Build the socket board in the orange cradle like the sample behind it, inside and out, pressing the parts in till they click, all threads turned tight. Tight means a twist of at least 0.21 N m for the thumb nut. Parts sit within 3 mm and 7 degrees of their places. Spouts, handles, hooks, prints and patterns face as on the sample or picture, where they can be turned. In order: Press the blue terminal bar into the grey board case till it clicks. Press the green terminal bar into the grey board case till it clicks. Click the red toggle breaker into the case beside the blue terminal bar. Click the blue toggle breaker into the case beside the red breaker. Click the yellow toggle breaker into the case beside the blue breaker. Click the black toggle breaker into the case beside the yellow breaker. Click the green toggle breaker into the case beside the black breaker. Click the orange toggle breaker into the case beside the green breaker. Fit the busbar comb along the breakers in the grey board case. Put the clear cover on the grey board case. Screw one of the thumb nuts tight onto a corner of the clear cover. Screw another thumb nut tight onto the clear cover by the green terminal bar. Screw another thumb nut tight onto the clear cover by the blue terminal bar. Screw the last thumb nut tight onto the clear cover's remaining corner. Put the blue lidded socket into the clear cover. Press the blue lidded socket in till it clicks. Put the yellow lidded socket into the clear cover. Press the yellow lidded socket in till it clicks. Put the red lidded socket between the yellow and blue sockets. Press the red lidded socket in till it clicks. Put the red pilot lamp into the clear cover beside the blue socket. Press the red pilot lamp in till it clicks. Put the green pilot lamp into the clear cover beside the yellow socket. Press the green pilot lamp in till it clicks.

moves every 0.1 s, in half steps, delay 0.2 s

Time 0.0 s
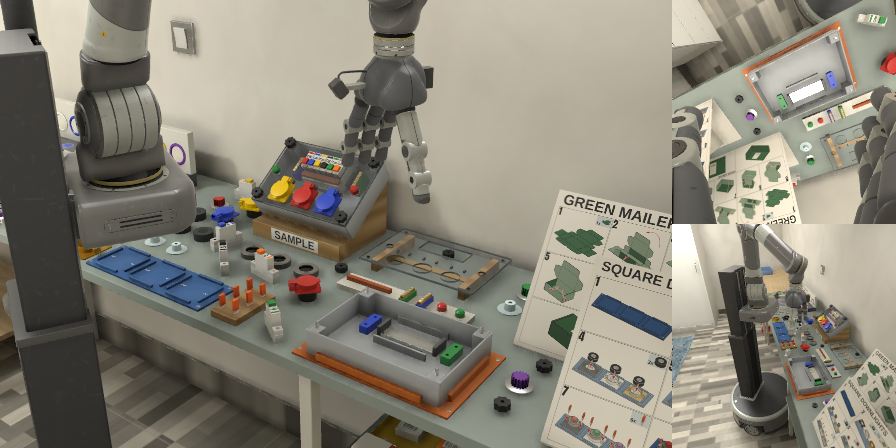C524 R521606532500600500457500590152t500408676i530590678m500590678r470590678e429503547

hold
Ri500503499r500503499
Ri500513494r500513494
Ri500520490r500520490
Ri500528483r500528483
Ri500521485r500521485
Ri500511491r500511491
Ri500505496r500505496
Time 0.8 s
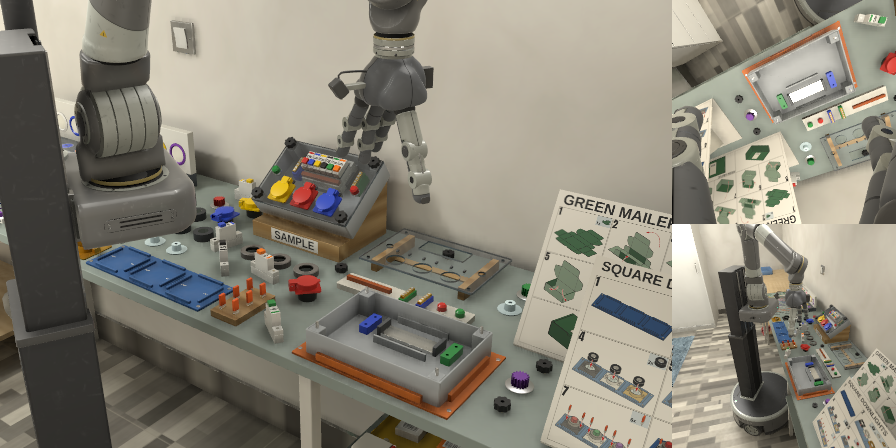C524 R521606532500600500457500590152t500407676i530619662m500590678r470619662e429503547

hold
Rt500501500i500507494m500499500r500507494
R499514508500496500500t500509500m500491500
R496536523500492500500t500512500m500488500
R494564537500482500500t500511499m500489499
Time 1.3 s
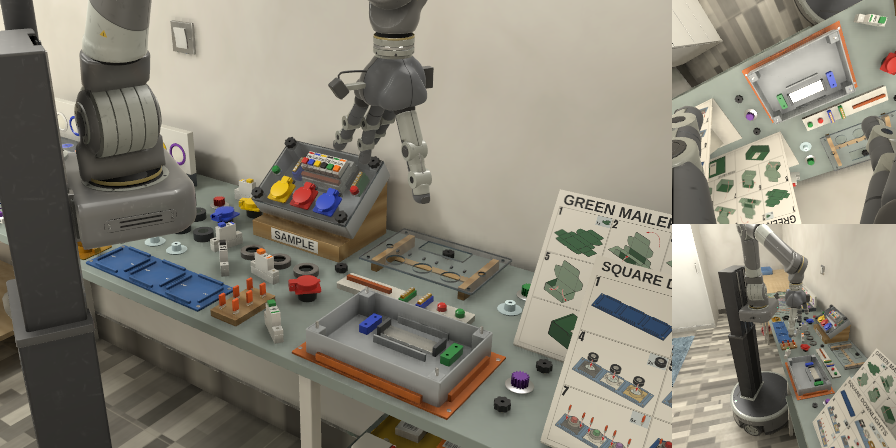C524 R521608533500600500455500589148t500413677i530624658m500584679r470624658e430503547

R492588547500472500500t500509499m500490499
R491606549500462500500t500508500m500489500
R492616542500458500500t500507500m500488500
R494618532501460498500t500507500m500488500
R496616523501464498500t500507500m500488500
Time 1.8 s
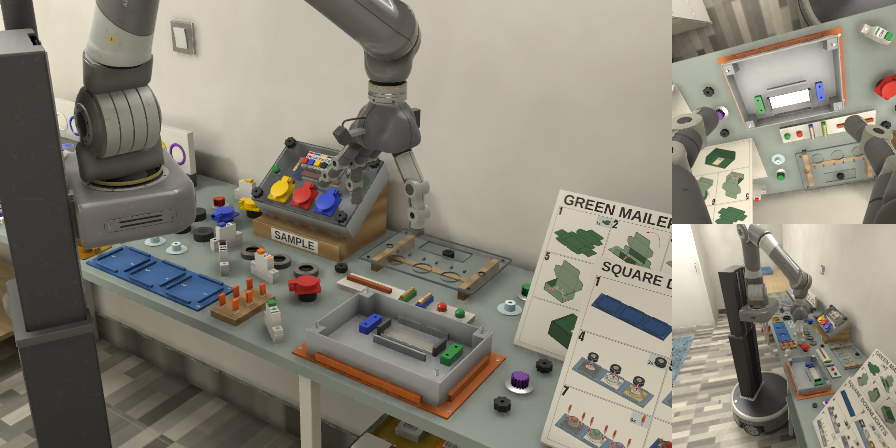C524 R519632544499600500432500574119t500425676i530625657m500568678r470625657e438507541

R496598514501474498500t500507500m500488500
R498574505501488498500t500508500m500488500e542532471
R497542501t500509500m500488500
R500516500t500509500m500488500
R500502500t500510499m500488500
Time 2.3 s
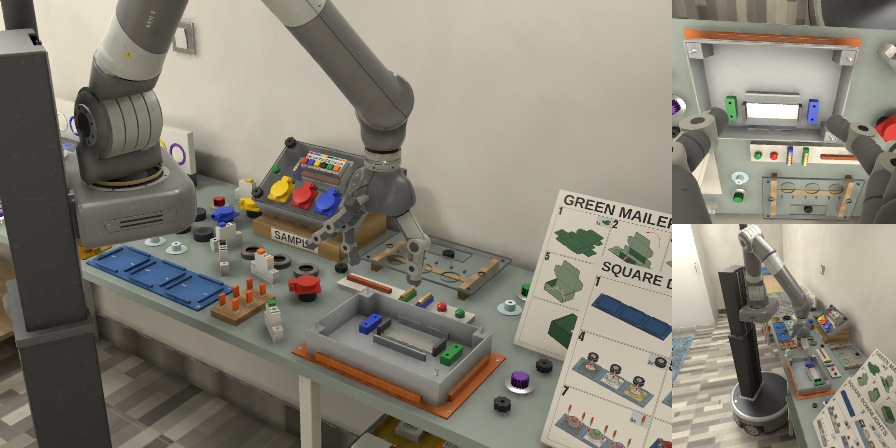C524 R518656548500600500419500559088t500437676i530625657m500548678r470625657e451515532

Rt500510499m500488500
Rt500510500m500488500
Rt500510500m500488500
Rt500512500m500488500
Rt500512500m500488500
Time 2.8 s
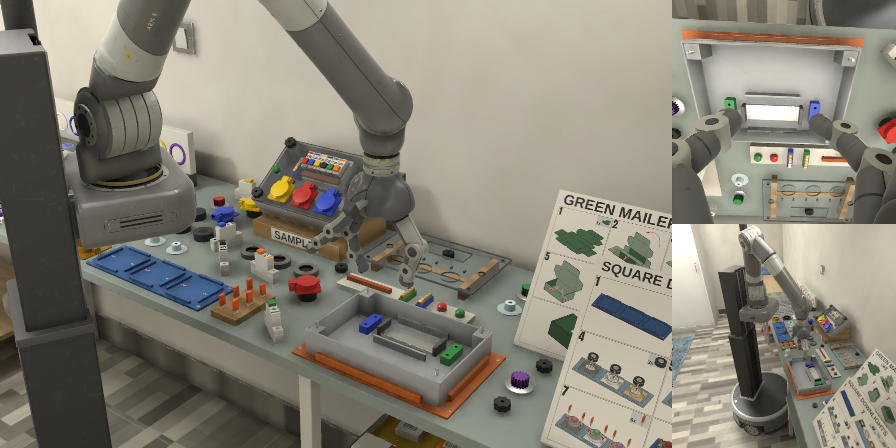C524 R518656548500600500419500559059t500449676i530625657m500532678r470625657e451515532

Rt500512500m500495500
Rt500512500m500495500
Rt500512500m500497500
Rt500512500
Rt500512500
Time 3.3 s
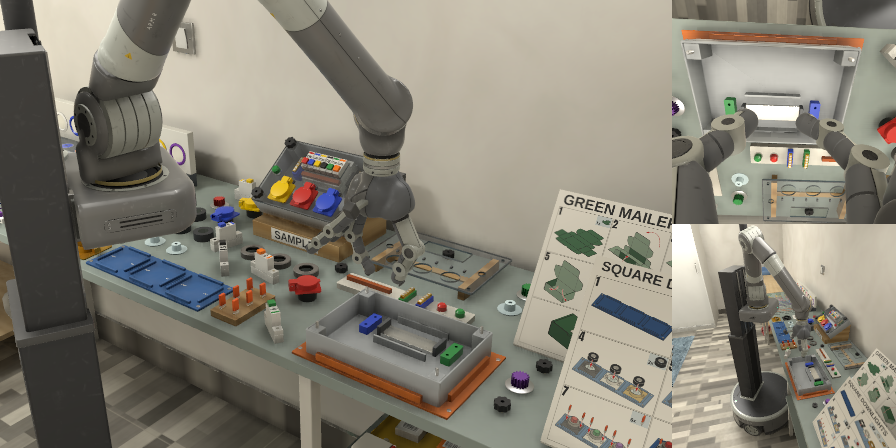C524 R518656548500600500419500559032t500466676i530625657m500521678r470625657e451515532

Rt500505499i500499500m500490497r500499500
Rt500501500i500500499m500499500r500500499
R503502503t500503499i500500499m500497499r500500499
R511512518t500516495i500497503m500482492r500497503
R522526538499498502500t500503500i500501500m500503501r500501500
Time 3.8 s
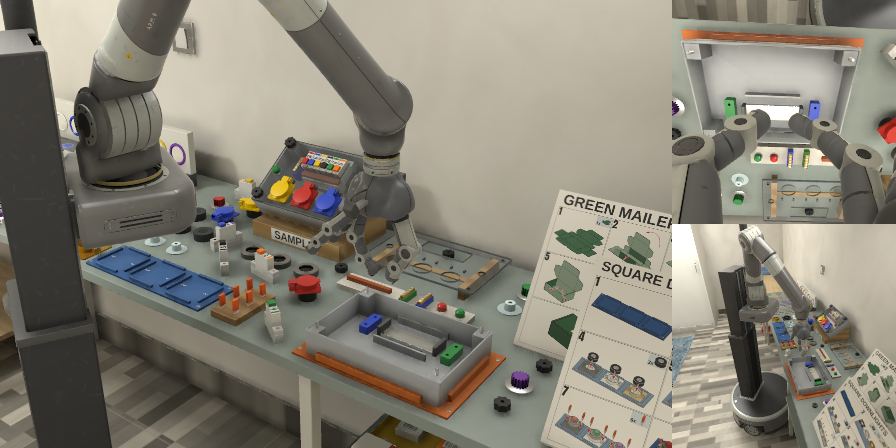C524 R518656548500600500419500559018t500475676i530624657m500516677r470624657e452516532

R535540559501500503500t500505498i500499502m500495498r500499502
R543550574503500503500t500496502i500501499m500512504r500502499
R548556583503500503500t500497502i500501499
R549558586503500503500m500508503
R550558588
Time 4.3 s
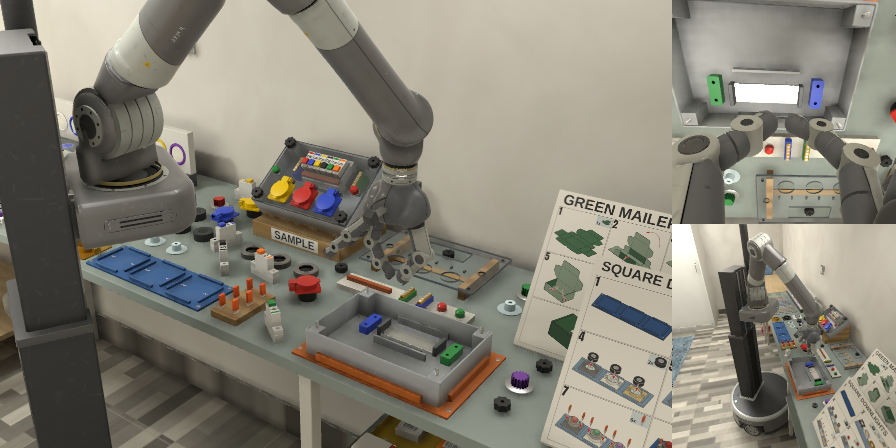C524 R529670567496600502419496559013t500480675i530624657m500517677r470624658e469526536

R548558588504500502500
R546556584504500502500
R544550572502500501500
R534538557502500501500
R521526540
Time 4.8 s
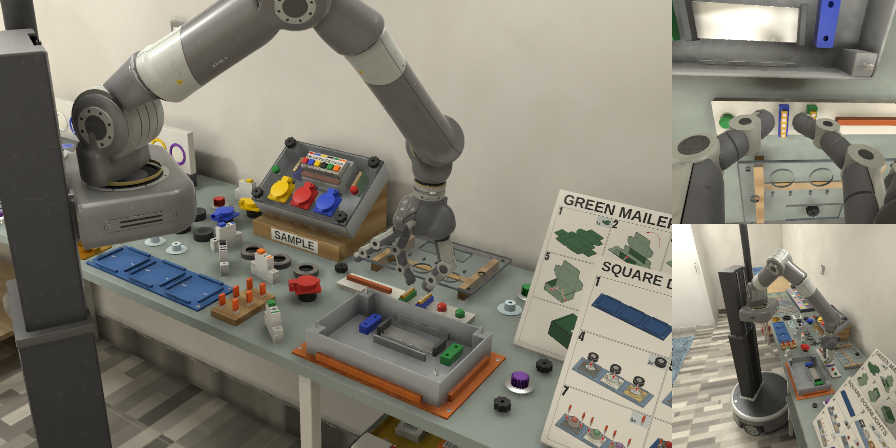C524 R541684588494600504420493559017t500479676i530625657m500519678r470624658e488544547

R511512518
hold
R500498500
hold
R500504500
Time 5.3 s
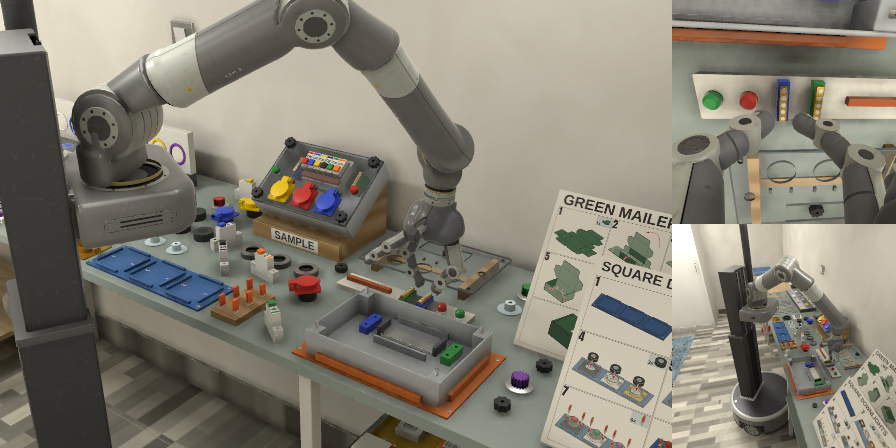C524 R544687593494600504420492559017t500479676i530625657m500519678r470624658e491548550

R501520503
R500534504
R500534504
R501528503
R500514500
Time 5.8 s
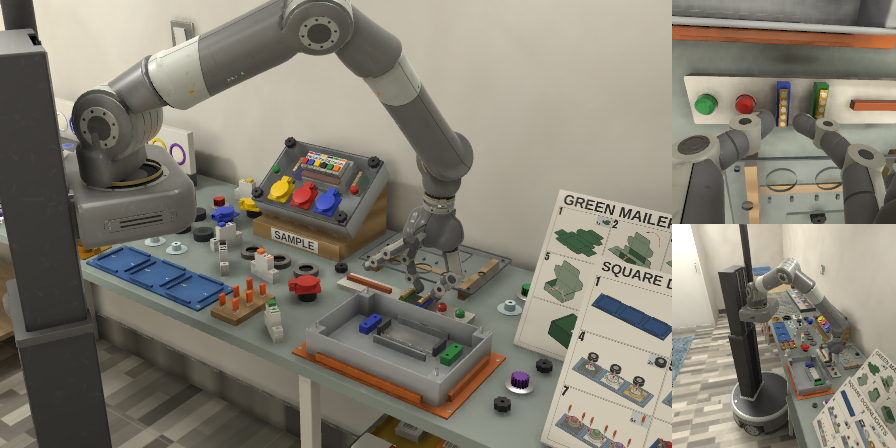C524 R544693594493600505420492559017t500479676i530625657m500519678r470624658e494552551

hold
hold
Rt500505500m500495500
hold
Rm500494500
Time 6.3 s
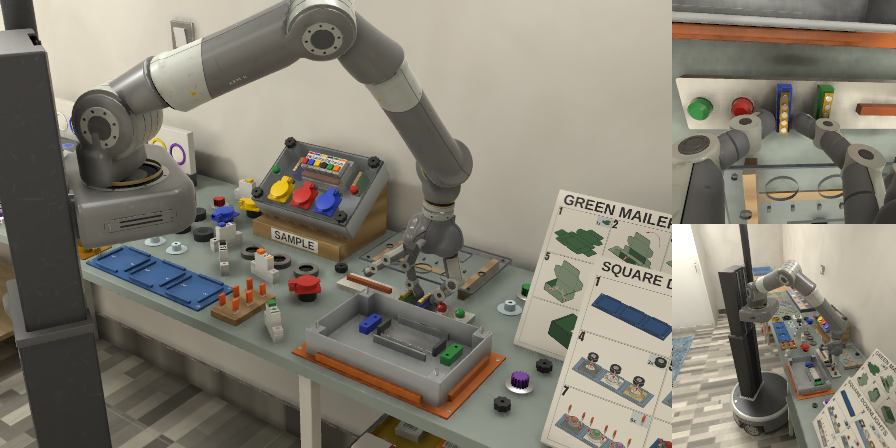C524 R544695594494600505419492559015t500480676i530625657m500518678r470624658e494553552

Rt500501500m500498499
Rt500503499i500498502m500494497r500499500
Rt500506497i500494505m500490495r500496503
R500498500t500507497i500493506m500488495r500492506
R500484500i500493506r500493506
R496462498t500507497i500492506r500495504
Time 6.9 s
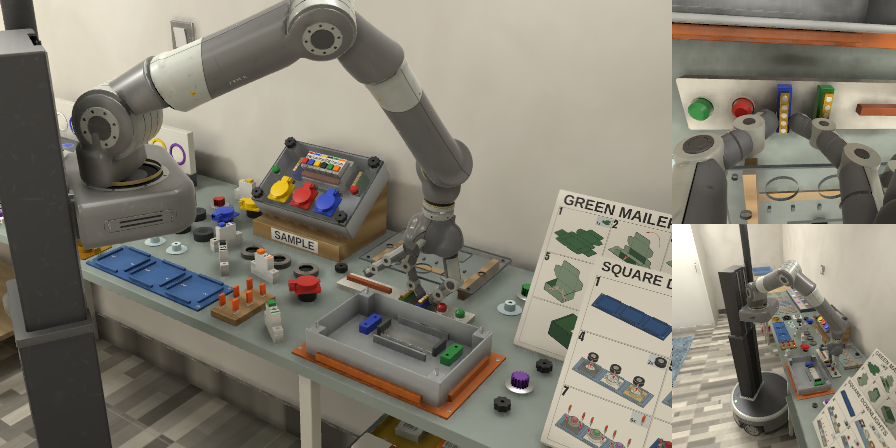C524 R544695594494600505420492559008t500482676i530621660m500514678r470617663e494553552

R483438488i500492506r500497502
R466422474i500492506
R435428453i500492505r500498501
R412446436i500494504r500498501
R404470431i500497502r500497502e434440453
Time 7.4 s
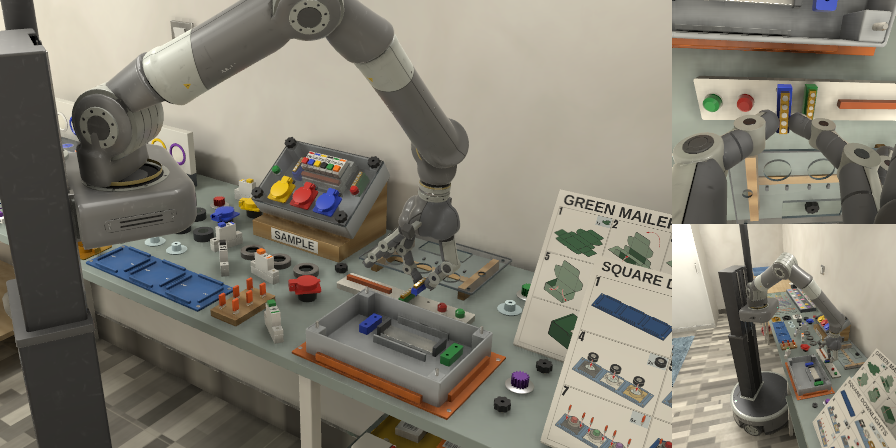C524 R536679588494600505419493559008t500483675i530609670m500514678r470609670e484538547

R411494434i500497502r500495503
R439522455i500498501
R469536477i500499500r500498501
R488526492r500498501
Ri500498501r500498501
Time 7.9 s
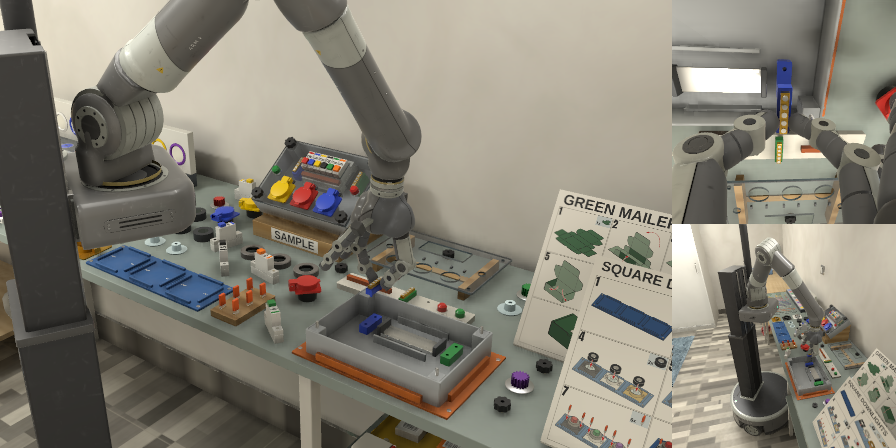C524 R517679574494600505419493559008t500483675i530604673m500514678r470604673e474530538

Ri500496502r500498501
hold
R502506501t500510496m500485494
R501524503t500516493m500475488
R503540503t500519491i500498501m500470485
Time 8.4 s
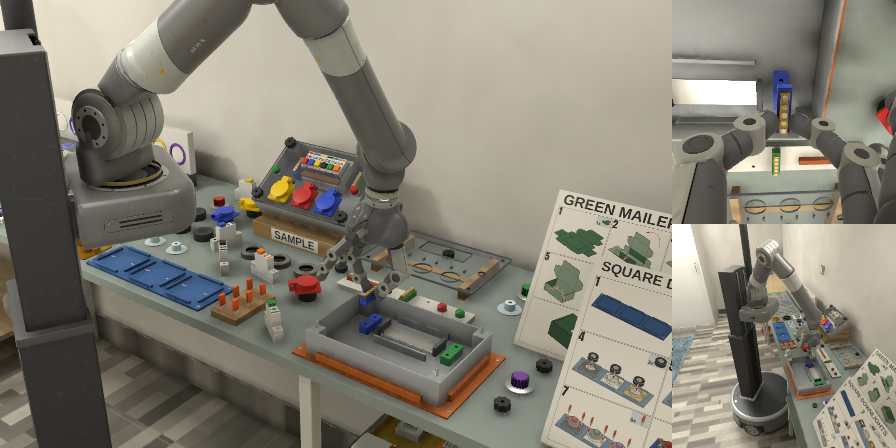C524 R517680574494600505420492559008t500483675i530601674m500514678r470602674e475530539

R503542503t500520491r500499500
R500536500i500497501r500498501
R498528499r500498501
R500522500t500517492i500498501m500474487r500497501
R501516503t500513495m500480491r500499500
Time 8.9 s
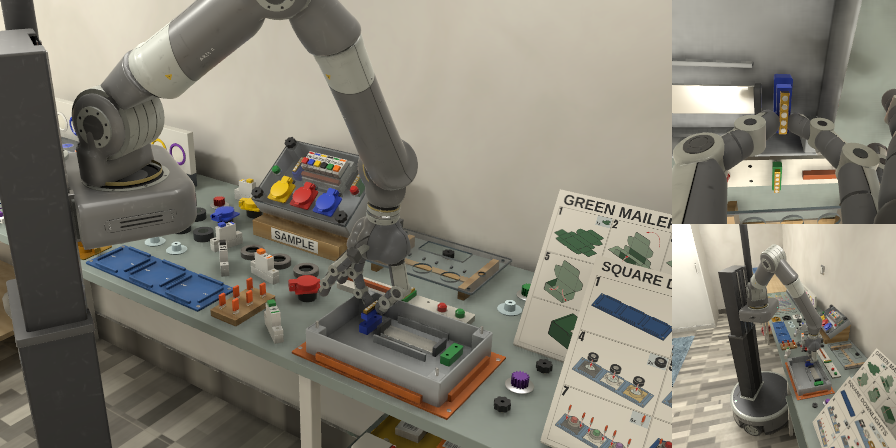C524 R517690574493600505420492559006t500484675i530598675m500513677r470600674e481537540

R500512500t500510496i500503498m500484493r500501499
R498516499i500506497r500505497
R498520499
R498524499t500511496i500505498m500480492r500504498
R498526499t500512496i500502499m500479492
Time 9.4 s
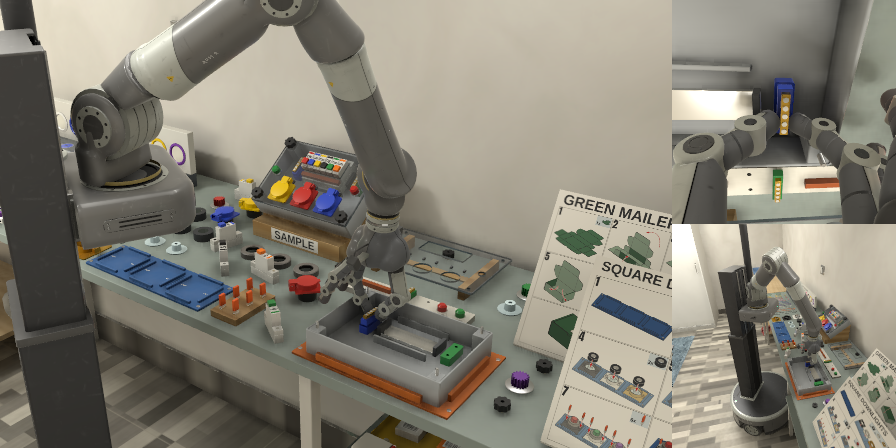C524 R517692574494600505420492559007t500484675i530601674m500514677r470601673e482538541

Rt500512496m500477491r500501500
R497518501t500512496m500475490r500499501
R497504501t500513495i500499500m500474489r500498501
R497494501i500498501m500473488r500497501
R497494501t500515494i500497501m500472487
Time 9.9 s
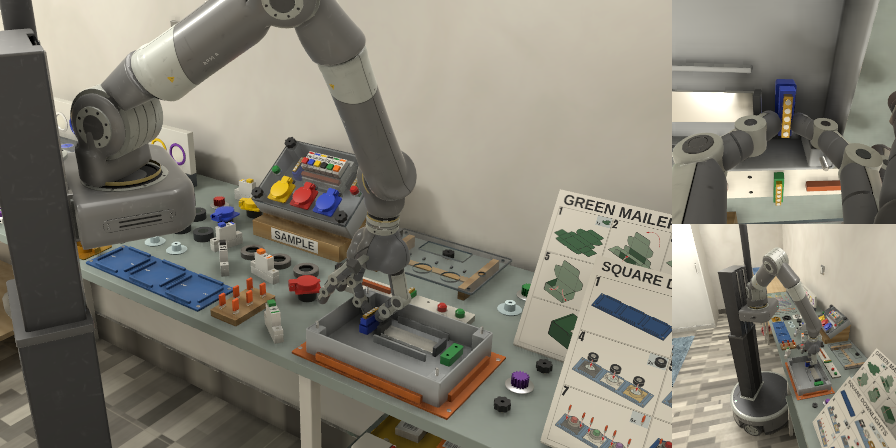C524 R517693574494600504420493559007t500485674i530603672m500515677r470603672e482538541

Rt500516493i500497502r500497501
Rt500518493i500497502m500471486r500497501
Rt500518492i500497502m500470485r500497502
R500502500t500519491m500469484
R500506500t500520491i500499500m500468484
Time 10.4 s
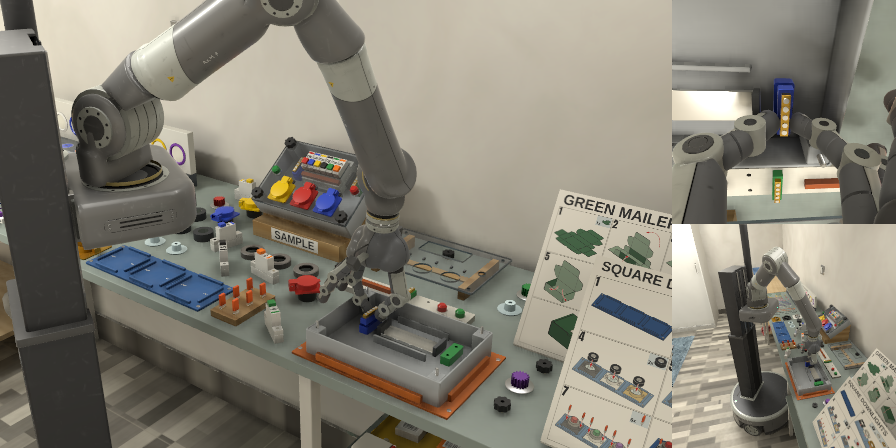C524 R517692574494600505420492559007t500484675i530600674m500515678r470599674e482538541

R500510500m500467483r500500499
R498514499t500521490m500466482
R498518499m500465481r500501500
R500522500t500522490m500464480
R499526502i500499500m500463480r500499501
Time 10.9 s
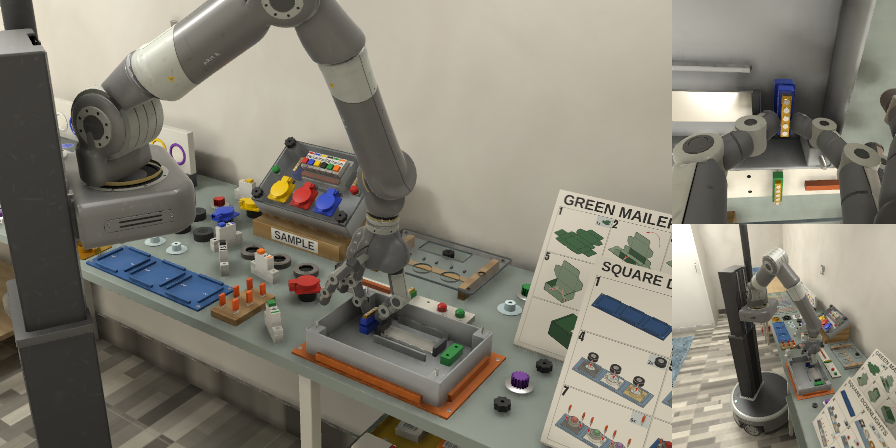C524 R517693574494600505419492559007t500485674i530598675m500515678r470597674e483539541

R497526501t500522490i500498501m500462479r500497501
R497522501
R497506501
R497494501
R497494501i500498501m500461479r500499501
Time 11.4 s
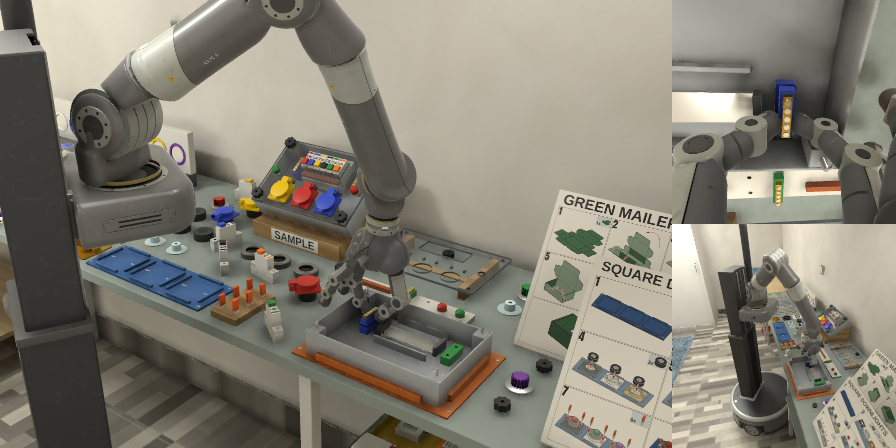C524 R517693574494600505420492559007t500485674i530596676m500515677r470596676e482539541

hold
R500498500
hold
Rt500517492m500472486
Rt500505498m500491497
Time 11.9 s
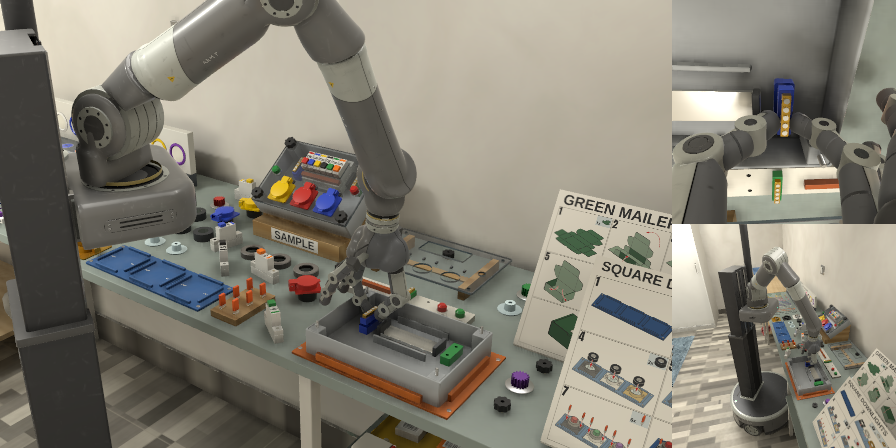C524 R517692574494600505419492559007t500484674i530595676m500515678r470595676e482538540

Rt500499500m500501500
Rt500498500m500502500
hold
hold
R500496500m500499499
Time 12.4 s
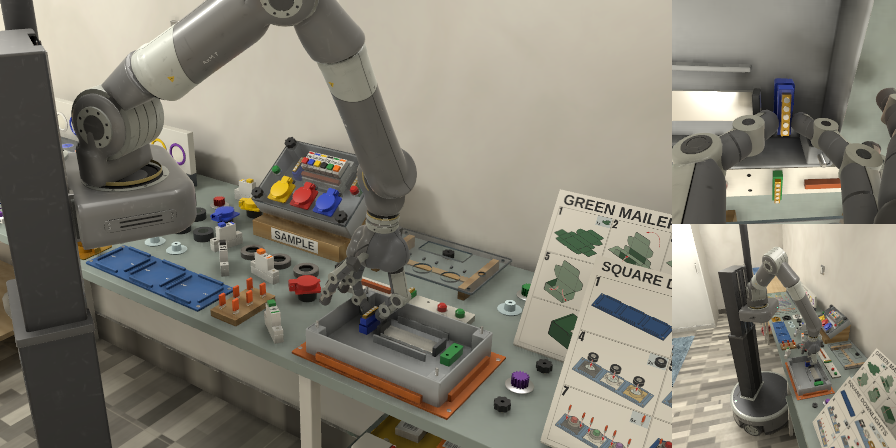C524 R517692574494600505420492559012t500482675i530595676m500518679r470595677e482538540

R500484500
R501472498
R505472489496500494500
R508480482493500490500
R509496480492500490500
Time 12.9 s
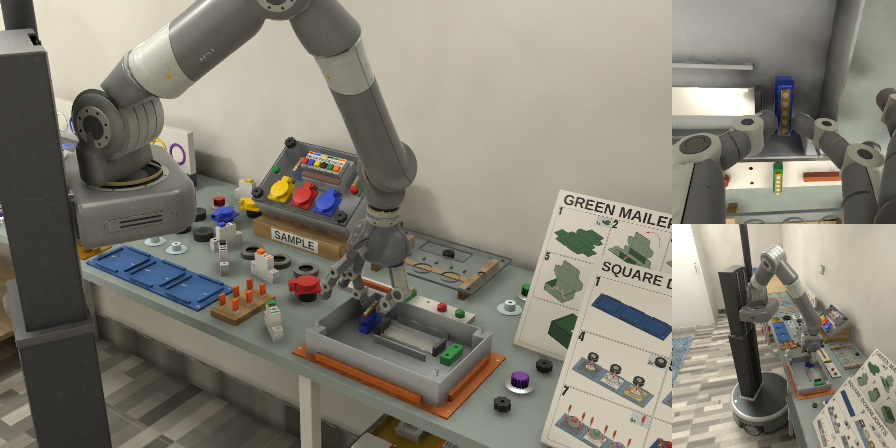C524 R518687573496600503419495559012t500482675i530595676m500517678r470595677e479534541

R508508482493500490500i500514493m500501500r500514493
R504514491496500494500t500499501i500519489r500520488
R501512498t500498501i500519489r500520487
R500512500i500515489r500516488
R500512500i500512491r500511491
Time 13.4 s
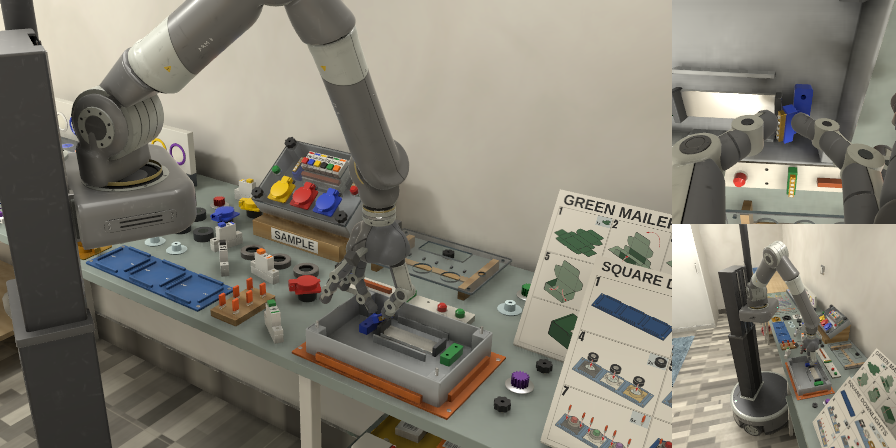C524 R519689569502600499419503559013t500481675i530612667m500518678r470612667e479532546

R500512500i500505495r500507494
R500512500i500503497
R500512500i500505496
R500514500i500508493
R501514498m500502502
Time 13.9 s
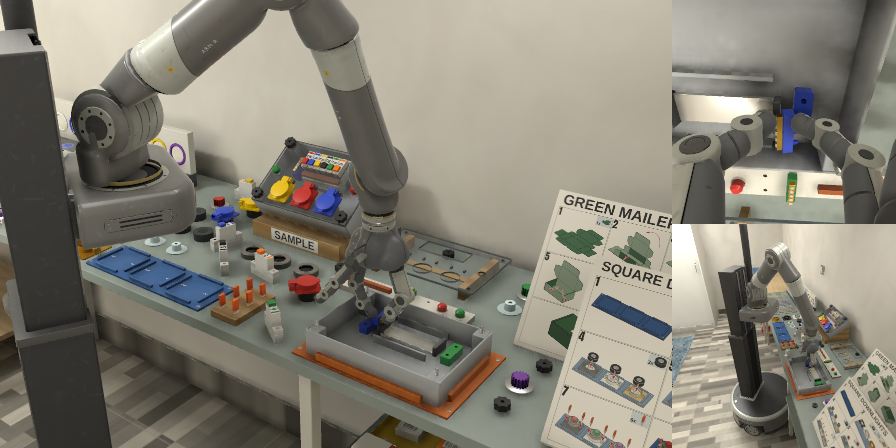C524 R519691570502600499419503559013t500480675i530618663m500517676r470623658e480534547

R501508498t500501500i500504496m500503502
R501488498t500504499i500499501m500498501r500498502
R501472498i500497503r500496504
R500474500t500504499i500498502m500495499r500495504
Rt500497501i500503497m500503502r500503498
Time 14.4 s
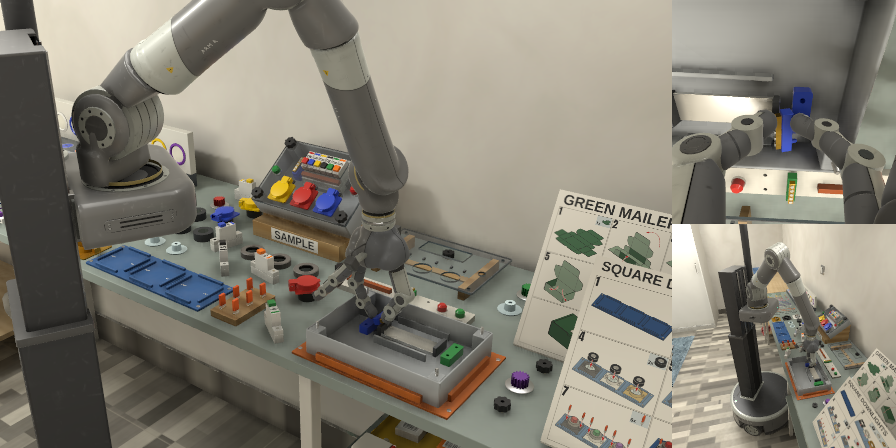C524 R519689569502600499419503559009t500482675i530622660m500515676r470622659e479532546

hold
Ri500504496
R500500500i500505496
Rm500501500
Ri500503497
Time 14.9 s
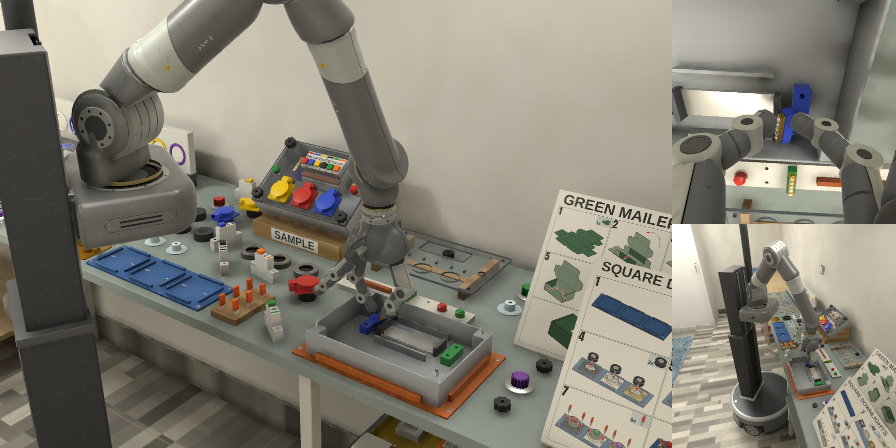C524 R519688569502600499419503559014t500480676i530623658m500517678r470625657e478531546

hold
R500504500
R500512500
R500518500
R500518500
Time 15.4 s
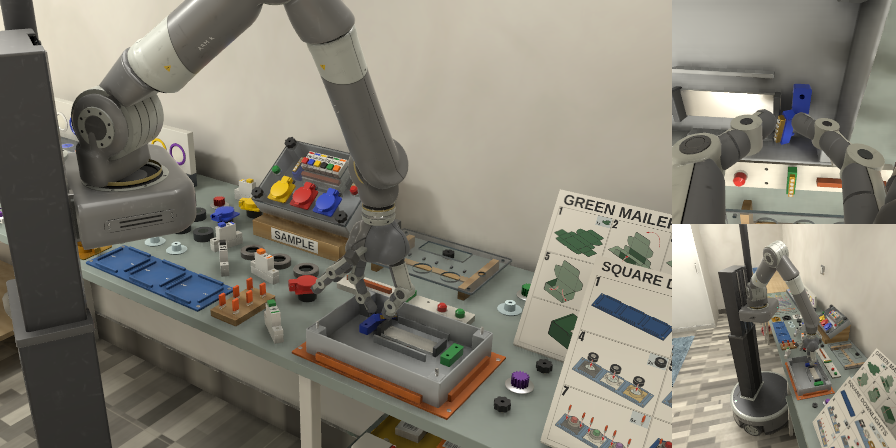C524 R519689569502600499419503559015t500480676i530625657m500518678r470625657e479532546

R500516500
R502518501m500502501
R502516501
R500516500
R503518499
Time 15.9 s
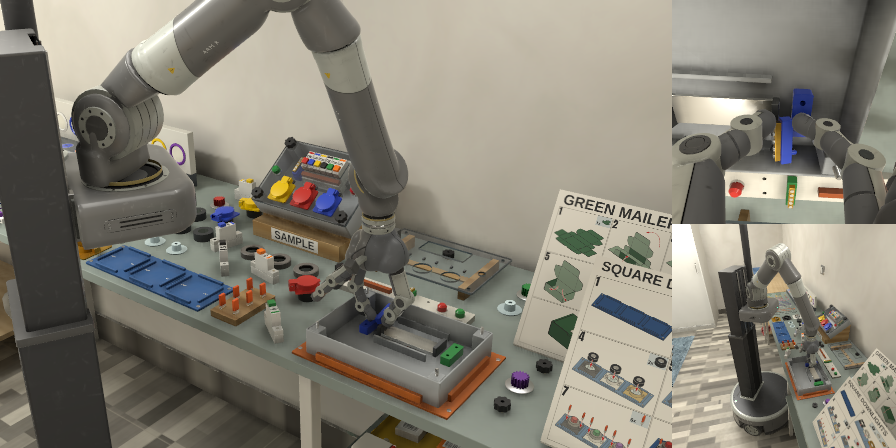C524 R519693570502600499419503559015t500480676i530625657m500518677r470625657e481535547

R503518497t500501499m500502501
R503502497t500506498i500496503m500494499r500498502
R503474499t500512496i500493506m500485496r500494505
R500462500t500519492i500493506m500473488r500493506
R498474499t500514494i500492506m500479490r500492506
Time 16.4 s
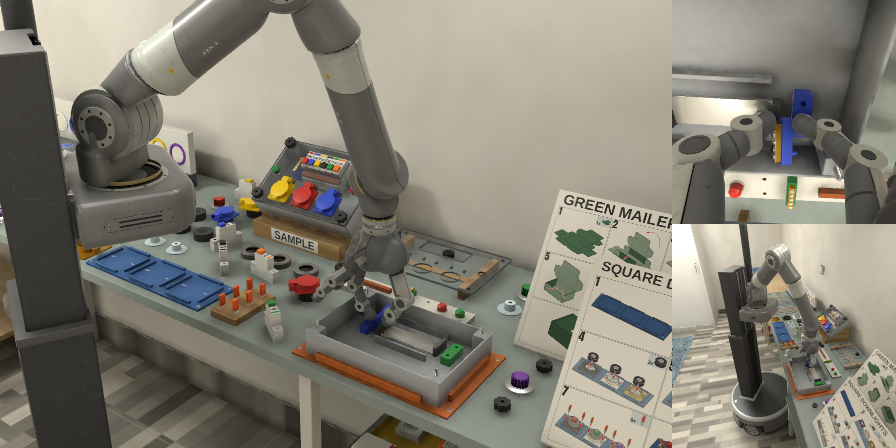C524 R519691569502600499419502559010t500482675i530622659m500516676r470623659e480533546

Rt500504498i500492506m500493498r500492506
R502500501t500491503i500508494m500512505r500507494
Rm500512505
hold
R501496498t500493502m500508502
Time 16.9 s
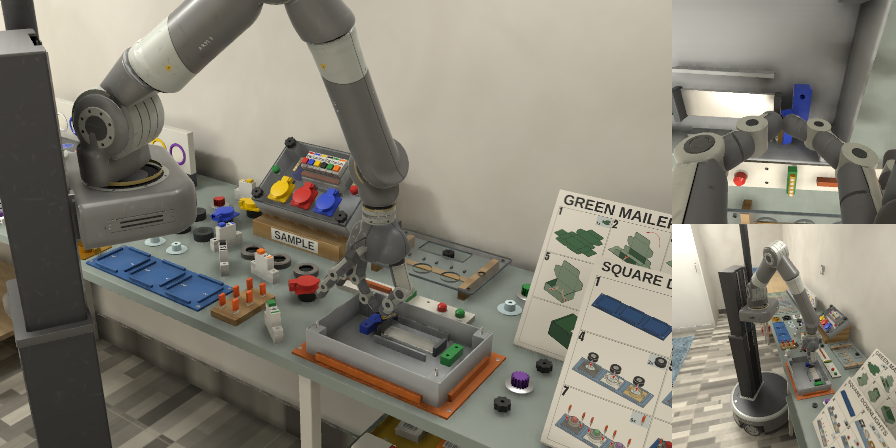C524 R519688570502600499419503559007t500483674i530623659m500514676r470621660e478531546

R504482500501500503500t500487501m500513501
R506464501t500485500i500502498m500515500
R506458501501500503500t500488500m500511500
R504462500503500503500
R504476500
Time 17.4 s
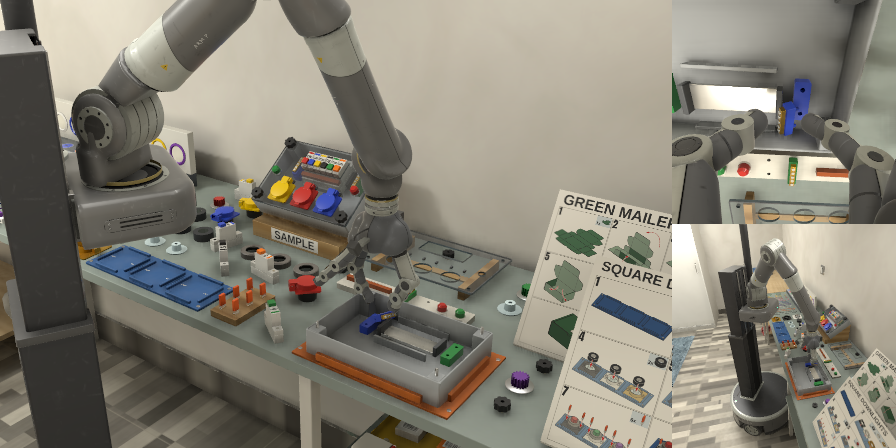C524 R520680570501600499419501559042t500467676i530623659m500532678r470625657e474528543

hold
hold
hold
R498510499516502494500t500505500i500502498m500496500
R496518498531504485500m500495500
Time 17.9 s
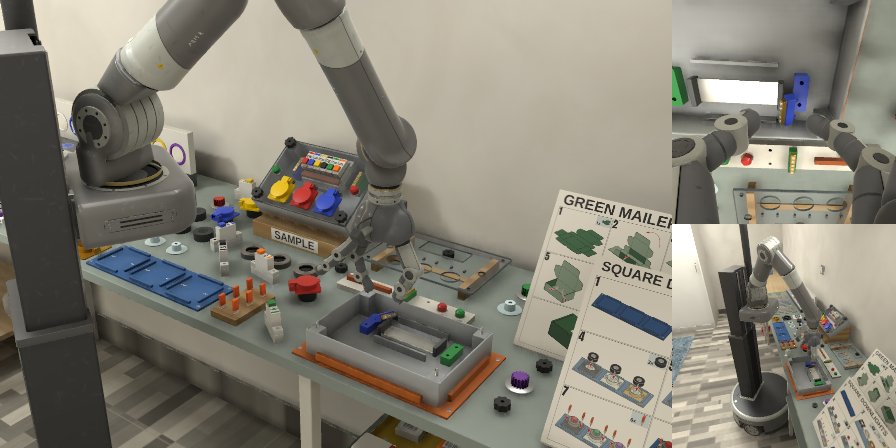C524 R521678570500600500419500559044t500465676i530623659m500533678r470625657e472527542

R495518496538506484500t500505500m500495500
R497514497537506486500t500504499i500502498m500495499r500499501e471534395
R499514497537506486500t500512497i500499500m500483495r500495504e467548389
R496516498537506486500t500505499i500502498m500493498r500499501
R497518497538506484500t500499501i500505496m500503502r500501499
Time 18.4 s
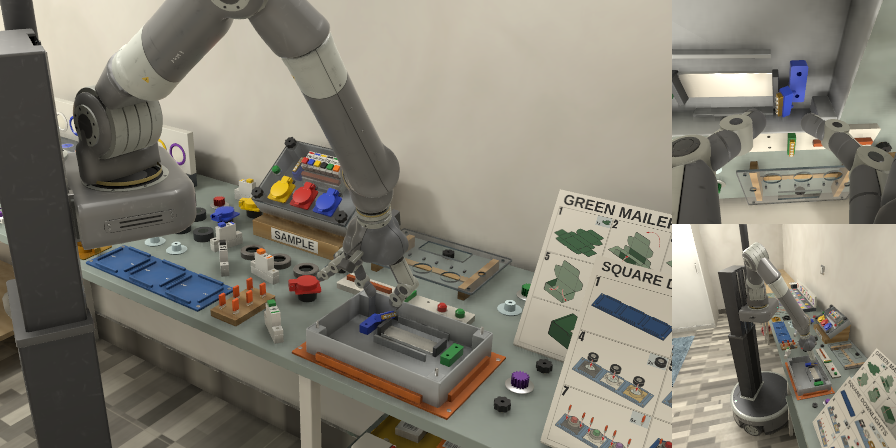C524 R520682570513594530422491562027t500472675i530620661m500523677r470623658e466535517

R497516497534506487500i500505496m500509503
R498510499521504492500i500505496
Rr500501499
hold
hold
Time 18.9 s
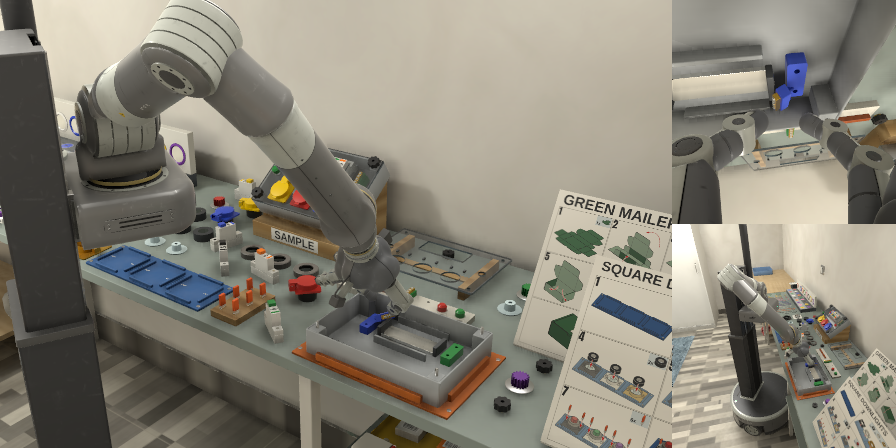C524 R520685570522584550423484562030t500472676i530624658m500526678r470624657e456552493

R500508504490492484500t500501500m500499500
R501514512480486471500t500507498i500498502m500490497r500498502
R502518516478486470500t500502500i500500499m500497500r500501500
R502522510484490477500t500508498i500498502m500489497r500497502e556466580
R501522503491496487500t500499501i500501499m500503502r500500499e541490551
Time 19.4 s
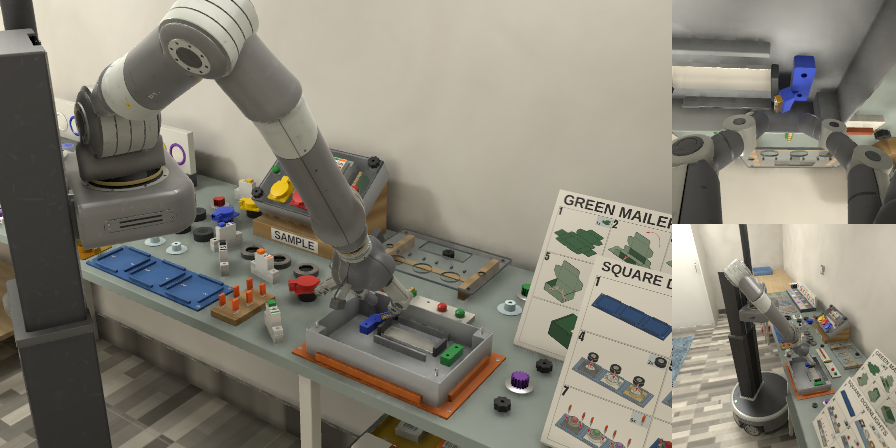C524 R520688572532584543417503556022t500475675i530624658m500521677r470624657e464544505

R500520500495498496500i500504496m500503501r500502498e526504525
R500514500i500503497r500505496e515506511
Ri500503497e505502504
Rt500499500m500503501
hold
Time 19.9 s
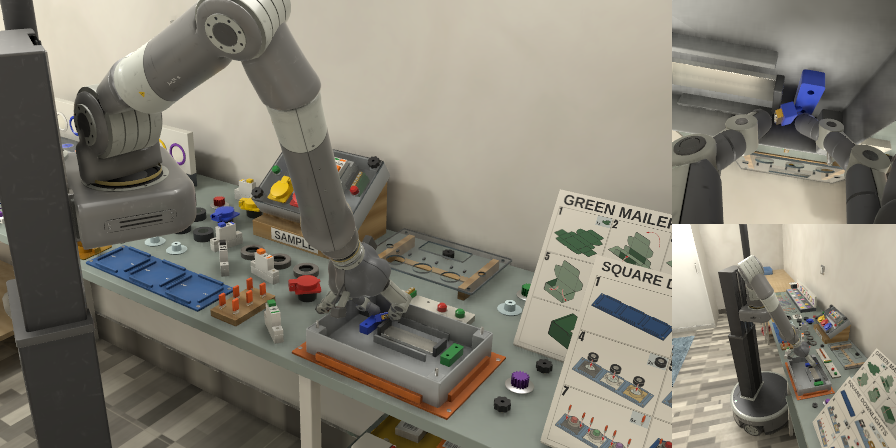C524 R521692572536584540416510554023t500475676i530622659m500521677r470624658e470544512

Rm500503501
Rt500505500i500503498m500497501
R496500498
R497500497t500505500m500497501
Rt500505500m500495500
Rt500502499i500500501m500497499r500499500
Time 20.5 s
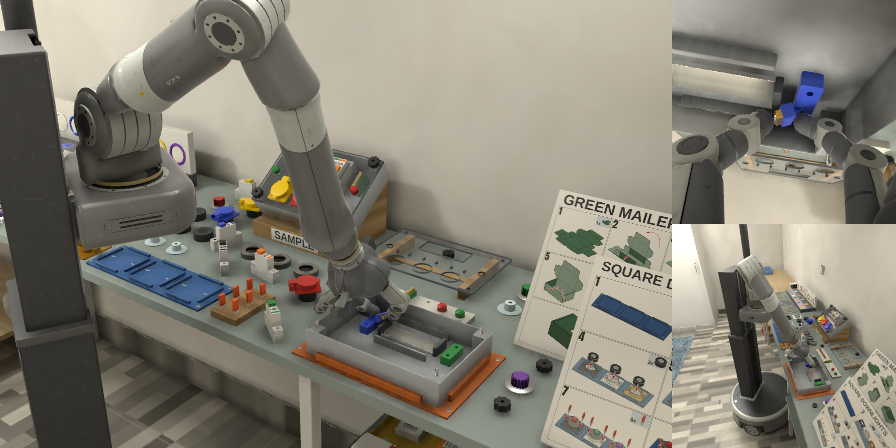C524 R520692572536584540416510554017t500479676i530624657m500520678r470625657e470544512

Rt500503498i500496504m500493497r500497503
Rt500505497i500493506m500489495r500493506
Rt500506498i500491507r500493506
Ri500492506m500489496r500491508
Ri500492506r500492506
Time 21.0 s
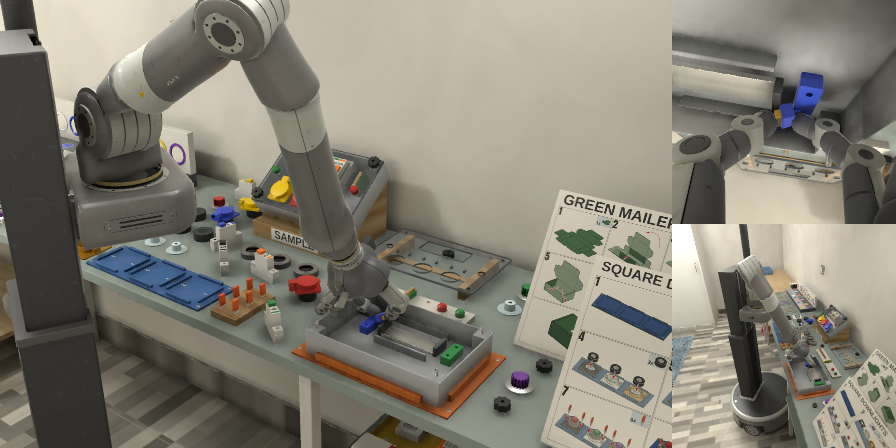C524 R520692572536584540416510554013t500481675i530618663m500518677r470617663e470544512

Ri500492505
Ri500492505r500495503
R501498498i500492505
R499494497i500492505r500497502
R499490497i500492504r500495503
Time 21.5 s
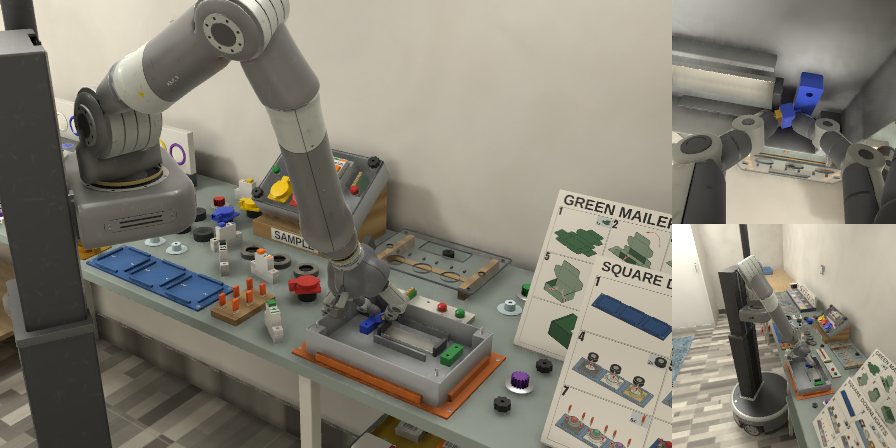C524 R520692572536584540416510554012t500482675i530606671m500518678r470608670e470544512

R497488497
R497486497i500496502m500492498r500497501
R497488497t500505498i500496501m500493498r500498501
R498494499i500497501m500492497r500497501
Rt500505499r500496502
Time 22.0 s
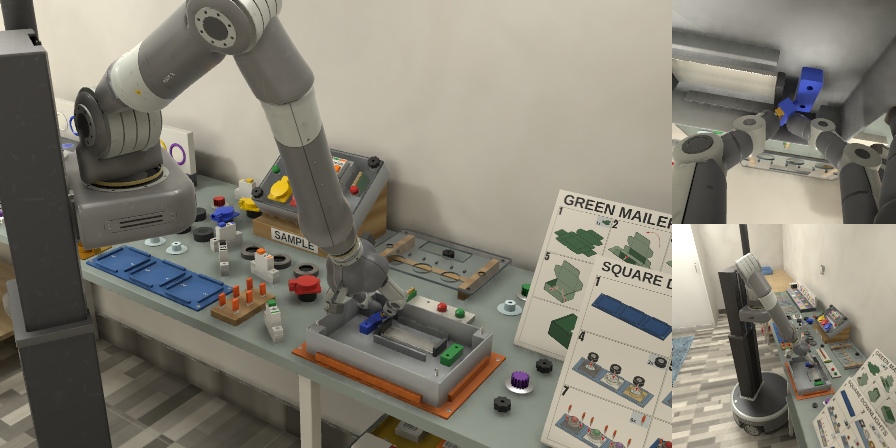C524 R520689571536584540416510554005t500484674i530597675m500513677r470603673e467542511

Rr500496502
Rm500491497r500496502
R500496500
R500488500m500490496
R500476500t500505499r500498501
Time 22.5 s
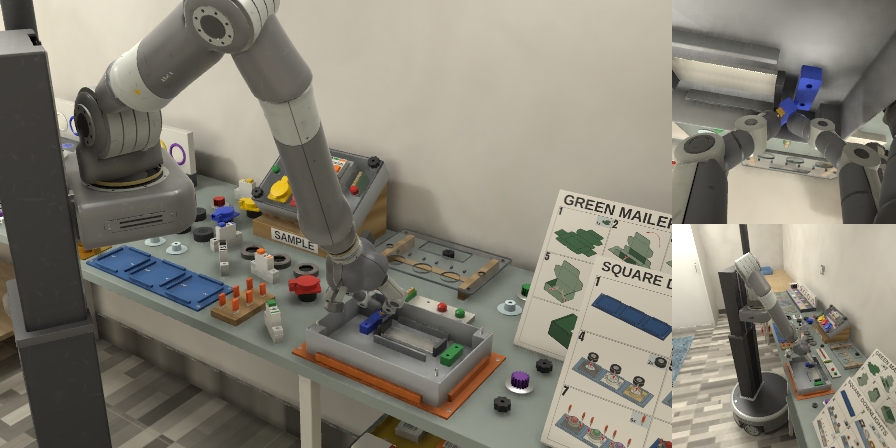C524 R520689571536584540416510554004t500485675i530595676m500513677r470597676e467541511

R500464500
R500454500496498498500
R500446500489492495500t500503499m500492497
R500442504481488494500t500502499i500501500m500495498r500501499
R498442504477484492500t500501500i500505498m500496499r500505497
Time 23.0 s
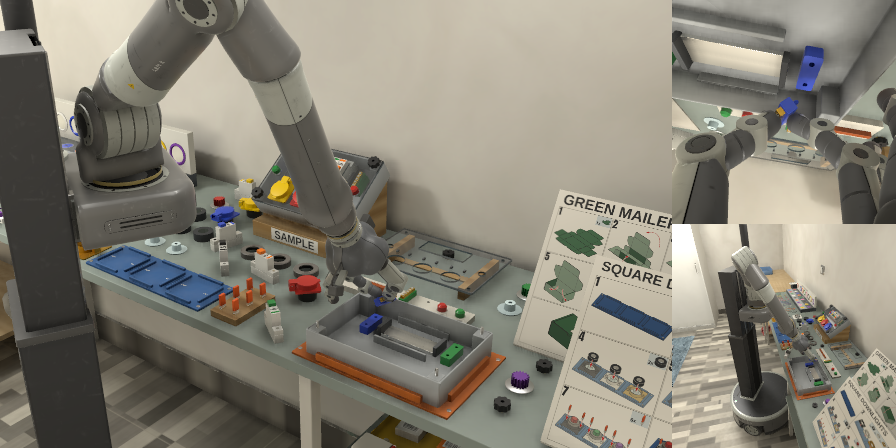C524 R520678571537585538415514551004t500485675i530595676m500513677r470596676e460532514

R501442503474482490500t500501500i500509496m500497499r500509495
R499442502471480491500t500499500i500511494r500511494
R501440503467476492500i500511493m500498499r500511494
R500442500464476493500i500510494m500499500r500510494
R503446493463474494500i500508495r500508495
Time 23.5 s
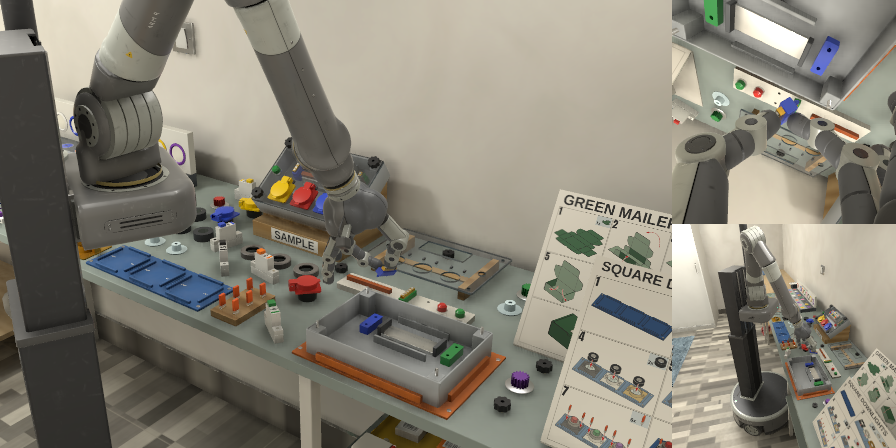C524 R520660571539590519409534525006t500484675i530608669m500513678r470609669e450512540

R506452483462474496500i500507496r500506495
R506468476469478497500t500499500i500512490m500502500r500512490
R506490481478484499500i500510492
R506502487487492501500
hold
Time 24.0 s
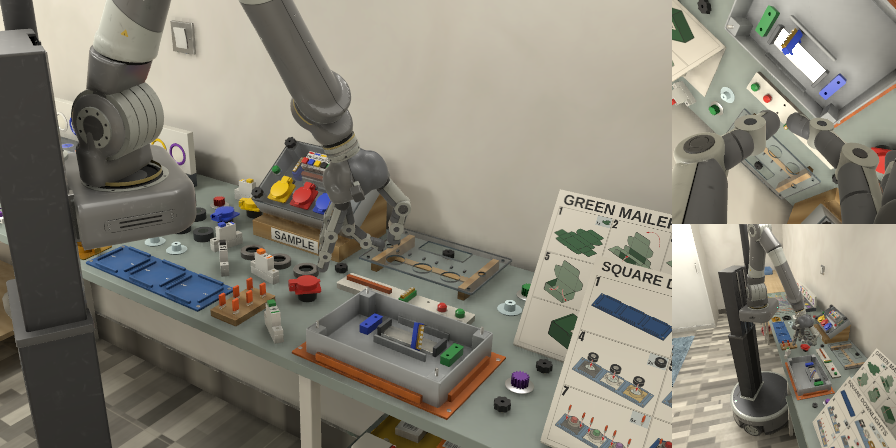C524 R521652567539592503408540497007t500483675i530622659m500514678r470622659e441505557

hold
hold
R500500500500500500500
R506504496502502501500t500493500m500507500
R519516487508508501500t500491500m500509500
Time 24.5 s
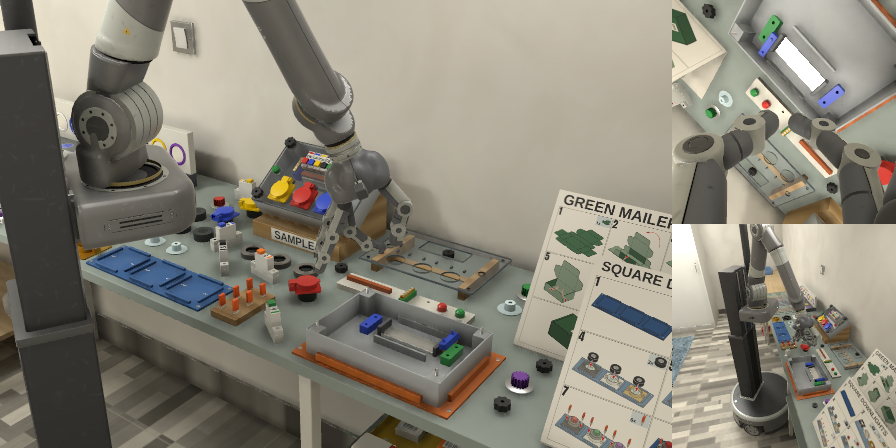C524 R521652566539592501408539495008t500483675i530625657m500514678r470624657e442505560

R534526478515514505500
R540528474521518507500
R539526476523522508500
R537524477524522506500
R538526478525522507500
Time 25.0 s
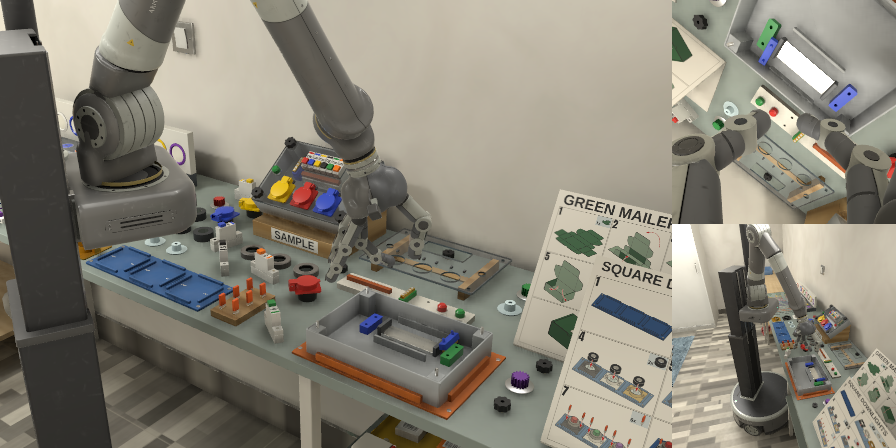C524 R529658561535593508407534514025t500474675i530625657m500523678r470624657e451512542

R545534472530530511500
R551540466535536516500e531582391
R553552465536536518500e533596397
R552570467535534520500
R543576473526526516500
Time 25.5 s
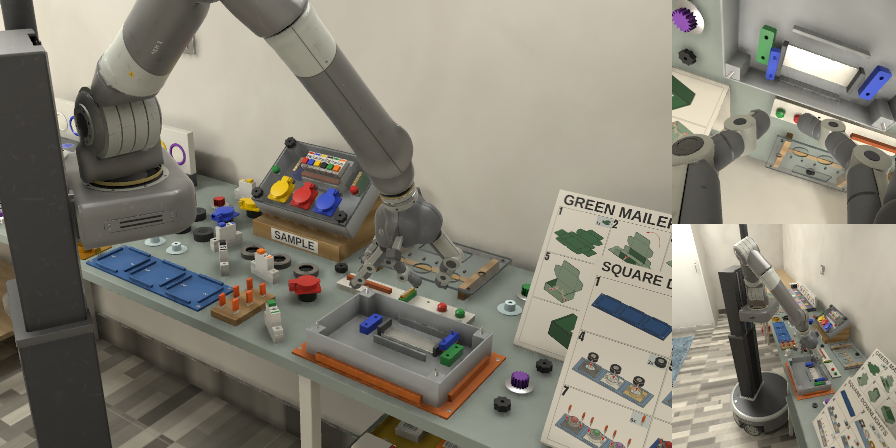C524 R543671552527592528415509551026t500474675i530625657m500523678r470624657e459532514

R524564485512514508500
R506542496
R499518502499500497500
hold
hold
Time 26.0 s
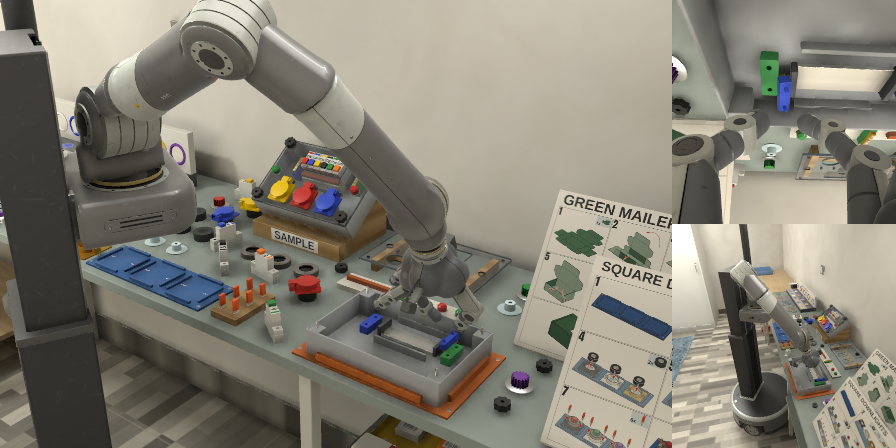C524 R548683550525591534419500559026t500474675i530625657m500523678r470624657e466549504

hold
R501498503502516505500m500499500
R501496503506534511500t500503499i500498501m500495498r500498502
R502494505508548517500t500501500i500499500m500499500r500501500
R504494506509558519500t500503499i500499501m500496499r500498502
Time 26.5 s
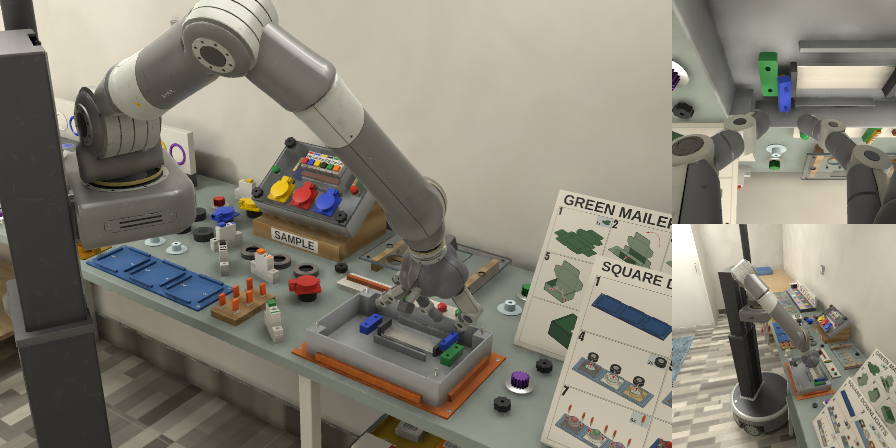C524 R548683550525591533428495569024t500474675i530624658m500522677r470624657e467547506

R504496506508566521500t500505499i500494505m500493498r500493506
R502496505510568522500t500501501i500501499m500501501r500501499
R502494505511570520500t500501500i500501499m500499500r500502499
R502494505511572518500t500498501i500505496m500504502r500504496
R502494505511574518500m500503501
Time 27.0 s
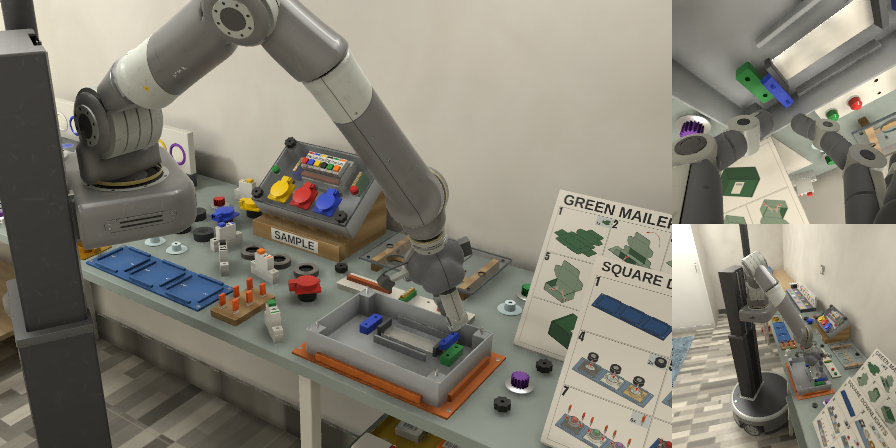C524 R549681551526593526484478596018t500477675i530622659m500519677r470623658e472539520

R502496505510574516500r500502498
R502496505510572516500
R502496505513572515500
R504496506512574512500e513484565
R502498505512574512500
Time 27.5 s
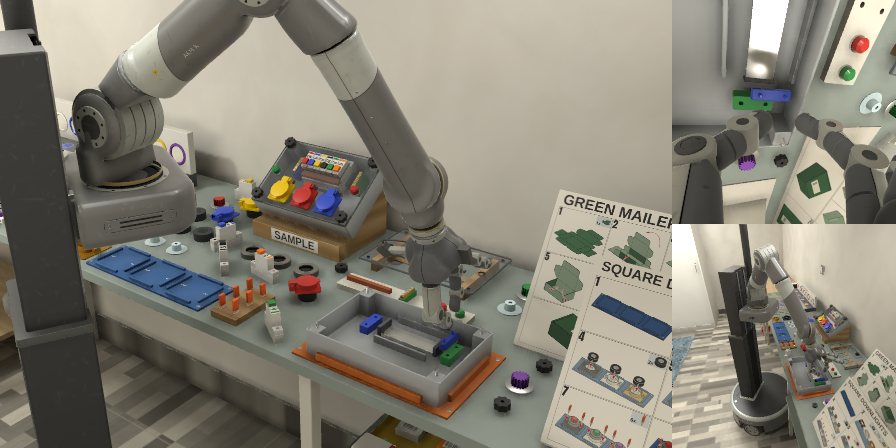C524 R550680552527595518554469579022t500476676i530625657m500521678r470623659e476533535

R503496508512572512500
R502498505511574509500
R502498505512574508500
R503500508512574508500
R503500508513574506500
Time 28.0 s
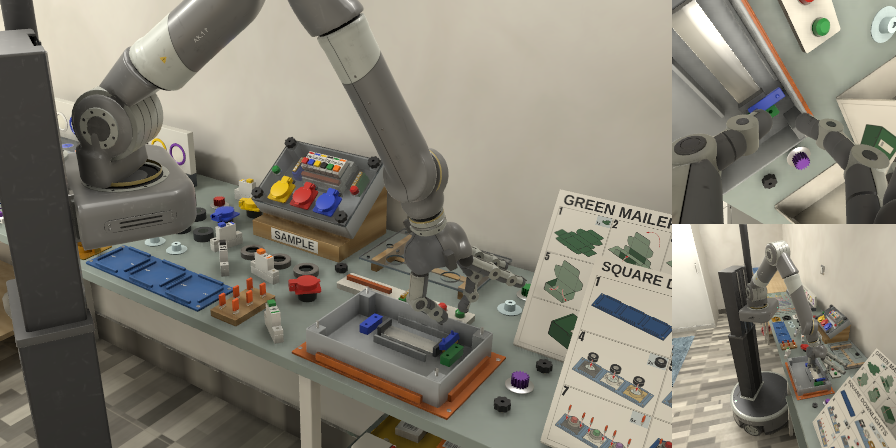C524 R551680554528596510594471519022t500476676i530625657m500521678r470623658e478530552

R503502508511574505500
R502504505512572503500
R503508508511566500500
R502520505508546501500
R502528505504524502500
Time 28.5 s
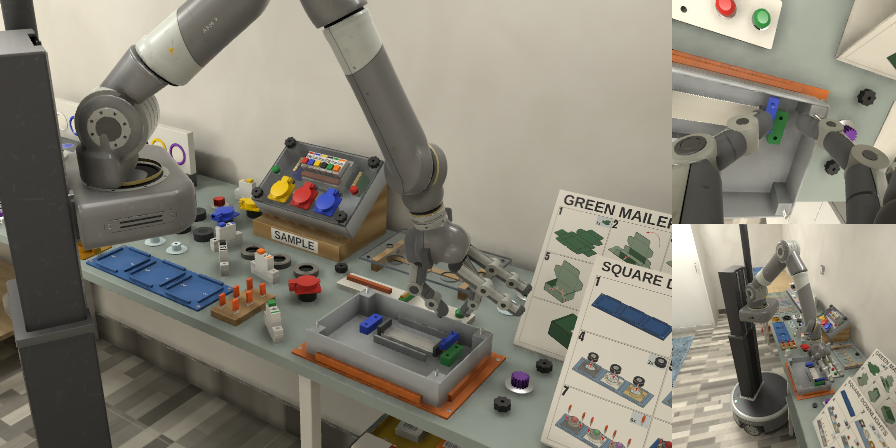C524 R552680555528596502584476451022t500476676i530625657m500521678r470623658e480531568

R502518501500510500500
hold
R500500500
hold
hold
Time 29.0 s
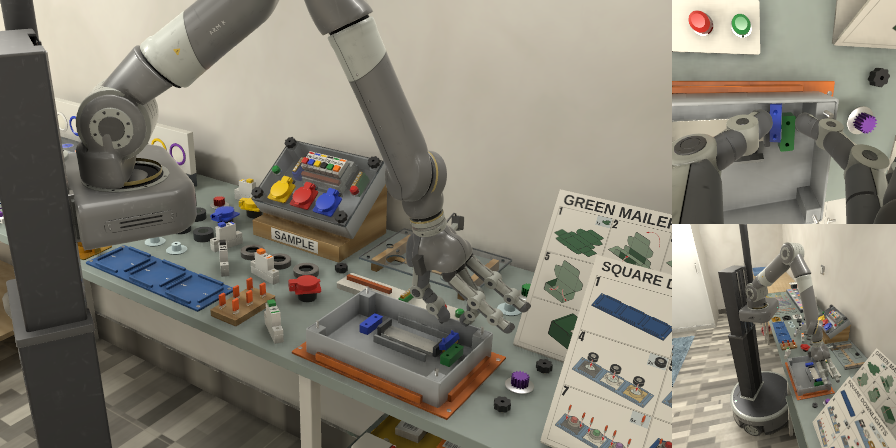C524 R552684556528596501578478441022t500476676i530625657m500521678r470623658e483534571

R495502502506498496500
R488502501511498494500e493490427
R486502496512498492500e490494410
R487502499512498492500e484498394
R489504500512498492500e481506386
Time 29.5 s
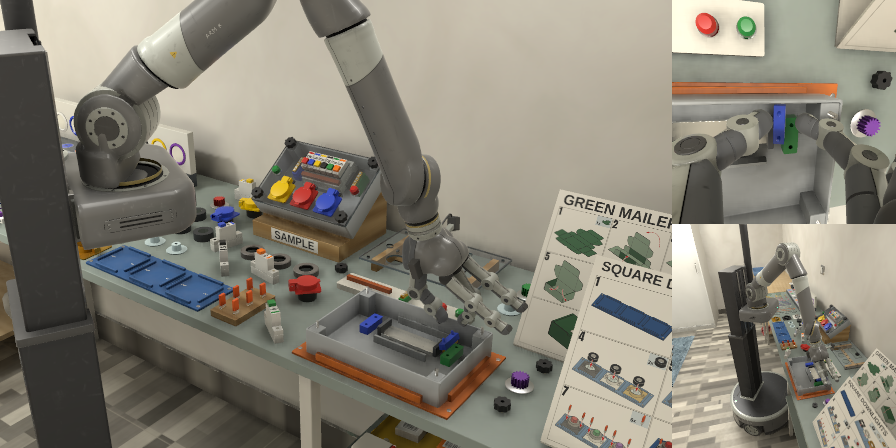C524 R550685556532595507578478441022t500476676i530625657m500522678r470623658e482533558

R492502499513498491500e477514385
R492502499512496492500
R490502498512496492500
R494500499513498491500e466534386
R492500499513498491500
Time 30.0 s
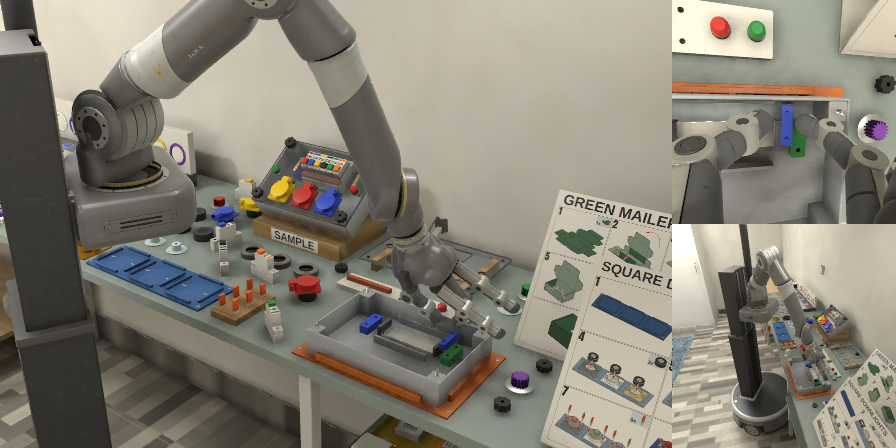C524 R548686556538591517578479441022t500476676i530625657m500522678r470623658e475537529

R493502501513498491500
R489504500516498490500
R486504498519496487500
R486504498523496484500
R485508500520496485500
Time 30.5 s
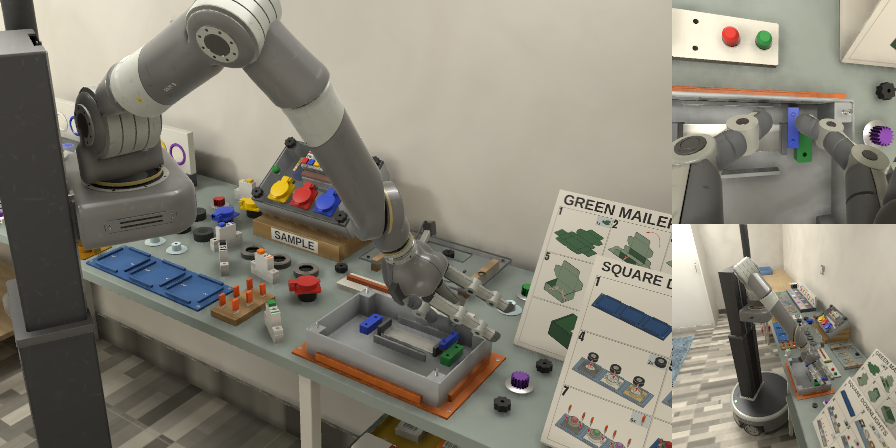C524 R545686556546584530577479440022t500476676i530625657m500522678r470623658e464550501

R485518500517496488500
R491518500513498491500
R496510498
hold
hold
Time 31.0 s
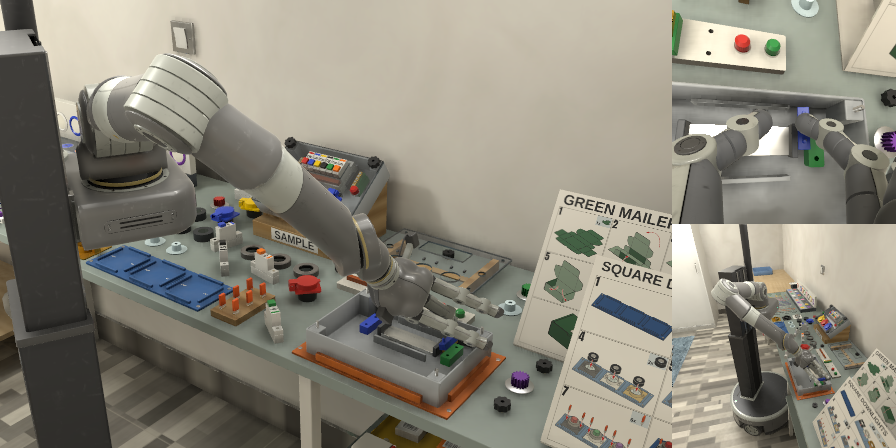C524 R543689556553574541576479439022t500476676i530625657m500522678r470623658e451569483

hold
R502510496
R502518495
R498516490
R490508484
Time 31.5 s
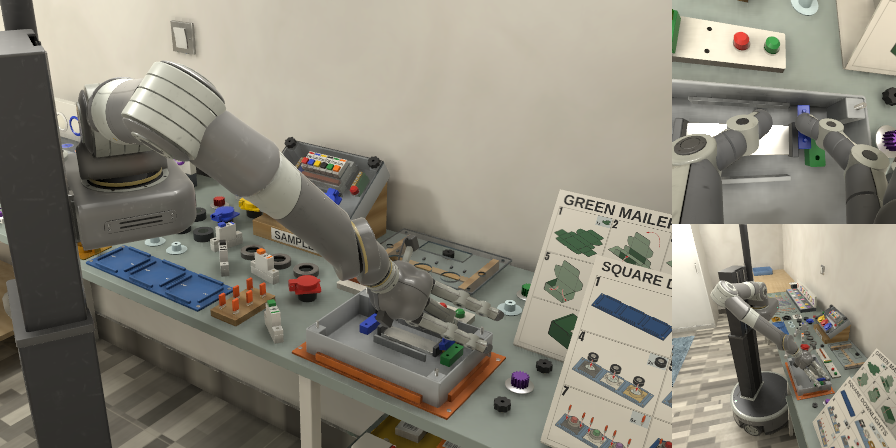C524 R543691556553574541576479439022t500476676i530625657m500522678r470623658e451570483

R487502481
R485500480
R486500483
R486498483
R493488486
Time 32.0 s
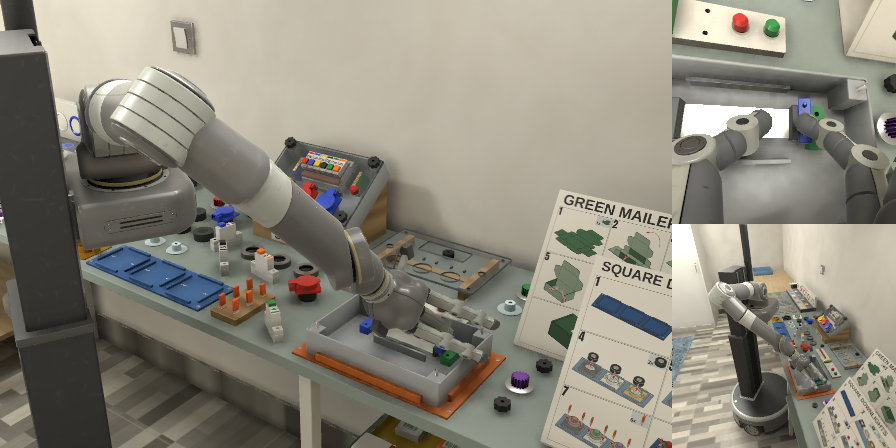C524 R540692551553574541576479439022t500476676i530625657m500522678r470623658e447571481

R503478488
R513480475
R519490463
R513496471
hold
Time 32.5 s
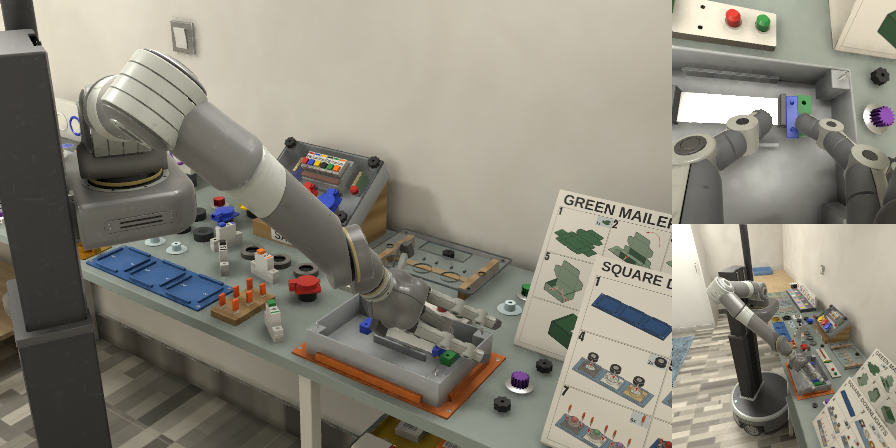C524 R541688544553574541576479439022t500476676i530625657m500522678r470623658e446564482

hold
hold
R494502517
R489504534
R487506538
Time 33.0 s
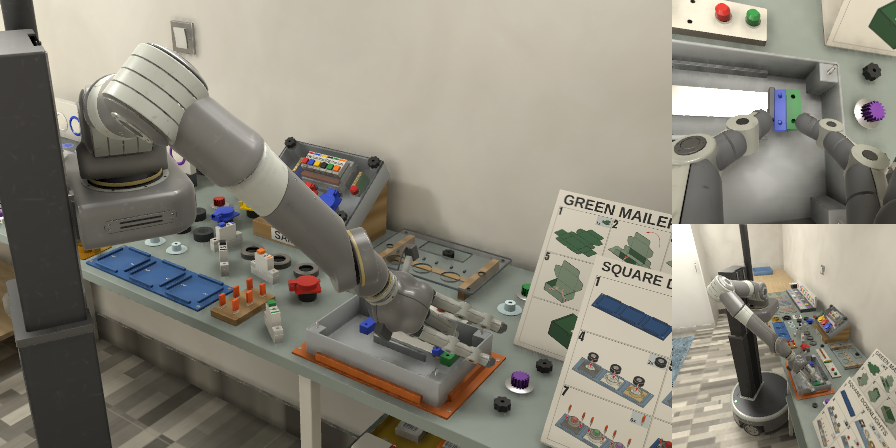C524 R541688544553574541576479439022t500476676i530625657m500522678r470623658e446565482

R491510531
R497514516
R501518503
R500512496
R496504494
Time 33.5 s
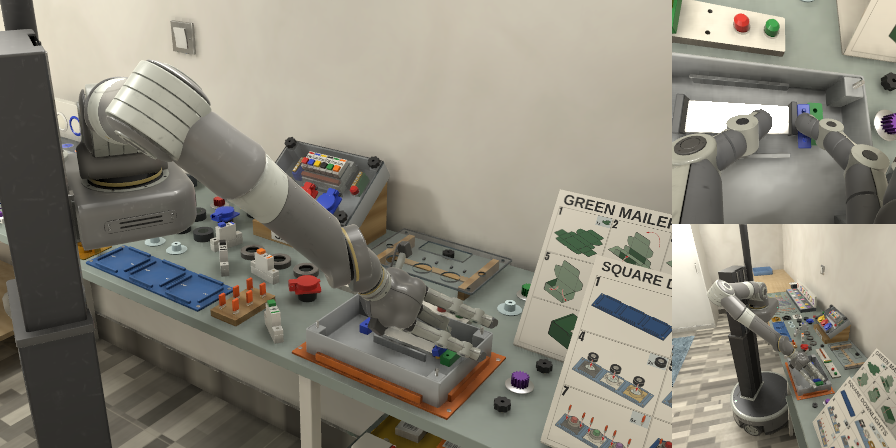C524 R540691551553574541576479439022t500476676i530625657m500522678r470623658e447570481

R494500493
R496500494
R497500497
R499498497
R501488494
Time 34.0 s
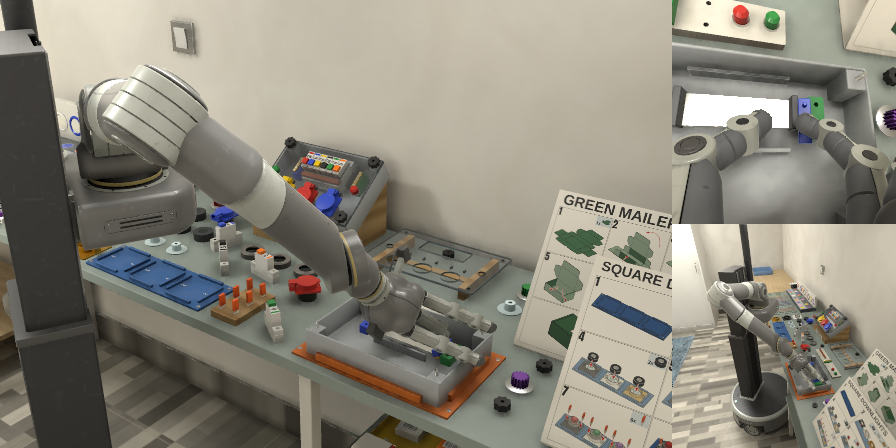C524 R539692549553574541576479439022t500476676i530625657m500522678r470623658e446570480

R505478489
R513482475
R520492465
R516498474
R506500492
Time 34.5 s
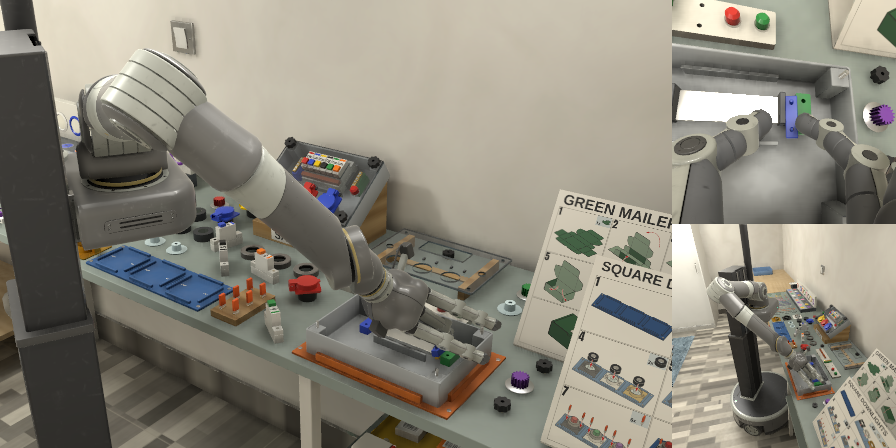C524 R541688544553574541576479439022t500476676i530625657m500522678r470623658e446565482

hold
hold
R498514499499500497500
R497526501497500497500
R499526502
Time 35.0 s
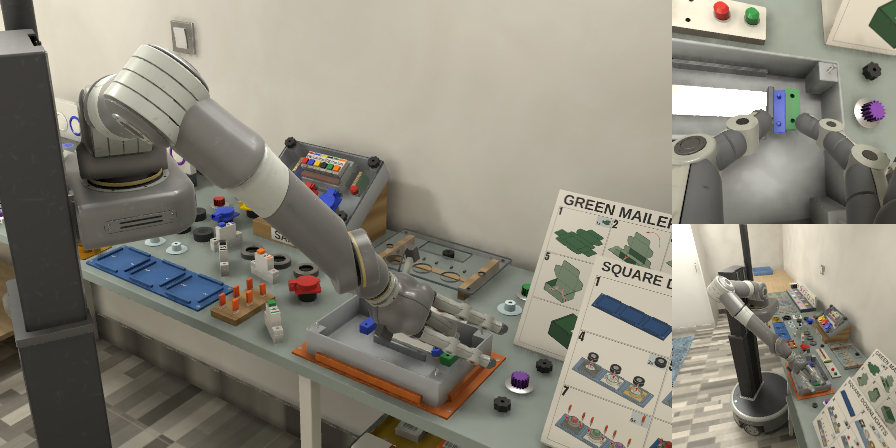C524 R542690543554574541576478439022t500476676i530625657m500522678r470623658e446566482

R500520500
R500512500
hold
hold
hold
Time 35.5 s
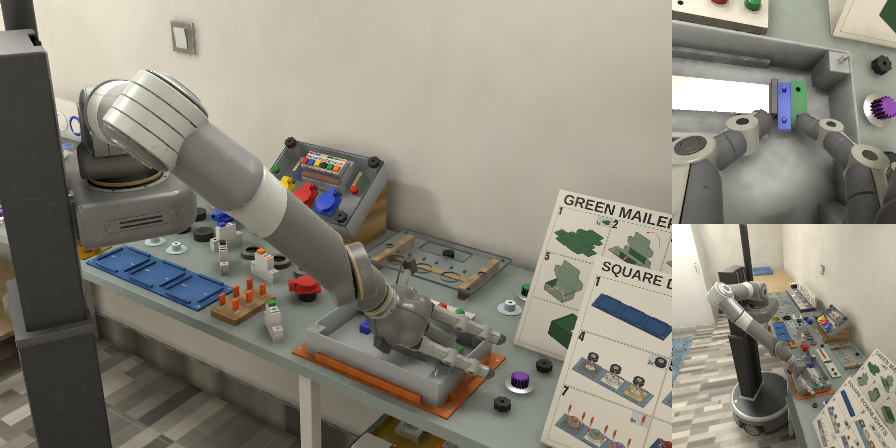C524 R542694543554574540576477439022t500476676i530625657m500522678r470623658e446571480

hold
Rt500503500m500496500r500501499
Rt500504500
Rt500504500m500495500
Rt500504500m500495500
Rt500504500m500495500
Rt500504500m500494499
R499502502500500500500t500502499i500499501m500494498
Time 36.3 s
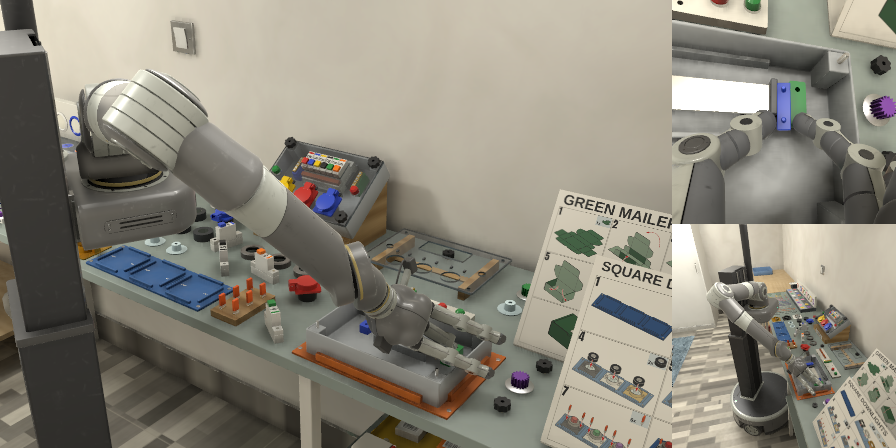C524 R542694543554574540576477439014t500481676i530625657m500518679r470622659e446571480

Rt500506498i500496503m500487495r500499501
Rt500510496i500492507m500481492r500495504
R500502500t500511496i500492506m500481492r500491507
Rt500511495i500492506r500491507
Ri500492506r500492506
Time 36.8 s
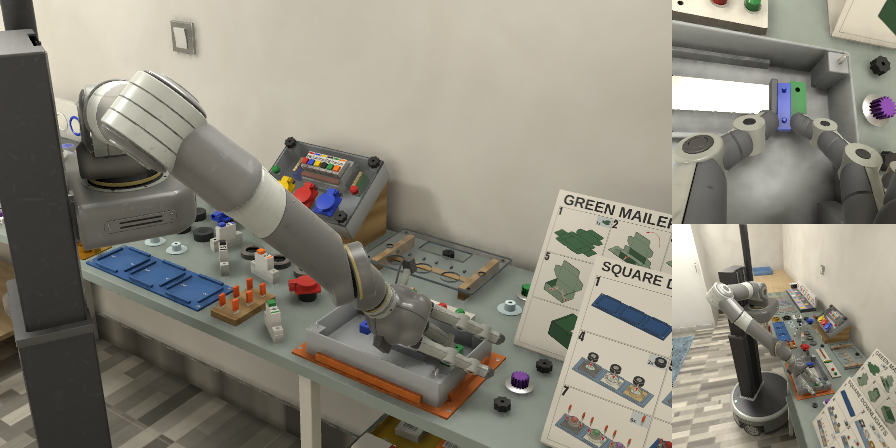C524 R542694543555573540576477439008t500483675i530618662m500515678r470617663e446572480

Ri500492505r500492505
Ri500492505r500494504
Ri500492505r500495503
Ri500492505r500494503
Ri500492505r500496502
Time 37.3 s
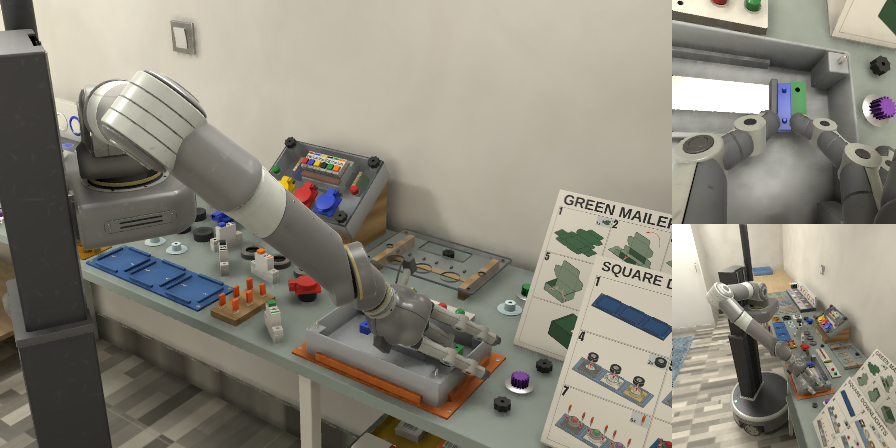C524 R542694543555573540576477439008t500484675i530607670m500515678r470607671e446572480

Rr500496502
Ri500497501r500495502
hold
Rr500496502
Ri500497501r500496502
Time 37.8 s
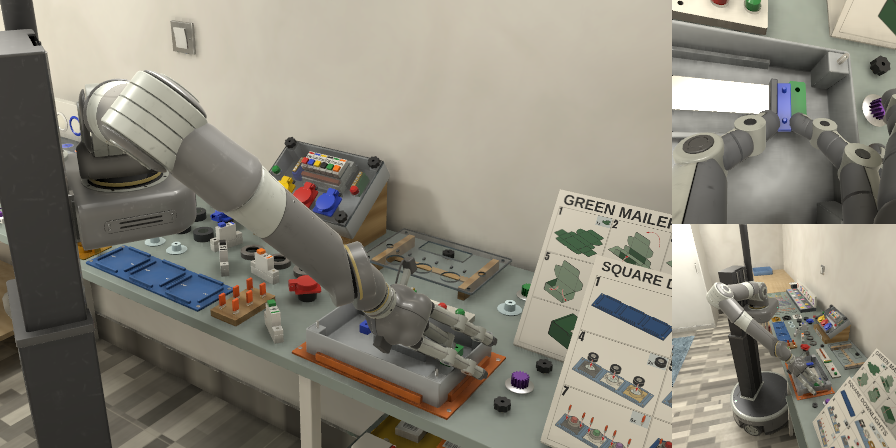C524 R542694543555573540576477439008t500484675i530598675m500515678r470598675e446572480

R500500500
R499498502
R499496502
R499492502t500509497m500484494
R497490501t500507497i500499500m500487495
R497488501t500505498m500490496
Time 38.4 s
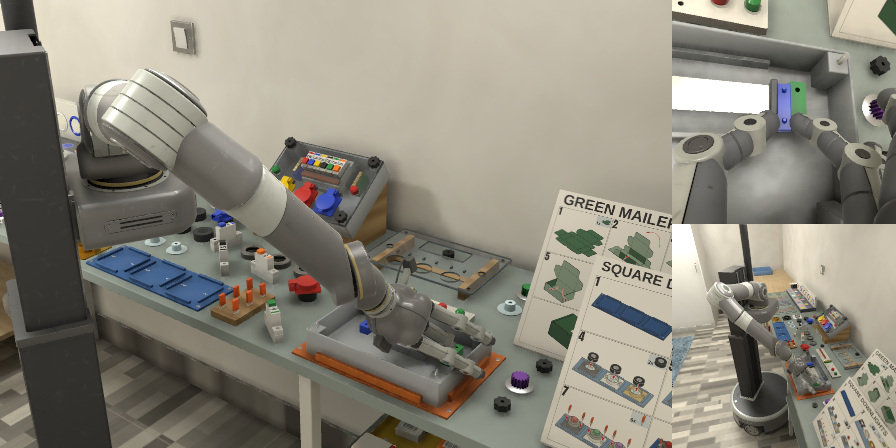C524 R542693543554574540576477439008t500484675i530595676m500515678r470595676e446570480

R499488502t500504498m500492497
R500488500
R500492500i500501500
Rr500501499
hold
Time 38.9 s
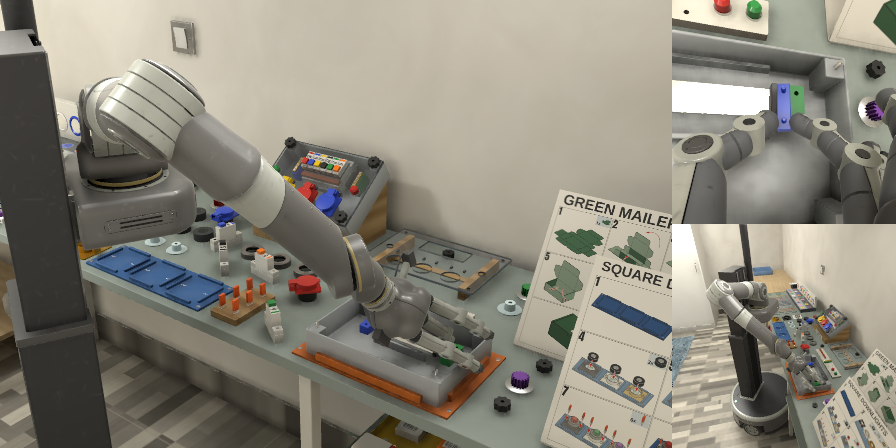C524 R542690543554574540576477439009t500483675i530594676m500515678r470595677e445568481

hold
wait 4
Re502496501
hold
Re503494503
hold
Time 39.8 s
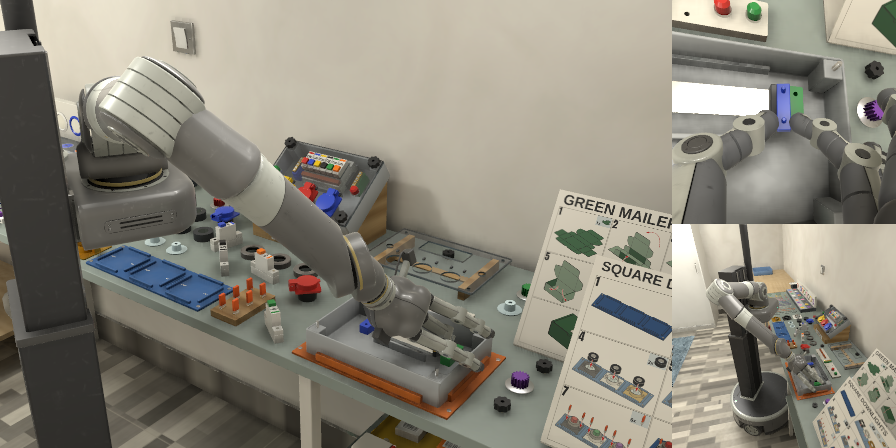C524 R542690543554574540576477439009t500483675i530595676m500515678r470595676e445567481

hold
Re505492504
hold
hold
hold
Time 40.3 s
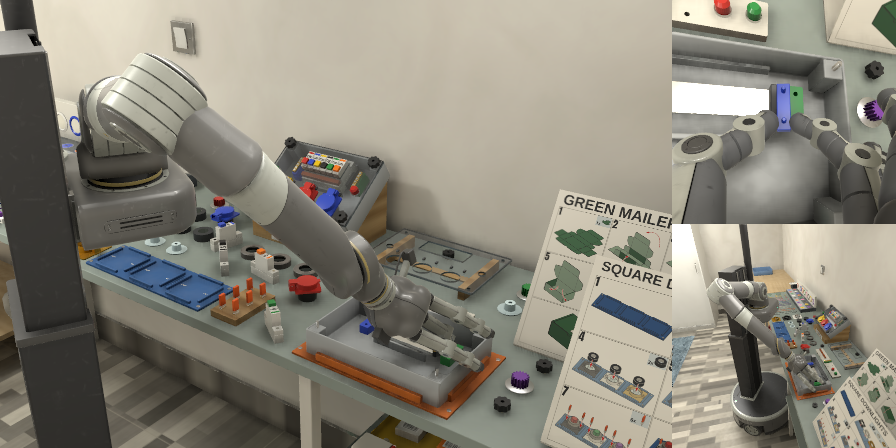C524 R542690543554574540576477439009t500483675i530595676m500515678r470595676e446566482

Re503496503
hold
hold
Re506492505
hold
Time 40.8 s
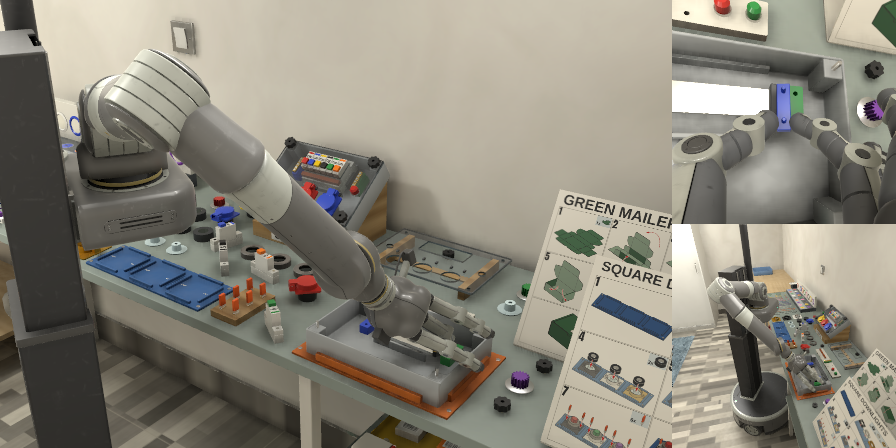C524 R542690543554574540576477439009t500483675i530595676m500515678r470595676e447566482

hold
Re507492508
hold
Re512486512
R500498500
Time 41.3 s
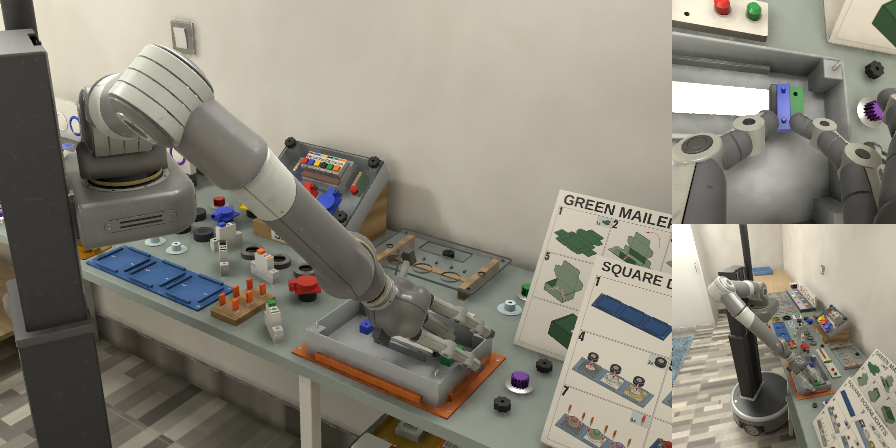C524 R542690543555574540576477439009t500483675i530595676m500515678r470595676e448564484

R499494502
R497494501500502500500
R498494504498506504500e538450543
R500490504494512508500e563422579
R503486503490518513500t500506498
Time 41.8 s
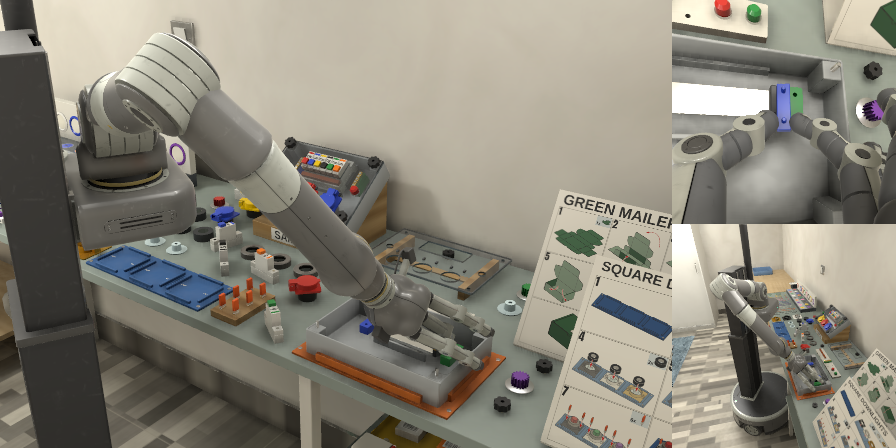C524 R541689543555574539575477438009t500483675i530595676m500515678r470595676e453558489

R502484501487524514500t500508497m500489496
R500484500486526518500t500509497m500487495
R502484501485528519500t500511496m500484494r500499500
R501484503487530520500t500512496m500482493
R499484502488532523500
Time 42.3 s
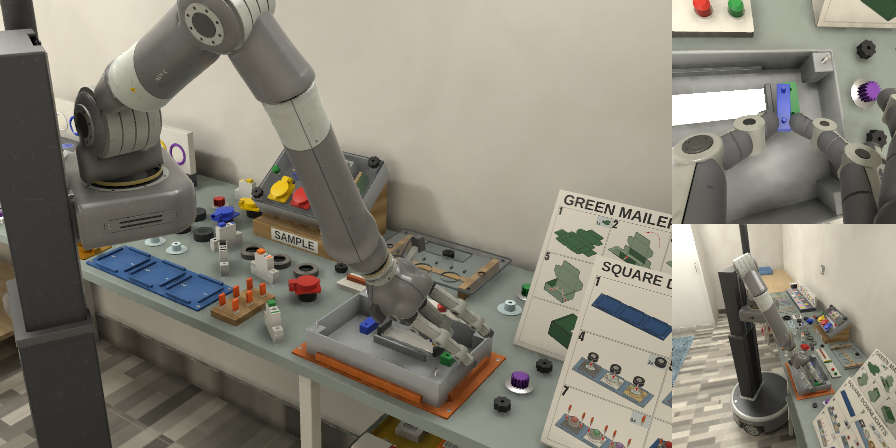C524 R541686543550584521564480426009t500483675i530595676m500515678r470595676e469536519

R497486501487532525500
R497486503488534527500i500499500
R497486503489538530500
R493486501490540533500
R491488500492542538500e518508576
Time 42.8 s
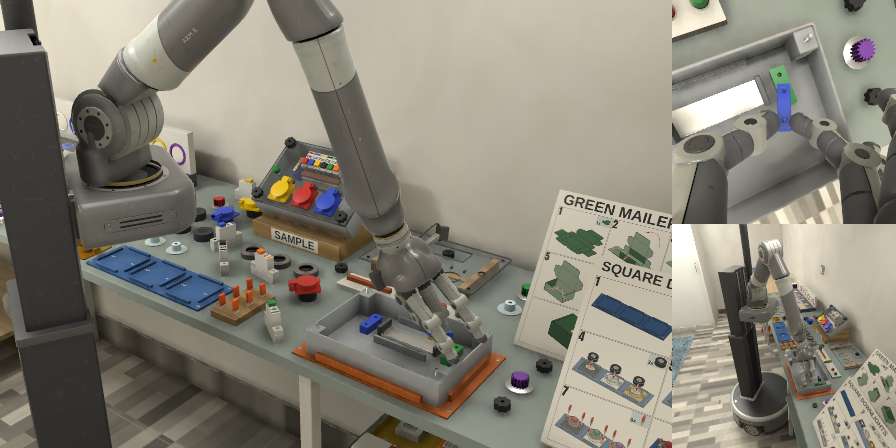C524 R540682543533594499543484411008t500484675i530594676m500515678r470594676e475527550

R488490497495544540500
R487494494497544540500
R486496496499542541500
R486498496501542542500
R486500492505542542500
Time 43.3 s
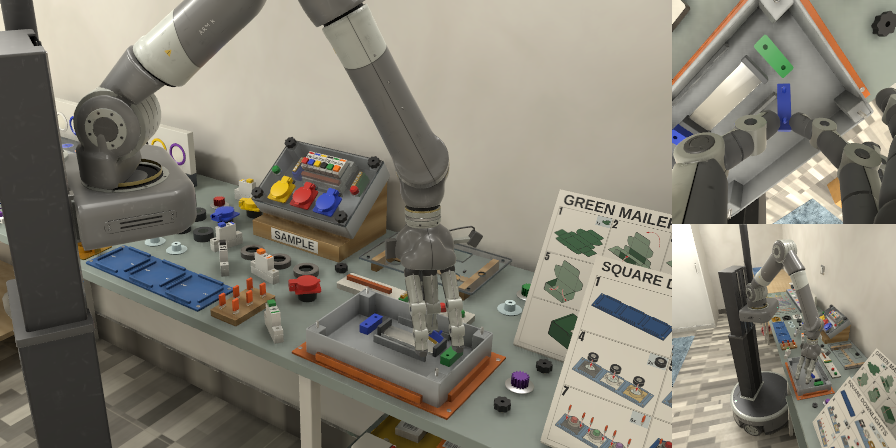C524 R537679543496599489509489401008t500484675i530594676m500515678r470594676e482533562

R484502493509540539500
R484504493512538536500
R485508493515536535500
R487512494516532533500
R490514493515528531500
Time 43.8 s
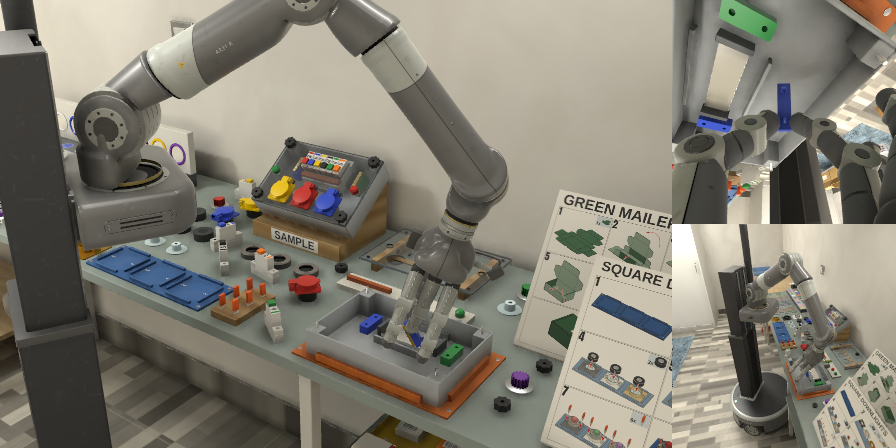C524 R532679541460591504474493404008t500484675i530594676m500515678r470594676e493549557

R492516494515526526500
R495518498515524524500
R496518498514518522500
R497516497511512518500
R498514499509506513500t500509496m500485494r500500501
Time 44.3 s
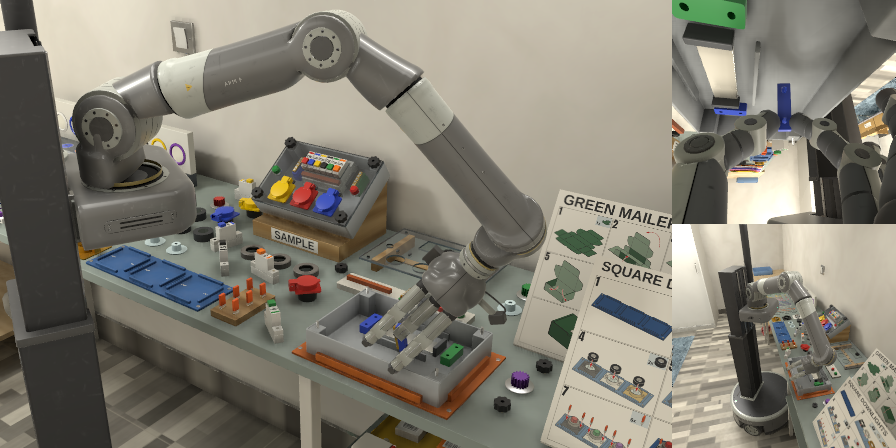C524 R530682541441576529452496412008t500484675i530594676m500515678r470594676e499569546

R498512499508502510500t500506498m500490497r500499501
R500510500t500504498m500492497r500499501
R500508500
Ri500501500r500501500
Rm500492497
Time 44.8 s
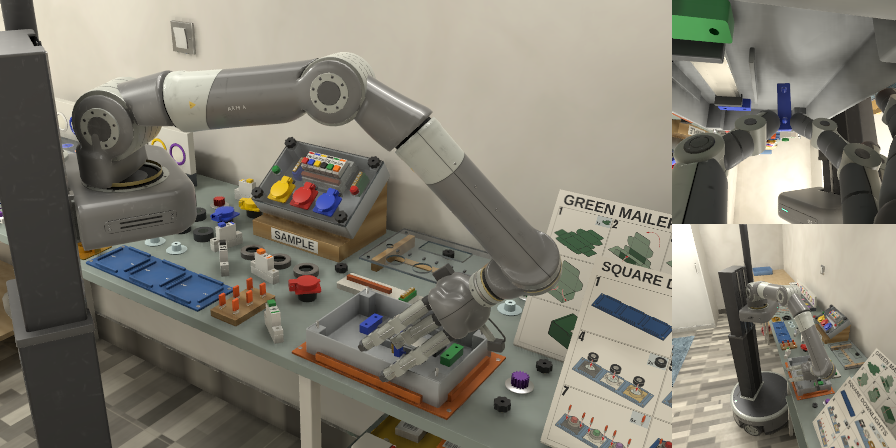C524 R530686541436568536449497414009t500483675i530594676m500516678r470594677e501578543

R500500500
hold
R500500500
R503510499500506509500
R504520500500510515500
R503520499501508512500t500506497m500490496
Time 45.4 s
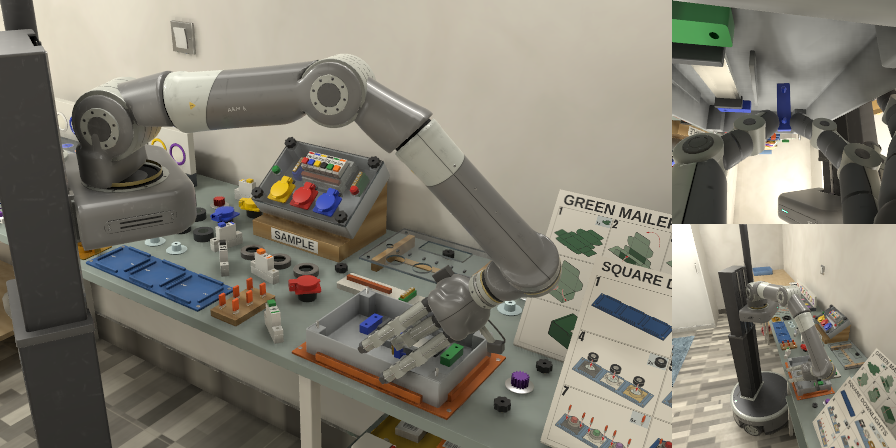C524 R530687541434565538446495416009t500483675i530595676m500516678r470595676e501581542

R500510500t500508497m500488495
R498506499t500505498m500492497r500499500
R500504500
R500504500
Rr500501499
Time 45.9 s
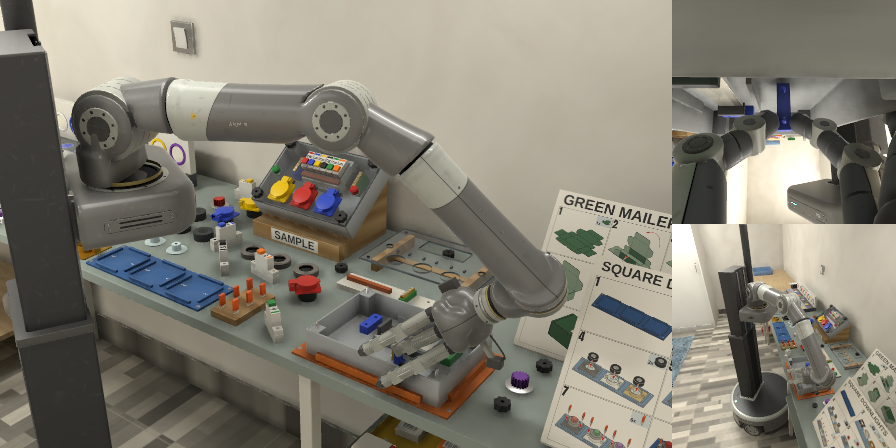C524 R530690541433563540445494417009t500483675i530595676m500516678r470594677e502588541

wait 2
R500502500
Rt500506498m500490497
R498504499t500507498m500488496
Rt500509497m500487495
Rt500510496m500485494
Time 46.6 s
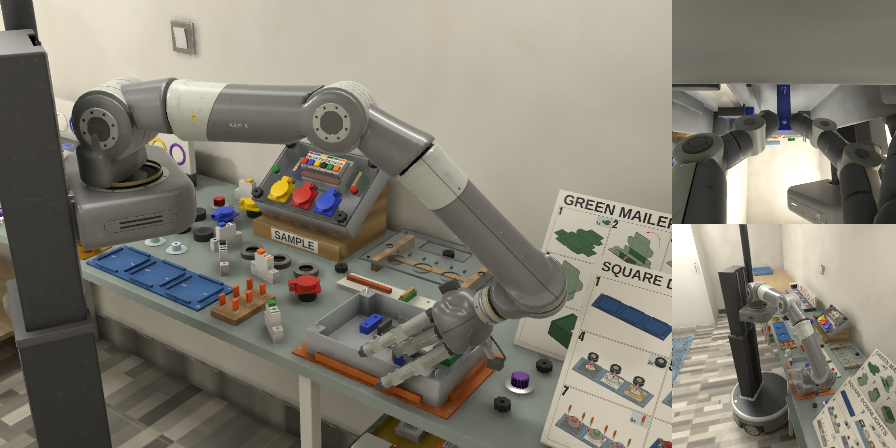C524 R530690541433563540445494417008t500483675i530595676m500515678r470595676e502589541

Rt500511496m500483493
Rt500511495m500482492
Rr500499501
Ri500499500
hold
Rt500508497m500487495
Rt500503499i500501500m500495498
R500502500t500499500m500501500r500501499
Rt500498500m500502500
Rt500497500m500503500
Rt500496500m500504500
Rt500492501i500514492m500506500r500513493
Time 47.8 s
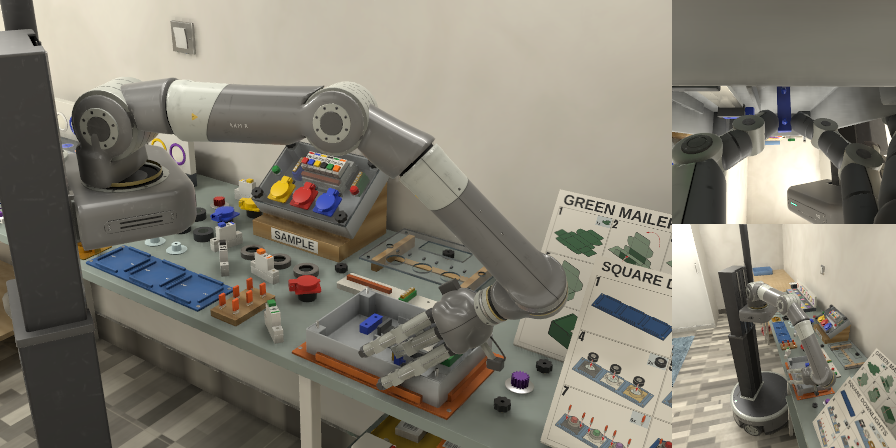C524 R530690540433563540445494417012t500482675i530595676m500517678r470595676e502589541

Rt500494501i500519489r500517491
R500498500i500520488r500521487
Ri500516488r500517488
Ri500511492
Rt500499500i500507494r500507494
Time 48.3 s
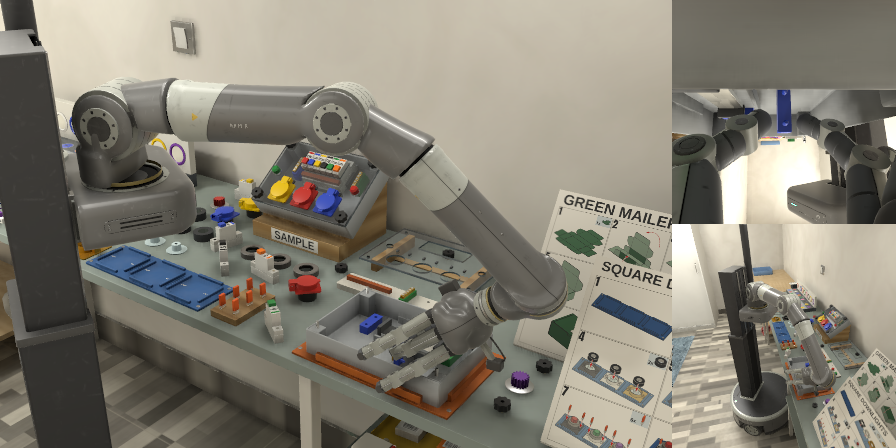C524 R530690540433563540445494417025t500475676i530615665m500523678r470614665e502589541

Ri500504497r500504497
Rr500503498
R500498500
R500496500498500499500
R497492501496500494500
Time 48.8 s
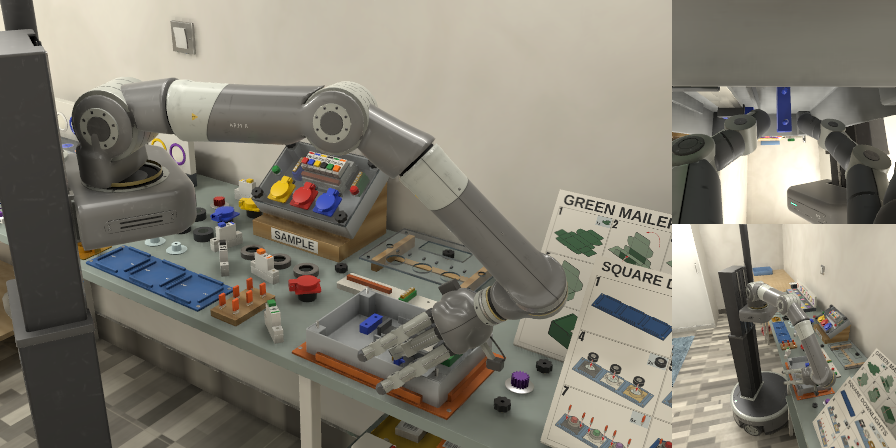C524 R530690540433563540445494417026t500474676i530625657m500524678r470625657e502589541

R497490501491498487500
R499486502486498478500e488410517
R498486504481498469500e482390525
R497484503477500463500e474378548
R496484505474500460500e466378557
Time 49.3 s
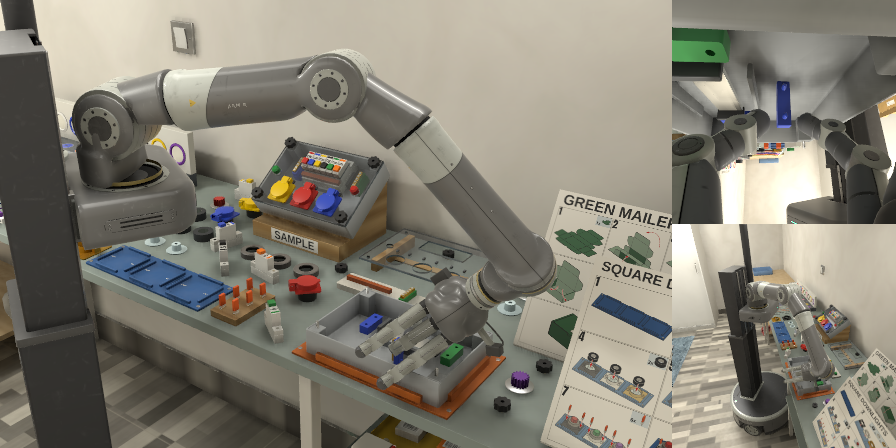C524 R530688541443576532445494417026t500474676i530624657m500524678r470625657e499570545

R497484503472498459500e457386553
R495486502471498456500
R493488501471500456500
R491488505471500458500
R491492505471498458500
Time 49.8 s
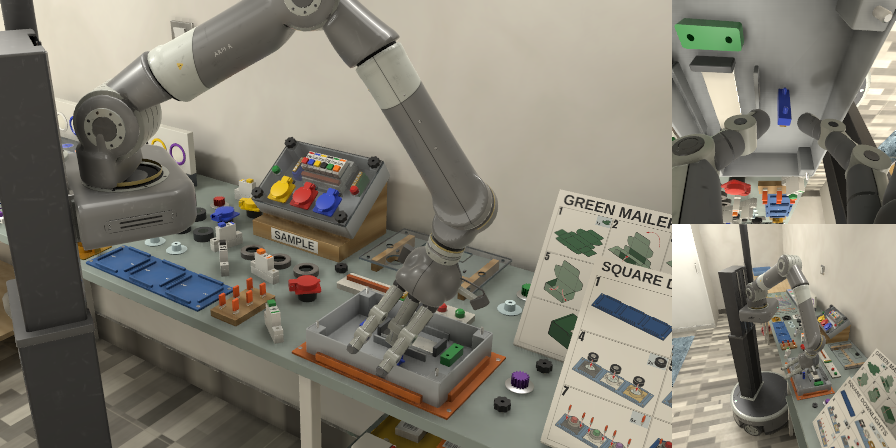C524 R529685541478597510442496418026t500474676i530624657m500524678r470625657e488540559

R491494505471498458500
R488496508471500456500
R488498508471500458500
R488502508471500458500
R490506508471502458500
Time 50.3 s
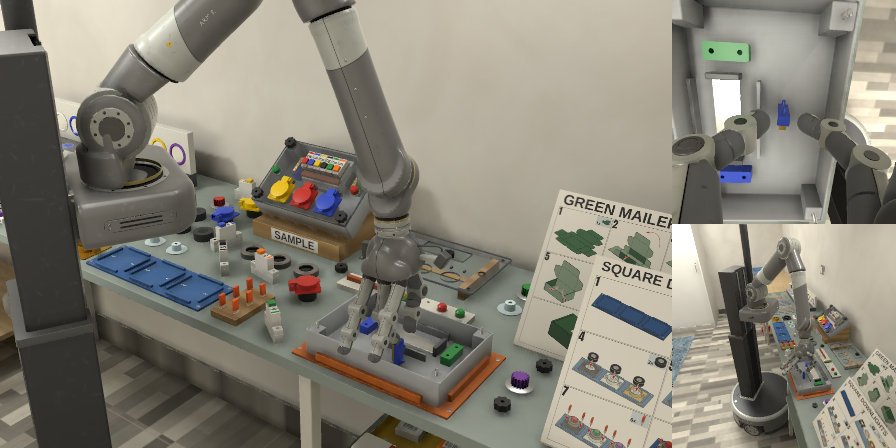C524 R527683542518597484441497419026t500474676i530624657m500524678r470625657e476527574

R490510507470502460500e510538605
R492510507470502460500e516558615
R492512507470500460500e519576614
R491512505472500461500e518590611
R494510504475502467500
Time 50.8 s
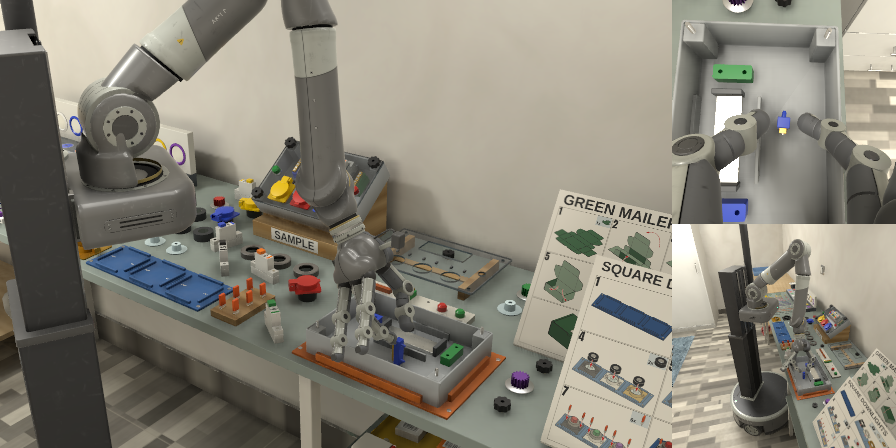C524 R525684544551576460439499421026t500474676i530624657m500524678r470625657e478537599

R496510505479502473500
R497508503484500482500
R499506502
hold
hold
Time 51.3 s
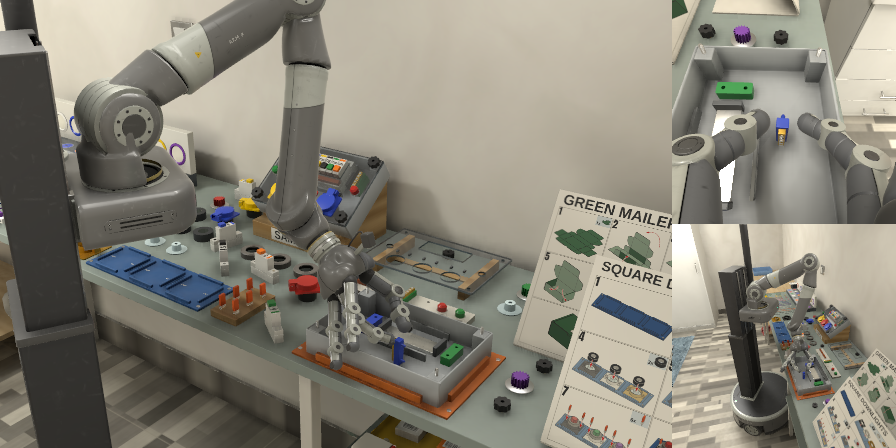C524 R524685544564557449438500421026t500474676i530624657m500524678r470625657e479554617

hold
hold
R502510501504506502500
R501518503505512504500
R501520503505508504500
R499518502
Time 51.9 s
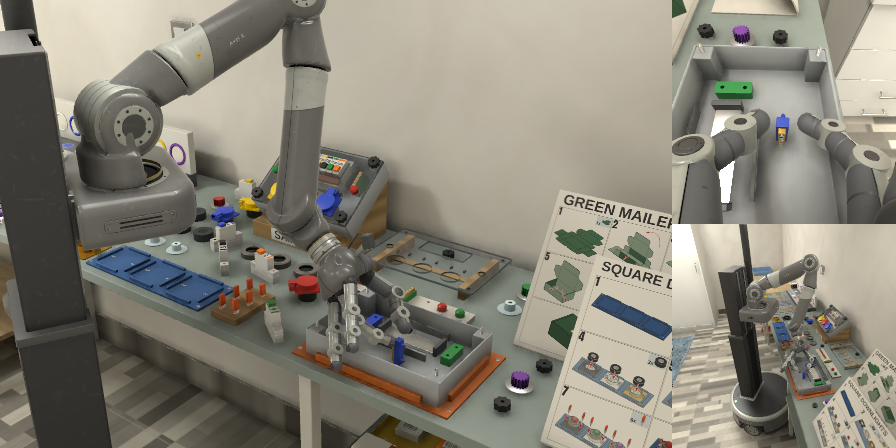C524 R524687544562559448436501423026t500474676i530624657m500524678r470625657e480555617

R500512500
hold
hold
hold
R498498499t500505500m500495500
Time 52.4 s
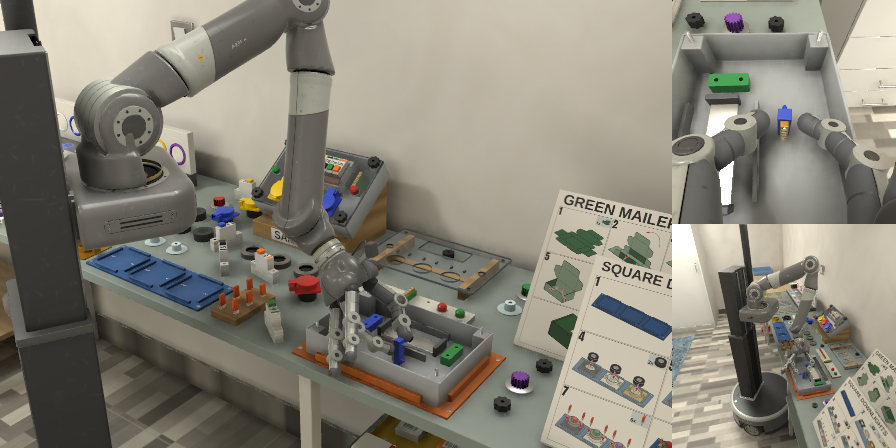C524 R524690545560560448434501425026t500474676i530624657m500524678r470625657e481557617

R498498499
Rt500505500m500495500
Rt500505500m500494500
Rt500505500m500495500
Rt500505500m500495500
Rt500501500m500498499
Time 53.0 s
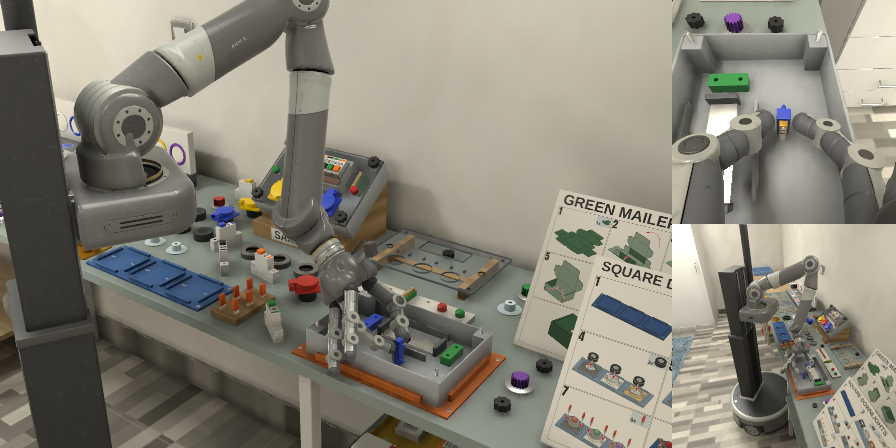C524 R524690545560560448434501425013t500480676i530624657m500517678r470625657e481556617

Rt500504498i500499501m500492496r500498502
Rt500507497i500495504m500486494r500494505
R500498500t500510496i500491508m500484493r500493506
R500496500r500492506
R500494500t500510496i500492506r500492506
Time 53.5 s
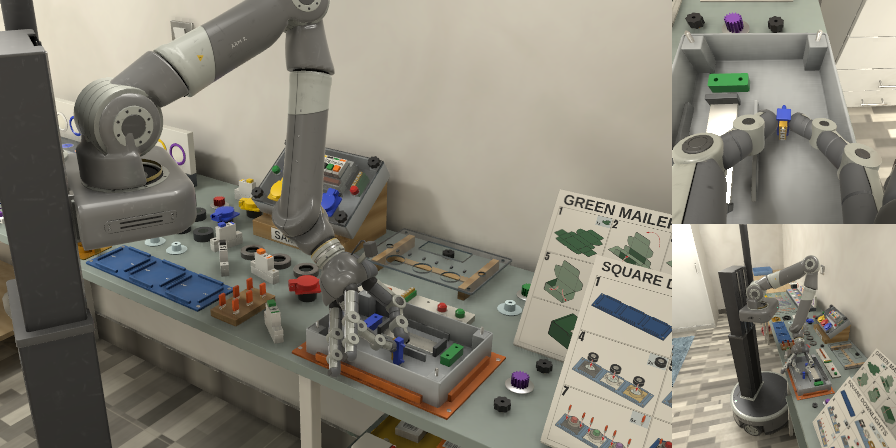C524 R524690545560560448434501425009t500482676i530620661m500514678r470620661e481556617

R500490500i500492506m500485494r500492506
R500488500i500492505r500492505
R500484500i500493505r500492505
R500482500i500495503r500492505
R498488499i500496503r500492505
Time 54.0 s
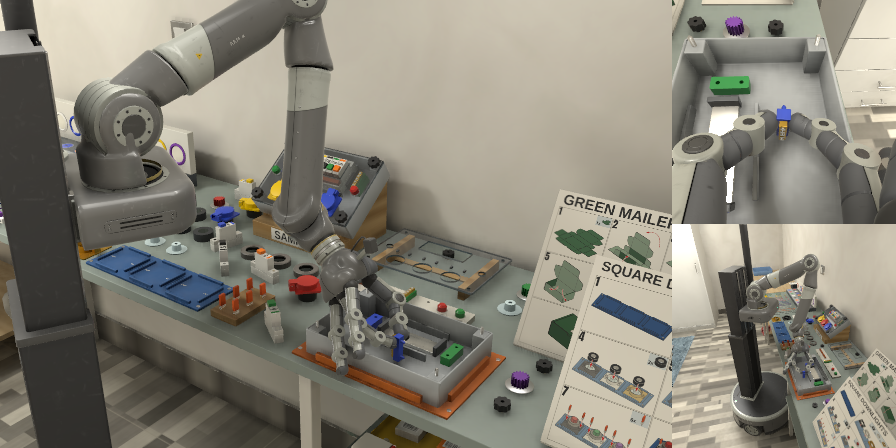C524 R524687545560560448434501425008t500482675i530608670m500514678r470608670e479553616

Ri500499500r500493504
hold
Ri500502499
R500498500499500502500
R503490499506500511500r500498501
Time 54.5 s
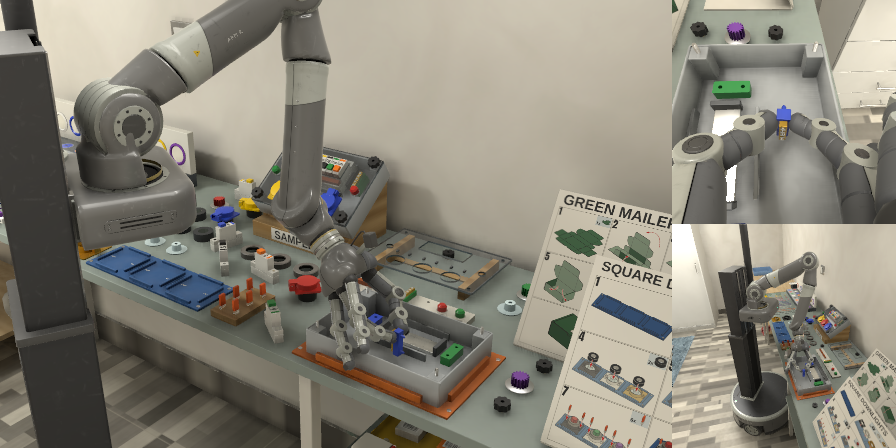C524 R524685545560560448434501425008t500482675i530602674m500514678r470599675e478551616

R503482499514498522500
R502480496522496530500
R501482498526494536500
R504484502527494536500
R504488502527494536500
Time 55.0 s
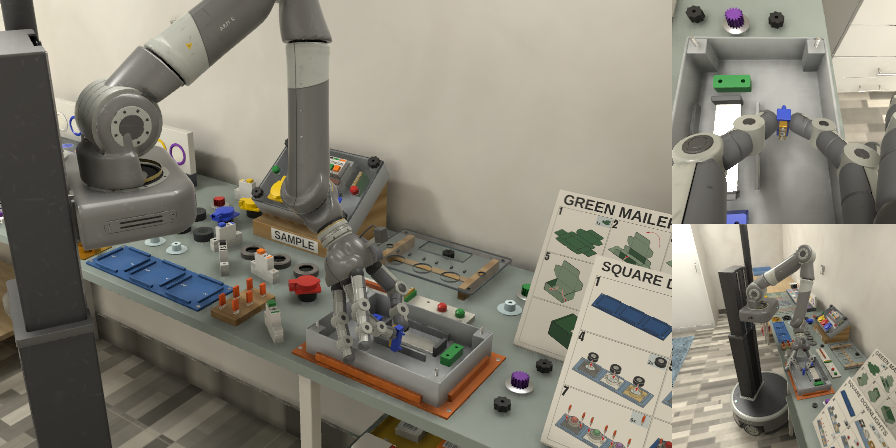C524 R524682545549575456436498424008t500482675i530606672m500514678r470598676e475534600

R501490503527494536500
R501490503527492536500
R503490503530492535500
R502492505530492535500
R500494504527494532500
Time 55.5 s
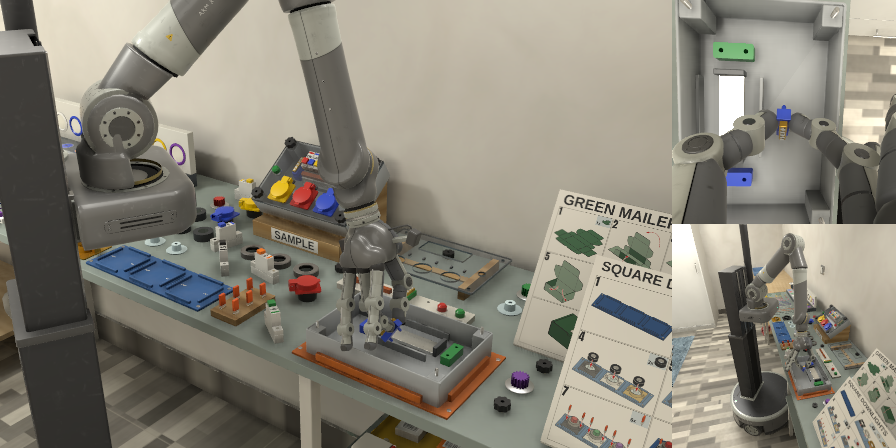C524 R524680546519597483442497419008t500482675i530606672m500514678r470597676e472524579

R501496507523494526500
R499498506515496515500
hold
hold
R500500500502500501500
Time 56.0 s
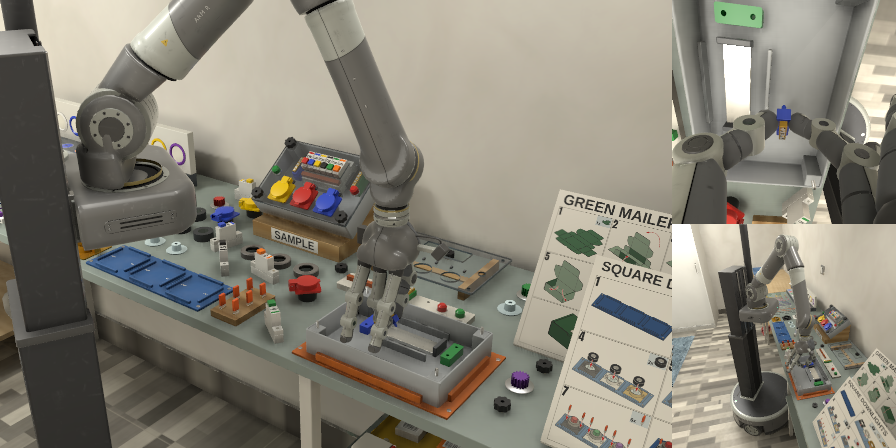C524 R523679548500600500446500416008t500482675i530606672m500514678r470597676e475526569

hold
hold
R497498507500478500500t500512495m500482493
R493498515500456500500t500514494m500479491
R491498516500440500500t500515494
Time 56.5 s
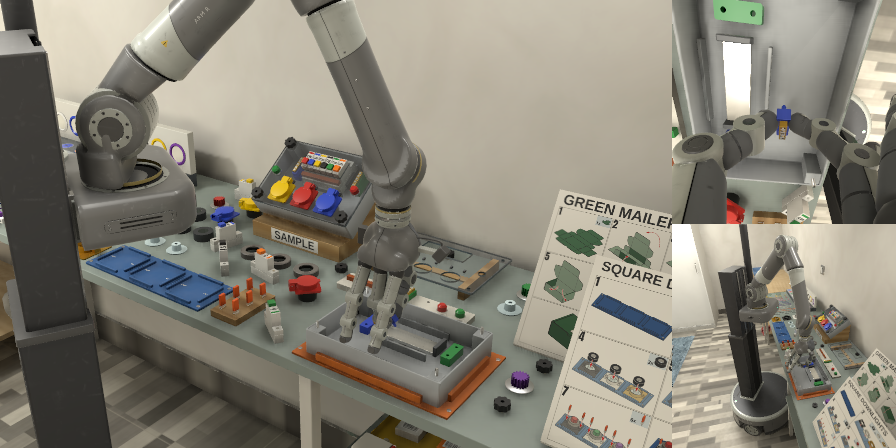C524 R523679548500600500448500415008t500482675i530606672m500514678r470597676e475525568

R491500516500430500500m500478490e491490476
R491500516500426500500e492492474
R492498514500426500500e493494477
R492498514500426500500e492494479
R492500514500426500500e495496478
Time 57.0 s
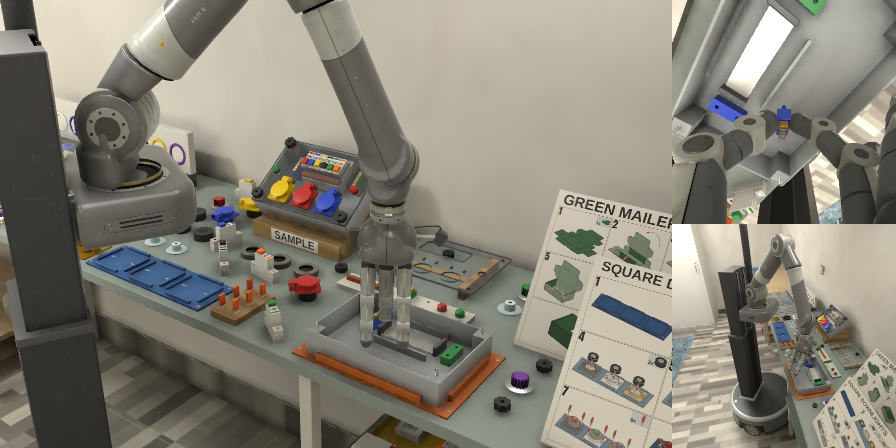C524 R520679553500600500515500401008t500483675i530606672m500514678r470597676e473523562

R492500512500426500500
R492498512502428501500
R494498513502428501500
R495500511500426500500
R493500510500426500500
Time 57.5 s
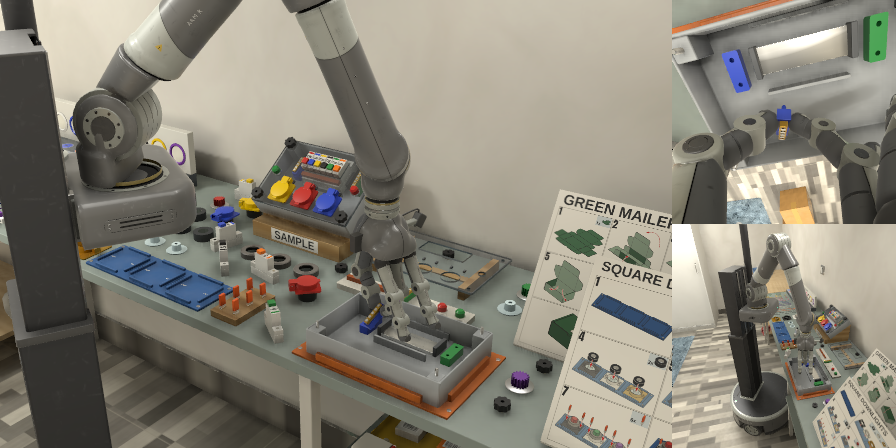C524 R519678556500600500572500430008t500483675i530606672m500514678r470597676e471522556

R492500512500426500500
R493500510500426500500
R495500511500426500500
R495500511500426500500
R495500511500426500500
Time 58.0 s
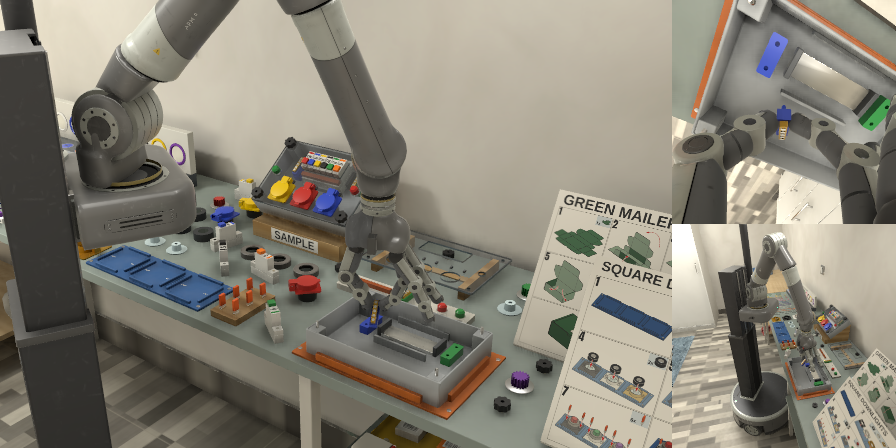C524 R517678559500600500600500495008t500483675i530606672m500514678r470597676e470522551

R493500510503426499500
R493500510504428495500
R494500508509428491500e486504448
R494500508512428488500e481508430
R492500507514430482500
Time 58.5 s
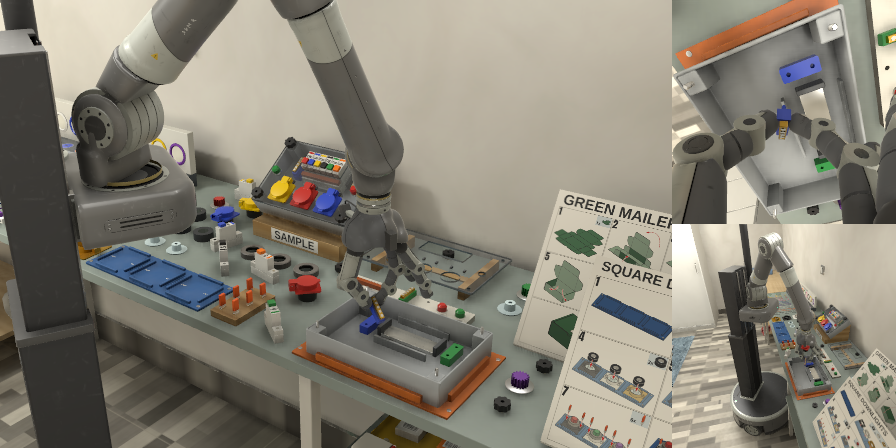C524 R515678562503600504574495567008t500483675i530606672m500514678r470597676e468523543

R492502507519432478500
R492502507519434473500
R495502506518434469500
R494506508516436465500
R492508507515438463500
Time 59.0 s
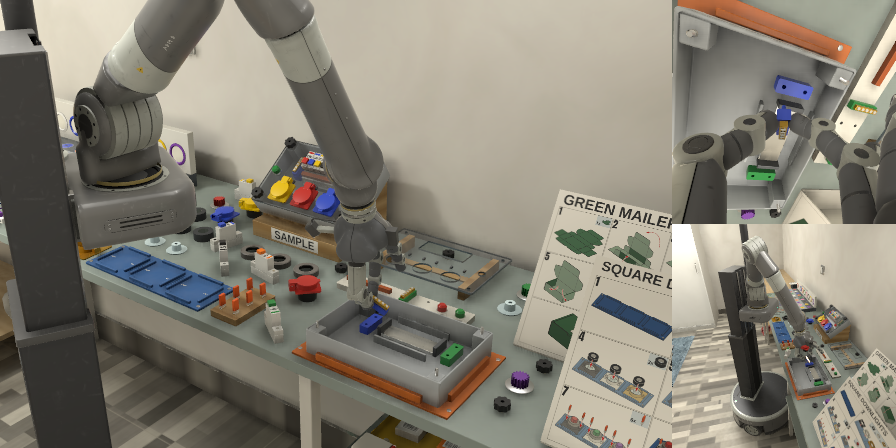C524 R514679565516595525513473595008t500483675i530606672m500514678r470597676e460529518

R492510507511438461500
R493512506506438457500
R496516505502438457500
R498518505497440457500
R497524503493448462500
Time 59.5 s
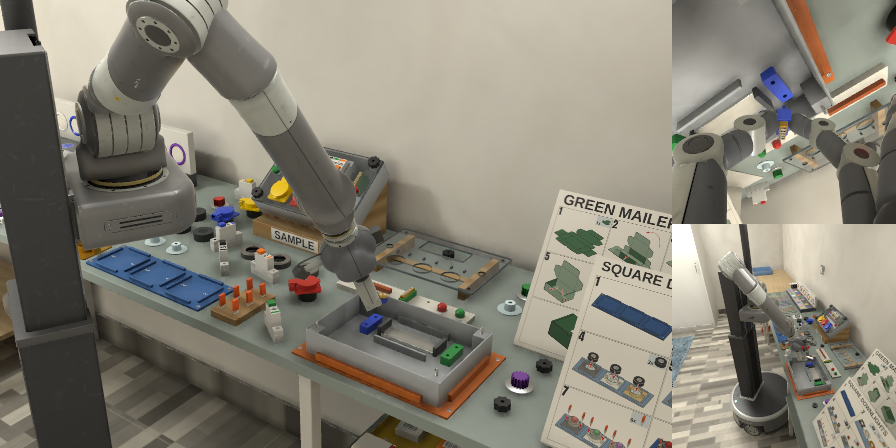C524 R512681568528584546446474580008t500483675i530606672m500514678r470597676e448547492

R497528503490456469500
R498530504493474481500
R500528500
R501516498
hold
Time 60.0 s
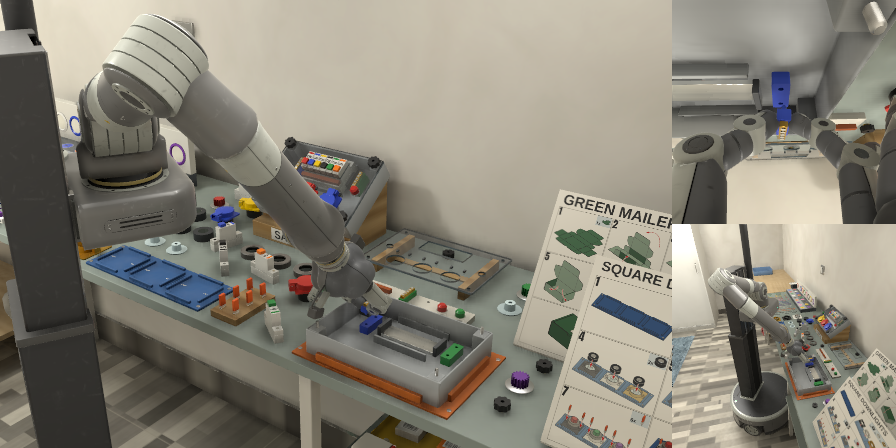C524 R512688568532580551419494559008t500483675i530606672m500514678r470597676e449556487

hold
hold
R500504500500498500500
R501506498500496500500
R502506496
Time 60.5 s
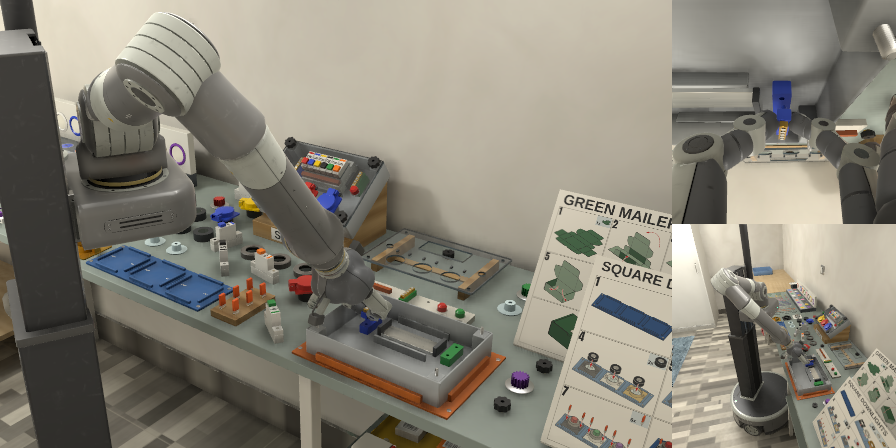C524 R512689568532580551419494559008t500483675i530606672m500514678r470597676e449557487

R501504498501498498500
R499504502
R500504500
R500504500
R500504500
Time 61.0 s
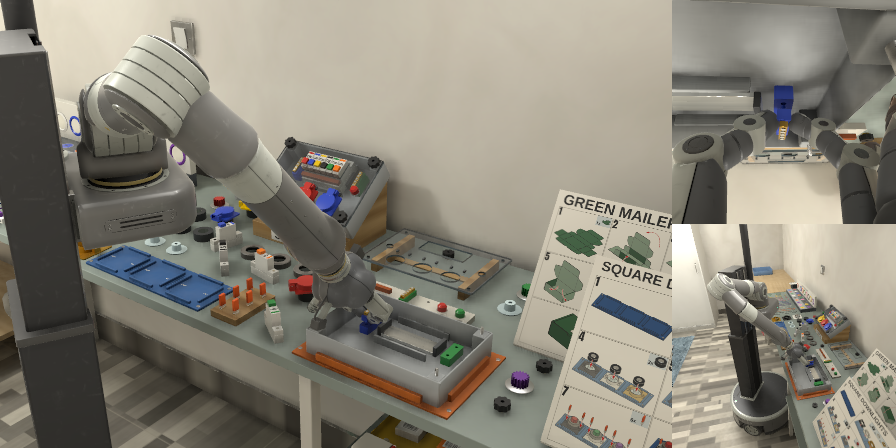C524 R512691568531579552418495557008t500483675i530606672m500514678r470597676e447562484

R500506500
hold
R500506500
hold
hold
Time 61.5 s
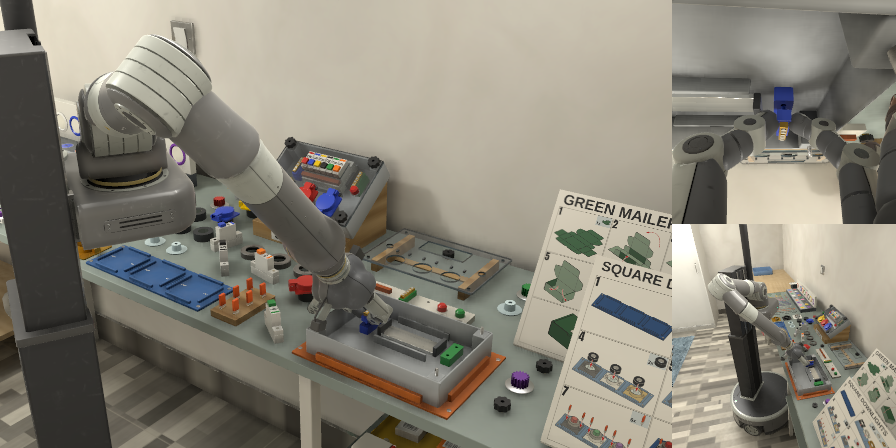C524 R512691568531579552418495557008t500483675i530606672m500514678r470597676e447562484

R500504500
R499502497
hold
hold
hold
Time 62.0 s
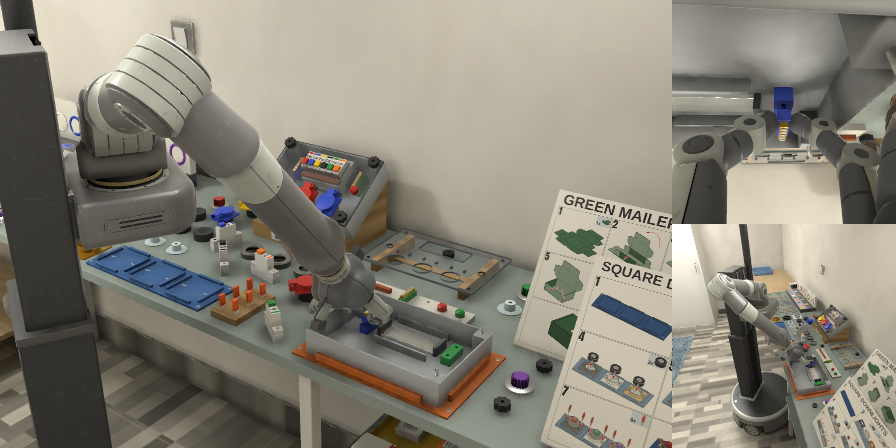C524 R512691568531579552418495557008t500483675i530606672m500514678r470597676e446562483

R500504500
R498506499
hold
hold
R500502500
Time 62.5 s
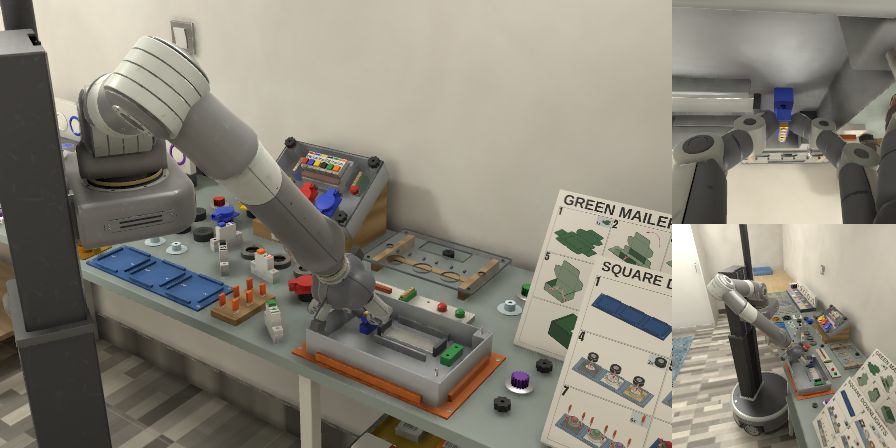C524 R512691568531579552418495557008t500483675i530606672m500514678r470597676e447562483

R500500500
R501500498
hold
R498498499
hold
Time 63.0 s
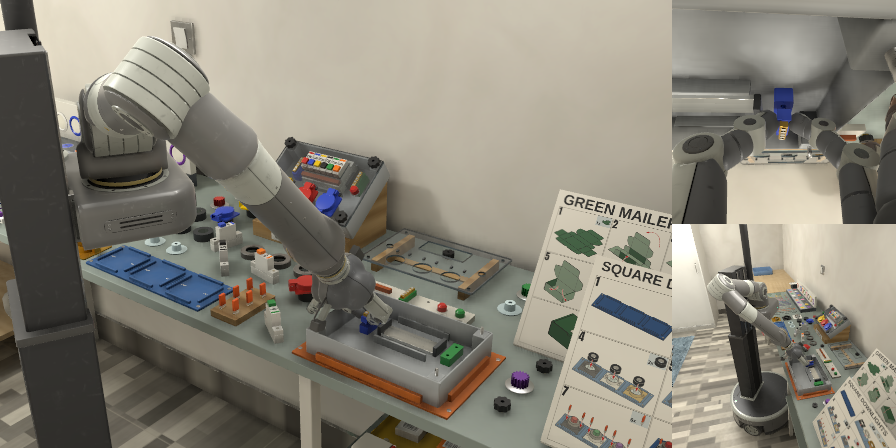C524 R512691567531579552418495557008t500483675i530606672m500514678r470597676e446563483

R500500500
R500502500
R500504500
R500504500
hold
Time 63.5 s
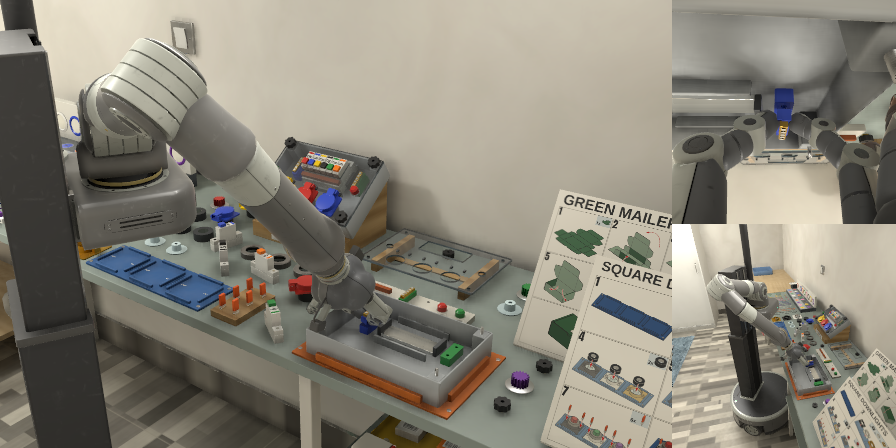C524 R512691567531579552418495557008t500483675i530606672m500514678r470597676e446563483

R500502500
hold
hold
hold
R497504501498500499500
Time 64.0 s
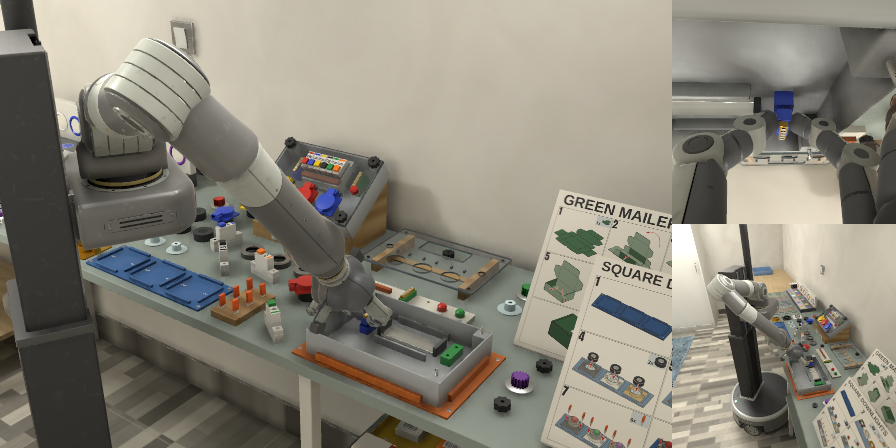C524 R512692567531579552418495557008t500483675i530606672m500514678r470597676e447563483

R499504502497500497500e562436563
Re550448555
R500500500
R498502499
hold
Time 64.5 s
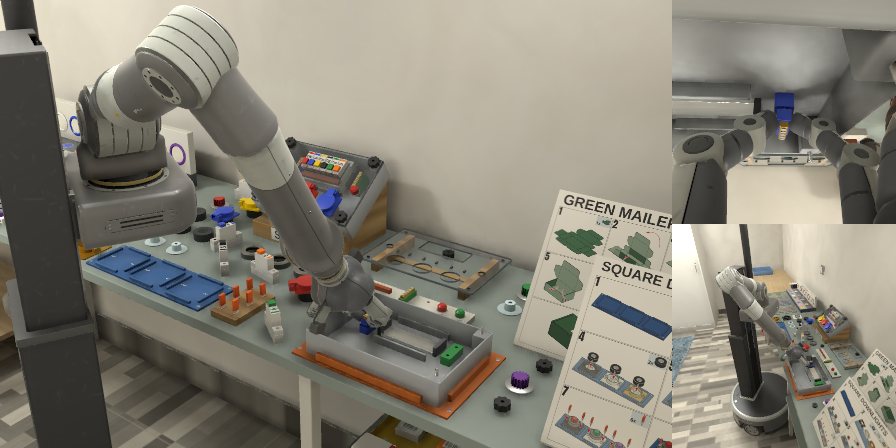C524 R512693568532580551418497557008t500483675i530606672m500514678r470597676e455554492

hold
hold
hold
hold
Rt500507497i500501499m500489496
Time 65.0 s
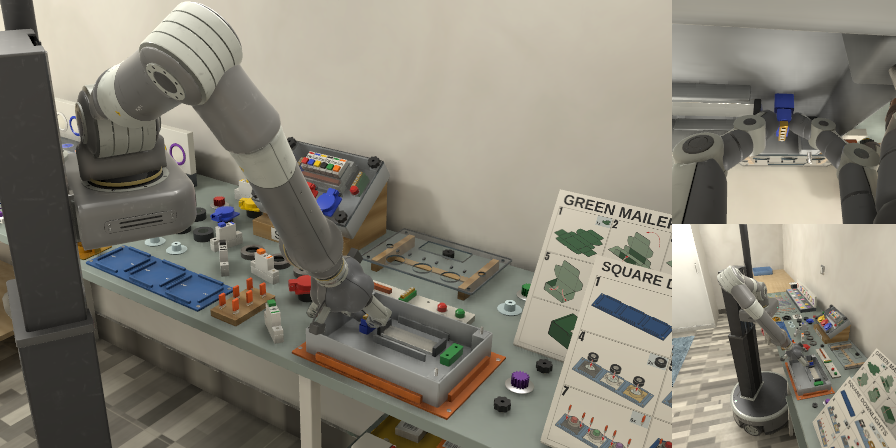C524 R512693568532580551418496557008t500483675i530606672m500514678r470597676e456554493

Rt500499500i500501500m500499500
Rt500498500m500501500
Rt500498500i500501499m500503500
Rt500496500m500504500
Rt500494500i500505497m500507500r500508496
Rt500492501i500512492m500509500r500516491
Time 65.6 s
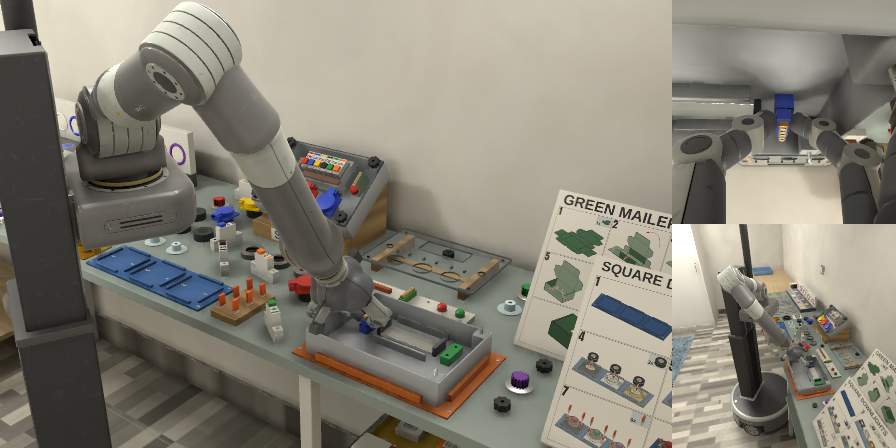C524 R512693568532580551418496557010t500482675i530606672m500515678r470597676e456554492

Rt500491502i500512491m500510501r500520487
Rt500490502i500507494m500512501r500515489
Rt500489503i500505496m500513502r500510492
Rt500488503i500506495m500515502r500509492
R501498498t500487504i500506495m500516503r500508493
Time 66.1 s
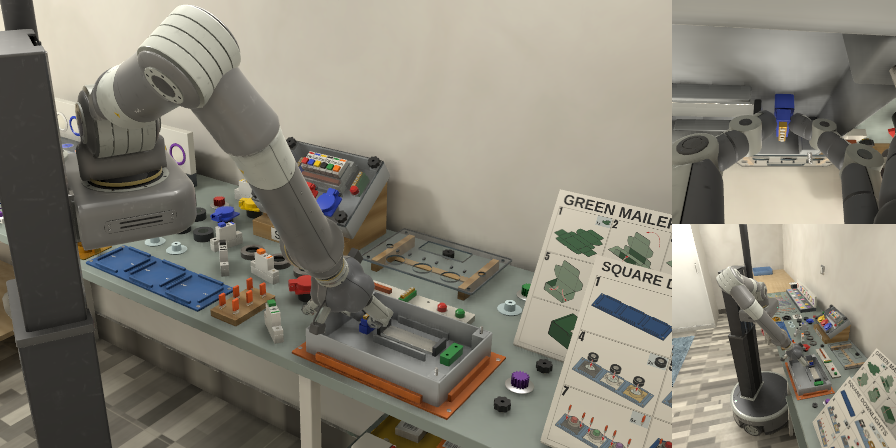C524 R512693568532580551418496557011t500480674i530614666m500515676r470616665e455555492

Rt500486504i500505496m500518503
Rt500485504i500505496m500519503
R501498498t500484504i500505496m500520503
R501496498t500483505i500505495m500521504r500503497
R501494498t500482505m500521504
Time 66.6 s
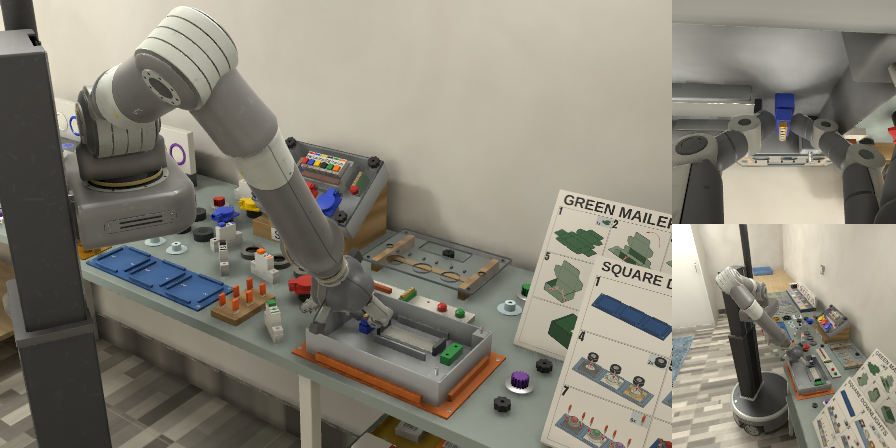C524 R512693568532580551418496557013t500480674i530621661m500516676r470623659e454555491

R503492499t500482505i500504496m500521504e498488504
R503486497t500482504i500503497m500522503e502478514
R502482501t500494502i500503497e506470520
R497482503t500508498m500515502e502474516
Rt500512497i500503497m500508501
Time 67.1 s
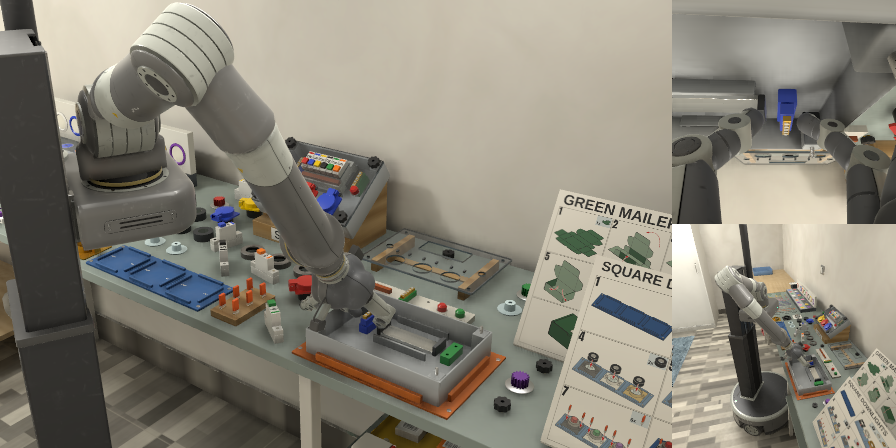C524 R513690567532580551418496557040t500463679i530620661m500527679r470622659e454551493

Ri500503497m500503501
Rt500506499i500503497m500500501
Ri500503497m500497501
Rt500502500m500495500
Ri500505496m500493499
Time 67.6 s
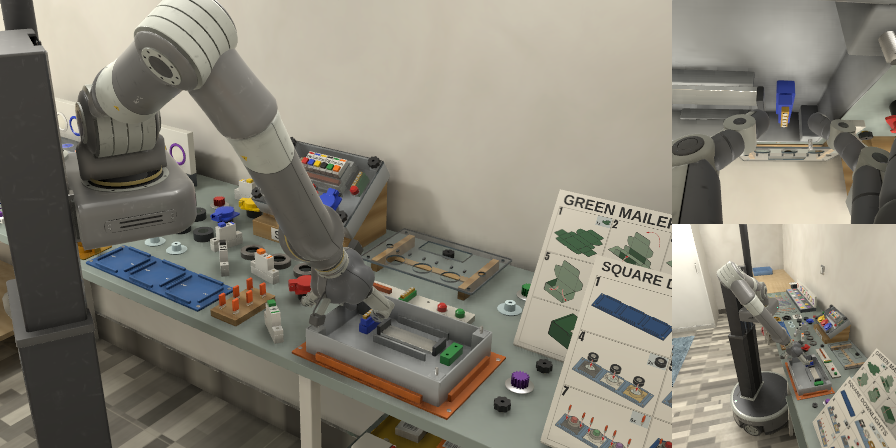C524 R512689567532580551418496557035t500475676i530616664m500533680r470622659e454549494

R503494499497500503500t500506500i500509492m500490498r500502498
R504484502489500510500m500491498
R504482506484500515500t500506500m500492499
R505486509483500514500t500506500m500494500r500503497
R502490505483498512500m500494500
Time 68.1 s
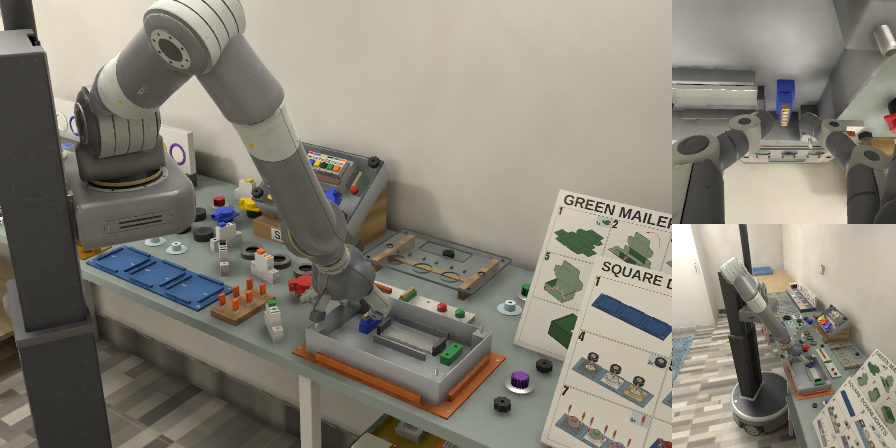C524 R512686568527585546418495558018t500480676i530620661m500522678r470621660e462538509

R502492505485498513500m500494500
R504494511485500513500m500498499
R503496512485500515500t500506498i500503497m500492497r500502498
R500496509485498515500t500502499i500504496m500497499r500504497
R503496508483498512500t500506498i500502498m500490497r500502498
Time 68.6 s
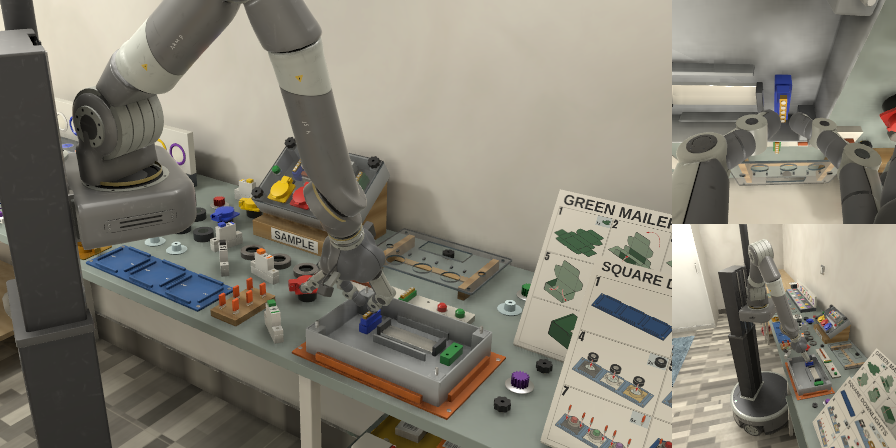C524 R513685569517592535419493558007t500485676i530620661m500515678r470621660e471527540

R502498510483500512500t500510496i500499501m500485494r500498502
R502498510483500514500t500498501i500503497m500502502r500502498
R501498512483500514500t500496501i500505496
R501498513482498516500m500504502
R501500513482498516500r500502498
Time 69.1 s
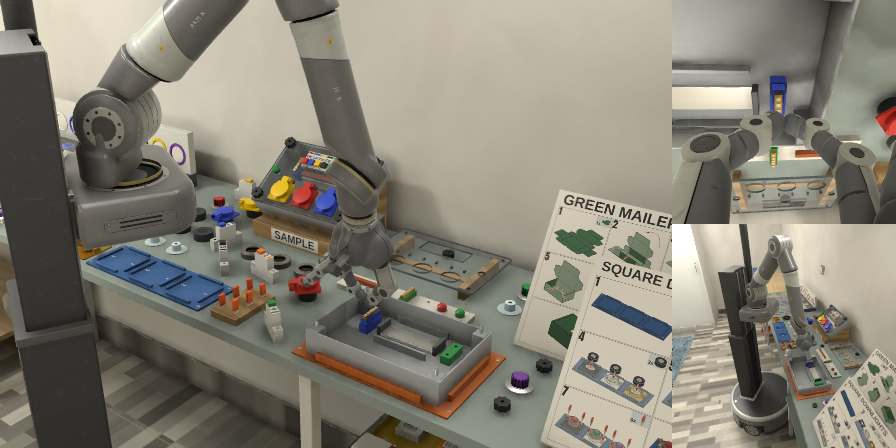C524 R513684571505598521419491558000t500488675i530618663m500510677r470622659e474524567

R501508513482500516500i500505496
R499514513483500512500
hold
hold
hold
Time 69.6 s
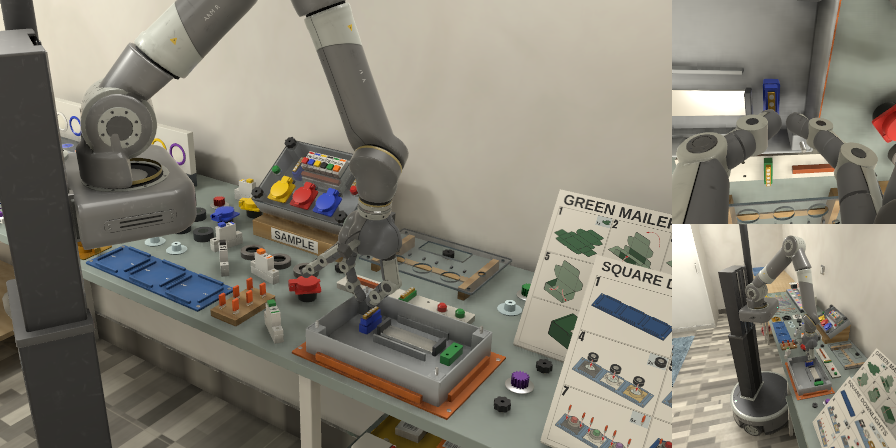C524 R513685575492599506420490559004t500485676i530624658m500512678r470625657e475529586

hold
R499506502
R497512501
R497516501
R500516500
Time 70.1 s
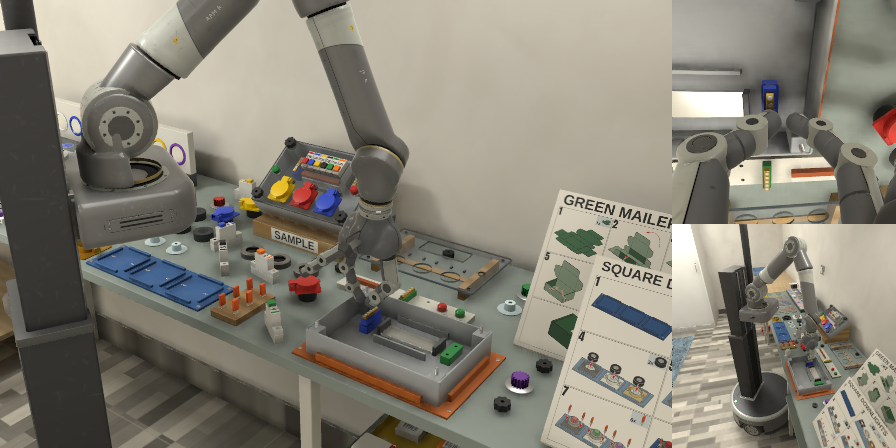C524 R513686574492599506420490559004t500485676i530625657m500512678r470625657e476530586

R497518501
R497522503t500498502
R497526503501500503500t500496503
R494528504t500494504
R491528505t500491505
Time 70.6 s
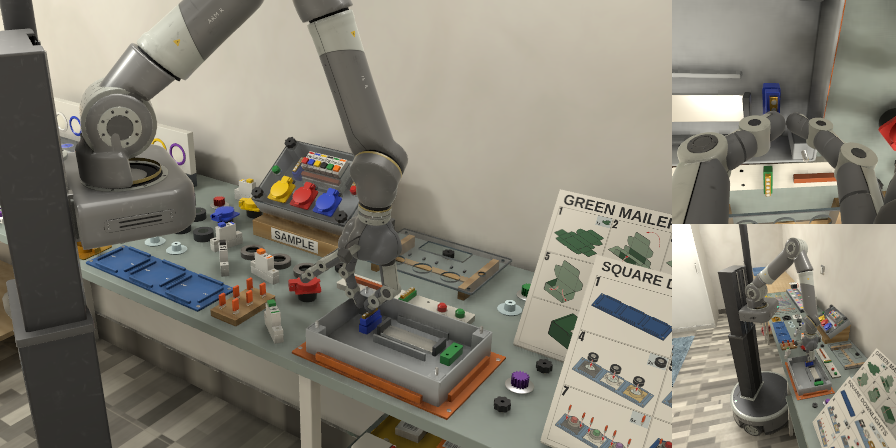C524 R513688574493600506420491559000t500491672i530625657m500513678r470625657e478531586

R490524507t500489506
R490510507t500488507
R490494507t500487508
R494488504t500487507
R497490501
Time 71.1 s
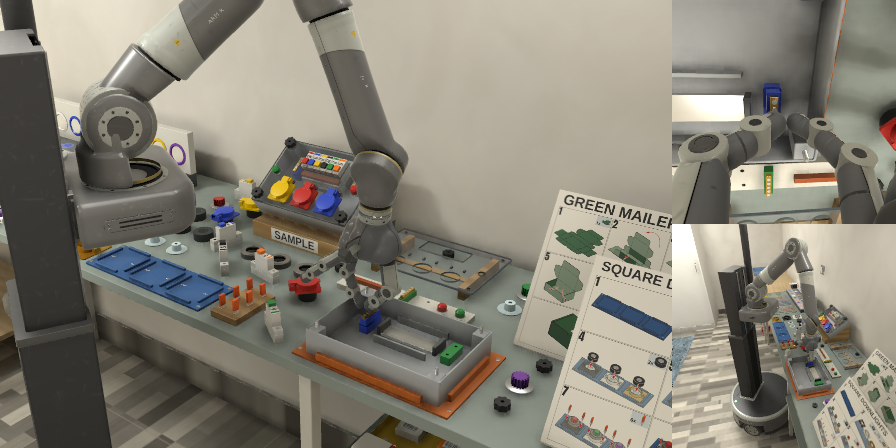C524 R512687575492600506420490559005t500485677i530625657m500513678r470625657e476530587

R501494498
R500496500t500503498
Rt500506497e500498491
Rt500507496
hold
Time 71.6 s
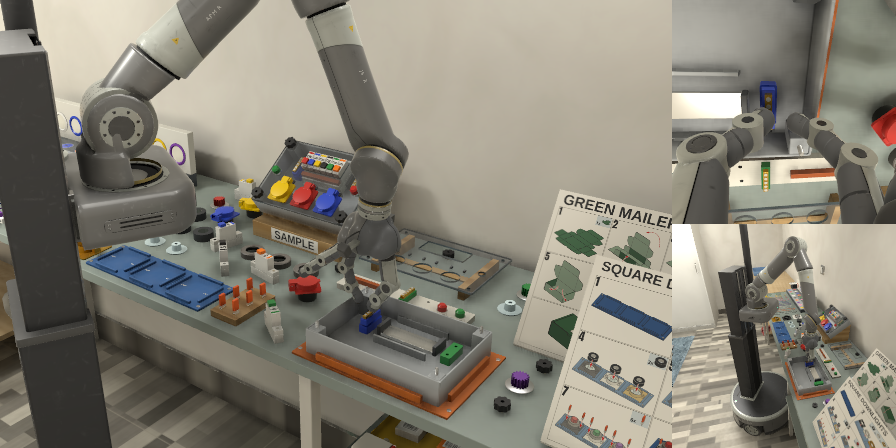C524 R512685575492599506420490559009t500481678i530625657m500513678r470625657e475529586

hold
R500506500
R500512500
R500516500
R499516502
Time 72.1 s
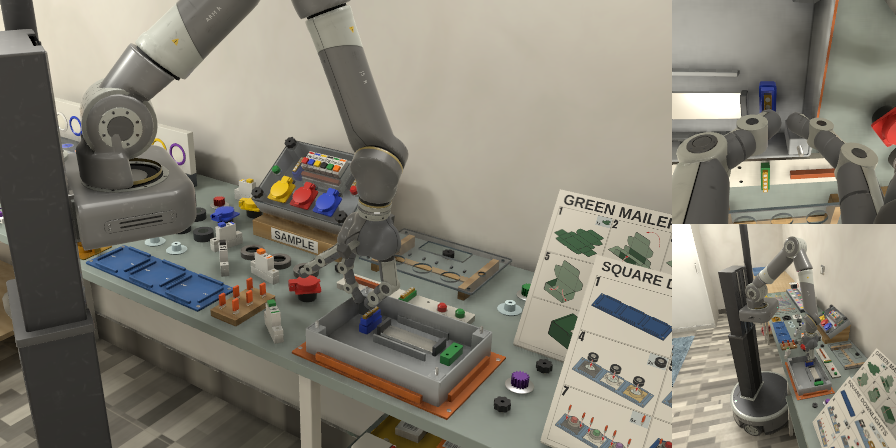C524 R512687574492599506420490559004t500486676i530625657m500513678r470625657e476530585

R497518503
R497522503t500497502
R497526503
R494528504t500493504
R491530505t500491505
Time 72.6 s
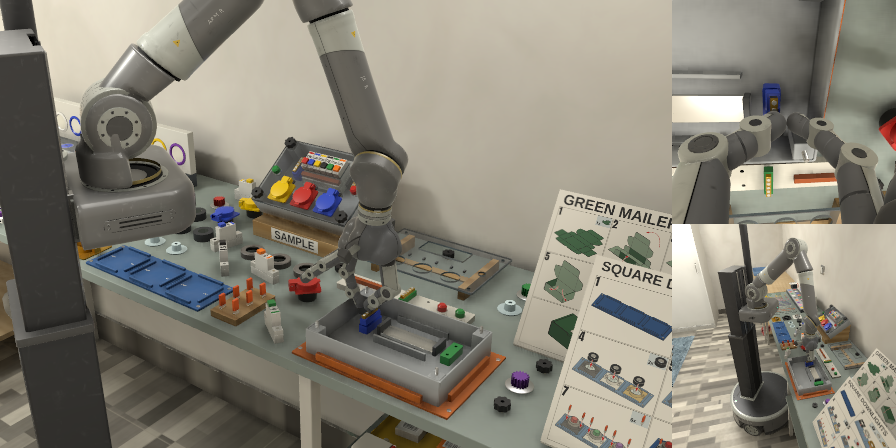C524 R513688574493600506420491559000t500492672i530625657m500513678r470625657e477531585

R490530507t500489507
Rt500487508
R490530508t500485508
Rt500484509
Rt500482509
Rt500481509
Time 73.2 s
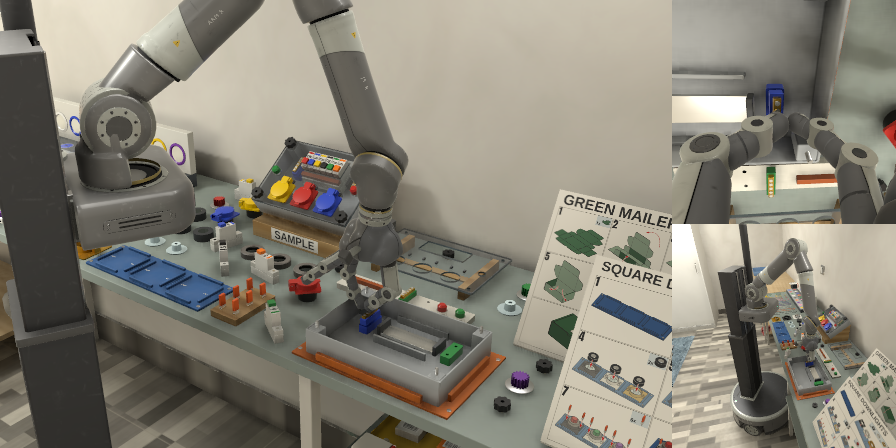C524 R514688574494600505420492559000t500492672i530625657m500513678r470625657e478531586

Rt500480509
Rt500479509
R490532508t500474508m500503499
R490526507t500468508m500508500
R492516507t500466507
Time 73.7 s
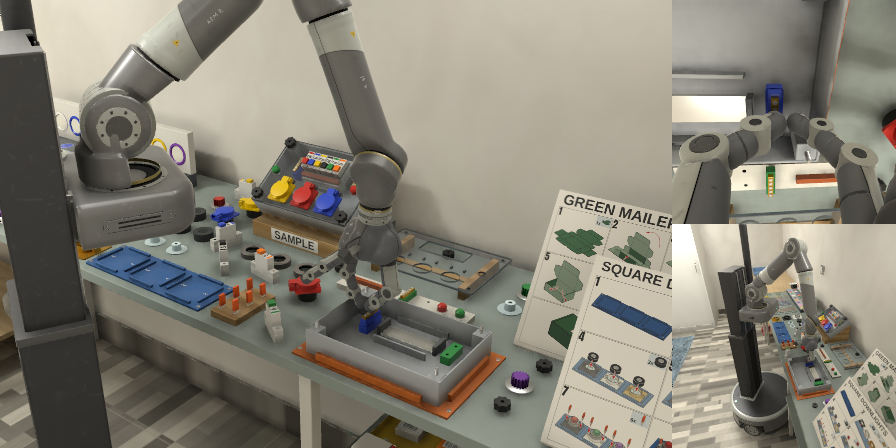C524 R513688574494600505420492559001t500489674i530625657m500513678r470625657e477531586

R496510505t500467506
R503502499t500469505
R506486496
R503464499500500500500t500499500m500501500
R505436502496500494500t500517497
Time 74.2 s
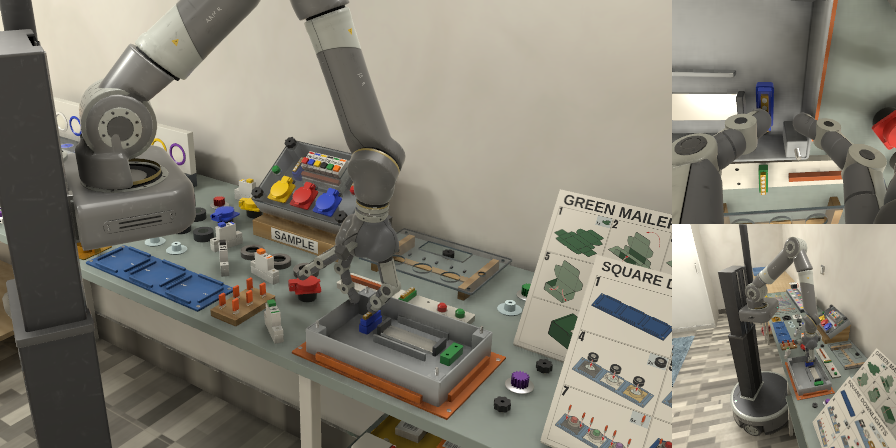C524 R512687575492600506420490559036t500461680i530625657m500520678r470625657e476529586

R512428503492500490500t500520496
R517440501492500490500t500515497
R517458501494500493500
R511478500
R504494500498500499500
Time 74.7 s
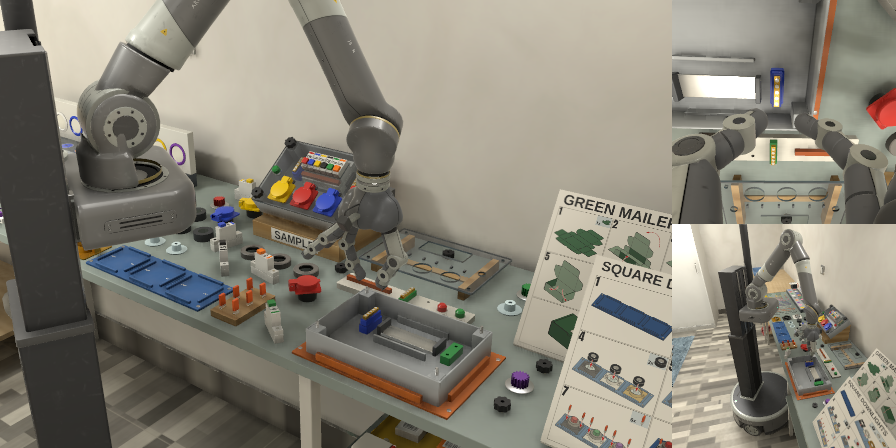C524 R515671575499600501419499559022t500475677i530625657m500521678r470625657e463519590

hold
hold
hold
hold
R503502503501500498500
R505502509503498499500
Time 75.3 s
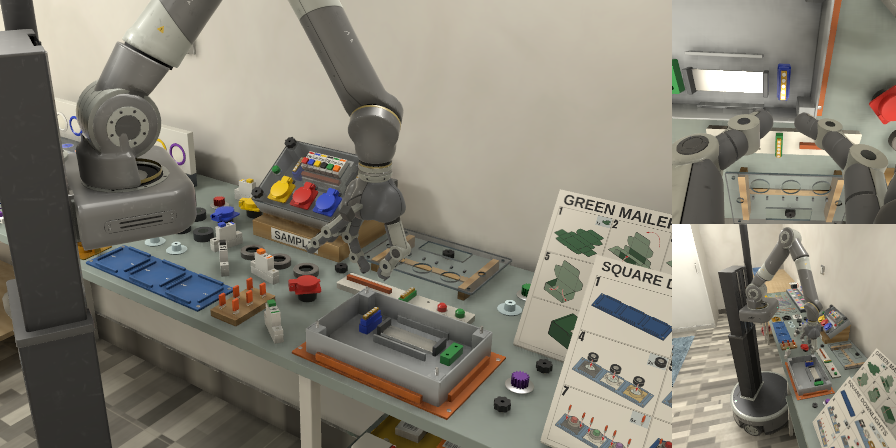C524 R516669575500600500419500559020t500477676i530625657m500521678r470625657e462519591

R506500511503496497500
R510500516504496495500
R512502521505496494500
R514502522505496494500e499502506
R517500525505494494500e500502511
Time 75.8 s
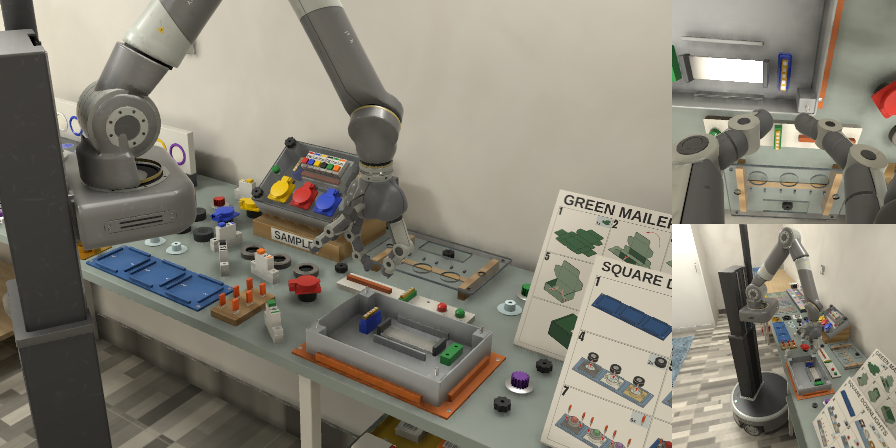C524 R519670579504600503418501557020t500477676i530625657m500521678r470625657e462519590

R520500529506492492500e499500506
R521500531507492490500e500500504
R523500532508492488500e498500504
R525498533506492487500e498500504
R527498532506492487500e500500504
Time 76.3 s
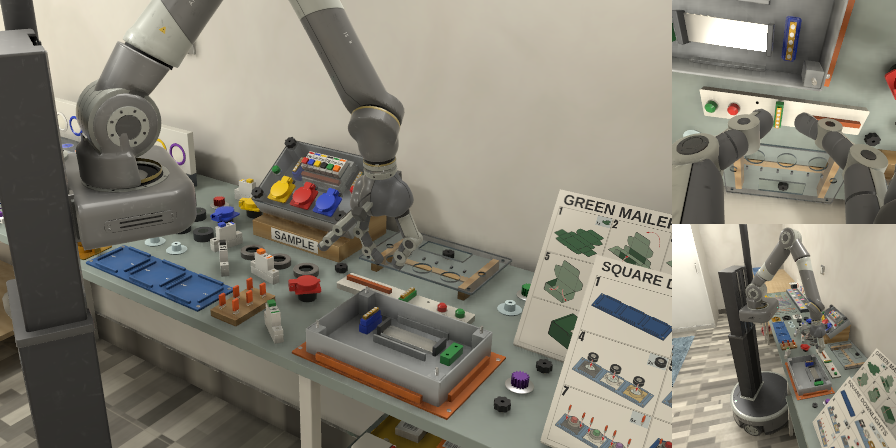C524 R525670587511599509414505551020t500477676i530625657m500521678r470625657e462520592

R530496531505492485500e500502504
R534498526503494484500e501502503
R535496520501494483500e503504503
R537496515499496482500e503504503
R537496510497496483500e503504503
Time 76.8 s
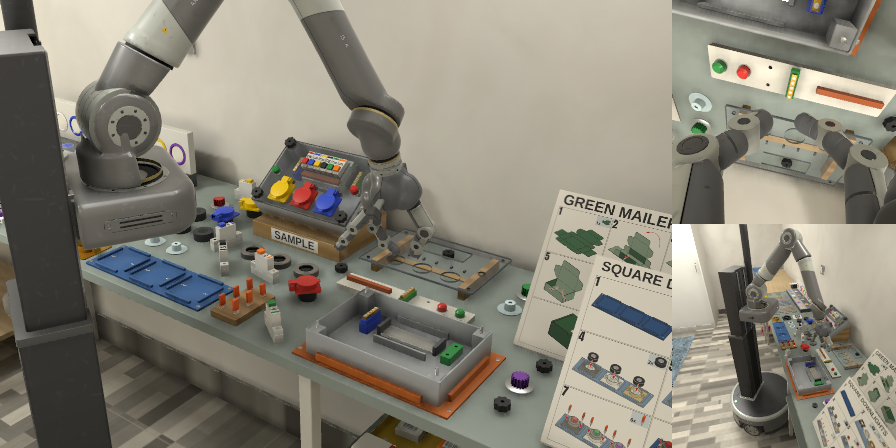C524 R535669595526596513412518545020t500477676i530625657m500521678r470625657e462520594

R537496506497496483500e503504503
R536494503494498484500e502504505
R533494500491498485500e502504505
R529496498491498485500e504504506
R525498494488498488500e504504506
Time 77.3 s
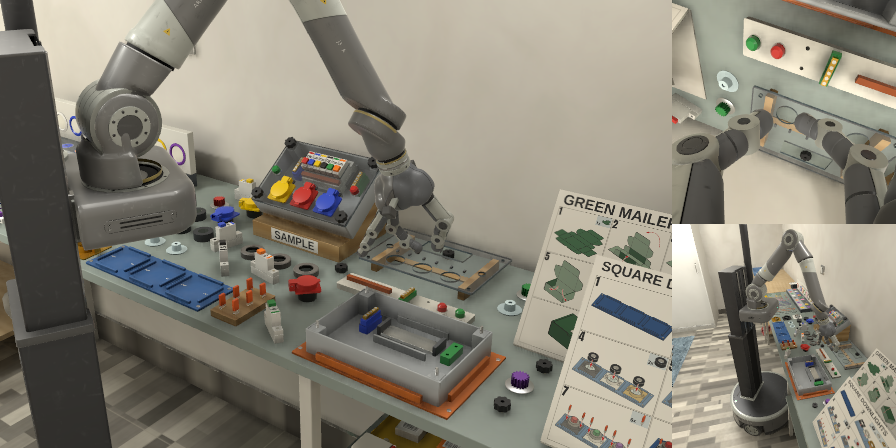C524 R545668596539592509415533541020t500477676i530625657m500521678r470625657e463522596

R520500489487500490500e504504506
R517500488486500492500e503506508
R510502487485500495500e501506512
R508502488486500498500e501506512
R501506487485502500500
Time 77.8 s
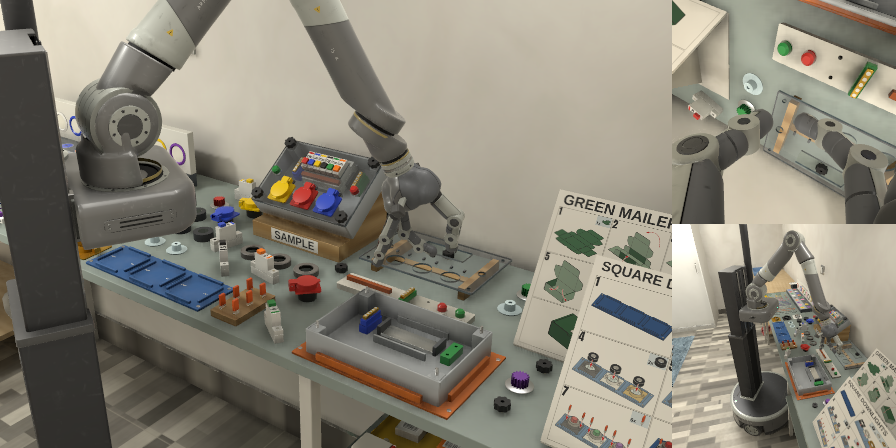C524 R549668593546589498417543537020t500477676i530625657m500521678r470625657e464523598

R497508483486504502500e501508512
R497506477487506505500e505506504
R499504469486510507500
R497504468488514508500e507508503
R493506471491516509500e506508505
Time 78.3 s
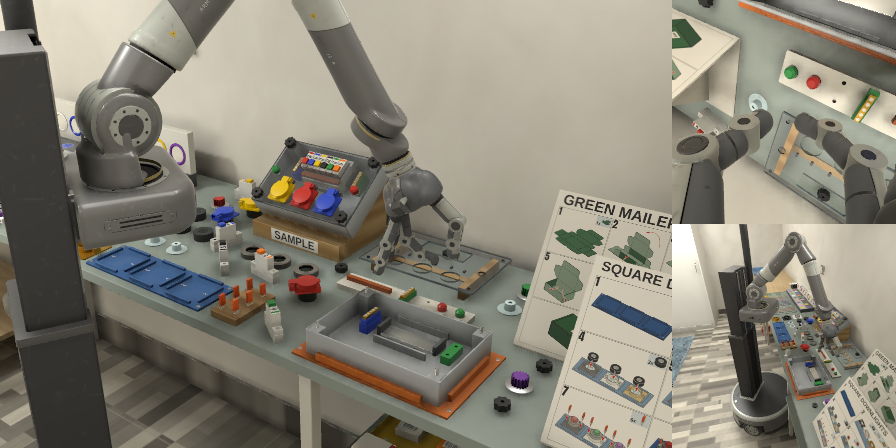C524 R549670586541589483418545535020t500477676i530625657m500521678r470625657e466525600

R489506475495516511500e506508505
R485508480497514512500e507508503
R482510487499514513500e507508503
R480512495502512514500e507508503
R479512502504510515500e507508503
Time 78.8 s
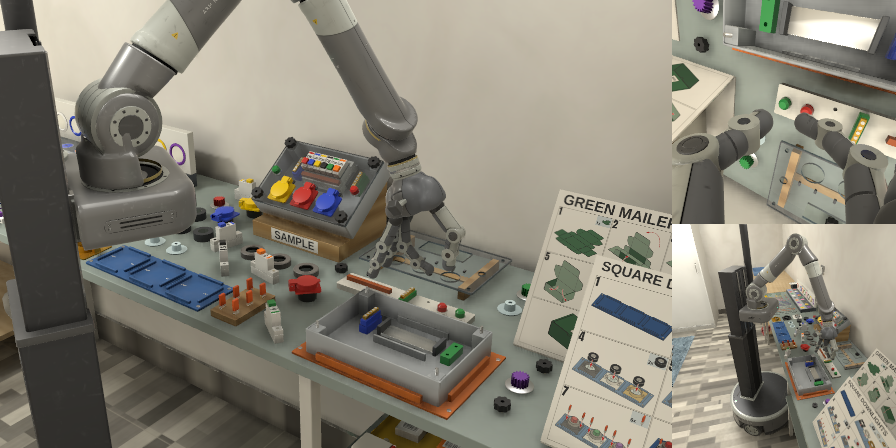C524 R545672580530592475419538544020t500477676i530625657m500521678r470625657e467527601

R480510506506510516500e507508503
R479510512506508516500e508506501
R481510518509506515500e506506501
R484508521510506511500e506506501
R485508524512506512500e504504500
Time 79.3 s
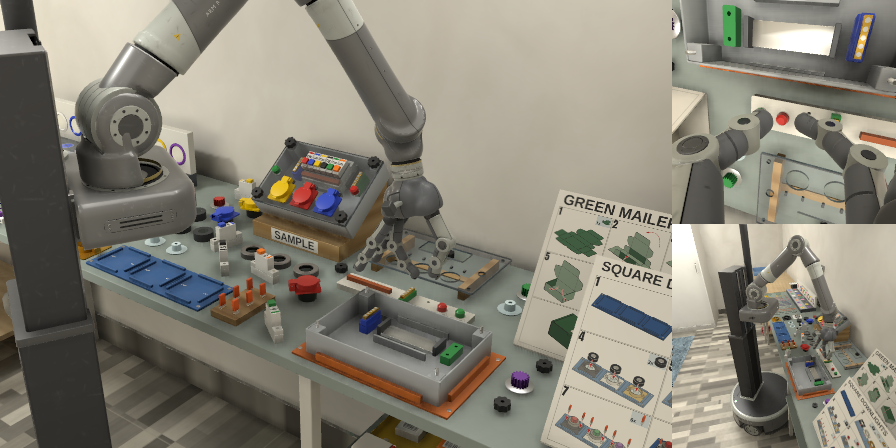C524 R539675583514597479419524553020t500477676i530625657m500521678r470625657e469529602

R487506525513504510500e506506501
R491506525511502509500e504504500
R490504526512502508500e505504498
R491504525512502508500e505504498
R495502522511502505500e504504500
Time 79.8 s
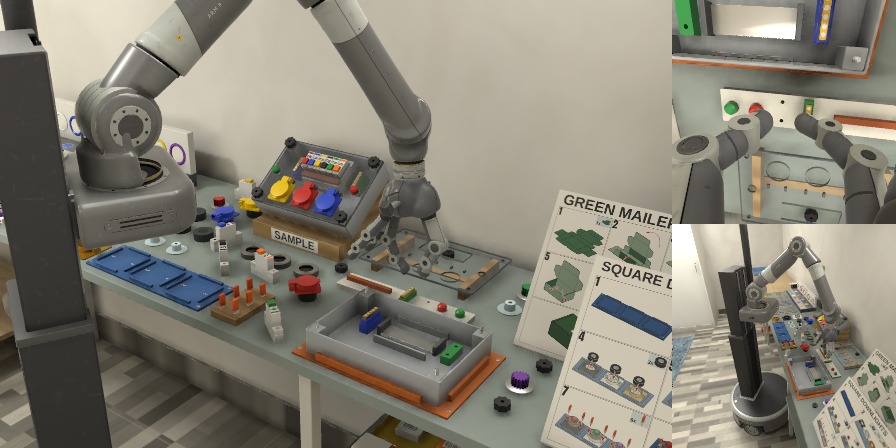C524 R535677590505599489419510558020t500477676i530625657m500521678r470625657e470531602

R497500521511502505500e503502499
R498500519509500504500e503502499
R500500515507500503500e503502499
R499500513505500502500e503502499
R499500508e501500498
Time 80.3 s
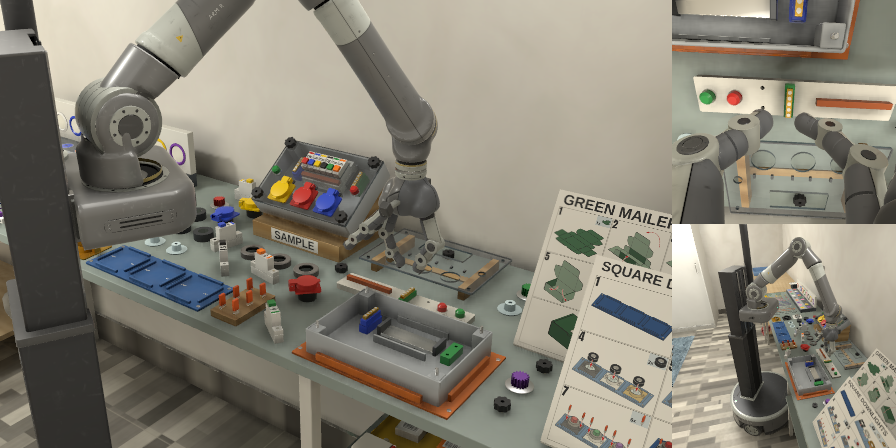C524 R534677596500600499420501559020t500477676i530625657m500521678r470625657e471532602

R498500504503500499500e501500498
hold
hold
R500522500t500502499m500498499e516512494
R501548503t500505498i500498502m500494498r500498502e531524485
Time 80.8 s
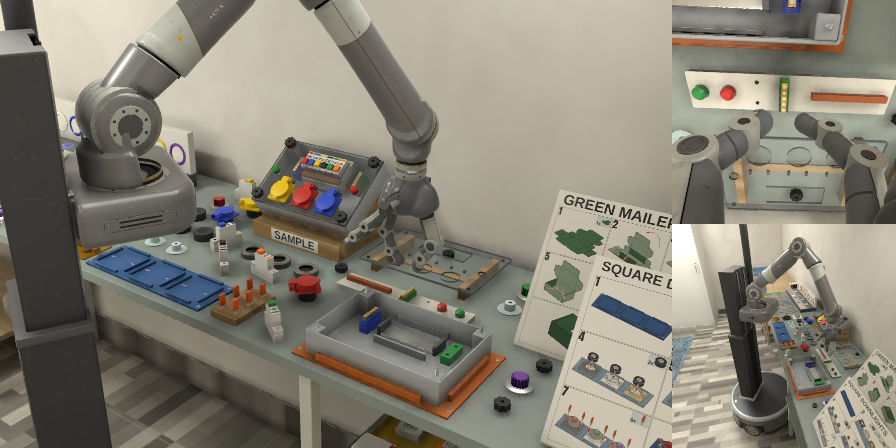C524 R534677597500600500420500559020t500477676i530625657m500521678r470625657e471532602

R500566504499500502500t500501500i500500499m500499500r500500501e542534479
R500568504t500504499i500499501m500494499r500498502e544538476
R499554502t500499501i500501499m500502501r500500499e534530478
R499536502i500504497
R499516502i500503497r500504496
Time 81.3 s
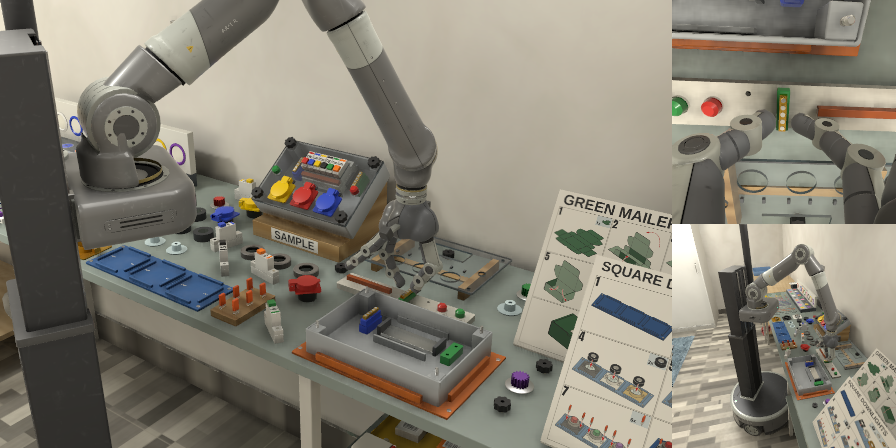C524 R534693598499600499420500559012t500480675i530622659m500516677r470622660e481540597

R500504500t500499500i500501499r500505496
hold
hold
Rt500505500m500496500
hold
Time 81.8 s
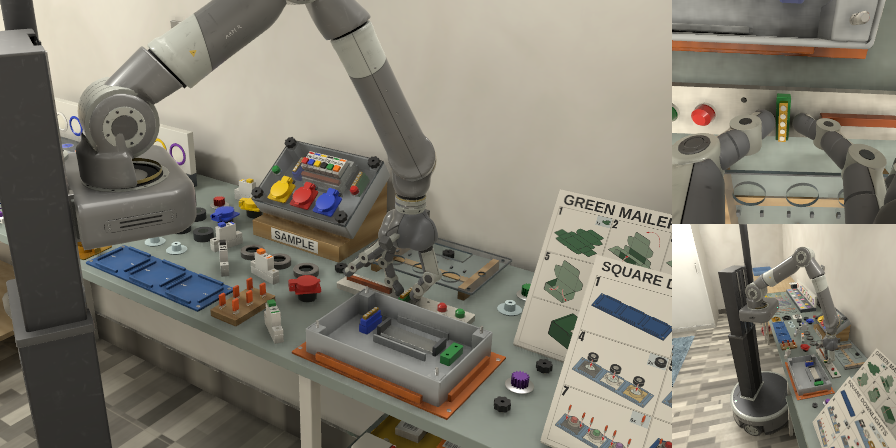C524 R534695598500600500420500559017t500479676i530625657m500519678r470624657e482542597

Rt500505500m500495500
Rt500499500m500495500
Rt500502499m500498499r500499500
Rt500505498i500497503m500494497r500497502
Rt500509497i500493506m500491496r500493506
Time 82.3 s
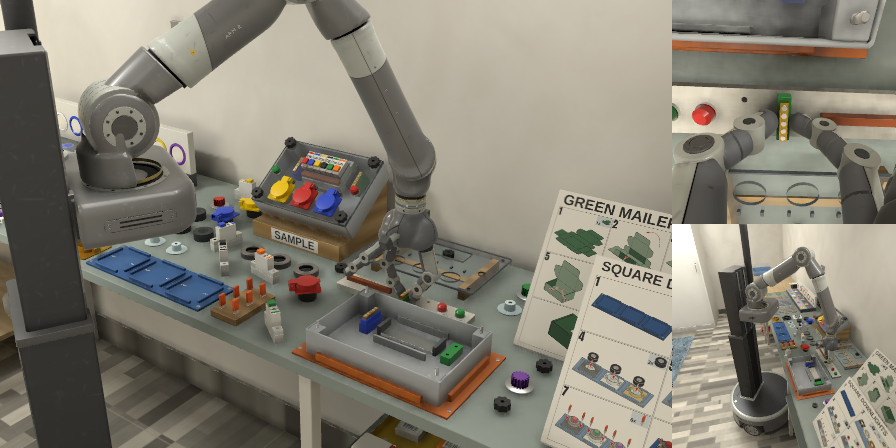C524 R534695598500600500420500559010t500481676i530625657m500515678r470624657e482541597

Rt500509497i500493506m500490496r500492506
R500498500i500492506m500490496r500492506
R500486500i500492506m500489496r500492506
R501472498i500492506r500492505
R503452488i500492505r500492505
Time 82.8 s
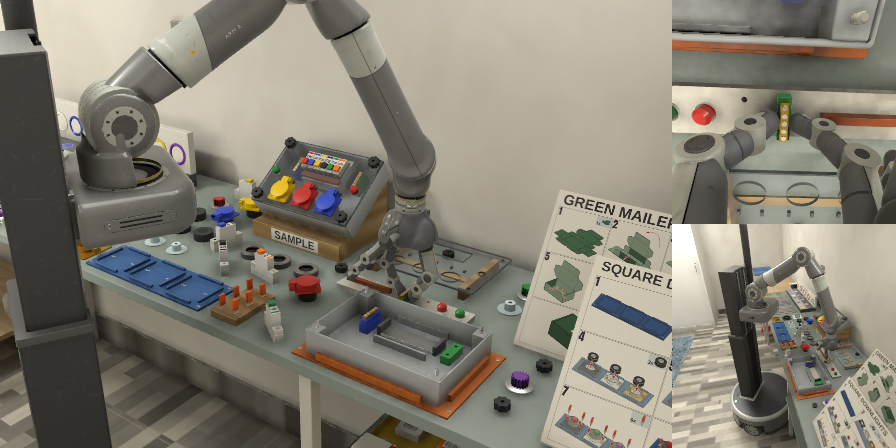C524 R534693598500600500419500559008t500483676i530613666m500515678r470613666e482541597

R509440471i500492505r500492505
R518438440i500493504r500492505e487462446
R526448413i500493504r500492504e498470422
R533460398i500494503r500492504e506482417
R534472395i500495502r500493504e510494430
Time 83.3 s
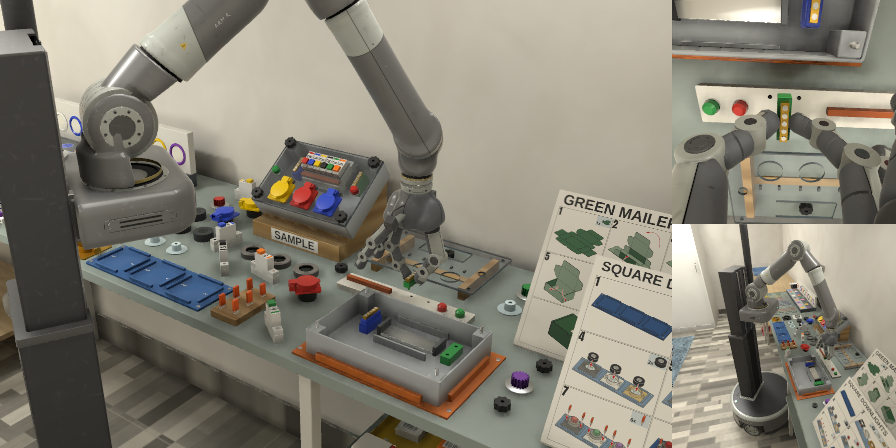C524 R538679586500600500419500559008t500483676i530603672m500515678r470602673e478531586

R535480393i500496502e512502440
R535486393i500496502
R532498394e517514429
R530512404e518522416
R521524433e519526429
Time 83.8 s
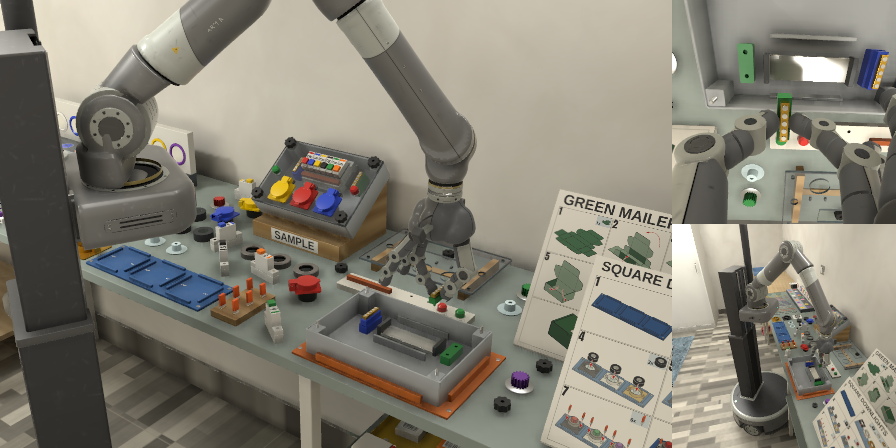C524 R547674557499600500419499559008t500483676i530596676m500515678r470595676e482532567

R512534464e517526453
R505524489
R501508498
hold
hold
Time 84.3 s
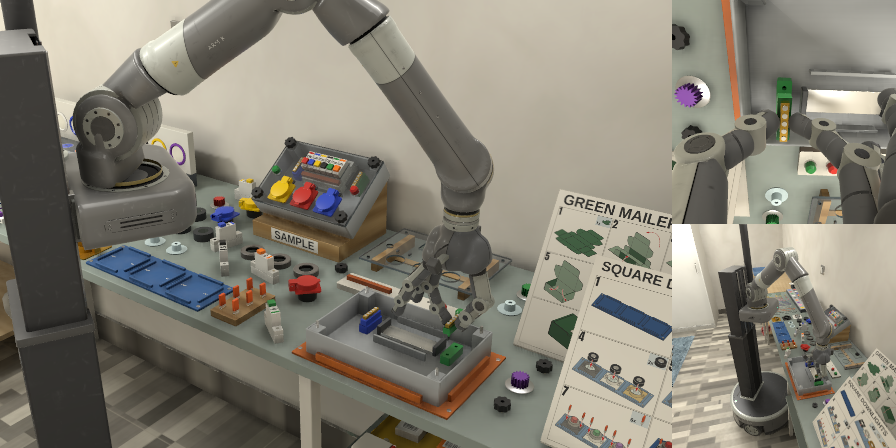C524 R551680546499600500419500559008t500483676i530596676m500515678r470595677e485538555

R501522503501500498500e506512487
R500542504e514524473
R499544502503502499500e515528472
R502534501e511522476
R499526502e508518486
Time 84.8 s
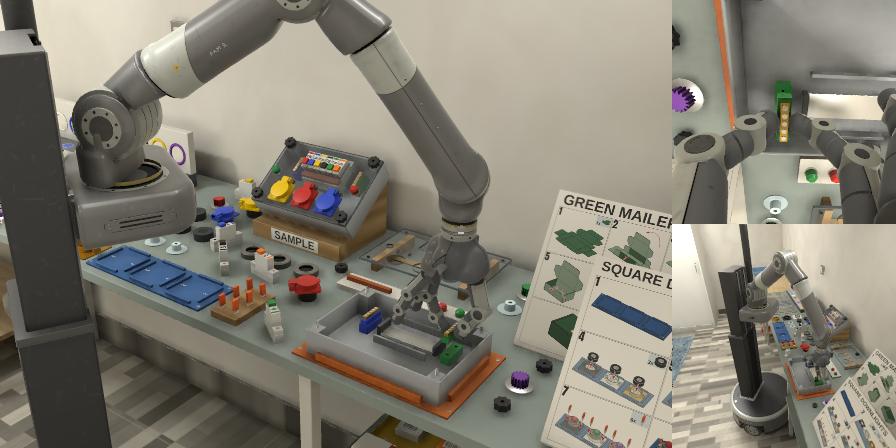C524 R551688547500600501420499560008t500483676i530596676m500515678r470595677e487542551

R500518500e507512494
Re503506499
hold
R499500502
R499500502
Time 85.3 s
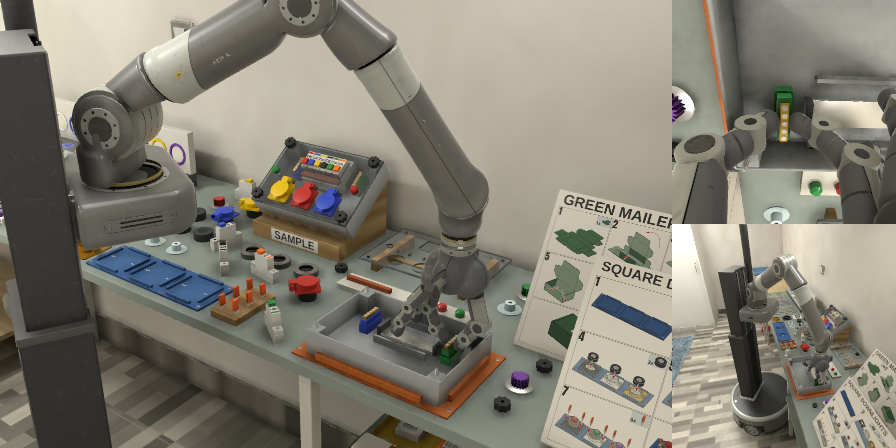C524 R551691547500600501420500560008t500483676i530596676m500514678r470595677e489545549

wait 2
R500502500t500515494i500504498m500478490r500505497
R500506500t500526487i500505497m500463479r500506497
R500512500t500532482i500502499m500455470r500503498
R500516500t500531483i500499500m500457472r500499500
R500522500t500527486m500460476
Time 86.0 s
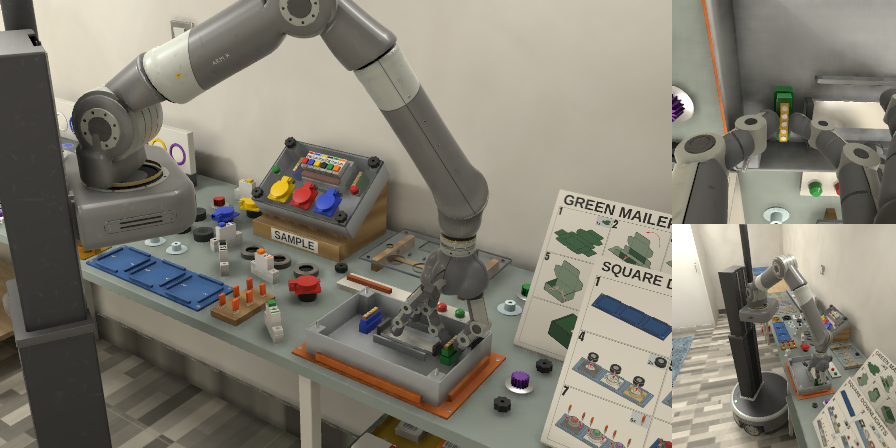C524 R551692547501600501420500560005t500485675i530599674m500513677r470599674e489545549

R500526500t500524488i500499500m500465480
R500530500t500522490i500502499m500467483r500502499
R499534502i500504498m500467483r500504499
hold
R499534502t500523489m500465482r500502499
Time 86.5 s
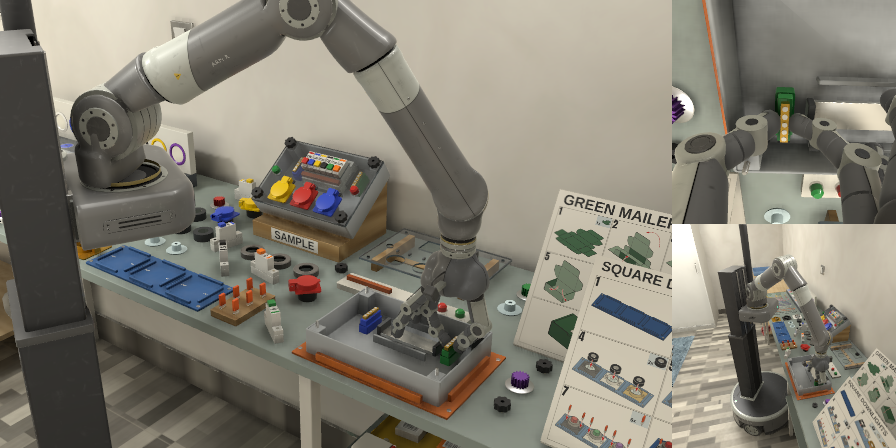C524 R551692547501600501420500560006t500485675i530598674m500514676r470598674e490546549

hold
R497530503t500523489m500463481
R497516503t500524488m500462480
R497502503t500525488i500499501m500461480r500499500
R499502502t500525487m500461479r500499501
R499502502t500524488m500464481
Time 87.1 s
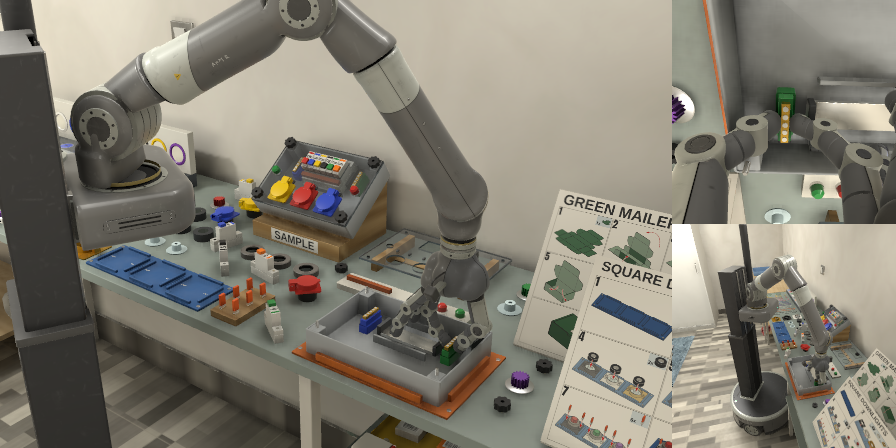C524 R551692547501600501420500560005t500486675i530601673m500514676r470601673e489545549

Rt500521490m500469485
Rt500518492i500502499m500475488r500502499
R500500500t500514494i500504497m500480491r500504497
Rt500510496i500507496m500485494r500506496
Rt500506498i500508495m500491497r500508495
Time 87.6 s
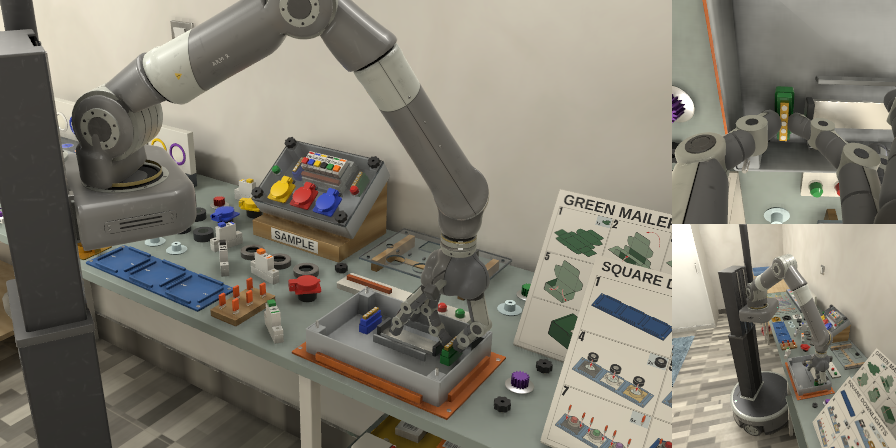C524 R551691547500600501420500560004t500486675i530602673m500513677r470602673e489545549

Rt500503499i500509495m500495499r500509495
R500500500i500508495r500508495
Ri500507496r500506496
Ri500504497m500494498r500504497
hold
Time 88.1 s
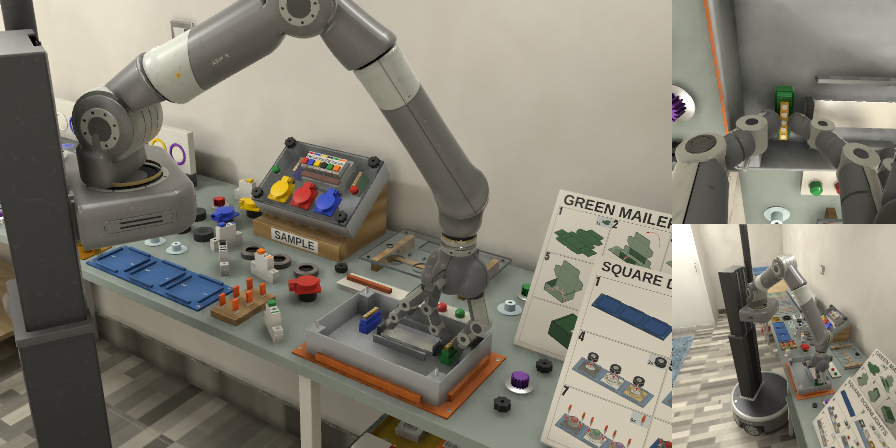C524 R551691547500600501420500560005t500485675i530614665m500513678r470613666e489545549

R500500500i500504497r500503498
hold
hold
hold
hold
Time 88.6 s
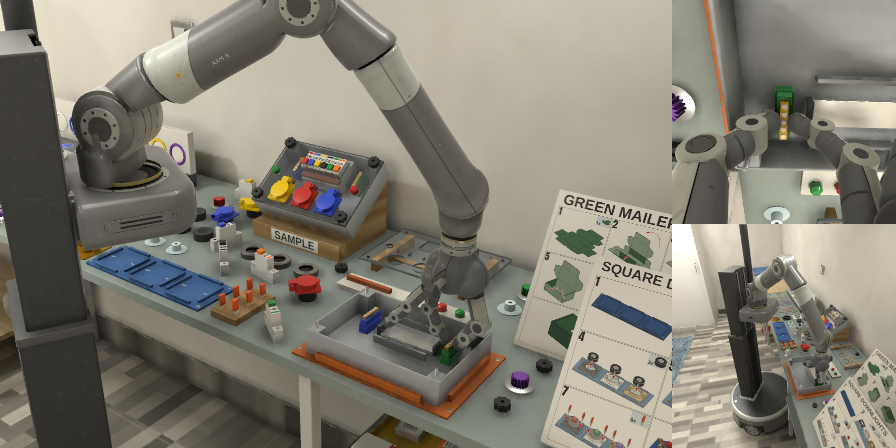C524 R551691547500600501420500560005t500485675i530619662m500513678r470618663e489545549

R500502500t500502500i500501499m500497499
R500506500t500501500i500499500m500499500
R500508500t500499500m500501500
Rt500497500m500503500
R499508502t500495500i500504497m500504500
Rt500493500i500507495m500506500r500502499
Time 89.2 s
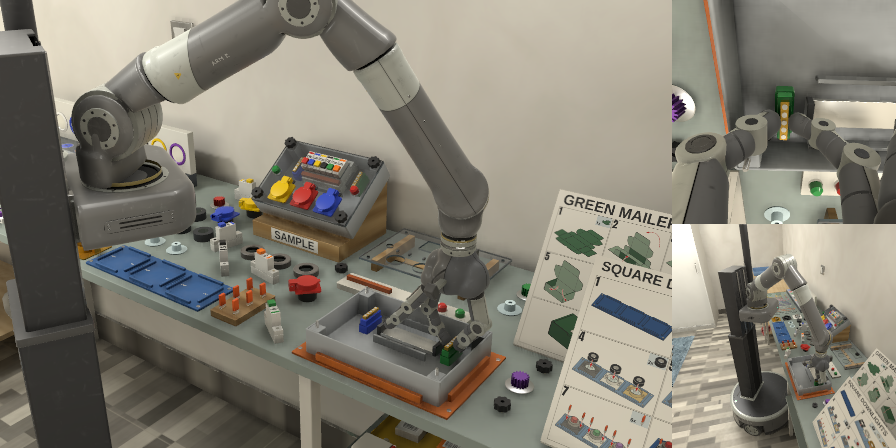C524 R551691547501600501420500560007t500484675i530613667m500515677r470618663e489545549

Rt500493500i500506495m500506500r500504497
Ri500506495m500504500r500505496
Rr500504496
Rt500499500i500508493m500501501
Ri500505496m500501501r500503498
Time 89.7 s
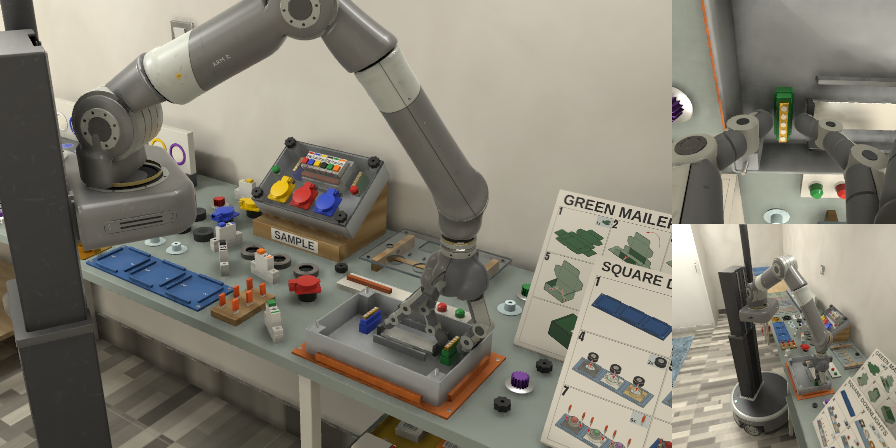C524 R551692547500600501420500560021t500476676i530620661m500521677r470622660e489546549

Ri500504496
R500492500
R500474500
R500458500
R500448500
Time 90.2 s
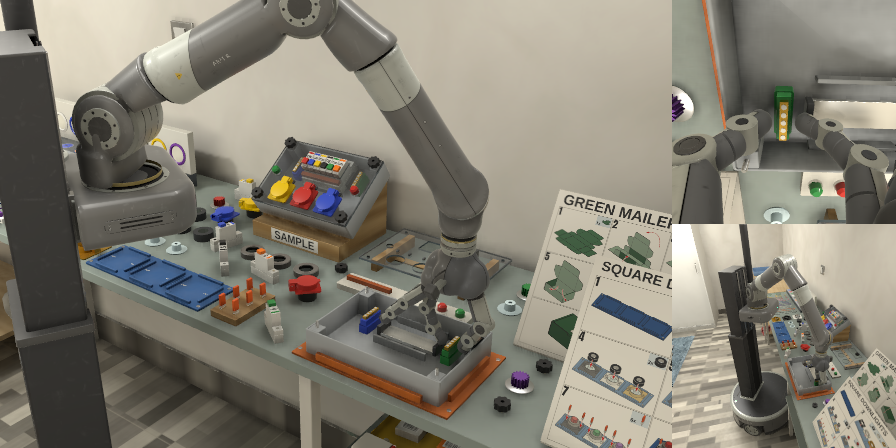C524 R551690547500600501420500560022t500476676i530624657m500521678r470624657e488544549

R498454499
hold
R501496498
hold
R500500500
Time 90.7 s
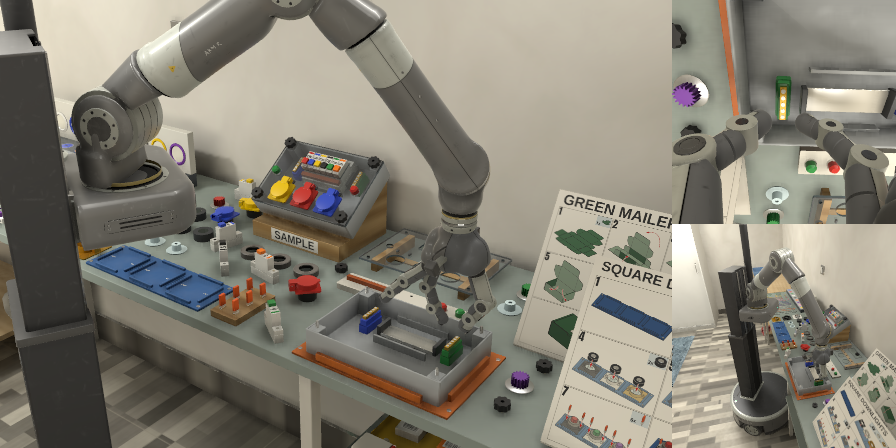C524 R551681547500600501420500560022t500476676i530624657m500521678r470625657e484538549

Rt500498501i500499501m500503501r500499501
Rt500483506i500492507m500518505r500492507
Rt500458507i500480515m500539506r500480515
Rt500440501i500471518m500555501r500471518
Rt500446495i500474515m500546496r500474515
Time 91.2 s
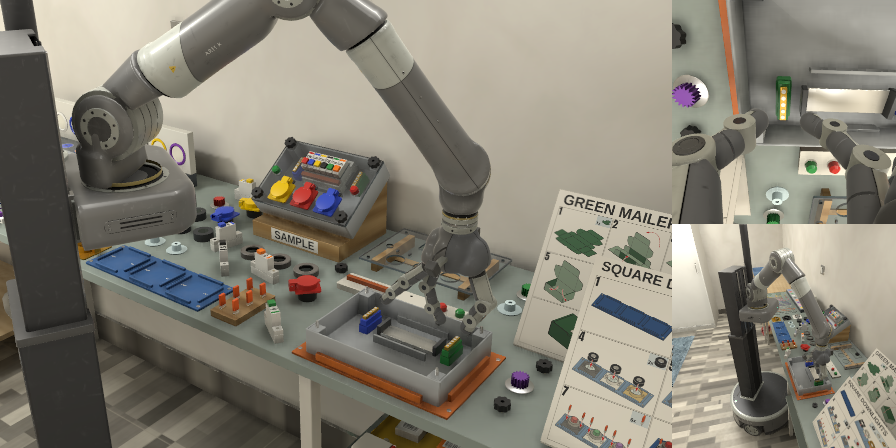C524 R551681547500600501420500560055t500461681i530617664m500539683r470617663e484538549

Rt500466493i500484508m500532494
Rt500483494m500516495r500493503
Rr500497501
Rt500497498
R493496510500502500500t500507499i500492500m500494500r500492500
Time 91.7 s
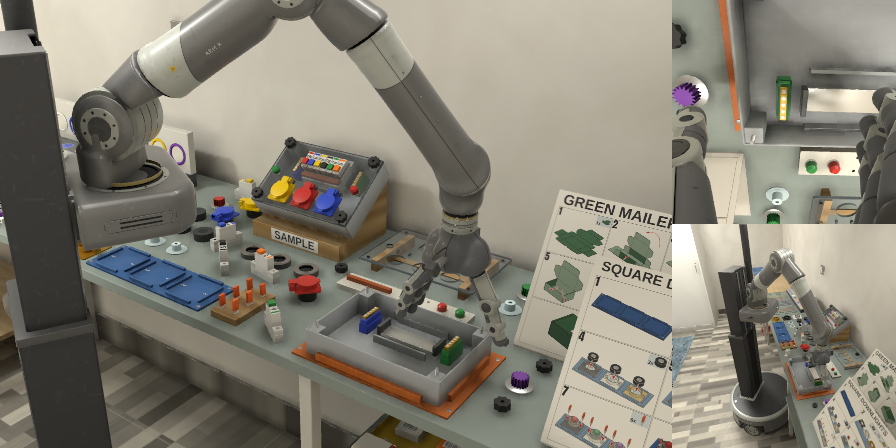C524 R551681547500600501420500560152t500408677i530591678m500589678r470591678e484538549

R479490528500510500500t500511500i500487500m500488500r500488500
R459482552500520500500t500511500m500489500r500489500
R440476576500532500500t500509499i500490499m500490499r500489499
R429472591499544502500t500508500i500489500m500489500r500489500
R423468597499554502500t500507500i500489500m500489500r500489500
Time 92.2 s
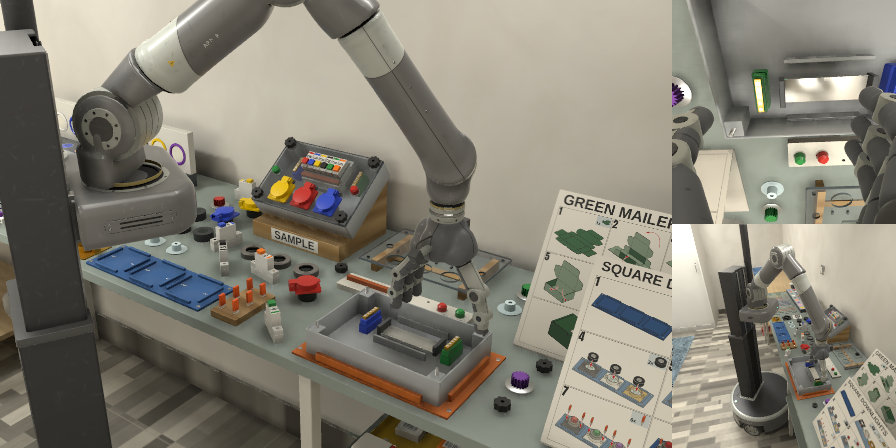C524 R542678558501600501430500571133t500420676i530577678m500576678r470576678e480531557

R421468598499560502500t500507500i500488500m500488500r500488500e449452584
R421470598499566502500t500507500i500489500m500489500r500488500
R423470599501570503500t500507499i500489500m500489500r500488500
R423468597501572503500t500508499i500488500m500488500r500488500
R422468594499572502500t500509499i500488500m500488500r500488500
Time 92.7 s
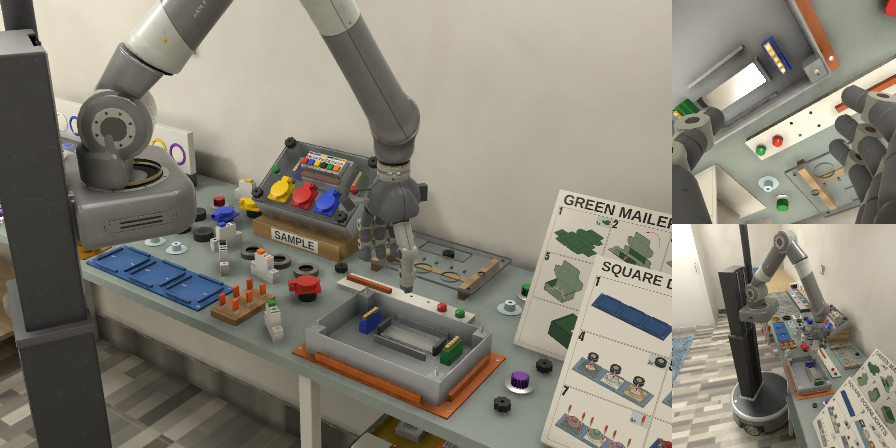C524 R521669585501600500482500598105t500430676i530559678m500559678r470558678e465518578

R425472593499570502500t500510500i500488500m500488500r500488500
R429474591501566503500t500511500i500488500m500488500r500488500
R430472587501564503500t500511500i500488500m500488500r500488500
R430470587500564500500t500511500i500488500m500488500r500488500
R426472592500560500500t500512500i500488500m500488500r500488500
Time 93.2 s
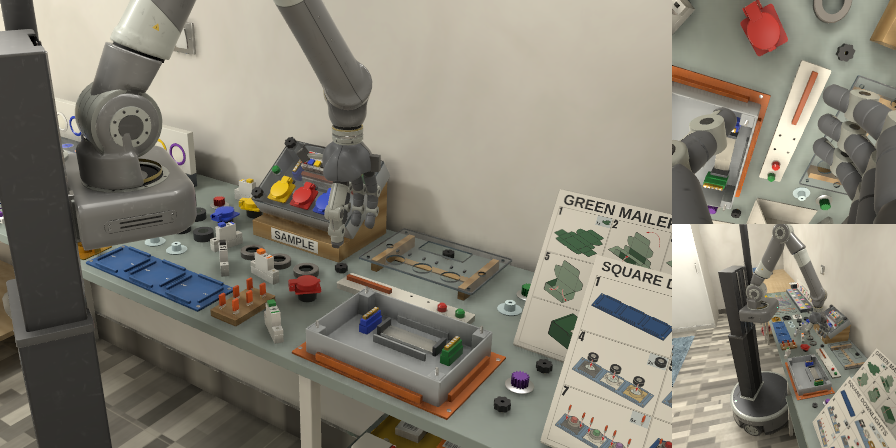C524 R501661610500600500546500589073t500444676i530541678m500541678r470540678e446511593

R425472594501556503500t500512500i500488500m500488500r500489500
R428472592501552503500t500512500i500494500m500494500r500495500e438490525
R431472590500546500500t500512500i500495500m500495500r500496500
R441476572500532500500t500512500
R457484551501520503500t500512500r500498500
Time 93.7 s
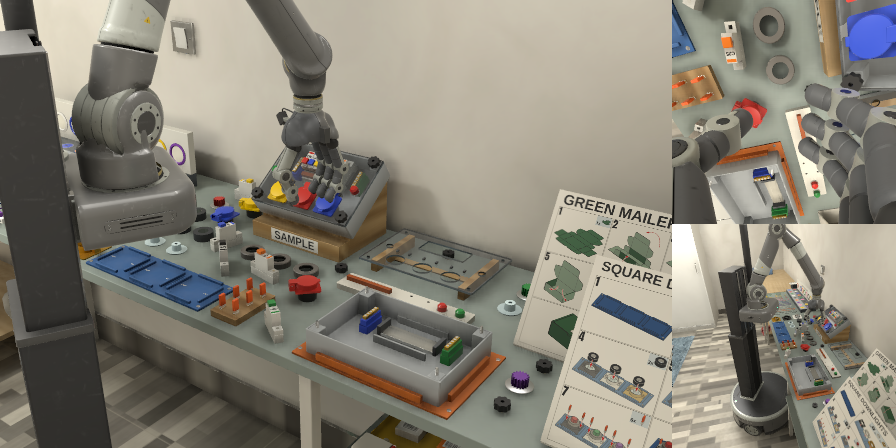C524 R481653635501600500584500554043t500460676i530527678m500527678r470527678e428507600

R480492526501510503500t500506498i500495499m500495499r500495499
Rt500502500i500499500m500499500r500499500
Rt500505499i500497499m500497499r500497499
Rt500515496i500493498m500494498r500493498
Rt500501500i500501500m500501500r500501500
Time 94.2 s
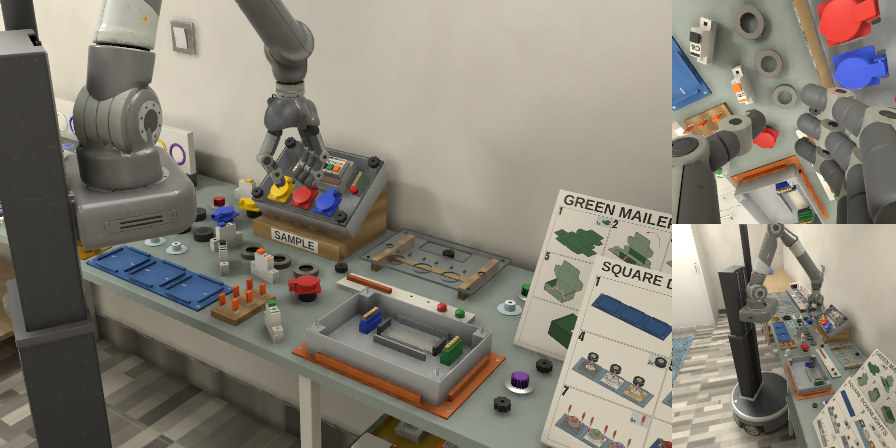C524 R475651642500600500589500545029t500470675i530523678m500523678r470523678e425507601

Rt500499501m500503501 B497500495
Rt500495502i500505501r500505501 B490500485
B482500472
R499498497 B475501460
Rm500501500 B469501449
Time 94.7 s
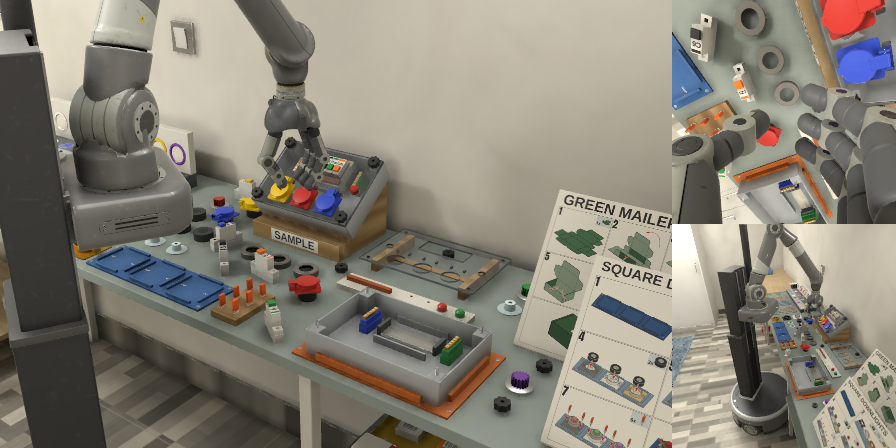C524 R475651637499600500591501542027t500474675i530524678m500524678r470524678e423507598

B463502442
B458502435
R499498498 B455503430
B453503425
B451504424
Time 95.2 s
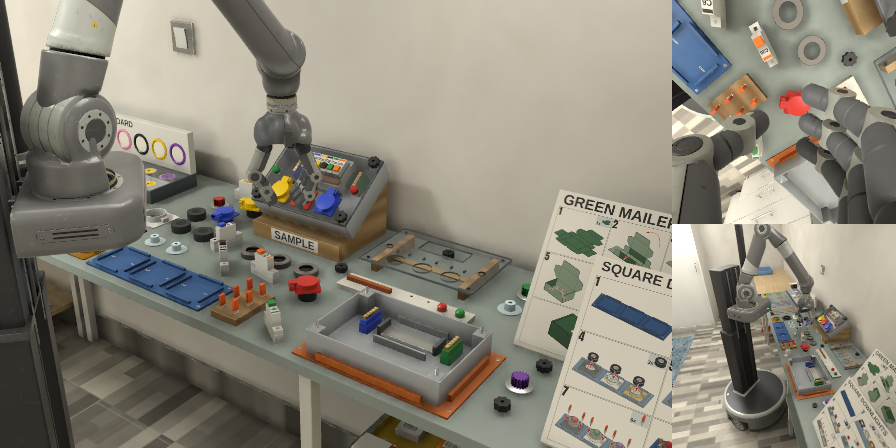C524 R470651610500600500598500520028t500473675i530525678m500525678r470525678e411507584

R500500500 B451504424
B453503427
B455503432
B459503436
B464502443
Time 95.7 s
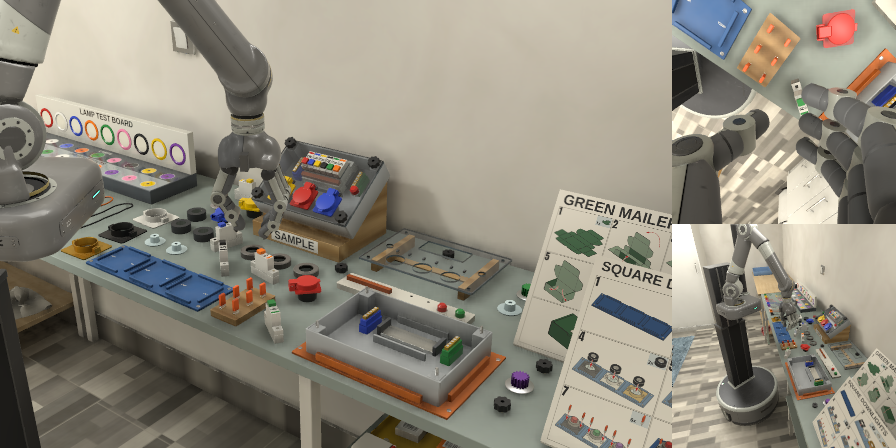C524 R457651578500600500600500491028t500473675i530525678m500525678r470525678e392507570

B469502453
R500500502 B475501463
R501500502 B483501474
B491501485
R503502501 B498501492
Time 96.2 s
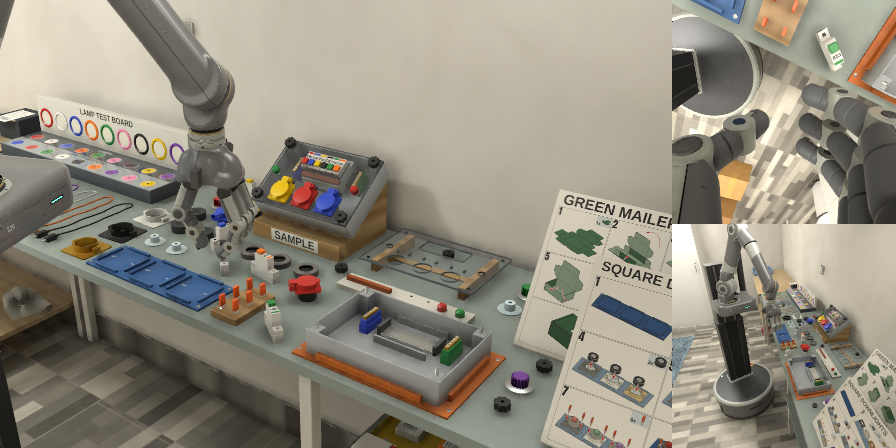C524 R444650562500600500597500475028t500473675i530525678m500525678r470525678e379507565

B506501491
B514501482
B521500470
B528500458
R503500497 B535499449
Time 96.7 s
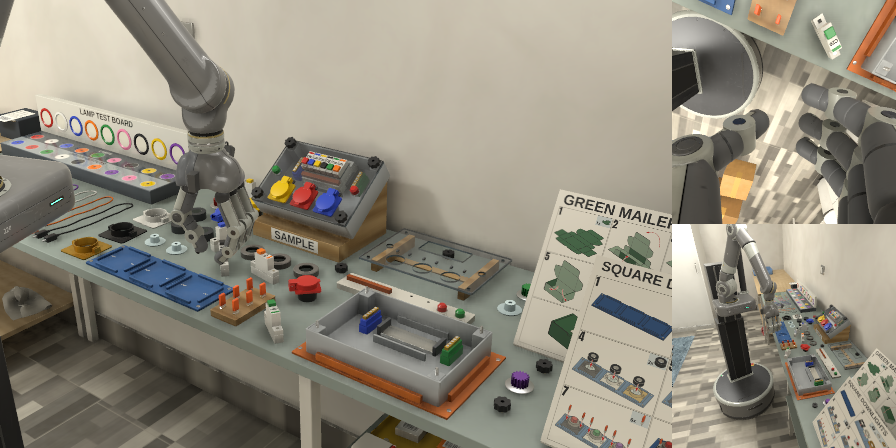C524 R448651555500600500595500469028t500473675i530525678m500525678r470525678e384507561

B542498440
R501500497500502500500 B548497433
B552497429
R499500498 B555496425
B557496420
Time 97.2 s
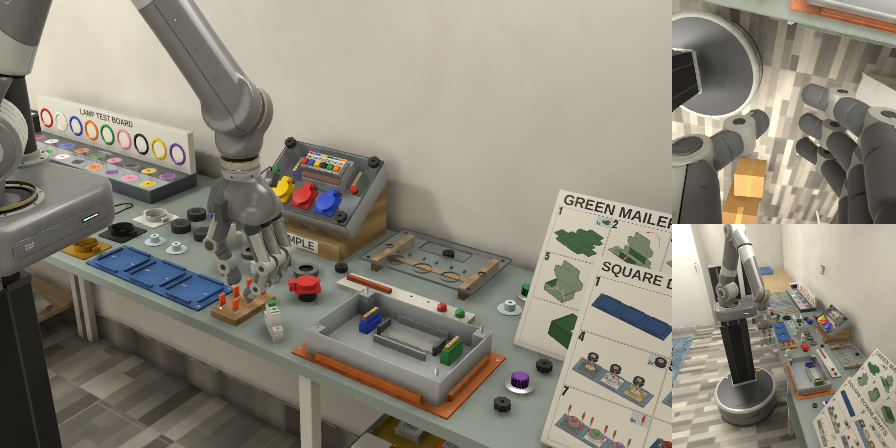C524 R468651519500600500586500449028t500473675i530525678m500525678r470525678e406507539

B559495419
B559495419
R499500499 B559495421
B557495424
B554495429
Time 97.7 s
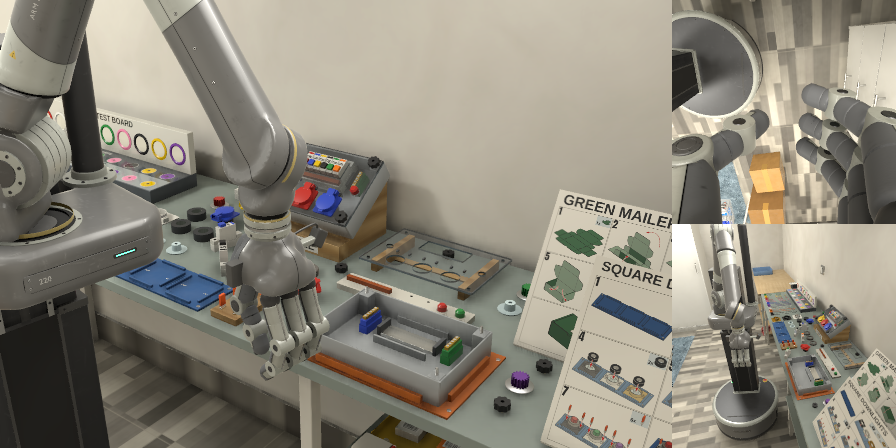C524 R480651465500600500566500425028t500473675i530525678m500525678r470525678e427507503

B550496435
B546496442
B541497449
B534498458
B527498467
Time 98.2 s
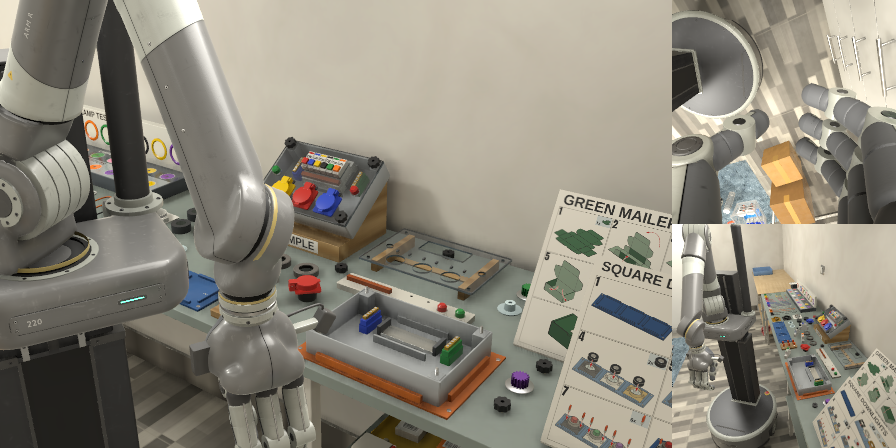C524 R477651419500600500546500411028t500473675i530525678m500525678r470525678e436507469

R500498504 B519498475
B511499486
R500498504 B505499495
B502499501
R499500502500498500500 B503499507
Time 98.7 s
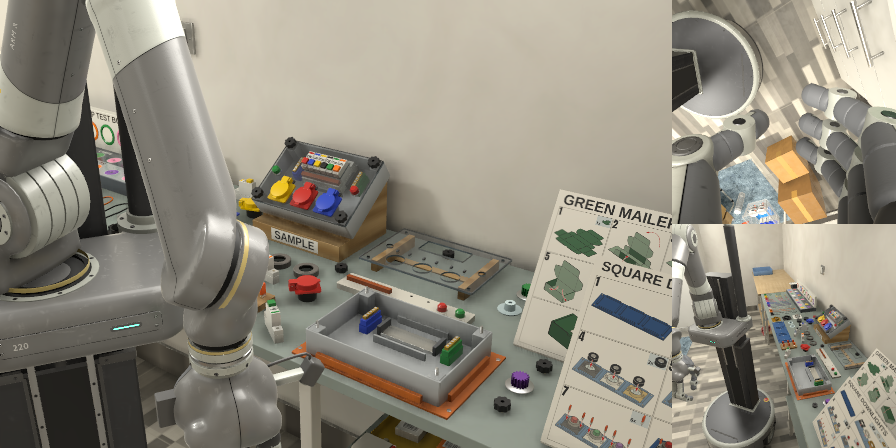C524 R475651405500600500539500408028t500473675i530525678m500525678r470525678e437507457

B505499514
B508499521
R502500501 B510499528
B512499535
B515499541
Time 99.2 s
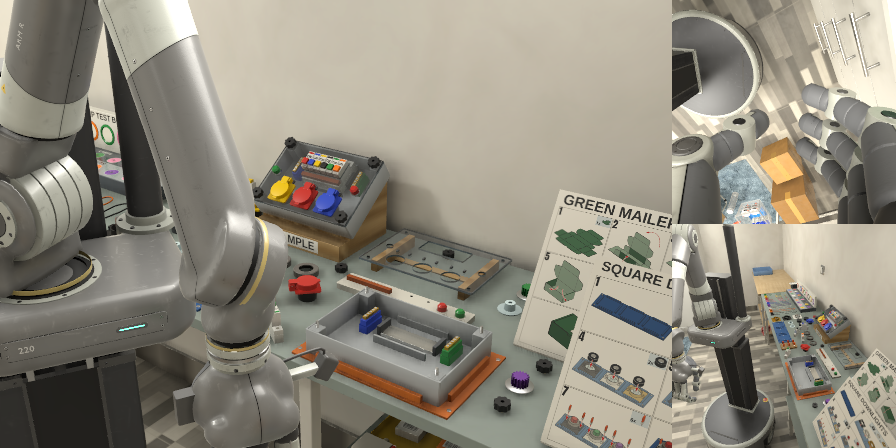C524 R481651406500600500545500410028t500473675i530525678m500525678r470525678e440507456

B517500547
B519500554
B520500559
B522500565
R502500501 B524501571
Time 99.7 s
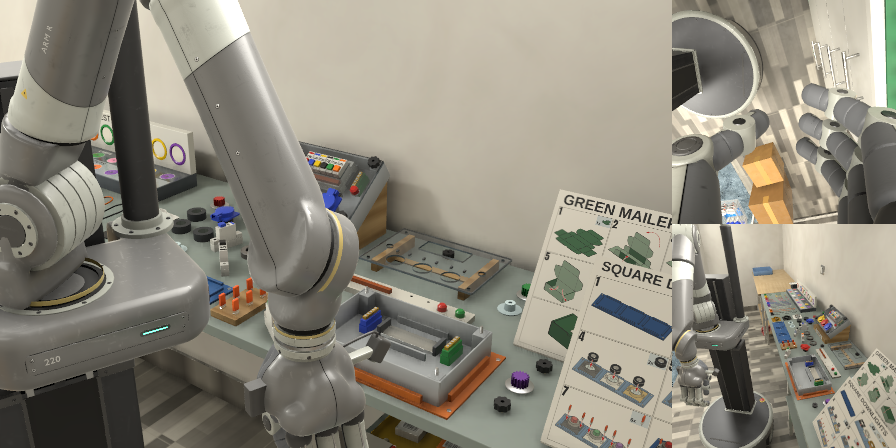C524 R498651413500600500559500419028t500473675i530525678m500525678r470525678e450507455

R502500501 B526501576
B527502579
B528502583
B529502585
B530503587
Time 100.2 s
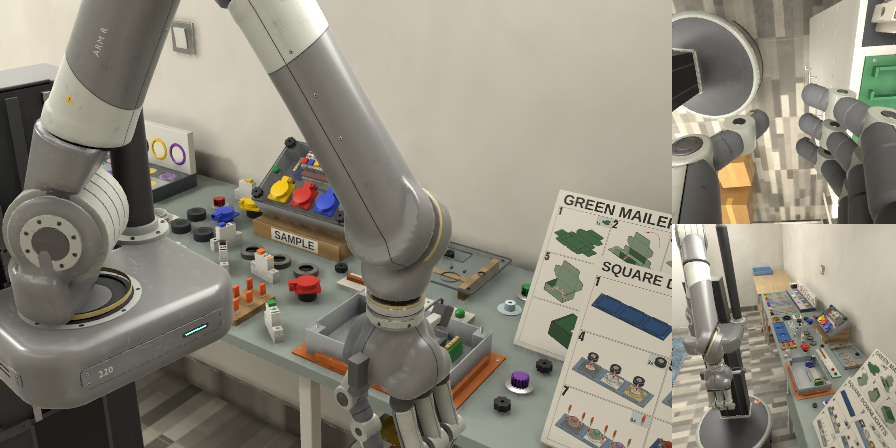C524 R521651429500600500577500437028t500473675i530525678m500525678r470525678e463507458

B531503591
B532504590
B532504590
B532504589
B533504588
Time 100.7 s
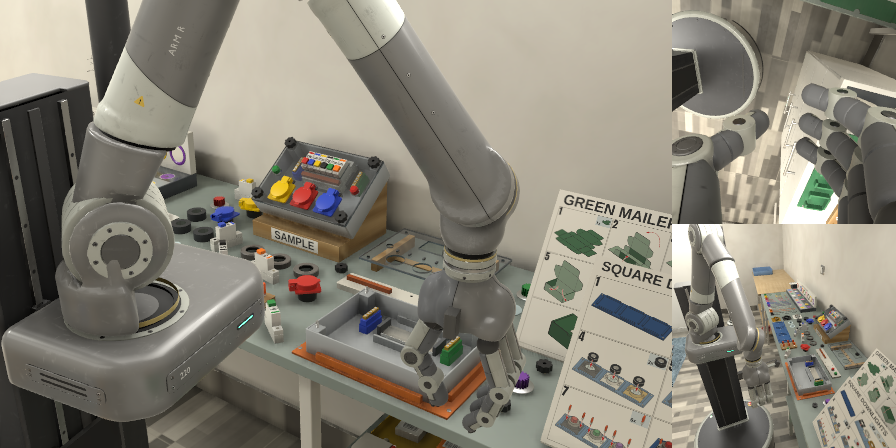C524 R543651456500600500593501464028t500473675i530525678m500525678r470525678e479507465

B533504586
B532504584
B531504582
B531504579
B530504576
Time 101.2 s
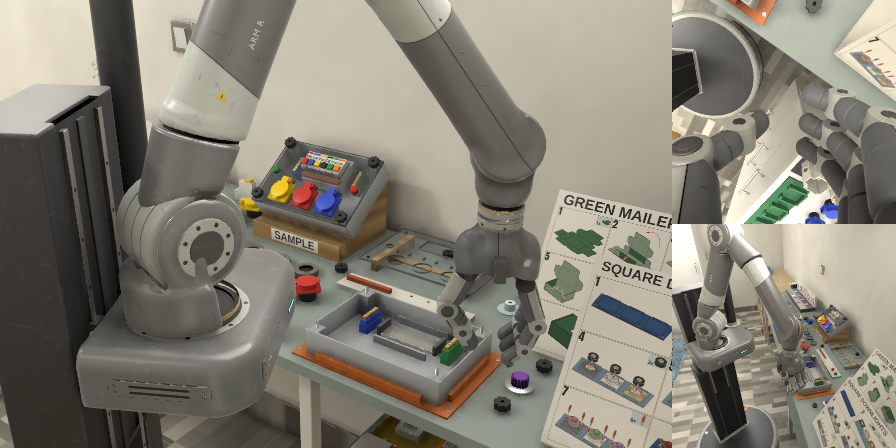C524 R555651493500600500600500500028t500473675i530525678m500525678r470525678e491507478

B529503574
B528503571
B527503569
B526503565
B524503560
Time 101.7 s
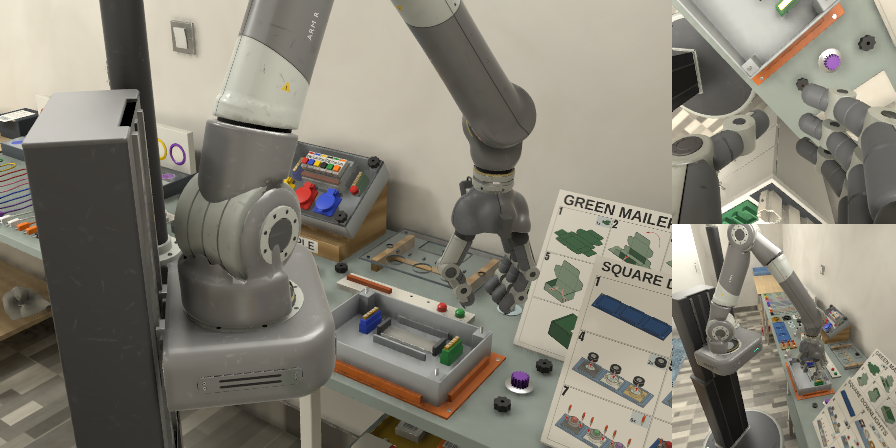C524 R556651522500600500597501526028t500473675i530525678m500525678r470525678e499507491

B522503556
B520502553
B519502548
B517502543
R501500498 B515502538
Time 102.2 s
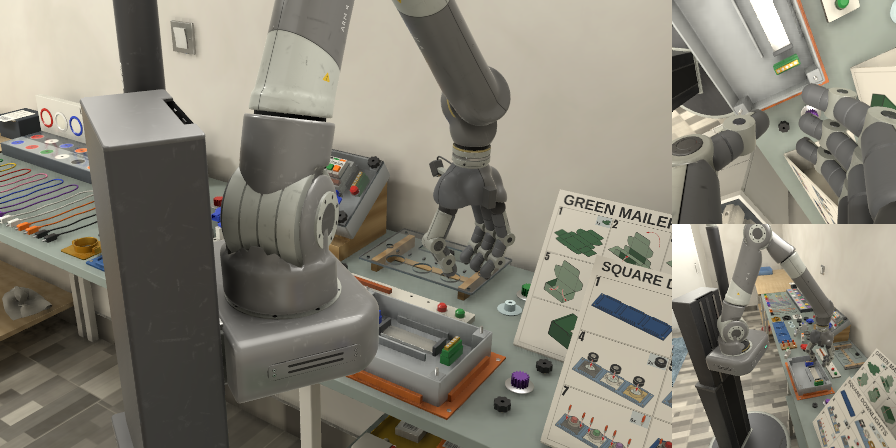C524 R551651547500600500588500548028t500473675i530525678m500525678r470525678e502507503

B513502533
B510502528
B508502522
B506502517
R501498498 B504502512
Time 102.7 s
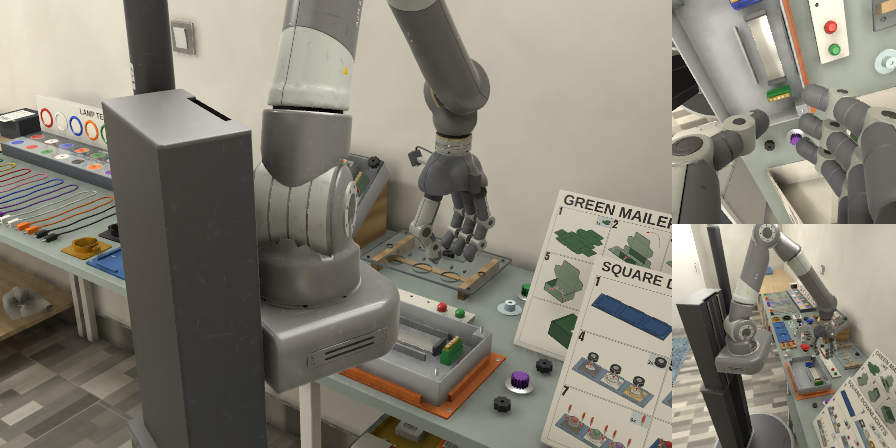C524 R546651558500600500582500558028t500473675i530525678m500525678r470525678e503507510

hold
hold
hold
hold
hold
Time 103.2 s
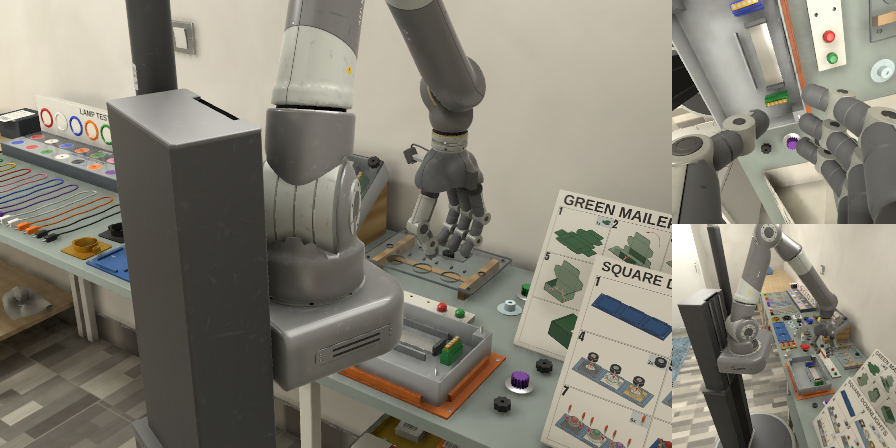C524 R546651559500600500581500559028t500473675i530525678m500525678r470525678e503507511

hold
hold
R514508519 B500500500
R532520540
R551532564
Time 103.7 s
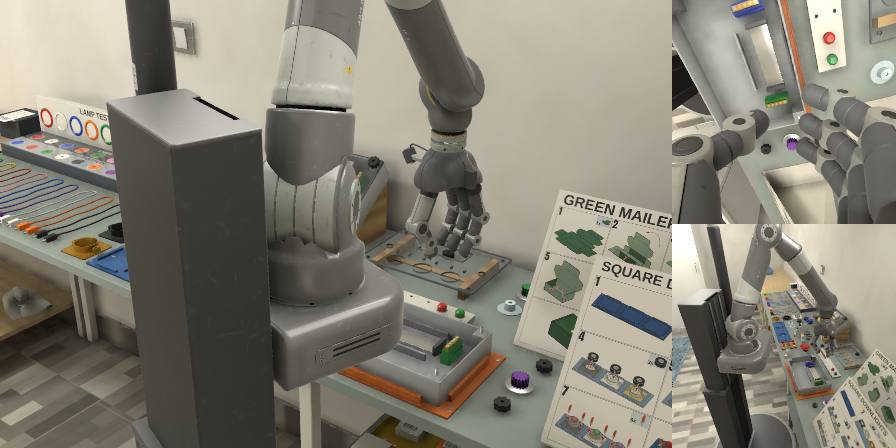C524 R547651561500600500581500559028t500473675i530525678m500525678r470525678e503508513

R565538580501500498500
R569540588
R572542592
R574544591504502498500
R574544591
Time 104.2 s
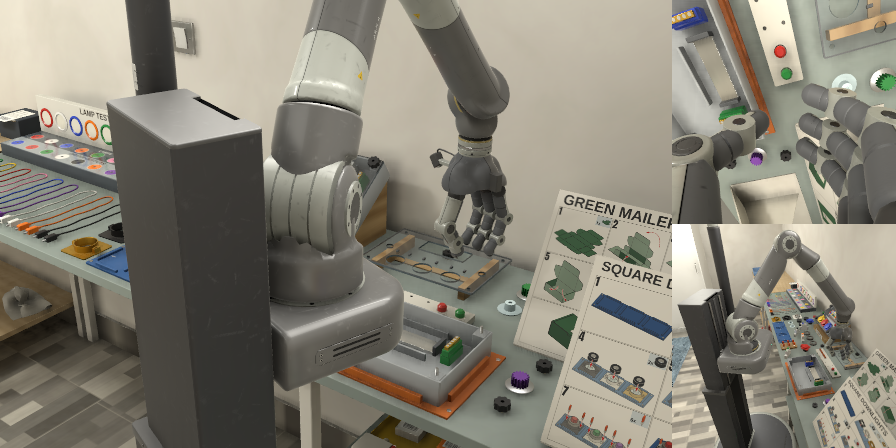C524 R564661582500600499581501559028t500473675i530525678m500525678r470525678e514523533

R573542593
R573542593502500497500
R573542590
R565540583504500498500
R553532565
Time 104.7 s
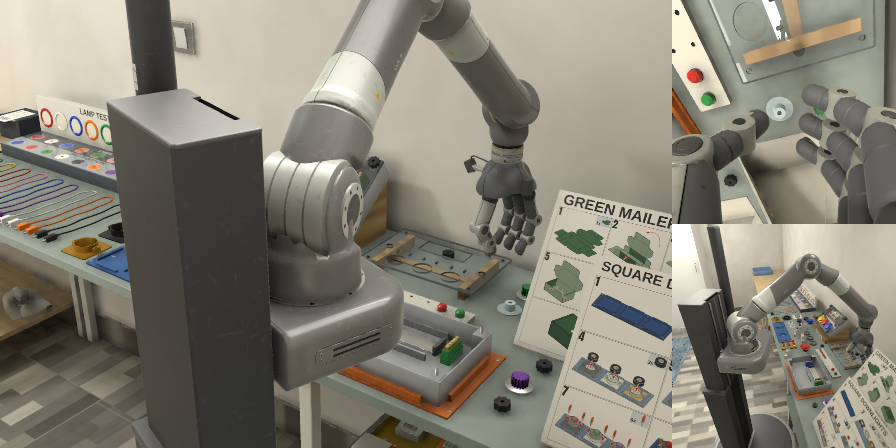C524 R586675610501600500582499558028t500473675i530525678m500525678r470525678e527547550

R536520547504500498500
R518508524
R505502508
hold
hold
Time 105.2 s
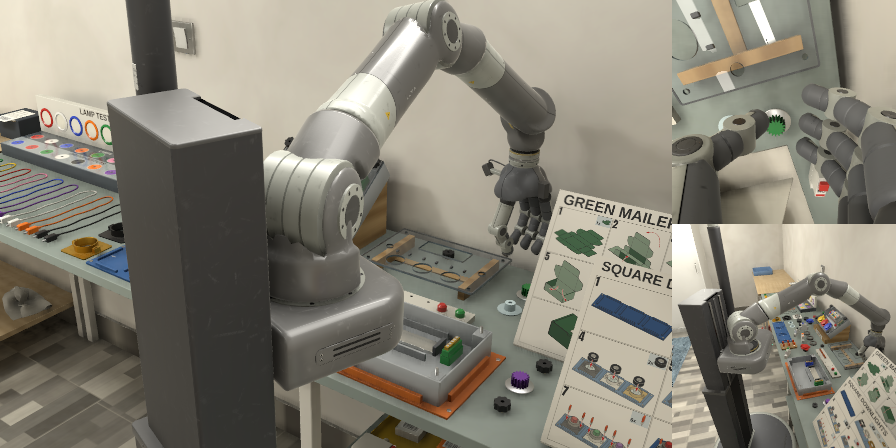C524 R592679618502600501582498558028t500473675i530525678m500525678r470525678e533561554

R525500488500494500500
R549504472498490503500
R568508461497486505500
R575508458497484505500
R574506455498488503500
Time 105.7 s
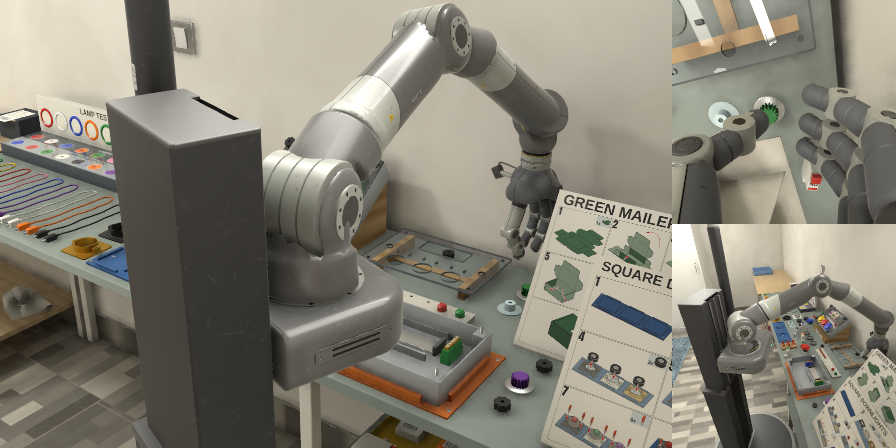C524 R601679613500600500577500563028t500473675i530525678m500525678r470525678e540564552

R573504454499492502500
R570504455
R562504459e530522484
R547502468
R530500479
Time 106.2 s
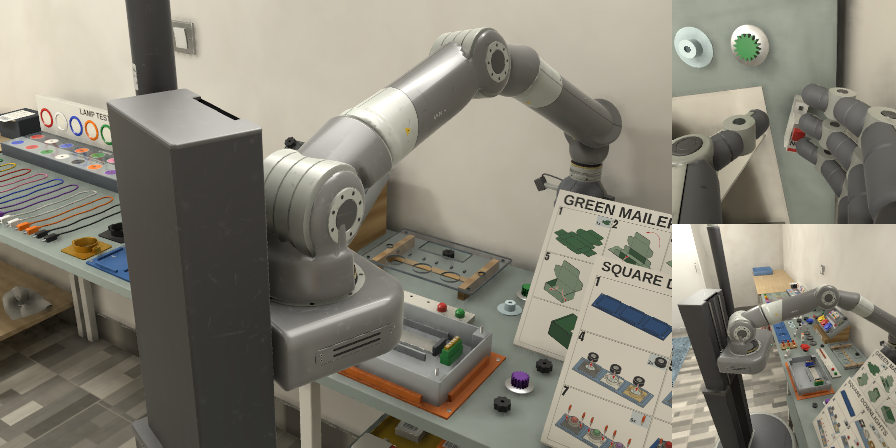C524 R622681600498600499573502569028t500473675i530525678m500525678r470525678e552571546

R518500488
hold
hold
hold
R506510502503510495500
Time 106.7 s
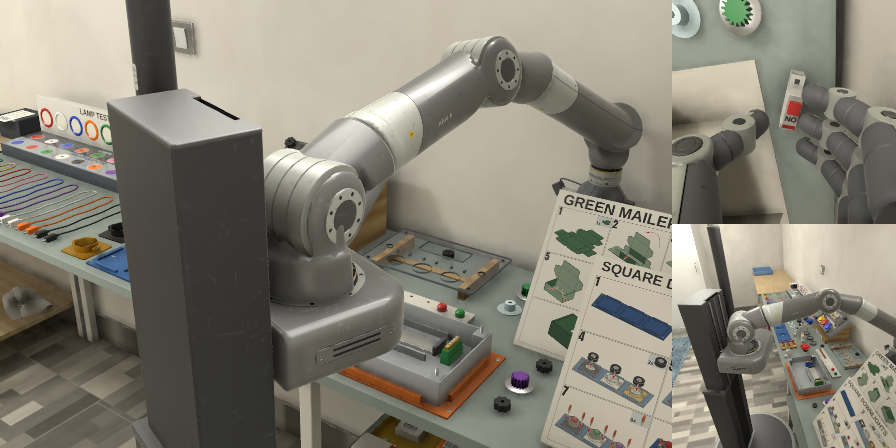C524 R625681598498600499573502569028t500473675i530525678m500525678r470525678e554572544

R511522502504520493500
R508528503506518494500
R503530502503510495500
R500528500503508495500
R500524500502506497500
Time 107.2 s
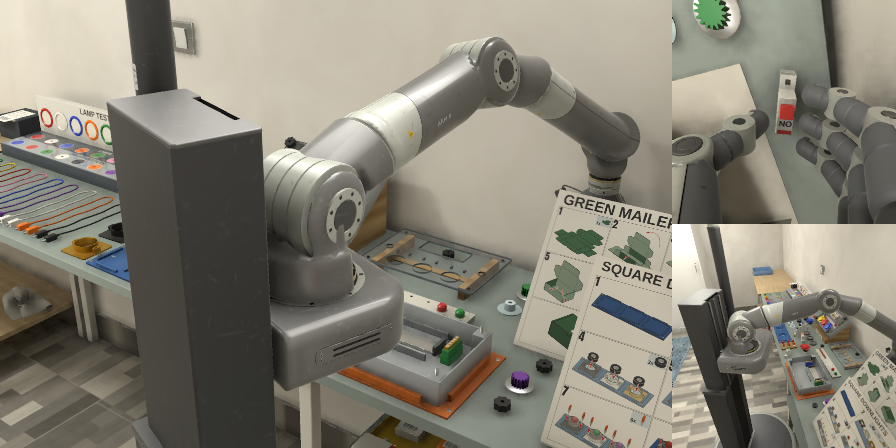C524 R627687599503600502580497559028t500473675i530525678m500525678r470525678e554574545

R500514500
hold
hold
R500498500
Rt500503500i500496500m500496500r500497500
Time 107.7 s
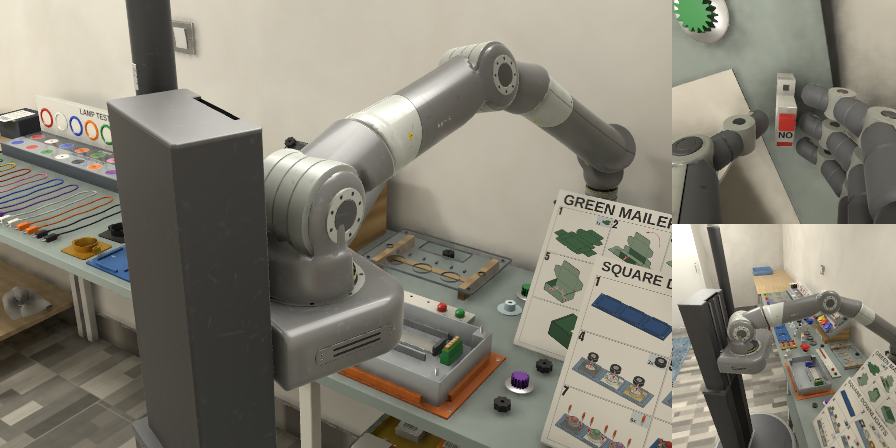C524 R627690599504600503582495557028t500473675i530525678m500525678r470525678e554575545

R502500501501502498500t500504500m500495500r500496500
R502500501501504498500i500496500m500495500r500496500
Rt500504500i500496500m500495500r500496500
R500498500t500504500i500496500m500495500r500496500
R497488501499496502500t500504500i500496500m500495500r500496500
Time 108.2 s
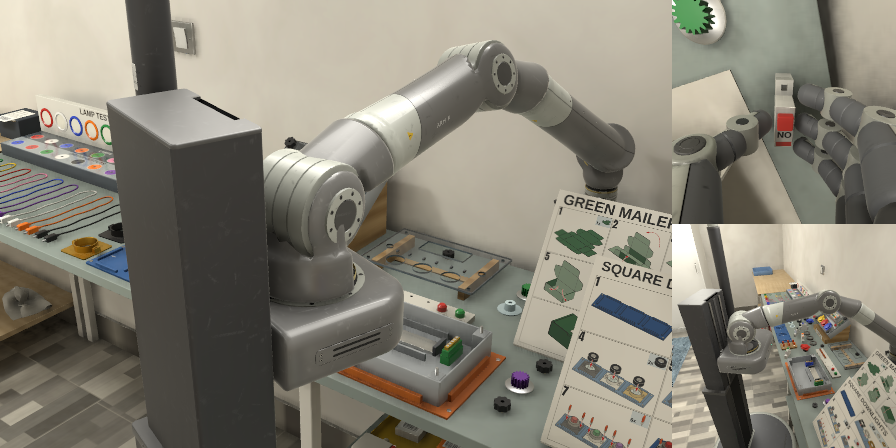C524 R627690599505600503583494556018t500478675i530520678m500519678r470520678e553574546

R494476501498492503500t500504500i500496500m500495500r500496500
R490470501497490505500t500499500i500496500m500500499r500496500
R482470505497490505500i500496500m500500499r500496500
R467472517497490505500i500496500r500496500
R449474531497490505500i500495500r500495500
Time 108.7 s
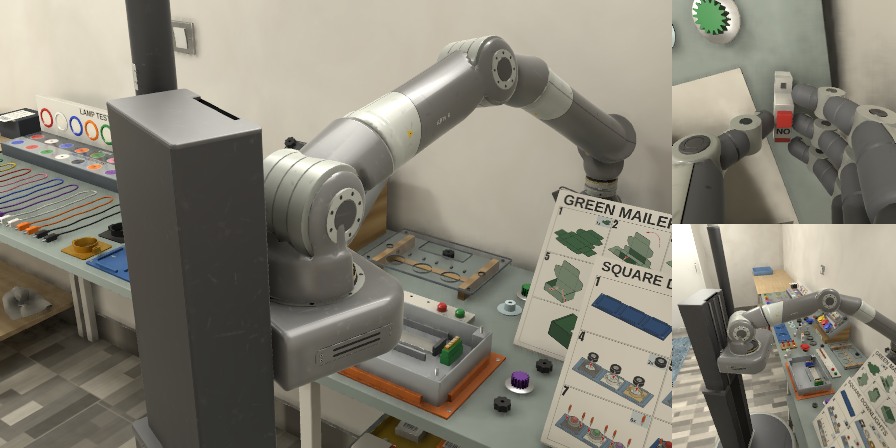C524 R625684600502600501579498561016t500478676i530514678m500518678r470515678e553572545

R428480544495492504500i500495500r500496500
R416482555496494502500i500495500r500495500
R408480557499492502500i500501500r500501500
R405480550500488500500t500516494i500493497m500491497r500493497
R401480536501484498500t500503500i500498500m500497500r500497500
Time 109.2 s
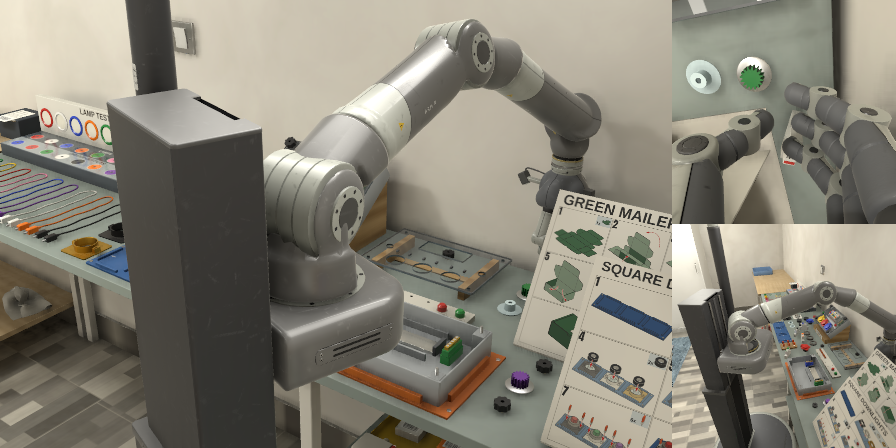C524 R605678612499600499574502568016t500478676i530509678m500517678r470509678e542565551

R398482515503478499500t500503501m500496501
R400484485503460499500t500499502m500498501
R404486457502444501500t500502501m500496500
R408488440501436503500t500504501m500495500
R414490434501434503500m500495500e475428458
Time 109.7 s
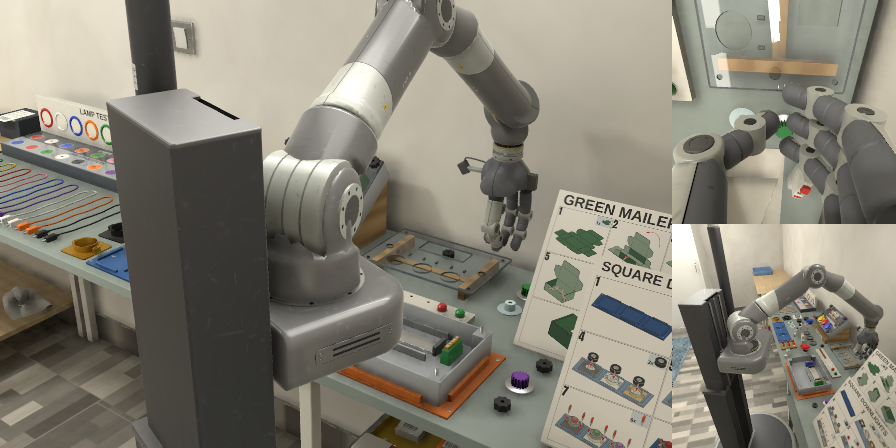C524 R575674611500600501543499590002t500485675i530507678m500511678r470506678e528546549

R417492429501434503500t500504500
R418492428501434503500t500504498i500498499m500498499r500498499
R420492424499436502500t500519491i500490496m500490496r500490496
R419492426500436500500t500525486i500486494m500486493r500487494
R418492428502434501500t500518491i500492496m500489495r500492496
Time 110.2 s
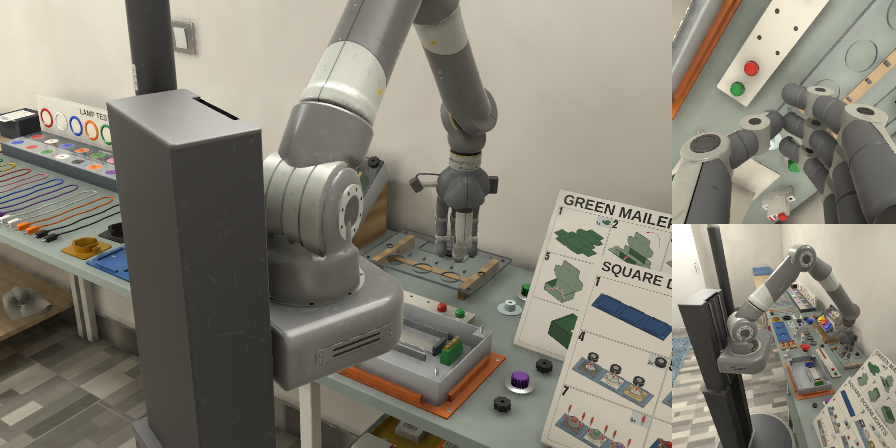C524 R554671593499600502487498599000t500489675i530504677m500508678r470504677e523528535

R419492426501434503500t500509495i500501500m500491496r500501500
R419492426502436501500t500502498i500507503m500493498r500506503
R422492430502438501500t500496501i500509504m500496499r500509504
R436494441502448501500m500497499
R452496457500462500500t500498500
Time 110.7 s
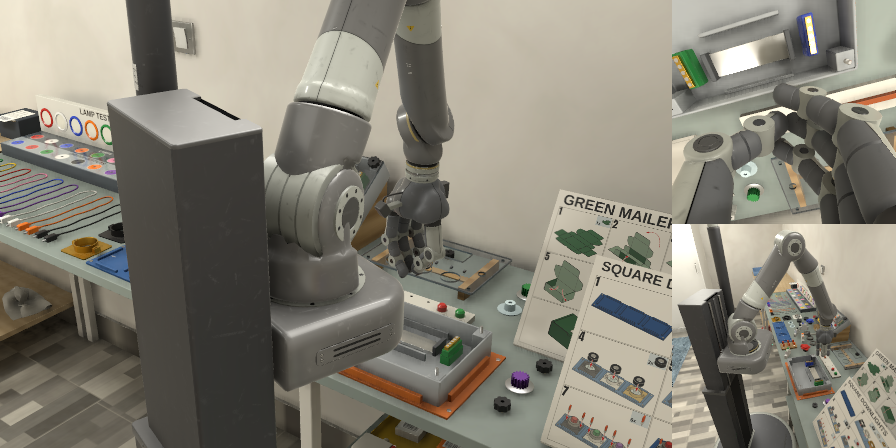C524 R529669571497600504428495569000t500490674i530503676m500510679r470502676e519516521

R476498478499480502500
R492500495
Rt500515493i500493497m500490496r500493497
Rt500529483i500485493m500482492r500485493
R505500503500502500500t500532479i500483491m500480490r500483491
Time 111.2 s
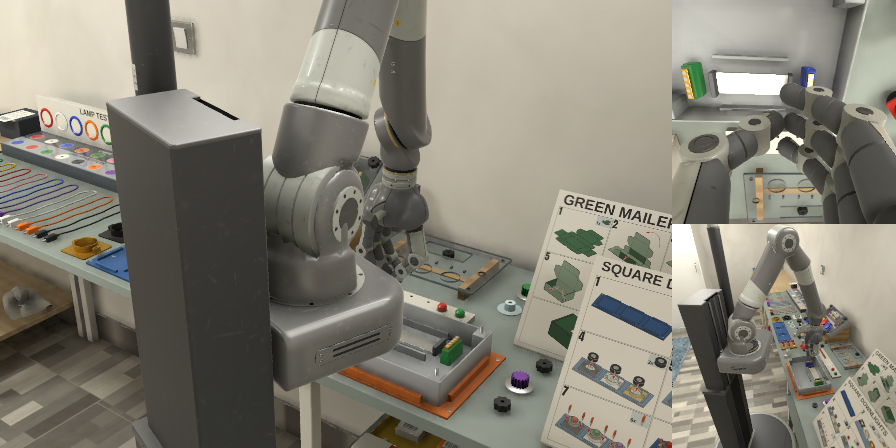C524 R525669567496600503419495559000t500491673i530502676m500509678r470501676e517513518

R522502517500510500500t500515489i500500498m500491494r500500498
R546504535497522501500t500484501i500525506m500512499r500525506
R574508555497538501500t500464504i500544508m500524500r500544508
R593510570497554501500t500461505i500535505r500535505
R601510575497568501500i500525502m500520501r500525502e519544555
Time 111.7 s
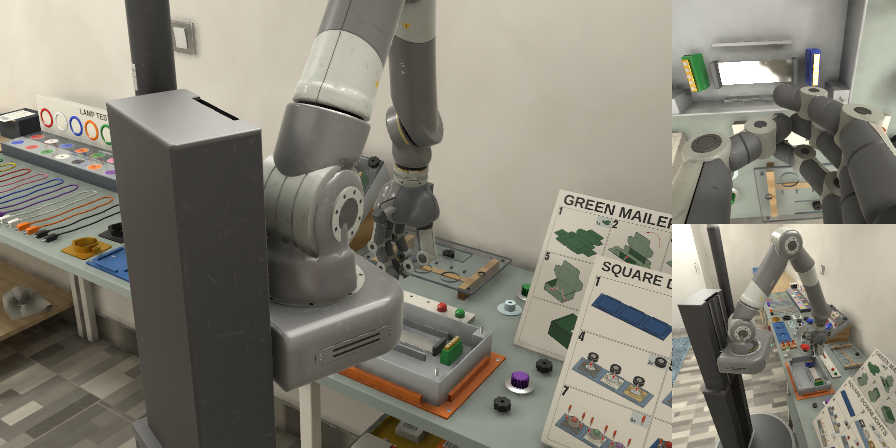C524 R535670575496600503430495572013t500485672i530513676m500521678r470513676e521517522

R601510575497576498500t500486501m500510500e512548558
R599508576497578498500m500504500e513552556
R597508575497580498500t500499501
R600508574499580497500
R599510576499576497500
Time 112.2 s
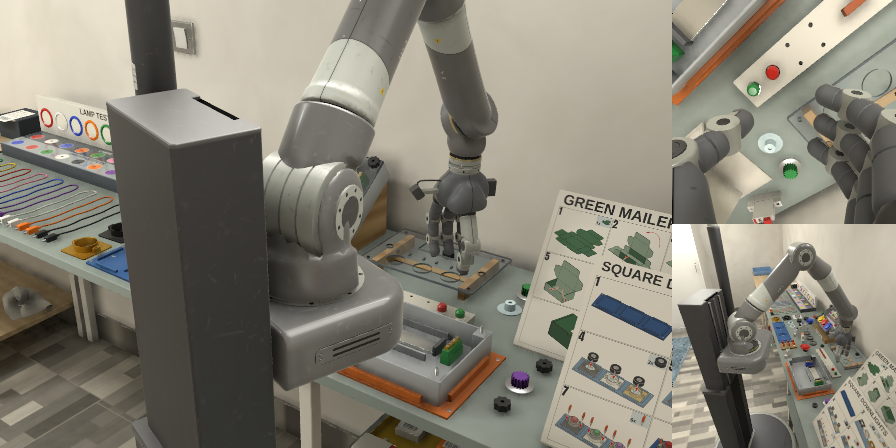C524 R565673597498600500502500600059t500458675i530538678m500540679r470538678e526532538

R601510575499570497500m500499500
R596510572501560496500t500501500
R577508557501542496500
R554506542501526498500
R527502520
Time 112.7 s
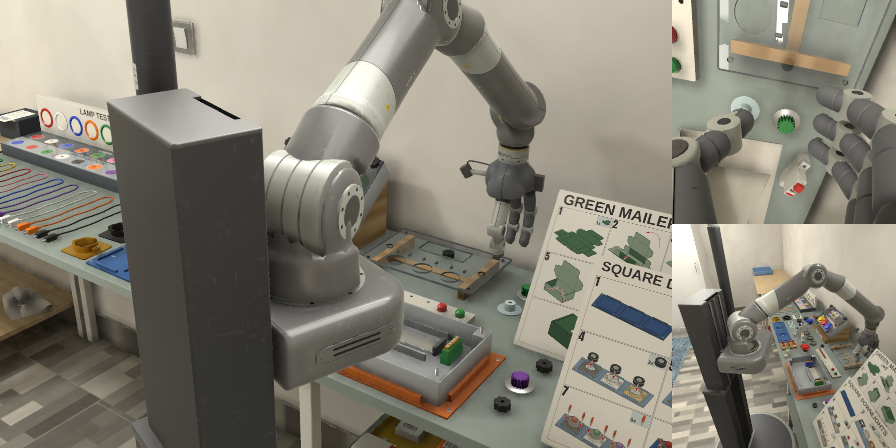C524 R588675615499600499552501585058t500458676i530538678m500539679r470538678e533554551

R508500505
hold
R500500500501500498500
R500500500
hold
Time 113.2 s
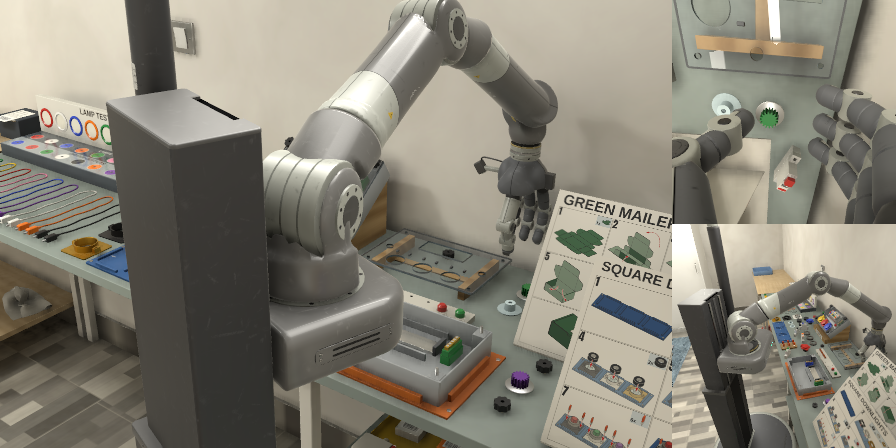C524 R591675617500600500557500582057t500459676i530538678m500539679r470538678e535558552

hold
hold
R519504489499506502500t500508500i500491500m500491500r500491500
R539508477499514502500t500512500i500488500m500487500r500488500
R551510469499518502500t500512500i500488500m500487500r500488500
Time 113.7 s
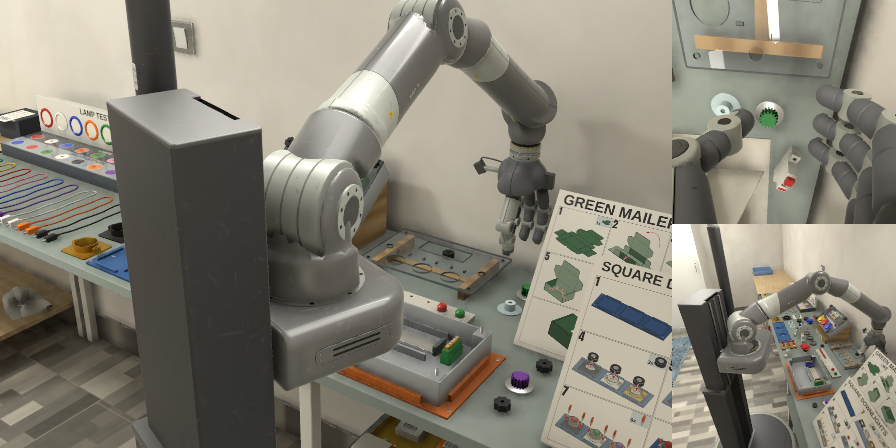C524 R594676616500600499559501581050t500462676i530534678m500535679r470534678e536559552

R555512467498520503500t500505499i500497499m500497499r500497499
R558510466496520502500t500518494i500490497m500490497r500490497
R559510464497520501500t500504499i500498499m500497499r500498499
R558510466500520500500t500515495i500492498m500491498r500492498
R555510467500520500500t500495502i500503501m500502501r500503501
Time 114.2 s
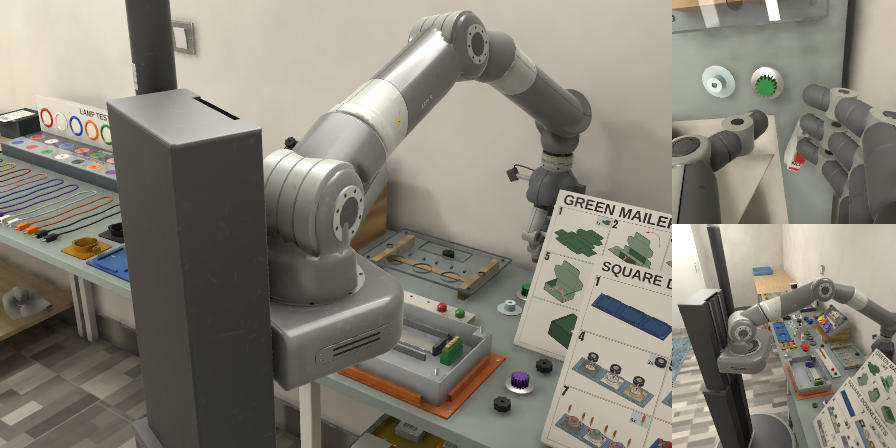C524 R608678608498600497572503569022t500477673i530522676m500523677r470522676e544565549

R554508468500518500500t500495503i500503502r500503502
R547508471500516500500i500504502r500504502
R537506479500514500500
R527504484500510500500
R514502493
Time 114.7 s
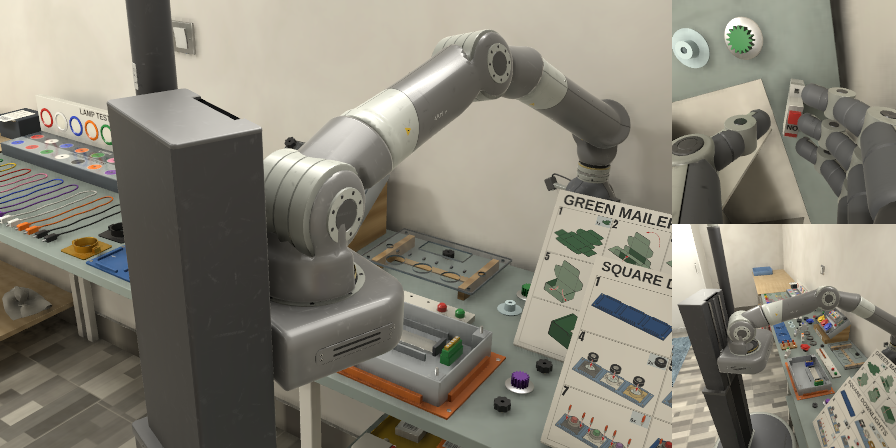C524 R621681600497600498583504556027t500474676i530525678m500524678r470525678e552572546

R504500498501502498500
hold
hold
R504512501500502500500
R506526502501506498500
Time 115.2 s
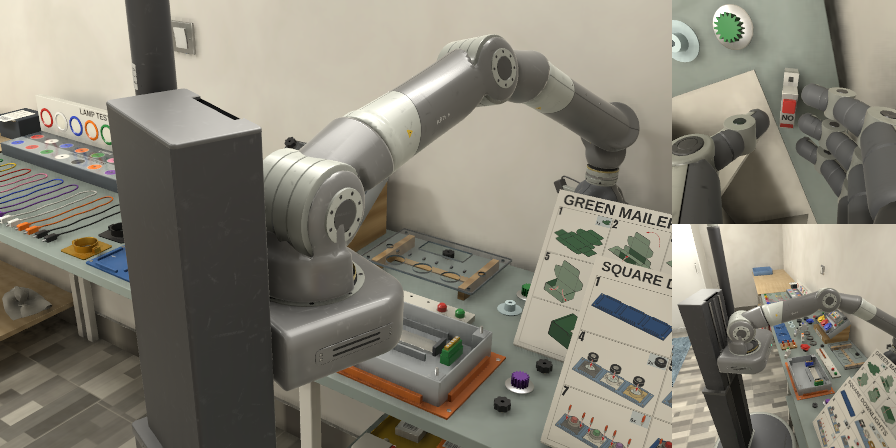C524 R623681599497600498584503554027t500473676i530525678m500524678r470525678e553572545

R504536501501508498500
R502534501501506498500
R502528501502502497500
R499522502
hold
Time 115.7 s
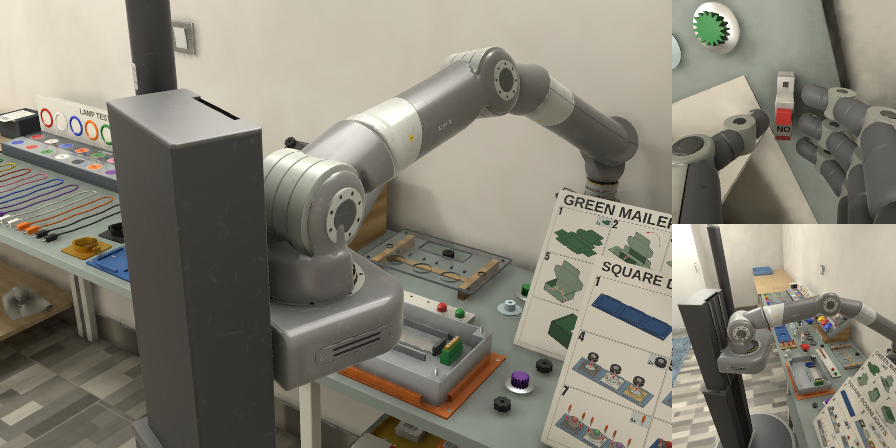C524 R624689599499600499587502550028t500473676i530525678m500524678r470525678e554577546

R500502500
hold
hold
Rt500505500i500495500m500496500r500495500
hold
Rt500506500i500495500m500496500r500495500
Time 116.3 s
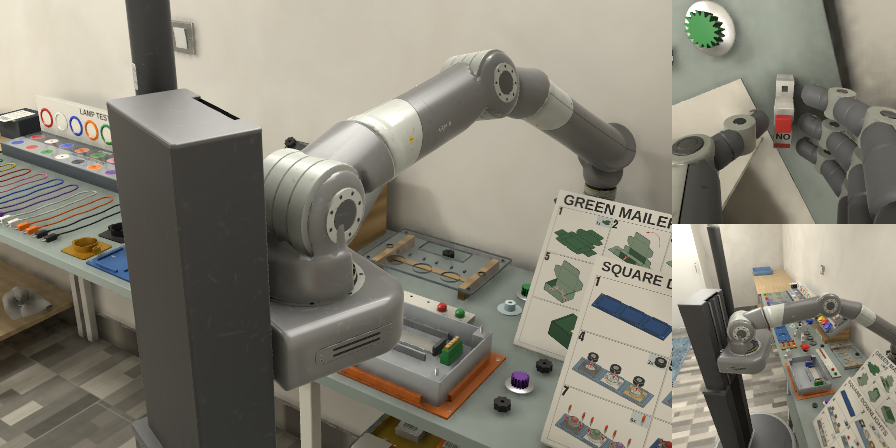C524 R624691599499600500587501550026t500474676i530524678m500524678r470524678e554578546

Rt500505500i500495500m500496500r500495500
Rt500505500i500495500m500496500r500495500
Rt500505500i500495500m500496500r500495500
Rt500500499i500495500m500501500r500495500
Ri500495500r500499500
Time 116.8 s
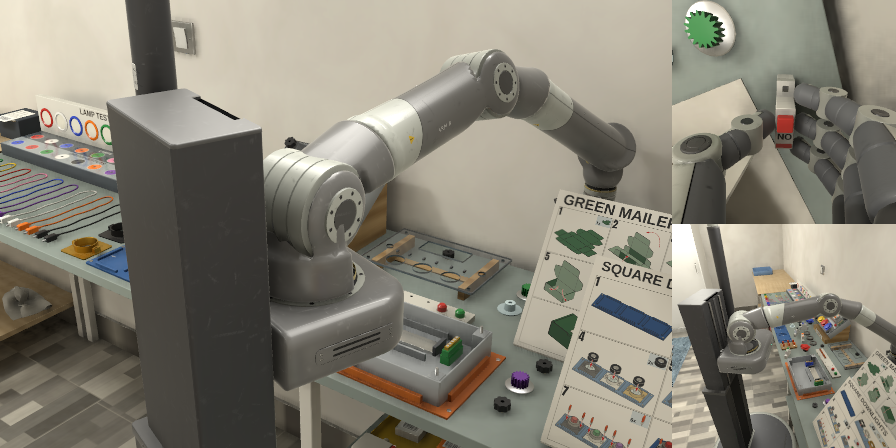C524 R624691599499600500587501550015t500480676i530516678m500519678r470517678e554578546

Rt500500499i500495500r500500499
Ri500494500
Ri500498500r500499500
Rt500514495i500494497m500493498r500491498
Rt500525488i500490494m500487495r500485494
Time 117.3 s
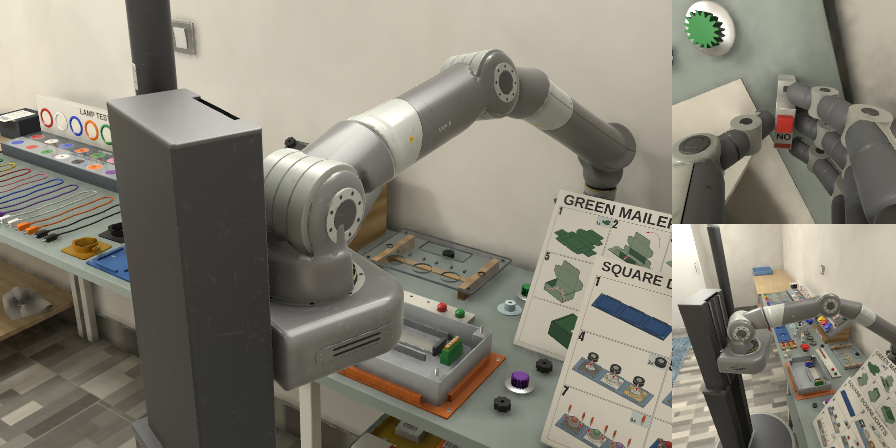C524 R624691599499600500587501550017t500480676i530510679m500520678r470516678e554578546

Rt500528485i500487493m500484494r500483493
Ri500492496m500482493
Rt500526487i500496499m500480492r500482492
Rt500526487m500479492r500481492
Rt500527486m500478492
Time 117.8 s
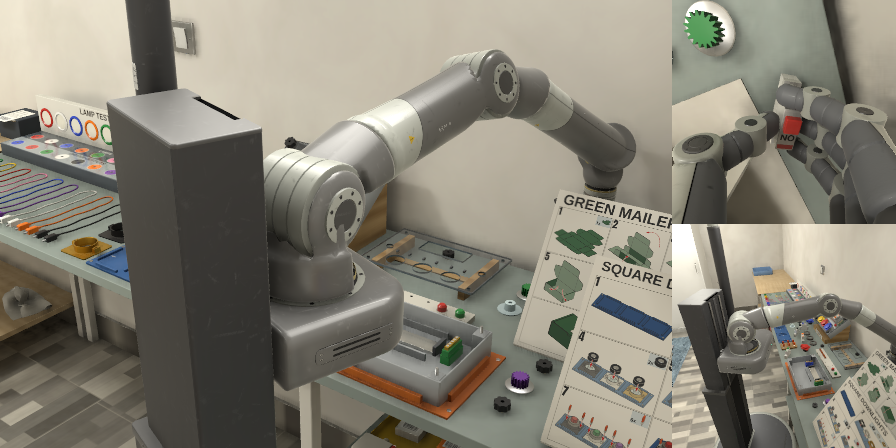C524 R624691599499600500587501550011t500485674i530502674m500520678r470514678e554578546

Rt500527485m500478491r500480491
R498492499t500528485i500496499m500477491r500479491
R497478501499500502500t500529484m500476490r500479490
R490466505499496502500
R479462510498488503500t500530483i500496498m500475490r500478490
R460464524498482503500t500533480i500494497m500473488r500476488
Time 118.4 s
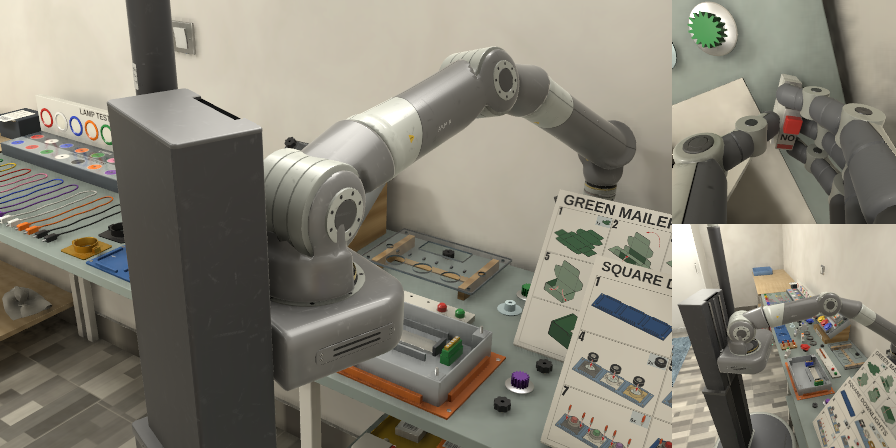C524 R624687599499600499586502551011t500485674i530501675m500520678r470514678e553575546

R439470542498482503500t500534480
R423476552498480503500m500472488
R416480555497480501500e450480529
R416480553500478500500e444474528
R412480548501474498500e445462519
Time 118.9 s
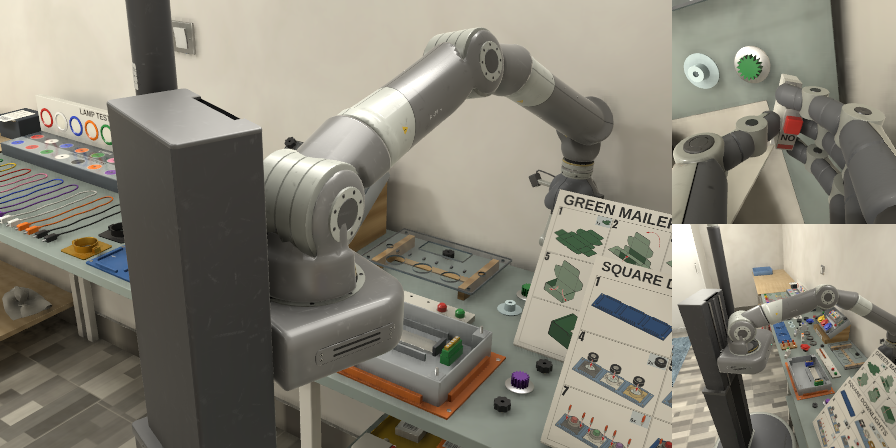C524 R609679609496600497576505564011t500486674i530501675m500520678r470514678e544568551

R410482528504468498500t500533480i500496498m500472487r500475488e448444507
R406484498504458501500
R407484471503448502500
R412486452505440503500
R417490441504436505500
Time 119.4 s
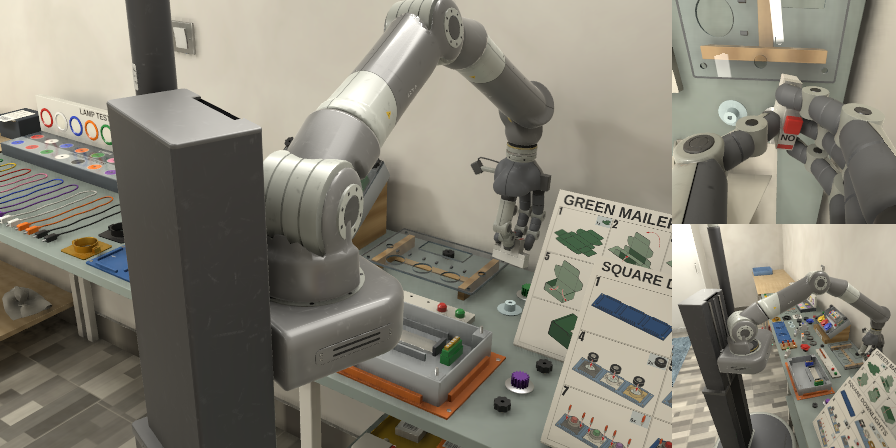C524 R581675615498600499547501588011t500486674i530501675m500520678r470513678e530551551

R422492433504436505500
R423492431504436505500i500497499m500471487
R424492429507436504500
R424492429507436504500
R424494429505436503500
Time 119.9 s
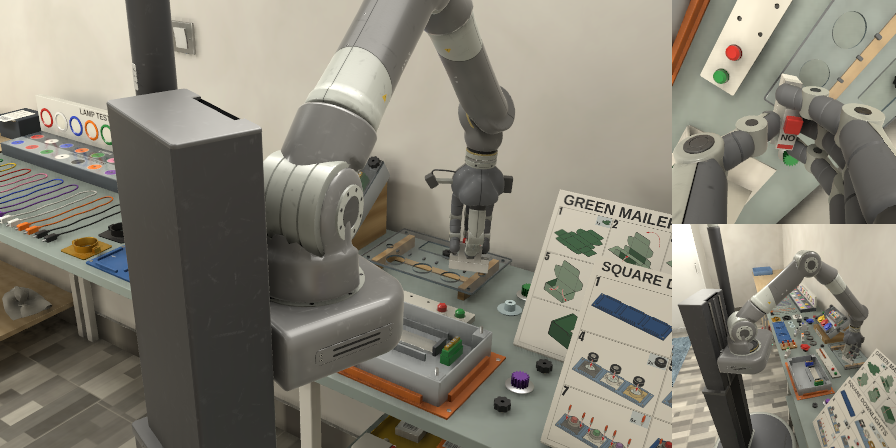C524 R559672597495600503486496599011t500486674i530501675m500520678r470513678e528531536

R423494431506436502500
R425494432506436502500
R426492430508436503500
R426492430508438503500i500498499m500470486r500474487
R433494438506444502500
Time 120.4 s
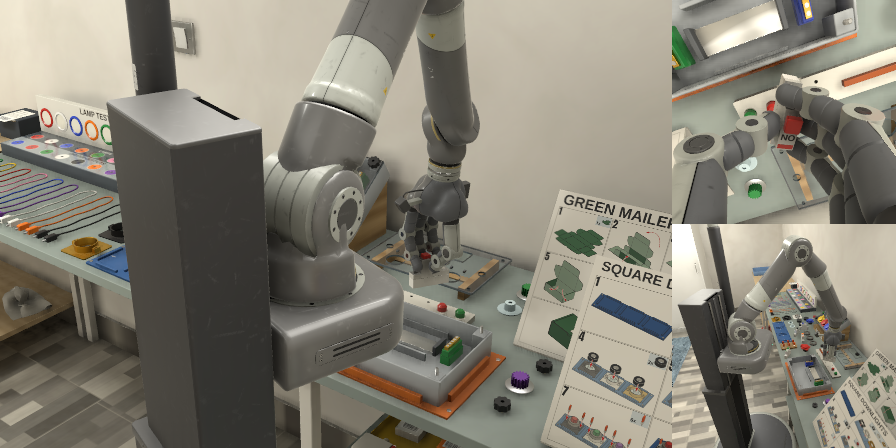C524 R540671580491599506436490576011t500486674i530501675m500520678r470513678e527519522

R448496452506456502500
R468498472504472501500
R489498488502488501500
R497500498i500499500
R500500500
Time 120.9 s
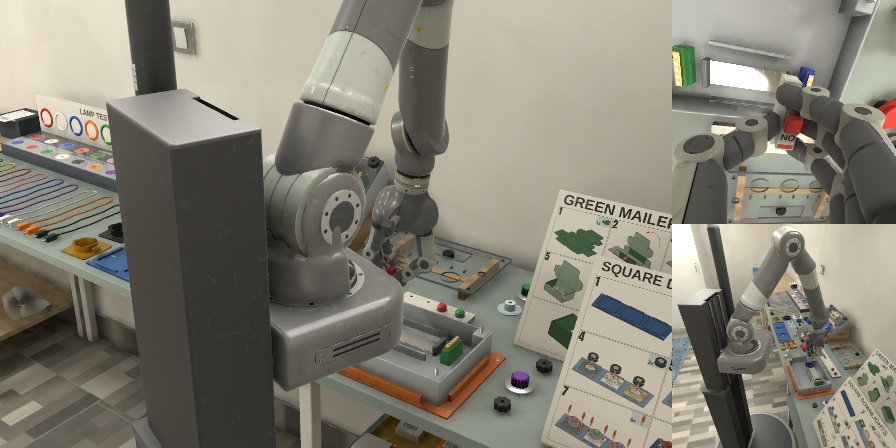C524 R526670567489599508411486543011t500486674i530501675m500520678r470513678e526515514

hold
R501510498
R499530497499500502500
R499546497
R500554500t500532481i500499501m500469485
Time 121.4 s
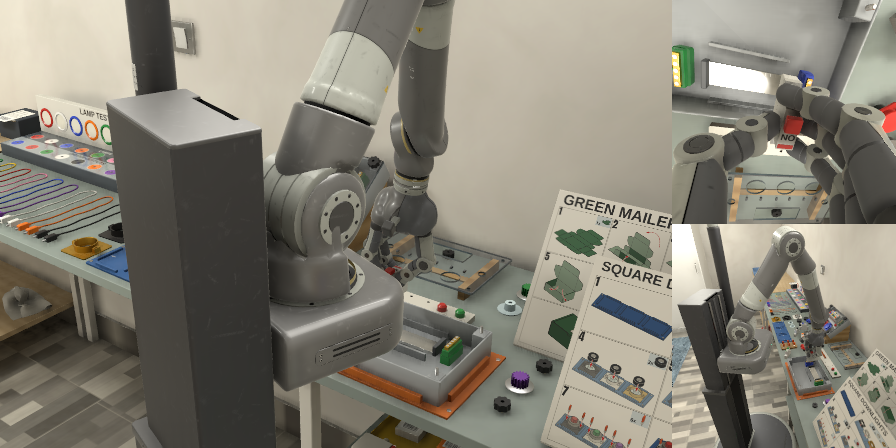C524 R526671566488599508411486543011t500486674i530502675m500520678r470513678e529517516

R500550500500500500500
R500538500
R500526500
R498520499
R497514501
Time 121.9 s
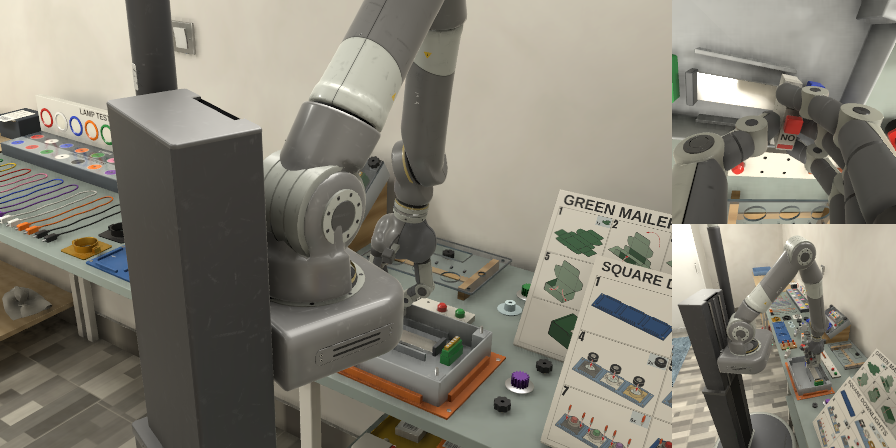C524 R525684566487599507411485543011t500486674i530501676m500520678r470513678e533525524

hold
hold
hold
hold
R500506500
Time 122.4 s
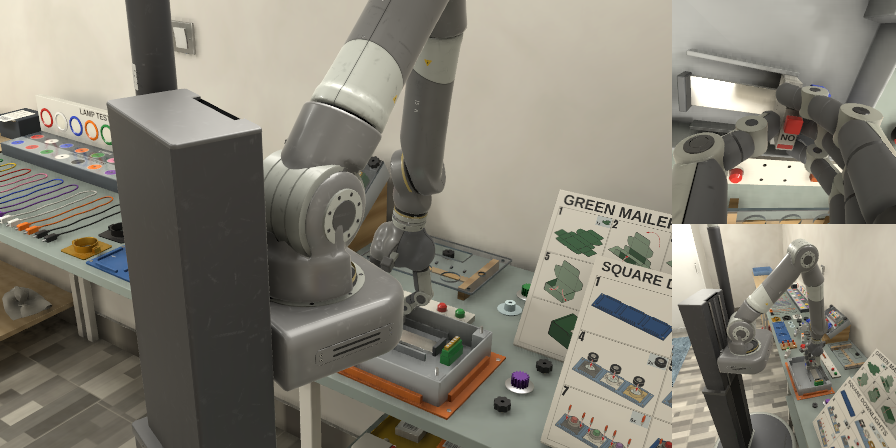C524 R525687566487599507411485543011t500486674i530501676m500520678r470513678e534526526

R500512500i500501500m500469484r500474486
R500514500
R498520499
R498524499t500533479i500487491m500476491r500478490
R499528502
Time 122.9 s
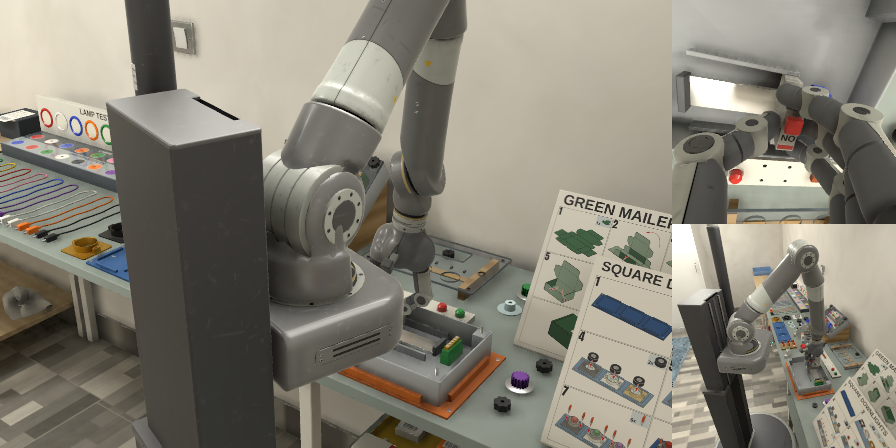C524 R525688566487599507411485543011t500486673i530502676m500520677r470513677e534527527

R499528502
Rt500531481i500492496
R496526502
R496524502
R496510502
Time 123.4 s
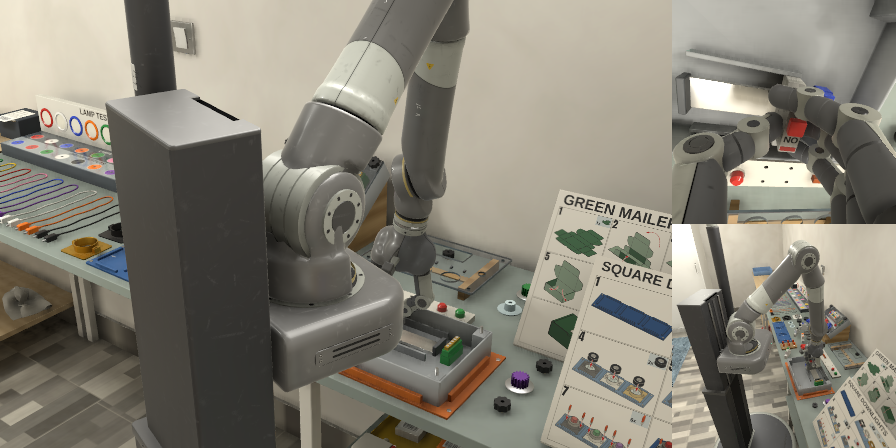C524 R526688566487599509411485543010t500489671i530495671m500522678r470515677e535527527

R496496502
R496494502
hold
hold
R500500500500500500500i500497498
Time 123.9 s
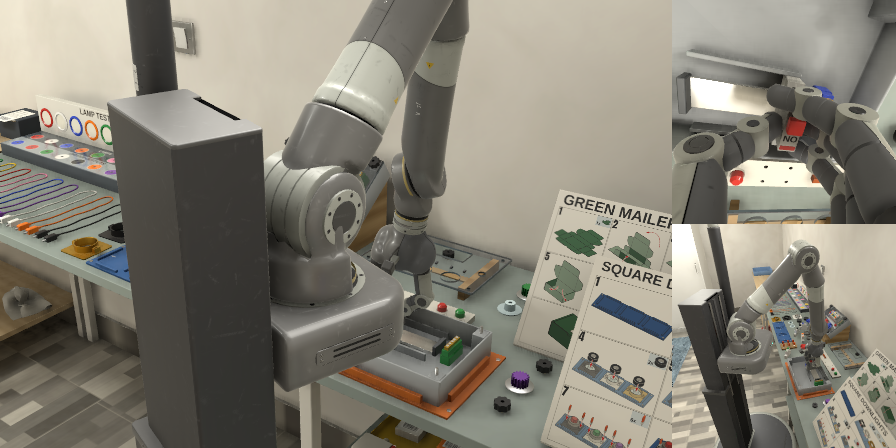C524 R526688566487599508411485543011t500488672i530493671m500522678r470515678e535527526

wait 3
Rt500527485i500498499m500478492r500480492
Rt500512494i500499499m500490497r500491497
Rt500499500i500501500m500501500r500501500
Rt500498500i500502500m500502500r500502500
Rt500497500i500503500m500503500r500503500
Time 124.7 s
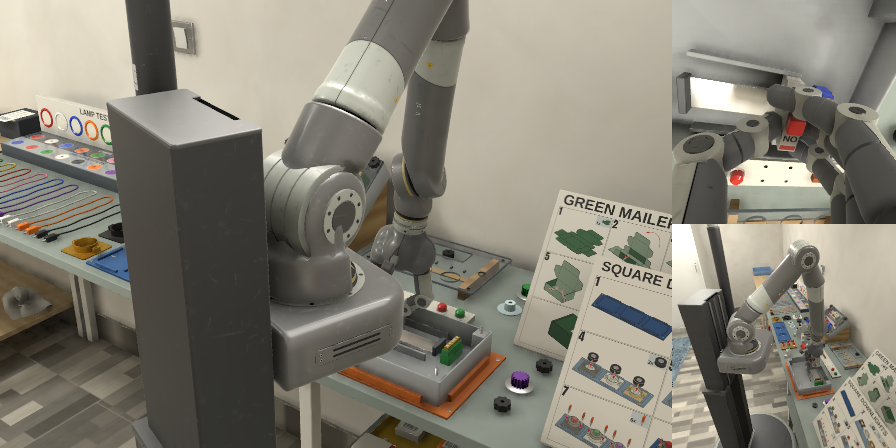C524 R526688566487599508411485543013t500487672i530494671m500523679r470516678e535527526

Rt500497500i500505501m500503500r500503500
Rt500489502i500520504m500507500r500508500
Rt500487503i500526506m500504500r500508500
Rt500491503i500533507m500500499r500506500
Rt500495502i500531505m500496500r500502500
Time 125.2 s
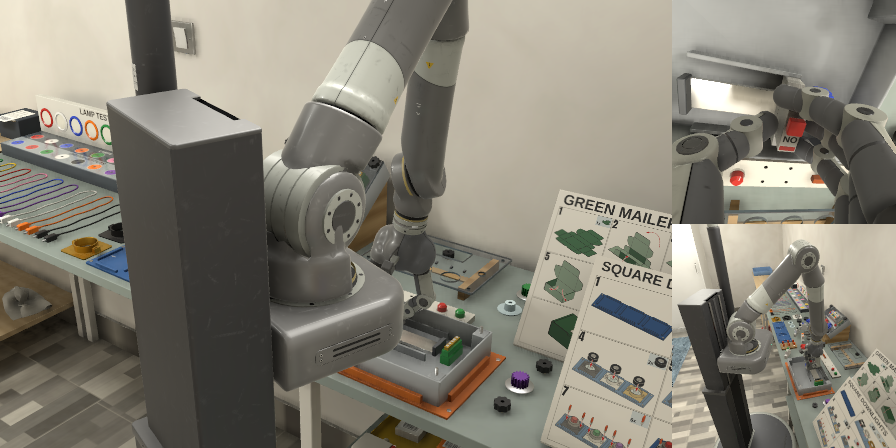C524 R526688566487599508411485543029t500478674i530509674m500530679r470524678e535527526

Rt500498501i500512502m500497500
R498490499i500498500m500498500
R497476501498500499500i500492500
R497460501t500499500
R499450502
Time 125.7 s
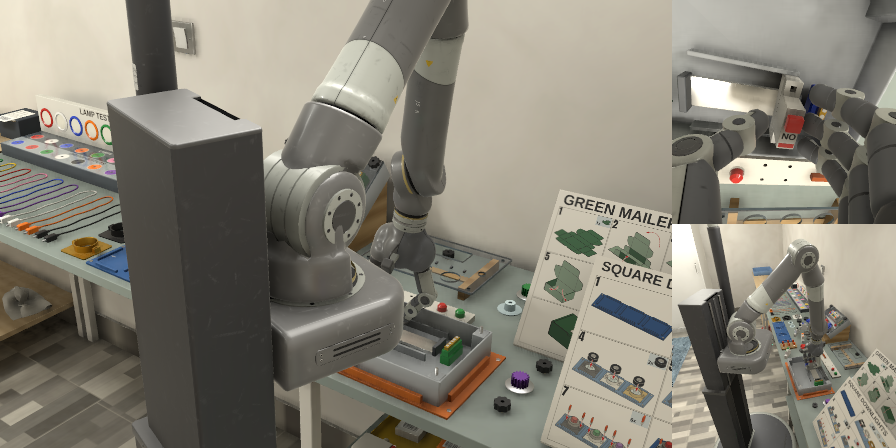C524 R525685566487599507411486543030t500473676i530529678m500527678r470526678e533525525

R501450498
R501456498499500502500
R500474500
R500492500
hold
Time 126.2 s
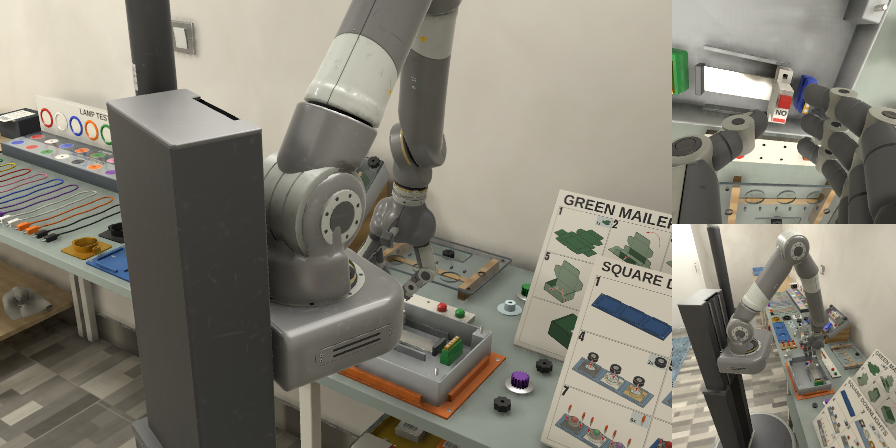C524 R525674566487599507411486543031t500472676i530526678m500526678r470526678e529518517

R500500500
hold
Rt500493503i500510503m500506502r500510503
Rt500474507i500531506m500525505r500541504
Rt500455506i500565498m500547504r500573494
Rt500444498i500584477m500554498r500579480
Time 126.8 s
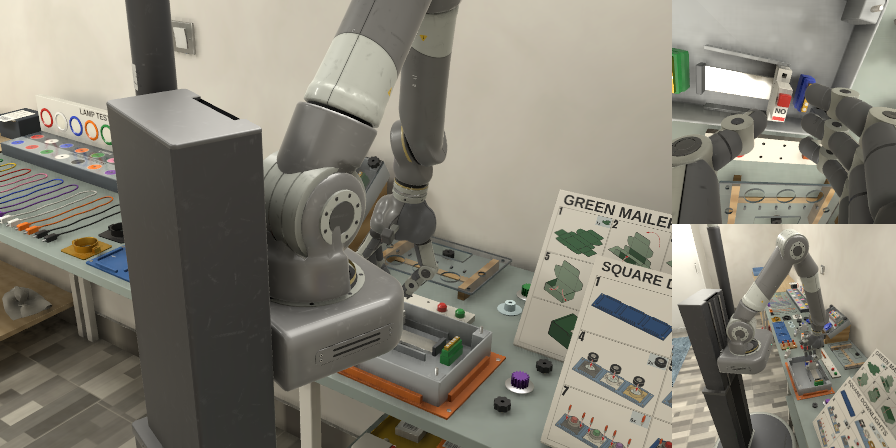C524 R525674567487599507411486543046t500465679i530538682m500534681r470540682e529518516

Rt500458494m500540494r500558475
Rt500474493
Ri500514490r500513490
hold
Rt500500499m500498500
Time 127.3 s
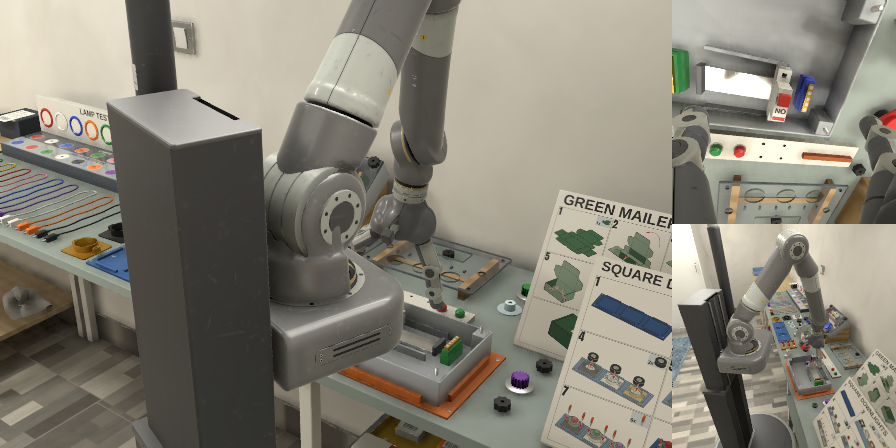C524 R525674567487599507411485543152t500410677i530622659m500589678r470623659e529518516

R497498501497512501500t500509499m500489500
R493496500494530501500t500510499m500488500
R491492499494548501500t500510499m500489499
R489492498492564502500t500509499m500489499
R488492500491572503500t500508500m500488500
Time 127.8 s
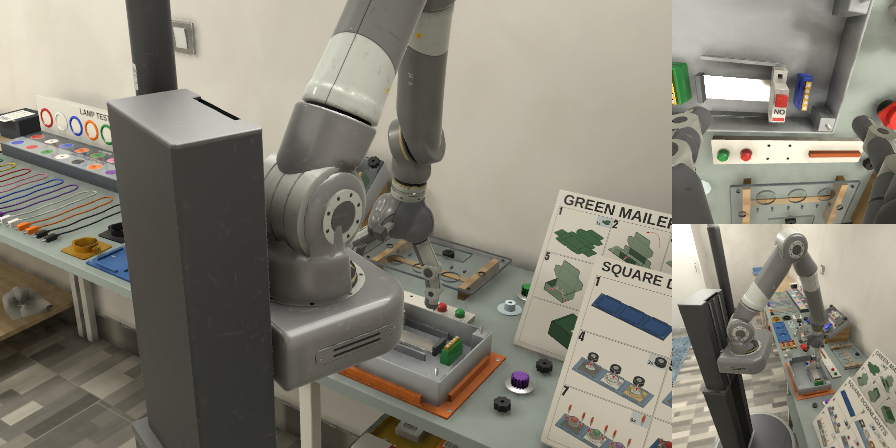C524 R524673566488599507426487566132t500420676i530625657m500576678r470625657e526516517

R489492502491576503500t500507500m500488500
R490492501489576502500t500507500m500487500
R489492498490576501500t500507500m500488500
R491492499492576502500t500508499m500488500
R491494499492576502500t500508499m500488500
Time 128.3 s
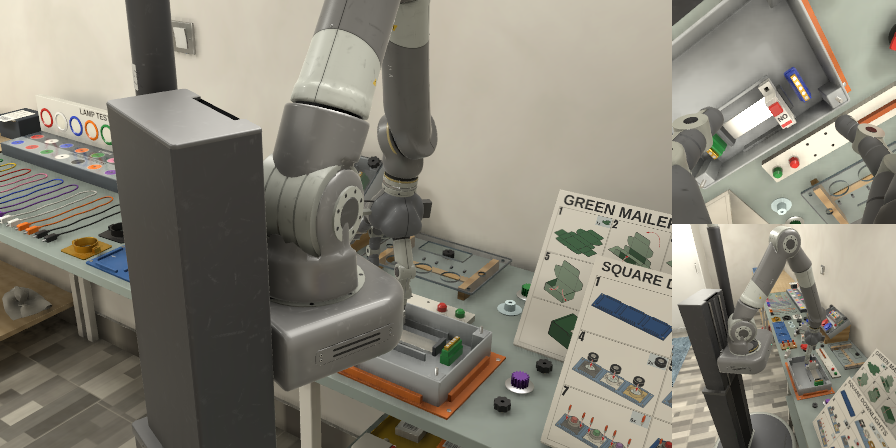C524 R521671566490599505484493598105t500430676i530625657m500558678r470625657e515514520

R493494500492578502500t500509500m500488500
R492494502492578502500t500509500m500488500
R491494499492576502500t500510500m500495500e458498506
R491494499492576502500t500510500m500495500e458498506
R491494499493576500500t500510500m500497500e462498504
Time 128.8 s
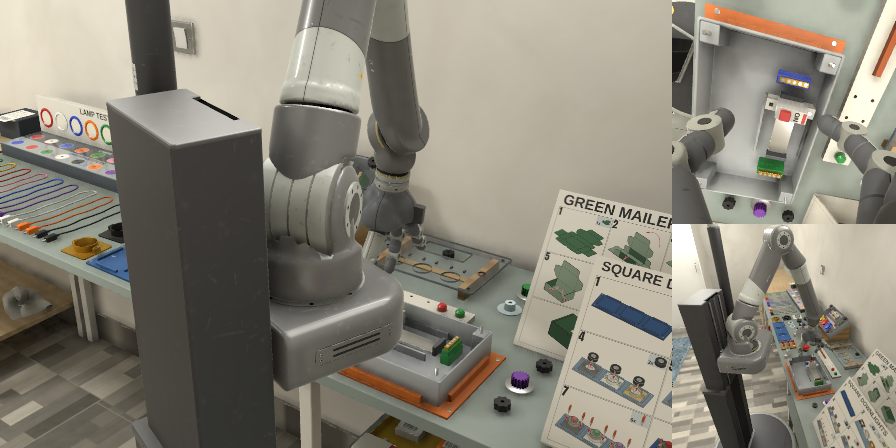C524 R519669566491600504555501583077t500442676i530625657m500542678r470625657e505513521

R493494500493576500500t500512500m500497500e463498505
R493494500494578501500t500512500
R493494500494578501500t500507499i500498502m500487498r500499501
R491496499493576500500t500501500i500499500m500499500r500499500
R491496499493576500500t500506499m500493499
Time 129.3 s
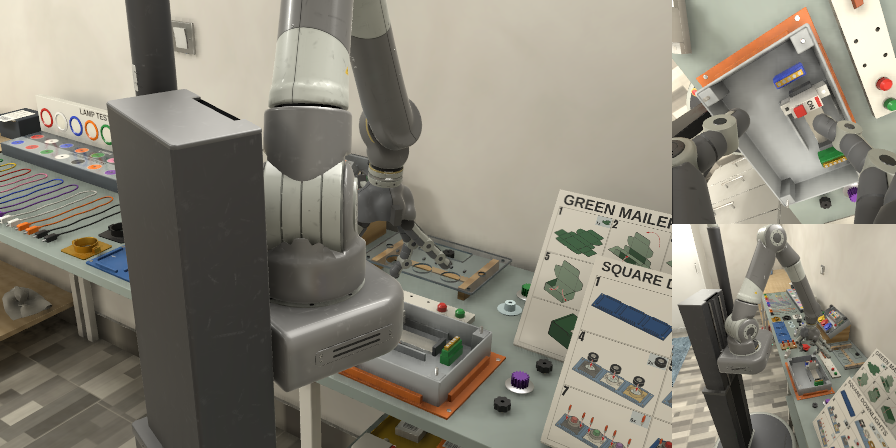C524 R517667566493600504597506523057t500457676i530625657m500537678r470625657e495512522

R493494500496576499500t500502500i500501499m500506501r500501499
R494494498496578499500i500503497r500503497
R493494500496578499500i500503497r500503497
R492494502496576499500i500505496r500505496
R491494499496576499500e453508506
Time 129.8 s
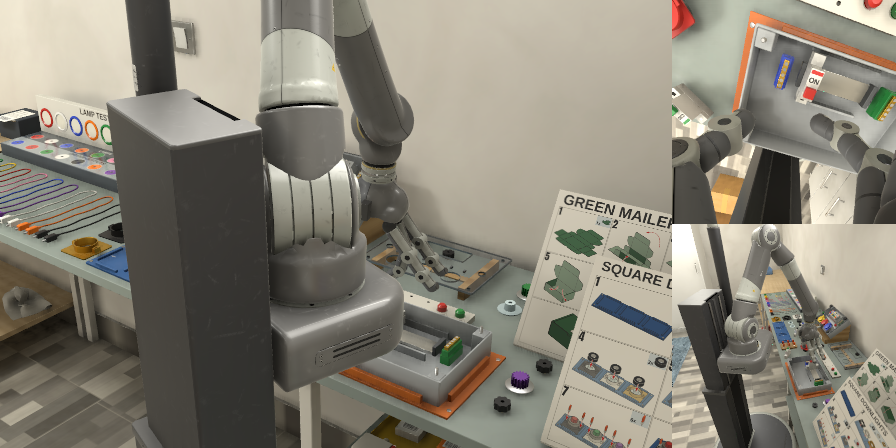C524 R515666566495600503587505450055t500459675i530620661m500538678r470620661e485513523

R492494497496578499500i500505496r500505496e452510504
R491494499496578499500i500504497
R492494502496578499500i500501498
R492494502497576498500
R491494499497576498500i500501499
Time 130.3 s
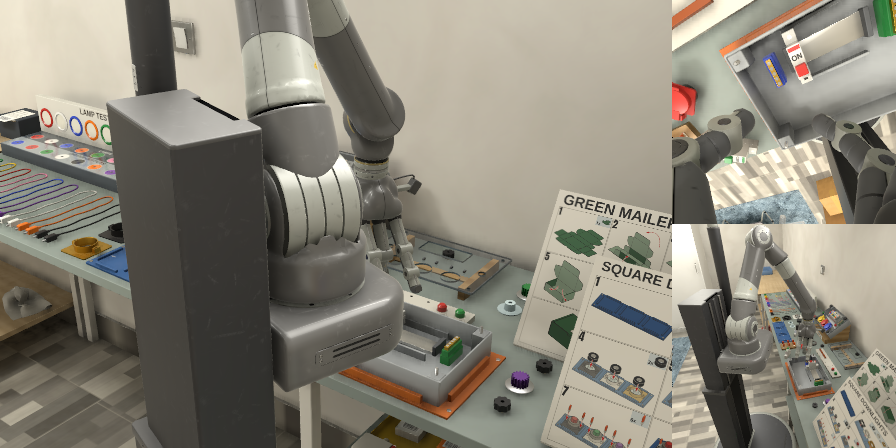C524 R512664566497600501522502402056t500459675i530623659m500538678r470625657e473515524

R489494498498578499500i500505496
R490492501498578499500i500505496
R490492501498576499500i500502498
R488492500498572499500
R489494498498558499500i500501499
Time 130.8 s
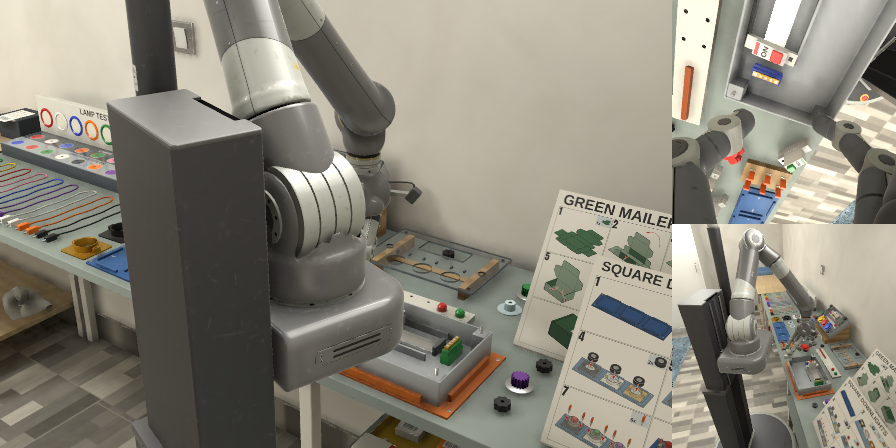C524 R509662566499600501450500413056t500459675i530624658m500538678r470625657e459520524

R493494500498542499500
R496496499498524499500
hold
hold
hold
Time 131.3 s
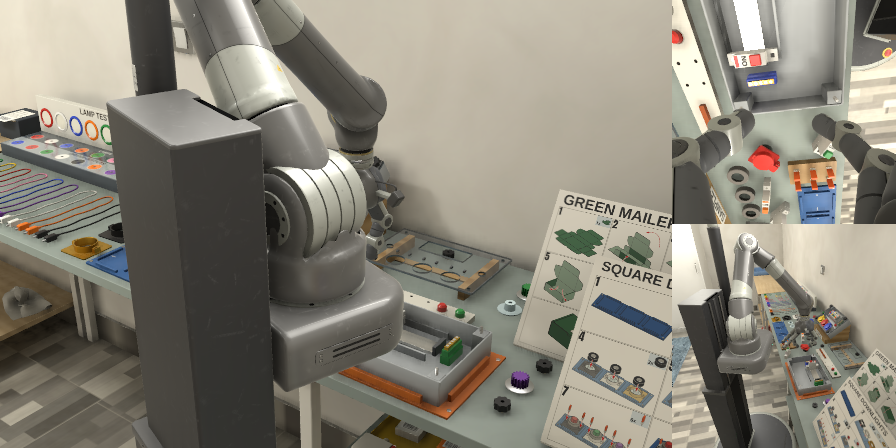C524 R508661566500600500428500431056t500459675i530623658m500538678r470625657e451523523

B500500499
B498500495
B494500489
B490500482
B487500475
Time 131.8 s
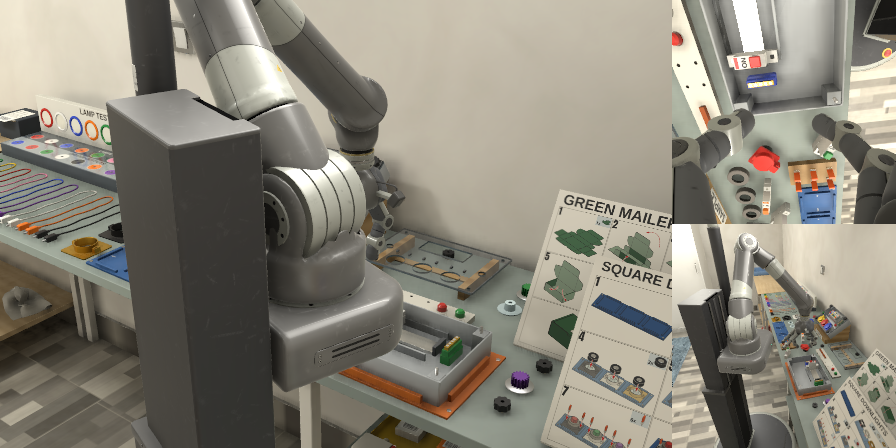C524 R509661565500600500427500431056t500459675i530623658m500538678r470625657e451523523

B484500468
R503500499 B480501462
B477501456
B474501452
B472501447
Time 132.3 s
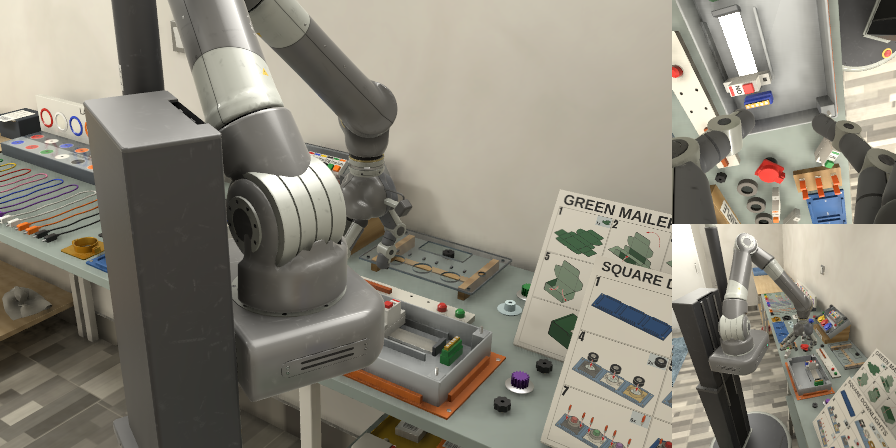C524 R513661555500600500419500441056t500459675i530623658m500538678r470625657e451523521

B469502441
B467502436
B465502433
R500500500 B463503429
B461503425
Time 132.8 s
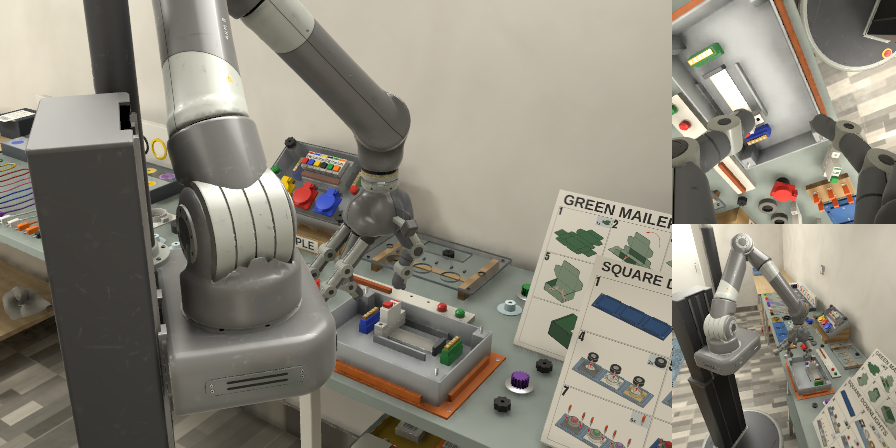C524 R518661535500600500407500464056t500459675i530623658m500538678r470625657e449523518

B459503424
B458503422
B458503420
B457504418
B456504417
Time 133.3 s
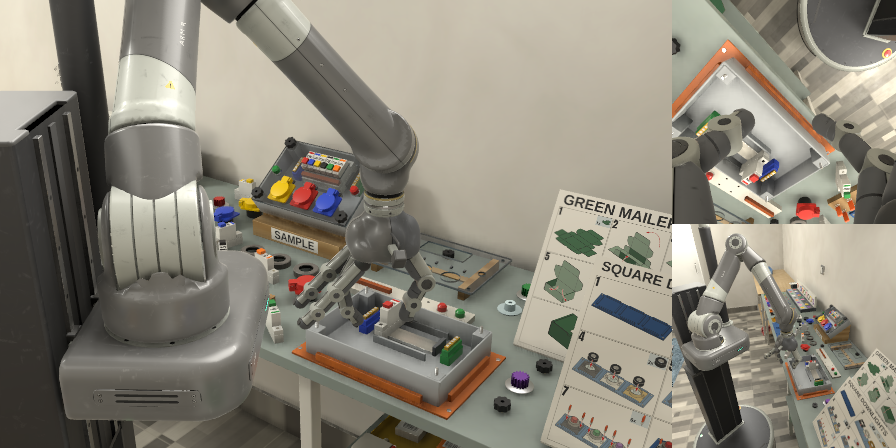C524 R517661512500600500400500491056t500459675i530623658m500538678r470625657e446523515

B457504419
B457504420
B458504420
B458504422
B459503425
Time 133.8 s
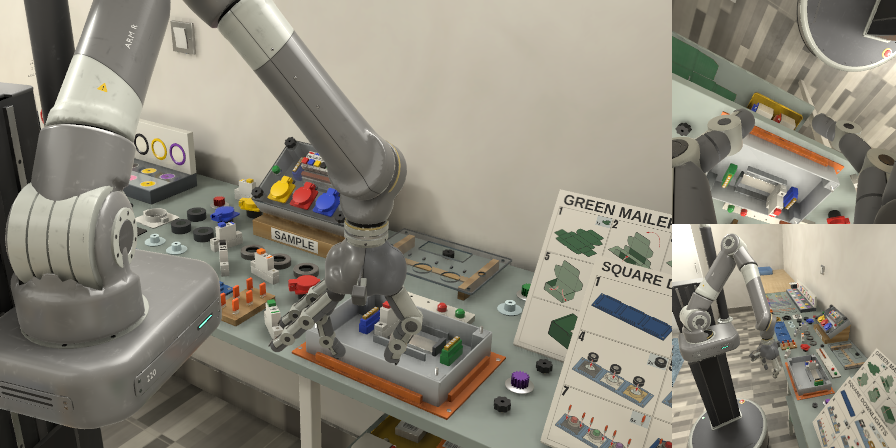C524 R507661485500600500403500526056t500459675i530623658m500538678r470625657e442523512

B461503427
B463503428
B464503432
B466503437
B468503441
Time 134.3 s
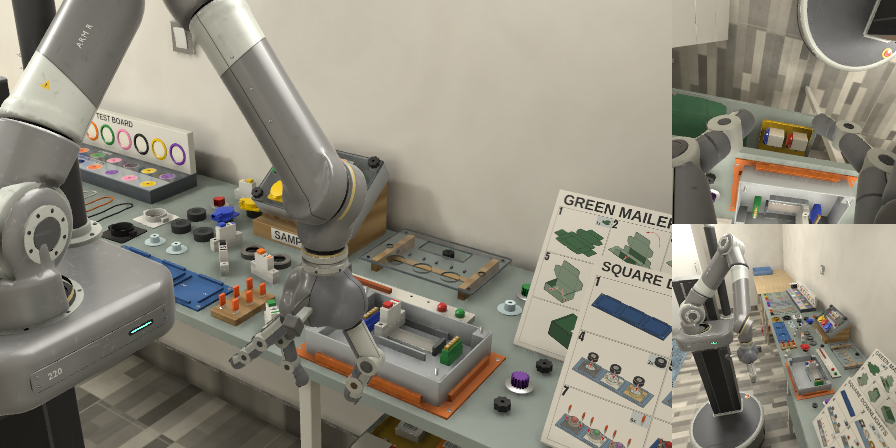C524 R494661469500600500413500549056t500459675i530623658m500538678r470625657e437523511

B471502446
B474502452
B477502457
B480502463
B483502469
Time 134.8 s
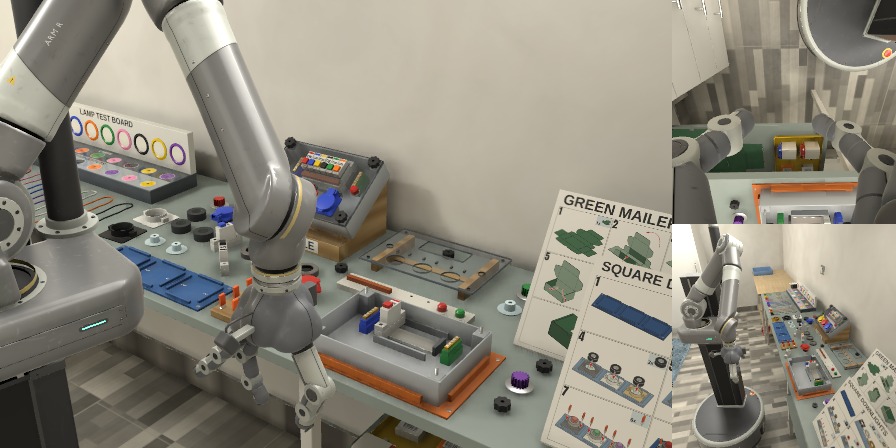C524 R479661458500600500426500568056t500459675i530623658m500538678r470625657e434523512

R502500501 B486501476
B490501482
B493501487
R500500500 B496501492
B497501499
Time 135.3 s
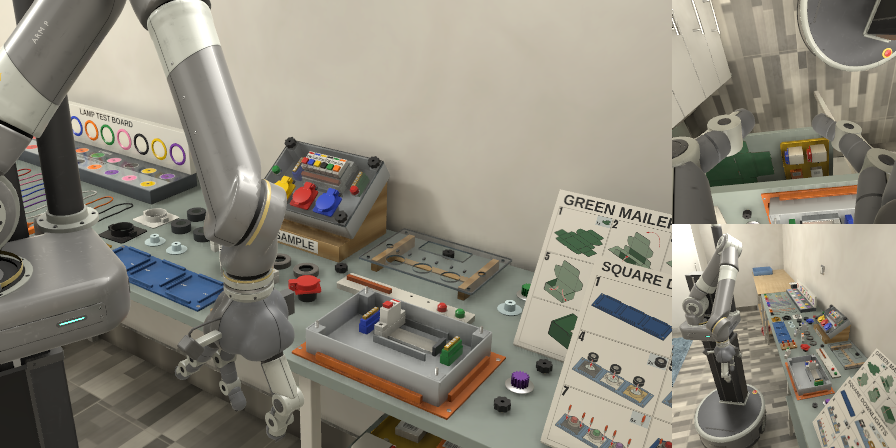C524 R474661455500600500431500573056t500459675i530623658m500538678r470625657e432523513

B491501509
B480501522
B469500539
R497498508 B459499555
B451497565
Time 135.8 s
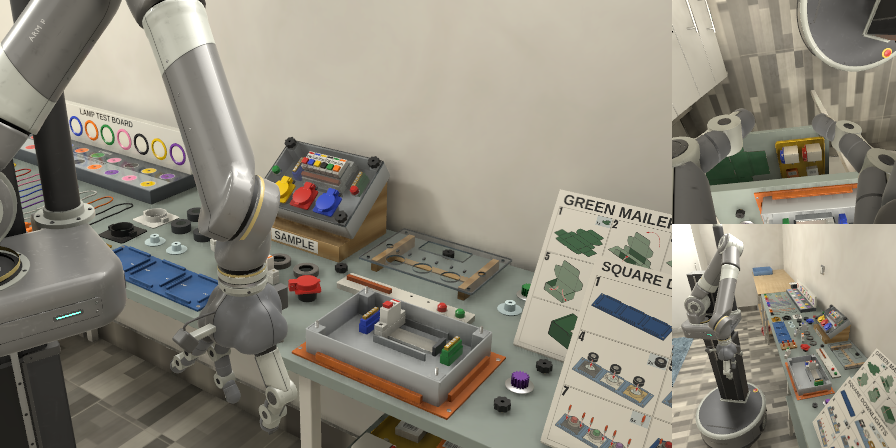C524 R471661466499600501429499570056t500459675i530623658m500538678r470625657e427523522

B444496573
B439495577
B436494580
B434494581
B434494578
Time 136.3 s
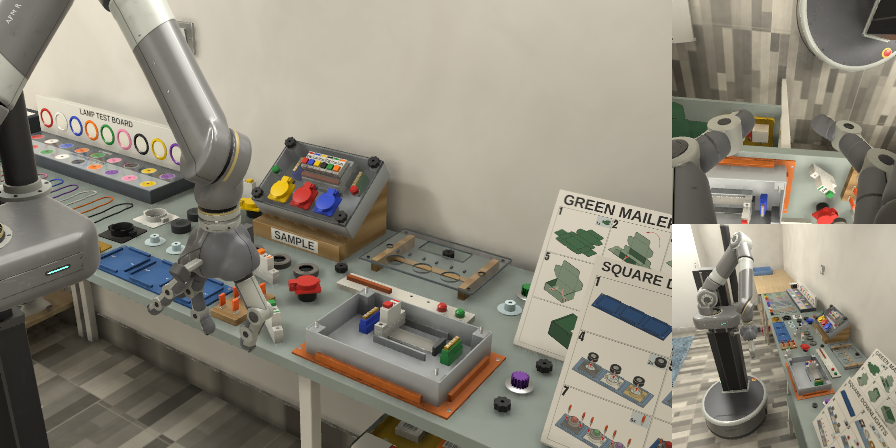C524 R453661516499600500413499550056t500459675i530623658m500538678r470625657e396523558

B435494575
B439494570
B445495562
B452495552
B460496542
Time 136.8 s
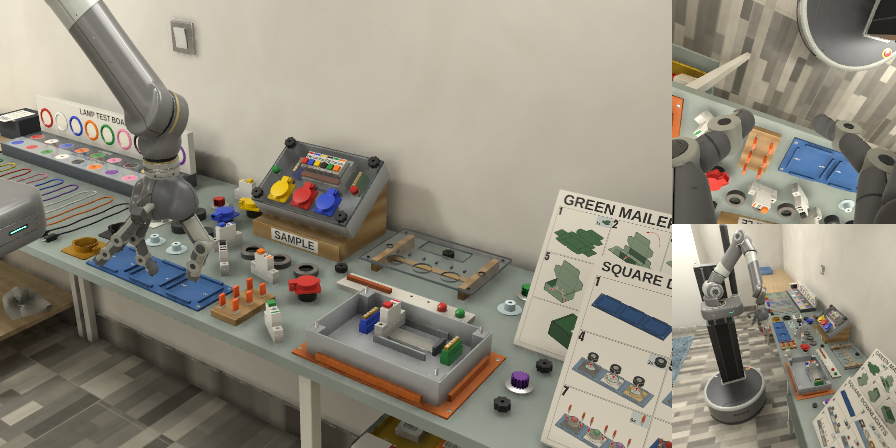C524 R417661566500600500403500522056t500459675i530623658m500538678r470625657e354523588

B470497530
R503500497 B480497517
B491498507
R503500497 B501498504
B510498513
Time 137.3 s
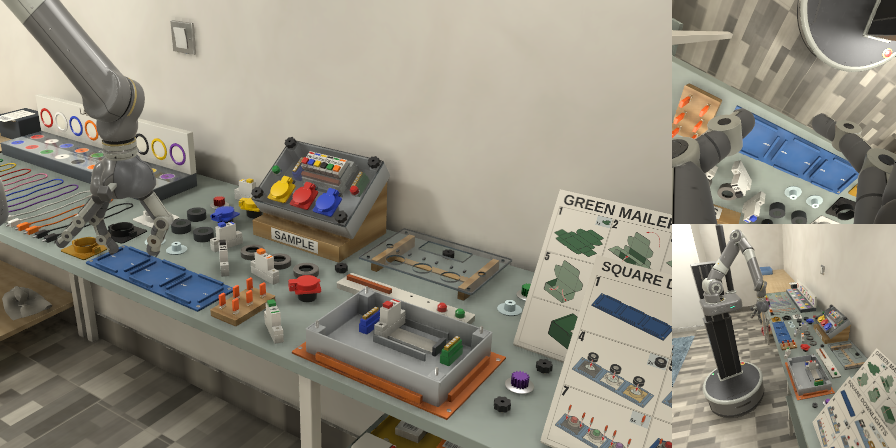C524 R403661579500600500401500514056t500459675i530623658m500538678r470625657e334523597

B518498528
B525499543
B532500556
R501500502 B538501564
B544502571
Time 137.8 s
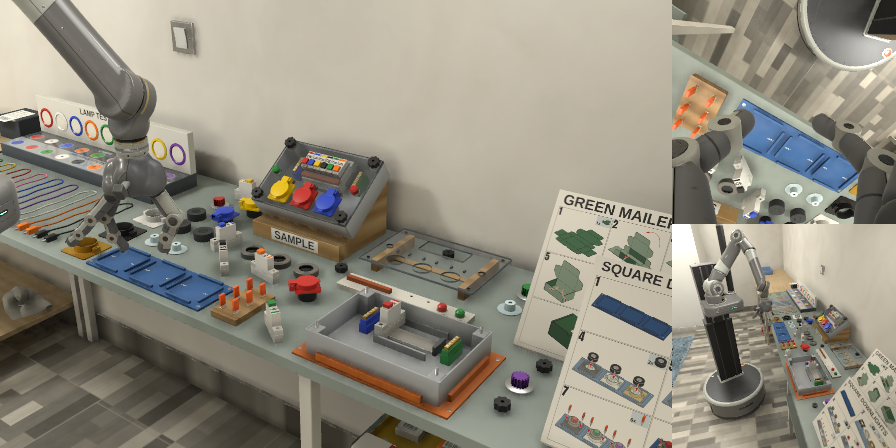C524 R411661585500600500400500503056t500459675i530623658m500538678r470625657e340523596

B549503578
R500502500 B552504583
B554504585
R498500500 B556505586
B557505586
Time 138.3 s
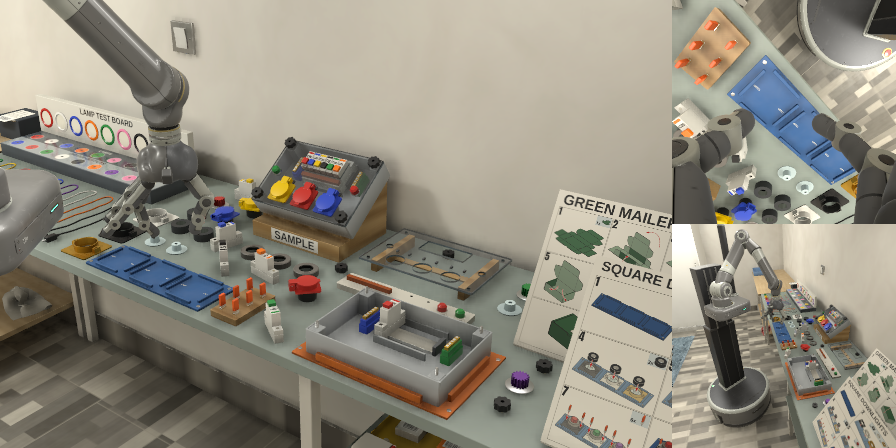C524 R420661604500600500402500479056t500459675i530623658m500538678r470625657e350523598

B557505584
B554505580
B551505575
B547505567
B542504559
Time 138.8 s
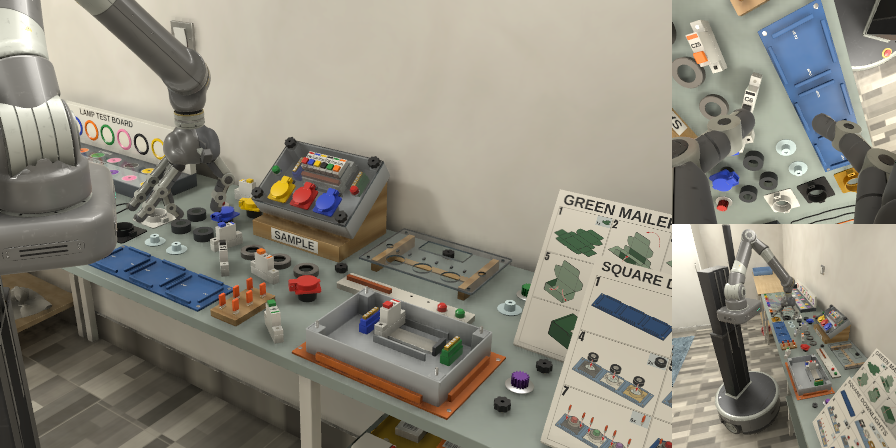C524 R426661632500600500414500449056t500459675i530623658m500538678r470625657e360523602

B536504549
B529503539
R500500500 B522503527
B514502516
R501498498 B507502506
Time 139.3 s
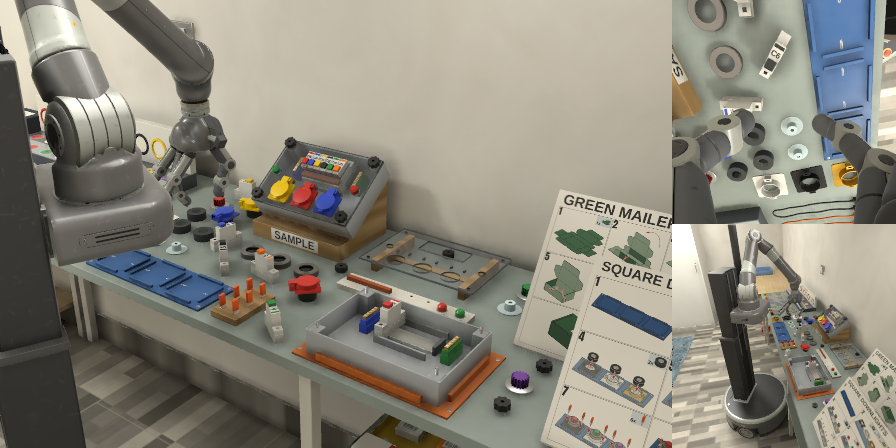C524 R425661646500600499424500435056t500459675i530623658m500538678r470625657e365523607

hold
hold
hold
hold
R507518513502500501500 B500500500
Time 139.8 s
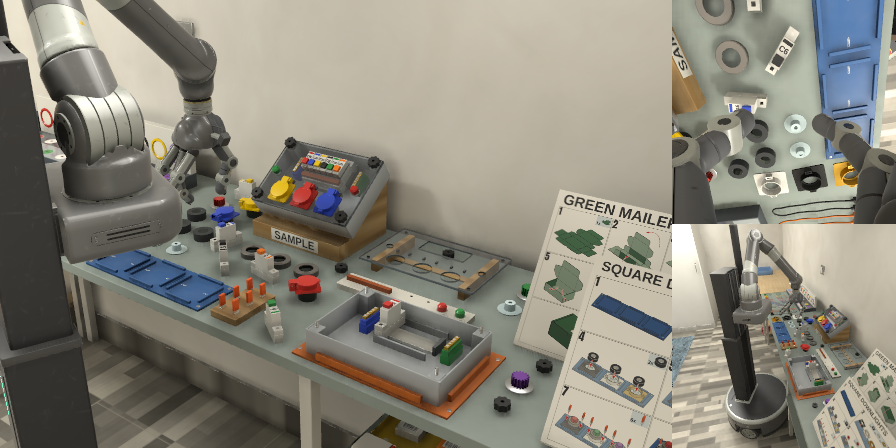C524 R426661646500600500424500435056t500459675i530623658m500538678r470625657e367523607

R511538529504500505500
R519558547510502508500
R524572559515502510500
R524576559517502511500
R524570555515502510500
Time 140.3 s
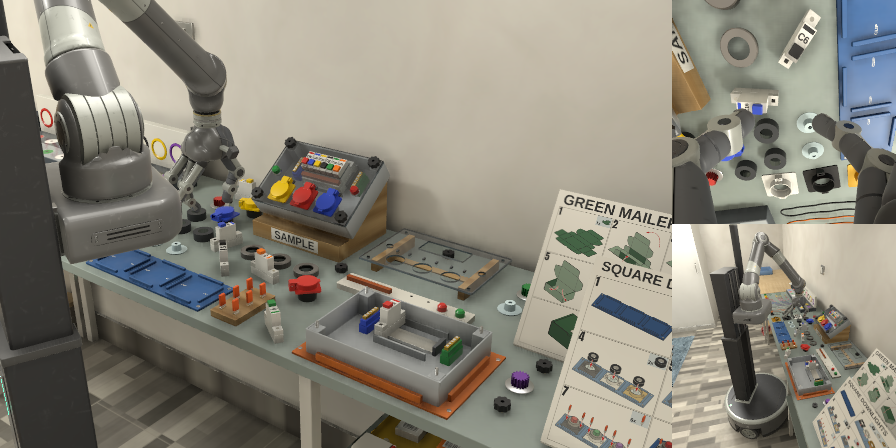C524 R429673656495600506423500436056t500459675i530623658m500538678r470625657e375530621

R517556539510502508500
R508544523507500504500
R502534508
R502528501
R500516500
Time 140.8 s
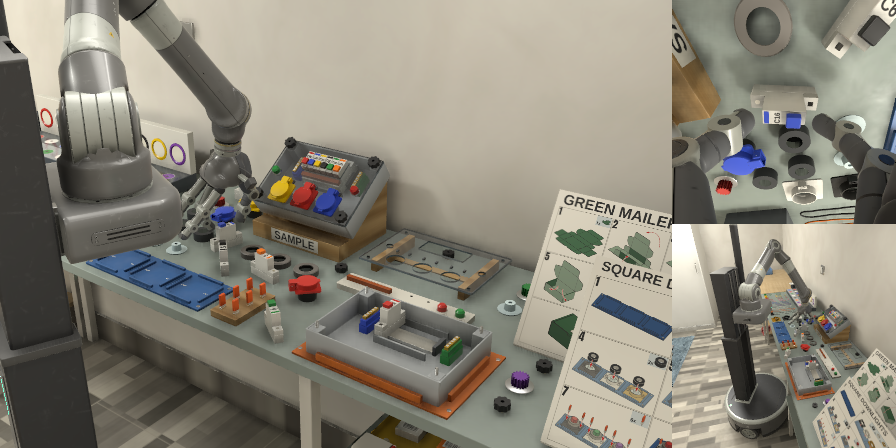C524 R433689665489599513423500436056t500459675i530623658m500539678r470625657e385541633

hold
hold
hold
Rt500504500i500501499m500496500
Rm500495500
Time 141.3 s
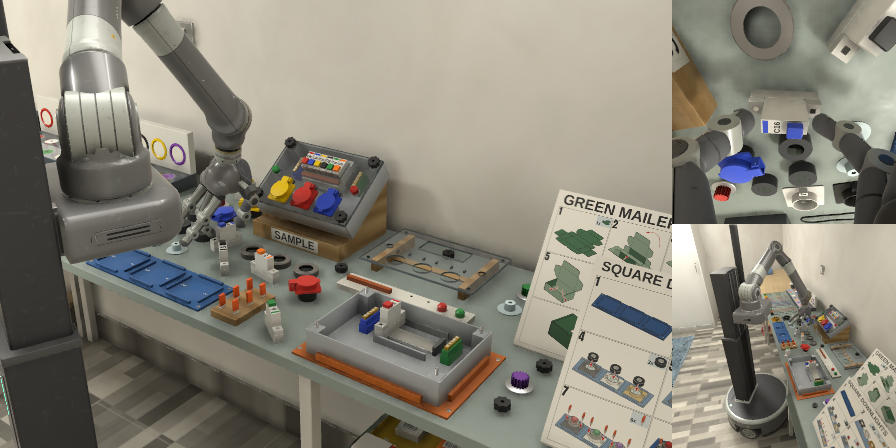C524 R433690665489598513423500437056t500459675i530623658m500539678r470625657e386543634

Rt500504500m500495500
Rt500504500m500495500
Rt500504500i500502498m500495500
Rt500504500m500495500
Rt500504500m500495500
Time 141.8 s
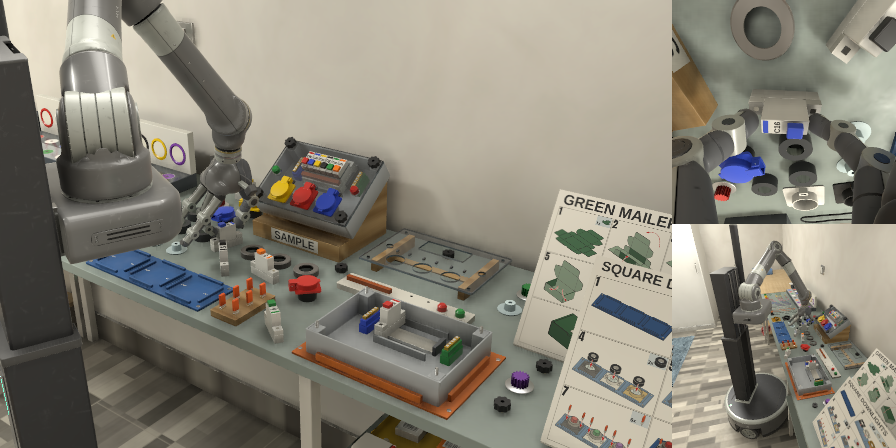C524 R433690665489598513423500437044t500464676i530622659m500532678r470625657e386542634

Rt500507499i500502498m500489497r500499501
Rt500523493i500499501m500465486r500496504
Rt500537484i500496504m500446469r500493506
R500498500t500541481i500493506m500442464r500491507
R500484500t500542480i500491507m500441463r500490507
R504464497t500541481i500492506r500494505
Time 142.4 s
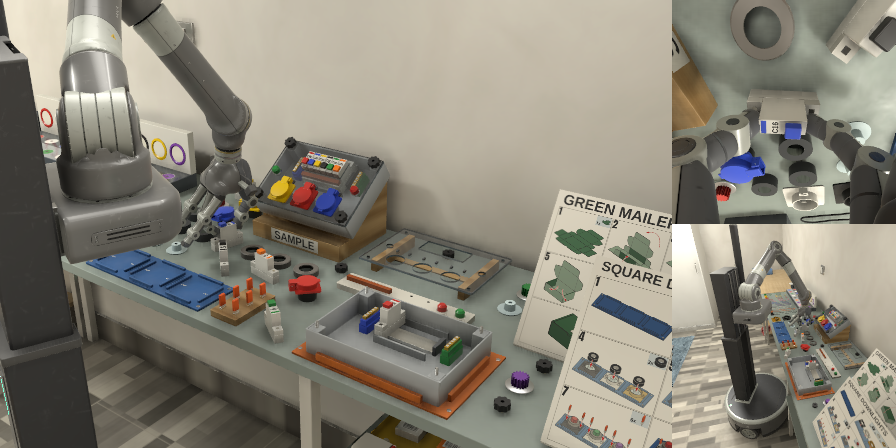C524 R433690666489598513423500437037t500468675i530618663m500529678r470616664e386542634

R511438488i500494504r500498502
R524420472e502444455
R550424448500498500500i500496502r500499500
R572438423500494500500i500495503
R587460409499494502500i500494504r500501499
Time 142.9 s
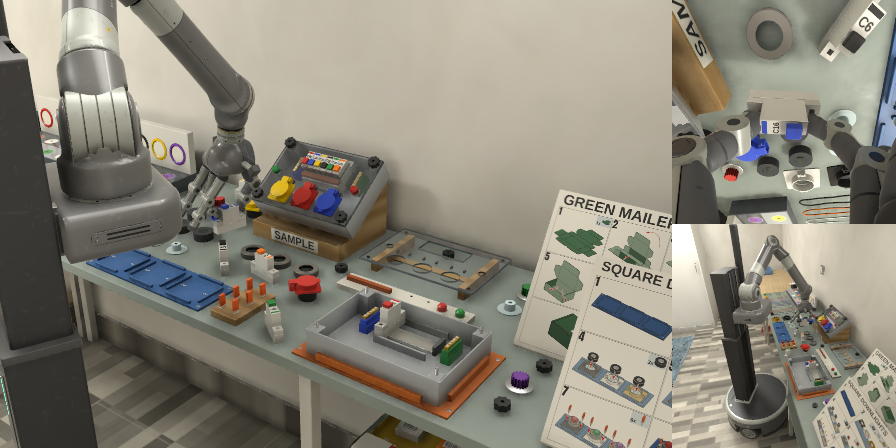C524 R439673659489598514423501436037t500468675i530608670m500529678r470607671e387530625

R592478405497494501500i500494503
R592490405498492499500
R592494405500492500500
R591496402500492500500i500497501
R593496403498492499500i500496502
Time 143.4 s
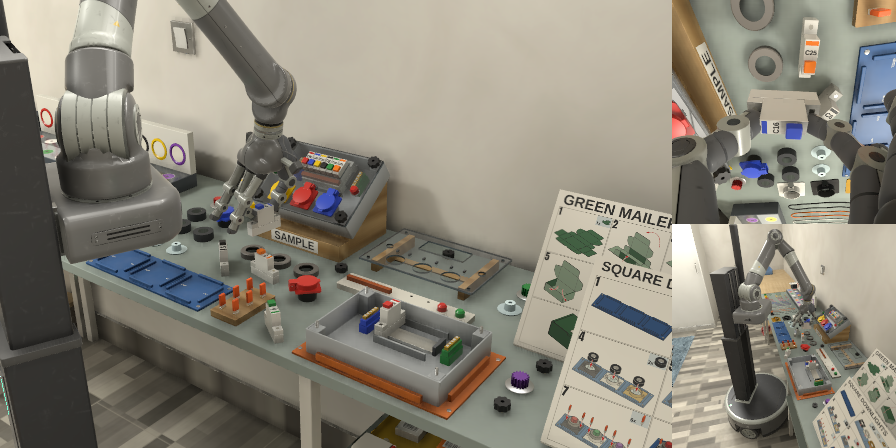C524 R466667631488598513428500430037t500468675i530600674m500529678r470603673e409523619

R592496405498492499500i500495502
R590496404498494499500
R590494404498494499500
R590494404500492500500
R592496405500492500500
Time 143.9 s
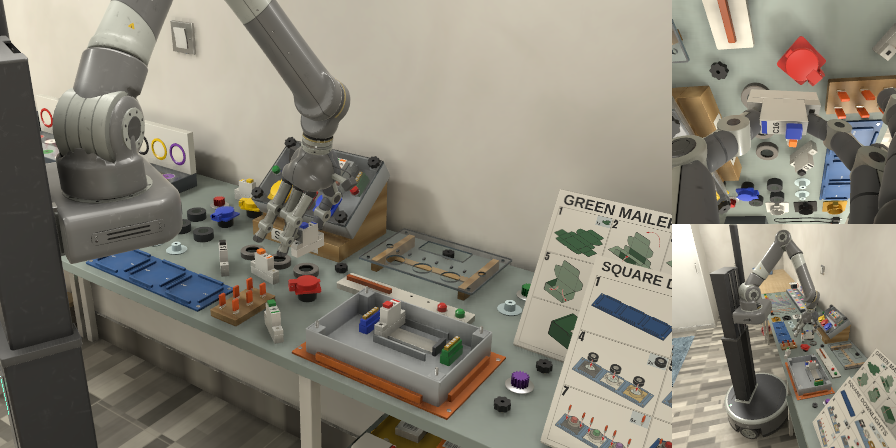C524 R489666607487598512433500425037t500468675i530595676m500529678r470603673e432525615

R593496403498494499500
R590496404498494499500
R589496405500494500500
R588500407501494498500
R584504411499496497500
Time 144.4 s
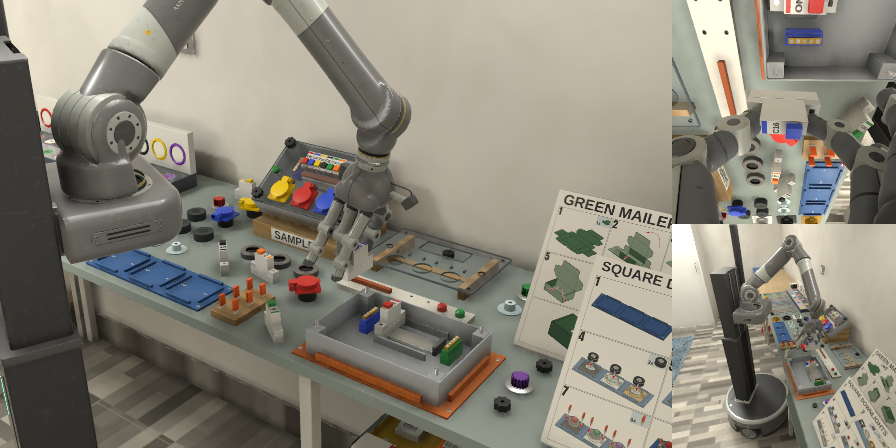C524 R514665580485598511439500421037t500468675i530595676m500529678r470603673e457532605

R563512432499498497500
R540518456
R520512481
R506502497
R499498502
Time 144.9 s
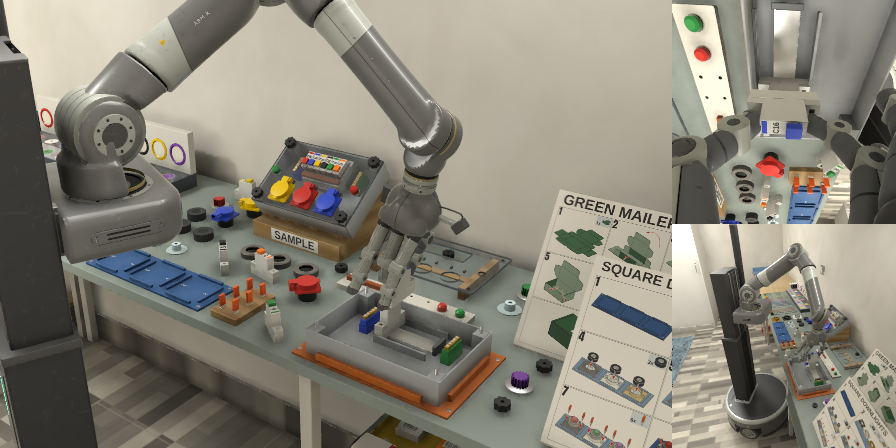C524 R529668564486598511441500420037t500468675i530595676m500529678r470603673e471540597

hold
R500504500
R500528500499498502500e511522509
R498552499e522538510
R497566501
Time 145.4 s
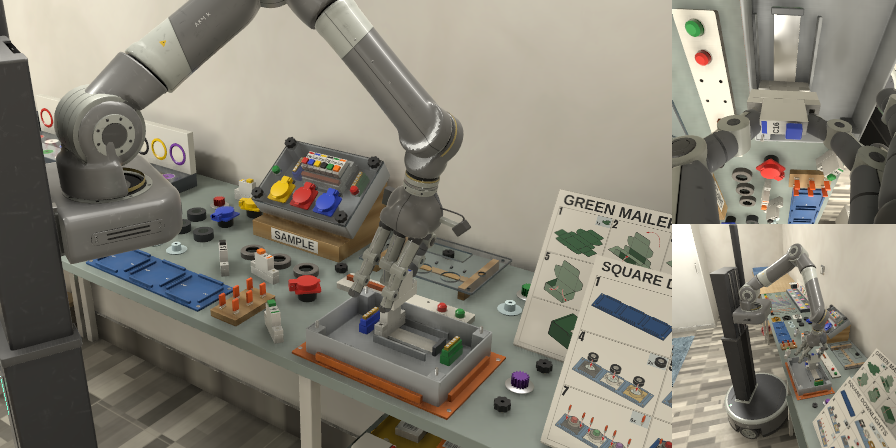C524 R529670564486598510441500419037t500468675i530595676m500529678r470603673e472542598

R497564501
R497550501
R498532503
R497520501
R498514499
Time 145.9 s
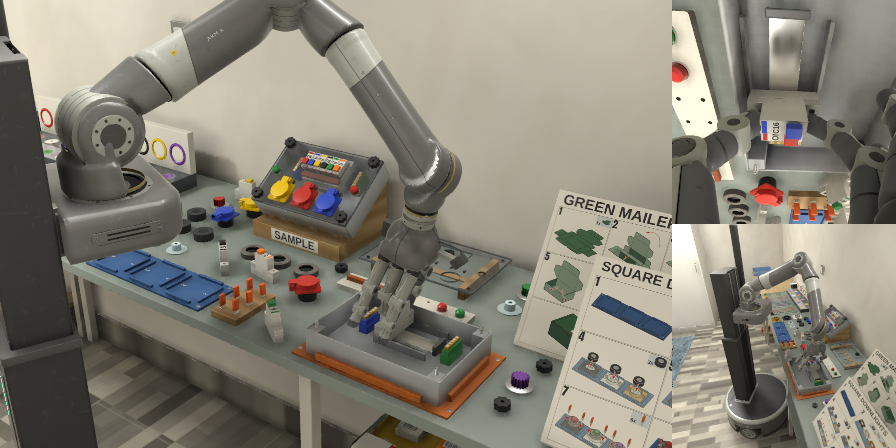C524 R528686564485598510441499419037t500468675i530595676m500529678r470603673e478551599

R498514499
R498520499
R498526499
R498530499
hold
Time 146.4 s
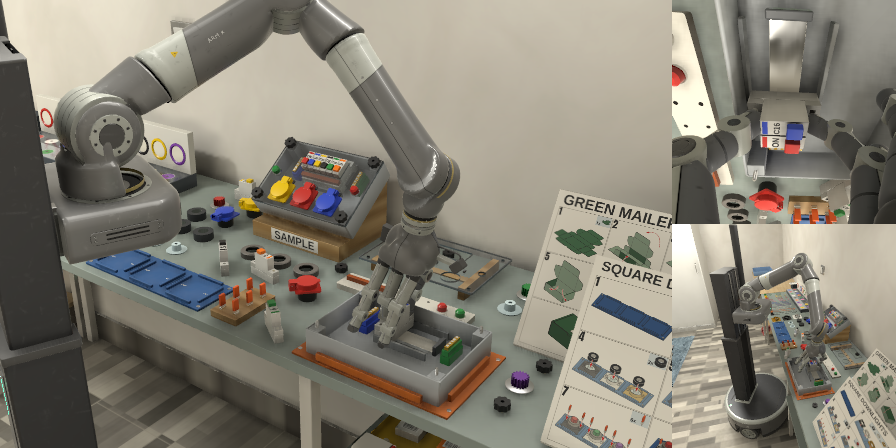C524 R528687565486598510441500419037t500469674i530595676m500529677r470603673e478552599

hold
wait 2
R498512499
R498498499
R498496499
hold
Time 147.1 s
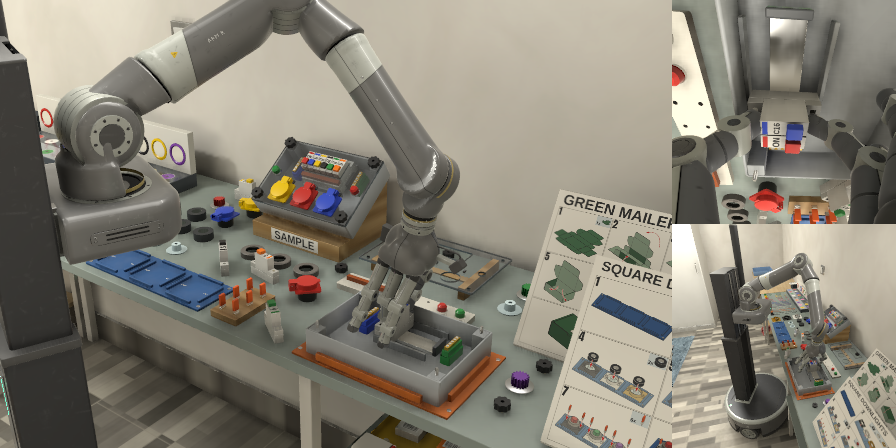C524 R528686565485598510441499419037t500469674i530595676m500529677r470603673e478552599

hold
Rt500522493m500466487r500503498
Rt500501500m500499500r500501500
Rt500499500m500501500
Rt500498500m500502500
Rt500497500m500502500
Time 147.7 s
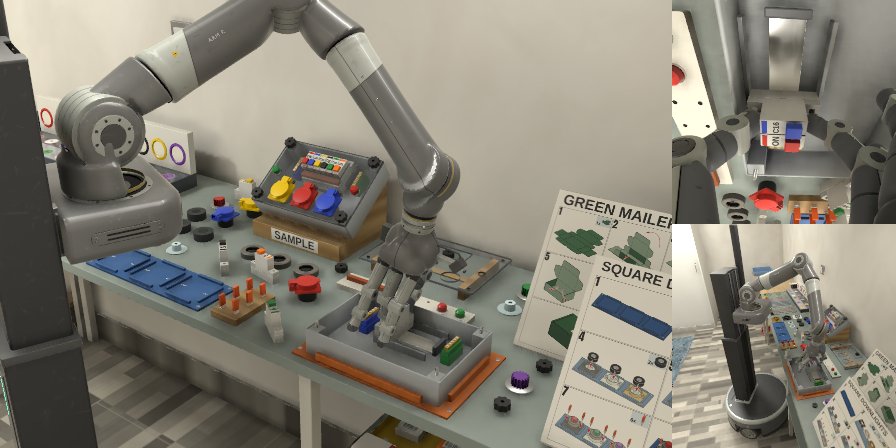C524 R528686564485598510441499419042t500466675i530595676m500531678r470603673e478552599

Rt500494500i500509496m500507500r500506496
Rt500493500i500517491m500507500r500513491
Rt500495500i500517490m500505500r500516488
Rt500498501i500516489
Rt500498501i500514489r500509492
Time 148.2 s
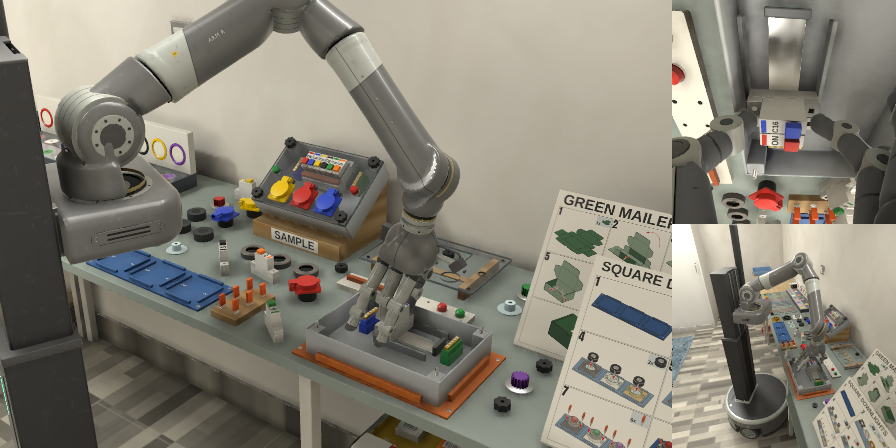C524 R528686564485598510441499419054t500461675i530609669m500538678r470614666e478552599

Ri500511492r500506495
Rt500497501i500507494
R502492501
R502474501r500501499
R493454508
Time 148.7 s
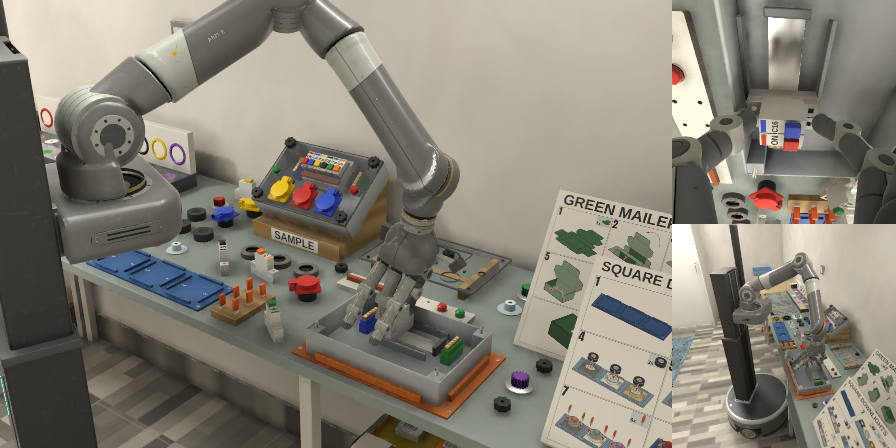C524 R528685564486598510441500419055t500459676i530621661m500538678r470624657e477551599

R480438523t500499500i500503497
R463438550t500501500i500503497
R443452578i500503497
R429468595i500503497
R424482600i500503497
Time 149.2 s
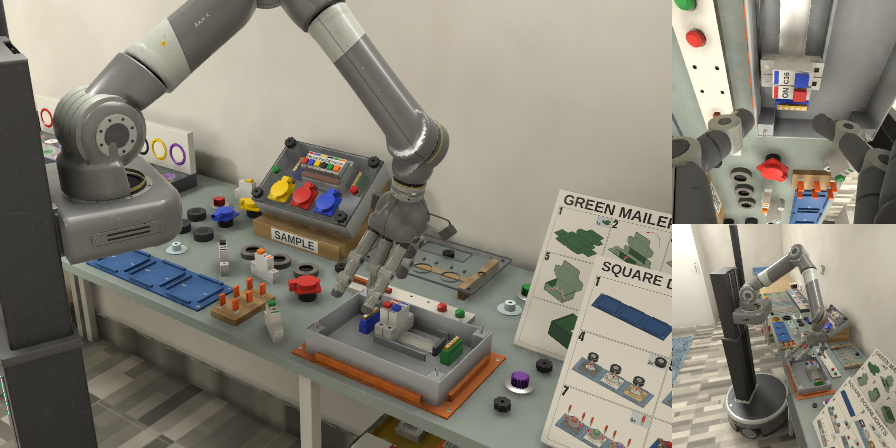C524 R520671575486599510441500419056t500459676i530618663m500538678r470625657e464538604

R424490600
R425496602i500505496
R425496602i500506495
R423496601
R423496601i500505496
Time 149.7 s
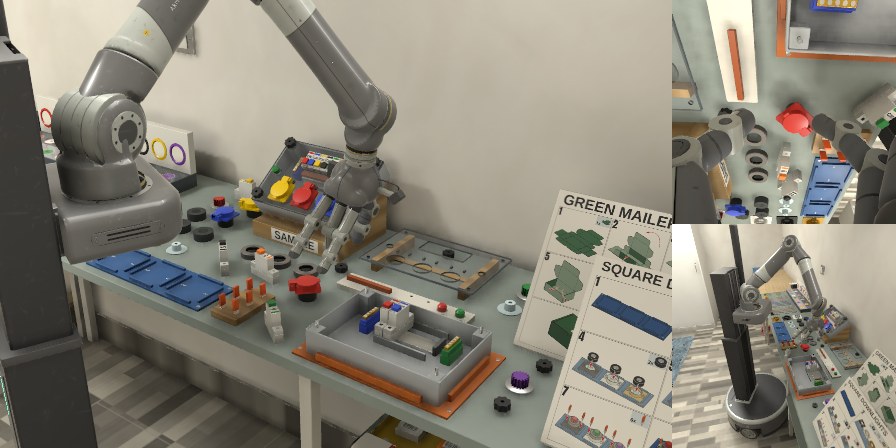C524 R497668606486599510441500419056t500459676i530618663m500538678r470625657e442530615

R425498602i500505496e422492530
R426496601i500505496e421496527
R425496602i500503497e425496520
R424496600
R426496601
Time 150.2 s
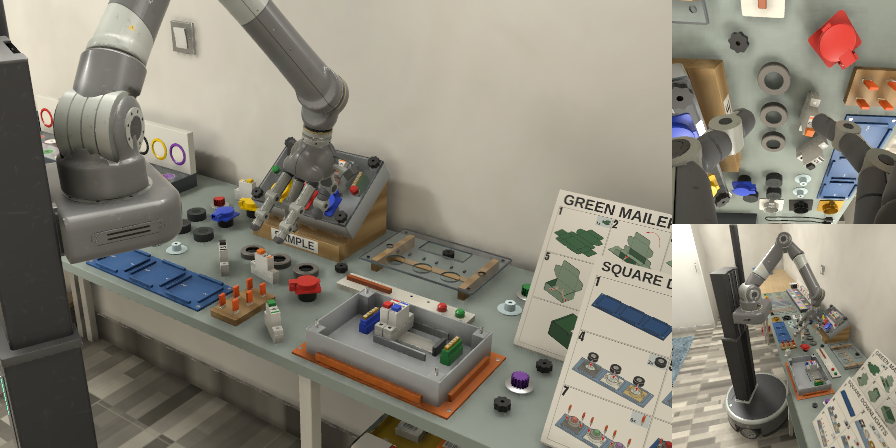C524 R478667631486599509441499419056t500459676i530623659m500538678r470625657e419528622

R425496602504490497500
R423496601506476494500
R423496601507464492500
R424496600506456490500
R424496600507450488500
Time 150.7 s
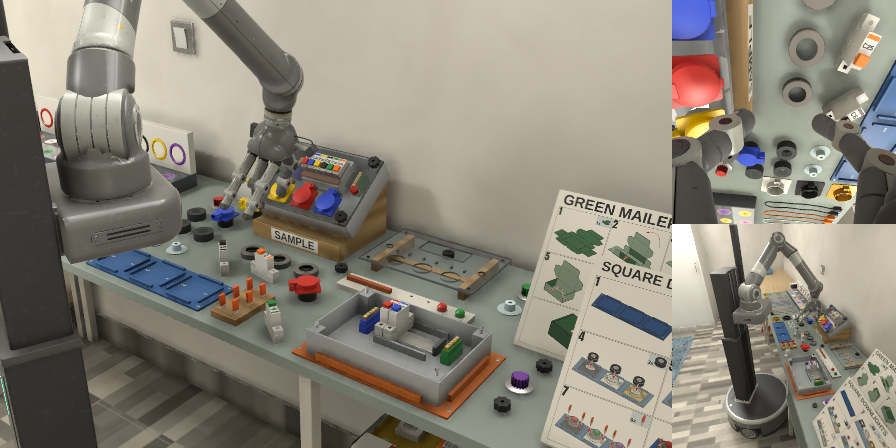C524 R457666660488599510455504411056t500459676i530624657m500538678r470625657e401528624

R423496601508446486500
R423496601508442486500
R423496601506440485500
R424496600506438485500
R423496601505438482500
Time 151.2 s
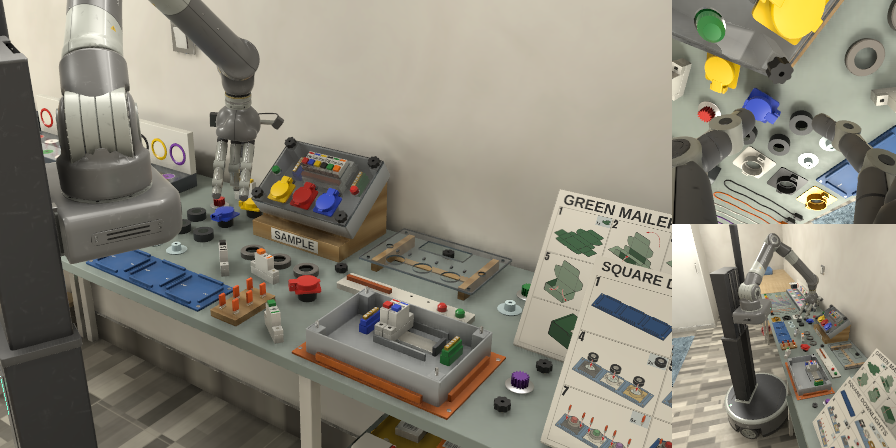C524 R436665688496599511508511401056t500459676i530624657m500538678r470625657e388531626

R429500603505440482500e458540522
R438504607503440483500
R469518609502444485500
R512534605501448487500
R550548592500456488500
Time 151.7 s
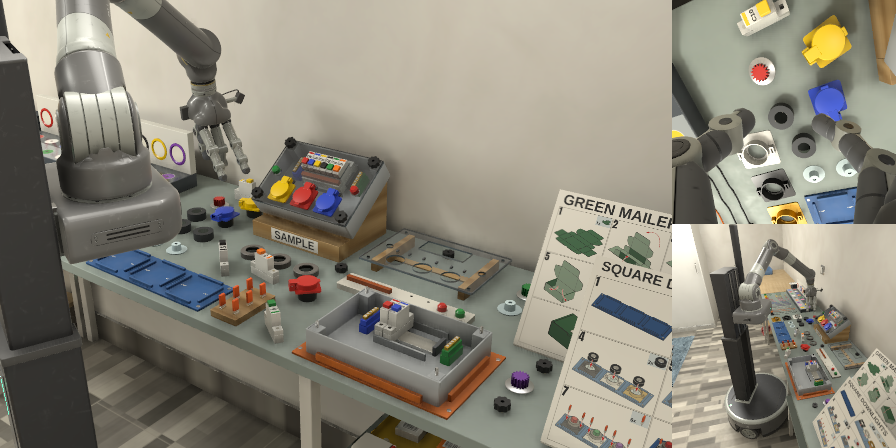C524 R419666717505599513563507422056t500459676i530624657m500538678r470625657e380544634

R573552575501462489500
R576546553502472492500
R566536534502484497500
R543522517503494499500
R519508506
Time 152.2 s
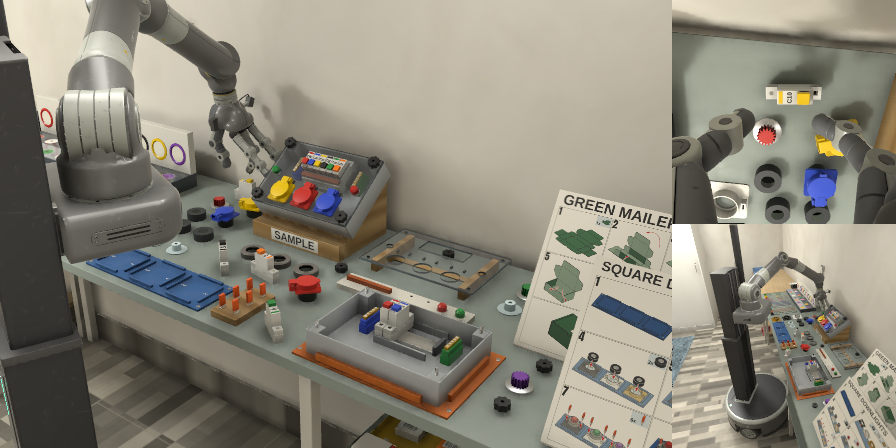C524 R436679736509599513585499447056t500459676i530624657m500538678r470625657e394564646

hold
hold
hold
hold
hold
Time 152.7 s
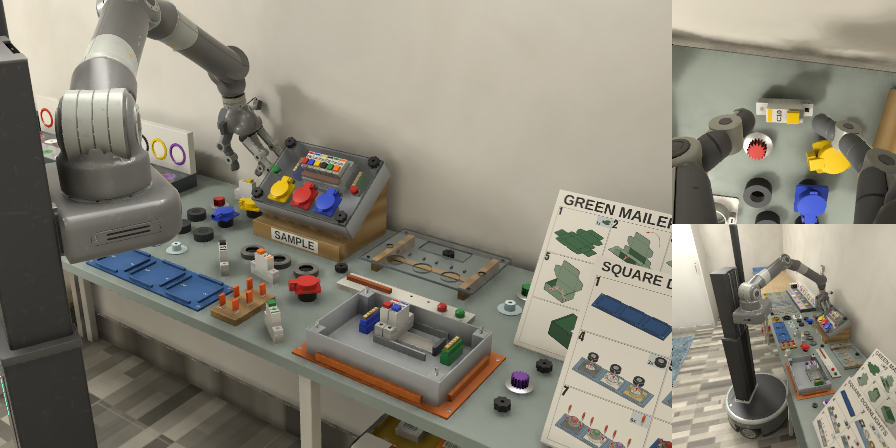C524 R437680737509599515585500447056t500459676i530624657m500538678r470625657e395565647

R503498499
hold
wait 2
R483494490
R470490483
R483506489500498500500
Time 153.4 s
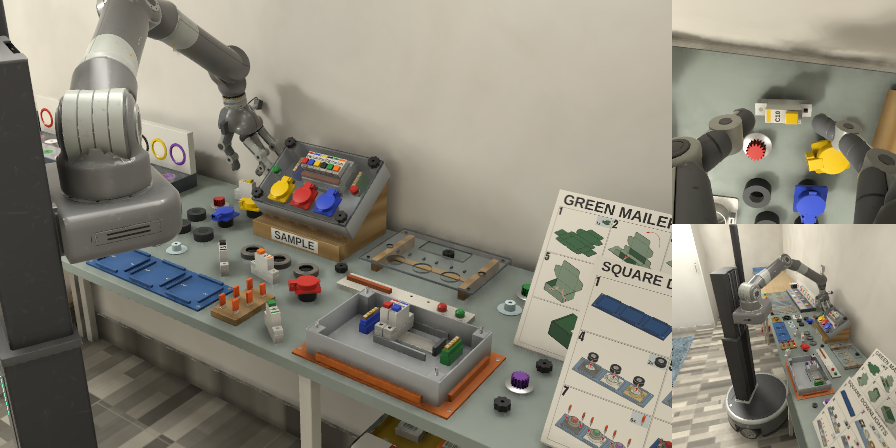C524 R437679736509598515585500447056t500459676i530624657m500538678r470625657e394564646

R507528499
R519540506500498500500
R517538507500498500500
R508534502
R502530501
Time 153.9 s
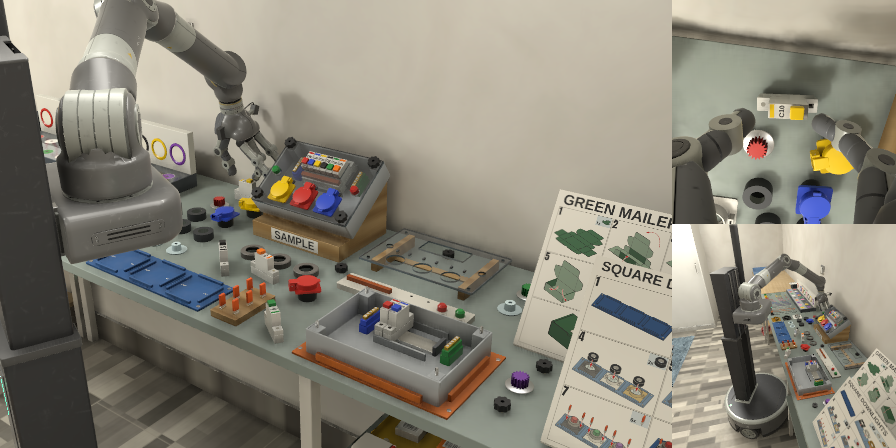C524 R436685735509599515585500448056t500459676i530624657m500538678r470625657e396567648

R500520500
R500506500
hold
hold
Rt500505500m500496500
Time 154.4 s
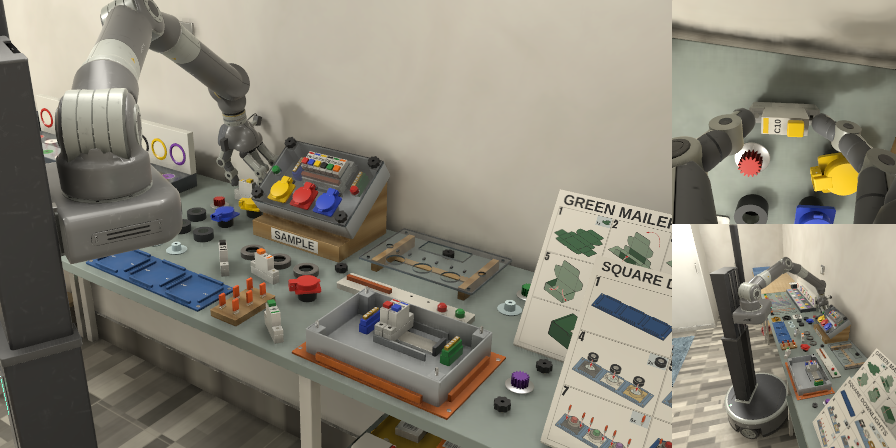C524 R437690736509599515586500448056t500459676i530624657m500538678r470625657e396570649

Rt500506500m500495500
Rm500495500
Rt500506500m500495500
Rt500506499m500495500
Rt500506499m500495500
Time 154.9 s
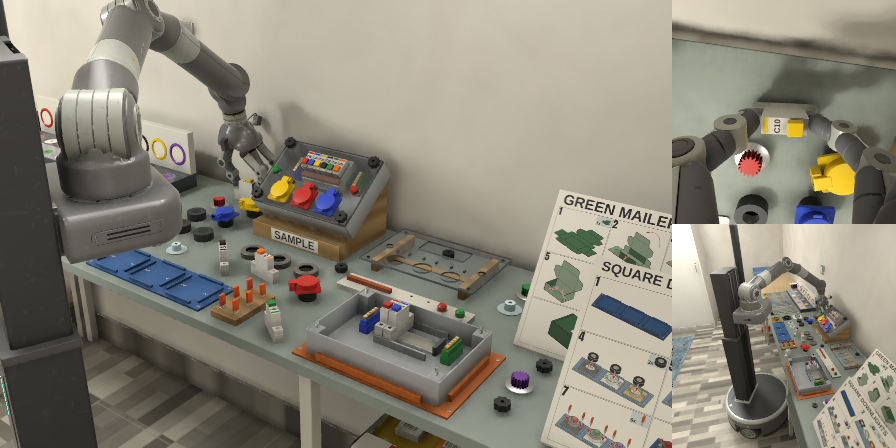C524 R437690736509599515585500448043t500466676i530624657m500533678r470625657e396570649

Rt500508498i500499501m500489497r500499501
Rt500524492i500494505m500465486r500494505
Rt500538483i500493506m500446470r500493506
Rt500542479i500492506m500441464r500492506
R500496500i500492506m500440464r500492506
R500482500i500492506r500492506
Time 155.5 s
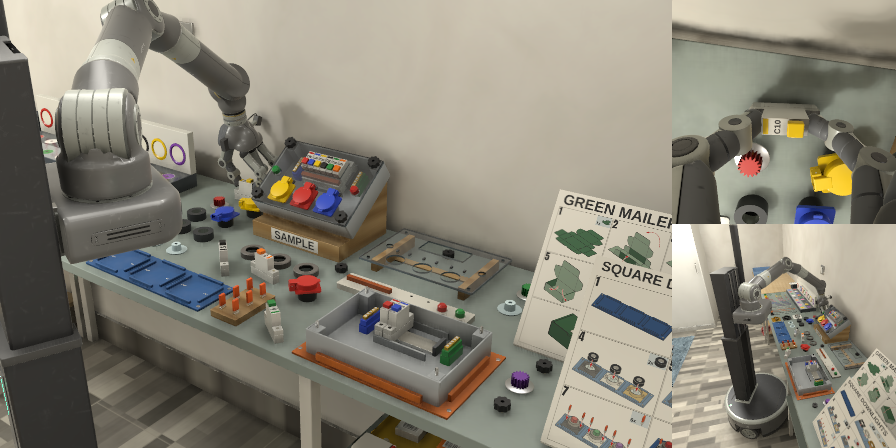C524 R437690736509599515585500448037t500470675i530618663m500530677r470618662e396570649

R498466499t500540481i500492505r500492505
R486448492500502500500i500492505m500440463r500492505
R470432483499506502500i500492505r500492505
R455410477499510502500i500492505r500492505
R450396475499514502500i500492505r500492505
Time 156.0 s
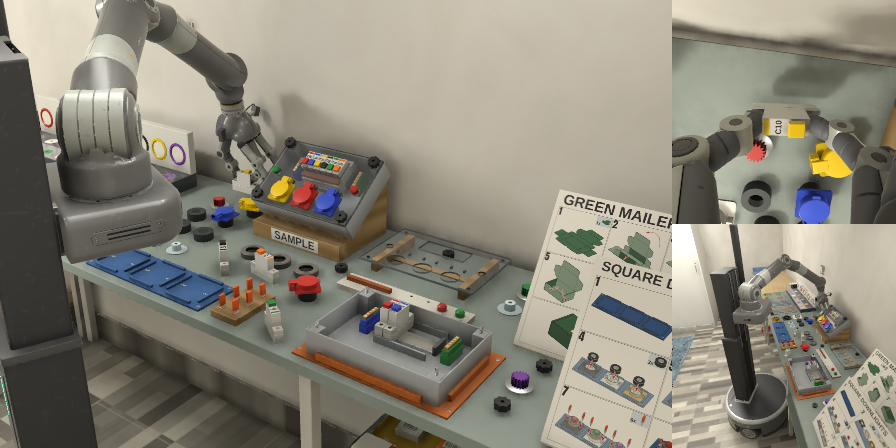C524 R434679734509599515584501446037t500470675i530606671m500531677r470606670e393562646

R458402465497516501500i500494503r500493504
R472424452497516501500
R499454424496518503500
R526480395496522503500i500498501e482440454
R541496381496524503500
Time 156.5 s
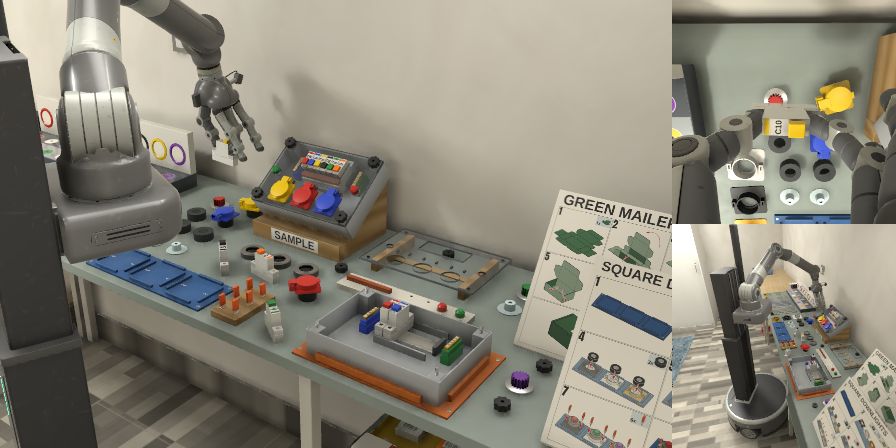C524 R425657722509599513575501434037t500470675i530597676m500531677r470597676e383542633

R542502379496526503500
R543504377497528501500
R544504376497528501500
R543504377496530503500
R545504378497532501500
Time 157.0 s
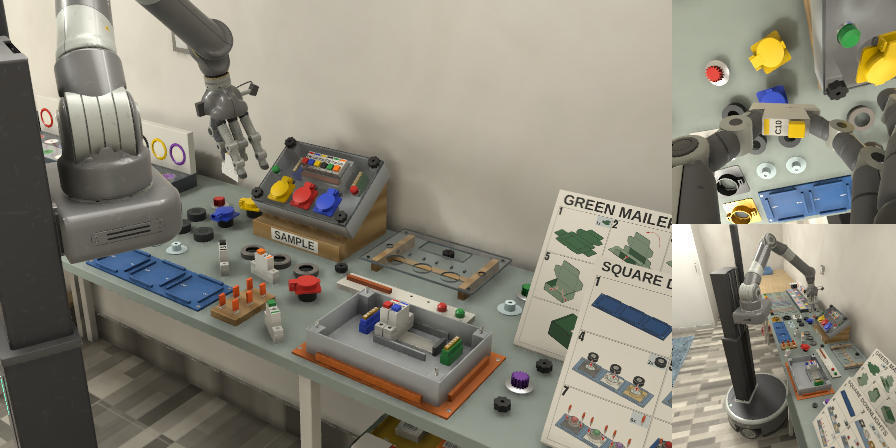C524 R437658688510599509557502418037t500470675i530596676m500531677r470597676e383527620

R545504378496532500500
R543504377496532500500
R545504378497532501500
R545504378497532501500
R545504378496532500500
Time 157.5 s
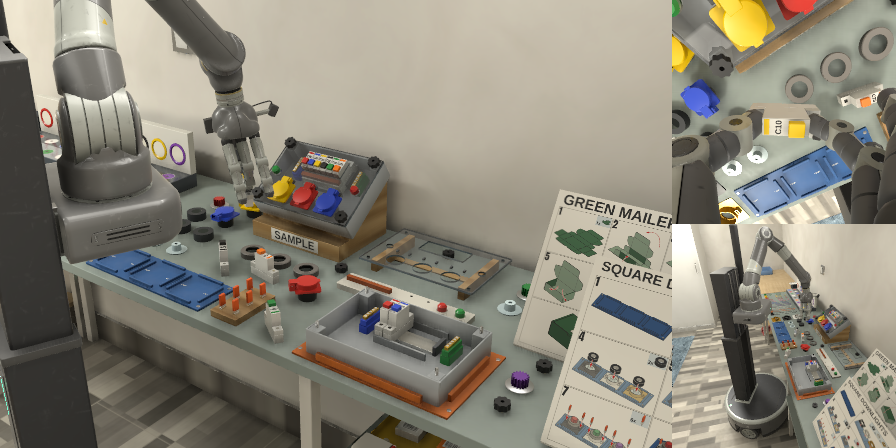C524 R449659655511599505529501404037t500470675i530595676m500531677r470597676e388518610

R545504381497534498500
R557504385497534498500
R569506392497532498500
R584506402498532499500
R592504412498530499500
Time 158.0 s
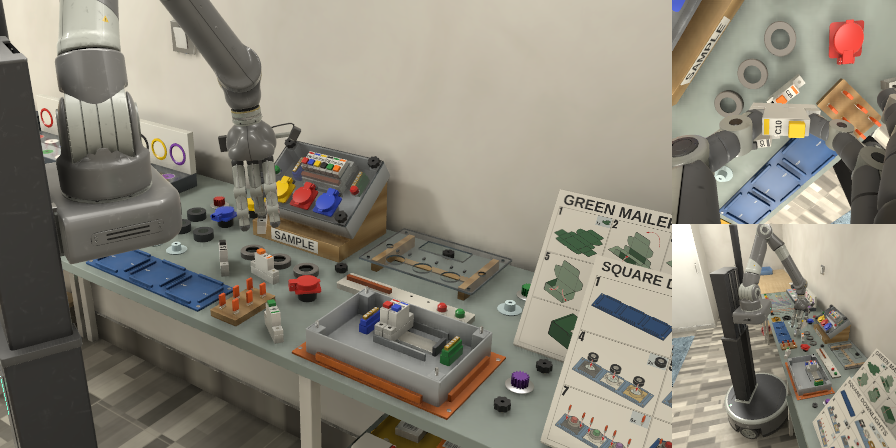C524 R466660619512599499495500400037t500470675i530595676m500531677r470597676e398513605

R598504415497530498500
R598506417497530496500
R598506417497528496500
R599504416497526496500
R599504416498526495500
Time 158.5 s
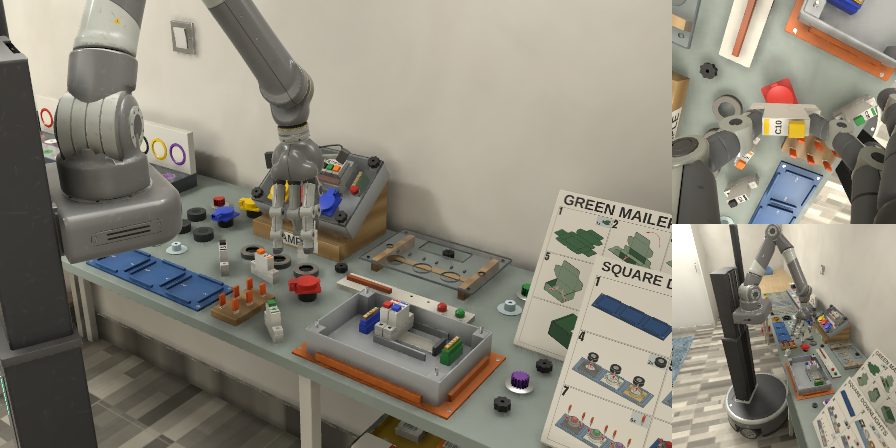C524 R493662596512599494467499406037t500470675i530595676m500531677r470597676e419517609

R597504416500526496500
R597504416499524497500
R598504417497520496500
R595504420497518496500
R587506425500516496500
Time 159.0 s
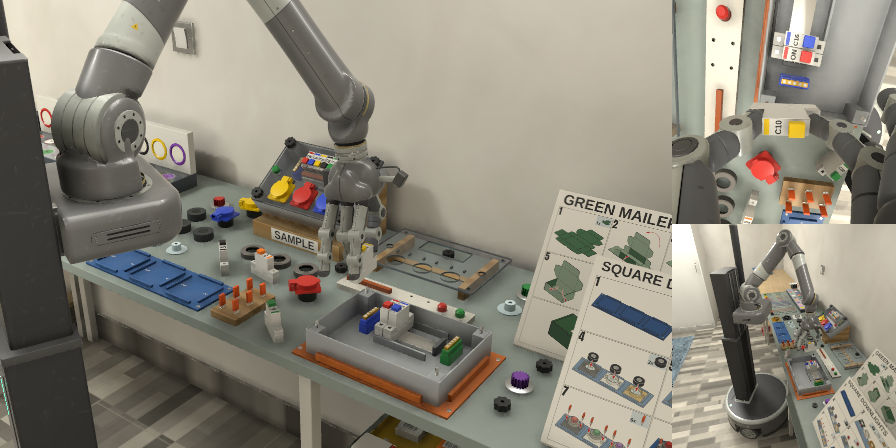C524 R517663575513599491448499414037t500470675i530595676m500531677r470597676e443526609

R563516444500510496500
R537526466499506497500
R517518486
hold
hold
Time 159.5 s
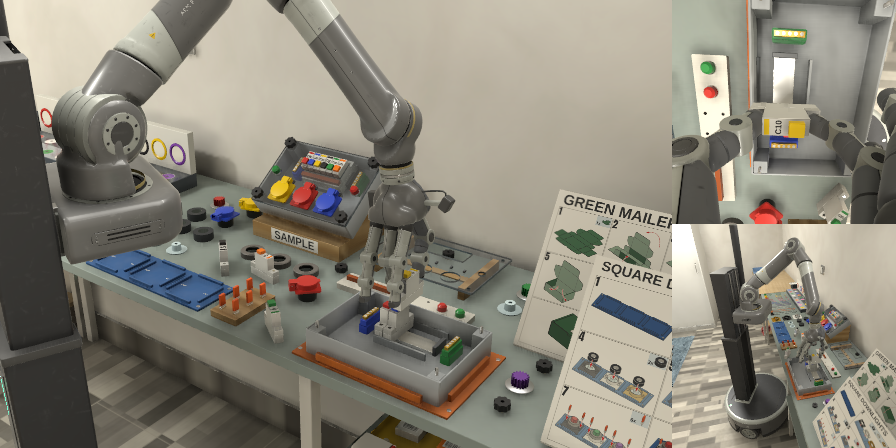C524 R533668562513599489441499419037t500470675i530595676m500531677r470597676e459535606

hold
hold
hold
hold
R497498501
hold
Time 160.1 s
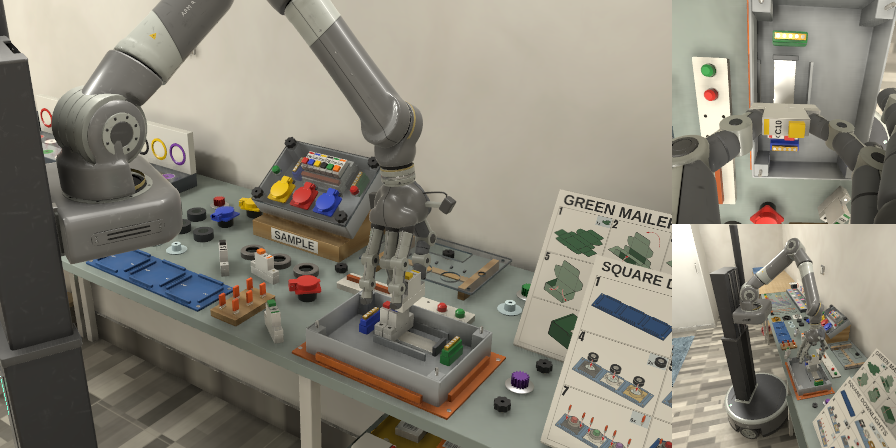C524 R532668562514598489441500419037t500470675i530595676m500531677r470597676e458534606

hold
hold
R503528499
R503556499499500502500
R502568501
R499566502
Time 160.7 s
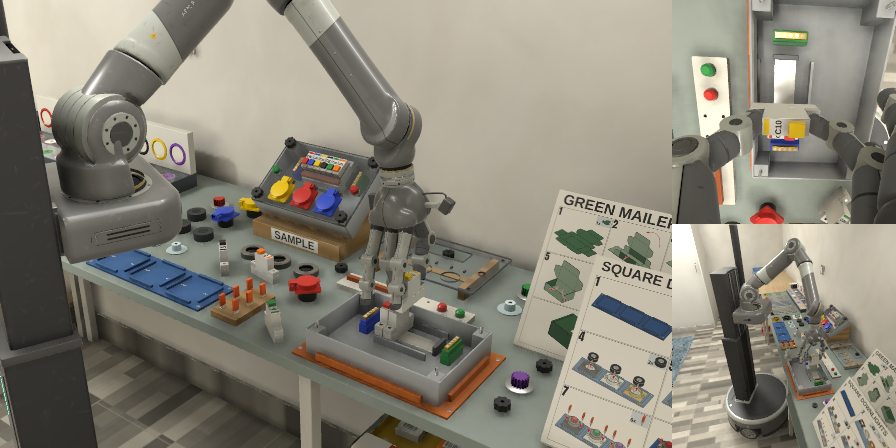C524 R532672562514598489441499419037t500470675i530595676m500531677r470597676e462538606

R497550501500502500500
R497532501
R497520501
R497514501
R500514500
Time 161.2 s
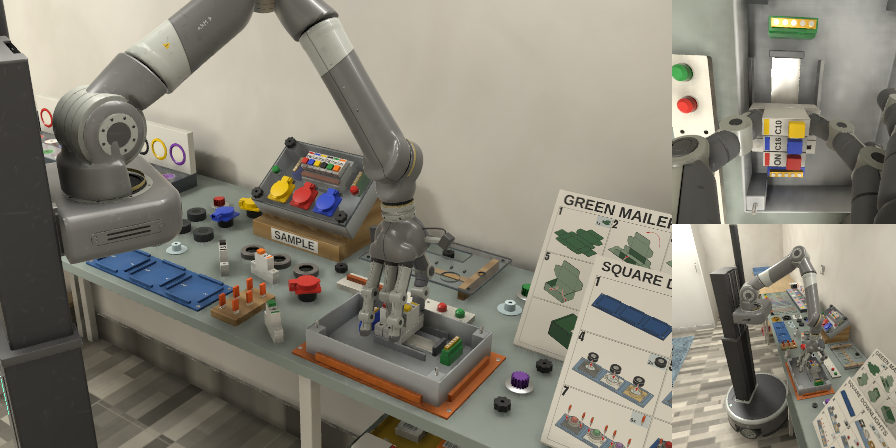C524 R532686562513599489440498420037t500470675i530595676m500531677r470597676e468545606

R500520500
R500524500
R500526500t500540481i500499500m500440465
R499528502
hold
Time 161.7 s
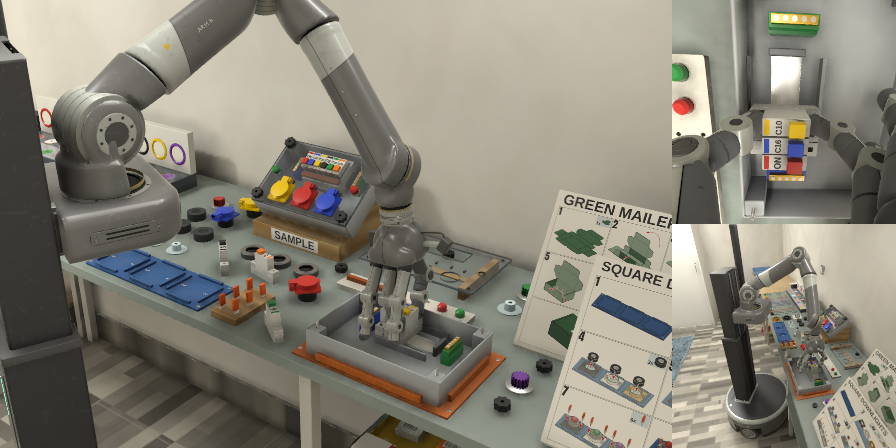C524 R532687562514598488440499420037t500471674i530594677m500531677r470597676e469545606

hold
R499526502
R499512502
R499498502
R499496502
R499496502
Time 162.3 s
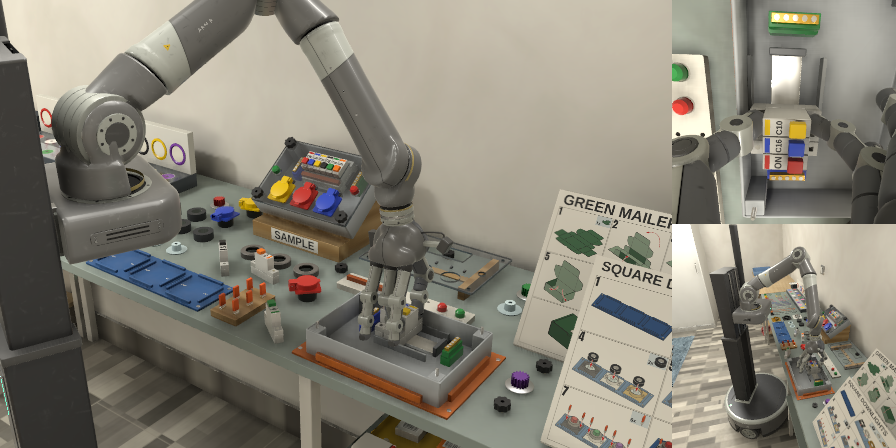C524 R532687562513598488440498420037t500471674i530594676m500531677r470597676e468545607

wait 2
Rt500521492m500466487
Rt500499500m500499500
Rt500499500m500501500
Rt500498500m500502500
R500498500t500497500m500502500
Rt500492500i500509496m500504500r500508496
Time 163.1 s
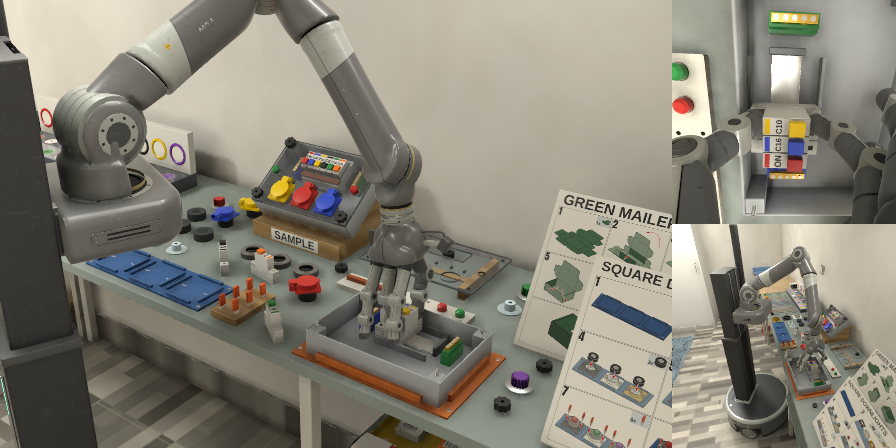C524 R532686562513599488440498420042t500469675i530594676m500534678r470597676e468545606

Ri500519490m500505500r500516491
Rt500494501i500523486m500503500r500520487
Rt500494501i500518487m500501500r500516488
Rt500494501r500512490
Rt500493501i500507494r500508493
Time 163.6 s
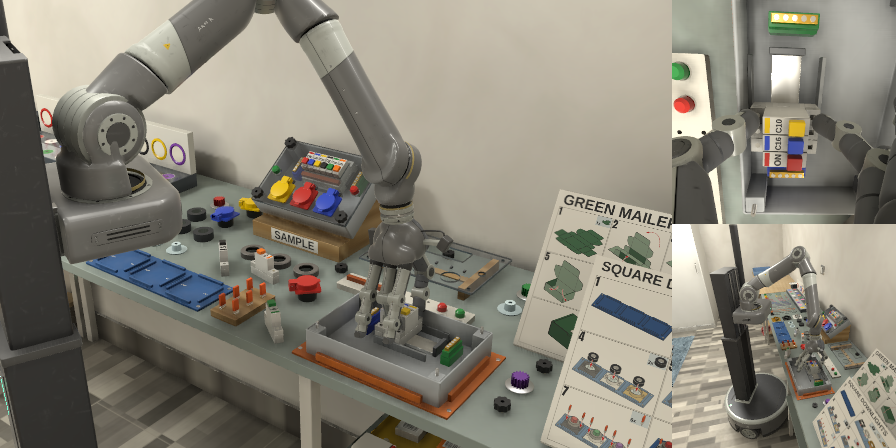C524 R532686562513599489440498420052t500463675i530614666m500539678r470614666e468544606

Ri500505496r500505496
R501492503t500492502
R501474503r500501499
R492456510500498500500t500493501
R478440520499494502500t500498500
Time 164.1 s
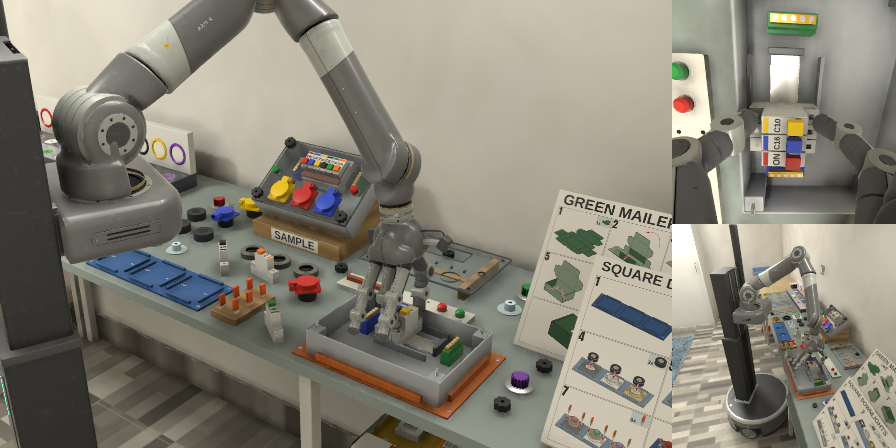C524 R532684562513599489440499420055t500460676i530625657m500539678r470624657e466543606

R452442537501490503500t500502499
R423460560500486504500t500504499
R405480573499480506500
R399492579501478507500t500502500
R397500578501476507500
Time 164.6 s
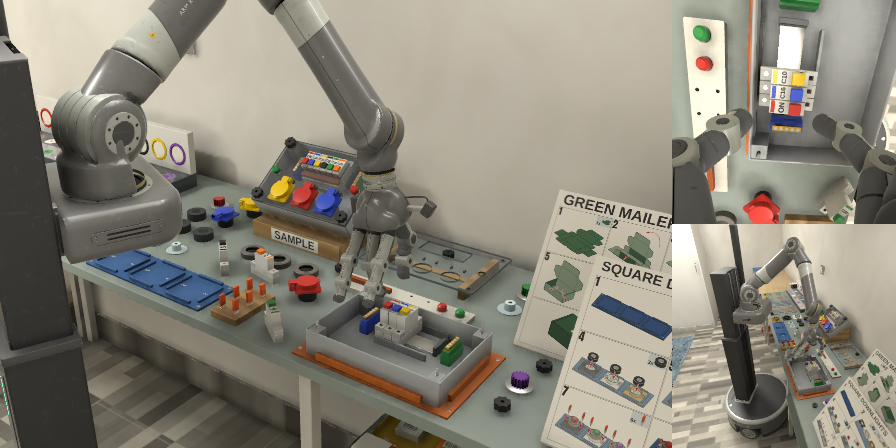C524 R519671573512599490448498415057t500458676i530625657m500539678r470624657e448530610

R397506578501472507500
R399508579502470508500
R399506579502470508500
R400506577502470508500
R400506577502470508500
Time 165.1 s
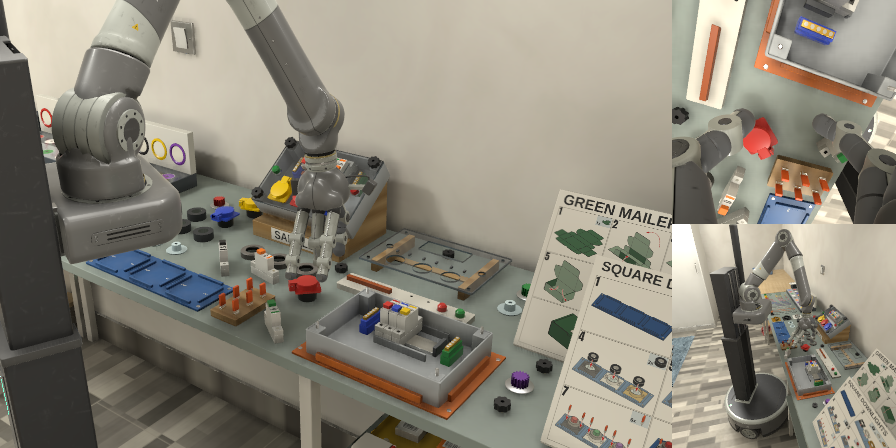C524 R491672595508599494472496404056t500459676i530624657m500539678r470624657e428521612

R399506579502472508500
R399506579503472506500
R399508579503474506500
R399506579503476506500
R403508576503478506500
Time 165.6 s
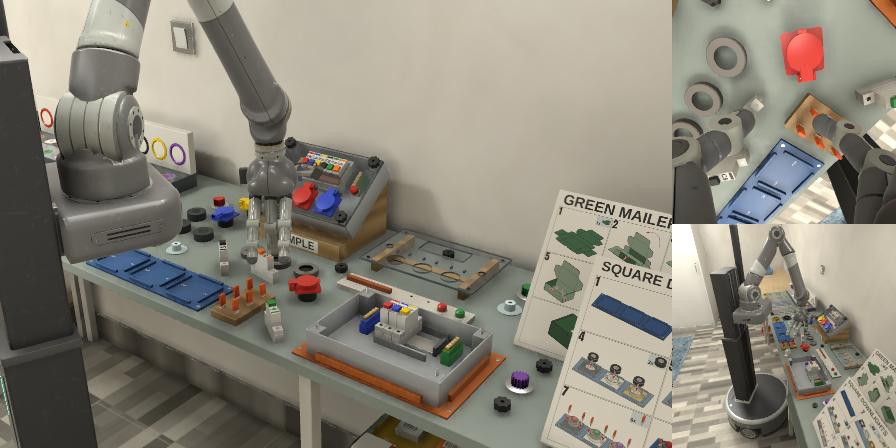C524 R463674616504600497500497400056t500459676i530624657m500539678r470624657e411518612

R406512574504480505500
R419516563503484504500
R443522544503490504500
R468520525
hold
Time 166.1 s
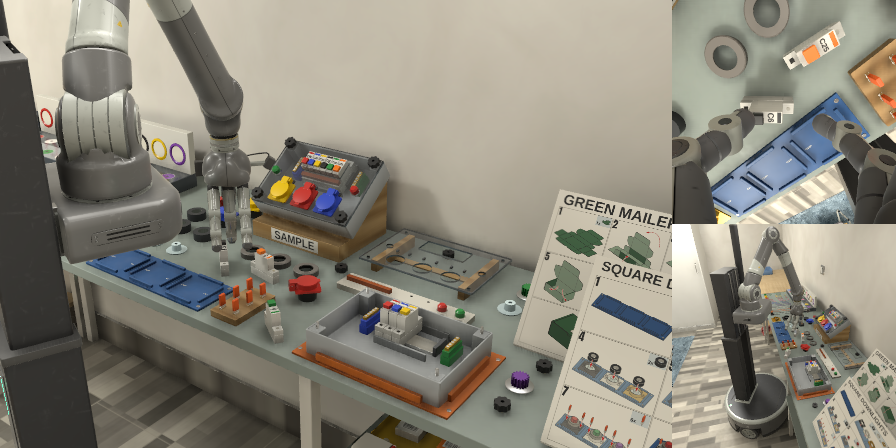C524 R436678636501600499519499402056t500459676i530624657m500539678r470624657e398520615

hold
hold
hold
hold
hold
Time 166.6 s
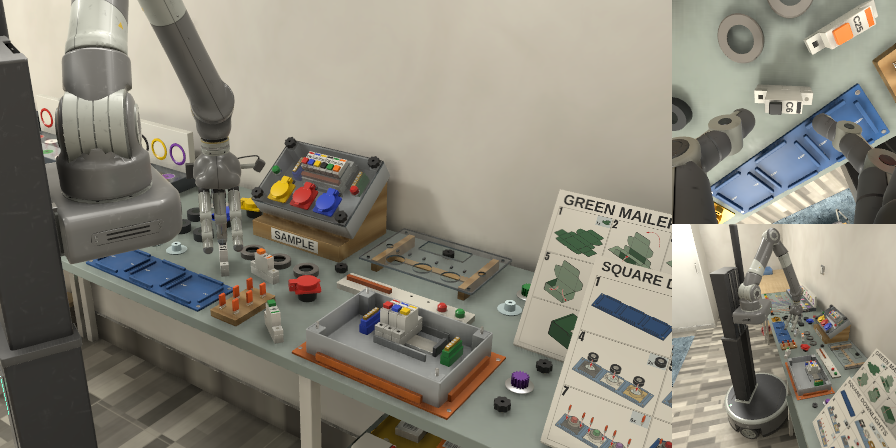C524 R435679638500600500519500402056t500459676i530624657m500539678r470624657e398521616

hold
R503500499
hold
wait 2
R499526502
R499550502
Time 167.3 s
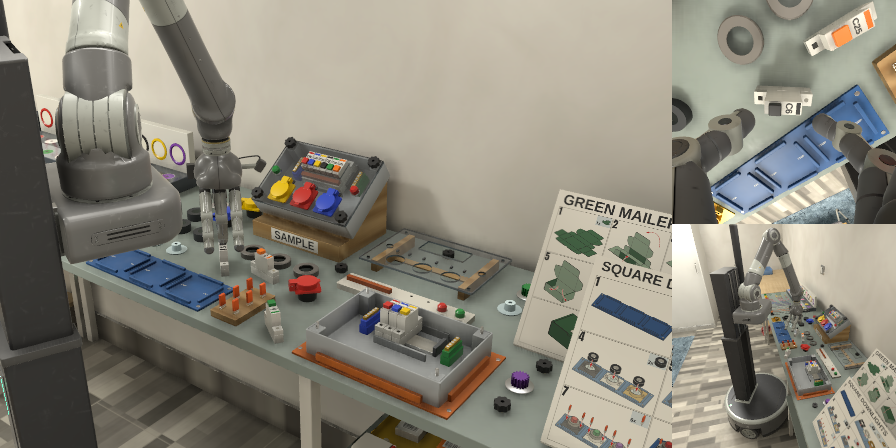C524 R436679637500600500519500402056t500459676i530624657m500539678r470624657e399521616

R500550500
R500536500
R500518500
hold
hold
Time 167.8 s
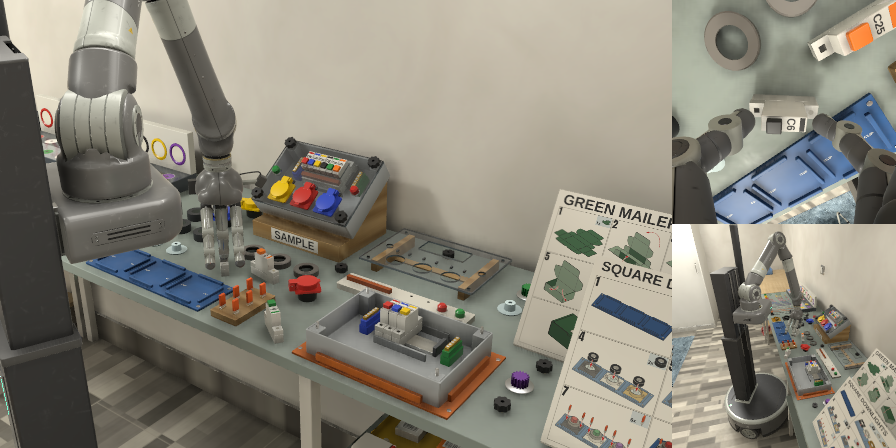C524 R435690638500600500519500402056t500459676i530624657m500539678r470624657e406527624

hold
Rt500504500m500496500
Rt500505500m500495500
Rt500505500m500495500
Rt500505500m500495500
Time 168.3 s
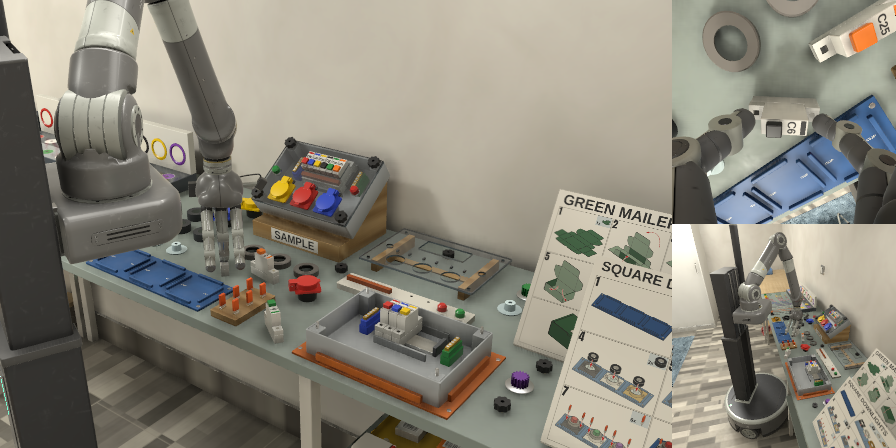C524 R435690638500600500519500402053t500461676i530624657m500537678r470624657e406527624

Rt500505500m500495500
Rt500505500m500495500
Rt500501500m500499500
Rt500515495i500498501m500477492r500497503
Rt500531488i500495504m500455479r500494505
Rt500542480i500493506m500441464r500493506
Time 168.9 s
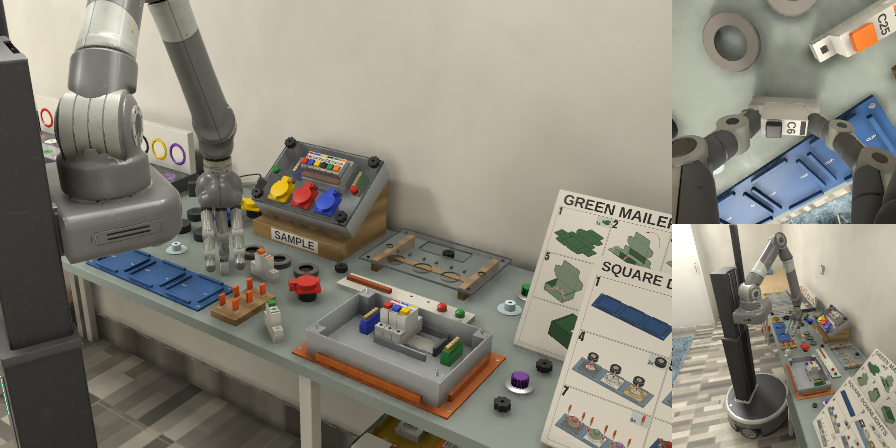C524 R435690638500600500519500402042t500466676i530624657m500532678r470624657e406527623

R500498500i500492506m500442465r500492506
R500484500i500492506m500441465r500492506
R501466498500498500500t500540481i500492506r500492506
R509442491500492500500i500492505r500492505
R524424481500484500500i500492505r500492505
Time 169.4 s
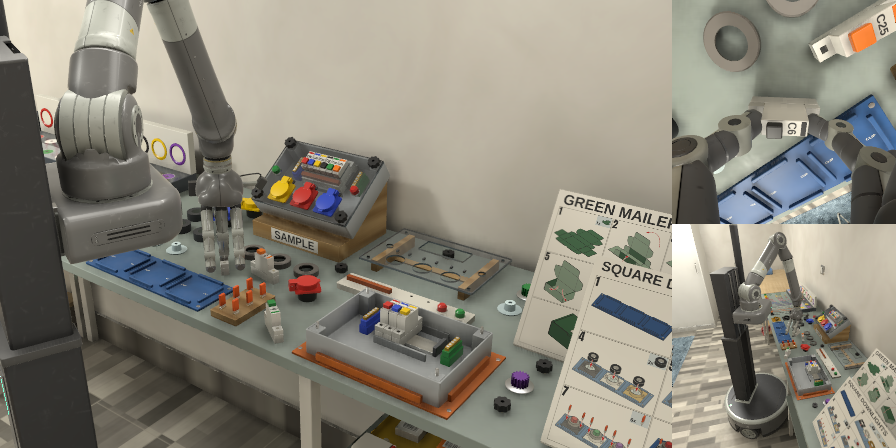C524 R436687638500600500519500402037t500469675i530614666m500530677r470614666e403525621

R549424461500470500500i500492505r500492505
R574434441500456500500i500492505m500441464r500492505
R592452430498446499500i500493504r500492504
R596470425498440499500
R594482426498438499500
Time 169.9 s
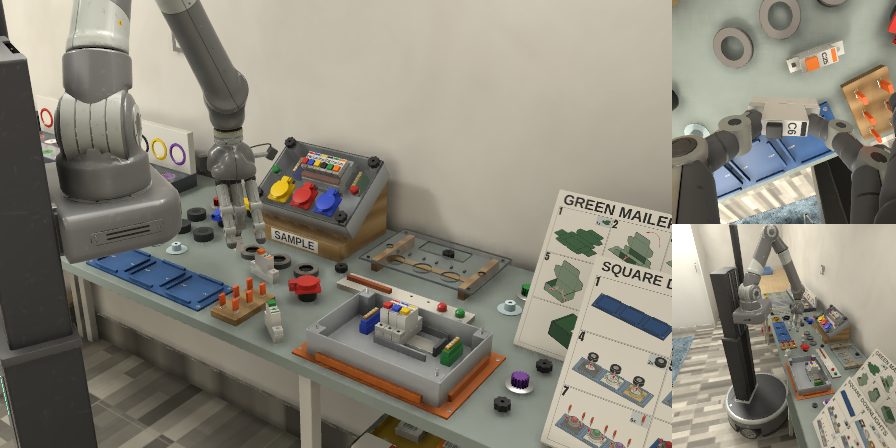C524 R448669628500600501545501411037t500469675i530602674m500530677r470602673e409512603

R590490429498438499500i500498501r500497501
R588492432500436500500
R586492436500436500500
R584492435498434499500
R585492433498432499500
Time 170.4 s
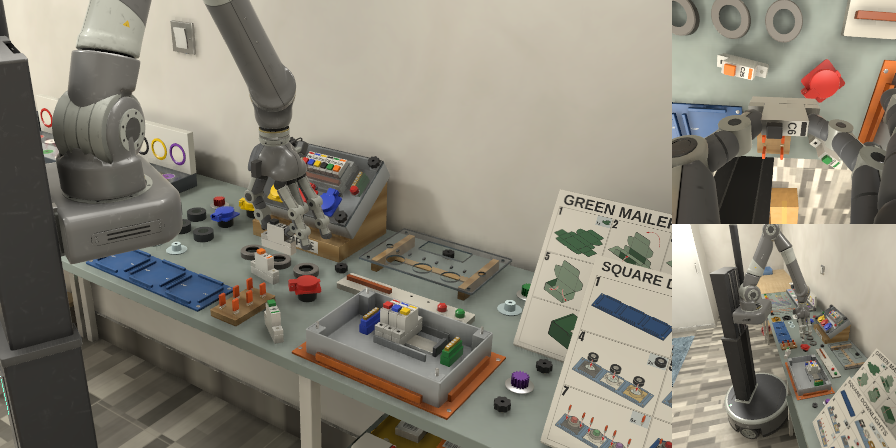C524 R474665608500600501588501453037t500469675i530598675m500530677r470595676e428510592

R589492430498432499500
R591492427498432499500e555510467
R594490426498430499500e556514465
R596490425500430500500e557516459
R600492423500432500500e559520455
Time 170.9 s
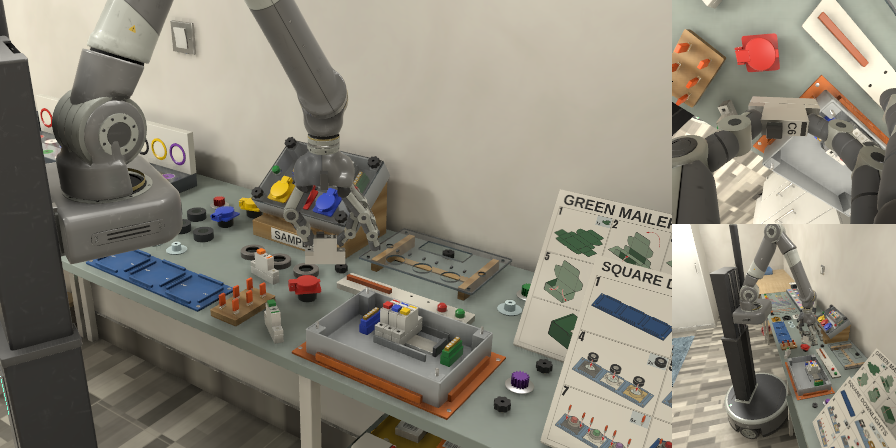C524 R501662587500600500597500523037t500469675i530598676m500530677r470595676e444512582

R600492423501436498500e559522455
R598494422499442497500
R594506426499450497500
R584518435500460500500
R558532454500476500500
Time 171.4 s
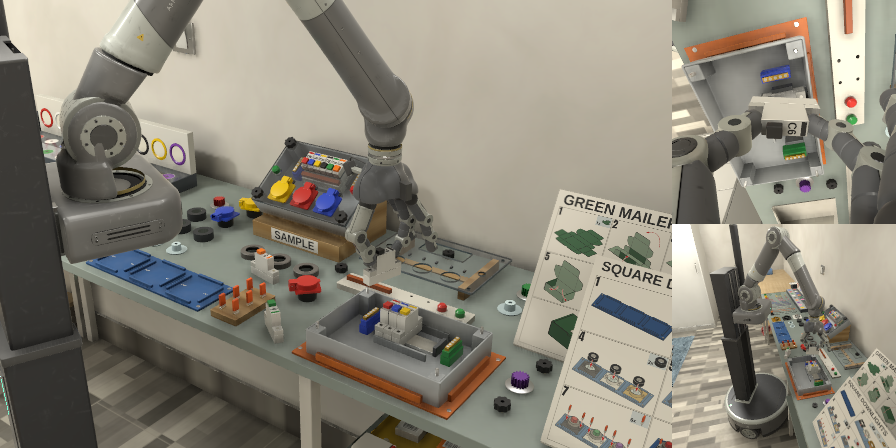C524 R525661568500600500571500570037t500469675i530598676m500530677r470595676e461520570

R531536476499490497500
R510522494499496497500
hold
hold
hold
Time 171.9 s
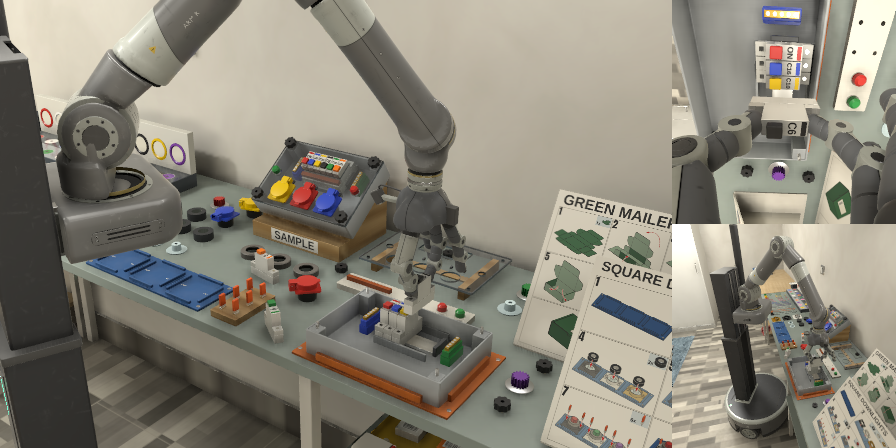C524 R537668559500600500559500581037t500469675i530598676m500530677r470595676e470526566

hold
R500500500
R498500499
R497498501
hold
hold
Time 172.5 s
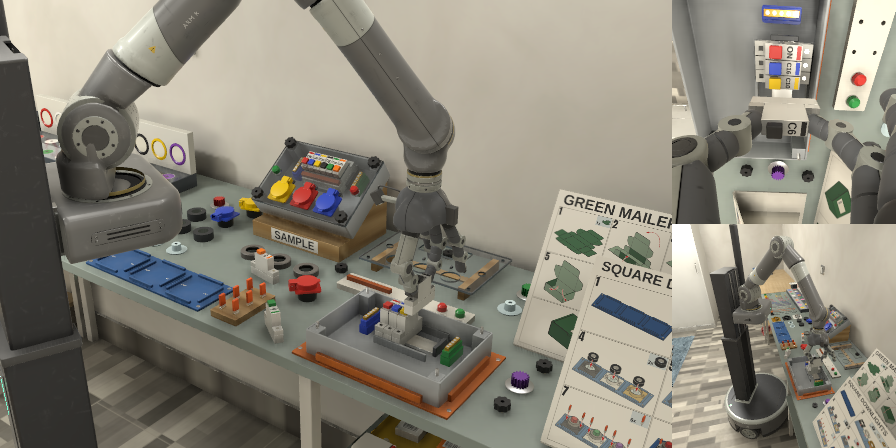C524 R536668559500600500559500581037t500469675i530598676m500530677r470595676e470526566

R500500500
hold
R499516497
R496542495502500497500
R496562495
R497568498
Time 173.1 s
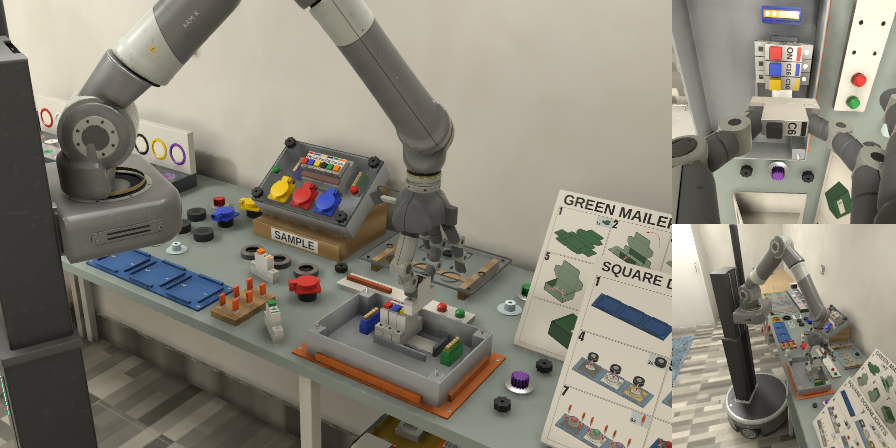C524 R536670559501600500559500581037t500469675i530598676m500530677r470595676e472528565

R497560501
R496542503
R496524503
R497514501
R500512500
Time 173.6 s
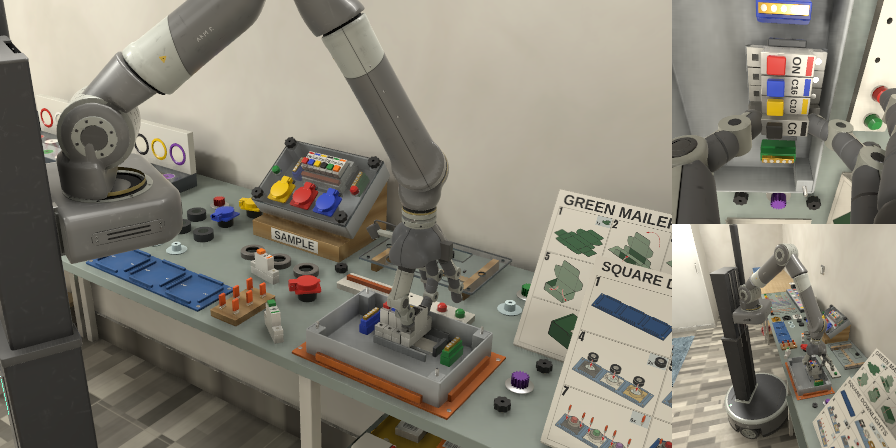C524 R535686559501600501559499581037t500469675i530598676m500530677r470595676e478535564

R500518500
R500524500
R499526502
R499528502
hold
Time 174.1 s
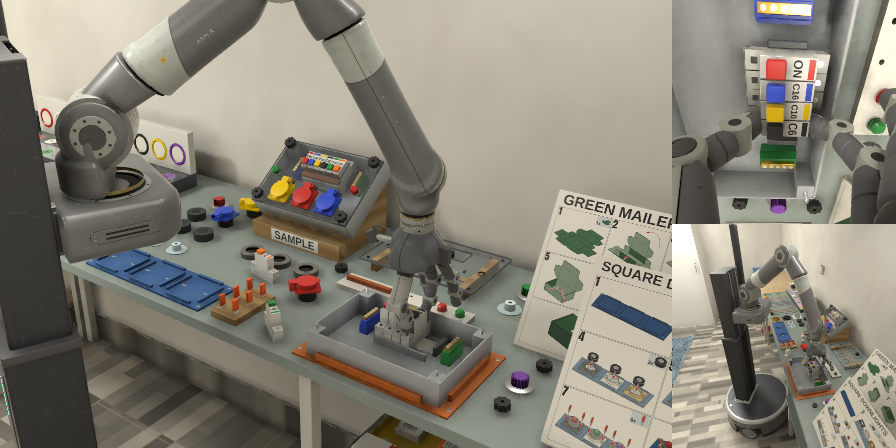C524 R535687559502600500559498581037t500470674i530598676m500530677r470595676e479536564

R500530500
hold
R499518502
R499502502
R500496500
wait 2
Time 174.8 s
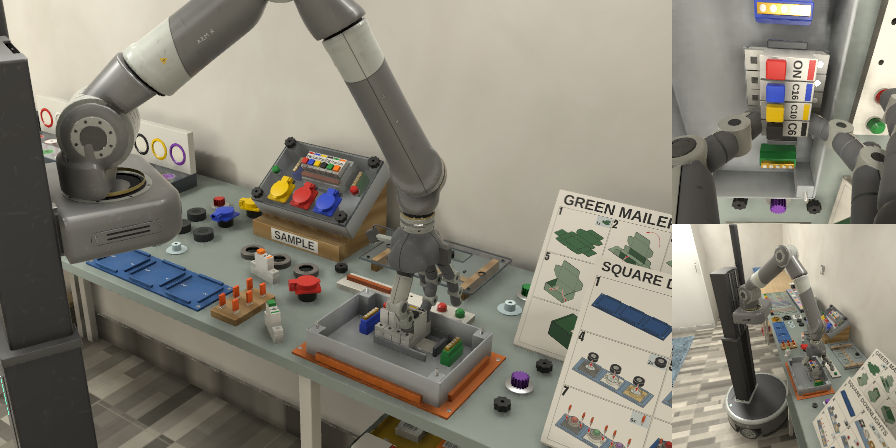C524 R535686559502600501559498581037t500469674i530598676m500530677r470595676e478536564

Rt500529489m500455480
Rt500509498m500486497
Rt500499500m500501500
Rt500498500m500502500
Rt500497500m500502500
Rt500496500i500502499m500503500r500502499
Rt500493500i500514492m500506500r500515492
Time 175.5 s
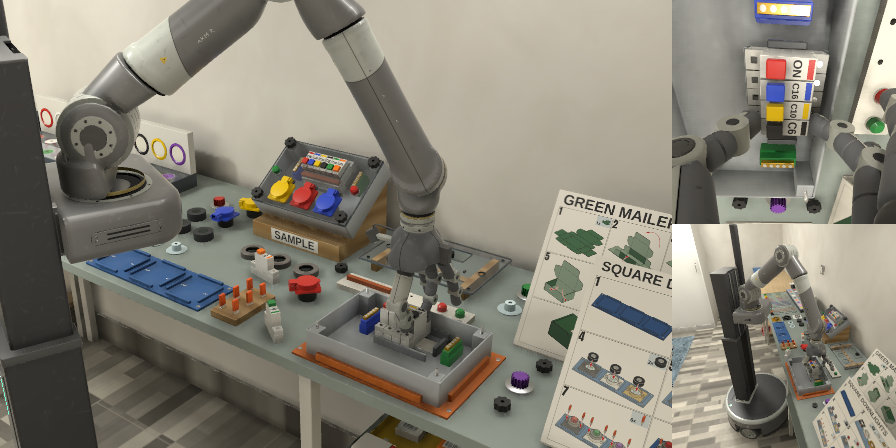C524 R535686559502600501559498581043t500466675i530598676m500533678r470595676e478535564

Rt500494501i500520487m500505500r500517491
Ri500519487r500516490
Ri500513490r500515489
Ri500509493r500513490
hold
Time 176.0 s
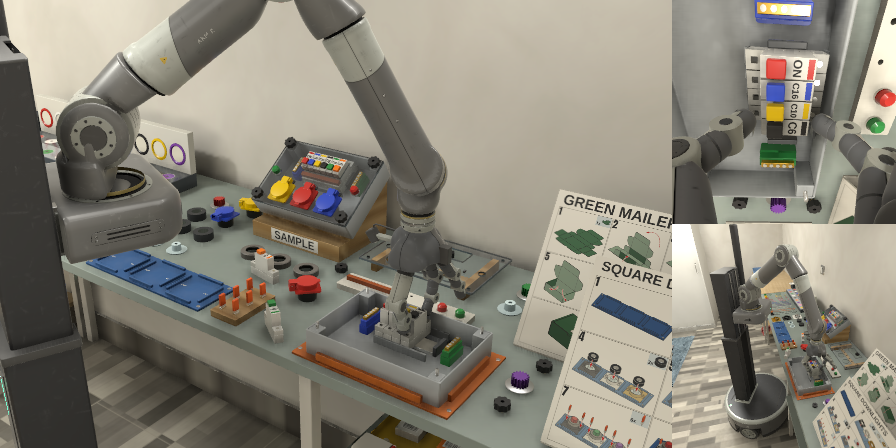C524 R535686559502600501559499581055t500460676i530619662m500538678r470615665e478535564

R500496500i500503497r500505496
R500480500
R497460501502504501500i500501499
R485438503501518503500
R469426506498536503500i500503497
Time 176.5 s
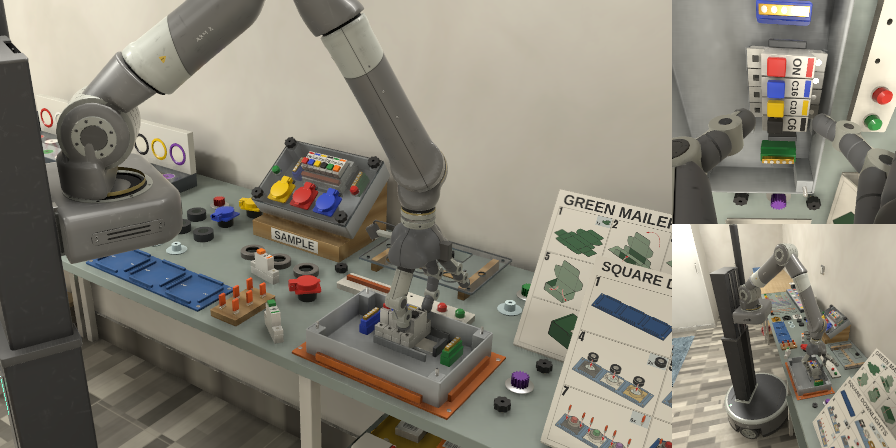C524 R535680559501600501562498579055t500460676i530621660m500538678r470624657e476532564

R447436514497554505500i500504497
R427458517499568506500e445462545
R423482515496574507500i500503497e454474545
R426496514496574507500i500501499e463482541
R429502513494574506500e470488541
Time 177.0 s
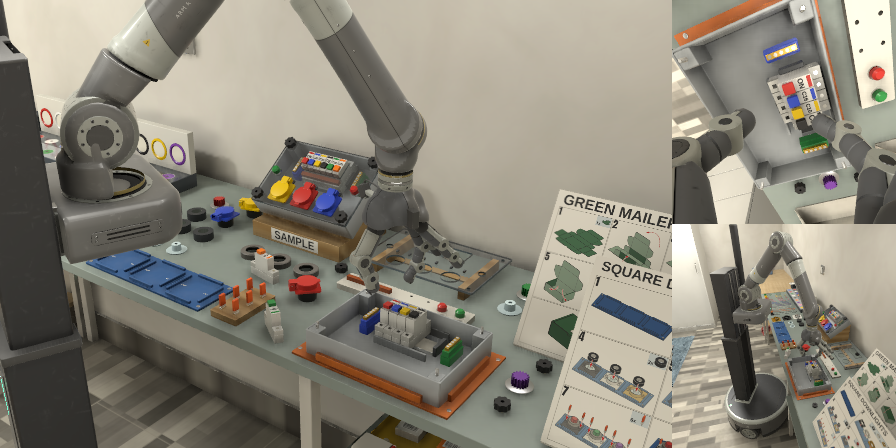C524 R518668562497600499595503531055t500460676i530625657m500538678r470624657e462521573

R430506514493574508500
R435510514493574508500
R435512514493574505500
R433512513491574504500
R430512514490574506500
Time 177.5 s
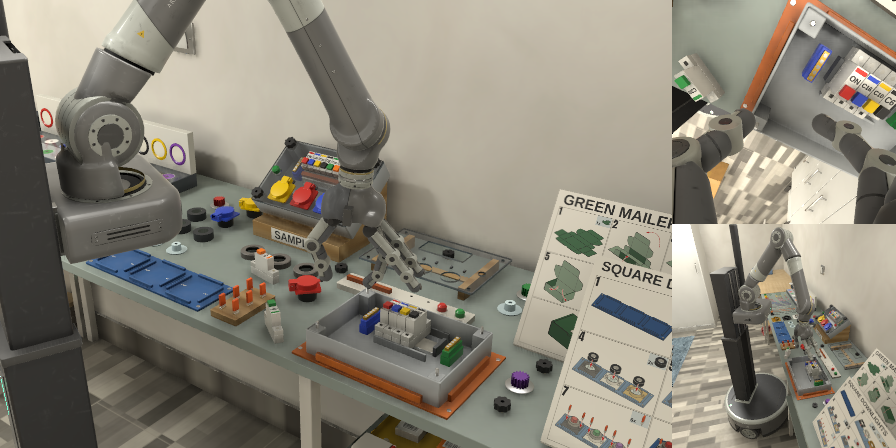C524 R499670566491600498592507461055t500460676i530625657m500538678r470624657e454518584

R428516515490574506500
R426518514489572503500
R421520515489570503500
R418522516489564503500
R434528511491544504500
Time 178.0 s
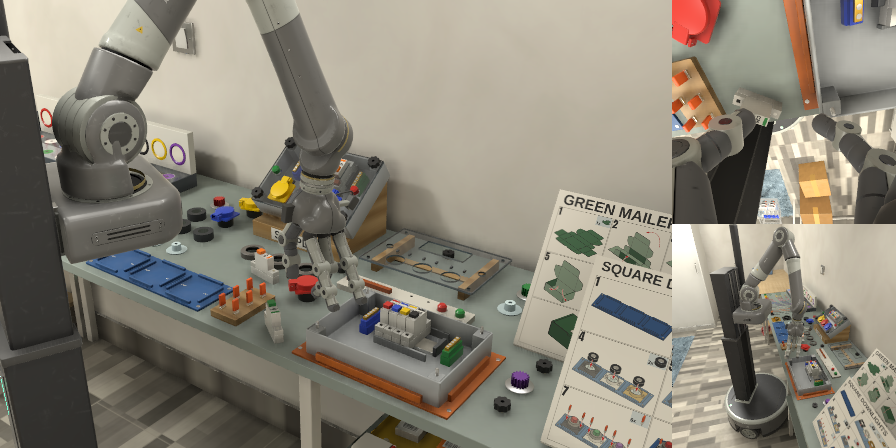C524 R478675570485599496544503410055t500460676i530625657m500538678r470624657e447519595

R455528507495526502500
R480516503497512501500
R493504501
hold
hold
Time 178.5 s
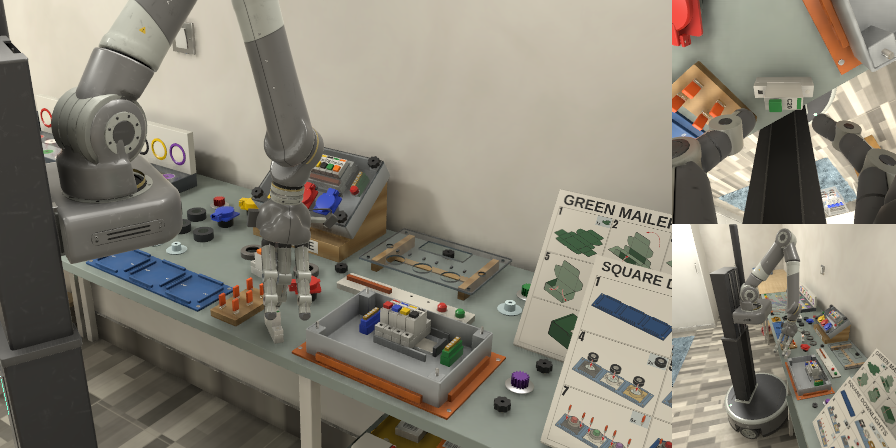C524 R469679571483598495527500404055t500460676i530625657m500538678r470624657e447522600

R501526503498492499500e515522518
R501550503494486499500e530538528
R501550503494490499500e536536518
R502536501e532524504
R499518497e519512499
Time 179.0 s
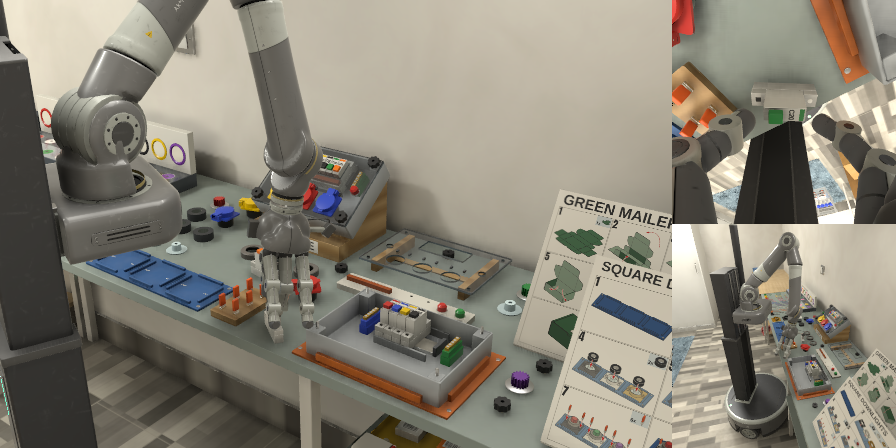C524 R469688572484598490534496406055t500460676i530625657m500538678r470624657e452528604

R498506499e506502497
R499500502e501498498
Re499498497
hold
hold
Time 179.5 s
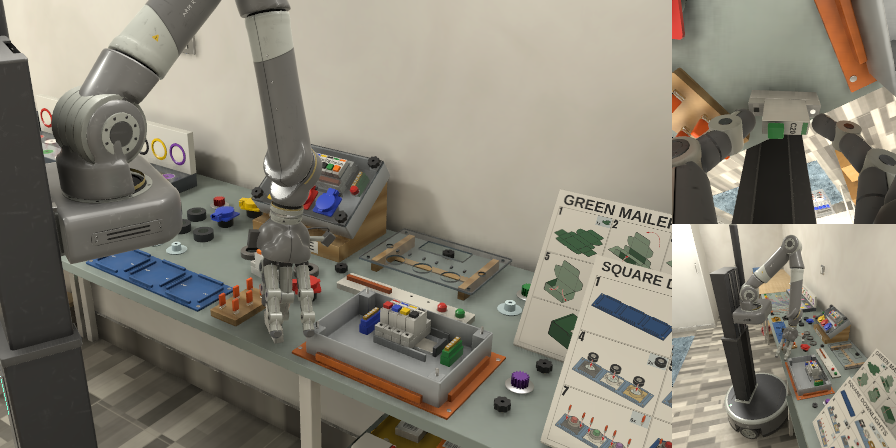C524 R469690572485598491534496406055t500460676i530625657m500538678r470624657e455530604

Rt500504500m500496500
Rt500505500
Rt500505500m500496500
Rt500505500m500496500
Rt500501500m500499500
Rt500510498i500497503m500485497r500497502
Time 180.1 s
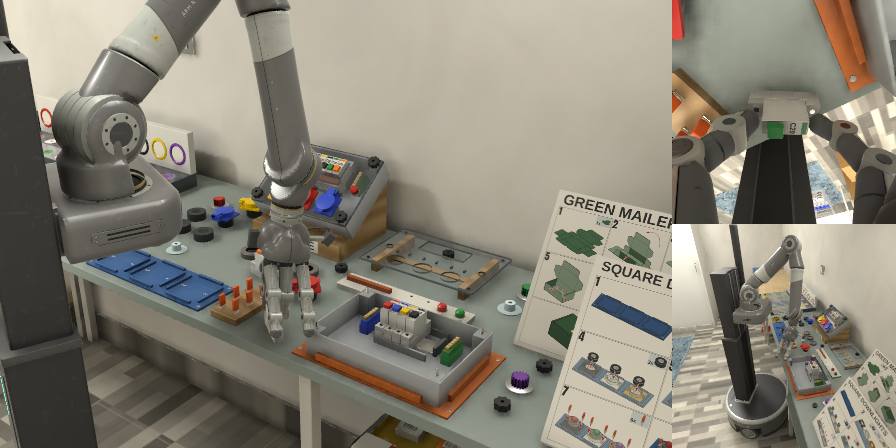C524 R469690572485598491534496406045t500465676i530625657m500534678r470624657e454530604

Rt500522493i500493506m500468488r500493506
Rt500526491i500493506m500462485r500493506
R500496500t500521493i500492506m500470488r500492506
R500484500t500519494i500492506m500473491r500492506
R500468500t500516496i500492506m500477493r500492506
R500456500t500514496i500492505m500480494r500492505
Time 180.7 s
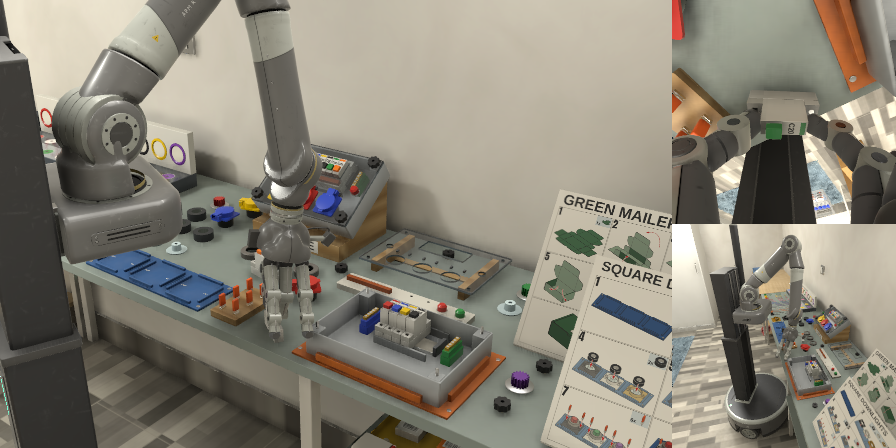C524 R469689572485598491534496406038t500468675i530616664m500530677r470615664e453529604

R500452500t500513497i500492505m500481495r500492505
R498470499t500511497i500492505m500483495r500492505
Rt500510498i500492505m500485496r500492505
Rt500509498i500494503m500486496r500493504
R502500501m500487497r500496502
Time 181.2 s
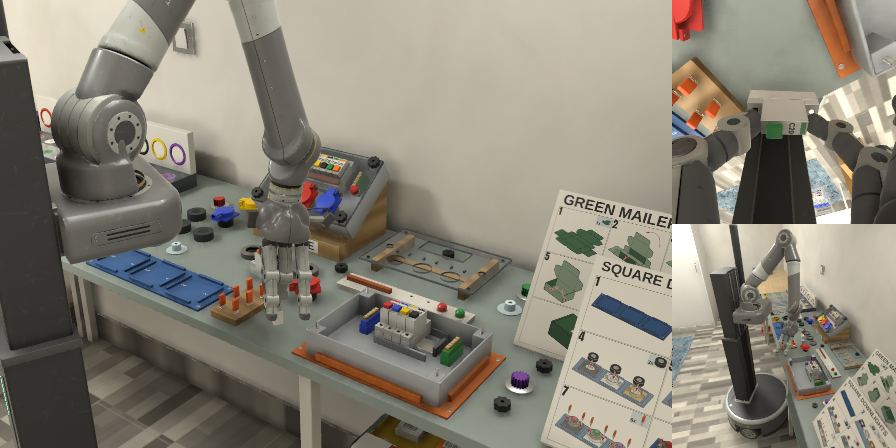C524 R469679572485598491534497406039t500468675i530604672m500530677r470604672e445523603

R503496499500498500500t500512497i500500499m500482495r500499500
R518478496503492499500t500525491m500463485r500502498
R539462492503482499500t500539482m500445469
R563454485505460498500t500542480i500499501m500442465r500499500
R585456483508436498500i500497502r500497502
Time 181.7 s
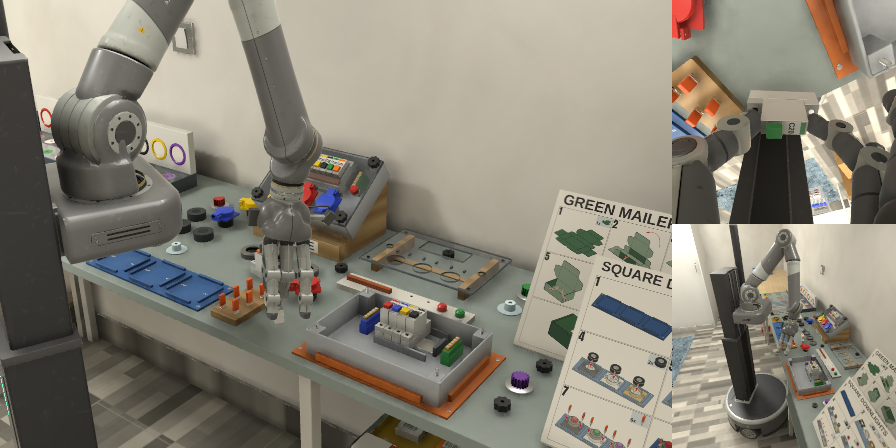C524 R472676571486599491538497408038t500468675i530600674m500530677r470599674e443520601

R591462480509426496500i500496502r500496502
R584470480507422495500i500496502m500441465
R579474482505422496500r500497501
R575476484503422495500
R575476484501422494500
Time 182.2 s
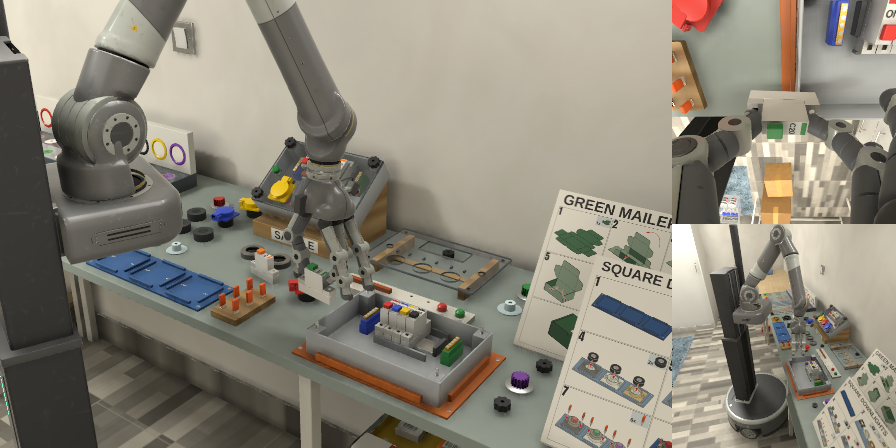C524 R494666566494599492586501449037t500469675i530596676m500530677r470596676e446516588

R573476483501422494500
R571478484498422495500
R573478483497422494500
R580480483496422495500e523504471
R586486481494424494500
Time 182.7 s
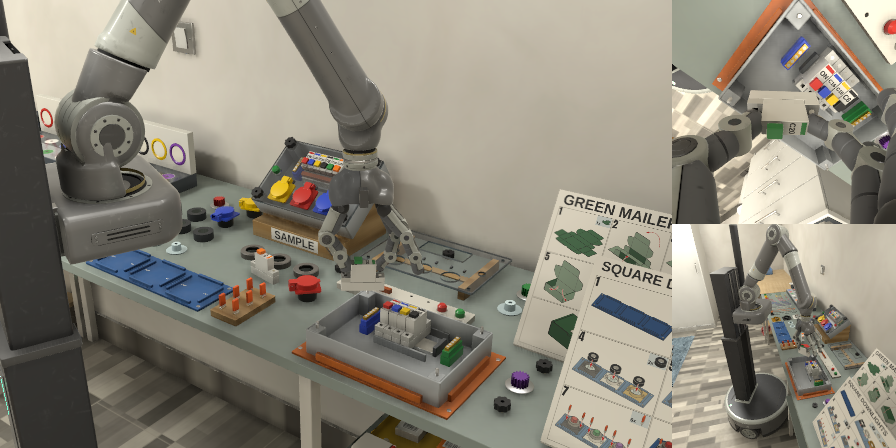C524 R515660562505600492598497522037t500469675i530595676m500530677r470595676e451514577

R586508481492428493500
R581530481492436493500
R555546487496458495500
R526550494497480496500
R505532498499492497500
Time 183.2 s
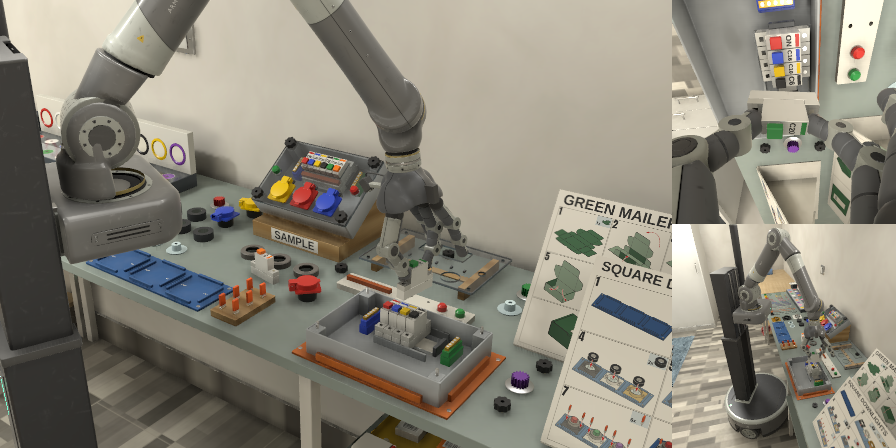C524 R539664557515599493561497579037t500469675i530595676m500530677r470595676e463521570

hold
R497500501
hold
R500504500
R499526497501500498500
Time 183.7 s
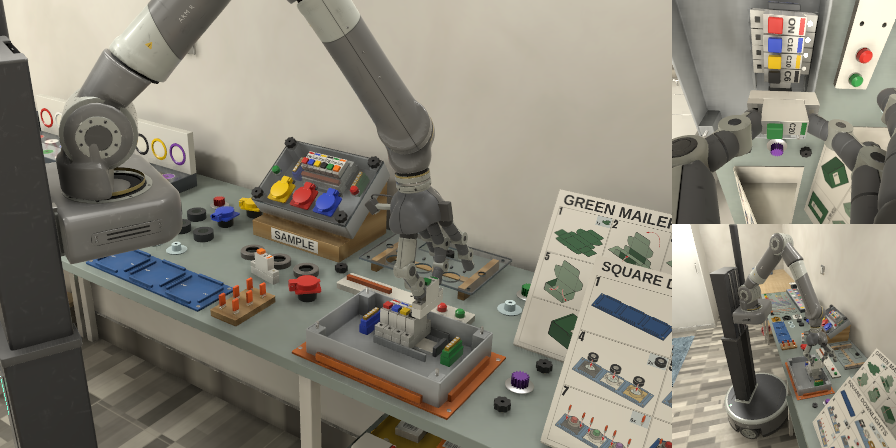C524 R540668556516598493558496581037t500469675i530595676m500530677r470595676e466524569

R497550496
R497566498501500498500
R497566501
R495550502
R496532503
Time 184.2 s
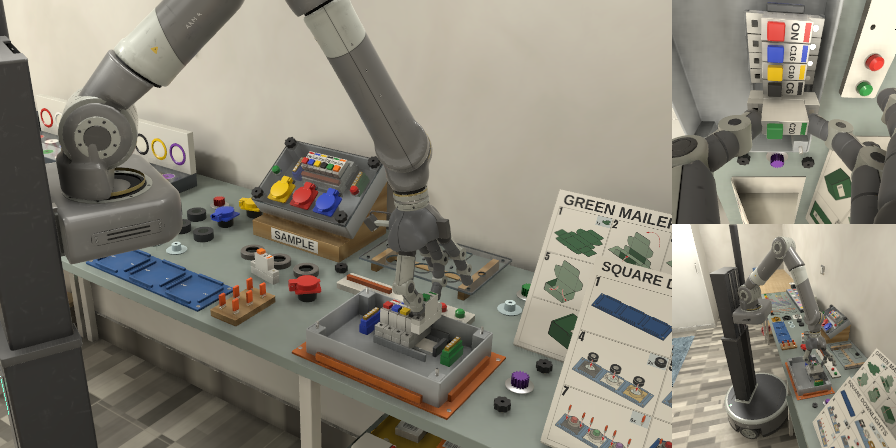C524 R539680556517598493558495581037t500469675i530595676m500530677r470595676e474531568

R497520501
R500514500
R499516502
R499520502
R499526502
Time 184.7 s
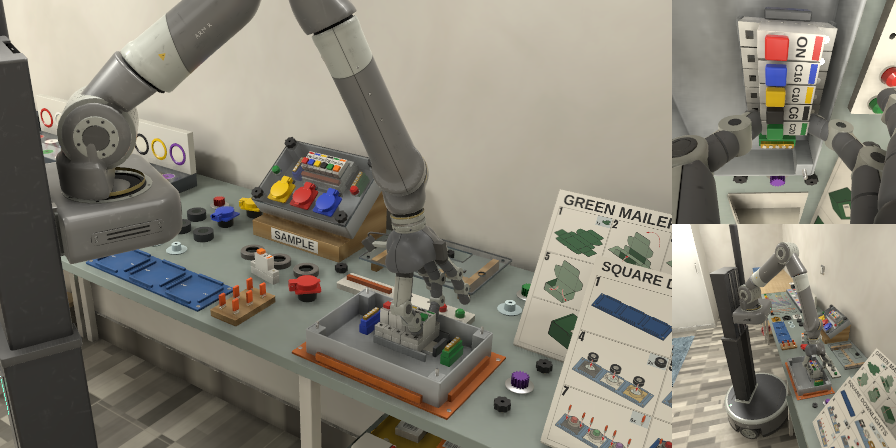C524 R539686556518598493558495581037t500470674i530595676m500530677r470595676e476534568

R497530501
R499530502
hold
hold
R499526502
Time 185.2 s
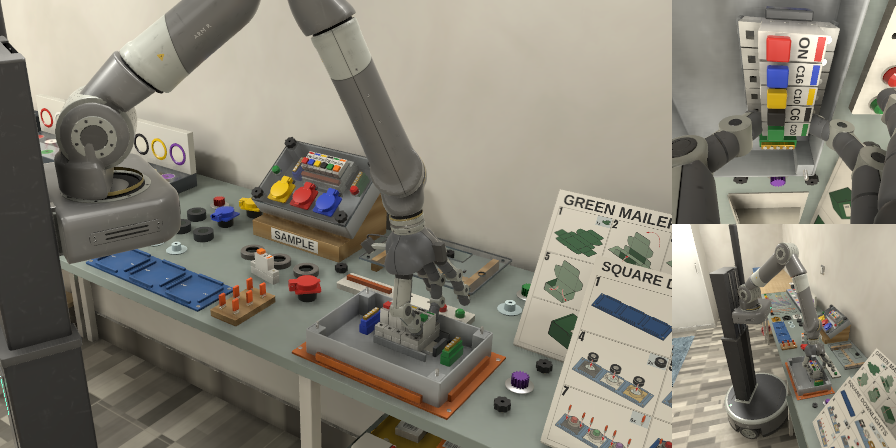C524 R539687556519598493558494581037t500470674i530595676m500530677r470595676e477534568

R499512502
R499500502
R499498502
R499498502
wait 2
Rt500522492m500466487
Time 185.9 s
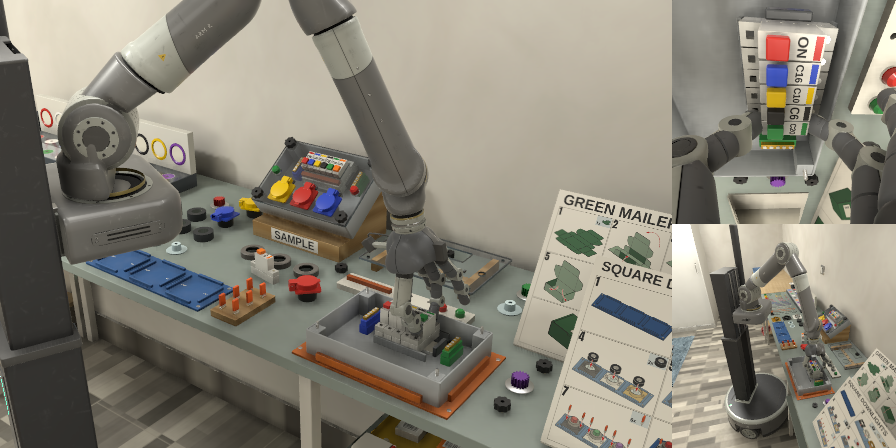C524 R539686556518598494558495581037t500469675i530595676m500530677r470595676e476533568

Rt500501500m500499500
R499498502t500499500m500501500
Rt500498500m500502500
Rt500497500m500502500
Rt500494500i500508496m500505500r500509496
Rt500493500i500517491m500505500r500519490
Ri500522486r500520488
Rt500497501i500519487r500516489
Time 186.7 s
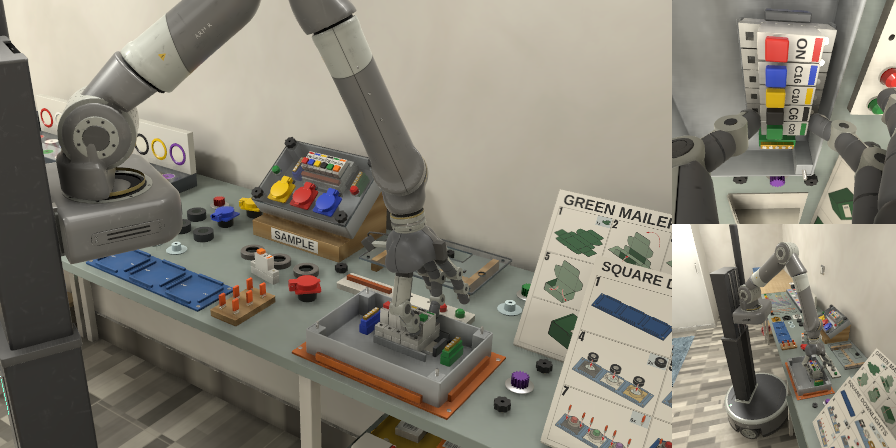C524 R539686556518598494558495581050t500462675i530603673m500536678r470603672e476533568

Rr500513490
Ri500507494r500509493
Ri500503497
R500490500i500503497r500503498
R500474500i500505496
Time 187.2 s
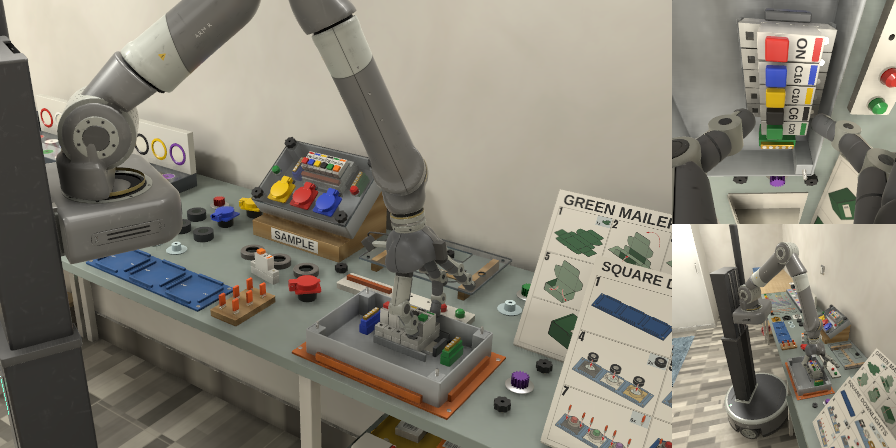C524 R539686556518598493558495581055t500459676i530622660m500538678r470623659e476533568

R492456507500504500500
R478440520502510501500i500503497
R454442541504522500500r500502498
R428460563506538501500r500502498
R412480579510550503500
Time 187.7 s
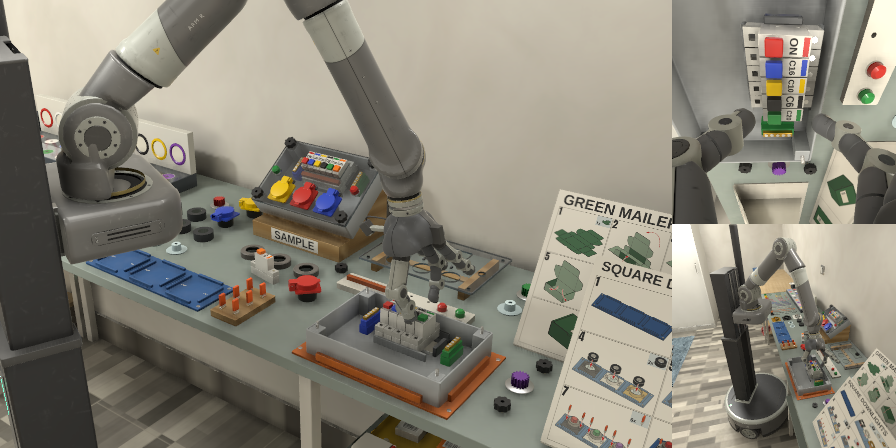C524 R533674561517598494565493575055t500459676i530625657m500538678r470623659e466524572

R407494585511556504500e441478570
R405502584510562506500e441486573
R405504584510568506500r500503497
R406508583510572506500
R406508583510572506500
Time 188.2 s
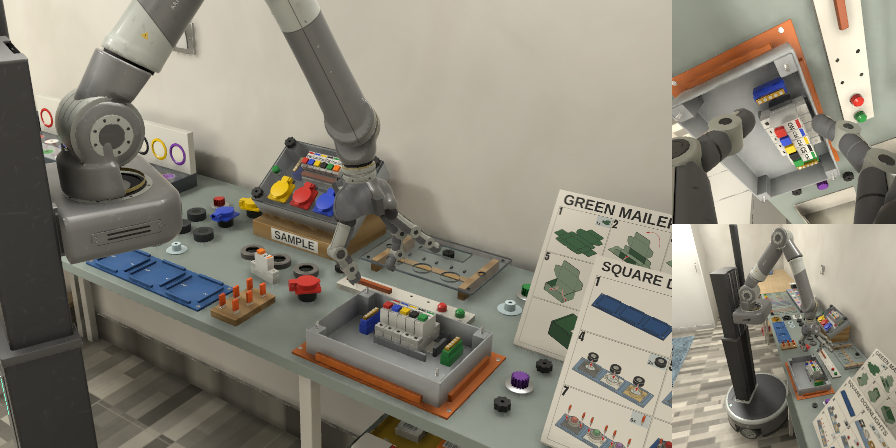C524 R511671581512599496593490535055t500459676i530625657m500538678r470623659e449518589

R408508584508572507500
R405508585508570507500
R405508585506566506500
R406506583506562506500
R406510583505558507500
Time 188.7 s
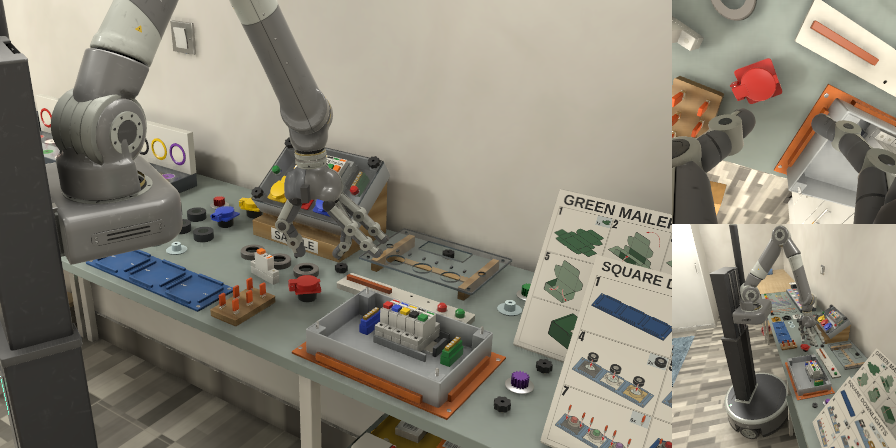C524 R482674607505600498592495461055t500459676i530625657m500538678r470622659e431518605

R412514579503548506500
R426518567503536504500
R449522547502522501500e465516531
R472520526502510501500e486514522
R490510510e501506507
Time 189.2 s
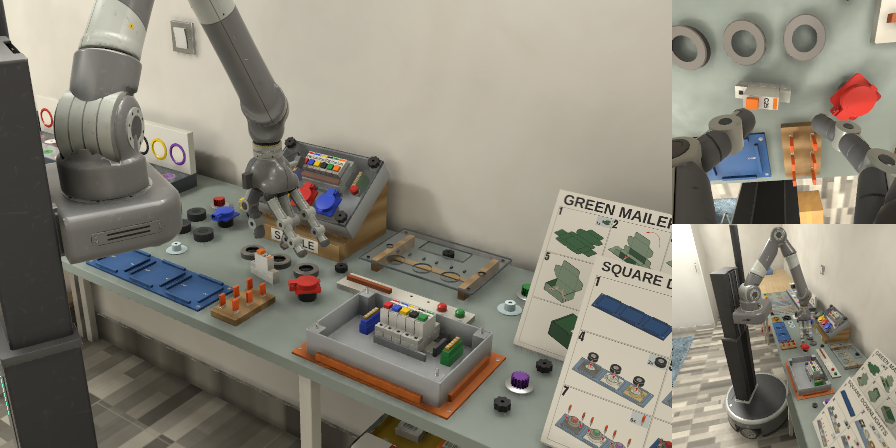C524 R461677625501600499569499428055t500459676i530625657m500538678r470622659e414521616

Re504500500
hold
hold
R502524501500498500500
R502548501500496500500
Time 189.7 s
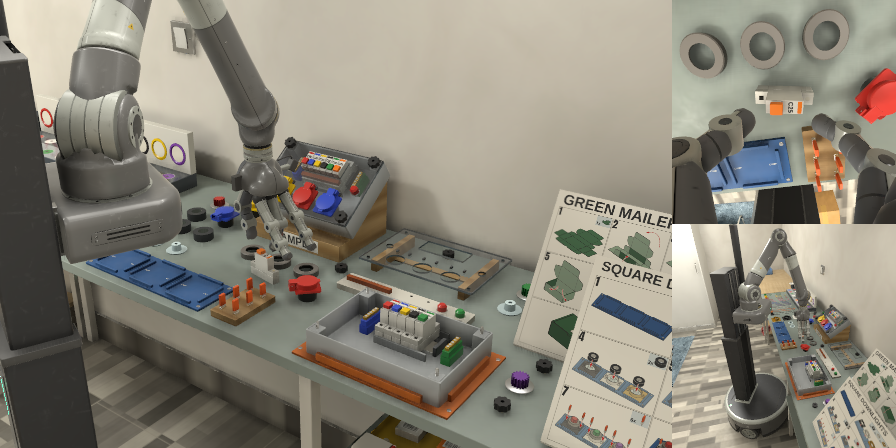C524 R459679627500600500568500426055t500459676i530625657m500538678r470622659e414522617

R502550501
R500536500
R498518499502500501500
R500506500
hold
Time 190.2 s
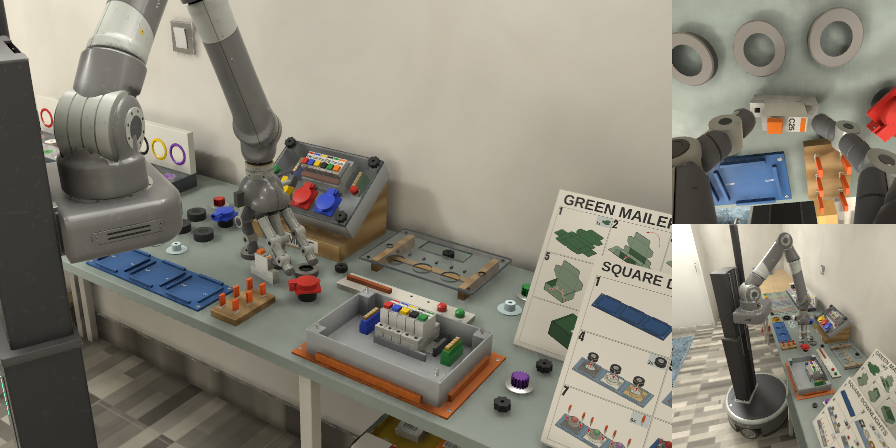C524 R459689627500600500569500428055t500459676i530625657m500538678r470622659e423528622

hold
Rt500504500m500496500r500502498
Rt500505500m500495500
Rt500505500
Rt500505500m500495500r500503497
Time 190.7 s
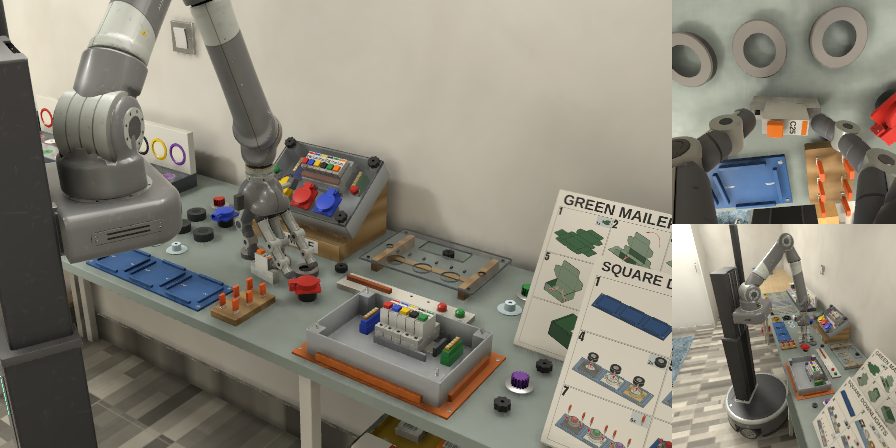C524 R459690627500600500569500428049t500463676i530625657m500535678r470621660e424528622

Rt500505500m500495500
Rt500505500
Rt500501500m500499500
Rt500516495i500496503m500476492r500502498
Rt500531487i500493506m500454478r500498501
Rt500542480i500493506m500441464r500495504
R500496500i500492506r500494505
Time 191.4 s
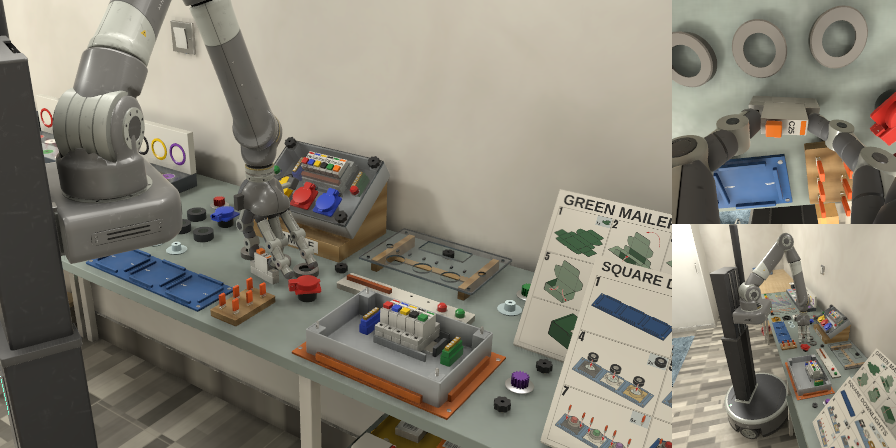C524 R459690627500600500569500428039t500467676i530622659m500530678r470620661e424528622

R500484500i500492506m500441464r500495504
R504470497500498500500i500492506r500496503
R513450489500494500500i500492505
R529438473500488500500i500492505r500498501
R554440452500476500500i500492505r500498501
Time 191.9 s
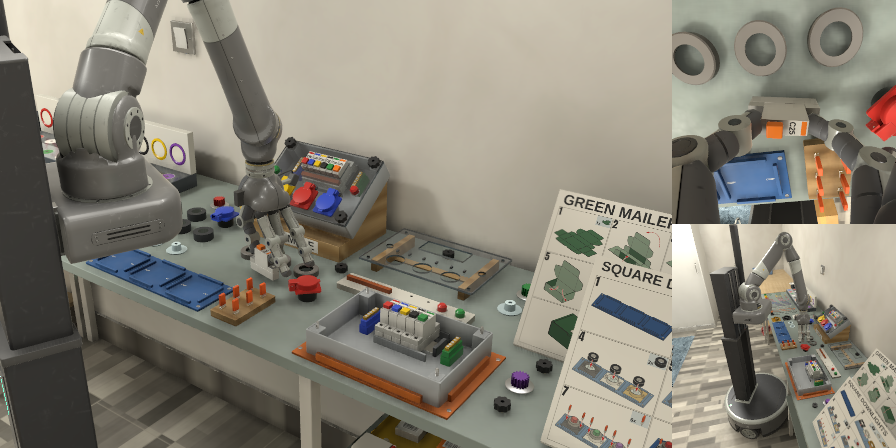C524 R460685627500600500570500428037t500469675i530611668m500530677r470610669e420524618

R575450434500464500500i500492505
R587462425497454501500i500493504r500497502
R592472421497448501500i500496502r500496503
R589480422500442500500
R592482421500438500500i500498500r500499500
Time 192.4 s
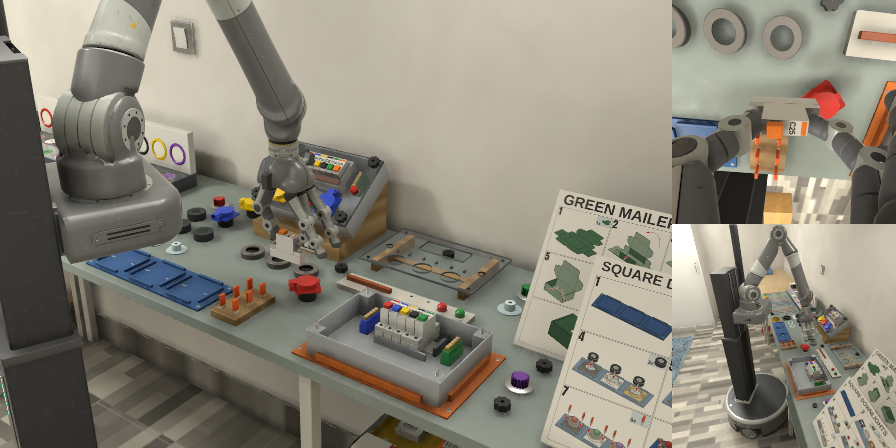C524 R478671611500600500589500454037t500469675i530599675m500530677r470607671e430516603

R590484420498436499500r500503498e559504455
R590484420498436499500i500497501e557506456
R590484420498436499500e558508450
R592482421500436500500e557510447
R592482421500438500500e554512448
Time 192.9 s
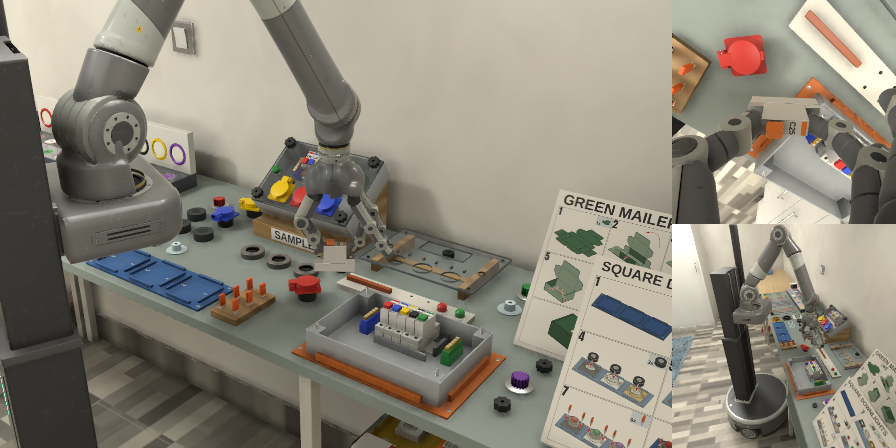C524 R505666587500600500598500519037t500469675i530595676m500530677r470605672e448517589

R591484423501440498500e551516449
R589484422499444497500
R589486422499450497500
R587498425501456498500
R578512429500464500500
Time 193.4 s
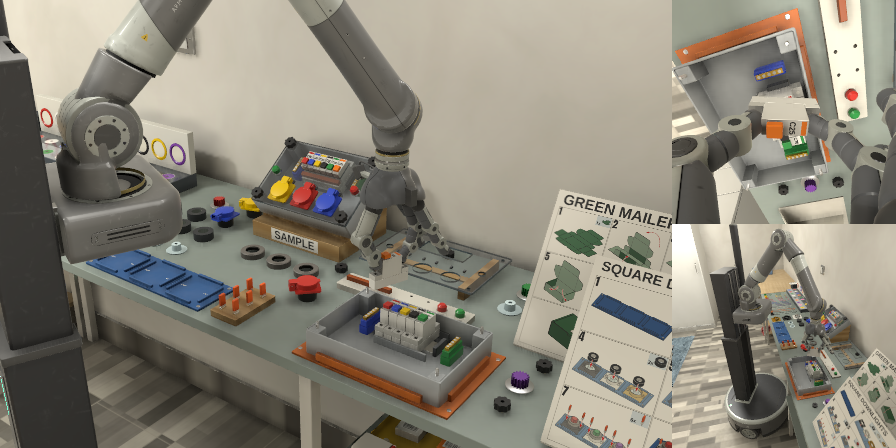C524 R528662567500600500576500565037t500469675i530595676m500530677r470606672e462522575

R555526450500480500500
R530534475499492497500
R510524494
hold
hold
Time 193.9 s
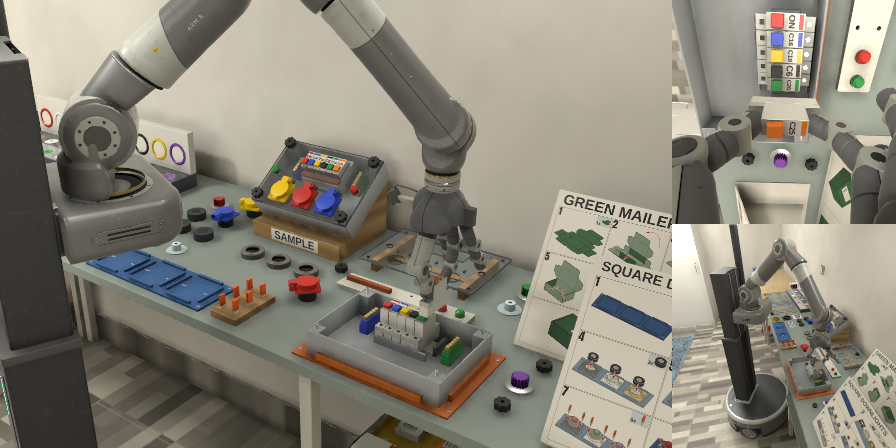C524 R544668553500600500559500580037t500469675i530595676m500530677r470606672e474531567

R498498499500500500500
hold
R500500500500498500500
hold
hold
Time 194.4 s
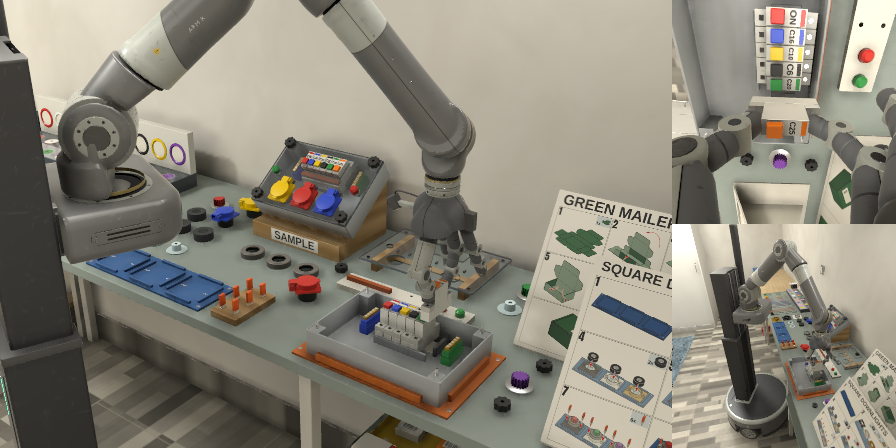C524 R544668553500600500559500580037t500469675i530595676m500530677r470606672e474530567

R499524497503500499500
R497550496
R497564498
R495564504501500498500
R495550504
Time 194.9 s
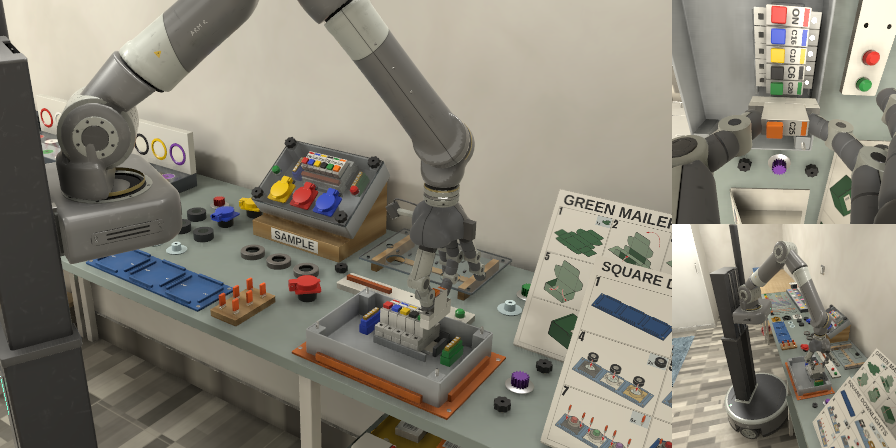C524 R543675553500600501559499581037t500469675i530595676m500530677r470606672e478535566

R497532501
R497514501
R497504501
hold
hold
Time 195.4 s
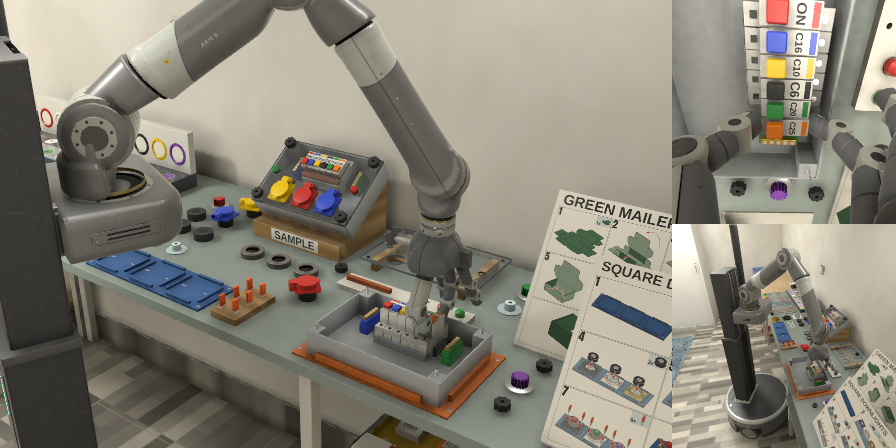C524 R543685553501600501559498581037t500469675i530595676m500530677r470606672e481539565

R500506500
R500514500
R500516500
R499520502
R499524502
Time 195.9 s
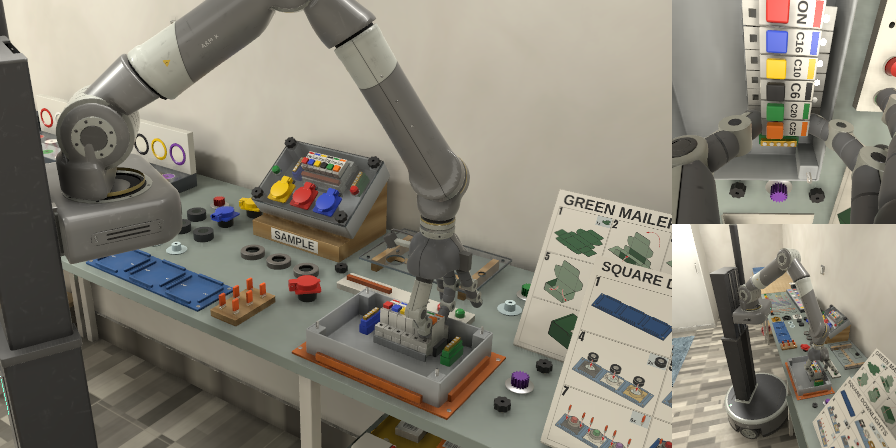C524 R543686553501600501559498581037t500470674i530595676m500530677r470606672e482540565

R499528502
R499528502
hold
R499528502
R499526502
R499512502e505508507
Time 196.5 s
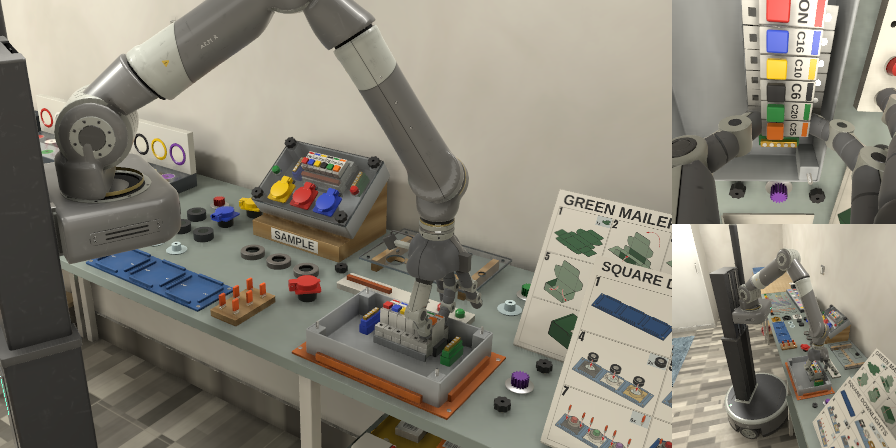C524 R543687553502600501559498581037t500470674i530595676m500530677r470606672e482540565

R499498502
R499496502
hold
hold
R500498500
hold
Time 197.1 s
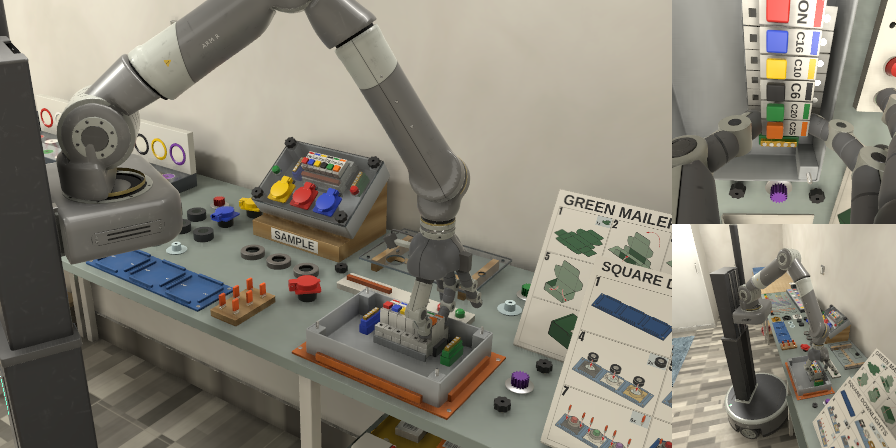C524 R543686553501600502559498581037t500470674i530595676m500530677r470606672e482540566

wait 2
Rt500525491m500461484r500501499
Rt500504499m500492499r500501500
R499498502t500499500m500501500r500501500
R499498502t500498500m500502500
Rt500497500m500503500
Rt500494500i500505497m500505500r500503498
Rt500483500i500516491m500514500r500511492
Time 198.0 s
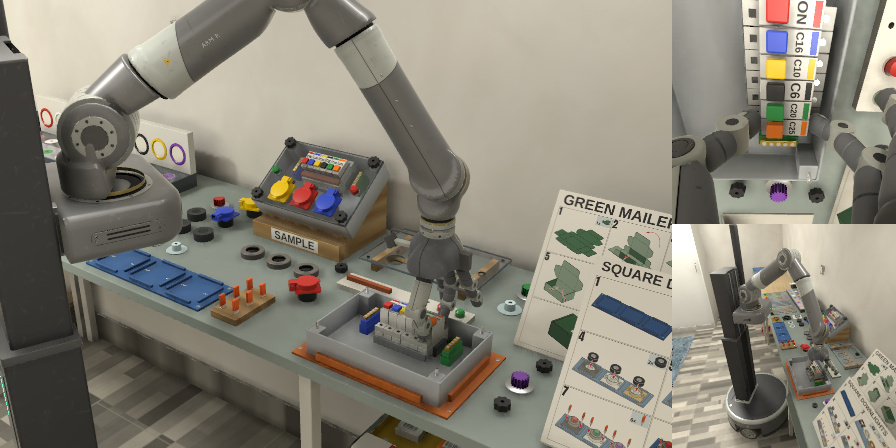C524 R543686553501600502559498581045t500466675i530595676m500534678r470605672e482540566

Rt500477501i500520488m500521500
Rt500473501i500519488m500526500r500514489
Rt500472500i500512492m500535499
Rt500480500i500509494m500538498
Ri500507495m500540497r500508493
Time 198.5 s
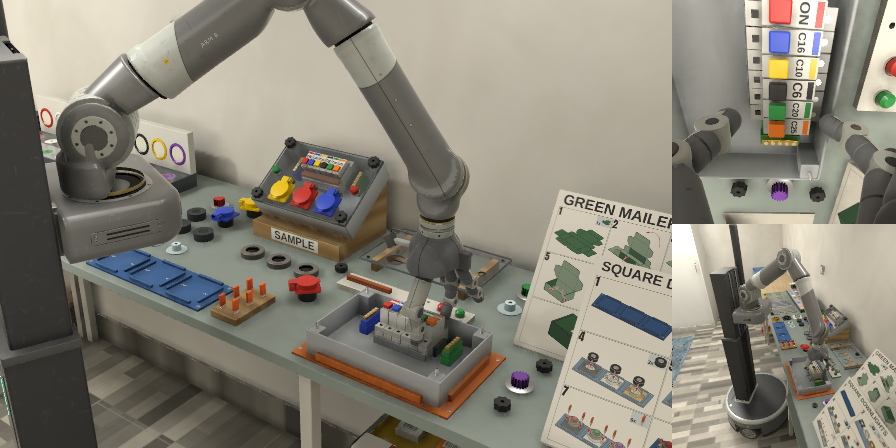C524 R542686553501600501559498581087t500438676i530618663m500548678r470617663e481539565

Rm500542495r500505496
Rm500545493r500505496
Ri500501499m500547490r500502498
Ri500502498m500550488
Rm500553486
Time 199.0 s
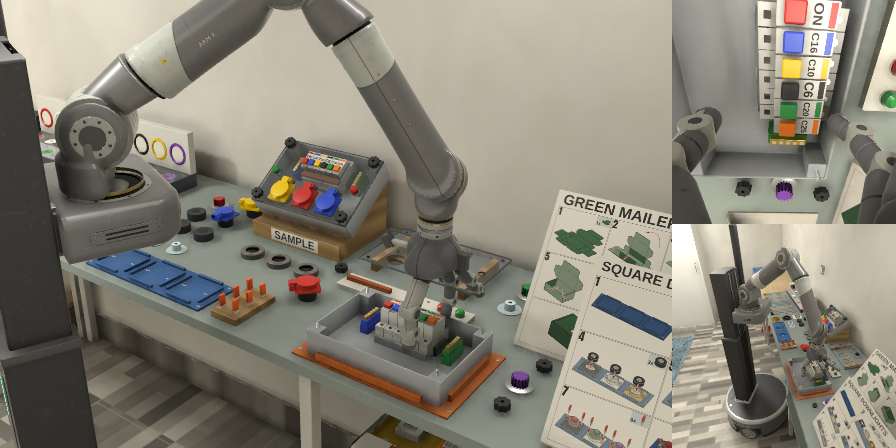C524 R541685551501600502559498581105t500426676i530623659m500555680r470624658e481539565

Rm500555485
Ri500503497m500557483r500503497
Rm500558482
Rm500560480
Rm500561478
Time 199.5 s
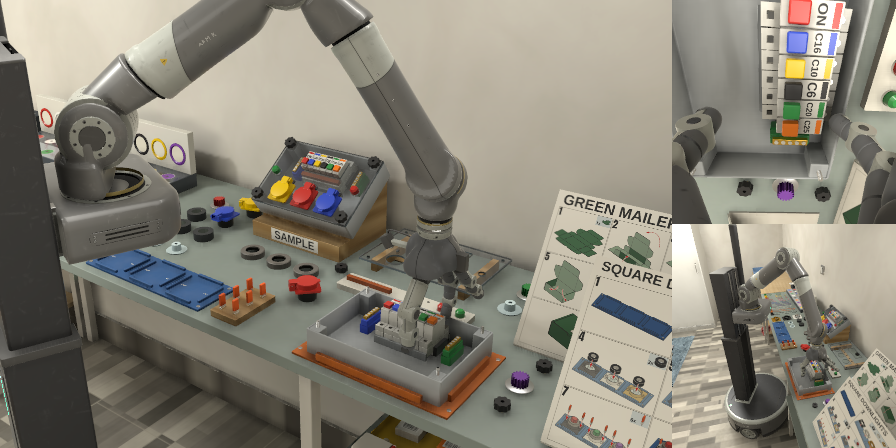C524 R541685551501600501559498581107t500426676i530623659m500557680r470622659e481539564

hold
hold
hold
hold
hold
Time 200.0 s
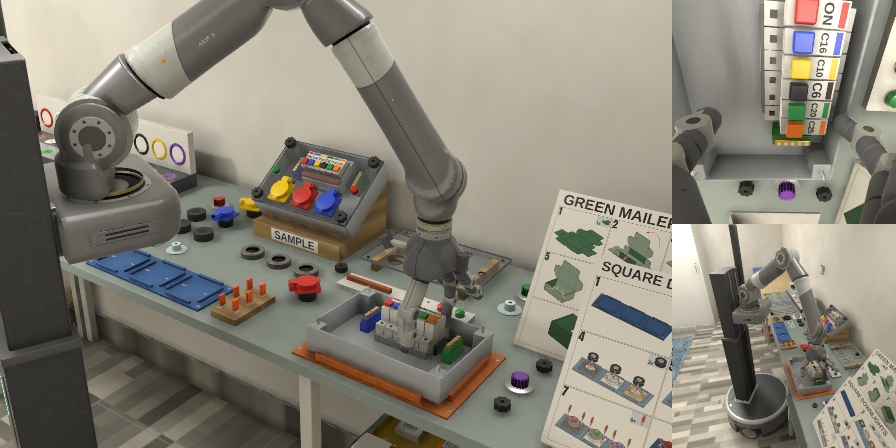C524 R541685550501600501559499581111t500426676i530623659m500561679r470622659e481539564

hold
hold
hold
hold
hold
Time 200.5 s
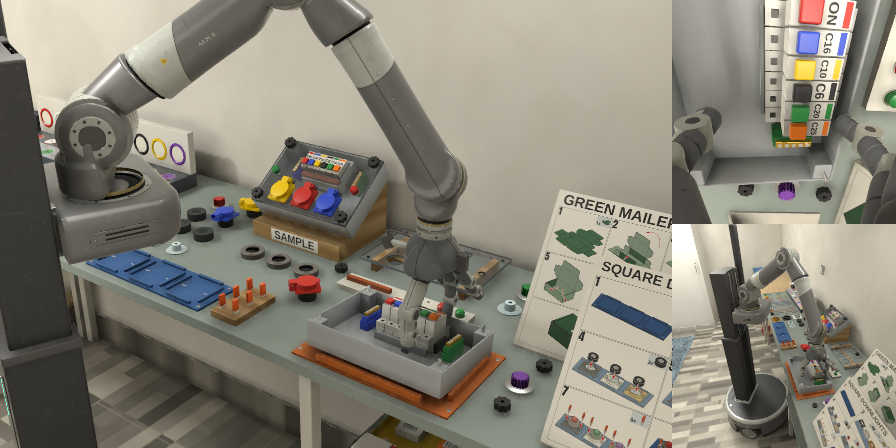C524 R541685550501600501559499581113t500426676i530623659m500563678r470622659e481539565

hold
Rm500525491
Rm500473511
R499498493m500466513
R500492496t500499500m500471510
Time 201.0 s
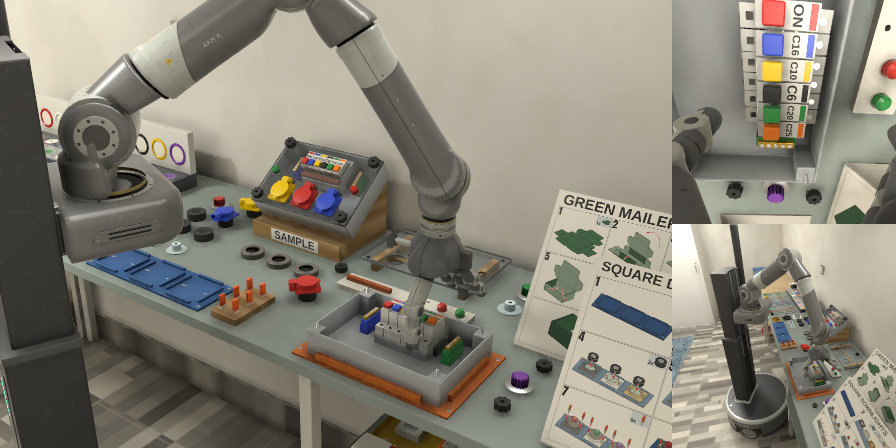C524 R543686554501600501559498581145t500426676i530623659m500594671r470622659e482540566

R500478500
R497458505500504500500
R491436516502516501500m500497501
R481432538503530499500
R467452568505548498500
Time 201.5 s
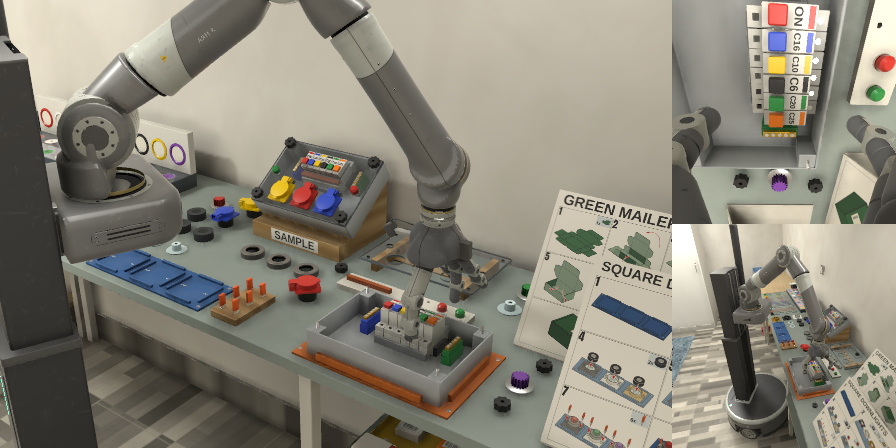C524 R542677554501600502563498578125t500425676i530623659m500574678r470622659e477534567

R457482590507564499500
R456506592507572499500
R458520589508574502500
R460528585510574503500
R461532583511574501500e481510558
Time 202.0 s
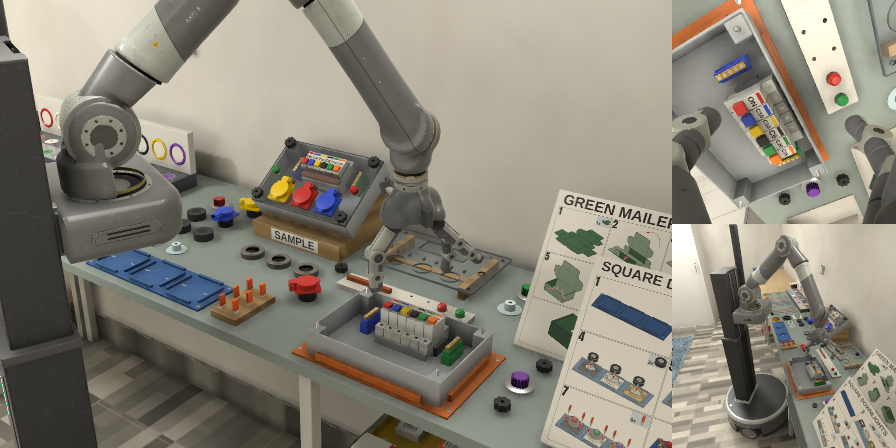C524 R531673579505600507598494521124t500425676i530623659m500572678r470622659e466527581

R459534582512574502500e480510557
R456534588512572502500e482512554
R455536589511568504500e480514553
R459534587510556503500
R467528568508540502500
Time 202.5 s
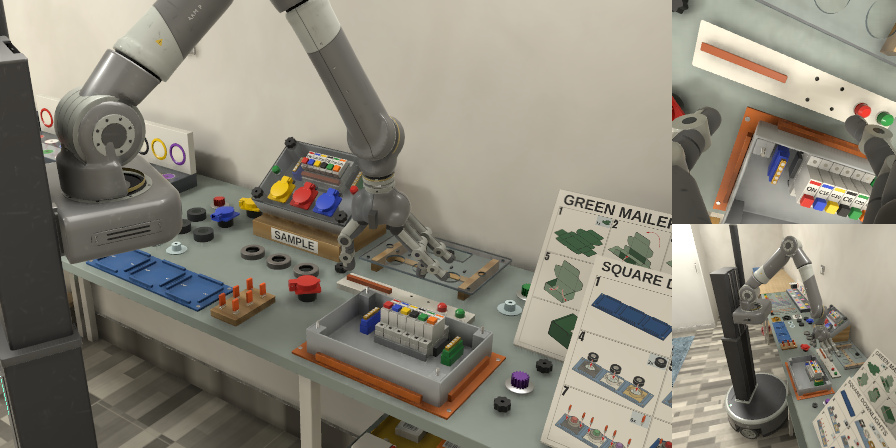C524 R520682601509599512591497459123t500425676i530623659m500572678r470622659e461530597

R477518545505522503500
R489508519503508502500
hold
hold
hold
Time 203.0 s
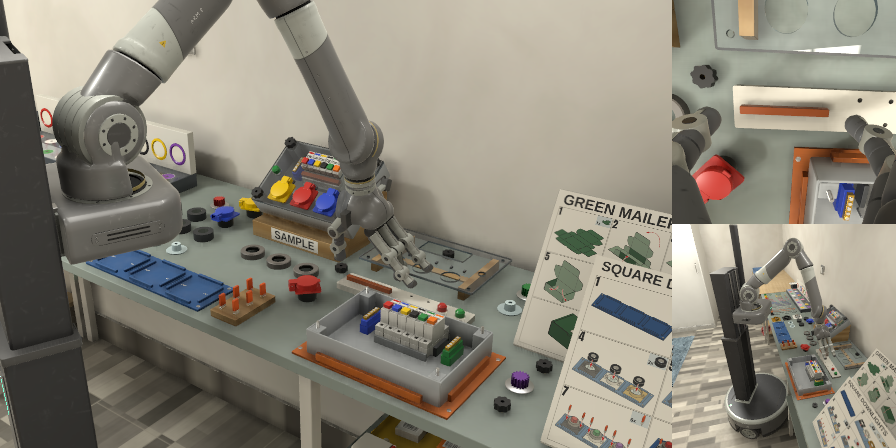C524 R515687611510599514581500441123t500425676i530623659m500572678r470622659e459533603

hold
R502520501
R502540501
R500542500
R500530500
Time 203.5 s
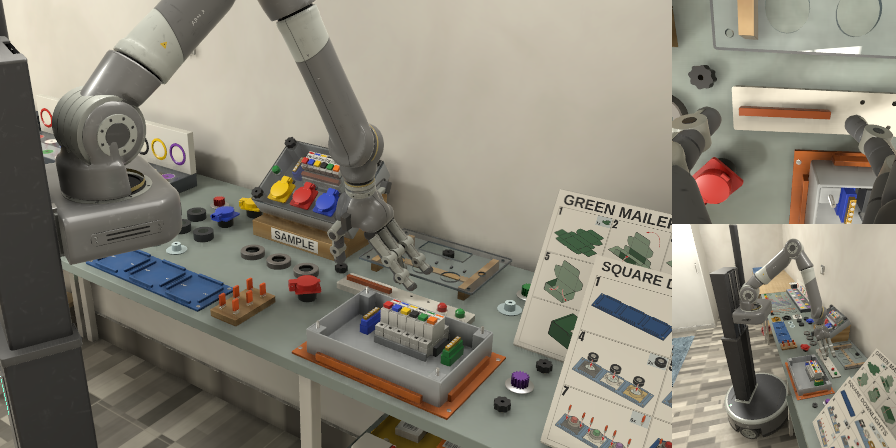C524 R515691612510599514581501441123t500425676i530623659m500572678r470622659e462536603

R498516499
hold
hold
hold
Rt500504500i500502498m500496500r500502498
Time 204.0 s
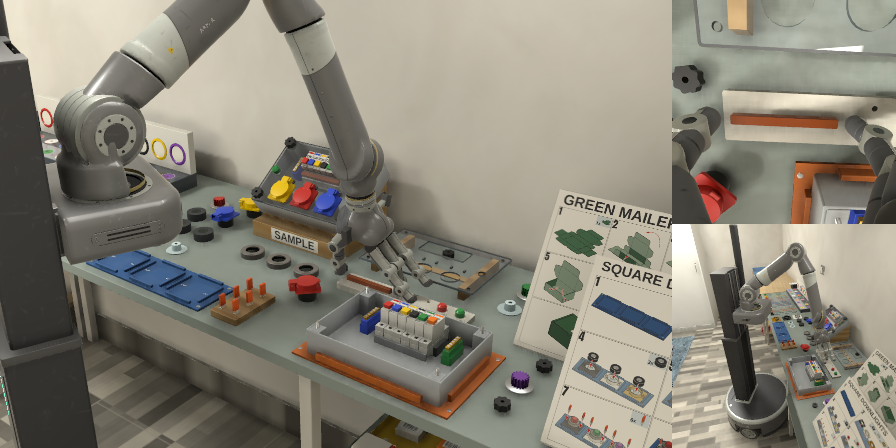C524 R515695612510598514581501441123t500426676i530622659m500572678r470622659e465538602

hold
Rm500496500
Rt500503500m500495500r500503497
hold
Rt500503500m500495500
Rt500503500m500495500
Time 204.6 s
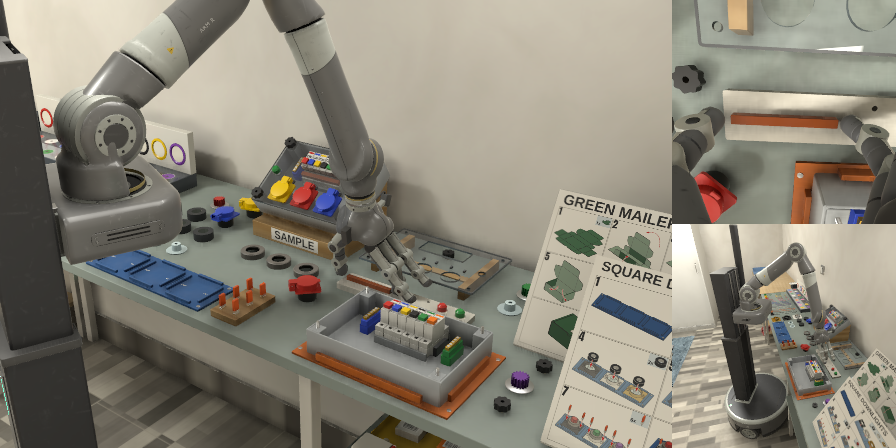C524 R515695612510598514581501441112t500430676i530621660m500566678r470621660e465538602

Rt500503500m500495500
Rt500504500m500501500
Rt500504500m500501500
Rt500504500
Rt500504500
Rt500501500m500495500
Rt500504501i500500499m500488501r500501499
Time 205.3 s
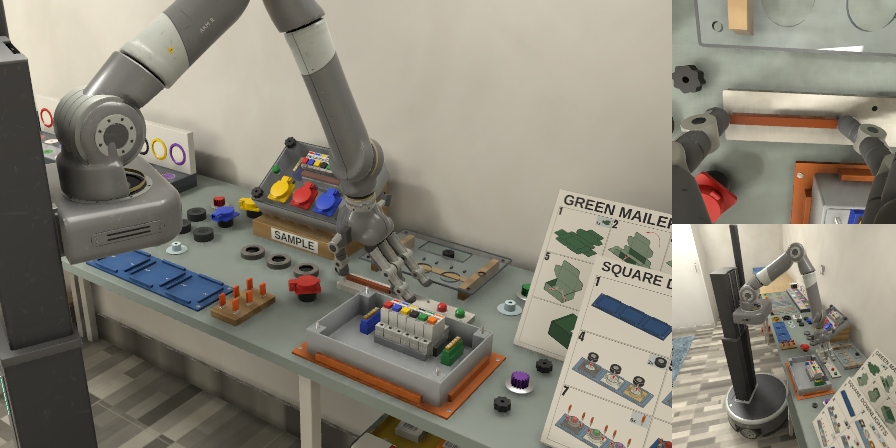C524 R515695612510598514581501441106t500435676i530621660m500565678r470621660e465538602

Rt500508501i500496504m500482501r500496503
Rt500509500i500493506m500484500r500493506
R499494502t500511500i500493505m500484500r500493505
R499480502t500511500i500493505r500495503
R500458491t500507500i500494504m500487500r500496502
R502440476t500501500i500495503m500491500r500495503
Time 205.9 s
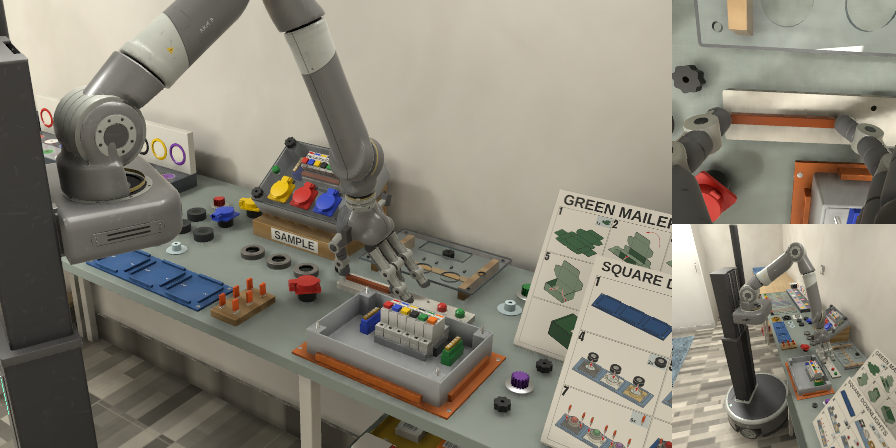C524 R515694611510598514581501441099t500438676i530613667m500561678r470612668e464537602

R510432449t500504500m500490499r500494503
R520438419t500508500i500497502m500490499r500494503
R516464438t500497500i500503498m500499500r500502499
R505490478t500503500i500518486m500495501r500521485
Rt500504500m500495501
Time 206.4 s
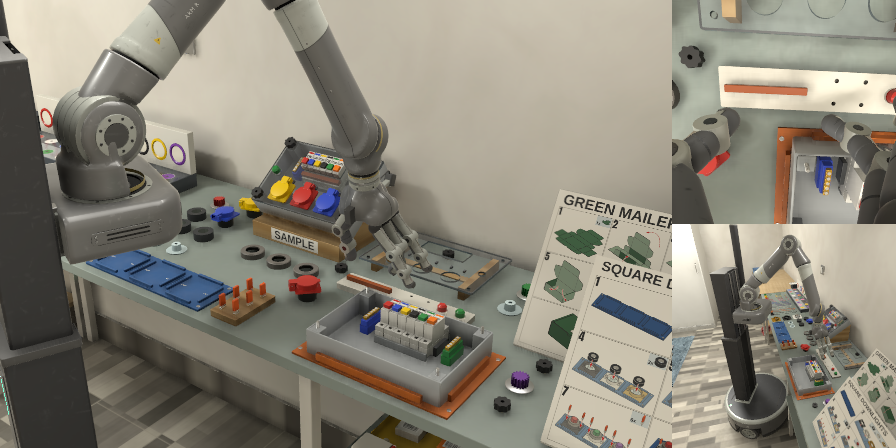C524 R518678598510598515581500441074t500447676i530607670m500545678r470604672e458527594

R499500502500500500500t500504500m500495500
Rt500505500m500494500
Rt500505500m500494500
hold
Rt500505500m500494500
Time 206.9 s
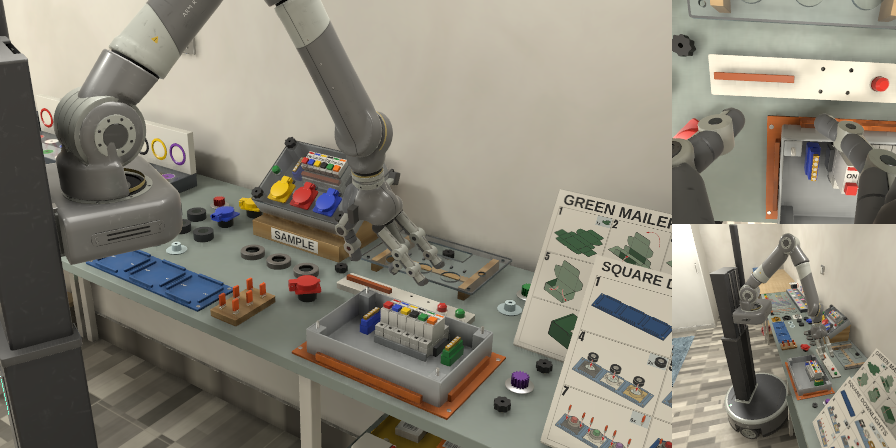C524 R518678598510598515581501441066t500450676i530624657m500539678r470624657e458527594

Rt500505500m500494500
Rt500505500m500494500
Rt500505500m500494500
Rt500505500m500494500
Rt500506500m500494500
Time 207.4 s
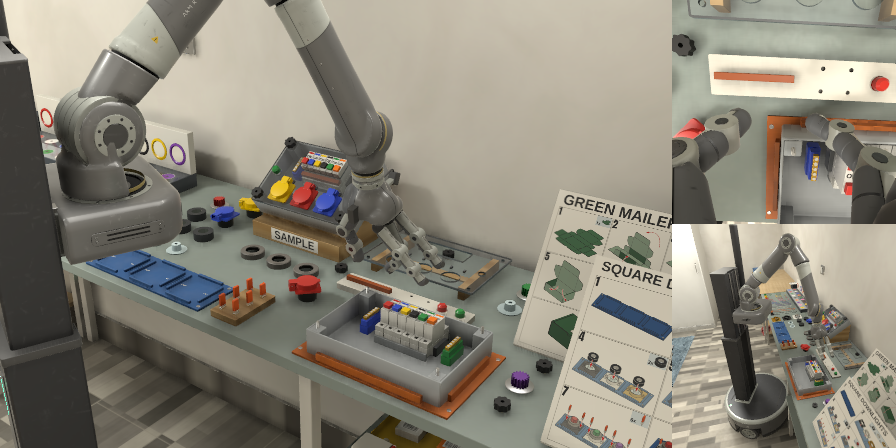C524 R518678598510598515581501441050t500457676i530625657m500530678r470625657e458527594

Rt500506500m500494500
Rt500506500m500494500
Rt500506500m500494500
Rt500506500m500494500
Rt500506500m500494500
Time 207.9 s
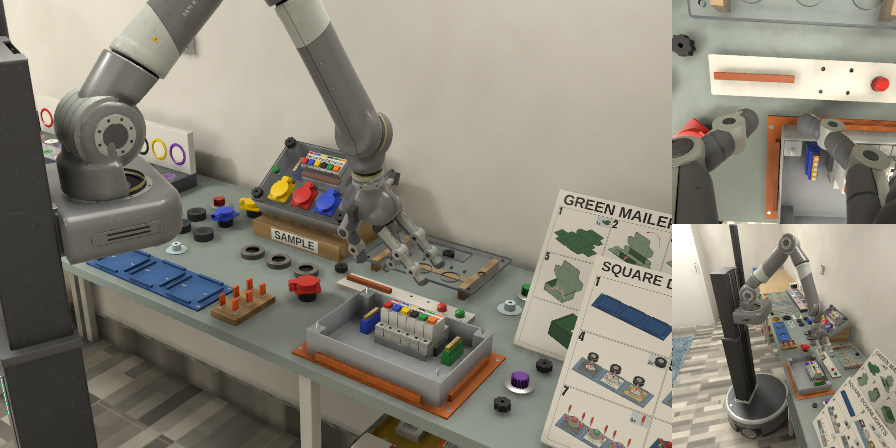C524 R518678598510598515581501441034t500464676i530625657m500521678r470625657e458527594

Rt500506500m500494500
Rt500506500m500494500
Rt500506500m500494500
Rt500506500m500494500
Rt500506500m500495500
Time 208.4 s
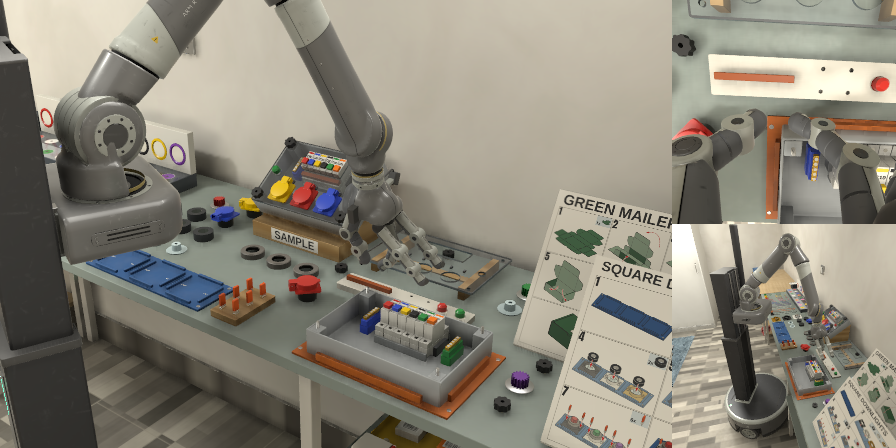C524 R518678598510598515581501441017t500473676i530625657m500513679r470625657e458527594

Rt500506499
Rt500506499
Rt500502500m500509500
Rt500492500m500516499
Rt500484500m500519499
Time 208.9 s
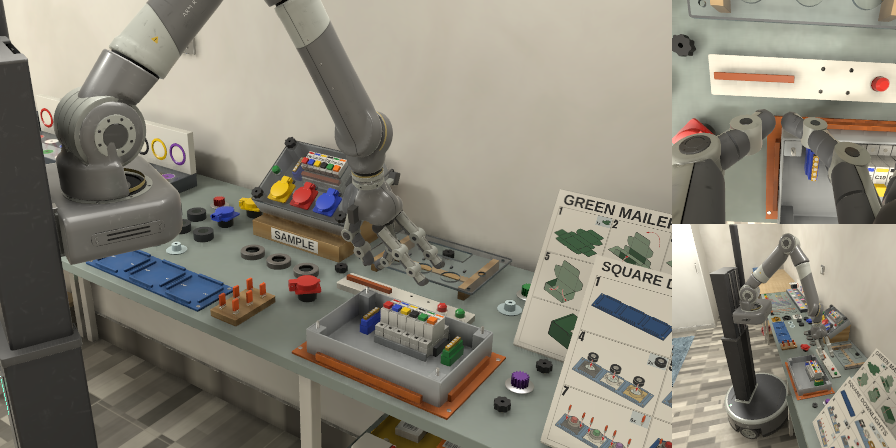C524 R518678598510598515581501441004t500481676i530625657m500509679r470625657e458527594

Rt500478500m500522500
Rt500473500m500527501
Rt500476501m500531501
Rt500473500m500532500
Rt500469499m500530499
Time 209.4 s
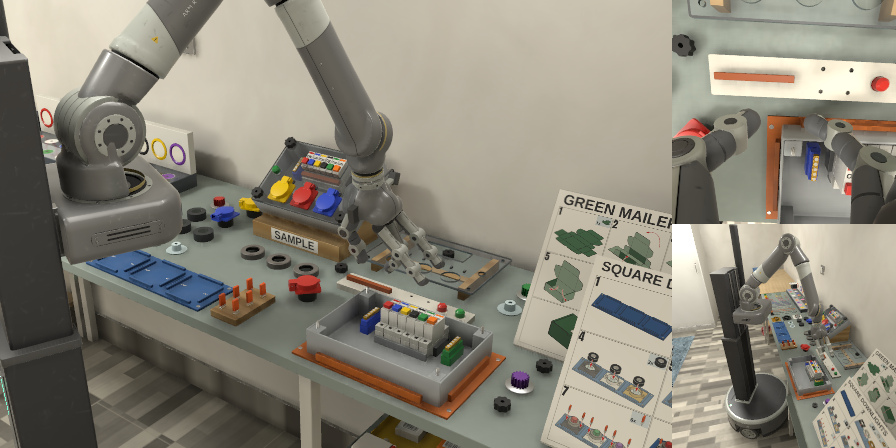C524 R518678598510598515581501441059t500457676i530625657m500539679r470625657e458527594

Rt500467499m500527499
Rt500471499m500526499
Rt500481499
hold
Rm500502500
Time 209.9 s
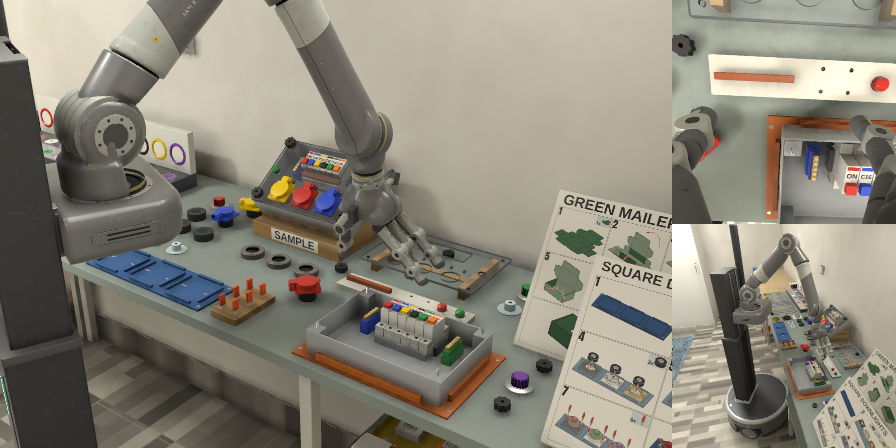C524 R518678598510598515581501441149t500414677i530625657m500586678r470625657e458527594

R499502506t500511500m500491500
R495510522m500488500
R492516535498500499500t500511500m500489500
R491518541t500508499m500491499
R491520541498500499500t500499500i500499501m500497501r500499501
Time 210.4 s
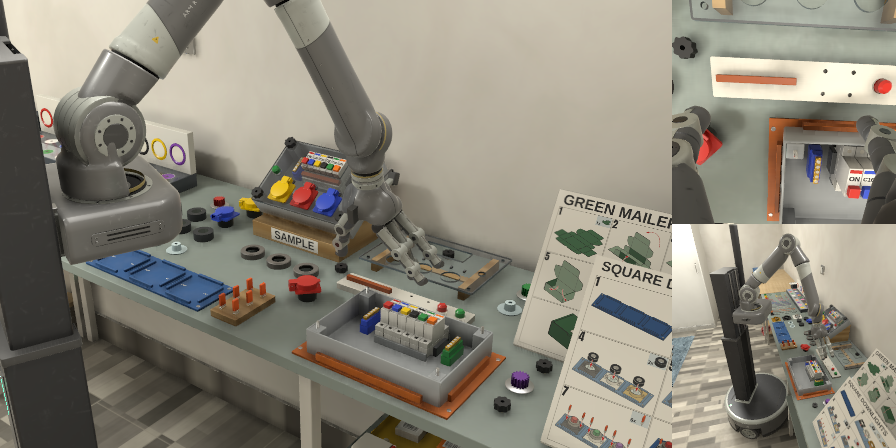C524 R517680602510598514581500441135t500420677i530625657m500579678r470625657e458528597

R491524536t500496500i500500501m500499500r500501500
R493530528499500497500t500500499m500498500
R496536520t500504499
R497540514t500506499
R498536508t500503501m500496501r500499500
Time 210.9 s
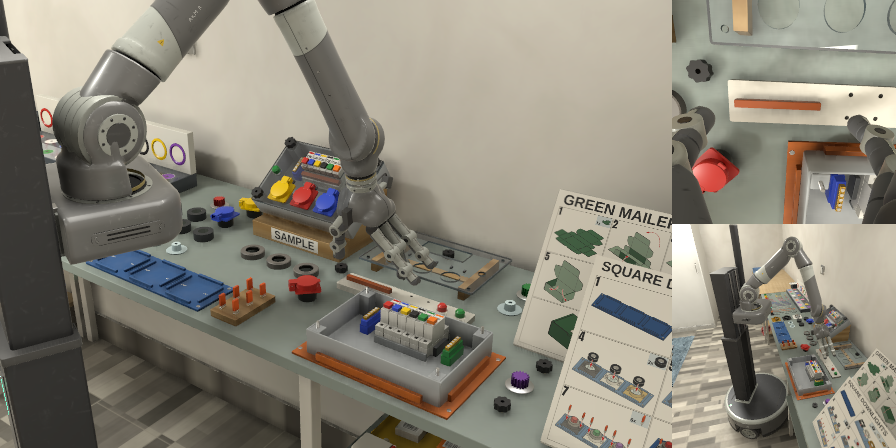C524 R515688611511599513581499441128t500422676i530624658m500573678r470624657e460533602

R499530502t500501500m500500499r500501499
R500522500t500501501m500496501r500501499
R500516500t500501500m500502500r500503497
Ri500502498m500502500r500504497
hold
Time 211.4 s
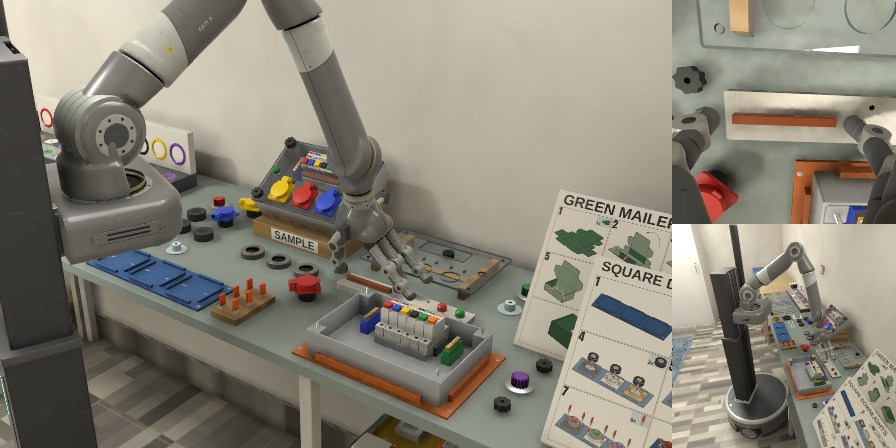C524 R515695612511598513581499441122t500425676i530623658m500570679r470622659e465538602

Rr500503497
Rr500501499
Rt500505500i500502498m500496500
hold
Rm500496500
Rm500496500
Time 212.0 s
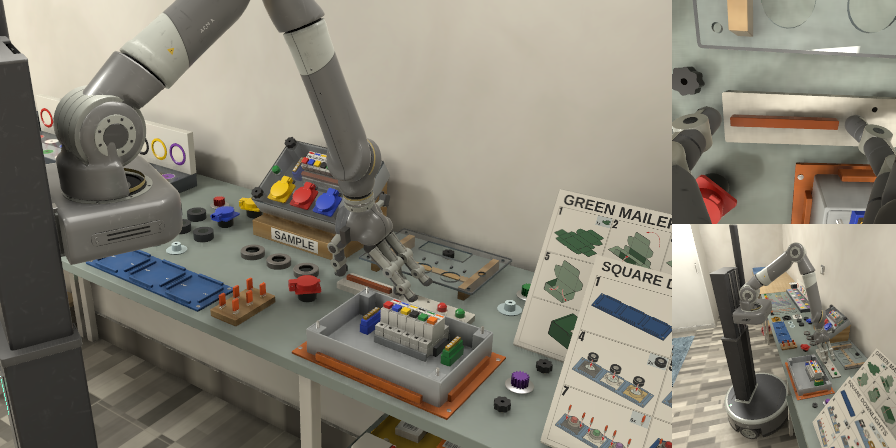C524 R515695612511598513581499441120t500427676i530622659m500571678r470625657e465538602

Rt500502500m500496500
Rm500496500
Rt500503500m500495500
Rt500503500m500495500
Rt500503500m500495500
Rt500503500m500501500
Rt500503500
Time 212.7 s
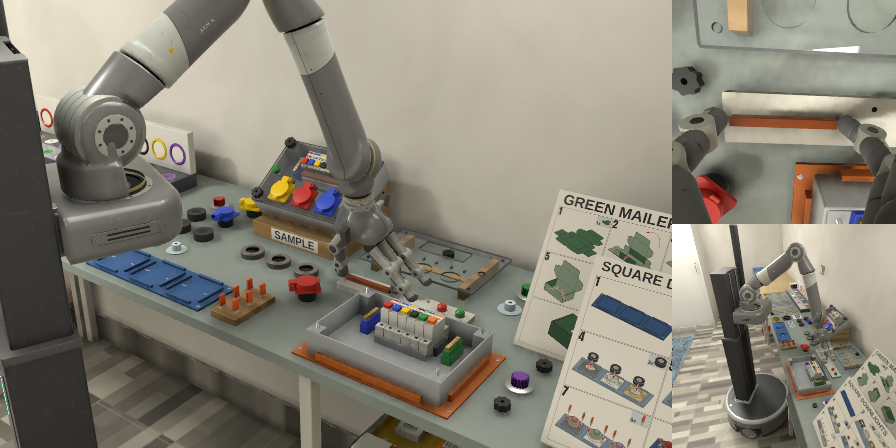C524 R515695612511598513581499441108t500434676i530622659m500565678r470625657e465538602

Rt500499500m500498500
Rt500503500i500501499m500490500r500498502
Rt500508500i500498502m500483500r500493506
Rt500512500i500494505m500479500r500493506
Ri500492507r500492506
Rt500513501i500491506m500479500r500492506
Ri500493505r500492506
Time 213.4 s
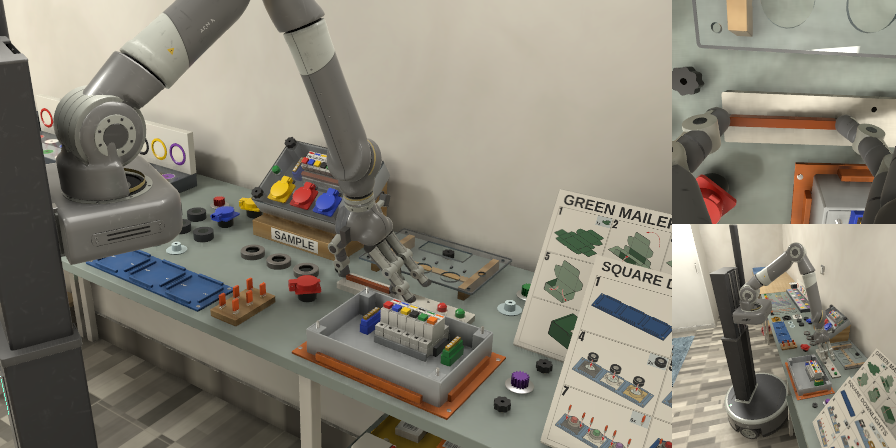C524 R515695612511598513581498441104t500435676i530616664m500562678r470618663e465538602

Ri500493505r500492505
Rt500512500i500492505r500492505
Ri500496503r500492505
R500496500i500499500r500492505
R500486500i500499500m500478500r500492504
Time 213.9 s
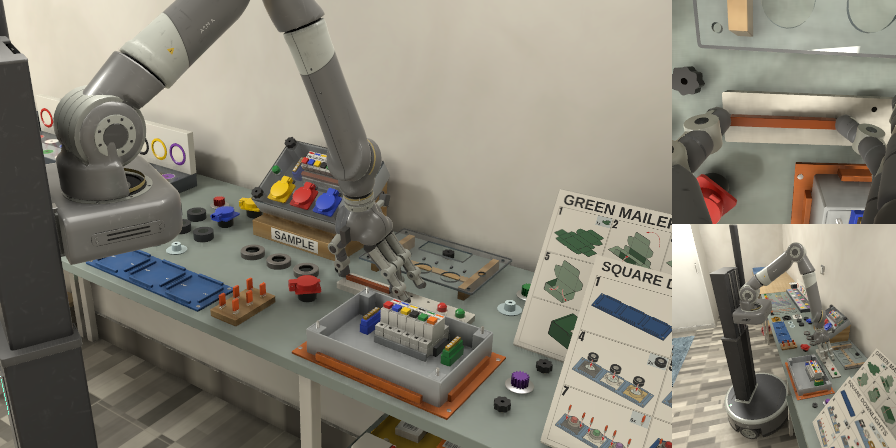C524 R515695612511598513581499441104t500435676i530605672m500562678r470606671e465538602

R501472498i500502499r500495502
R500456496
R505444478t500513500m500479499r500496501
R514436450
R519440424
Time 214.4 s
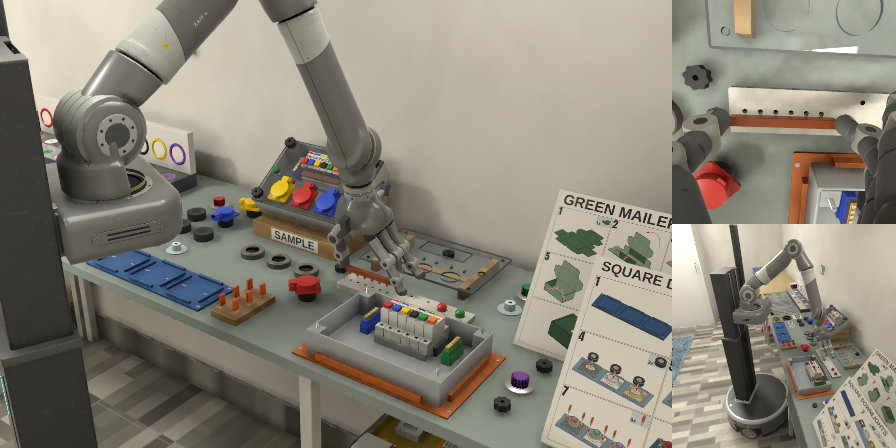C524 R515686610512598513581498441103t500435676i530605672m500562678r470597675e459532601

R521452409t500508500m500491499
R521464404t500484500i500515489m500499501r500523487
R515480435t500484500i500519485m500496501r500531481
Rt500491499m500496501
R502502501t500503499
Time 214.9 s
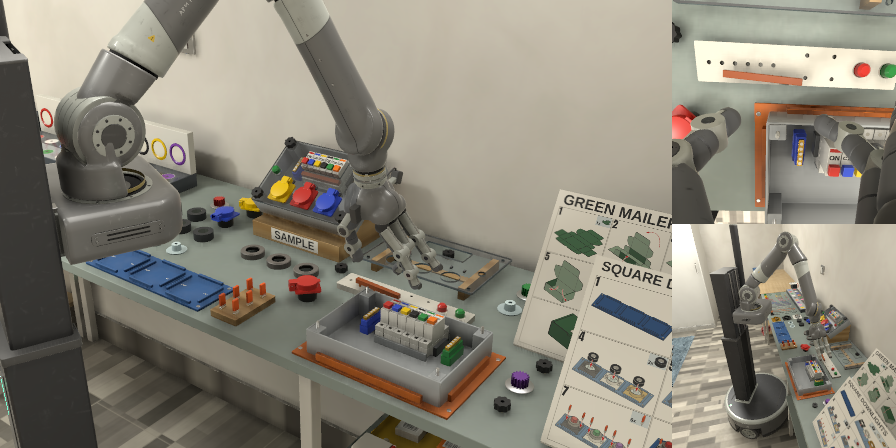C524 R520674588512598514581499441080t500437677i530617664m500541678r470613666e458524589

Rt500508499m500495500
Rt500508500m500495500
Rt500507500m500495500
Rt500506500m500495500
Rt500505500m500495500
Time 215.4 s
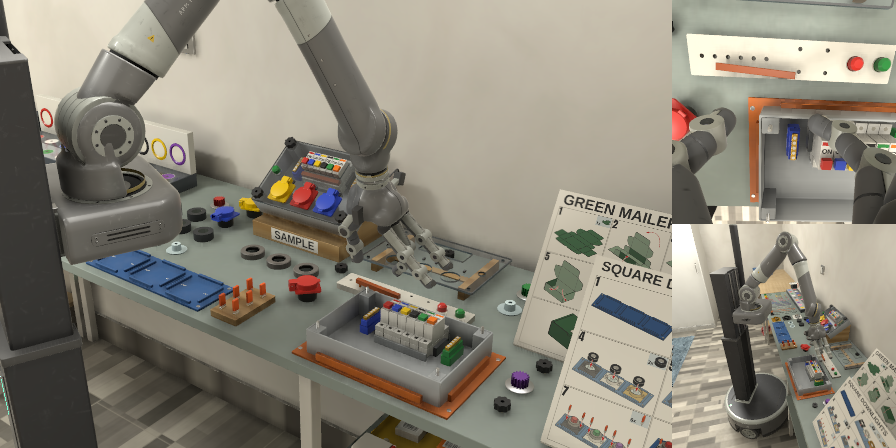C524 R521674588511598513581499441067t500442676i530625657m500533678r470624658e459524589

Rt500505500m500495500
Rt500505500m500495500
Rt500505500m500495500
Rt500505500m500495500
Rt500505500m500495500
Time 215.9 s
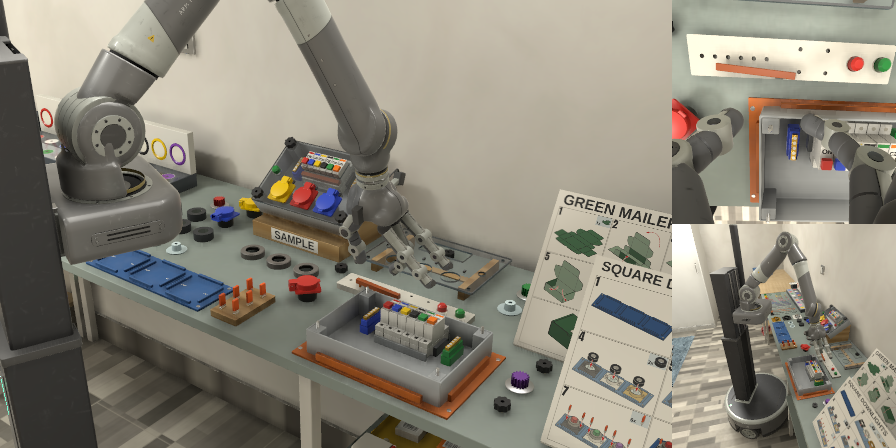C524 R521674588511598513581499441053t500449676i530625657m500526678r470624658e459524589

Rt500505500m500495500
Rt500505500m500495500
Rt500505500m500495500
Rt500505500m500495500
Rt500505500m500495500
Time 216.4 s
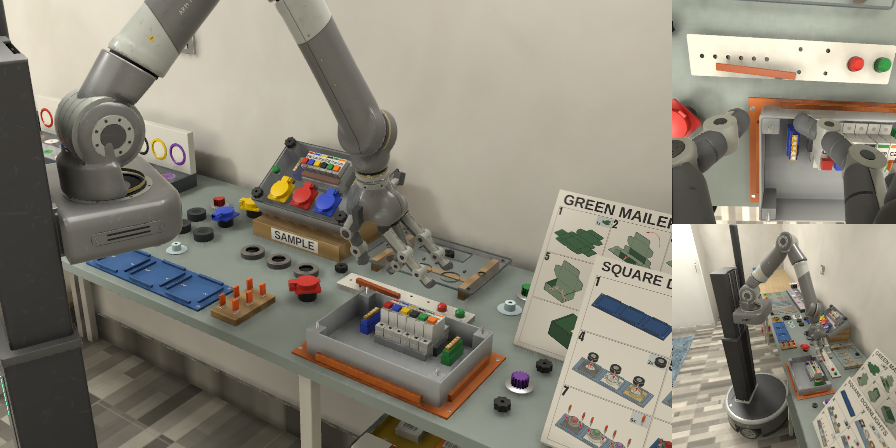C524 R521674588511598513581499441038t500456676i530625657m500518678r470624658e459524589

Rt500505500m500495500
Rt500509500m500499500
Rt500502500m500519500
Rt500491500m500529500
Rt500481500m500535500
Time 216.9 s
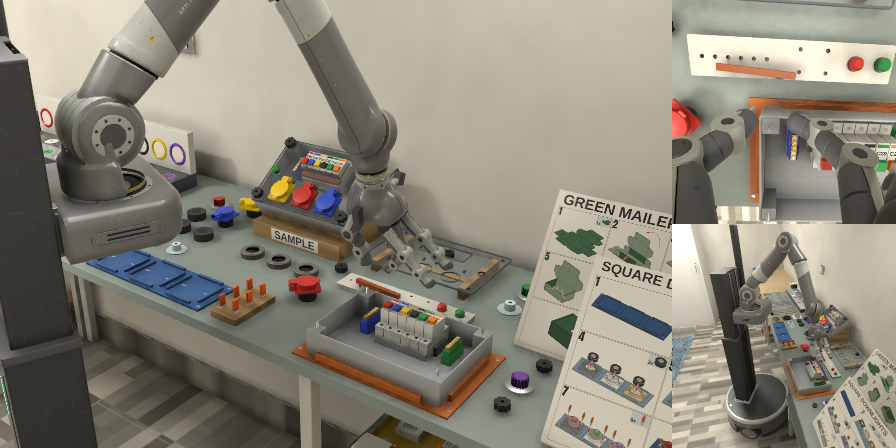C524 R521674588511598513581499441030t500464676i530625657m500517678r470624658e459524589

Rt500475500m500528501
Rt500472500m500531500
Rt500471499m500530499
Rt500472499m500526499
Rt500476499m500524499
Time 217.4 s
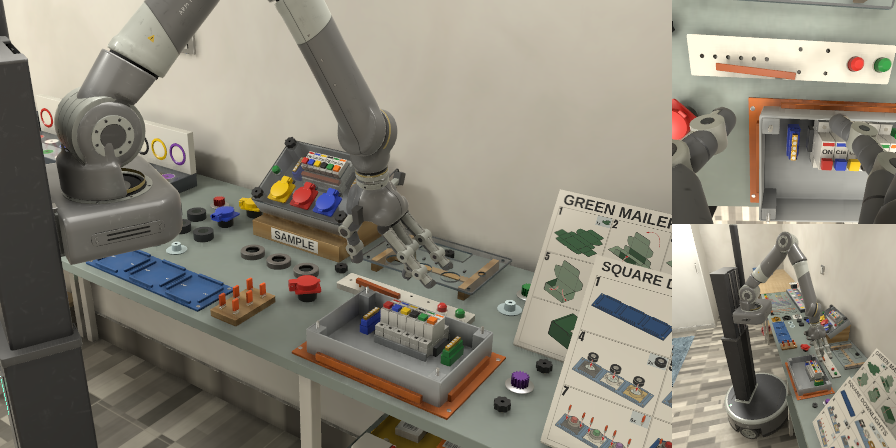C524 R521674588511598513581499441121t500427677i530625657m500572679r470624658e459524589

hold
Rt500495501
Rt500499501m500501500
Rt500498500
Rt500498499
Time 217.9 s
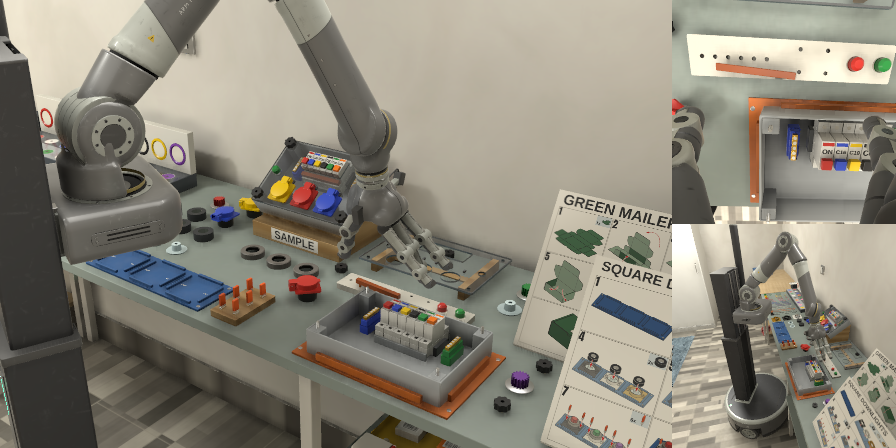C524 R521674588511598513581499441152t500409677i530625657m500591678r470624658e459524589

hold
R499504506t500508500m500492500
R498514520497502501500t500512500m500488500
R499522531496506503500t500511500m500489500
R497524537496506503500t500509499m500490499
R497524537495506502500t500507499m500497499
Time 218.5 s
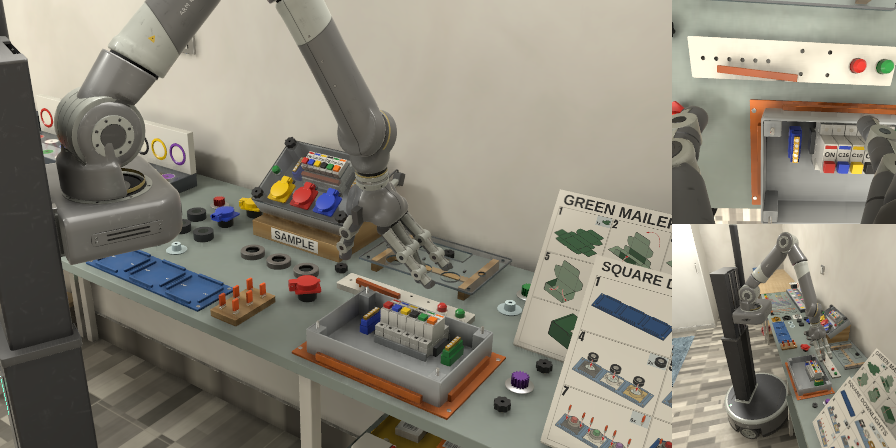C524 R520677592511599512580499440137t500418677i530625657m500579679r470624658e459527593

R498524536495506502500m500496499
R497524535496504503500t500498501i500499501m500496501r500500499
R498522533496504503500t500498500i500499500m500498500r500501499
R498516524497504501500t500499500m500496501
Rt500507501i500496503m500490501r500501499
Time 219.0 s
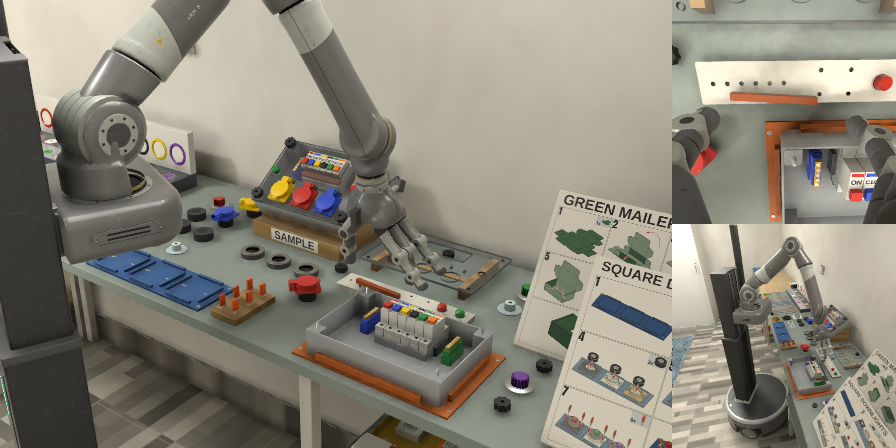C524 R520683601509599507577498436126t500423676i530625657m500572678r470622659e458533604

Rt500502500i500501499m500498500r500503497
Rt500502499m500504499r500504497
Rt500500499
R499508502r500503497
R500522500
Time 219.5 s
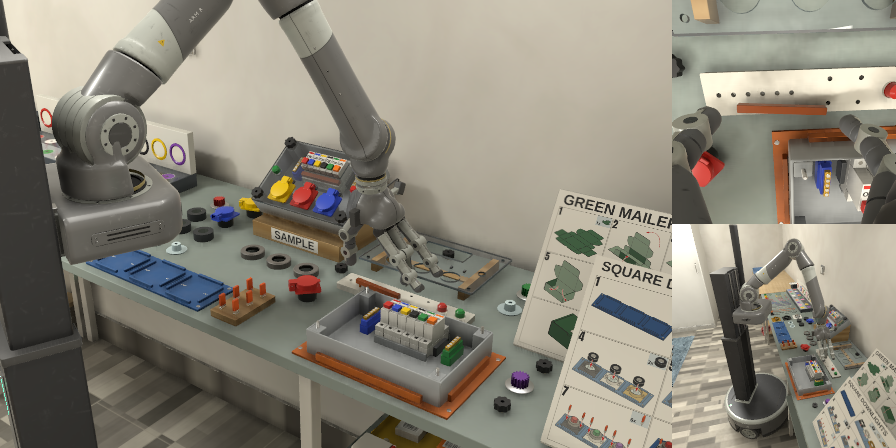C524 R520685603509599506576497435121t500425676i530624657m500570678r470623659e458534606

R500534500m500501500
R500536500500502500500
R498532499
R498524499
R500516500
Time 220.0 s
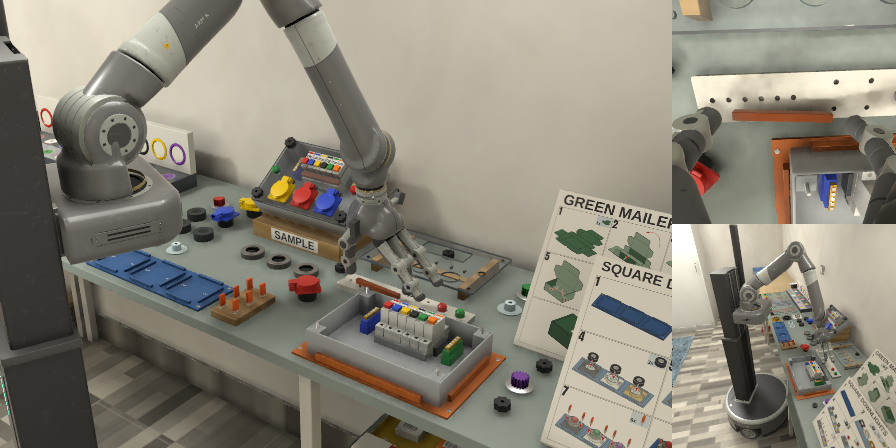C524 R519693603509599506576498435123t500426676i530624657m500573678r470625657e463539606

hold
hold
hold
hold
Rt500505500m500495500
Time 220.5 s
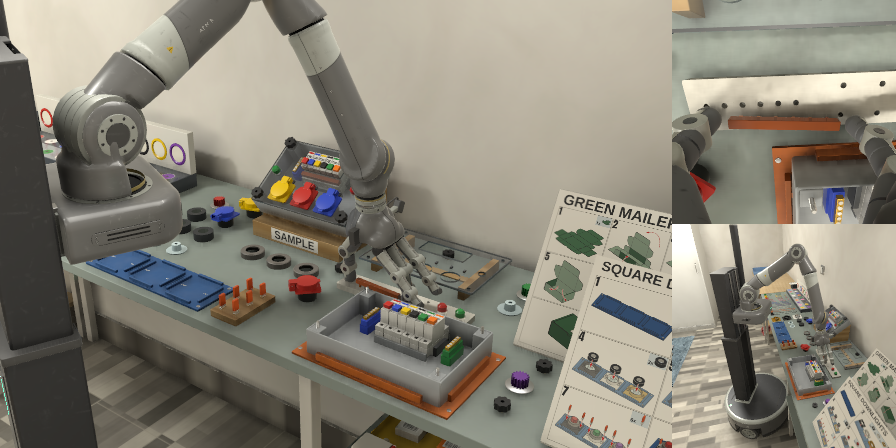C524 R519695603509599506576497434123t500426676i530624657m500573678r470625657e464540606

hold
Rm500494500
Rm500494500
Rt500502500m500494500
Rt500502500m500494500
Rt500503500m500494500
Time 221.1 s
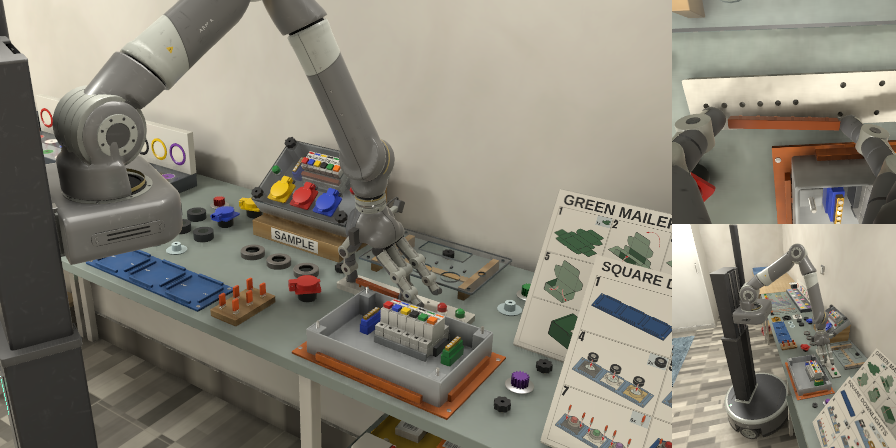C524 R519695603509599506576497434112t500430676i530624657m500565678r470625657e464540606

Rt500501500m500499500
Rt500503501i500499501m500494501r500499501
Rt500507501i500497503m500488501r500493506
Rt500511501i500493505m500483500
Ri500492506r500492506
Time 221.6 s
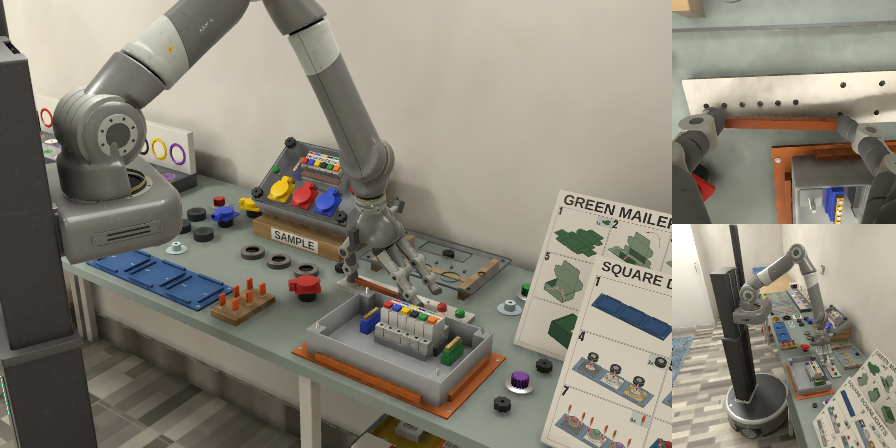C524 R519695603509599506576498434106t500431676i530623658m500561678r470623658e464540606

Rt500513500i500492506m500483499r500492506
Ri500492505r500492506
Ri500492505r500492505
Rt500511501i500492505r500492505
Rr500492505
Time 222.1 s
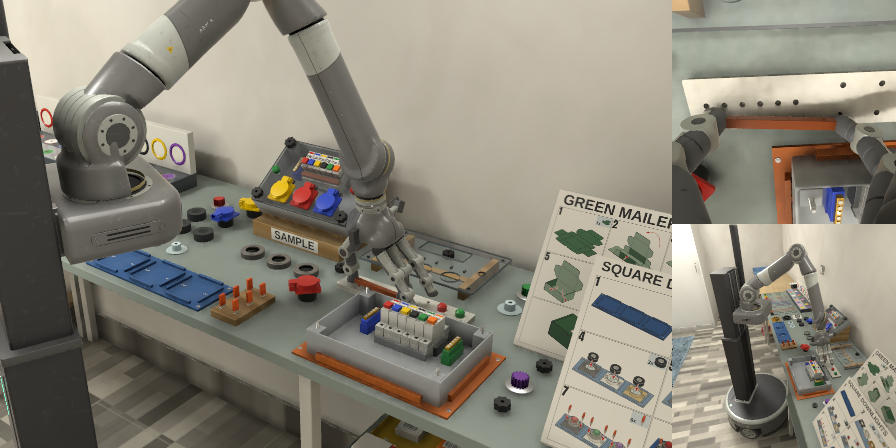C524 R519695603509599506576498434104t500433676i530610667m500561678r470609669e464540606

R500494500i500495503r500492505
R500486500i500495503r500492505
R500474500t500512501i500495503r500494503
R500462500i500495503
R501446489i500495503
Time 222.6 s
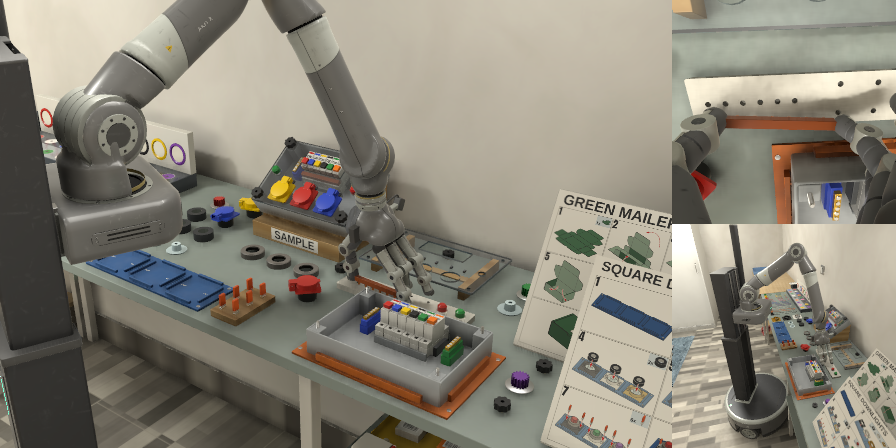C524 R520692603509599506576497435104t500432676i530603672m500560678r470599675e463538606

R504428472500498500500i500495503r500498501
R508424452500496500500i500495503r500497501
R514436430499496502500
R519456412499496502500
R521472404499496502500
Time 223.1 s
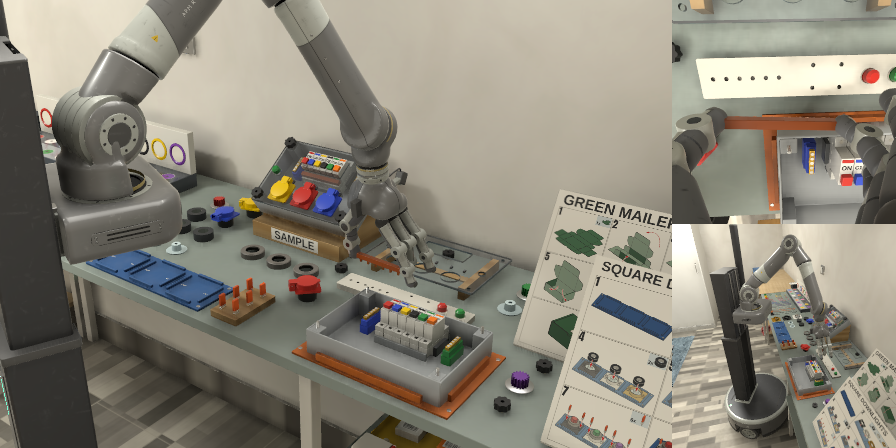C524 R521674593509599507577497436104t500432676i530596676m500560678r470594676e456527599

R520484399499496502500e523494455
R520490399500496500500e528498454
R520500402500496500500
R519512403
R514526421498498499500
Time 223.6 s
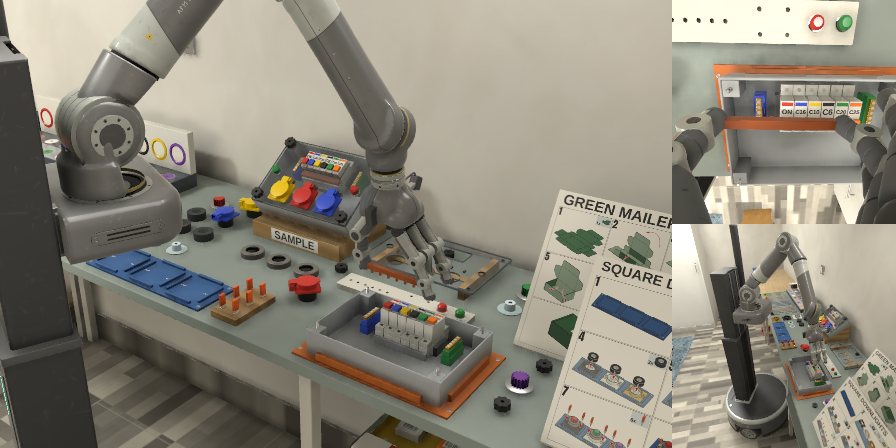C524 R527670566508599507580498439104t500432676i530595676m500560678r470594677e462525585

R508536452
R504530480
R501514494
R498502499500500500500
hold
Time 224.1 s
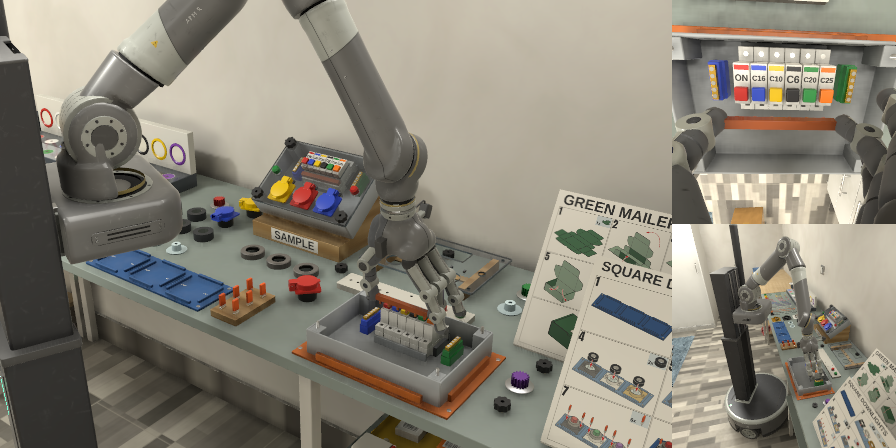C524 R529677554508599507580497440104t500432676i530595676m500560678r470594676e470530578

hold
R505520503497500501500
R507538504496500500500
R505542503
R503534499498500499500
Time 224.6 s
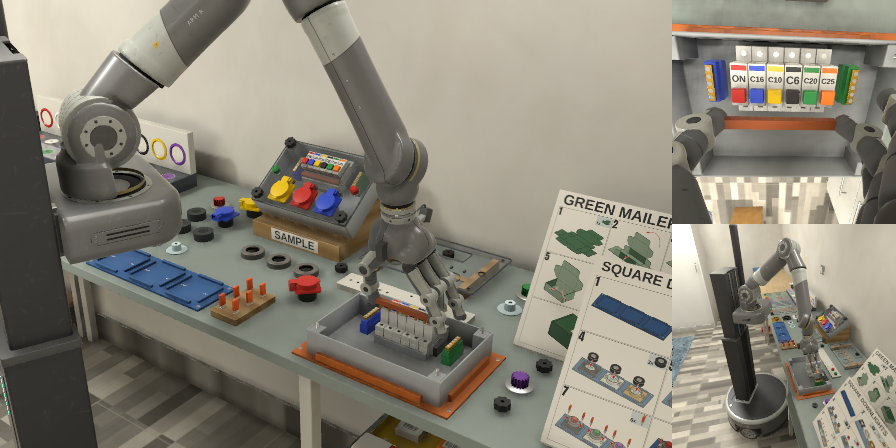C524 R530681554508600505580497440104t500432676i530595676m500560678r470594676e473533579

R498528499
R500520500
R500512500
hold
hold
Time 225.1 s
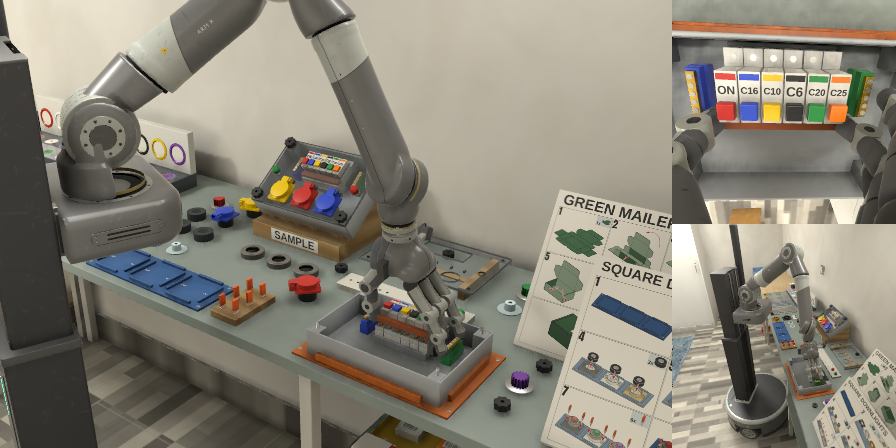C524 R530688554508600504580496440104t500432676i530595676m500560678r470594676e477537578

hold
R499502502
R500506500
R500506500
R500506500
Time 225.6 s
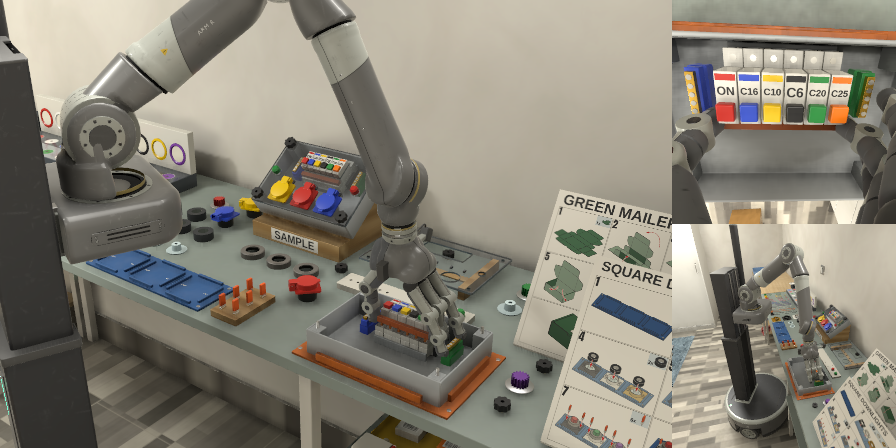C524 R530688554508600505580496440104t500432676i530595676m500560678r470594676e477537578

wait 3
Rt500506500m500491500
Rt500499500m500499500
Rt500498500m500501500
Rt500497500m500502500
Rm500502500
hold
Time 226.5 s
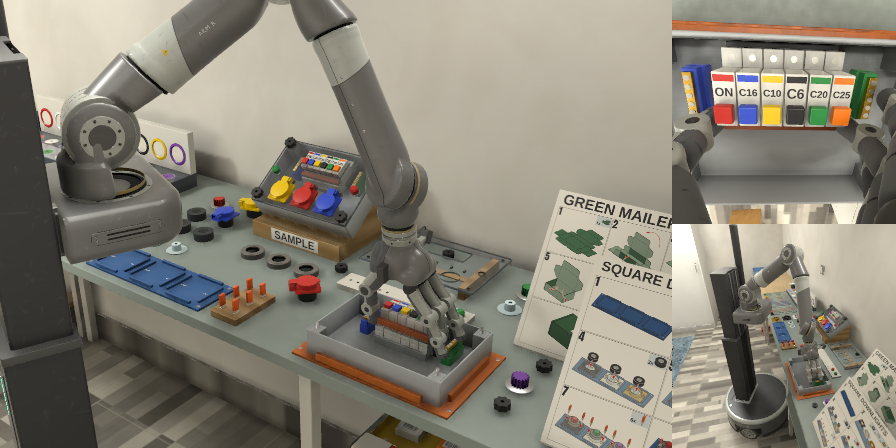C524 R530689554508600504580496440108t500430676i530595676m500562678r470594676e477537578

Rt500501500
Rt500501500i500510495m500505500r500510495
R500490500t500500501i500519490m500507500r500517491
R500472500t500499500i500523486r500517491
R500456500i500515490r500516489
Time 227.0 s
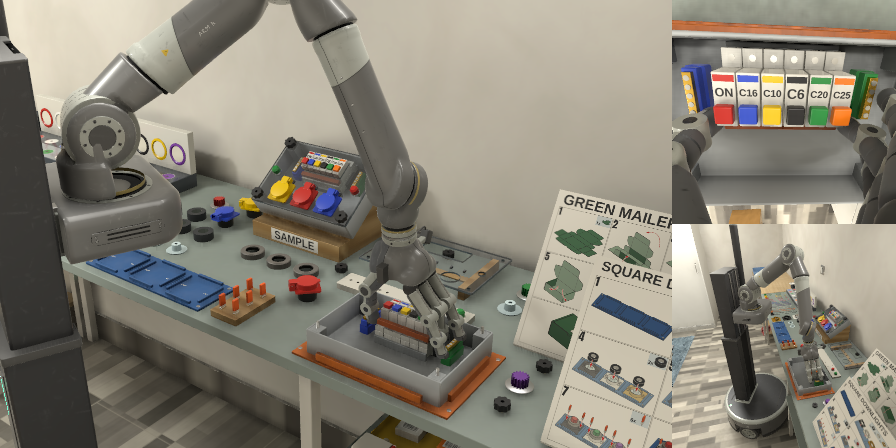C524 R530689554508600504580496440113t500430676i530600674m500566678r470599674e477537578

R499446502i500507494r500514489
R500456500t500499500i500505496r500511491
R500480500t500499500i500505496r500507494
Ri500508493
Ri500505495r500502499
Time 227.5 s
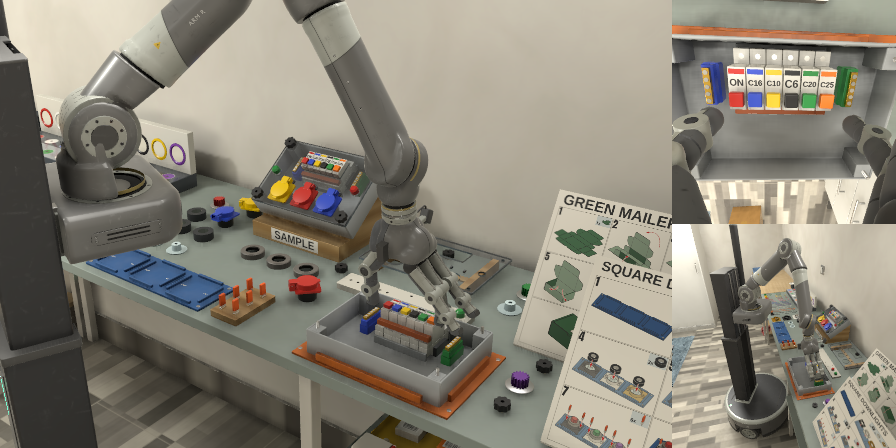C524 R530678554509600504580496440119t500428676i530620662m500570678r470623658e471531579

hold
Rt500499500i500499500m500502500r500499501
Rt500493501i500491507m500507501r500490508
Rt500487501i500479515m500513501r500479515
Rt500483500i500472518r500471518
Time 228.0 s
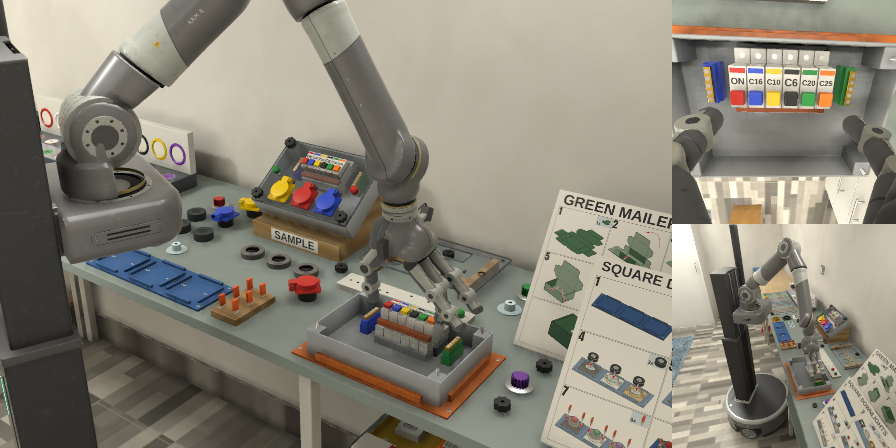C524 R530678554508600504580496440123t500426676i530622659m500573678r470622659e471531579

Rt500489500i500475514m500513500r500475514
Rt500492499
Rm500505499
hold
hold
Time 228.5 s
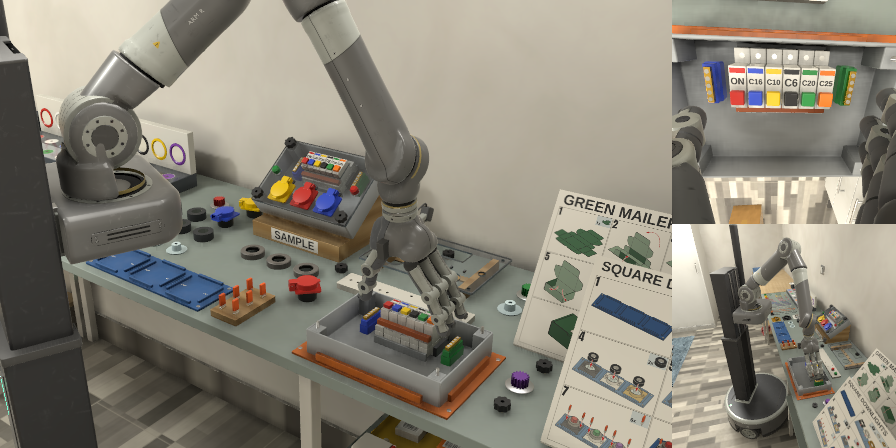C524 R530678554508600504580496440152t500409676i530591678m500590678r470591678e471531579

R507496524500492500500t500508500i500491500m500495500r500491500
R515492552497482501500t500510500i500489500r500489500
R524488584496468500500t500506500i500496500m500495500r500496500
R529484605495454502500t500502499i500498500m500496500r500498499
R533482617495440502500t500501500i500499500m500496500
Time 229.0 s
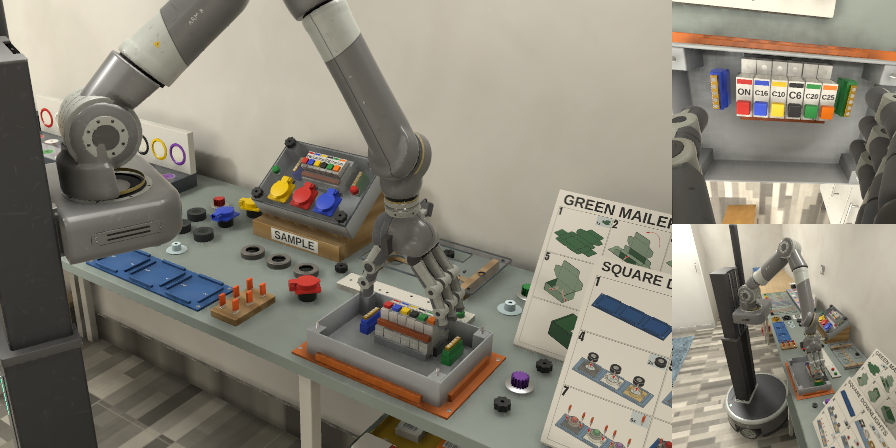C524 R532677562508600504586495448146t500416677i530581678m500585678r470581679e469531585

R534484620495432502500t500500501m500500501r500498500e488516546
R535486618495428502500t500501500m500498500e495520543
R533490617495426502500t500502500m500499500r500498500
R534500615495426502500t500506501i500498501m500496500r500496501
R535512613496426503500t500500499i500499500m500501500r500499500
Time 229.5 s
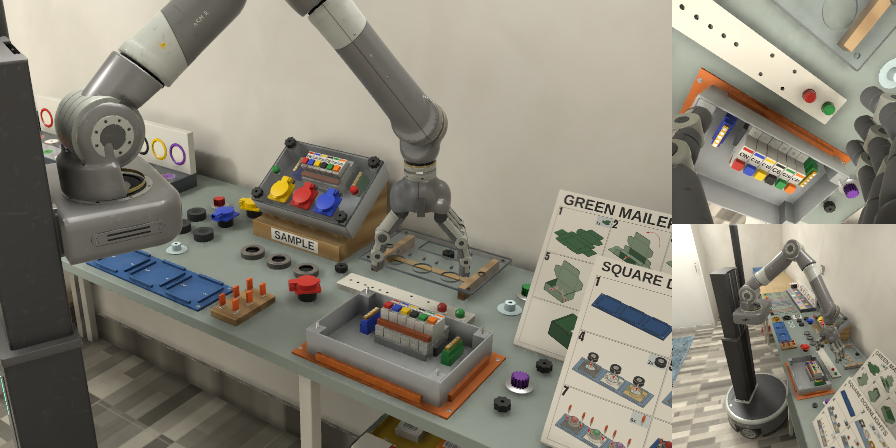C524 R541672594504600502600496508141t500417677i530580678m500581679r470581678e467536597

R539524615499430502500t500503500i500497500m500499500r500498500
R540532614499434502500t500498498i500501499m500500499r500502499
R536540609499444502500t500498499
R533542601499456502500
R526536576500472500500t500499500m500501500r500501500
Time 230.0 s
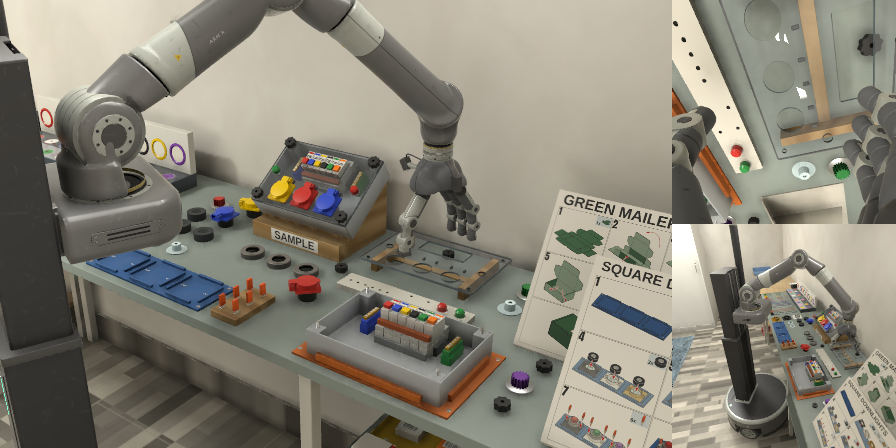C524 R551678626500600500572500569136t500419676i530579678m500579678r470578678e475553605

R519526552501488498500
R509512525
R502504508
R500500500503500499500
hold
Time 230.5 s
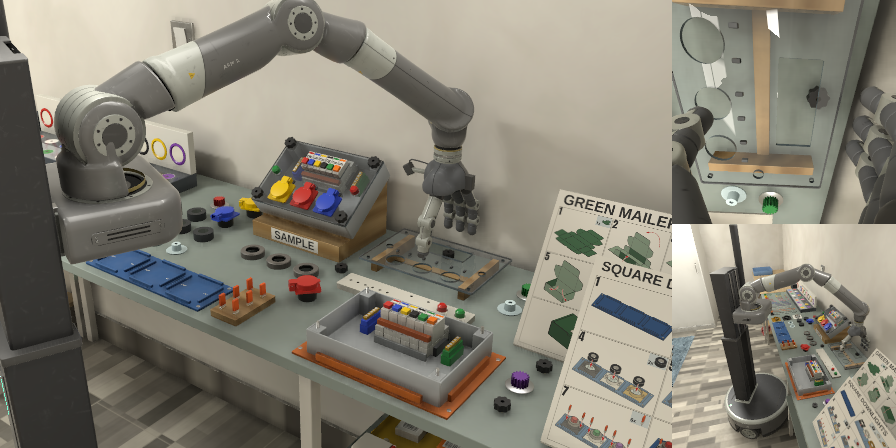C524 R557685641500600499559501581139t500418676i530580678m500580678r470580678e478566609

hold
R500524500
R500546500
R500548500
R500534500
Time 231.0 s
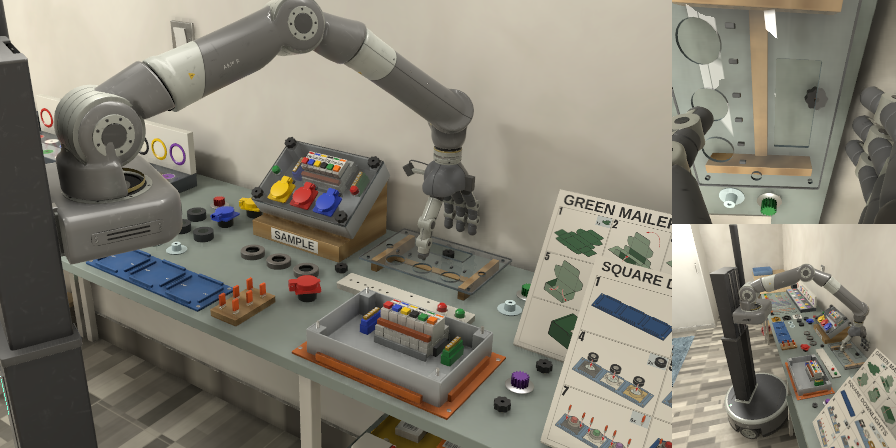C524 R556689641500600500559500581139t500418676i530580678m500580678r470580678e479569609

R498518499
hold
hold
hold
Rt500506500i500494500m500495500r500494500
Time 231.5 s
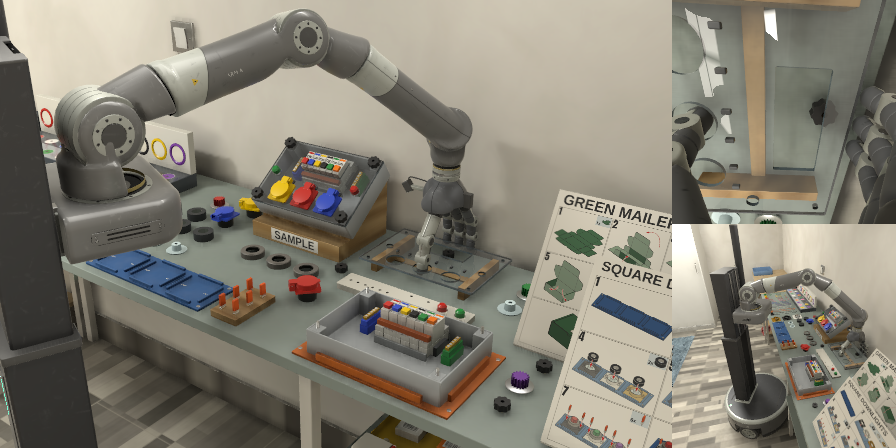C524 R556695641500600500559500581139t500418676i530580678m500580678r470580678e480572609

hold
Ri500495500m500495500r500495500
Ri500495500m500495500r500494500
Rt500501500i500494500m500495500r500494500
Ri500499500m500495500r500499500
R500500500t500498500m500495500
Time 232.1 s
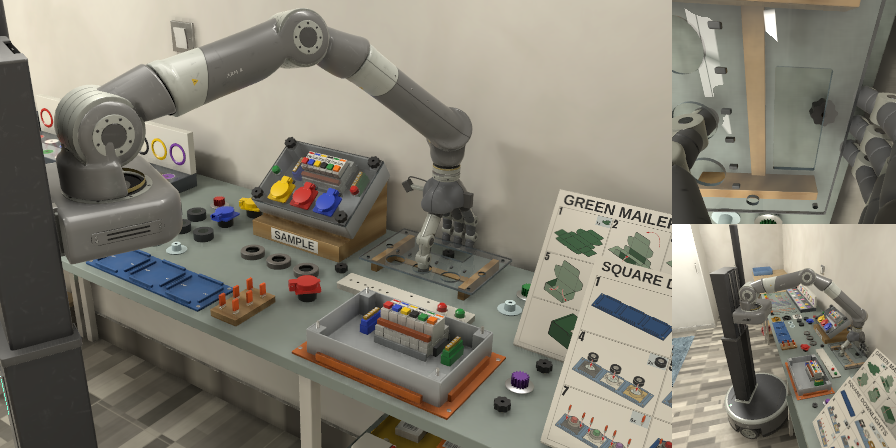C524 R556695641500600500559500581126t500422676i530572678m500572678r470572678e480572609

Rt500501500i500498500m500499500r500498500
Rt500508502i500494501m500497501r500494501
Rt500516502i500491501m500494501r500491501
Rt500520502i500490501m500491501r500490501
hold
Rt500519502i500489501m500490501r500489501
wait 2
R500490500
R500478500
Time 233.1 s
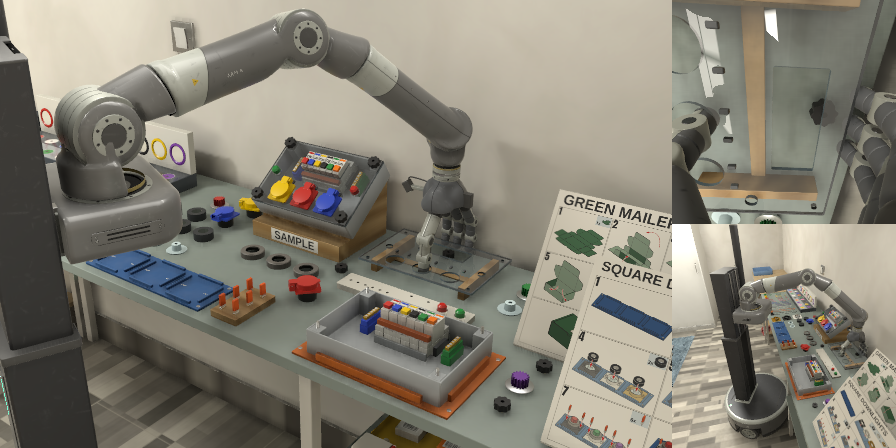C524 R556695642500600500559500581123t500424676i530570678m500570678r470570678e480572609

R498468495
R494464483
R488458459e485448490
R480454436
R475456422
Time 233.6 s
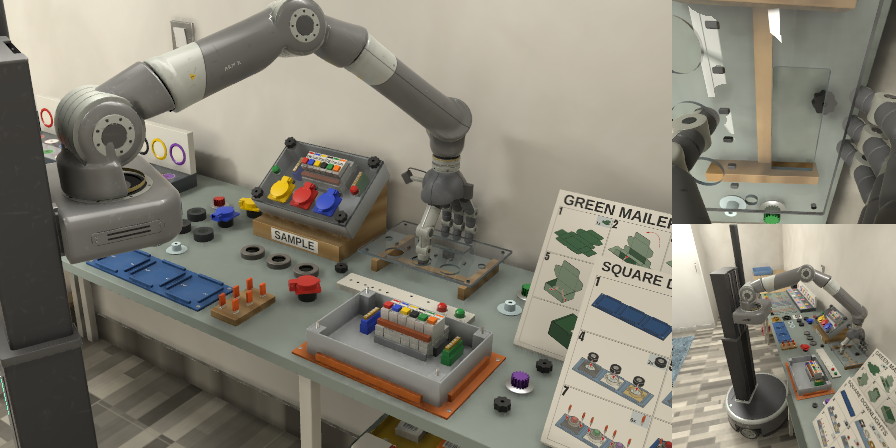C524 R555687637500600500559500581123t500424676i530570678m500570678r470570678e478563608

R475464413
R474474410
R473478409
R471480408
R472482407
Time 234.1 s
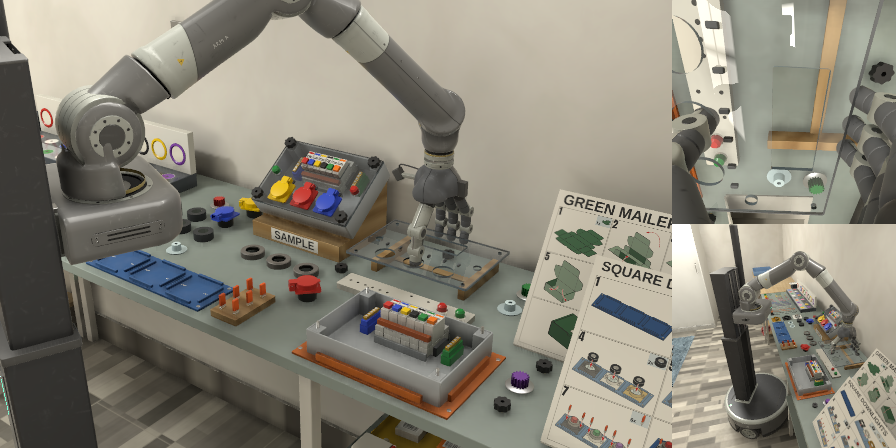C524 R548678614500600501559499581123t500424676i530570678m500570678r470570678e474545597

R475486406
R474486408
R472486407
R472484407
R474486408
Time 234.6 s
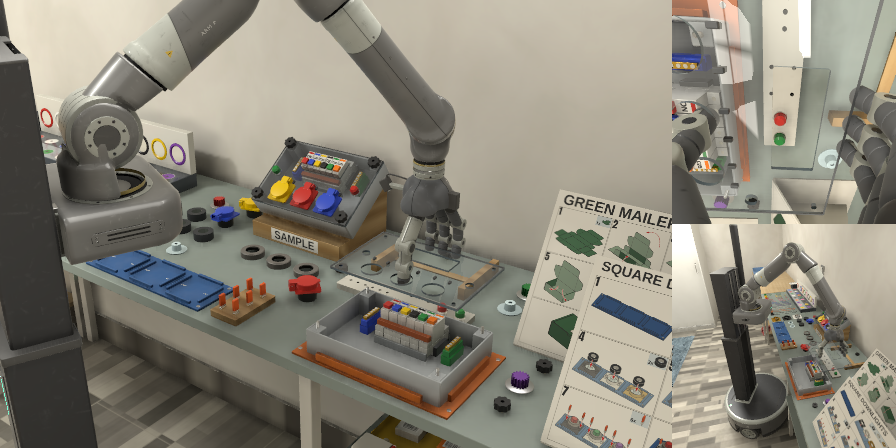C524 R540674585500600501559499581123t500424676i530570678m500570678r470570678e472534583

R474490408
R473502409
R474512415
R481526439
R490532465
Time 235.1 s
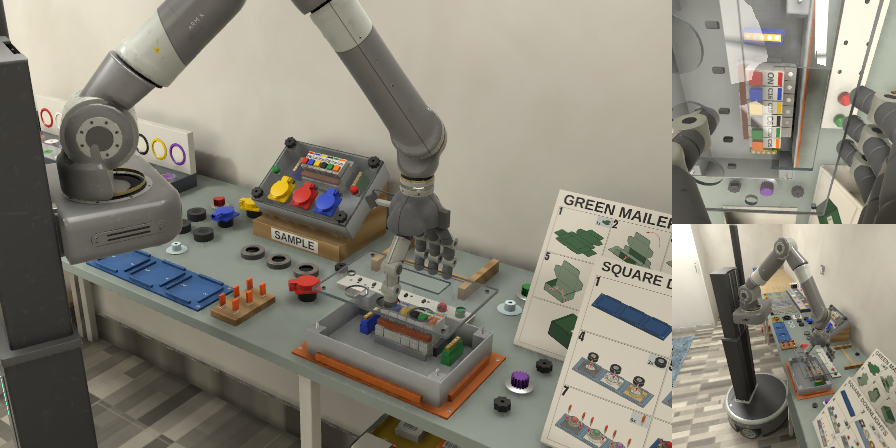C524 R533675561500600501559499581123t500424676i530570678m500570678r470570678e471528570

R495524484
hold
hold
hold
R503514504497500501500
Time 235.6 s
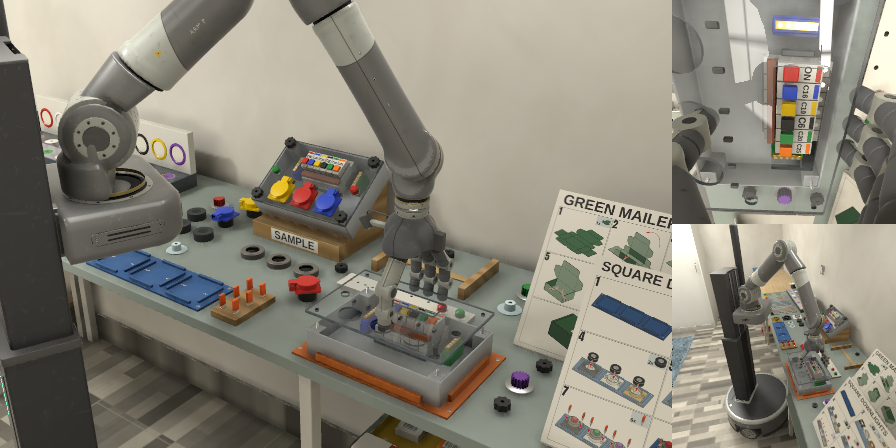C524 R532679558500600500559500581123t500424676i530570678m500570678r470570678e473530567

R503528504
R501530503497500501500
R500526500e515518510
R500524500e514518508
R500524500e512516502
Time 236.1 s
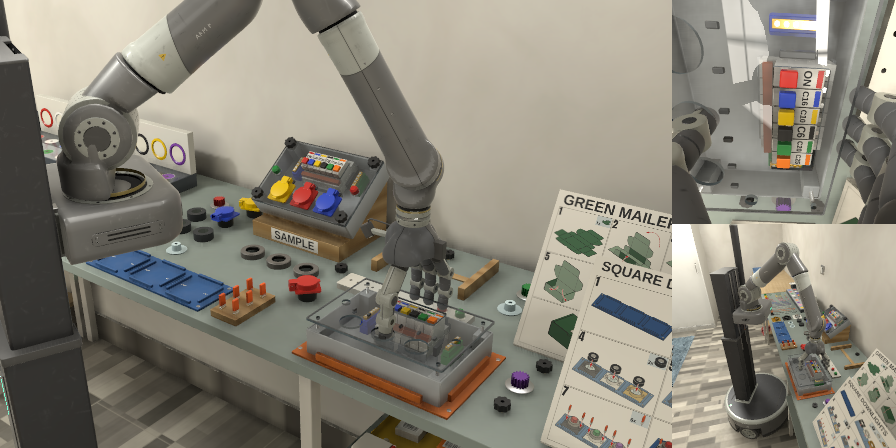C524 R532685558499600499559501581123t500424676i530570678m500570678r470570678e477535569

R500514500e507508499
Re503502499
hold
hold
R500500500500500500500t500509502i500495501m500495501r500495501
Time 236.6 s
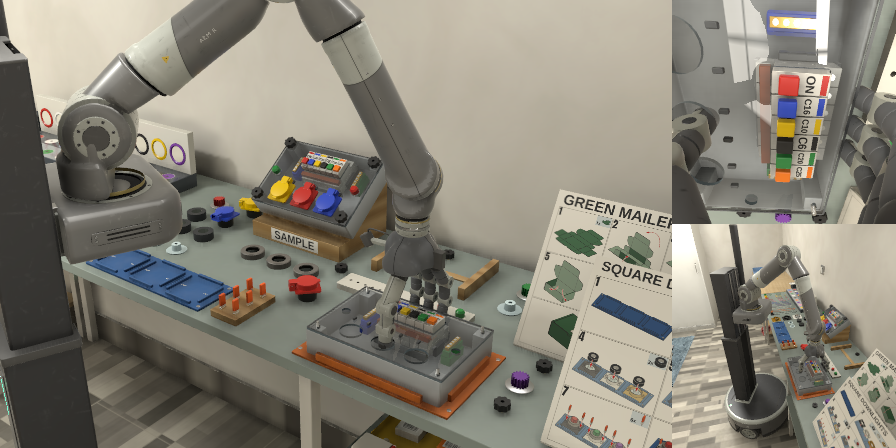C524 R532688558500600499559501581123t500424676i530569678m500570678r470570678e479537569

Rt500501500i500500501m500500501r500500501
Rt500499500i500502500m500502500r500502500
Rt500498500i500502500m500503500r500503500
Rt500497500i500503500m500504500r500503500
Rt500494500i500508500m500507500r500508500
Rt500496500r500506500
Rt500499500
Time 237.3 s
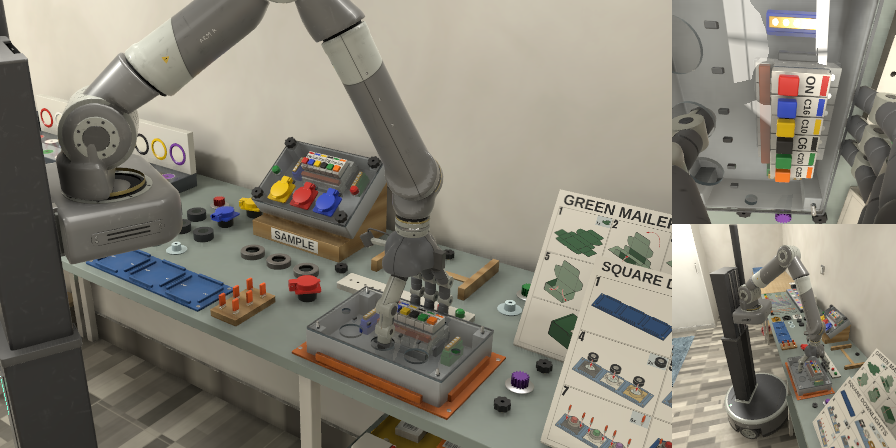C524 R532689558500600499559501581133t500419676i530575678m500575678r470575678e479537569

hold
Rt500502500
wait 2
R500490500
R500472500
R500456500
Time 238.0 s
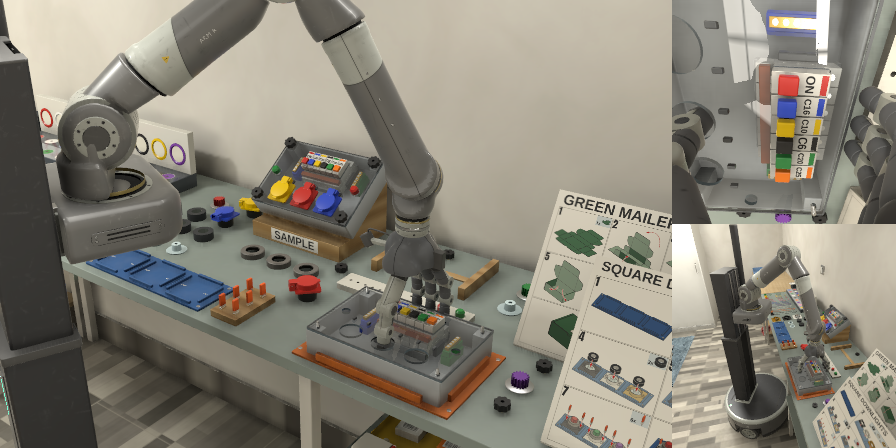C524 R532688558500600499559501581136t500419675i530579678m500578678r470578678e478536569

R497446501
R497456501
R500480500
hold
hold
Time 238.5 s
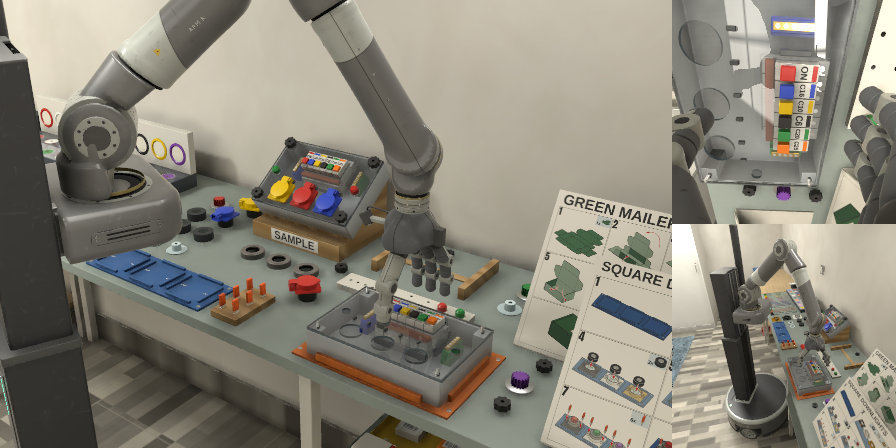C524 R532677558500600499559501581136t500419675i530579678m500578678r470578678e473530569

hold
R510482487500496500500t500509501i500492500m500492500r500492500
R524468470500490500500t500512501i500488500m500489500r500488500
R543466444502472501500t500511500i500488500m500489500r500488500
R559472423502454501500t500507500i500488500m500489500r500488500e517514448
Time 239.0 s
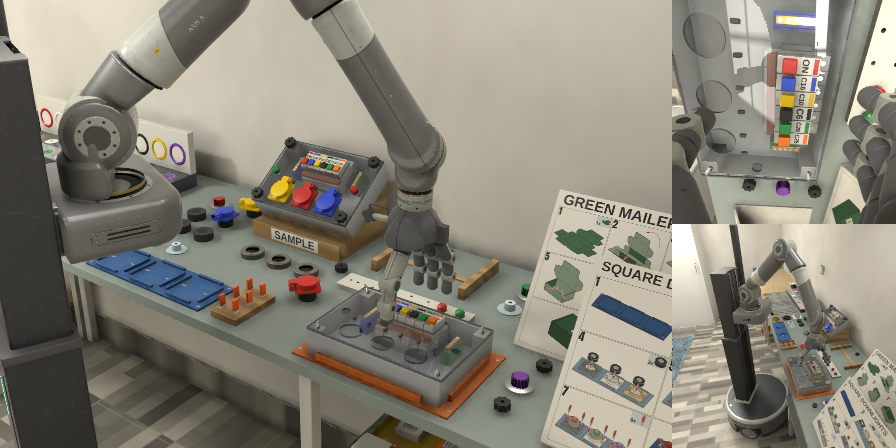C524 R535674555500600499556501583124t500425676i530572678m500572678r470572678e472529567

R567478412500440500500t500505500i500488500m500489500r500488500
R569484413500430500500t500505500i500488500m500489500r500488500
R567488412500428500500t500507500i500488500m500489500r500488500
R565496412500428500500t500509500i500488500m500488500r500488500
R565516417501426498500t500510500i500488500m500488500r500488500
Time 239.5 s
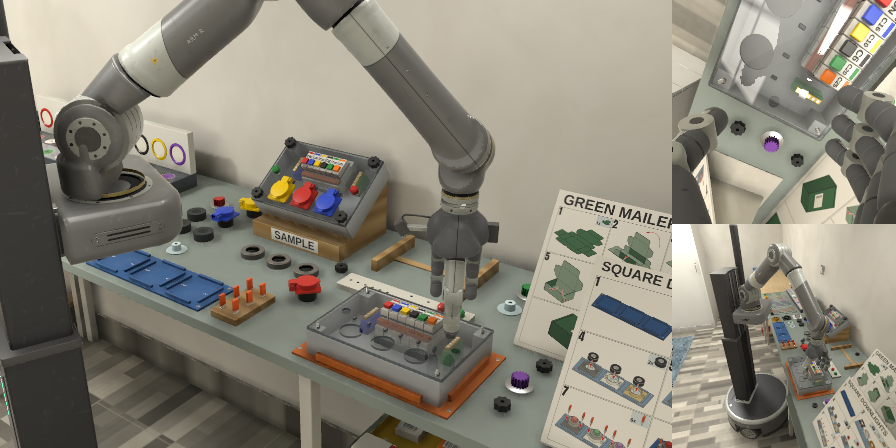C524 R552668532499600499501501600098t500434676i530554678m500555678r470554678e478536549

R562538422501428498500t500510500i500488500m500488500r500488500
R547568439501438498500t500510500i500488500m500488500r500488500
R531588460501450498500t500510500i500488500m500488500r500488500
R515580481499468497500t500511500i500489500m500488500r500490500
R506558494499486497500t500511500i500495500m500494500r500495500
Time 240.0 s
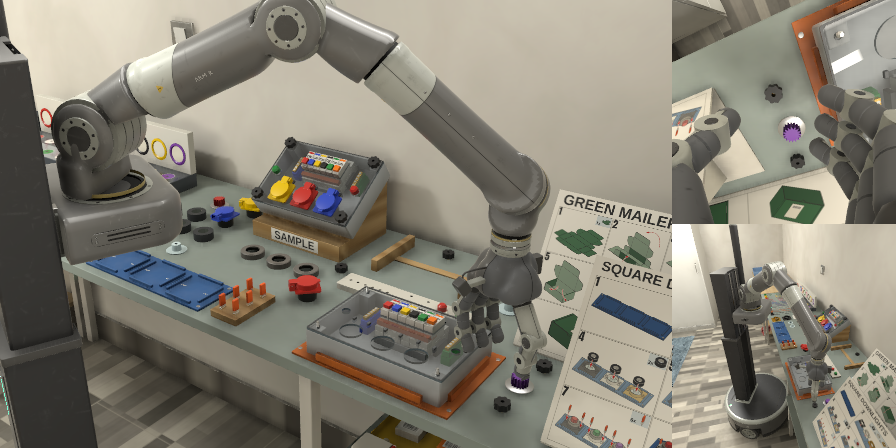C524 R566681514499600500443499582067t500447676i530536678m500537678r470536678e488555532

R500530500t500512500i500496500m500495500r500497500
Rt500512500r500498500
Ri500499500m500499500r500499500
Rt500504498i500497499m500497499r500497499
R499504502t500505499i500499500m500499500r500499500
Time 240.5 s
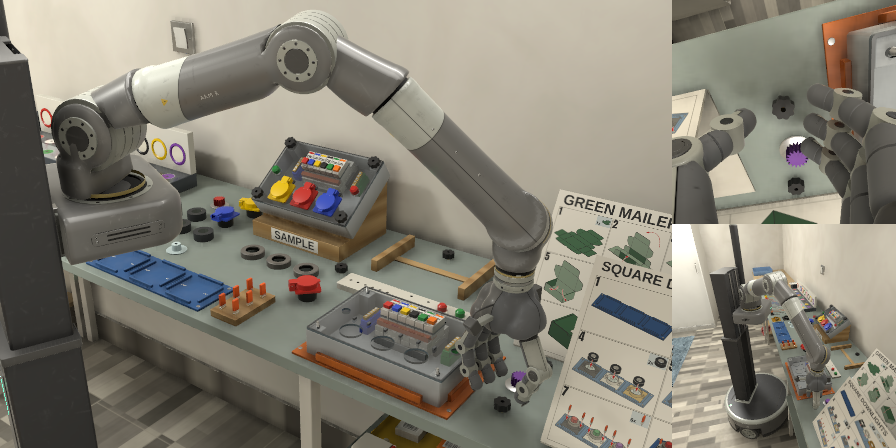C524 R567689513500600500438500579043t500463676i530529678m500529678r470529678e490561530

R502520501t500505499i500498500m500498500r500498500
R502538501500498500500t500510498i500496499m500496499r500496499
R502540501t500501500i500501500m500500499r500499500
R502530501t500500501m500502500r500502500
R499514502
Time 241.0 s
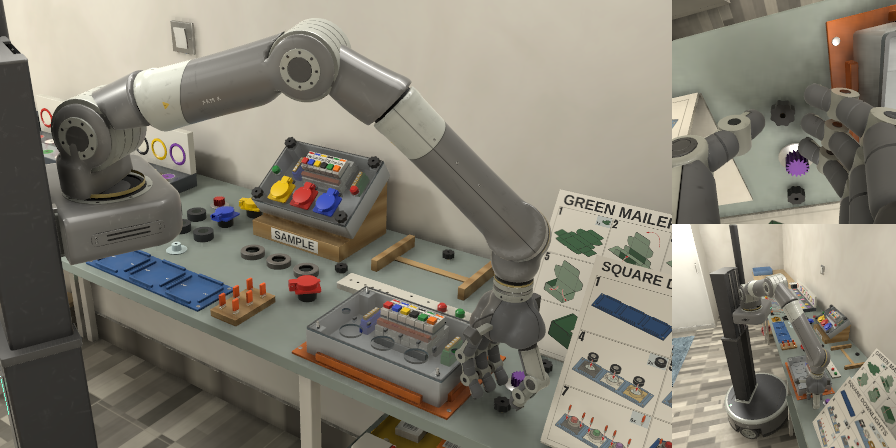C524 R567696513500600500437500578032t500471675i530526677m500526677r470526677e492565530

hold
R500500500
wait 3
Rt500509500i500492500m500492500r500492500
Rt500512500i500489500m500489500r500489500
Rt500511500i500489500m500489500r500489500
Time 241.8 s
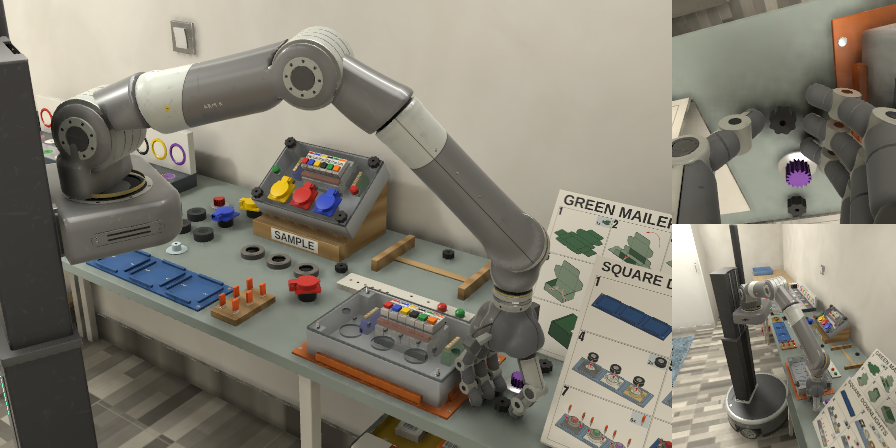C524 R567698513500600500437500578034t500470676i530527678m500527678r470528678e492567530

Rt500503499i500499500m500499500r500499500
Rt500504497i500501499m500498498r500501499
Rt500506497i500501499m500496498r500501499
hold
Rt500506499i500498500m500493499r500498500
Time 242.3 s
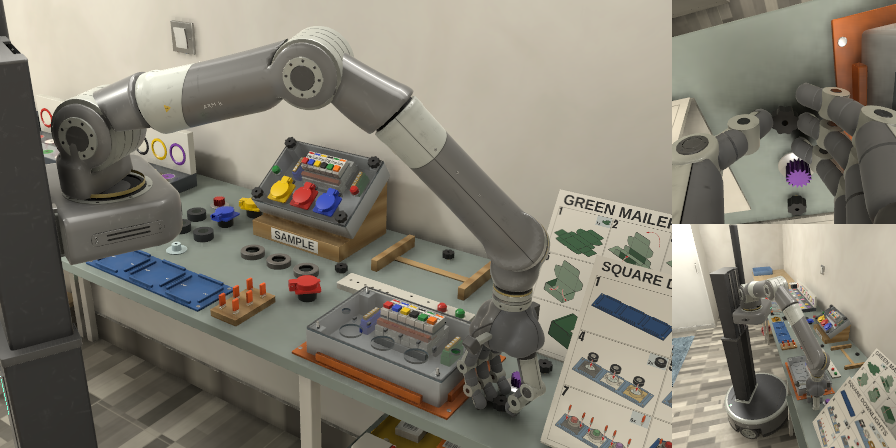C524 R567698513500600500437500578022t500478675i530520677m500524678r470520677e492567530

Rt500505499m500493498
Rm500492498
Ri500498500m500491498r500499500
R500494500t500505499r500499500
R500484500
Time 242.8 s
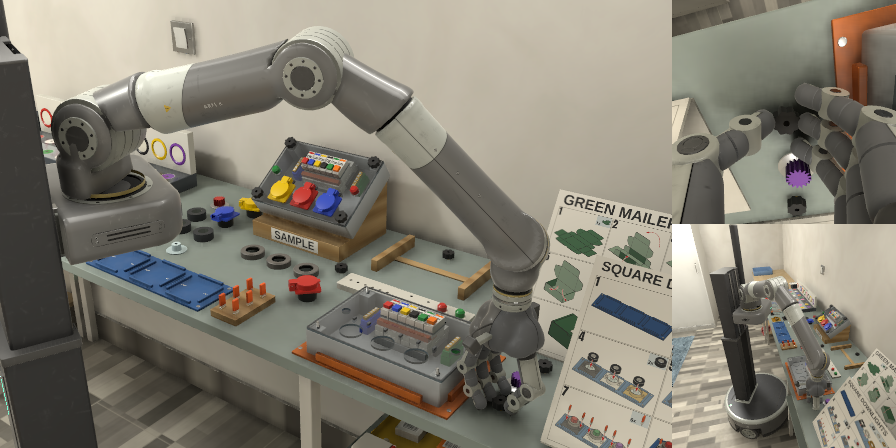C524 R567698513500600500437500578021t500479675i530518677m500524679r470519677e492567530

R497468501
R495452502
R479436504500504500500t500506498i500499500m500490497r500499500
R448422512500510500500e463410518
R420424517500514500500
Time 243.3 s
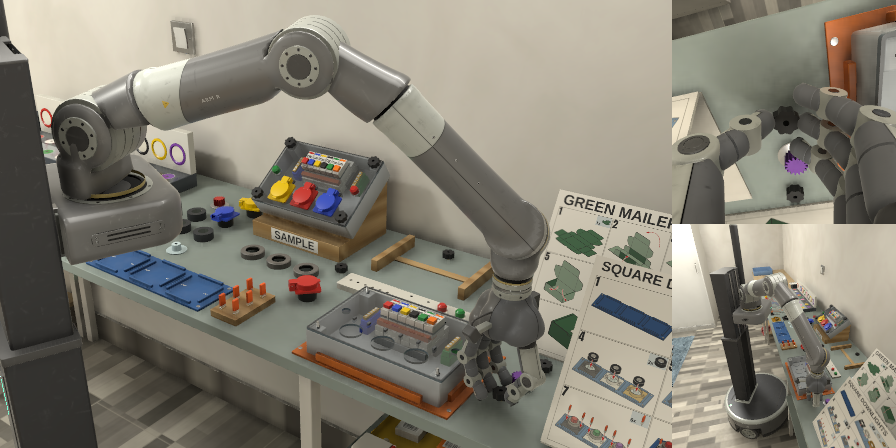C524 R566689513500600500438500578021t500479676i530517677m500523679r470518677e489558530

R404440520499516502500
R410466518501512503500
R435492514501506503500
R461506508501504503500
R485506503
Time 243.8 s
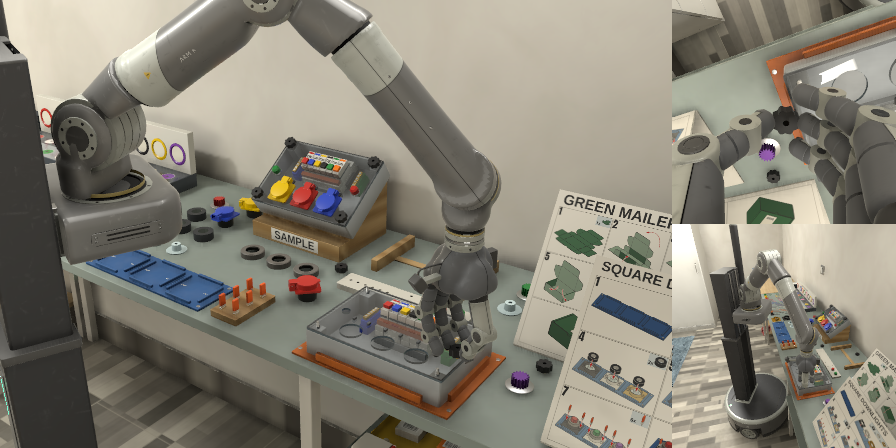C524 R544675518501600500447501585021t500479676i530516677m500523679r470517677e476535535

hold
hold
hold
R499510493507500504500
R497518485512500507500
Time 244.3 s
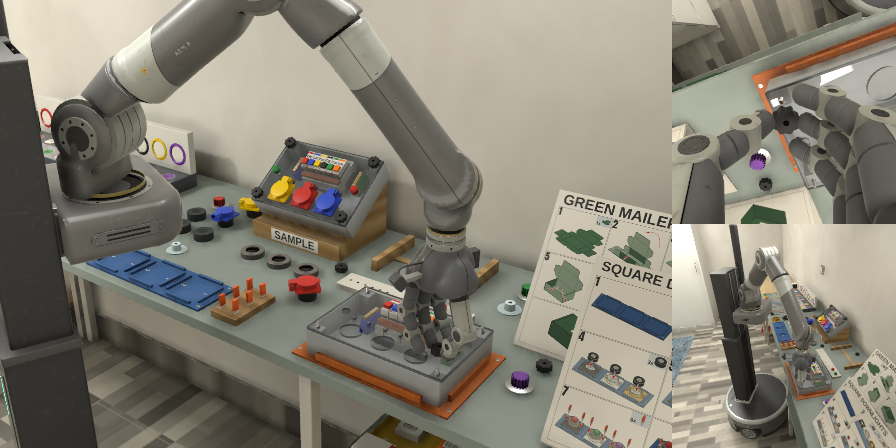C524 R542675518500600500448500585021t500479676i530516677m500523679r470517677e475535535

R499522486509500505500
R498520495
R499514502
R499510502
R500508500
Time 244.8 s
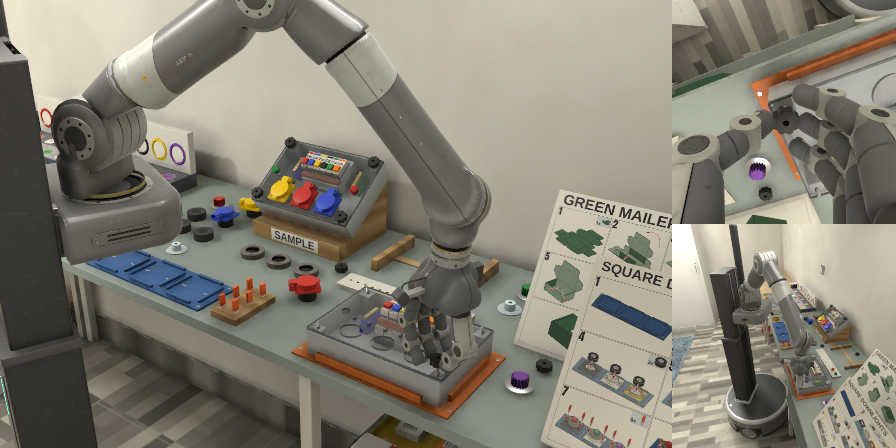C524 R541680516496600506448493585021t500479676i530516677m500523679r470517677e478540529

R500506500
hold
R500500500
hold
hold
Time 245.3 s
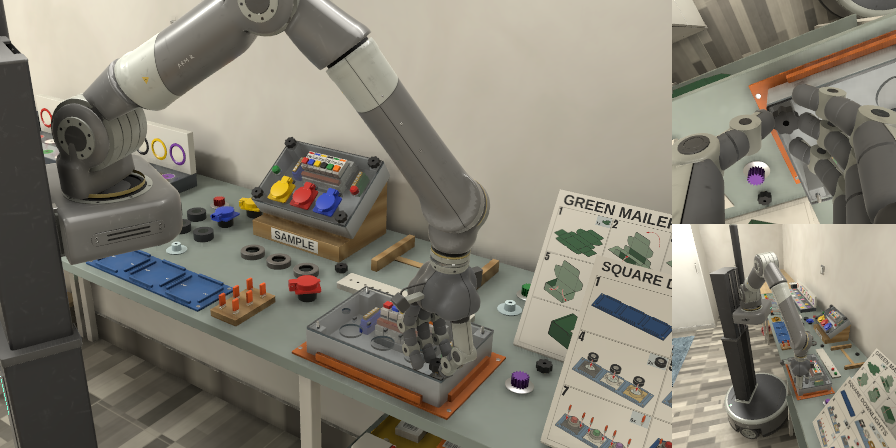C524 R541682516497600506448494585021t500479676i530516677m500523679r470517677e478540529

R499502502496460495500
R498504503489434491500e489490491
R500502504491494495500
R499502502497572498500
R498504499498606499500
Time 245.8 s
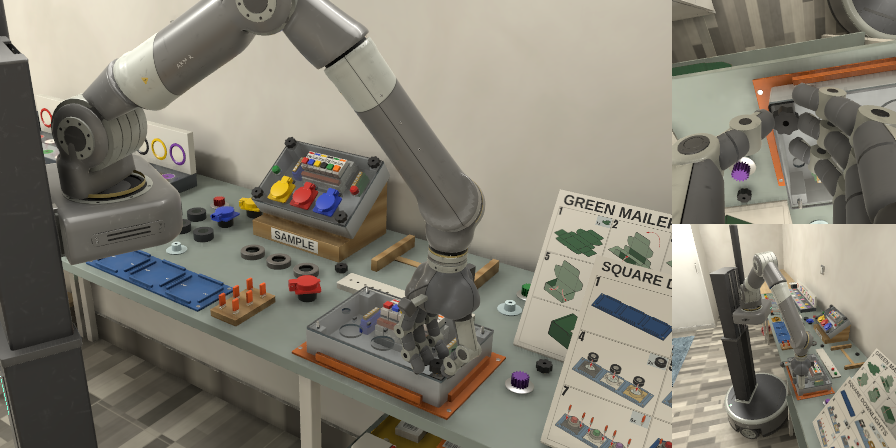C524 R541682517500600500428499570021t500478676i530516677m500523679r470517677e477539529

R498502499500612500500
R498502499500612500500
R497504498500612500500
R496502500500612500500
R496502500500612500500
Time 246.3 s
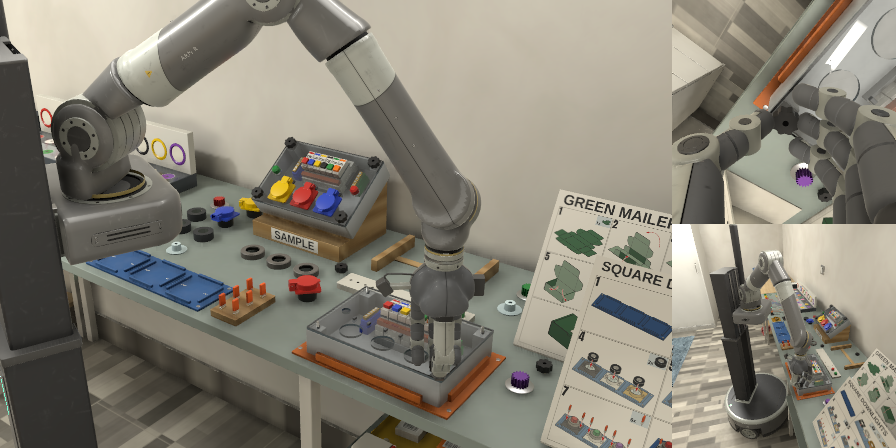C524 R541682517500600500530500595021t500478676i530516677m500523679r470517677e480539539

R497502501499610502500e514510553
R497502501499612502500
R497502501500612500500m500489497r500499500
R496502503500610500500
R496502503499612502500
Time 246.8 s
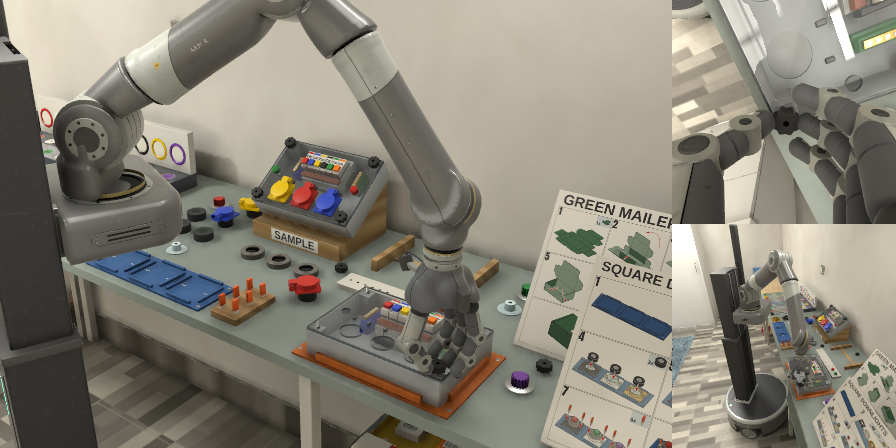C524 R540682517500600500595500530021t500479676i530516677m500523679r470517677e483541552

R496502503499612502500e514522558
R496502503500610500500
R498502503500610500500
R499502502500612500500
R499502502500612500500
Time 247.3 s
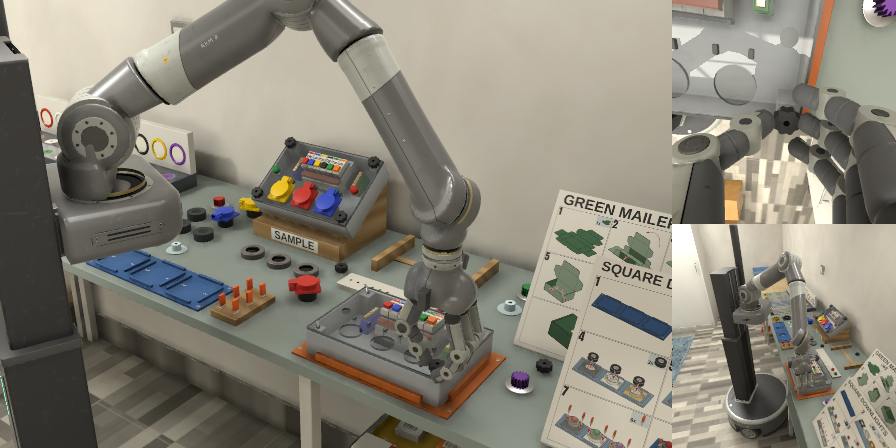C524 R540682517500600500565500424021t500479676i530516677m500523679r470516677e486547566

R499502502500612500500
R501502503502612501500e510544551
R501502503502610501500
R501502503500612500500
R499502502500612500500
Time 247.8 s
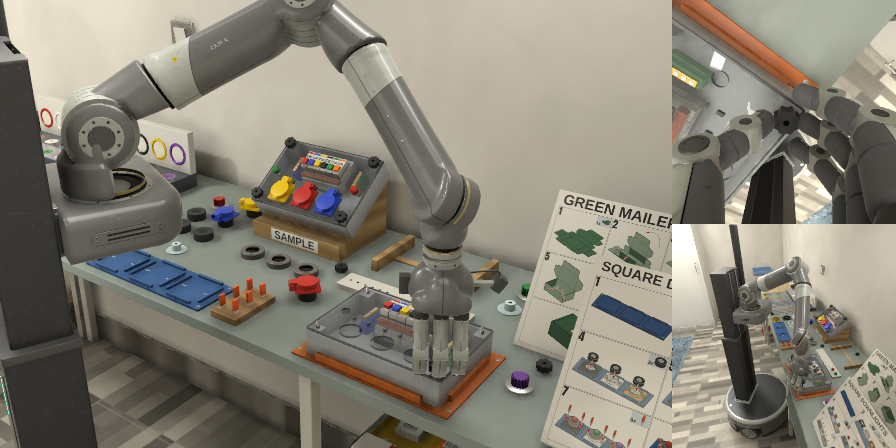C524 R541682517500600500474500404021t500479676i530516677m500523679r470516677e488557580

R500502500502612501500
R502502501502612501500
R502502501500610500500
R500502500500608500500
R500502500500602500500e502550529
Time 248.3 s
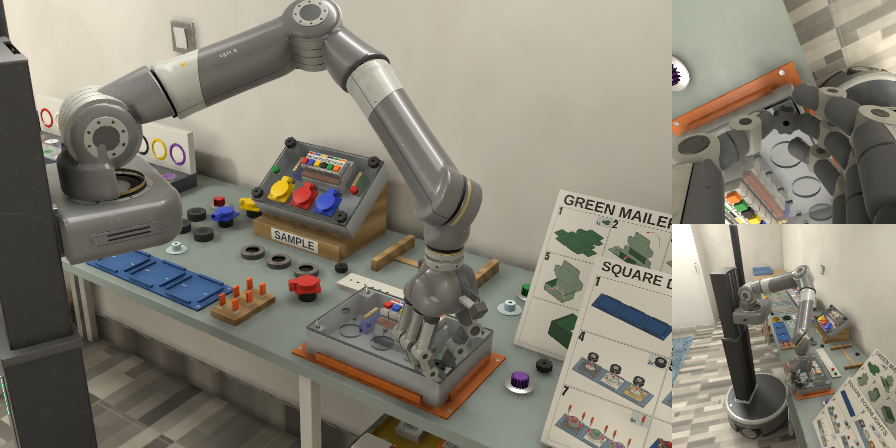C524 R541682517500600500403500477021t500479676i530516677m500523679r470516677e490569589

R502502501500566500500
R501502503500524500500
hold
hold
R498500503500496500500t500505499m500491497
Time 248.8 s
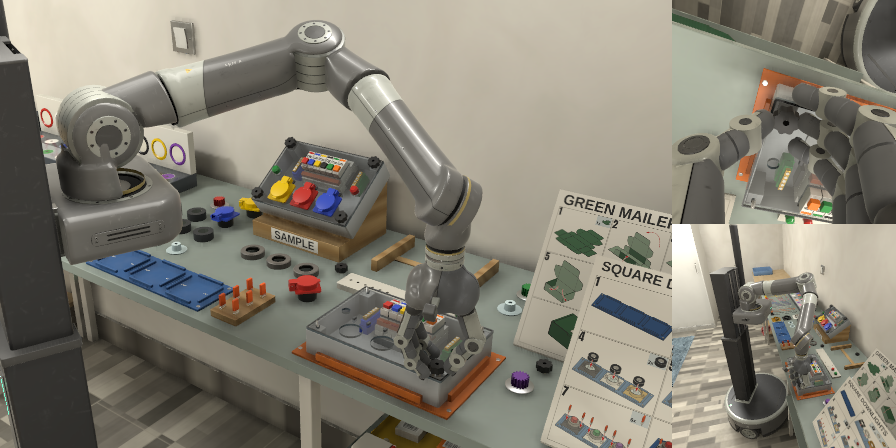C524 R541682517500600500407500537021t500479676i530516677m500523679r470516677e490576593

R496498503t500502500m500497499
R496498503500496500500t500499500i500501500m500501500r500501500
R498498503500488500500t500499499i500502500m500503500r500502500
R499500502502452501500t500498499i500504500m500504500r500504500
R498500499502414501500t500497499i500505500m500505500r500505500
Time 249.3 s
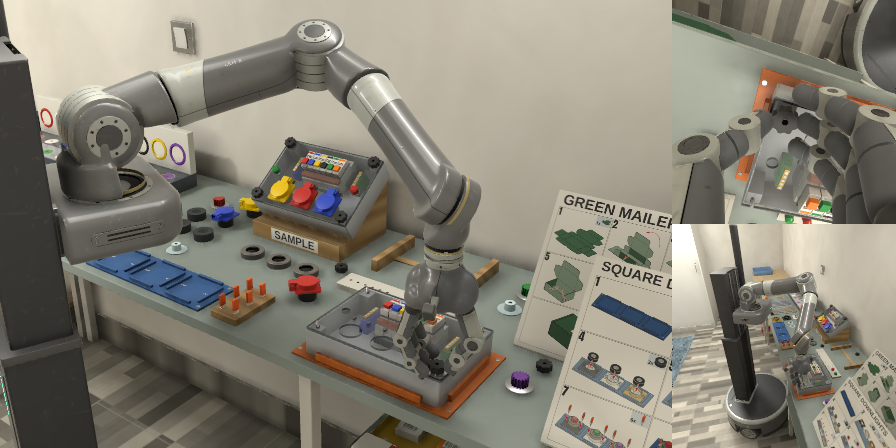C524 R541682517500600499406500535024t500477677i530516677m500524679r470516677e490575594

R498500499500394500500t500495500i500507501m500503500r500507501
R497500501500390500500i500506501m500500499r500506501
R499500502500390500500i500505501r500505501e496458470
R500498500500390500500t500499500
R500500500500390500500
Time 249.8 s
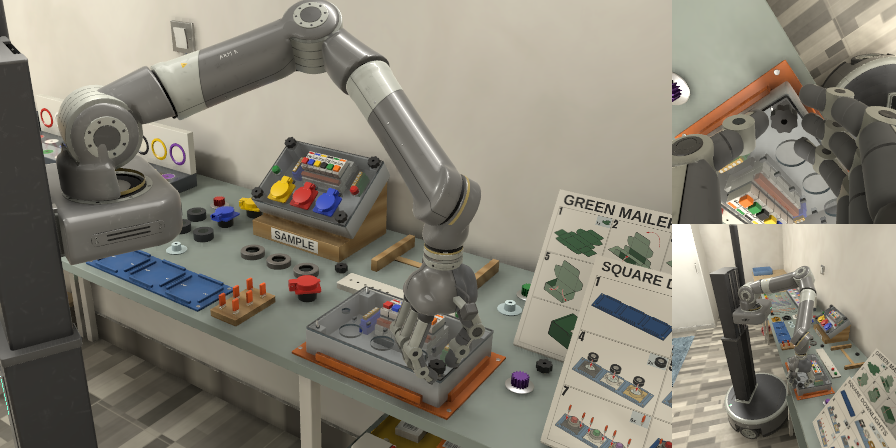C524 R541682517500600500413500451032t500472676i530524678m500527678r470524678e489563585

R498498499500390500500
R500498500500390500500
R500500500500390500500
R500500500500390500500
R500500500500390500500
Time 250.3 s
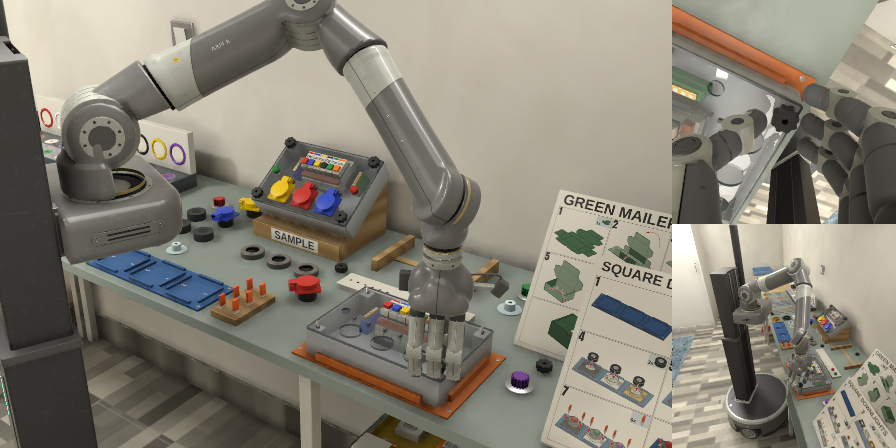C524 R541682517500600500511500401032t500471676i530526678m500527678r470526678e487552574

R500500500500392500500e492476457
R500498500502392501500
R499498502501390503500
R499500497500390500500
R498500499500392500500
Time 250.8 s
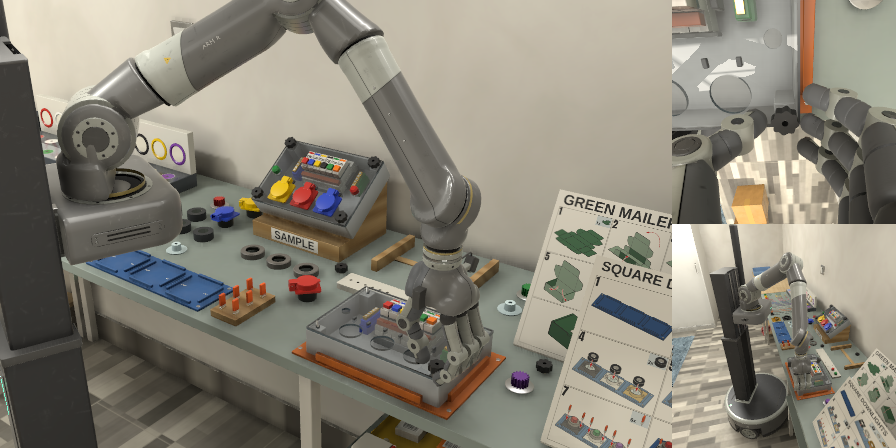C524 R541682517500600500587500451032t500471676i530526678m500527678r470526678e485544561

R500500500500392500500
R500500500500390500500
R500500500500390500500e491490458
R500500500500392500500
R500500500500392500500
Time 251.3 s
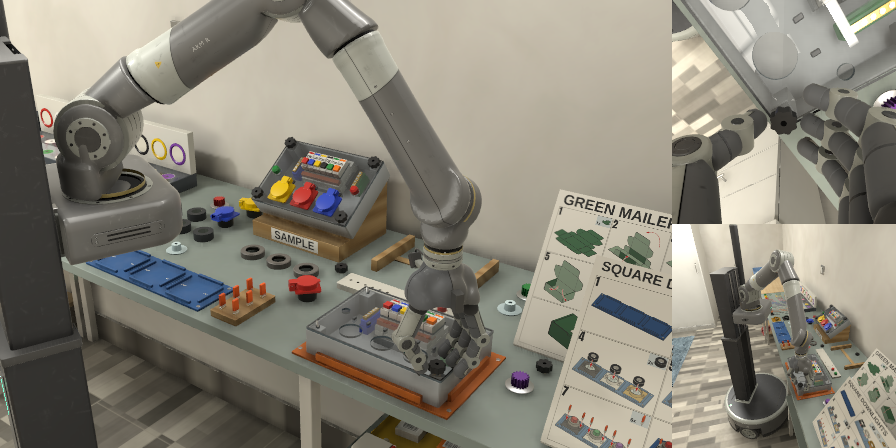C524 R540682517500600500586500552032t500471676i530526678m500527678r470526678e482540548

R498500499500390500500
R500500500502390501500
R500500500500390500500
R500500500500400500500
R500504500500438500500
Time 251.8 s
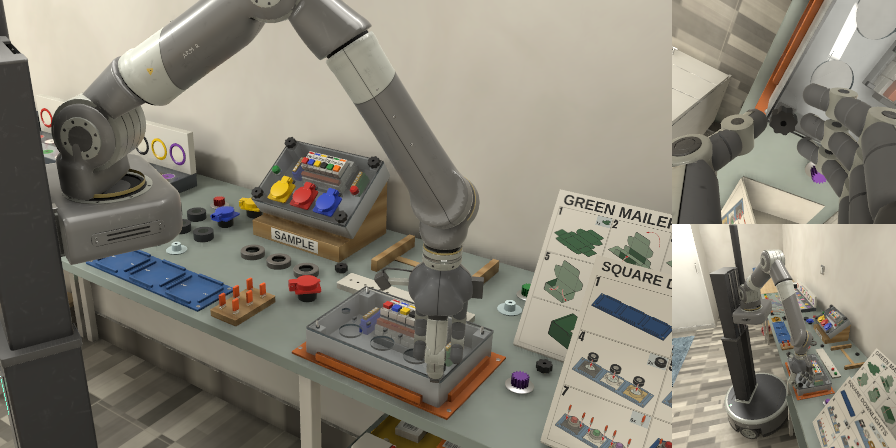C524 R541682517500600500497500600032t500471676i530526678m500527678r470526678e478538535

R500510500500480500500
R499510502
hold
hold
Ri500501500
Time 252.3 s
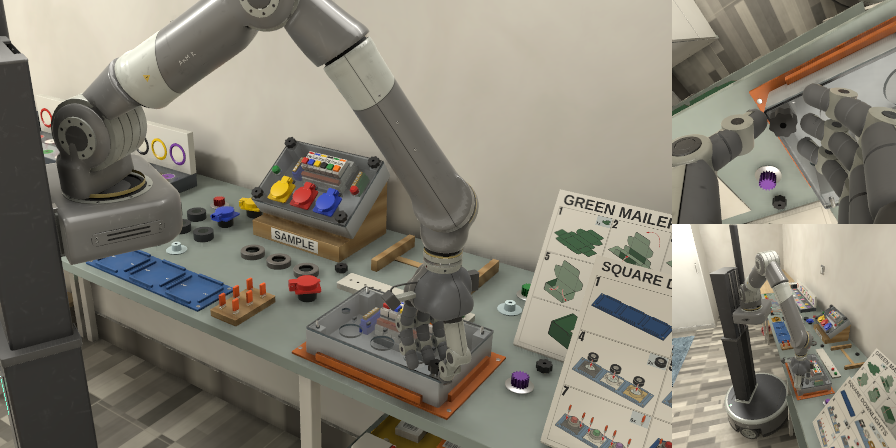C524 R541684517500600500459500591032t500471676i530526678m500527678r470526678e478539531

R500500500t500505500i500496500m500496500r500496500
R500496500i500495500m500490500r500495500
R500494500t500505500r500495500
R500494500t500505500i500495500m500495500r500495500
R500496500500508500500t500500499i500495500m500501500r500495500e503498511
R501498498500548500500t500503499i500499500m500497499r500499500
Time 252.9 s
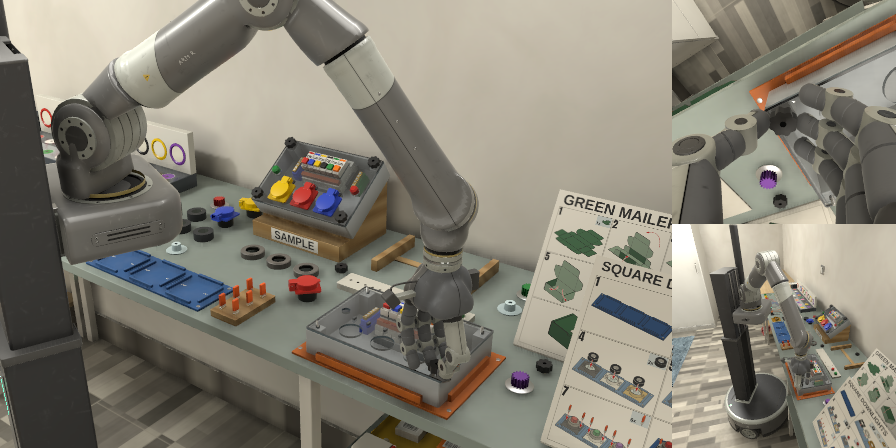C524 R541683517500600500460500592023t500475676i530521678m500521679r470521678e478539532

R500500500500590500500t500506498i500500499m500494498r500499499
R498500499500608500500t500510497i500499499m500492498r500498499
R498500499500612500500i500498499
R497500501500612500500t500509497i500497499m500491497r500498499
R499500502500612500500t500509497m500489497r500498499
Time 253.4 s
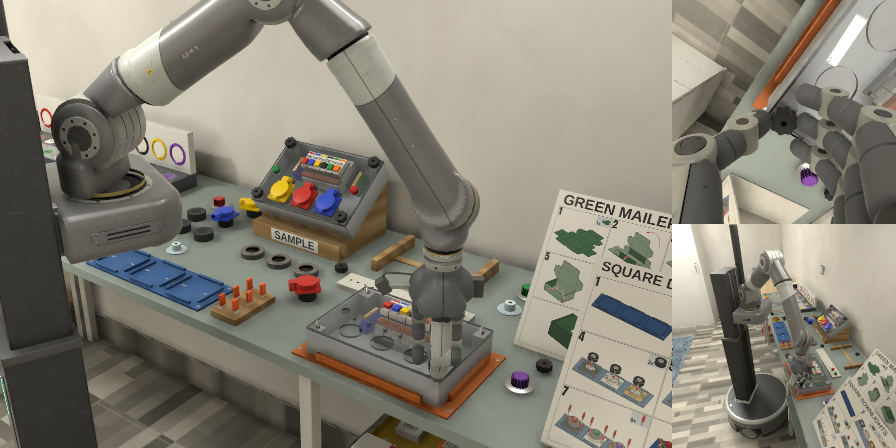C524 R541683517500600500526500596022t500477676i530518677m500522679r470518677e480539541

R499500502500612500500e513512555
R499500502499612502500
R499500502499612502500
R499500502500610500500
R499500502500610500500
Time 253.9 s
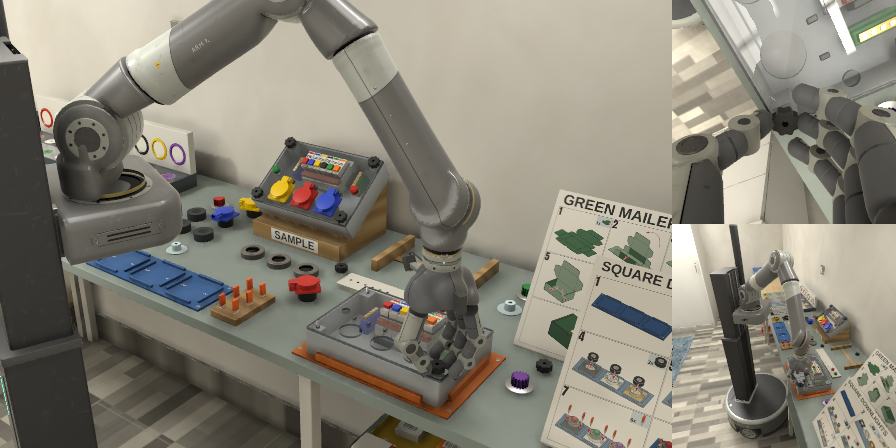C524 R540683517500600500598500522021t500478676i530516676m500522679r470516676e484542554

R499500502500612500500
R501500503500612500500
R501500503500612500500
R499500502500612500500e513534555
R500500500500612500500
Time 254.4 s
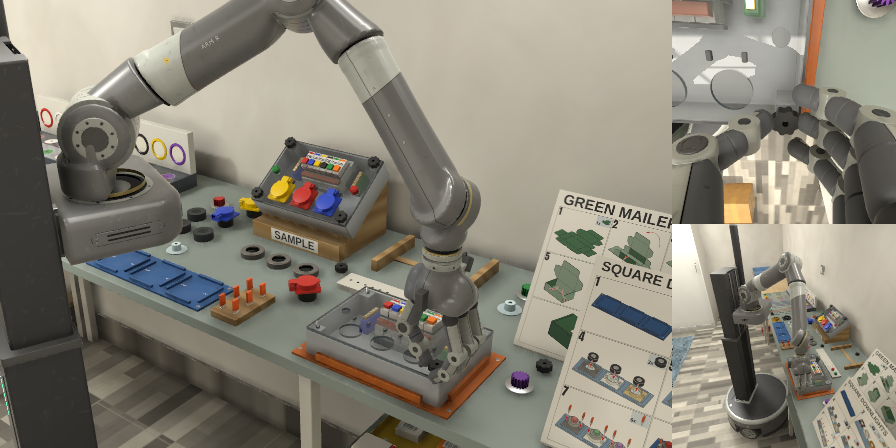C524 R540683517500600500566500425021t500478676i530516676m500523679r470516676e486548567

R502500501499612502500
R500500500500610500500
R500500500500612500500
R500500500500612500500
R500500500500612500500
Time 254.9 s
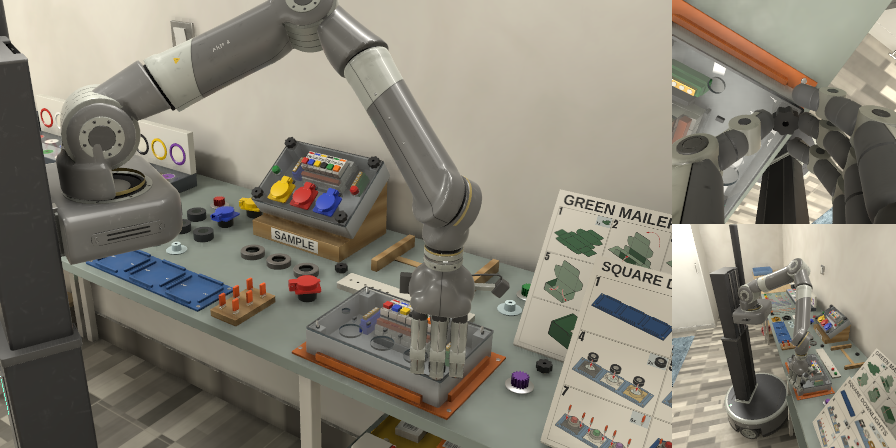C524 R541683517500600500465500406021t500478676i530516676m500523679r470515676e489558581

R500500500500610500500t500507498m500488496
R500500500500608500500
R499500502500608500500e503548531
R500500500501608498500
R500500500500606500500
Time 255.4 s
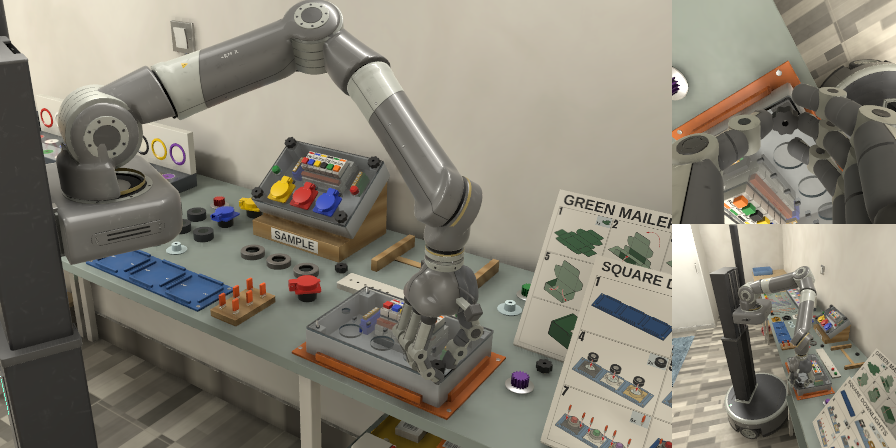C524 R541683517500600500401500485021t500478676i530516676m500522679r470515676e490571590

R497500501500606500500
R499500502500604500500e500552525
R500500500500574500500
R500500500500530500500
hold
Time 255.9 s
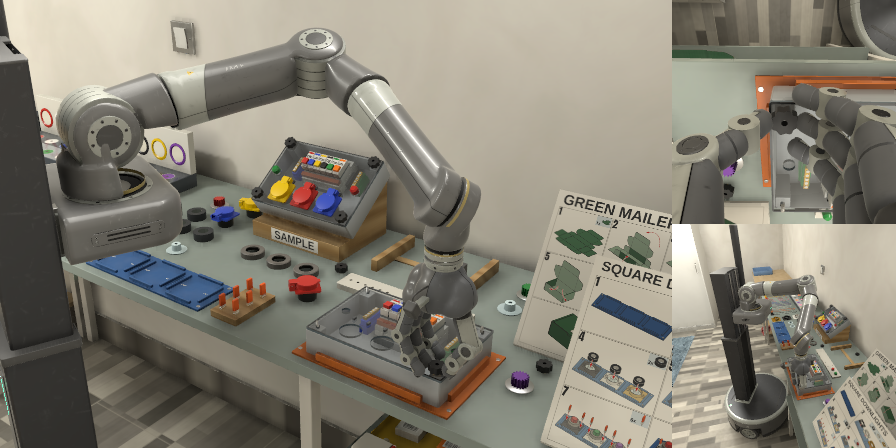C524 R541683517500600500436500577021t500477676i530516676m500522679r470515676e490583596

hold
R499500502t500506498m500492498
R499498502500498500500t500501500m500498500
Rt500499500i500501500m500501500r500501500
R499500502500490500500t500498500i500503500m500502500r500503500
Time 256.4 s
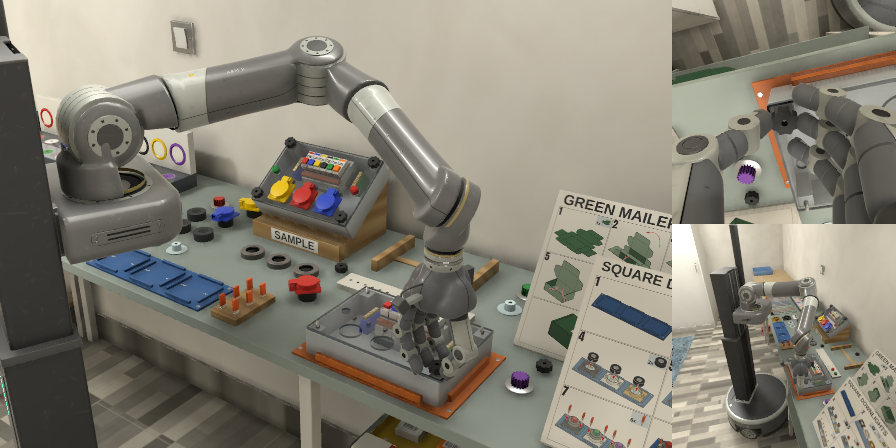C524 R541683517500600500437500578023t500476676i530516676m500523680r470516676e490583596

R499500502500452500500t500497499i500504500m500504499r500504500
R500500500500414500500t500495499i500507500m500506499r500507500
R498498499500396500500i500507501m500504499r500507501
R500498500500394500500m500501500r500506502
R500500500500394500500t500499500i500504501m500499500r500504501
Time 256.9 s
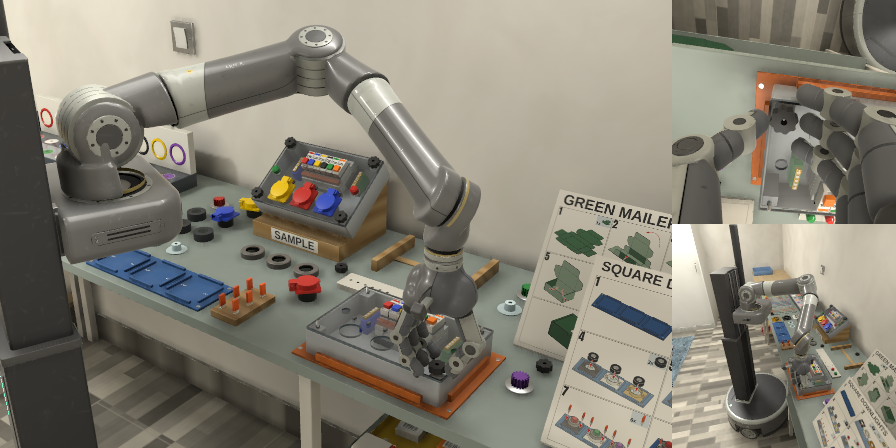C524 R541683517500600500403500523033t500471676i530523677m500528678r470523677e490576593

R500500500500394500500
R498498499500392500500t500501500e497460473
R500498500500390500500
R500500500500390500500
R500500500500390500500
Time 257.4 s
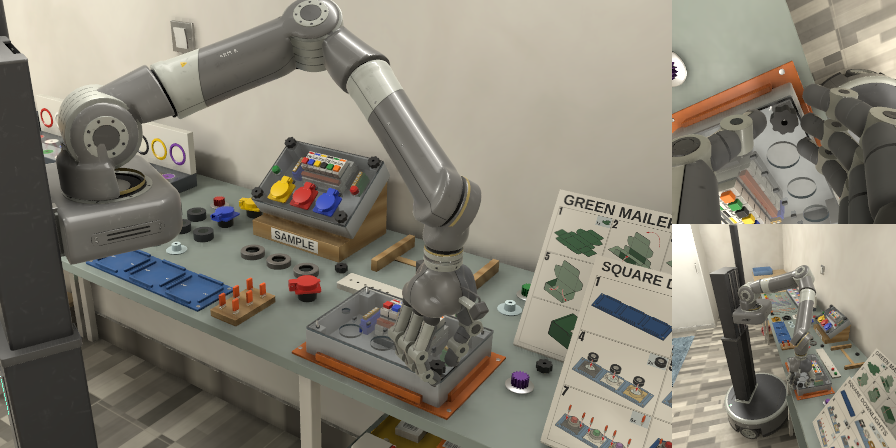C524 R541683517500600500431500428032t500471676i530526678m500527678r470526678e490563585

R498500499500388500500
R499498502500386500500
R499498502500384500500
R500500500500384500500
R498500499502384501500e492472452
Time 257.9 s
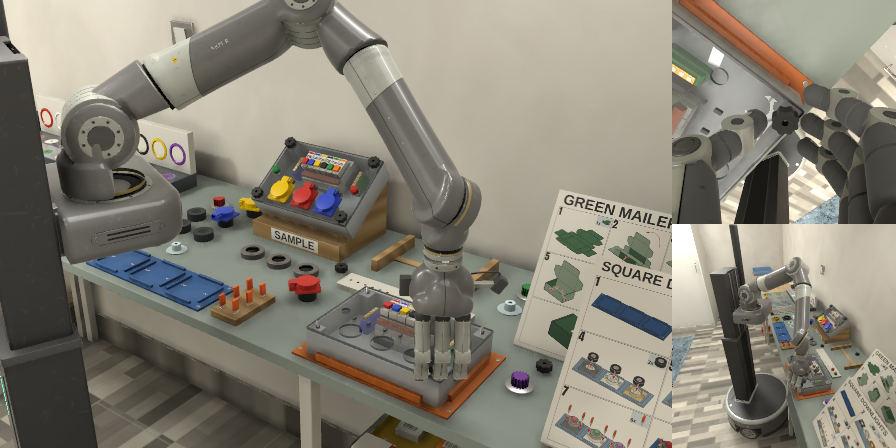C524 R541683517500600500521500402032t500471676i530526678m500527678r470526678e487551573

R498500499502384501500
R500500500500384500500
R500498500500384500500
R500498500500384500500
R500500500500384500500
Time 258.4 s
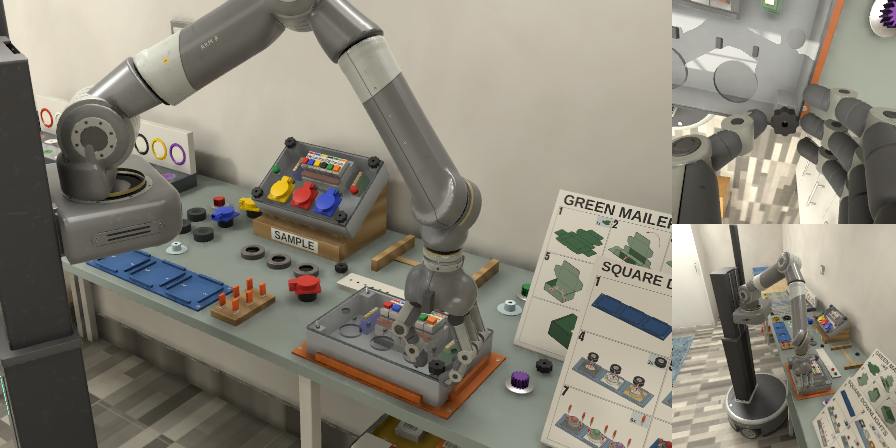C524 R541683517500600500599500488032t500471676i530526678m500527678r470526678e485544559

R498500499500384500500
R500500500500384500500
R500500500500384500500e490492456
R501500498500384500500
R500500500499384502500
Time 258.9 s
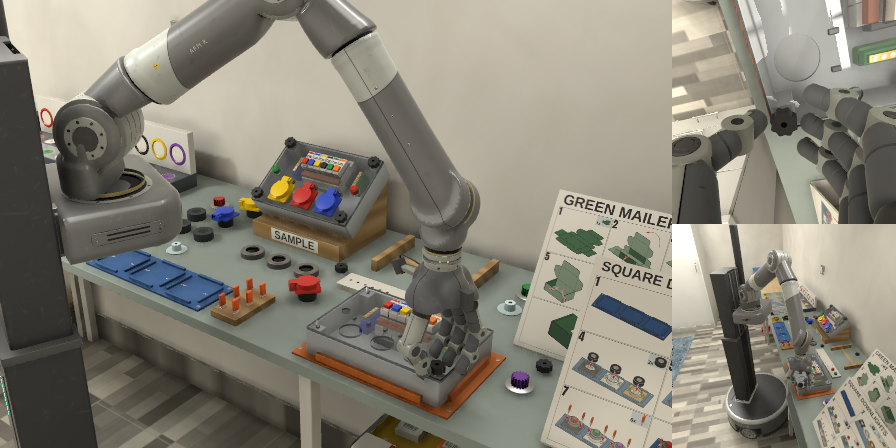C524 R541683517500600500554500584032t500471676i530526678m500527678r470526678e481539545

R500500500500384500500
R500500500502384501500
R498500499502384501500
R500500500500402500500
R500500500500450500500e497500489
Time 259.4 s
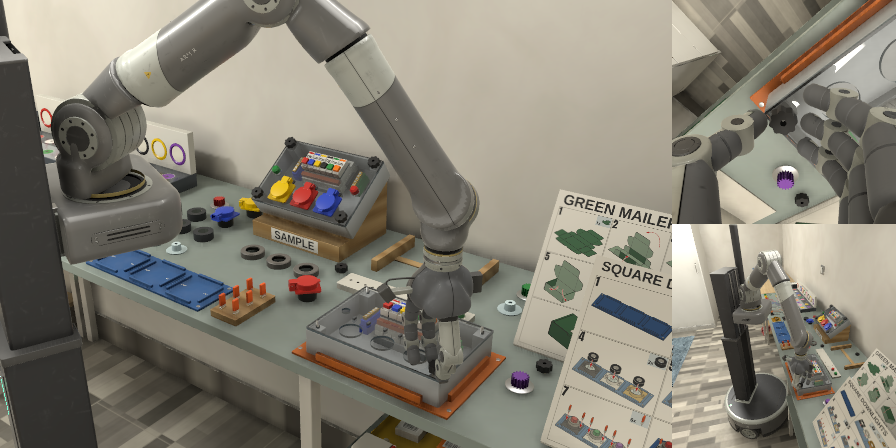C524 R541683517500600500457500590032t500471676i530526678m500527678r470526678e478539531

R499500502500488500500
R501500503500500500500
hold
Rt500506500i500495500m500494499r500494500
Rt500510500i500491500r500491500
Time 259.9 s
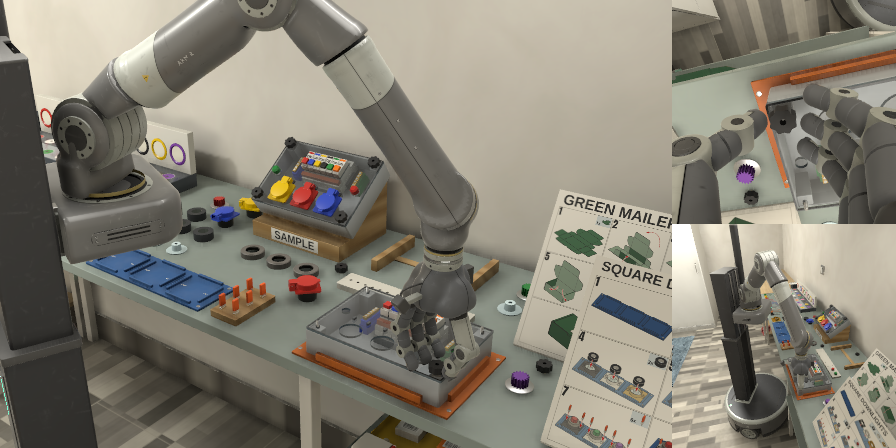C524 R541683517500600500438500578032t500471676i530526678m500527678r470526678e477539530

Rt500504500i500495500r500496500
Rt500499500i500496500m500495500r500496500
Rt500502499i500501500m500499500r500501500
Rt500506498i500499500m500498499r500498500
Rt500511497i500497499m500497499r500497499
Rt500511497m500496499r500496499
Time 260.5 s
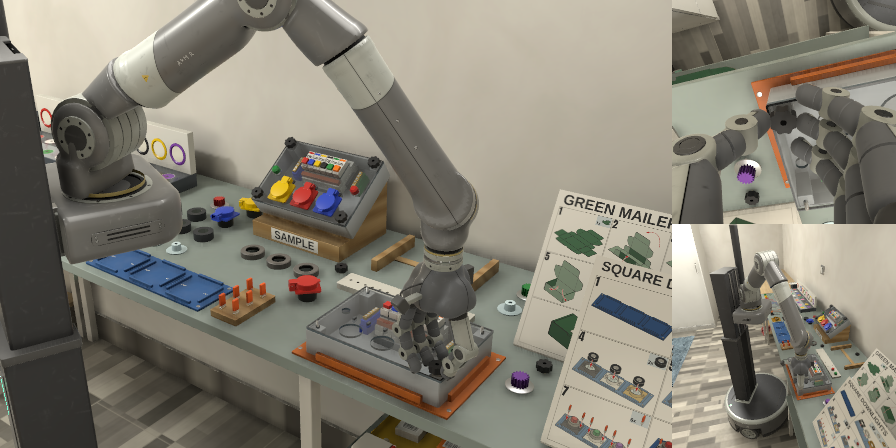C524 R541683517500600500438500579023t500476676i530520678m500522678r470519678e477539530

R499500502500518500500i500497499m500495498
R497500501500564500500m500493498r500498499
R497500501500602500500
R496500503500616500500i500499500
R498500503500618500500
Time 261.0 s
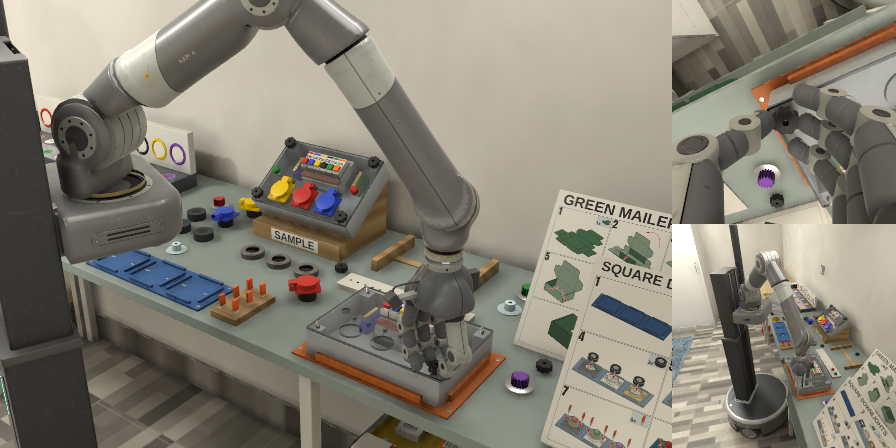C524 R541683516500600500487500599021t500478676i530516677m500523678r470515676e479539534

R498500503500620500500
R498500503500620500500e513506555
R498500503500618500500
R500500504500618500500
R500500504500618500500
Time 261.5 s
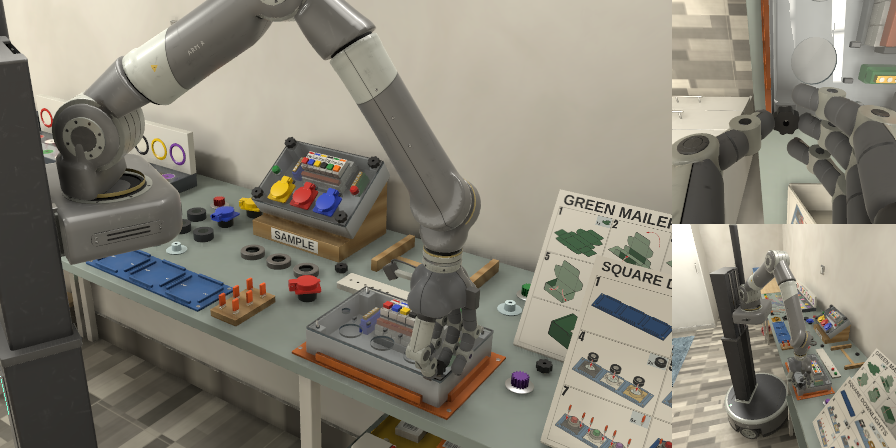C524 R540683517500600500578500563021t500479675i530516677m500524678r470515676e482540547

R500500504500616500500
R503500504500616500500
R503500504500618500500e513524560
R501500503500618500500
R503500502500616500500
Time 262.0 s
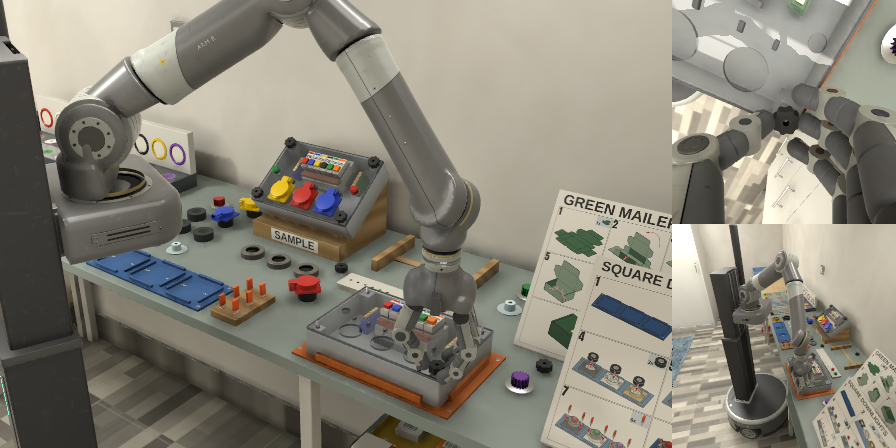C524 R540683517500600500590500457021t500479675i530516677m500524678r470515676e485545561

R502500501500616500500
R502500501500616500500
R503500499500616500500m500491497r500499500
R503500499500616500500e510544551
R501500498500614500500
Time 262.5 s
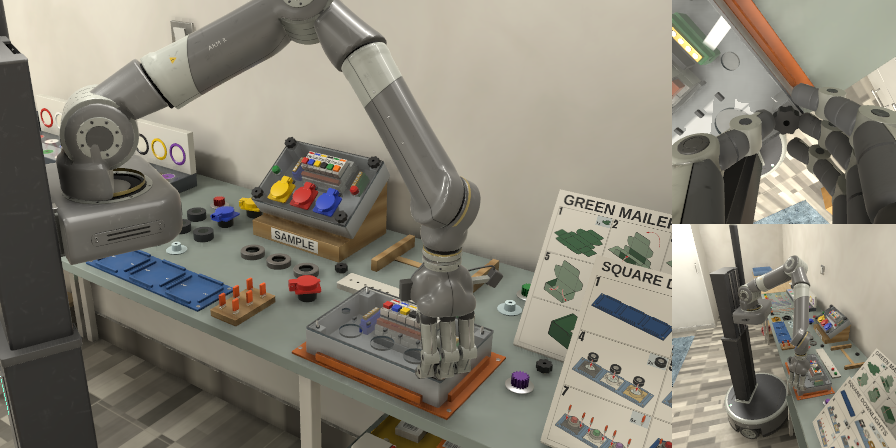C524 R541683517500600500501500400021t500479675i530516677m500524678r470515676e488553575

R500500500500612500500
R500500500500610500500
R499500497500610500500
R498500499500608500500
R498500499500608500500e503552536
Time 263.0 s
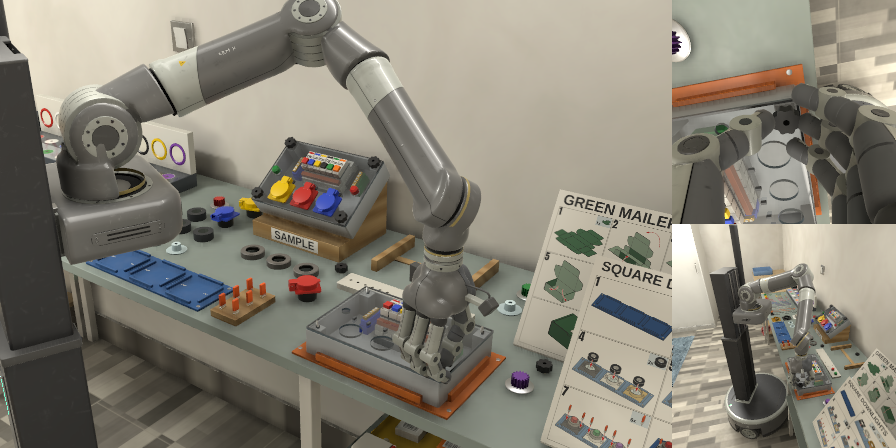C524 R541683517500600500412500452021t500479676i530516677m500524678r470514676e490565587

R498500499500608500500
R498500499500606500500
R497500501500606500500
R497500501500606500500
R497500501500580500500
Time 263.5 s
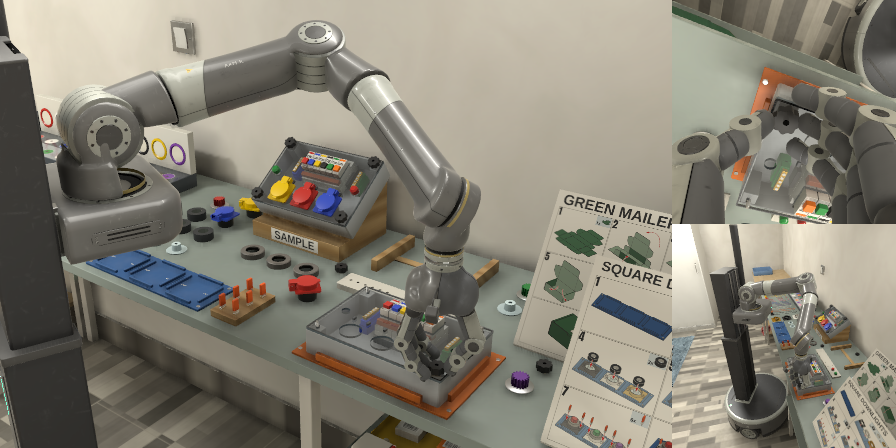C524 R541683517500600500414500551021t500479676i530516677m500524678r470514676e490579595

R497500501500538500500
hold
hold
R498500503t500506498i500499500m500493498
R498498503502496501500t500502499i500499500m500498499
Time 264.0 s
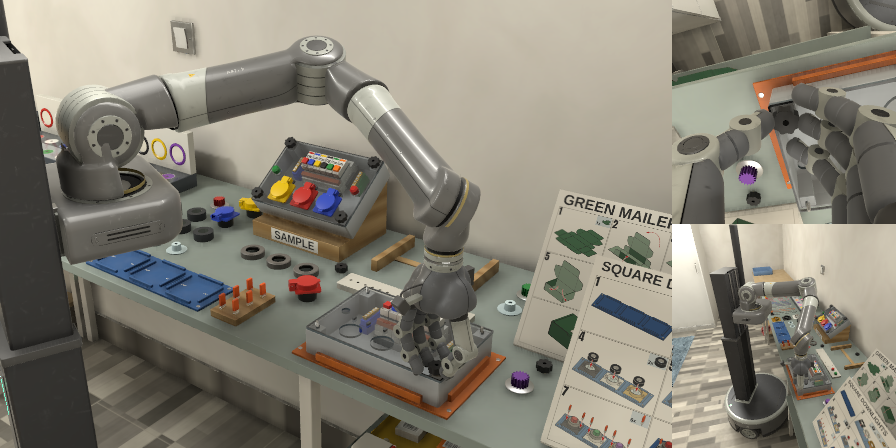C524 R541683517500600499438501579021t500478676i530515677m500523678r470514676e490583596

Rt500499500i500501500m500501500r500501500
R498500503500490500500t500498500i500503500m500503500r500502500
R499500502500452500500t500497500i500505500m500504500r500504500
R499500502500412500500t500497500i500505500m500505500r500505500e499462486
R500498500500396500500t500496500i500507501m500502500r500508501
R498500499500394500500i500507501m500499500r500508501
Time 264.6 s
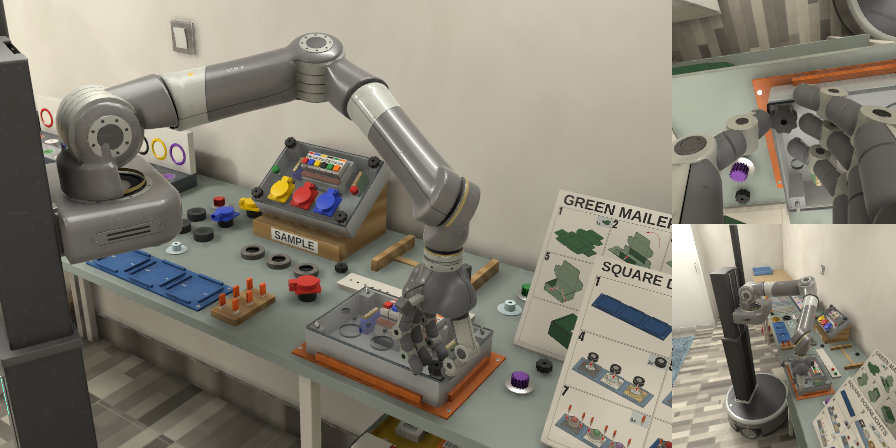C524 R541683517500600500420500560028t500475676i530518677m500526678r470517676e490578594

R498500499500392500500r500506502e498454474
R500500500500394500500r500504501
R500498500500394500500
R500498500500390500500
R500498500500390500500
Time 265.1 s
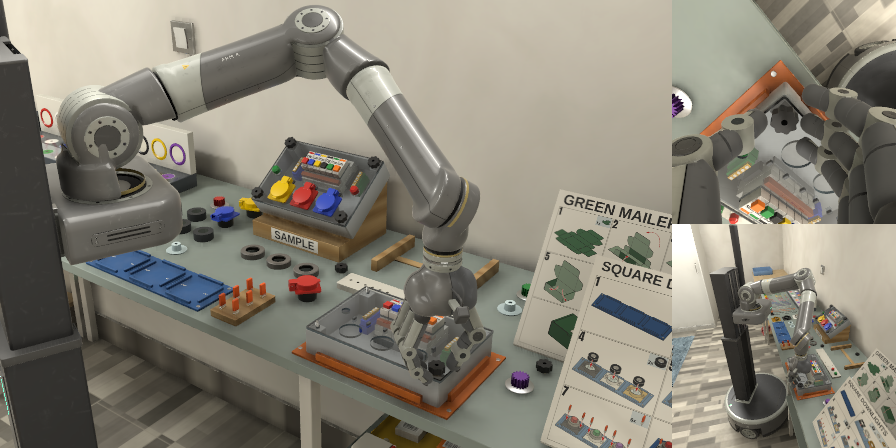C524 R541683517500600500407500463032t500471676i530526678m500526678r470526678e490566587

R499500502500390500500e496464466
R499500502500388500500
R498500499500386500500
R501498498500384500500
R500498500500382500500
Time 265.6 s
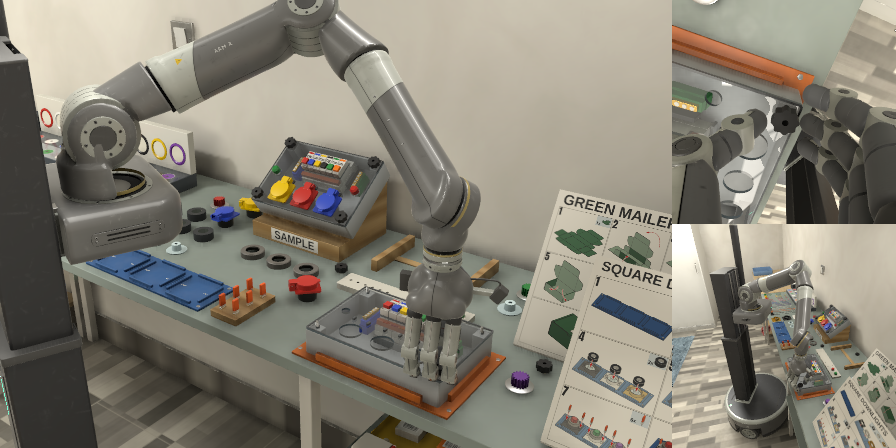C524 R541683517500600500488500401032t500471676i530526678m500526678r470526678e488554576

R499500502500384500500
R500500500500384500500
R500500500500384500500
R500498500500384500500
R498500499499384502500e490482456
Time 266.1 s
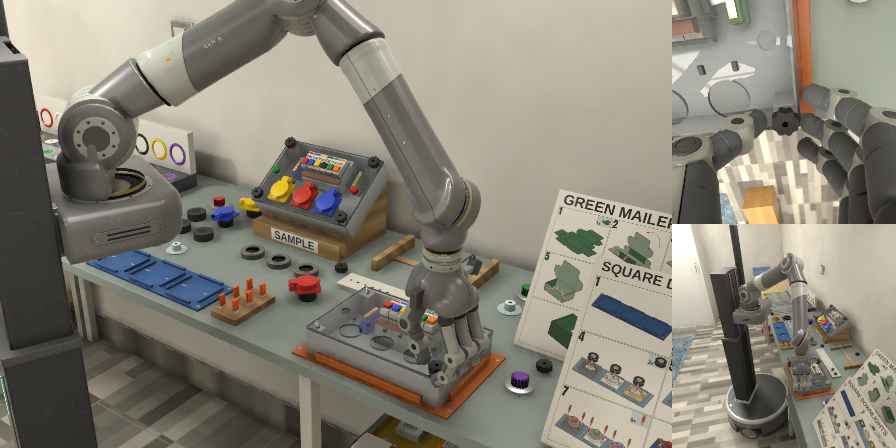C524 R541683517500600500590500456032t500471676i530526678m500526678r470526678e485545561

R498500499500384500500
R500500500502384501500
R501498498500384500500
R500500500500384500500
R499500502500384500500e489494457
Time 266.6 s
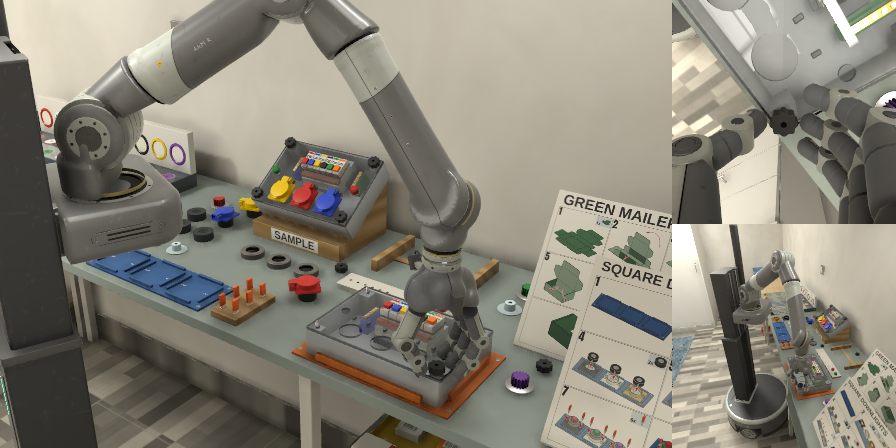C524 R541683517500600500585500553032t500471676i530526678m500526678r470526678e482540547

R500500500500384500500
R500500500500384500500
R500500500500384500500
R500500500500384500500
R500500500500404500500
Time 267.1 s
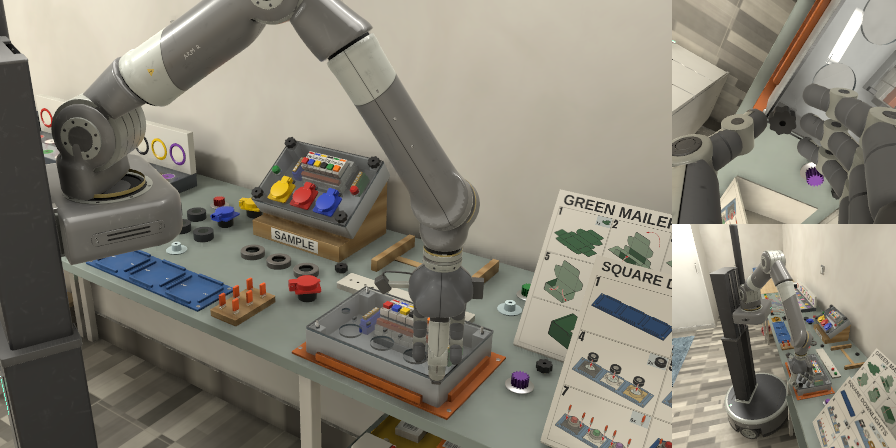C524 R541683517500600500489500599032t500471676i530526678m500526678r470526678e479539535

R500500500500450500500
R500500500500486500500
hold
hold
Rt500506499i500495500m500493500r500494500
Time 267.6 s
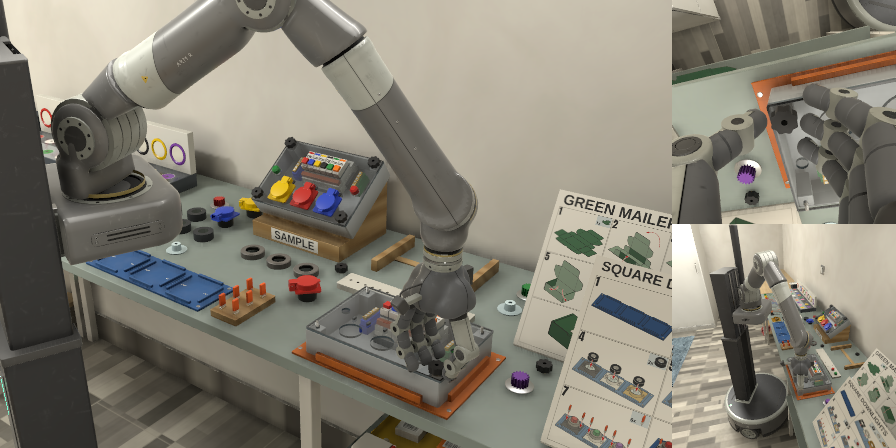C524 R541683517500600500437500578032t500471676i530526678m500526678r470526678e477539529

Ri500491500m500490500r500490500
Rt500506500i500496501m500495500r500496500
Rt500505500i500496500m500501499r500495500
R500500500t500501500i500501500m500497499r500499500
Rt500504498i500498499m500494498r500498499
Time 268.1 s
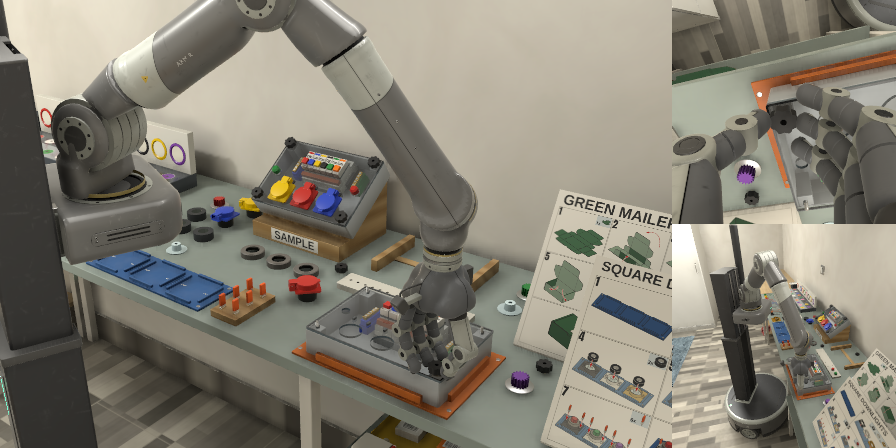C524 R541683517500600500438500578023t500476676i530520678m500523679r470519678e477539529

Rt500507497i500497499m500492498r500497499
Rt500509497i500496499m500492498r500497499
R500500500500518500500t500509497r500497499
R500500500500564500500m500492498e510500531
R498500499500602500500i500498500m500491498
R497500501500616500500r500499500
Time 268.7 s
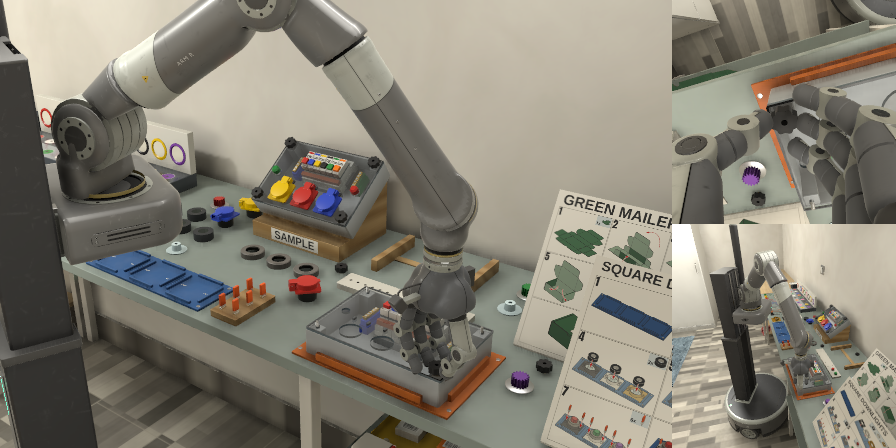C524 R541683517500600500457500590021t500477675i530516677m500522678r470515677e478539532

R497500501500616500500
R497500501500616500500
R499500502500618500500
R499500502500618500500e515510556
R498500503499618502500
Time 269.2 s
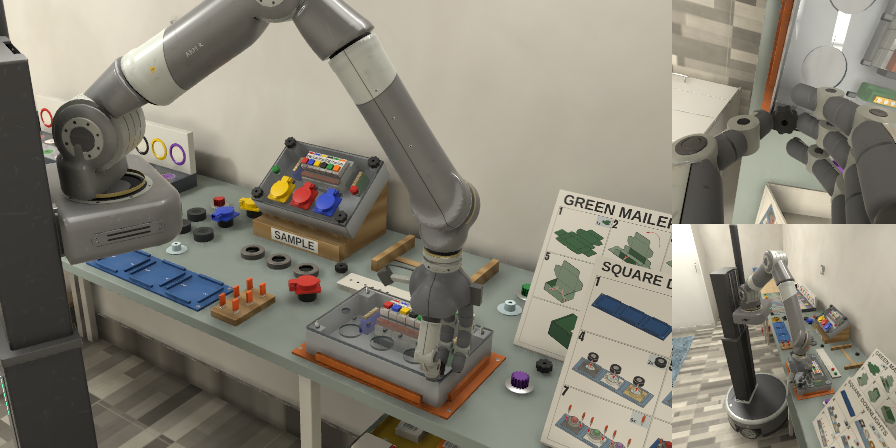C524 R541683517500600500562500579021t500477675i530514677m500522679r470514676e481540544

R498500503499616502500
R498500503500616500500
R498500503500616500500
R500500504500616500500
R501500503500616500500
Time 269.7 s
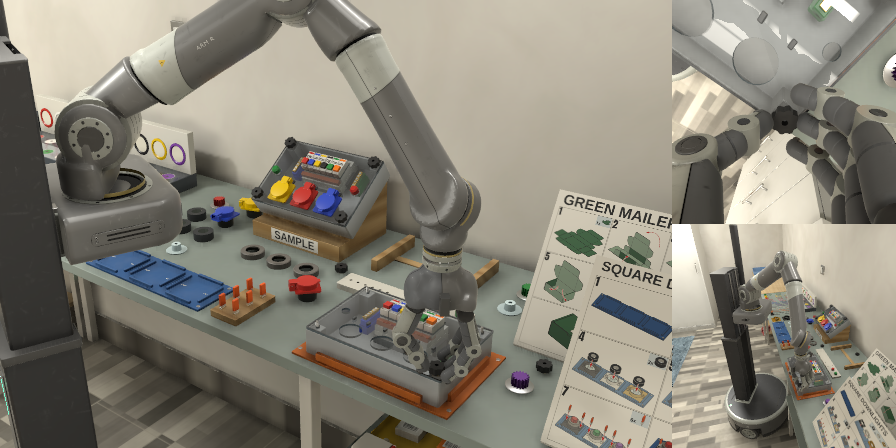C524 R540683517500600500598500478021t500478675i530514677m500522679r470514676e485544559

R501500503500616500500e512532557
R501500503500616500500
R501500503500616500500t500508497m500489497r500499500
R502500501500616500500
R502500501500616500500
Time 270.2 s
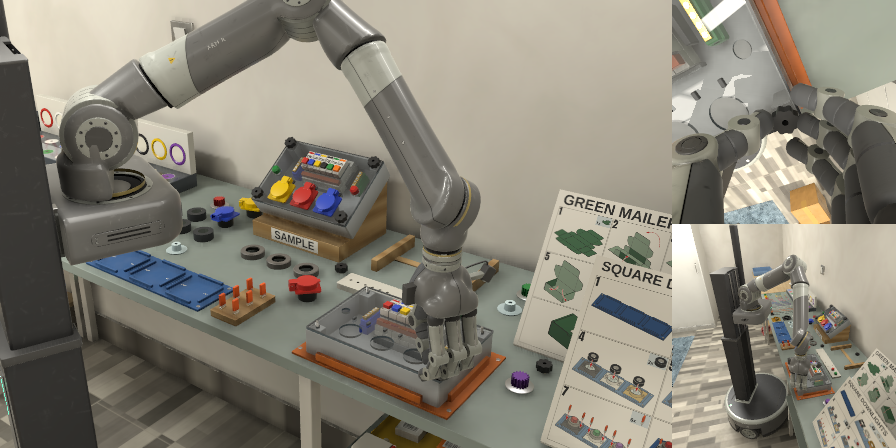C524 R540683517500600500523500403021t500478675i530514677m500523679r470514676e488552573

R502500501500614500500
R502500501500612500500
R502500501500610500500e507548541
R500500500500610500500
R500500500500610500500
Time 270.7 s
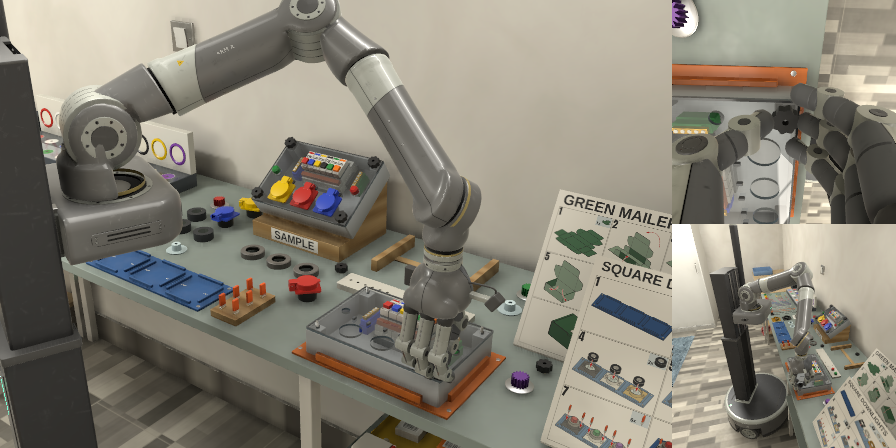C524 R541683517500600500424500435021t500478675i530514677m500523679r470513676e490564585

R500500500500606500500
R500500500500606500500
R500500500500606500500
R498500499498606499500e500548525
R498500499498606499500
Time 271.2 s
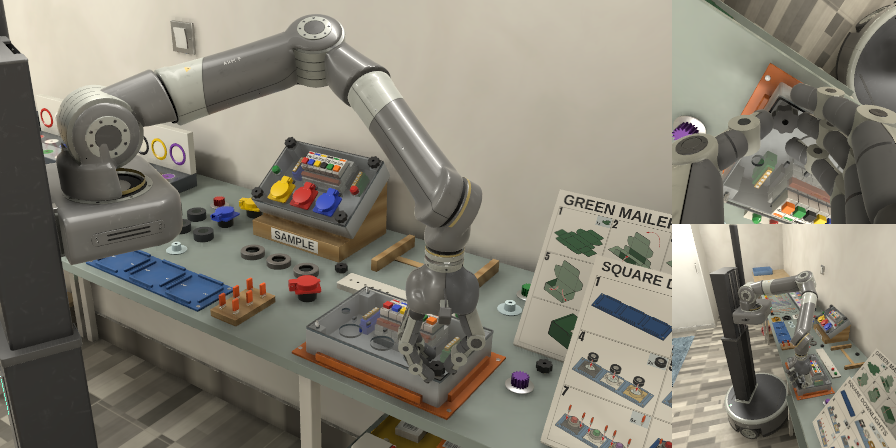C524 R541683517499600500405499532021t500478675i530514677m500522679r470513676e491576593

R498500499501582498500
R500500500501538498500
hold
hold
R499500502t500506498m500492497
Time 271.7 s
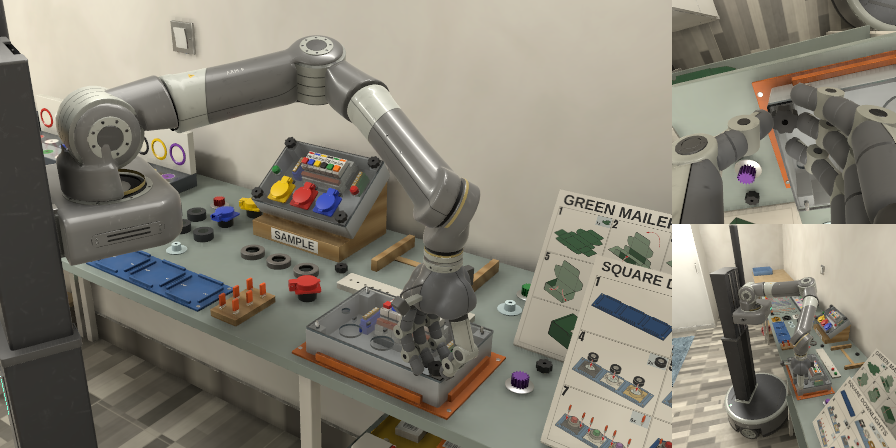C524 R541683517500600500438500578021t500478675i530514677m500522679r470513676e490583596

R499500502500498500500t500502499m500497499
Rt500499500i500501500m500501500r500501500
R499500502500490500500t500498500i500503500m500502500r500503500
R499500502500454500500t500497500i500504500m500504500r500504500e500486496
R500500500500416500500t500496500i500505500m500505500r500505500
R500498500500398500500t500495500i500508501r500509501
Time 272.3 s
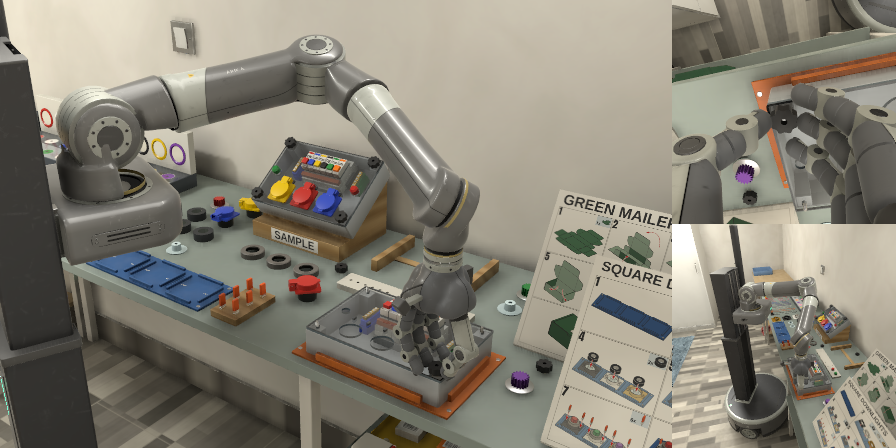C524 R541683517500600500432500573025t500475676i530516677m500523679r470515676e490582596

R498498499500392500500i500508501m500501499r500509501
R498498499500392500500t500499500r500507501
R500500500500392500500
R500500500498392499500e497458473
R500500500498392499500i500501500
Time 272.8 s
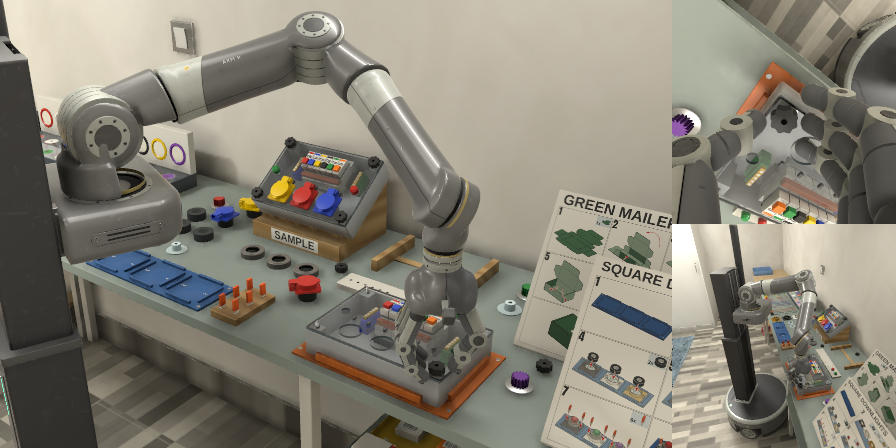C524 R541683517500600500401500483033t500470676i530525678m500527678r470525677e490568588

R498500499500390500500
R500498500500390500500
R500498500500388500500
R497500501499386502500e494464462
R500500500499386502500
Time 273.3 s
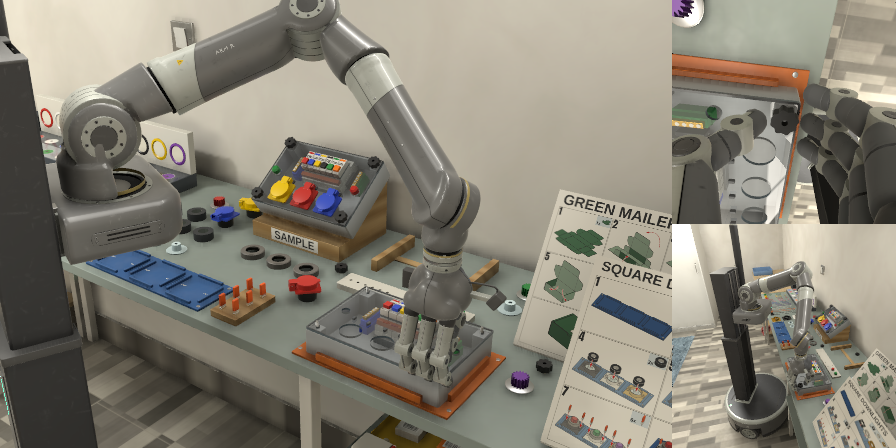C524 R541683517500600500466500406032t500471676i530526678m500527678r470526678e489556578

R500500500500388500500
R500498500500388500500
R498498499502386501500
R500500500502386501500
R500500500500388500500e490480456
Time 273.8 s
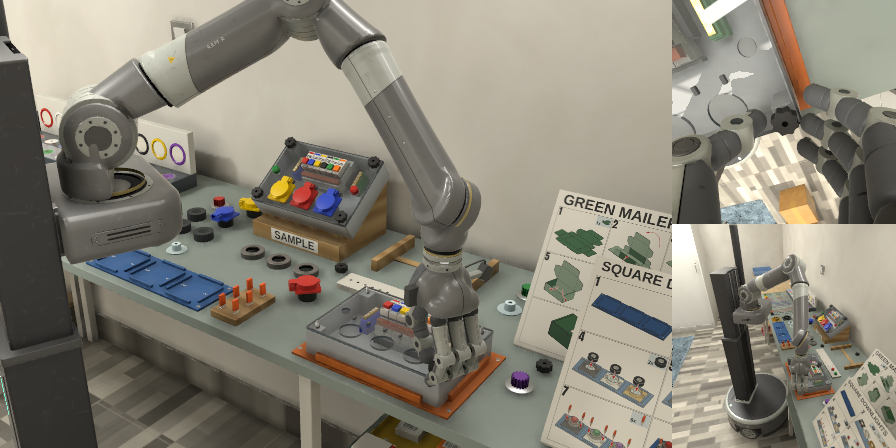C524 R540683517500600500568500427032t500471676i530526678m500527678r470526678e486547565

R500498500500418500500
R499500502500464500500
R500500500
hold
Rm500499500
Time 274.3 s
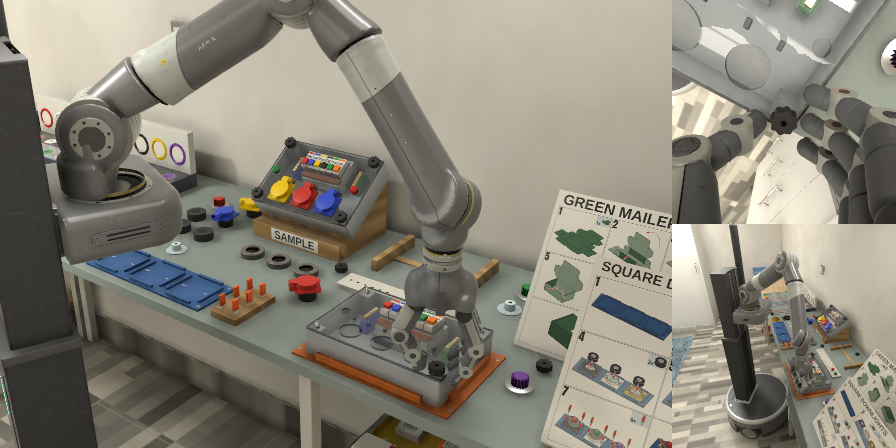C524 R541683517500600500599500489032t500471676i530526678m500527678r470526678e485543558

Rt500505500i500495500m500495500r500496500
hold
Rm500495500
Rt500505500i500495500m500495500r500496500
Rt500499500i500495500m500499500r500496501
Rt500499500
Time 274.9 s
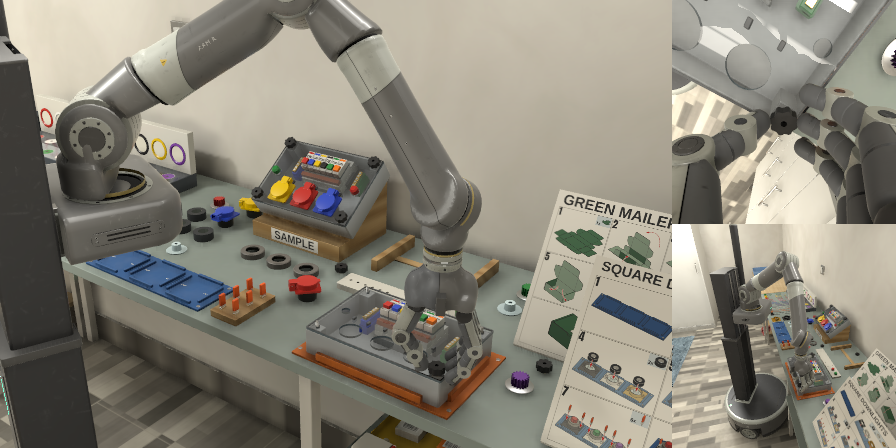C524 R541683517500600500599500488024t500475676i530521678m500522678r470522678e485544558

Ri500495500m500500499r500495500
Ri500495500r500494500
Ri500495500r500494500
Ri500495500r500495500
Ri500495500r500494500
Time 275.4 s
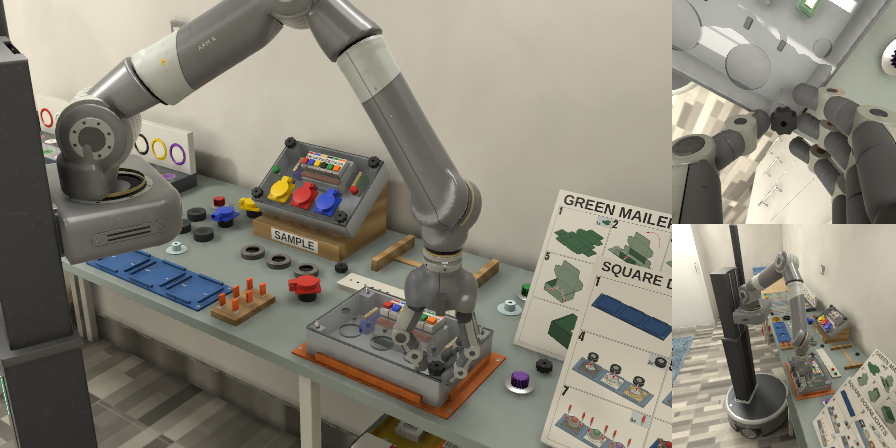C524 R541683517500600500599500488025t500474676i530514678m500523678r470515678e485544558

Ri500495500r500494500
Rt500501500i500500499r500499500
Rt500513496i500496498m500494498r500495497
Rt500523490i500491495m500488496r500491494
Rt500529486i500487494m500484494r500487493
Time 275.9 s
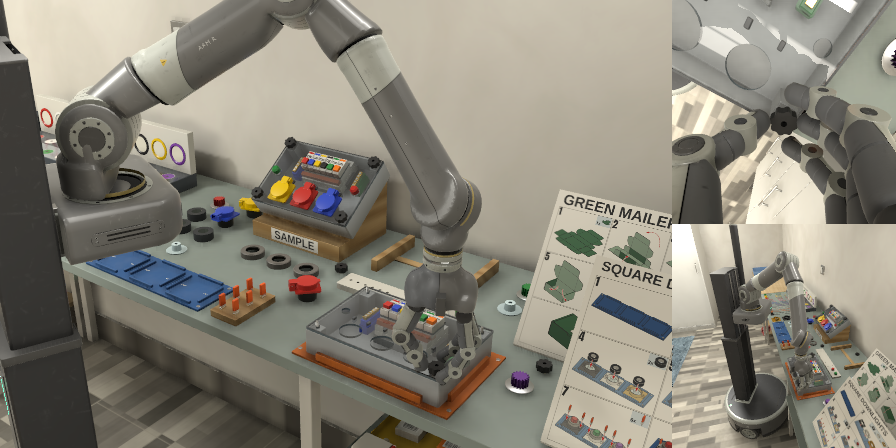C524 R541683517500600500599500488025t500475676i530509677m500523678r470509678e485544558

R500498500t500526487m500483494
Rt500523489i500494498m500480493r500494498
R501498498m500477493
Rt500521490
R500500500t500521491i500499500m500475492
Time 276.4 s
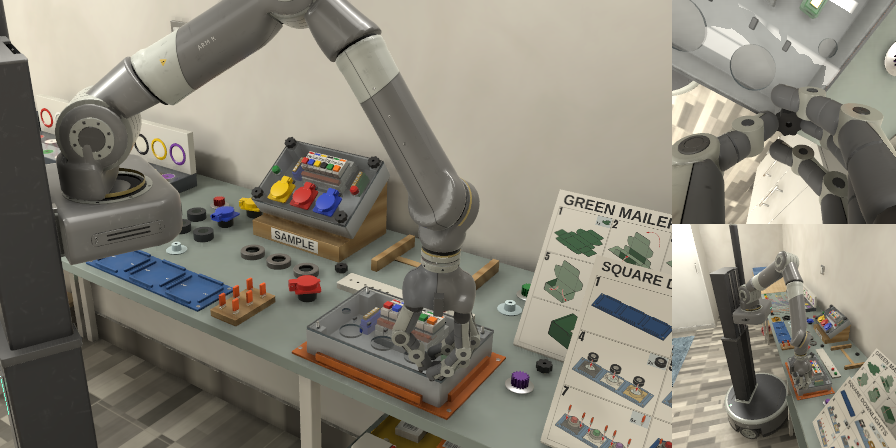C524 R540683517500600500599500488019t500483673i530496672m500526678r470495671e484543558

Ri500499500
R502500501500524500500
R502500501500560500500i500499500m500473491r500499500
R502500501502582501500
R502500501502588501500
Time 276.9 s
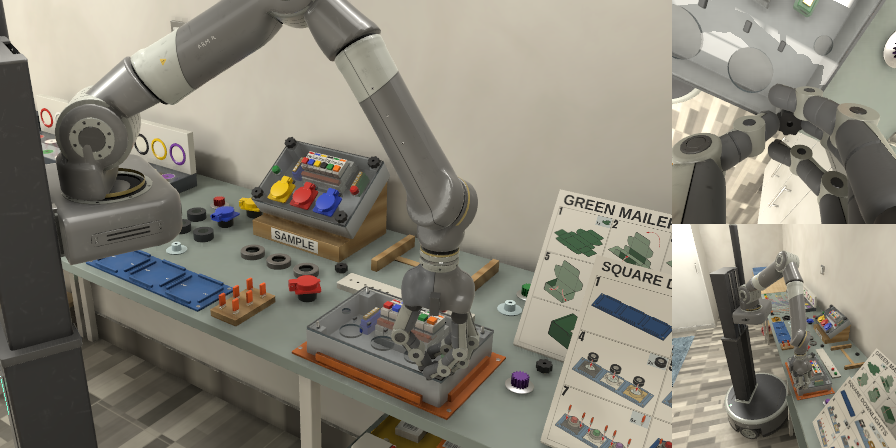C524 R540683518501600500595499468019t500484674i530495672m500526679r470495671e485544561

R502500501499588502500
R502500501499588502500
R503502499500588500500e510530544
R501502498500588500500i500499500m500471490r500499500
R501500498500586500500
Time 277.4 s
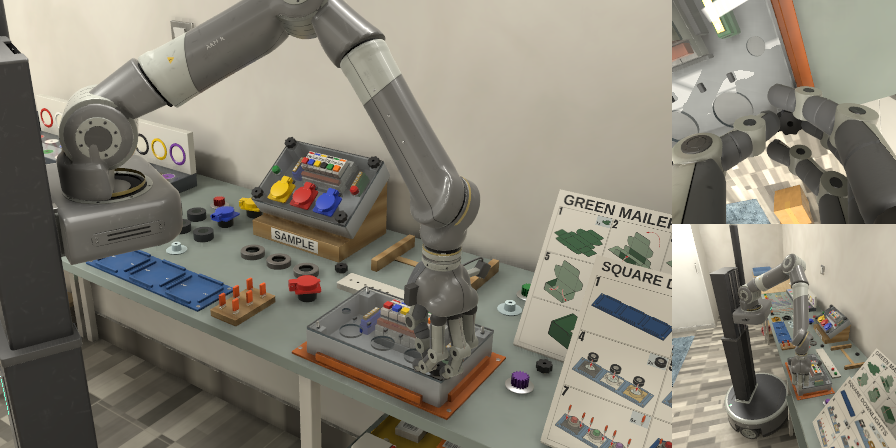C524 R540683518500600500539500408019t500484674i530494672m500527679r470494671e487550572

R501500498500582500500
R501502498500578500500
R501502498500578500500
R499500497500578500500
R499500497502578501500
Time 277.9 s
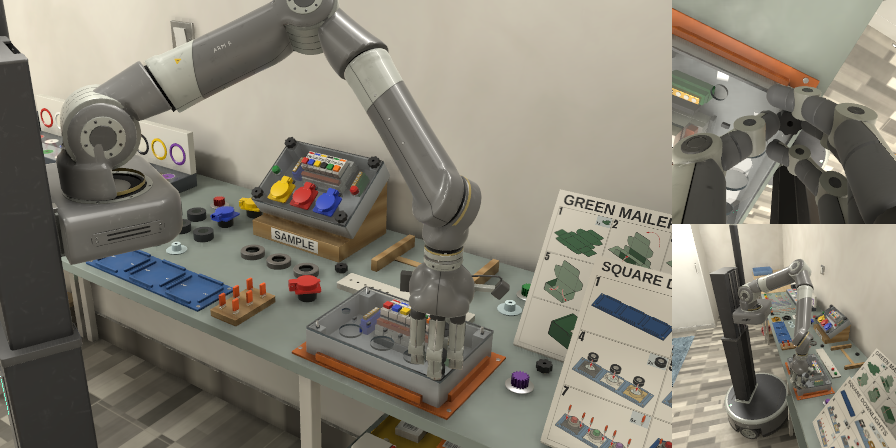C524 R541683518500600500463500407019t500484674i530493672m500526679r470493671e489558581

R499502497502578501500e506538526
R499502497500578500500
R499500497500578500500
R497502498500580500500
R497502498500566500500
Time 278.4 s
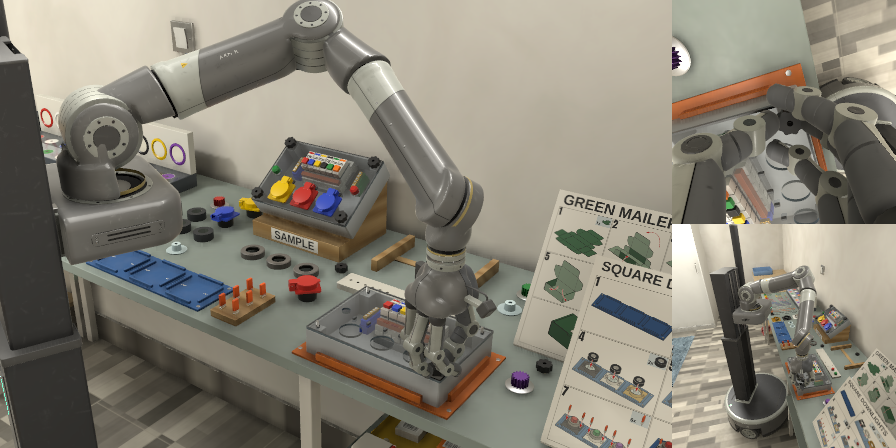C524 R542683517500600500410500457019t500484674i530493672m500527679r470493671e490568588

R496502500500544500500t500520491i500499500m500470489r500499500
R496502500500532500500
R500500500500496500500
hold
hold
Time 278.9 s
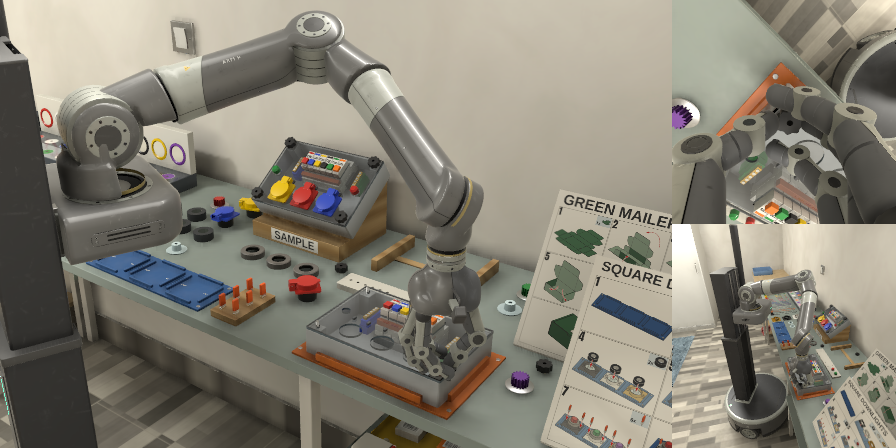C524 R542683517500600499401500488020t500484674i530493672m500527679r470492671e490571590

hold
Rm500469488
Rt500516493m500474491
Rt500506498m500490498
Rt500499500i500501500m500501500r500501500
Rt500498500i500502500m500502500r500502500
Rt500497499i500504500m500503499r500504500
Rt500496500i500505501m500503500r500505501
Rt500487500i500523504m500509499r500524504
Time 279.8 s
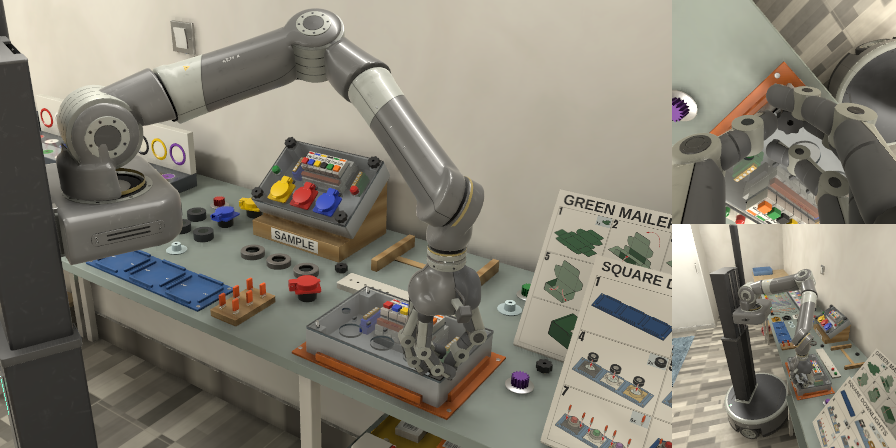C524 R542683517500600499401500485025t500481674i530494671m500530679r470494671e490571590

R500498500t500485501i500529505m500507499r500529505
Rt500491501i500526505m500503499r500526505
Rt500497501i500516503m500497500r500516503
Rm500494500
Ri500504501m500493500r500504501
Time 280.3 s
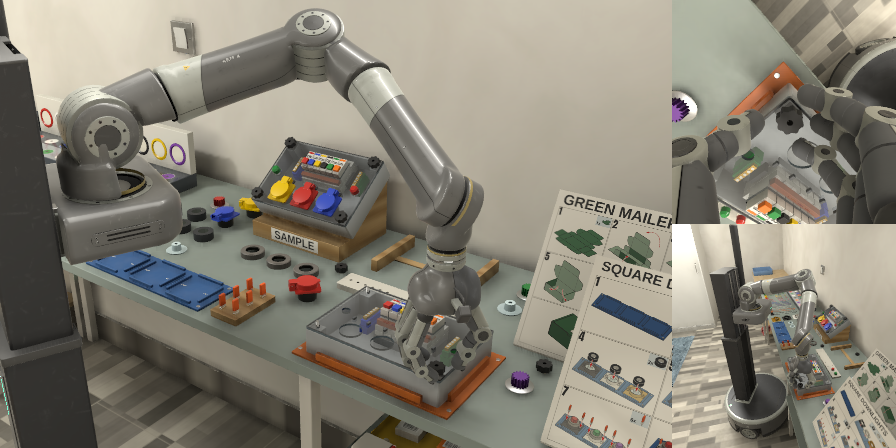C524 R542683517500600499401500486044t500468675i530525677m500536678r470525677e490571590

Ri500502500
hold
R500498500
R500484500
R500468500
R510462506500490500500
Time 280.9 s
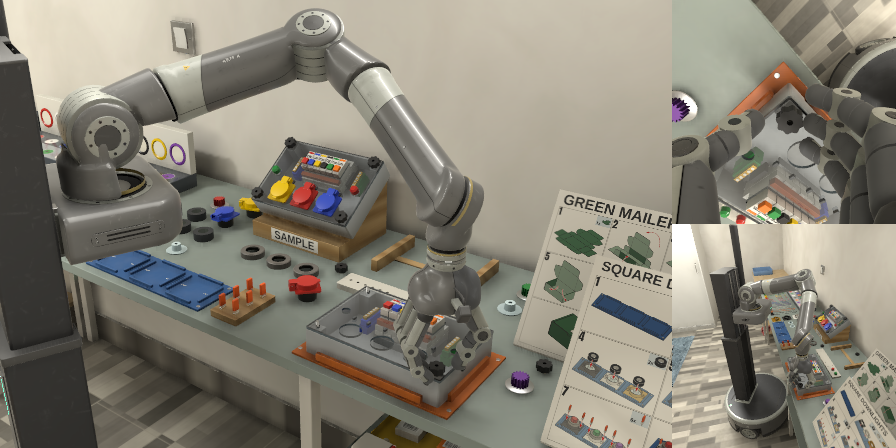C524 R542682517500600499401500486037t500469676i530529678m500529678r470528678e490570590

R525468512500474500500
R544482520500456500500
R555498524499440502500
R561506527500430500500
R558510528502428501500
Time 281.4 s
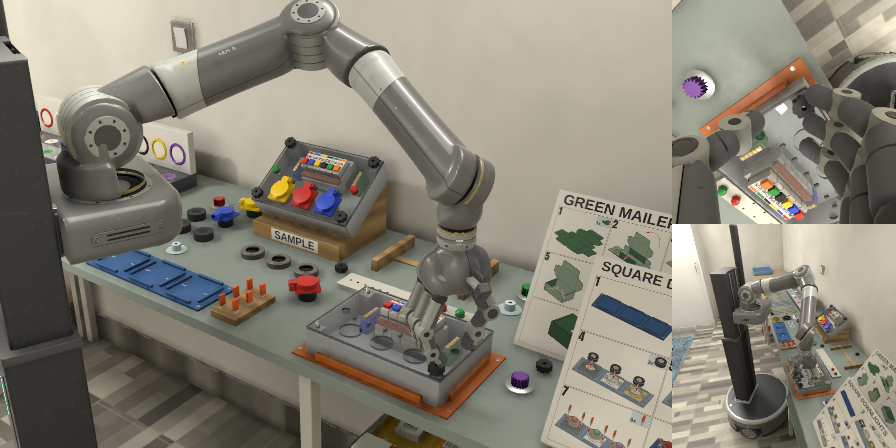C524 R551675521500600499411500455037t500469676i530529678m500529678r470528678e489566588

R553510525500426500500
R549512523501426498500e511510476
R548512524501426498500
R547514522500426500500
R547514522500426500500
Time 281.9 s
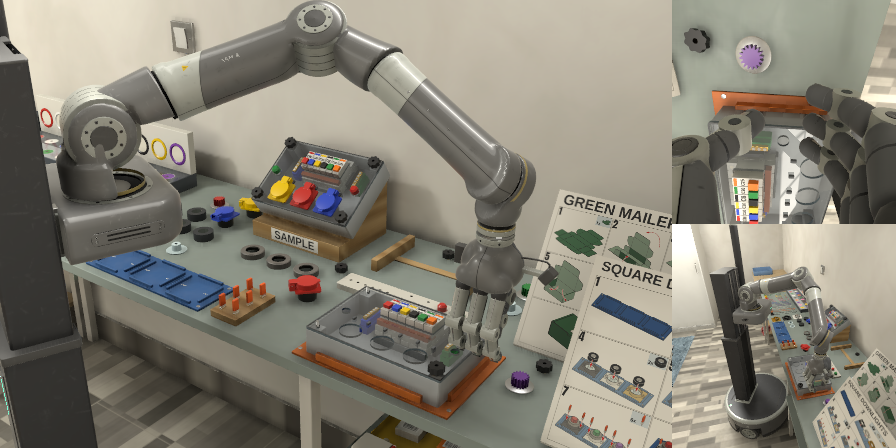C524 R565678528500600500462499408037t500469676i530529678m500529678r470528678e493568580

R547516522501426498500
R551516524501426498500
R554516526501426498500
R556520527501430498500
R557524525501434498500
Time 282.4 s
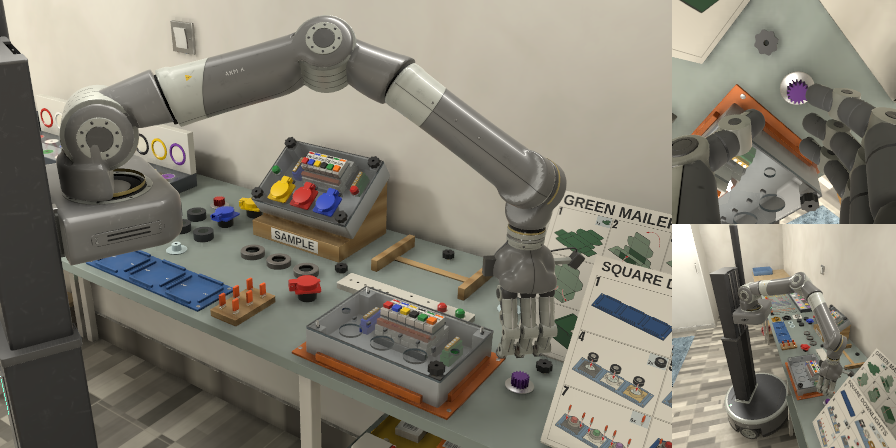C524 R580683535500600500532500405037t500469676i530529678m500529678r470528678e497574571

R549530523500448500500
R539530517500468500500
R522520510501486498500
R505506503501496498500
R500500500
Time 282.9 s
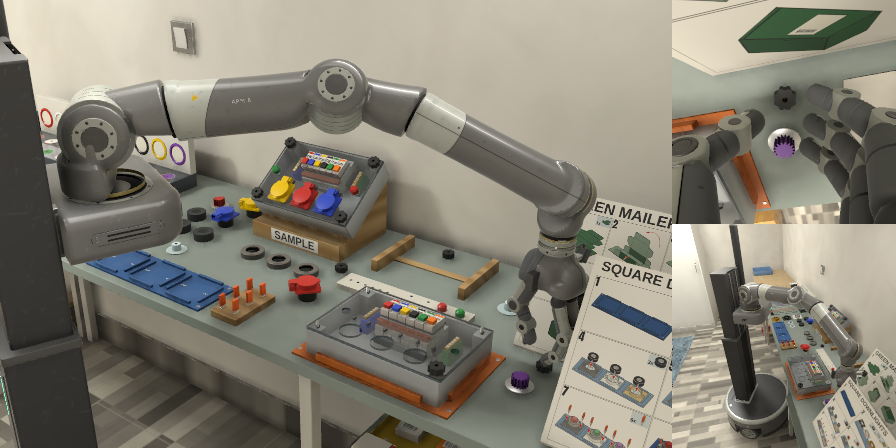C524 R591689540499600499567500426037t500469676i530529678m500529678r470528678e500590562

R500500500
R500502500
R499516502
R498534503501498498500
R499542502
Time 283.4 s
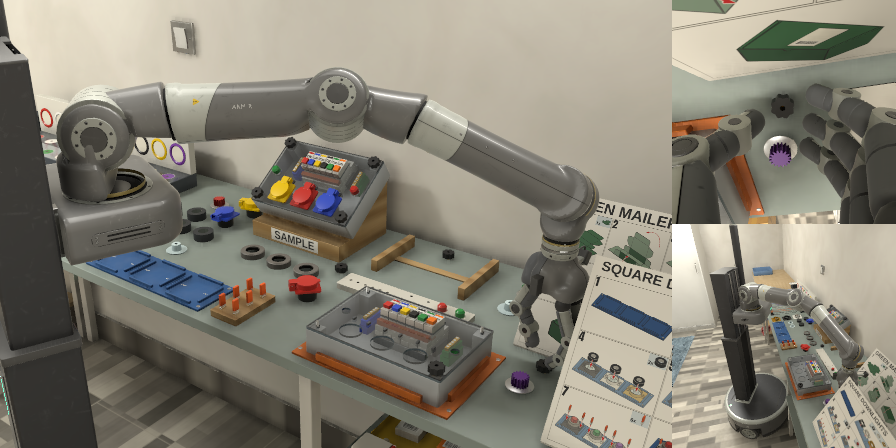C524 R591690540500600500568500426037t500469676i530529678m500529678r470528678e500591562

R500534500500500500500
R502518501
hold
hold
Rt500503500i500497500m500496500r500497500
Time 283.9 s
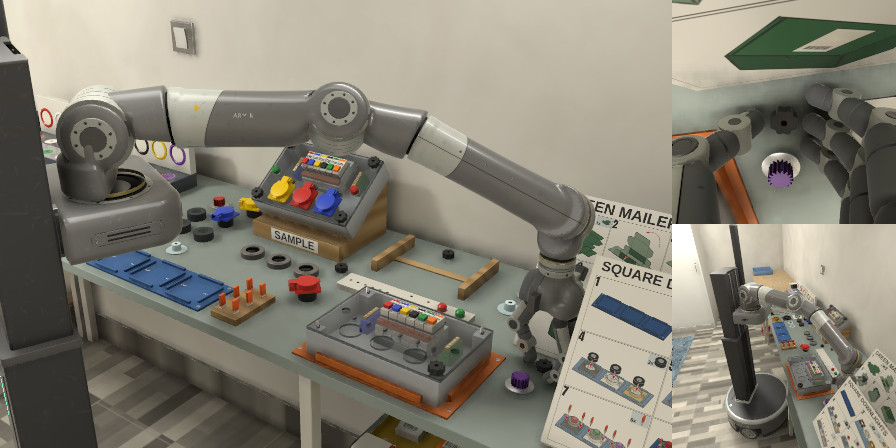C524 R591698540500600500568500427036t500469676i530529678m500529678r470528678e500596561

Rt500511500i500489500m500488500r500488500
Rt500511500i500489500
Rt500502500i500499500m500498499r500499500
Rt500503498i500500499m500498498r500501499
Rt500506498i500500499m500495498r500500499
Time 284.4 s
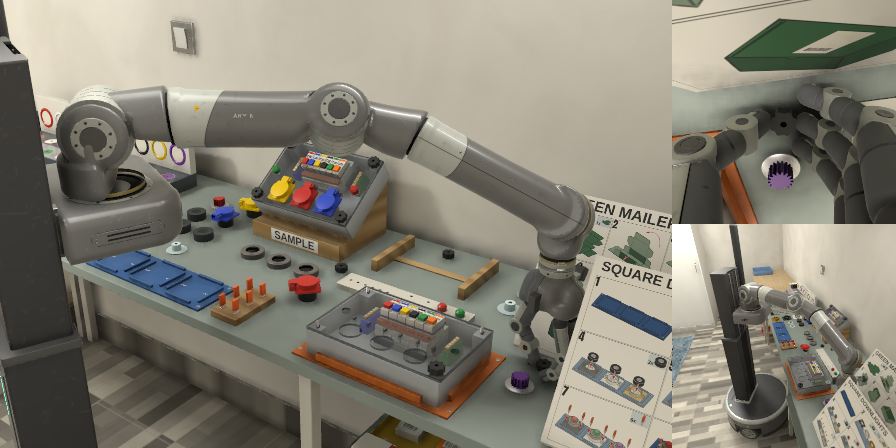C524 R591698540500600500568500427023t500476676i530520678m500522679r470519678e500595561

Rt500506498
Rt500506498i500498499r500497499
Ri500498500m500493498
hold
Rr500499500
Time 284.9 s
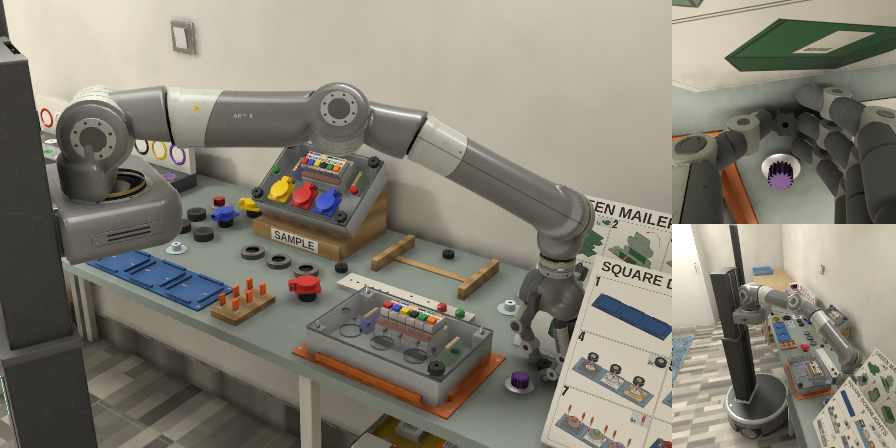C524 R591698540500600500568500427022t500478675i530519677m500523679r470519677e500596561

Ri500499500m500492498
R500490500
R498480499
R492468498500498500500
R485460494500490500500
R483458493500468500500
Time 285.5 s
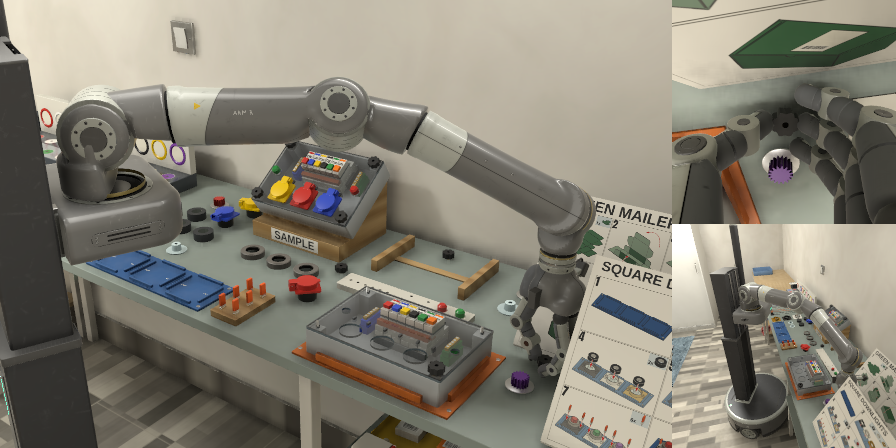C524 R590694540500600500569500427021t500478675i530518677m500523679r470518677e500591562

R482466495499444502500e492456510
R483472497499432502500e493462508
R483474497500428500500
R483476497500426500500
R482478499499424502500
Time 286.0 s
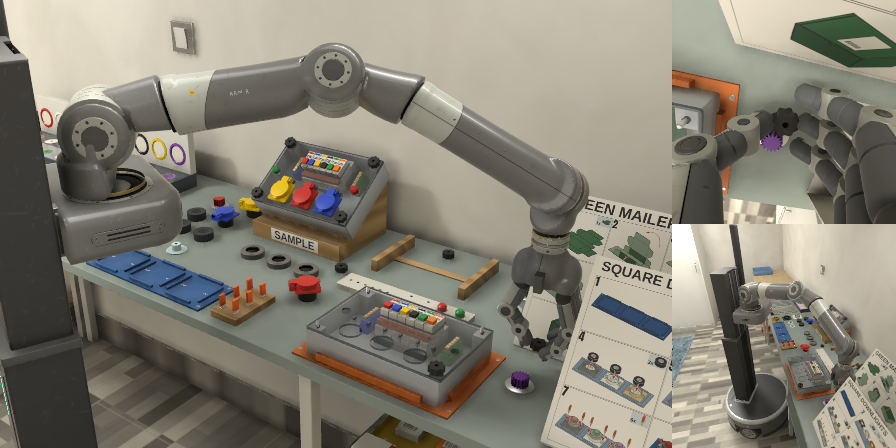C524 R586685539501600500595499470021t500478675i530518677m500523679r470518677e498577565

R483482502499424502500
R485484503500426500500
R485484503500426500500
R482484504499426502500
R483486506499426502500
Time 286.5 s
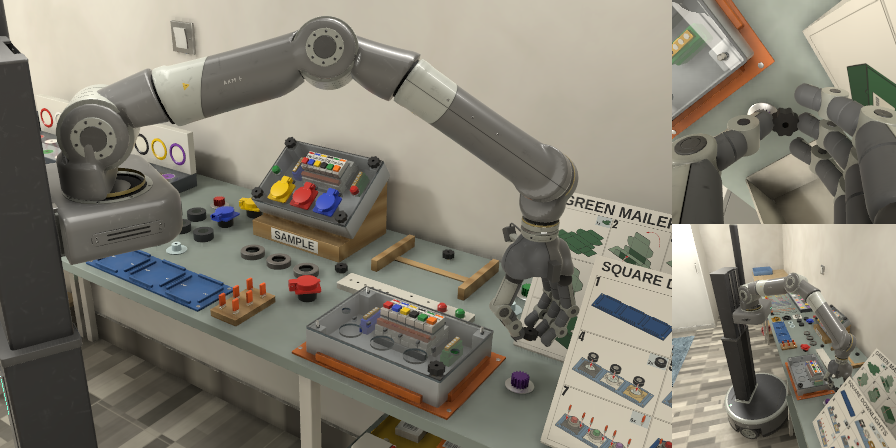C524 R581680539501600500591499541021t500478675i530518677m500523679r470518677e496567562

R483488506500426500500
R482488508500426500500
R481490510500424500500e489472491
R481492510499424502500
R483492511499426502500
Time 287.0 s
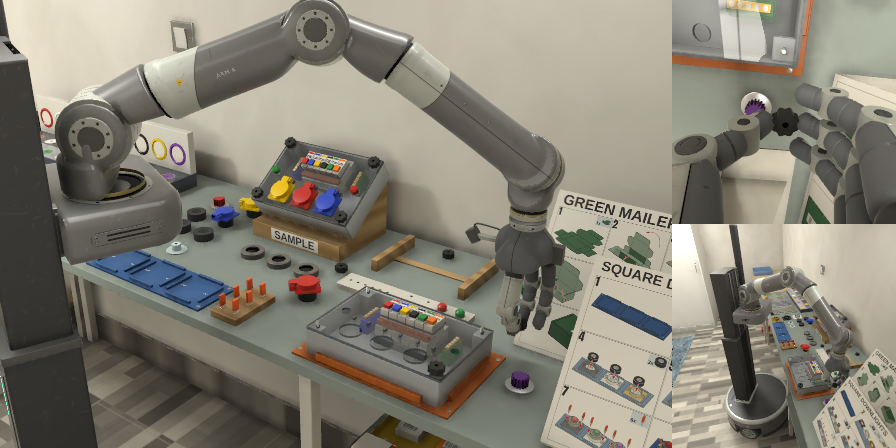C524 R576677541501600500542500591021t500478675i530518677m500523679r470518677e492558559

R482494513500426500500
R479496513502426501500
R478496515502426501500t500504499m500491497
R481496517500426500500
R478500520500428500500
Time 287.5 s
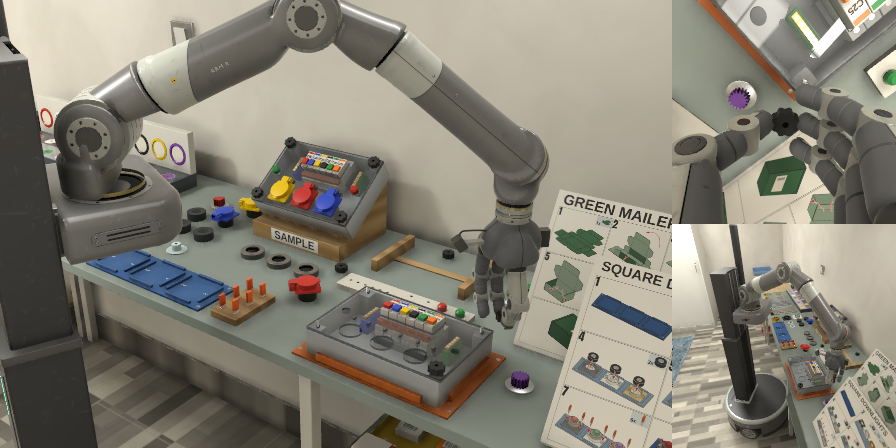C524 R571675545500600500471500596021t500478675i530518677m500523679r470518677e489551554

R477502521500434500500
R479502518500446500500
R485502515500460500500
R491500509500480500500
hold
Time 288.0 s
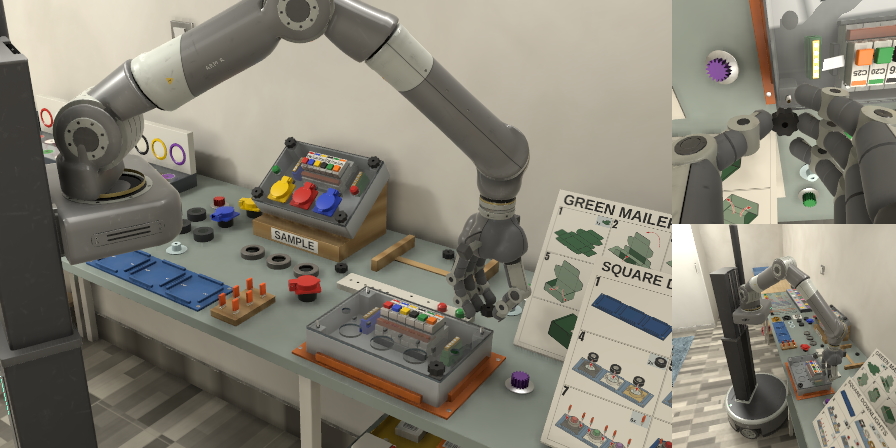C524 R566676550500600500424500565021t500477675i530518677m500522678r470518677e487547551

hold
R500500500500500500500
R500502500
R497512494504500505500
R495522488507500508500
R495526488505500507500
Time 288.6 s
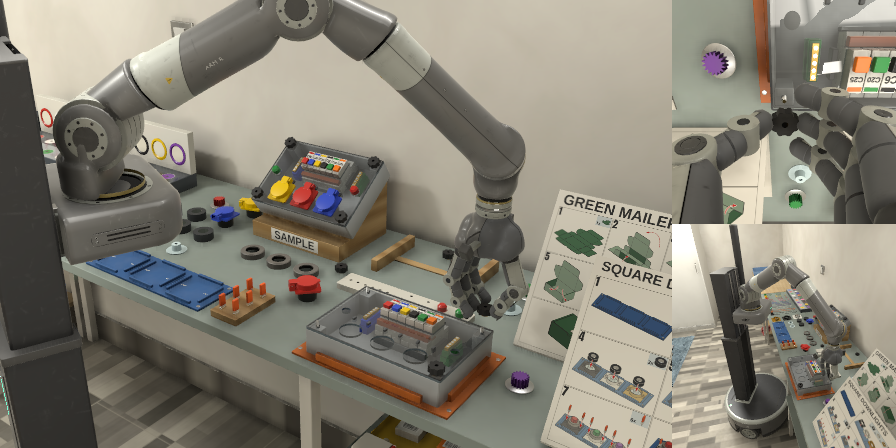C524 R565677550499600501422499563021t500477675i530518677m500522678r470518677e487548550

R497522496
R499514502e506510506
R500510500
R500508500
R500506500
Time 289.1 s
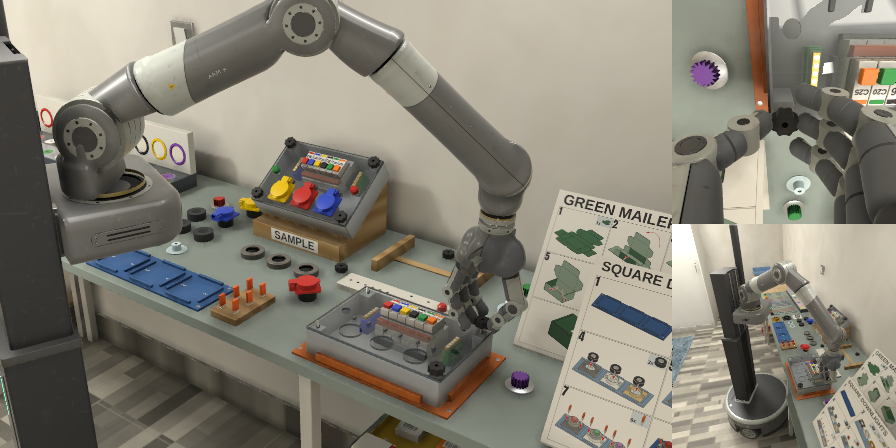C524 R564682548496600503422495563021t500477675i530518677m500522678r470518677e489552548

hold
hold
R499504502497476494500
R498506503494466490500e492488489
R499506502494518494500
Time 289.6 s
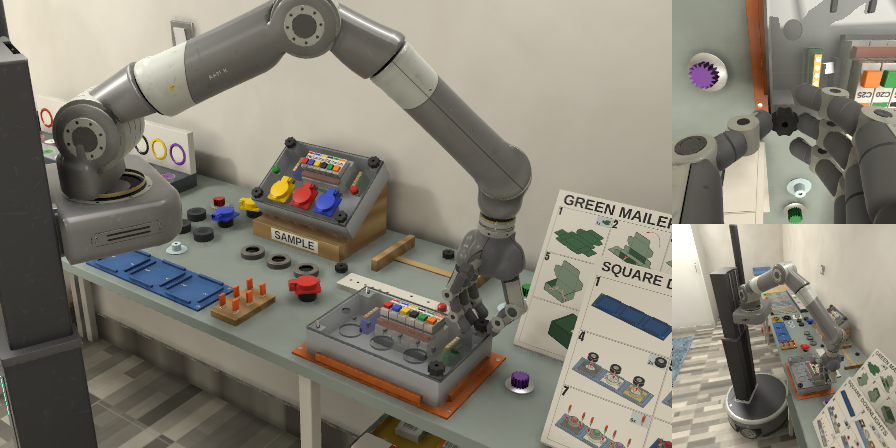C524 R564683548499600501416498554021t500477675i530518677m500522678r470518677e489551548

R499506502498578499500
R499506502500606500500
R499506502500612500500
R497506501500614500500
R497506501500614500500
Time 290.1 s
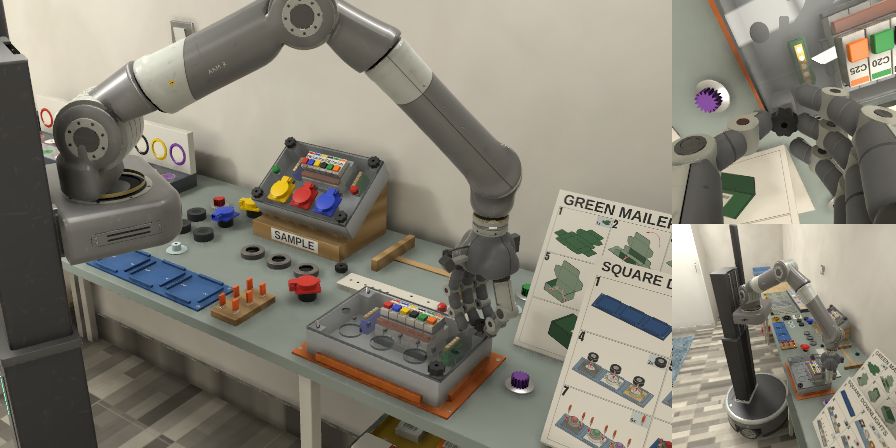C524 R564683549500600500468500595021t500477675i530518677m500521678r470518677e488550554

R499504502500614500500
R499504502502614501500
R499506502502612501500
R499506502499612502500e504516550
R499504502499614502500
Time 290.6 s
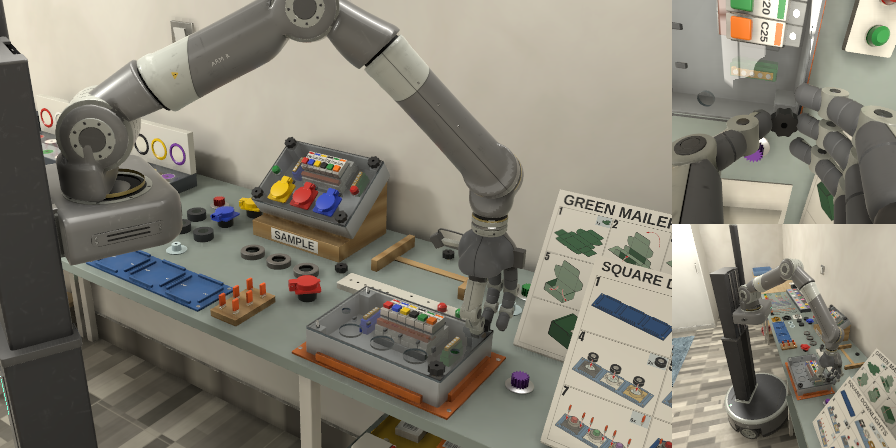C524 R564683549501600501575499566021t500477675i530518677m500521678r470518677e489551564

R499504502500614500500
R499504502500614500500
R499504502500612500500e501526548
R499504502500612500500
R498504503502614501500
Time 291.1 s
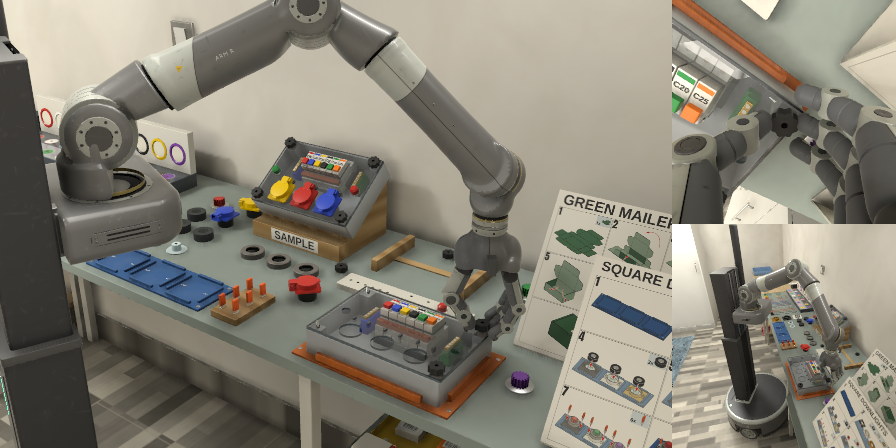C524 R564683549501600500594499465021t500477675i530518677m500522678r470518677e489556577

R499504502502614501500
R501504503500614500500
R501504503500612500500
R499504502500612500500e499538543
R501504503502614501500
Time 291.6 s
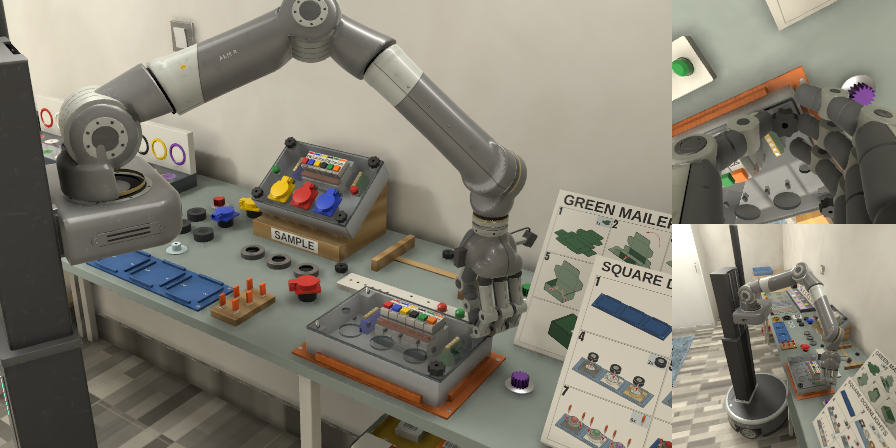C524 R564683549501600500515500401021t500477675i530518677m500522678r470518677e488563588

R501504503502614501500
R500504500500610500500
R500504500500608500500
R499504502500608500500e496544532
R500504500502608501500
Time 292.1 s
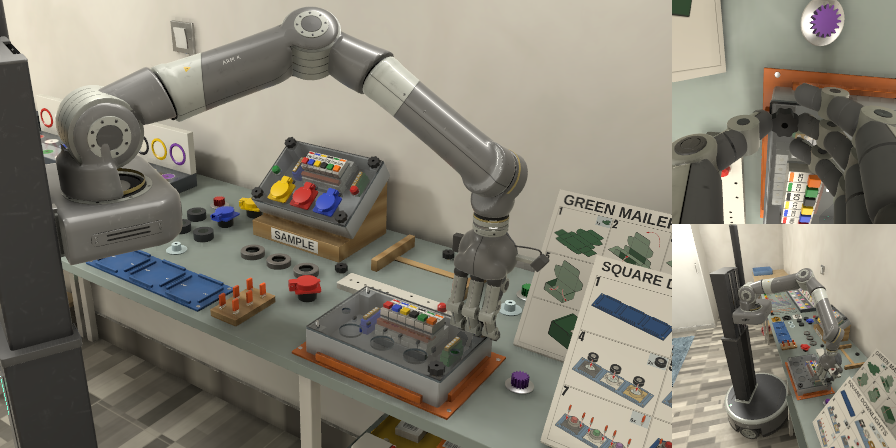C524 R564683549500600500428500430021t500477675i530518677m500522678r470518677e488573597

R500504500502608501500
R500504500500606500500
R499504502500576500500
R501504503500532500500
hold
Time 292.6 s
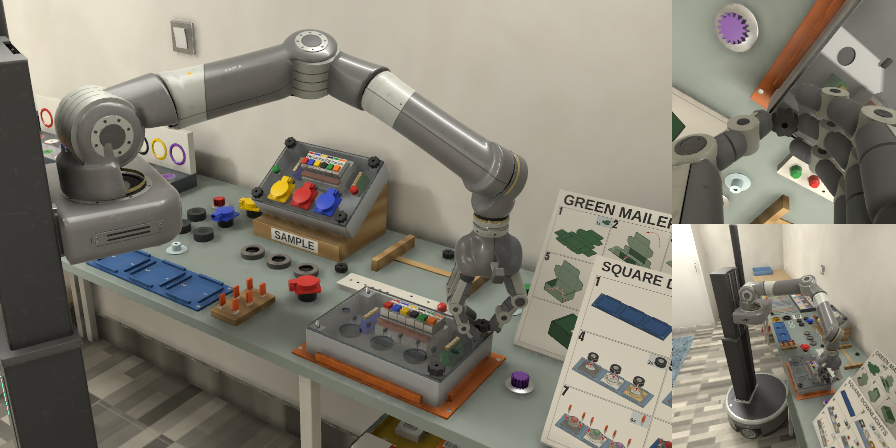C524 R564683549500600500401500515021t500477675i530518677m500522678r470518677e487583602

hold
R499500502t500503499m500495499
R499496502500498500500t500501500m500499500
Rt500499500i500501500m500501500r500501500
R499498502500490500500t500498500i500503500m500502500r500503500
R499498502500454500500t500497500i500504500m500504500r500504500e500488496
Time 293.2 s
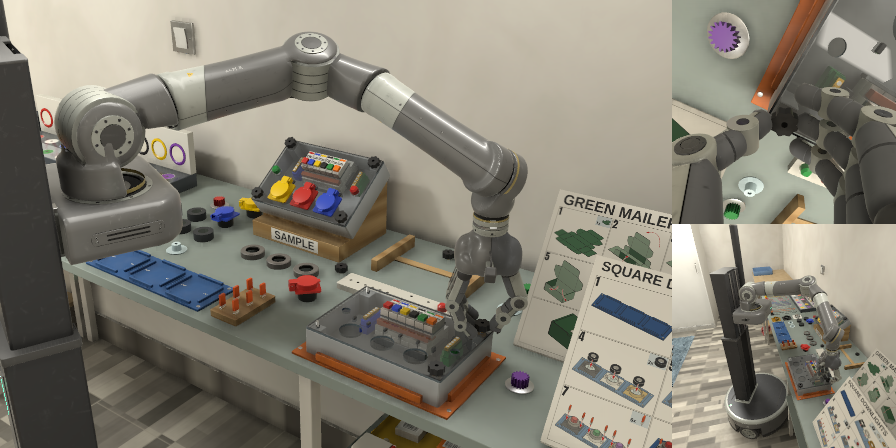C524 R564683549500600500401500517023t500476675i530518677m500523678r470518677e487583603

R499498502500416500500t500497500i500504500r500504500
R500498500500398500500m500502500
R500498500500394500500i500502500r500502500
R500500500500392500500i500503501r500503501
R500500500500392500500t500499500i500503501r500503501e503466474
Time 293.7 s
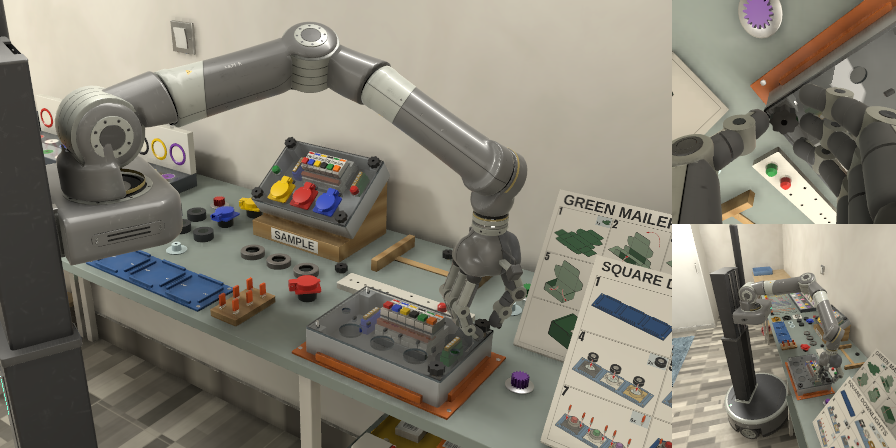C524 R564683549500600500411500454030t500473676i530523677m500526678r470522677e488575598

R500500500500392500500r500503501
R500500500500390500500i500502500
R500498500500390500500
R498498499500390500500i500501500r500501500
R498500499500390500500e502472467
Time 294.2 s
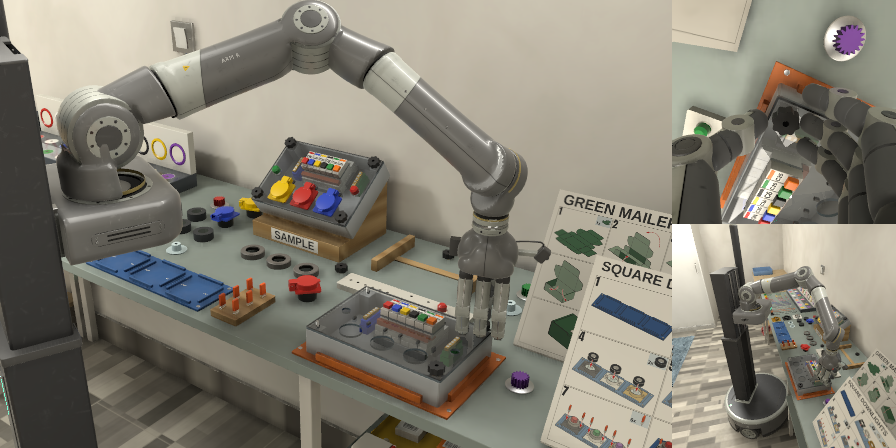C524 R564683549500600500496500400031t500472676i530526678m500526678r470525678e488565590

R500500500500392500500
R500500500500390500500
R498500499500390500500
R500498500500390500500
R500498500500390500500
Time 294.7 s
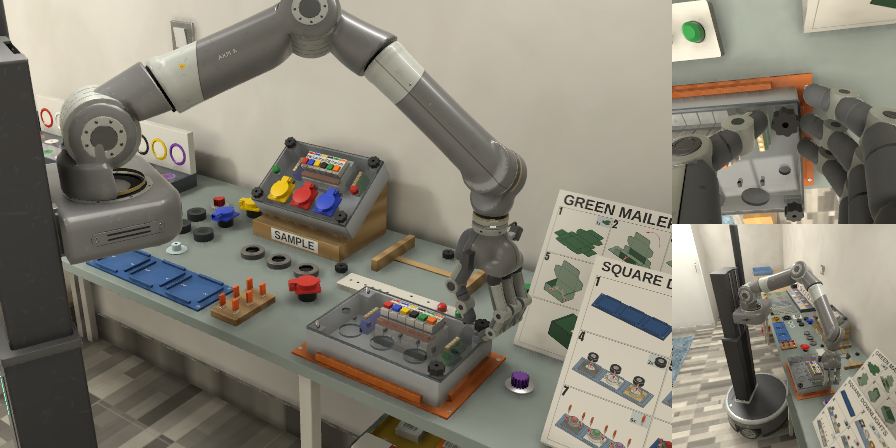C524 R564683549500600500585500447031t500472676i530526678m500526678r470526678e489557579

R500500500500390500500e501484462
R501500498500392500500
R500500500500392500500
R500500500500392500500
R498500499500390500500
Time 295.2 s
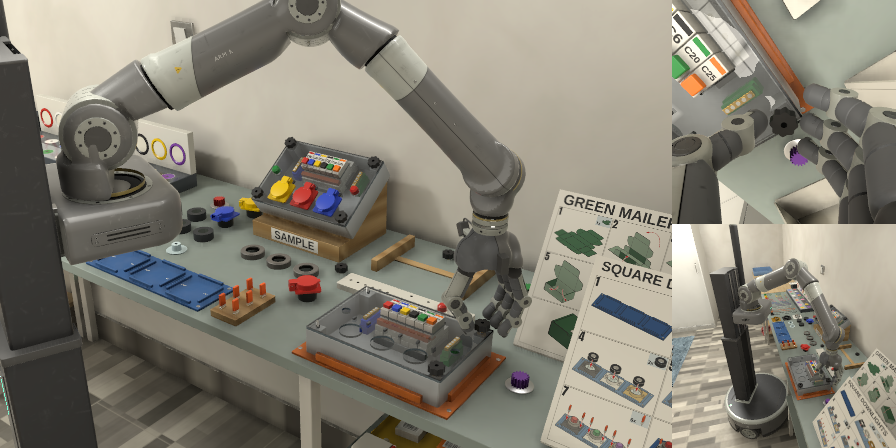C524 R564683549500600500582500557031t500472676i530526678m500526678r470526678e489552568

R498500499500390500500
R500500500500390500500e500496463
R500500500500390500500
R500500500500390500500
R501500498500396500500
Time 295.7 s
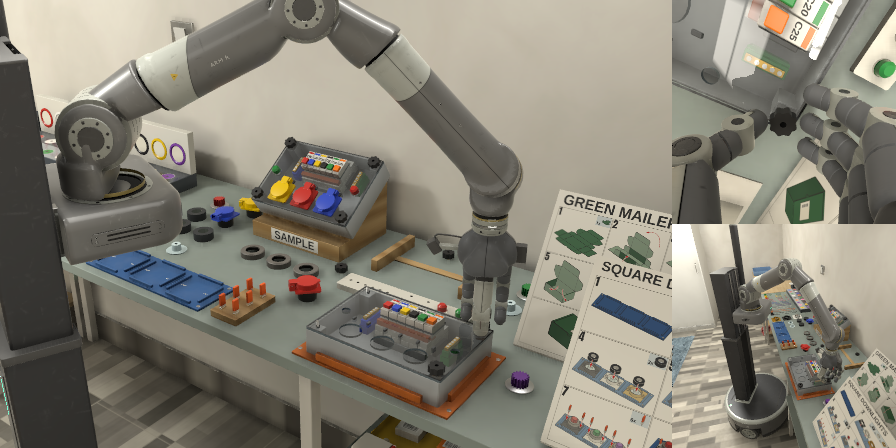C524 R564683549500600500501500600031t500472676i530526678m500526678r470526678e488550556

R501500498500434500500
R500500500500476500500
hold
hold
hold
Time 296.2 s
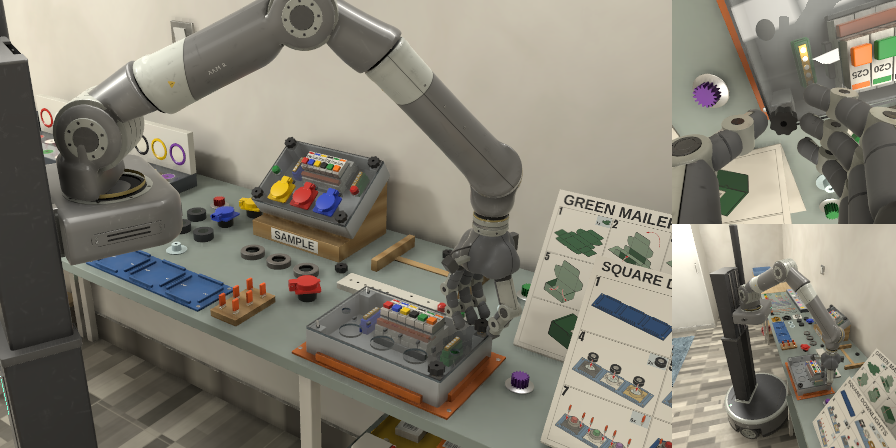C524 R564683549500600500443500582031t500472676i530526678m500526678r470526678e488550551

hold
Rt500505500i500493500m500494500r500493500
Ri500490500r500490500
Ri500495500m500494500r500496500
Rt500499500i500495500m500498500r500495500
Rt500503499i500500499m500497499r500500499
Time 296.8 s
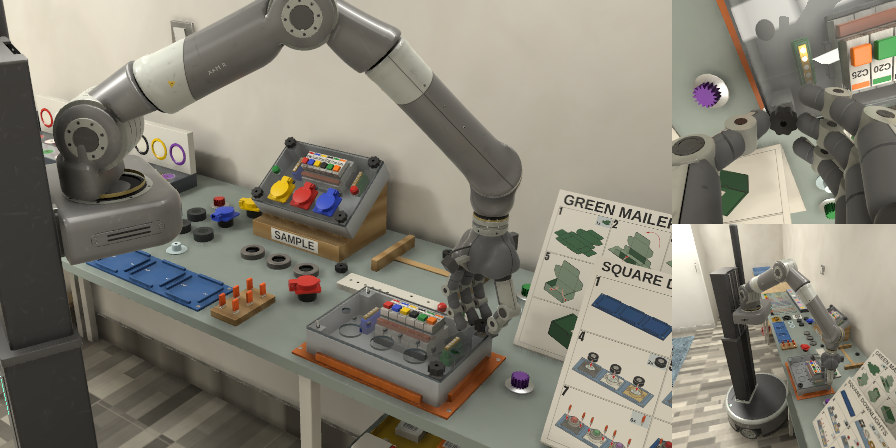C524 R564683549500600500443500582023t500475676i530519678m500522679r470519678e488550551

Rt500506498i500498499m500496498r500498499
Rt500510497i500498499m500494498r500498499
hold
R499500502500522500500i500498499m500493498r500497499
R499498502500566500500i500498500
R499498502500600500500i500498500
R497500501500612500500t500508497m500492498r500499500e502502547
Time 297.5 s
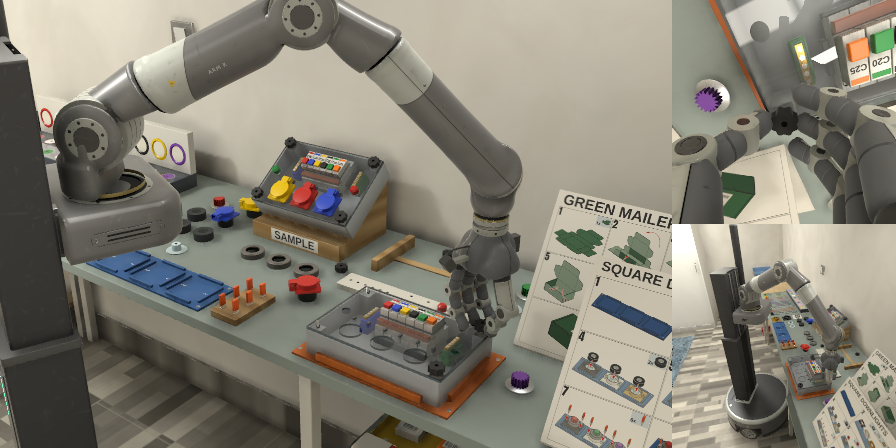C524 R564683549500600500474500596021t500477675i530516677m500522678r470515676e488550553

R497498501500612500500
R499498502500612500500
R499500502500612500500
R499498502500612500500
R499498502500612500500
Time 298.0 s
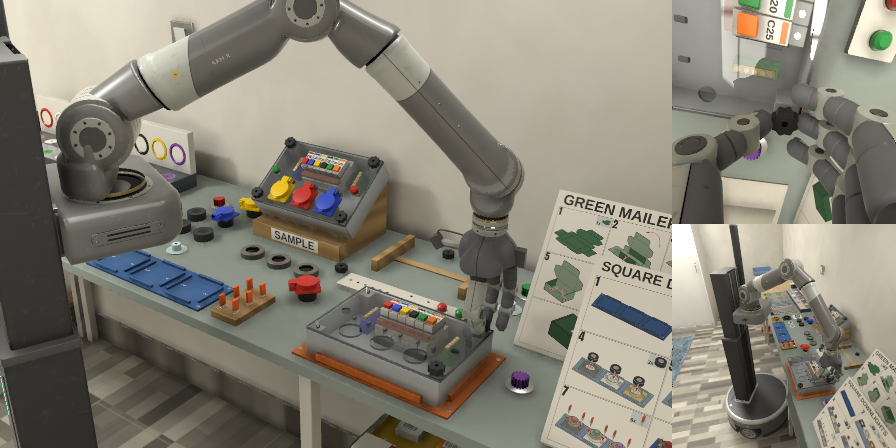C524 R564683549500600500565500576021t500477675i530515677m500522679r470515676e489551564

R499500502500612500500e500516550
R498500503500612500500
R499498502500612500500
R499498502502612501500
R501500503502612501500
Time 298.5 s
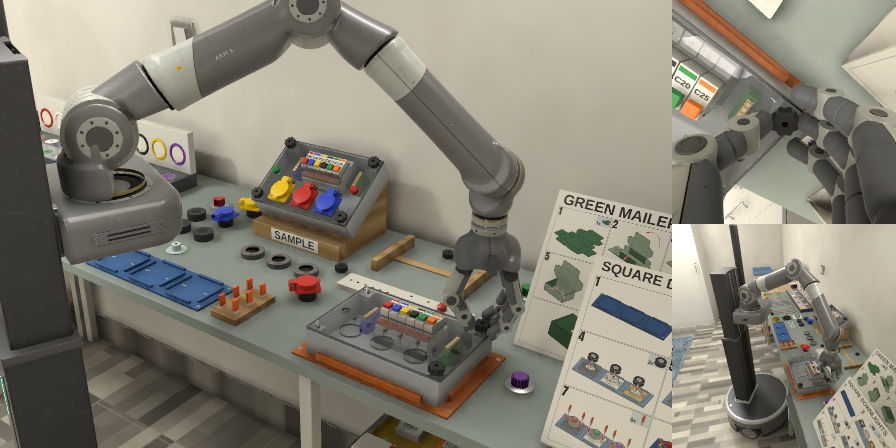C524 R564683549501600500598499479021t500478675i530514677m500522679r470515676e489555577

R501500503499612502500
R499500502499612502500e499534547
R501500503500612500500t500507498m500490497
R502500501500612500500
R500500500500612500500
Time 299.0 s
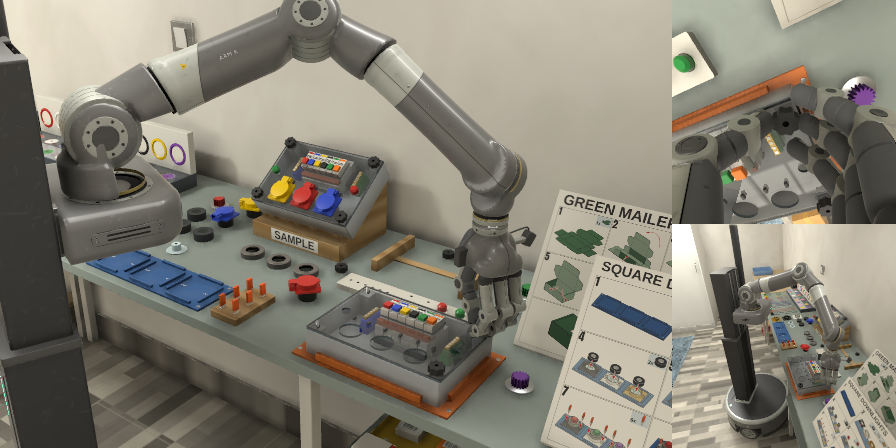C524 R564683549500600500527500404021t500478675i530514677m500523679r470515676e488564589

R500500500500612500500
R500500500500610500500
R500500500500608500500e497540530
R500500500500608500500
R500500500500608500500
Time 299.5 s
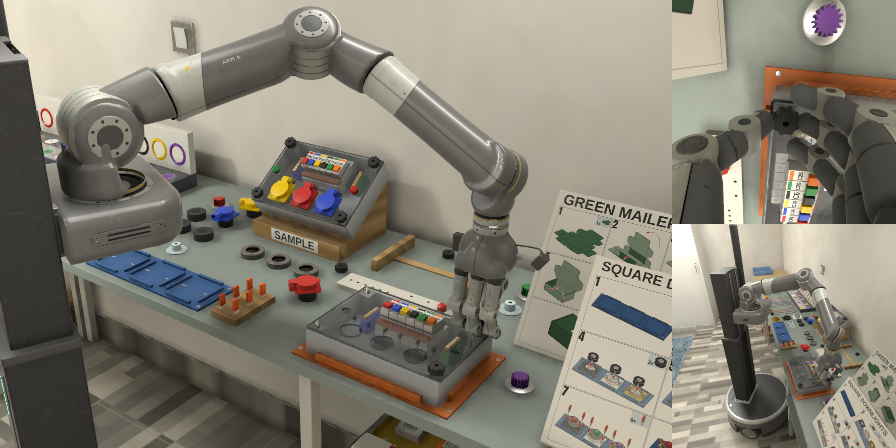C524 R564683549500600500429500429021t500478675i530514677m500523679r470515676e488573597

R498500499500606500500
R498500499500606500500
R498500499500608500500e495544522
R498500499500608500500
R497500501500598500500
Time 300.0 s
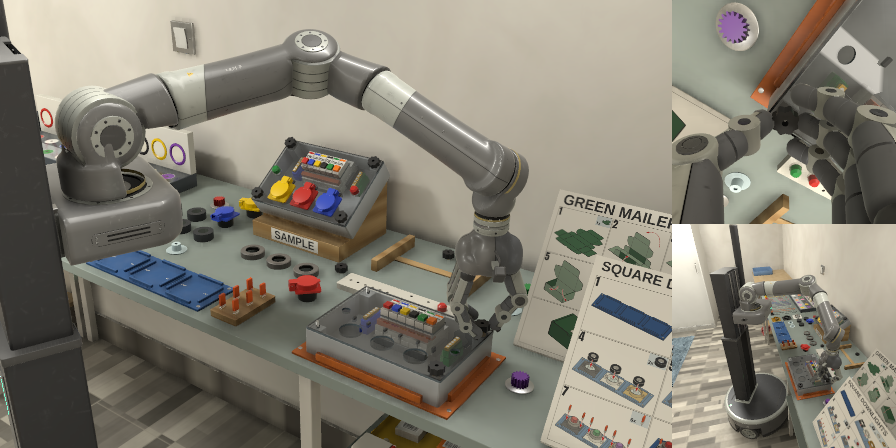C524 R564683549500600500403500524021t500478675i530514677m500522679r470515676e487584603

R499500502500560500500
R500500500500522500500
hold
hold
R499498502t500506498i500499500m500492497r500499500
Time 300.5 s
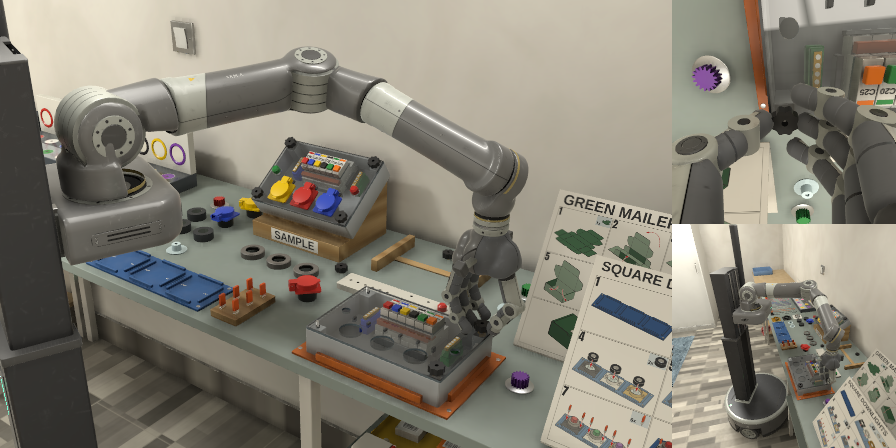C524 R564683549500600500426500567021t500478675i530514677m500522679r470515676e487590605

R499498502500496500500t500502499i500499500m500497499r500499500
Rt500499500i500501500m500501500r500501500
R499498502500490500500t500498500i500503500m500502500r500503500
R499500502500452500500t500497500i500505500m500504500r500505500
R498500499500414500500t500496500i500505500m500505500r500505500
R498498499500398500500t500495500i500508501r500508501e503462486
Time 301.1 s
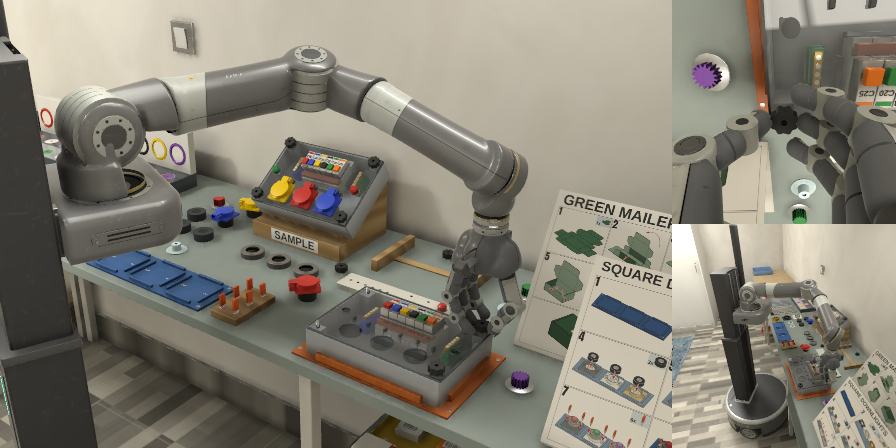C524 R564683549500600500420500559025t500475676i530516677m500523679r470516676e487587604

R500498500500394500500i500508501m500501499r500507501
R500500500500392500500t500499500r500506501
R500500500500394500500e504468481
R500498500500394500500t500501500r500502501
R500500500500394500500
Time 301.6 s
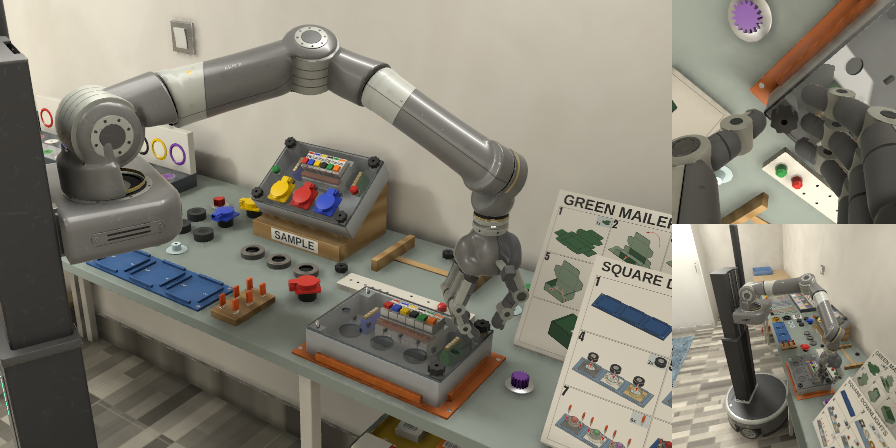C524 R564683549500600500406500466033t500470676i530525678m500527678r470525677e487577600

R500500500500394500500
R500500500500392500500
R500498500500390500500
R498498499500388500500e503470470
R498498499500390500500
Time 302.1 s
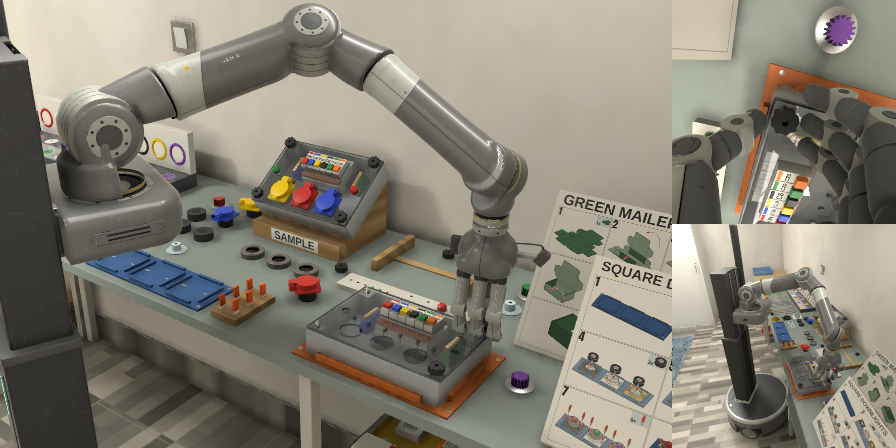C524 R564683549500600500481500402032t500471676i530526678m500527678r470526678e488566591

R500500500500390500500
R500500500500390500500
R500500500500386500500
R500500500500384500500
R500498500500384500500
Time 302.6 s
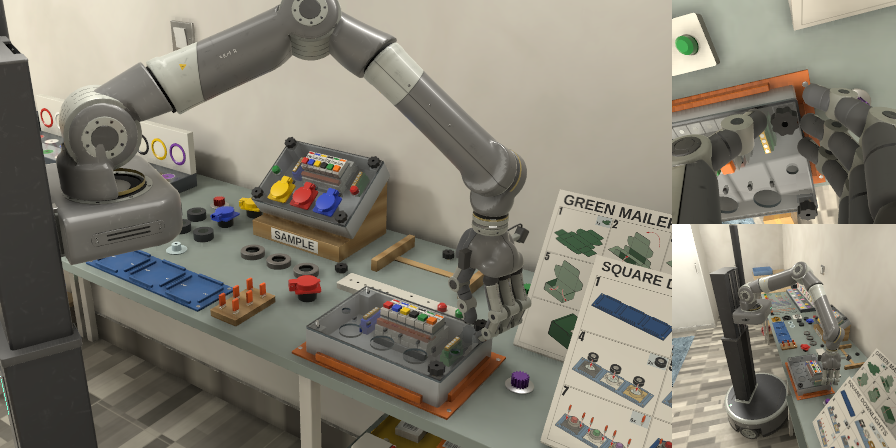C524 R564683549500600500577500437032t500471676i530526678m500527678r470526678e489558581

R500498500502384501500
R498500499500384500500e502486460
R499500497500384500500
R499500502500384500500
R500498500500384500500
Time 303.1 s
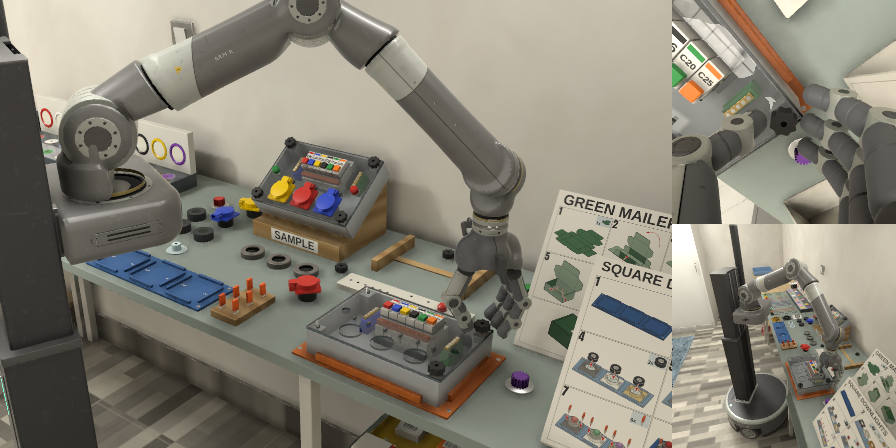C524 R564683549500600500591500542032t500471676i530526678m500527678r470526678e489553569

R500500500500384500500
R500500500500384500500
R500500500500384500500
R500500500500384500500e500498463
R500500500500384500500
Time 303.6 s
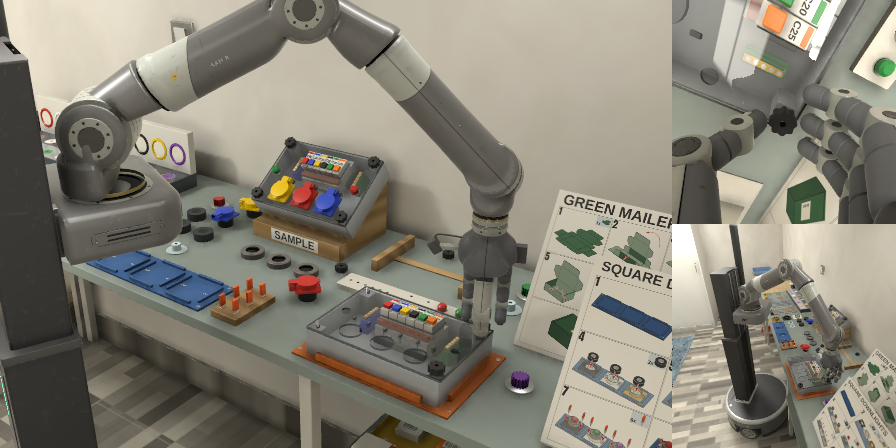C524 R564683549500600500501500600032t500471676i530526678m500527678r470526678e488550556

R500500500500392500500
R501500498500434500500
R500500500500478500500
hold
hold
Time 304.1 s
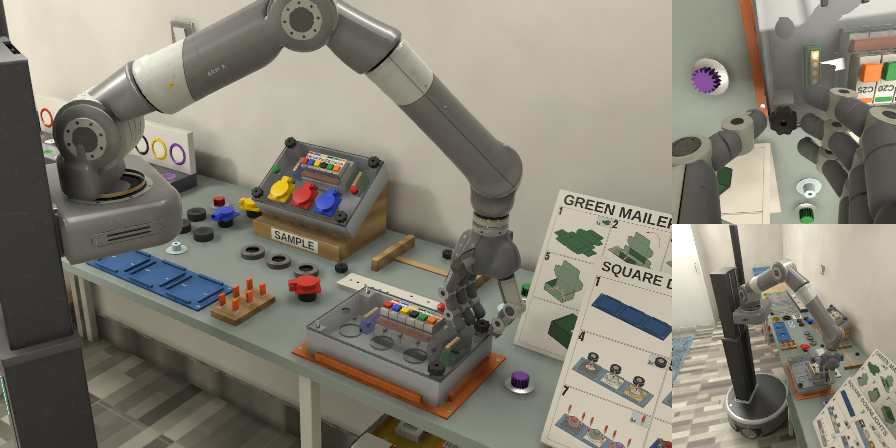C524 R564683549500600500425500566032t500471676i530526678m500527678r470526678e488550549

Rt500504500i500497500m500496500r500496500
Rt500510500i500491500m500490500r500495500
Rt500505500i500496500m500495500r500495500
Rt500502500i500496500m500495500r500495500
R500500500t500499499i500496500m500500499r500495500
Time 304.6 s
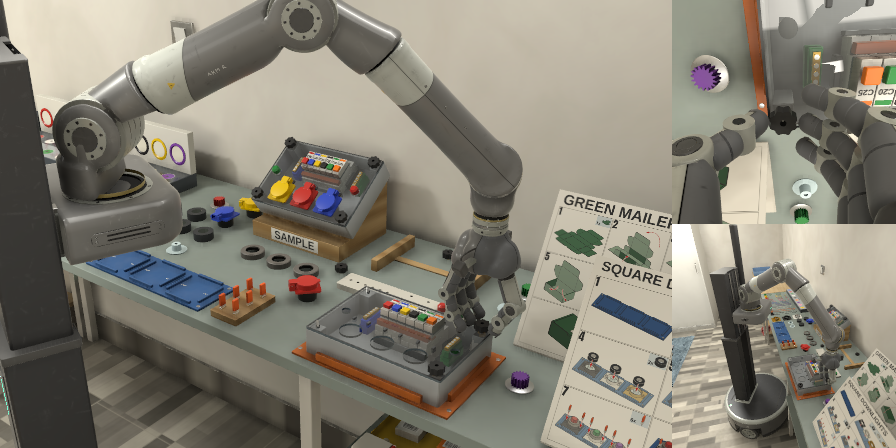C524 R564683549500600500425500566023t500475676i530521678m500522678r470523678e488550549

Rt500504499i500499500m500498499r500499500
Rt500508498i500499500m500496499r500499499
Rt500511497i500498499m500494499r500498499
R500500500500508500500t500511497m500493498
R499500502500550500500i500497499m500492498r500497499
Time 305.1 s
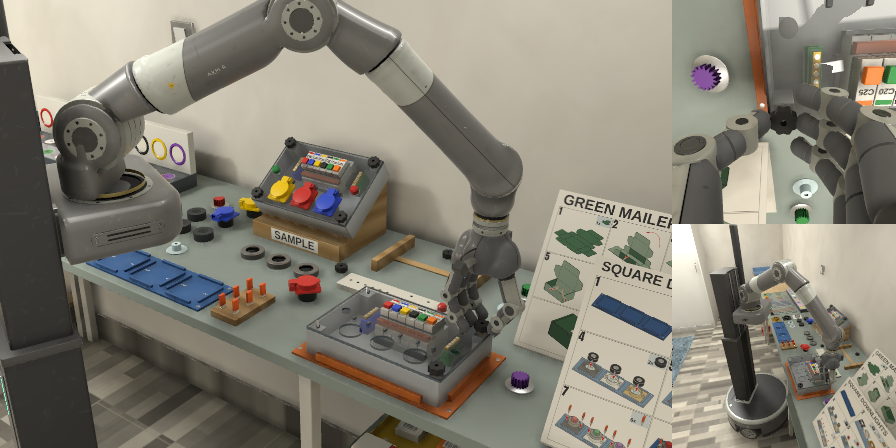C524 R564683549500600500425500567022t500477676i530518678m500522678r470519678e488550549

R497498501500594500500
R497498501500614500500m500491498
R497500501500618500500e501502548
R497500501500618500500m500491497
R498500503500618500500
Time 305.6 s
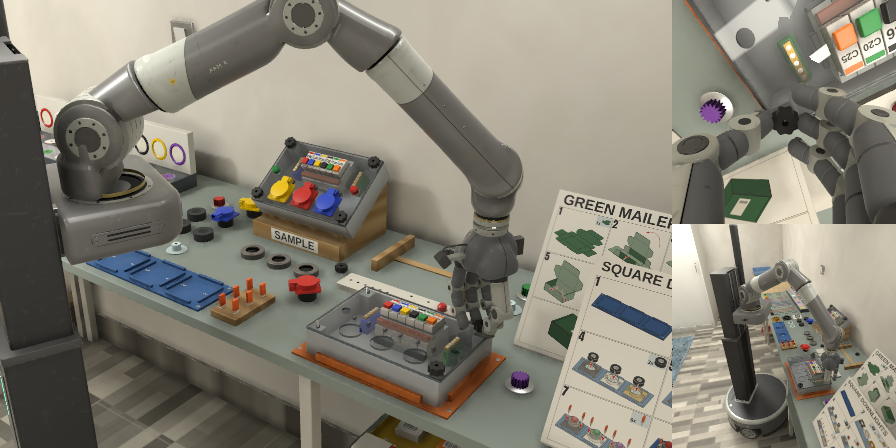C524 R564683548500600500497500600021t500478676i530515677m500523679r470516677e489550557

R498500503500618500500
R498500503499618502500
R498500503499616502500
R500500504500616500500e500516553
R501498503500618500500
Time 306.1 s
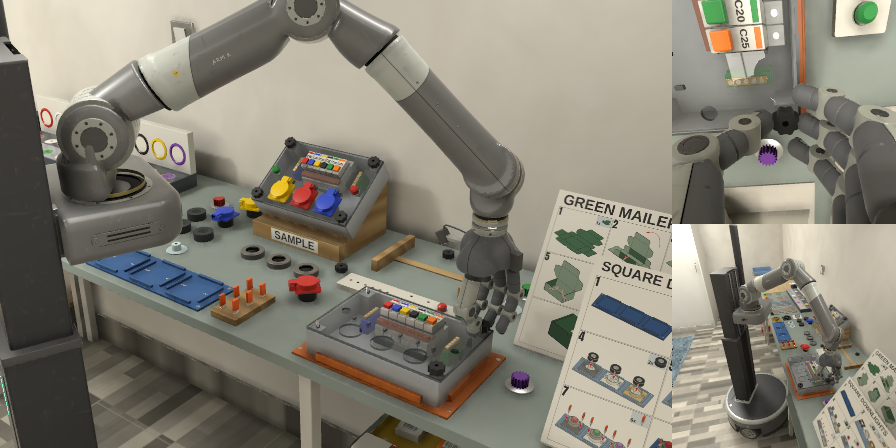C524 R564683549500600500583500555021t500478676i530515677m500523679r470516677e489553569

R501500503500618500500
R501500503500618500500
R501498503500618500500
R501500503500614500500
R502500501500612500500i500499500m500489497r500499500e498532545
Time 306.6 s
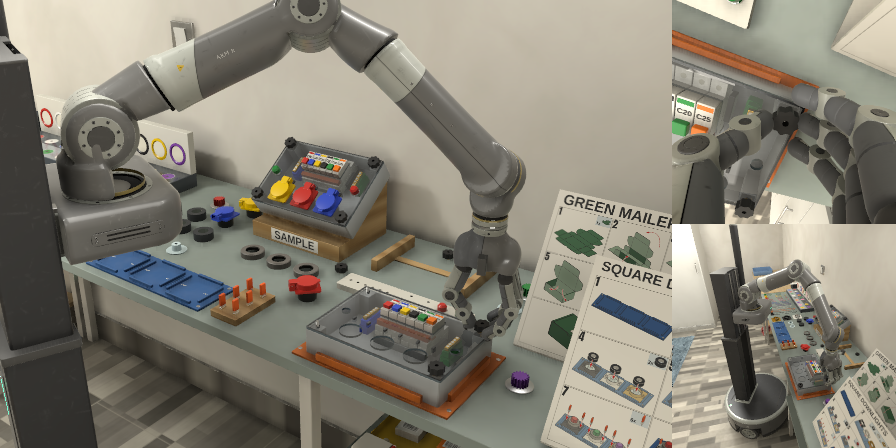C524 R564683549500600500579500439021t500479676i530515677m500523679r470516677e489558581

R502498501500612500500
R502500501500610500500
R500500500500612500500
R501498498500612500500
R501500498500608500500
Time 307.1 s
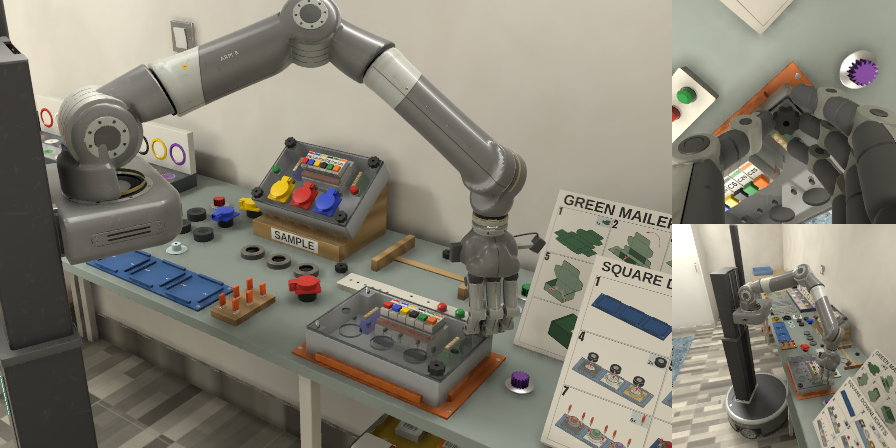C524 R564683549500600500495500400021t500479676i530515677m500523679r470515677e488567592

R500500500500608500500e499542531
R498500499500606500500
R498500499500606500500
R498500499502606501500
R498500499502606501500e497540519
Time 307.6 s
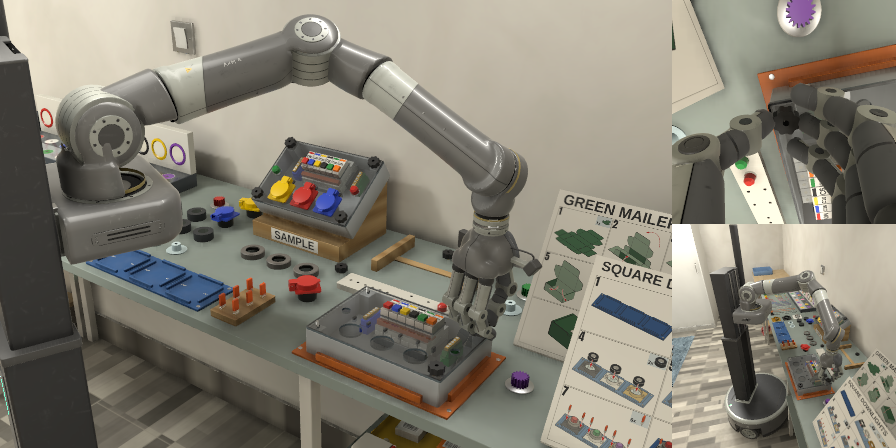C524 R564683549500600500412500453021t500479676i530514677m500523679r470515677e487578600

R498500499500606500500
R498500499500606500500
R497500501500600500500
R497500501500566500500
hold
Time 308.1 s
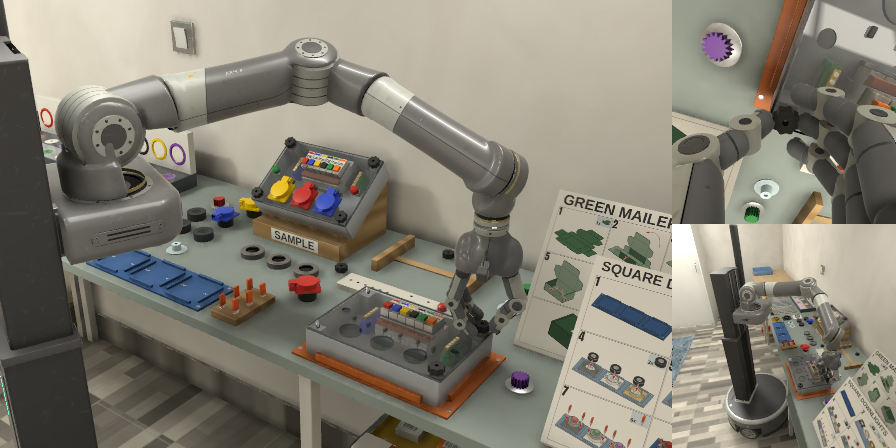C524 R564683549500600500418500558021t500478676i530514677m500523679r470515677e487588604

hold
hold
Rt500505498m500494498
R496498503t500501500m500499500
R496498503500496500500t500499500i500502500m500501500r500502500
R499498502500488500500t500498500i500503500m500503500r500503500
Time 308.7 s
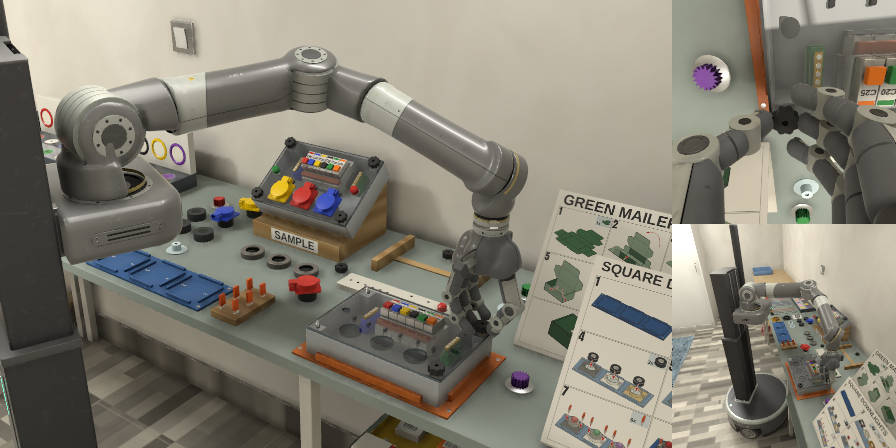C524 R564683549500600500425500566023t500476677i530515677m500523679r470515677e486589605

R500500500500452500500t500497499i500505500m500504500r500505500e504488493
R498500499500412500500t500495499i500508500m500506499r500508500
R498500499500396500500t500495499i500508501m500503499r500508501
R500500500500394500500i500506501m500501499
R500500500500394500500t500499500i500504501m500499500r500504501
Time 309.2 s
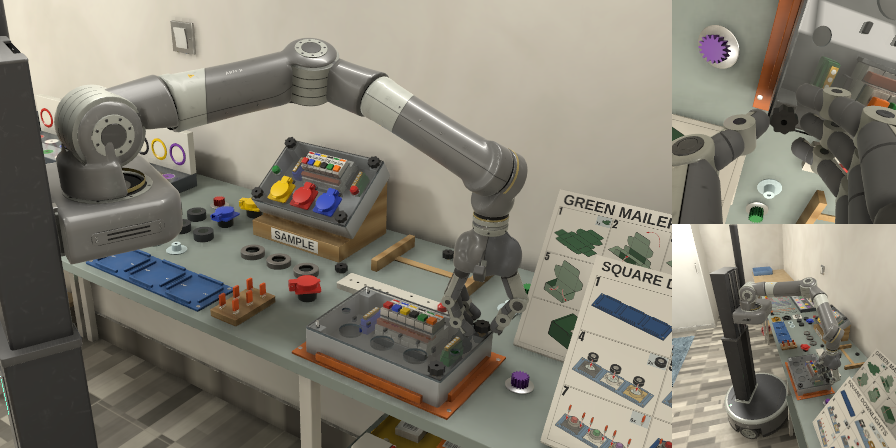C524 R564683549500600500400500506033t500471676i530523677m500528678r470524677e487583603

R500498500500394500500t500501500e501464482
R500498500500394500500
R500500500498394499500
R500500500500392500500
R500498500500390500500
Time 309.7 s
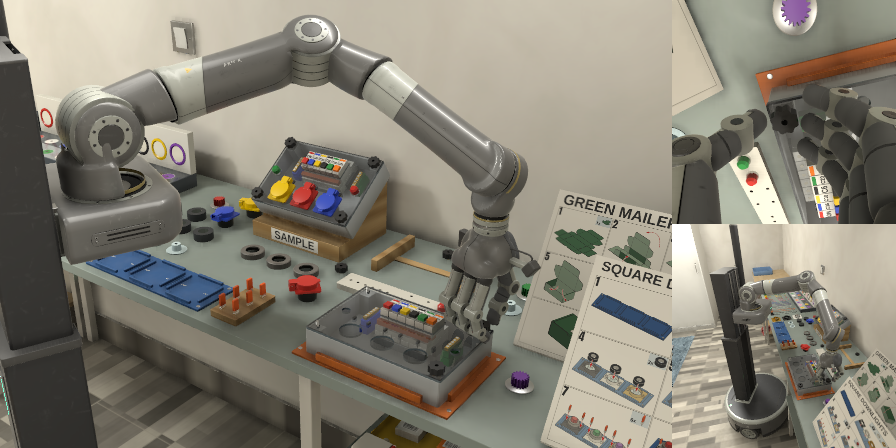C524 R564683549500600500443500418032t500471676i530526678m500527678r470526678e488573597

R500498500500390500500e502468471
R498500499500390500500
R500500500500390500500
R500498500500390500500
R500498500500388500500
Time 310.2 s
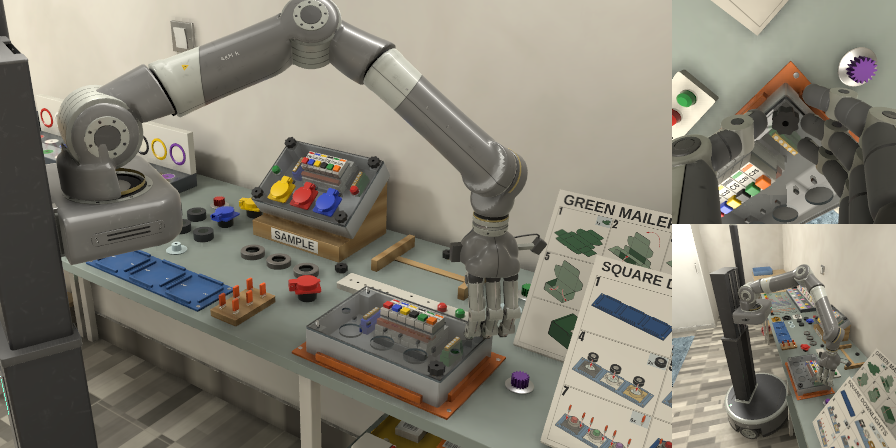C524 R564683549500600500534500406032t500471676i530526678m500527678r470526678e489563588

R498500499500386500500
R498500499500384500500e501476462
R500500500500384500500
R500500500500384500500
R500500500500384500500
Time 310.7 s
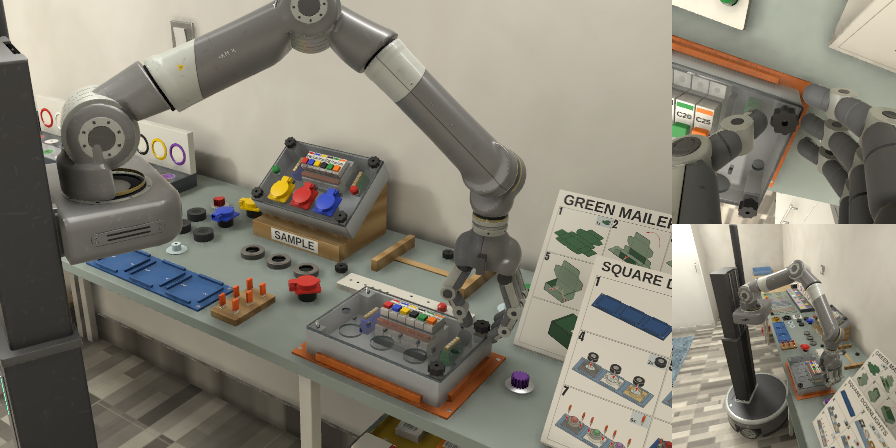C524 R564683549500600500599500488032t500471676i530526678m500527678r470526678e489556576

R500498500500384500500
R500500500500384500500
R500500500500384500500e502492460
R500500500500384500500
R500500500500384500500
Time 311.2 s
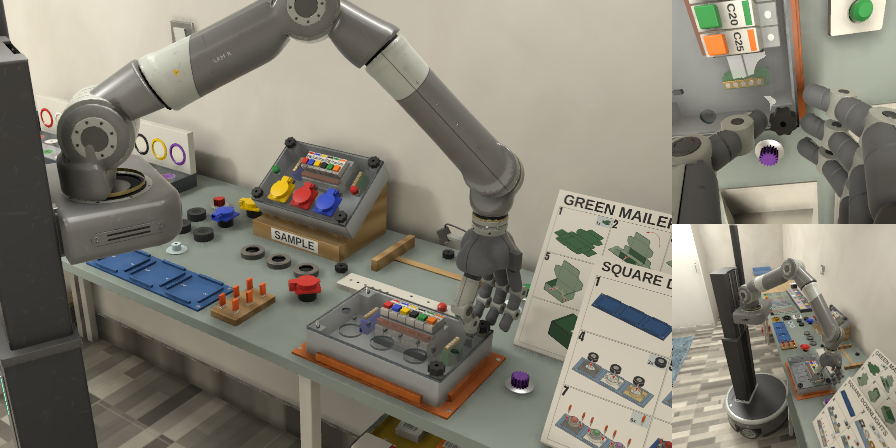C524 R564683549501600500554500584032t500471676i530526678m500527678r470526678e489551564

R498500499500384500500
R501500498500384500500
R500500500500384500500
R500500500500392500500
R500498500500434500500
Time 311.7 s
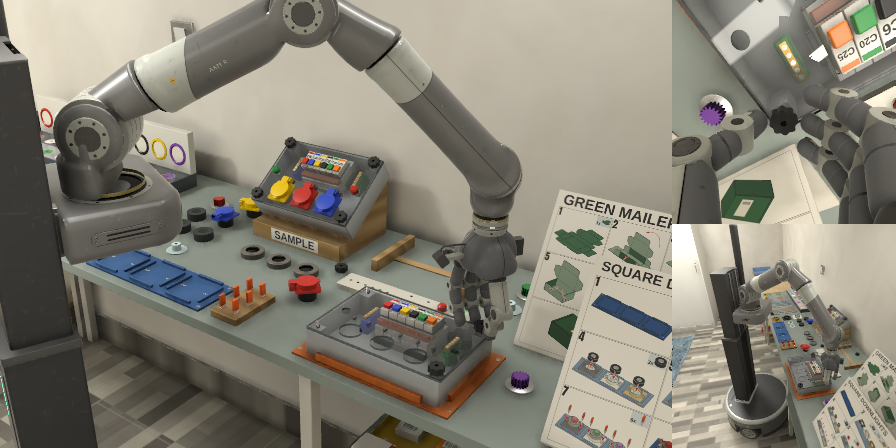C524 R564683549500600500439500579032t500471676i530526678m500527678r470526678e488550551

R500498500500478500500
hold
hold
Rt500504500i500496500m500496500r500497500
Rt500510500m500490500r500490500
Rt500504500i500495500m500495500
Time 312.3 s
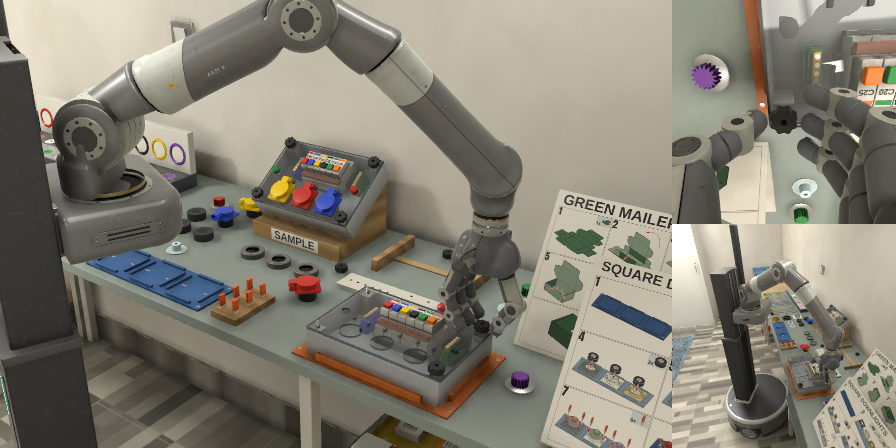C524 R564683549500600500425500566031t500472676i530525678m500526678r470526678e488550548

Rt500501500i500495500m500495500r500496500
Rt500498500m500500499r500497500
Rt500501500i500499500m500498499r500501500
Rt500505499m500497499r500499500
Rt500509497i500498499m500495499r500497499
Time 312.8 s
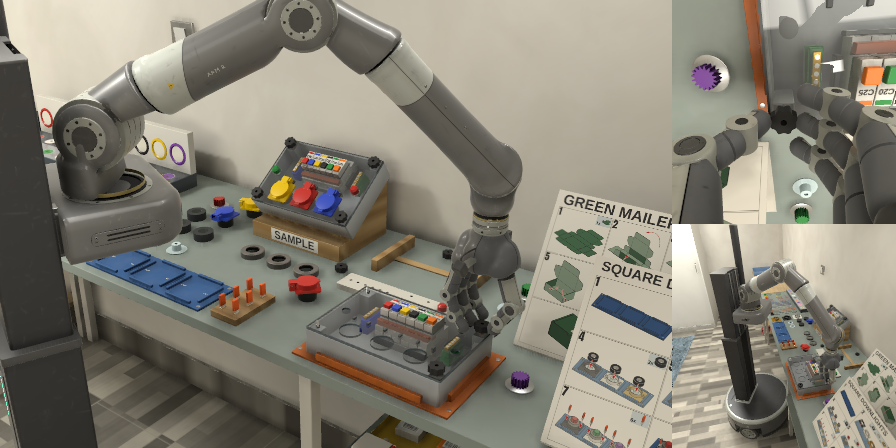C524 R564683549500600500425500566024t500475676i530519678m500522678r470518678e488550548

R500500500500508500500t500511496i500497498m500493498r500496498e500500512
R500502500500550500500i500497499r500496499
R499500502500594500500t500509497m500492498
R497500501500614500500
R497500501500616500500
R499500502500616500500i500499500
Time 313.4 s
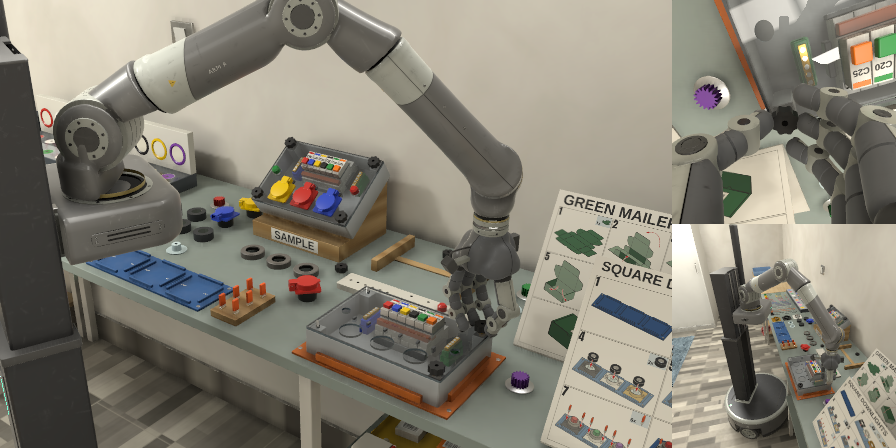C524 R564683549500600500465500594021t500478675i530517677m500522678r470513677e488550555

R499500502500616500500
R499500502500618500500e501510551
R499500502499618502500
R498500503499616502500
R499500502500616500500
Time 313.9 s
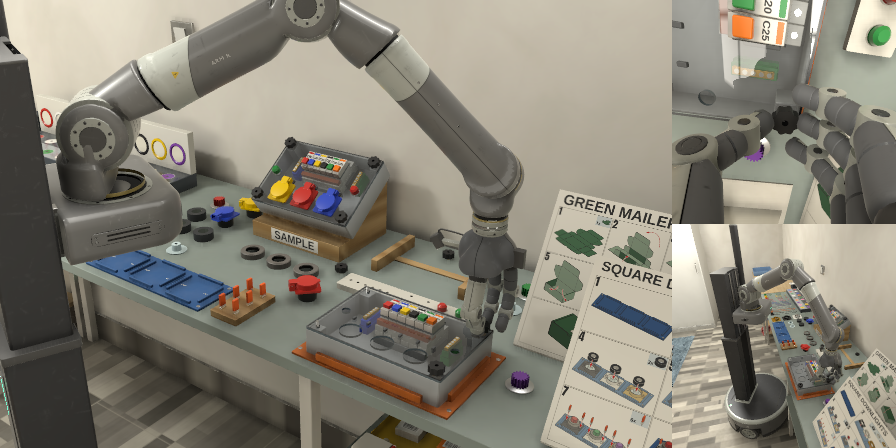C524 R564683549500600500569500572021t500478675i530516677m500522679r470513677e489552567

R499500502500616500500
R501500503500616500500e500522550
R501502503500618500500
R501500503500616500500
R501500503500614500500m500490497r500499500
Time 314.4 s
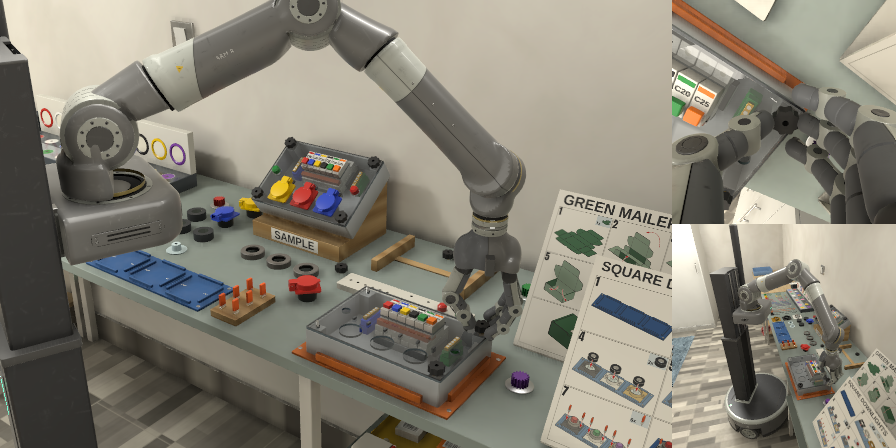C524 R564683549500600500595500469021t500478675i530516677m500523679r470513677e489557580

R502502501500612500500
R500500500500612500500
R500500500500610500500e498536540
R500502500502610501500
R500500500500612500500
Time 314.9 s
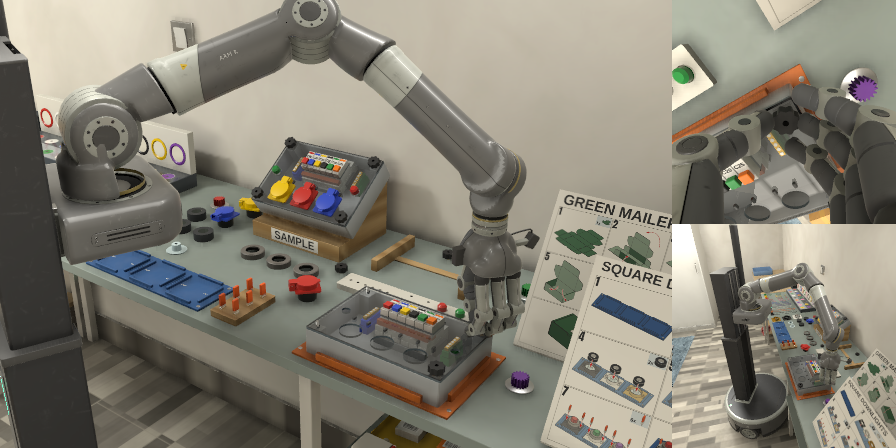C524 R564683549500600500517500401021t500478675i530516677m500523679r470512677e488566591

R500500500500610500500
R500500500500608500500
R500500500500606500500e499542527
R500500500500606500500
R498500499500606500500
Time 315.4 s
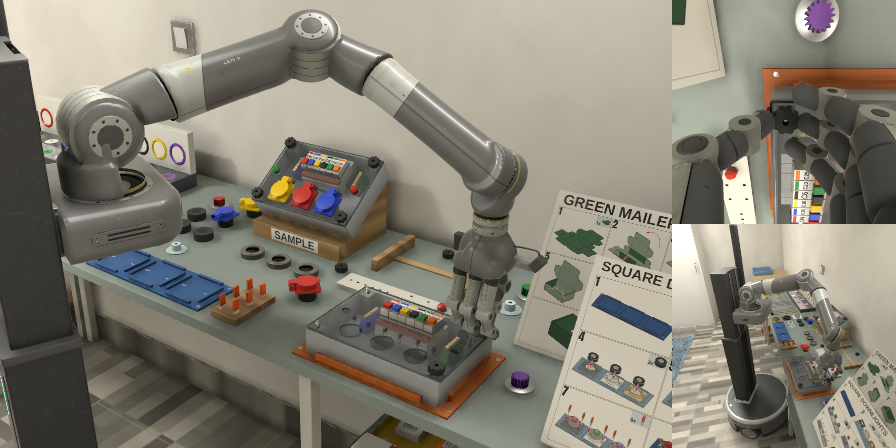C524 R564683549500600500417500445021t500478675i530516677m500523679r470512677e488576599

R498500499500606500500
R498500499500606500500
R498500499501606498500e497544517
R498502499501600498500
R497500501500566500500
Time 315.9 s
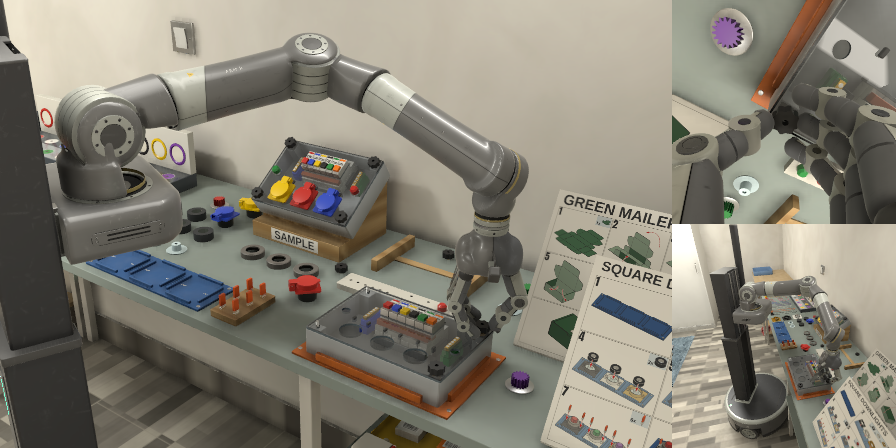C524 R564683549500600500405500533021t500478675i530516677m500523679r470512677e487587604

hold
hold
hold
R499500502t500505499m500495499
Rt500501500m500499500
R499500502500496500500t500499500i500502500m500501500r500502500
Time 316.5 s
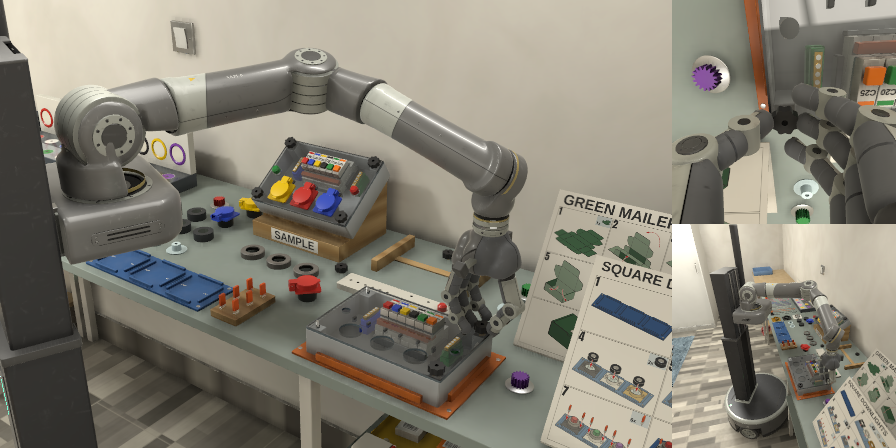C524 R564683549500600500425500567022t500477676i530516677m500522679r470512677e486590605

R499500502500488500500t500498500i500503500m500503500r500503500
R499500502500452500500t500497499i500505500m500504499r500505500
R498500499500416500500t500495500i500507501m500505500r500509501
R499500497500400500500t500495500i500507501m500502500r500510501
R500498500500396500500t500496500r500508501e504466484
R500498500500396500500t500499500i500503501r500505501
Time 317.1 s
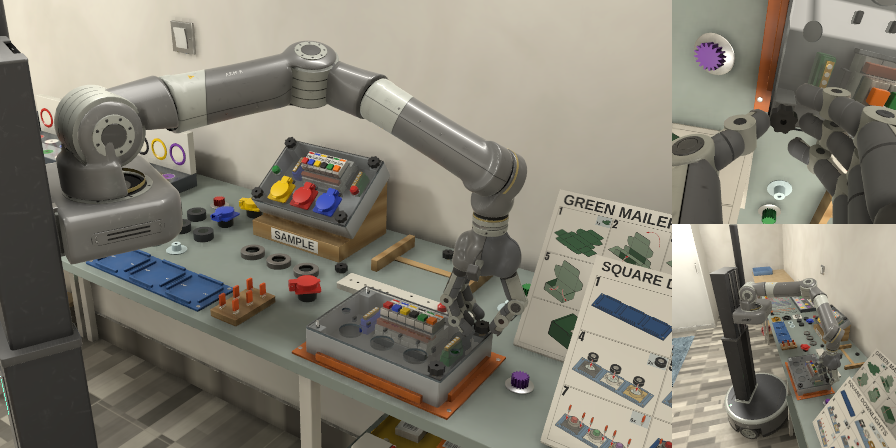C524 R564683549500600500404500527031t500472676i530522677m500527678r470519677e487584603

R500500500500394500500t500501500i500502501
R500500500500392500500r500502500
R500498500500392500500i500501500
R500498500500392500500
R500500500500392500500e503470474
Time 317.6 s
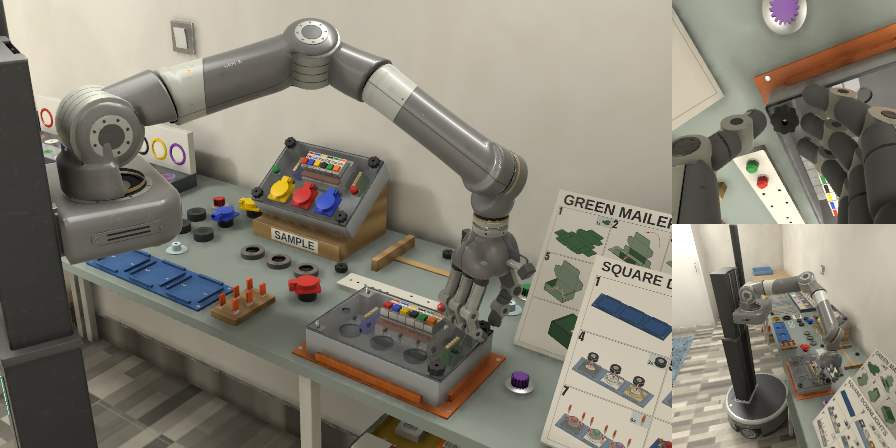C524 R564683549500600500426500432032t500471676i530526678m500527679r470526678e488573597

R500500500500392500500
R500500500500388500500
R498498499500386500500
R498498499500388500500
R500500500501388498500
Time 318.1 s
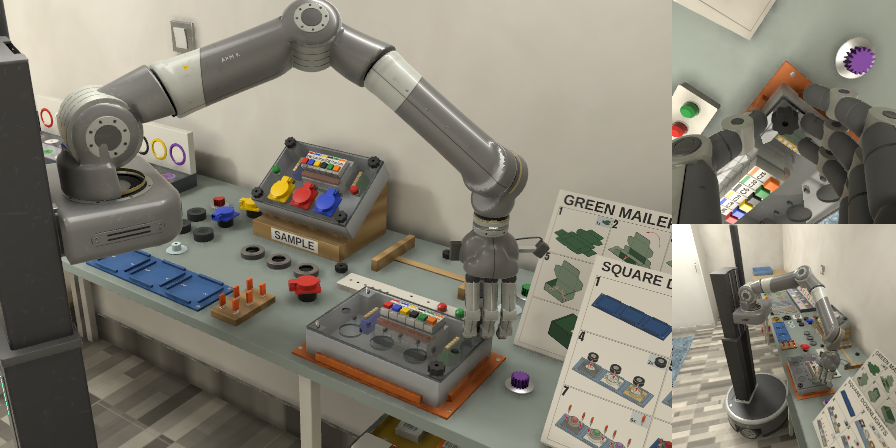C524 R564683549500600500534500406032t500471676i530526678m500527679r470527678e489563588

R500500500500386500500e500474463
R500500500500386500500
R499500502500388500500
R500498500500410500500
R500500500500454500500
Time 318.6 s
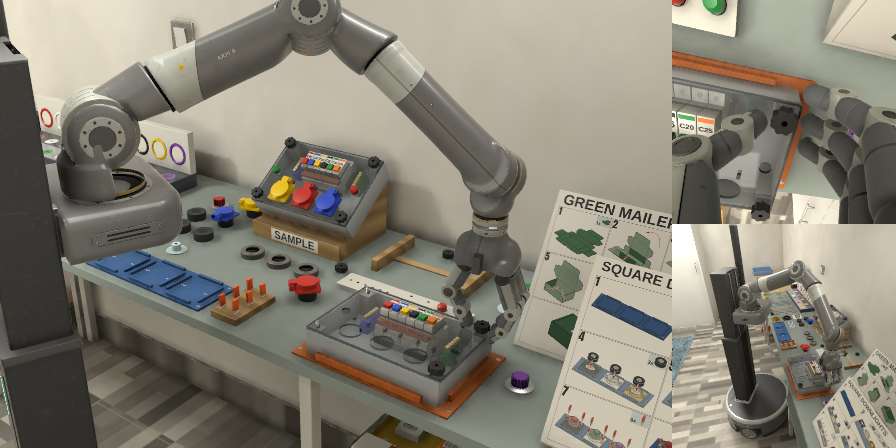C524 R564683549500600500599500486032t500471676i530526678m500527679r470527678e489556577

hold
hold
hold
R498498499t500505500i500495500m500494499r500496500
hold
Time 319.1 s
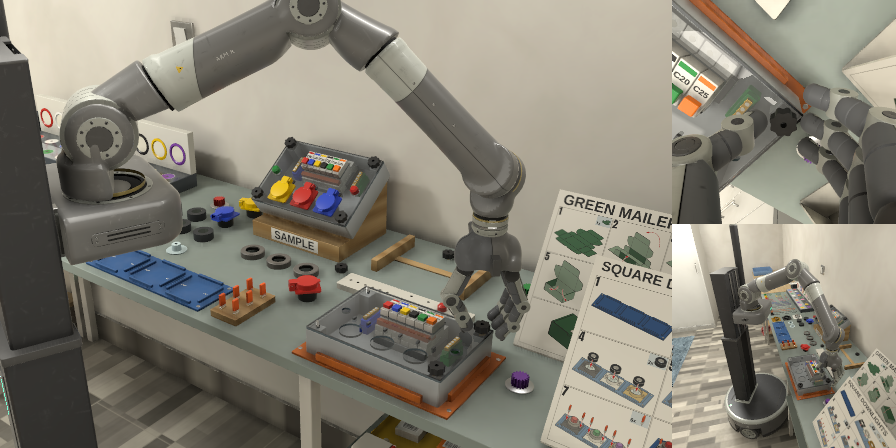C524 R564683549500600500600500506032t500471676i530526678m500527679r470527678e489555574

Rt500505500i500495500m500494500r500496500
Rt500505500i500495500m500499500r500496500
Rt500501500i500495500r500496500
Rt500499500i500495500r500496500
Rt500499500i500495500r500496500
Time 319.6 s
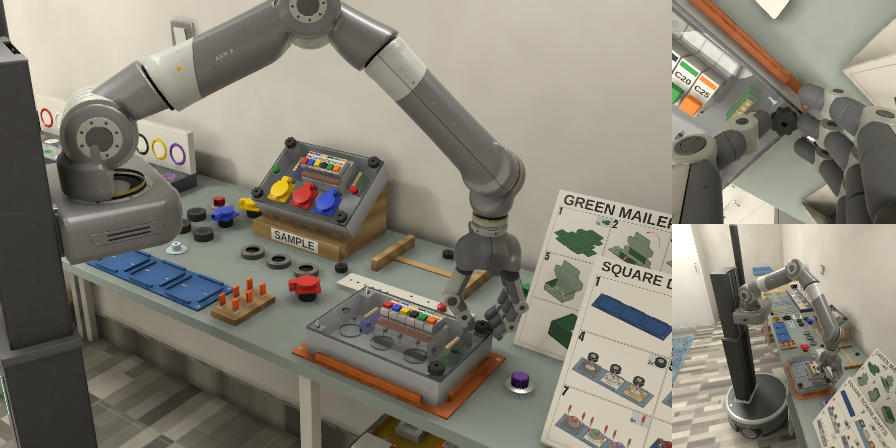C524 R564683549500600500600500506023t500476676i530520678m500523678r470521678e489555574

Ri500495500r500496500
Ri500495500r500496500
Ri500495500r500496500
Ri500495500r500495500
Ri500495500
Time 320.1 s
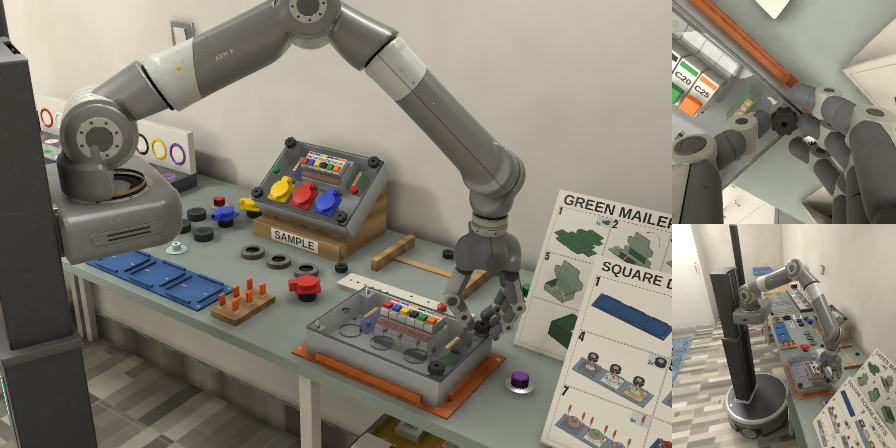C524 R564683549500600500600500506024t500475676i530513678m500523678r470516678e489555574

Rr500495500
Rr500495500
Rr500495500
Rt500511496i500495497m500494498r500497498
Rt500522491i500489495m500488496r500493496
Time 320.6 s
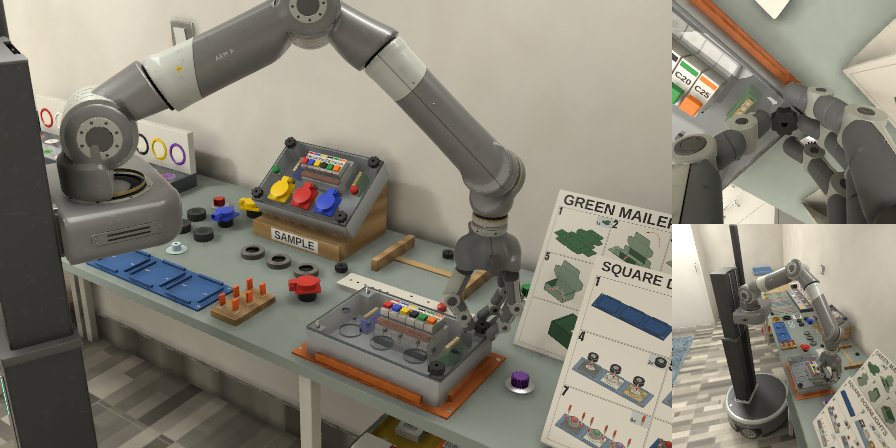C524 R564683549500600500600500506024t500475676i530507678m500523678r470508678e489555574

Rt500530486i500485493m500483494r500489494
Rt500527487i500489495
R503498499i500493497m500480493r500493497
R503498499m500478493
R503498499t500524489
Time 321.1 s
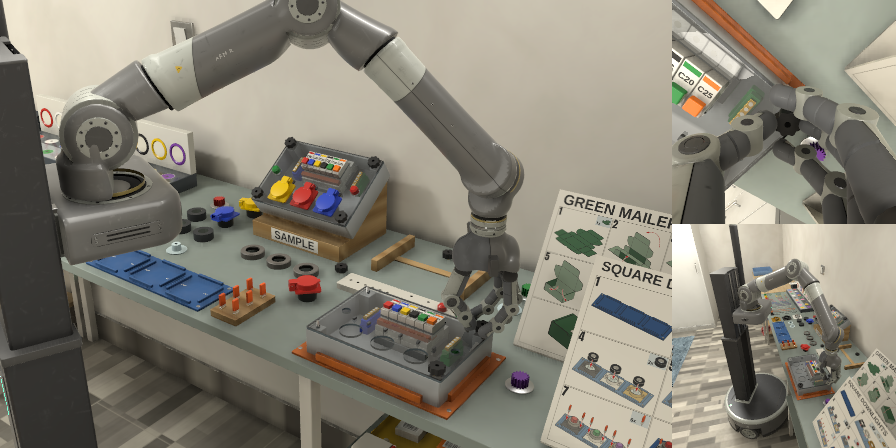C524 R563684549500600500600500506019t500482674i530493672m500525678r470497672e489554574

R501498498m500477492
Rm500476492
R502500501500516500500
R502500501500552500500
R503500502499578502500
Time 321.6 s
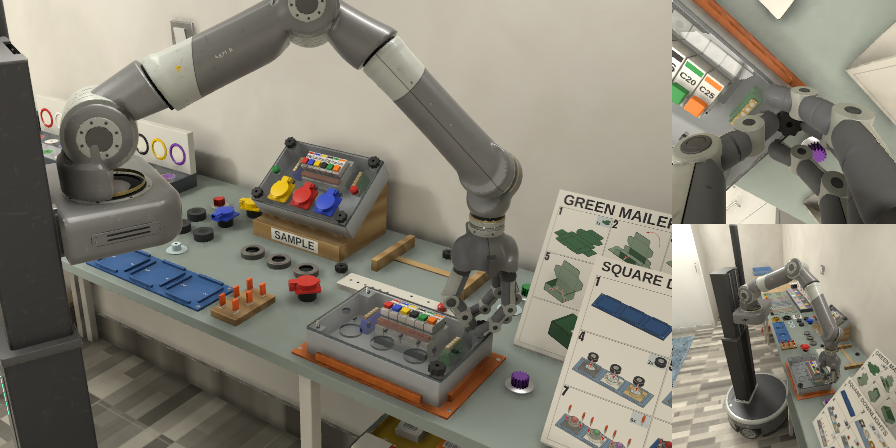C524 R563683549501600500600499504019t500483674i530491671m500526679r470495671e488554575

R503500502501586503500e501526539
R503500502502588501500i500499500m500474491r500499500
R503500499500588500500
R503500499499588502500
R503500499499588502500
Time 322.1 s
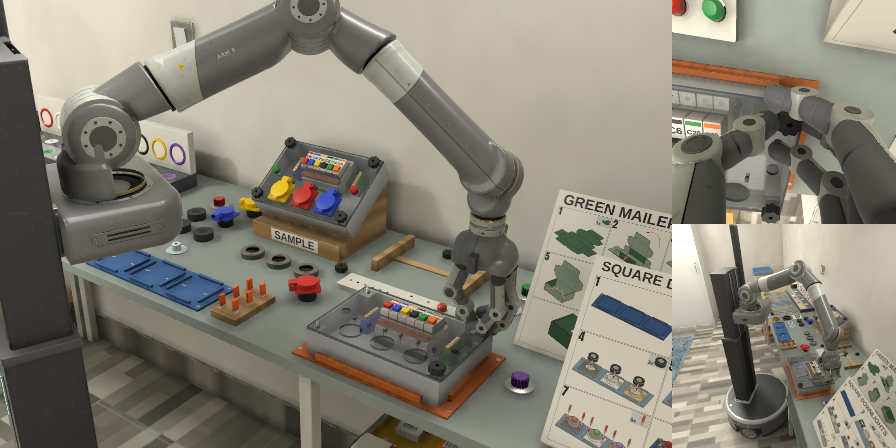C524 R563683550501600500577500436019t500483674i530490671m500526679r470495671e488559584

R501500498500586500500
R501500498502582501500
R501500498502580501500
R501500498500578500500e500528525
R501500498500578500500
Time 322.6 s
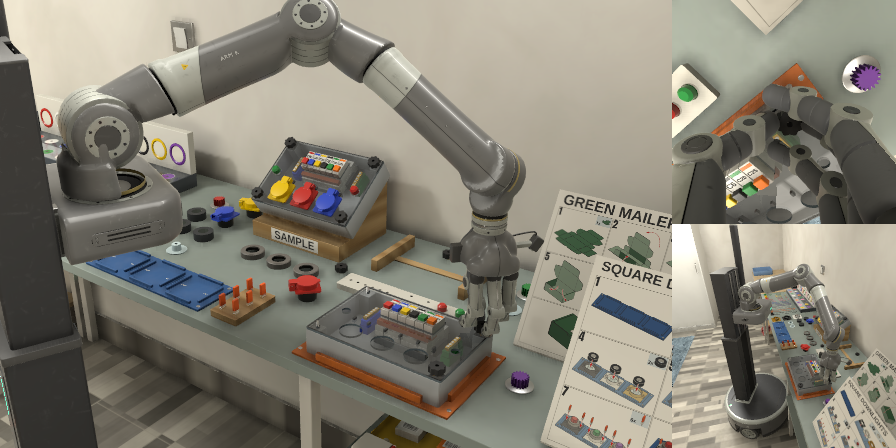C524 R564683550500600500506500400019t500483674i530490671m500526679r470494671e488566592

R499500497502578501500
R499500497503578499500m500472490
R499500497500578500500e498530520
R499500497500578500500
R497500496500580500500
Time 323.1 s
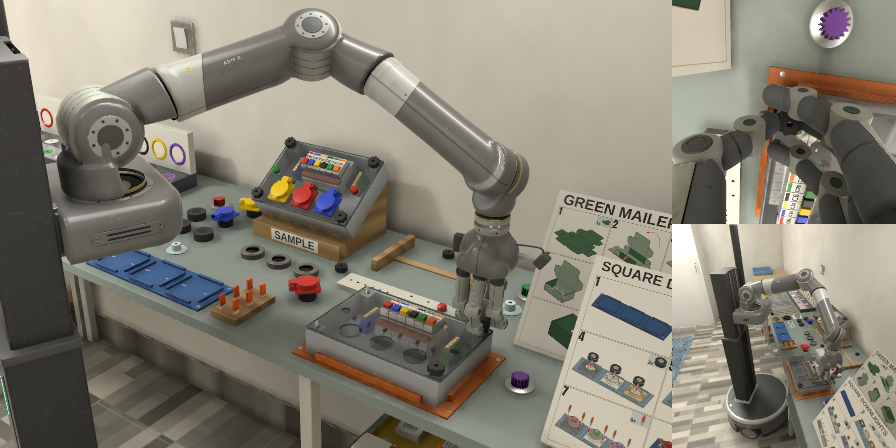C524 R565683550500600500437500423019t500483674i530490671m500526679r470494671e488574598

R497500496503570499500
R500500500500476500500
hold
Rt500521490
R498500499
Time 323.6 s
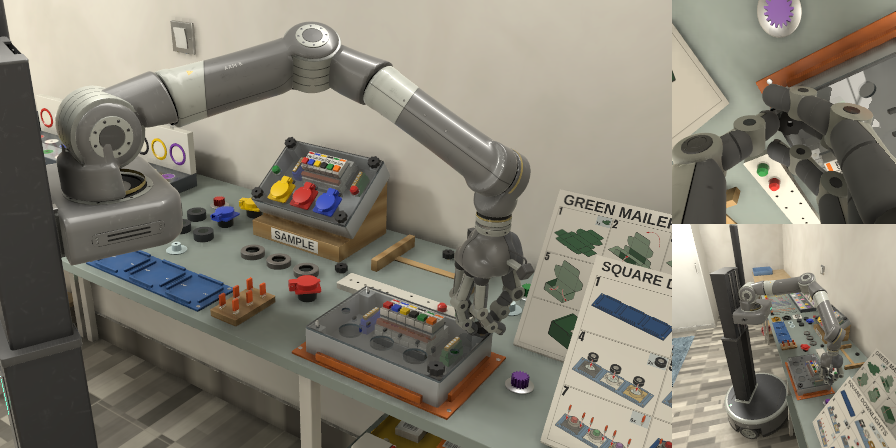C524 R565683550500600499419500442019t500484674i530490671m500527679r470494671e488576598

hold
Rt500513495m500482494
Rt500502499m500497499
Rt500499500i500501500m500501500r500501500
Rt500498500i500503500m500502500r500503500
Rt500497500i500505501m500503500r500505501
Rt500494500i500511502m500505499r500511502
Rt500484501i500528505m500510499r500525505
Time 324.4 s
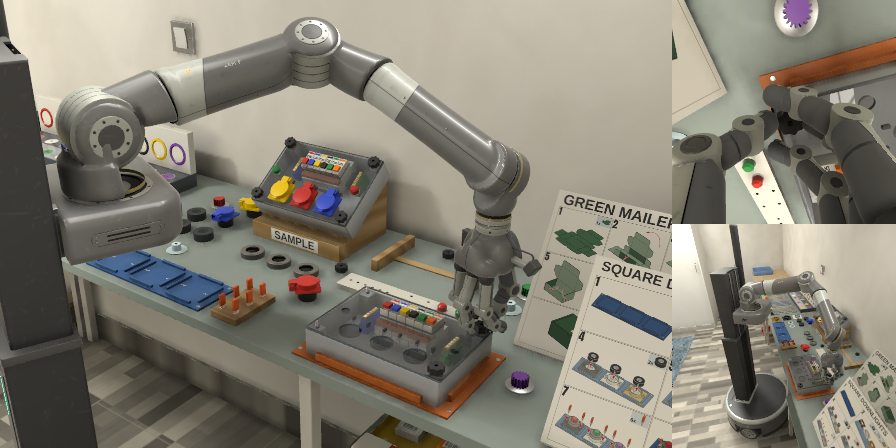C524 R565683550500600499419500442024t500482675i530491671m500529679r470496671e488576598

Ri500529505m500506499r500526505
Rt500492501i500525505m500500499r500521504
Rt500499500i500514503m500495500r500512502
Rt500501500m500493500
Ri500504500
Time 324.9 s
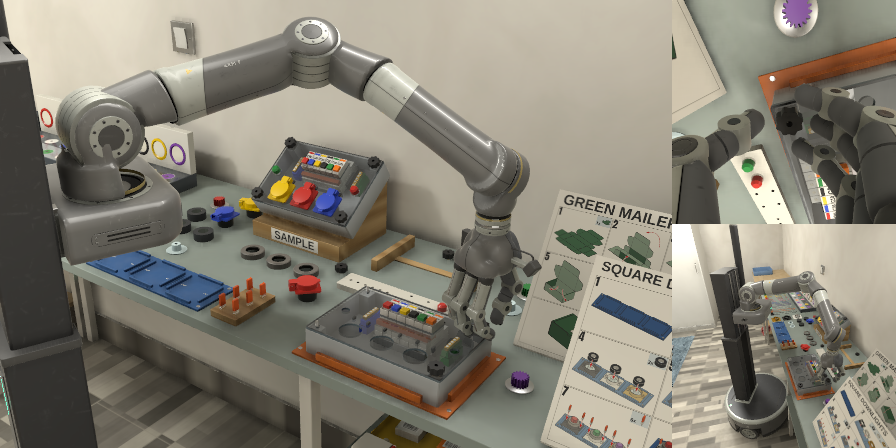C524 R565683549500600499419500442044t500468676i530524677m500535678r470524677e488576598

Ri500502500r500502500
hold
R500492500
R500476500
R499462506500494500500
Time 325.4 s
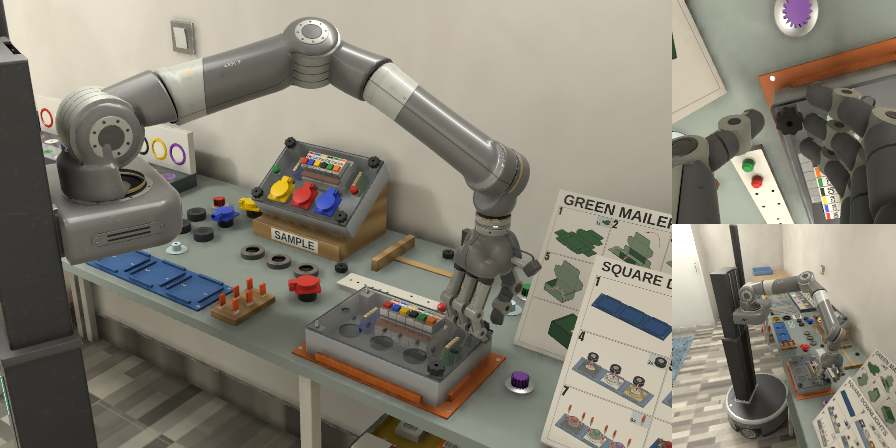C524 R565683550500600499419500442038t500468676i530529678m500529678r470529678e488576598

R499462522500480500500
R498472540500462500500
R499486559500442500500e480474519
R498496570499428502500e482480520
R496502569499424502500e483478514
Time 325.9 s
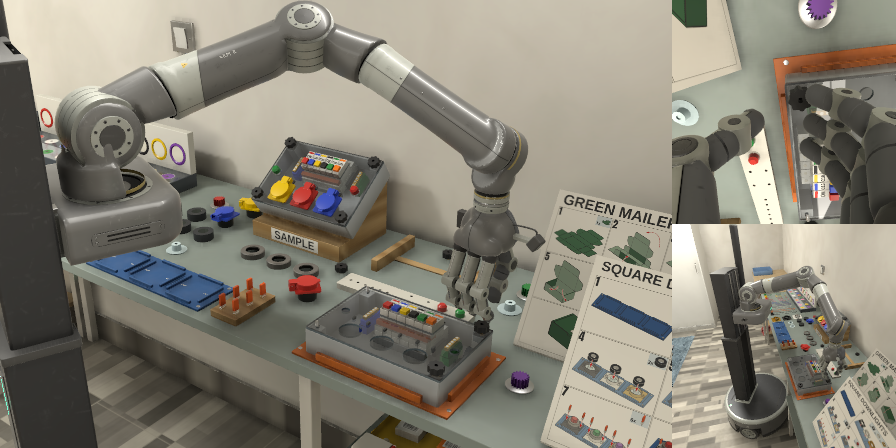C524 R565675560501600500444500417037t500468676i530529678m500529678r470529678e484568601

R496506564500422500500e486478508
R497506558502422501500e488482505
R498506556502422501500
R499508555500422500500
R499508552500422500500
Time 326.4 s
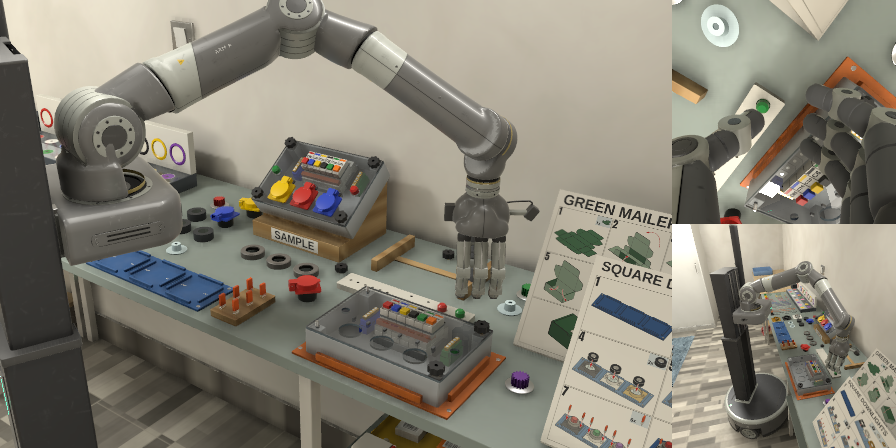C524 R564677577500600500516500401037t500468676i530529678m500529678r470529678e480563604

R497508551500422500500
R498508549500422500500
R497508546500422500500
R500508546500422500500
R497508546502422501500
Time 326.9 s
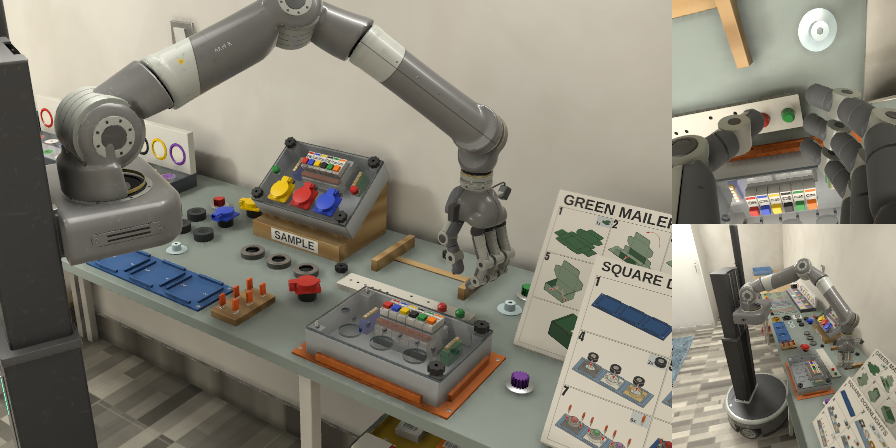C524 R563679589501600499575499434037t500468676i530529678m500529678r470529678e479559603

R497508546502422501500e501500498
R499508547500422500500e501500498
R497508546500422500500e503500495
R498508545500424500500
R498508545500422500500
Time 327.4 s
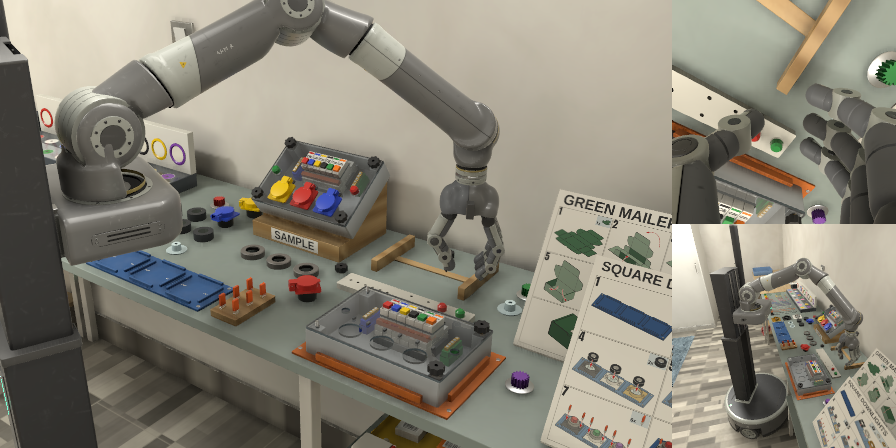C524 R563681602500600500600500504037t500468676i530529678m500529678r470529678e480558601

R499508547500422500500
R498508549500422500500
R498508549500422500500
R498508549500422500500
R498510549500422500500
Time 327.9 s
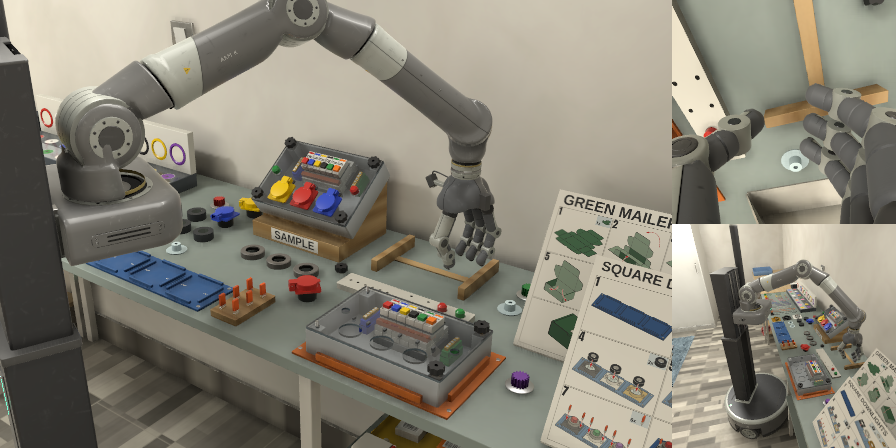C524 R562683616500600500570500571037t500468676i530529678m500529678r470529678e481560600

R499510552500422500500
R498510554500422500500
R497510558500422500500
R497510560500422500500
R498510565500422500500e501530514
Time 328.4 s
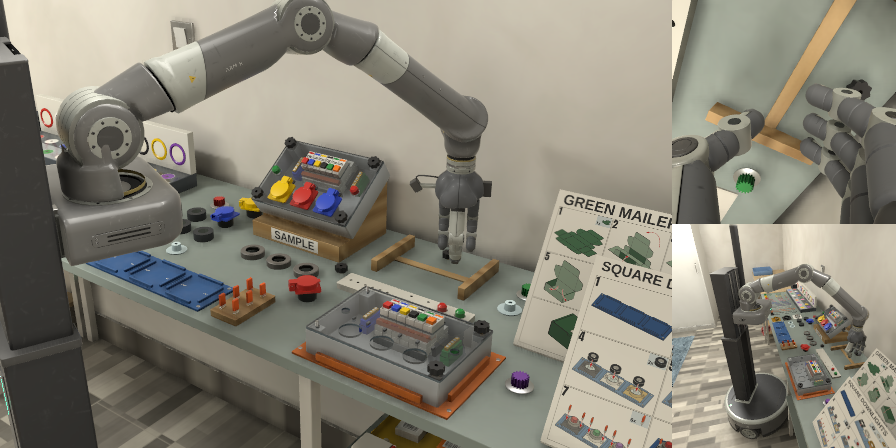C524 R562686630500600499502501600037t500468676i530529678m500529678r470529678e483565600

R496512569502426501500e503538520
R496514569502434501500
R498512556501448498500
R498508540501466498500
R498502520500484500500
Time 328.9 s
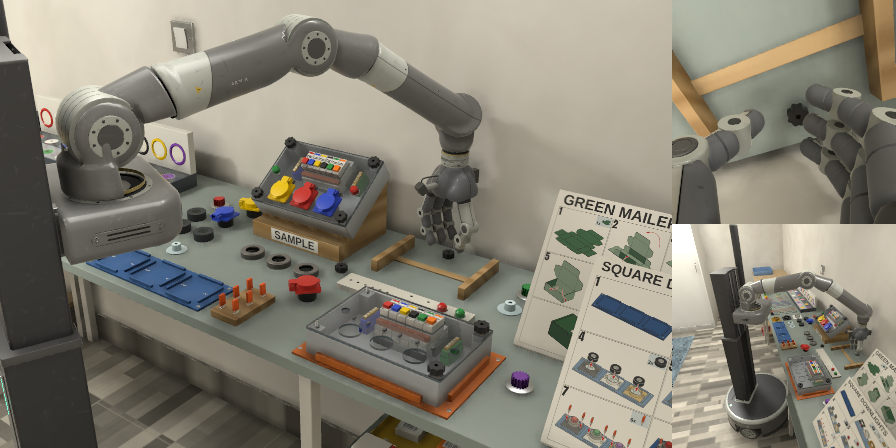C524 R561689648500600500441500581037t500468676i530529678m500529678r470529678e484575605

hold
hold
hold
hold
R502520501
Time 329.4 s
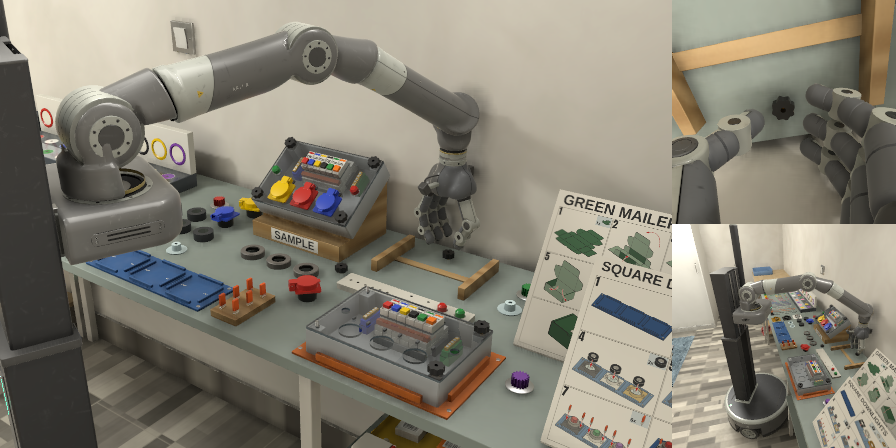C524 R561690650500600500435500576037t500468676i530529678m500529678r470529678e484577606

R503538504
R501540503
R502528501
R500514500
hold
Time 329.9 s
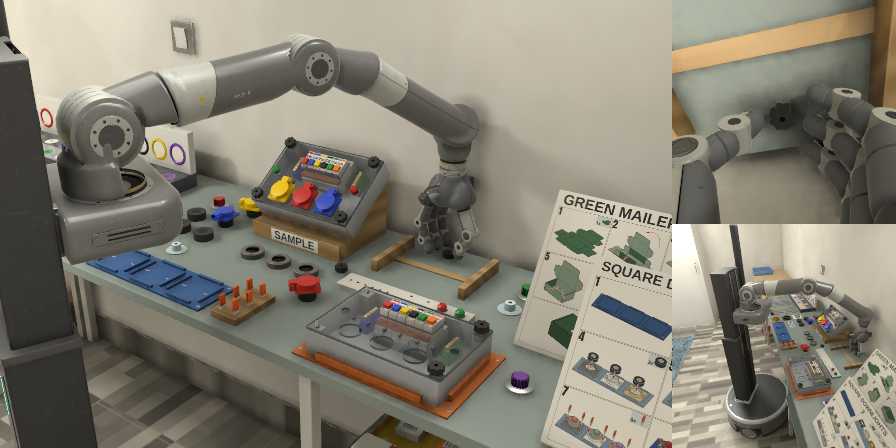C524 R561698651500600500435500576037t500468676i530529678m500529678r470529678e485584606

hold
hold
Rt500508500i500492500m500491500r500493500
Rt500512500i500488500m500488500r500489500
Rt500511500m500489500r500489500
Rt500503500i500499500m500498500r500499500
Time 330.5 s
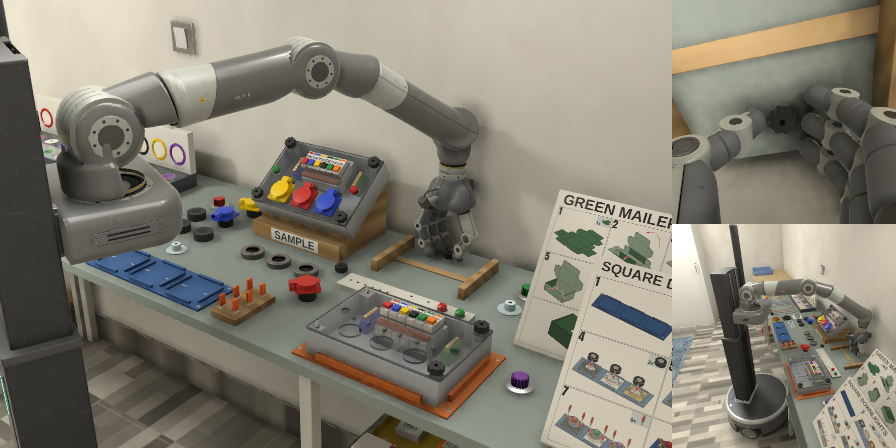C524 R561698651500600500435500576026t500474676i530523678m500523678r470524678e485584606

Rt500503498i500501499m500498498r500501499
Rt500505497i500500499m500496497r500501499
Ri500499499
Rt500506498i500497499m500493498r500498499
Ri500498500r500498500
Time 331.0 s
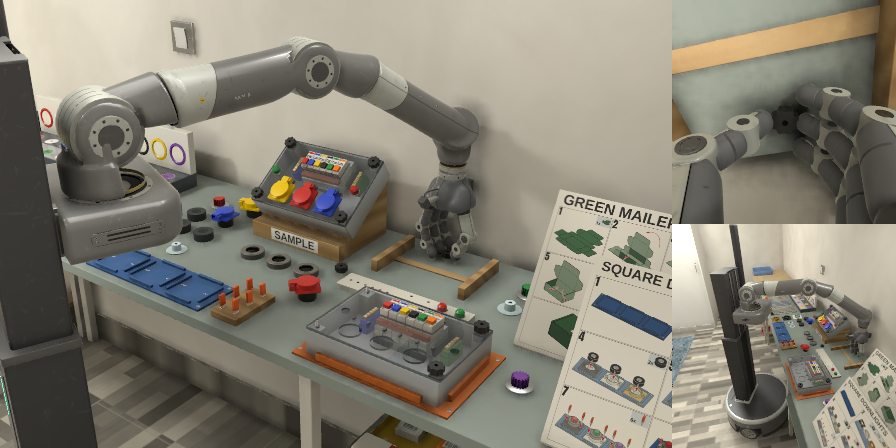C524 R561698651500600500435500576022t500478675i530519677m500523678r470520677e485584606

hold
Rm500492498
R501494498
R501484498
R494472494
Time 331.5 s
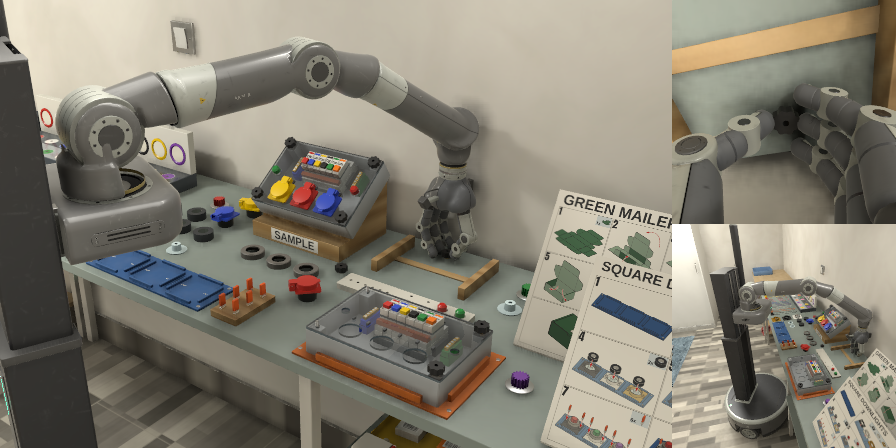C524 R561697651500600500435500576021t500478675i530517677m500523678r470519677e485584606

R486466488500498500500
R474466472500494500500
R459470450500490500500
R449470435500486500500
R441470421500482500500
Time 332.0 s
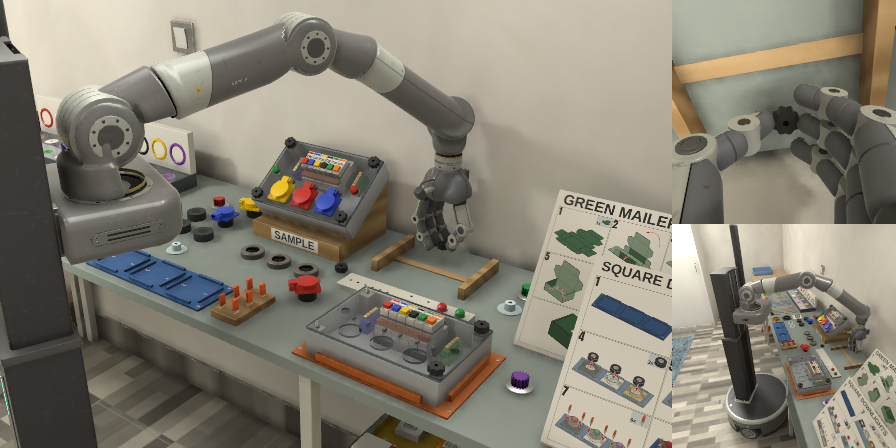C524 R556690645501600500432500573021t500478675i530517677m500523678r470519677e483567603

R433474410499478502500
R427476400499474502500
R423478395499470502500
R422480393499470502500e470426438
R423480391498470503500e469434437
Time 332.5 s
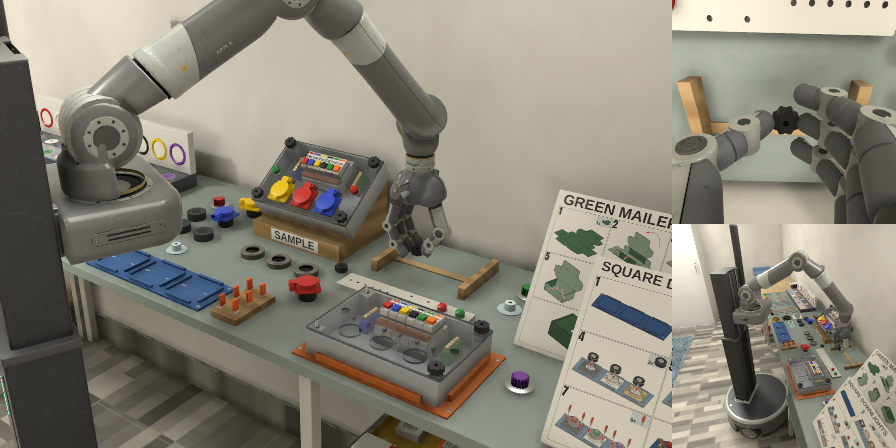C524 R537682620502600501417501556021t500478675i530517677m500523678r470519677e476541587

R425480392498472503500e468440434
R428480396499476502500e467446436
R440484414499482502500e469458449
R454488438499490502500
R476494466498494503500
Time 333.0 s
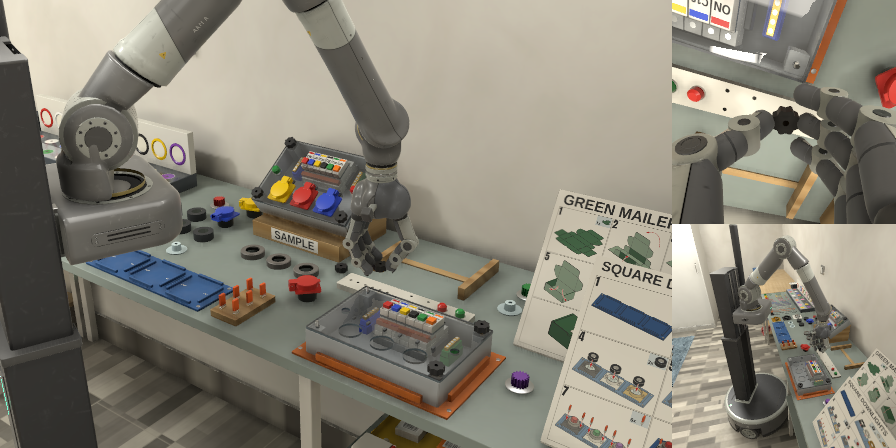C524 R518677592501600501406501534021t500478675i530517677m500523678r470519677e467525570

R493498487
R498502499499500502500
hold
R500500500
R501504494502500505500
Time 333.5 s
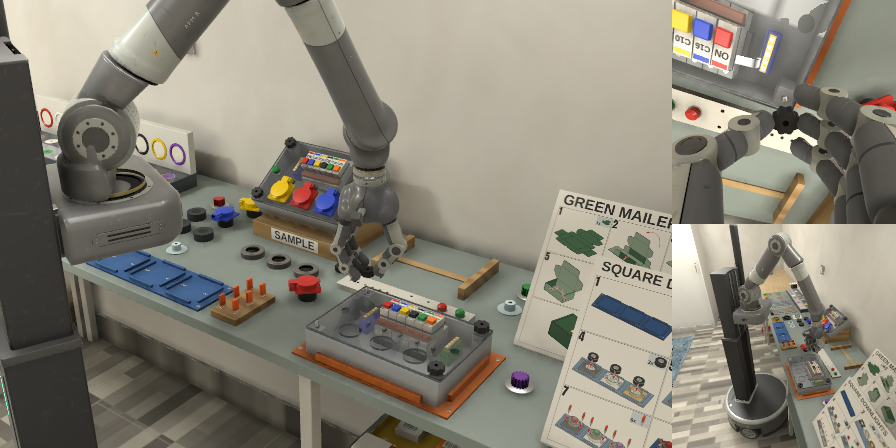C524 R514676587500600500405500532021t500478675i530517677m500523678r470519677e465523568

R500514488506500515500
R501520489507500513500
R503520495
R500516500
R499510502
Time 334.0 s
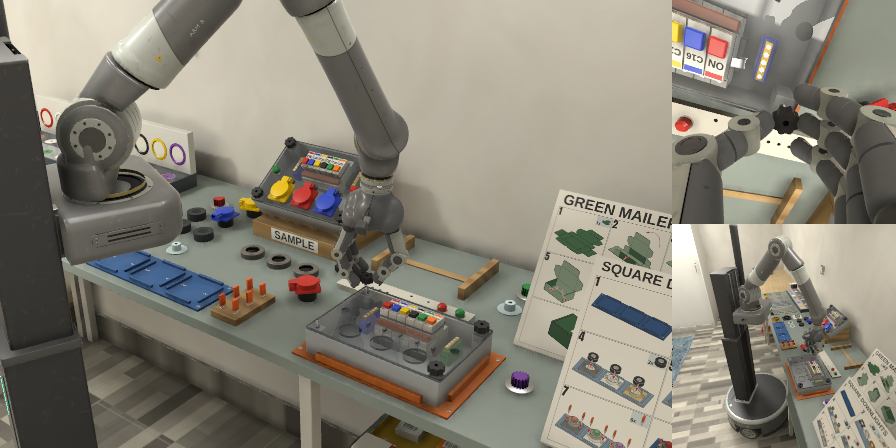C524 R514680585493600504405492532021t500478675i530517677m500523678r470519677e470527563

R500508500
R500508500
R500504500
hold
hold
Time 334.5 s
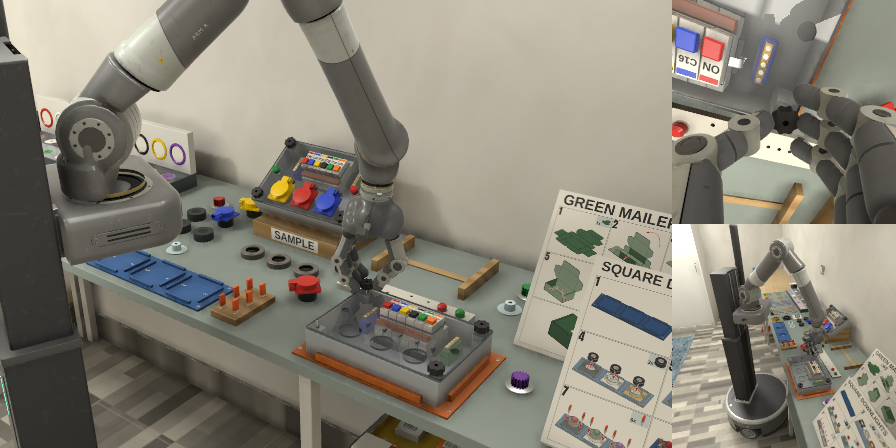C524 R514682585493600504405492532021t500478675i530517677m500523678r470519677e472529563

R497502501498462492500t500504499m500491497
R496504503495438484500e493492501
R496504503495498488500
R498504499497574496500
R498504499500606500500
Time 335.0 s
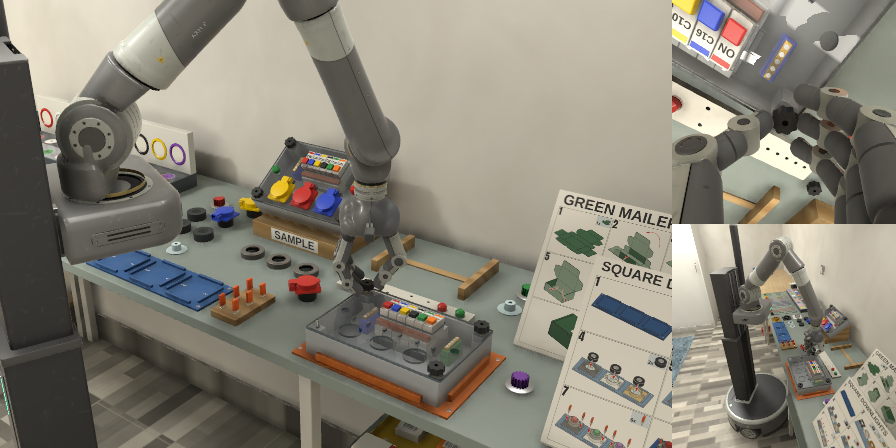C524 R514682586500600500401500515021t500477675i530517677m500522678r470519677e470527564

R498502499500612500500
R497502498500612500500
R498502499500614500500
R497502498502614501500e488504546
R497502498502614501500
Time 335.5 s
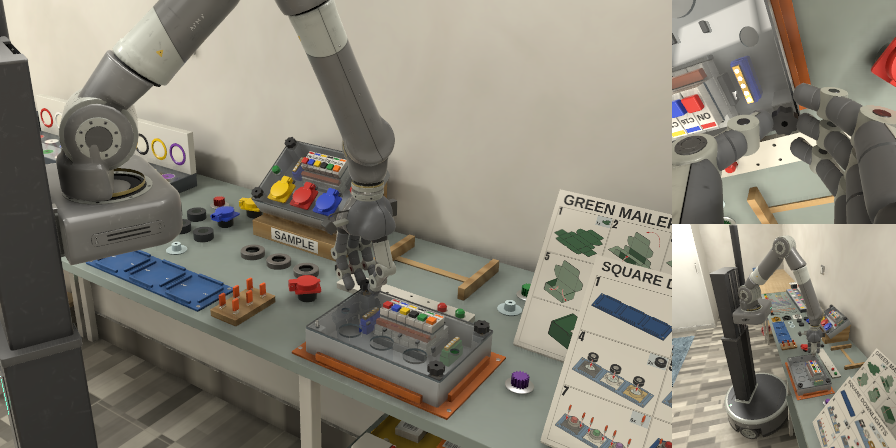C524 R514683585501600500463500593021t500477675i530517677m500522678r470519677e467526575

R496502500499612502500
R497502501499612502500
R497502501500614500500
R496502500500614500500
R496502500500614500500
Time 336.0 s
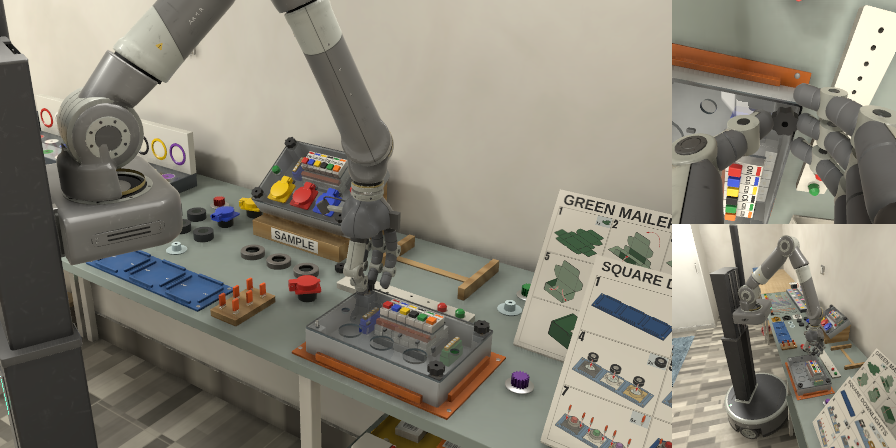C524 R513683585501600500563500577021t500477675i530517677m500522678r470519677e464528587

R497502501502612501500m500492498
R497502501502612501500
R497502501499614502500e482524561
R498502503499614502500
R498502503500614500500
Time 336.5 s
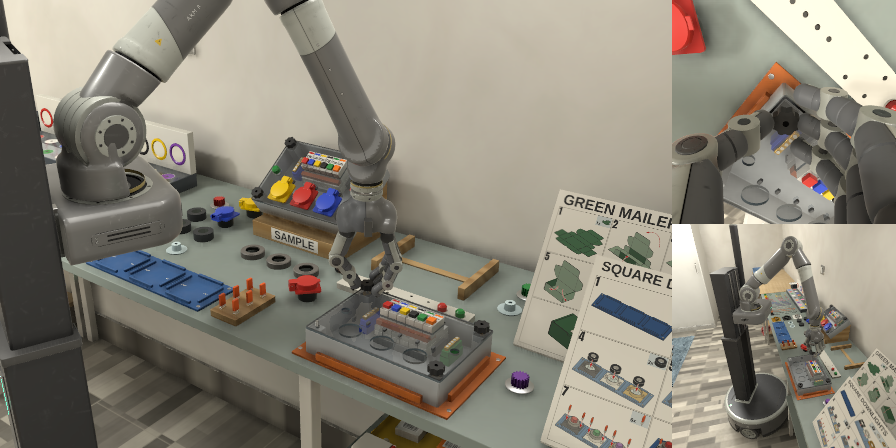C524 R513683586500600500598500481021t500478675i530517677m500523678r470519677e459532600

R499502502502612501500m500491498
R499502502502612501500e480536557
R499502502500614500500
R499502502500614500500r500499500
R500502500500612500500
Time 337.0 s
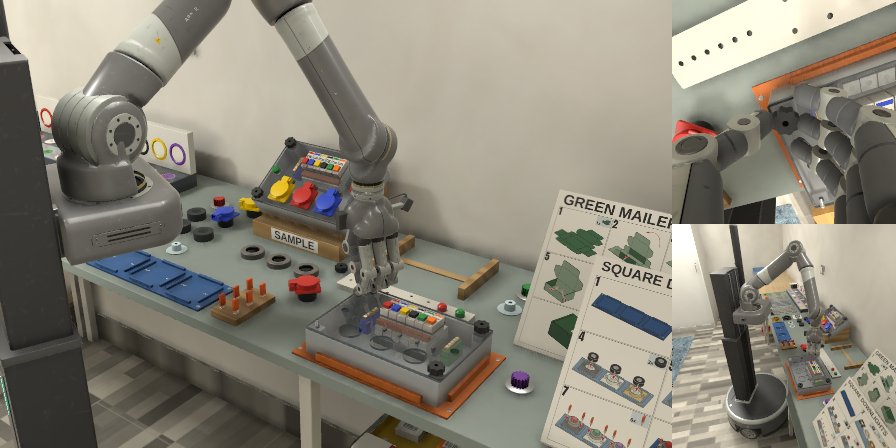C524 R513683586500600500520500402021t500478675i530517677m500523678r470519677e454540616

R500502500500612500500
R500502500502614501500
R500502500502614501500
R500502500500610500500
R500502500500602500500
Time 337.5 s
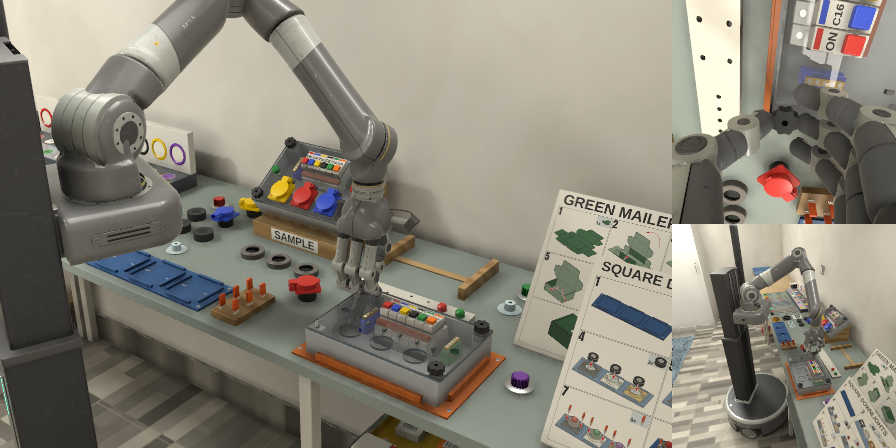C524 R514683586500600500431500428021t500477675i530517677m500522678r470518677e449552628

R500502500500566500500
R500502500500524500500
hold
hold
R499500502t500503499m500496499
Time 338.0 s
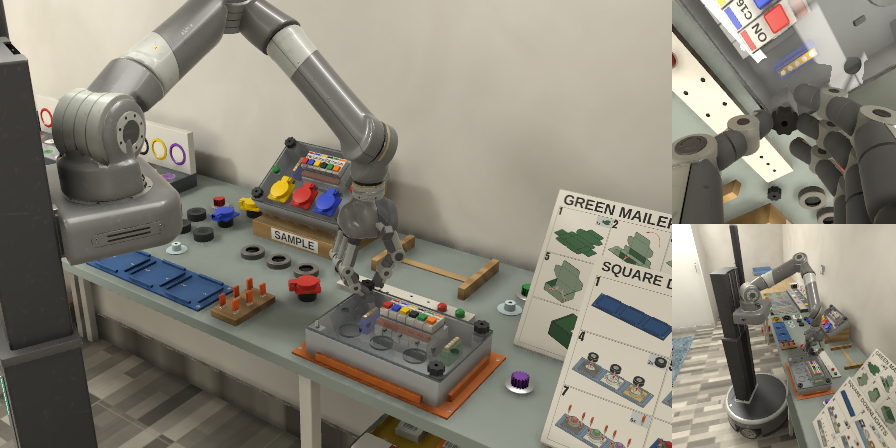C524 R514683586500600500405500469021t500477675i530517677m500522678r470518677e447558633

R497498501t500501500m500499500
R497498501500498500500t500499500i500502500m500501500r500502500
R497498501500490500500t500498500i500503500m500503500r500503500
R498500499500452500500t500497500i500505500m500504500r500505500e507482488
R500500500500414500500t500497500
R500500500500396500500t500498499
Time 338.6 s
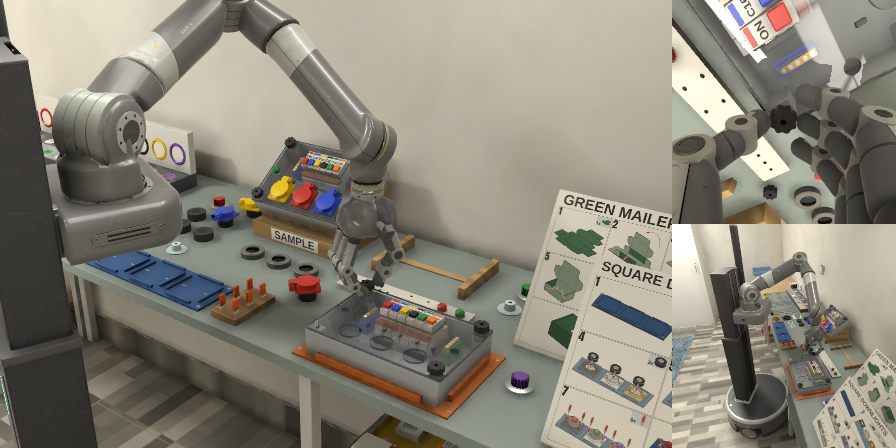C524 R513683586500600500411500454027t500474676i530520677m500524678r470520677e447556631

R500498500500392500500
R500498500500390500500t500499500i500503501r500502501
R501500498500390500500i500504501r500503501e518460455
R501500498500390500500r500503501
R500500500500390500500
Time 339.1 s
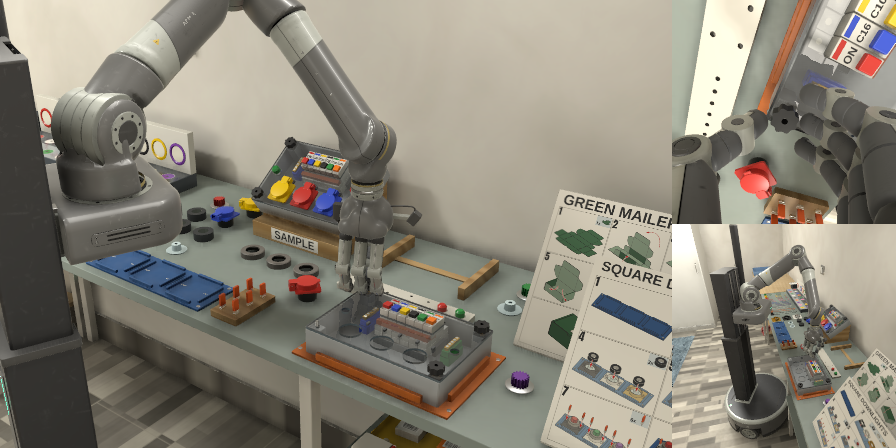C524 R513683586500600500493500400031t500472675i530524678m500526678r470524678e452544620

R500498500500390500500
R500498500500390500500r500501500
R500500500500390500500e519474453
R500500500500390500500
R500500500500392500500
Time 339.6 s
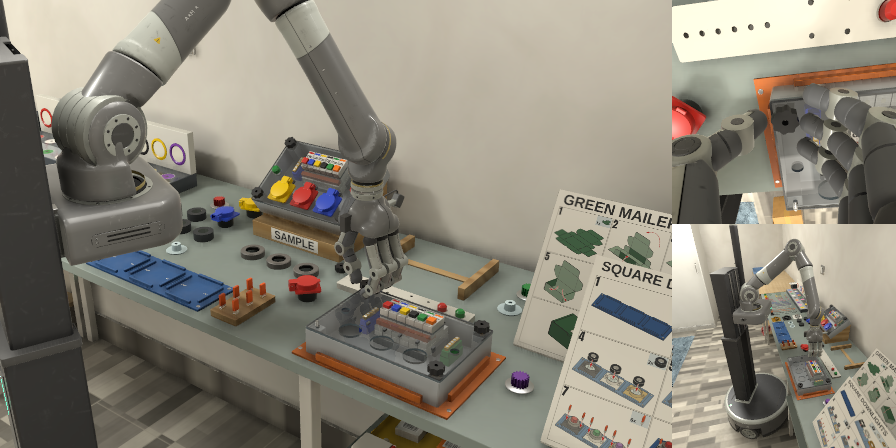C524 R513683586501600500589499455031t500471676i530526678m500526678r470526678e457534606

R500500500499390502500
R500500500499390502500
R500500500500392500500
R498498499500392500500
R499500497500392500500e513490457
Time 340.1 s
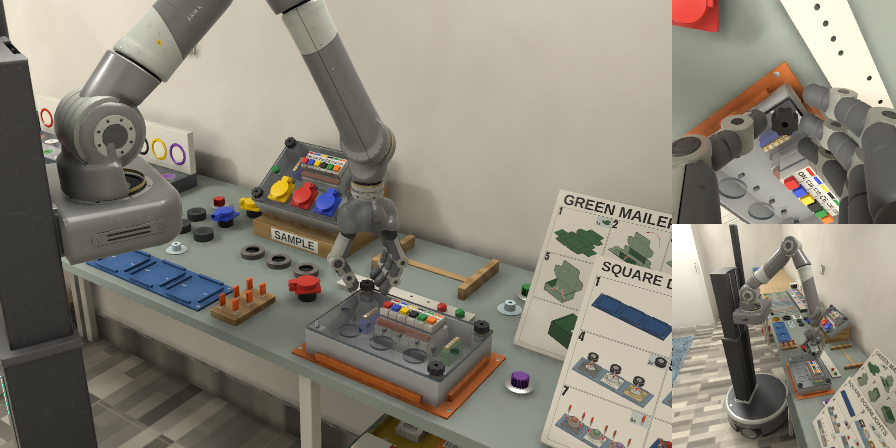C524 R513683586500600500583500555031t500471676i530526678m500526678r470526678e462529592

R501500498500390500500
R500500500500390500500
R500500500500392500500
R500500500499392502500
R502500501500390500500e511498463
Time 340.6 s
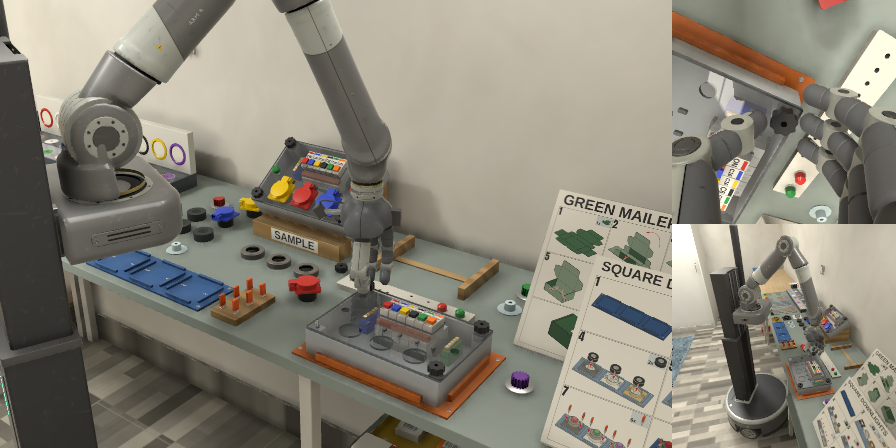C524 R513683585500600500493500600031t500471676i530526678m500526678r470526678e466527580

R500500500500390500500
R498500499500392500500
R500500500500400500500
R500500500500438500500
R500500500500480500500
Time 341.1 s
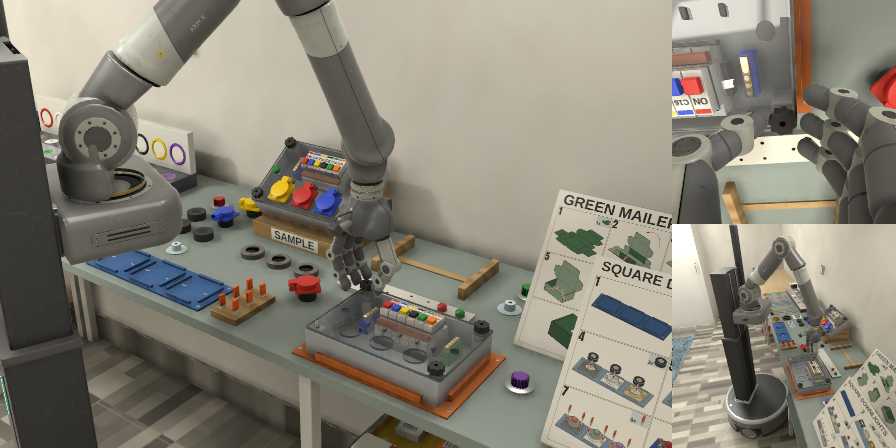C524 R513683586500600500413500549031t500471676i530526678m500526678r470526678e469527569

hold
hold
Rt500504500i500496500m500495500r500496500
Rt500510500i500495500r500490500
Rt500505500i500495500m500494500r500495500
Rt500499500i500495500m500494500r500495500
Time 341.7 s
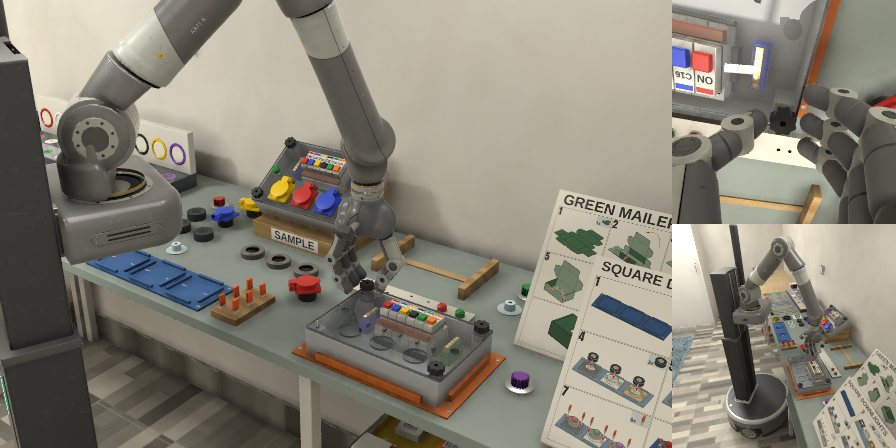C524 R513683585500600500411500546028t500473676i530524678m500524678r470524678e469527568

Ri500495500m500499500r500497500
Rt500504499i500499500m500498499r500499500
Rt500510497i500499499m500498498r500498499
Rt500513496i500498498m500495498r500497498
R500500500500508500500
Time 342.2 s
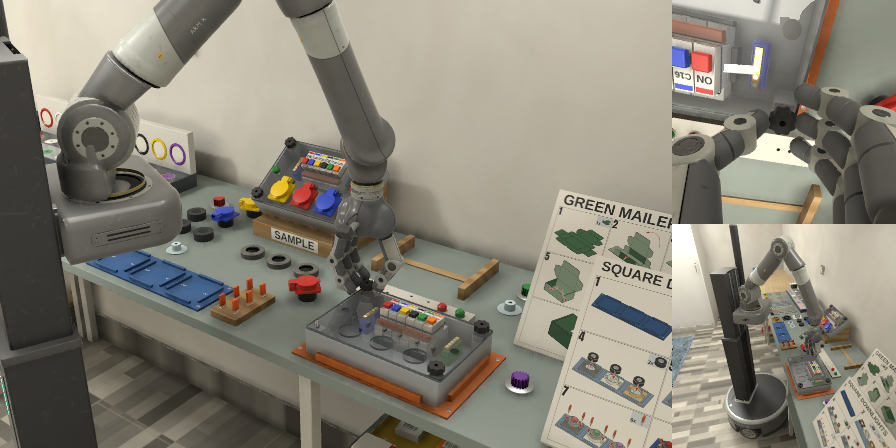C524 R513683585500600500411500546022t500476676i530518678m500521678r470518678e469527568

R499498502500548500500m500494498
R497498501500590500500t500509497m500493498r500499500
R497500501500610500500e487500543
R497498501502616501500
R497498501500616500500
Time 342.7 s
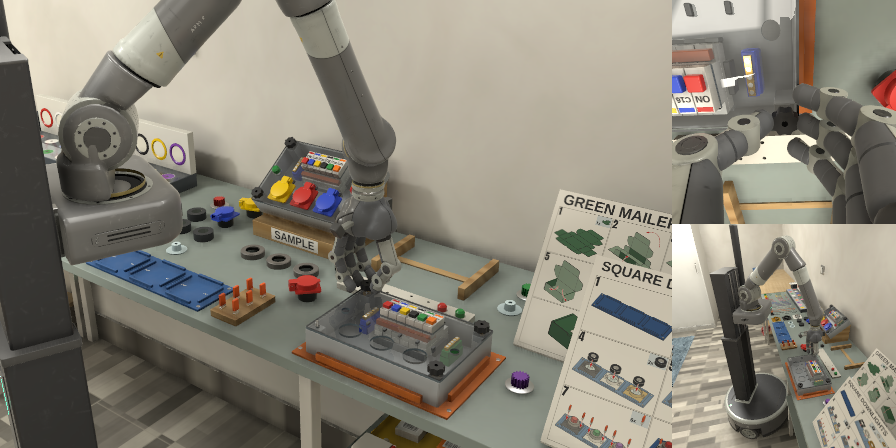C524 R514683585500600500441500581021t500478675i530516676m500522678r470515676e468527574

R497500501500614500500e485504551
R497498501500614500500m500492497
R499498502500614500500
R499500502500616500500
R499498502500614500500
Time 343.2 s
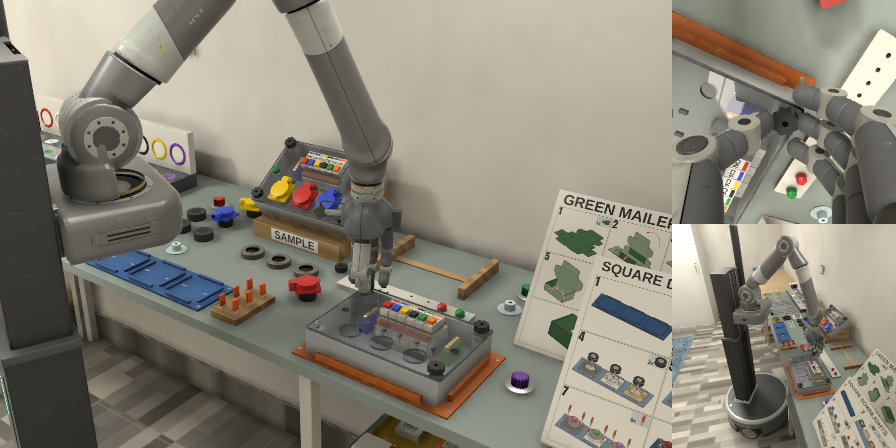C524 R513683585500600500544500590021t500478675i530516676m500523678r470515676e464528586

R499498502500612500500
R499500502500614500500
R499498502500614500500e480520560
R499498502500612500500
R500500500500612500500
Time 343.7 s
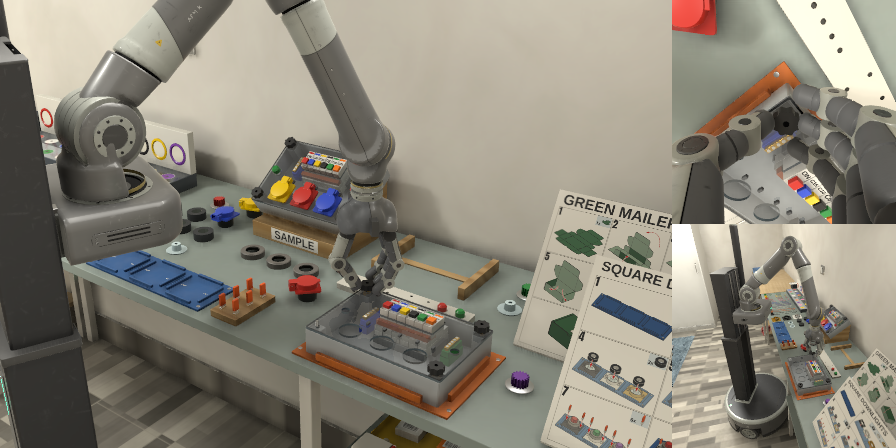C524 R513683586500600500600500501021t500479675i530516676m500523678r470515676e460531600

R500498500500614500500
R500498500500612500500
R500500500500612500500
R501500498500612500500t500506498m500489497e479540555
R499498497500614500500
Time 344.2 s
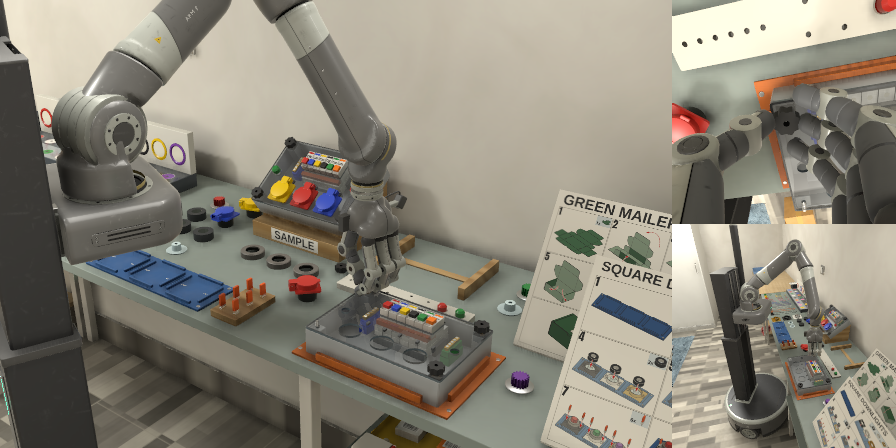C524 R513683586500600500548500412021t500479675i530516676m500524678r470515676e455539614

R498498499500614500500
R498500499500612500500
R498500499502610501500
R498500499502608501500
R498500499500608500500e483550539
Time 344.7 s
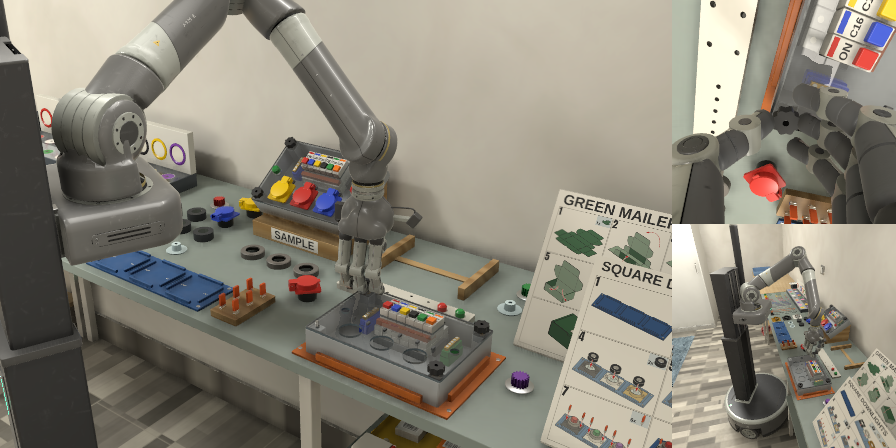C524 R514683586501600500444500417021t500478675i530516676m500523678r470515676e449551627

R497500498500608500500
R496500500500608500500
R497500501502606501500
R497500501502576501500
hold
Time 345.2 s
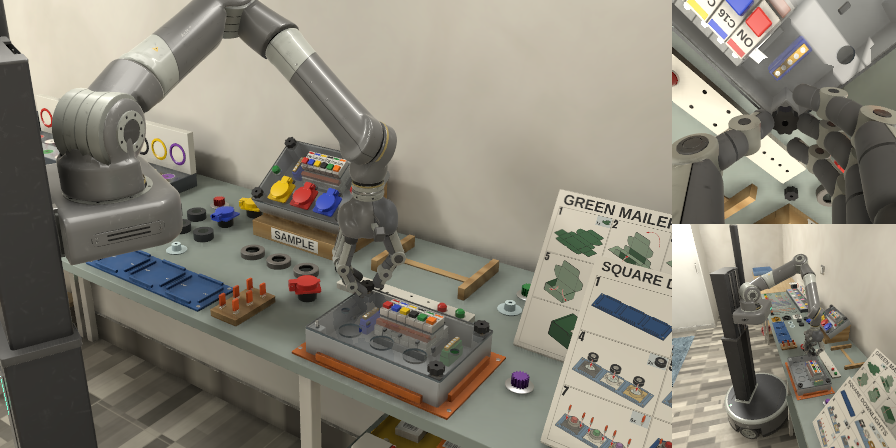C524 R514683585501600500400501505021t500478676i530516676m500522678r470515676e445564637

R497500501499506502500
hold
hold
R500500500500500500500
hold
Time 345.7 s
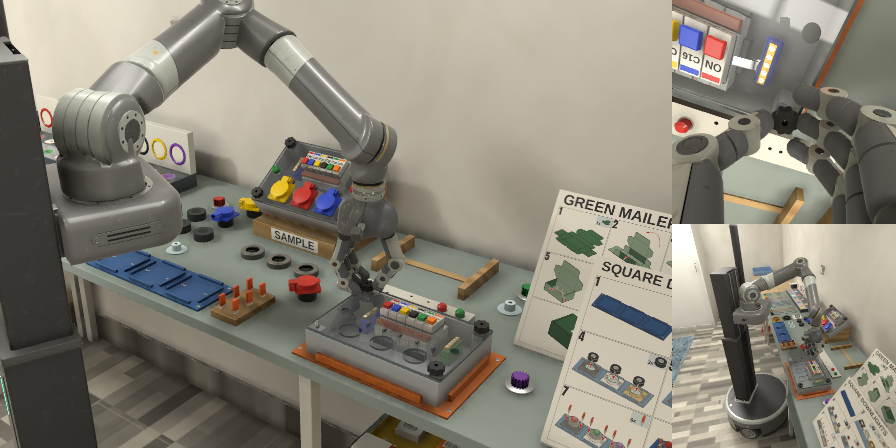C524 R514683585500600500405500530021t500478676i530516676m500522678r470515676e444566638

hold
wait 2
R497498501500496500500t500504499m500496499
R497498501500494500500t500501500m500499500
Rt500499500i500502500m500502500r500502500
R497500501502488501500t500497500i500503500m500503500r500503500
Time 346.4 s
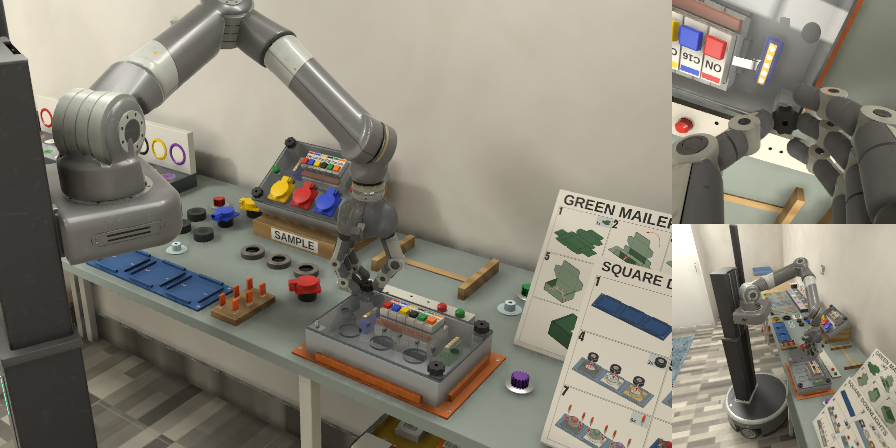C524 R514683585501600500404501529022t500477676i530516676m500523679r470515676e444566638

R497500501502450501500t500496499i500505500m500504499r500505500
R498500499500412500500t500496500i500506501m500503500r500508501
R498500499498396499500t500496499i500506501r500508501
R500500500500394500500t500498500i500505501r500506501
R500500500500392500500i500503501
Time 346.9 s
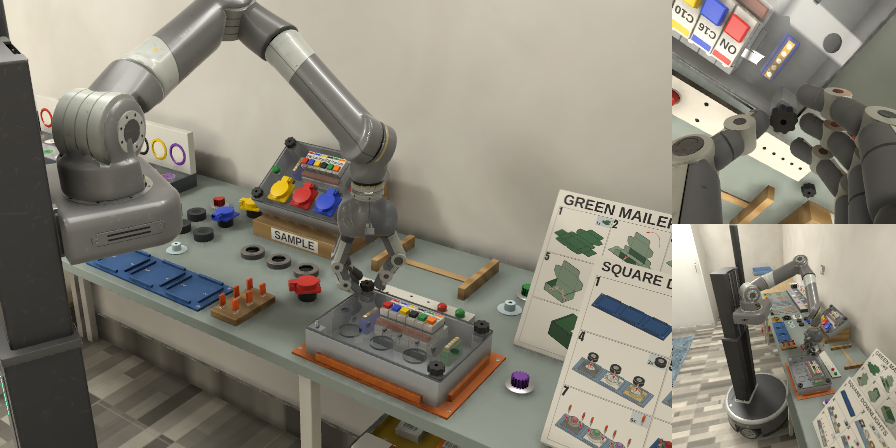C524 R513683586500600500401500483031t500473676i530522677m500527678r470521677e447558633

R500500500500392500500i500502501r500502501
R498498499498390499500e512460466
R500498500498388499500
R500500500500388500500
R500500500500386500500
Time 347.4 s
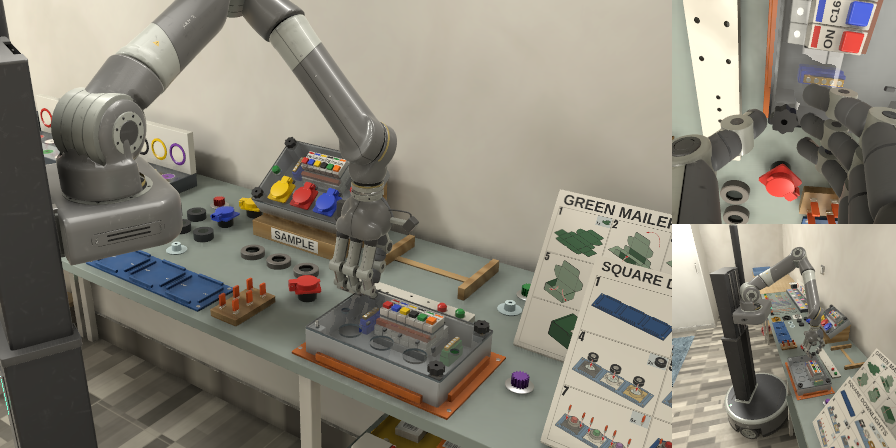C524 R513683586500600500466500406032t500471676i530526678m500527679r470526678e451546622

R500500500500384500500
R500500500500384500500
R500498500500384500500
R498498499499384502500
R498500499500384500500
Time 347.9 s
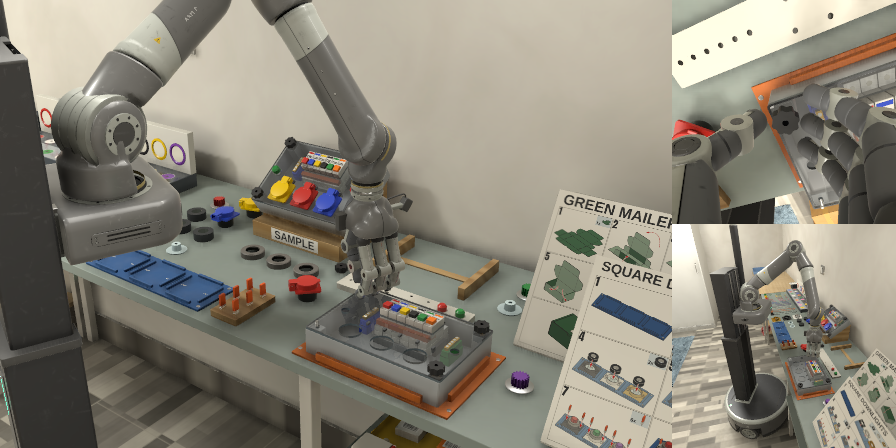C524 R513683586501600500577500436032t500471676i530526678m500527679r470526678e457535607

R500500500500384500500e518480451
R501500498500384500500
R500500500500384500500
R500500500500384500500
R500498500500384500500
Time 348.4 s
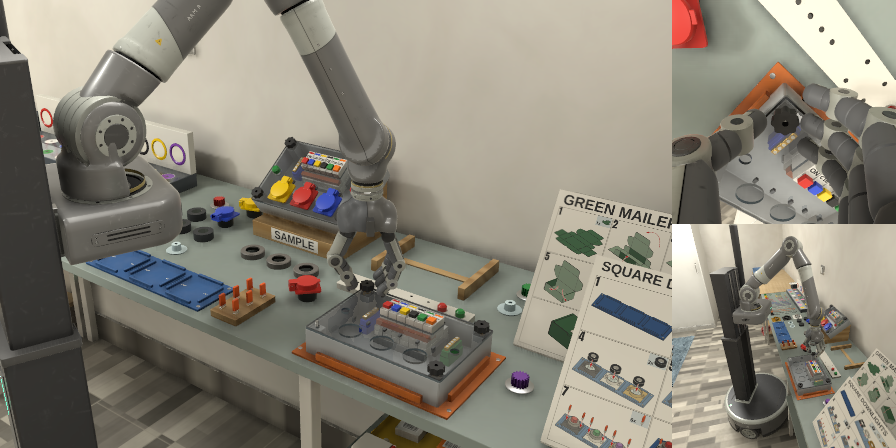C524 R513683586500600500595500531032t500471676i530526678m500527679r470526678e462529593

R500498500500384500500
R500500500500384500500e512496461
R501502498500386500500
R500500500500386500500
R500498500500384500500
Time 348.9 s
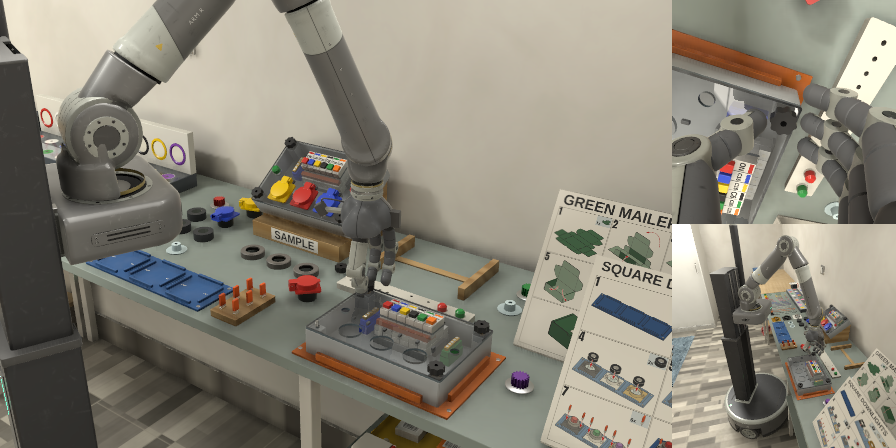C524 R513683586500600500514500599032t500471676i530526678m500527679r470526678e466527580

R500500500500384500500
R500500500500384500500
R500500500500384500500
R500500500500412500500
R500500500500460500500
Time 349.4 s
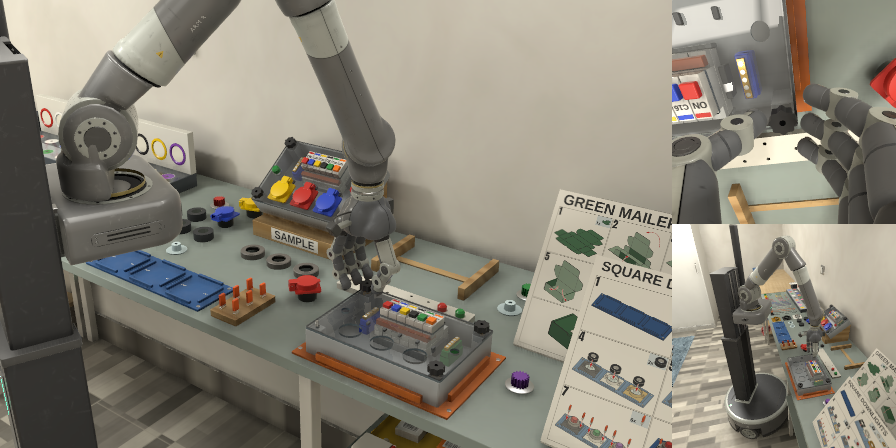C524 R513683586500600500417500555032t500471676i530526678m500527679r470526678e470527567

R500500500500490500500
hold
hold
Rt500508500i500495500m500494500r500495500
Rt500510500
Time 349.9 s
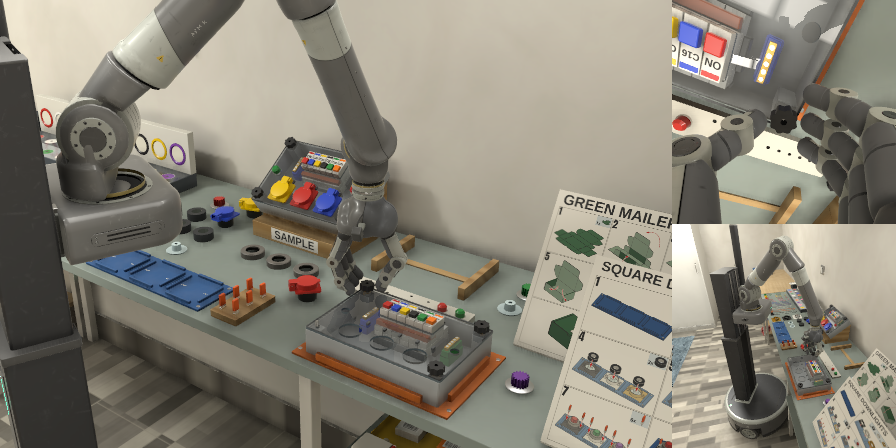C524 R514683586500600500404500528032t500471676i530526678m500527679r470526678e470527565

Rt500505500i500495500m500494500r500495500
Rt500499500i500495500m500494500r500495500
Ri500495500m500499499r500495500
Rt500504499i500500499m500497499r500499500
Rt500509497i500500499m500497498r500499499
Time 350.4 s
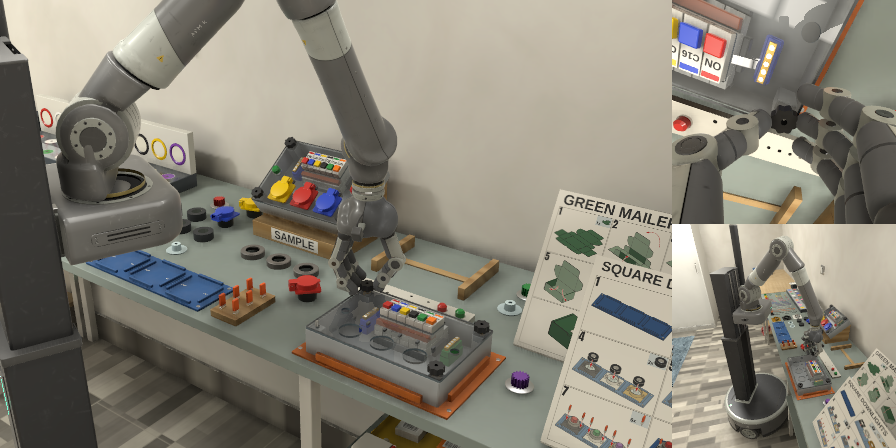C524 R514683586500600500404500529024t500474676i530518678m500522679r470518678e470527565

Rt500513496i500498499m500494498r500498498
R498500499500528500500e495498518
R498500499500574500500m500493498
R498500499500606500500t500509497
R496500500500618500500
R496500500500620500500
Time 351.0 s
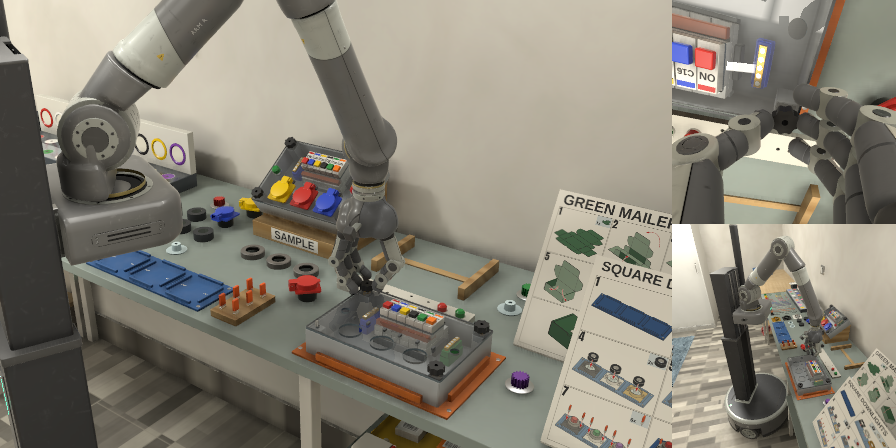C524 R514683585500600500421500561021t500478676i530516677m500522679r470516676e469527570

R497500501499618502500
R497500501499618502500e485504551
R496500503500620500500
R496500503500620500500
R496500503500618500500
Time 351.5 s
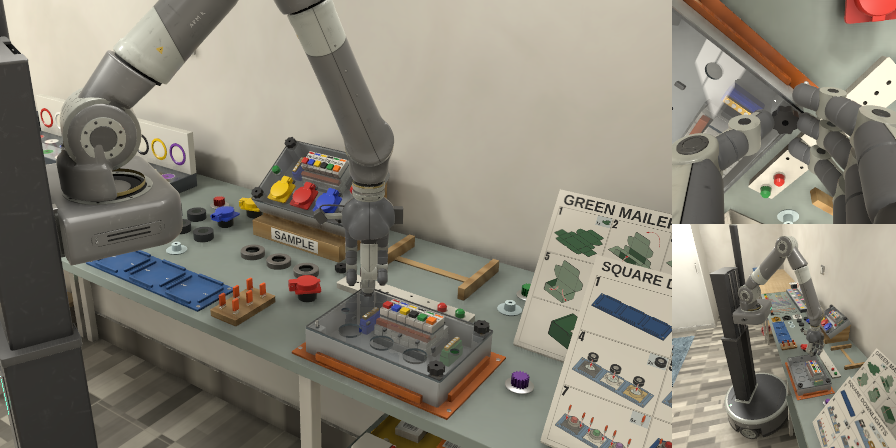C524 R514683585500600500521500598021t500478676i530516677m500523679r470516676e465527583

R496500503500618500500e482512557
R498500503500618500500t500509497m500491497r500499500
R500500504500618500500
R501500503500618500500
R501500503500618500500
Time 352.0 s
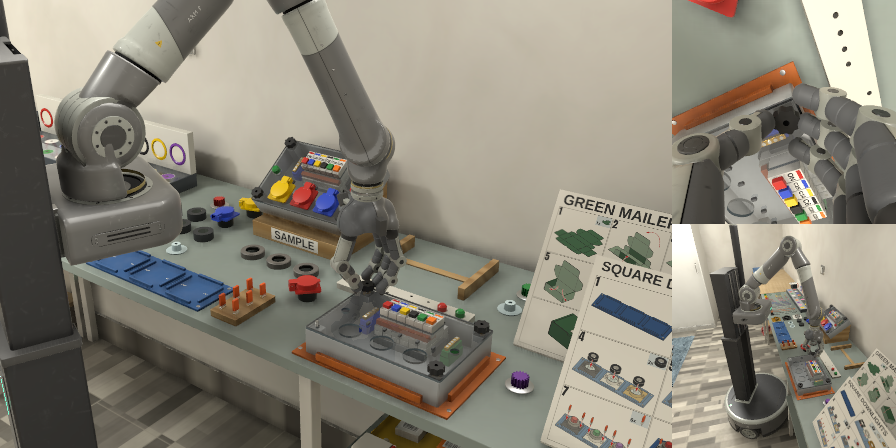C524 R513683585500600500597500524021t500479675i530516677m500523679r470516676e461531596

R501500503500618500500
R502500501500618500500e479532562
R502500501500616500500
R502500501500616500500
R500500500500616500500
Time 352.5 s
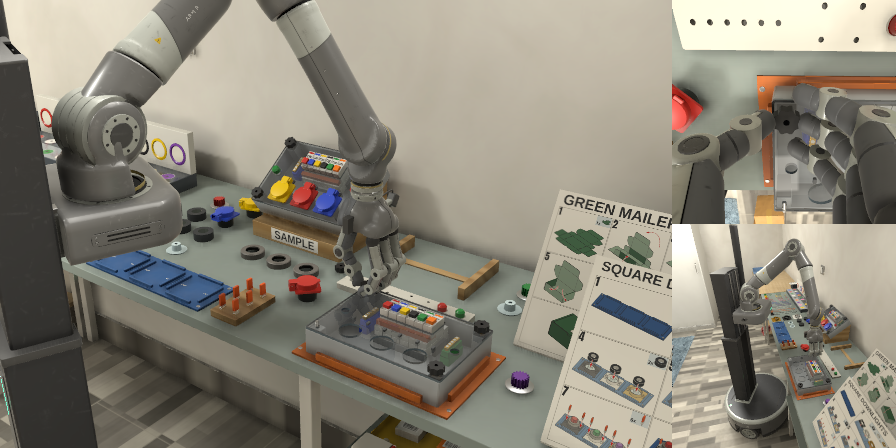C524 R513683586500600500563500422021t500479675i530516677m500524679r470515676e456538612

R501500498500616500500
R501500498500614500500
R499500497500612500500
R499500497500610500500e481550547
R499500497500610500500
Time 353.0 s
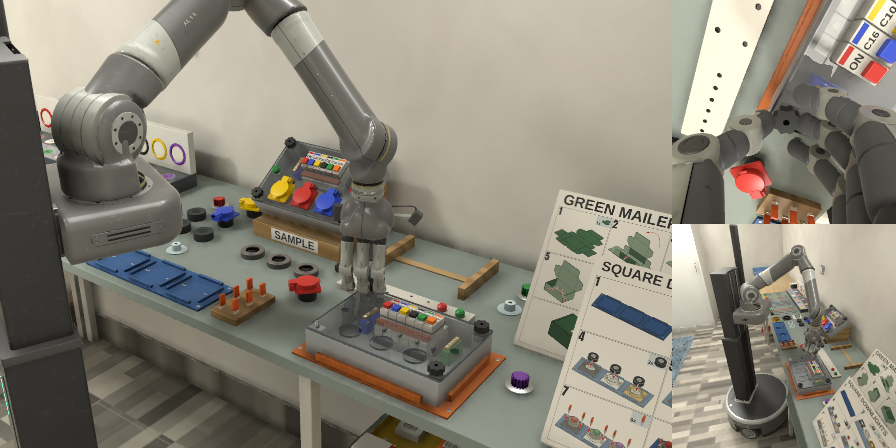C524 R514683586500600500449500414021t500479675i530516677m500523679r470515676e450549625

R498500499500608500500
R497500498500606500500
R497500498500606500500
R497500498502602501500
R498500499502566501500
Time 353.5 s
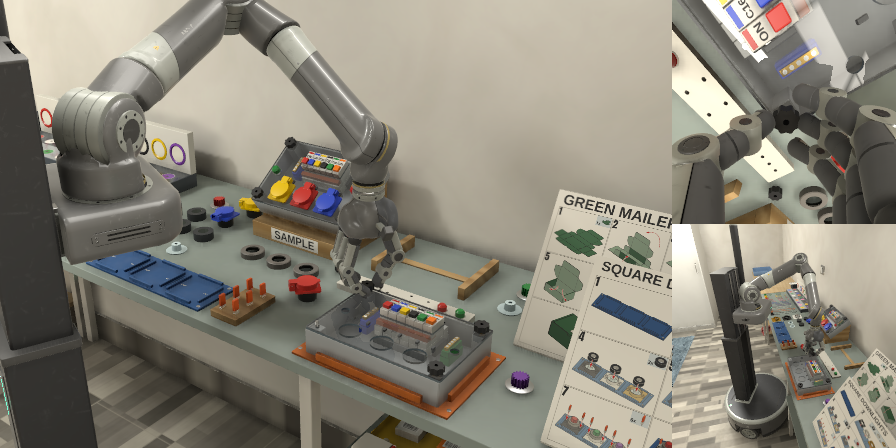C524 R514683586501600500401501489021t500479676i530516677m500523679r470515676e446562636

R497500501500524500500
R497500501
hold
R500500500500500500500
hold
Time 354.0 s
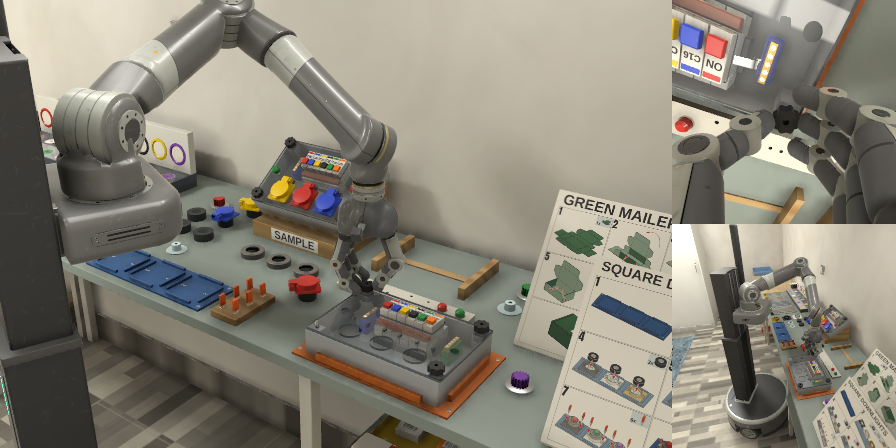C524 R514683585501600500404501530021t500479676i530516677m500523679r470515676e445566638

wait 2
R497500501500498500500t500507498
R495500502500496500500t500503499m500496499
R495500502499496502500t500499500m500501500
R497500501499490502500t500499500i500502500m500502500r500502500
R497500501500452500500t500498499i500504500m500504500r500504500
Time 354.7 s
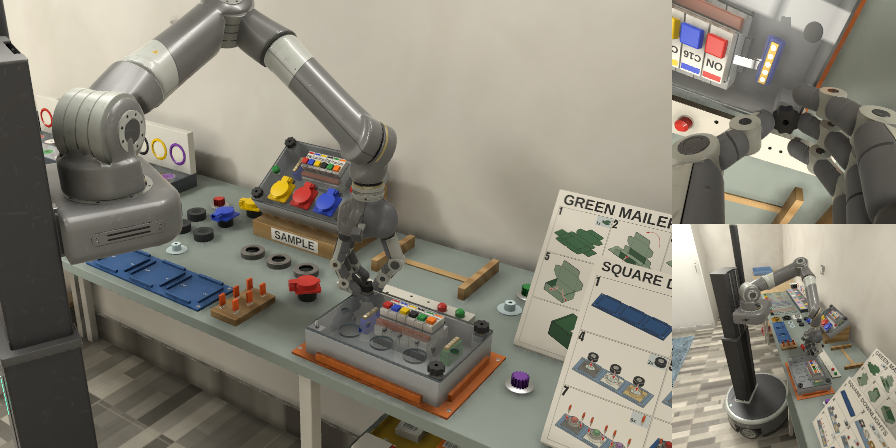C524 R514683586501600500404501528022t500478676i530516677m500523679r470515676e444566638

R497500501502414501500t500497499i500505500m500505500r500505500
R498500499500396500500t500496500i500507501m500503500r500507501
R500500500500392500500t500496500i500506501m500501500r500507501
R500498500500392500500t500497500i500505501
R500498500500390500500t500499500m500499500r500503501
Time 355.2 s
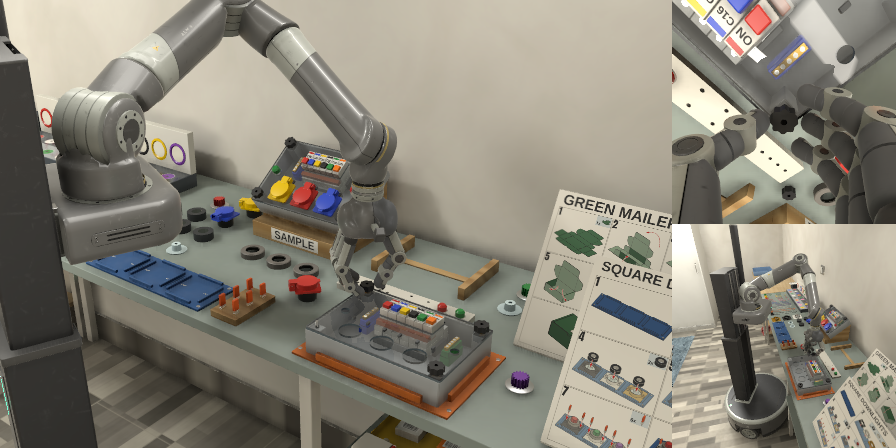C524 R513683586500600500411500454032t500472676i530523677m500528679r470523677e448555631

R500500500500390500500r500502501e515460465
R500500500500388500500
R500500500500388500500
R500498500500386500500
R498498499500384500500
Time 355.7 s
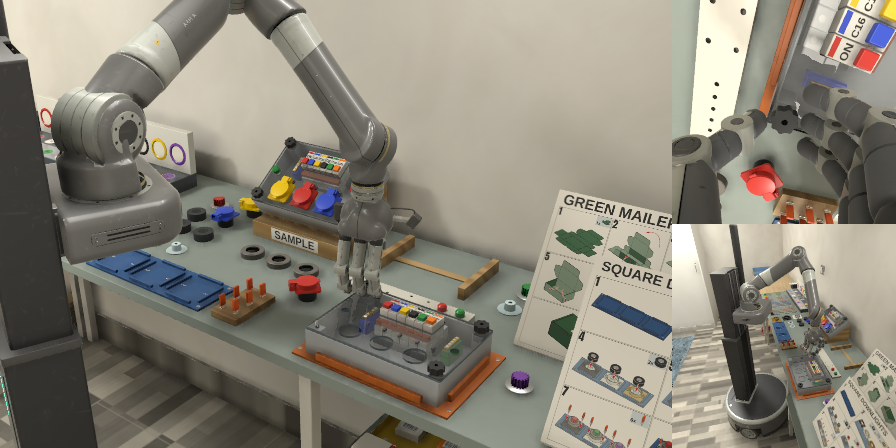C524 R513683586500600500487500401032t500471676i530526678m500527679r470526678e453544620

R498500499500384500500
R500500500500384500500
R500500500500384500500
R500498500500384500500e517476450
R500498500500384500500
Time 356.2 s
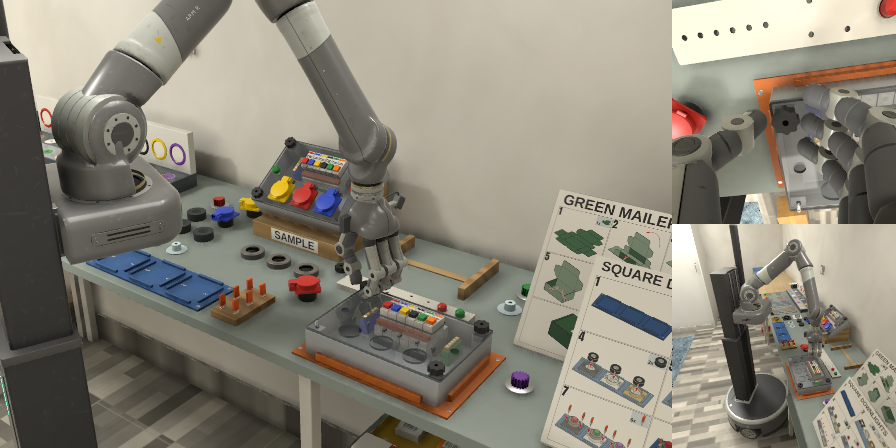C524 R513683586500600500583500444032t500471676i530526678m500527679r470526678e459534604

R500500500500384500500
R501500498500384500500
R501500498500384500500
R500500500500384500500
R500500500500386500500e513492459
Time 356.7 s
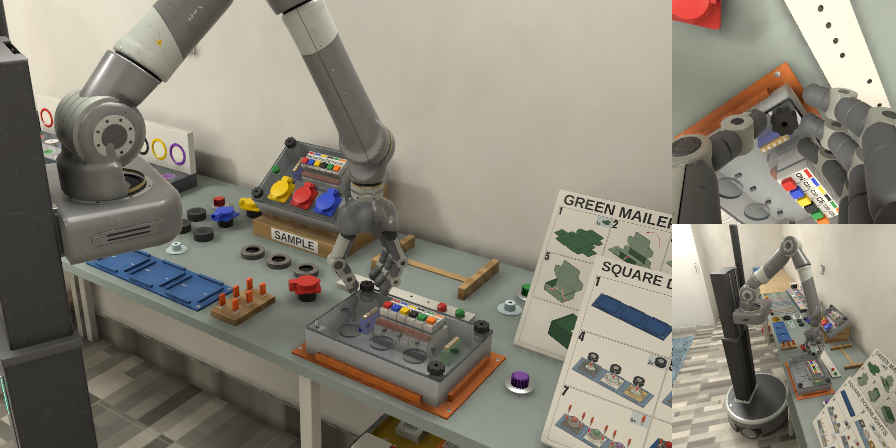C524 R513683586501600500580499560032t500471676i530526678m500527679r470526678e463529590

R500500500499384502500
R500500500499384502500
R500500500500384500500
R498500499500384500500
R498500499500384500500
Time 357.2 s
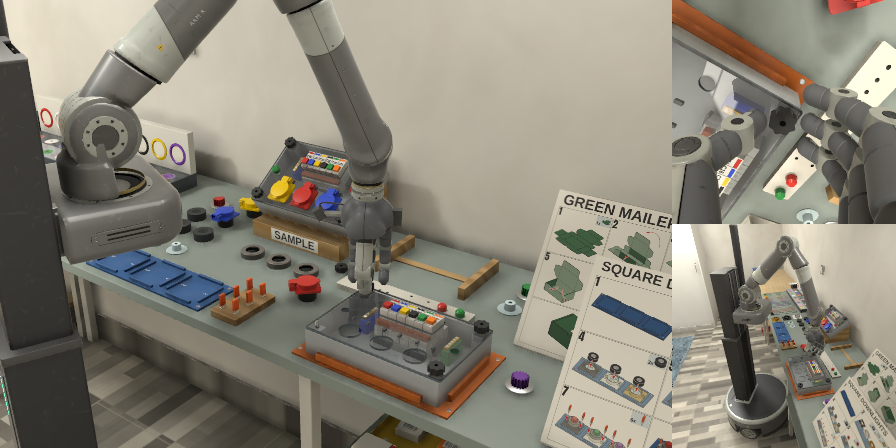C524 R514683586500600500491500600032t500471676i530526678m500527679r470526678e467527578

R500500500500384500500
R500500500500386500500e510502462
R500500500500412500500
R500500500500458500500
hold
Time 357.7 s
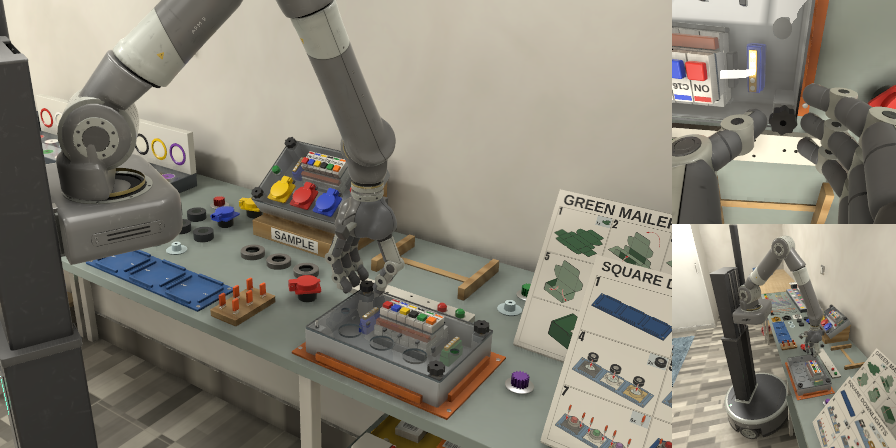C524 R513683586500600500408500538032t500471676i530526678m500527679r470526678e470527567

hold
R500500500t500504500i500496500m500495499r500496500
Rt500510500m500494499r500495500
Rt500505500i500495500m500494500r500495500
Rt500502500i500495500m500495500r500495500
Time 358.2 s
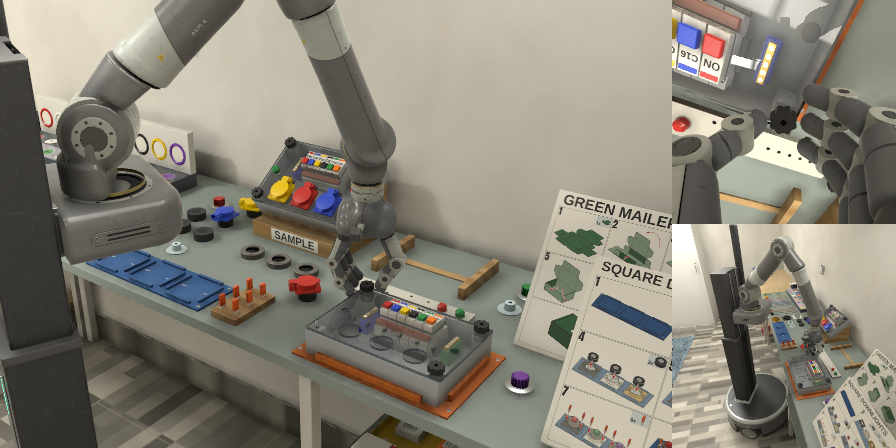C524 R513683586500600500404500529028t500473676i530524678m500525678r470524678e470527566

Rt500499500i500495500m500501500r500495500
Rt500502499i500501500m500499499r500499500
Rt500506498i500500499m500497499r500500499
Rt500510497i500499499m500495499r500499499
R500500500500508500500t500511497i500496499m500494499r500497499
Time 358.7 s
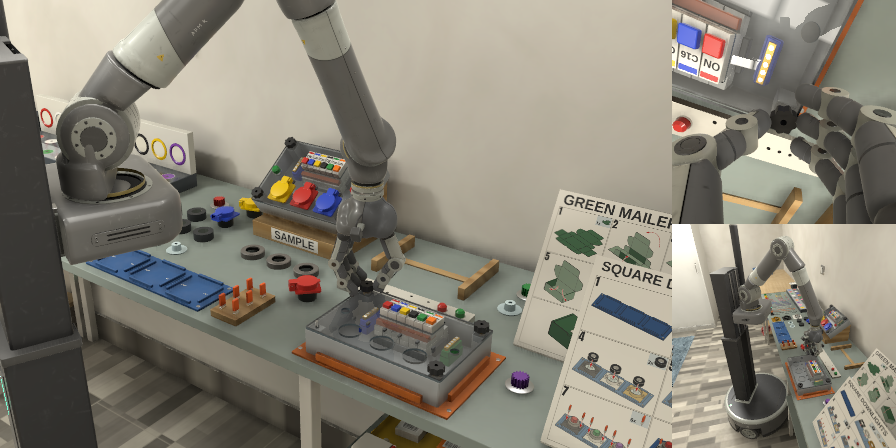C524 R514683586500600500404500529023t500476676i530520678m500522678r470519678e470527566

R498500499500550500500m500494498
R498500499502594501500m500492498
R497500501500614500500
R497500501500618500500e486498550
R497500501500618500500
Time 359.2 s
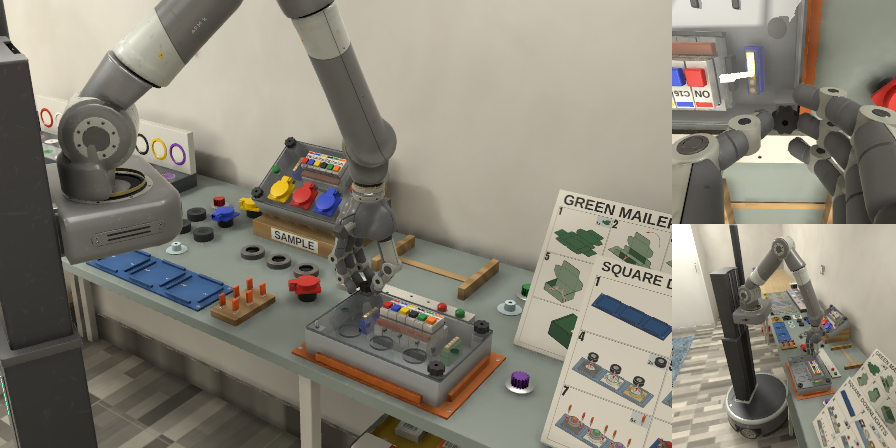C524 R514683585500600500436500577021t500478676i530516677m500523678r470516677e469527571

R497500501500618500500
R497500501500618500500r500499500
R496500503500618500500
R496500503500618500500e483508555
R498500503500618500500
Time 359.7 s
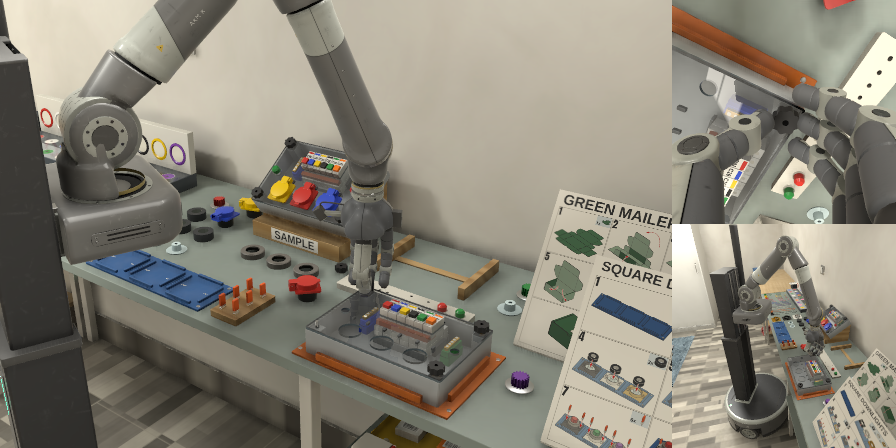C524 R513683585500600500552500585021t500478676i530516677m500523679r470515677e465527584

R498500503500618500500t500509497i500499500m500490497r500499500
R498500503500618500500
R501500503500618500500
R501500503500618500500e479522559
R501500503500618500500
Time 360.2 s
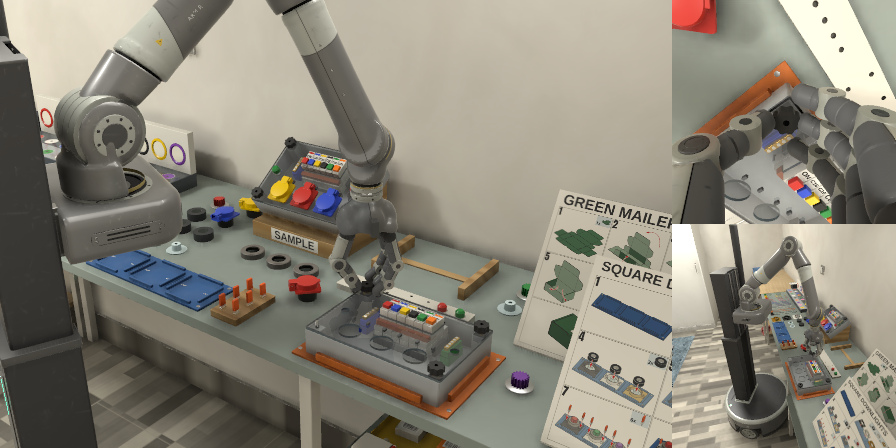C524 R513683585500600500600500501021t500479676i530515677m500523679r470515677e461531598

R501500503500616500500
R502500501500616500500
R502500501500616500500
R502500501500616500500e480538557
R500500500500616500500
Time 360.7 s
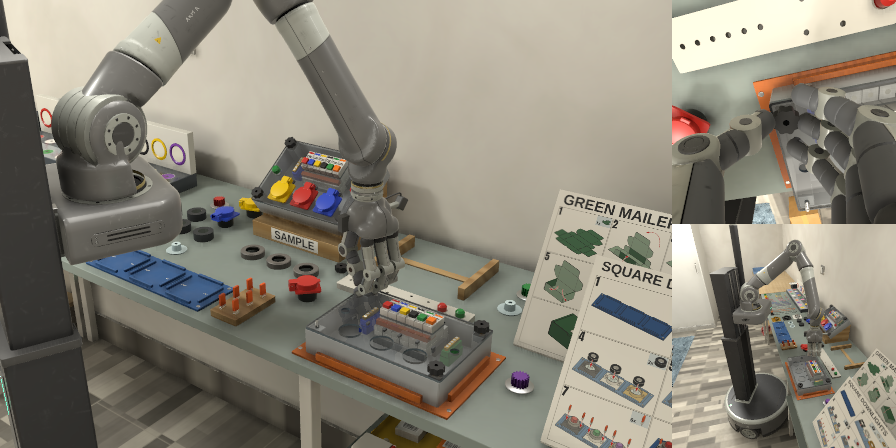C524 R513683586500600500544500410021t500479676i530515677m500523679r470514677e455539613

R501500498500614500500
R501500498500612500500
R501500498500612500500
R498500499500612500500
R498500499500608500500e480550539
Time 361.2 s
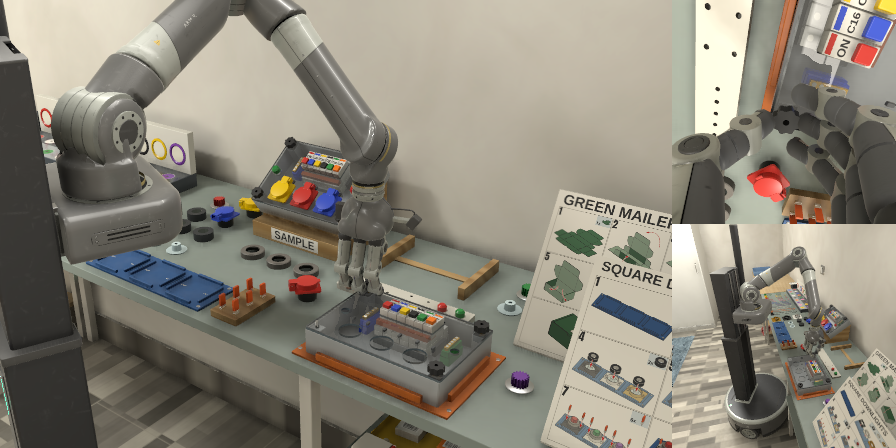C524 R514683586500600500432500427021t500479676i530515677m500523679r470514677e450551627

R499500497500606500500
R498500499500606500500
R497500498500606500500
R497500498500586500500
R497500501500542500500
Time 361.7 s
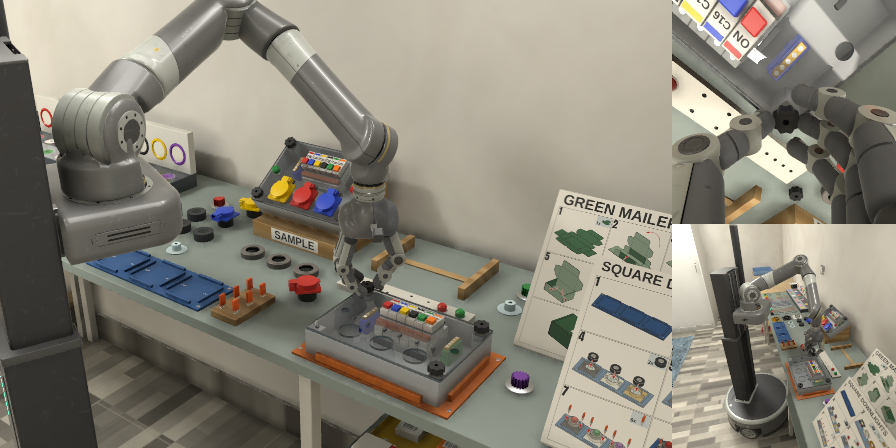C524 R514683586500600500401500510021t500479676i530515677m500523679r470514677e446564636

R497500501500512500500
hold
hold
R497500501500496500500t500505499m500494499
R496500500t500501500m500499500
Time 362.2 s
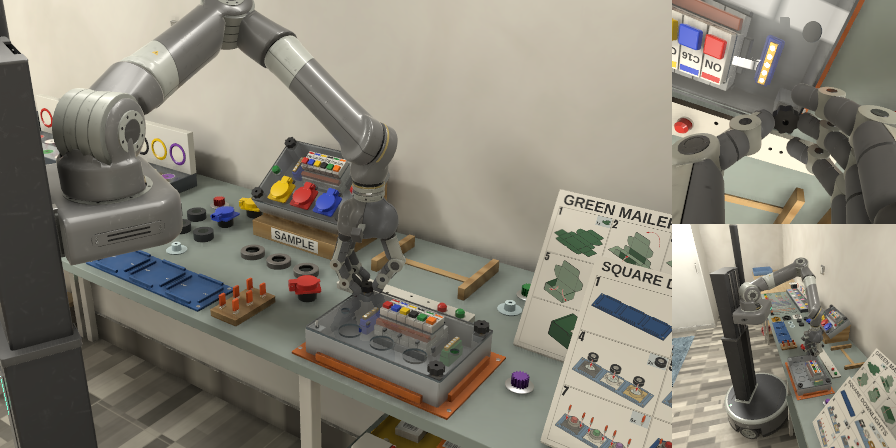C524 R514683586500600500405500530021t500479676i530515677m500523679r470514677e445566638

R496498500500496500500t500499500i500502500m500501500r500502500
R497500501500488500500t500498500i500503500m500503500r500503500
R497500501500452500500t500497499i500505500m500504500r500505500
R497500501500416500500t500495499i500507500m500506499r500509500
R500500500500398500500t500495499i500507501m500502499r500508501
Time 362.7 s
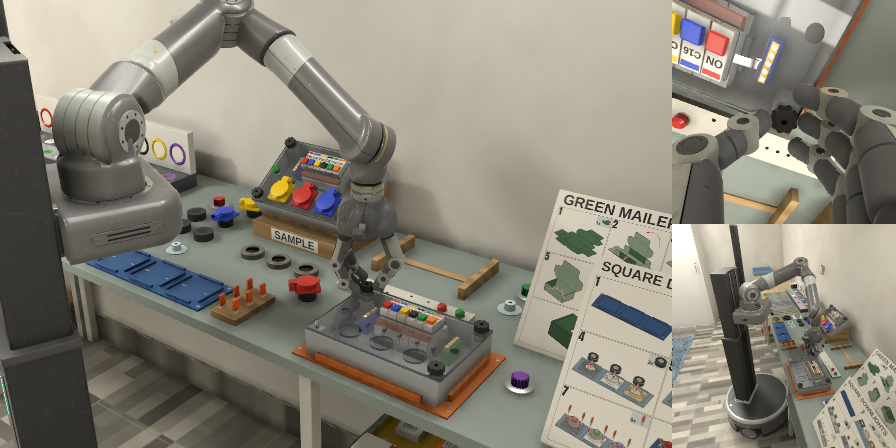C524 R513683586501600500401501513027t500475677i530518677m500525679r470517677e445564637

R500500500499392502500t500496499i500506501r500506501
R500498500500390500500t500499500m500499500r500503501e517458469
R500498500500392500500m500499500
R500500500500390500500m500499500r500502500
R500500500500388500500r500501500
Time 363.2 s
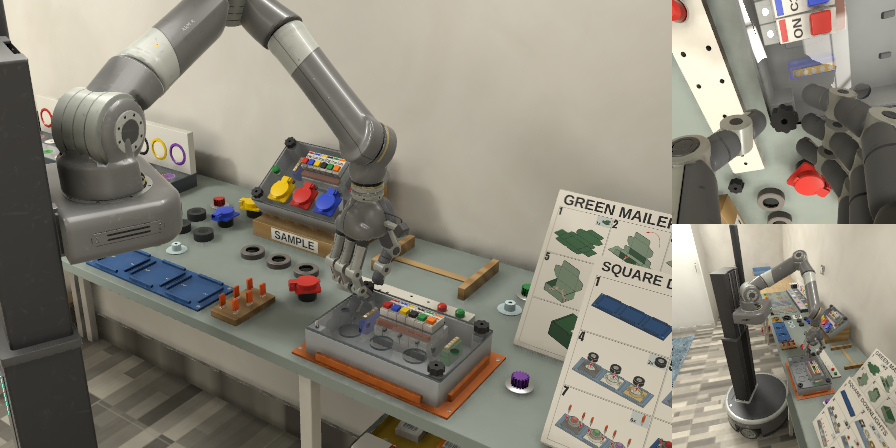C524 R513683586500600500437500423033t500470676i530525677m500527678r470525678e449551628

R500500500500388500500
R500500500500386500500
R500498500500386500500
R500498500500386500500
R498500499500388500500
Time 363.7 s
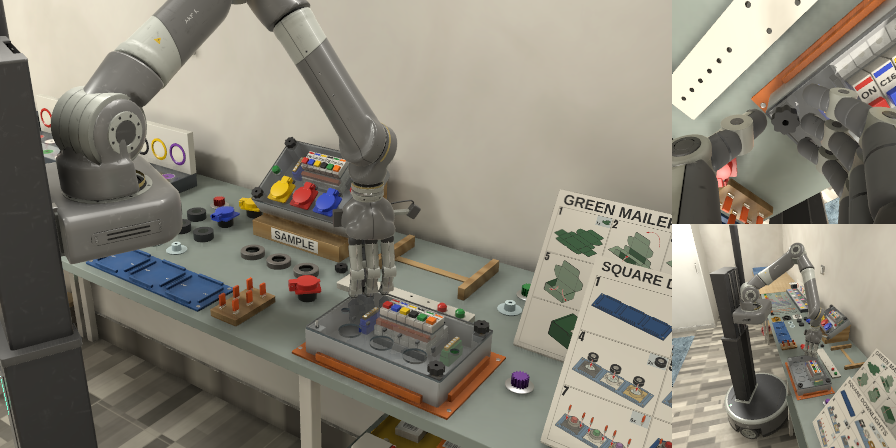C524 R513683586500600500549500413033t500471676i530526678m500527678r470526678e455540615

R498500499500388500500
R500500500500388500500e517476450
R501500498500388500500
R500500500500386500500
R500498500500388500500
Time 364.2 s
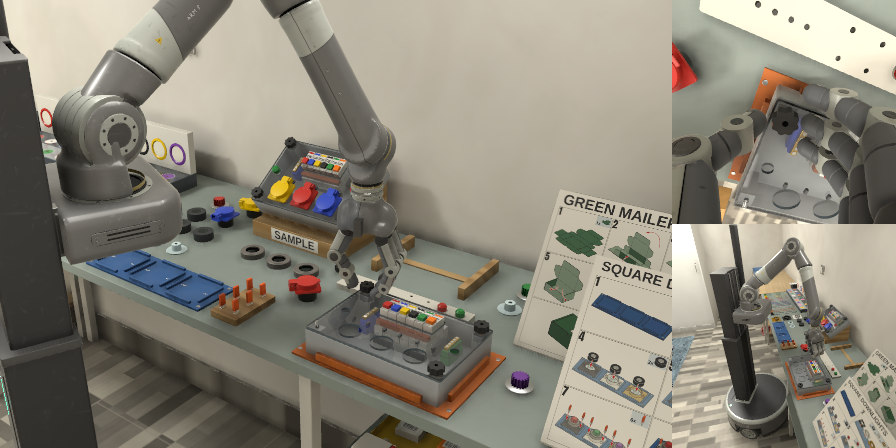C524 R513683586501600500600499503033t500471676i530526678m500527678r470526678e460532600

R500498500500422500500
R500500500500470500500
hold
hold
hold
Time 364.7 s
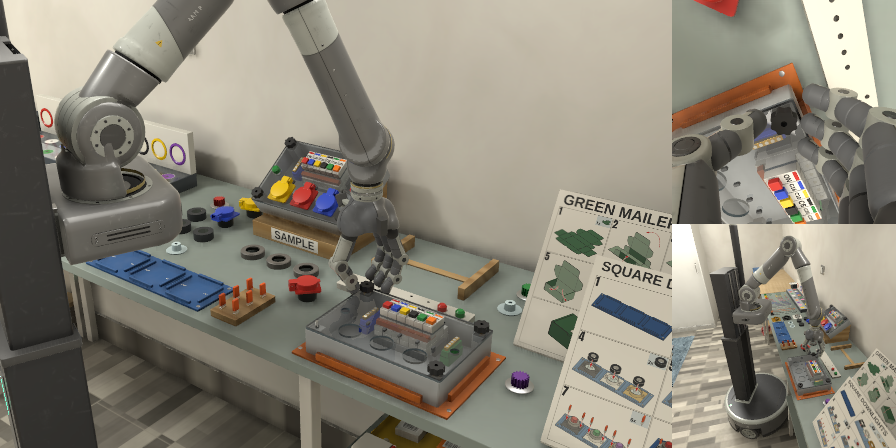C524 R513683586501600500588499548033t500471676i530526678m500527678r470526678e463529592

hold
Rt500505500i500496500m500495500r500495500
hold
Rt500505500m500495500
Rt500505500i500496500m500495500r500495500
Rt500505500m500499500r500495500
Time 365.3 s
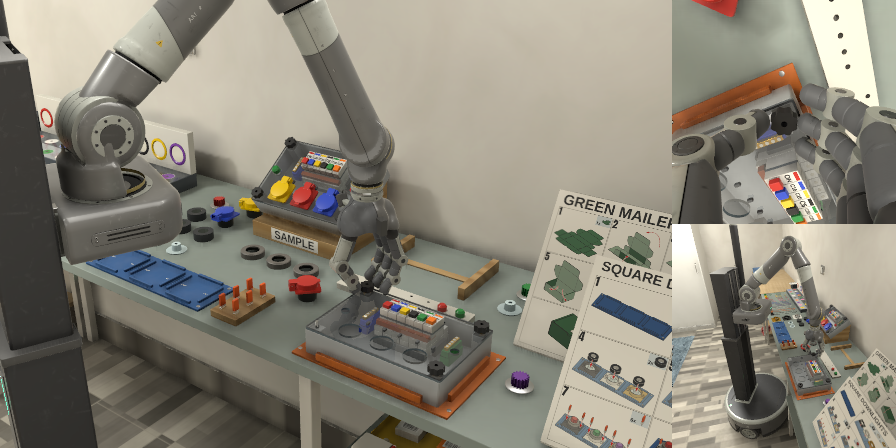C524 R513683586501600500588499547024t500475676i530522678m500523678r470522678e463529592

Rt500499500i500496501
Ri500496500m500500499r500495500
R500500500t500499499i500496500r500495500
Ri500495500r500495500
Ri500495500r500495500
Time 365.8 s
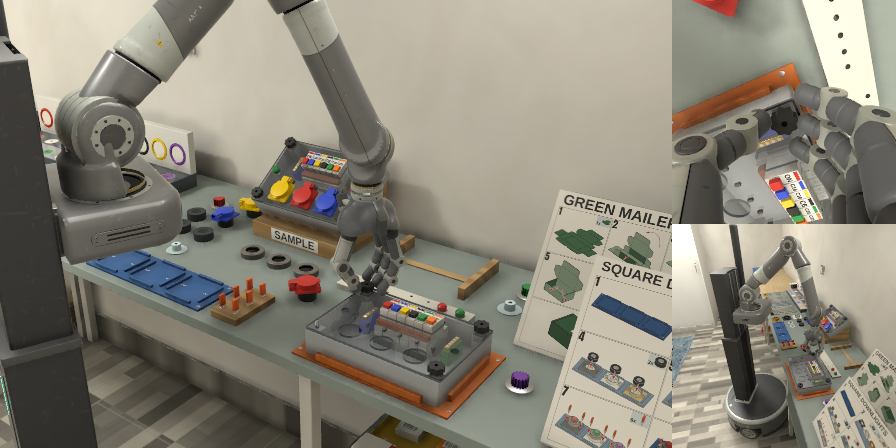C524 R513683586501600500588499547025t500475676i530516678m500523678r470514678e463529592

Ri500495500r500495500
Ri500495500r500495500
Ri500495500r500496500
Rt500501500i500499500r500499500
Rt500512496i500495497m500493498r500495497
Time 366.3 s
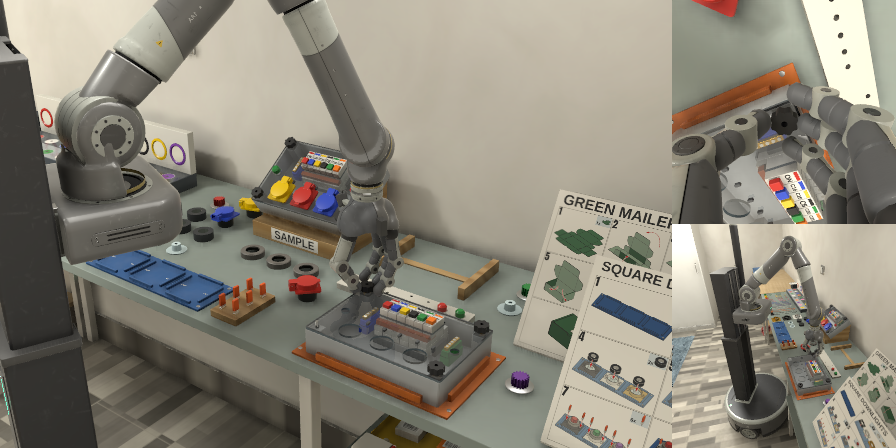C524 R513683586501600500588499547025t500475676i530510678m500523678r470508678e463529592

Rt500523491i500490495m500488496r500490495
Rt500528487i500487494m500484495r500487494
R500498500t500525488m500483494
Rt500524489i500494498m500479493r500493497
R502498501m500477492
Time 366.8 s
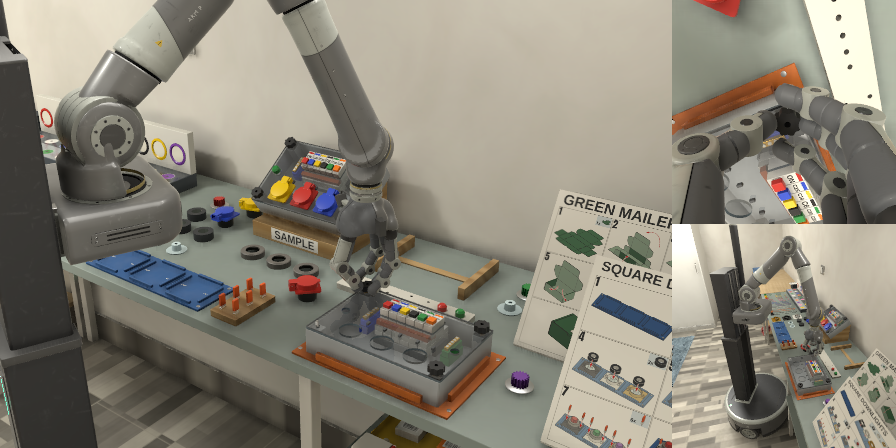C524 R513683585501600500588499547019t500482674i530497672m500525678r470496672e463529592

R502500501
R502500501i500498500m500475492
R500500500499510502500r500499500
R502500501499542502500e493508526
R501500503500570500500
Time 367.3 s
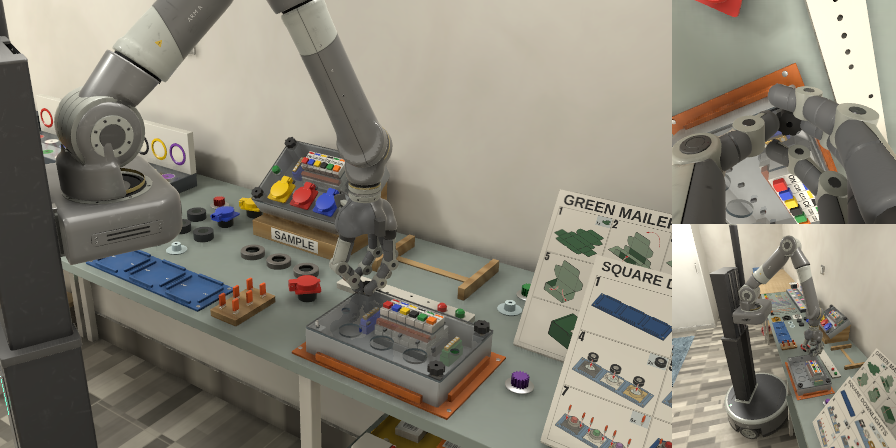C524 R512683585500600500590500544019t500484674i530494672m500526679r470492671e462529592

R501500503500582500500t500521490m500473491r500499500
R501500503500584500500e486518545
R502500501500584500500
R502502501500584500500
R503502499502582501500
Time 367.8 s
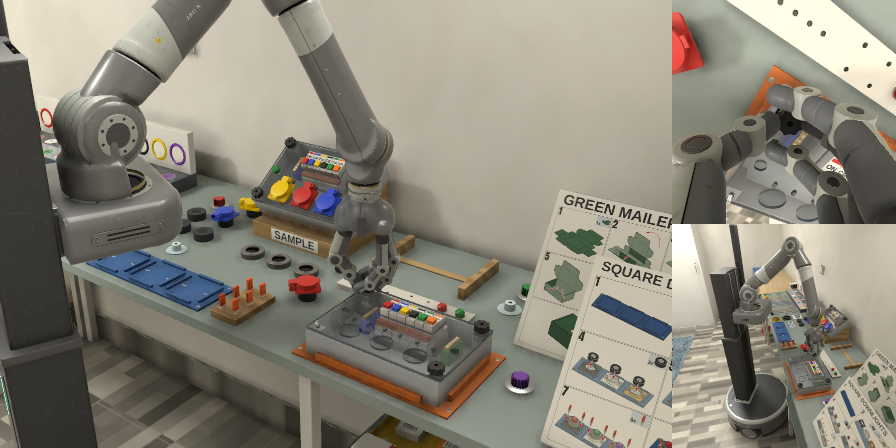C524 R512683586501600500596499472019t500484673i530493672m500527679r470491671e459532603

R503502499502582501500
R503502499499580502500t500520491i500499500m500472490e485528547
R501502498499578502500
R501502498500578500500
R500502496500580500500
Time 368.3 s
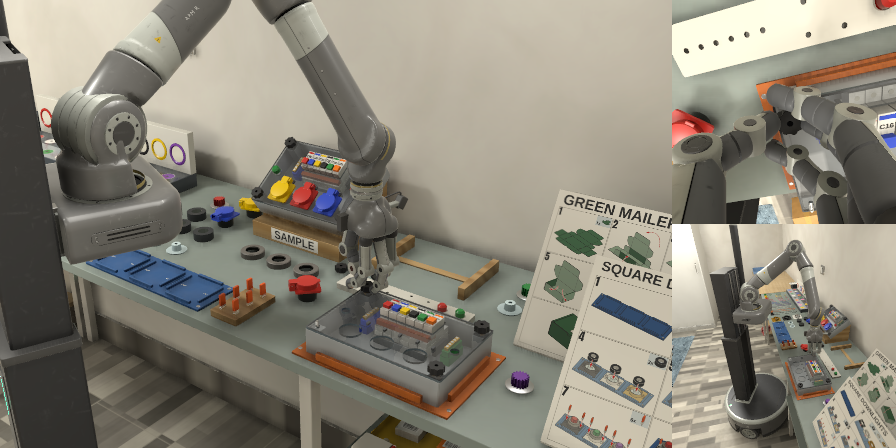C524 R513683587500600500549500413019t500484674i530493672m500527679r470491671e455539614

R500502496499580502500
R499502497499572502500
R499502497500552500500m500471489r500499500
R497502496500534500500
R497502496500528500500e494516515
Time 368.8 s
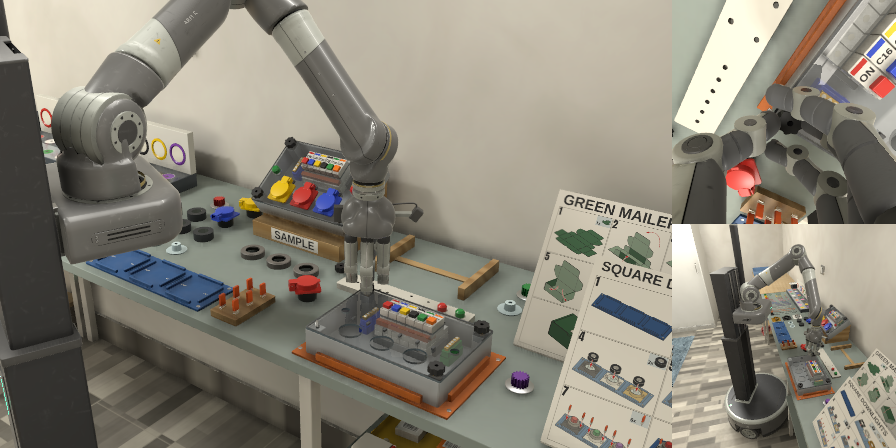C524 R514683587500600500485500401019t500484674i530493672m500527679r470491671e452545622

R497502496500528500500
R500500500500498500500
hold
hold
hold
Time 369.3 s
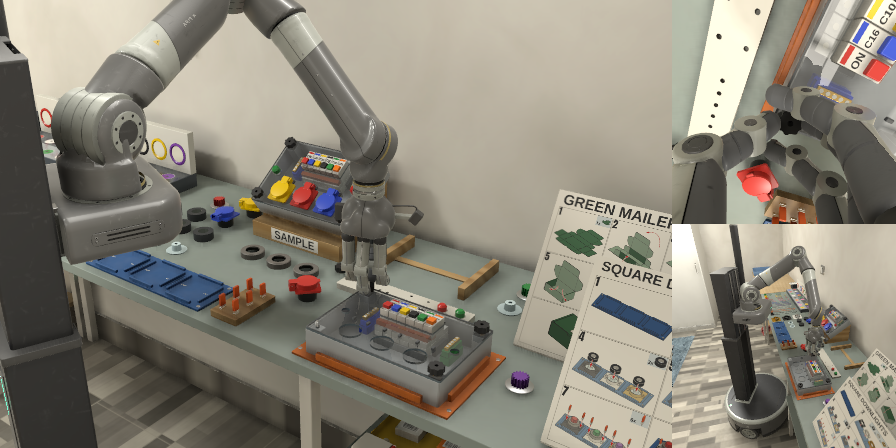C524 R514683587501600500476500403019t500485674i530493672m500527679r470490671e451547623

Ri500499499m500469488
R498500499500502500500
R500500500500514500500
R501500498500528500500
R501500498500538500500
R501500498500540500500
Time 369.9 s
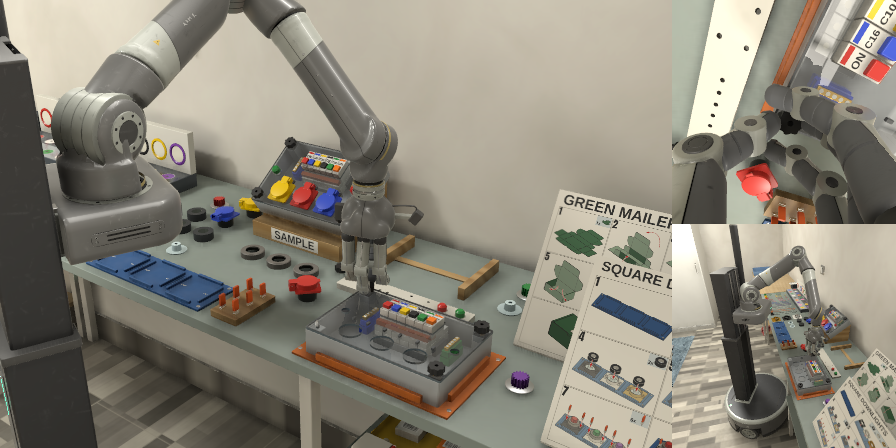C524 R514683587501600500469500405019t500485674i530492671m500527679r470490671e451548624

R501502498500540500500
R501502498500540500500
R500502500500530500500
R500502500t500519492
hold
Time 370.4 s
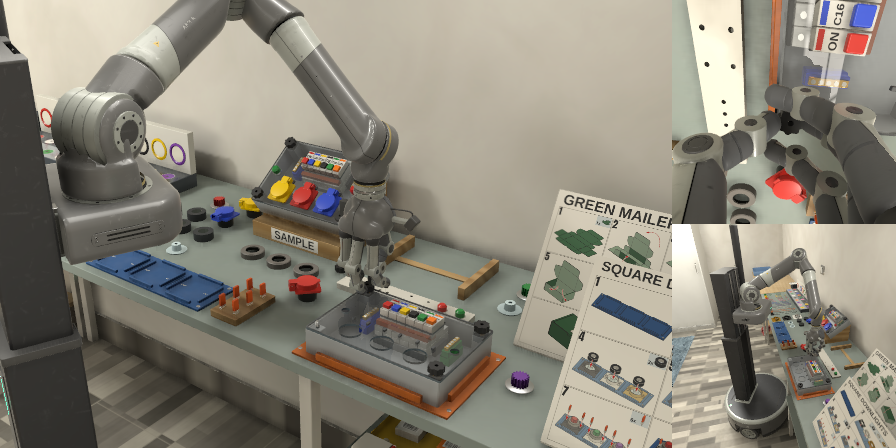C524 R515683587501600500439501421019t500485674i530492671m500527679r470490671e449551628

hold
R500502500500514500500
R500502500500526500500
R501502498499530502500
R501502498499528502500
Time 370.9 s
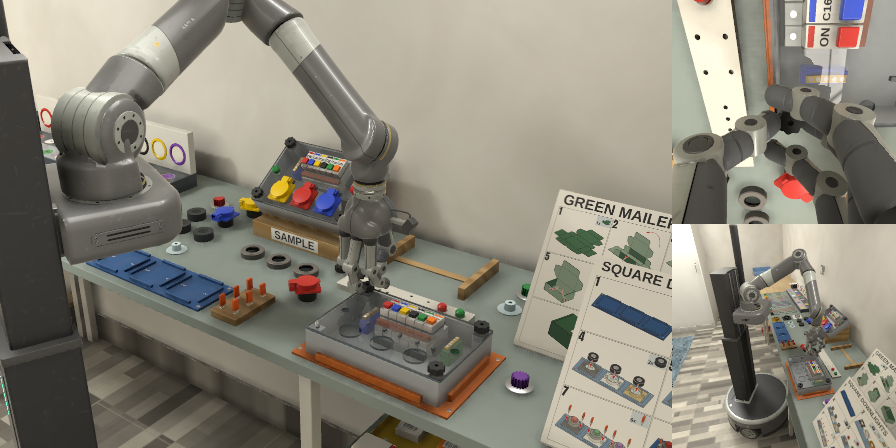C524 R515683587501600500430501428019t500485674i530492671m500527679r470490671e449552629

R500504500500518500500
Rm500467486r500499500
R495504504
hold
R500500500500500500500
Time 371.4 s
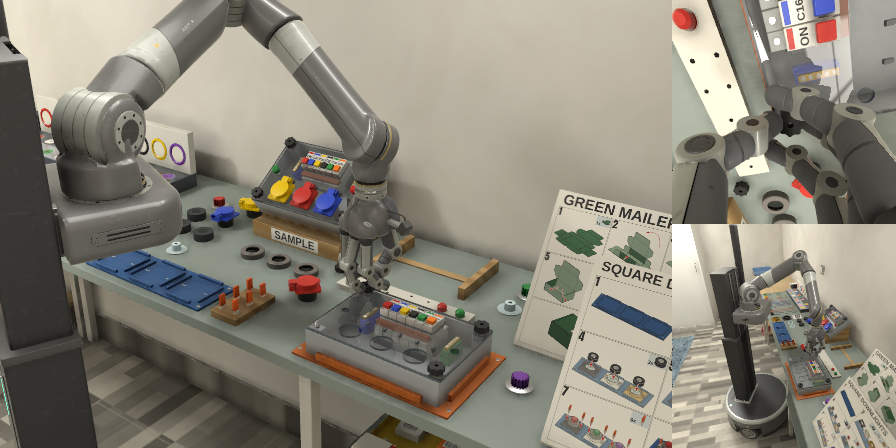C524 R516683586502600500421501438017t500487674i530492671m500527680r470490671e449554630

Rt500516493i500499500m500466486
hold
Rt500518490m500478493r500499500
Rt500517491i500500501m500481495
Rt500514492i500502501m500483496r500501501
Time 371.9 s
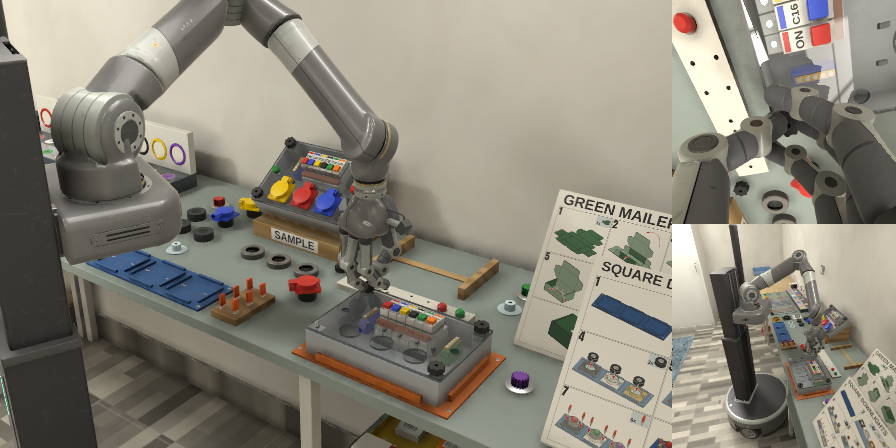C524 R516682585502600499421501438007t500491672i530491671m500521678r470489671e448554630

Rt500510495i500503502m500484496r500504502
Rt500506497i500504502m500487497
R498508508t500503499i500500501m500494499r500501501
R496510511502500501500t500499500i500498499m500501500r500498499
Rt500498500i500499499m500502500r500499499
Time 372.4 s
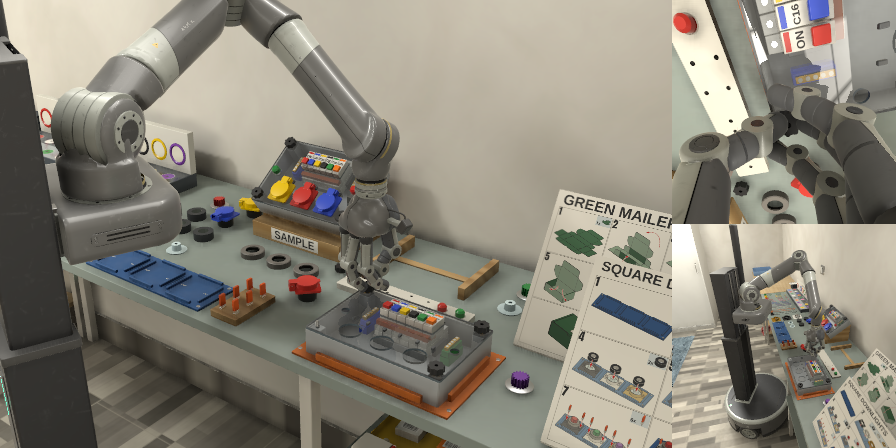C524 R516682585502600499421501438008t500491672i530494673m500523679r470492673e448554630

Rt500497500i500502499m500503500r500501499
Rt500495501i500504500m500503500r500504500
Rt500484503i500521503m500508499r500522503
Rt500472504i500524504m500514499r500527504
Rt500467505i500526504m500513499r500526504
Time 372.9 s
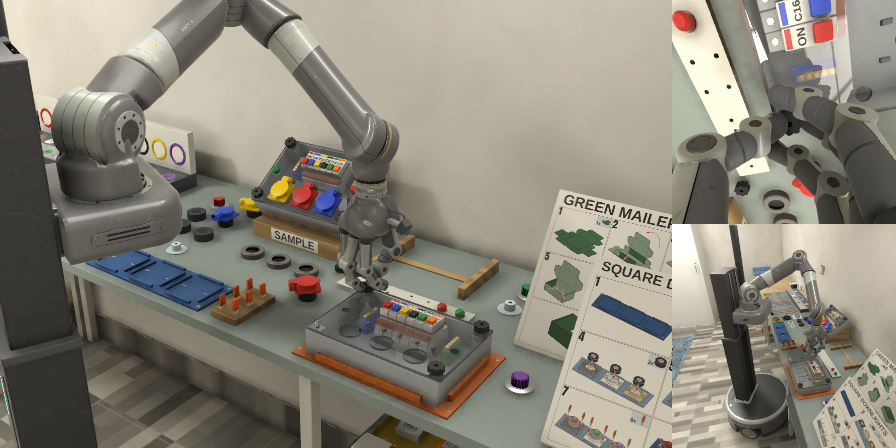C524 R515682586502600499421501439016t500490671i530499673m500529678r470497672e448554630

Rt500478503i500519503m500504500r500520504
Rt500497501i500512502m500496500r500513502
Rt500505500m500493500
Rt500507500i500503501m500492500r500504501
Rm500493500
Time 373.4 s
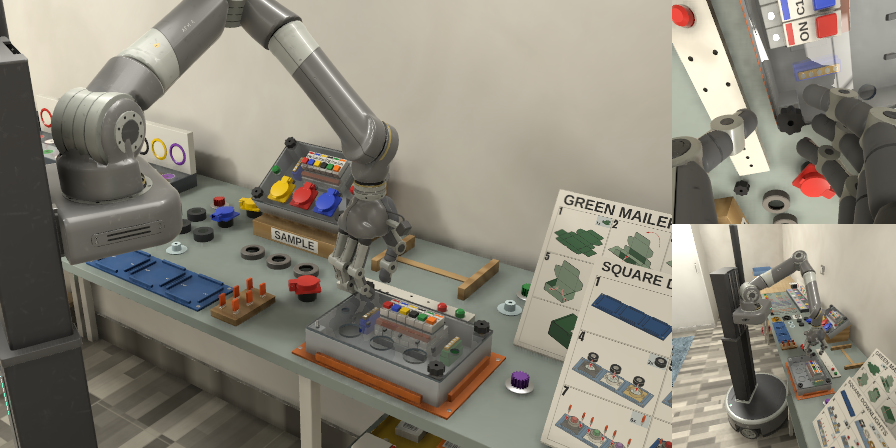C524 R515683586501600500421501438048t500464676i530527678m500536678r470527677e448554630

hold
R500486500i500501500
R500468500
R500450500499484502500
R498442499499462502500
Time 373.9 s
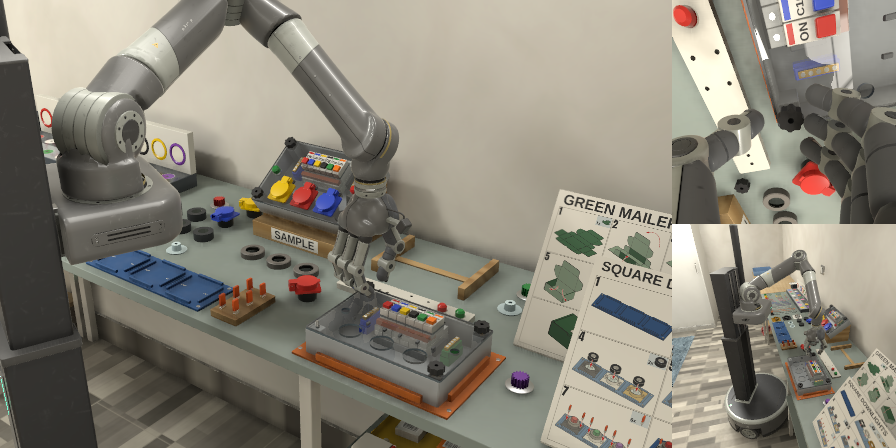C524 R515678586501600500422501437037t500468676i530529678m500529678r470529678e447552630

R501442498500442500500
R501448498500430500500
R500454500499424502500
R499458502499424502500
R498462508499424502500
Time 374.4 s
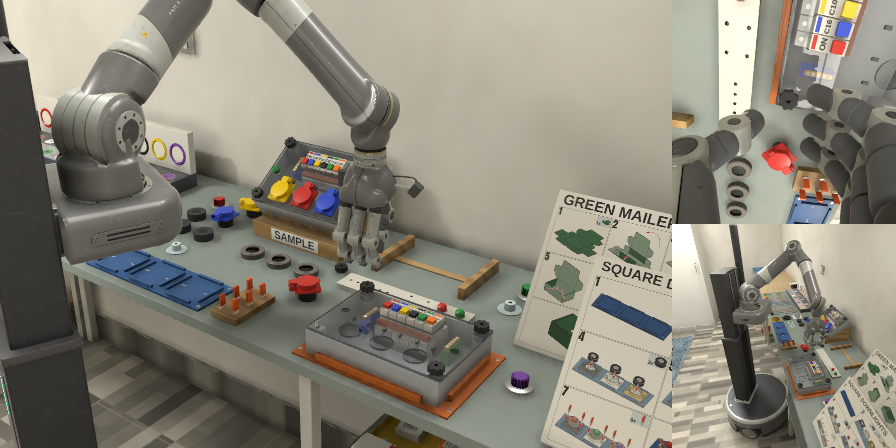C524 R515665586501600500466500406037t500468676i530529678m500529678r470529678e443536620

R497466510499424502500
R496472516500422500500
R495478522500424500500
R493486526499424502500
R491496529499424502500e496482479
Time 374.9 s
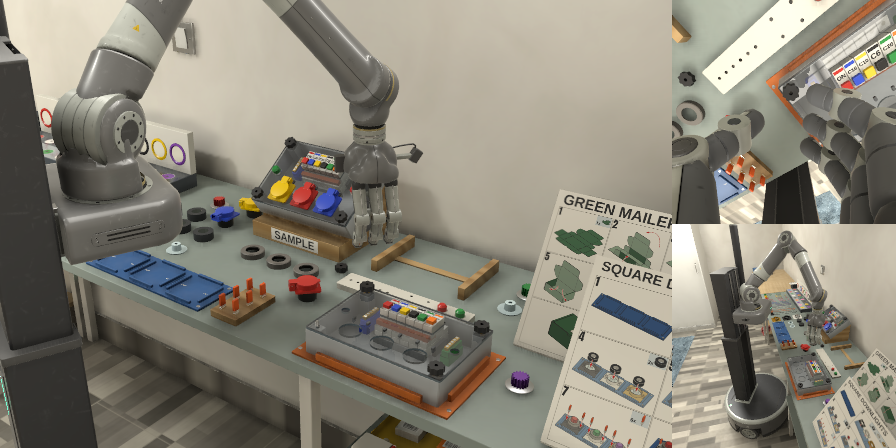C524 R514656590501600500538499408037t500468676i530529678m500529678r470529678e439524608

R491504529500424500500e499488481
R492508527500424500500
R493512526500424500500
R493514526500424500500
R493514526499424502500
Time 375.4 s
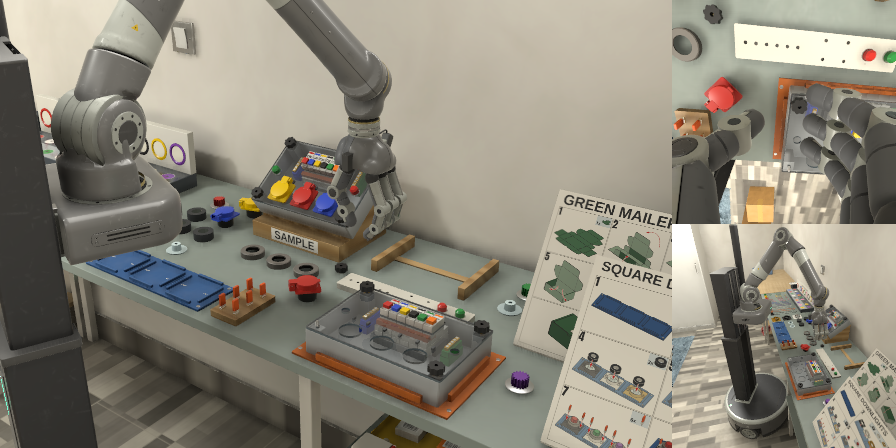C524 R512657598501600500591499458037t500468676i530529678m500529678r470529678e440520602

R494514524499424502500
R495516522502424501500
R493518521502424501500
R493518521500424500500
R493518521500424500500
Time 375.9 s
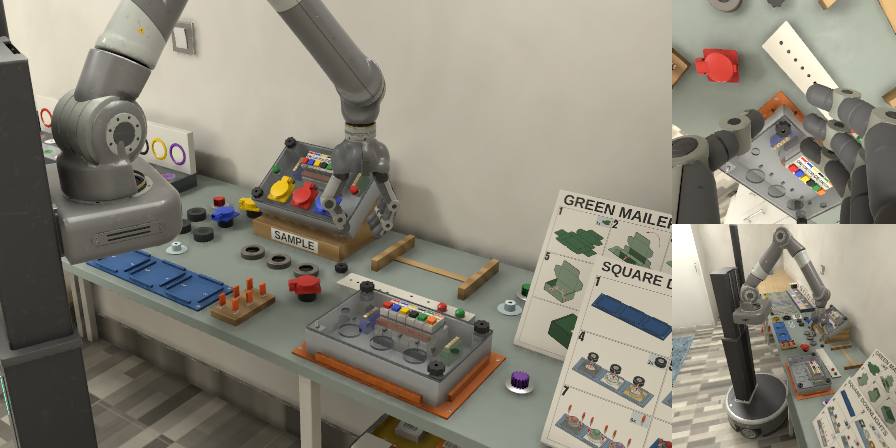C524 R510661604500600500595500530037t500468676i530529678m500529678r470529678e444519597

R493518521500424500500
R494518519500424500500e516504493
R494518519500424500500e517506494
R494518519500424500500e519506490
R496520520500424500500e519508490
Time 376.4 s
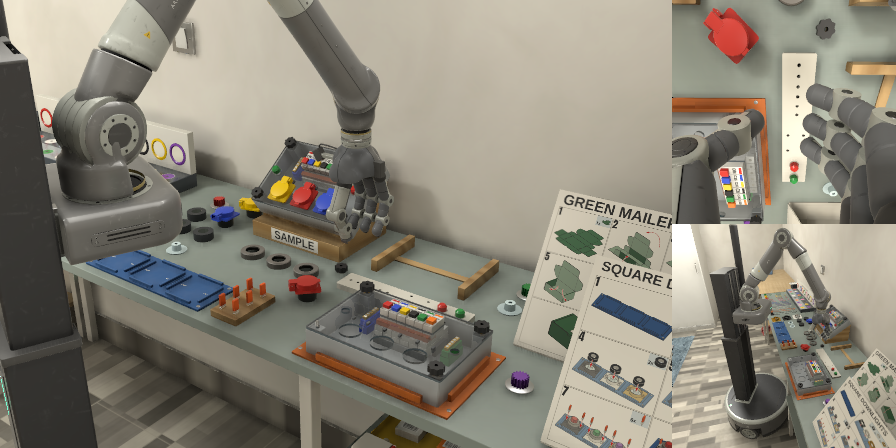C524 R508667611500600499544500590037t500468676i530529678m500529678r470529678e448520594

R493520521502424501500e521510491
R493520521502424501500e521510491
R493520521500424500500e524510490
R495520522500424500500e523512492
R495520522500424500500
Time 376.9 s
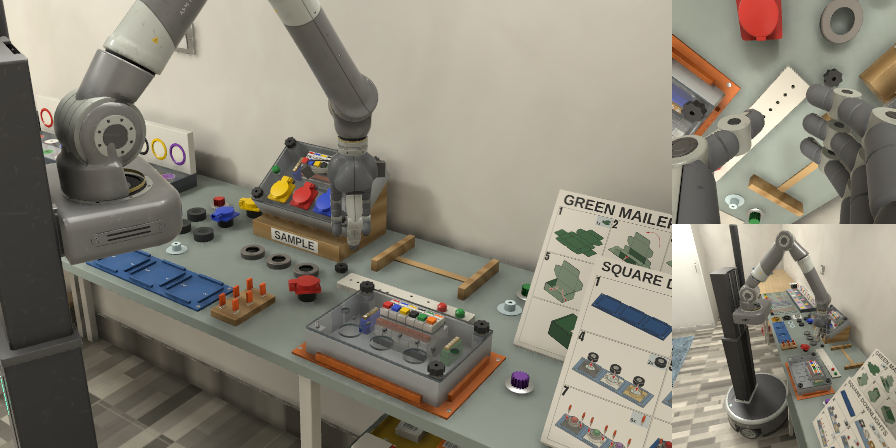C524 R506672616500600500478500598037t500468676i530529678m500529678r470529678e454523592

R493522521500424500500
R492522523500424500500
R493524526500424500500
R493526526500424500500
R492526527502424501500
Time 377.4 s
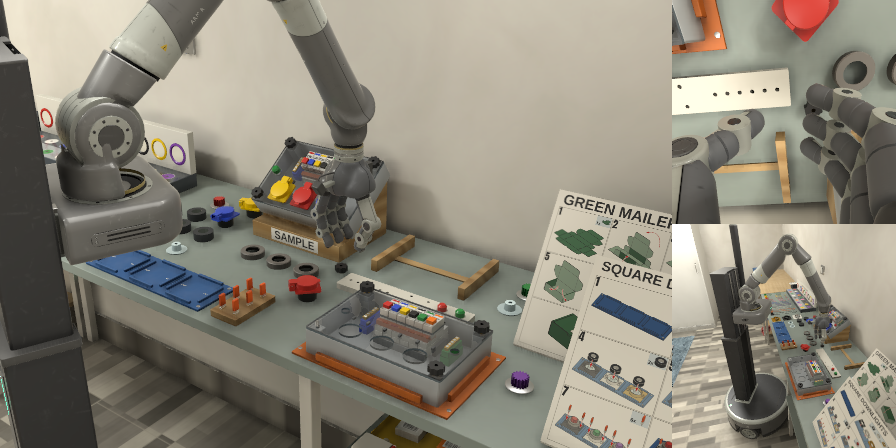C524 R504679622500600499418500557037t500468676i530529678m500529678r470529678e461527591

R492528527502424501500
R492528530500426500500
R490530534500428500500
R491528529500442500500
R493522521503458499500e509518512
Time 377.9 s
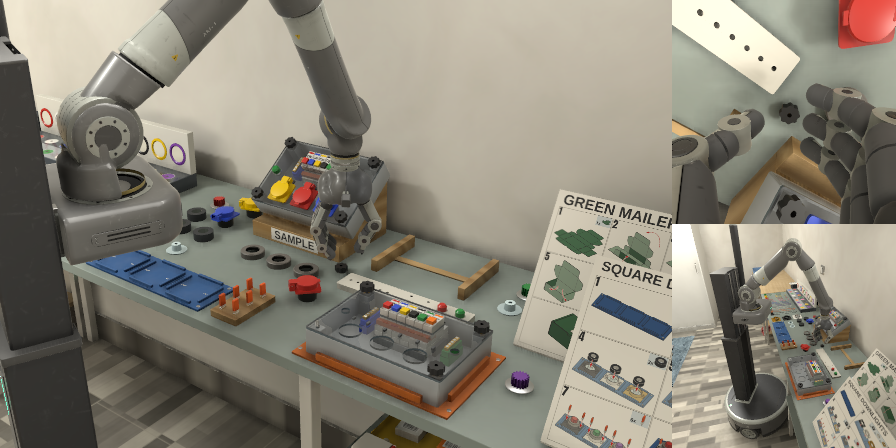C524 R502686631500600499401500489037t500468676i530529678m500529678r470529678e468534591

R495512513503478499500e504508509
hold
R500500500500500500500
hold
hold
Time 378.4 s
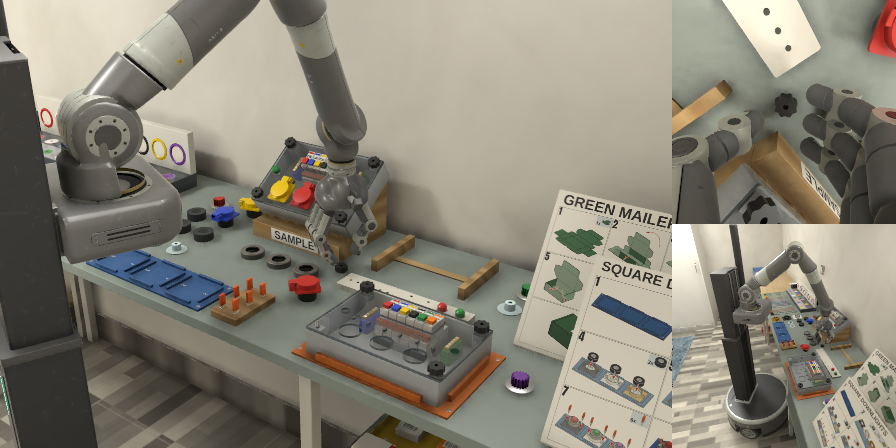C524 R501690634500600500405500469037t500468676i530529678m500529678r470529678e470536593

R498514499
R497534496500502500500
R497540496
R498532499
R500518500
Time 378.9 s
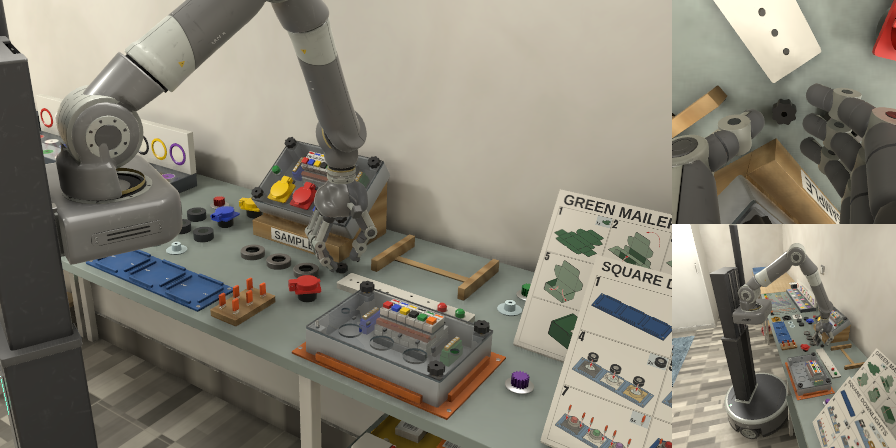C524 R501695633500600500405500470037t500468676i530529678m500529678r470529678e472540595

R500506500
hold
R500500500
Rt500502500i500498500m500498500r500497500
Rt500510500i500489500m500490500r500489500
Rt500511500i500488500m500489500r500488500
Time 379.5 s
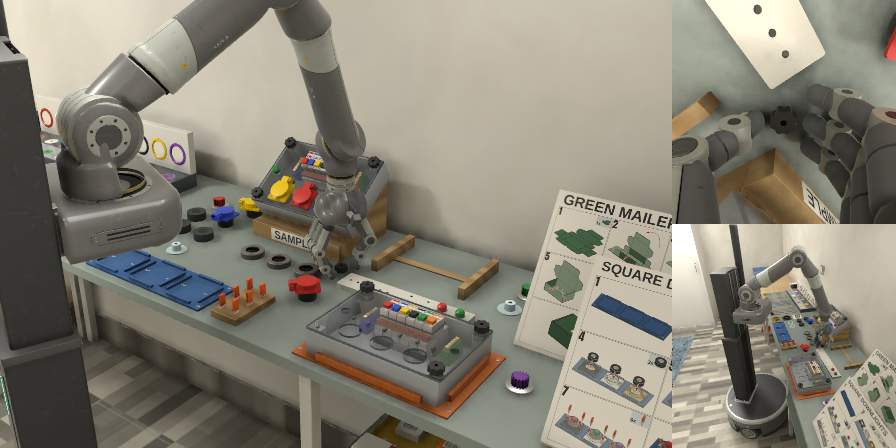C524 R501698633500600500405500470036t500469676i530529678m500529678r470529678e472542596

Rt500504500i500498500m500498500r500499500
Rt500502499i500500499m500499499r500499499
Rt500504498i500500499m500497499r500499499
Rt500506498i500497499m500495499r500496499
hold
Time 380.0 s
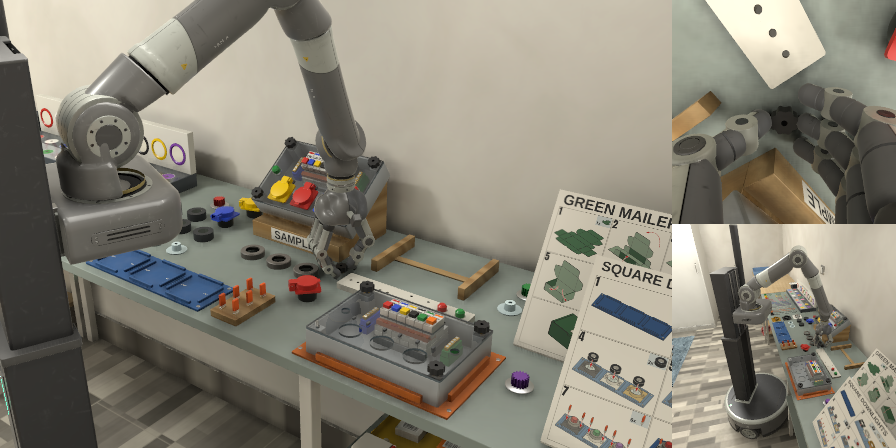C524 R501698634500600500405500470023t500476675i530521678m500523678r470521678e472542596

Ri500497499m500494498r500497499
Rt500505499i500498500
Rm500493498
R500498500r500499500
R500490500i500499500r500499500
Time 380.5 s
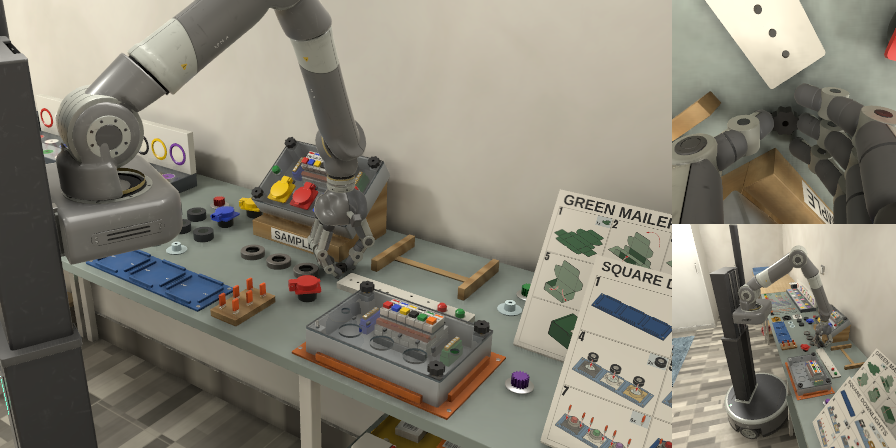C524 R501698634500600500405500470021t500478675i530518677m500523678r470517677e472542596

R498480499
R498470492m500492498r500499500
R496462479500502500500
R491456449500510500500
R487452417500520500500
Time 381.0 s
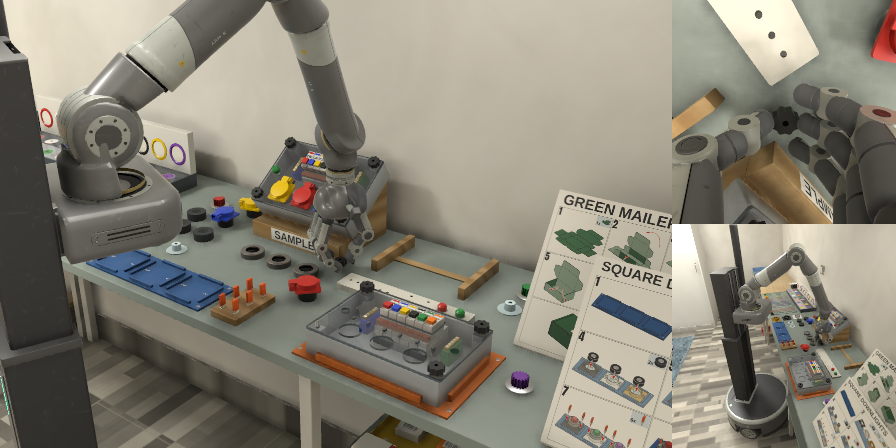C524 R500690630500600500404500471021t500478675i530517677m500523678r470516677e470537592

R483456390500530500500
R483466374499538502500
R483476369499544502500
R485480370499548502500
R484482368499548502500e477470439
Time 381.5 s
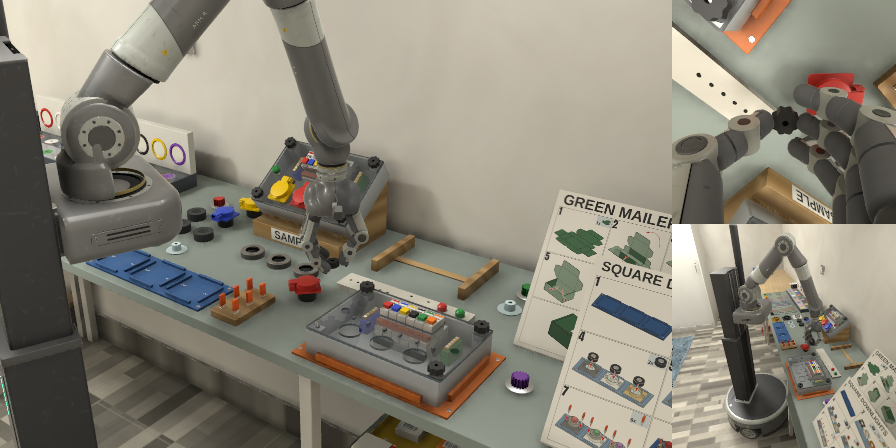C524 R496681602500600500400500501021t500478675i530517677m500523678r470516677e463522575

R485484366500548500500
R485486370500544500500
R486488378499536502500
R489490400499526502500
R491492426497516501500
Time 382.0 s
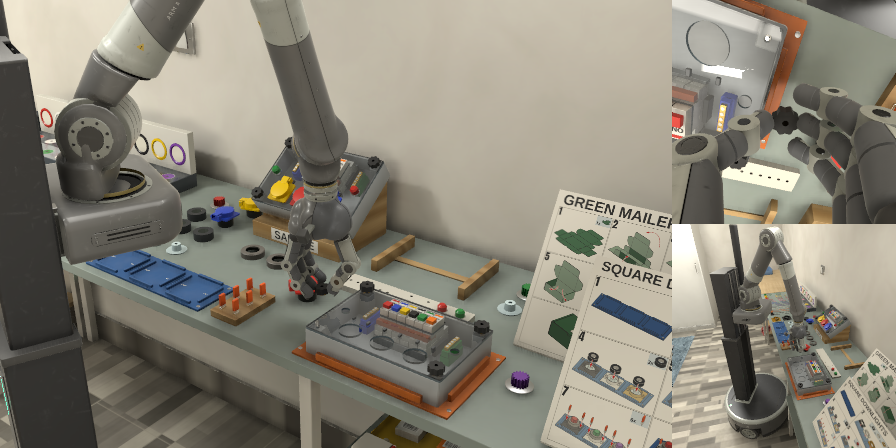C524 R492677566500600501409500542021t500478675i530517677m500523678r470516677e457516556

R496494459497508501500
hold
hold
hold
R502510492503500504500
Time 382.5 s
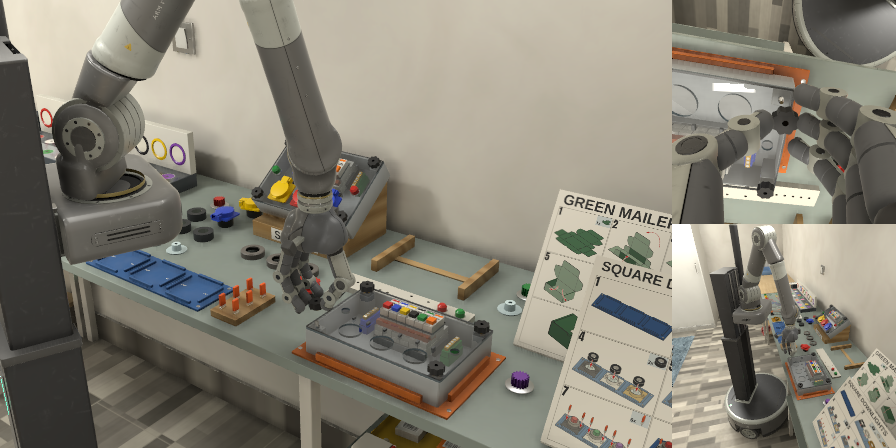C524 R490676556500600500413500549021t500478675i530517677m500523678r470516677e455514550

R502520485505500507500
R502522488
R500520496
R499514502500500500500
R502510501
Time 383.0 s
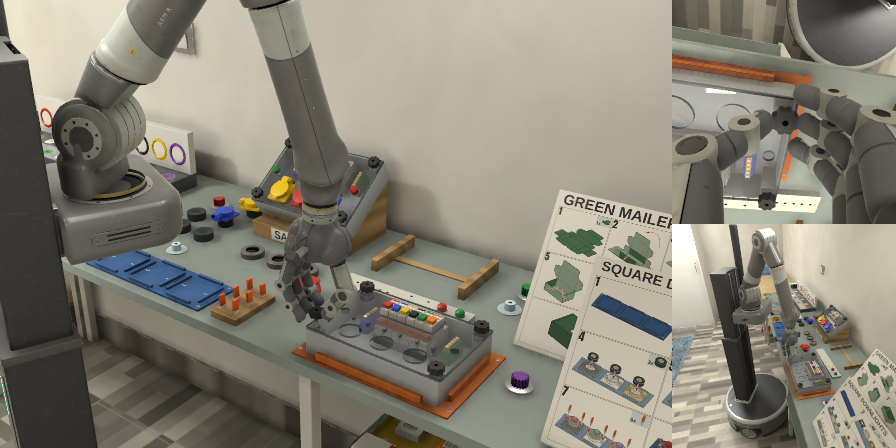C524 R491680553496600502413496549021t500478675i530517677m500523678r470516677e460518546

R503508499
R500506500
hold
hold
R499504502498454495500
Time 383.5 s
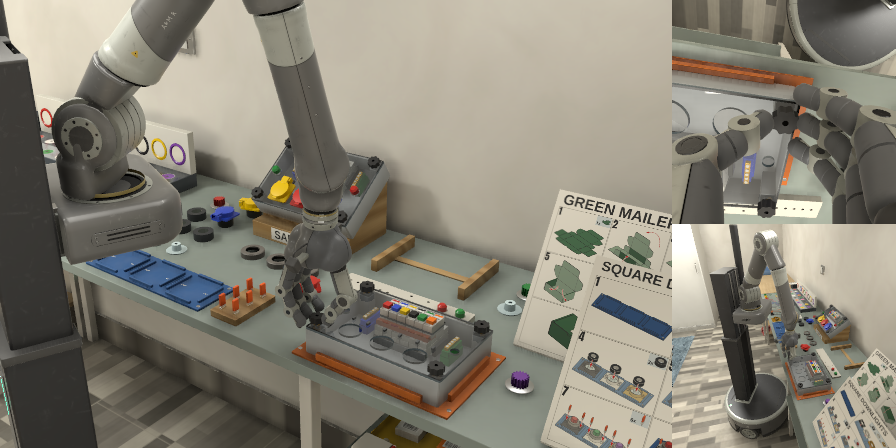C524 R491682553496600502413496549021t500478675i530517677m500523678r470516677e462519546

R498506503496422491500
R499504502497484494500
R498504499499568497500
R498504499500606500500e503500536
R498502499500612500500
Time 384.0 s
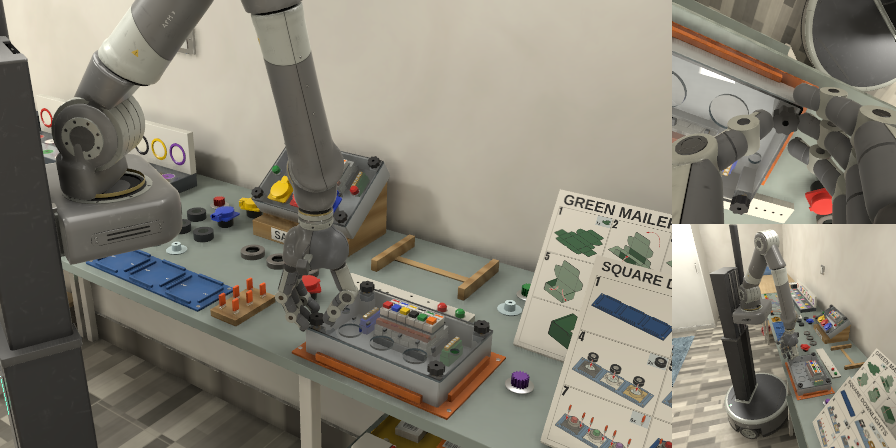C524 R491683554500600500410500543022t500478675i530517677m500523678r470516677e462519549

R498502499500614500500
R497502498500614500500
R497502498500614500500
R498502499500614500500
R497502501500614500500
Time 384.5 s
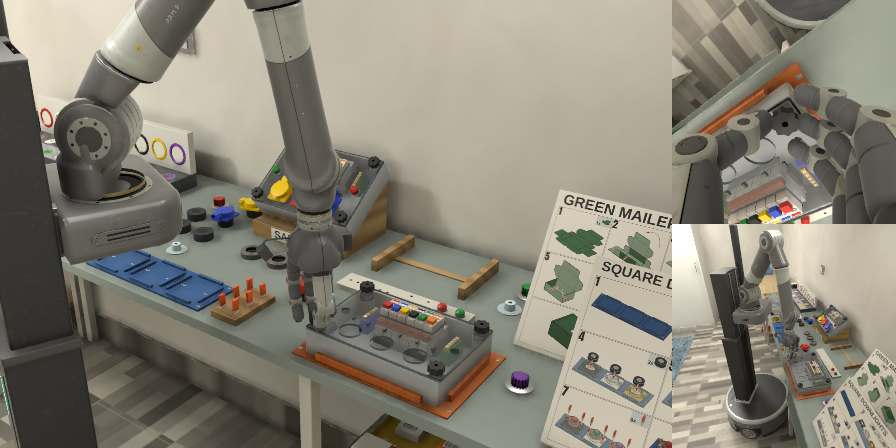C524 R490683553501600500493500600021t500478675i530517677m500522678r470516677e462519557

R497502501500614500500e502504542
R497502501500614500500
R497502501500614500500
R497502501502614501500
R496502503502614501500
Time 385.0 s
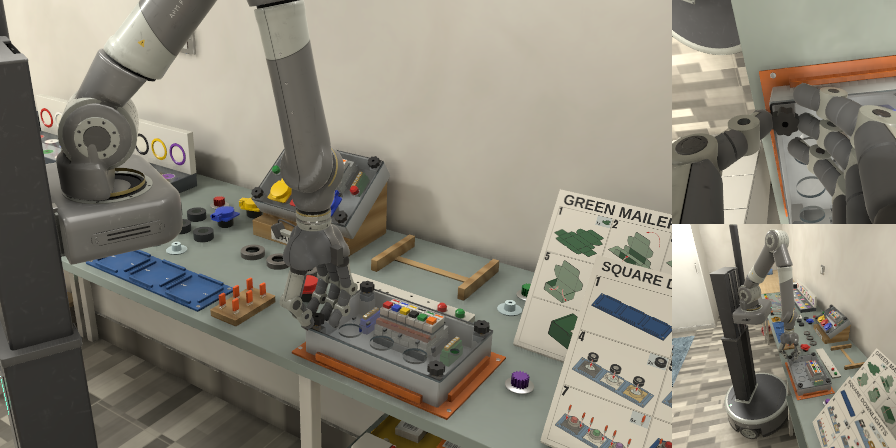C524 R490683553501600500585500553021t500478675i530517677m500523678r470516677e462520567

R496500503500614500500
R498500503499614502500e497516563
R498502503500612500500i500499500m500491497
R499502502500612500500
R499502502500614500500
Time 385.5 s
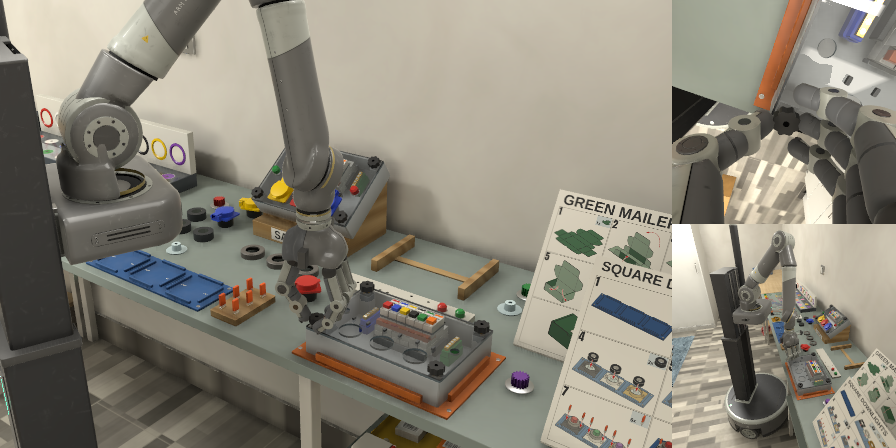C524 R490683554500600500587500452021t500478675i530517677m500523678r470516677e461523581

R501502503500614500500e495526566
R501500503500614500500
R501500503500614500500
R500502500500612500500
R500500500500610500500
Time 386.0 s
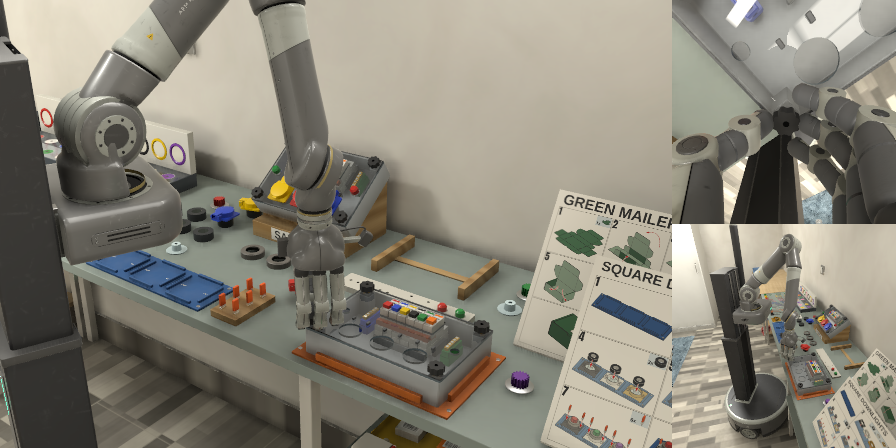C524 R490683554500600500499500400021t500478675i530516677m500523678r470516677e460530597

R502500501500608500500
R500500500500606500500
R500500500501606498500
R500500500501606498500
R500500500500574500500
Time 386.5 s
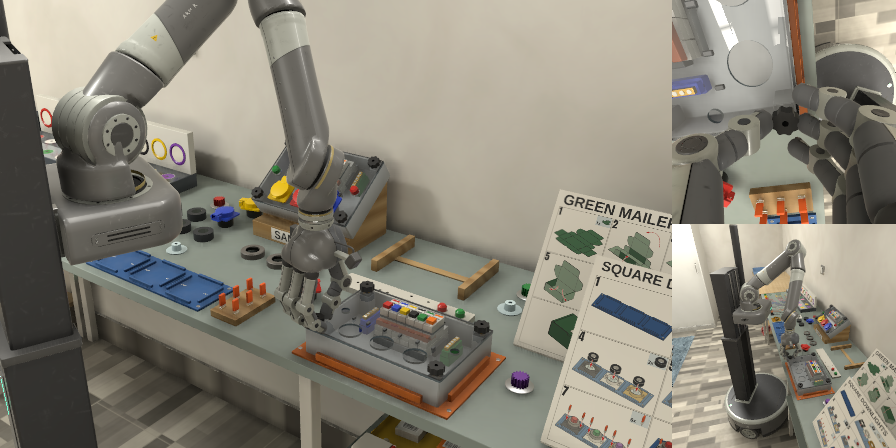C524 R491683554500600500414500449021t500478675i530516677m500523678r470516677e459538609

R500500500500530500500
hold
R500500500500500500500
hold
Rm500492498r500499500
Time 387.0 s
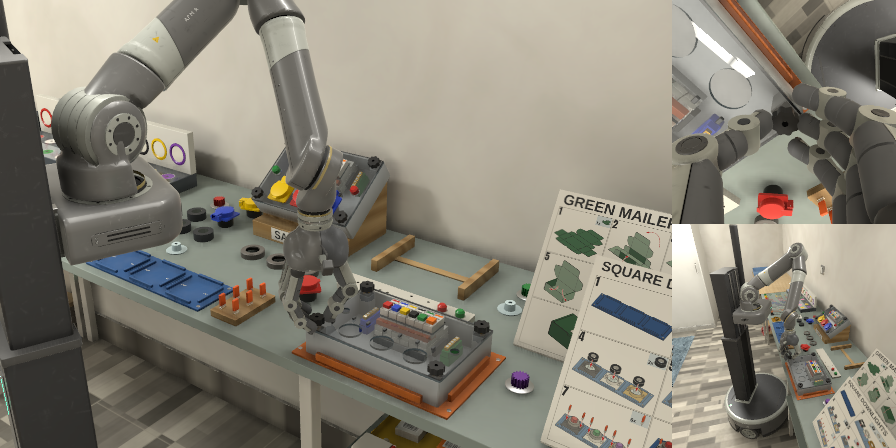C524 R491683554500600500402500480021t500478675i530516677m500522678r470516677e459541613

Rt500502499m500496499
R497498501500498500500t500499500m500501500r500501500
R497498501500496500500t500498500i500502500m500502500r500503500
R498498499500496500500t500497500i500504500m500503500r500504500
R498500499500466500500t500497500i500505500m500504500r500505500
R500500500500424500500t500497500i500504500m500503500r500504500
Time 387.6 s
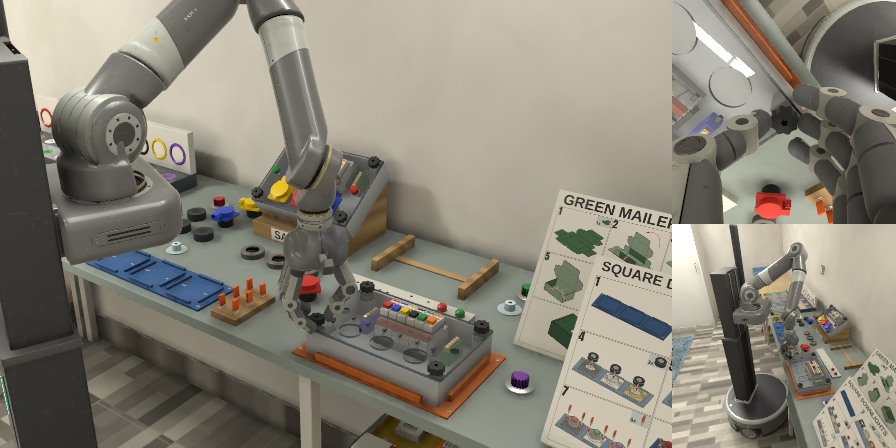C524 R490683554500600500403500475027t500474676i530518677m500525678r470518677e458541613

R500500500500402500500t500497500m500501500
R500500500500396500500i500503500r500503500
R500498500500394500500t500499500i500504501r500504501
R500498500500392500500i500504501r500504501
R500500500500390500500i500503501r500503501
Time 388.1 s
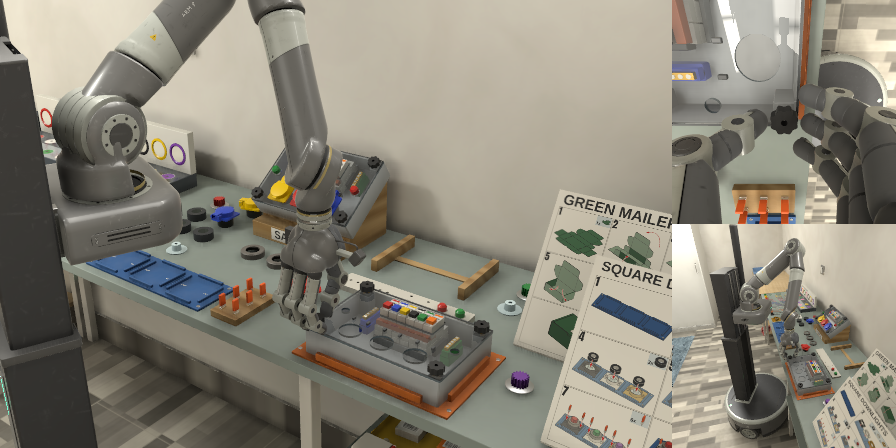C524 R490683554500600500455500411032t500471676i530523677m500527678r470523677e460533602

R500500500500390500500
R500500500500390500500r500502500
R498500499500390500500i500501500e505480455
R498500499500390500500r500501500
R500500500499390502500
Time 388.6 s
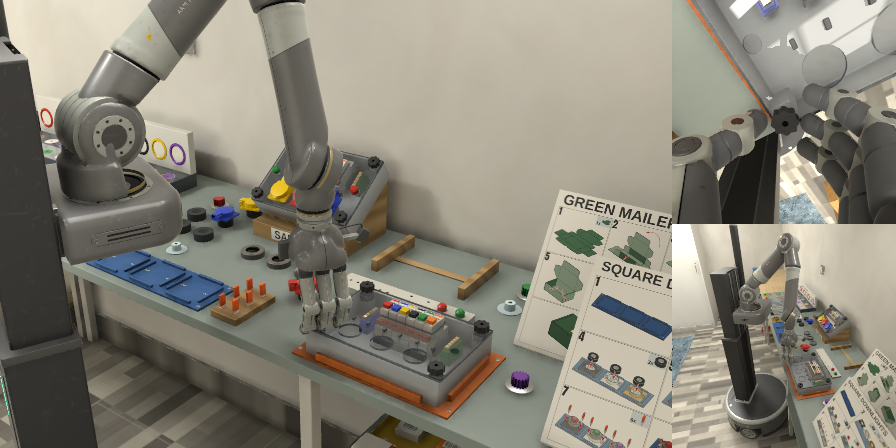C524 R490683554500600500556500417032t500471676i530526678m500527678r470526678e461526588

R500500500499390502500
R500500500500390500500
R500498500502392501500
R501498498502392501500
R500500500500392500500
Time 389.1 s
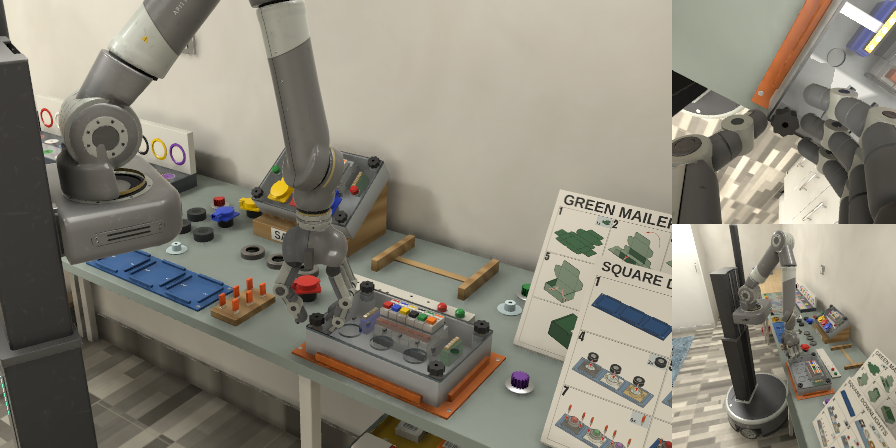C524 R490683554500600500600500508032t500471676i530526678m500527678r470527678e461521574

R498500499500390500500
R500500500500390500500
R500500500500392500500
R500500500500392500500
R500500500500392500500e500500475
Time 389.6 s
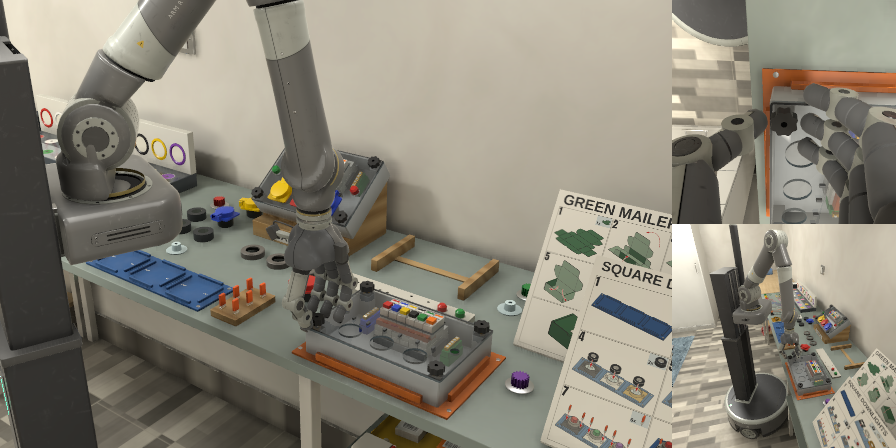C524 R490683554500600500532500595032t500471676i530526678m500527678r470527678e462519562

R501500498500392500500
R500500500499390502500
R500500500500390500500
R500500500500392500500
R500500500500420500500
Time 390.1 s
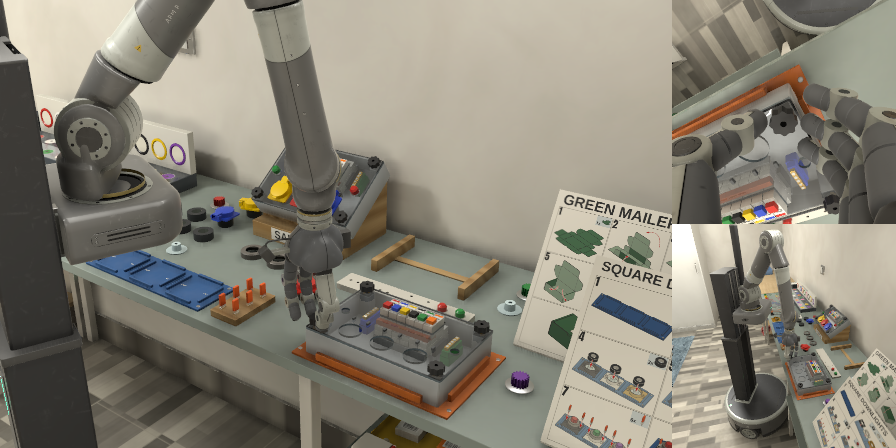C524 R490683554500600500441500581032t500471676i530526678m500527678r470527678e462519554

R500500500500466500500
hold
hold
R500500500t500505500i500495500m500495500r500496500
Rr500490500
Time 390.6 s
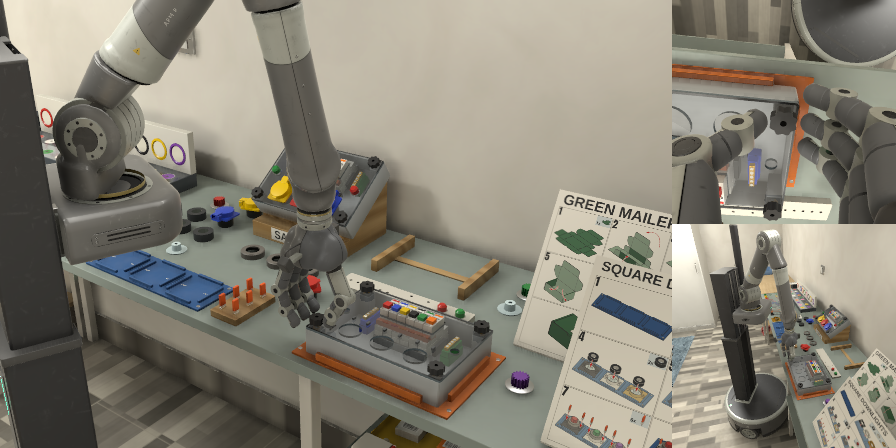C524 R490683554500600500417500555032t500471676i530526678m500527678r470527678e461519551

Rt500505500i500495500m500495500
Rt500505500i500495500m500495500r500496500
Rt500499500i500495500m500498500r500497500
Rt500502499i500499500r500499500
Rt500506497i500499499m500497498r500498499
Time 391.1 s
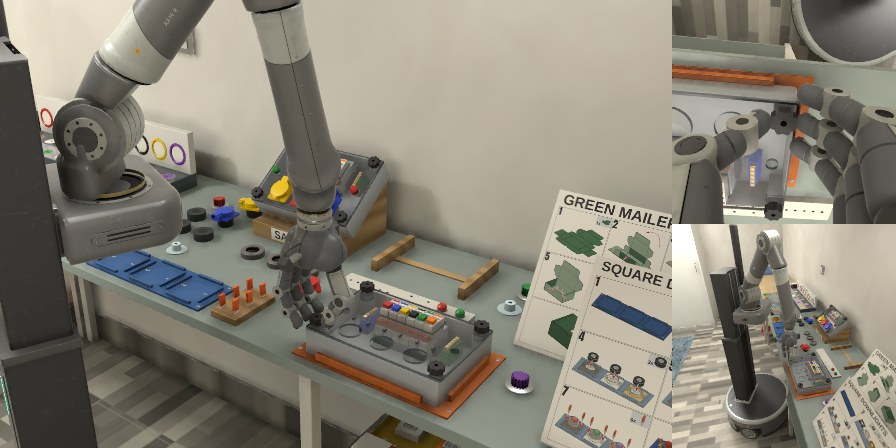C524 R490683554500600500417500556023t500476676i530519678m500522679r470518678e461519551

Rt500510497i500498499m500495498r500497499
R500500500500510500500t500510497i500498499r500497499
R498500499500554500500i500498499m500494498
R498498499500596500500m500493498r500498499
R497498501500614500500
R497500501500618500500i500499500e500500537
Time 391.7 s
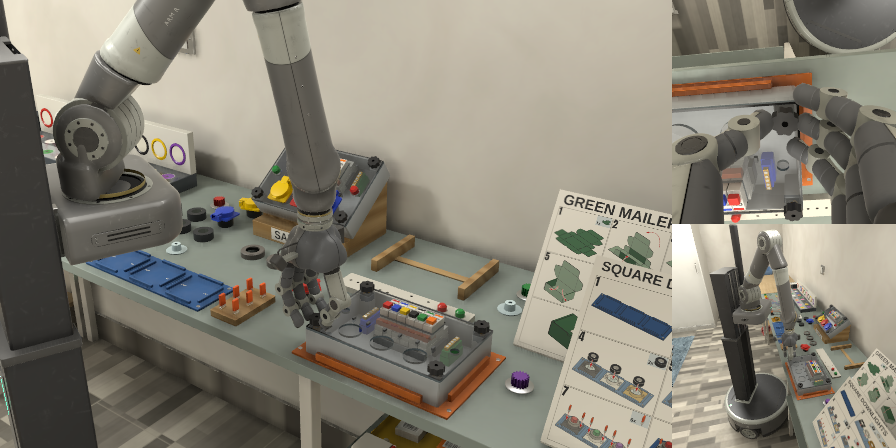C524 R490683553500600500453500588021t500478675i530516677m500522678r470514676e462519554

R497500501500618500500
R497498501500618500500m500492498
R497498501500616500500
R499500502500616500500
R498500503500616500500e501506548
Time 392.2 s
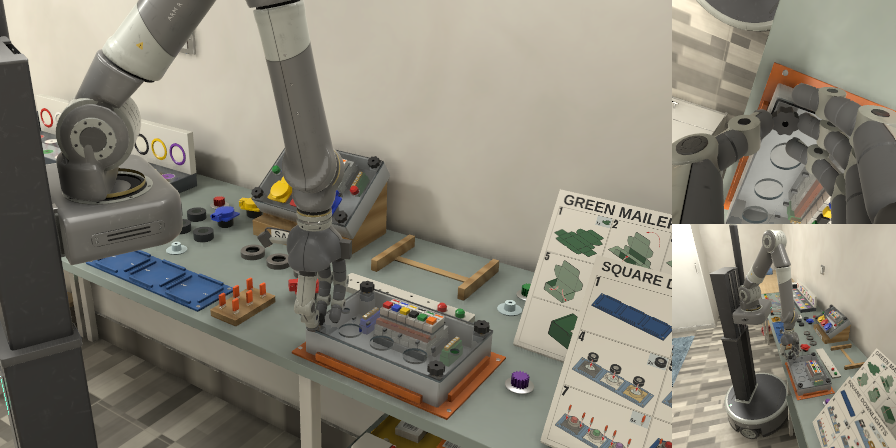C524 R490683553500600500550500586021t500478675i530516677m500523678r470513676e462519563

R499500502500616500500
R499500502500616500500
R499498502500616500500
R499500502500616500500
R501500503500616500500
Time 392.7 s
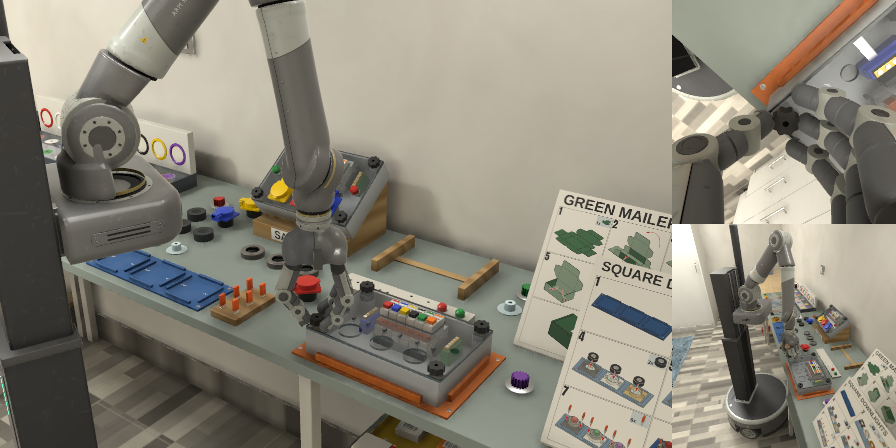C524 R490683554500600500598500481021t500478675i530516677m500523679r470513676e462521575

R500498500500614500500e495520566
R500500500500614500500
R502500501499614502500
R500500500500612500500
R500500500500610500500m500490497r500499500
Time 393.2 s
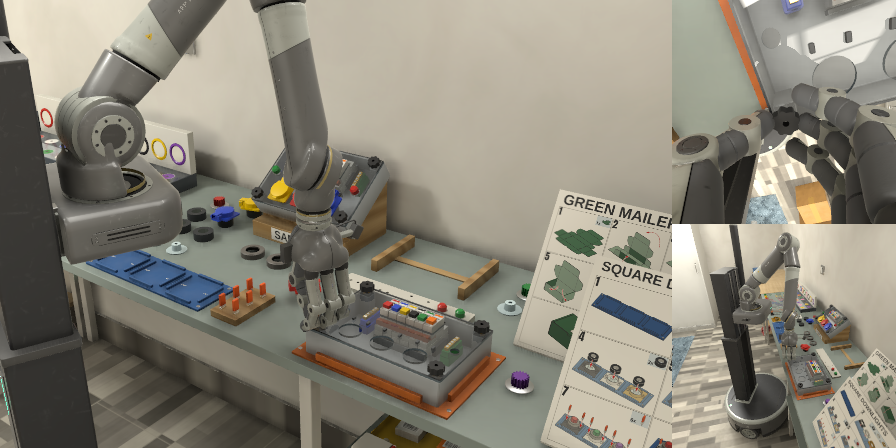C524 R490683554500600500537500407021t500478675i530516677m500523679r470513676e461527592

R500498500500610500500
R500500500500608500500
R498500499500606500500
R498498499500606500500
R498500499500606500500
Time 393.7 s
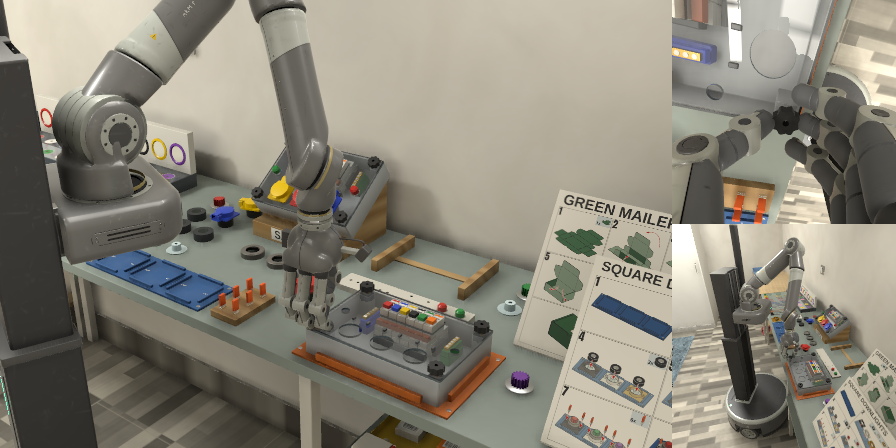C524 R490683554500600500438500421021t500478675i530516677m500523679r470513676e460535605

R498500499500606500500
R498500499500606500500
R498500499500604500500
R498500499500602500500
R497500501500594500500
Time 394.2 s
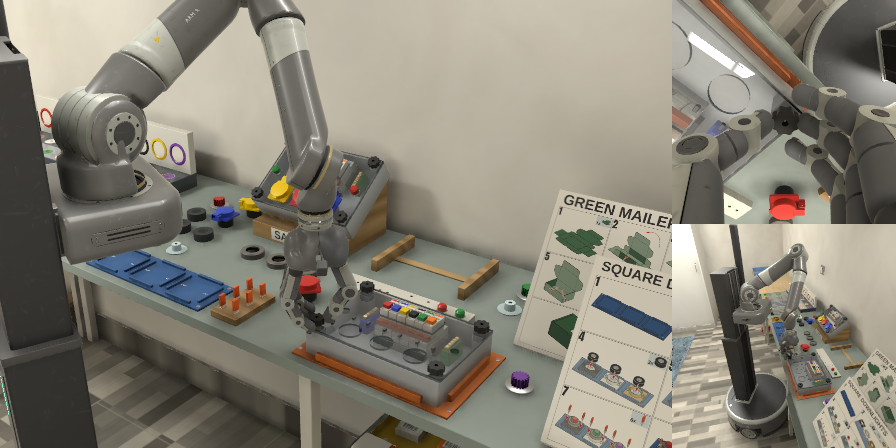C524 R491683554500600500401500511021t500478675i530516677m500523679r470513676e458544616

R497498501500558500500
R497500501500520500500
hold
hold
Rt500506498m500493498
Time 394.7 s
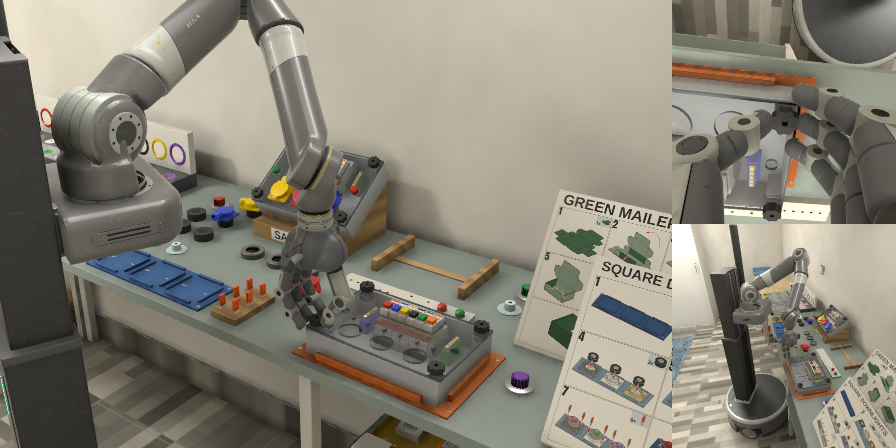C524 R491683554500600500416500554021t500478676i530516677m500522678r470513676e457549621

R497498501500496500500t500502499m500498499
Rt500499500i500501500m500501500r500501500
R497498501500488500500t500498500i500503500m500502500r500503500
R497498501500454500500t500497500i500504500m500504500r500504500
R500500500500418500500t500497500i500505500m500505500r500505500
R500500500500400500500t500496500i500507501m500503500r500509501
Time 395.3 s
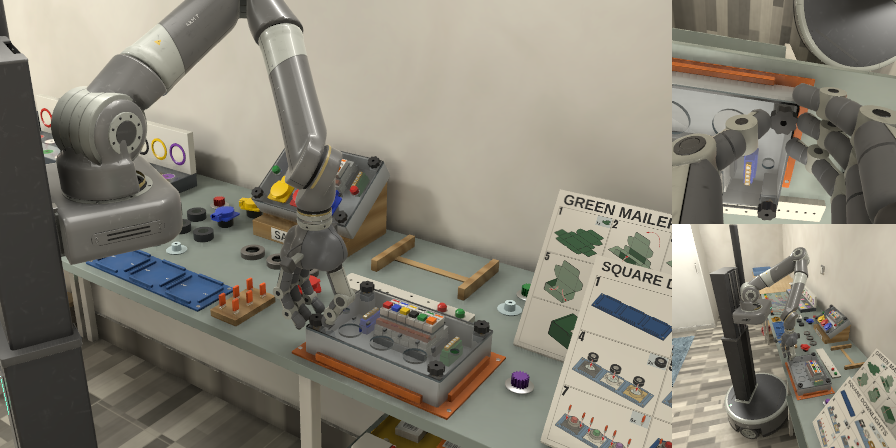C524 R490683554500600500408500539026t500474676i530518677m500524678r470515676e457547619

R500500500500398500500t500496500i500506501r500509502
R500500500500398500500t500499500i500505501r500507502
R500500500500396500500r500504501
R500498500499394502500
R500498500499394502500r500502500
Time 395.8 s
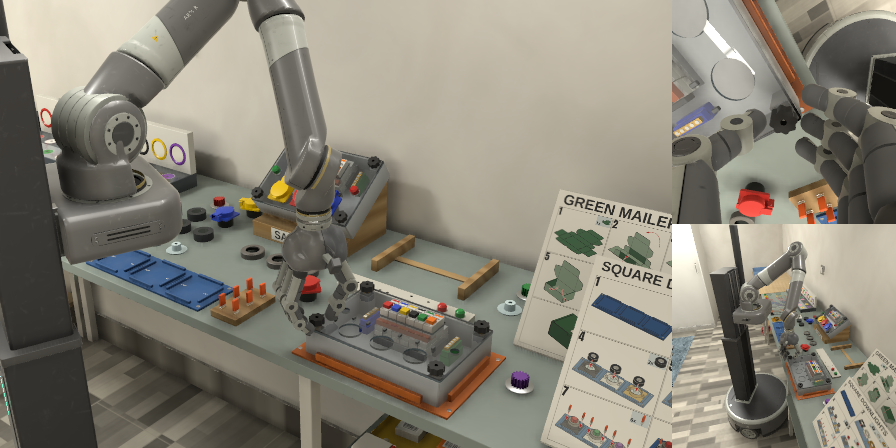C524 R490683554500600500416500446033t500471676i530525678m500527679r470525678e459538609

R500500500500392500500r500501500e504472459
R500500500500392500500
R500500500500390500500
R500500500500388500500
R498500499502390501500
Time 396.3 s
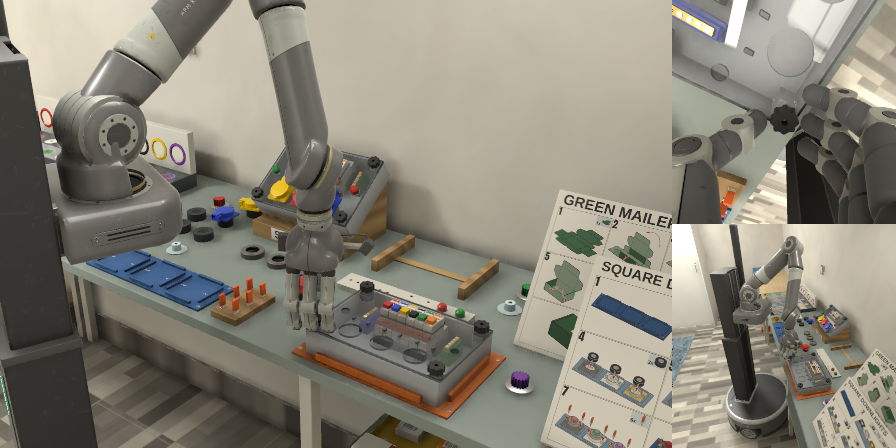C524 R490683554500600499504499400033t500471676i530526678m500527679r470526678e460530596

R500500500502388501500
R500500500500384500500
R500500500500384500500
R498498499500384500500
R501498498500384500500
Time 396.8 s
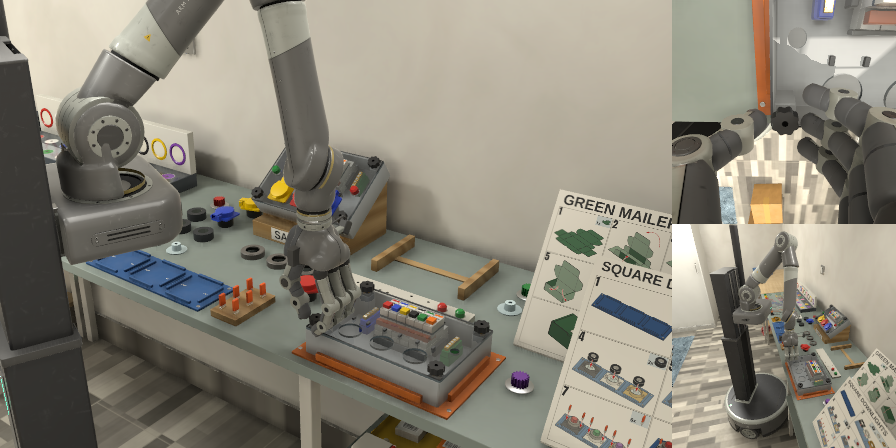C524 R490683554500600500591500458033t500471676i530526678m500527679r470526678e461523580

R500500500500384500500e503492458
R500500500500384500500
R498500499499386502500
R500500500499384502500
R500500500500384500500
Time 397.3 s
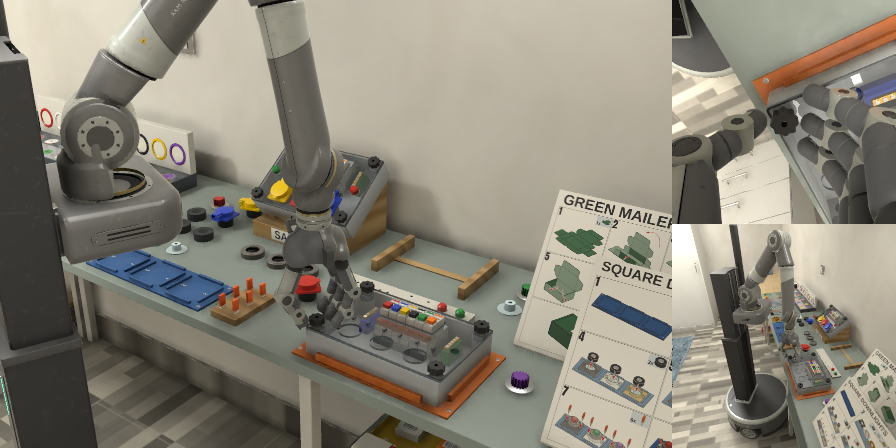C524 R490683554500600500577500563033t500471676i530526678m500527679r470526678e462520568

R500500500500384500500
R500500500502384501500
R500500500500384500500
R501500498500386500500
R500500500499386502500
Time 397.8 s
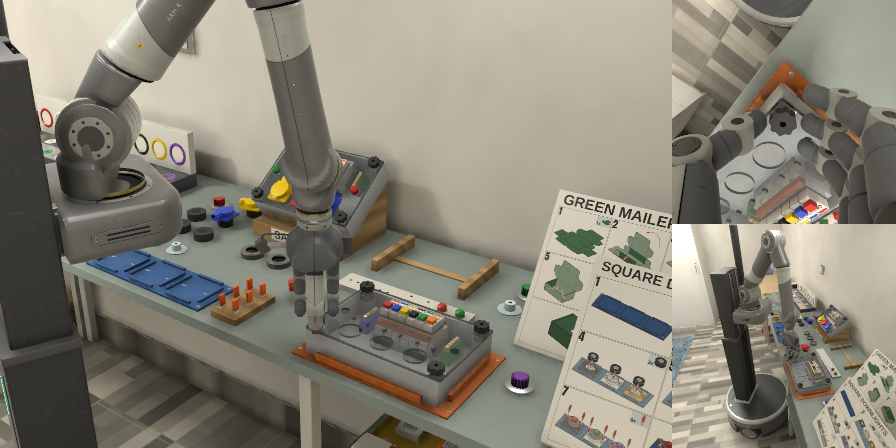C524 R490683554500600500465500594033t500471676i530526678m500527679r470526678e462519557

R500500500500390500500e500500479
R500500500500428500500
hold
R500500500500498500500
hold
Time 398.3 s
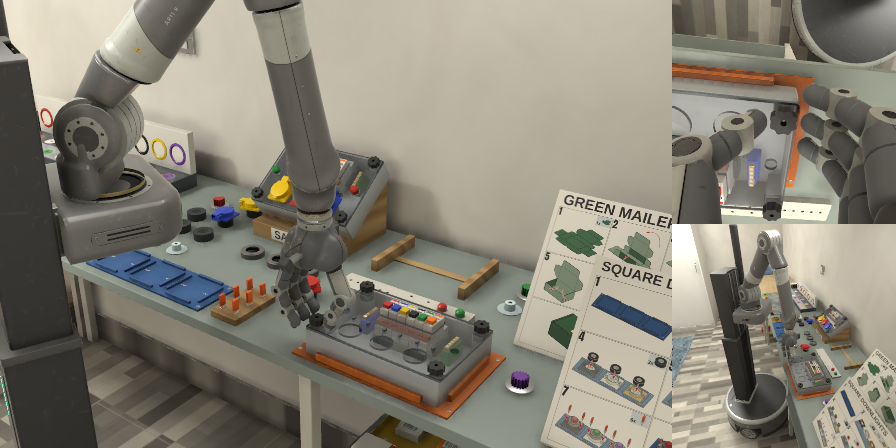C524 R490683554500600500415500553033t500471676i530526678m500527679r470526678e462519552

Rt500504500i500497501m500495500r500497500
Rt500506500i500491501m500494500r500495500
Ri500495500m500494500r500495500
Rt500506500i500494500m500494500r500495500
Rt500501500m500499500r500495500
Rt500502499i500499499m500497499r500499500
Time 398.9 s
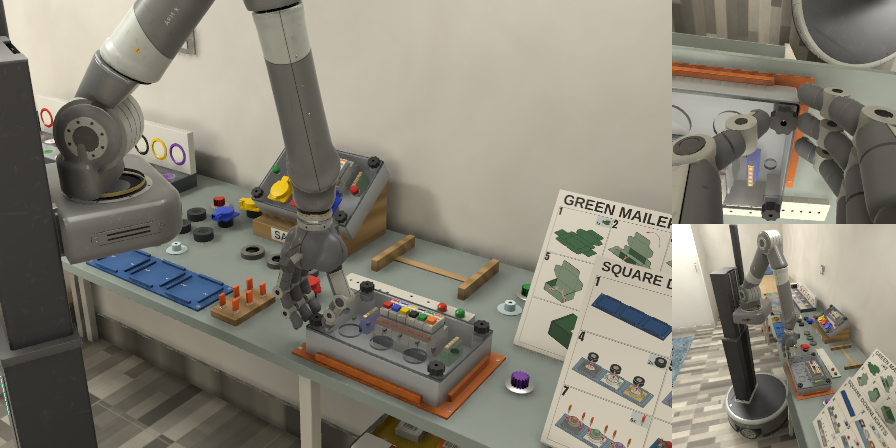C524 R490683554500600500415500553023t500476676i530520678m500522679r470521678e462519552

Rt500506498i500498499m500496498r500499499
Rt500509497i500497499m500494498r500498499
R500500500500506500500t500511497i500496499m500493498r500497499
R500500500500544500500t500510496
R498500499500590500500t500510496i500497499m500491497r500498499
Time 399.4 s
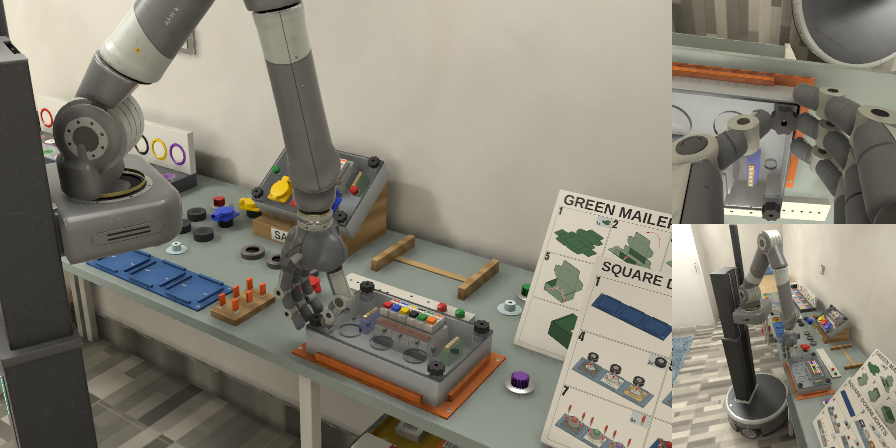C524 R490683554500600500416500555021t500477676i530515677m500522679r470518677e462519552

R497500501500612500500
R497500501500618500500t500509497
R497500501500618500500
R497500501500616500500
R497500501500616500500
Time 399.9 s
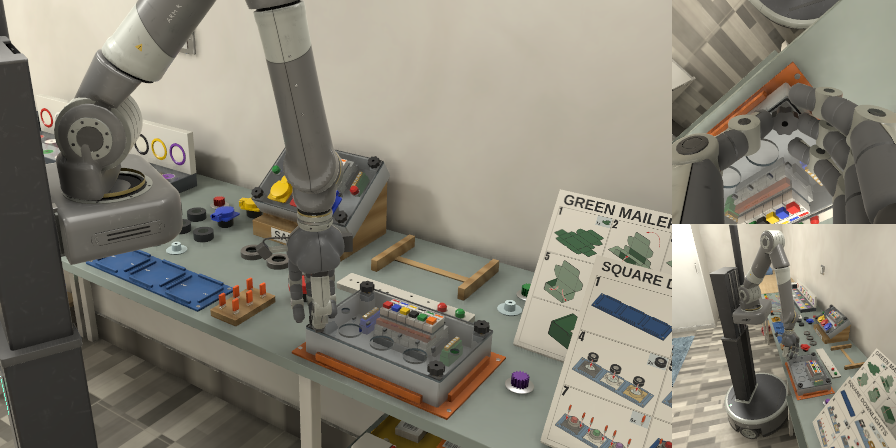C524 R490683553500600500502500600021t500478676i530513677m500522679r470516676e462519559

R497500501500616500500e498504545
R499500502500616500500
R499498502500616500500
R499498502500616500500
R499500502500616500500
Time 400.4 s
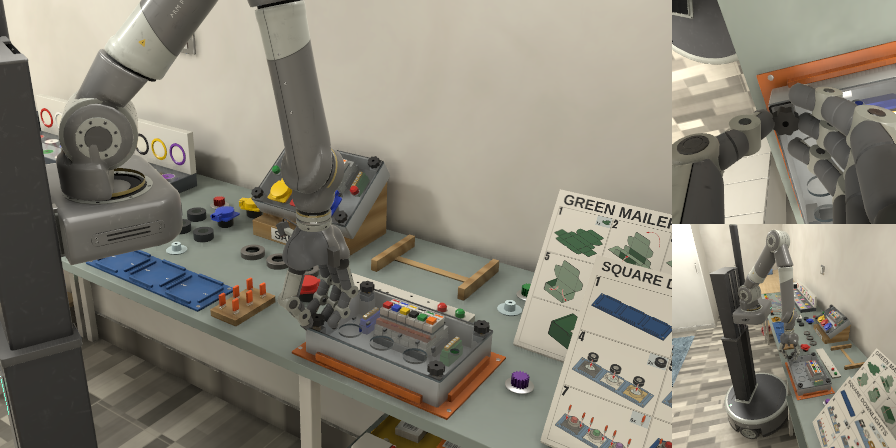C524 R490683553500600500591500542021t500478676i530513677m500523679r470516676e462520569

R499500502499616502500
R499500502499616502500
R502500501500616500500e496520564
R500500500500616500500
R500500500500614500500
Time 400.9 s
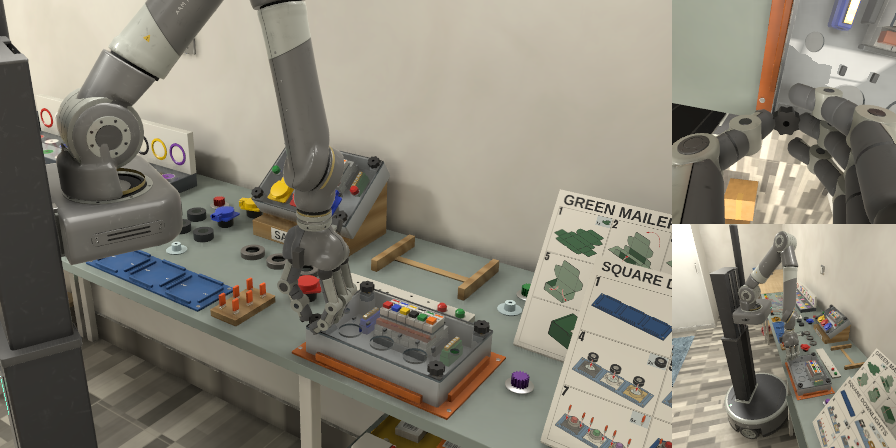C524 R490683554500600500577500436021t500479676i530513677m500523679r470516676e461525585

R500500500500612500500
R500498500500612500500
R500500500500612500500
R500500500500610500500
R498498499500606500500
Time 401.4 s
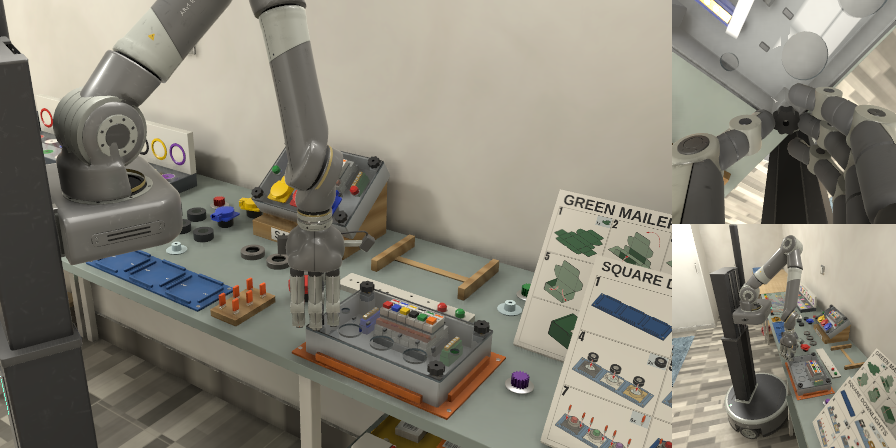C524 R490683554500600500479500402021t500479676i530513677m500523679r470516676e460532600

R498500499500606500500
R498500499499606502500
R498500499500604500500
R498500499500604500500e495538543
R497498498500602500500
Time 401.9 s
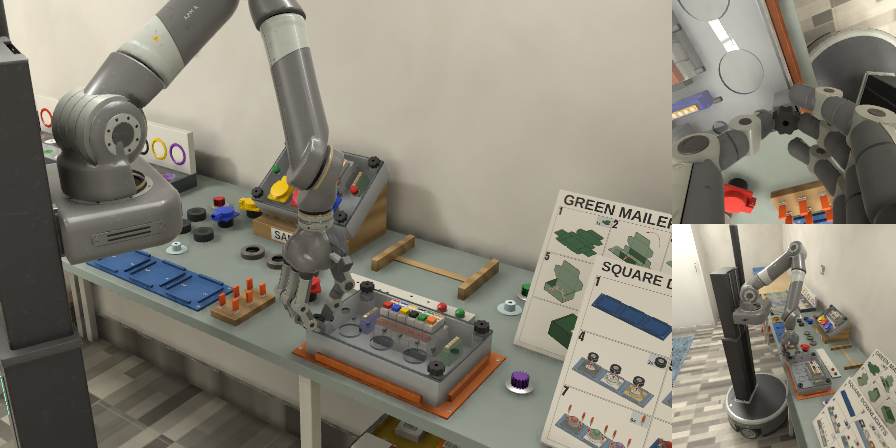C524 R491683554500600500406500466021t500479676i530513677m500523679r470516676e459540612

R497500498500600500500
R497500501500600500500
R497500501500570500500
R497500501500528500500
hold
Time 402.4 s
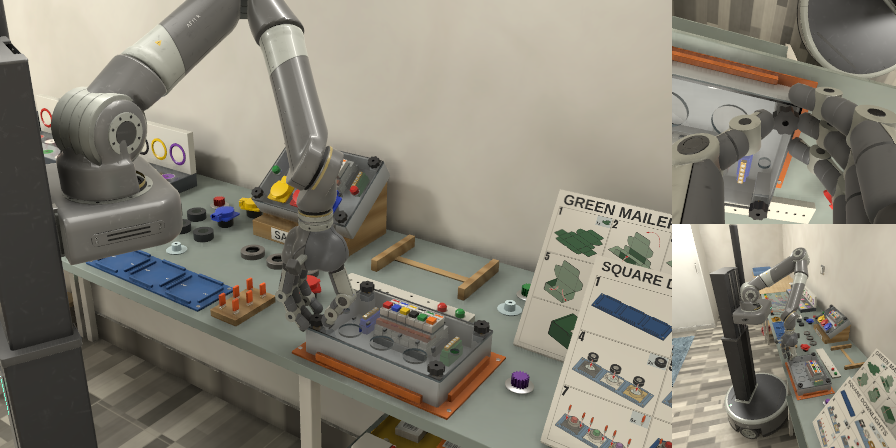C524 R491683554500600500414500551021t500478676i530513677m500523679r470516676e457550621

hold
Rt500505498m500493498
R496498503t500501500m500498500
R496498503500496500500t500499500i500501500m500501500r500501500
R497498501500488500500t500498500i500503500m500503500r500503500
R497500501500454500500t500497499i500504500m500504499r500504500
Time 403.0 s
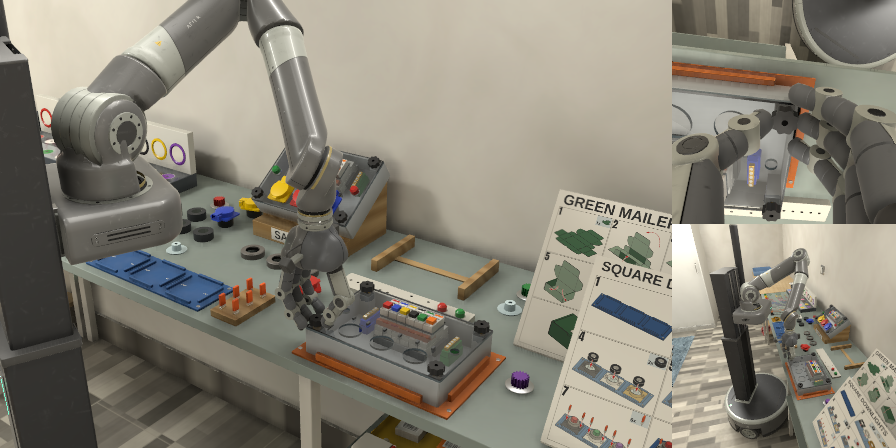C524 R490683554500600500415501553023t500476676i530513676m500523679r470516676e457550621

R500500500500418500500t500496499i500508500m500506499r500506500
R500500500502402501500t500496499i500510501m500502500r500507501
R500500500500398500500i500509501
R500500500500396500500t500499500i500506501m500499500r500504501
R500498500499396502500
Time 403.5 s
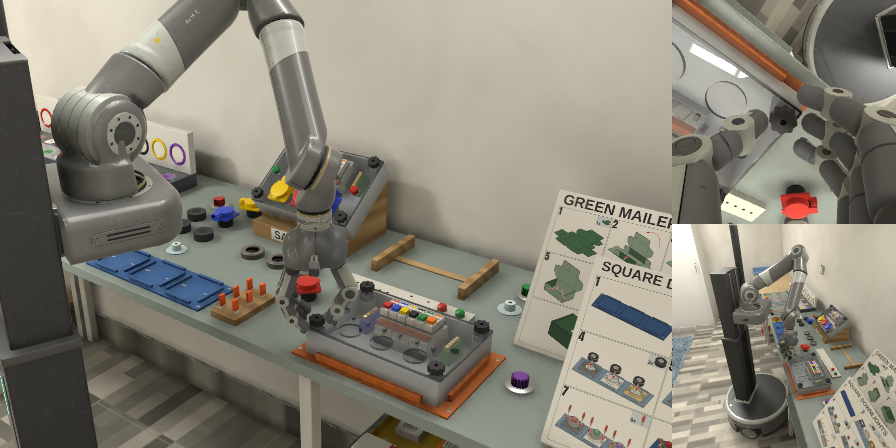C524 R490683554500600500401500483033t500471675i530523677m500528678r470524677e458542614

R500498500500394500500r500502501
R500500500500394500500
R498500499500394500500
R500500500500394500500
R500500500500394500500
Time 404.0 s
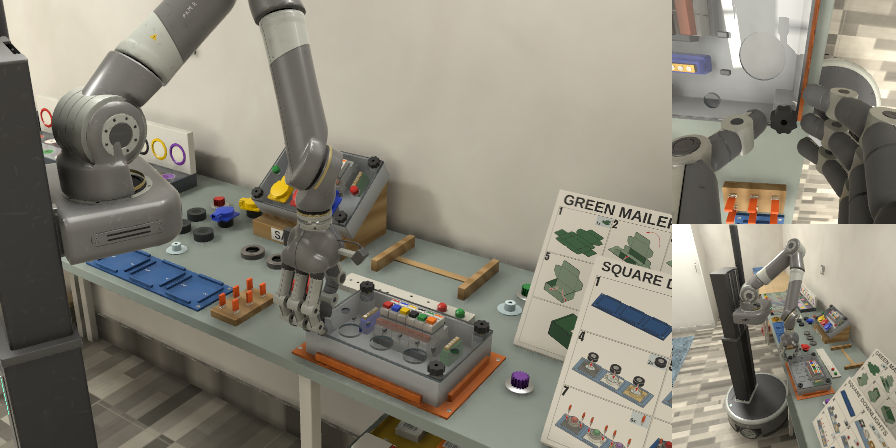C524 R490683554500600500463500407032t500471676i530526678m500527678r470526678e460533602

R500500500500392500500
R500500500500390500500e505478455
R500500500500388500500
R499500502500386500500
R498498499499384502500
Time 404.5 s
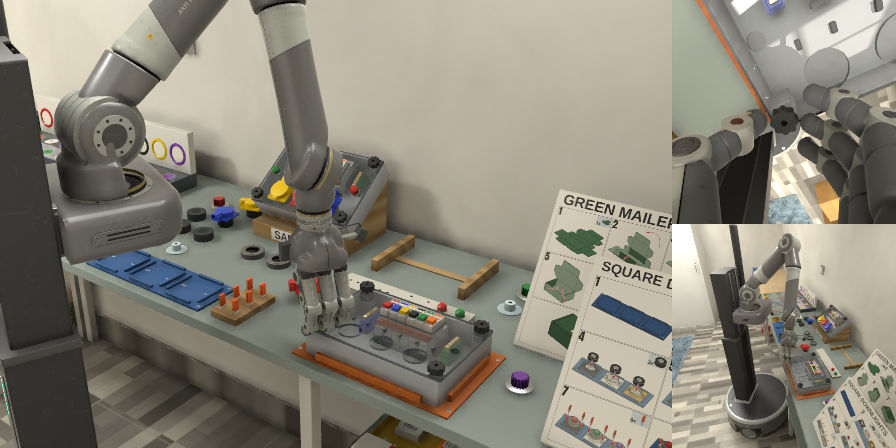C524 R490683554500600500562499422032t500471676i530526678m500527678r470526678e461526588

R498498499499384502500
R500500500502384501500
R501500498502384501500
R501500498500384500500
R500500500500384500500
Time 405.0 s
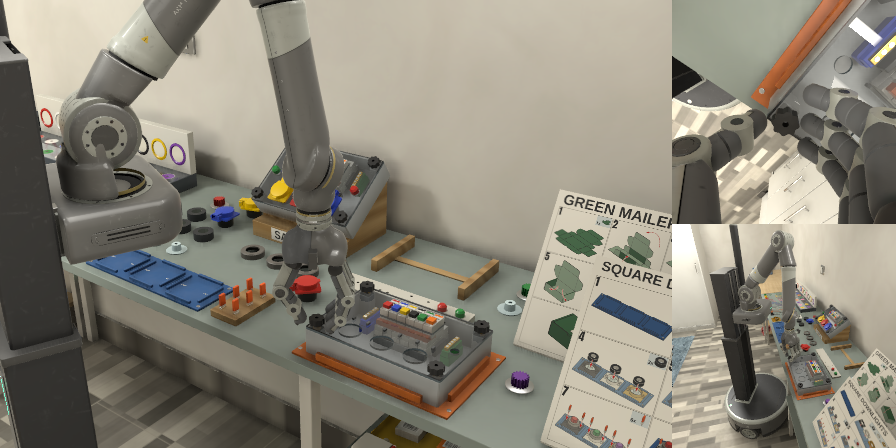C524 R490683554500600500598500522032t500471676i530526678m500527678r470526678e462521573

R500500500500384500500
R500500500500384500500
R500500500500384500500e499498472
R500500500500386500500
R500500500499386502500
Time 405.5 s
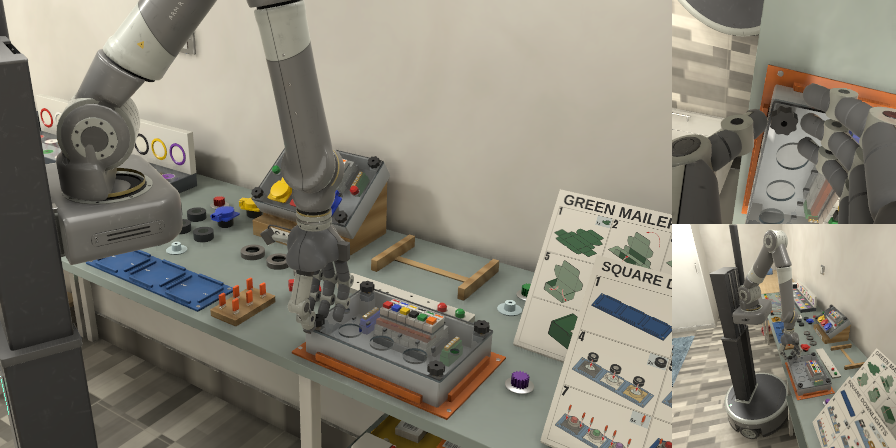C524 R490683554500600500522500597032t500471676i530526678m500527678r470526678e462519562

R500500500499384502500
R500500500500384500500
R500500500500388500500
R498500499500424500500
R500500500500472500500
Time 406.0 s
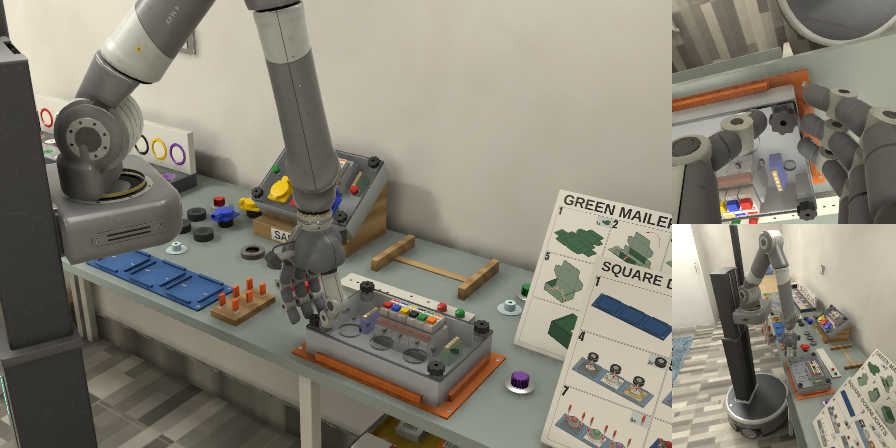C524 R490683554500600500423500564032t500471676i530526678m500527678r470526678e462519553

hold
hold
Rt500502500i500499500m500497500r500497500
Rt500510500i500491500m500490500r500495500
Rm500495500r500495500
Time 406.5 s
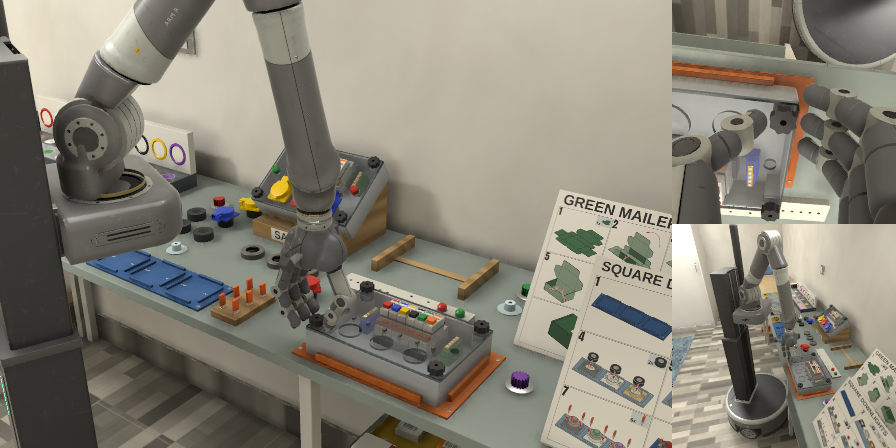C524 R490683554500600500415500553031t500471676i530526678m500526678r470526678e462519552

Rt500504500i500496500m500494500r500495500
Rt500498500i500497500m500499499r500495500
Rt500502499i500501500m500498499r500499500
Rt500507498i500498500m500496499r500499499
Rt500511497i500497499m500495499r500498499
R500500500500502500500t500512496i500496498m500494498
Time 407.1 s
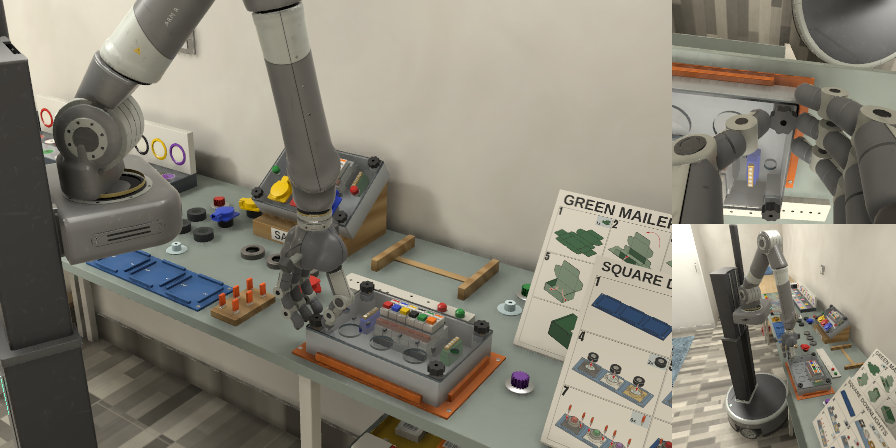C524 R490683554500600500416500554023t500475676i530518678m500522678r470519678e462519552

R498500499500540500500i500497499m500493498r500498499
R498500499500588500500r500498499
R497500501500612500500
R497500501500618500500t500509497m500492498e501500535
R497500501500620500500
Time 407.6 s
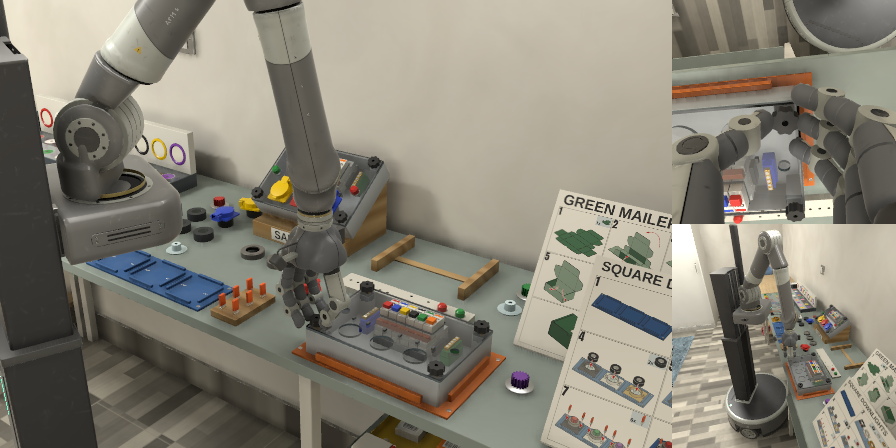C524 R491683553500600500446500584021t500478676i530515676m500522679r470517677e462519556

R497500501500618500500
R497500501500618500500
R496500503500620500500e499504543
R498500503500618500500
R499500502500616500500i500499500m500490497
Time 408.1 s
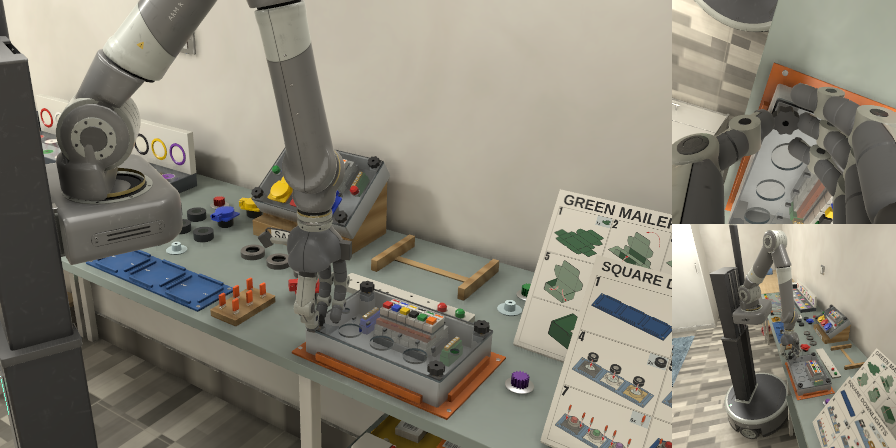C524 R490683553500600500552500585021t500479676i530514677m500523679r470516676e462520565

R499500502500618500500
R499500502500618500500e497512560
R501500503500616500500
R501500503500616500500
R502500501500616500500
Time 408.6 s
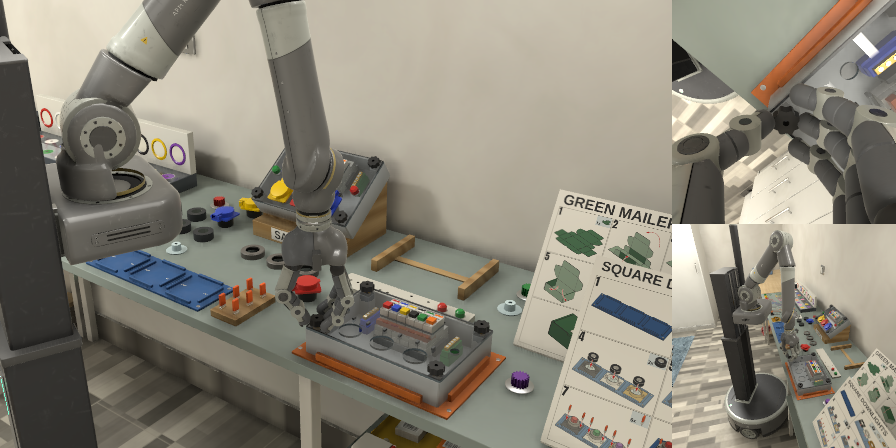C524 R490683554500600500599500489021t500479675i530514676m500523679r470516676e462523579

R502500501499616502500
R500500500499614502500
R500500500498612499500
R500500500498610499500
R500500500500606500500
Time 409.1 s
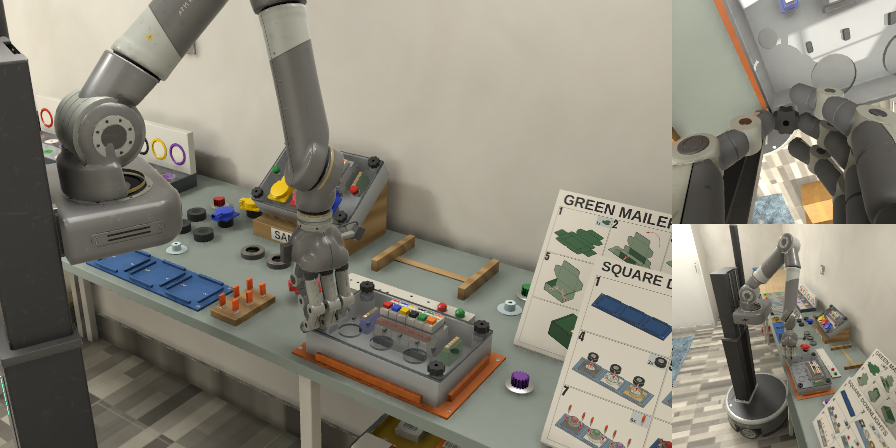C524 R490683554500600500524500403021t500479676i530514676m500523679r470516676e461529594

R501500498500606500500
R499500497500606500500
R498500499500606500500
R498500499500606500500
R498500499500606500500
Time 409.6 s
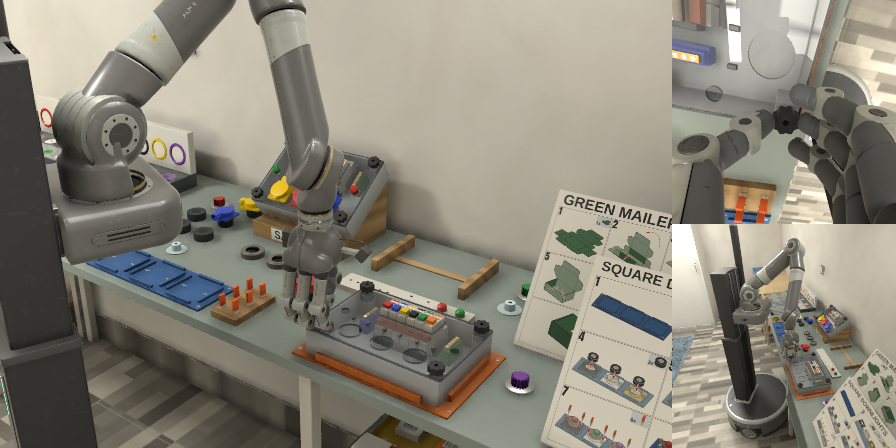C524 R491683554500600500437500422021t500479676i530514676m500523679r470516676e459537607

R498500499500604500500
R497500498500602500500
R497500498500600500500
R497500498500602500500
R497500501500578500500
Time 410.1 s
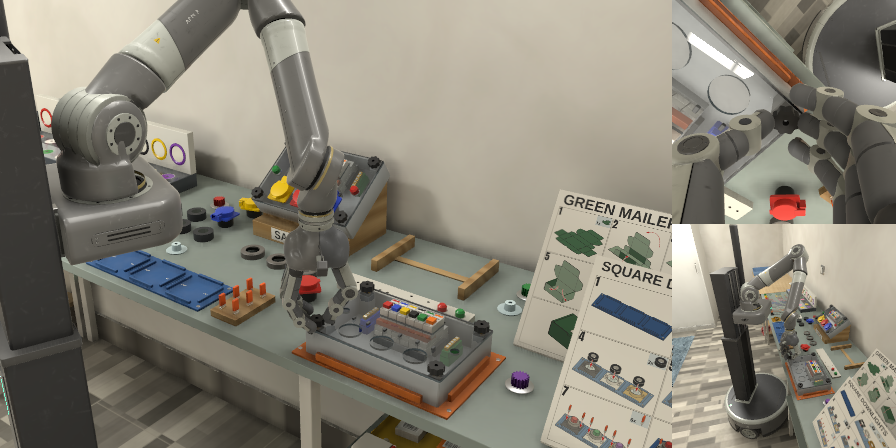C524 R491683554500600500401500511021t500479676i530514676m500523679r470516676e458546618

R497500501500536500500
hold
R497500501500500500500
hold
Rt500504499m500495499
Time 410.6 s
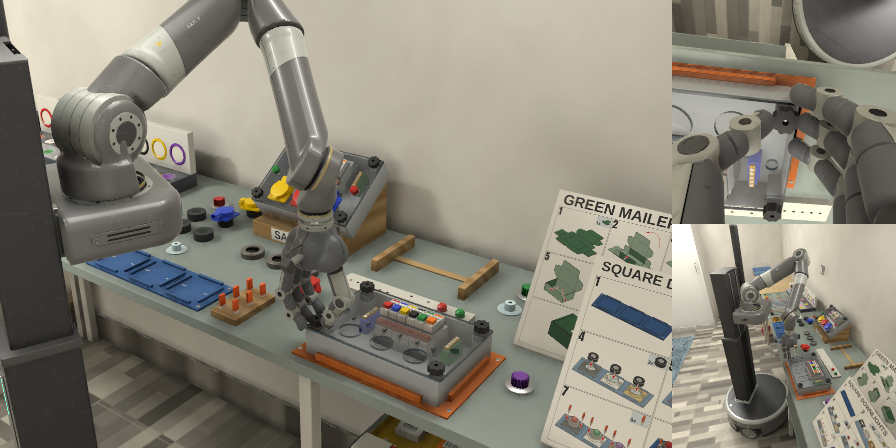C524 R491683554500600500416500554021t500478676i530514676m500523679r470516676e457550621

R497500501500498500500t500501500m500499500
R496498503500496500500t500499500i500502500m500502500r500502500
Rt500497500i500503500m500503500r500503500
R497500501500474500500t500497499i500505500m500504500r500505500
R498500499500434500500t500496499i500509500m500504499r500506500
R500500500500406500500t500496499i500509501m500502499r500506501
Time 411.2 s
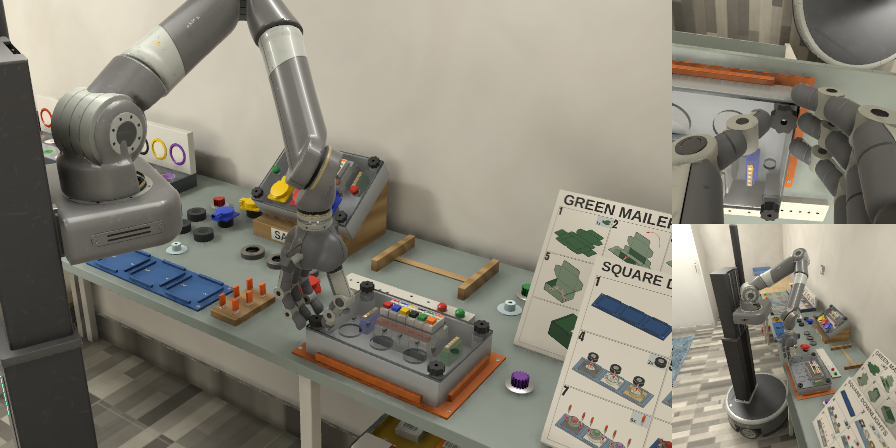C524 R490683554500600500411500546028t500474676i530516676m500526679r470519676e457549620

R500500500500398500500t500496499i500507501m500500499r500505501
R500500500500398500500t500499500i500504501
R500500500500396500500r500502501
R500500500500396500500
R500500500499394502500
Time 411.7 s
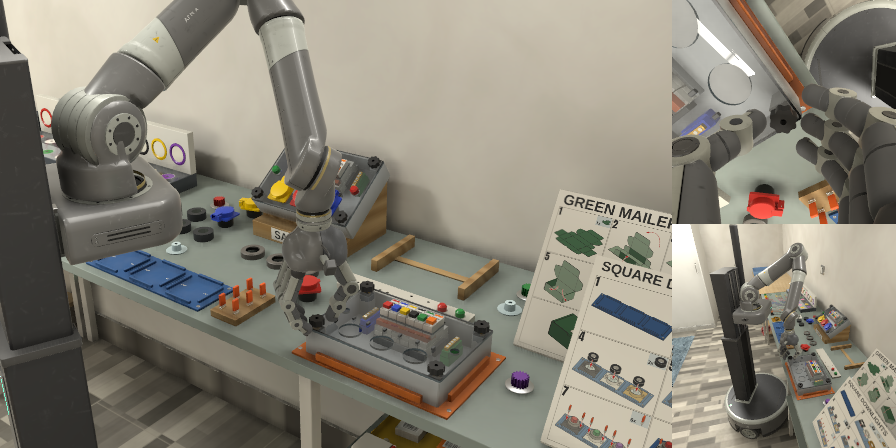C524 R490683554500600500411500454033t500471675i530525677m500527678r470525677e459539611

R500498500500394500500e504474463
R500498500500394500500
R500500500500394500500
R500500500500394500500
R500500500500392500500
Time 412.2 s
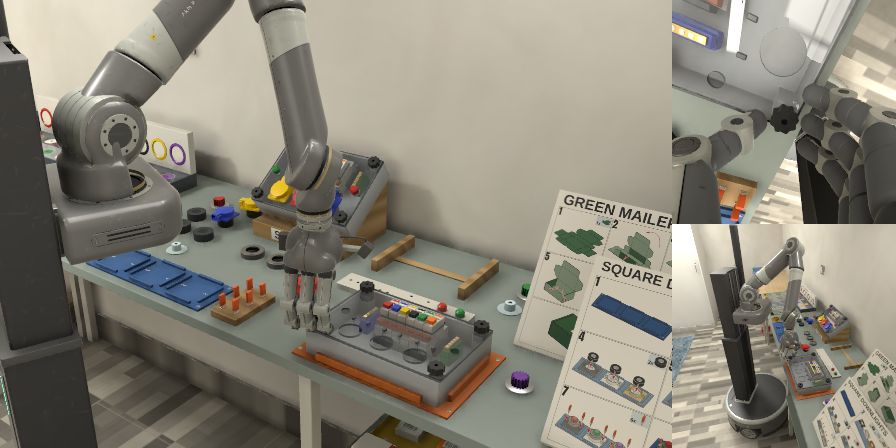C524 R490683554500600500492500400032t500471676i530526678m500527678r470526678e460532599

R500500500500388500500
R498500499500386500500
R498500499500402500500
R500500500500448500500
hold
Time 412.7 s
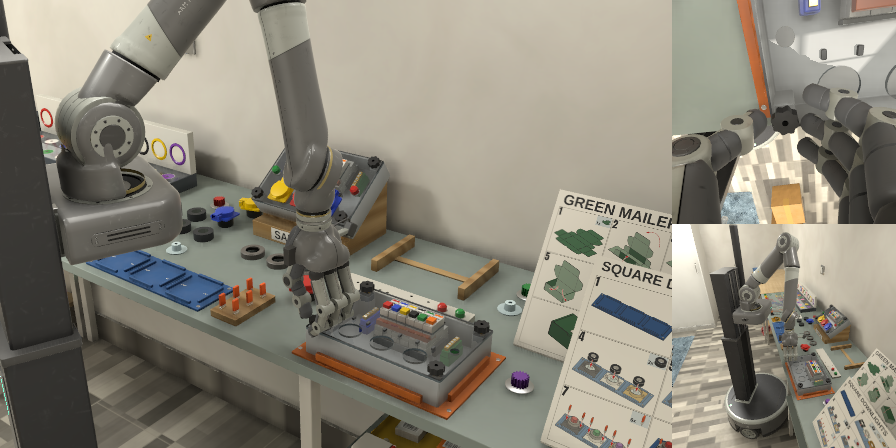C524 R490683554501600500581499442032t500471676i530526678m500527678r470526678e461525584

R500500500499500502500
hold
hold
Rt500504500i500496500m500495500r500495500
R499500502
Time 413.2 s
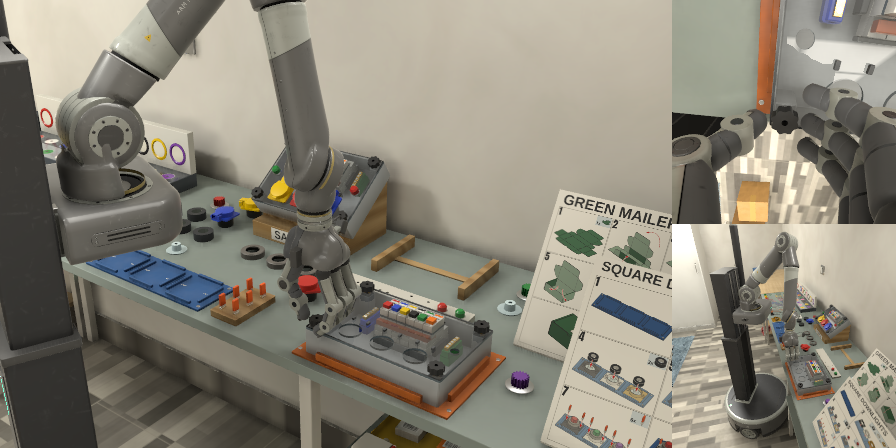C524 R490683554500600499585500447032t500471676i530526678m500527678r470526678e461525584

Rt500504500m500495500r500495500
Rt500504500i500496500m500499500r500495500
Rt500504500i500496500m500501500r500495500
Rt500504501m500501500r500495500
Rt500499501i500496501r500495500
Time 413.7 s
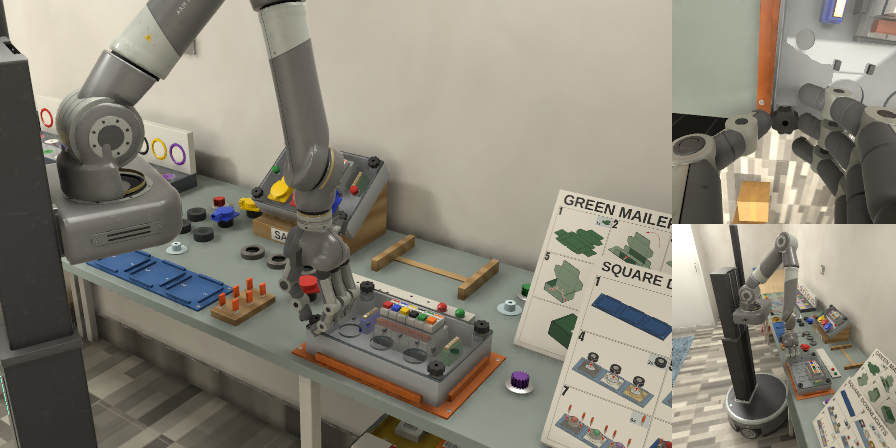C524 R490683554500600499584500446024t500476676i530520678m500524678r470519678e461525585

Rt500499500i500496501m500499500r500495500
Ri500496500r500495500
Ri500494500r500495500
Ri500494500r500495500
Ri500495500r500495500
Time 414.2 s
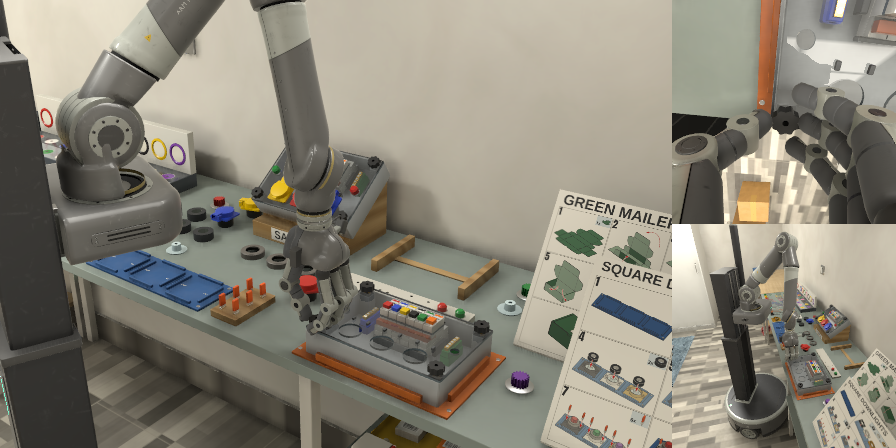C524 R490683554500600499584500446025t500476676i530514678m500524678r470512678e461525585

Ri500494500
Rt500509497i500496498m500494498r500496498
Rt500520492i500492495m500488496r500492495
Rt500529486i500488493m500483494r500487493
Rm500483494
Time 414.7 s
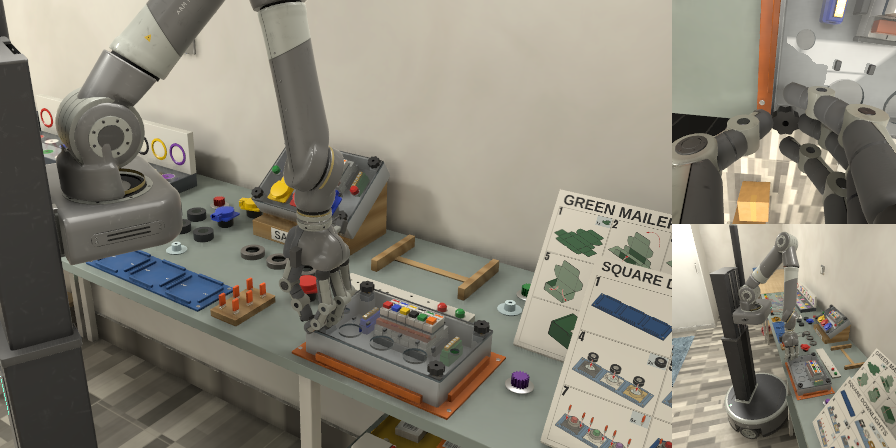C524 R490683554500600499584500446021t500479675i530506676m500524678r470504676e461525585

R501498498t500525488i500493497m500480493
Ri500497499m500477492
R500498500t500522489
Rm500476492r500499500
R500500500m500475492
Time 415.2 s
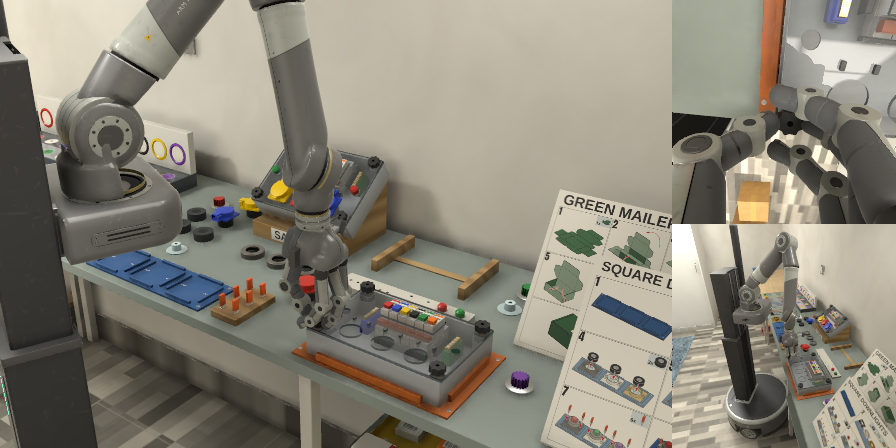C524 R489683554500600499585500447019t500484674i530495671m500527678r470494671e461524584

R500500500502516501500
R502500501502554501500
R503500502500584500500
R503500502500596500500
R502500501500596500500
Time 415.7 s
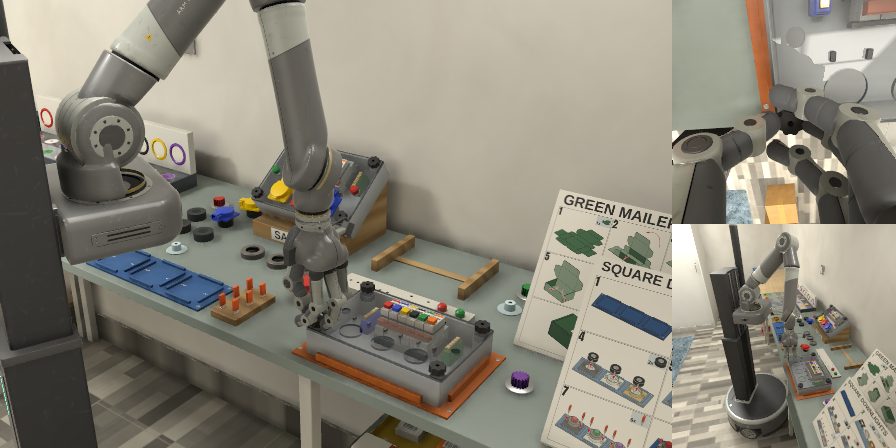C524 R490683555500600500560500420019t500484674i530495671m500527679r470493671e461526589

R503500499500596500500e497526551
R501500498500594500500
R499500497500586500500
R499500497502580501500t500521490i500499500m500473491
R498500499502578501500
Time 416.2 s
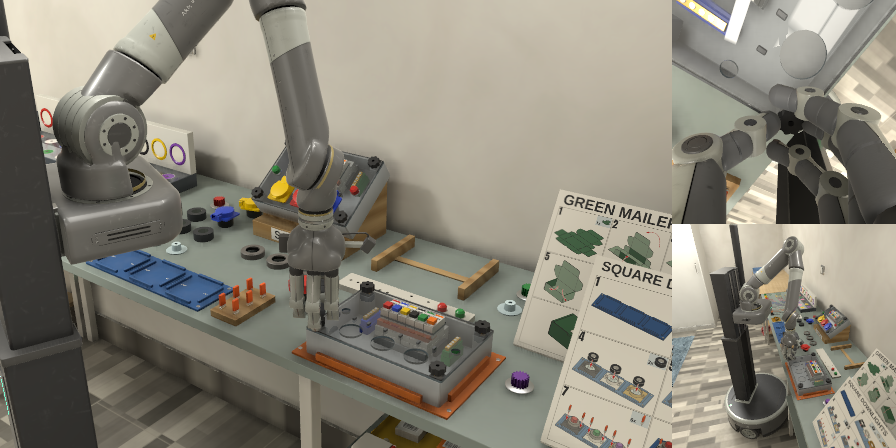C524 R491683555500600499475499403019t500485674i530495671m500527679r470493671e460533602

R498500499500578500500
R497500498500580500500
R497500498500578500500
R497500496500578500500
R497500498501578498500
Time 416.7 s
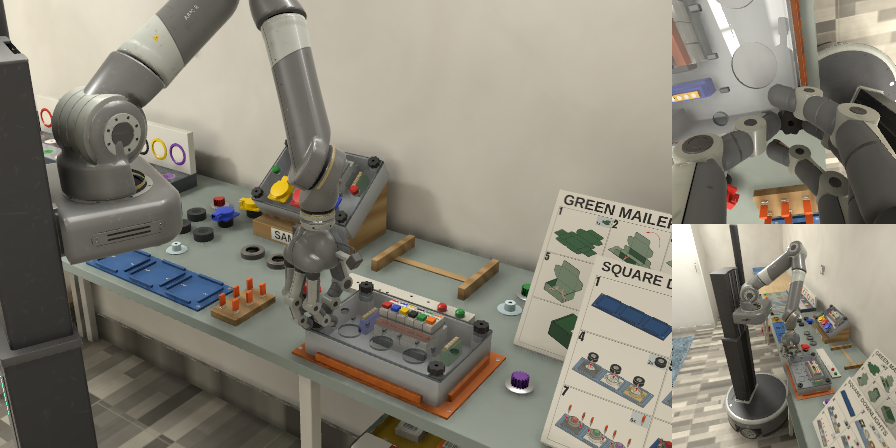C524 R492683554500600500416500446019t500485674i530494671m500527679r470493671e459540611

R495500497501580498500
R495500497502580501500
R494500499502578501500
R493502501500570500500
R493502501500552500500t500520490m500472489r500499500e495524522
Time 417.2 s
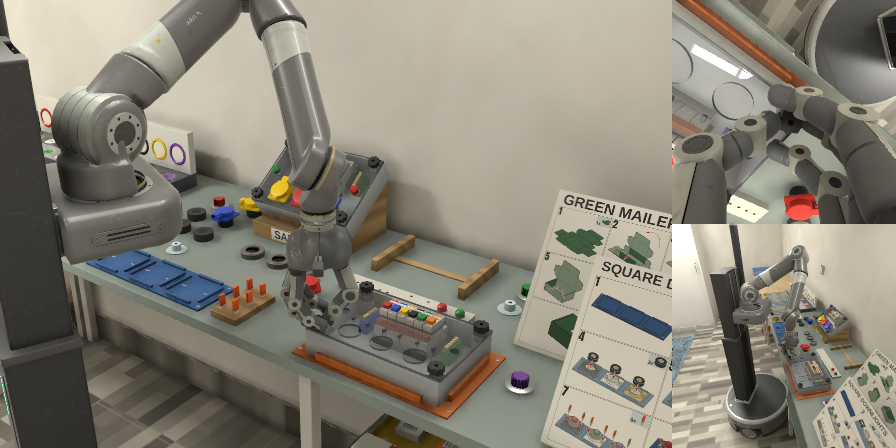C524 R492683553500600500403500523020t500484674i530494671m500528679r470493671e459546617

R499500502500482500500
hold
R497500496t500519491m500471489
Rt500518492
Rm500470489
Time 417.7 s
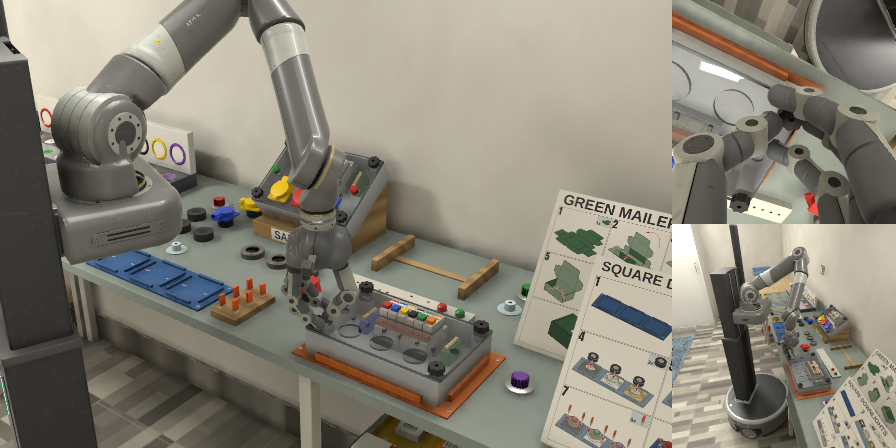C524 R492683554501600500402501522018t500486673i530494671m500528679r470493671e458547619

Rt500511496m500481494
Rt500502499m500497499
Rt500499500i500501500m500501500r500501500
Rt500497499i500503500m500502499r500503500
Rt500496500i500505501m500503500r500505501
Rt500493500i500511502m500505499r500511502
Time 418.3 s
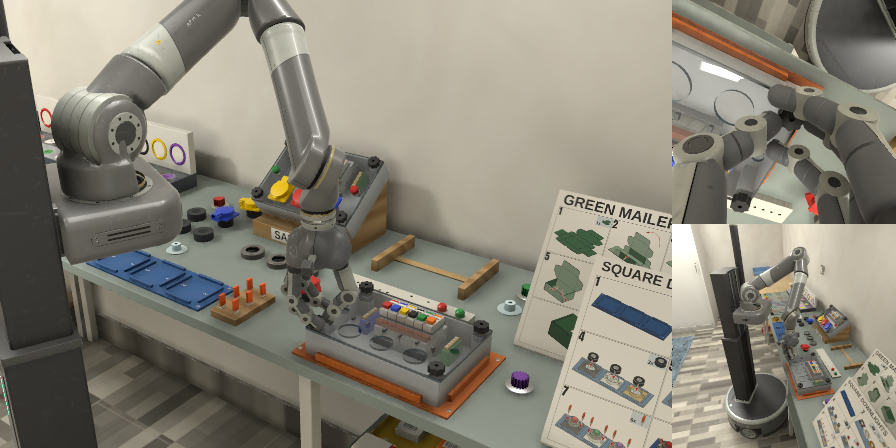C524 R492683554501600500402501522022t500485674i530495671m500531679r470493671e458547619

R498500499t500487502i500523505m500506500r500525505
Rt500488502i500523505m500502499r500525505
Rt500494502i500518504m500497499r500520504
Ri500510502m500494499r500511502
Rm500493500
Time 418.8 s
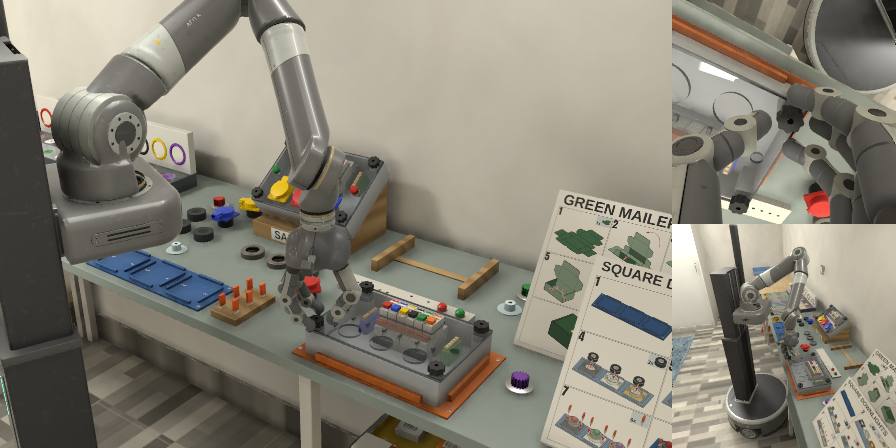C524 R492683553501600500402501521039t500472675i530518676m500535678r470518676e458547619

Ri500503501m500493500r500503501
hold
hold
R500494500m500496499
R501476498
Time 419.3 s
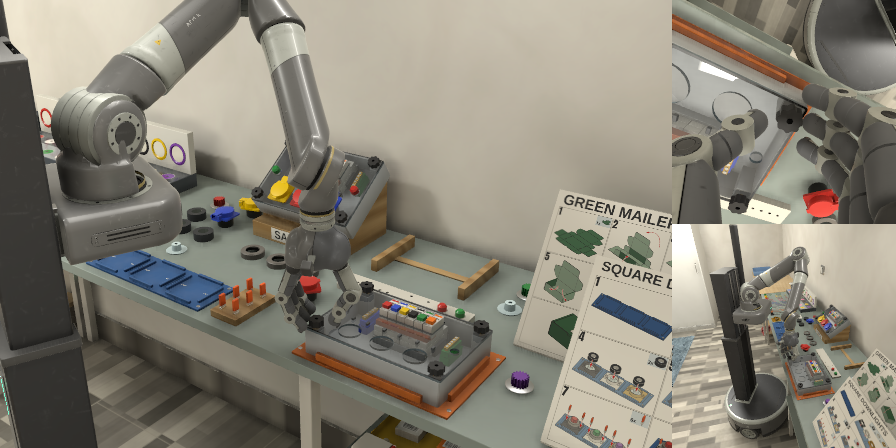C524 R492683553501600500402501521033t500472676i530525678m500529678r470526678e458547619

R501458498m500495499
R500448500m500498500
R500454500
R500476500m500501500
Rm500501500
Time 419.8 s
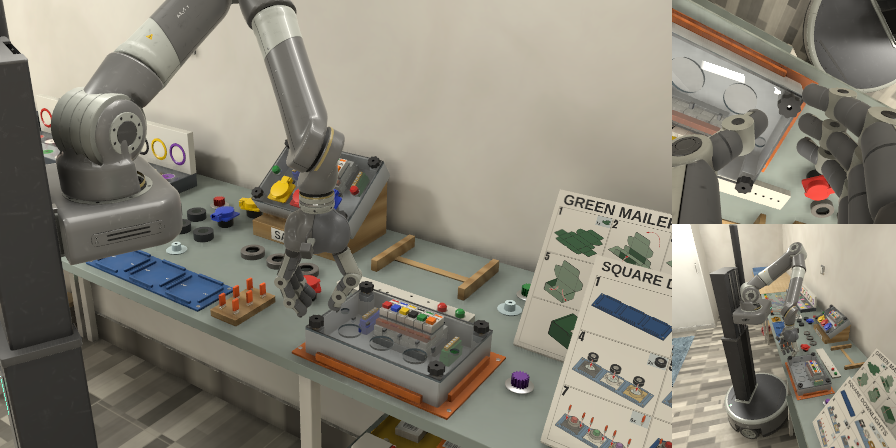C524 R492673553501600500402501521029t500472676i530525678m500525678r470526678e451540618

hold
R500500500
Rt500498501i500503501m500502501r500503501
Rt500485505i500521505m500515504r500521504
Rt500463507i500556502m500537506r500549504
Rt500449502i500583485m500554501r500575490
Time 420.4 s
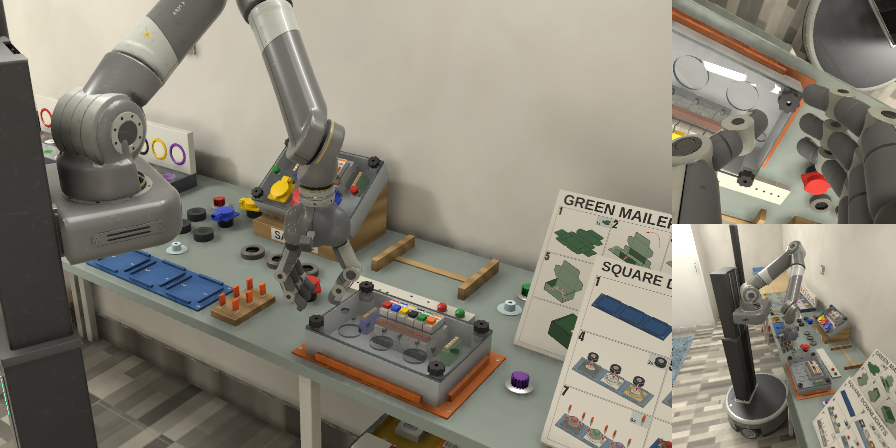C524 R492672553501600500402501521032t500471676i530527679m500527678r470528679e451539618

Rt500453497i500567481m500549496r500567482
Ri500537483r500549477
Rt500480494i500516489m500513496r500525484
Rt500490496i500513490r500513490
Rr500506495
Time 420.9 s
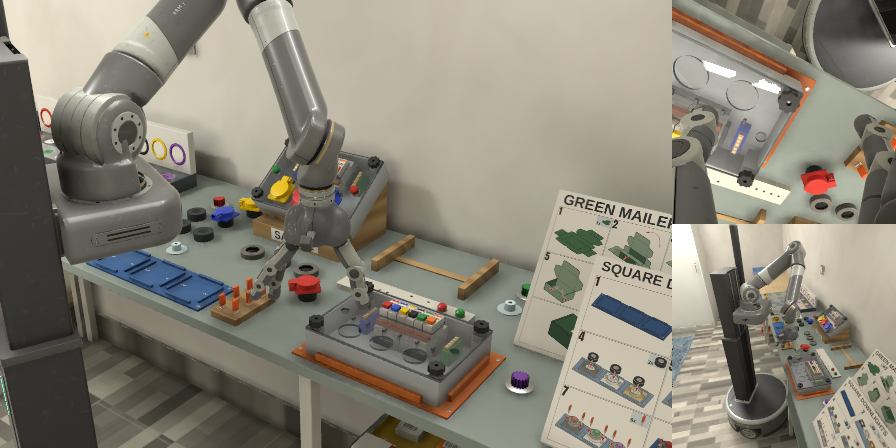C524 R492672553501600500402501521149t500415679i530613666m500588679r470616664e451539618

R502494508500494500500t500504499m500494500
R505482528500482500500t500511500m500488500
R509466553501468498500t500511499
R512452578504448497500t500509499m500490499
R511446591504434497500t500507499m500490499
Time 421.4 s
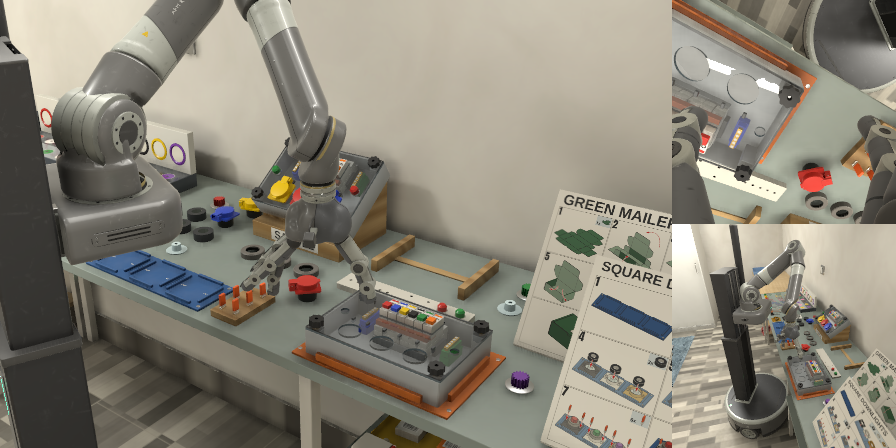C524 R493668559501600500400501508137t500419677i530625657m500579679r470624657e444535618

R510448593502428497500t500506500m500489500
R508454589502426497500t500507500m500488500
R504462587502424497500t500507500m500488500e447452464
R499470584503424495500t500508500m500489500
R494478581503426495500t500508500m500488500
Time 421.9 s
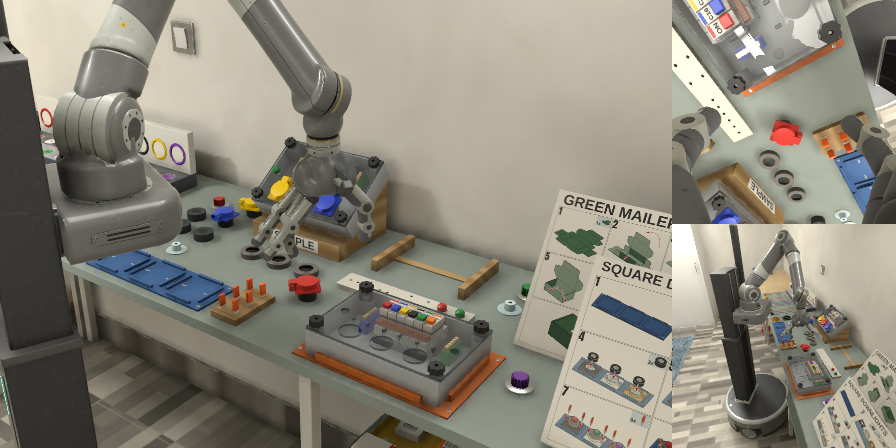C524 R495655582503600503414504449113t500427676i530625657m500564678r470624657e425521613

R490484579501426494500t500508500m500488500
R490490577501426494500t500509500m500488500
R486496575501426494500t500509500m500495500
R481500572500426491500t500510500m500495500
R479500571500426491500t500509500
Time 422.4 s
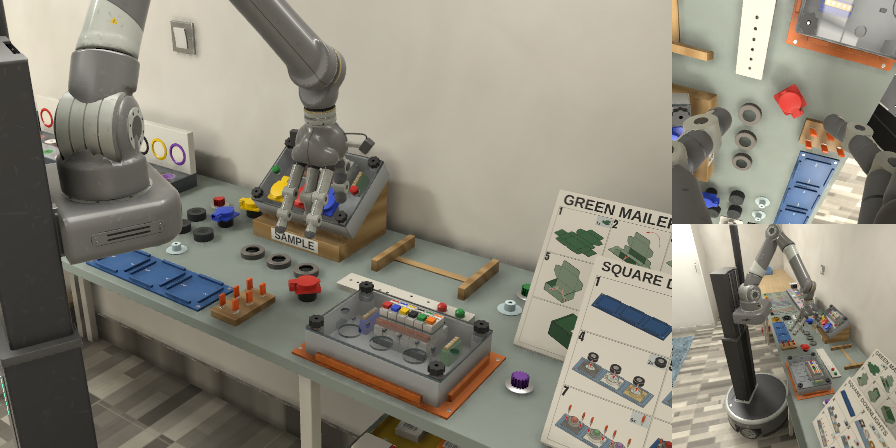C524 R493651606505600507478508403083t500440676i530625657m500546678r470624657e417514604

R476500569500426491500t500509500
R475502566500426491500t500500499m500498500
R472502562499426490500t500509499i500498502m500484497r500497503
R470500561499426490500t500505500i500499500m500500499r500500499
R466500561499426490500m500503500
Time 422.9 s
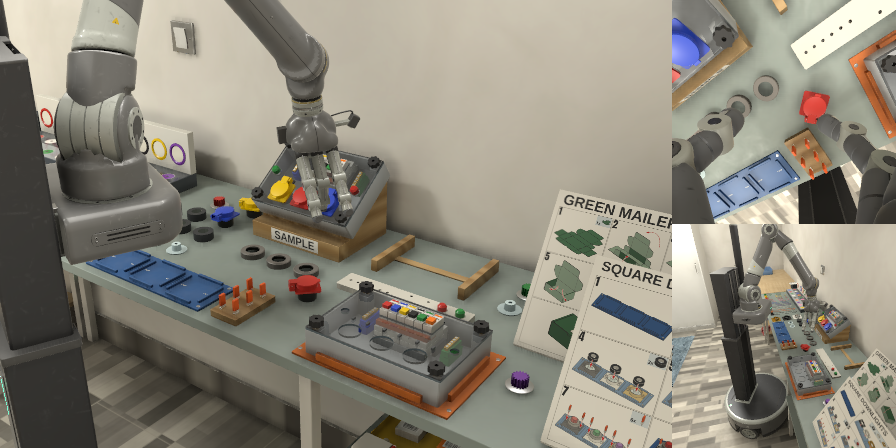C524 R487651623507599510543506410071t500448676i530625657m500543678r470624657e415511599

R465502558500426488500t500502500i500502498
R463502557500426488500i500503497r500503497
R462500557498426487500t500501500i500503497r500503497
R460500556498426487500i500505496r500503497
R457504552496428486500i500503497
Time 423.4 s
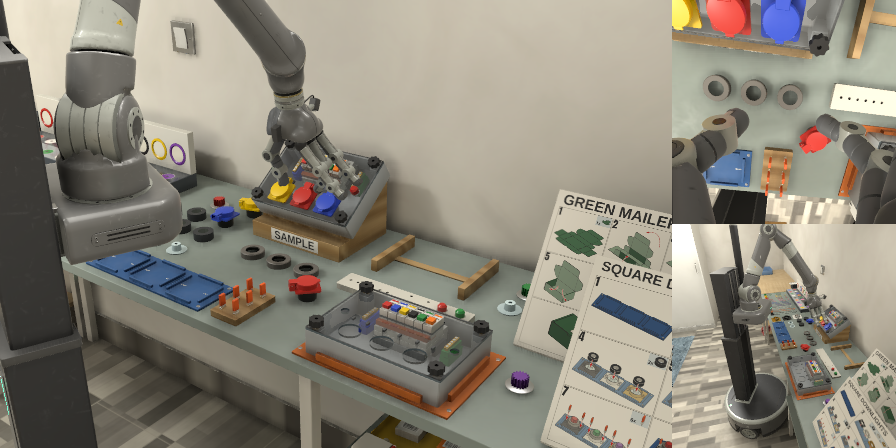C524 R477651640510599514592497461066t500453676i530621661m500543678r470620661e414509596

R455508548496428486500r500503497
R450510548496426486500i500505496r500503497
R449510547497426485500i500503497r500503497
R446514543495426484500r500504497
R444516540495428484500i500505496
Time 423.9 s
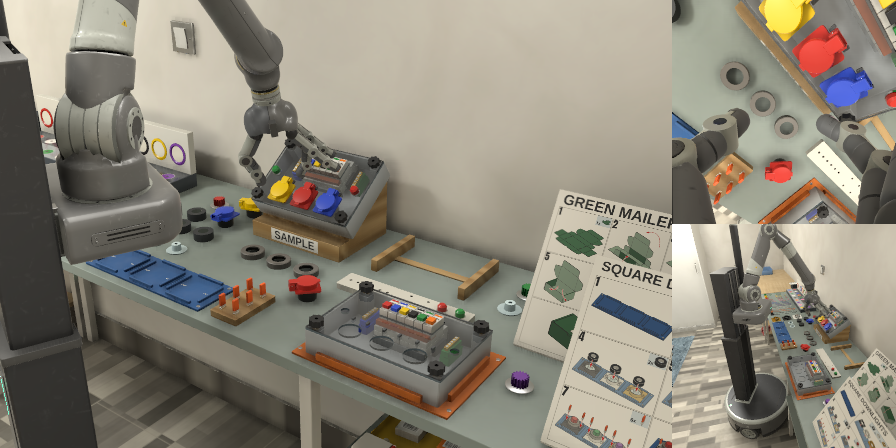C524 R465653655512598518593483532065t500454676i530621661m500543678r470617664e413509597

R441518540495428484500i500505496
R440520538494428483500r500505496
R438520537494428483500r500505496
R436522537494428483500
R435526535495428481500
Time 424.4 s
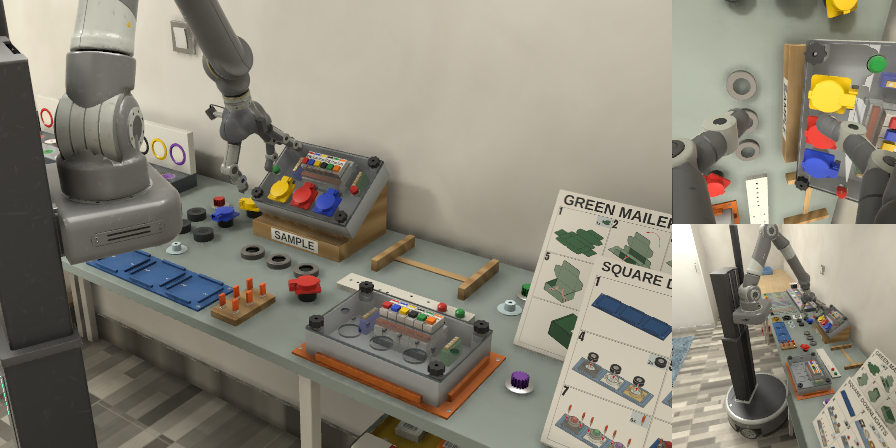C524 R447659667514597522540474588065t500454676i530624658m500543678r470623659e410511602

R429528534493428480500r500502498
R426530534493428480500
R422530537493428480500
R425536541491430479500
R433546550491432479500r500503497
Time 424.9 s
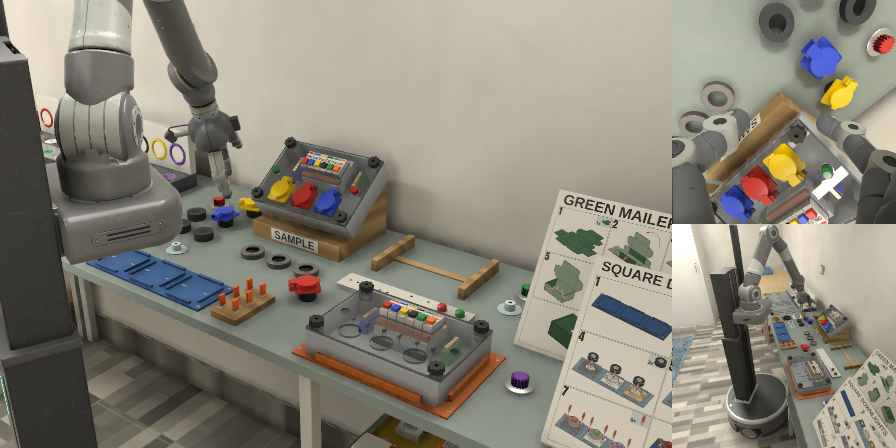C524 R429666676516596525475479595065t500454676i530624657m500543678r470623659e400517610

R456558558493434480500
R499564564493438480500
R532560557495450484500
R546546541498470492500
R542528523499488497500
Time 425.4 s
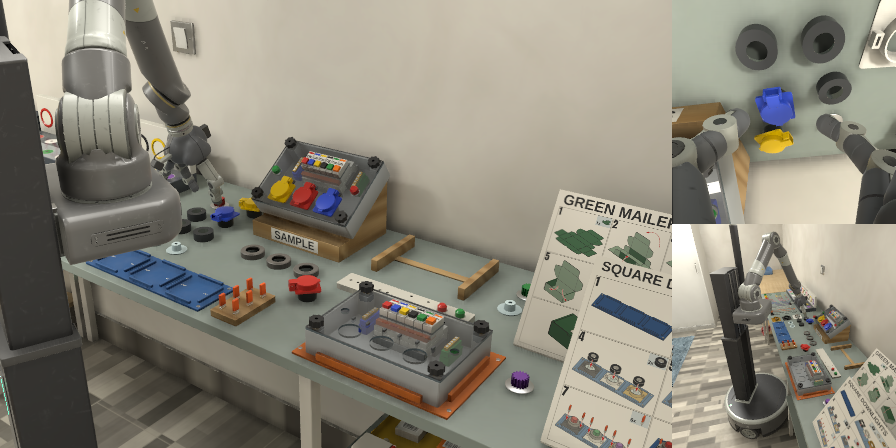C524 R419681691518594528421497562065t500454676i530624657m500543678r470622659e395531626

R523510508
hold
R500498500
hold
R503506499
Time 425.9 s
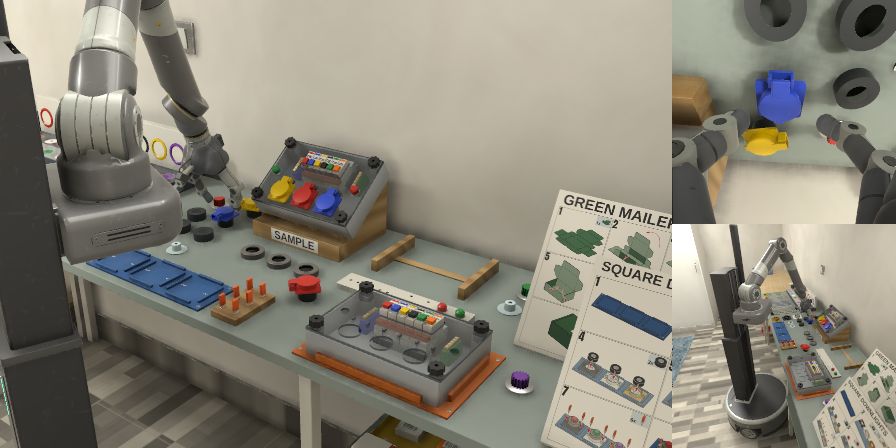C524 R425686696518594528416500554065t500454676i530624657m500543678r470622659e399535630

R505524498
R507538499
R506540501
R502530501
R500514500
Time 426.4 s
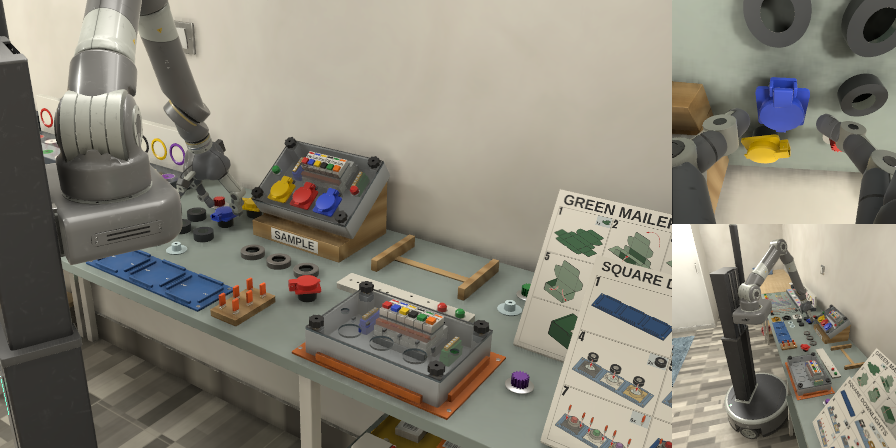C524 R427692696518594528416500554065t500454676i530624657m500543678r470622659e399540634

hold
hold
Rt500505500i500502498m500494500r500505495
Rt500516502m500493503
Rt500525496m500484497
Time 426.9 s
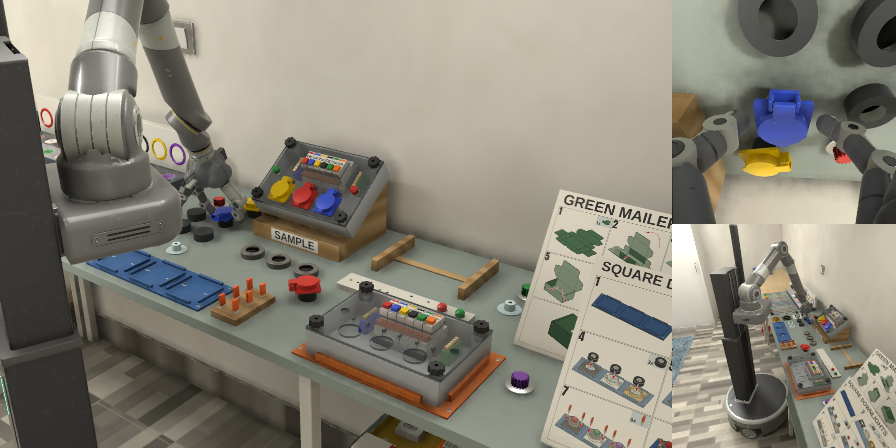C524 R427695696518594528416500554064t500455676i530625657m500542678r470623659e398541635

Rt500525495m500484497r500505495
Rt500528490m500484496
Rt500528489
Rt500529487
Rt500527487
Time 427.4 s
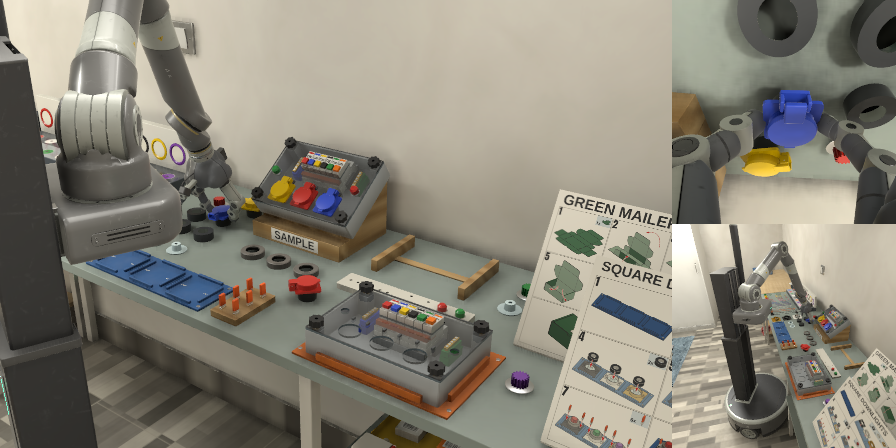C524 R427695696518594528416500554047t500474674i530626655m500545679r470624657e398541635

hold
Rt500521490m500470495
hold
hold
R501488498
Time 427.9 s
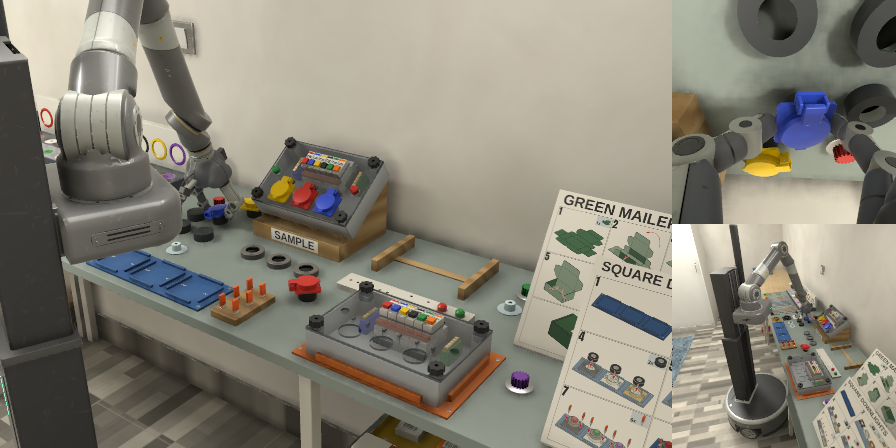C524 R427695696518594528416500554047t500482671i530626655m500552680r470624657e398541635

R501476498
R501458498
R502440497502504501500
R511418483500516504500e522438448
R523404463499528511500e536428431
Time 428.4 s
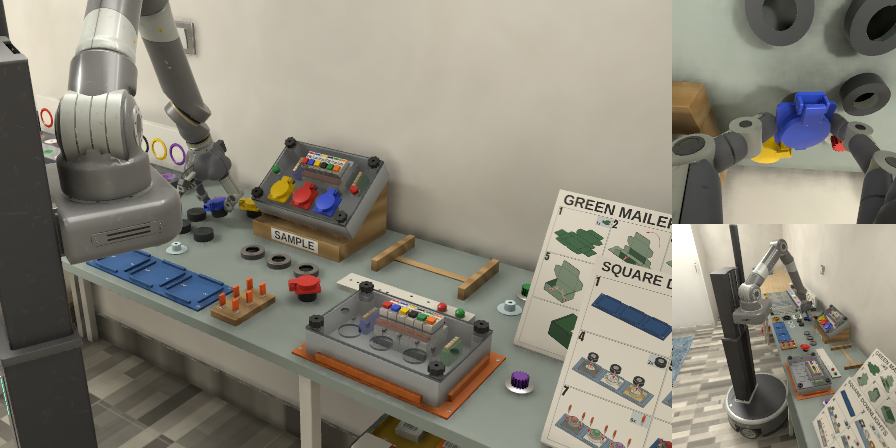C524 R427684695518594529418499557047t500482671i530626655m500552680r470624657e400534630

R538416439499536513500e545430427
R555438418497540514500e548442430
R561462406497544514500e546456438
R563480402496548516500e545468447
R565492399494552515500e542478457
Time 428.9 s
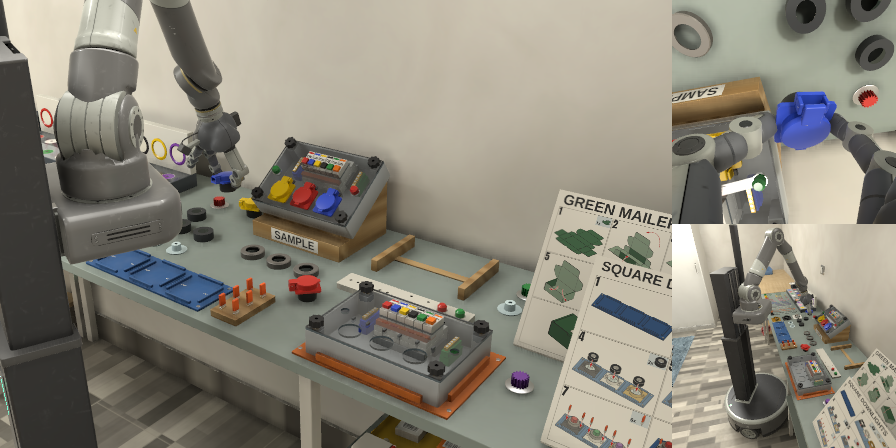C524 R438667678516596522440492580047t500482671i530626655m500552680r470625657e411517611

R565500399495556513500
R565502399495558513500
R565502399493558512500
R567502400492560510500
R564504401492564510500
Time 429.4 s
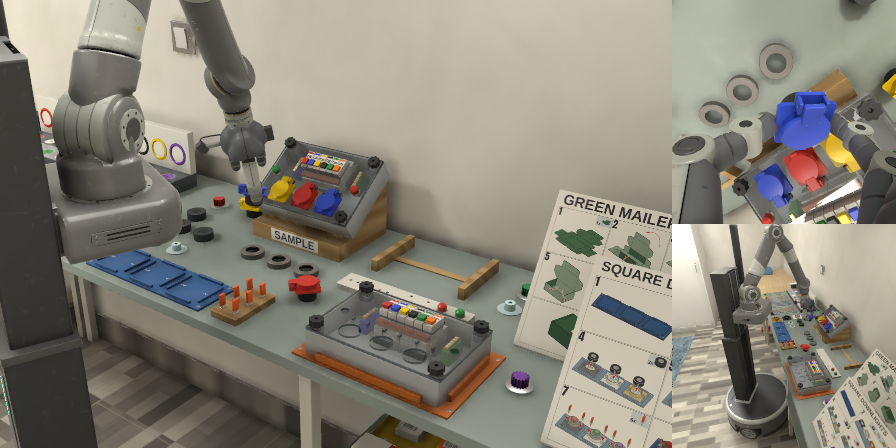C524 R456666650512599511491490599047t500482671i530626655m500552680r470625657e422512600

R563502402492566507500
R565502399490566506500
R565502399491566504500
R565502399489566503500
R564502401488566500500
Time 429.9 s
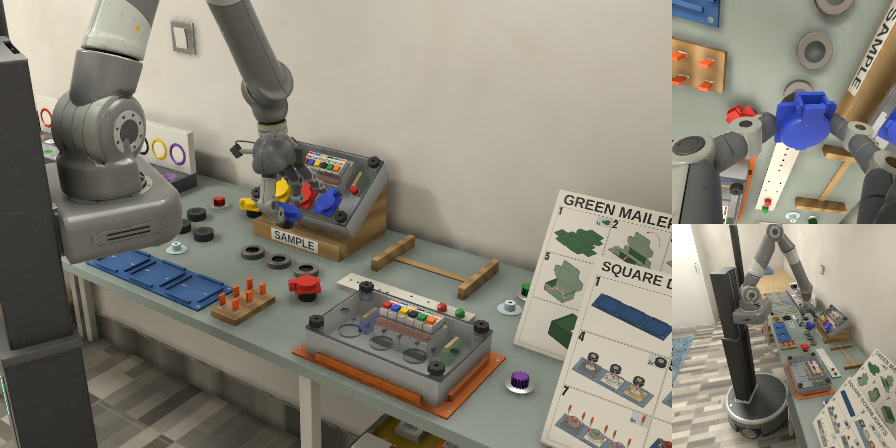C524 R476667619507600496557499582047t500482671i530626655m500552680r470625657e429512595

R564502401488566498500
R564502401489564496500
R567502400487564495500e530524521
R567502400487562495500e533528527
R566502402486558492500
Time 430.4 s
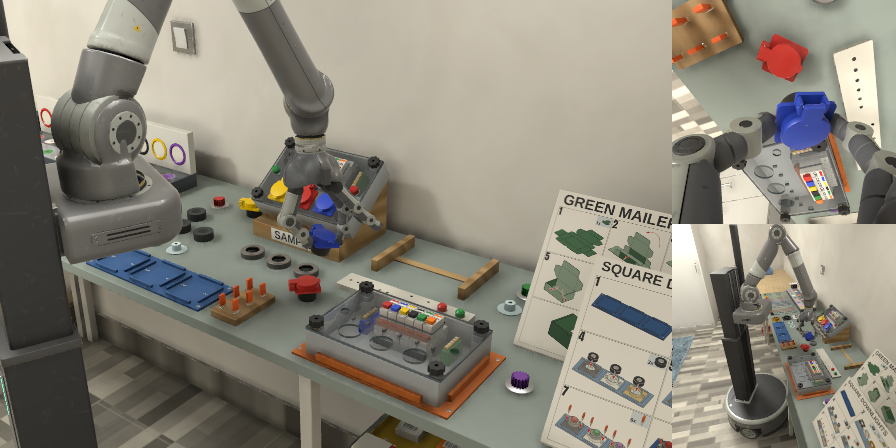C524 R493667591501599483595504532047t500482671i530626655m500552680r470625657e437516597

R564502401487556490500
R565502399486554488500
R565502399486552488500
R564504401488548489500
R567504400488544489500
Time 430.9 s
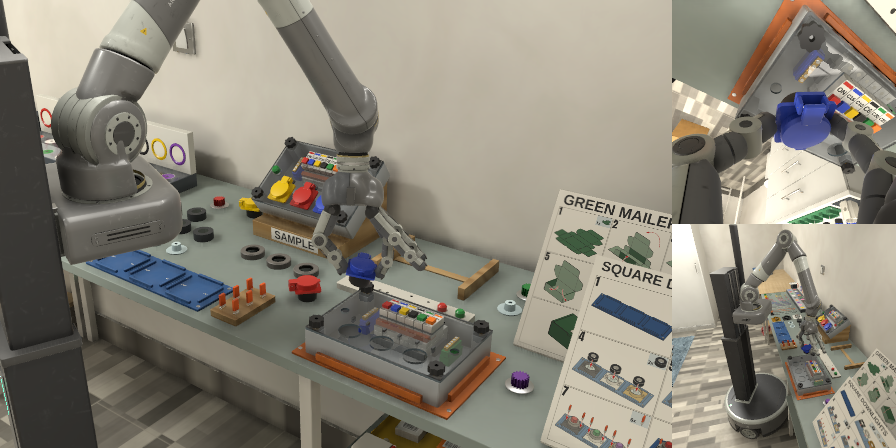C524 R511668563498596472598496479047t500482671i530626655m500552680r470625657e450525602

R565506399488540489500
R561516403490534490500
R556528412491528491500
R538538439493518492500
R521540466496508495500
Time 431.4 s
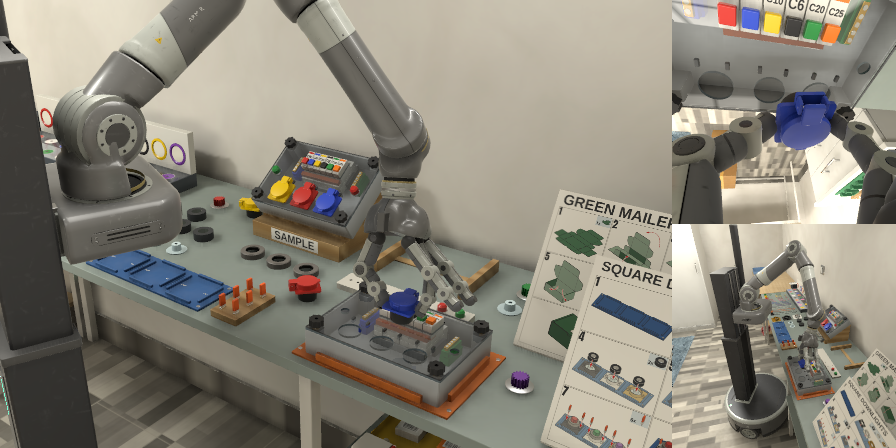C524 R527672538494593465585486450047t500482671i530626655m500552680r470625657e468540600

R509526489
hold
hold
R499498502501500498500
hold
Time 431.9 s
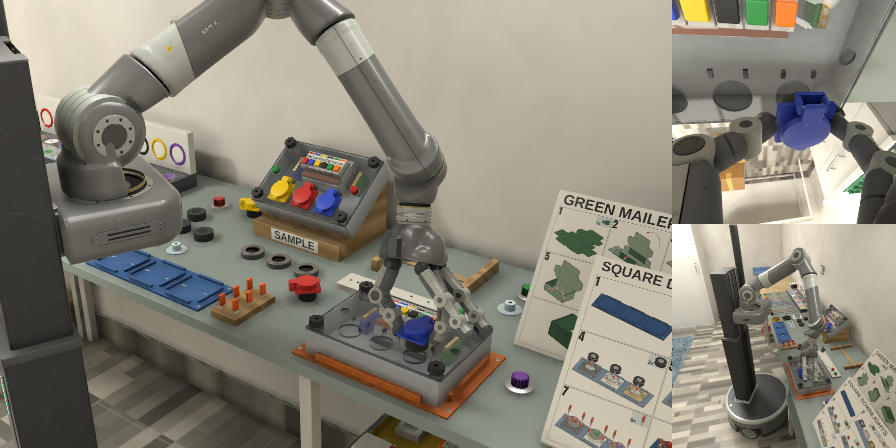C524 R530678534495593463583484447047t500482671i530626655m500552680r470625657e473545599

R500502500
R497510498
R495516497
R497520496
R499522497
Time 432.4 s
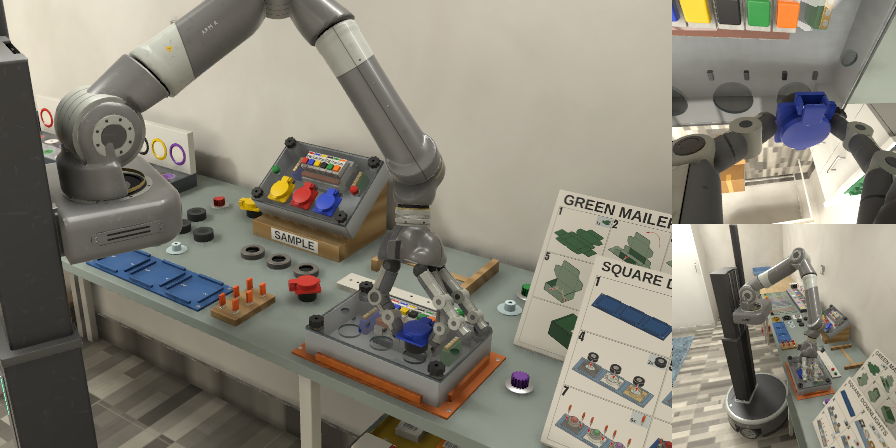C524 R529680534495593464583484447047t500482671i530626655m500552680r470625657e474546598

R498522499
R499520502
R501512503
R502506501
hold
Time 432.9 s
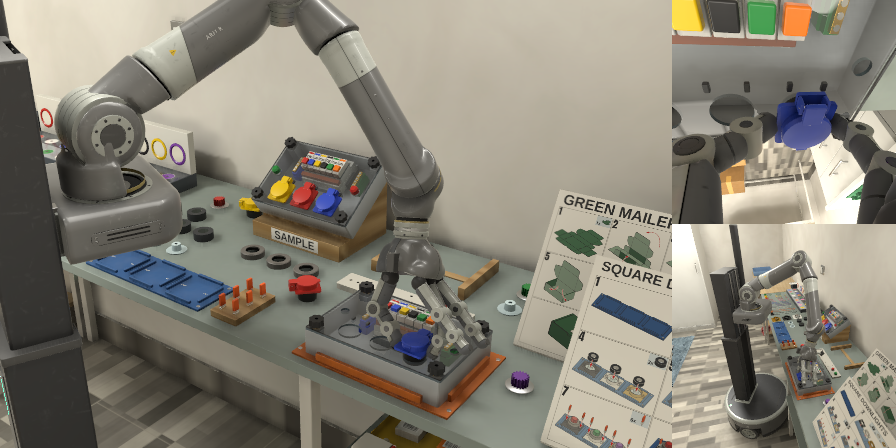C524 R529684533495593464583484447047t500483670i530626655m500553680r470625657e476549598

hold
Rt500493500m500515499
Rt500489500m500517498
Rt500486501m500517498
Rt500485502m500512499
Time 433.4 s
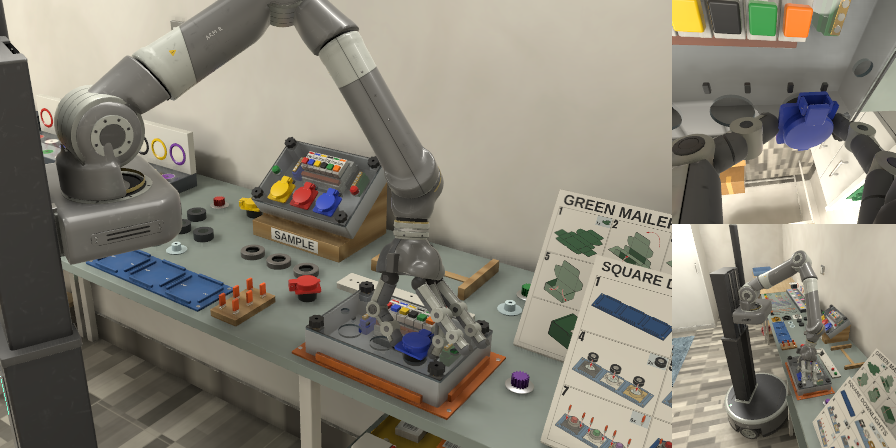C524 R529684533495593464583484447057t500482668i530626655m500562680r470625657e476549598

Rt500488504m500500501
Rt500494504m500495501
Rt500500505m500494501
Rt500506505m500496501
Rt500510503
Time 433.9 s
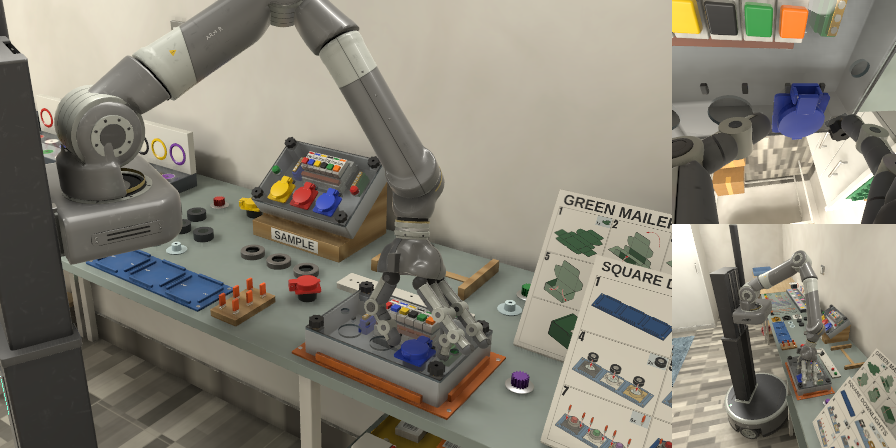C524 R529684533495593464583484447067t500477670i530626655m500567680r470625657e476549598

Rt500512501
Rt500510498
Rt500503497
Rt500495496
Rt500490496
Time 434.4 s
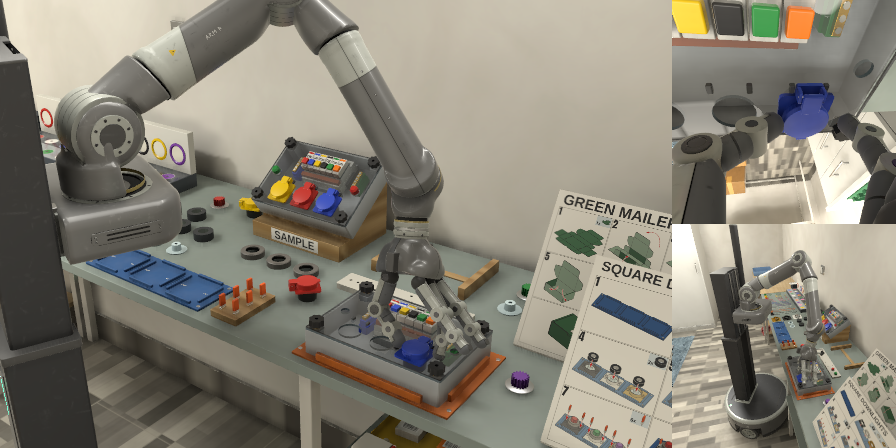C524 R529684534495593464583484447054t500488670i530626655m500565680r470625657e476549598

R500500500t500490496
R494494503t500487498
R494490503t500491503m500500499
R495490502t500495508m500501499
R497484501t500500507
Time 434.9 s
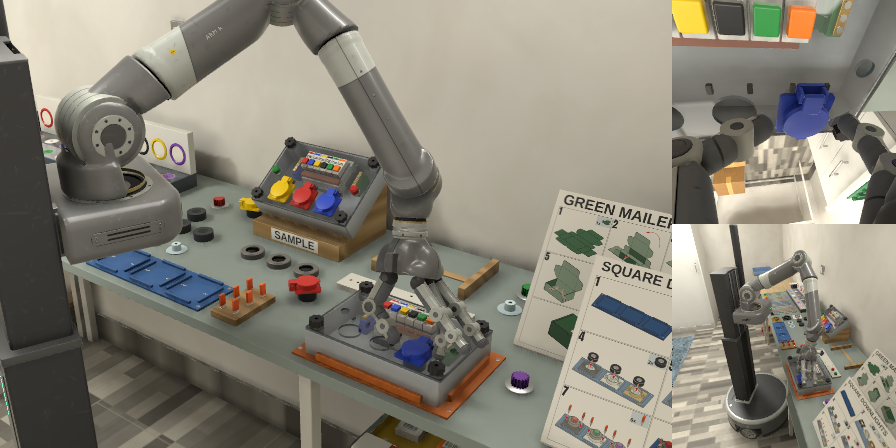C524 R528683534495593464583483447068t500473667i530626655m500565680r470625657e475548599

R500478500t500499506m500501499
R505476498t500499504
R507478495
R506486497
R501494498
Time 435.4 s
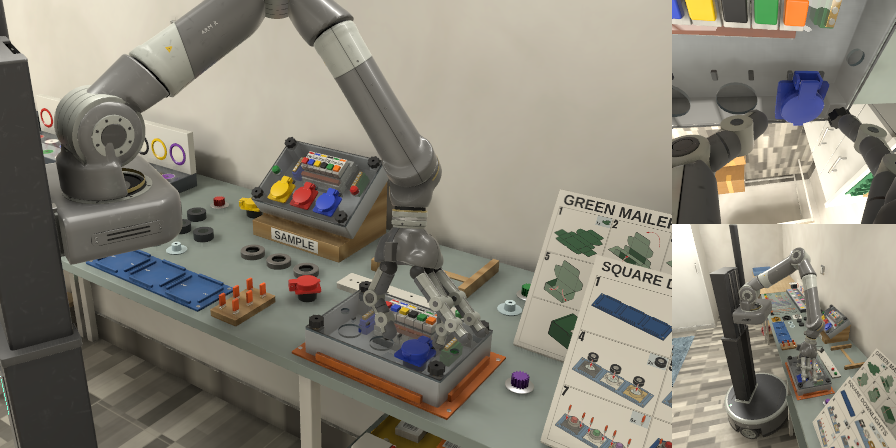C524 R529678534495593464583483447071t500472675i530626655m500566679r470625657e473545598

hold
hold
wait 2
R517498489504500497500t500483500i500498501m500493499r500499500
R532496479509500496500m500490499
R538496473515500497500t500486500i500499501m500489500r500501499
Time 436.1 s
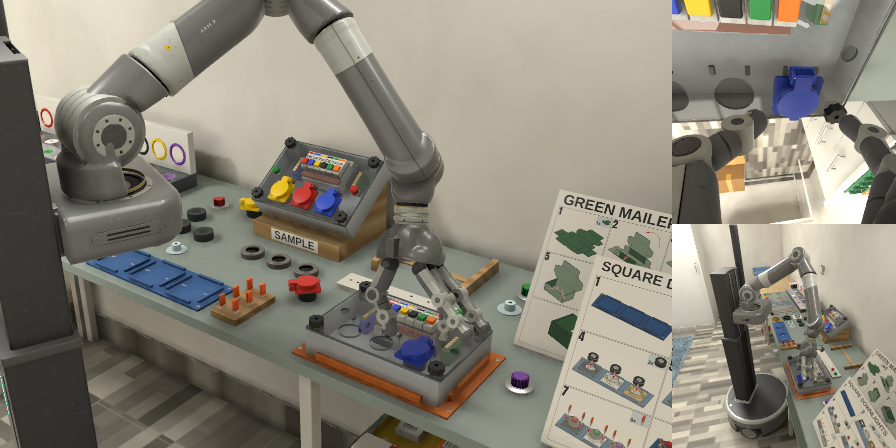C524 R530677533496593465583483447072t500469676i530626656m500565678r470624658e474544597

R540494474518498496500m500488500
R540494474516498495500m500488500
R534498476513498493500m500495500
R522506485509500496500t500507499i500497502m500491499r500501499
R510514494t500499500i500500501m500497500r500503497
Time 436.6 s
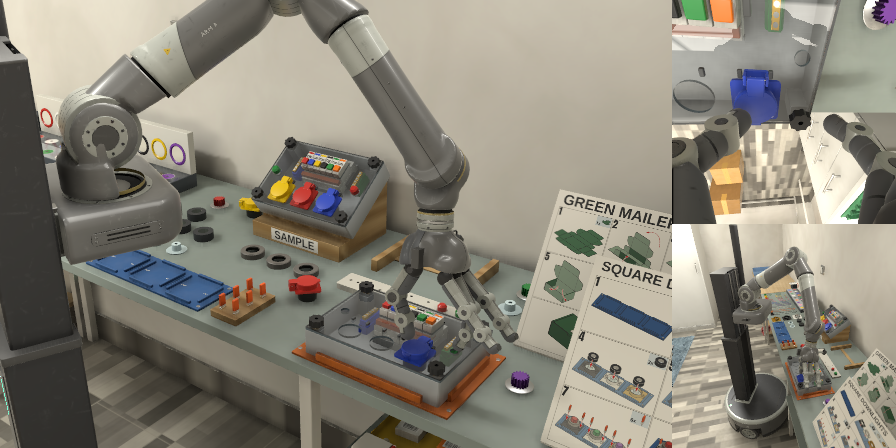C524 R541676526500597478583488446069t500455676i530625657m500548678r470622659e480542580

R503516499t500506499i500499501m500489499r500502498
R500516500t500496501i500502499m500499501r500505496
R500522500e507514508
R502528501t500494501r500503497
R502532501m500501500
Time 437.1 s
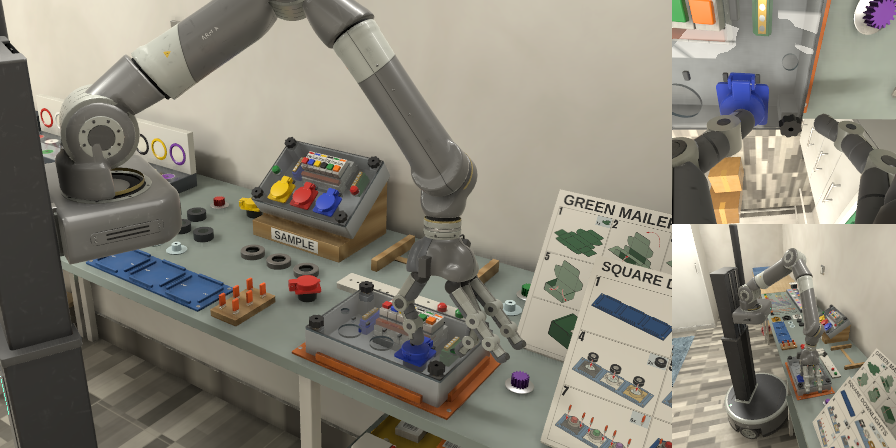C524 R542678525499598481583490445060t500458675i530625657m500542678r470624658e482544578

R499536502t500494502
R499536502t500493503
hold
Rt500492504
R499532502t500492504
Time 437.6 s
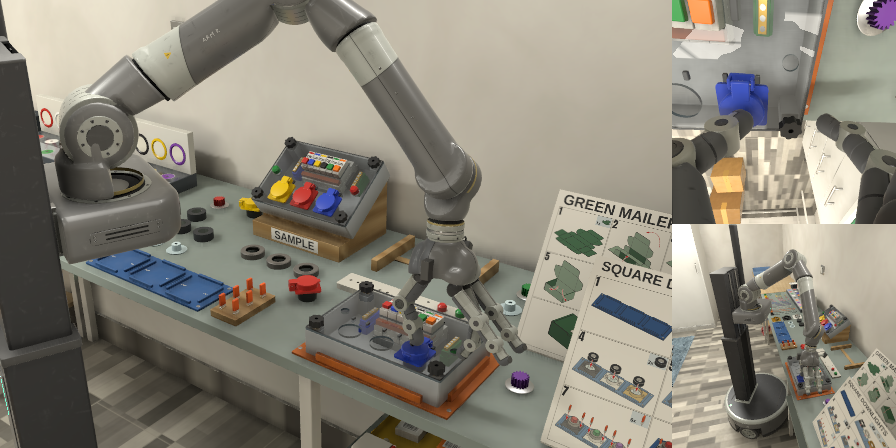C524 R542679525498598482583492445062t500458674i530625657m500543678r470625657e483545577

R499516502t500491504
R498502503
R496500503t500491503
hold
Rt500494501
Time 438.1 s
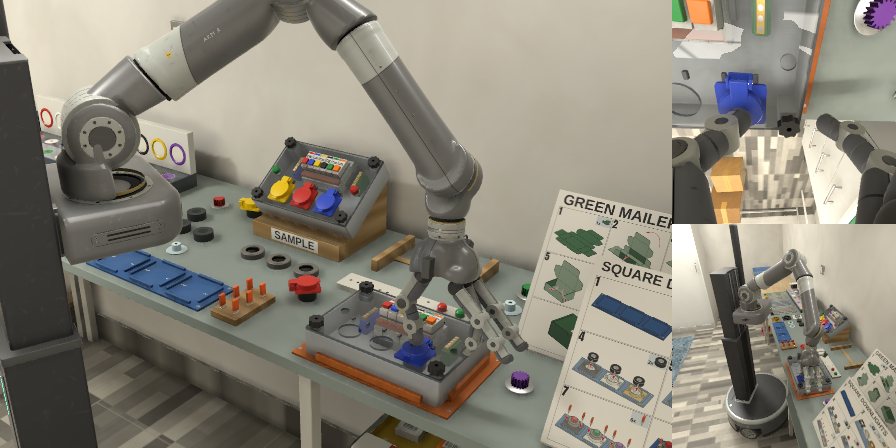C524 R542678525499598481583491445066t500454677i530625657m500543678r470625657e482544578

Rt500495500
R497504501t500496499m500501500
R496486503t500497499
R497468505498498499500t500498499
R488468521498492499500t500503499
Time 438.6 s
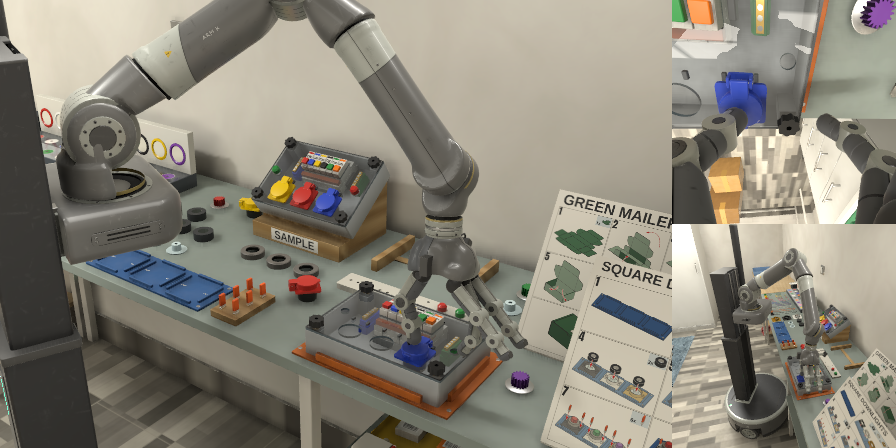C524 R542676525500598480583489445070t500450677i530625657m500543678r470625657e480542579

R475480545499484502500t500504499
R461484574500472504500t500504499
R448480597499460506500
R442478609499450506500
R440478613500444509500
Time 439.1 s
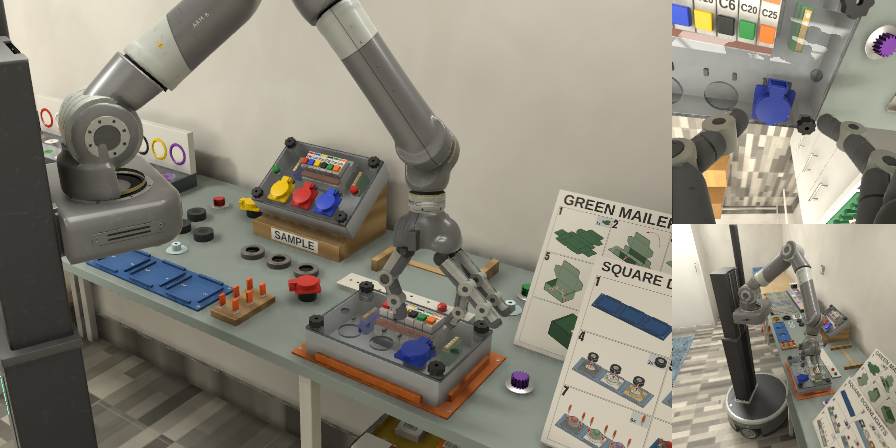C524 R532669543503598480595491469067t500453676i530625657m500543678r470625657e470532585

R440478613499438511500
R440480613499434511500
R440478613499430511500
R440478613496426511500
R442480609496426511500
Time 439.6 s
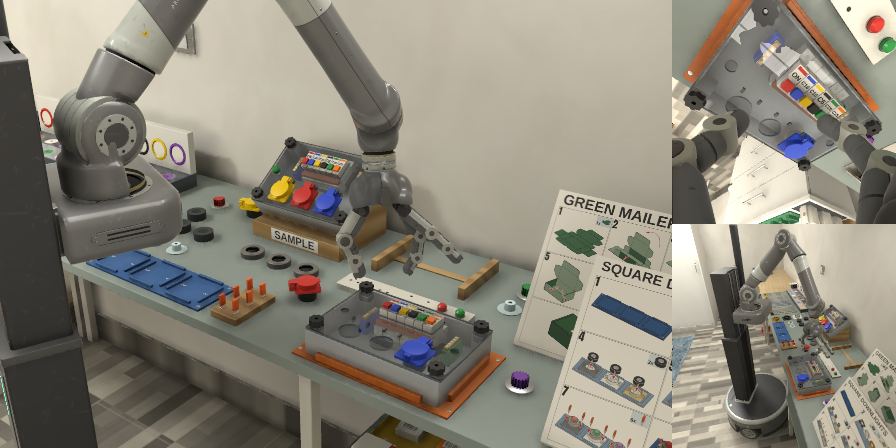C524 R517663572507598481597498525066t500454676i530625657m500543678r470625657e450519591

R443480606496426511500
R445480602494426510500
R446480601494426510500
R447482599494424510500e459488507
R448482594492424510500
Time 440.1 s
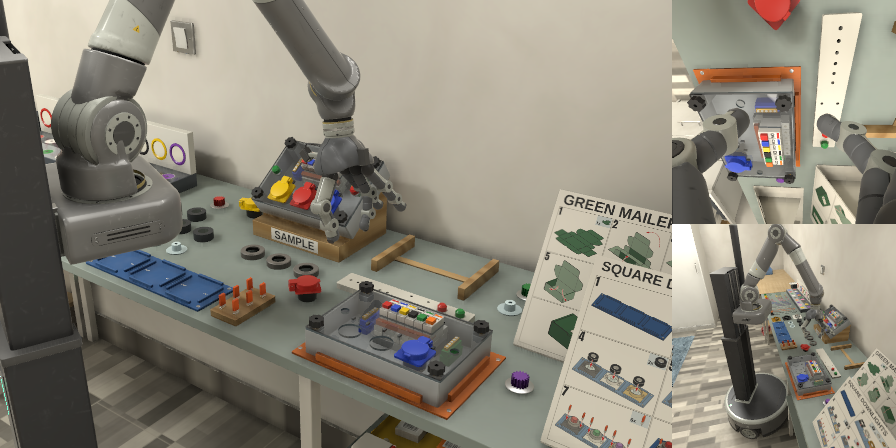C524 R502657601511598482555509583066t500454676i530625657m500543678r470625657e436513593

R449482595493426508500
R450482594491426509500
R450482594491426509500
R450482594491426509500
R450482594489426508500
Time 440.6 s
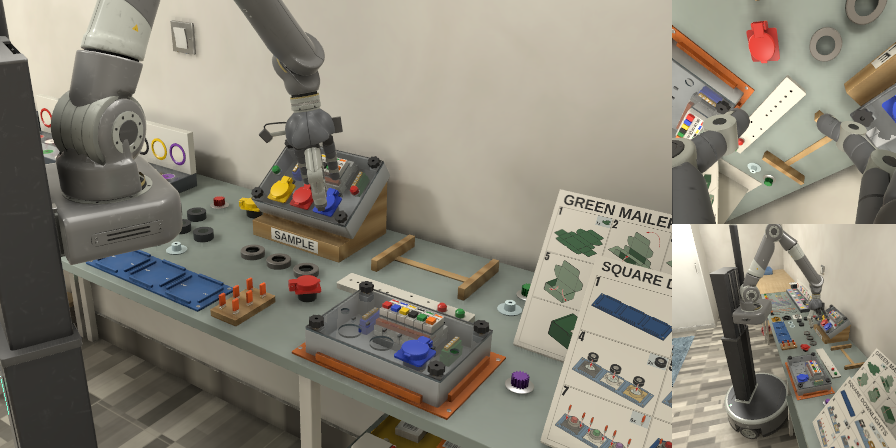C524 R486652630516597484478520595066t500454676i530625657m500543678r470625657e427511595

R450482594489426508500
R450482594489426508500
R449482595487426507500
R448482594484426507500
R448482597484426507500
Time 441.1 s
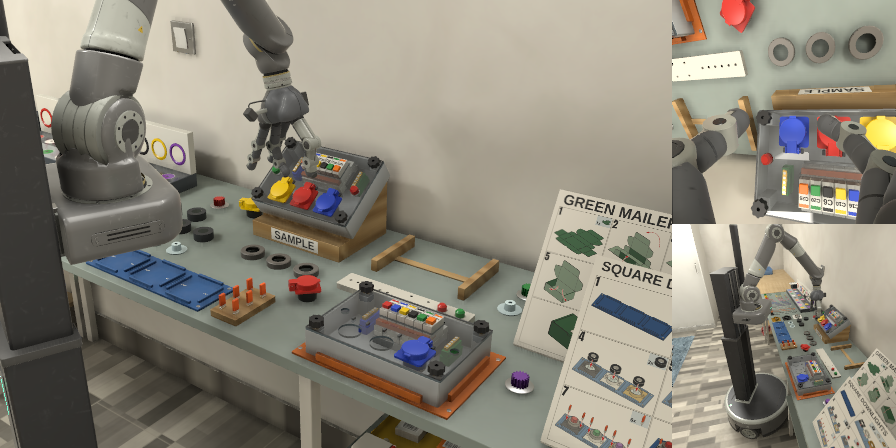C524 R474647654521597485424525559066t500454676i530625657m500543678r470625657e424513600

R447482599485426506500
R446480601485424506500
R444480604483426506500e488530546
R443482606483426506500
R441492611484426505500
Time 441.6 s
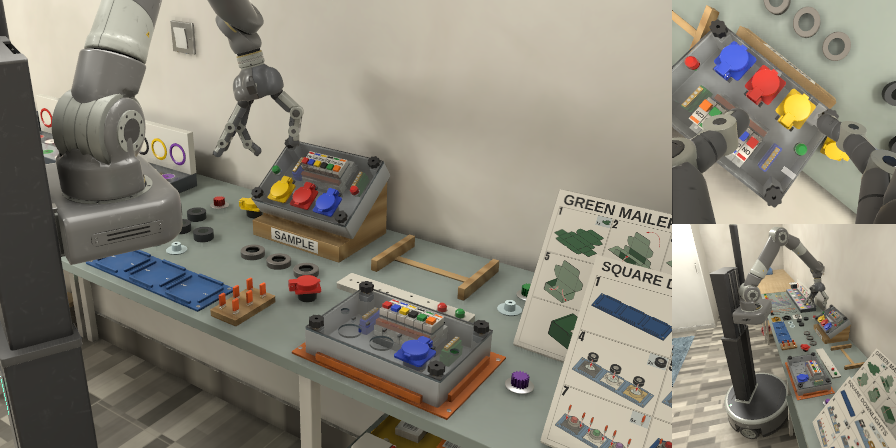C524 R457641685525596486404523482066t500454676i530625657m500543678r470625657e423520611

R443506608482428504500
R449546591482434504500
R461586574484436505500
R476612548485440503500
R486624524487446502500
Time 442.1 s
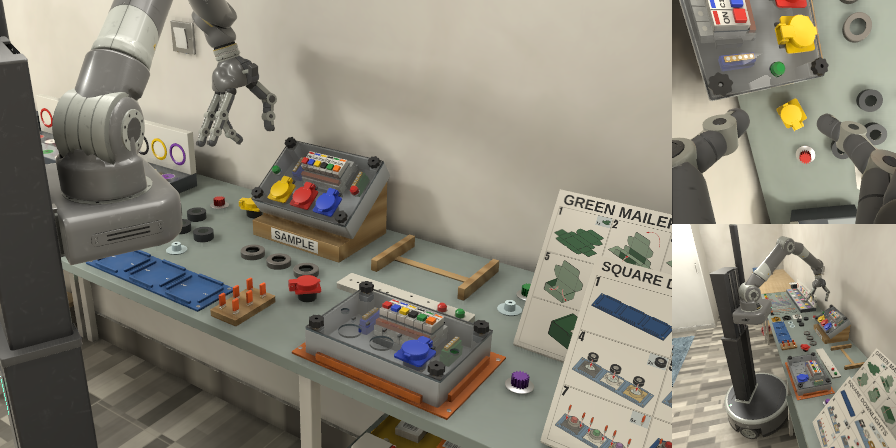C524 R444650708529595487431511429066t500454676i530625657m500543678r470625657e421538630

R495626509489452503500
R500620500489458503500
R502596497495474502500
R501568498499488502500
R502534497
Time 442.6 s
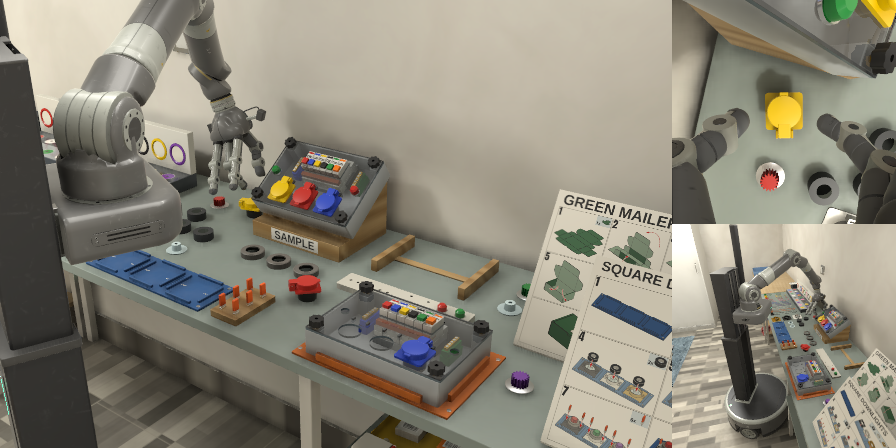C524 R442683712532594488466500406066t500454676i530625657m500543678r470625657e423556641

R502510497500498500500
hold
R500498500
R502504501
R502522501
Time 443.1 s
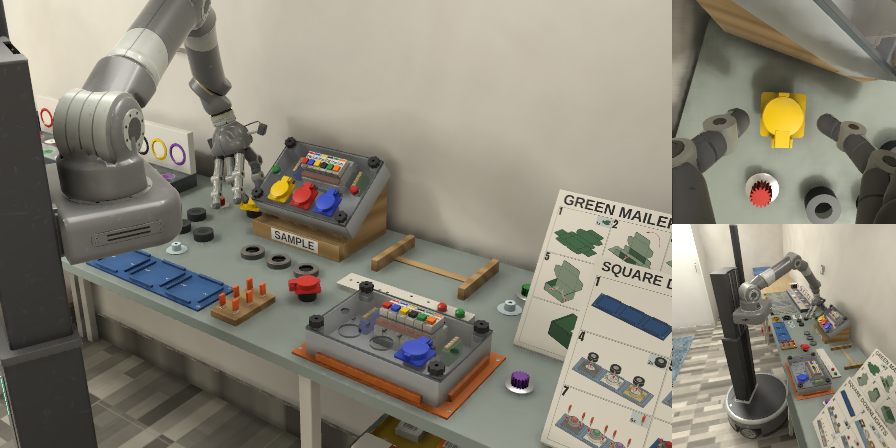C524 R442686712532594489468500405066t500454676i530625657m500543678r470625657e423559643

R503540499
R503542499
R500532500
R500516500
R500504500
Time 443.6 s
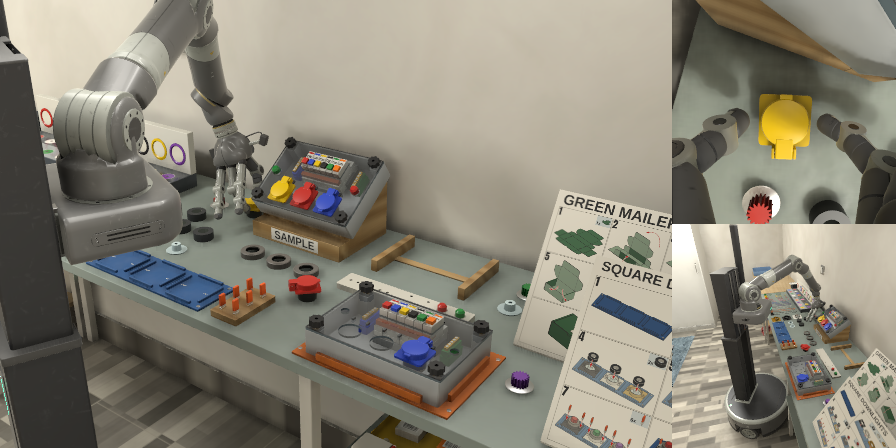C524 R443694712532594488467500405066t500454676i530625657m500543678r470625657e423565645

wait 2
Rt500504500m500496500
Rt500505500m500495500
Rt500505500m500495500
Rt500505500m500495500
Rt500505500m500495500
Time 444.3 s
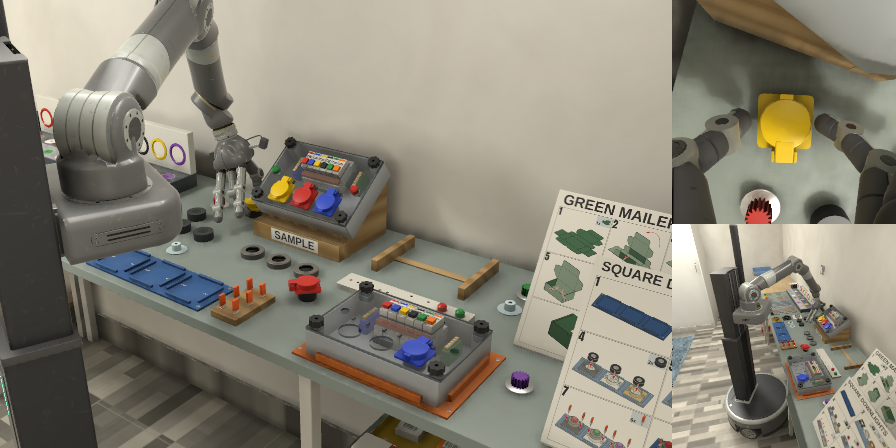C524 R443695712532594489468500405058t500458676i530625657m500539678r470625657e423565645

Rt500505500m500495500
Rt500505500m500495500
Rt500502499m500496499r500499501
Rt500505499i500497502m500491498r500495504
Rt500509498i500493506m500485496r500493506
Rt500510498i500493506m500485496r500492506
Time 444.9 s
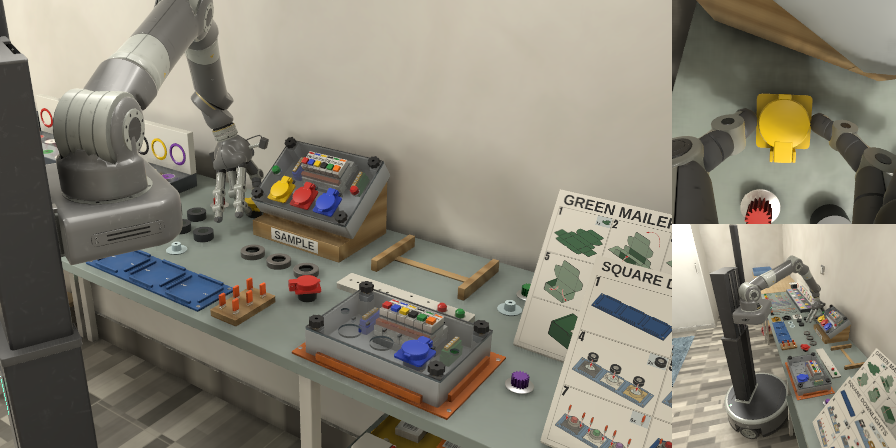C524 R443695712532594489468500405050t500462676i530624658m500535678r470624658e423565645

Rt500511498i500492506m500484496r500492506
Ri500492506r500492506
Ri500492506r500492505
Ri500492505r500492505
R500498500i500492505r500492505
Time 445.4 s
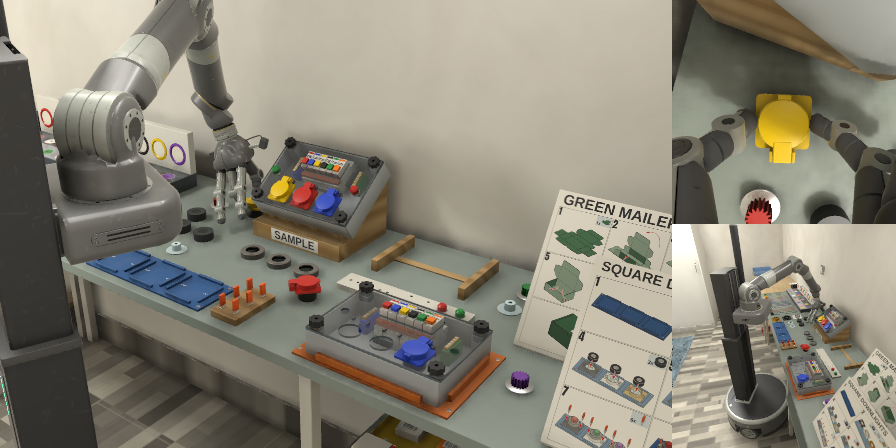C524 R443695712532594489468500405048t500462676i530613666m500534678r470613666e423565645

R500488500i500493504r500492505
R498478499i500493504r500492505
R489472503i500494503r500491504
R474468506500502500500
R448458503502508501500i500496502r500496502
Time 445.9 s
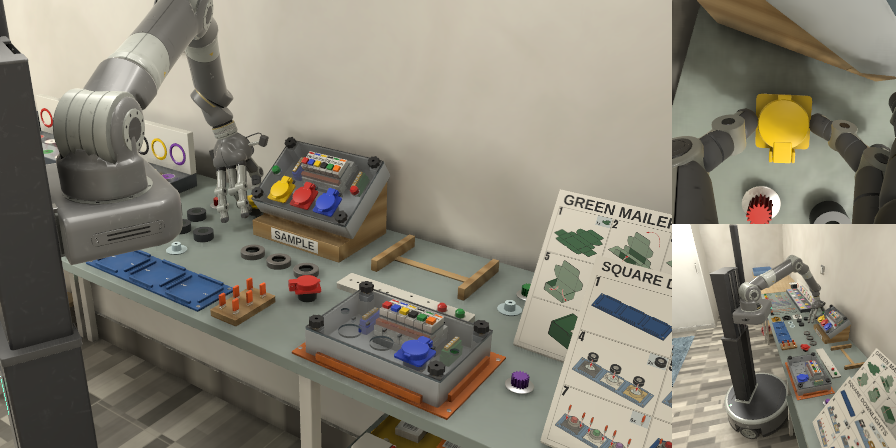C524 R443692712532594489468500405048t500462676i530602673m500534678r470600674e423562644

R430446493503514502500i500496502
R439440457503518502500
R463442422504522505500
R488448397504524505500
R508458388504528505500
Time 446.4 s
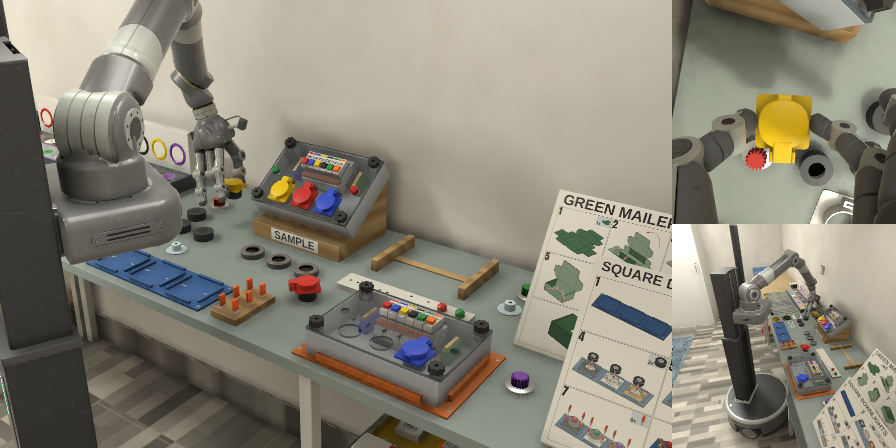C524 R428679707530595488457502410048t500462676i530596676m500534678r470595676e418547637

R520466385503530506500e516420434
R527470382503532506500
R529470381502534505500
R529472381502536505500
R528472383502538505500
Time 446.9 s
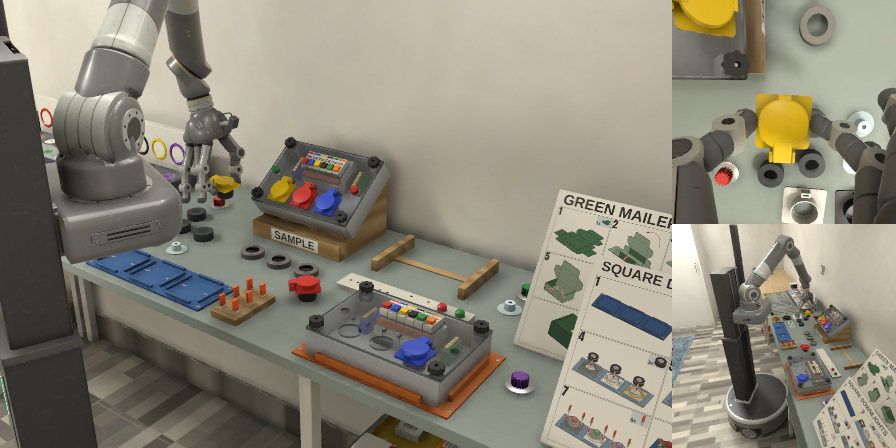C524 R432668676522597487434505425048t500462676i530596676m500534678r470595676e422525618

R528472383500538504500
R527470385499538506500
R530472384499540506500
R534474386500540504500
R536478385498540503500
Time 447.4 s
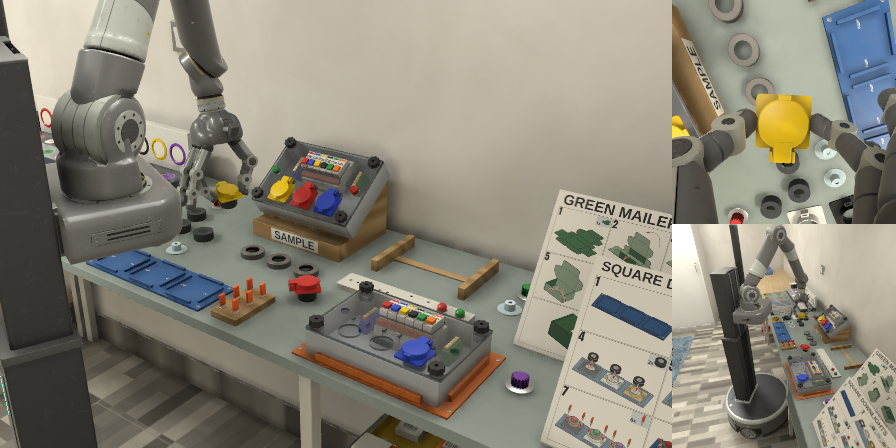C524 R439660644511598483412502453048t500462676i530596676m500534678r470595676e424511596

R544486387495540504500
R556496391495540504500
R566504397495540504500
R571510402494540503500
R573514406493538501500
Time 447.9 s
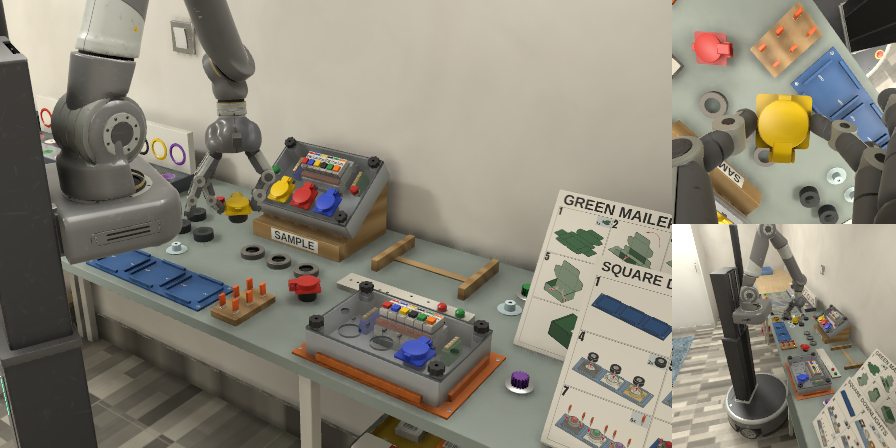C524 R451656613500598480400498490048t500462676i530596676m500534678r470595676e426505580

R578520409493536501500e542514498
R581524412493534501500e553520504
R584524414493534501500e563524503
R586524415491532500500
R585526412491530500500
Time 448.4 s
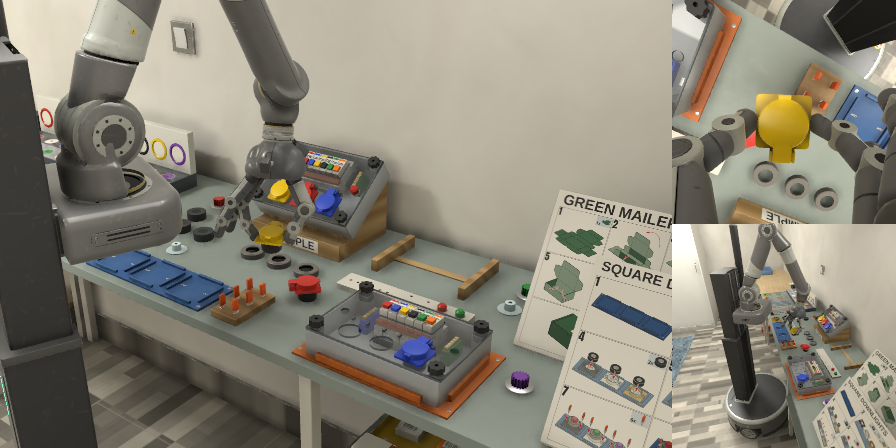C524 R474662585489596476404496529048t500462676i530596676m500534678r470595676e439509578

R584526414492528498500
R584528414492524498500
R581530417494522499500
R575532423494520499500
R558532441494514499500
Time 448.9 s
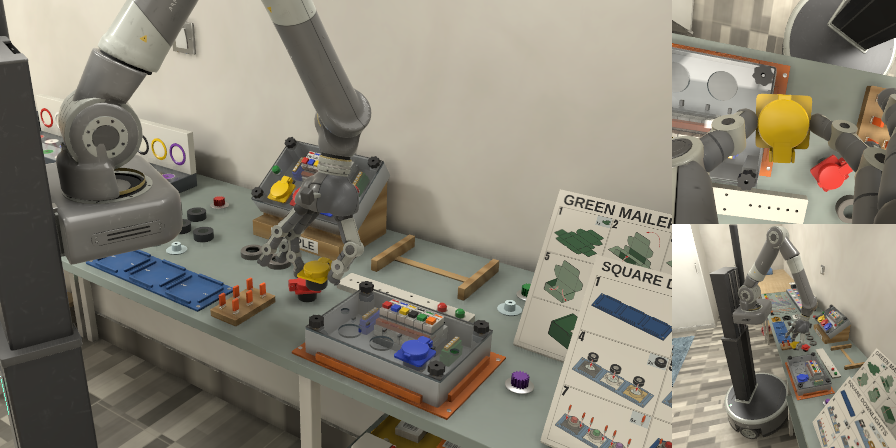C524 R495669563482595474414498551048t500462676i530596676m500534678r470595676e459520575

R537530461497506498500
R519520483
hold
hold
hold
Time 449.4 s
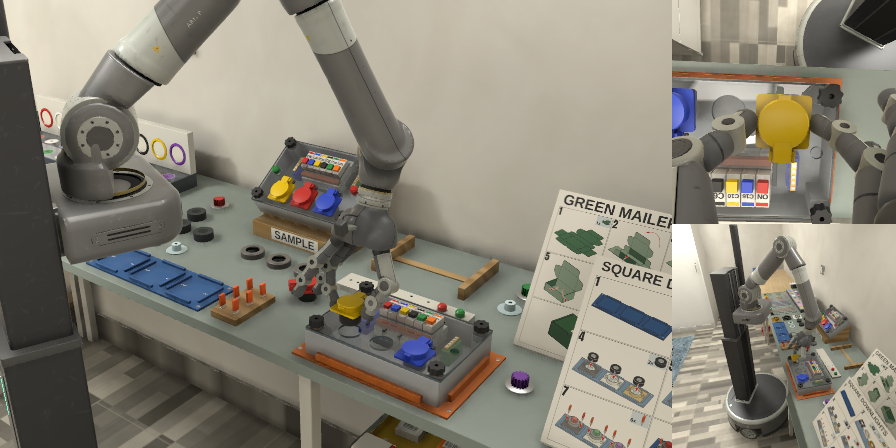C524 R506676551480594473419500559048t500462676i530596676m500534678r470595676e469527573

R498508499502500501500
R497518498503500502500
R497522498
R498522499e512516507
R498522499e513516510
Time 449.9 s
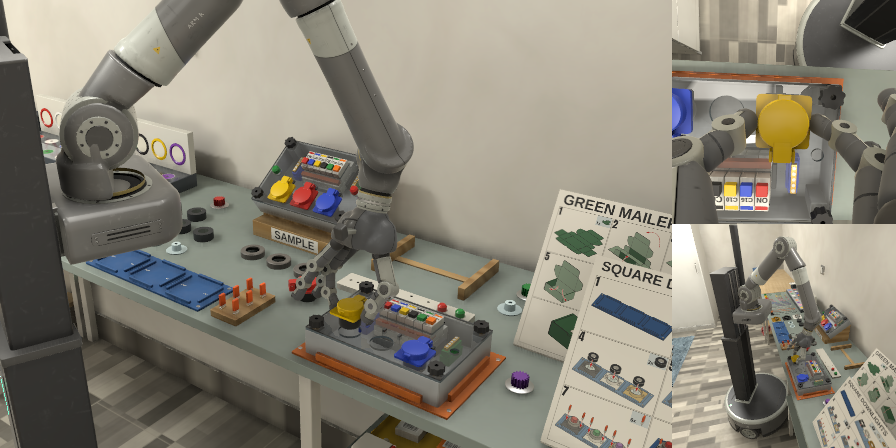C524 R506679551479594474419498559048t500462676i530596676m500534678r470595676e471529572

R500520500
R500512500
R499504502
hold
hold
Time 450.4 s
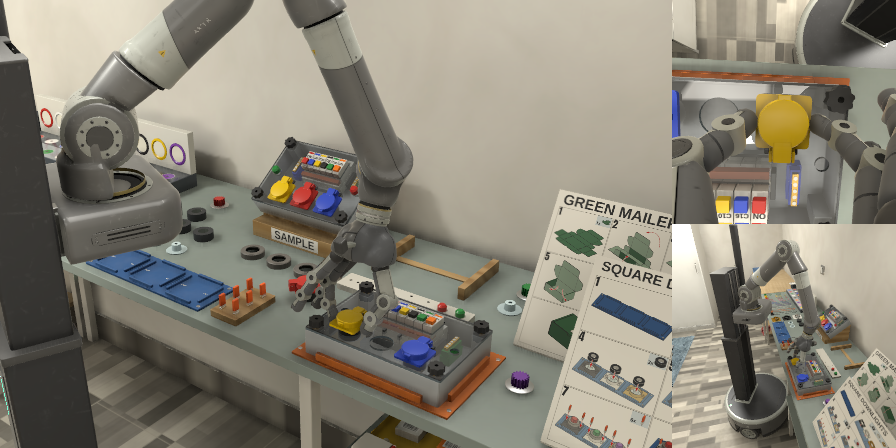C524 R506683551479594474419498559048t500462676i530596676m500534678r470595676e473531573

Rt500508498i500499500m500489497
Rt500503499m500496499
R498500499t500499500i500501500m500501500
Rt500498500i500501500m500502500
R500500500t500497500m500503500
Rt500496500m500504500
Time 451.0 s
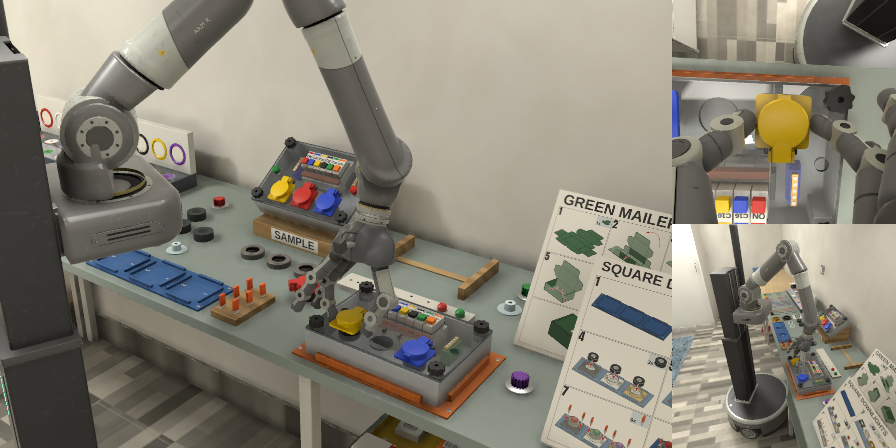C524 R505683551479594474419499559052t500460676i530596676m500536678r470595676e473531573

Rt500493500i500514492m500507500r500514492
Rt500493500i500520487r500517491
Rt500494500i500520487r500517490
Rt500499500i500515489r500516489
Rt500501500i500510493r500512490
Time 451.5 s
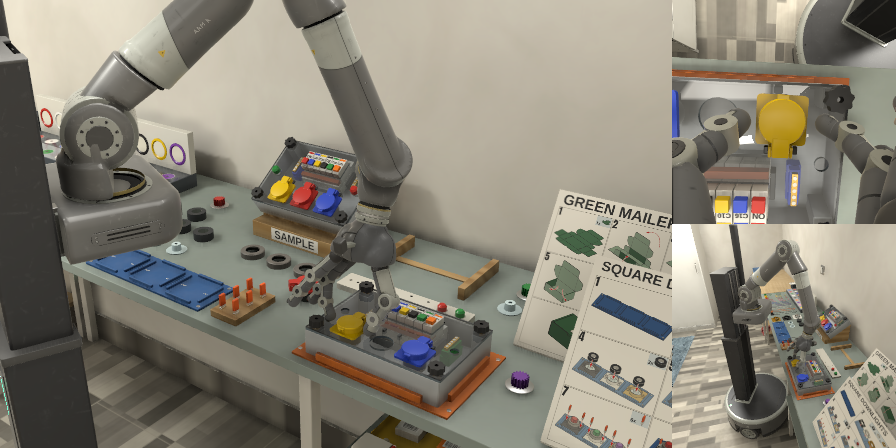C524 R505683551479594474419498559066t500453676i530613666m500543678r470611668e473531573

Rt500502500i500506495r500509492
R500498500i500504497r500504496
Rr500503497
R500496500r500503497
R500488500
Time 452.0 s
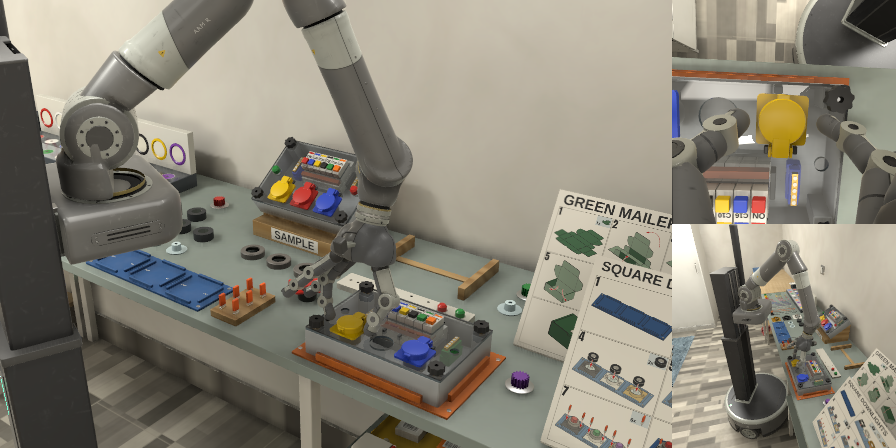C524 R505683551479594474419498559065t500454676i530625657m500543678r470619662e473531573

R497476501502500501500r500503497
R487470507507500499500r500503497
R474472513515502497500
R463482521528504495500r500505496
R458494522535504494500r500506495e471466429
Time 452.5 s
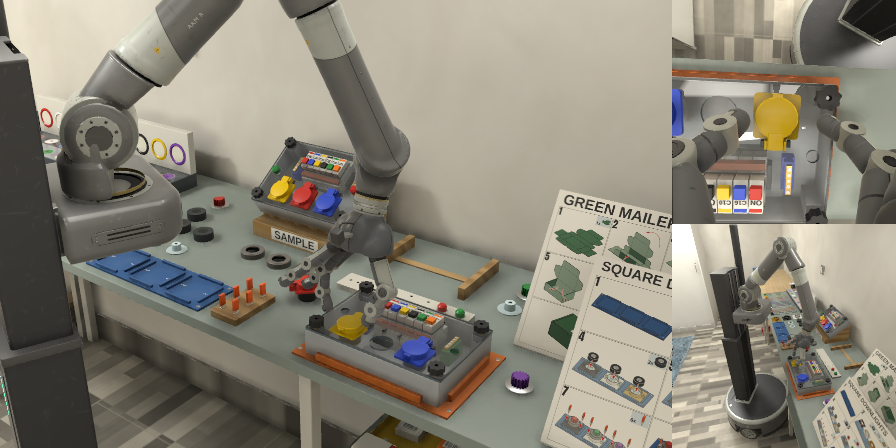C524 R503677553480596480419496559065t500454676i530625657m500543678r470615665e468525569

R472506514525502496500e485484453
R487514507511502497500r500505496e502500480
R497516505r500505496e510508494
R498518503502500501500r500505496e515512497
R496522503r500504496e518516496
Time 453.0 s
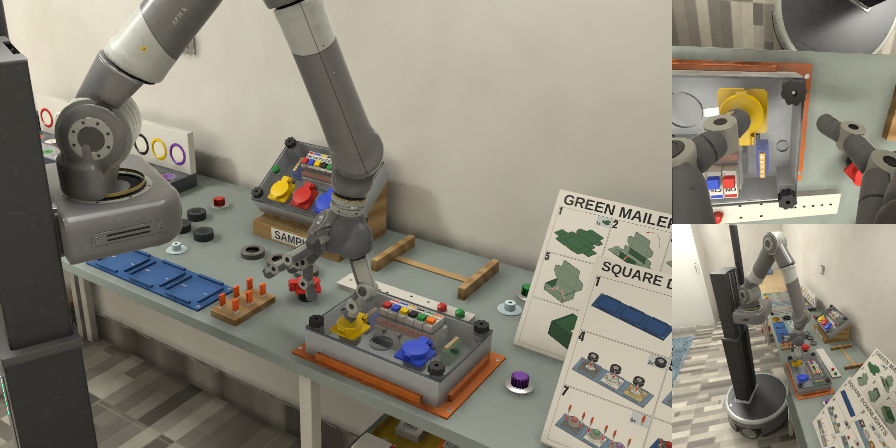C524 R497678556485599497420490560064t500455675i530625657m500543678r470621660e464521560

R496526503e521520496
R495530504503498506500r500503497e526524494
R495534504t500498502r500503497
Rt500497503
hold
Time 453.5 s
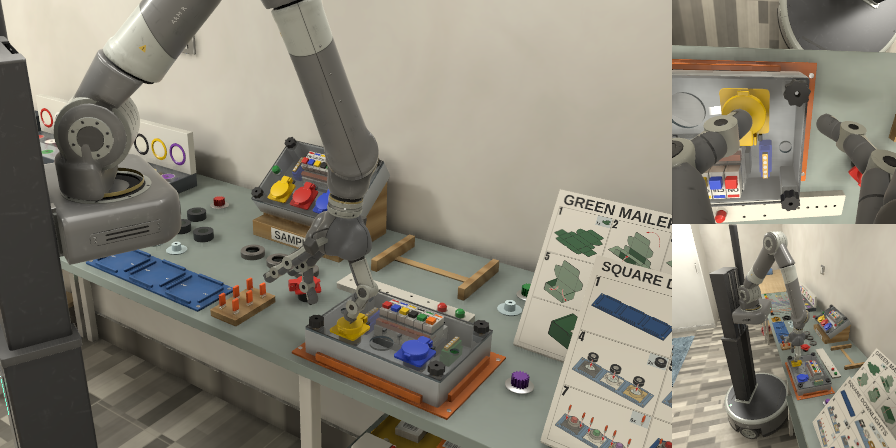C524 R497679556488599496420493560062t500457674i530625657m500543678r470621660e464521561

R494532506t500495504r500503497
R495530504
R495514504t500494504
R495496504r500503497
R496496503t500495503
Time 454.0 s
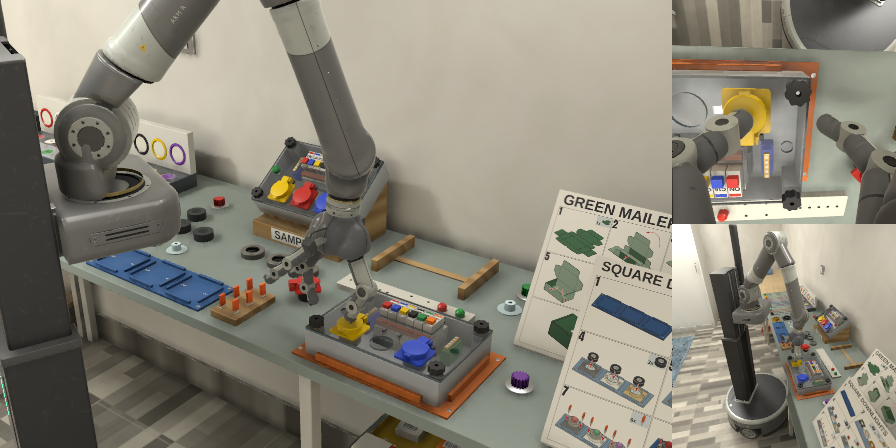C524 R497679556488599495420494560063t500456676i530625657m500543678r470619662e463521561

Rr500503497
R498502499t500499500r500506494
Rt500500499
R498500499t500496498m500505500
R498484499t500495498
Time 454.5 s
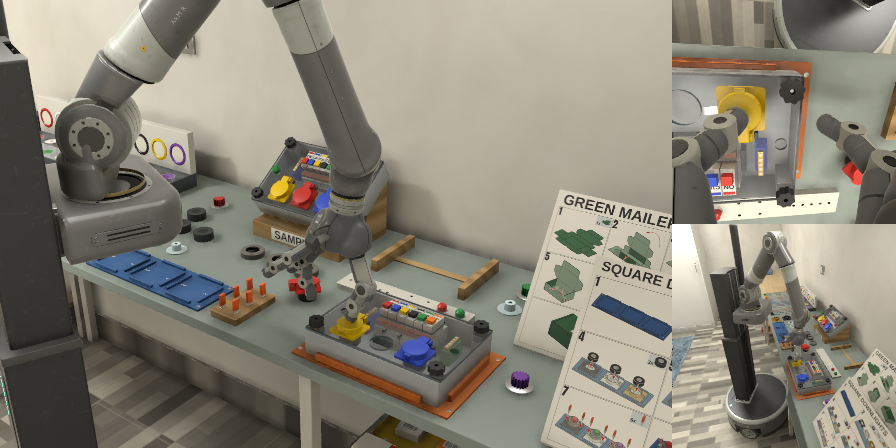C524 R497677557484599497420489559068t500452677i530625657m500543678r470619662e464521559

R499468502502502501500t500497499
R496476516498516499500t500500499
R490498534495532497500
R486512550493550496500
R483516555491566495500
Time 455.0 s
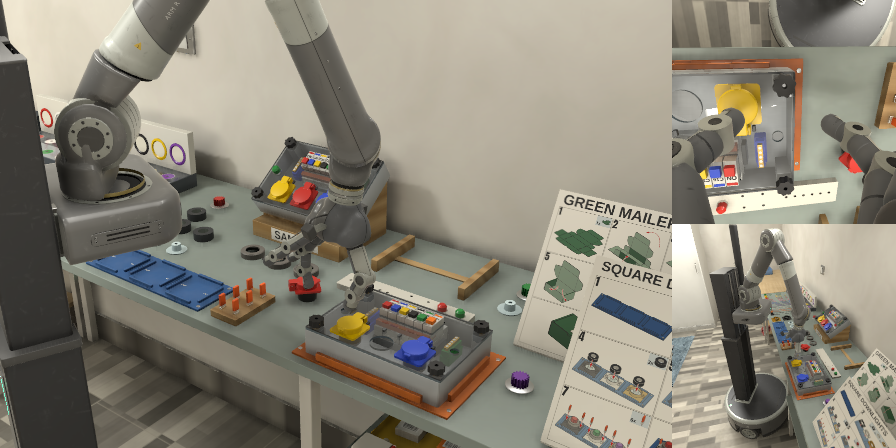C524 R495674562485599498431491572075t500450676i530625657m500548678r470619662e460518561

R482516554490574494500
R484514553490576492500e489504560
R486514550492576493500e488504559
R485512547492578493500
R485512544494578494500
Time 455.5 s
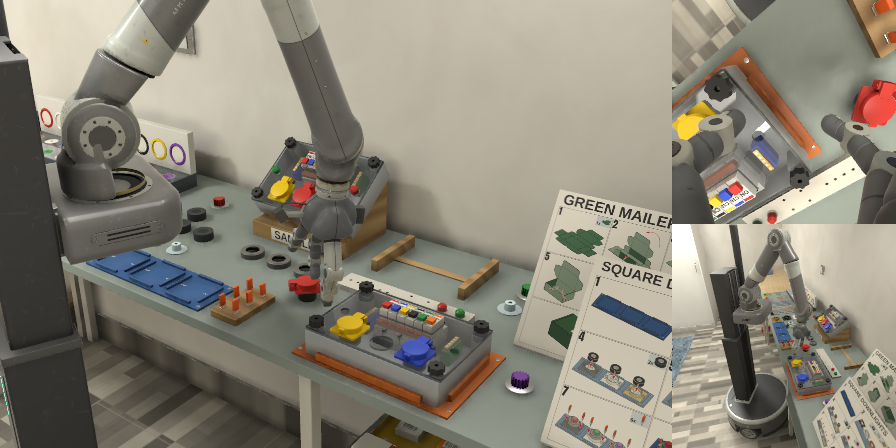C524 R491678576490599498496501600074t500450676i530625657m500548678r470619662e458519577

R485512544495578493500
R486514545495578493500
R485512547497576494500
R485512547498576495500
R484514549498578495500e473514556
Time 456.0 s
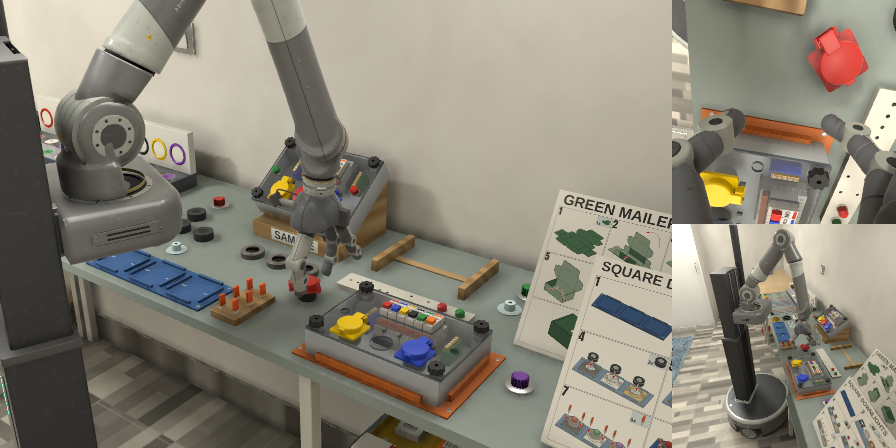C524 R487681588495600499560504580074t500450676i530625657m500548678r470619662e453521591

R484516553498576495500e470516561
R482516557498570495500
R483514550500556496500
R487510541502540497500
R495506522501520498500
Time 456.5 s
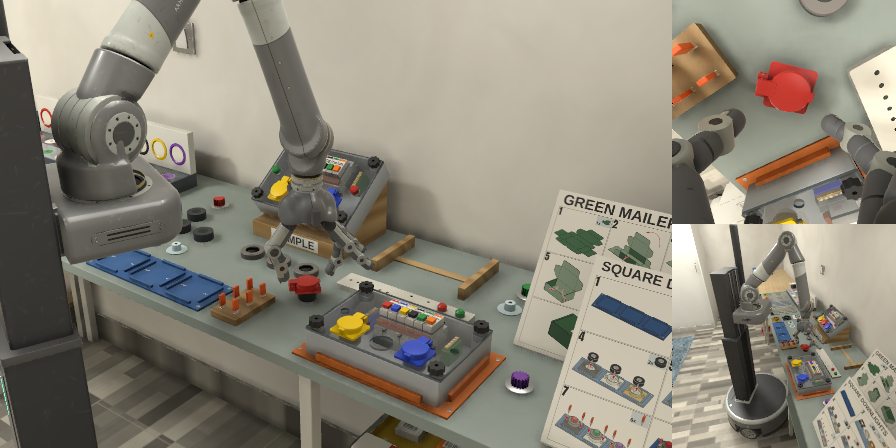C524 R483685602499600500597501524074t500450676i530625657m500548678r470619662e445525606

R498502508
hold
hold
R501498498500500500500
hold
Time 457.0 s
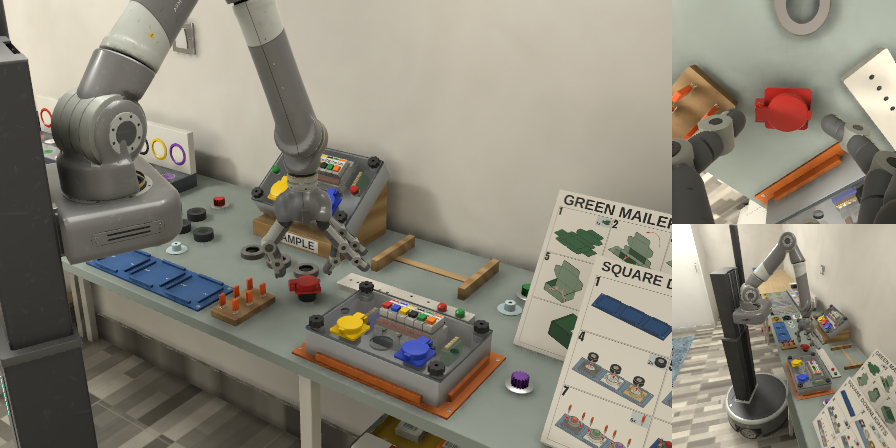C524 R482686605500600500599500515074t500450676i530625657m500548678r470619662e444526608

R500512500
R500534500
R501542498
R501538498
R500524500
hold
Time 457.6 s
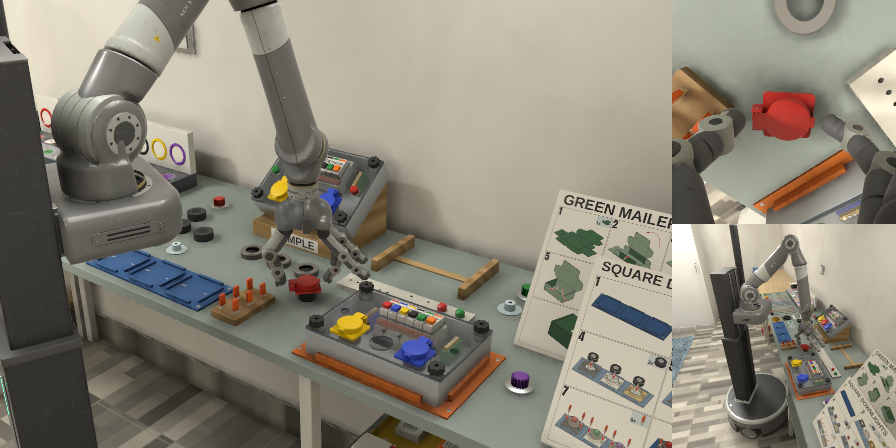C524 R482693605500600500599500515074t500450676i530625657m500548678r470619662e451531609

hold
R498500499
hold
hold
hold
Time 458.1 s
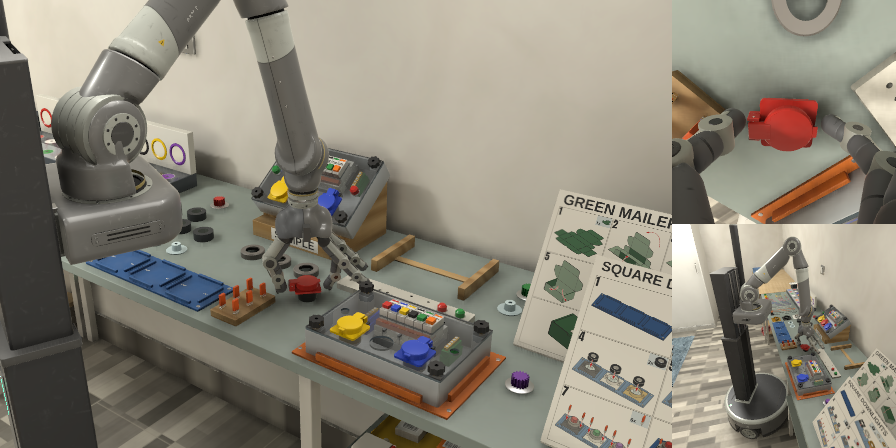C524 R482695605500600500599500515074t500450676i530625657m500548678r470619662e452531608

Rt500504500m500496500
Rt500505500m500495500
Rt500505500m500495500
Rt500505500m500495500
Rt500505500m500495500
Rt500505500m500495500
Rt500501500m500498500
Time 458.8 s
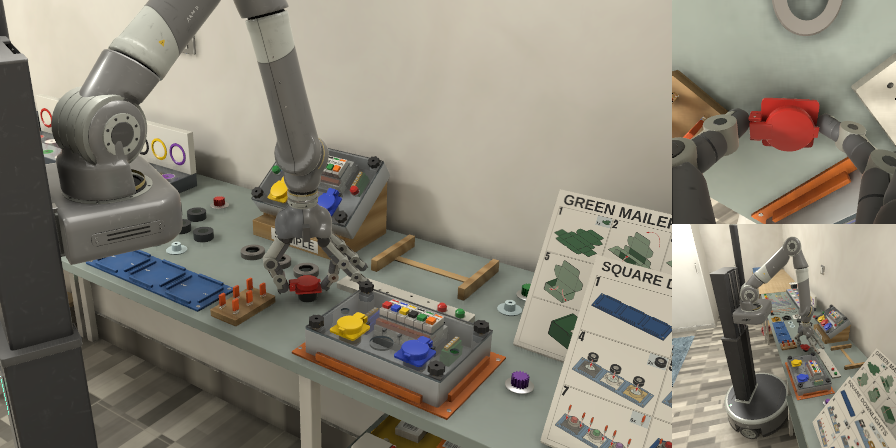C524 R482695605500600500599500515062t500456676i530625657m500541678r470619662e452531608

Rt500505499i500498502m500492498r500504497
Rt500508498i500493506m500486497r500499501
Rt500510498i500492507m500485497r500495504
Rt500510498i500492507m500484497r500491507
Ri500492506r500492506
Ri500492506r500494504
Ri500493505r500495503
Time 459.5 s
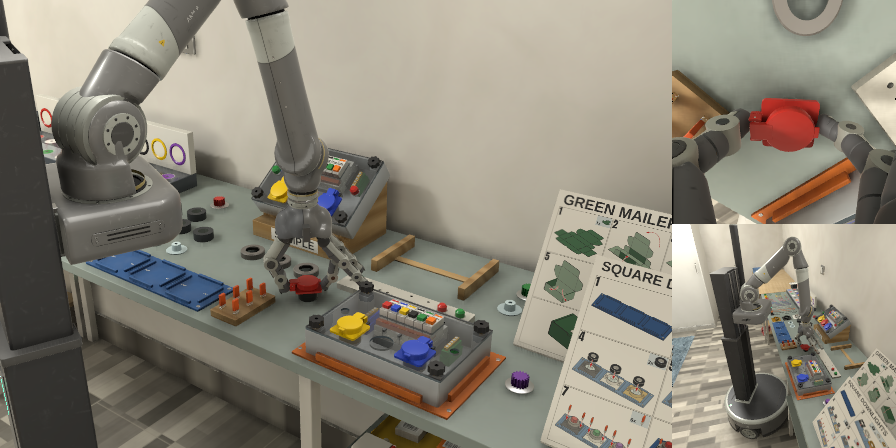C524 R482695605500600500599500515060t500457675i530616664m500540678r470614666e452531608

Ri500494504r500495503
R500498500i500498501r500494504
R500490500i500498501r500494504
R500476500i500497501
R501458498500502500500i500496502r500499500
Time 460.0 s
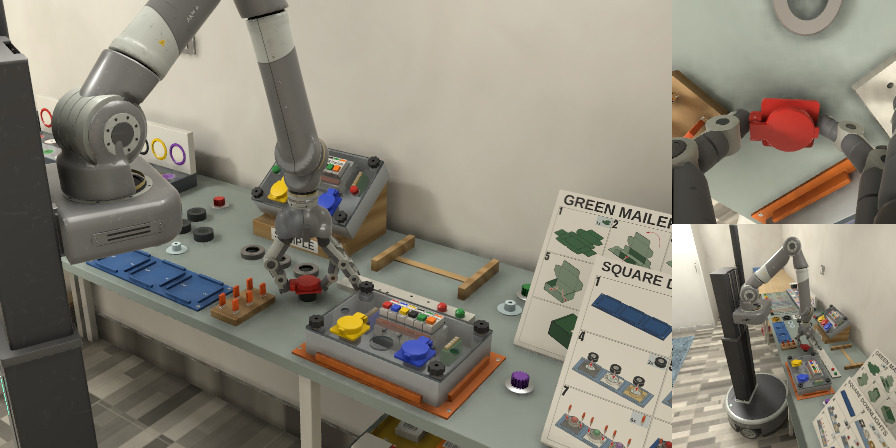C524 R482694605500600500599500515060t500457675i530607671m500540678r470605672e452531608

R502442497500512500500i500495503
R509422484500534500500i500494503r500500499
R518410467500556500500r500497501
R530422450500570500500r500495502e448474494
R539444437499576502500i500497501r500494503
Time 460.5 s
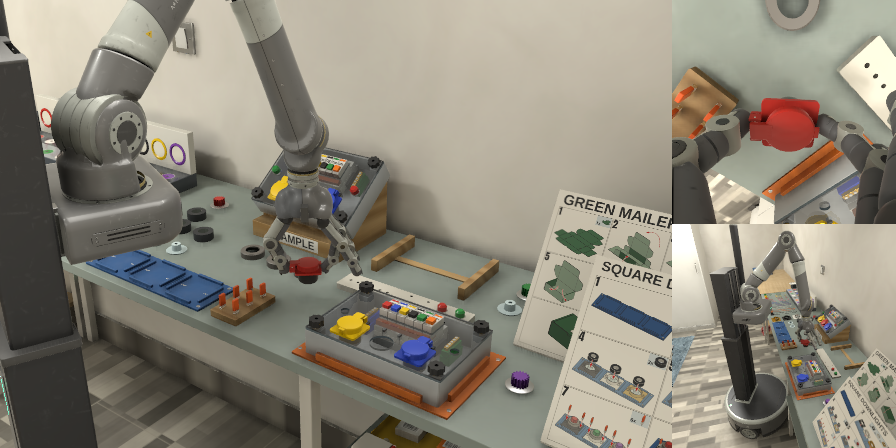C524 R484679602500600501600500497060t500457675i530600674m500540678r470602673e436520606

R542466432499576502500
R543478430497576501500i500497501r500496502
R541488431497576501500
R540494433498576499500
R540498433500576500500
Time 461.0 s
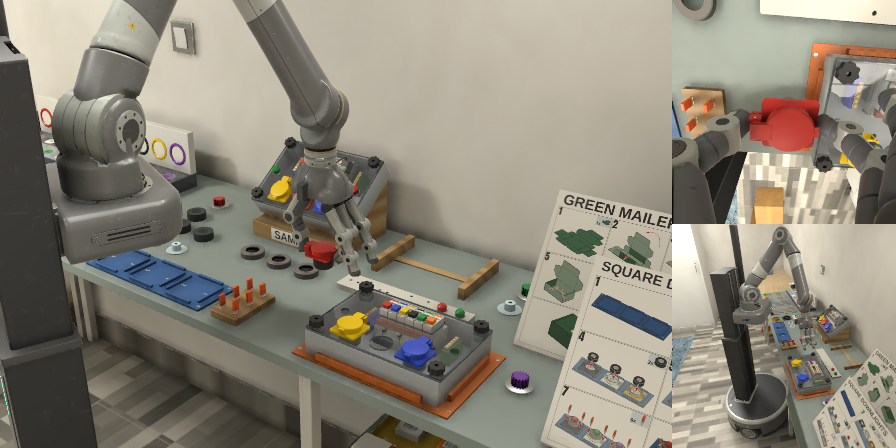C524 R495666583500600500568501426060t500457675i530595676m500540678r470595676e437521607

R541500431500574500500
R541502431498574499500e547544522
R542502432498574499500e549548518
R545504427498576499500e557550509
R547506419498576499500e564554499
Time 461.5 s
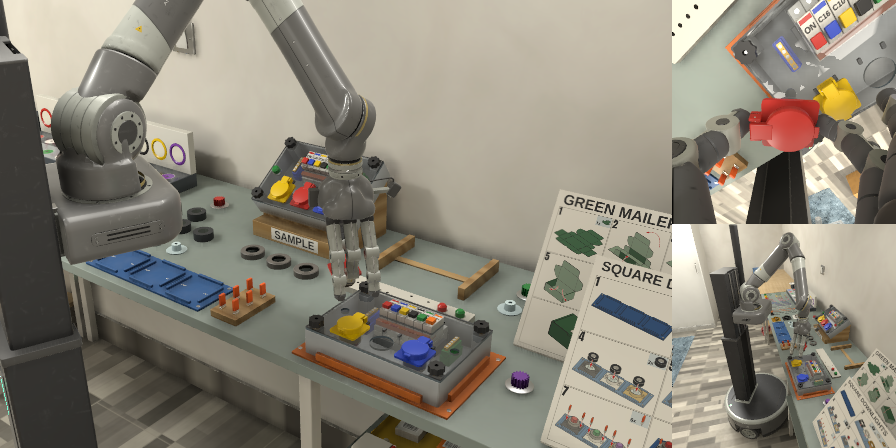C524 R505666566500600500508500400060t500457675i530595676m500540678r470595676e449532611

R549516415501570498500e575558489
R548528417499564497500e578564479
R536538440498542499500e564556480
R518540467498520499500e542542487
R507526488e520522493
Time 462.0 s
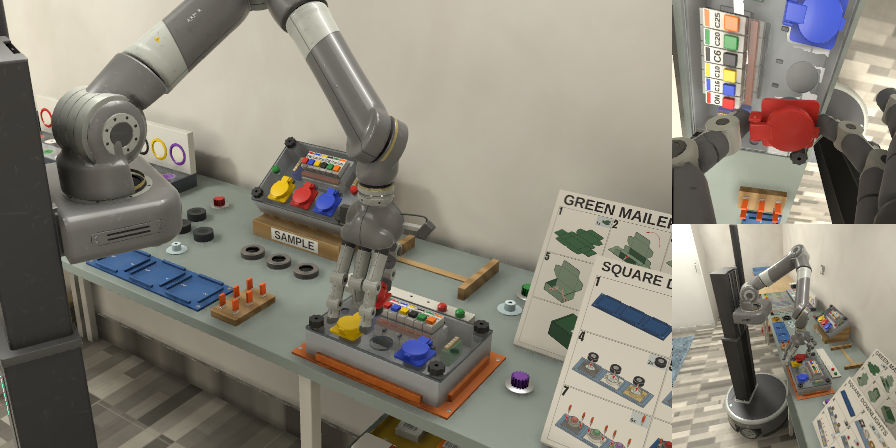C524 R518671544500600500445500416060t500457675i530595676m500540678r470595677e469548608

R501508498e504506497
Re497498501
hold
R500500500500500500500
R501510498503500502500
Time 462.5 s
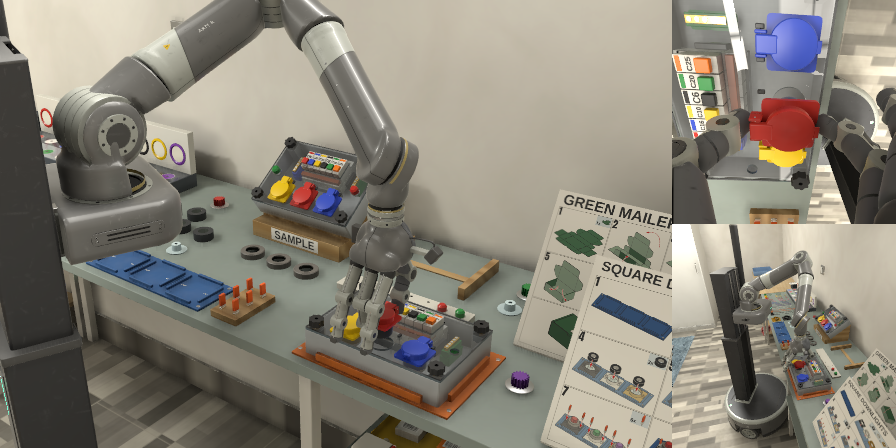C524 R520676541500600500441500419060t500457675i530595676m500540678r470595677e471550607

R502518497504500505500
R503522495
R501522498502500501500
R500522500
R500520500
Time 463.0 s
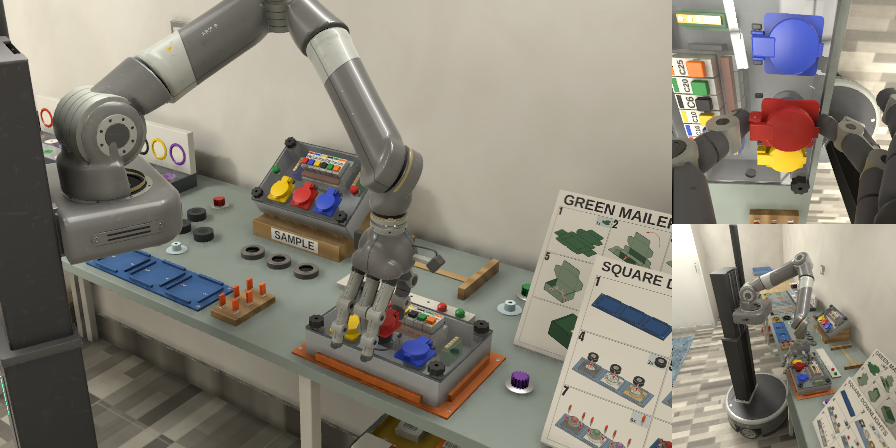C524 R520680541498600502441500419060t500457675i530595676m500540678r470595677e475553605

R500512500
hold
hold
Rt500508499m500488498
Rt500503500m500496500
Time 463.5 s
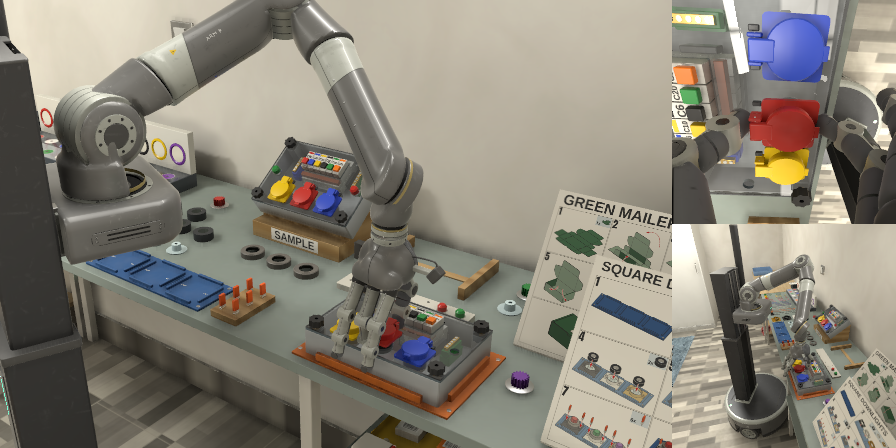C524 R520683541498600502441501419060t500457675i530595676m500540678r470595677e476555604

Rt500499500m500501500
Rt500498500m500502500
Rt500497500m500503500
Rt500495500m500504500
Rt500495500i500514492m500505500r500515492
Ri500520489r500517491
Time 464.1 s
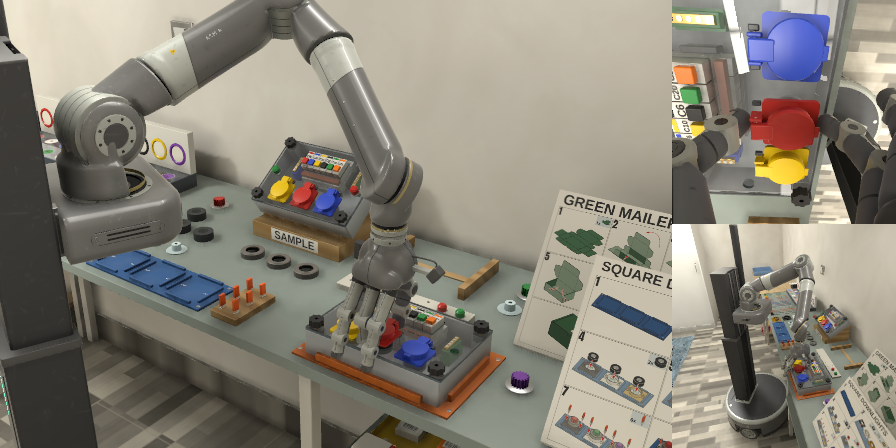C524 R520683541498600502441501419065t500455676i530595676m500543678r470595677e476555604

Ri500520488m500502500r500517490
Ri500517488r500515489
Ri500511491r500513490
Ri500507494r500510492
R500496500i500504497
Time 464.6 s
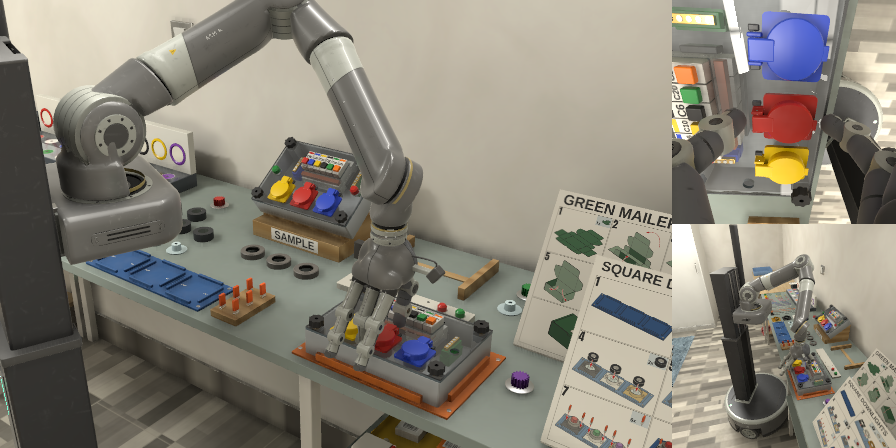C524 R520683541498600502441501419074t500450676i530619662m500547678r470616664e476555604

R500484500
R497474498
R489470487497500501500r500501499
R479472472494500503500
R469482462488500505500e493504512
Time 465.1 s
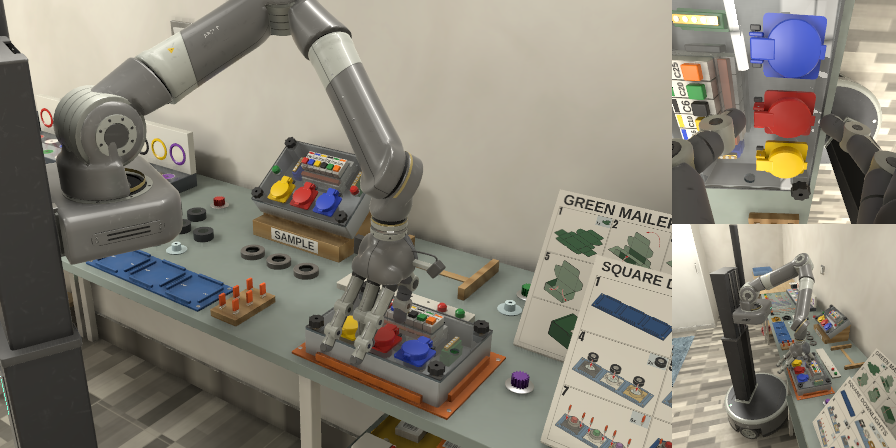C524 R519678540498600501441500419073t500450676i530625657m500547678r470624658e474552604

R464494457484500507500
R474508469488500505500
R487518482
R495520493499500502500
R499516497
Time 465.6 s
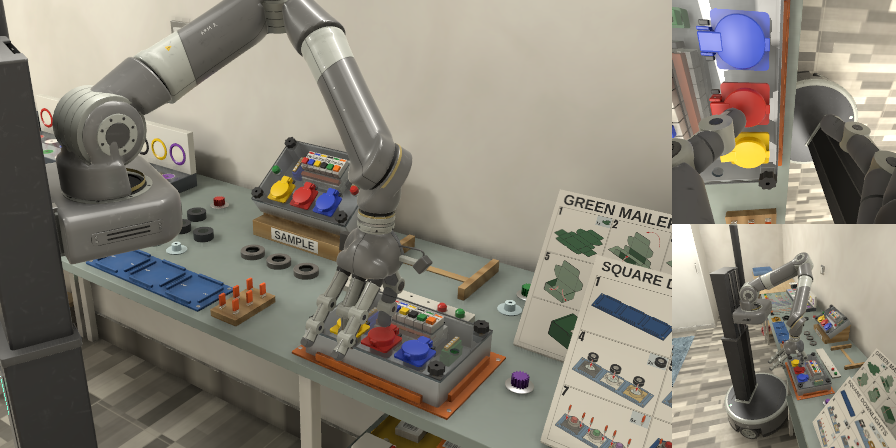C524 R512677531494600492441490420074t500450676i530625657m500547678r470624657e474554607

R500520500
R500524500
R498528499t500500501
R498530499t500500502
R498532499
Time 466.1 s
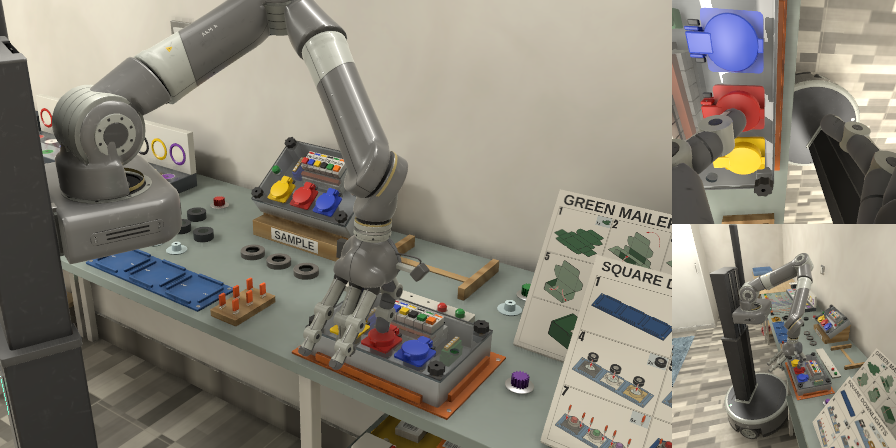C524 R512679531496600495441493419073t500451674i530625657m500547678r470624657e475553604

Rt500499503
hold
R498528499t500498503
R498510499
R498494499
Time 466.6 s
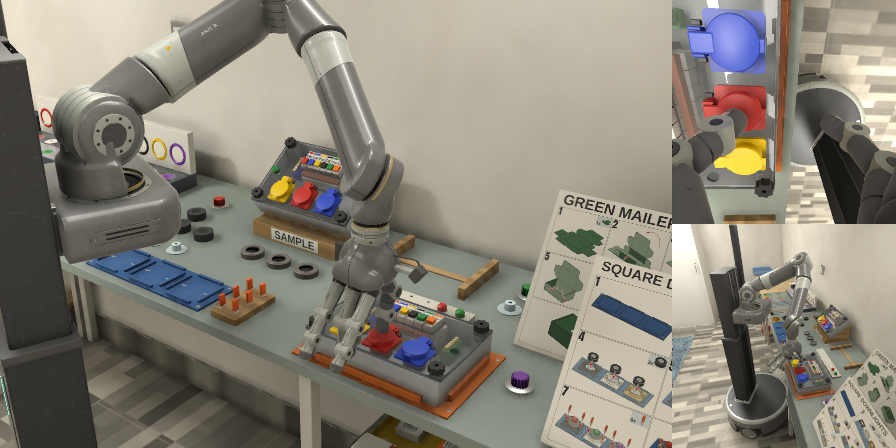C524 R512679531498600497441496419072t500451675i530625657m500547678r470624657e476552603

R499494502
R499496502
Rt500500499
Rt500501499
R500498500t500500498m500501500
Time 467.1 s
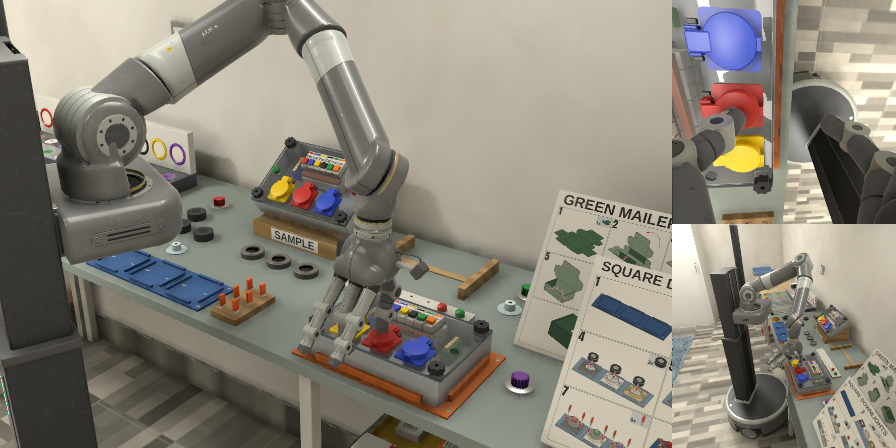C524 R512678531494600493441491420074t500449677i530625657m500547678r470624657e474554606

R500482500t500499499
R500462500
R500450500
R500450500
R500468500
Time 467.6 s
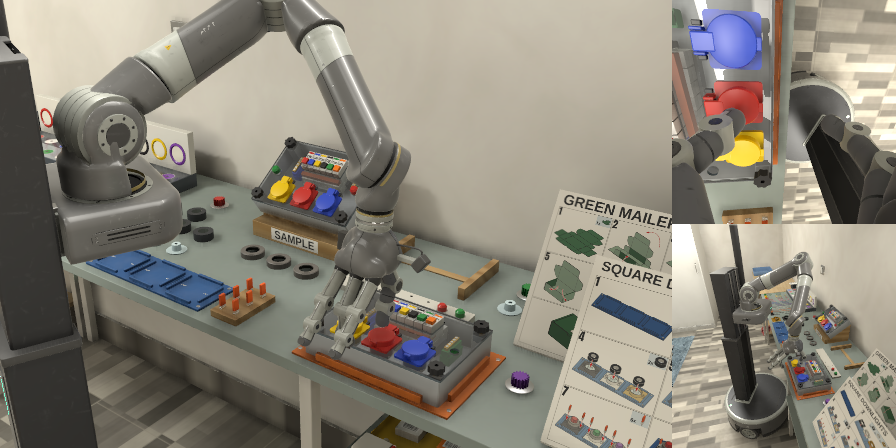C524 R512672531494599492441490420075t500449676i530625657m500548678r470624657e471549607

hold
hold
hold
hold
hold
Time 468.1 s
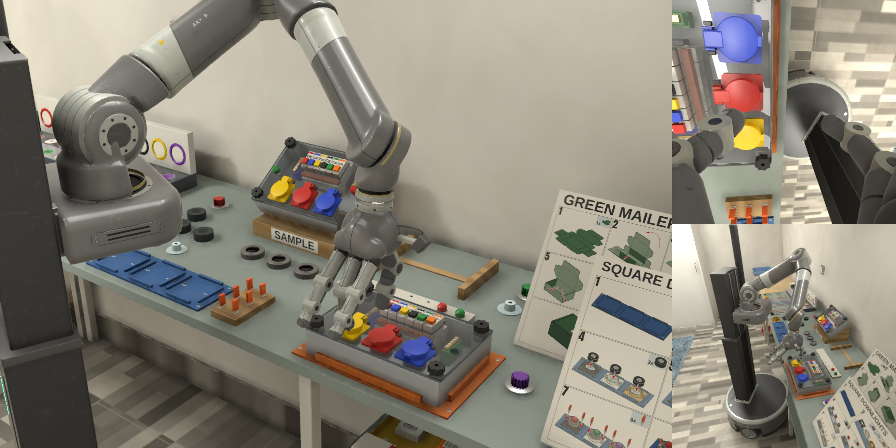C524 R512667531494599492441490420075t500449676i530625657m500548678r470624657e469547607

R514504519500486500500t500508500m500492500
R530508542502470501500t500512500m500488500
R540512559503454502500t500512500m500488500
R545514566506440501500t500512500m500488500
R548514566506430501500t500512500m500488500e495490497
R546512562506428501500t500512500m500490500e497490494
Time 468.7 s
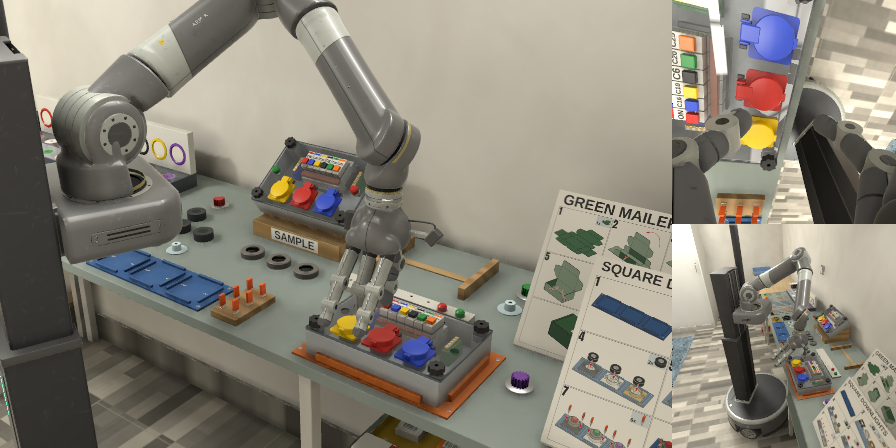C524 R519669540495600492465491407054t500459676i530625657m500537678r470624657e467545608

R542512560506428501500t500503499i500499500m500496499r500499501e500488488
R540512556505428498500t500503500i500500499m500498500r500501500
R538512555505426498500t500502499i500500499m500497499r500500501
R538512555504426500500t500506499i500497503m500492498r500496503
R540512556504428500500t500501500i500501500m500499500r500499500
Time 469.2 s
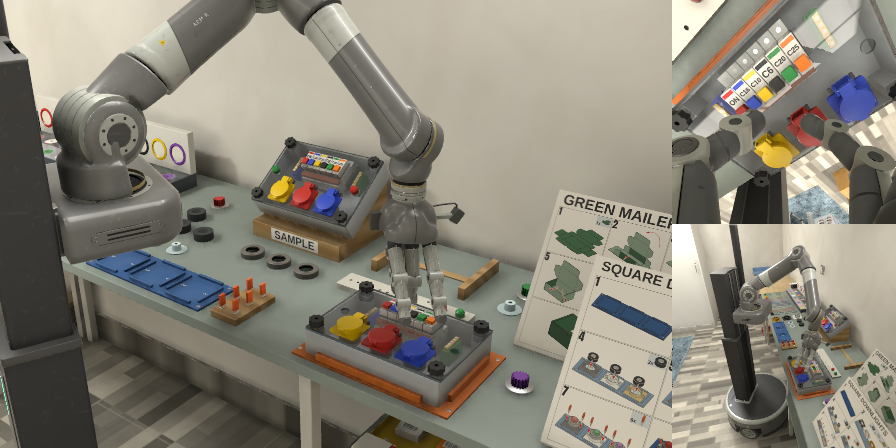C524 R531672557498600495534496406033t500470676i530623657m500526678r470625657e468543604

R539512558504428497500t500503499i500499502m500496499r500499501
R540514559504428497500t500500501i500502499m500503502r500503498
R545518564504428497500t500502500i500499500m500497500r500501500
R547530567502432497500t500500501i500501499m500503501r500501499e520524497
R546540565502438497500i500502498e523536504
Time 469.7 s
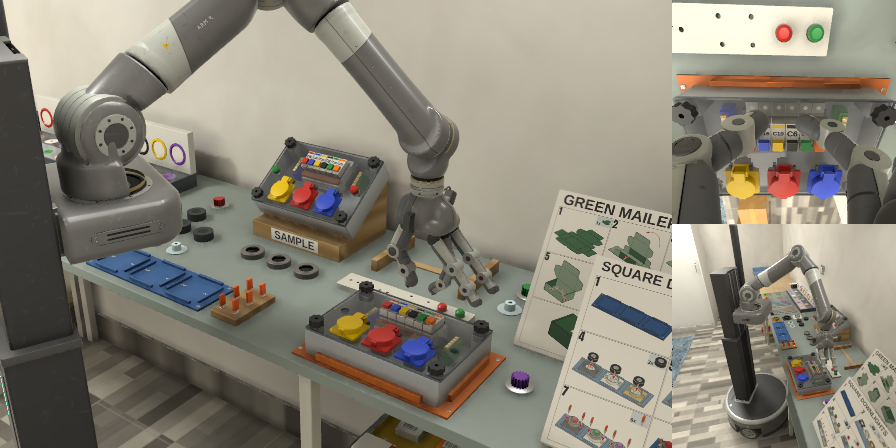C524 R543677575501600498590498457026t500473675i530623658m500523678r470624657e471543600

R531546547501458498500e524538502
R518544526501480498500
R507526508
hold
R500500500
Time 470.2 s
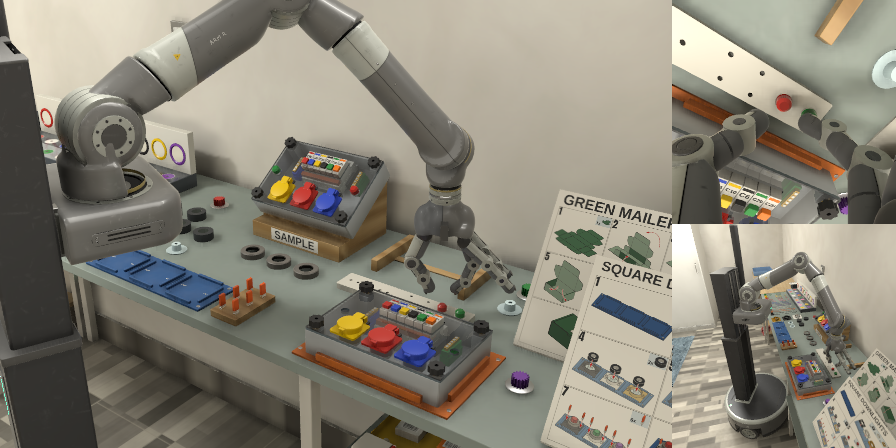C524 R551687586503600500599497490028t500473676i530622659m500525678r470624657e477552601

hold
hold
hold
R498518499
R498536499
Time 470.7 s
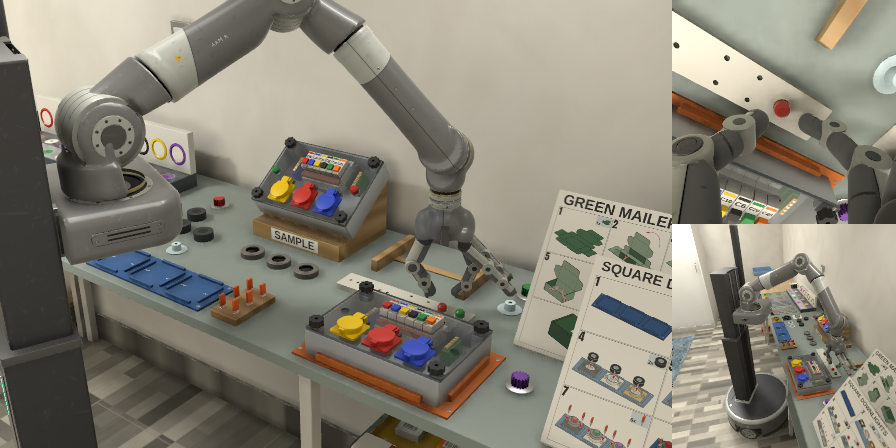C524 R551687586503600500599497489028t500473676i530622659m500525678r470624657e477552601

R500538500
R500528500
R500514500
hold
hold
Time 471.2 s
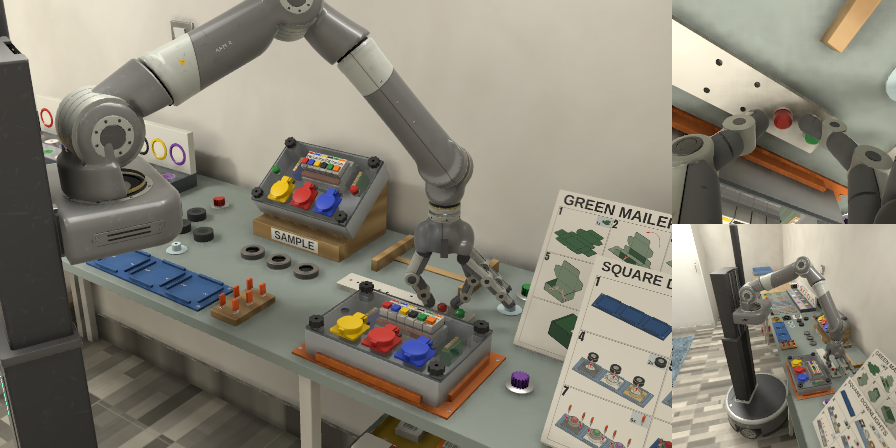C524 R551695586503600500599497489028t500473676i530622659m500525678r470624657e479557601

hold
Rt500505500i500502498m500496500
hold
Rt500505500m500496500
Rt500505500m500496500
Rt500505500m500496500
Rt500505500m500496500
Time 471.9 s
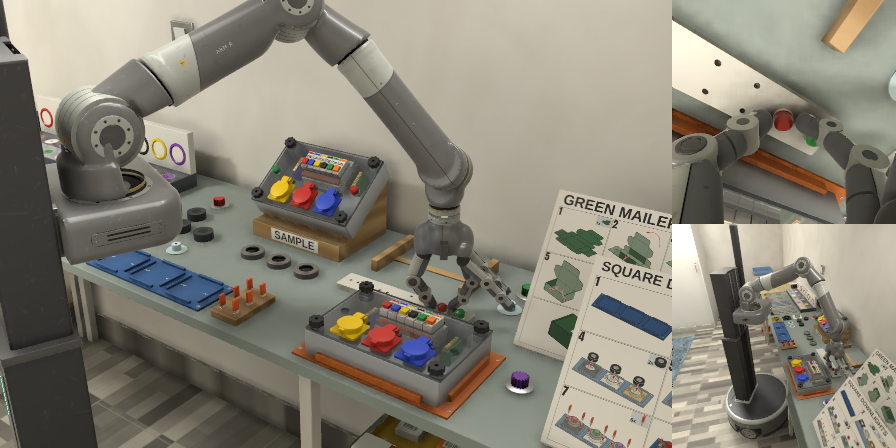C524 R551695586503600500599497489020t500478676i530622660m500521678r470624657e479557601

Rt500501500m500499500
Rt500504498i500502498m500494497r500498502
Rt500508497i500498501m500487495r500493506
Rt500511495i500494505m500483493r500493506
Ri500493506r500492506
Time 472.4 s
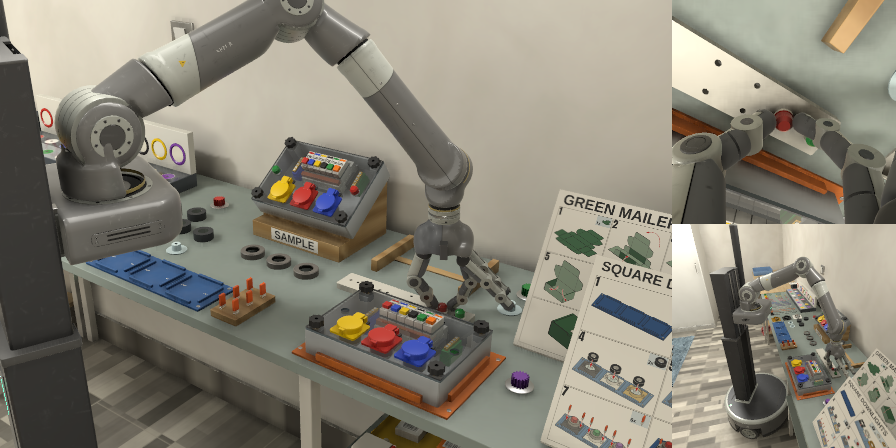C524 R551695586503600500599497489014t500480676i530620661m500518677r470622659e479557601

Rt500510497i500494504m500486495r500492506
Rt500505498i500495504m500491497r500492506
Rt500504499i500496503m500493498r500492505
Ri500495503r500492505
Rt500503499i500498501m500496499r500498501
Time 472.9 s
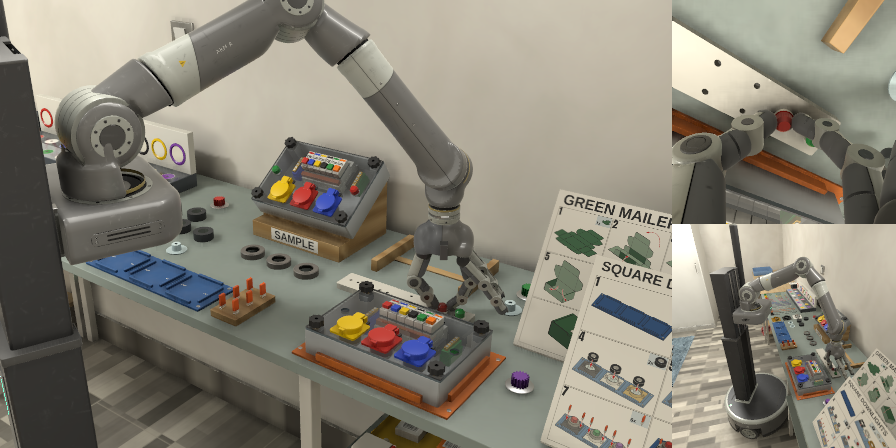C524 R551695586503600500599497489014t500481676i530610669m500518678r470610668e479557601

Rt500501500i500502498m500499500r500505497
Rt500499500m500501500
Rt500497500m500503500
hold
hold
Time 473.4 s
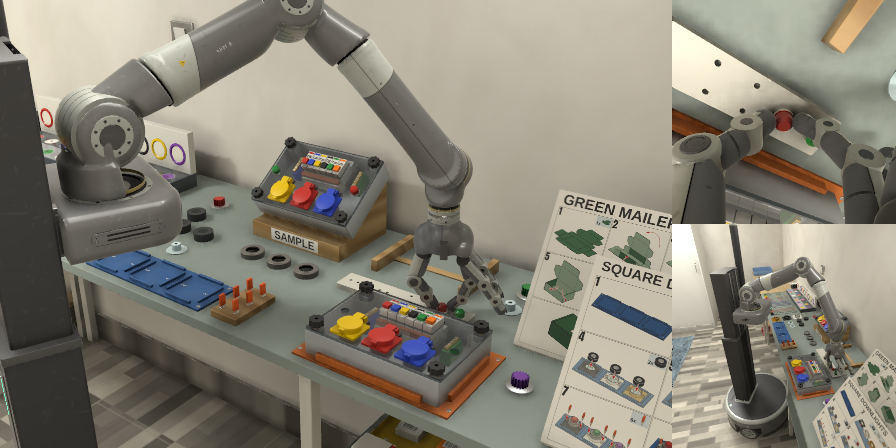C524 R551695586503600500599497489017t500479676i530610668m500519678r470612667e479557601

Rm500500499
Rm500499500
R499500497
hold
R499500497
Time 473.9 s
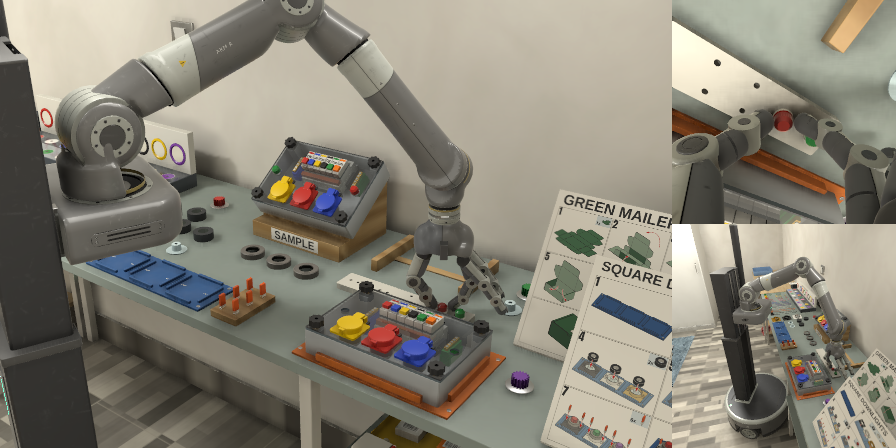C524 R551695586503600500599497489019t500478676i530610668m500520678r470612667e479557601

hold
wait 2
Rt500505500i500514489m500495500r500513490
hold
Rm500495500
Rt500503499i500503497m500494498r500502498
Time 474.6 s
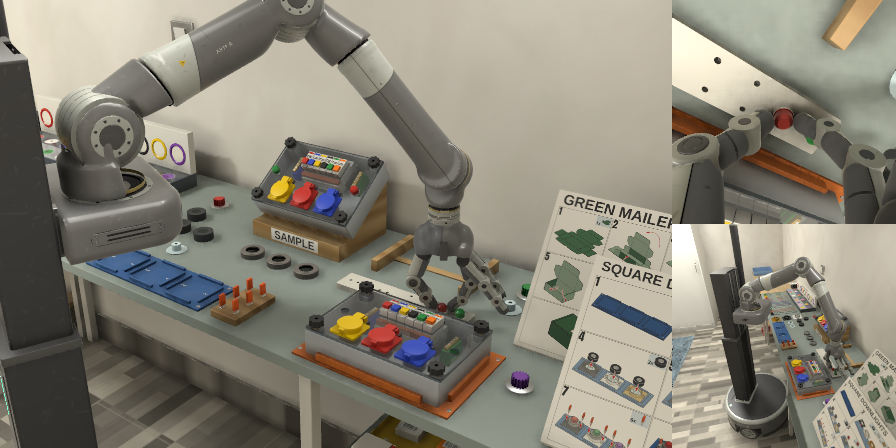C524 R551695586503600500599497489015t500480676i530622659m500518679r470623659e479557600

Rt500507497i500494505m500488495r500497502
Rt500511495i500492506m500482492r500493506
Ri500492506r500492506
Rt500512496i500492506m500482493r500494505
Ri500492505r500494504
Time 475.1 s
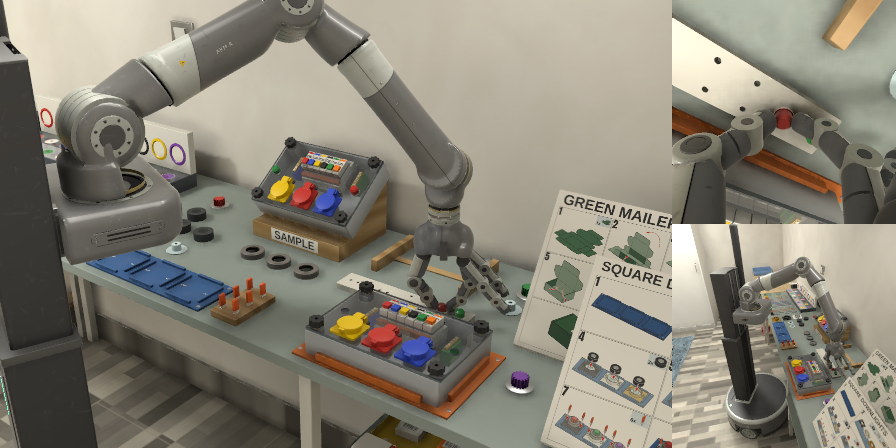C524 R551695586503600500599497489013t500481676i530616663m500517678r470615665e479557600

Ri500492505r500493505
Ri500492505
R501494498i500492505r500496503
R501484498i500492504r500500499
R501468498i500492504r500501499
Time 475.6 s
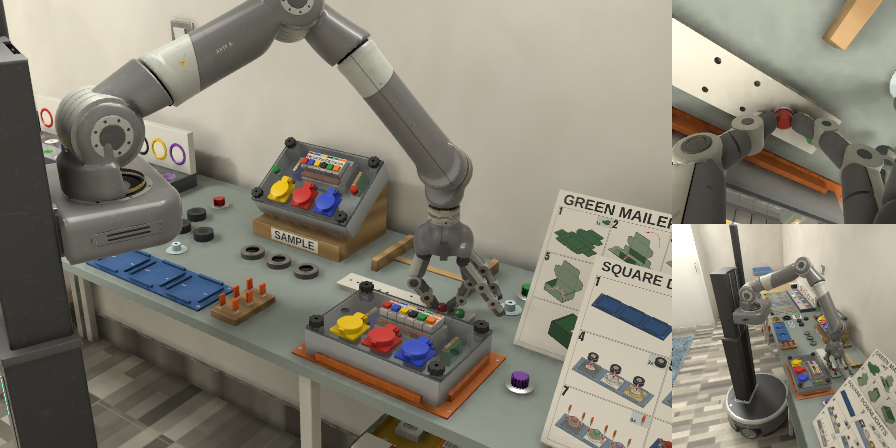C524 R551695586503600500599497489013t500481676i530604671m500517678r470607671e479556600

R499452497500502500500i500493504
R499436481500510500500
R498422451500524500500
R498428421500536500500
R498450401499542502500e500480475
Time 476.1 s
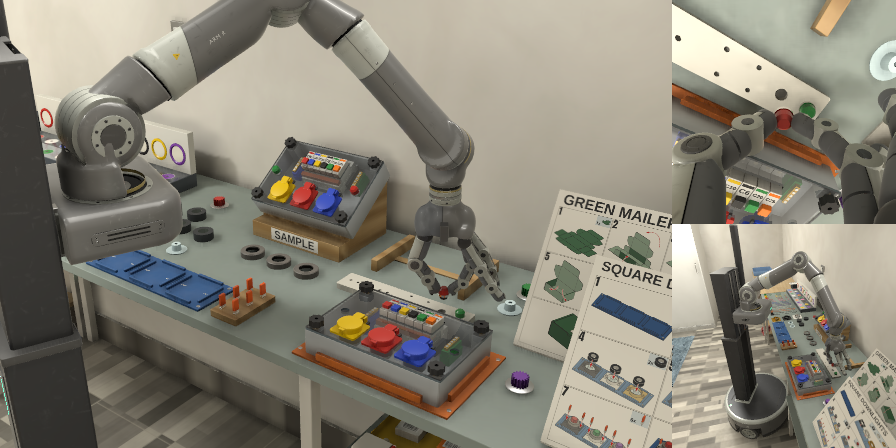C524 R551680581504600500598496480013t500481676i530595676m500517678r470603673e475547598

R499474387501546503500e513496473
R499488383502550501500
R498496380500548500500
R496502383497540501500
R496510404497530501500
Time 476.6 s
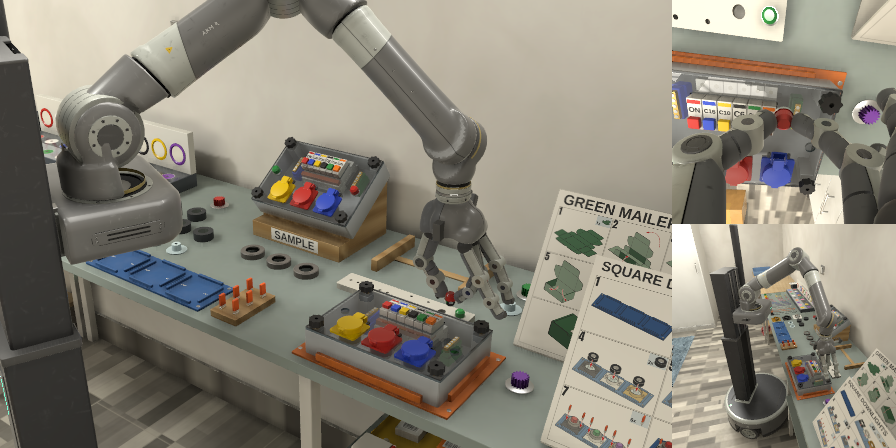C524 R550672550503600499580497440013t500481676i530595676m500517678r470603673e478545589

R498518430500520500500
R498516458
R500508484498502499500
hold
hold
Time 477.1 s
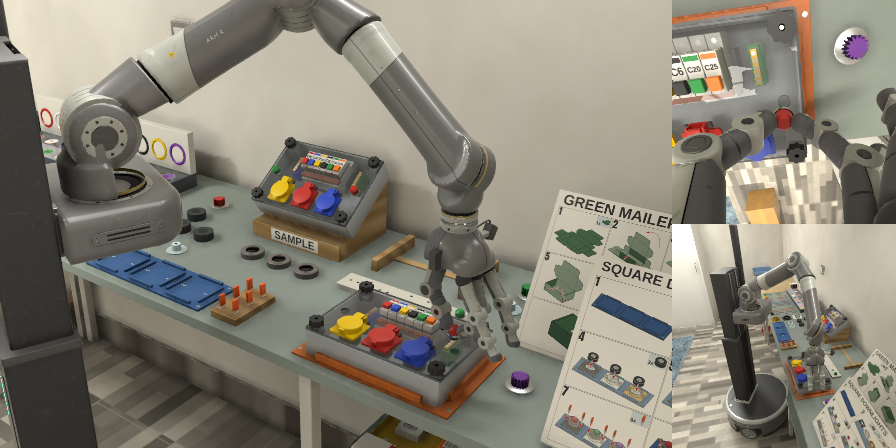C524 R550675533502600498569497428013t500481676i530595676m500517678r470603673e483548582

hold
R502512501
R503524502
R503526502
R500520500
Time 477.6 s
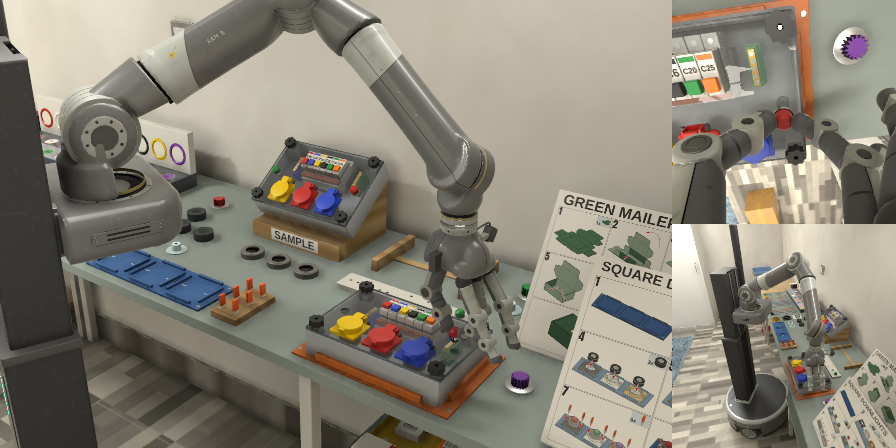C524 R550678533502600497569496428013t500481676i530595676m500517678r470603673e484550582

R498514499
R500510500
R500508500
R500508500
hold
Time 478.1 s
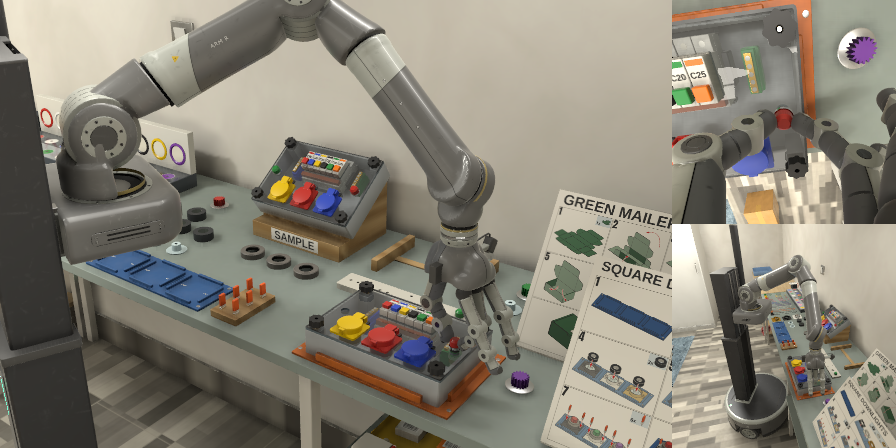C524 R550682533502600497569496428013t500481676i530595676m500517678r470603673e485552582

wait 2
Rt500506498m500491497r500502499
Rt500501500m500499500r500501500
Rt500498500m500501500
Rt500497500m500502500
Rt500496499m500503499r500499501
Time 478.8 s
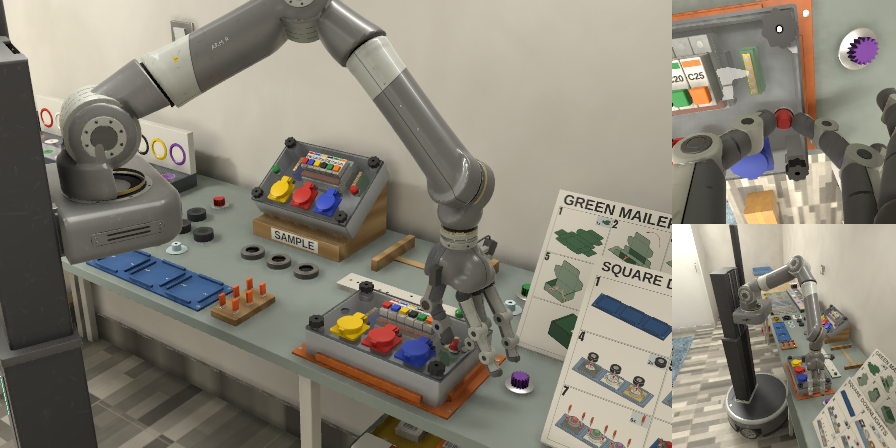C524 R550682533502600497569496428016t500480676i530595676m500519679r470603673e486552582

Rt500492499i500508496m500508499r500506496
Rt500485500i500517491m500515500r500513491
Rt500483500i500522486m500517500r500515489
Ri500519487r500514489
Rt500493500i500512490r500510492
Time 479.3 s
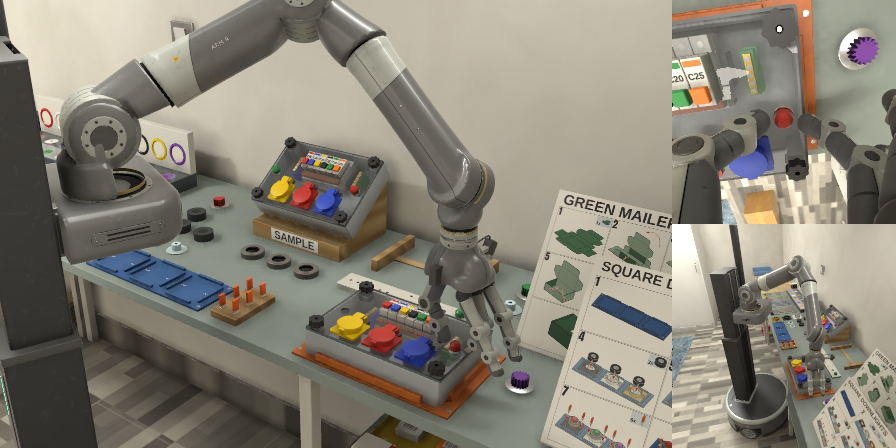C524 R550682533502600497569496428037t500469676i530607671m500529678r470611668e486552582

Ri500508494
Ri500503497r500503497
Ri500505496
Rr500501499
R500492500
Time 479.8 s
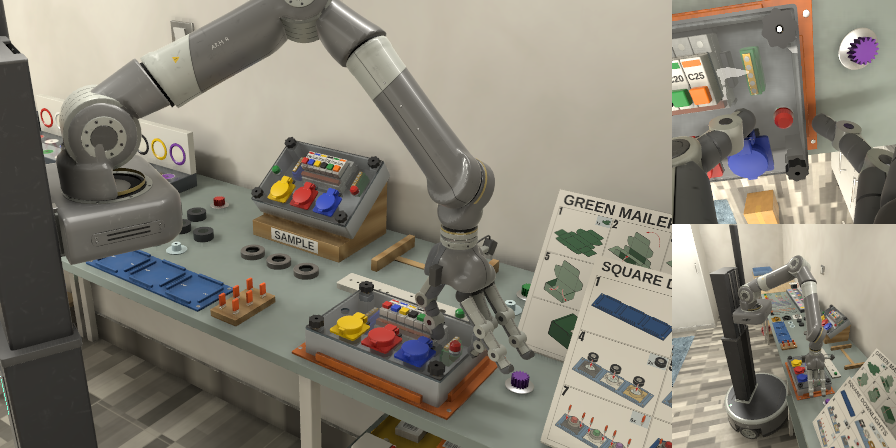C524 R550682533502600497569496428055t500460676i530621661m500538678r470623658e486552582

R500478500
R505472496
R513474484499500497500
R524482472496500495500
R530490466492500493500
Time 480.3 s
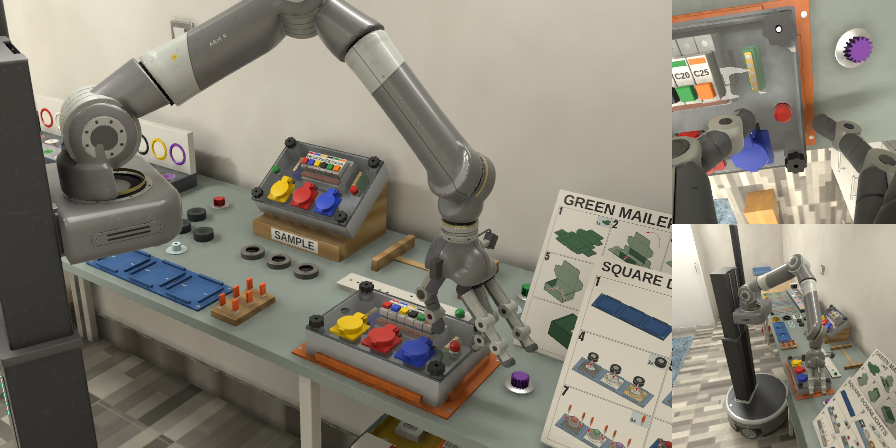C524 R551678533503600497569496428055t500460676i530625657m500539678r470625657e485550581

R526500473494500494500
R516508484497500496500
R509514491
R504514497498500499500e506514506
R500514500e504512509
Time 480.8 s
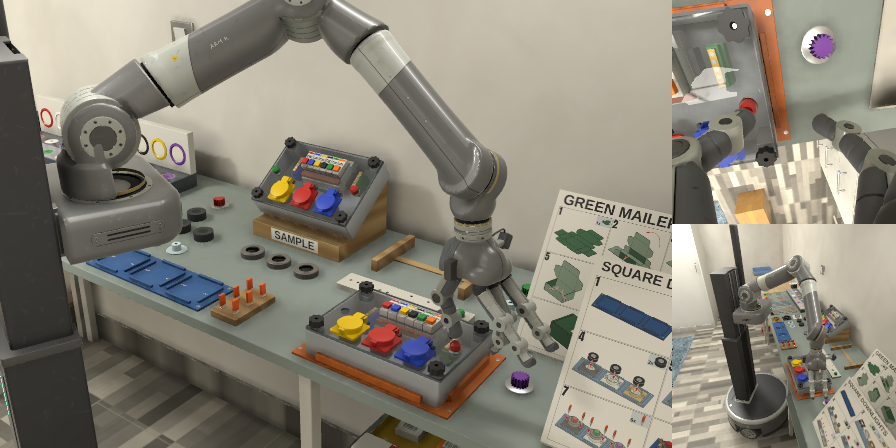C524 R557677526507600493569490428055t500460676i530625657m500539678r470625657e487553579

R499518502
R500522500
R500526500
R500528500t500499501
hold
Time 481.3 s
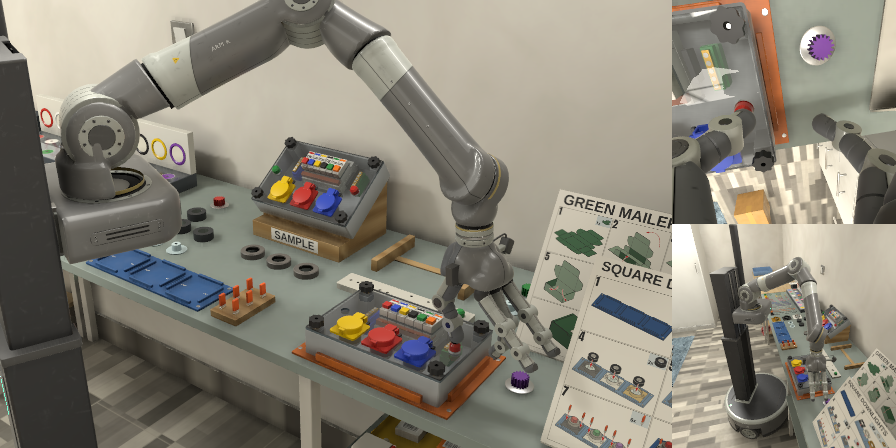C524 R557679526506600494569491428055t500460675i530625657m500539678r470625657e488555579

Rt500498502
Rt500497502
R500516500
R500498500t500497503
R500490500
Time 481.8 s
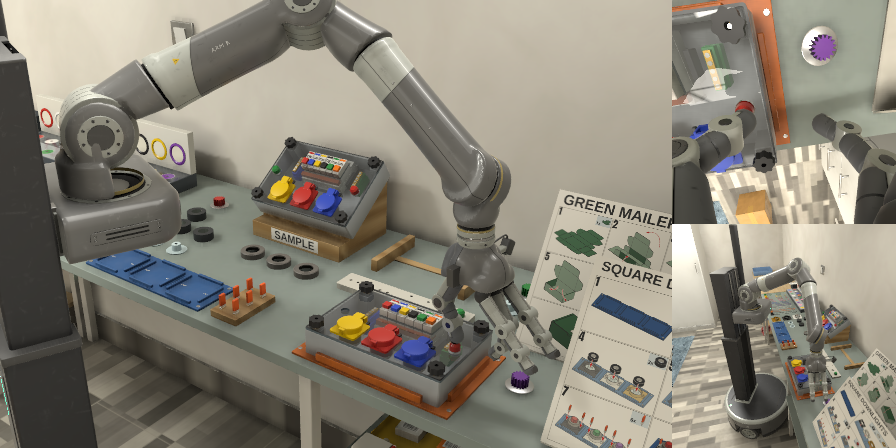C524 R557679526506600495569492428055t500461675i530625657m500539678r470625657e488555578

hold
R500494500
R500498500t500501499
hold
R499486502t500511498m500492500
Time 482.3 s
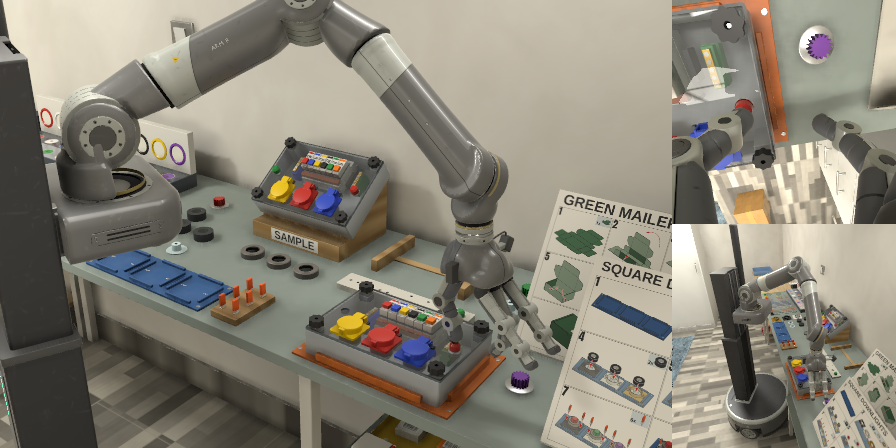C524 R557677526507599493569490428058t500457677i530625657m500539678r470625657e487553580

R500462500t500514499m500488500
R500436500499486502500m500488500
R500414500498460503500t500503499i500499501m500497499r500499501
R501408503499440506500t500506499i500496503m500491498r500496504
R500416509498432508500t500502500i500499500m500498500r500500499
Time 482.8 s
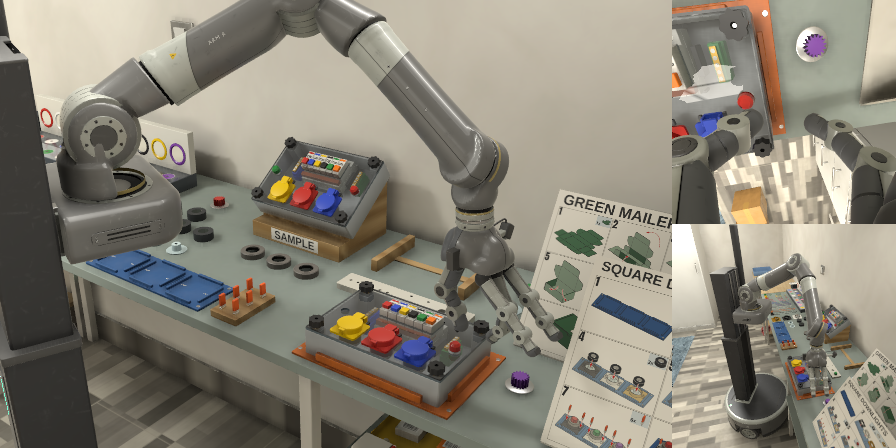C524 R557667526507599493575490435034t500470676i530625657m500527678r470625657e482545579

R502438522498430508500t500506499i500498502m500492499r500498501e474462485
R503462536498434508500t500501500i500503498m500501501r500503498
R502488549498434508500t500503499i500500501m500496499r500501500
R503506552499432506500t500499501i500501499m500503501r500502499
R501522551499430506500
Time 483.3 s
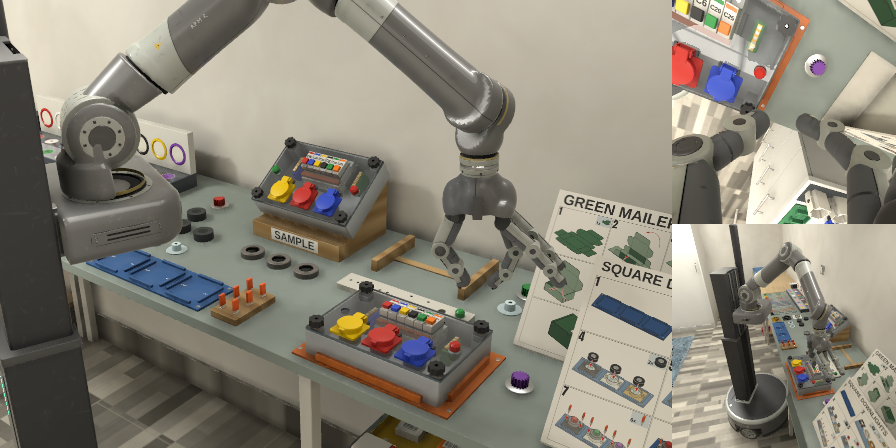C524 R558650534505600495600495500025t500474675i530624658m500522677r470624657e475534575

R501528551500428504500
R502532549502426505500
R503534543502426505500
R502536542500428504500
R500538541501428503500e510512494
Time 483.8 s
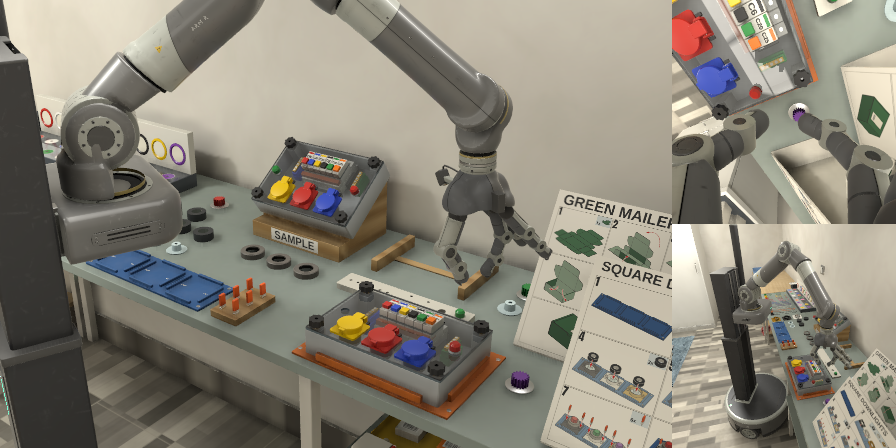C524 R558657546503600497581500559028t500473676i530624657m500524678r470625657e477535572

R499538543503426504500e513514493
R502538542503426504500
R503538543503428502500
R503540545503428502500
R502542547502426501500
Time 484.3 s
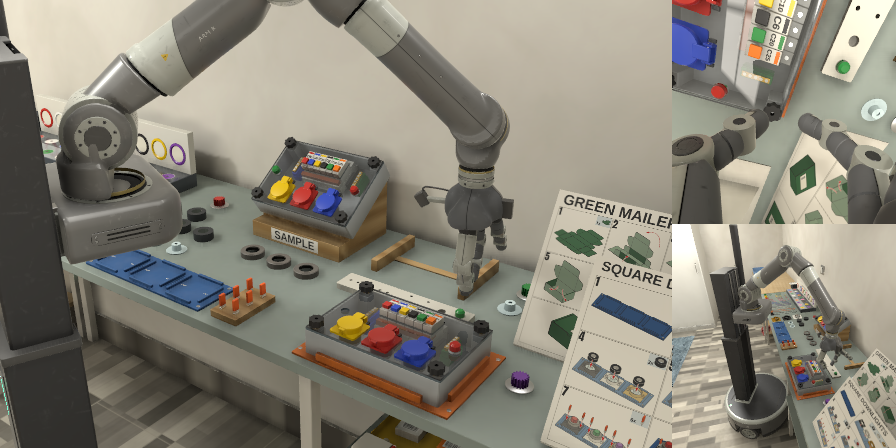C524 R558667558500600499522501597028t500473676i530624657m500524678r470625657e480539569

R502546549502426501500
R500548553503428502500
R501550556504432500500
R500548553504442500500
R502540547503456499500
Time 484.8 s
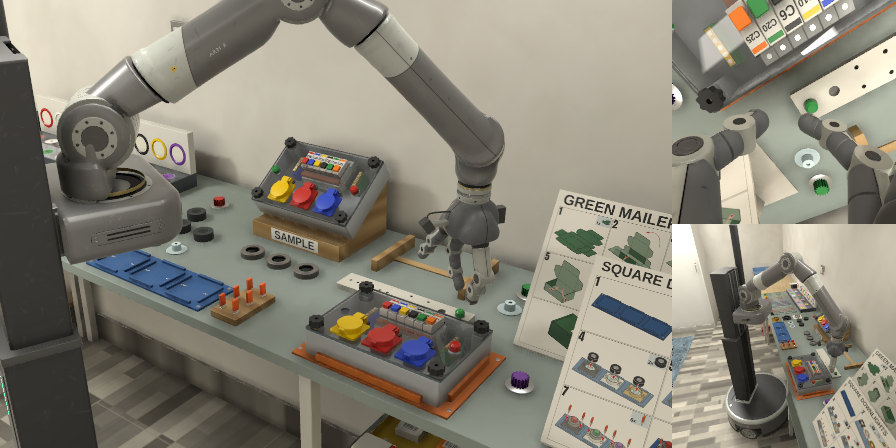C524 R559681573498600502448498586028t500473676i530624657m500524678r470625657e486547567

R501526530503474499500
hold
R500502500
hold
R500500500500500500500
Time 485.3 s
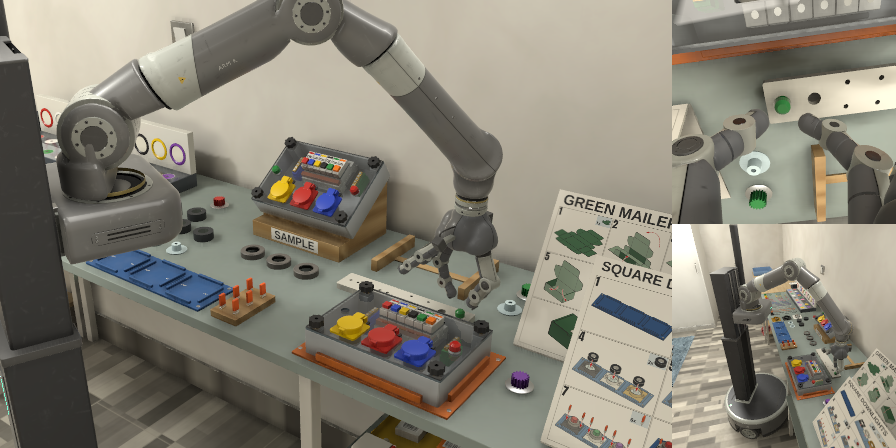C524 R559687580497600503430496572028t500473676i530624657m500524678r470625657e489552567

R497510501
R497528501e506516510
R497536501
R500532500
R500520500
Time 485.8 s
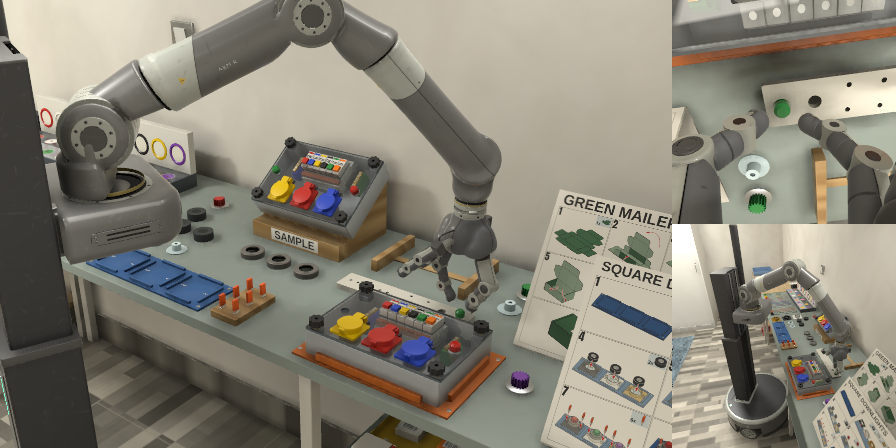C524 R559691580497600503431496572028t500473676i530624657m500524678r470625657e490555569

R500508500
hold
hold
hold
Rt500505500m500496500
hold
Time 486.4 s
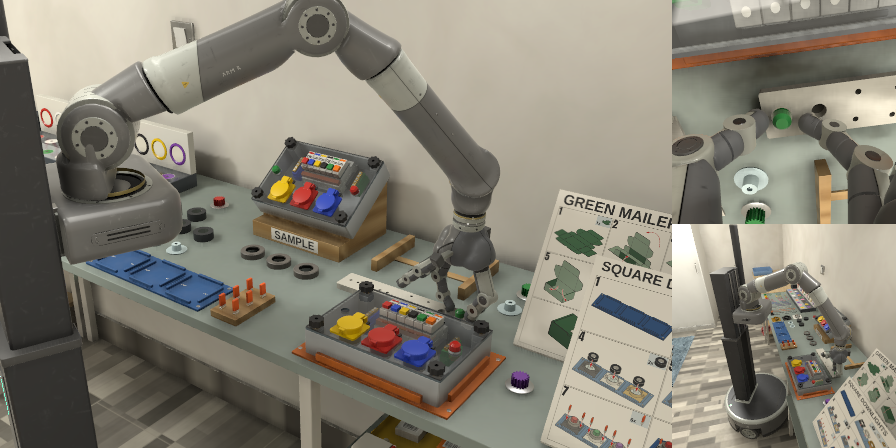C524 R559695580497600503431496572028t500473676i530624657m500524678r470625657e491557569

Rt500505500m500496500
Rt500505500m500496500
Rt500505500m500496500
Rt500501500m500496500
Rt500501500m500499500
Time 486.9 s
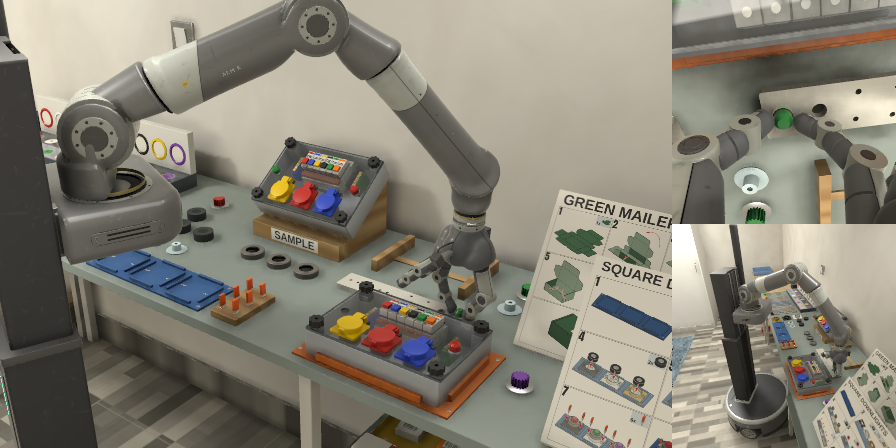C524 R559695580498600503431496572016t500479676i530624657m500519678r470625657e491556569

Rt500505498i500498502m500493498r500499501
Rt500510496i500494505m500487495r500495504
Rt500513495i500493506m500483493r500491508
Ri500492506
Rt500513495i500492506r500492506
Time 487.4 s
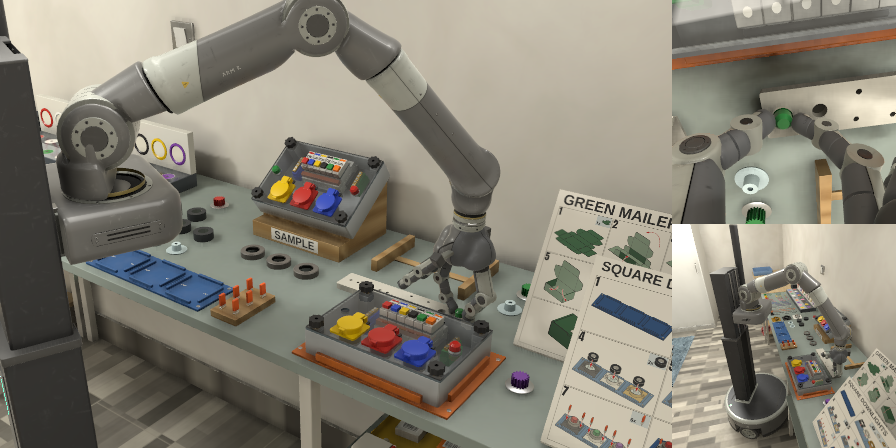C524 R559695580498600503431496572014t500480676i530620661m500517678r470620661e491557569

Ri500492506r500492506
Ri500492505r500492506
Ri500492505r500492505
R498494499i500492505r500497502
R498482499i500492505r500499501
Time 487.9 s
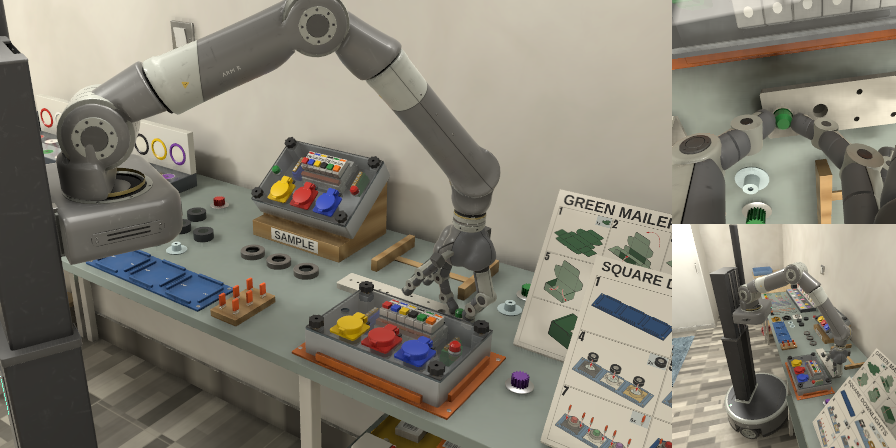C524 R559695580498600503430496572013t500480676i530607670m500517677r470608670e491557569

R498464499i500493504r500498501
R496446500500498500500i500496502r500499500
R473432494500494500500
R443422487500488500500i500498501r500506496
R413430479500482500500
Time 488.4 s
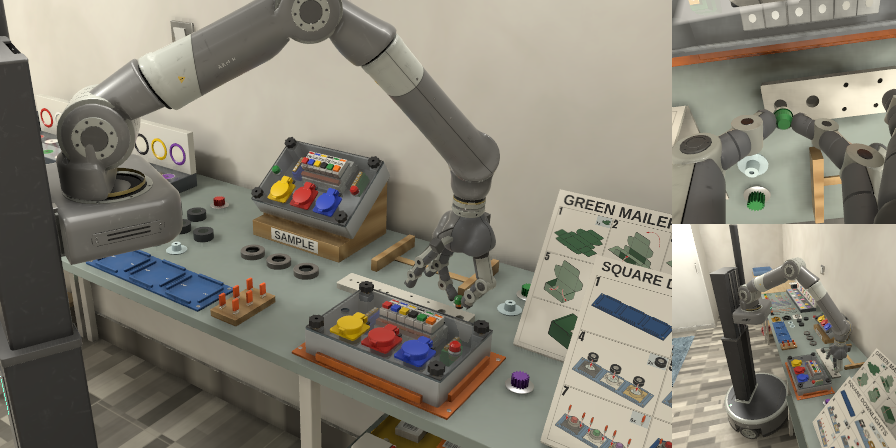C524 R556684580498600503429496570013t500481676i530599675m500517678r470601675e486547568

R392452476499480502500
R382474473499478502500
R378488473499476502500
R378498473499478502500e446450486
R382502473501480503500e451458489
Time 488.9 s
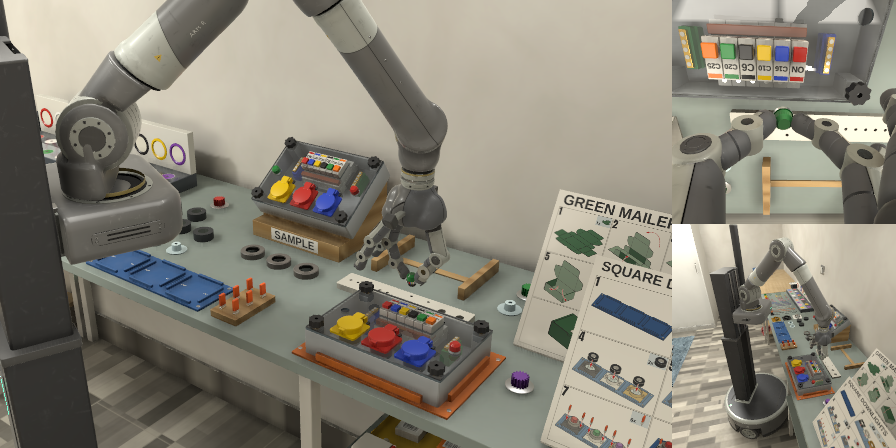C524 R527672573498600502417498555013t500481676i530598676m500517678r470603673e469525561

R398510478501484503500e464470487
R425518483499490502500
R455518491
R483508497
hold
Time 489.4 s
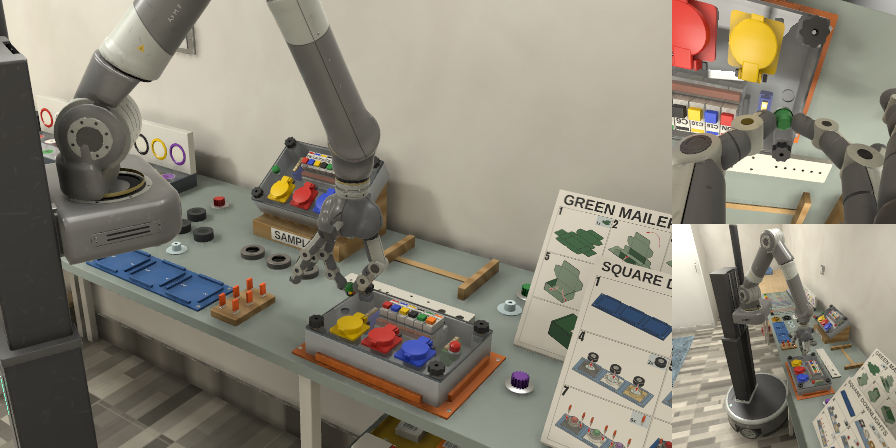C524 R504675568498600502410497544013t500481676i530598676m500517678r470603673e460518559

hold
hold
R501514498502500508500
R500526496507500513500
R503528495504500509500
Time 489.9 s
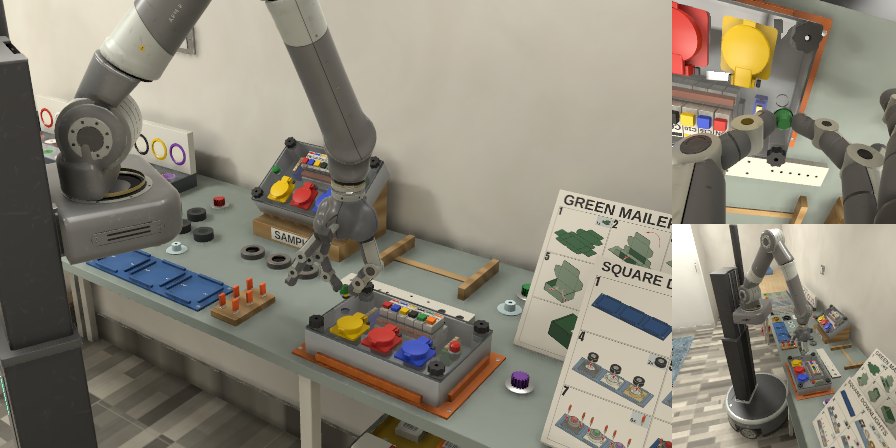C524 R503677568494600503411493544013t500481676i530598676m500517678r470603673e462519558

R502522497
R499514502
R499510502
R501508498
R500508500
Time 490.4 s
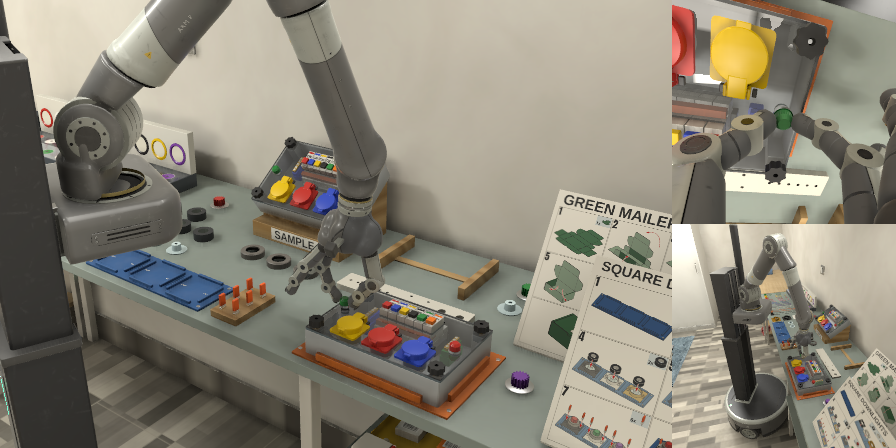C524 R503682567491600504411490544013t500481676i530598676m500517678r470603673e468524556

hold
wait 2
Rt500509497m500488495r500504498
Rt500503499m500496499r500501499
Rt500499500m500501500r500499500
Rt500498500m500502500r500499501
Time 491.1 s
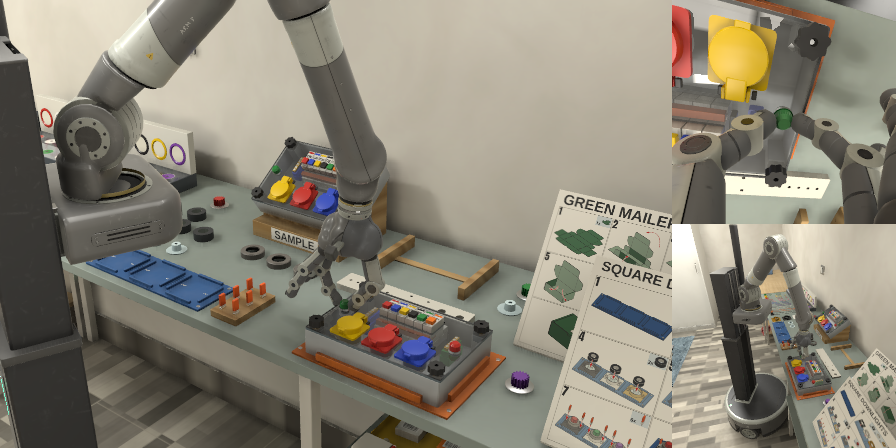C524 R503683567491600504411490544013t500481676i530598676m500517678r470605672e468524556

Rt500496500m500503500r500496502
Rt500496500m500503500
Rt500488500i500513492m500511500r500511493
Rt500482500i500516490m500517500r500516489
Rt500485500i500516490m500515500r500514490
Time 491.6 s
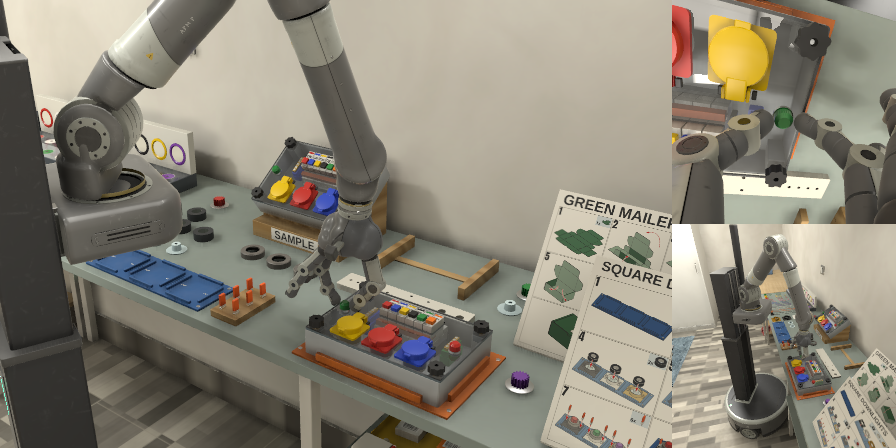C524 R503683567491600504411490544022t500476676i530598675m500522678r470600674e468524556

Rt500490500i500515489r500511492
Rt500494500i500512491r500510492
Rt500495500
R501500498i500504496r500504496
Rr500502498
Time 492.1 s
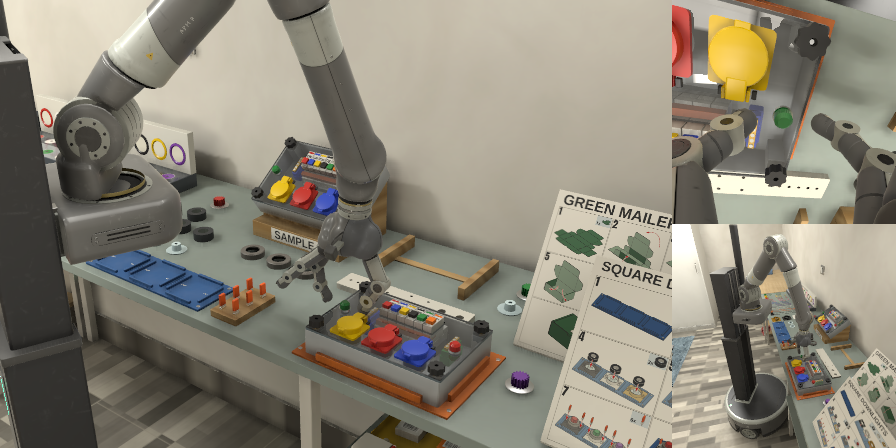C524 R503683567491600504411490544054t500460676i530622659m500538678r470621660e468524556

R500496500i500501499
R499486502t500501500i500503497
R497474501i500503497
R487472507i500505496
R474476513502500501500
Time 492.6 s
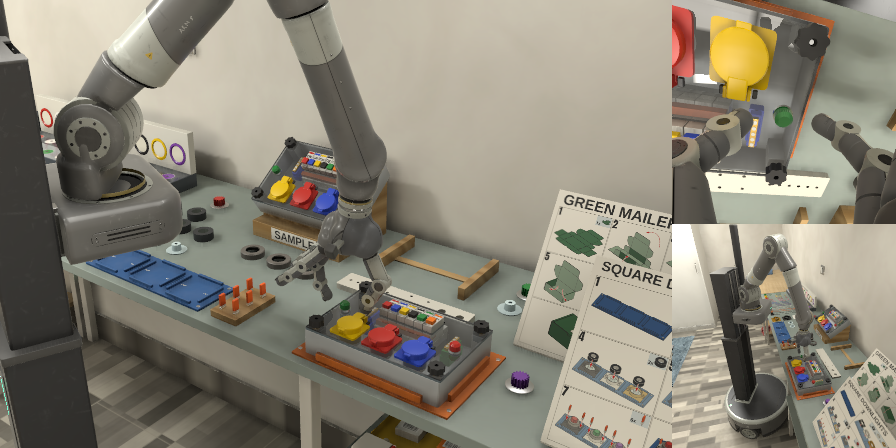C524 R503681567491600504411490544057t500458676i530621660m500538678r470624657e466522556

R463486518t500501500i500505496
R460494519i500504497
R469504515i500501498
R484510507
R496514503i500501499
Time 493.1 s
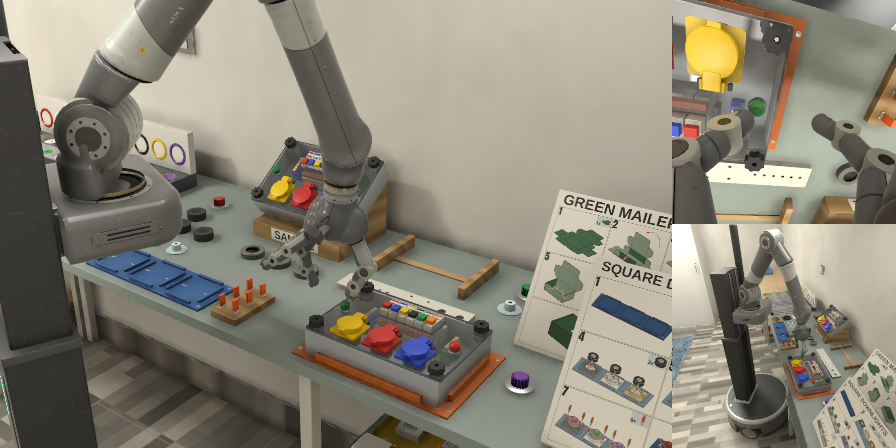C524 R495676571491599505411490544056t500459676i530625657m500538678r470624657e461518558

R497516501i500505496
R500514500i500505496
R497518501i500502498
R497522501
R495526502i500501499
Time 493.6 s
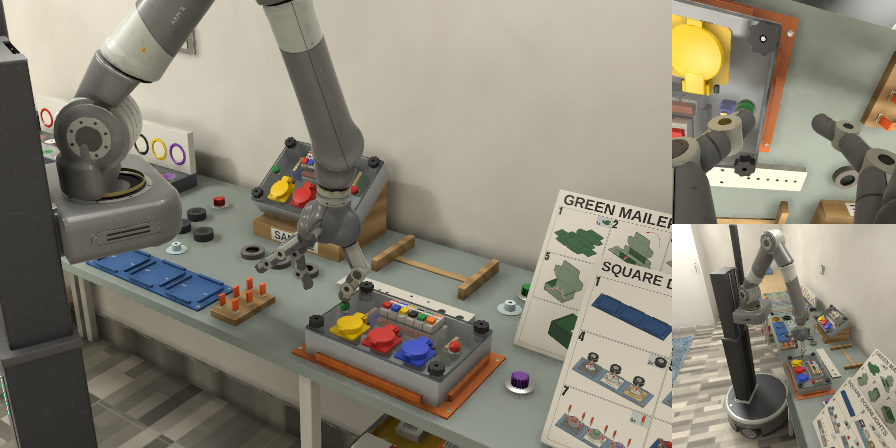C524 R494679572492600504411491544055t500460675i530625657m500538678r470624657e462519558

hold
R494524503502498508500t500496503
hold
R494522503t500495503
R494506503t500495503
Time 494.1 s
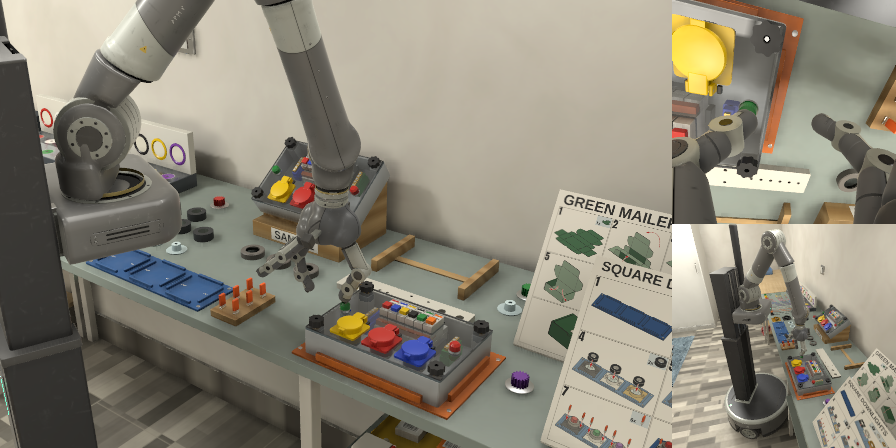C524 R495679572495600503411494545053t500462674i530623658m500538678r470624657e462519560

R495490502t500494503
R497490501
R500494500t500500501
Rt500502499
Rt500503499
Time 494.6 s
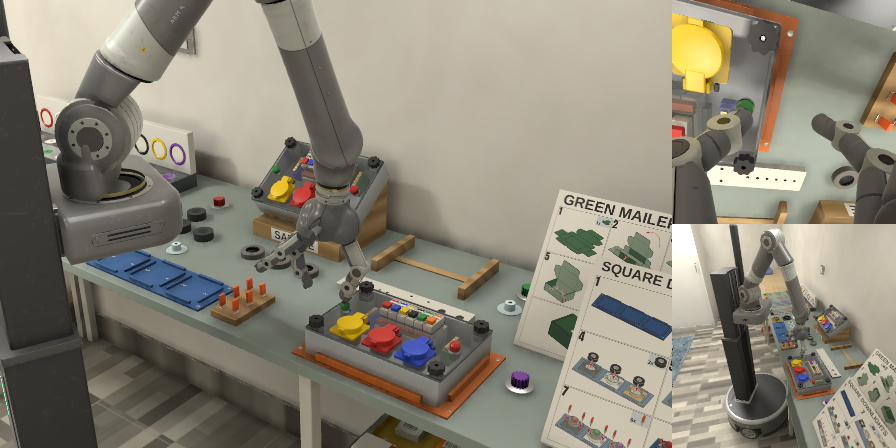C524 R494678572491600504411491544058t500456677i530623658m500538678r470624657e461519558

R500496500t500498499m500504500
R500478500t500489499m500513500
R502460497t500480499m500520500
R515456476500502500500t500482500m500518500
R532460454499506497500t500488500e475484488
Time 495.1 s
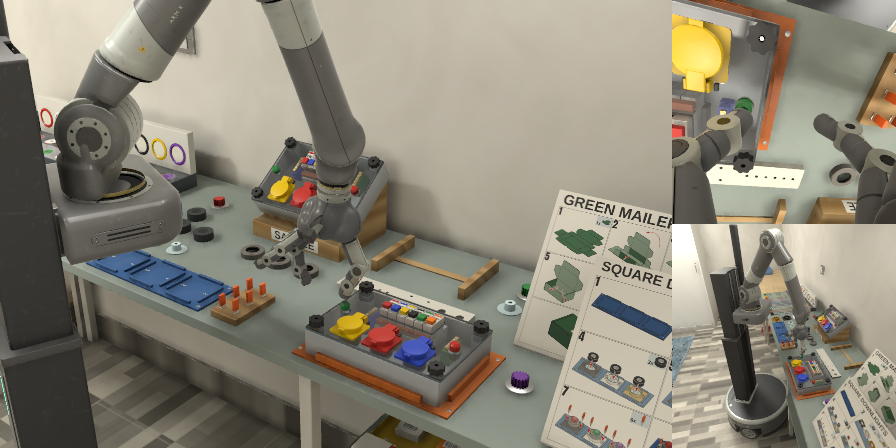C524 R494674572491599504411490544069t500453676i530623658m500546678r470624657e457516557

R551454430497512494500e474484485
R561442415495516493500
R565436408493518492500
R564442410493516492500
R551454428497512494500
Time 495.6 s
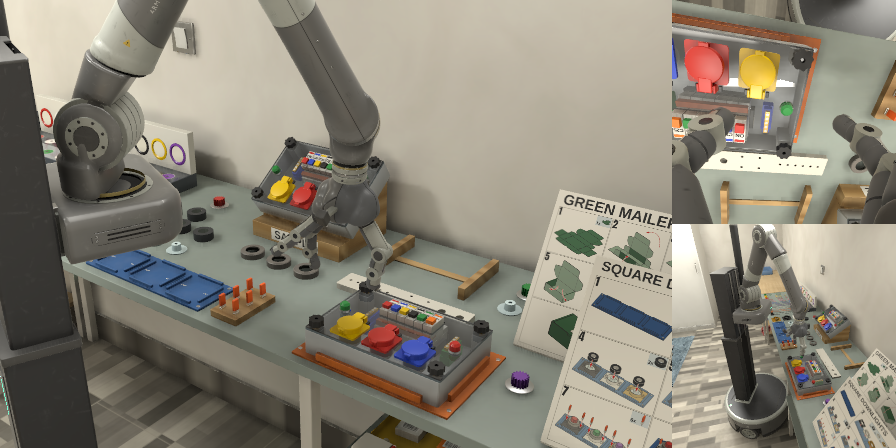C524 R506660555496600503415495553098t500438676i530623658m500560678r470624657e449511552

R536466451497506496500
R519482474
hold
hold
hold
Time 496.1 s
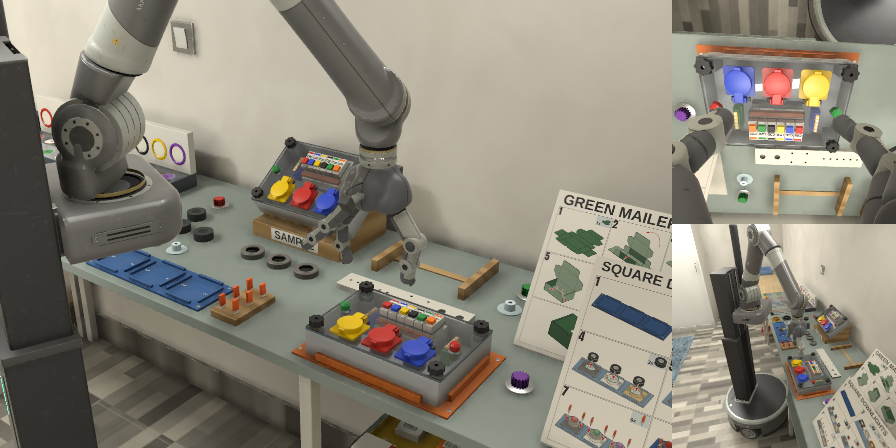C524 R516650540500600500419500559098t500438676i530623658m500560678r470624657e448510548

R499500502500502500500
hold
R500500500
hold
hold
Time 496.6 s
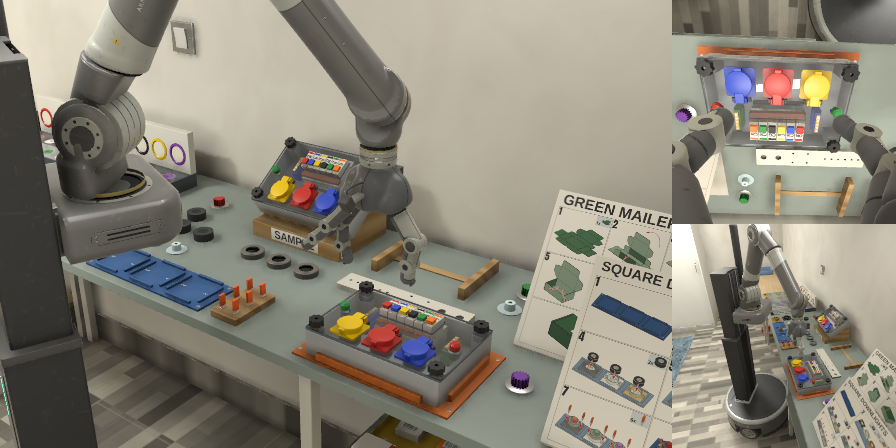C524 R516651541500600500420500559098t500438676i530623658m500560678r470624657e448510549

hold
hold
hold
hold
hold
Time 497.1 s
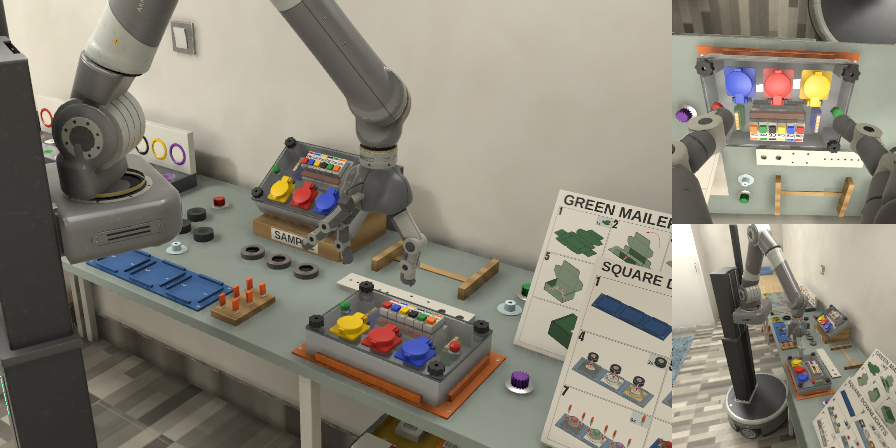C524 R516651541500600500420500559098t500438676i530623658m500560678r470624657e448510549

hold
hold
hold
hold
hold
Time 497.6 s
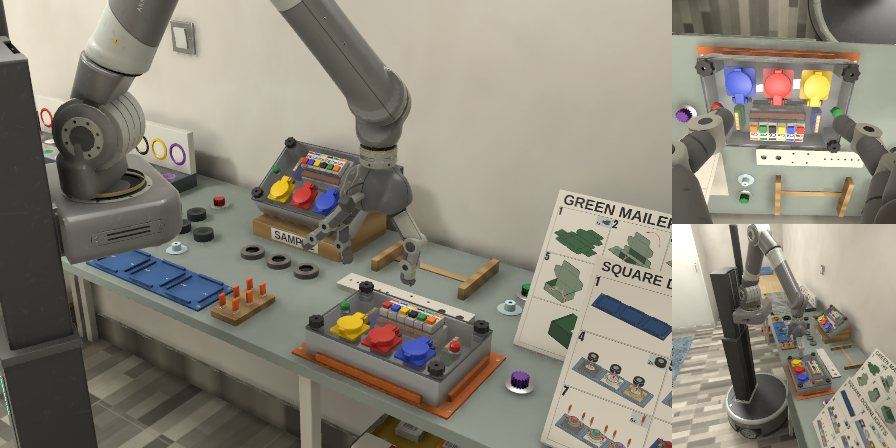C524 R516651541500600500420500559098t500438676i530623658m500560678r470624657e448510549

done
